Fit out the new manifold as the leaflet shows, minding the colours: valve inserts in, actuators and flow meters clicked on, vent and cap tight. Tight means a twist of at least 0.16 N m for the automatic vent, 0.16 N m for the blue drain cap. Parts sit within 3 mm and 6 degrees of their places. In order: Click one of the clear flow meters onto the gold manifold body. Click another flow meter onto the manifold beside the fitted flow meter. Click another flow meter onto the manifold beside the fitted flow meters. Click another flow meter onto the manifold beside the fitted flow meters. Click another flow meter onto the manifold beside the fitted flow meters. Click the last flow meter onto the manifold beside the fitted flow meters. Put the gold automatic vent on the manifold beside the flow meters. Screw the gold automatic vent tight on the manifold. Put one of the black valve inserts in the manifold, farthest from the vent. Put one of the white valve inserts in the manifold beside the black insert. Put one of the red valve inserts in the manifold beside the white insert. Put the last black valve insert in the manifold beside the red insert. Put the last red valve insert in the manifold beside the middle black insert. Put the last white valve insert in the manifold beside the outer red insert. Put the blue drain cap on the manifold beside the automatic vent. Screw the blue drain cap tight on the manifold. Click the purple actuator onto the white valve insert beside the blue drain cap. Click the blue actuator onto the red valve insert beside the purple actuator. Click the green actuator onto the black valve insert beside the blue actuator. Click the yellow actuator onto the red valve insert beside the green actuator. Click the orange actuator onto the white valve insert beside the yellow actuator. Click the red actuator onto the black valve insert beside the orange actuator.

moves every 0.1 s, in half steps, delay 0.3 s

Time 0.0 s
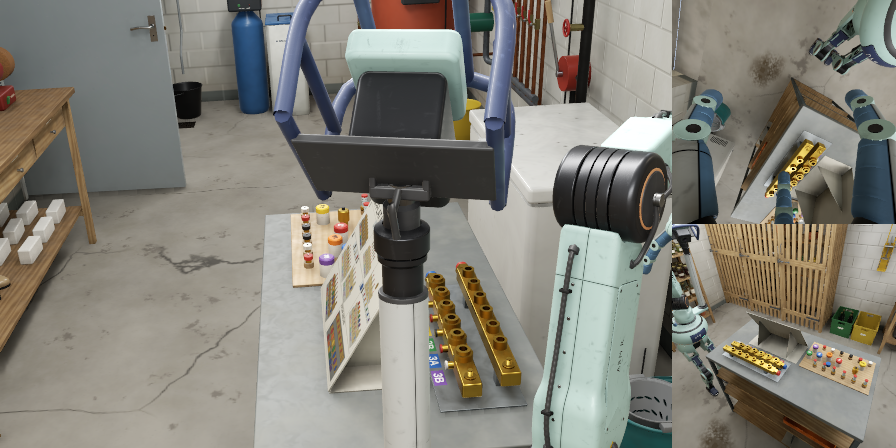C527 R627667513501600501400501497142t500418647i571541647m429541647e568597449

hold
R500492500
R499476502e501478498
R500462503e501456498
R501460506e501446498
R499476504500500500500e503460500
R500492497e501480498
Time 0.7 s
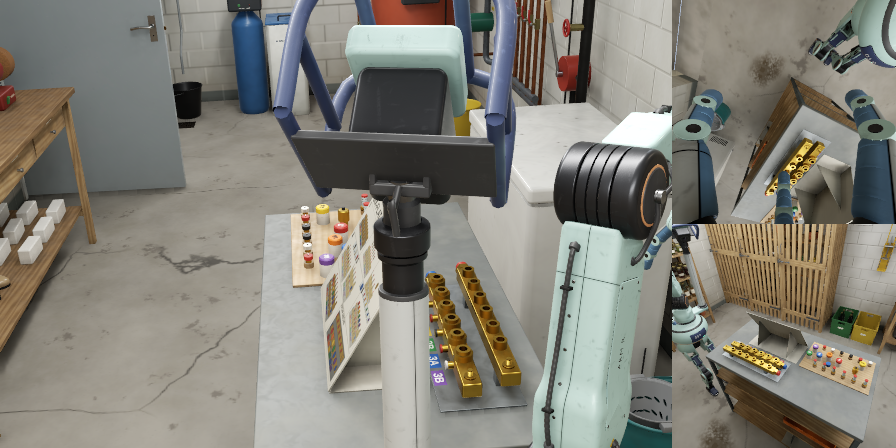C527 R627661513501600501400501497142t500418647i571541647m429541647e568592449

R500502493
hold
R500498497500500500500
hold
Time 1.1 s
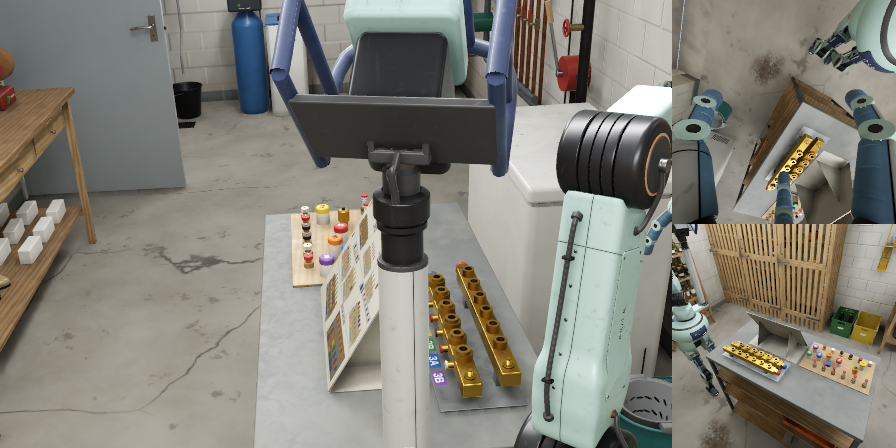C527 R627659514501600501400501497142t500418647i571541647m429541647e568587449

hold
B500501500
B500504500
R500498500 B500507500
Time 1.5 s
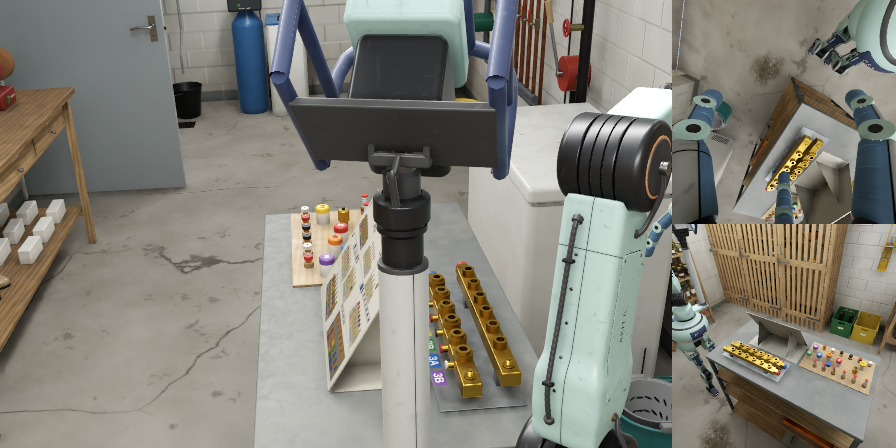C527 R627658513501600501400501497142t500418647i571541647m429541647e568587449

B500510500
B500514501
B500516501
B501519501
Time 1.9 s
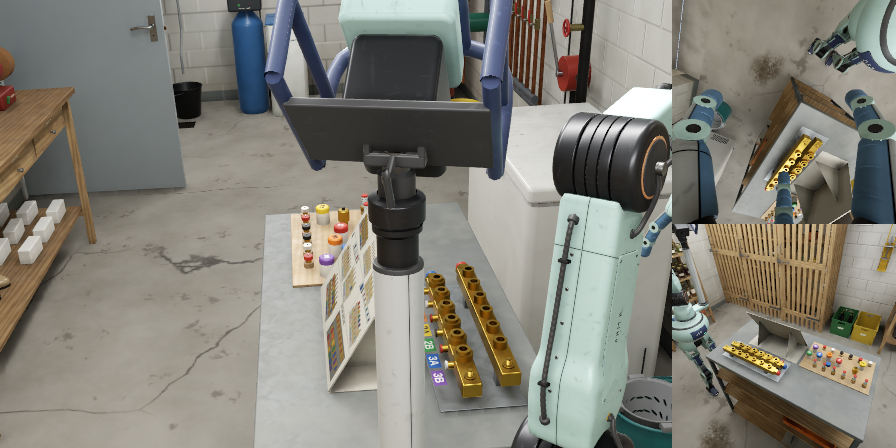C527 R625658513501600501400501497142t500418647i571541647m429541647e566587449

B501522501
B500524501
R497500500 B500526501
B500528501
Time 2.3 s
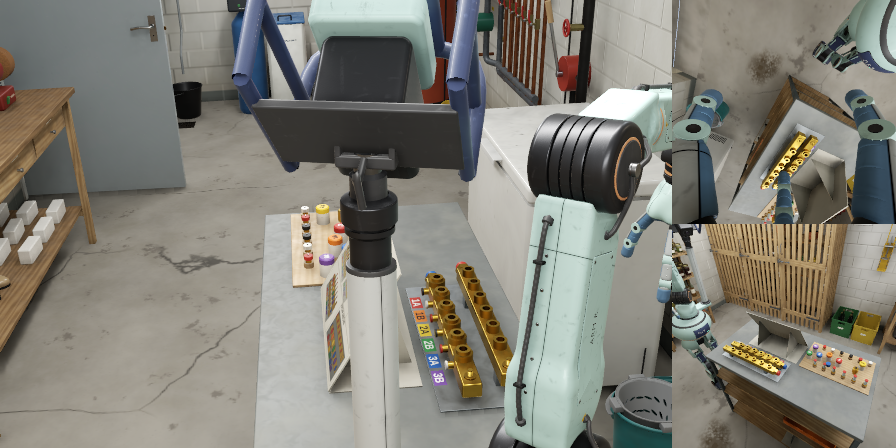C527 R616658513501600501400501497142t500418647i571541647m429541647e557587449

B500531501
B500532501
B501534501
B501536501
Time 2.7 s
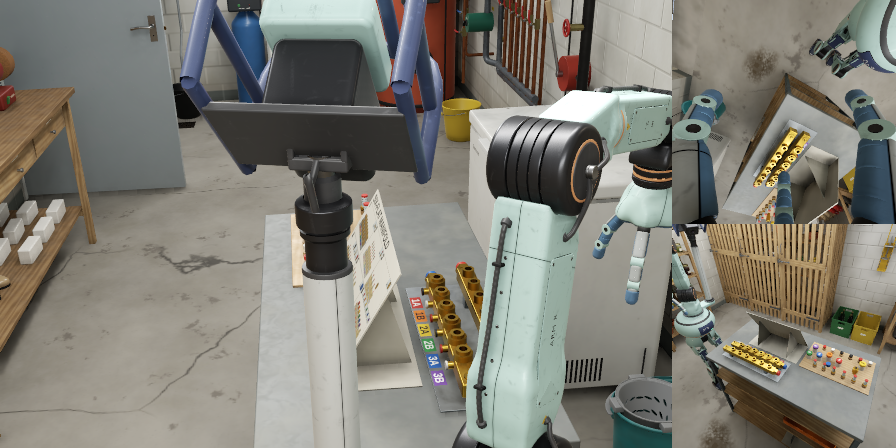C527 R605658513501600501400501497142t500418647i571541647m429541647e548587449

B500537501
B500537501
B501538502
B501539502
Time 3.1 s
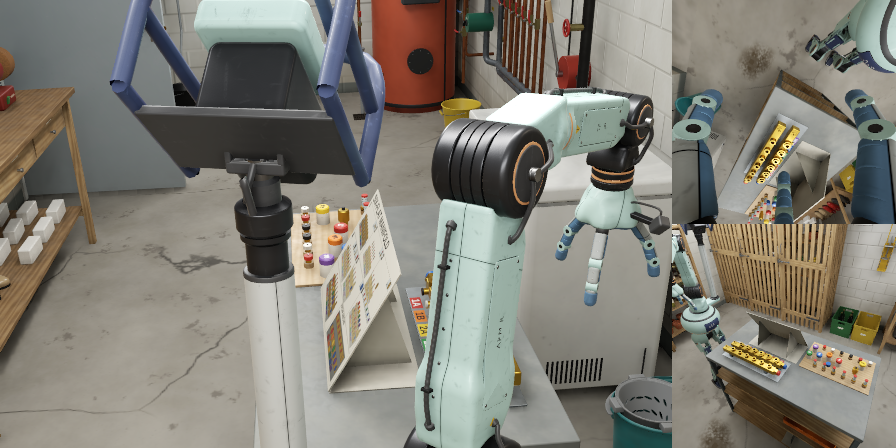C527 R587658513501600501400501496142t500418647i571541647m429541647e529587448

B500540501
B500540501
B500539502
B500538502
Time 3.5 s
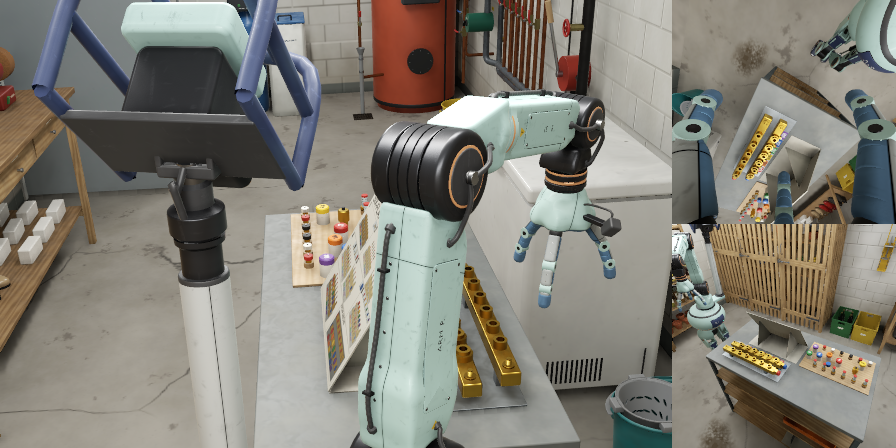C527 R570658513501600501400501496142t500418647i571541647m429541647e512587448

B501537501
B501537501
B500536501
B500534501
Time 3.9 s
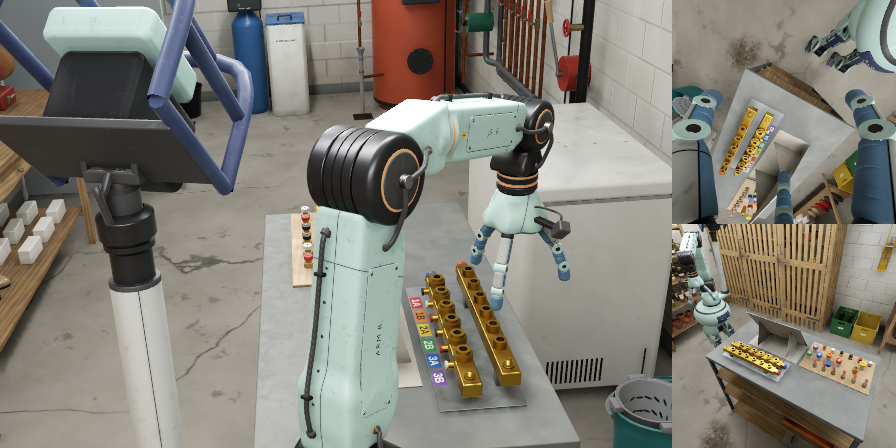C527 R553658513501600501400501495142t500418647i571541647m429541647e495587447

B500532501
B501531501
B501529501
B500527501
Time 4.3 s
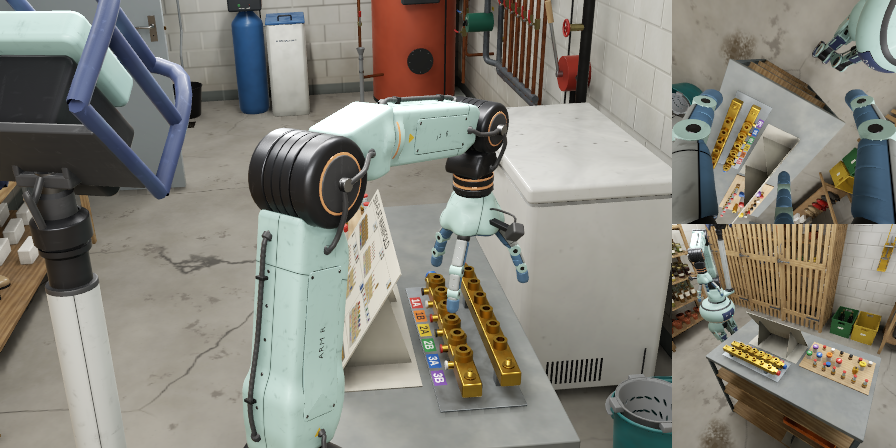C527 R537658512501600501400501495142t500418647i571541647m429541647e480587447

B500524501
B500522501
B500519501
B500517501
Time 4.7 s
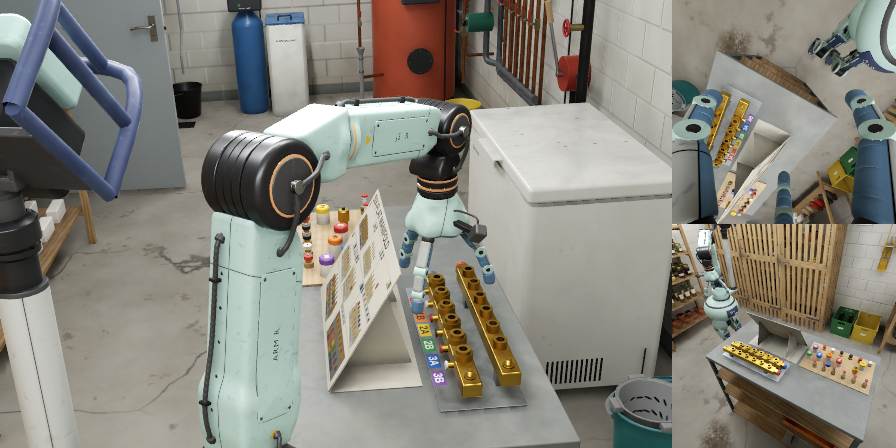C527 R526658513501600501400501495142t500418647i571541647m429541647e470587447

B500514501
B500511500
B500507500
B500504500
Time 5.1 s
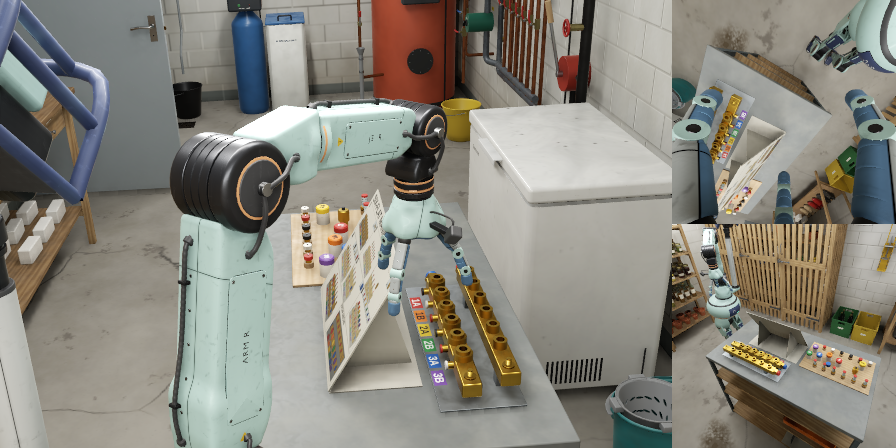C527 R518658512501600501400501495142t500418647i571541647m429541647e461587446

hold
hold
hold
B500501499
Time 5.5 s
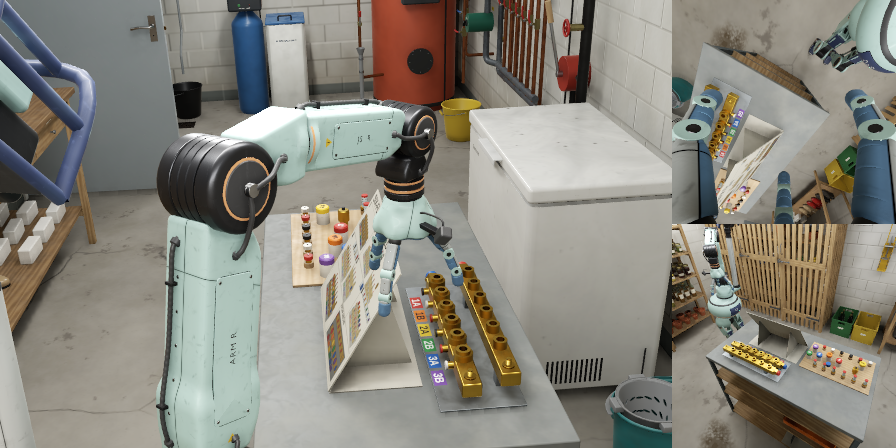C527 R515658512501600501400501495142t500418647i571541647m429541647e458587446

B500503496
B500505492
B500508487
B500511483
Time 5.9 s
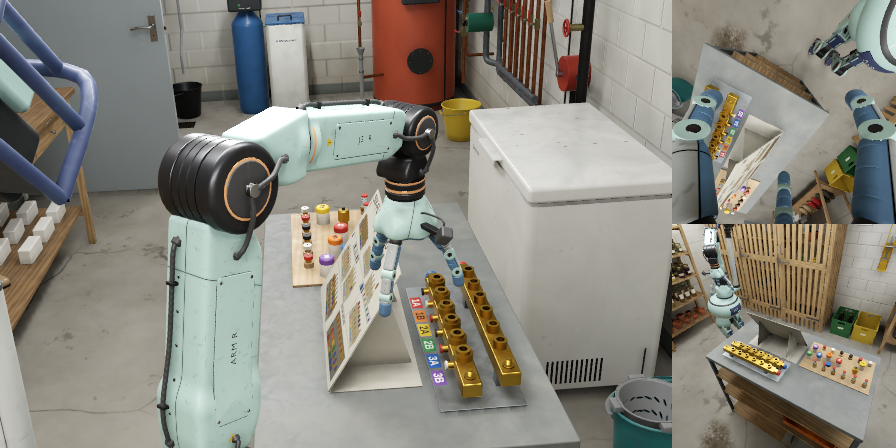C527 R515658512501600501400501495142t500418647i571541647m429541647e458587446

B500513479
B500515475
B501517472
B501520468
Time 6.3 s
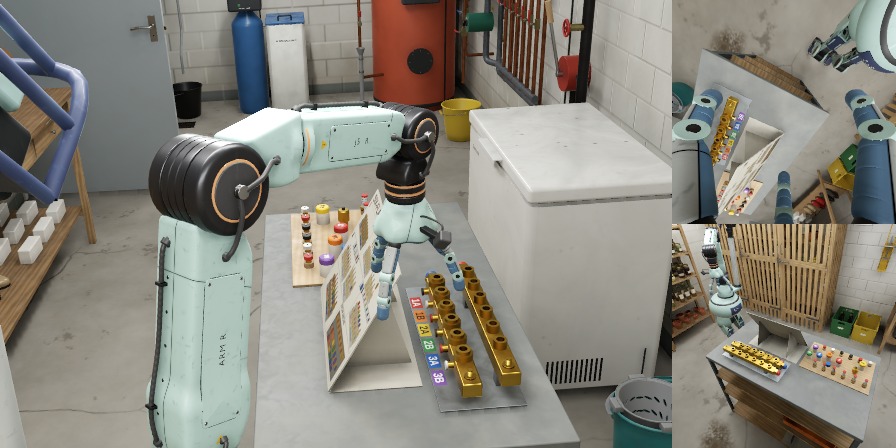C527 R515658508501600501400501500142t500418647i571541647m429541647e454587445

B501522464
B500524460
B501526458
B501528454
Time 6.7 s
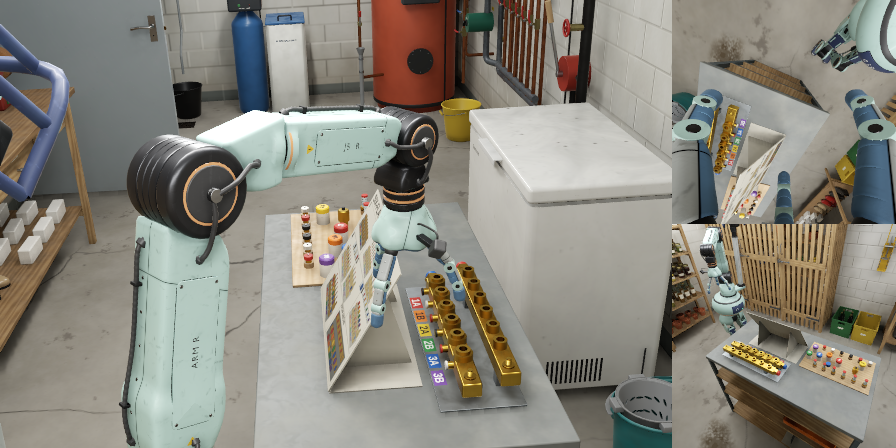C527 R513658502501600501400501510142t500418647i571541647m429541647e447587445

B501529451
B501531448
B502533446
B502534445
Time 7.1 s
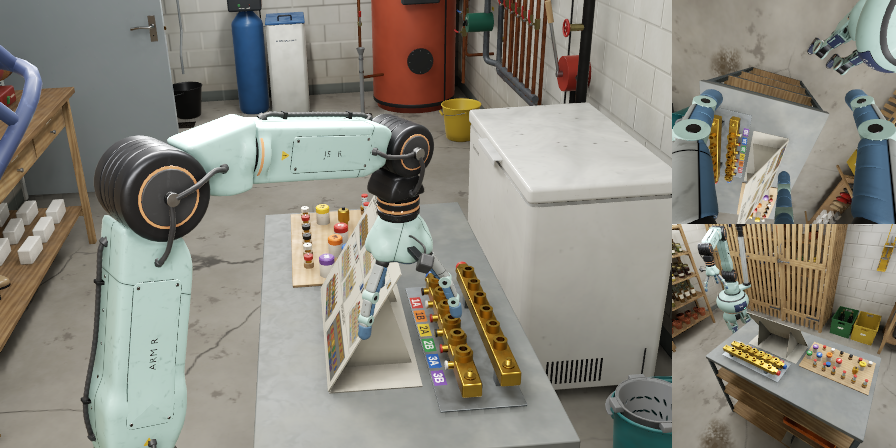C527 R510658492501600501403501523142t500418647i571541647m429541647e437587445

B502536442
B502537440
B502537438
B502538436
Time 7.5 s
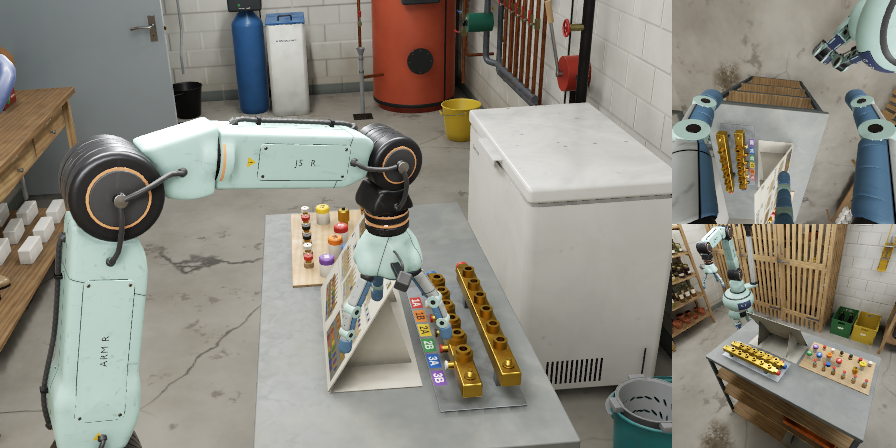C527 R506658483501600501407500537142t500418647i571541647m429541647e428587447

B502539435
B502540435
B502540435
B502539436
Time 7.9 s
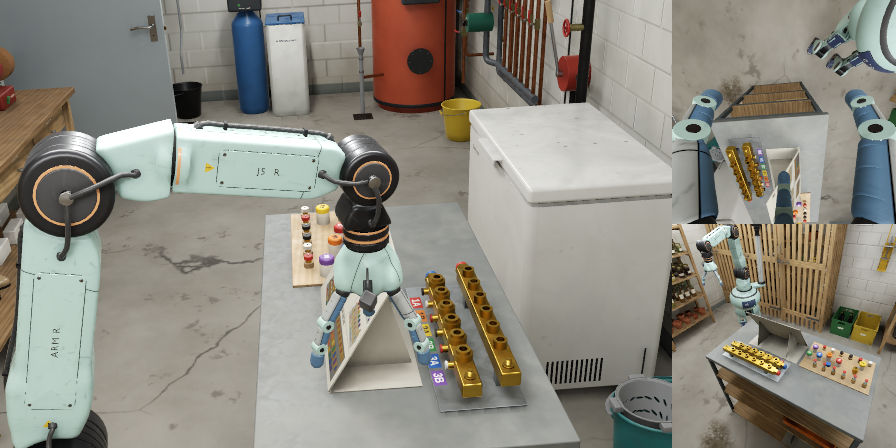C527 R498658472501600501416500554142t500418647i571541647m429541647e415587451

B502539435
B502539435
B502539436
B502539437
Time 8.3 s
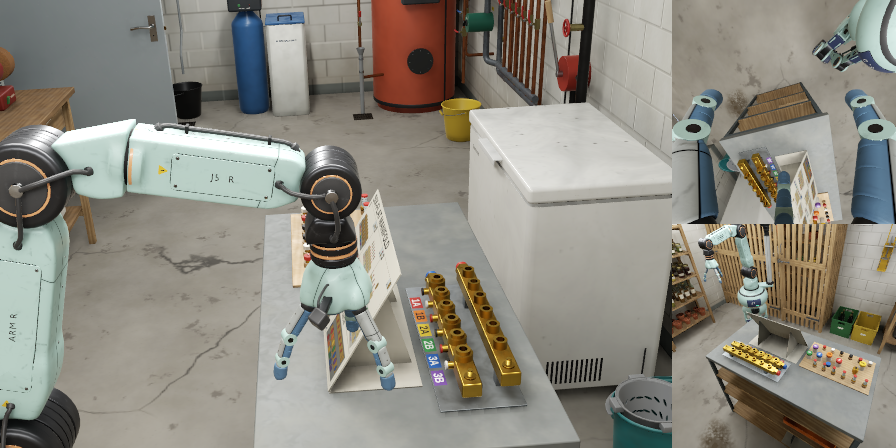C527 R488658462501600500428501570142t500418647i571541647m429541647e402587458

B502538438
B502537438
B502536440
B502535443
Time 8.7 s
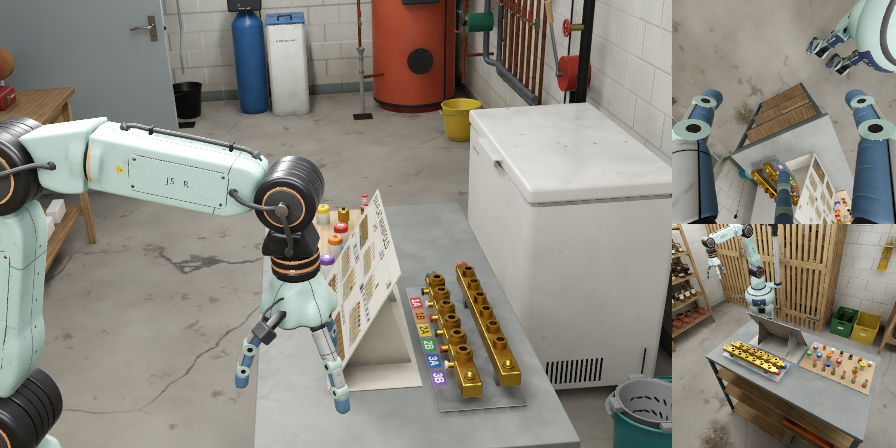C527 R475658454501600500445501584142t500418647i571541647m429541647e389587470

B502534445
B501532447
B501531449
B501529452
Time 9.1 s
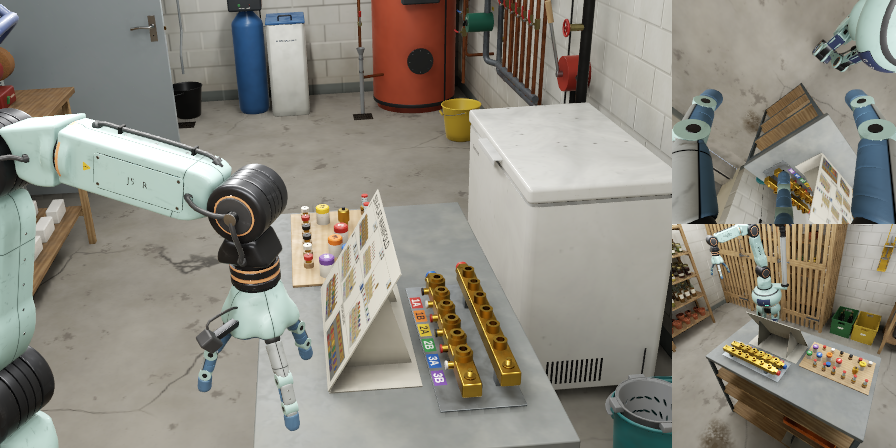C527 R464658450501600500459501591142t500418647i571541647m429541647e383587478

B501528454
B501526458
B501523461
B501521465
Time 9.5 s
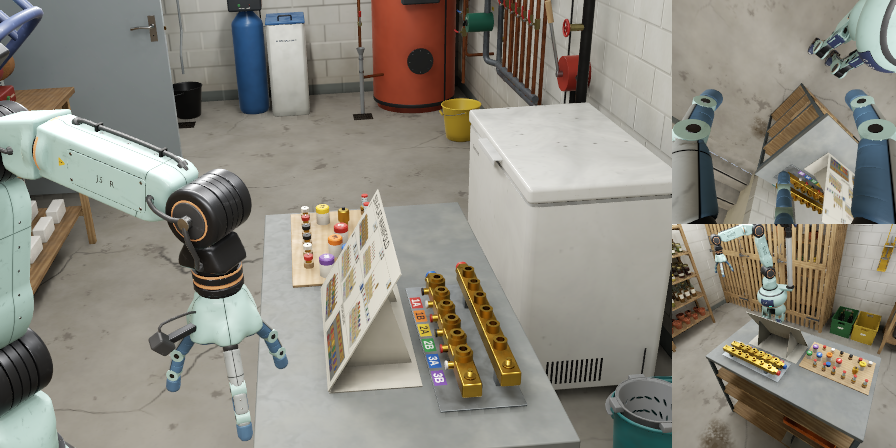C527 R453658448501600500475501597142t500418647i571541647m429541647e377587491

B500519469
B500517473
B500514476
B500512480
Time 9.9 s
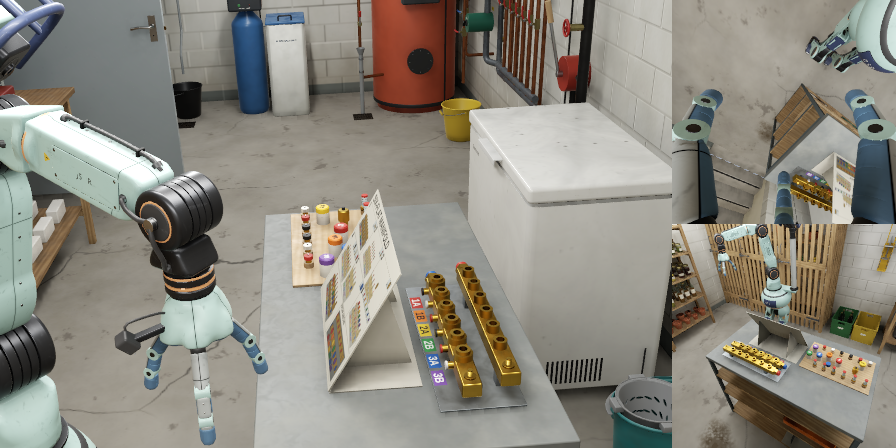C527 R445658447501600500486501599142t500418647i571541647m429541647e374587498

B500510484
B500507489
B500504493
hold
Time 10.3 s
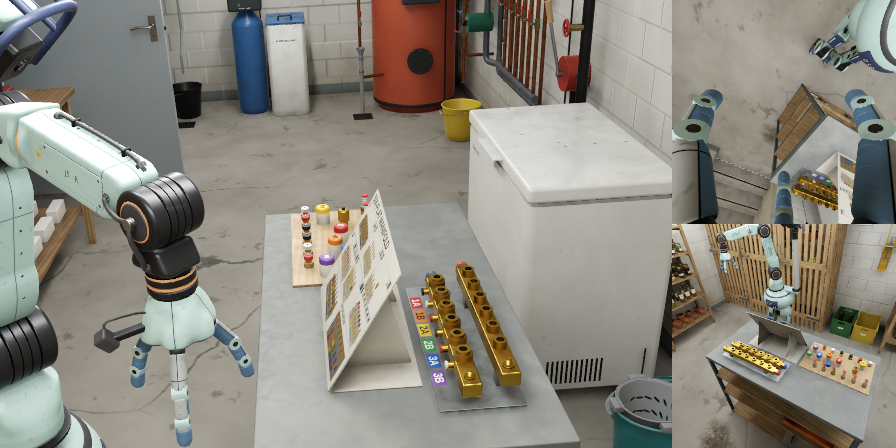C527 R441658447501600499492501600142t500418647i571541647m429541647e373587502

hold
hold
hold
hold
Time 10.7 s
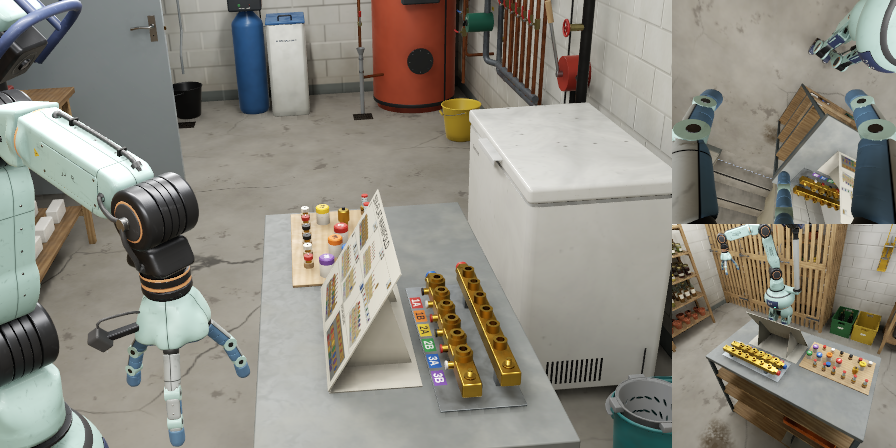C527 R440658447501600499494501600142t500418647i571541647m429541647e373587504

hold
B501503500
B502507500
B504512500
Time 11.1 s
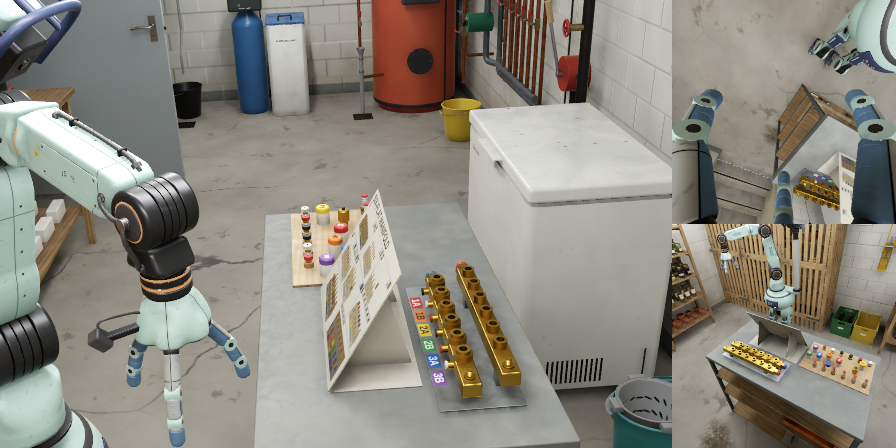C527 R440658447501600499493501600142t500418647i571541647m429541647e373587504

B506516500
B507520500
B507523500
B508527500
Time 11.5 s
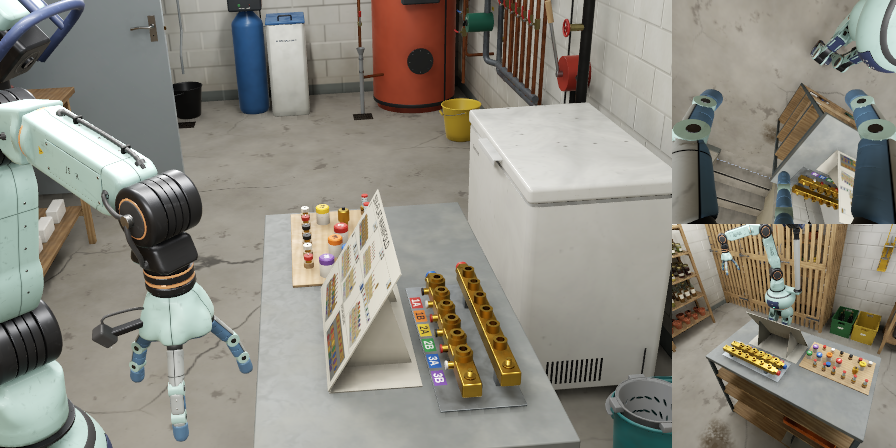C527 R441658452501600499494501600142t500418647i571541647m429541647e374587508

B510529500
B511532500
B511534500
B511535500
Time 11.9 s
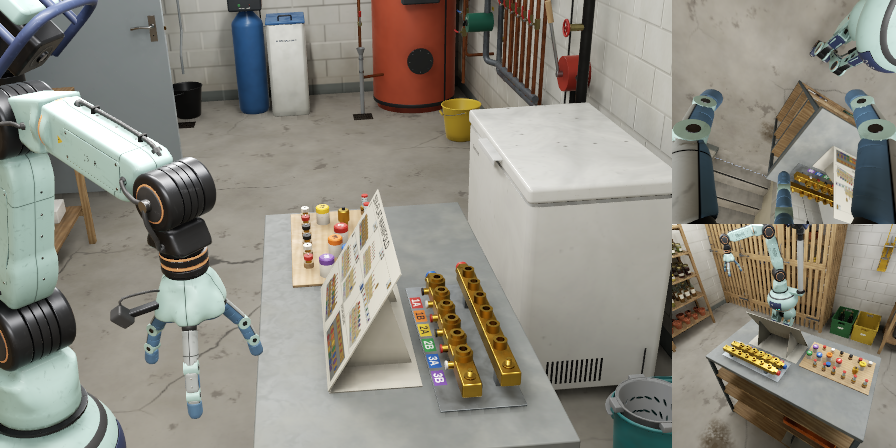C527 R443658462501600500493501600142t500418647i571541647m429541647e376587516

B512537500
B512538500
B512537500
B513537500
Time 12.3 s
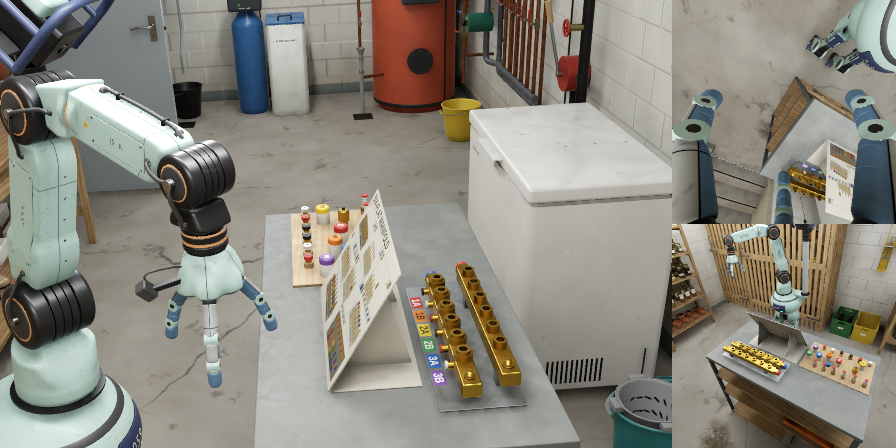C527 R447658477501600499493501600142t500418647i571541647m429541647e380587531

B513537500
B512536500
B511533500
B510531500
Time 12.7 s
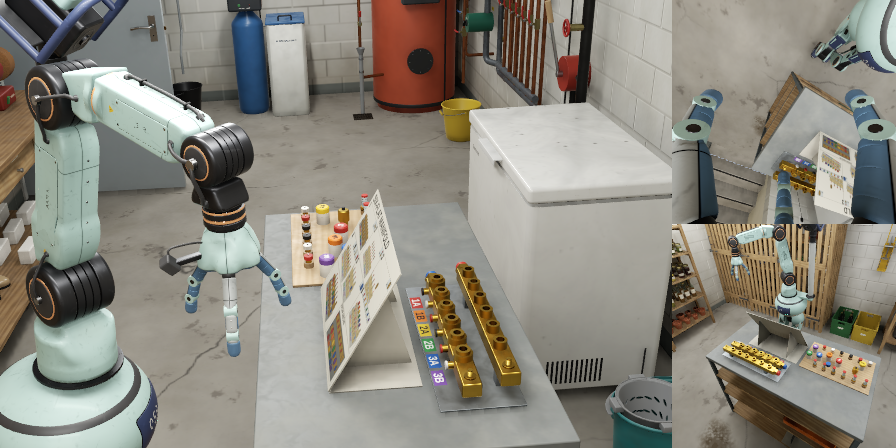C527 R452658494501600499493501600142t500418647i571541647m429541647e385587548

B509529500
B508526500
B507523500
B506519500
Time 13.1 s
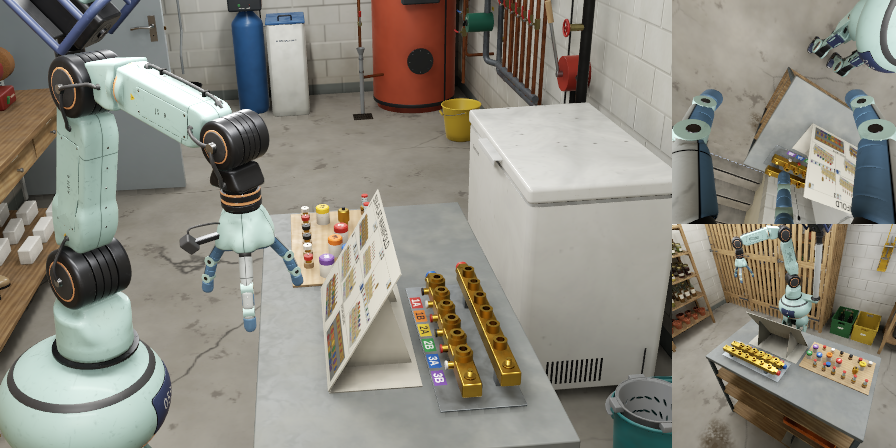C527 R456658510501600499493501600142t500418647i571541647m429541647e389587567

B505515500
B504511500
B503507500
hold
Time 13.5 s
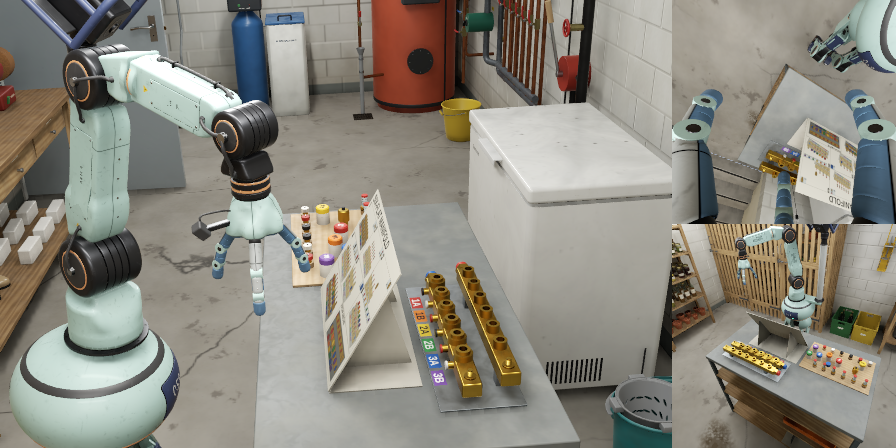C527 R458658519501600499493501600142t500418647i571541647m429541647e391587574

hold
hold
hold
hold
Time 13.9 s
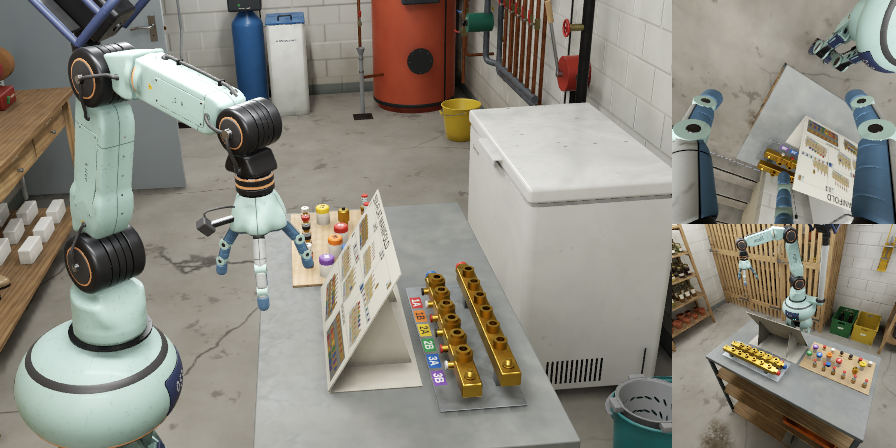C527 R459658521501600499493501600142t500418647i571541647m429541647e392587577

R500490510t500505500i495497500m505497500
R501484523500500497500t500512500i490494500m510494500
R501498543496500495500i490494500m510494500
R498518563495500494500t500509499i491495499m509495499
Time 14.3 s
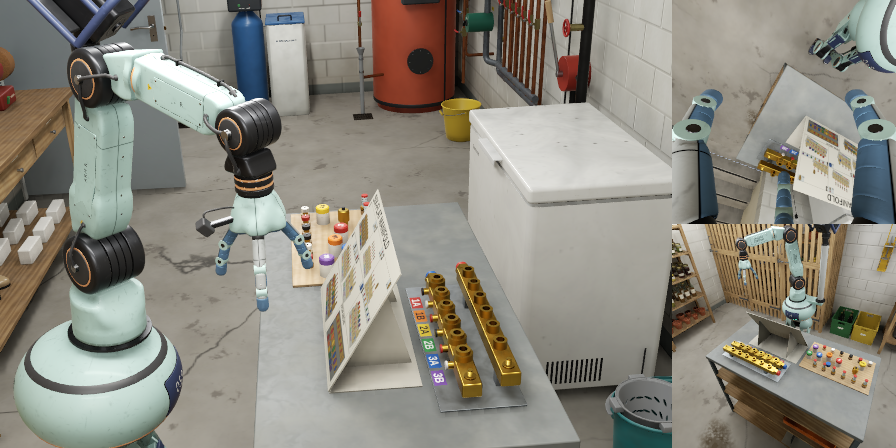C527 R459657521501600499493501600142t500419647i570540647m430540647e392587578

R500532582496502492500t500506500i491495500m509495500
R501536593498502493500t500506500i490495500m510495500
R502536596498502493500t500506500i490494500m510494500
R501532597498502493500t500507500i490494500m510494500
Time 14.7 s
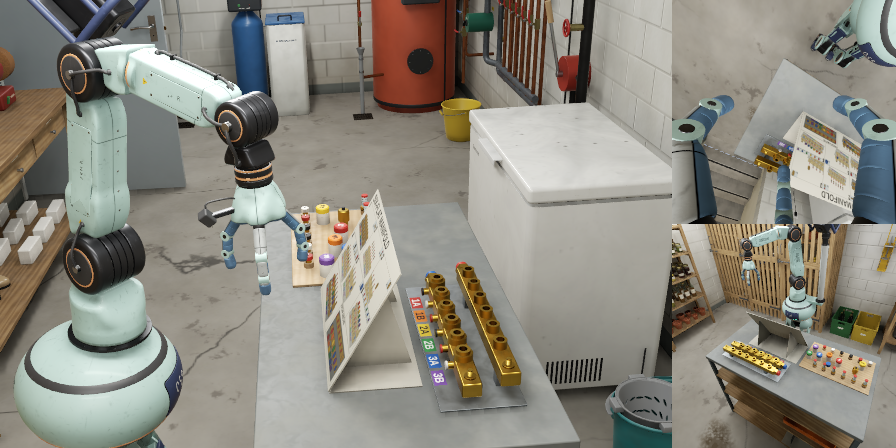C527 R459660535506600496494504600116t500433647i557533647m443533647e384585585

R501530600498502493500t500508500i490494500m510494500
R503528601499502494500t500508500i490494500m510494500
R503526601499502494500t500508500i490494500m510494500
R503526601499502494500t500508500i490494500m510494500
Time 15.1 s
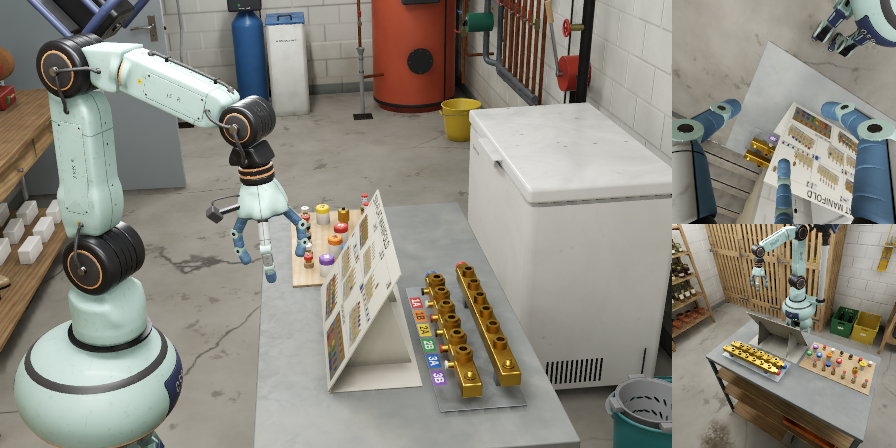C527 R460668556510599493496508600092t500441647i545526647m455526647e374585589

R503526601499502494500t500509500i489494500m511494500
R503526601501502496500t500511500i489494500m511494500
R504526602502502494500t500512500i490494500m510494500
R505526601499500494500t500512500i495497500m505497500
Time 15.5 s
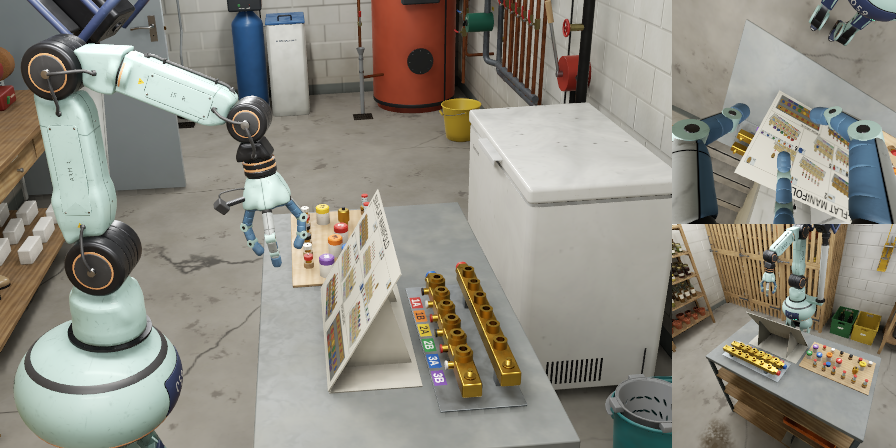C527 R460674578514599491498510600067t500451647i533519647m467519647e369585586

R504528600499500494500t500512500i496498500m504498500
R505530601501500496500t500509500i499499500m501499500
R505532601501500496500t500507498i488493496m512493496
R507532602499500494500t500504500i499499500m501499500
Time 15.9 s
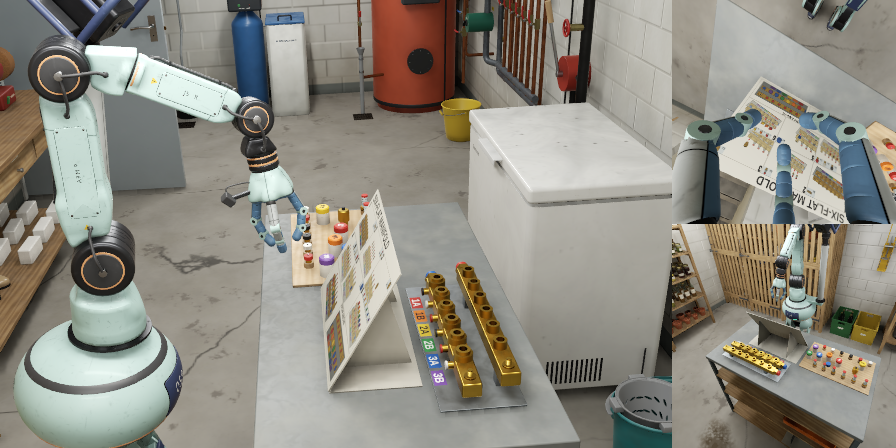C527 R461679600518598489499511599044t500466647i524514647m476514647e373585583

R508532600499500494500t500509497i489494495m511494495
R510534602499500494500t500501501i505503502m495503502
R511534600499500494500i504503501m496503501
R511536600499500494500
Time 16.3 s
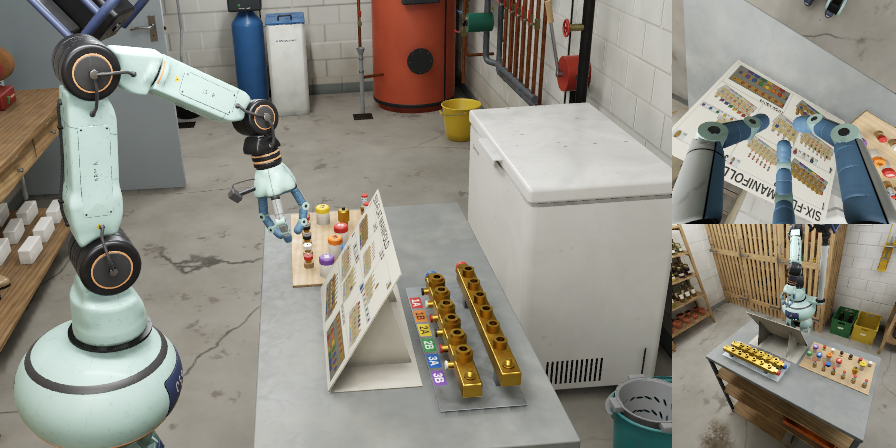C527 R462686620522597488500513599031t500473646i519511646m481511646e381585585

R514538599499500494500
R515540598500500493500
R518542597499500492500
R522542595499500492500
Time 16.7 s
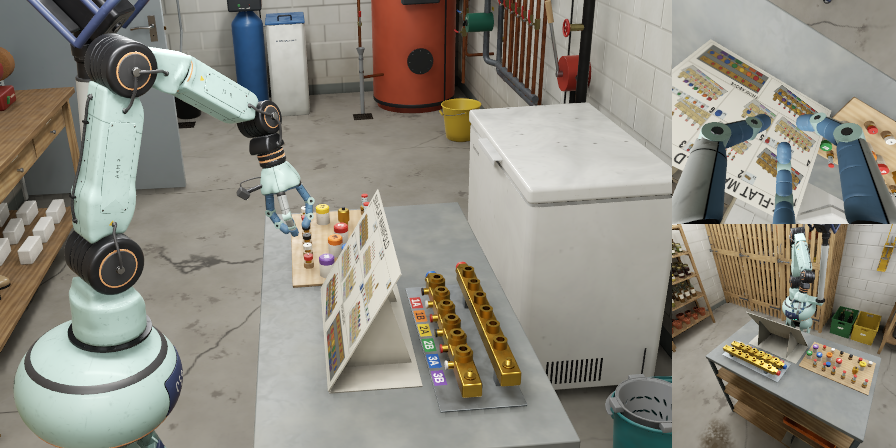C527 R464693642525596486501514599035t500474647i522513646m478513646e394588596

R525542595499500492500
R529542593502500491500
R534542592502498491500
R541542590500498490500
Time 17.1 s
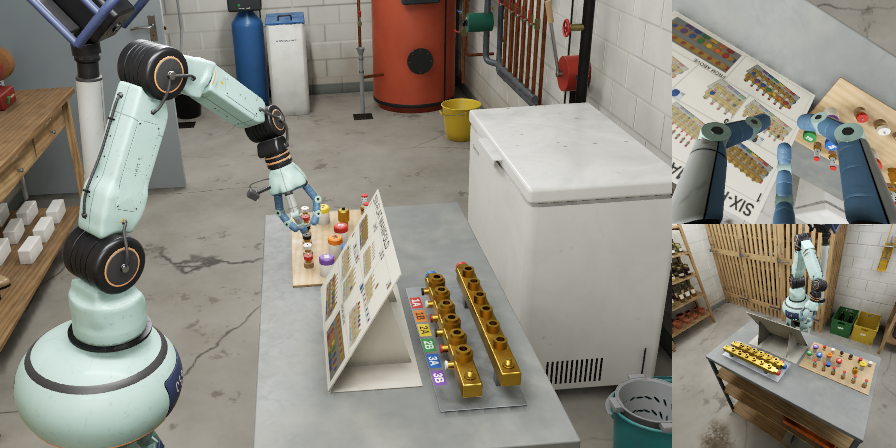C527 R468702662530594484502516599036t500474647i522513646m478513646e404594612

R552540585500498490500
R560536581500498493500
R572530570500498493500
R585524560500496493500
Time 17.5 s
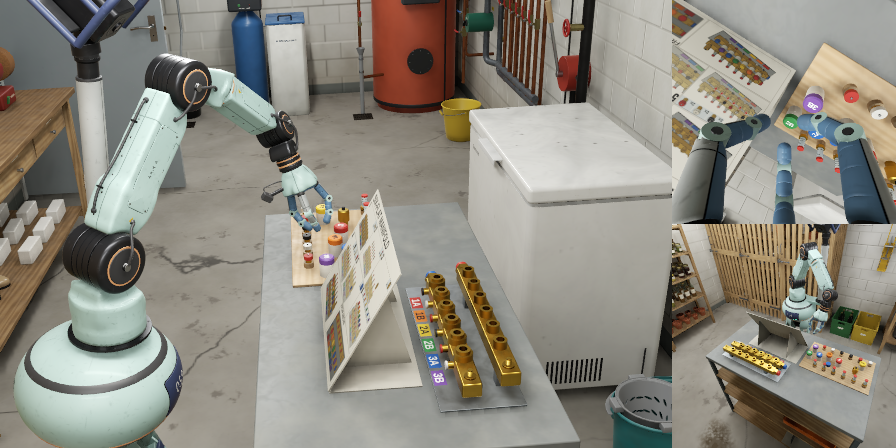C527 R477712685537591484502517599036t500474647i522513646m478513646e414609633

R593518546501496496500
R594516534501496498500
R586520521501496498500
R571526512501496498500
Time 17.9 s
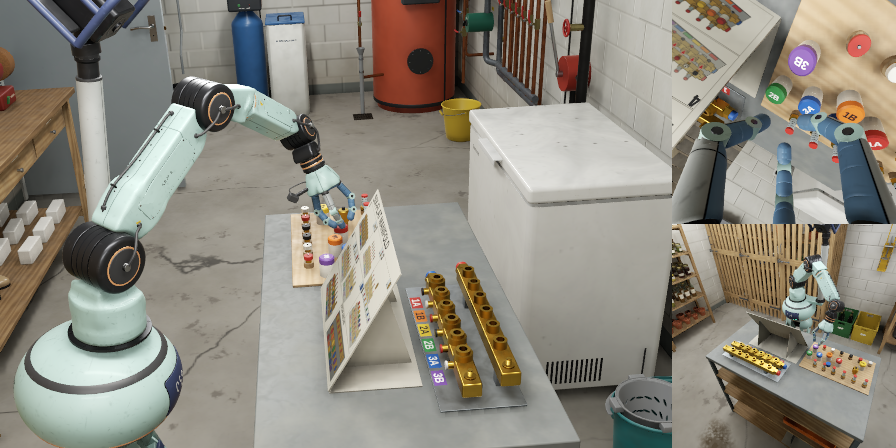C527 R494717698540590484501517599036t500474647i522513646m478513646e423625644

R545530506
R522532501
R508524499500498500500
R502516497
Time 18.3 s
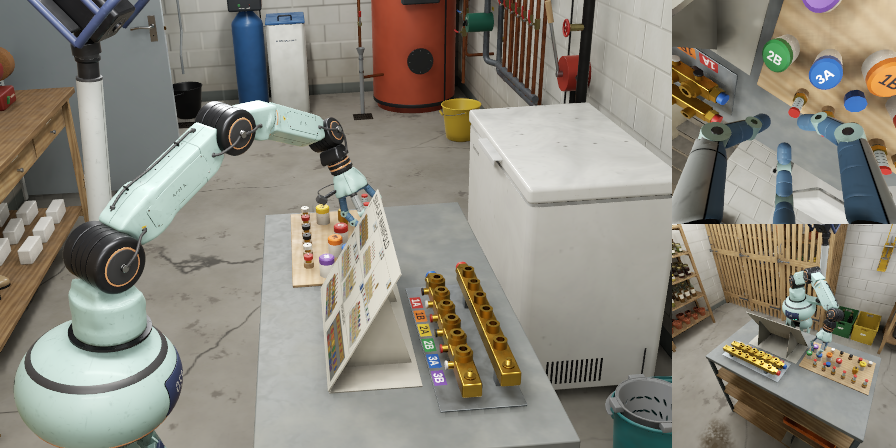C527 R508721702540590485499517599036t500474647i522513646m478513646e430636647

R501506498
hold
hold
hold
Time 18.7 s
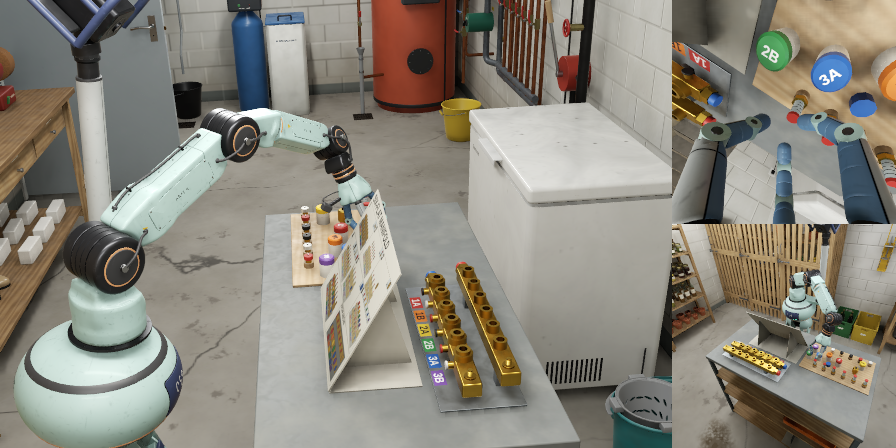C527 R509726702540590485498517599036t500474647i522513646m478513646e432640648

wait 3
R506514505
R512528511
R508542509
R503546502
R500540500
R500530500t500505500i496497500m504497500
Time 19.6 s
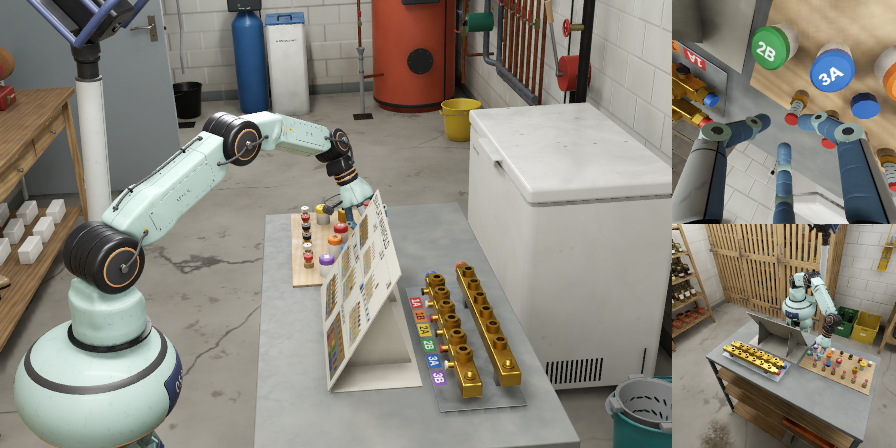C527 R511730703540590485498517599036t500474647i522513646m478513646e433646650

R500518500
R500512500t500505500
Rt500505500i496498500m504498500
Rt500505500i496498500m504498500
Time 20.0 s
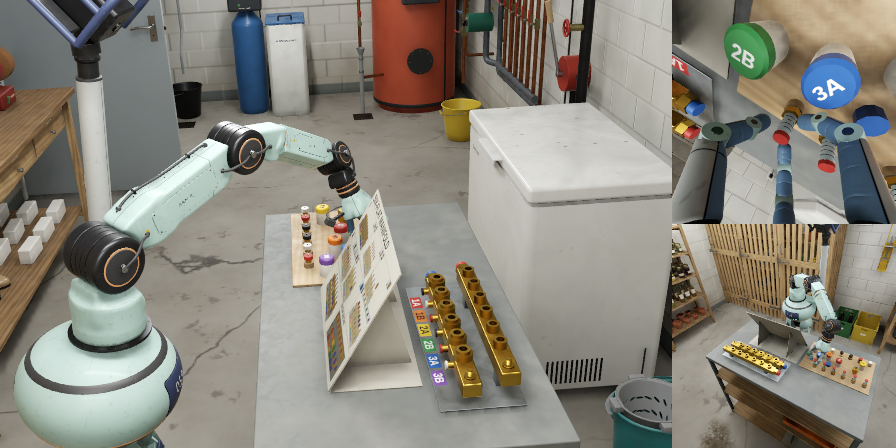C527 R511738703540590485498517599032t500476647i521512646m479512646e434649651

Rt500505500i496498500m504498500
Rt500505500i496498500m504498500
Rt500505500i496498500m504498500
Rt500505500i498499500m504498500
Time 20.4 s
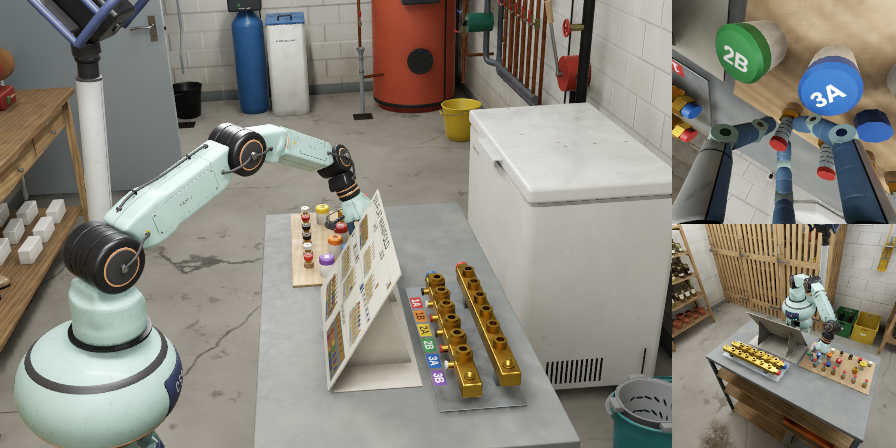C527 R511739703541590485498517599021t500482647i516509646m484509646e434649651

Rt500506497i493495496m507496496
Rt500517490i478487486m521487486
R500500500t500526482i468481473m531481473
R500492500t500521487i474485481m525484481
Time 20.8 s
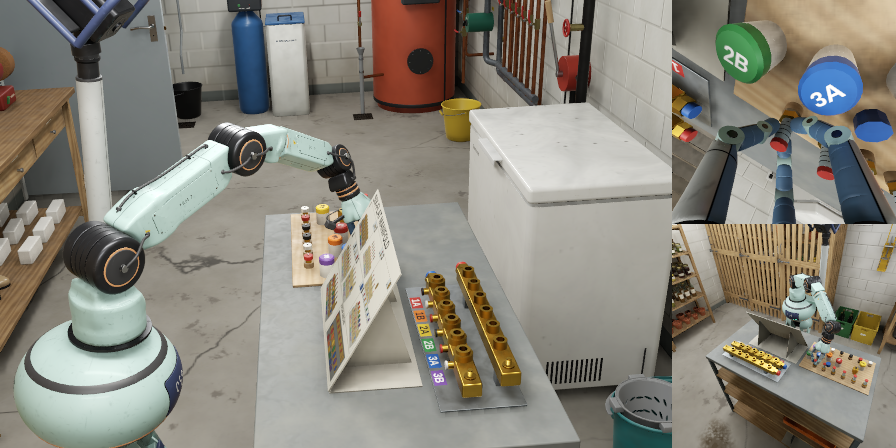C527 R511739703541590486498517599016t500486648i514509647m486509647e434649651

R502482501t500521487i473484479m526483480
R503472500t500524484i470482475m529482476
R501468498500500497500t500526482i467481471m531480472
R501472498t500527481i466480470m532479471
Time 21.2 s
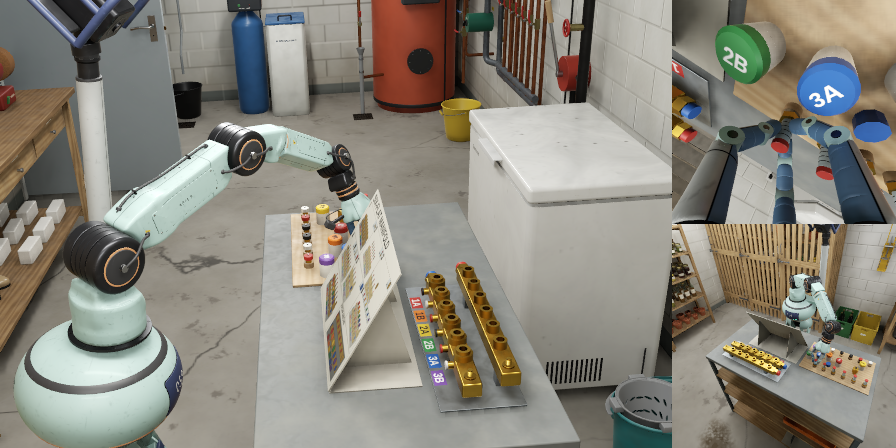C527 R511738703540590486498517599012t500488646i513508646m488508646e434649650

R499482502t500523486i471483477m527482478
Rt500519489i475485482m523484483
hold
Rt500519488
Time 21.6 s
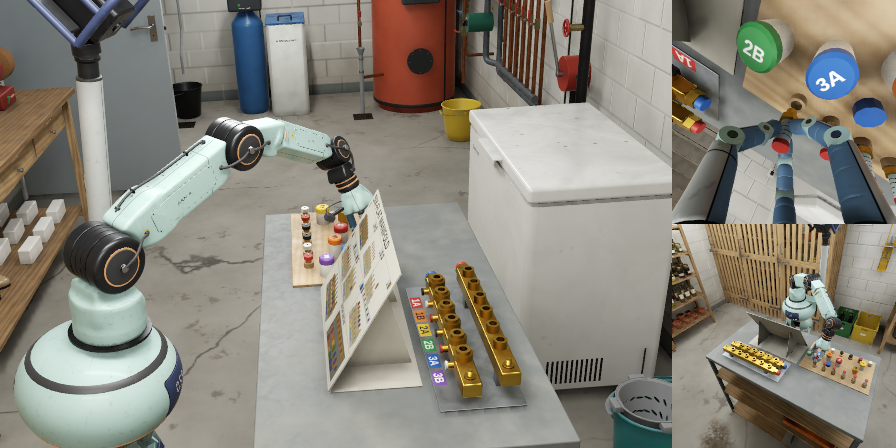C527 R511732703541590485498517599011t500488645i512508646m489508645e433645650

hold
R501496498
R506476495499500502500
R511452488498502503500
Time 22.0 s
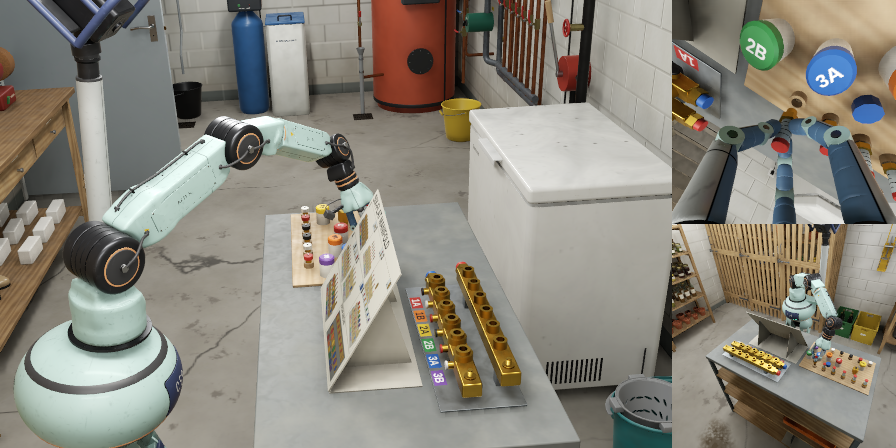C527 R511731703541590485498517599011t500488646i512507646m488508645e433645650

R521434475496504505500
R530424465497504508500
R539420454496504509500
R543422445494506508500t500520488
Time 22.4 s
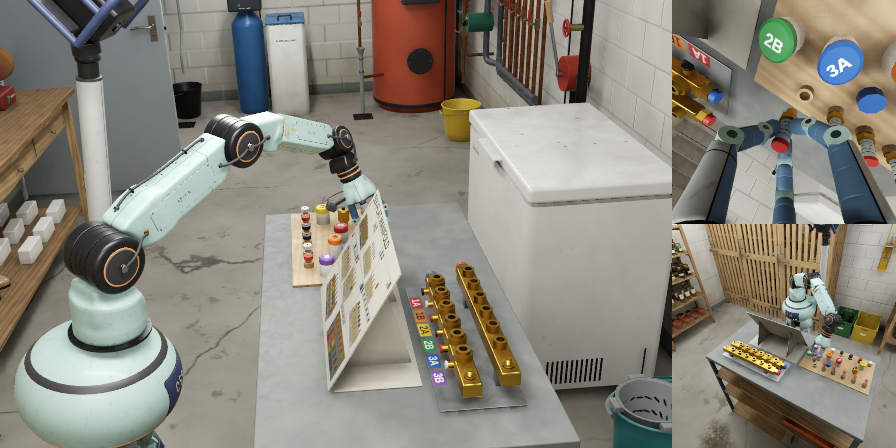C527 R513724701540590484499518598011t500488646i512507646m488508645e433644649

R545430439495506506500t500521487i473485480m525483481
R544438433498506506500t500524485i470483476m528481477
R544444423500506507500t500523485i471484477m527481478
R544454416501506506500t500520488i475486482m523484483
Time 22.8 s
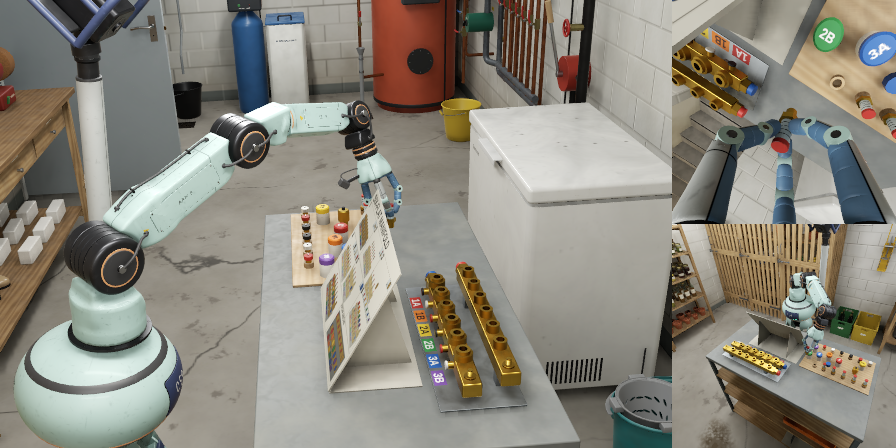C527 R521707691534592480501521598011t500488646i512507646m488508645e437642644

R545466412502506504500
R543474408502506504500
R541486406503506502500
R541494404503504502500
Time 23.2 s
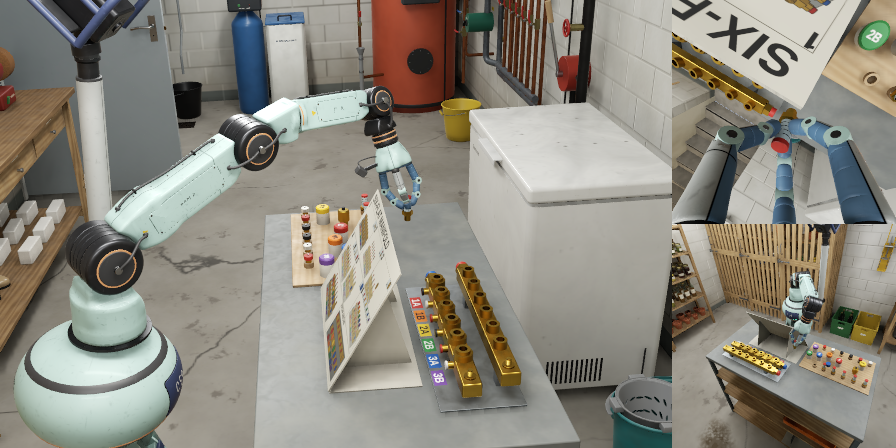C527 R531696673529593479504521598011t500488646i512508646m488508645e442641636

R538502404503502502500
R538508404504502501500
R537514403504502501500
R535516402504502501500
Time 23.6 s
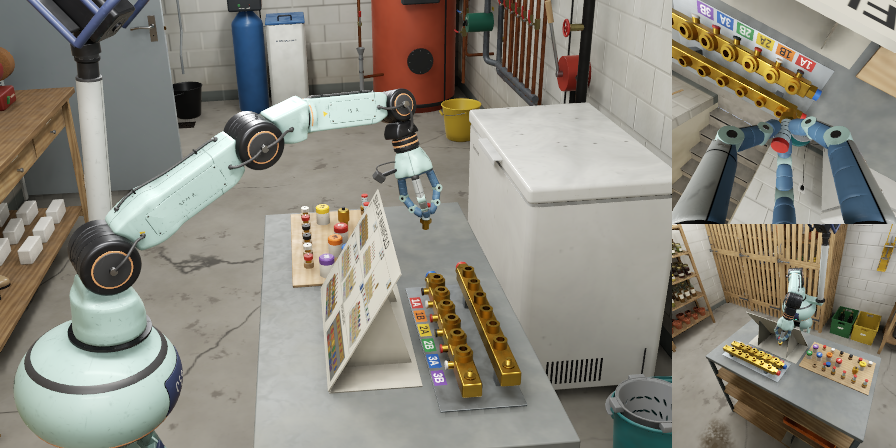C527 R541694650526595481507518598011t500488646i512508646m488508645e448635622

R535518402503502500500
R534520403501502498500
R533520405501502498500
R531518404501502498500
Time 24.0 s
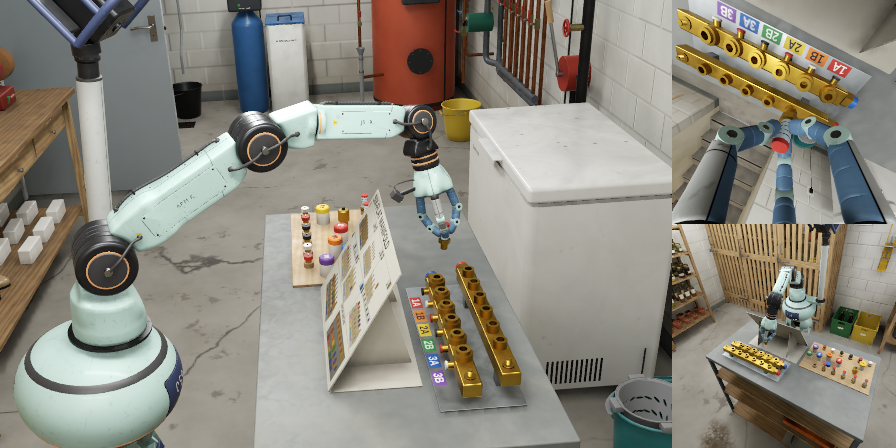C527 R548697631525595483509515599011t500488646i512508646m488508645e450633613

R531516401501502496500
R529514403499502494500
R531512401t500521487i473485480m524482481
R534512403500502497500
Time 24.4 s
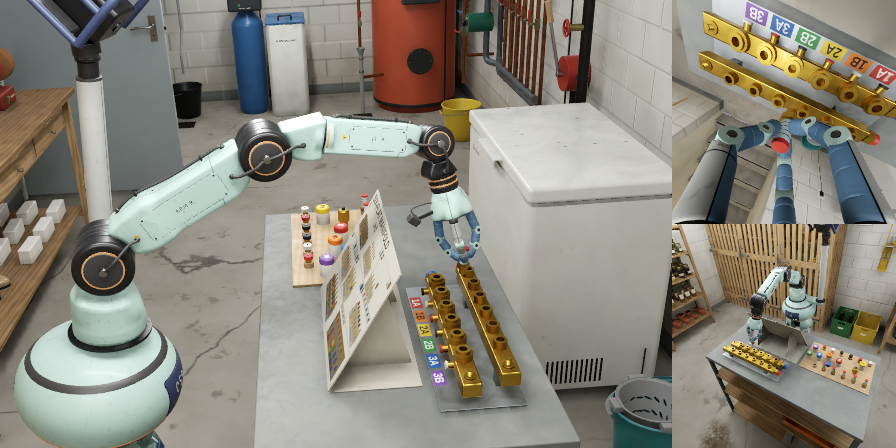C527 R556701607527595484510514599011t500488646i512508646m488508645e454634601

R531514406502504497500t500520488i475486481m523483482
R531516411
R524524431502502497500
R517536453
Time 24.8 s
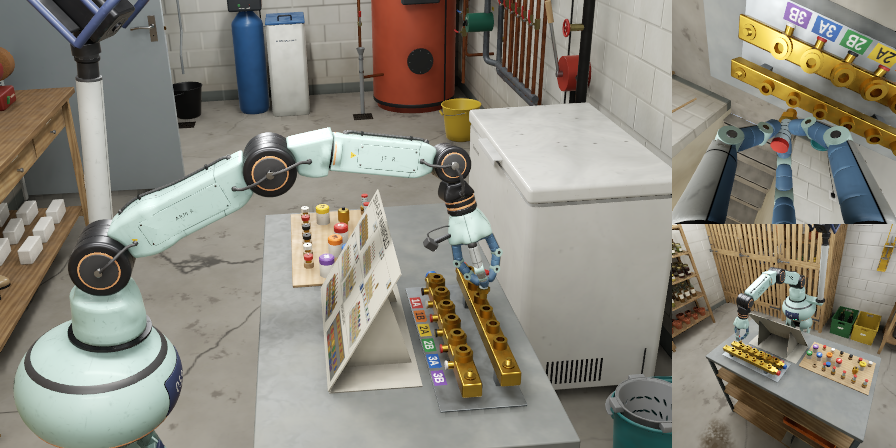C527 R563704586528595484513513598011t500487646i512508646m488507645e458639590

R508538476i475485482m523484483
R503532492
R500522500
R500516500
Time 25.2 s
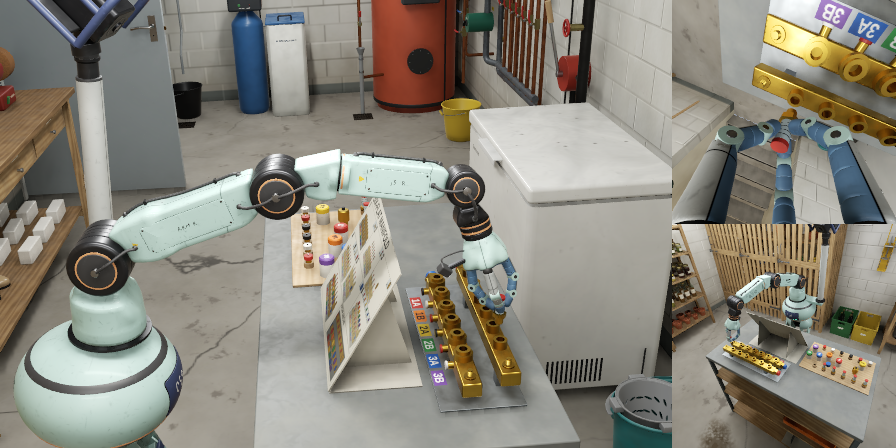C527 R567710575529594485514512598011t500487646i512508645m488507645e461646585

hold
R502502501
hold
hold
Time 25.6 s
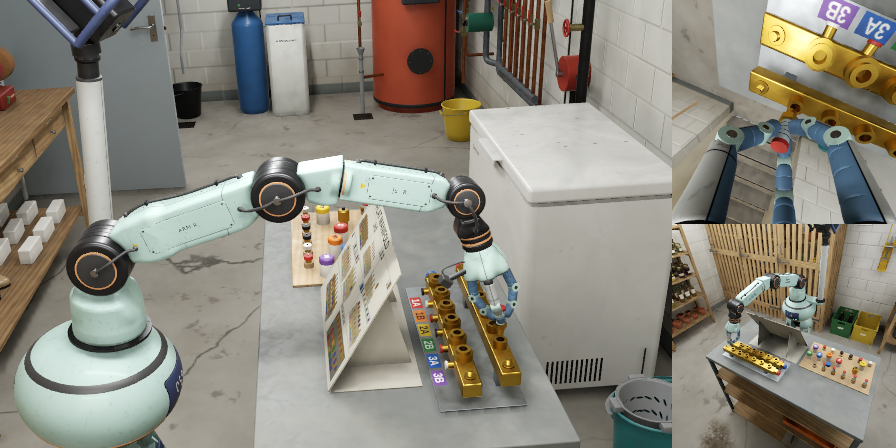C527 R567715574529594485514512598011t500487646i512507646m488507645e462647585

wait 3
R500500503
R502502507497500500500
hold
R502504504
R502510501
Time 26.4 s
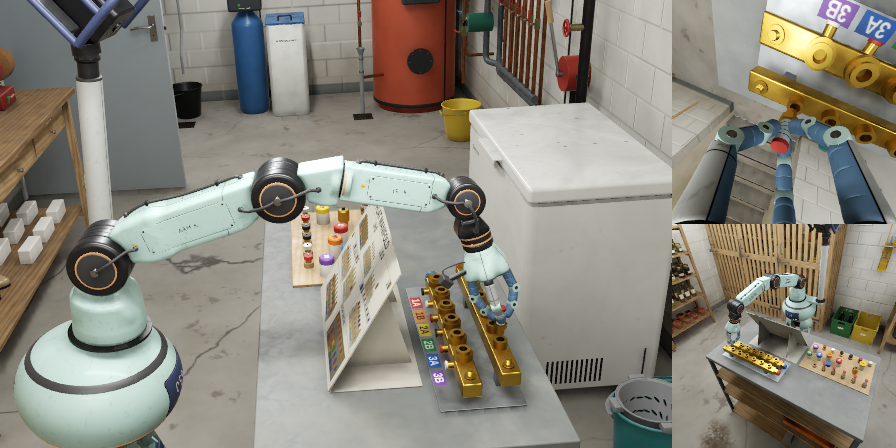C527 R567715575529594485514512598011t500487646i512507646m488507645e462648585

R500518500
R500516500
R500510500
R500508500
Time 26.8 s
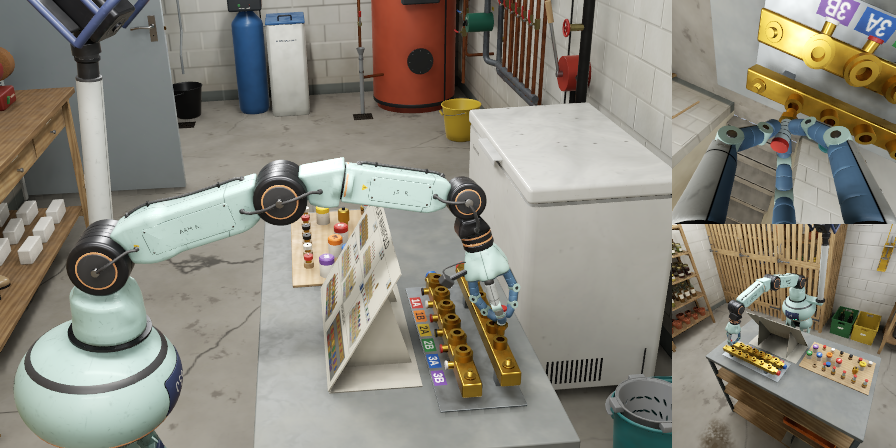C527 R567716576529594483514513598011t500487646i512507646m488507645e463649586

R500508500
R500512500
R500514500
R500514500
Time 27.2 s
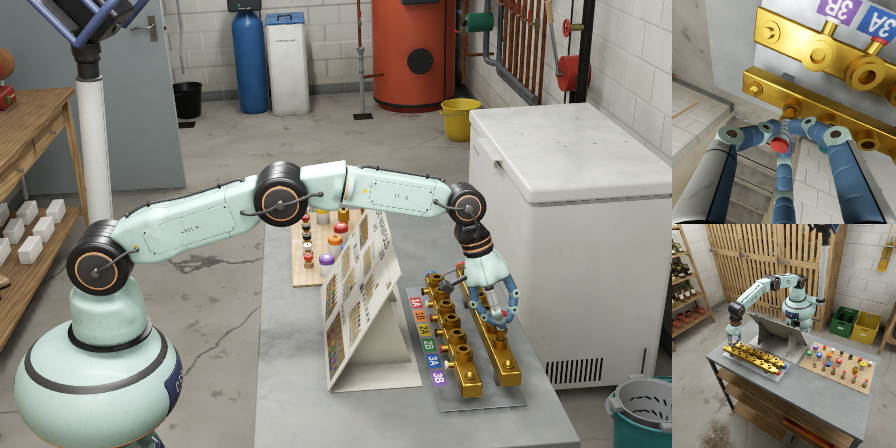C527 R568719576529594484514513598011t500487646i512507646m488507645e463650586

R500514500
R500516500
R500516500
R500518500t500523485i473483478m526482479
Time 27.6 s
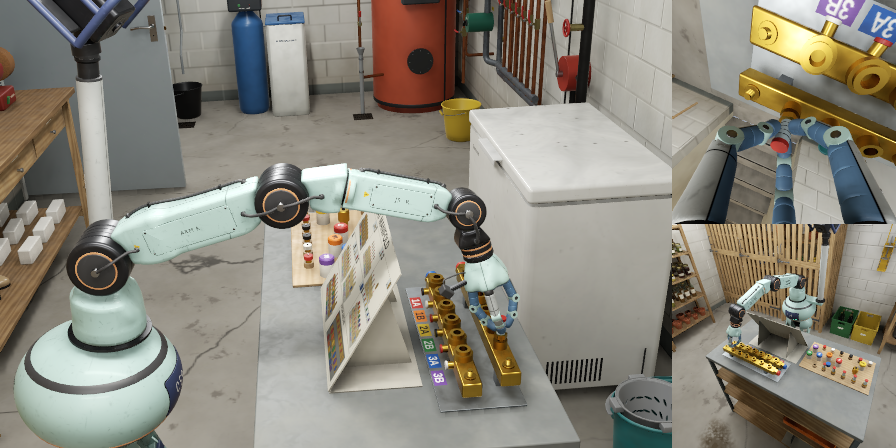C527 R567721576529594484514513598011t500487646i512507646m488507645e463651586

R500522500t500526483i470482474m529481475
Rt500529481i468480471m532479472
Rm532480472
R500510500i467481471m534482471
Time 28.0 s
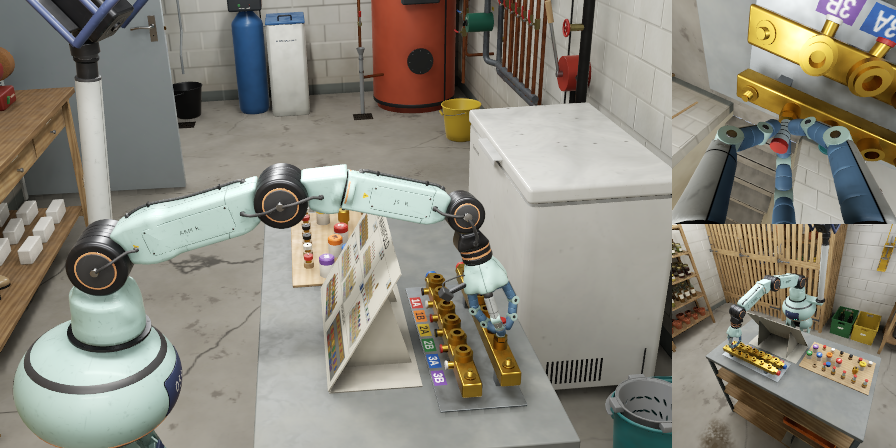C527 R567723576530594483514513598011t500487646i512507645m488506645e463651586

R501502498
R500496500
R500492500
R500492500
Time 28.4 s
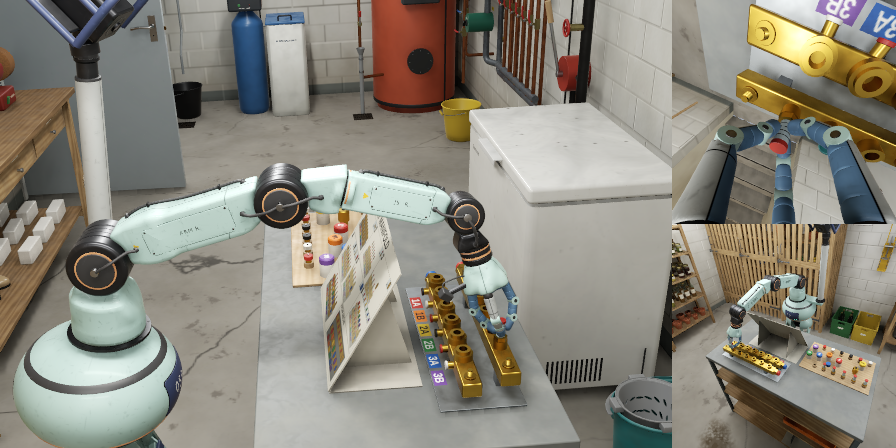C527 R567723576530594483514513598011t500487646i511507645m488506645e463651586

hold
hold
R500496500t500528481i467480470m533480471
R500498500t500522487i473484479m526484480
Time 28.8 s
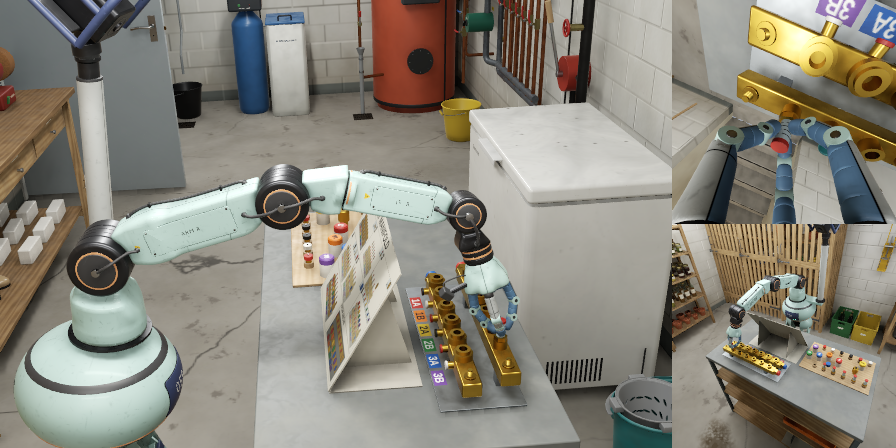C527 R567722575529594484514513598011t500488646i512508645m488507645e463651586

Rt500508497i490494495m510494495
R500500500t500499500i501501500m499500500
Rt500497500i502502500m498502500
Rt500498499
hold
R499496502t500495500i504502500m496502500
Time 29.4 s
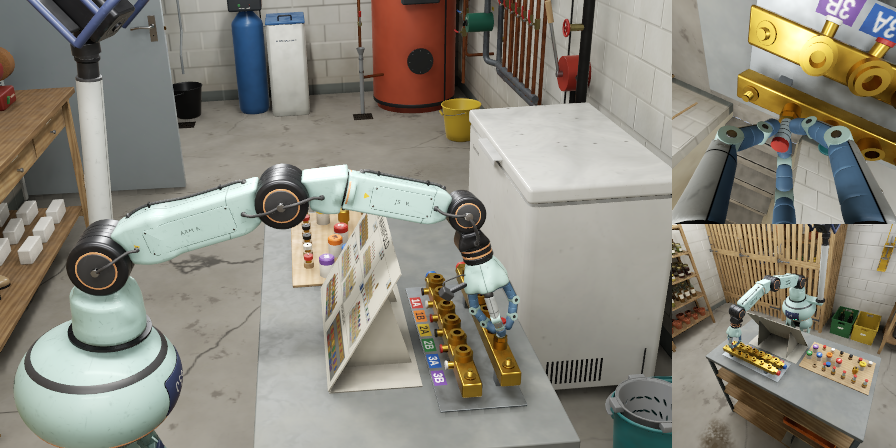C527 R567722575529594484514513598015t500486646i514508646m487508646e463651586

R499476502t500493500i507503500m494503500
R499454502t500493501m493503501
R499442504t500494501i505502501m494502501
R496444512
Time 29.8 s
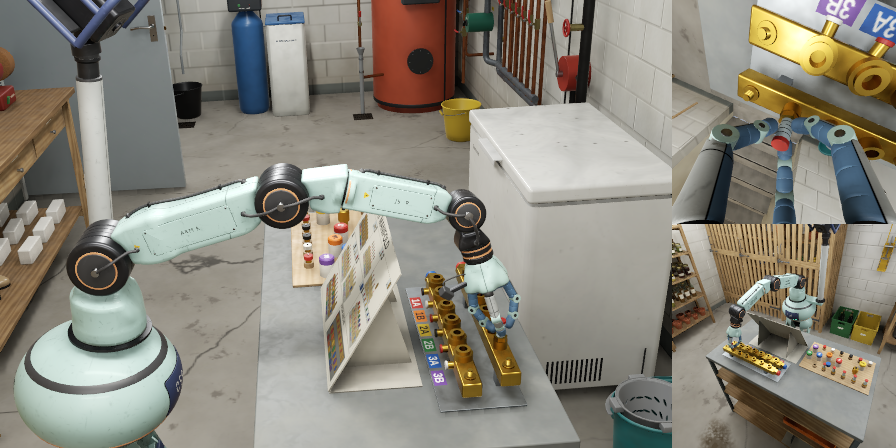C527 R567721576529594484514513598021t500482646i516510646m485510645e463651586

R491452536499496502500
R483462560500494503500
R477474582500492503500t500499500
R476480594500492503500
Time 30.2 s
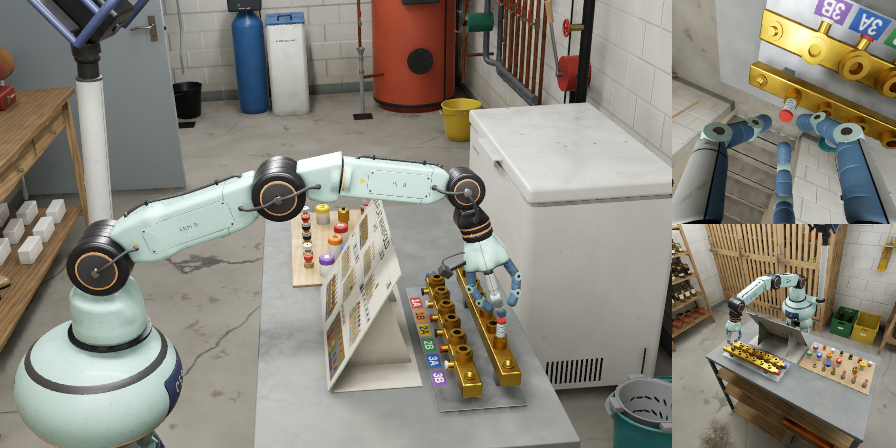C527 R567709578529594484513513598034t500475647i522513647m478512646e462647586

R475482601500492503500
R475486601500490503500
R477486599500490503500
R474486600502490504500
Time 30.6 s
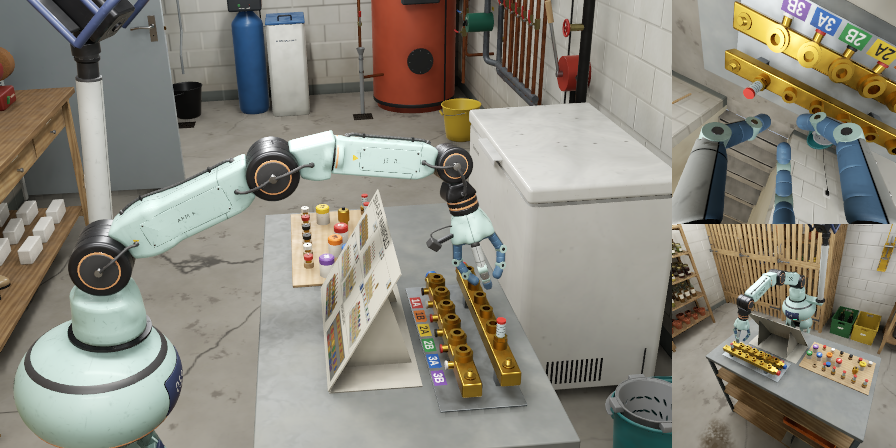C527 R562704596529595485507513599035t500474647i522513647m478513646e458640594

R473484601502490504500
R473482601502490501500
R471482600502490501500
R471482597500490503500
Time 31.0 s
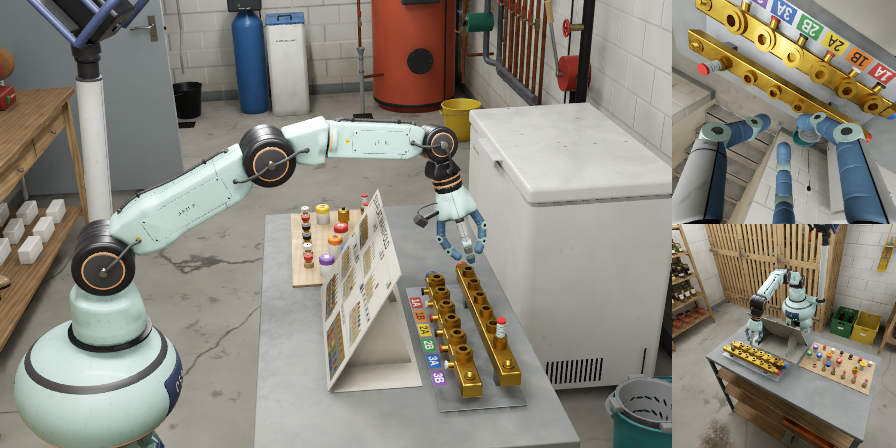C527 R557700618528595488500513599035t500474647i522513647m478513646e455637604

R467484595500490503500
R465484598502490501500
R462484596502490501500
R460486595502490501500
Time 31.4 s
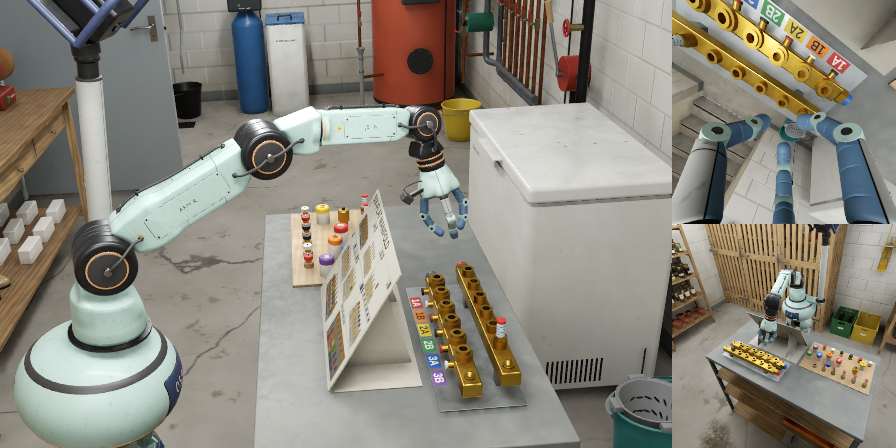C527 R549696643527596491491512599035t500474647i522513647m478513646e452637616

R459490594502488501500
R455494596502486501500
R450500592503484500500
R448504588503484500500
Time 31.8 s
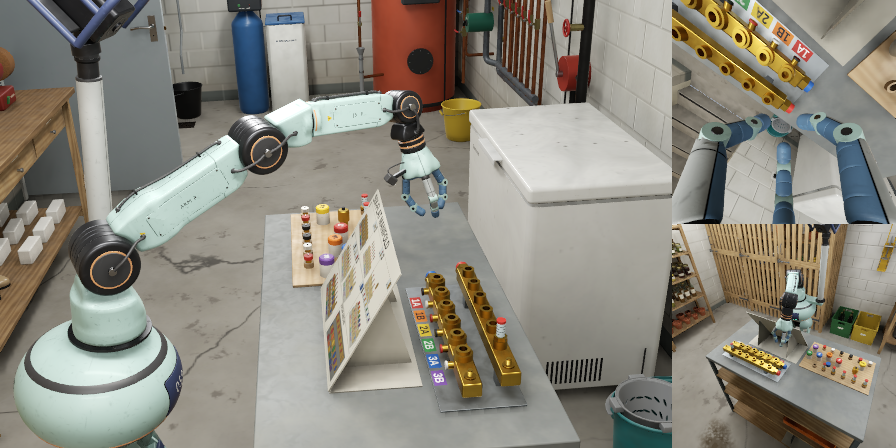C527 R542693662527596493484511598035t500474647i522513647m478513646e449638623

R444512586504482498500
R444524583507478498500
R442532579507474498500
R442540576508474496500
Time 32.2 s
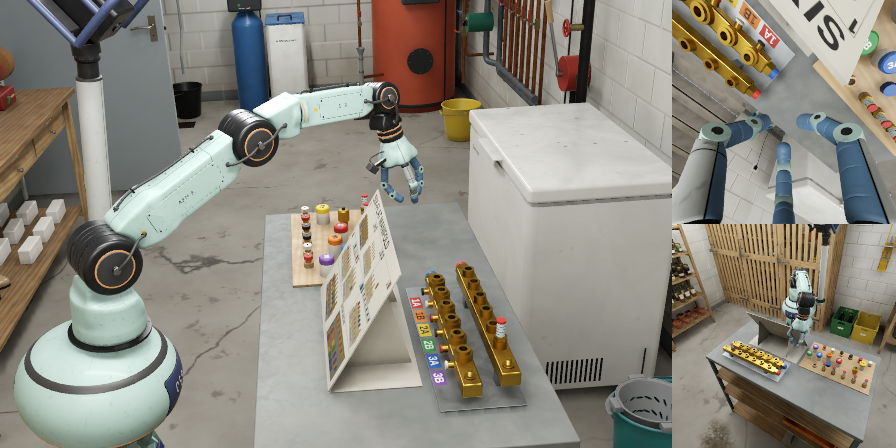C527 R529694684529596499471510595035t500474647i522513647m478513646e441636633

R447548573511472495500
R455556568512470497500
R467562565512470497500
R474566563512470497500
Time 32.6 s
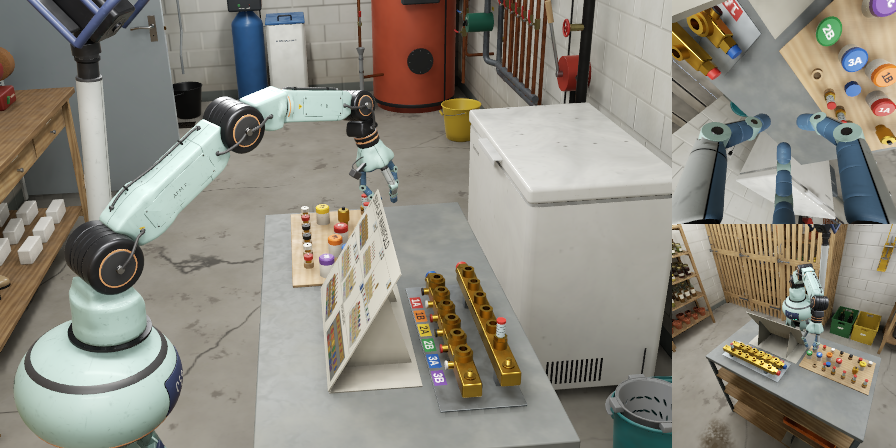C527 R518701700531595508455507589035t500474647i522513647m478513646e436631636

R482568551512476497500
R491566536510482497500
R496554519507490498500
R500540507
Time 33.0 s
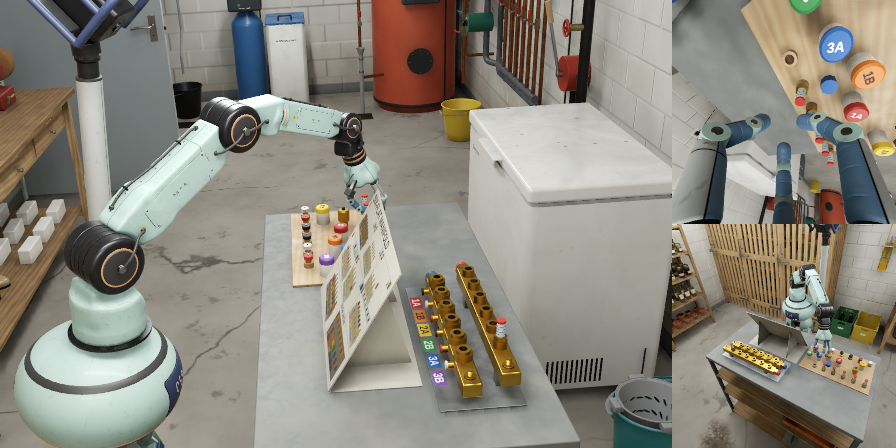C527 R511717715530592524436501577035t500474647i522513647m478513646e434633641

R502524501
R500516500
R500506500500498500500
hold
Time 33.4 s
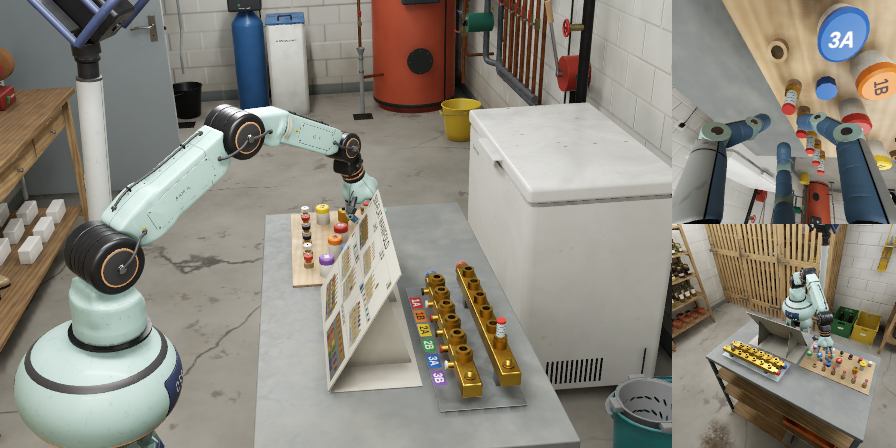C527 R510726718530591528432499574035t500474647i522513647m478513646e435637642

hold
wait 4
R502516501
R502534501
R502542501
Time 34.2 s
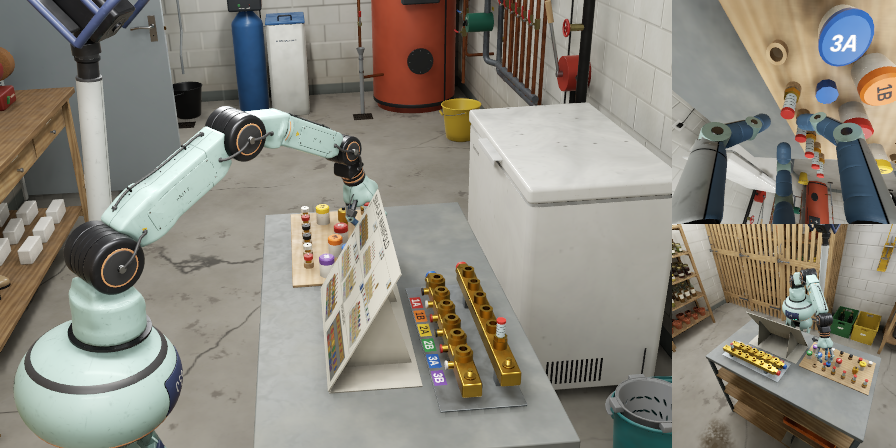C527 R510727718529591528432499573035t500474647i522513647m478513646e435638642

R500540500
R500530500
R500524500t500505500i495497500m504498500
R500514500
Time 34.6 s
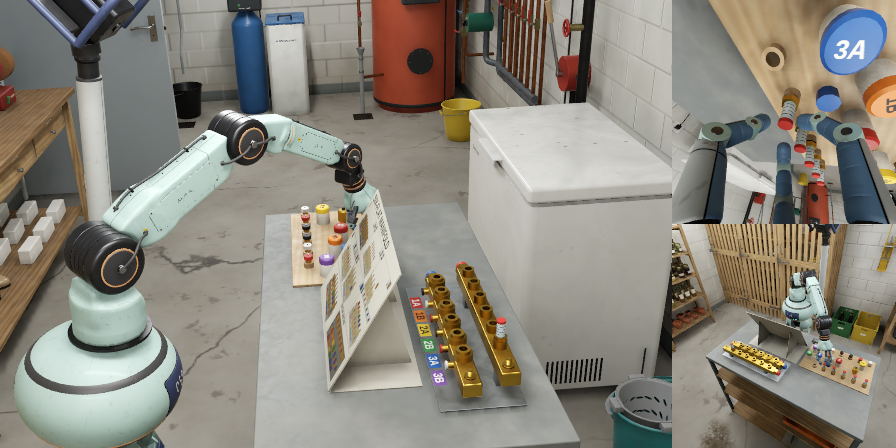C527 R510734718529591528432499573035t500474647i522513647m478513646e437642644

R500508500t500505500i495497500m504498500
R500504500t500505500i495497500m504498500
Rt500505500i495497500m504498500
Rt500505500i495497500m504498500
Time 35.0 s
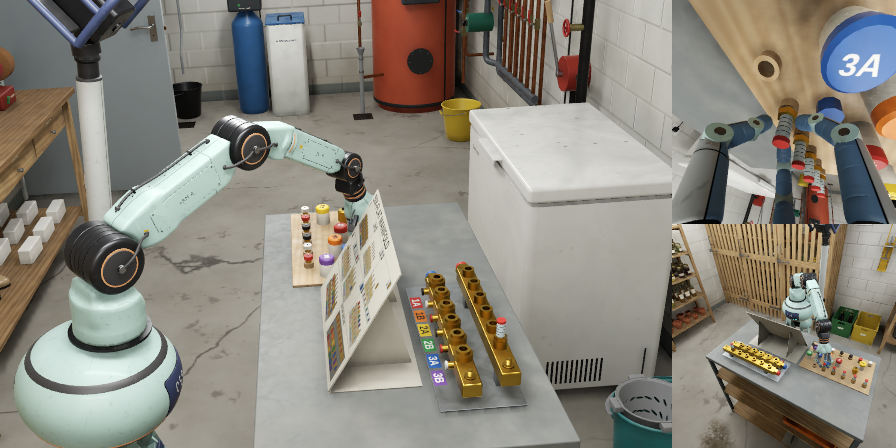C527 R510738718529591528432499573028t500478647i518510647m481511646e437644644

Rt500505500i495497500m504498500
Rt500501500i499499499m504498500
Rm504497500
Rt500508497i490494495m508495496
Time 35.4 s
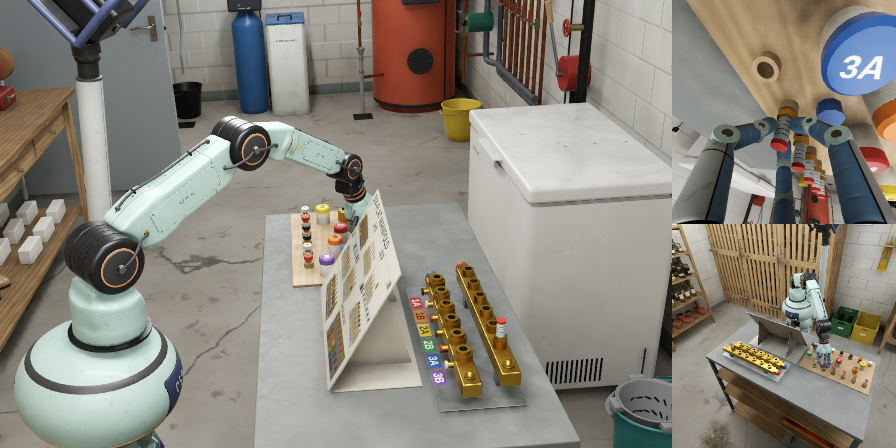C527 R510739718529591528432499573017t500483647i514508647m485509647e437644644

Rt500520490i476486485m520488487
Rt500525486i470483479m525485481
R500492500t500523486i472483479
R502482501t500524485i471482477m526484479
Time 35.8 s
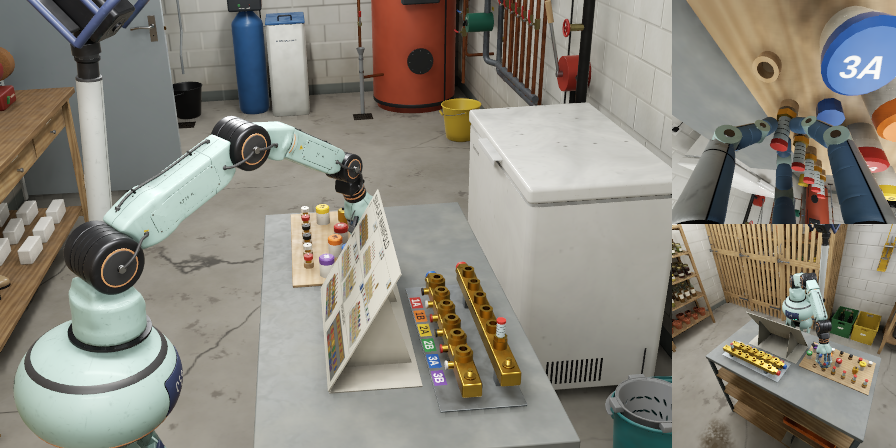C527 R510738718529591528432499573015t500484647i513507647m487507647e437644644

R502472501t500526483i469480474m528483476
R502468501t500529481i466479470m531481472
R500472500t500530480i465478468m532480471
R500482500t500525484i470480475m526483479
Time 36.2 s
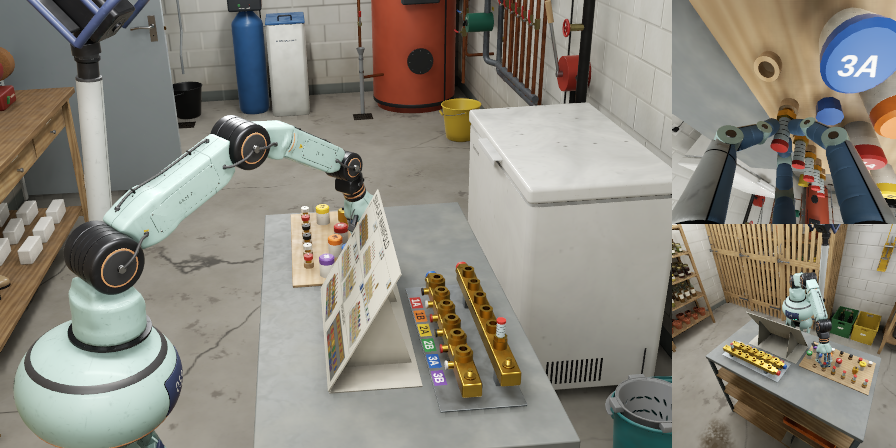C527 R510736718529591528432499573011t500486646i511507646m489507646e437642644

Rt500522487i474482480m522485483
hold
hold
R500476493499504502500
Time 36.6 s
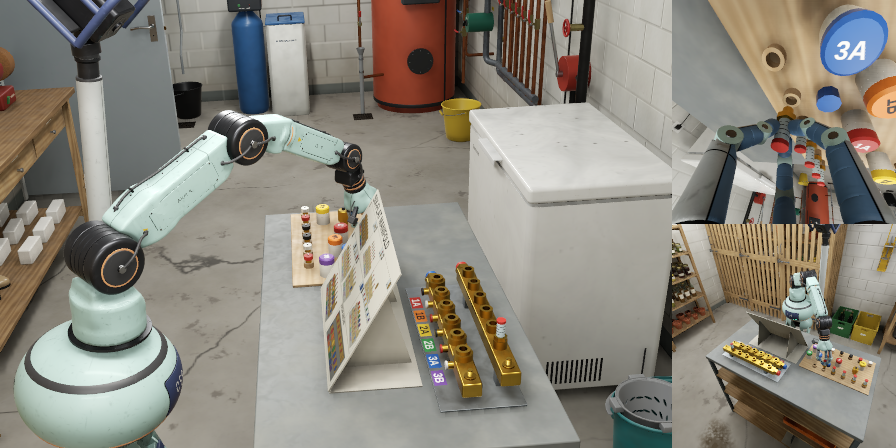C527 R511731718529591528432499573011t500486646i511507646m489507645e436640643

R503452482498510503500
R510434465494516505500
R517428453488522506500
R522426447487528508500t500525484i471480476m525483479
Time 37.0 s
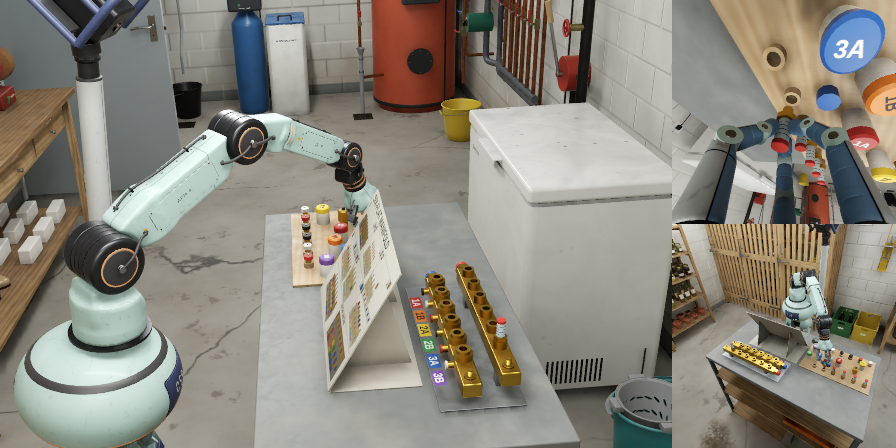C527 R511729718529592528433499574011t500486646i511507646m489507645e436639643

R525424442485530507500t500528482i469478472m528481476
R531428438486530505500t500530479i466477468m531480472
R536432437486528505500
R547442430489526505500
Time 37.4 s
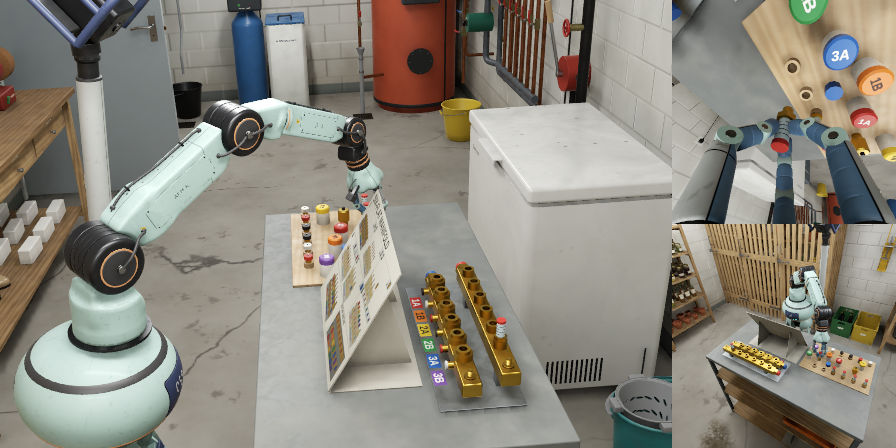C527 R514712707528595515448502585011t500486646i511507646m489507645e435633638

R550454425490526503500
R555468419493522502500
R558482418496518502500
R558490414499516502500t500528481i469477471m528481475
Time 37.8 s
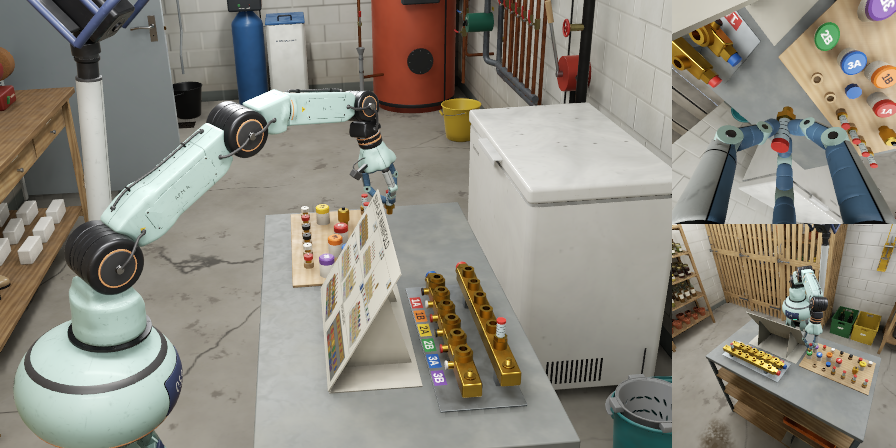C527 R521700694527596503463507593010t500486646i511507646m489507645e438634636

R554496413500514500500t500522487i475480480m522484483
R552500412501514498500
R548502411501512498500i475481480m521484484
R546506407501512498500
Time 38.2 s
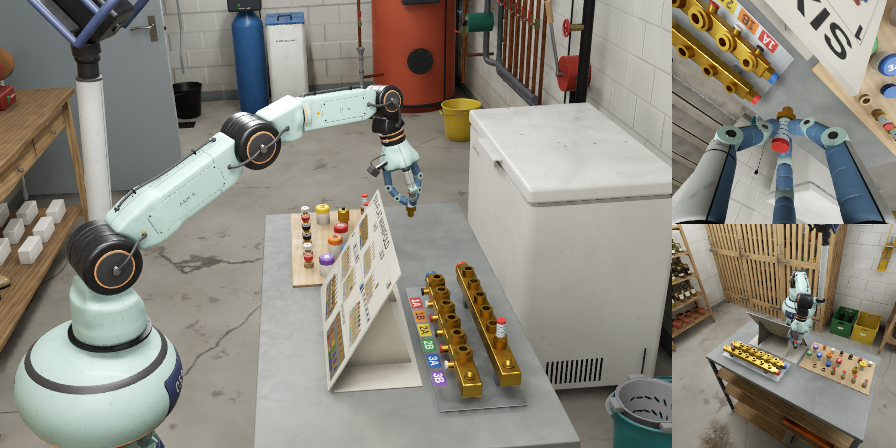C527 R534695676525597496477510597010t500486646i511507646m489507645e445639630

R541506406501510498500
R539506407502510497500
R534506406502510497500
R533508405502510497500
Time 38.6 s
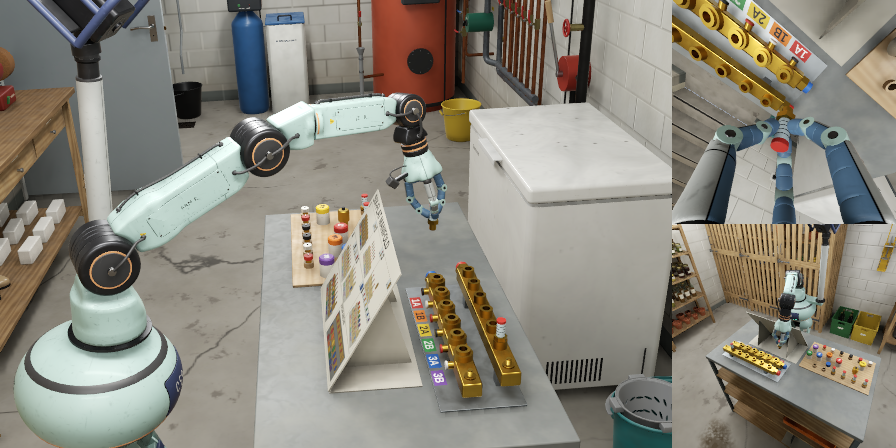C527 R544695656525597495487509599011t500485646i511506646m489507645e450639621

R532510402502510497500
R529510403502510497500
R528512404502510497500
R531514404502508497500
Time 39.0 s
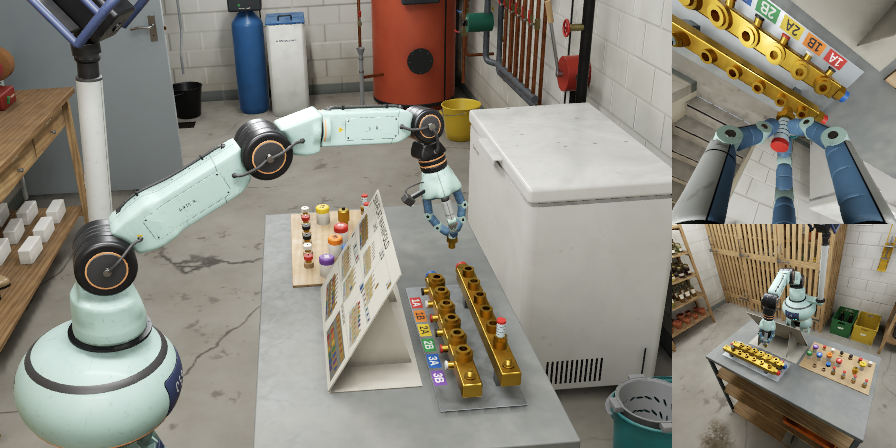C527 R553697632527596495496506600011t500485646i511506646m489507645e454636608

R531518404502508497500
R530522405502510497500
R529528410501510496500
R523538428501508496500t501524486i475481480m521484484
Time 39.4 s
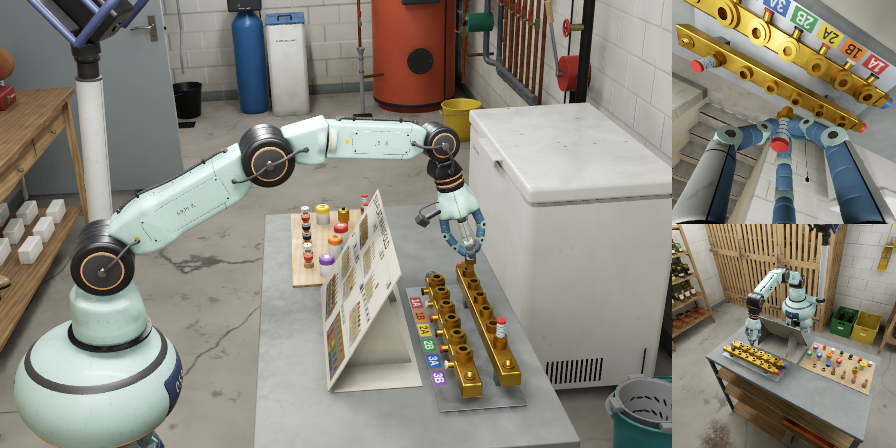C527 R559700613529596495501505600011t500485646i511506646m489507645e456637600

R517542450
R509542474
R504534491500502500500
R501524498
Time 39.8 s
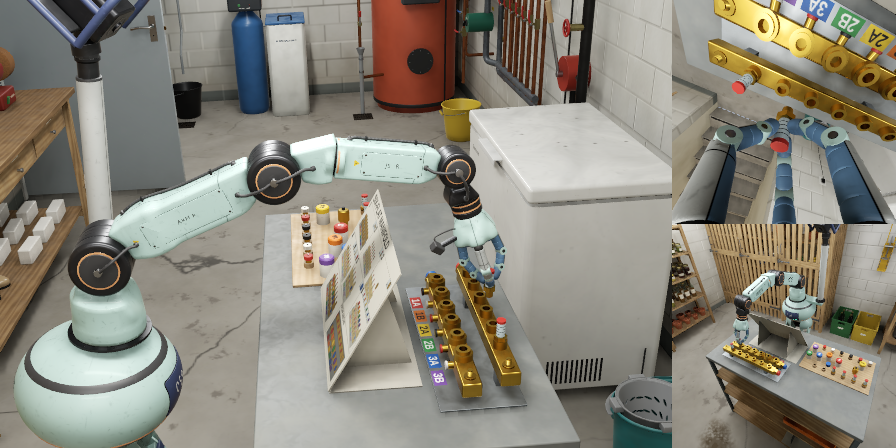C527 R565706594531595495508503600011t500485646i511506646m489507645e459642591

R500514500
hold
Rt501524485i476480480m520484485
hold
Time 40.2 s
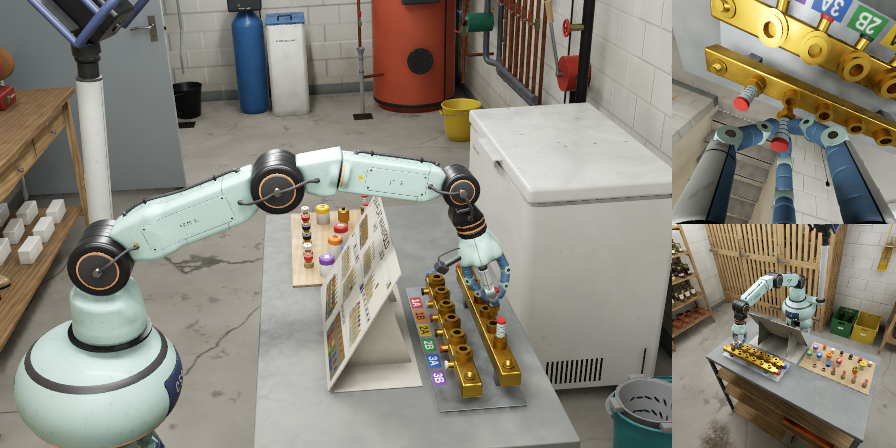C527 R567714590531595494510503599011t500485646i511506646m489507645e461645590

hold
hold
hold
hold
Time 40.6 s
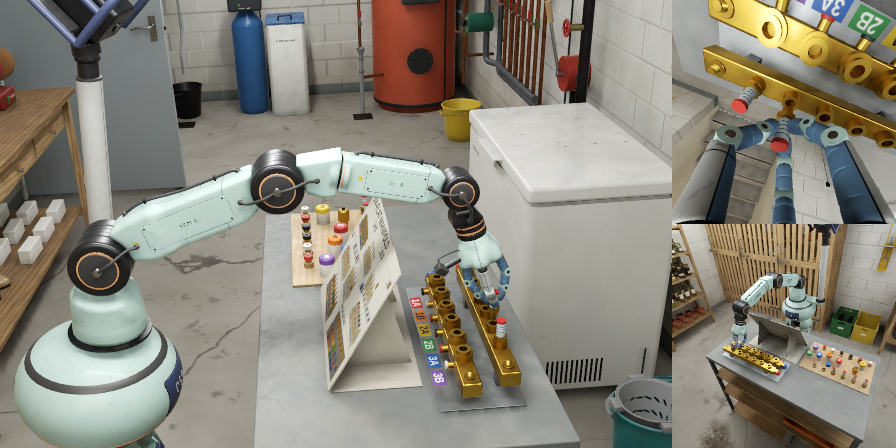C527 R566714591531595494510503599011t500485646i511506646m489507645e461645590

R502502501
R503506502502500501500
R500514503
R500520500
R500518500
R500512500
R500506500
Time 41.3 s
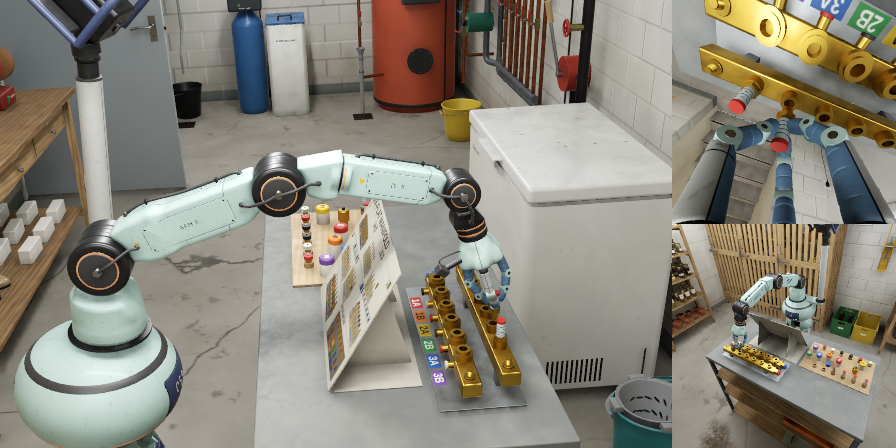C527 R567716591530595495510502600011t500485646i511506646m489507645e462647590

R500506500
R500510500t501525484m519484485
R500514500
R500516500
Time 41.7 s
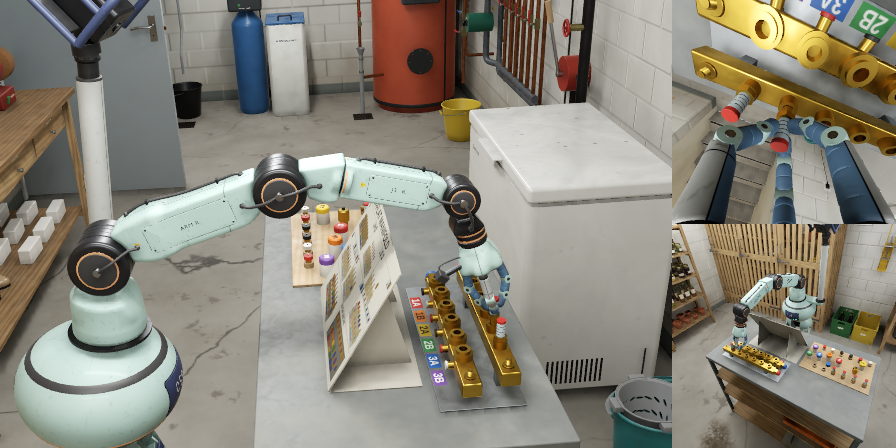C527 R567719591530595495510502600011t500485646i511506646m489507645e462648590

R500516500
R500516500
R500516500t501526483i474480478m520484484
R500520500t501529481i471478475m524482481
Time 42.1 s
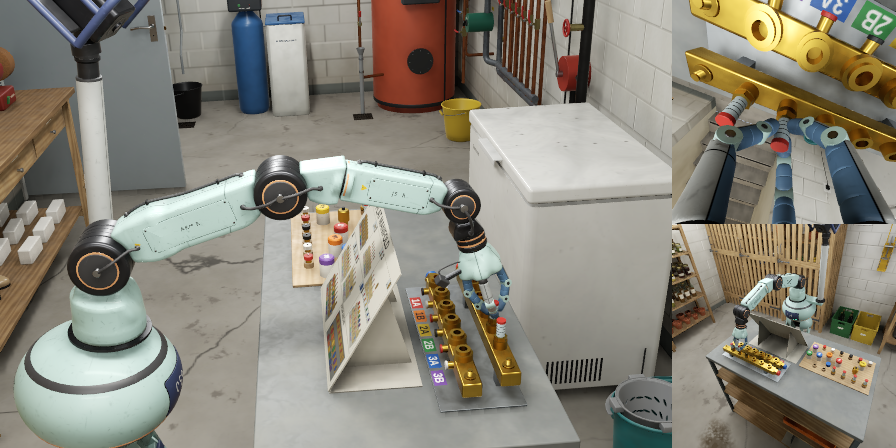C527 R567722591530595495510502600011t500485646i511506646m489507645e462648590

R500522500t501531478i469477471m527481477
R500522500t501531478i467476469m528480475
Rt500530480i465480468m533481471
R502512501
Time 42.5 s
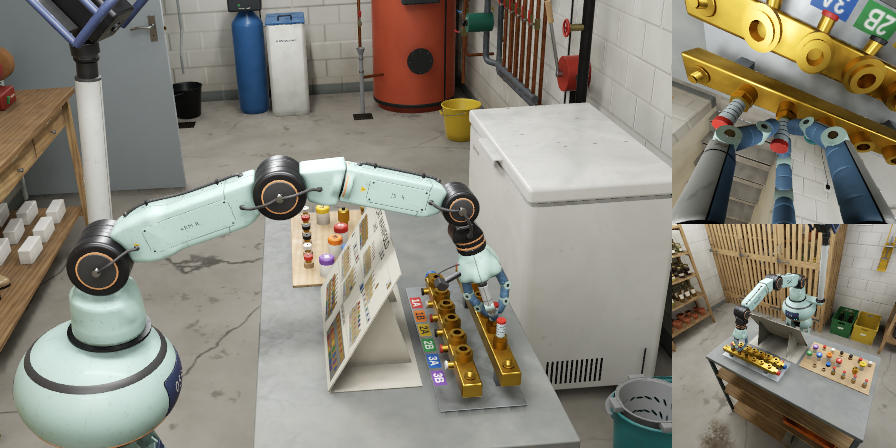C527 R567723591531595495510502600011t500486646i511506646m489506645e462648590

R502502501
R502496501
R502492501
hold
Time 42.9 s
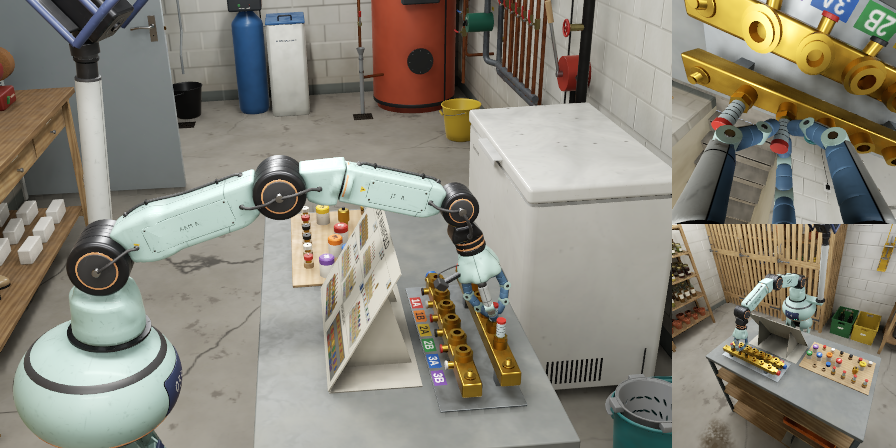C527 R567723591531595495510502600010t500486646i510507646m489507645e462648590

hold
R502496501
R502500501t500523486i472482477m525484480
Rt500508496i489493494m509494495
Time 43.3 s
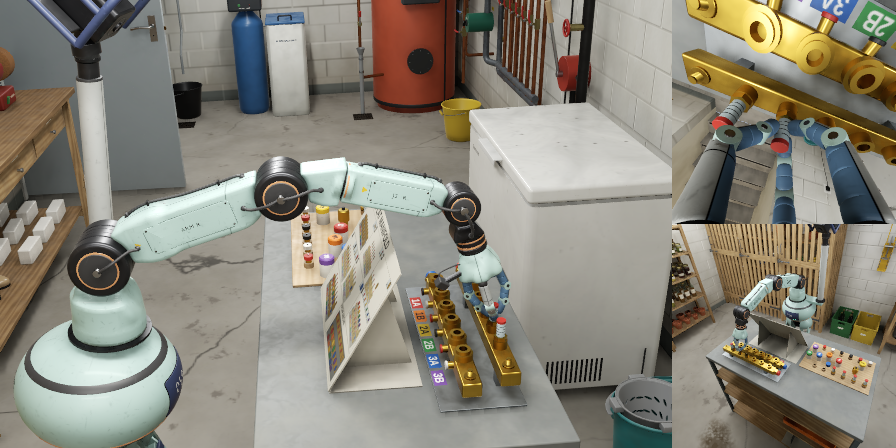C527 R567722591530595495510502599010t500486646i510507646m489507645e462649590

Rt500499500i501500500m499500500
Rt500497500i502502500m498502500
R500502500
Rm499501500
R500496500t500495500i506504500m495503500
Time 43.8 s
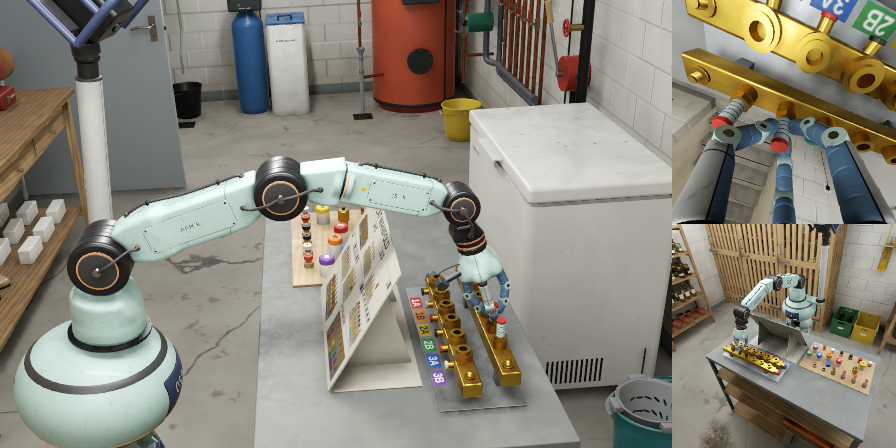C527 R567722591530595495510502599014t500483646i512508647m488507645e462649590

R500474500t500494500i507503500m494503501
R499452502t500494500i507503500m493503501
R498442506t500496500i506502500m494503501
R494444515499498502500
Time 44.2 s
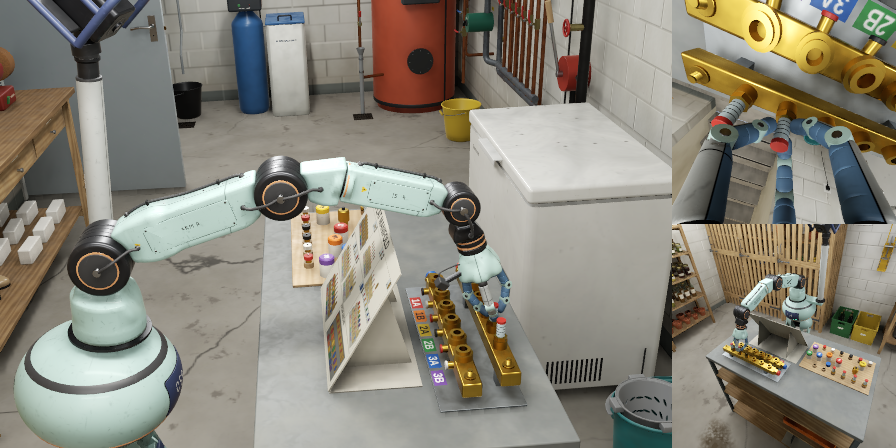C527 R567722591530595495510502600019t500481646i514509646m486509645e462648590

R486452539499494502500
R477460565500492503500
R470470585499492504500
R468476598499492504500
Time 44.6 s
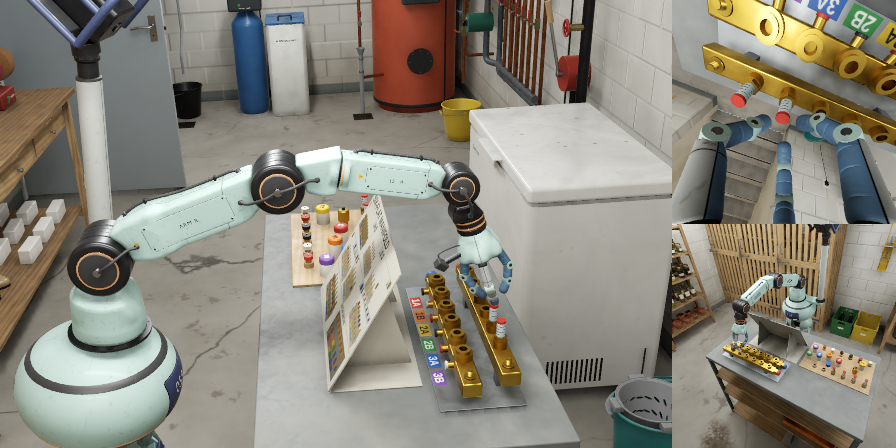C527 R566710594530595495508503600035t500474646i522513646m479513646e460643592

R467480602499490504500
R467482602499490504500
R467482602500490503500
R468482601500490503500
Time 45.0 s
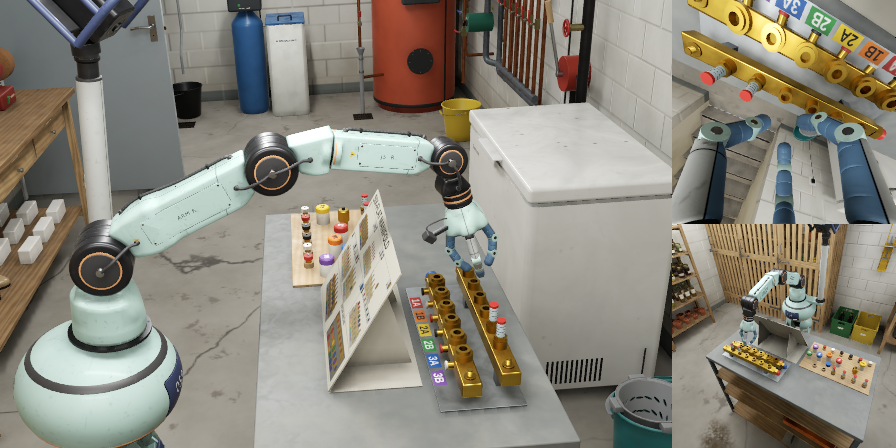C527 R560704610528596496503503600035t500474646i522513646m478513646e457638598

R465482601500490503500
R465484601499490502500
R464484600499490502500
R461484600500490503500
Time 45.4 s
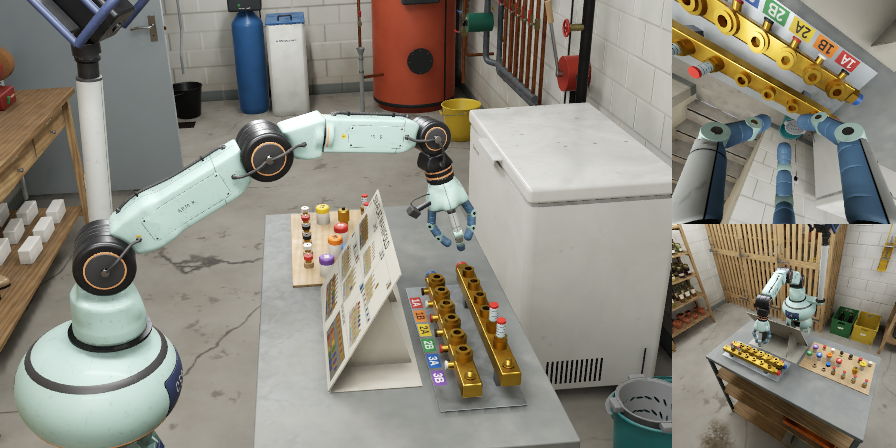C527 R553699632527596498495504600035t500474646i522513646m478513646e453636608

R459486596500488503500
R456488597500488500500
R453492597500488500500
R450496595500486500500
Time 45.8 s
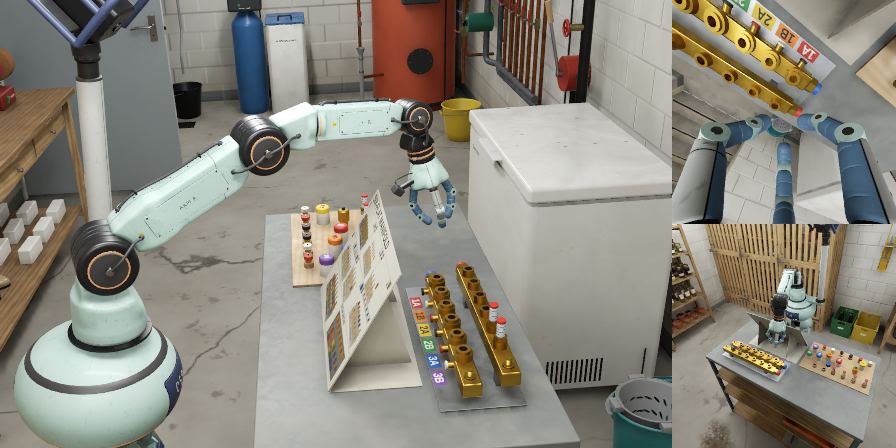C527 R544696657525597499487504599035t500474646i522513646m478513646e449637621

R449502597502484501500
R450506595503484500500
R453516594503484500500
R454524593506482499500
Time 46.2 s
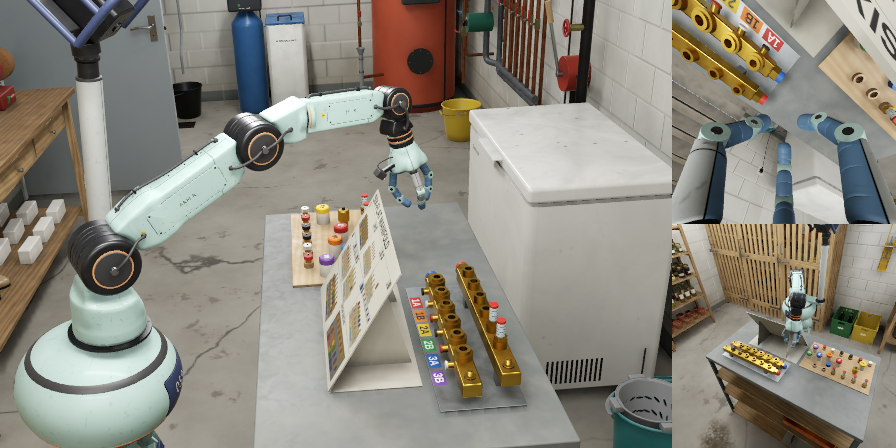C527 R533694678525597502477504597035t500474646i522513646m478513646e444638631

R458538591508480499500
R460544588510478497500
R463550584511478495500
R464556586511478495500
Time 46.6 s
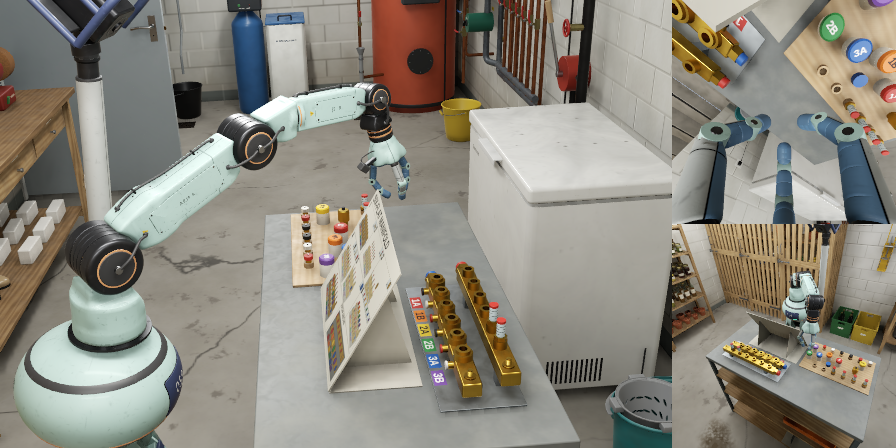C527 R523698699525597508464502593035t500474646i522513646m478513646e440642640

R467554585512476494500
R468556584513476492500
R474554573512478491500
R480556555509484494500
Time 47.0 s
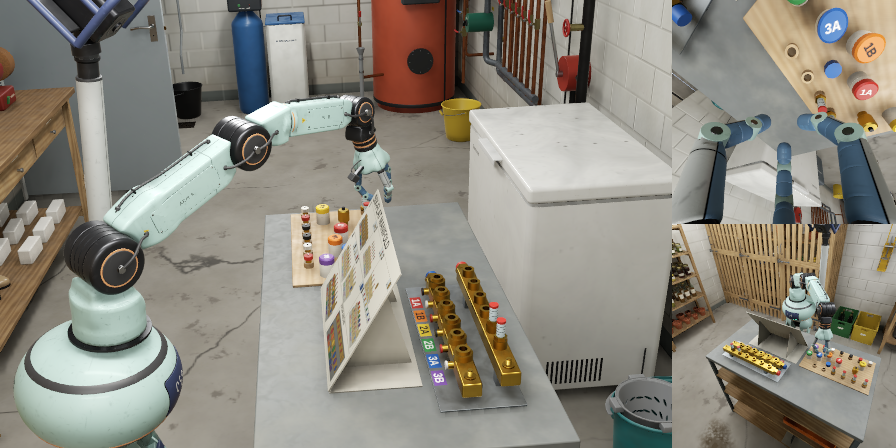C527 R516708716526595517451498587036t500474646i522513646m478513646e438645645

R488548533506490495500
R498540513
R500526503
R500516500502500501500
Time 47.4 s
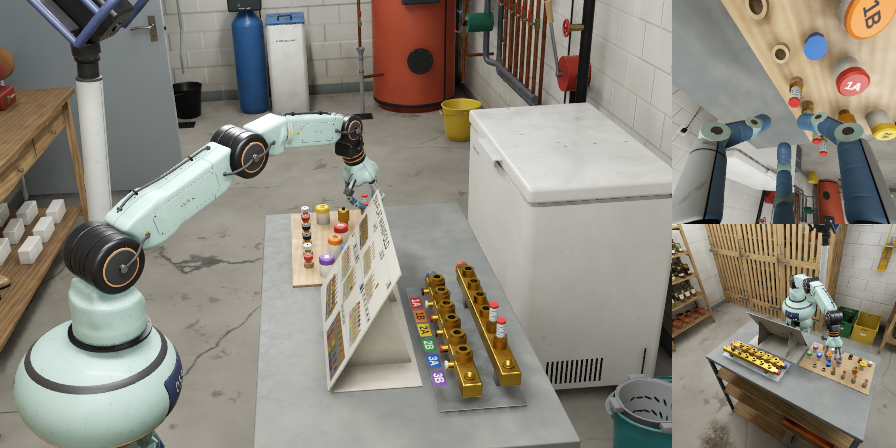C527 R510720732527592528438494578036t500474646i522513646m478513646e435651650

R500506500
hold
hold
hold
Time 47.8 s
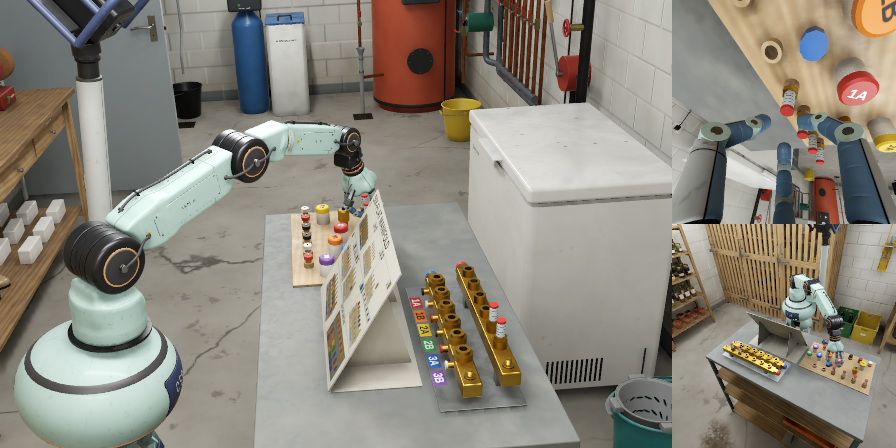C527 R509727734527591530436494577036t500474646i522513646m478513646e435654651

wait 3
R500516500
R501534498
R501542498
R500542500
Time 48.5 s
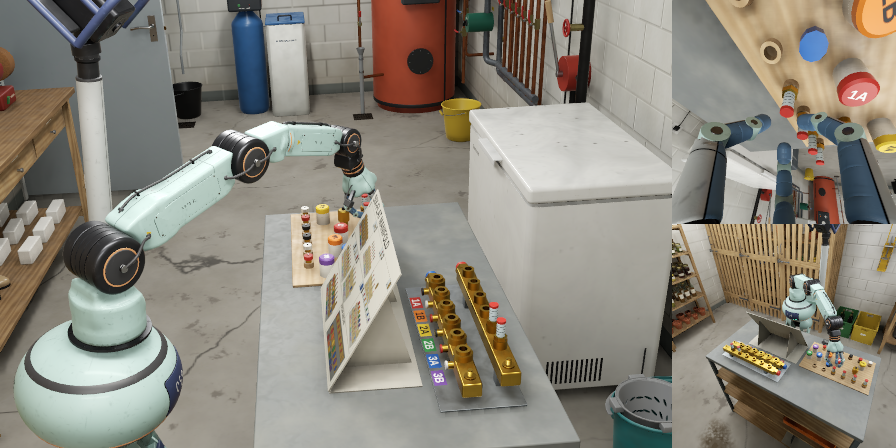C527 R509728734527591530436494577036t500474646i522513646m478513646e436654651

R500532500
R500522500t500504500i496498500m504498500
R500516500
R500510500m504498500
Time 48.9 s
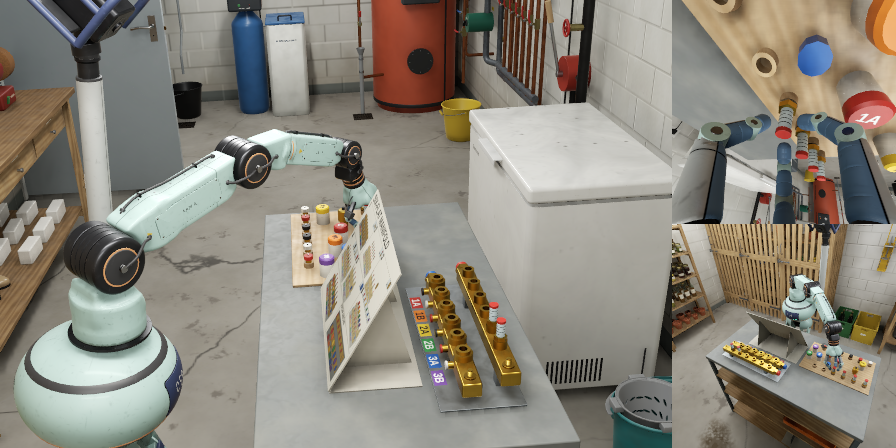C527 R510736734527591530436494577036t500474646i522513646m478513646e436657652

Rt500504500i496498500m504497500
R500500500i496498500m504497500
Rt500504500i496498500m504497500
Rt500504500i496497500m504498500
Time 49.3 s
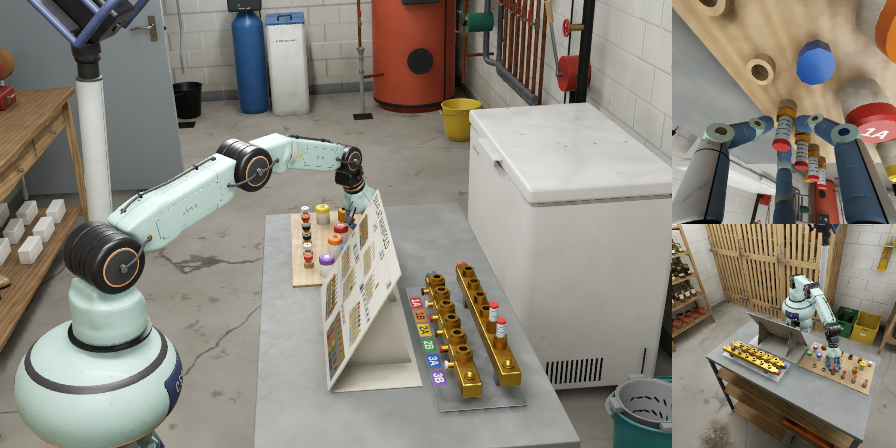C527 R509739734527591530436494577027t500478646i519511646m482511646e436659652

Rt500504500i496497500m504498500
Rt500504500i496497500m504498500
Rt500499500i501500500m504497500
Rt500510495i486492492m514492492
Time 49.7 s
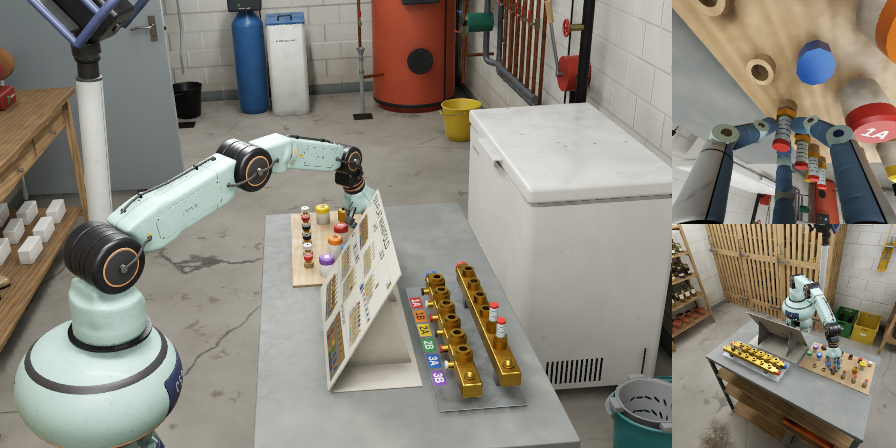C527 R509739734527591530436494577017t500483646i514508647m486508647e436659652

Rt500522488i473484480m526485480
R500492500t500524486i470483478m527484478
R500482500t500521488i474485481m523486482
R502472501t500522487i473484480m524485481
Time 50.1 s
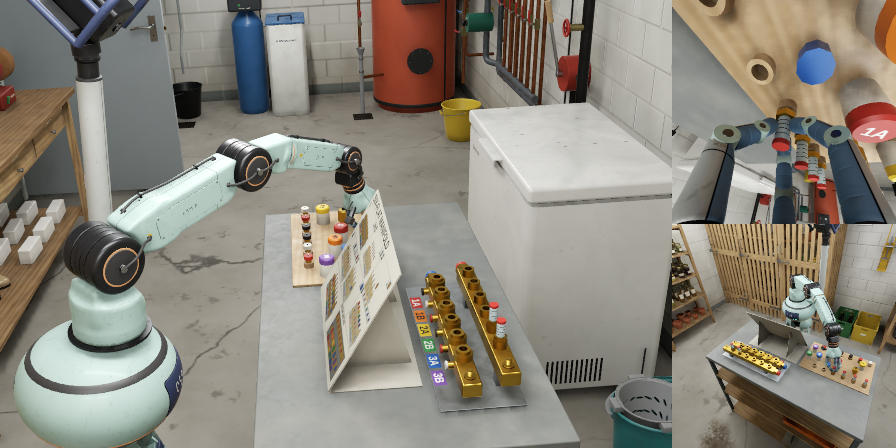C527 R509739734527591530436494577013t500484646i513507646m489506646e436659652

R502470501t500524485i470482476m527483477
R500474500t500527482i467481472m530482473
R500482500t500522487i473483479m524485480
Rt500520488i475484481m522486483
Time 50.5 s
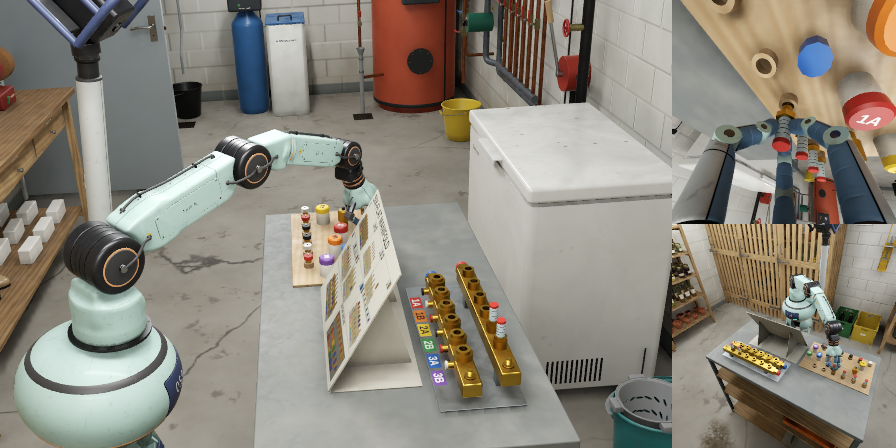C527 R510733734527591530436494577011t500485646i512507646m490506645e436657652

hold
hold
hold
R504478488497502500500
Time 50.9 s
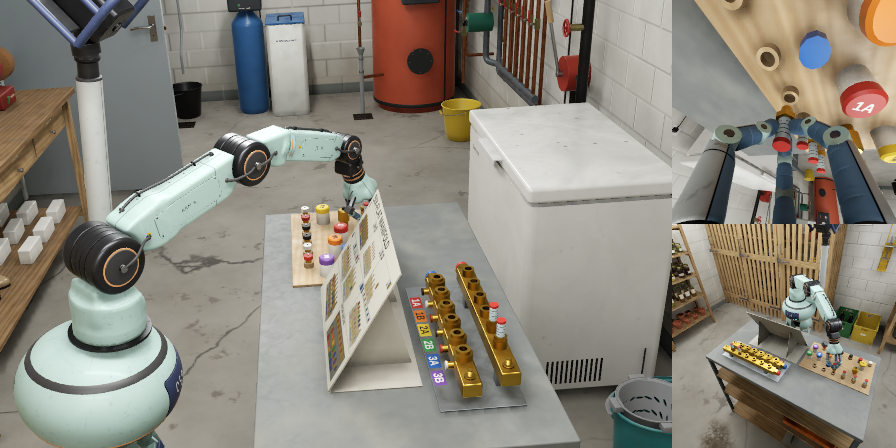C527 R510731734528591530436494577011t500486645i512507646m491506645e436656651

R510454473493506502500
R516438452491512506500t500522487i474483479m523484481
R520434435488516506500t500520488i475484481m521485483
R524430426485518507500t500522487i474483479m523484481
R524430423484518508500t500524485i471481476m526483478
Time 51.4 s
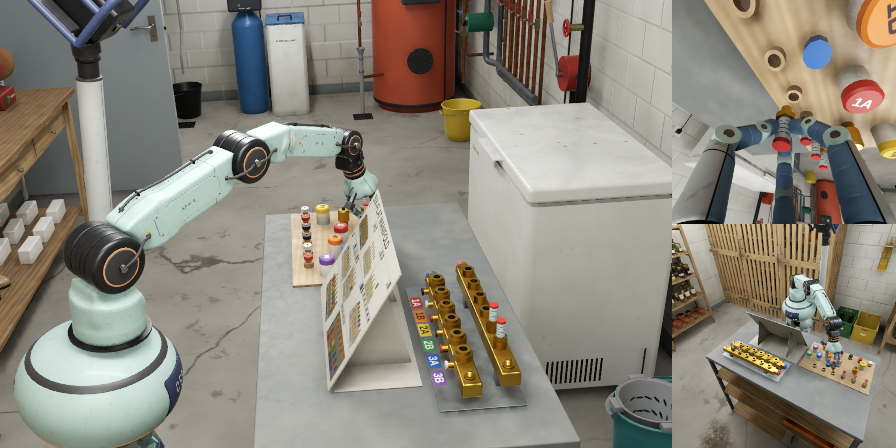C527 R511725730527592527439495579011t500485645i512507646m491506645e436651649

R525432422484520505500t500527482i468480472m529482474
R528436419485520504500t500528481i467479470m530481472
R533442415486520505500
R540450412489518505500
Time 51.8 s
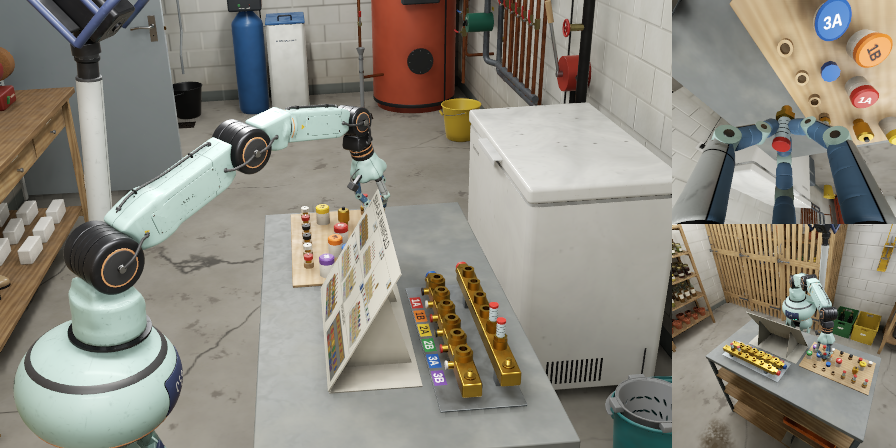C527 R515712715525595515449500586010t500485645i512507646m491506645e438646645

R545464412492516504500
R549474410495516504500
R553486407496514502500t501526483i469480473m527482476
R553494407497512500500t501521488i475483481m521485484
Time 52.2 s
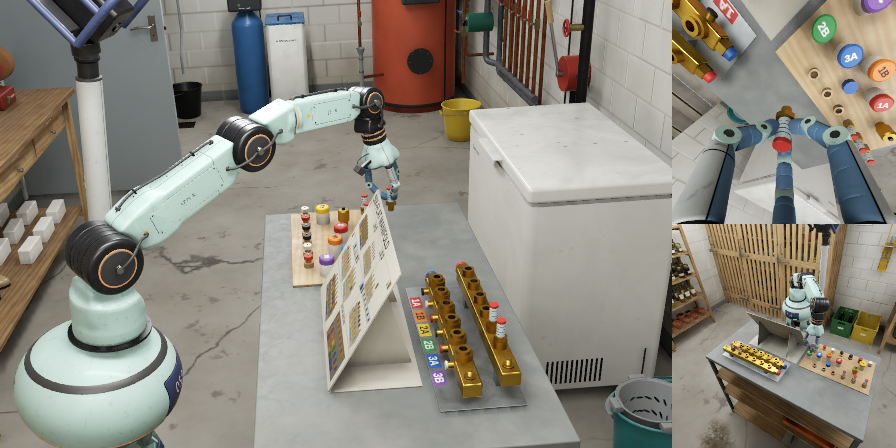C527 R524698695523597502463507592010t500486645i512507646m491506645e442643638

R553498407500512500500t501520488i476483481m520485484
R551502406501512498500t501520488
R549510407502510497500t501520488
R547514403504510495500
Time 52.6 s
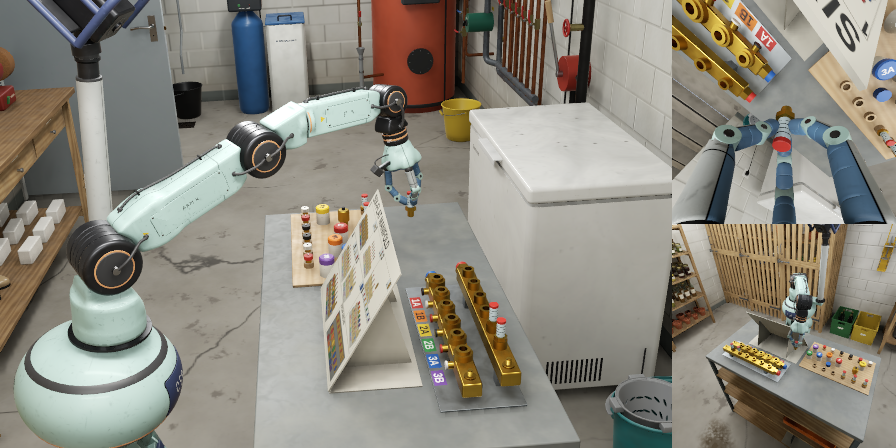C527 R535695674522598498472508596010t500486645i512507646m491506645e449643628

R542514402503510492500t501522487i474483479m522485483
R539516400503510492500t501525484i471481475m525483479
R535516402505512494500t501528482i468479472m528482476
R538518401505512494500t501527483i469480473m527482477
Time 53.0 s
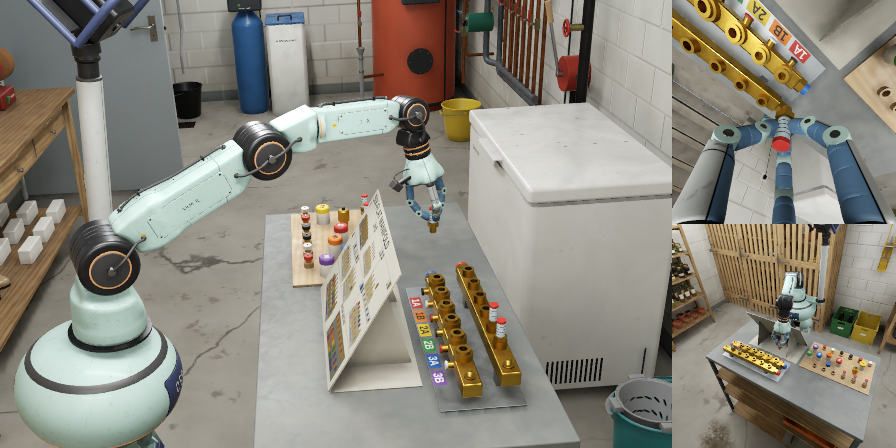C527 R545697656524597498479507598011t500485645i512506646m490505645e451640620

R539518402505512496500t501524485i472481477m524484481
R539516402507512498500t501521488i476483481m520486485
R543516405506512499500t501521488
R542518409504512501500t501521488
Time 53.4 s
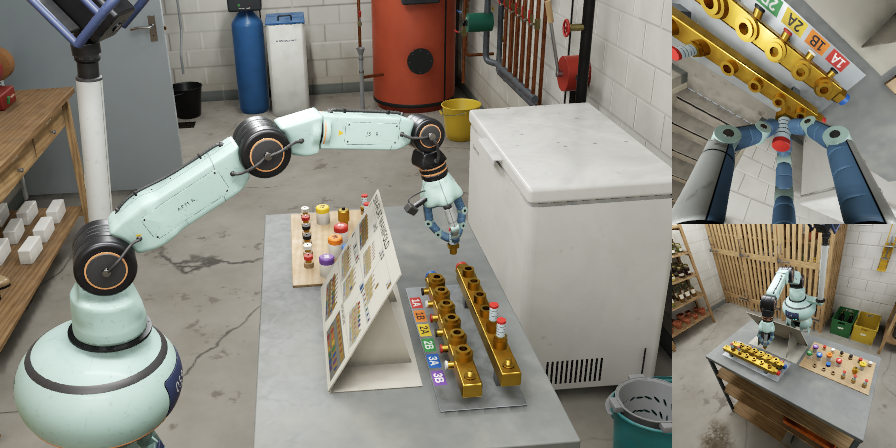C527 R553701634529596499488504599010t500485645i512506646m491505645e453634609

R537528426505510504500
R529536447503508502500
R517540473502506501500
R507534490
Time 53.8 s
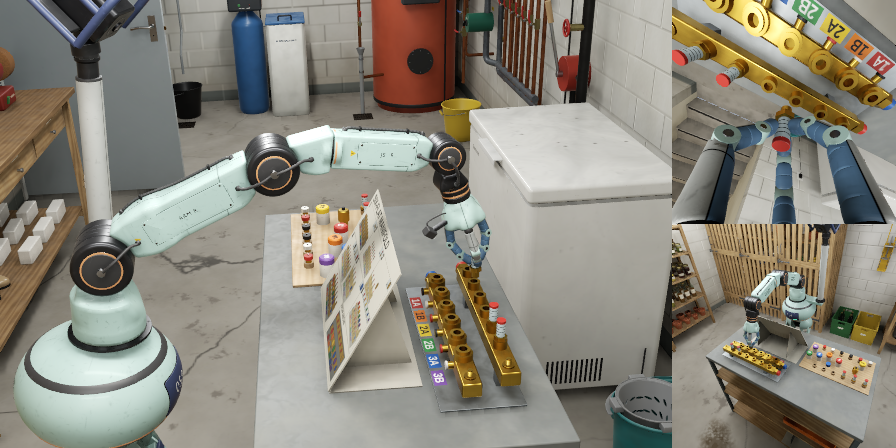C527 R563705611529596501498499600011t500485645i512506646m490505645e460646597

R501524498
R500516500
R500508500t501522487m519486485
hold
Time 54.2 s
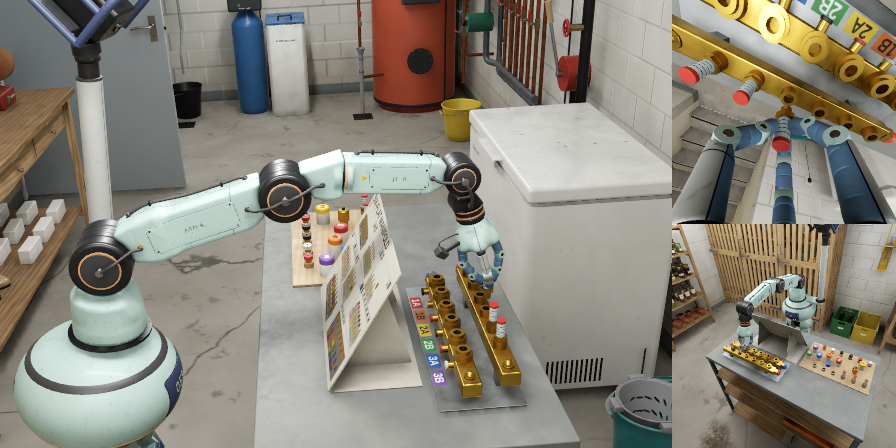C527 R566713606527596502501498600011t500485645i512506646m490505645e463652595

hold
hold
hold
hold
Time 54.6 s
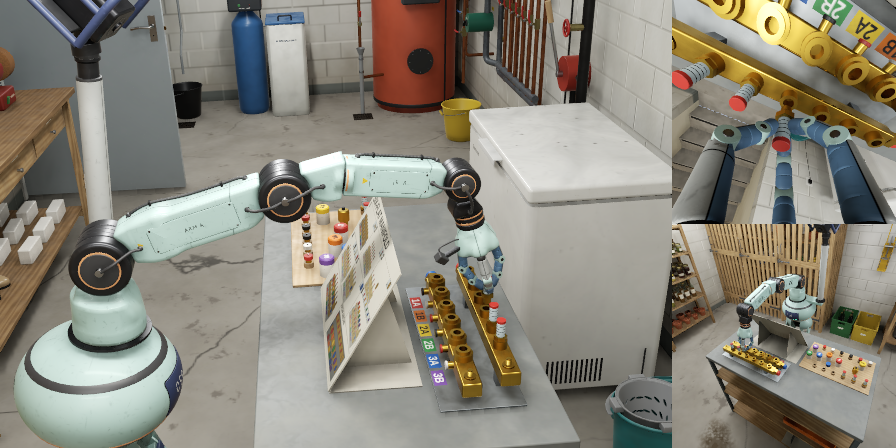C527 R566715606527596502501498600011t500485645i512506646m490505645e463652595

hold
R499502502500500503500t501522487m518486486
R500504503
R502512501
R500518500
R500518500
R500510500
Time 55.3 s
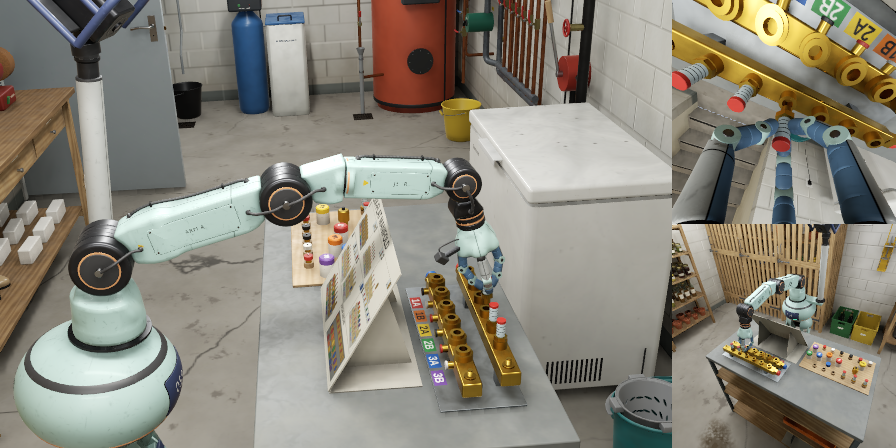C527 R566715606526596502501498600011t500485645i512506646m490505645e463654595

R500506500
R500506500t501522487i476482481m518486487
R500512500t501522487
R500514500t501522487
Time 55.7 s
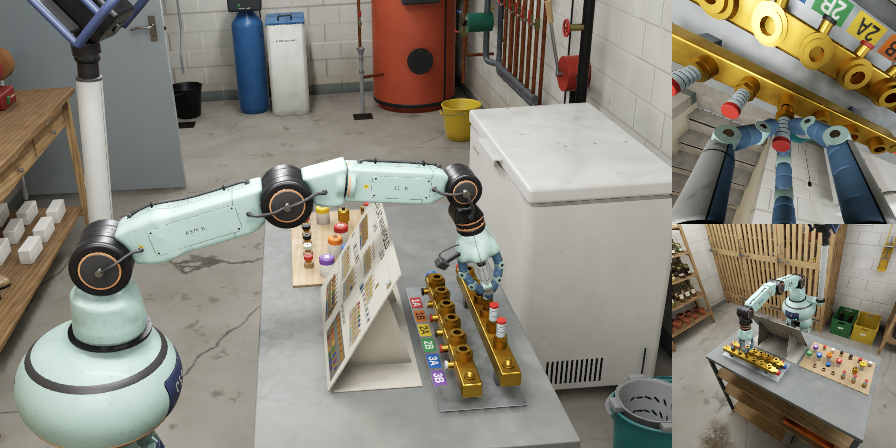C527 R566718606526596502501498600011t500485645i512506646m490505645e464655595

R500514500t501522487
R500514500t501522487
R500516500t501523487
R500516500t501523487
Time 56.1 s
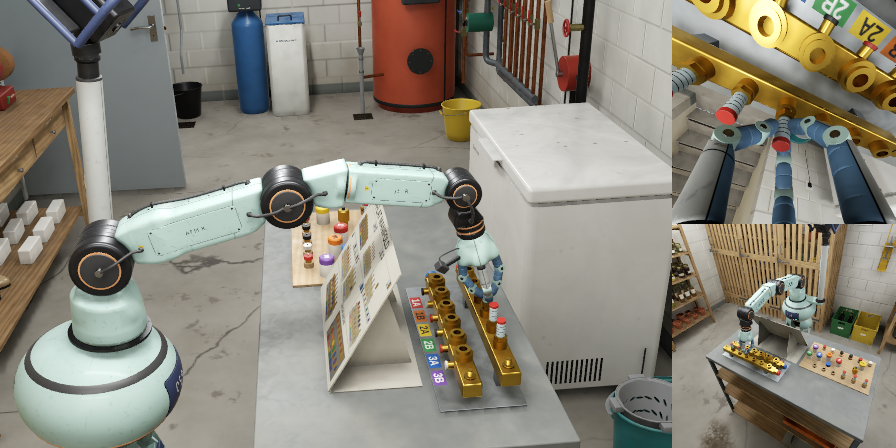C527 R566721606526596502501498600011t500485645i512506646m490505645e464655595

R500520500t501525484i473480477m521485484
R500522500t501528482i470479473m524483480
R500522500t501530479i468478469m527481476
R502518501t501529481
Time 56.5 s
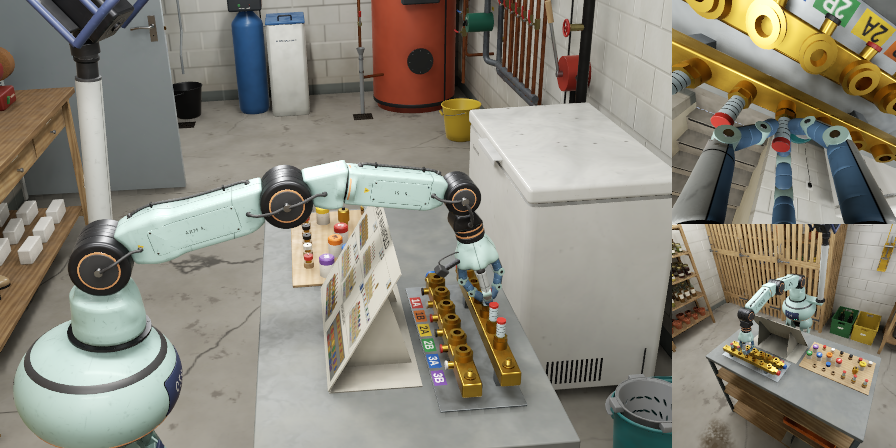C527 R566722606527596502501498600011t500485645i512506645m490505645e464655595

R502510501t501529481m527482477
R502502501500500503500t501529480i468478470
R502496501t501529480
R500492500t501529480
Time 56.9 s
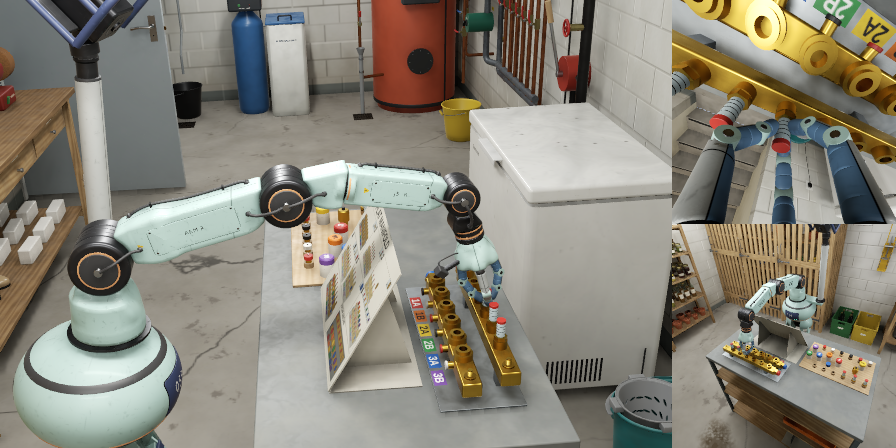C527 R566723606527596502501498600010t500486645i512507645m490505645e464655595

R500492500t501527483i470478473m524483481
Rt501528481i469478471m525483479
Rt501529480i468477469m526482477
Rt501530480
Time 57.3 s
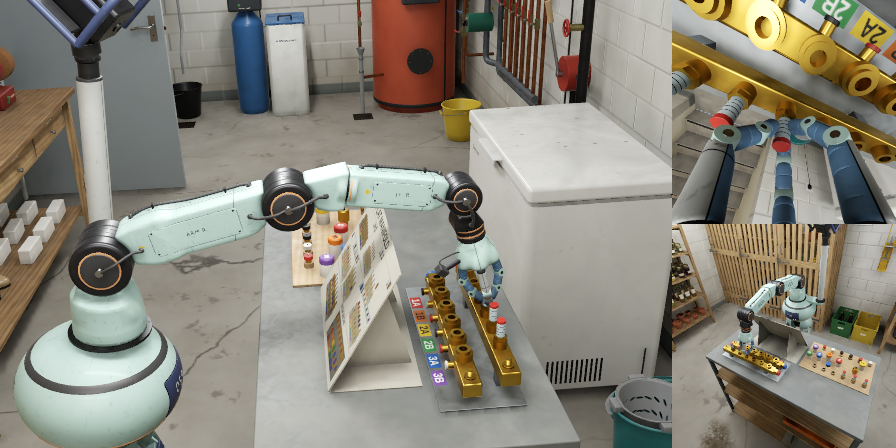C527 R566723606526597502501498600010t500485645i512507645m490505645e464657595

Rt501529481
R500496500t501529481m526482478
R500500500t501523486i474482478m521486484
Rt500508496i490493494m507495496
Rt500499500i501500500m499500500
Rt500498500i502501500m498501500
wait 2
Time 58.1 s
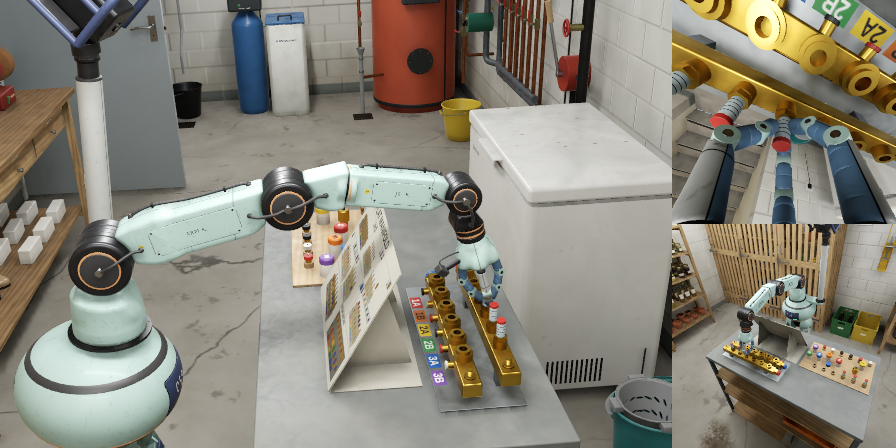C527 R566722606526597502501498600012t500484645i513507646m490506645e464656595

R500498500t500495500i505503500m493504500
R500478500t500492500i506504500m492505500
R499458502t500494501m493504501
R496454502t500498501i503502501m496503501
R490456503499500502500
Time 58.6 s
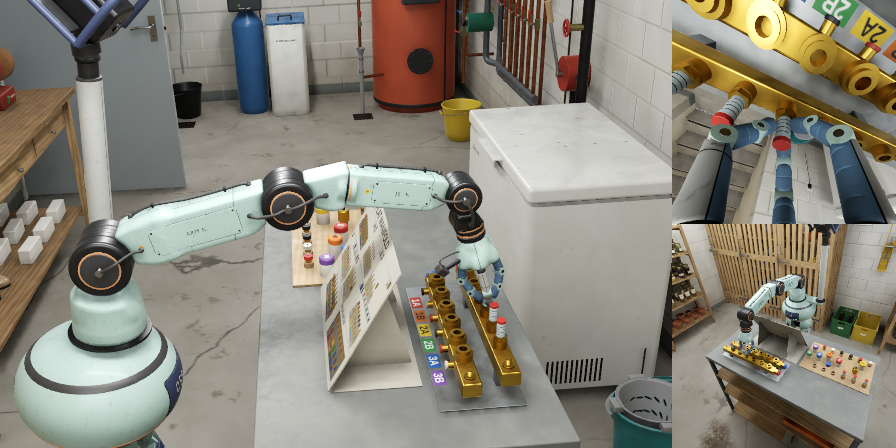C527 R567722606526597502501498600021t500480646i517509646m486508645e464656595

R476458509498498503500
R457458518498496506500m499501501
R439454529498494509500
R429454540500492510500
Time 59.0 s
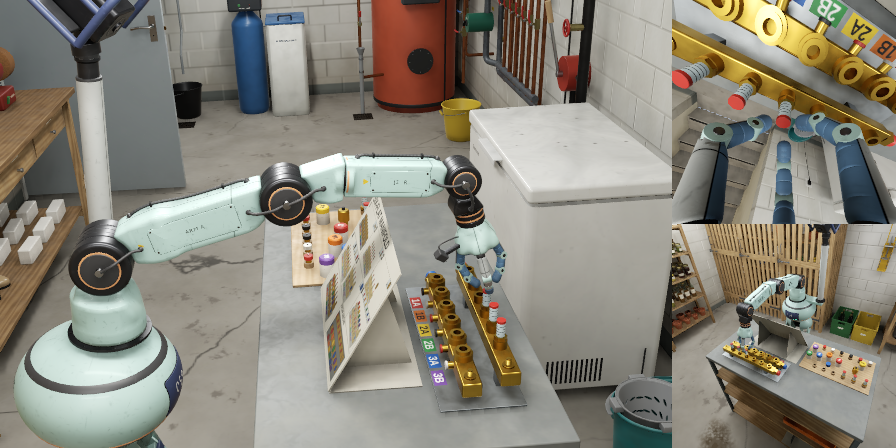C527 R565712606525597501501498600031t500476647i521512647m480512646e462650596

R427454548499490512500
R433454555498488513500
R444454563498488516500
R455456568498488516500
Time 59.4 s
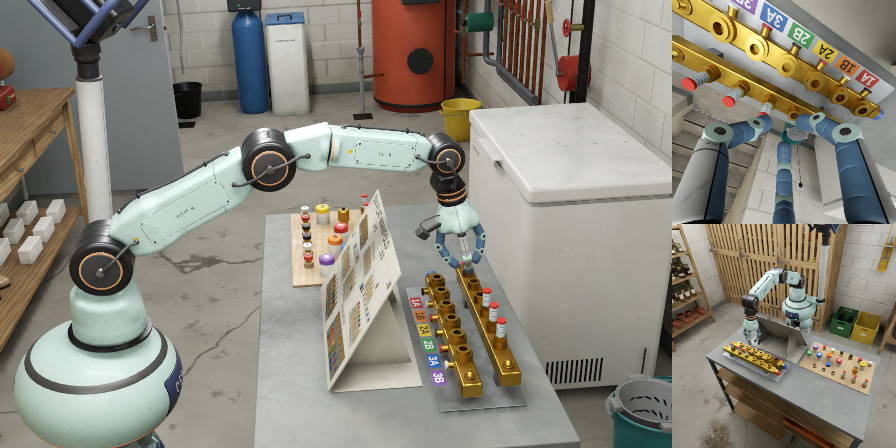C527 R552702614520598502496499600032t500476647i521512647m479512647e453630599

R471464566498490516500
R486474557498490513500
R496502536500494507500
R500526517502498504500
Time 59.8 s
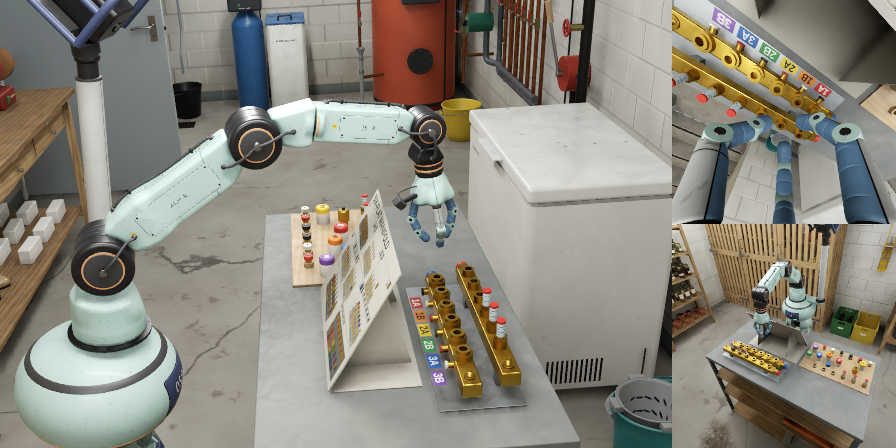C527 R540692627510600501487500599032t500476647i521512647m479512647e450629605

R500534503
R503530500
R502520501
R500514500
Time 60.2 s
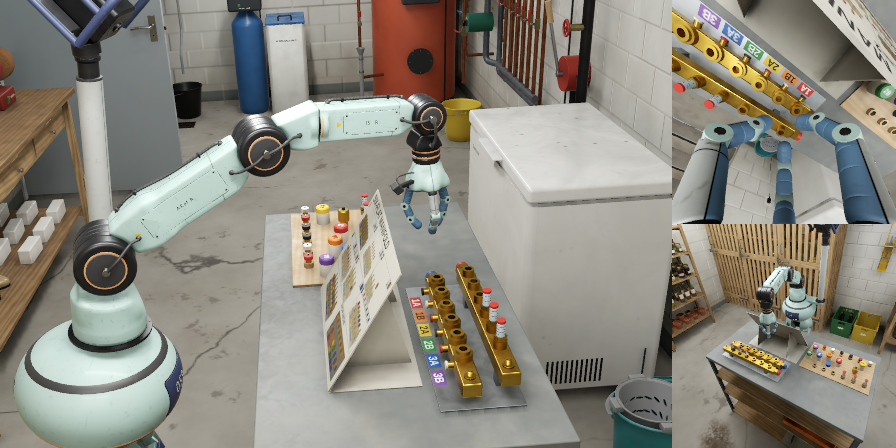C527 R538692634505600501484500599032t500476647i521512647m479512647e452633608

hold
hold
hold
B500501500
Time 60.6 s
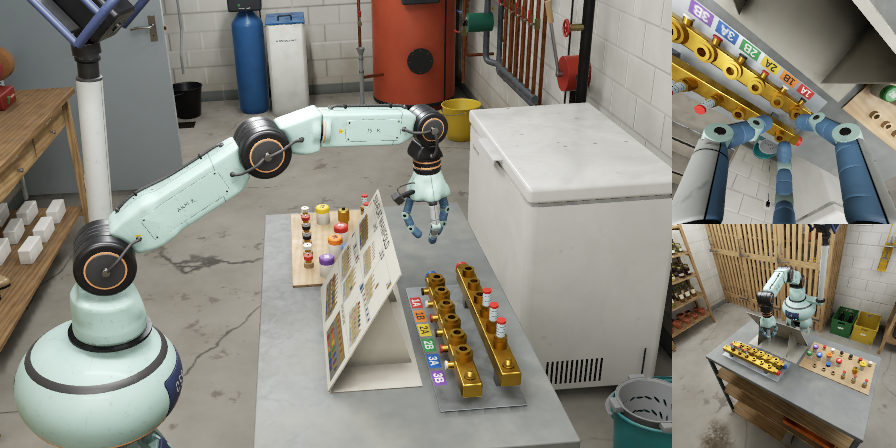C527 R539698634504600502484499599032t500476647i521512647m479512647e453634608

B500505500
B500511500
B500517500
B501522500
B501527501
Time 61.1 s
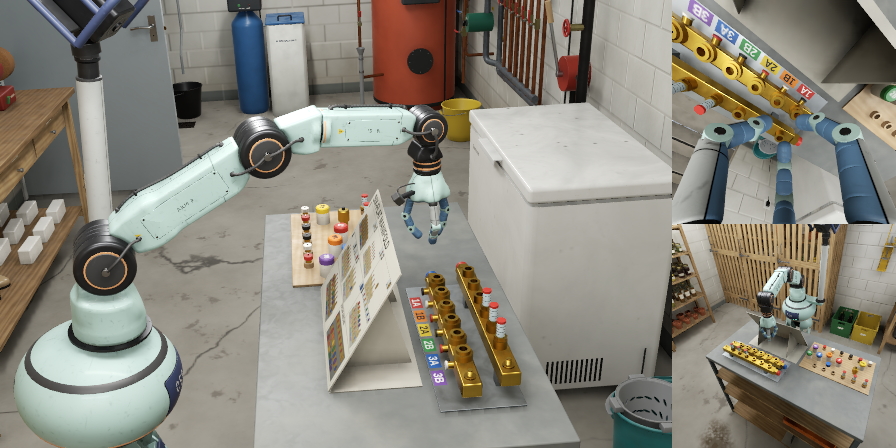C527 R539698634504600502484499599032t500476647i521512647m479512647e453634609

B501530501
B501533500
B501535500
B501536500
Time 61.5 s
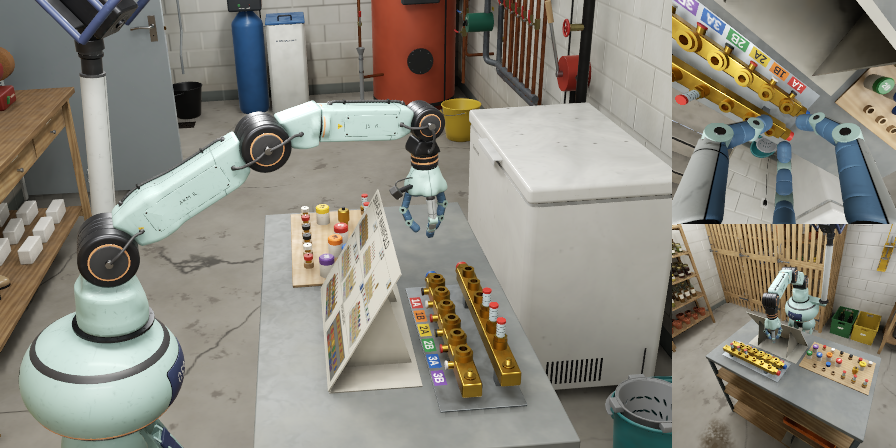C527 R538698646504600502484499599032t500476647i521512647m479512647e452634622

B501535501
B501533501
B501531500
B501528500
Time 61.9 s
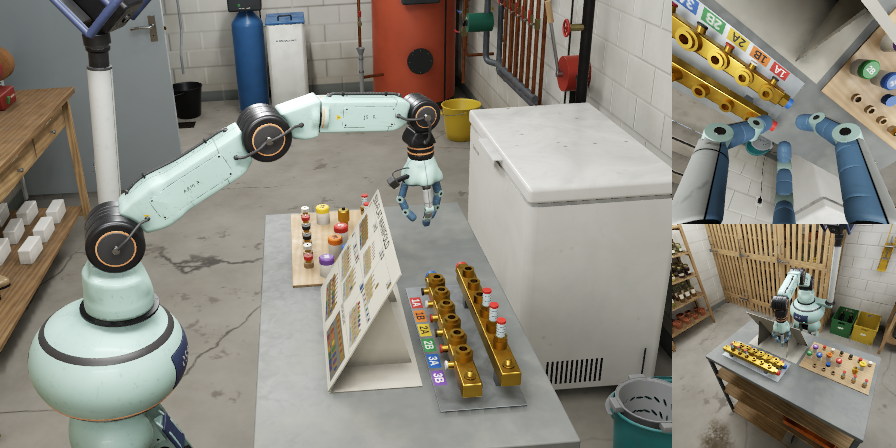C527 R538698661504600502484499599032t500476647i521512647m479512647e452634637

B501524500
B500520500
B500514500
B500508501
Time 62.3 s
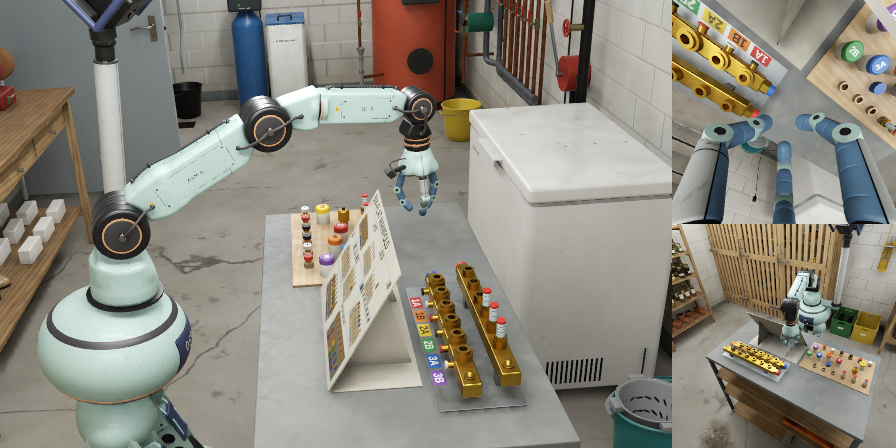C527 R537698674504600502483499599032t500476647i521512647m479512647e451634647

hold
hold
R496486505t500498500i502501500m498501500
R493476517501498498500
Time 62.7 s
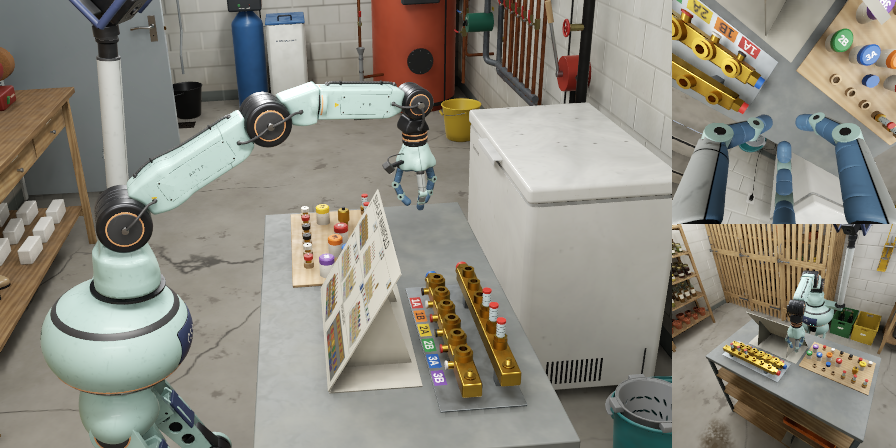C527 R537698681504600501483499599032t500476647i521512647m479512647e451634654

R486480537504494495500
R477492555505490494500
R467504572507488490500
R464514583508486489500
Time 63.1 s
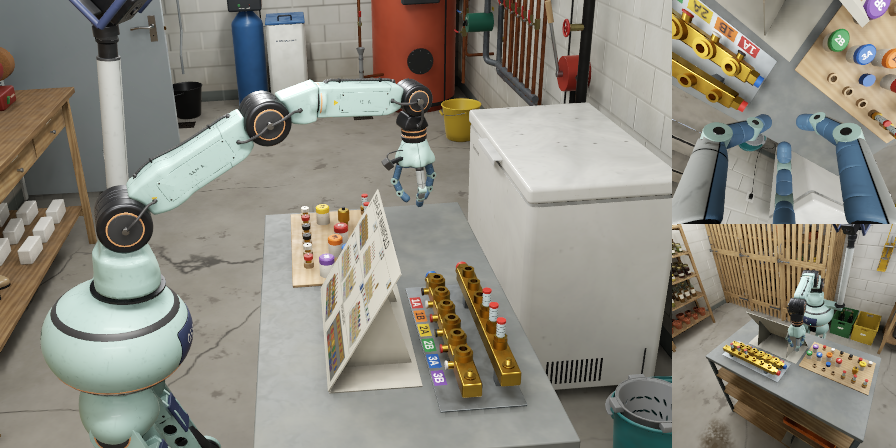C527 R536695682505600502483499598035t500475647i522512647m478513647e450633654

R462522589508484489500
R462526589508484489500
R463530587508486489500
R463532584508486489500
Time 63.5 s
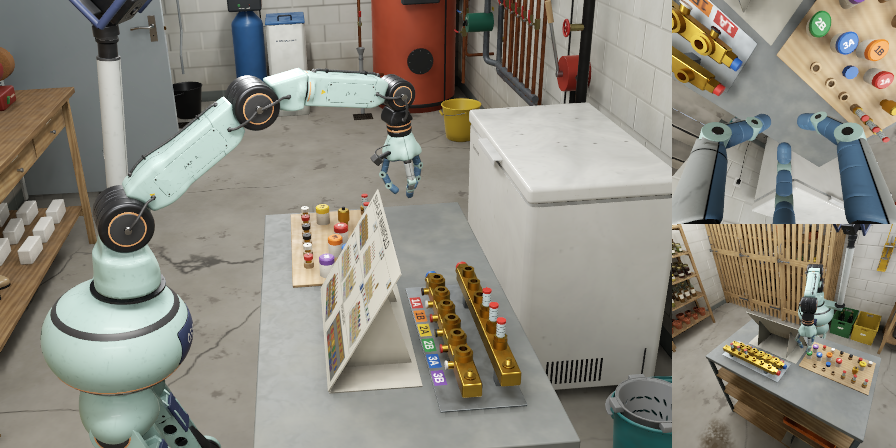C527 R529696699512599508472495596036t500474647i523513647m477513647e442623660

R463536584508486489500
R464538583508486489500
R465540581507488488500
R465542581507488488500
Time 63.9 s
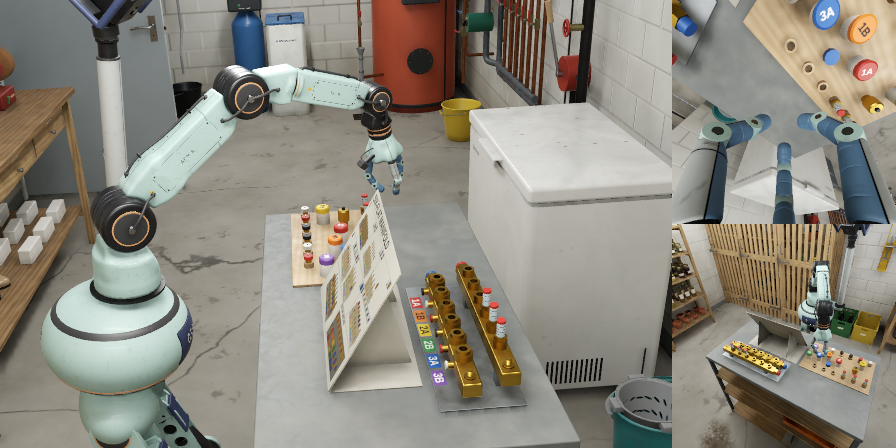C527 R521703719519597516461493592036t500474647i523513647m477513647e436621667

R465548578505486489500
R468552574505488489500
R475550561504490491500
R481546546503492492500
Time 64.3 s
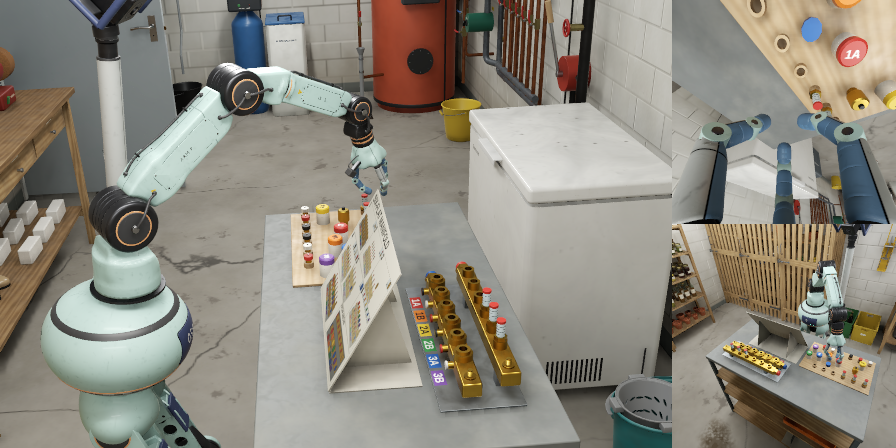C527 R513712737526594522452493587036t500474647i523513647m477513647e433623674

R487540528504496495500
R495530511
R498520503
R500512500
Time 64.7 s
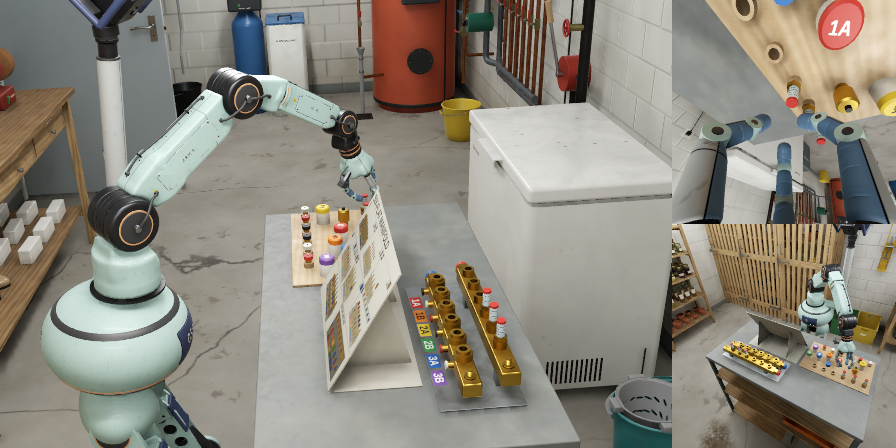C527 R508723749530592526445494584036t500474647i523513647m477513647e432627680

R500506500
hold
hold
hold
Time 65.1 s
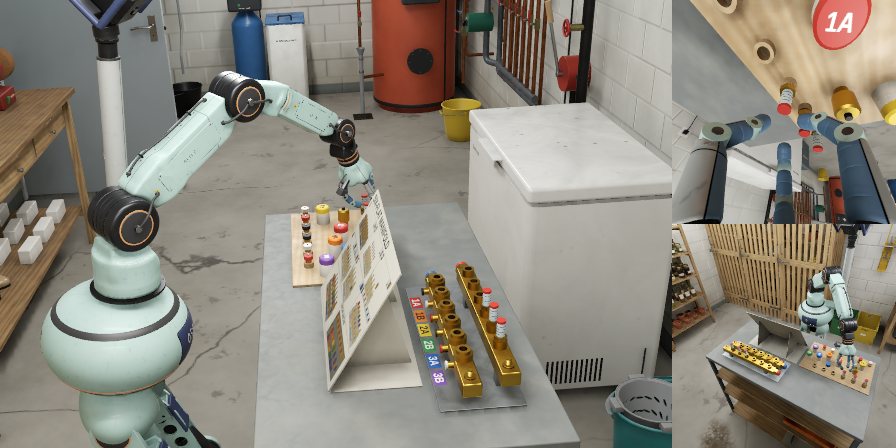C527 R508726750531591527445493584036t500474647i523513647m477513647e433628681

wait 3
R502516497
R505532494498500499500
R504542495
R501540498
R500532500
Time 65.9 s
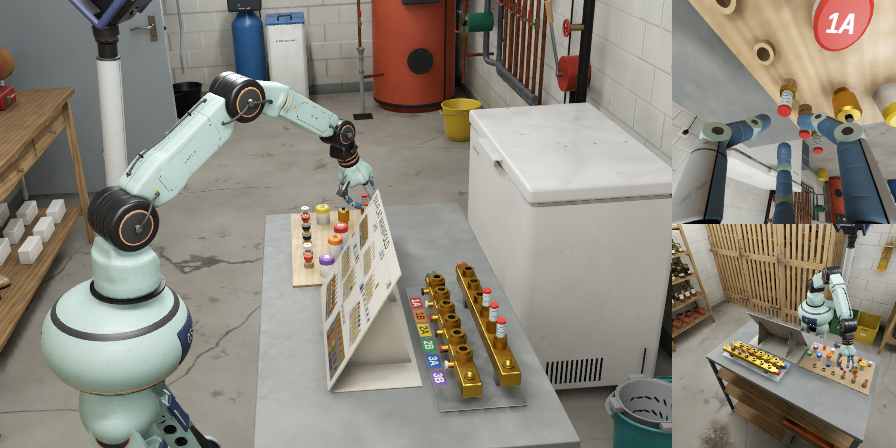C527 R508728750531591527445493584036t500474647i523513647m477513647e433629681

R500524500t500505500i495497500m505497500
R500516500
R500510500t500505500m505497500
Rt500505500i495497500m505497500
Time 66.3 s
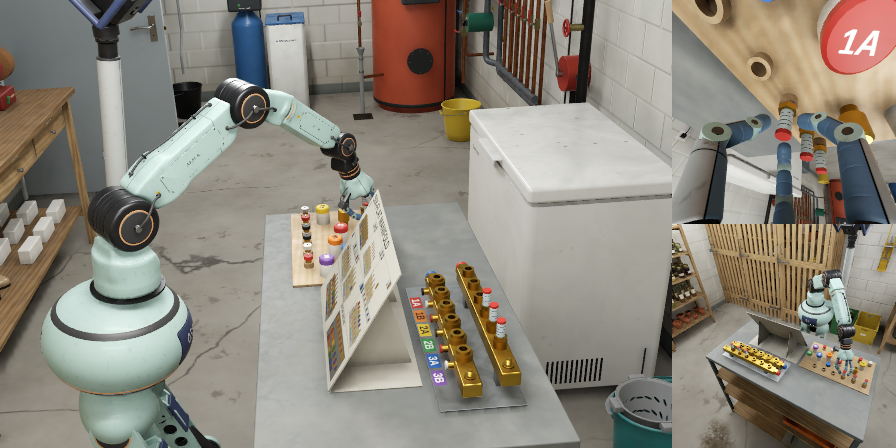C527 R509736749531591526445494584036t500474647i523513647m477513647e435633682

R500502500t500505500i495497500m505497500
Rt500505500i495497500m505497500
Rt500505500i495497500m505496500
Rt500503500i499500500m505496500
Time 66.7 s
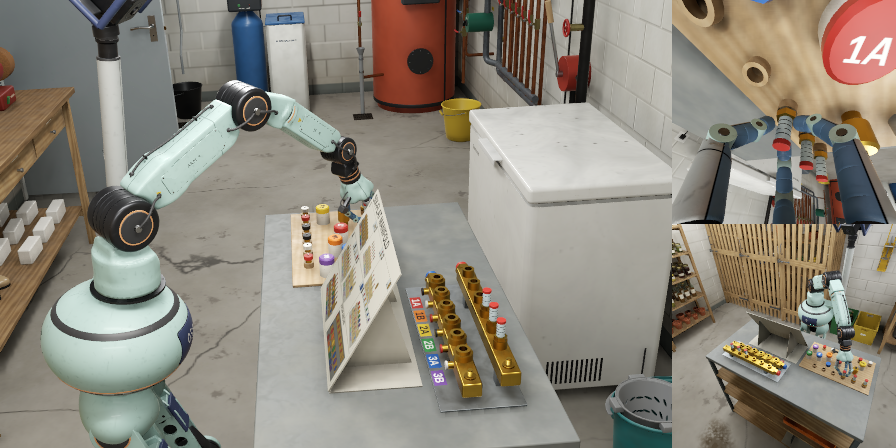C527 R509739749531591527445494584022t500481647i517509647m484510647e436634683

Ri497499499m502498499
Rt500513494i483490490m516491490
Rt500522487i472484480m526485480
R500500500t500523486i472483479m527484479
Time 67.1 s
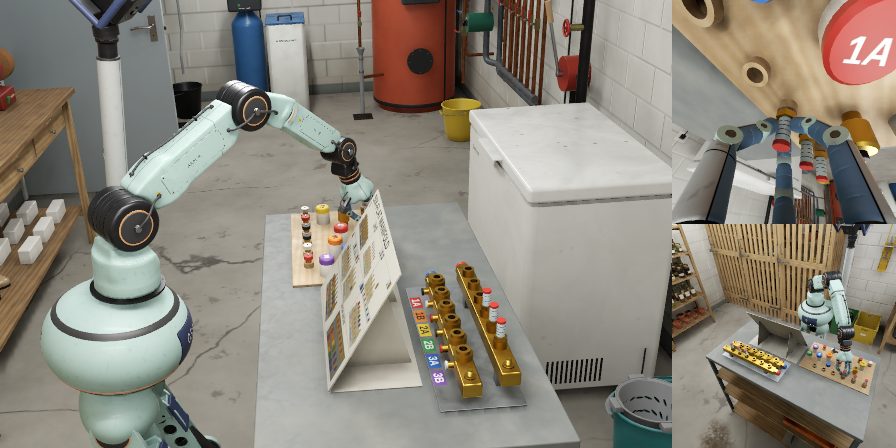C527 R509739749531591527445494584015t500484647i514508648m487507648e436634683

Rm526485480
R502494501t500521487
R502486501
R500476500t500522486i472482477m527484478
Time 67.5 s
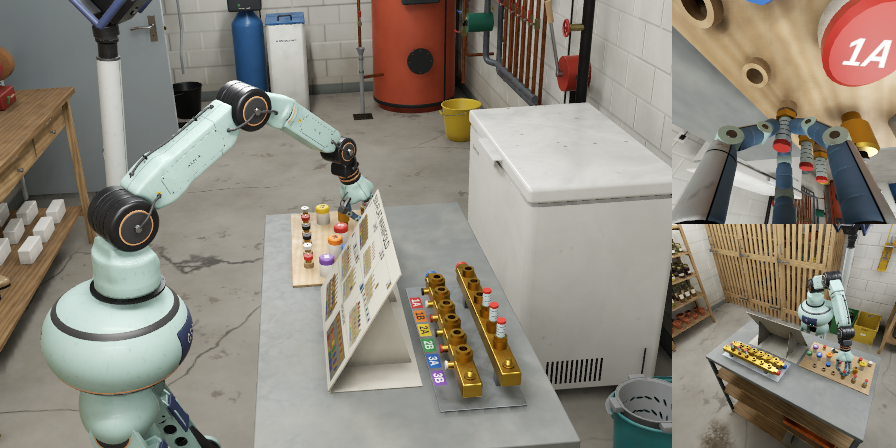C527 R509739749531591526445494584011t500486646i512508647m489507646e436634683

R500470500t500525484i469480474m530482475
R502470501t500527482i466479470m533481471
R500478500t500523486i471482477m527484479
R500488500t500521488i474483480m524485482
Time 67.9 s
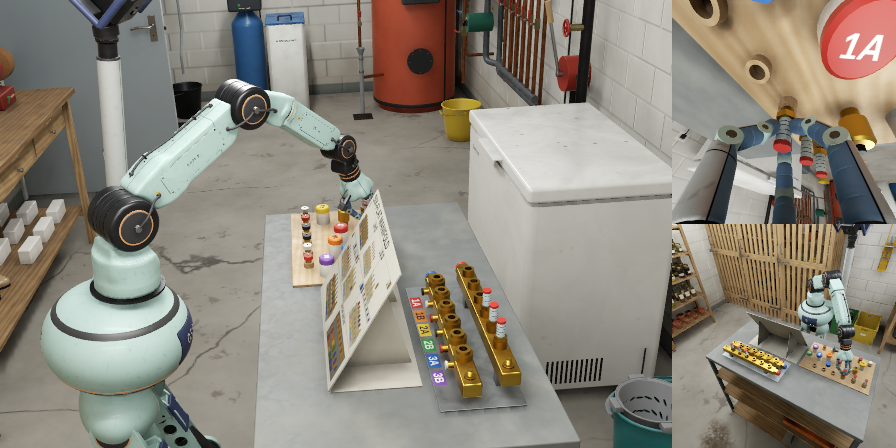C527 R509736749531591526446494584011t500487646i512508646m490507646e435633682

hold
hold
hold
R504478491499502502500
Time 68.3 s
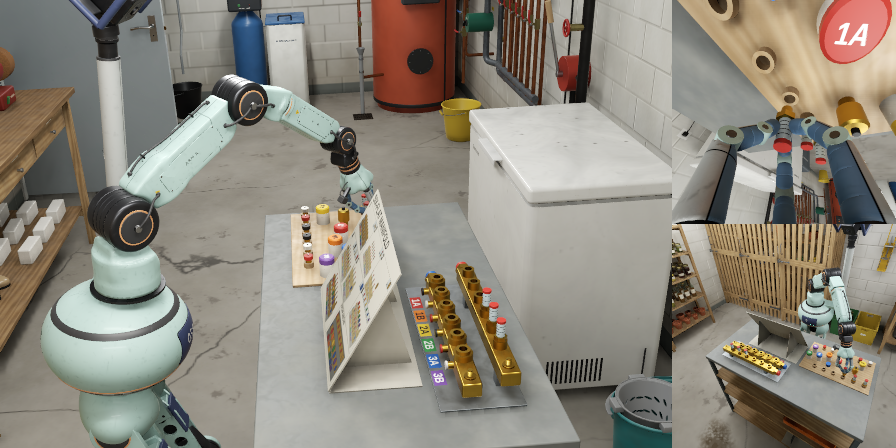C527 R509731749531591527445494584011t500487646i512508646m490507646e434630681

R511454478499504504500
R524440458497506508500
R533440438492510511500
R537442426489514512500t500522486i472481478m526485480
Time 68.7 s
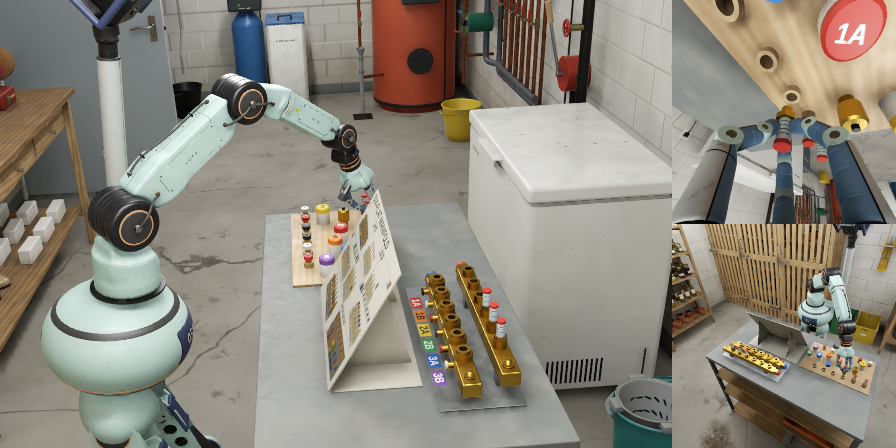C527 R509728748531592526446494584011t500486646i512508646m490506646e434630681

R539448420488516513500t500525484i469479474m529483476
R540452415485518511500t500528481i466478469m532481472
R540456412484520508500t500529480i465477467m533480470
R538460414485520507500
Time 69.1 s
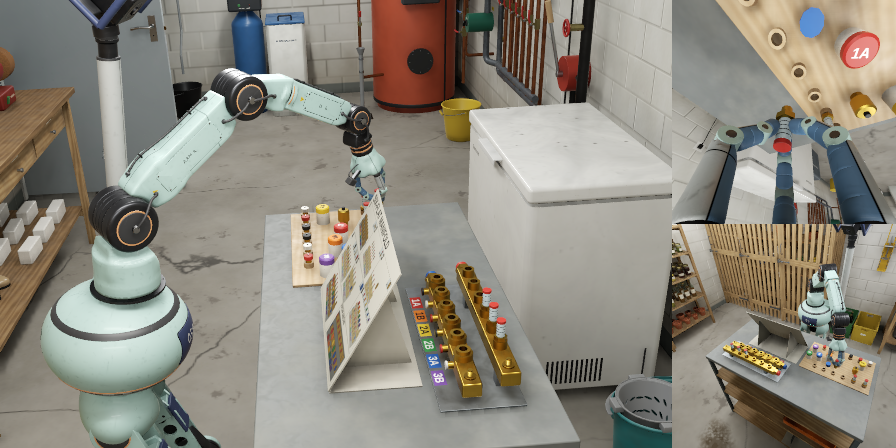C527 R517714732524596517455495589010t500487646i512507646m490507646e436625673

R538462411486520505500
R541464411489520505500
R544464410491520506500
R545468409492520504500t500527482i467478471m530482474
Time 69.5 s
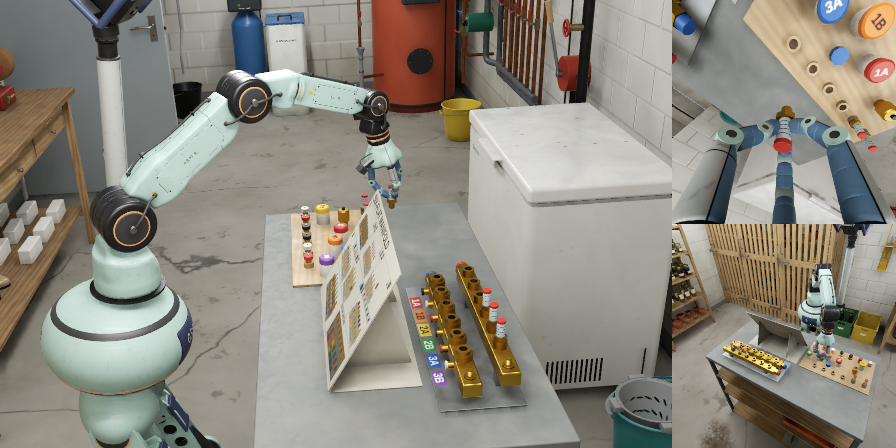C527 R526705712520598504469503595010t500487646i512507646m490506646e439625667

R542474409494518501500i466478469m531481473
R541484406497516500500i467478470m530482474
R543492405501516498500t501524484i470479474m527483478
R543502405502514497500t501521487i474481479m523485482
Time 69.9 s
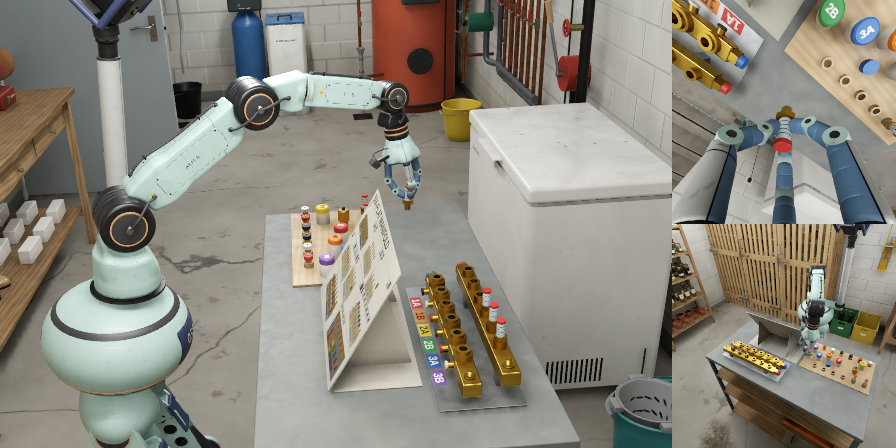C527 R535698692518598496483507598010t500487646i512507646m490507646e444627660

R539508402504512495500
R539514402505512494500t501521487m523486483
R538516404505512494500
R538520404505512494500
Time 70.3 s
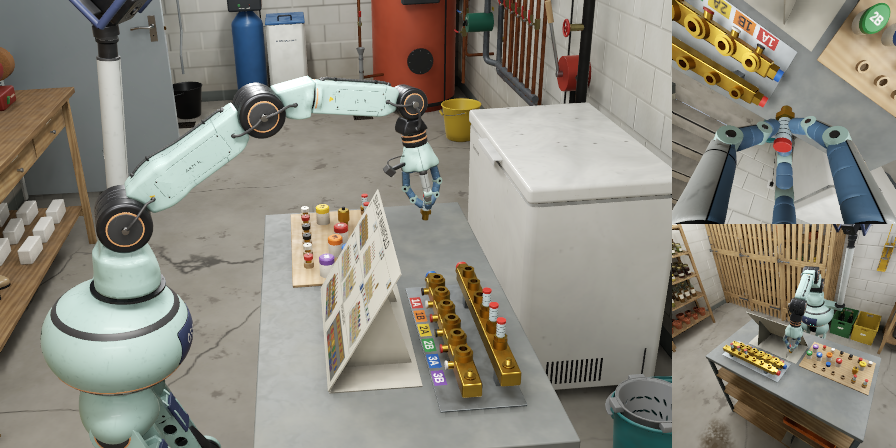C527 R544698670519598496494505600011t500486646i513507646m490506646e449629650

R538522404505512494500
R539520402505512494500
R541518406506512492500
R540522408505512494500
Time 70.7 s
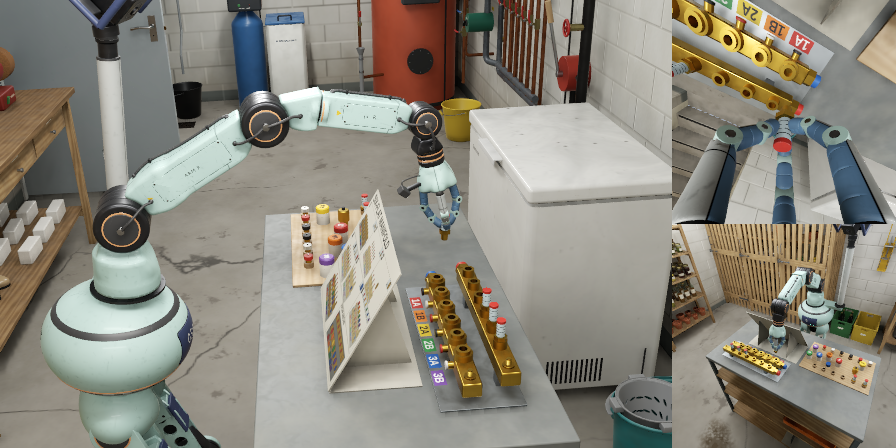C527 R553702649523597498503501600011t500486646i513507646m490506646e452632640

R538524411504512495500
R533532428504510495500
R525538446504508495500
R513538472500506497500t501522487
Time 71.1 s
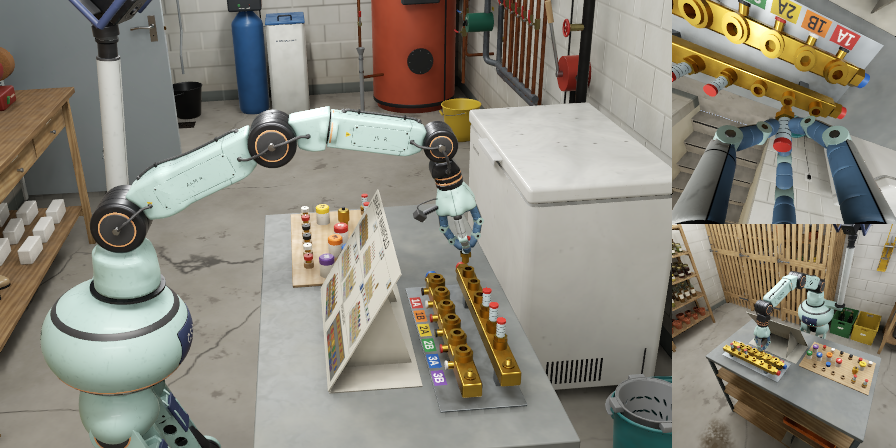C527 R561706629527596499512497599011t500486646i513507646m490506646e458641630

R505534489t501522487
R501524498t501522487
R500514500t501522487
R500506500
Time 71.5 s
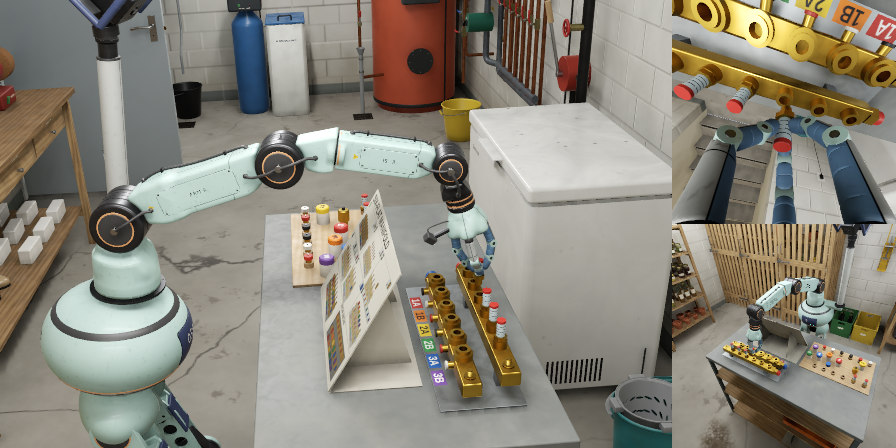C527 R565714622528596499516496599011t500486646i513507646m490506646e460648626

hold
Rt501522487m522485484
hold
hold
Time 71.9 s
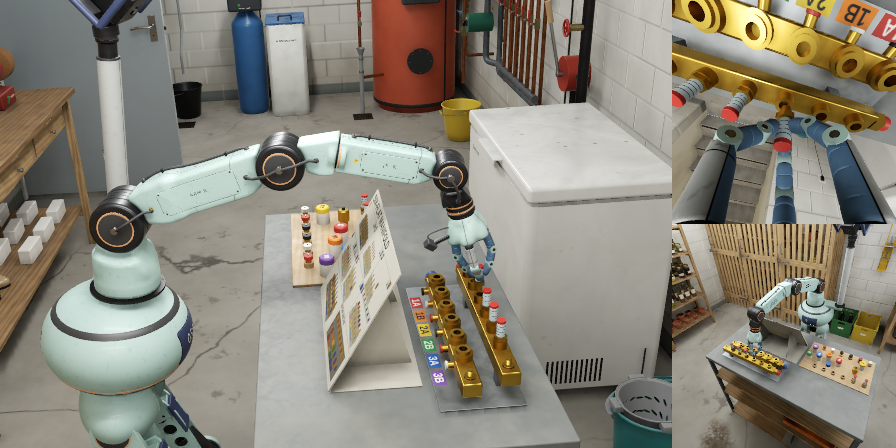C527 R565716621529596499516496599011t500486646i513507646m490506646e460649627

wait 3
R502502497502500501500
R504502495
R504504495502500501500t501522486i473481478m521486484
R502502497t501522487
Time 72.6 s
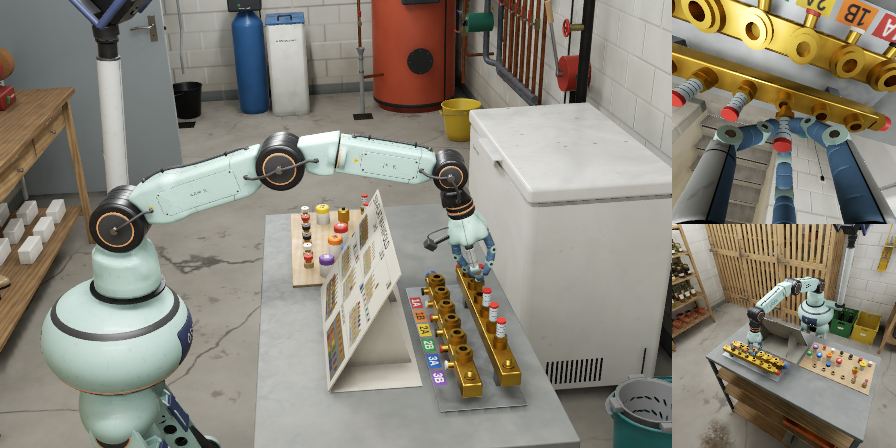C527 R565717621528596499516496599011t500486646i513507646m490506646e461649626

R501502498t501522487m521486485
R500504500t501522487
R500508500t501522487
R500508500t501522487
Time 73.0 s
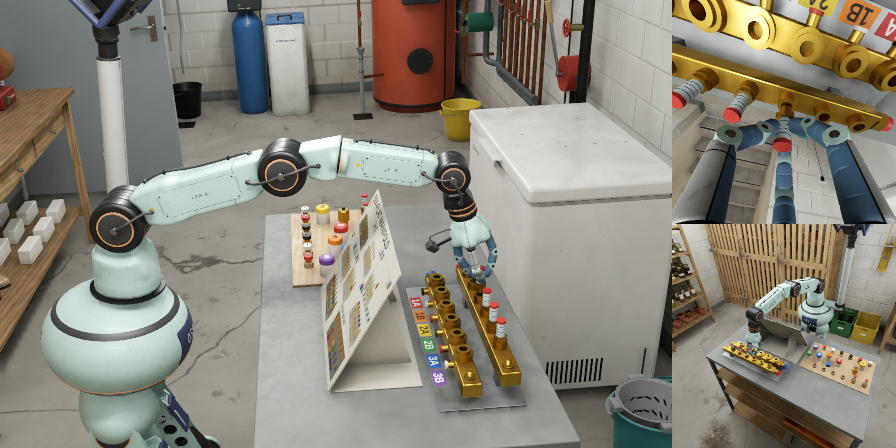C527 R566717620528596500516495599011t500486646i513507646m490506646e461652626

R500508500t501522487
R500508500t501523487
R500510500t501523486
R500512500t501523486
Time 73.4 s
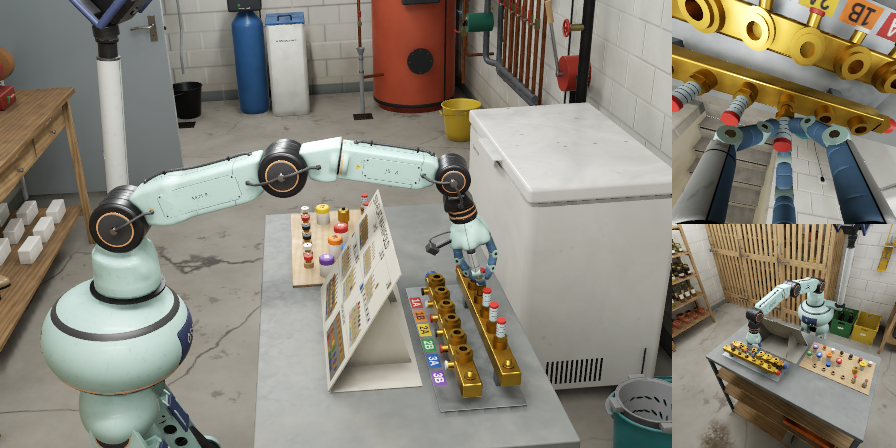C527 R566719620528596500516495599011t500486646i513507646m490506646e462652626

R500514500t501523486
R500516500t501523486m520486485
R500516500t501523486
R500516500t501523487m520486486
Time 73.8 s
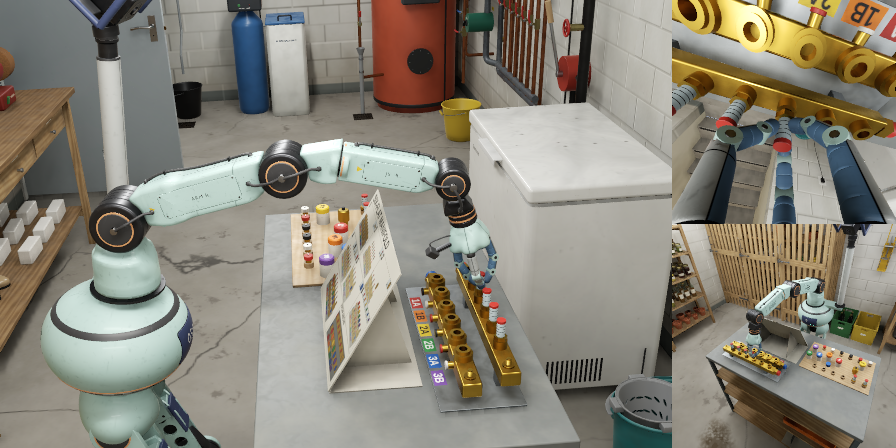C527 R566721620528596500516495599011t500486646i513507646m490506646e462653626

R500520500502500501500t502525484i470479474m524484482
R500522500t502528482i467478470m527483479
Rt502530479i465477466m530481475
Rt500529481i465480469m534480469
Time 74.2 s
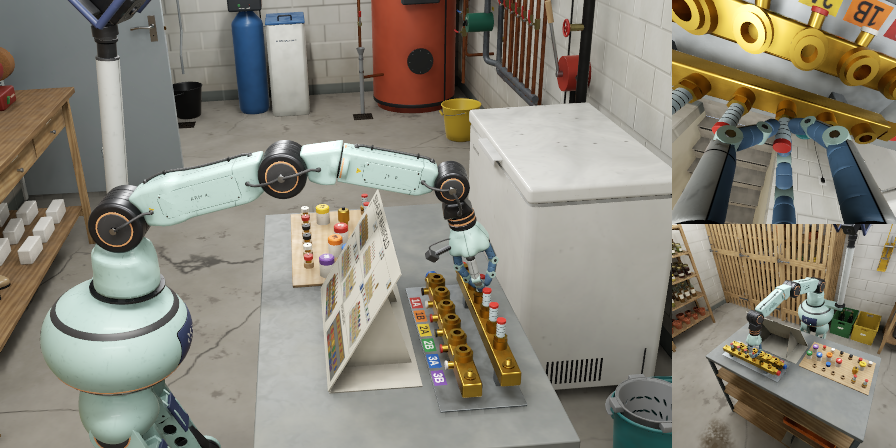C527 R565722620529596500516495599010t500486646i512507646m490506646e462653625

R502512501
R502502501t500528481
R500496500
R500492500
Rt500526483i467480472m531481472
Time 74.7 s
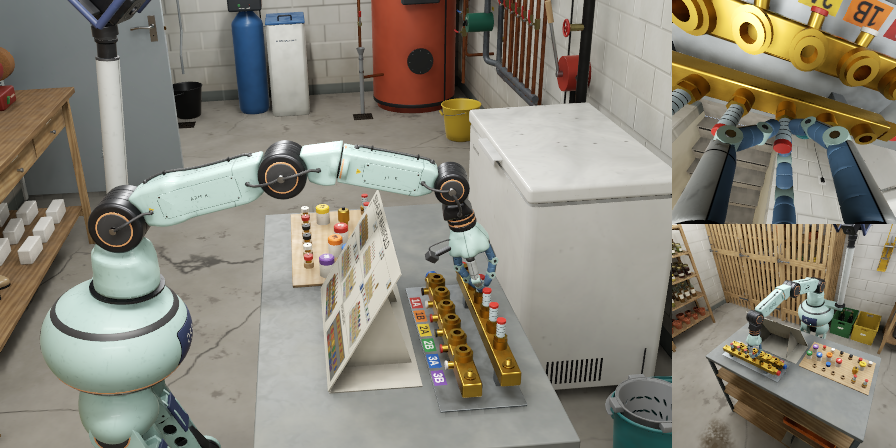C527 R565723620528596501516495599010t500487645i512507646m490506646e462653625

Rt500527482i466480470m532481471
Rt500528481i465479468m533480469
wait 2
R499496502
R499500502t500522487i471483478m526484479
Rt500508496i489494494m510494494
Rt500499500i501500500m499500500
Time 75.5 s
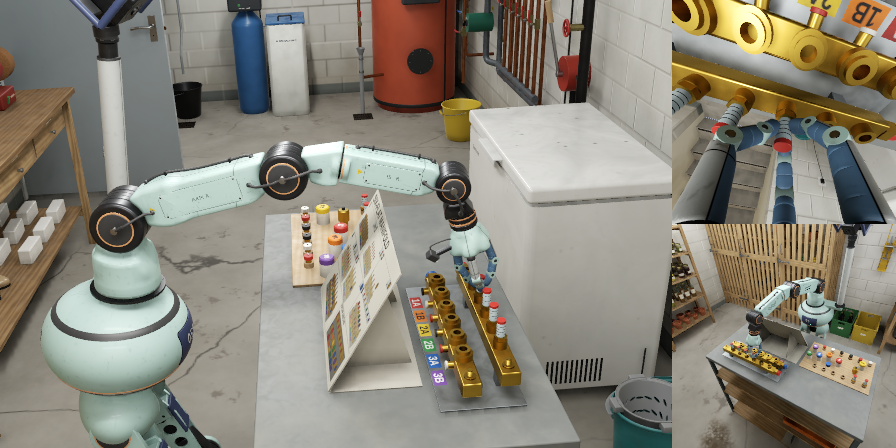C527 R566723620527596501516495598010t500487645i512507646m491506646e462653625

R500500500t500497500i503502500m498502500
Rm498502500
hold
hold
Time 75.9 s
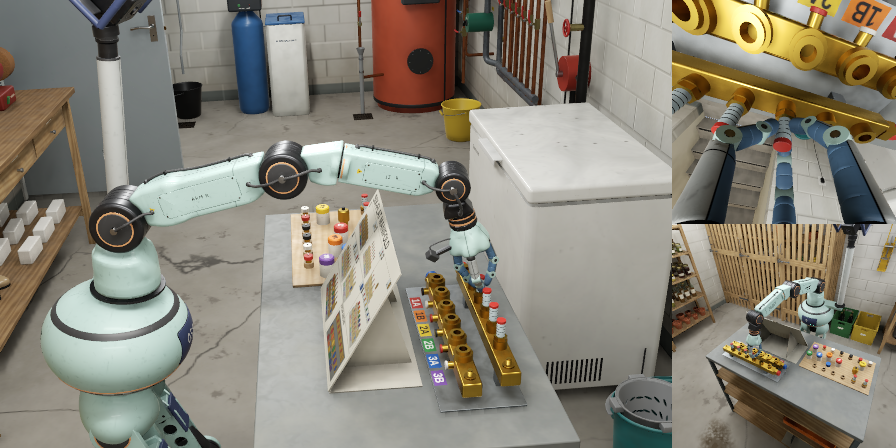C527 R566722620528596501516495598013t500485646i514507647m490507646e462653625

hold
R500496500t500494500i505503500m493503500
R500476500t500493500m492504500
R499452502
R496442505t500496500i504502500m494503500
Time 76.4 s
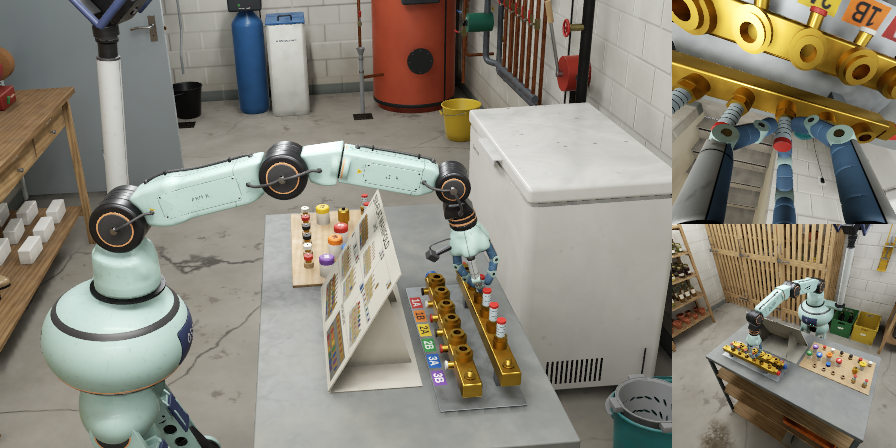C527 R566722620528596501516495598018t500483646i516509646m487508646e462653625

R494444515500496500500
R484452538498492499500
R475464561496488499500
R468474584496482502500
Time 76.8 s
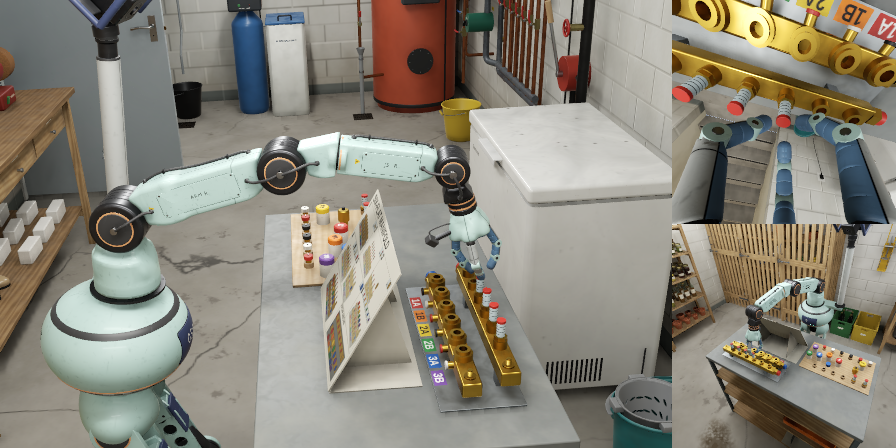C527 R565712621528596501516495599033t500475646i521512646m479512646e461651626

R466482597498480503500
R469488599496480505500
R471492600498478506500
R473496601500476507500
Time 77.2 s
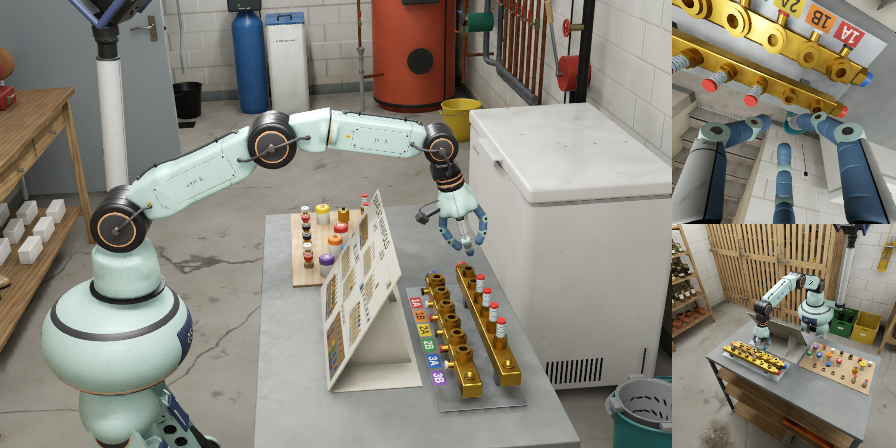C527 R560705636528596502505497600036t500474646i522513646m478513646e456638632

R473496604500476510500
R473496604502476511500
R474498600502476507500
R471500600504474505500
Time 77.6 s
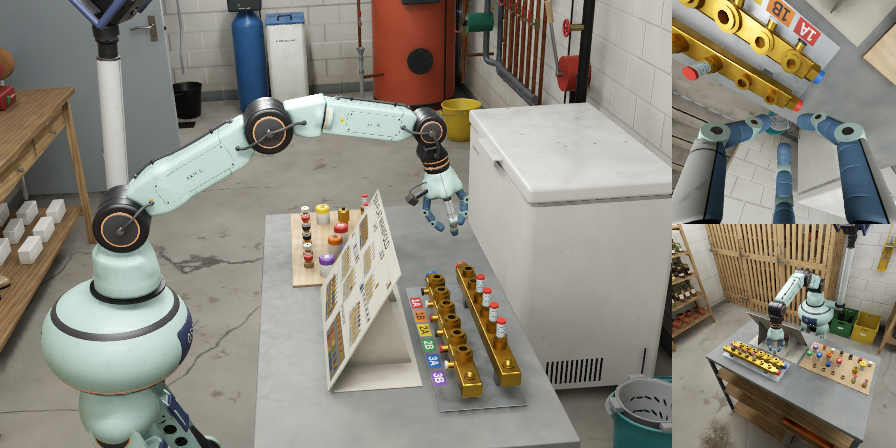C527 R553703659523597504488498599036t500474646i522513646m477513646e453634641

R468498601504474505500
R467500600505476504500
R467500600504476501500
R463502597506476499500
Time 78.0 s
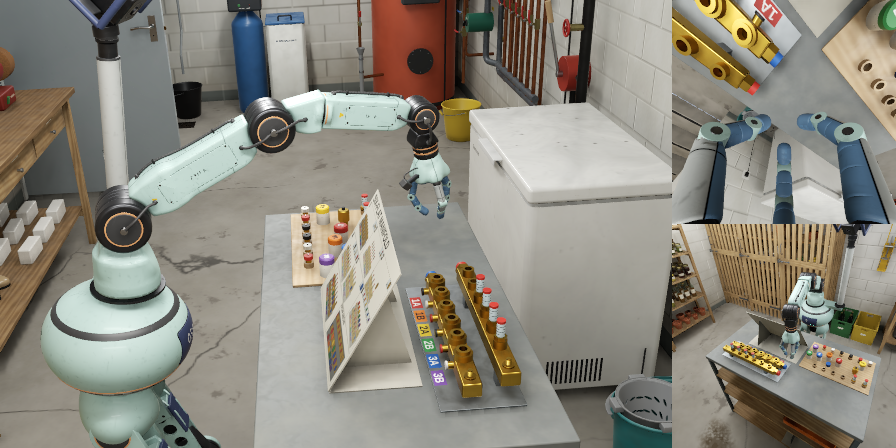C527 R547703681516598509470496595036t500474646i522513646m477513646e453637651

R462506596506476499500
R459508596507476498500
R456510594508476496500
R453512594509478494500
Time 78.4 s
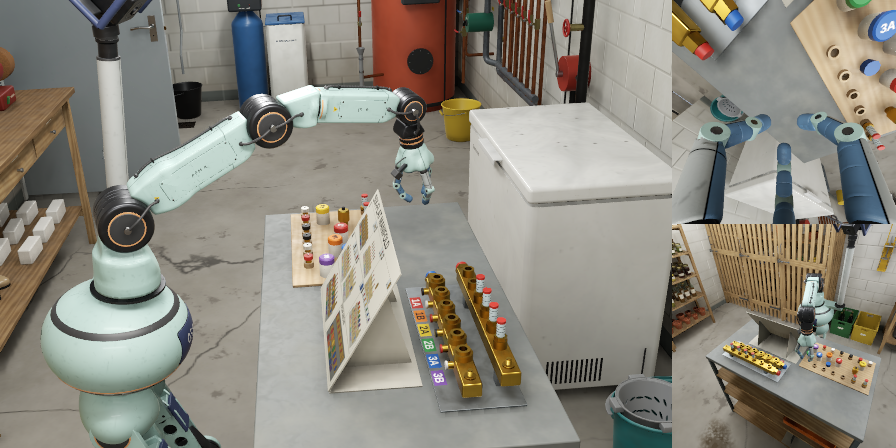C527 R539703703514598515453493588036t500474646i522513646m477513646e450637660

R453514592508478493500
R449518589508478493500
R449522589509478494500
R449524589509478494500
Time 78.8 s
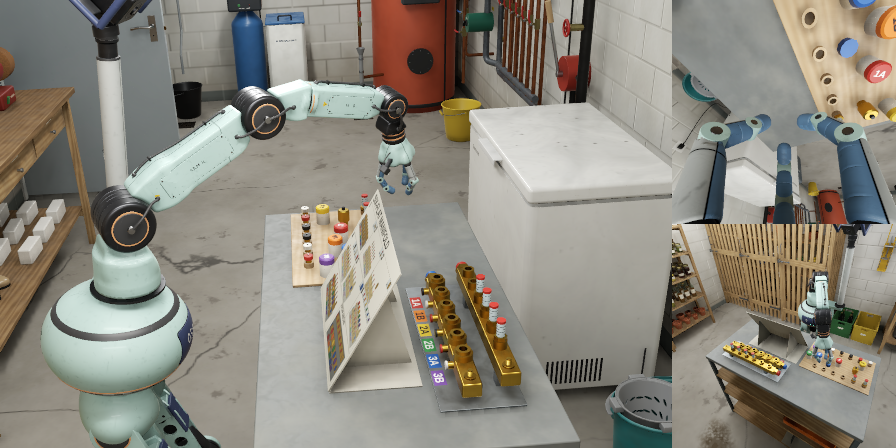C527 R528706727514596523436491577036t500474646i522513646m477513646e444634670

R451526590509478494500
R453530587511480495500
R457536585511480495500
R465546571508482496500
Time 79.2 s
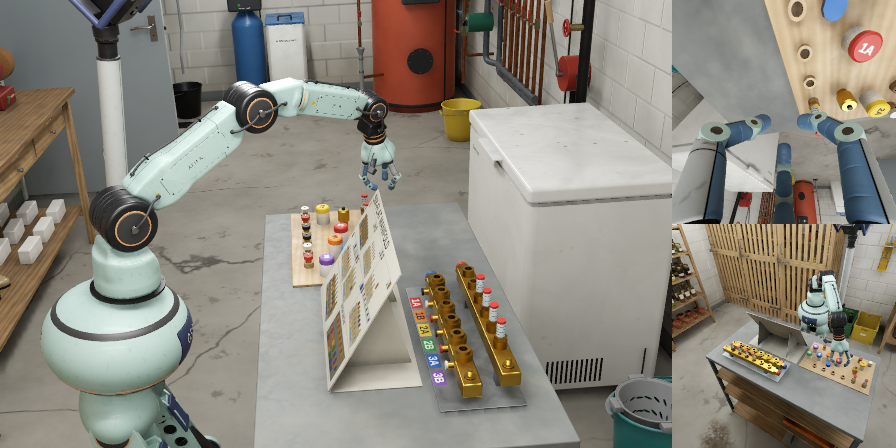C527 R517711747514594531424490564036t500474646i522513646m477513646e440634677

R474550555507484498500
R485544531
R493536512
R498524503502498501500
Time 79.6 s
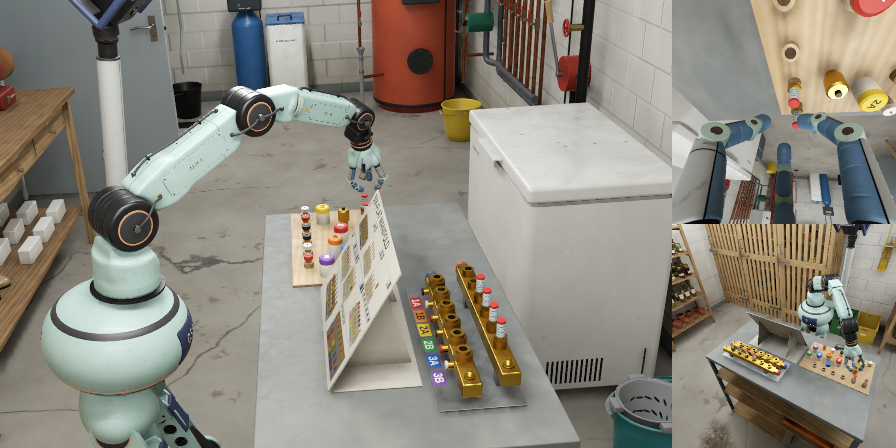C527 R509721763512592538416489553036t500474646i522513646m477513646e438640684

R500516500
R501508498500500500500
hold
hold
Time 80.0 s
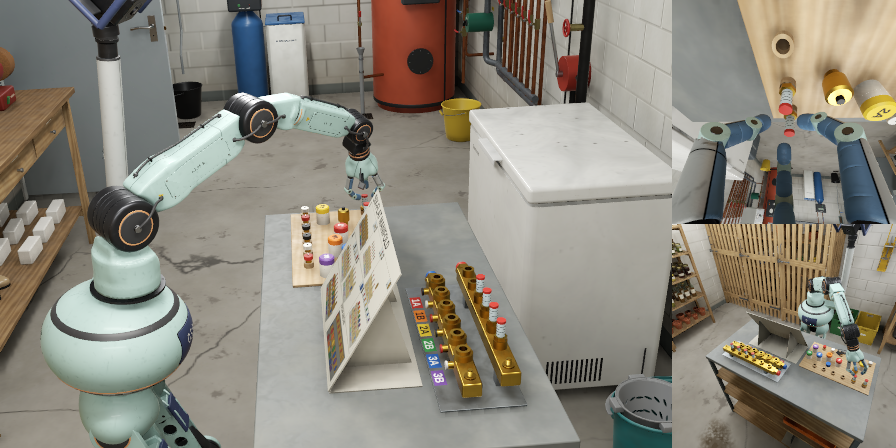C527 R508726765511591539415488551036t500474646i522513646m477513646e439643685

hold
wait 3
R500516500
R502534501
R502542501
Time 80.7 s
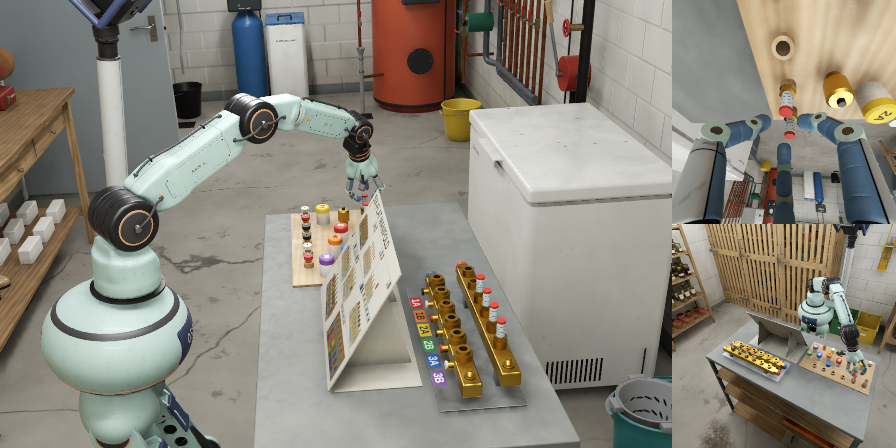C527 R508727765511591539415488551036t500474646i522513646m477513646e439643685

R500540500
R500532500
R500522500t500503500i496498500m503498500
R500516500
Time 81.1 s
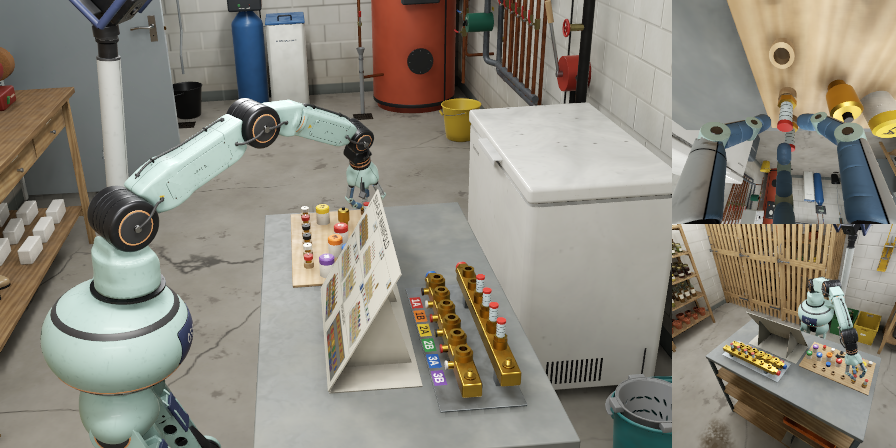C527 R508735765511591539415488551036t500474646i522513646m477513646e440647686

R500510500t500503500i496498500
Rt500503501i496498500m503498501
Rt500503501i496498500m503498501
Rt500504500i496498500m504498500
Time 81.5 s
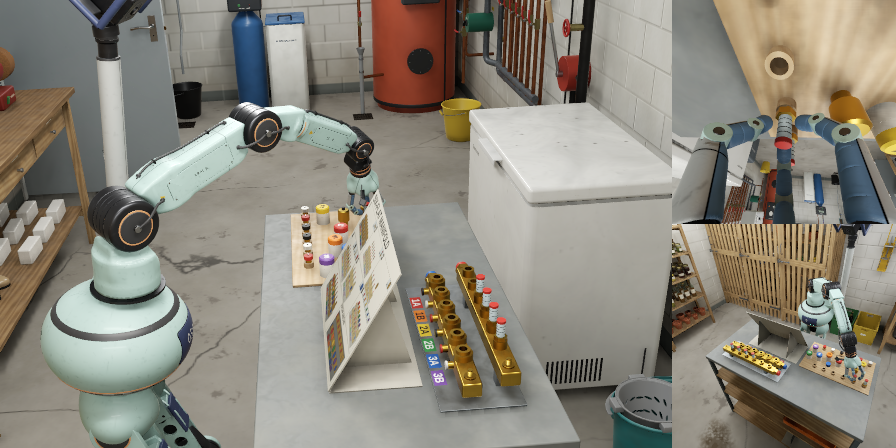C527 R508738765511591539415488551030t500477646i520511646m480512646e441649687

Rt500505500i496498500m505497500
Rt500505500i496497500m505497500
Rt500505500i496497500m504497500
Rt500503500i500499500m505497500
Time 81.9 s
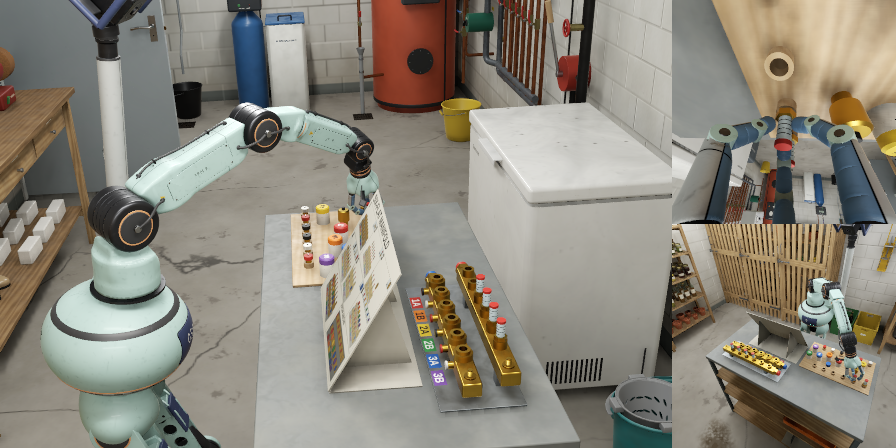C527 R508739765511591539415488551022t500481647i515509647m483510647e441649687

Rt500506497i493496496m507496496
Rt500517491i478487486m521488486
Rt500527483i467481473m531482474
Rt500522487i472484480m525485481
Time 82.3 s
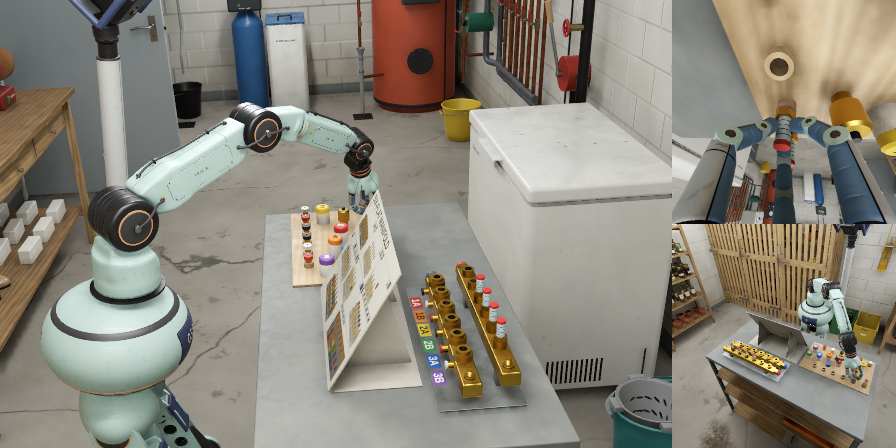C527 R508738765511591539415488551015t500484647i514508647m487508648e441649687

R500500503i473484480
Rt500524485i470482476m527484478
Rt500526483i468481472m530482474
Rt500529480i465479468m533481470
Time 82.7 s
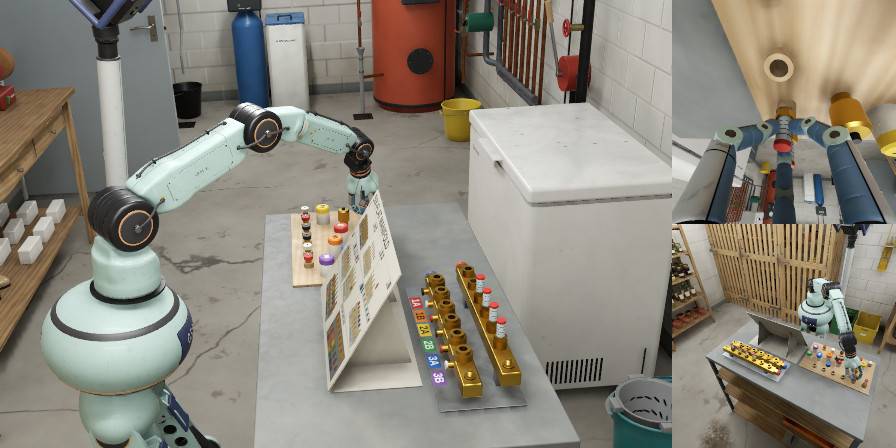C527 R508739765511591539415488551011t500486646i512507646m489507646e441649687

hold
R500496503t500528481
R500486503m532480471
R502476501
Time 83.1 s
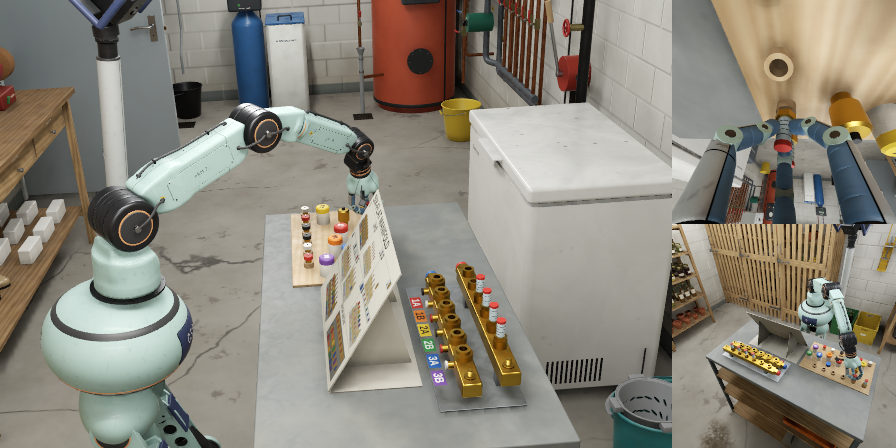C527 R508739765511592539415488551011t500487646i512507646m490507646e441649687

R502470501
R499472502
R499480502t500526483i468479471m530482474
R500486500t500521488i474482479m524485482
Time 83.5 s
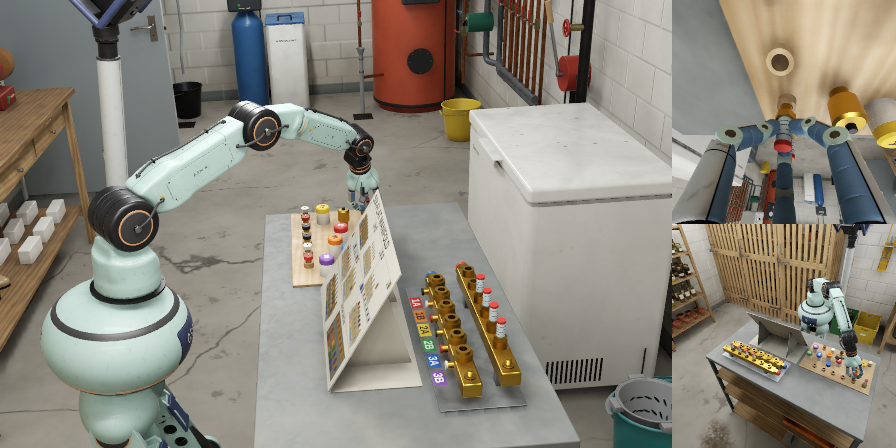C527 R508735765511591539415488551010t500487645i512508646m490507645e440648686

Rt500520488i474483480m523486483
hold
hold
R507480488500504500500
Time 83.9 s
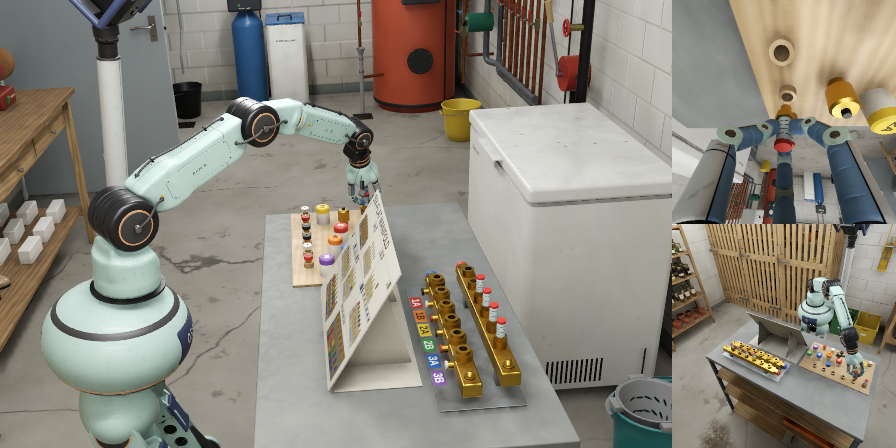C527 R508731765511591539415488551011t500486646i512507646m490507645e440645686

R515458473499506502500
R524444453496510505500
R535444436495514506500
R544448423495518506500
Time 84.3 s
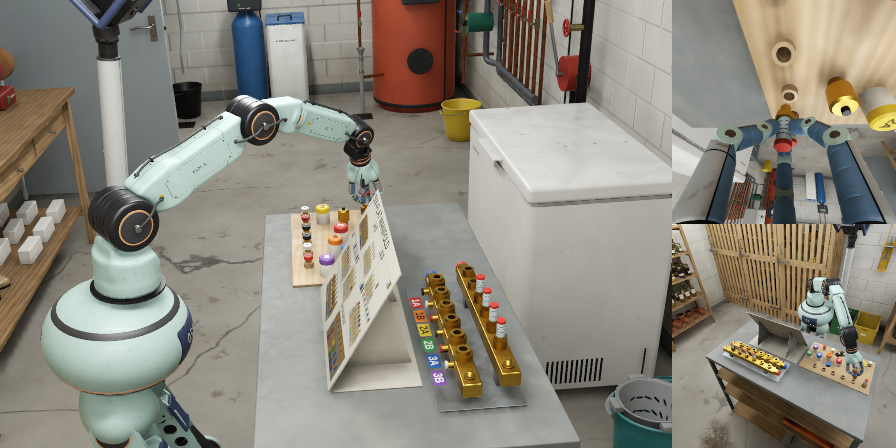C527 R510727762511591539416488553011t500486646i512507646m490507645e440642684

R546454420495520506500t501521488i474482480
R549460417494522505500t501521488
R551466413494522505500t501521488
R553474415494522505500t501522487i472482478m524485482
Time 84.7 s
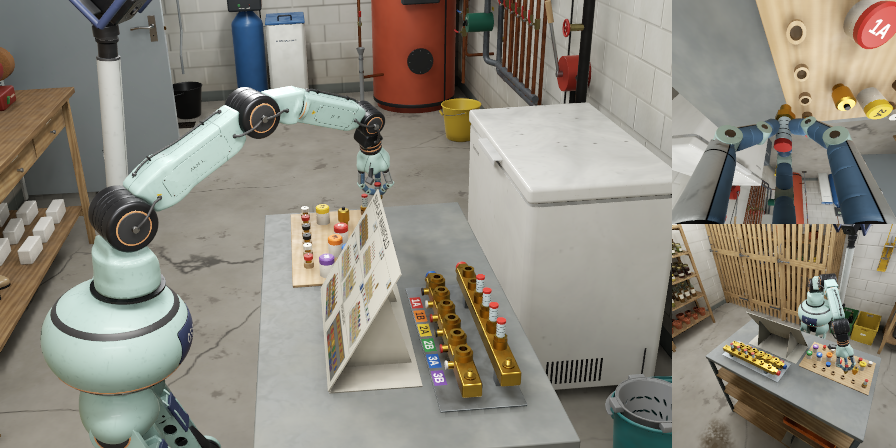C527 R517717748512593535423486562011t500486646i512507646m490507645e441637678

R554480413494524505500t501521488i474483480m522486483
R554486410494526505500t501521488
R552488409494526505500t501521488
R549492410493526502500
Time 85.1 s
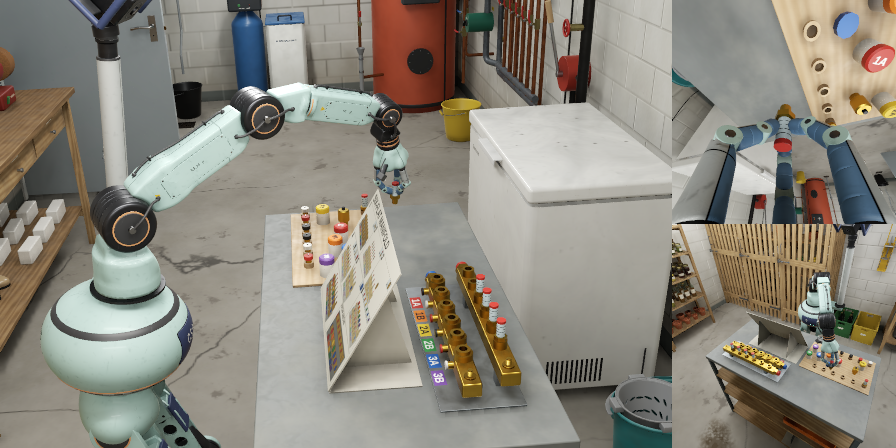C527 R530709727513595528438486577011t500486646i512507646m490506645e446636668

R547496408494526501500
R544498406494526501500
R544500403494526501500t501521488i474482480
R541502404494526501500t501521488m522486484
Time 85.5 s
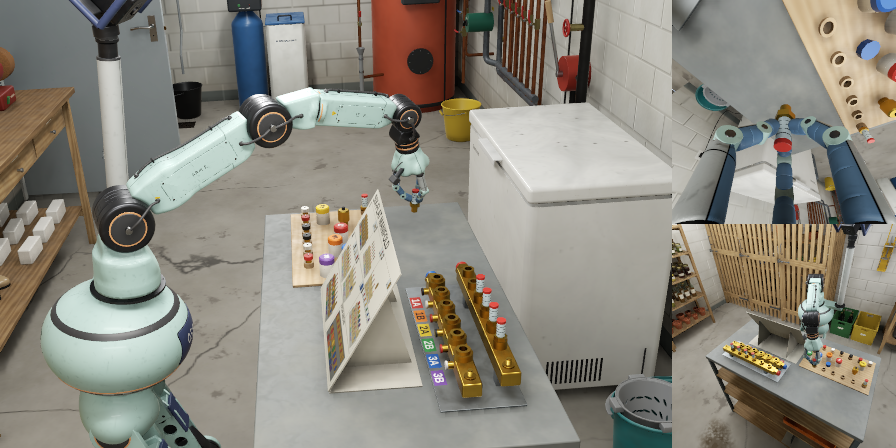C527 R540708709515596522452488587011t500486646i512507646m490506645e450638663

R538502404496528499500t501521488
R535502402497528498500t501521488
R533502400497528498500
R530502398498530496500
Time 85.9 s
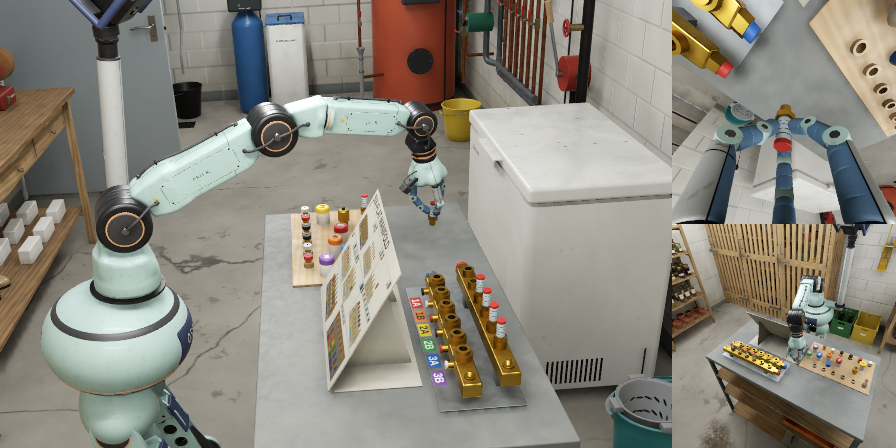C527 R549708688518597516471490595011t500486646i512507646m490506645e454640655

R529502400499530494500
R527498399499528494500
R526496400499528494500t501521487i474482479
R525498405500528493500t501521487
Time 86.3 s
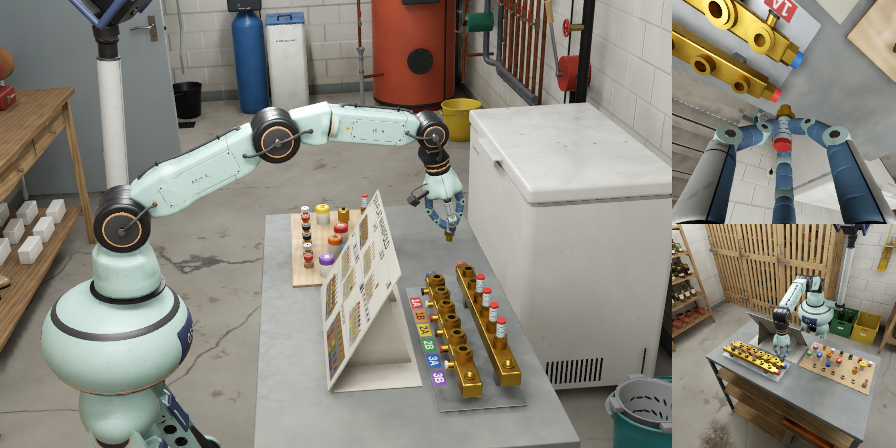C527 R556708666523597510492492599011t500486646i512507646m490506645e456641646

R524502411500526493500t501521487
R517514433501520496500t501521487
R512526457501514496500t501521488m521486485
R507534480t501521488
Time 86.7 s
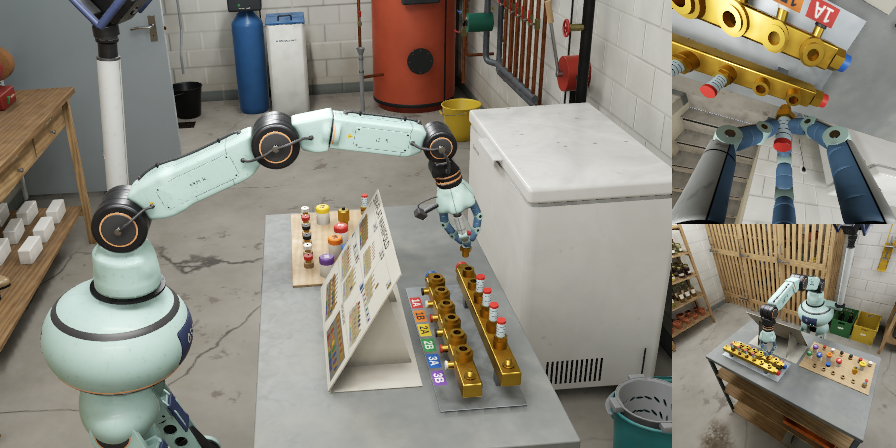C527 R562708642530595504515491599011t500486646i512507646m490506645e457641635

R503532492t501522488
R501524498t501522488
R500514500t501522487
Rt501522487
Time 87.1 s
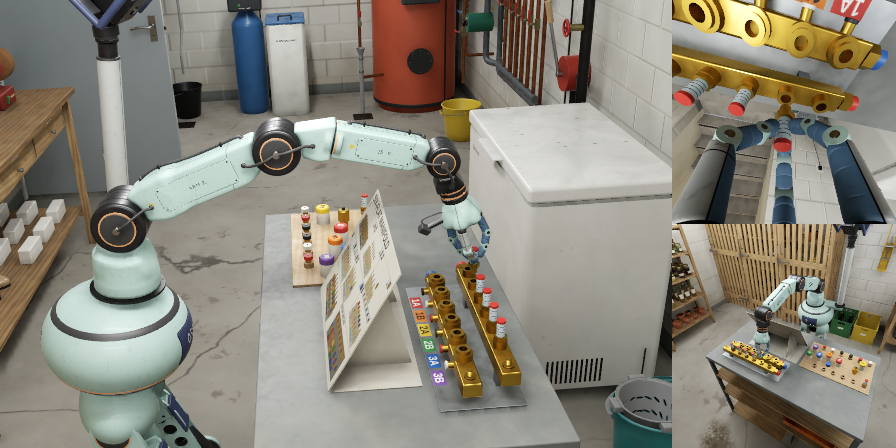C527 R564715635532595503521490597011t500486646i512507646m490506645e458643632

Rt501522487m521487485
R500500500t501522487
Rt501522487
Rt501522487
Rt502522487m520487486
Rt502522487i473482478
Rt502522487
Rt502522487
Rt502522487
Rt502522487
R502502501t502522487
R502504501t502522487
R502506501t502522487
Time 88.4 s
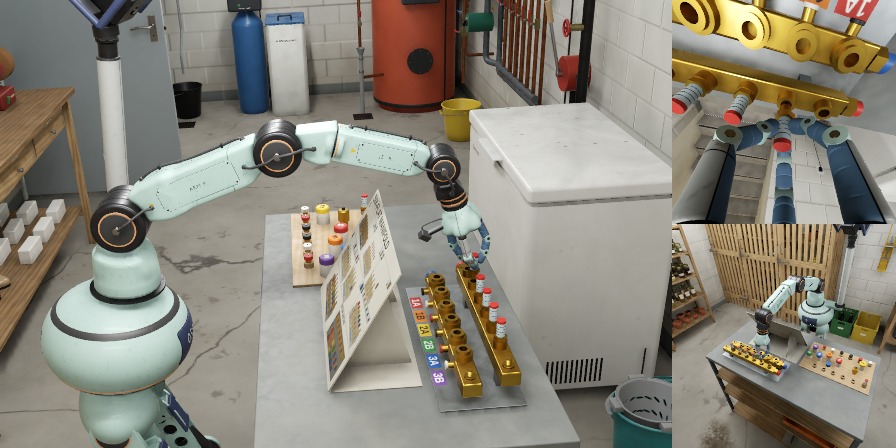C527 R564716635532595503520490597011t500486646i512507646m490506645e459643632

R500506500t502522487
R500506500t502522487i473481478m519487487
R500506500t502523487
R500506500t502523487
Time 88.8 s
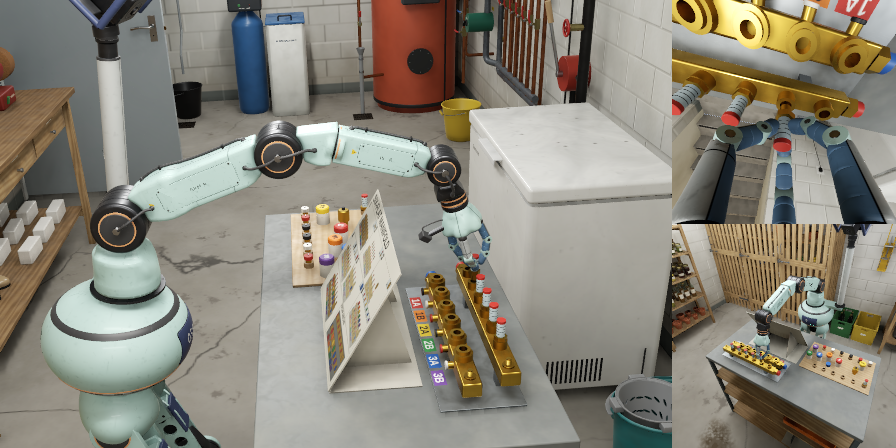C527 R565718635532595503521490597011t500486646i512507646m490506645e459644632

R500508500t502523487
R500510500t502523486
R500512500t502523486
R500514500t502523487
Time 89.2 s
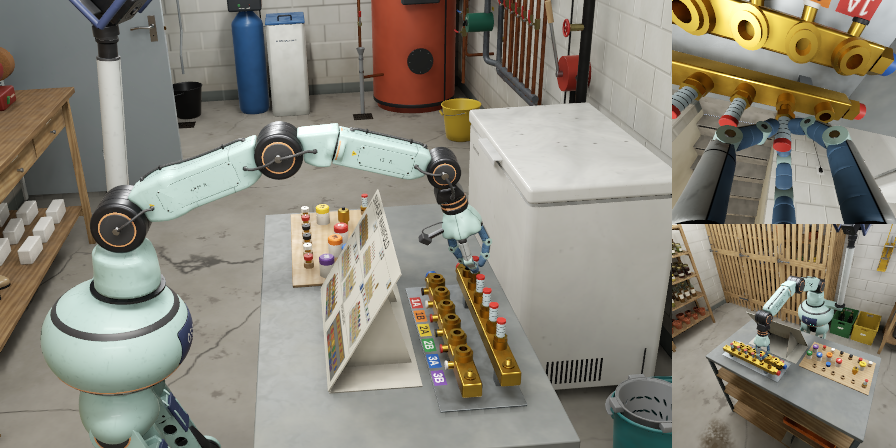C527 R565719635532595503520490597011t500486646i512507646m489506646e459645632

R499516502t502523486i473481477
R500516500t502523486
R500516500t502524485i471480475m521486485
R500520500t502527483i469479472m524485482
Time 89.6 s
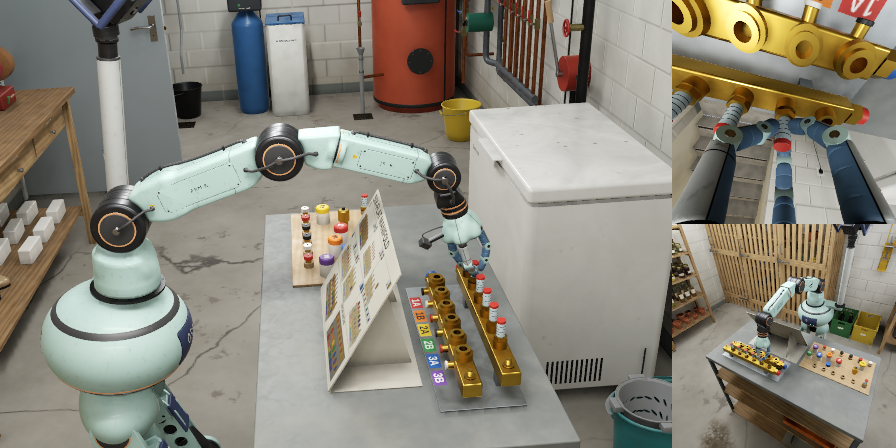C527 R565722636532595503521490597011t500486646i512507646m489506646e459646632

R500522500t502529480i466477467m527483478
R502522501t502530479i465476465m529482476
Rt500528481i466480470m533481470
R502512501
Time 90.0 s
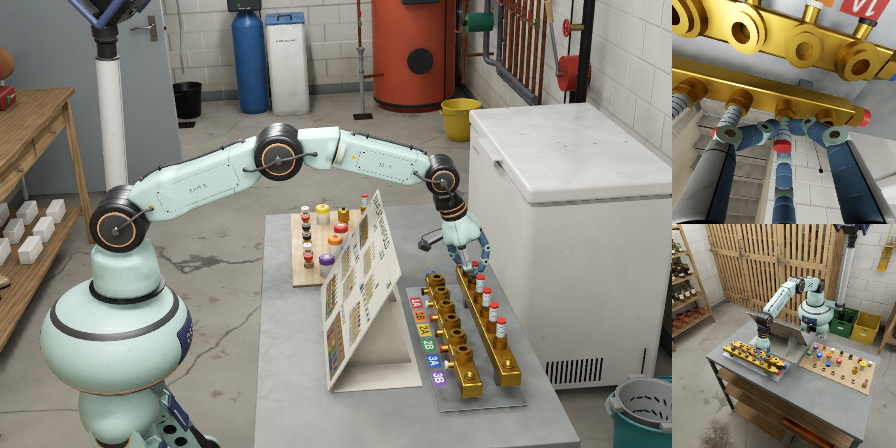C527 R565722635533595503520490597010t500486646i511507645m489506645e459645632

R502502501
R502496501
R500492503
Rt500526483i468480472m530482473
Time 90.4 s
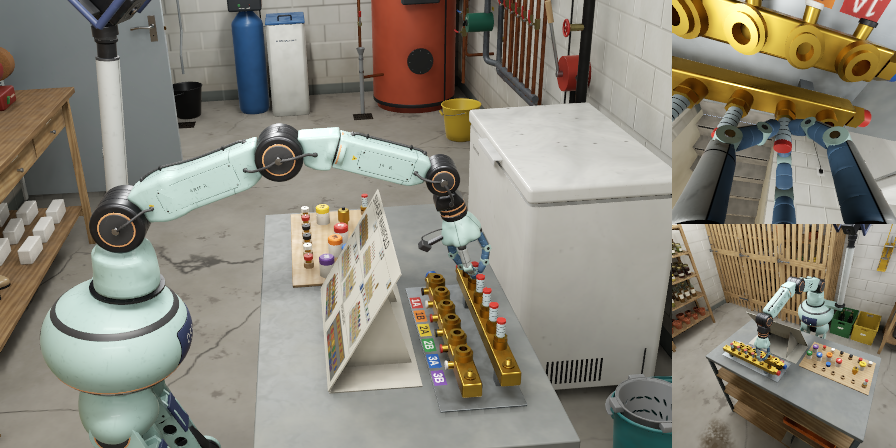C527 R565723635532595503520490597010t500487645i511508645m490506645e460646632

Rt500527482i467480471m531482472
Rt500528481i466479469m532481470
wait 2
R500496500
R500500500t500522487i472484479m526485480
Rt500508496i489494494m510494494
Rt500499500i501500500m499500500
Rt500497500i502501500m498501500
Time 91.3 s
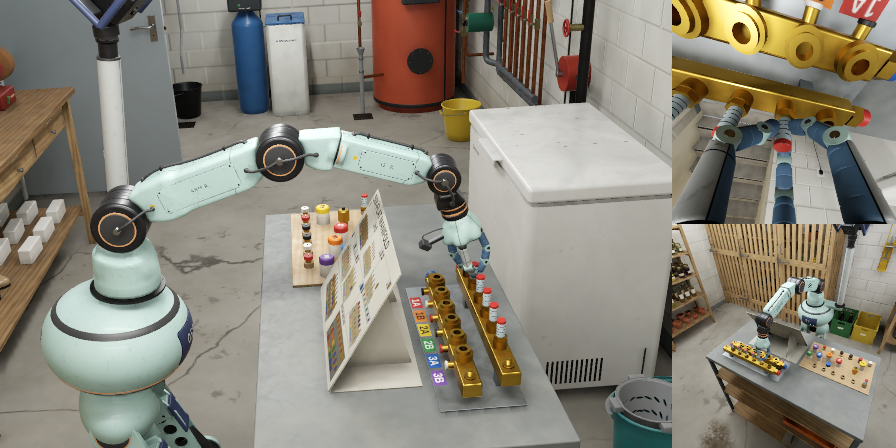C527 R565722635531595503521490597010t500486645i512507646m490506645e460646632

hold
hold
R500496500t500495500i505503500m494504500
R500476500t500494500i507504500m493504500
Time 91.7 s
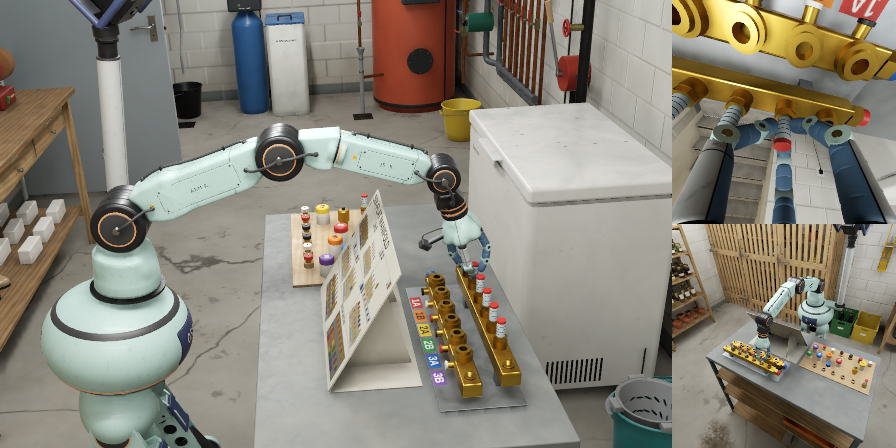C527 R565722635532595503520490597016t500483646i514508646m488507646e460646632

R499452502t500494501m493504501
R498442506499500502500t500496501i505503501m494503501
R497446515499498502500t500497501m496502501
R492460538499494502500t500498500
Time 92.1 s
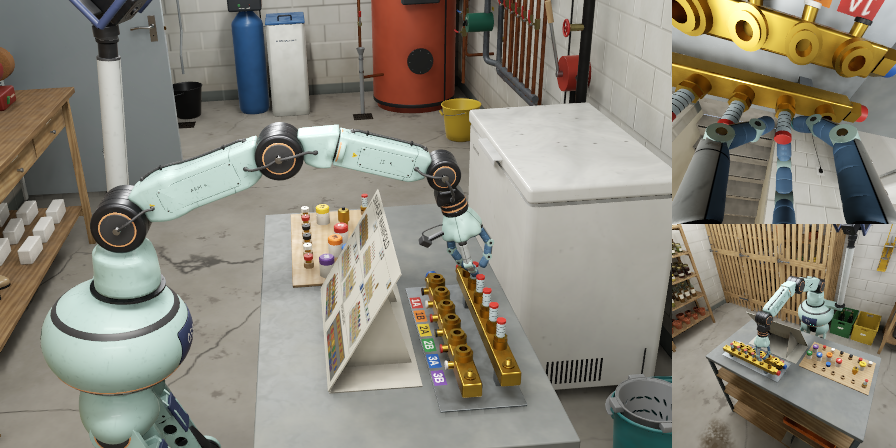C527 R565719636532595503520490597027t500478646i519511646m483510646e459645632

R488470563499490504500
R482482586498486506500
R479492599498484506500
R479494603499482504500
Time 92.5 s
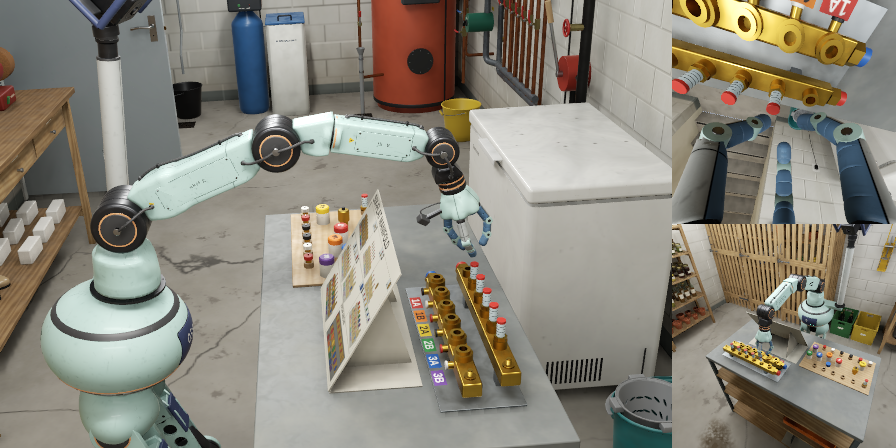C527 R563707644530595503516491598035t500474647i522513647m478513647e458641636

R477498602499482504500
R476498604500482503500
R475498605500482503500
R473496604500482503500
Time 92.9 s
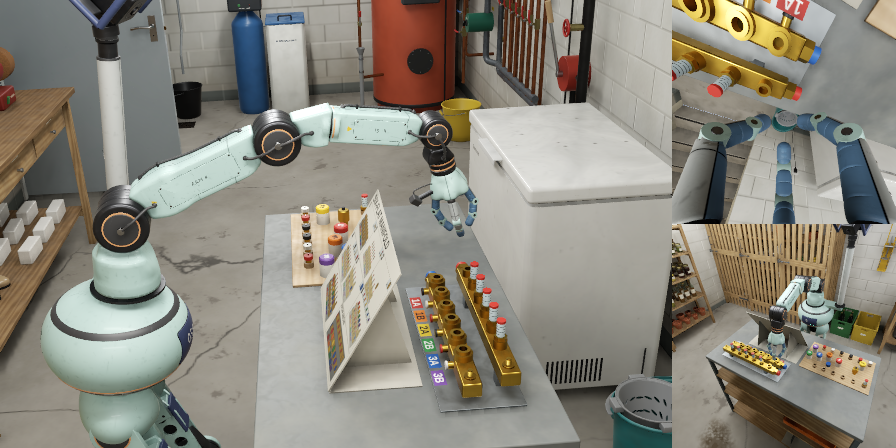C527 R558706666526596505504493600035t500474646i522513647m478513647e456642646

R470496602502482501500
R467498600503482500500
R463498597504482498500
R461500598502482497500
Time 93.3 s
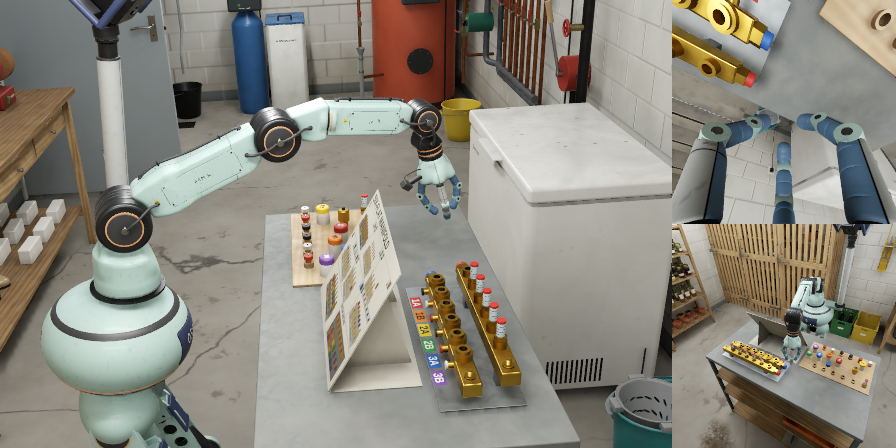C527 R552705689524597509490493599035t500474646i522513647m478513647e454643657

R459500596502482497500
R456504597502482497500
R453504597504482495500
R452504596504482495500
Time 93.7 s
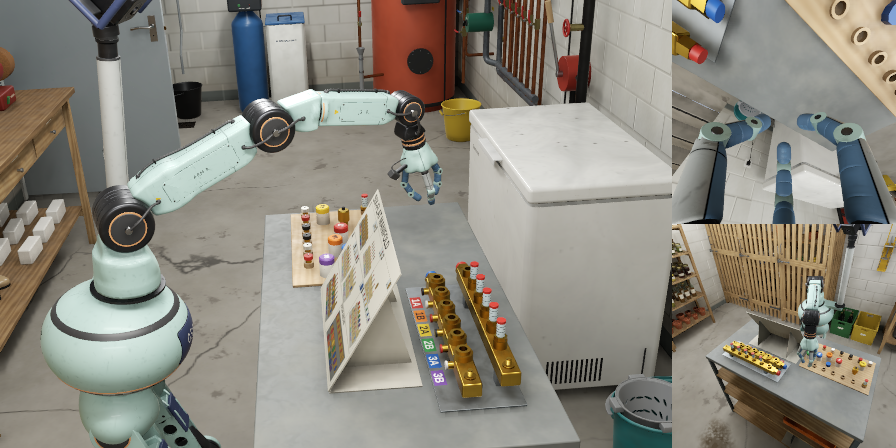C527 R543705711524596514477492597035t500474646i522513647m478513647e450640665

R451504593504482495500
R451508593504482495500
R450510592504482495500
R449512594504482495500
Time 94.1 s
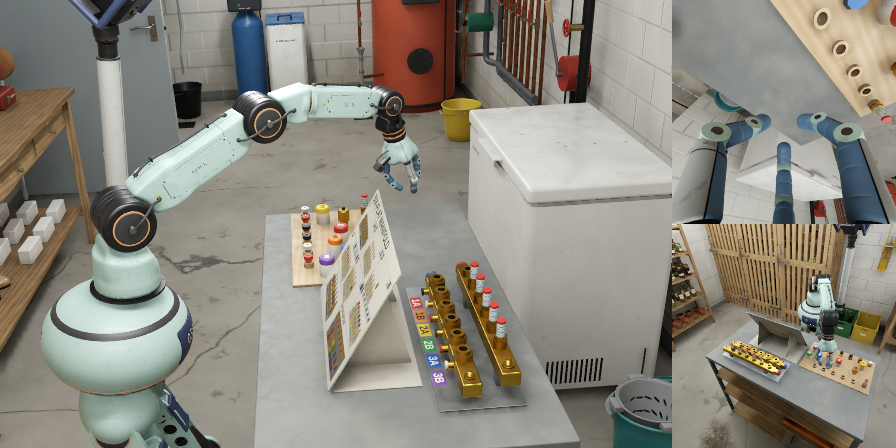C527 R533706732525595519464491593035t500474646i522513647m478513647e444638674

R450514592505482494500
R451520590505482494500
R451524590504482495500
R451530590502484494500
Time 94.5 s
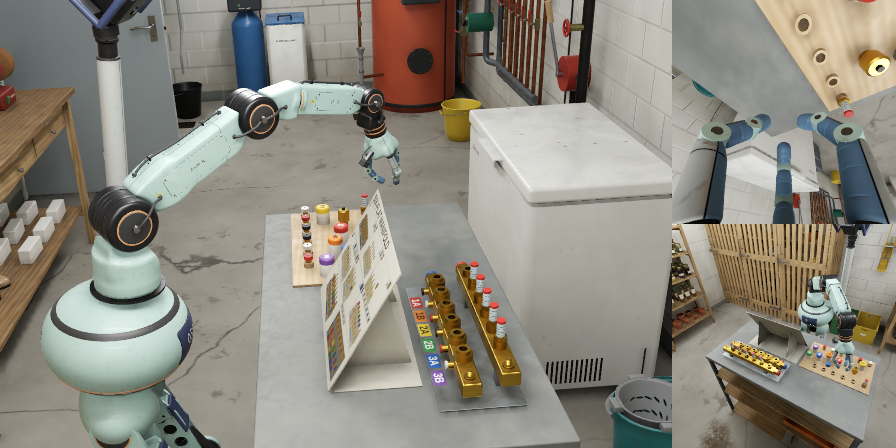C527 R522709753526593525451491587035t500474646i522513647m478513647e439639682

R453536584500484493500
R460544572499486494500
R470550555501490496500
R484546533
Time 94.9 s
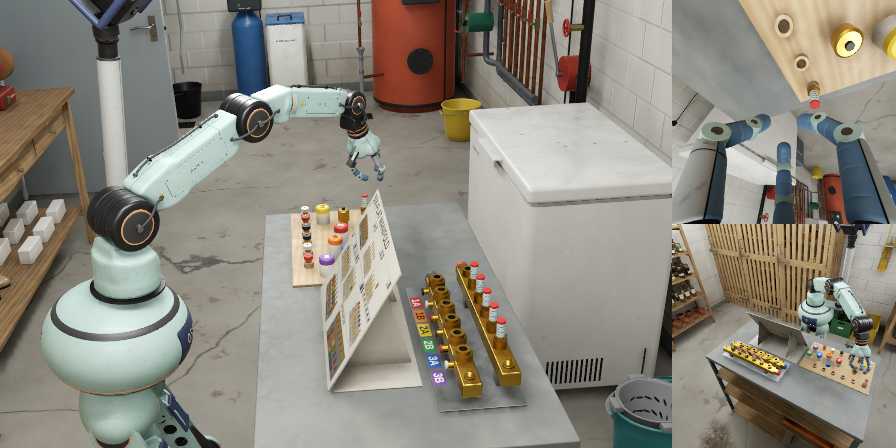C527 R513714770527592529441492581035t500474646i522513647m478513647e436644690

R493536512501498498500
R498524503
R500514500
R500508500
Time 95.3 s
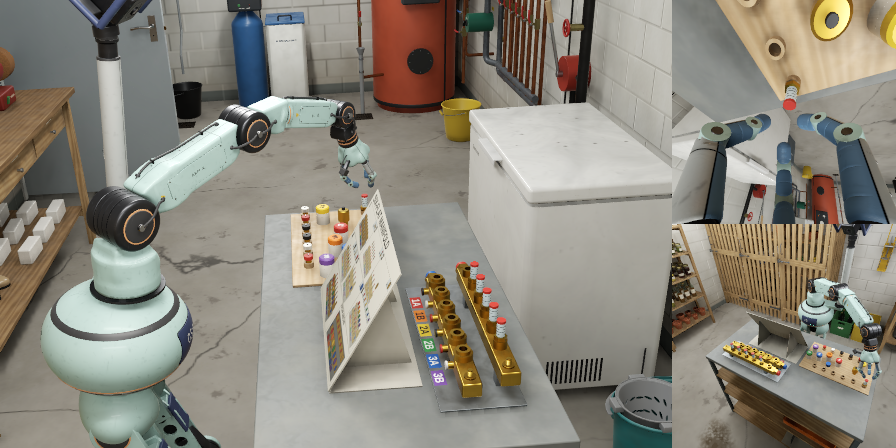C527 R507724780528591530436494577035t500474646i522513647m478513647e433653697

hold
hold
hold
hold
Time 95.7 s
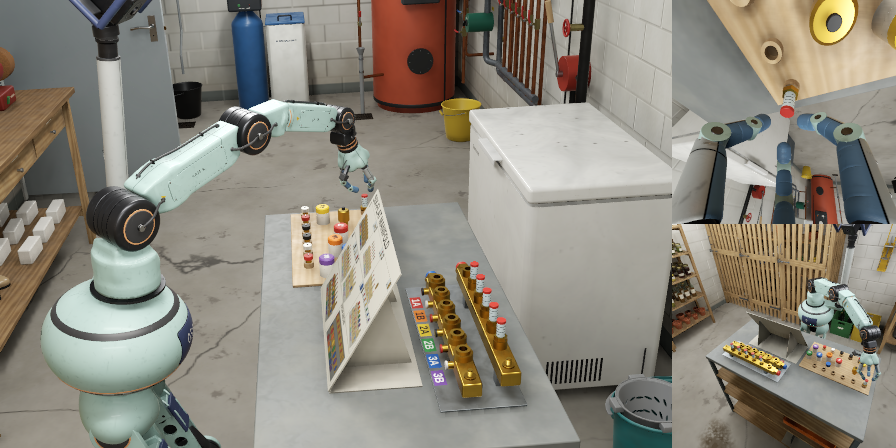C527 R507727780528591530436494577035t500474646i522513647m478513647e433654697

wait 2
R500516500
R501532498
R501542498
R500542500
R500532500
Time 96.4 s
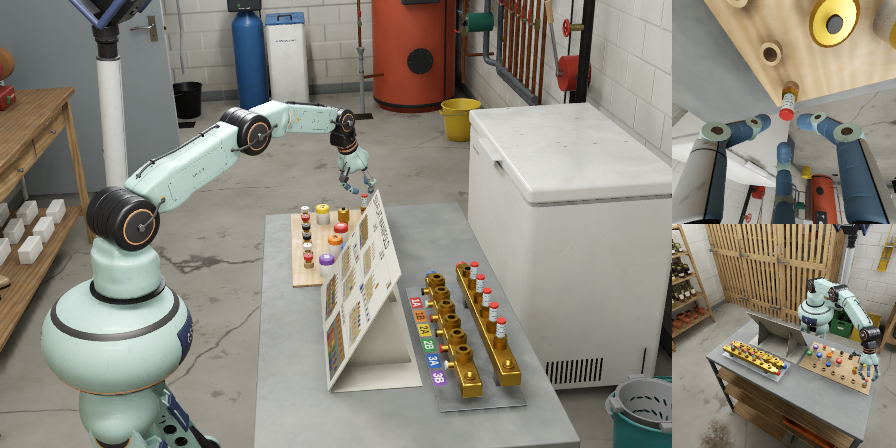C527 R507730780528591530436494577035t500474646i522513647m478513647e434655697

R500522500t500505500i495497500m504498500
R500514500
R500508500t500505500i495497500m505497500
R500504500t500505500i495497500m505497500
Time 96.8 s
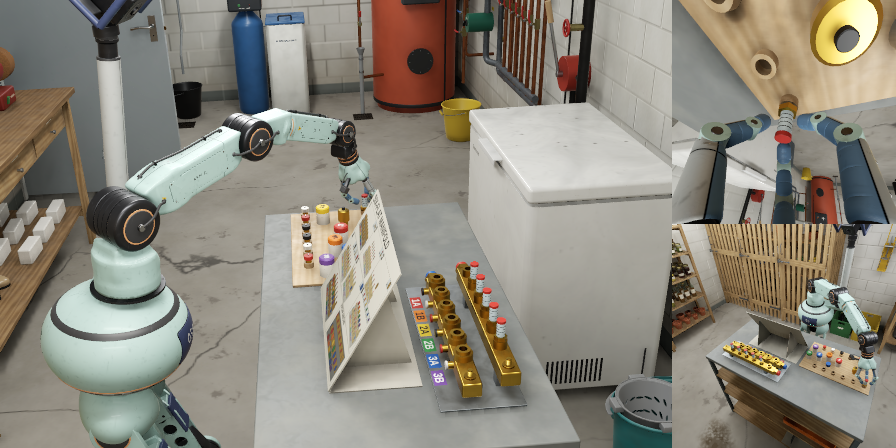C527 R507737780528591530436494577035t500474646i522513647m478513647e434658698

Rt500505500i495497500m505497500
Rt500505500i495497500m505497500
Rt500505500i495497499m505497500
Rt500501500i499499499m505497500
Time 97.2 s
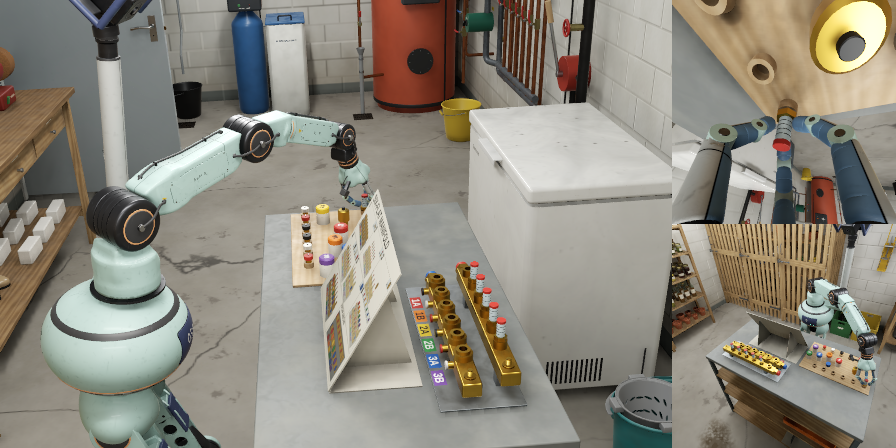C527 R507739780528591530436494577020t500482647i515509647m484509647e434660698

Rt500506497i491495495m508496496
Rt500517490i477487484m522488484
Rt500523487i471484479m526485479
R500498500i473484480m524485481
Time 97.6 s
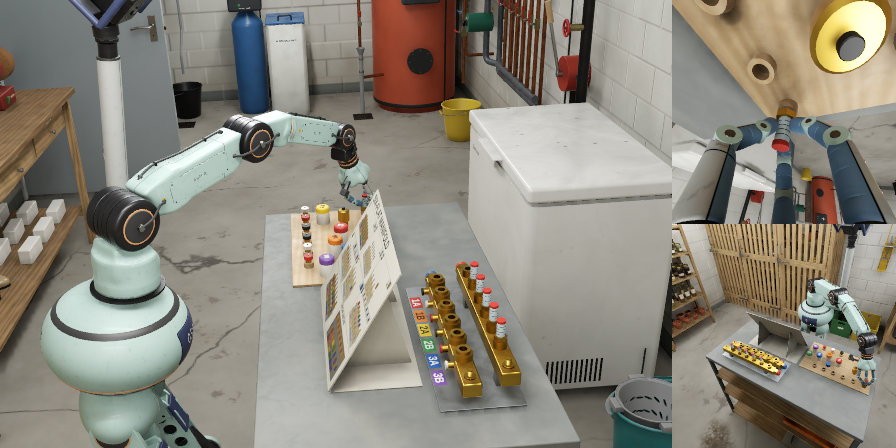C527 R507739780528591530436494577015t500484647i514508647m488507647e434659698

R502490501m523485482
R502482501
R502472501t500522487i472483479m524484481
R500468500t500525484i469481475m527482477
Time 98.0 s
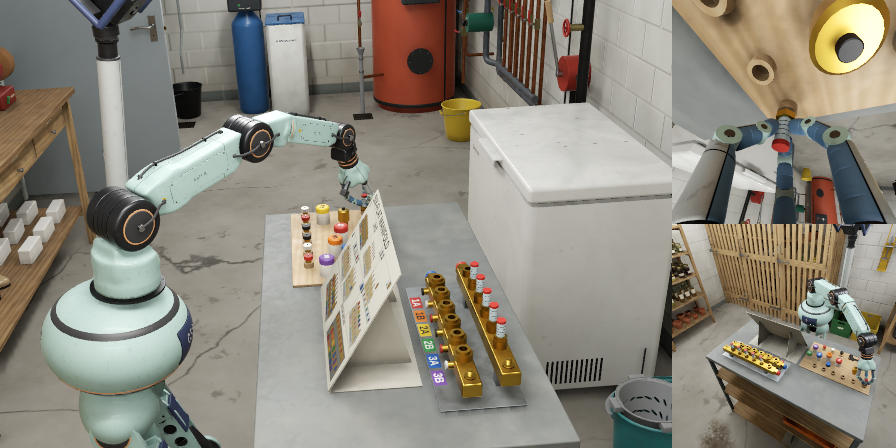C527 R507738780528591530436494577011t500485646i512507646m490507646e434659698

R500476500t500528482i467480472m530480473
R500484500t500523486i472483479m525484480
Rt500521488i475484482m522485483
hold
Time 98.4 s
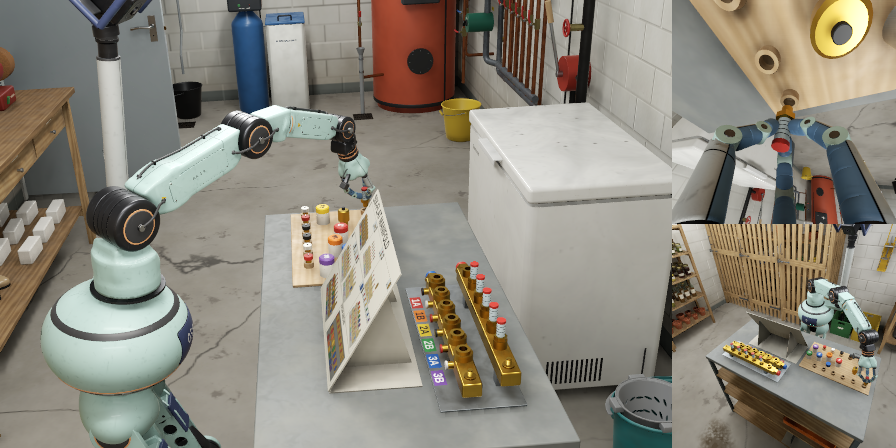C527 R507732780528591530436494577011t500486646i511507646m490507645e434656697

R500500500i475483481
hold
R500498497
R505484486500502503500
R514468471499504504500
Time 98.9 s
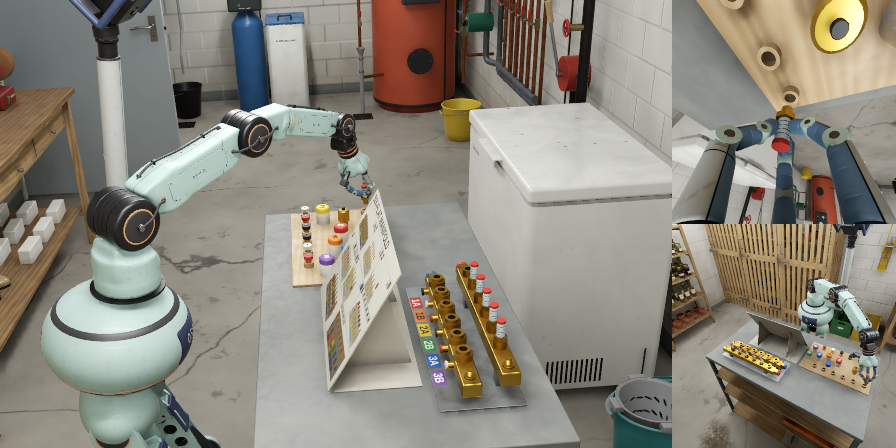C527 R507731780528591530436494577011t500485646i512507646m490507645e434656697

R526460447498508506500
R535462429498512509500
R540462418497516510500
R542466412497516510500t500522487m522484482
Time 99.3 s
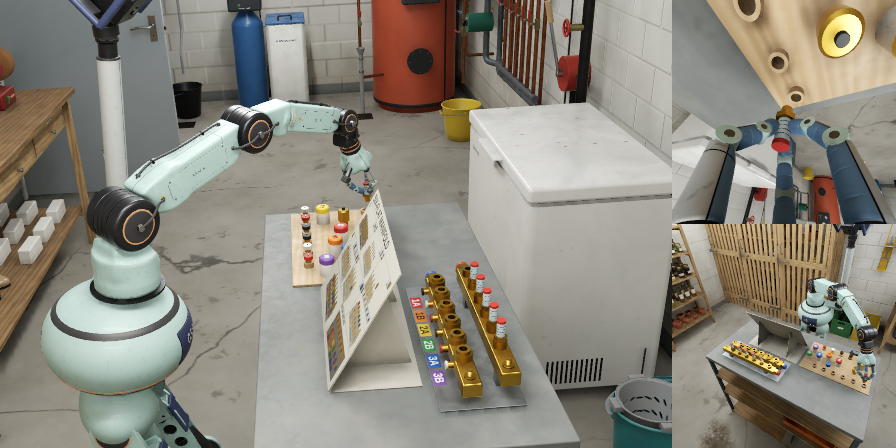C527 R509727776526592529438493578011t500485646i512507646m490507645e434653695

R544468410497516510500
R546468410497516508500m522484483
R546470410497516508500
R546470410497518508500
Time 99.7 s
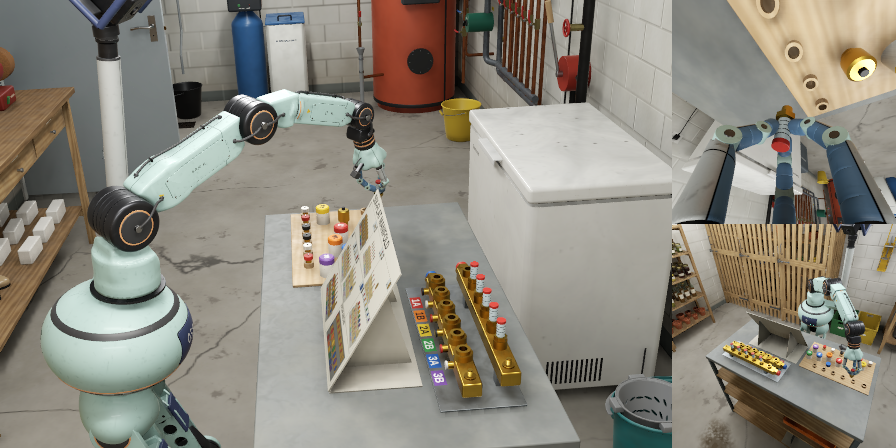C527 R519718755522594525449489585011t500485646i512507646m490506645e440643684

R548472411496518505500
R549476410496518505500
R547478408496518505500i476482481m521484483
R547480408496516502500
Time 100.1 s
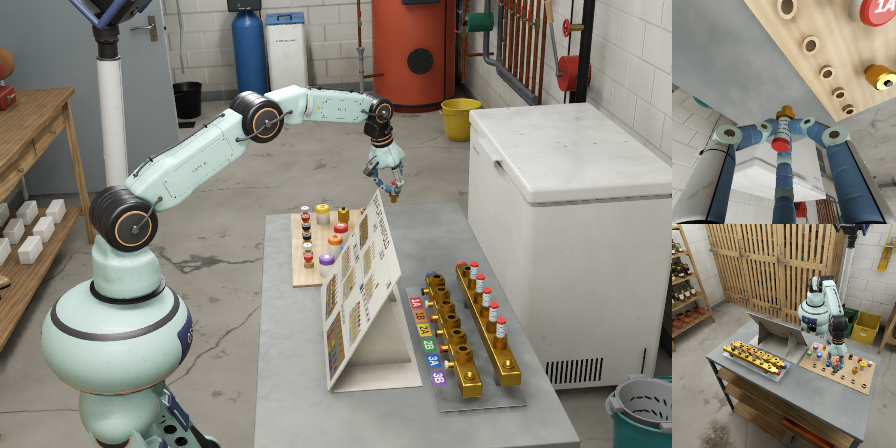C527 R528712738521596521460489591011t500485646i512507646m490506645e443640677

R547482408496516502500
R546484410496518502500
R546490407497518500500
R543494405496518499500
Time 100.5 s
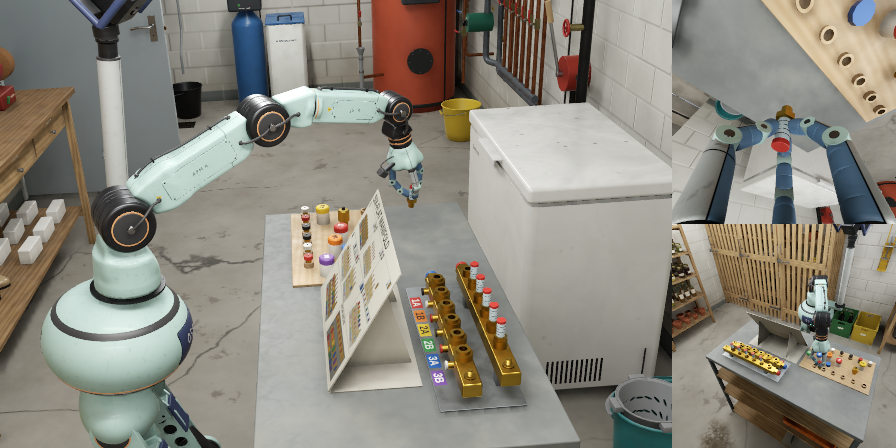C527 R538708717520597516472490595011t500485646i512507646m490506645e448639669

R541496404496518499500
R540500405497520498500
R537506403496520495500
R534510403495518496500
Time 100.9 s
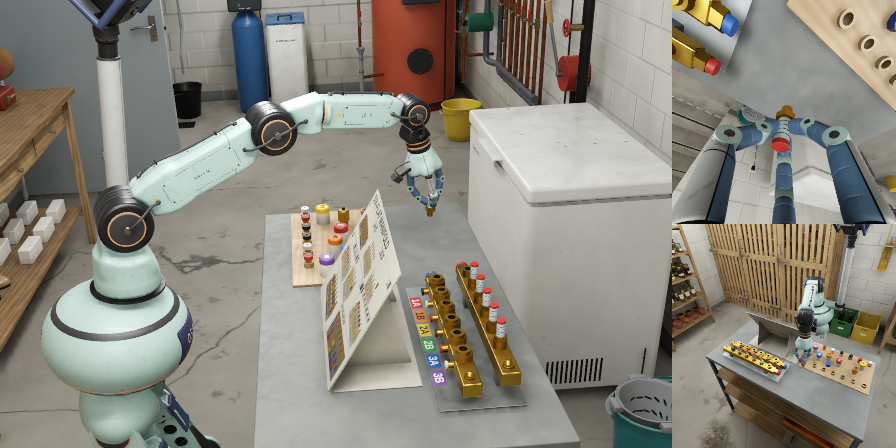C527 R549705694522597510487492599011t500485646i512507646m490506645e454642658

R532508399495518496500
R531508401495518494500
R527506406495518494500
R526504415495516494500t501524485i474481480m522483482
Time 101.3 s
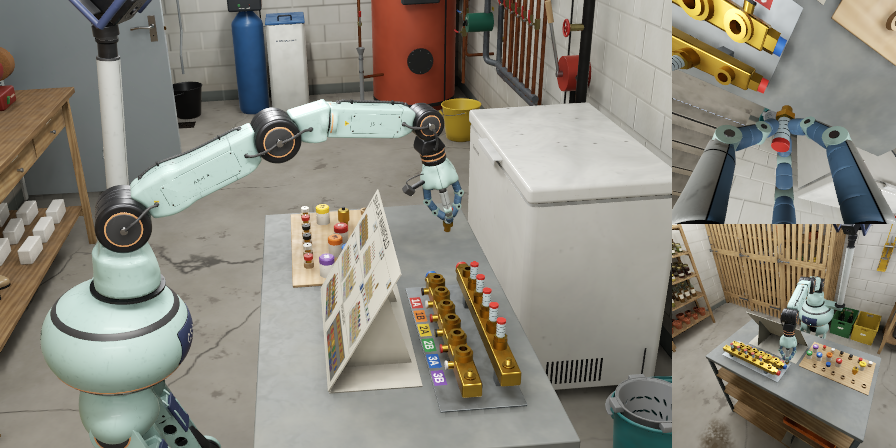C527 R557707672526597504501495600011t500485646i512507646m490506645e456643649

R520516435496510495500t501523486i476482481m520484483
R514528458497506498500t501523486
R507534478497504498500t501523486m520484484
R503532492
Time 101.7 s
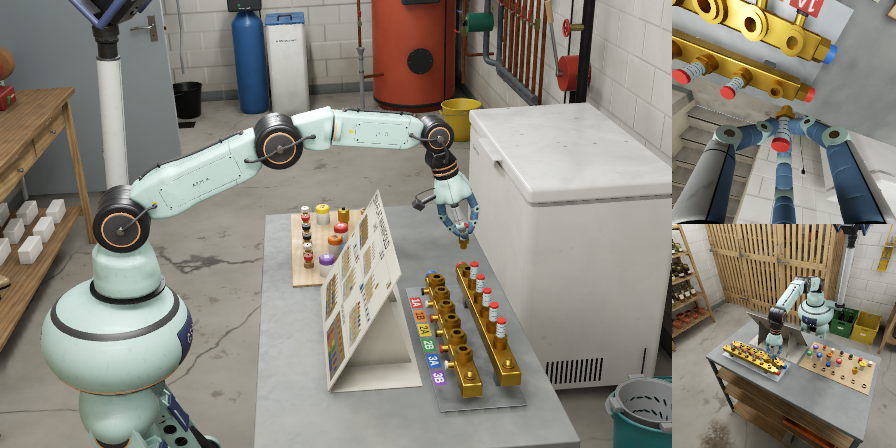C527 R563709653530595499512498599011t500485646i512507646m490506645e458644642

R500522500
R499516502
hold
hold
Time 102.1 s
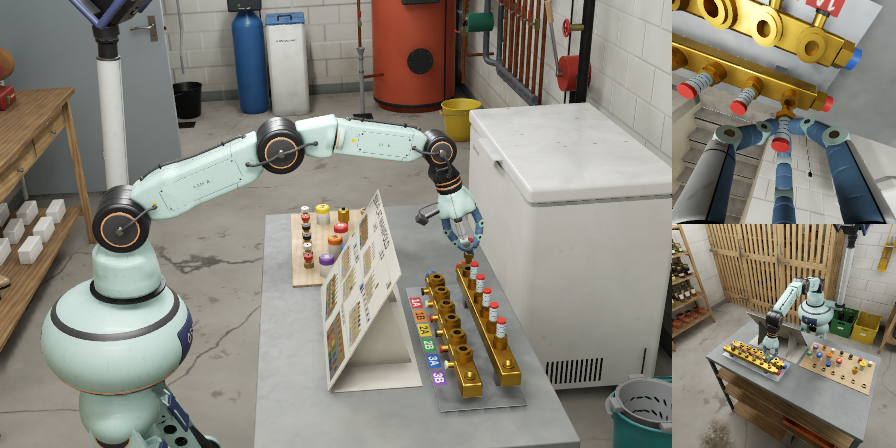C527 R564716650531595497514499599011t500485646i512507646m490506645e459645641

hold
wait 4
R502502501
R502504501500500503500
R502506501t501524485i477481482m519484485
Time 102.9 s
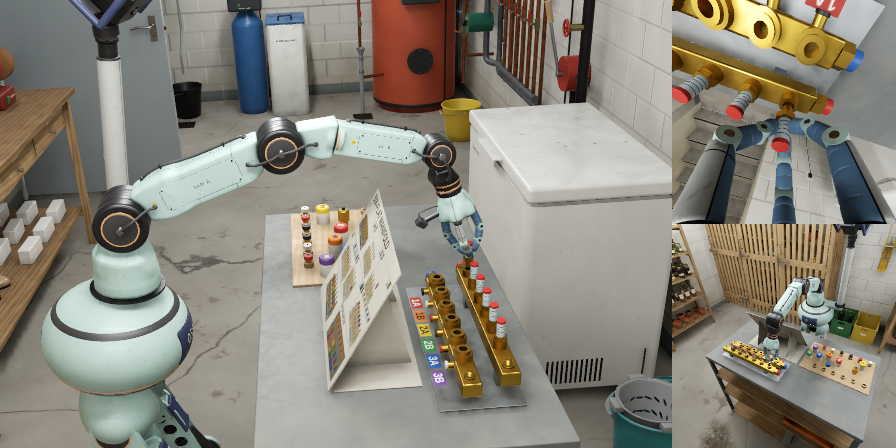C527 R563716651531595497514499599011t500485646i512507646m490506645e459645642

R502508501
R500506500
R498506499
R498506499
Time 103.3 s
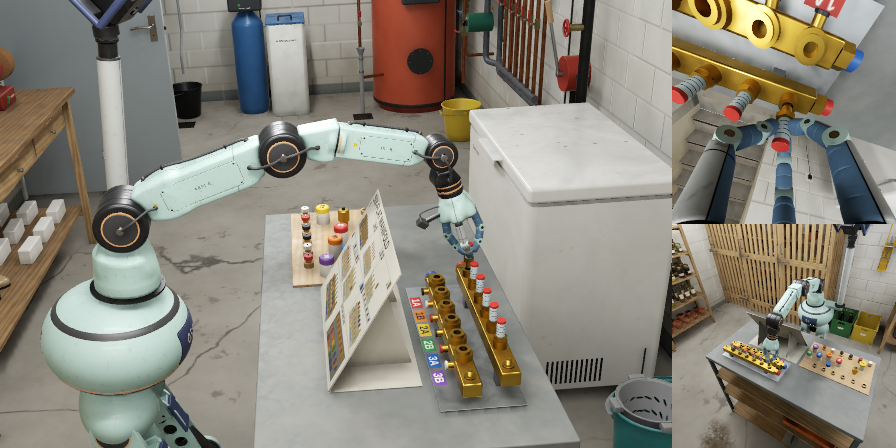C527 R564718651530595497514499599011t500485646i512507646m490506645e460648642

R500508500
R502510501
R500514500
R500514500
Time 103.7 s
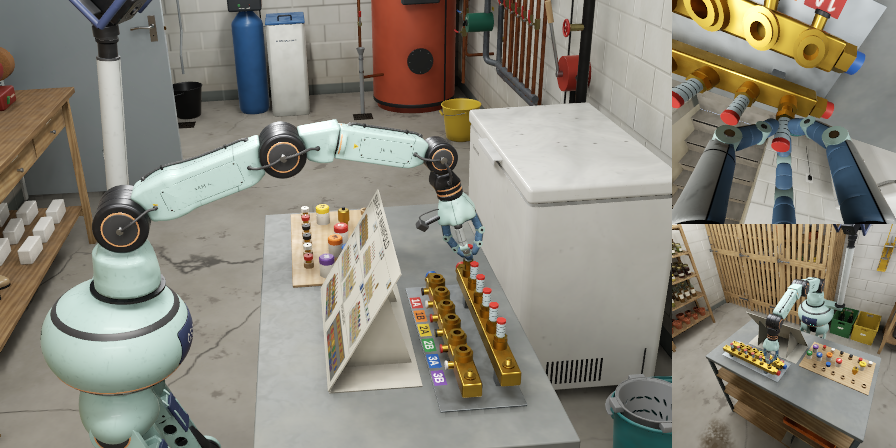C527 R564719651530595497514499599011t500485646i512507646m490506645e460648642

R500516500
R500516500
R500516500
R500520500t501527482i473480478m522482482
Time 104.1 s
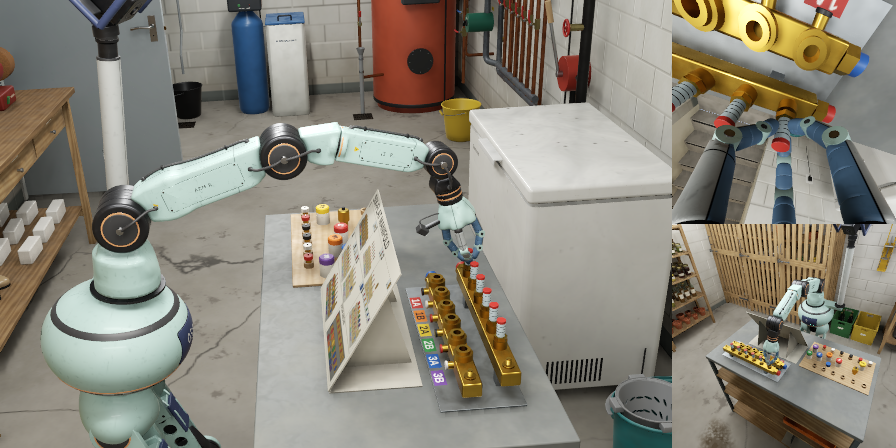C527 R564722651530595497514499599011t500485646i512507646m490506645e460649642

R500522500t501529480i470478474m525481479
R500522500t501531478i468477470m528479475
Rt500528481i465480469m533481470
R500512500
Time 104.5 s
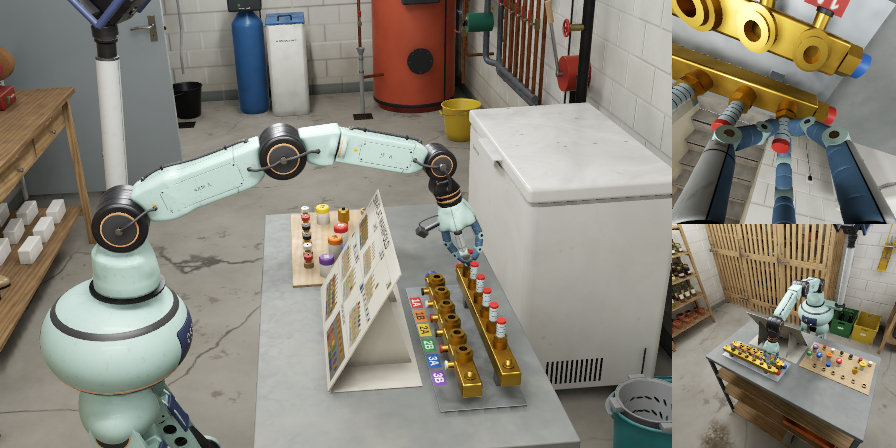C527 R564723651530595497514499599010t500486645i511507646m489506645e460649642

R502502501
R502496501
R500492500
hold
hold
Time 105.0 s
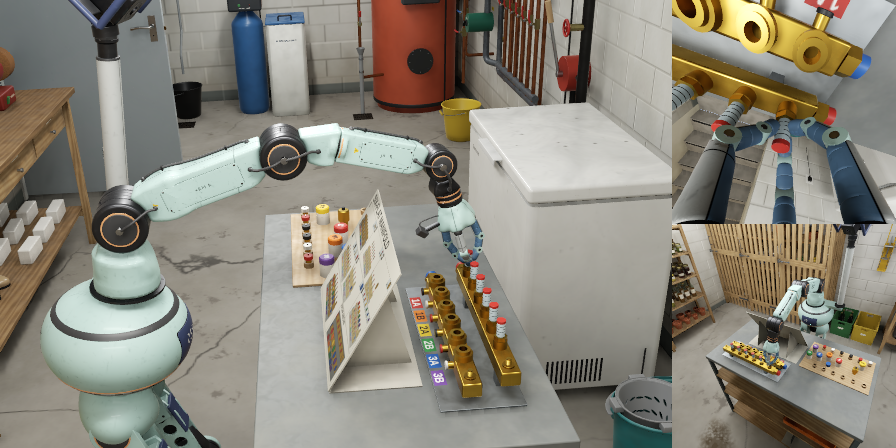C527 R564723651529596497514499599010t500486645i511507646m490507645e460649642

R500496500
R500500500t500522487i472483478m525483479
Rt500508496i489494494m509494494
Rt500499500i501500500m499500500
Rt500497500i502501500m498502500
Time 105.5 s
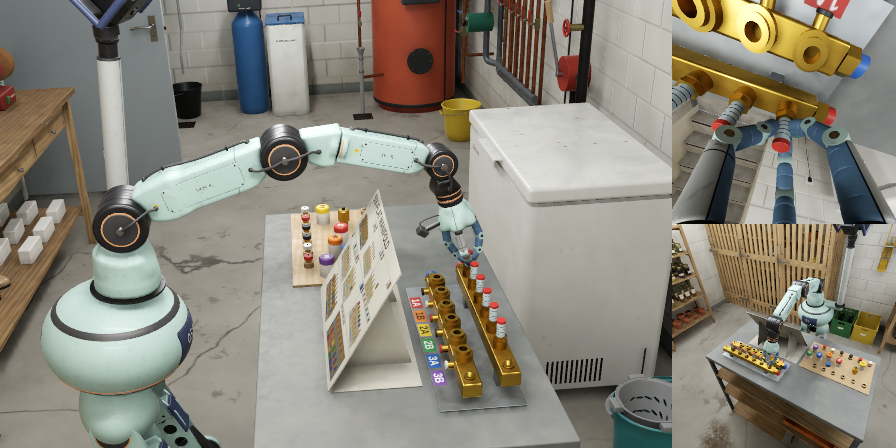C527 R564723651529596497514499599010t500486645i511507646m490507645e460649642

hold
hold
R500498500t500495500i505503500m494503500
R500476500i507504500m493503501
R499452502t500495501i507504500m492503501
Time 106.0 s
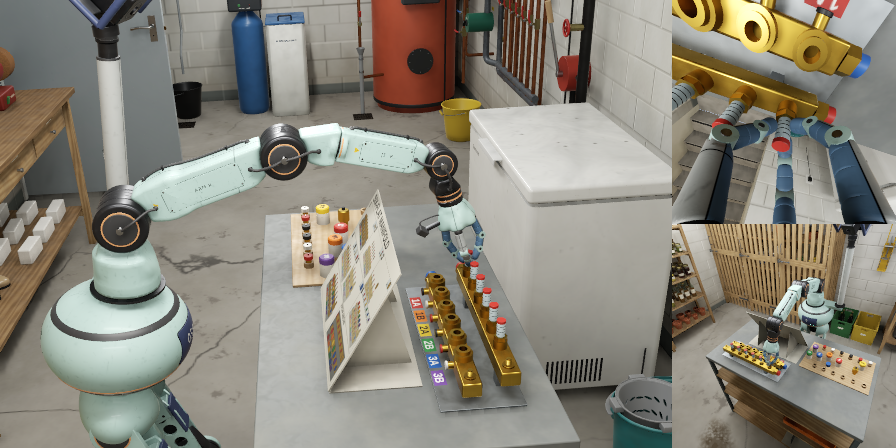C527 R564722651530595497514499599017t500482646i514509646m488509645e460649642

R498440506t500488501i512507500m487507501
R495444516500498500500
R487458538498492503500t500491500
R479470562496488505500m496502500
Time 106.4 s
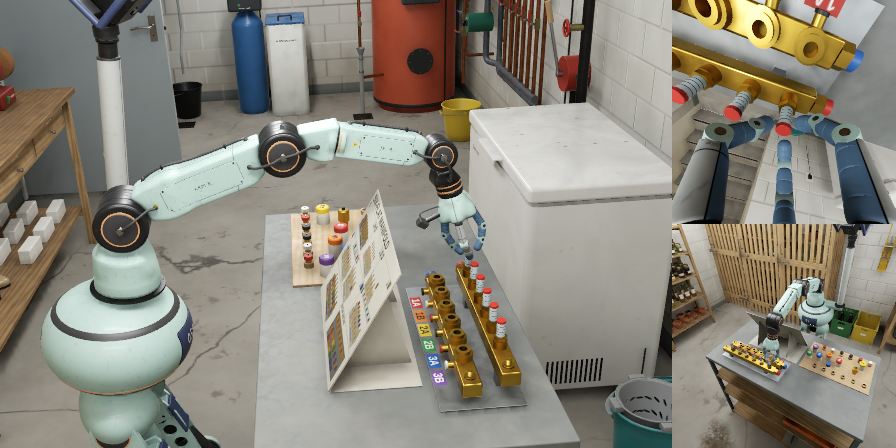C527 R564715651530595497514499599030t500477646i520512646m481512646e459647642

R473484584496486505500
R468490598496482505500
R464492603495480506500
R464490600495480506500
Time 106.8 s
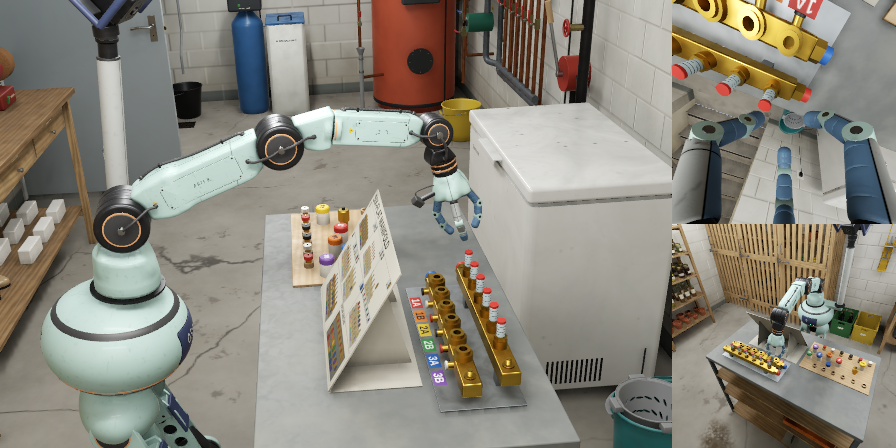C527 R560707664528596497506501600052t500466647i529517646m471517647e457644648

R459490599496480505500
R455492598498480506500
R447496595498482506500
R443502592499482504500
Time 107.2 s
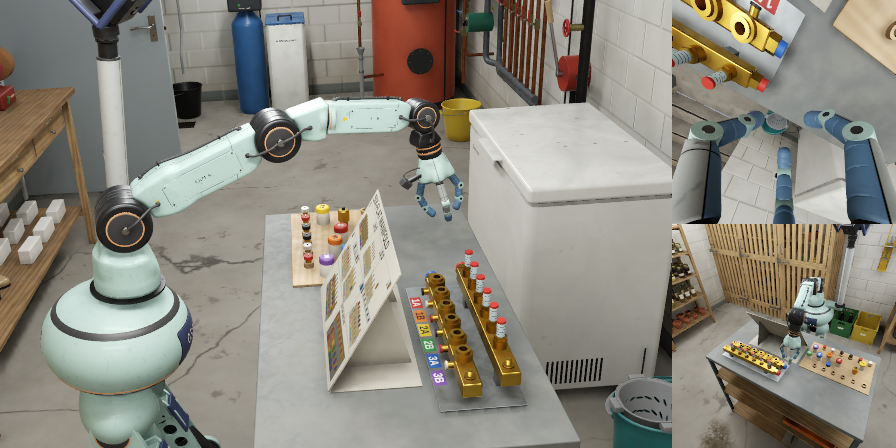C527 R553705683524597498493504600052t500466647i529517646m471517647e455644656

R438502588500480503500
R436506584500480503500
R432510582502480504500
R430512582502482504500
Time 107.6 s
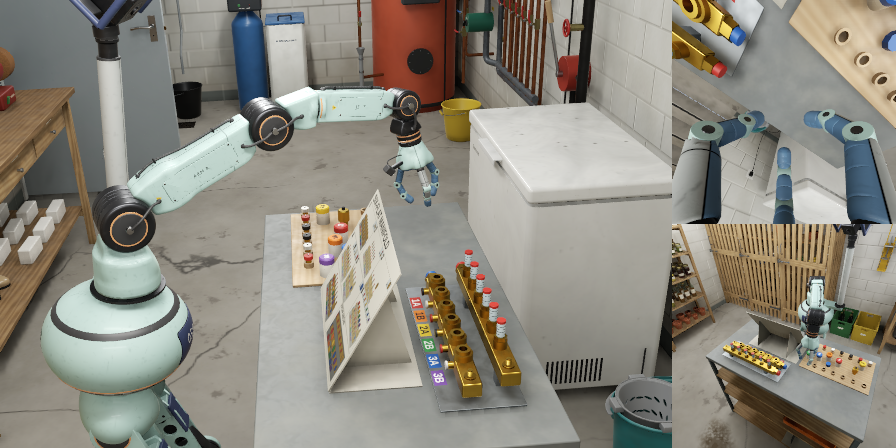C527 R541704704522598500478505597052t500466647i529517646m471517647e450640665

R431512581502482504500
R431512581502480504500
R429514580502482504500
R429516580501482506500
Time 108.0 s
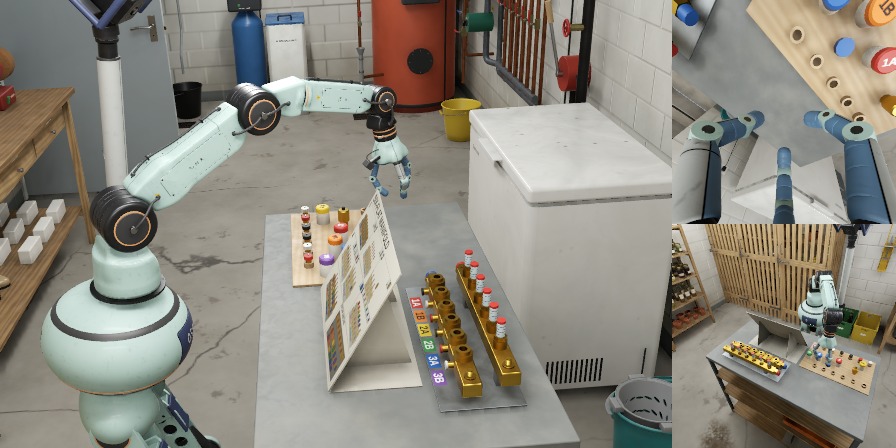C527 R524707725519598504462504593052t500466647i529517646m471517647e441633674

R429520580501480506500
R432526579502480504500
R434534576502482504500
R435540571502484504500
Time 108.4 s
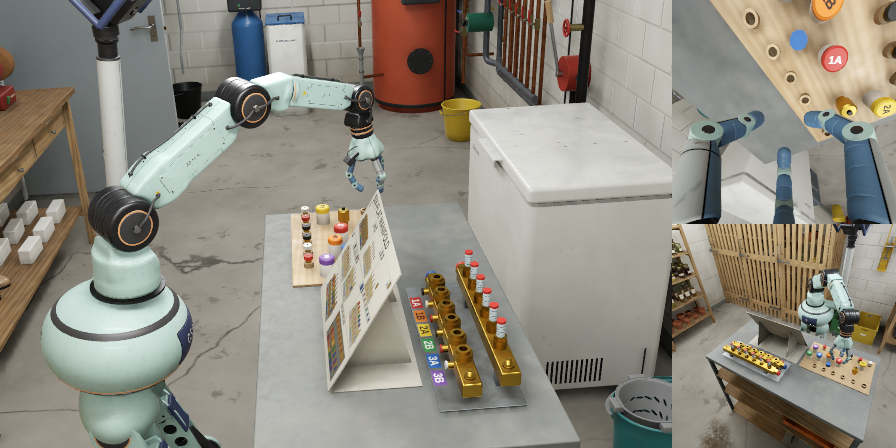C527 R508711743515599507449502586052t500466647i529517646m471517647e435632682

R446550560502486504500
R460554545503490502500
R477548525503494502500
R490538510
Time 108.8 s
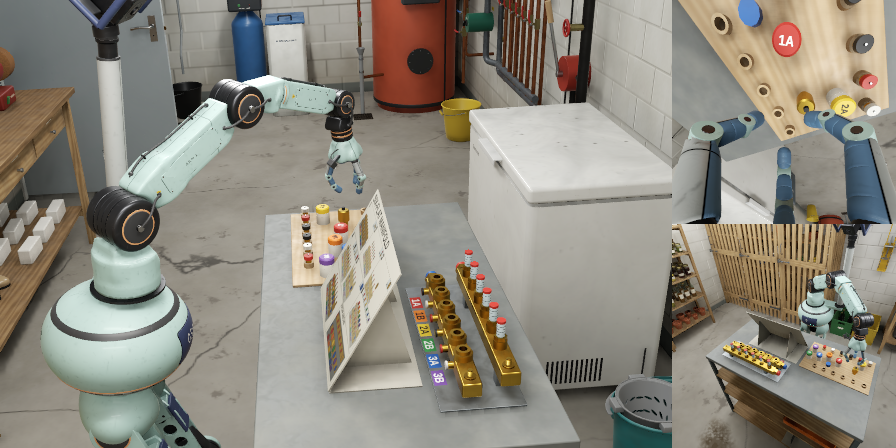C527 R494720758511599509439500579052t500466647i529517646m471517647e431636690

R498526503
R500516500
R500508500
hold
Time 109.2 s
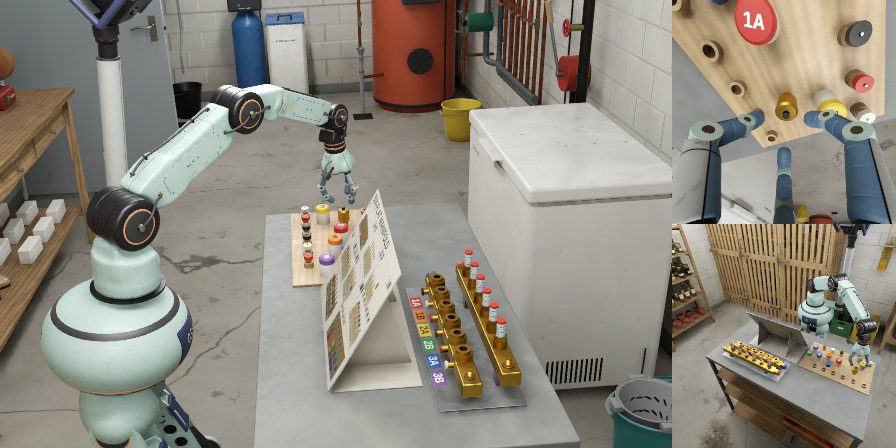C527 R491728762510599511437498578052t500466647i529517646m471517647e430639692

hold
hold
hold
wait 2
R500520500
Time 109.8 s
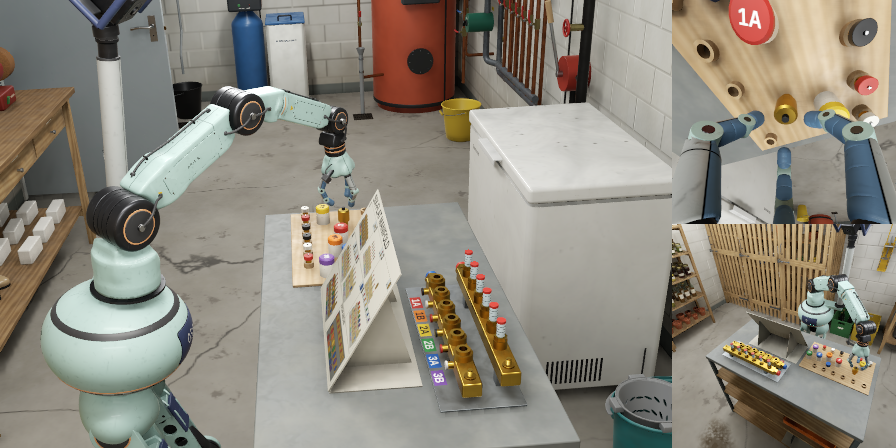C527 R491729762510599511437498578052t500466647i529517646m471517647e431640692

R499540502
R499546502
R500536500t500505500i497497500m504497500
R501522498
R500514500t500505500i496498500m504497500
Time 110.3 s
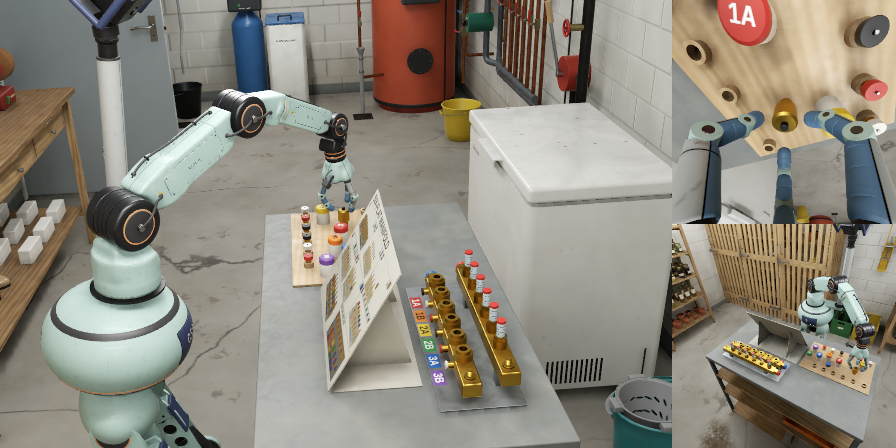C527 R491735762510599511437498578052t500466647i529517646m471517647e431642693

R500508500t500505500i496498500m504498500
Rt500505500i496498500m504498500
Rt500505500i496498500m504498500
Rt500505500i496498500m504498500
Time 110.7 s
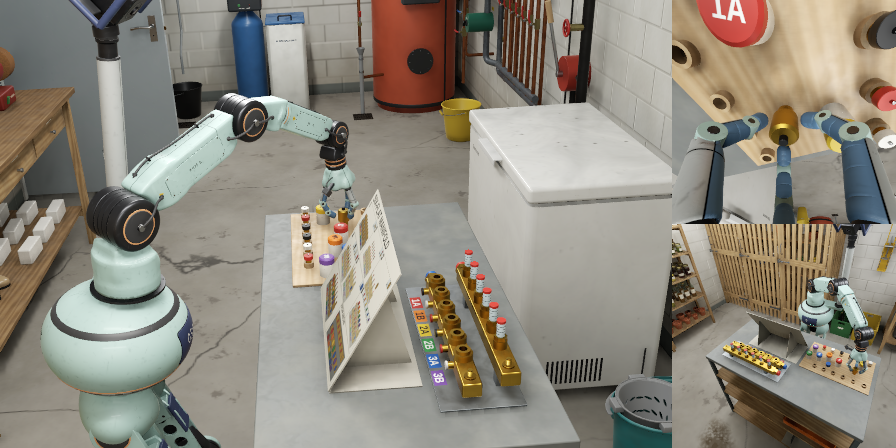C527 R491740762510599511437498578041t500472646i525515646m475514647e432645694

Rt500505500i496498500m504498500
Rt500499500i501500500m504497500
Ri501500500m504497500
Rt500505498i495497498m504498498
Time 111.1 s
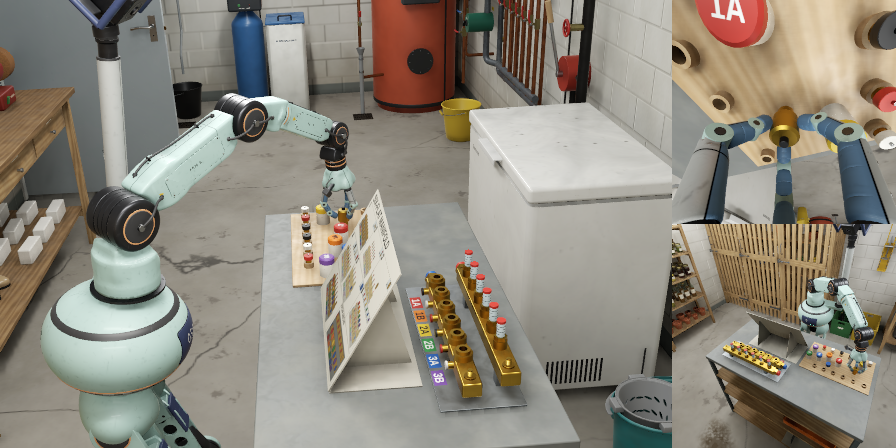C527 R491740762510599511437498578032t500477647i522513647m480512647e432645694

Rt500512496i488493495m511494494
R498492499t500513495i486492494m512493493
R498482499t500513495i485491493m514492493
R500472500t500512495m513492493
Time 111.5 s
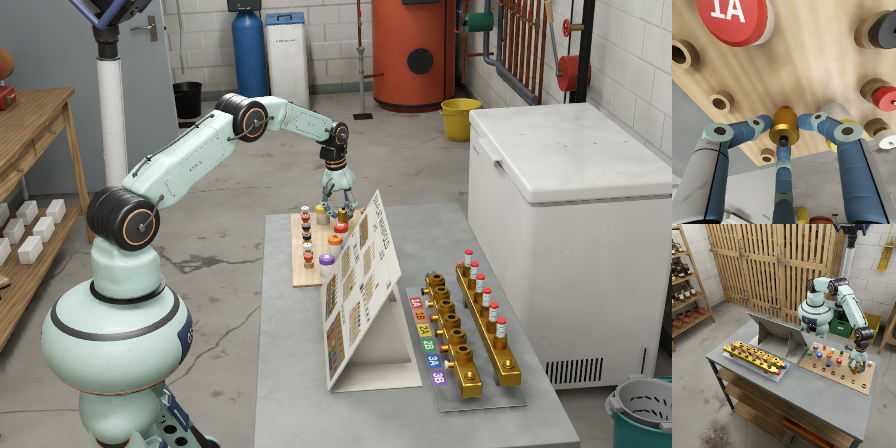C527 R491740762510599511437498578030t500478647i521513646m482511646e432645694

R500468500
R500472500t500513494i483490492m514491492
R500482500t500515493i481489490m516489491
R500492500t500517493i479488489m518488490
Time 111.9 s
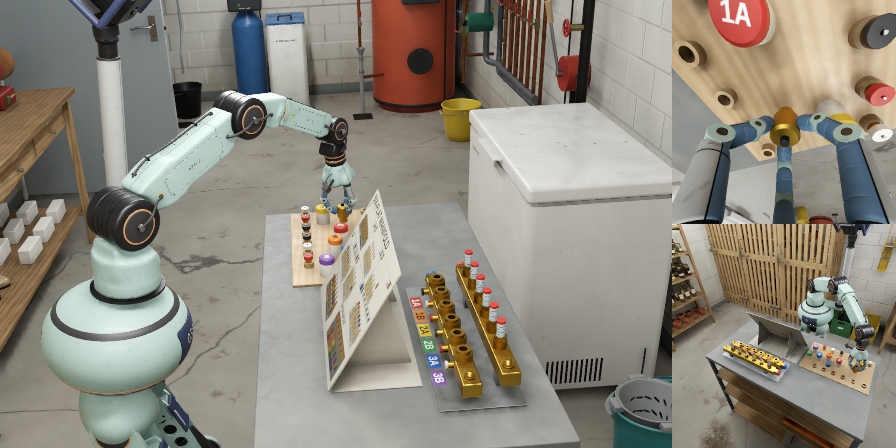C527 R491734762510599511437498578028t500478646i521513646m483511646e431642693

hold
Rm518489490
hold
R500496497
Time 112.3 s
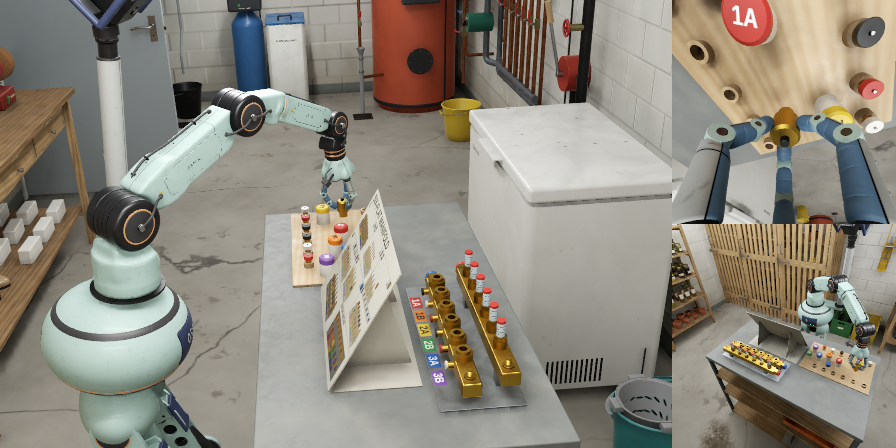C527 R491732762510599511437498578028t500479646i521513646m483510646e431641693

R496484485500502500500
R491468468500504500500
R485460442500508500500
R482460420500512500500
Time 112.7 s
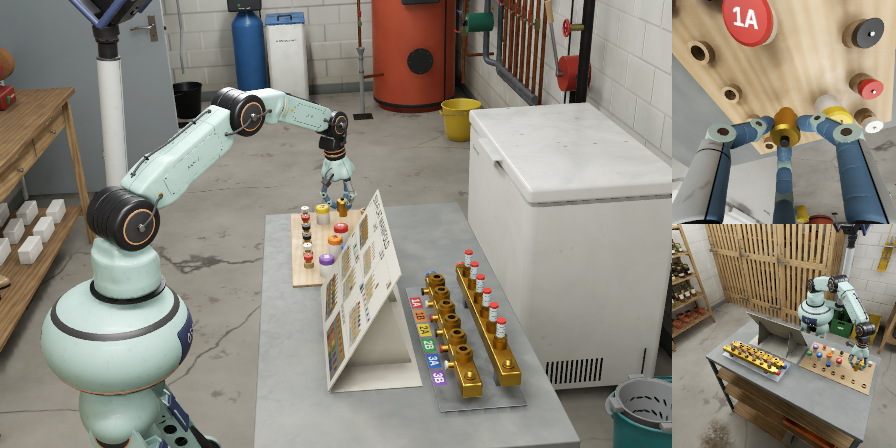C527 R491732761510599511437498578028t500479647i521513646m483510646e431641693

R479464407499514502500
R479466403499516502500
R482468400499518502500
R483468398499518502500
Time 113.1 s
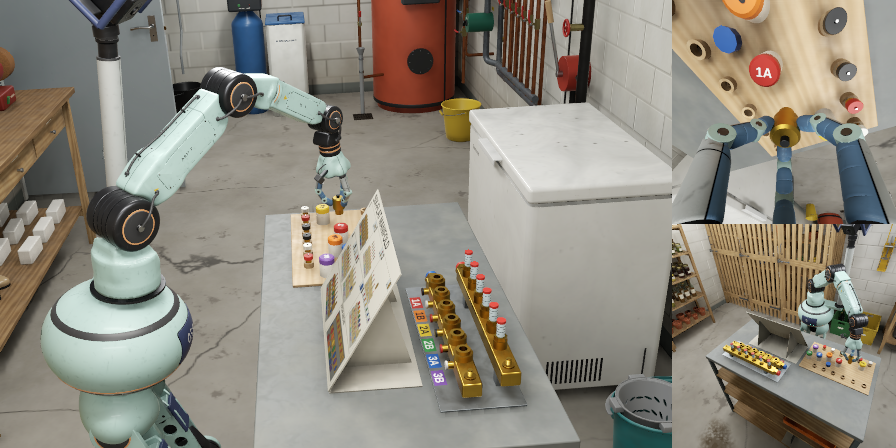C527 R488724747511599511443498582028t500479647i521513646m483510646e428626684

R484470397499516502500
R486472398499516502500
R489472397499518502500
R491474397496518502500
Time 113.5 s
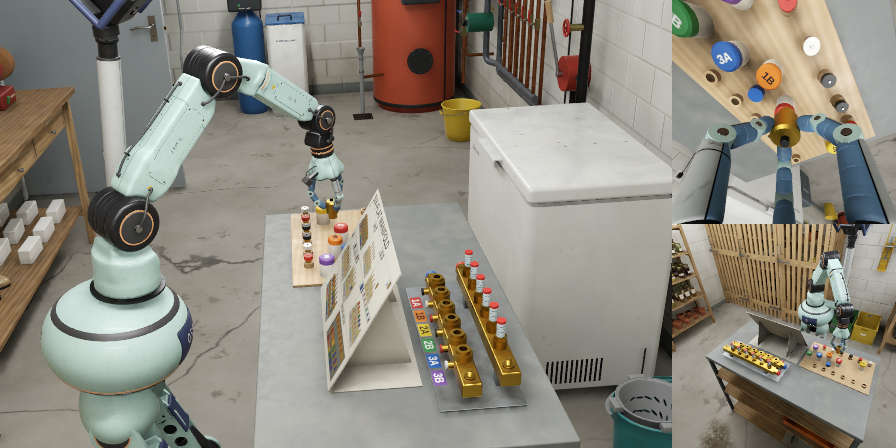C527 R484717725512599509454497589028t500479647i521513646m483510646e423611671

R493474395496518502500
R493474395499518502500
R494474396500518500500
R497474396497520500500
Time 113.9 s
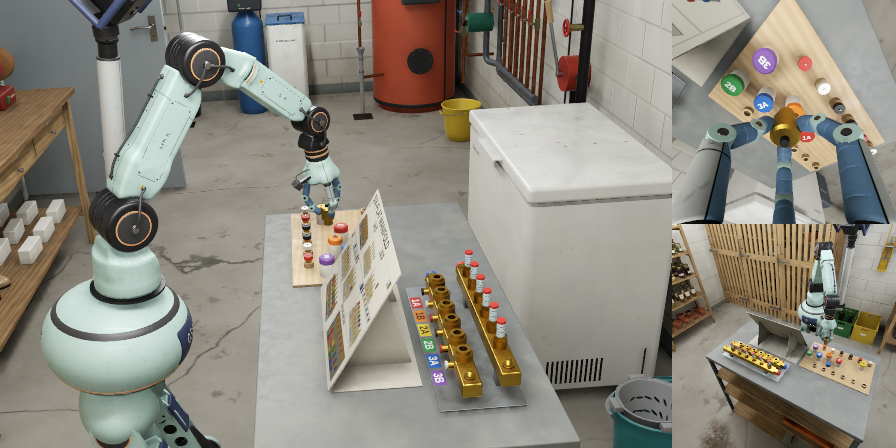C527 R481711703513599507465498594028t500479647i521513646m483510646e416601657

R500476396497520500500t500517492m517489491
R503476395499520502500
R507476396500520500500
R507476399498518499500
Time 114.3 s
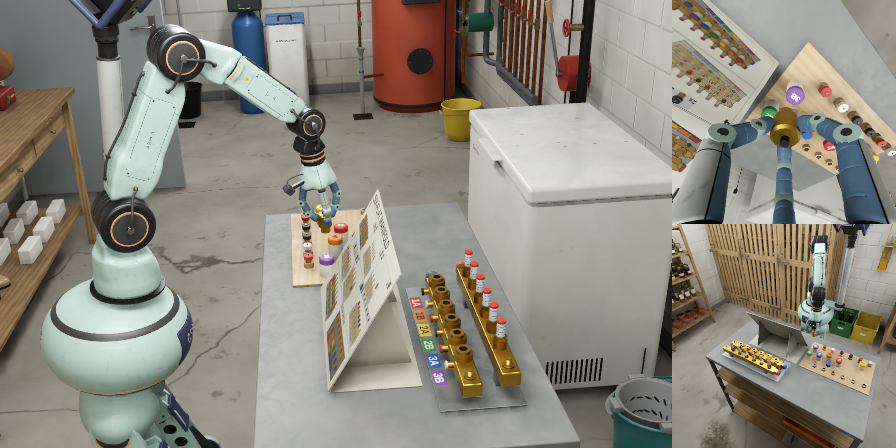C527 R480706680513599505479497598028t500479647i521513646m483510646e409594646

R507478409497516500500
R511480421497516500500
R511486441498512499500
R510490460498508499500
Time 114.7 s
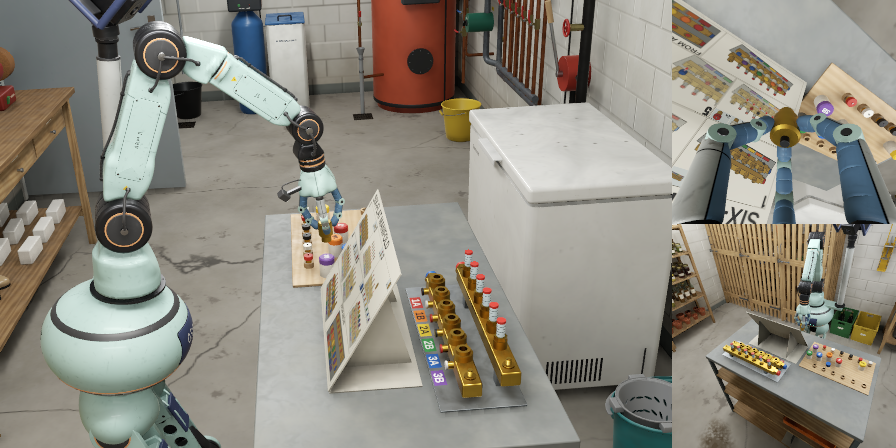C527 R481700655514599504495497600028t500479646i520513646m482510646e402590636

R505494476500506500500
R503496485
R502498494497502500500
hold
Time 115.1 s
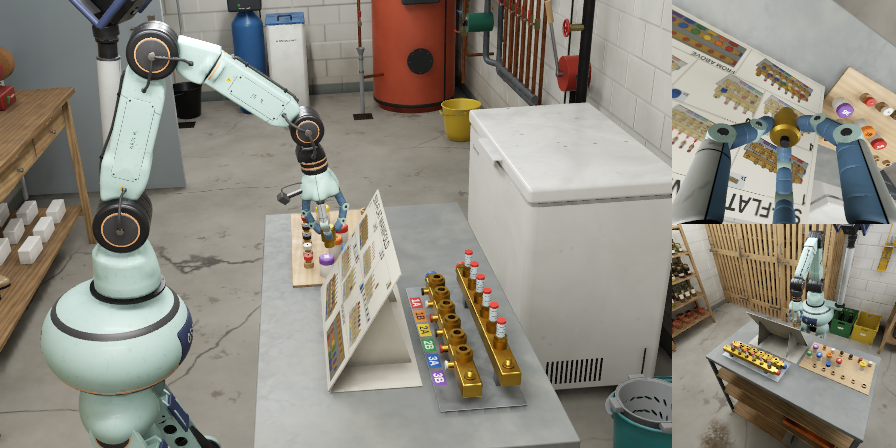C527 R483698645515599503501497600028t500479646i520513646m482510646e401589634

R502500501500500500500
hold
hold
hold
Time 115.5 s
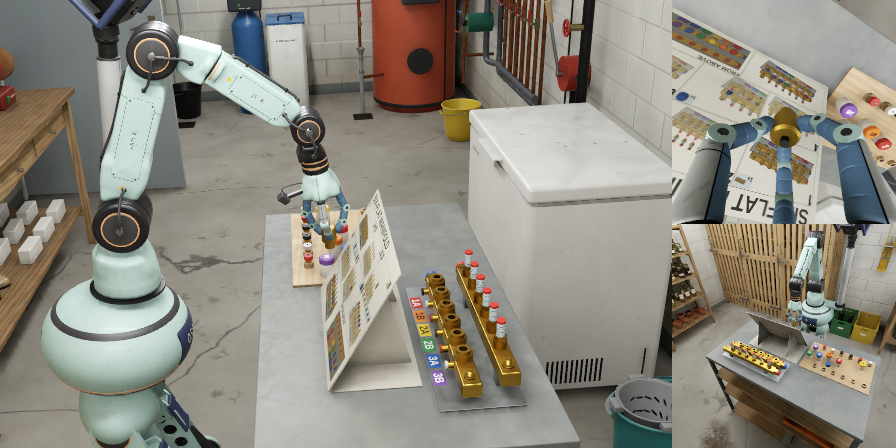C527 R483698644515599502503498600028t500479646i520513646m482510646e401590634

B500499500
B499497500
B499493500
B498490500
R500498497 B497487500
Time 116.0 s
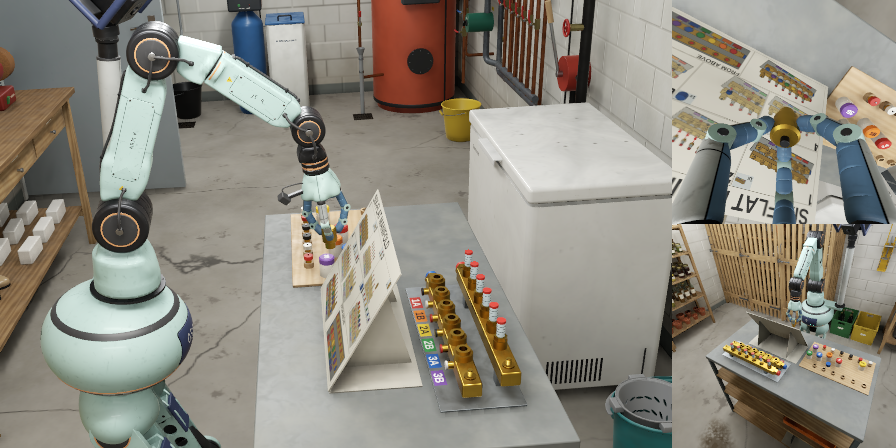C527 R483698644515599502503498600028t500479646i520513646m482510646e401590633

Ri479487489m517490492 B497485500
B497482500
B496480500
B496477500
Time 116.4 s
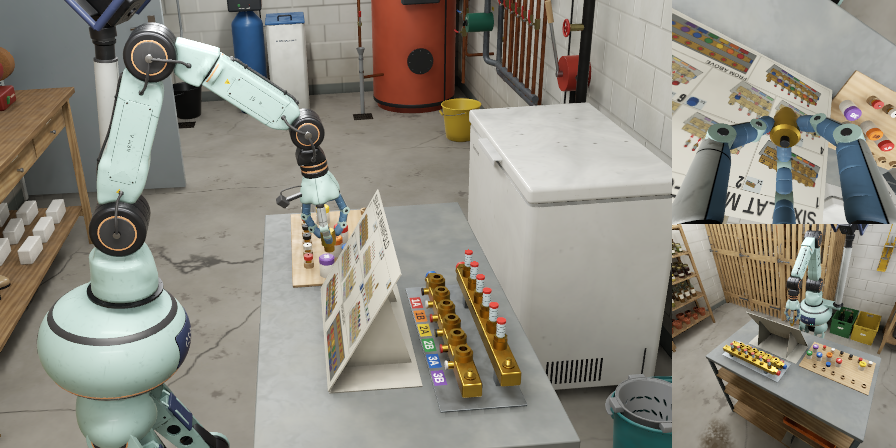C527 R482698638515599502503498600028t500479646i520513646m482511646e400590628

B495475499
B495473499
B494471500
B494469500
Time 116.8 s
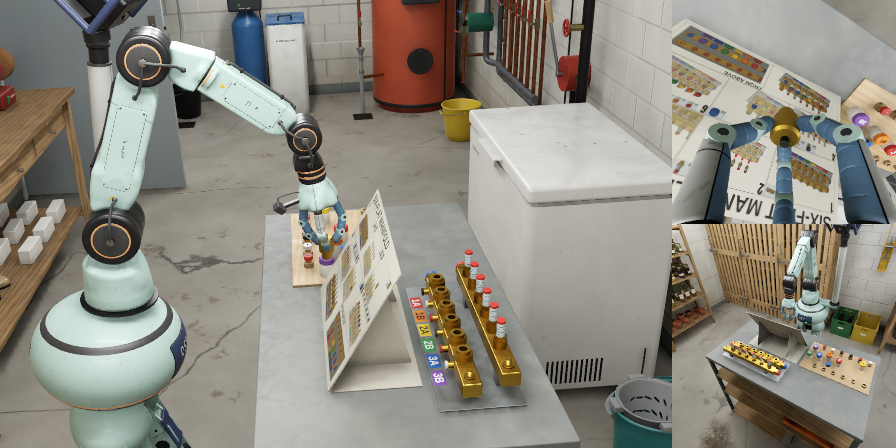C527 R481698630515599502503498600028t500479646i520513646m482511646e399590621

B494467500
B494466500
B493465500
B493463499
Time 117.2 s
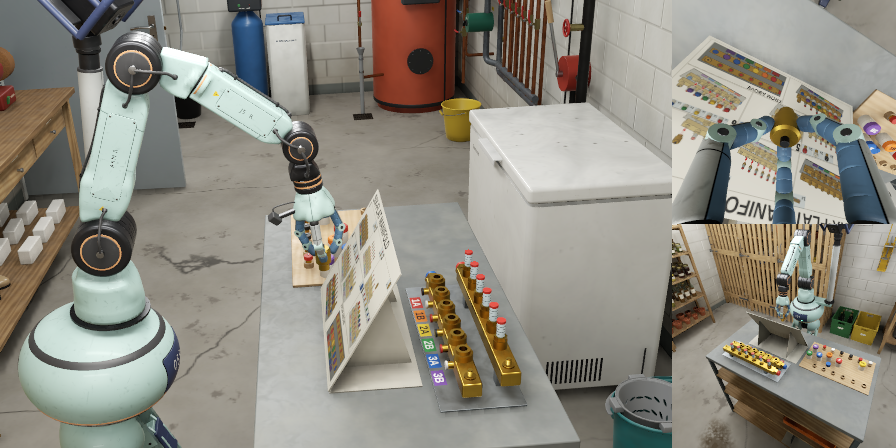C527 R480698614515599502503498600028t500479646i520513646m482511646e397590604

B493462499
B493461500
B492461500
B492461500
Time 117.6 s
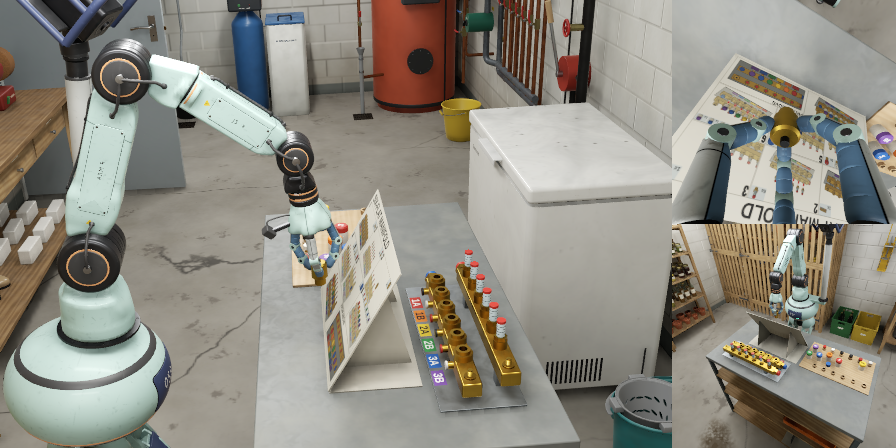C527 R478698600515599502503498600028t500479646i520513646m482511646e396590592

B493461499
B493460499
B493461500
B493462500
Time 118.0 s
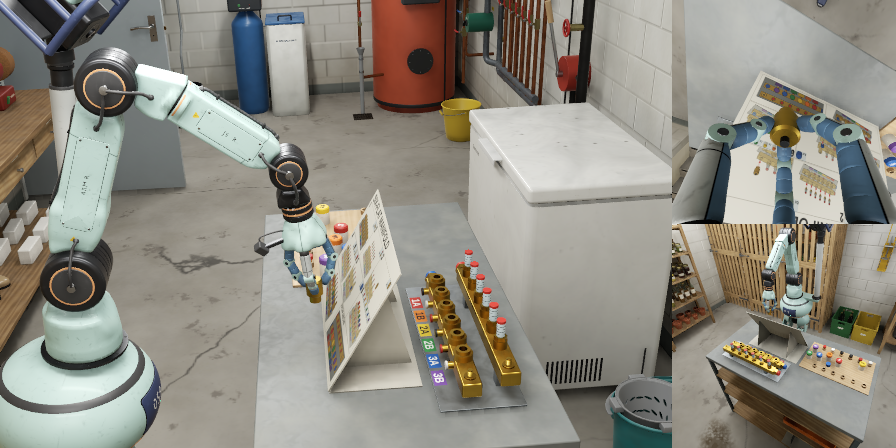C527 R476698583515599502503498600028t500479646i520513646m482511646e393590575

B493463500
B493463500
B493464500
B493466499
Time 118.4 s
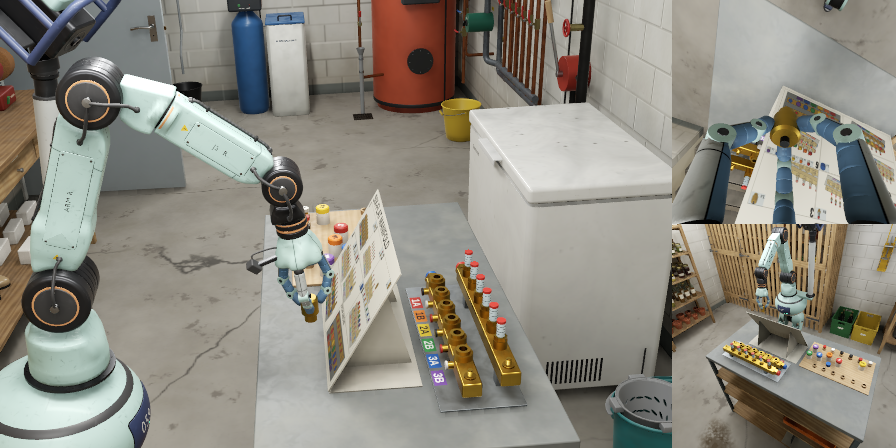C527 R473698563515599502503498600028t500479646i520513646m482511646e391590553

B493467499
B494469500
B495470500
B495472500
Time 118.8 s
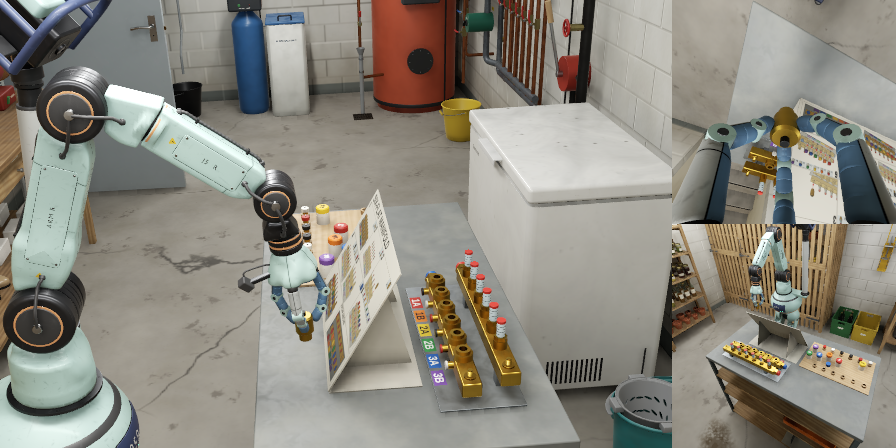C527 R472698549515599502503498600028t500479646i520513646m482511646e389590541

B495474500
B495477500
B496480499
B497482499
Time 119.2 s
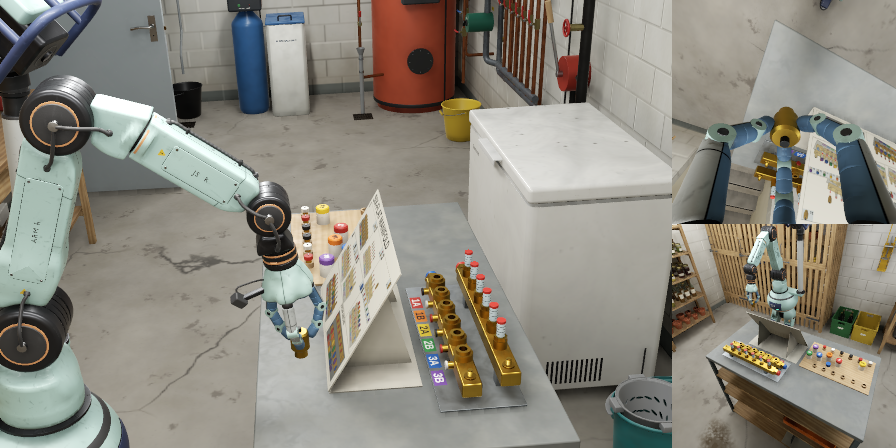C527 R470698536515599502503498600028t500479646i520513646m482511646e388590528

B497485500
B498487500
B498490500
B498493500
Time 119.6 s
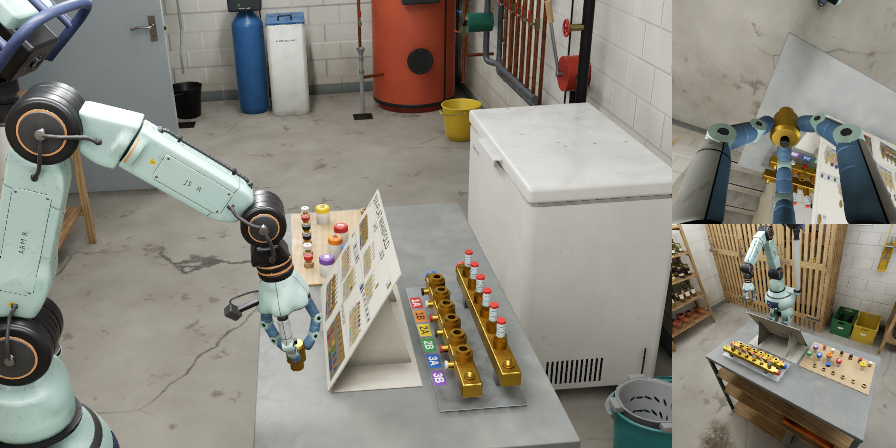C527 R469698527515599502503498600028t500479646i520513646m482511646e386590517

B499496500
hold
hold
hold
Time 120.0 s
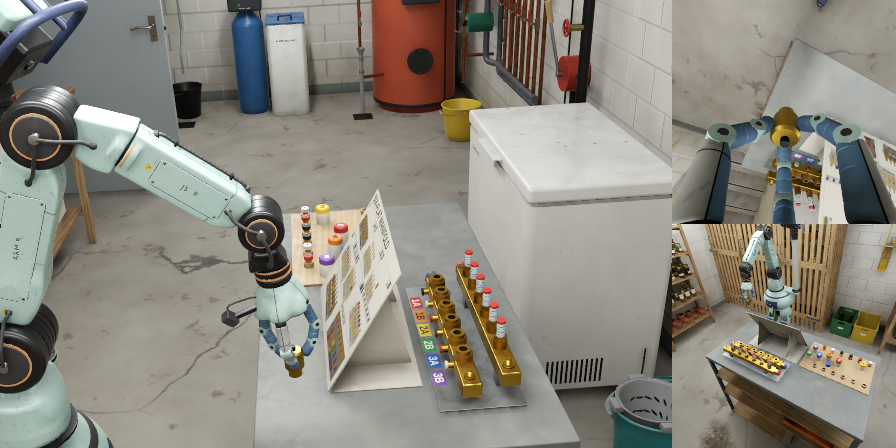C527 R468698523515599502503498600028t500479646i520513646m482511646e386590514

hold
hold
hold
Rt499517491m517491491 B500498503
B501495509
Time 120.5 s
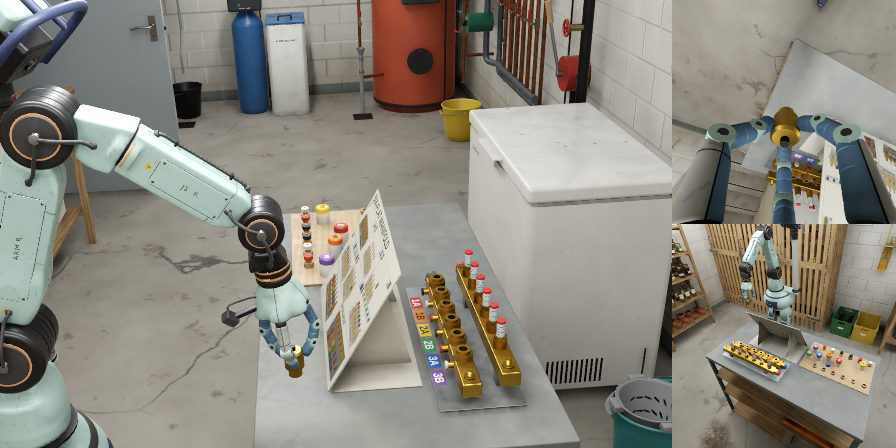C527 R468698523515599502504498600028t500479646i520513646m482511646e386590514

B502492515
B502489521
B502485526
B503482532
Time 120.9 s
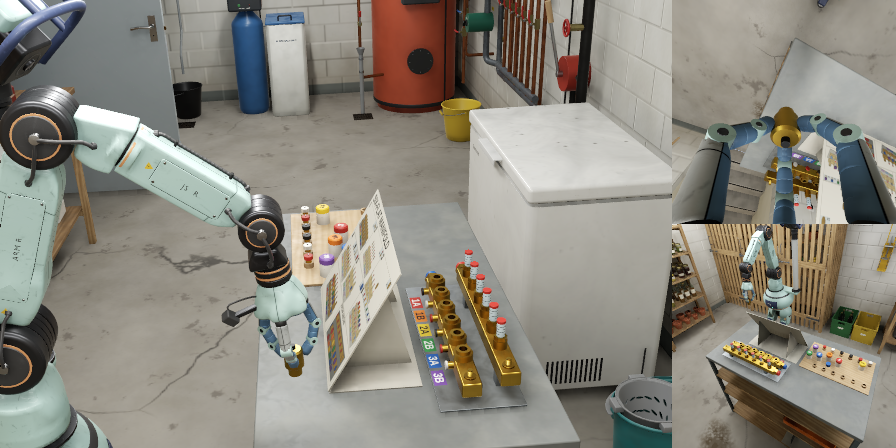C527 R468698524515599502501498600028t500480646i520514646m483511646e386590512

B504480537
B505477541
B505475545
B506473550
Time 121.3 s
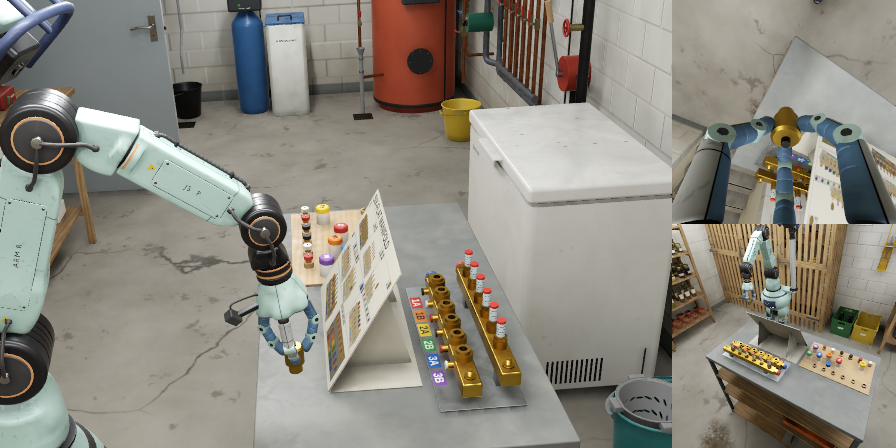C527 R468698527515599503493498600028t500480646i520514646m483511646e387590509

B506470555
B507468558
B507467561
B508465565
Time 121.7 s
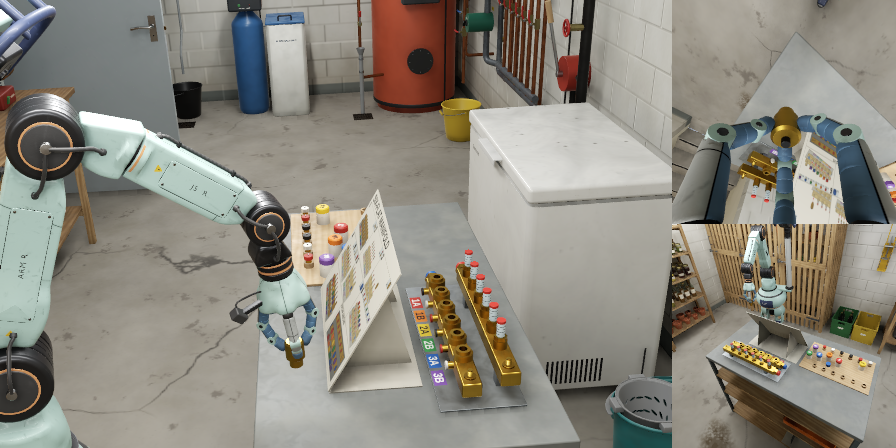C527 R468698531514599505479498598028t500480646i520514646m483511646e391590502

B508463567
B509462569
B509462570
B509462571
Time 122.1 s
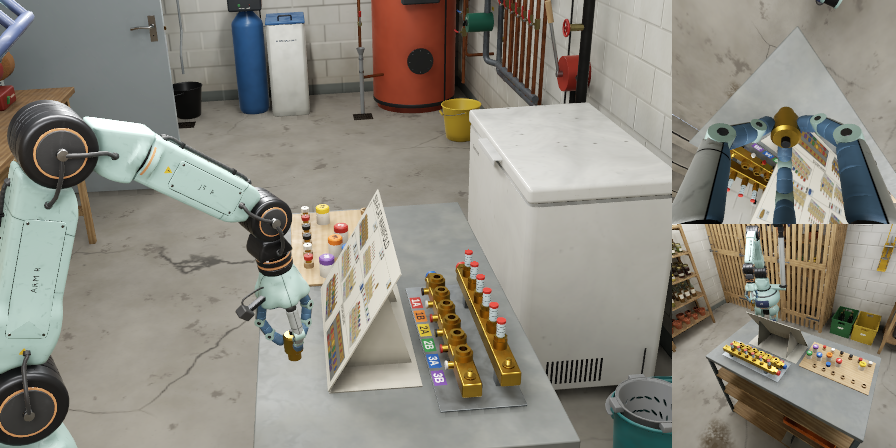C527 R467698538513599508458498591028t500480646i520514646m483511646e398590492

B509461571
B508462570
B508462569
Rt499516492i478487487 B508463569
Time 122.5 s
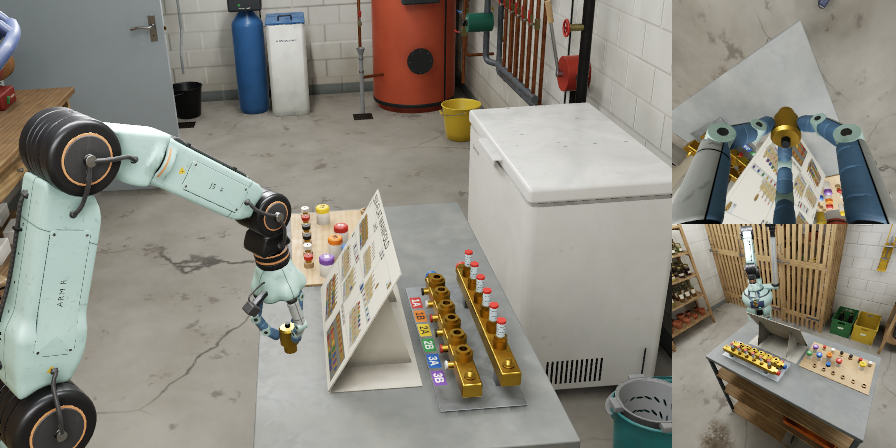C527 R465698543511599510442498581028t500480646i520514646m483511646e404590486

B508464567
B508465565
B508466561
B507467559
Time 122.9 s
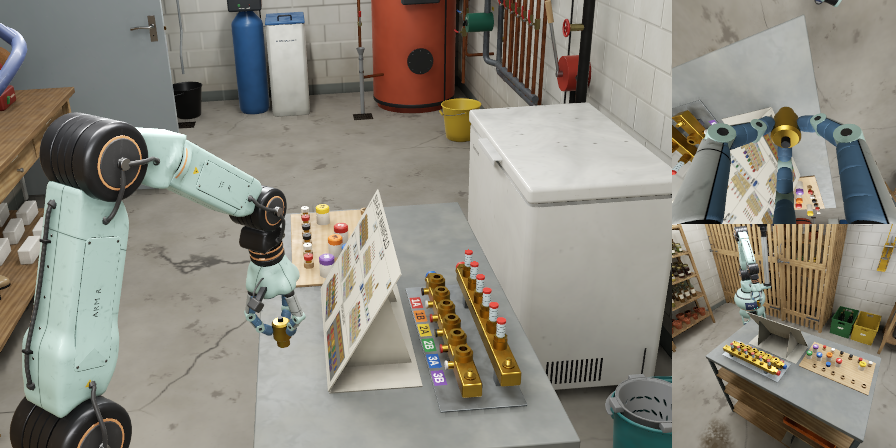C527 R461698549508599513424498565028t500480646i520514646m482511646e417590478

B506470556
B506471553
B506473549
B505476544
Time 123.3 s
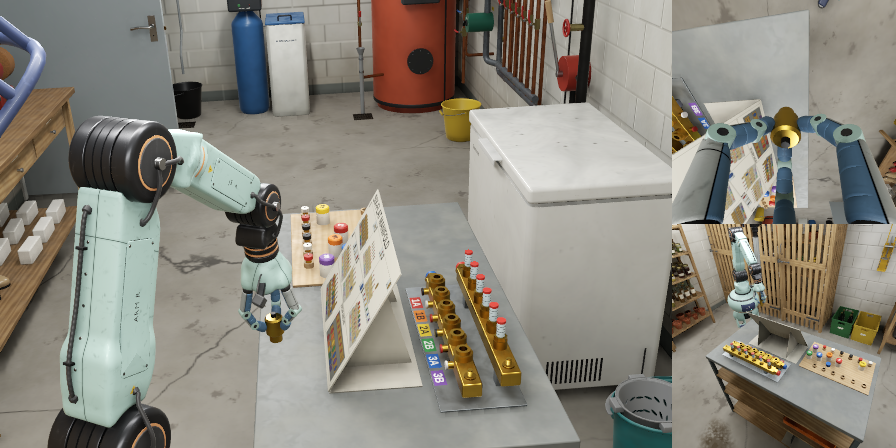C527 R457698552506599514414498551028t500480646i520514646m482511646e426590475

B504479538
B503482533
Rt499516492i479487488 B503485528
Rt499516493 B502488523
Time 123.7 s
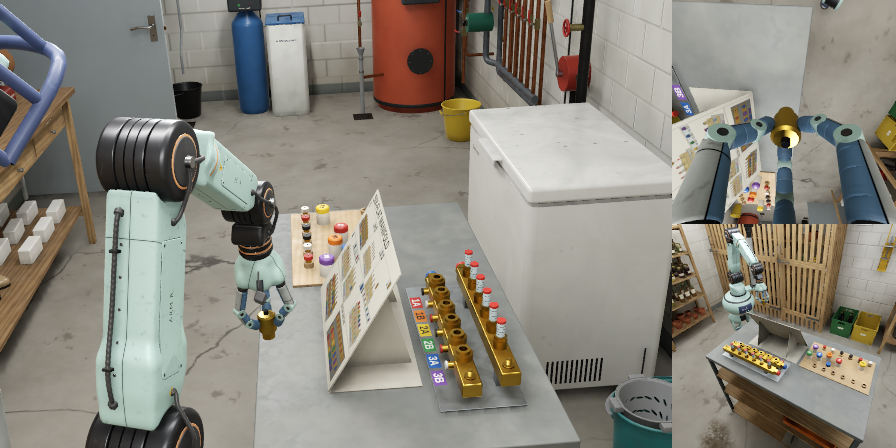C527 R454698555504599514408498538028t500480646i520514646m482511646e434590474

Rt499516493 B502491517
Rt499516493 B501494511
Rt499516492i479486488 B500497505
hold
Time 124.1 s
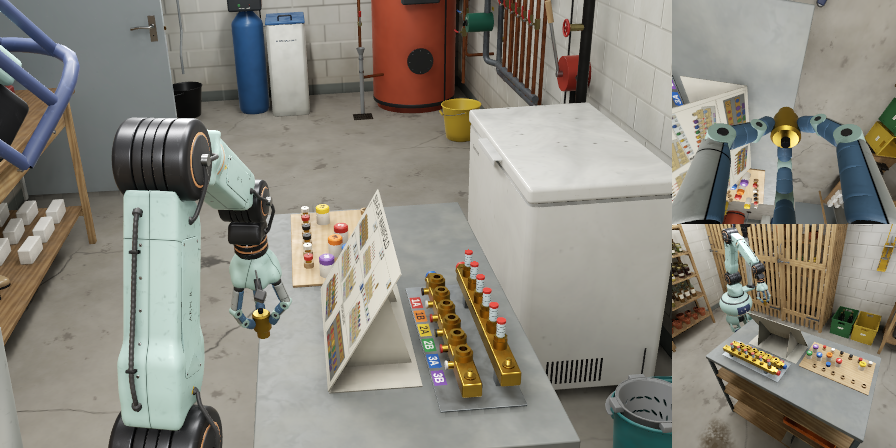C527 R451698556502599515405498532028t500480646i520514646m482511646e437590474

Rt499516492m518490491
Rt499516492
Rt499516492
Rt499516492
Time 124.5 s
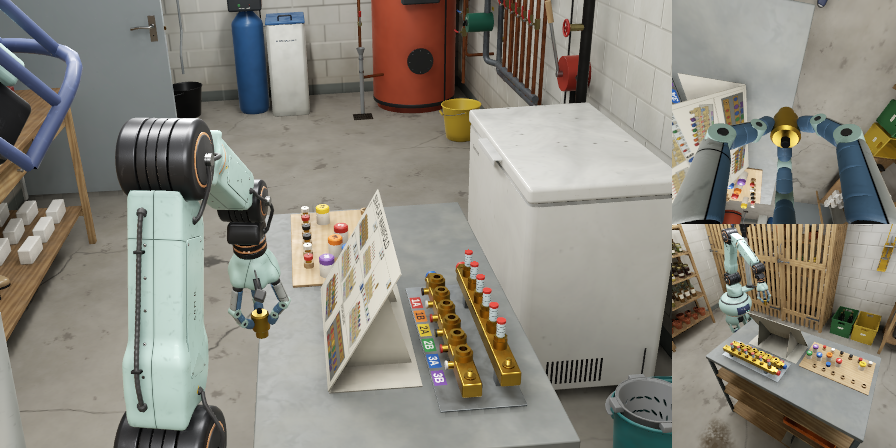C527 R451698556502599515405498531028t500480646i520514646m482511646e438590474

Rt499516492
Rt499516492
Rt499516493
Rt499516493
Rt499516492
R510492497500502500500t499516492
R524484495500504500500t499516492
R546486492500506500500t499516492
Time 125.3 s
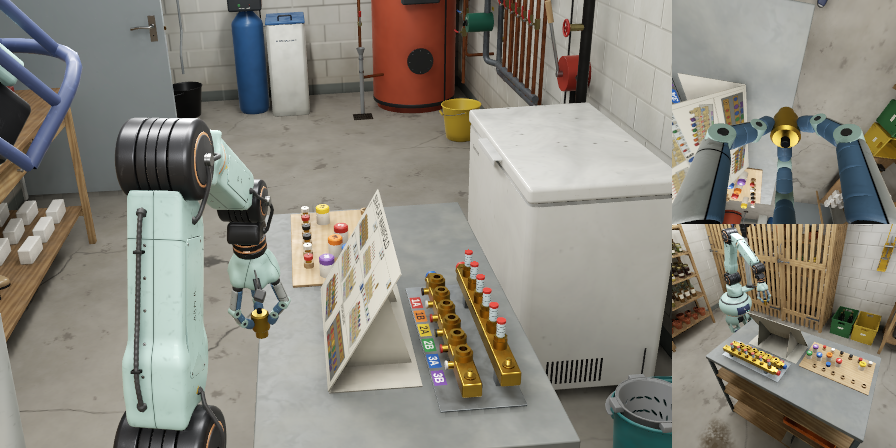C527 R451698556502599515405498531028t500479646i520513646m482511646e438590474

R567498487499510502500t499516492
R586504484499514502500t499516493
R597504482502516501500t499516493
R603502481502516501500t499516493
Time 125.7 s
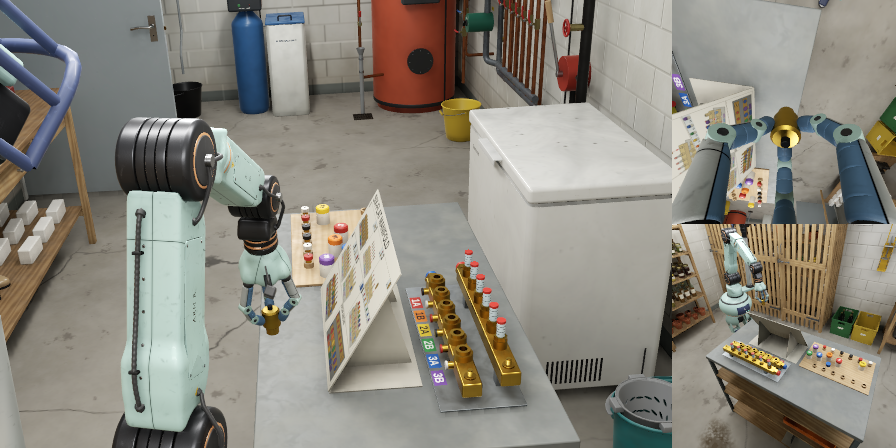C527 R460696554502599514406497535028t500480646i520514646m482511646e440589473

R602502483502518501500t499516492
R603502484500518500500t499516492i479487488
R604502487500518500500t499516492
R603504489500518500500t499516492
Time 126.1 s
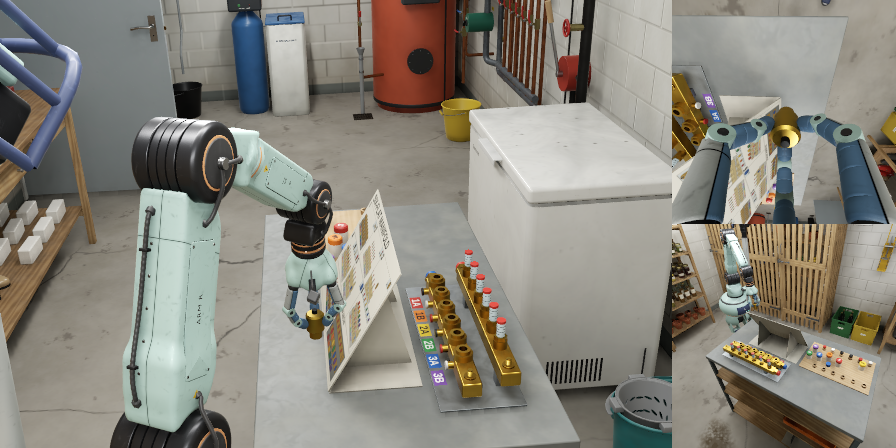C527 R482697550502599515412495547028t500479646i520513646m482511646e446591474

R603506491500518500500t499516493
R604508497498518499500t499516493
R603510501498518499500t499516493
R603512509498516499500t499516492
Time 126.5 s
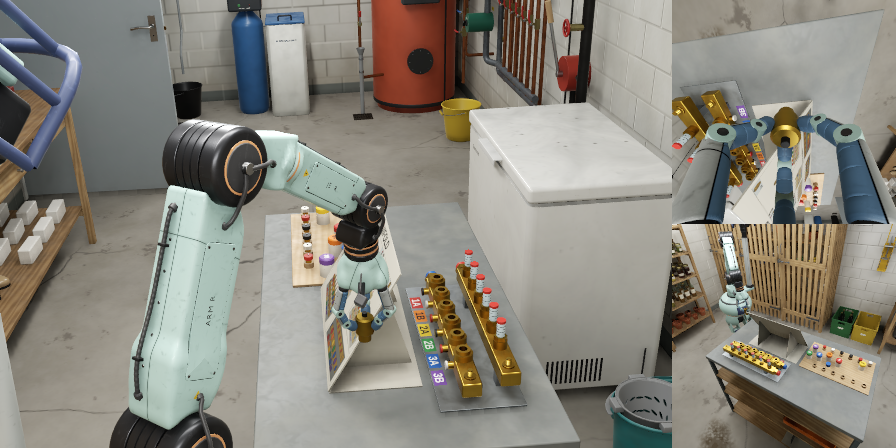C527 R505697547503599515419494558028t500480646i520514646m482511646e455594479

R600512516497516498500t499516492
R601514522497518498500t499516492
R600518526497518498500t498516492
R599518531497516498500t498516493
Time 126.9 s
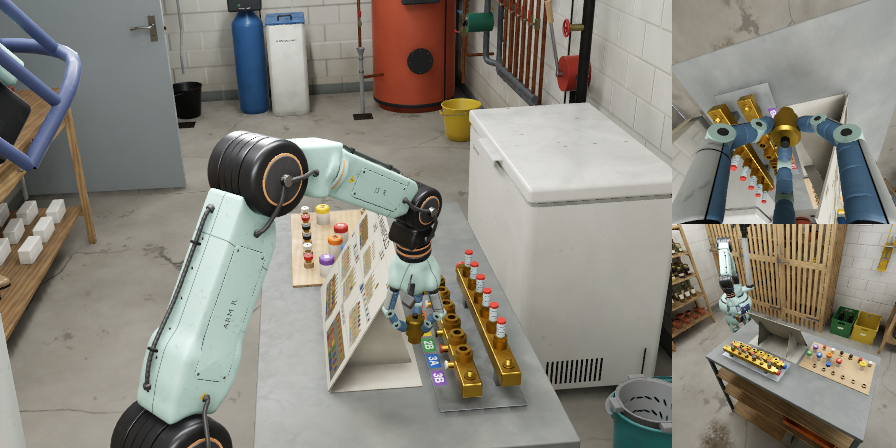C527 R528700549505599512427495568028t500480646i520514646m482511646e468602486

R600518533498516499500t498516493
R597520534498516499500t498516492
R594522531497516498500t498516492
R575530526497512498500t498516492m519490490
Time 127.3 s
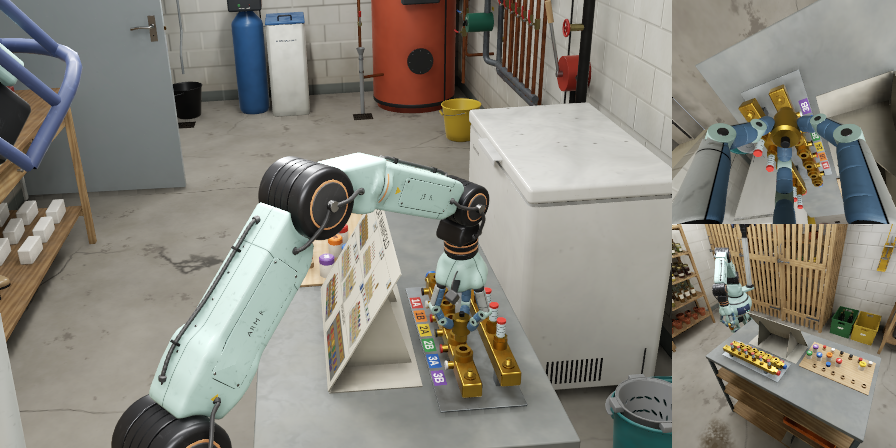C527 R550704555506599509436497577028t500480646i520514646m482511646e483617495

R554540517498510499500t498516492
R530542510t498516492
R514536505501502498500t498516492
R503524502t498516492
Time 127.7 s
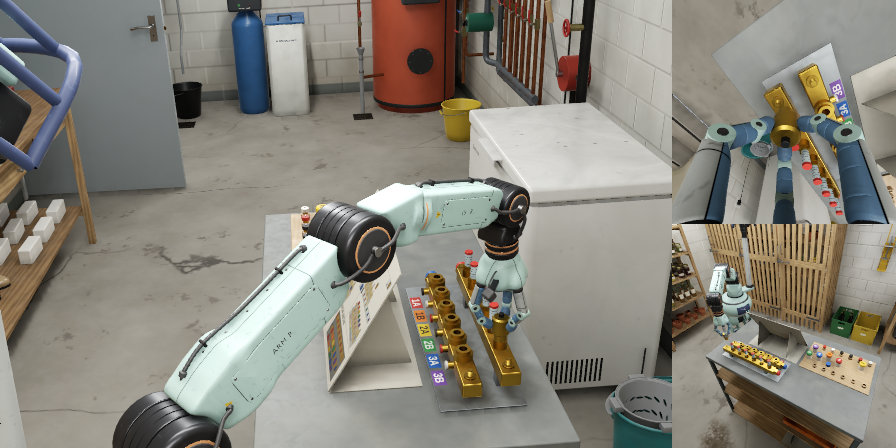C527 R567711560507600506444499583028t500480646i520514646m482511646e496639501

R500516500t498516492
R498508499t498516492
R500502500t498516492
Rt498516492
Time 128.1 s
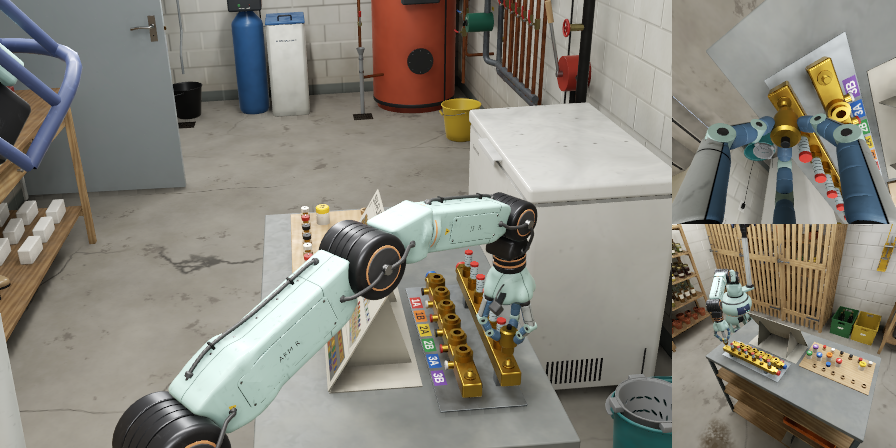C527 R569717561507600506445499583028t500480646i520514646m482511646e498643502

Rt498516492
Rt498516492
Rt498516492
Rt498516493
Rt498516493
Rt498516493
Rt498516492
Rt498516492
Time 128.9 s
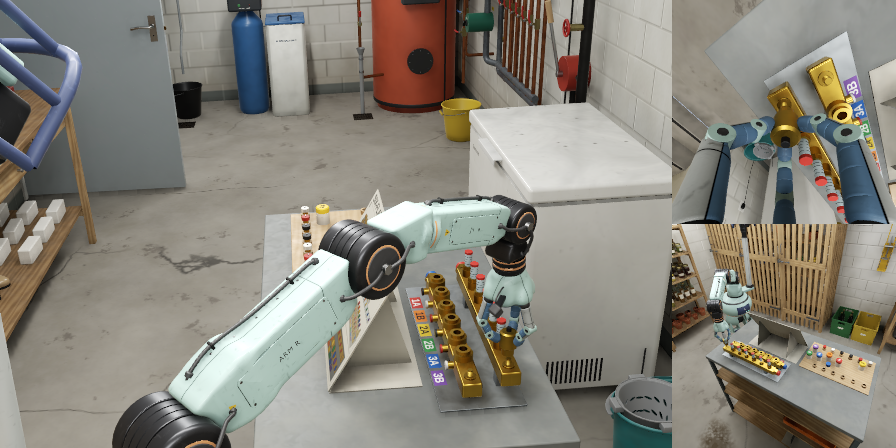C527 R569717561507600506445499583028t500480646i520514646m482511646e498642502

Rt498516492
Rt498516492
Rt498516493
Rt498516493
Rt498516493
Rt498516492
Rt498516492
R501500498t498516492
R502500494503500500500t498516493
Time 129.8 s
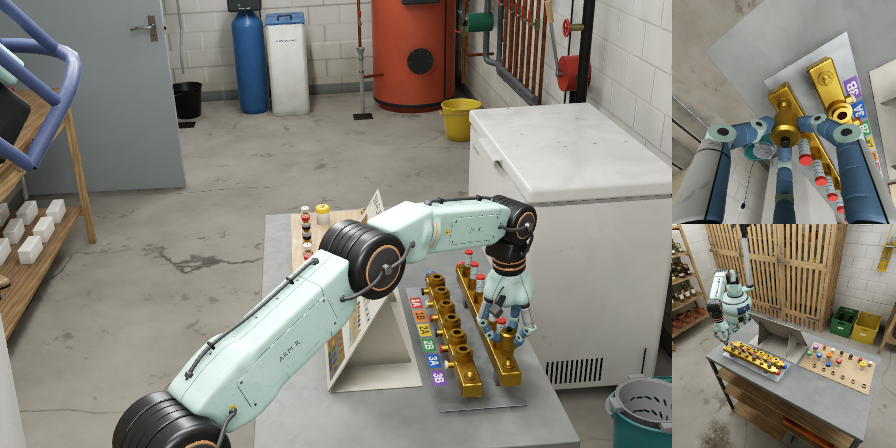C527 R569717561507600506445499583028t500480646i520514646m482511646e498642502

R503502492504500498500t498516493
R502500494504500498500t498516493
R500500497t498516492
R500502497501500498500t498516492
R501506498t498516492
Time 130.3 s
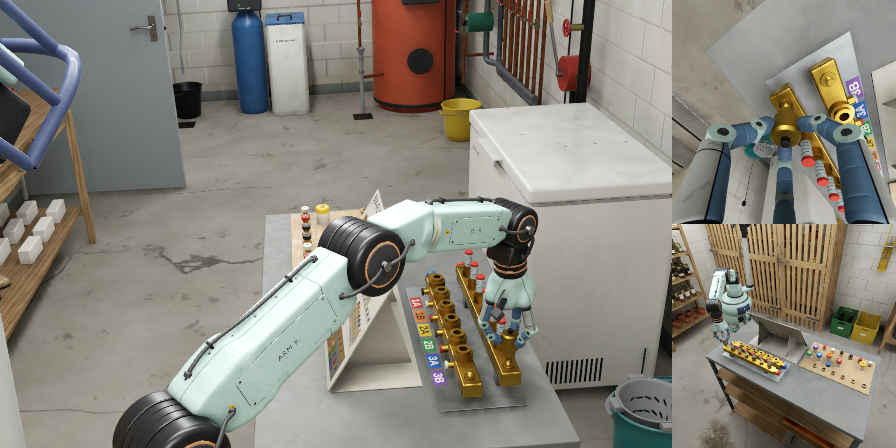C527 R569718560508599508445498583028t500480646i520514646m482511646e497640501

R500506500t498516493
R500506500t498516493
R500506500t498516493
R500506500t498516492
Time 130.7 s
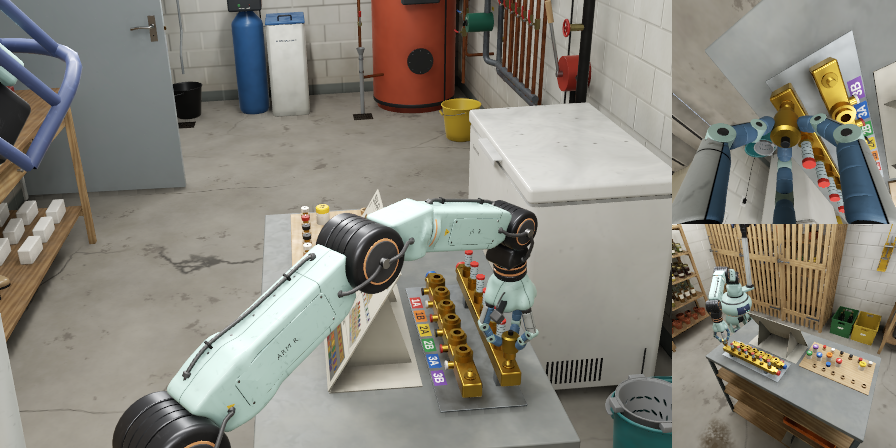C527 R569719559509599509445498583028t500480646i520514646m482511646e497639501

R500506500t498516492
R500506500t498516492
R500504500t498516493
R500502500t498516493
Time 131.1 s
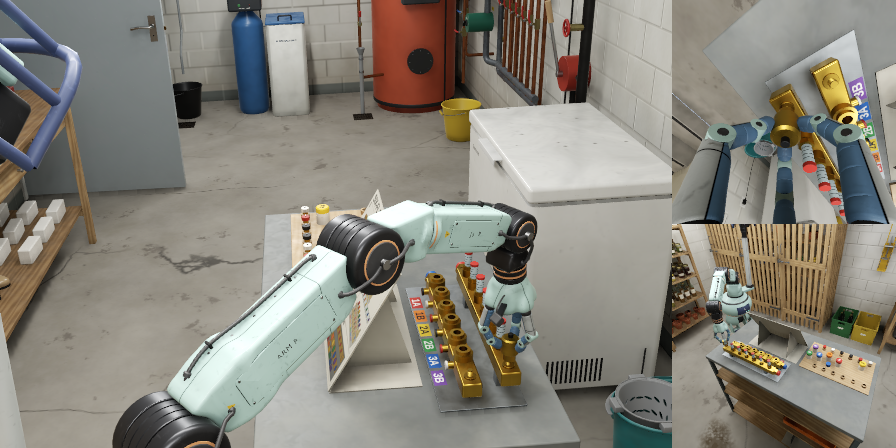C527 R569720559509599509445498583028t500480646i520514646m482511646e497640501

Rt498516493
Rt498516493
Rt498516493
Rt498516493
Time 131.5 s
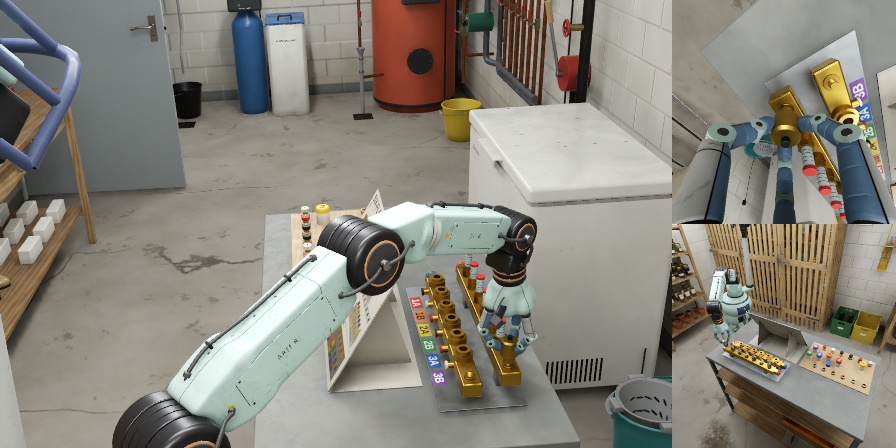C527 R569721559509599509445498583028t500480646i520514646m483511646e497640501

R500500500500506500500t498515493i480487489m515492493
R500500500500526500500t498514493i481487489m514492493
R500498500500550500500t499514493i481488489
R500498500499570502500t499513494i481488490m515491493
R500498500496582505500t499513494i481489490
R500498500497588508500t499513494
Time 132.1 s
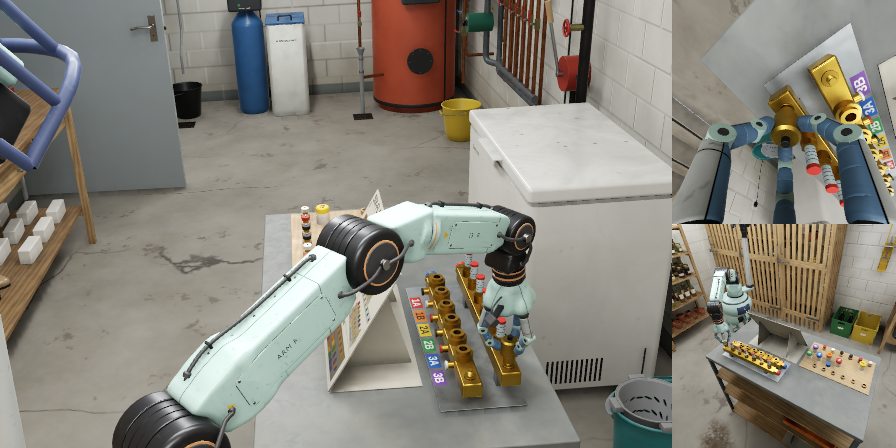C527 R569721559510599507463497593028t500480646i521513646m483512646e497640501

R500500500500588507500t499513494m514491493
R498500499504590508500t499513494
R497498500505588506500t499513494i481490490
R497498500504586505500t499513494i482490490m512493494
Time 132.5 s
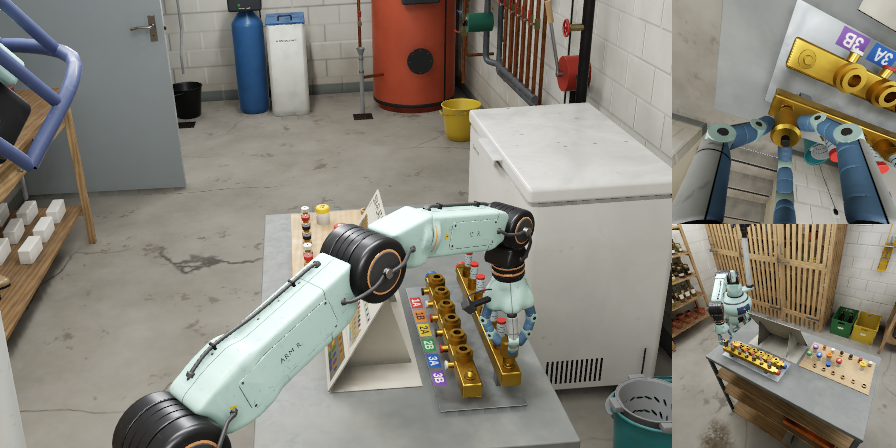C527 R569721559508600500518498598028t500479646i521513646m483511646e498645503

R497498500503588502500
R496500502504588501500
R498498503504590501500t499513494m513492493
R498498503504588501500t499513494m513492494
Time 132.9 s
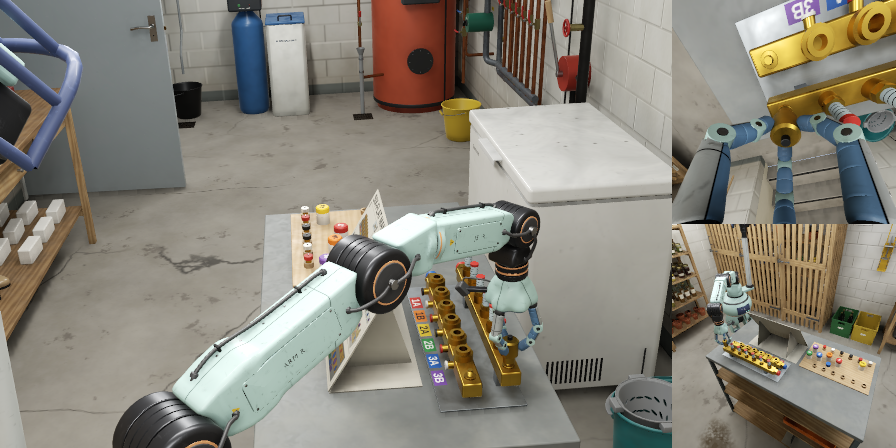C527 R569721559504600499580497560028t500479646i521513646m483511646e500650504

R498498503503588500500t499513494
R499498504504588498500t499513495m512492495
R499500504504590498500t499513494
R499498504506590499500t499513494
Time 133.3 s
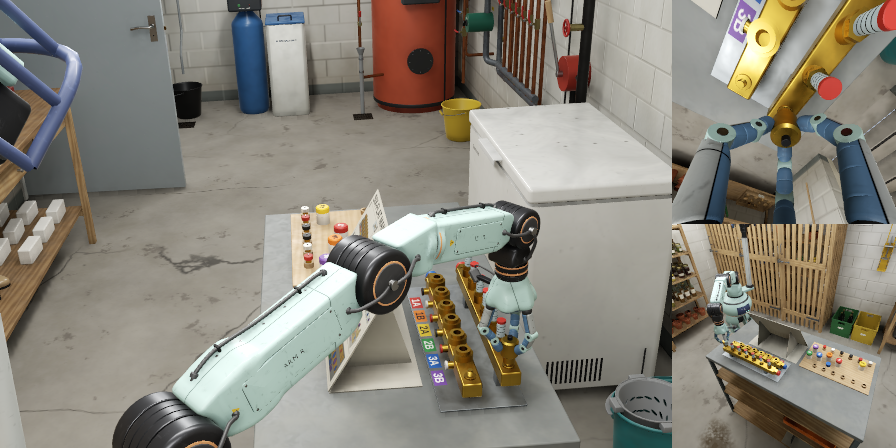C527 R568721559503600500600497505028t500479646i520513646m483511646e500650504

R501500506506588499500t499513494m514492493
R501500506504588498500t499513494m513492494
R501498506503588500500t499513494m512493495
R504498505503588500500t499513494
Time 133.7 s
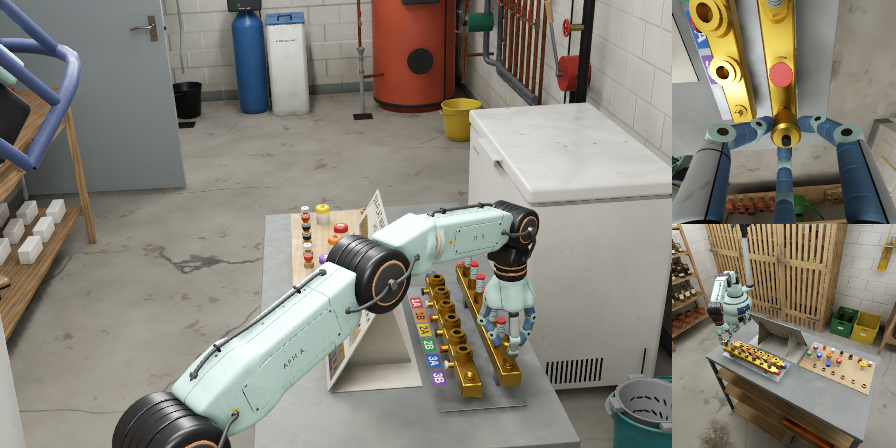C527 R568721559503600500576498435028t500479646i520514646m482511646e500650504

R504500505504590498500t499512494m512492495
R504498505504590498500t499512495
R505498504504584498500t499512495
R505498504502570497500t499512495
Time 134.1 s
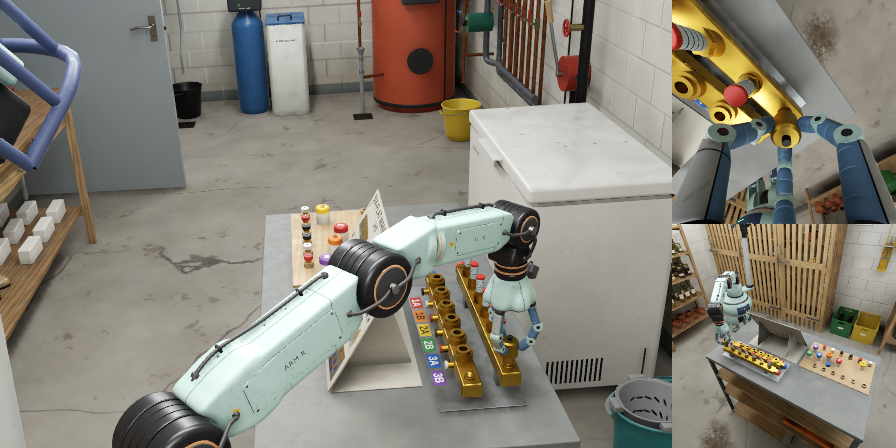C527 R568721560502600499528499404028t500480646i520514646m482512646e500652504

R503500502502554497500t499508497i488492494m508495497
R503500502501528498500t500502499i497498499m502499499
Rt500498500i501501500m499501500
Rt500496500i503502500m497501500
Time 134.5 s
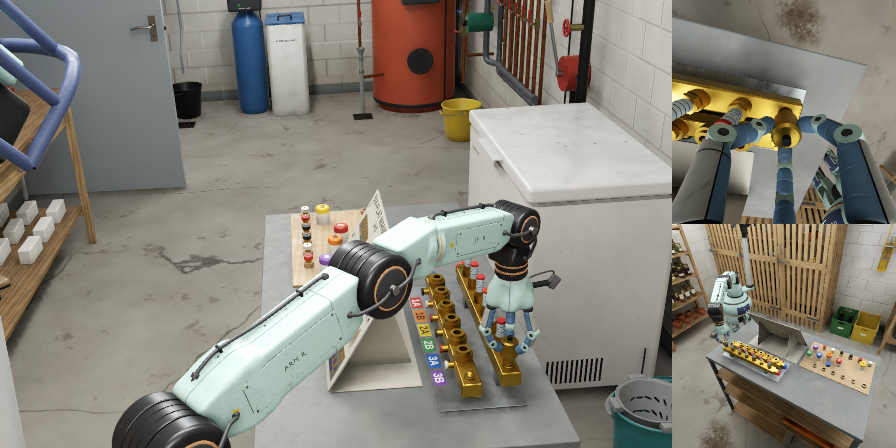C527 R568721560503600500470501405028t500480646i520515646m482512646e500652504

hold
hold
R500500500500490500500t500498500m498501500
R500500500498468499500i499499500
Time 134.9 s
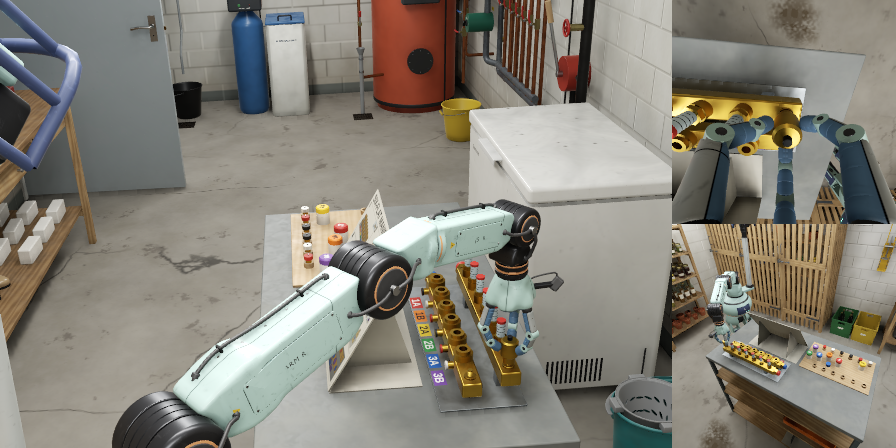C527 R569721560503600500463501407034t500477646i522516646m480514646e501652504

R501500498498442499500t500498500i499499500m498501500
R501498498497416500500t500498500i500498500m498500500
R501496498497402500500t500498500i501498500
R500498500497396500500t500498500i502499500
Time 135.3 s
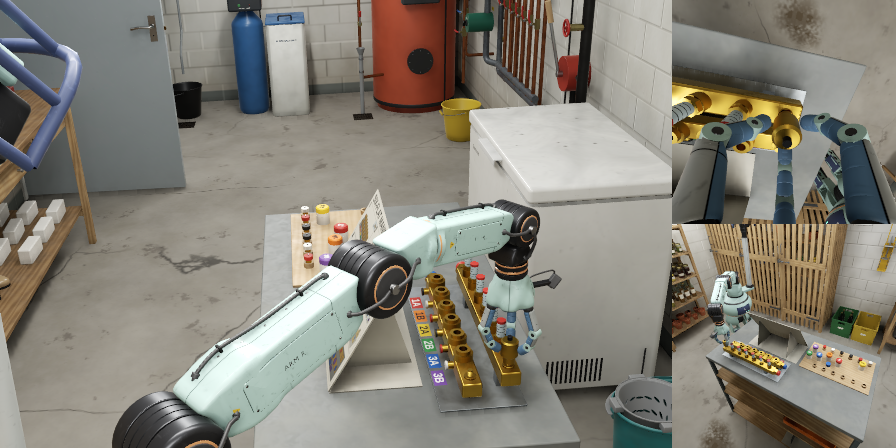C527 R569721560504600500486500401038t500474646i523516646m477515646e500652504

R498498499497394500500m499500500
R500498500497396500500i501500500
R501498498497394500500
R500500497496392502500
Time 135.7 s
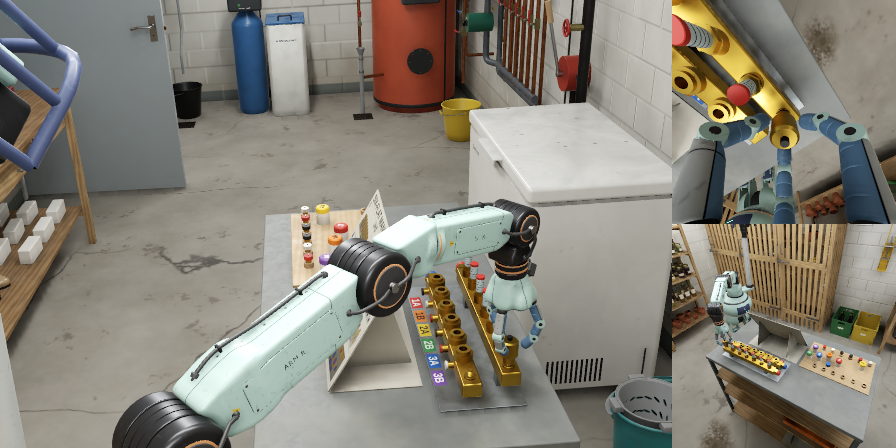C527 R569721560504600500559498419040t500472646i524515646m476514646e500651504

R500498497496394502500
R500500500497396500500
R500500500497396500500
R500500500497396500500
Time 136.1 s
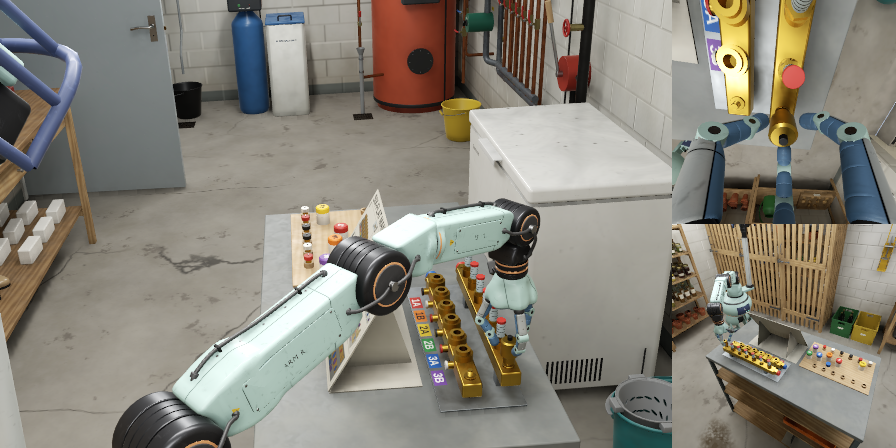C527 R569720560503600500599497486041t500472646i524515646m476514646e500651504

R500500500497394500500
R500500500497396500500
R500500500494394501500
R500500500494394501500
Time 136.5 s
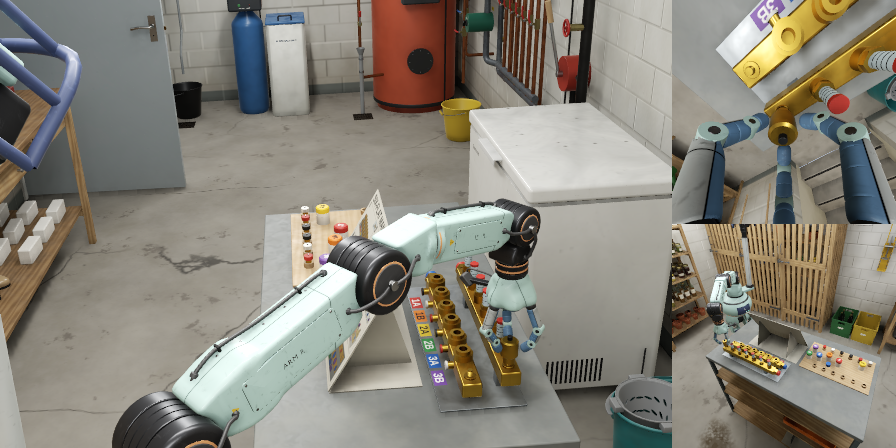C527 R569720560504600501585497553041t500472646i524515646m476514646e500650504

R499500502497394500500
R500498500497394500500
R500500500497394500500
R500502500497396500500
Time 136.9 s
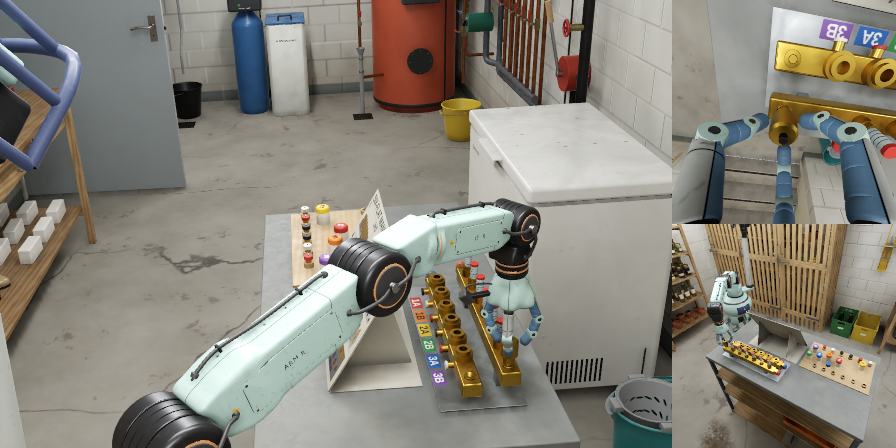C527 R569720560503600500511499599041t500472646i524515646m476514646e500651504

R500500500497396500500
R500500500497394500500
R500500500497394500500
R500500500496396499500
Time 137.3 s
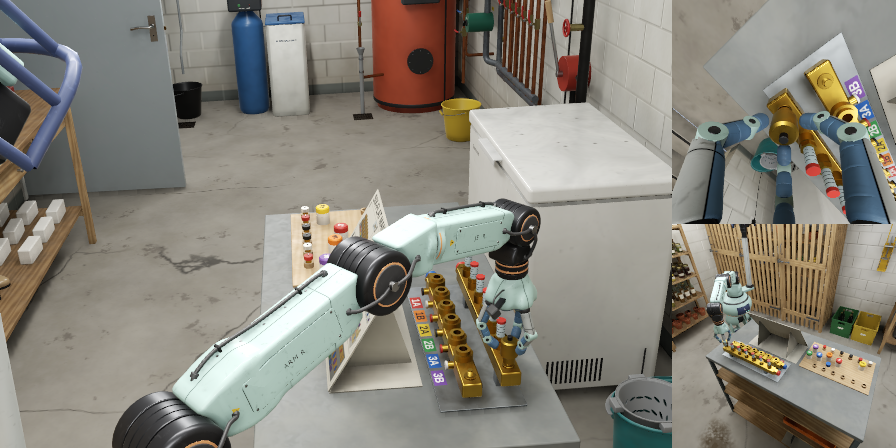C527 R569720560503600500437502577041t500472646i524515646m476514646e500650504

R500500500496400499500t500504500i496497500m504497500
R500500500497416500500
R500500500499438502500t500504500
R500500500500468500500t500504500i496498500m504498500
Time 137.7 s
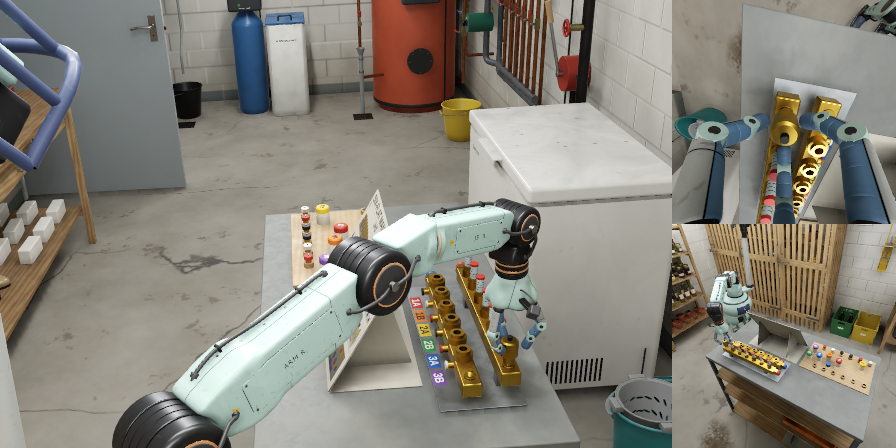C527 R569720560504600500401504509039t500472646i524514646m476514646e500651504

R500500500500490500500t500504500i501500500m504498500
Rt500504500i501500500m500501500
Rt500503499i494496498m505497498
Rt500507497i488493495m511494495
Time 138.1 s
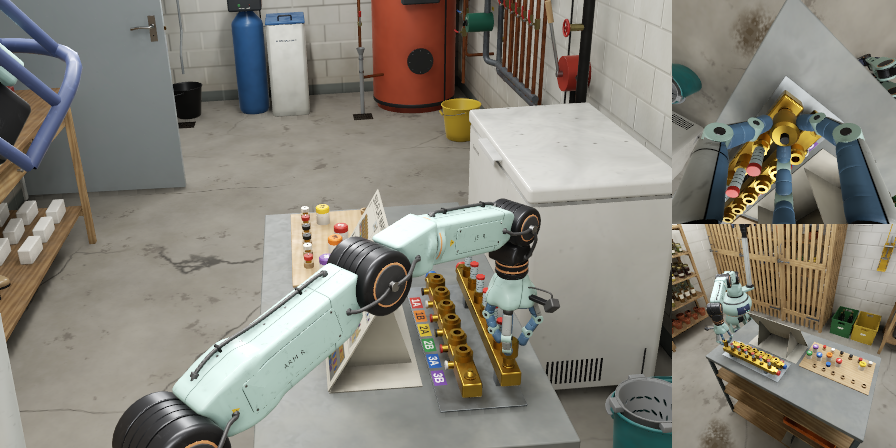C527 R569720560503600500402503481031t500477647i521513647m480511647e500650504

hold
R500500500500508500500t500508496i489494495m512493494
R500500500501532498500i489494495
R500500500501558498500t500508496i488494495
R500500500503582500500
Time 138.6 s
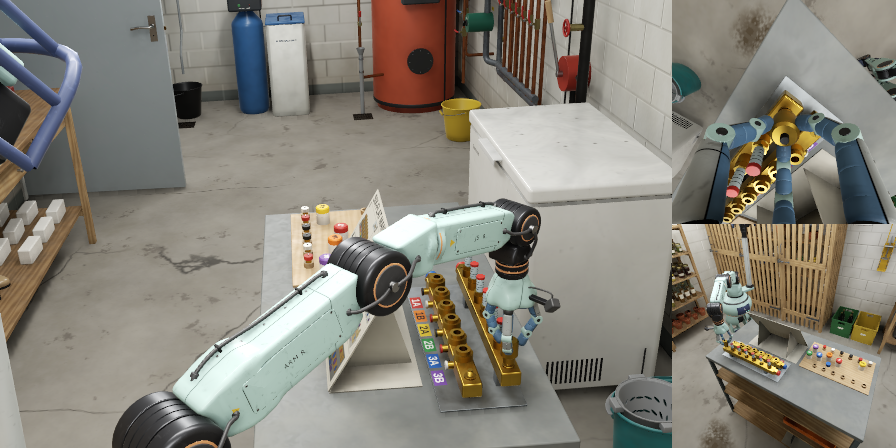C527 R569720560503600500402503482029t500478646i520511646m480511647e500651504

R501500498503596500500
R501500498503602500500t500510496i486494494m513492494
R500500500503604500500t500511496i484493493m514491493
R500500500503604500500t500512495i483493492m515490492
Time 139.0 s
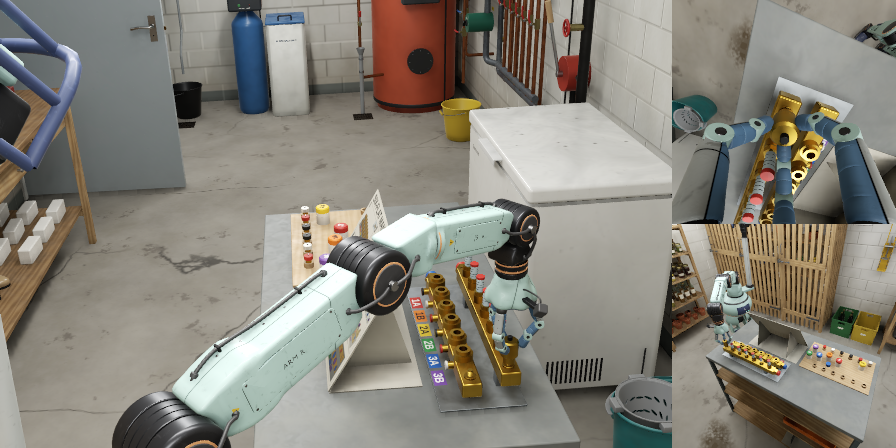C527 R569720560504600500402504521029t500478646i521511646m481511646e500650504

R500500500503602500500
R500500500504602498500
R500500500504602498500i484493493
R500500500503604500500
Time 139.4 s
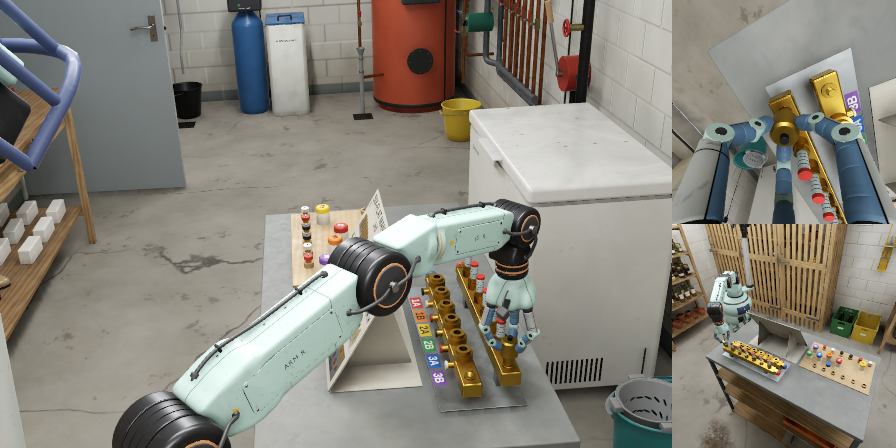C527 R569720559503600500445502584028t500478646i520511646m481511646e500651504

R500500500504602501500
R500500500504602498500
R500500500504602498500
R500500500503602500500
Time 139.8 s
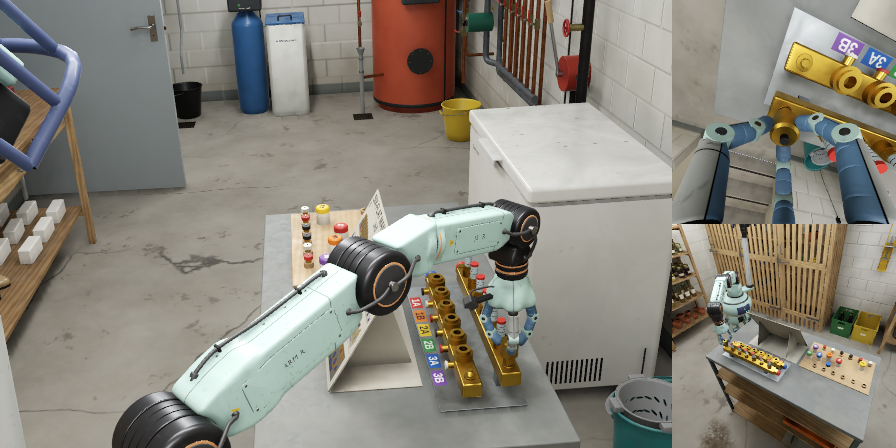C527 R569721559503600500529499596028t500478646i520511646m481510646e500651504

R500500500503602500500
R502500501504602498500
R500500500504602498500
R500500500503602500500
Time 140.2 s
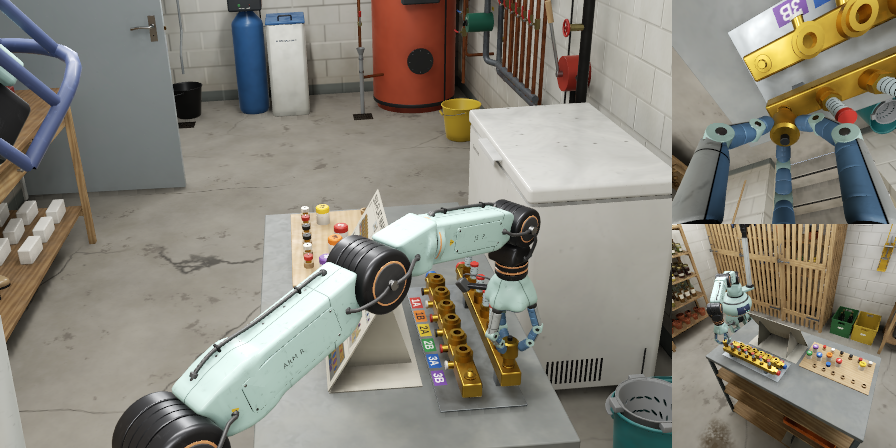C527 R568721559503600500583497556028t500479646i520511646m481510646e500650504

R502500501503604500500
R502500501503602500500
R502500501504604498500
R502500501502602497500
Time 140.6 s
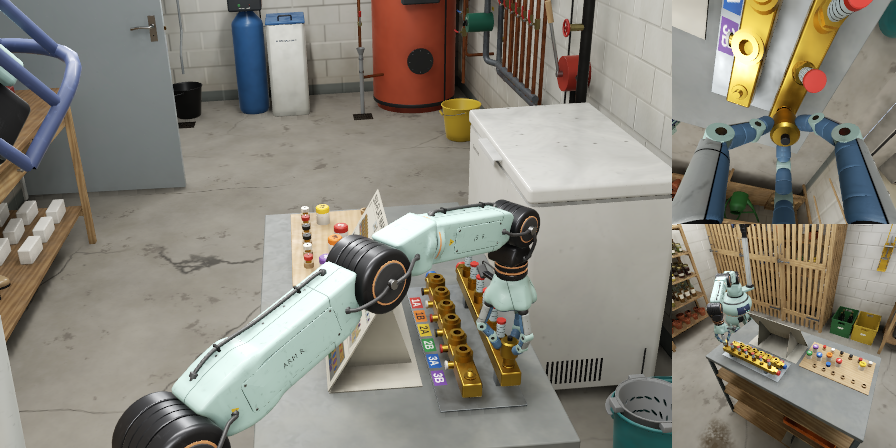C527 R568721559503600500596497473028t500479646i520511646m481510646e500650504

R502500501501604498500
R502500501503604500500
R502500501503602500500
R500500500503602500500
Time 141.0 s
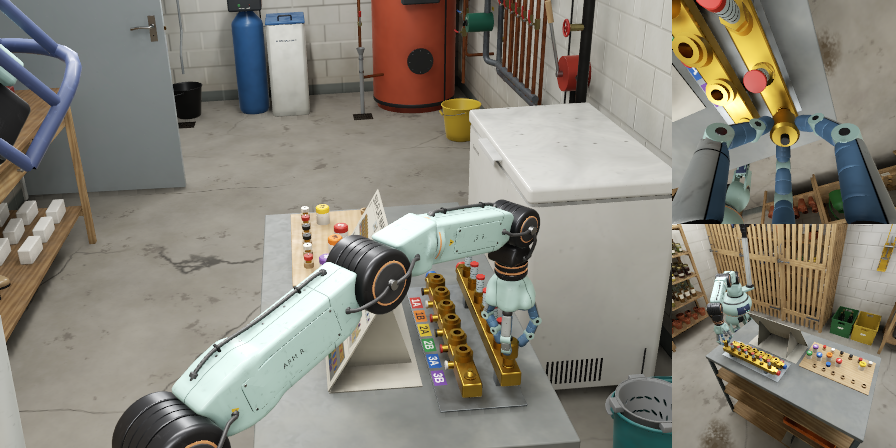C527 R568721560504600500549498413028t500479646i520511646m480510646e500651504

R500500500504598498500
R502500501501582498500
R500500500501560498500t500507497i489495495m511493495
R500500500501532498500t500502499i497499499m503498499
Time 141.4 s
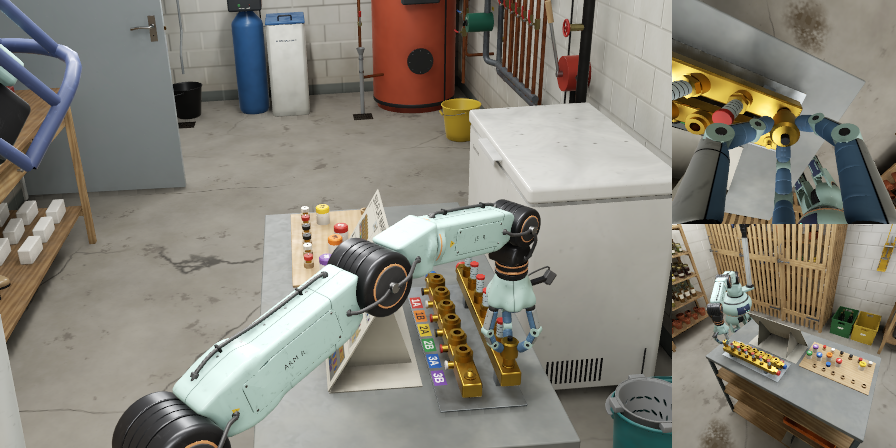C527 R568721560503600500483501401028t500479646i520511646m481510646e500651504

Rt500498500i501501500m499501500
Rt500497500i502502500m497501500
Rm498501500
hold
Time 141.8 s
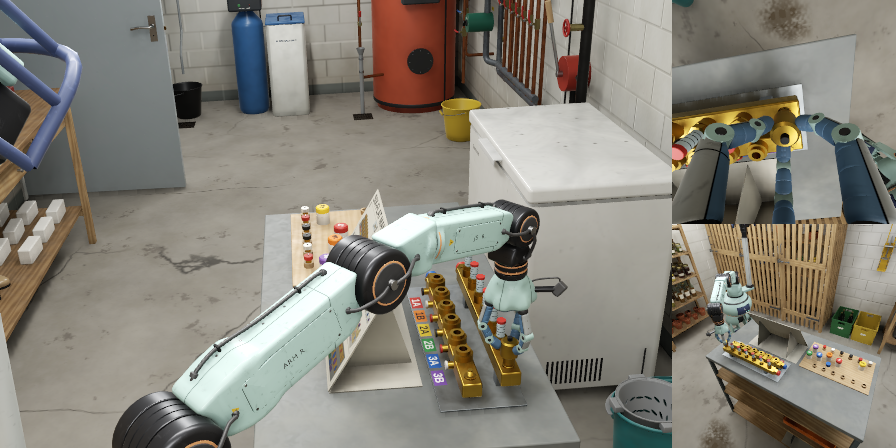C527 R569721560504600500441503419029t500478646i520511646m480511646e500650504

R500500500500492500500t500498500i502501500m498501500
R500500500499468502500t500498500i502501500m498502500
R500500500499442502500t500497500m498502500
R500500500497420500500t500498501
R501498498497404500500i501500500
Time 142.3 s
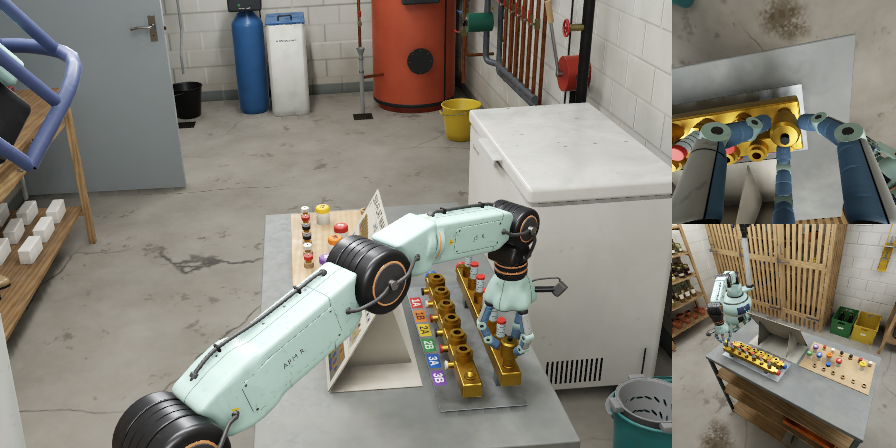C527 R569721560504600500445502416036t500474646i523514646m477512646e500650504

R500500500497398500500
R500500500497398500500
R500500500497396500500
R500500500497398500500
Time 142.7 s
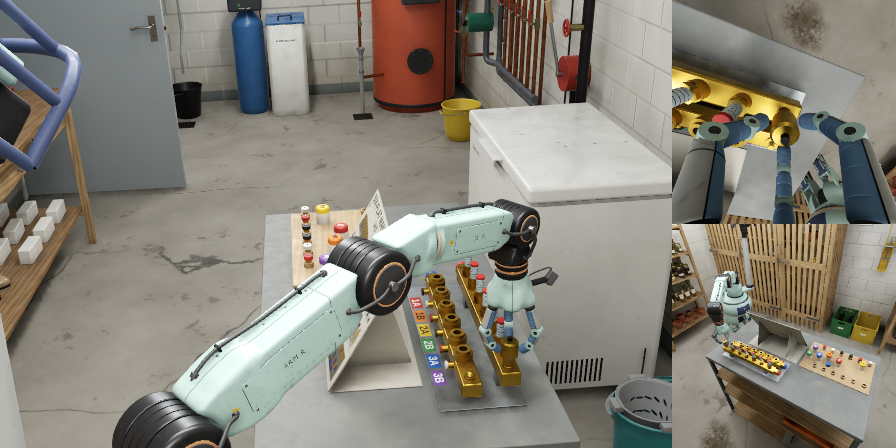C527 R569720560503600500506500400040t500472647i524514647m476514646e500650504

R500500500497398500500
R500500500497398500500
R500500500497398500500
R501500498497396500500
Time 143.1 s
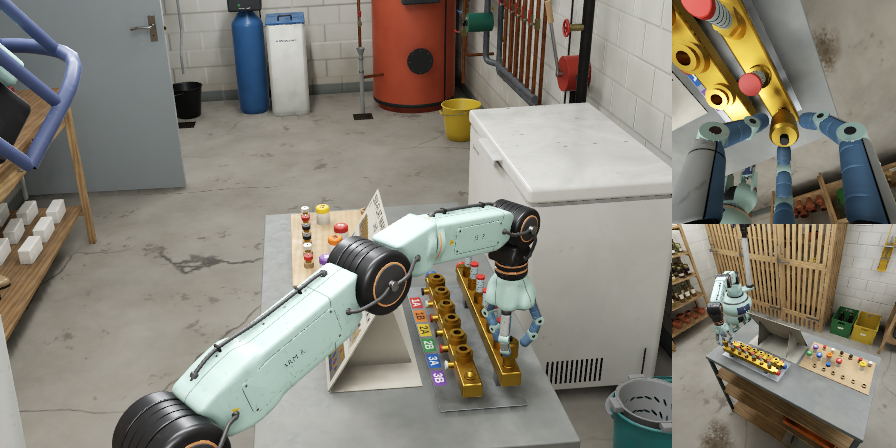C527 R569721560504600500568498426040t500472647i525514647m476514646e500650504

R500500500497396500500
R500500500497398500500
R500500500497396500500
R500500500496398499500
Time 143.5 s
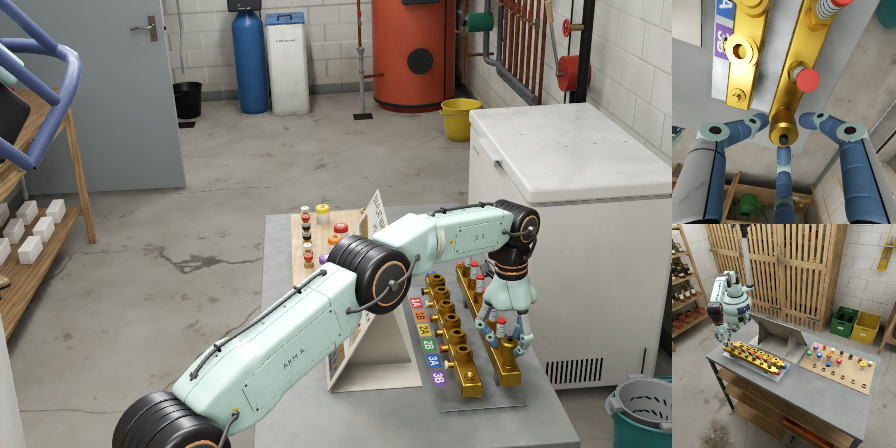C527 R569721560504600500600496495040t500472647i525514647m476514646e500650504

R500500500496398499500
R500500500496396502500
R500500500496398502500
R500500500497400500500
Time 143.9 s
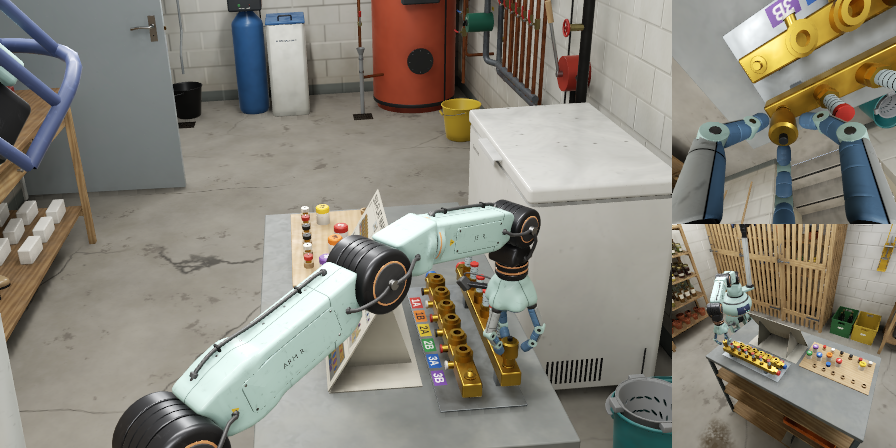C527 R569721560504600500568497573040t500472647i525514647m476514646e500650504

R500500500497396500500
R498500499497396500500
R500500500497396500500
R500500500497398500500
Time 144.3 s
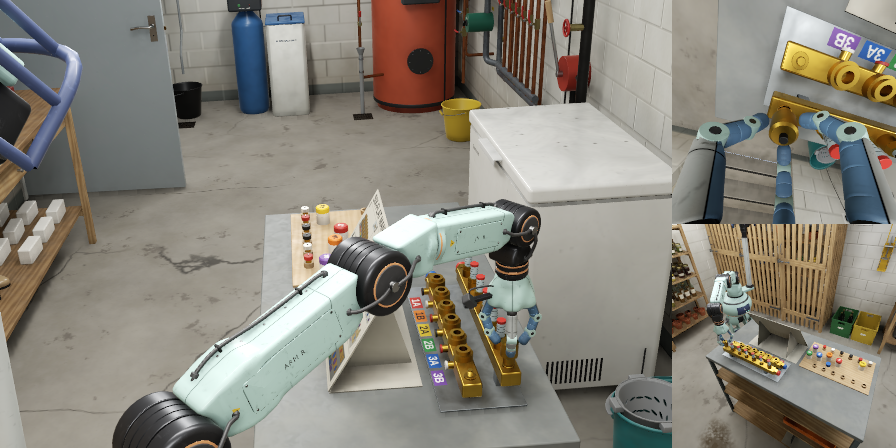C527 R569720560503600500497500600040t500472647i525514647m476514646e500650504

R500502500496396499500
R500500500496398499500
R500498500497398500500
R500500500497402500500t500506500i496498500m504498500
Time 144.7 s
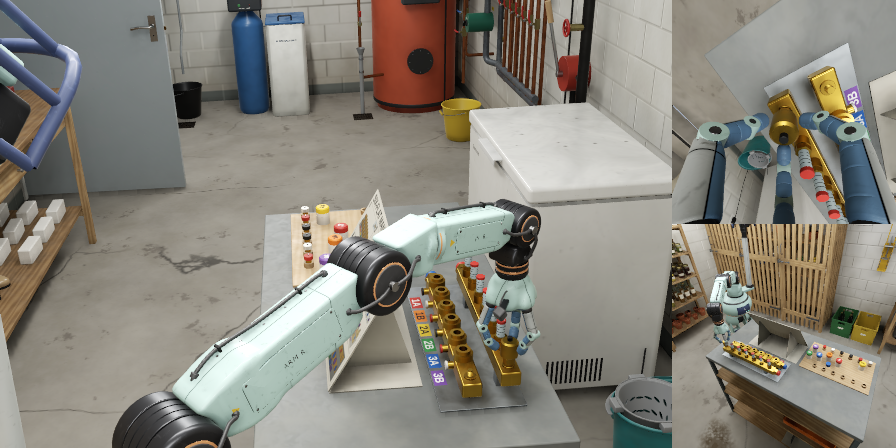C527 R569721560503600500427502569040t500472647i525514647m476514646e500650504

R500500500497418500500
R500500500499440502500t500506500i496498500m504498500
R500500500500468500500t500506500i496498500m504498500
Rt500500499i496498500m500500501
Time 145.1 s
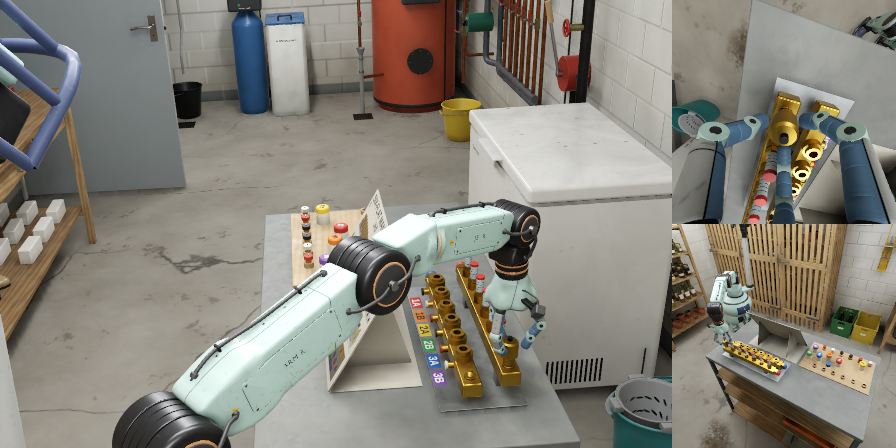C527 R569721559504600500400504509039t500473647i524514647m476514646e500650504

Rt500502499i498499499m502499499
Rt500508496i493495496m509495496
Rt500512495i489493494m513493493
Rm512493495
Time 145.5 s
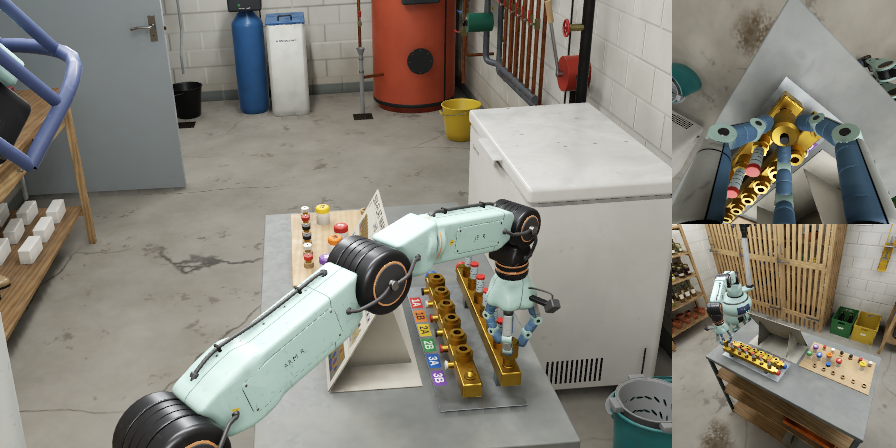C527 R569720559504600500402504480031t500478648i520512647m479512647e500650504

R500500500500508500500m511493495
R500500500500532500500t500510496
R500500500503558500500
R500500500503580500500
R500500500503596500500
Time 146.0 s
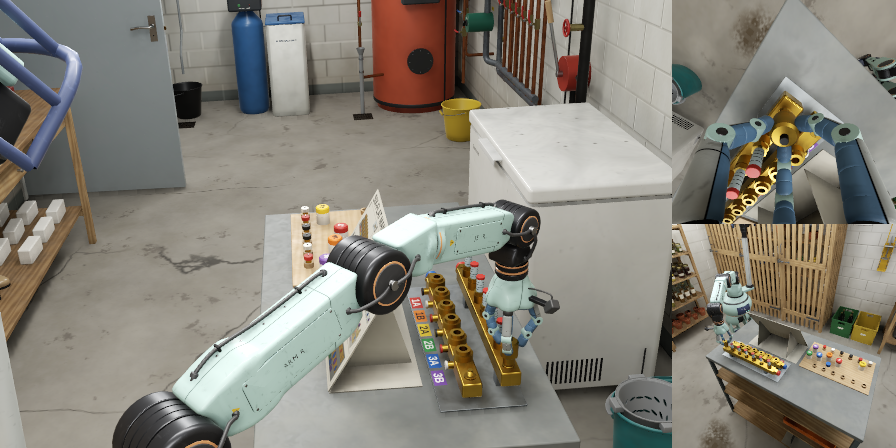C527 R569721559504600500401504486029t500478646i520511646m480512646e500650504

R500500500503604500500t500511496i488494495m511491495
R500500500503604500500t500513495i486493493m513490493
R499500502503604500500t500514494i484492492m514489492
R499500502503604500500m515489492
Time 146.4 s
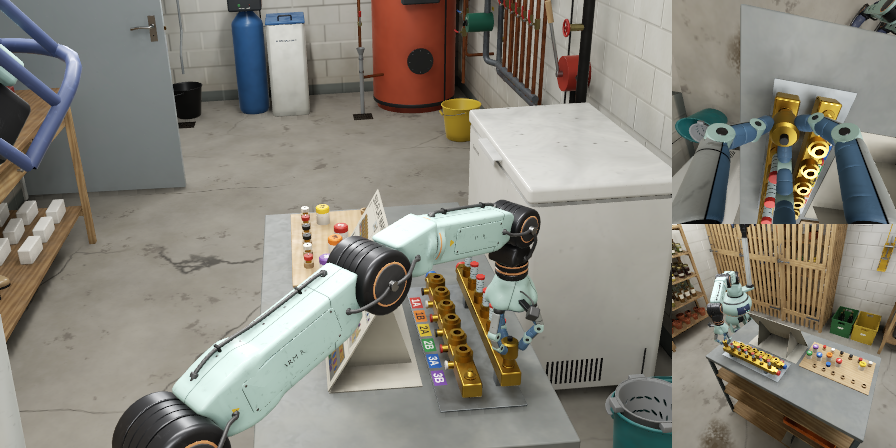C527 R569721559504600500412503547029t500478646i520511646m481512646e500650504

R499500502503602500500
R500500500504604498500m515489492
R500500500506604499500
R499500502504604501500
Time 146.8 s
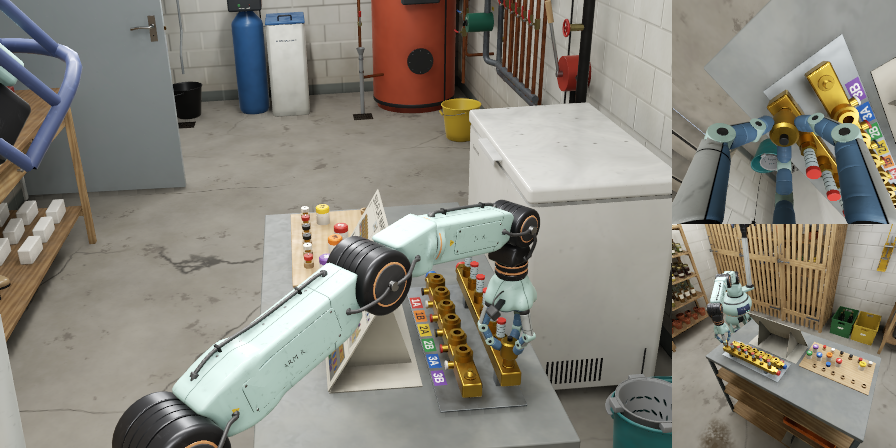C527 R569721559503600500471501596028t500479646i519511646m481512646e500651504

R499500502503604500500
R500500500503602500500
R502500501504602498500
R502500501504602498500
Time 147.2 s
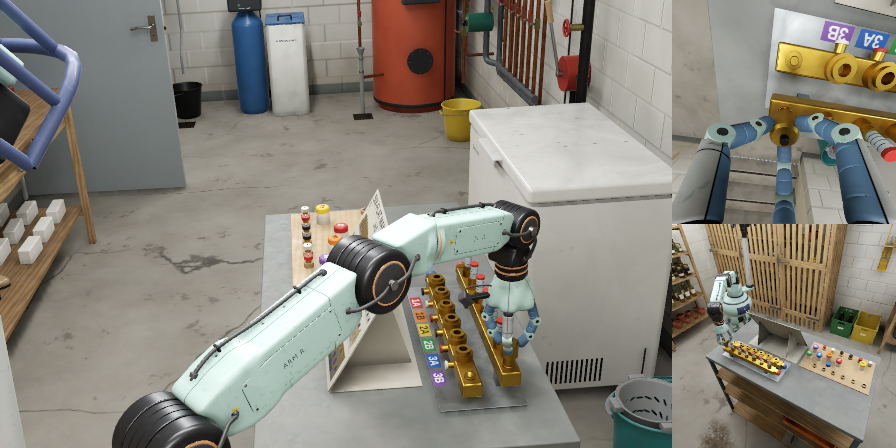C527 R568721559503600500539499592028t500479646i519511646m480512646e500650504

R502500501504604498500
R502500501503602500500
R500500500503602500500
R500500500504602498500t500513495i485492493m515488491
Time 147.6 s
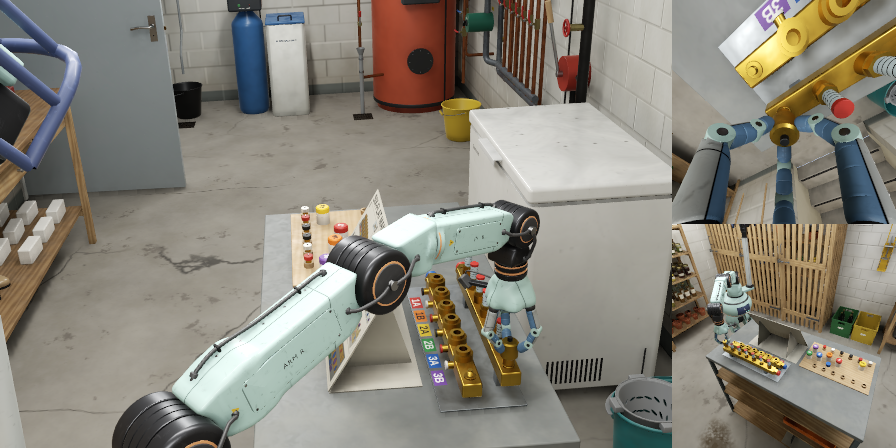C527 R568721559503600500595497530028t500479646i519511646m480512646e500650504

R500500500504602498500
R502500501503602500500
R502500501503602500500
R500500500501604498500
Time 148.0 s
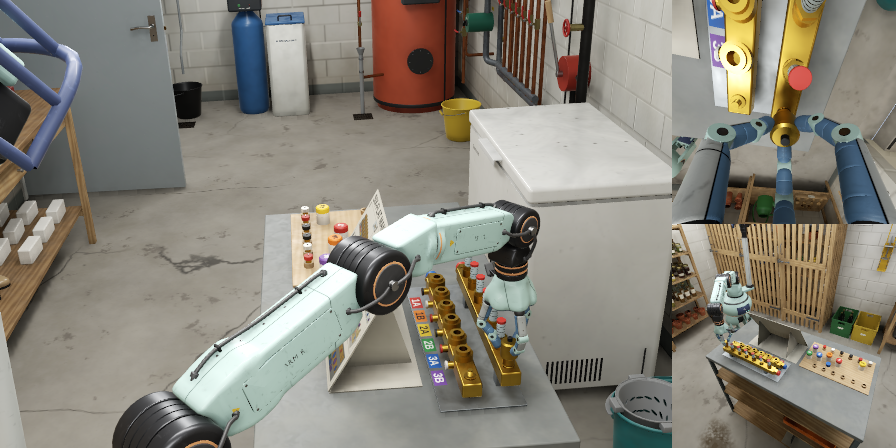C527 R568721560503600500589497454028t500479646i519511646m480512646e500650504

R500500500501602498500
R500500500504604498500
R501500498504602498500
R500500500503596500500
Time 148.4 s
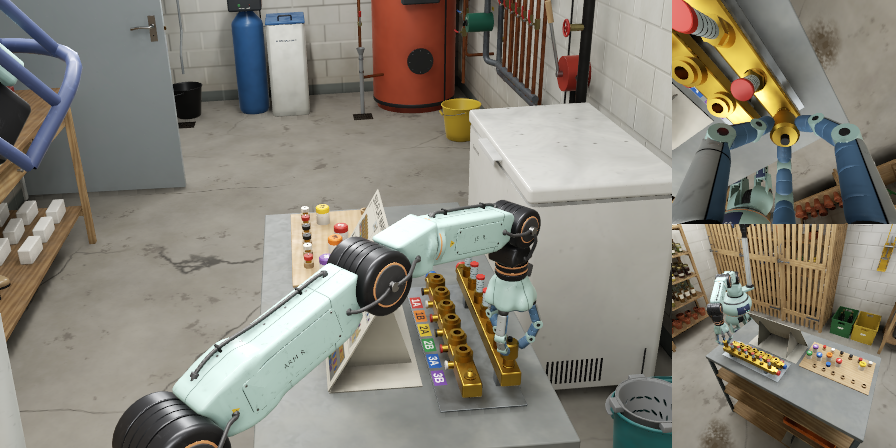C527 R568721560503600500531499405028t500479646i520511646m481512646e500651504

R500500500500582500500
R500500500500562500500t500509496i489495495m510492495
R500500500500532500500t500502499i497499499m502498499
Rt500498500i501501500m499501500
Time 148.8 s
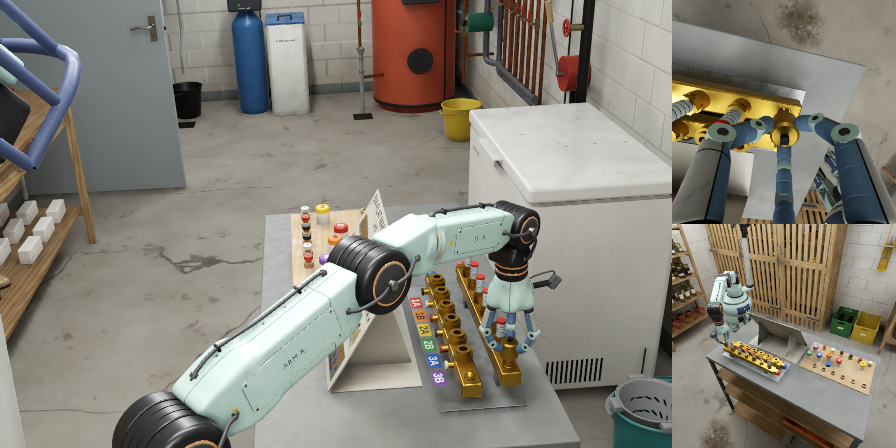C527 R569721560503600501466502406028t500479646i520511646m481512646e500650504

Rt500497500i503502500m497502500
Rt500497500
hold
R500500500500492500500t500496500i502501500m498501500
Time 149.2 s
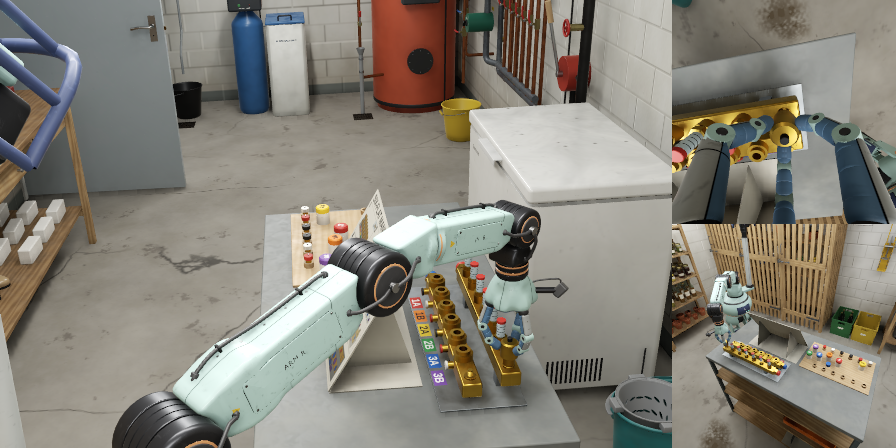C527 R569721560503600500441502420031t500477647i520512646m479512646e500651504

R500500500500470500500
R500500500498444499500
R500500500497418500500i501501500
R498500499497402500500m499500500
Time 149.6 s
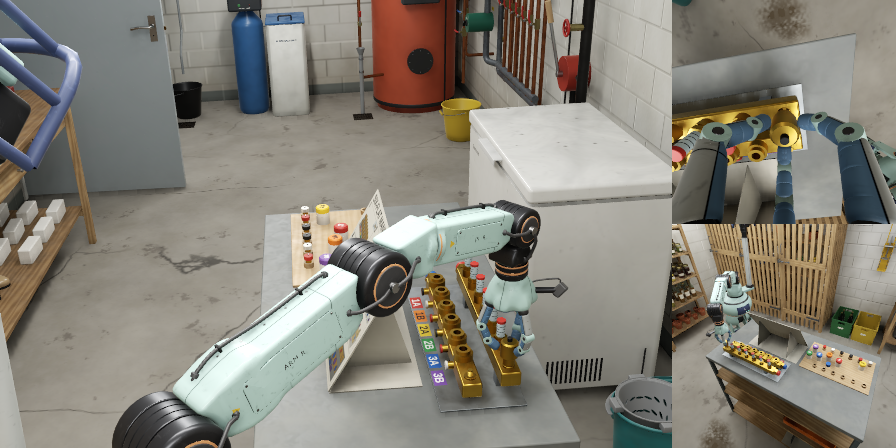C527 R569721560503600500445502416038t500473647i523513646m477514646e500651504

R500500500497398500500
R500498500497396500500
R500500500497398500500
R500500500497398500500
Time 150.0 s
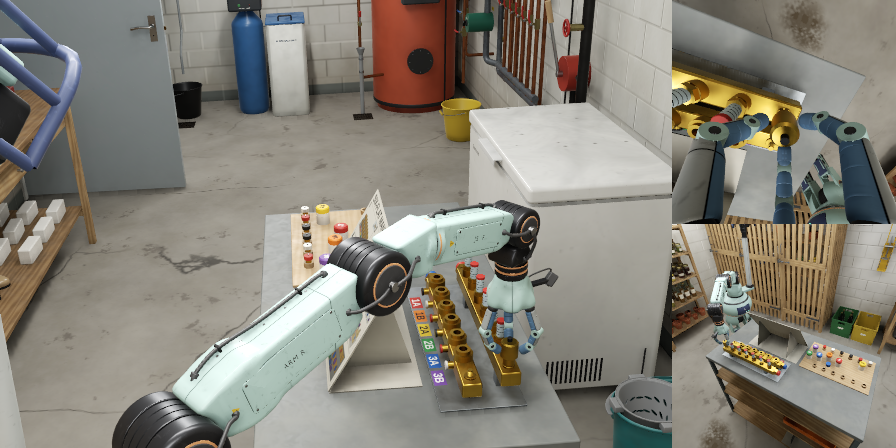C527 R569721560504600500496500400040t500472647i524514646m476514646e500650504

R500500500497398500500
R500500500496396502500
R500500500496398502500
R500500500497396500500
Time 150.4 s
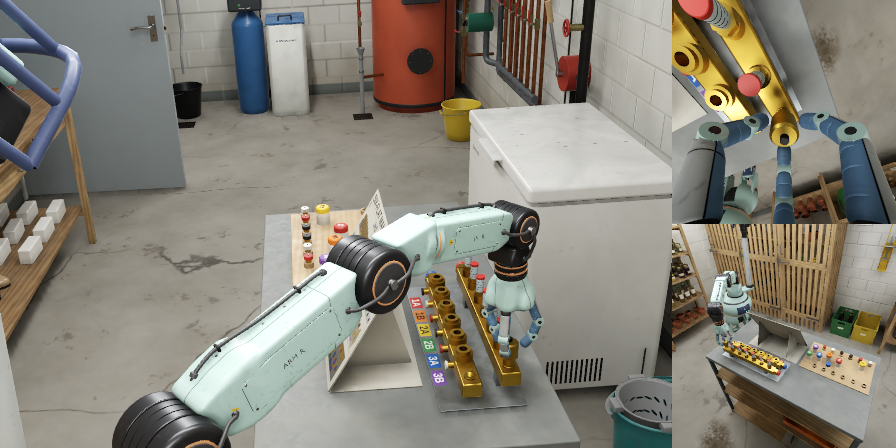C527 R569721560504600500567498426041t500472647i524514646m475514646e500650504

R500500500497398500500
R498500499497398500500
R500500500497398500500
R500498500497398500500
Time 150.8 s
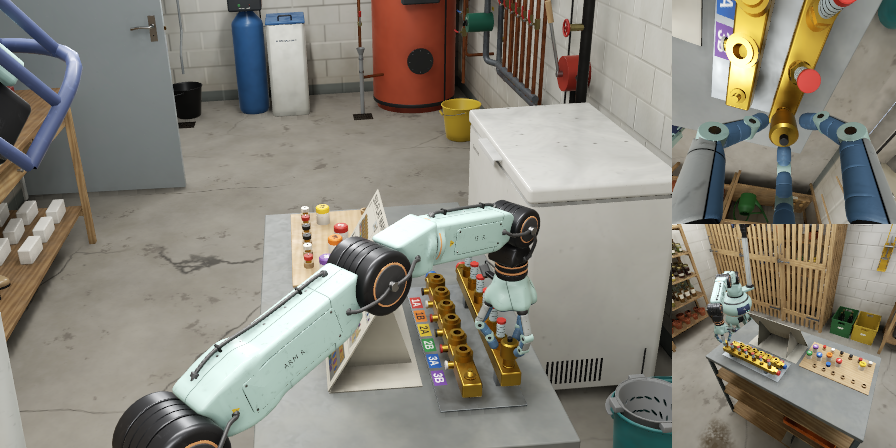C527 R569721560504600500600496495041t500472647i524514646m475514646e500650504

R500500500497398500500
R500500500497398500500
R500500500496398499500
R500500500496398499500
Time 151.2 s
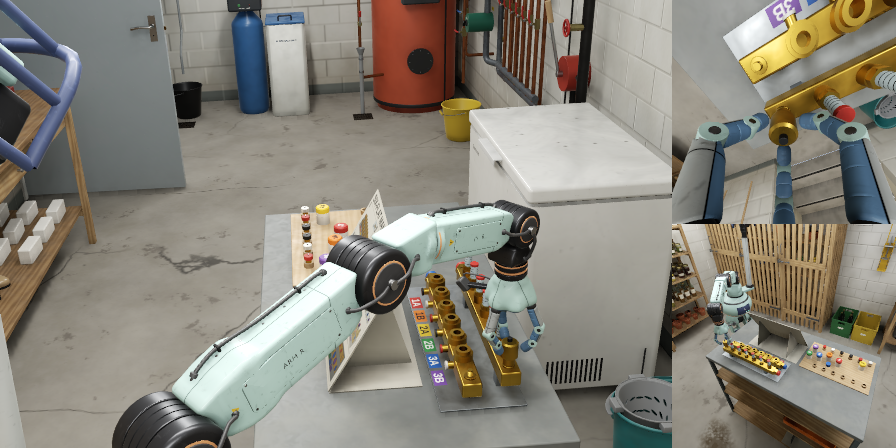C527 R568721560504600500574497567041t500472647i524514646m475514646e500650504

R500500500496398502500
R500500500496398502500
R500502500497398500500
R500500500497398500500
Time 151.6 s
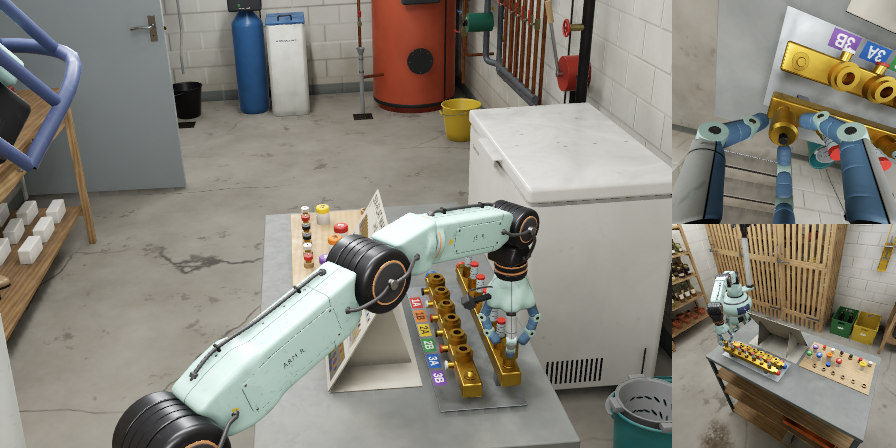C527 R568721560504600500496500600041t500472647i524514646m475514646e500650504

R500500500497398500500
R500500500497398500500
R500500500497398500500
R500500500497402500500t500505500i496498500m504498500
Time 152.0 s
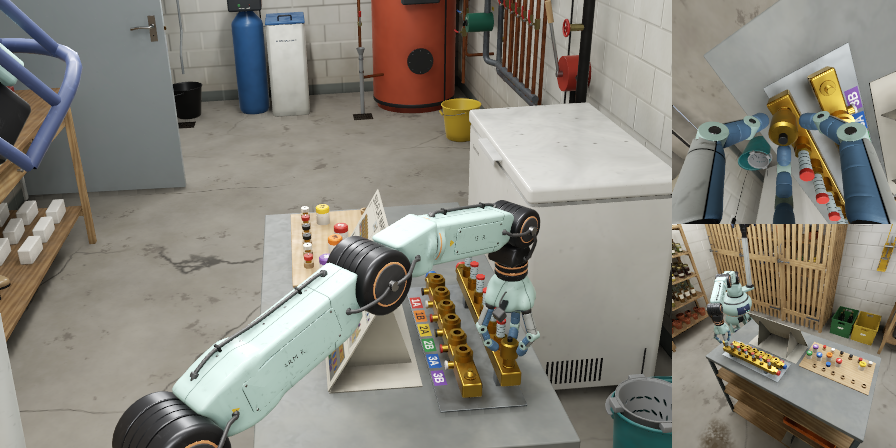C527 R569721560503600500434502575041t500472647i524514646m475514646e500650504

R500500500497420500500
R500500500498438499500t500505500i496498500
R500500500500468500500t500505500i496497500m504498500
Rt500501500i496497500m504498500
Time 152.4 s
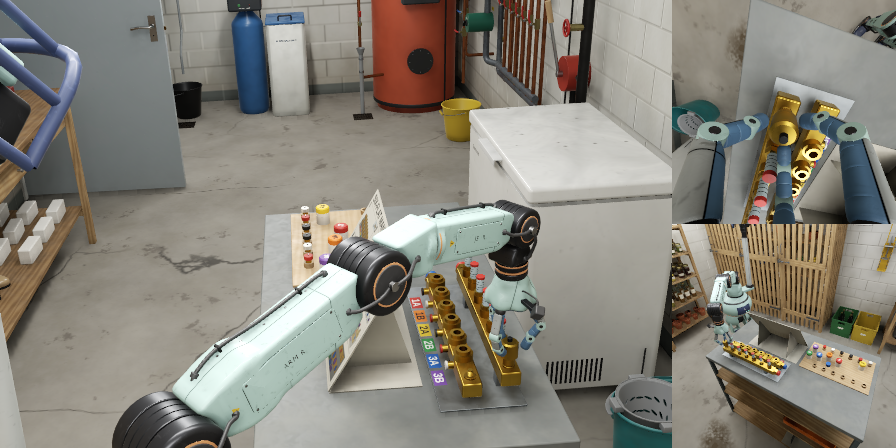C527 R569721560503600500400503509039t500473647i524514646m476514646e500651504

R500500500500500500500t500500499i501500500m504498500
Rt500505498i495497498m504497498
Rt500511496i489493495m510494495
Rt500513495i486492493m512493493
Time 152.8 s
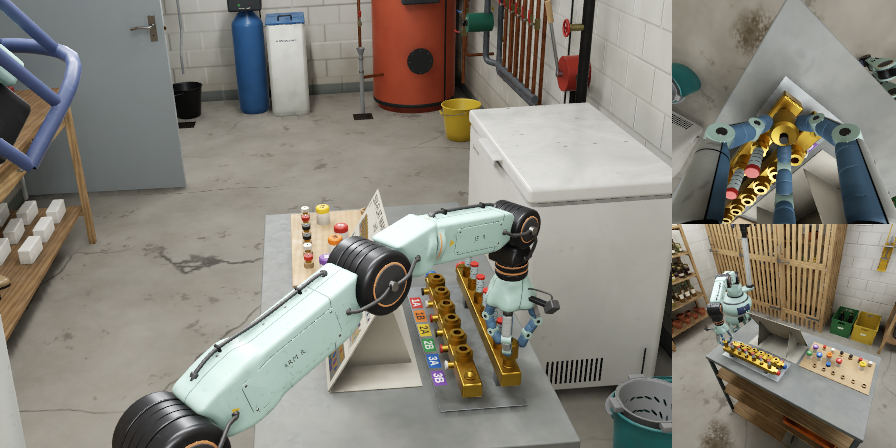C527 R569721560503600500402503481031t500476647i520512647m480512647e500650504

R500500500500508500500t500513495i485491493m513492493
R500500500500530500500t500516493i482489490m517490491
R500500500503558500500m517489491
R500500500503582500500t500516493i481489490m518488490
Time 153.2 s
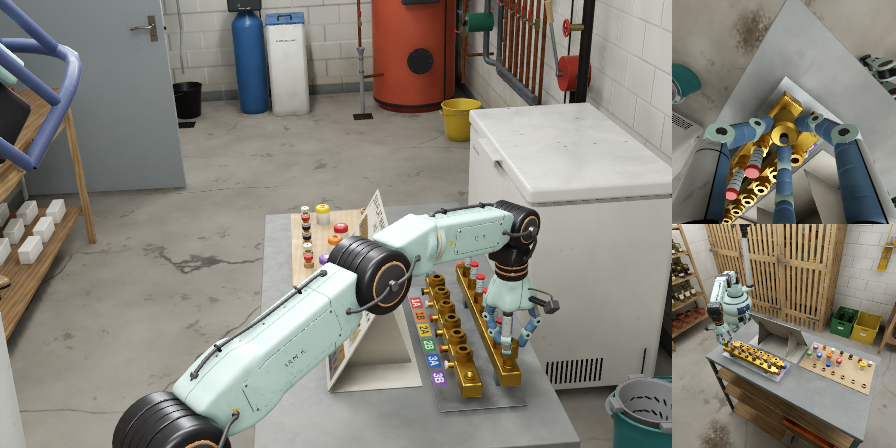C527 R569721560503600500402503482029t500478646i519512646m481511646e500650504

R500500500503596500500i480488489
R500500500503602500500t500518491i479487487m520487488
R500500500503602500500t500520490i476486485m522485486
R500500500503602500500t500522489i475485484m524484484
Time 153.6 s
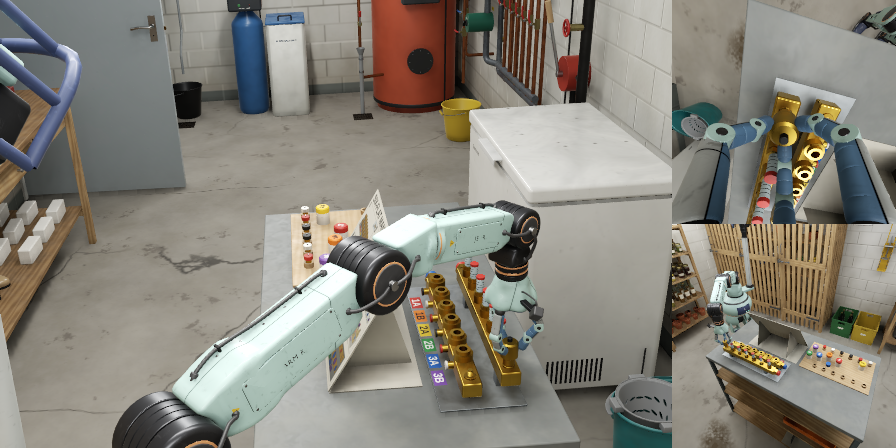C527 R569721560504600500408503540028t500478646i519511646m482512646e500650504

R499500502503602500500m524484485
R500500500503602500500
R502500501504604498500i475486485
R502500501504604498500
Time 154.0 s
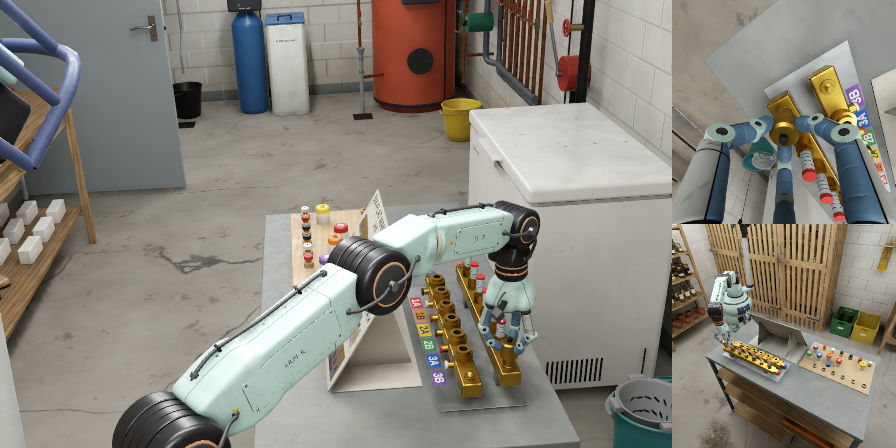C527 R569721559504600500453502588027t500479646i519511646m481511646e500650504

R500500500506604499500
R502500501504602501500
R502500501503604500500
R502500501504602498500
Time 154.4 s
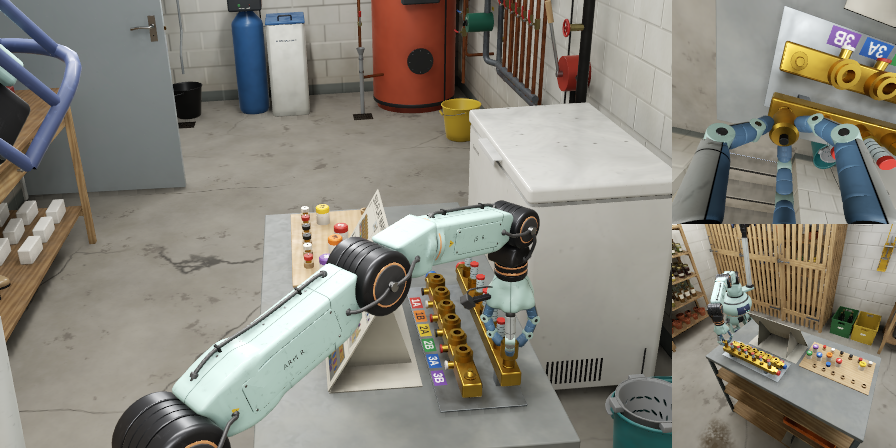C527 R569721559504600500529499596027t500479646i519511646m481511646e500651504

R502500501504602498500
R502500501504604498500
R502500501504602498500
R502500501504602498500
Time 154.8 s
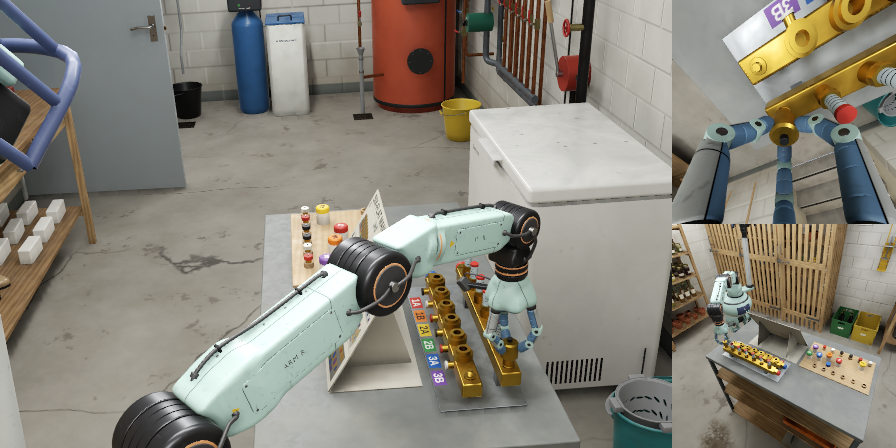C527 R568721559503600500592497539027t500479646i519511646m481512646e500651504

R502500501503604500500
R501500498503604500500
R501500498502602497500t500520490m524483483
R500500500502602497500
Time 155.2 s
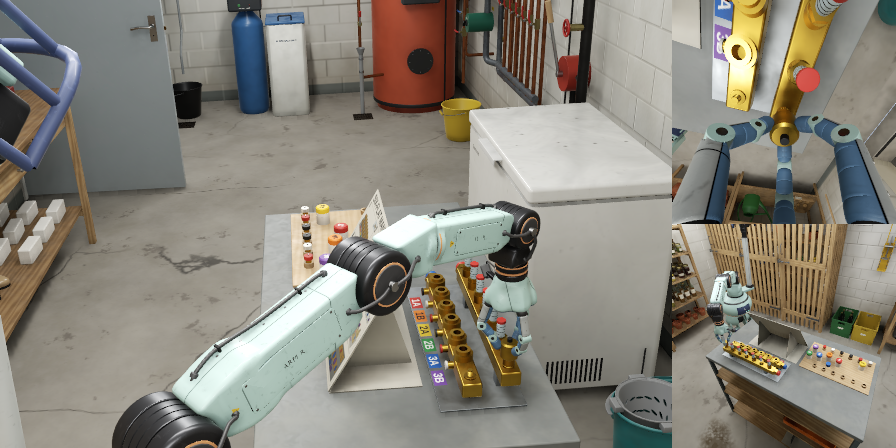C527 R568721560503600500596497472027t500479646i519512646m481512646e500650504

R500500500503602500500
R501500498503602500500
R500500500501604498500
R500500500501602498500
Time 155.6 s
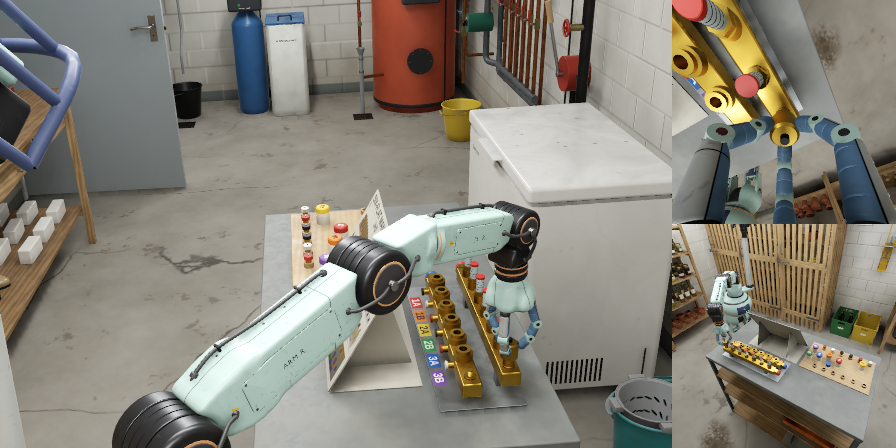C527 R568721560503600500540499408027t500479646i519511646m482512646e500651504

R500500500501598498500
R500500500501582498500
R500500500501560498500t500514494i483490491m516489491
R500500500501532498500t500503499i496497499m504497499
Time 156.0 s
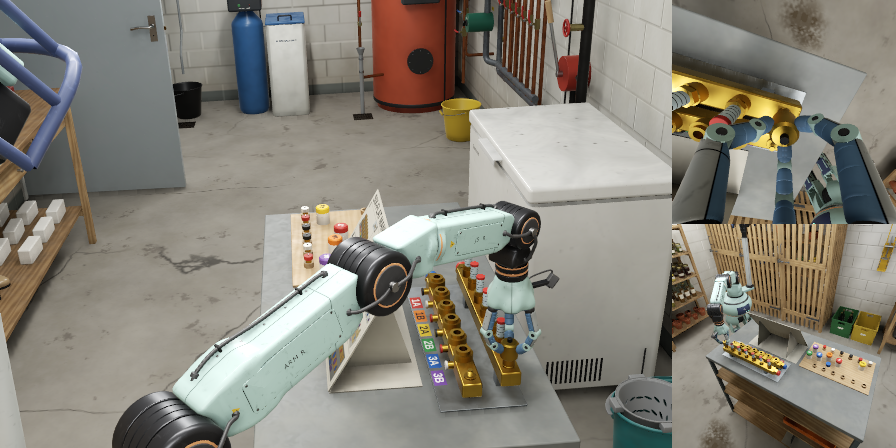C527 R569721560503600500466501406027t500479646i519511646m482511646e500651504

Rt500498500i501501500m499501500
R500500500t500497500i503502500m497501500
R500500500500500500500
hold
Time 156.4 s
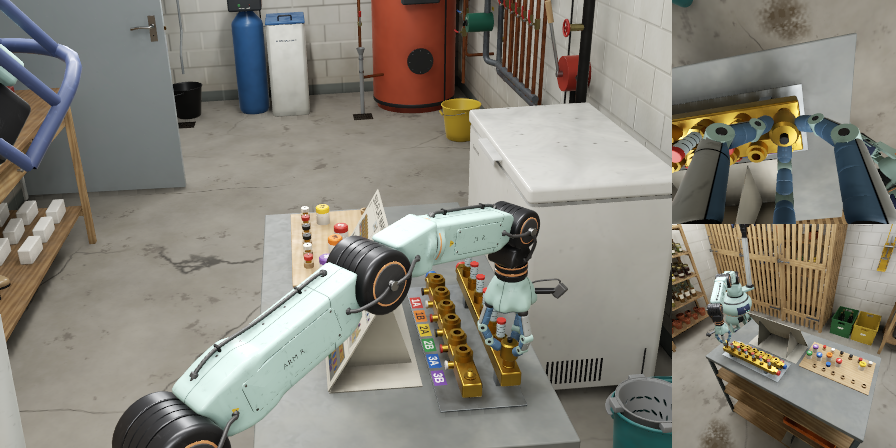C527 R569721560504600500441502419030t500477646i520512647m481512646e500650504

R500500500500492500500t500498500i502501500m498501500
R500500500499468502500t500497500i502501500m498501500
R500500500497444500500i502501500m498501500
R500500500497420500500t500498500
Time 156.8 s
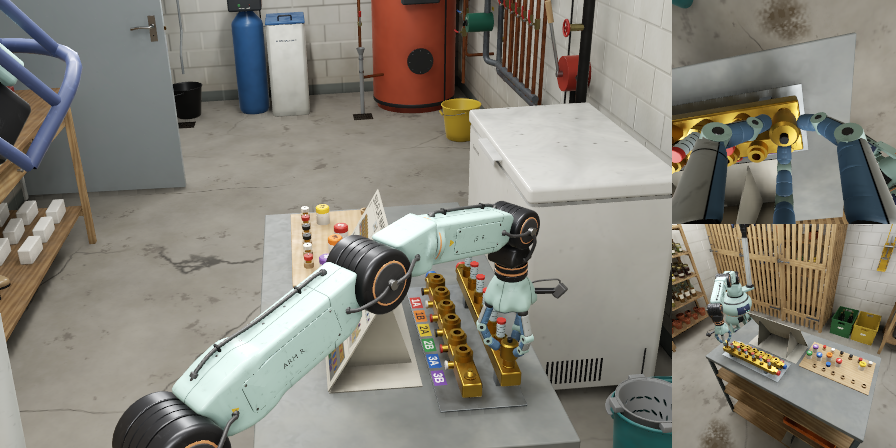C527 R569721560504600500443502418035t500475646i522513646m478513646e500650504

R500500500497404500500m498501500
R500500500497398500500
R500500500497396500500
R500500500497396500500
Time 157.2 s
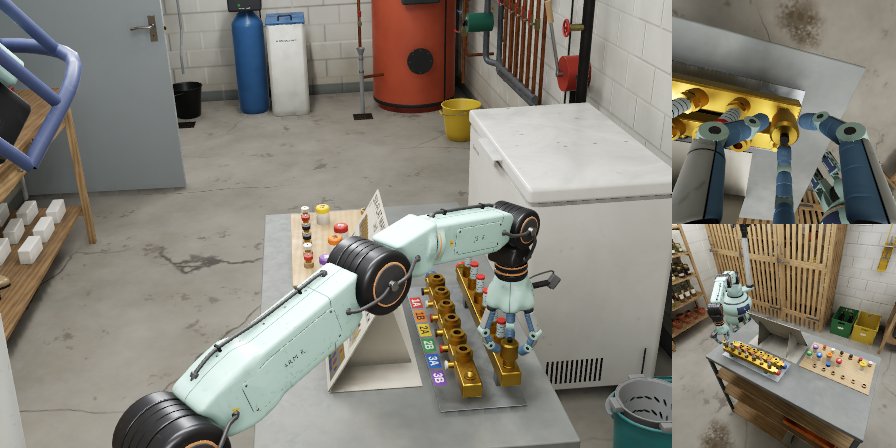C527 R569721560504600500495500400040t500472646i524514646m476514646e500650504

R500500500497396500500
R500500500497398500500
R500500500497398500500
R500500500496398502500
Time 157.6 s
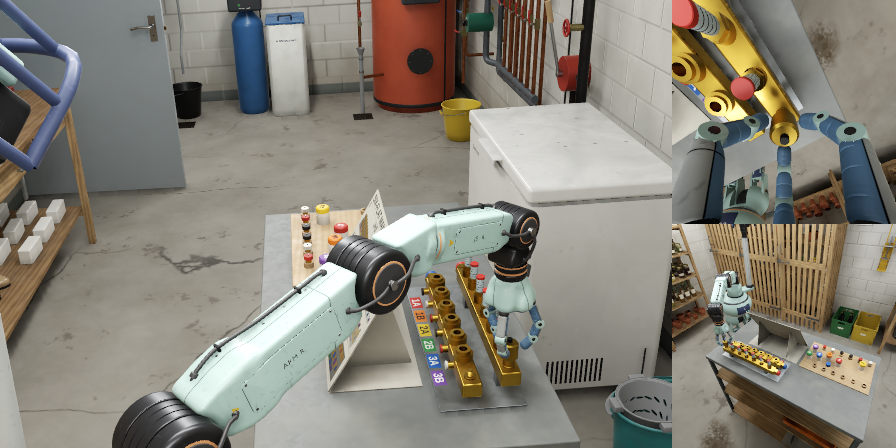C527 R569721560504600500560498420041t500472646i524514646m475515646e500650504

R500500500496396502500
R500500500497398500500
R500500500497398500500
R500500500497396500500
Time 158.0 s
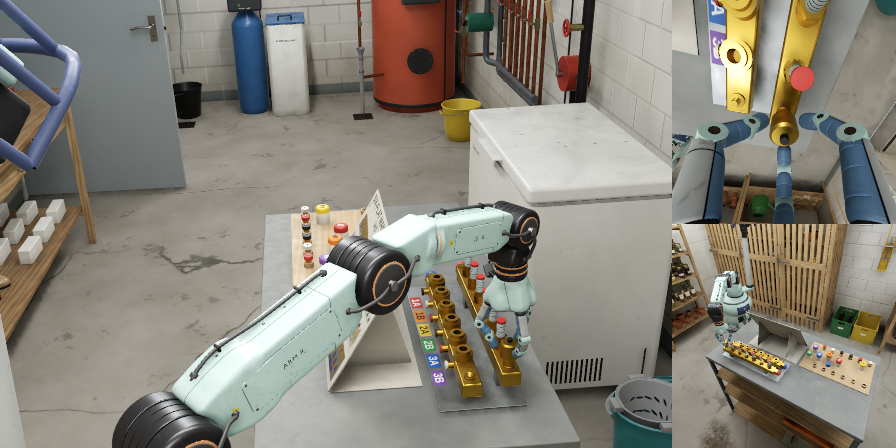C527 R569721560503600500600497495041t500472646i524514646m475515646e500651504

R500500500497398500500
R501500498497398500500
R500500500497398500500
R500500500497398500500
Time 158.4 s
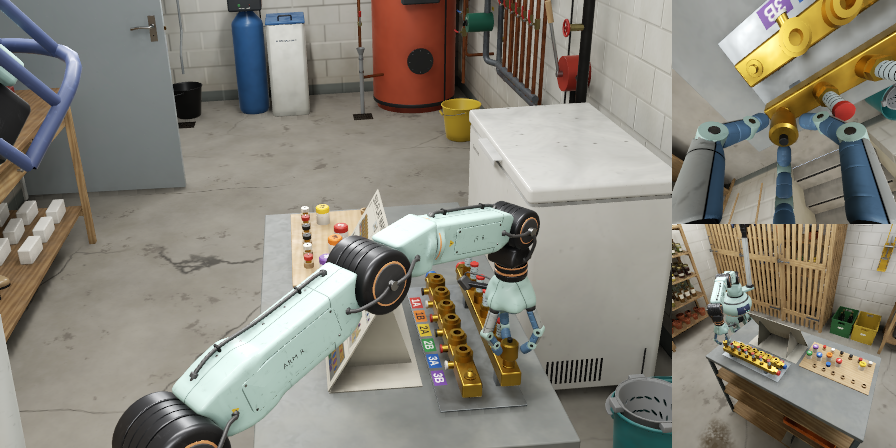C527 R569721560504600500575497566041t500472646i524514646m475515646e500650504

R500500500496396499500
R500500500496396499500
R500500500497398500500
R500500500496398502500
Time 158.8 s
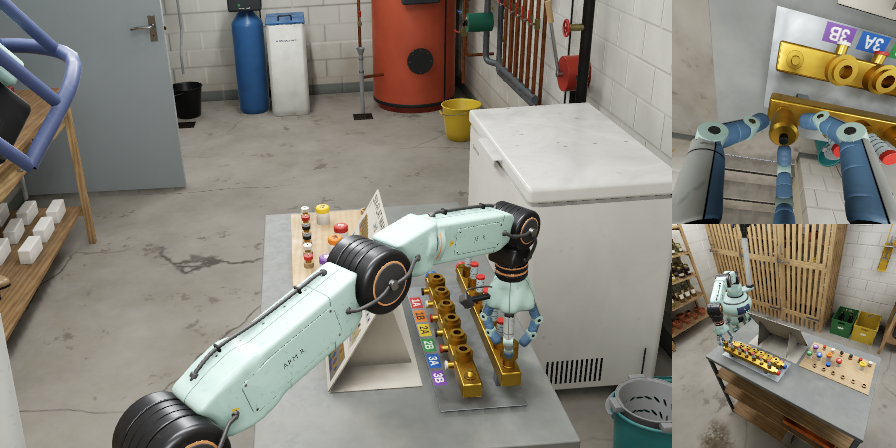C527 R569721559504600500506499600041t500472646i524514646m475515646e500650504

R500500500497398500500
R500500500497398500500
R500500500497398500500
R500502500496398499500
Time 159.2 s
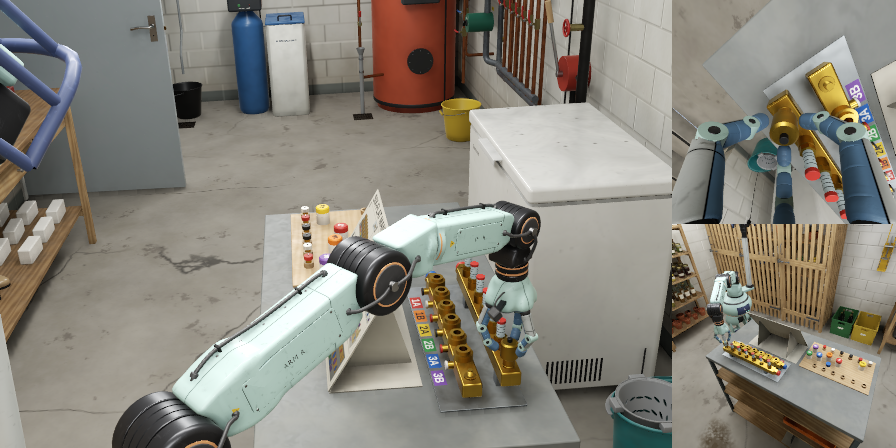C527 R569721559503600500442502581041t500472646i524514646m475515646e500650504

R500500500497402500500t500504500i496497500m503498500
R500498500497416500500
R500500500498438499500t500504500
R500500500500468500500t500504500i496498500m503498500
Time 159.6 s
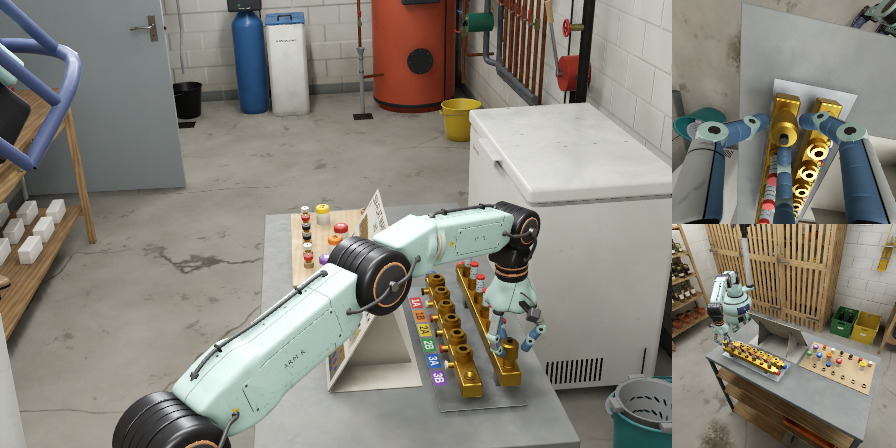C527 R569721560503600500401503509040t500472646i524514646m476514646e500650504

Rt500504500i496498500m503498501
Rt500499500i500500499
Rt500502499i497498498m501499499
Rt500510496i487492494m512493494
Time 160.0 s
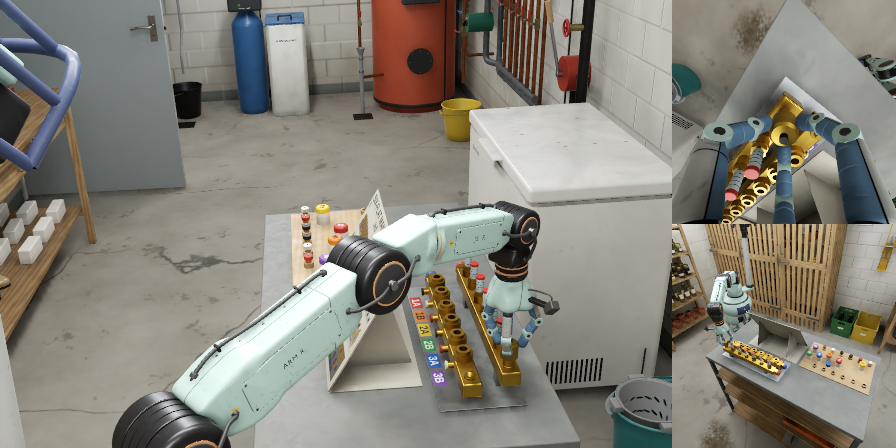C527 R569721559503600500402503480031t500477647i520512647m479512646e500650504

Rt500517493i480488490m518489490
R500500500500508500500
R499500502500530500500
R499500502501556498500
R500500500503578500500i481489490m517489491
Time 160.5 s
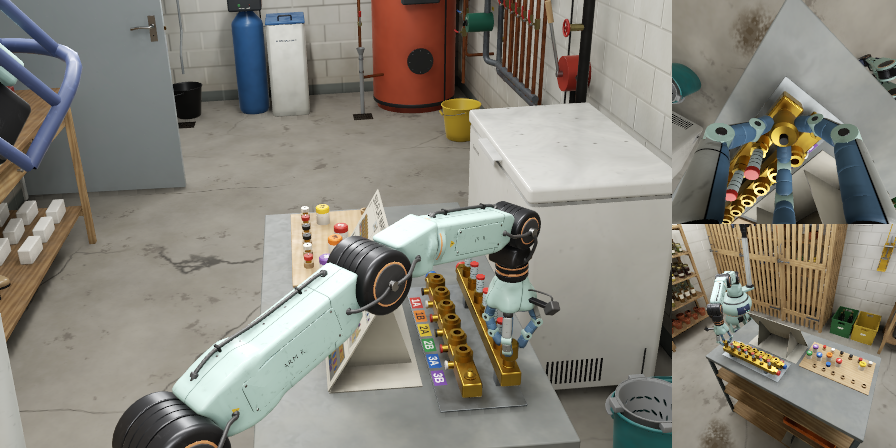C527 R569721559503600500402503482028t500478646i519511646m480512646e500650504

R500500500503592500500t500516493i480488489m518489490
R499500502503598500500
R499500502503600500500t500518491i477487487m521487488
R500500500503602500500t500520490i474486485m523485486
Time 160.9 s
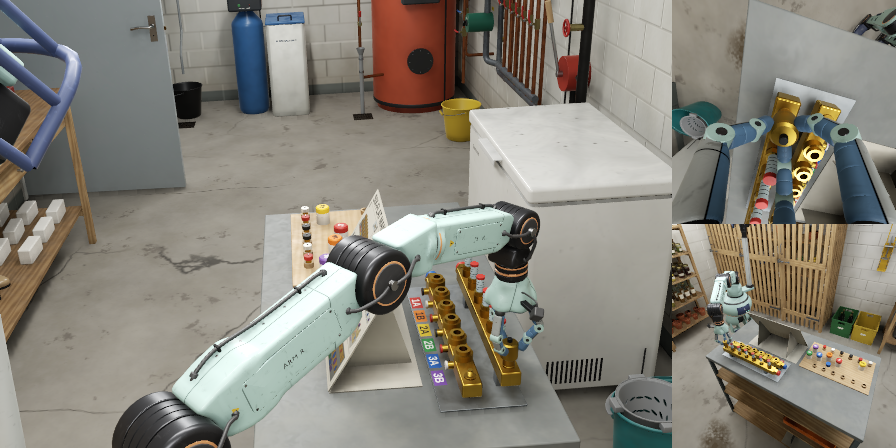C527 R569721559504600500407503537028t500478646i519511646m481512646e500650504

R500500500503598500500m523485485
R502500501503598500500t500520490
R502500501504600498500
R502500501504600498500
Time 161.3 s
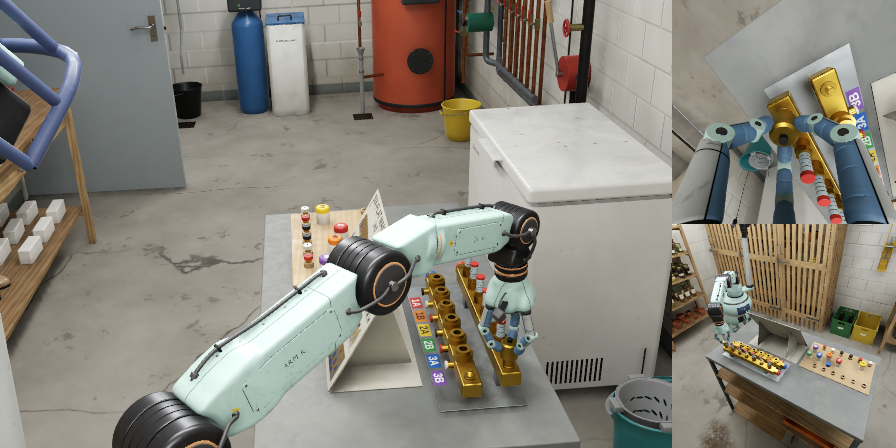C527 R568722559504600500450502587027t500478646i518511646m481511646e500650504

R502500501506600499500
R502500501506600499500
R502500501503598500500
R502500501503600500500
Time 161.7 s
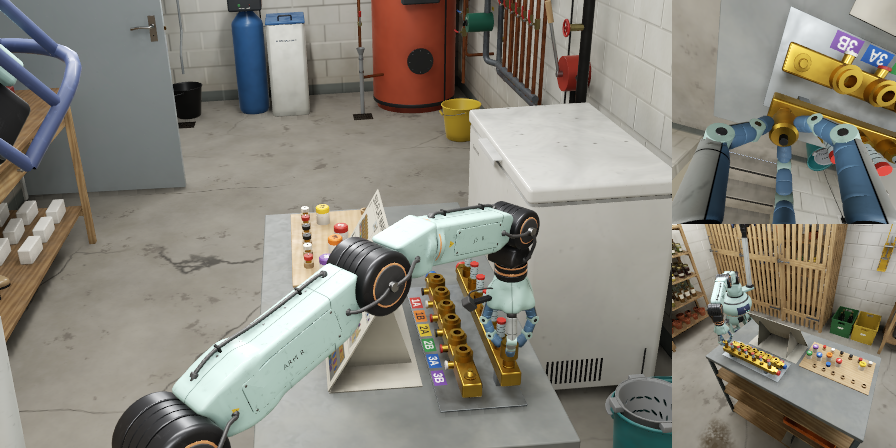C527 R568722559503600500523500597027t500479646i518511646m481511646e500651504

R502500501504602498500
R502500501504602498500
R502500501501600498500
R502500501501600498500
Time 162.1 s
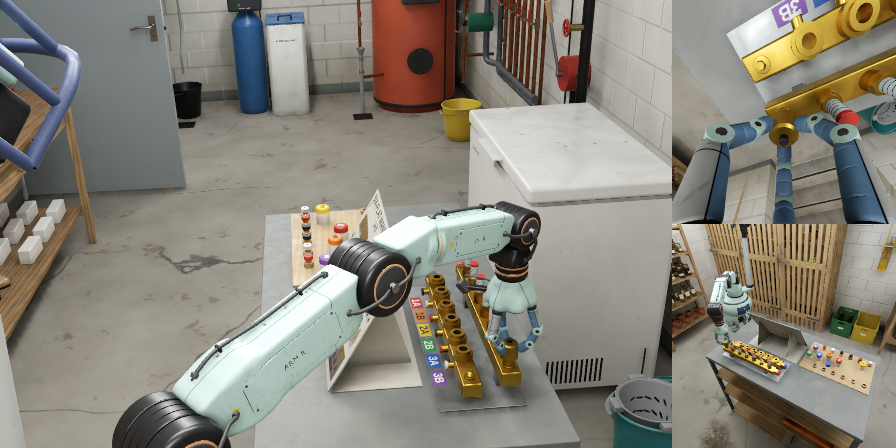C527 R568722560503600500583498556027t500479646i518511646m481511646e500651504

R502500501504600498500
R501500498504600498500
R501500498501594498500
R500500500501580498500
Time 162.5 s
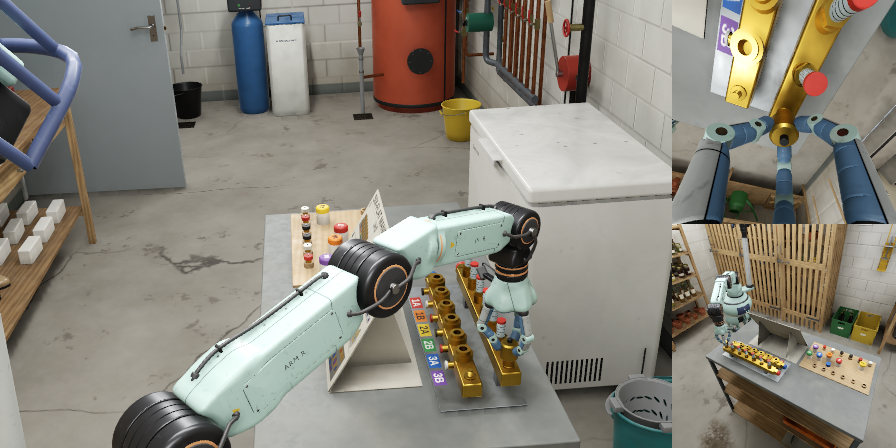C527 R569722560503600500598497483027t500479646i518511646m481512646e500652504

R500500500501570498500
R500500500503570500500t500519491i475486485
R500500500501572498500t500514494i480490490m516487490
R500500500501566498500t500516492i477489487m518484488
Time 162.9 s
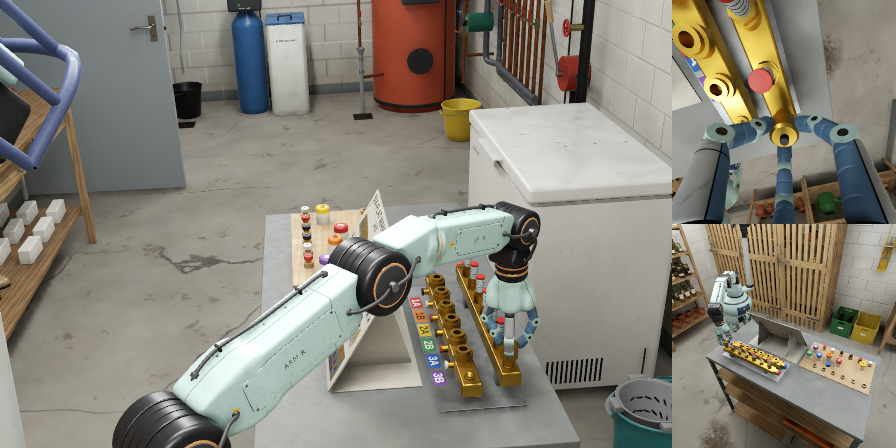C527 R569722560503600500562498422027t500479646i519510646m481512646e500651504

R502500501501556498500t500518491i473489485m519482487
R503500500501542498500t500520490i471490483m520480485
R503500500500528500500i470491483
Rm519479485
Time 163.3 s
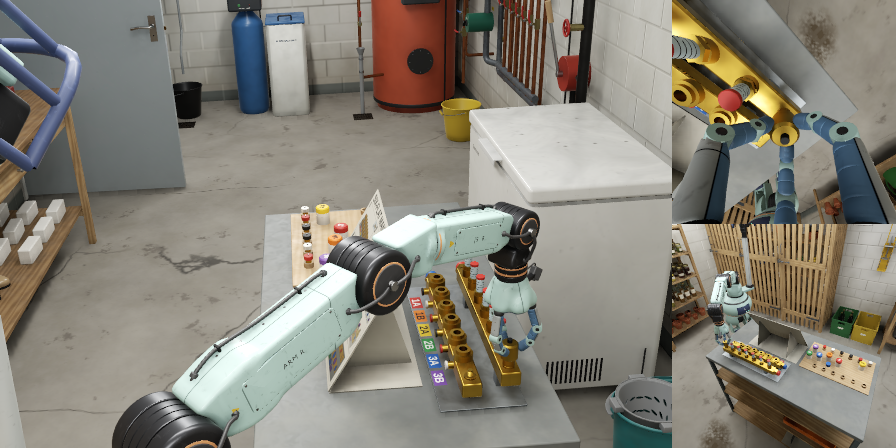C527 R568722560504600500519500402028t500479646i521508646m483514645e500650504

R503500500500506500500i469493483m518478485
hold
Ri469494483m518477485
Rt500513494i480493490m514486491
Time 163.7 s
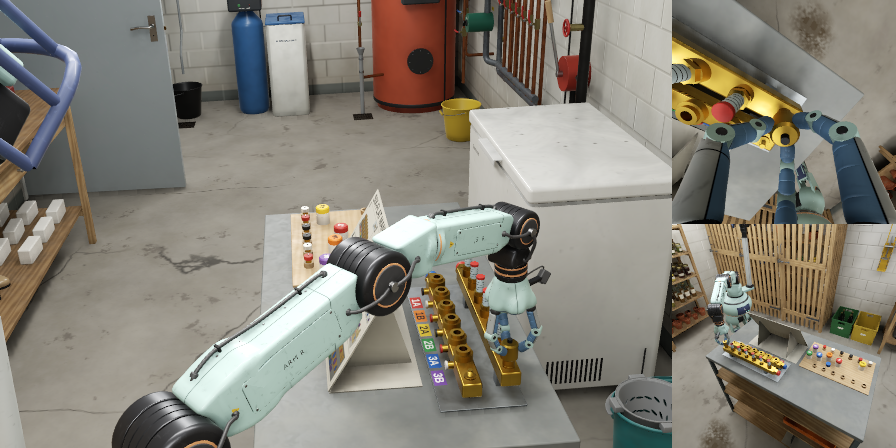C527 R568722560503600500508500400027t500479646i521507646m484515645e500651504

Rt500503499i495499499m503496499
Rt500498500i501501500m499501500
Rt500497500i503502500m497501500
R500500500500500500500t500497500m497501500
hold
Ri501501500m499500500
Rt500499500i501503500m499498500
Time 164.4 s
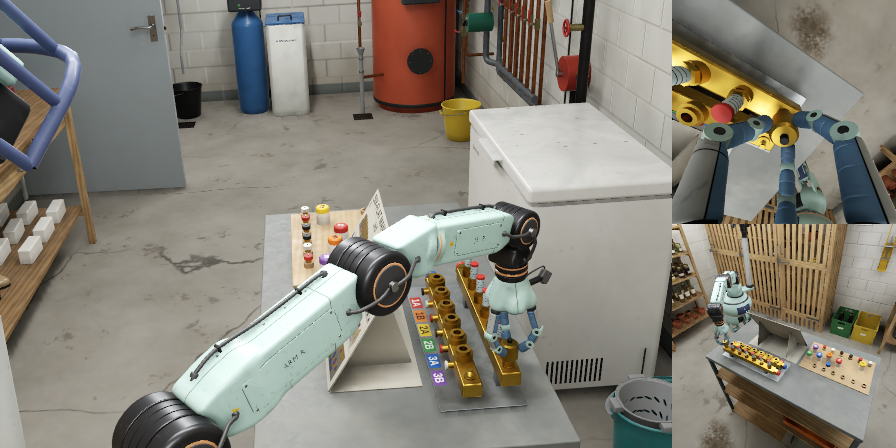C527 R569722560504600500506500400032t500476646i523507647m482517646e500651504

R500494500t500498500i501504500m497498500
R500472500t500498500i500504500m496498500
R497448498500498500500t500498500i500503500
R486438492500490500500m498500501
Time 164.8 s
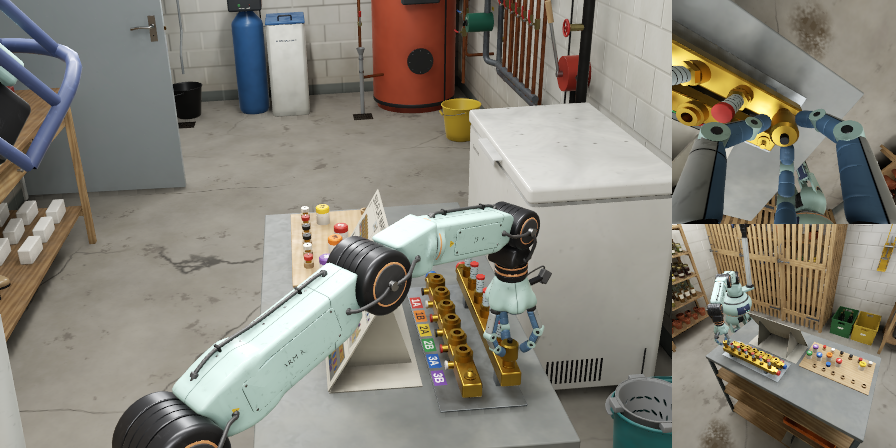C527 R569722560504600500507500400036t500474646i525510646m480516646e500650504

R469436488499478502500m499500501
R444442479499458502500i500501500
R421450472497442500500
R409460468497432500500
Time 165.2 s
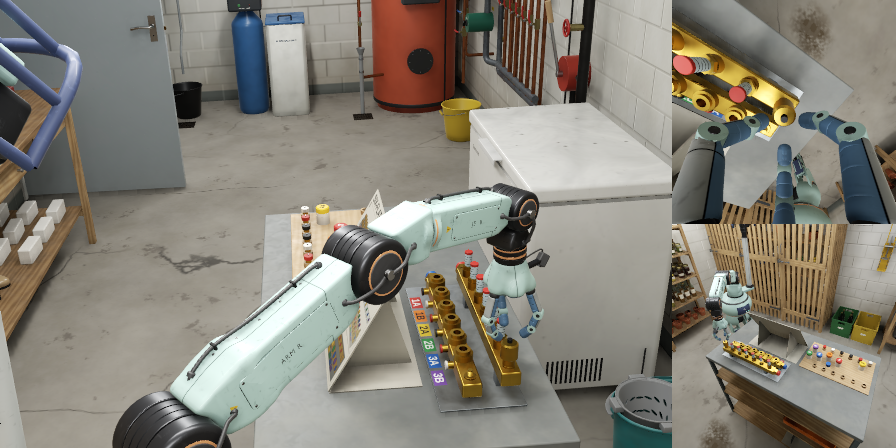C527 R565709558503600500515500401040t500472646i525514647m476515647e497641502

R406470469498426503500
R405478470498424503500
R407484474496424502500
R408488477496424502500
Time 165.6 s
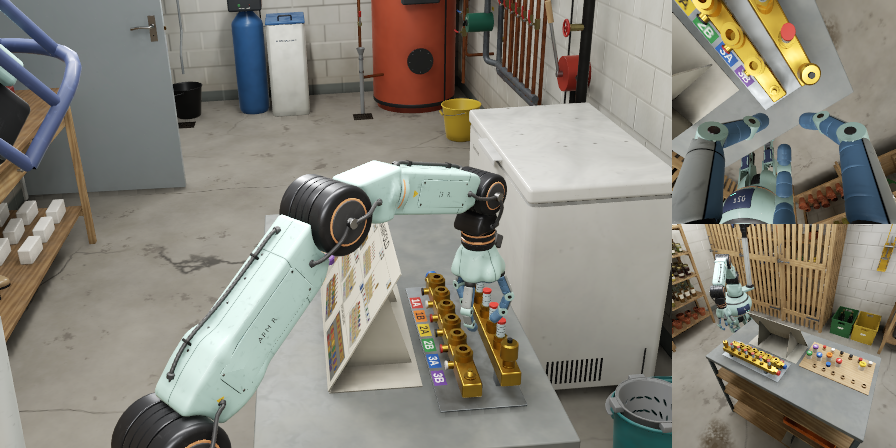C527 R547700552503600501561498421041t500472646i525514647m476515647e482616495

R411492479498424503500
R414494482498424503500
R416496483498424503500
R415496484498424503500
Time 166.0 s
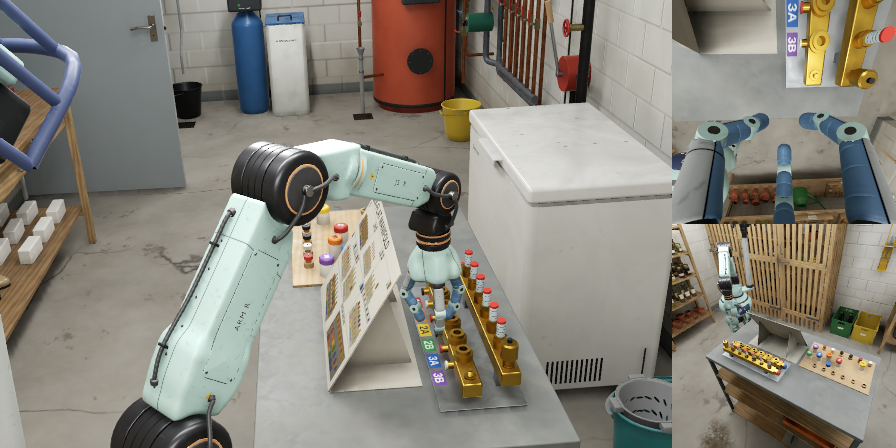C527 R529697547503600500592497460041t500472646i525514647m476515647e471606490

R415498487498424503500
R418500490499424502500
R420500491499424502500
R422500495498424503500
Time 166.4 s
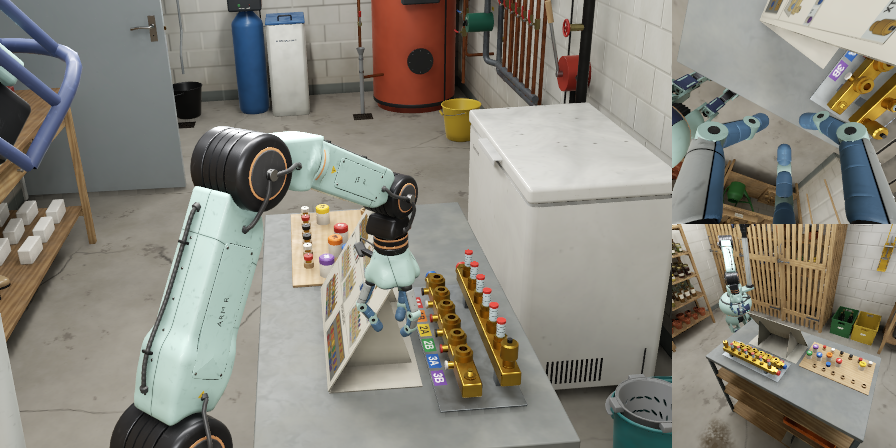C527 R508697543502600500597498524041t500472646i525514647m476515647e457596482

R422502495496424502500
R425504497499426502500
R424506499499424502500
R426506500498424503500
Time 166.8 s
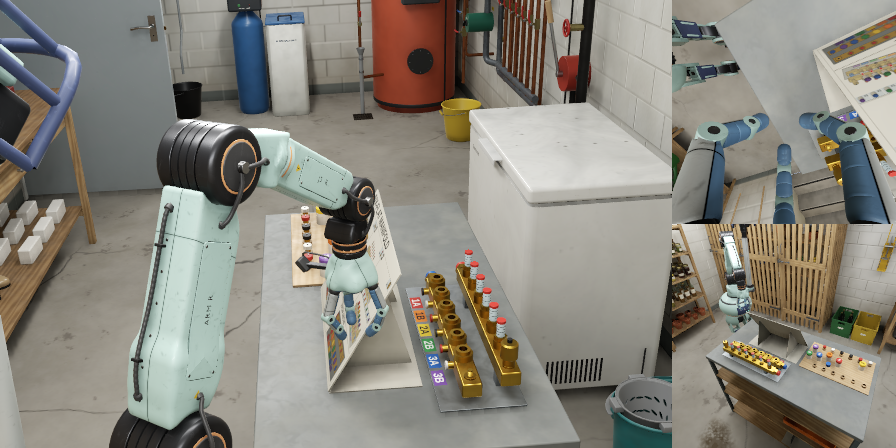C527 R490697541502600500568499573041t500472646i525514647m476515647e449592477

R428506504498424503500
R428506507499424502500
R430508508500424503500
R434508509499424504500
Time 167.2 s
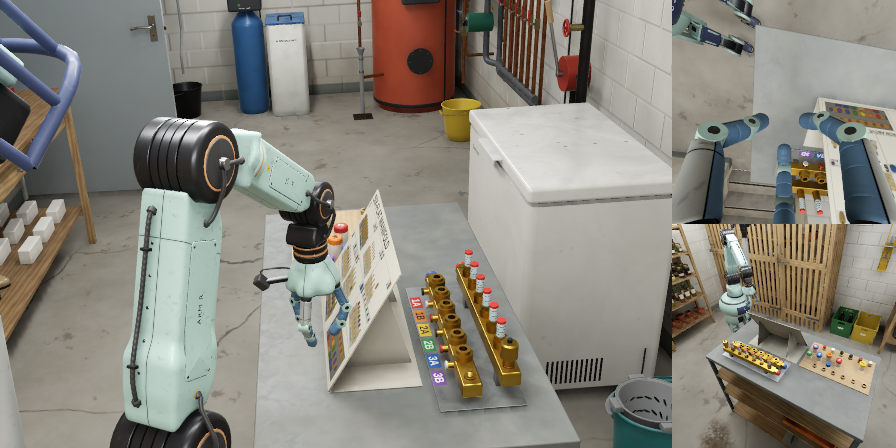C527 R476698541502600500523500597041t500472646i525514647m476515647e444590474

R436508513499424502500
R437510515499424502500
R438510517500428503500
R445508517500434503500
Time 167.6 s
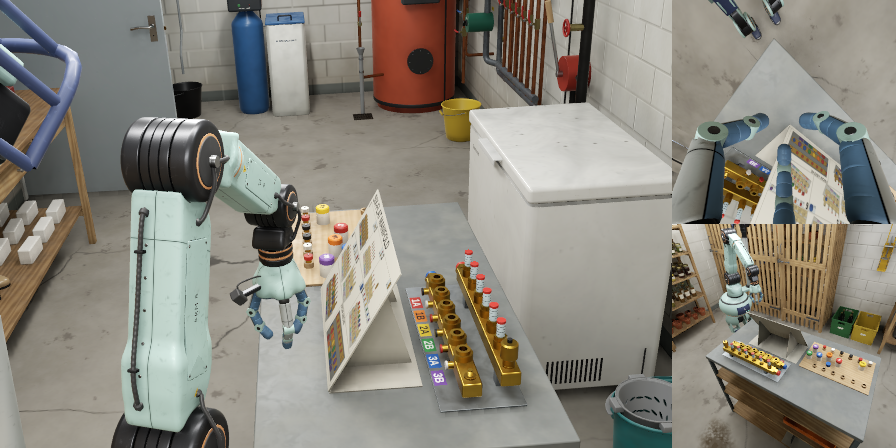C527 R459700544501600500459501591041t500472646i525514647m476515647e440590473

R458508516499446502500
R471506513499460502500
R480504510500474503500
R488502506502484501500
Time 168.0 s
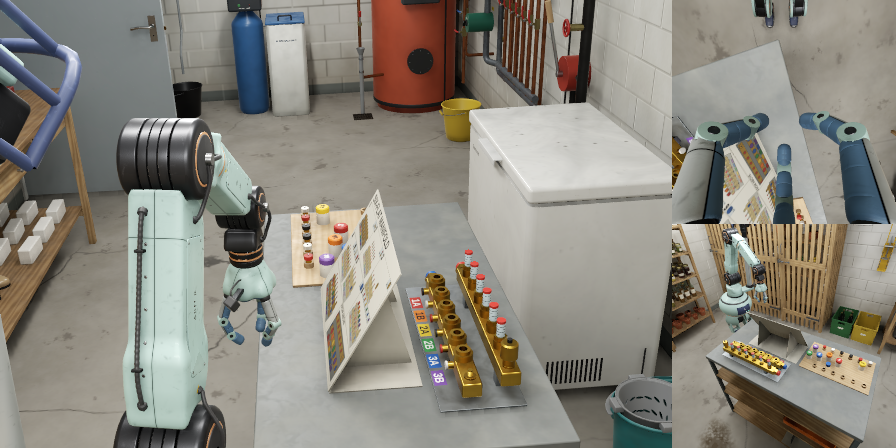C527 R447702547501600500421501561041t500472646i525514647m476515647e438590476

R495502504500492500500
hold
hold
hold
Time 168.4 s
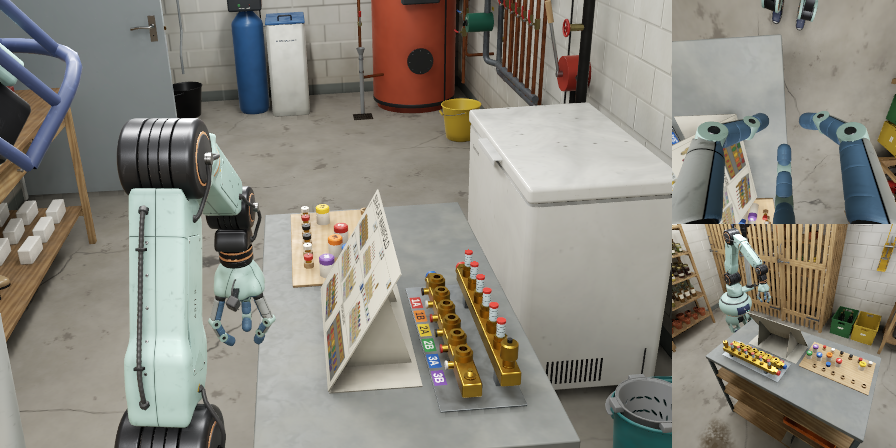C527 R444702549500600500413500549041t500472646i525514647m476515647e437591477

hold
B500502496
B499505491
B499509485
B498512479
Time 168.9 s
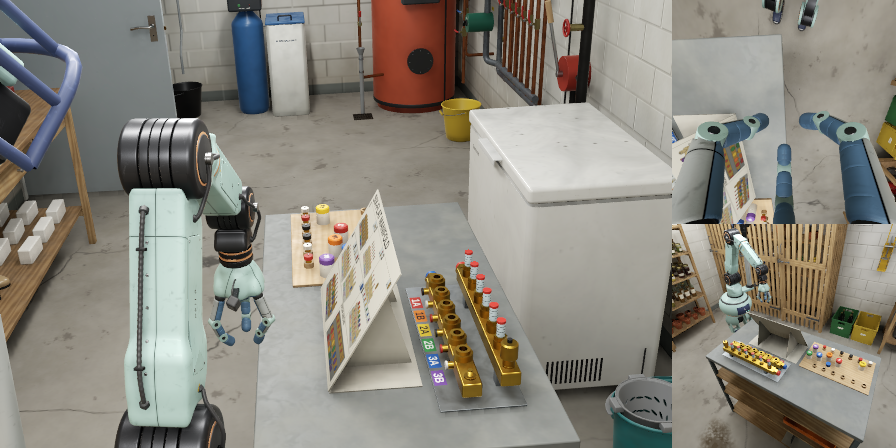C527 R444703549500600500413500549041t500472646i525514647m476515647e437591478

B498515474
B498518469
B498520463
B497523458
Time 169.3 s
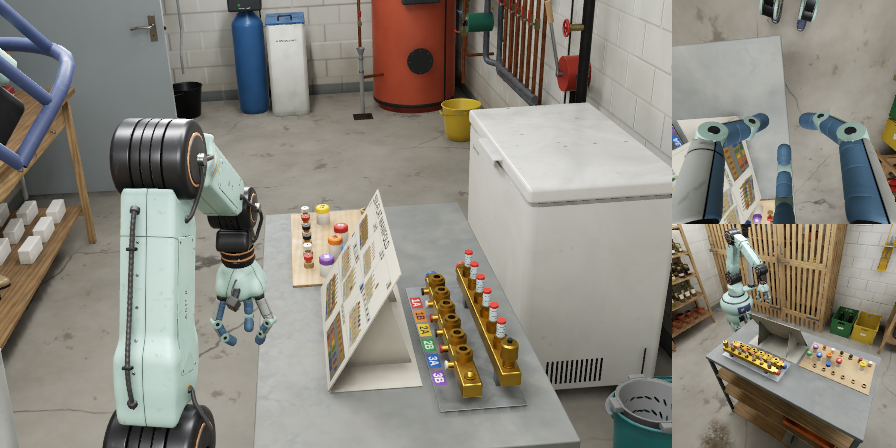C527 R445703549500600500416500554041t500472646i525514647m476515647e434591478

B497526454
B497528450
B497530446
B497533442
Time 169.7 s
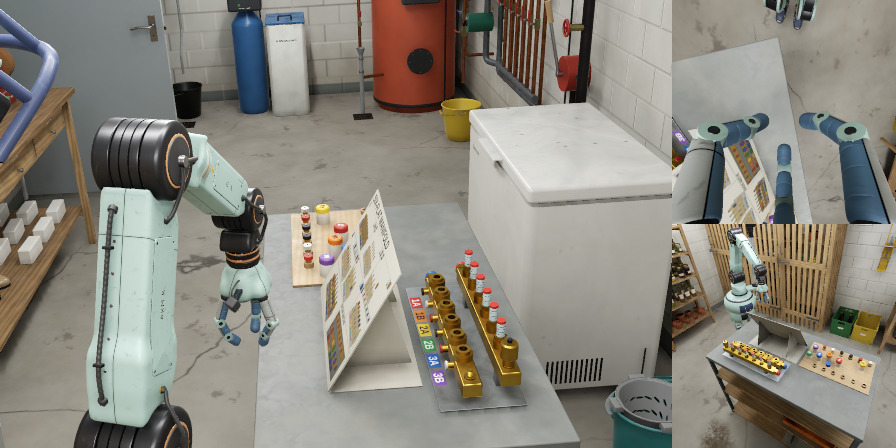C527 R448702548500600500423500564041t500472646i525514647m476515647e427591479

B497534439
B496536436
B496537435
B497538433
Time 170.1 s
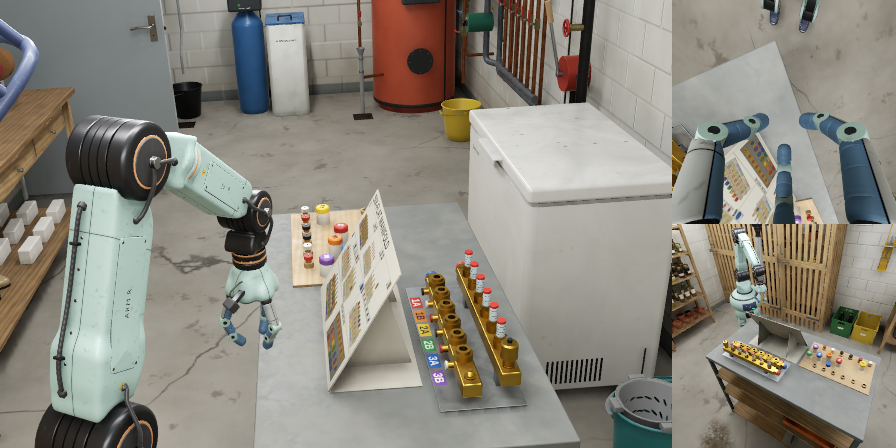C527 R451702546500600500436500577041t500472646i525514647m476515647e419591482

R499500502 B497539431
B497539431
B496540429
B496539429
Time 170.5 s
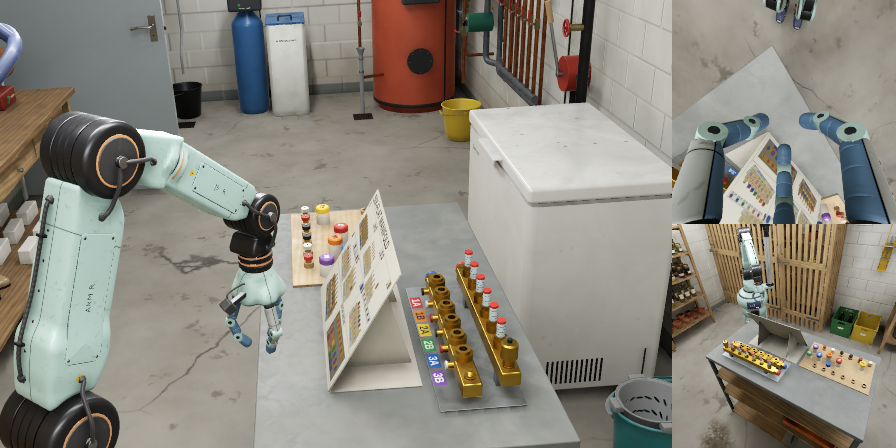C527 R454702543500600500453500588041t500472646i525514647m476515647e410591487

B497539430
B497539431
B497537434
B496536436
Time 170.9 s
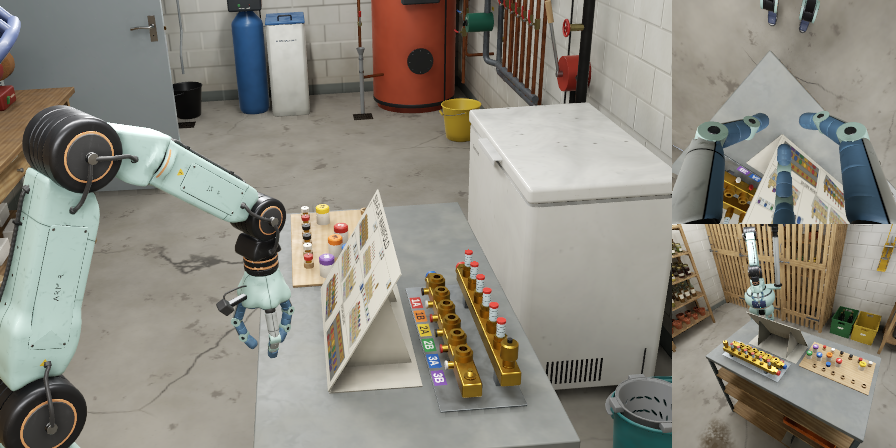C527 R456702540500600500473500596041t500472646i525514647m476515647e401591494

B496534438
B497533440
B497532444
B497530448
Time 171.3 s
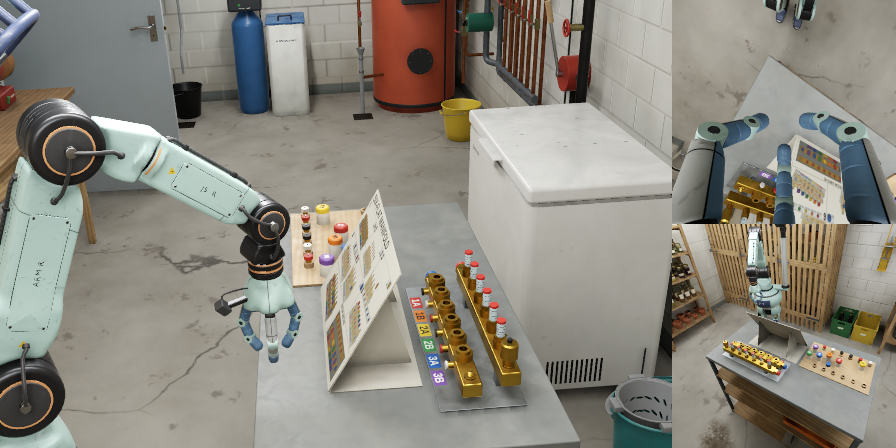C527 R458702536500600500492500600041t500472646i525514647m476515647e395591502

B497527452
B497525456
B497522461
B498519465
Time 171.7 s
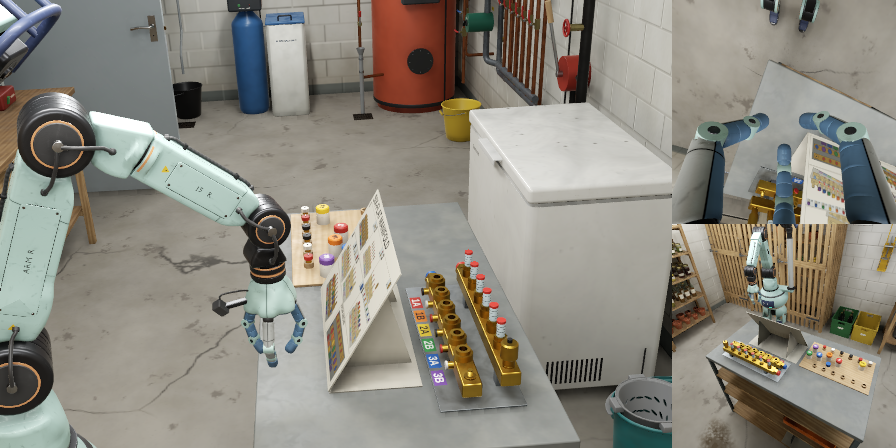C527 R459702533500600500508500600041t500472646i525514647m476515647e391591509

B498516470
B498513476
B499510482
B499507487
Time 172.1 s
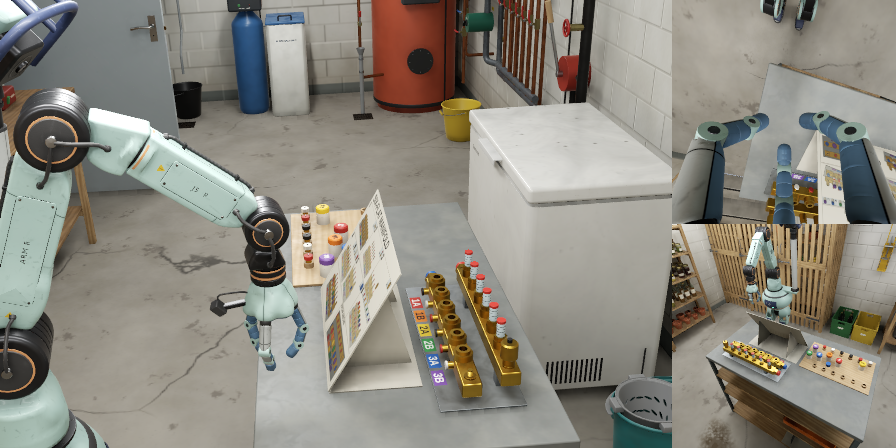C527 R459702531500600500518500598041t500472646i525514647m476515647e390591514

B499504493
hold
hold
hold
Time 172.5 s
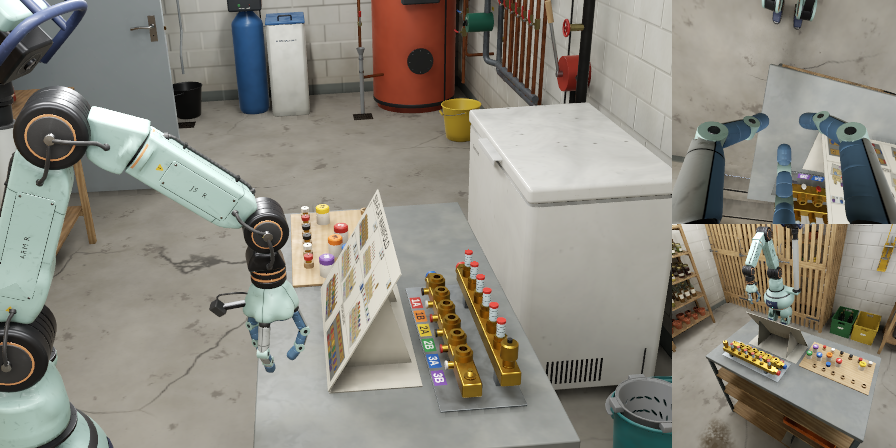C527 R460703530500600500523500597041t500472646i525514647m476515647e389591517

hold
hold
hold
B500502500
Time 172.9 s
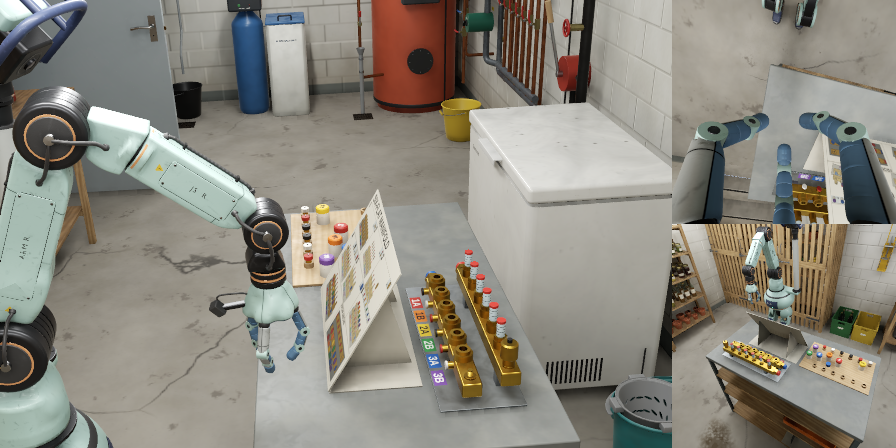C527 R459702530500600500523500597041t500472646i525514647m476515647e389591517

B501506500
B502509500
B503512500
B503515500
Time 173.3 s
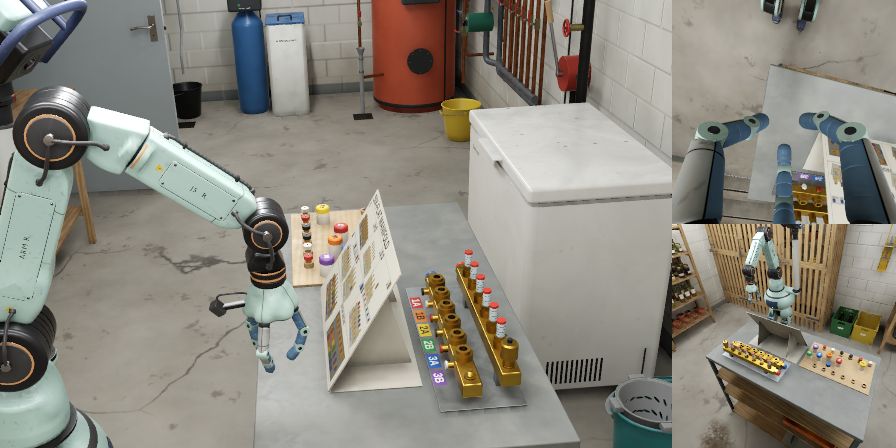C527 R459702530500600500523500597041t500472646i525514647m476515647e389591518

B503518500
B504520500
B505522500
B505525500
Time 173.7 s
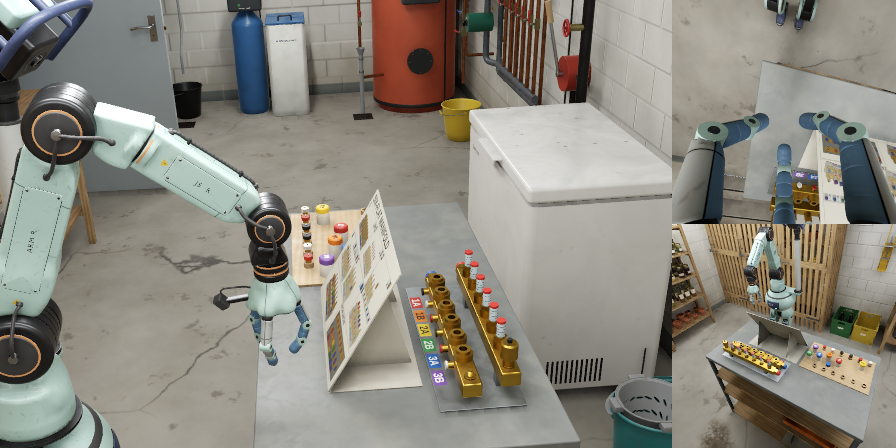C527 R460702536500600500523500597041t500472646i525514647m476515647e390591522

B505527500
B506530500
B506532500
B507533500
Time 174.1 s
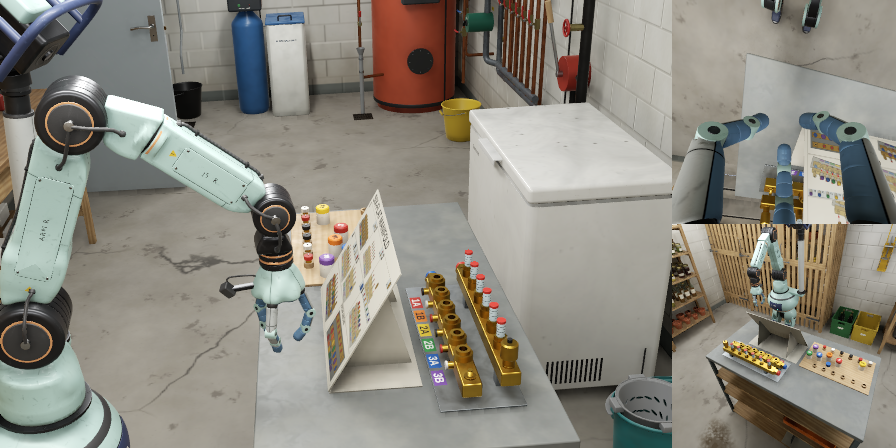C527 R462702546500600500523500597041t500472646i525514647m476515647e391591532

B507535500
B507536501
B507537501
B508538500
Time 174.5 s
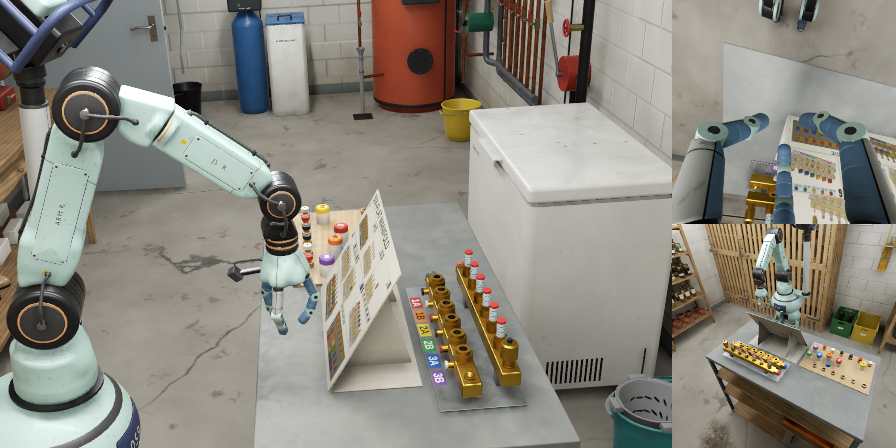C527 R464702561500600500523500597041t500472646i525514647m476515647e393591546

B508539500
B508539500
B508539500
B508539500
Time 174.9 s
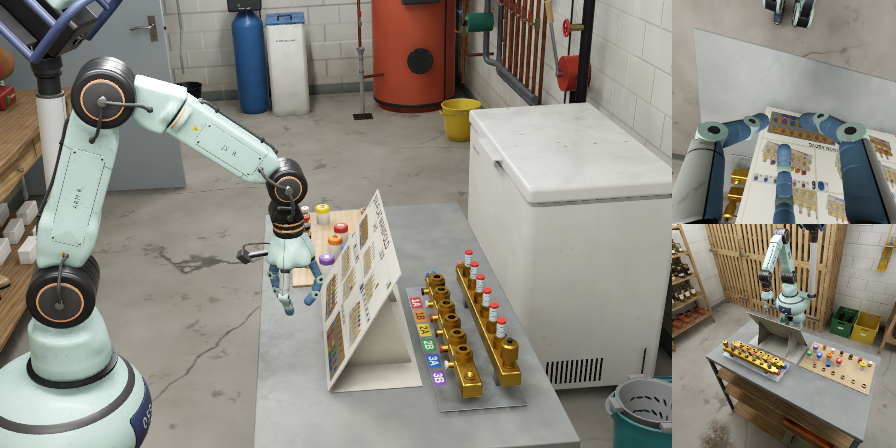C527 R466702580500600500523500597041t500472646i525514647m476515647e396591567

B507539500
B507538500
B507537500
B508537500
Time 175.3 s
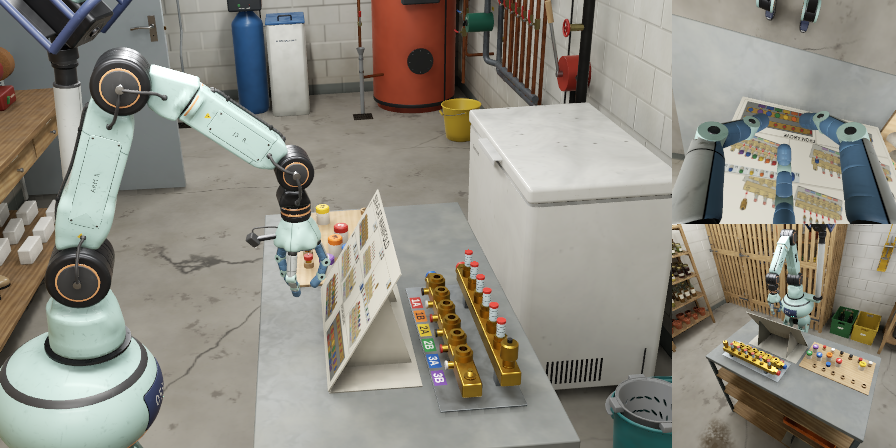C527 R469702595500600500523500597041t500472646i525514647m476515647e398591580

B507535500
B507534500
B506532500
B506530500
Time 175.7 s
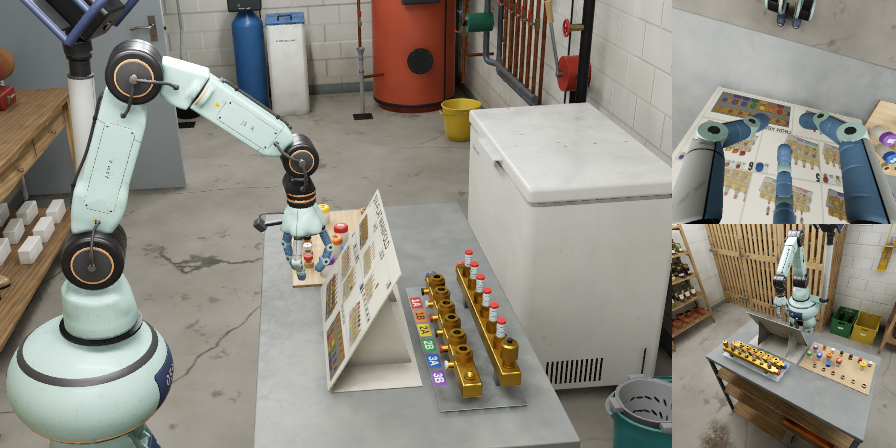C527 R471702611500600500523500597041t500472646i525514647m476515647e400591596

B506527500
B505525500
B504523500
B504521500
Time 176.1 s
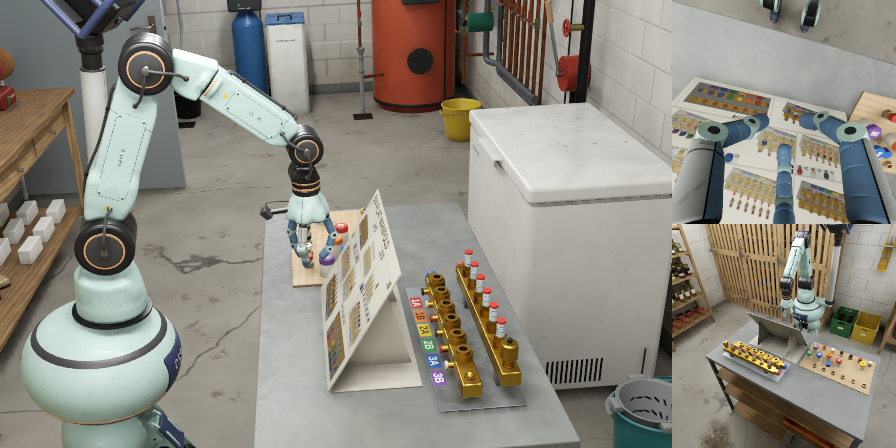C527 R473702625500600500523500597041t500472646i525514647m476515647e402591611

B504518500
B503515500
B502512500
B502509501
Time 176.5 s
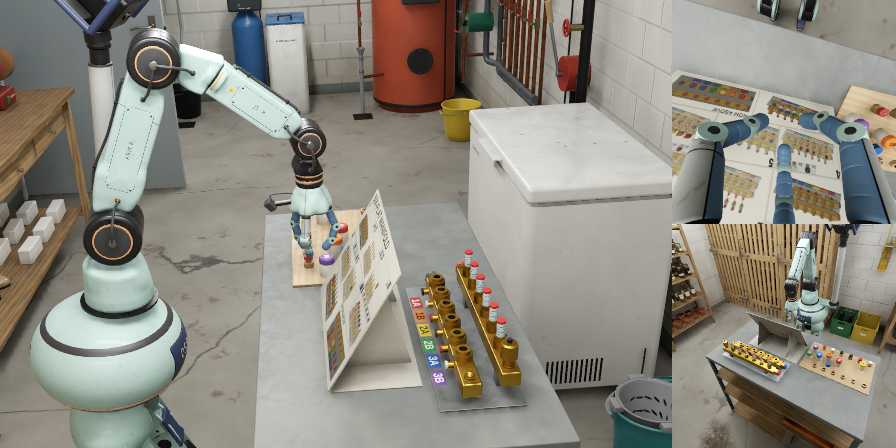C527 R474702636500600500523500597041t500472646i525514647m476515647e404591623

B501506501
B501503500
hold
hold
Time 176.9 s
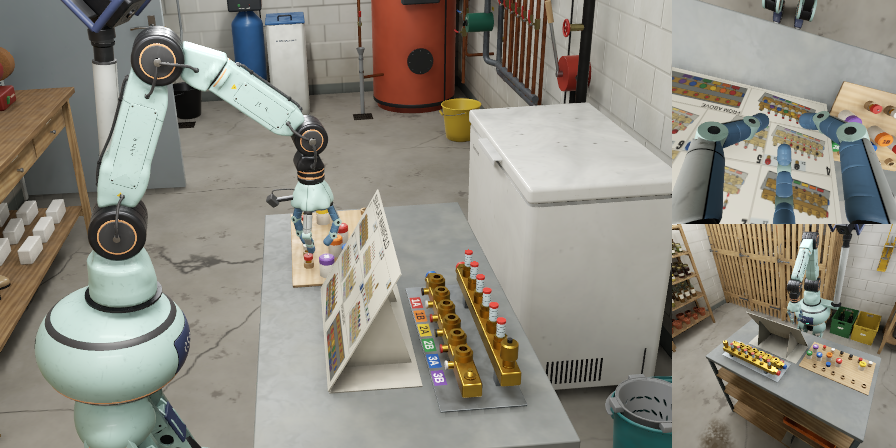C527 R475702640500600500523500597041t500472646i525514647m476515647e404591627

hold
hold
R498486509500498500500
R499476522500494500500
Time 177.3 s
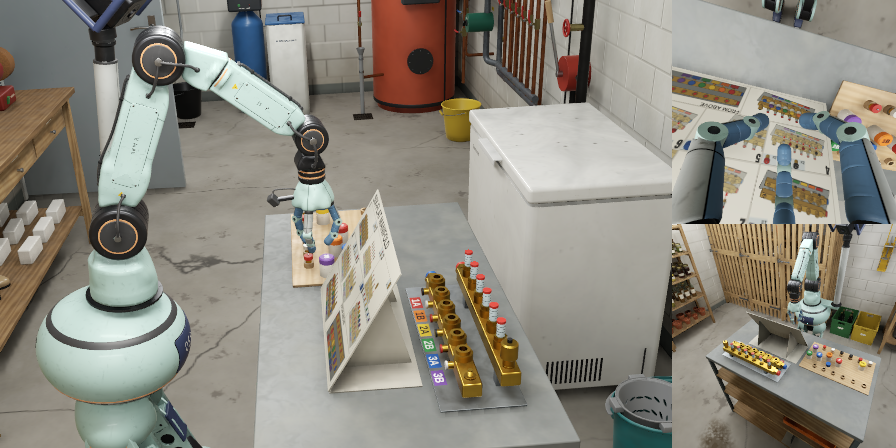C527 R475702640500600500523500597041t500472646i525514647m476515647e404591627

R496480546500488500500
R492490568500482500500
R492502586500476500500
R491510597502472501500
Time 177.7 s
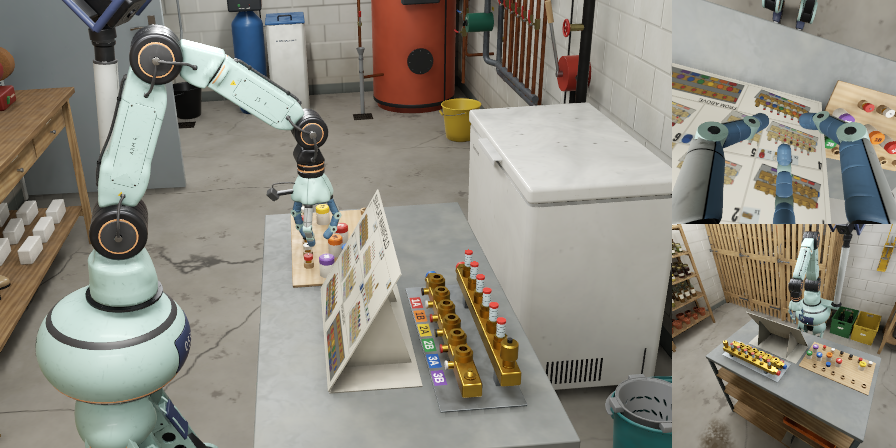C527 R474699646500600500518500598041t500472646i525514647m476515647e403590628

R489514599502472501500
R488518601501472498500
R488520601503472500500
R490522602502472501500
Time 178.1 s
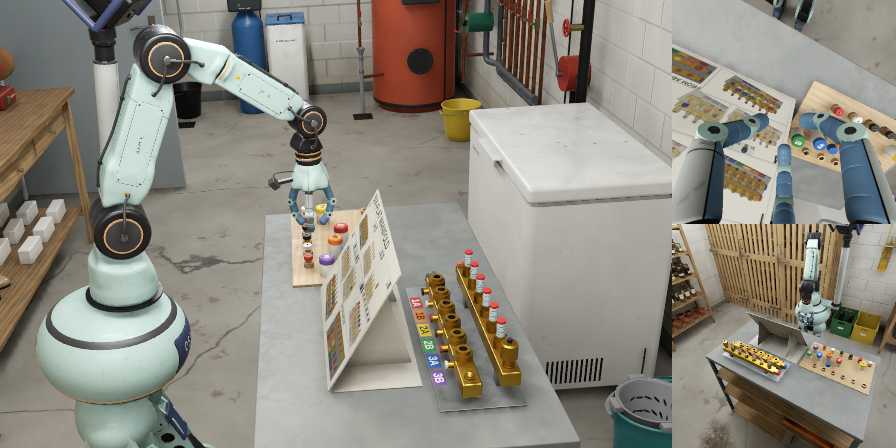C527 R472700664499600499501501600041t500472646i525514647m476515647e405591633

R491526600502472501500
R489528599503472500500
R489528599503472500500
R491528597503474500500
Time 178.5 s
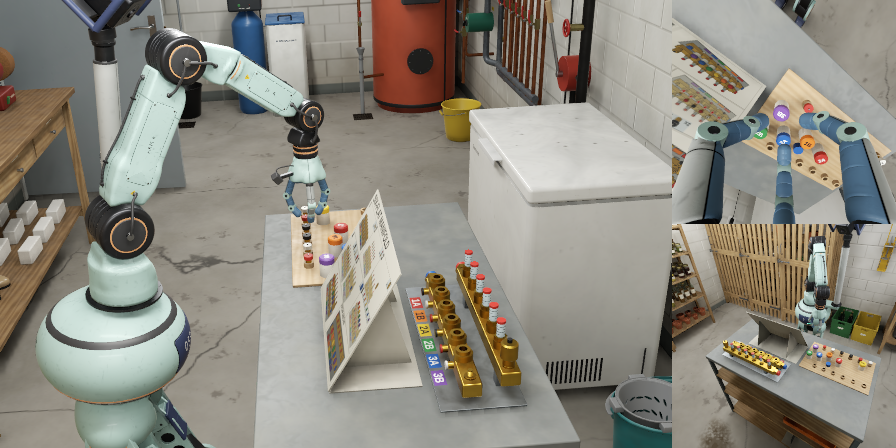C527 R470705688499600499477501597041t500472646i525514647m476515647e411596645

R489530599503474500500
R491532597500472500500
R491536597500472500500
R491538597503474500500
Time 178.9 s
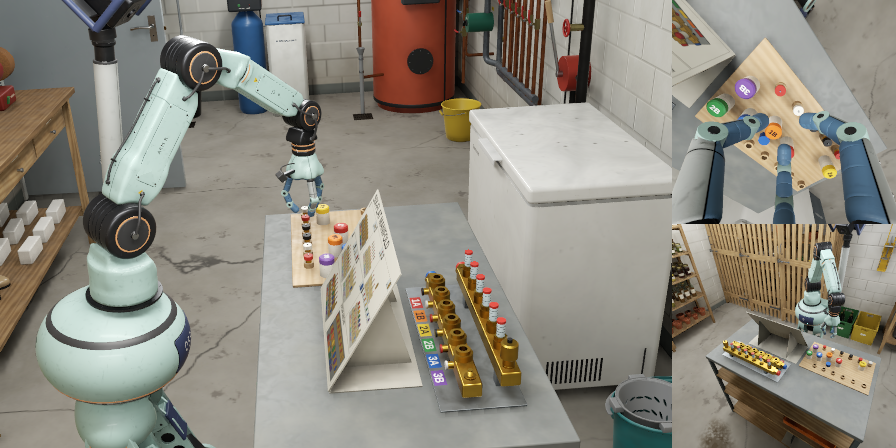C527 R467712710500600500458500591041t500472646i525514647m476515647e415604658

R490540595503474500500
R489542589503476500500
R490544577503480500500
R494544562503482500500
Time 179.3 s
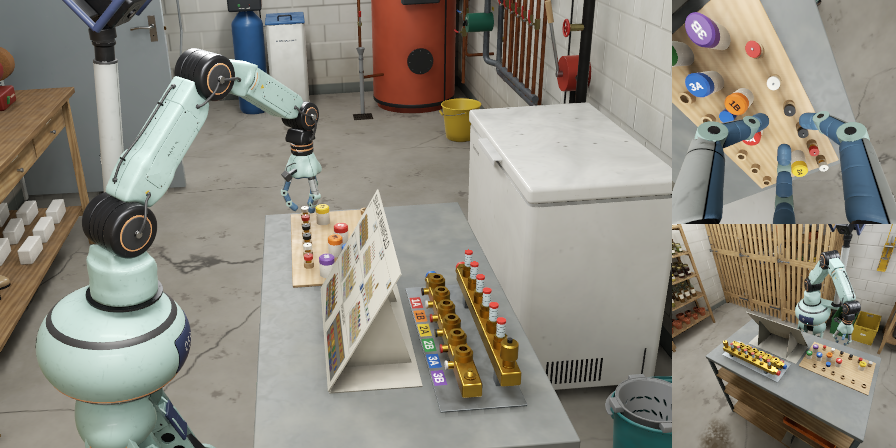C527 R465720732500600499440501580041t500472646i525514647m476515647e419615672

R497538538503488500500
R499530519
R500520507
R499514502500500500500
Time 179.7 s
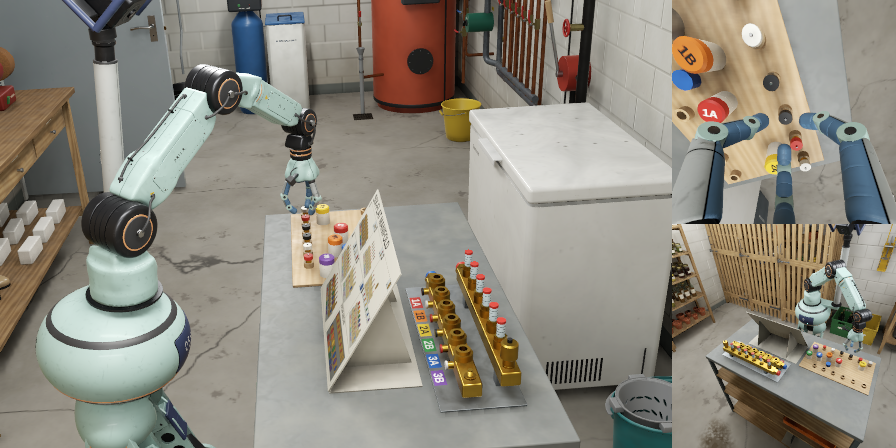C527 R464729745500600500430500571041t500472646i525514647m476515647e421625682

hold
R500502500
hold
hold
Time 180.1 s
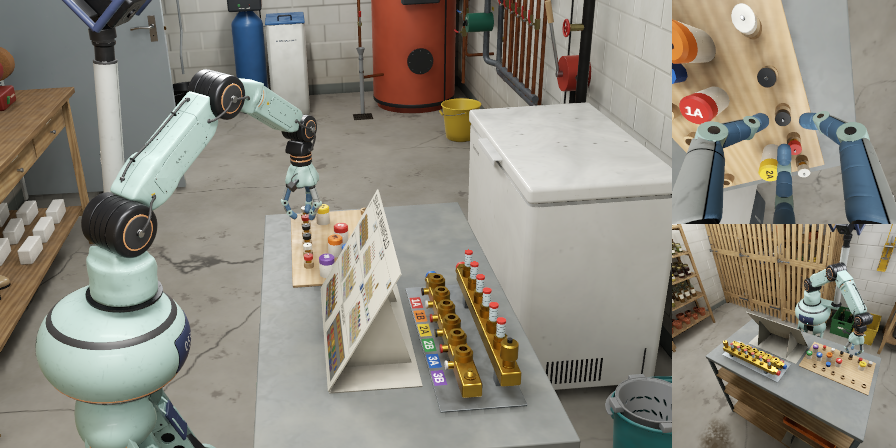C527 R463732746500600500430500571041t500472646i525514647m476515647e421627683

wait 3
R502518501
R504536505
R504540505
R500532503t500504501i496498500m504497500
R500524500
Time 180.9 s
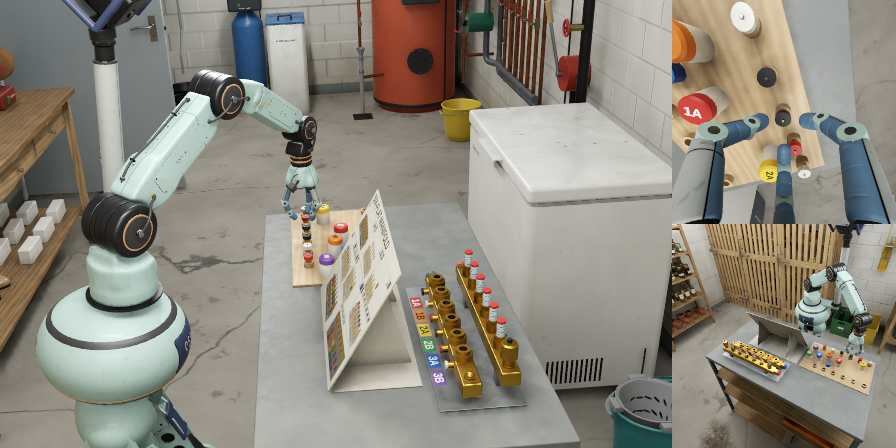C527 R463734746500600500430500571041t500472646i525514647m476515647e421628684

R500514500t500504500i496497500m505497500
Rt500506500i496497500m505497500
Rt500506500i496497500m505497500
Rt500505500i496498500m505497500
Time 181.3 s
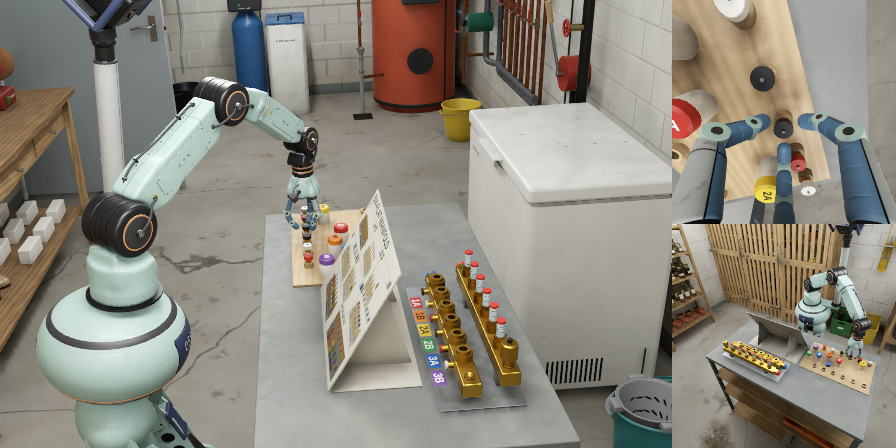C527 R464741747500600500430500571035t500475647i522513647m478513647e423632686

Rt500506500i495498500m505497500
Rt500506500i495498500m505497500
Rt500503498i496498498m505497497
R500502500t500509495i489493494m512493493
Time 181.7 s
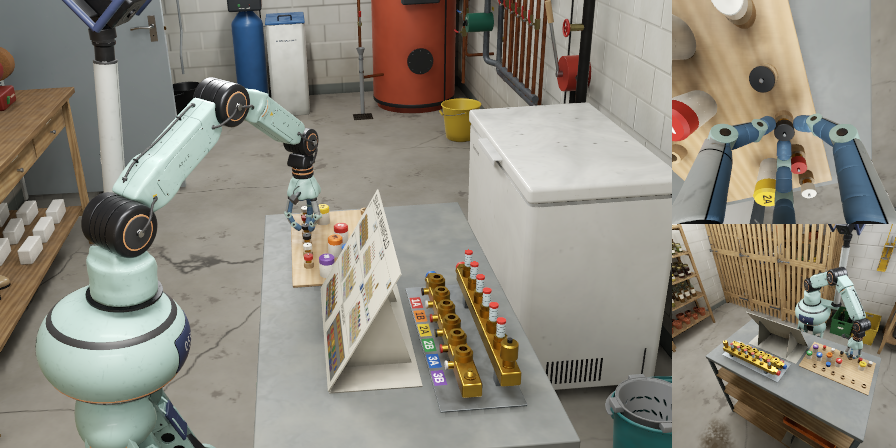C527 R464742747500600500430500571023t500481647i518510647m483510647e423633686

Rt500514491i482489488m519489487
Rt500516491i480488487m520488487
Rt500515492i480489488
R500494500
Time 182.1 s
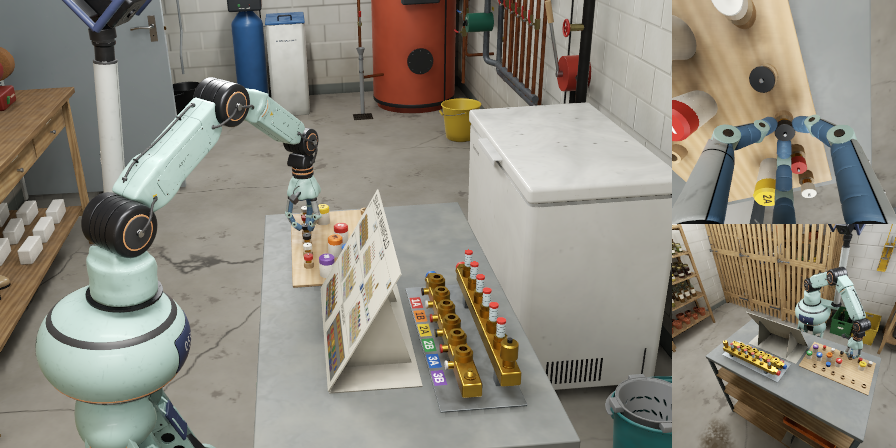C527 R464742747500600500430500571020t500483647i516509647m485509647e423633686

R500486500m520489488
R500478500
R500470500
R500470500
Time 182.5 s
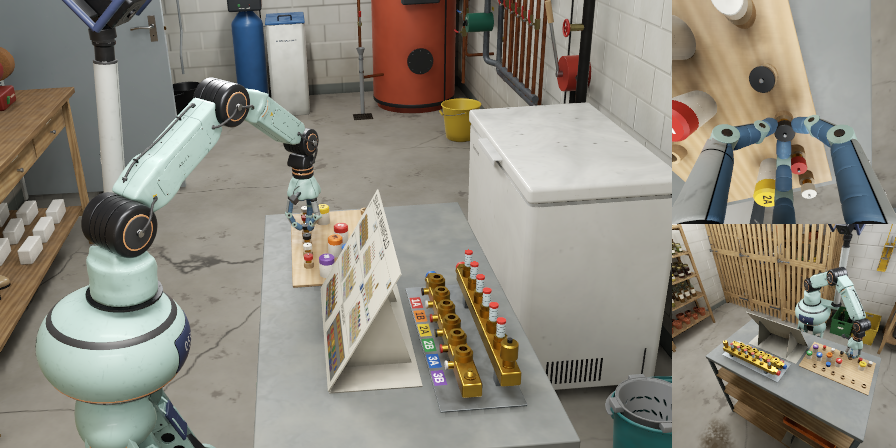C527 R464741747500600500430500571018t500483646i516509646m486508646e423632686

R500478500
R500488500
hold
hold
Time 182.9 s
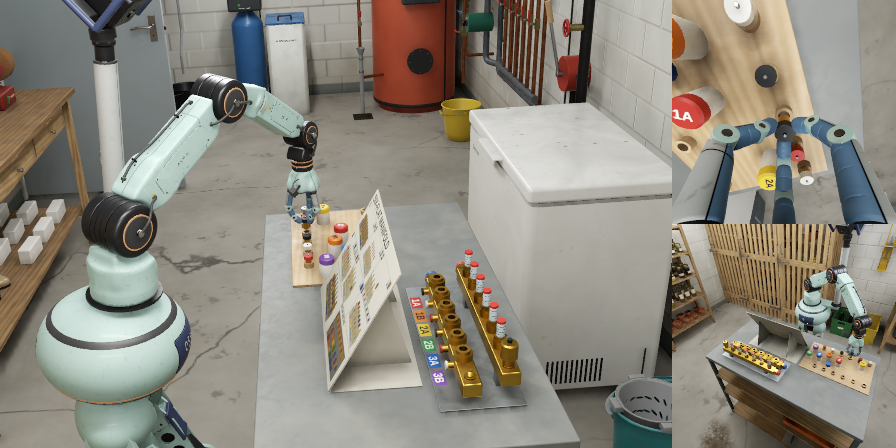C527 R464736747500600500430500571018t500483646i516509646m486508646e422629685

hold
R509478492499506502500
R520458483499514504500
R534450470499522504500
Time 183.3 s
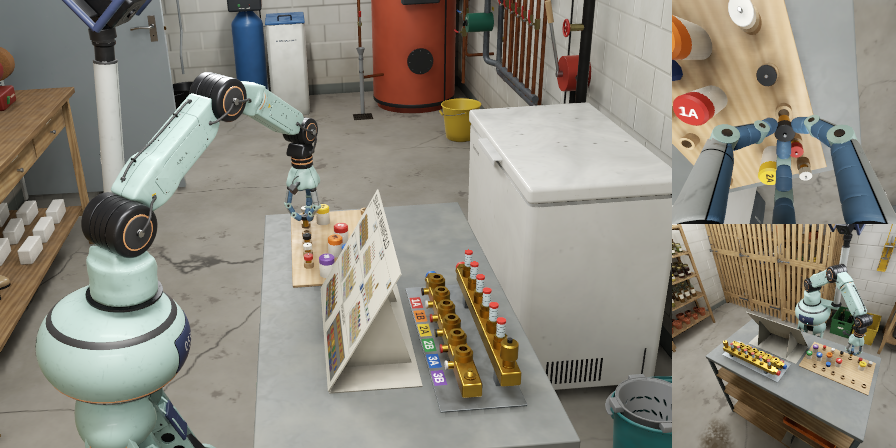C527 R464734747500600500430500571018t500483646i516509646m486508646e422629684

R544452460498530506500
R549456457497534508500
R552464453496536505500
R552470453498536503500
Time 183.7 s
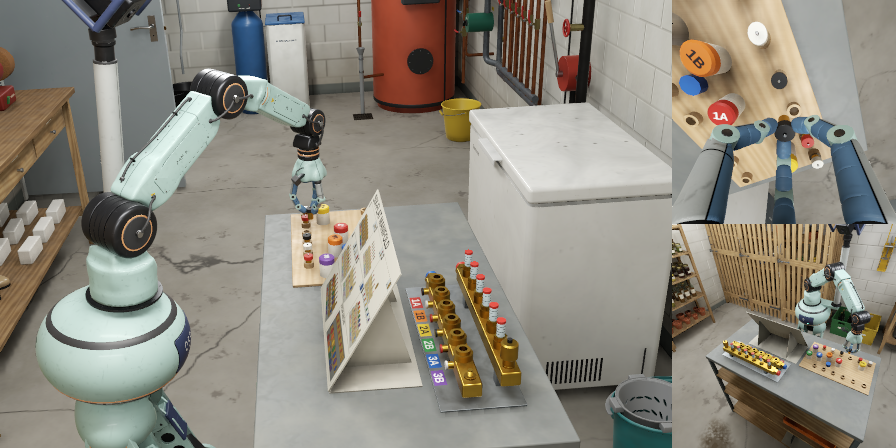C527 R469726742497600500439499579018t500483646i516509646m486508646e423626681

R552474453498536503500i481488488m520490488
R553478455496536502500
R554482453496536499500
R552486453497536498500
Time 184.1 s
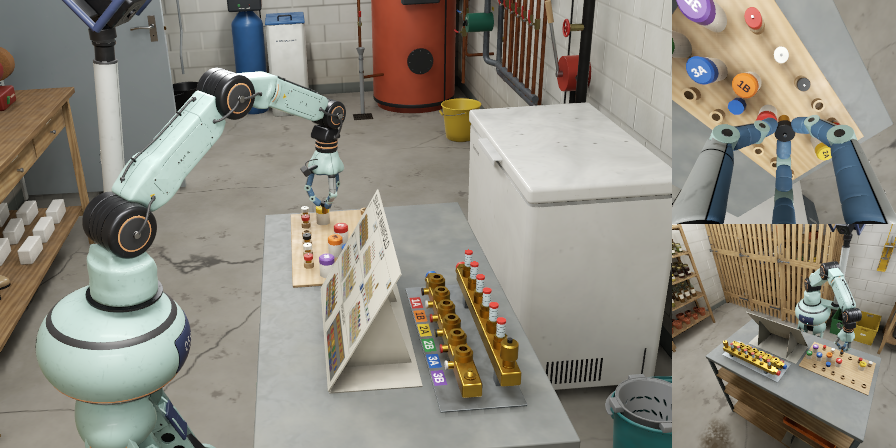C527 R482717731493600500466498594018t500483646i516509646m486508646e429624673

R553488452497536498500
R553488452498536499500
R554490453498536499500
R553490452498536496500
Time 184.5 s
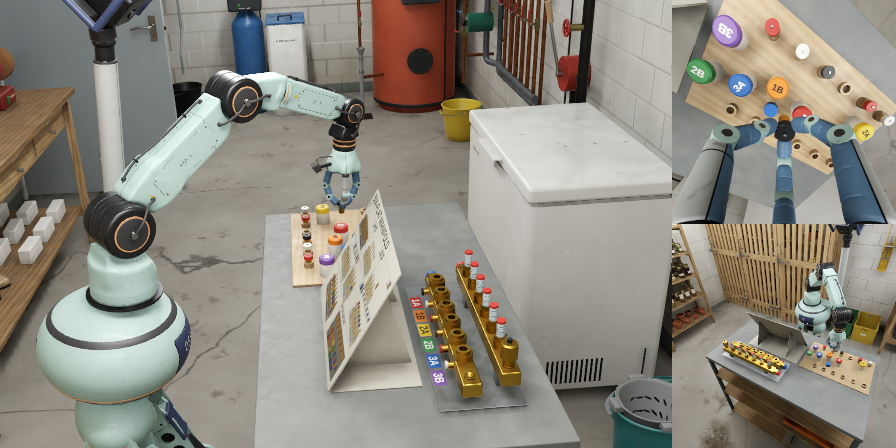C527 R493714720493600499494500600018t500483646i516509646m486508646e434625668

R553490452498536496500
R553490452497536498500
R553492452498536499500
R552492449500536497500
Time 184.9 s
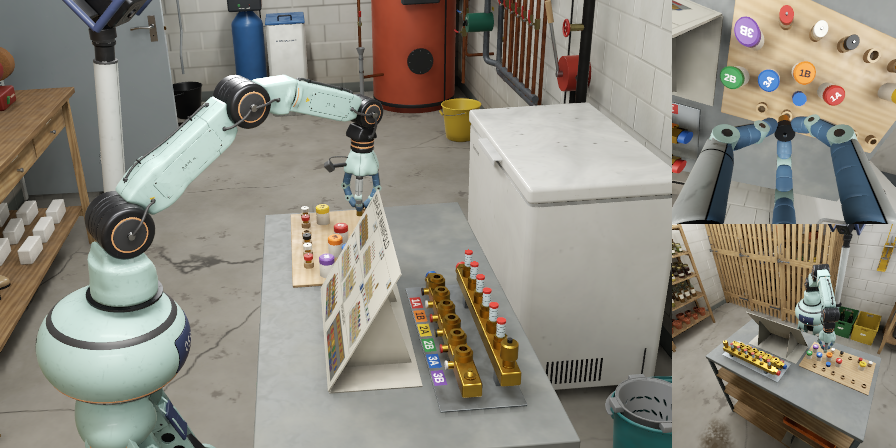C527 R504712711494600500518501598018t500483646i516509646m486508646e437627664

R552490449500536497500
R551490451500536497500
R551492451500536497500
R550492450500536497500
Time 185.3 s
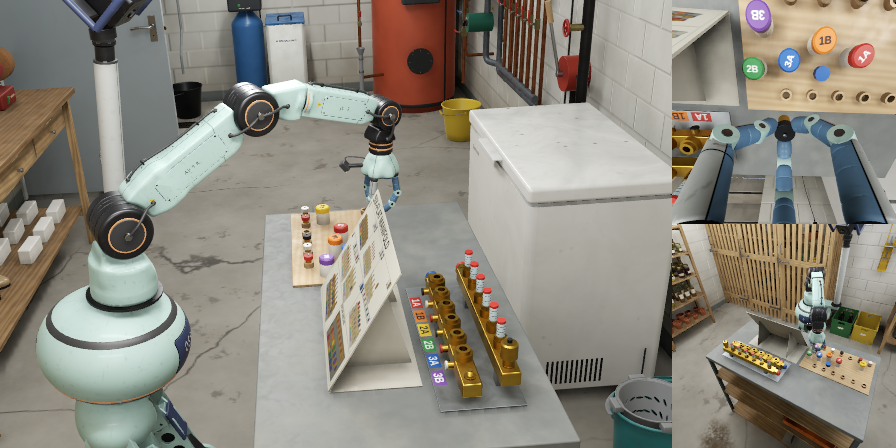C527 R515710700495600501544501590018t500483646i516509646m486508646e443630659

R548494448498536499500
R546494447500536497500
R543496448500536497500
R542496446500536497500
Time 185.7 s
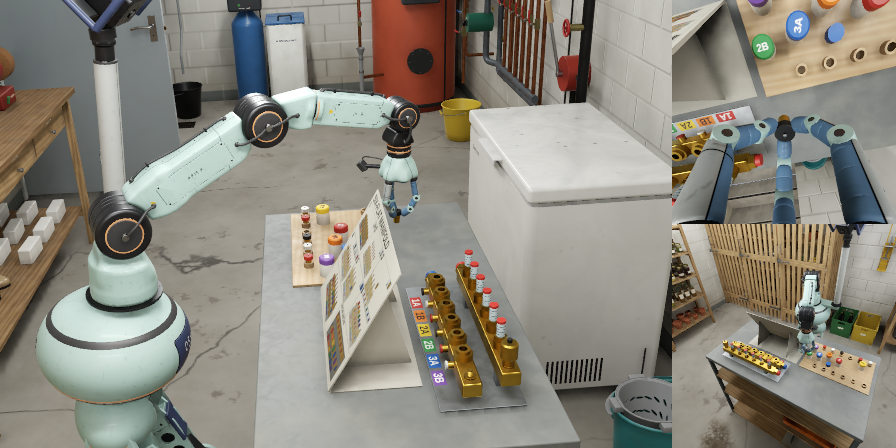C527 R526708689497600502567501574018t500483646i516509646m486508646e448635654

R543500442500536497500
R540504435500536497500
R537508426501536496500
R531518414501532496500
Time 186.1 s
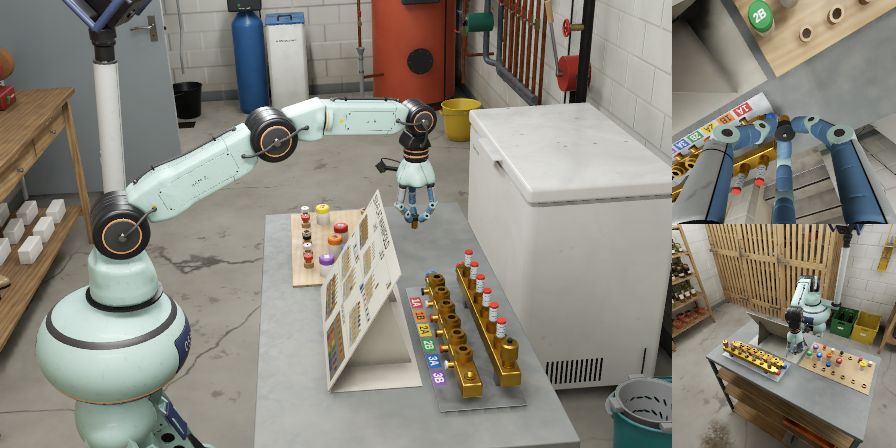C527 R537707675499600502587500550018t500483646i516509646m486508646e455643648

R523528408500528497500i480489488m519488488
R514542423498518499500
R507550446498510499500
R503548472
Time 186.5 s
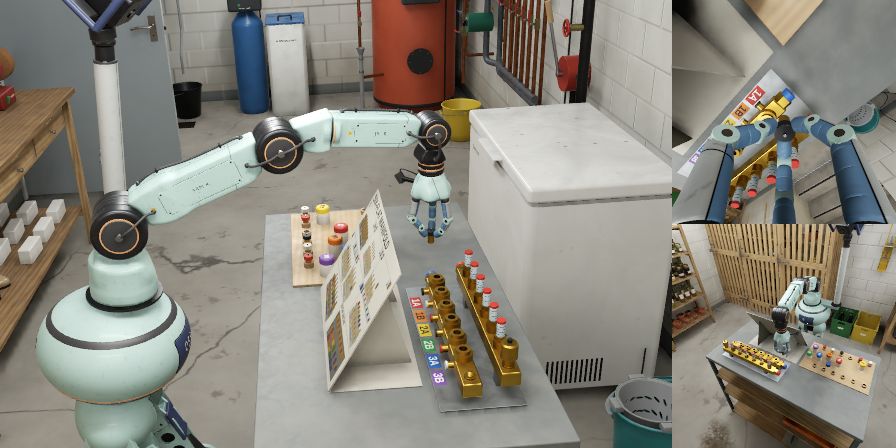C527 R544711657502600503596497527018t500483646i516509646m486508646e458645639

R501538488500502500500
R500526497
R500514500
R499508502
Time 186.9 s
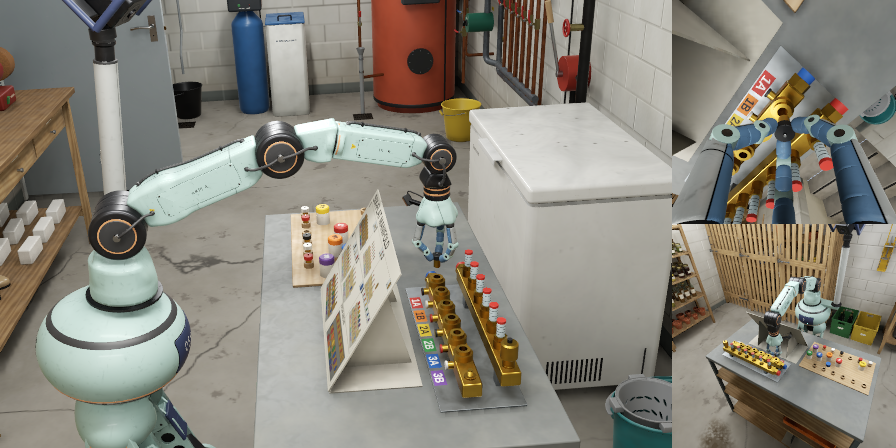C527 R545720649502600502597497523018t500483646i516509646m486508646e458645635

hold
hold
hold
hold
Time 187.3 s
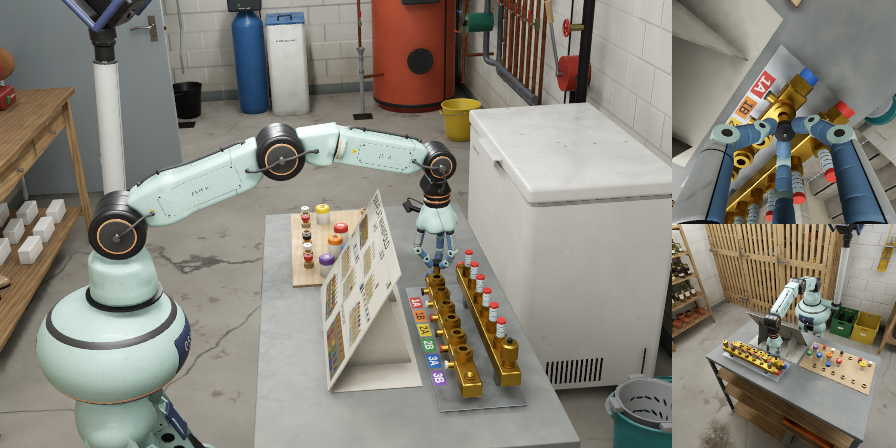C527 R545723649502600502597497523018t500483646i516509646m486508646e459646635

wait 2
R500502500501500498500
R500504497
R500504497
R500506500
R500508500
R500508500t500514493i481488488m520490488
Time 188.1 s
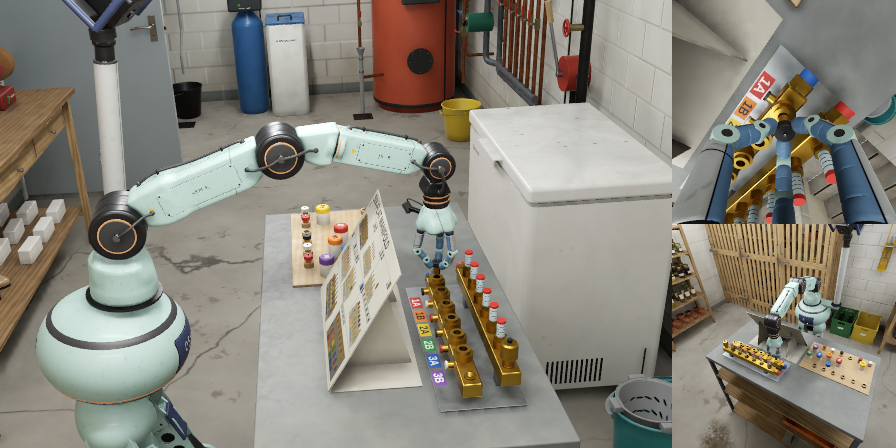C527 R545724649503600503597497522018t500483646i516509646m486508646e459646635

R500508500
R500508500
R500512500
R500514500
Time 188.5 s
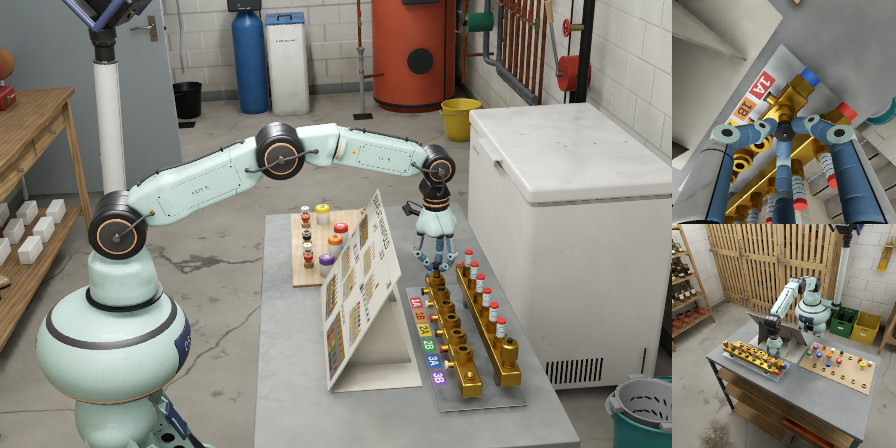C527 R545725649503600503597497523018t500483646i516509646m486508646e459646635

R500516500
R500516500
R500512500
R500508500
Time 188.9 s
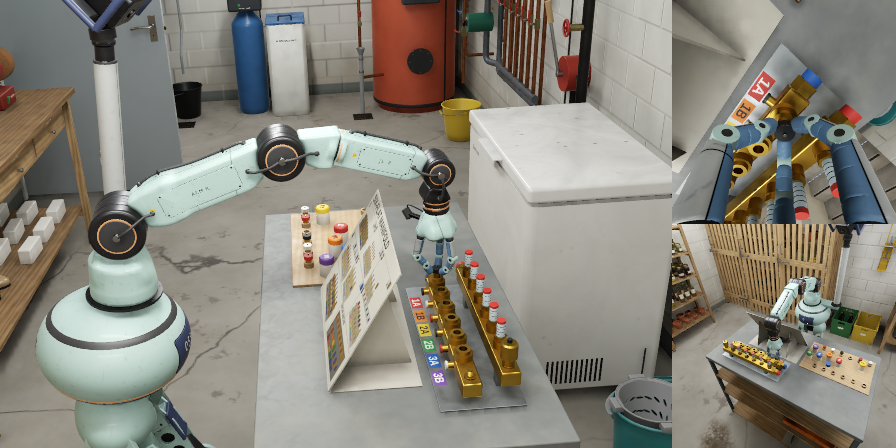C527 R545728649503600503597497523018t500483646i516508646m486508646e459647635

hold
R500502500
hold
hold
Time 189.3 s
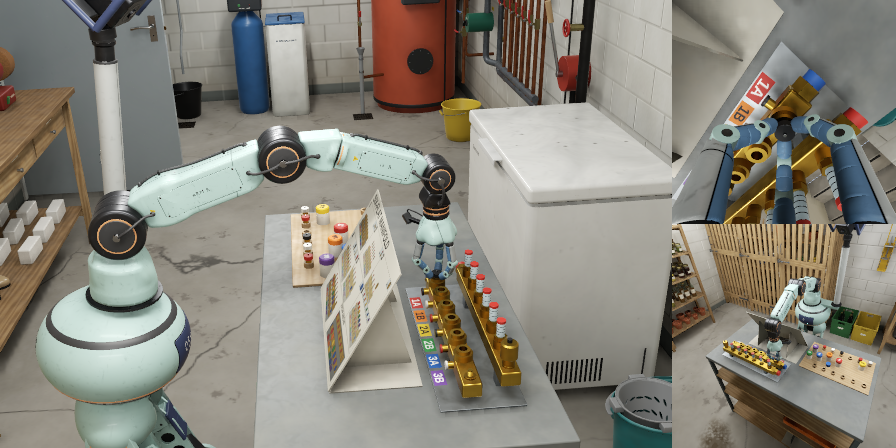C527 R545731649503600502597497523018t500483646i516508646m486508646e459648635

Rt500507497i489494495m510494495
Rt500501500i499500500m501500500
Rt500498500i502501500m498501500
Rt500497500i503502500m497502500
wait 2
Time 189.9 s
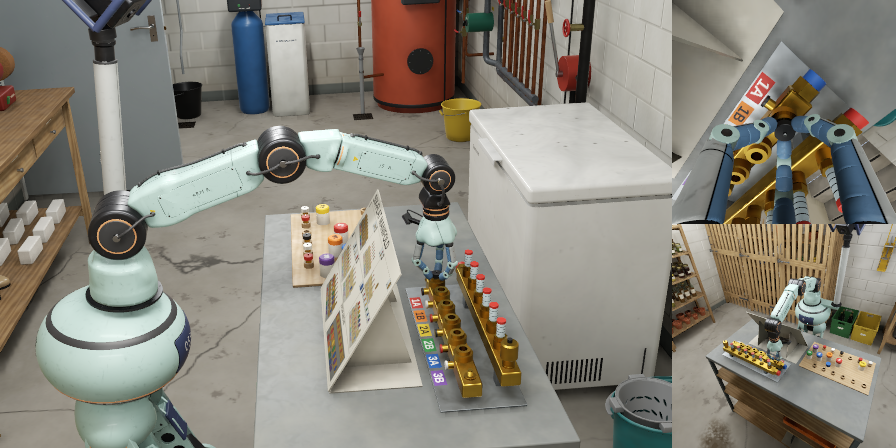C527 R545731649503600502597497523021t500482647i517509647m485509647e459648635

Rt500499500m498501500
Rt500499500m498501500
R500488500t500493500i505503500m493504500
R500464503
R499444514500498500500i504503500
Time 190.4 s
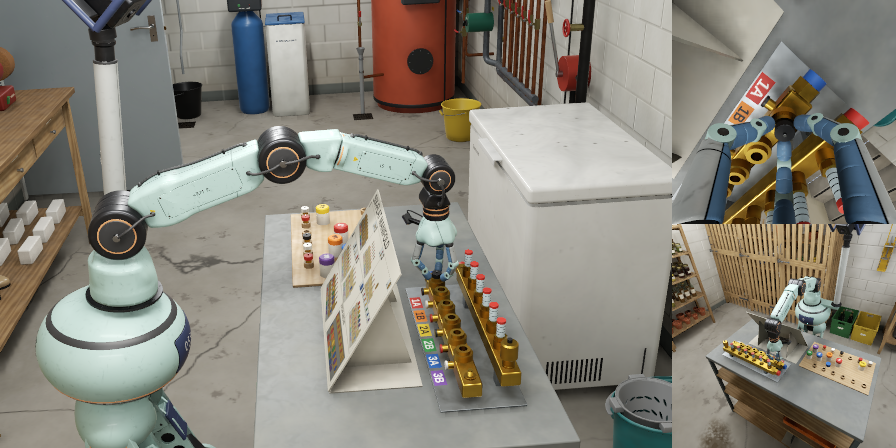C527 R545731649503600503597497523026t500479646i519511646m482510646e459648635

R498434533500494503500t500498500
R494436555500488503500
R487444575500482503500
R478454588499478504500
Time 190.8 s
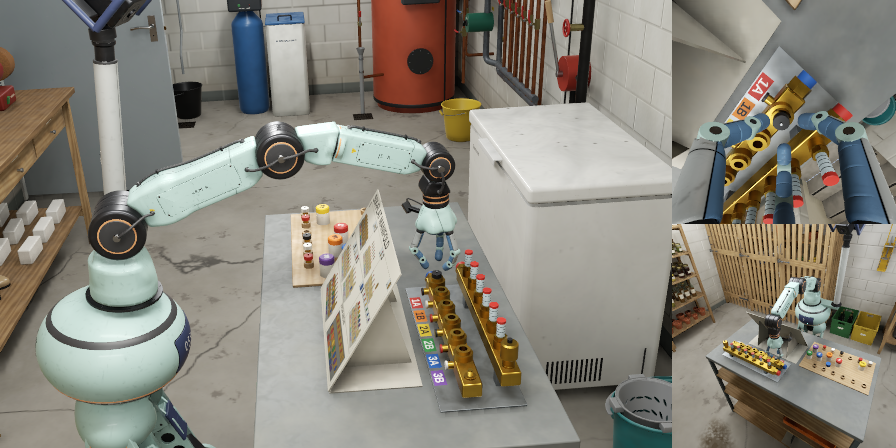C527 R545722651503600503597497524039t500473646i524513647m476514646e459646636

R468466591499474504500
R458476591500470503500
R449484589500468500500
R443490587500468497500
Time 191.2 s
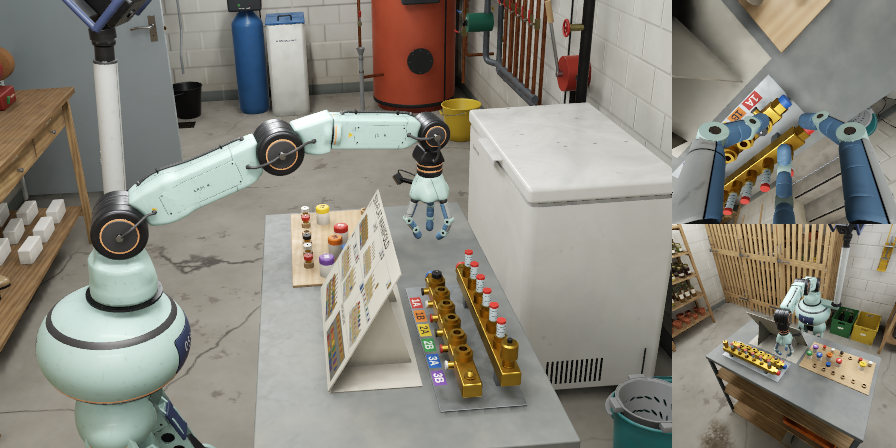C527 R540710671500600503592499540040t500472646i524514647m476514646e457646646

R440496585500466497500
R441498581498466499500
R442498579498466499500
R442500579498464499500
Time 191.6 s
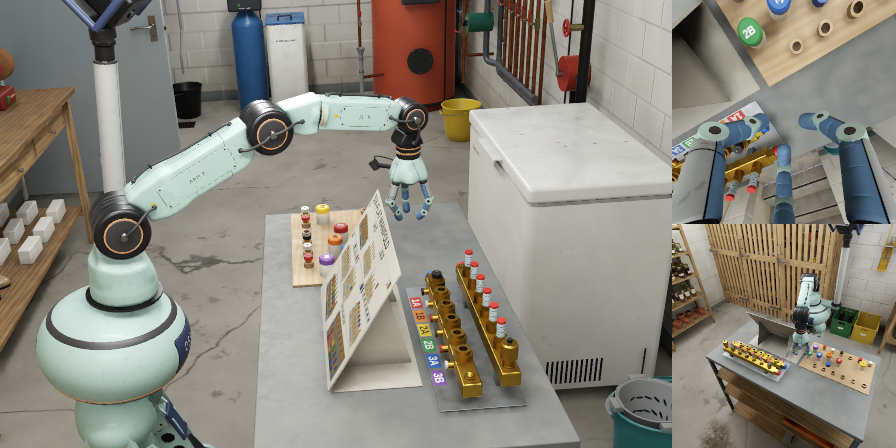C527 R530707688500600502581498559040t500472646i524514647m476514646e451638652

R440500578498464499500
R442500579498466499500
R440502578498466499500
R440506578500464500500
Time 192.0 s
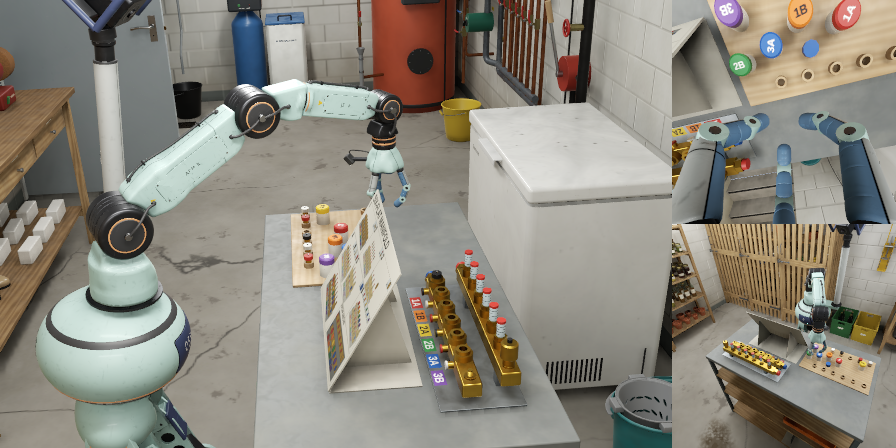C527 R517707705501600500562499578040t500472646i524514647m476514646e443631660

R442506579500466500500
R442508579500466500500
R439510579500466500500
R439514579500466500500
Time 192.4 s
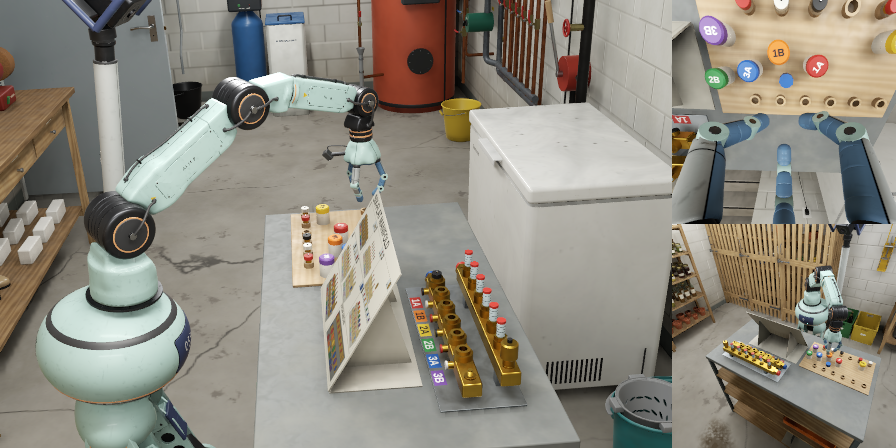C527 R502708725503600500536499593040t500472646i524514647m476514646e435629671

R438516581500466500500
R438520581502466501500
R437522583502466501500
R438524581502466501500
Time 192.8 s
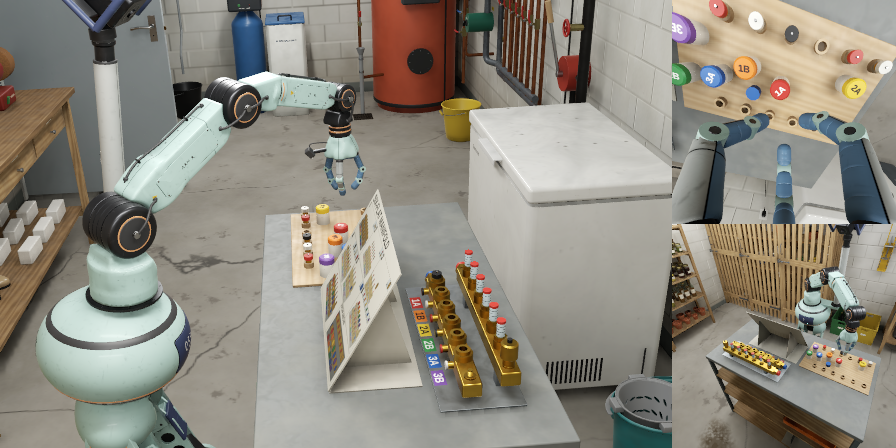C527 R489711742503600500511500599040t500472646i524514647m476514646e429632680

R439526579502468501500
R438530578502468501500
R439534579502468501500
R448538571503472500500
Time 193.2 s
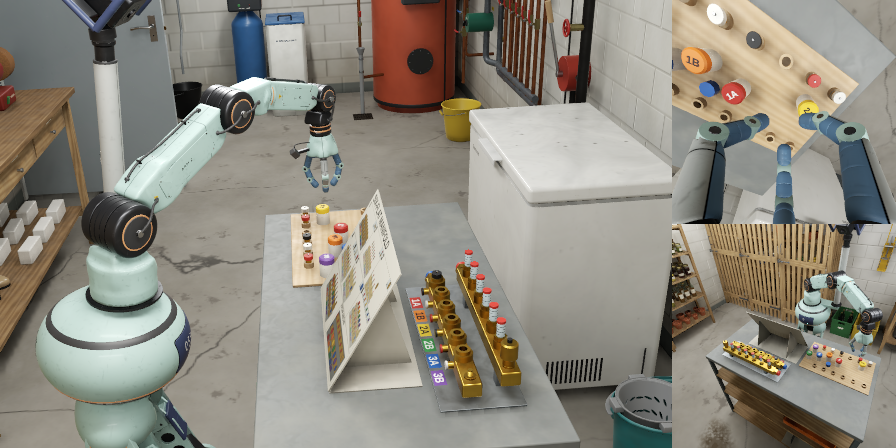C527 R475716760502600501485500599040t500472646i524514647m476514646e424640690

R459546556503478500500
R474546535502484501500
R487540518
R496528505
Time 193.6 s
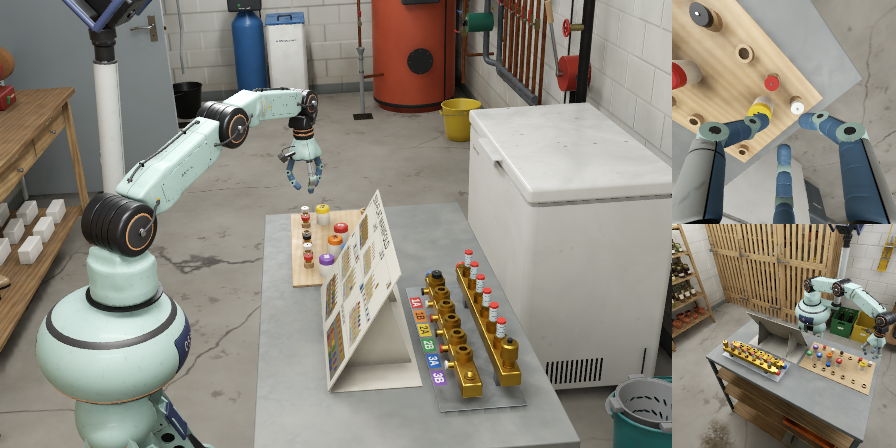C527 R464725776502600502465499594040t500472646i524514647m476514646e419653699

R499520502
R500510500
hold
hold
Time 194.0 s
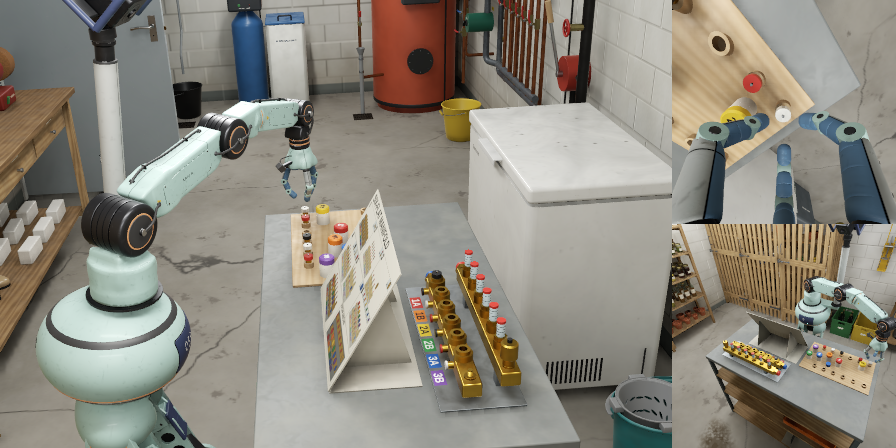C527 R462732778501600502462498592040t500472646i524514647m476514646e419659701

hold
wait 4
R502518501
R502536501
R502542501
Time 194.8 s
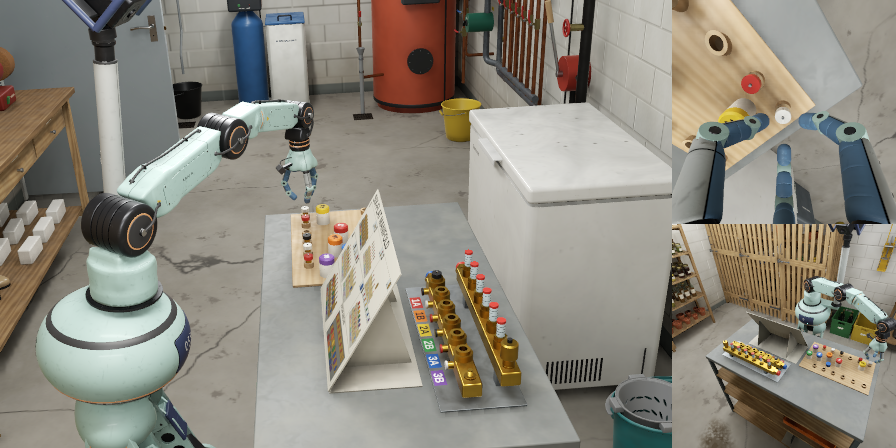C527 R462732778501600502462498592040t500472646i524514647m476514646e419658701

R502534501t500505500i496498500m504498500
R500524500
R500516500t500505500i496498500m504498500
Rt500505500i496497500m504497500
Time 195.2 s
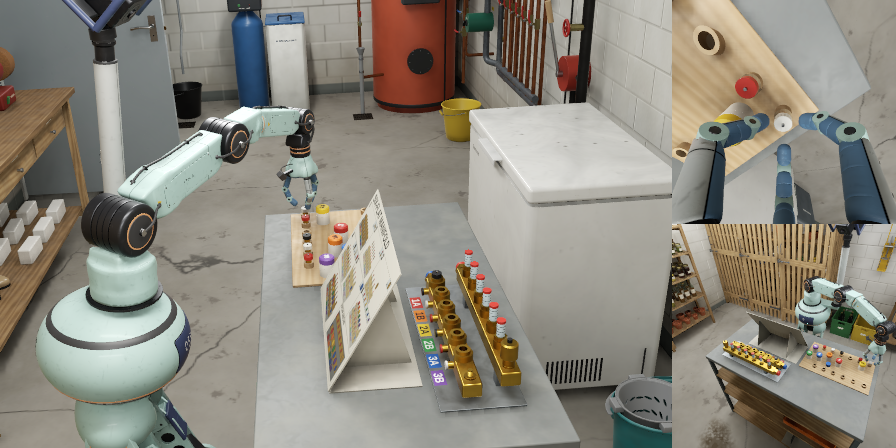C527 R462738778501600502462498592040t500472646i524514647m476514646e419662702

Rt500505500i496497500m504497500
Rt500505500i496497500
Rt500505500i495498500m504498500
R500500500t500499500i495498500m504498500
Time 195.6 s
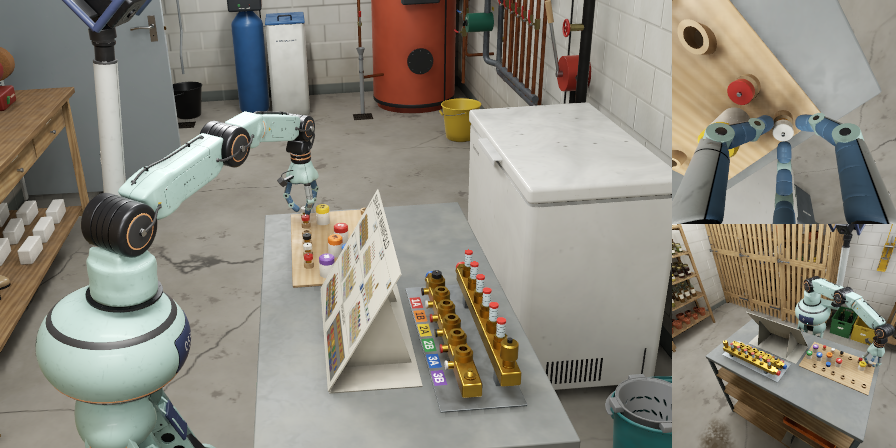C527 R462742778501600502462498592029t500478646i520512647m480512646e419664702

Rt500499500i500500499m504498500
Rt500505498i495497497m504497498
Rt500513495i487493493m511494494
Rt500514494i485491492m513492492
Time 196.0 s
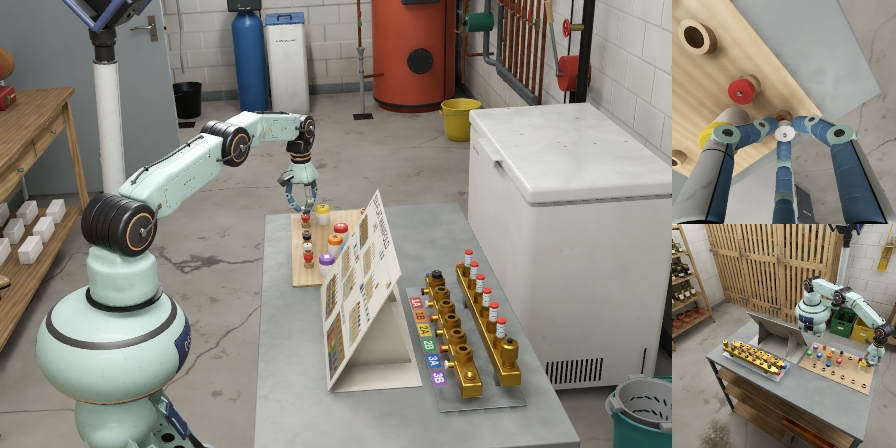C527 R462742778501600502462498592022t500481647i516509647m484509647e419663702

R500492500
R500482500
R500472500
R500470500
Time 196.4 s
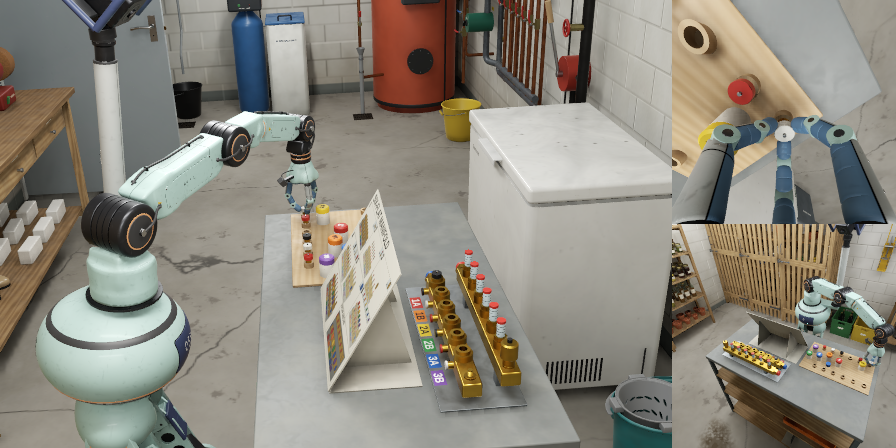C527 R462742778501600502462498592019t500483646i515509646m485509646e419663702

R500474500
R500482500
hold
R500498500
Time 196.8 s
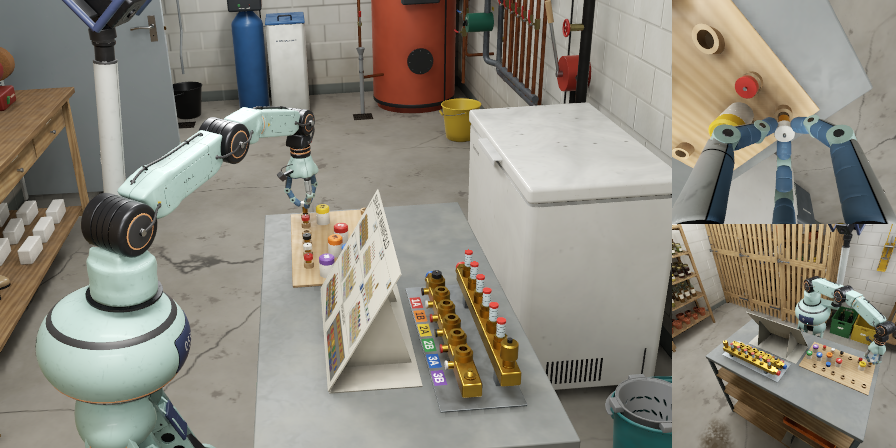C527 R462737778501600503462498592019t500483646i515509646m485509646e419661702

hold
hold
R507478488
R515458473
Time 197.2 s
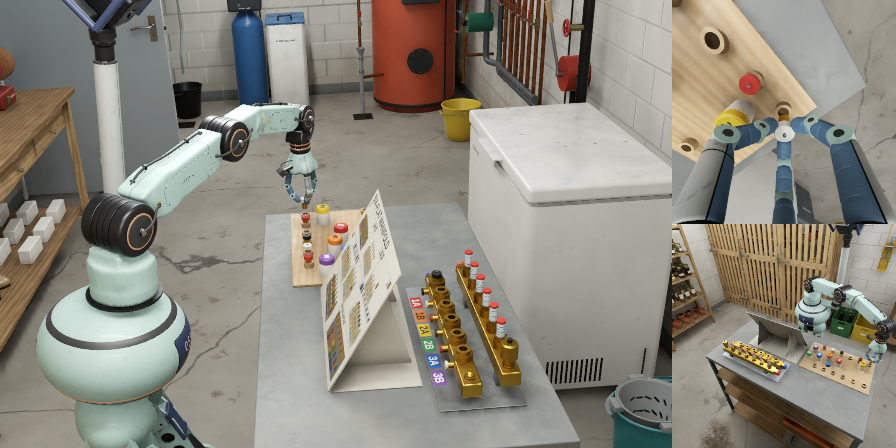C527 R462734778501600503462498592019t500483646i515509646m485509646e419660701

R529448454497500500500t500513494i486491492m513491492
R542448436t500512494i487491493m512492493
R551454423496500502500t500513494i486491492m513491492
R556462417494500501500
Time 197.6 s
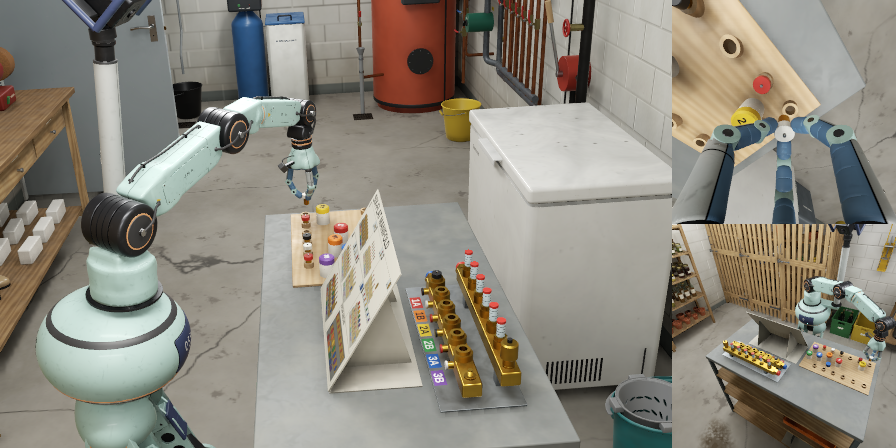C527 R464728774501600502462498592019t500483646i515509646m485509646e420654699

R559472417494500501500t500512494i487492493m512492493
R562476416494500501500t500513494i485490492m514491492
R563482417493500502500i486491492m513491492
R566484414493500502500t500512494i487492493m512491493
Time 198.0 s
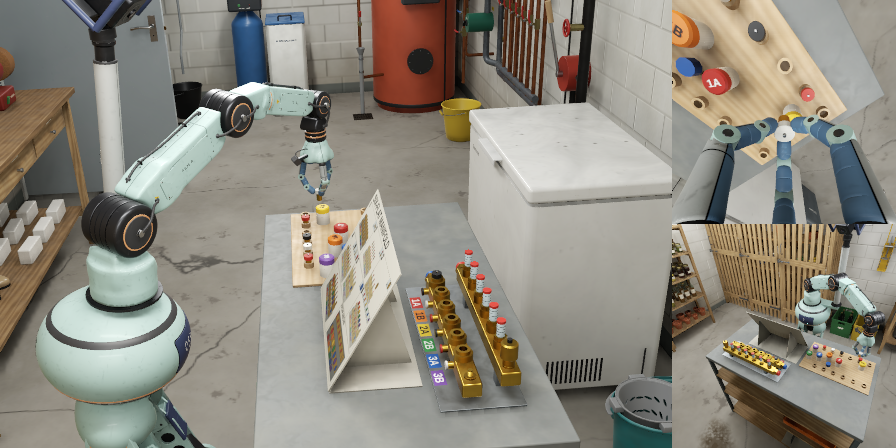C527 R476719757501600499462501592018t500483646i515508646m485509646e424640690

R564484416494500501500t500513494i486491492m513491492
R564480416494500501500t500512494i487492493m512491493
R564478416493500502500
R562478419495500504500
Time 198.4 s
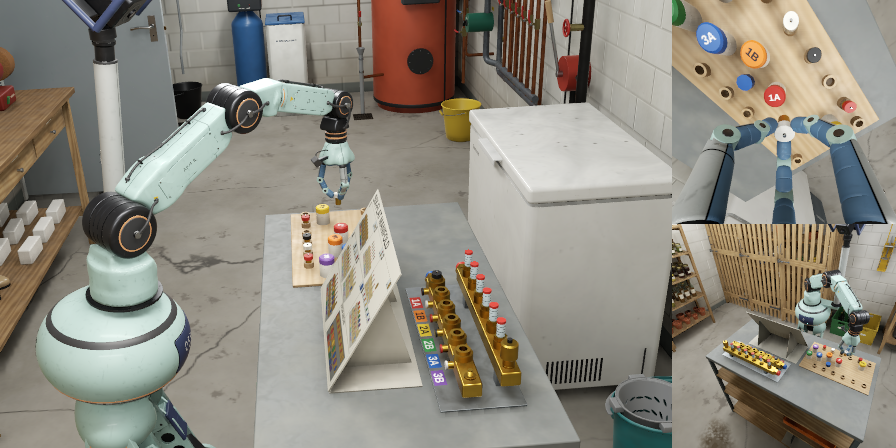C527 R490715739499600495462504592018t500483646i515508646m485509646e431635681

R564474420495500504500
R562472419495502504500
R562474416498502503500
R562474416498500503500
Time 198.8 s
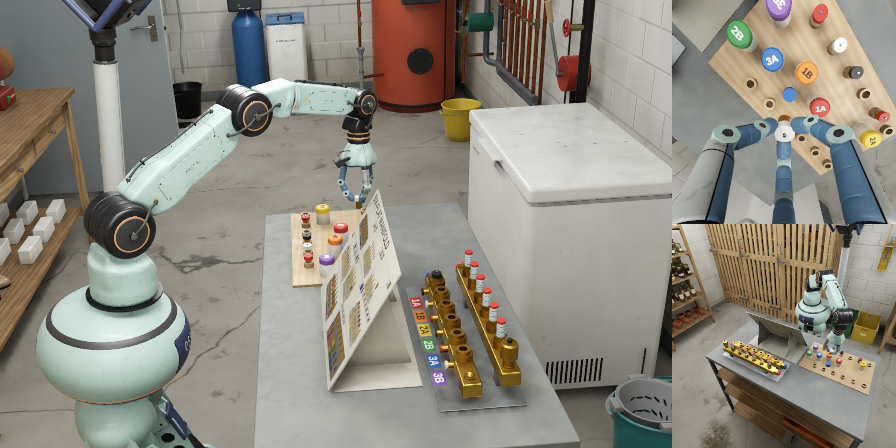C527 R504710720497600492461506592018t500483646i515508646m485508646e437634673

R560476415498500503500
R557482413t500514494i485490492m514490492
R555488411502500501500t500512494i487491493m512491493
R553494407503500500500
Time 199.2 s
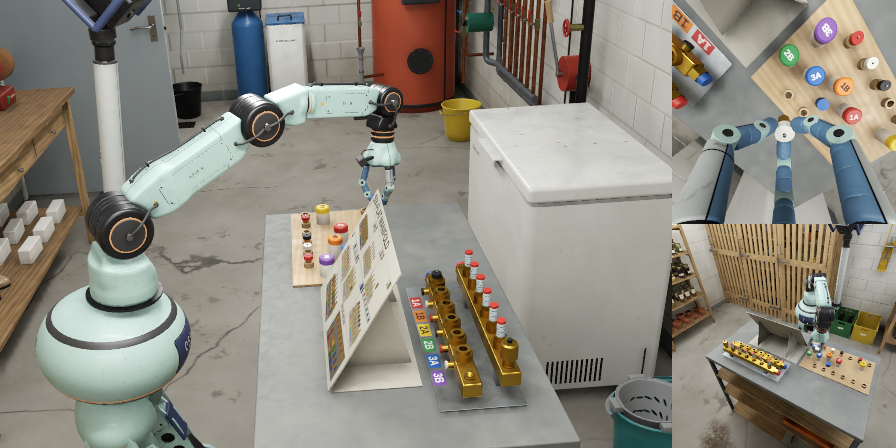C527 R519704699494599490462507592018t500483646i515509646m485508646e447640663

R550502408504500498500
R548508404505500496500
R544516403506500495500
R540522405508500493500
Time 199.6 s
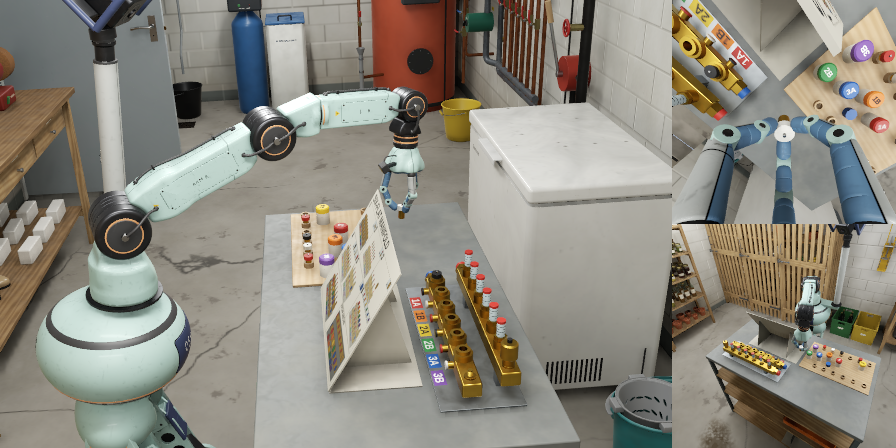C527 R529702682494599492462505592018t500483646i515508646m485508646e452643656

R537524403509500494500
R533526400508500496500t500514494i485490492m514490492
R529530403508500496500t500512494i487492493m512491493
R527532409506500495500
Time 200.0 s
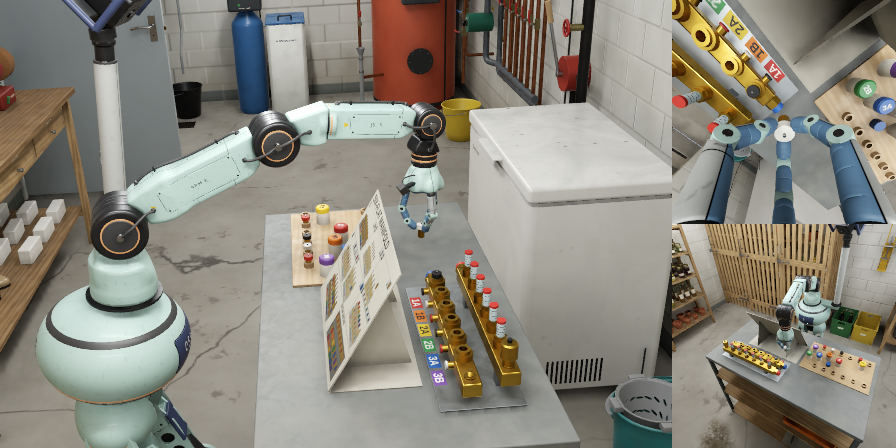C527 R539706661497600497462501592018t500483646i515508646m485508646e455642644

R521540424505502496500
R514548443
R508546469
R503536490
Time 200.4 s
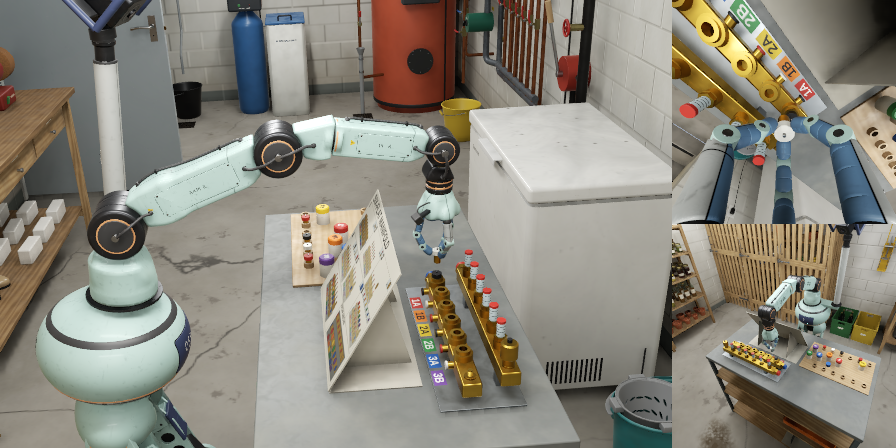C527 R545714638500600504463497593018t500483646i515508646m485508646e459645629

R500524500
R500514500
hold
hold
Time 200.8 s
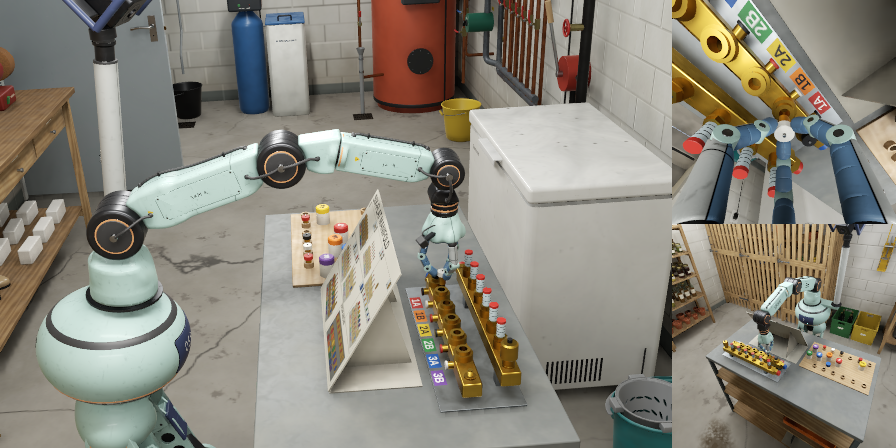C527 R546722634500600504463497593018t500483646i515508646m485508646e460648627

hold
hold
hold
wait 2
R499502502i488491494
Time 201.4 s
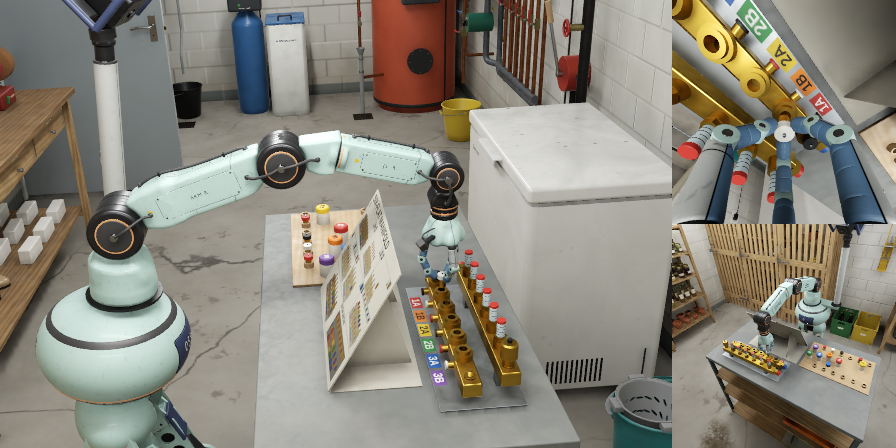C527 R546723634501600504463497593018t500483646i515508646m485508646e460648627

R498504503
R498506503
R500506500
R500506500
R500506500
R500506500
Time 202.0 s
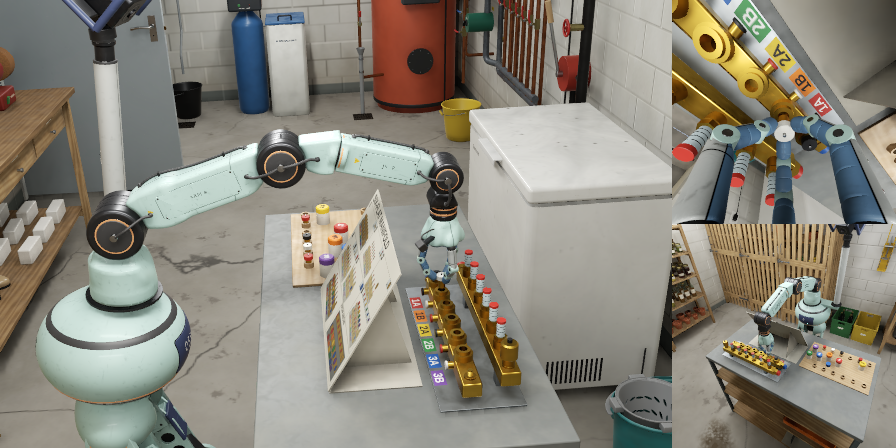C527 R546724634501600504463497593019t500483646i516508647m485508646e460647627

R500510500
R500512500
R500516500i487491493
R500516500
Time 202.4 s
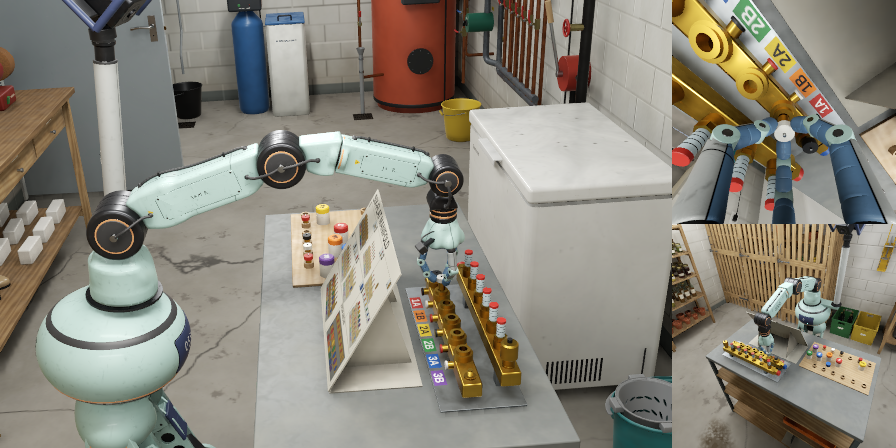C527 R546726634501600504463497593018t500483646i516508647m485508646e460648627

R500516500
R500512500
R500508500
R500506500
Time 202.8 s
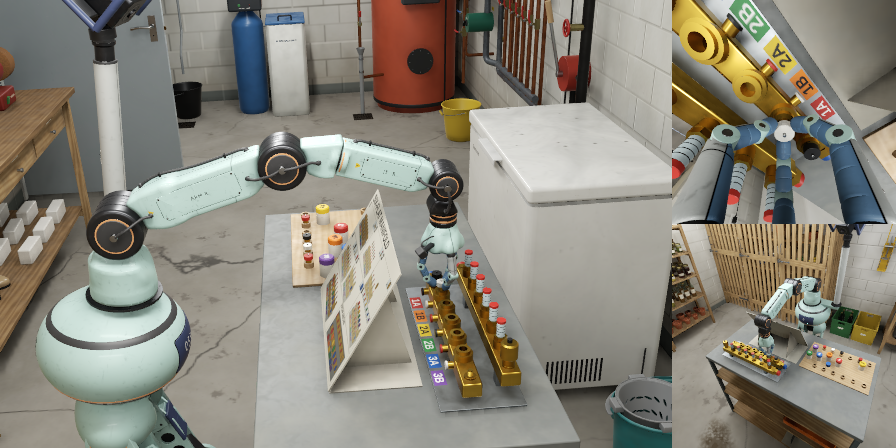C527 R546729634500600504463497593019t500483646i516508647m485508646e461649627

hold
hold
Rt500510496i489493495m510493495
Rt500503499i496498499m503497499
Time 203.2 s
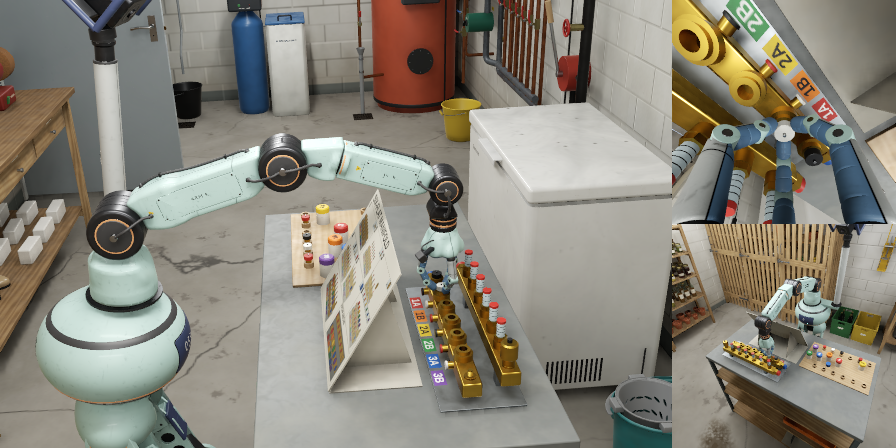C527 R546731634501600504463497593018t500483646i516508646m485508646e461650627

Rt500499500i501501500m499500500
Rt500497500i503502500m497502500
Rt500497500i503502500
Rm498501500
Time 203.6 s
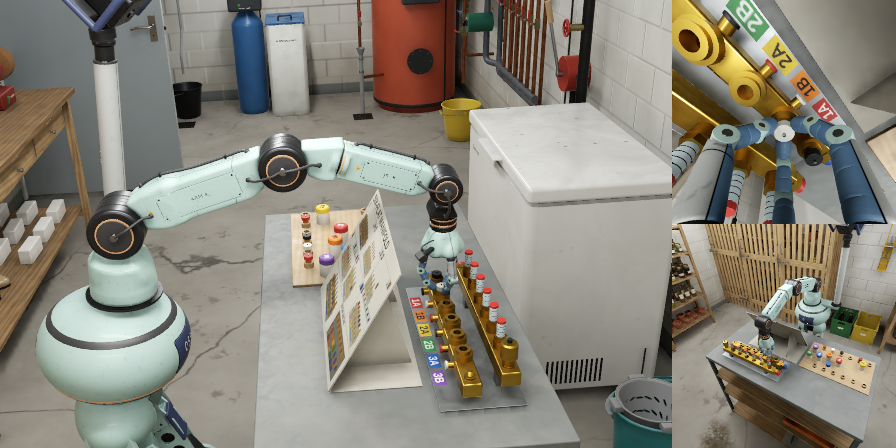C527 R546731634501600504463497593020t500482647i516509647m484509646e461650627

Ri502501500
Rt500499500m499501500
R500496500t500495500i504503500m495503500
R500478500t500493500i505503500m494504500
R499458504i504503500
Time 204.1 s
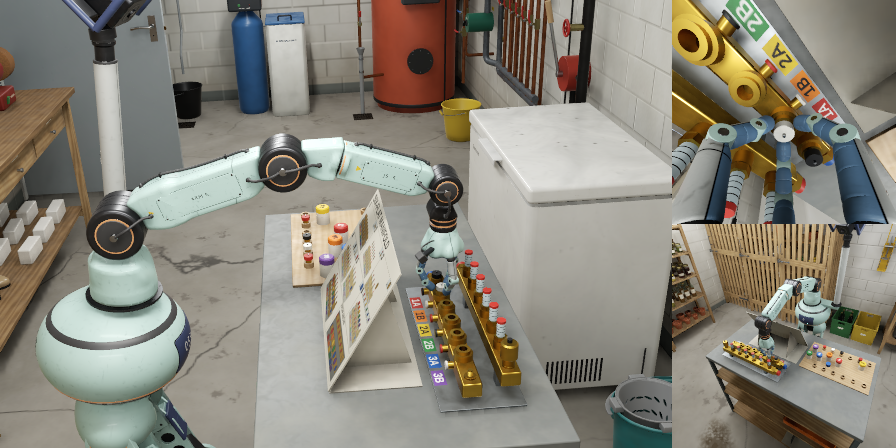C527 R546731634501600504463497593027t500479647i519510647m481510646e461650627

R495448521499496502500
R489446542496492502500
R483452567496488502500
R477460585495484504500
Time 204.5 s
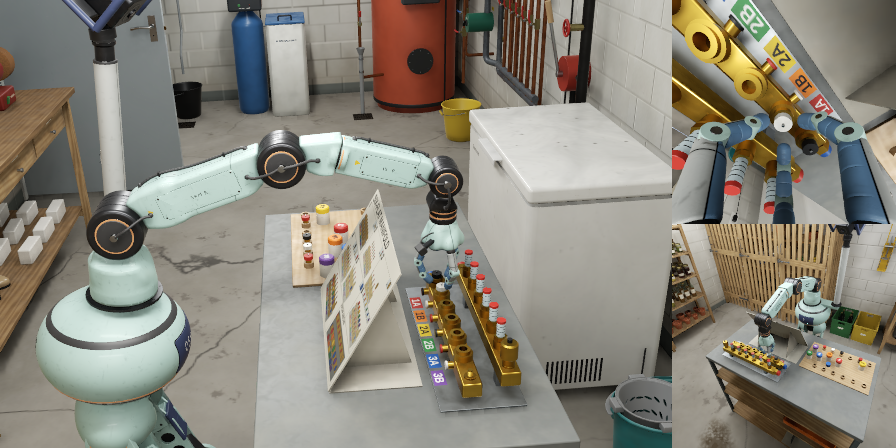C527 R545723636500600503462497592039t500472647i524513647m476514646e460647628

R473466591494480505500
R470470595495480504500
R469470596495480504500
R466472594495480504500
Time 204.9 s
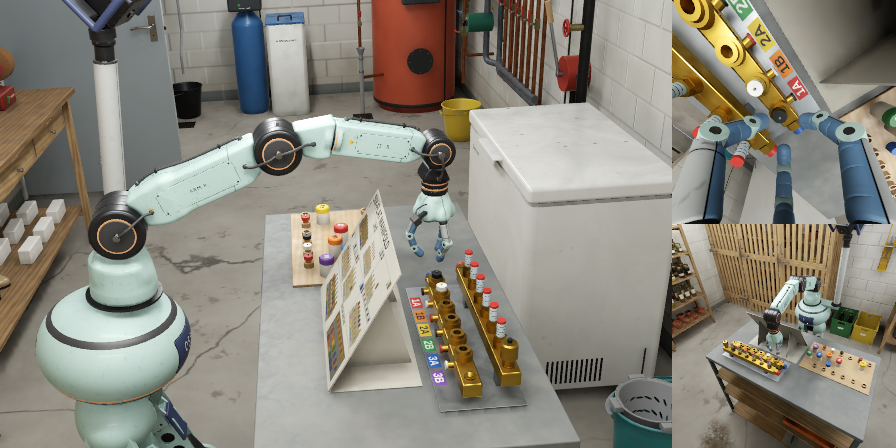C527 R541714653498600499451500587040t500472647i524514647m476514646e457643638

R463474594493480502500
R461476593494480501500
R455480591496480502500
R452486589498480503500
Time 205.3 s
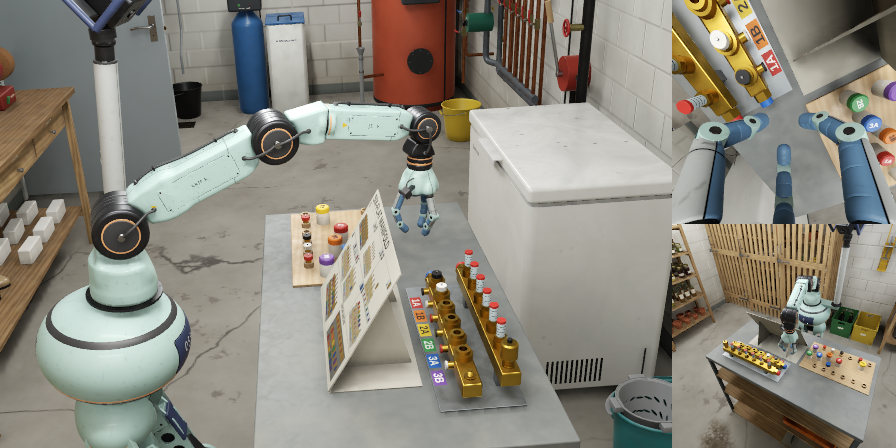C527 R533708674497600494438503579040t500472647i524514647m476514646e453641649

R448490588499480502500
R443494587499480502500
R438498584502482501500
R436506580502482501500
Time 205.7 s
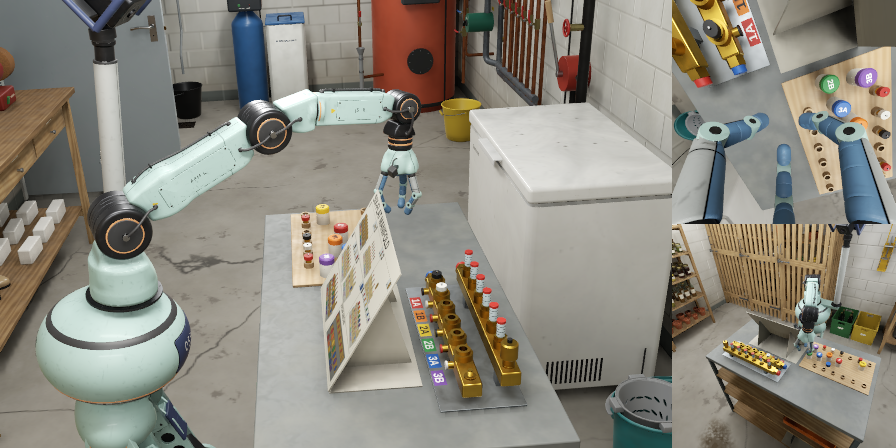C527 R524705691496600491428504570040t500472647i524514647m476514646e449640657

R433508577502482501500
R433514577504484501500
R433516575504484501500
R432518572504484501500
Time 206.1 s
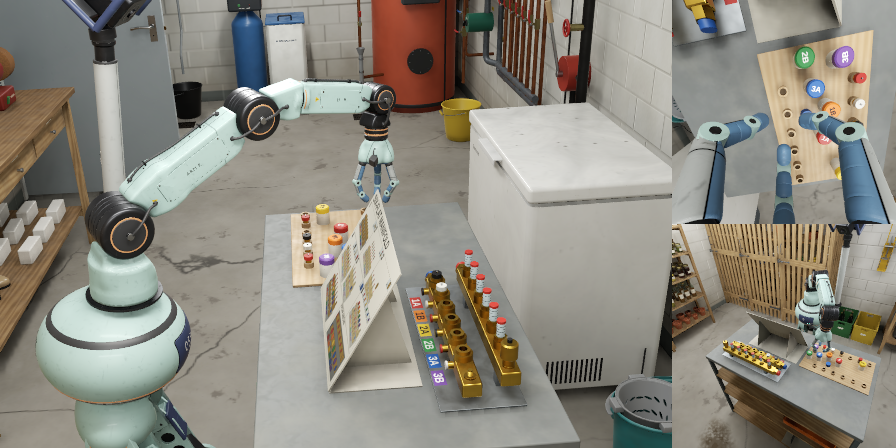C527 R509705712497600491418503557040t500472647i524514647m476514646e440633668

R431522573506484499500
R431524573506484499500
R432526572504484501500
R434528573504484501500
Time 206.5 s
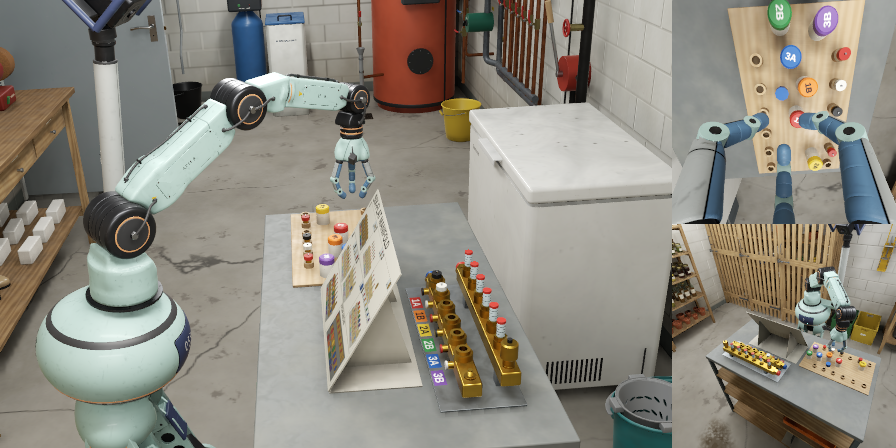C527 R494709728499600494412502547040t500472647i524514647m476514646e433629674

R433530575506484499500
R431530573506484499500
R433534570504484501500
R439538567504484501500
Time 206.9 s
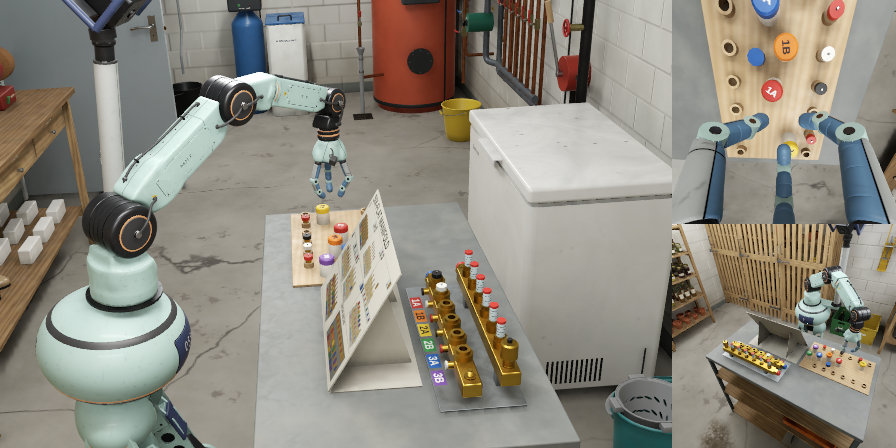C527 R479715745500600497407501536040t500472647i524514647m476514646e426630682

R450544558503488500500
R461548543503490500500
R478544523
R493534510
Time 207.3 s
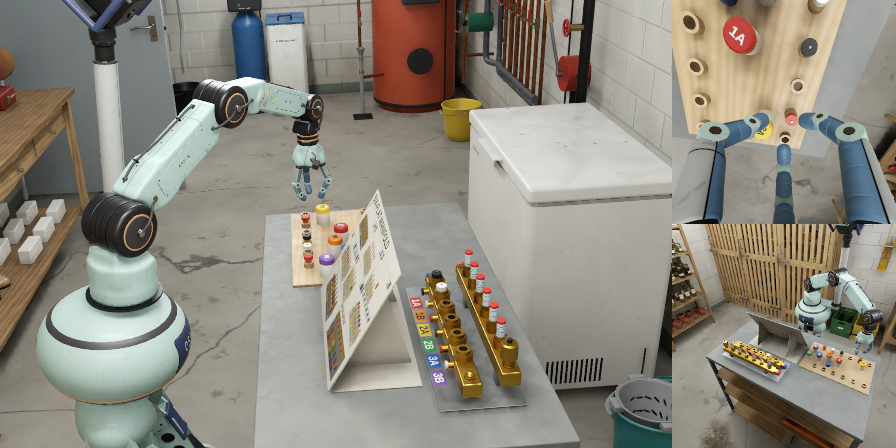C527 R466724759500600499403500525040t500472647i524514647m476514646e421636690

R499524502
R500514500
hold
hold
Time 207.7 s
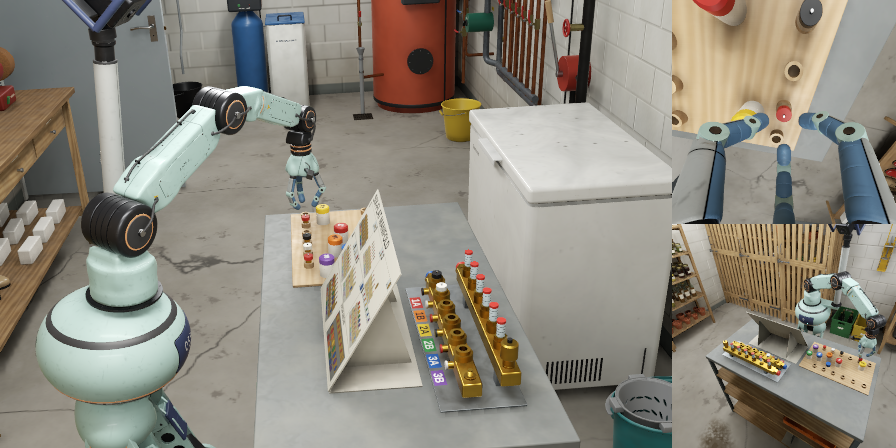C527 R463732763500600500403500523040t500472647i524514647m476514646e420640693

R500500500
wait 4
R500518500
R498536499
R500538500
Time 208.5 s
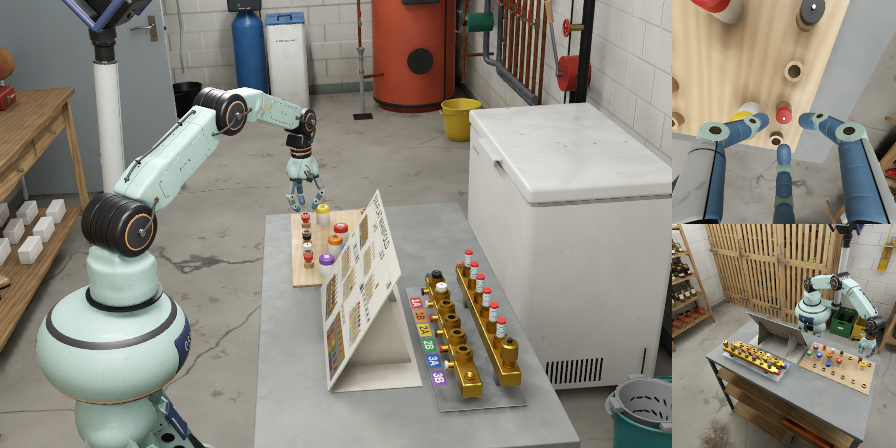C527 R463732763500600500403500523040t500472647i524514647m476514646e420640693

R500530500t500506500i495497500m504498500
R500522500
R500516500t500506500i495497500
Rt500506499i495497499m504498500
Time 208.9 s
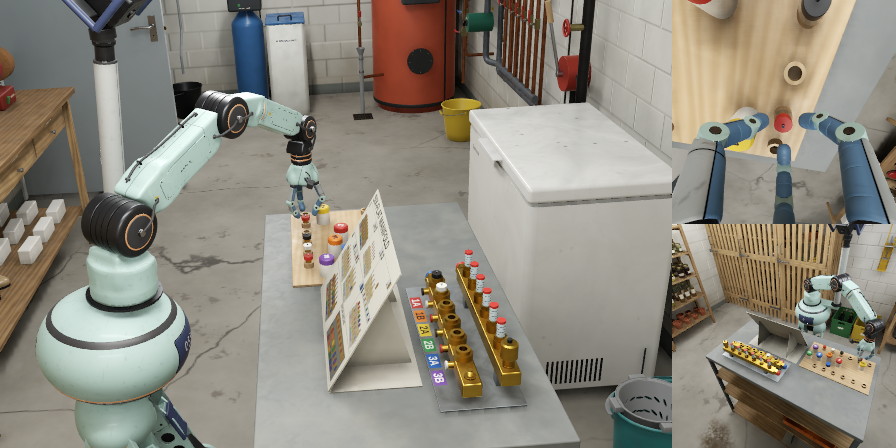C527 R463739763500600500403500523040t500472647i524514647m476514646e421643694

Rt500506500i495497500m504498501
Rt500505500i495497500m504498500
Rt500499500i498499500m504497500
Rt500499500i500500499m505497500
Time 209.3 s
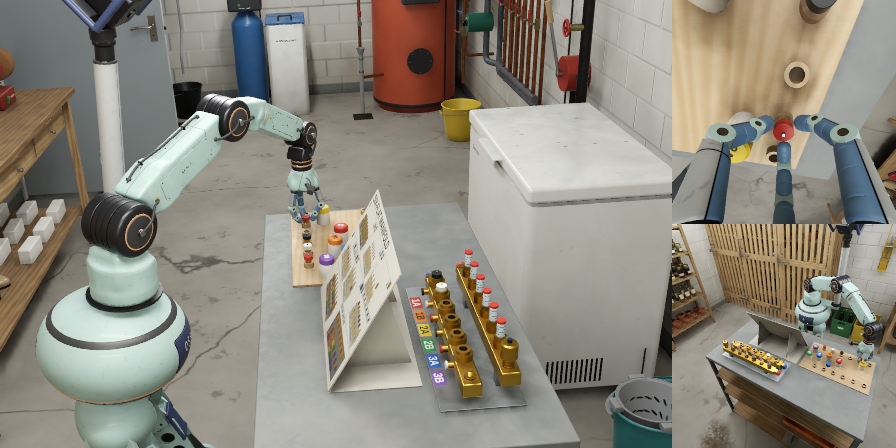C527 R463742763500600500403500523028t500479647i519511647m480512646e421644694

Rm505497500
Rt500504498i495497498m504498498
Rt500511495i487493494m510495494
Rt500515493i481489490m515491490
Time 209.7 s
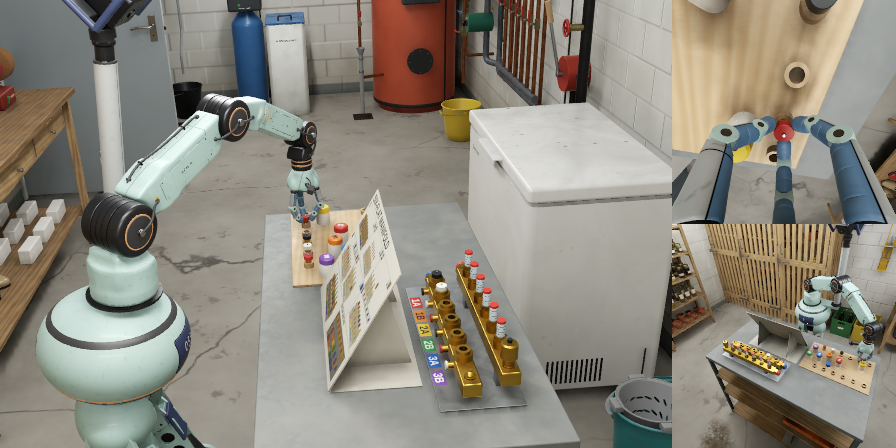C527 R463742762500600500403500523022t500480647i517510647m484509647e421644694

R500492500t500512495i485491492m513493493
R500482500m512493493
R500472500
R500470500i486490492
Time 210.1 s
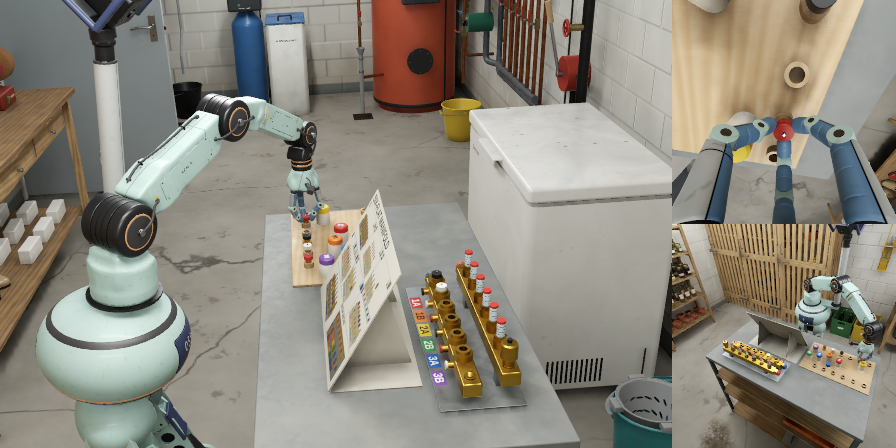C527 R463742762500600500403500523018t500482646i515509646m486508646e421644694

R500474500
R500482500
hold
hold
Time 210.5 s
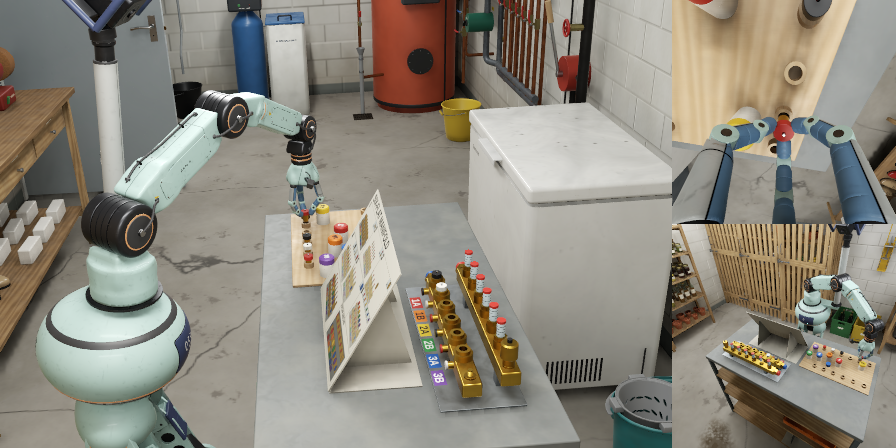C527 R463737762500600500403500523018t500482646i515509646m486508646e421642693

R500500500
hold
R501496498
R510480490500506500500
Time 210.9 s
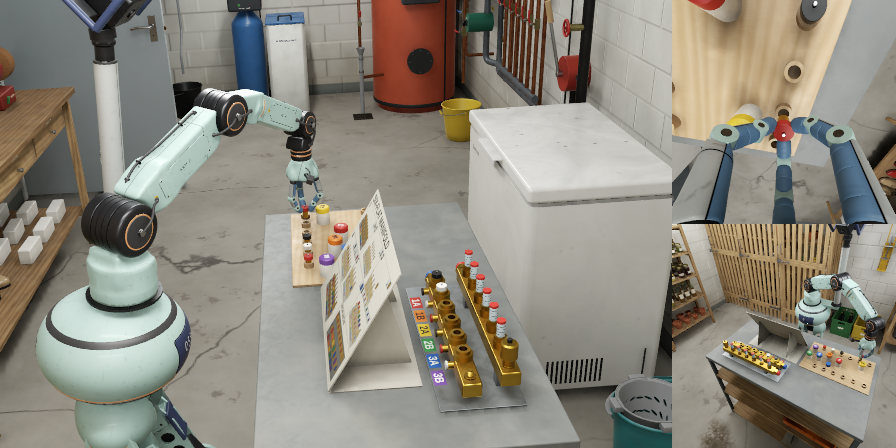C527 R463734762500600500403500523018t500482646i515509646m486508646e421641693

R521462478502514501500
R534454463502524501500
R547456450500530503500
R552458446499534504500
R553462445499536504500
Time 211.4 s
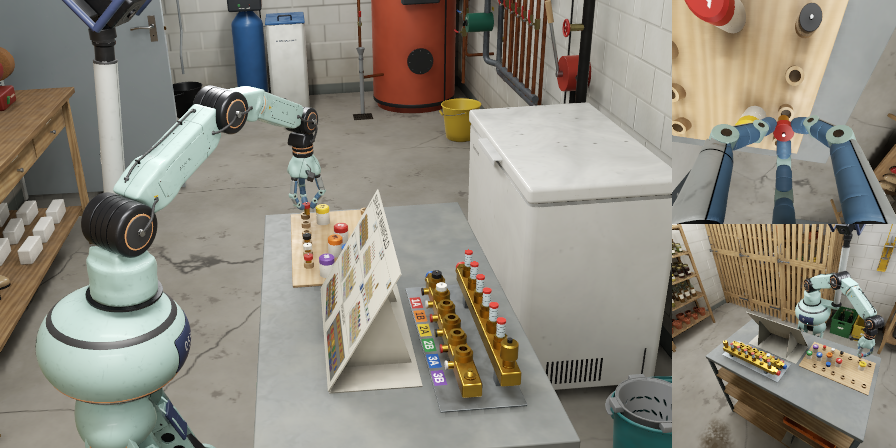C527 R465730760500600501404500528018t500482646i515509646m486508646e421638691

R553466445500538503500
R551470443500536503500
R550474445499536504500
R552476446499536504500
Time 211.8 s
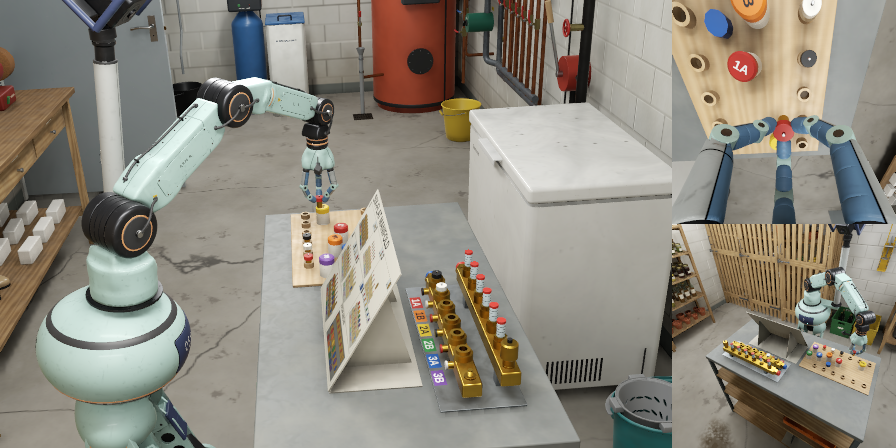C527 R476721749497600501414497551018t500482646i515509646m486508646e426632683

R553478445498536503500
R551480443498536503500
R549482444498536503500
R547482446499536504500t500512494i486489492m511493494
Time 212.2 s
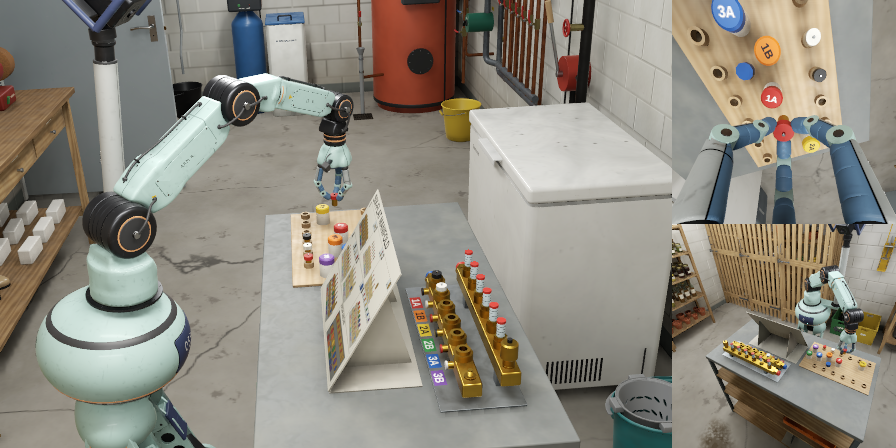C527 R487715737495600503431495573018t500482646i515509646m486508646e431629676

R549484444499536504500
R548484441498536503500
R545486442496536505500
R545484442496536505500
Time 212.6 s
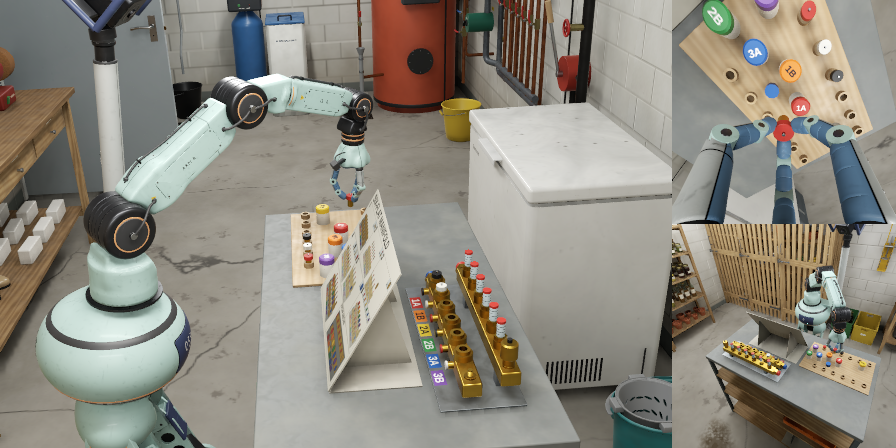C527 R499710723493600504457493590018t500482646i515509646m486508646e437629668

R544486443498536503500
R543486442498536503500
R542488439496536502500
R542488439496536502500
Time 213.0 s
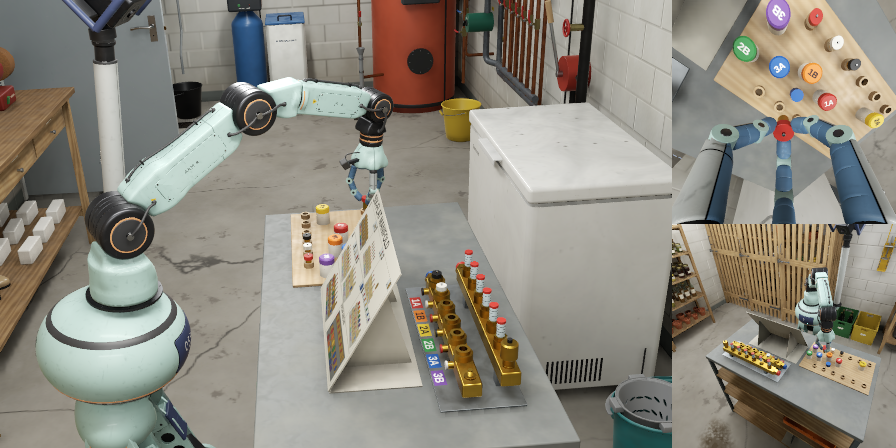C527 R508707712490599504480494598018t500482646i515509646m486508646e441631663

R539488440496536505500
R538490438496536505500
R536492437496534502500
R536494437496536502500
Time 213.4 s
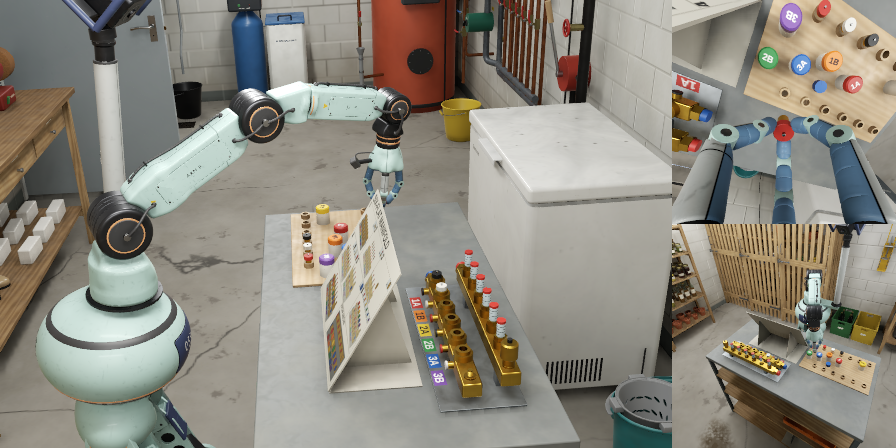C527 R518704697489599505512496599018t500482646i515509646m486508646e448635656

R535494436496538502500
R531498438496536502500
R529498437494534501500
R527500433494536501500
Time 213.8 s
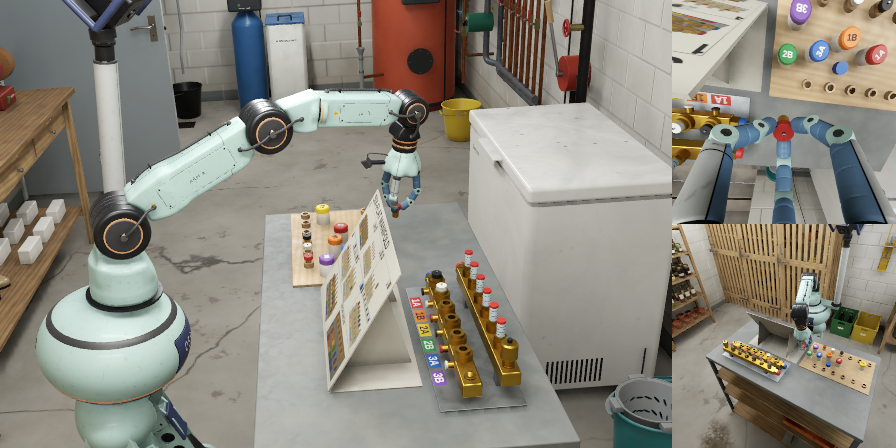C527 R526702685488599506535499594018t500482646i515509646m486508646e451638651

R525504432496536499500
R524504433496536499500
R523506432496536499500
R523508432496536499500
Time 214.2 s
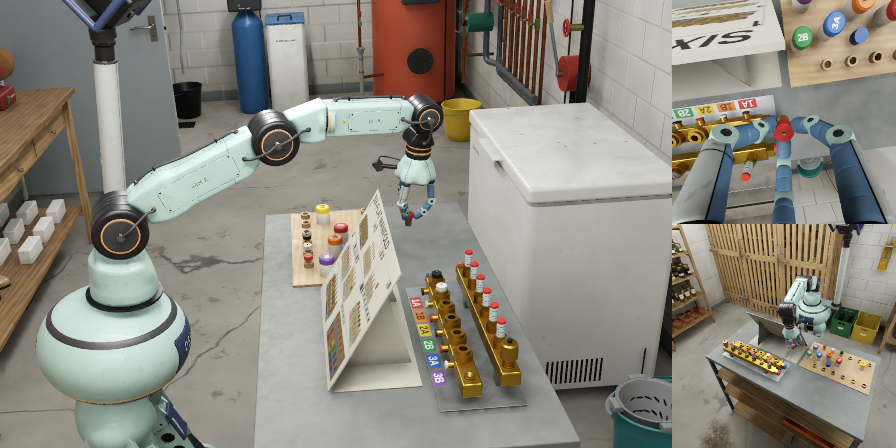C527 R532702670489599506559502580018t500482646i515509646m486508646e455642644

R521510431497536498500m510493495
R520512433497536498500
R518514431497536498500
R517516433495534496500
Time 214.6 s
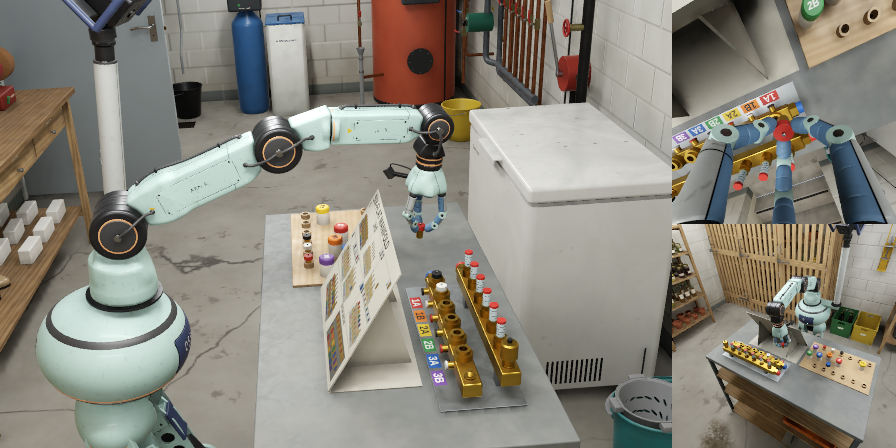C527 R537703655490599506579504561018t500482646i515509646m486508646e458644637

R517518433495534496500
R518520431497536498500
R518526431497536498500
R517530436496534495500
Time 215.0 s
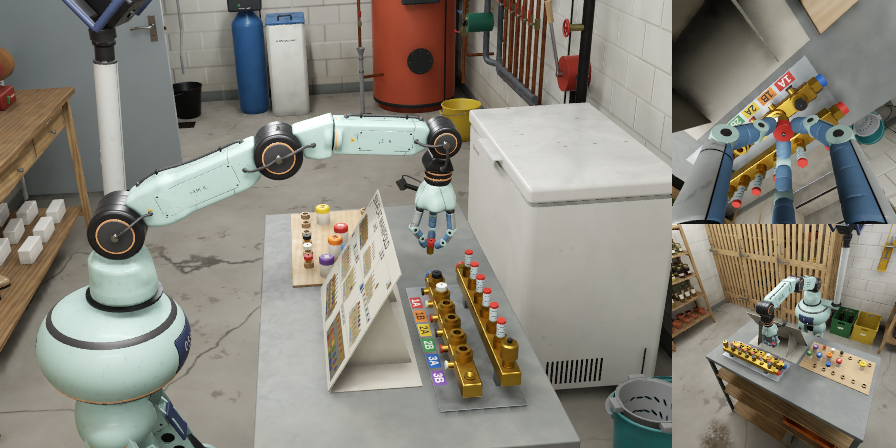C527 R542707638494600505594503534018t500482646i515509646m486508646e459644628

R515540446498530496500
R512544457498524496500t500513494i485488491m512493494
R508544476498514499500i486489491m511494494
R503536490i485488491m511493494
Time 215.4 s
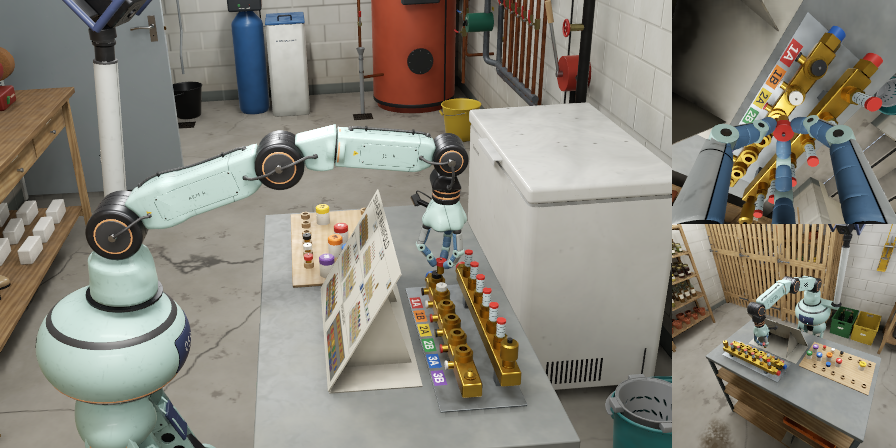C527 R546713624498600505600502508018t500482646i515509646m486508646e460648621

R501526498i486489491m510493494
R500516500
hold
hold
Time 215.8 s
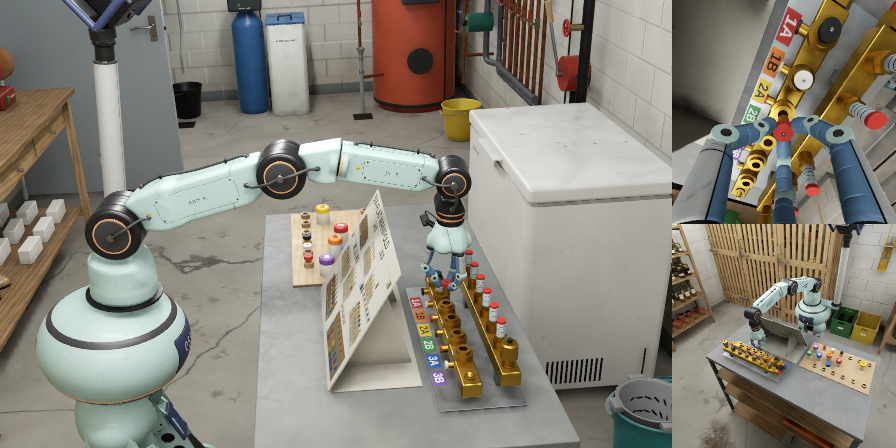C527 R547722619499600504600501499018t500482646i515508646m486508646e461651620

hold
hold
hold
hold
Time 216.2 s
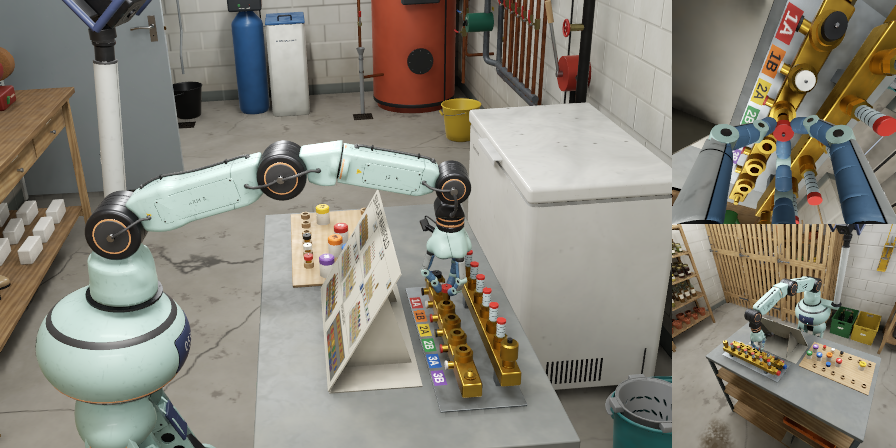C527 R547723619499600504600501500018t500482646i515508646m486508646e461651620

hold
R500502500500500497500
R500504500498500496500
R500504500
R500508500
R500508500
R500508500
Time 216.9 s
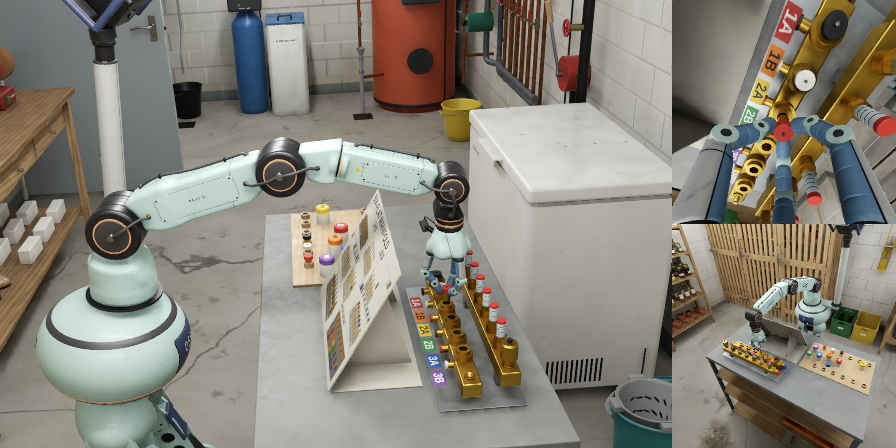C527 R547724619501600503600499500018t500482646i515508646m486508646e461649620

R500508500
R500508500
R500512500
R500516500i486488492m510494495
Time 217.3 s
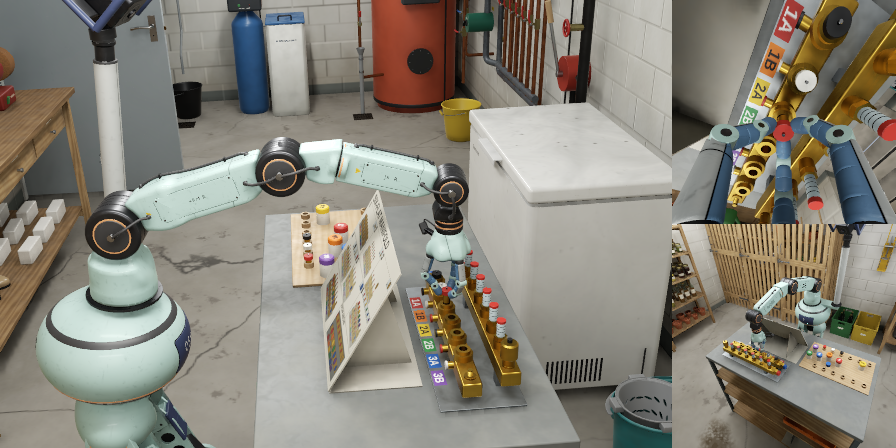C527 R547726619501600503600499500018t500482646i515508646m486508646e461649620

R500516500
R500514500
R500512500i486488491
R500508500
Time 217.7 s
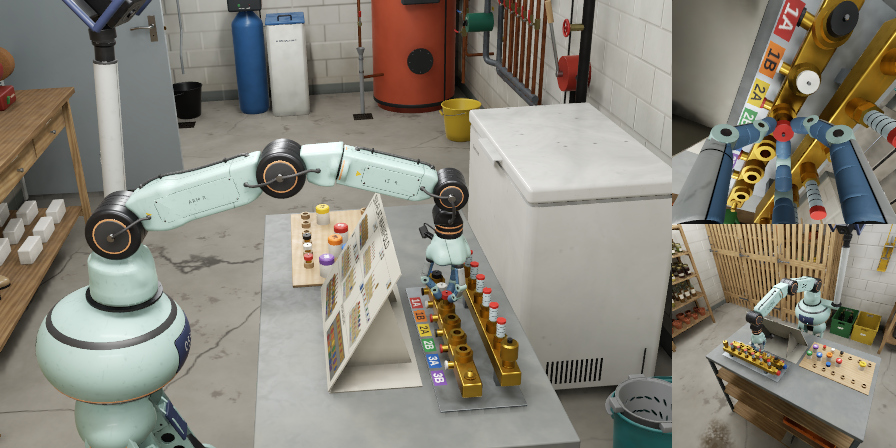C527 R547728619501600503600499500018t500482646i515508646m486508646e461650620

R500504500
R500502500
hold
hold
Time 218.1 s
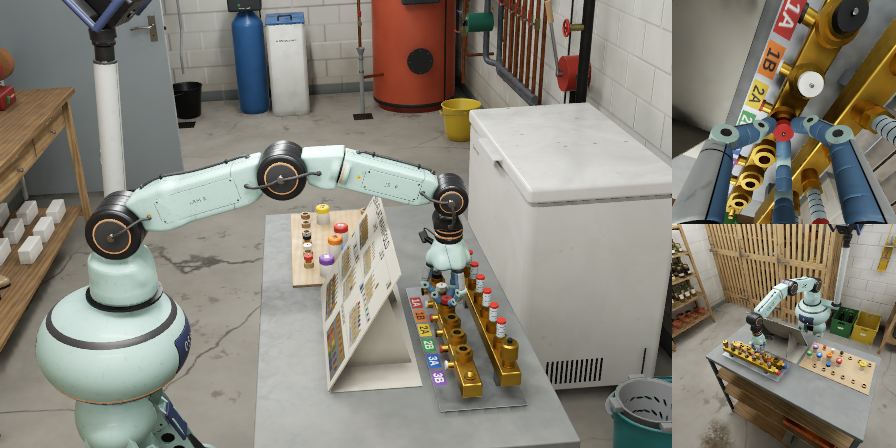C527 R547731619501600503600499500018t500482646i515508646m486508646e461651620

Rt500506497i493494496m505497498
Rt500499500i499500500m501500500
Rt500498500i502501500m498501500
Rt500497500i503502500m497502500
hold
Rm498501500
Ri502501500m498501500
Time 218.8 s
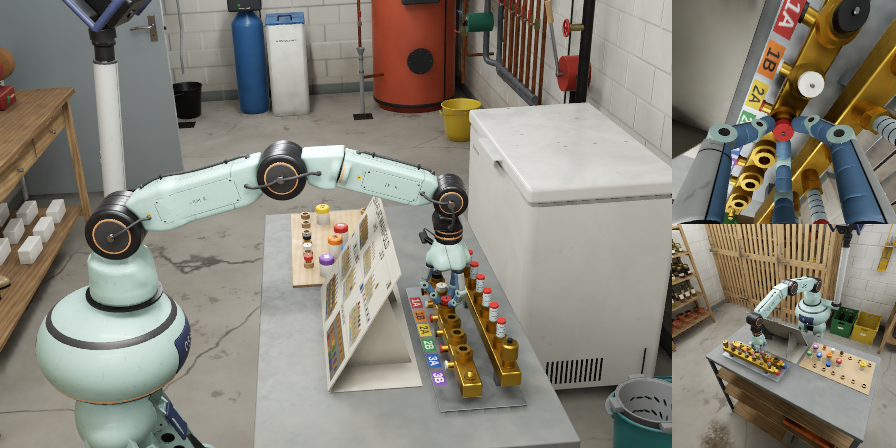C527 R547731619501600503600499500022t500480647i516509647m484509646e461651620

Rm498501500
R500488500t500494500i506503500m494504500
R500466503
R499448514502500501500
R494444535503496502500
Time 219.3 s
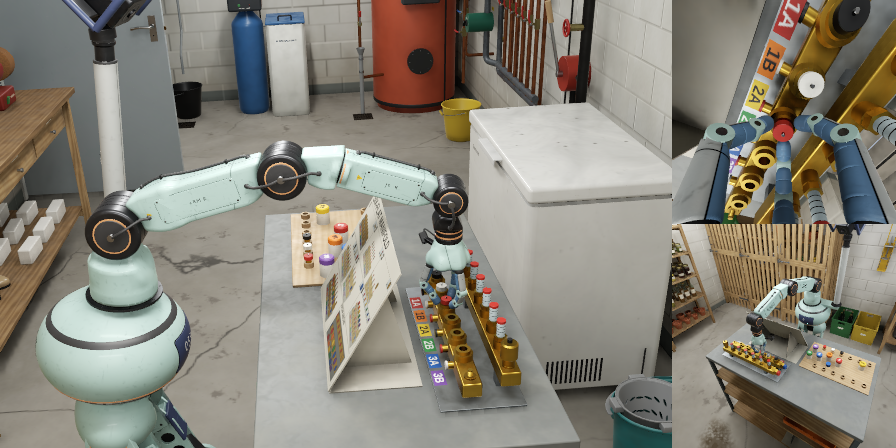C527 R547730619501600503600499500030t500477646i520511647m480511646e461651620

R489448559504492505500m499501500
R486454579504488505500
R486460594502484504500
R484466600500482503500
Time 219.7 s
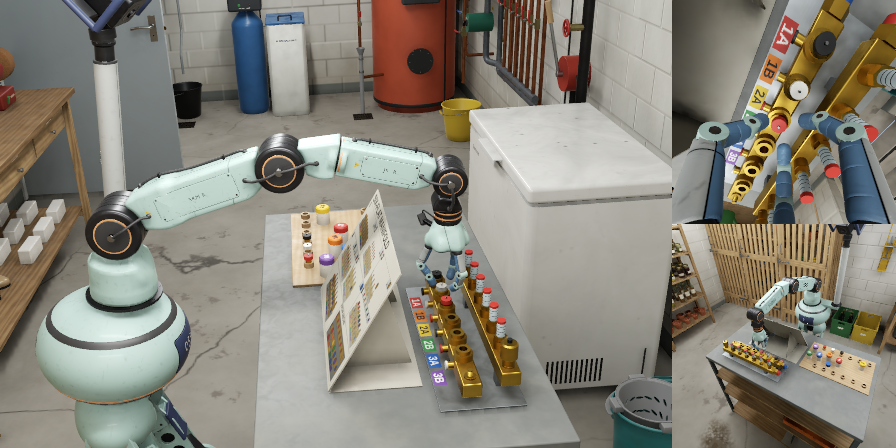C527 R546720625500600505600500502039t500472646i524514647m476514646e460648622

R481472603499478502500
R480476602496474502500
R479476603493470500500
R476480604491466498500
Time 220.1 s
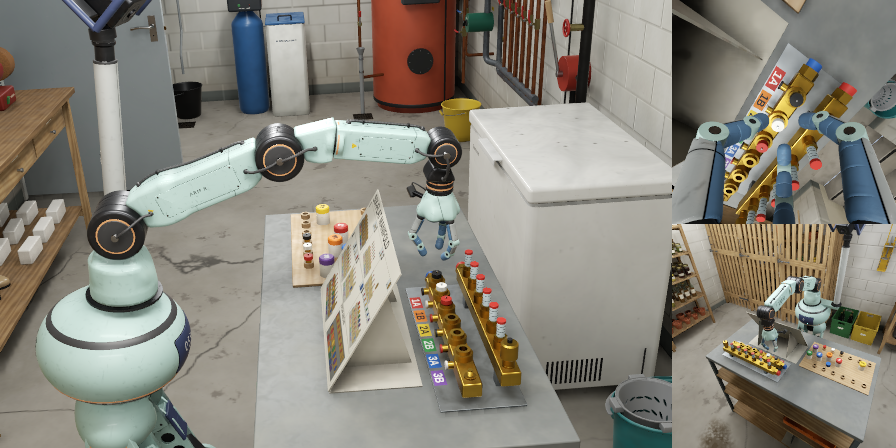C527 R542711648496600505599503516040t500472646i524514647m476514646e458645634

R470482602491462498500
R462486599491456498500
R455488596490450500500
R445492591490446503500
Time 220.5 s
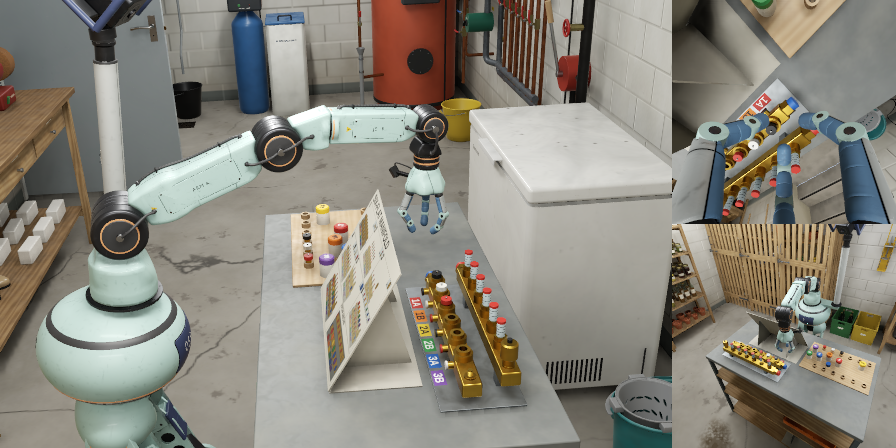C527 R537706670497600498591504540040t500472646i524514647m476514646e456645647

R437496585494442505500
R429500577497440508500
R422506569498438509500
R417512563500436507500
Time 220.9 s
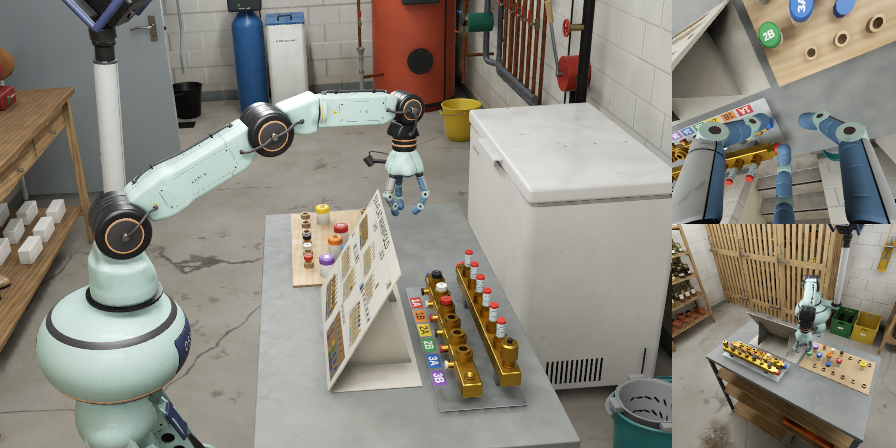C527 R527705688498600490572508569040t500472646i524514647m476514646e451641656

R415516559504438505500
R415522559505438504500
R414526556504440501500
R415532554504442501500
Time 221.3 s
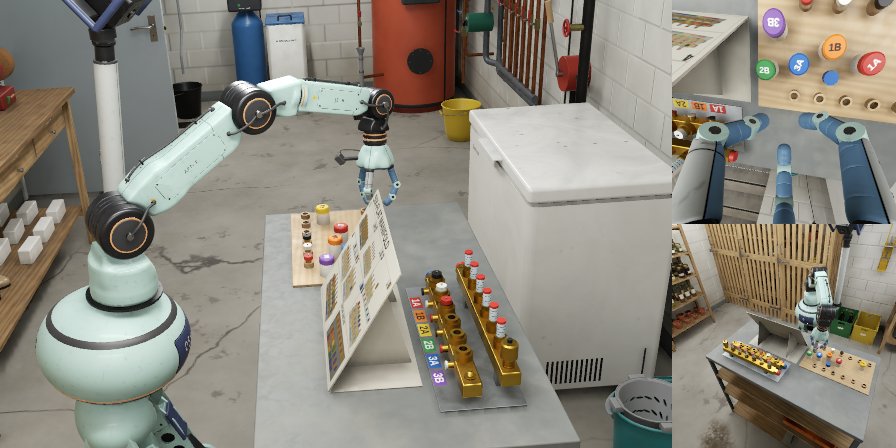C527 R510707703499599488531512594040t500472646i524514647m476514646e441630663

R414534553506442499500
R415534552506444499500
R415536552506446502500
R416538550506448505500
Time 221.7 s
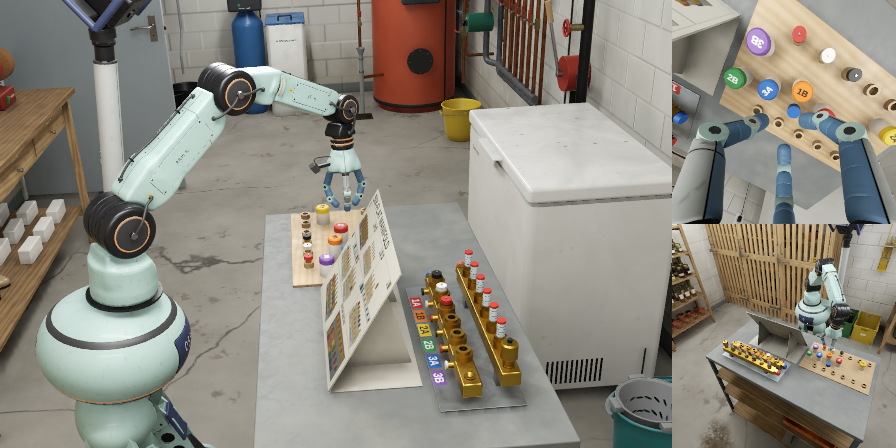C527 R489714717504600492481508598040t500472646i524514647m476514646e427618667

R425542544506454505500
R438548537505462504500
R458548524505474504500
R480540510503488502500
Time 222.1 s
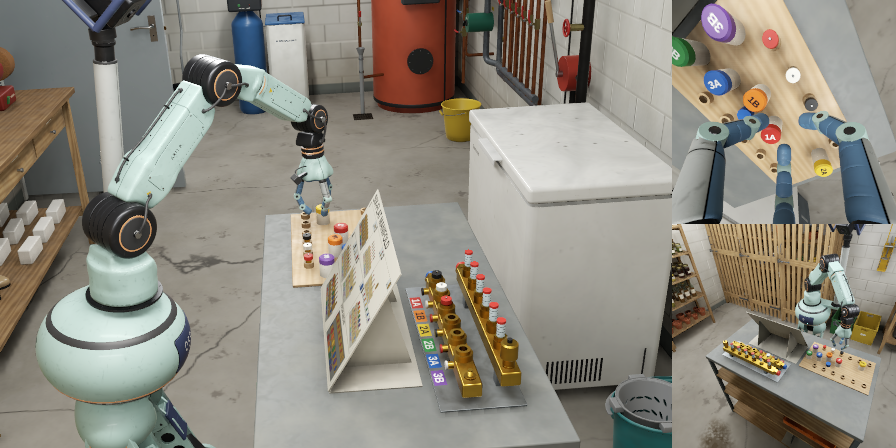C527 R472721727505600497448505585040t500472646i524514647m476514646e422615670

R495530504
R499520502
R500510500
hold
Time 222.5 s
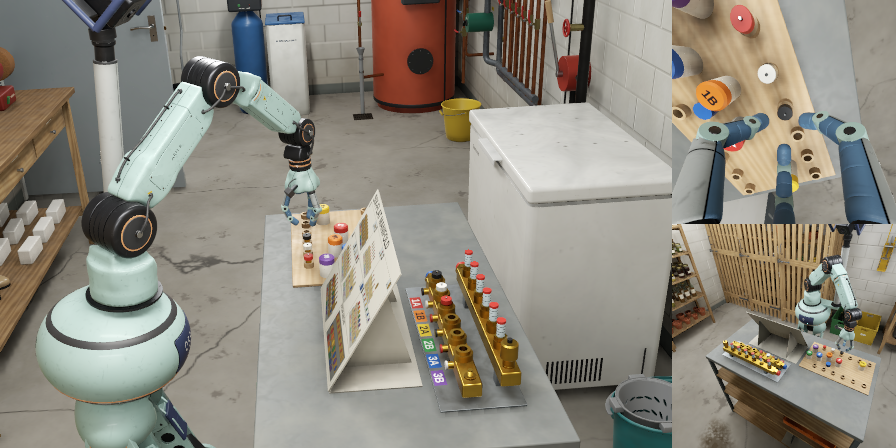C527 R465731732503600500435502576040t500472646i524514647m476514646e420617674

hold
hold
R500502500
hold
R500500500
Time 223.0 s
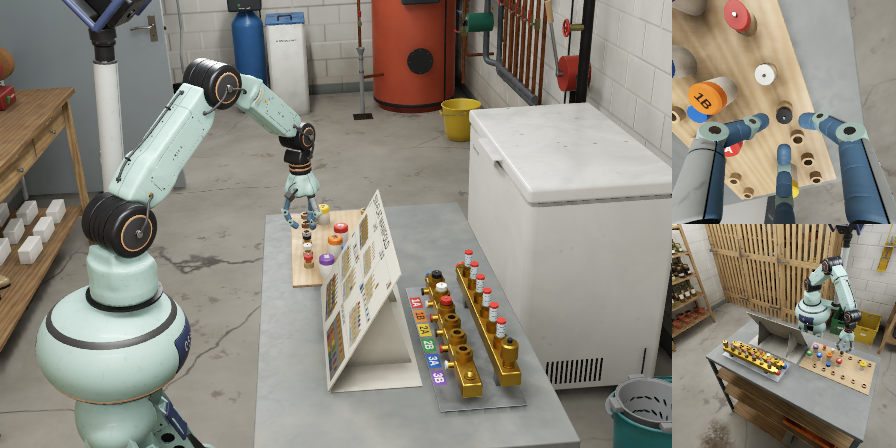C527 R465733732503600500435502576040t500472646i524514647m476514646e421619675

hold
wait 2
R500518500
R498534499
R500536500
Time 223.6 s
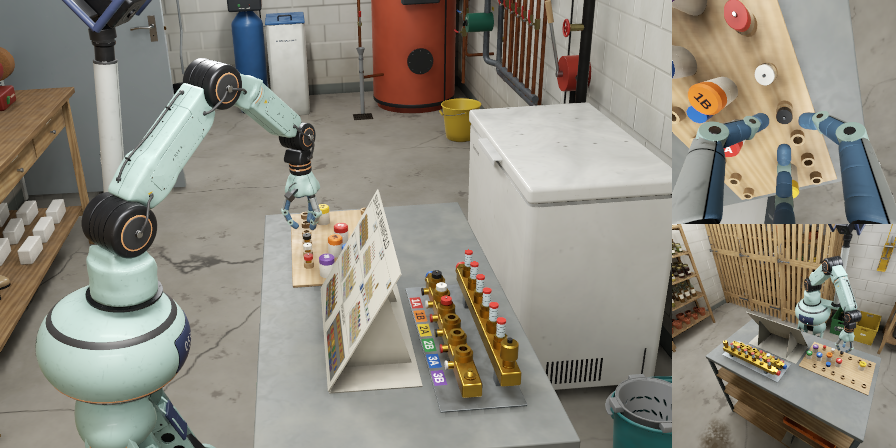C527 R465733732503600500435502576040t500472646i524514647m476514646e421619675

R500530500t500505500i495498500m504498500
R500522500
R500512500t500505500
R500506500t500505500i496497500m504498500
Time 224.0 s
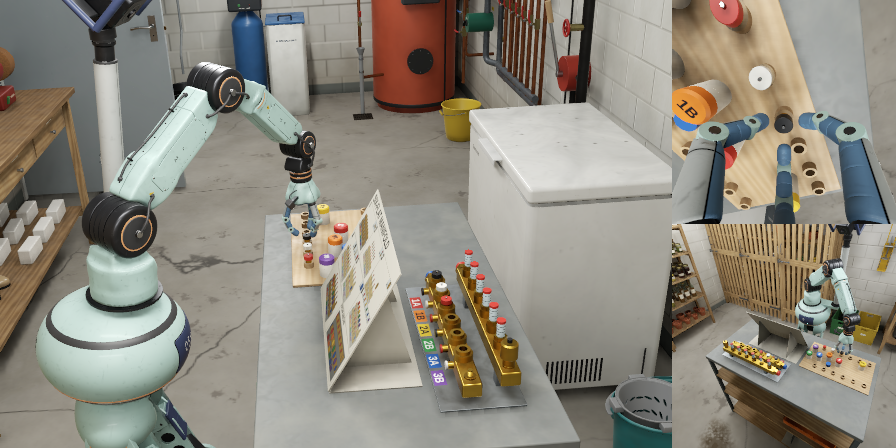C527 R465739732503600500435502576040t500472646i524514647m476514646e422621677

Rt500505500i496497500m503498500
Rt500505500i496497500m504497500
Rt500505500i495497500m504497500
Rt500501500i495497500
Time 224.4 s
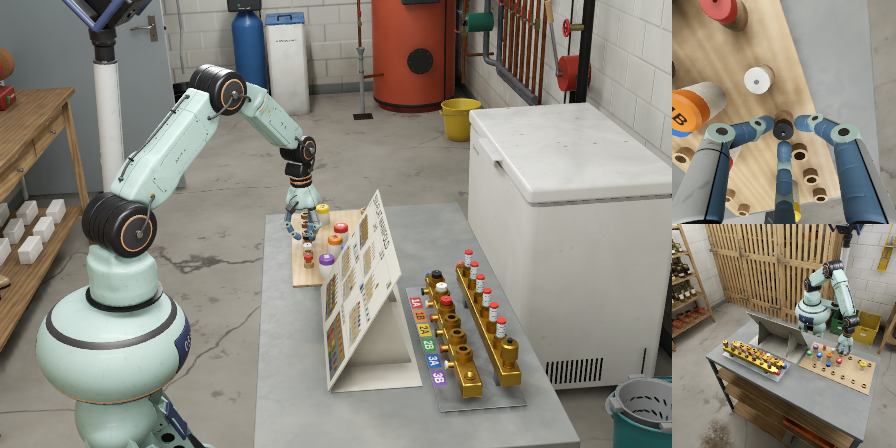C527 R465742732503600500435502576026t500480647i518510647m481511646e423623678

Ri498499500m501500500
Rt500507497i491495495m508496496
Rt500514494i484491491m515492492
R500498500t500518491i479488487m520489488
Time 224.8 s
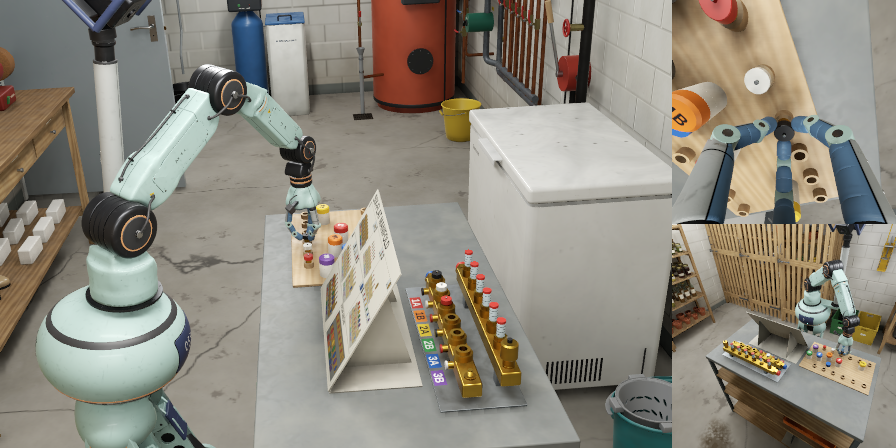C527 R465742732503600500435502576021t500482647i516509648m483509647e423623678

R500490500
R500482500t500516492
R500474500t500510495i486492492m513492493
R500470500
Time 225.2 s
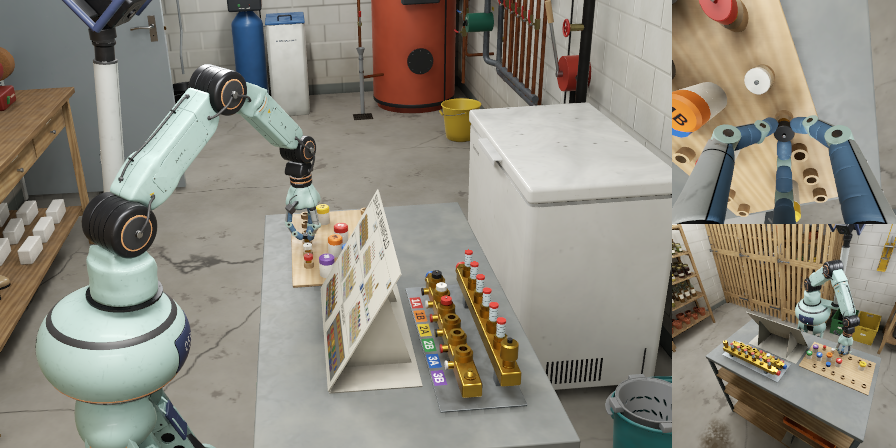C527 R465741732503600500435502576018t500484646i515508647m485509646e423623678

R500474500
R500482500
hold
hold
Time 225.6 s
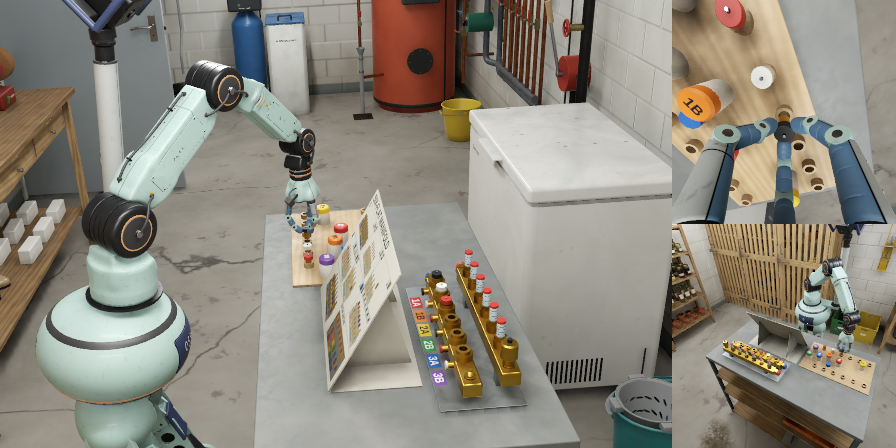C527 R465735731503600500435502576018t500483646i515508647m484509646e421620676

hold
R513482492499504502500
R527462483496510505500
R547450470494518505500
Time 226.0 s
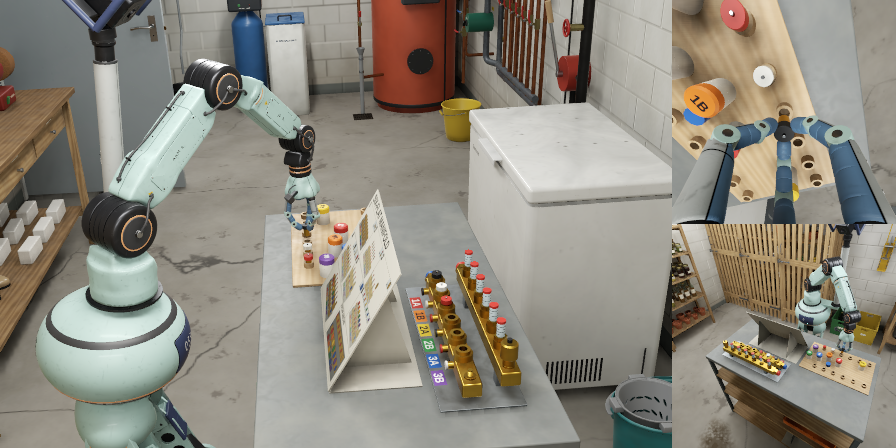C527 R465734732503600500435502576018t500483646i515508647m484509646e421619676

R564450460494524505500
R574452453492530507500t500512494i485491491m514491492
R582456449492532507500t500511495i486491492m513492493
R582460449492532507500t500513494i484490490m515491491
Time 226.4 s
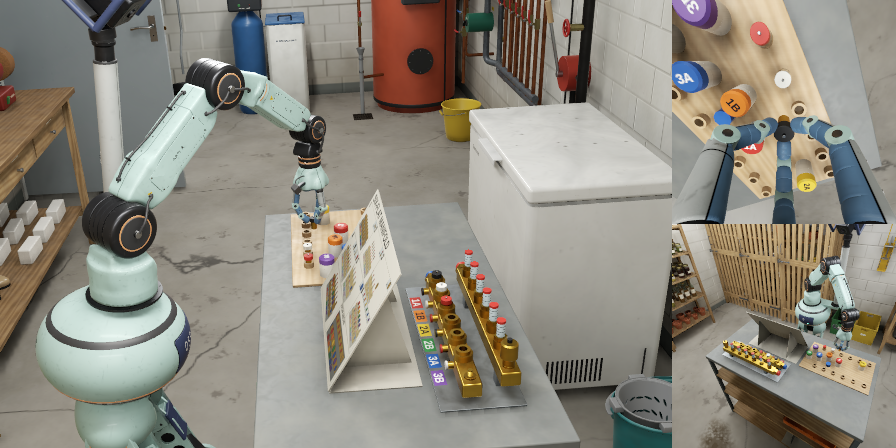C527 R472726727500600497443502582018t500483646i515508647m484509646e423618673

R583464447494532505500t500514493i483489489m517490490
R585468446494534505500t500516492i481488487m519489488
R584470443495534504500m519489489
R578474441495534504500t500514493i483490489m517490490
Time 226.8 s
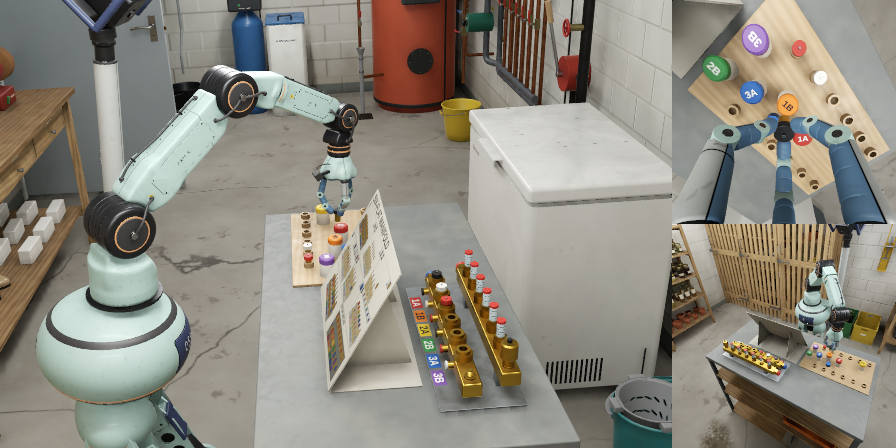C527 R492715714493599493466504594018t500483646i514508646m485509646e433623667

R575476438494534501500t500516492i481489488m518489489
R570478435496534499500
R564478433496536499500t500513493i484490490m515491491
R558480431497536498500t500512495i486491492m514492493
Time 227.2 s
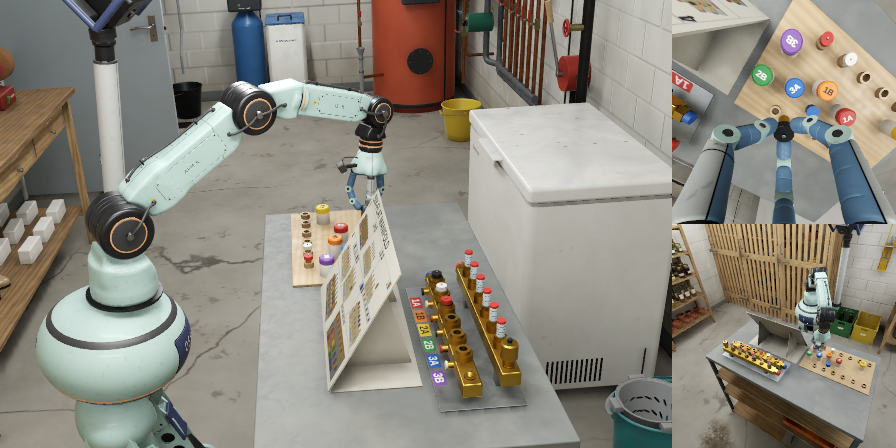C527 R507710702488599492489507599018t500483646i515508646m485509646e441630663

R553482427495534496500
R544482426495534496500t500511495i487492492m513492493
R540486425498534496500
R537488423499536494500
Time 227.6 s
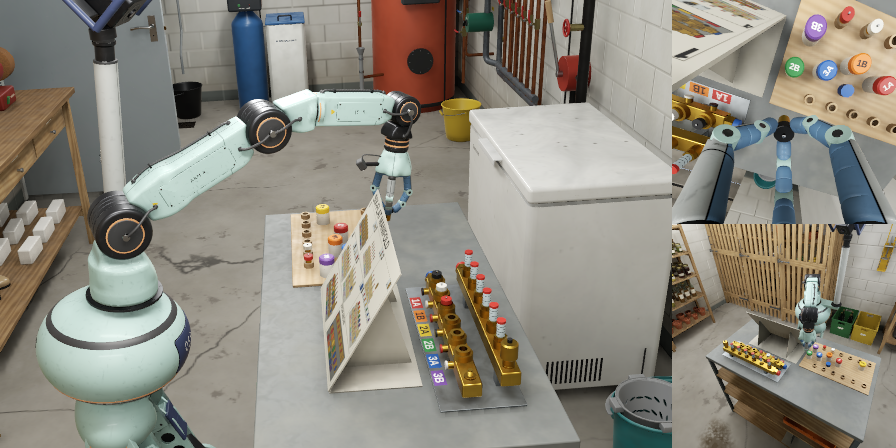C527 R523704685487599493519510598018t500483647i515508646m485509646e451641655

R534490420498536493500
R531492421498534493500
R531494421499534494500
R529500420499534494500
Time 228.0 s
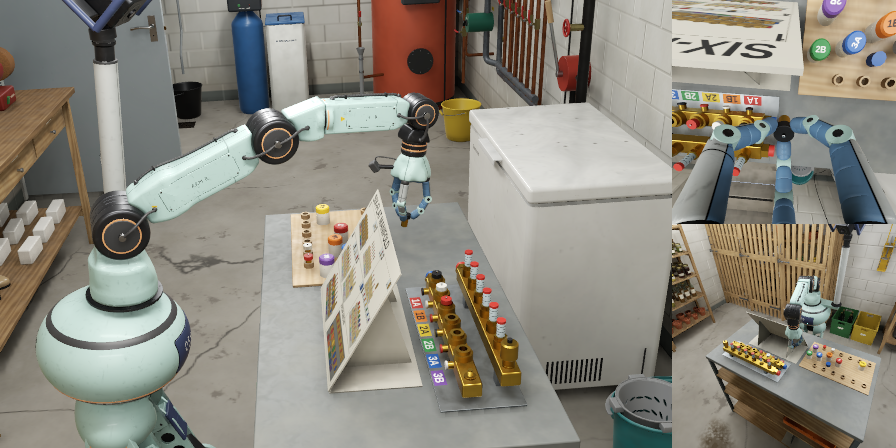C527 R531702668489599495545510589018t500483647i515508646m484509646e455642647

R528504419499534494500
R525506419499534494500
R526510417500536493500
R526516415500536493500
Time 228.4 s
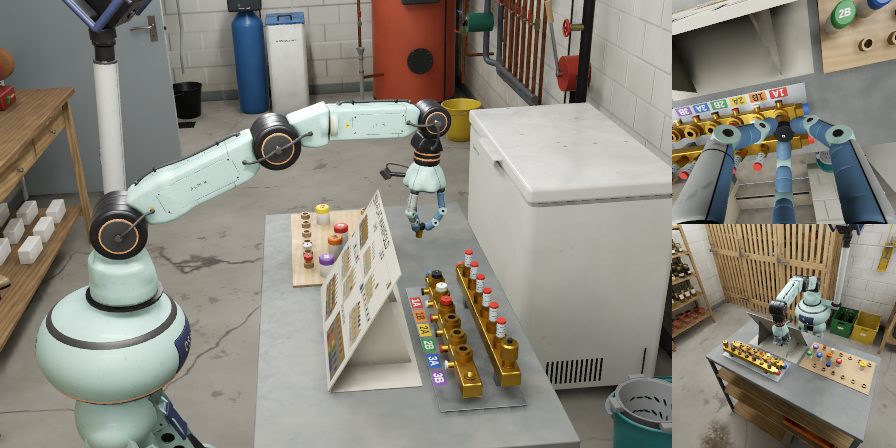C527 R537702650492600497567508574018t500483647i515508646m484509646e457642637

R522518412499534494500
R522520412499534494500
R521524411499534492500
R516532407499534492500
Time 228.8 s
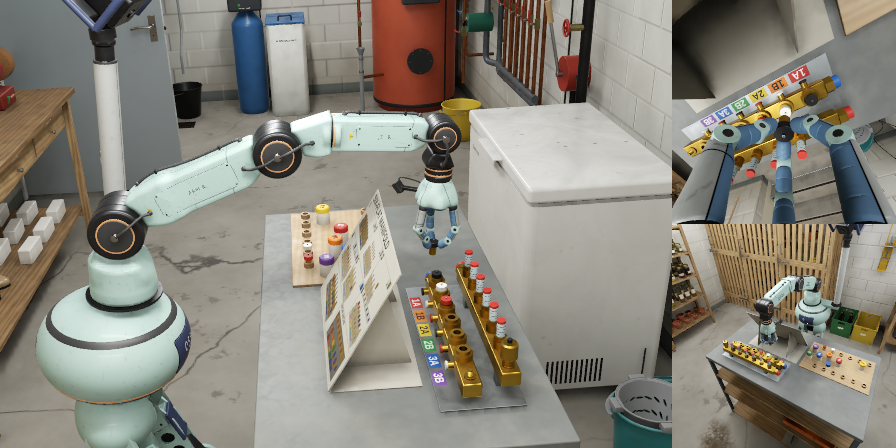C527 R543705632496600499584504554018t500483647i515508646m484509646e459644627

R512536409499532492500t500512494i486492492m513491492
R512546427498526493500t500514493i484490491m515490491
R508550449499518494500t500512494i486491492m513491492
R503548472500510497500t500514493i484490491m515490491
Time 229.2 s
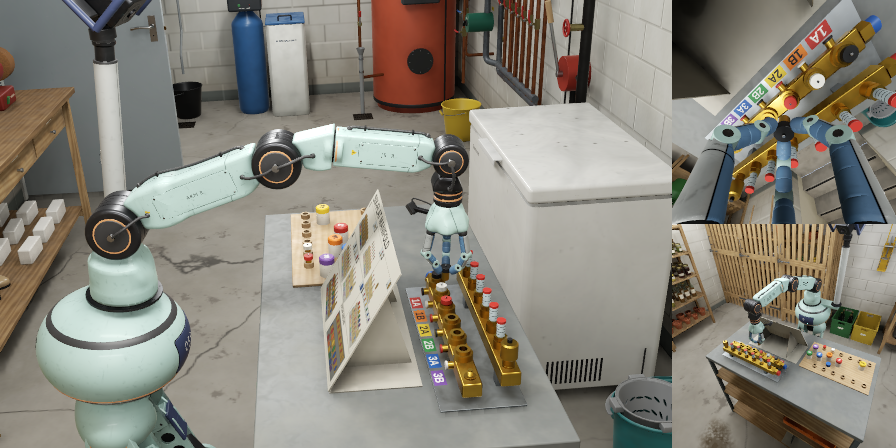C527 R546711612501600499595500531018t500483646i515508646m484509646e459645618

R501536488t500515492i482489489m517489490
R501524498t500514493i484490491m515490491
R500514500498500499500t500511494i487492493m512492493
R499506502t500511495
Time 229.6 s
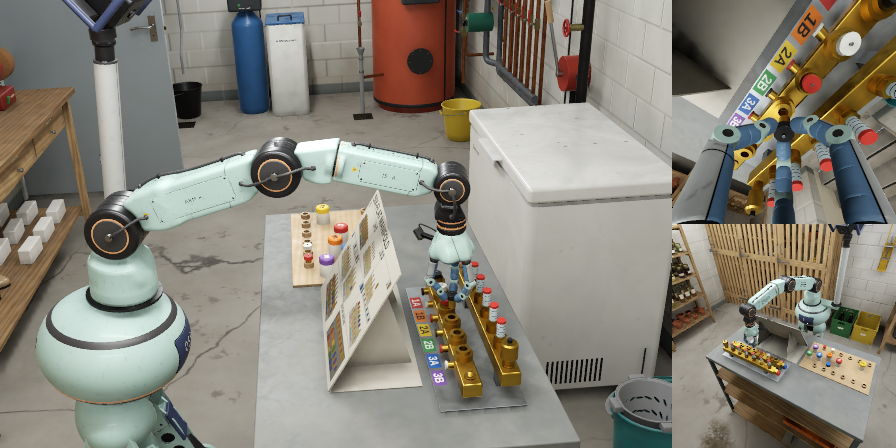C527 R547721604503600499598498522018t500483646i515508646m485508646e460648614

hold
hold
R500500500
hold
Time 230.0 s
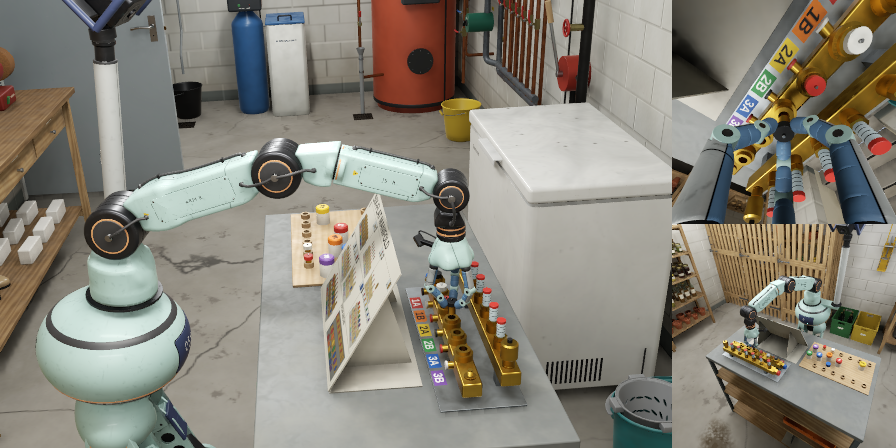C527 R547723604503600498598497522018t500483646i515508646m484509646e460647614

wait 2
R502502501499500502500
R502504501498500503500
R502506501
R500508500
R498508499
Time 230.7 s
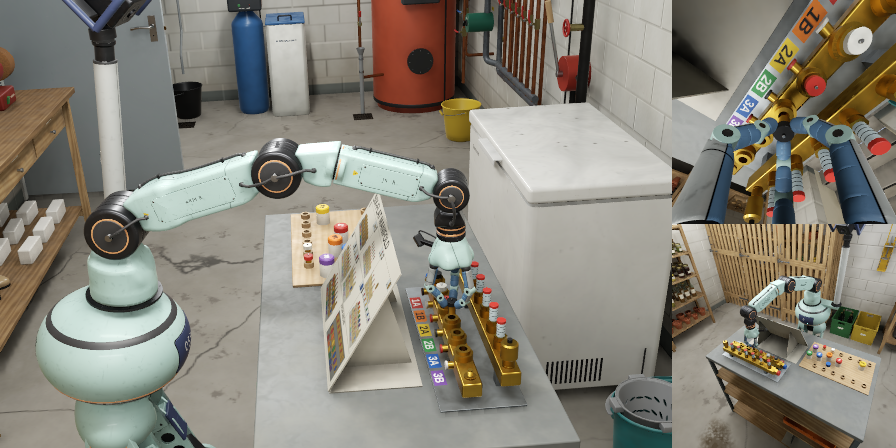C527 R547723605502600497598498522018t500483646i515508646m484508646e460649615

R500508497
R501508498
R500508500
R500510500
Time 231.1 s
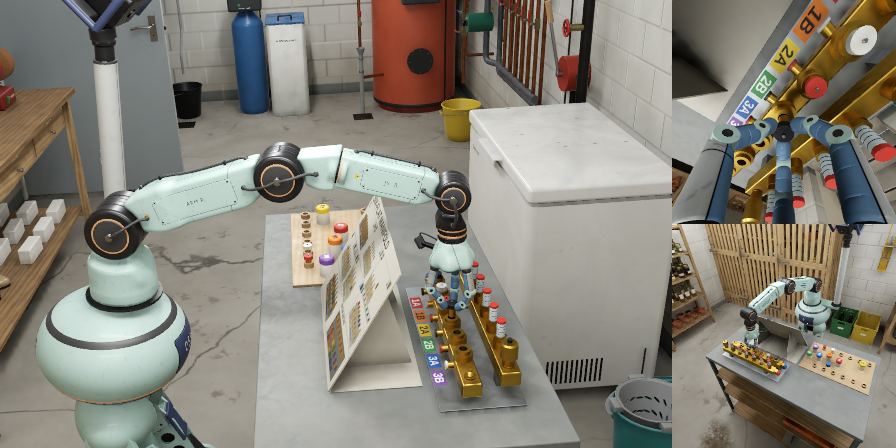C527 R547725605502600497598499522018t500483646i515508646m484508646e461650615

R500514500
R500516500
R500516500
R500512500
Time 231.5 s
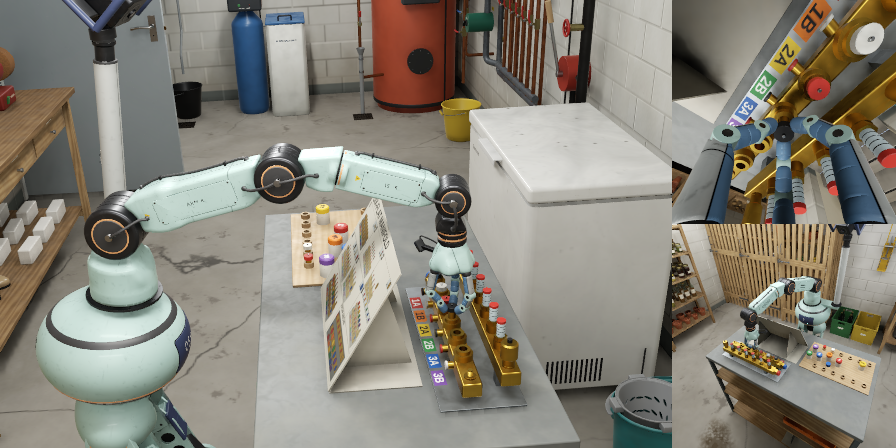C527 R548727604502600497598499522018t500483646i515508646m484508646e461651615

R500508500
R500506500
hold
hold
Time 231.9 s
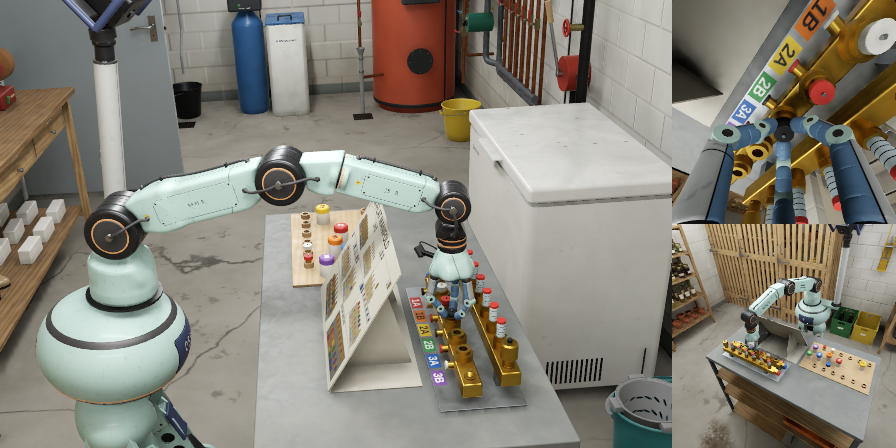C527 R548730604502600497598499522018t500483646i515508646m484508646e461652615

hold
Rt500506497i493496497m507496497
Rt500499500i499500500m501500500
Rt500498500i502501500m498501500
Rt500497500i503502500m497502500
hold
Rt500498500
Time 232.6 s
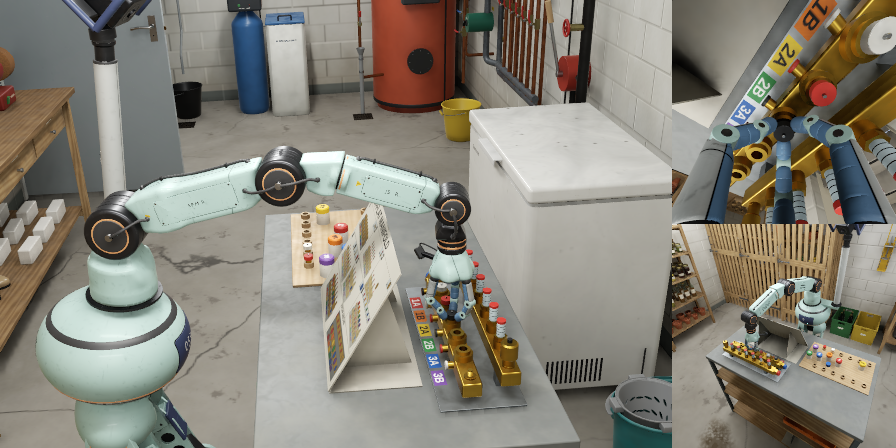C527 R548731604502600497598499522021t500482647i516509647m484509646e461652615

Rt500498500i501501500
Ri501501500
R500488500t500496500i503502500m498502500
R500468503t500497500i503502500
R498452513500498500500
R495442531502496501500
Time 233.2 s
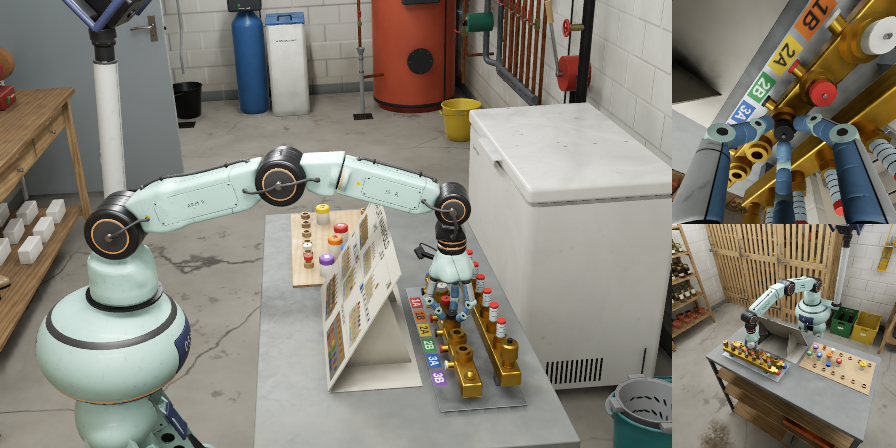C527 R547731604502600497598499522028t500478646i519511647m481511646e461652615

R492436551502492501500m499500500
R491432570502488501500
R489436576503488502500
R490446572502488504500
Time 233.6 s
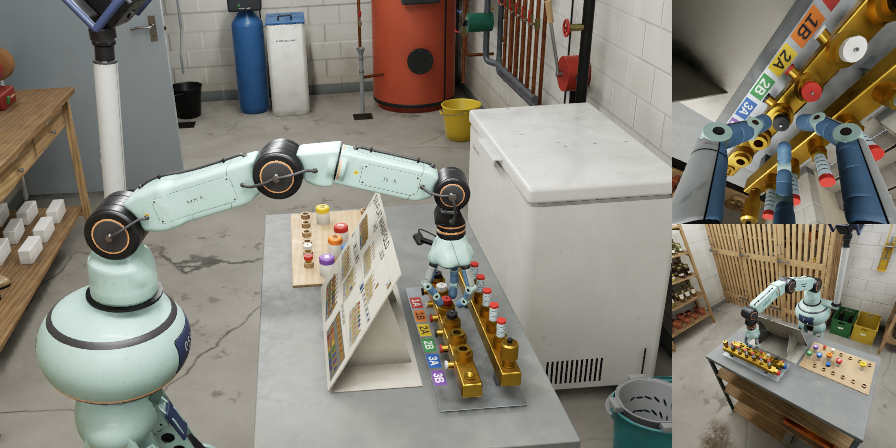C527 R547720609502600498597499524033t500475647i521512647m479512646e459645618

R491458556503490502500
R494472542502492501500
R495482526502496501500
R497488518502498501500
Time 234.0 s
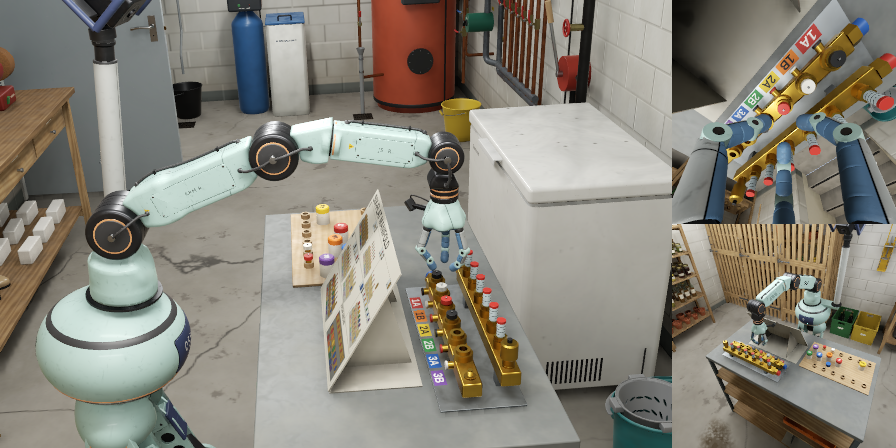C527 R545707625501600499594500533034t500475646i521512647m479512646e457640625

R498494509
hold
hold
hold
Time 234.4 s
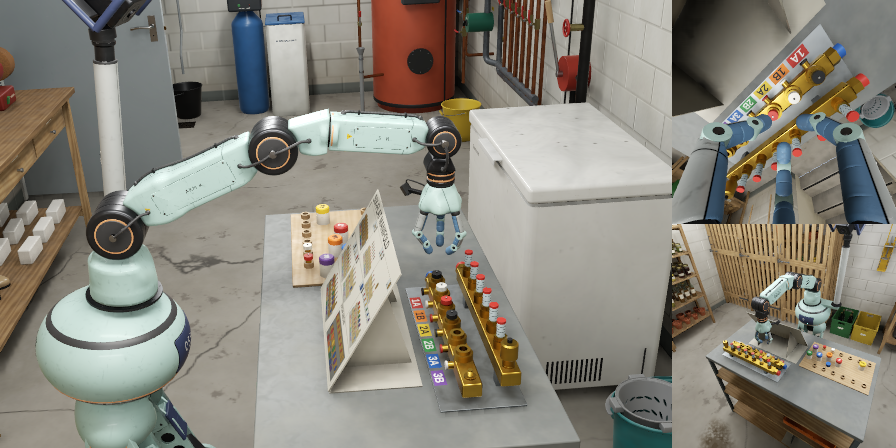C527 R544703630500600500593500536034t500475646i521512647m479512646e457639626

B500498500
B500494500
R501500498 B500487500
B501481500
B501475500
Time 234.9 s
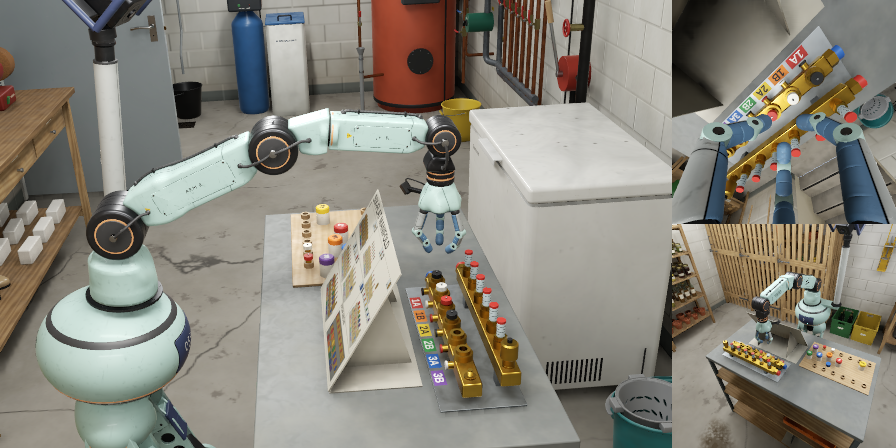C527 R544703630500600500593500536034t500475646i521512647m479512646e457640626

B501470500
B500468500
B500466500
B501466500
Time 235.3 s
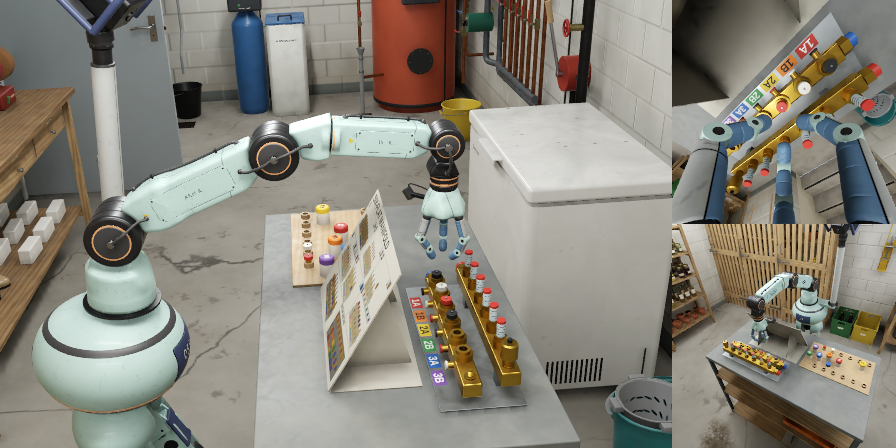C527 R545703621500600500593500536034t500475646i521512647m479512646e458640619

B501468501
B501470501
B501474500
B500480500
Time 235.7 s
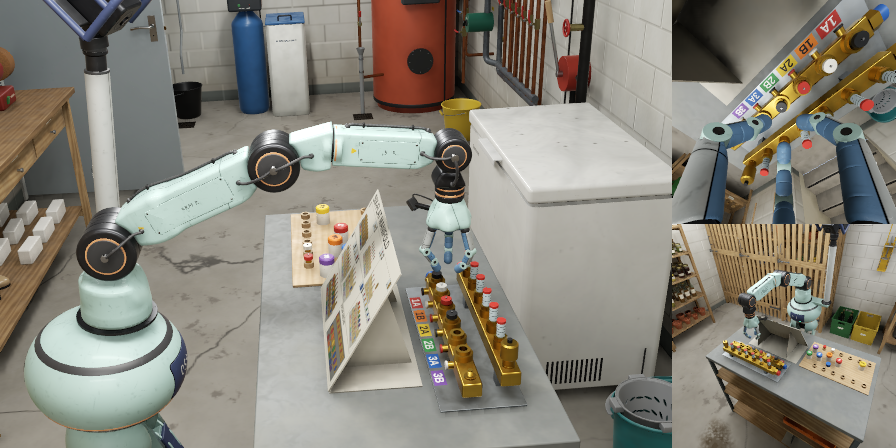C527 R546703606500600500593500536034t500475646i521512647m479512646e459640604

B500486500
B500492500
hold
hold
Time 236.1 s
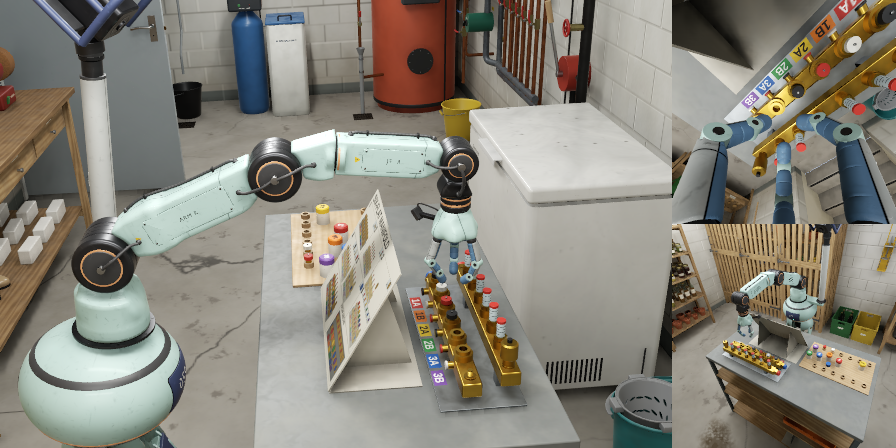C527 R547703596500600500593500536034t500475646i521512647m479512646e460640593

hold
hold
hold
hold
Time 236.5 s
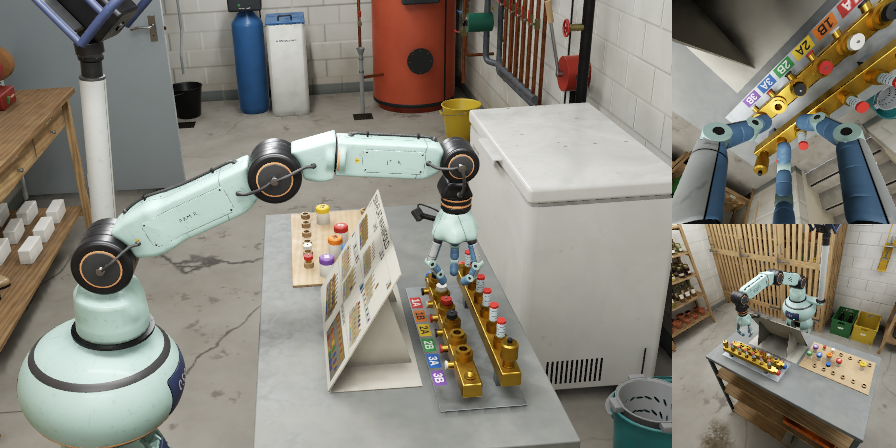C527 R547703595500600500593500536034t500475646i521512647m479512646e460640591

hold
R500482507500498500500t500497500i503502500m497502500
R499466514500496500500
R497468535498488499500
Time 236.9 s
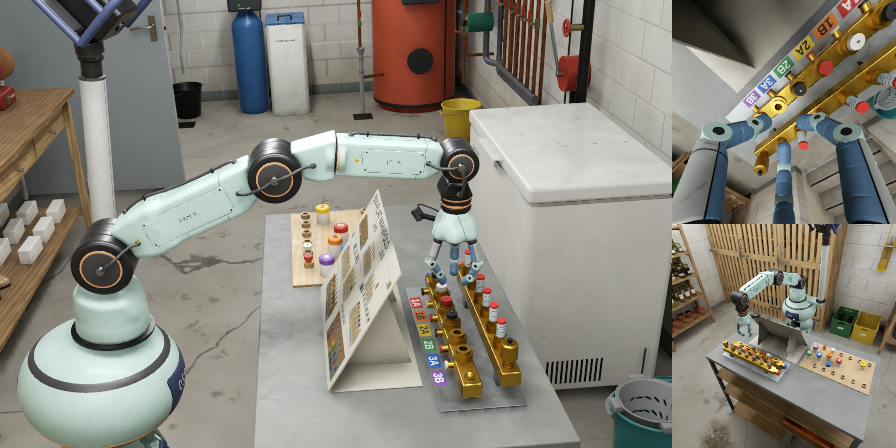C527 R547703595500600500593500536034t500475646i521512647m479512646e460640591

R493480557500480497500
R491492580500474497500
R489502593500470497500
R487504595500466497500
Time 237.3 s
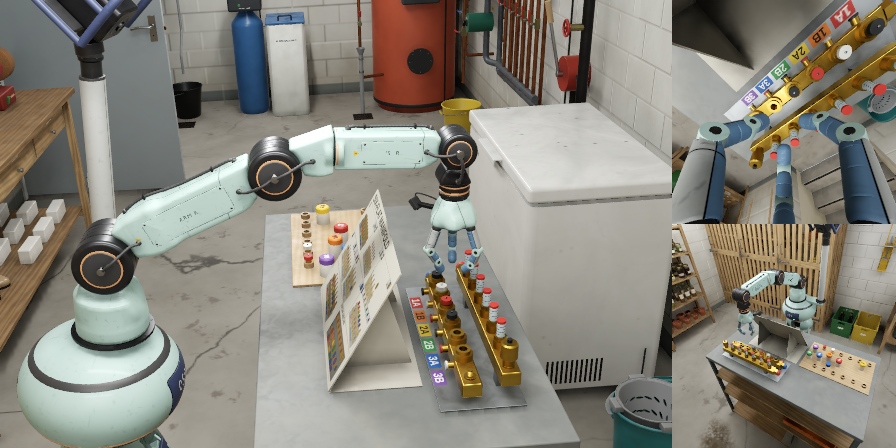C527 R546697600501600500591499542040t500472647i524514647m476514646e460639593

R486502594501464498500
R485500591502464497500
R484500590502466497500
R480498587502466497500
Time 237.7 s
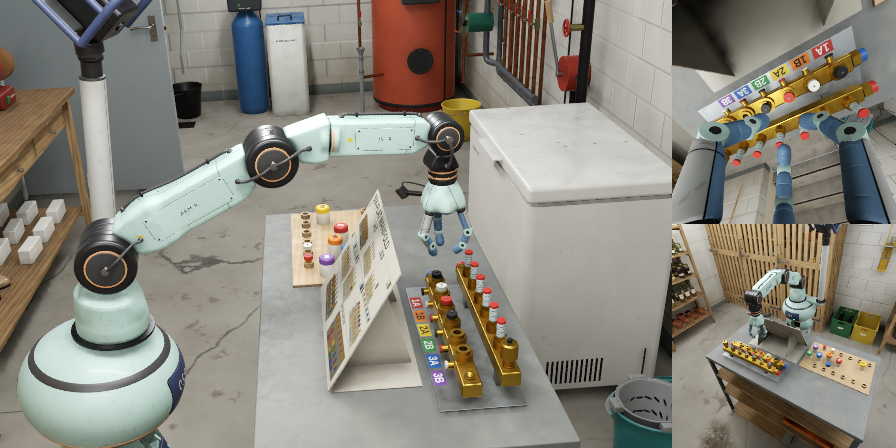C527 R543697623503600500576498565040t500472647i524514647m476514646e457637604

R480500585502466497500
R480500585502466497500
R481500583502466497500
R481500583501466496500
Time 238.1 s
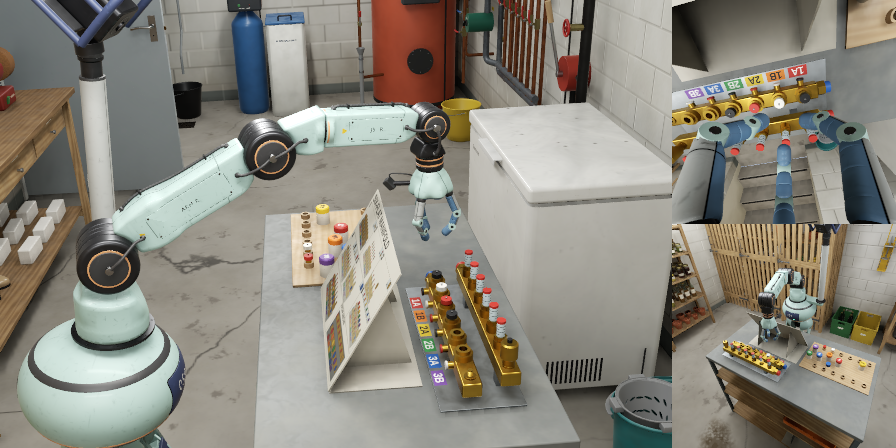C527 R540697640505600502559495581040t500472647i524514647m476514646e455636611

R478500583502466494500
R474502583502466494500
R471502583501466496500
R471504583501466496500
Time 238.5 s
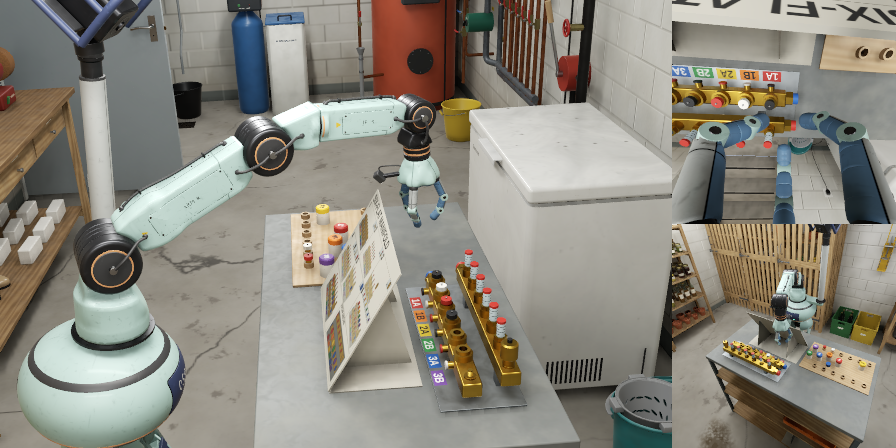C527 R535697661508600505533493594040t500472647i524514647m476514646e451637621

R468510581500466497500
R462514582500466497500
R456520580497466498500
R444528573494468501500
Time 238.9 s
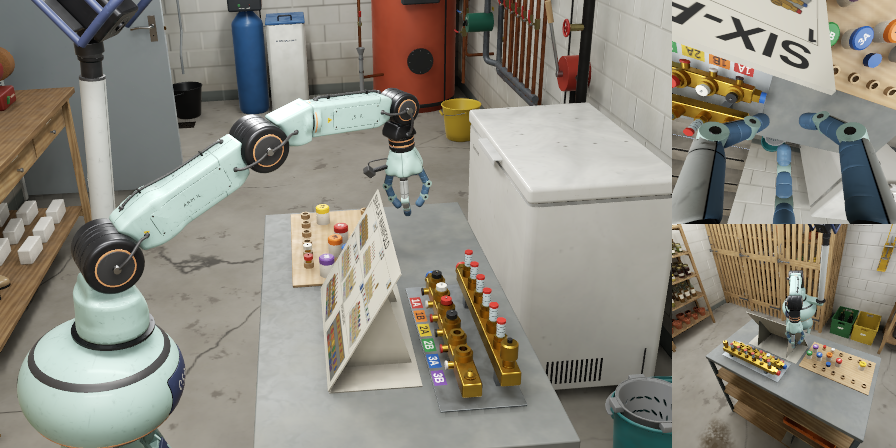C527 R529698679510599507507493599040t500472647i524514647m476514646e448640630

R434536566493470502500
R425542552492476504500
R417546538492480507500
R412544525492484507500
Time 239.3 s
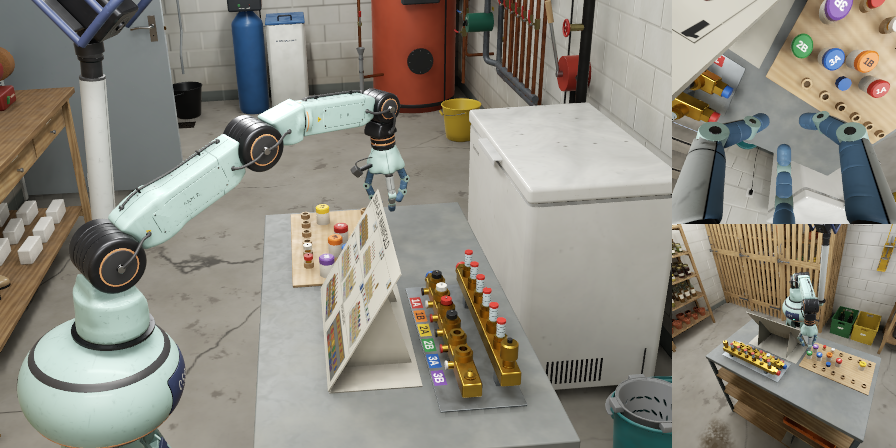C527 R517704695508600505483497598040t500472647i524514647m476514646e443641638

R407540516495488506500
R405536507496492505500
R403534501499492504500
R404534499499494504500
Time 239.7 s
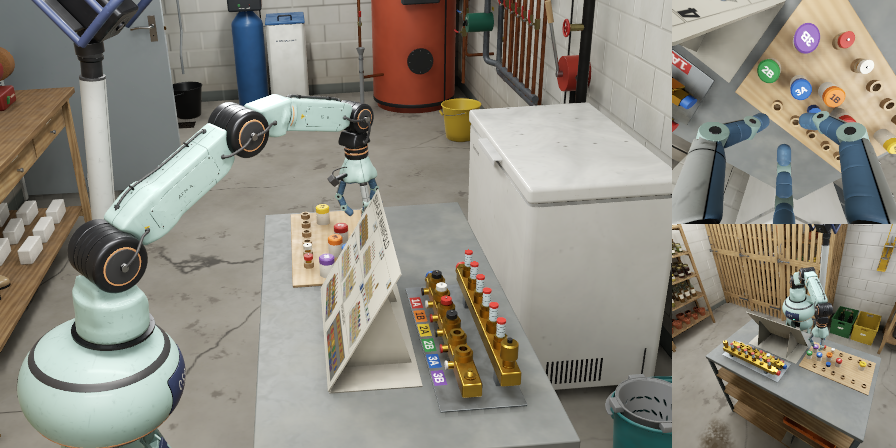C527 R500713701504600501471501596040t500472647i524514647m476514646e437635641

R407536499499494504500
R421542496
R441542496500498503500
R464540498
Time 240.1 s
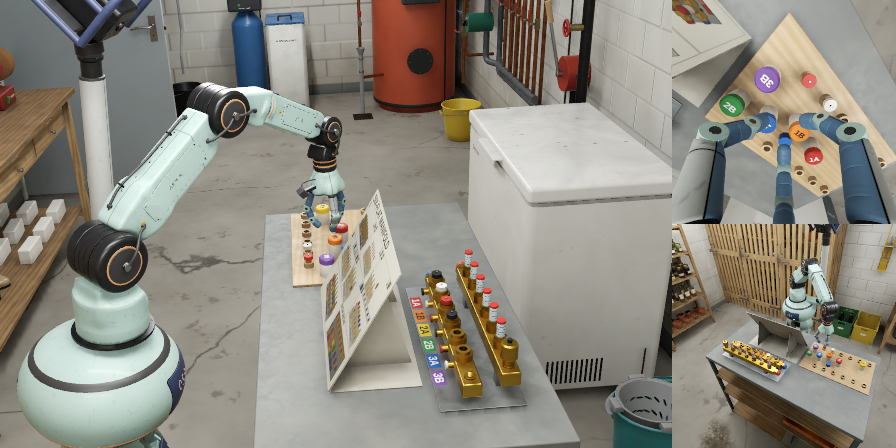C527 R479721702502600500466501594040t500472647i524514647m476514646e428624641

R484532498
R496522499
R500514500
hold
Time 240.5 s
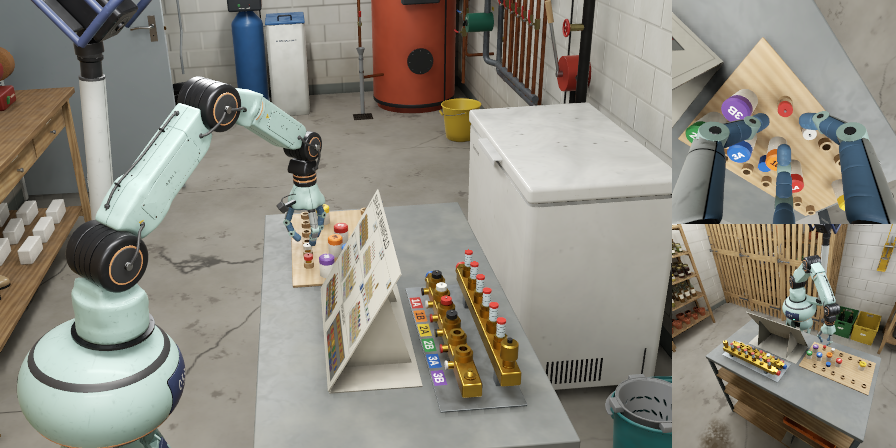C527 R468730701500600500465500594040t500472647i524514647m476514646e424621641

R500502500
hold
hold
hold
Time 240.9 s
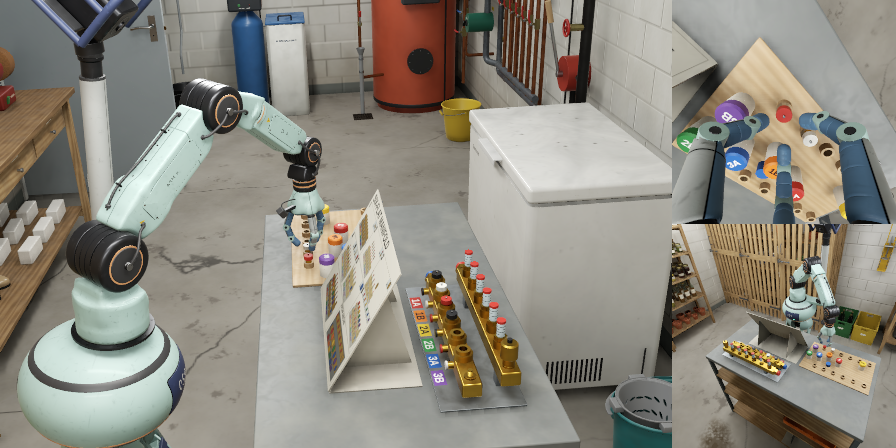C527 R467732701500600500465500594040t500472647i524514647m476514646e424622642

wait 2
R498518499500498500500
R497536498
R497540498
R498532499t500505500i496497500m503498500
R498522499
R498514499t500505500i496497500m503498500
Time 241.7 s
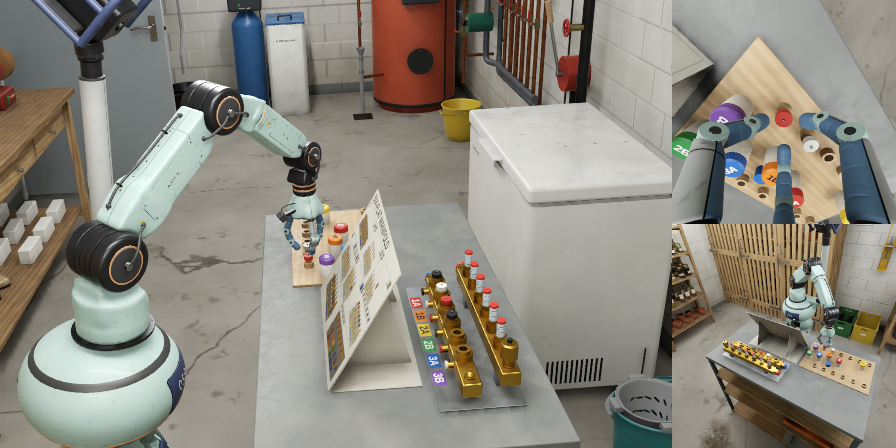C527 R467737701500600500464500593040t500472647i524514647m476514646e425625644

R500508500t500505500i495498500m503498500
Rt500505500i495498500m503498500
Rt500505500i495498500m503498500
Rt500505500i495497500m504498500
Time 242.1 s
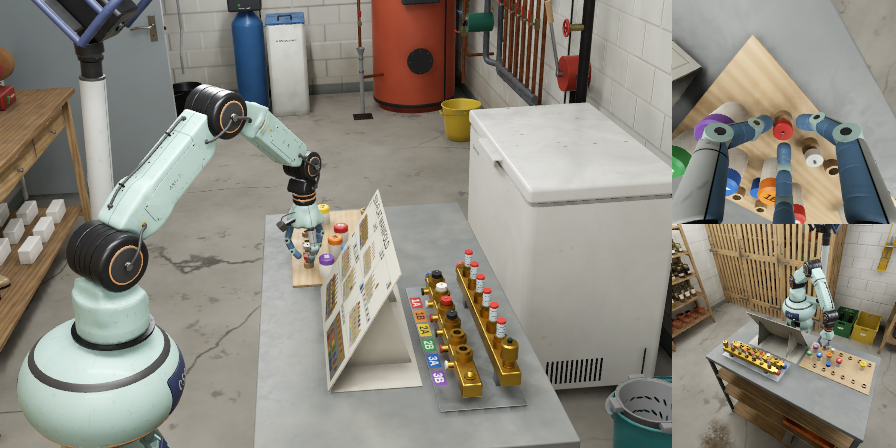C527 R466742701500600500464500593031t500478647i521511647m478512646e426626645

Rt500501500i495497500
Rt500499500i500499500m504498501
Rt500502499i498498499m501500500
Rt500509496i491494495m507496496
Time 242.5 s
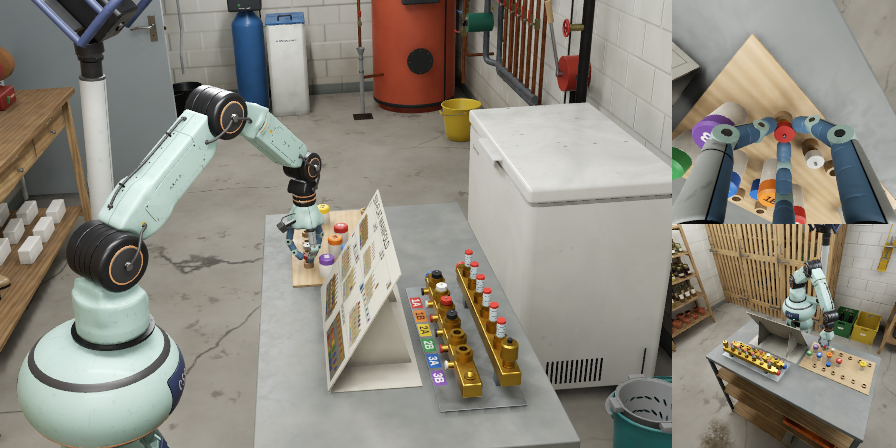C527 R467742701500600500464500593022t500482647i516510647m482510646e426626645

R500498500t500515494i484491491m513492492
R500490500t500513494i484491491
R500482500
R500474500
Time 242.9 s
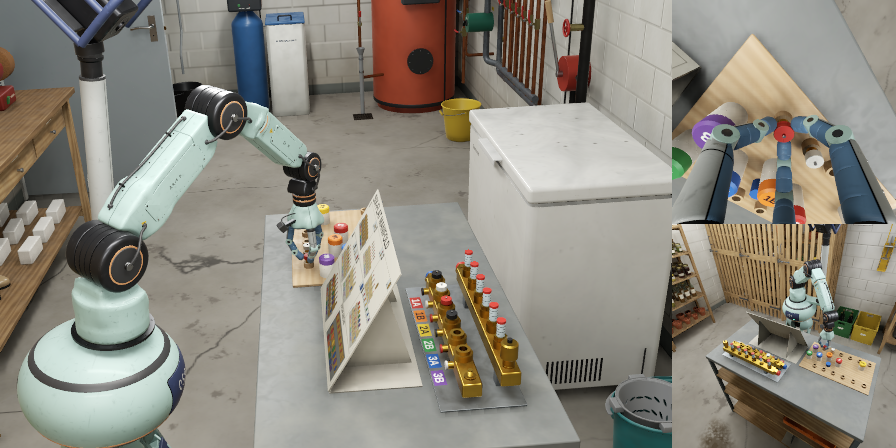C527 R467742701500600500464500593020t500482647i515509647m483510647e426626645

R500470500
R500474500
R500484500
R500492500
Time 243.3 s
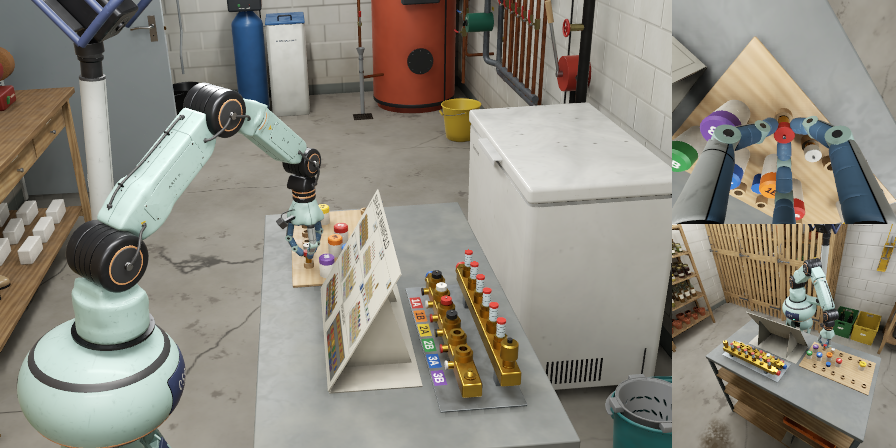C527 R467737701500600500464500593018t500484646i514509647m484510646e425623643

hold
hold
hold
R516484505500502500500
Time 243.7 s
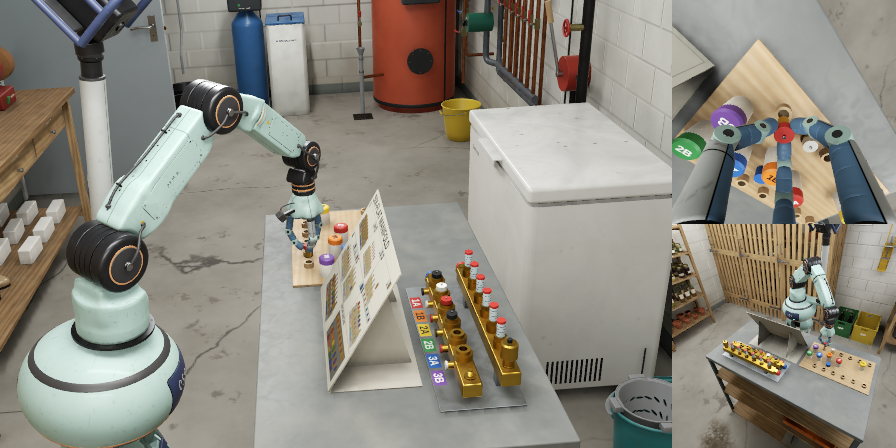C527 R467734700500600500464500593018t500484646i514509647m484510646e424622643

R534468508
R558460508502504501500
R580458509503508500500
R591454507502508497500
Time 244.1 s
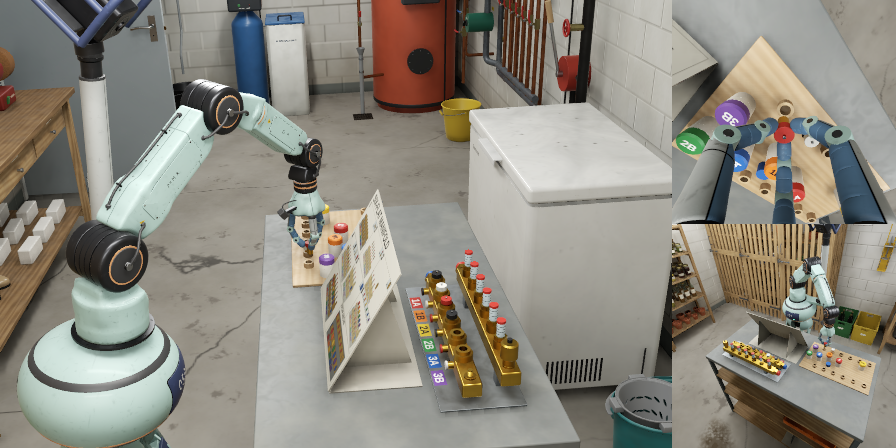C527 R470731701500600500465500594018t500484646i514509647m484510646e425623642

R593450501501510496500
R592448493500510493500t500512494i485490491m514491492
R591444487502510491500t500514493i483489490m516489491
R589442481503512490500t500516492i481488488m517488489
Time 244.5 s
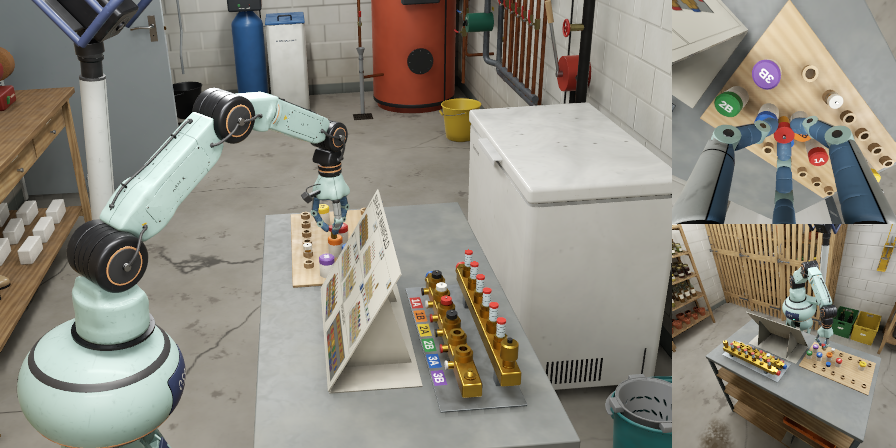C527 R489720703501600501471499596018t500484646i514509647m484510646e432629642

R587442472503512490500m518488489
R584446463503510490500
R582450453504510491500i481488488
R575458441503508492500t500515493i483489490m517490490
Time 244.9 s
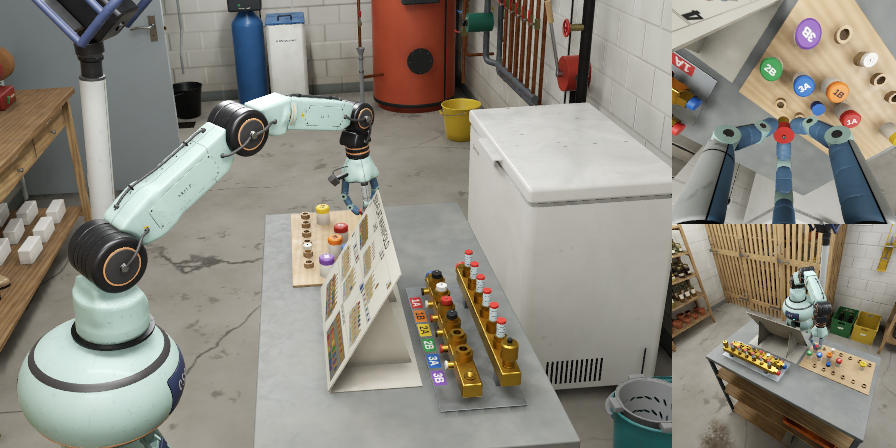C527 R509708698508600502479499598018t500484646i514508646m484509646e439636640

R571464430504508495500t500511495i487491493m513492493
R565474421504506498500
R560484412504504498500
R554492406503504500500
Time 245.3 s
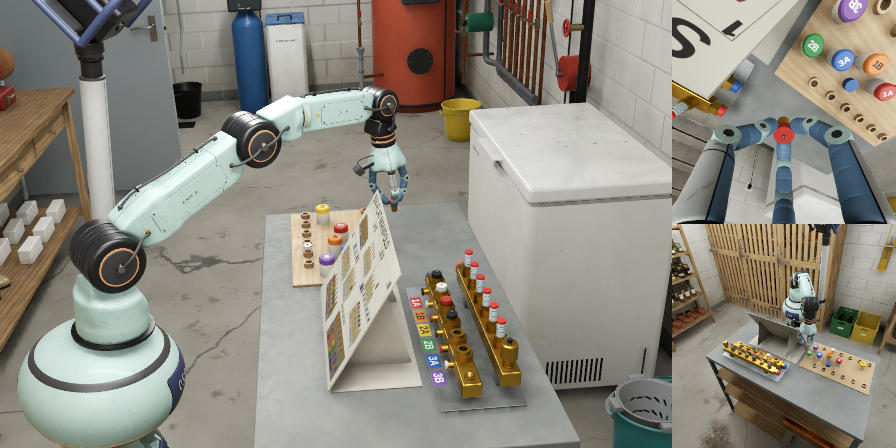C527 R526698686513599504485497599018t500484646i514508646m484509646e446640634

R548496401503502502500
R542502402
R536508400500498503500
R530512398501496506500
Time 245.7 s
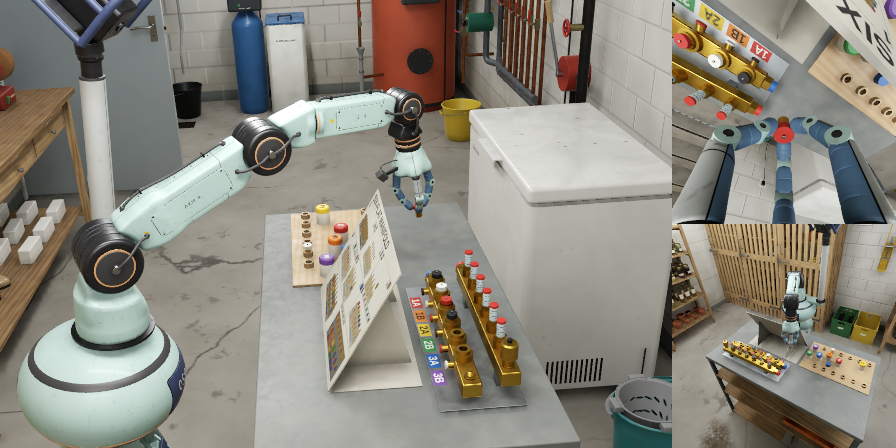C527 R537696668513599507488495599018t500484646i514508647m484509646e450640626

R527518396500496507500
R523522398498494506500
R517526396495492506500
R511530397495490506500
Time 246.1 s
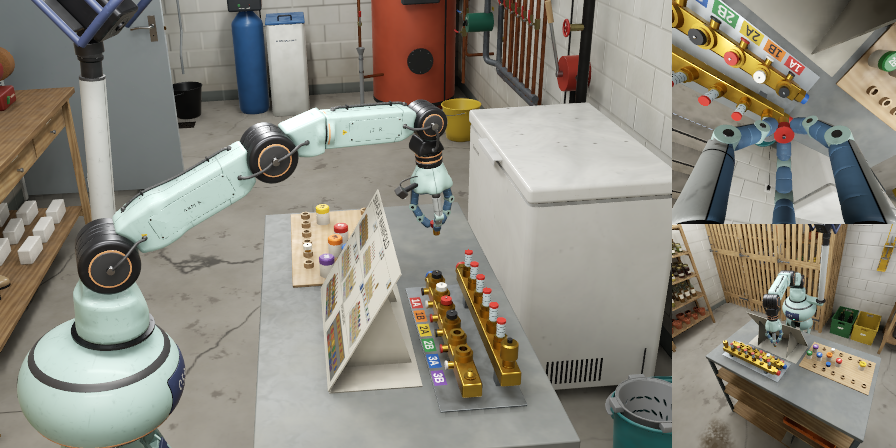C527 R545698643509599508486494599018t500484646i514508647m484509646e456640612

R507532399495488506500
R504532396495486506500
R503532398495488506500
R502532400496490505500
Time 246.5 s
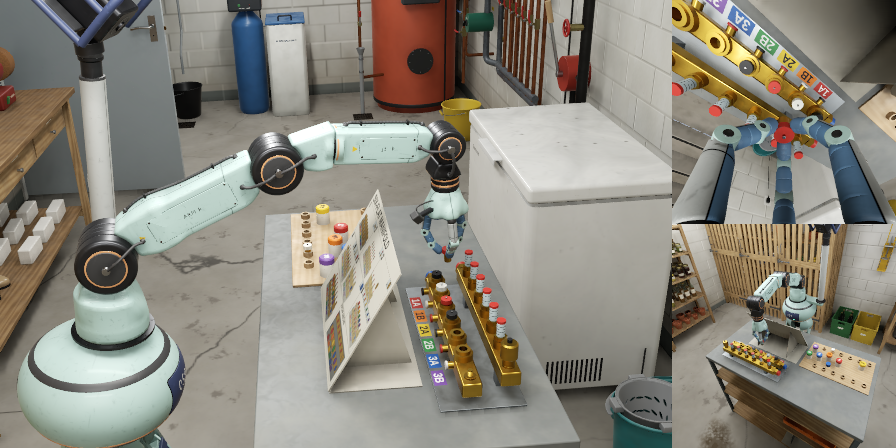C527 R548704623505600506480495598018t500484646i514508647m484509646e459641604

R502532402498490503500
R503540418499492502500
R502548440499494502500
R501544468
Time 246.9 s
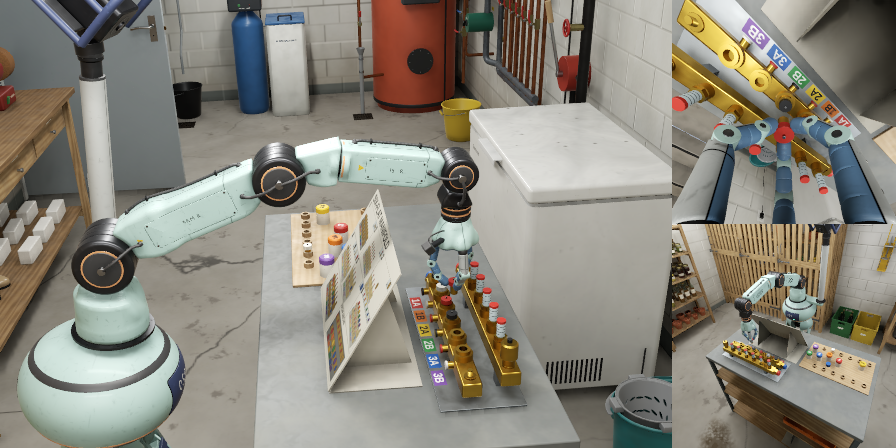C527 R548711600500600504471497596018t500484647i514508647m484509646e461643594

R501536488m512491493
R501526498
R500516500
R500506500
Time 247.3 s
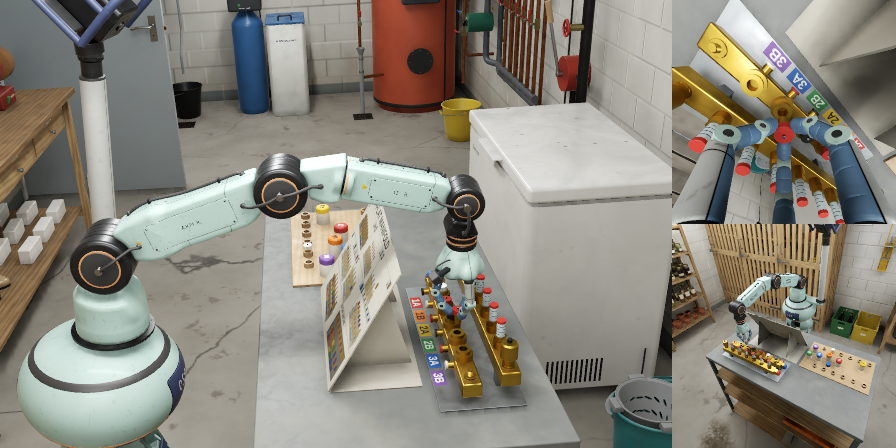C527 R548721589499600503468497595018t500484647i514508647m484509646e463646587

hold
hold
hold
hold
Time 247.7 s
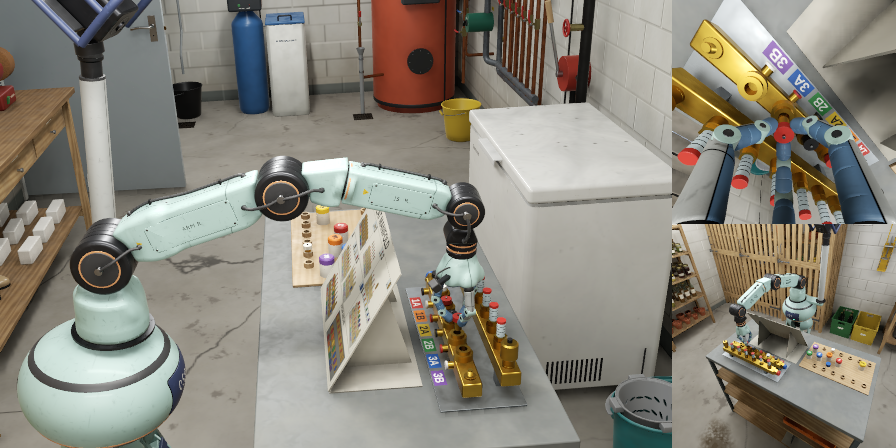C527 R548724589499600503468497595018t500483647i514508647m484509646e463648587

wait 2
R499502502
R499504502497500500500
R499504502
R500506500
R498506499
R498508499
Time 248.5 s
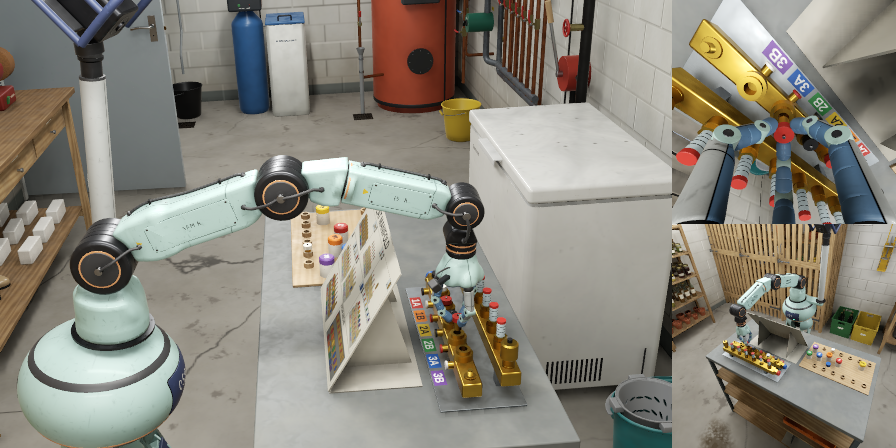C527 R548724589499600502468498595018t500483647i514508647m484509646e463647588

R500508500
R500510500
R500512500
R500514500
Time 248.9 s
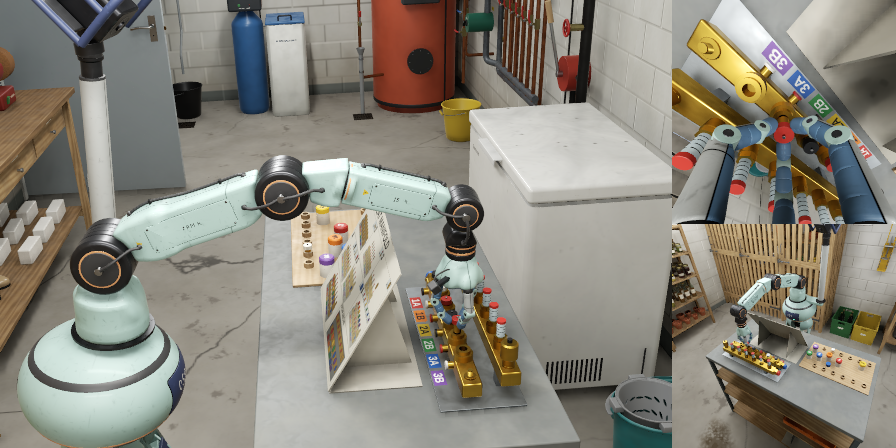C527 R548726589499600502468498595018t500483647i514508647m484509646e463648588

R500516500
R500516500i487490493
R500512500
R500508500
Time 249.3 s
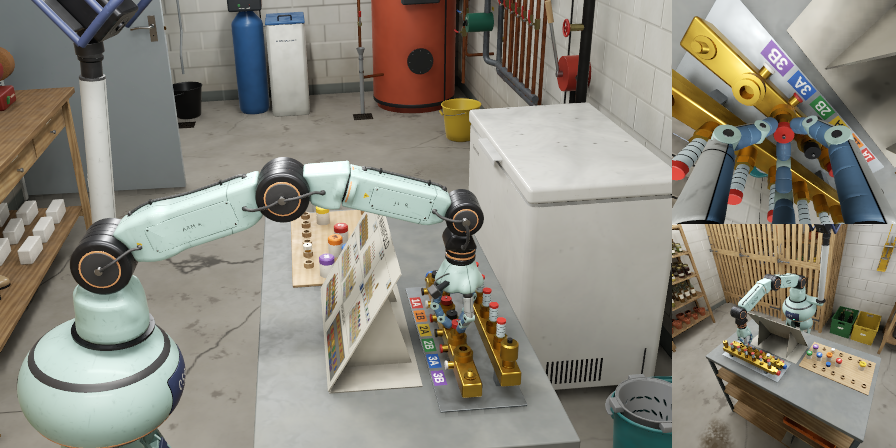C527 R548728589499600502468498595018t500483647i514508647m484509646e463649588

R500504500
R500502500
hold
hold
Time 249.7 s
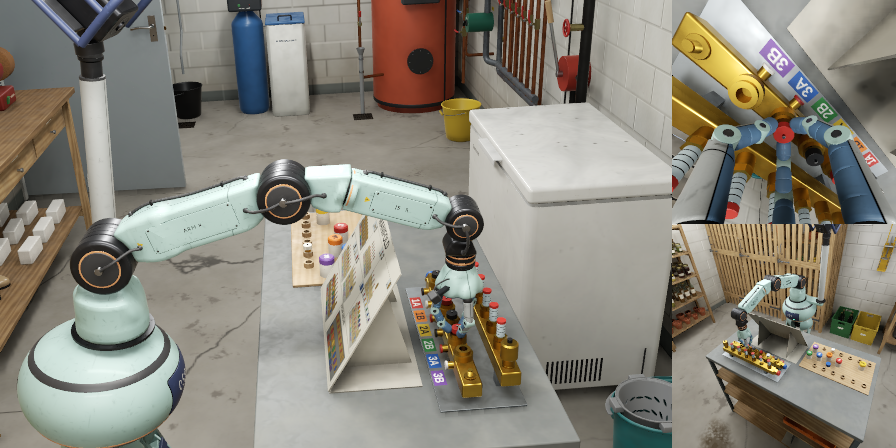C527 R548731589499600502468498595018t500483647i514508647m484509646e464650588

Rt500506498i493495497m507495497
Rt500501500i499500500m501500500
Rt500498500i502501500m498501500
Rt500496500i503502500m496502500
Rt500496499i503502499
hold
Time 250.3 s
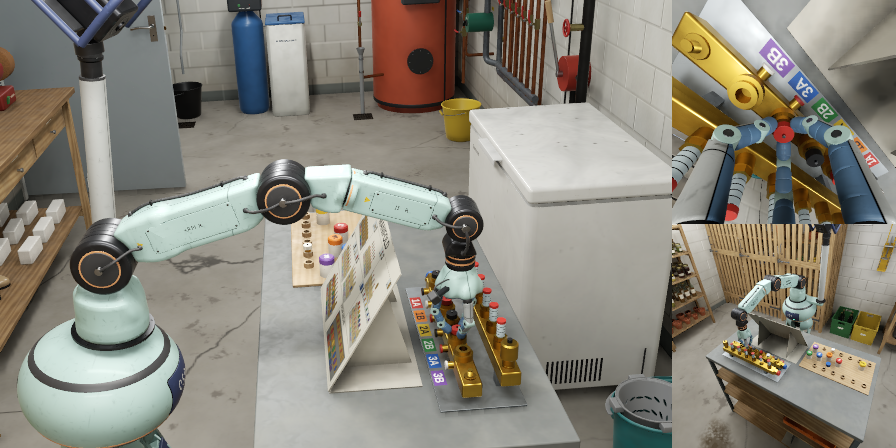C527 R548731589499600502468498595021t500482647i515509648m483510646e464650588

Rt500498500i503501500m501500500
Ri502501500
R500488500t500494500i506503500m496503500
R500466500
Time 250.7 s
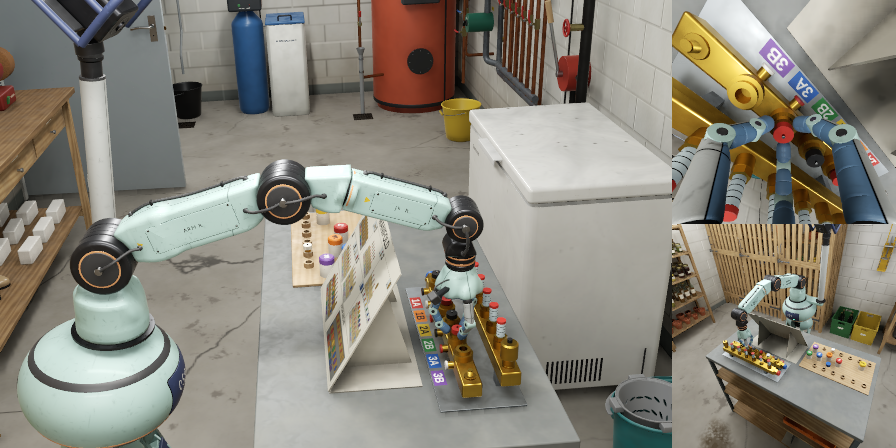C527 R548731589499600502468498595028t500478646i518511647m480511646e464650588

R501446513500502500500
R496438532502504501500
R495438554503506500500
R496440574503510500500
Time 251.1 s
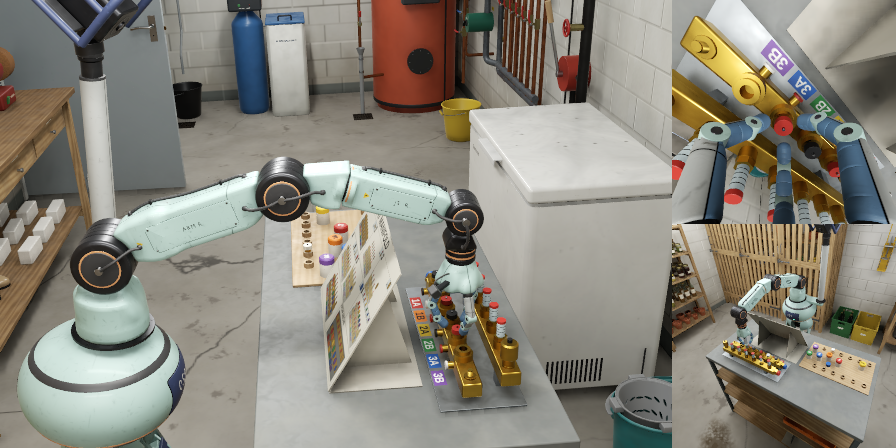C527 R548724590499600502469498595038t500473646i523513647m477513646e463647588

R493444584503512500500
R491448590504512498500
R491446590504514498500
R488446588504514498500
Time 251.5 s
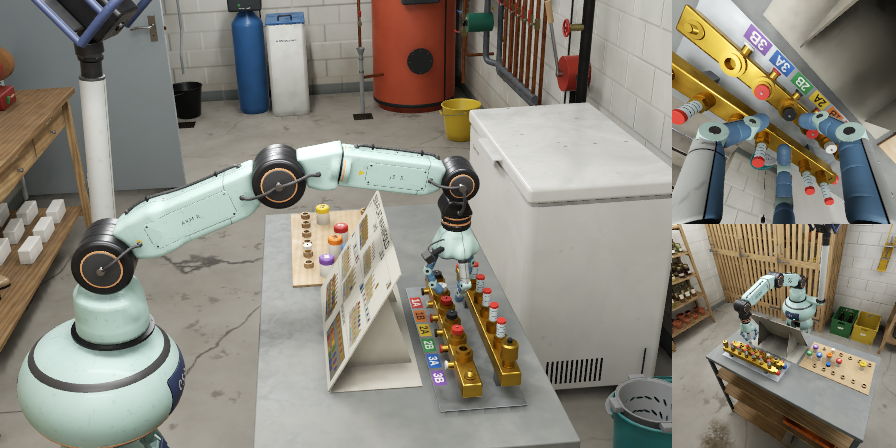C527 R547713603500600503474497596040t500472646i524514647m476514646e461643592

R485450588504512495500
R482450589504510495500
R479450589504510495500
R478452588504510495500
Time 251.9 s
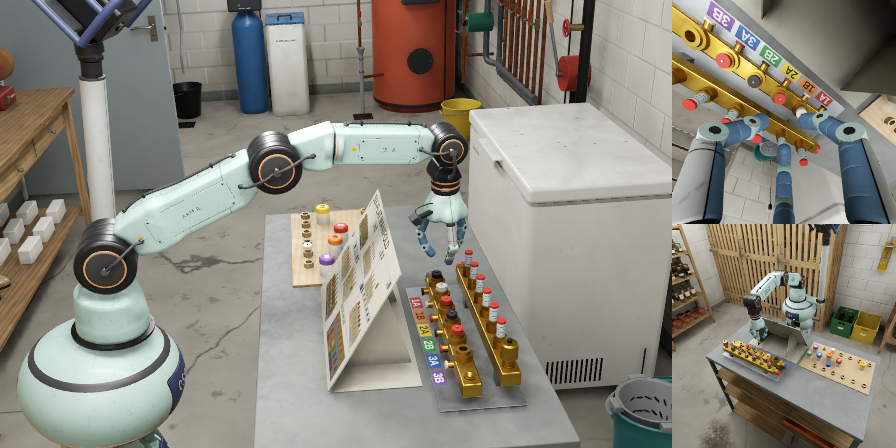C527 R545701622502600506484495599040t500472646i524514647m476514646e459640601

R475456588504508495500
R472458589504506495500
R468462588501502496500
R464466590501500496500
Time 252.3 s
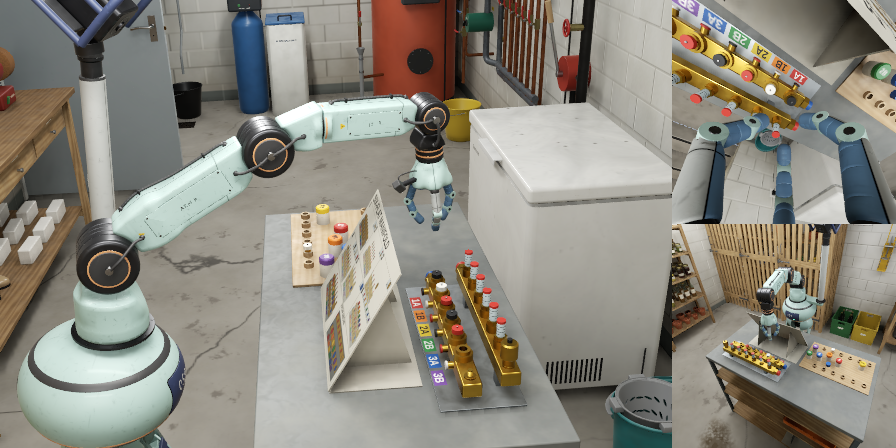C527 R540690642507599508491493599040t500472646i524514647m476514646e454634610

R460472592500496497500
R455480591498492496500
R451492590498488496500
R446500590497482498500
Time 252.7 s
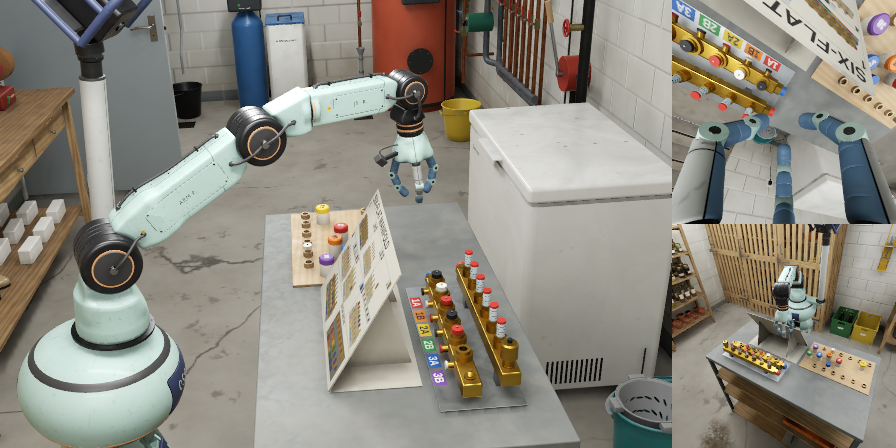C527 R532681664511599508491493599040t500472646i524514647m476514646e448632621

R443512585494476501500
R439522579494470501500
R438532571494466501500
R437536563493466502500
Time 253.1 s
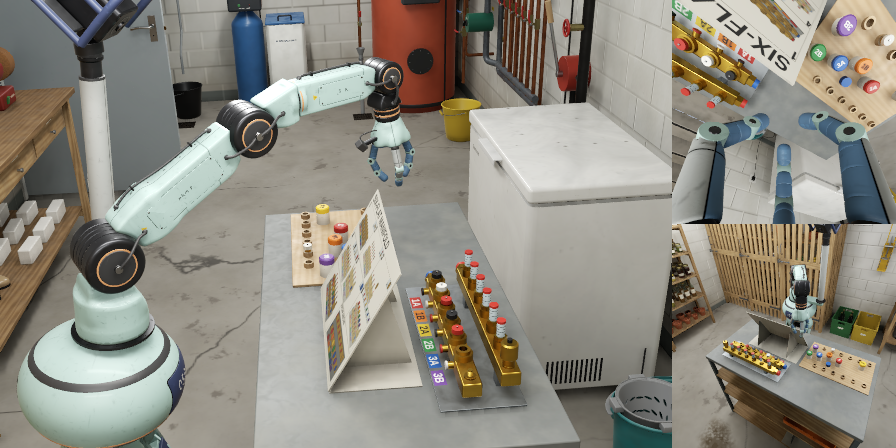C527 R522681682512599507481495598040t500472646i524514647m476514646e444631629

R440540555493466502500
R442542549495466504500
R440546545495466504500
R438548541495466504500
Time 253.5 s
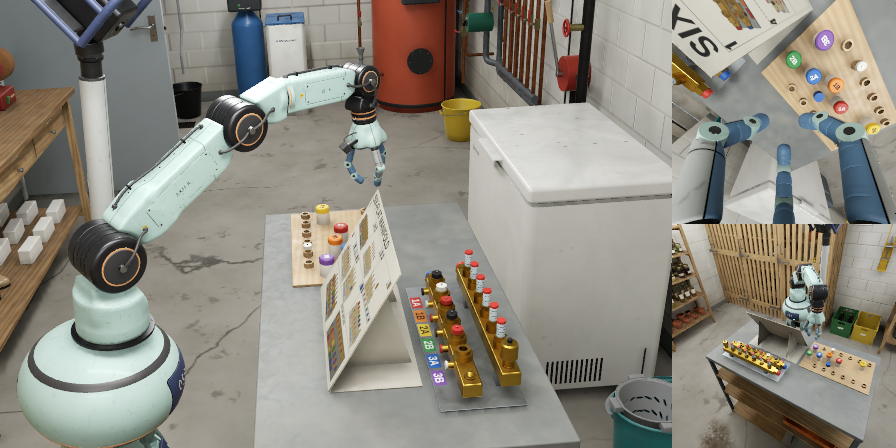C527 R507689698509600504454501589040t500472646i524514647m476514646e436630638

R437552535496466505500
R434554533496464505500
R433556530498466503500
R430560528498466503500
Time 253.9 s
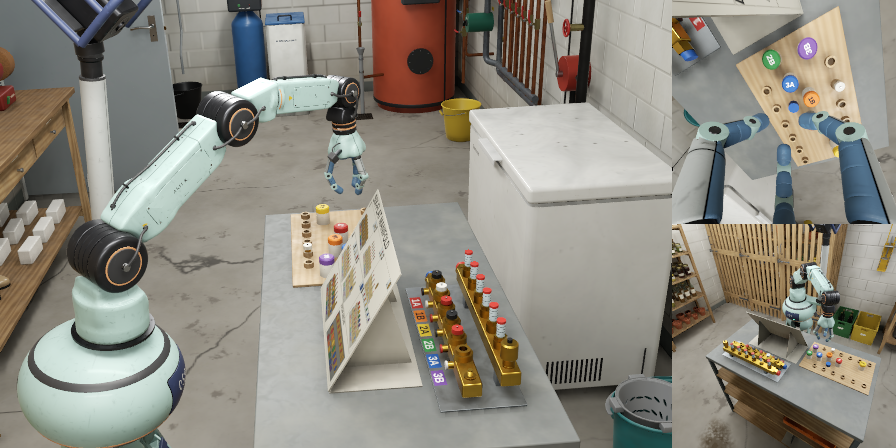C527 R495698706506600502435503576040t500472646i524514647m476514646e432629641

R429564522496466505500
R429568520498468506500
R437570515499472504500
R450566510500478503500
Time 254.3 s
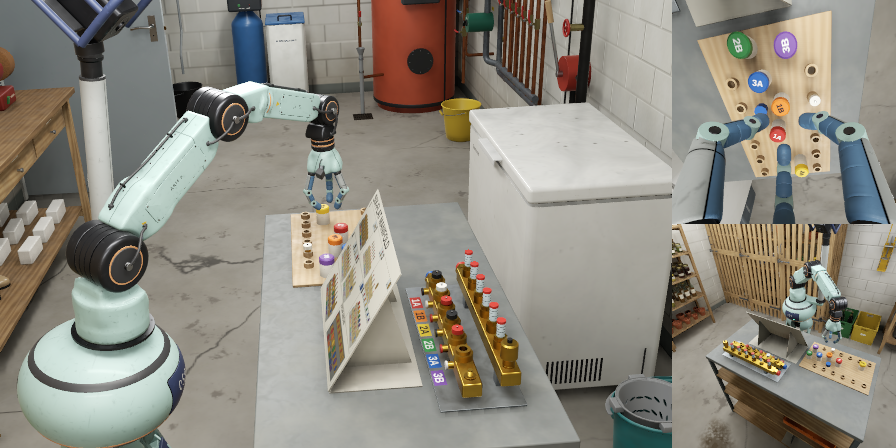C527 R478713713503600500416502554040t500472646i524514647m476514646e426627646

R465558507500486503500
R483544503
R494530501500498500500
R500518500
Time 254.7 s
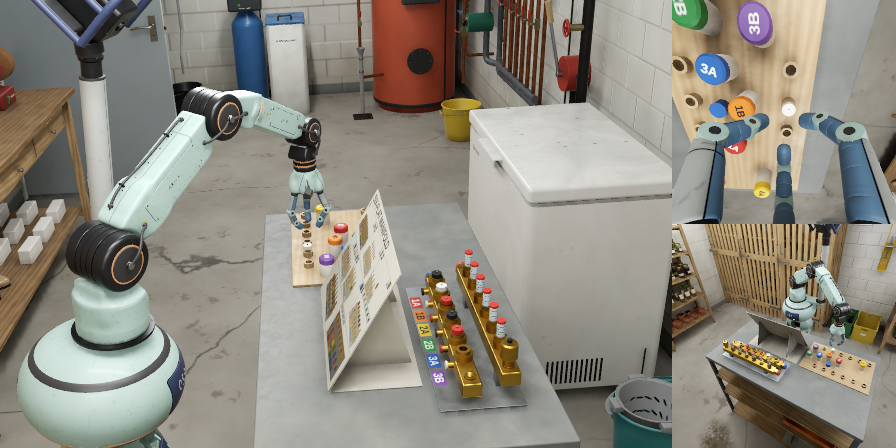C527 R466728716500600500408500539040t500472646i524514647m476514646e423629650

R500510500
hold
hold
hold
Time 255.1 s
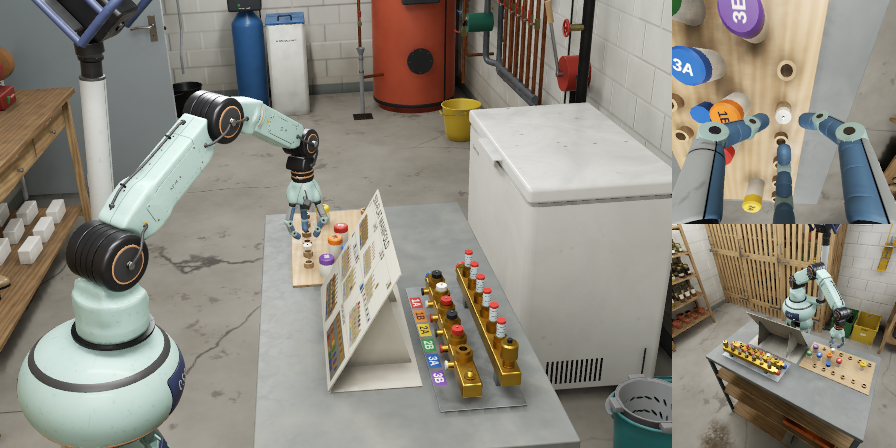C527 R466732716500600500407500538040t500472646i524514647m476514646e423631651

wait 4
R500518500
R500536500
R502540501
R502532501t500505500i495497500m504498500
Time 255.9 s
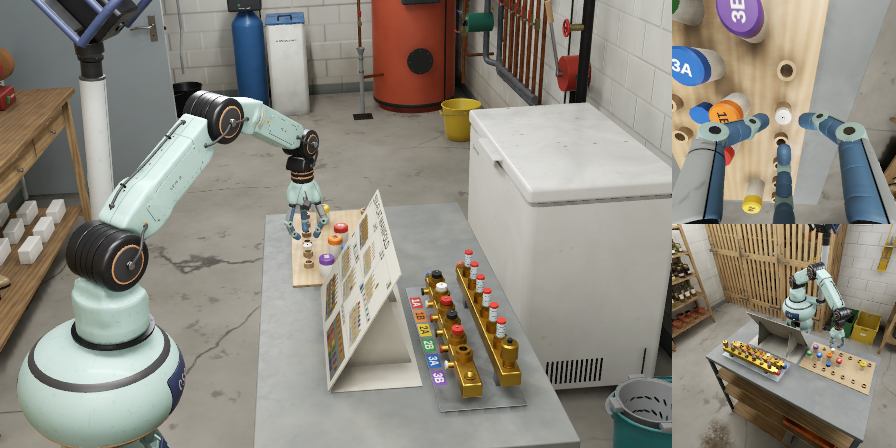C527 R465734716500600500407500538040t500472646i524514647m476514646e424631651

R500522500
R500514500
R500508500t500505500i495497500m504498500
Ri495497500m503498500
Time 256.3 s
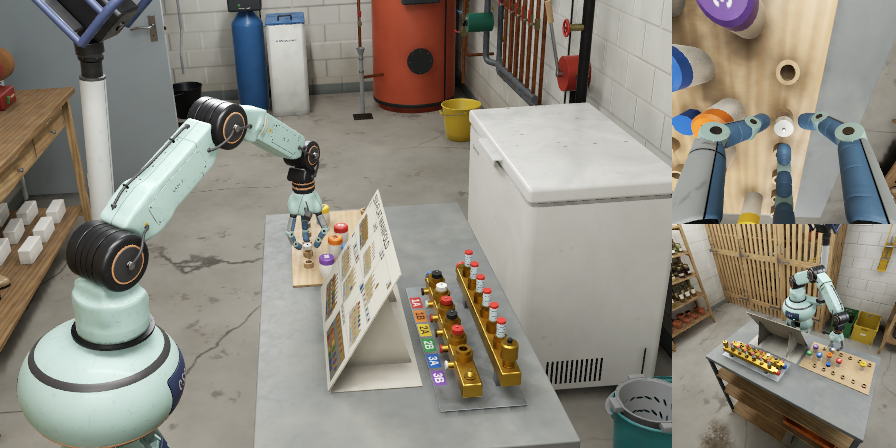C527 R466741716500600500407500538033t500476646i521512647m478513646e425635653

Rt500505500i495497500m503498500
Rt500505500i495497499m504498500
Rt500499500i499500499m504498500
Rt500499500m504498500
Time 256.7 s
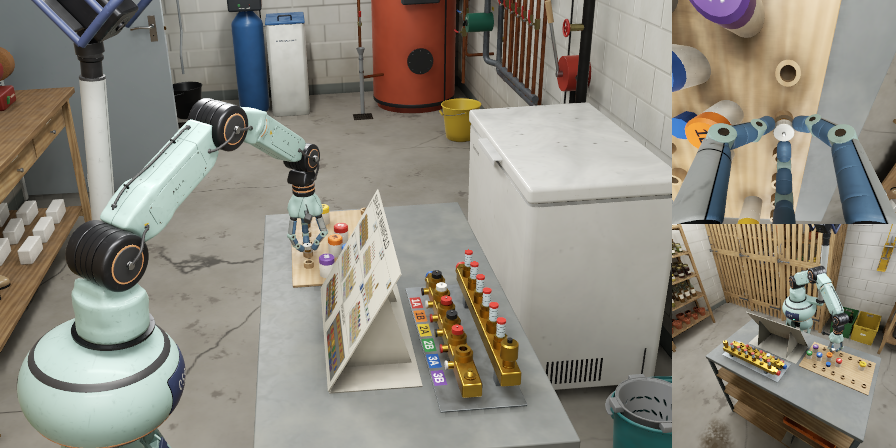C527 R466742716500600500407500538024t500480647i516509647m482511646e425635653

Rt500505498i494496497m504498498
Rt500512495i486492493m510494494
R500498500t500514494i484490492m512493493
R500490500m512492493
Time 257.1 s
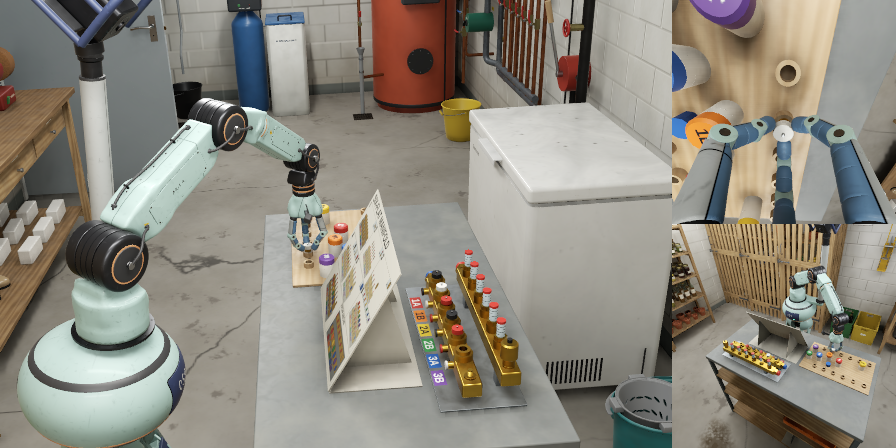C527 R466742716500600500407500538021t500481647i516509646m484509647e425635653

R500482500i486491493
R500474500
R500470500
R500474500
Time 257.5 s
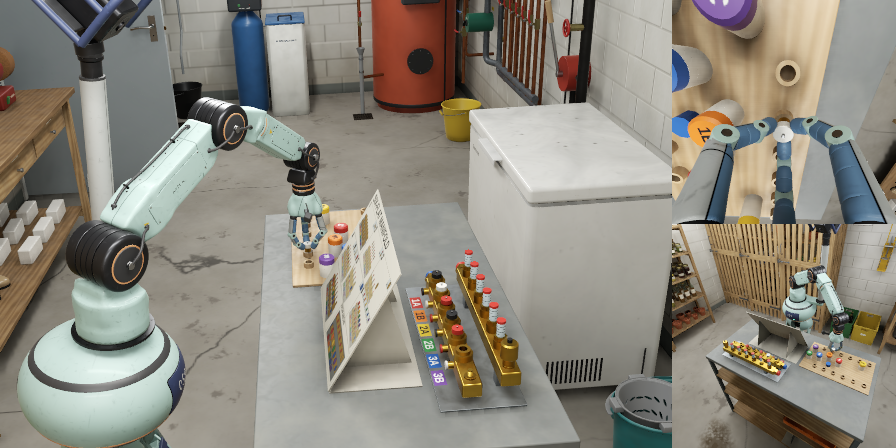C527 R466740716500600500407500538018t500482646i514508646m485509646e425635653

R500484500
R500492500
Ri487490492
hold
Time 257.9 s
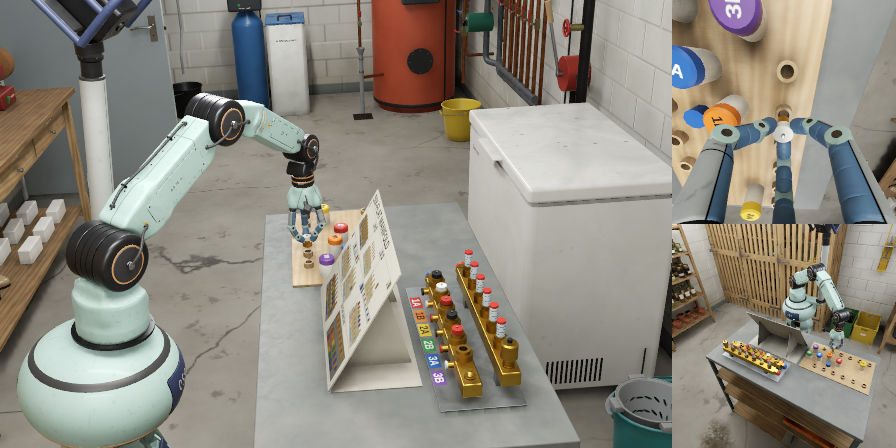C527 R466735716500600500407500538018t500482646i514509646m484509646e424632651

hold
R510478500500506500500
R524456501500512500500
R541452498500520500500
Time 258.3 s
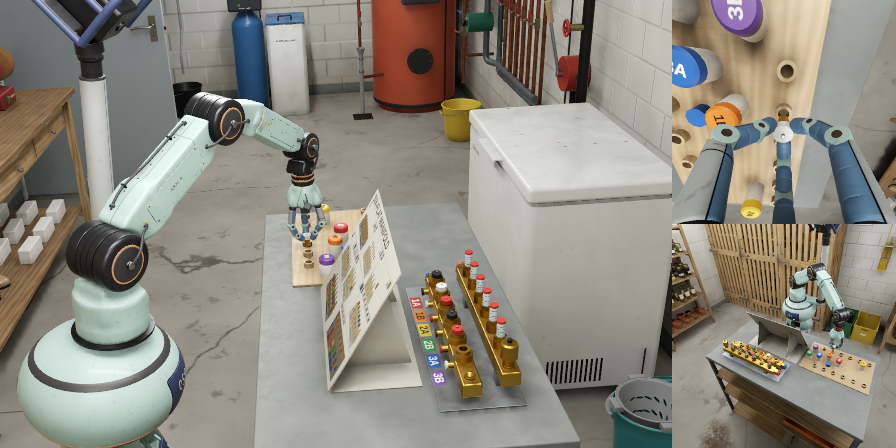C527 R466734716500600500407500538018t500482646i514508646m485509646e424632651

R554458495498530499500
R563462492498534499500
R567464487500536497500
R566468481500536497500i488489492
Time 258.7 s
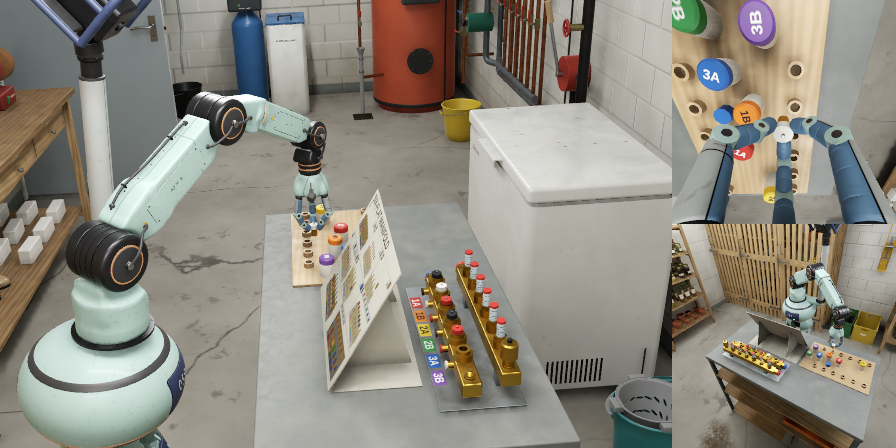C527 R472726716500600500413500549018t500482646i514508646m485509646e425631650

R567468477500536497500
R567466473501536496500
R568466468500536493500
R566466464502534494500
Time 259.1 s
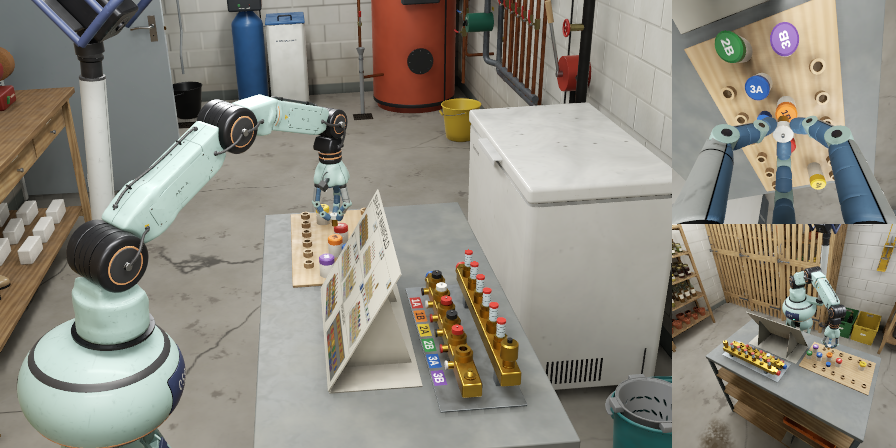C527 R488717712502600499431502573018t500482646i514508646m485509646e432637648

R566466461502536494500
R569466454503536492500
R569466449505534494500
R570464442506536495500
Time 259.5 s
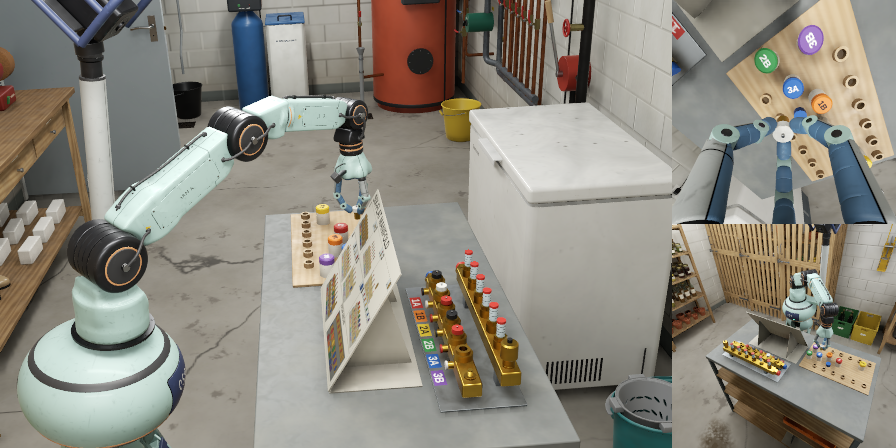C527 R503710704506600499454503589018t500482646i514508646m485509646e438640644

R570466435505536494500
R569468427505532494500
R566472420505530496500
R560476415504526498500
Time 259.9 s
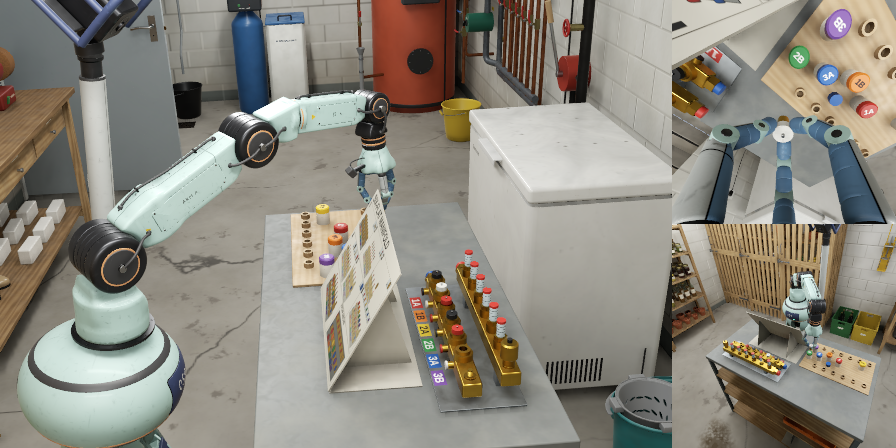C527 R519702691510600501479501598018t500482646i514508646m485509646e444640637

R554484410503522500500
R547490406503516500500
R542498402502510501500
R535502399500506503500
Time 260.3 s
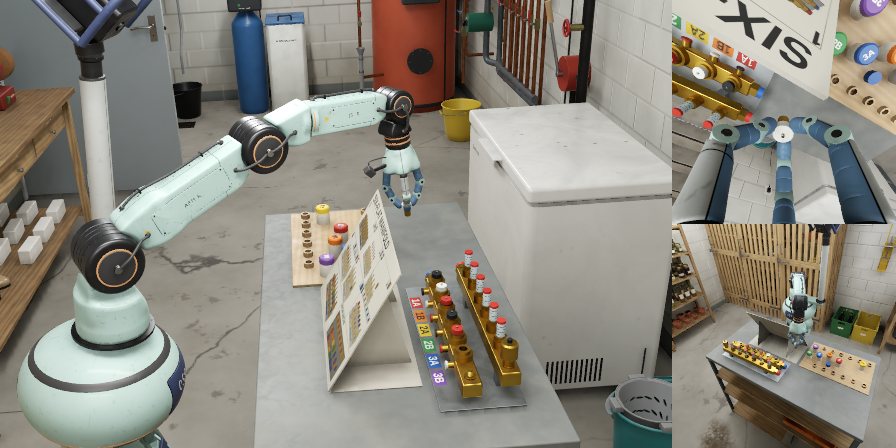C527 R532697673512599502500498600018t500482646i514508646m485509646e449640628

R531508396499504504500
R526510397499500504500
R521514397498496503500
R519516397496494505500
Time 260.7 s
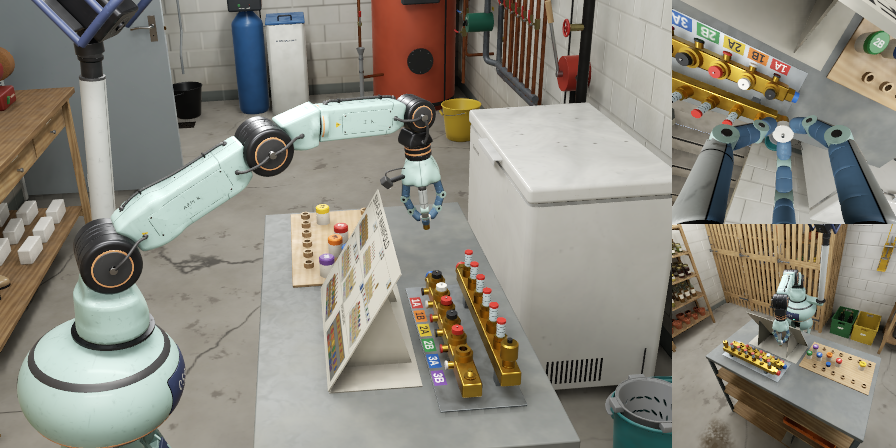C527 R540697650510599503506497600018t500482646i514508646m485509646e453637617

R520518395498492506500
R520522395498490506500
R520522395496490505500m511491493
R517522399496490505500
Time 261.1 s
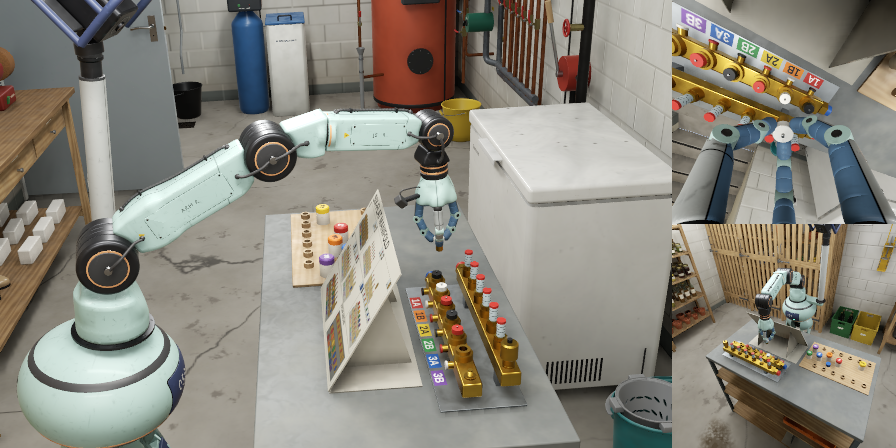C527 R544700630507600502502498600018t500482646i514508646m485509646e455636608

R516522397496488505500
R514522396496486505500
R511526397498488503500
R506530398499490502500t500513494i489489493m511492494
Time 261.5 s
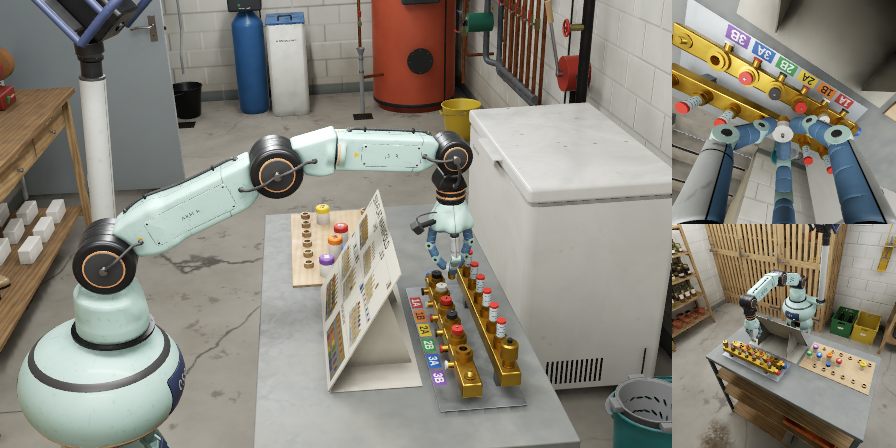C527 R549706604502600500493500600018t500482647i514508646m485508646e461642595

R499530403500490500500
R497540423500492500500
R496548448500496500500t500514493i487489492m512491493
R496546472500498500500t500513494i488490493m511492494
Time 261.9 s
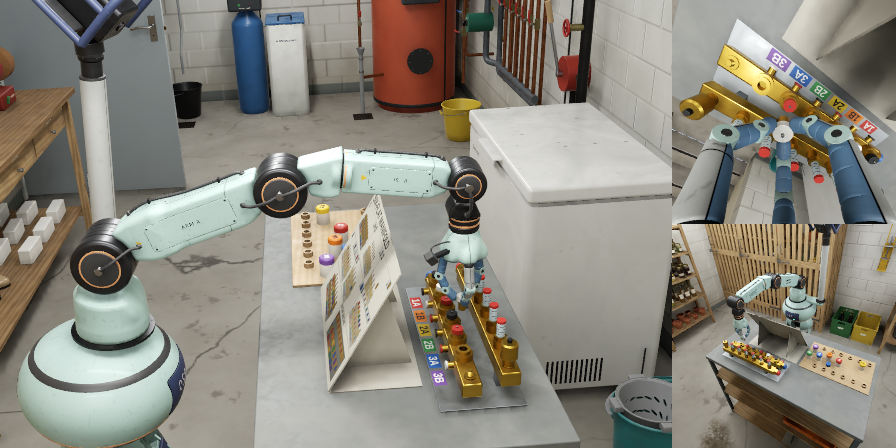C527 R550711585500600500485501599018t500482647i514507646m485508646e463646587

R498536489
R500524497
R500516500m510492494
hold
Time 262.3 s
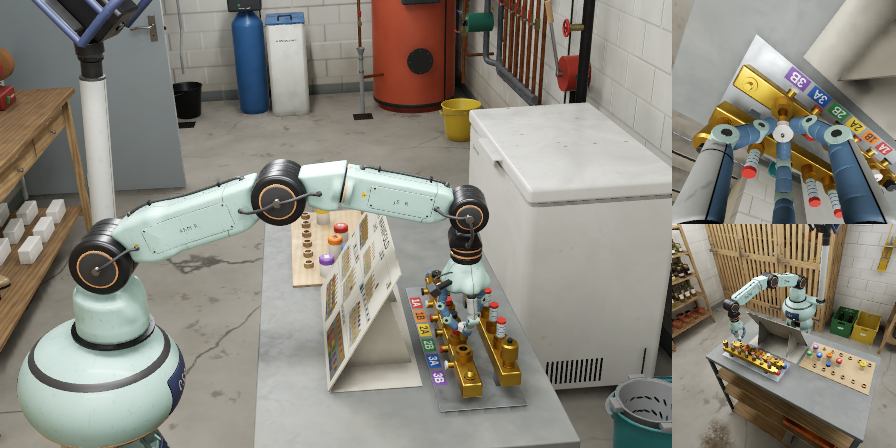C527 R549721574500600500482500598018t500482647i514507646m485508646e463647581

hold
hold
hold
hold
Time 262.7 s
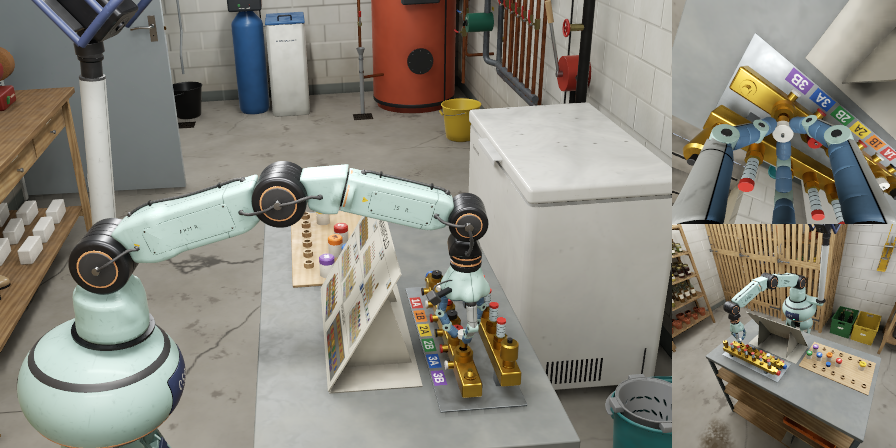C527 R549724574500600500482500598018t500482647i514507646m485508646e463648581

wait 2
R502502501499500502500
R500504503
R500506503499500502500
R502506501
R500506500
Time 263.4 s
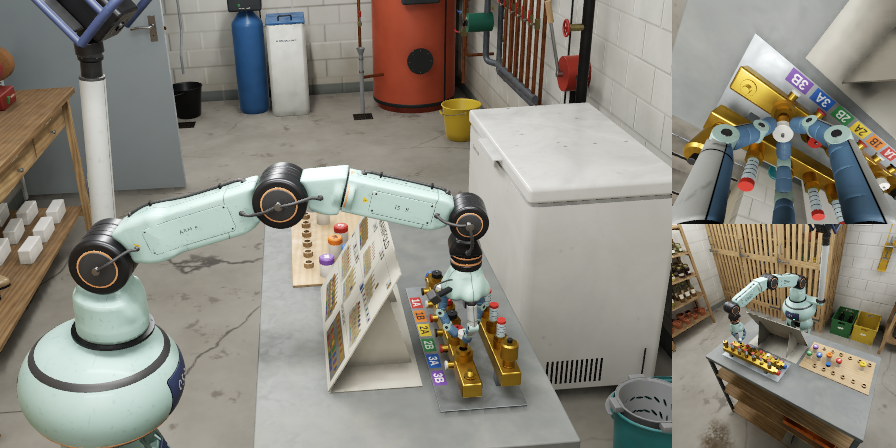C527 R549724575500600499482501598018t500482647i514507646m485508646e463649581

R500506500
R500508500
R500510500
R500512500t500514494
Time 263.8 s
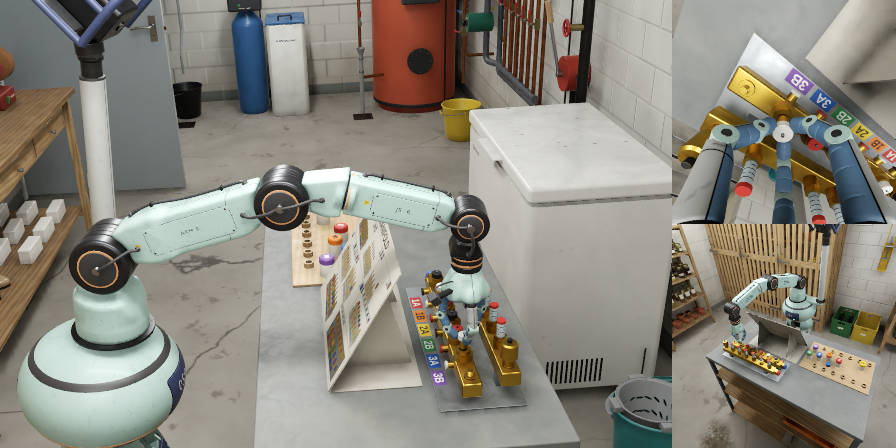C527 R549725575499600499482501598018t500482647i514507646m485508646e464650581

R500514500
R500516500
R500514500
R500512500
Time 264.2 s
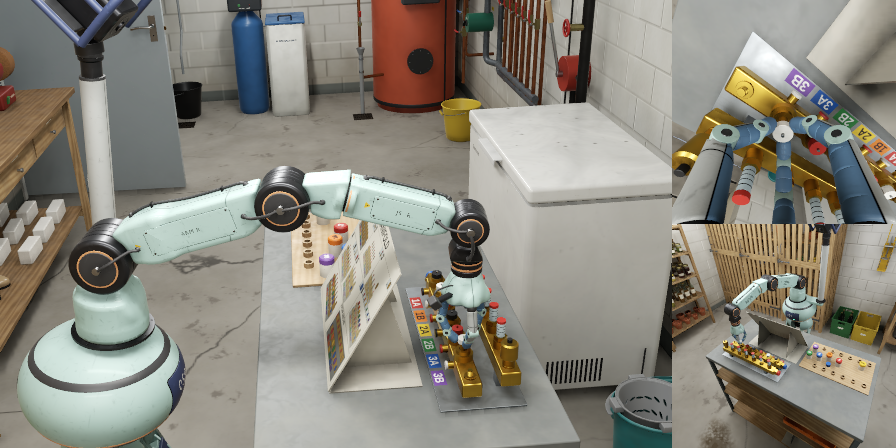C527 R549728575499600499482501598018t500482647i514507646m485508646e464650581

R500508500
R500506500
Rt501514493m509492495
hold
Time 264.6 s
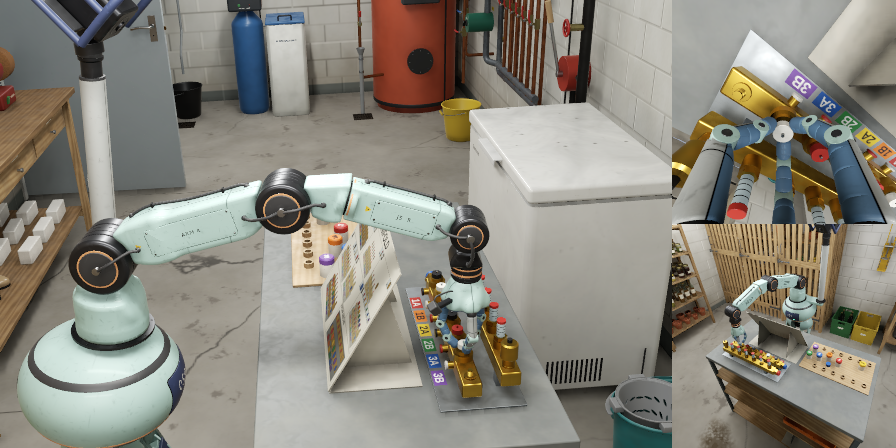C527 R549731575499600499482501598018t500482647i514507646m485508646e464652581

hold
Rt500507497i494495497m505496498
Rt500499500i500499500m501500500
Rt500498500i502501500m498501500
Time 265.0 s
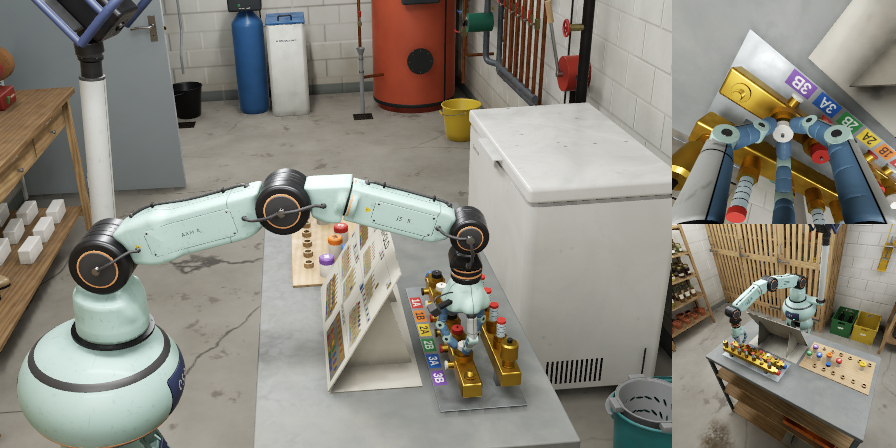C527 R549731575499600499482501598018t500482647i514507646m485508646e464652581

Rt500496500i504502500m497502500
hold
Ri502501500
Ri502501500
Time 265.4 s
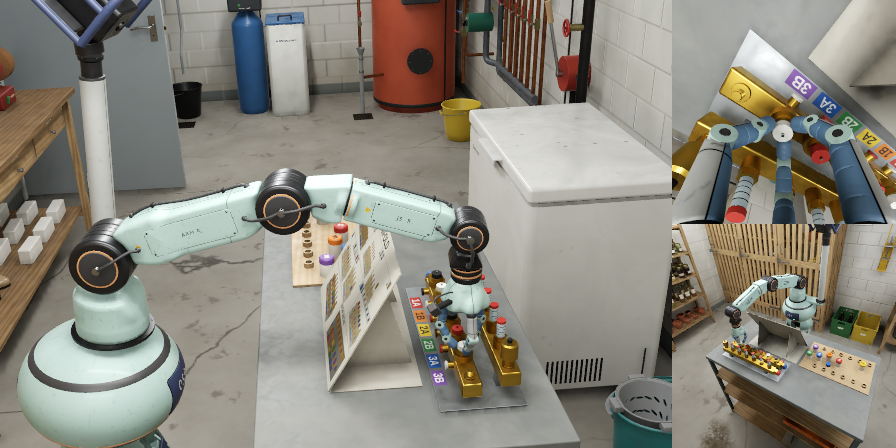C527 R549731575499600499482501598022t500480647i516508647m483509646e464652581

Ri501501500
R499488502t500494500i507505500m494504500
R500466503
R501450513
R502442531498500499500
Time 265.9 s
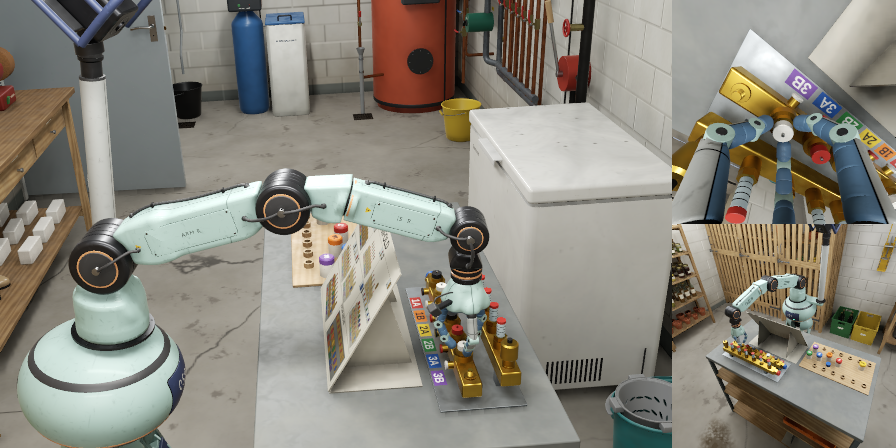C527 R549730575499600499482501598030t500476647i520511647m480511646e464651581

R501444556498502499500
R500450577498502499500
R500456592500502497500
R499462596501504496500
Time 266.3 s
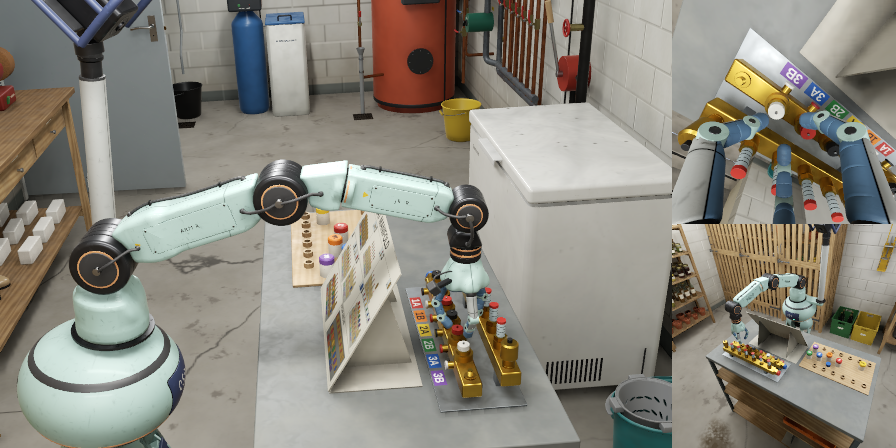C527 R549718581500600498483502598041t500471647i525514647m476514646e463647585

R495466598501504496500
R491470600501504496500
R488470598502504494500
R487472599502504494500
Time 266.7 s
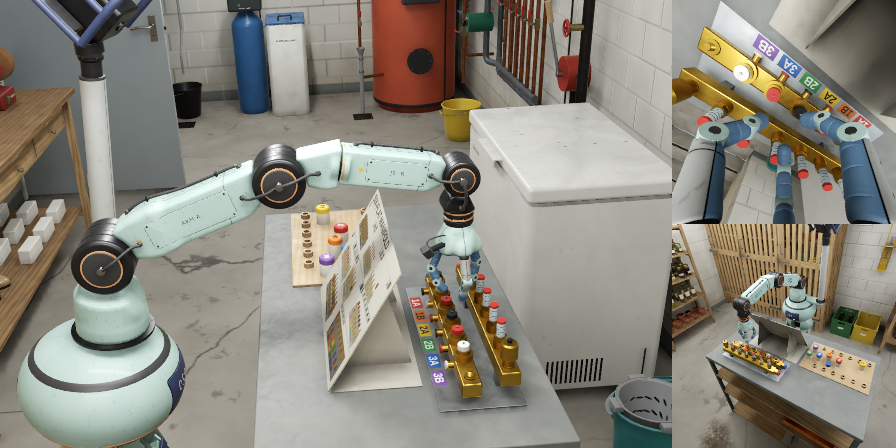C527 R549710602503600498485502599042t500471647i525515647m475514646e461642595

R485474598502504494500
R485476598502504494500
R483476597502504494500
R482476599505506494500
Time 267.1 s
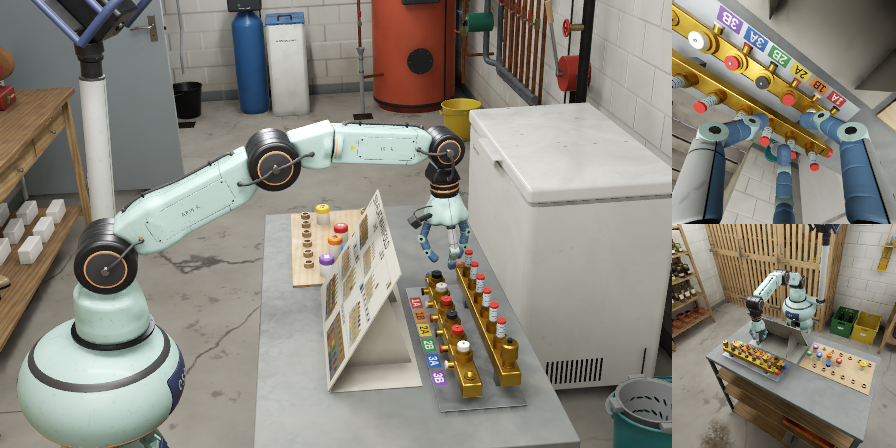C527 R546703624508600499488502599042t500471647i525515647m475514646e457638605

R479478599505506494500
R478480598504504495500
R475484598504504495500
R472488599505504496500
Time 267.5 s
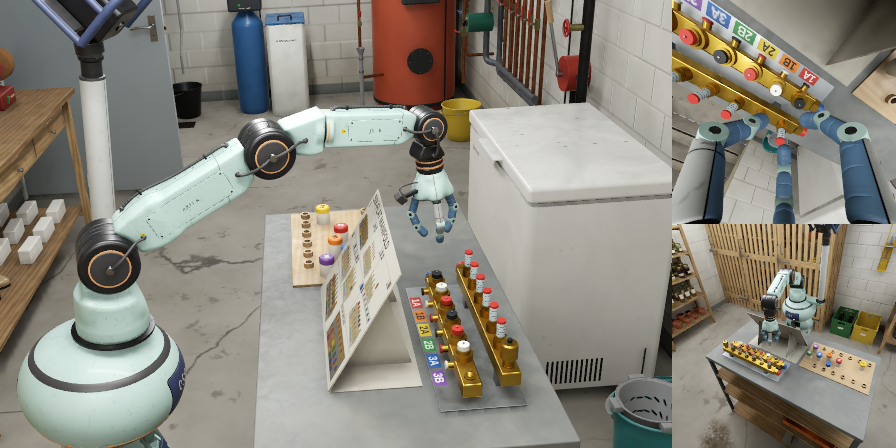C527 R543699643512599500492501600042t500471647i525515647m475514646e454636613

R466492597
R459502594
R454510590
R449516587502498501500
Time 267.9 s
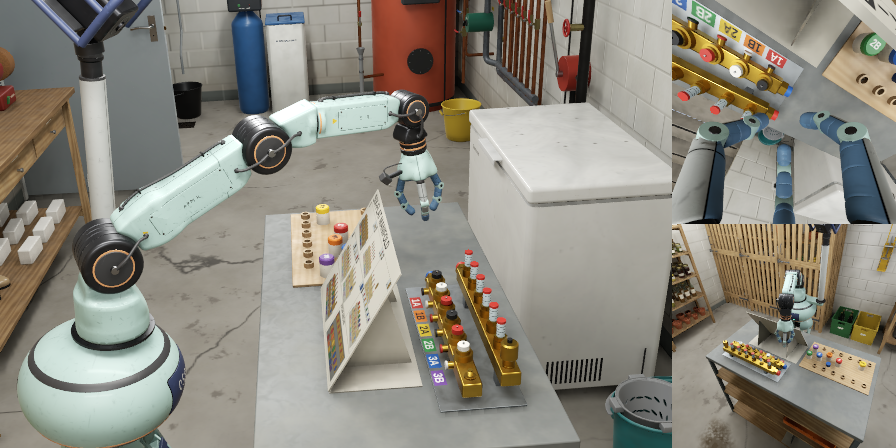C527 R537695665515599503495498600042t500471647i525515647m475514646e451638623

R444524583502496504500
R440530578502494504500
R440536575500492503500
R442540572500492503500
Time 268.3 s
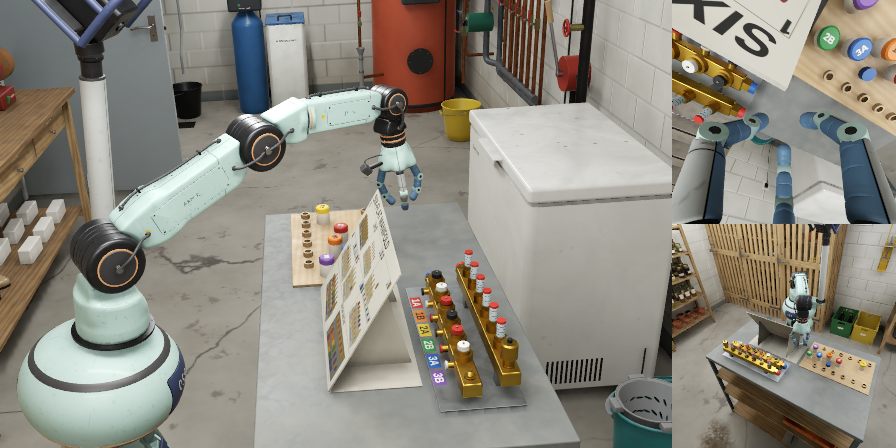C527 R525699687513599504494497600042t500471647i525515647m475514646e446640635

R443546570501492506500
R443550570501494506500
R446556570502494504500
R447560568504492505500
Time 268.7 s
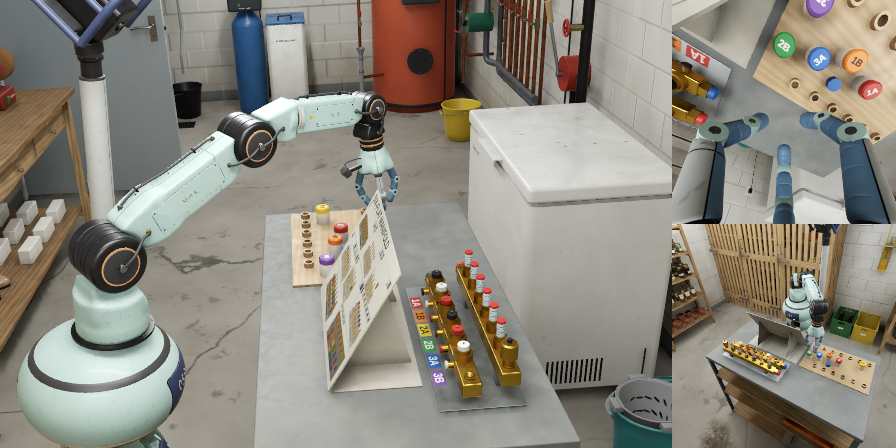C527 R512708703510599504488497599042t500471647i525515647m475514646e441642642

R456562557
R468562544503496502500
R479554529502496501500
R491542513
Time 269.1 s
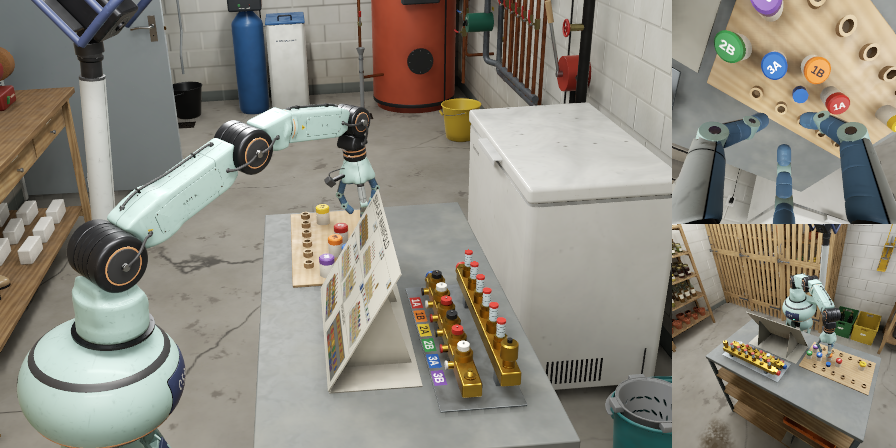C527 R502719716507600506484495599042t500471647i525515647m475514646e438648649

R496530505
R500516503
R500510500
hold
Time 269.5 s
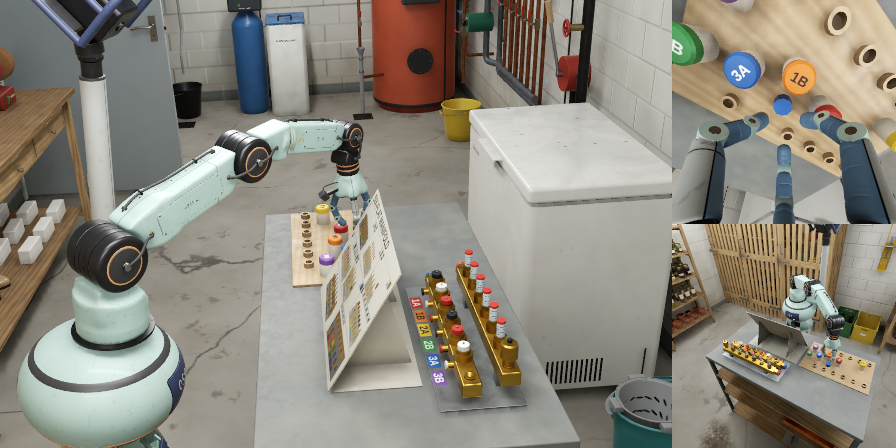C527 R498730721506600506482495598042t500471647i525515647m475514646e437655653

hold
hold
hold
hold
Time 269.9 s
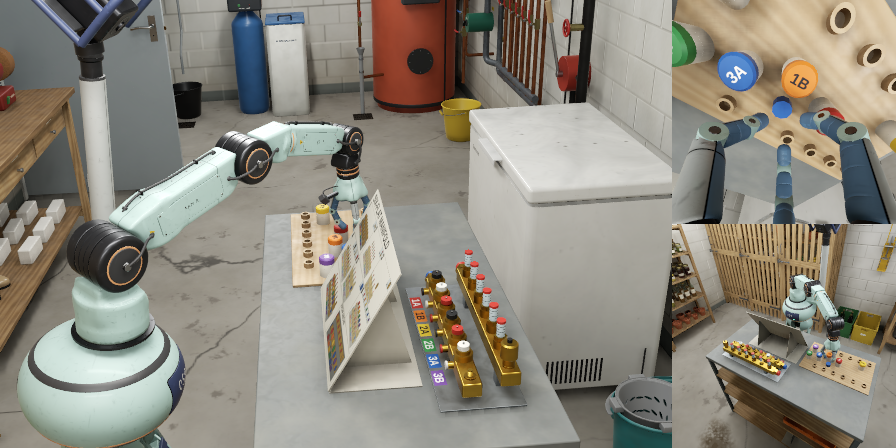C527 R498732721506600507482495598042t500471647i525515647m475514646e437655653

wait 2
R500518500
R501536498
R501542498
R501540498
R501536498
R501530498t500506500i495497500m504498501
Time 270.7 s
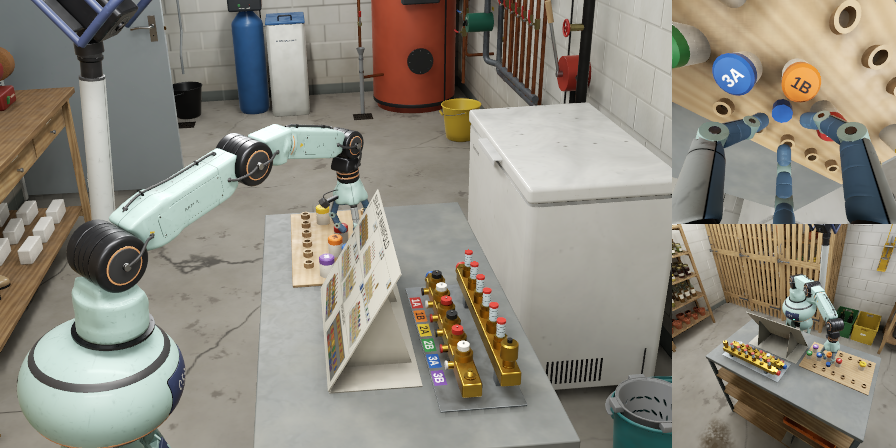C527 R498737721506600506482495598042t500471647i525515647m475514646e437658653

R502522501
R500514500t500506500i495497500m504497500
R500506500t500506500i495497500m505497500
Rt500506500i495497500m505497500
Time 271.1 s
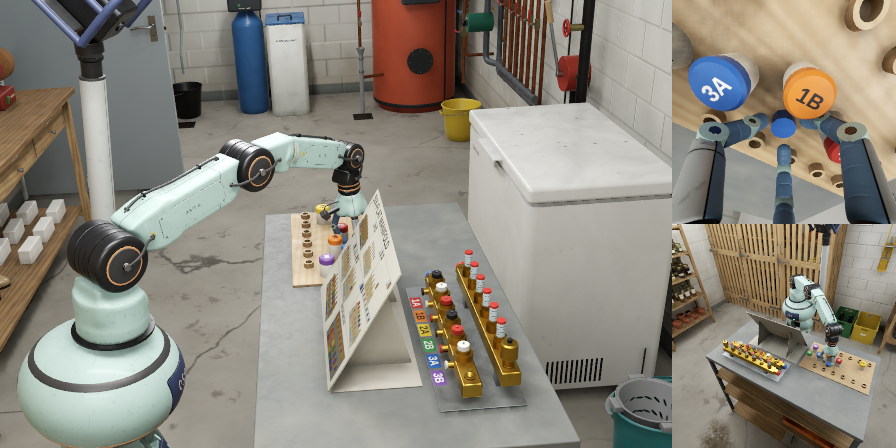C527 R498744721506600506482495598037t500474647i523513647m477514647e438661654

Rt500501499i498499499m502499499
Rt500505497i492496496m508495496
Rt500510494i486492492m514492492
Rt500514494i483490491m517490491
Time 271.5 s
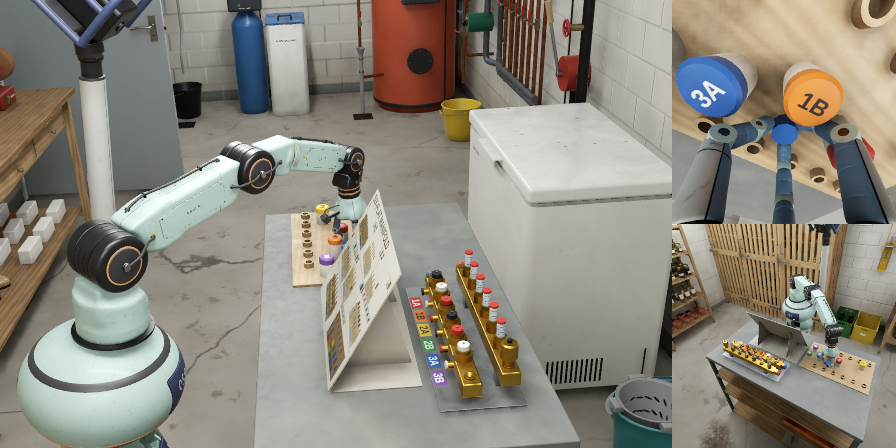C527 R498745721506600507482495598029t500479648i520511648m480512648e438661654

hold
R500492500
R500482500i485492493
R500472500
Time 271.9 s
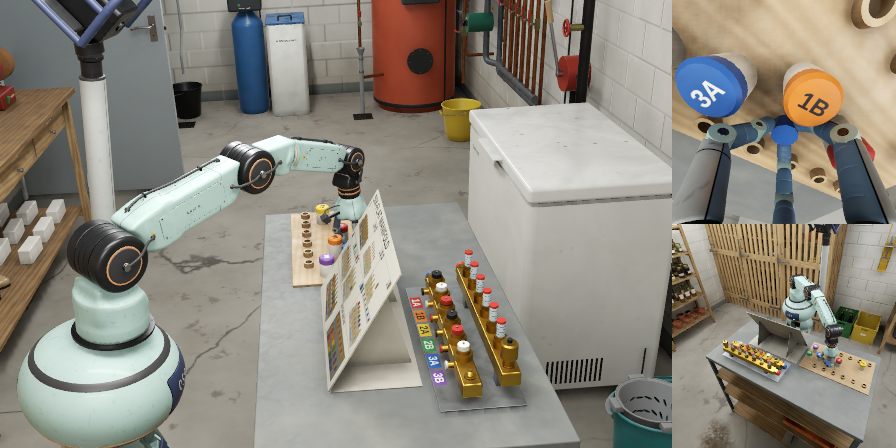C527 R498745721506600507482495598026t500480646i518510646m481511646e438662654

R500468500
R500474500
R500484500
hold
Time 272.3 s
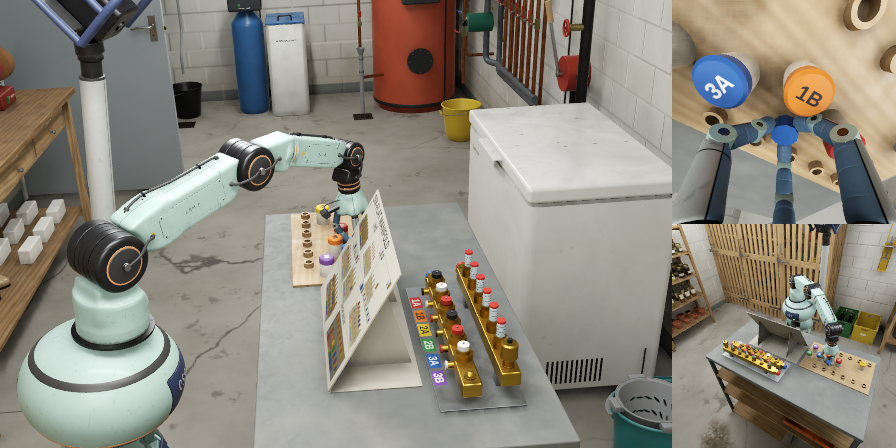C527 R498740721507600507482495598026t500480646i518510646m481511646e437659653

R500498500
hold
hold
R504476495
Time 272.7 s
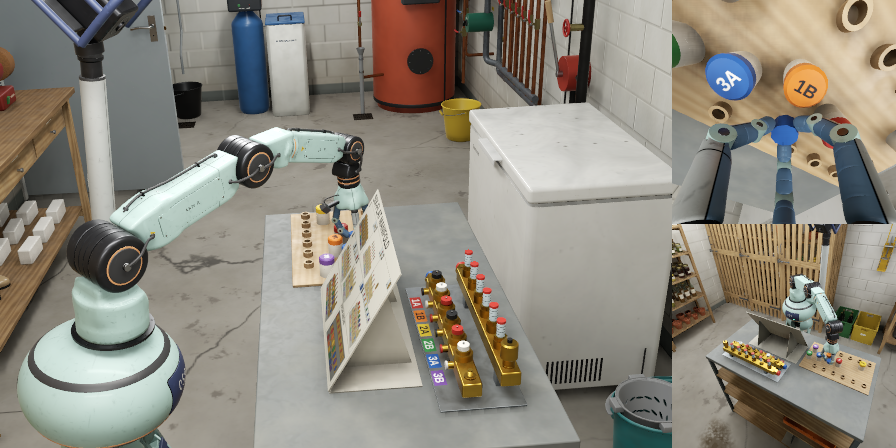C527 R498738721506600507482495598026t500480646i518510646m481511646e437658653

R510450490500502500500
R522430474498504499500
R532424459498506499500
R541424451498506499500
R546426444497506498500i484493492m516489491
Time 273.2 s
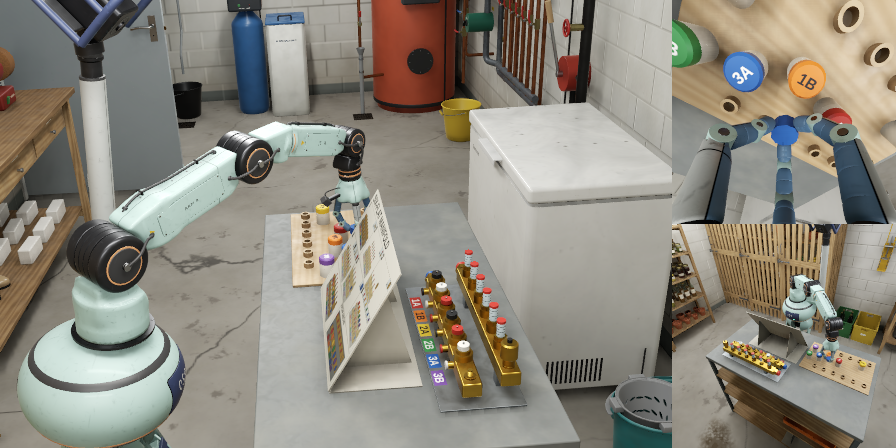C527 R499730719507600506483495598026t500480646i518510646m481511646e437655652

R551432438497508498500
R553436432498508496500
R553444427500508497500
R554452426500508497500
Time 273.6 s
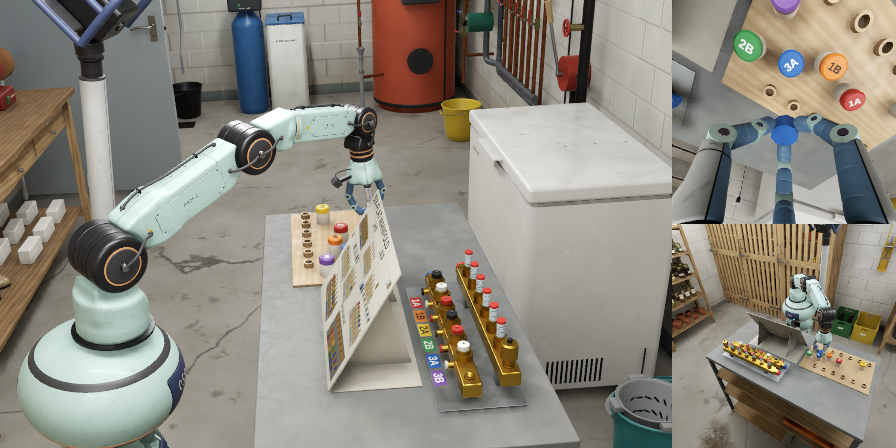C527 R509714708509600505488496599026t500480646i518511646m481511646e440647646

R557458423500508497500i486492493
R556464417498508499500
R553472415498508499500
R550478412500508497500
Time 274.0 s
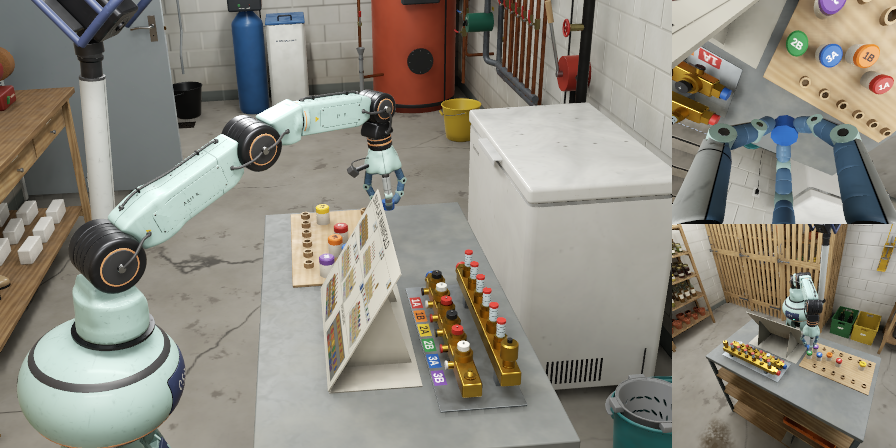C527 R523701690511599504494497600026t500480646i518511646m481511646e445641636

R547484408500506497500
R545492404501506498500
R542498402500506500500
R538504401
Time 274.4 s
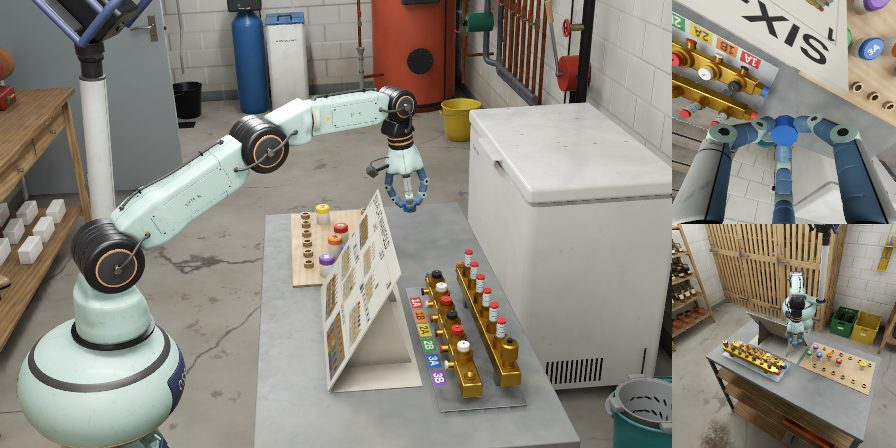C527 R532696673513599503500497600026t500480646i518510646m481511646e449640629

R532508399500502500500
R529510400500502500500
R526514397499502502500
R523518401499502502500
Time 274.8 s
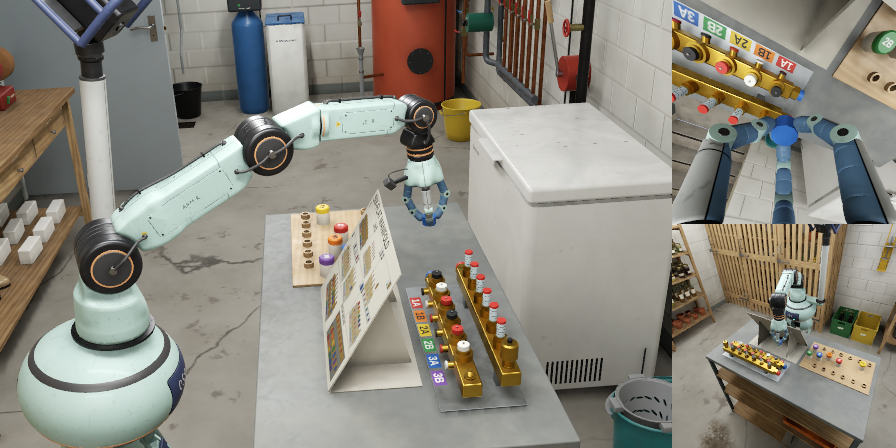C527 R542697648513599503503496600026t500480646i518510646m481511646e453635615

R523518398499502502500
R520518398
R519520400499500502500
R520520398498500503500
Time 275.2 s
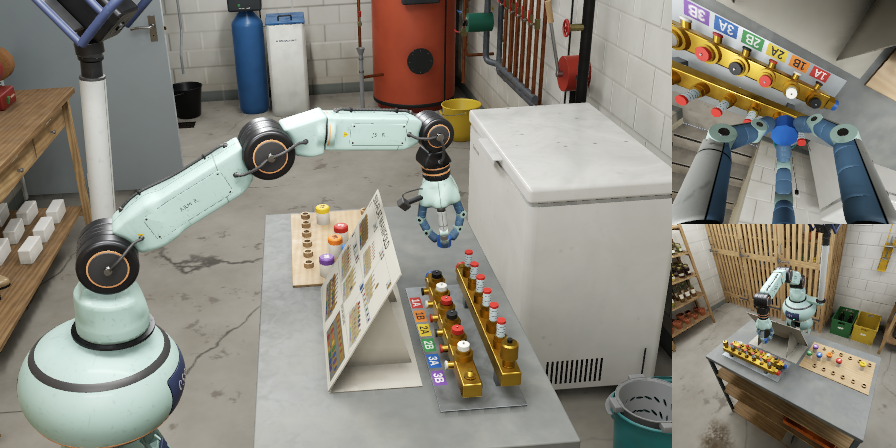C527 R547700628512599503504497600026t500480646i518510646m481511646e455634607

R522522399
R519522400500502503500
R516522397500502503500
R514522396499502502500
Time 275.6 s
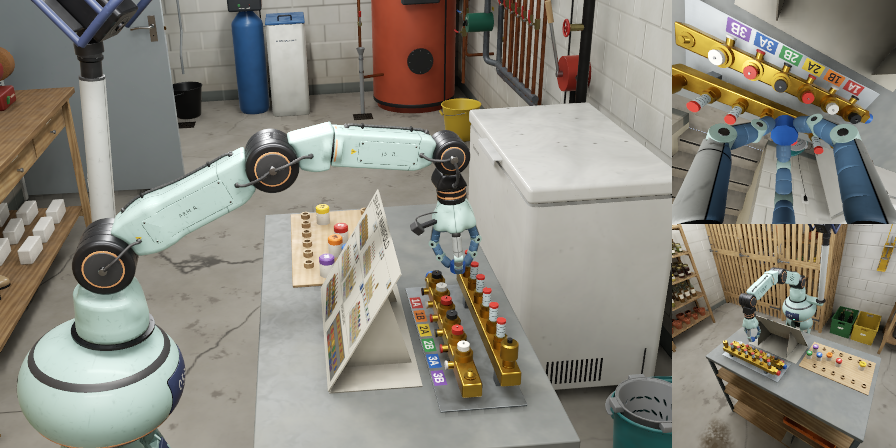C527 R552705603510599502504498600026t500480646i518510646m481511646e459639594

R507526399497504500500
R501530401498506499500
R491536401500510497500
R482542410498510496500
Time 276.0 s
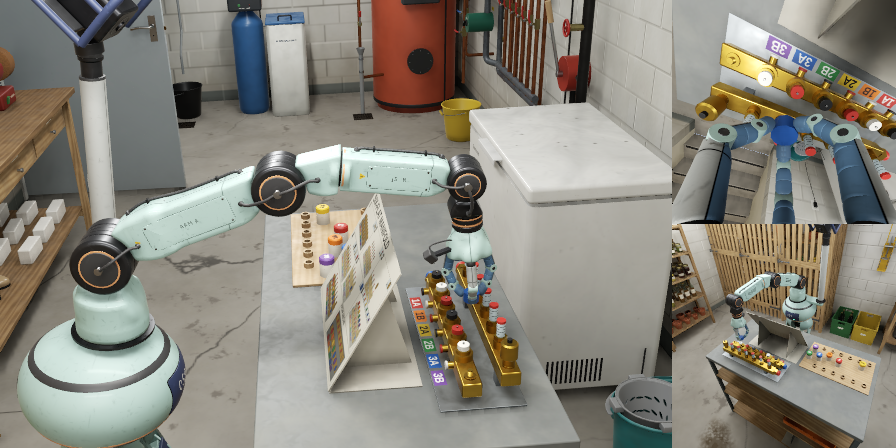C527 R554710581508600501506498600026t500480646i518510646m481511646e462646583

R479548427496510495500
R481554451498508496500i487492494m517491491
R489548475
R496538492
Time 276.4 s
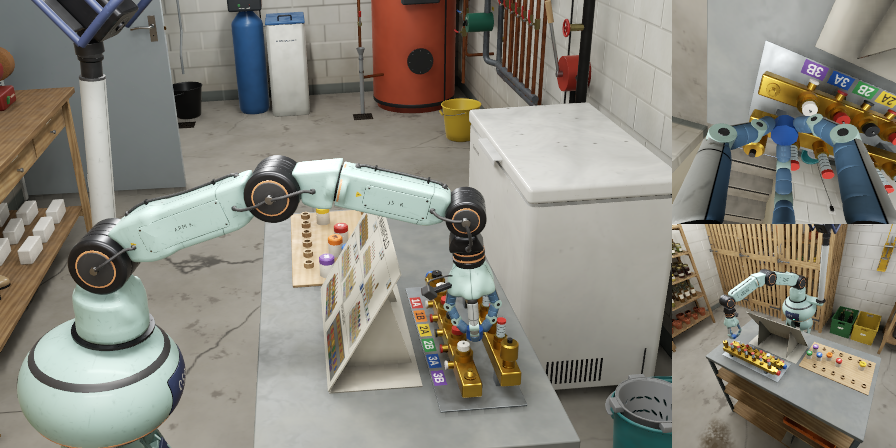C527 R551719561511599500513499599026t500480646i518510646m481511646e460642575

R500526500
R500514500
R500506500
Ri485493493m516489491
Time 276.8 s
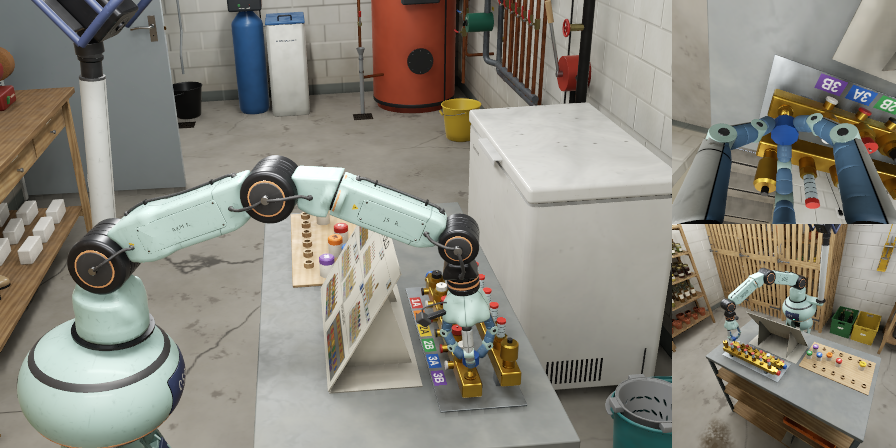C527 R550727558512599500515499599026t500480646i519510646m481511646e460642573

hold
hold
hold
hold
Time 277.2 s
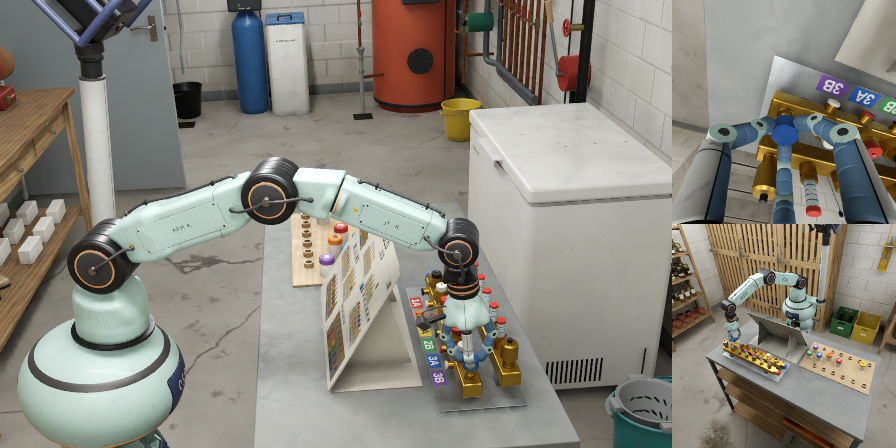C527 R550729558512599499515499599026t500480646i518510646m481511646e460643573

hold
R500502500
R501504498498502499500
R500506497
R500504500
R500504500
R500506500
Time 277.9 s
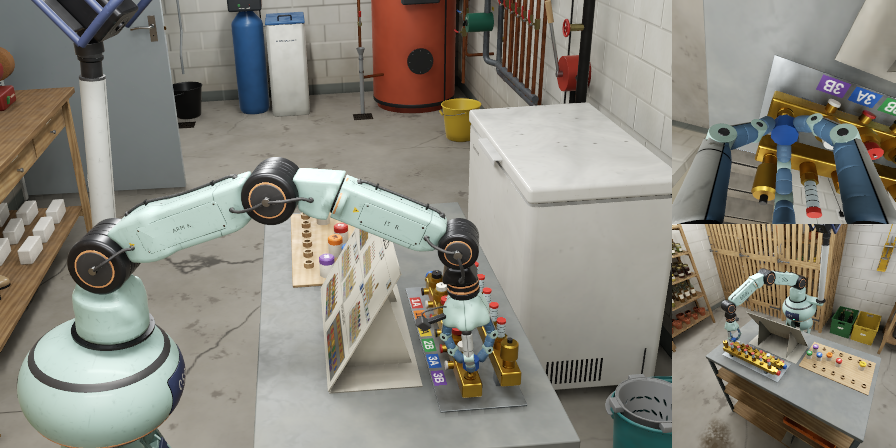C527 R550729558512599499516499599026t500480646i518510646m481511646e460643573

R500508500
R500508500
R500508500
R500506500
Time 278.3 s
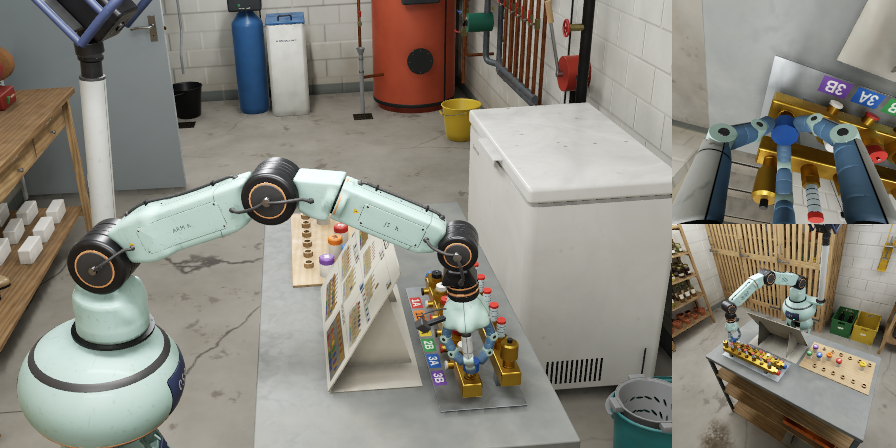C527 R550730558512599499516499599026t500480646i518510646m481511646e460643573

R500504500
hold
R502502501
hold
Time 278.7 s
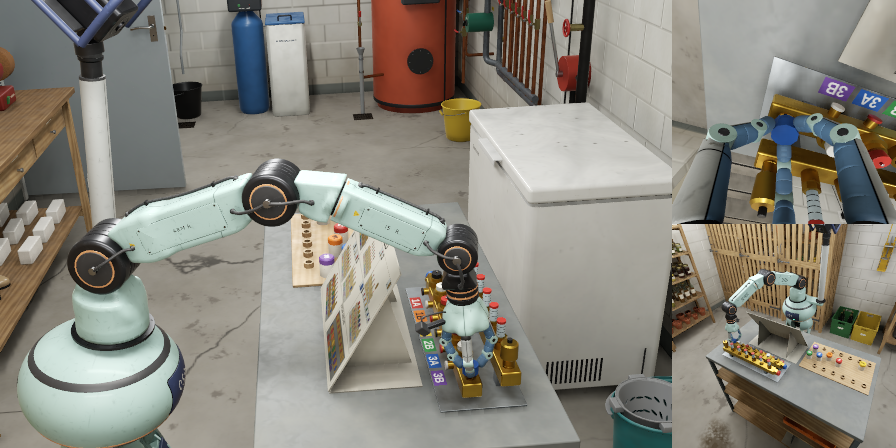C527 R550732558512599499516499599026t500480646i518510646m481511646e461644573

hold
R502502501500522500500
R502502501500548500500
R502502501503568500500i485494493
R502502501506582499500
R500502500508590499500
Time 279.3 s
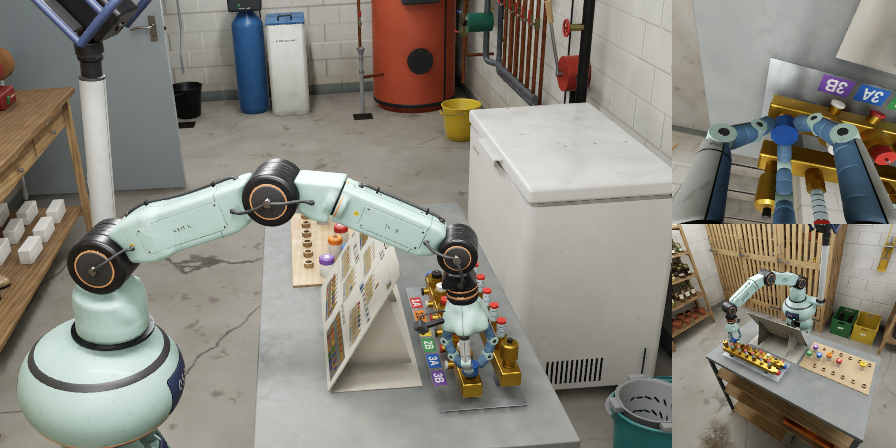C527 R550732558512599497533499594026t500480646i519510646m482511646e461644574

R500502500514590498500
R500502500518590496500i484495493m515488491
R500502500518590496500
R502502501515592496500
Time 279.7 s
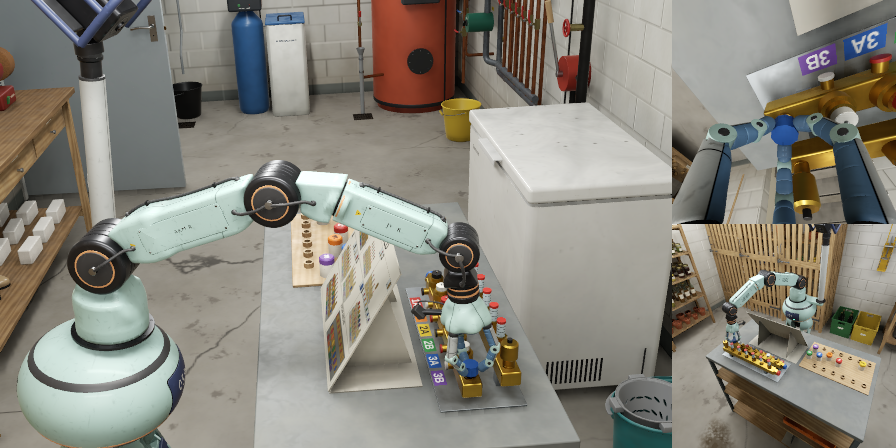C527 R550732558510599496578495562026t500480646i519510646m482511646e461645574

R502502501513590499500
R502502501513590499500
R502502501510590500500
R502502501510590500500
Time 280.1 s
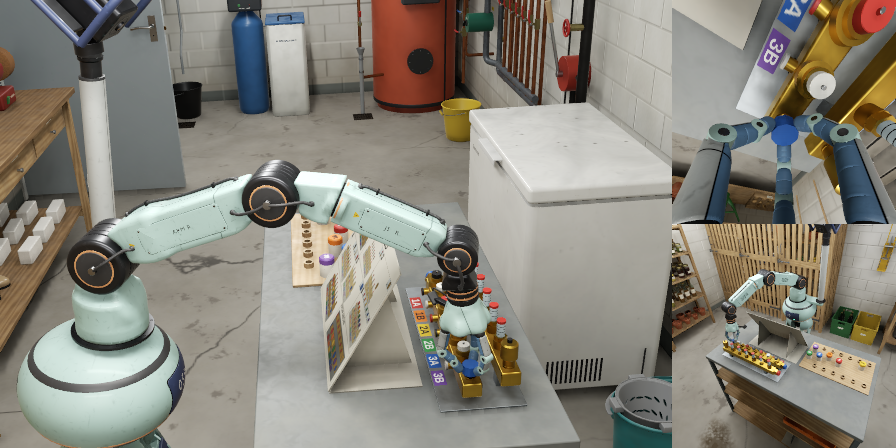C527 R550732558512599501599489489026t500480646i519511646m481511646e461644572

R502502501510590500500
R503502500510590500500
R503502500510590500500
R502502501511592498500
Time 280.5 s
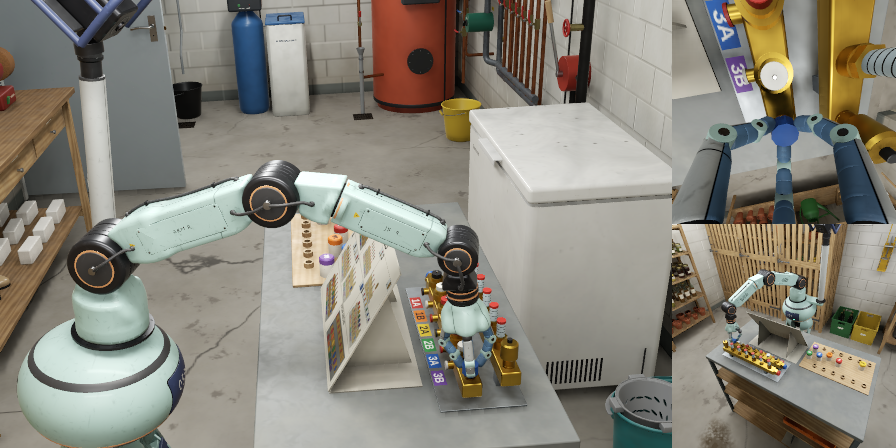C527 R550732558512599501570492429026t500480646i519511647m481511646e461644573

R503500500511590498500
R501500498510590500500
R501500498510590500500
R502500501510590500500i484492493m515490493
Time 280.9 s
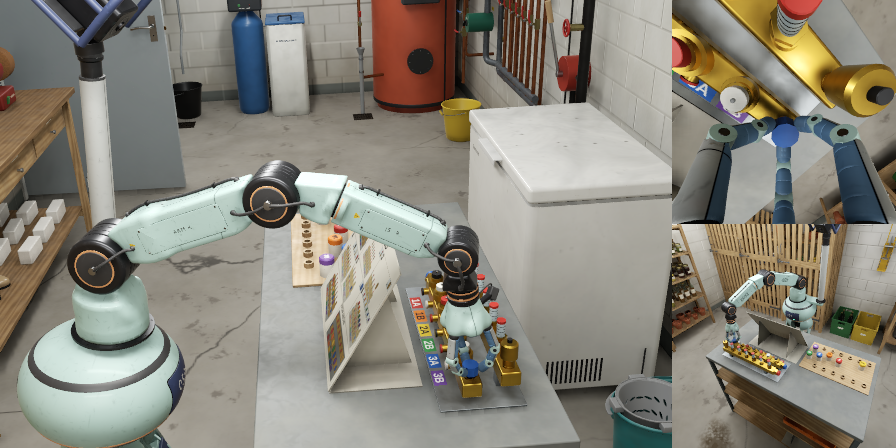C527 R550732558512599501517499401026t500481646i518511646m481510645e461644573

R500500500510590500500
R501500498510592500500
R501500498510588500500
R500500500510574500500
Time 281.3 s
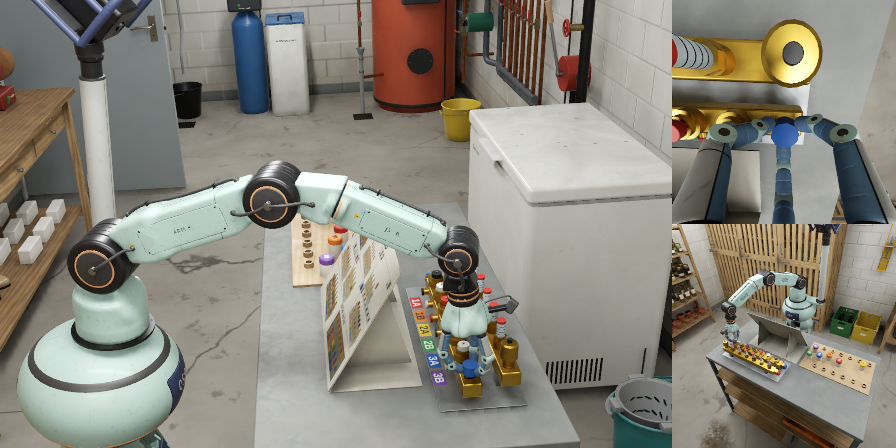C527 R550732558512599501444507417025t500480646i518511647m482510645e461644572

R500500500507558500500t500510495i488495494m511493495
R502500501504534501500t500504499i496498499m504498499
Rt500499500i501501500m499500500
R500500500t500497500i503501500m497501500
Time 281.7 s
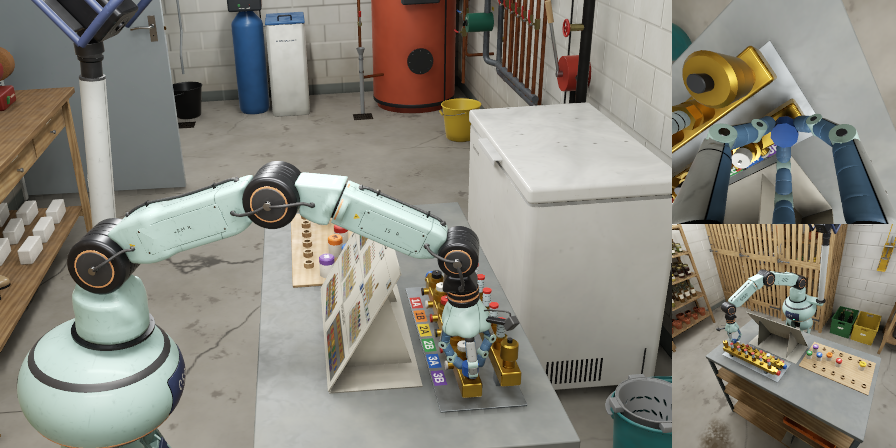C527 R550732558512599501411512456025t500480646i518510647m481510645e461644572

Rt500497500i502501500
hold
R500500500498496499500t500496500i503502500m498501500
R500500500496474499500m499501501
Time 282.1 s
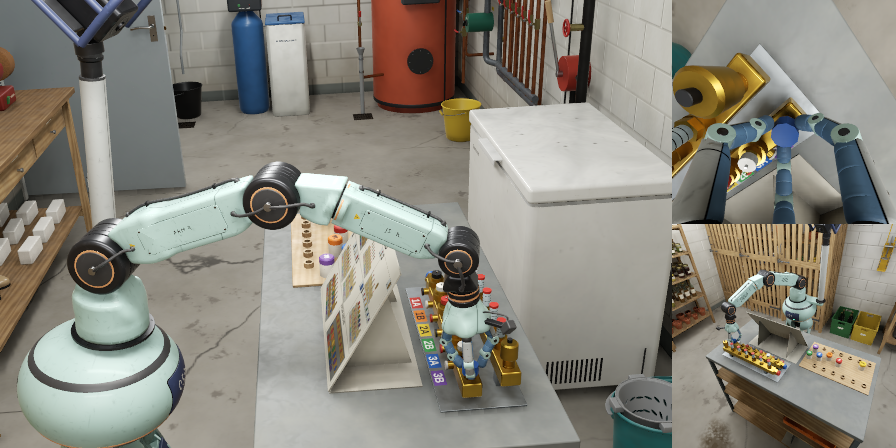C527 R550732558512599501407512465030t500478647i520512647m479512646e461645572

R500500500494448501500
R500500500492422501500m499501501
R500500500488404499500
R500498500490398497500
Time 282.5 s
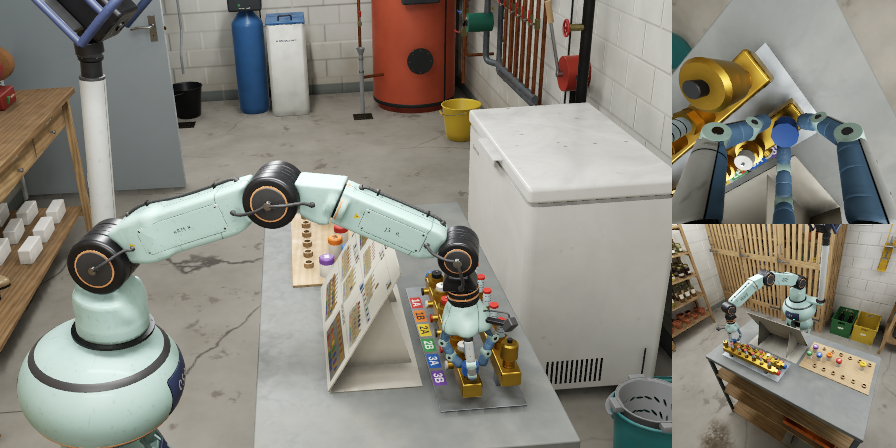C527 R550732558512599501416511447037t500474647i523513647m477513646e461645572

R498498499488396499500
R498500499488398499500
R500500500488398499500
R500500500488398499500
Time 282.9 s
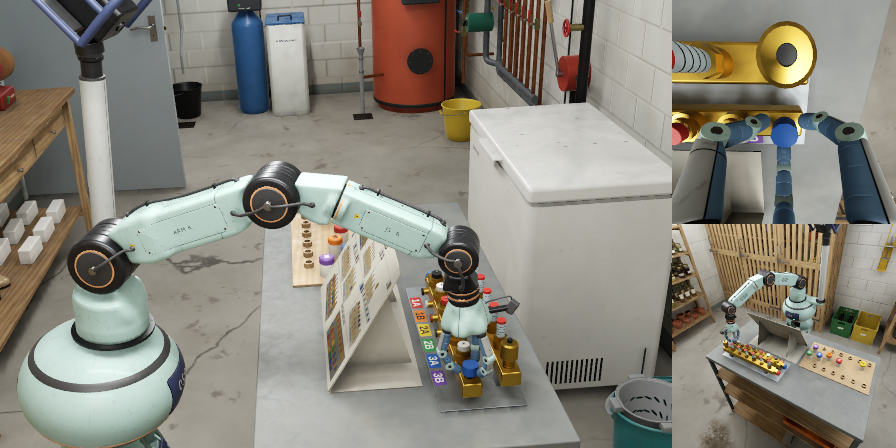C527 R550732558512599501475504403038t500473647i524514647m477513647e461644572

R500500500488396499500
R500500500488398499500
R500500500488396499500
R500500500488398499500
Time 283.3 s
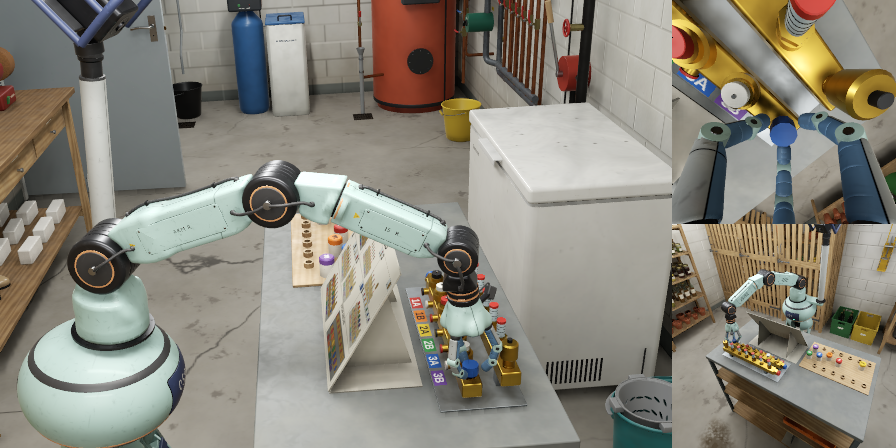C527 R550732558512599501550495413038t500473647i524514647m477513647e461644572

R500500500488396499500
R500500500487396501500
R500500500487398501500
R500500500488398499500
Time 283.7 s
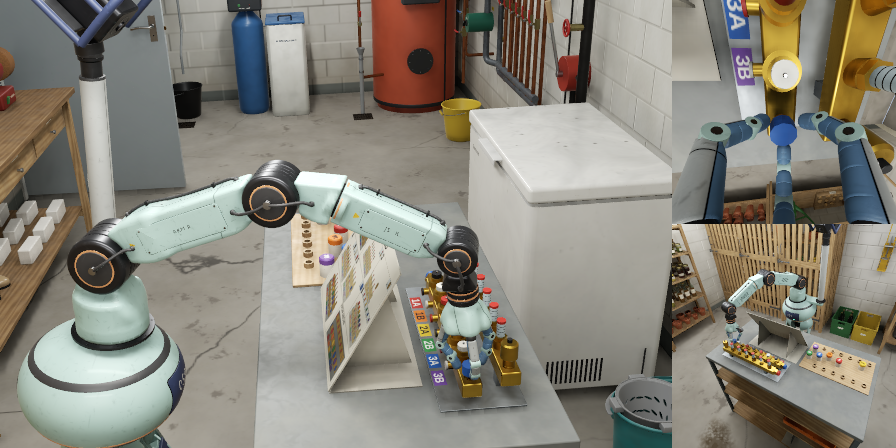C527 R550732558513599501593489465038t500473647i524514647m477513647e461644572

R500500500488396499500
R500500500488396499500
R500500500488398499500
R500500500488398499500
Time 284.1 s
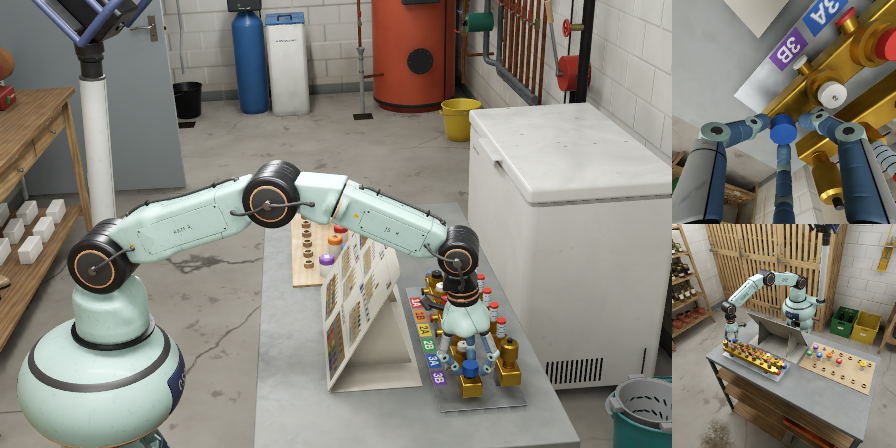C527 R550732558512599501590488542038t500473647i524514647m477513647e461644572

R500500500488398499500
R500500500488398499500
R500500500488398499500
R500500500488396499500
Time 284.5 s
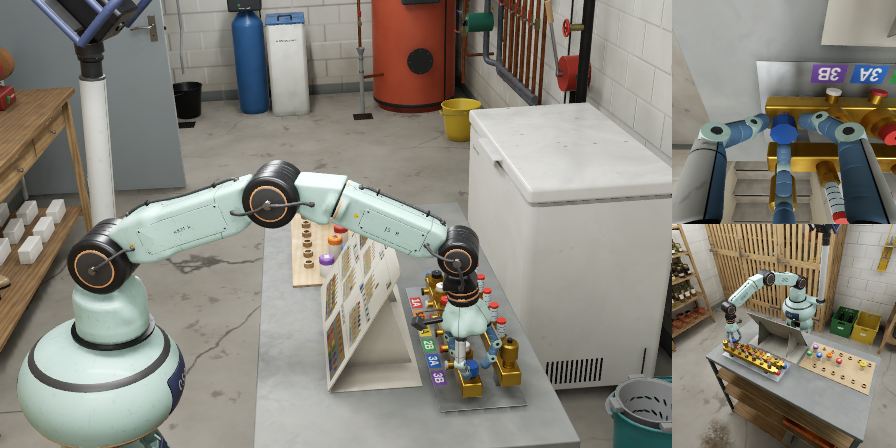C527 R550732558512599501534495594038t500473647i524514647m477513647e461644572

R500500500488398499500t500505500i495497500m505498500
R500500500488416499500
R500500500491434498500t500505500i495497500m505497500
R500500500496462499500t500505500i495497500m505497500
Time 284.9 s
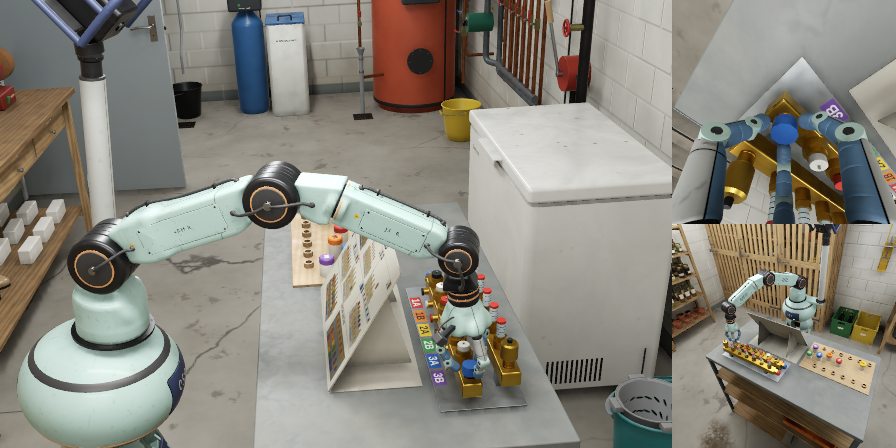C527 R550732558512599501458504591037t500473647i524514647m477513647e461644572

Rt500503499i496497498m504498498
Rt500508497i490492495m510495495
Rt500511494i486489491m515492491
R500500500500500500500t500509496i489491494m512494494
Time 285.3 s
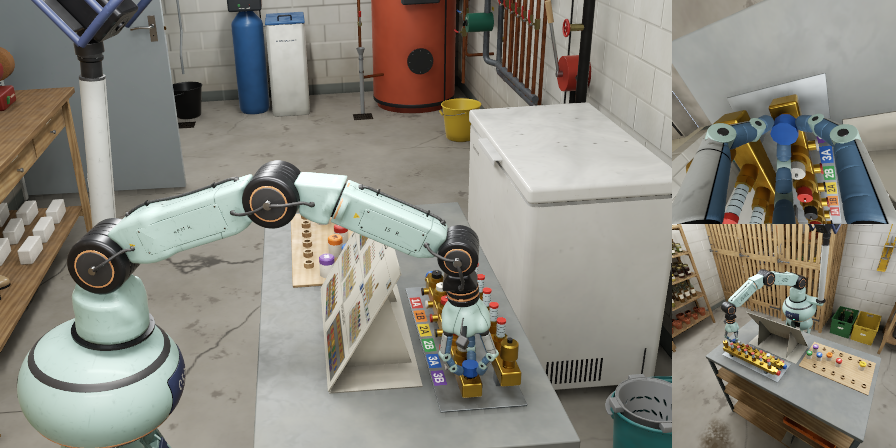C527 R550732558512599501426509566028t500478647i519512648m481511647e461644572

hold
R500498500500504500500m511495495
R500500500503526500500
R500500500507552500500
R500500500509576502500
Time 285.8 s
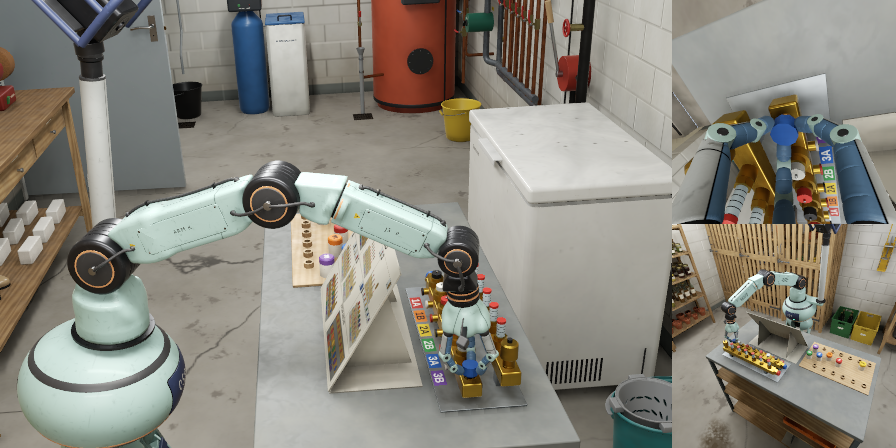C527 R550732558512599501426508567026t500479646i518512647m482510646e461644572

R500500500510592500500
R500500500512600501500t500509496i488492494m511493495
R500500500512602501500t500511495i486492493m512492494
R500500500512604501500t500512495i484491492m514491493
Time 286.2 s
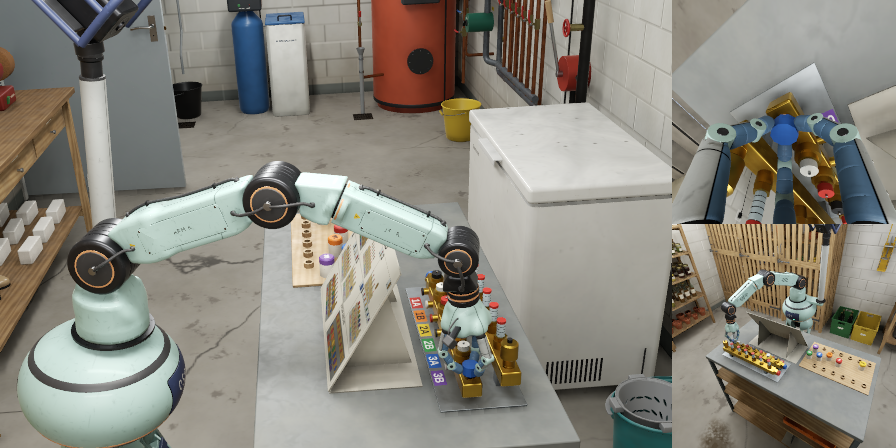C527 R550732558512599501454505589026t500479646i519511647m483511646e461645572

R500498500512604501500t500512494i483491491m514490492
R500498500512602501500
R500498500513600499500
R499498502513600499500
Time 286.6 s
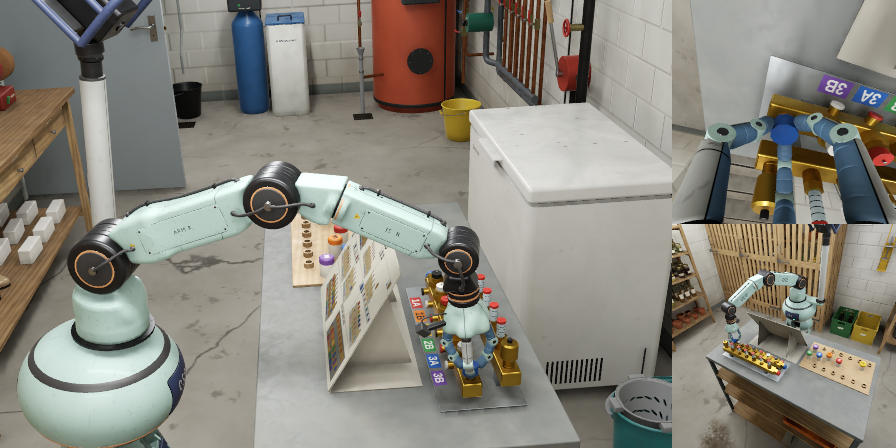C527 R550732558512599501538495593026t500479646i519510646m483511646e461645572

R499498502512602501500
R500498500512602501500
R500498500513602499500
R500498503513600499500
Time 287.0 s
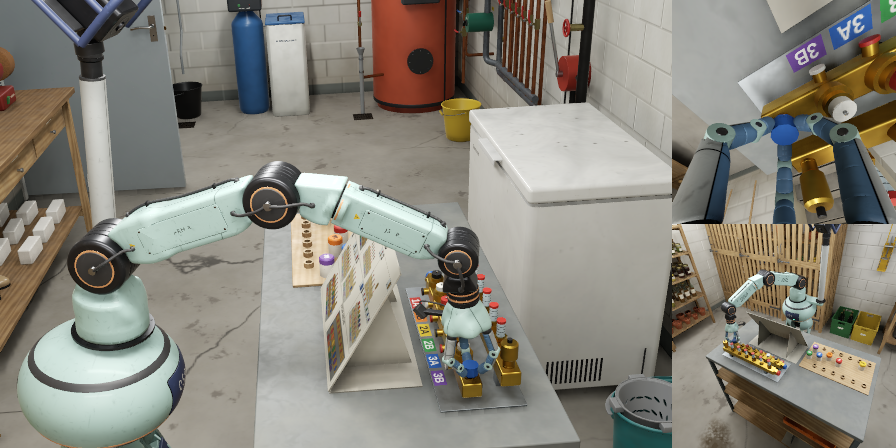C527 R550733558512599501591489540025t500480645i519510647m483511646e461645572

R500498503513602499500
R502498501513602499500
R502498501513602499500t500511496i481492490
R502498501513602499500
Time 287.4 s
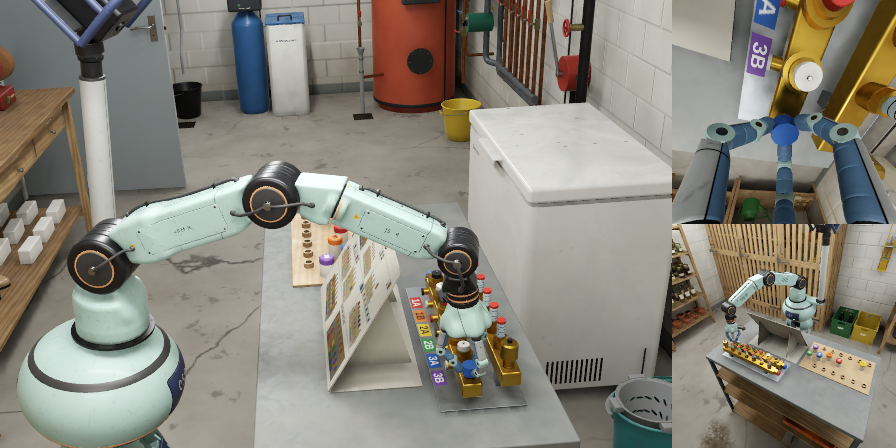C527 R550733558512599501596489474025t500480645i520510647m483511646e461644572

R502498501513602499500
R502498501512600501500
R502498501512602501500t500512495m513492494
R502498501511602498500
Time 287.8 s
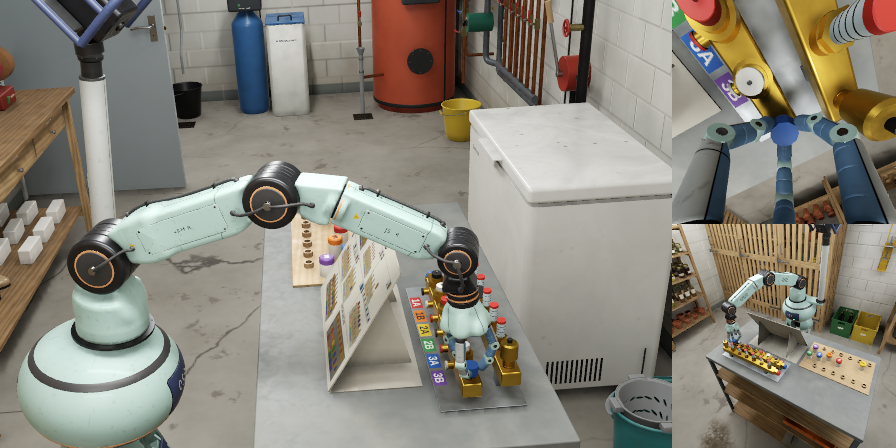C527 R550733558512599501541496409025t500479646i519511647m483510645e461644572

R502498501511604498500
R502498501511602498500i483490490
R503498500511602498500
R503498500510600500500
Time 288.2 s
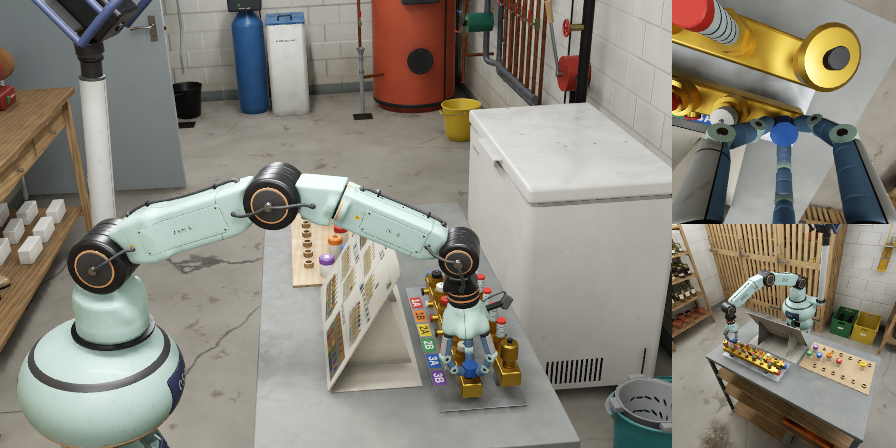C527 R550733558511599501475504403026t500479646i518511647m483510645e461645572

R503498500510600500500
R503498500510586500500
R501498498508566499500t500510496i488492494m510493496
R501498498503536500500t500503499i496497499m504498499
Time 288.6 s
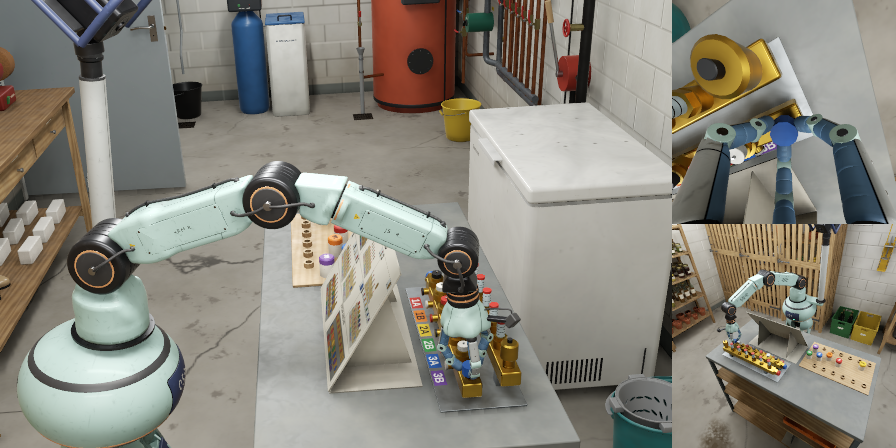C527 R550733558511599501415510448026t500479646i518511646m483510645e461645572

R500498500500512500500t500499500i501501500m499500500
Rt500497500i503501500m498501500
hold
hold
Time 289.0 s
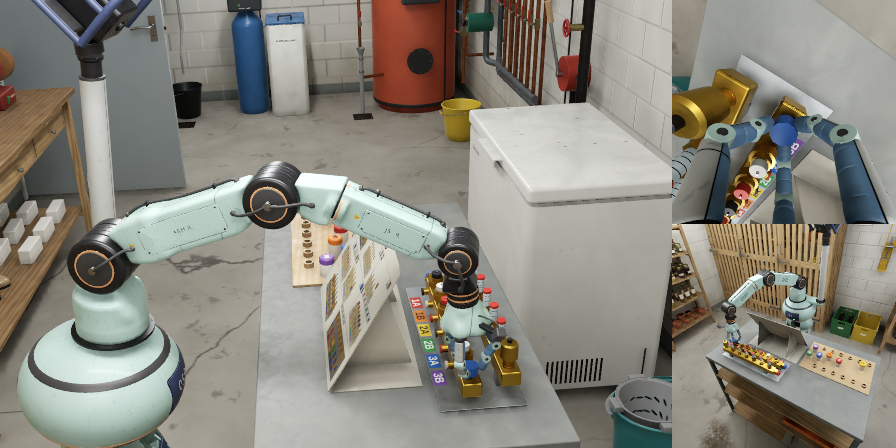C527 R550733558512599501401512495027t500478647i518511647m482511646e461645572

R500500500500496500500t500498500i502501500m498501500
R500502500498474499500
R501502498494448498500
R501500498491424498500t500499500i501501500
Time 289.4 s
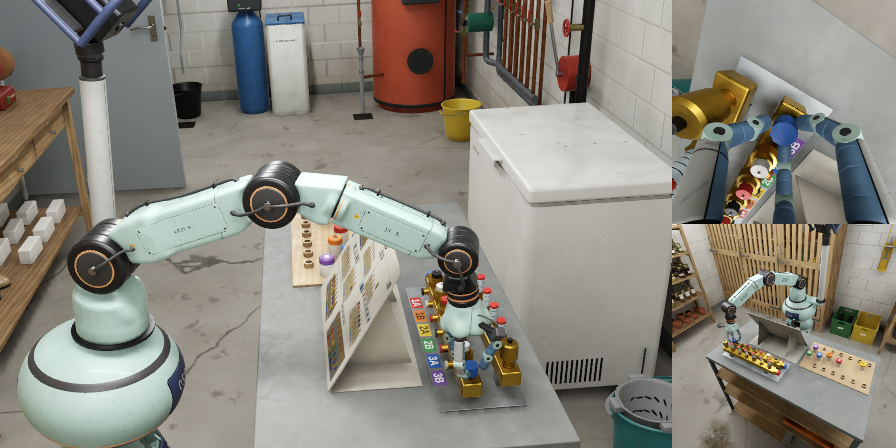C527 R550732558512599501401512496032t500475647i521512647m480512646e461644572

R500498500488408499500m499501500
R500500500488400499500i501500500m499501500
R500500500488398499500m499501500
R500500500488398499500m499500500
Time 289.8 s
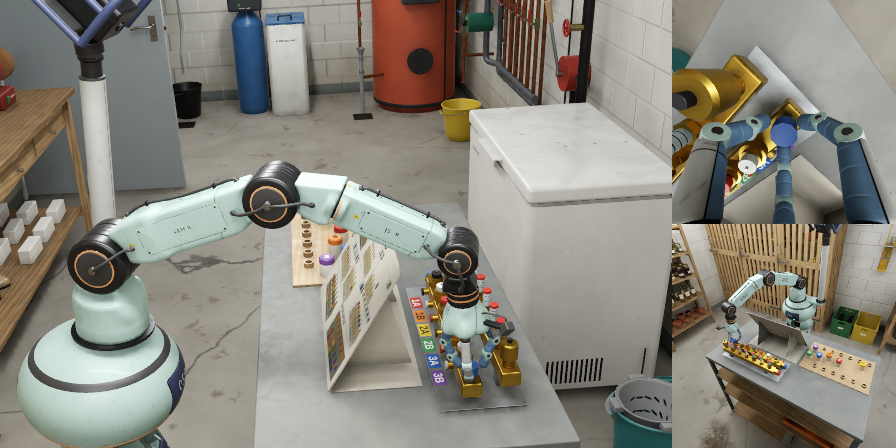C527 R550733558512599501413511453036t500474647i522513647m478513646e461644572

R500498500488396499500
R500500500488398499500
R500500500488398499500
R500500500488398499500
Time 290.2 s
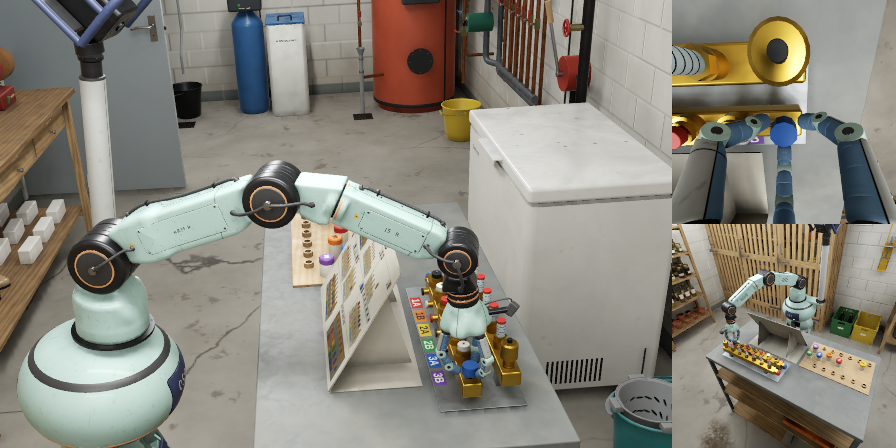C527 R550732558512599501462506408037t500473647i523513647m477514646e461644572

R500500500488398499500
R500500500488398499500
R500500500488398499500
R500500500487398501500
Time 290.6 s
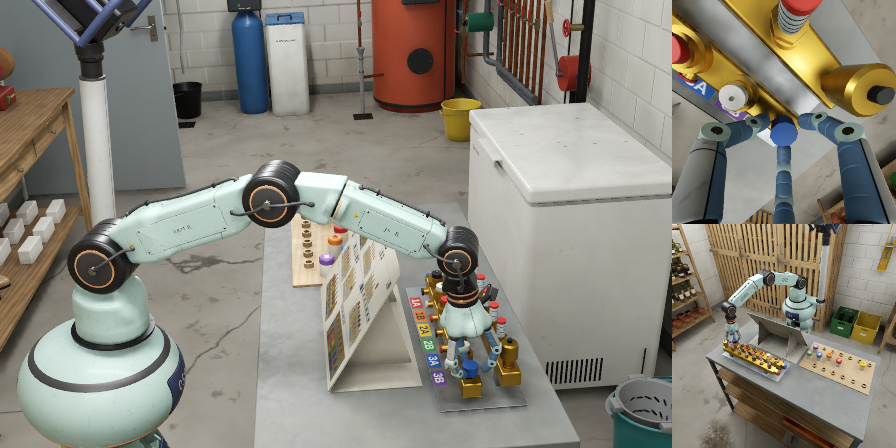C527 R550732558513599501545495411037t500473647i523513647m477513646e461644572

R500500500487398501500
R500500500488398499500
R500500500488398499500
R500500500488398499500
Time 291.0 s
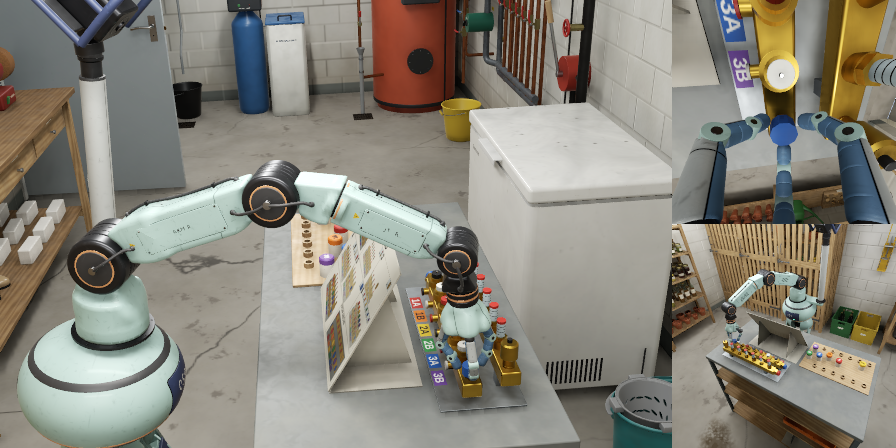C527 R550732558512599501591489459037t500473647i523513647m477513646e461644572

R500500500490400500500
R500500500488398499500
R500500500488398499500
R500500500488398499500
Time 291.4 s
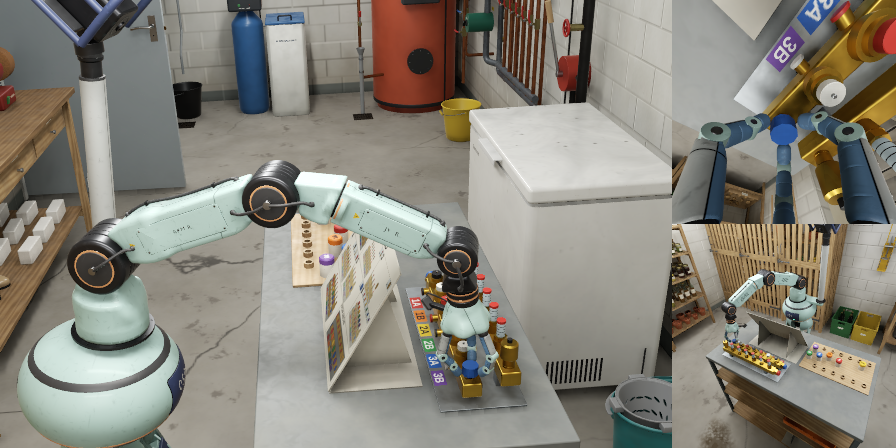C527 R550732558512599501593488536037t500473647i523513647m477513646e461644572

R500500500488400499500
R500500500488400499500
R500500500488398499500
R500500500488398499500
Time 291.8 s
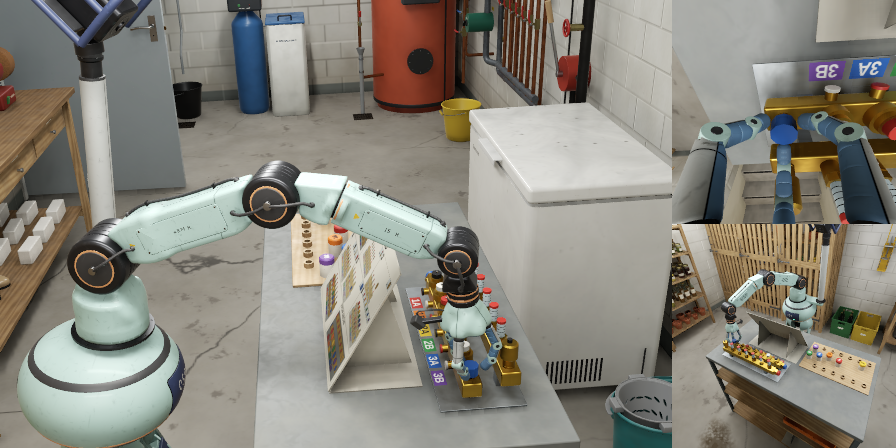C527 R550732558512599501541494591037t500473647i523513647m477513646e461644572

R500500500488400499500t500505500i495497500m504498500
R500500500488414499500
R500500500491436498500t500505500
R500500500496464499500t500505500i495497500m504498500
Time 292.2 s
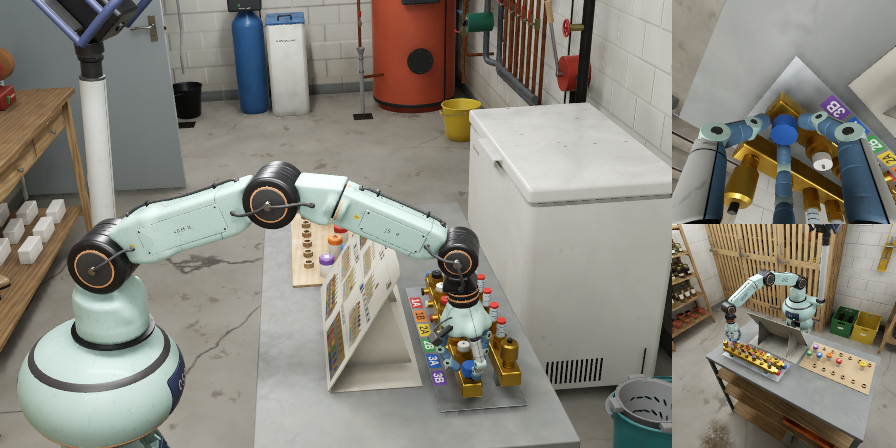C527 R550732558512599501457504590037t500474647i523513647m477513646e461645572

Rt500503499i497498498m502499499
Rt500507496i491493495m508495496
Rt500512494i486490492m514492493
Rt500513494i484489491m516491492
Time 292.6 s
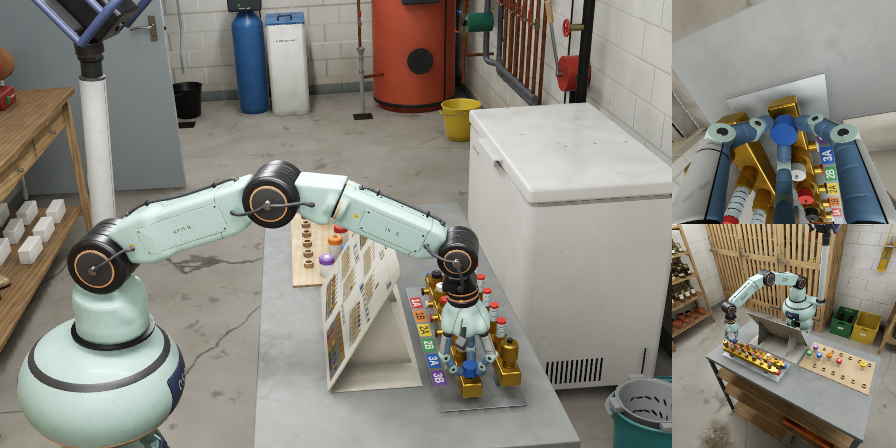C527 R550732558512599501426509567029t500478647i519512647m480511647e461644572

Rt500509497i489492495m510494496
R500498500500504500500i490492495
R500498500503524500500
R500500500507550500500t500509496m510494495
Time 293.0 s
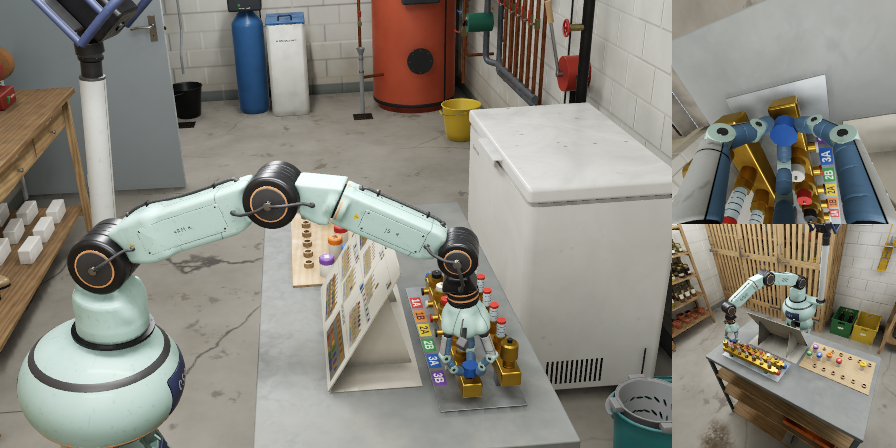C527 R550733558512599501426509567026t500479646i517511646m481511646e461644572

R500500500509576502500
R500498500512594501500
R500498500512602501500i488493494m510492495
R500498500512602501500t500511495i486492493m511491494
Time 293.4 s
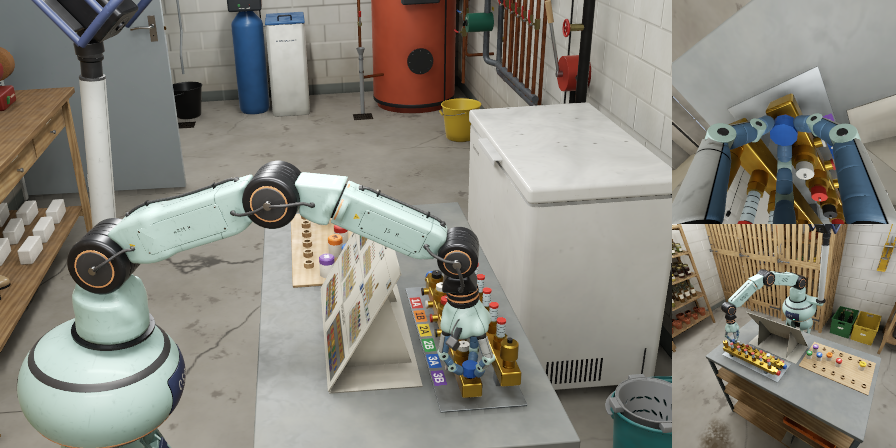C527 R550733558512599501446506584026t500479647i518510646m482512646e461644572

R500498500512604501500t500512495i484492492m513490493
R500498500512602501500i483491491m514490492
R500498500512602501500
R500498500512602501500t500512495
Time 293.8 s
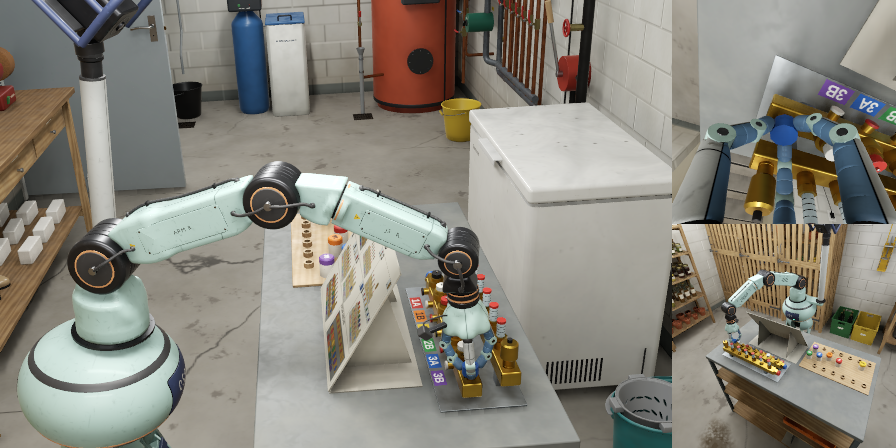C527 R550733558512599501518497598026t500479646i518510646m482511646e461645572

R500498500512602501500
R499498502512602501500
R499498502513602499500
R502498501513602499500i482492491m513489493
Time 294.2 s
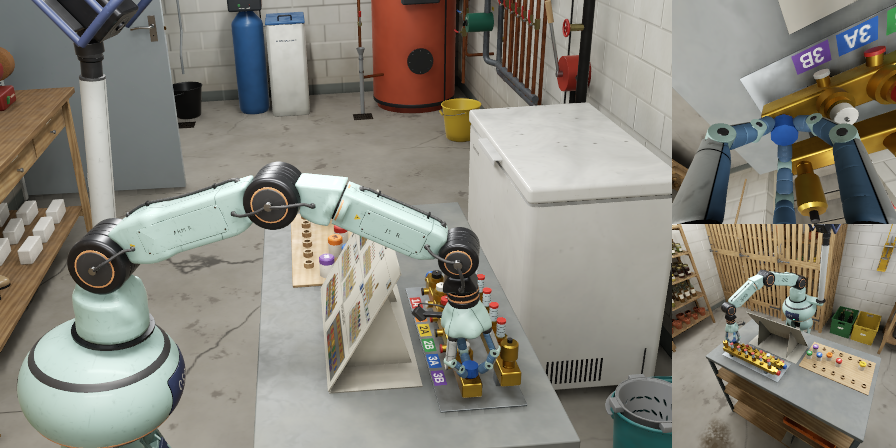C527 R550733558512599501582490557025t500480646i519510647m482511646e461645572

R502498501513602499500
R502498501513602499500
R502498501513602499500
R502498501512602501500
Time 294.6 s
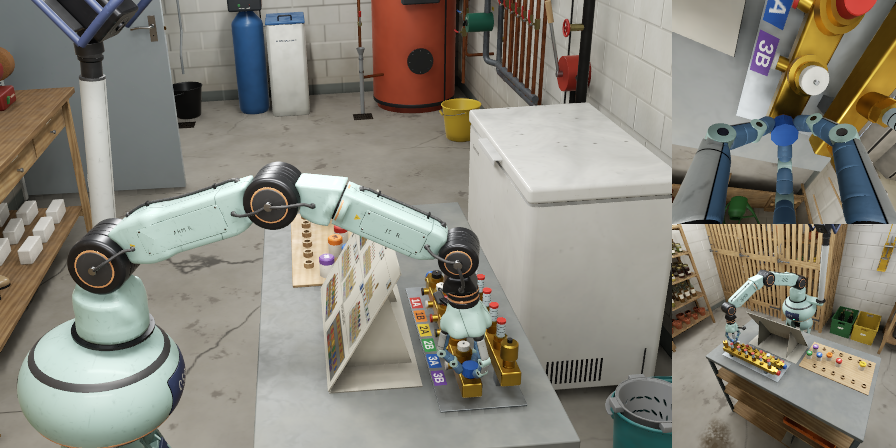C527 R550733558512599501598489483025t500480646i518510647m482511646e461645572

R500498500510600500500
R500498500511600498500
R500498500513602499500
R502498501513602499500
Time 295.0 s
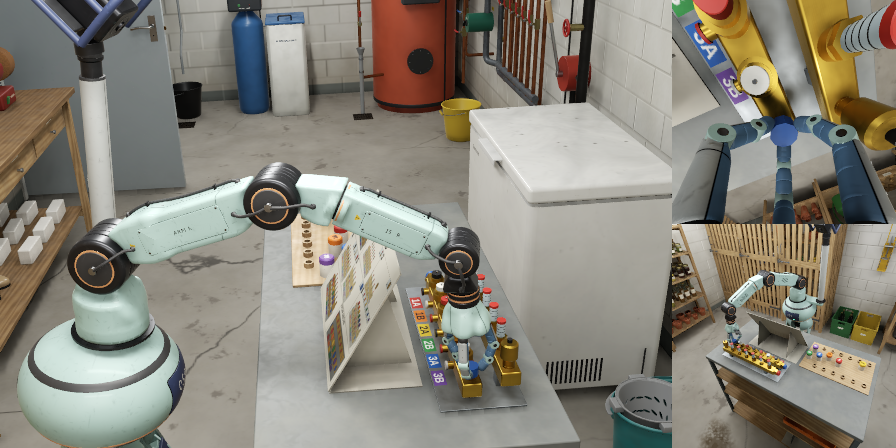C527 R550733558511599501558494418025t500479646i518511647m482510646e461645572

R502498501513602499500i484490490m513491493
R502498501511602498500
R502498501510602500500
R502498501512602501500
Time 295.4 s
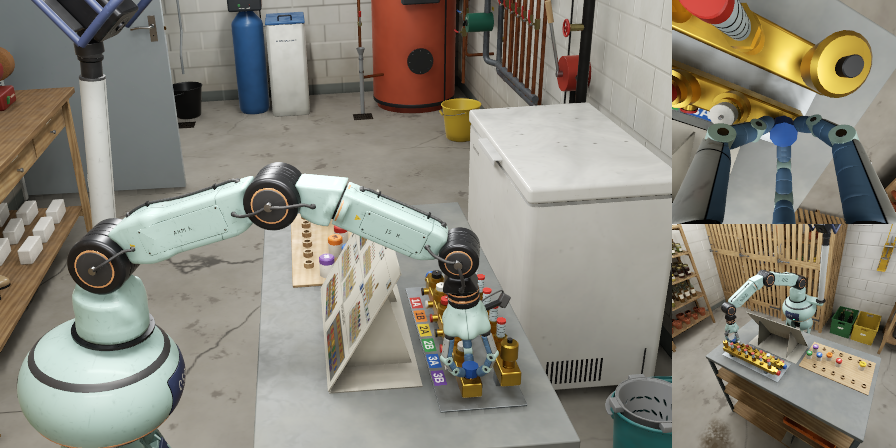C527 R550733558512599501476504403026t500479647i517511647m482510645e461645572

R502498501513602499500
R502498501511600498500
R502498501508584499500t500513494i485490491m512490494
R502498501506566499500t500510496i489492494m509492496
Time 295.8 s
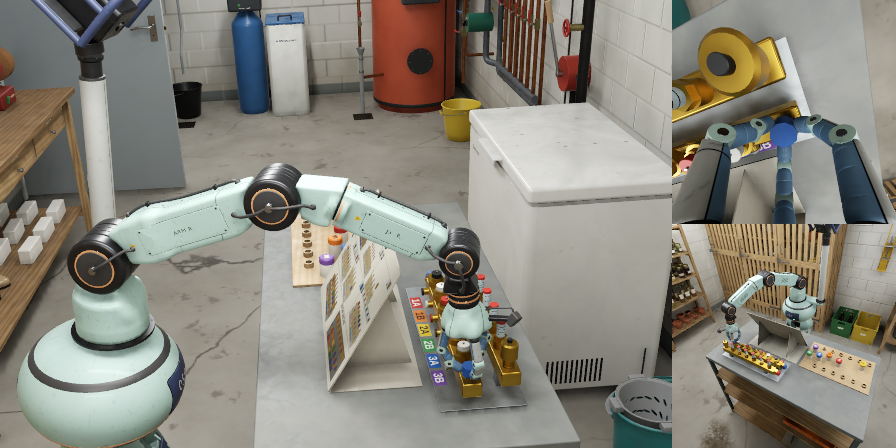C527 R550733558511599501420510441025t500479647i517511646m482511645e461645572

R502498501503536500500t500503499i496497499m503497499
Rt500499500i501501500m499500500
Rt500497500i502502500m498501500
hold
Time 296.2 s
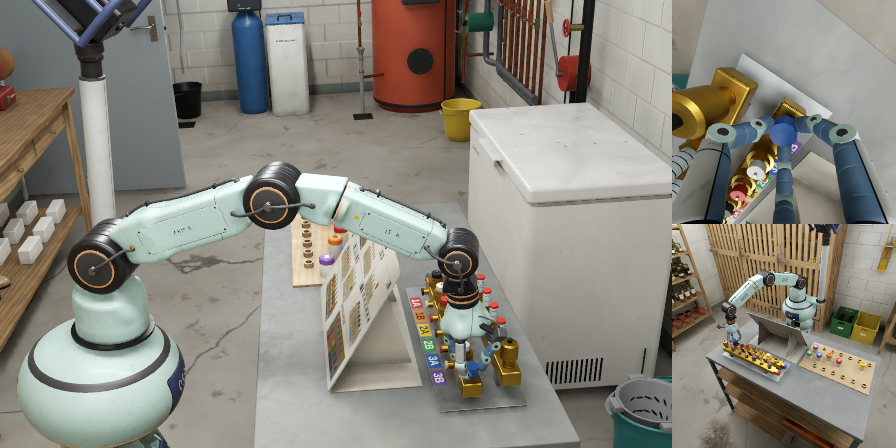C527 R550733558512599501401512495026t500478647i518511646m482511645e461645572

R500500500
R500500500500496500500t500497500i502501500m498501500
R500500500497474500500
R500500500496448499500t500497500i501500500m499500500
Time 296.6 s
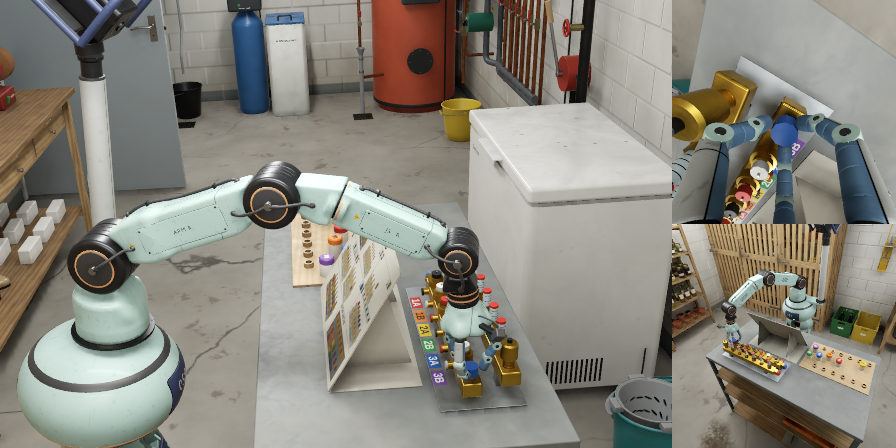C527 R550733558512599501401512496032t500476647i520513646m480512645e461644572

R500500500491424498500m501499500
R500500500488406499500i501500500m500499500
R500500500488400499500m499500501
R500500500488398499500i501501500m498501501
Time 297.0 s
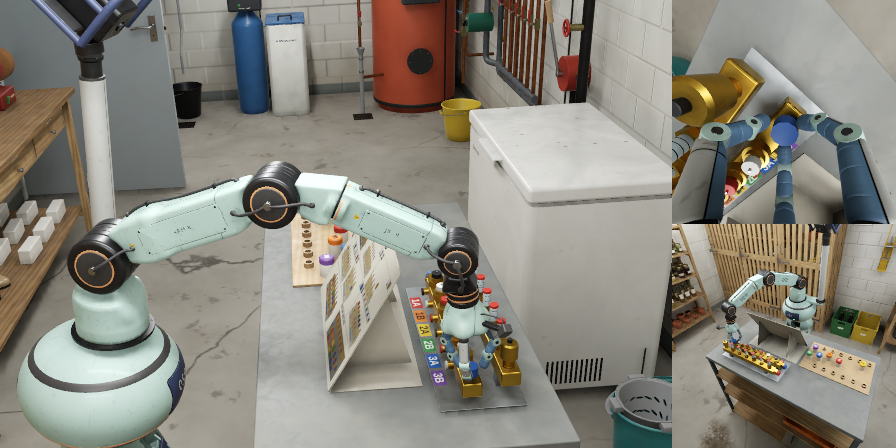C527 R550733558512599501409512461035t500473647i522513647m479513645e461644572

R500500500488396499500
R500500500488398499500i501500500
R500500500488400499500
R500500500488398499500m499500500
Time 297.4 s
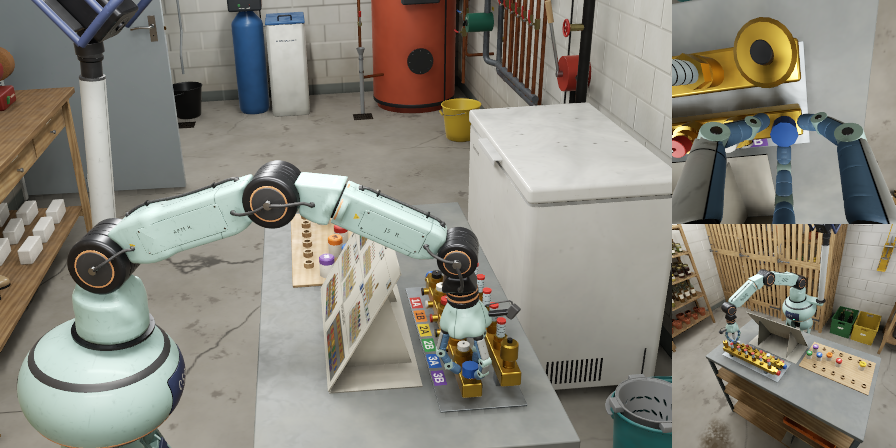C527 R550733558513599501453507412037t500473647i522513647m478513646e461644572

R500500500488398499500
R500500500487398501500
R500500500487400501500
R500500500488398499500
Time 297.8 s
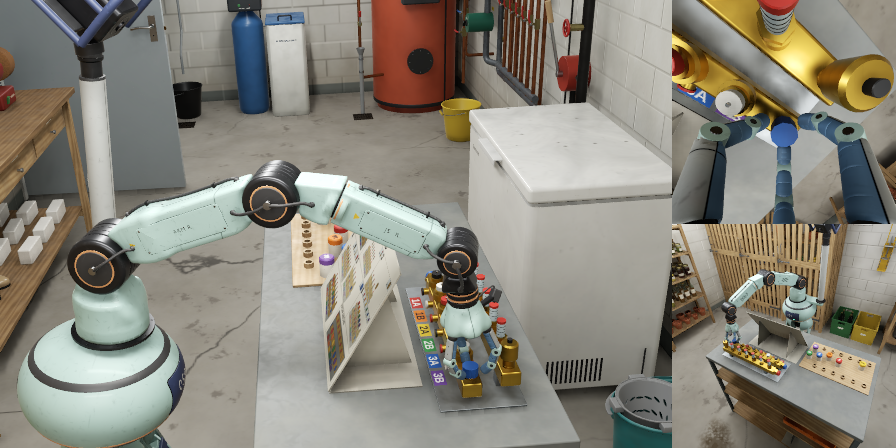C527 R550733558513599501537496407038t500473647i523513647m477513646e461644572

R500500500490398500500
R500500500490398500500
R501500498488398499500
R500498500488398499500
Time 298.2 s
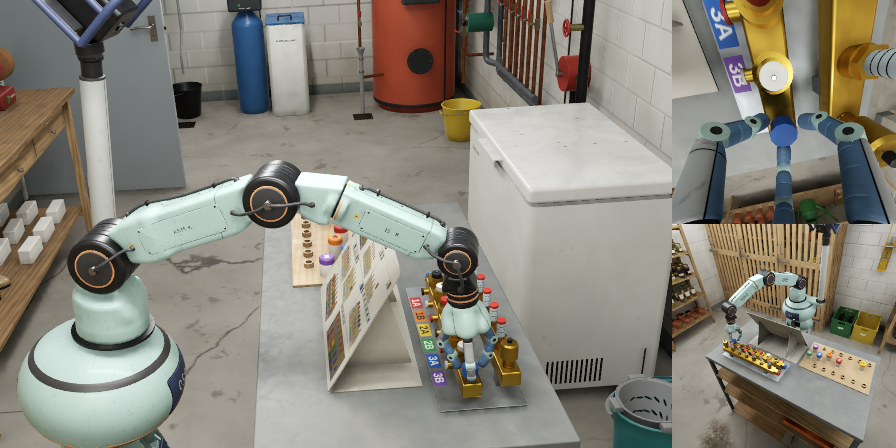C527 R550733558512599501587490451038t500473647i523513647m477513646e461644572

R500500500488398499500
R500500500488398499500
R500500500488398499500
R500500500488400499500
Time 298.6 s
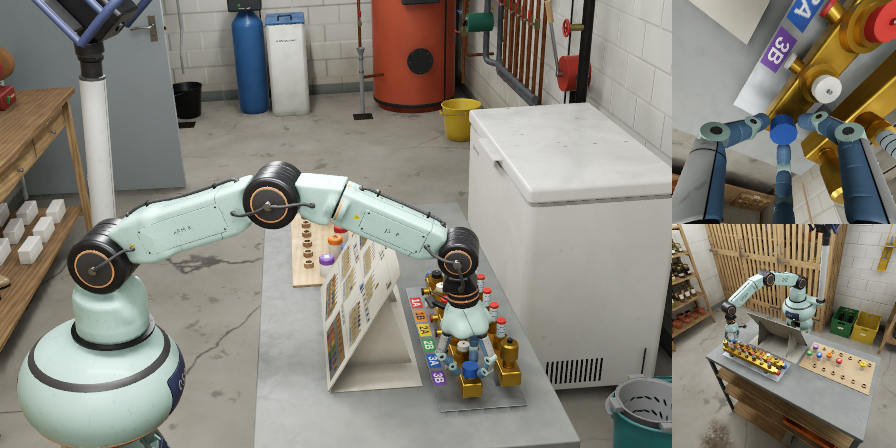C527 R550733558512599501596488526038t500473647i523513647m477513646e461645572

R500500500488398499500
R500500500488398499500
R500500500488398499500
R500500500488398499500
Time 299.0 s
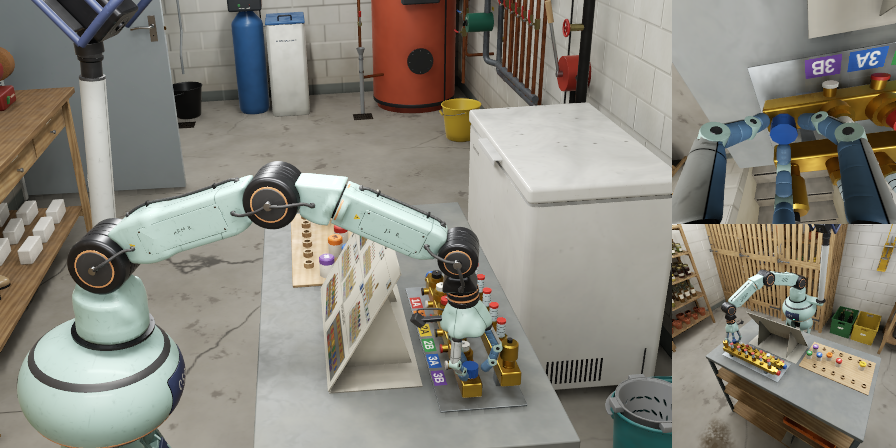C527 R550733558512599501550493586038t500473647i523513647m477513646e461645572

R500500500488398499500
R500500500488400499500t500506500i495498500m504498500
R500500500490414500500
R500500500493436500500t500506500i495497500m504498500
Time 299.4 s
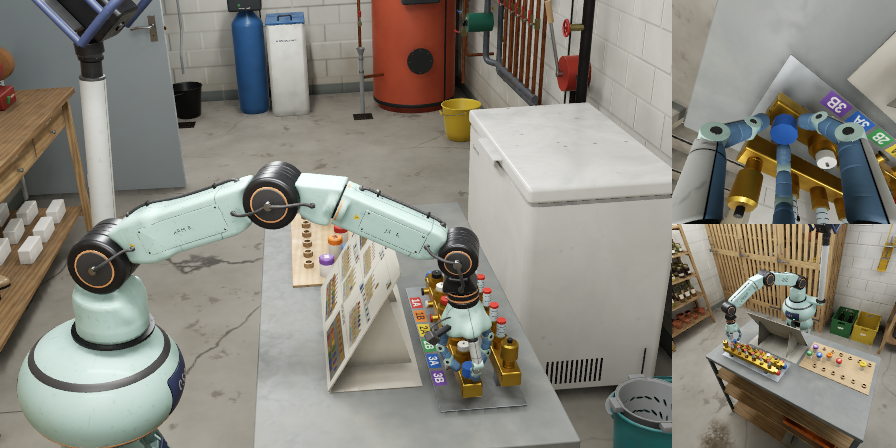C527 R550733558512599501476502597038t500473647i523513647m477513646e461645572

R500500500496464499500t500506500i495497500m504498500
R500500500498488499500t500502499i499499499m501500500
Rt500506497i493495496m507497497
Rt500511495i488491493m513493494
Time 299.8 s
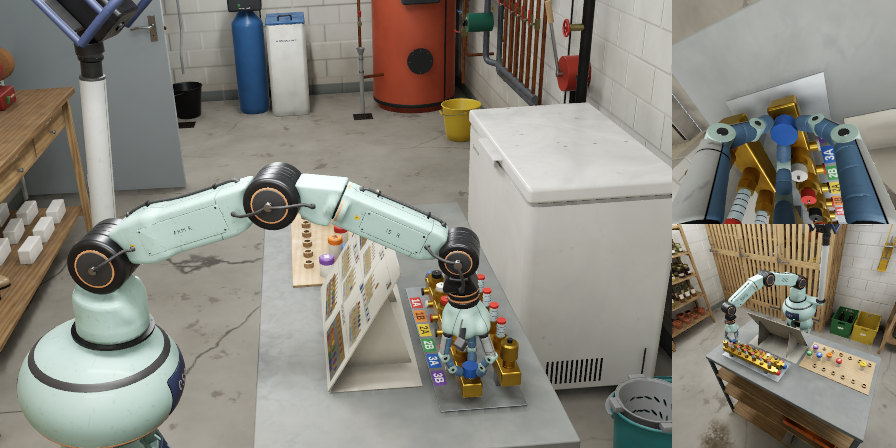C527 R550733558512599501426508567029t500478647i519512647m480511647e461645572

Rt500514493i484489491m517491491
hold
R500498500500504500500t500512495i486490493m514492493
R500498500503526500500t500514493i483488490m517491491
R500500500506552499500t500515493i482488490
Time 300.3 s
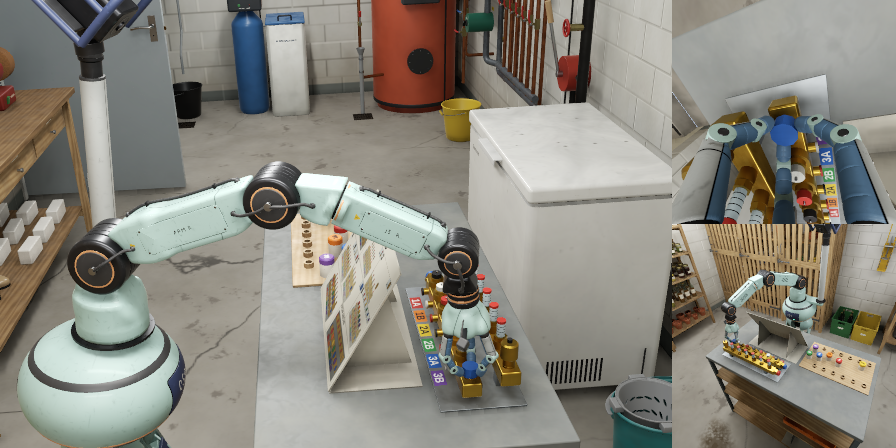C527 R550733558512599501426508566026t500479646i518511646m481510646e461645572

R500498500509576502500m517490491
R500498500512592501500i481490490m516489491
R500498500512600501500t500516493i479490489m517488490
R499498502512602501500t500518491i476489487m519486488
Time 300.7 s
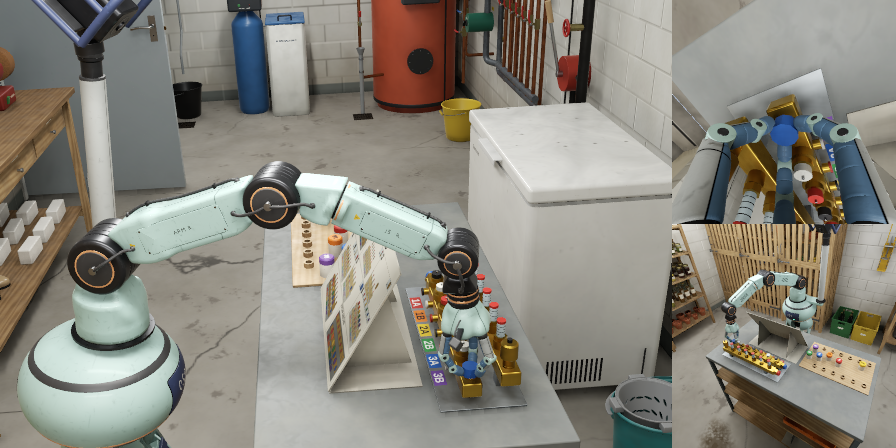C527 R550733558512599501447506584026t500480646i519510646m482511646e461645572

R499498502512602501500t500520490i474487485m522485486
R500498500512604501500i473487484m523485485
R500498500512604501500t500520490
R499498502512602501500
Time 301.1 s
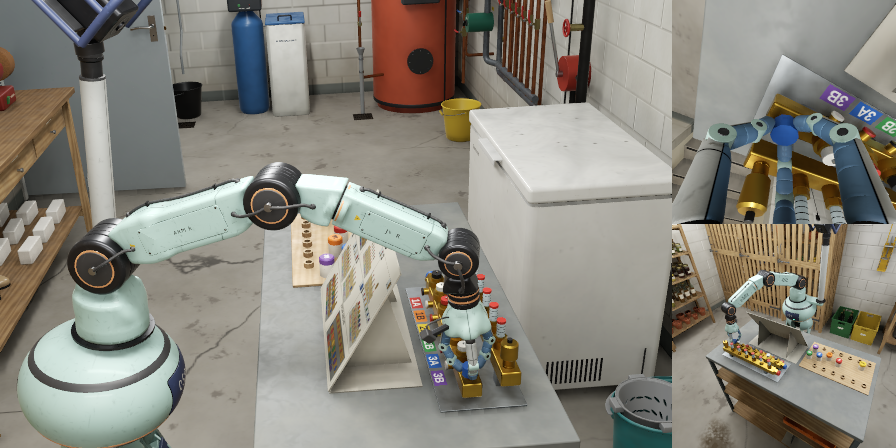C527 R550733558512599501518497598025t500480646i518510646m482511646e461645572

R499498502513602499500
R502498501513600499500
R502498501512602501500
R502498501512602501500i472486482
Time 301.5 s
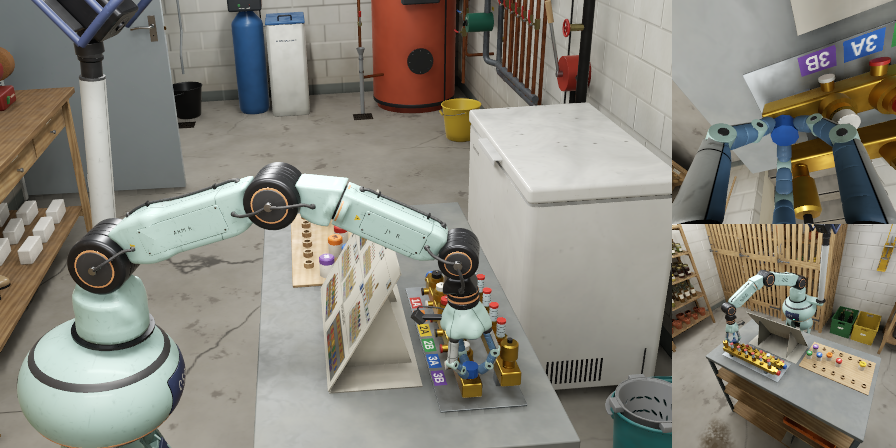C527 R550733558512599501582490557024t500481645i518510646m482511646e461645572

R502498501513602499500
R502498501511602498500
R502498501511602498500
R502496501513602499500
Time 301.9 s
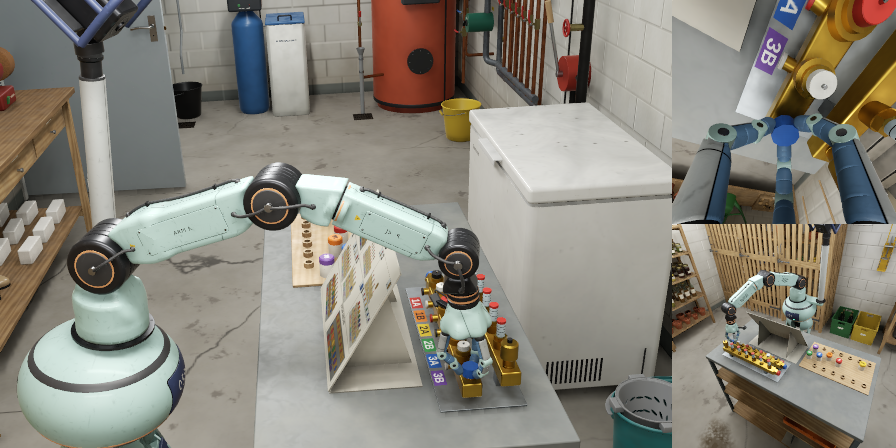C527 R550733558511599500599489492024t500481645i518510647m482510646e461645572

R503496500514602498500
R503496500511602498500i471487481
R503496500511604498500
R503496500511602498500
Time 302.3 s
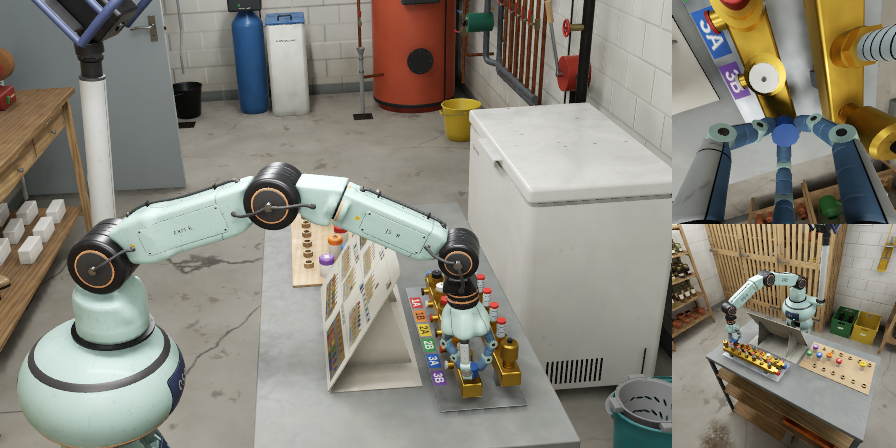C527 R550734558511599501565493425024t500481645i519511647m482510645e461645572

R503496500511602498500
R503496500511602498500
R501496498511602498500
R501496498511602498500m522487488
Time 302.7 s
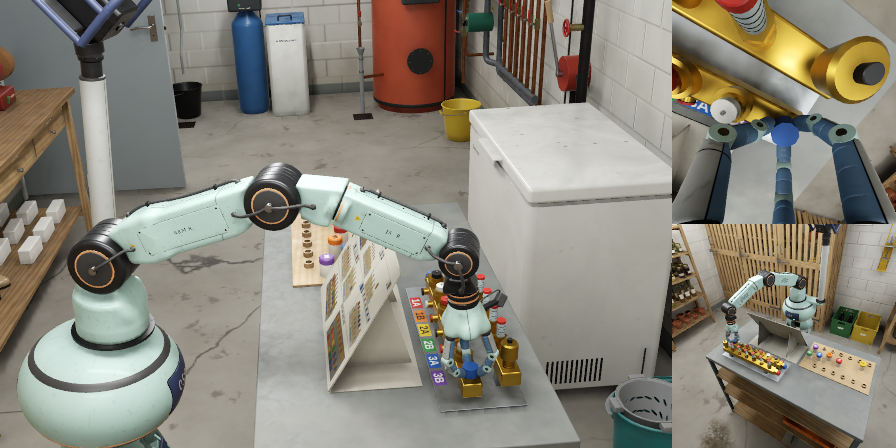C527 R550734558511599501494501400024t500480646i519510647m483510644e461645572

R501496498511602498500
R501496498511600498500
R501498498508586499500
R500498500506566499500t500516493i478490487m517489491
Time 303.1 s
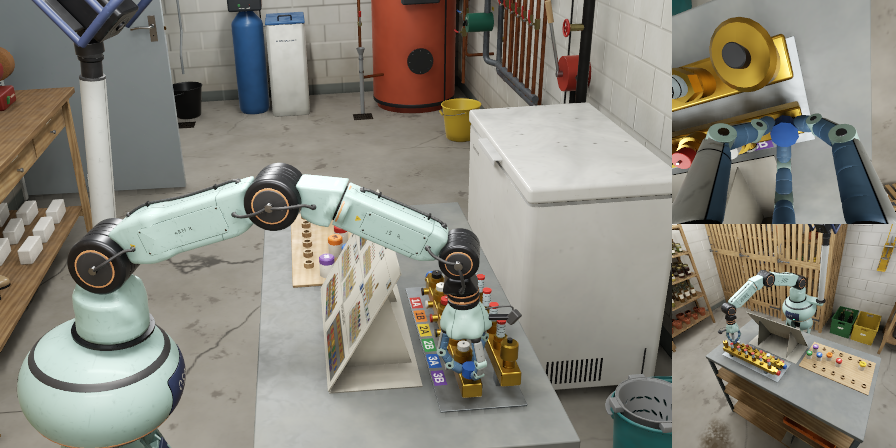C527 R550734558511599501427509432024t500480646i518510647m483510644e461645572

R500498500504536498500t500505498i492496497m506496498
Rt500499500i501500500m500501500
Rt500497500i503501500m498501500
R500498500500500500500i502501500
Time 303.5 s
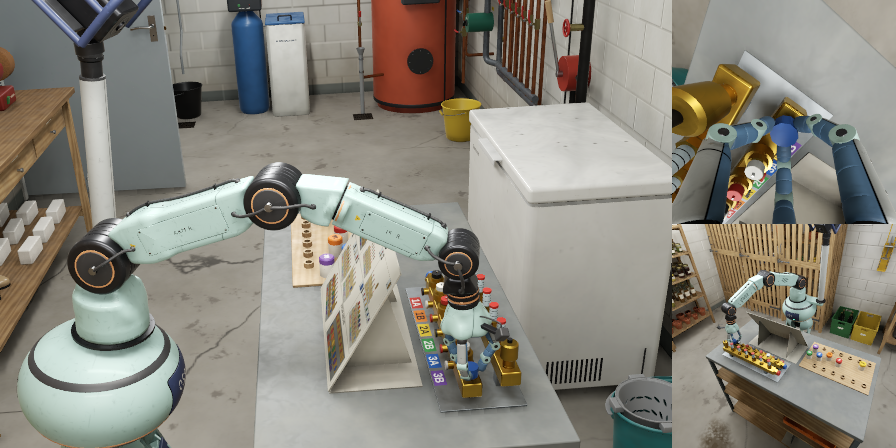C527 R550734558512599501401512494025t500479647i518510646m482510645e461645572

hold
R500500500500496500500t500498500i502501500m498501500
R500502500497474500500
R500500500493448500500
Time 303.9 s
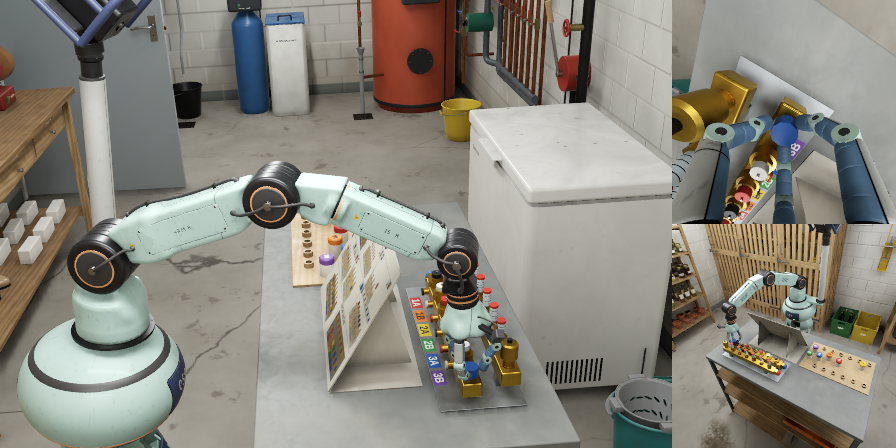C527 R550733558512599501401512496031t500476647i521512647m480512646e461644572

R500500500491424498500t500498500i502501500m501500500
R500500500490406500500m500500501
R500500500488400499500m499501501
R500500500488398499500
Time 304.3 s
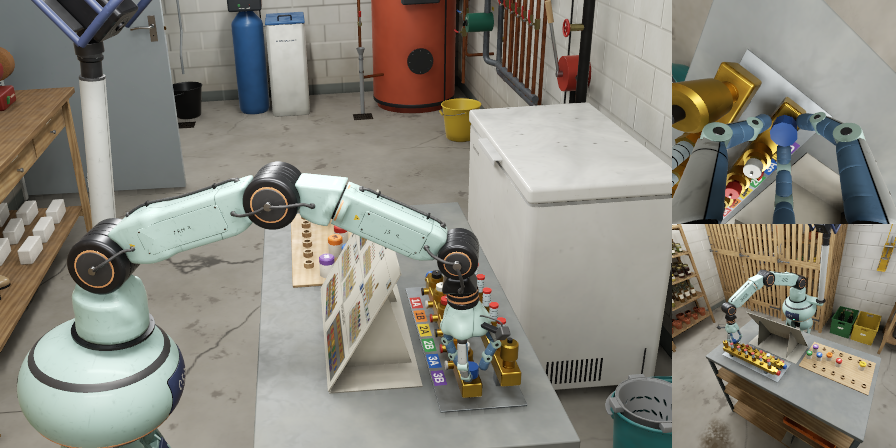C527 R550733558512599501404512476034t500475647i522512647m478512646e461645572

R500500500488396499500
R500500500488398499500
R500500500488398499500m499500500
R500498500488400499500
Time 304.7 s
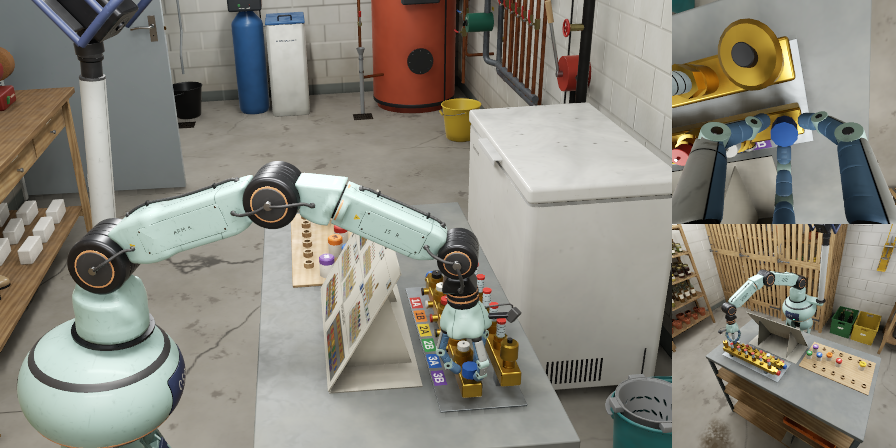C527 R550733558512599501445507417037t500473647i524513647m478513646e461645572

R500500500488400499500
R500500500488400499500
R500500500490398500500
R500500500490396500500
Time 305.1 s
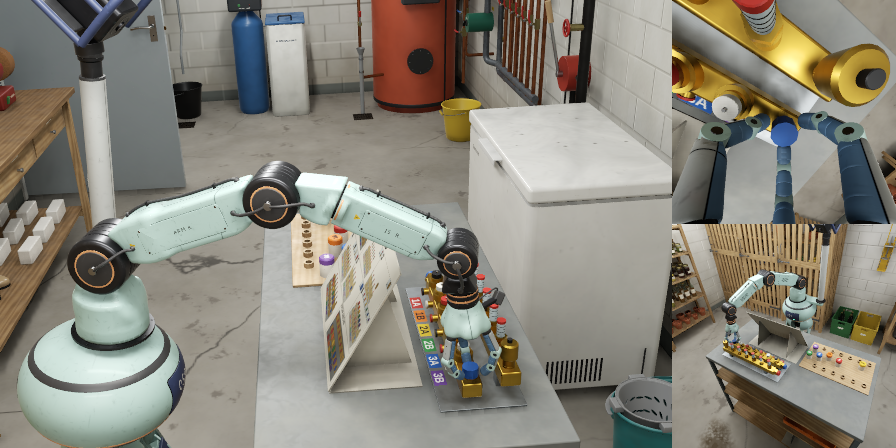C527 R550733558512599501528497404038t500473647i524513647m477513646e461644572

R501500498488400499500
R500500500488398499500
R500500500488398499500
R500500500488398499500
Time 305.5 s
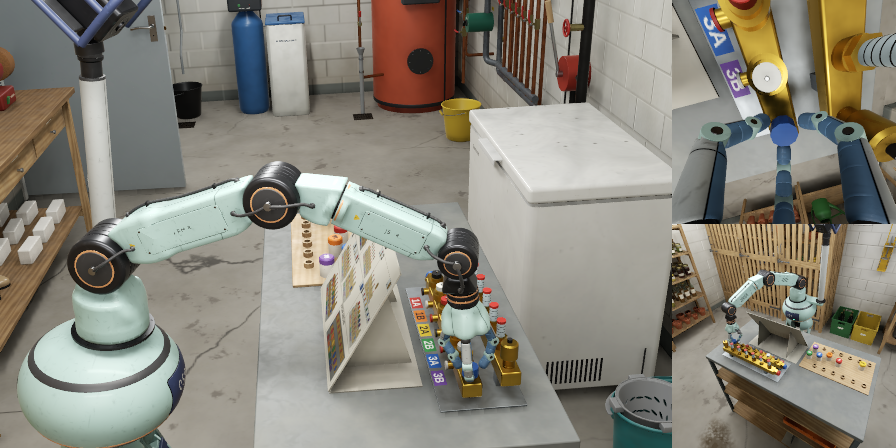C527 R550733558512599501587490451038t500473647i524513647m477513646e461645572

R500500500488398499500
R500500500488400499500
R500500500488400499500
R500500500488400499500
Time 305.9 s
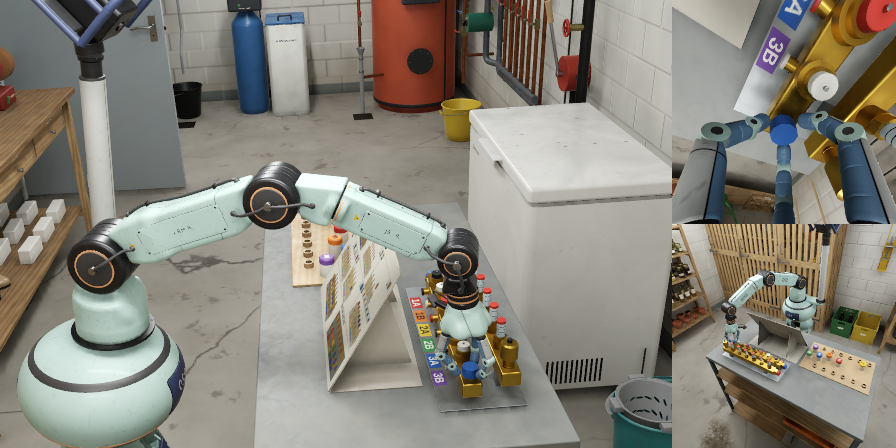C527 R550733558512599501596488527038t500473647i524513647m477513646e461645572

R500500500488398499500
R500500500488398499500
R500500500488398499500m500501500
R500500500488398499500
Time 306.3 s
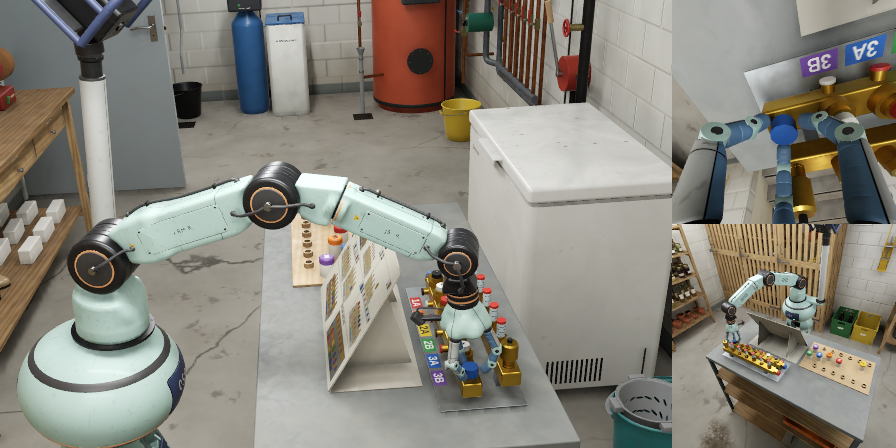C527 R550733558512599501550493586038t500473647i524513647m477513646e461645572

R500500500488400499500
R500500500488402499500t500506500i495497500m504498500
R500500500491416498500
R500500500493434500500t500506500i495497500m504497500
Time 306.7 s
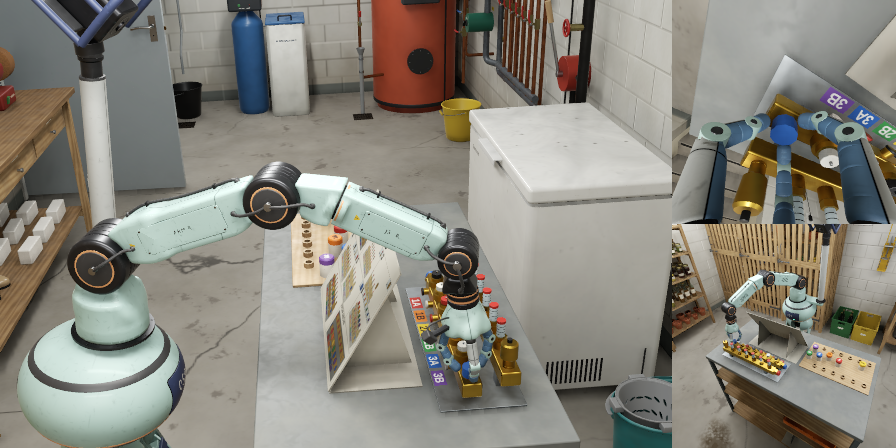C527 R550733558512599501475502597038t500473647i524513647m477514647e461645572

R500500500496464499500t500501500i494497500m504497500
R500500503498488499500t500502499i498499499m501500499
Rt500510496i489493494m511495495
R500500500t500518492i480488488m519490489
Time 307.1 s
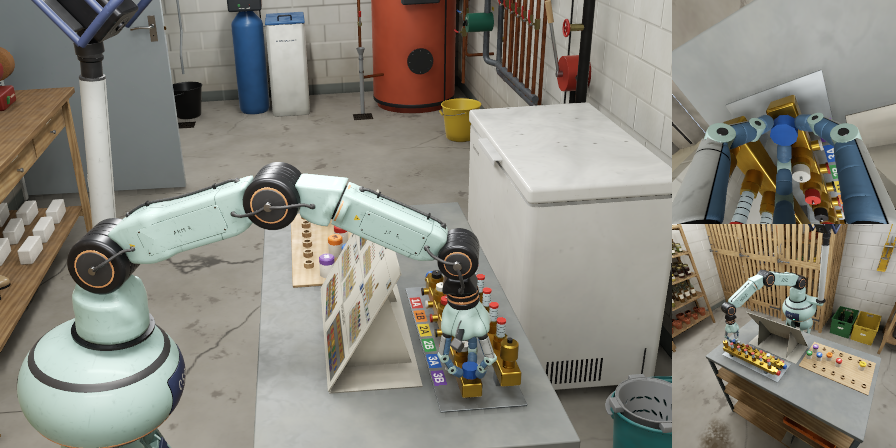C527 R550733558512599501427508568029t500478647i519511647m480511647e461645572

Rm519491490
hold
hold
hold
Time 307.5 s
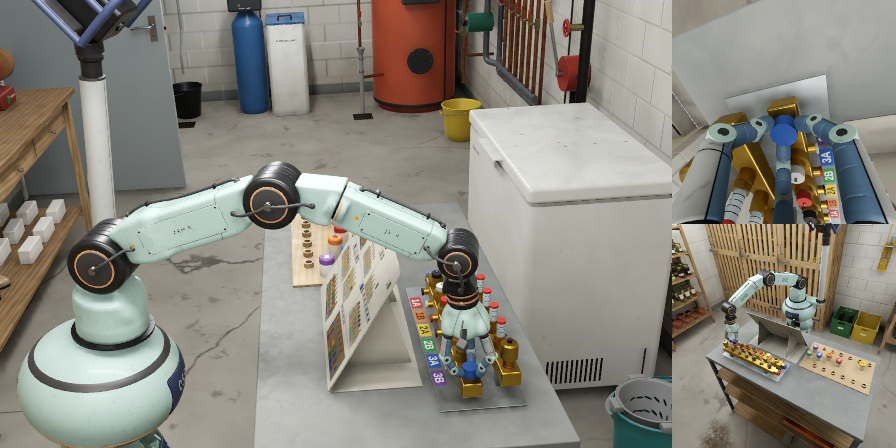C527 R550734558512599501426508567025t500480647i518510646m481510646e461645572

R500498500503526500500
R500498500507558500500
R500498500509582502500
R500498500512600501500
R499498502512608501500t500518491i478488487m520489489
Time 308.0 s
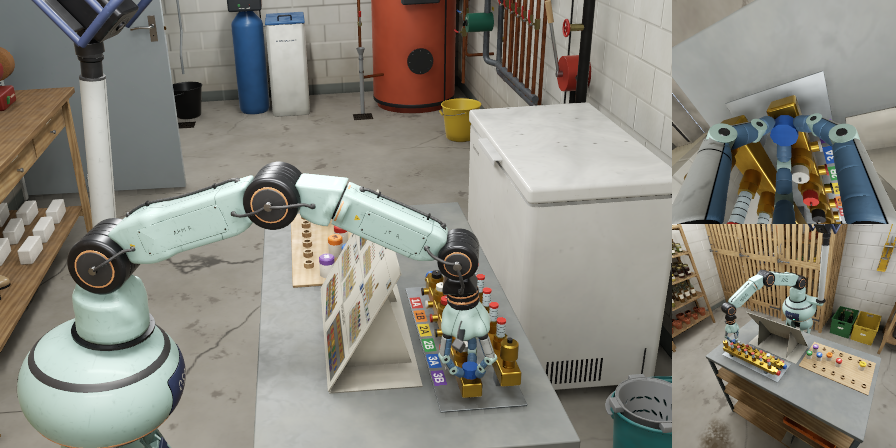C527 R550734558512599501436507576025t500480647i518510646m482511646e461645572

R499498502512608501500t500519490i475486485m522487487
R499498502512606501500t500521489i473485483m524486485
R499498502513608499500
R500498503513608499500
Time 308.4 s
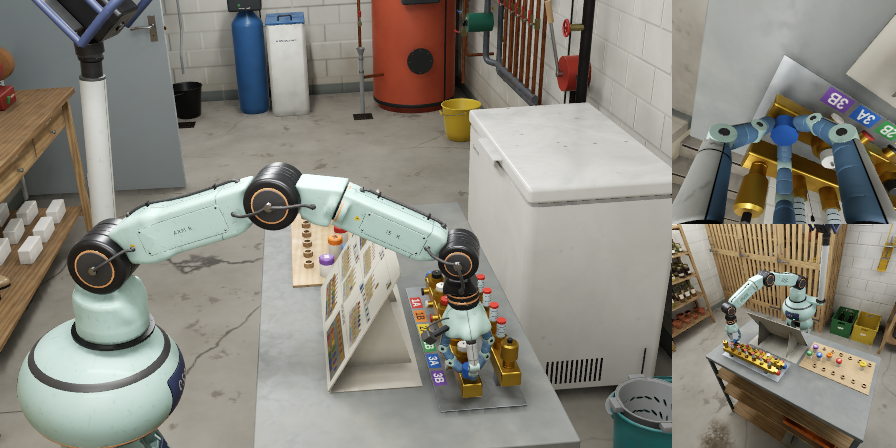C527 R550734558512599501506498600025t500480646i518509646m482511646e461645572

R500498503513608499500
R500498503513608499500
R500498503514608501500i472485482m523485485
R503498502514608501500
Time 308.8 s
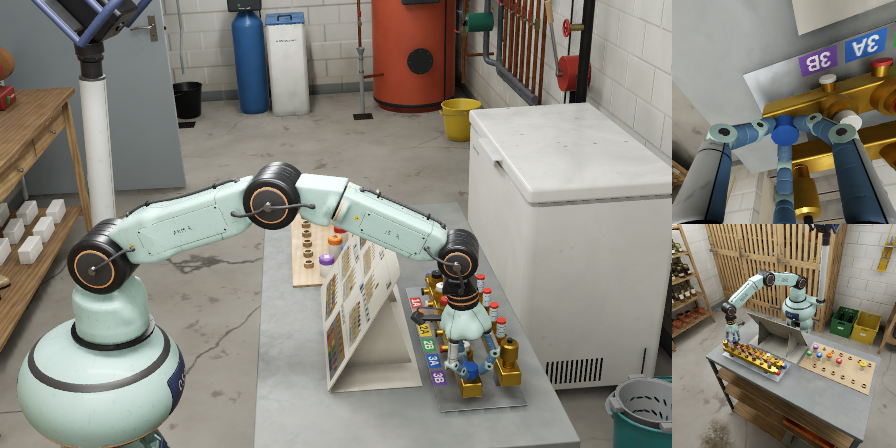C527 R550734558512599501576490564024t500481646i519510647m483511646e461645572

R503496502513608499500
R503496502513610499500
R503496502513610499500
R504496501511608498500
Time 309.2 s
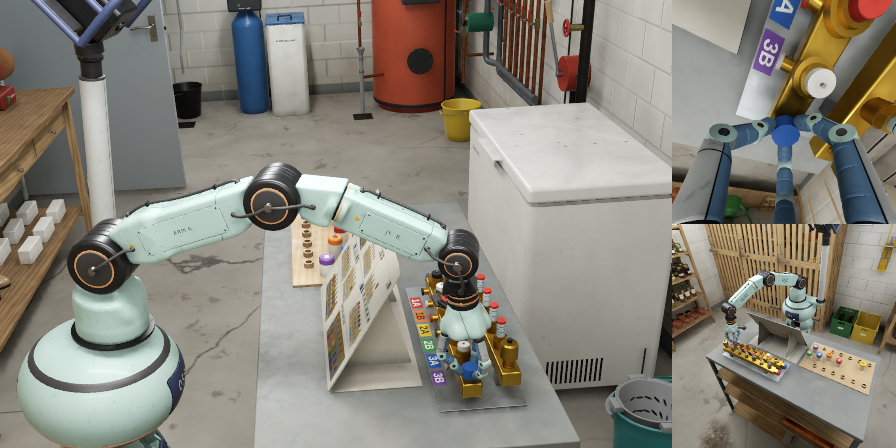C527 R550734558511599501597489477024t500482645i519510647m483511645e461645572

R504496501512608497500
R504496501512608497500t500519491i471485480m522486487
R504496498511606498500
R504496498511592498500
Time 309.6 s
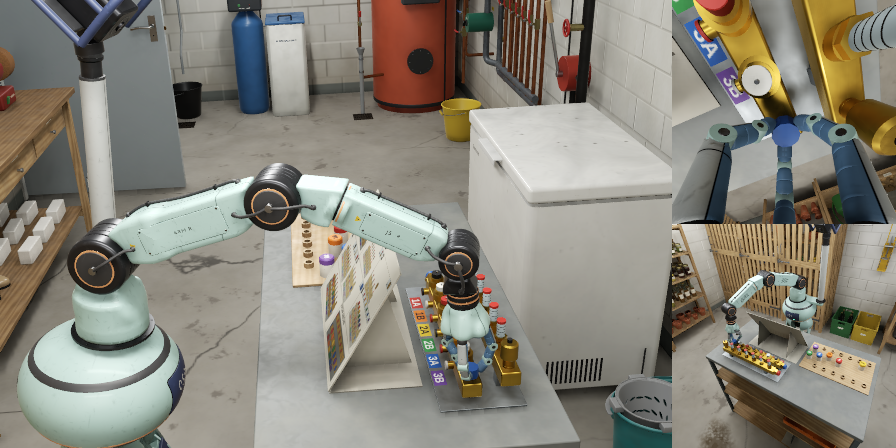C527 R550734558511599501548495413024t500482645i519510647m483511645e461645572

R503496500510576497500
R503496500508572499500
R504496498508574499500
R504496498507566498500
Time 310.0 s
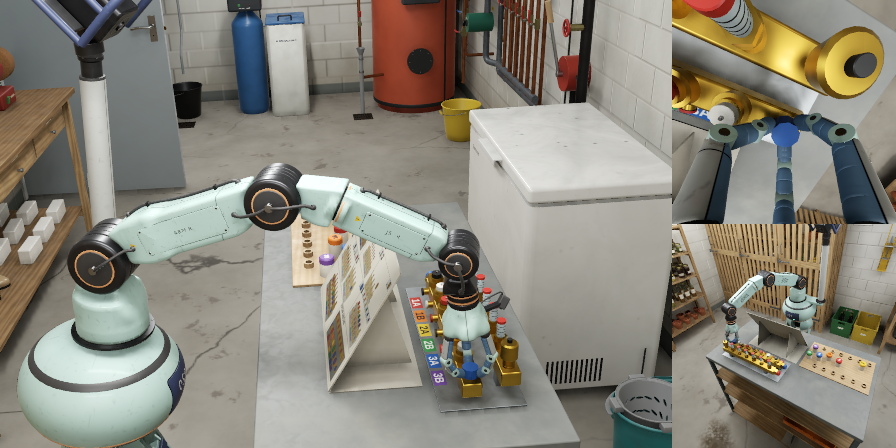C527 R550734558511599501482503402024t500481646i519510647m484510644e461645572

R502496497504556498500i470488480m520486488
R502496497504542498500
R502496497504530498500t501520489i468490480m517484489
R502496497501518498500
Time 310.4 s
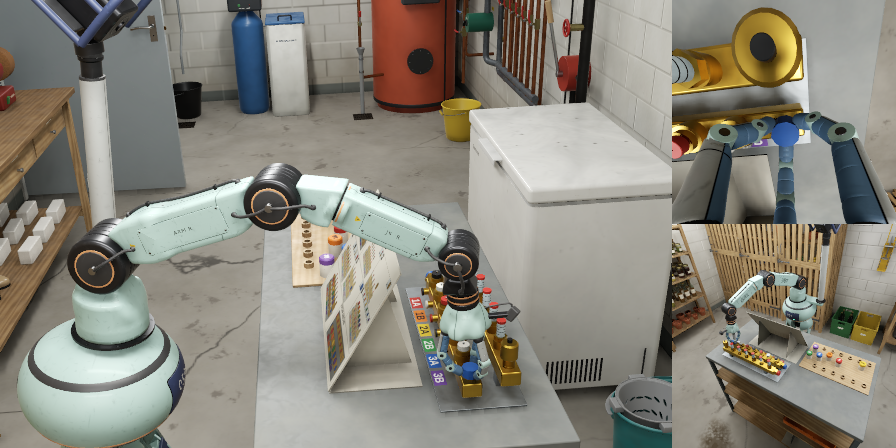C527 R550734558511599501441508420024t500481646i520508647m485512644e461645572

Rt501520489m516482489
hold
Rt501520489i467491479m516481489
R501496496501502498500
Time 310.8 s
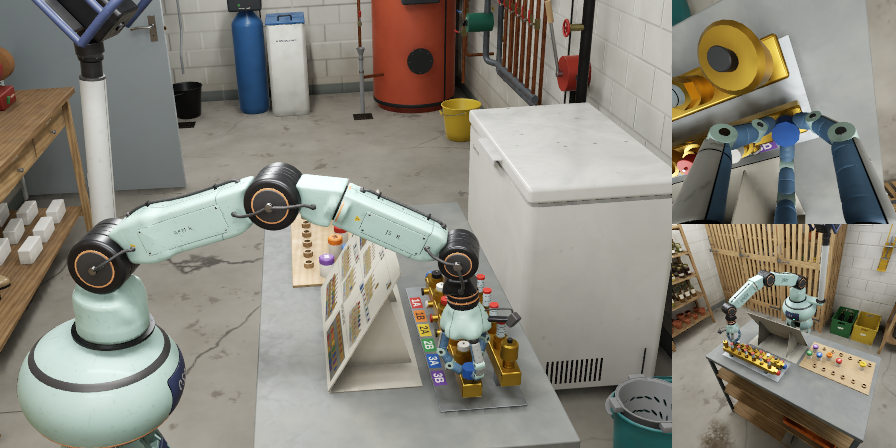C527 R550734559511599501427509432024t500481646i521507647m486513644e461645572

R501496496501514498500
R502496497501522498500
R502496497501516498500t501520489i466492479m515481489
Rt501520489
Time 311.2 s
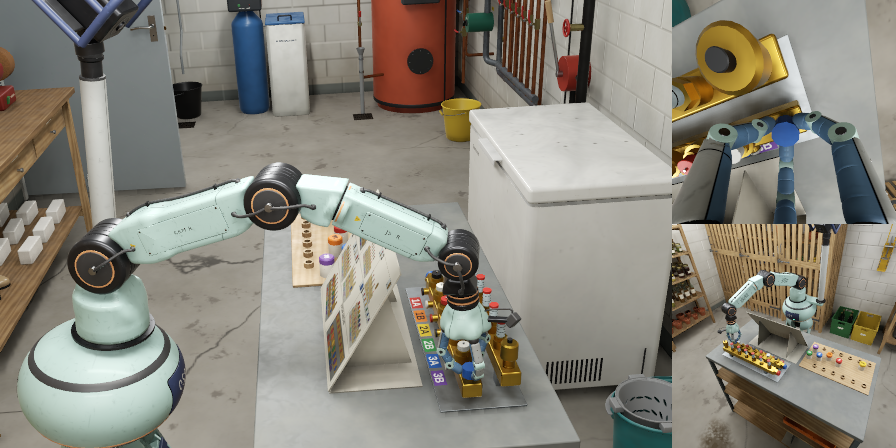C527 R550734558511599501425509435024t500480646i520508647m485512644e461645572

Rt501520490i466493479m514479490
Rt501520490i465493479
Rt501515493i473491485m513487493
Rt500505498i490498496m504494498
Rt500499500i501501500m499500500
Rt500497500i502502500m497501500
Rt500496500i503502500m497501500
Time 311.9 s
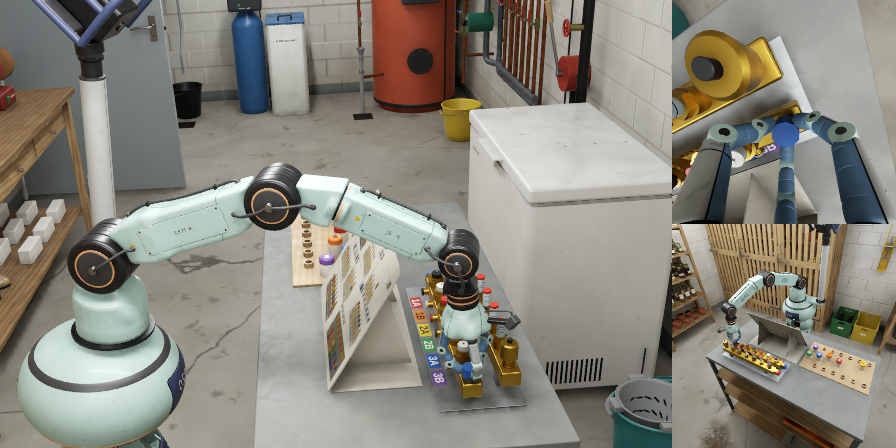C527 R550734558511599501421510440025t500480646i521507647m485513645e461645572

hold
hold
hold
R500496500t500495500i505504500m495502500
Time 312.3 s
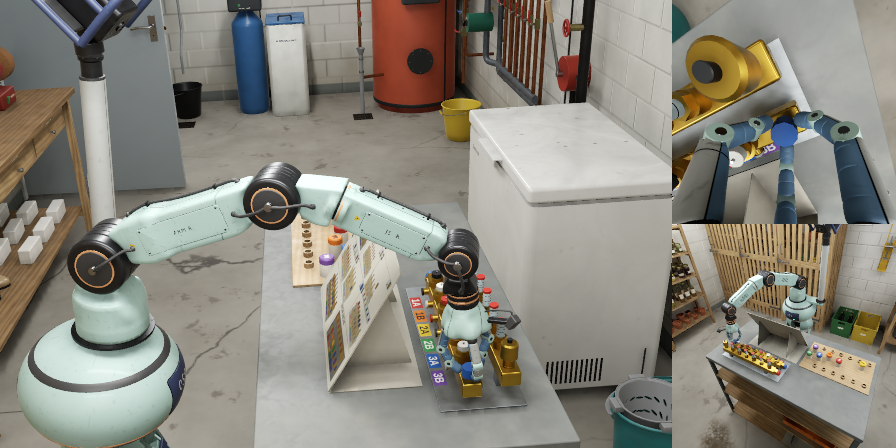C527 R550734558512599501420510441032t500476647i523509647m482515645e461645572

R500474500t500490500i507507500m489504501
R500450500i506507499m490503501
R498424503499496502500m493501501
R497408508500490503500
R495400514499482504500i500501500
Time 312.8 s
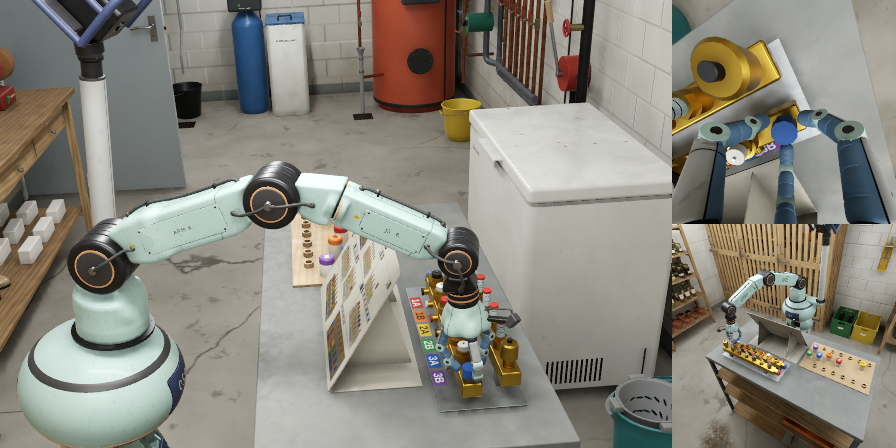C527 R550730558512599501420510440046t500469647i529514647m475517646e460642572

R493400520498478506500m499500500
R490400527496472505500
R486400532496464505500
R481402536498458506500
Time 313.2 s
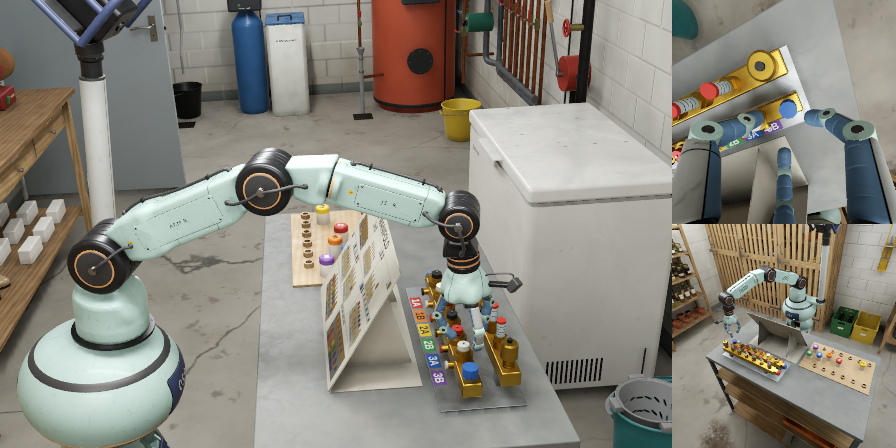C527 R549712560511599501425509435053t500465647i531517646m471517646e458638573

R479408539499456504500
R474410548498450503500
R470414555496446502500
R463422560496442499500
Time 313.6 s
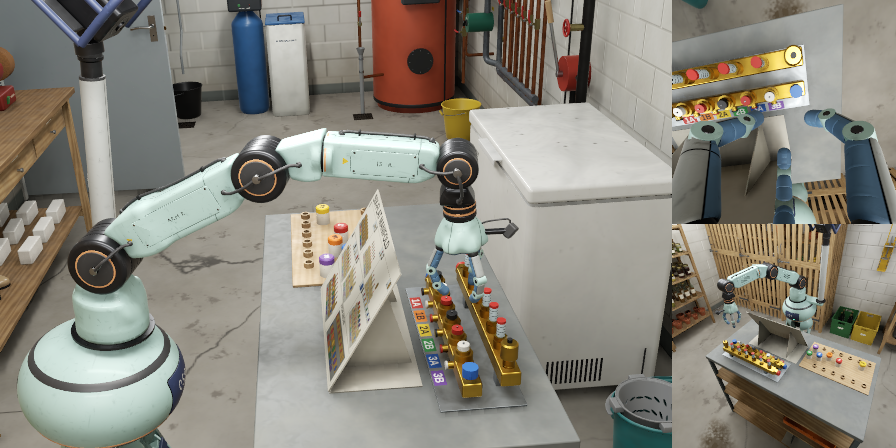C527 R546691566507600501444505417053t500465647i530517647m470517646e456633577

R458428564496438499500
R455436568495436496500
R451446573494432495500
R445452579490430493500
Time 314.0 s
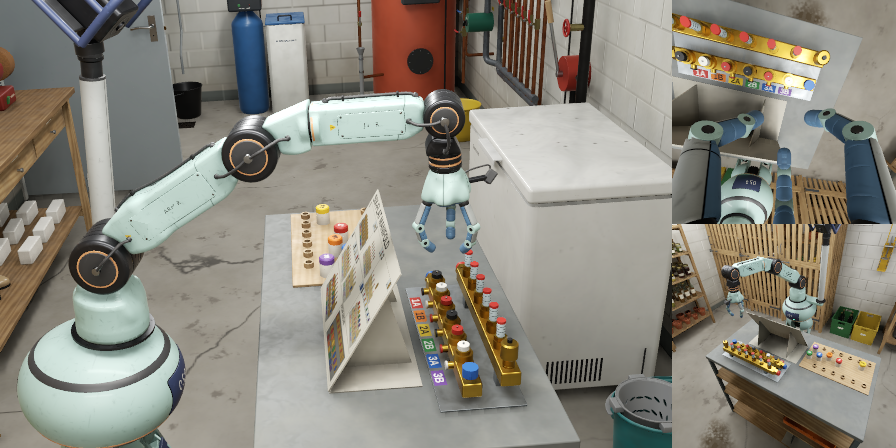C527 R539670580507600500487501401053t500465647i530517647m470517646e448620584

R444460580490430490500
R441466581490430490500
R441472581489430492500
R440478582485430494500
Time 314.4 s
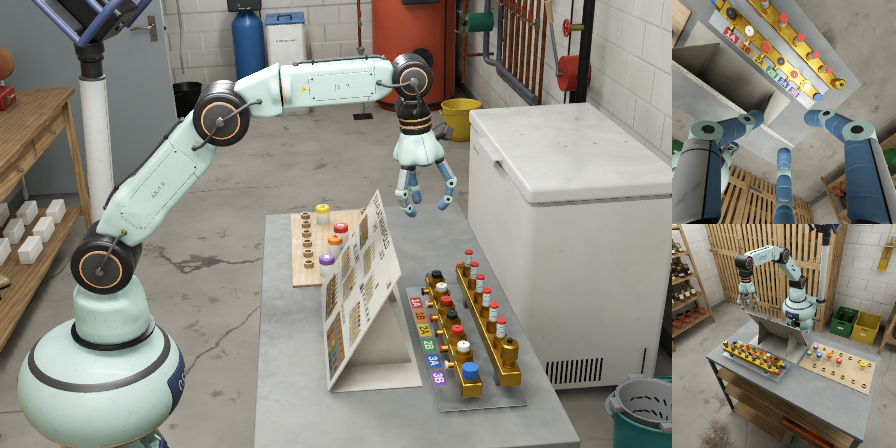C527 R529659594511599498532495405053t500465647i530517647m470517646e436608590

R438484584485430494500
R436490584484428495500
R435494581482430497500
R437500583483430500500
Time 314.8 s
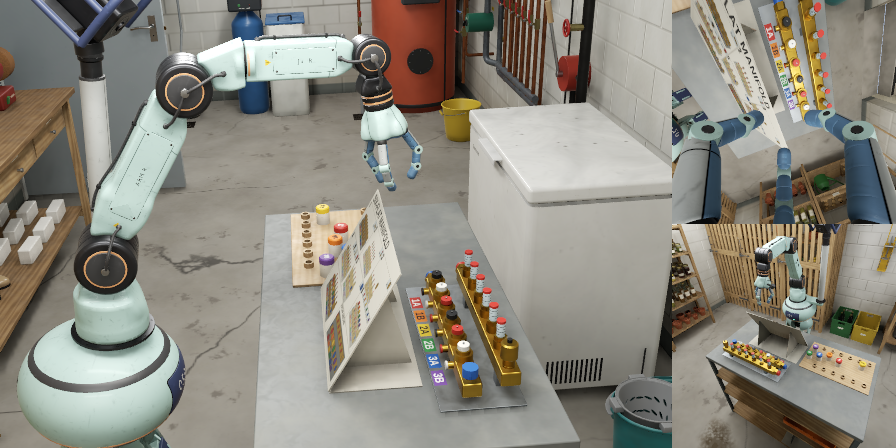C527 R515653614520598496579481442053t500465647i530517647m470517646e416595596

R437506583485428504500
R439512579486428509500
R439516577488428516500
R443524570492430524500
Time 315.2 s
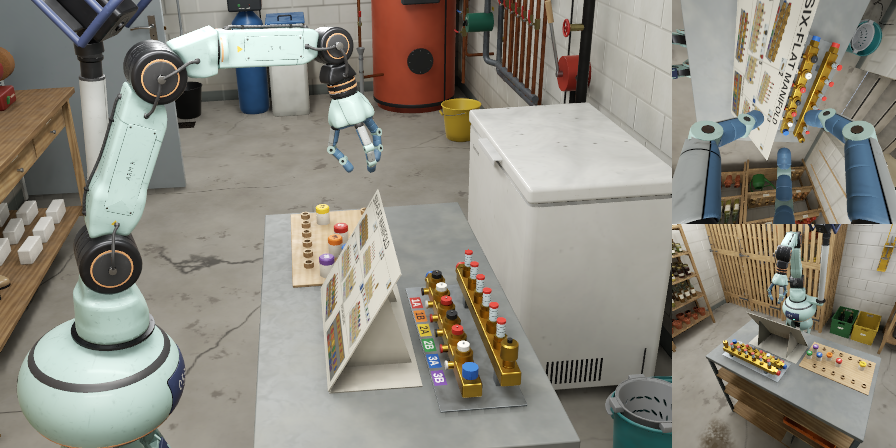C527 R502652631525597495596475488053t500465647i530517647m470517646e407592598

R450534565498430530500
R457544558504434535500
R463554554512436538500
R473566554518436533500
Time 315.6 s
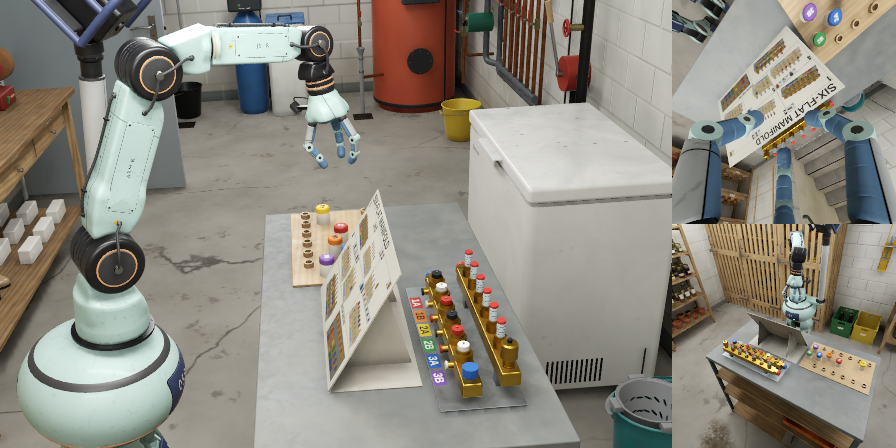C527 R487656649514599498587489548053t500465647i530517647m470517646e407592603

R480576555524436525500
R485582558525438511500
R488582563526440495500
R491580566523444479500
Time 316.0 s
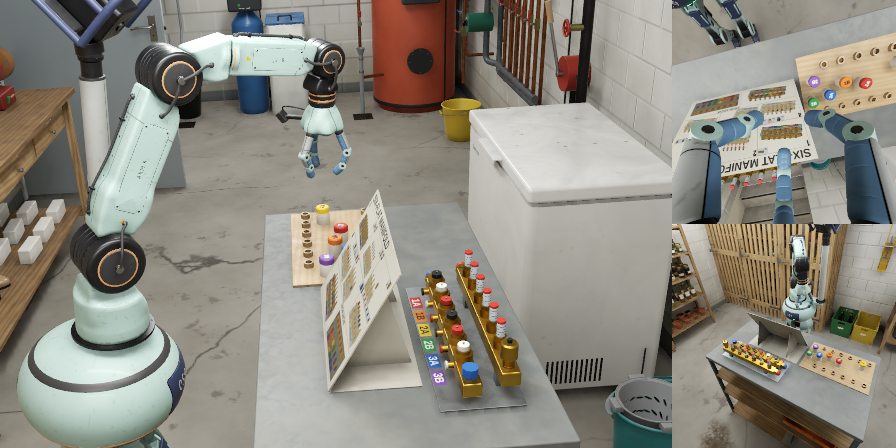C527 R479667661491599506559500581053t500465647i530517647m470517646e413596608

R496580566518450469500
R500580567513458465500
R503580564507468463500
R505576554500488470500
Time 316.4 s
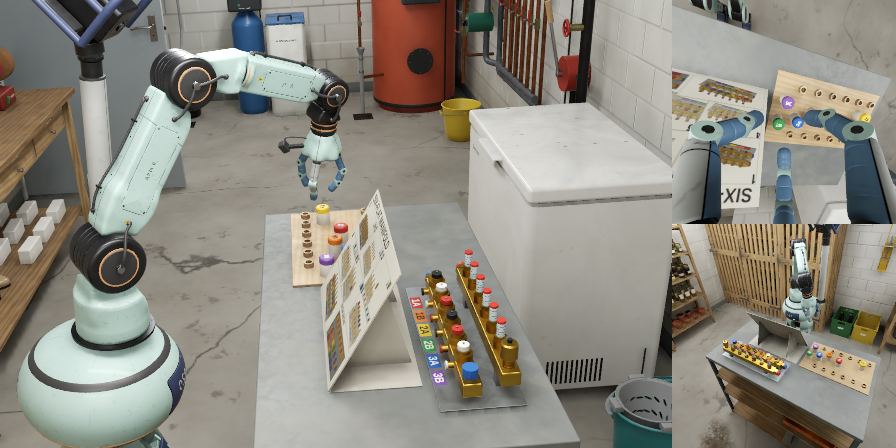C527 R476687676490598518512484598053t500465647i530517647m470517646e417600615

R506572542495510479500
R507562525490530493500
R508554509486546505500
R510554497486558512500
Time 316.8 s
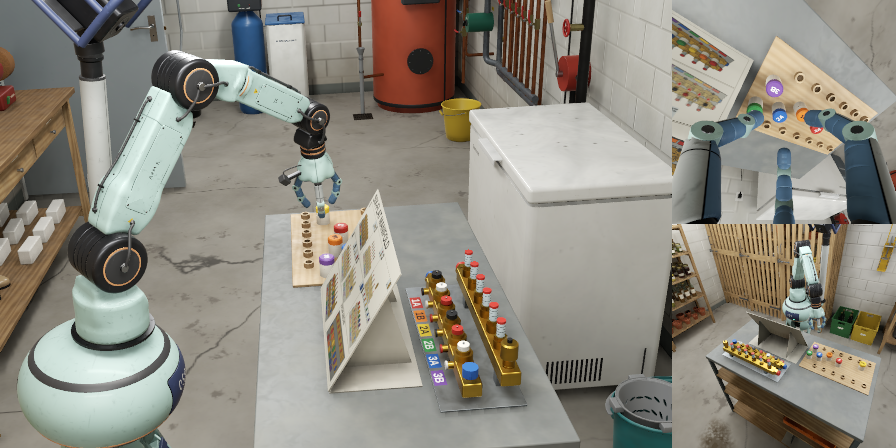C527 R477704689509598519490481598053t500465647i530517647m470517646e418604623

R509558492484562515500
R505562489485550514500
R504564491490536510500
R502554494494520505500
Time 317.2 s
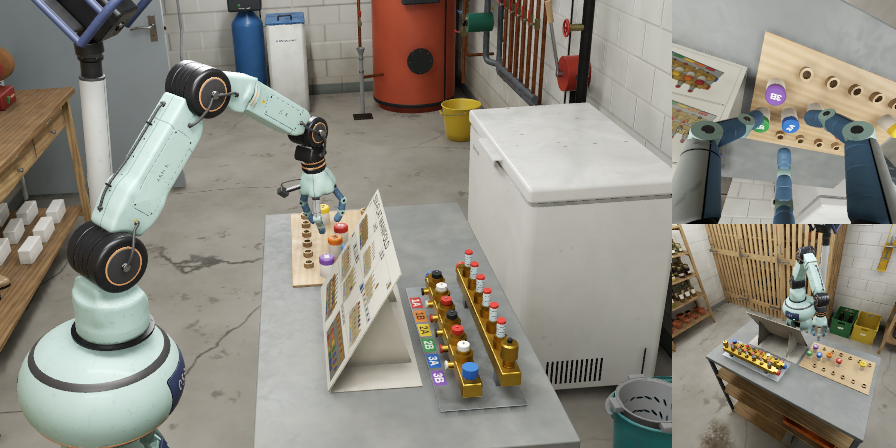C527 R479715691509599508520490597053t500465647i530517647m470517646e422610629

R501540496497508500500
R498524499
R500514500
R502506501
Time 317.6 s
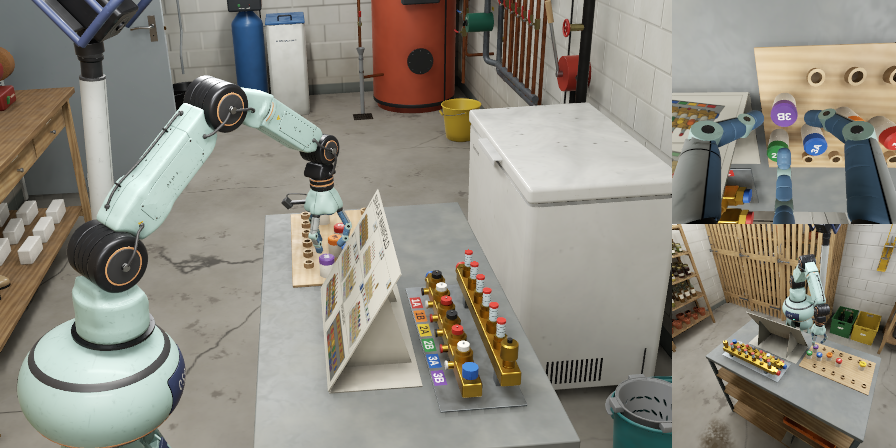C527 R479728688502600498548501588053t500465647i530517647m470517646e428620636

hold
hold
hold
hold
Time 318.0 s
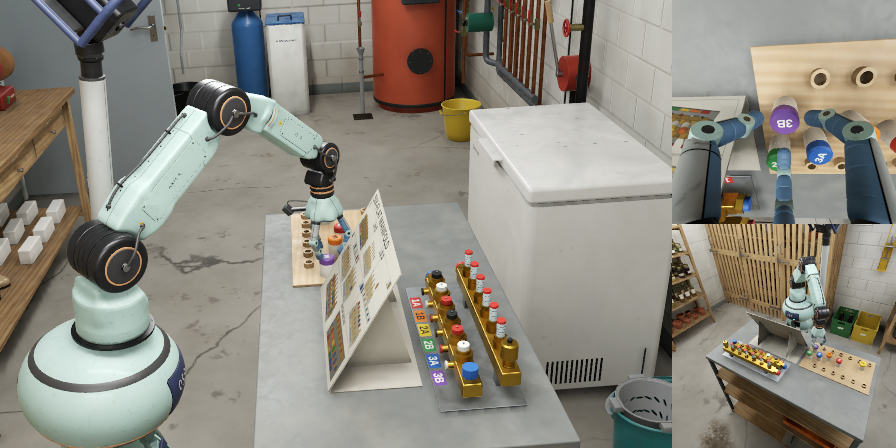C527 R480732688502600498548501587053t500465647i530517647m470517646e429621636

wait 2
R497516500
R497530500
R497530500
R500522500t500505500i496498500m504498500
R498516499
R500512500t500505500i496498500m504498500
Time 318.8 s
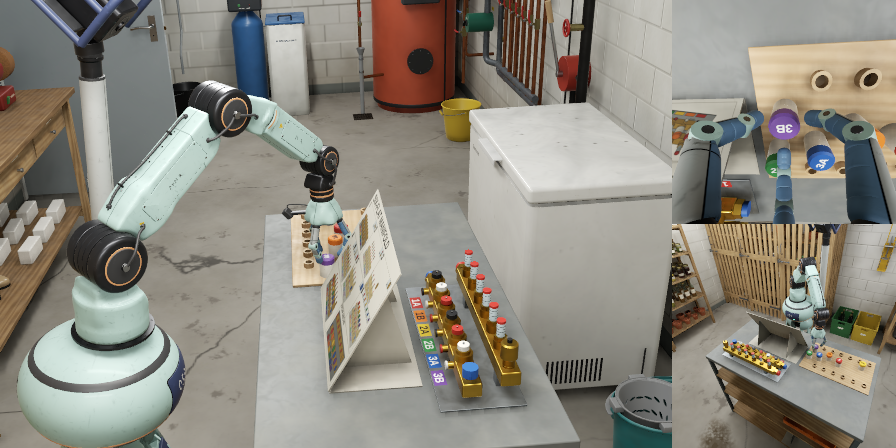C527 R479735688502600498548501587053t500465647i530517647m470517646e430623637

R500506500t500505500i496498500m504498500
Rt500505500i496498500m503498500
Rt500505500i496498500m503498500
Rt500505500i496497500m503498500
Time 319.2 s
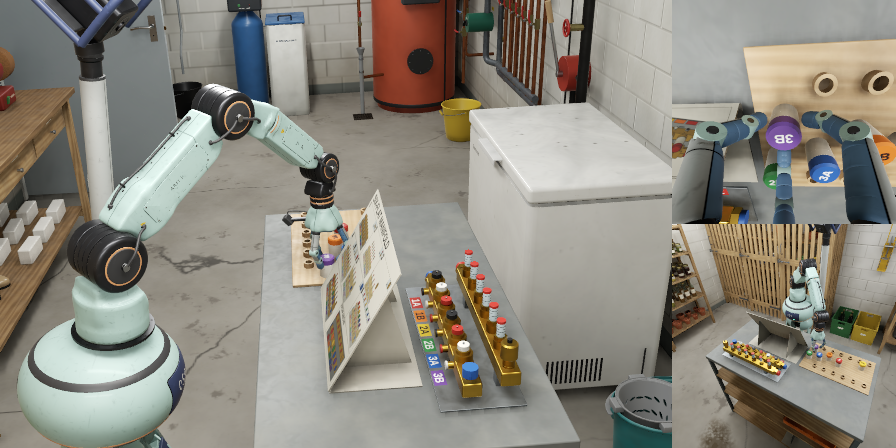C527 R479739688502600498548501587044t500471647i527515647m474515646e431625638

Rt500501500i496497500m501499500
Rt500507497i492495497m508495497
R500498500t500519491i477487487m522487488
R500492500t500528484i467481477m533481478
R500482500t500527485
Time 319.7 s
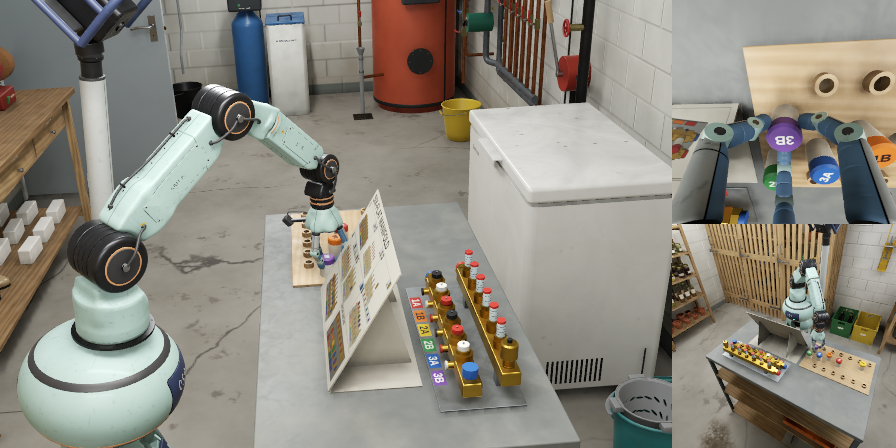C527 R479739688502600498548501587037t500475647i523513647m476514647e431624638

R500474500m532481479
R500470500t500526486i467481477m533481478
R500474500t500529483i465479473m536479474
R500482500
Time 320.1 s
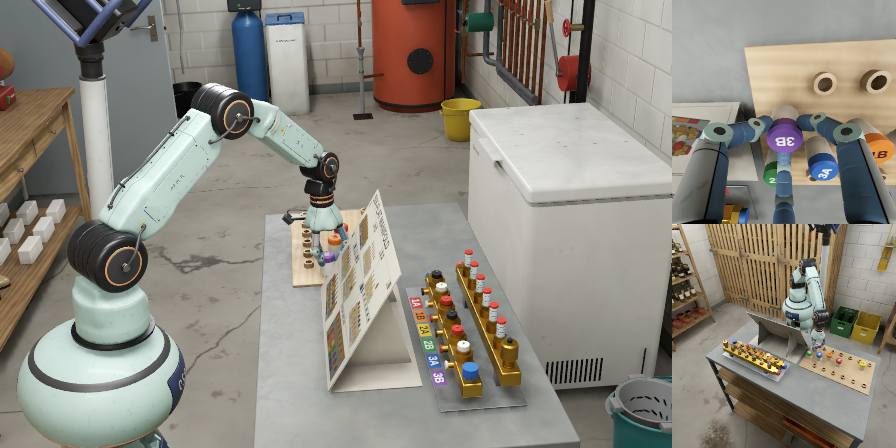C527 R479738688502600498548501587033t500478646i521513646m478513645e430623638

Rt500529484
hold
hold
R500472497500498500500
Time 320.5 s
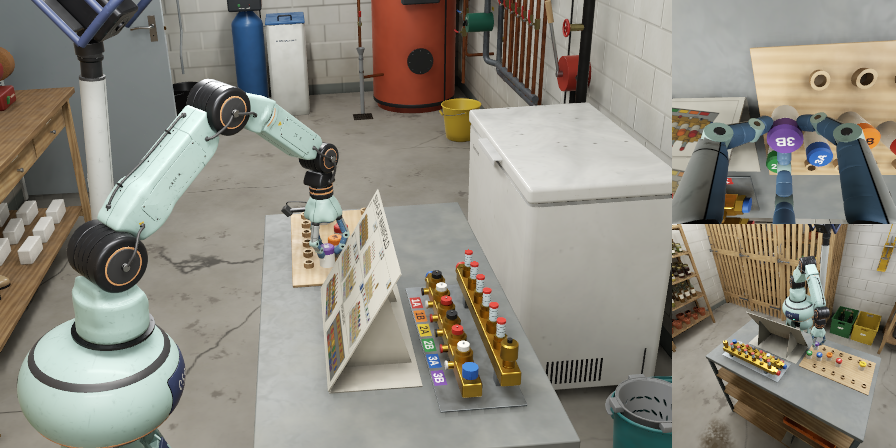C527 R479732688502600498548501587032t500478645i521513646m478513645e429621636

R500444493500496500500
R501420486499490502500
R501408476498486503500
R502400467498484503500
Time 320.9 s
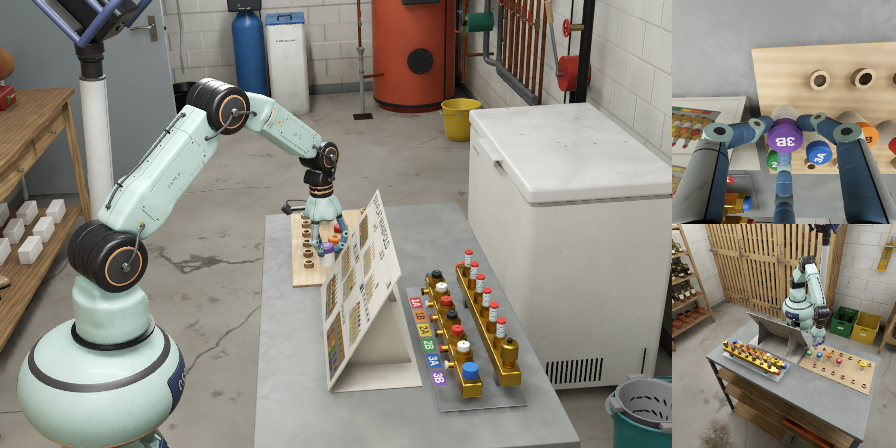C527 R479730688502600498548501588032t500478645i521513646m478513645e428620636

R504400458498482503500
R506402452495486504500
R507406446494490505500
R511410441494494505500
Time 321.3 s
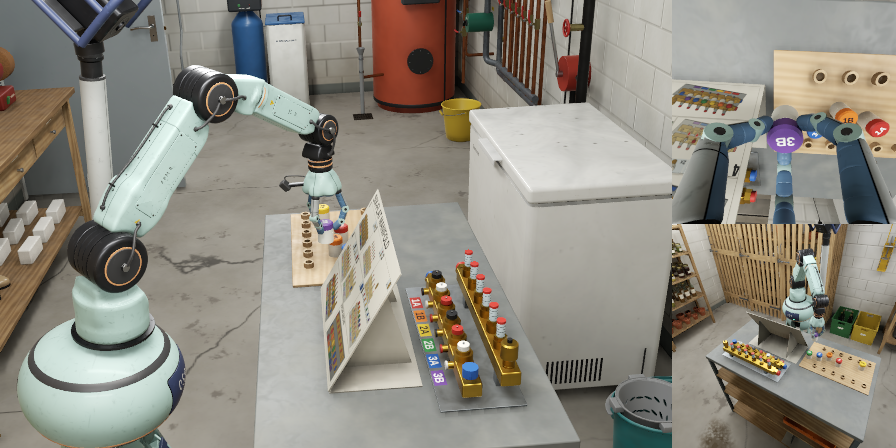C527 R479708682501600497538502593032t500478645i521513646m478513645e422608626

R515414436492498507500
R519418430494500508500
R524424426496500509500
R531428424496496509500
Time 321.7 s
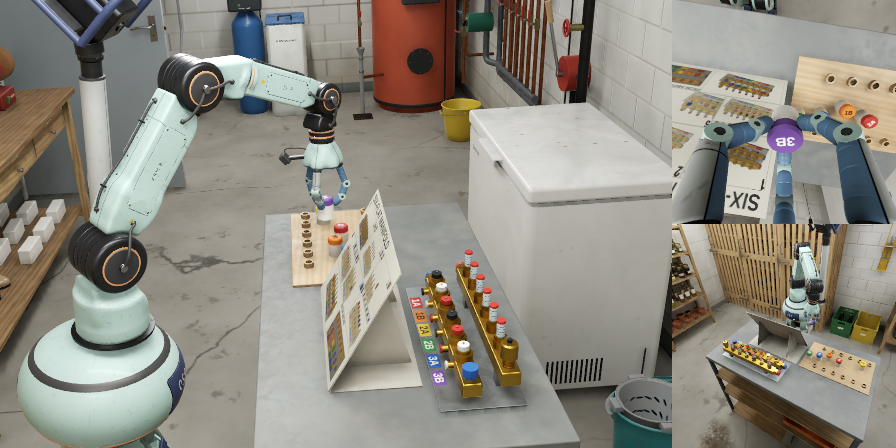C527 R481688670498600493531507595032t500478645i521513646m478513645e419602618

R537434426498492509500
R547438423501490508500
R552444422502488507500
R555448421504486505500
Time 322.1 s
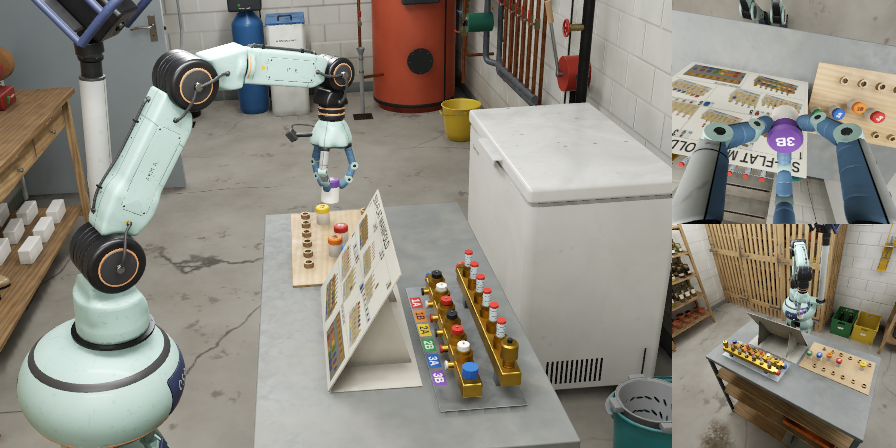C527 R485673655493599491529511595032t500478645i521513646m478513645e419600612

R557454423506488502500
R564462420507490498500t500528484i464480473
R566474420506490495500
R568494418505490494500
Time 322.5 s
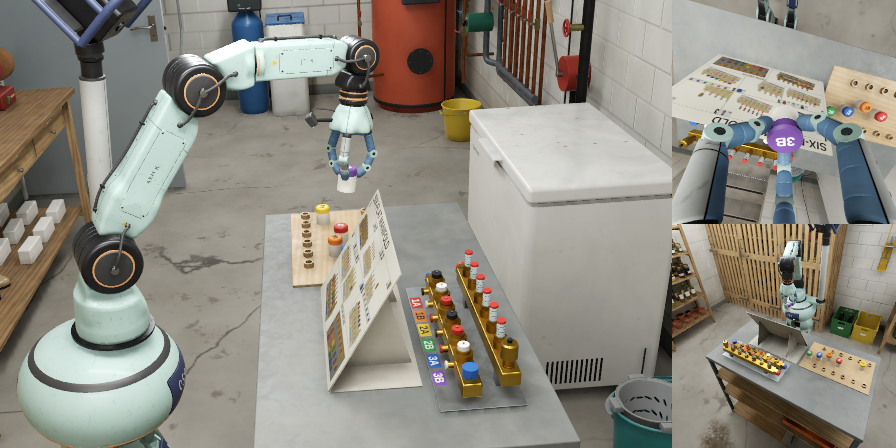C527 R498659636488599493519509598032t500478645i521512646m478513645e426603605

R568514418503490492500
R565530421503488492500
R564540423503488492500
R562550426503488492500
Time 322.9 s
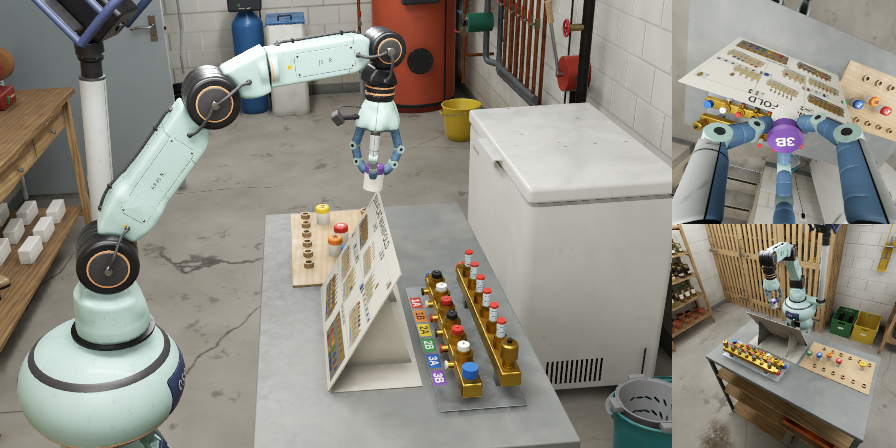C527 R512655618492600498512503599032t500478645i521513646m478513645e435608599

R559556429502486494500
R557562430501486496500
R554566433501488496500
R552572436501488496500
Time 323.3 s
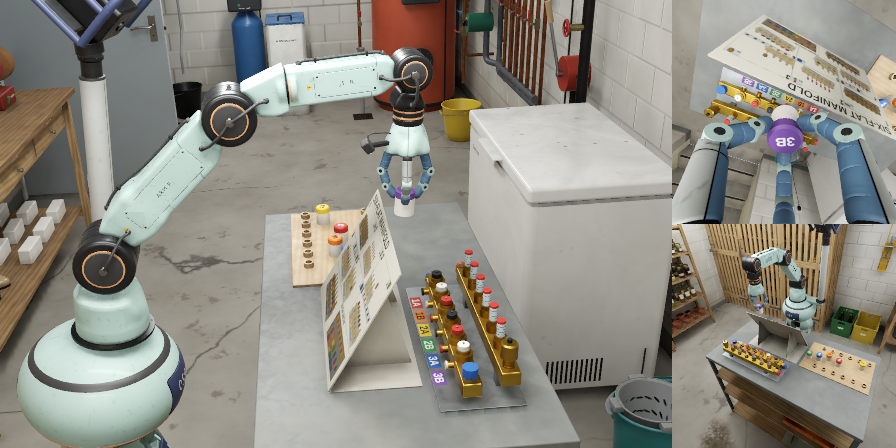C527 R525663604496600500503500600032t500478645i521513646m478513645e442613594

R549576440501488496500
R546582444501488496500
R541584451501488496500
R536592457498490496500
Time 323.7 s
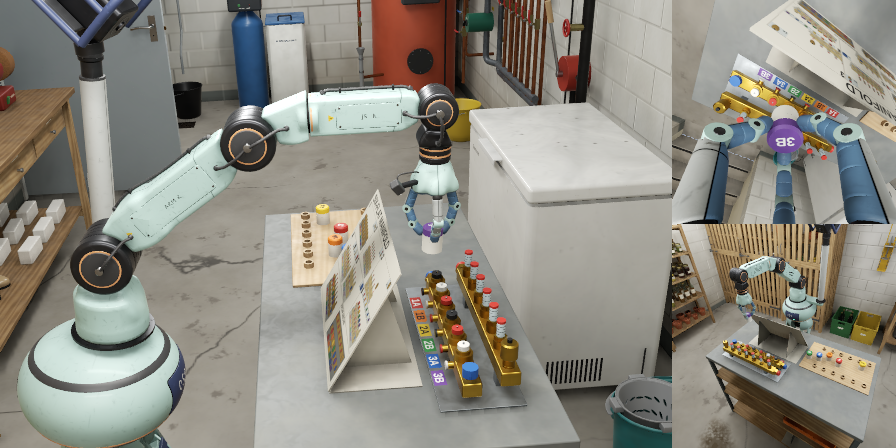C527 R538679587499600501492499600032t500478645i521513646m478513645e453627586

R529596467500494497500
R521592475500496497500
R513582485500496497500
R505562494
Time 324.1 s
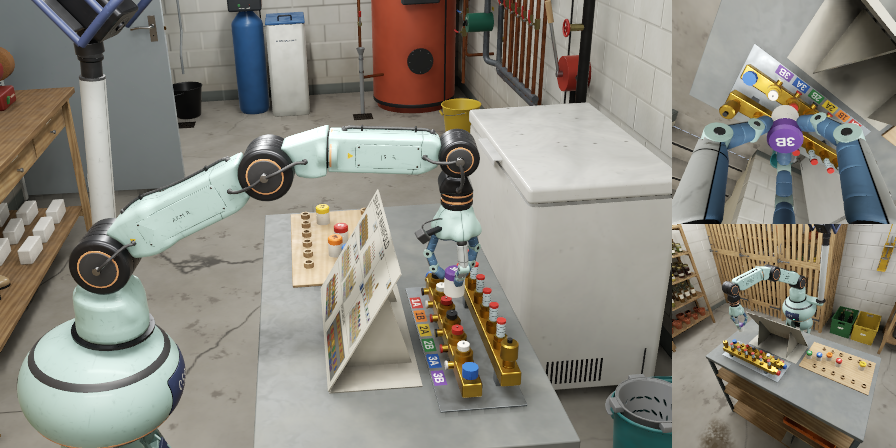C527 R546699577501600501484499599032t500478645i521513646m478513645e460639581

R501544498
R500526500
R500516500
R500506500t500528485m537480474
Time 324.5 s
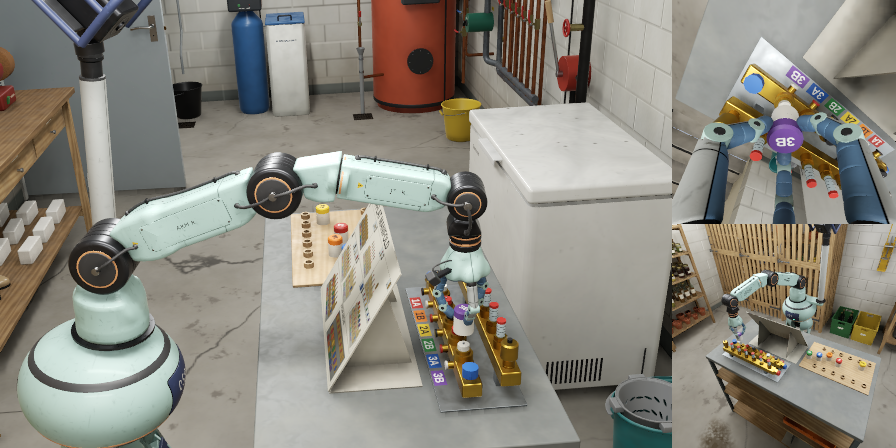C527 R549715574502600501482499598032t500478645i521513646m478513645e461644580

hold
hold
hold
hold
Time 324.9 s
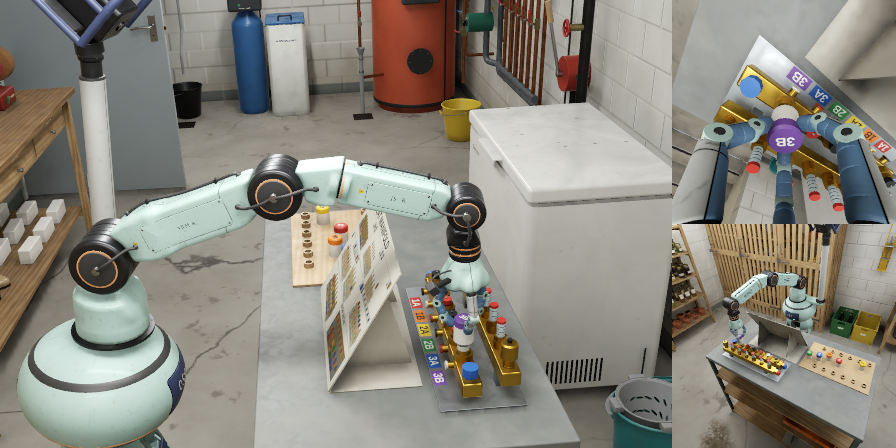C527 R549718574502600501482500598032t500478645i521513646m478513645e462644580

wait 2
R500502500
R500506503498500499500
R499512502
R500516500
R501518498
R500516500
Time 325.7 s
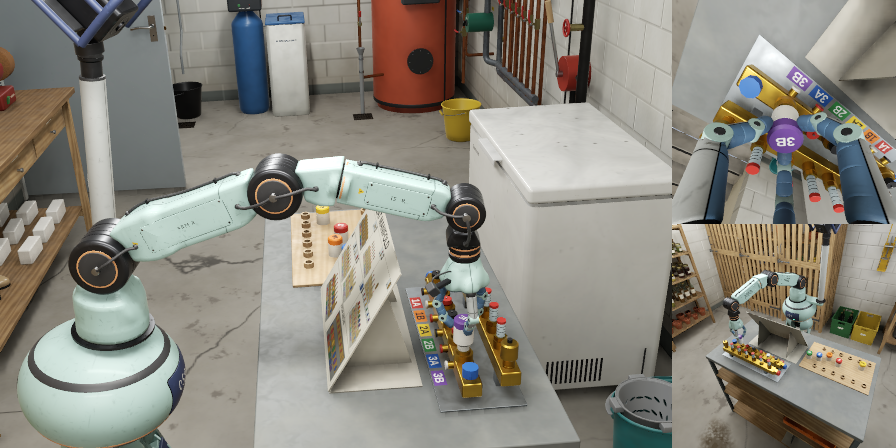C527 R549719574503600500482500598032t500478645i521513646m478513645e461644580

R500510500
R500506500
R500506500
R500508500
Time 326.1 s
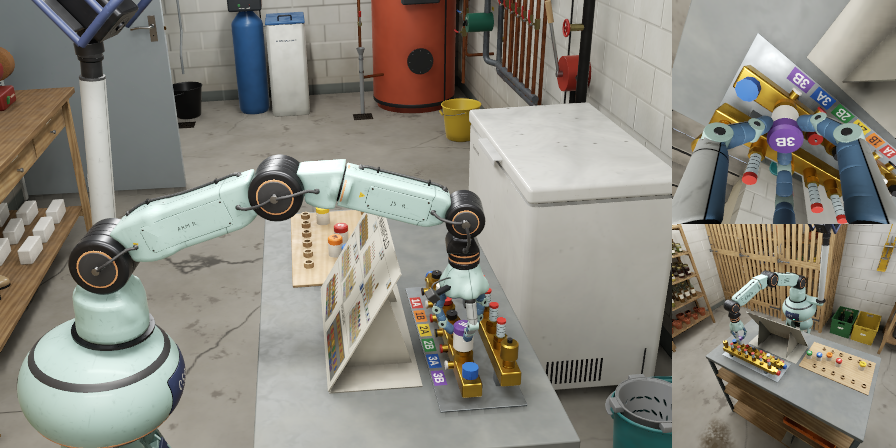C527 R549722574503600500482500598032t500478645i521513646m478513645e462644580

R500510500
R500512500
R500512500
R500516500
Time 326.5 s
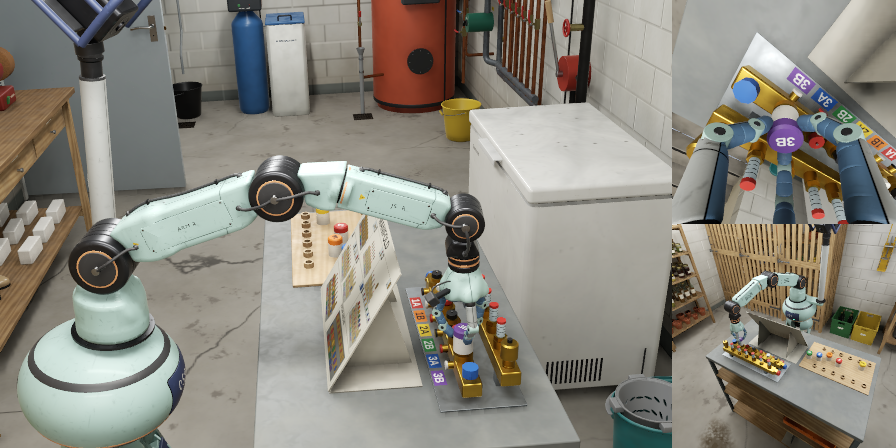C527 R549724574503600500482500598032t500478645i521513646m478513645e462645580

R500522500500500500500
R500524500
Rt500529483i465479474m535479475
hold
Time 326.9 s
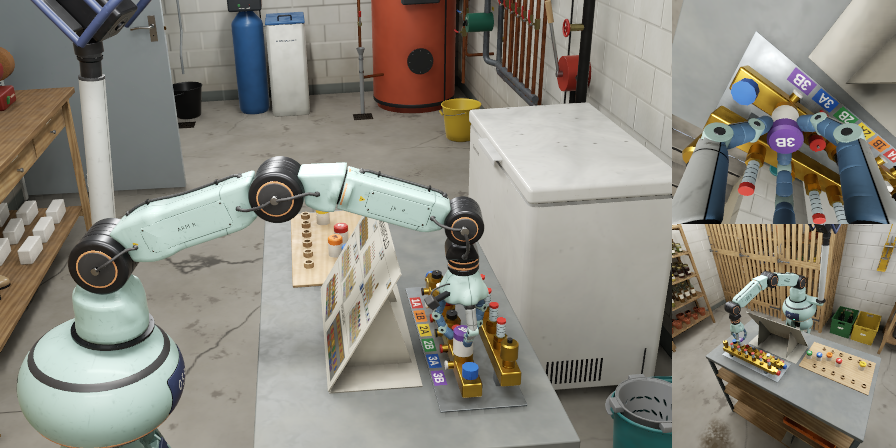C527 R549725574504600500482501598032t500478645i521513646m478513645e462645580

R500512500
R500502500
R500496500
R500492500
R500492500
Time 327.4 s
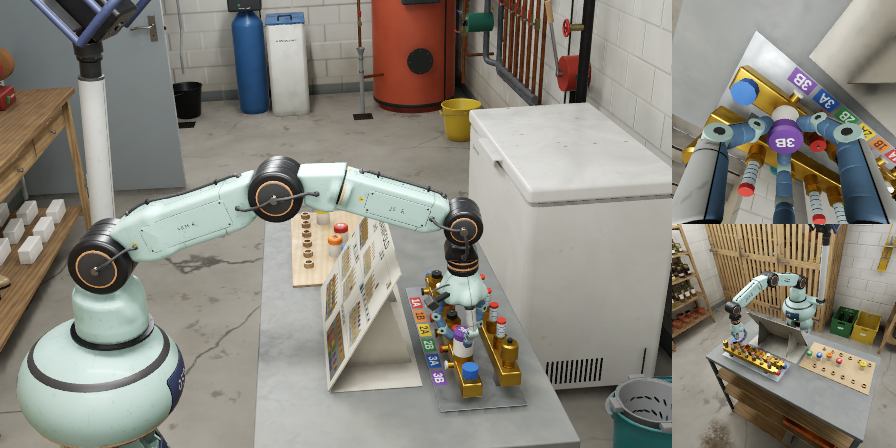C527 R549725574504600500482501598032t500478645i521513645m478513645e462645580

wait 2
R500496500
R500500500t500522488i472483482m528484483
Rt500508497i489494496m510494496
Rt500499500i501500500m499500500
Rt500497500i502501500m497501500
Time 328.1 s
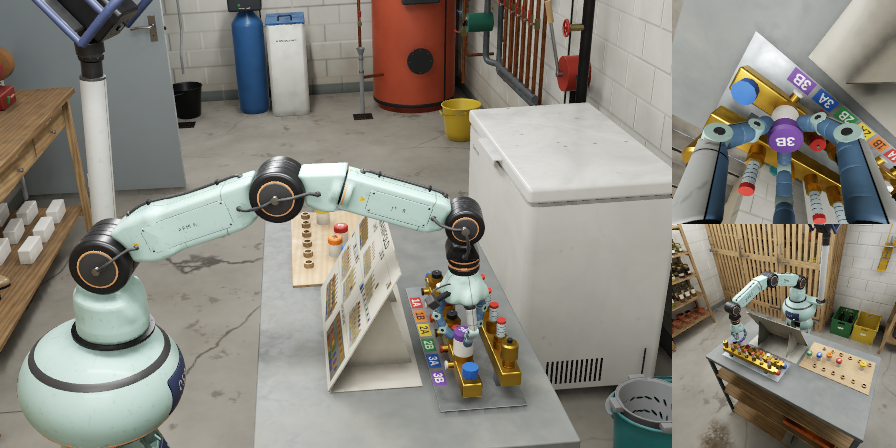C527 R549725574503600500482500598032t500478645i521513646m478513645e462645580

R500502500t500497500i502501500m498501500
hold
hold
Rm501500500
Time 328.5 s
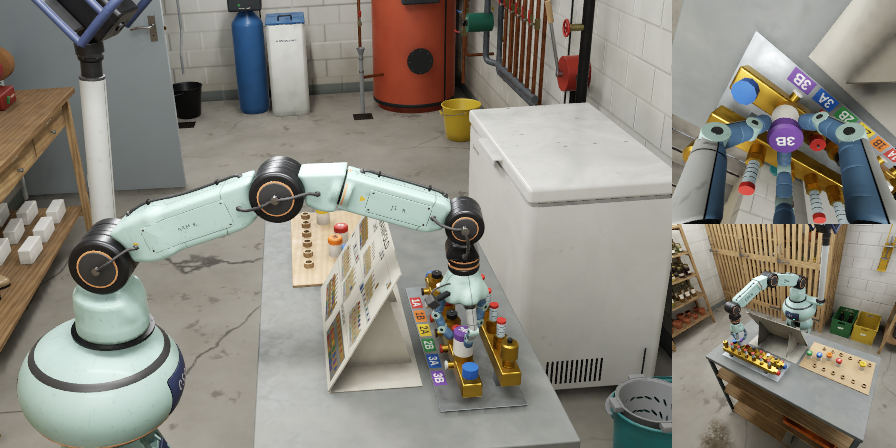C527 R549725574503600500482500598038t500475646i524514646m475514646e462645580

R500496500t500494500i505503500m497502500
R500476500t500493500m496502500
R500454503t500493501i505503500m495502501
R502446514
R506450529501498498500
R510456554501498496500m499501500
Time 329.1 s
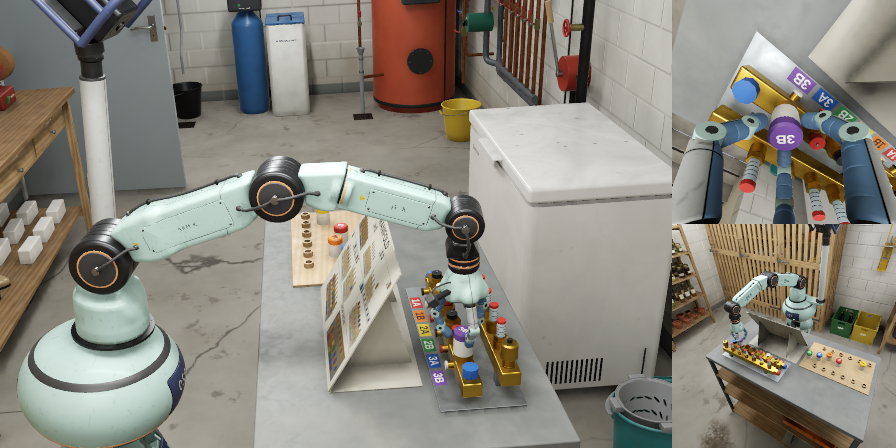C527 R549723574503600500482500598046t500469646i527516646m473516646e462645580

R512458578499498494500
R511460590498498493500
R509462593498500493500
R505458595498504493500
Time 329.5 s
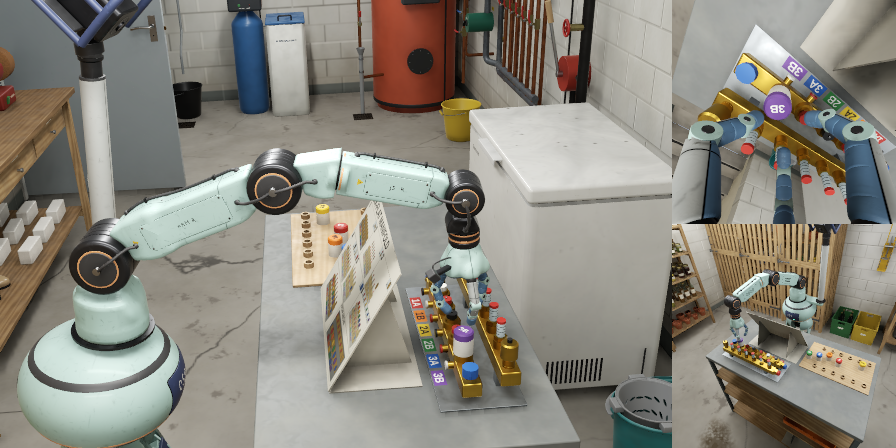C527 R551712581505600501481500598053t500466647i530518646m470517647e461642584

R500456594498504493500
R496456596500504493500
R495458595500504493500
R493466597502504494500
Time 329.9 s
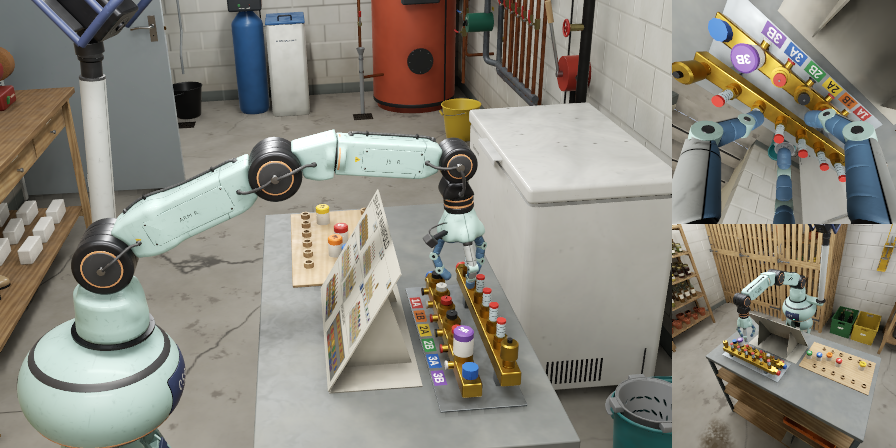C527 R553703601510599498482503598053t500466647i530518646m470518646e460640594

R493474601503504492500
R493484601506502492500
R490490602509502492500
R487498602509500494500
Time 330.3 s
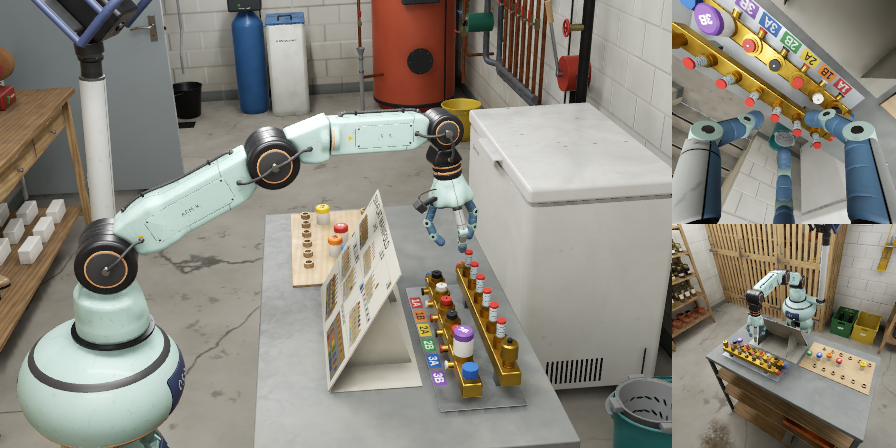C527 R552694622515599498485504599053t500466647i530518646m470518646e457638604

R483500601509498494500
R475504601508496496500
R467502595506494499500
R459506594502490501500
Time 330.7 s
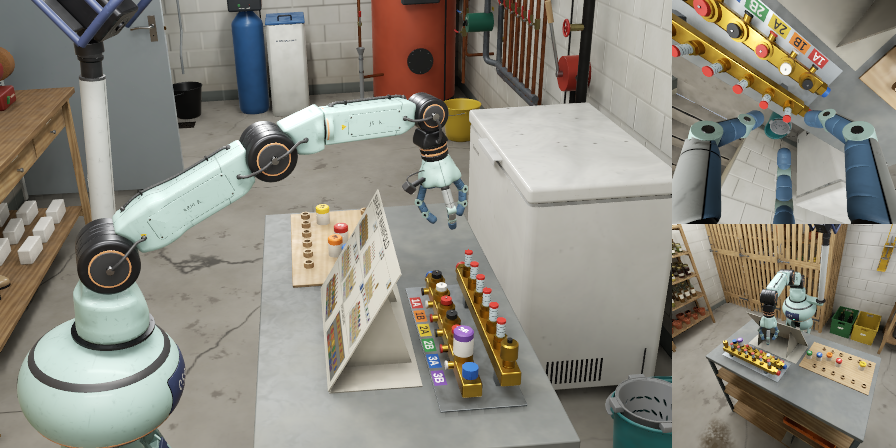C527 R549692647521598504486499599053t500466647i530518646m470518646e454639616

R451508590498488503500
R441512583495486506500
R433518577492484507500
R427524568491482508500
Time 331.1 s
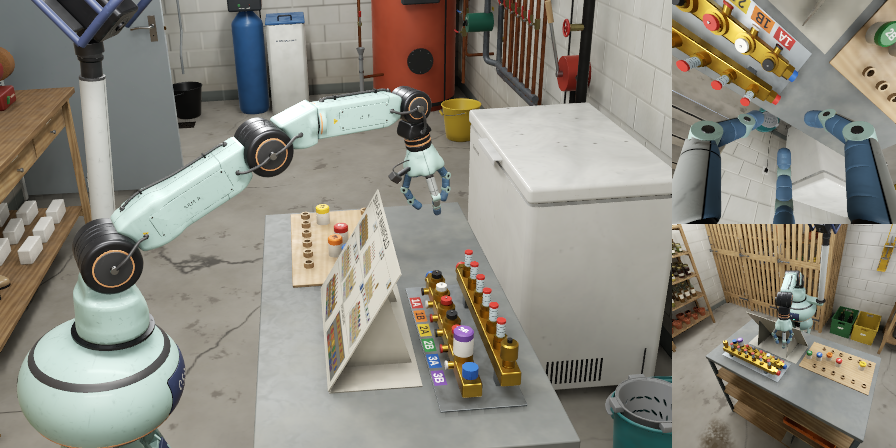C527 R542692666522597507482497598053t500466647i530518646m470518646e451639623

R425530562490478510500
R423540555487476511500
R423548550486474512500
R425554544486472512500
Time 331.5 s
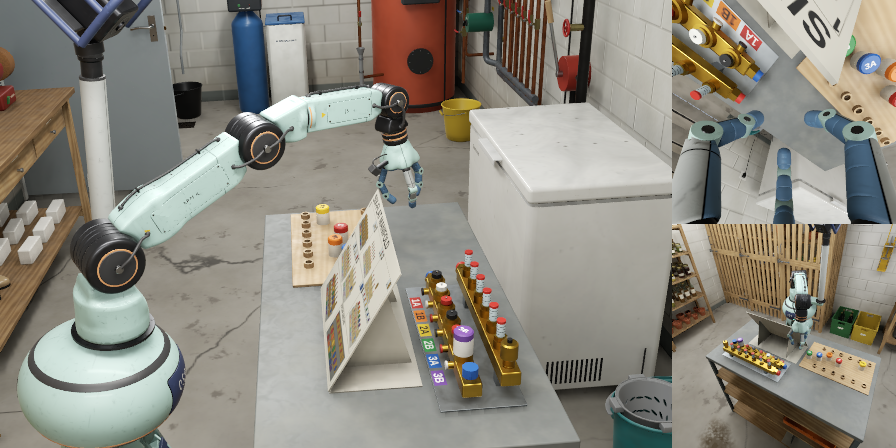C527 R528696683516599504470501596053t500466647i530518646m470518646e446638632

R426562540488472513500
R430566535489474512500
R436570533490474510500
R447570525493478510500
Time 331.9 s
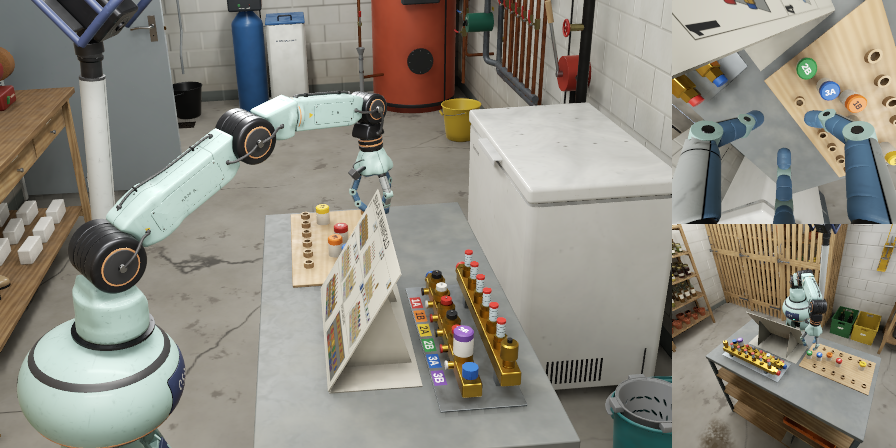C527 R509708696507600495449508586053t500466647i530518646m470518646e439639642

R460564518494484508500
R478550509496490505500
R492536504
R496524502
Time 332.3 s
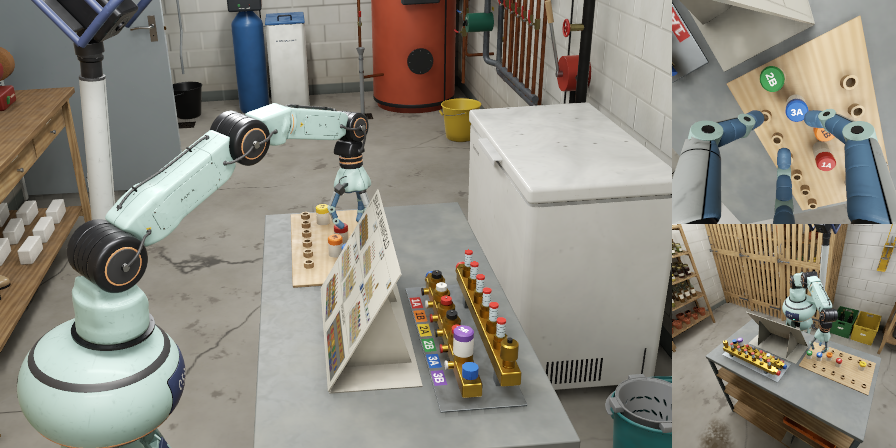C527 R496723702501599489435509575053t500466647i530518646m470518646e437643648

R499514502
R500506500
hold
hold
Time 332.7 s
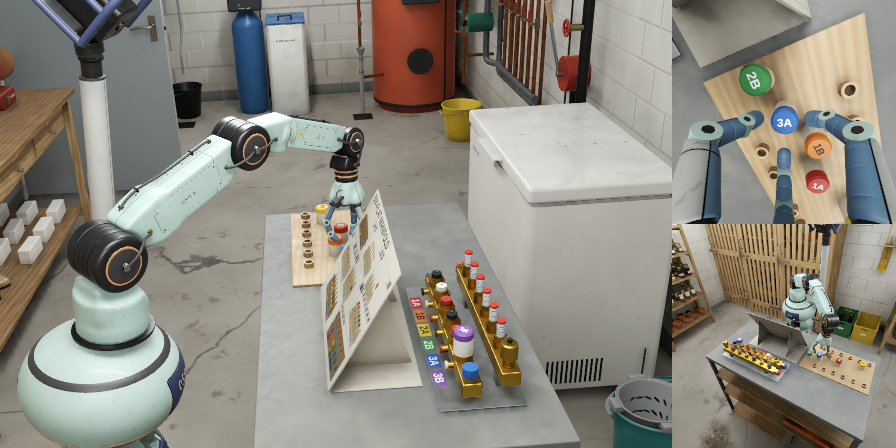C527 R494731703500599488432509573053t500466647i530518646m470518646e437646649

R500500500
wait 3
R500518500
R500534500
R500536500
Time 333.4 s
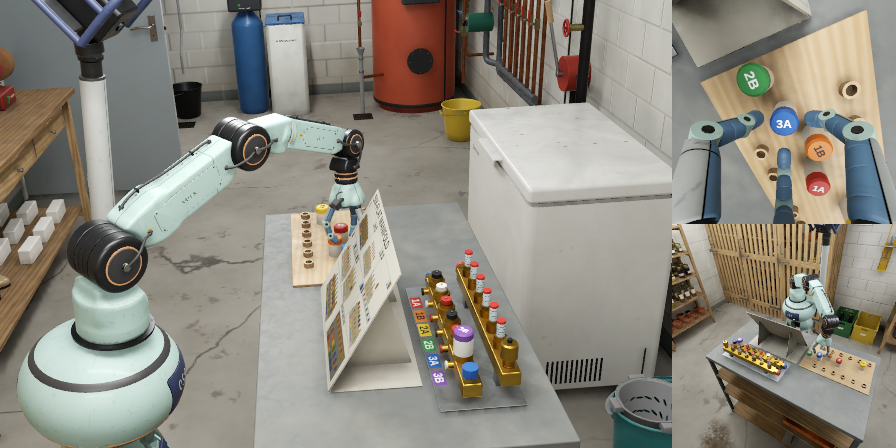C527 R494731703500599488432509573053t500466647i530518646m470518646e437646649

R500528500t500505500i496498500m504498500
R500518500
R500512500t500505500i496497500m504497500
Rt500505500i496497500m504497500
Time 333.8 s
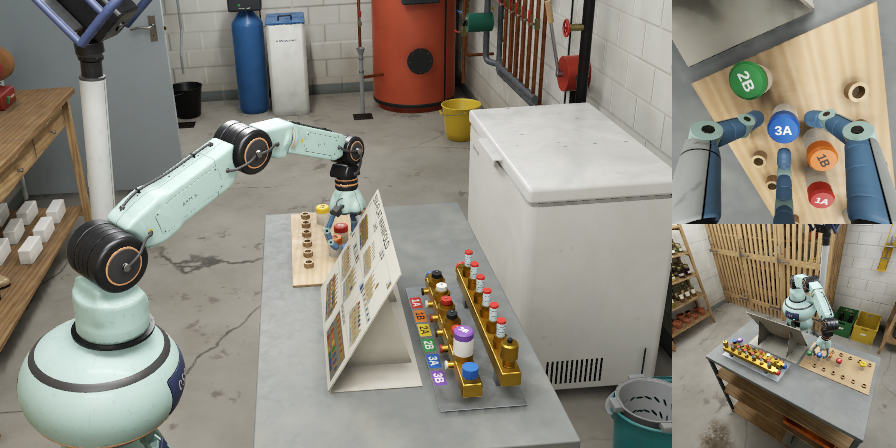C527 R494737703500599488432509573053t500466647i530518646m470518646e438649649

Rt500505500i496497500m504497500
Rt500505500i496498500m504498500
Rt500501500i496498500m504498500
Rt500501500i499500500m501500500
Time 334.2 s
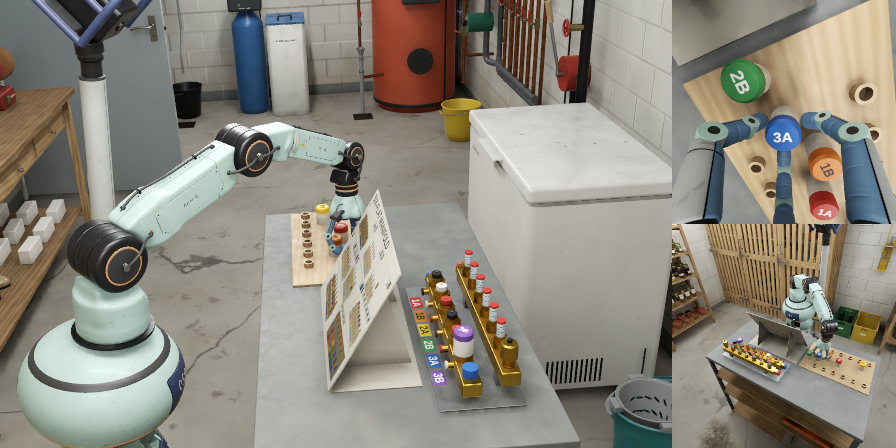C527 R494740703500599488432509573042t500472647i526515646m474515646e438650650

Rt500513495i485491493m515492493
R500500500t500525488i472483483m528484483
R500492500t500532481i463478472m537479472
R500482500t500530482i464479473m536479473
R500472500t500527485i466480476m533480477
R500468500t500520490i472483483m526484484
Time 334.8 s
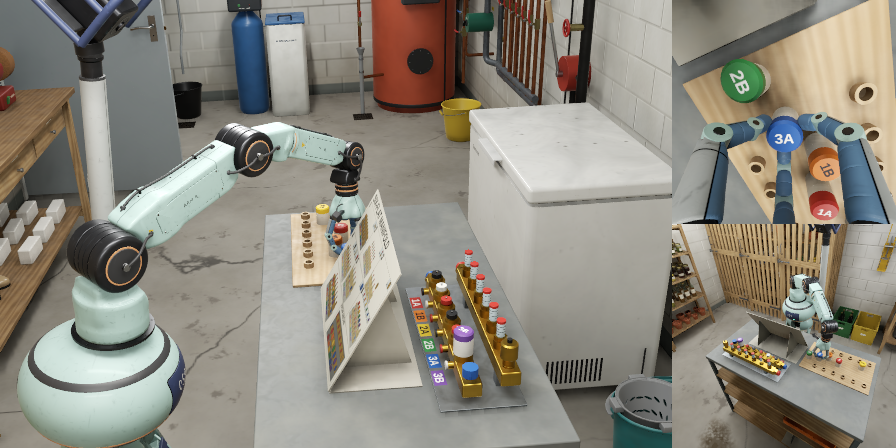C527 R494740703500599488432509573033t500477646i522513646m478513646e438649650

R500472500t500523489i470482481m529482482
R500484500t500526486i467480477m533481478
R500492500t500529484i464478473m536479474
hold
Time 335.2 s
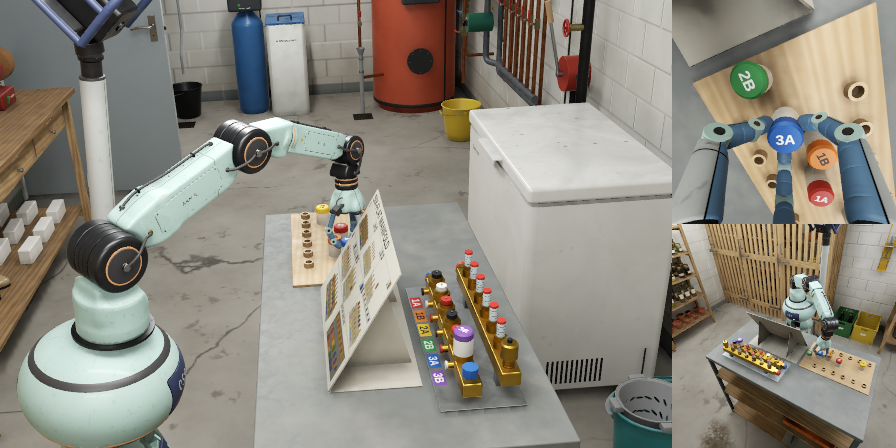C527 R494734703500599488432509573033t500477645i522513646m479513646e437646649

Rm535479474
hold
R500496500
R505476496
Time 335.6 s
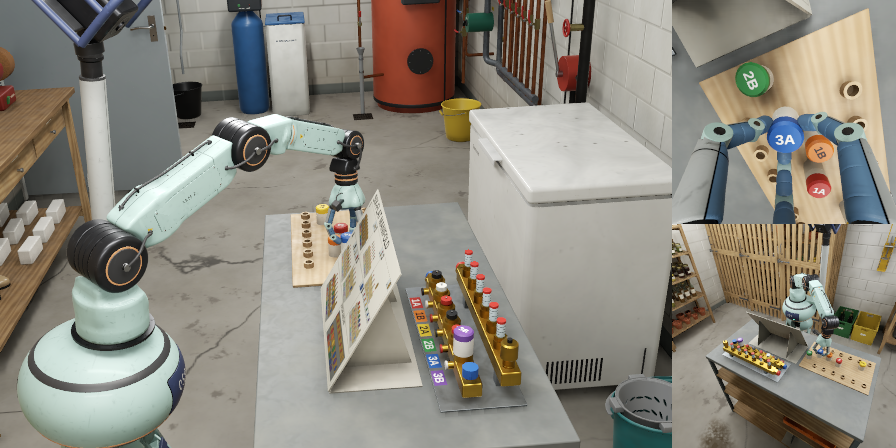C527 R494732703500599488432509573033t500477646i522513646m479513646e437646649

R513452492501502498500
R529432487505504494500
R544422478507506490500
R556418471510508490500
R561422471511508488500
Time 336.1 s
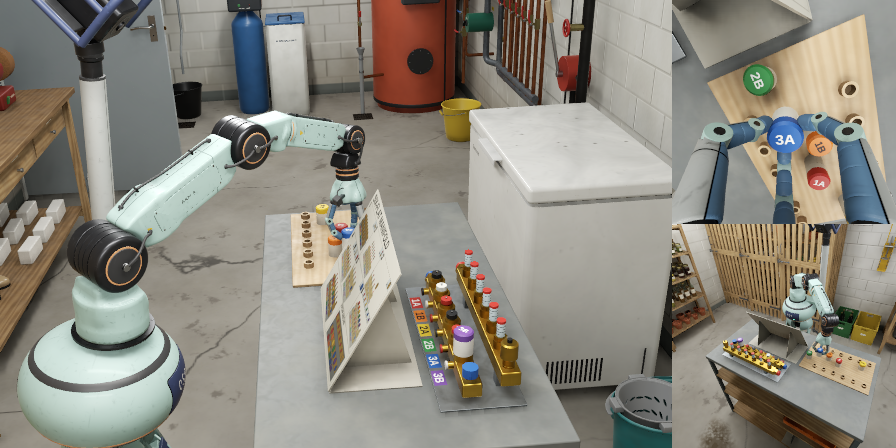C527 R495727702500599489433509573033t500477646i522513646m479513645e437644648

R565426469512508487500
R568426468512508487500
R572426466512508487500
R572432463512508487500
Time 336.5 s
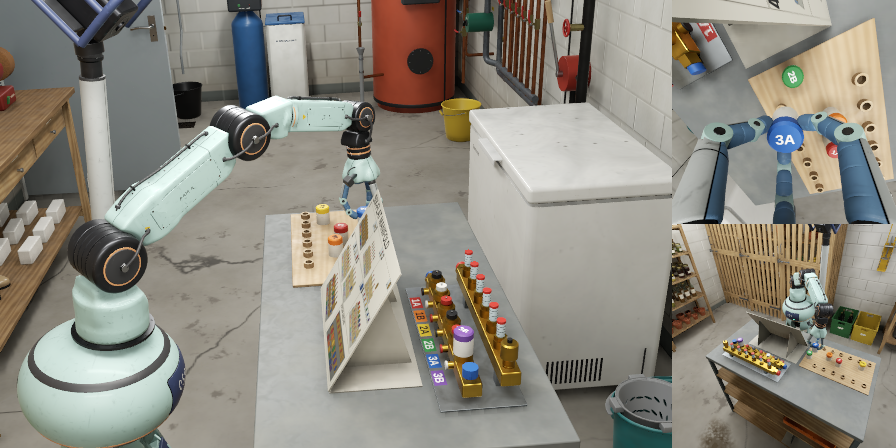C527 R507710697508600495437509578032t500477646i522513646m479513645e438636641

R569438457513506489500
R567446445510506493500
R561464431506504495500
R548484418501500498500t500528484i463479473
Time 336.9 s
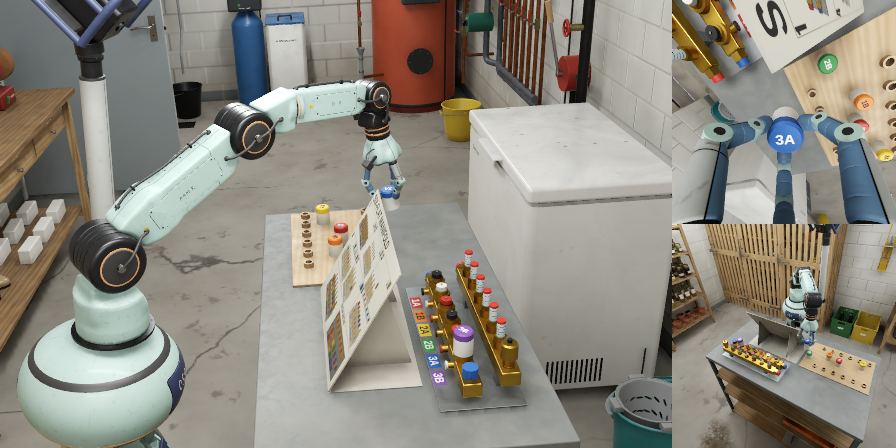C527 R524692688518598505444506582032t500477646i522513646m479513645e443634633

R536498407499498502500
R528512401496496505500
R520520398492494507500
R516526400492494507500
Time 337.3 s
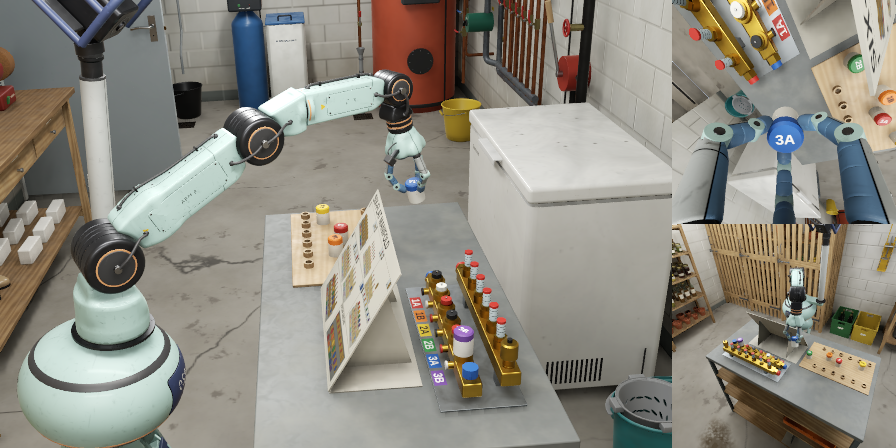C527 R535685675521597508445505583033t500477646i522513646m479513645e447634626

R516528400492494507500
R516528400491494508500
R515530399491494508500
R515530402492494507500
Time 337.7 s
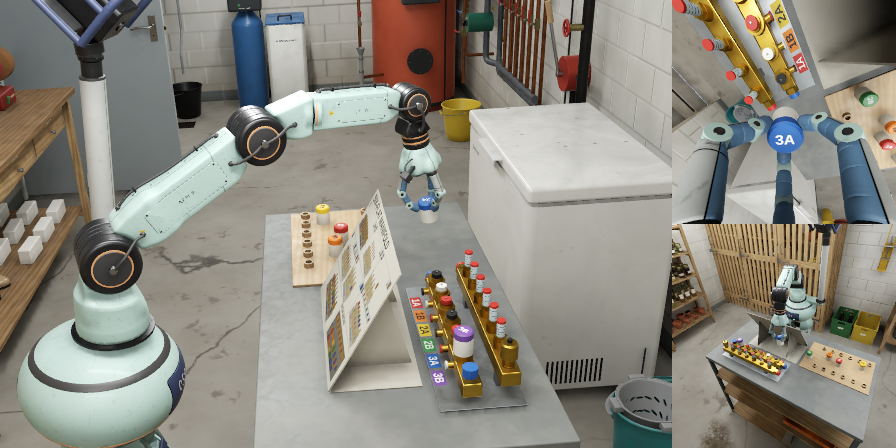C527 R541690650516599505441505581032t500477646i522513646m479512646e450630614

R513530401492494507500
R513530401491494508500
R515528399491494508500
R516530400491494508500
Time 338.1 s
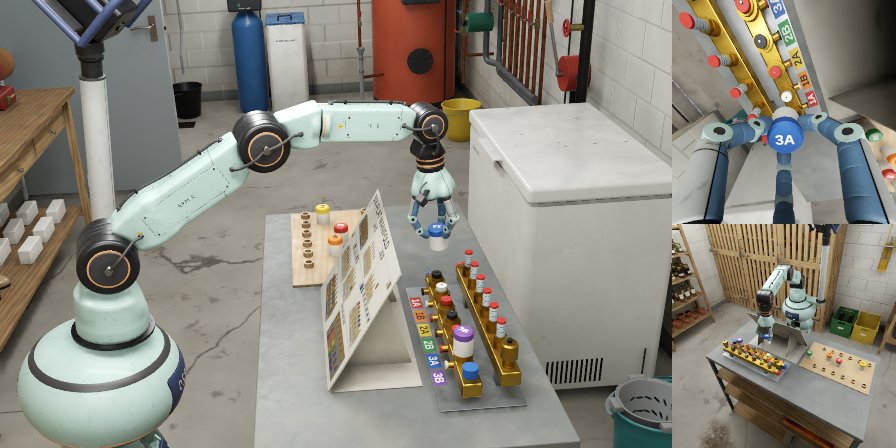C527 R544697628510599500437506578032t500477646i522513646m479512646e454632605

R515530402494494508500
R511534407494496508500
R509542420492496507500
R509546444495496504500
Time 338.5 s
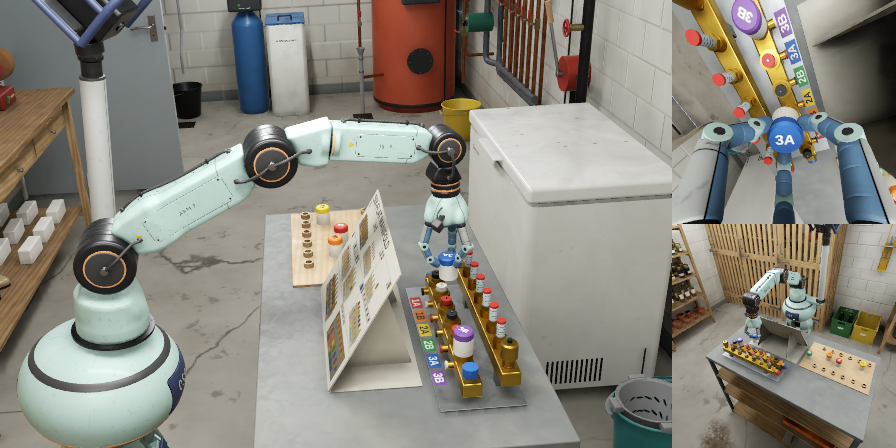C527 R547703608504600495434507575032t500477646i522513646m479512646e458637598

R505542469
R501536488499500502500
R500524497m536480474
R500516500
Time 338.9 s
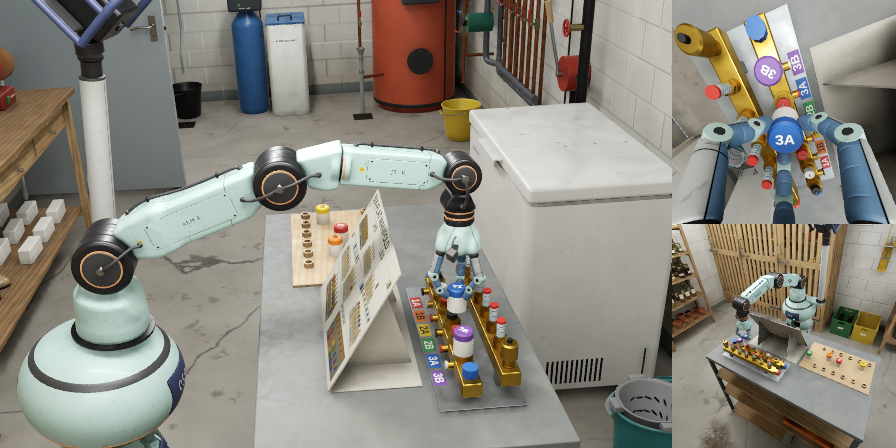C527 R549712591500600491431506572032t500477646i522513646m479512646e462645591

hold
hold
hold
hold
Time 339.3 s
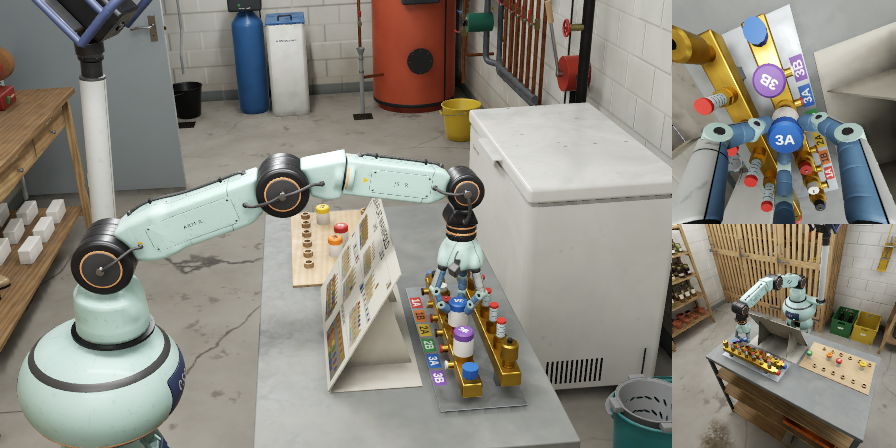C527 R549717589499600491431506572032t500477645i522513646m479513646e463647591

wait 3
R499502502
R500506503
R500512503
R500520500501500498500
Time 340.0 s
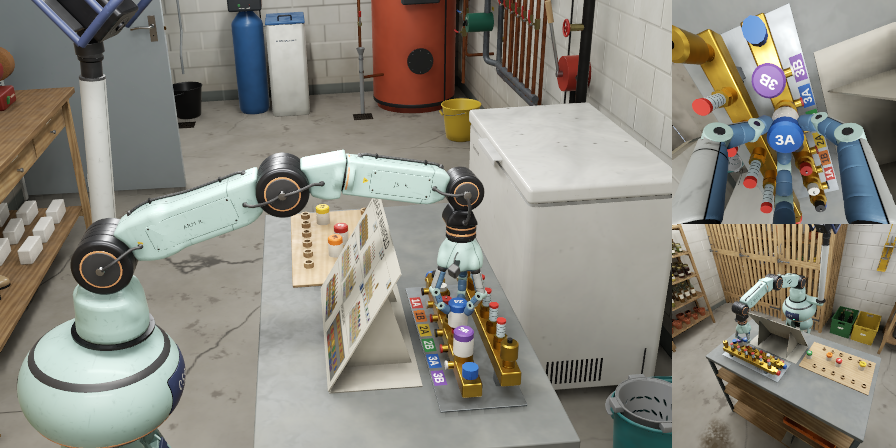C527 R549718589499600491431506572032t500477645i522513646m479513646e463647591

R500520500
R498516499
R500512500
R500508500
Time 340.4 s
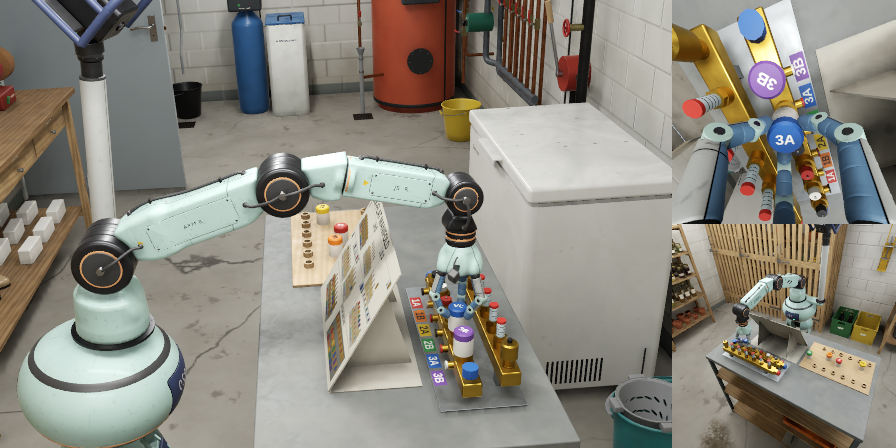C527 R549722589500600491431506572032t500477645i522513646m479513646e463647591

R500506500
R500506500
R500510500
R500512500
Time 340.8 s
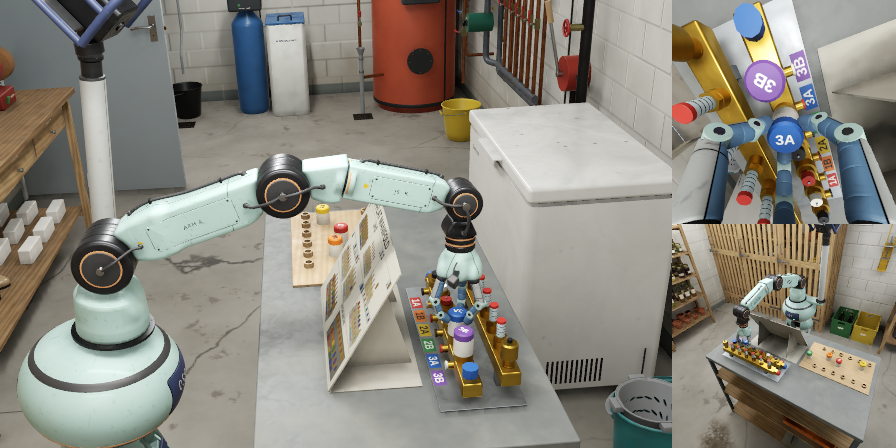C527 R549724589500600491431506572032t500478645i522513646m479513646e463648591

R500514500
R500518500
R500522500
R500526500
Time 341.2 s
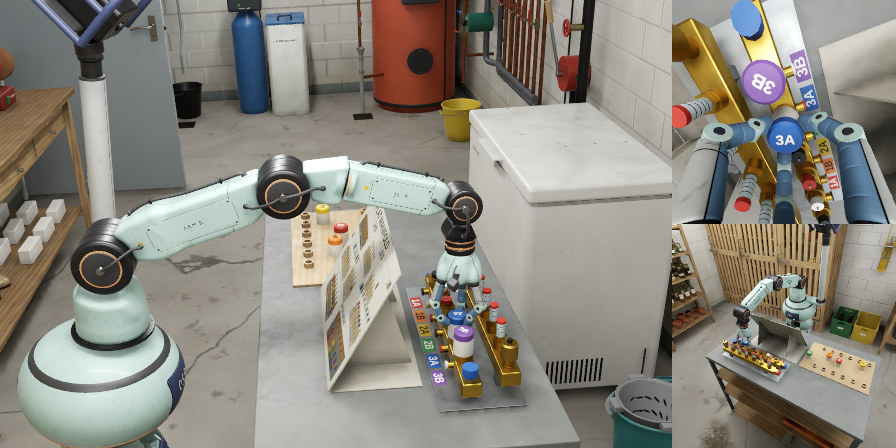C527 R549725589500600491431506572032t500478645i522513646m479513645e463648591

Rt500529484i464479475m535479475
R502522501
R502512501
R502502501
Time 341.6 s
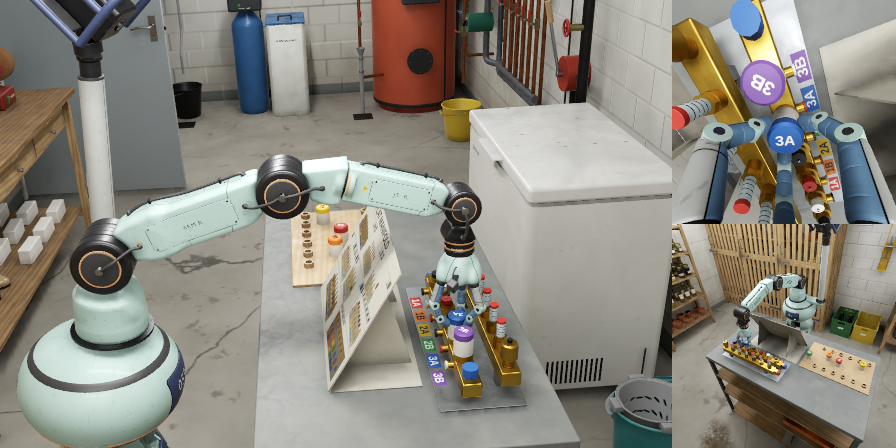C527 R549726589501600491431507572032t500478645i522513645m479513645e463648591

R502498501
R500494500
R500492500
hold
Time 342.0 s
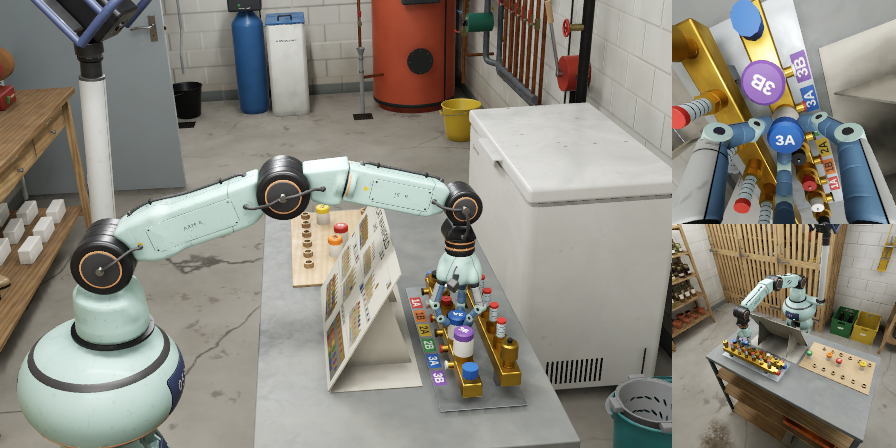C527 R549725589500600491431506572032t500478645i522513646m479513645e463649591

hold
R499496502
R499500502t500522488i471483482m528483482
Rt500508497i489494496m510494496
R500500500t500499500i501500500m499500500
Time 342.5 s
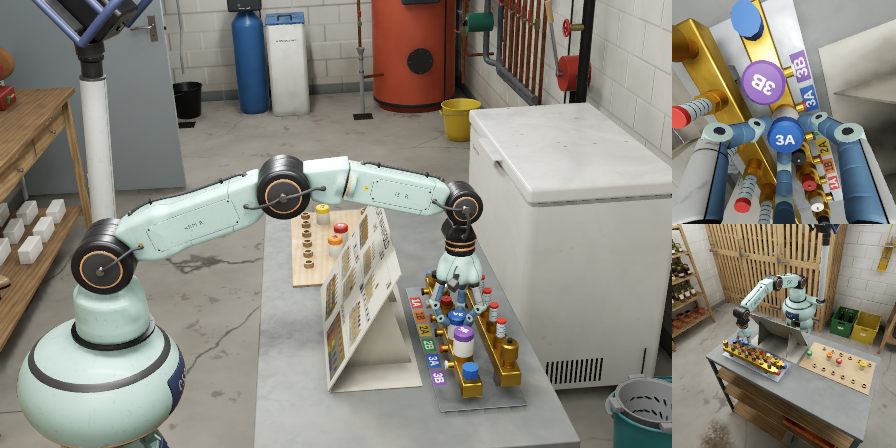C527 R549725589500600491431506572032t500478645i522513646m479513646e463648591

Rt500497500i502502500m497502500
Rt500497500i503502500
hold
hold
Rt500498500m499500500
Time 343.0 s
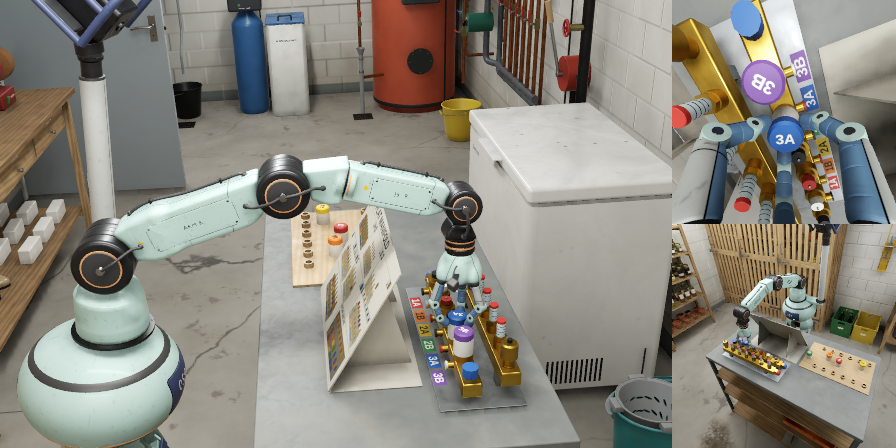C527 R549725589500600491431506572037t500475646i524514646m477514646e463648591

R500496500t500493500i504502500m495503500
R500476500t500493501m495503501
R500456503t500494501
R498446513498504499500i502501500
R493446530500510497500m499500500
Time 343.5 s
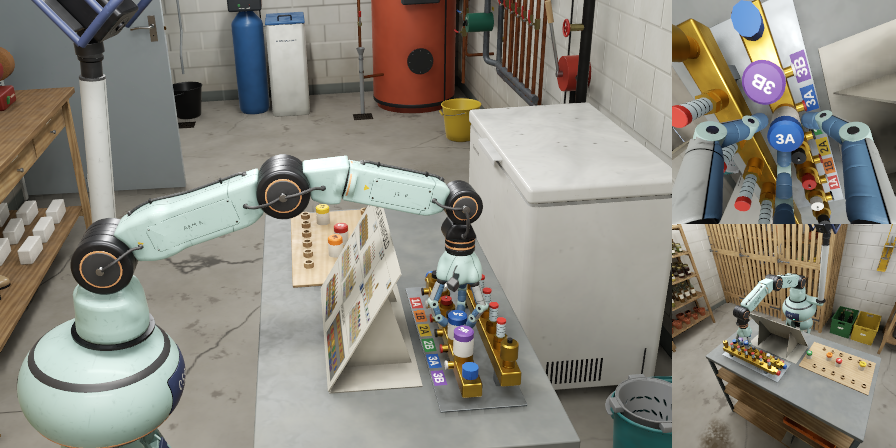C527 R549723589500600491431506572049t500468646i528517646m472516646e463648591

R491452556501520496500m499500500
R487460575502528494500
R486466587503532492500
R485468591503534492500
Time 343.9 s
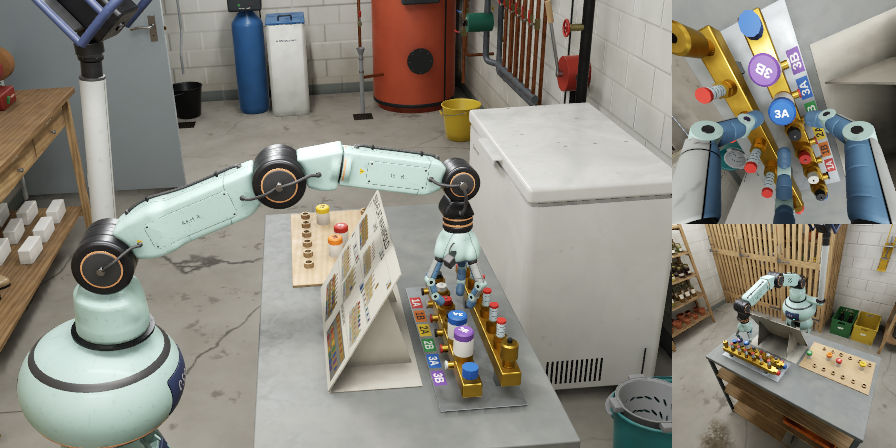C527 R548712596501600491437508577053t500465647i530518646m470517647e461642594

R485472591505536494500
R486472589506534492500
R488472588507534490500
R488474588506534492500
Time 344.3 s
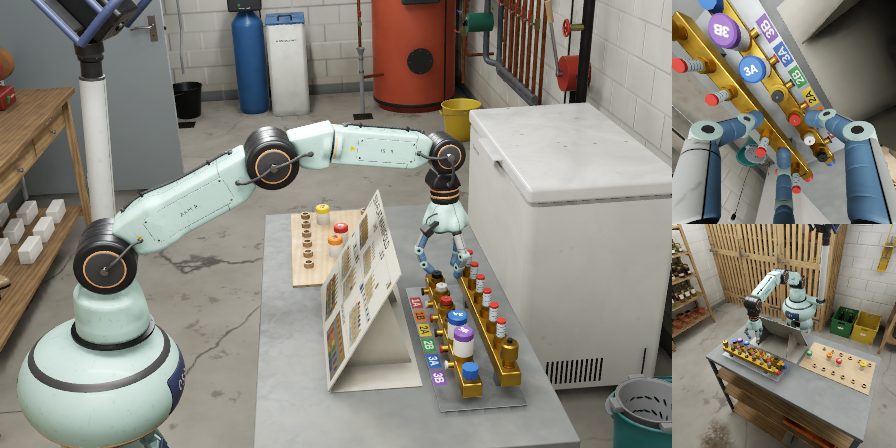C527 R545705615505600493459509591053t500465647i530518646m470517647e457636603

R488474588506534492500
R488476588507532490500
R489476586508532489500
R489478586510532490500
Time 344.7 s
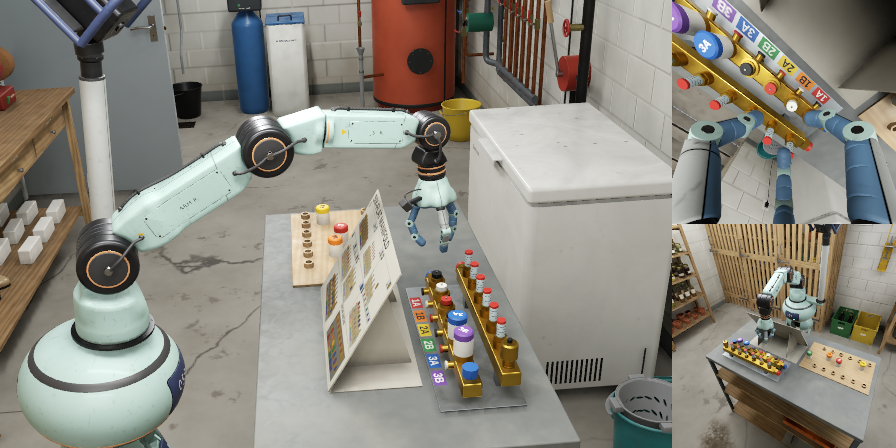C527 R542699633509599495482507598053t500465647i530518646m470517647e454634609

R489480586510532490500
R489486586510532490500
R489490586511532488500
R487494582510532490500
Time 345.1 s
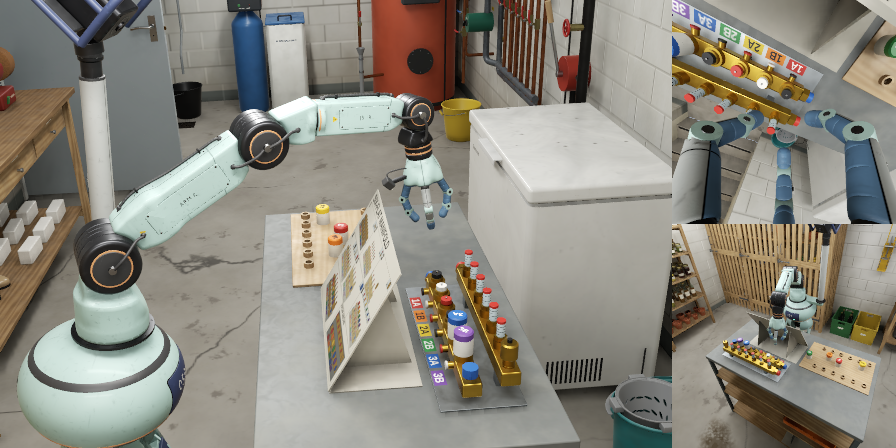C527 R540694652516599498507501600053t500465647i530518646m470517647e451633617

R486500579510534490500
R487512575509534492500
R486522569506532492500
R484532563506532492500
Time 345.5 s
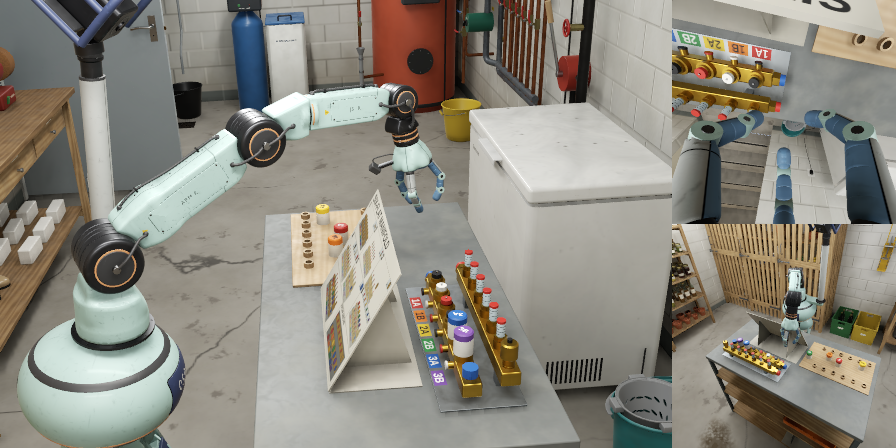C527 R538692670524597500531492595054t500465647i530518646m470517647e448635626

R478540553504534495500
R472546541500534497500
R463548530497532500500
R456546520496532502500
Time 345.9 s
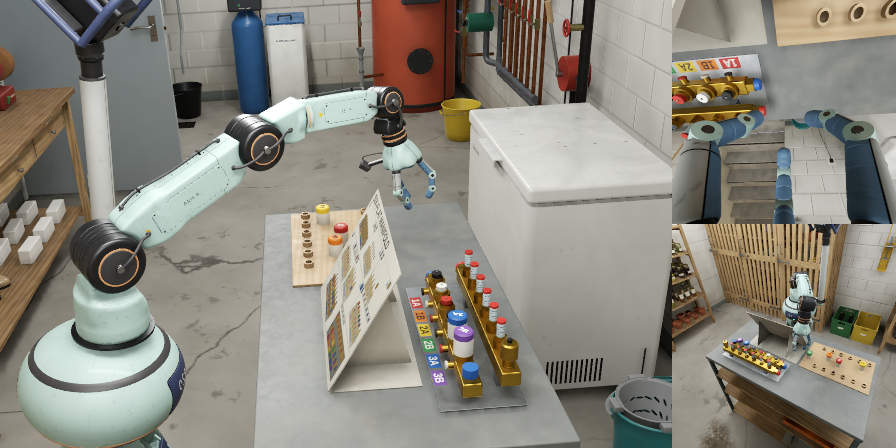C527 R533699686529596497556485582054t500465647i530518646m470517647e445642636

R450540510494532505500
R443538503492530507500
R438538497491530508500
R436534495490530510500
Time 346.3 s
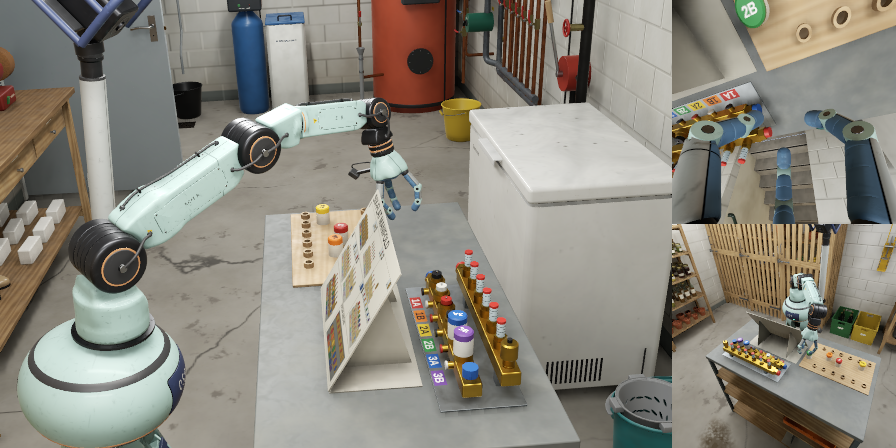C527 R526708691527596489572488568054t500465647i530518646m470517647e443644641

R435534490490530510500
R434538489490528510500
R441540489490524510500
R451546489488520509500
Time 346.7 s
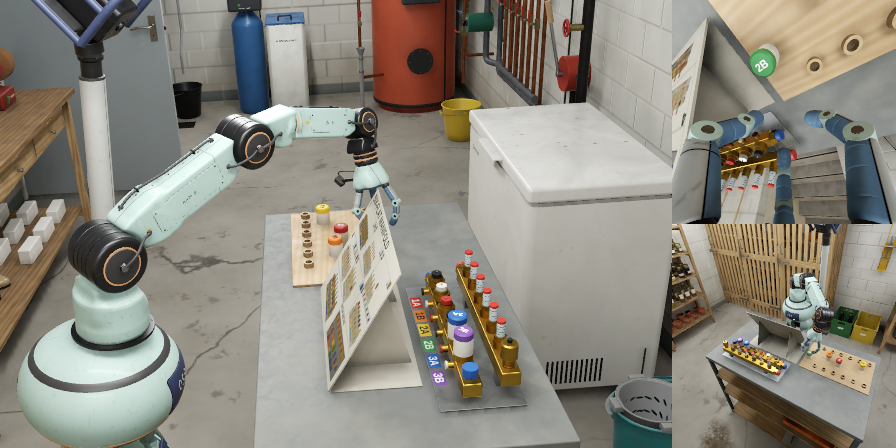C527 R512716690516596478587497550054t500465647i530518646m470517647e440643644

R470542493494512505500
R487534498498506503500
R496522499
R498514499
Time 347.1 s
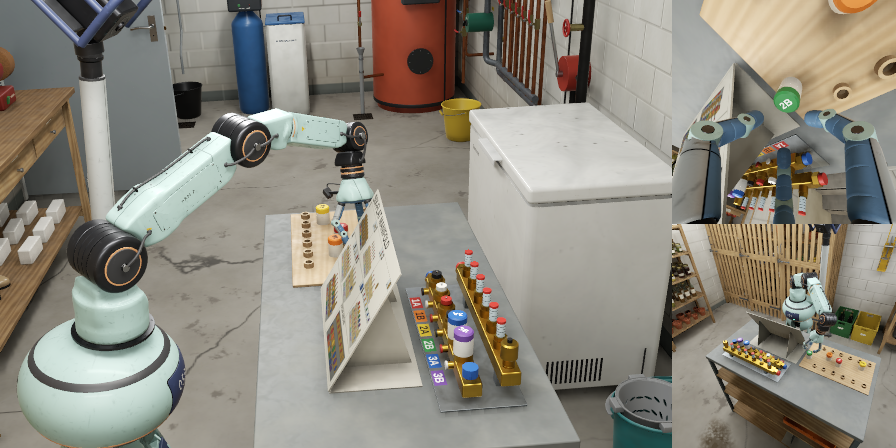C527 R499726687506595468594506534054t500465647i530518646m470517647e437643646

R500506500
hold
hold
hold
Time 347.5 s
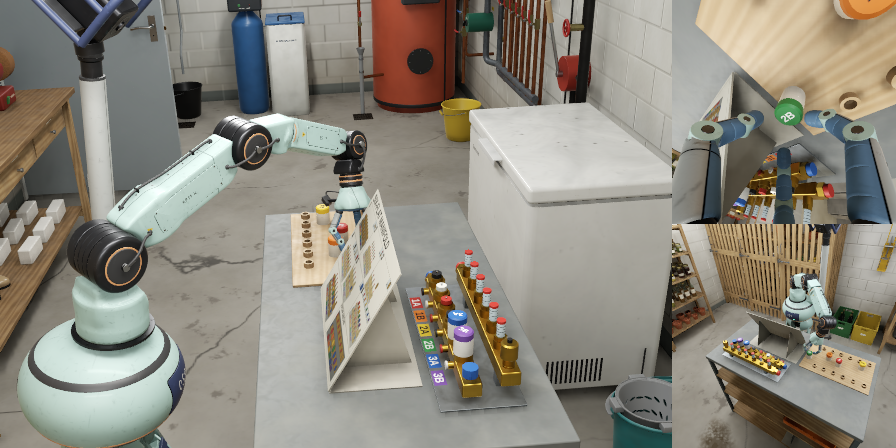C527 R499730687505595468594506533054t500465647i530518646m470517647e438645647

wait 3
R500522497
R498542496
R500544497
R500534500t500505500i496497500m505498500
R500526500
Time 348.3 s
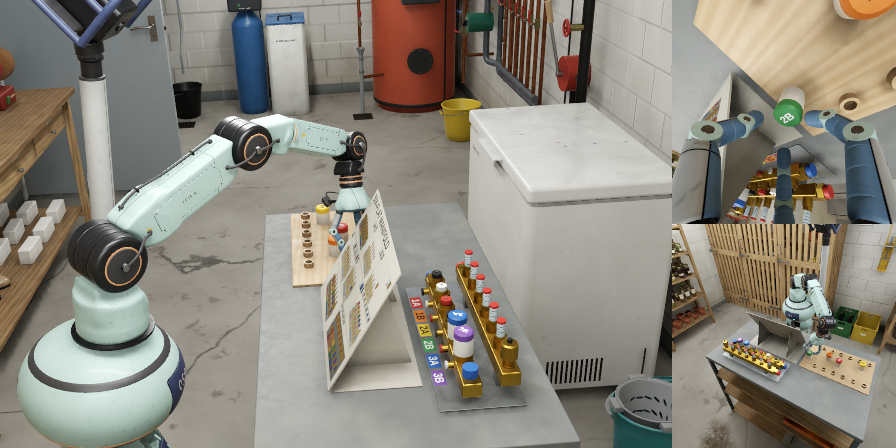C527 R498733686505595468594507533054t500465647i530518646m470517647e438646647

R500514500t500506500m505497500
R500506500t500505500i496498500m504497500
Rt500505500i496498500m504497500
Rt500505500i496498500m504497500
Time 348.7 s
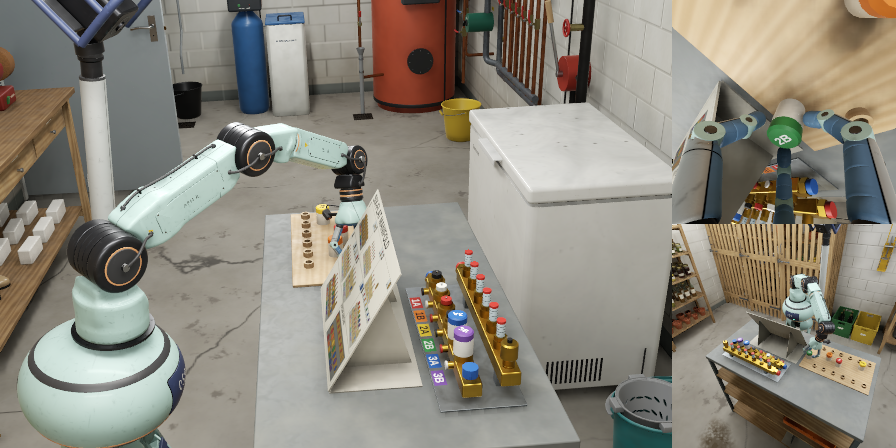C527 R498739686505595468594507533047t500469647i528516646m473516647e439649648

Rt500506500i501500500m501500500
Rt500512495i486492494m515492493
Rt500522488i471484483m529484482
R500498500t500530481i461478472m538477471
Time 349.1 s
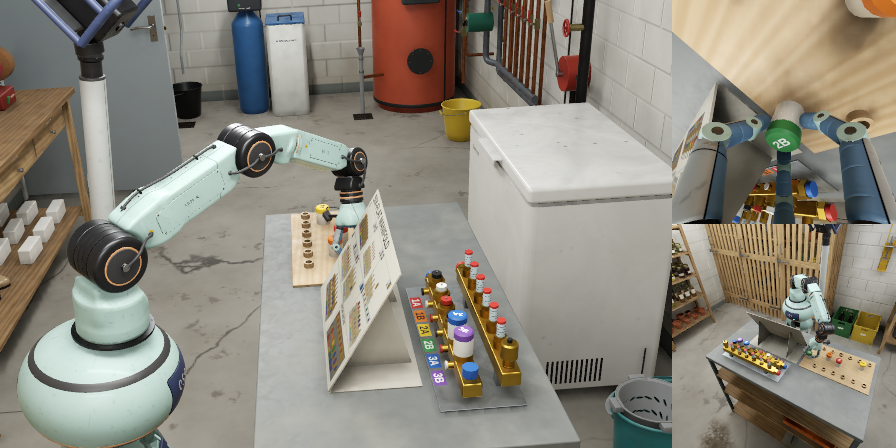C527 R498740686505595468594506533038t500474647i525514647m476513647e439649648

R500492500t500529483i462478473m536478473
R500482500t500527484m535478474
R500472500
R500468500i463479473
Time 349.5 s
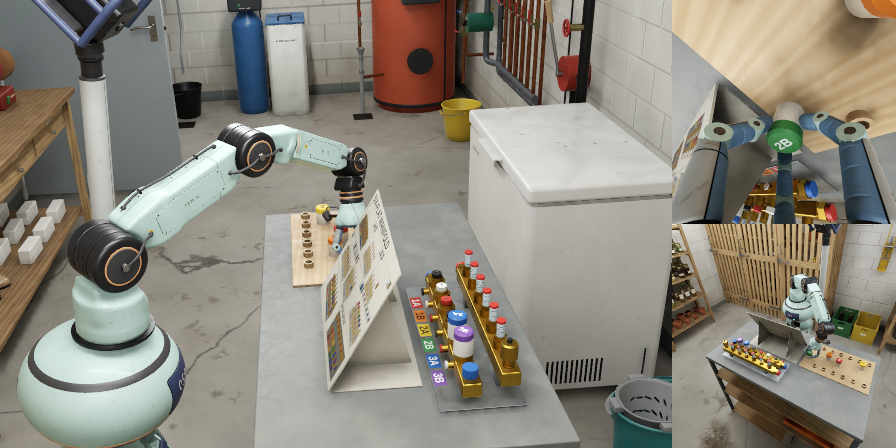C527 R498740686505595468594506533034t500478645i524514646m479513645e439649648

R500474500
R500484500
R500492500
hold
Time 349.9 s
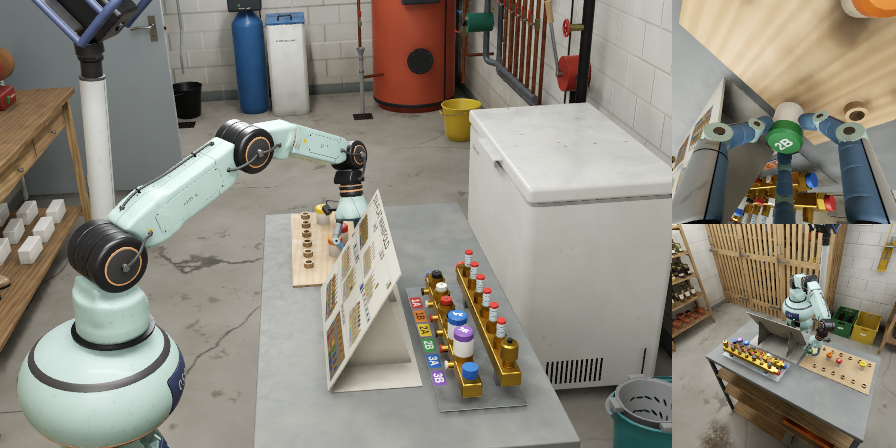C527 R498734686505595468594506533033t500478645i523513646m479513645e438646647

hold
hold
R511480505503496500500
R523460509506490499500i462480474
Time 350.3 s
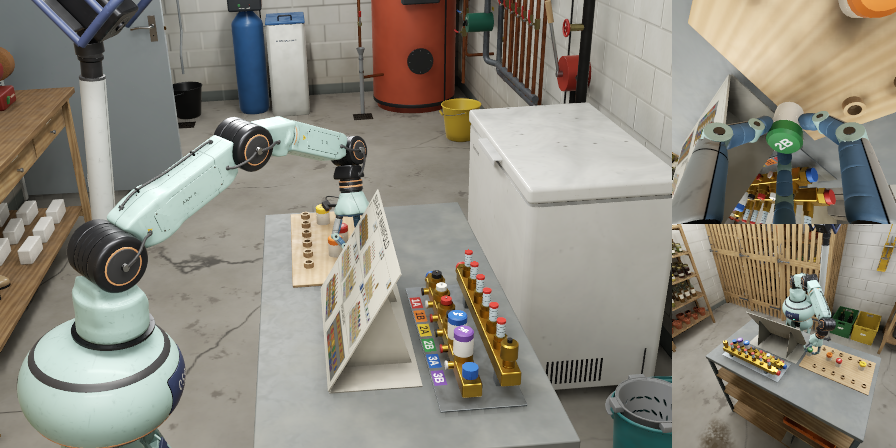C527 R498733686505595468594506533033t500478645i523513646m479513645e438645647

R538452513510480497500
R548454516511474495500
R553456516512472497500
R552460513512470497500
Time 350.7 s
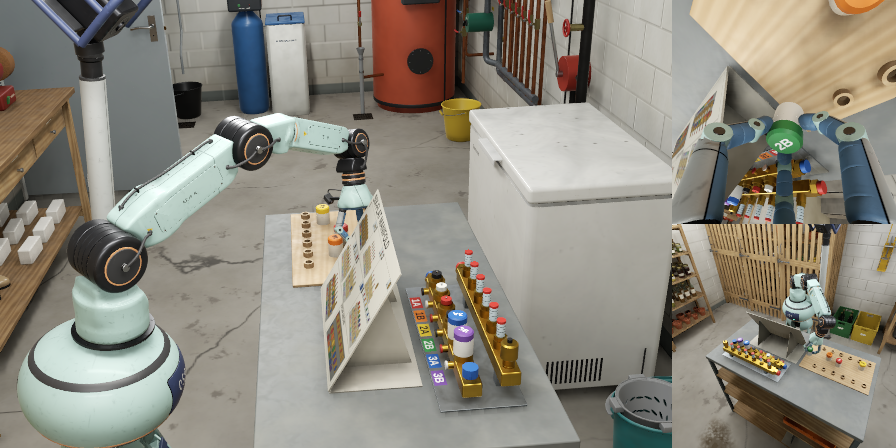C527 R502727688507596471592505539033t500478645i523514646m479513645e438645646

R552460511511468495500
R548460508511468495500
R546460504509468494500
R544458500509468494500
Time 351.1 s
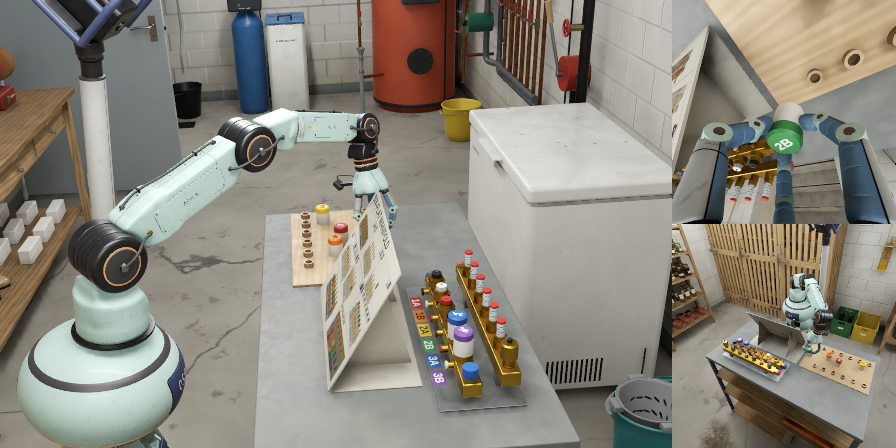C527 R515716692516597484579497561033t500478645i523514646m479513645e441645644

R540458497508468496500
R535458489505468496500
R533458482505468496500
R531458475504468498500
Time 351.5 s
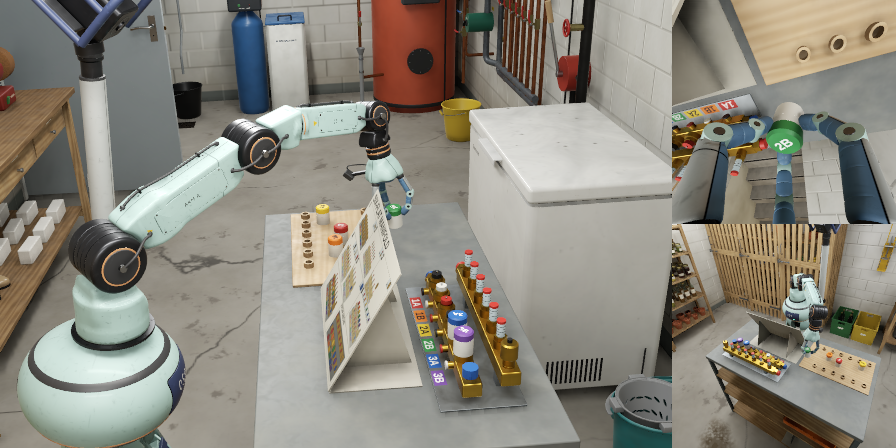C527 R524709692521597494565491576033t500478645i523514646m479513645e443645641

R527460470503466500500
R523464462501466498500t500527485i462480473m536479475
R522466454501466498500
R517470446500466500500
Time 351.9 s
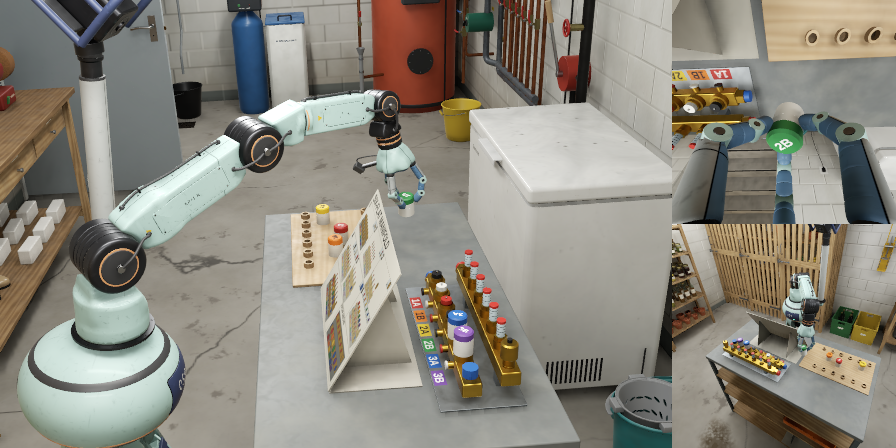C527 R531699687524597503541487590033t500478645i523514646m479513645e446641635

R517480440497466500500
R514486433496466502500
R514492426496466502500
R514498421496466502500
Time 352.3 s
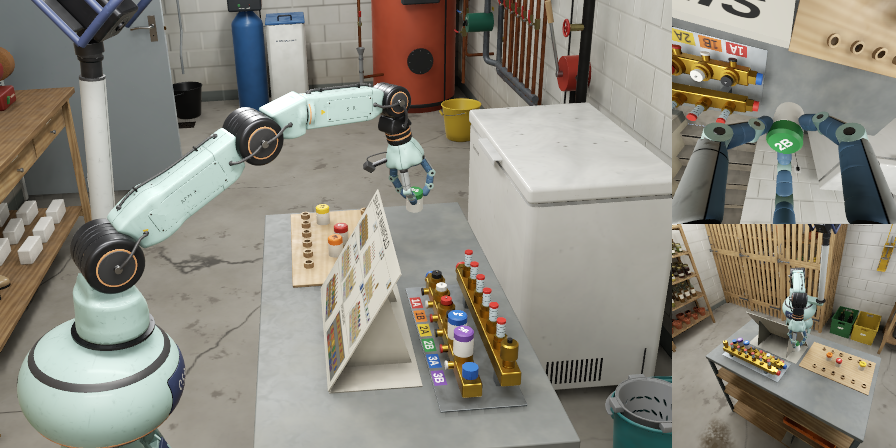C527 R535693678523597508519487597033t500478645i523514646m479513645e446635629

R513504418496466502500
R513510418494466501500
R513514418494466501500
R513516418496466499500
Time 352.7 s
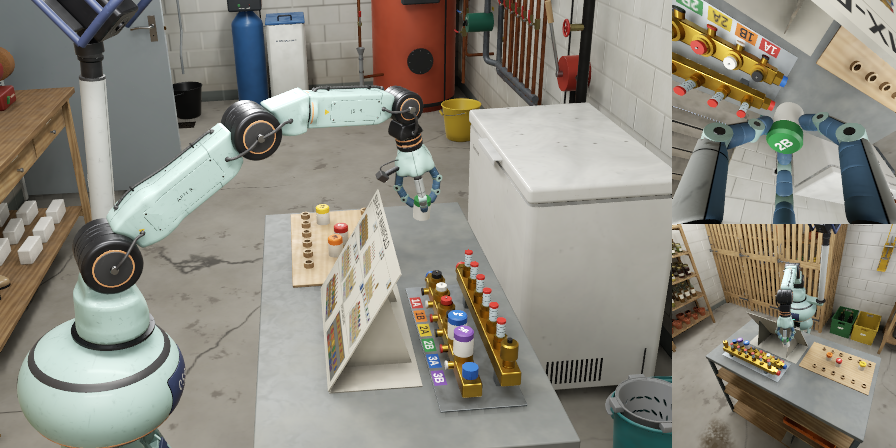C527 R539692659519597511490490599033t500478645i523514646m479513645e447627617

R515520419495466496500
R515522419496466495500
R515522422496466495500
R514524423496466495500
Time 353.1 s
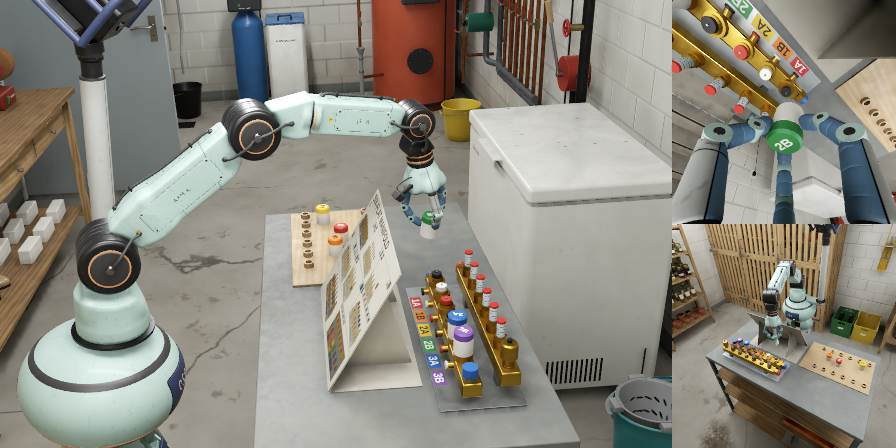C527 R541695643517598512467494594033t500478645i523514646m479513645e448625610

R512528422496466495500
R512528422498466493500i462480472m536480474
R512530422498466493500
R511536424496468495500
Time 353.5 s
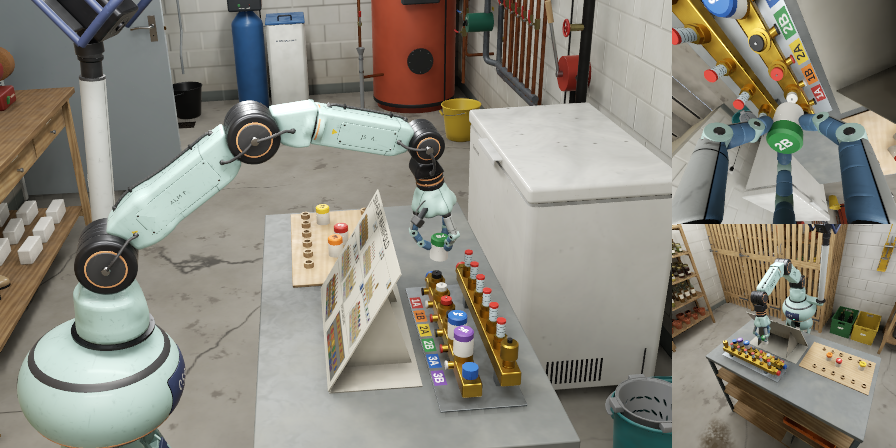C527 R545701626518597514444498583033t500478645i523514646m479513645e449624601

R509544437498474496500
R504552454500482497500
R502548474500490497500
R500534493
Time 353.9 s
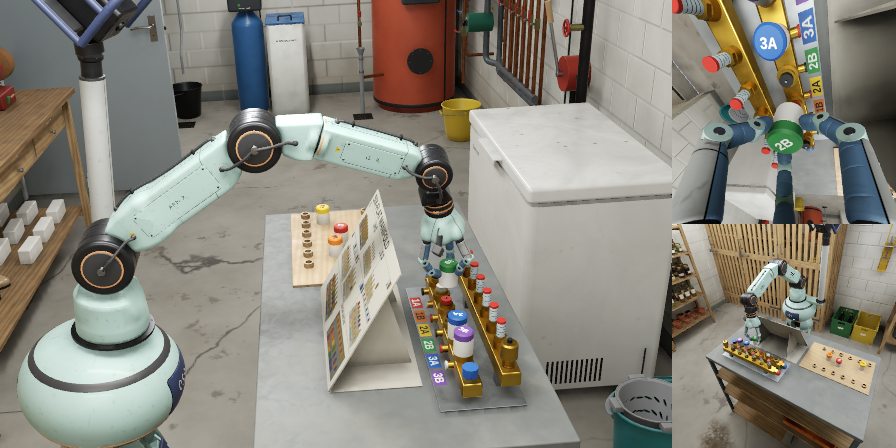C527 R547709608518597517424503565033t500478645i523514646m479513645e452626592

R500522500
R500514500
R500506500
hold
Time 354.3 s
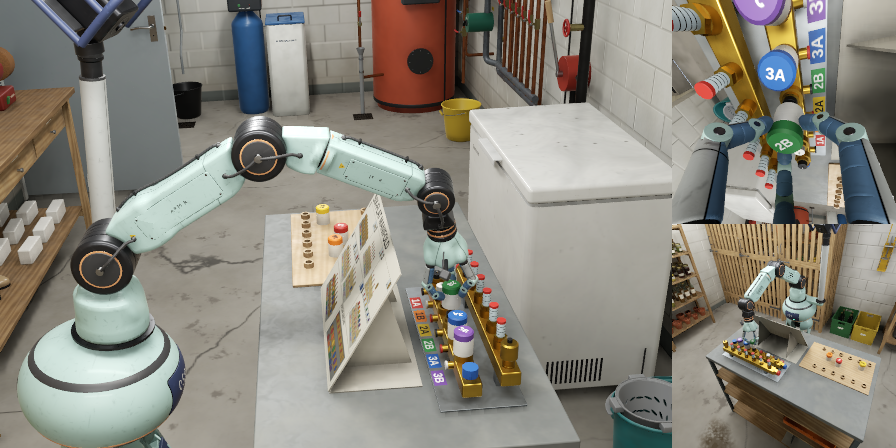C527 R548718604518597518421504562033t500478645i523514646m479513645e454629590

R500500500
hold
hold
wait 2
R501500498t500526486m536481475
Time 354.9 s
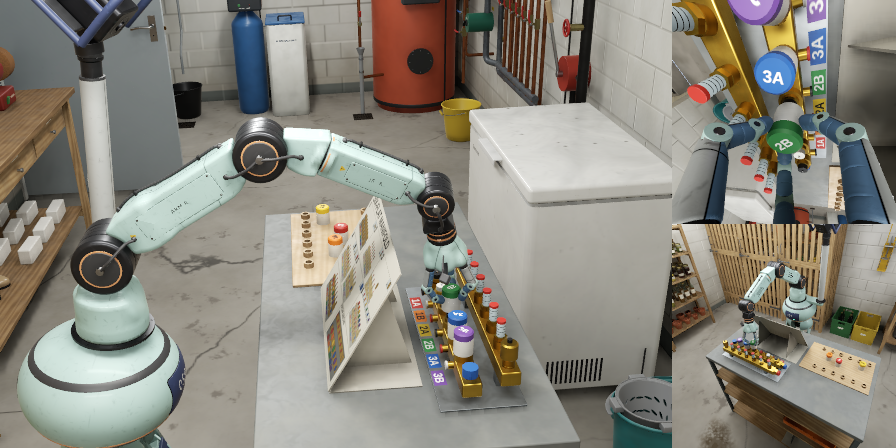C527 R548719604518597517421504562033t500478645i523514646m479513645e454629590

R502502497498500499500
hold
R500502500
R500510500
R500518500
R500520500
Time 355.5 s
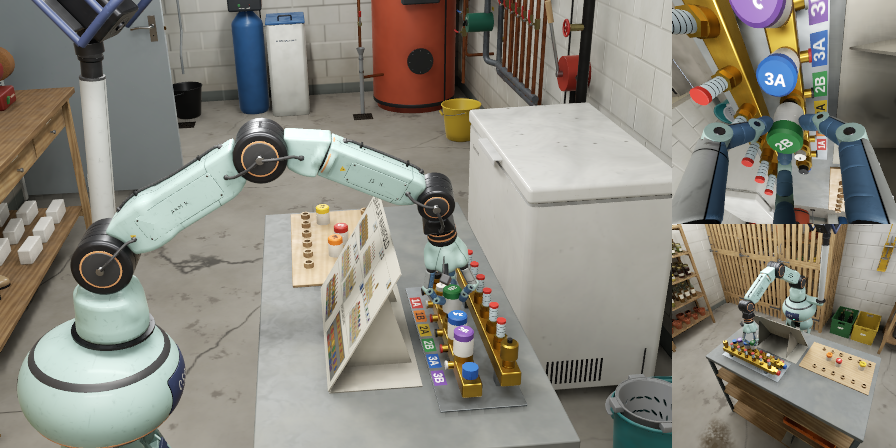C527 R548719604519597517421505562033t500478645i523514646m479513645e454629590

R500516500
R500510500
R500508500
R500508500i461480471
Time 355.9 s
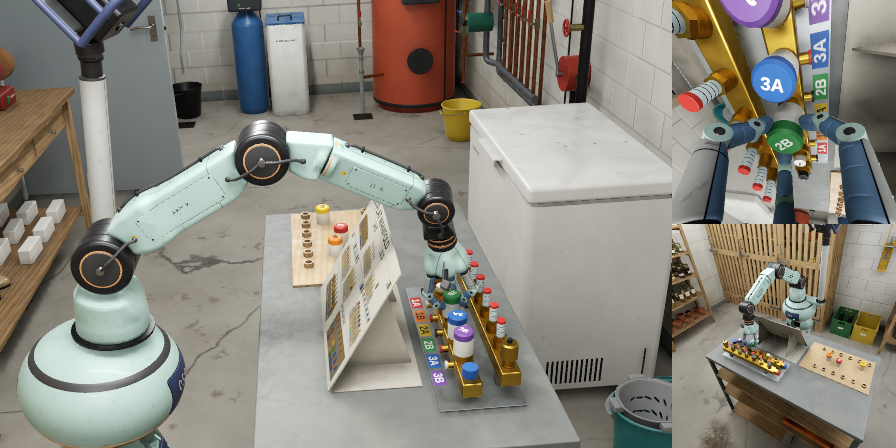C527 R548723604519597517421505562033t500478645i523514646m479513645e455630590

R500508500
R500508500
R500510500
R500514500
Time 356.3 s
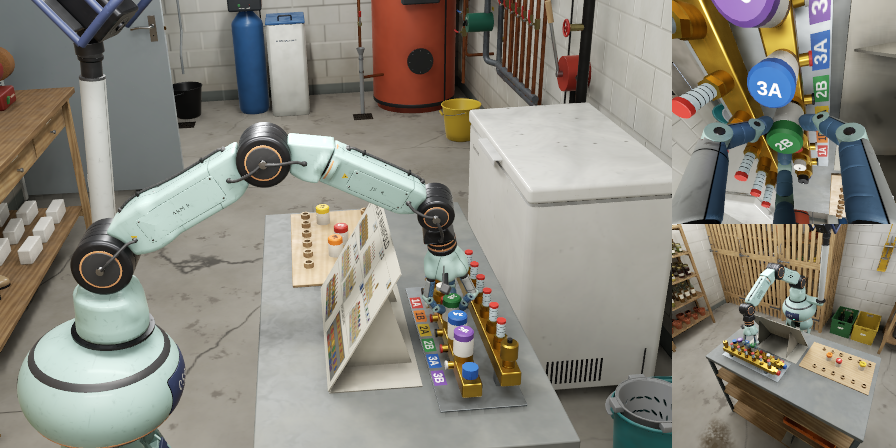C527 R548725604519597517421505562033t500478645i523514646m479513645e456631590

R500518500
R500522500
R500526500i462481472m537481475
Rt500527484i465478475m536479474
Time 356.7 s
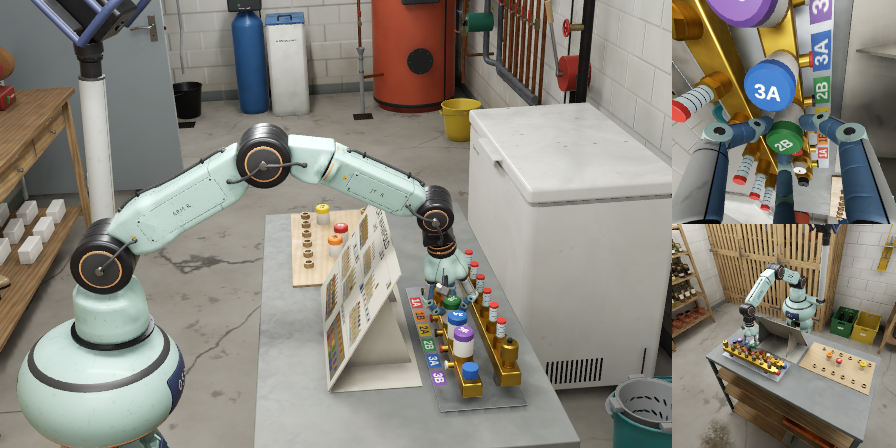C527 R548726604519597517421505562033t500478645i523514645m479513645e456632590

R502522501
R502512501
R500502500
R500496500
R501492498
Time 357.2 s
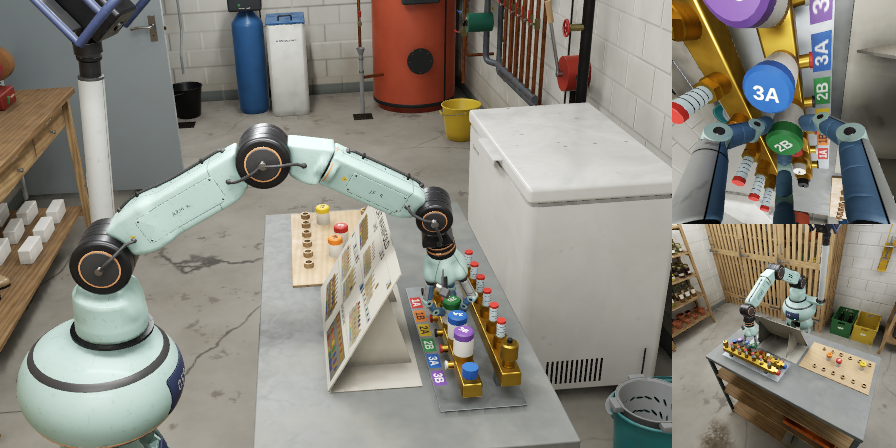C527 R548726604520597517421505562033t500478645i523514645m478513645e456632590

hold
hold
R500496500
R500500500t500521489i471483483m528483483
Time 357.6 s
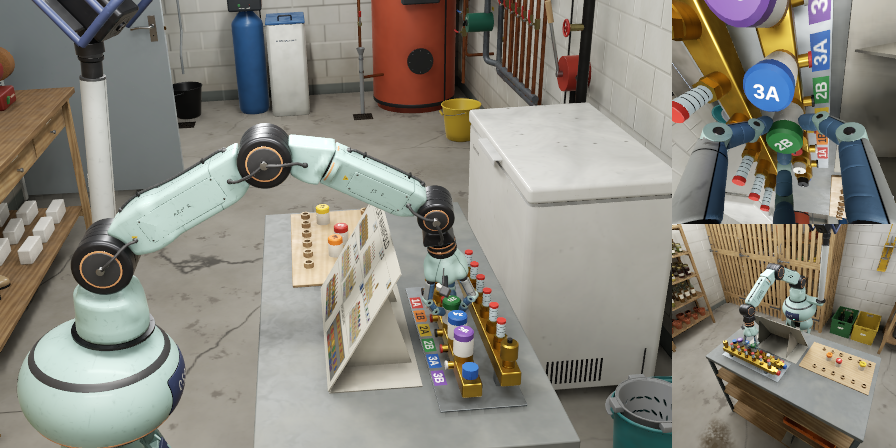C527 R548726604519597517421504562033t500478645i523513646m479513645e456632590

Rt500508497i489494496m510494496
Rt500499500i501500500m499500500
Rt500497500i502501500m498501500
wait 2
R500498500t500496500i502501500m497501500
R500478500t500495501i504502500m496502501
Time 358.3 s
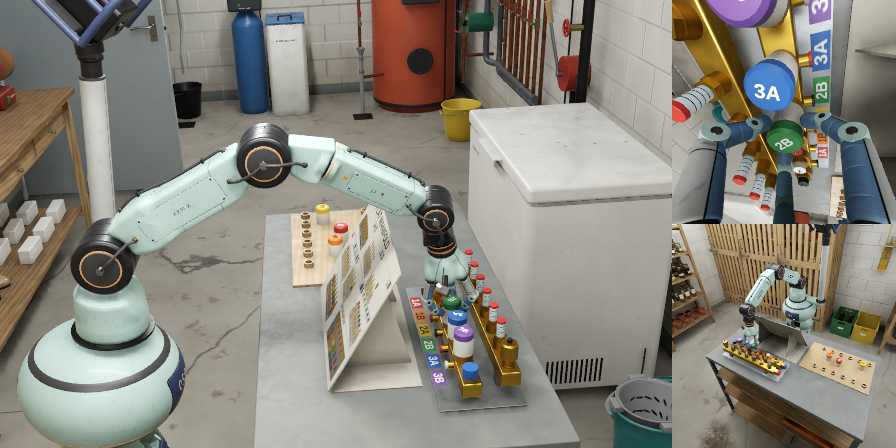C527 R548726604519597517421505562040t500475645i526515646m476514646e456632590

R500454500t500494501
R498448506499498502500i501500500
R498452516497496500500
R496456542494494501500m499500500
R492460568493490502500
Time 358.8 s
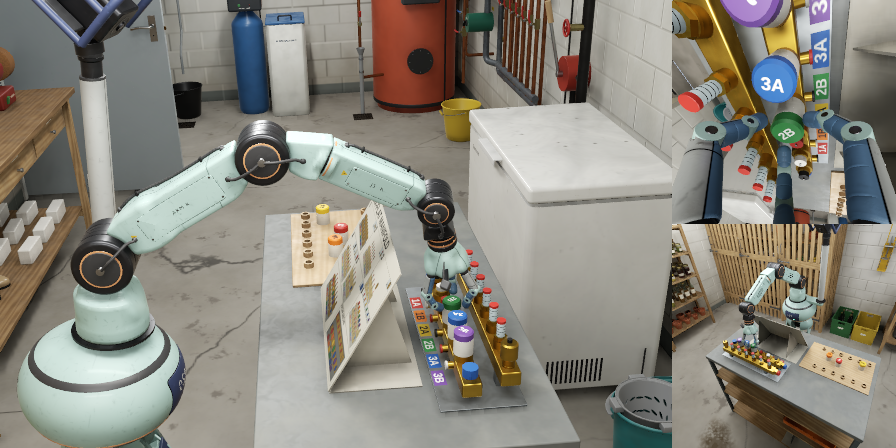C527 R548721604519597517421505562047t500470646i529517646m473516646e455630590

R490466587492486501500
R491468600490484500500
R489474603489484502500
R490480602490484503500
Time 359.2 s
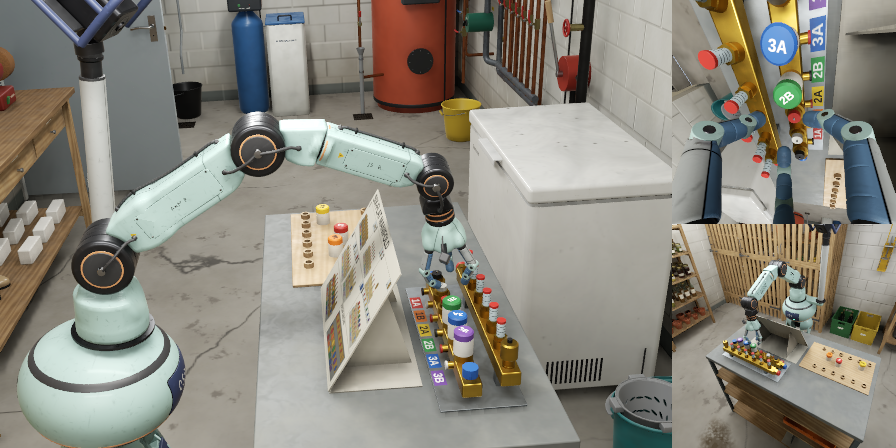C527 R547710615517598514418507556049t500468646i529516646m472516647e452627597

R491486593492486504500
R491488580493488502500
R493492560494490501500
R495496541497494500500
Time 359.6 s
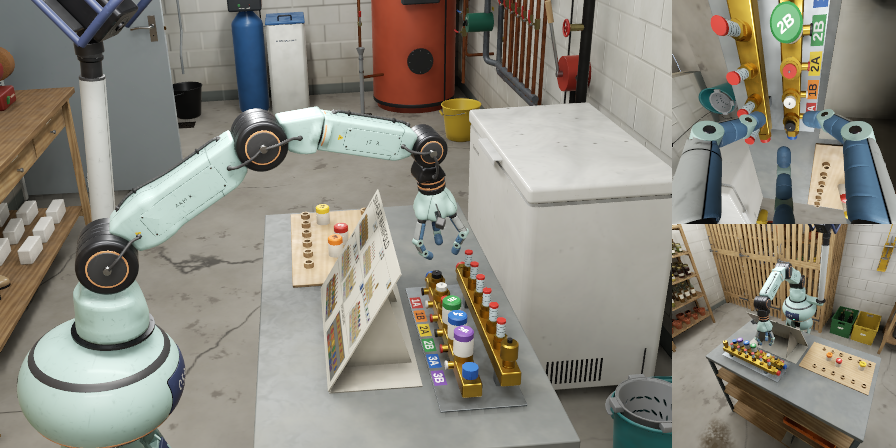C527 R545705634515598509412509547049t500468646i529516646m472516647e452630606

R497498525499496502500
R499498514
hold
R500500503
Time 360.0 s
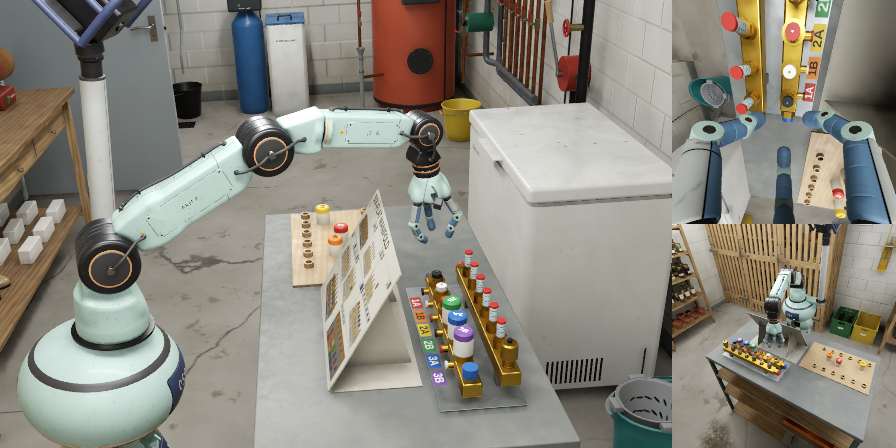C527 R543703649513599505409510540049t500468646i529516646m472516647e454637615

hold
hold
hold
B500504500
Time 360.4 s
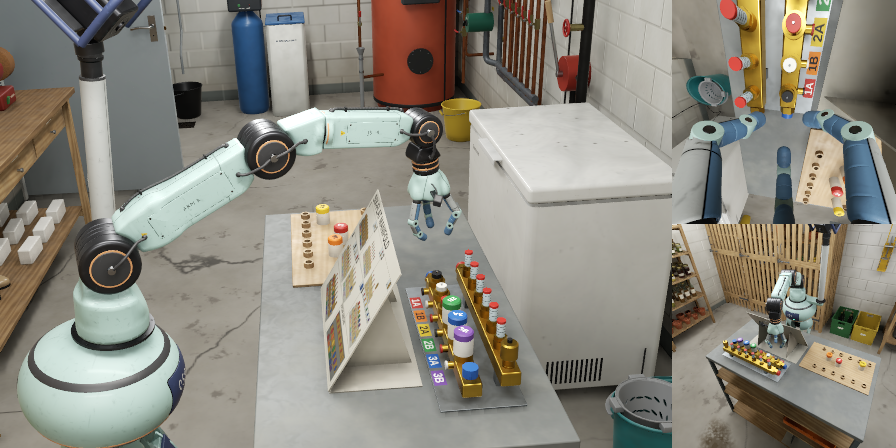C527 R543703650513599505408510539049t500468646i529516646m472516647e454638616

B500510500
R500502503498500499500 B500517500
R499502504 B499523499
B499528499
B499531499
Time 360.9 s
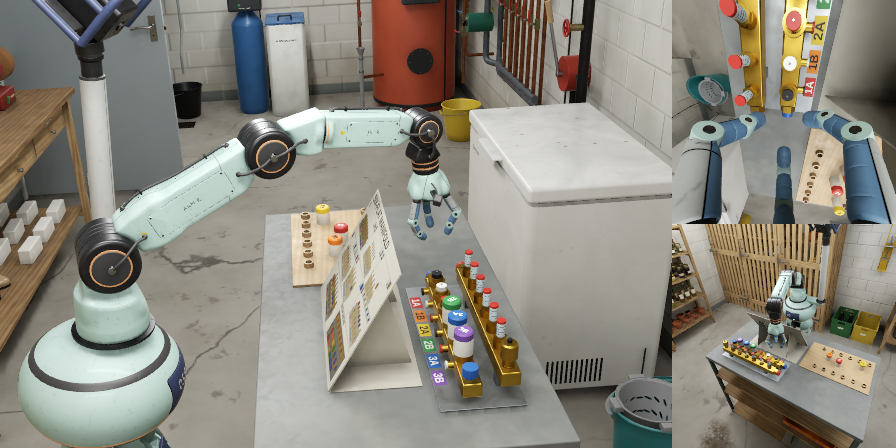C527 R543702651513599506408510539049t500468646i529516646m472516647e454638617

B499533499
B499533499
B499533499
B500529500
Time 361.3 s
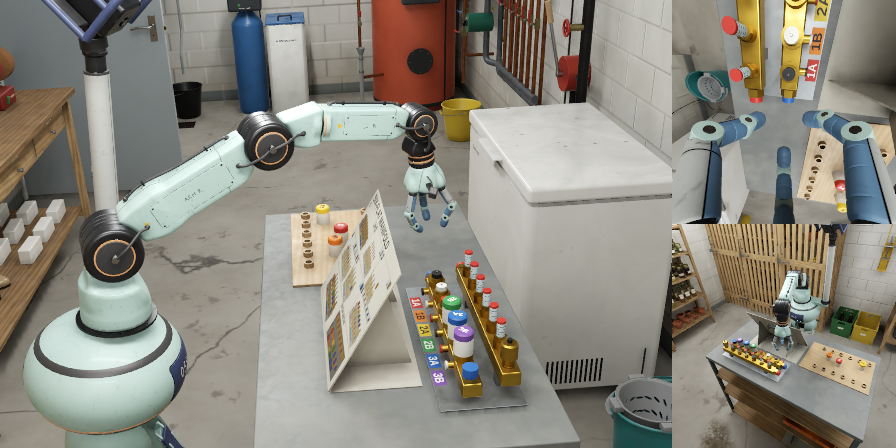C527 R542703663513599505409510539049t500468646i529516646m472516647e452637629

B500525500
B500519500
B499513499
B499506499
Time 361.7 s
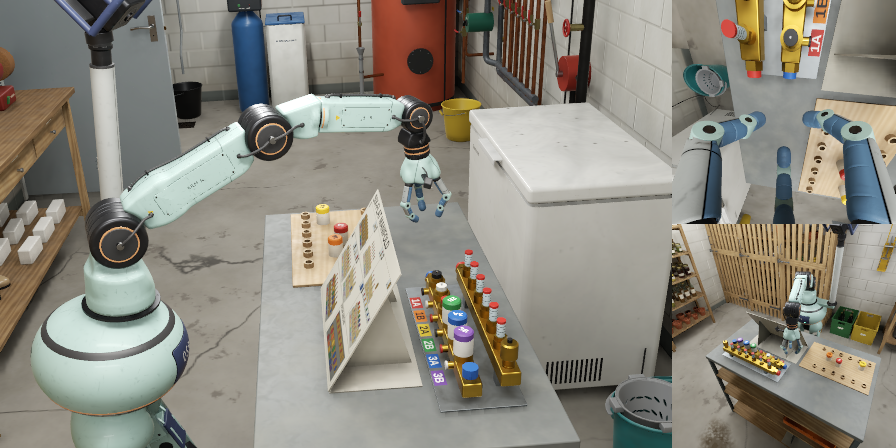C527 R541703678513599504409510539049t500468646i529516646m472516647e451637645

hold
hold
hold
hold
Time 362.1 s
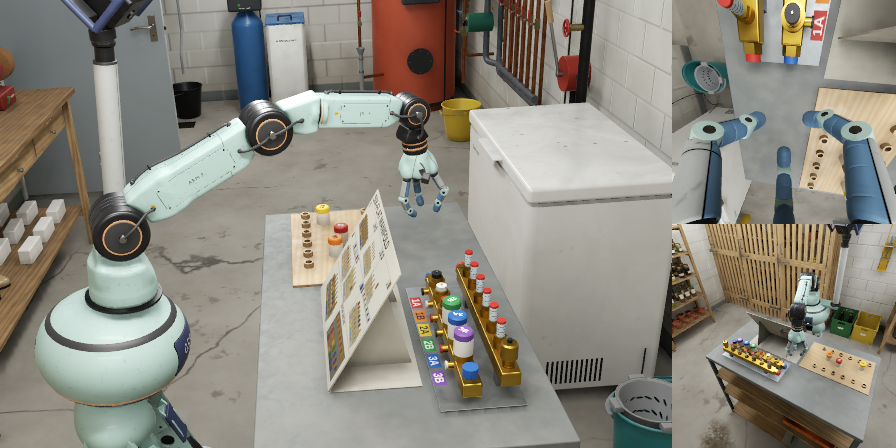C527 R540703683513599504409510540049t500468646i529516646m472516647e451637649

hold
hold
hold
R494486508t500497500i502501500m498501500
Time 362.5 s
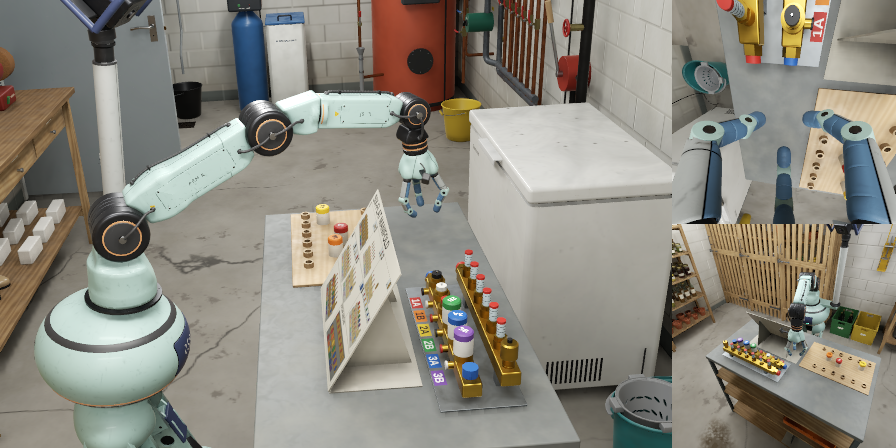C527 R540703682513599505409510540049t500468646i529516646m472516647e451637649

R486476519500498500500
R470478538499494502500
R458490554499492502500
R446500570499490502500
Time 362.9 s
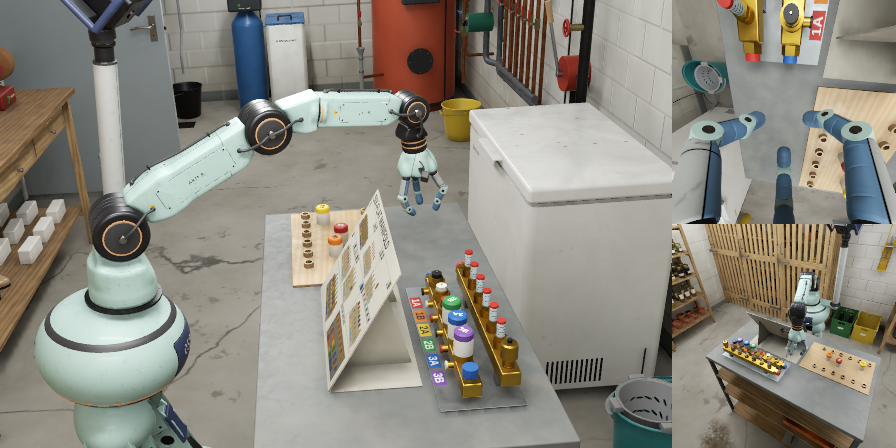C527 R539700684513599505409510539052t500466646i530517646m471517647e450636649

R439506579499490502500
R435514581498490503500
R438518581499488504500
R437520583500488503500
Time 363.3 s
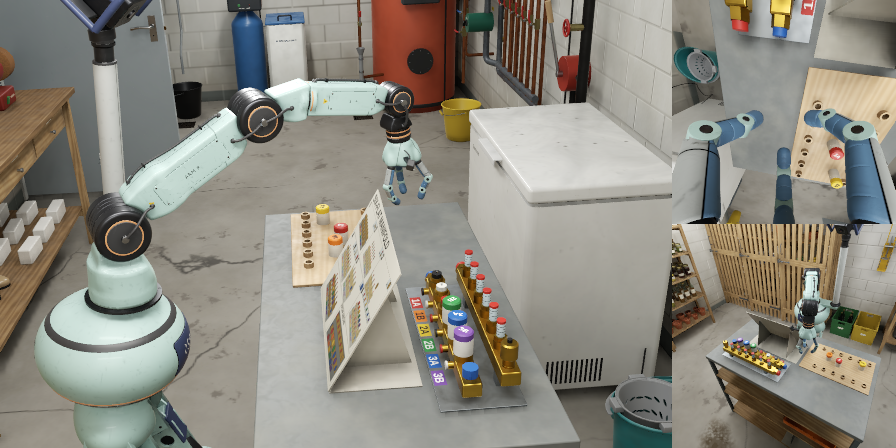C527 R529699697512599505406510533054t500465646i530517646m470517647e446631654

R438522581500490503500
R435522581500490503500
R438524578499488502500
R438526581499488502500
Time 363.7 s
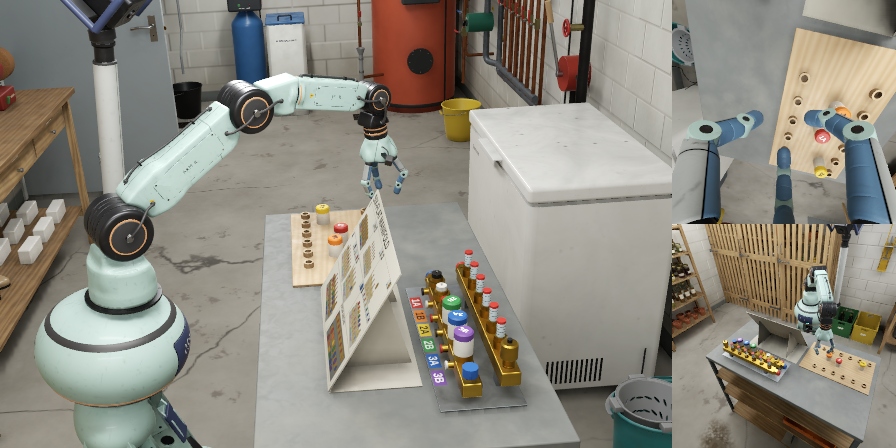C527 R514704717509599505403508525054t500465646i530517646m470517647e438629664

R438530581500490503500
R438530581500490503500
R439530579500490503500
R439534579500488503500
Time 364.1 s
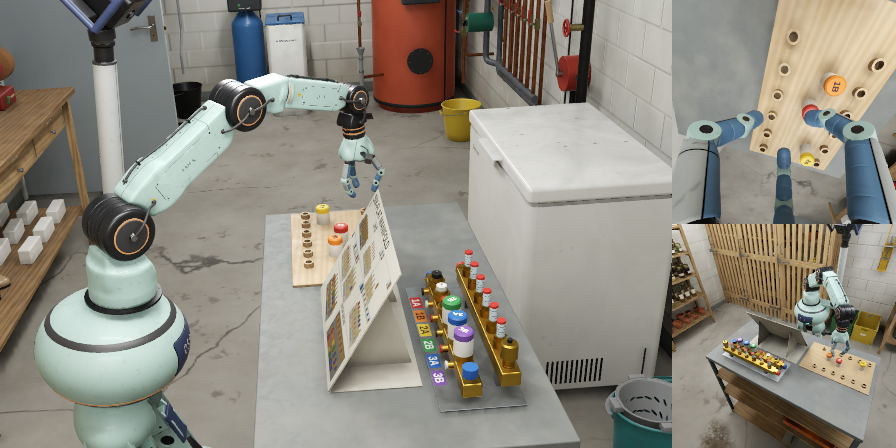C527 R502709732508600504402507517054t500465646i530517646m470517647e434630671

R440536578500488503500
R442538576500490503500
R443542575500490503500
R451544566502492501500
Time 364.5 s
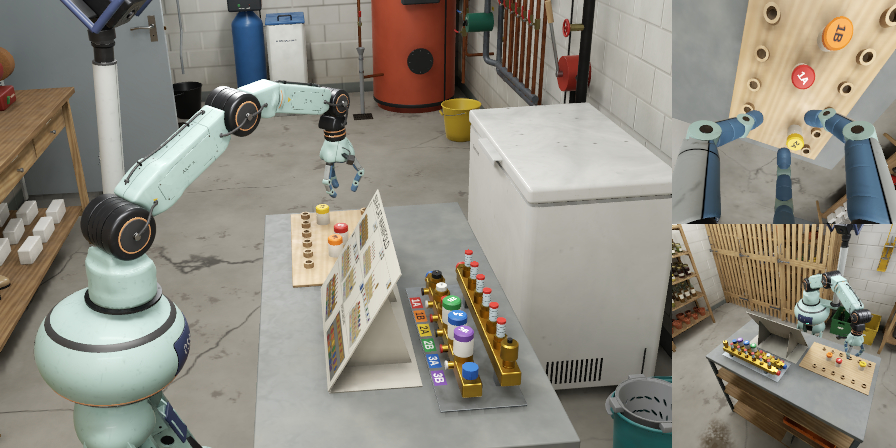C527 R488716750506600505401505509054t500465646i530517646m470517647e430637681

R462544552500494500500
R476538532500496500500
R488530516502498501500
R495520506
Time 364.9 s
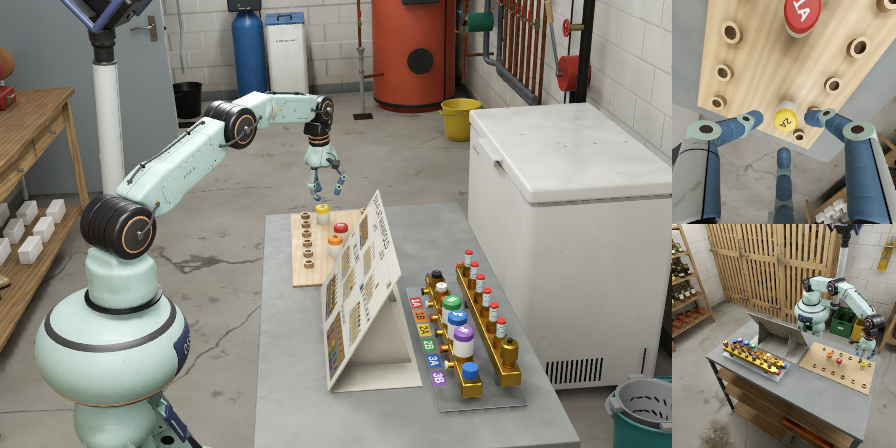C527 R477725765504600505400504502054t500465646i530517646m470517647e426648691

R499514502
R500508500
hold
hold
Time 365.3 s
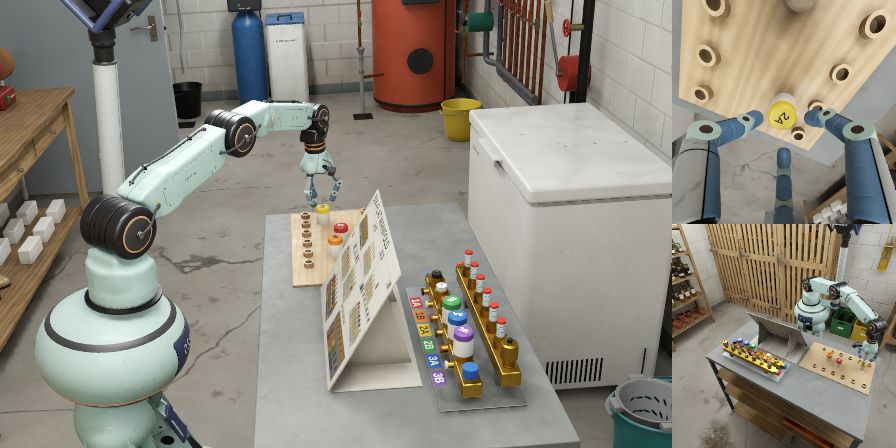C527 R474731769503600505400503501054t500465646i530517646m470517647e424654694

R501500498
hold
hold
hold
R506516499
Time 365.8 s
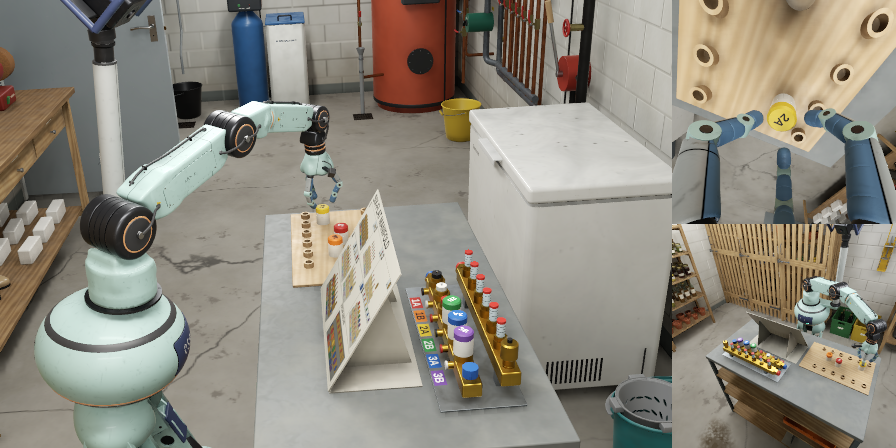C527 R474732768503600505400503501054t500465646i530517646m470517647e424654694

R508530499
R507532500
R503526500t500504500i496498500m505498500
R500520500
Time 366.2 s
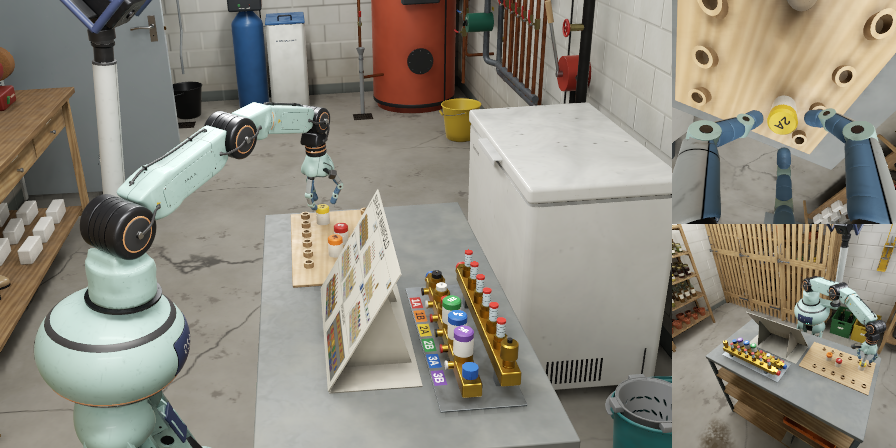C527 R475734768503600505400503501054t500465646i530517646m470517647e425655694

R500512500i496498500m505497500
Rt500504500i496498500m504497500
Ri496498500m504497500
Rt500504500i496498500m504497500
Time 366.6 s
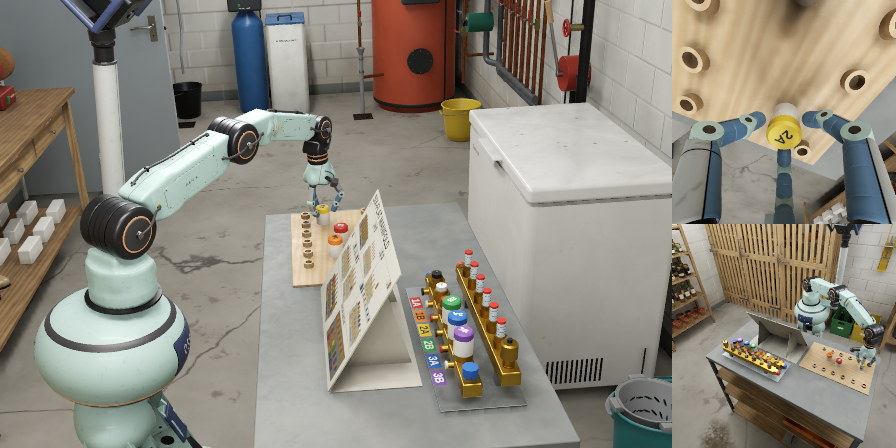C527 R475739768503600505400503501046t500469646i527515646m474515647e426659694

Rt500504501i496498501m505497500
Ri499499500m501500499
Rt500500499i498499499m503499499
R500500500t500511495i484491492m517491492
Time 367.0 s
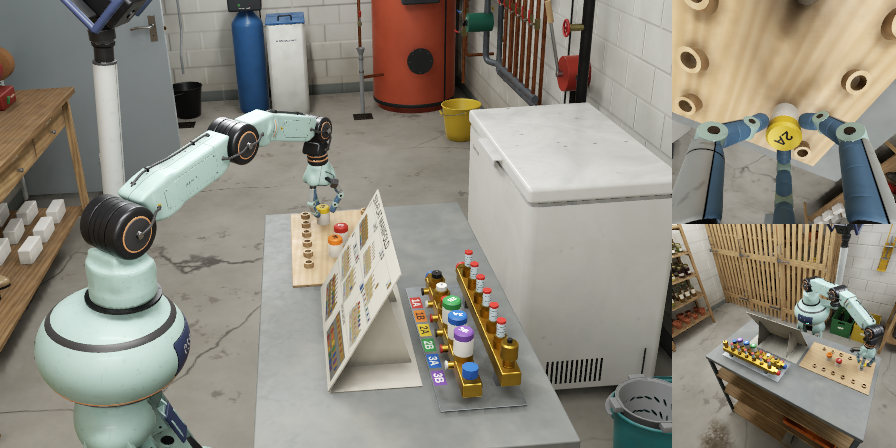C527 R475739768503600505400503501038t500473646i524514647m477513647e426659694

R500492500t500523488i470483482m530482481
R500482500t500530484i463479473m537478472
R500472500
R500468500
R500474500m536480473
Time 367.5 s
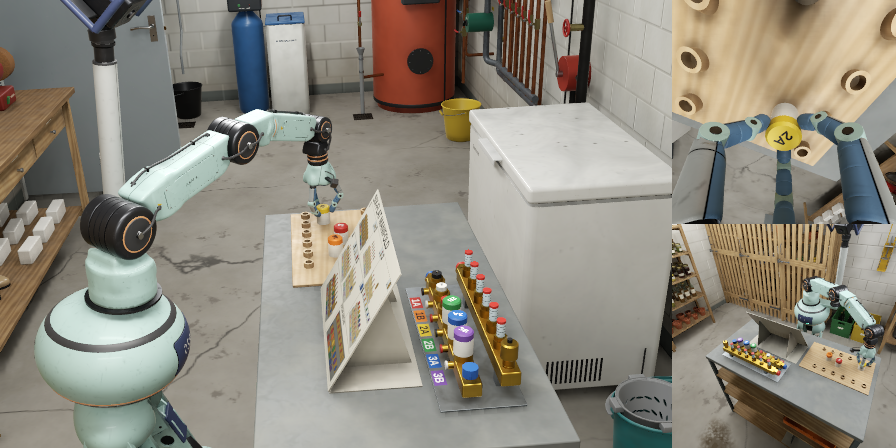C527 R476738768503600505400503501033t500475645i522512646m479511646e425658694

R500484500
R500492500
hold
hold
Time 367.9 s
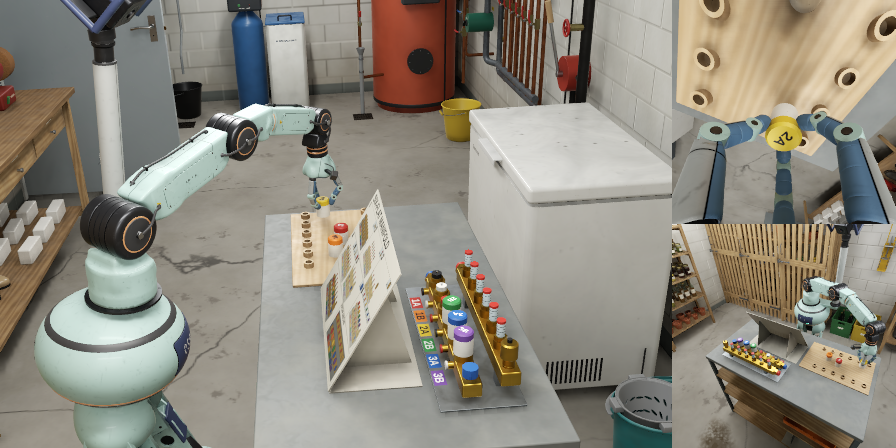C527 R476733768503600505400503501033t500475645i522512646m479511646e425656694

hold
R506478492500502500500
R514454481500504500500
R528442459497508500500
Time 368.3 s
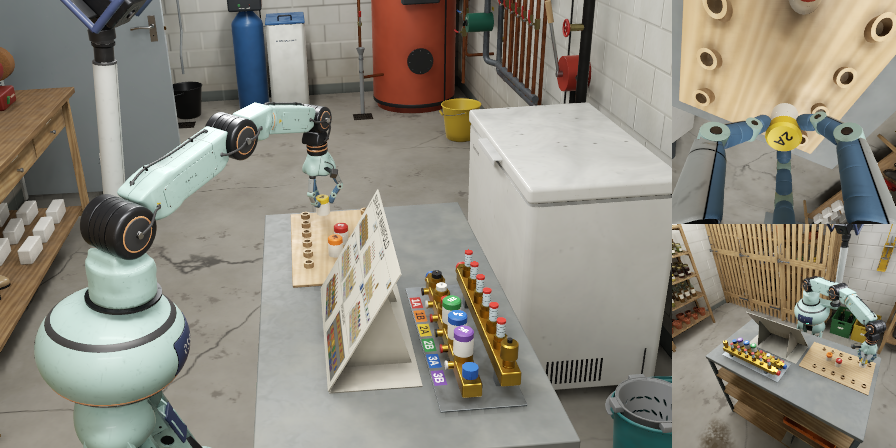C527 R476732768503600505400503501033t500475645i522512646m480512646e425656694

R542444439497510500500
R552448426499512502500
R554456420496514502500
R556464417496516502500
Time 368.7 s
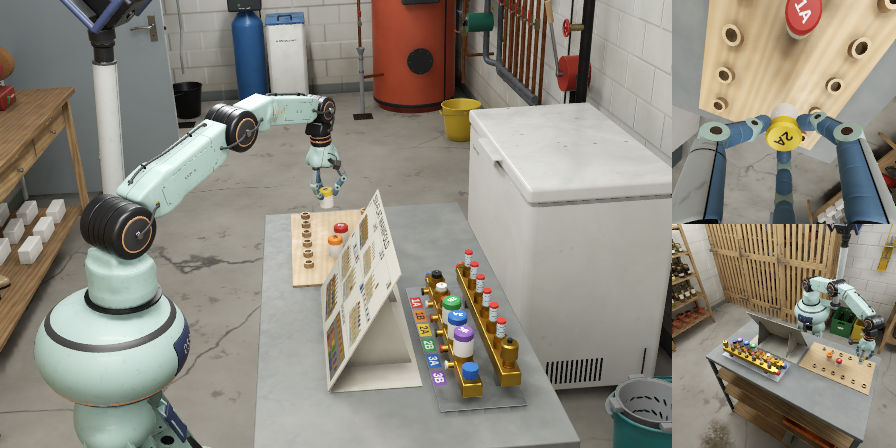C527 R481721760504600504400503506033t500475645i522512646m480512646e427647689

R558472418497516500500
R559476417497516500500
R560480412497518500500
R560486412497518500500i464481474m536479473
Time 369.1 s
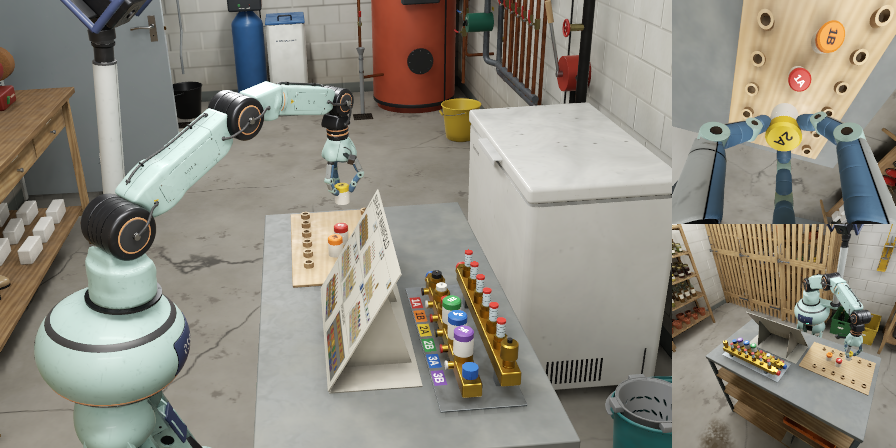C527 R494713742503600502402502517033t500475645i522512646m480512646e432637679

R560488415497516500500
R560490415496516502500
R562490416497516500500
R560490415497516500500
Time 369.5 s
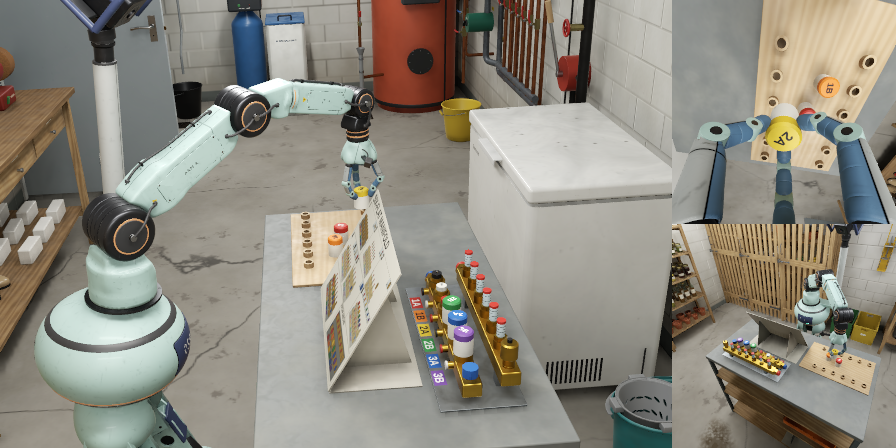C527 R507710723502600500405502530033t500475645i521512646m479512646e438634669

R558490414497516500500
R557492413499516502500
R556492410499516502500
R550496408499516502500
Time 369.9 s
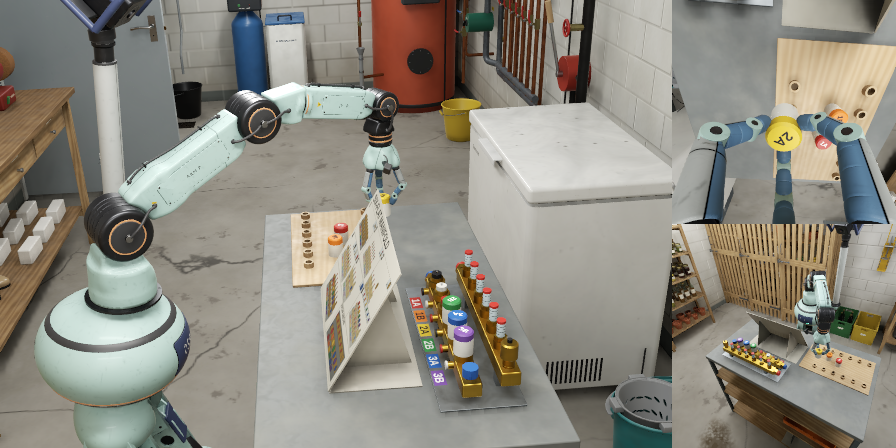C527 R518708706502600499409502540033t500475645i521512646m479511646e443635663

R544498406499514502500
R541498401500514500500
R536502400500514500500
R531504401502516501500
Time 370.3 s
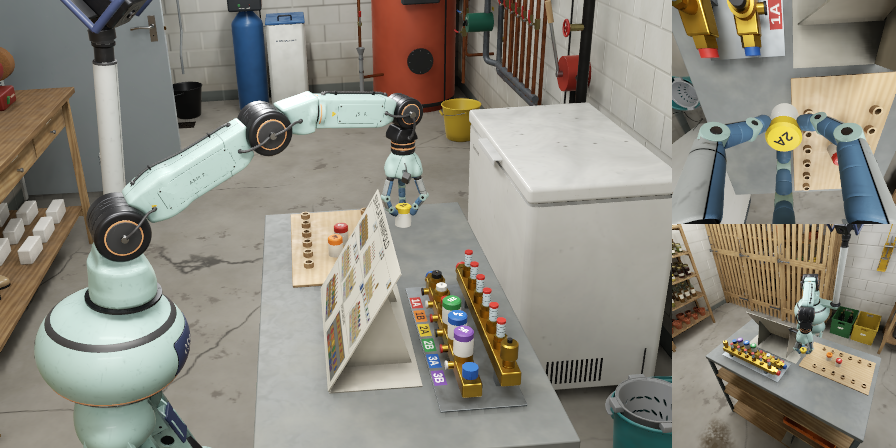C527 R531706683500600498415501552033t500475645i521512646m479511646e451640651

R526506400502516501500
R523506398500514500500
R521504397501514498500
R523504395501516498500
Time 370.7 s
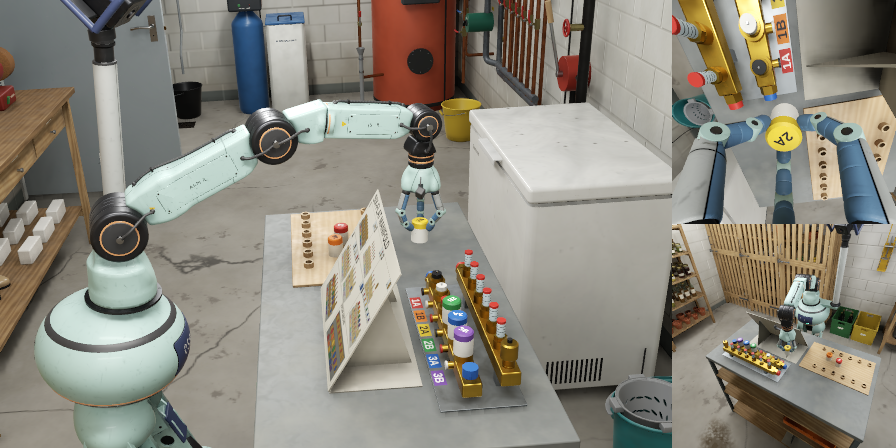C527 R538707661499600500421499562033t500475645i521512646m479511646e455640640

R521502397500516497500
R521504401499516494500
R518508404499516494500
R516518425501512496500
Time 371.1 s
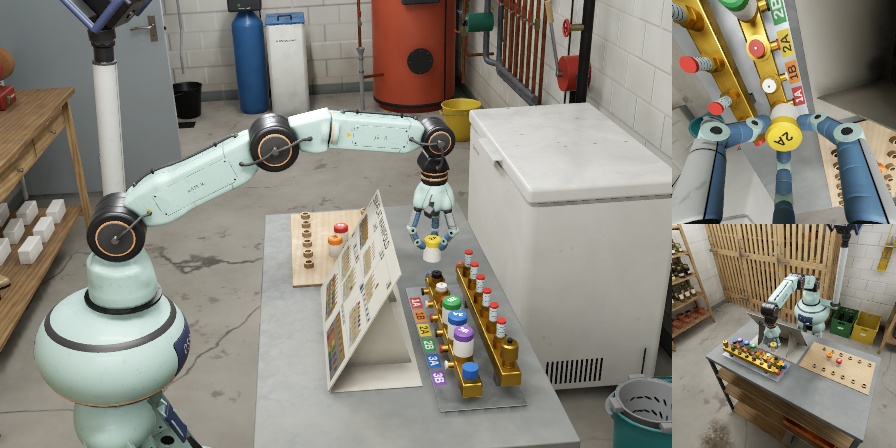C527 R543708639500600500429500570033t500475645i521512646m479511646e457640629

R512528447501508496500
R506534472
R503532490498502499500
R501524498
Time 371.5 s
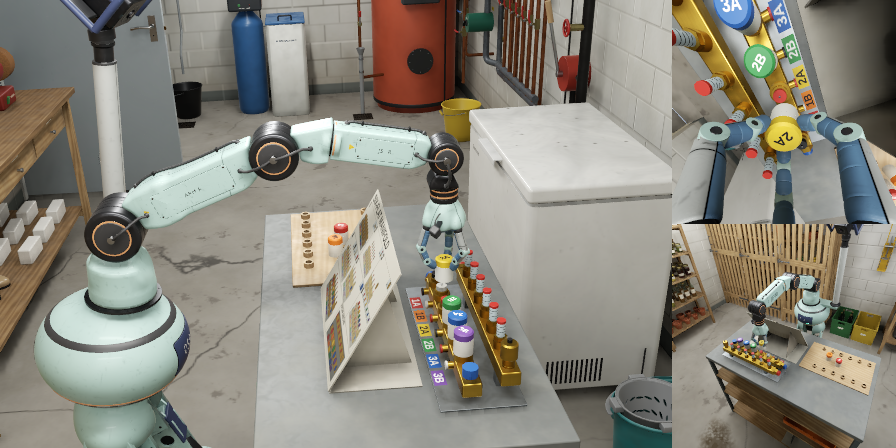C527 R547712622504600501436501577033t500475645i521512646m479511646e458641621

R500514500
R500506500
hold
hold
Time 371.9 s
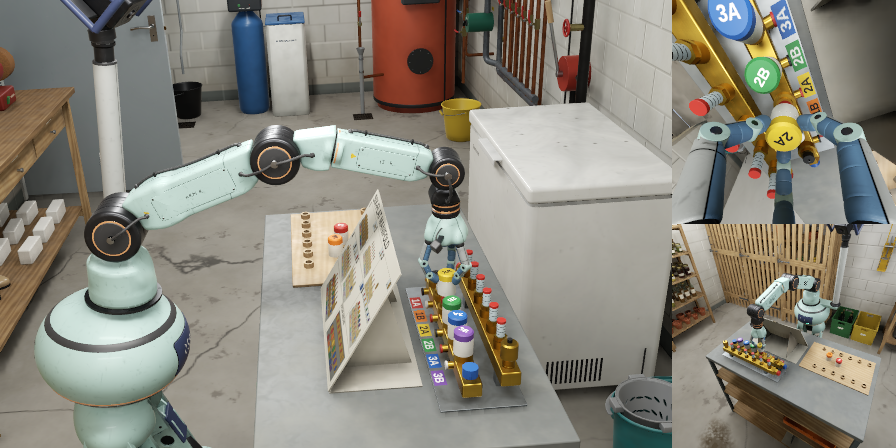C527 R547717620504600500436502577033t500475645i521512646m479511646e458643620

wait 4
R500502497501500498500
R498502496
R498502496
R501502498
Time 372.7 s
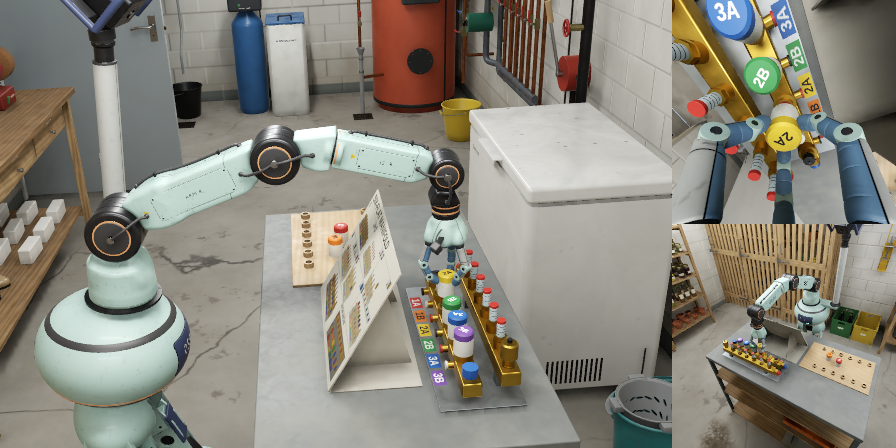C527 R547718620504600500436502577033t500475645i521512646m479511646e458643620

R500510500
R500518500
R500520500
R500516500
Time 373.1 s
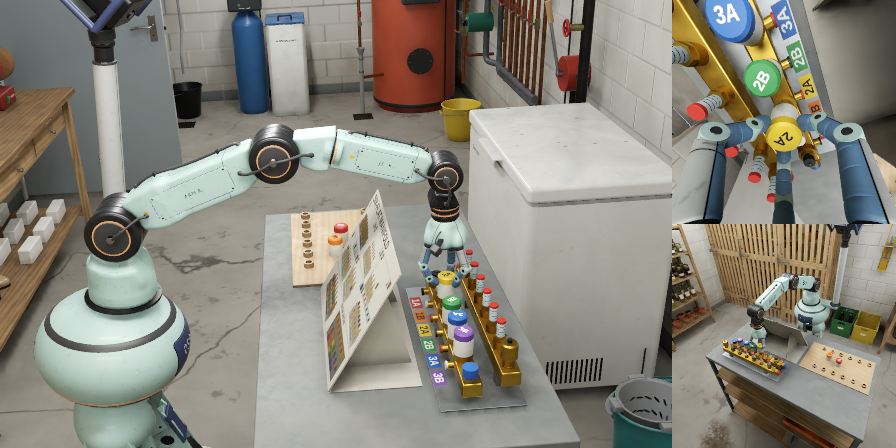C527 R547719620505600501436502577033t500475645i521512646m479511646e458642620

R500512500
R500508500
R500506500
R500508500
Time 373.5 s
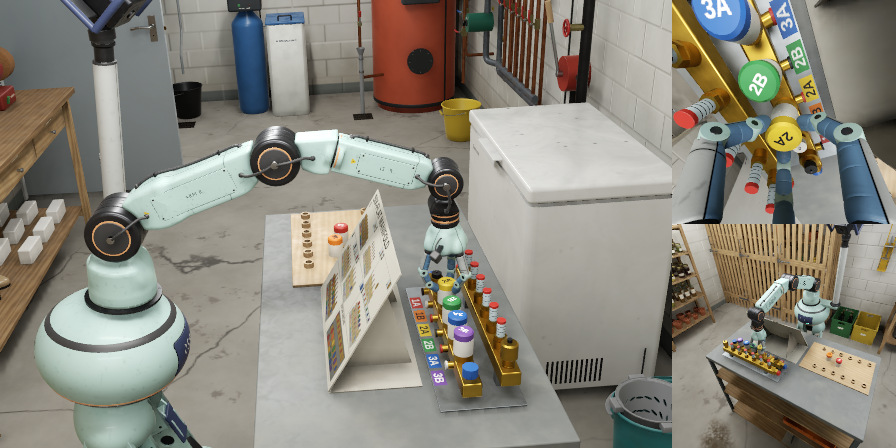C527 R547722620505600501436502577033t500475645i521512646m479511646e458643620

R500510500
R500512500
R500514500
R500518500
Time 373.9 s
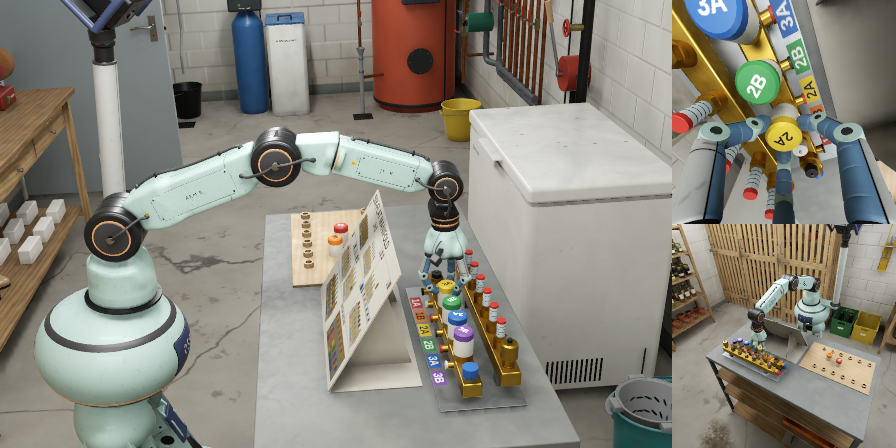C527 R547725620505600501436502577033t500475645i521512646m479511646e459644620

R500522500
R500524500
R500524500
R502522501
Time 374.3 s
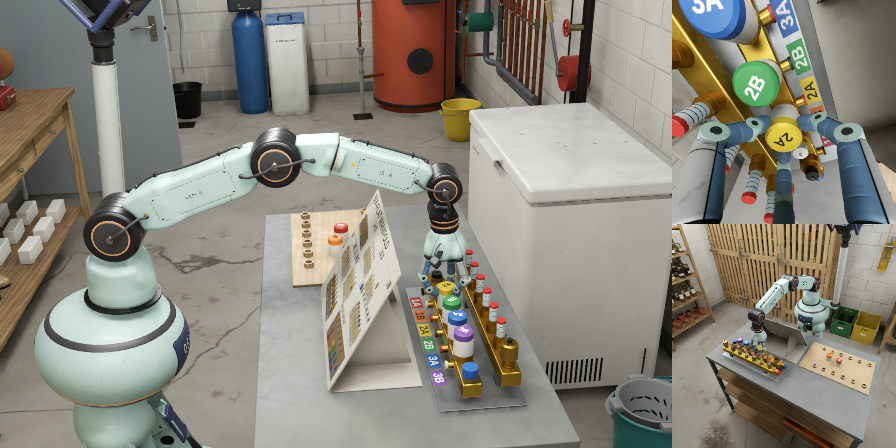C527 R547725619505600501436503577032t500475645i521512645m479511646e459644620

R502512501
R500502500
R502496501
R502492501
hold
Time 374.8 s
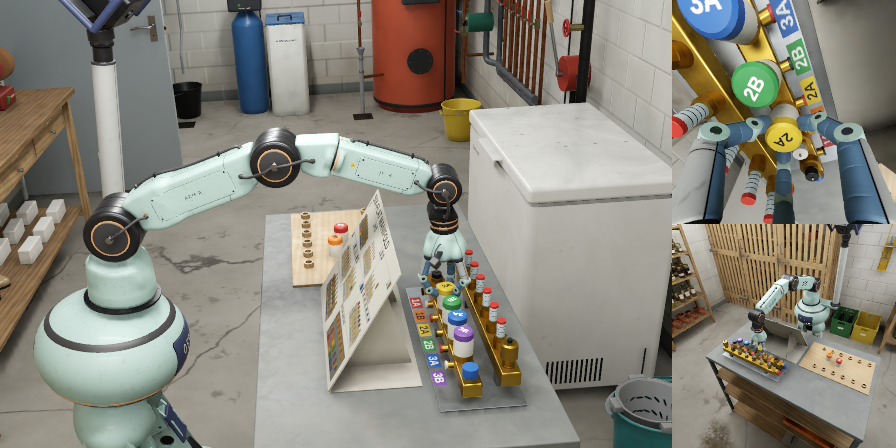C527 R547725619505600501436503577032t500475645i521512645m479511646e459644620

hold
R500496500
R500500500t500522490i472484483m529483482
Rt500508498i489494496m511494496
Rt500499500i501500500m499500500
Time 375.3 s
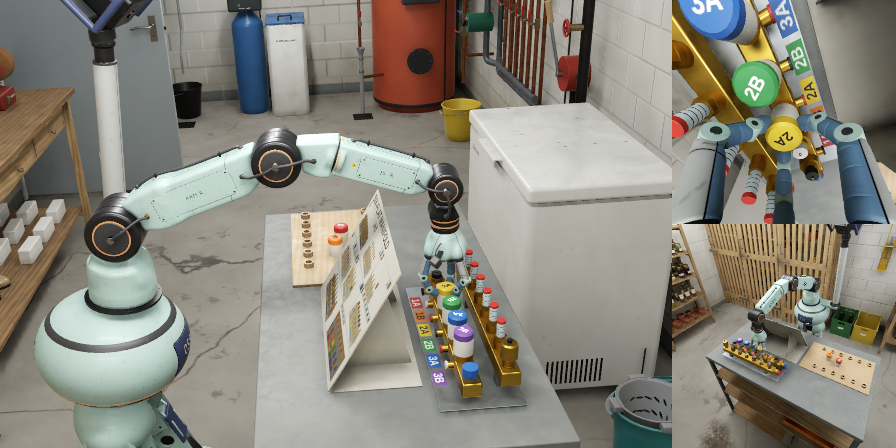C527 R547725619505600501436502577033t500475645i521512646m479511646e459644620

Rt500497500i502502500m498501500
hold
hold
R500498500t500495500i505503500m494504500
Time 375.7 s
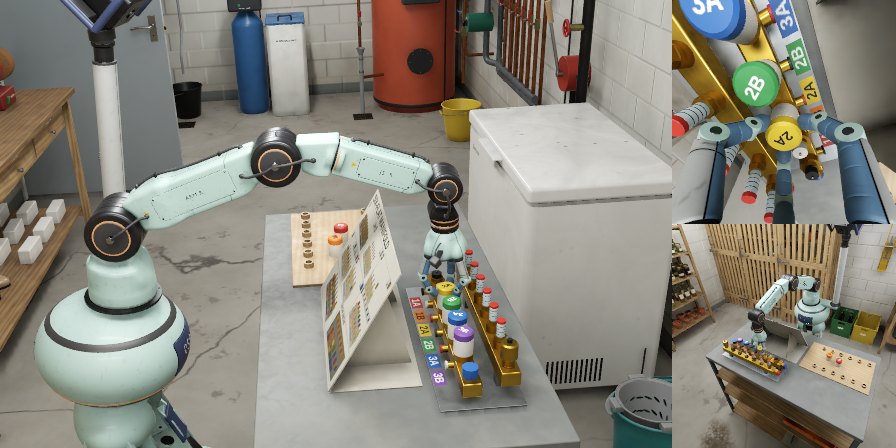C527 R547725619505600501436502577036t500473646i523513646m478512647e459644620

R500476500i506503500m493504500
R500452503t500495501m494504500
R497444515500498500500t500497501
R492450531499494502500
R486458559496488502500
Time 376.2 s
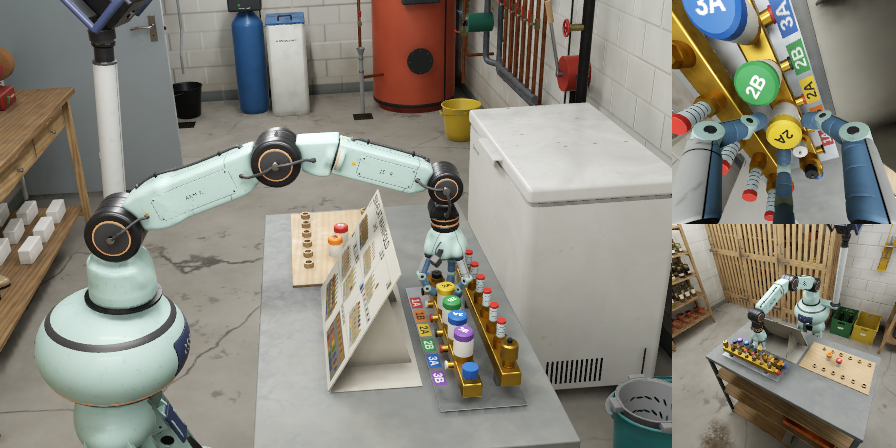C527 R547723619505600501436502577047t500468646i527516646m473515647e459643620

R481468583495484504500
R481478597495482504500
R480486602496482505500
R480488605496480505500
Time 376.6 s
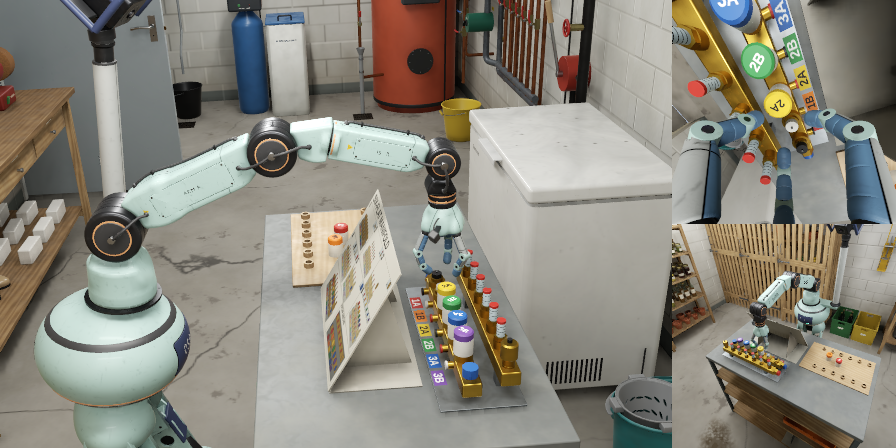C527 R545711629504600499432503573053t500466646i530517646m470517647e456637626

R479492603496480505500
R477496605496480505500
R474498603496482505500
R470498602495482504500
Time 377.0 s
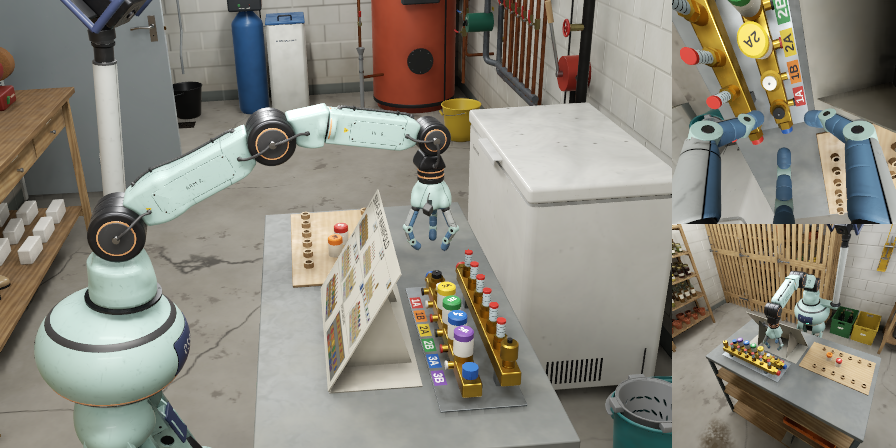C527 R541708648502600497423503564053t500466647i530517646m470517647e455637635

R465500601495482504500
R459504599496482505500
R455508596496482505500
R446512590498484503500
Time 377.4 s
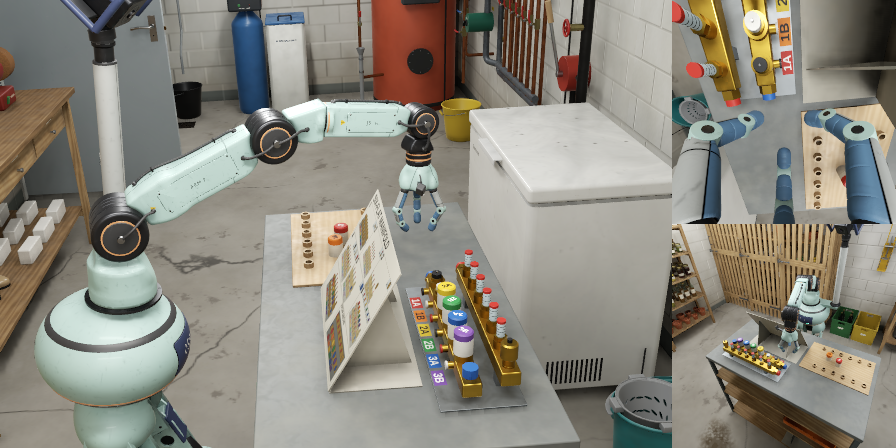C527 R534707674499600492414503550053t500466647i530517646m470517647e453642650

R438516584499486504500
R428520574500486503500
R424524566502488501500
R417526556504490501500
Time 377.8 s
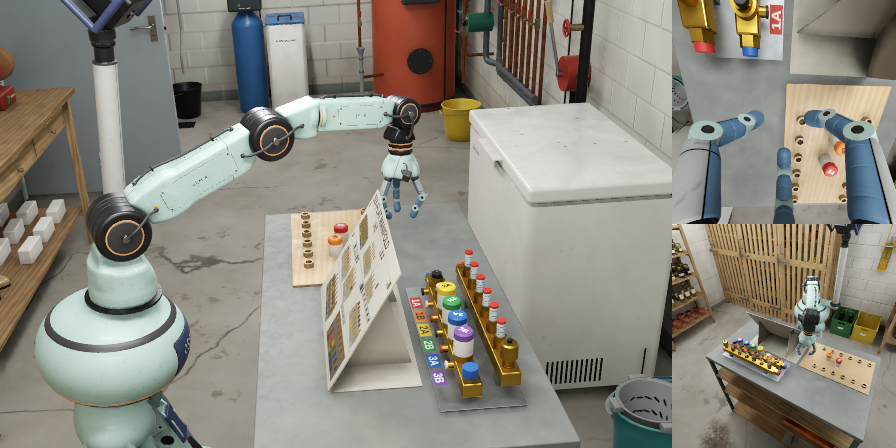C527 R523709695497599490408502539053t500466647i530517646m470517647e448642661

R412532549507490500500
R410536541508492499500
R412540532511496498500
R426546523511498498500
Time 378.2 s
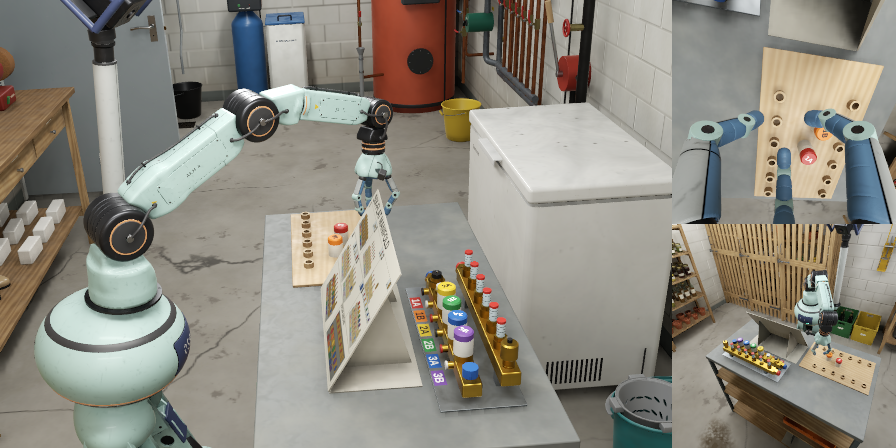C527 R506715709498600491405500530053t500466647i530517646m470517647e438630665

R442550515510498497500
R467546508506498499500
R485538504
R497526500
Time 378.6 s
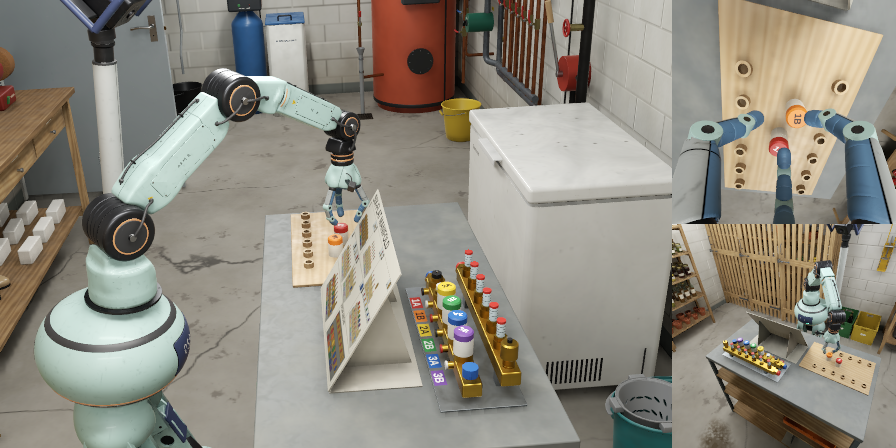C527 R490723715499600497404500527053t500466647i530517646m470517647e431622665

R500514500
R500506500
hold
hold
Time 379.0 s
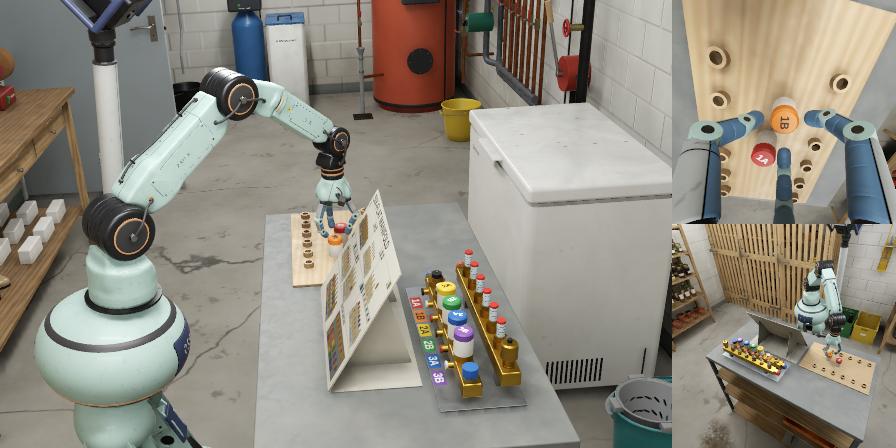C527 R485732716500600500404500526053t500466647i530517646m470517647e431623667

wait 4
R500514500
R497528500
R497530500
R500522500t500505500i496498500m504498500
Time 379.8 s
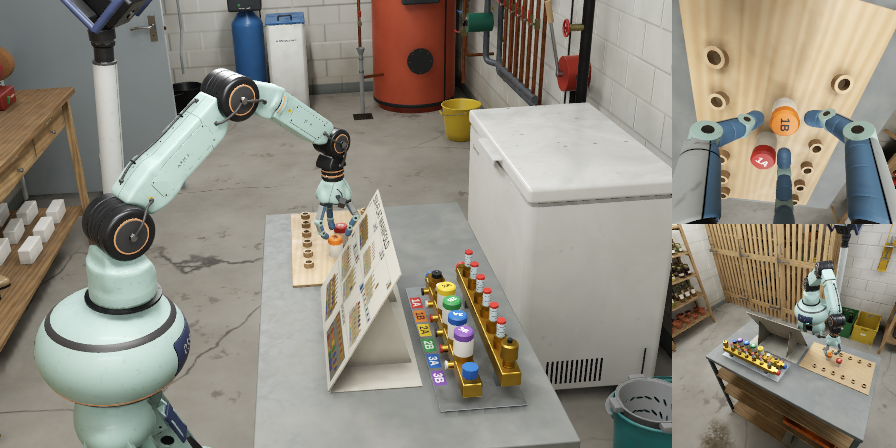C527 R485732716500600500404500526053t500466647i530517646m470517647e431623667

R500516500
R500510500501500498500t500505500m504498500
Rt500505500i496498500m504497500
Rt500505500m504497500
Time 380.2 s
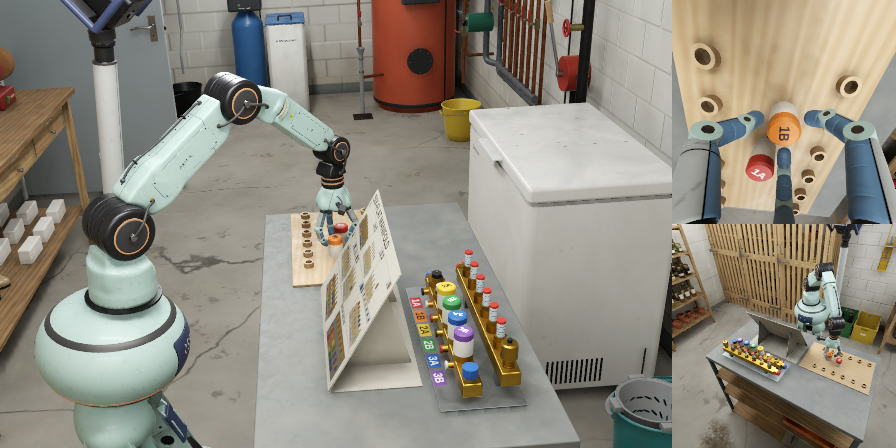C527 R485738716500600500404500526052t500467647i530517646m471517647e432626668

R500500500t500505500i497498500m504497500
Rt500505500i497498500m504498500
Rt500501500i500499500m501500500
Rt500512495i485492494m515491493
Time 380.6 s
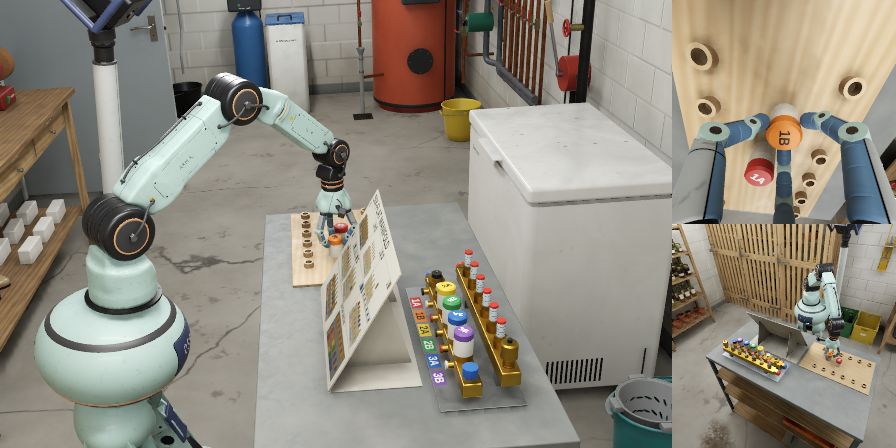C527 R485739716500600500404500526039t500474647i525514646m476513647e433626668

R500500500t500523488i472484483m529483482
R500492500t500531482i463479474m537478473
R500482500m536479473
R500472500
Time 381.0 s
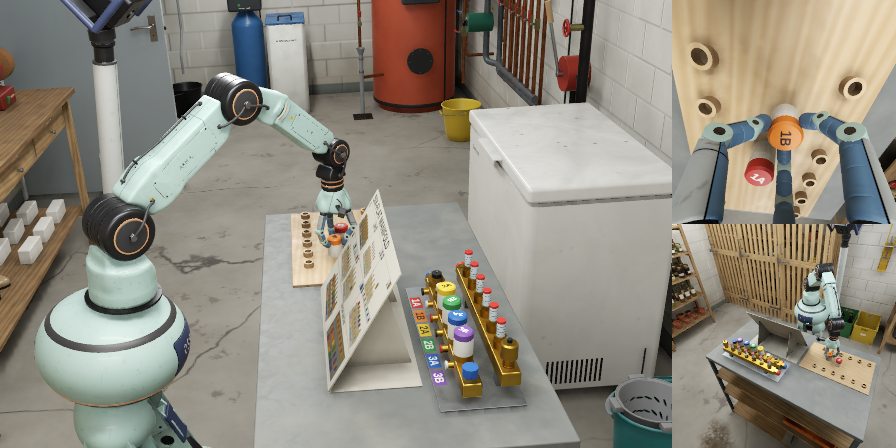C527 R485739716500600500404500526036t500476647i524514646m478513647e433626668

R500468500t500528484
R500474500
R500484500
R502492501
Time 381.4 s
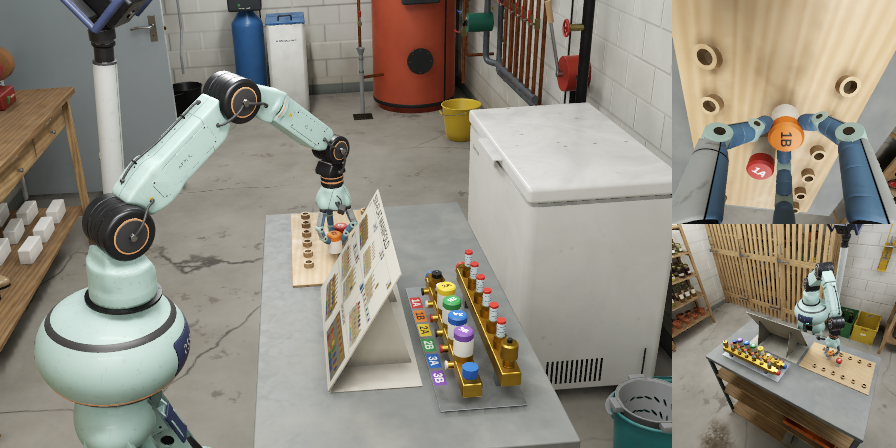C527 R485735716501600500404500526033t500478645i523513645m479512646e431623667

hold
hold
R498500499
R500496497
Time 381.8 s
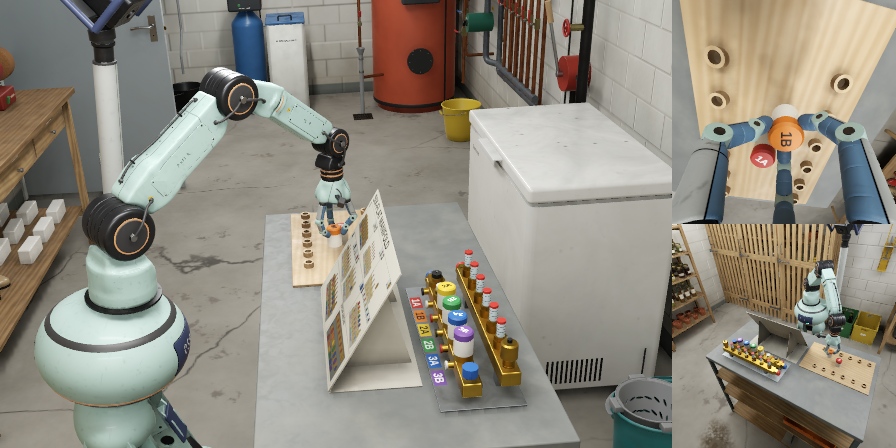C527 R485732716500600500404500526033t500478645i523513645m479512646e431622666

R506484495499506502500
R513474489499512502500
R522472484499520502500
R528472479497528500500
R533472475497532500500
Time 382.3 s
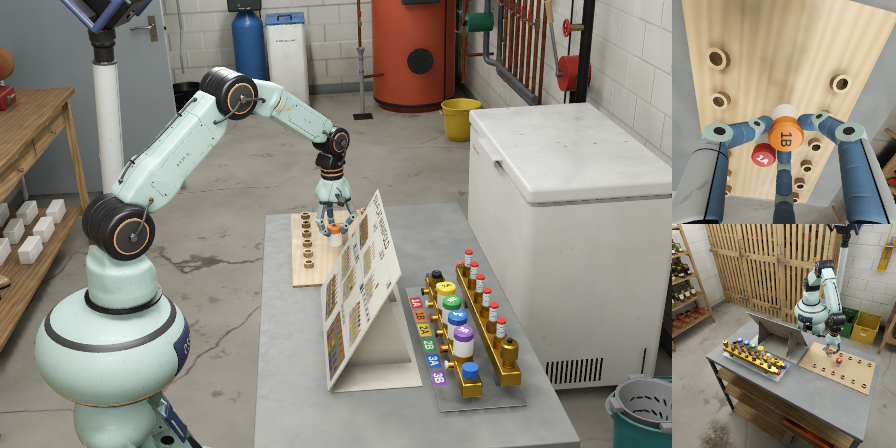C527 R486730716500600500404500529033t500478645i523513645m479512646e431622665

R535472473496534502500
R539474471496536502500
R537476473496534502500
R537474473494536501500
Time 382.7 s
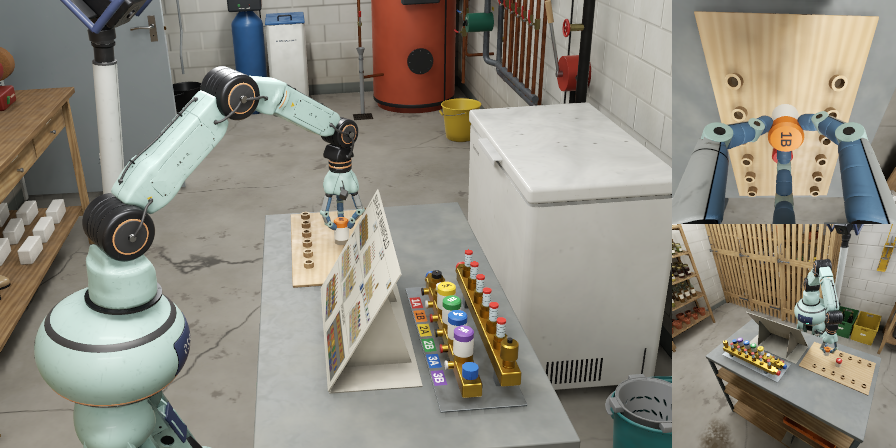C527 R492723711499600498413500549033t500478645i523513645m479512646e433622662

R539472474494536501500
R539472474494536501500
R537472473494534501500
R536474472496534499500
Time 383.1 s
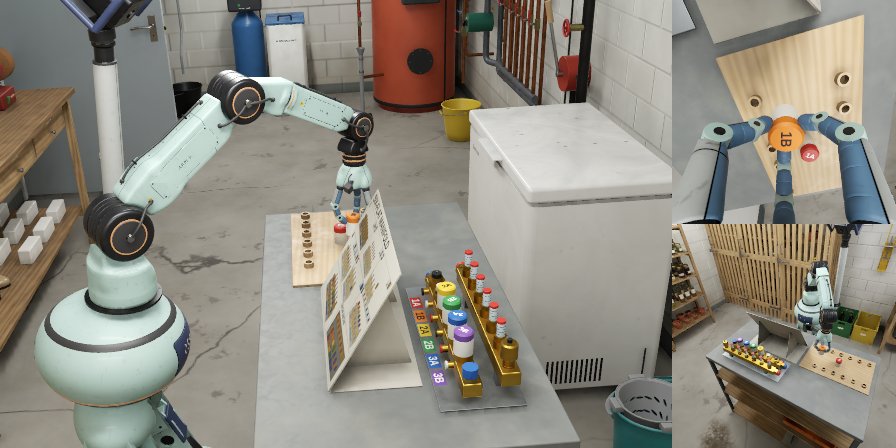C527 R500718705497600496429501571033t500478645i523513645m479512646e437624660

R537474470496534499500
R537476470496536499500
R535478469496536499500
R534478468496534499500i464481475
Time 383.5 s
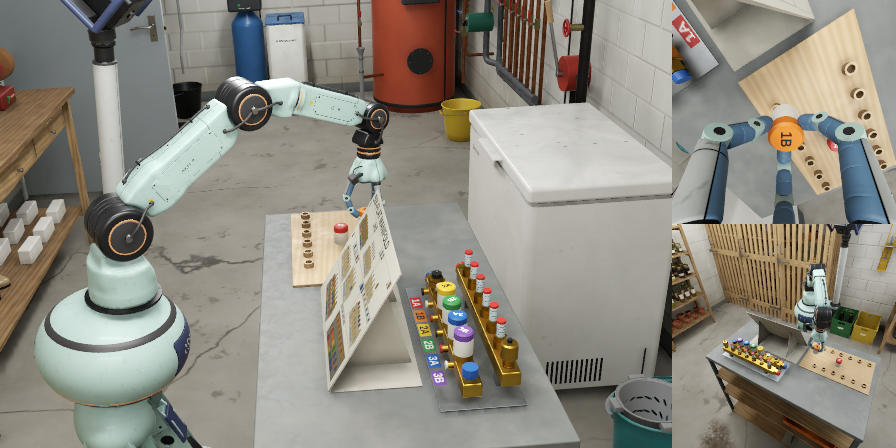C527 R508712698495600494450503587033t500478645i523513645m479512646e441628658

R533480465496534499500
R533482462497536498500
R530484462497536498500
R530486462497534498500
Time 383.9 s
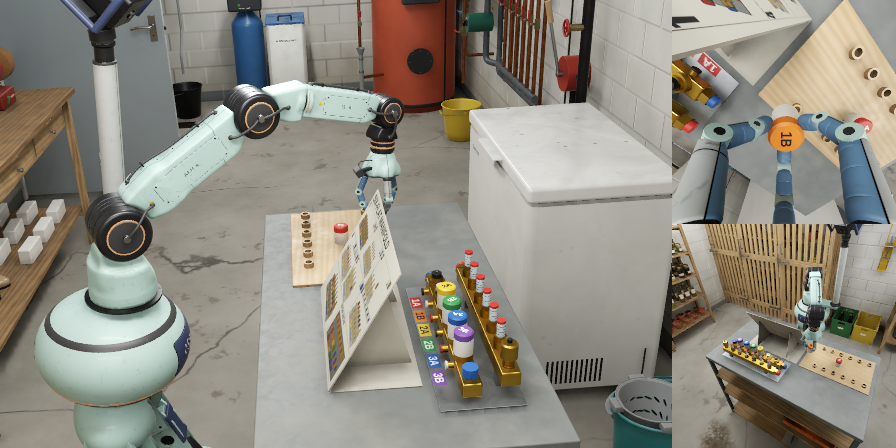C527 R515707692493599492472505596033t500478645i523513645m479512646e444631656

R530488460498534499500
R528488459500536497500
R528490459498536496500
R526492457498536496500
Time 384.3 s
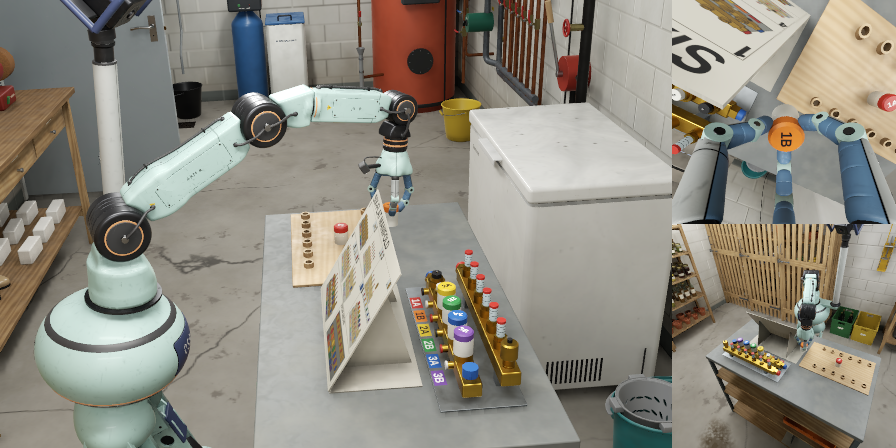C527 R523703683492599492502508600033t500478645i522513645m479512646e449636652

R525494456500534497500
R524496458500534497500
R525498456500534497500
R523498455500536497500
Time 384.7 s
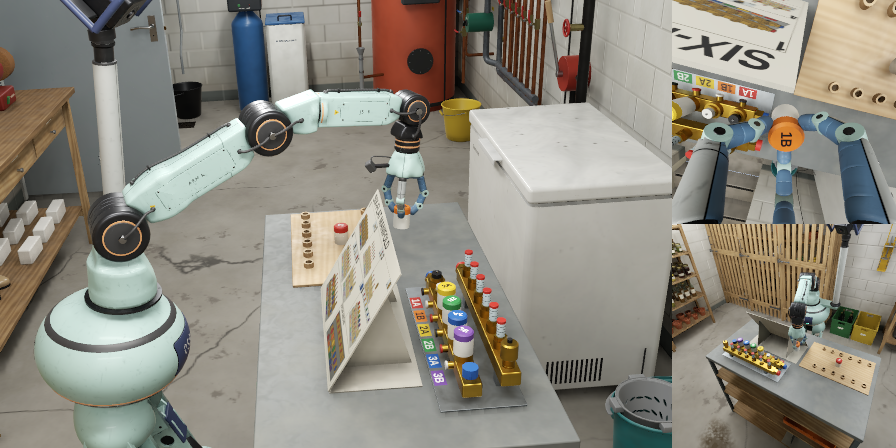C527 R529701673492600494529508595033t500478645i522513645m479512646e452638647

R522500454500536497500
R522502454501534496500
R520504455501534496500
R519504454501536496500
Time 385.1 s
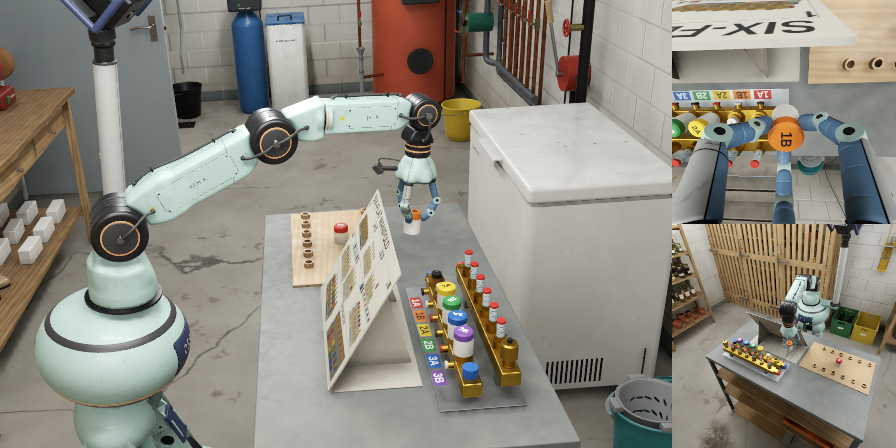C527 R533701665493600496550507586033t500478645i522513645m479512646e454641643

R519506454501536496500
R519506454501534496500
R519510454501534496500
R517512453501534496500
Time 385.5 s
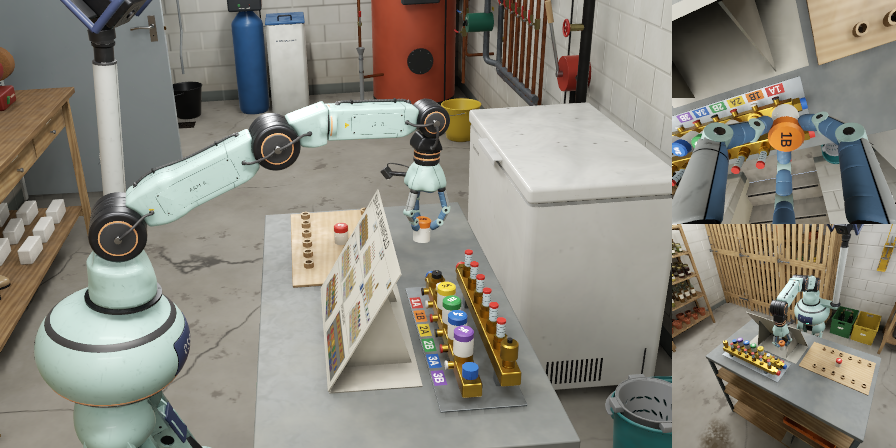C527 R538702655495600498572505569033t500478645i522513645m479512646e456642638

R516514455501534496500
R515518456501534496500
R514524458501532496500
R510532465501526496500
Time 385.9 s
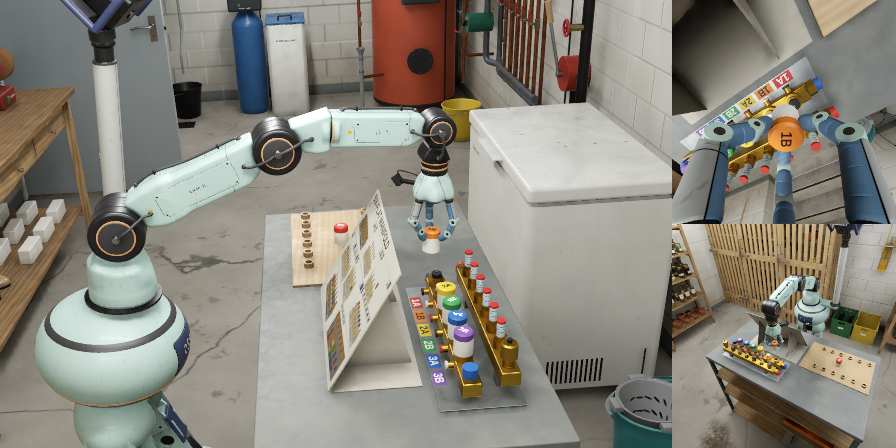C527 R542704643498600500589502545033t500478645i522513645m479512646e458642631

R509540474500520497500
R505540486
R502534497500504500500
R500524500
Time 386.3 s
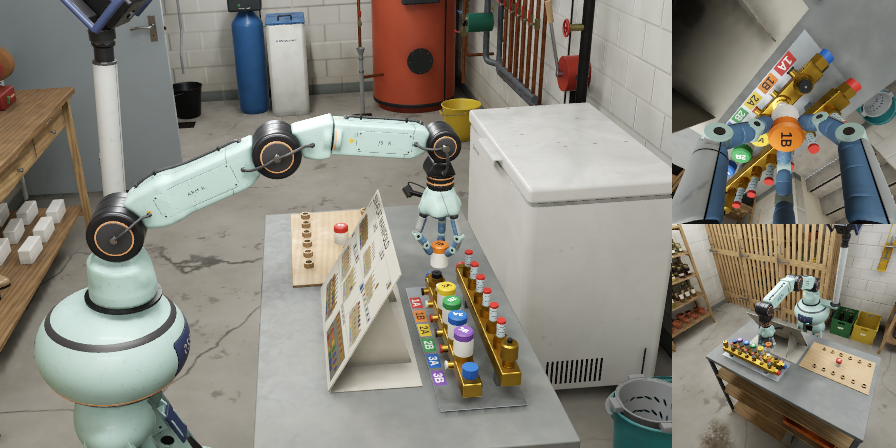C527 R545710635501600501597499525033t500478645i522513645m479512646e458643627

R500516500
hold
hold
hold
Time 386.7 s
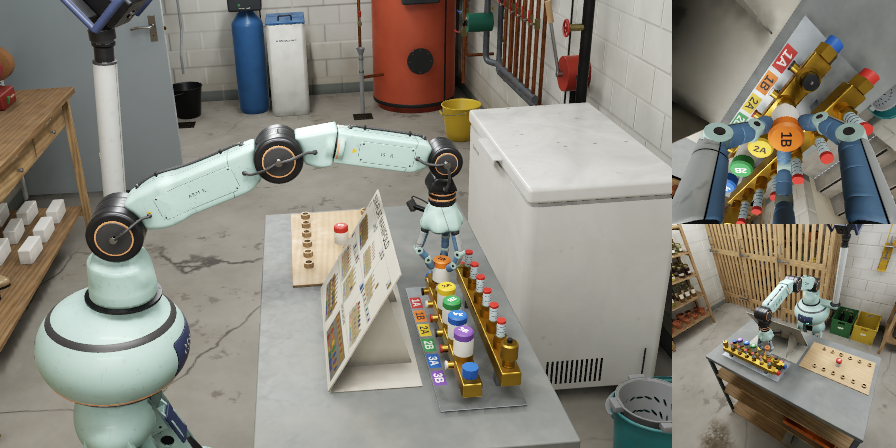C527 R545717634501600501598499521033t500478645i522513645m479512646e459645627

hold
Rt500527485i463481474m536480473
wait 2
R500502500
R500506500500500497500
R498512499
R500516500
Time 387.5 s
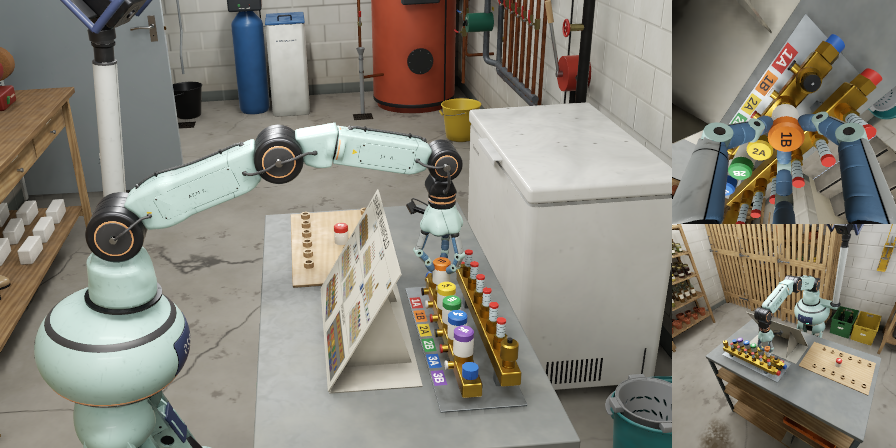C527 R545718634501600501598499521033t500478645i522513645m479512646e459645627

R500520500
R500516500
R500510500
R500508500
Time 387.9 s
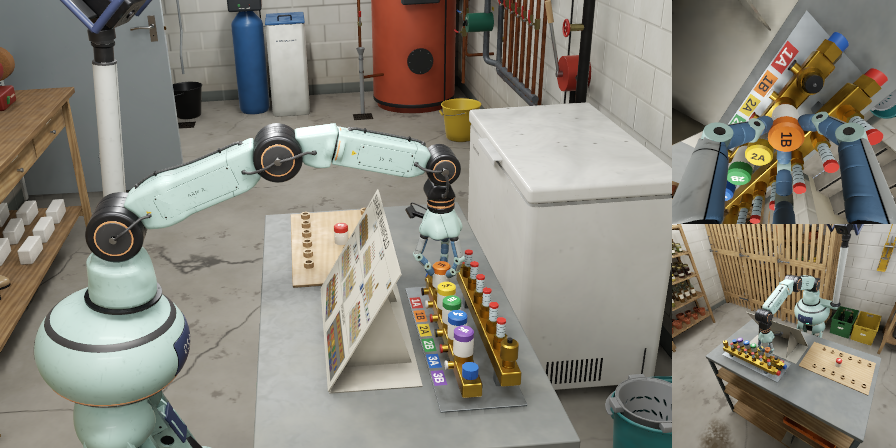C527 R545721634502600501598498521033t500478645i522513645m479512646e459644627

R500506500
R500508500
R500510500
R500512500
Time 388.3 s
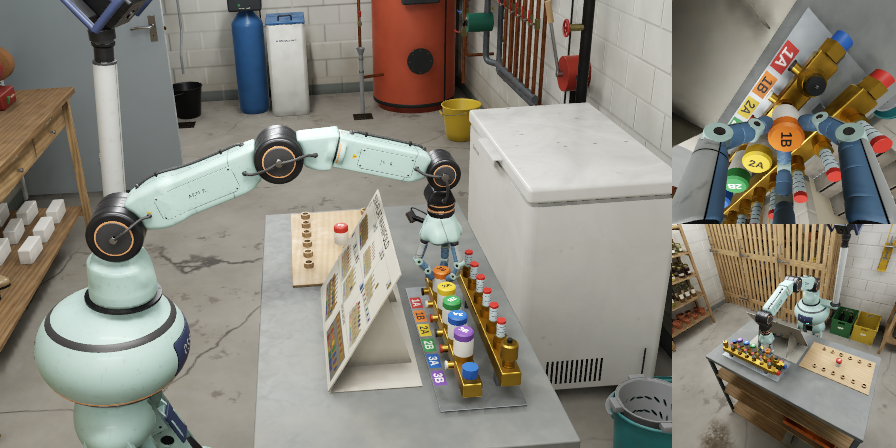C527 R545723634502600501598498521033t500478645i522513645m479512646e459645627

R500512500
R500518500
R500522500
R500524500
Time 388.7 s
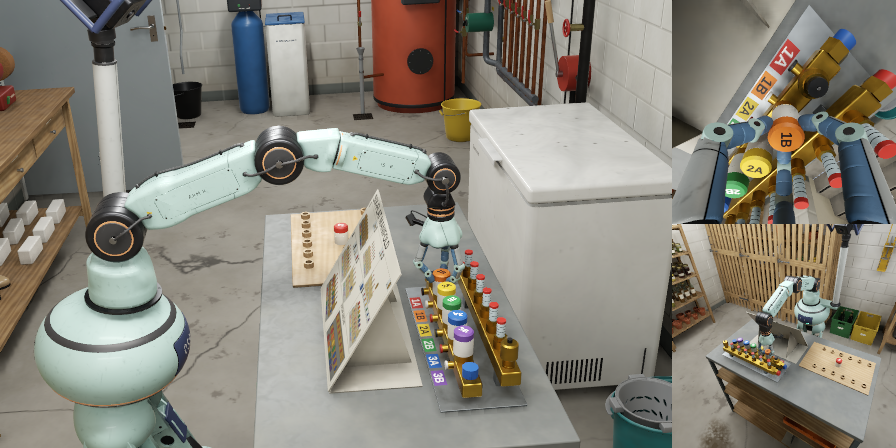C527 R545725634502600501598498521032t500478645i522513645m479512646e459645627

Rt500528484i465479476m535479474
hold
R502512501
R502502501
R500496500
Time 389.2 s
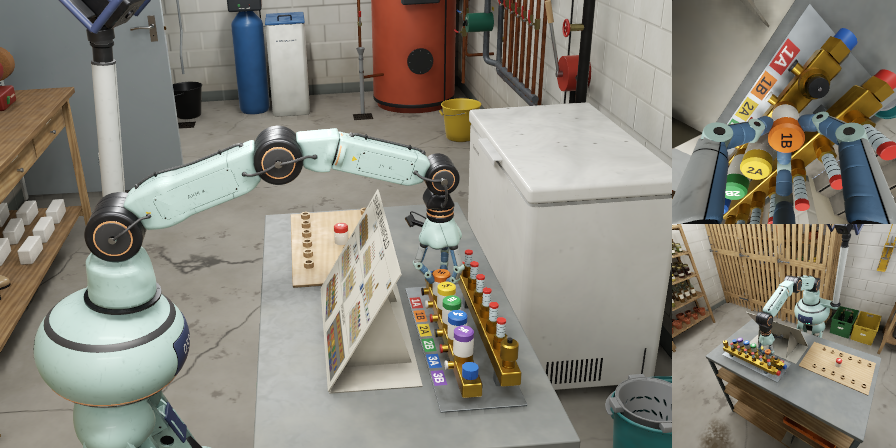C527 R545725634503600501598497521032t500478645i522513645m479512645e459645627

R500492500
hold
hold
R500496500
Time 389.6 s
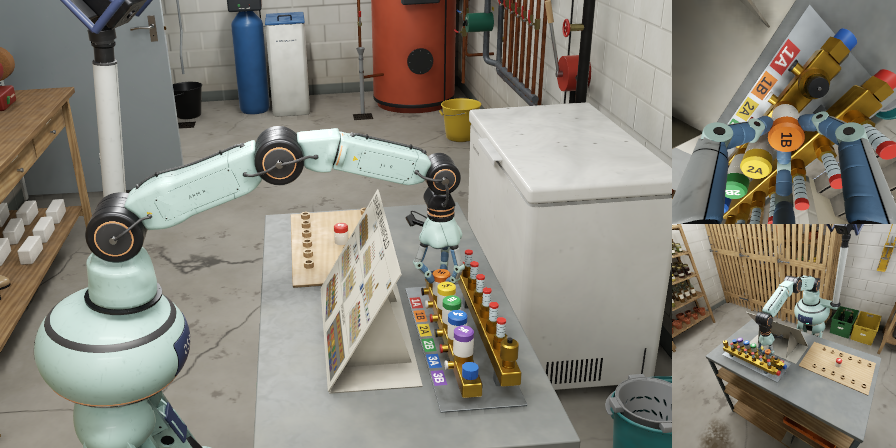C527 R545725634502600501598498521032t500478645i522513645m479512646e459645627

R500500500t500522489i472484484m528484483
Rt500508497i490494496m510494496
Rt500499500i501500500m499500500
Rt500497500i502501500m498501500
Rt500497500i502502500m498501500
Ri501501500
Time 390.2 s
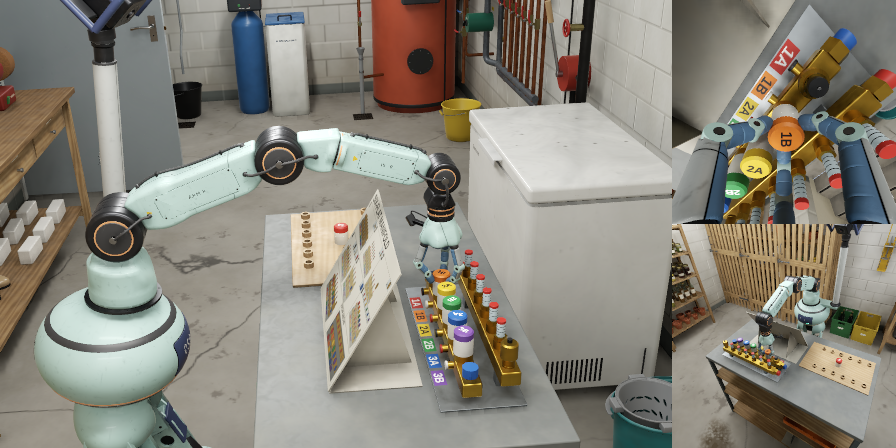C527 R545725634502600501598498521033t500477646i523513646m479512646e459645627

hold
Ri499500500
R499496502t500494500i504502500m495503500
R499474502t500493500m494504500
R500450503500498500500
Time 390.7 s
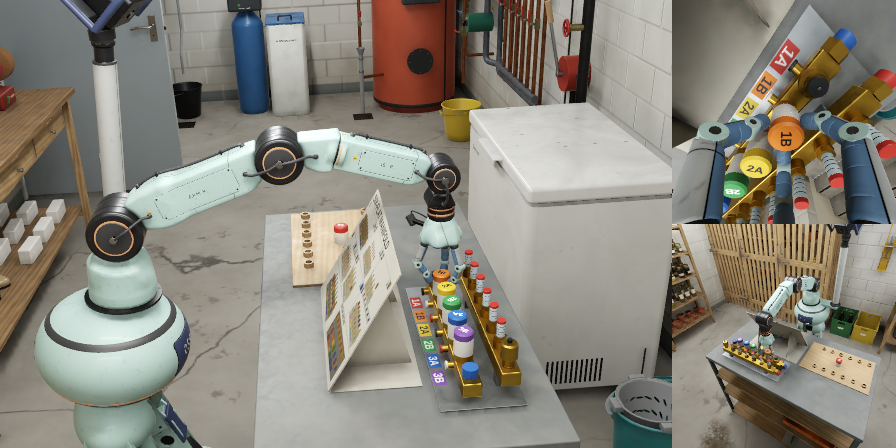C527 R545725634502600501598498521040t500473646i525515646m476514646e459645627

R498438516502492501500t500497500
R494442532502484504500i502501500
R490448550504474505500t500499501i501501501
R485456564504468505500
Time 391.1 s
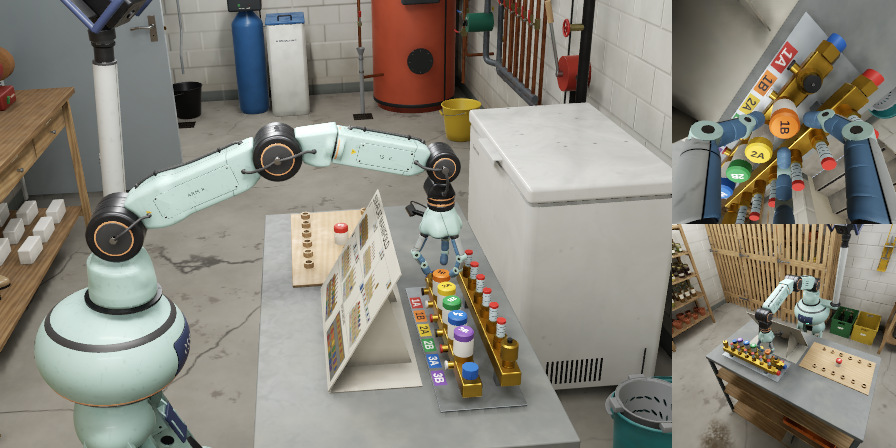C527 R545716635502600501597498524052t500466646i529517646m470517646e458643627

R482466569502466504500
R481472570503464502500
R478476571503464502500
R476480569500464503500
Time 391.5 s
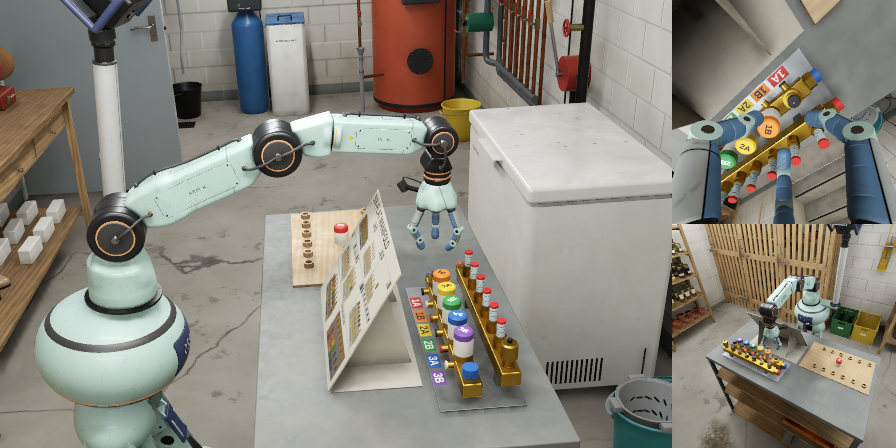C527 R542706648498600503589500545054t500465647i530518647m470517646e457643633

R473486570500464503500
R473492570499464502500
R473496567500464500500
R471502566500464500500
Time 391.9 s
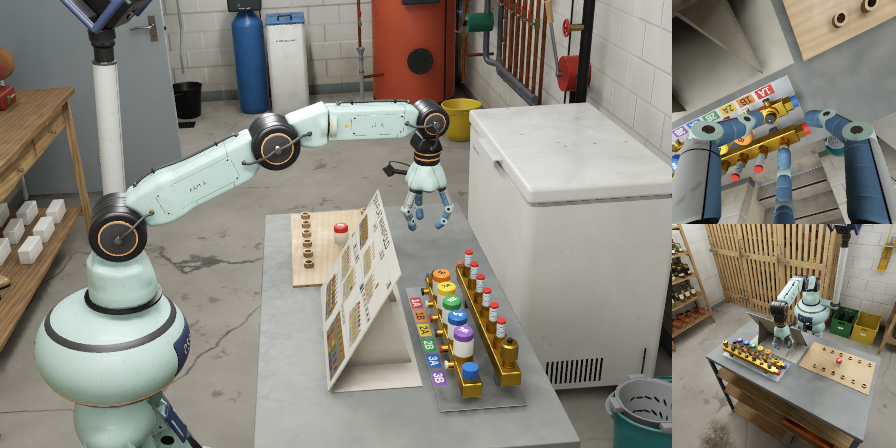C527 R538702662496600503576501565054t500465647i530518647m470517646e456642639

R468508564500464500500
R468510564498464499500
R468512561497464500500
R467516562497464500500
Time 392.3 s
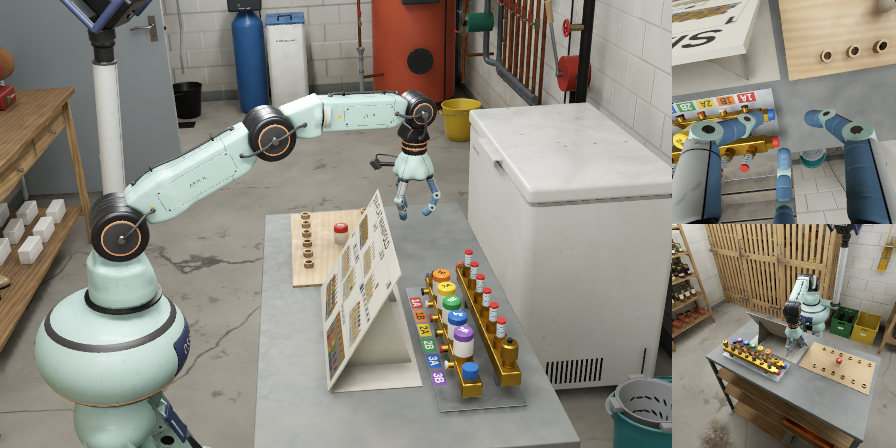C527 R531702679496600501552502585054t500465647i530518647m470517646e452639648

R464520563500464500500
R461518560500464500500
R459520559498464499500
R456520560500464497500
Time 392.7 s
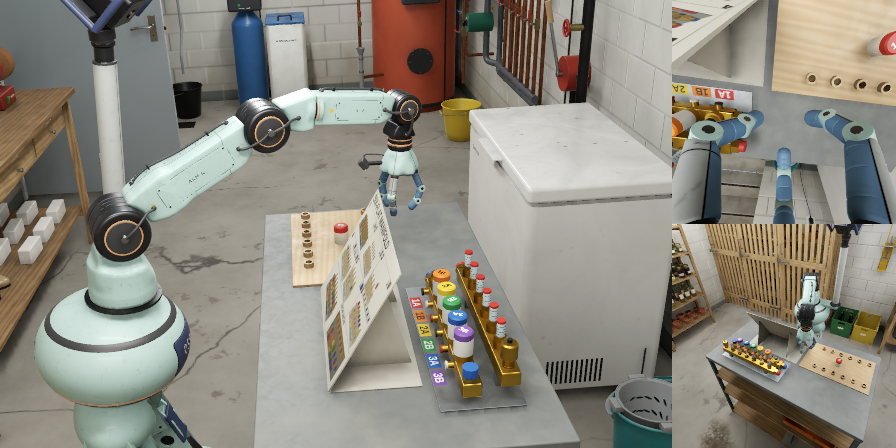C527 R523705692496600498527503596054t500465647i530518647m470517646e448637655

R452522562500464497500
R451522560500464497500
R448522561500462500500
R447522558500462500500
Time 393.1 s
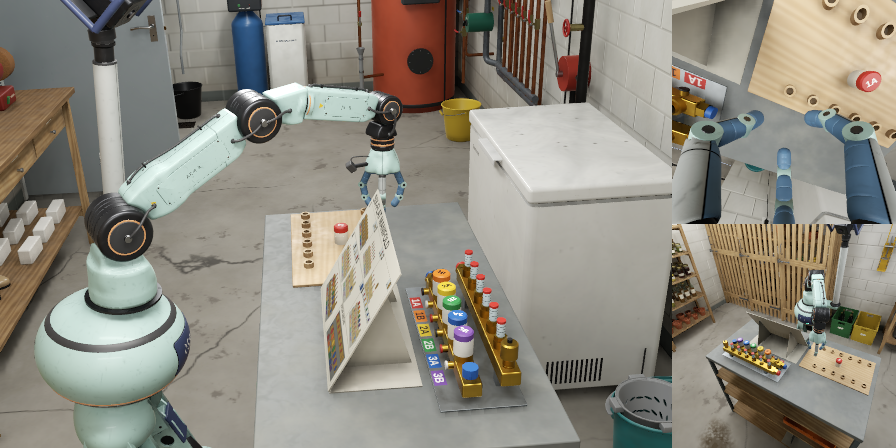C527 R515709704498600496503504600054t500465647i530518647m470517646e444634660

R447524558501464498500
R446526560501464498500
R448530561501464498500
R450534558503466500500
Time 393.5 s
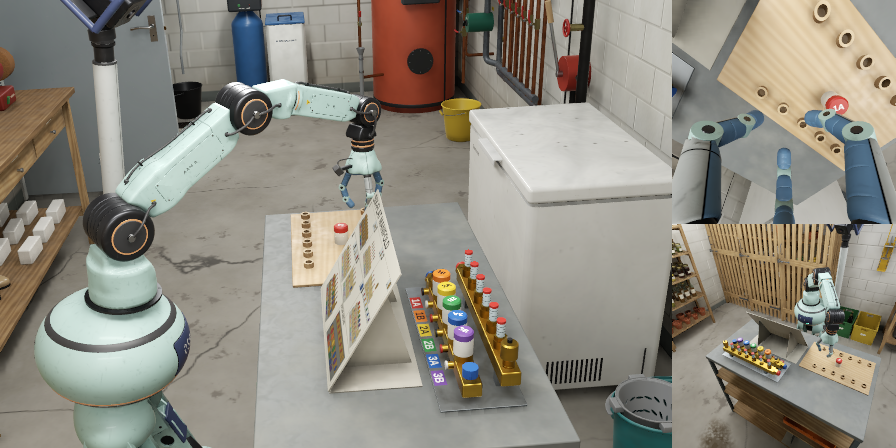C527 R502715719501600496471504596054t500465647i530518647m470517646e436631668

R456542550502470501500
R465550541502474501500
R479548525502484501500
R492536511503494500500
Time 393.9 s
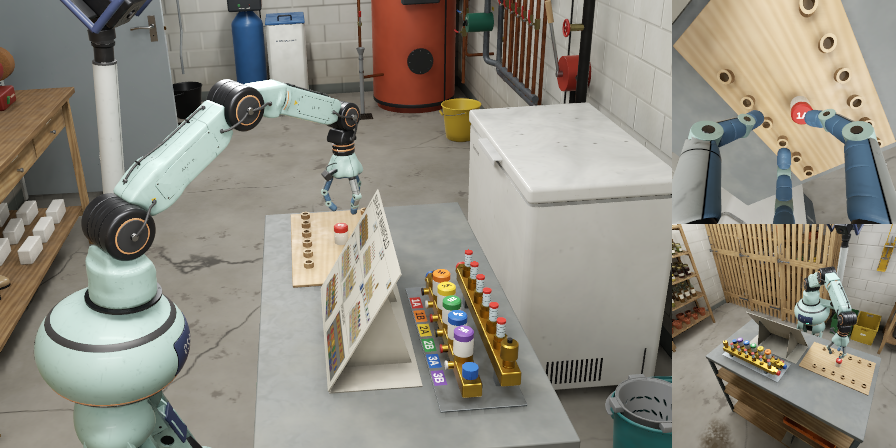C527 R492721730502600497450504587054t500465647i530518647m470517646e433631673

R498526503
R500516500500500500500
hold
hold
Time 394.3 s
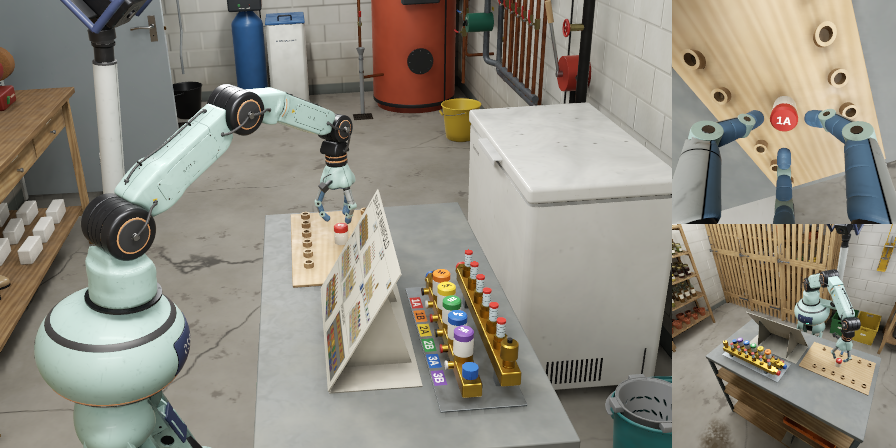C527 R488731735502600498442503581054t500465647i530518647m470517646e432635677

R500500500
hold
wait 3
R501516498
R501532498
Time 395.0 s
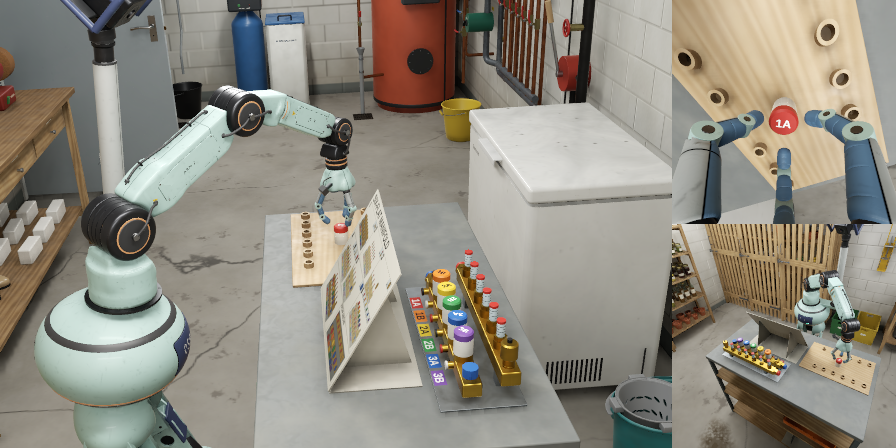C527 R489732735502600498442503581054t500465647i530518647m470517646e432636677

R500532500
R500524500t500506500i495497500m504498500
R500516500
R500512500t500506500i495497500
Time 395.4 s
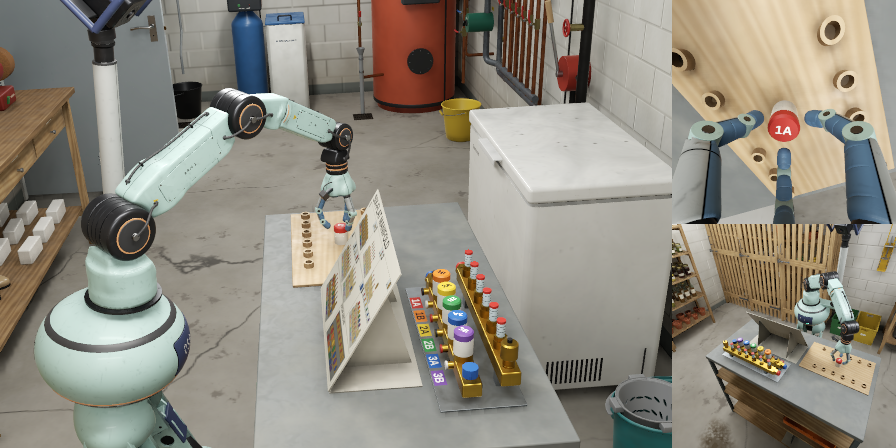C527 R489737735502600498442503581054t500465647i530518647m470517646e433638678

Rt500506500i495497500m504498501
Rt500506500i495497500m504498501
Rt500506500i495497500m504497500
Rt500500499i499499499m505497499
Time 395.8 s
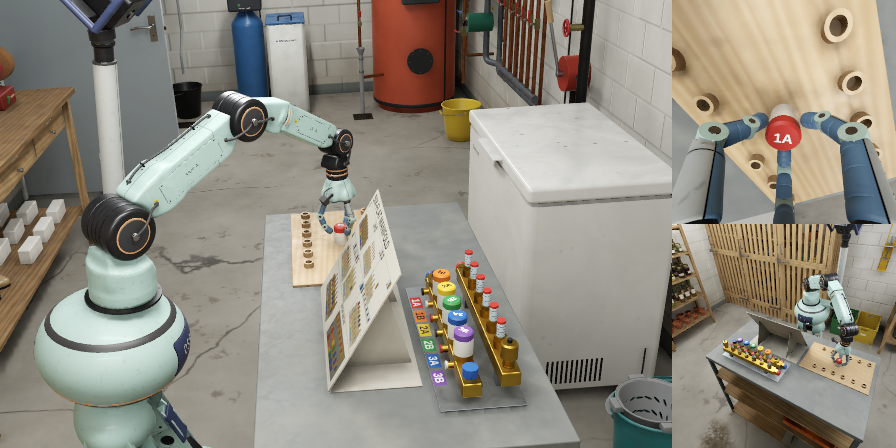C527 R489740735502600498442503581042t500473647i525515647m474515647e434639679

Rt500503499i497498499m503498499
Rt500515494i483489492m517490492
R500498500t500525489i471483483m528484484
R500490500t500524488i471483482m528483483
R500482500
R500474500
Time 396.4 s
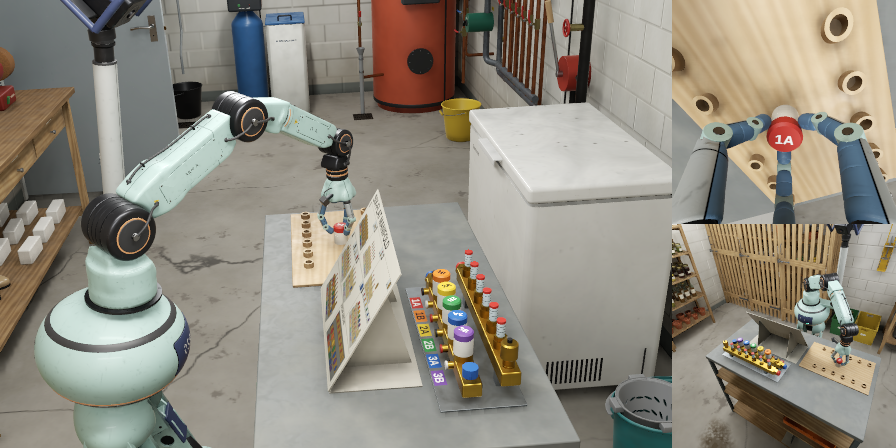C527 R489740735502600498442503581034t500476647i522513647m478513647e434639679

R500470500
R500472500
R500482500t500524488i470482481m529482482
R500492500t500527485i467480477m532480478
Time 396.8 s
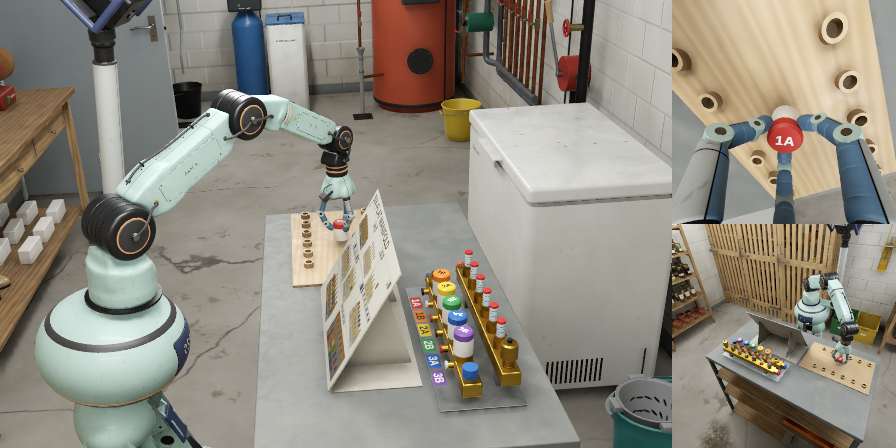C527 R489735735502600498442503581033t500477646i521513647m478514646e433637678

Rt500529483i464478473m535478474
Rt500531482i463477472m537478473
hold
R501496498
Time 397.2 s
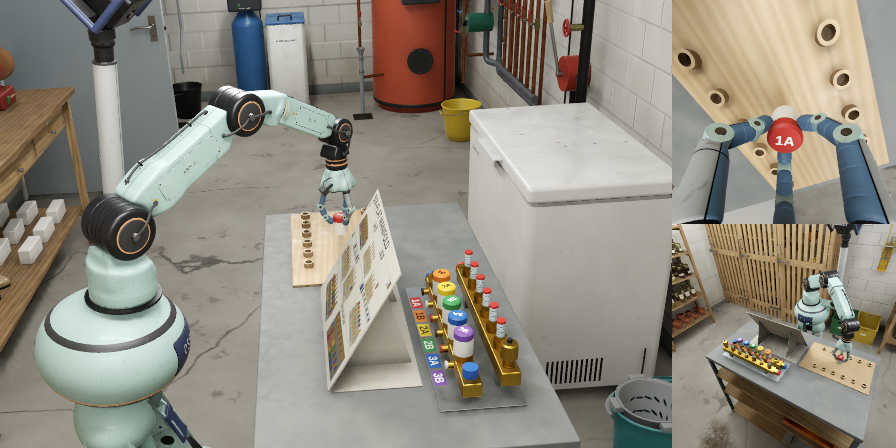C527 R489732735502600498442503581033t500477646i521513646m478514646e432636677

R509478492
R519458481500498500500
R533446465497496500500
R547442450496496499500
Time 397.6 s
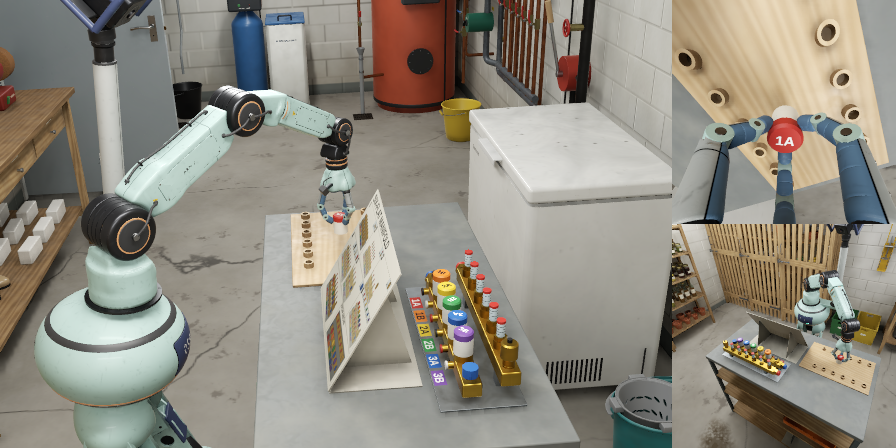C527 R489731734502600498442503581033t500478646i521513646m478514646e432635677

R560444442494496501500
R565448439492494501500
R569458437490492500500
R571460433490492500500
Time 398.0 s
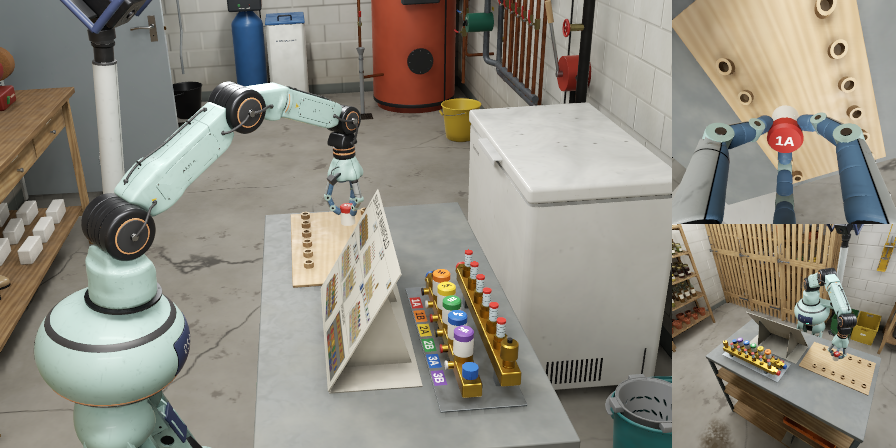C527 R496721727503600496440504580033t500478646i521513646m478514646e434632673

R571466430490494503500
R566470427492494504500
R560476422494494501500m536477473
R556478417497494500500
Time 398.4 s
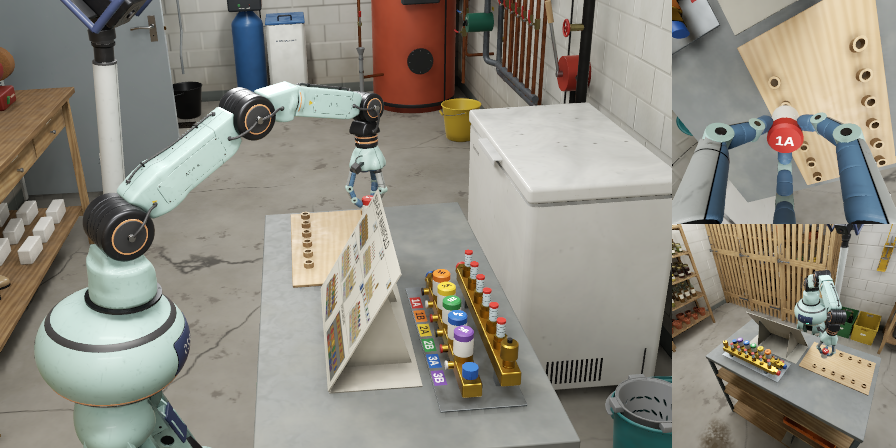C527 R511711713502599490436509576033t500478646i521513646m478514646e440636668

R554484410500494500500
R550494408503496500500
R547500406503498500500
R546504407506498499500
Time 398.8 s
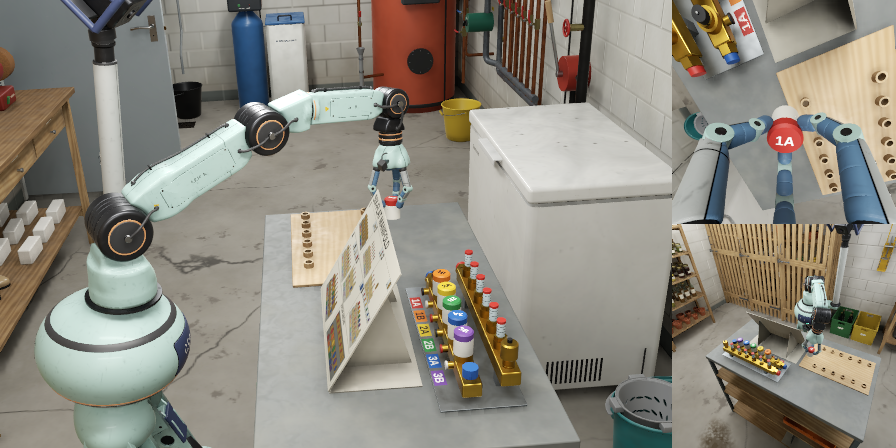C527 R526704693501599487432510572033t500478646i521513646m478514646e449643659

R544508406506498499500
R541508404506498499500
R537514406508498499500
R532518412510498500500
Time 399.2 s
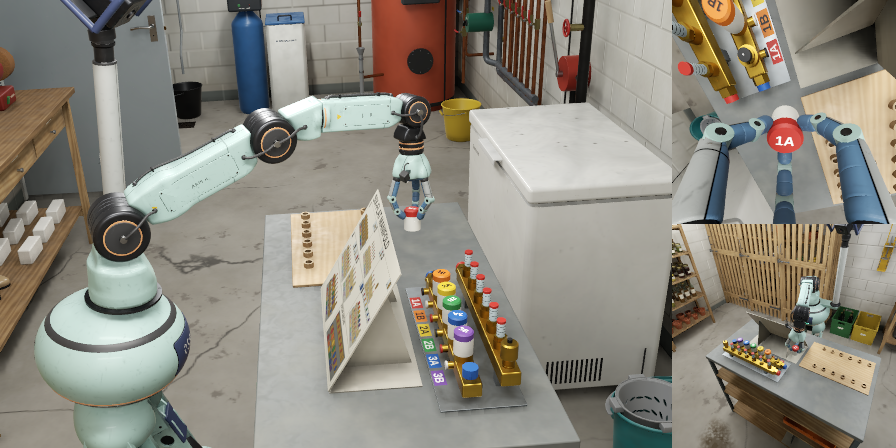C527 R535705675501599490430508571033t500478646i521513646m478514646e453643650

R523530432507498500500
R516538455506498499500
R508538479
R502534491
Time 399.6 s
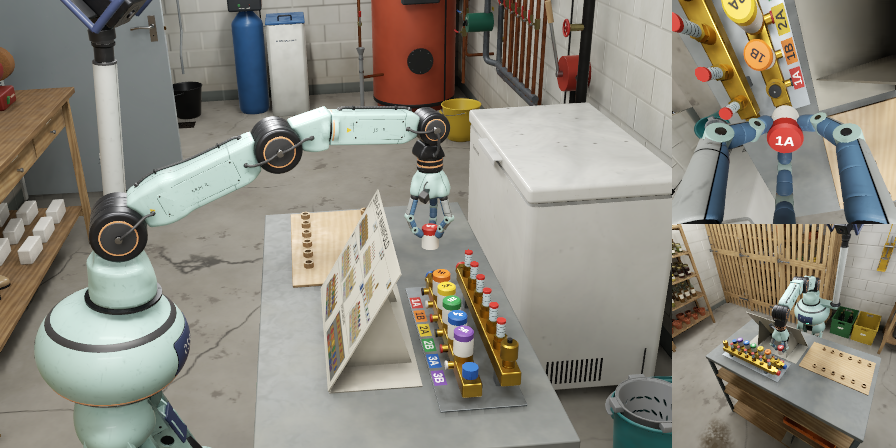C527 R543708655501600496429504571033t500478646i521513646m478514646e457645639

R500524500
R500514500
R500506500
R500502500
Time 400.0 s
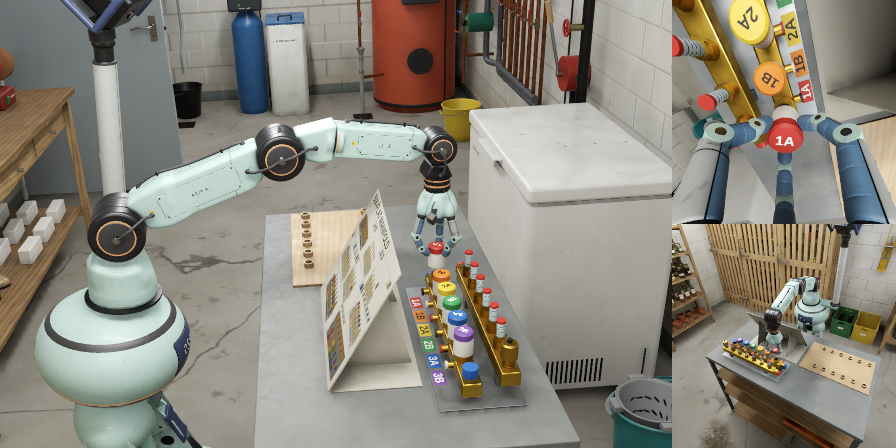C527 R545716649502600498429502570033t500478646i521513646m478514646e459647635

hold
hold
hold
hold
hold
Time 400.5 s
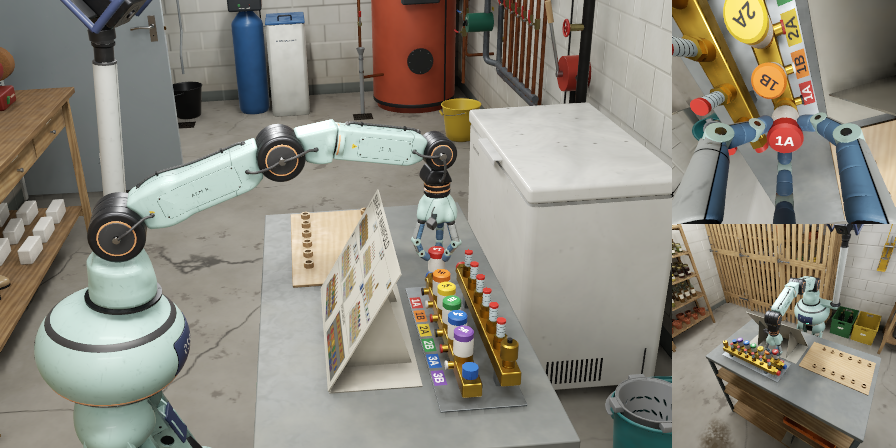C527 R545718649502600498429503570033t500478646i521513646m478514646e459647635

R500502503
R500504503501500498500
R500512503
R500518500
R500520500
R500514500
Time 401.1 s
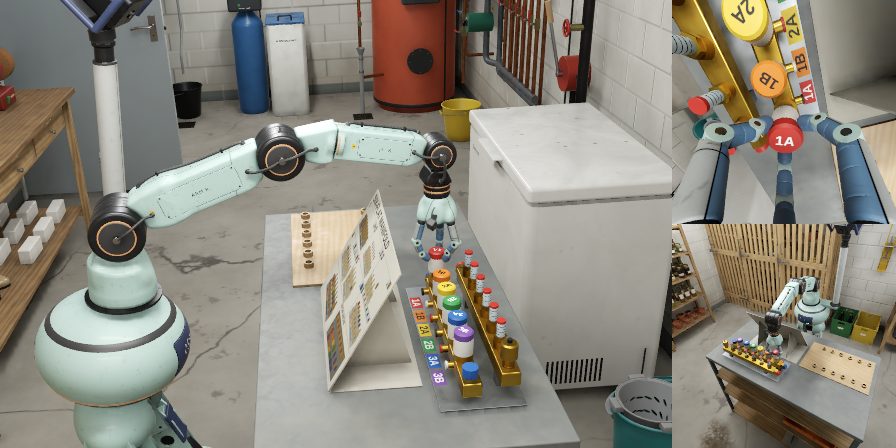C527 R545719649503600498429503570033t500478646i521513646m478514646e459646635

R500510500
R500508500
R500508500m536476473
R500508500
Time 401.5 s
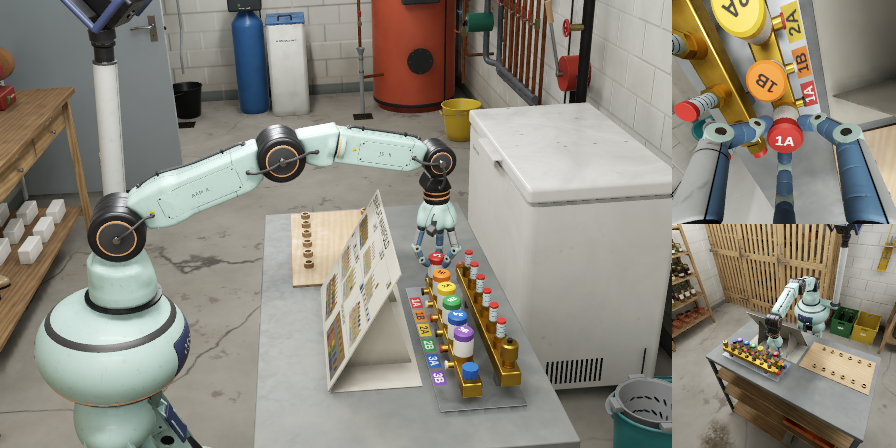C527 R545723649502600498429503570033t500478646i521513646m478514646e459648635

R500508500
R500510500
R500514500
R500516500
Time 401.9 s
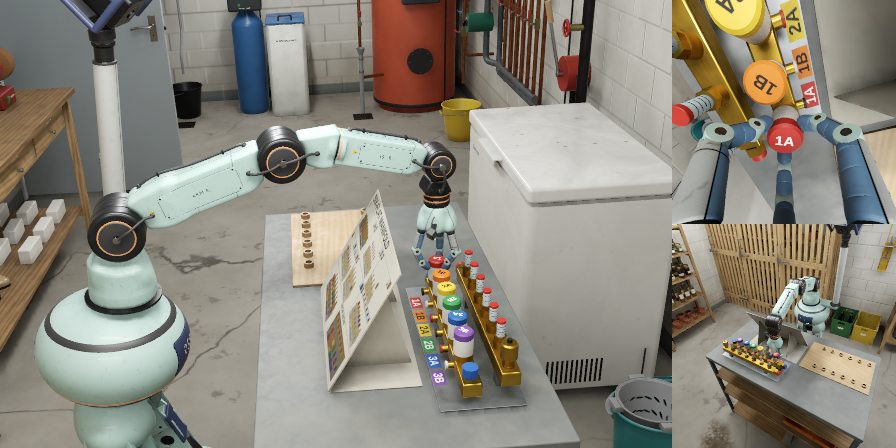C527 R545724649503600499429503570033t500478646i521513646m478513646e459648635

R500522500
R500524500
R500524500i464478473m537478473
R502522501
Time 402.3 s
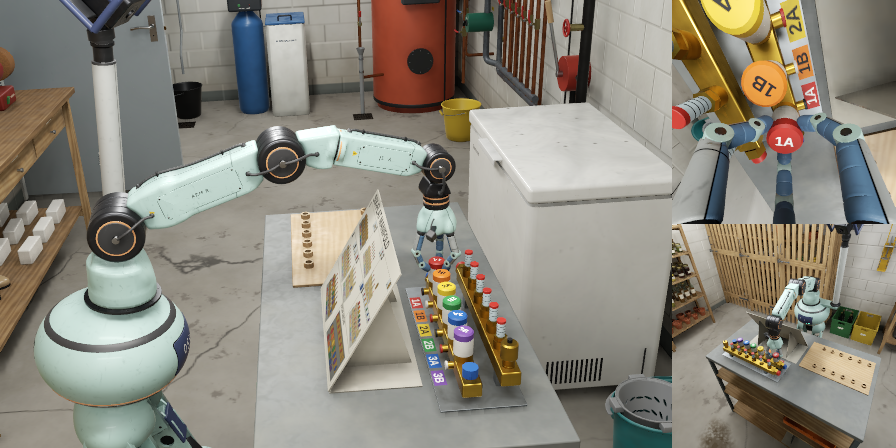C527 R545725649503600499429503570032t500478646i521513646m478513646e459648635

R502512501
R502502501
R502496501
R500492500
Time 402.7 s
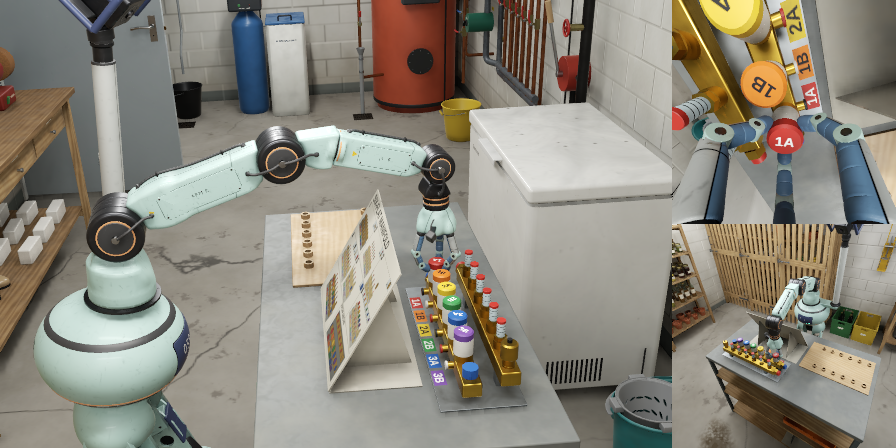C527 R545725649503600499429503570032t500478646i521513646m478513646e459648635

hold
hold
R502496501
R502500501t500524488i471482481m529482482
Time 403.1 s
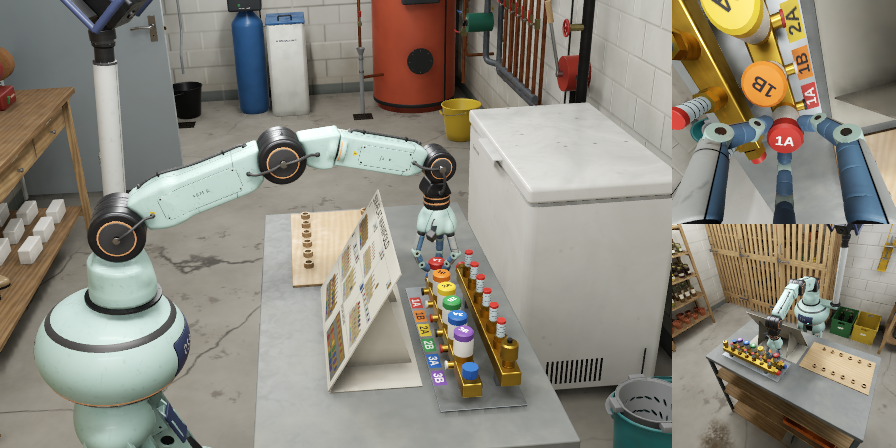C527 R545725649502600498429503570032t500478646i521513646m478514646e459648635

Rt500508497i489493496m511493496
Rt500499500i501500500m499500500
Rt500497500i502501500m497501500
Rt500495500i503502500m496502500
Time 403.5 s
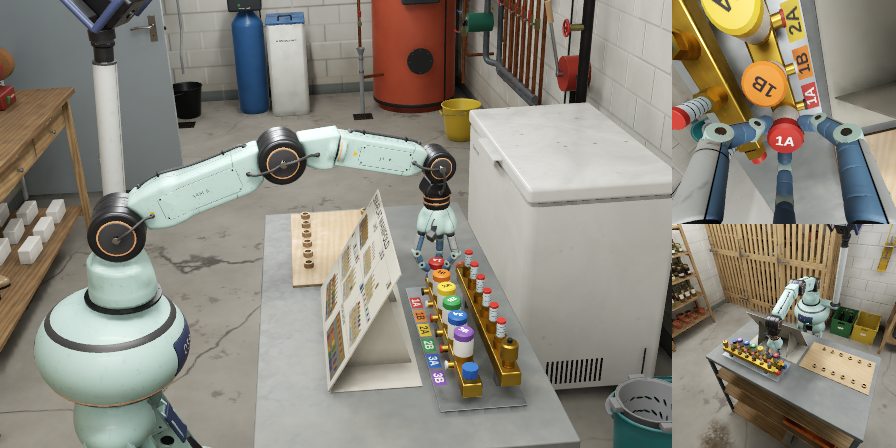C527 R545725649503600498429503570033t500478646i521513646m478514646e459648635

hold
Rm499501500
hold
R497498500t500494500i504502500m496502500
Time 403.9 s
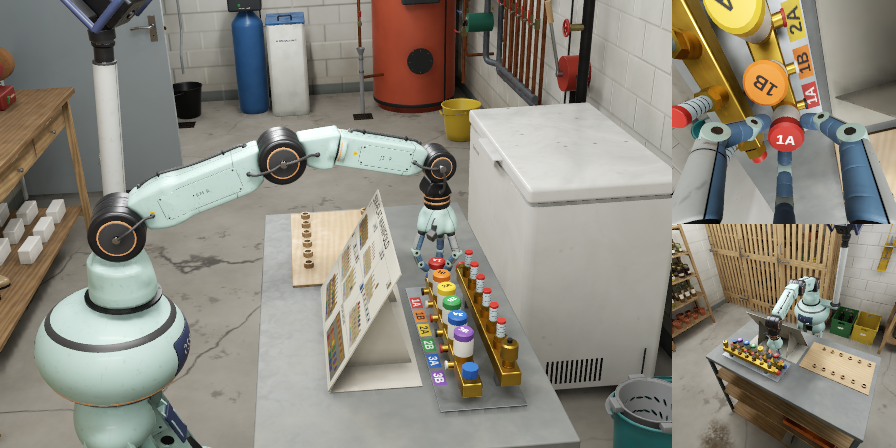C527 R546725649503600499429503570041t500473646i525515647m475516647e459648635

R497476500t500482500i515508500m486507500
R500450500t500482500i516508500m485508500
R500424500501500496500
R497408500503500492500t500495500
R497398500504500491500
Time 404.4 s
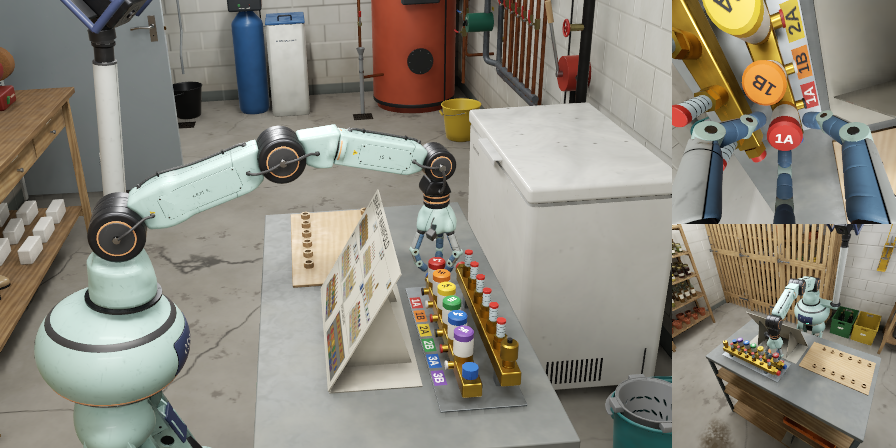C527 R545721649503600499429503570062t500461647i533520647m467520647e459646635

R497398500503500490500
R499408502503500490500m499500500
R499422502503500492500
R500442500502500494500
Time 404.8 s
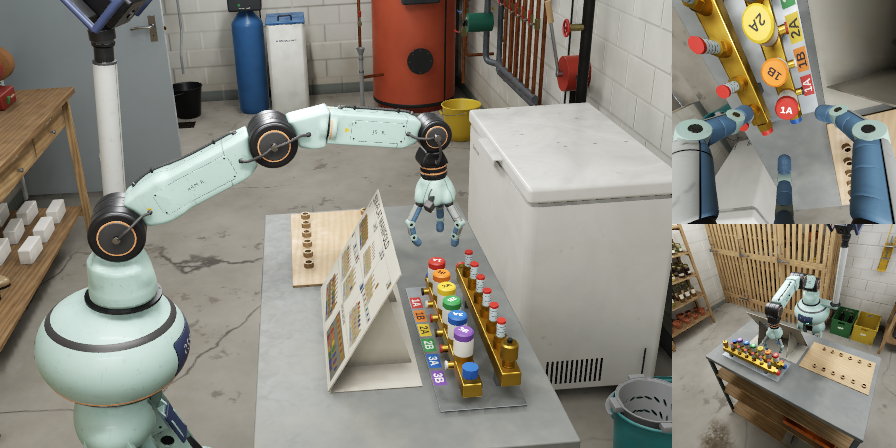C527 R545701649509600501429506570079t500452647i541524647m459524647e453634634

R500460500501500496500
R500476500
R500486500501500498500
R500494500
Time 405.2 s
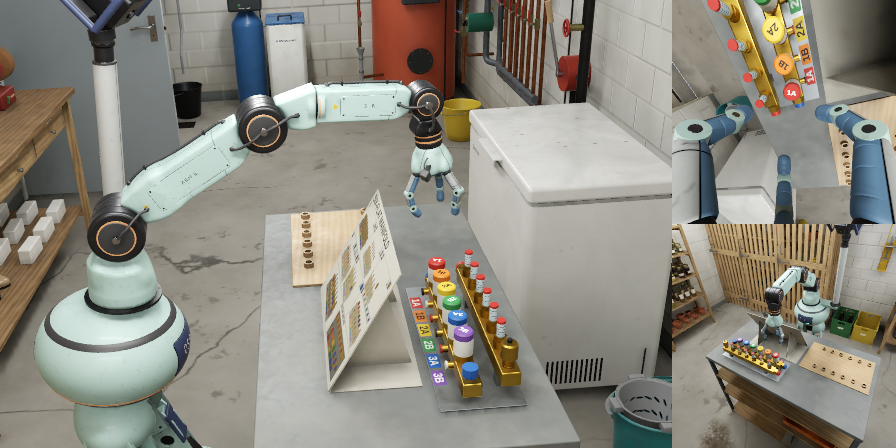C527 R545686649515599502429509570080t500452647i542524647m459524647e450629633

hold
hold
hold
B500499500
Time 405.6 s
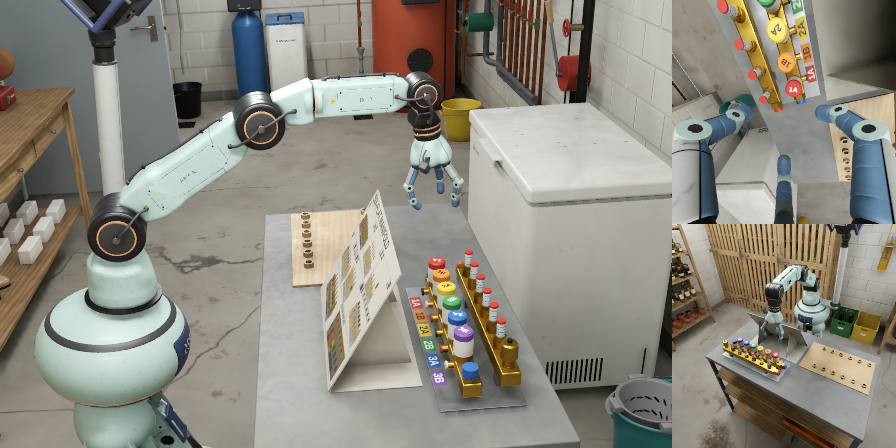C527 R545683650516599503430509570080t500452647i542524647m459524647e450628633

B500495500
B500490500
B500484500
B501479500
B501476501
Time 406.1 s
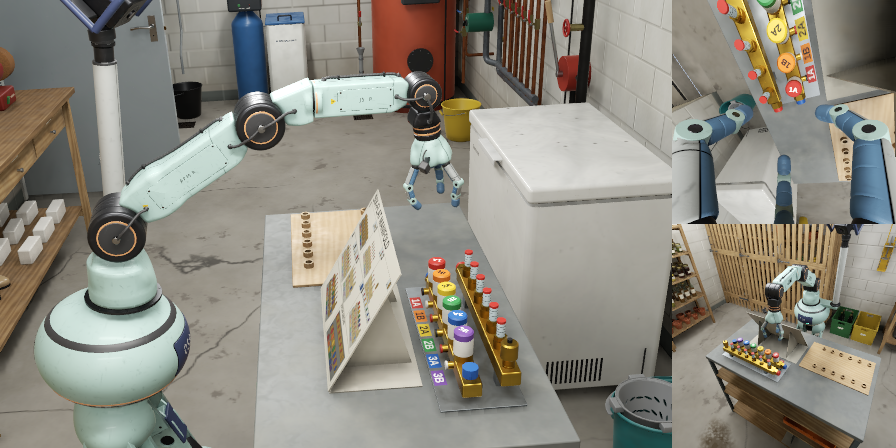C527 R545683649516599503430509570080t500452647i542524647m459524647e450628631

B501472501
B501469500
B501466500
B500465500
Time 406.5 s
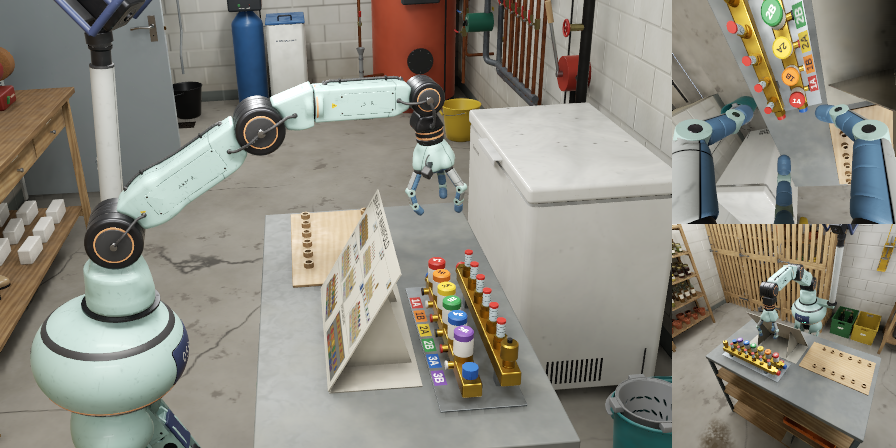C527 R546683639516599503429509570080t500452647i542524647m459524647e451628621

B500464501
B501464501
B501465500
B501466500
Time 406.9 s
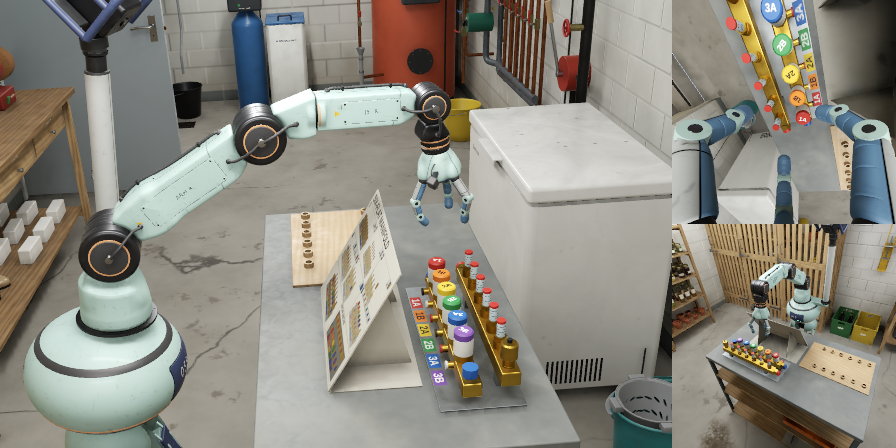C527 R547683626516599503429509570080t500452647i542524647m459524647e452628610

B501468501
B501471501
B501475500
B500479500
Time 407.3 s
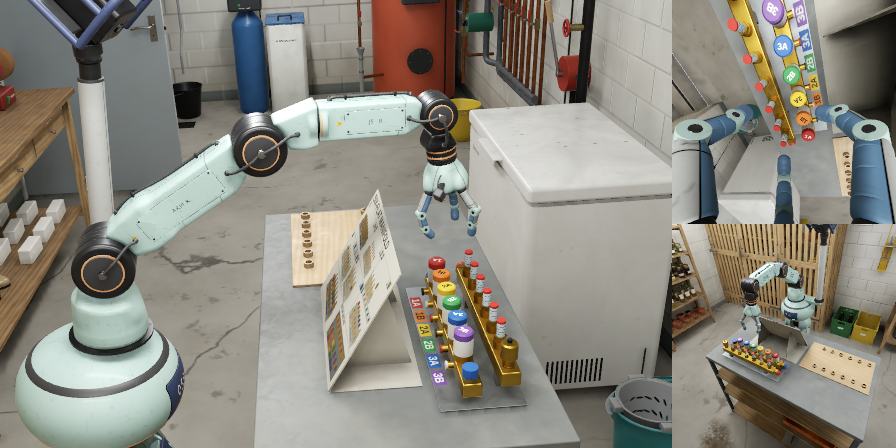C527 R548683611516599503429509570080t500452647i542524647m459524647e453628594

B500484500
B500488500
B500493500
hold
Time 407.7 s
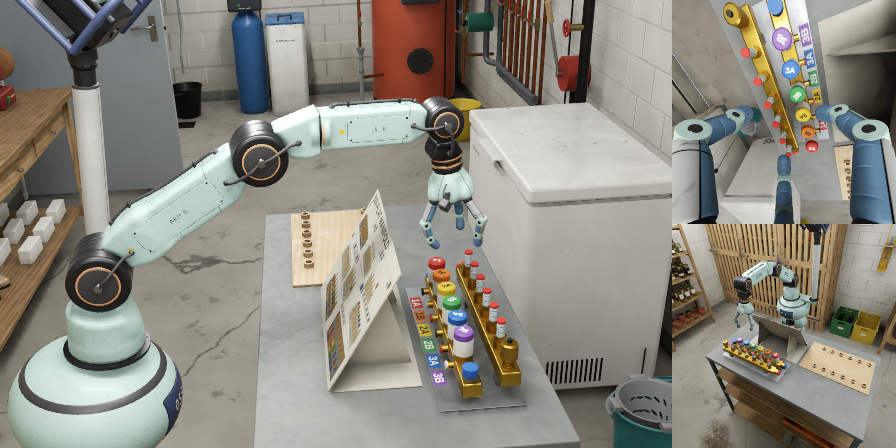C527 R549683599516599503429509570080t500452647i542524647m459524647e454628581

hold
hold
hold
hold
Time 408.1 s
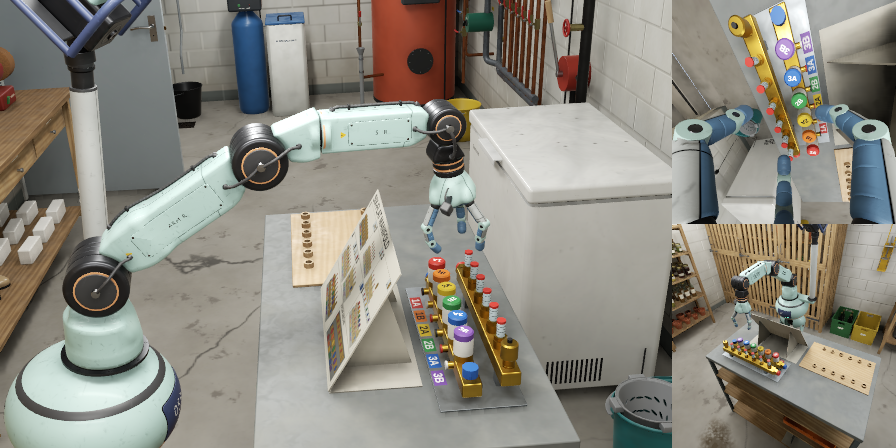C527 R549683596516599503429509570080t500452647i542524647m459524647e454628579

R507508490501500498500t500511500i491495500m509495500
R516518482t500512500i490494500m510494500
R526534472502502497500t500512500i490494500m510494500
R534546463505504494500t500513500i489493500m511494500
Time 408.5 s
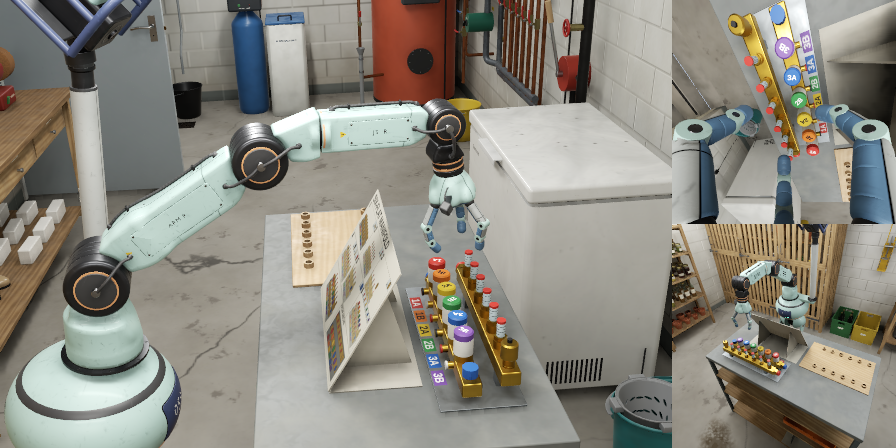C527 R549683596516599503429509570079t500453647i541524647m459524647e454628579

R538556458503502492500t500508500i492495500
R539558457503502492500t500509497i488493496m511493496
R540558460506504492500t500503500i495498500m504497500
R538556458506504492500t500509497i489494496m511494496
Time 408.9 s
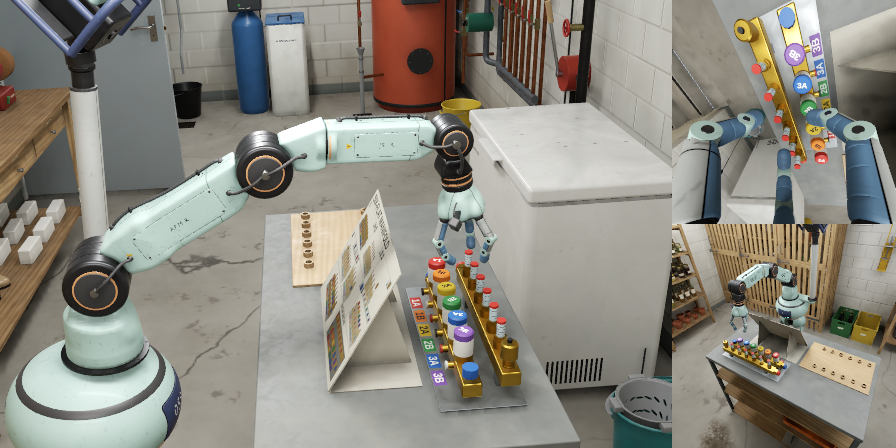C527 R554690591518598505430510571053t500467647i531518647m470518647e457632576

R534550460503502492500t500518493i479488489m521488490
R528542469502502494500t500504499i494497498m505497498
R520532480t500492503i508505504m492505504
R512524487m486508507
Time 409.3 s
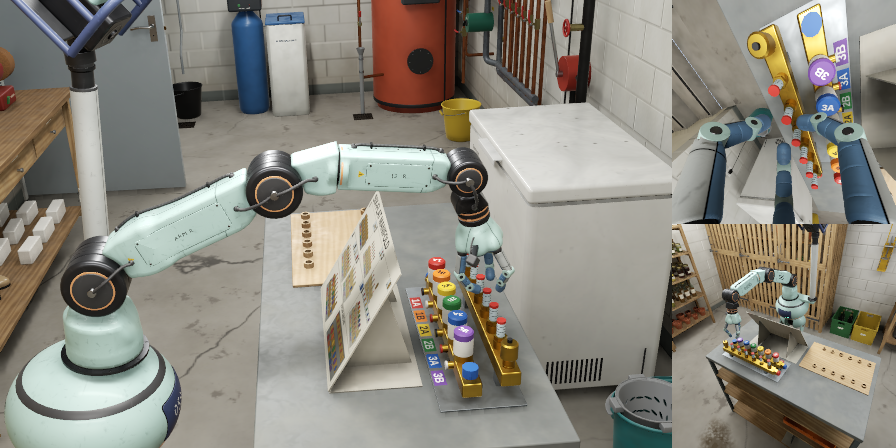C527 R563702581524597508432511573033t500476646i521512646m479512645e461640571

R506516495501500498500i510505504
R501510498t500498501
R500504500
hold
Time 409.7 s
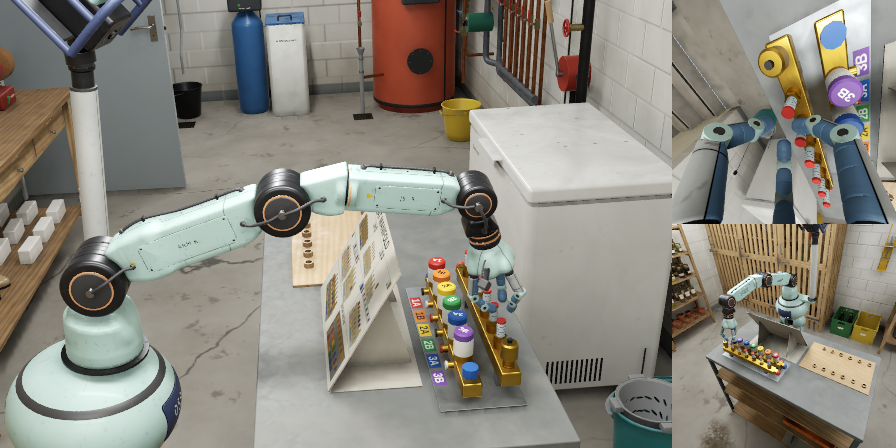C527 R568710576526596508433512574029t500476646i518511645m481511645e464648569

hold
R499500502
hold
hold
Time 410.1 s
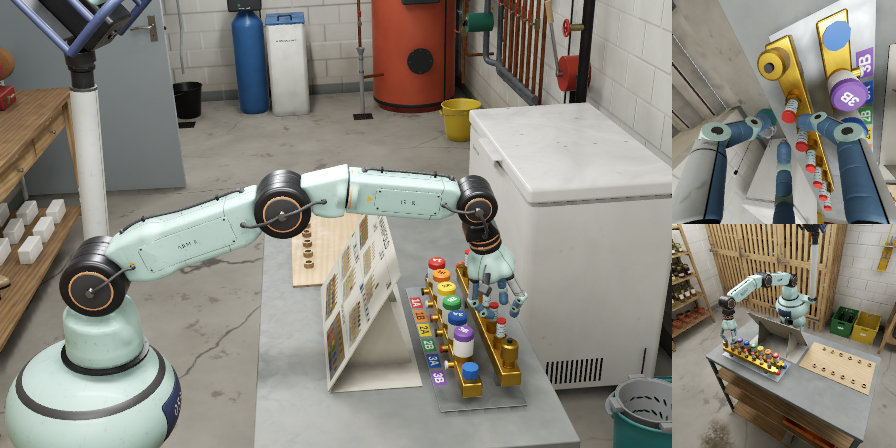C527 R568711576527596509433512574036t500474647i522513647m478513647e464648568

hold
R500522497
R498544496
R498546496
R500536497t500505500i496498500m504497500
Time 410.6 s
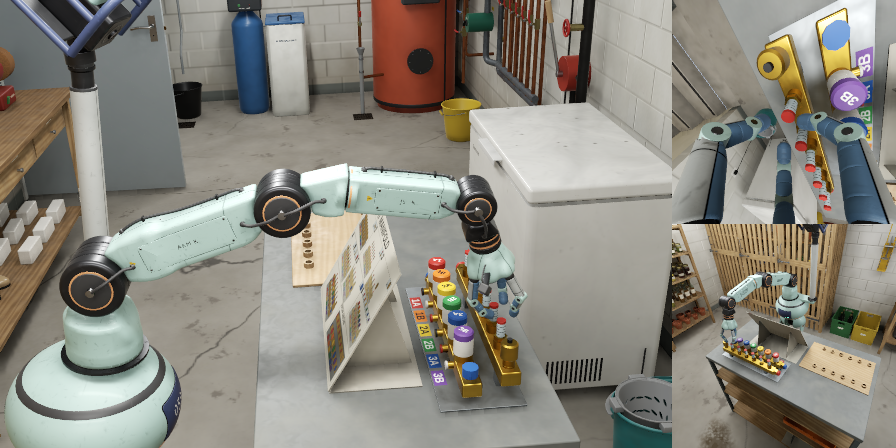C527 R568712576527596509433512574036t500474647i522513647m478513647e464647568

R500524500
R500516500t500505500i496498500m505497500
R500508500t500505500i495498500m505498500
Rt500505500i496498500m505498500
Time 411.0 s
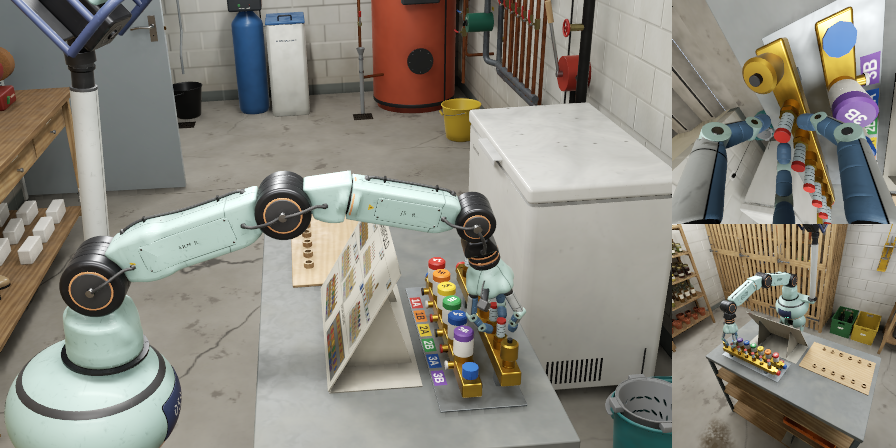C527 R567720575526596509433512574034t500475647i522512647m478513647e465648568

Rt500505500i496497500m505497500
Rt500505500i496497500m505497500
Rt500505500i496497500m505497500
Rt500500499i495497500m505497500
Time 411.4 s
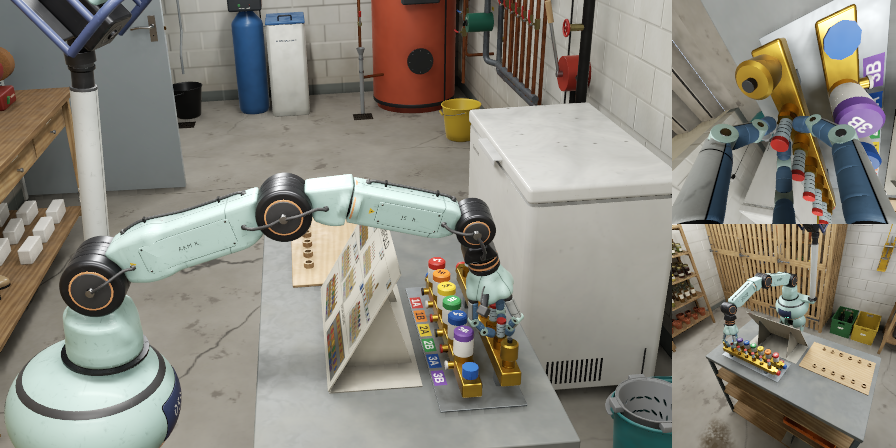C527 R568722575526596509433512574021t500482647i517510647m484509647e465649568

Rt500507496i491495495m509495495
Rt500519489i478487484m522487483
Rt500529482i467481471m533481470
R502502501t500530480i465480469m535480468
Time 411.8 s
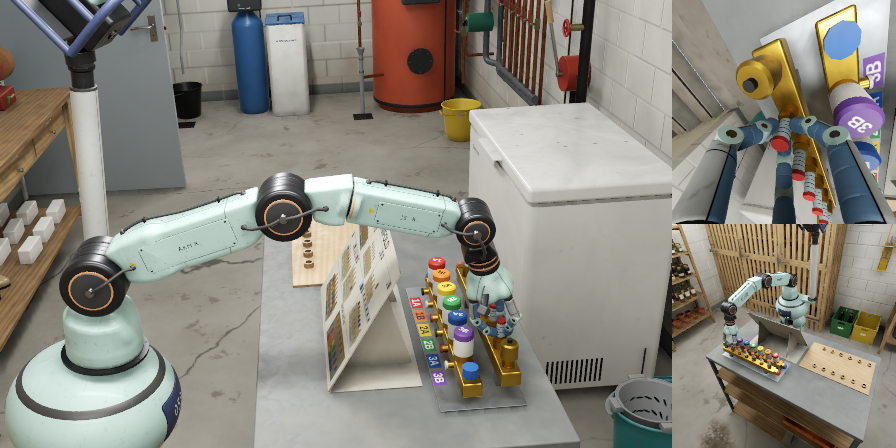C527 R567722575527596509433512574014t500484647i514508648m488507648e465649568

R502506501
R502510501i466480470m534480469
R502514501
R502518501
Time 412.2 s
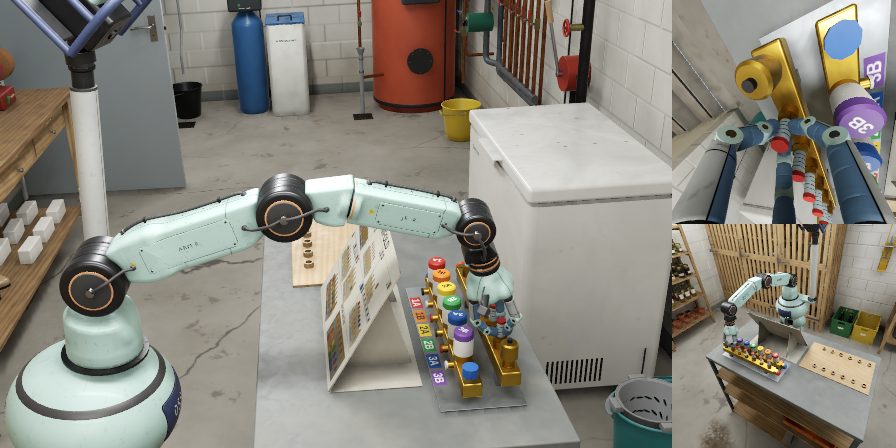C527 R568723575526596509433512574010t500487646i512507646m490506646e465649568

R503522502500500500500
hold
R504520501
R502512501
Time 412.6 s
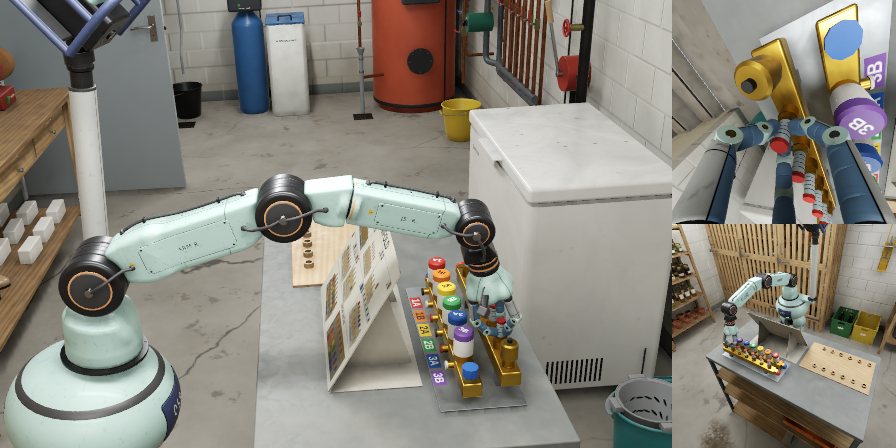C527 R568723575527596508433512574010t500487646i512507645m489506646e465650568

R502502501
R500496500
R500490500
hold
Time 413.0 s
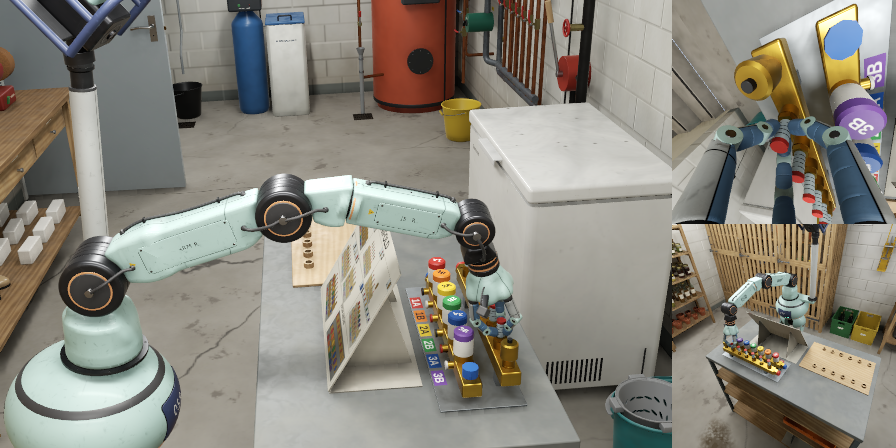C527 R568723575527596508433512574010t500487646i512507645m489506646e465650568

hold
R500496500
R500500500t500523486i472484479m527484478
Rt500508496i490494494m510494494
Rt500499500i501500500m499500500
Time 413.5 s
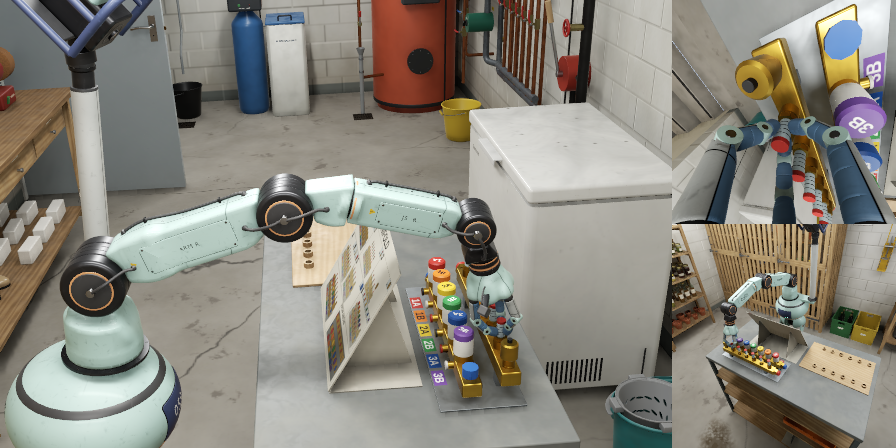C527 R568723575526596508433512574010t500487646i512507646m490506646e465649568

Rt500497500i502501500m497501500
R500502500t500497500i502501500m497501500
hold
hold
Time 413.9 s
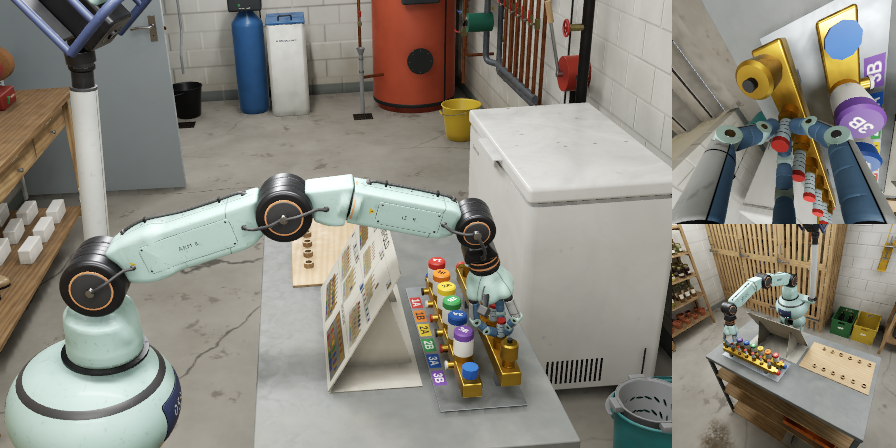C527 R568722575527596509433512574015t500484646i514508646m488508647e465649568

hold
R500498500t500495500i505503500m494504500
R500476500t500494500
R498454499i505503500
R496442499t500485500i513507500m487507500
R493438500497500500500t500475500i522513500m478513500
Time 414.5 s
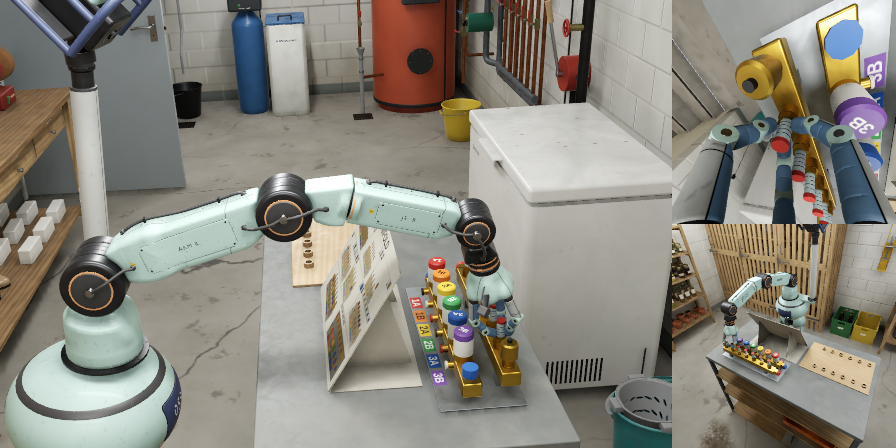C527 R568722575527596509433512574023t500480646i517510646m483510646e465648568

R484428501496500502500
R476416499493500502500t500487500
R471420499493500502500
R474432498493502502500i502501500
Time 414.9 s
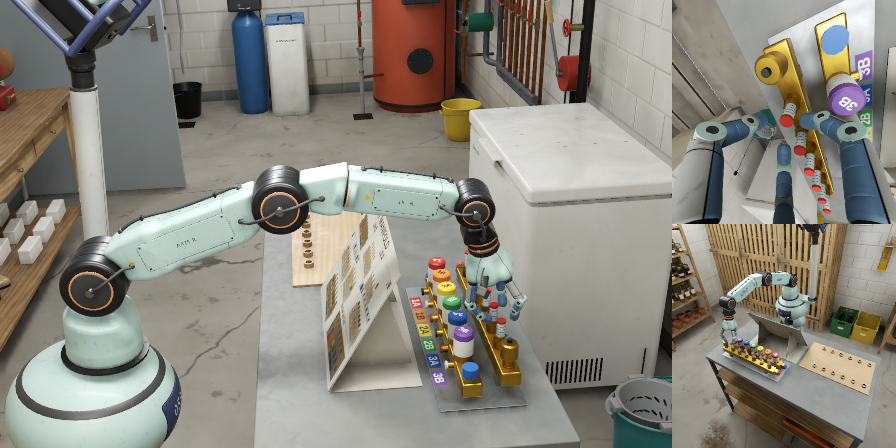C527 R566709575527596507433513574061t500460647i533519647m467519647e462642569

R481448499m499500500
R487464501496500502500
R493478500
R496488499
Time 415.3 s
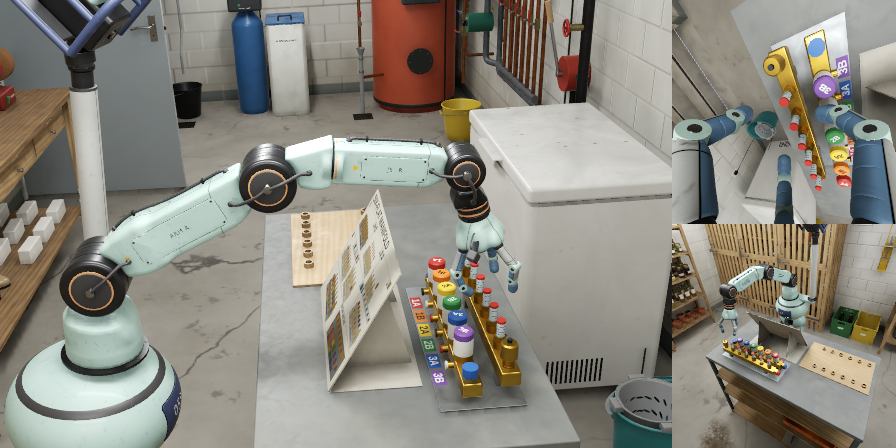C527 R561694575526597503434515573079t500452646i541524646m459524646e458634570

R497494500
hold
hold
hold
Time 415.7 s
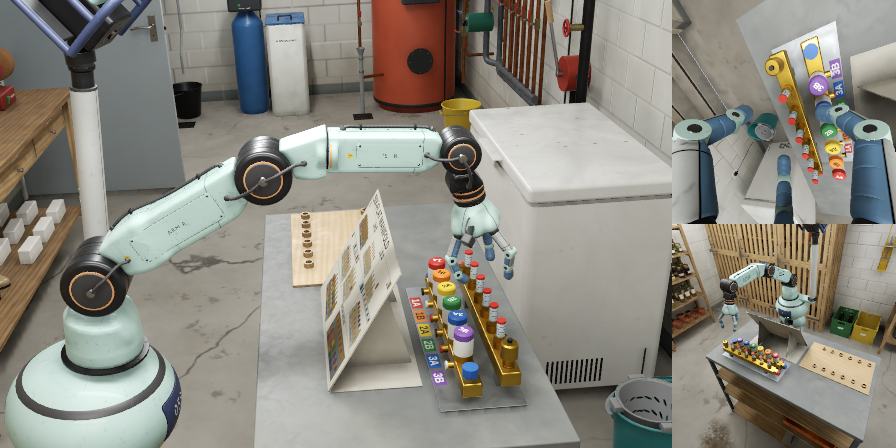C527 R559688575525597501434516573079t500452646i541524646m459524646e457631570

hold
hold
hold
hold
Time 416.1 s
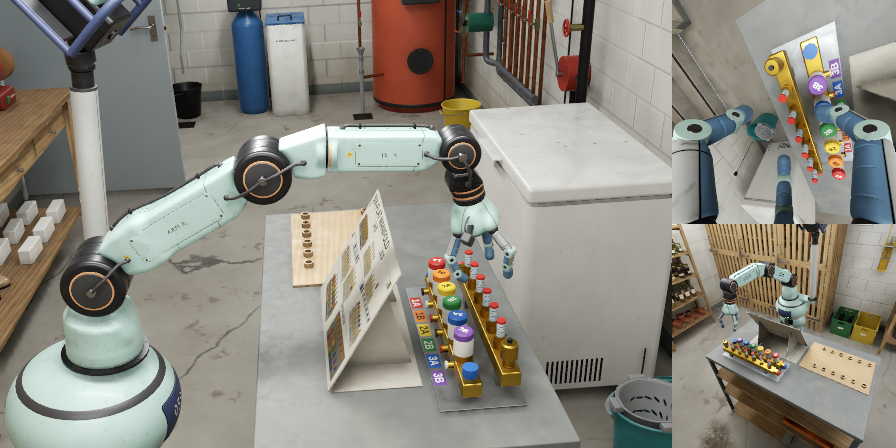C527 R559688575525597501434516573079t500452646i541524646m459524646e457631570

hold
hold
hold
hold
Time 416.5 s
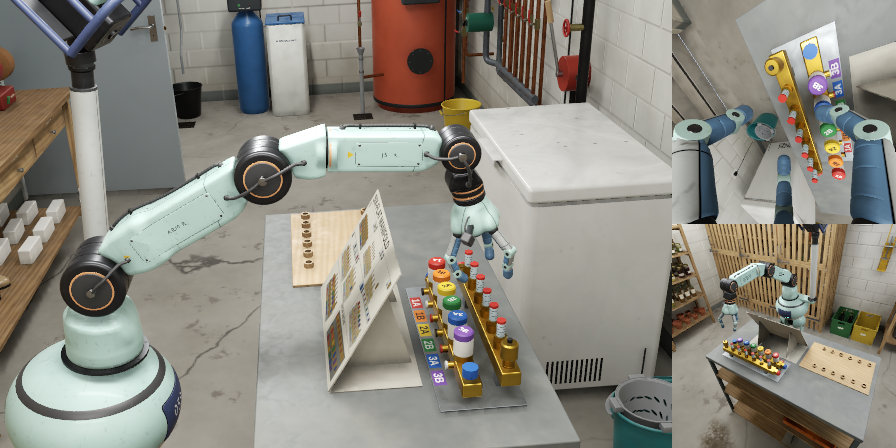C527 R559688575525597502434516573079t500452646i541524646m459524646e457631570

done
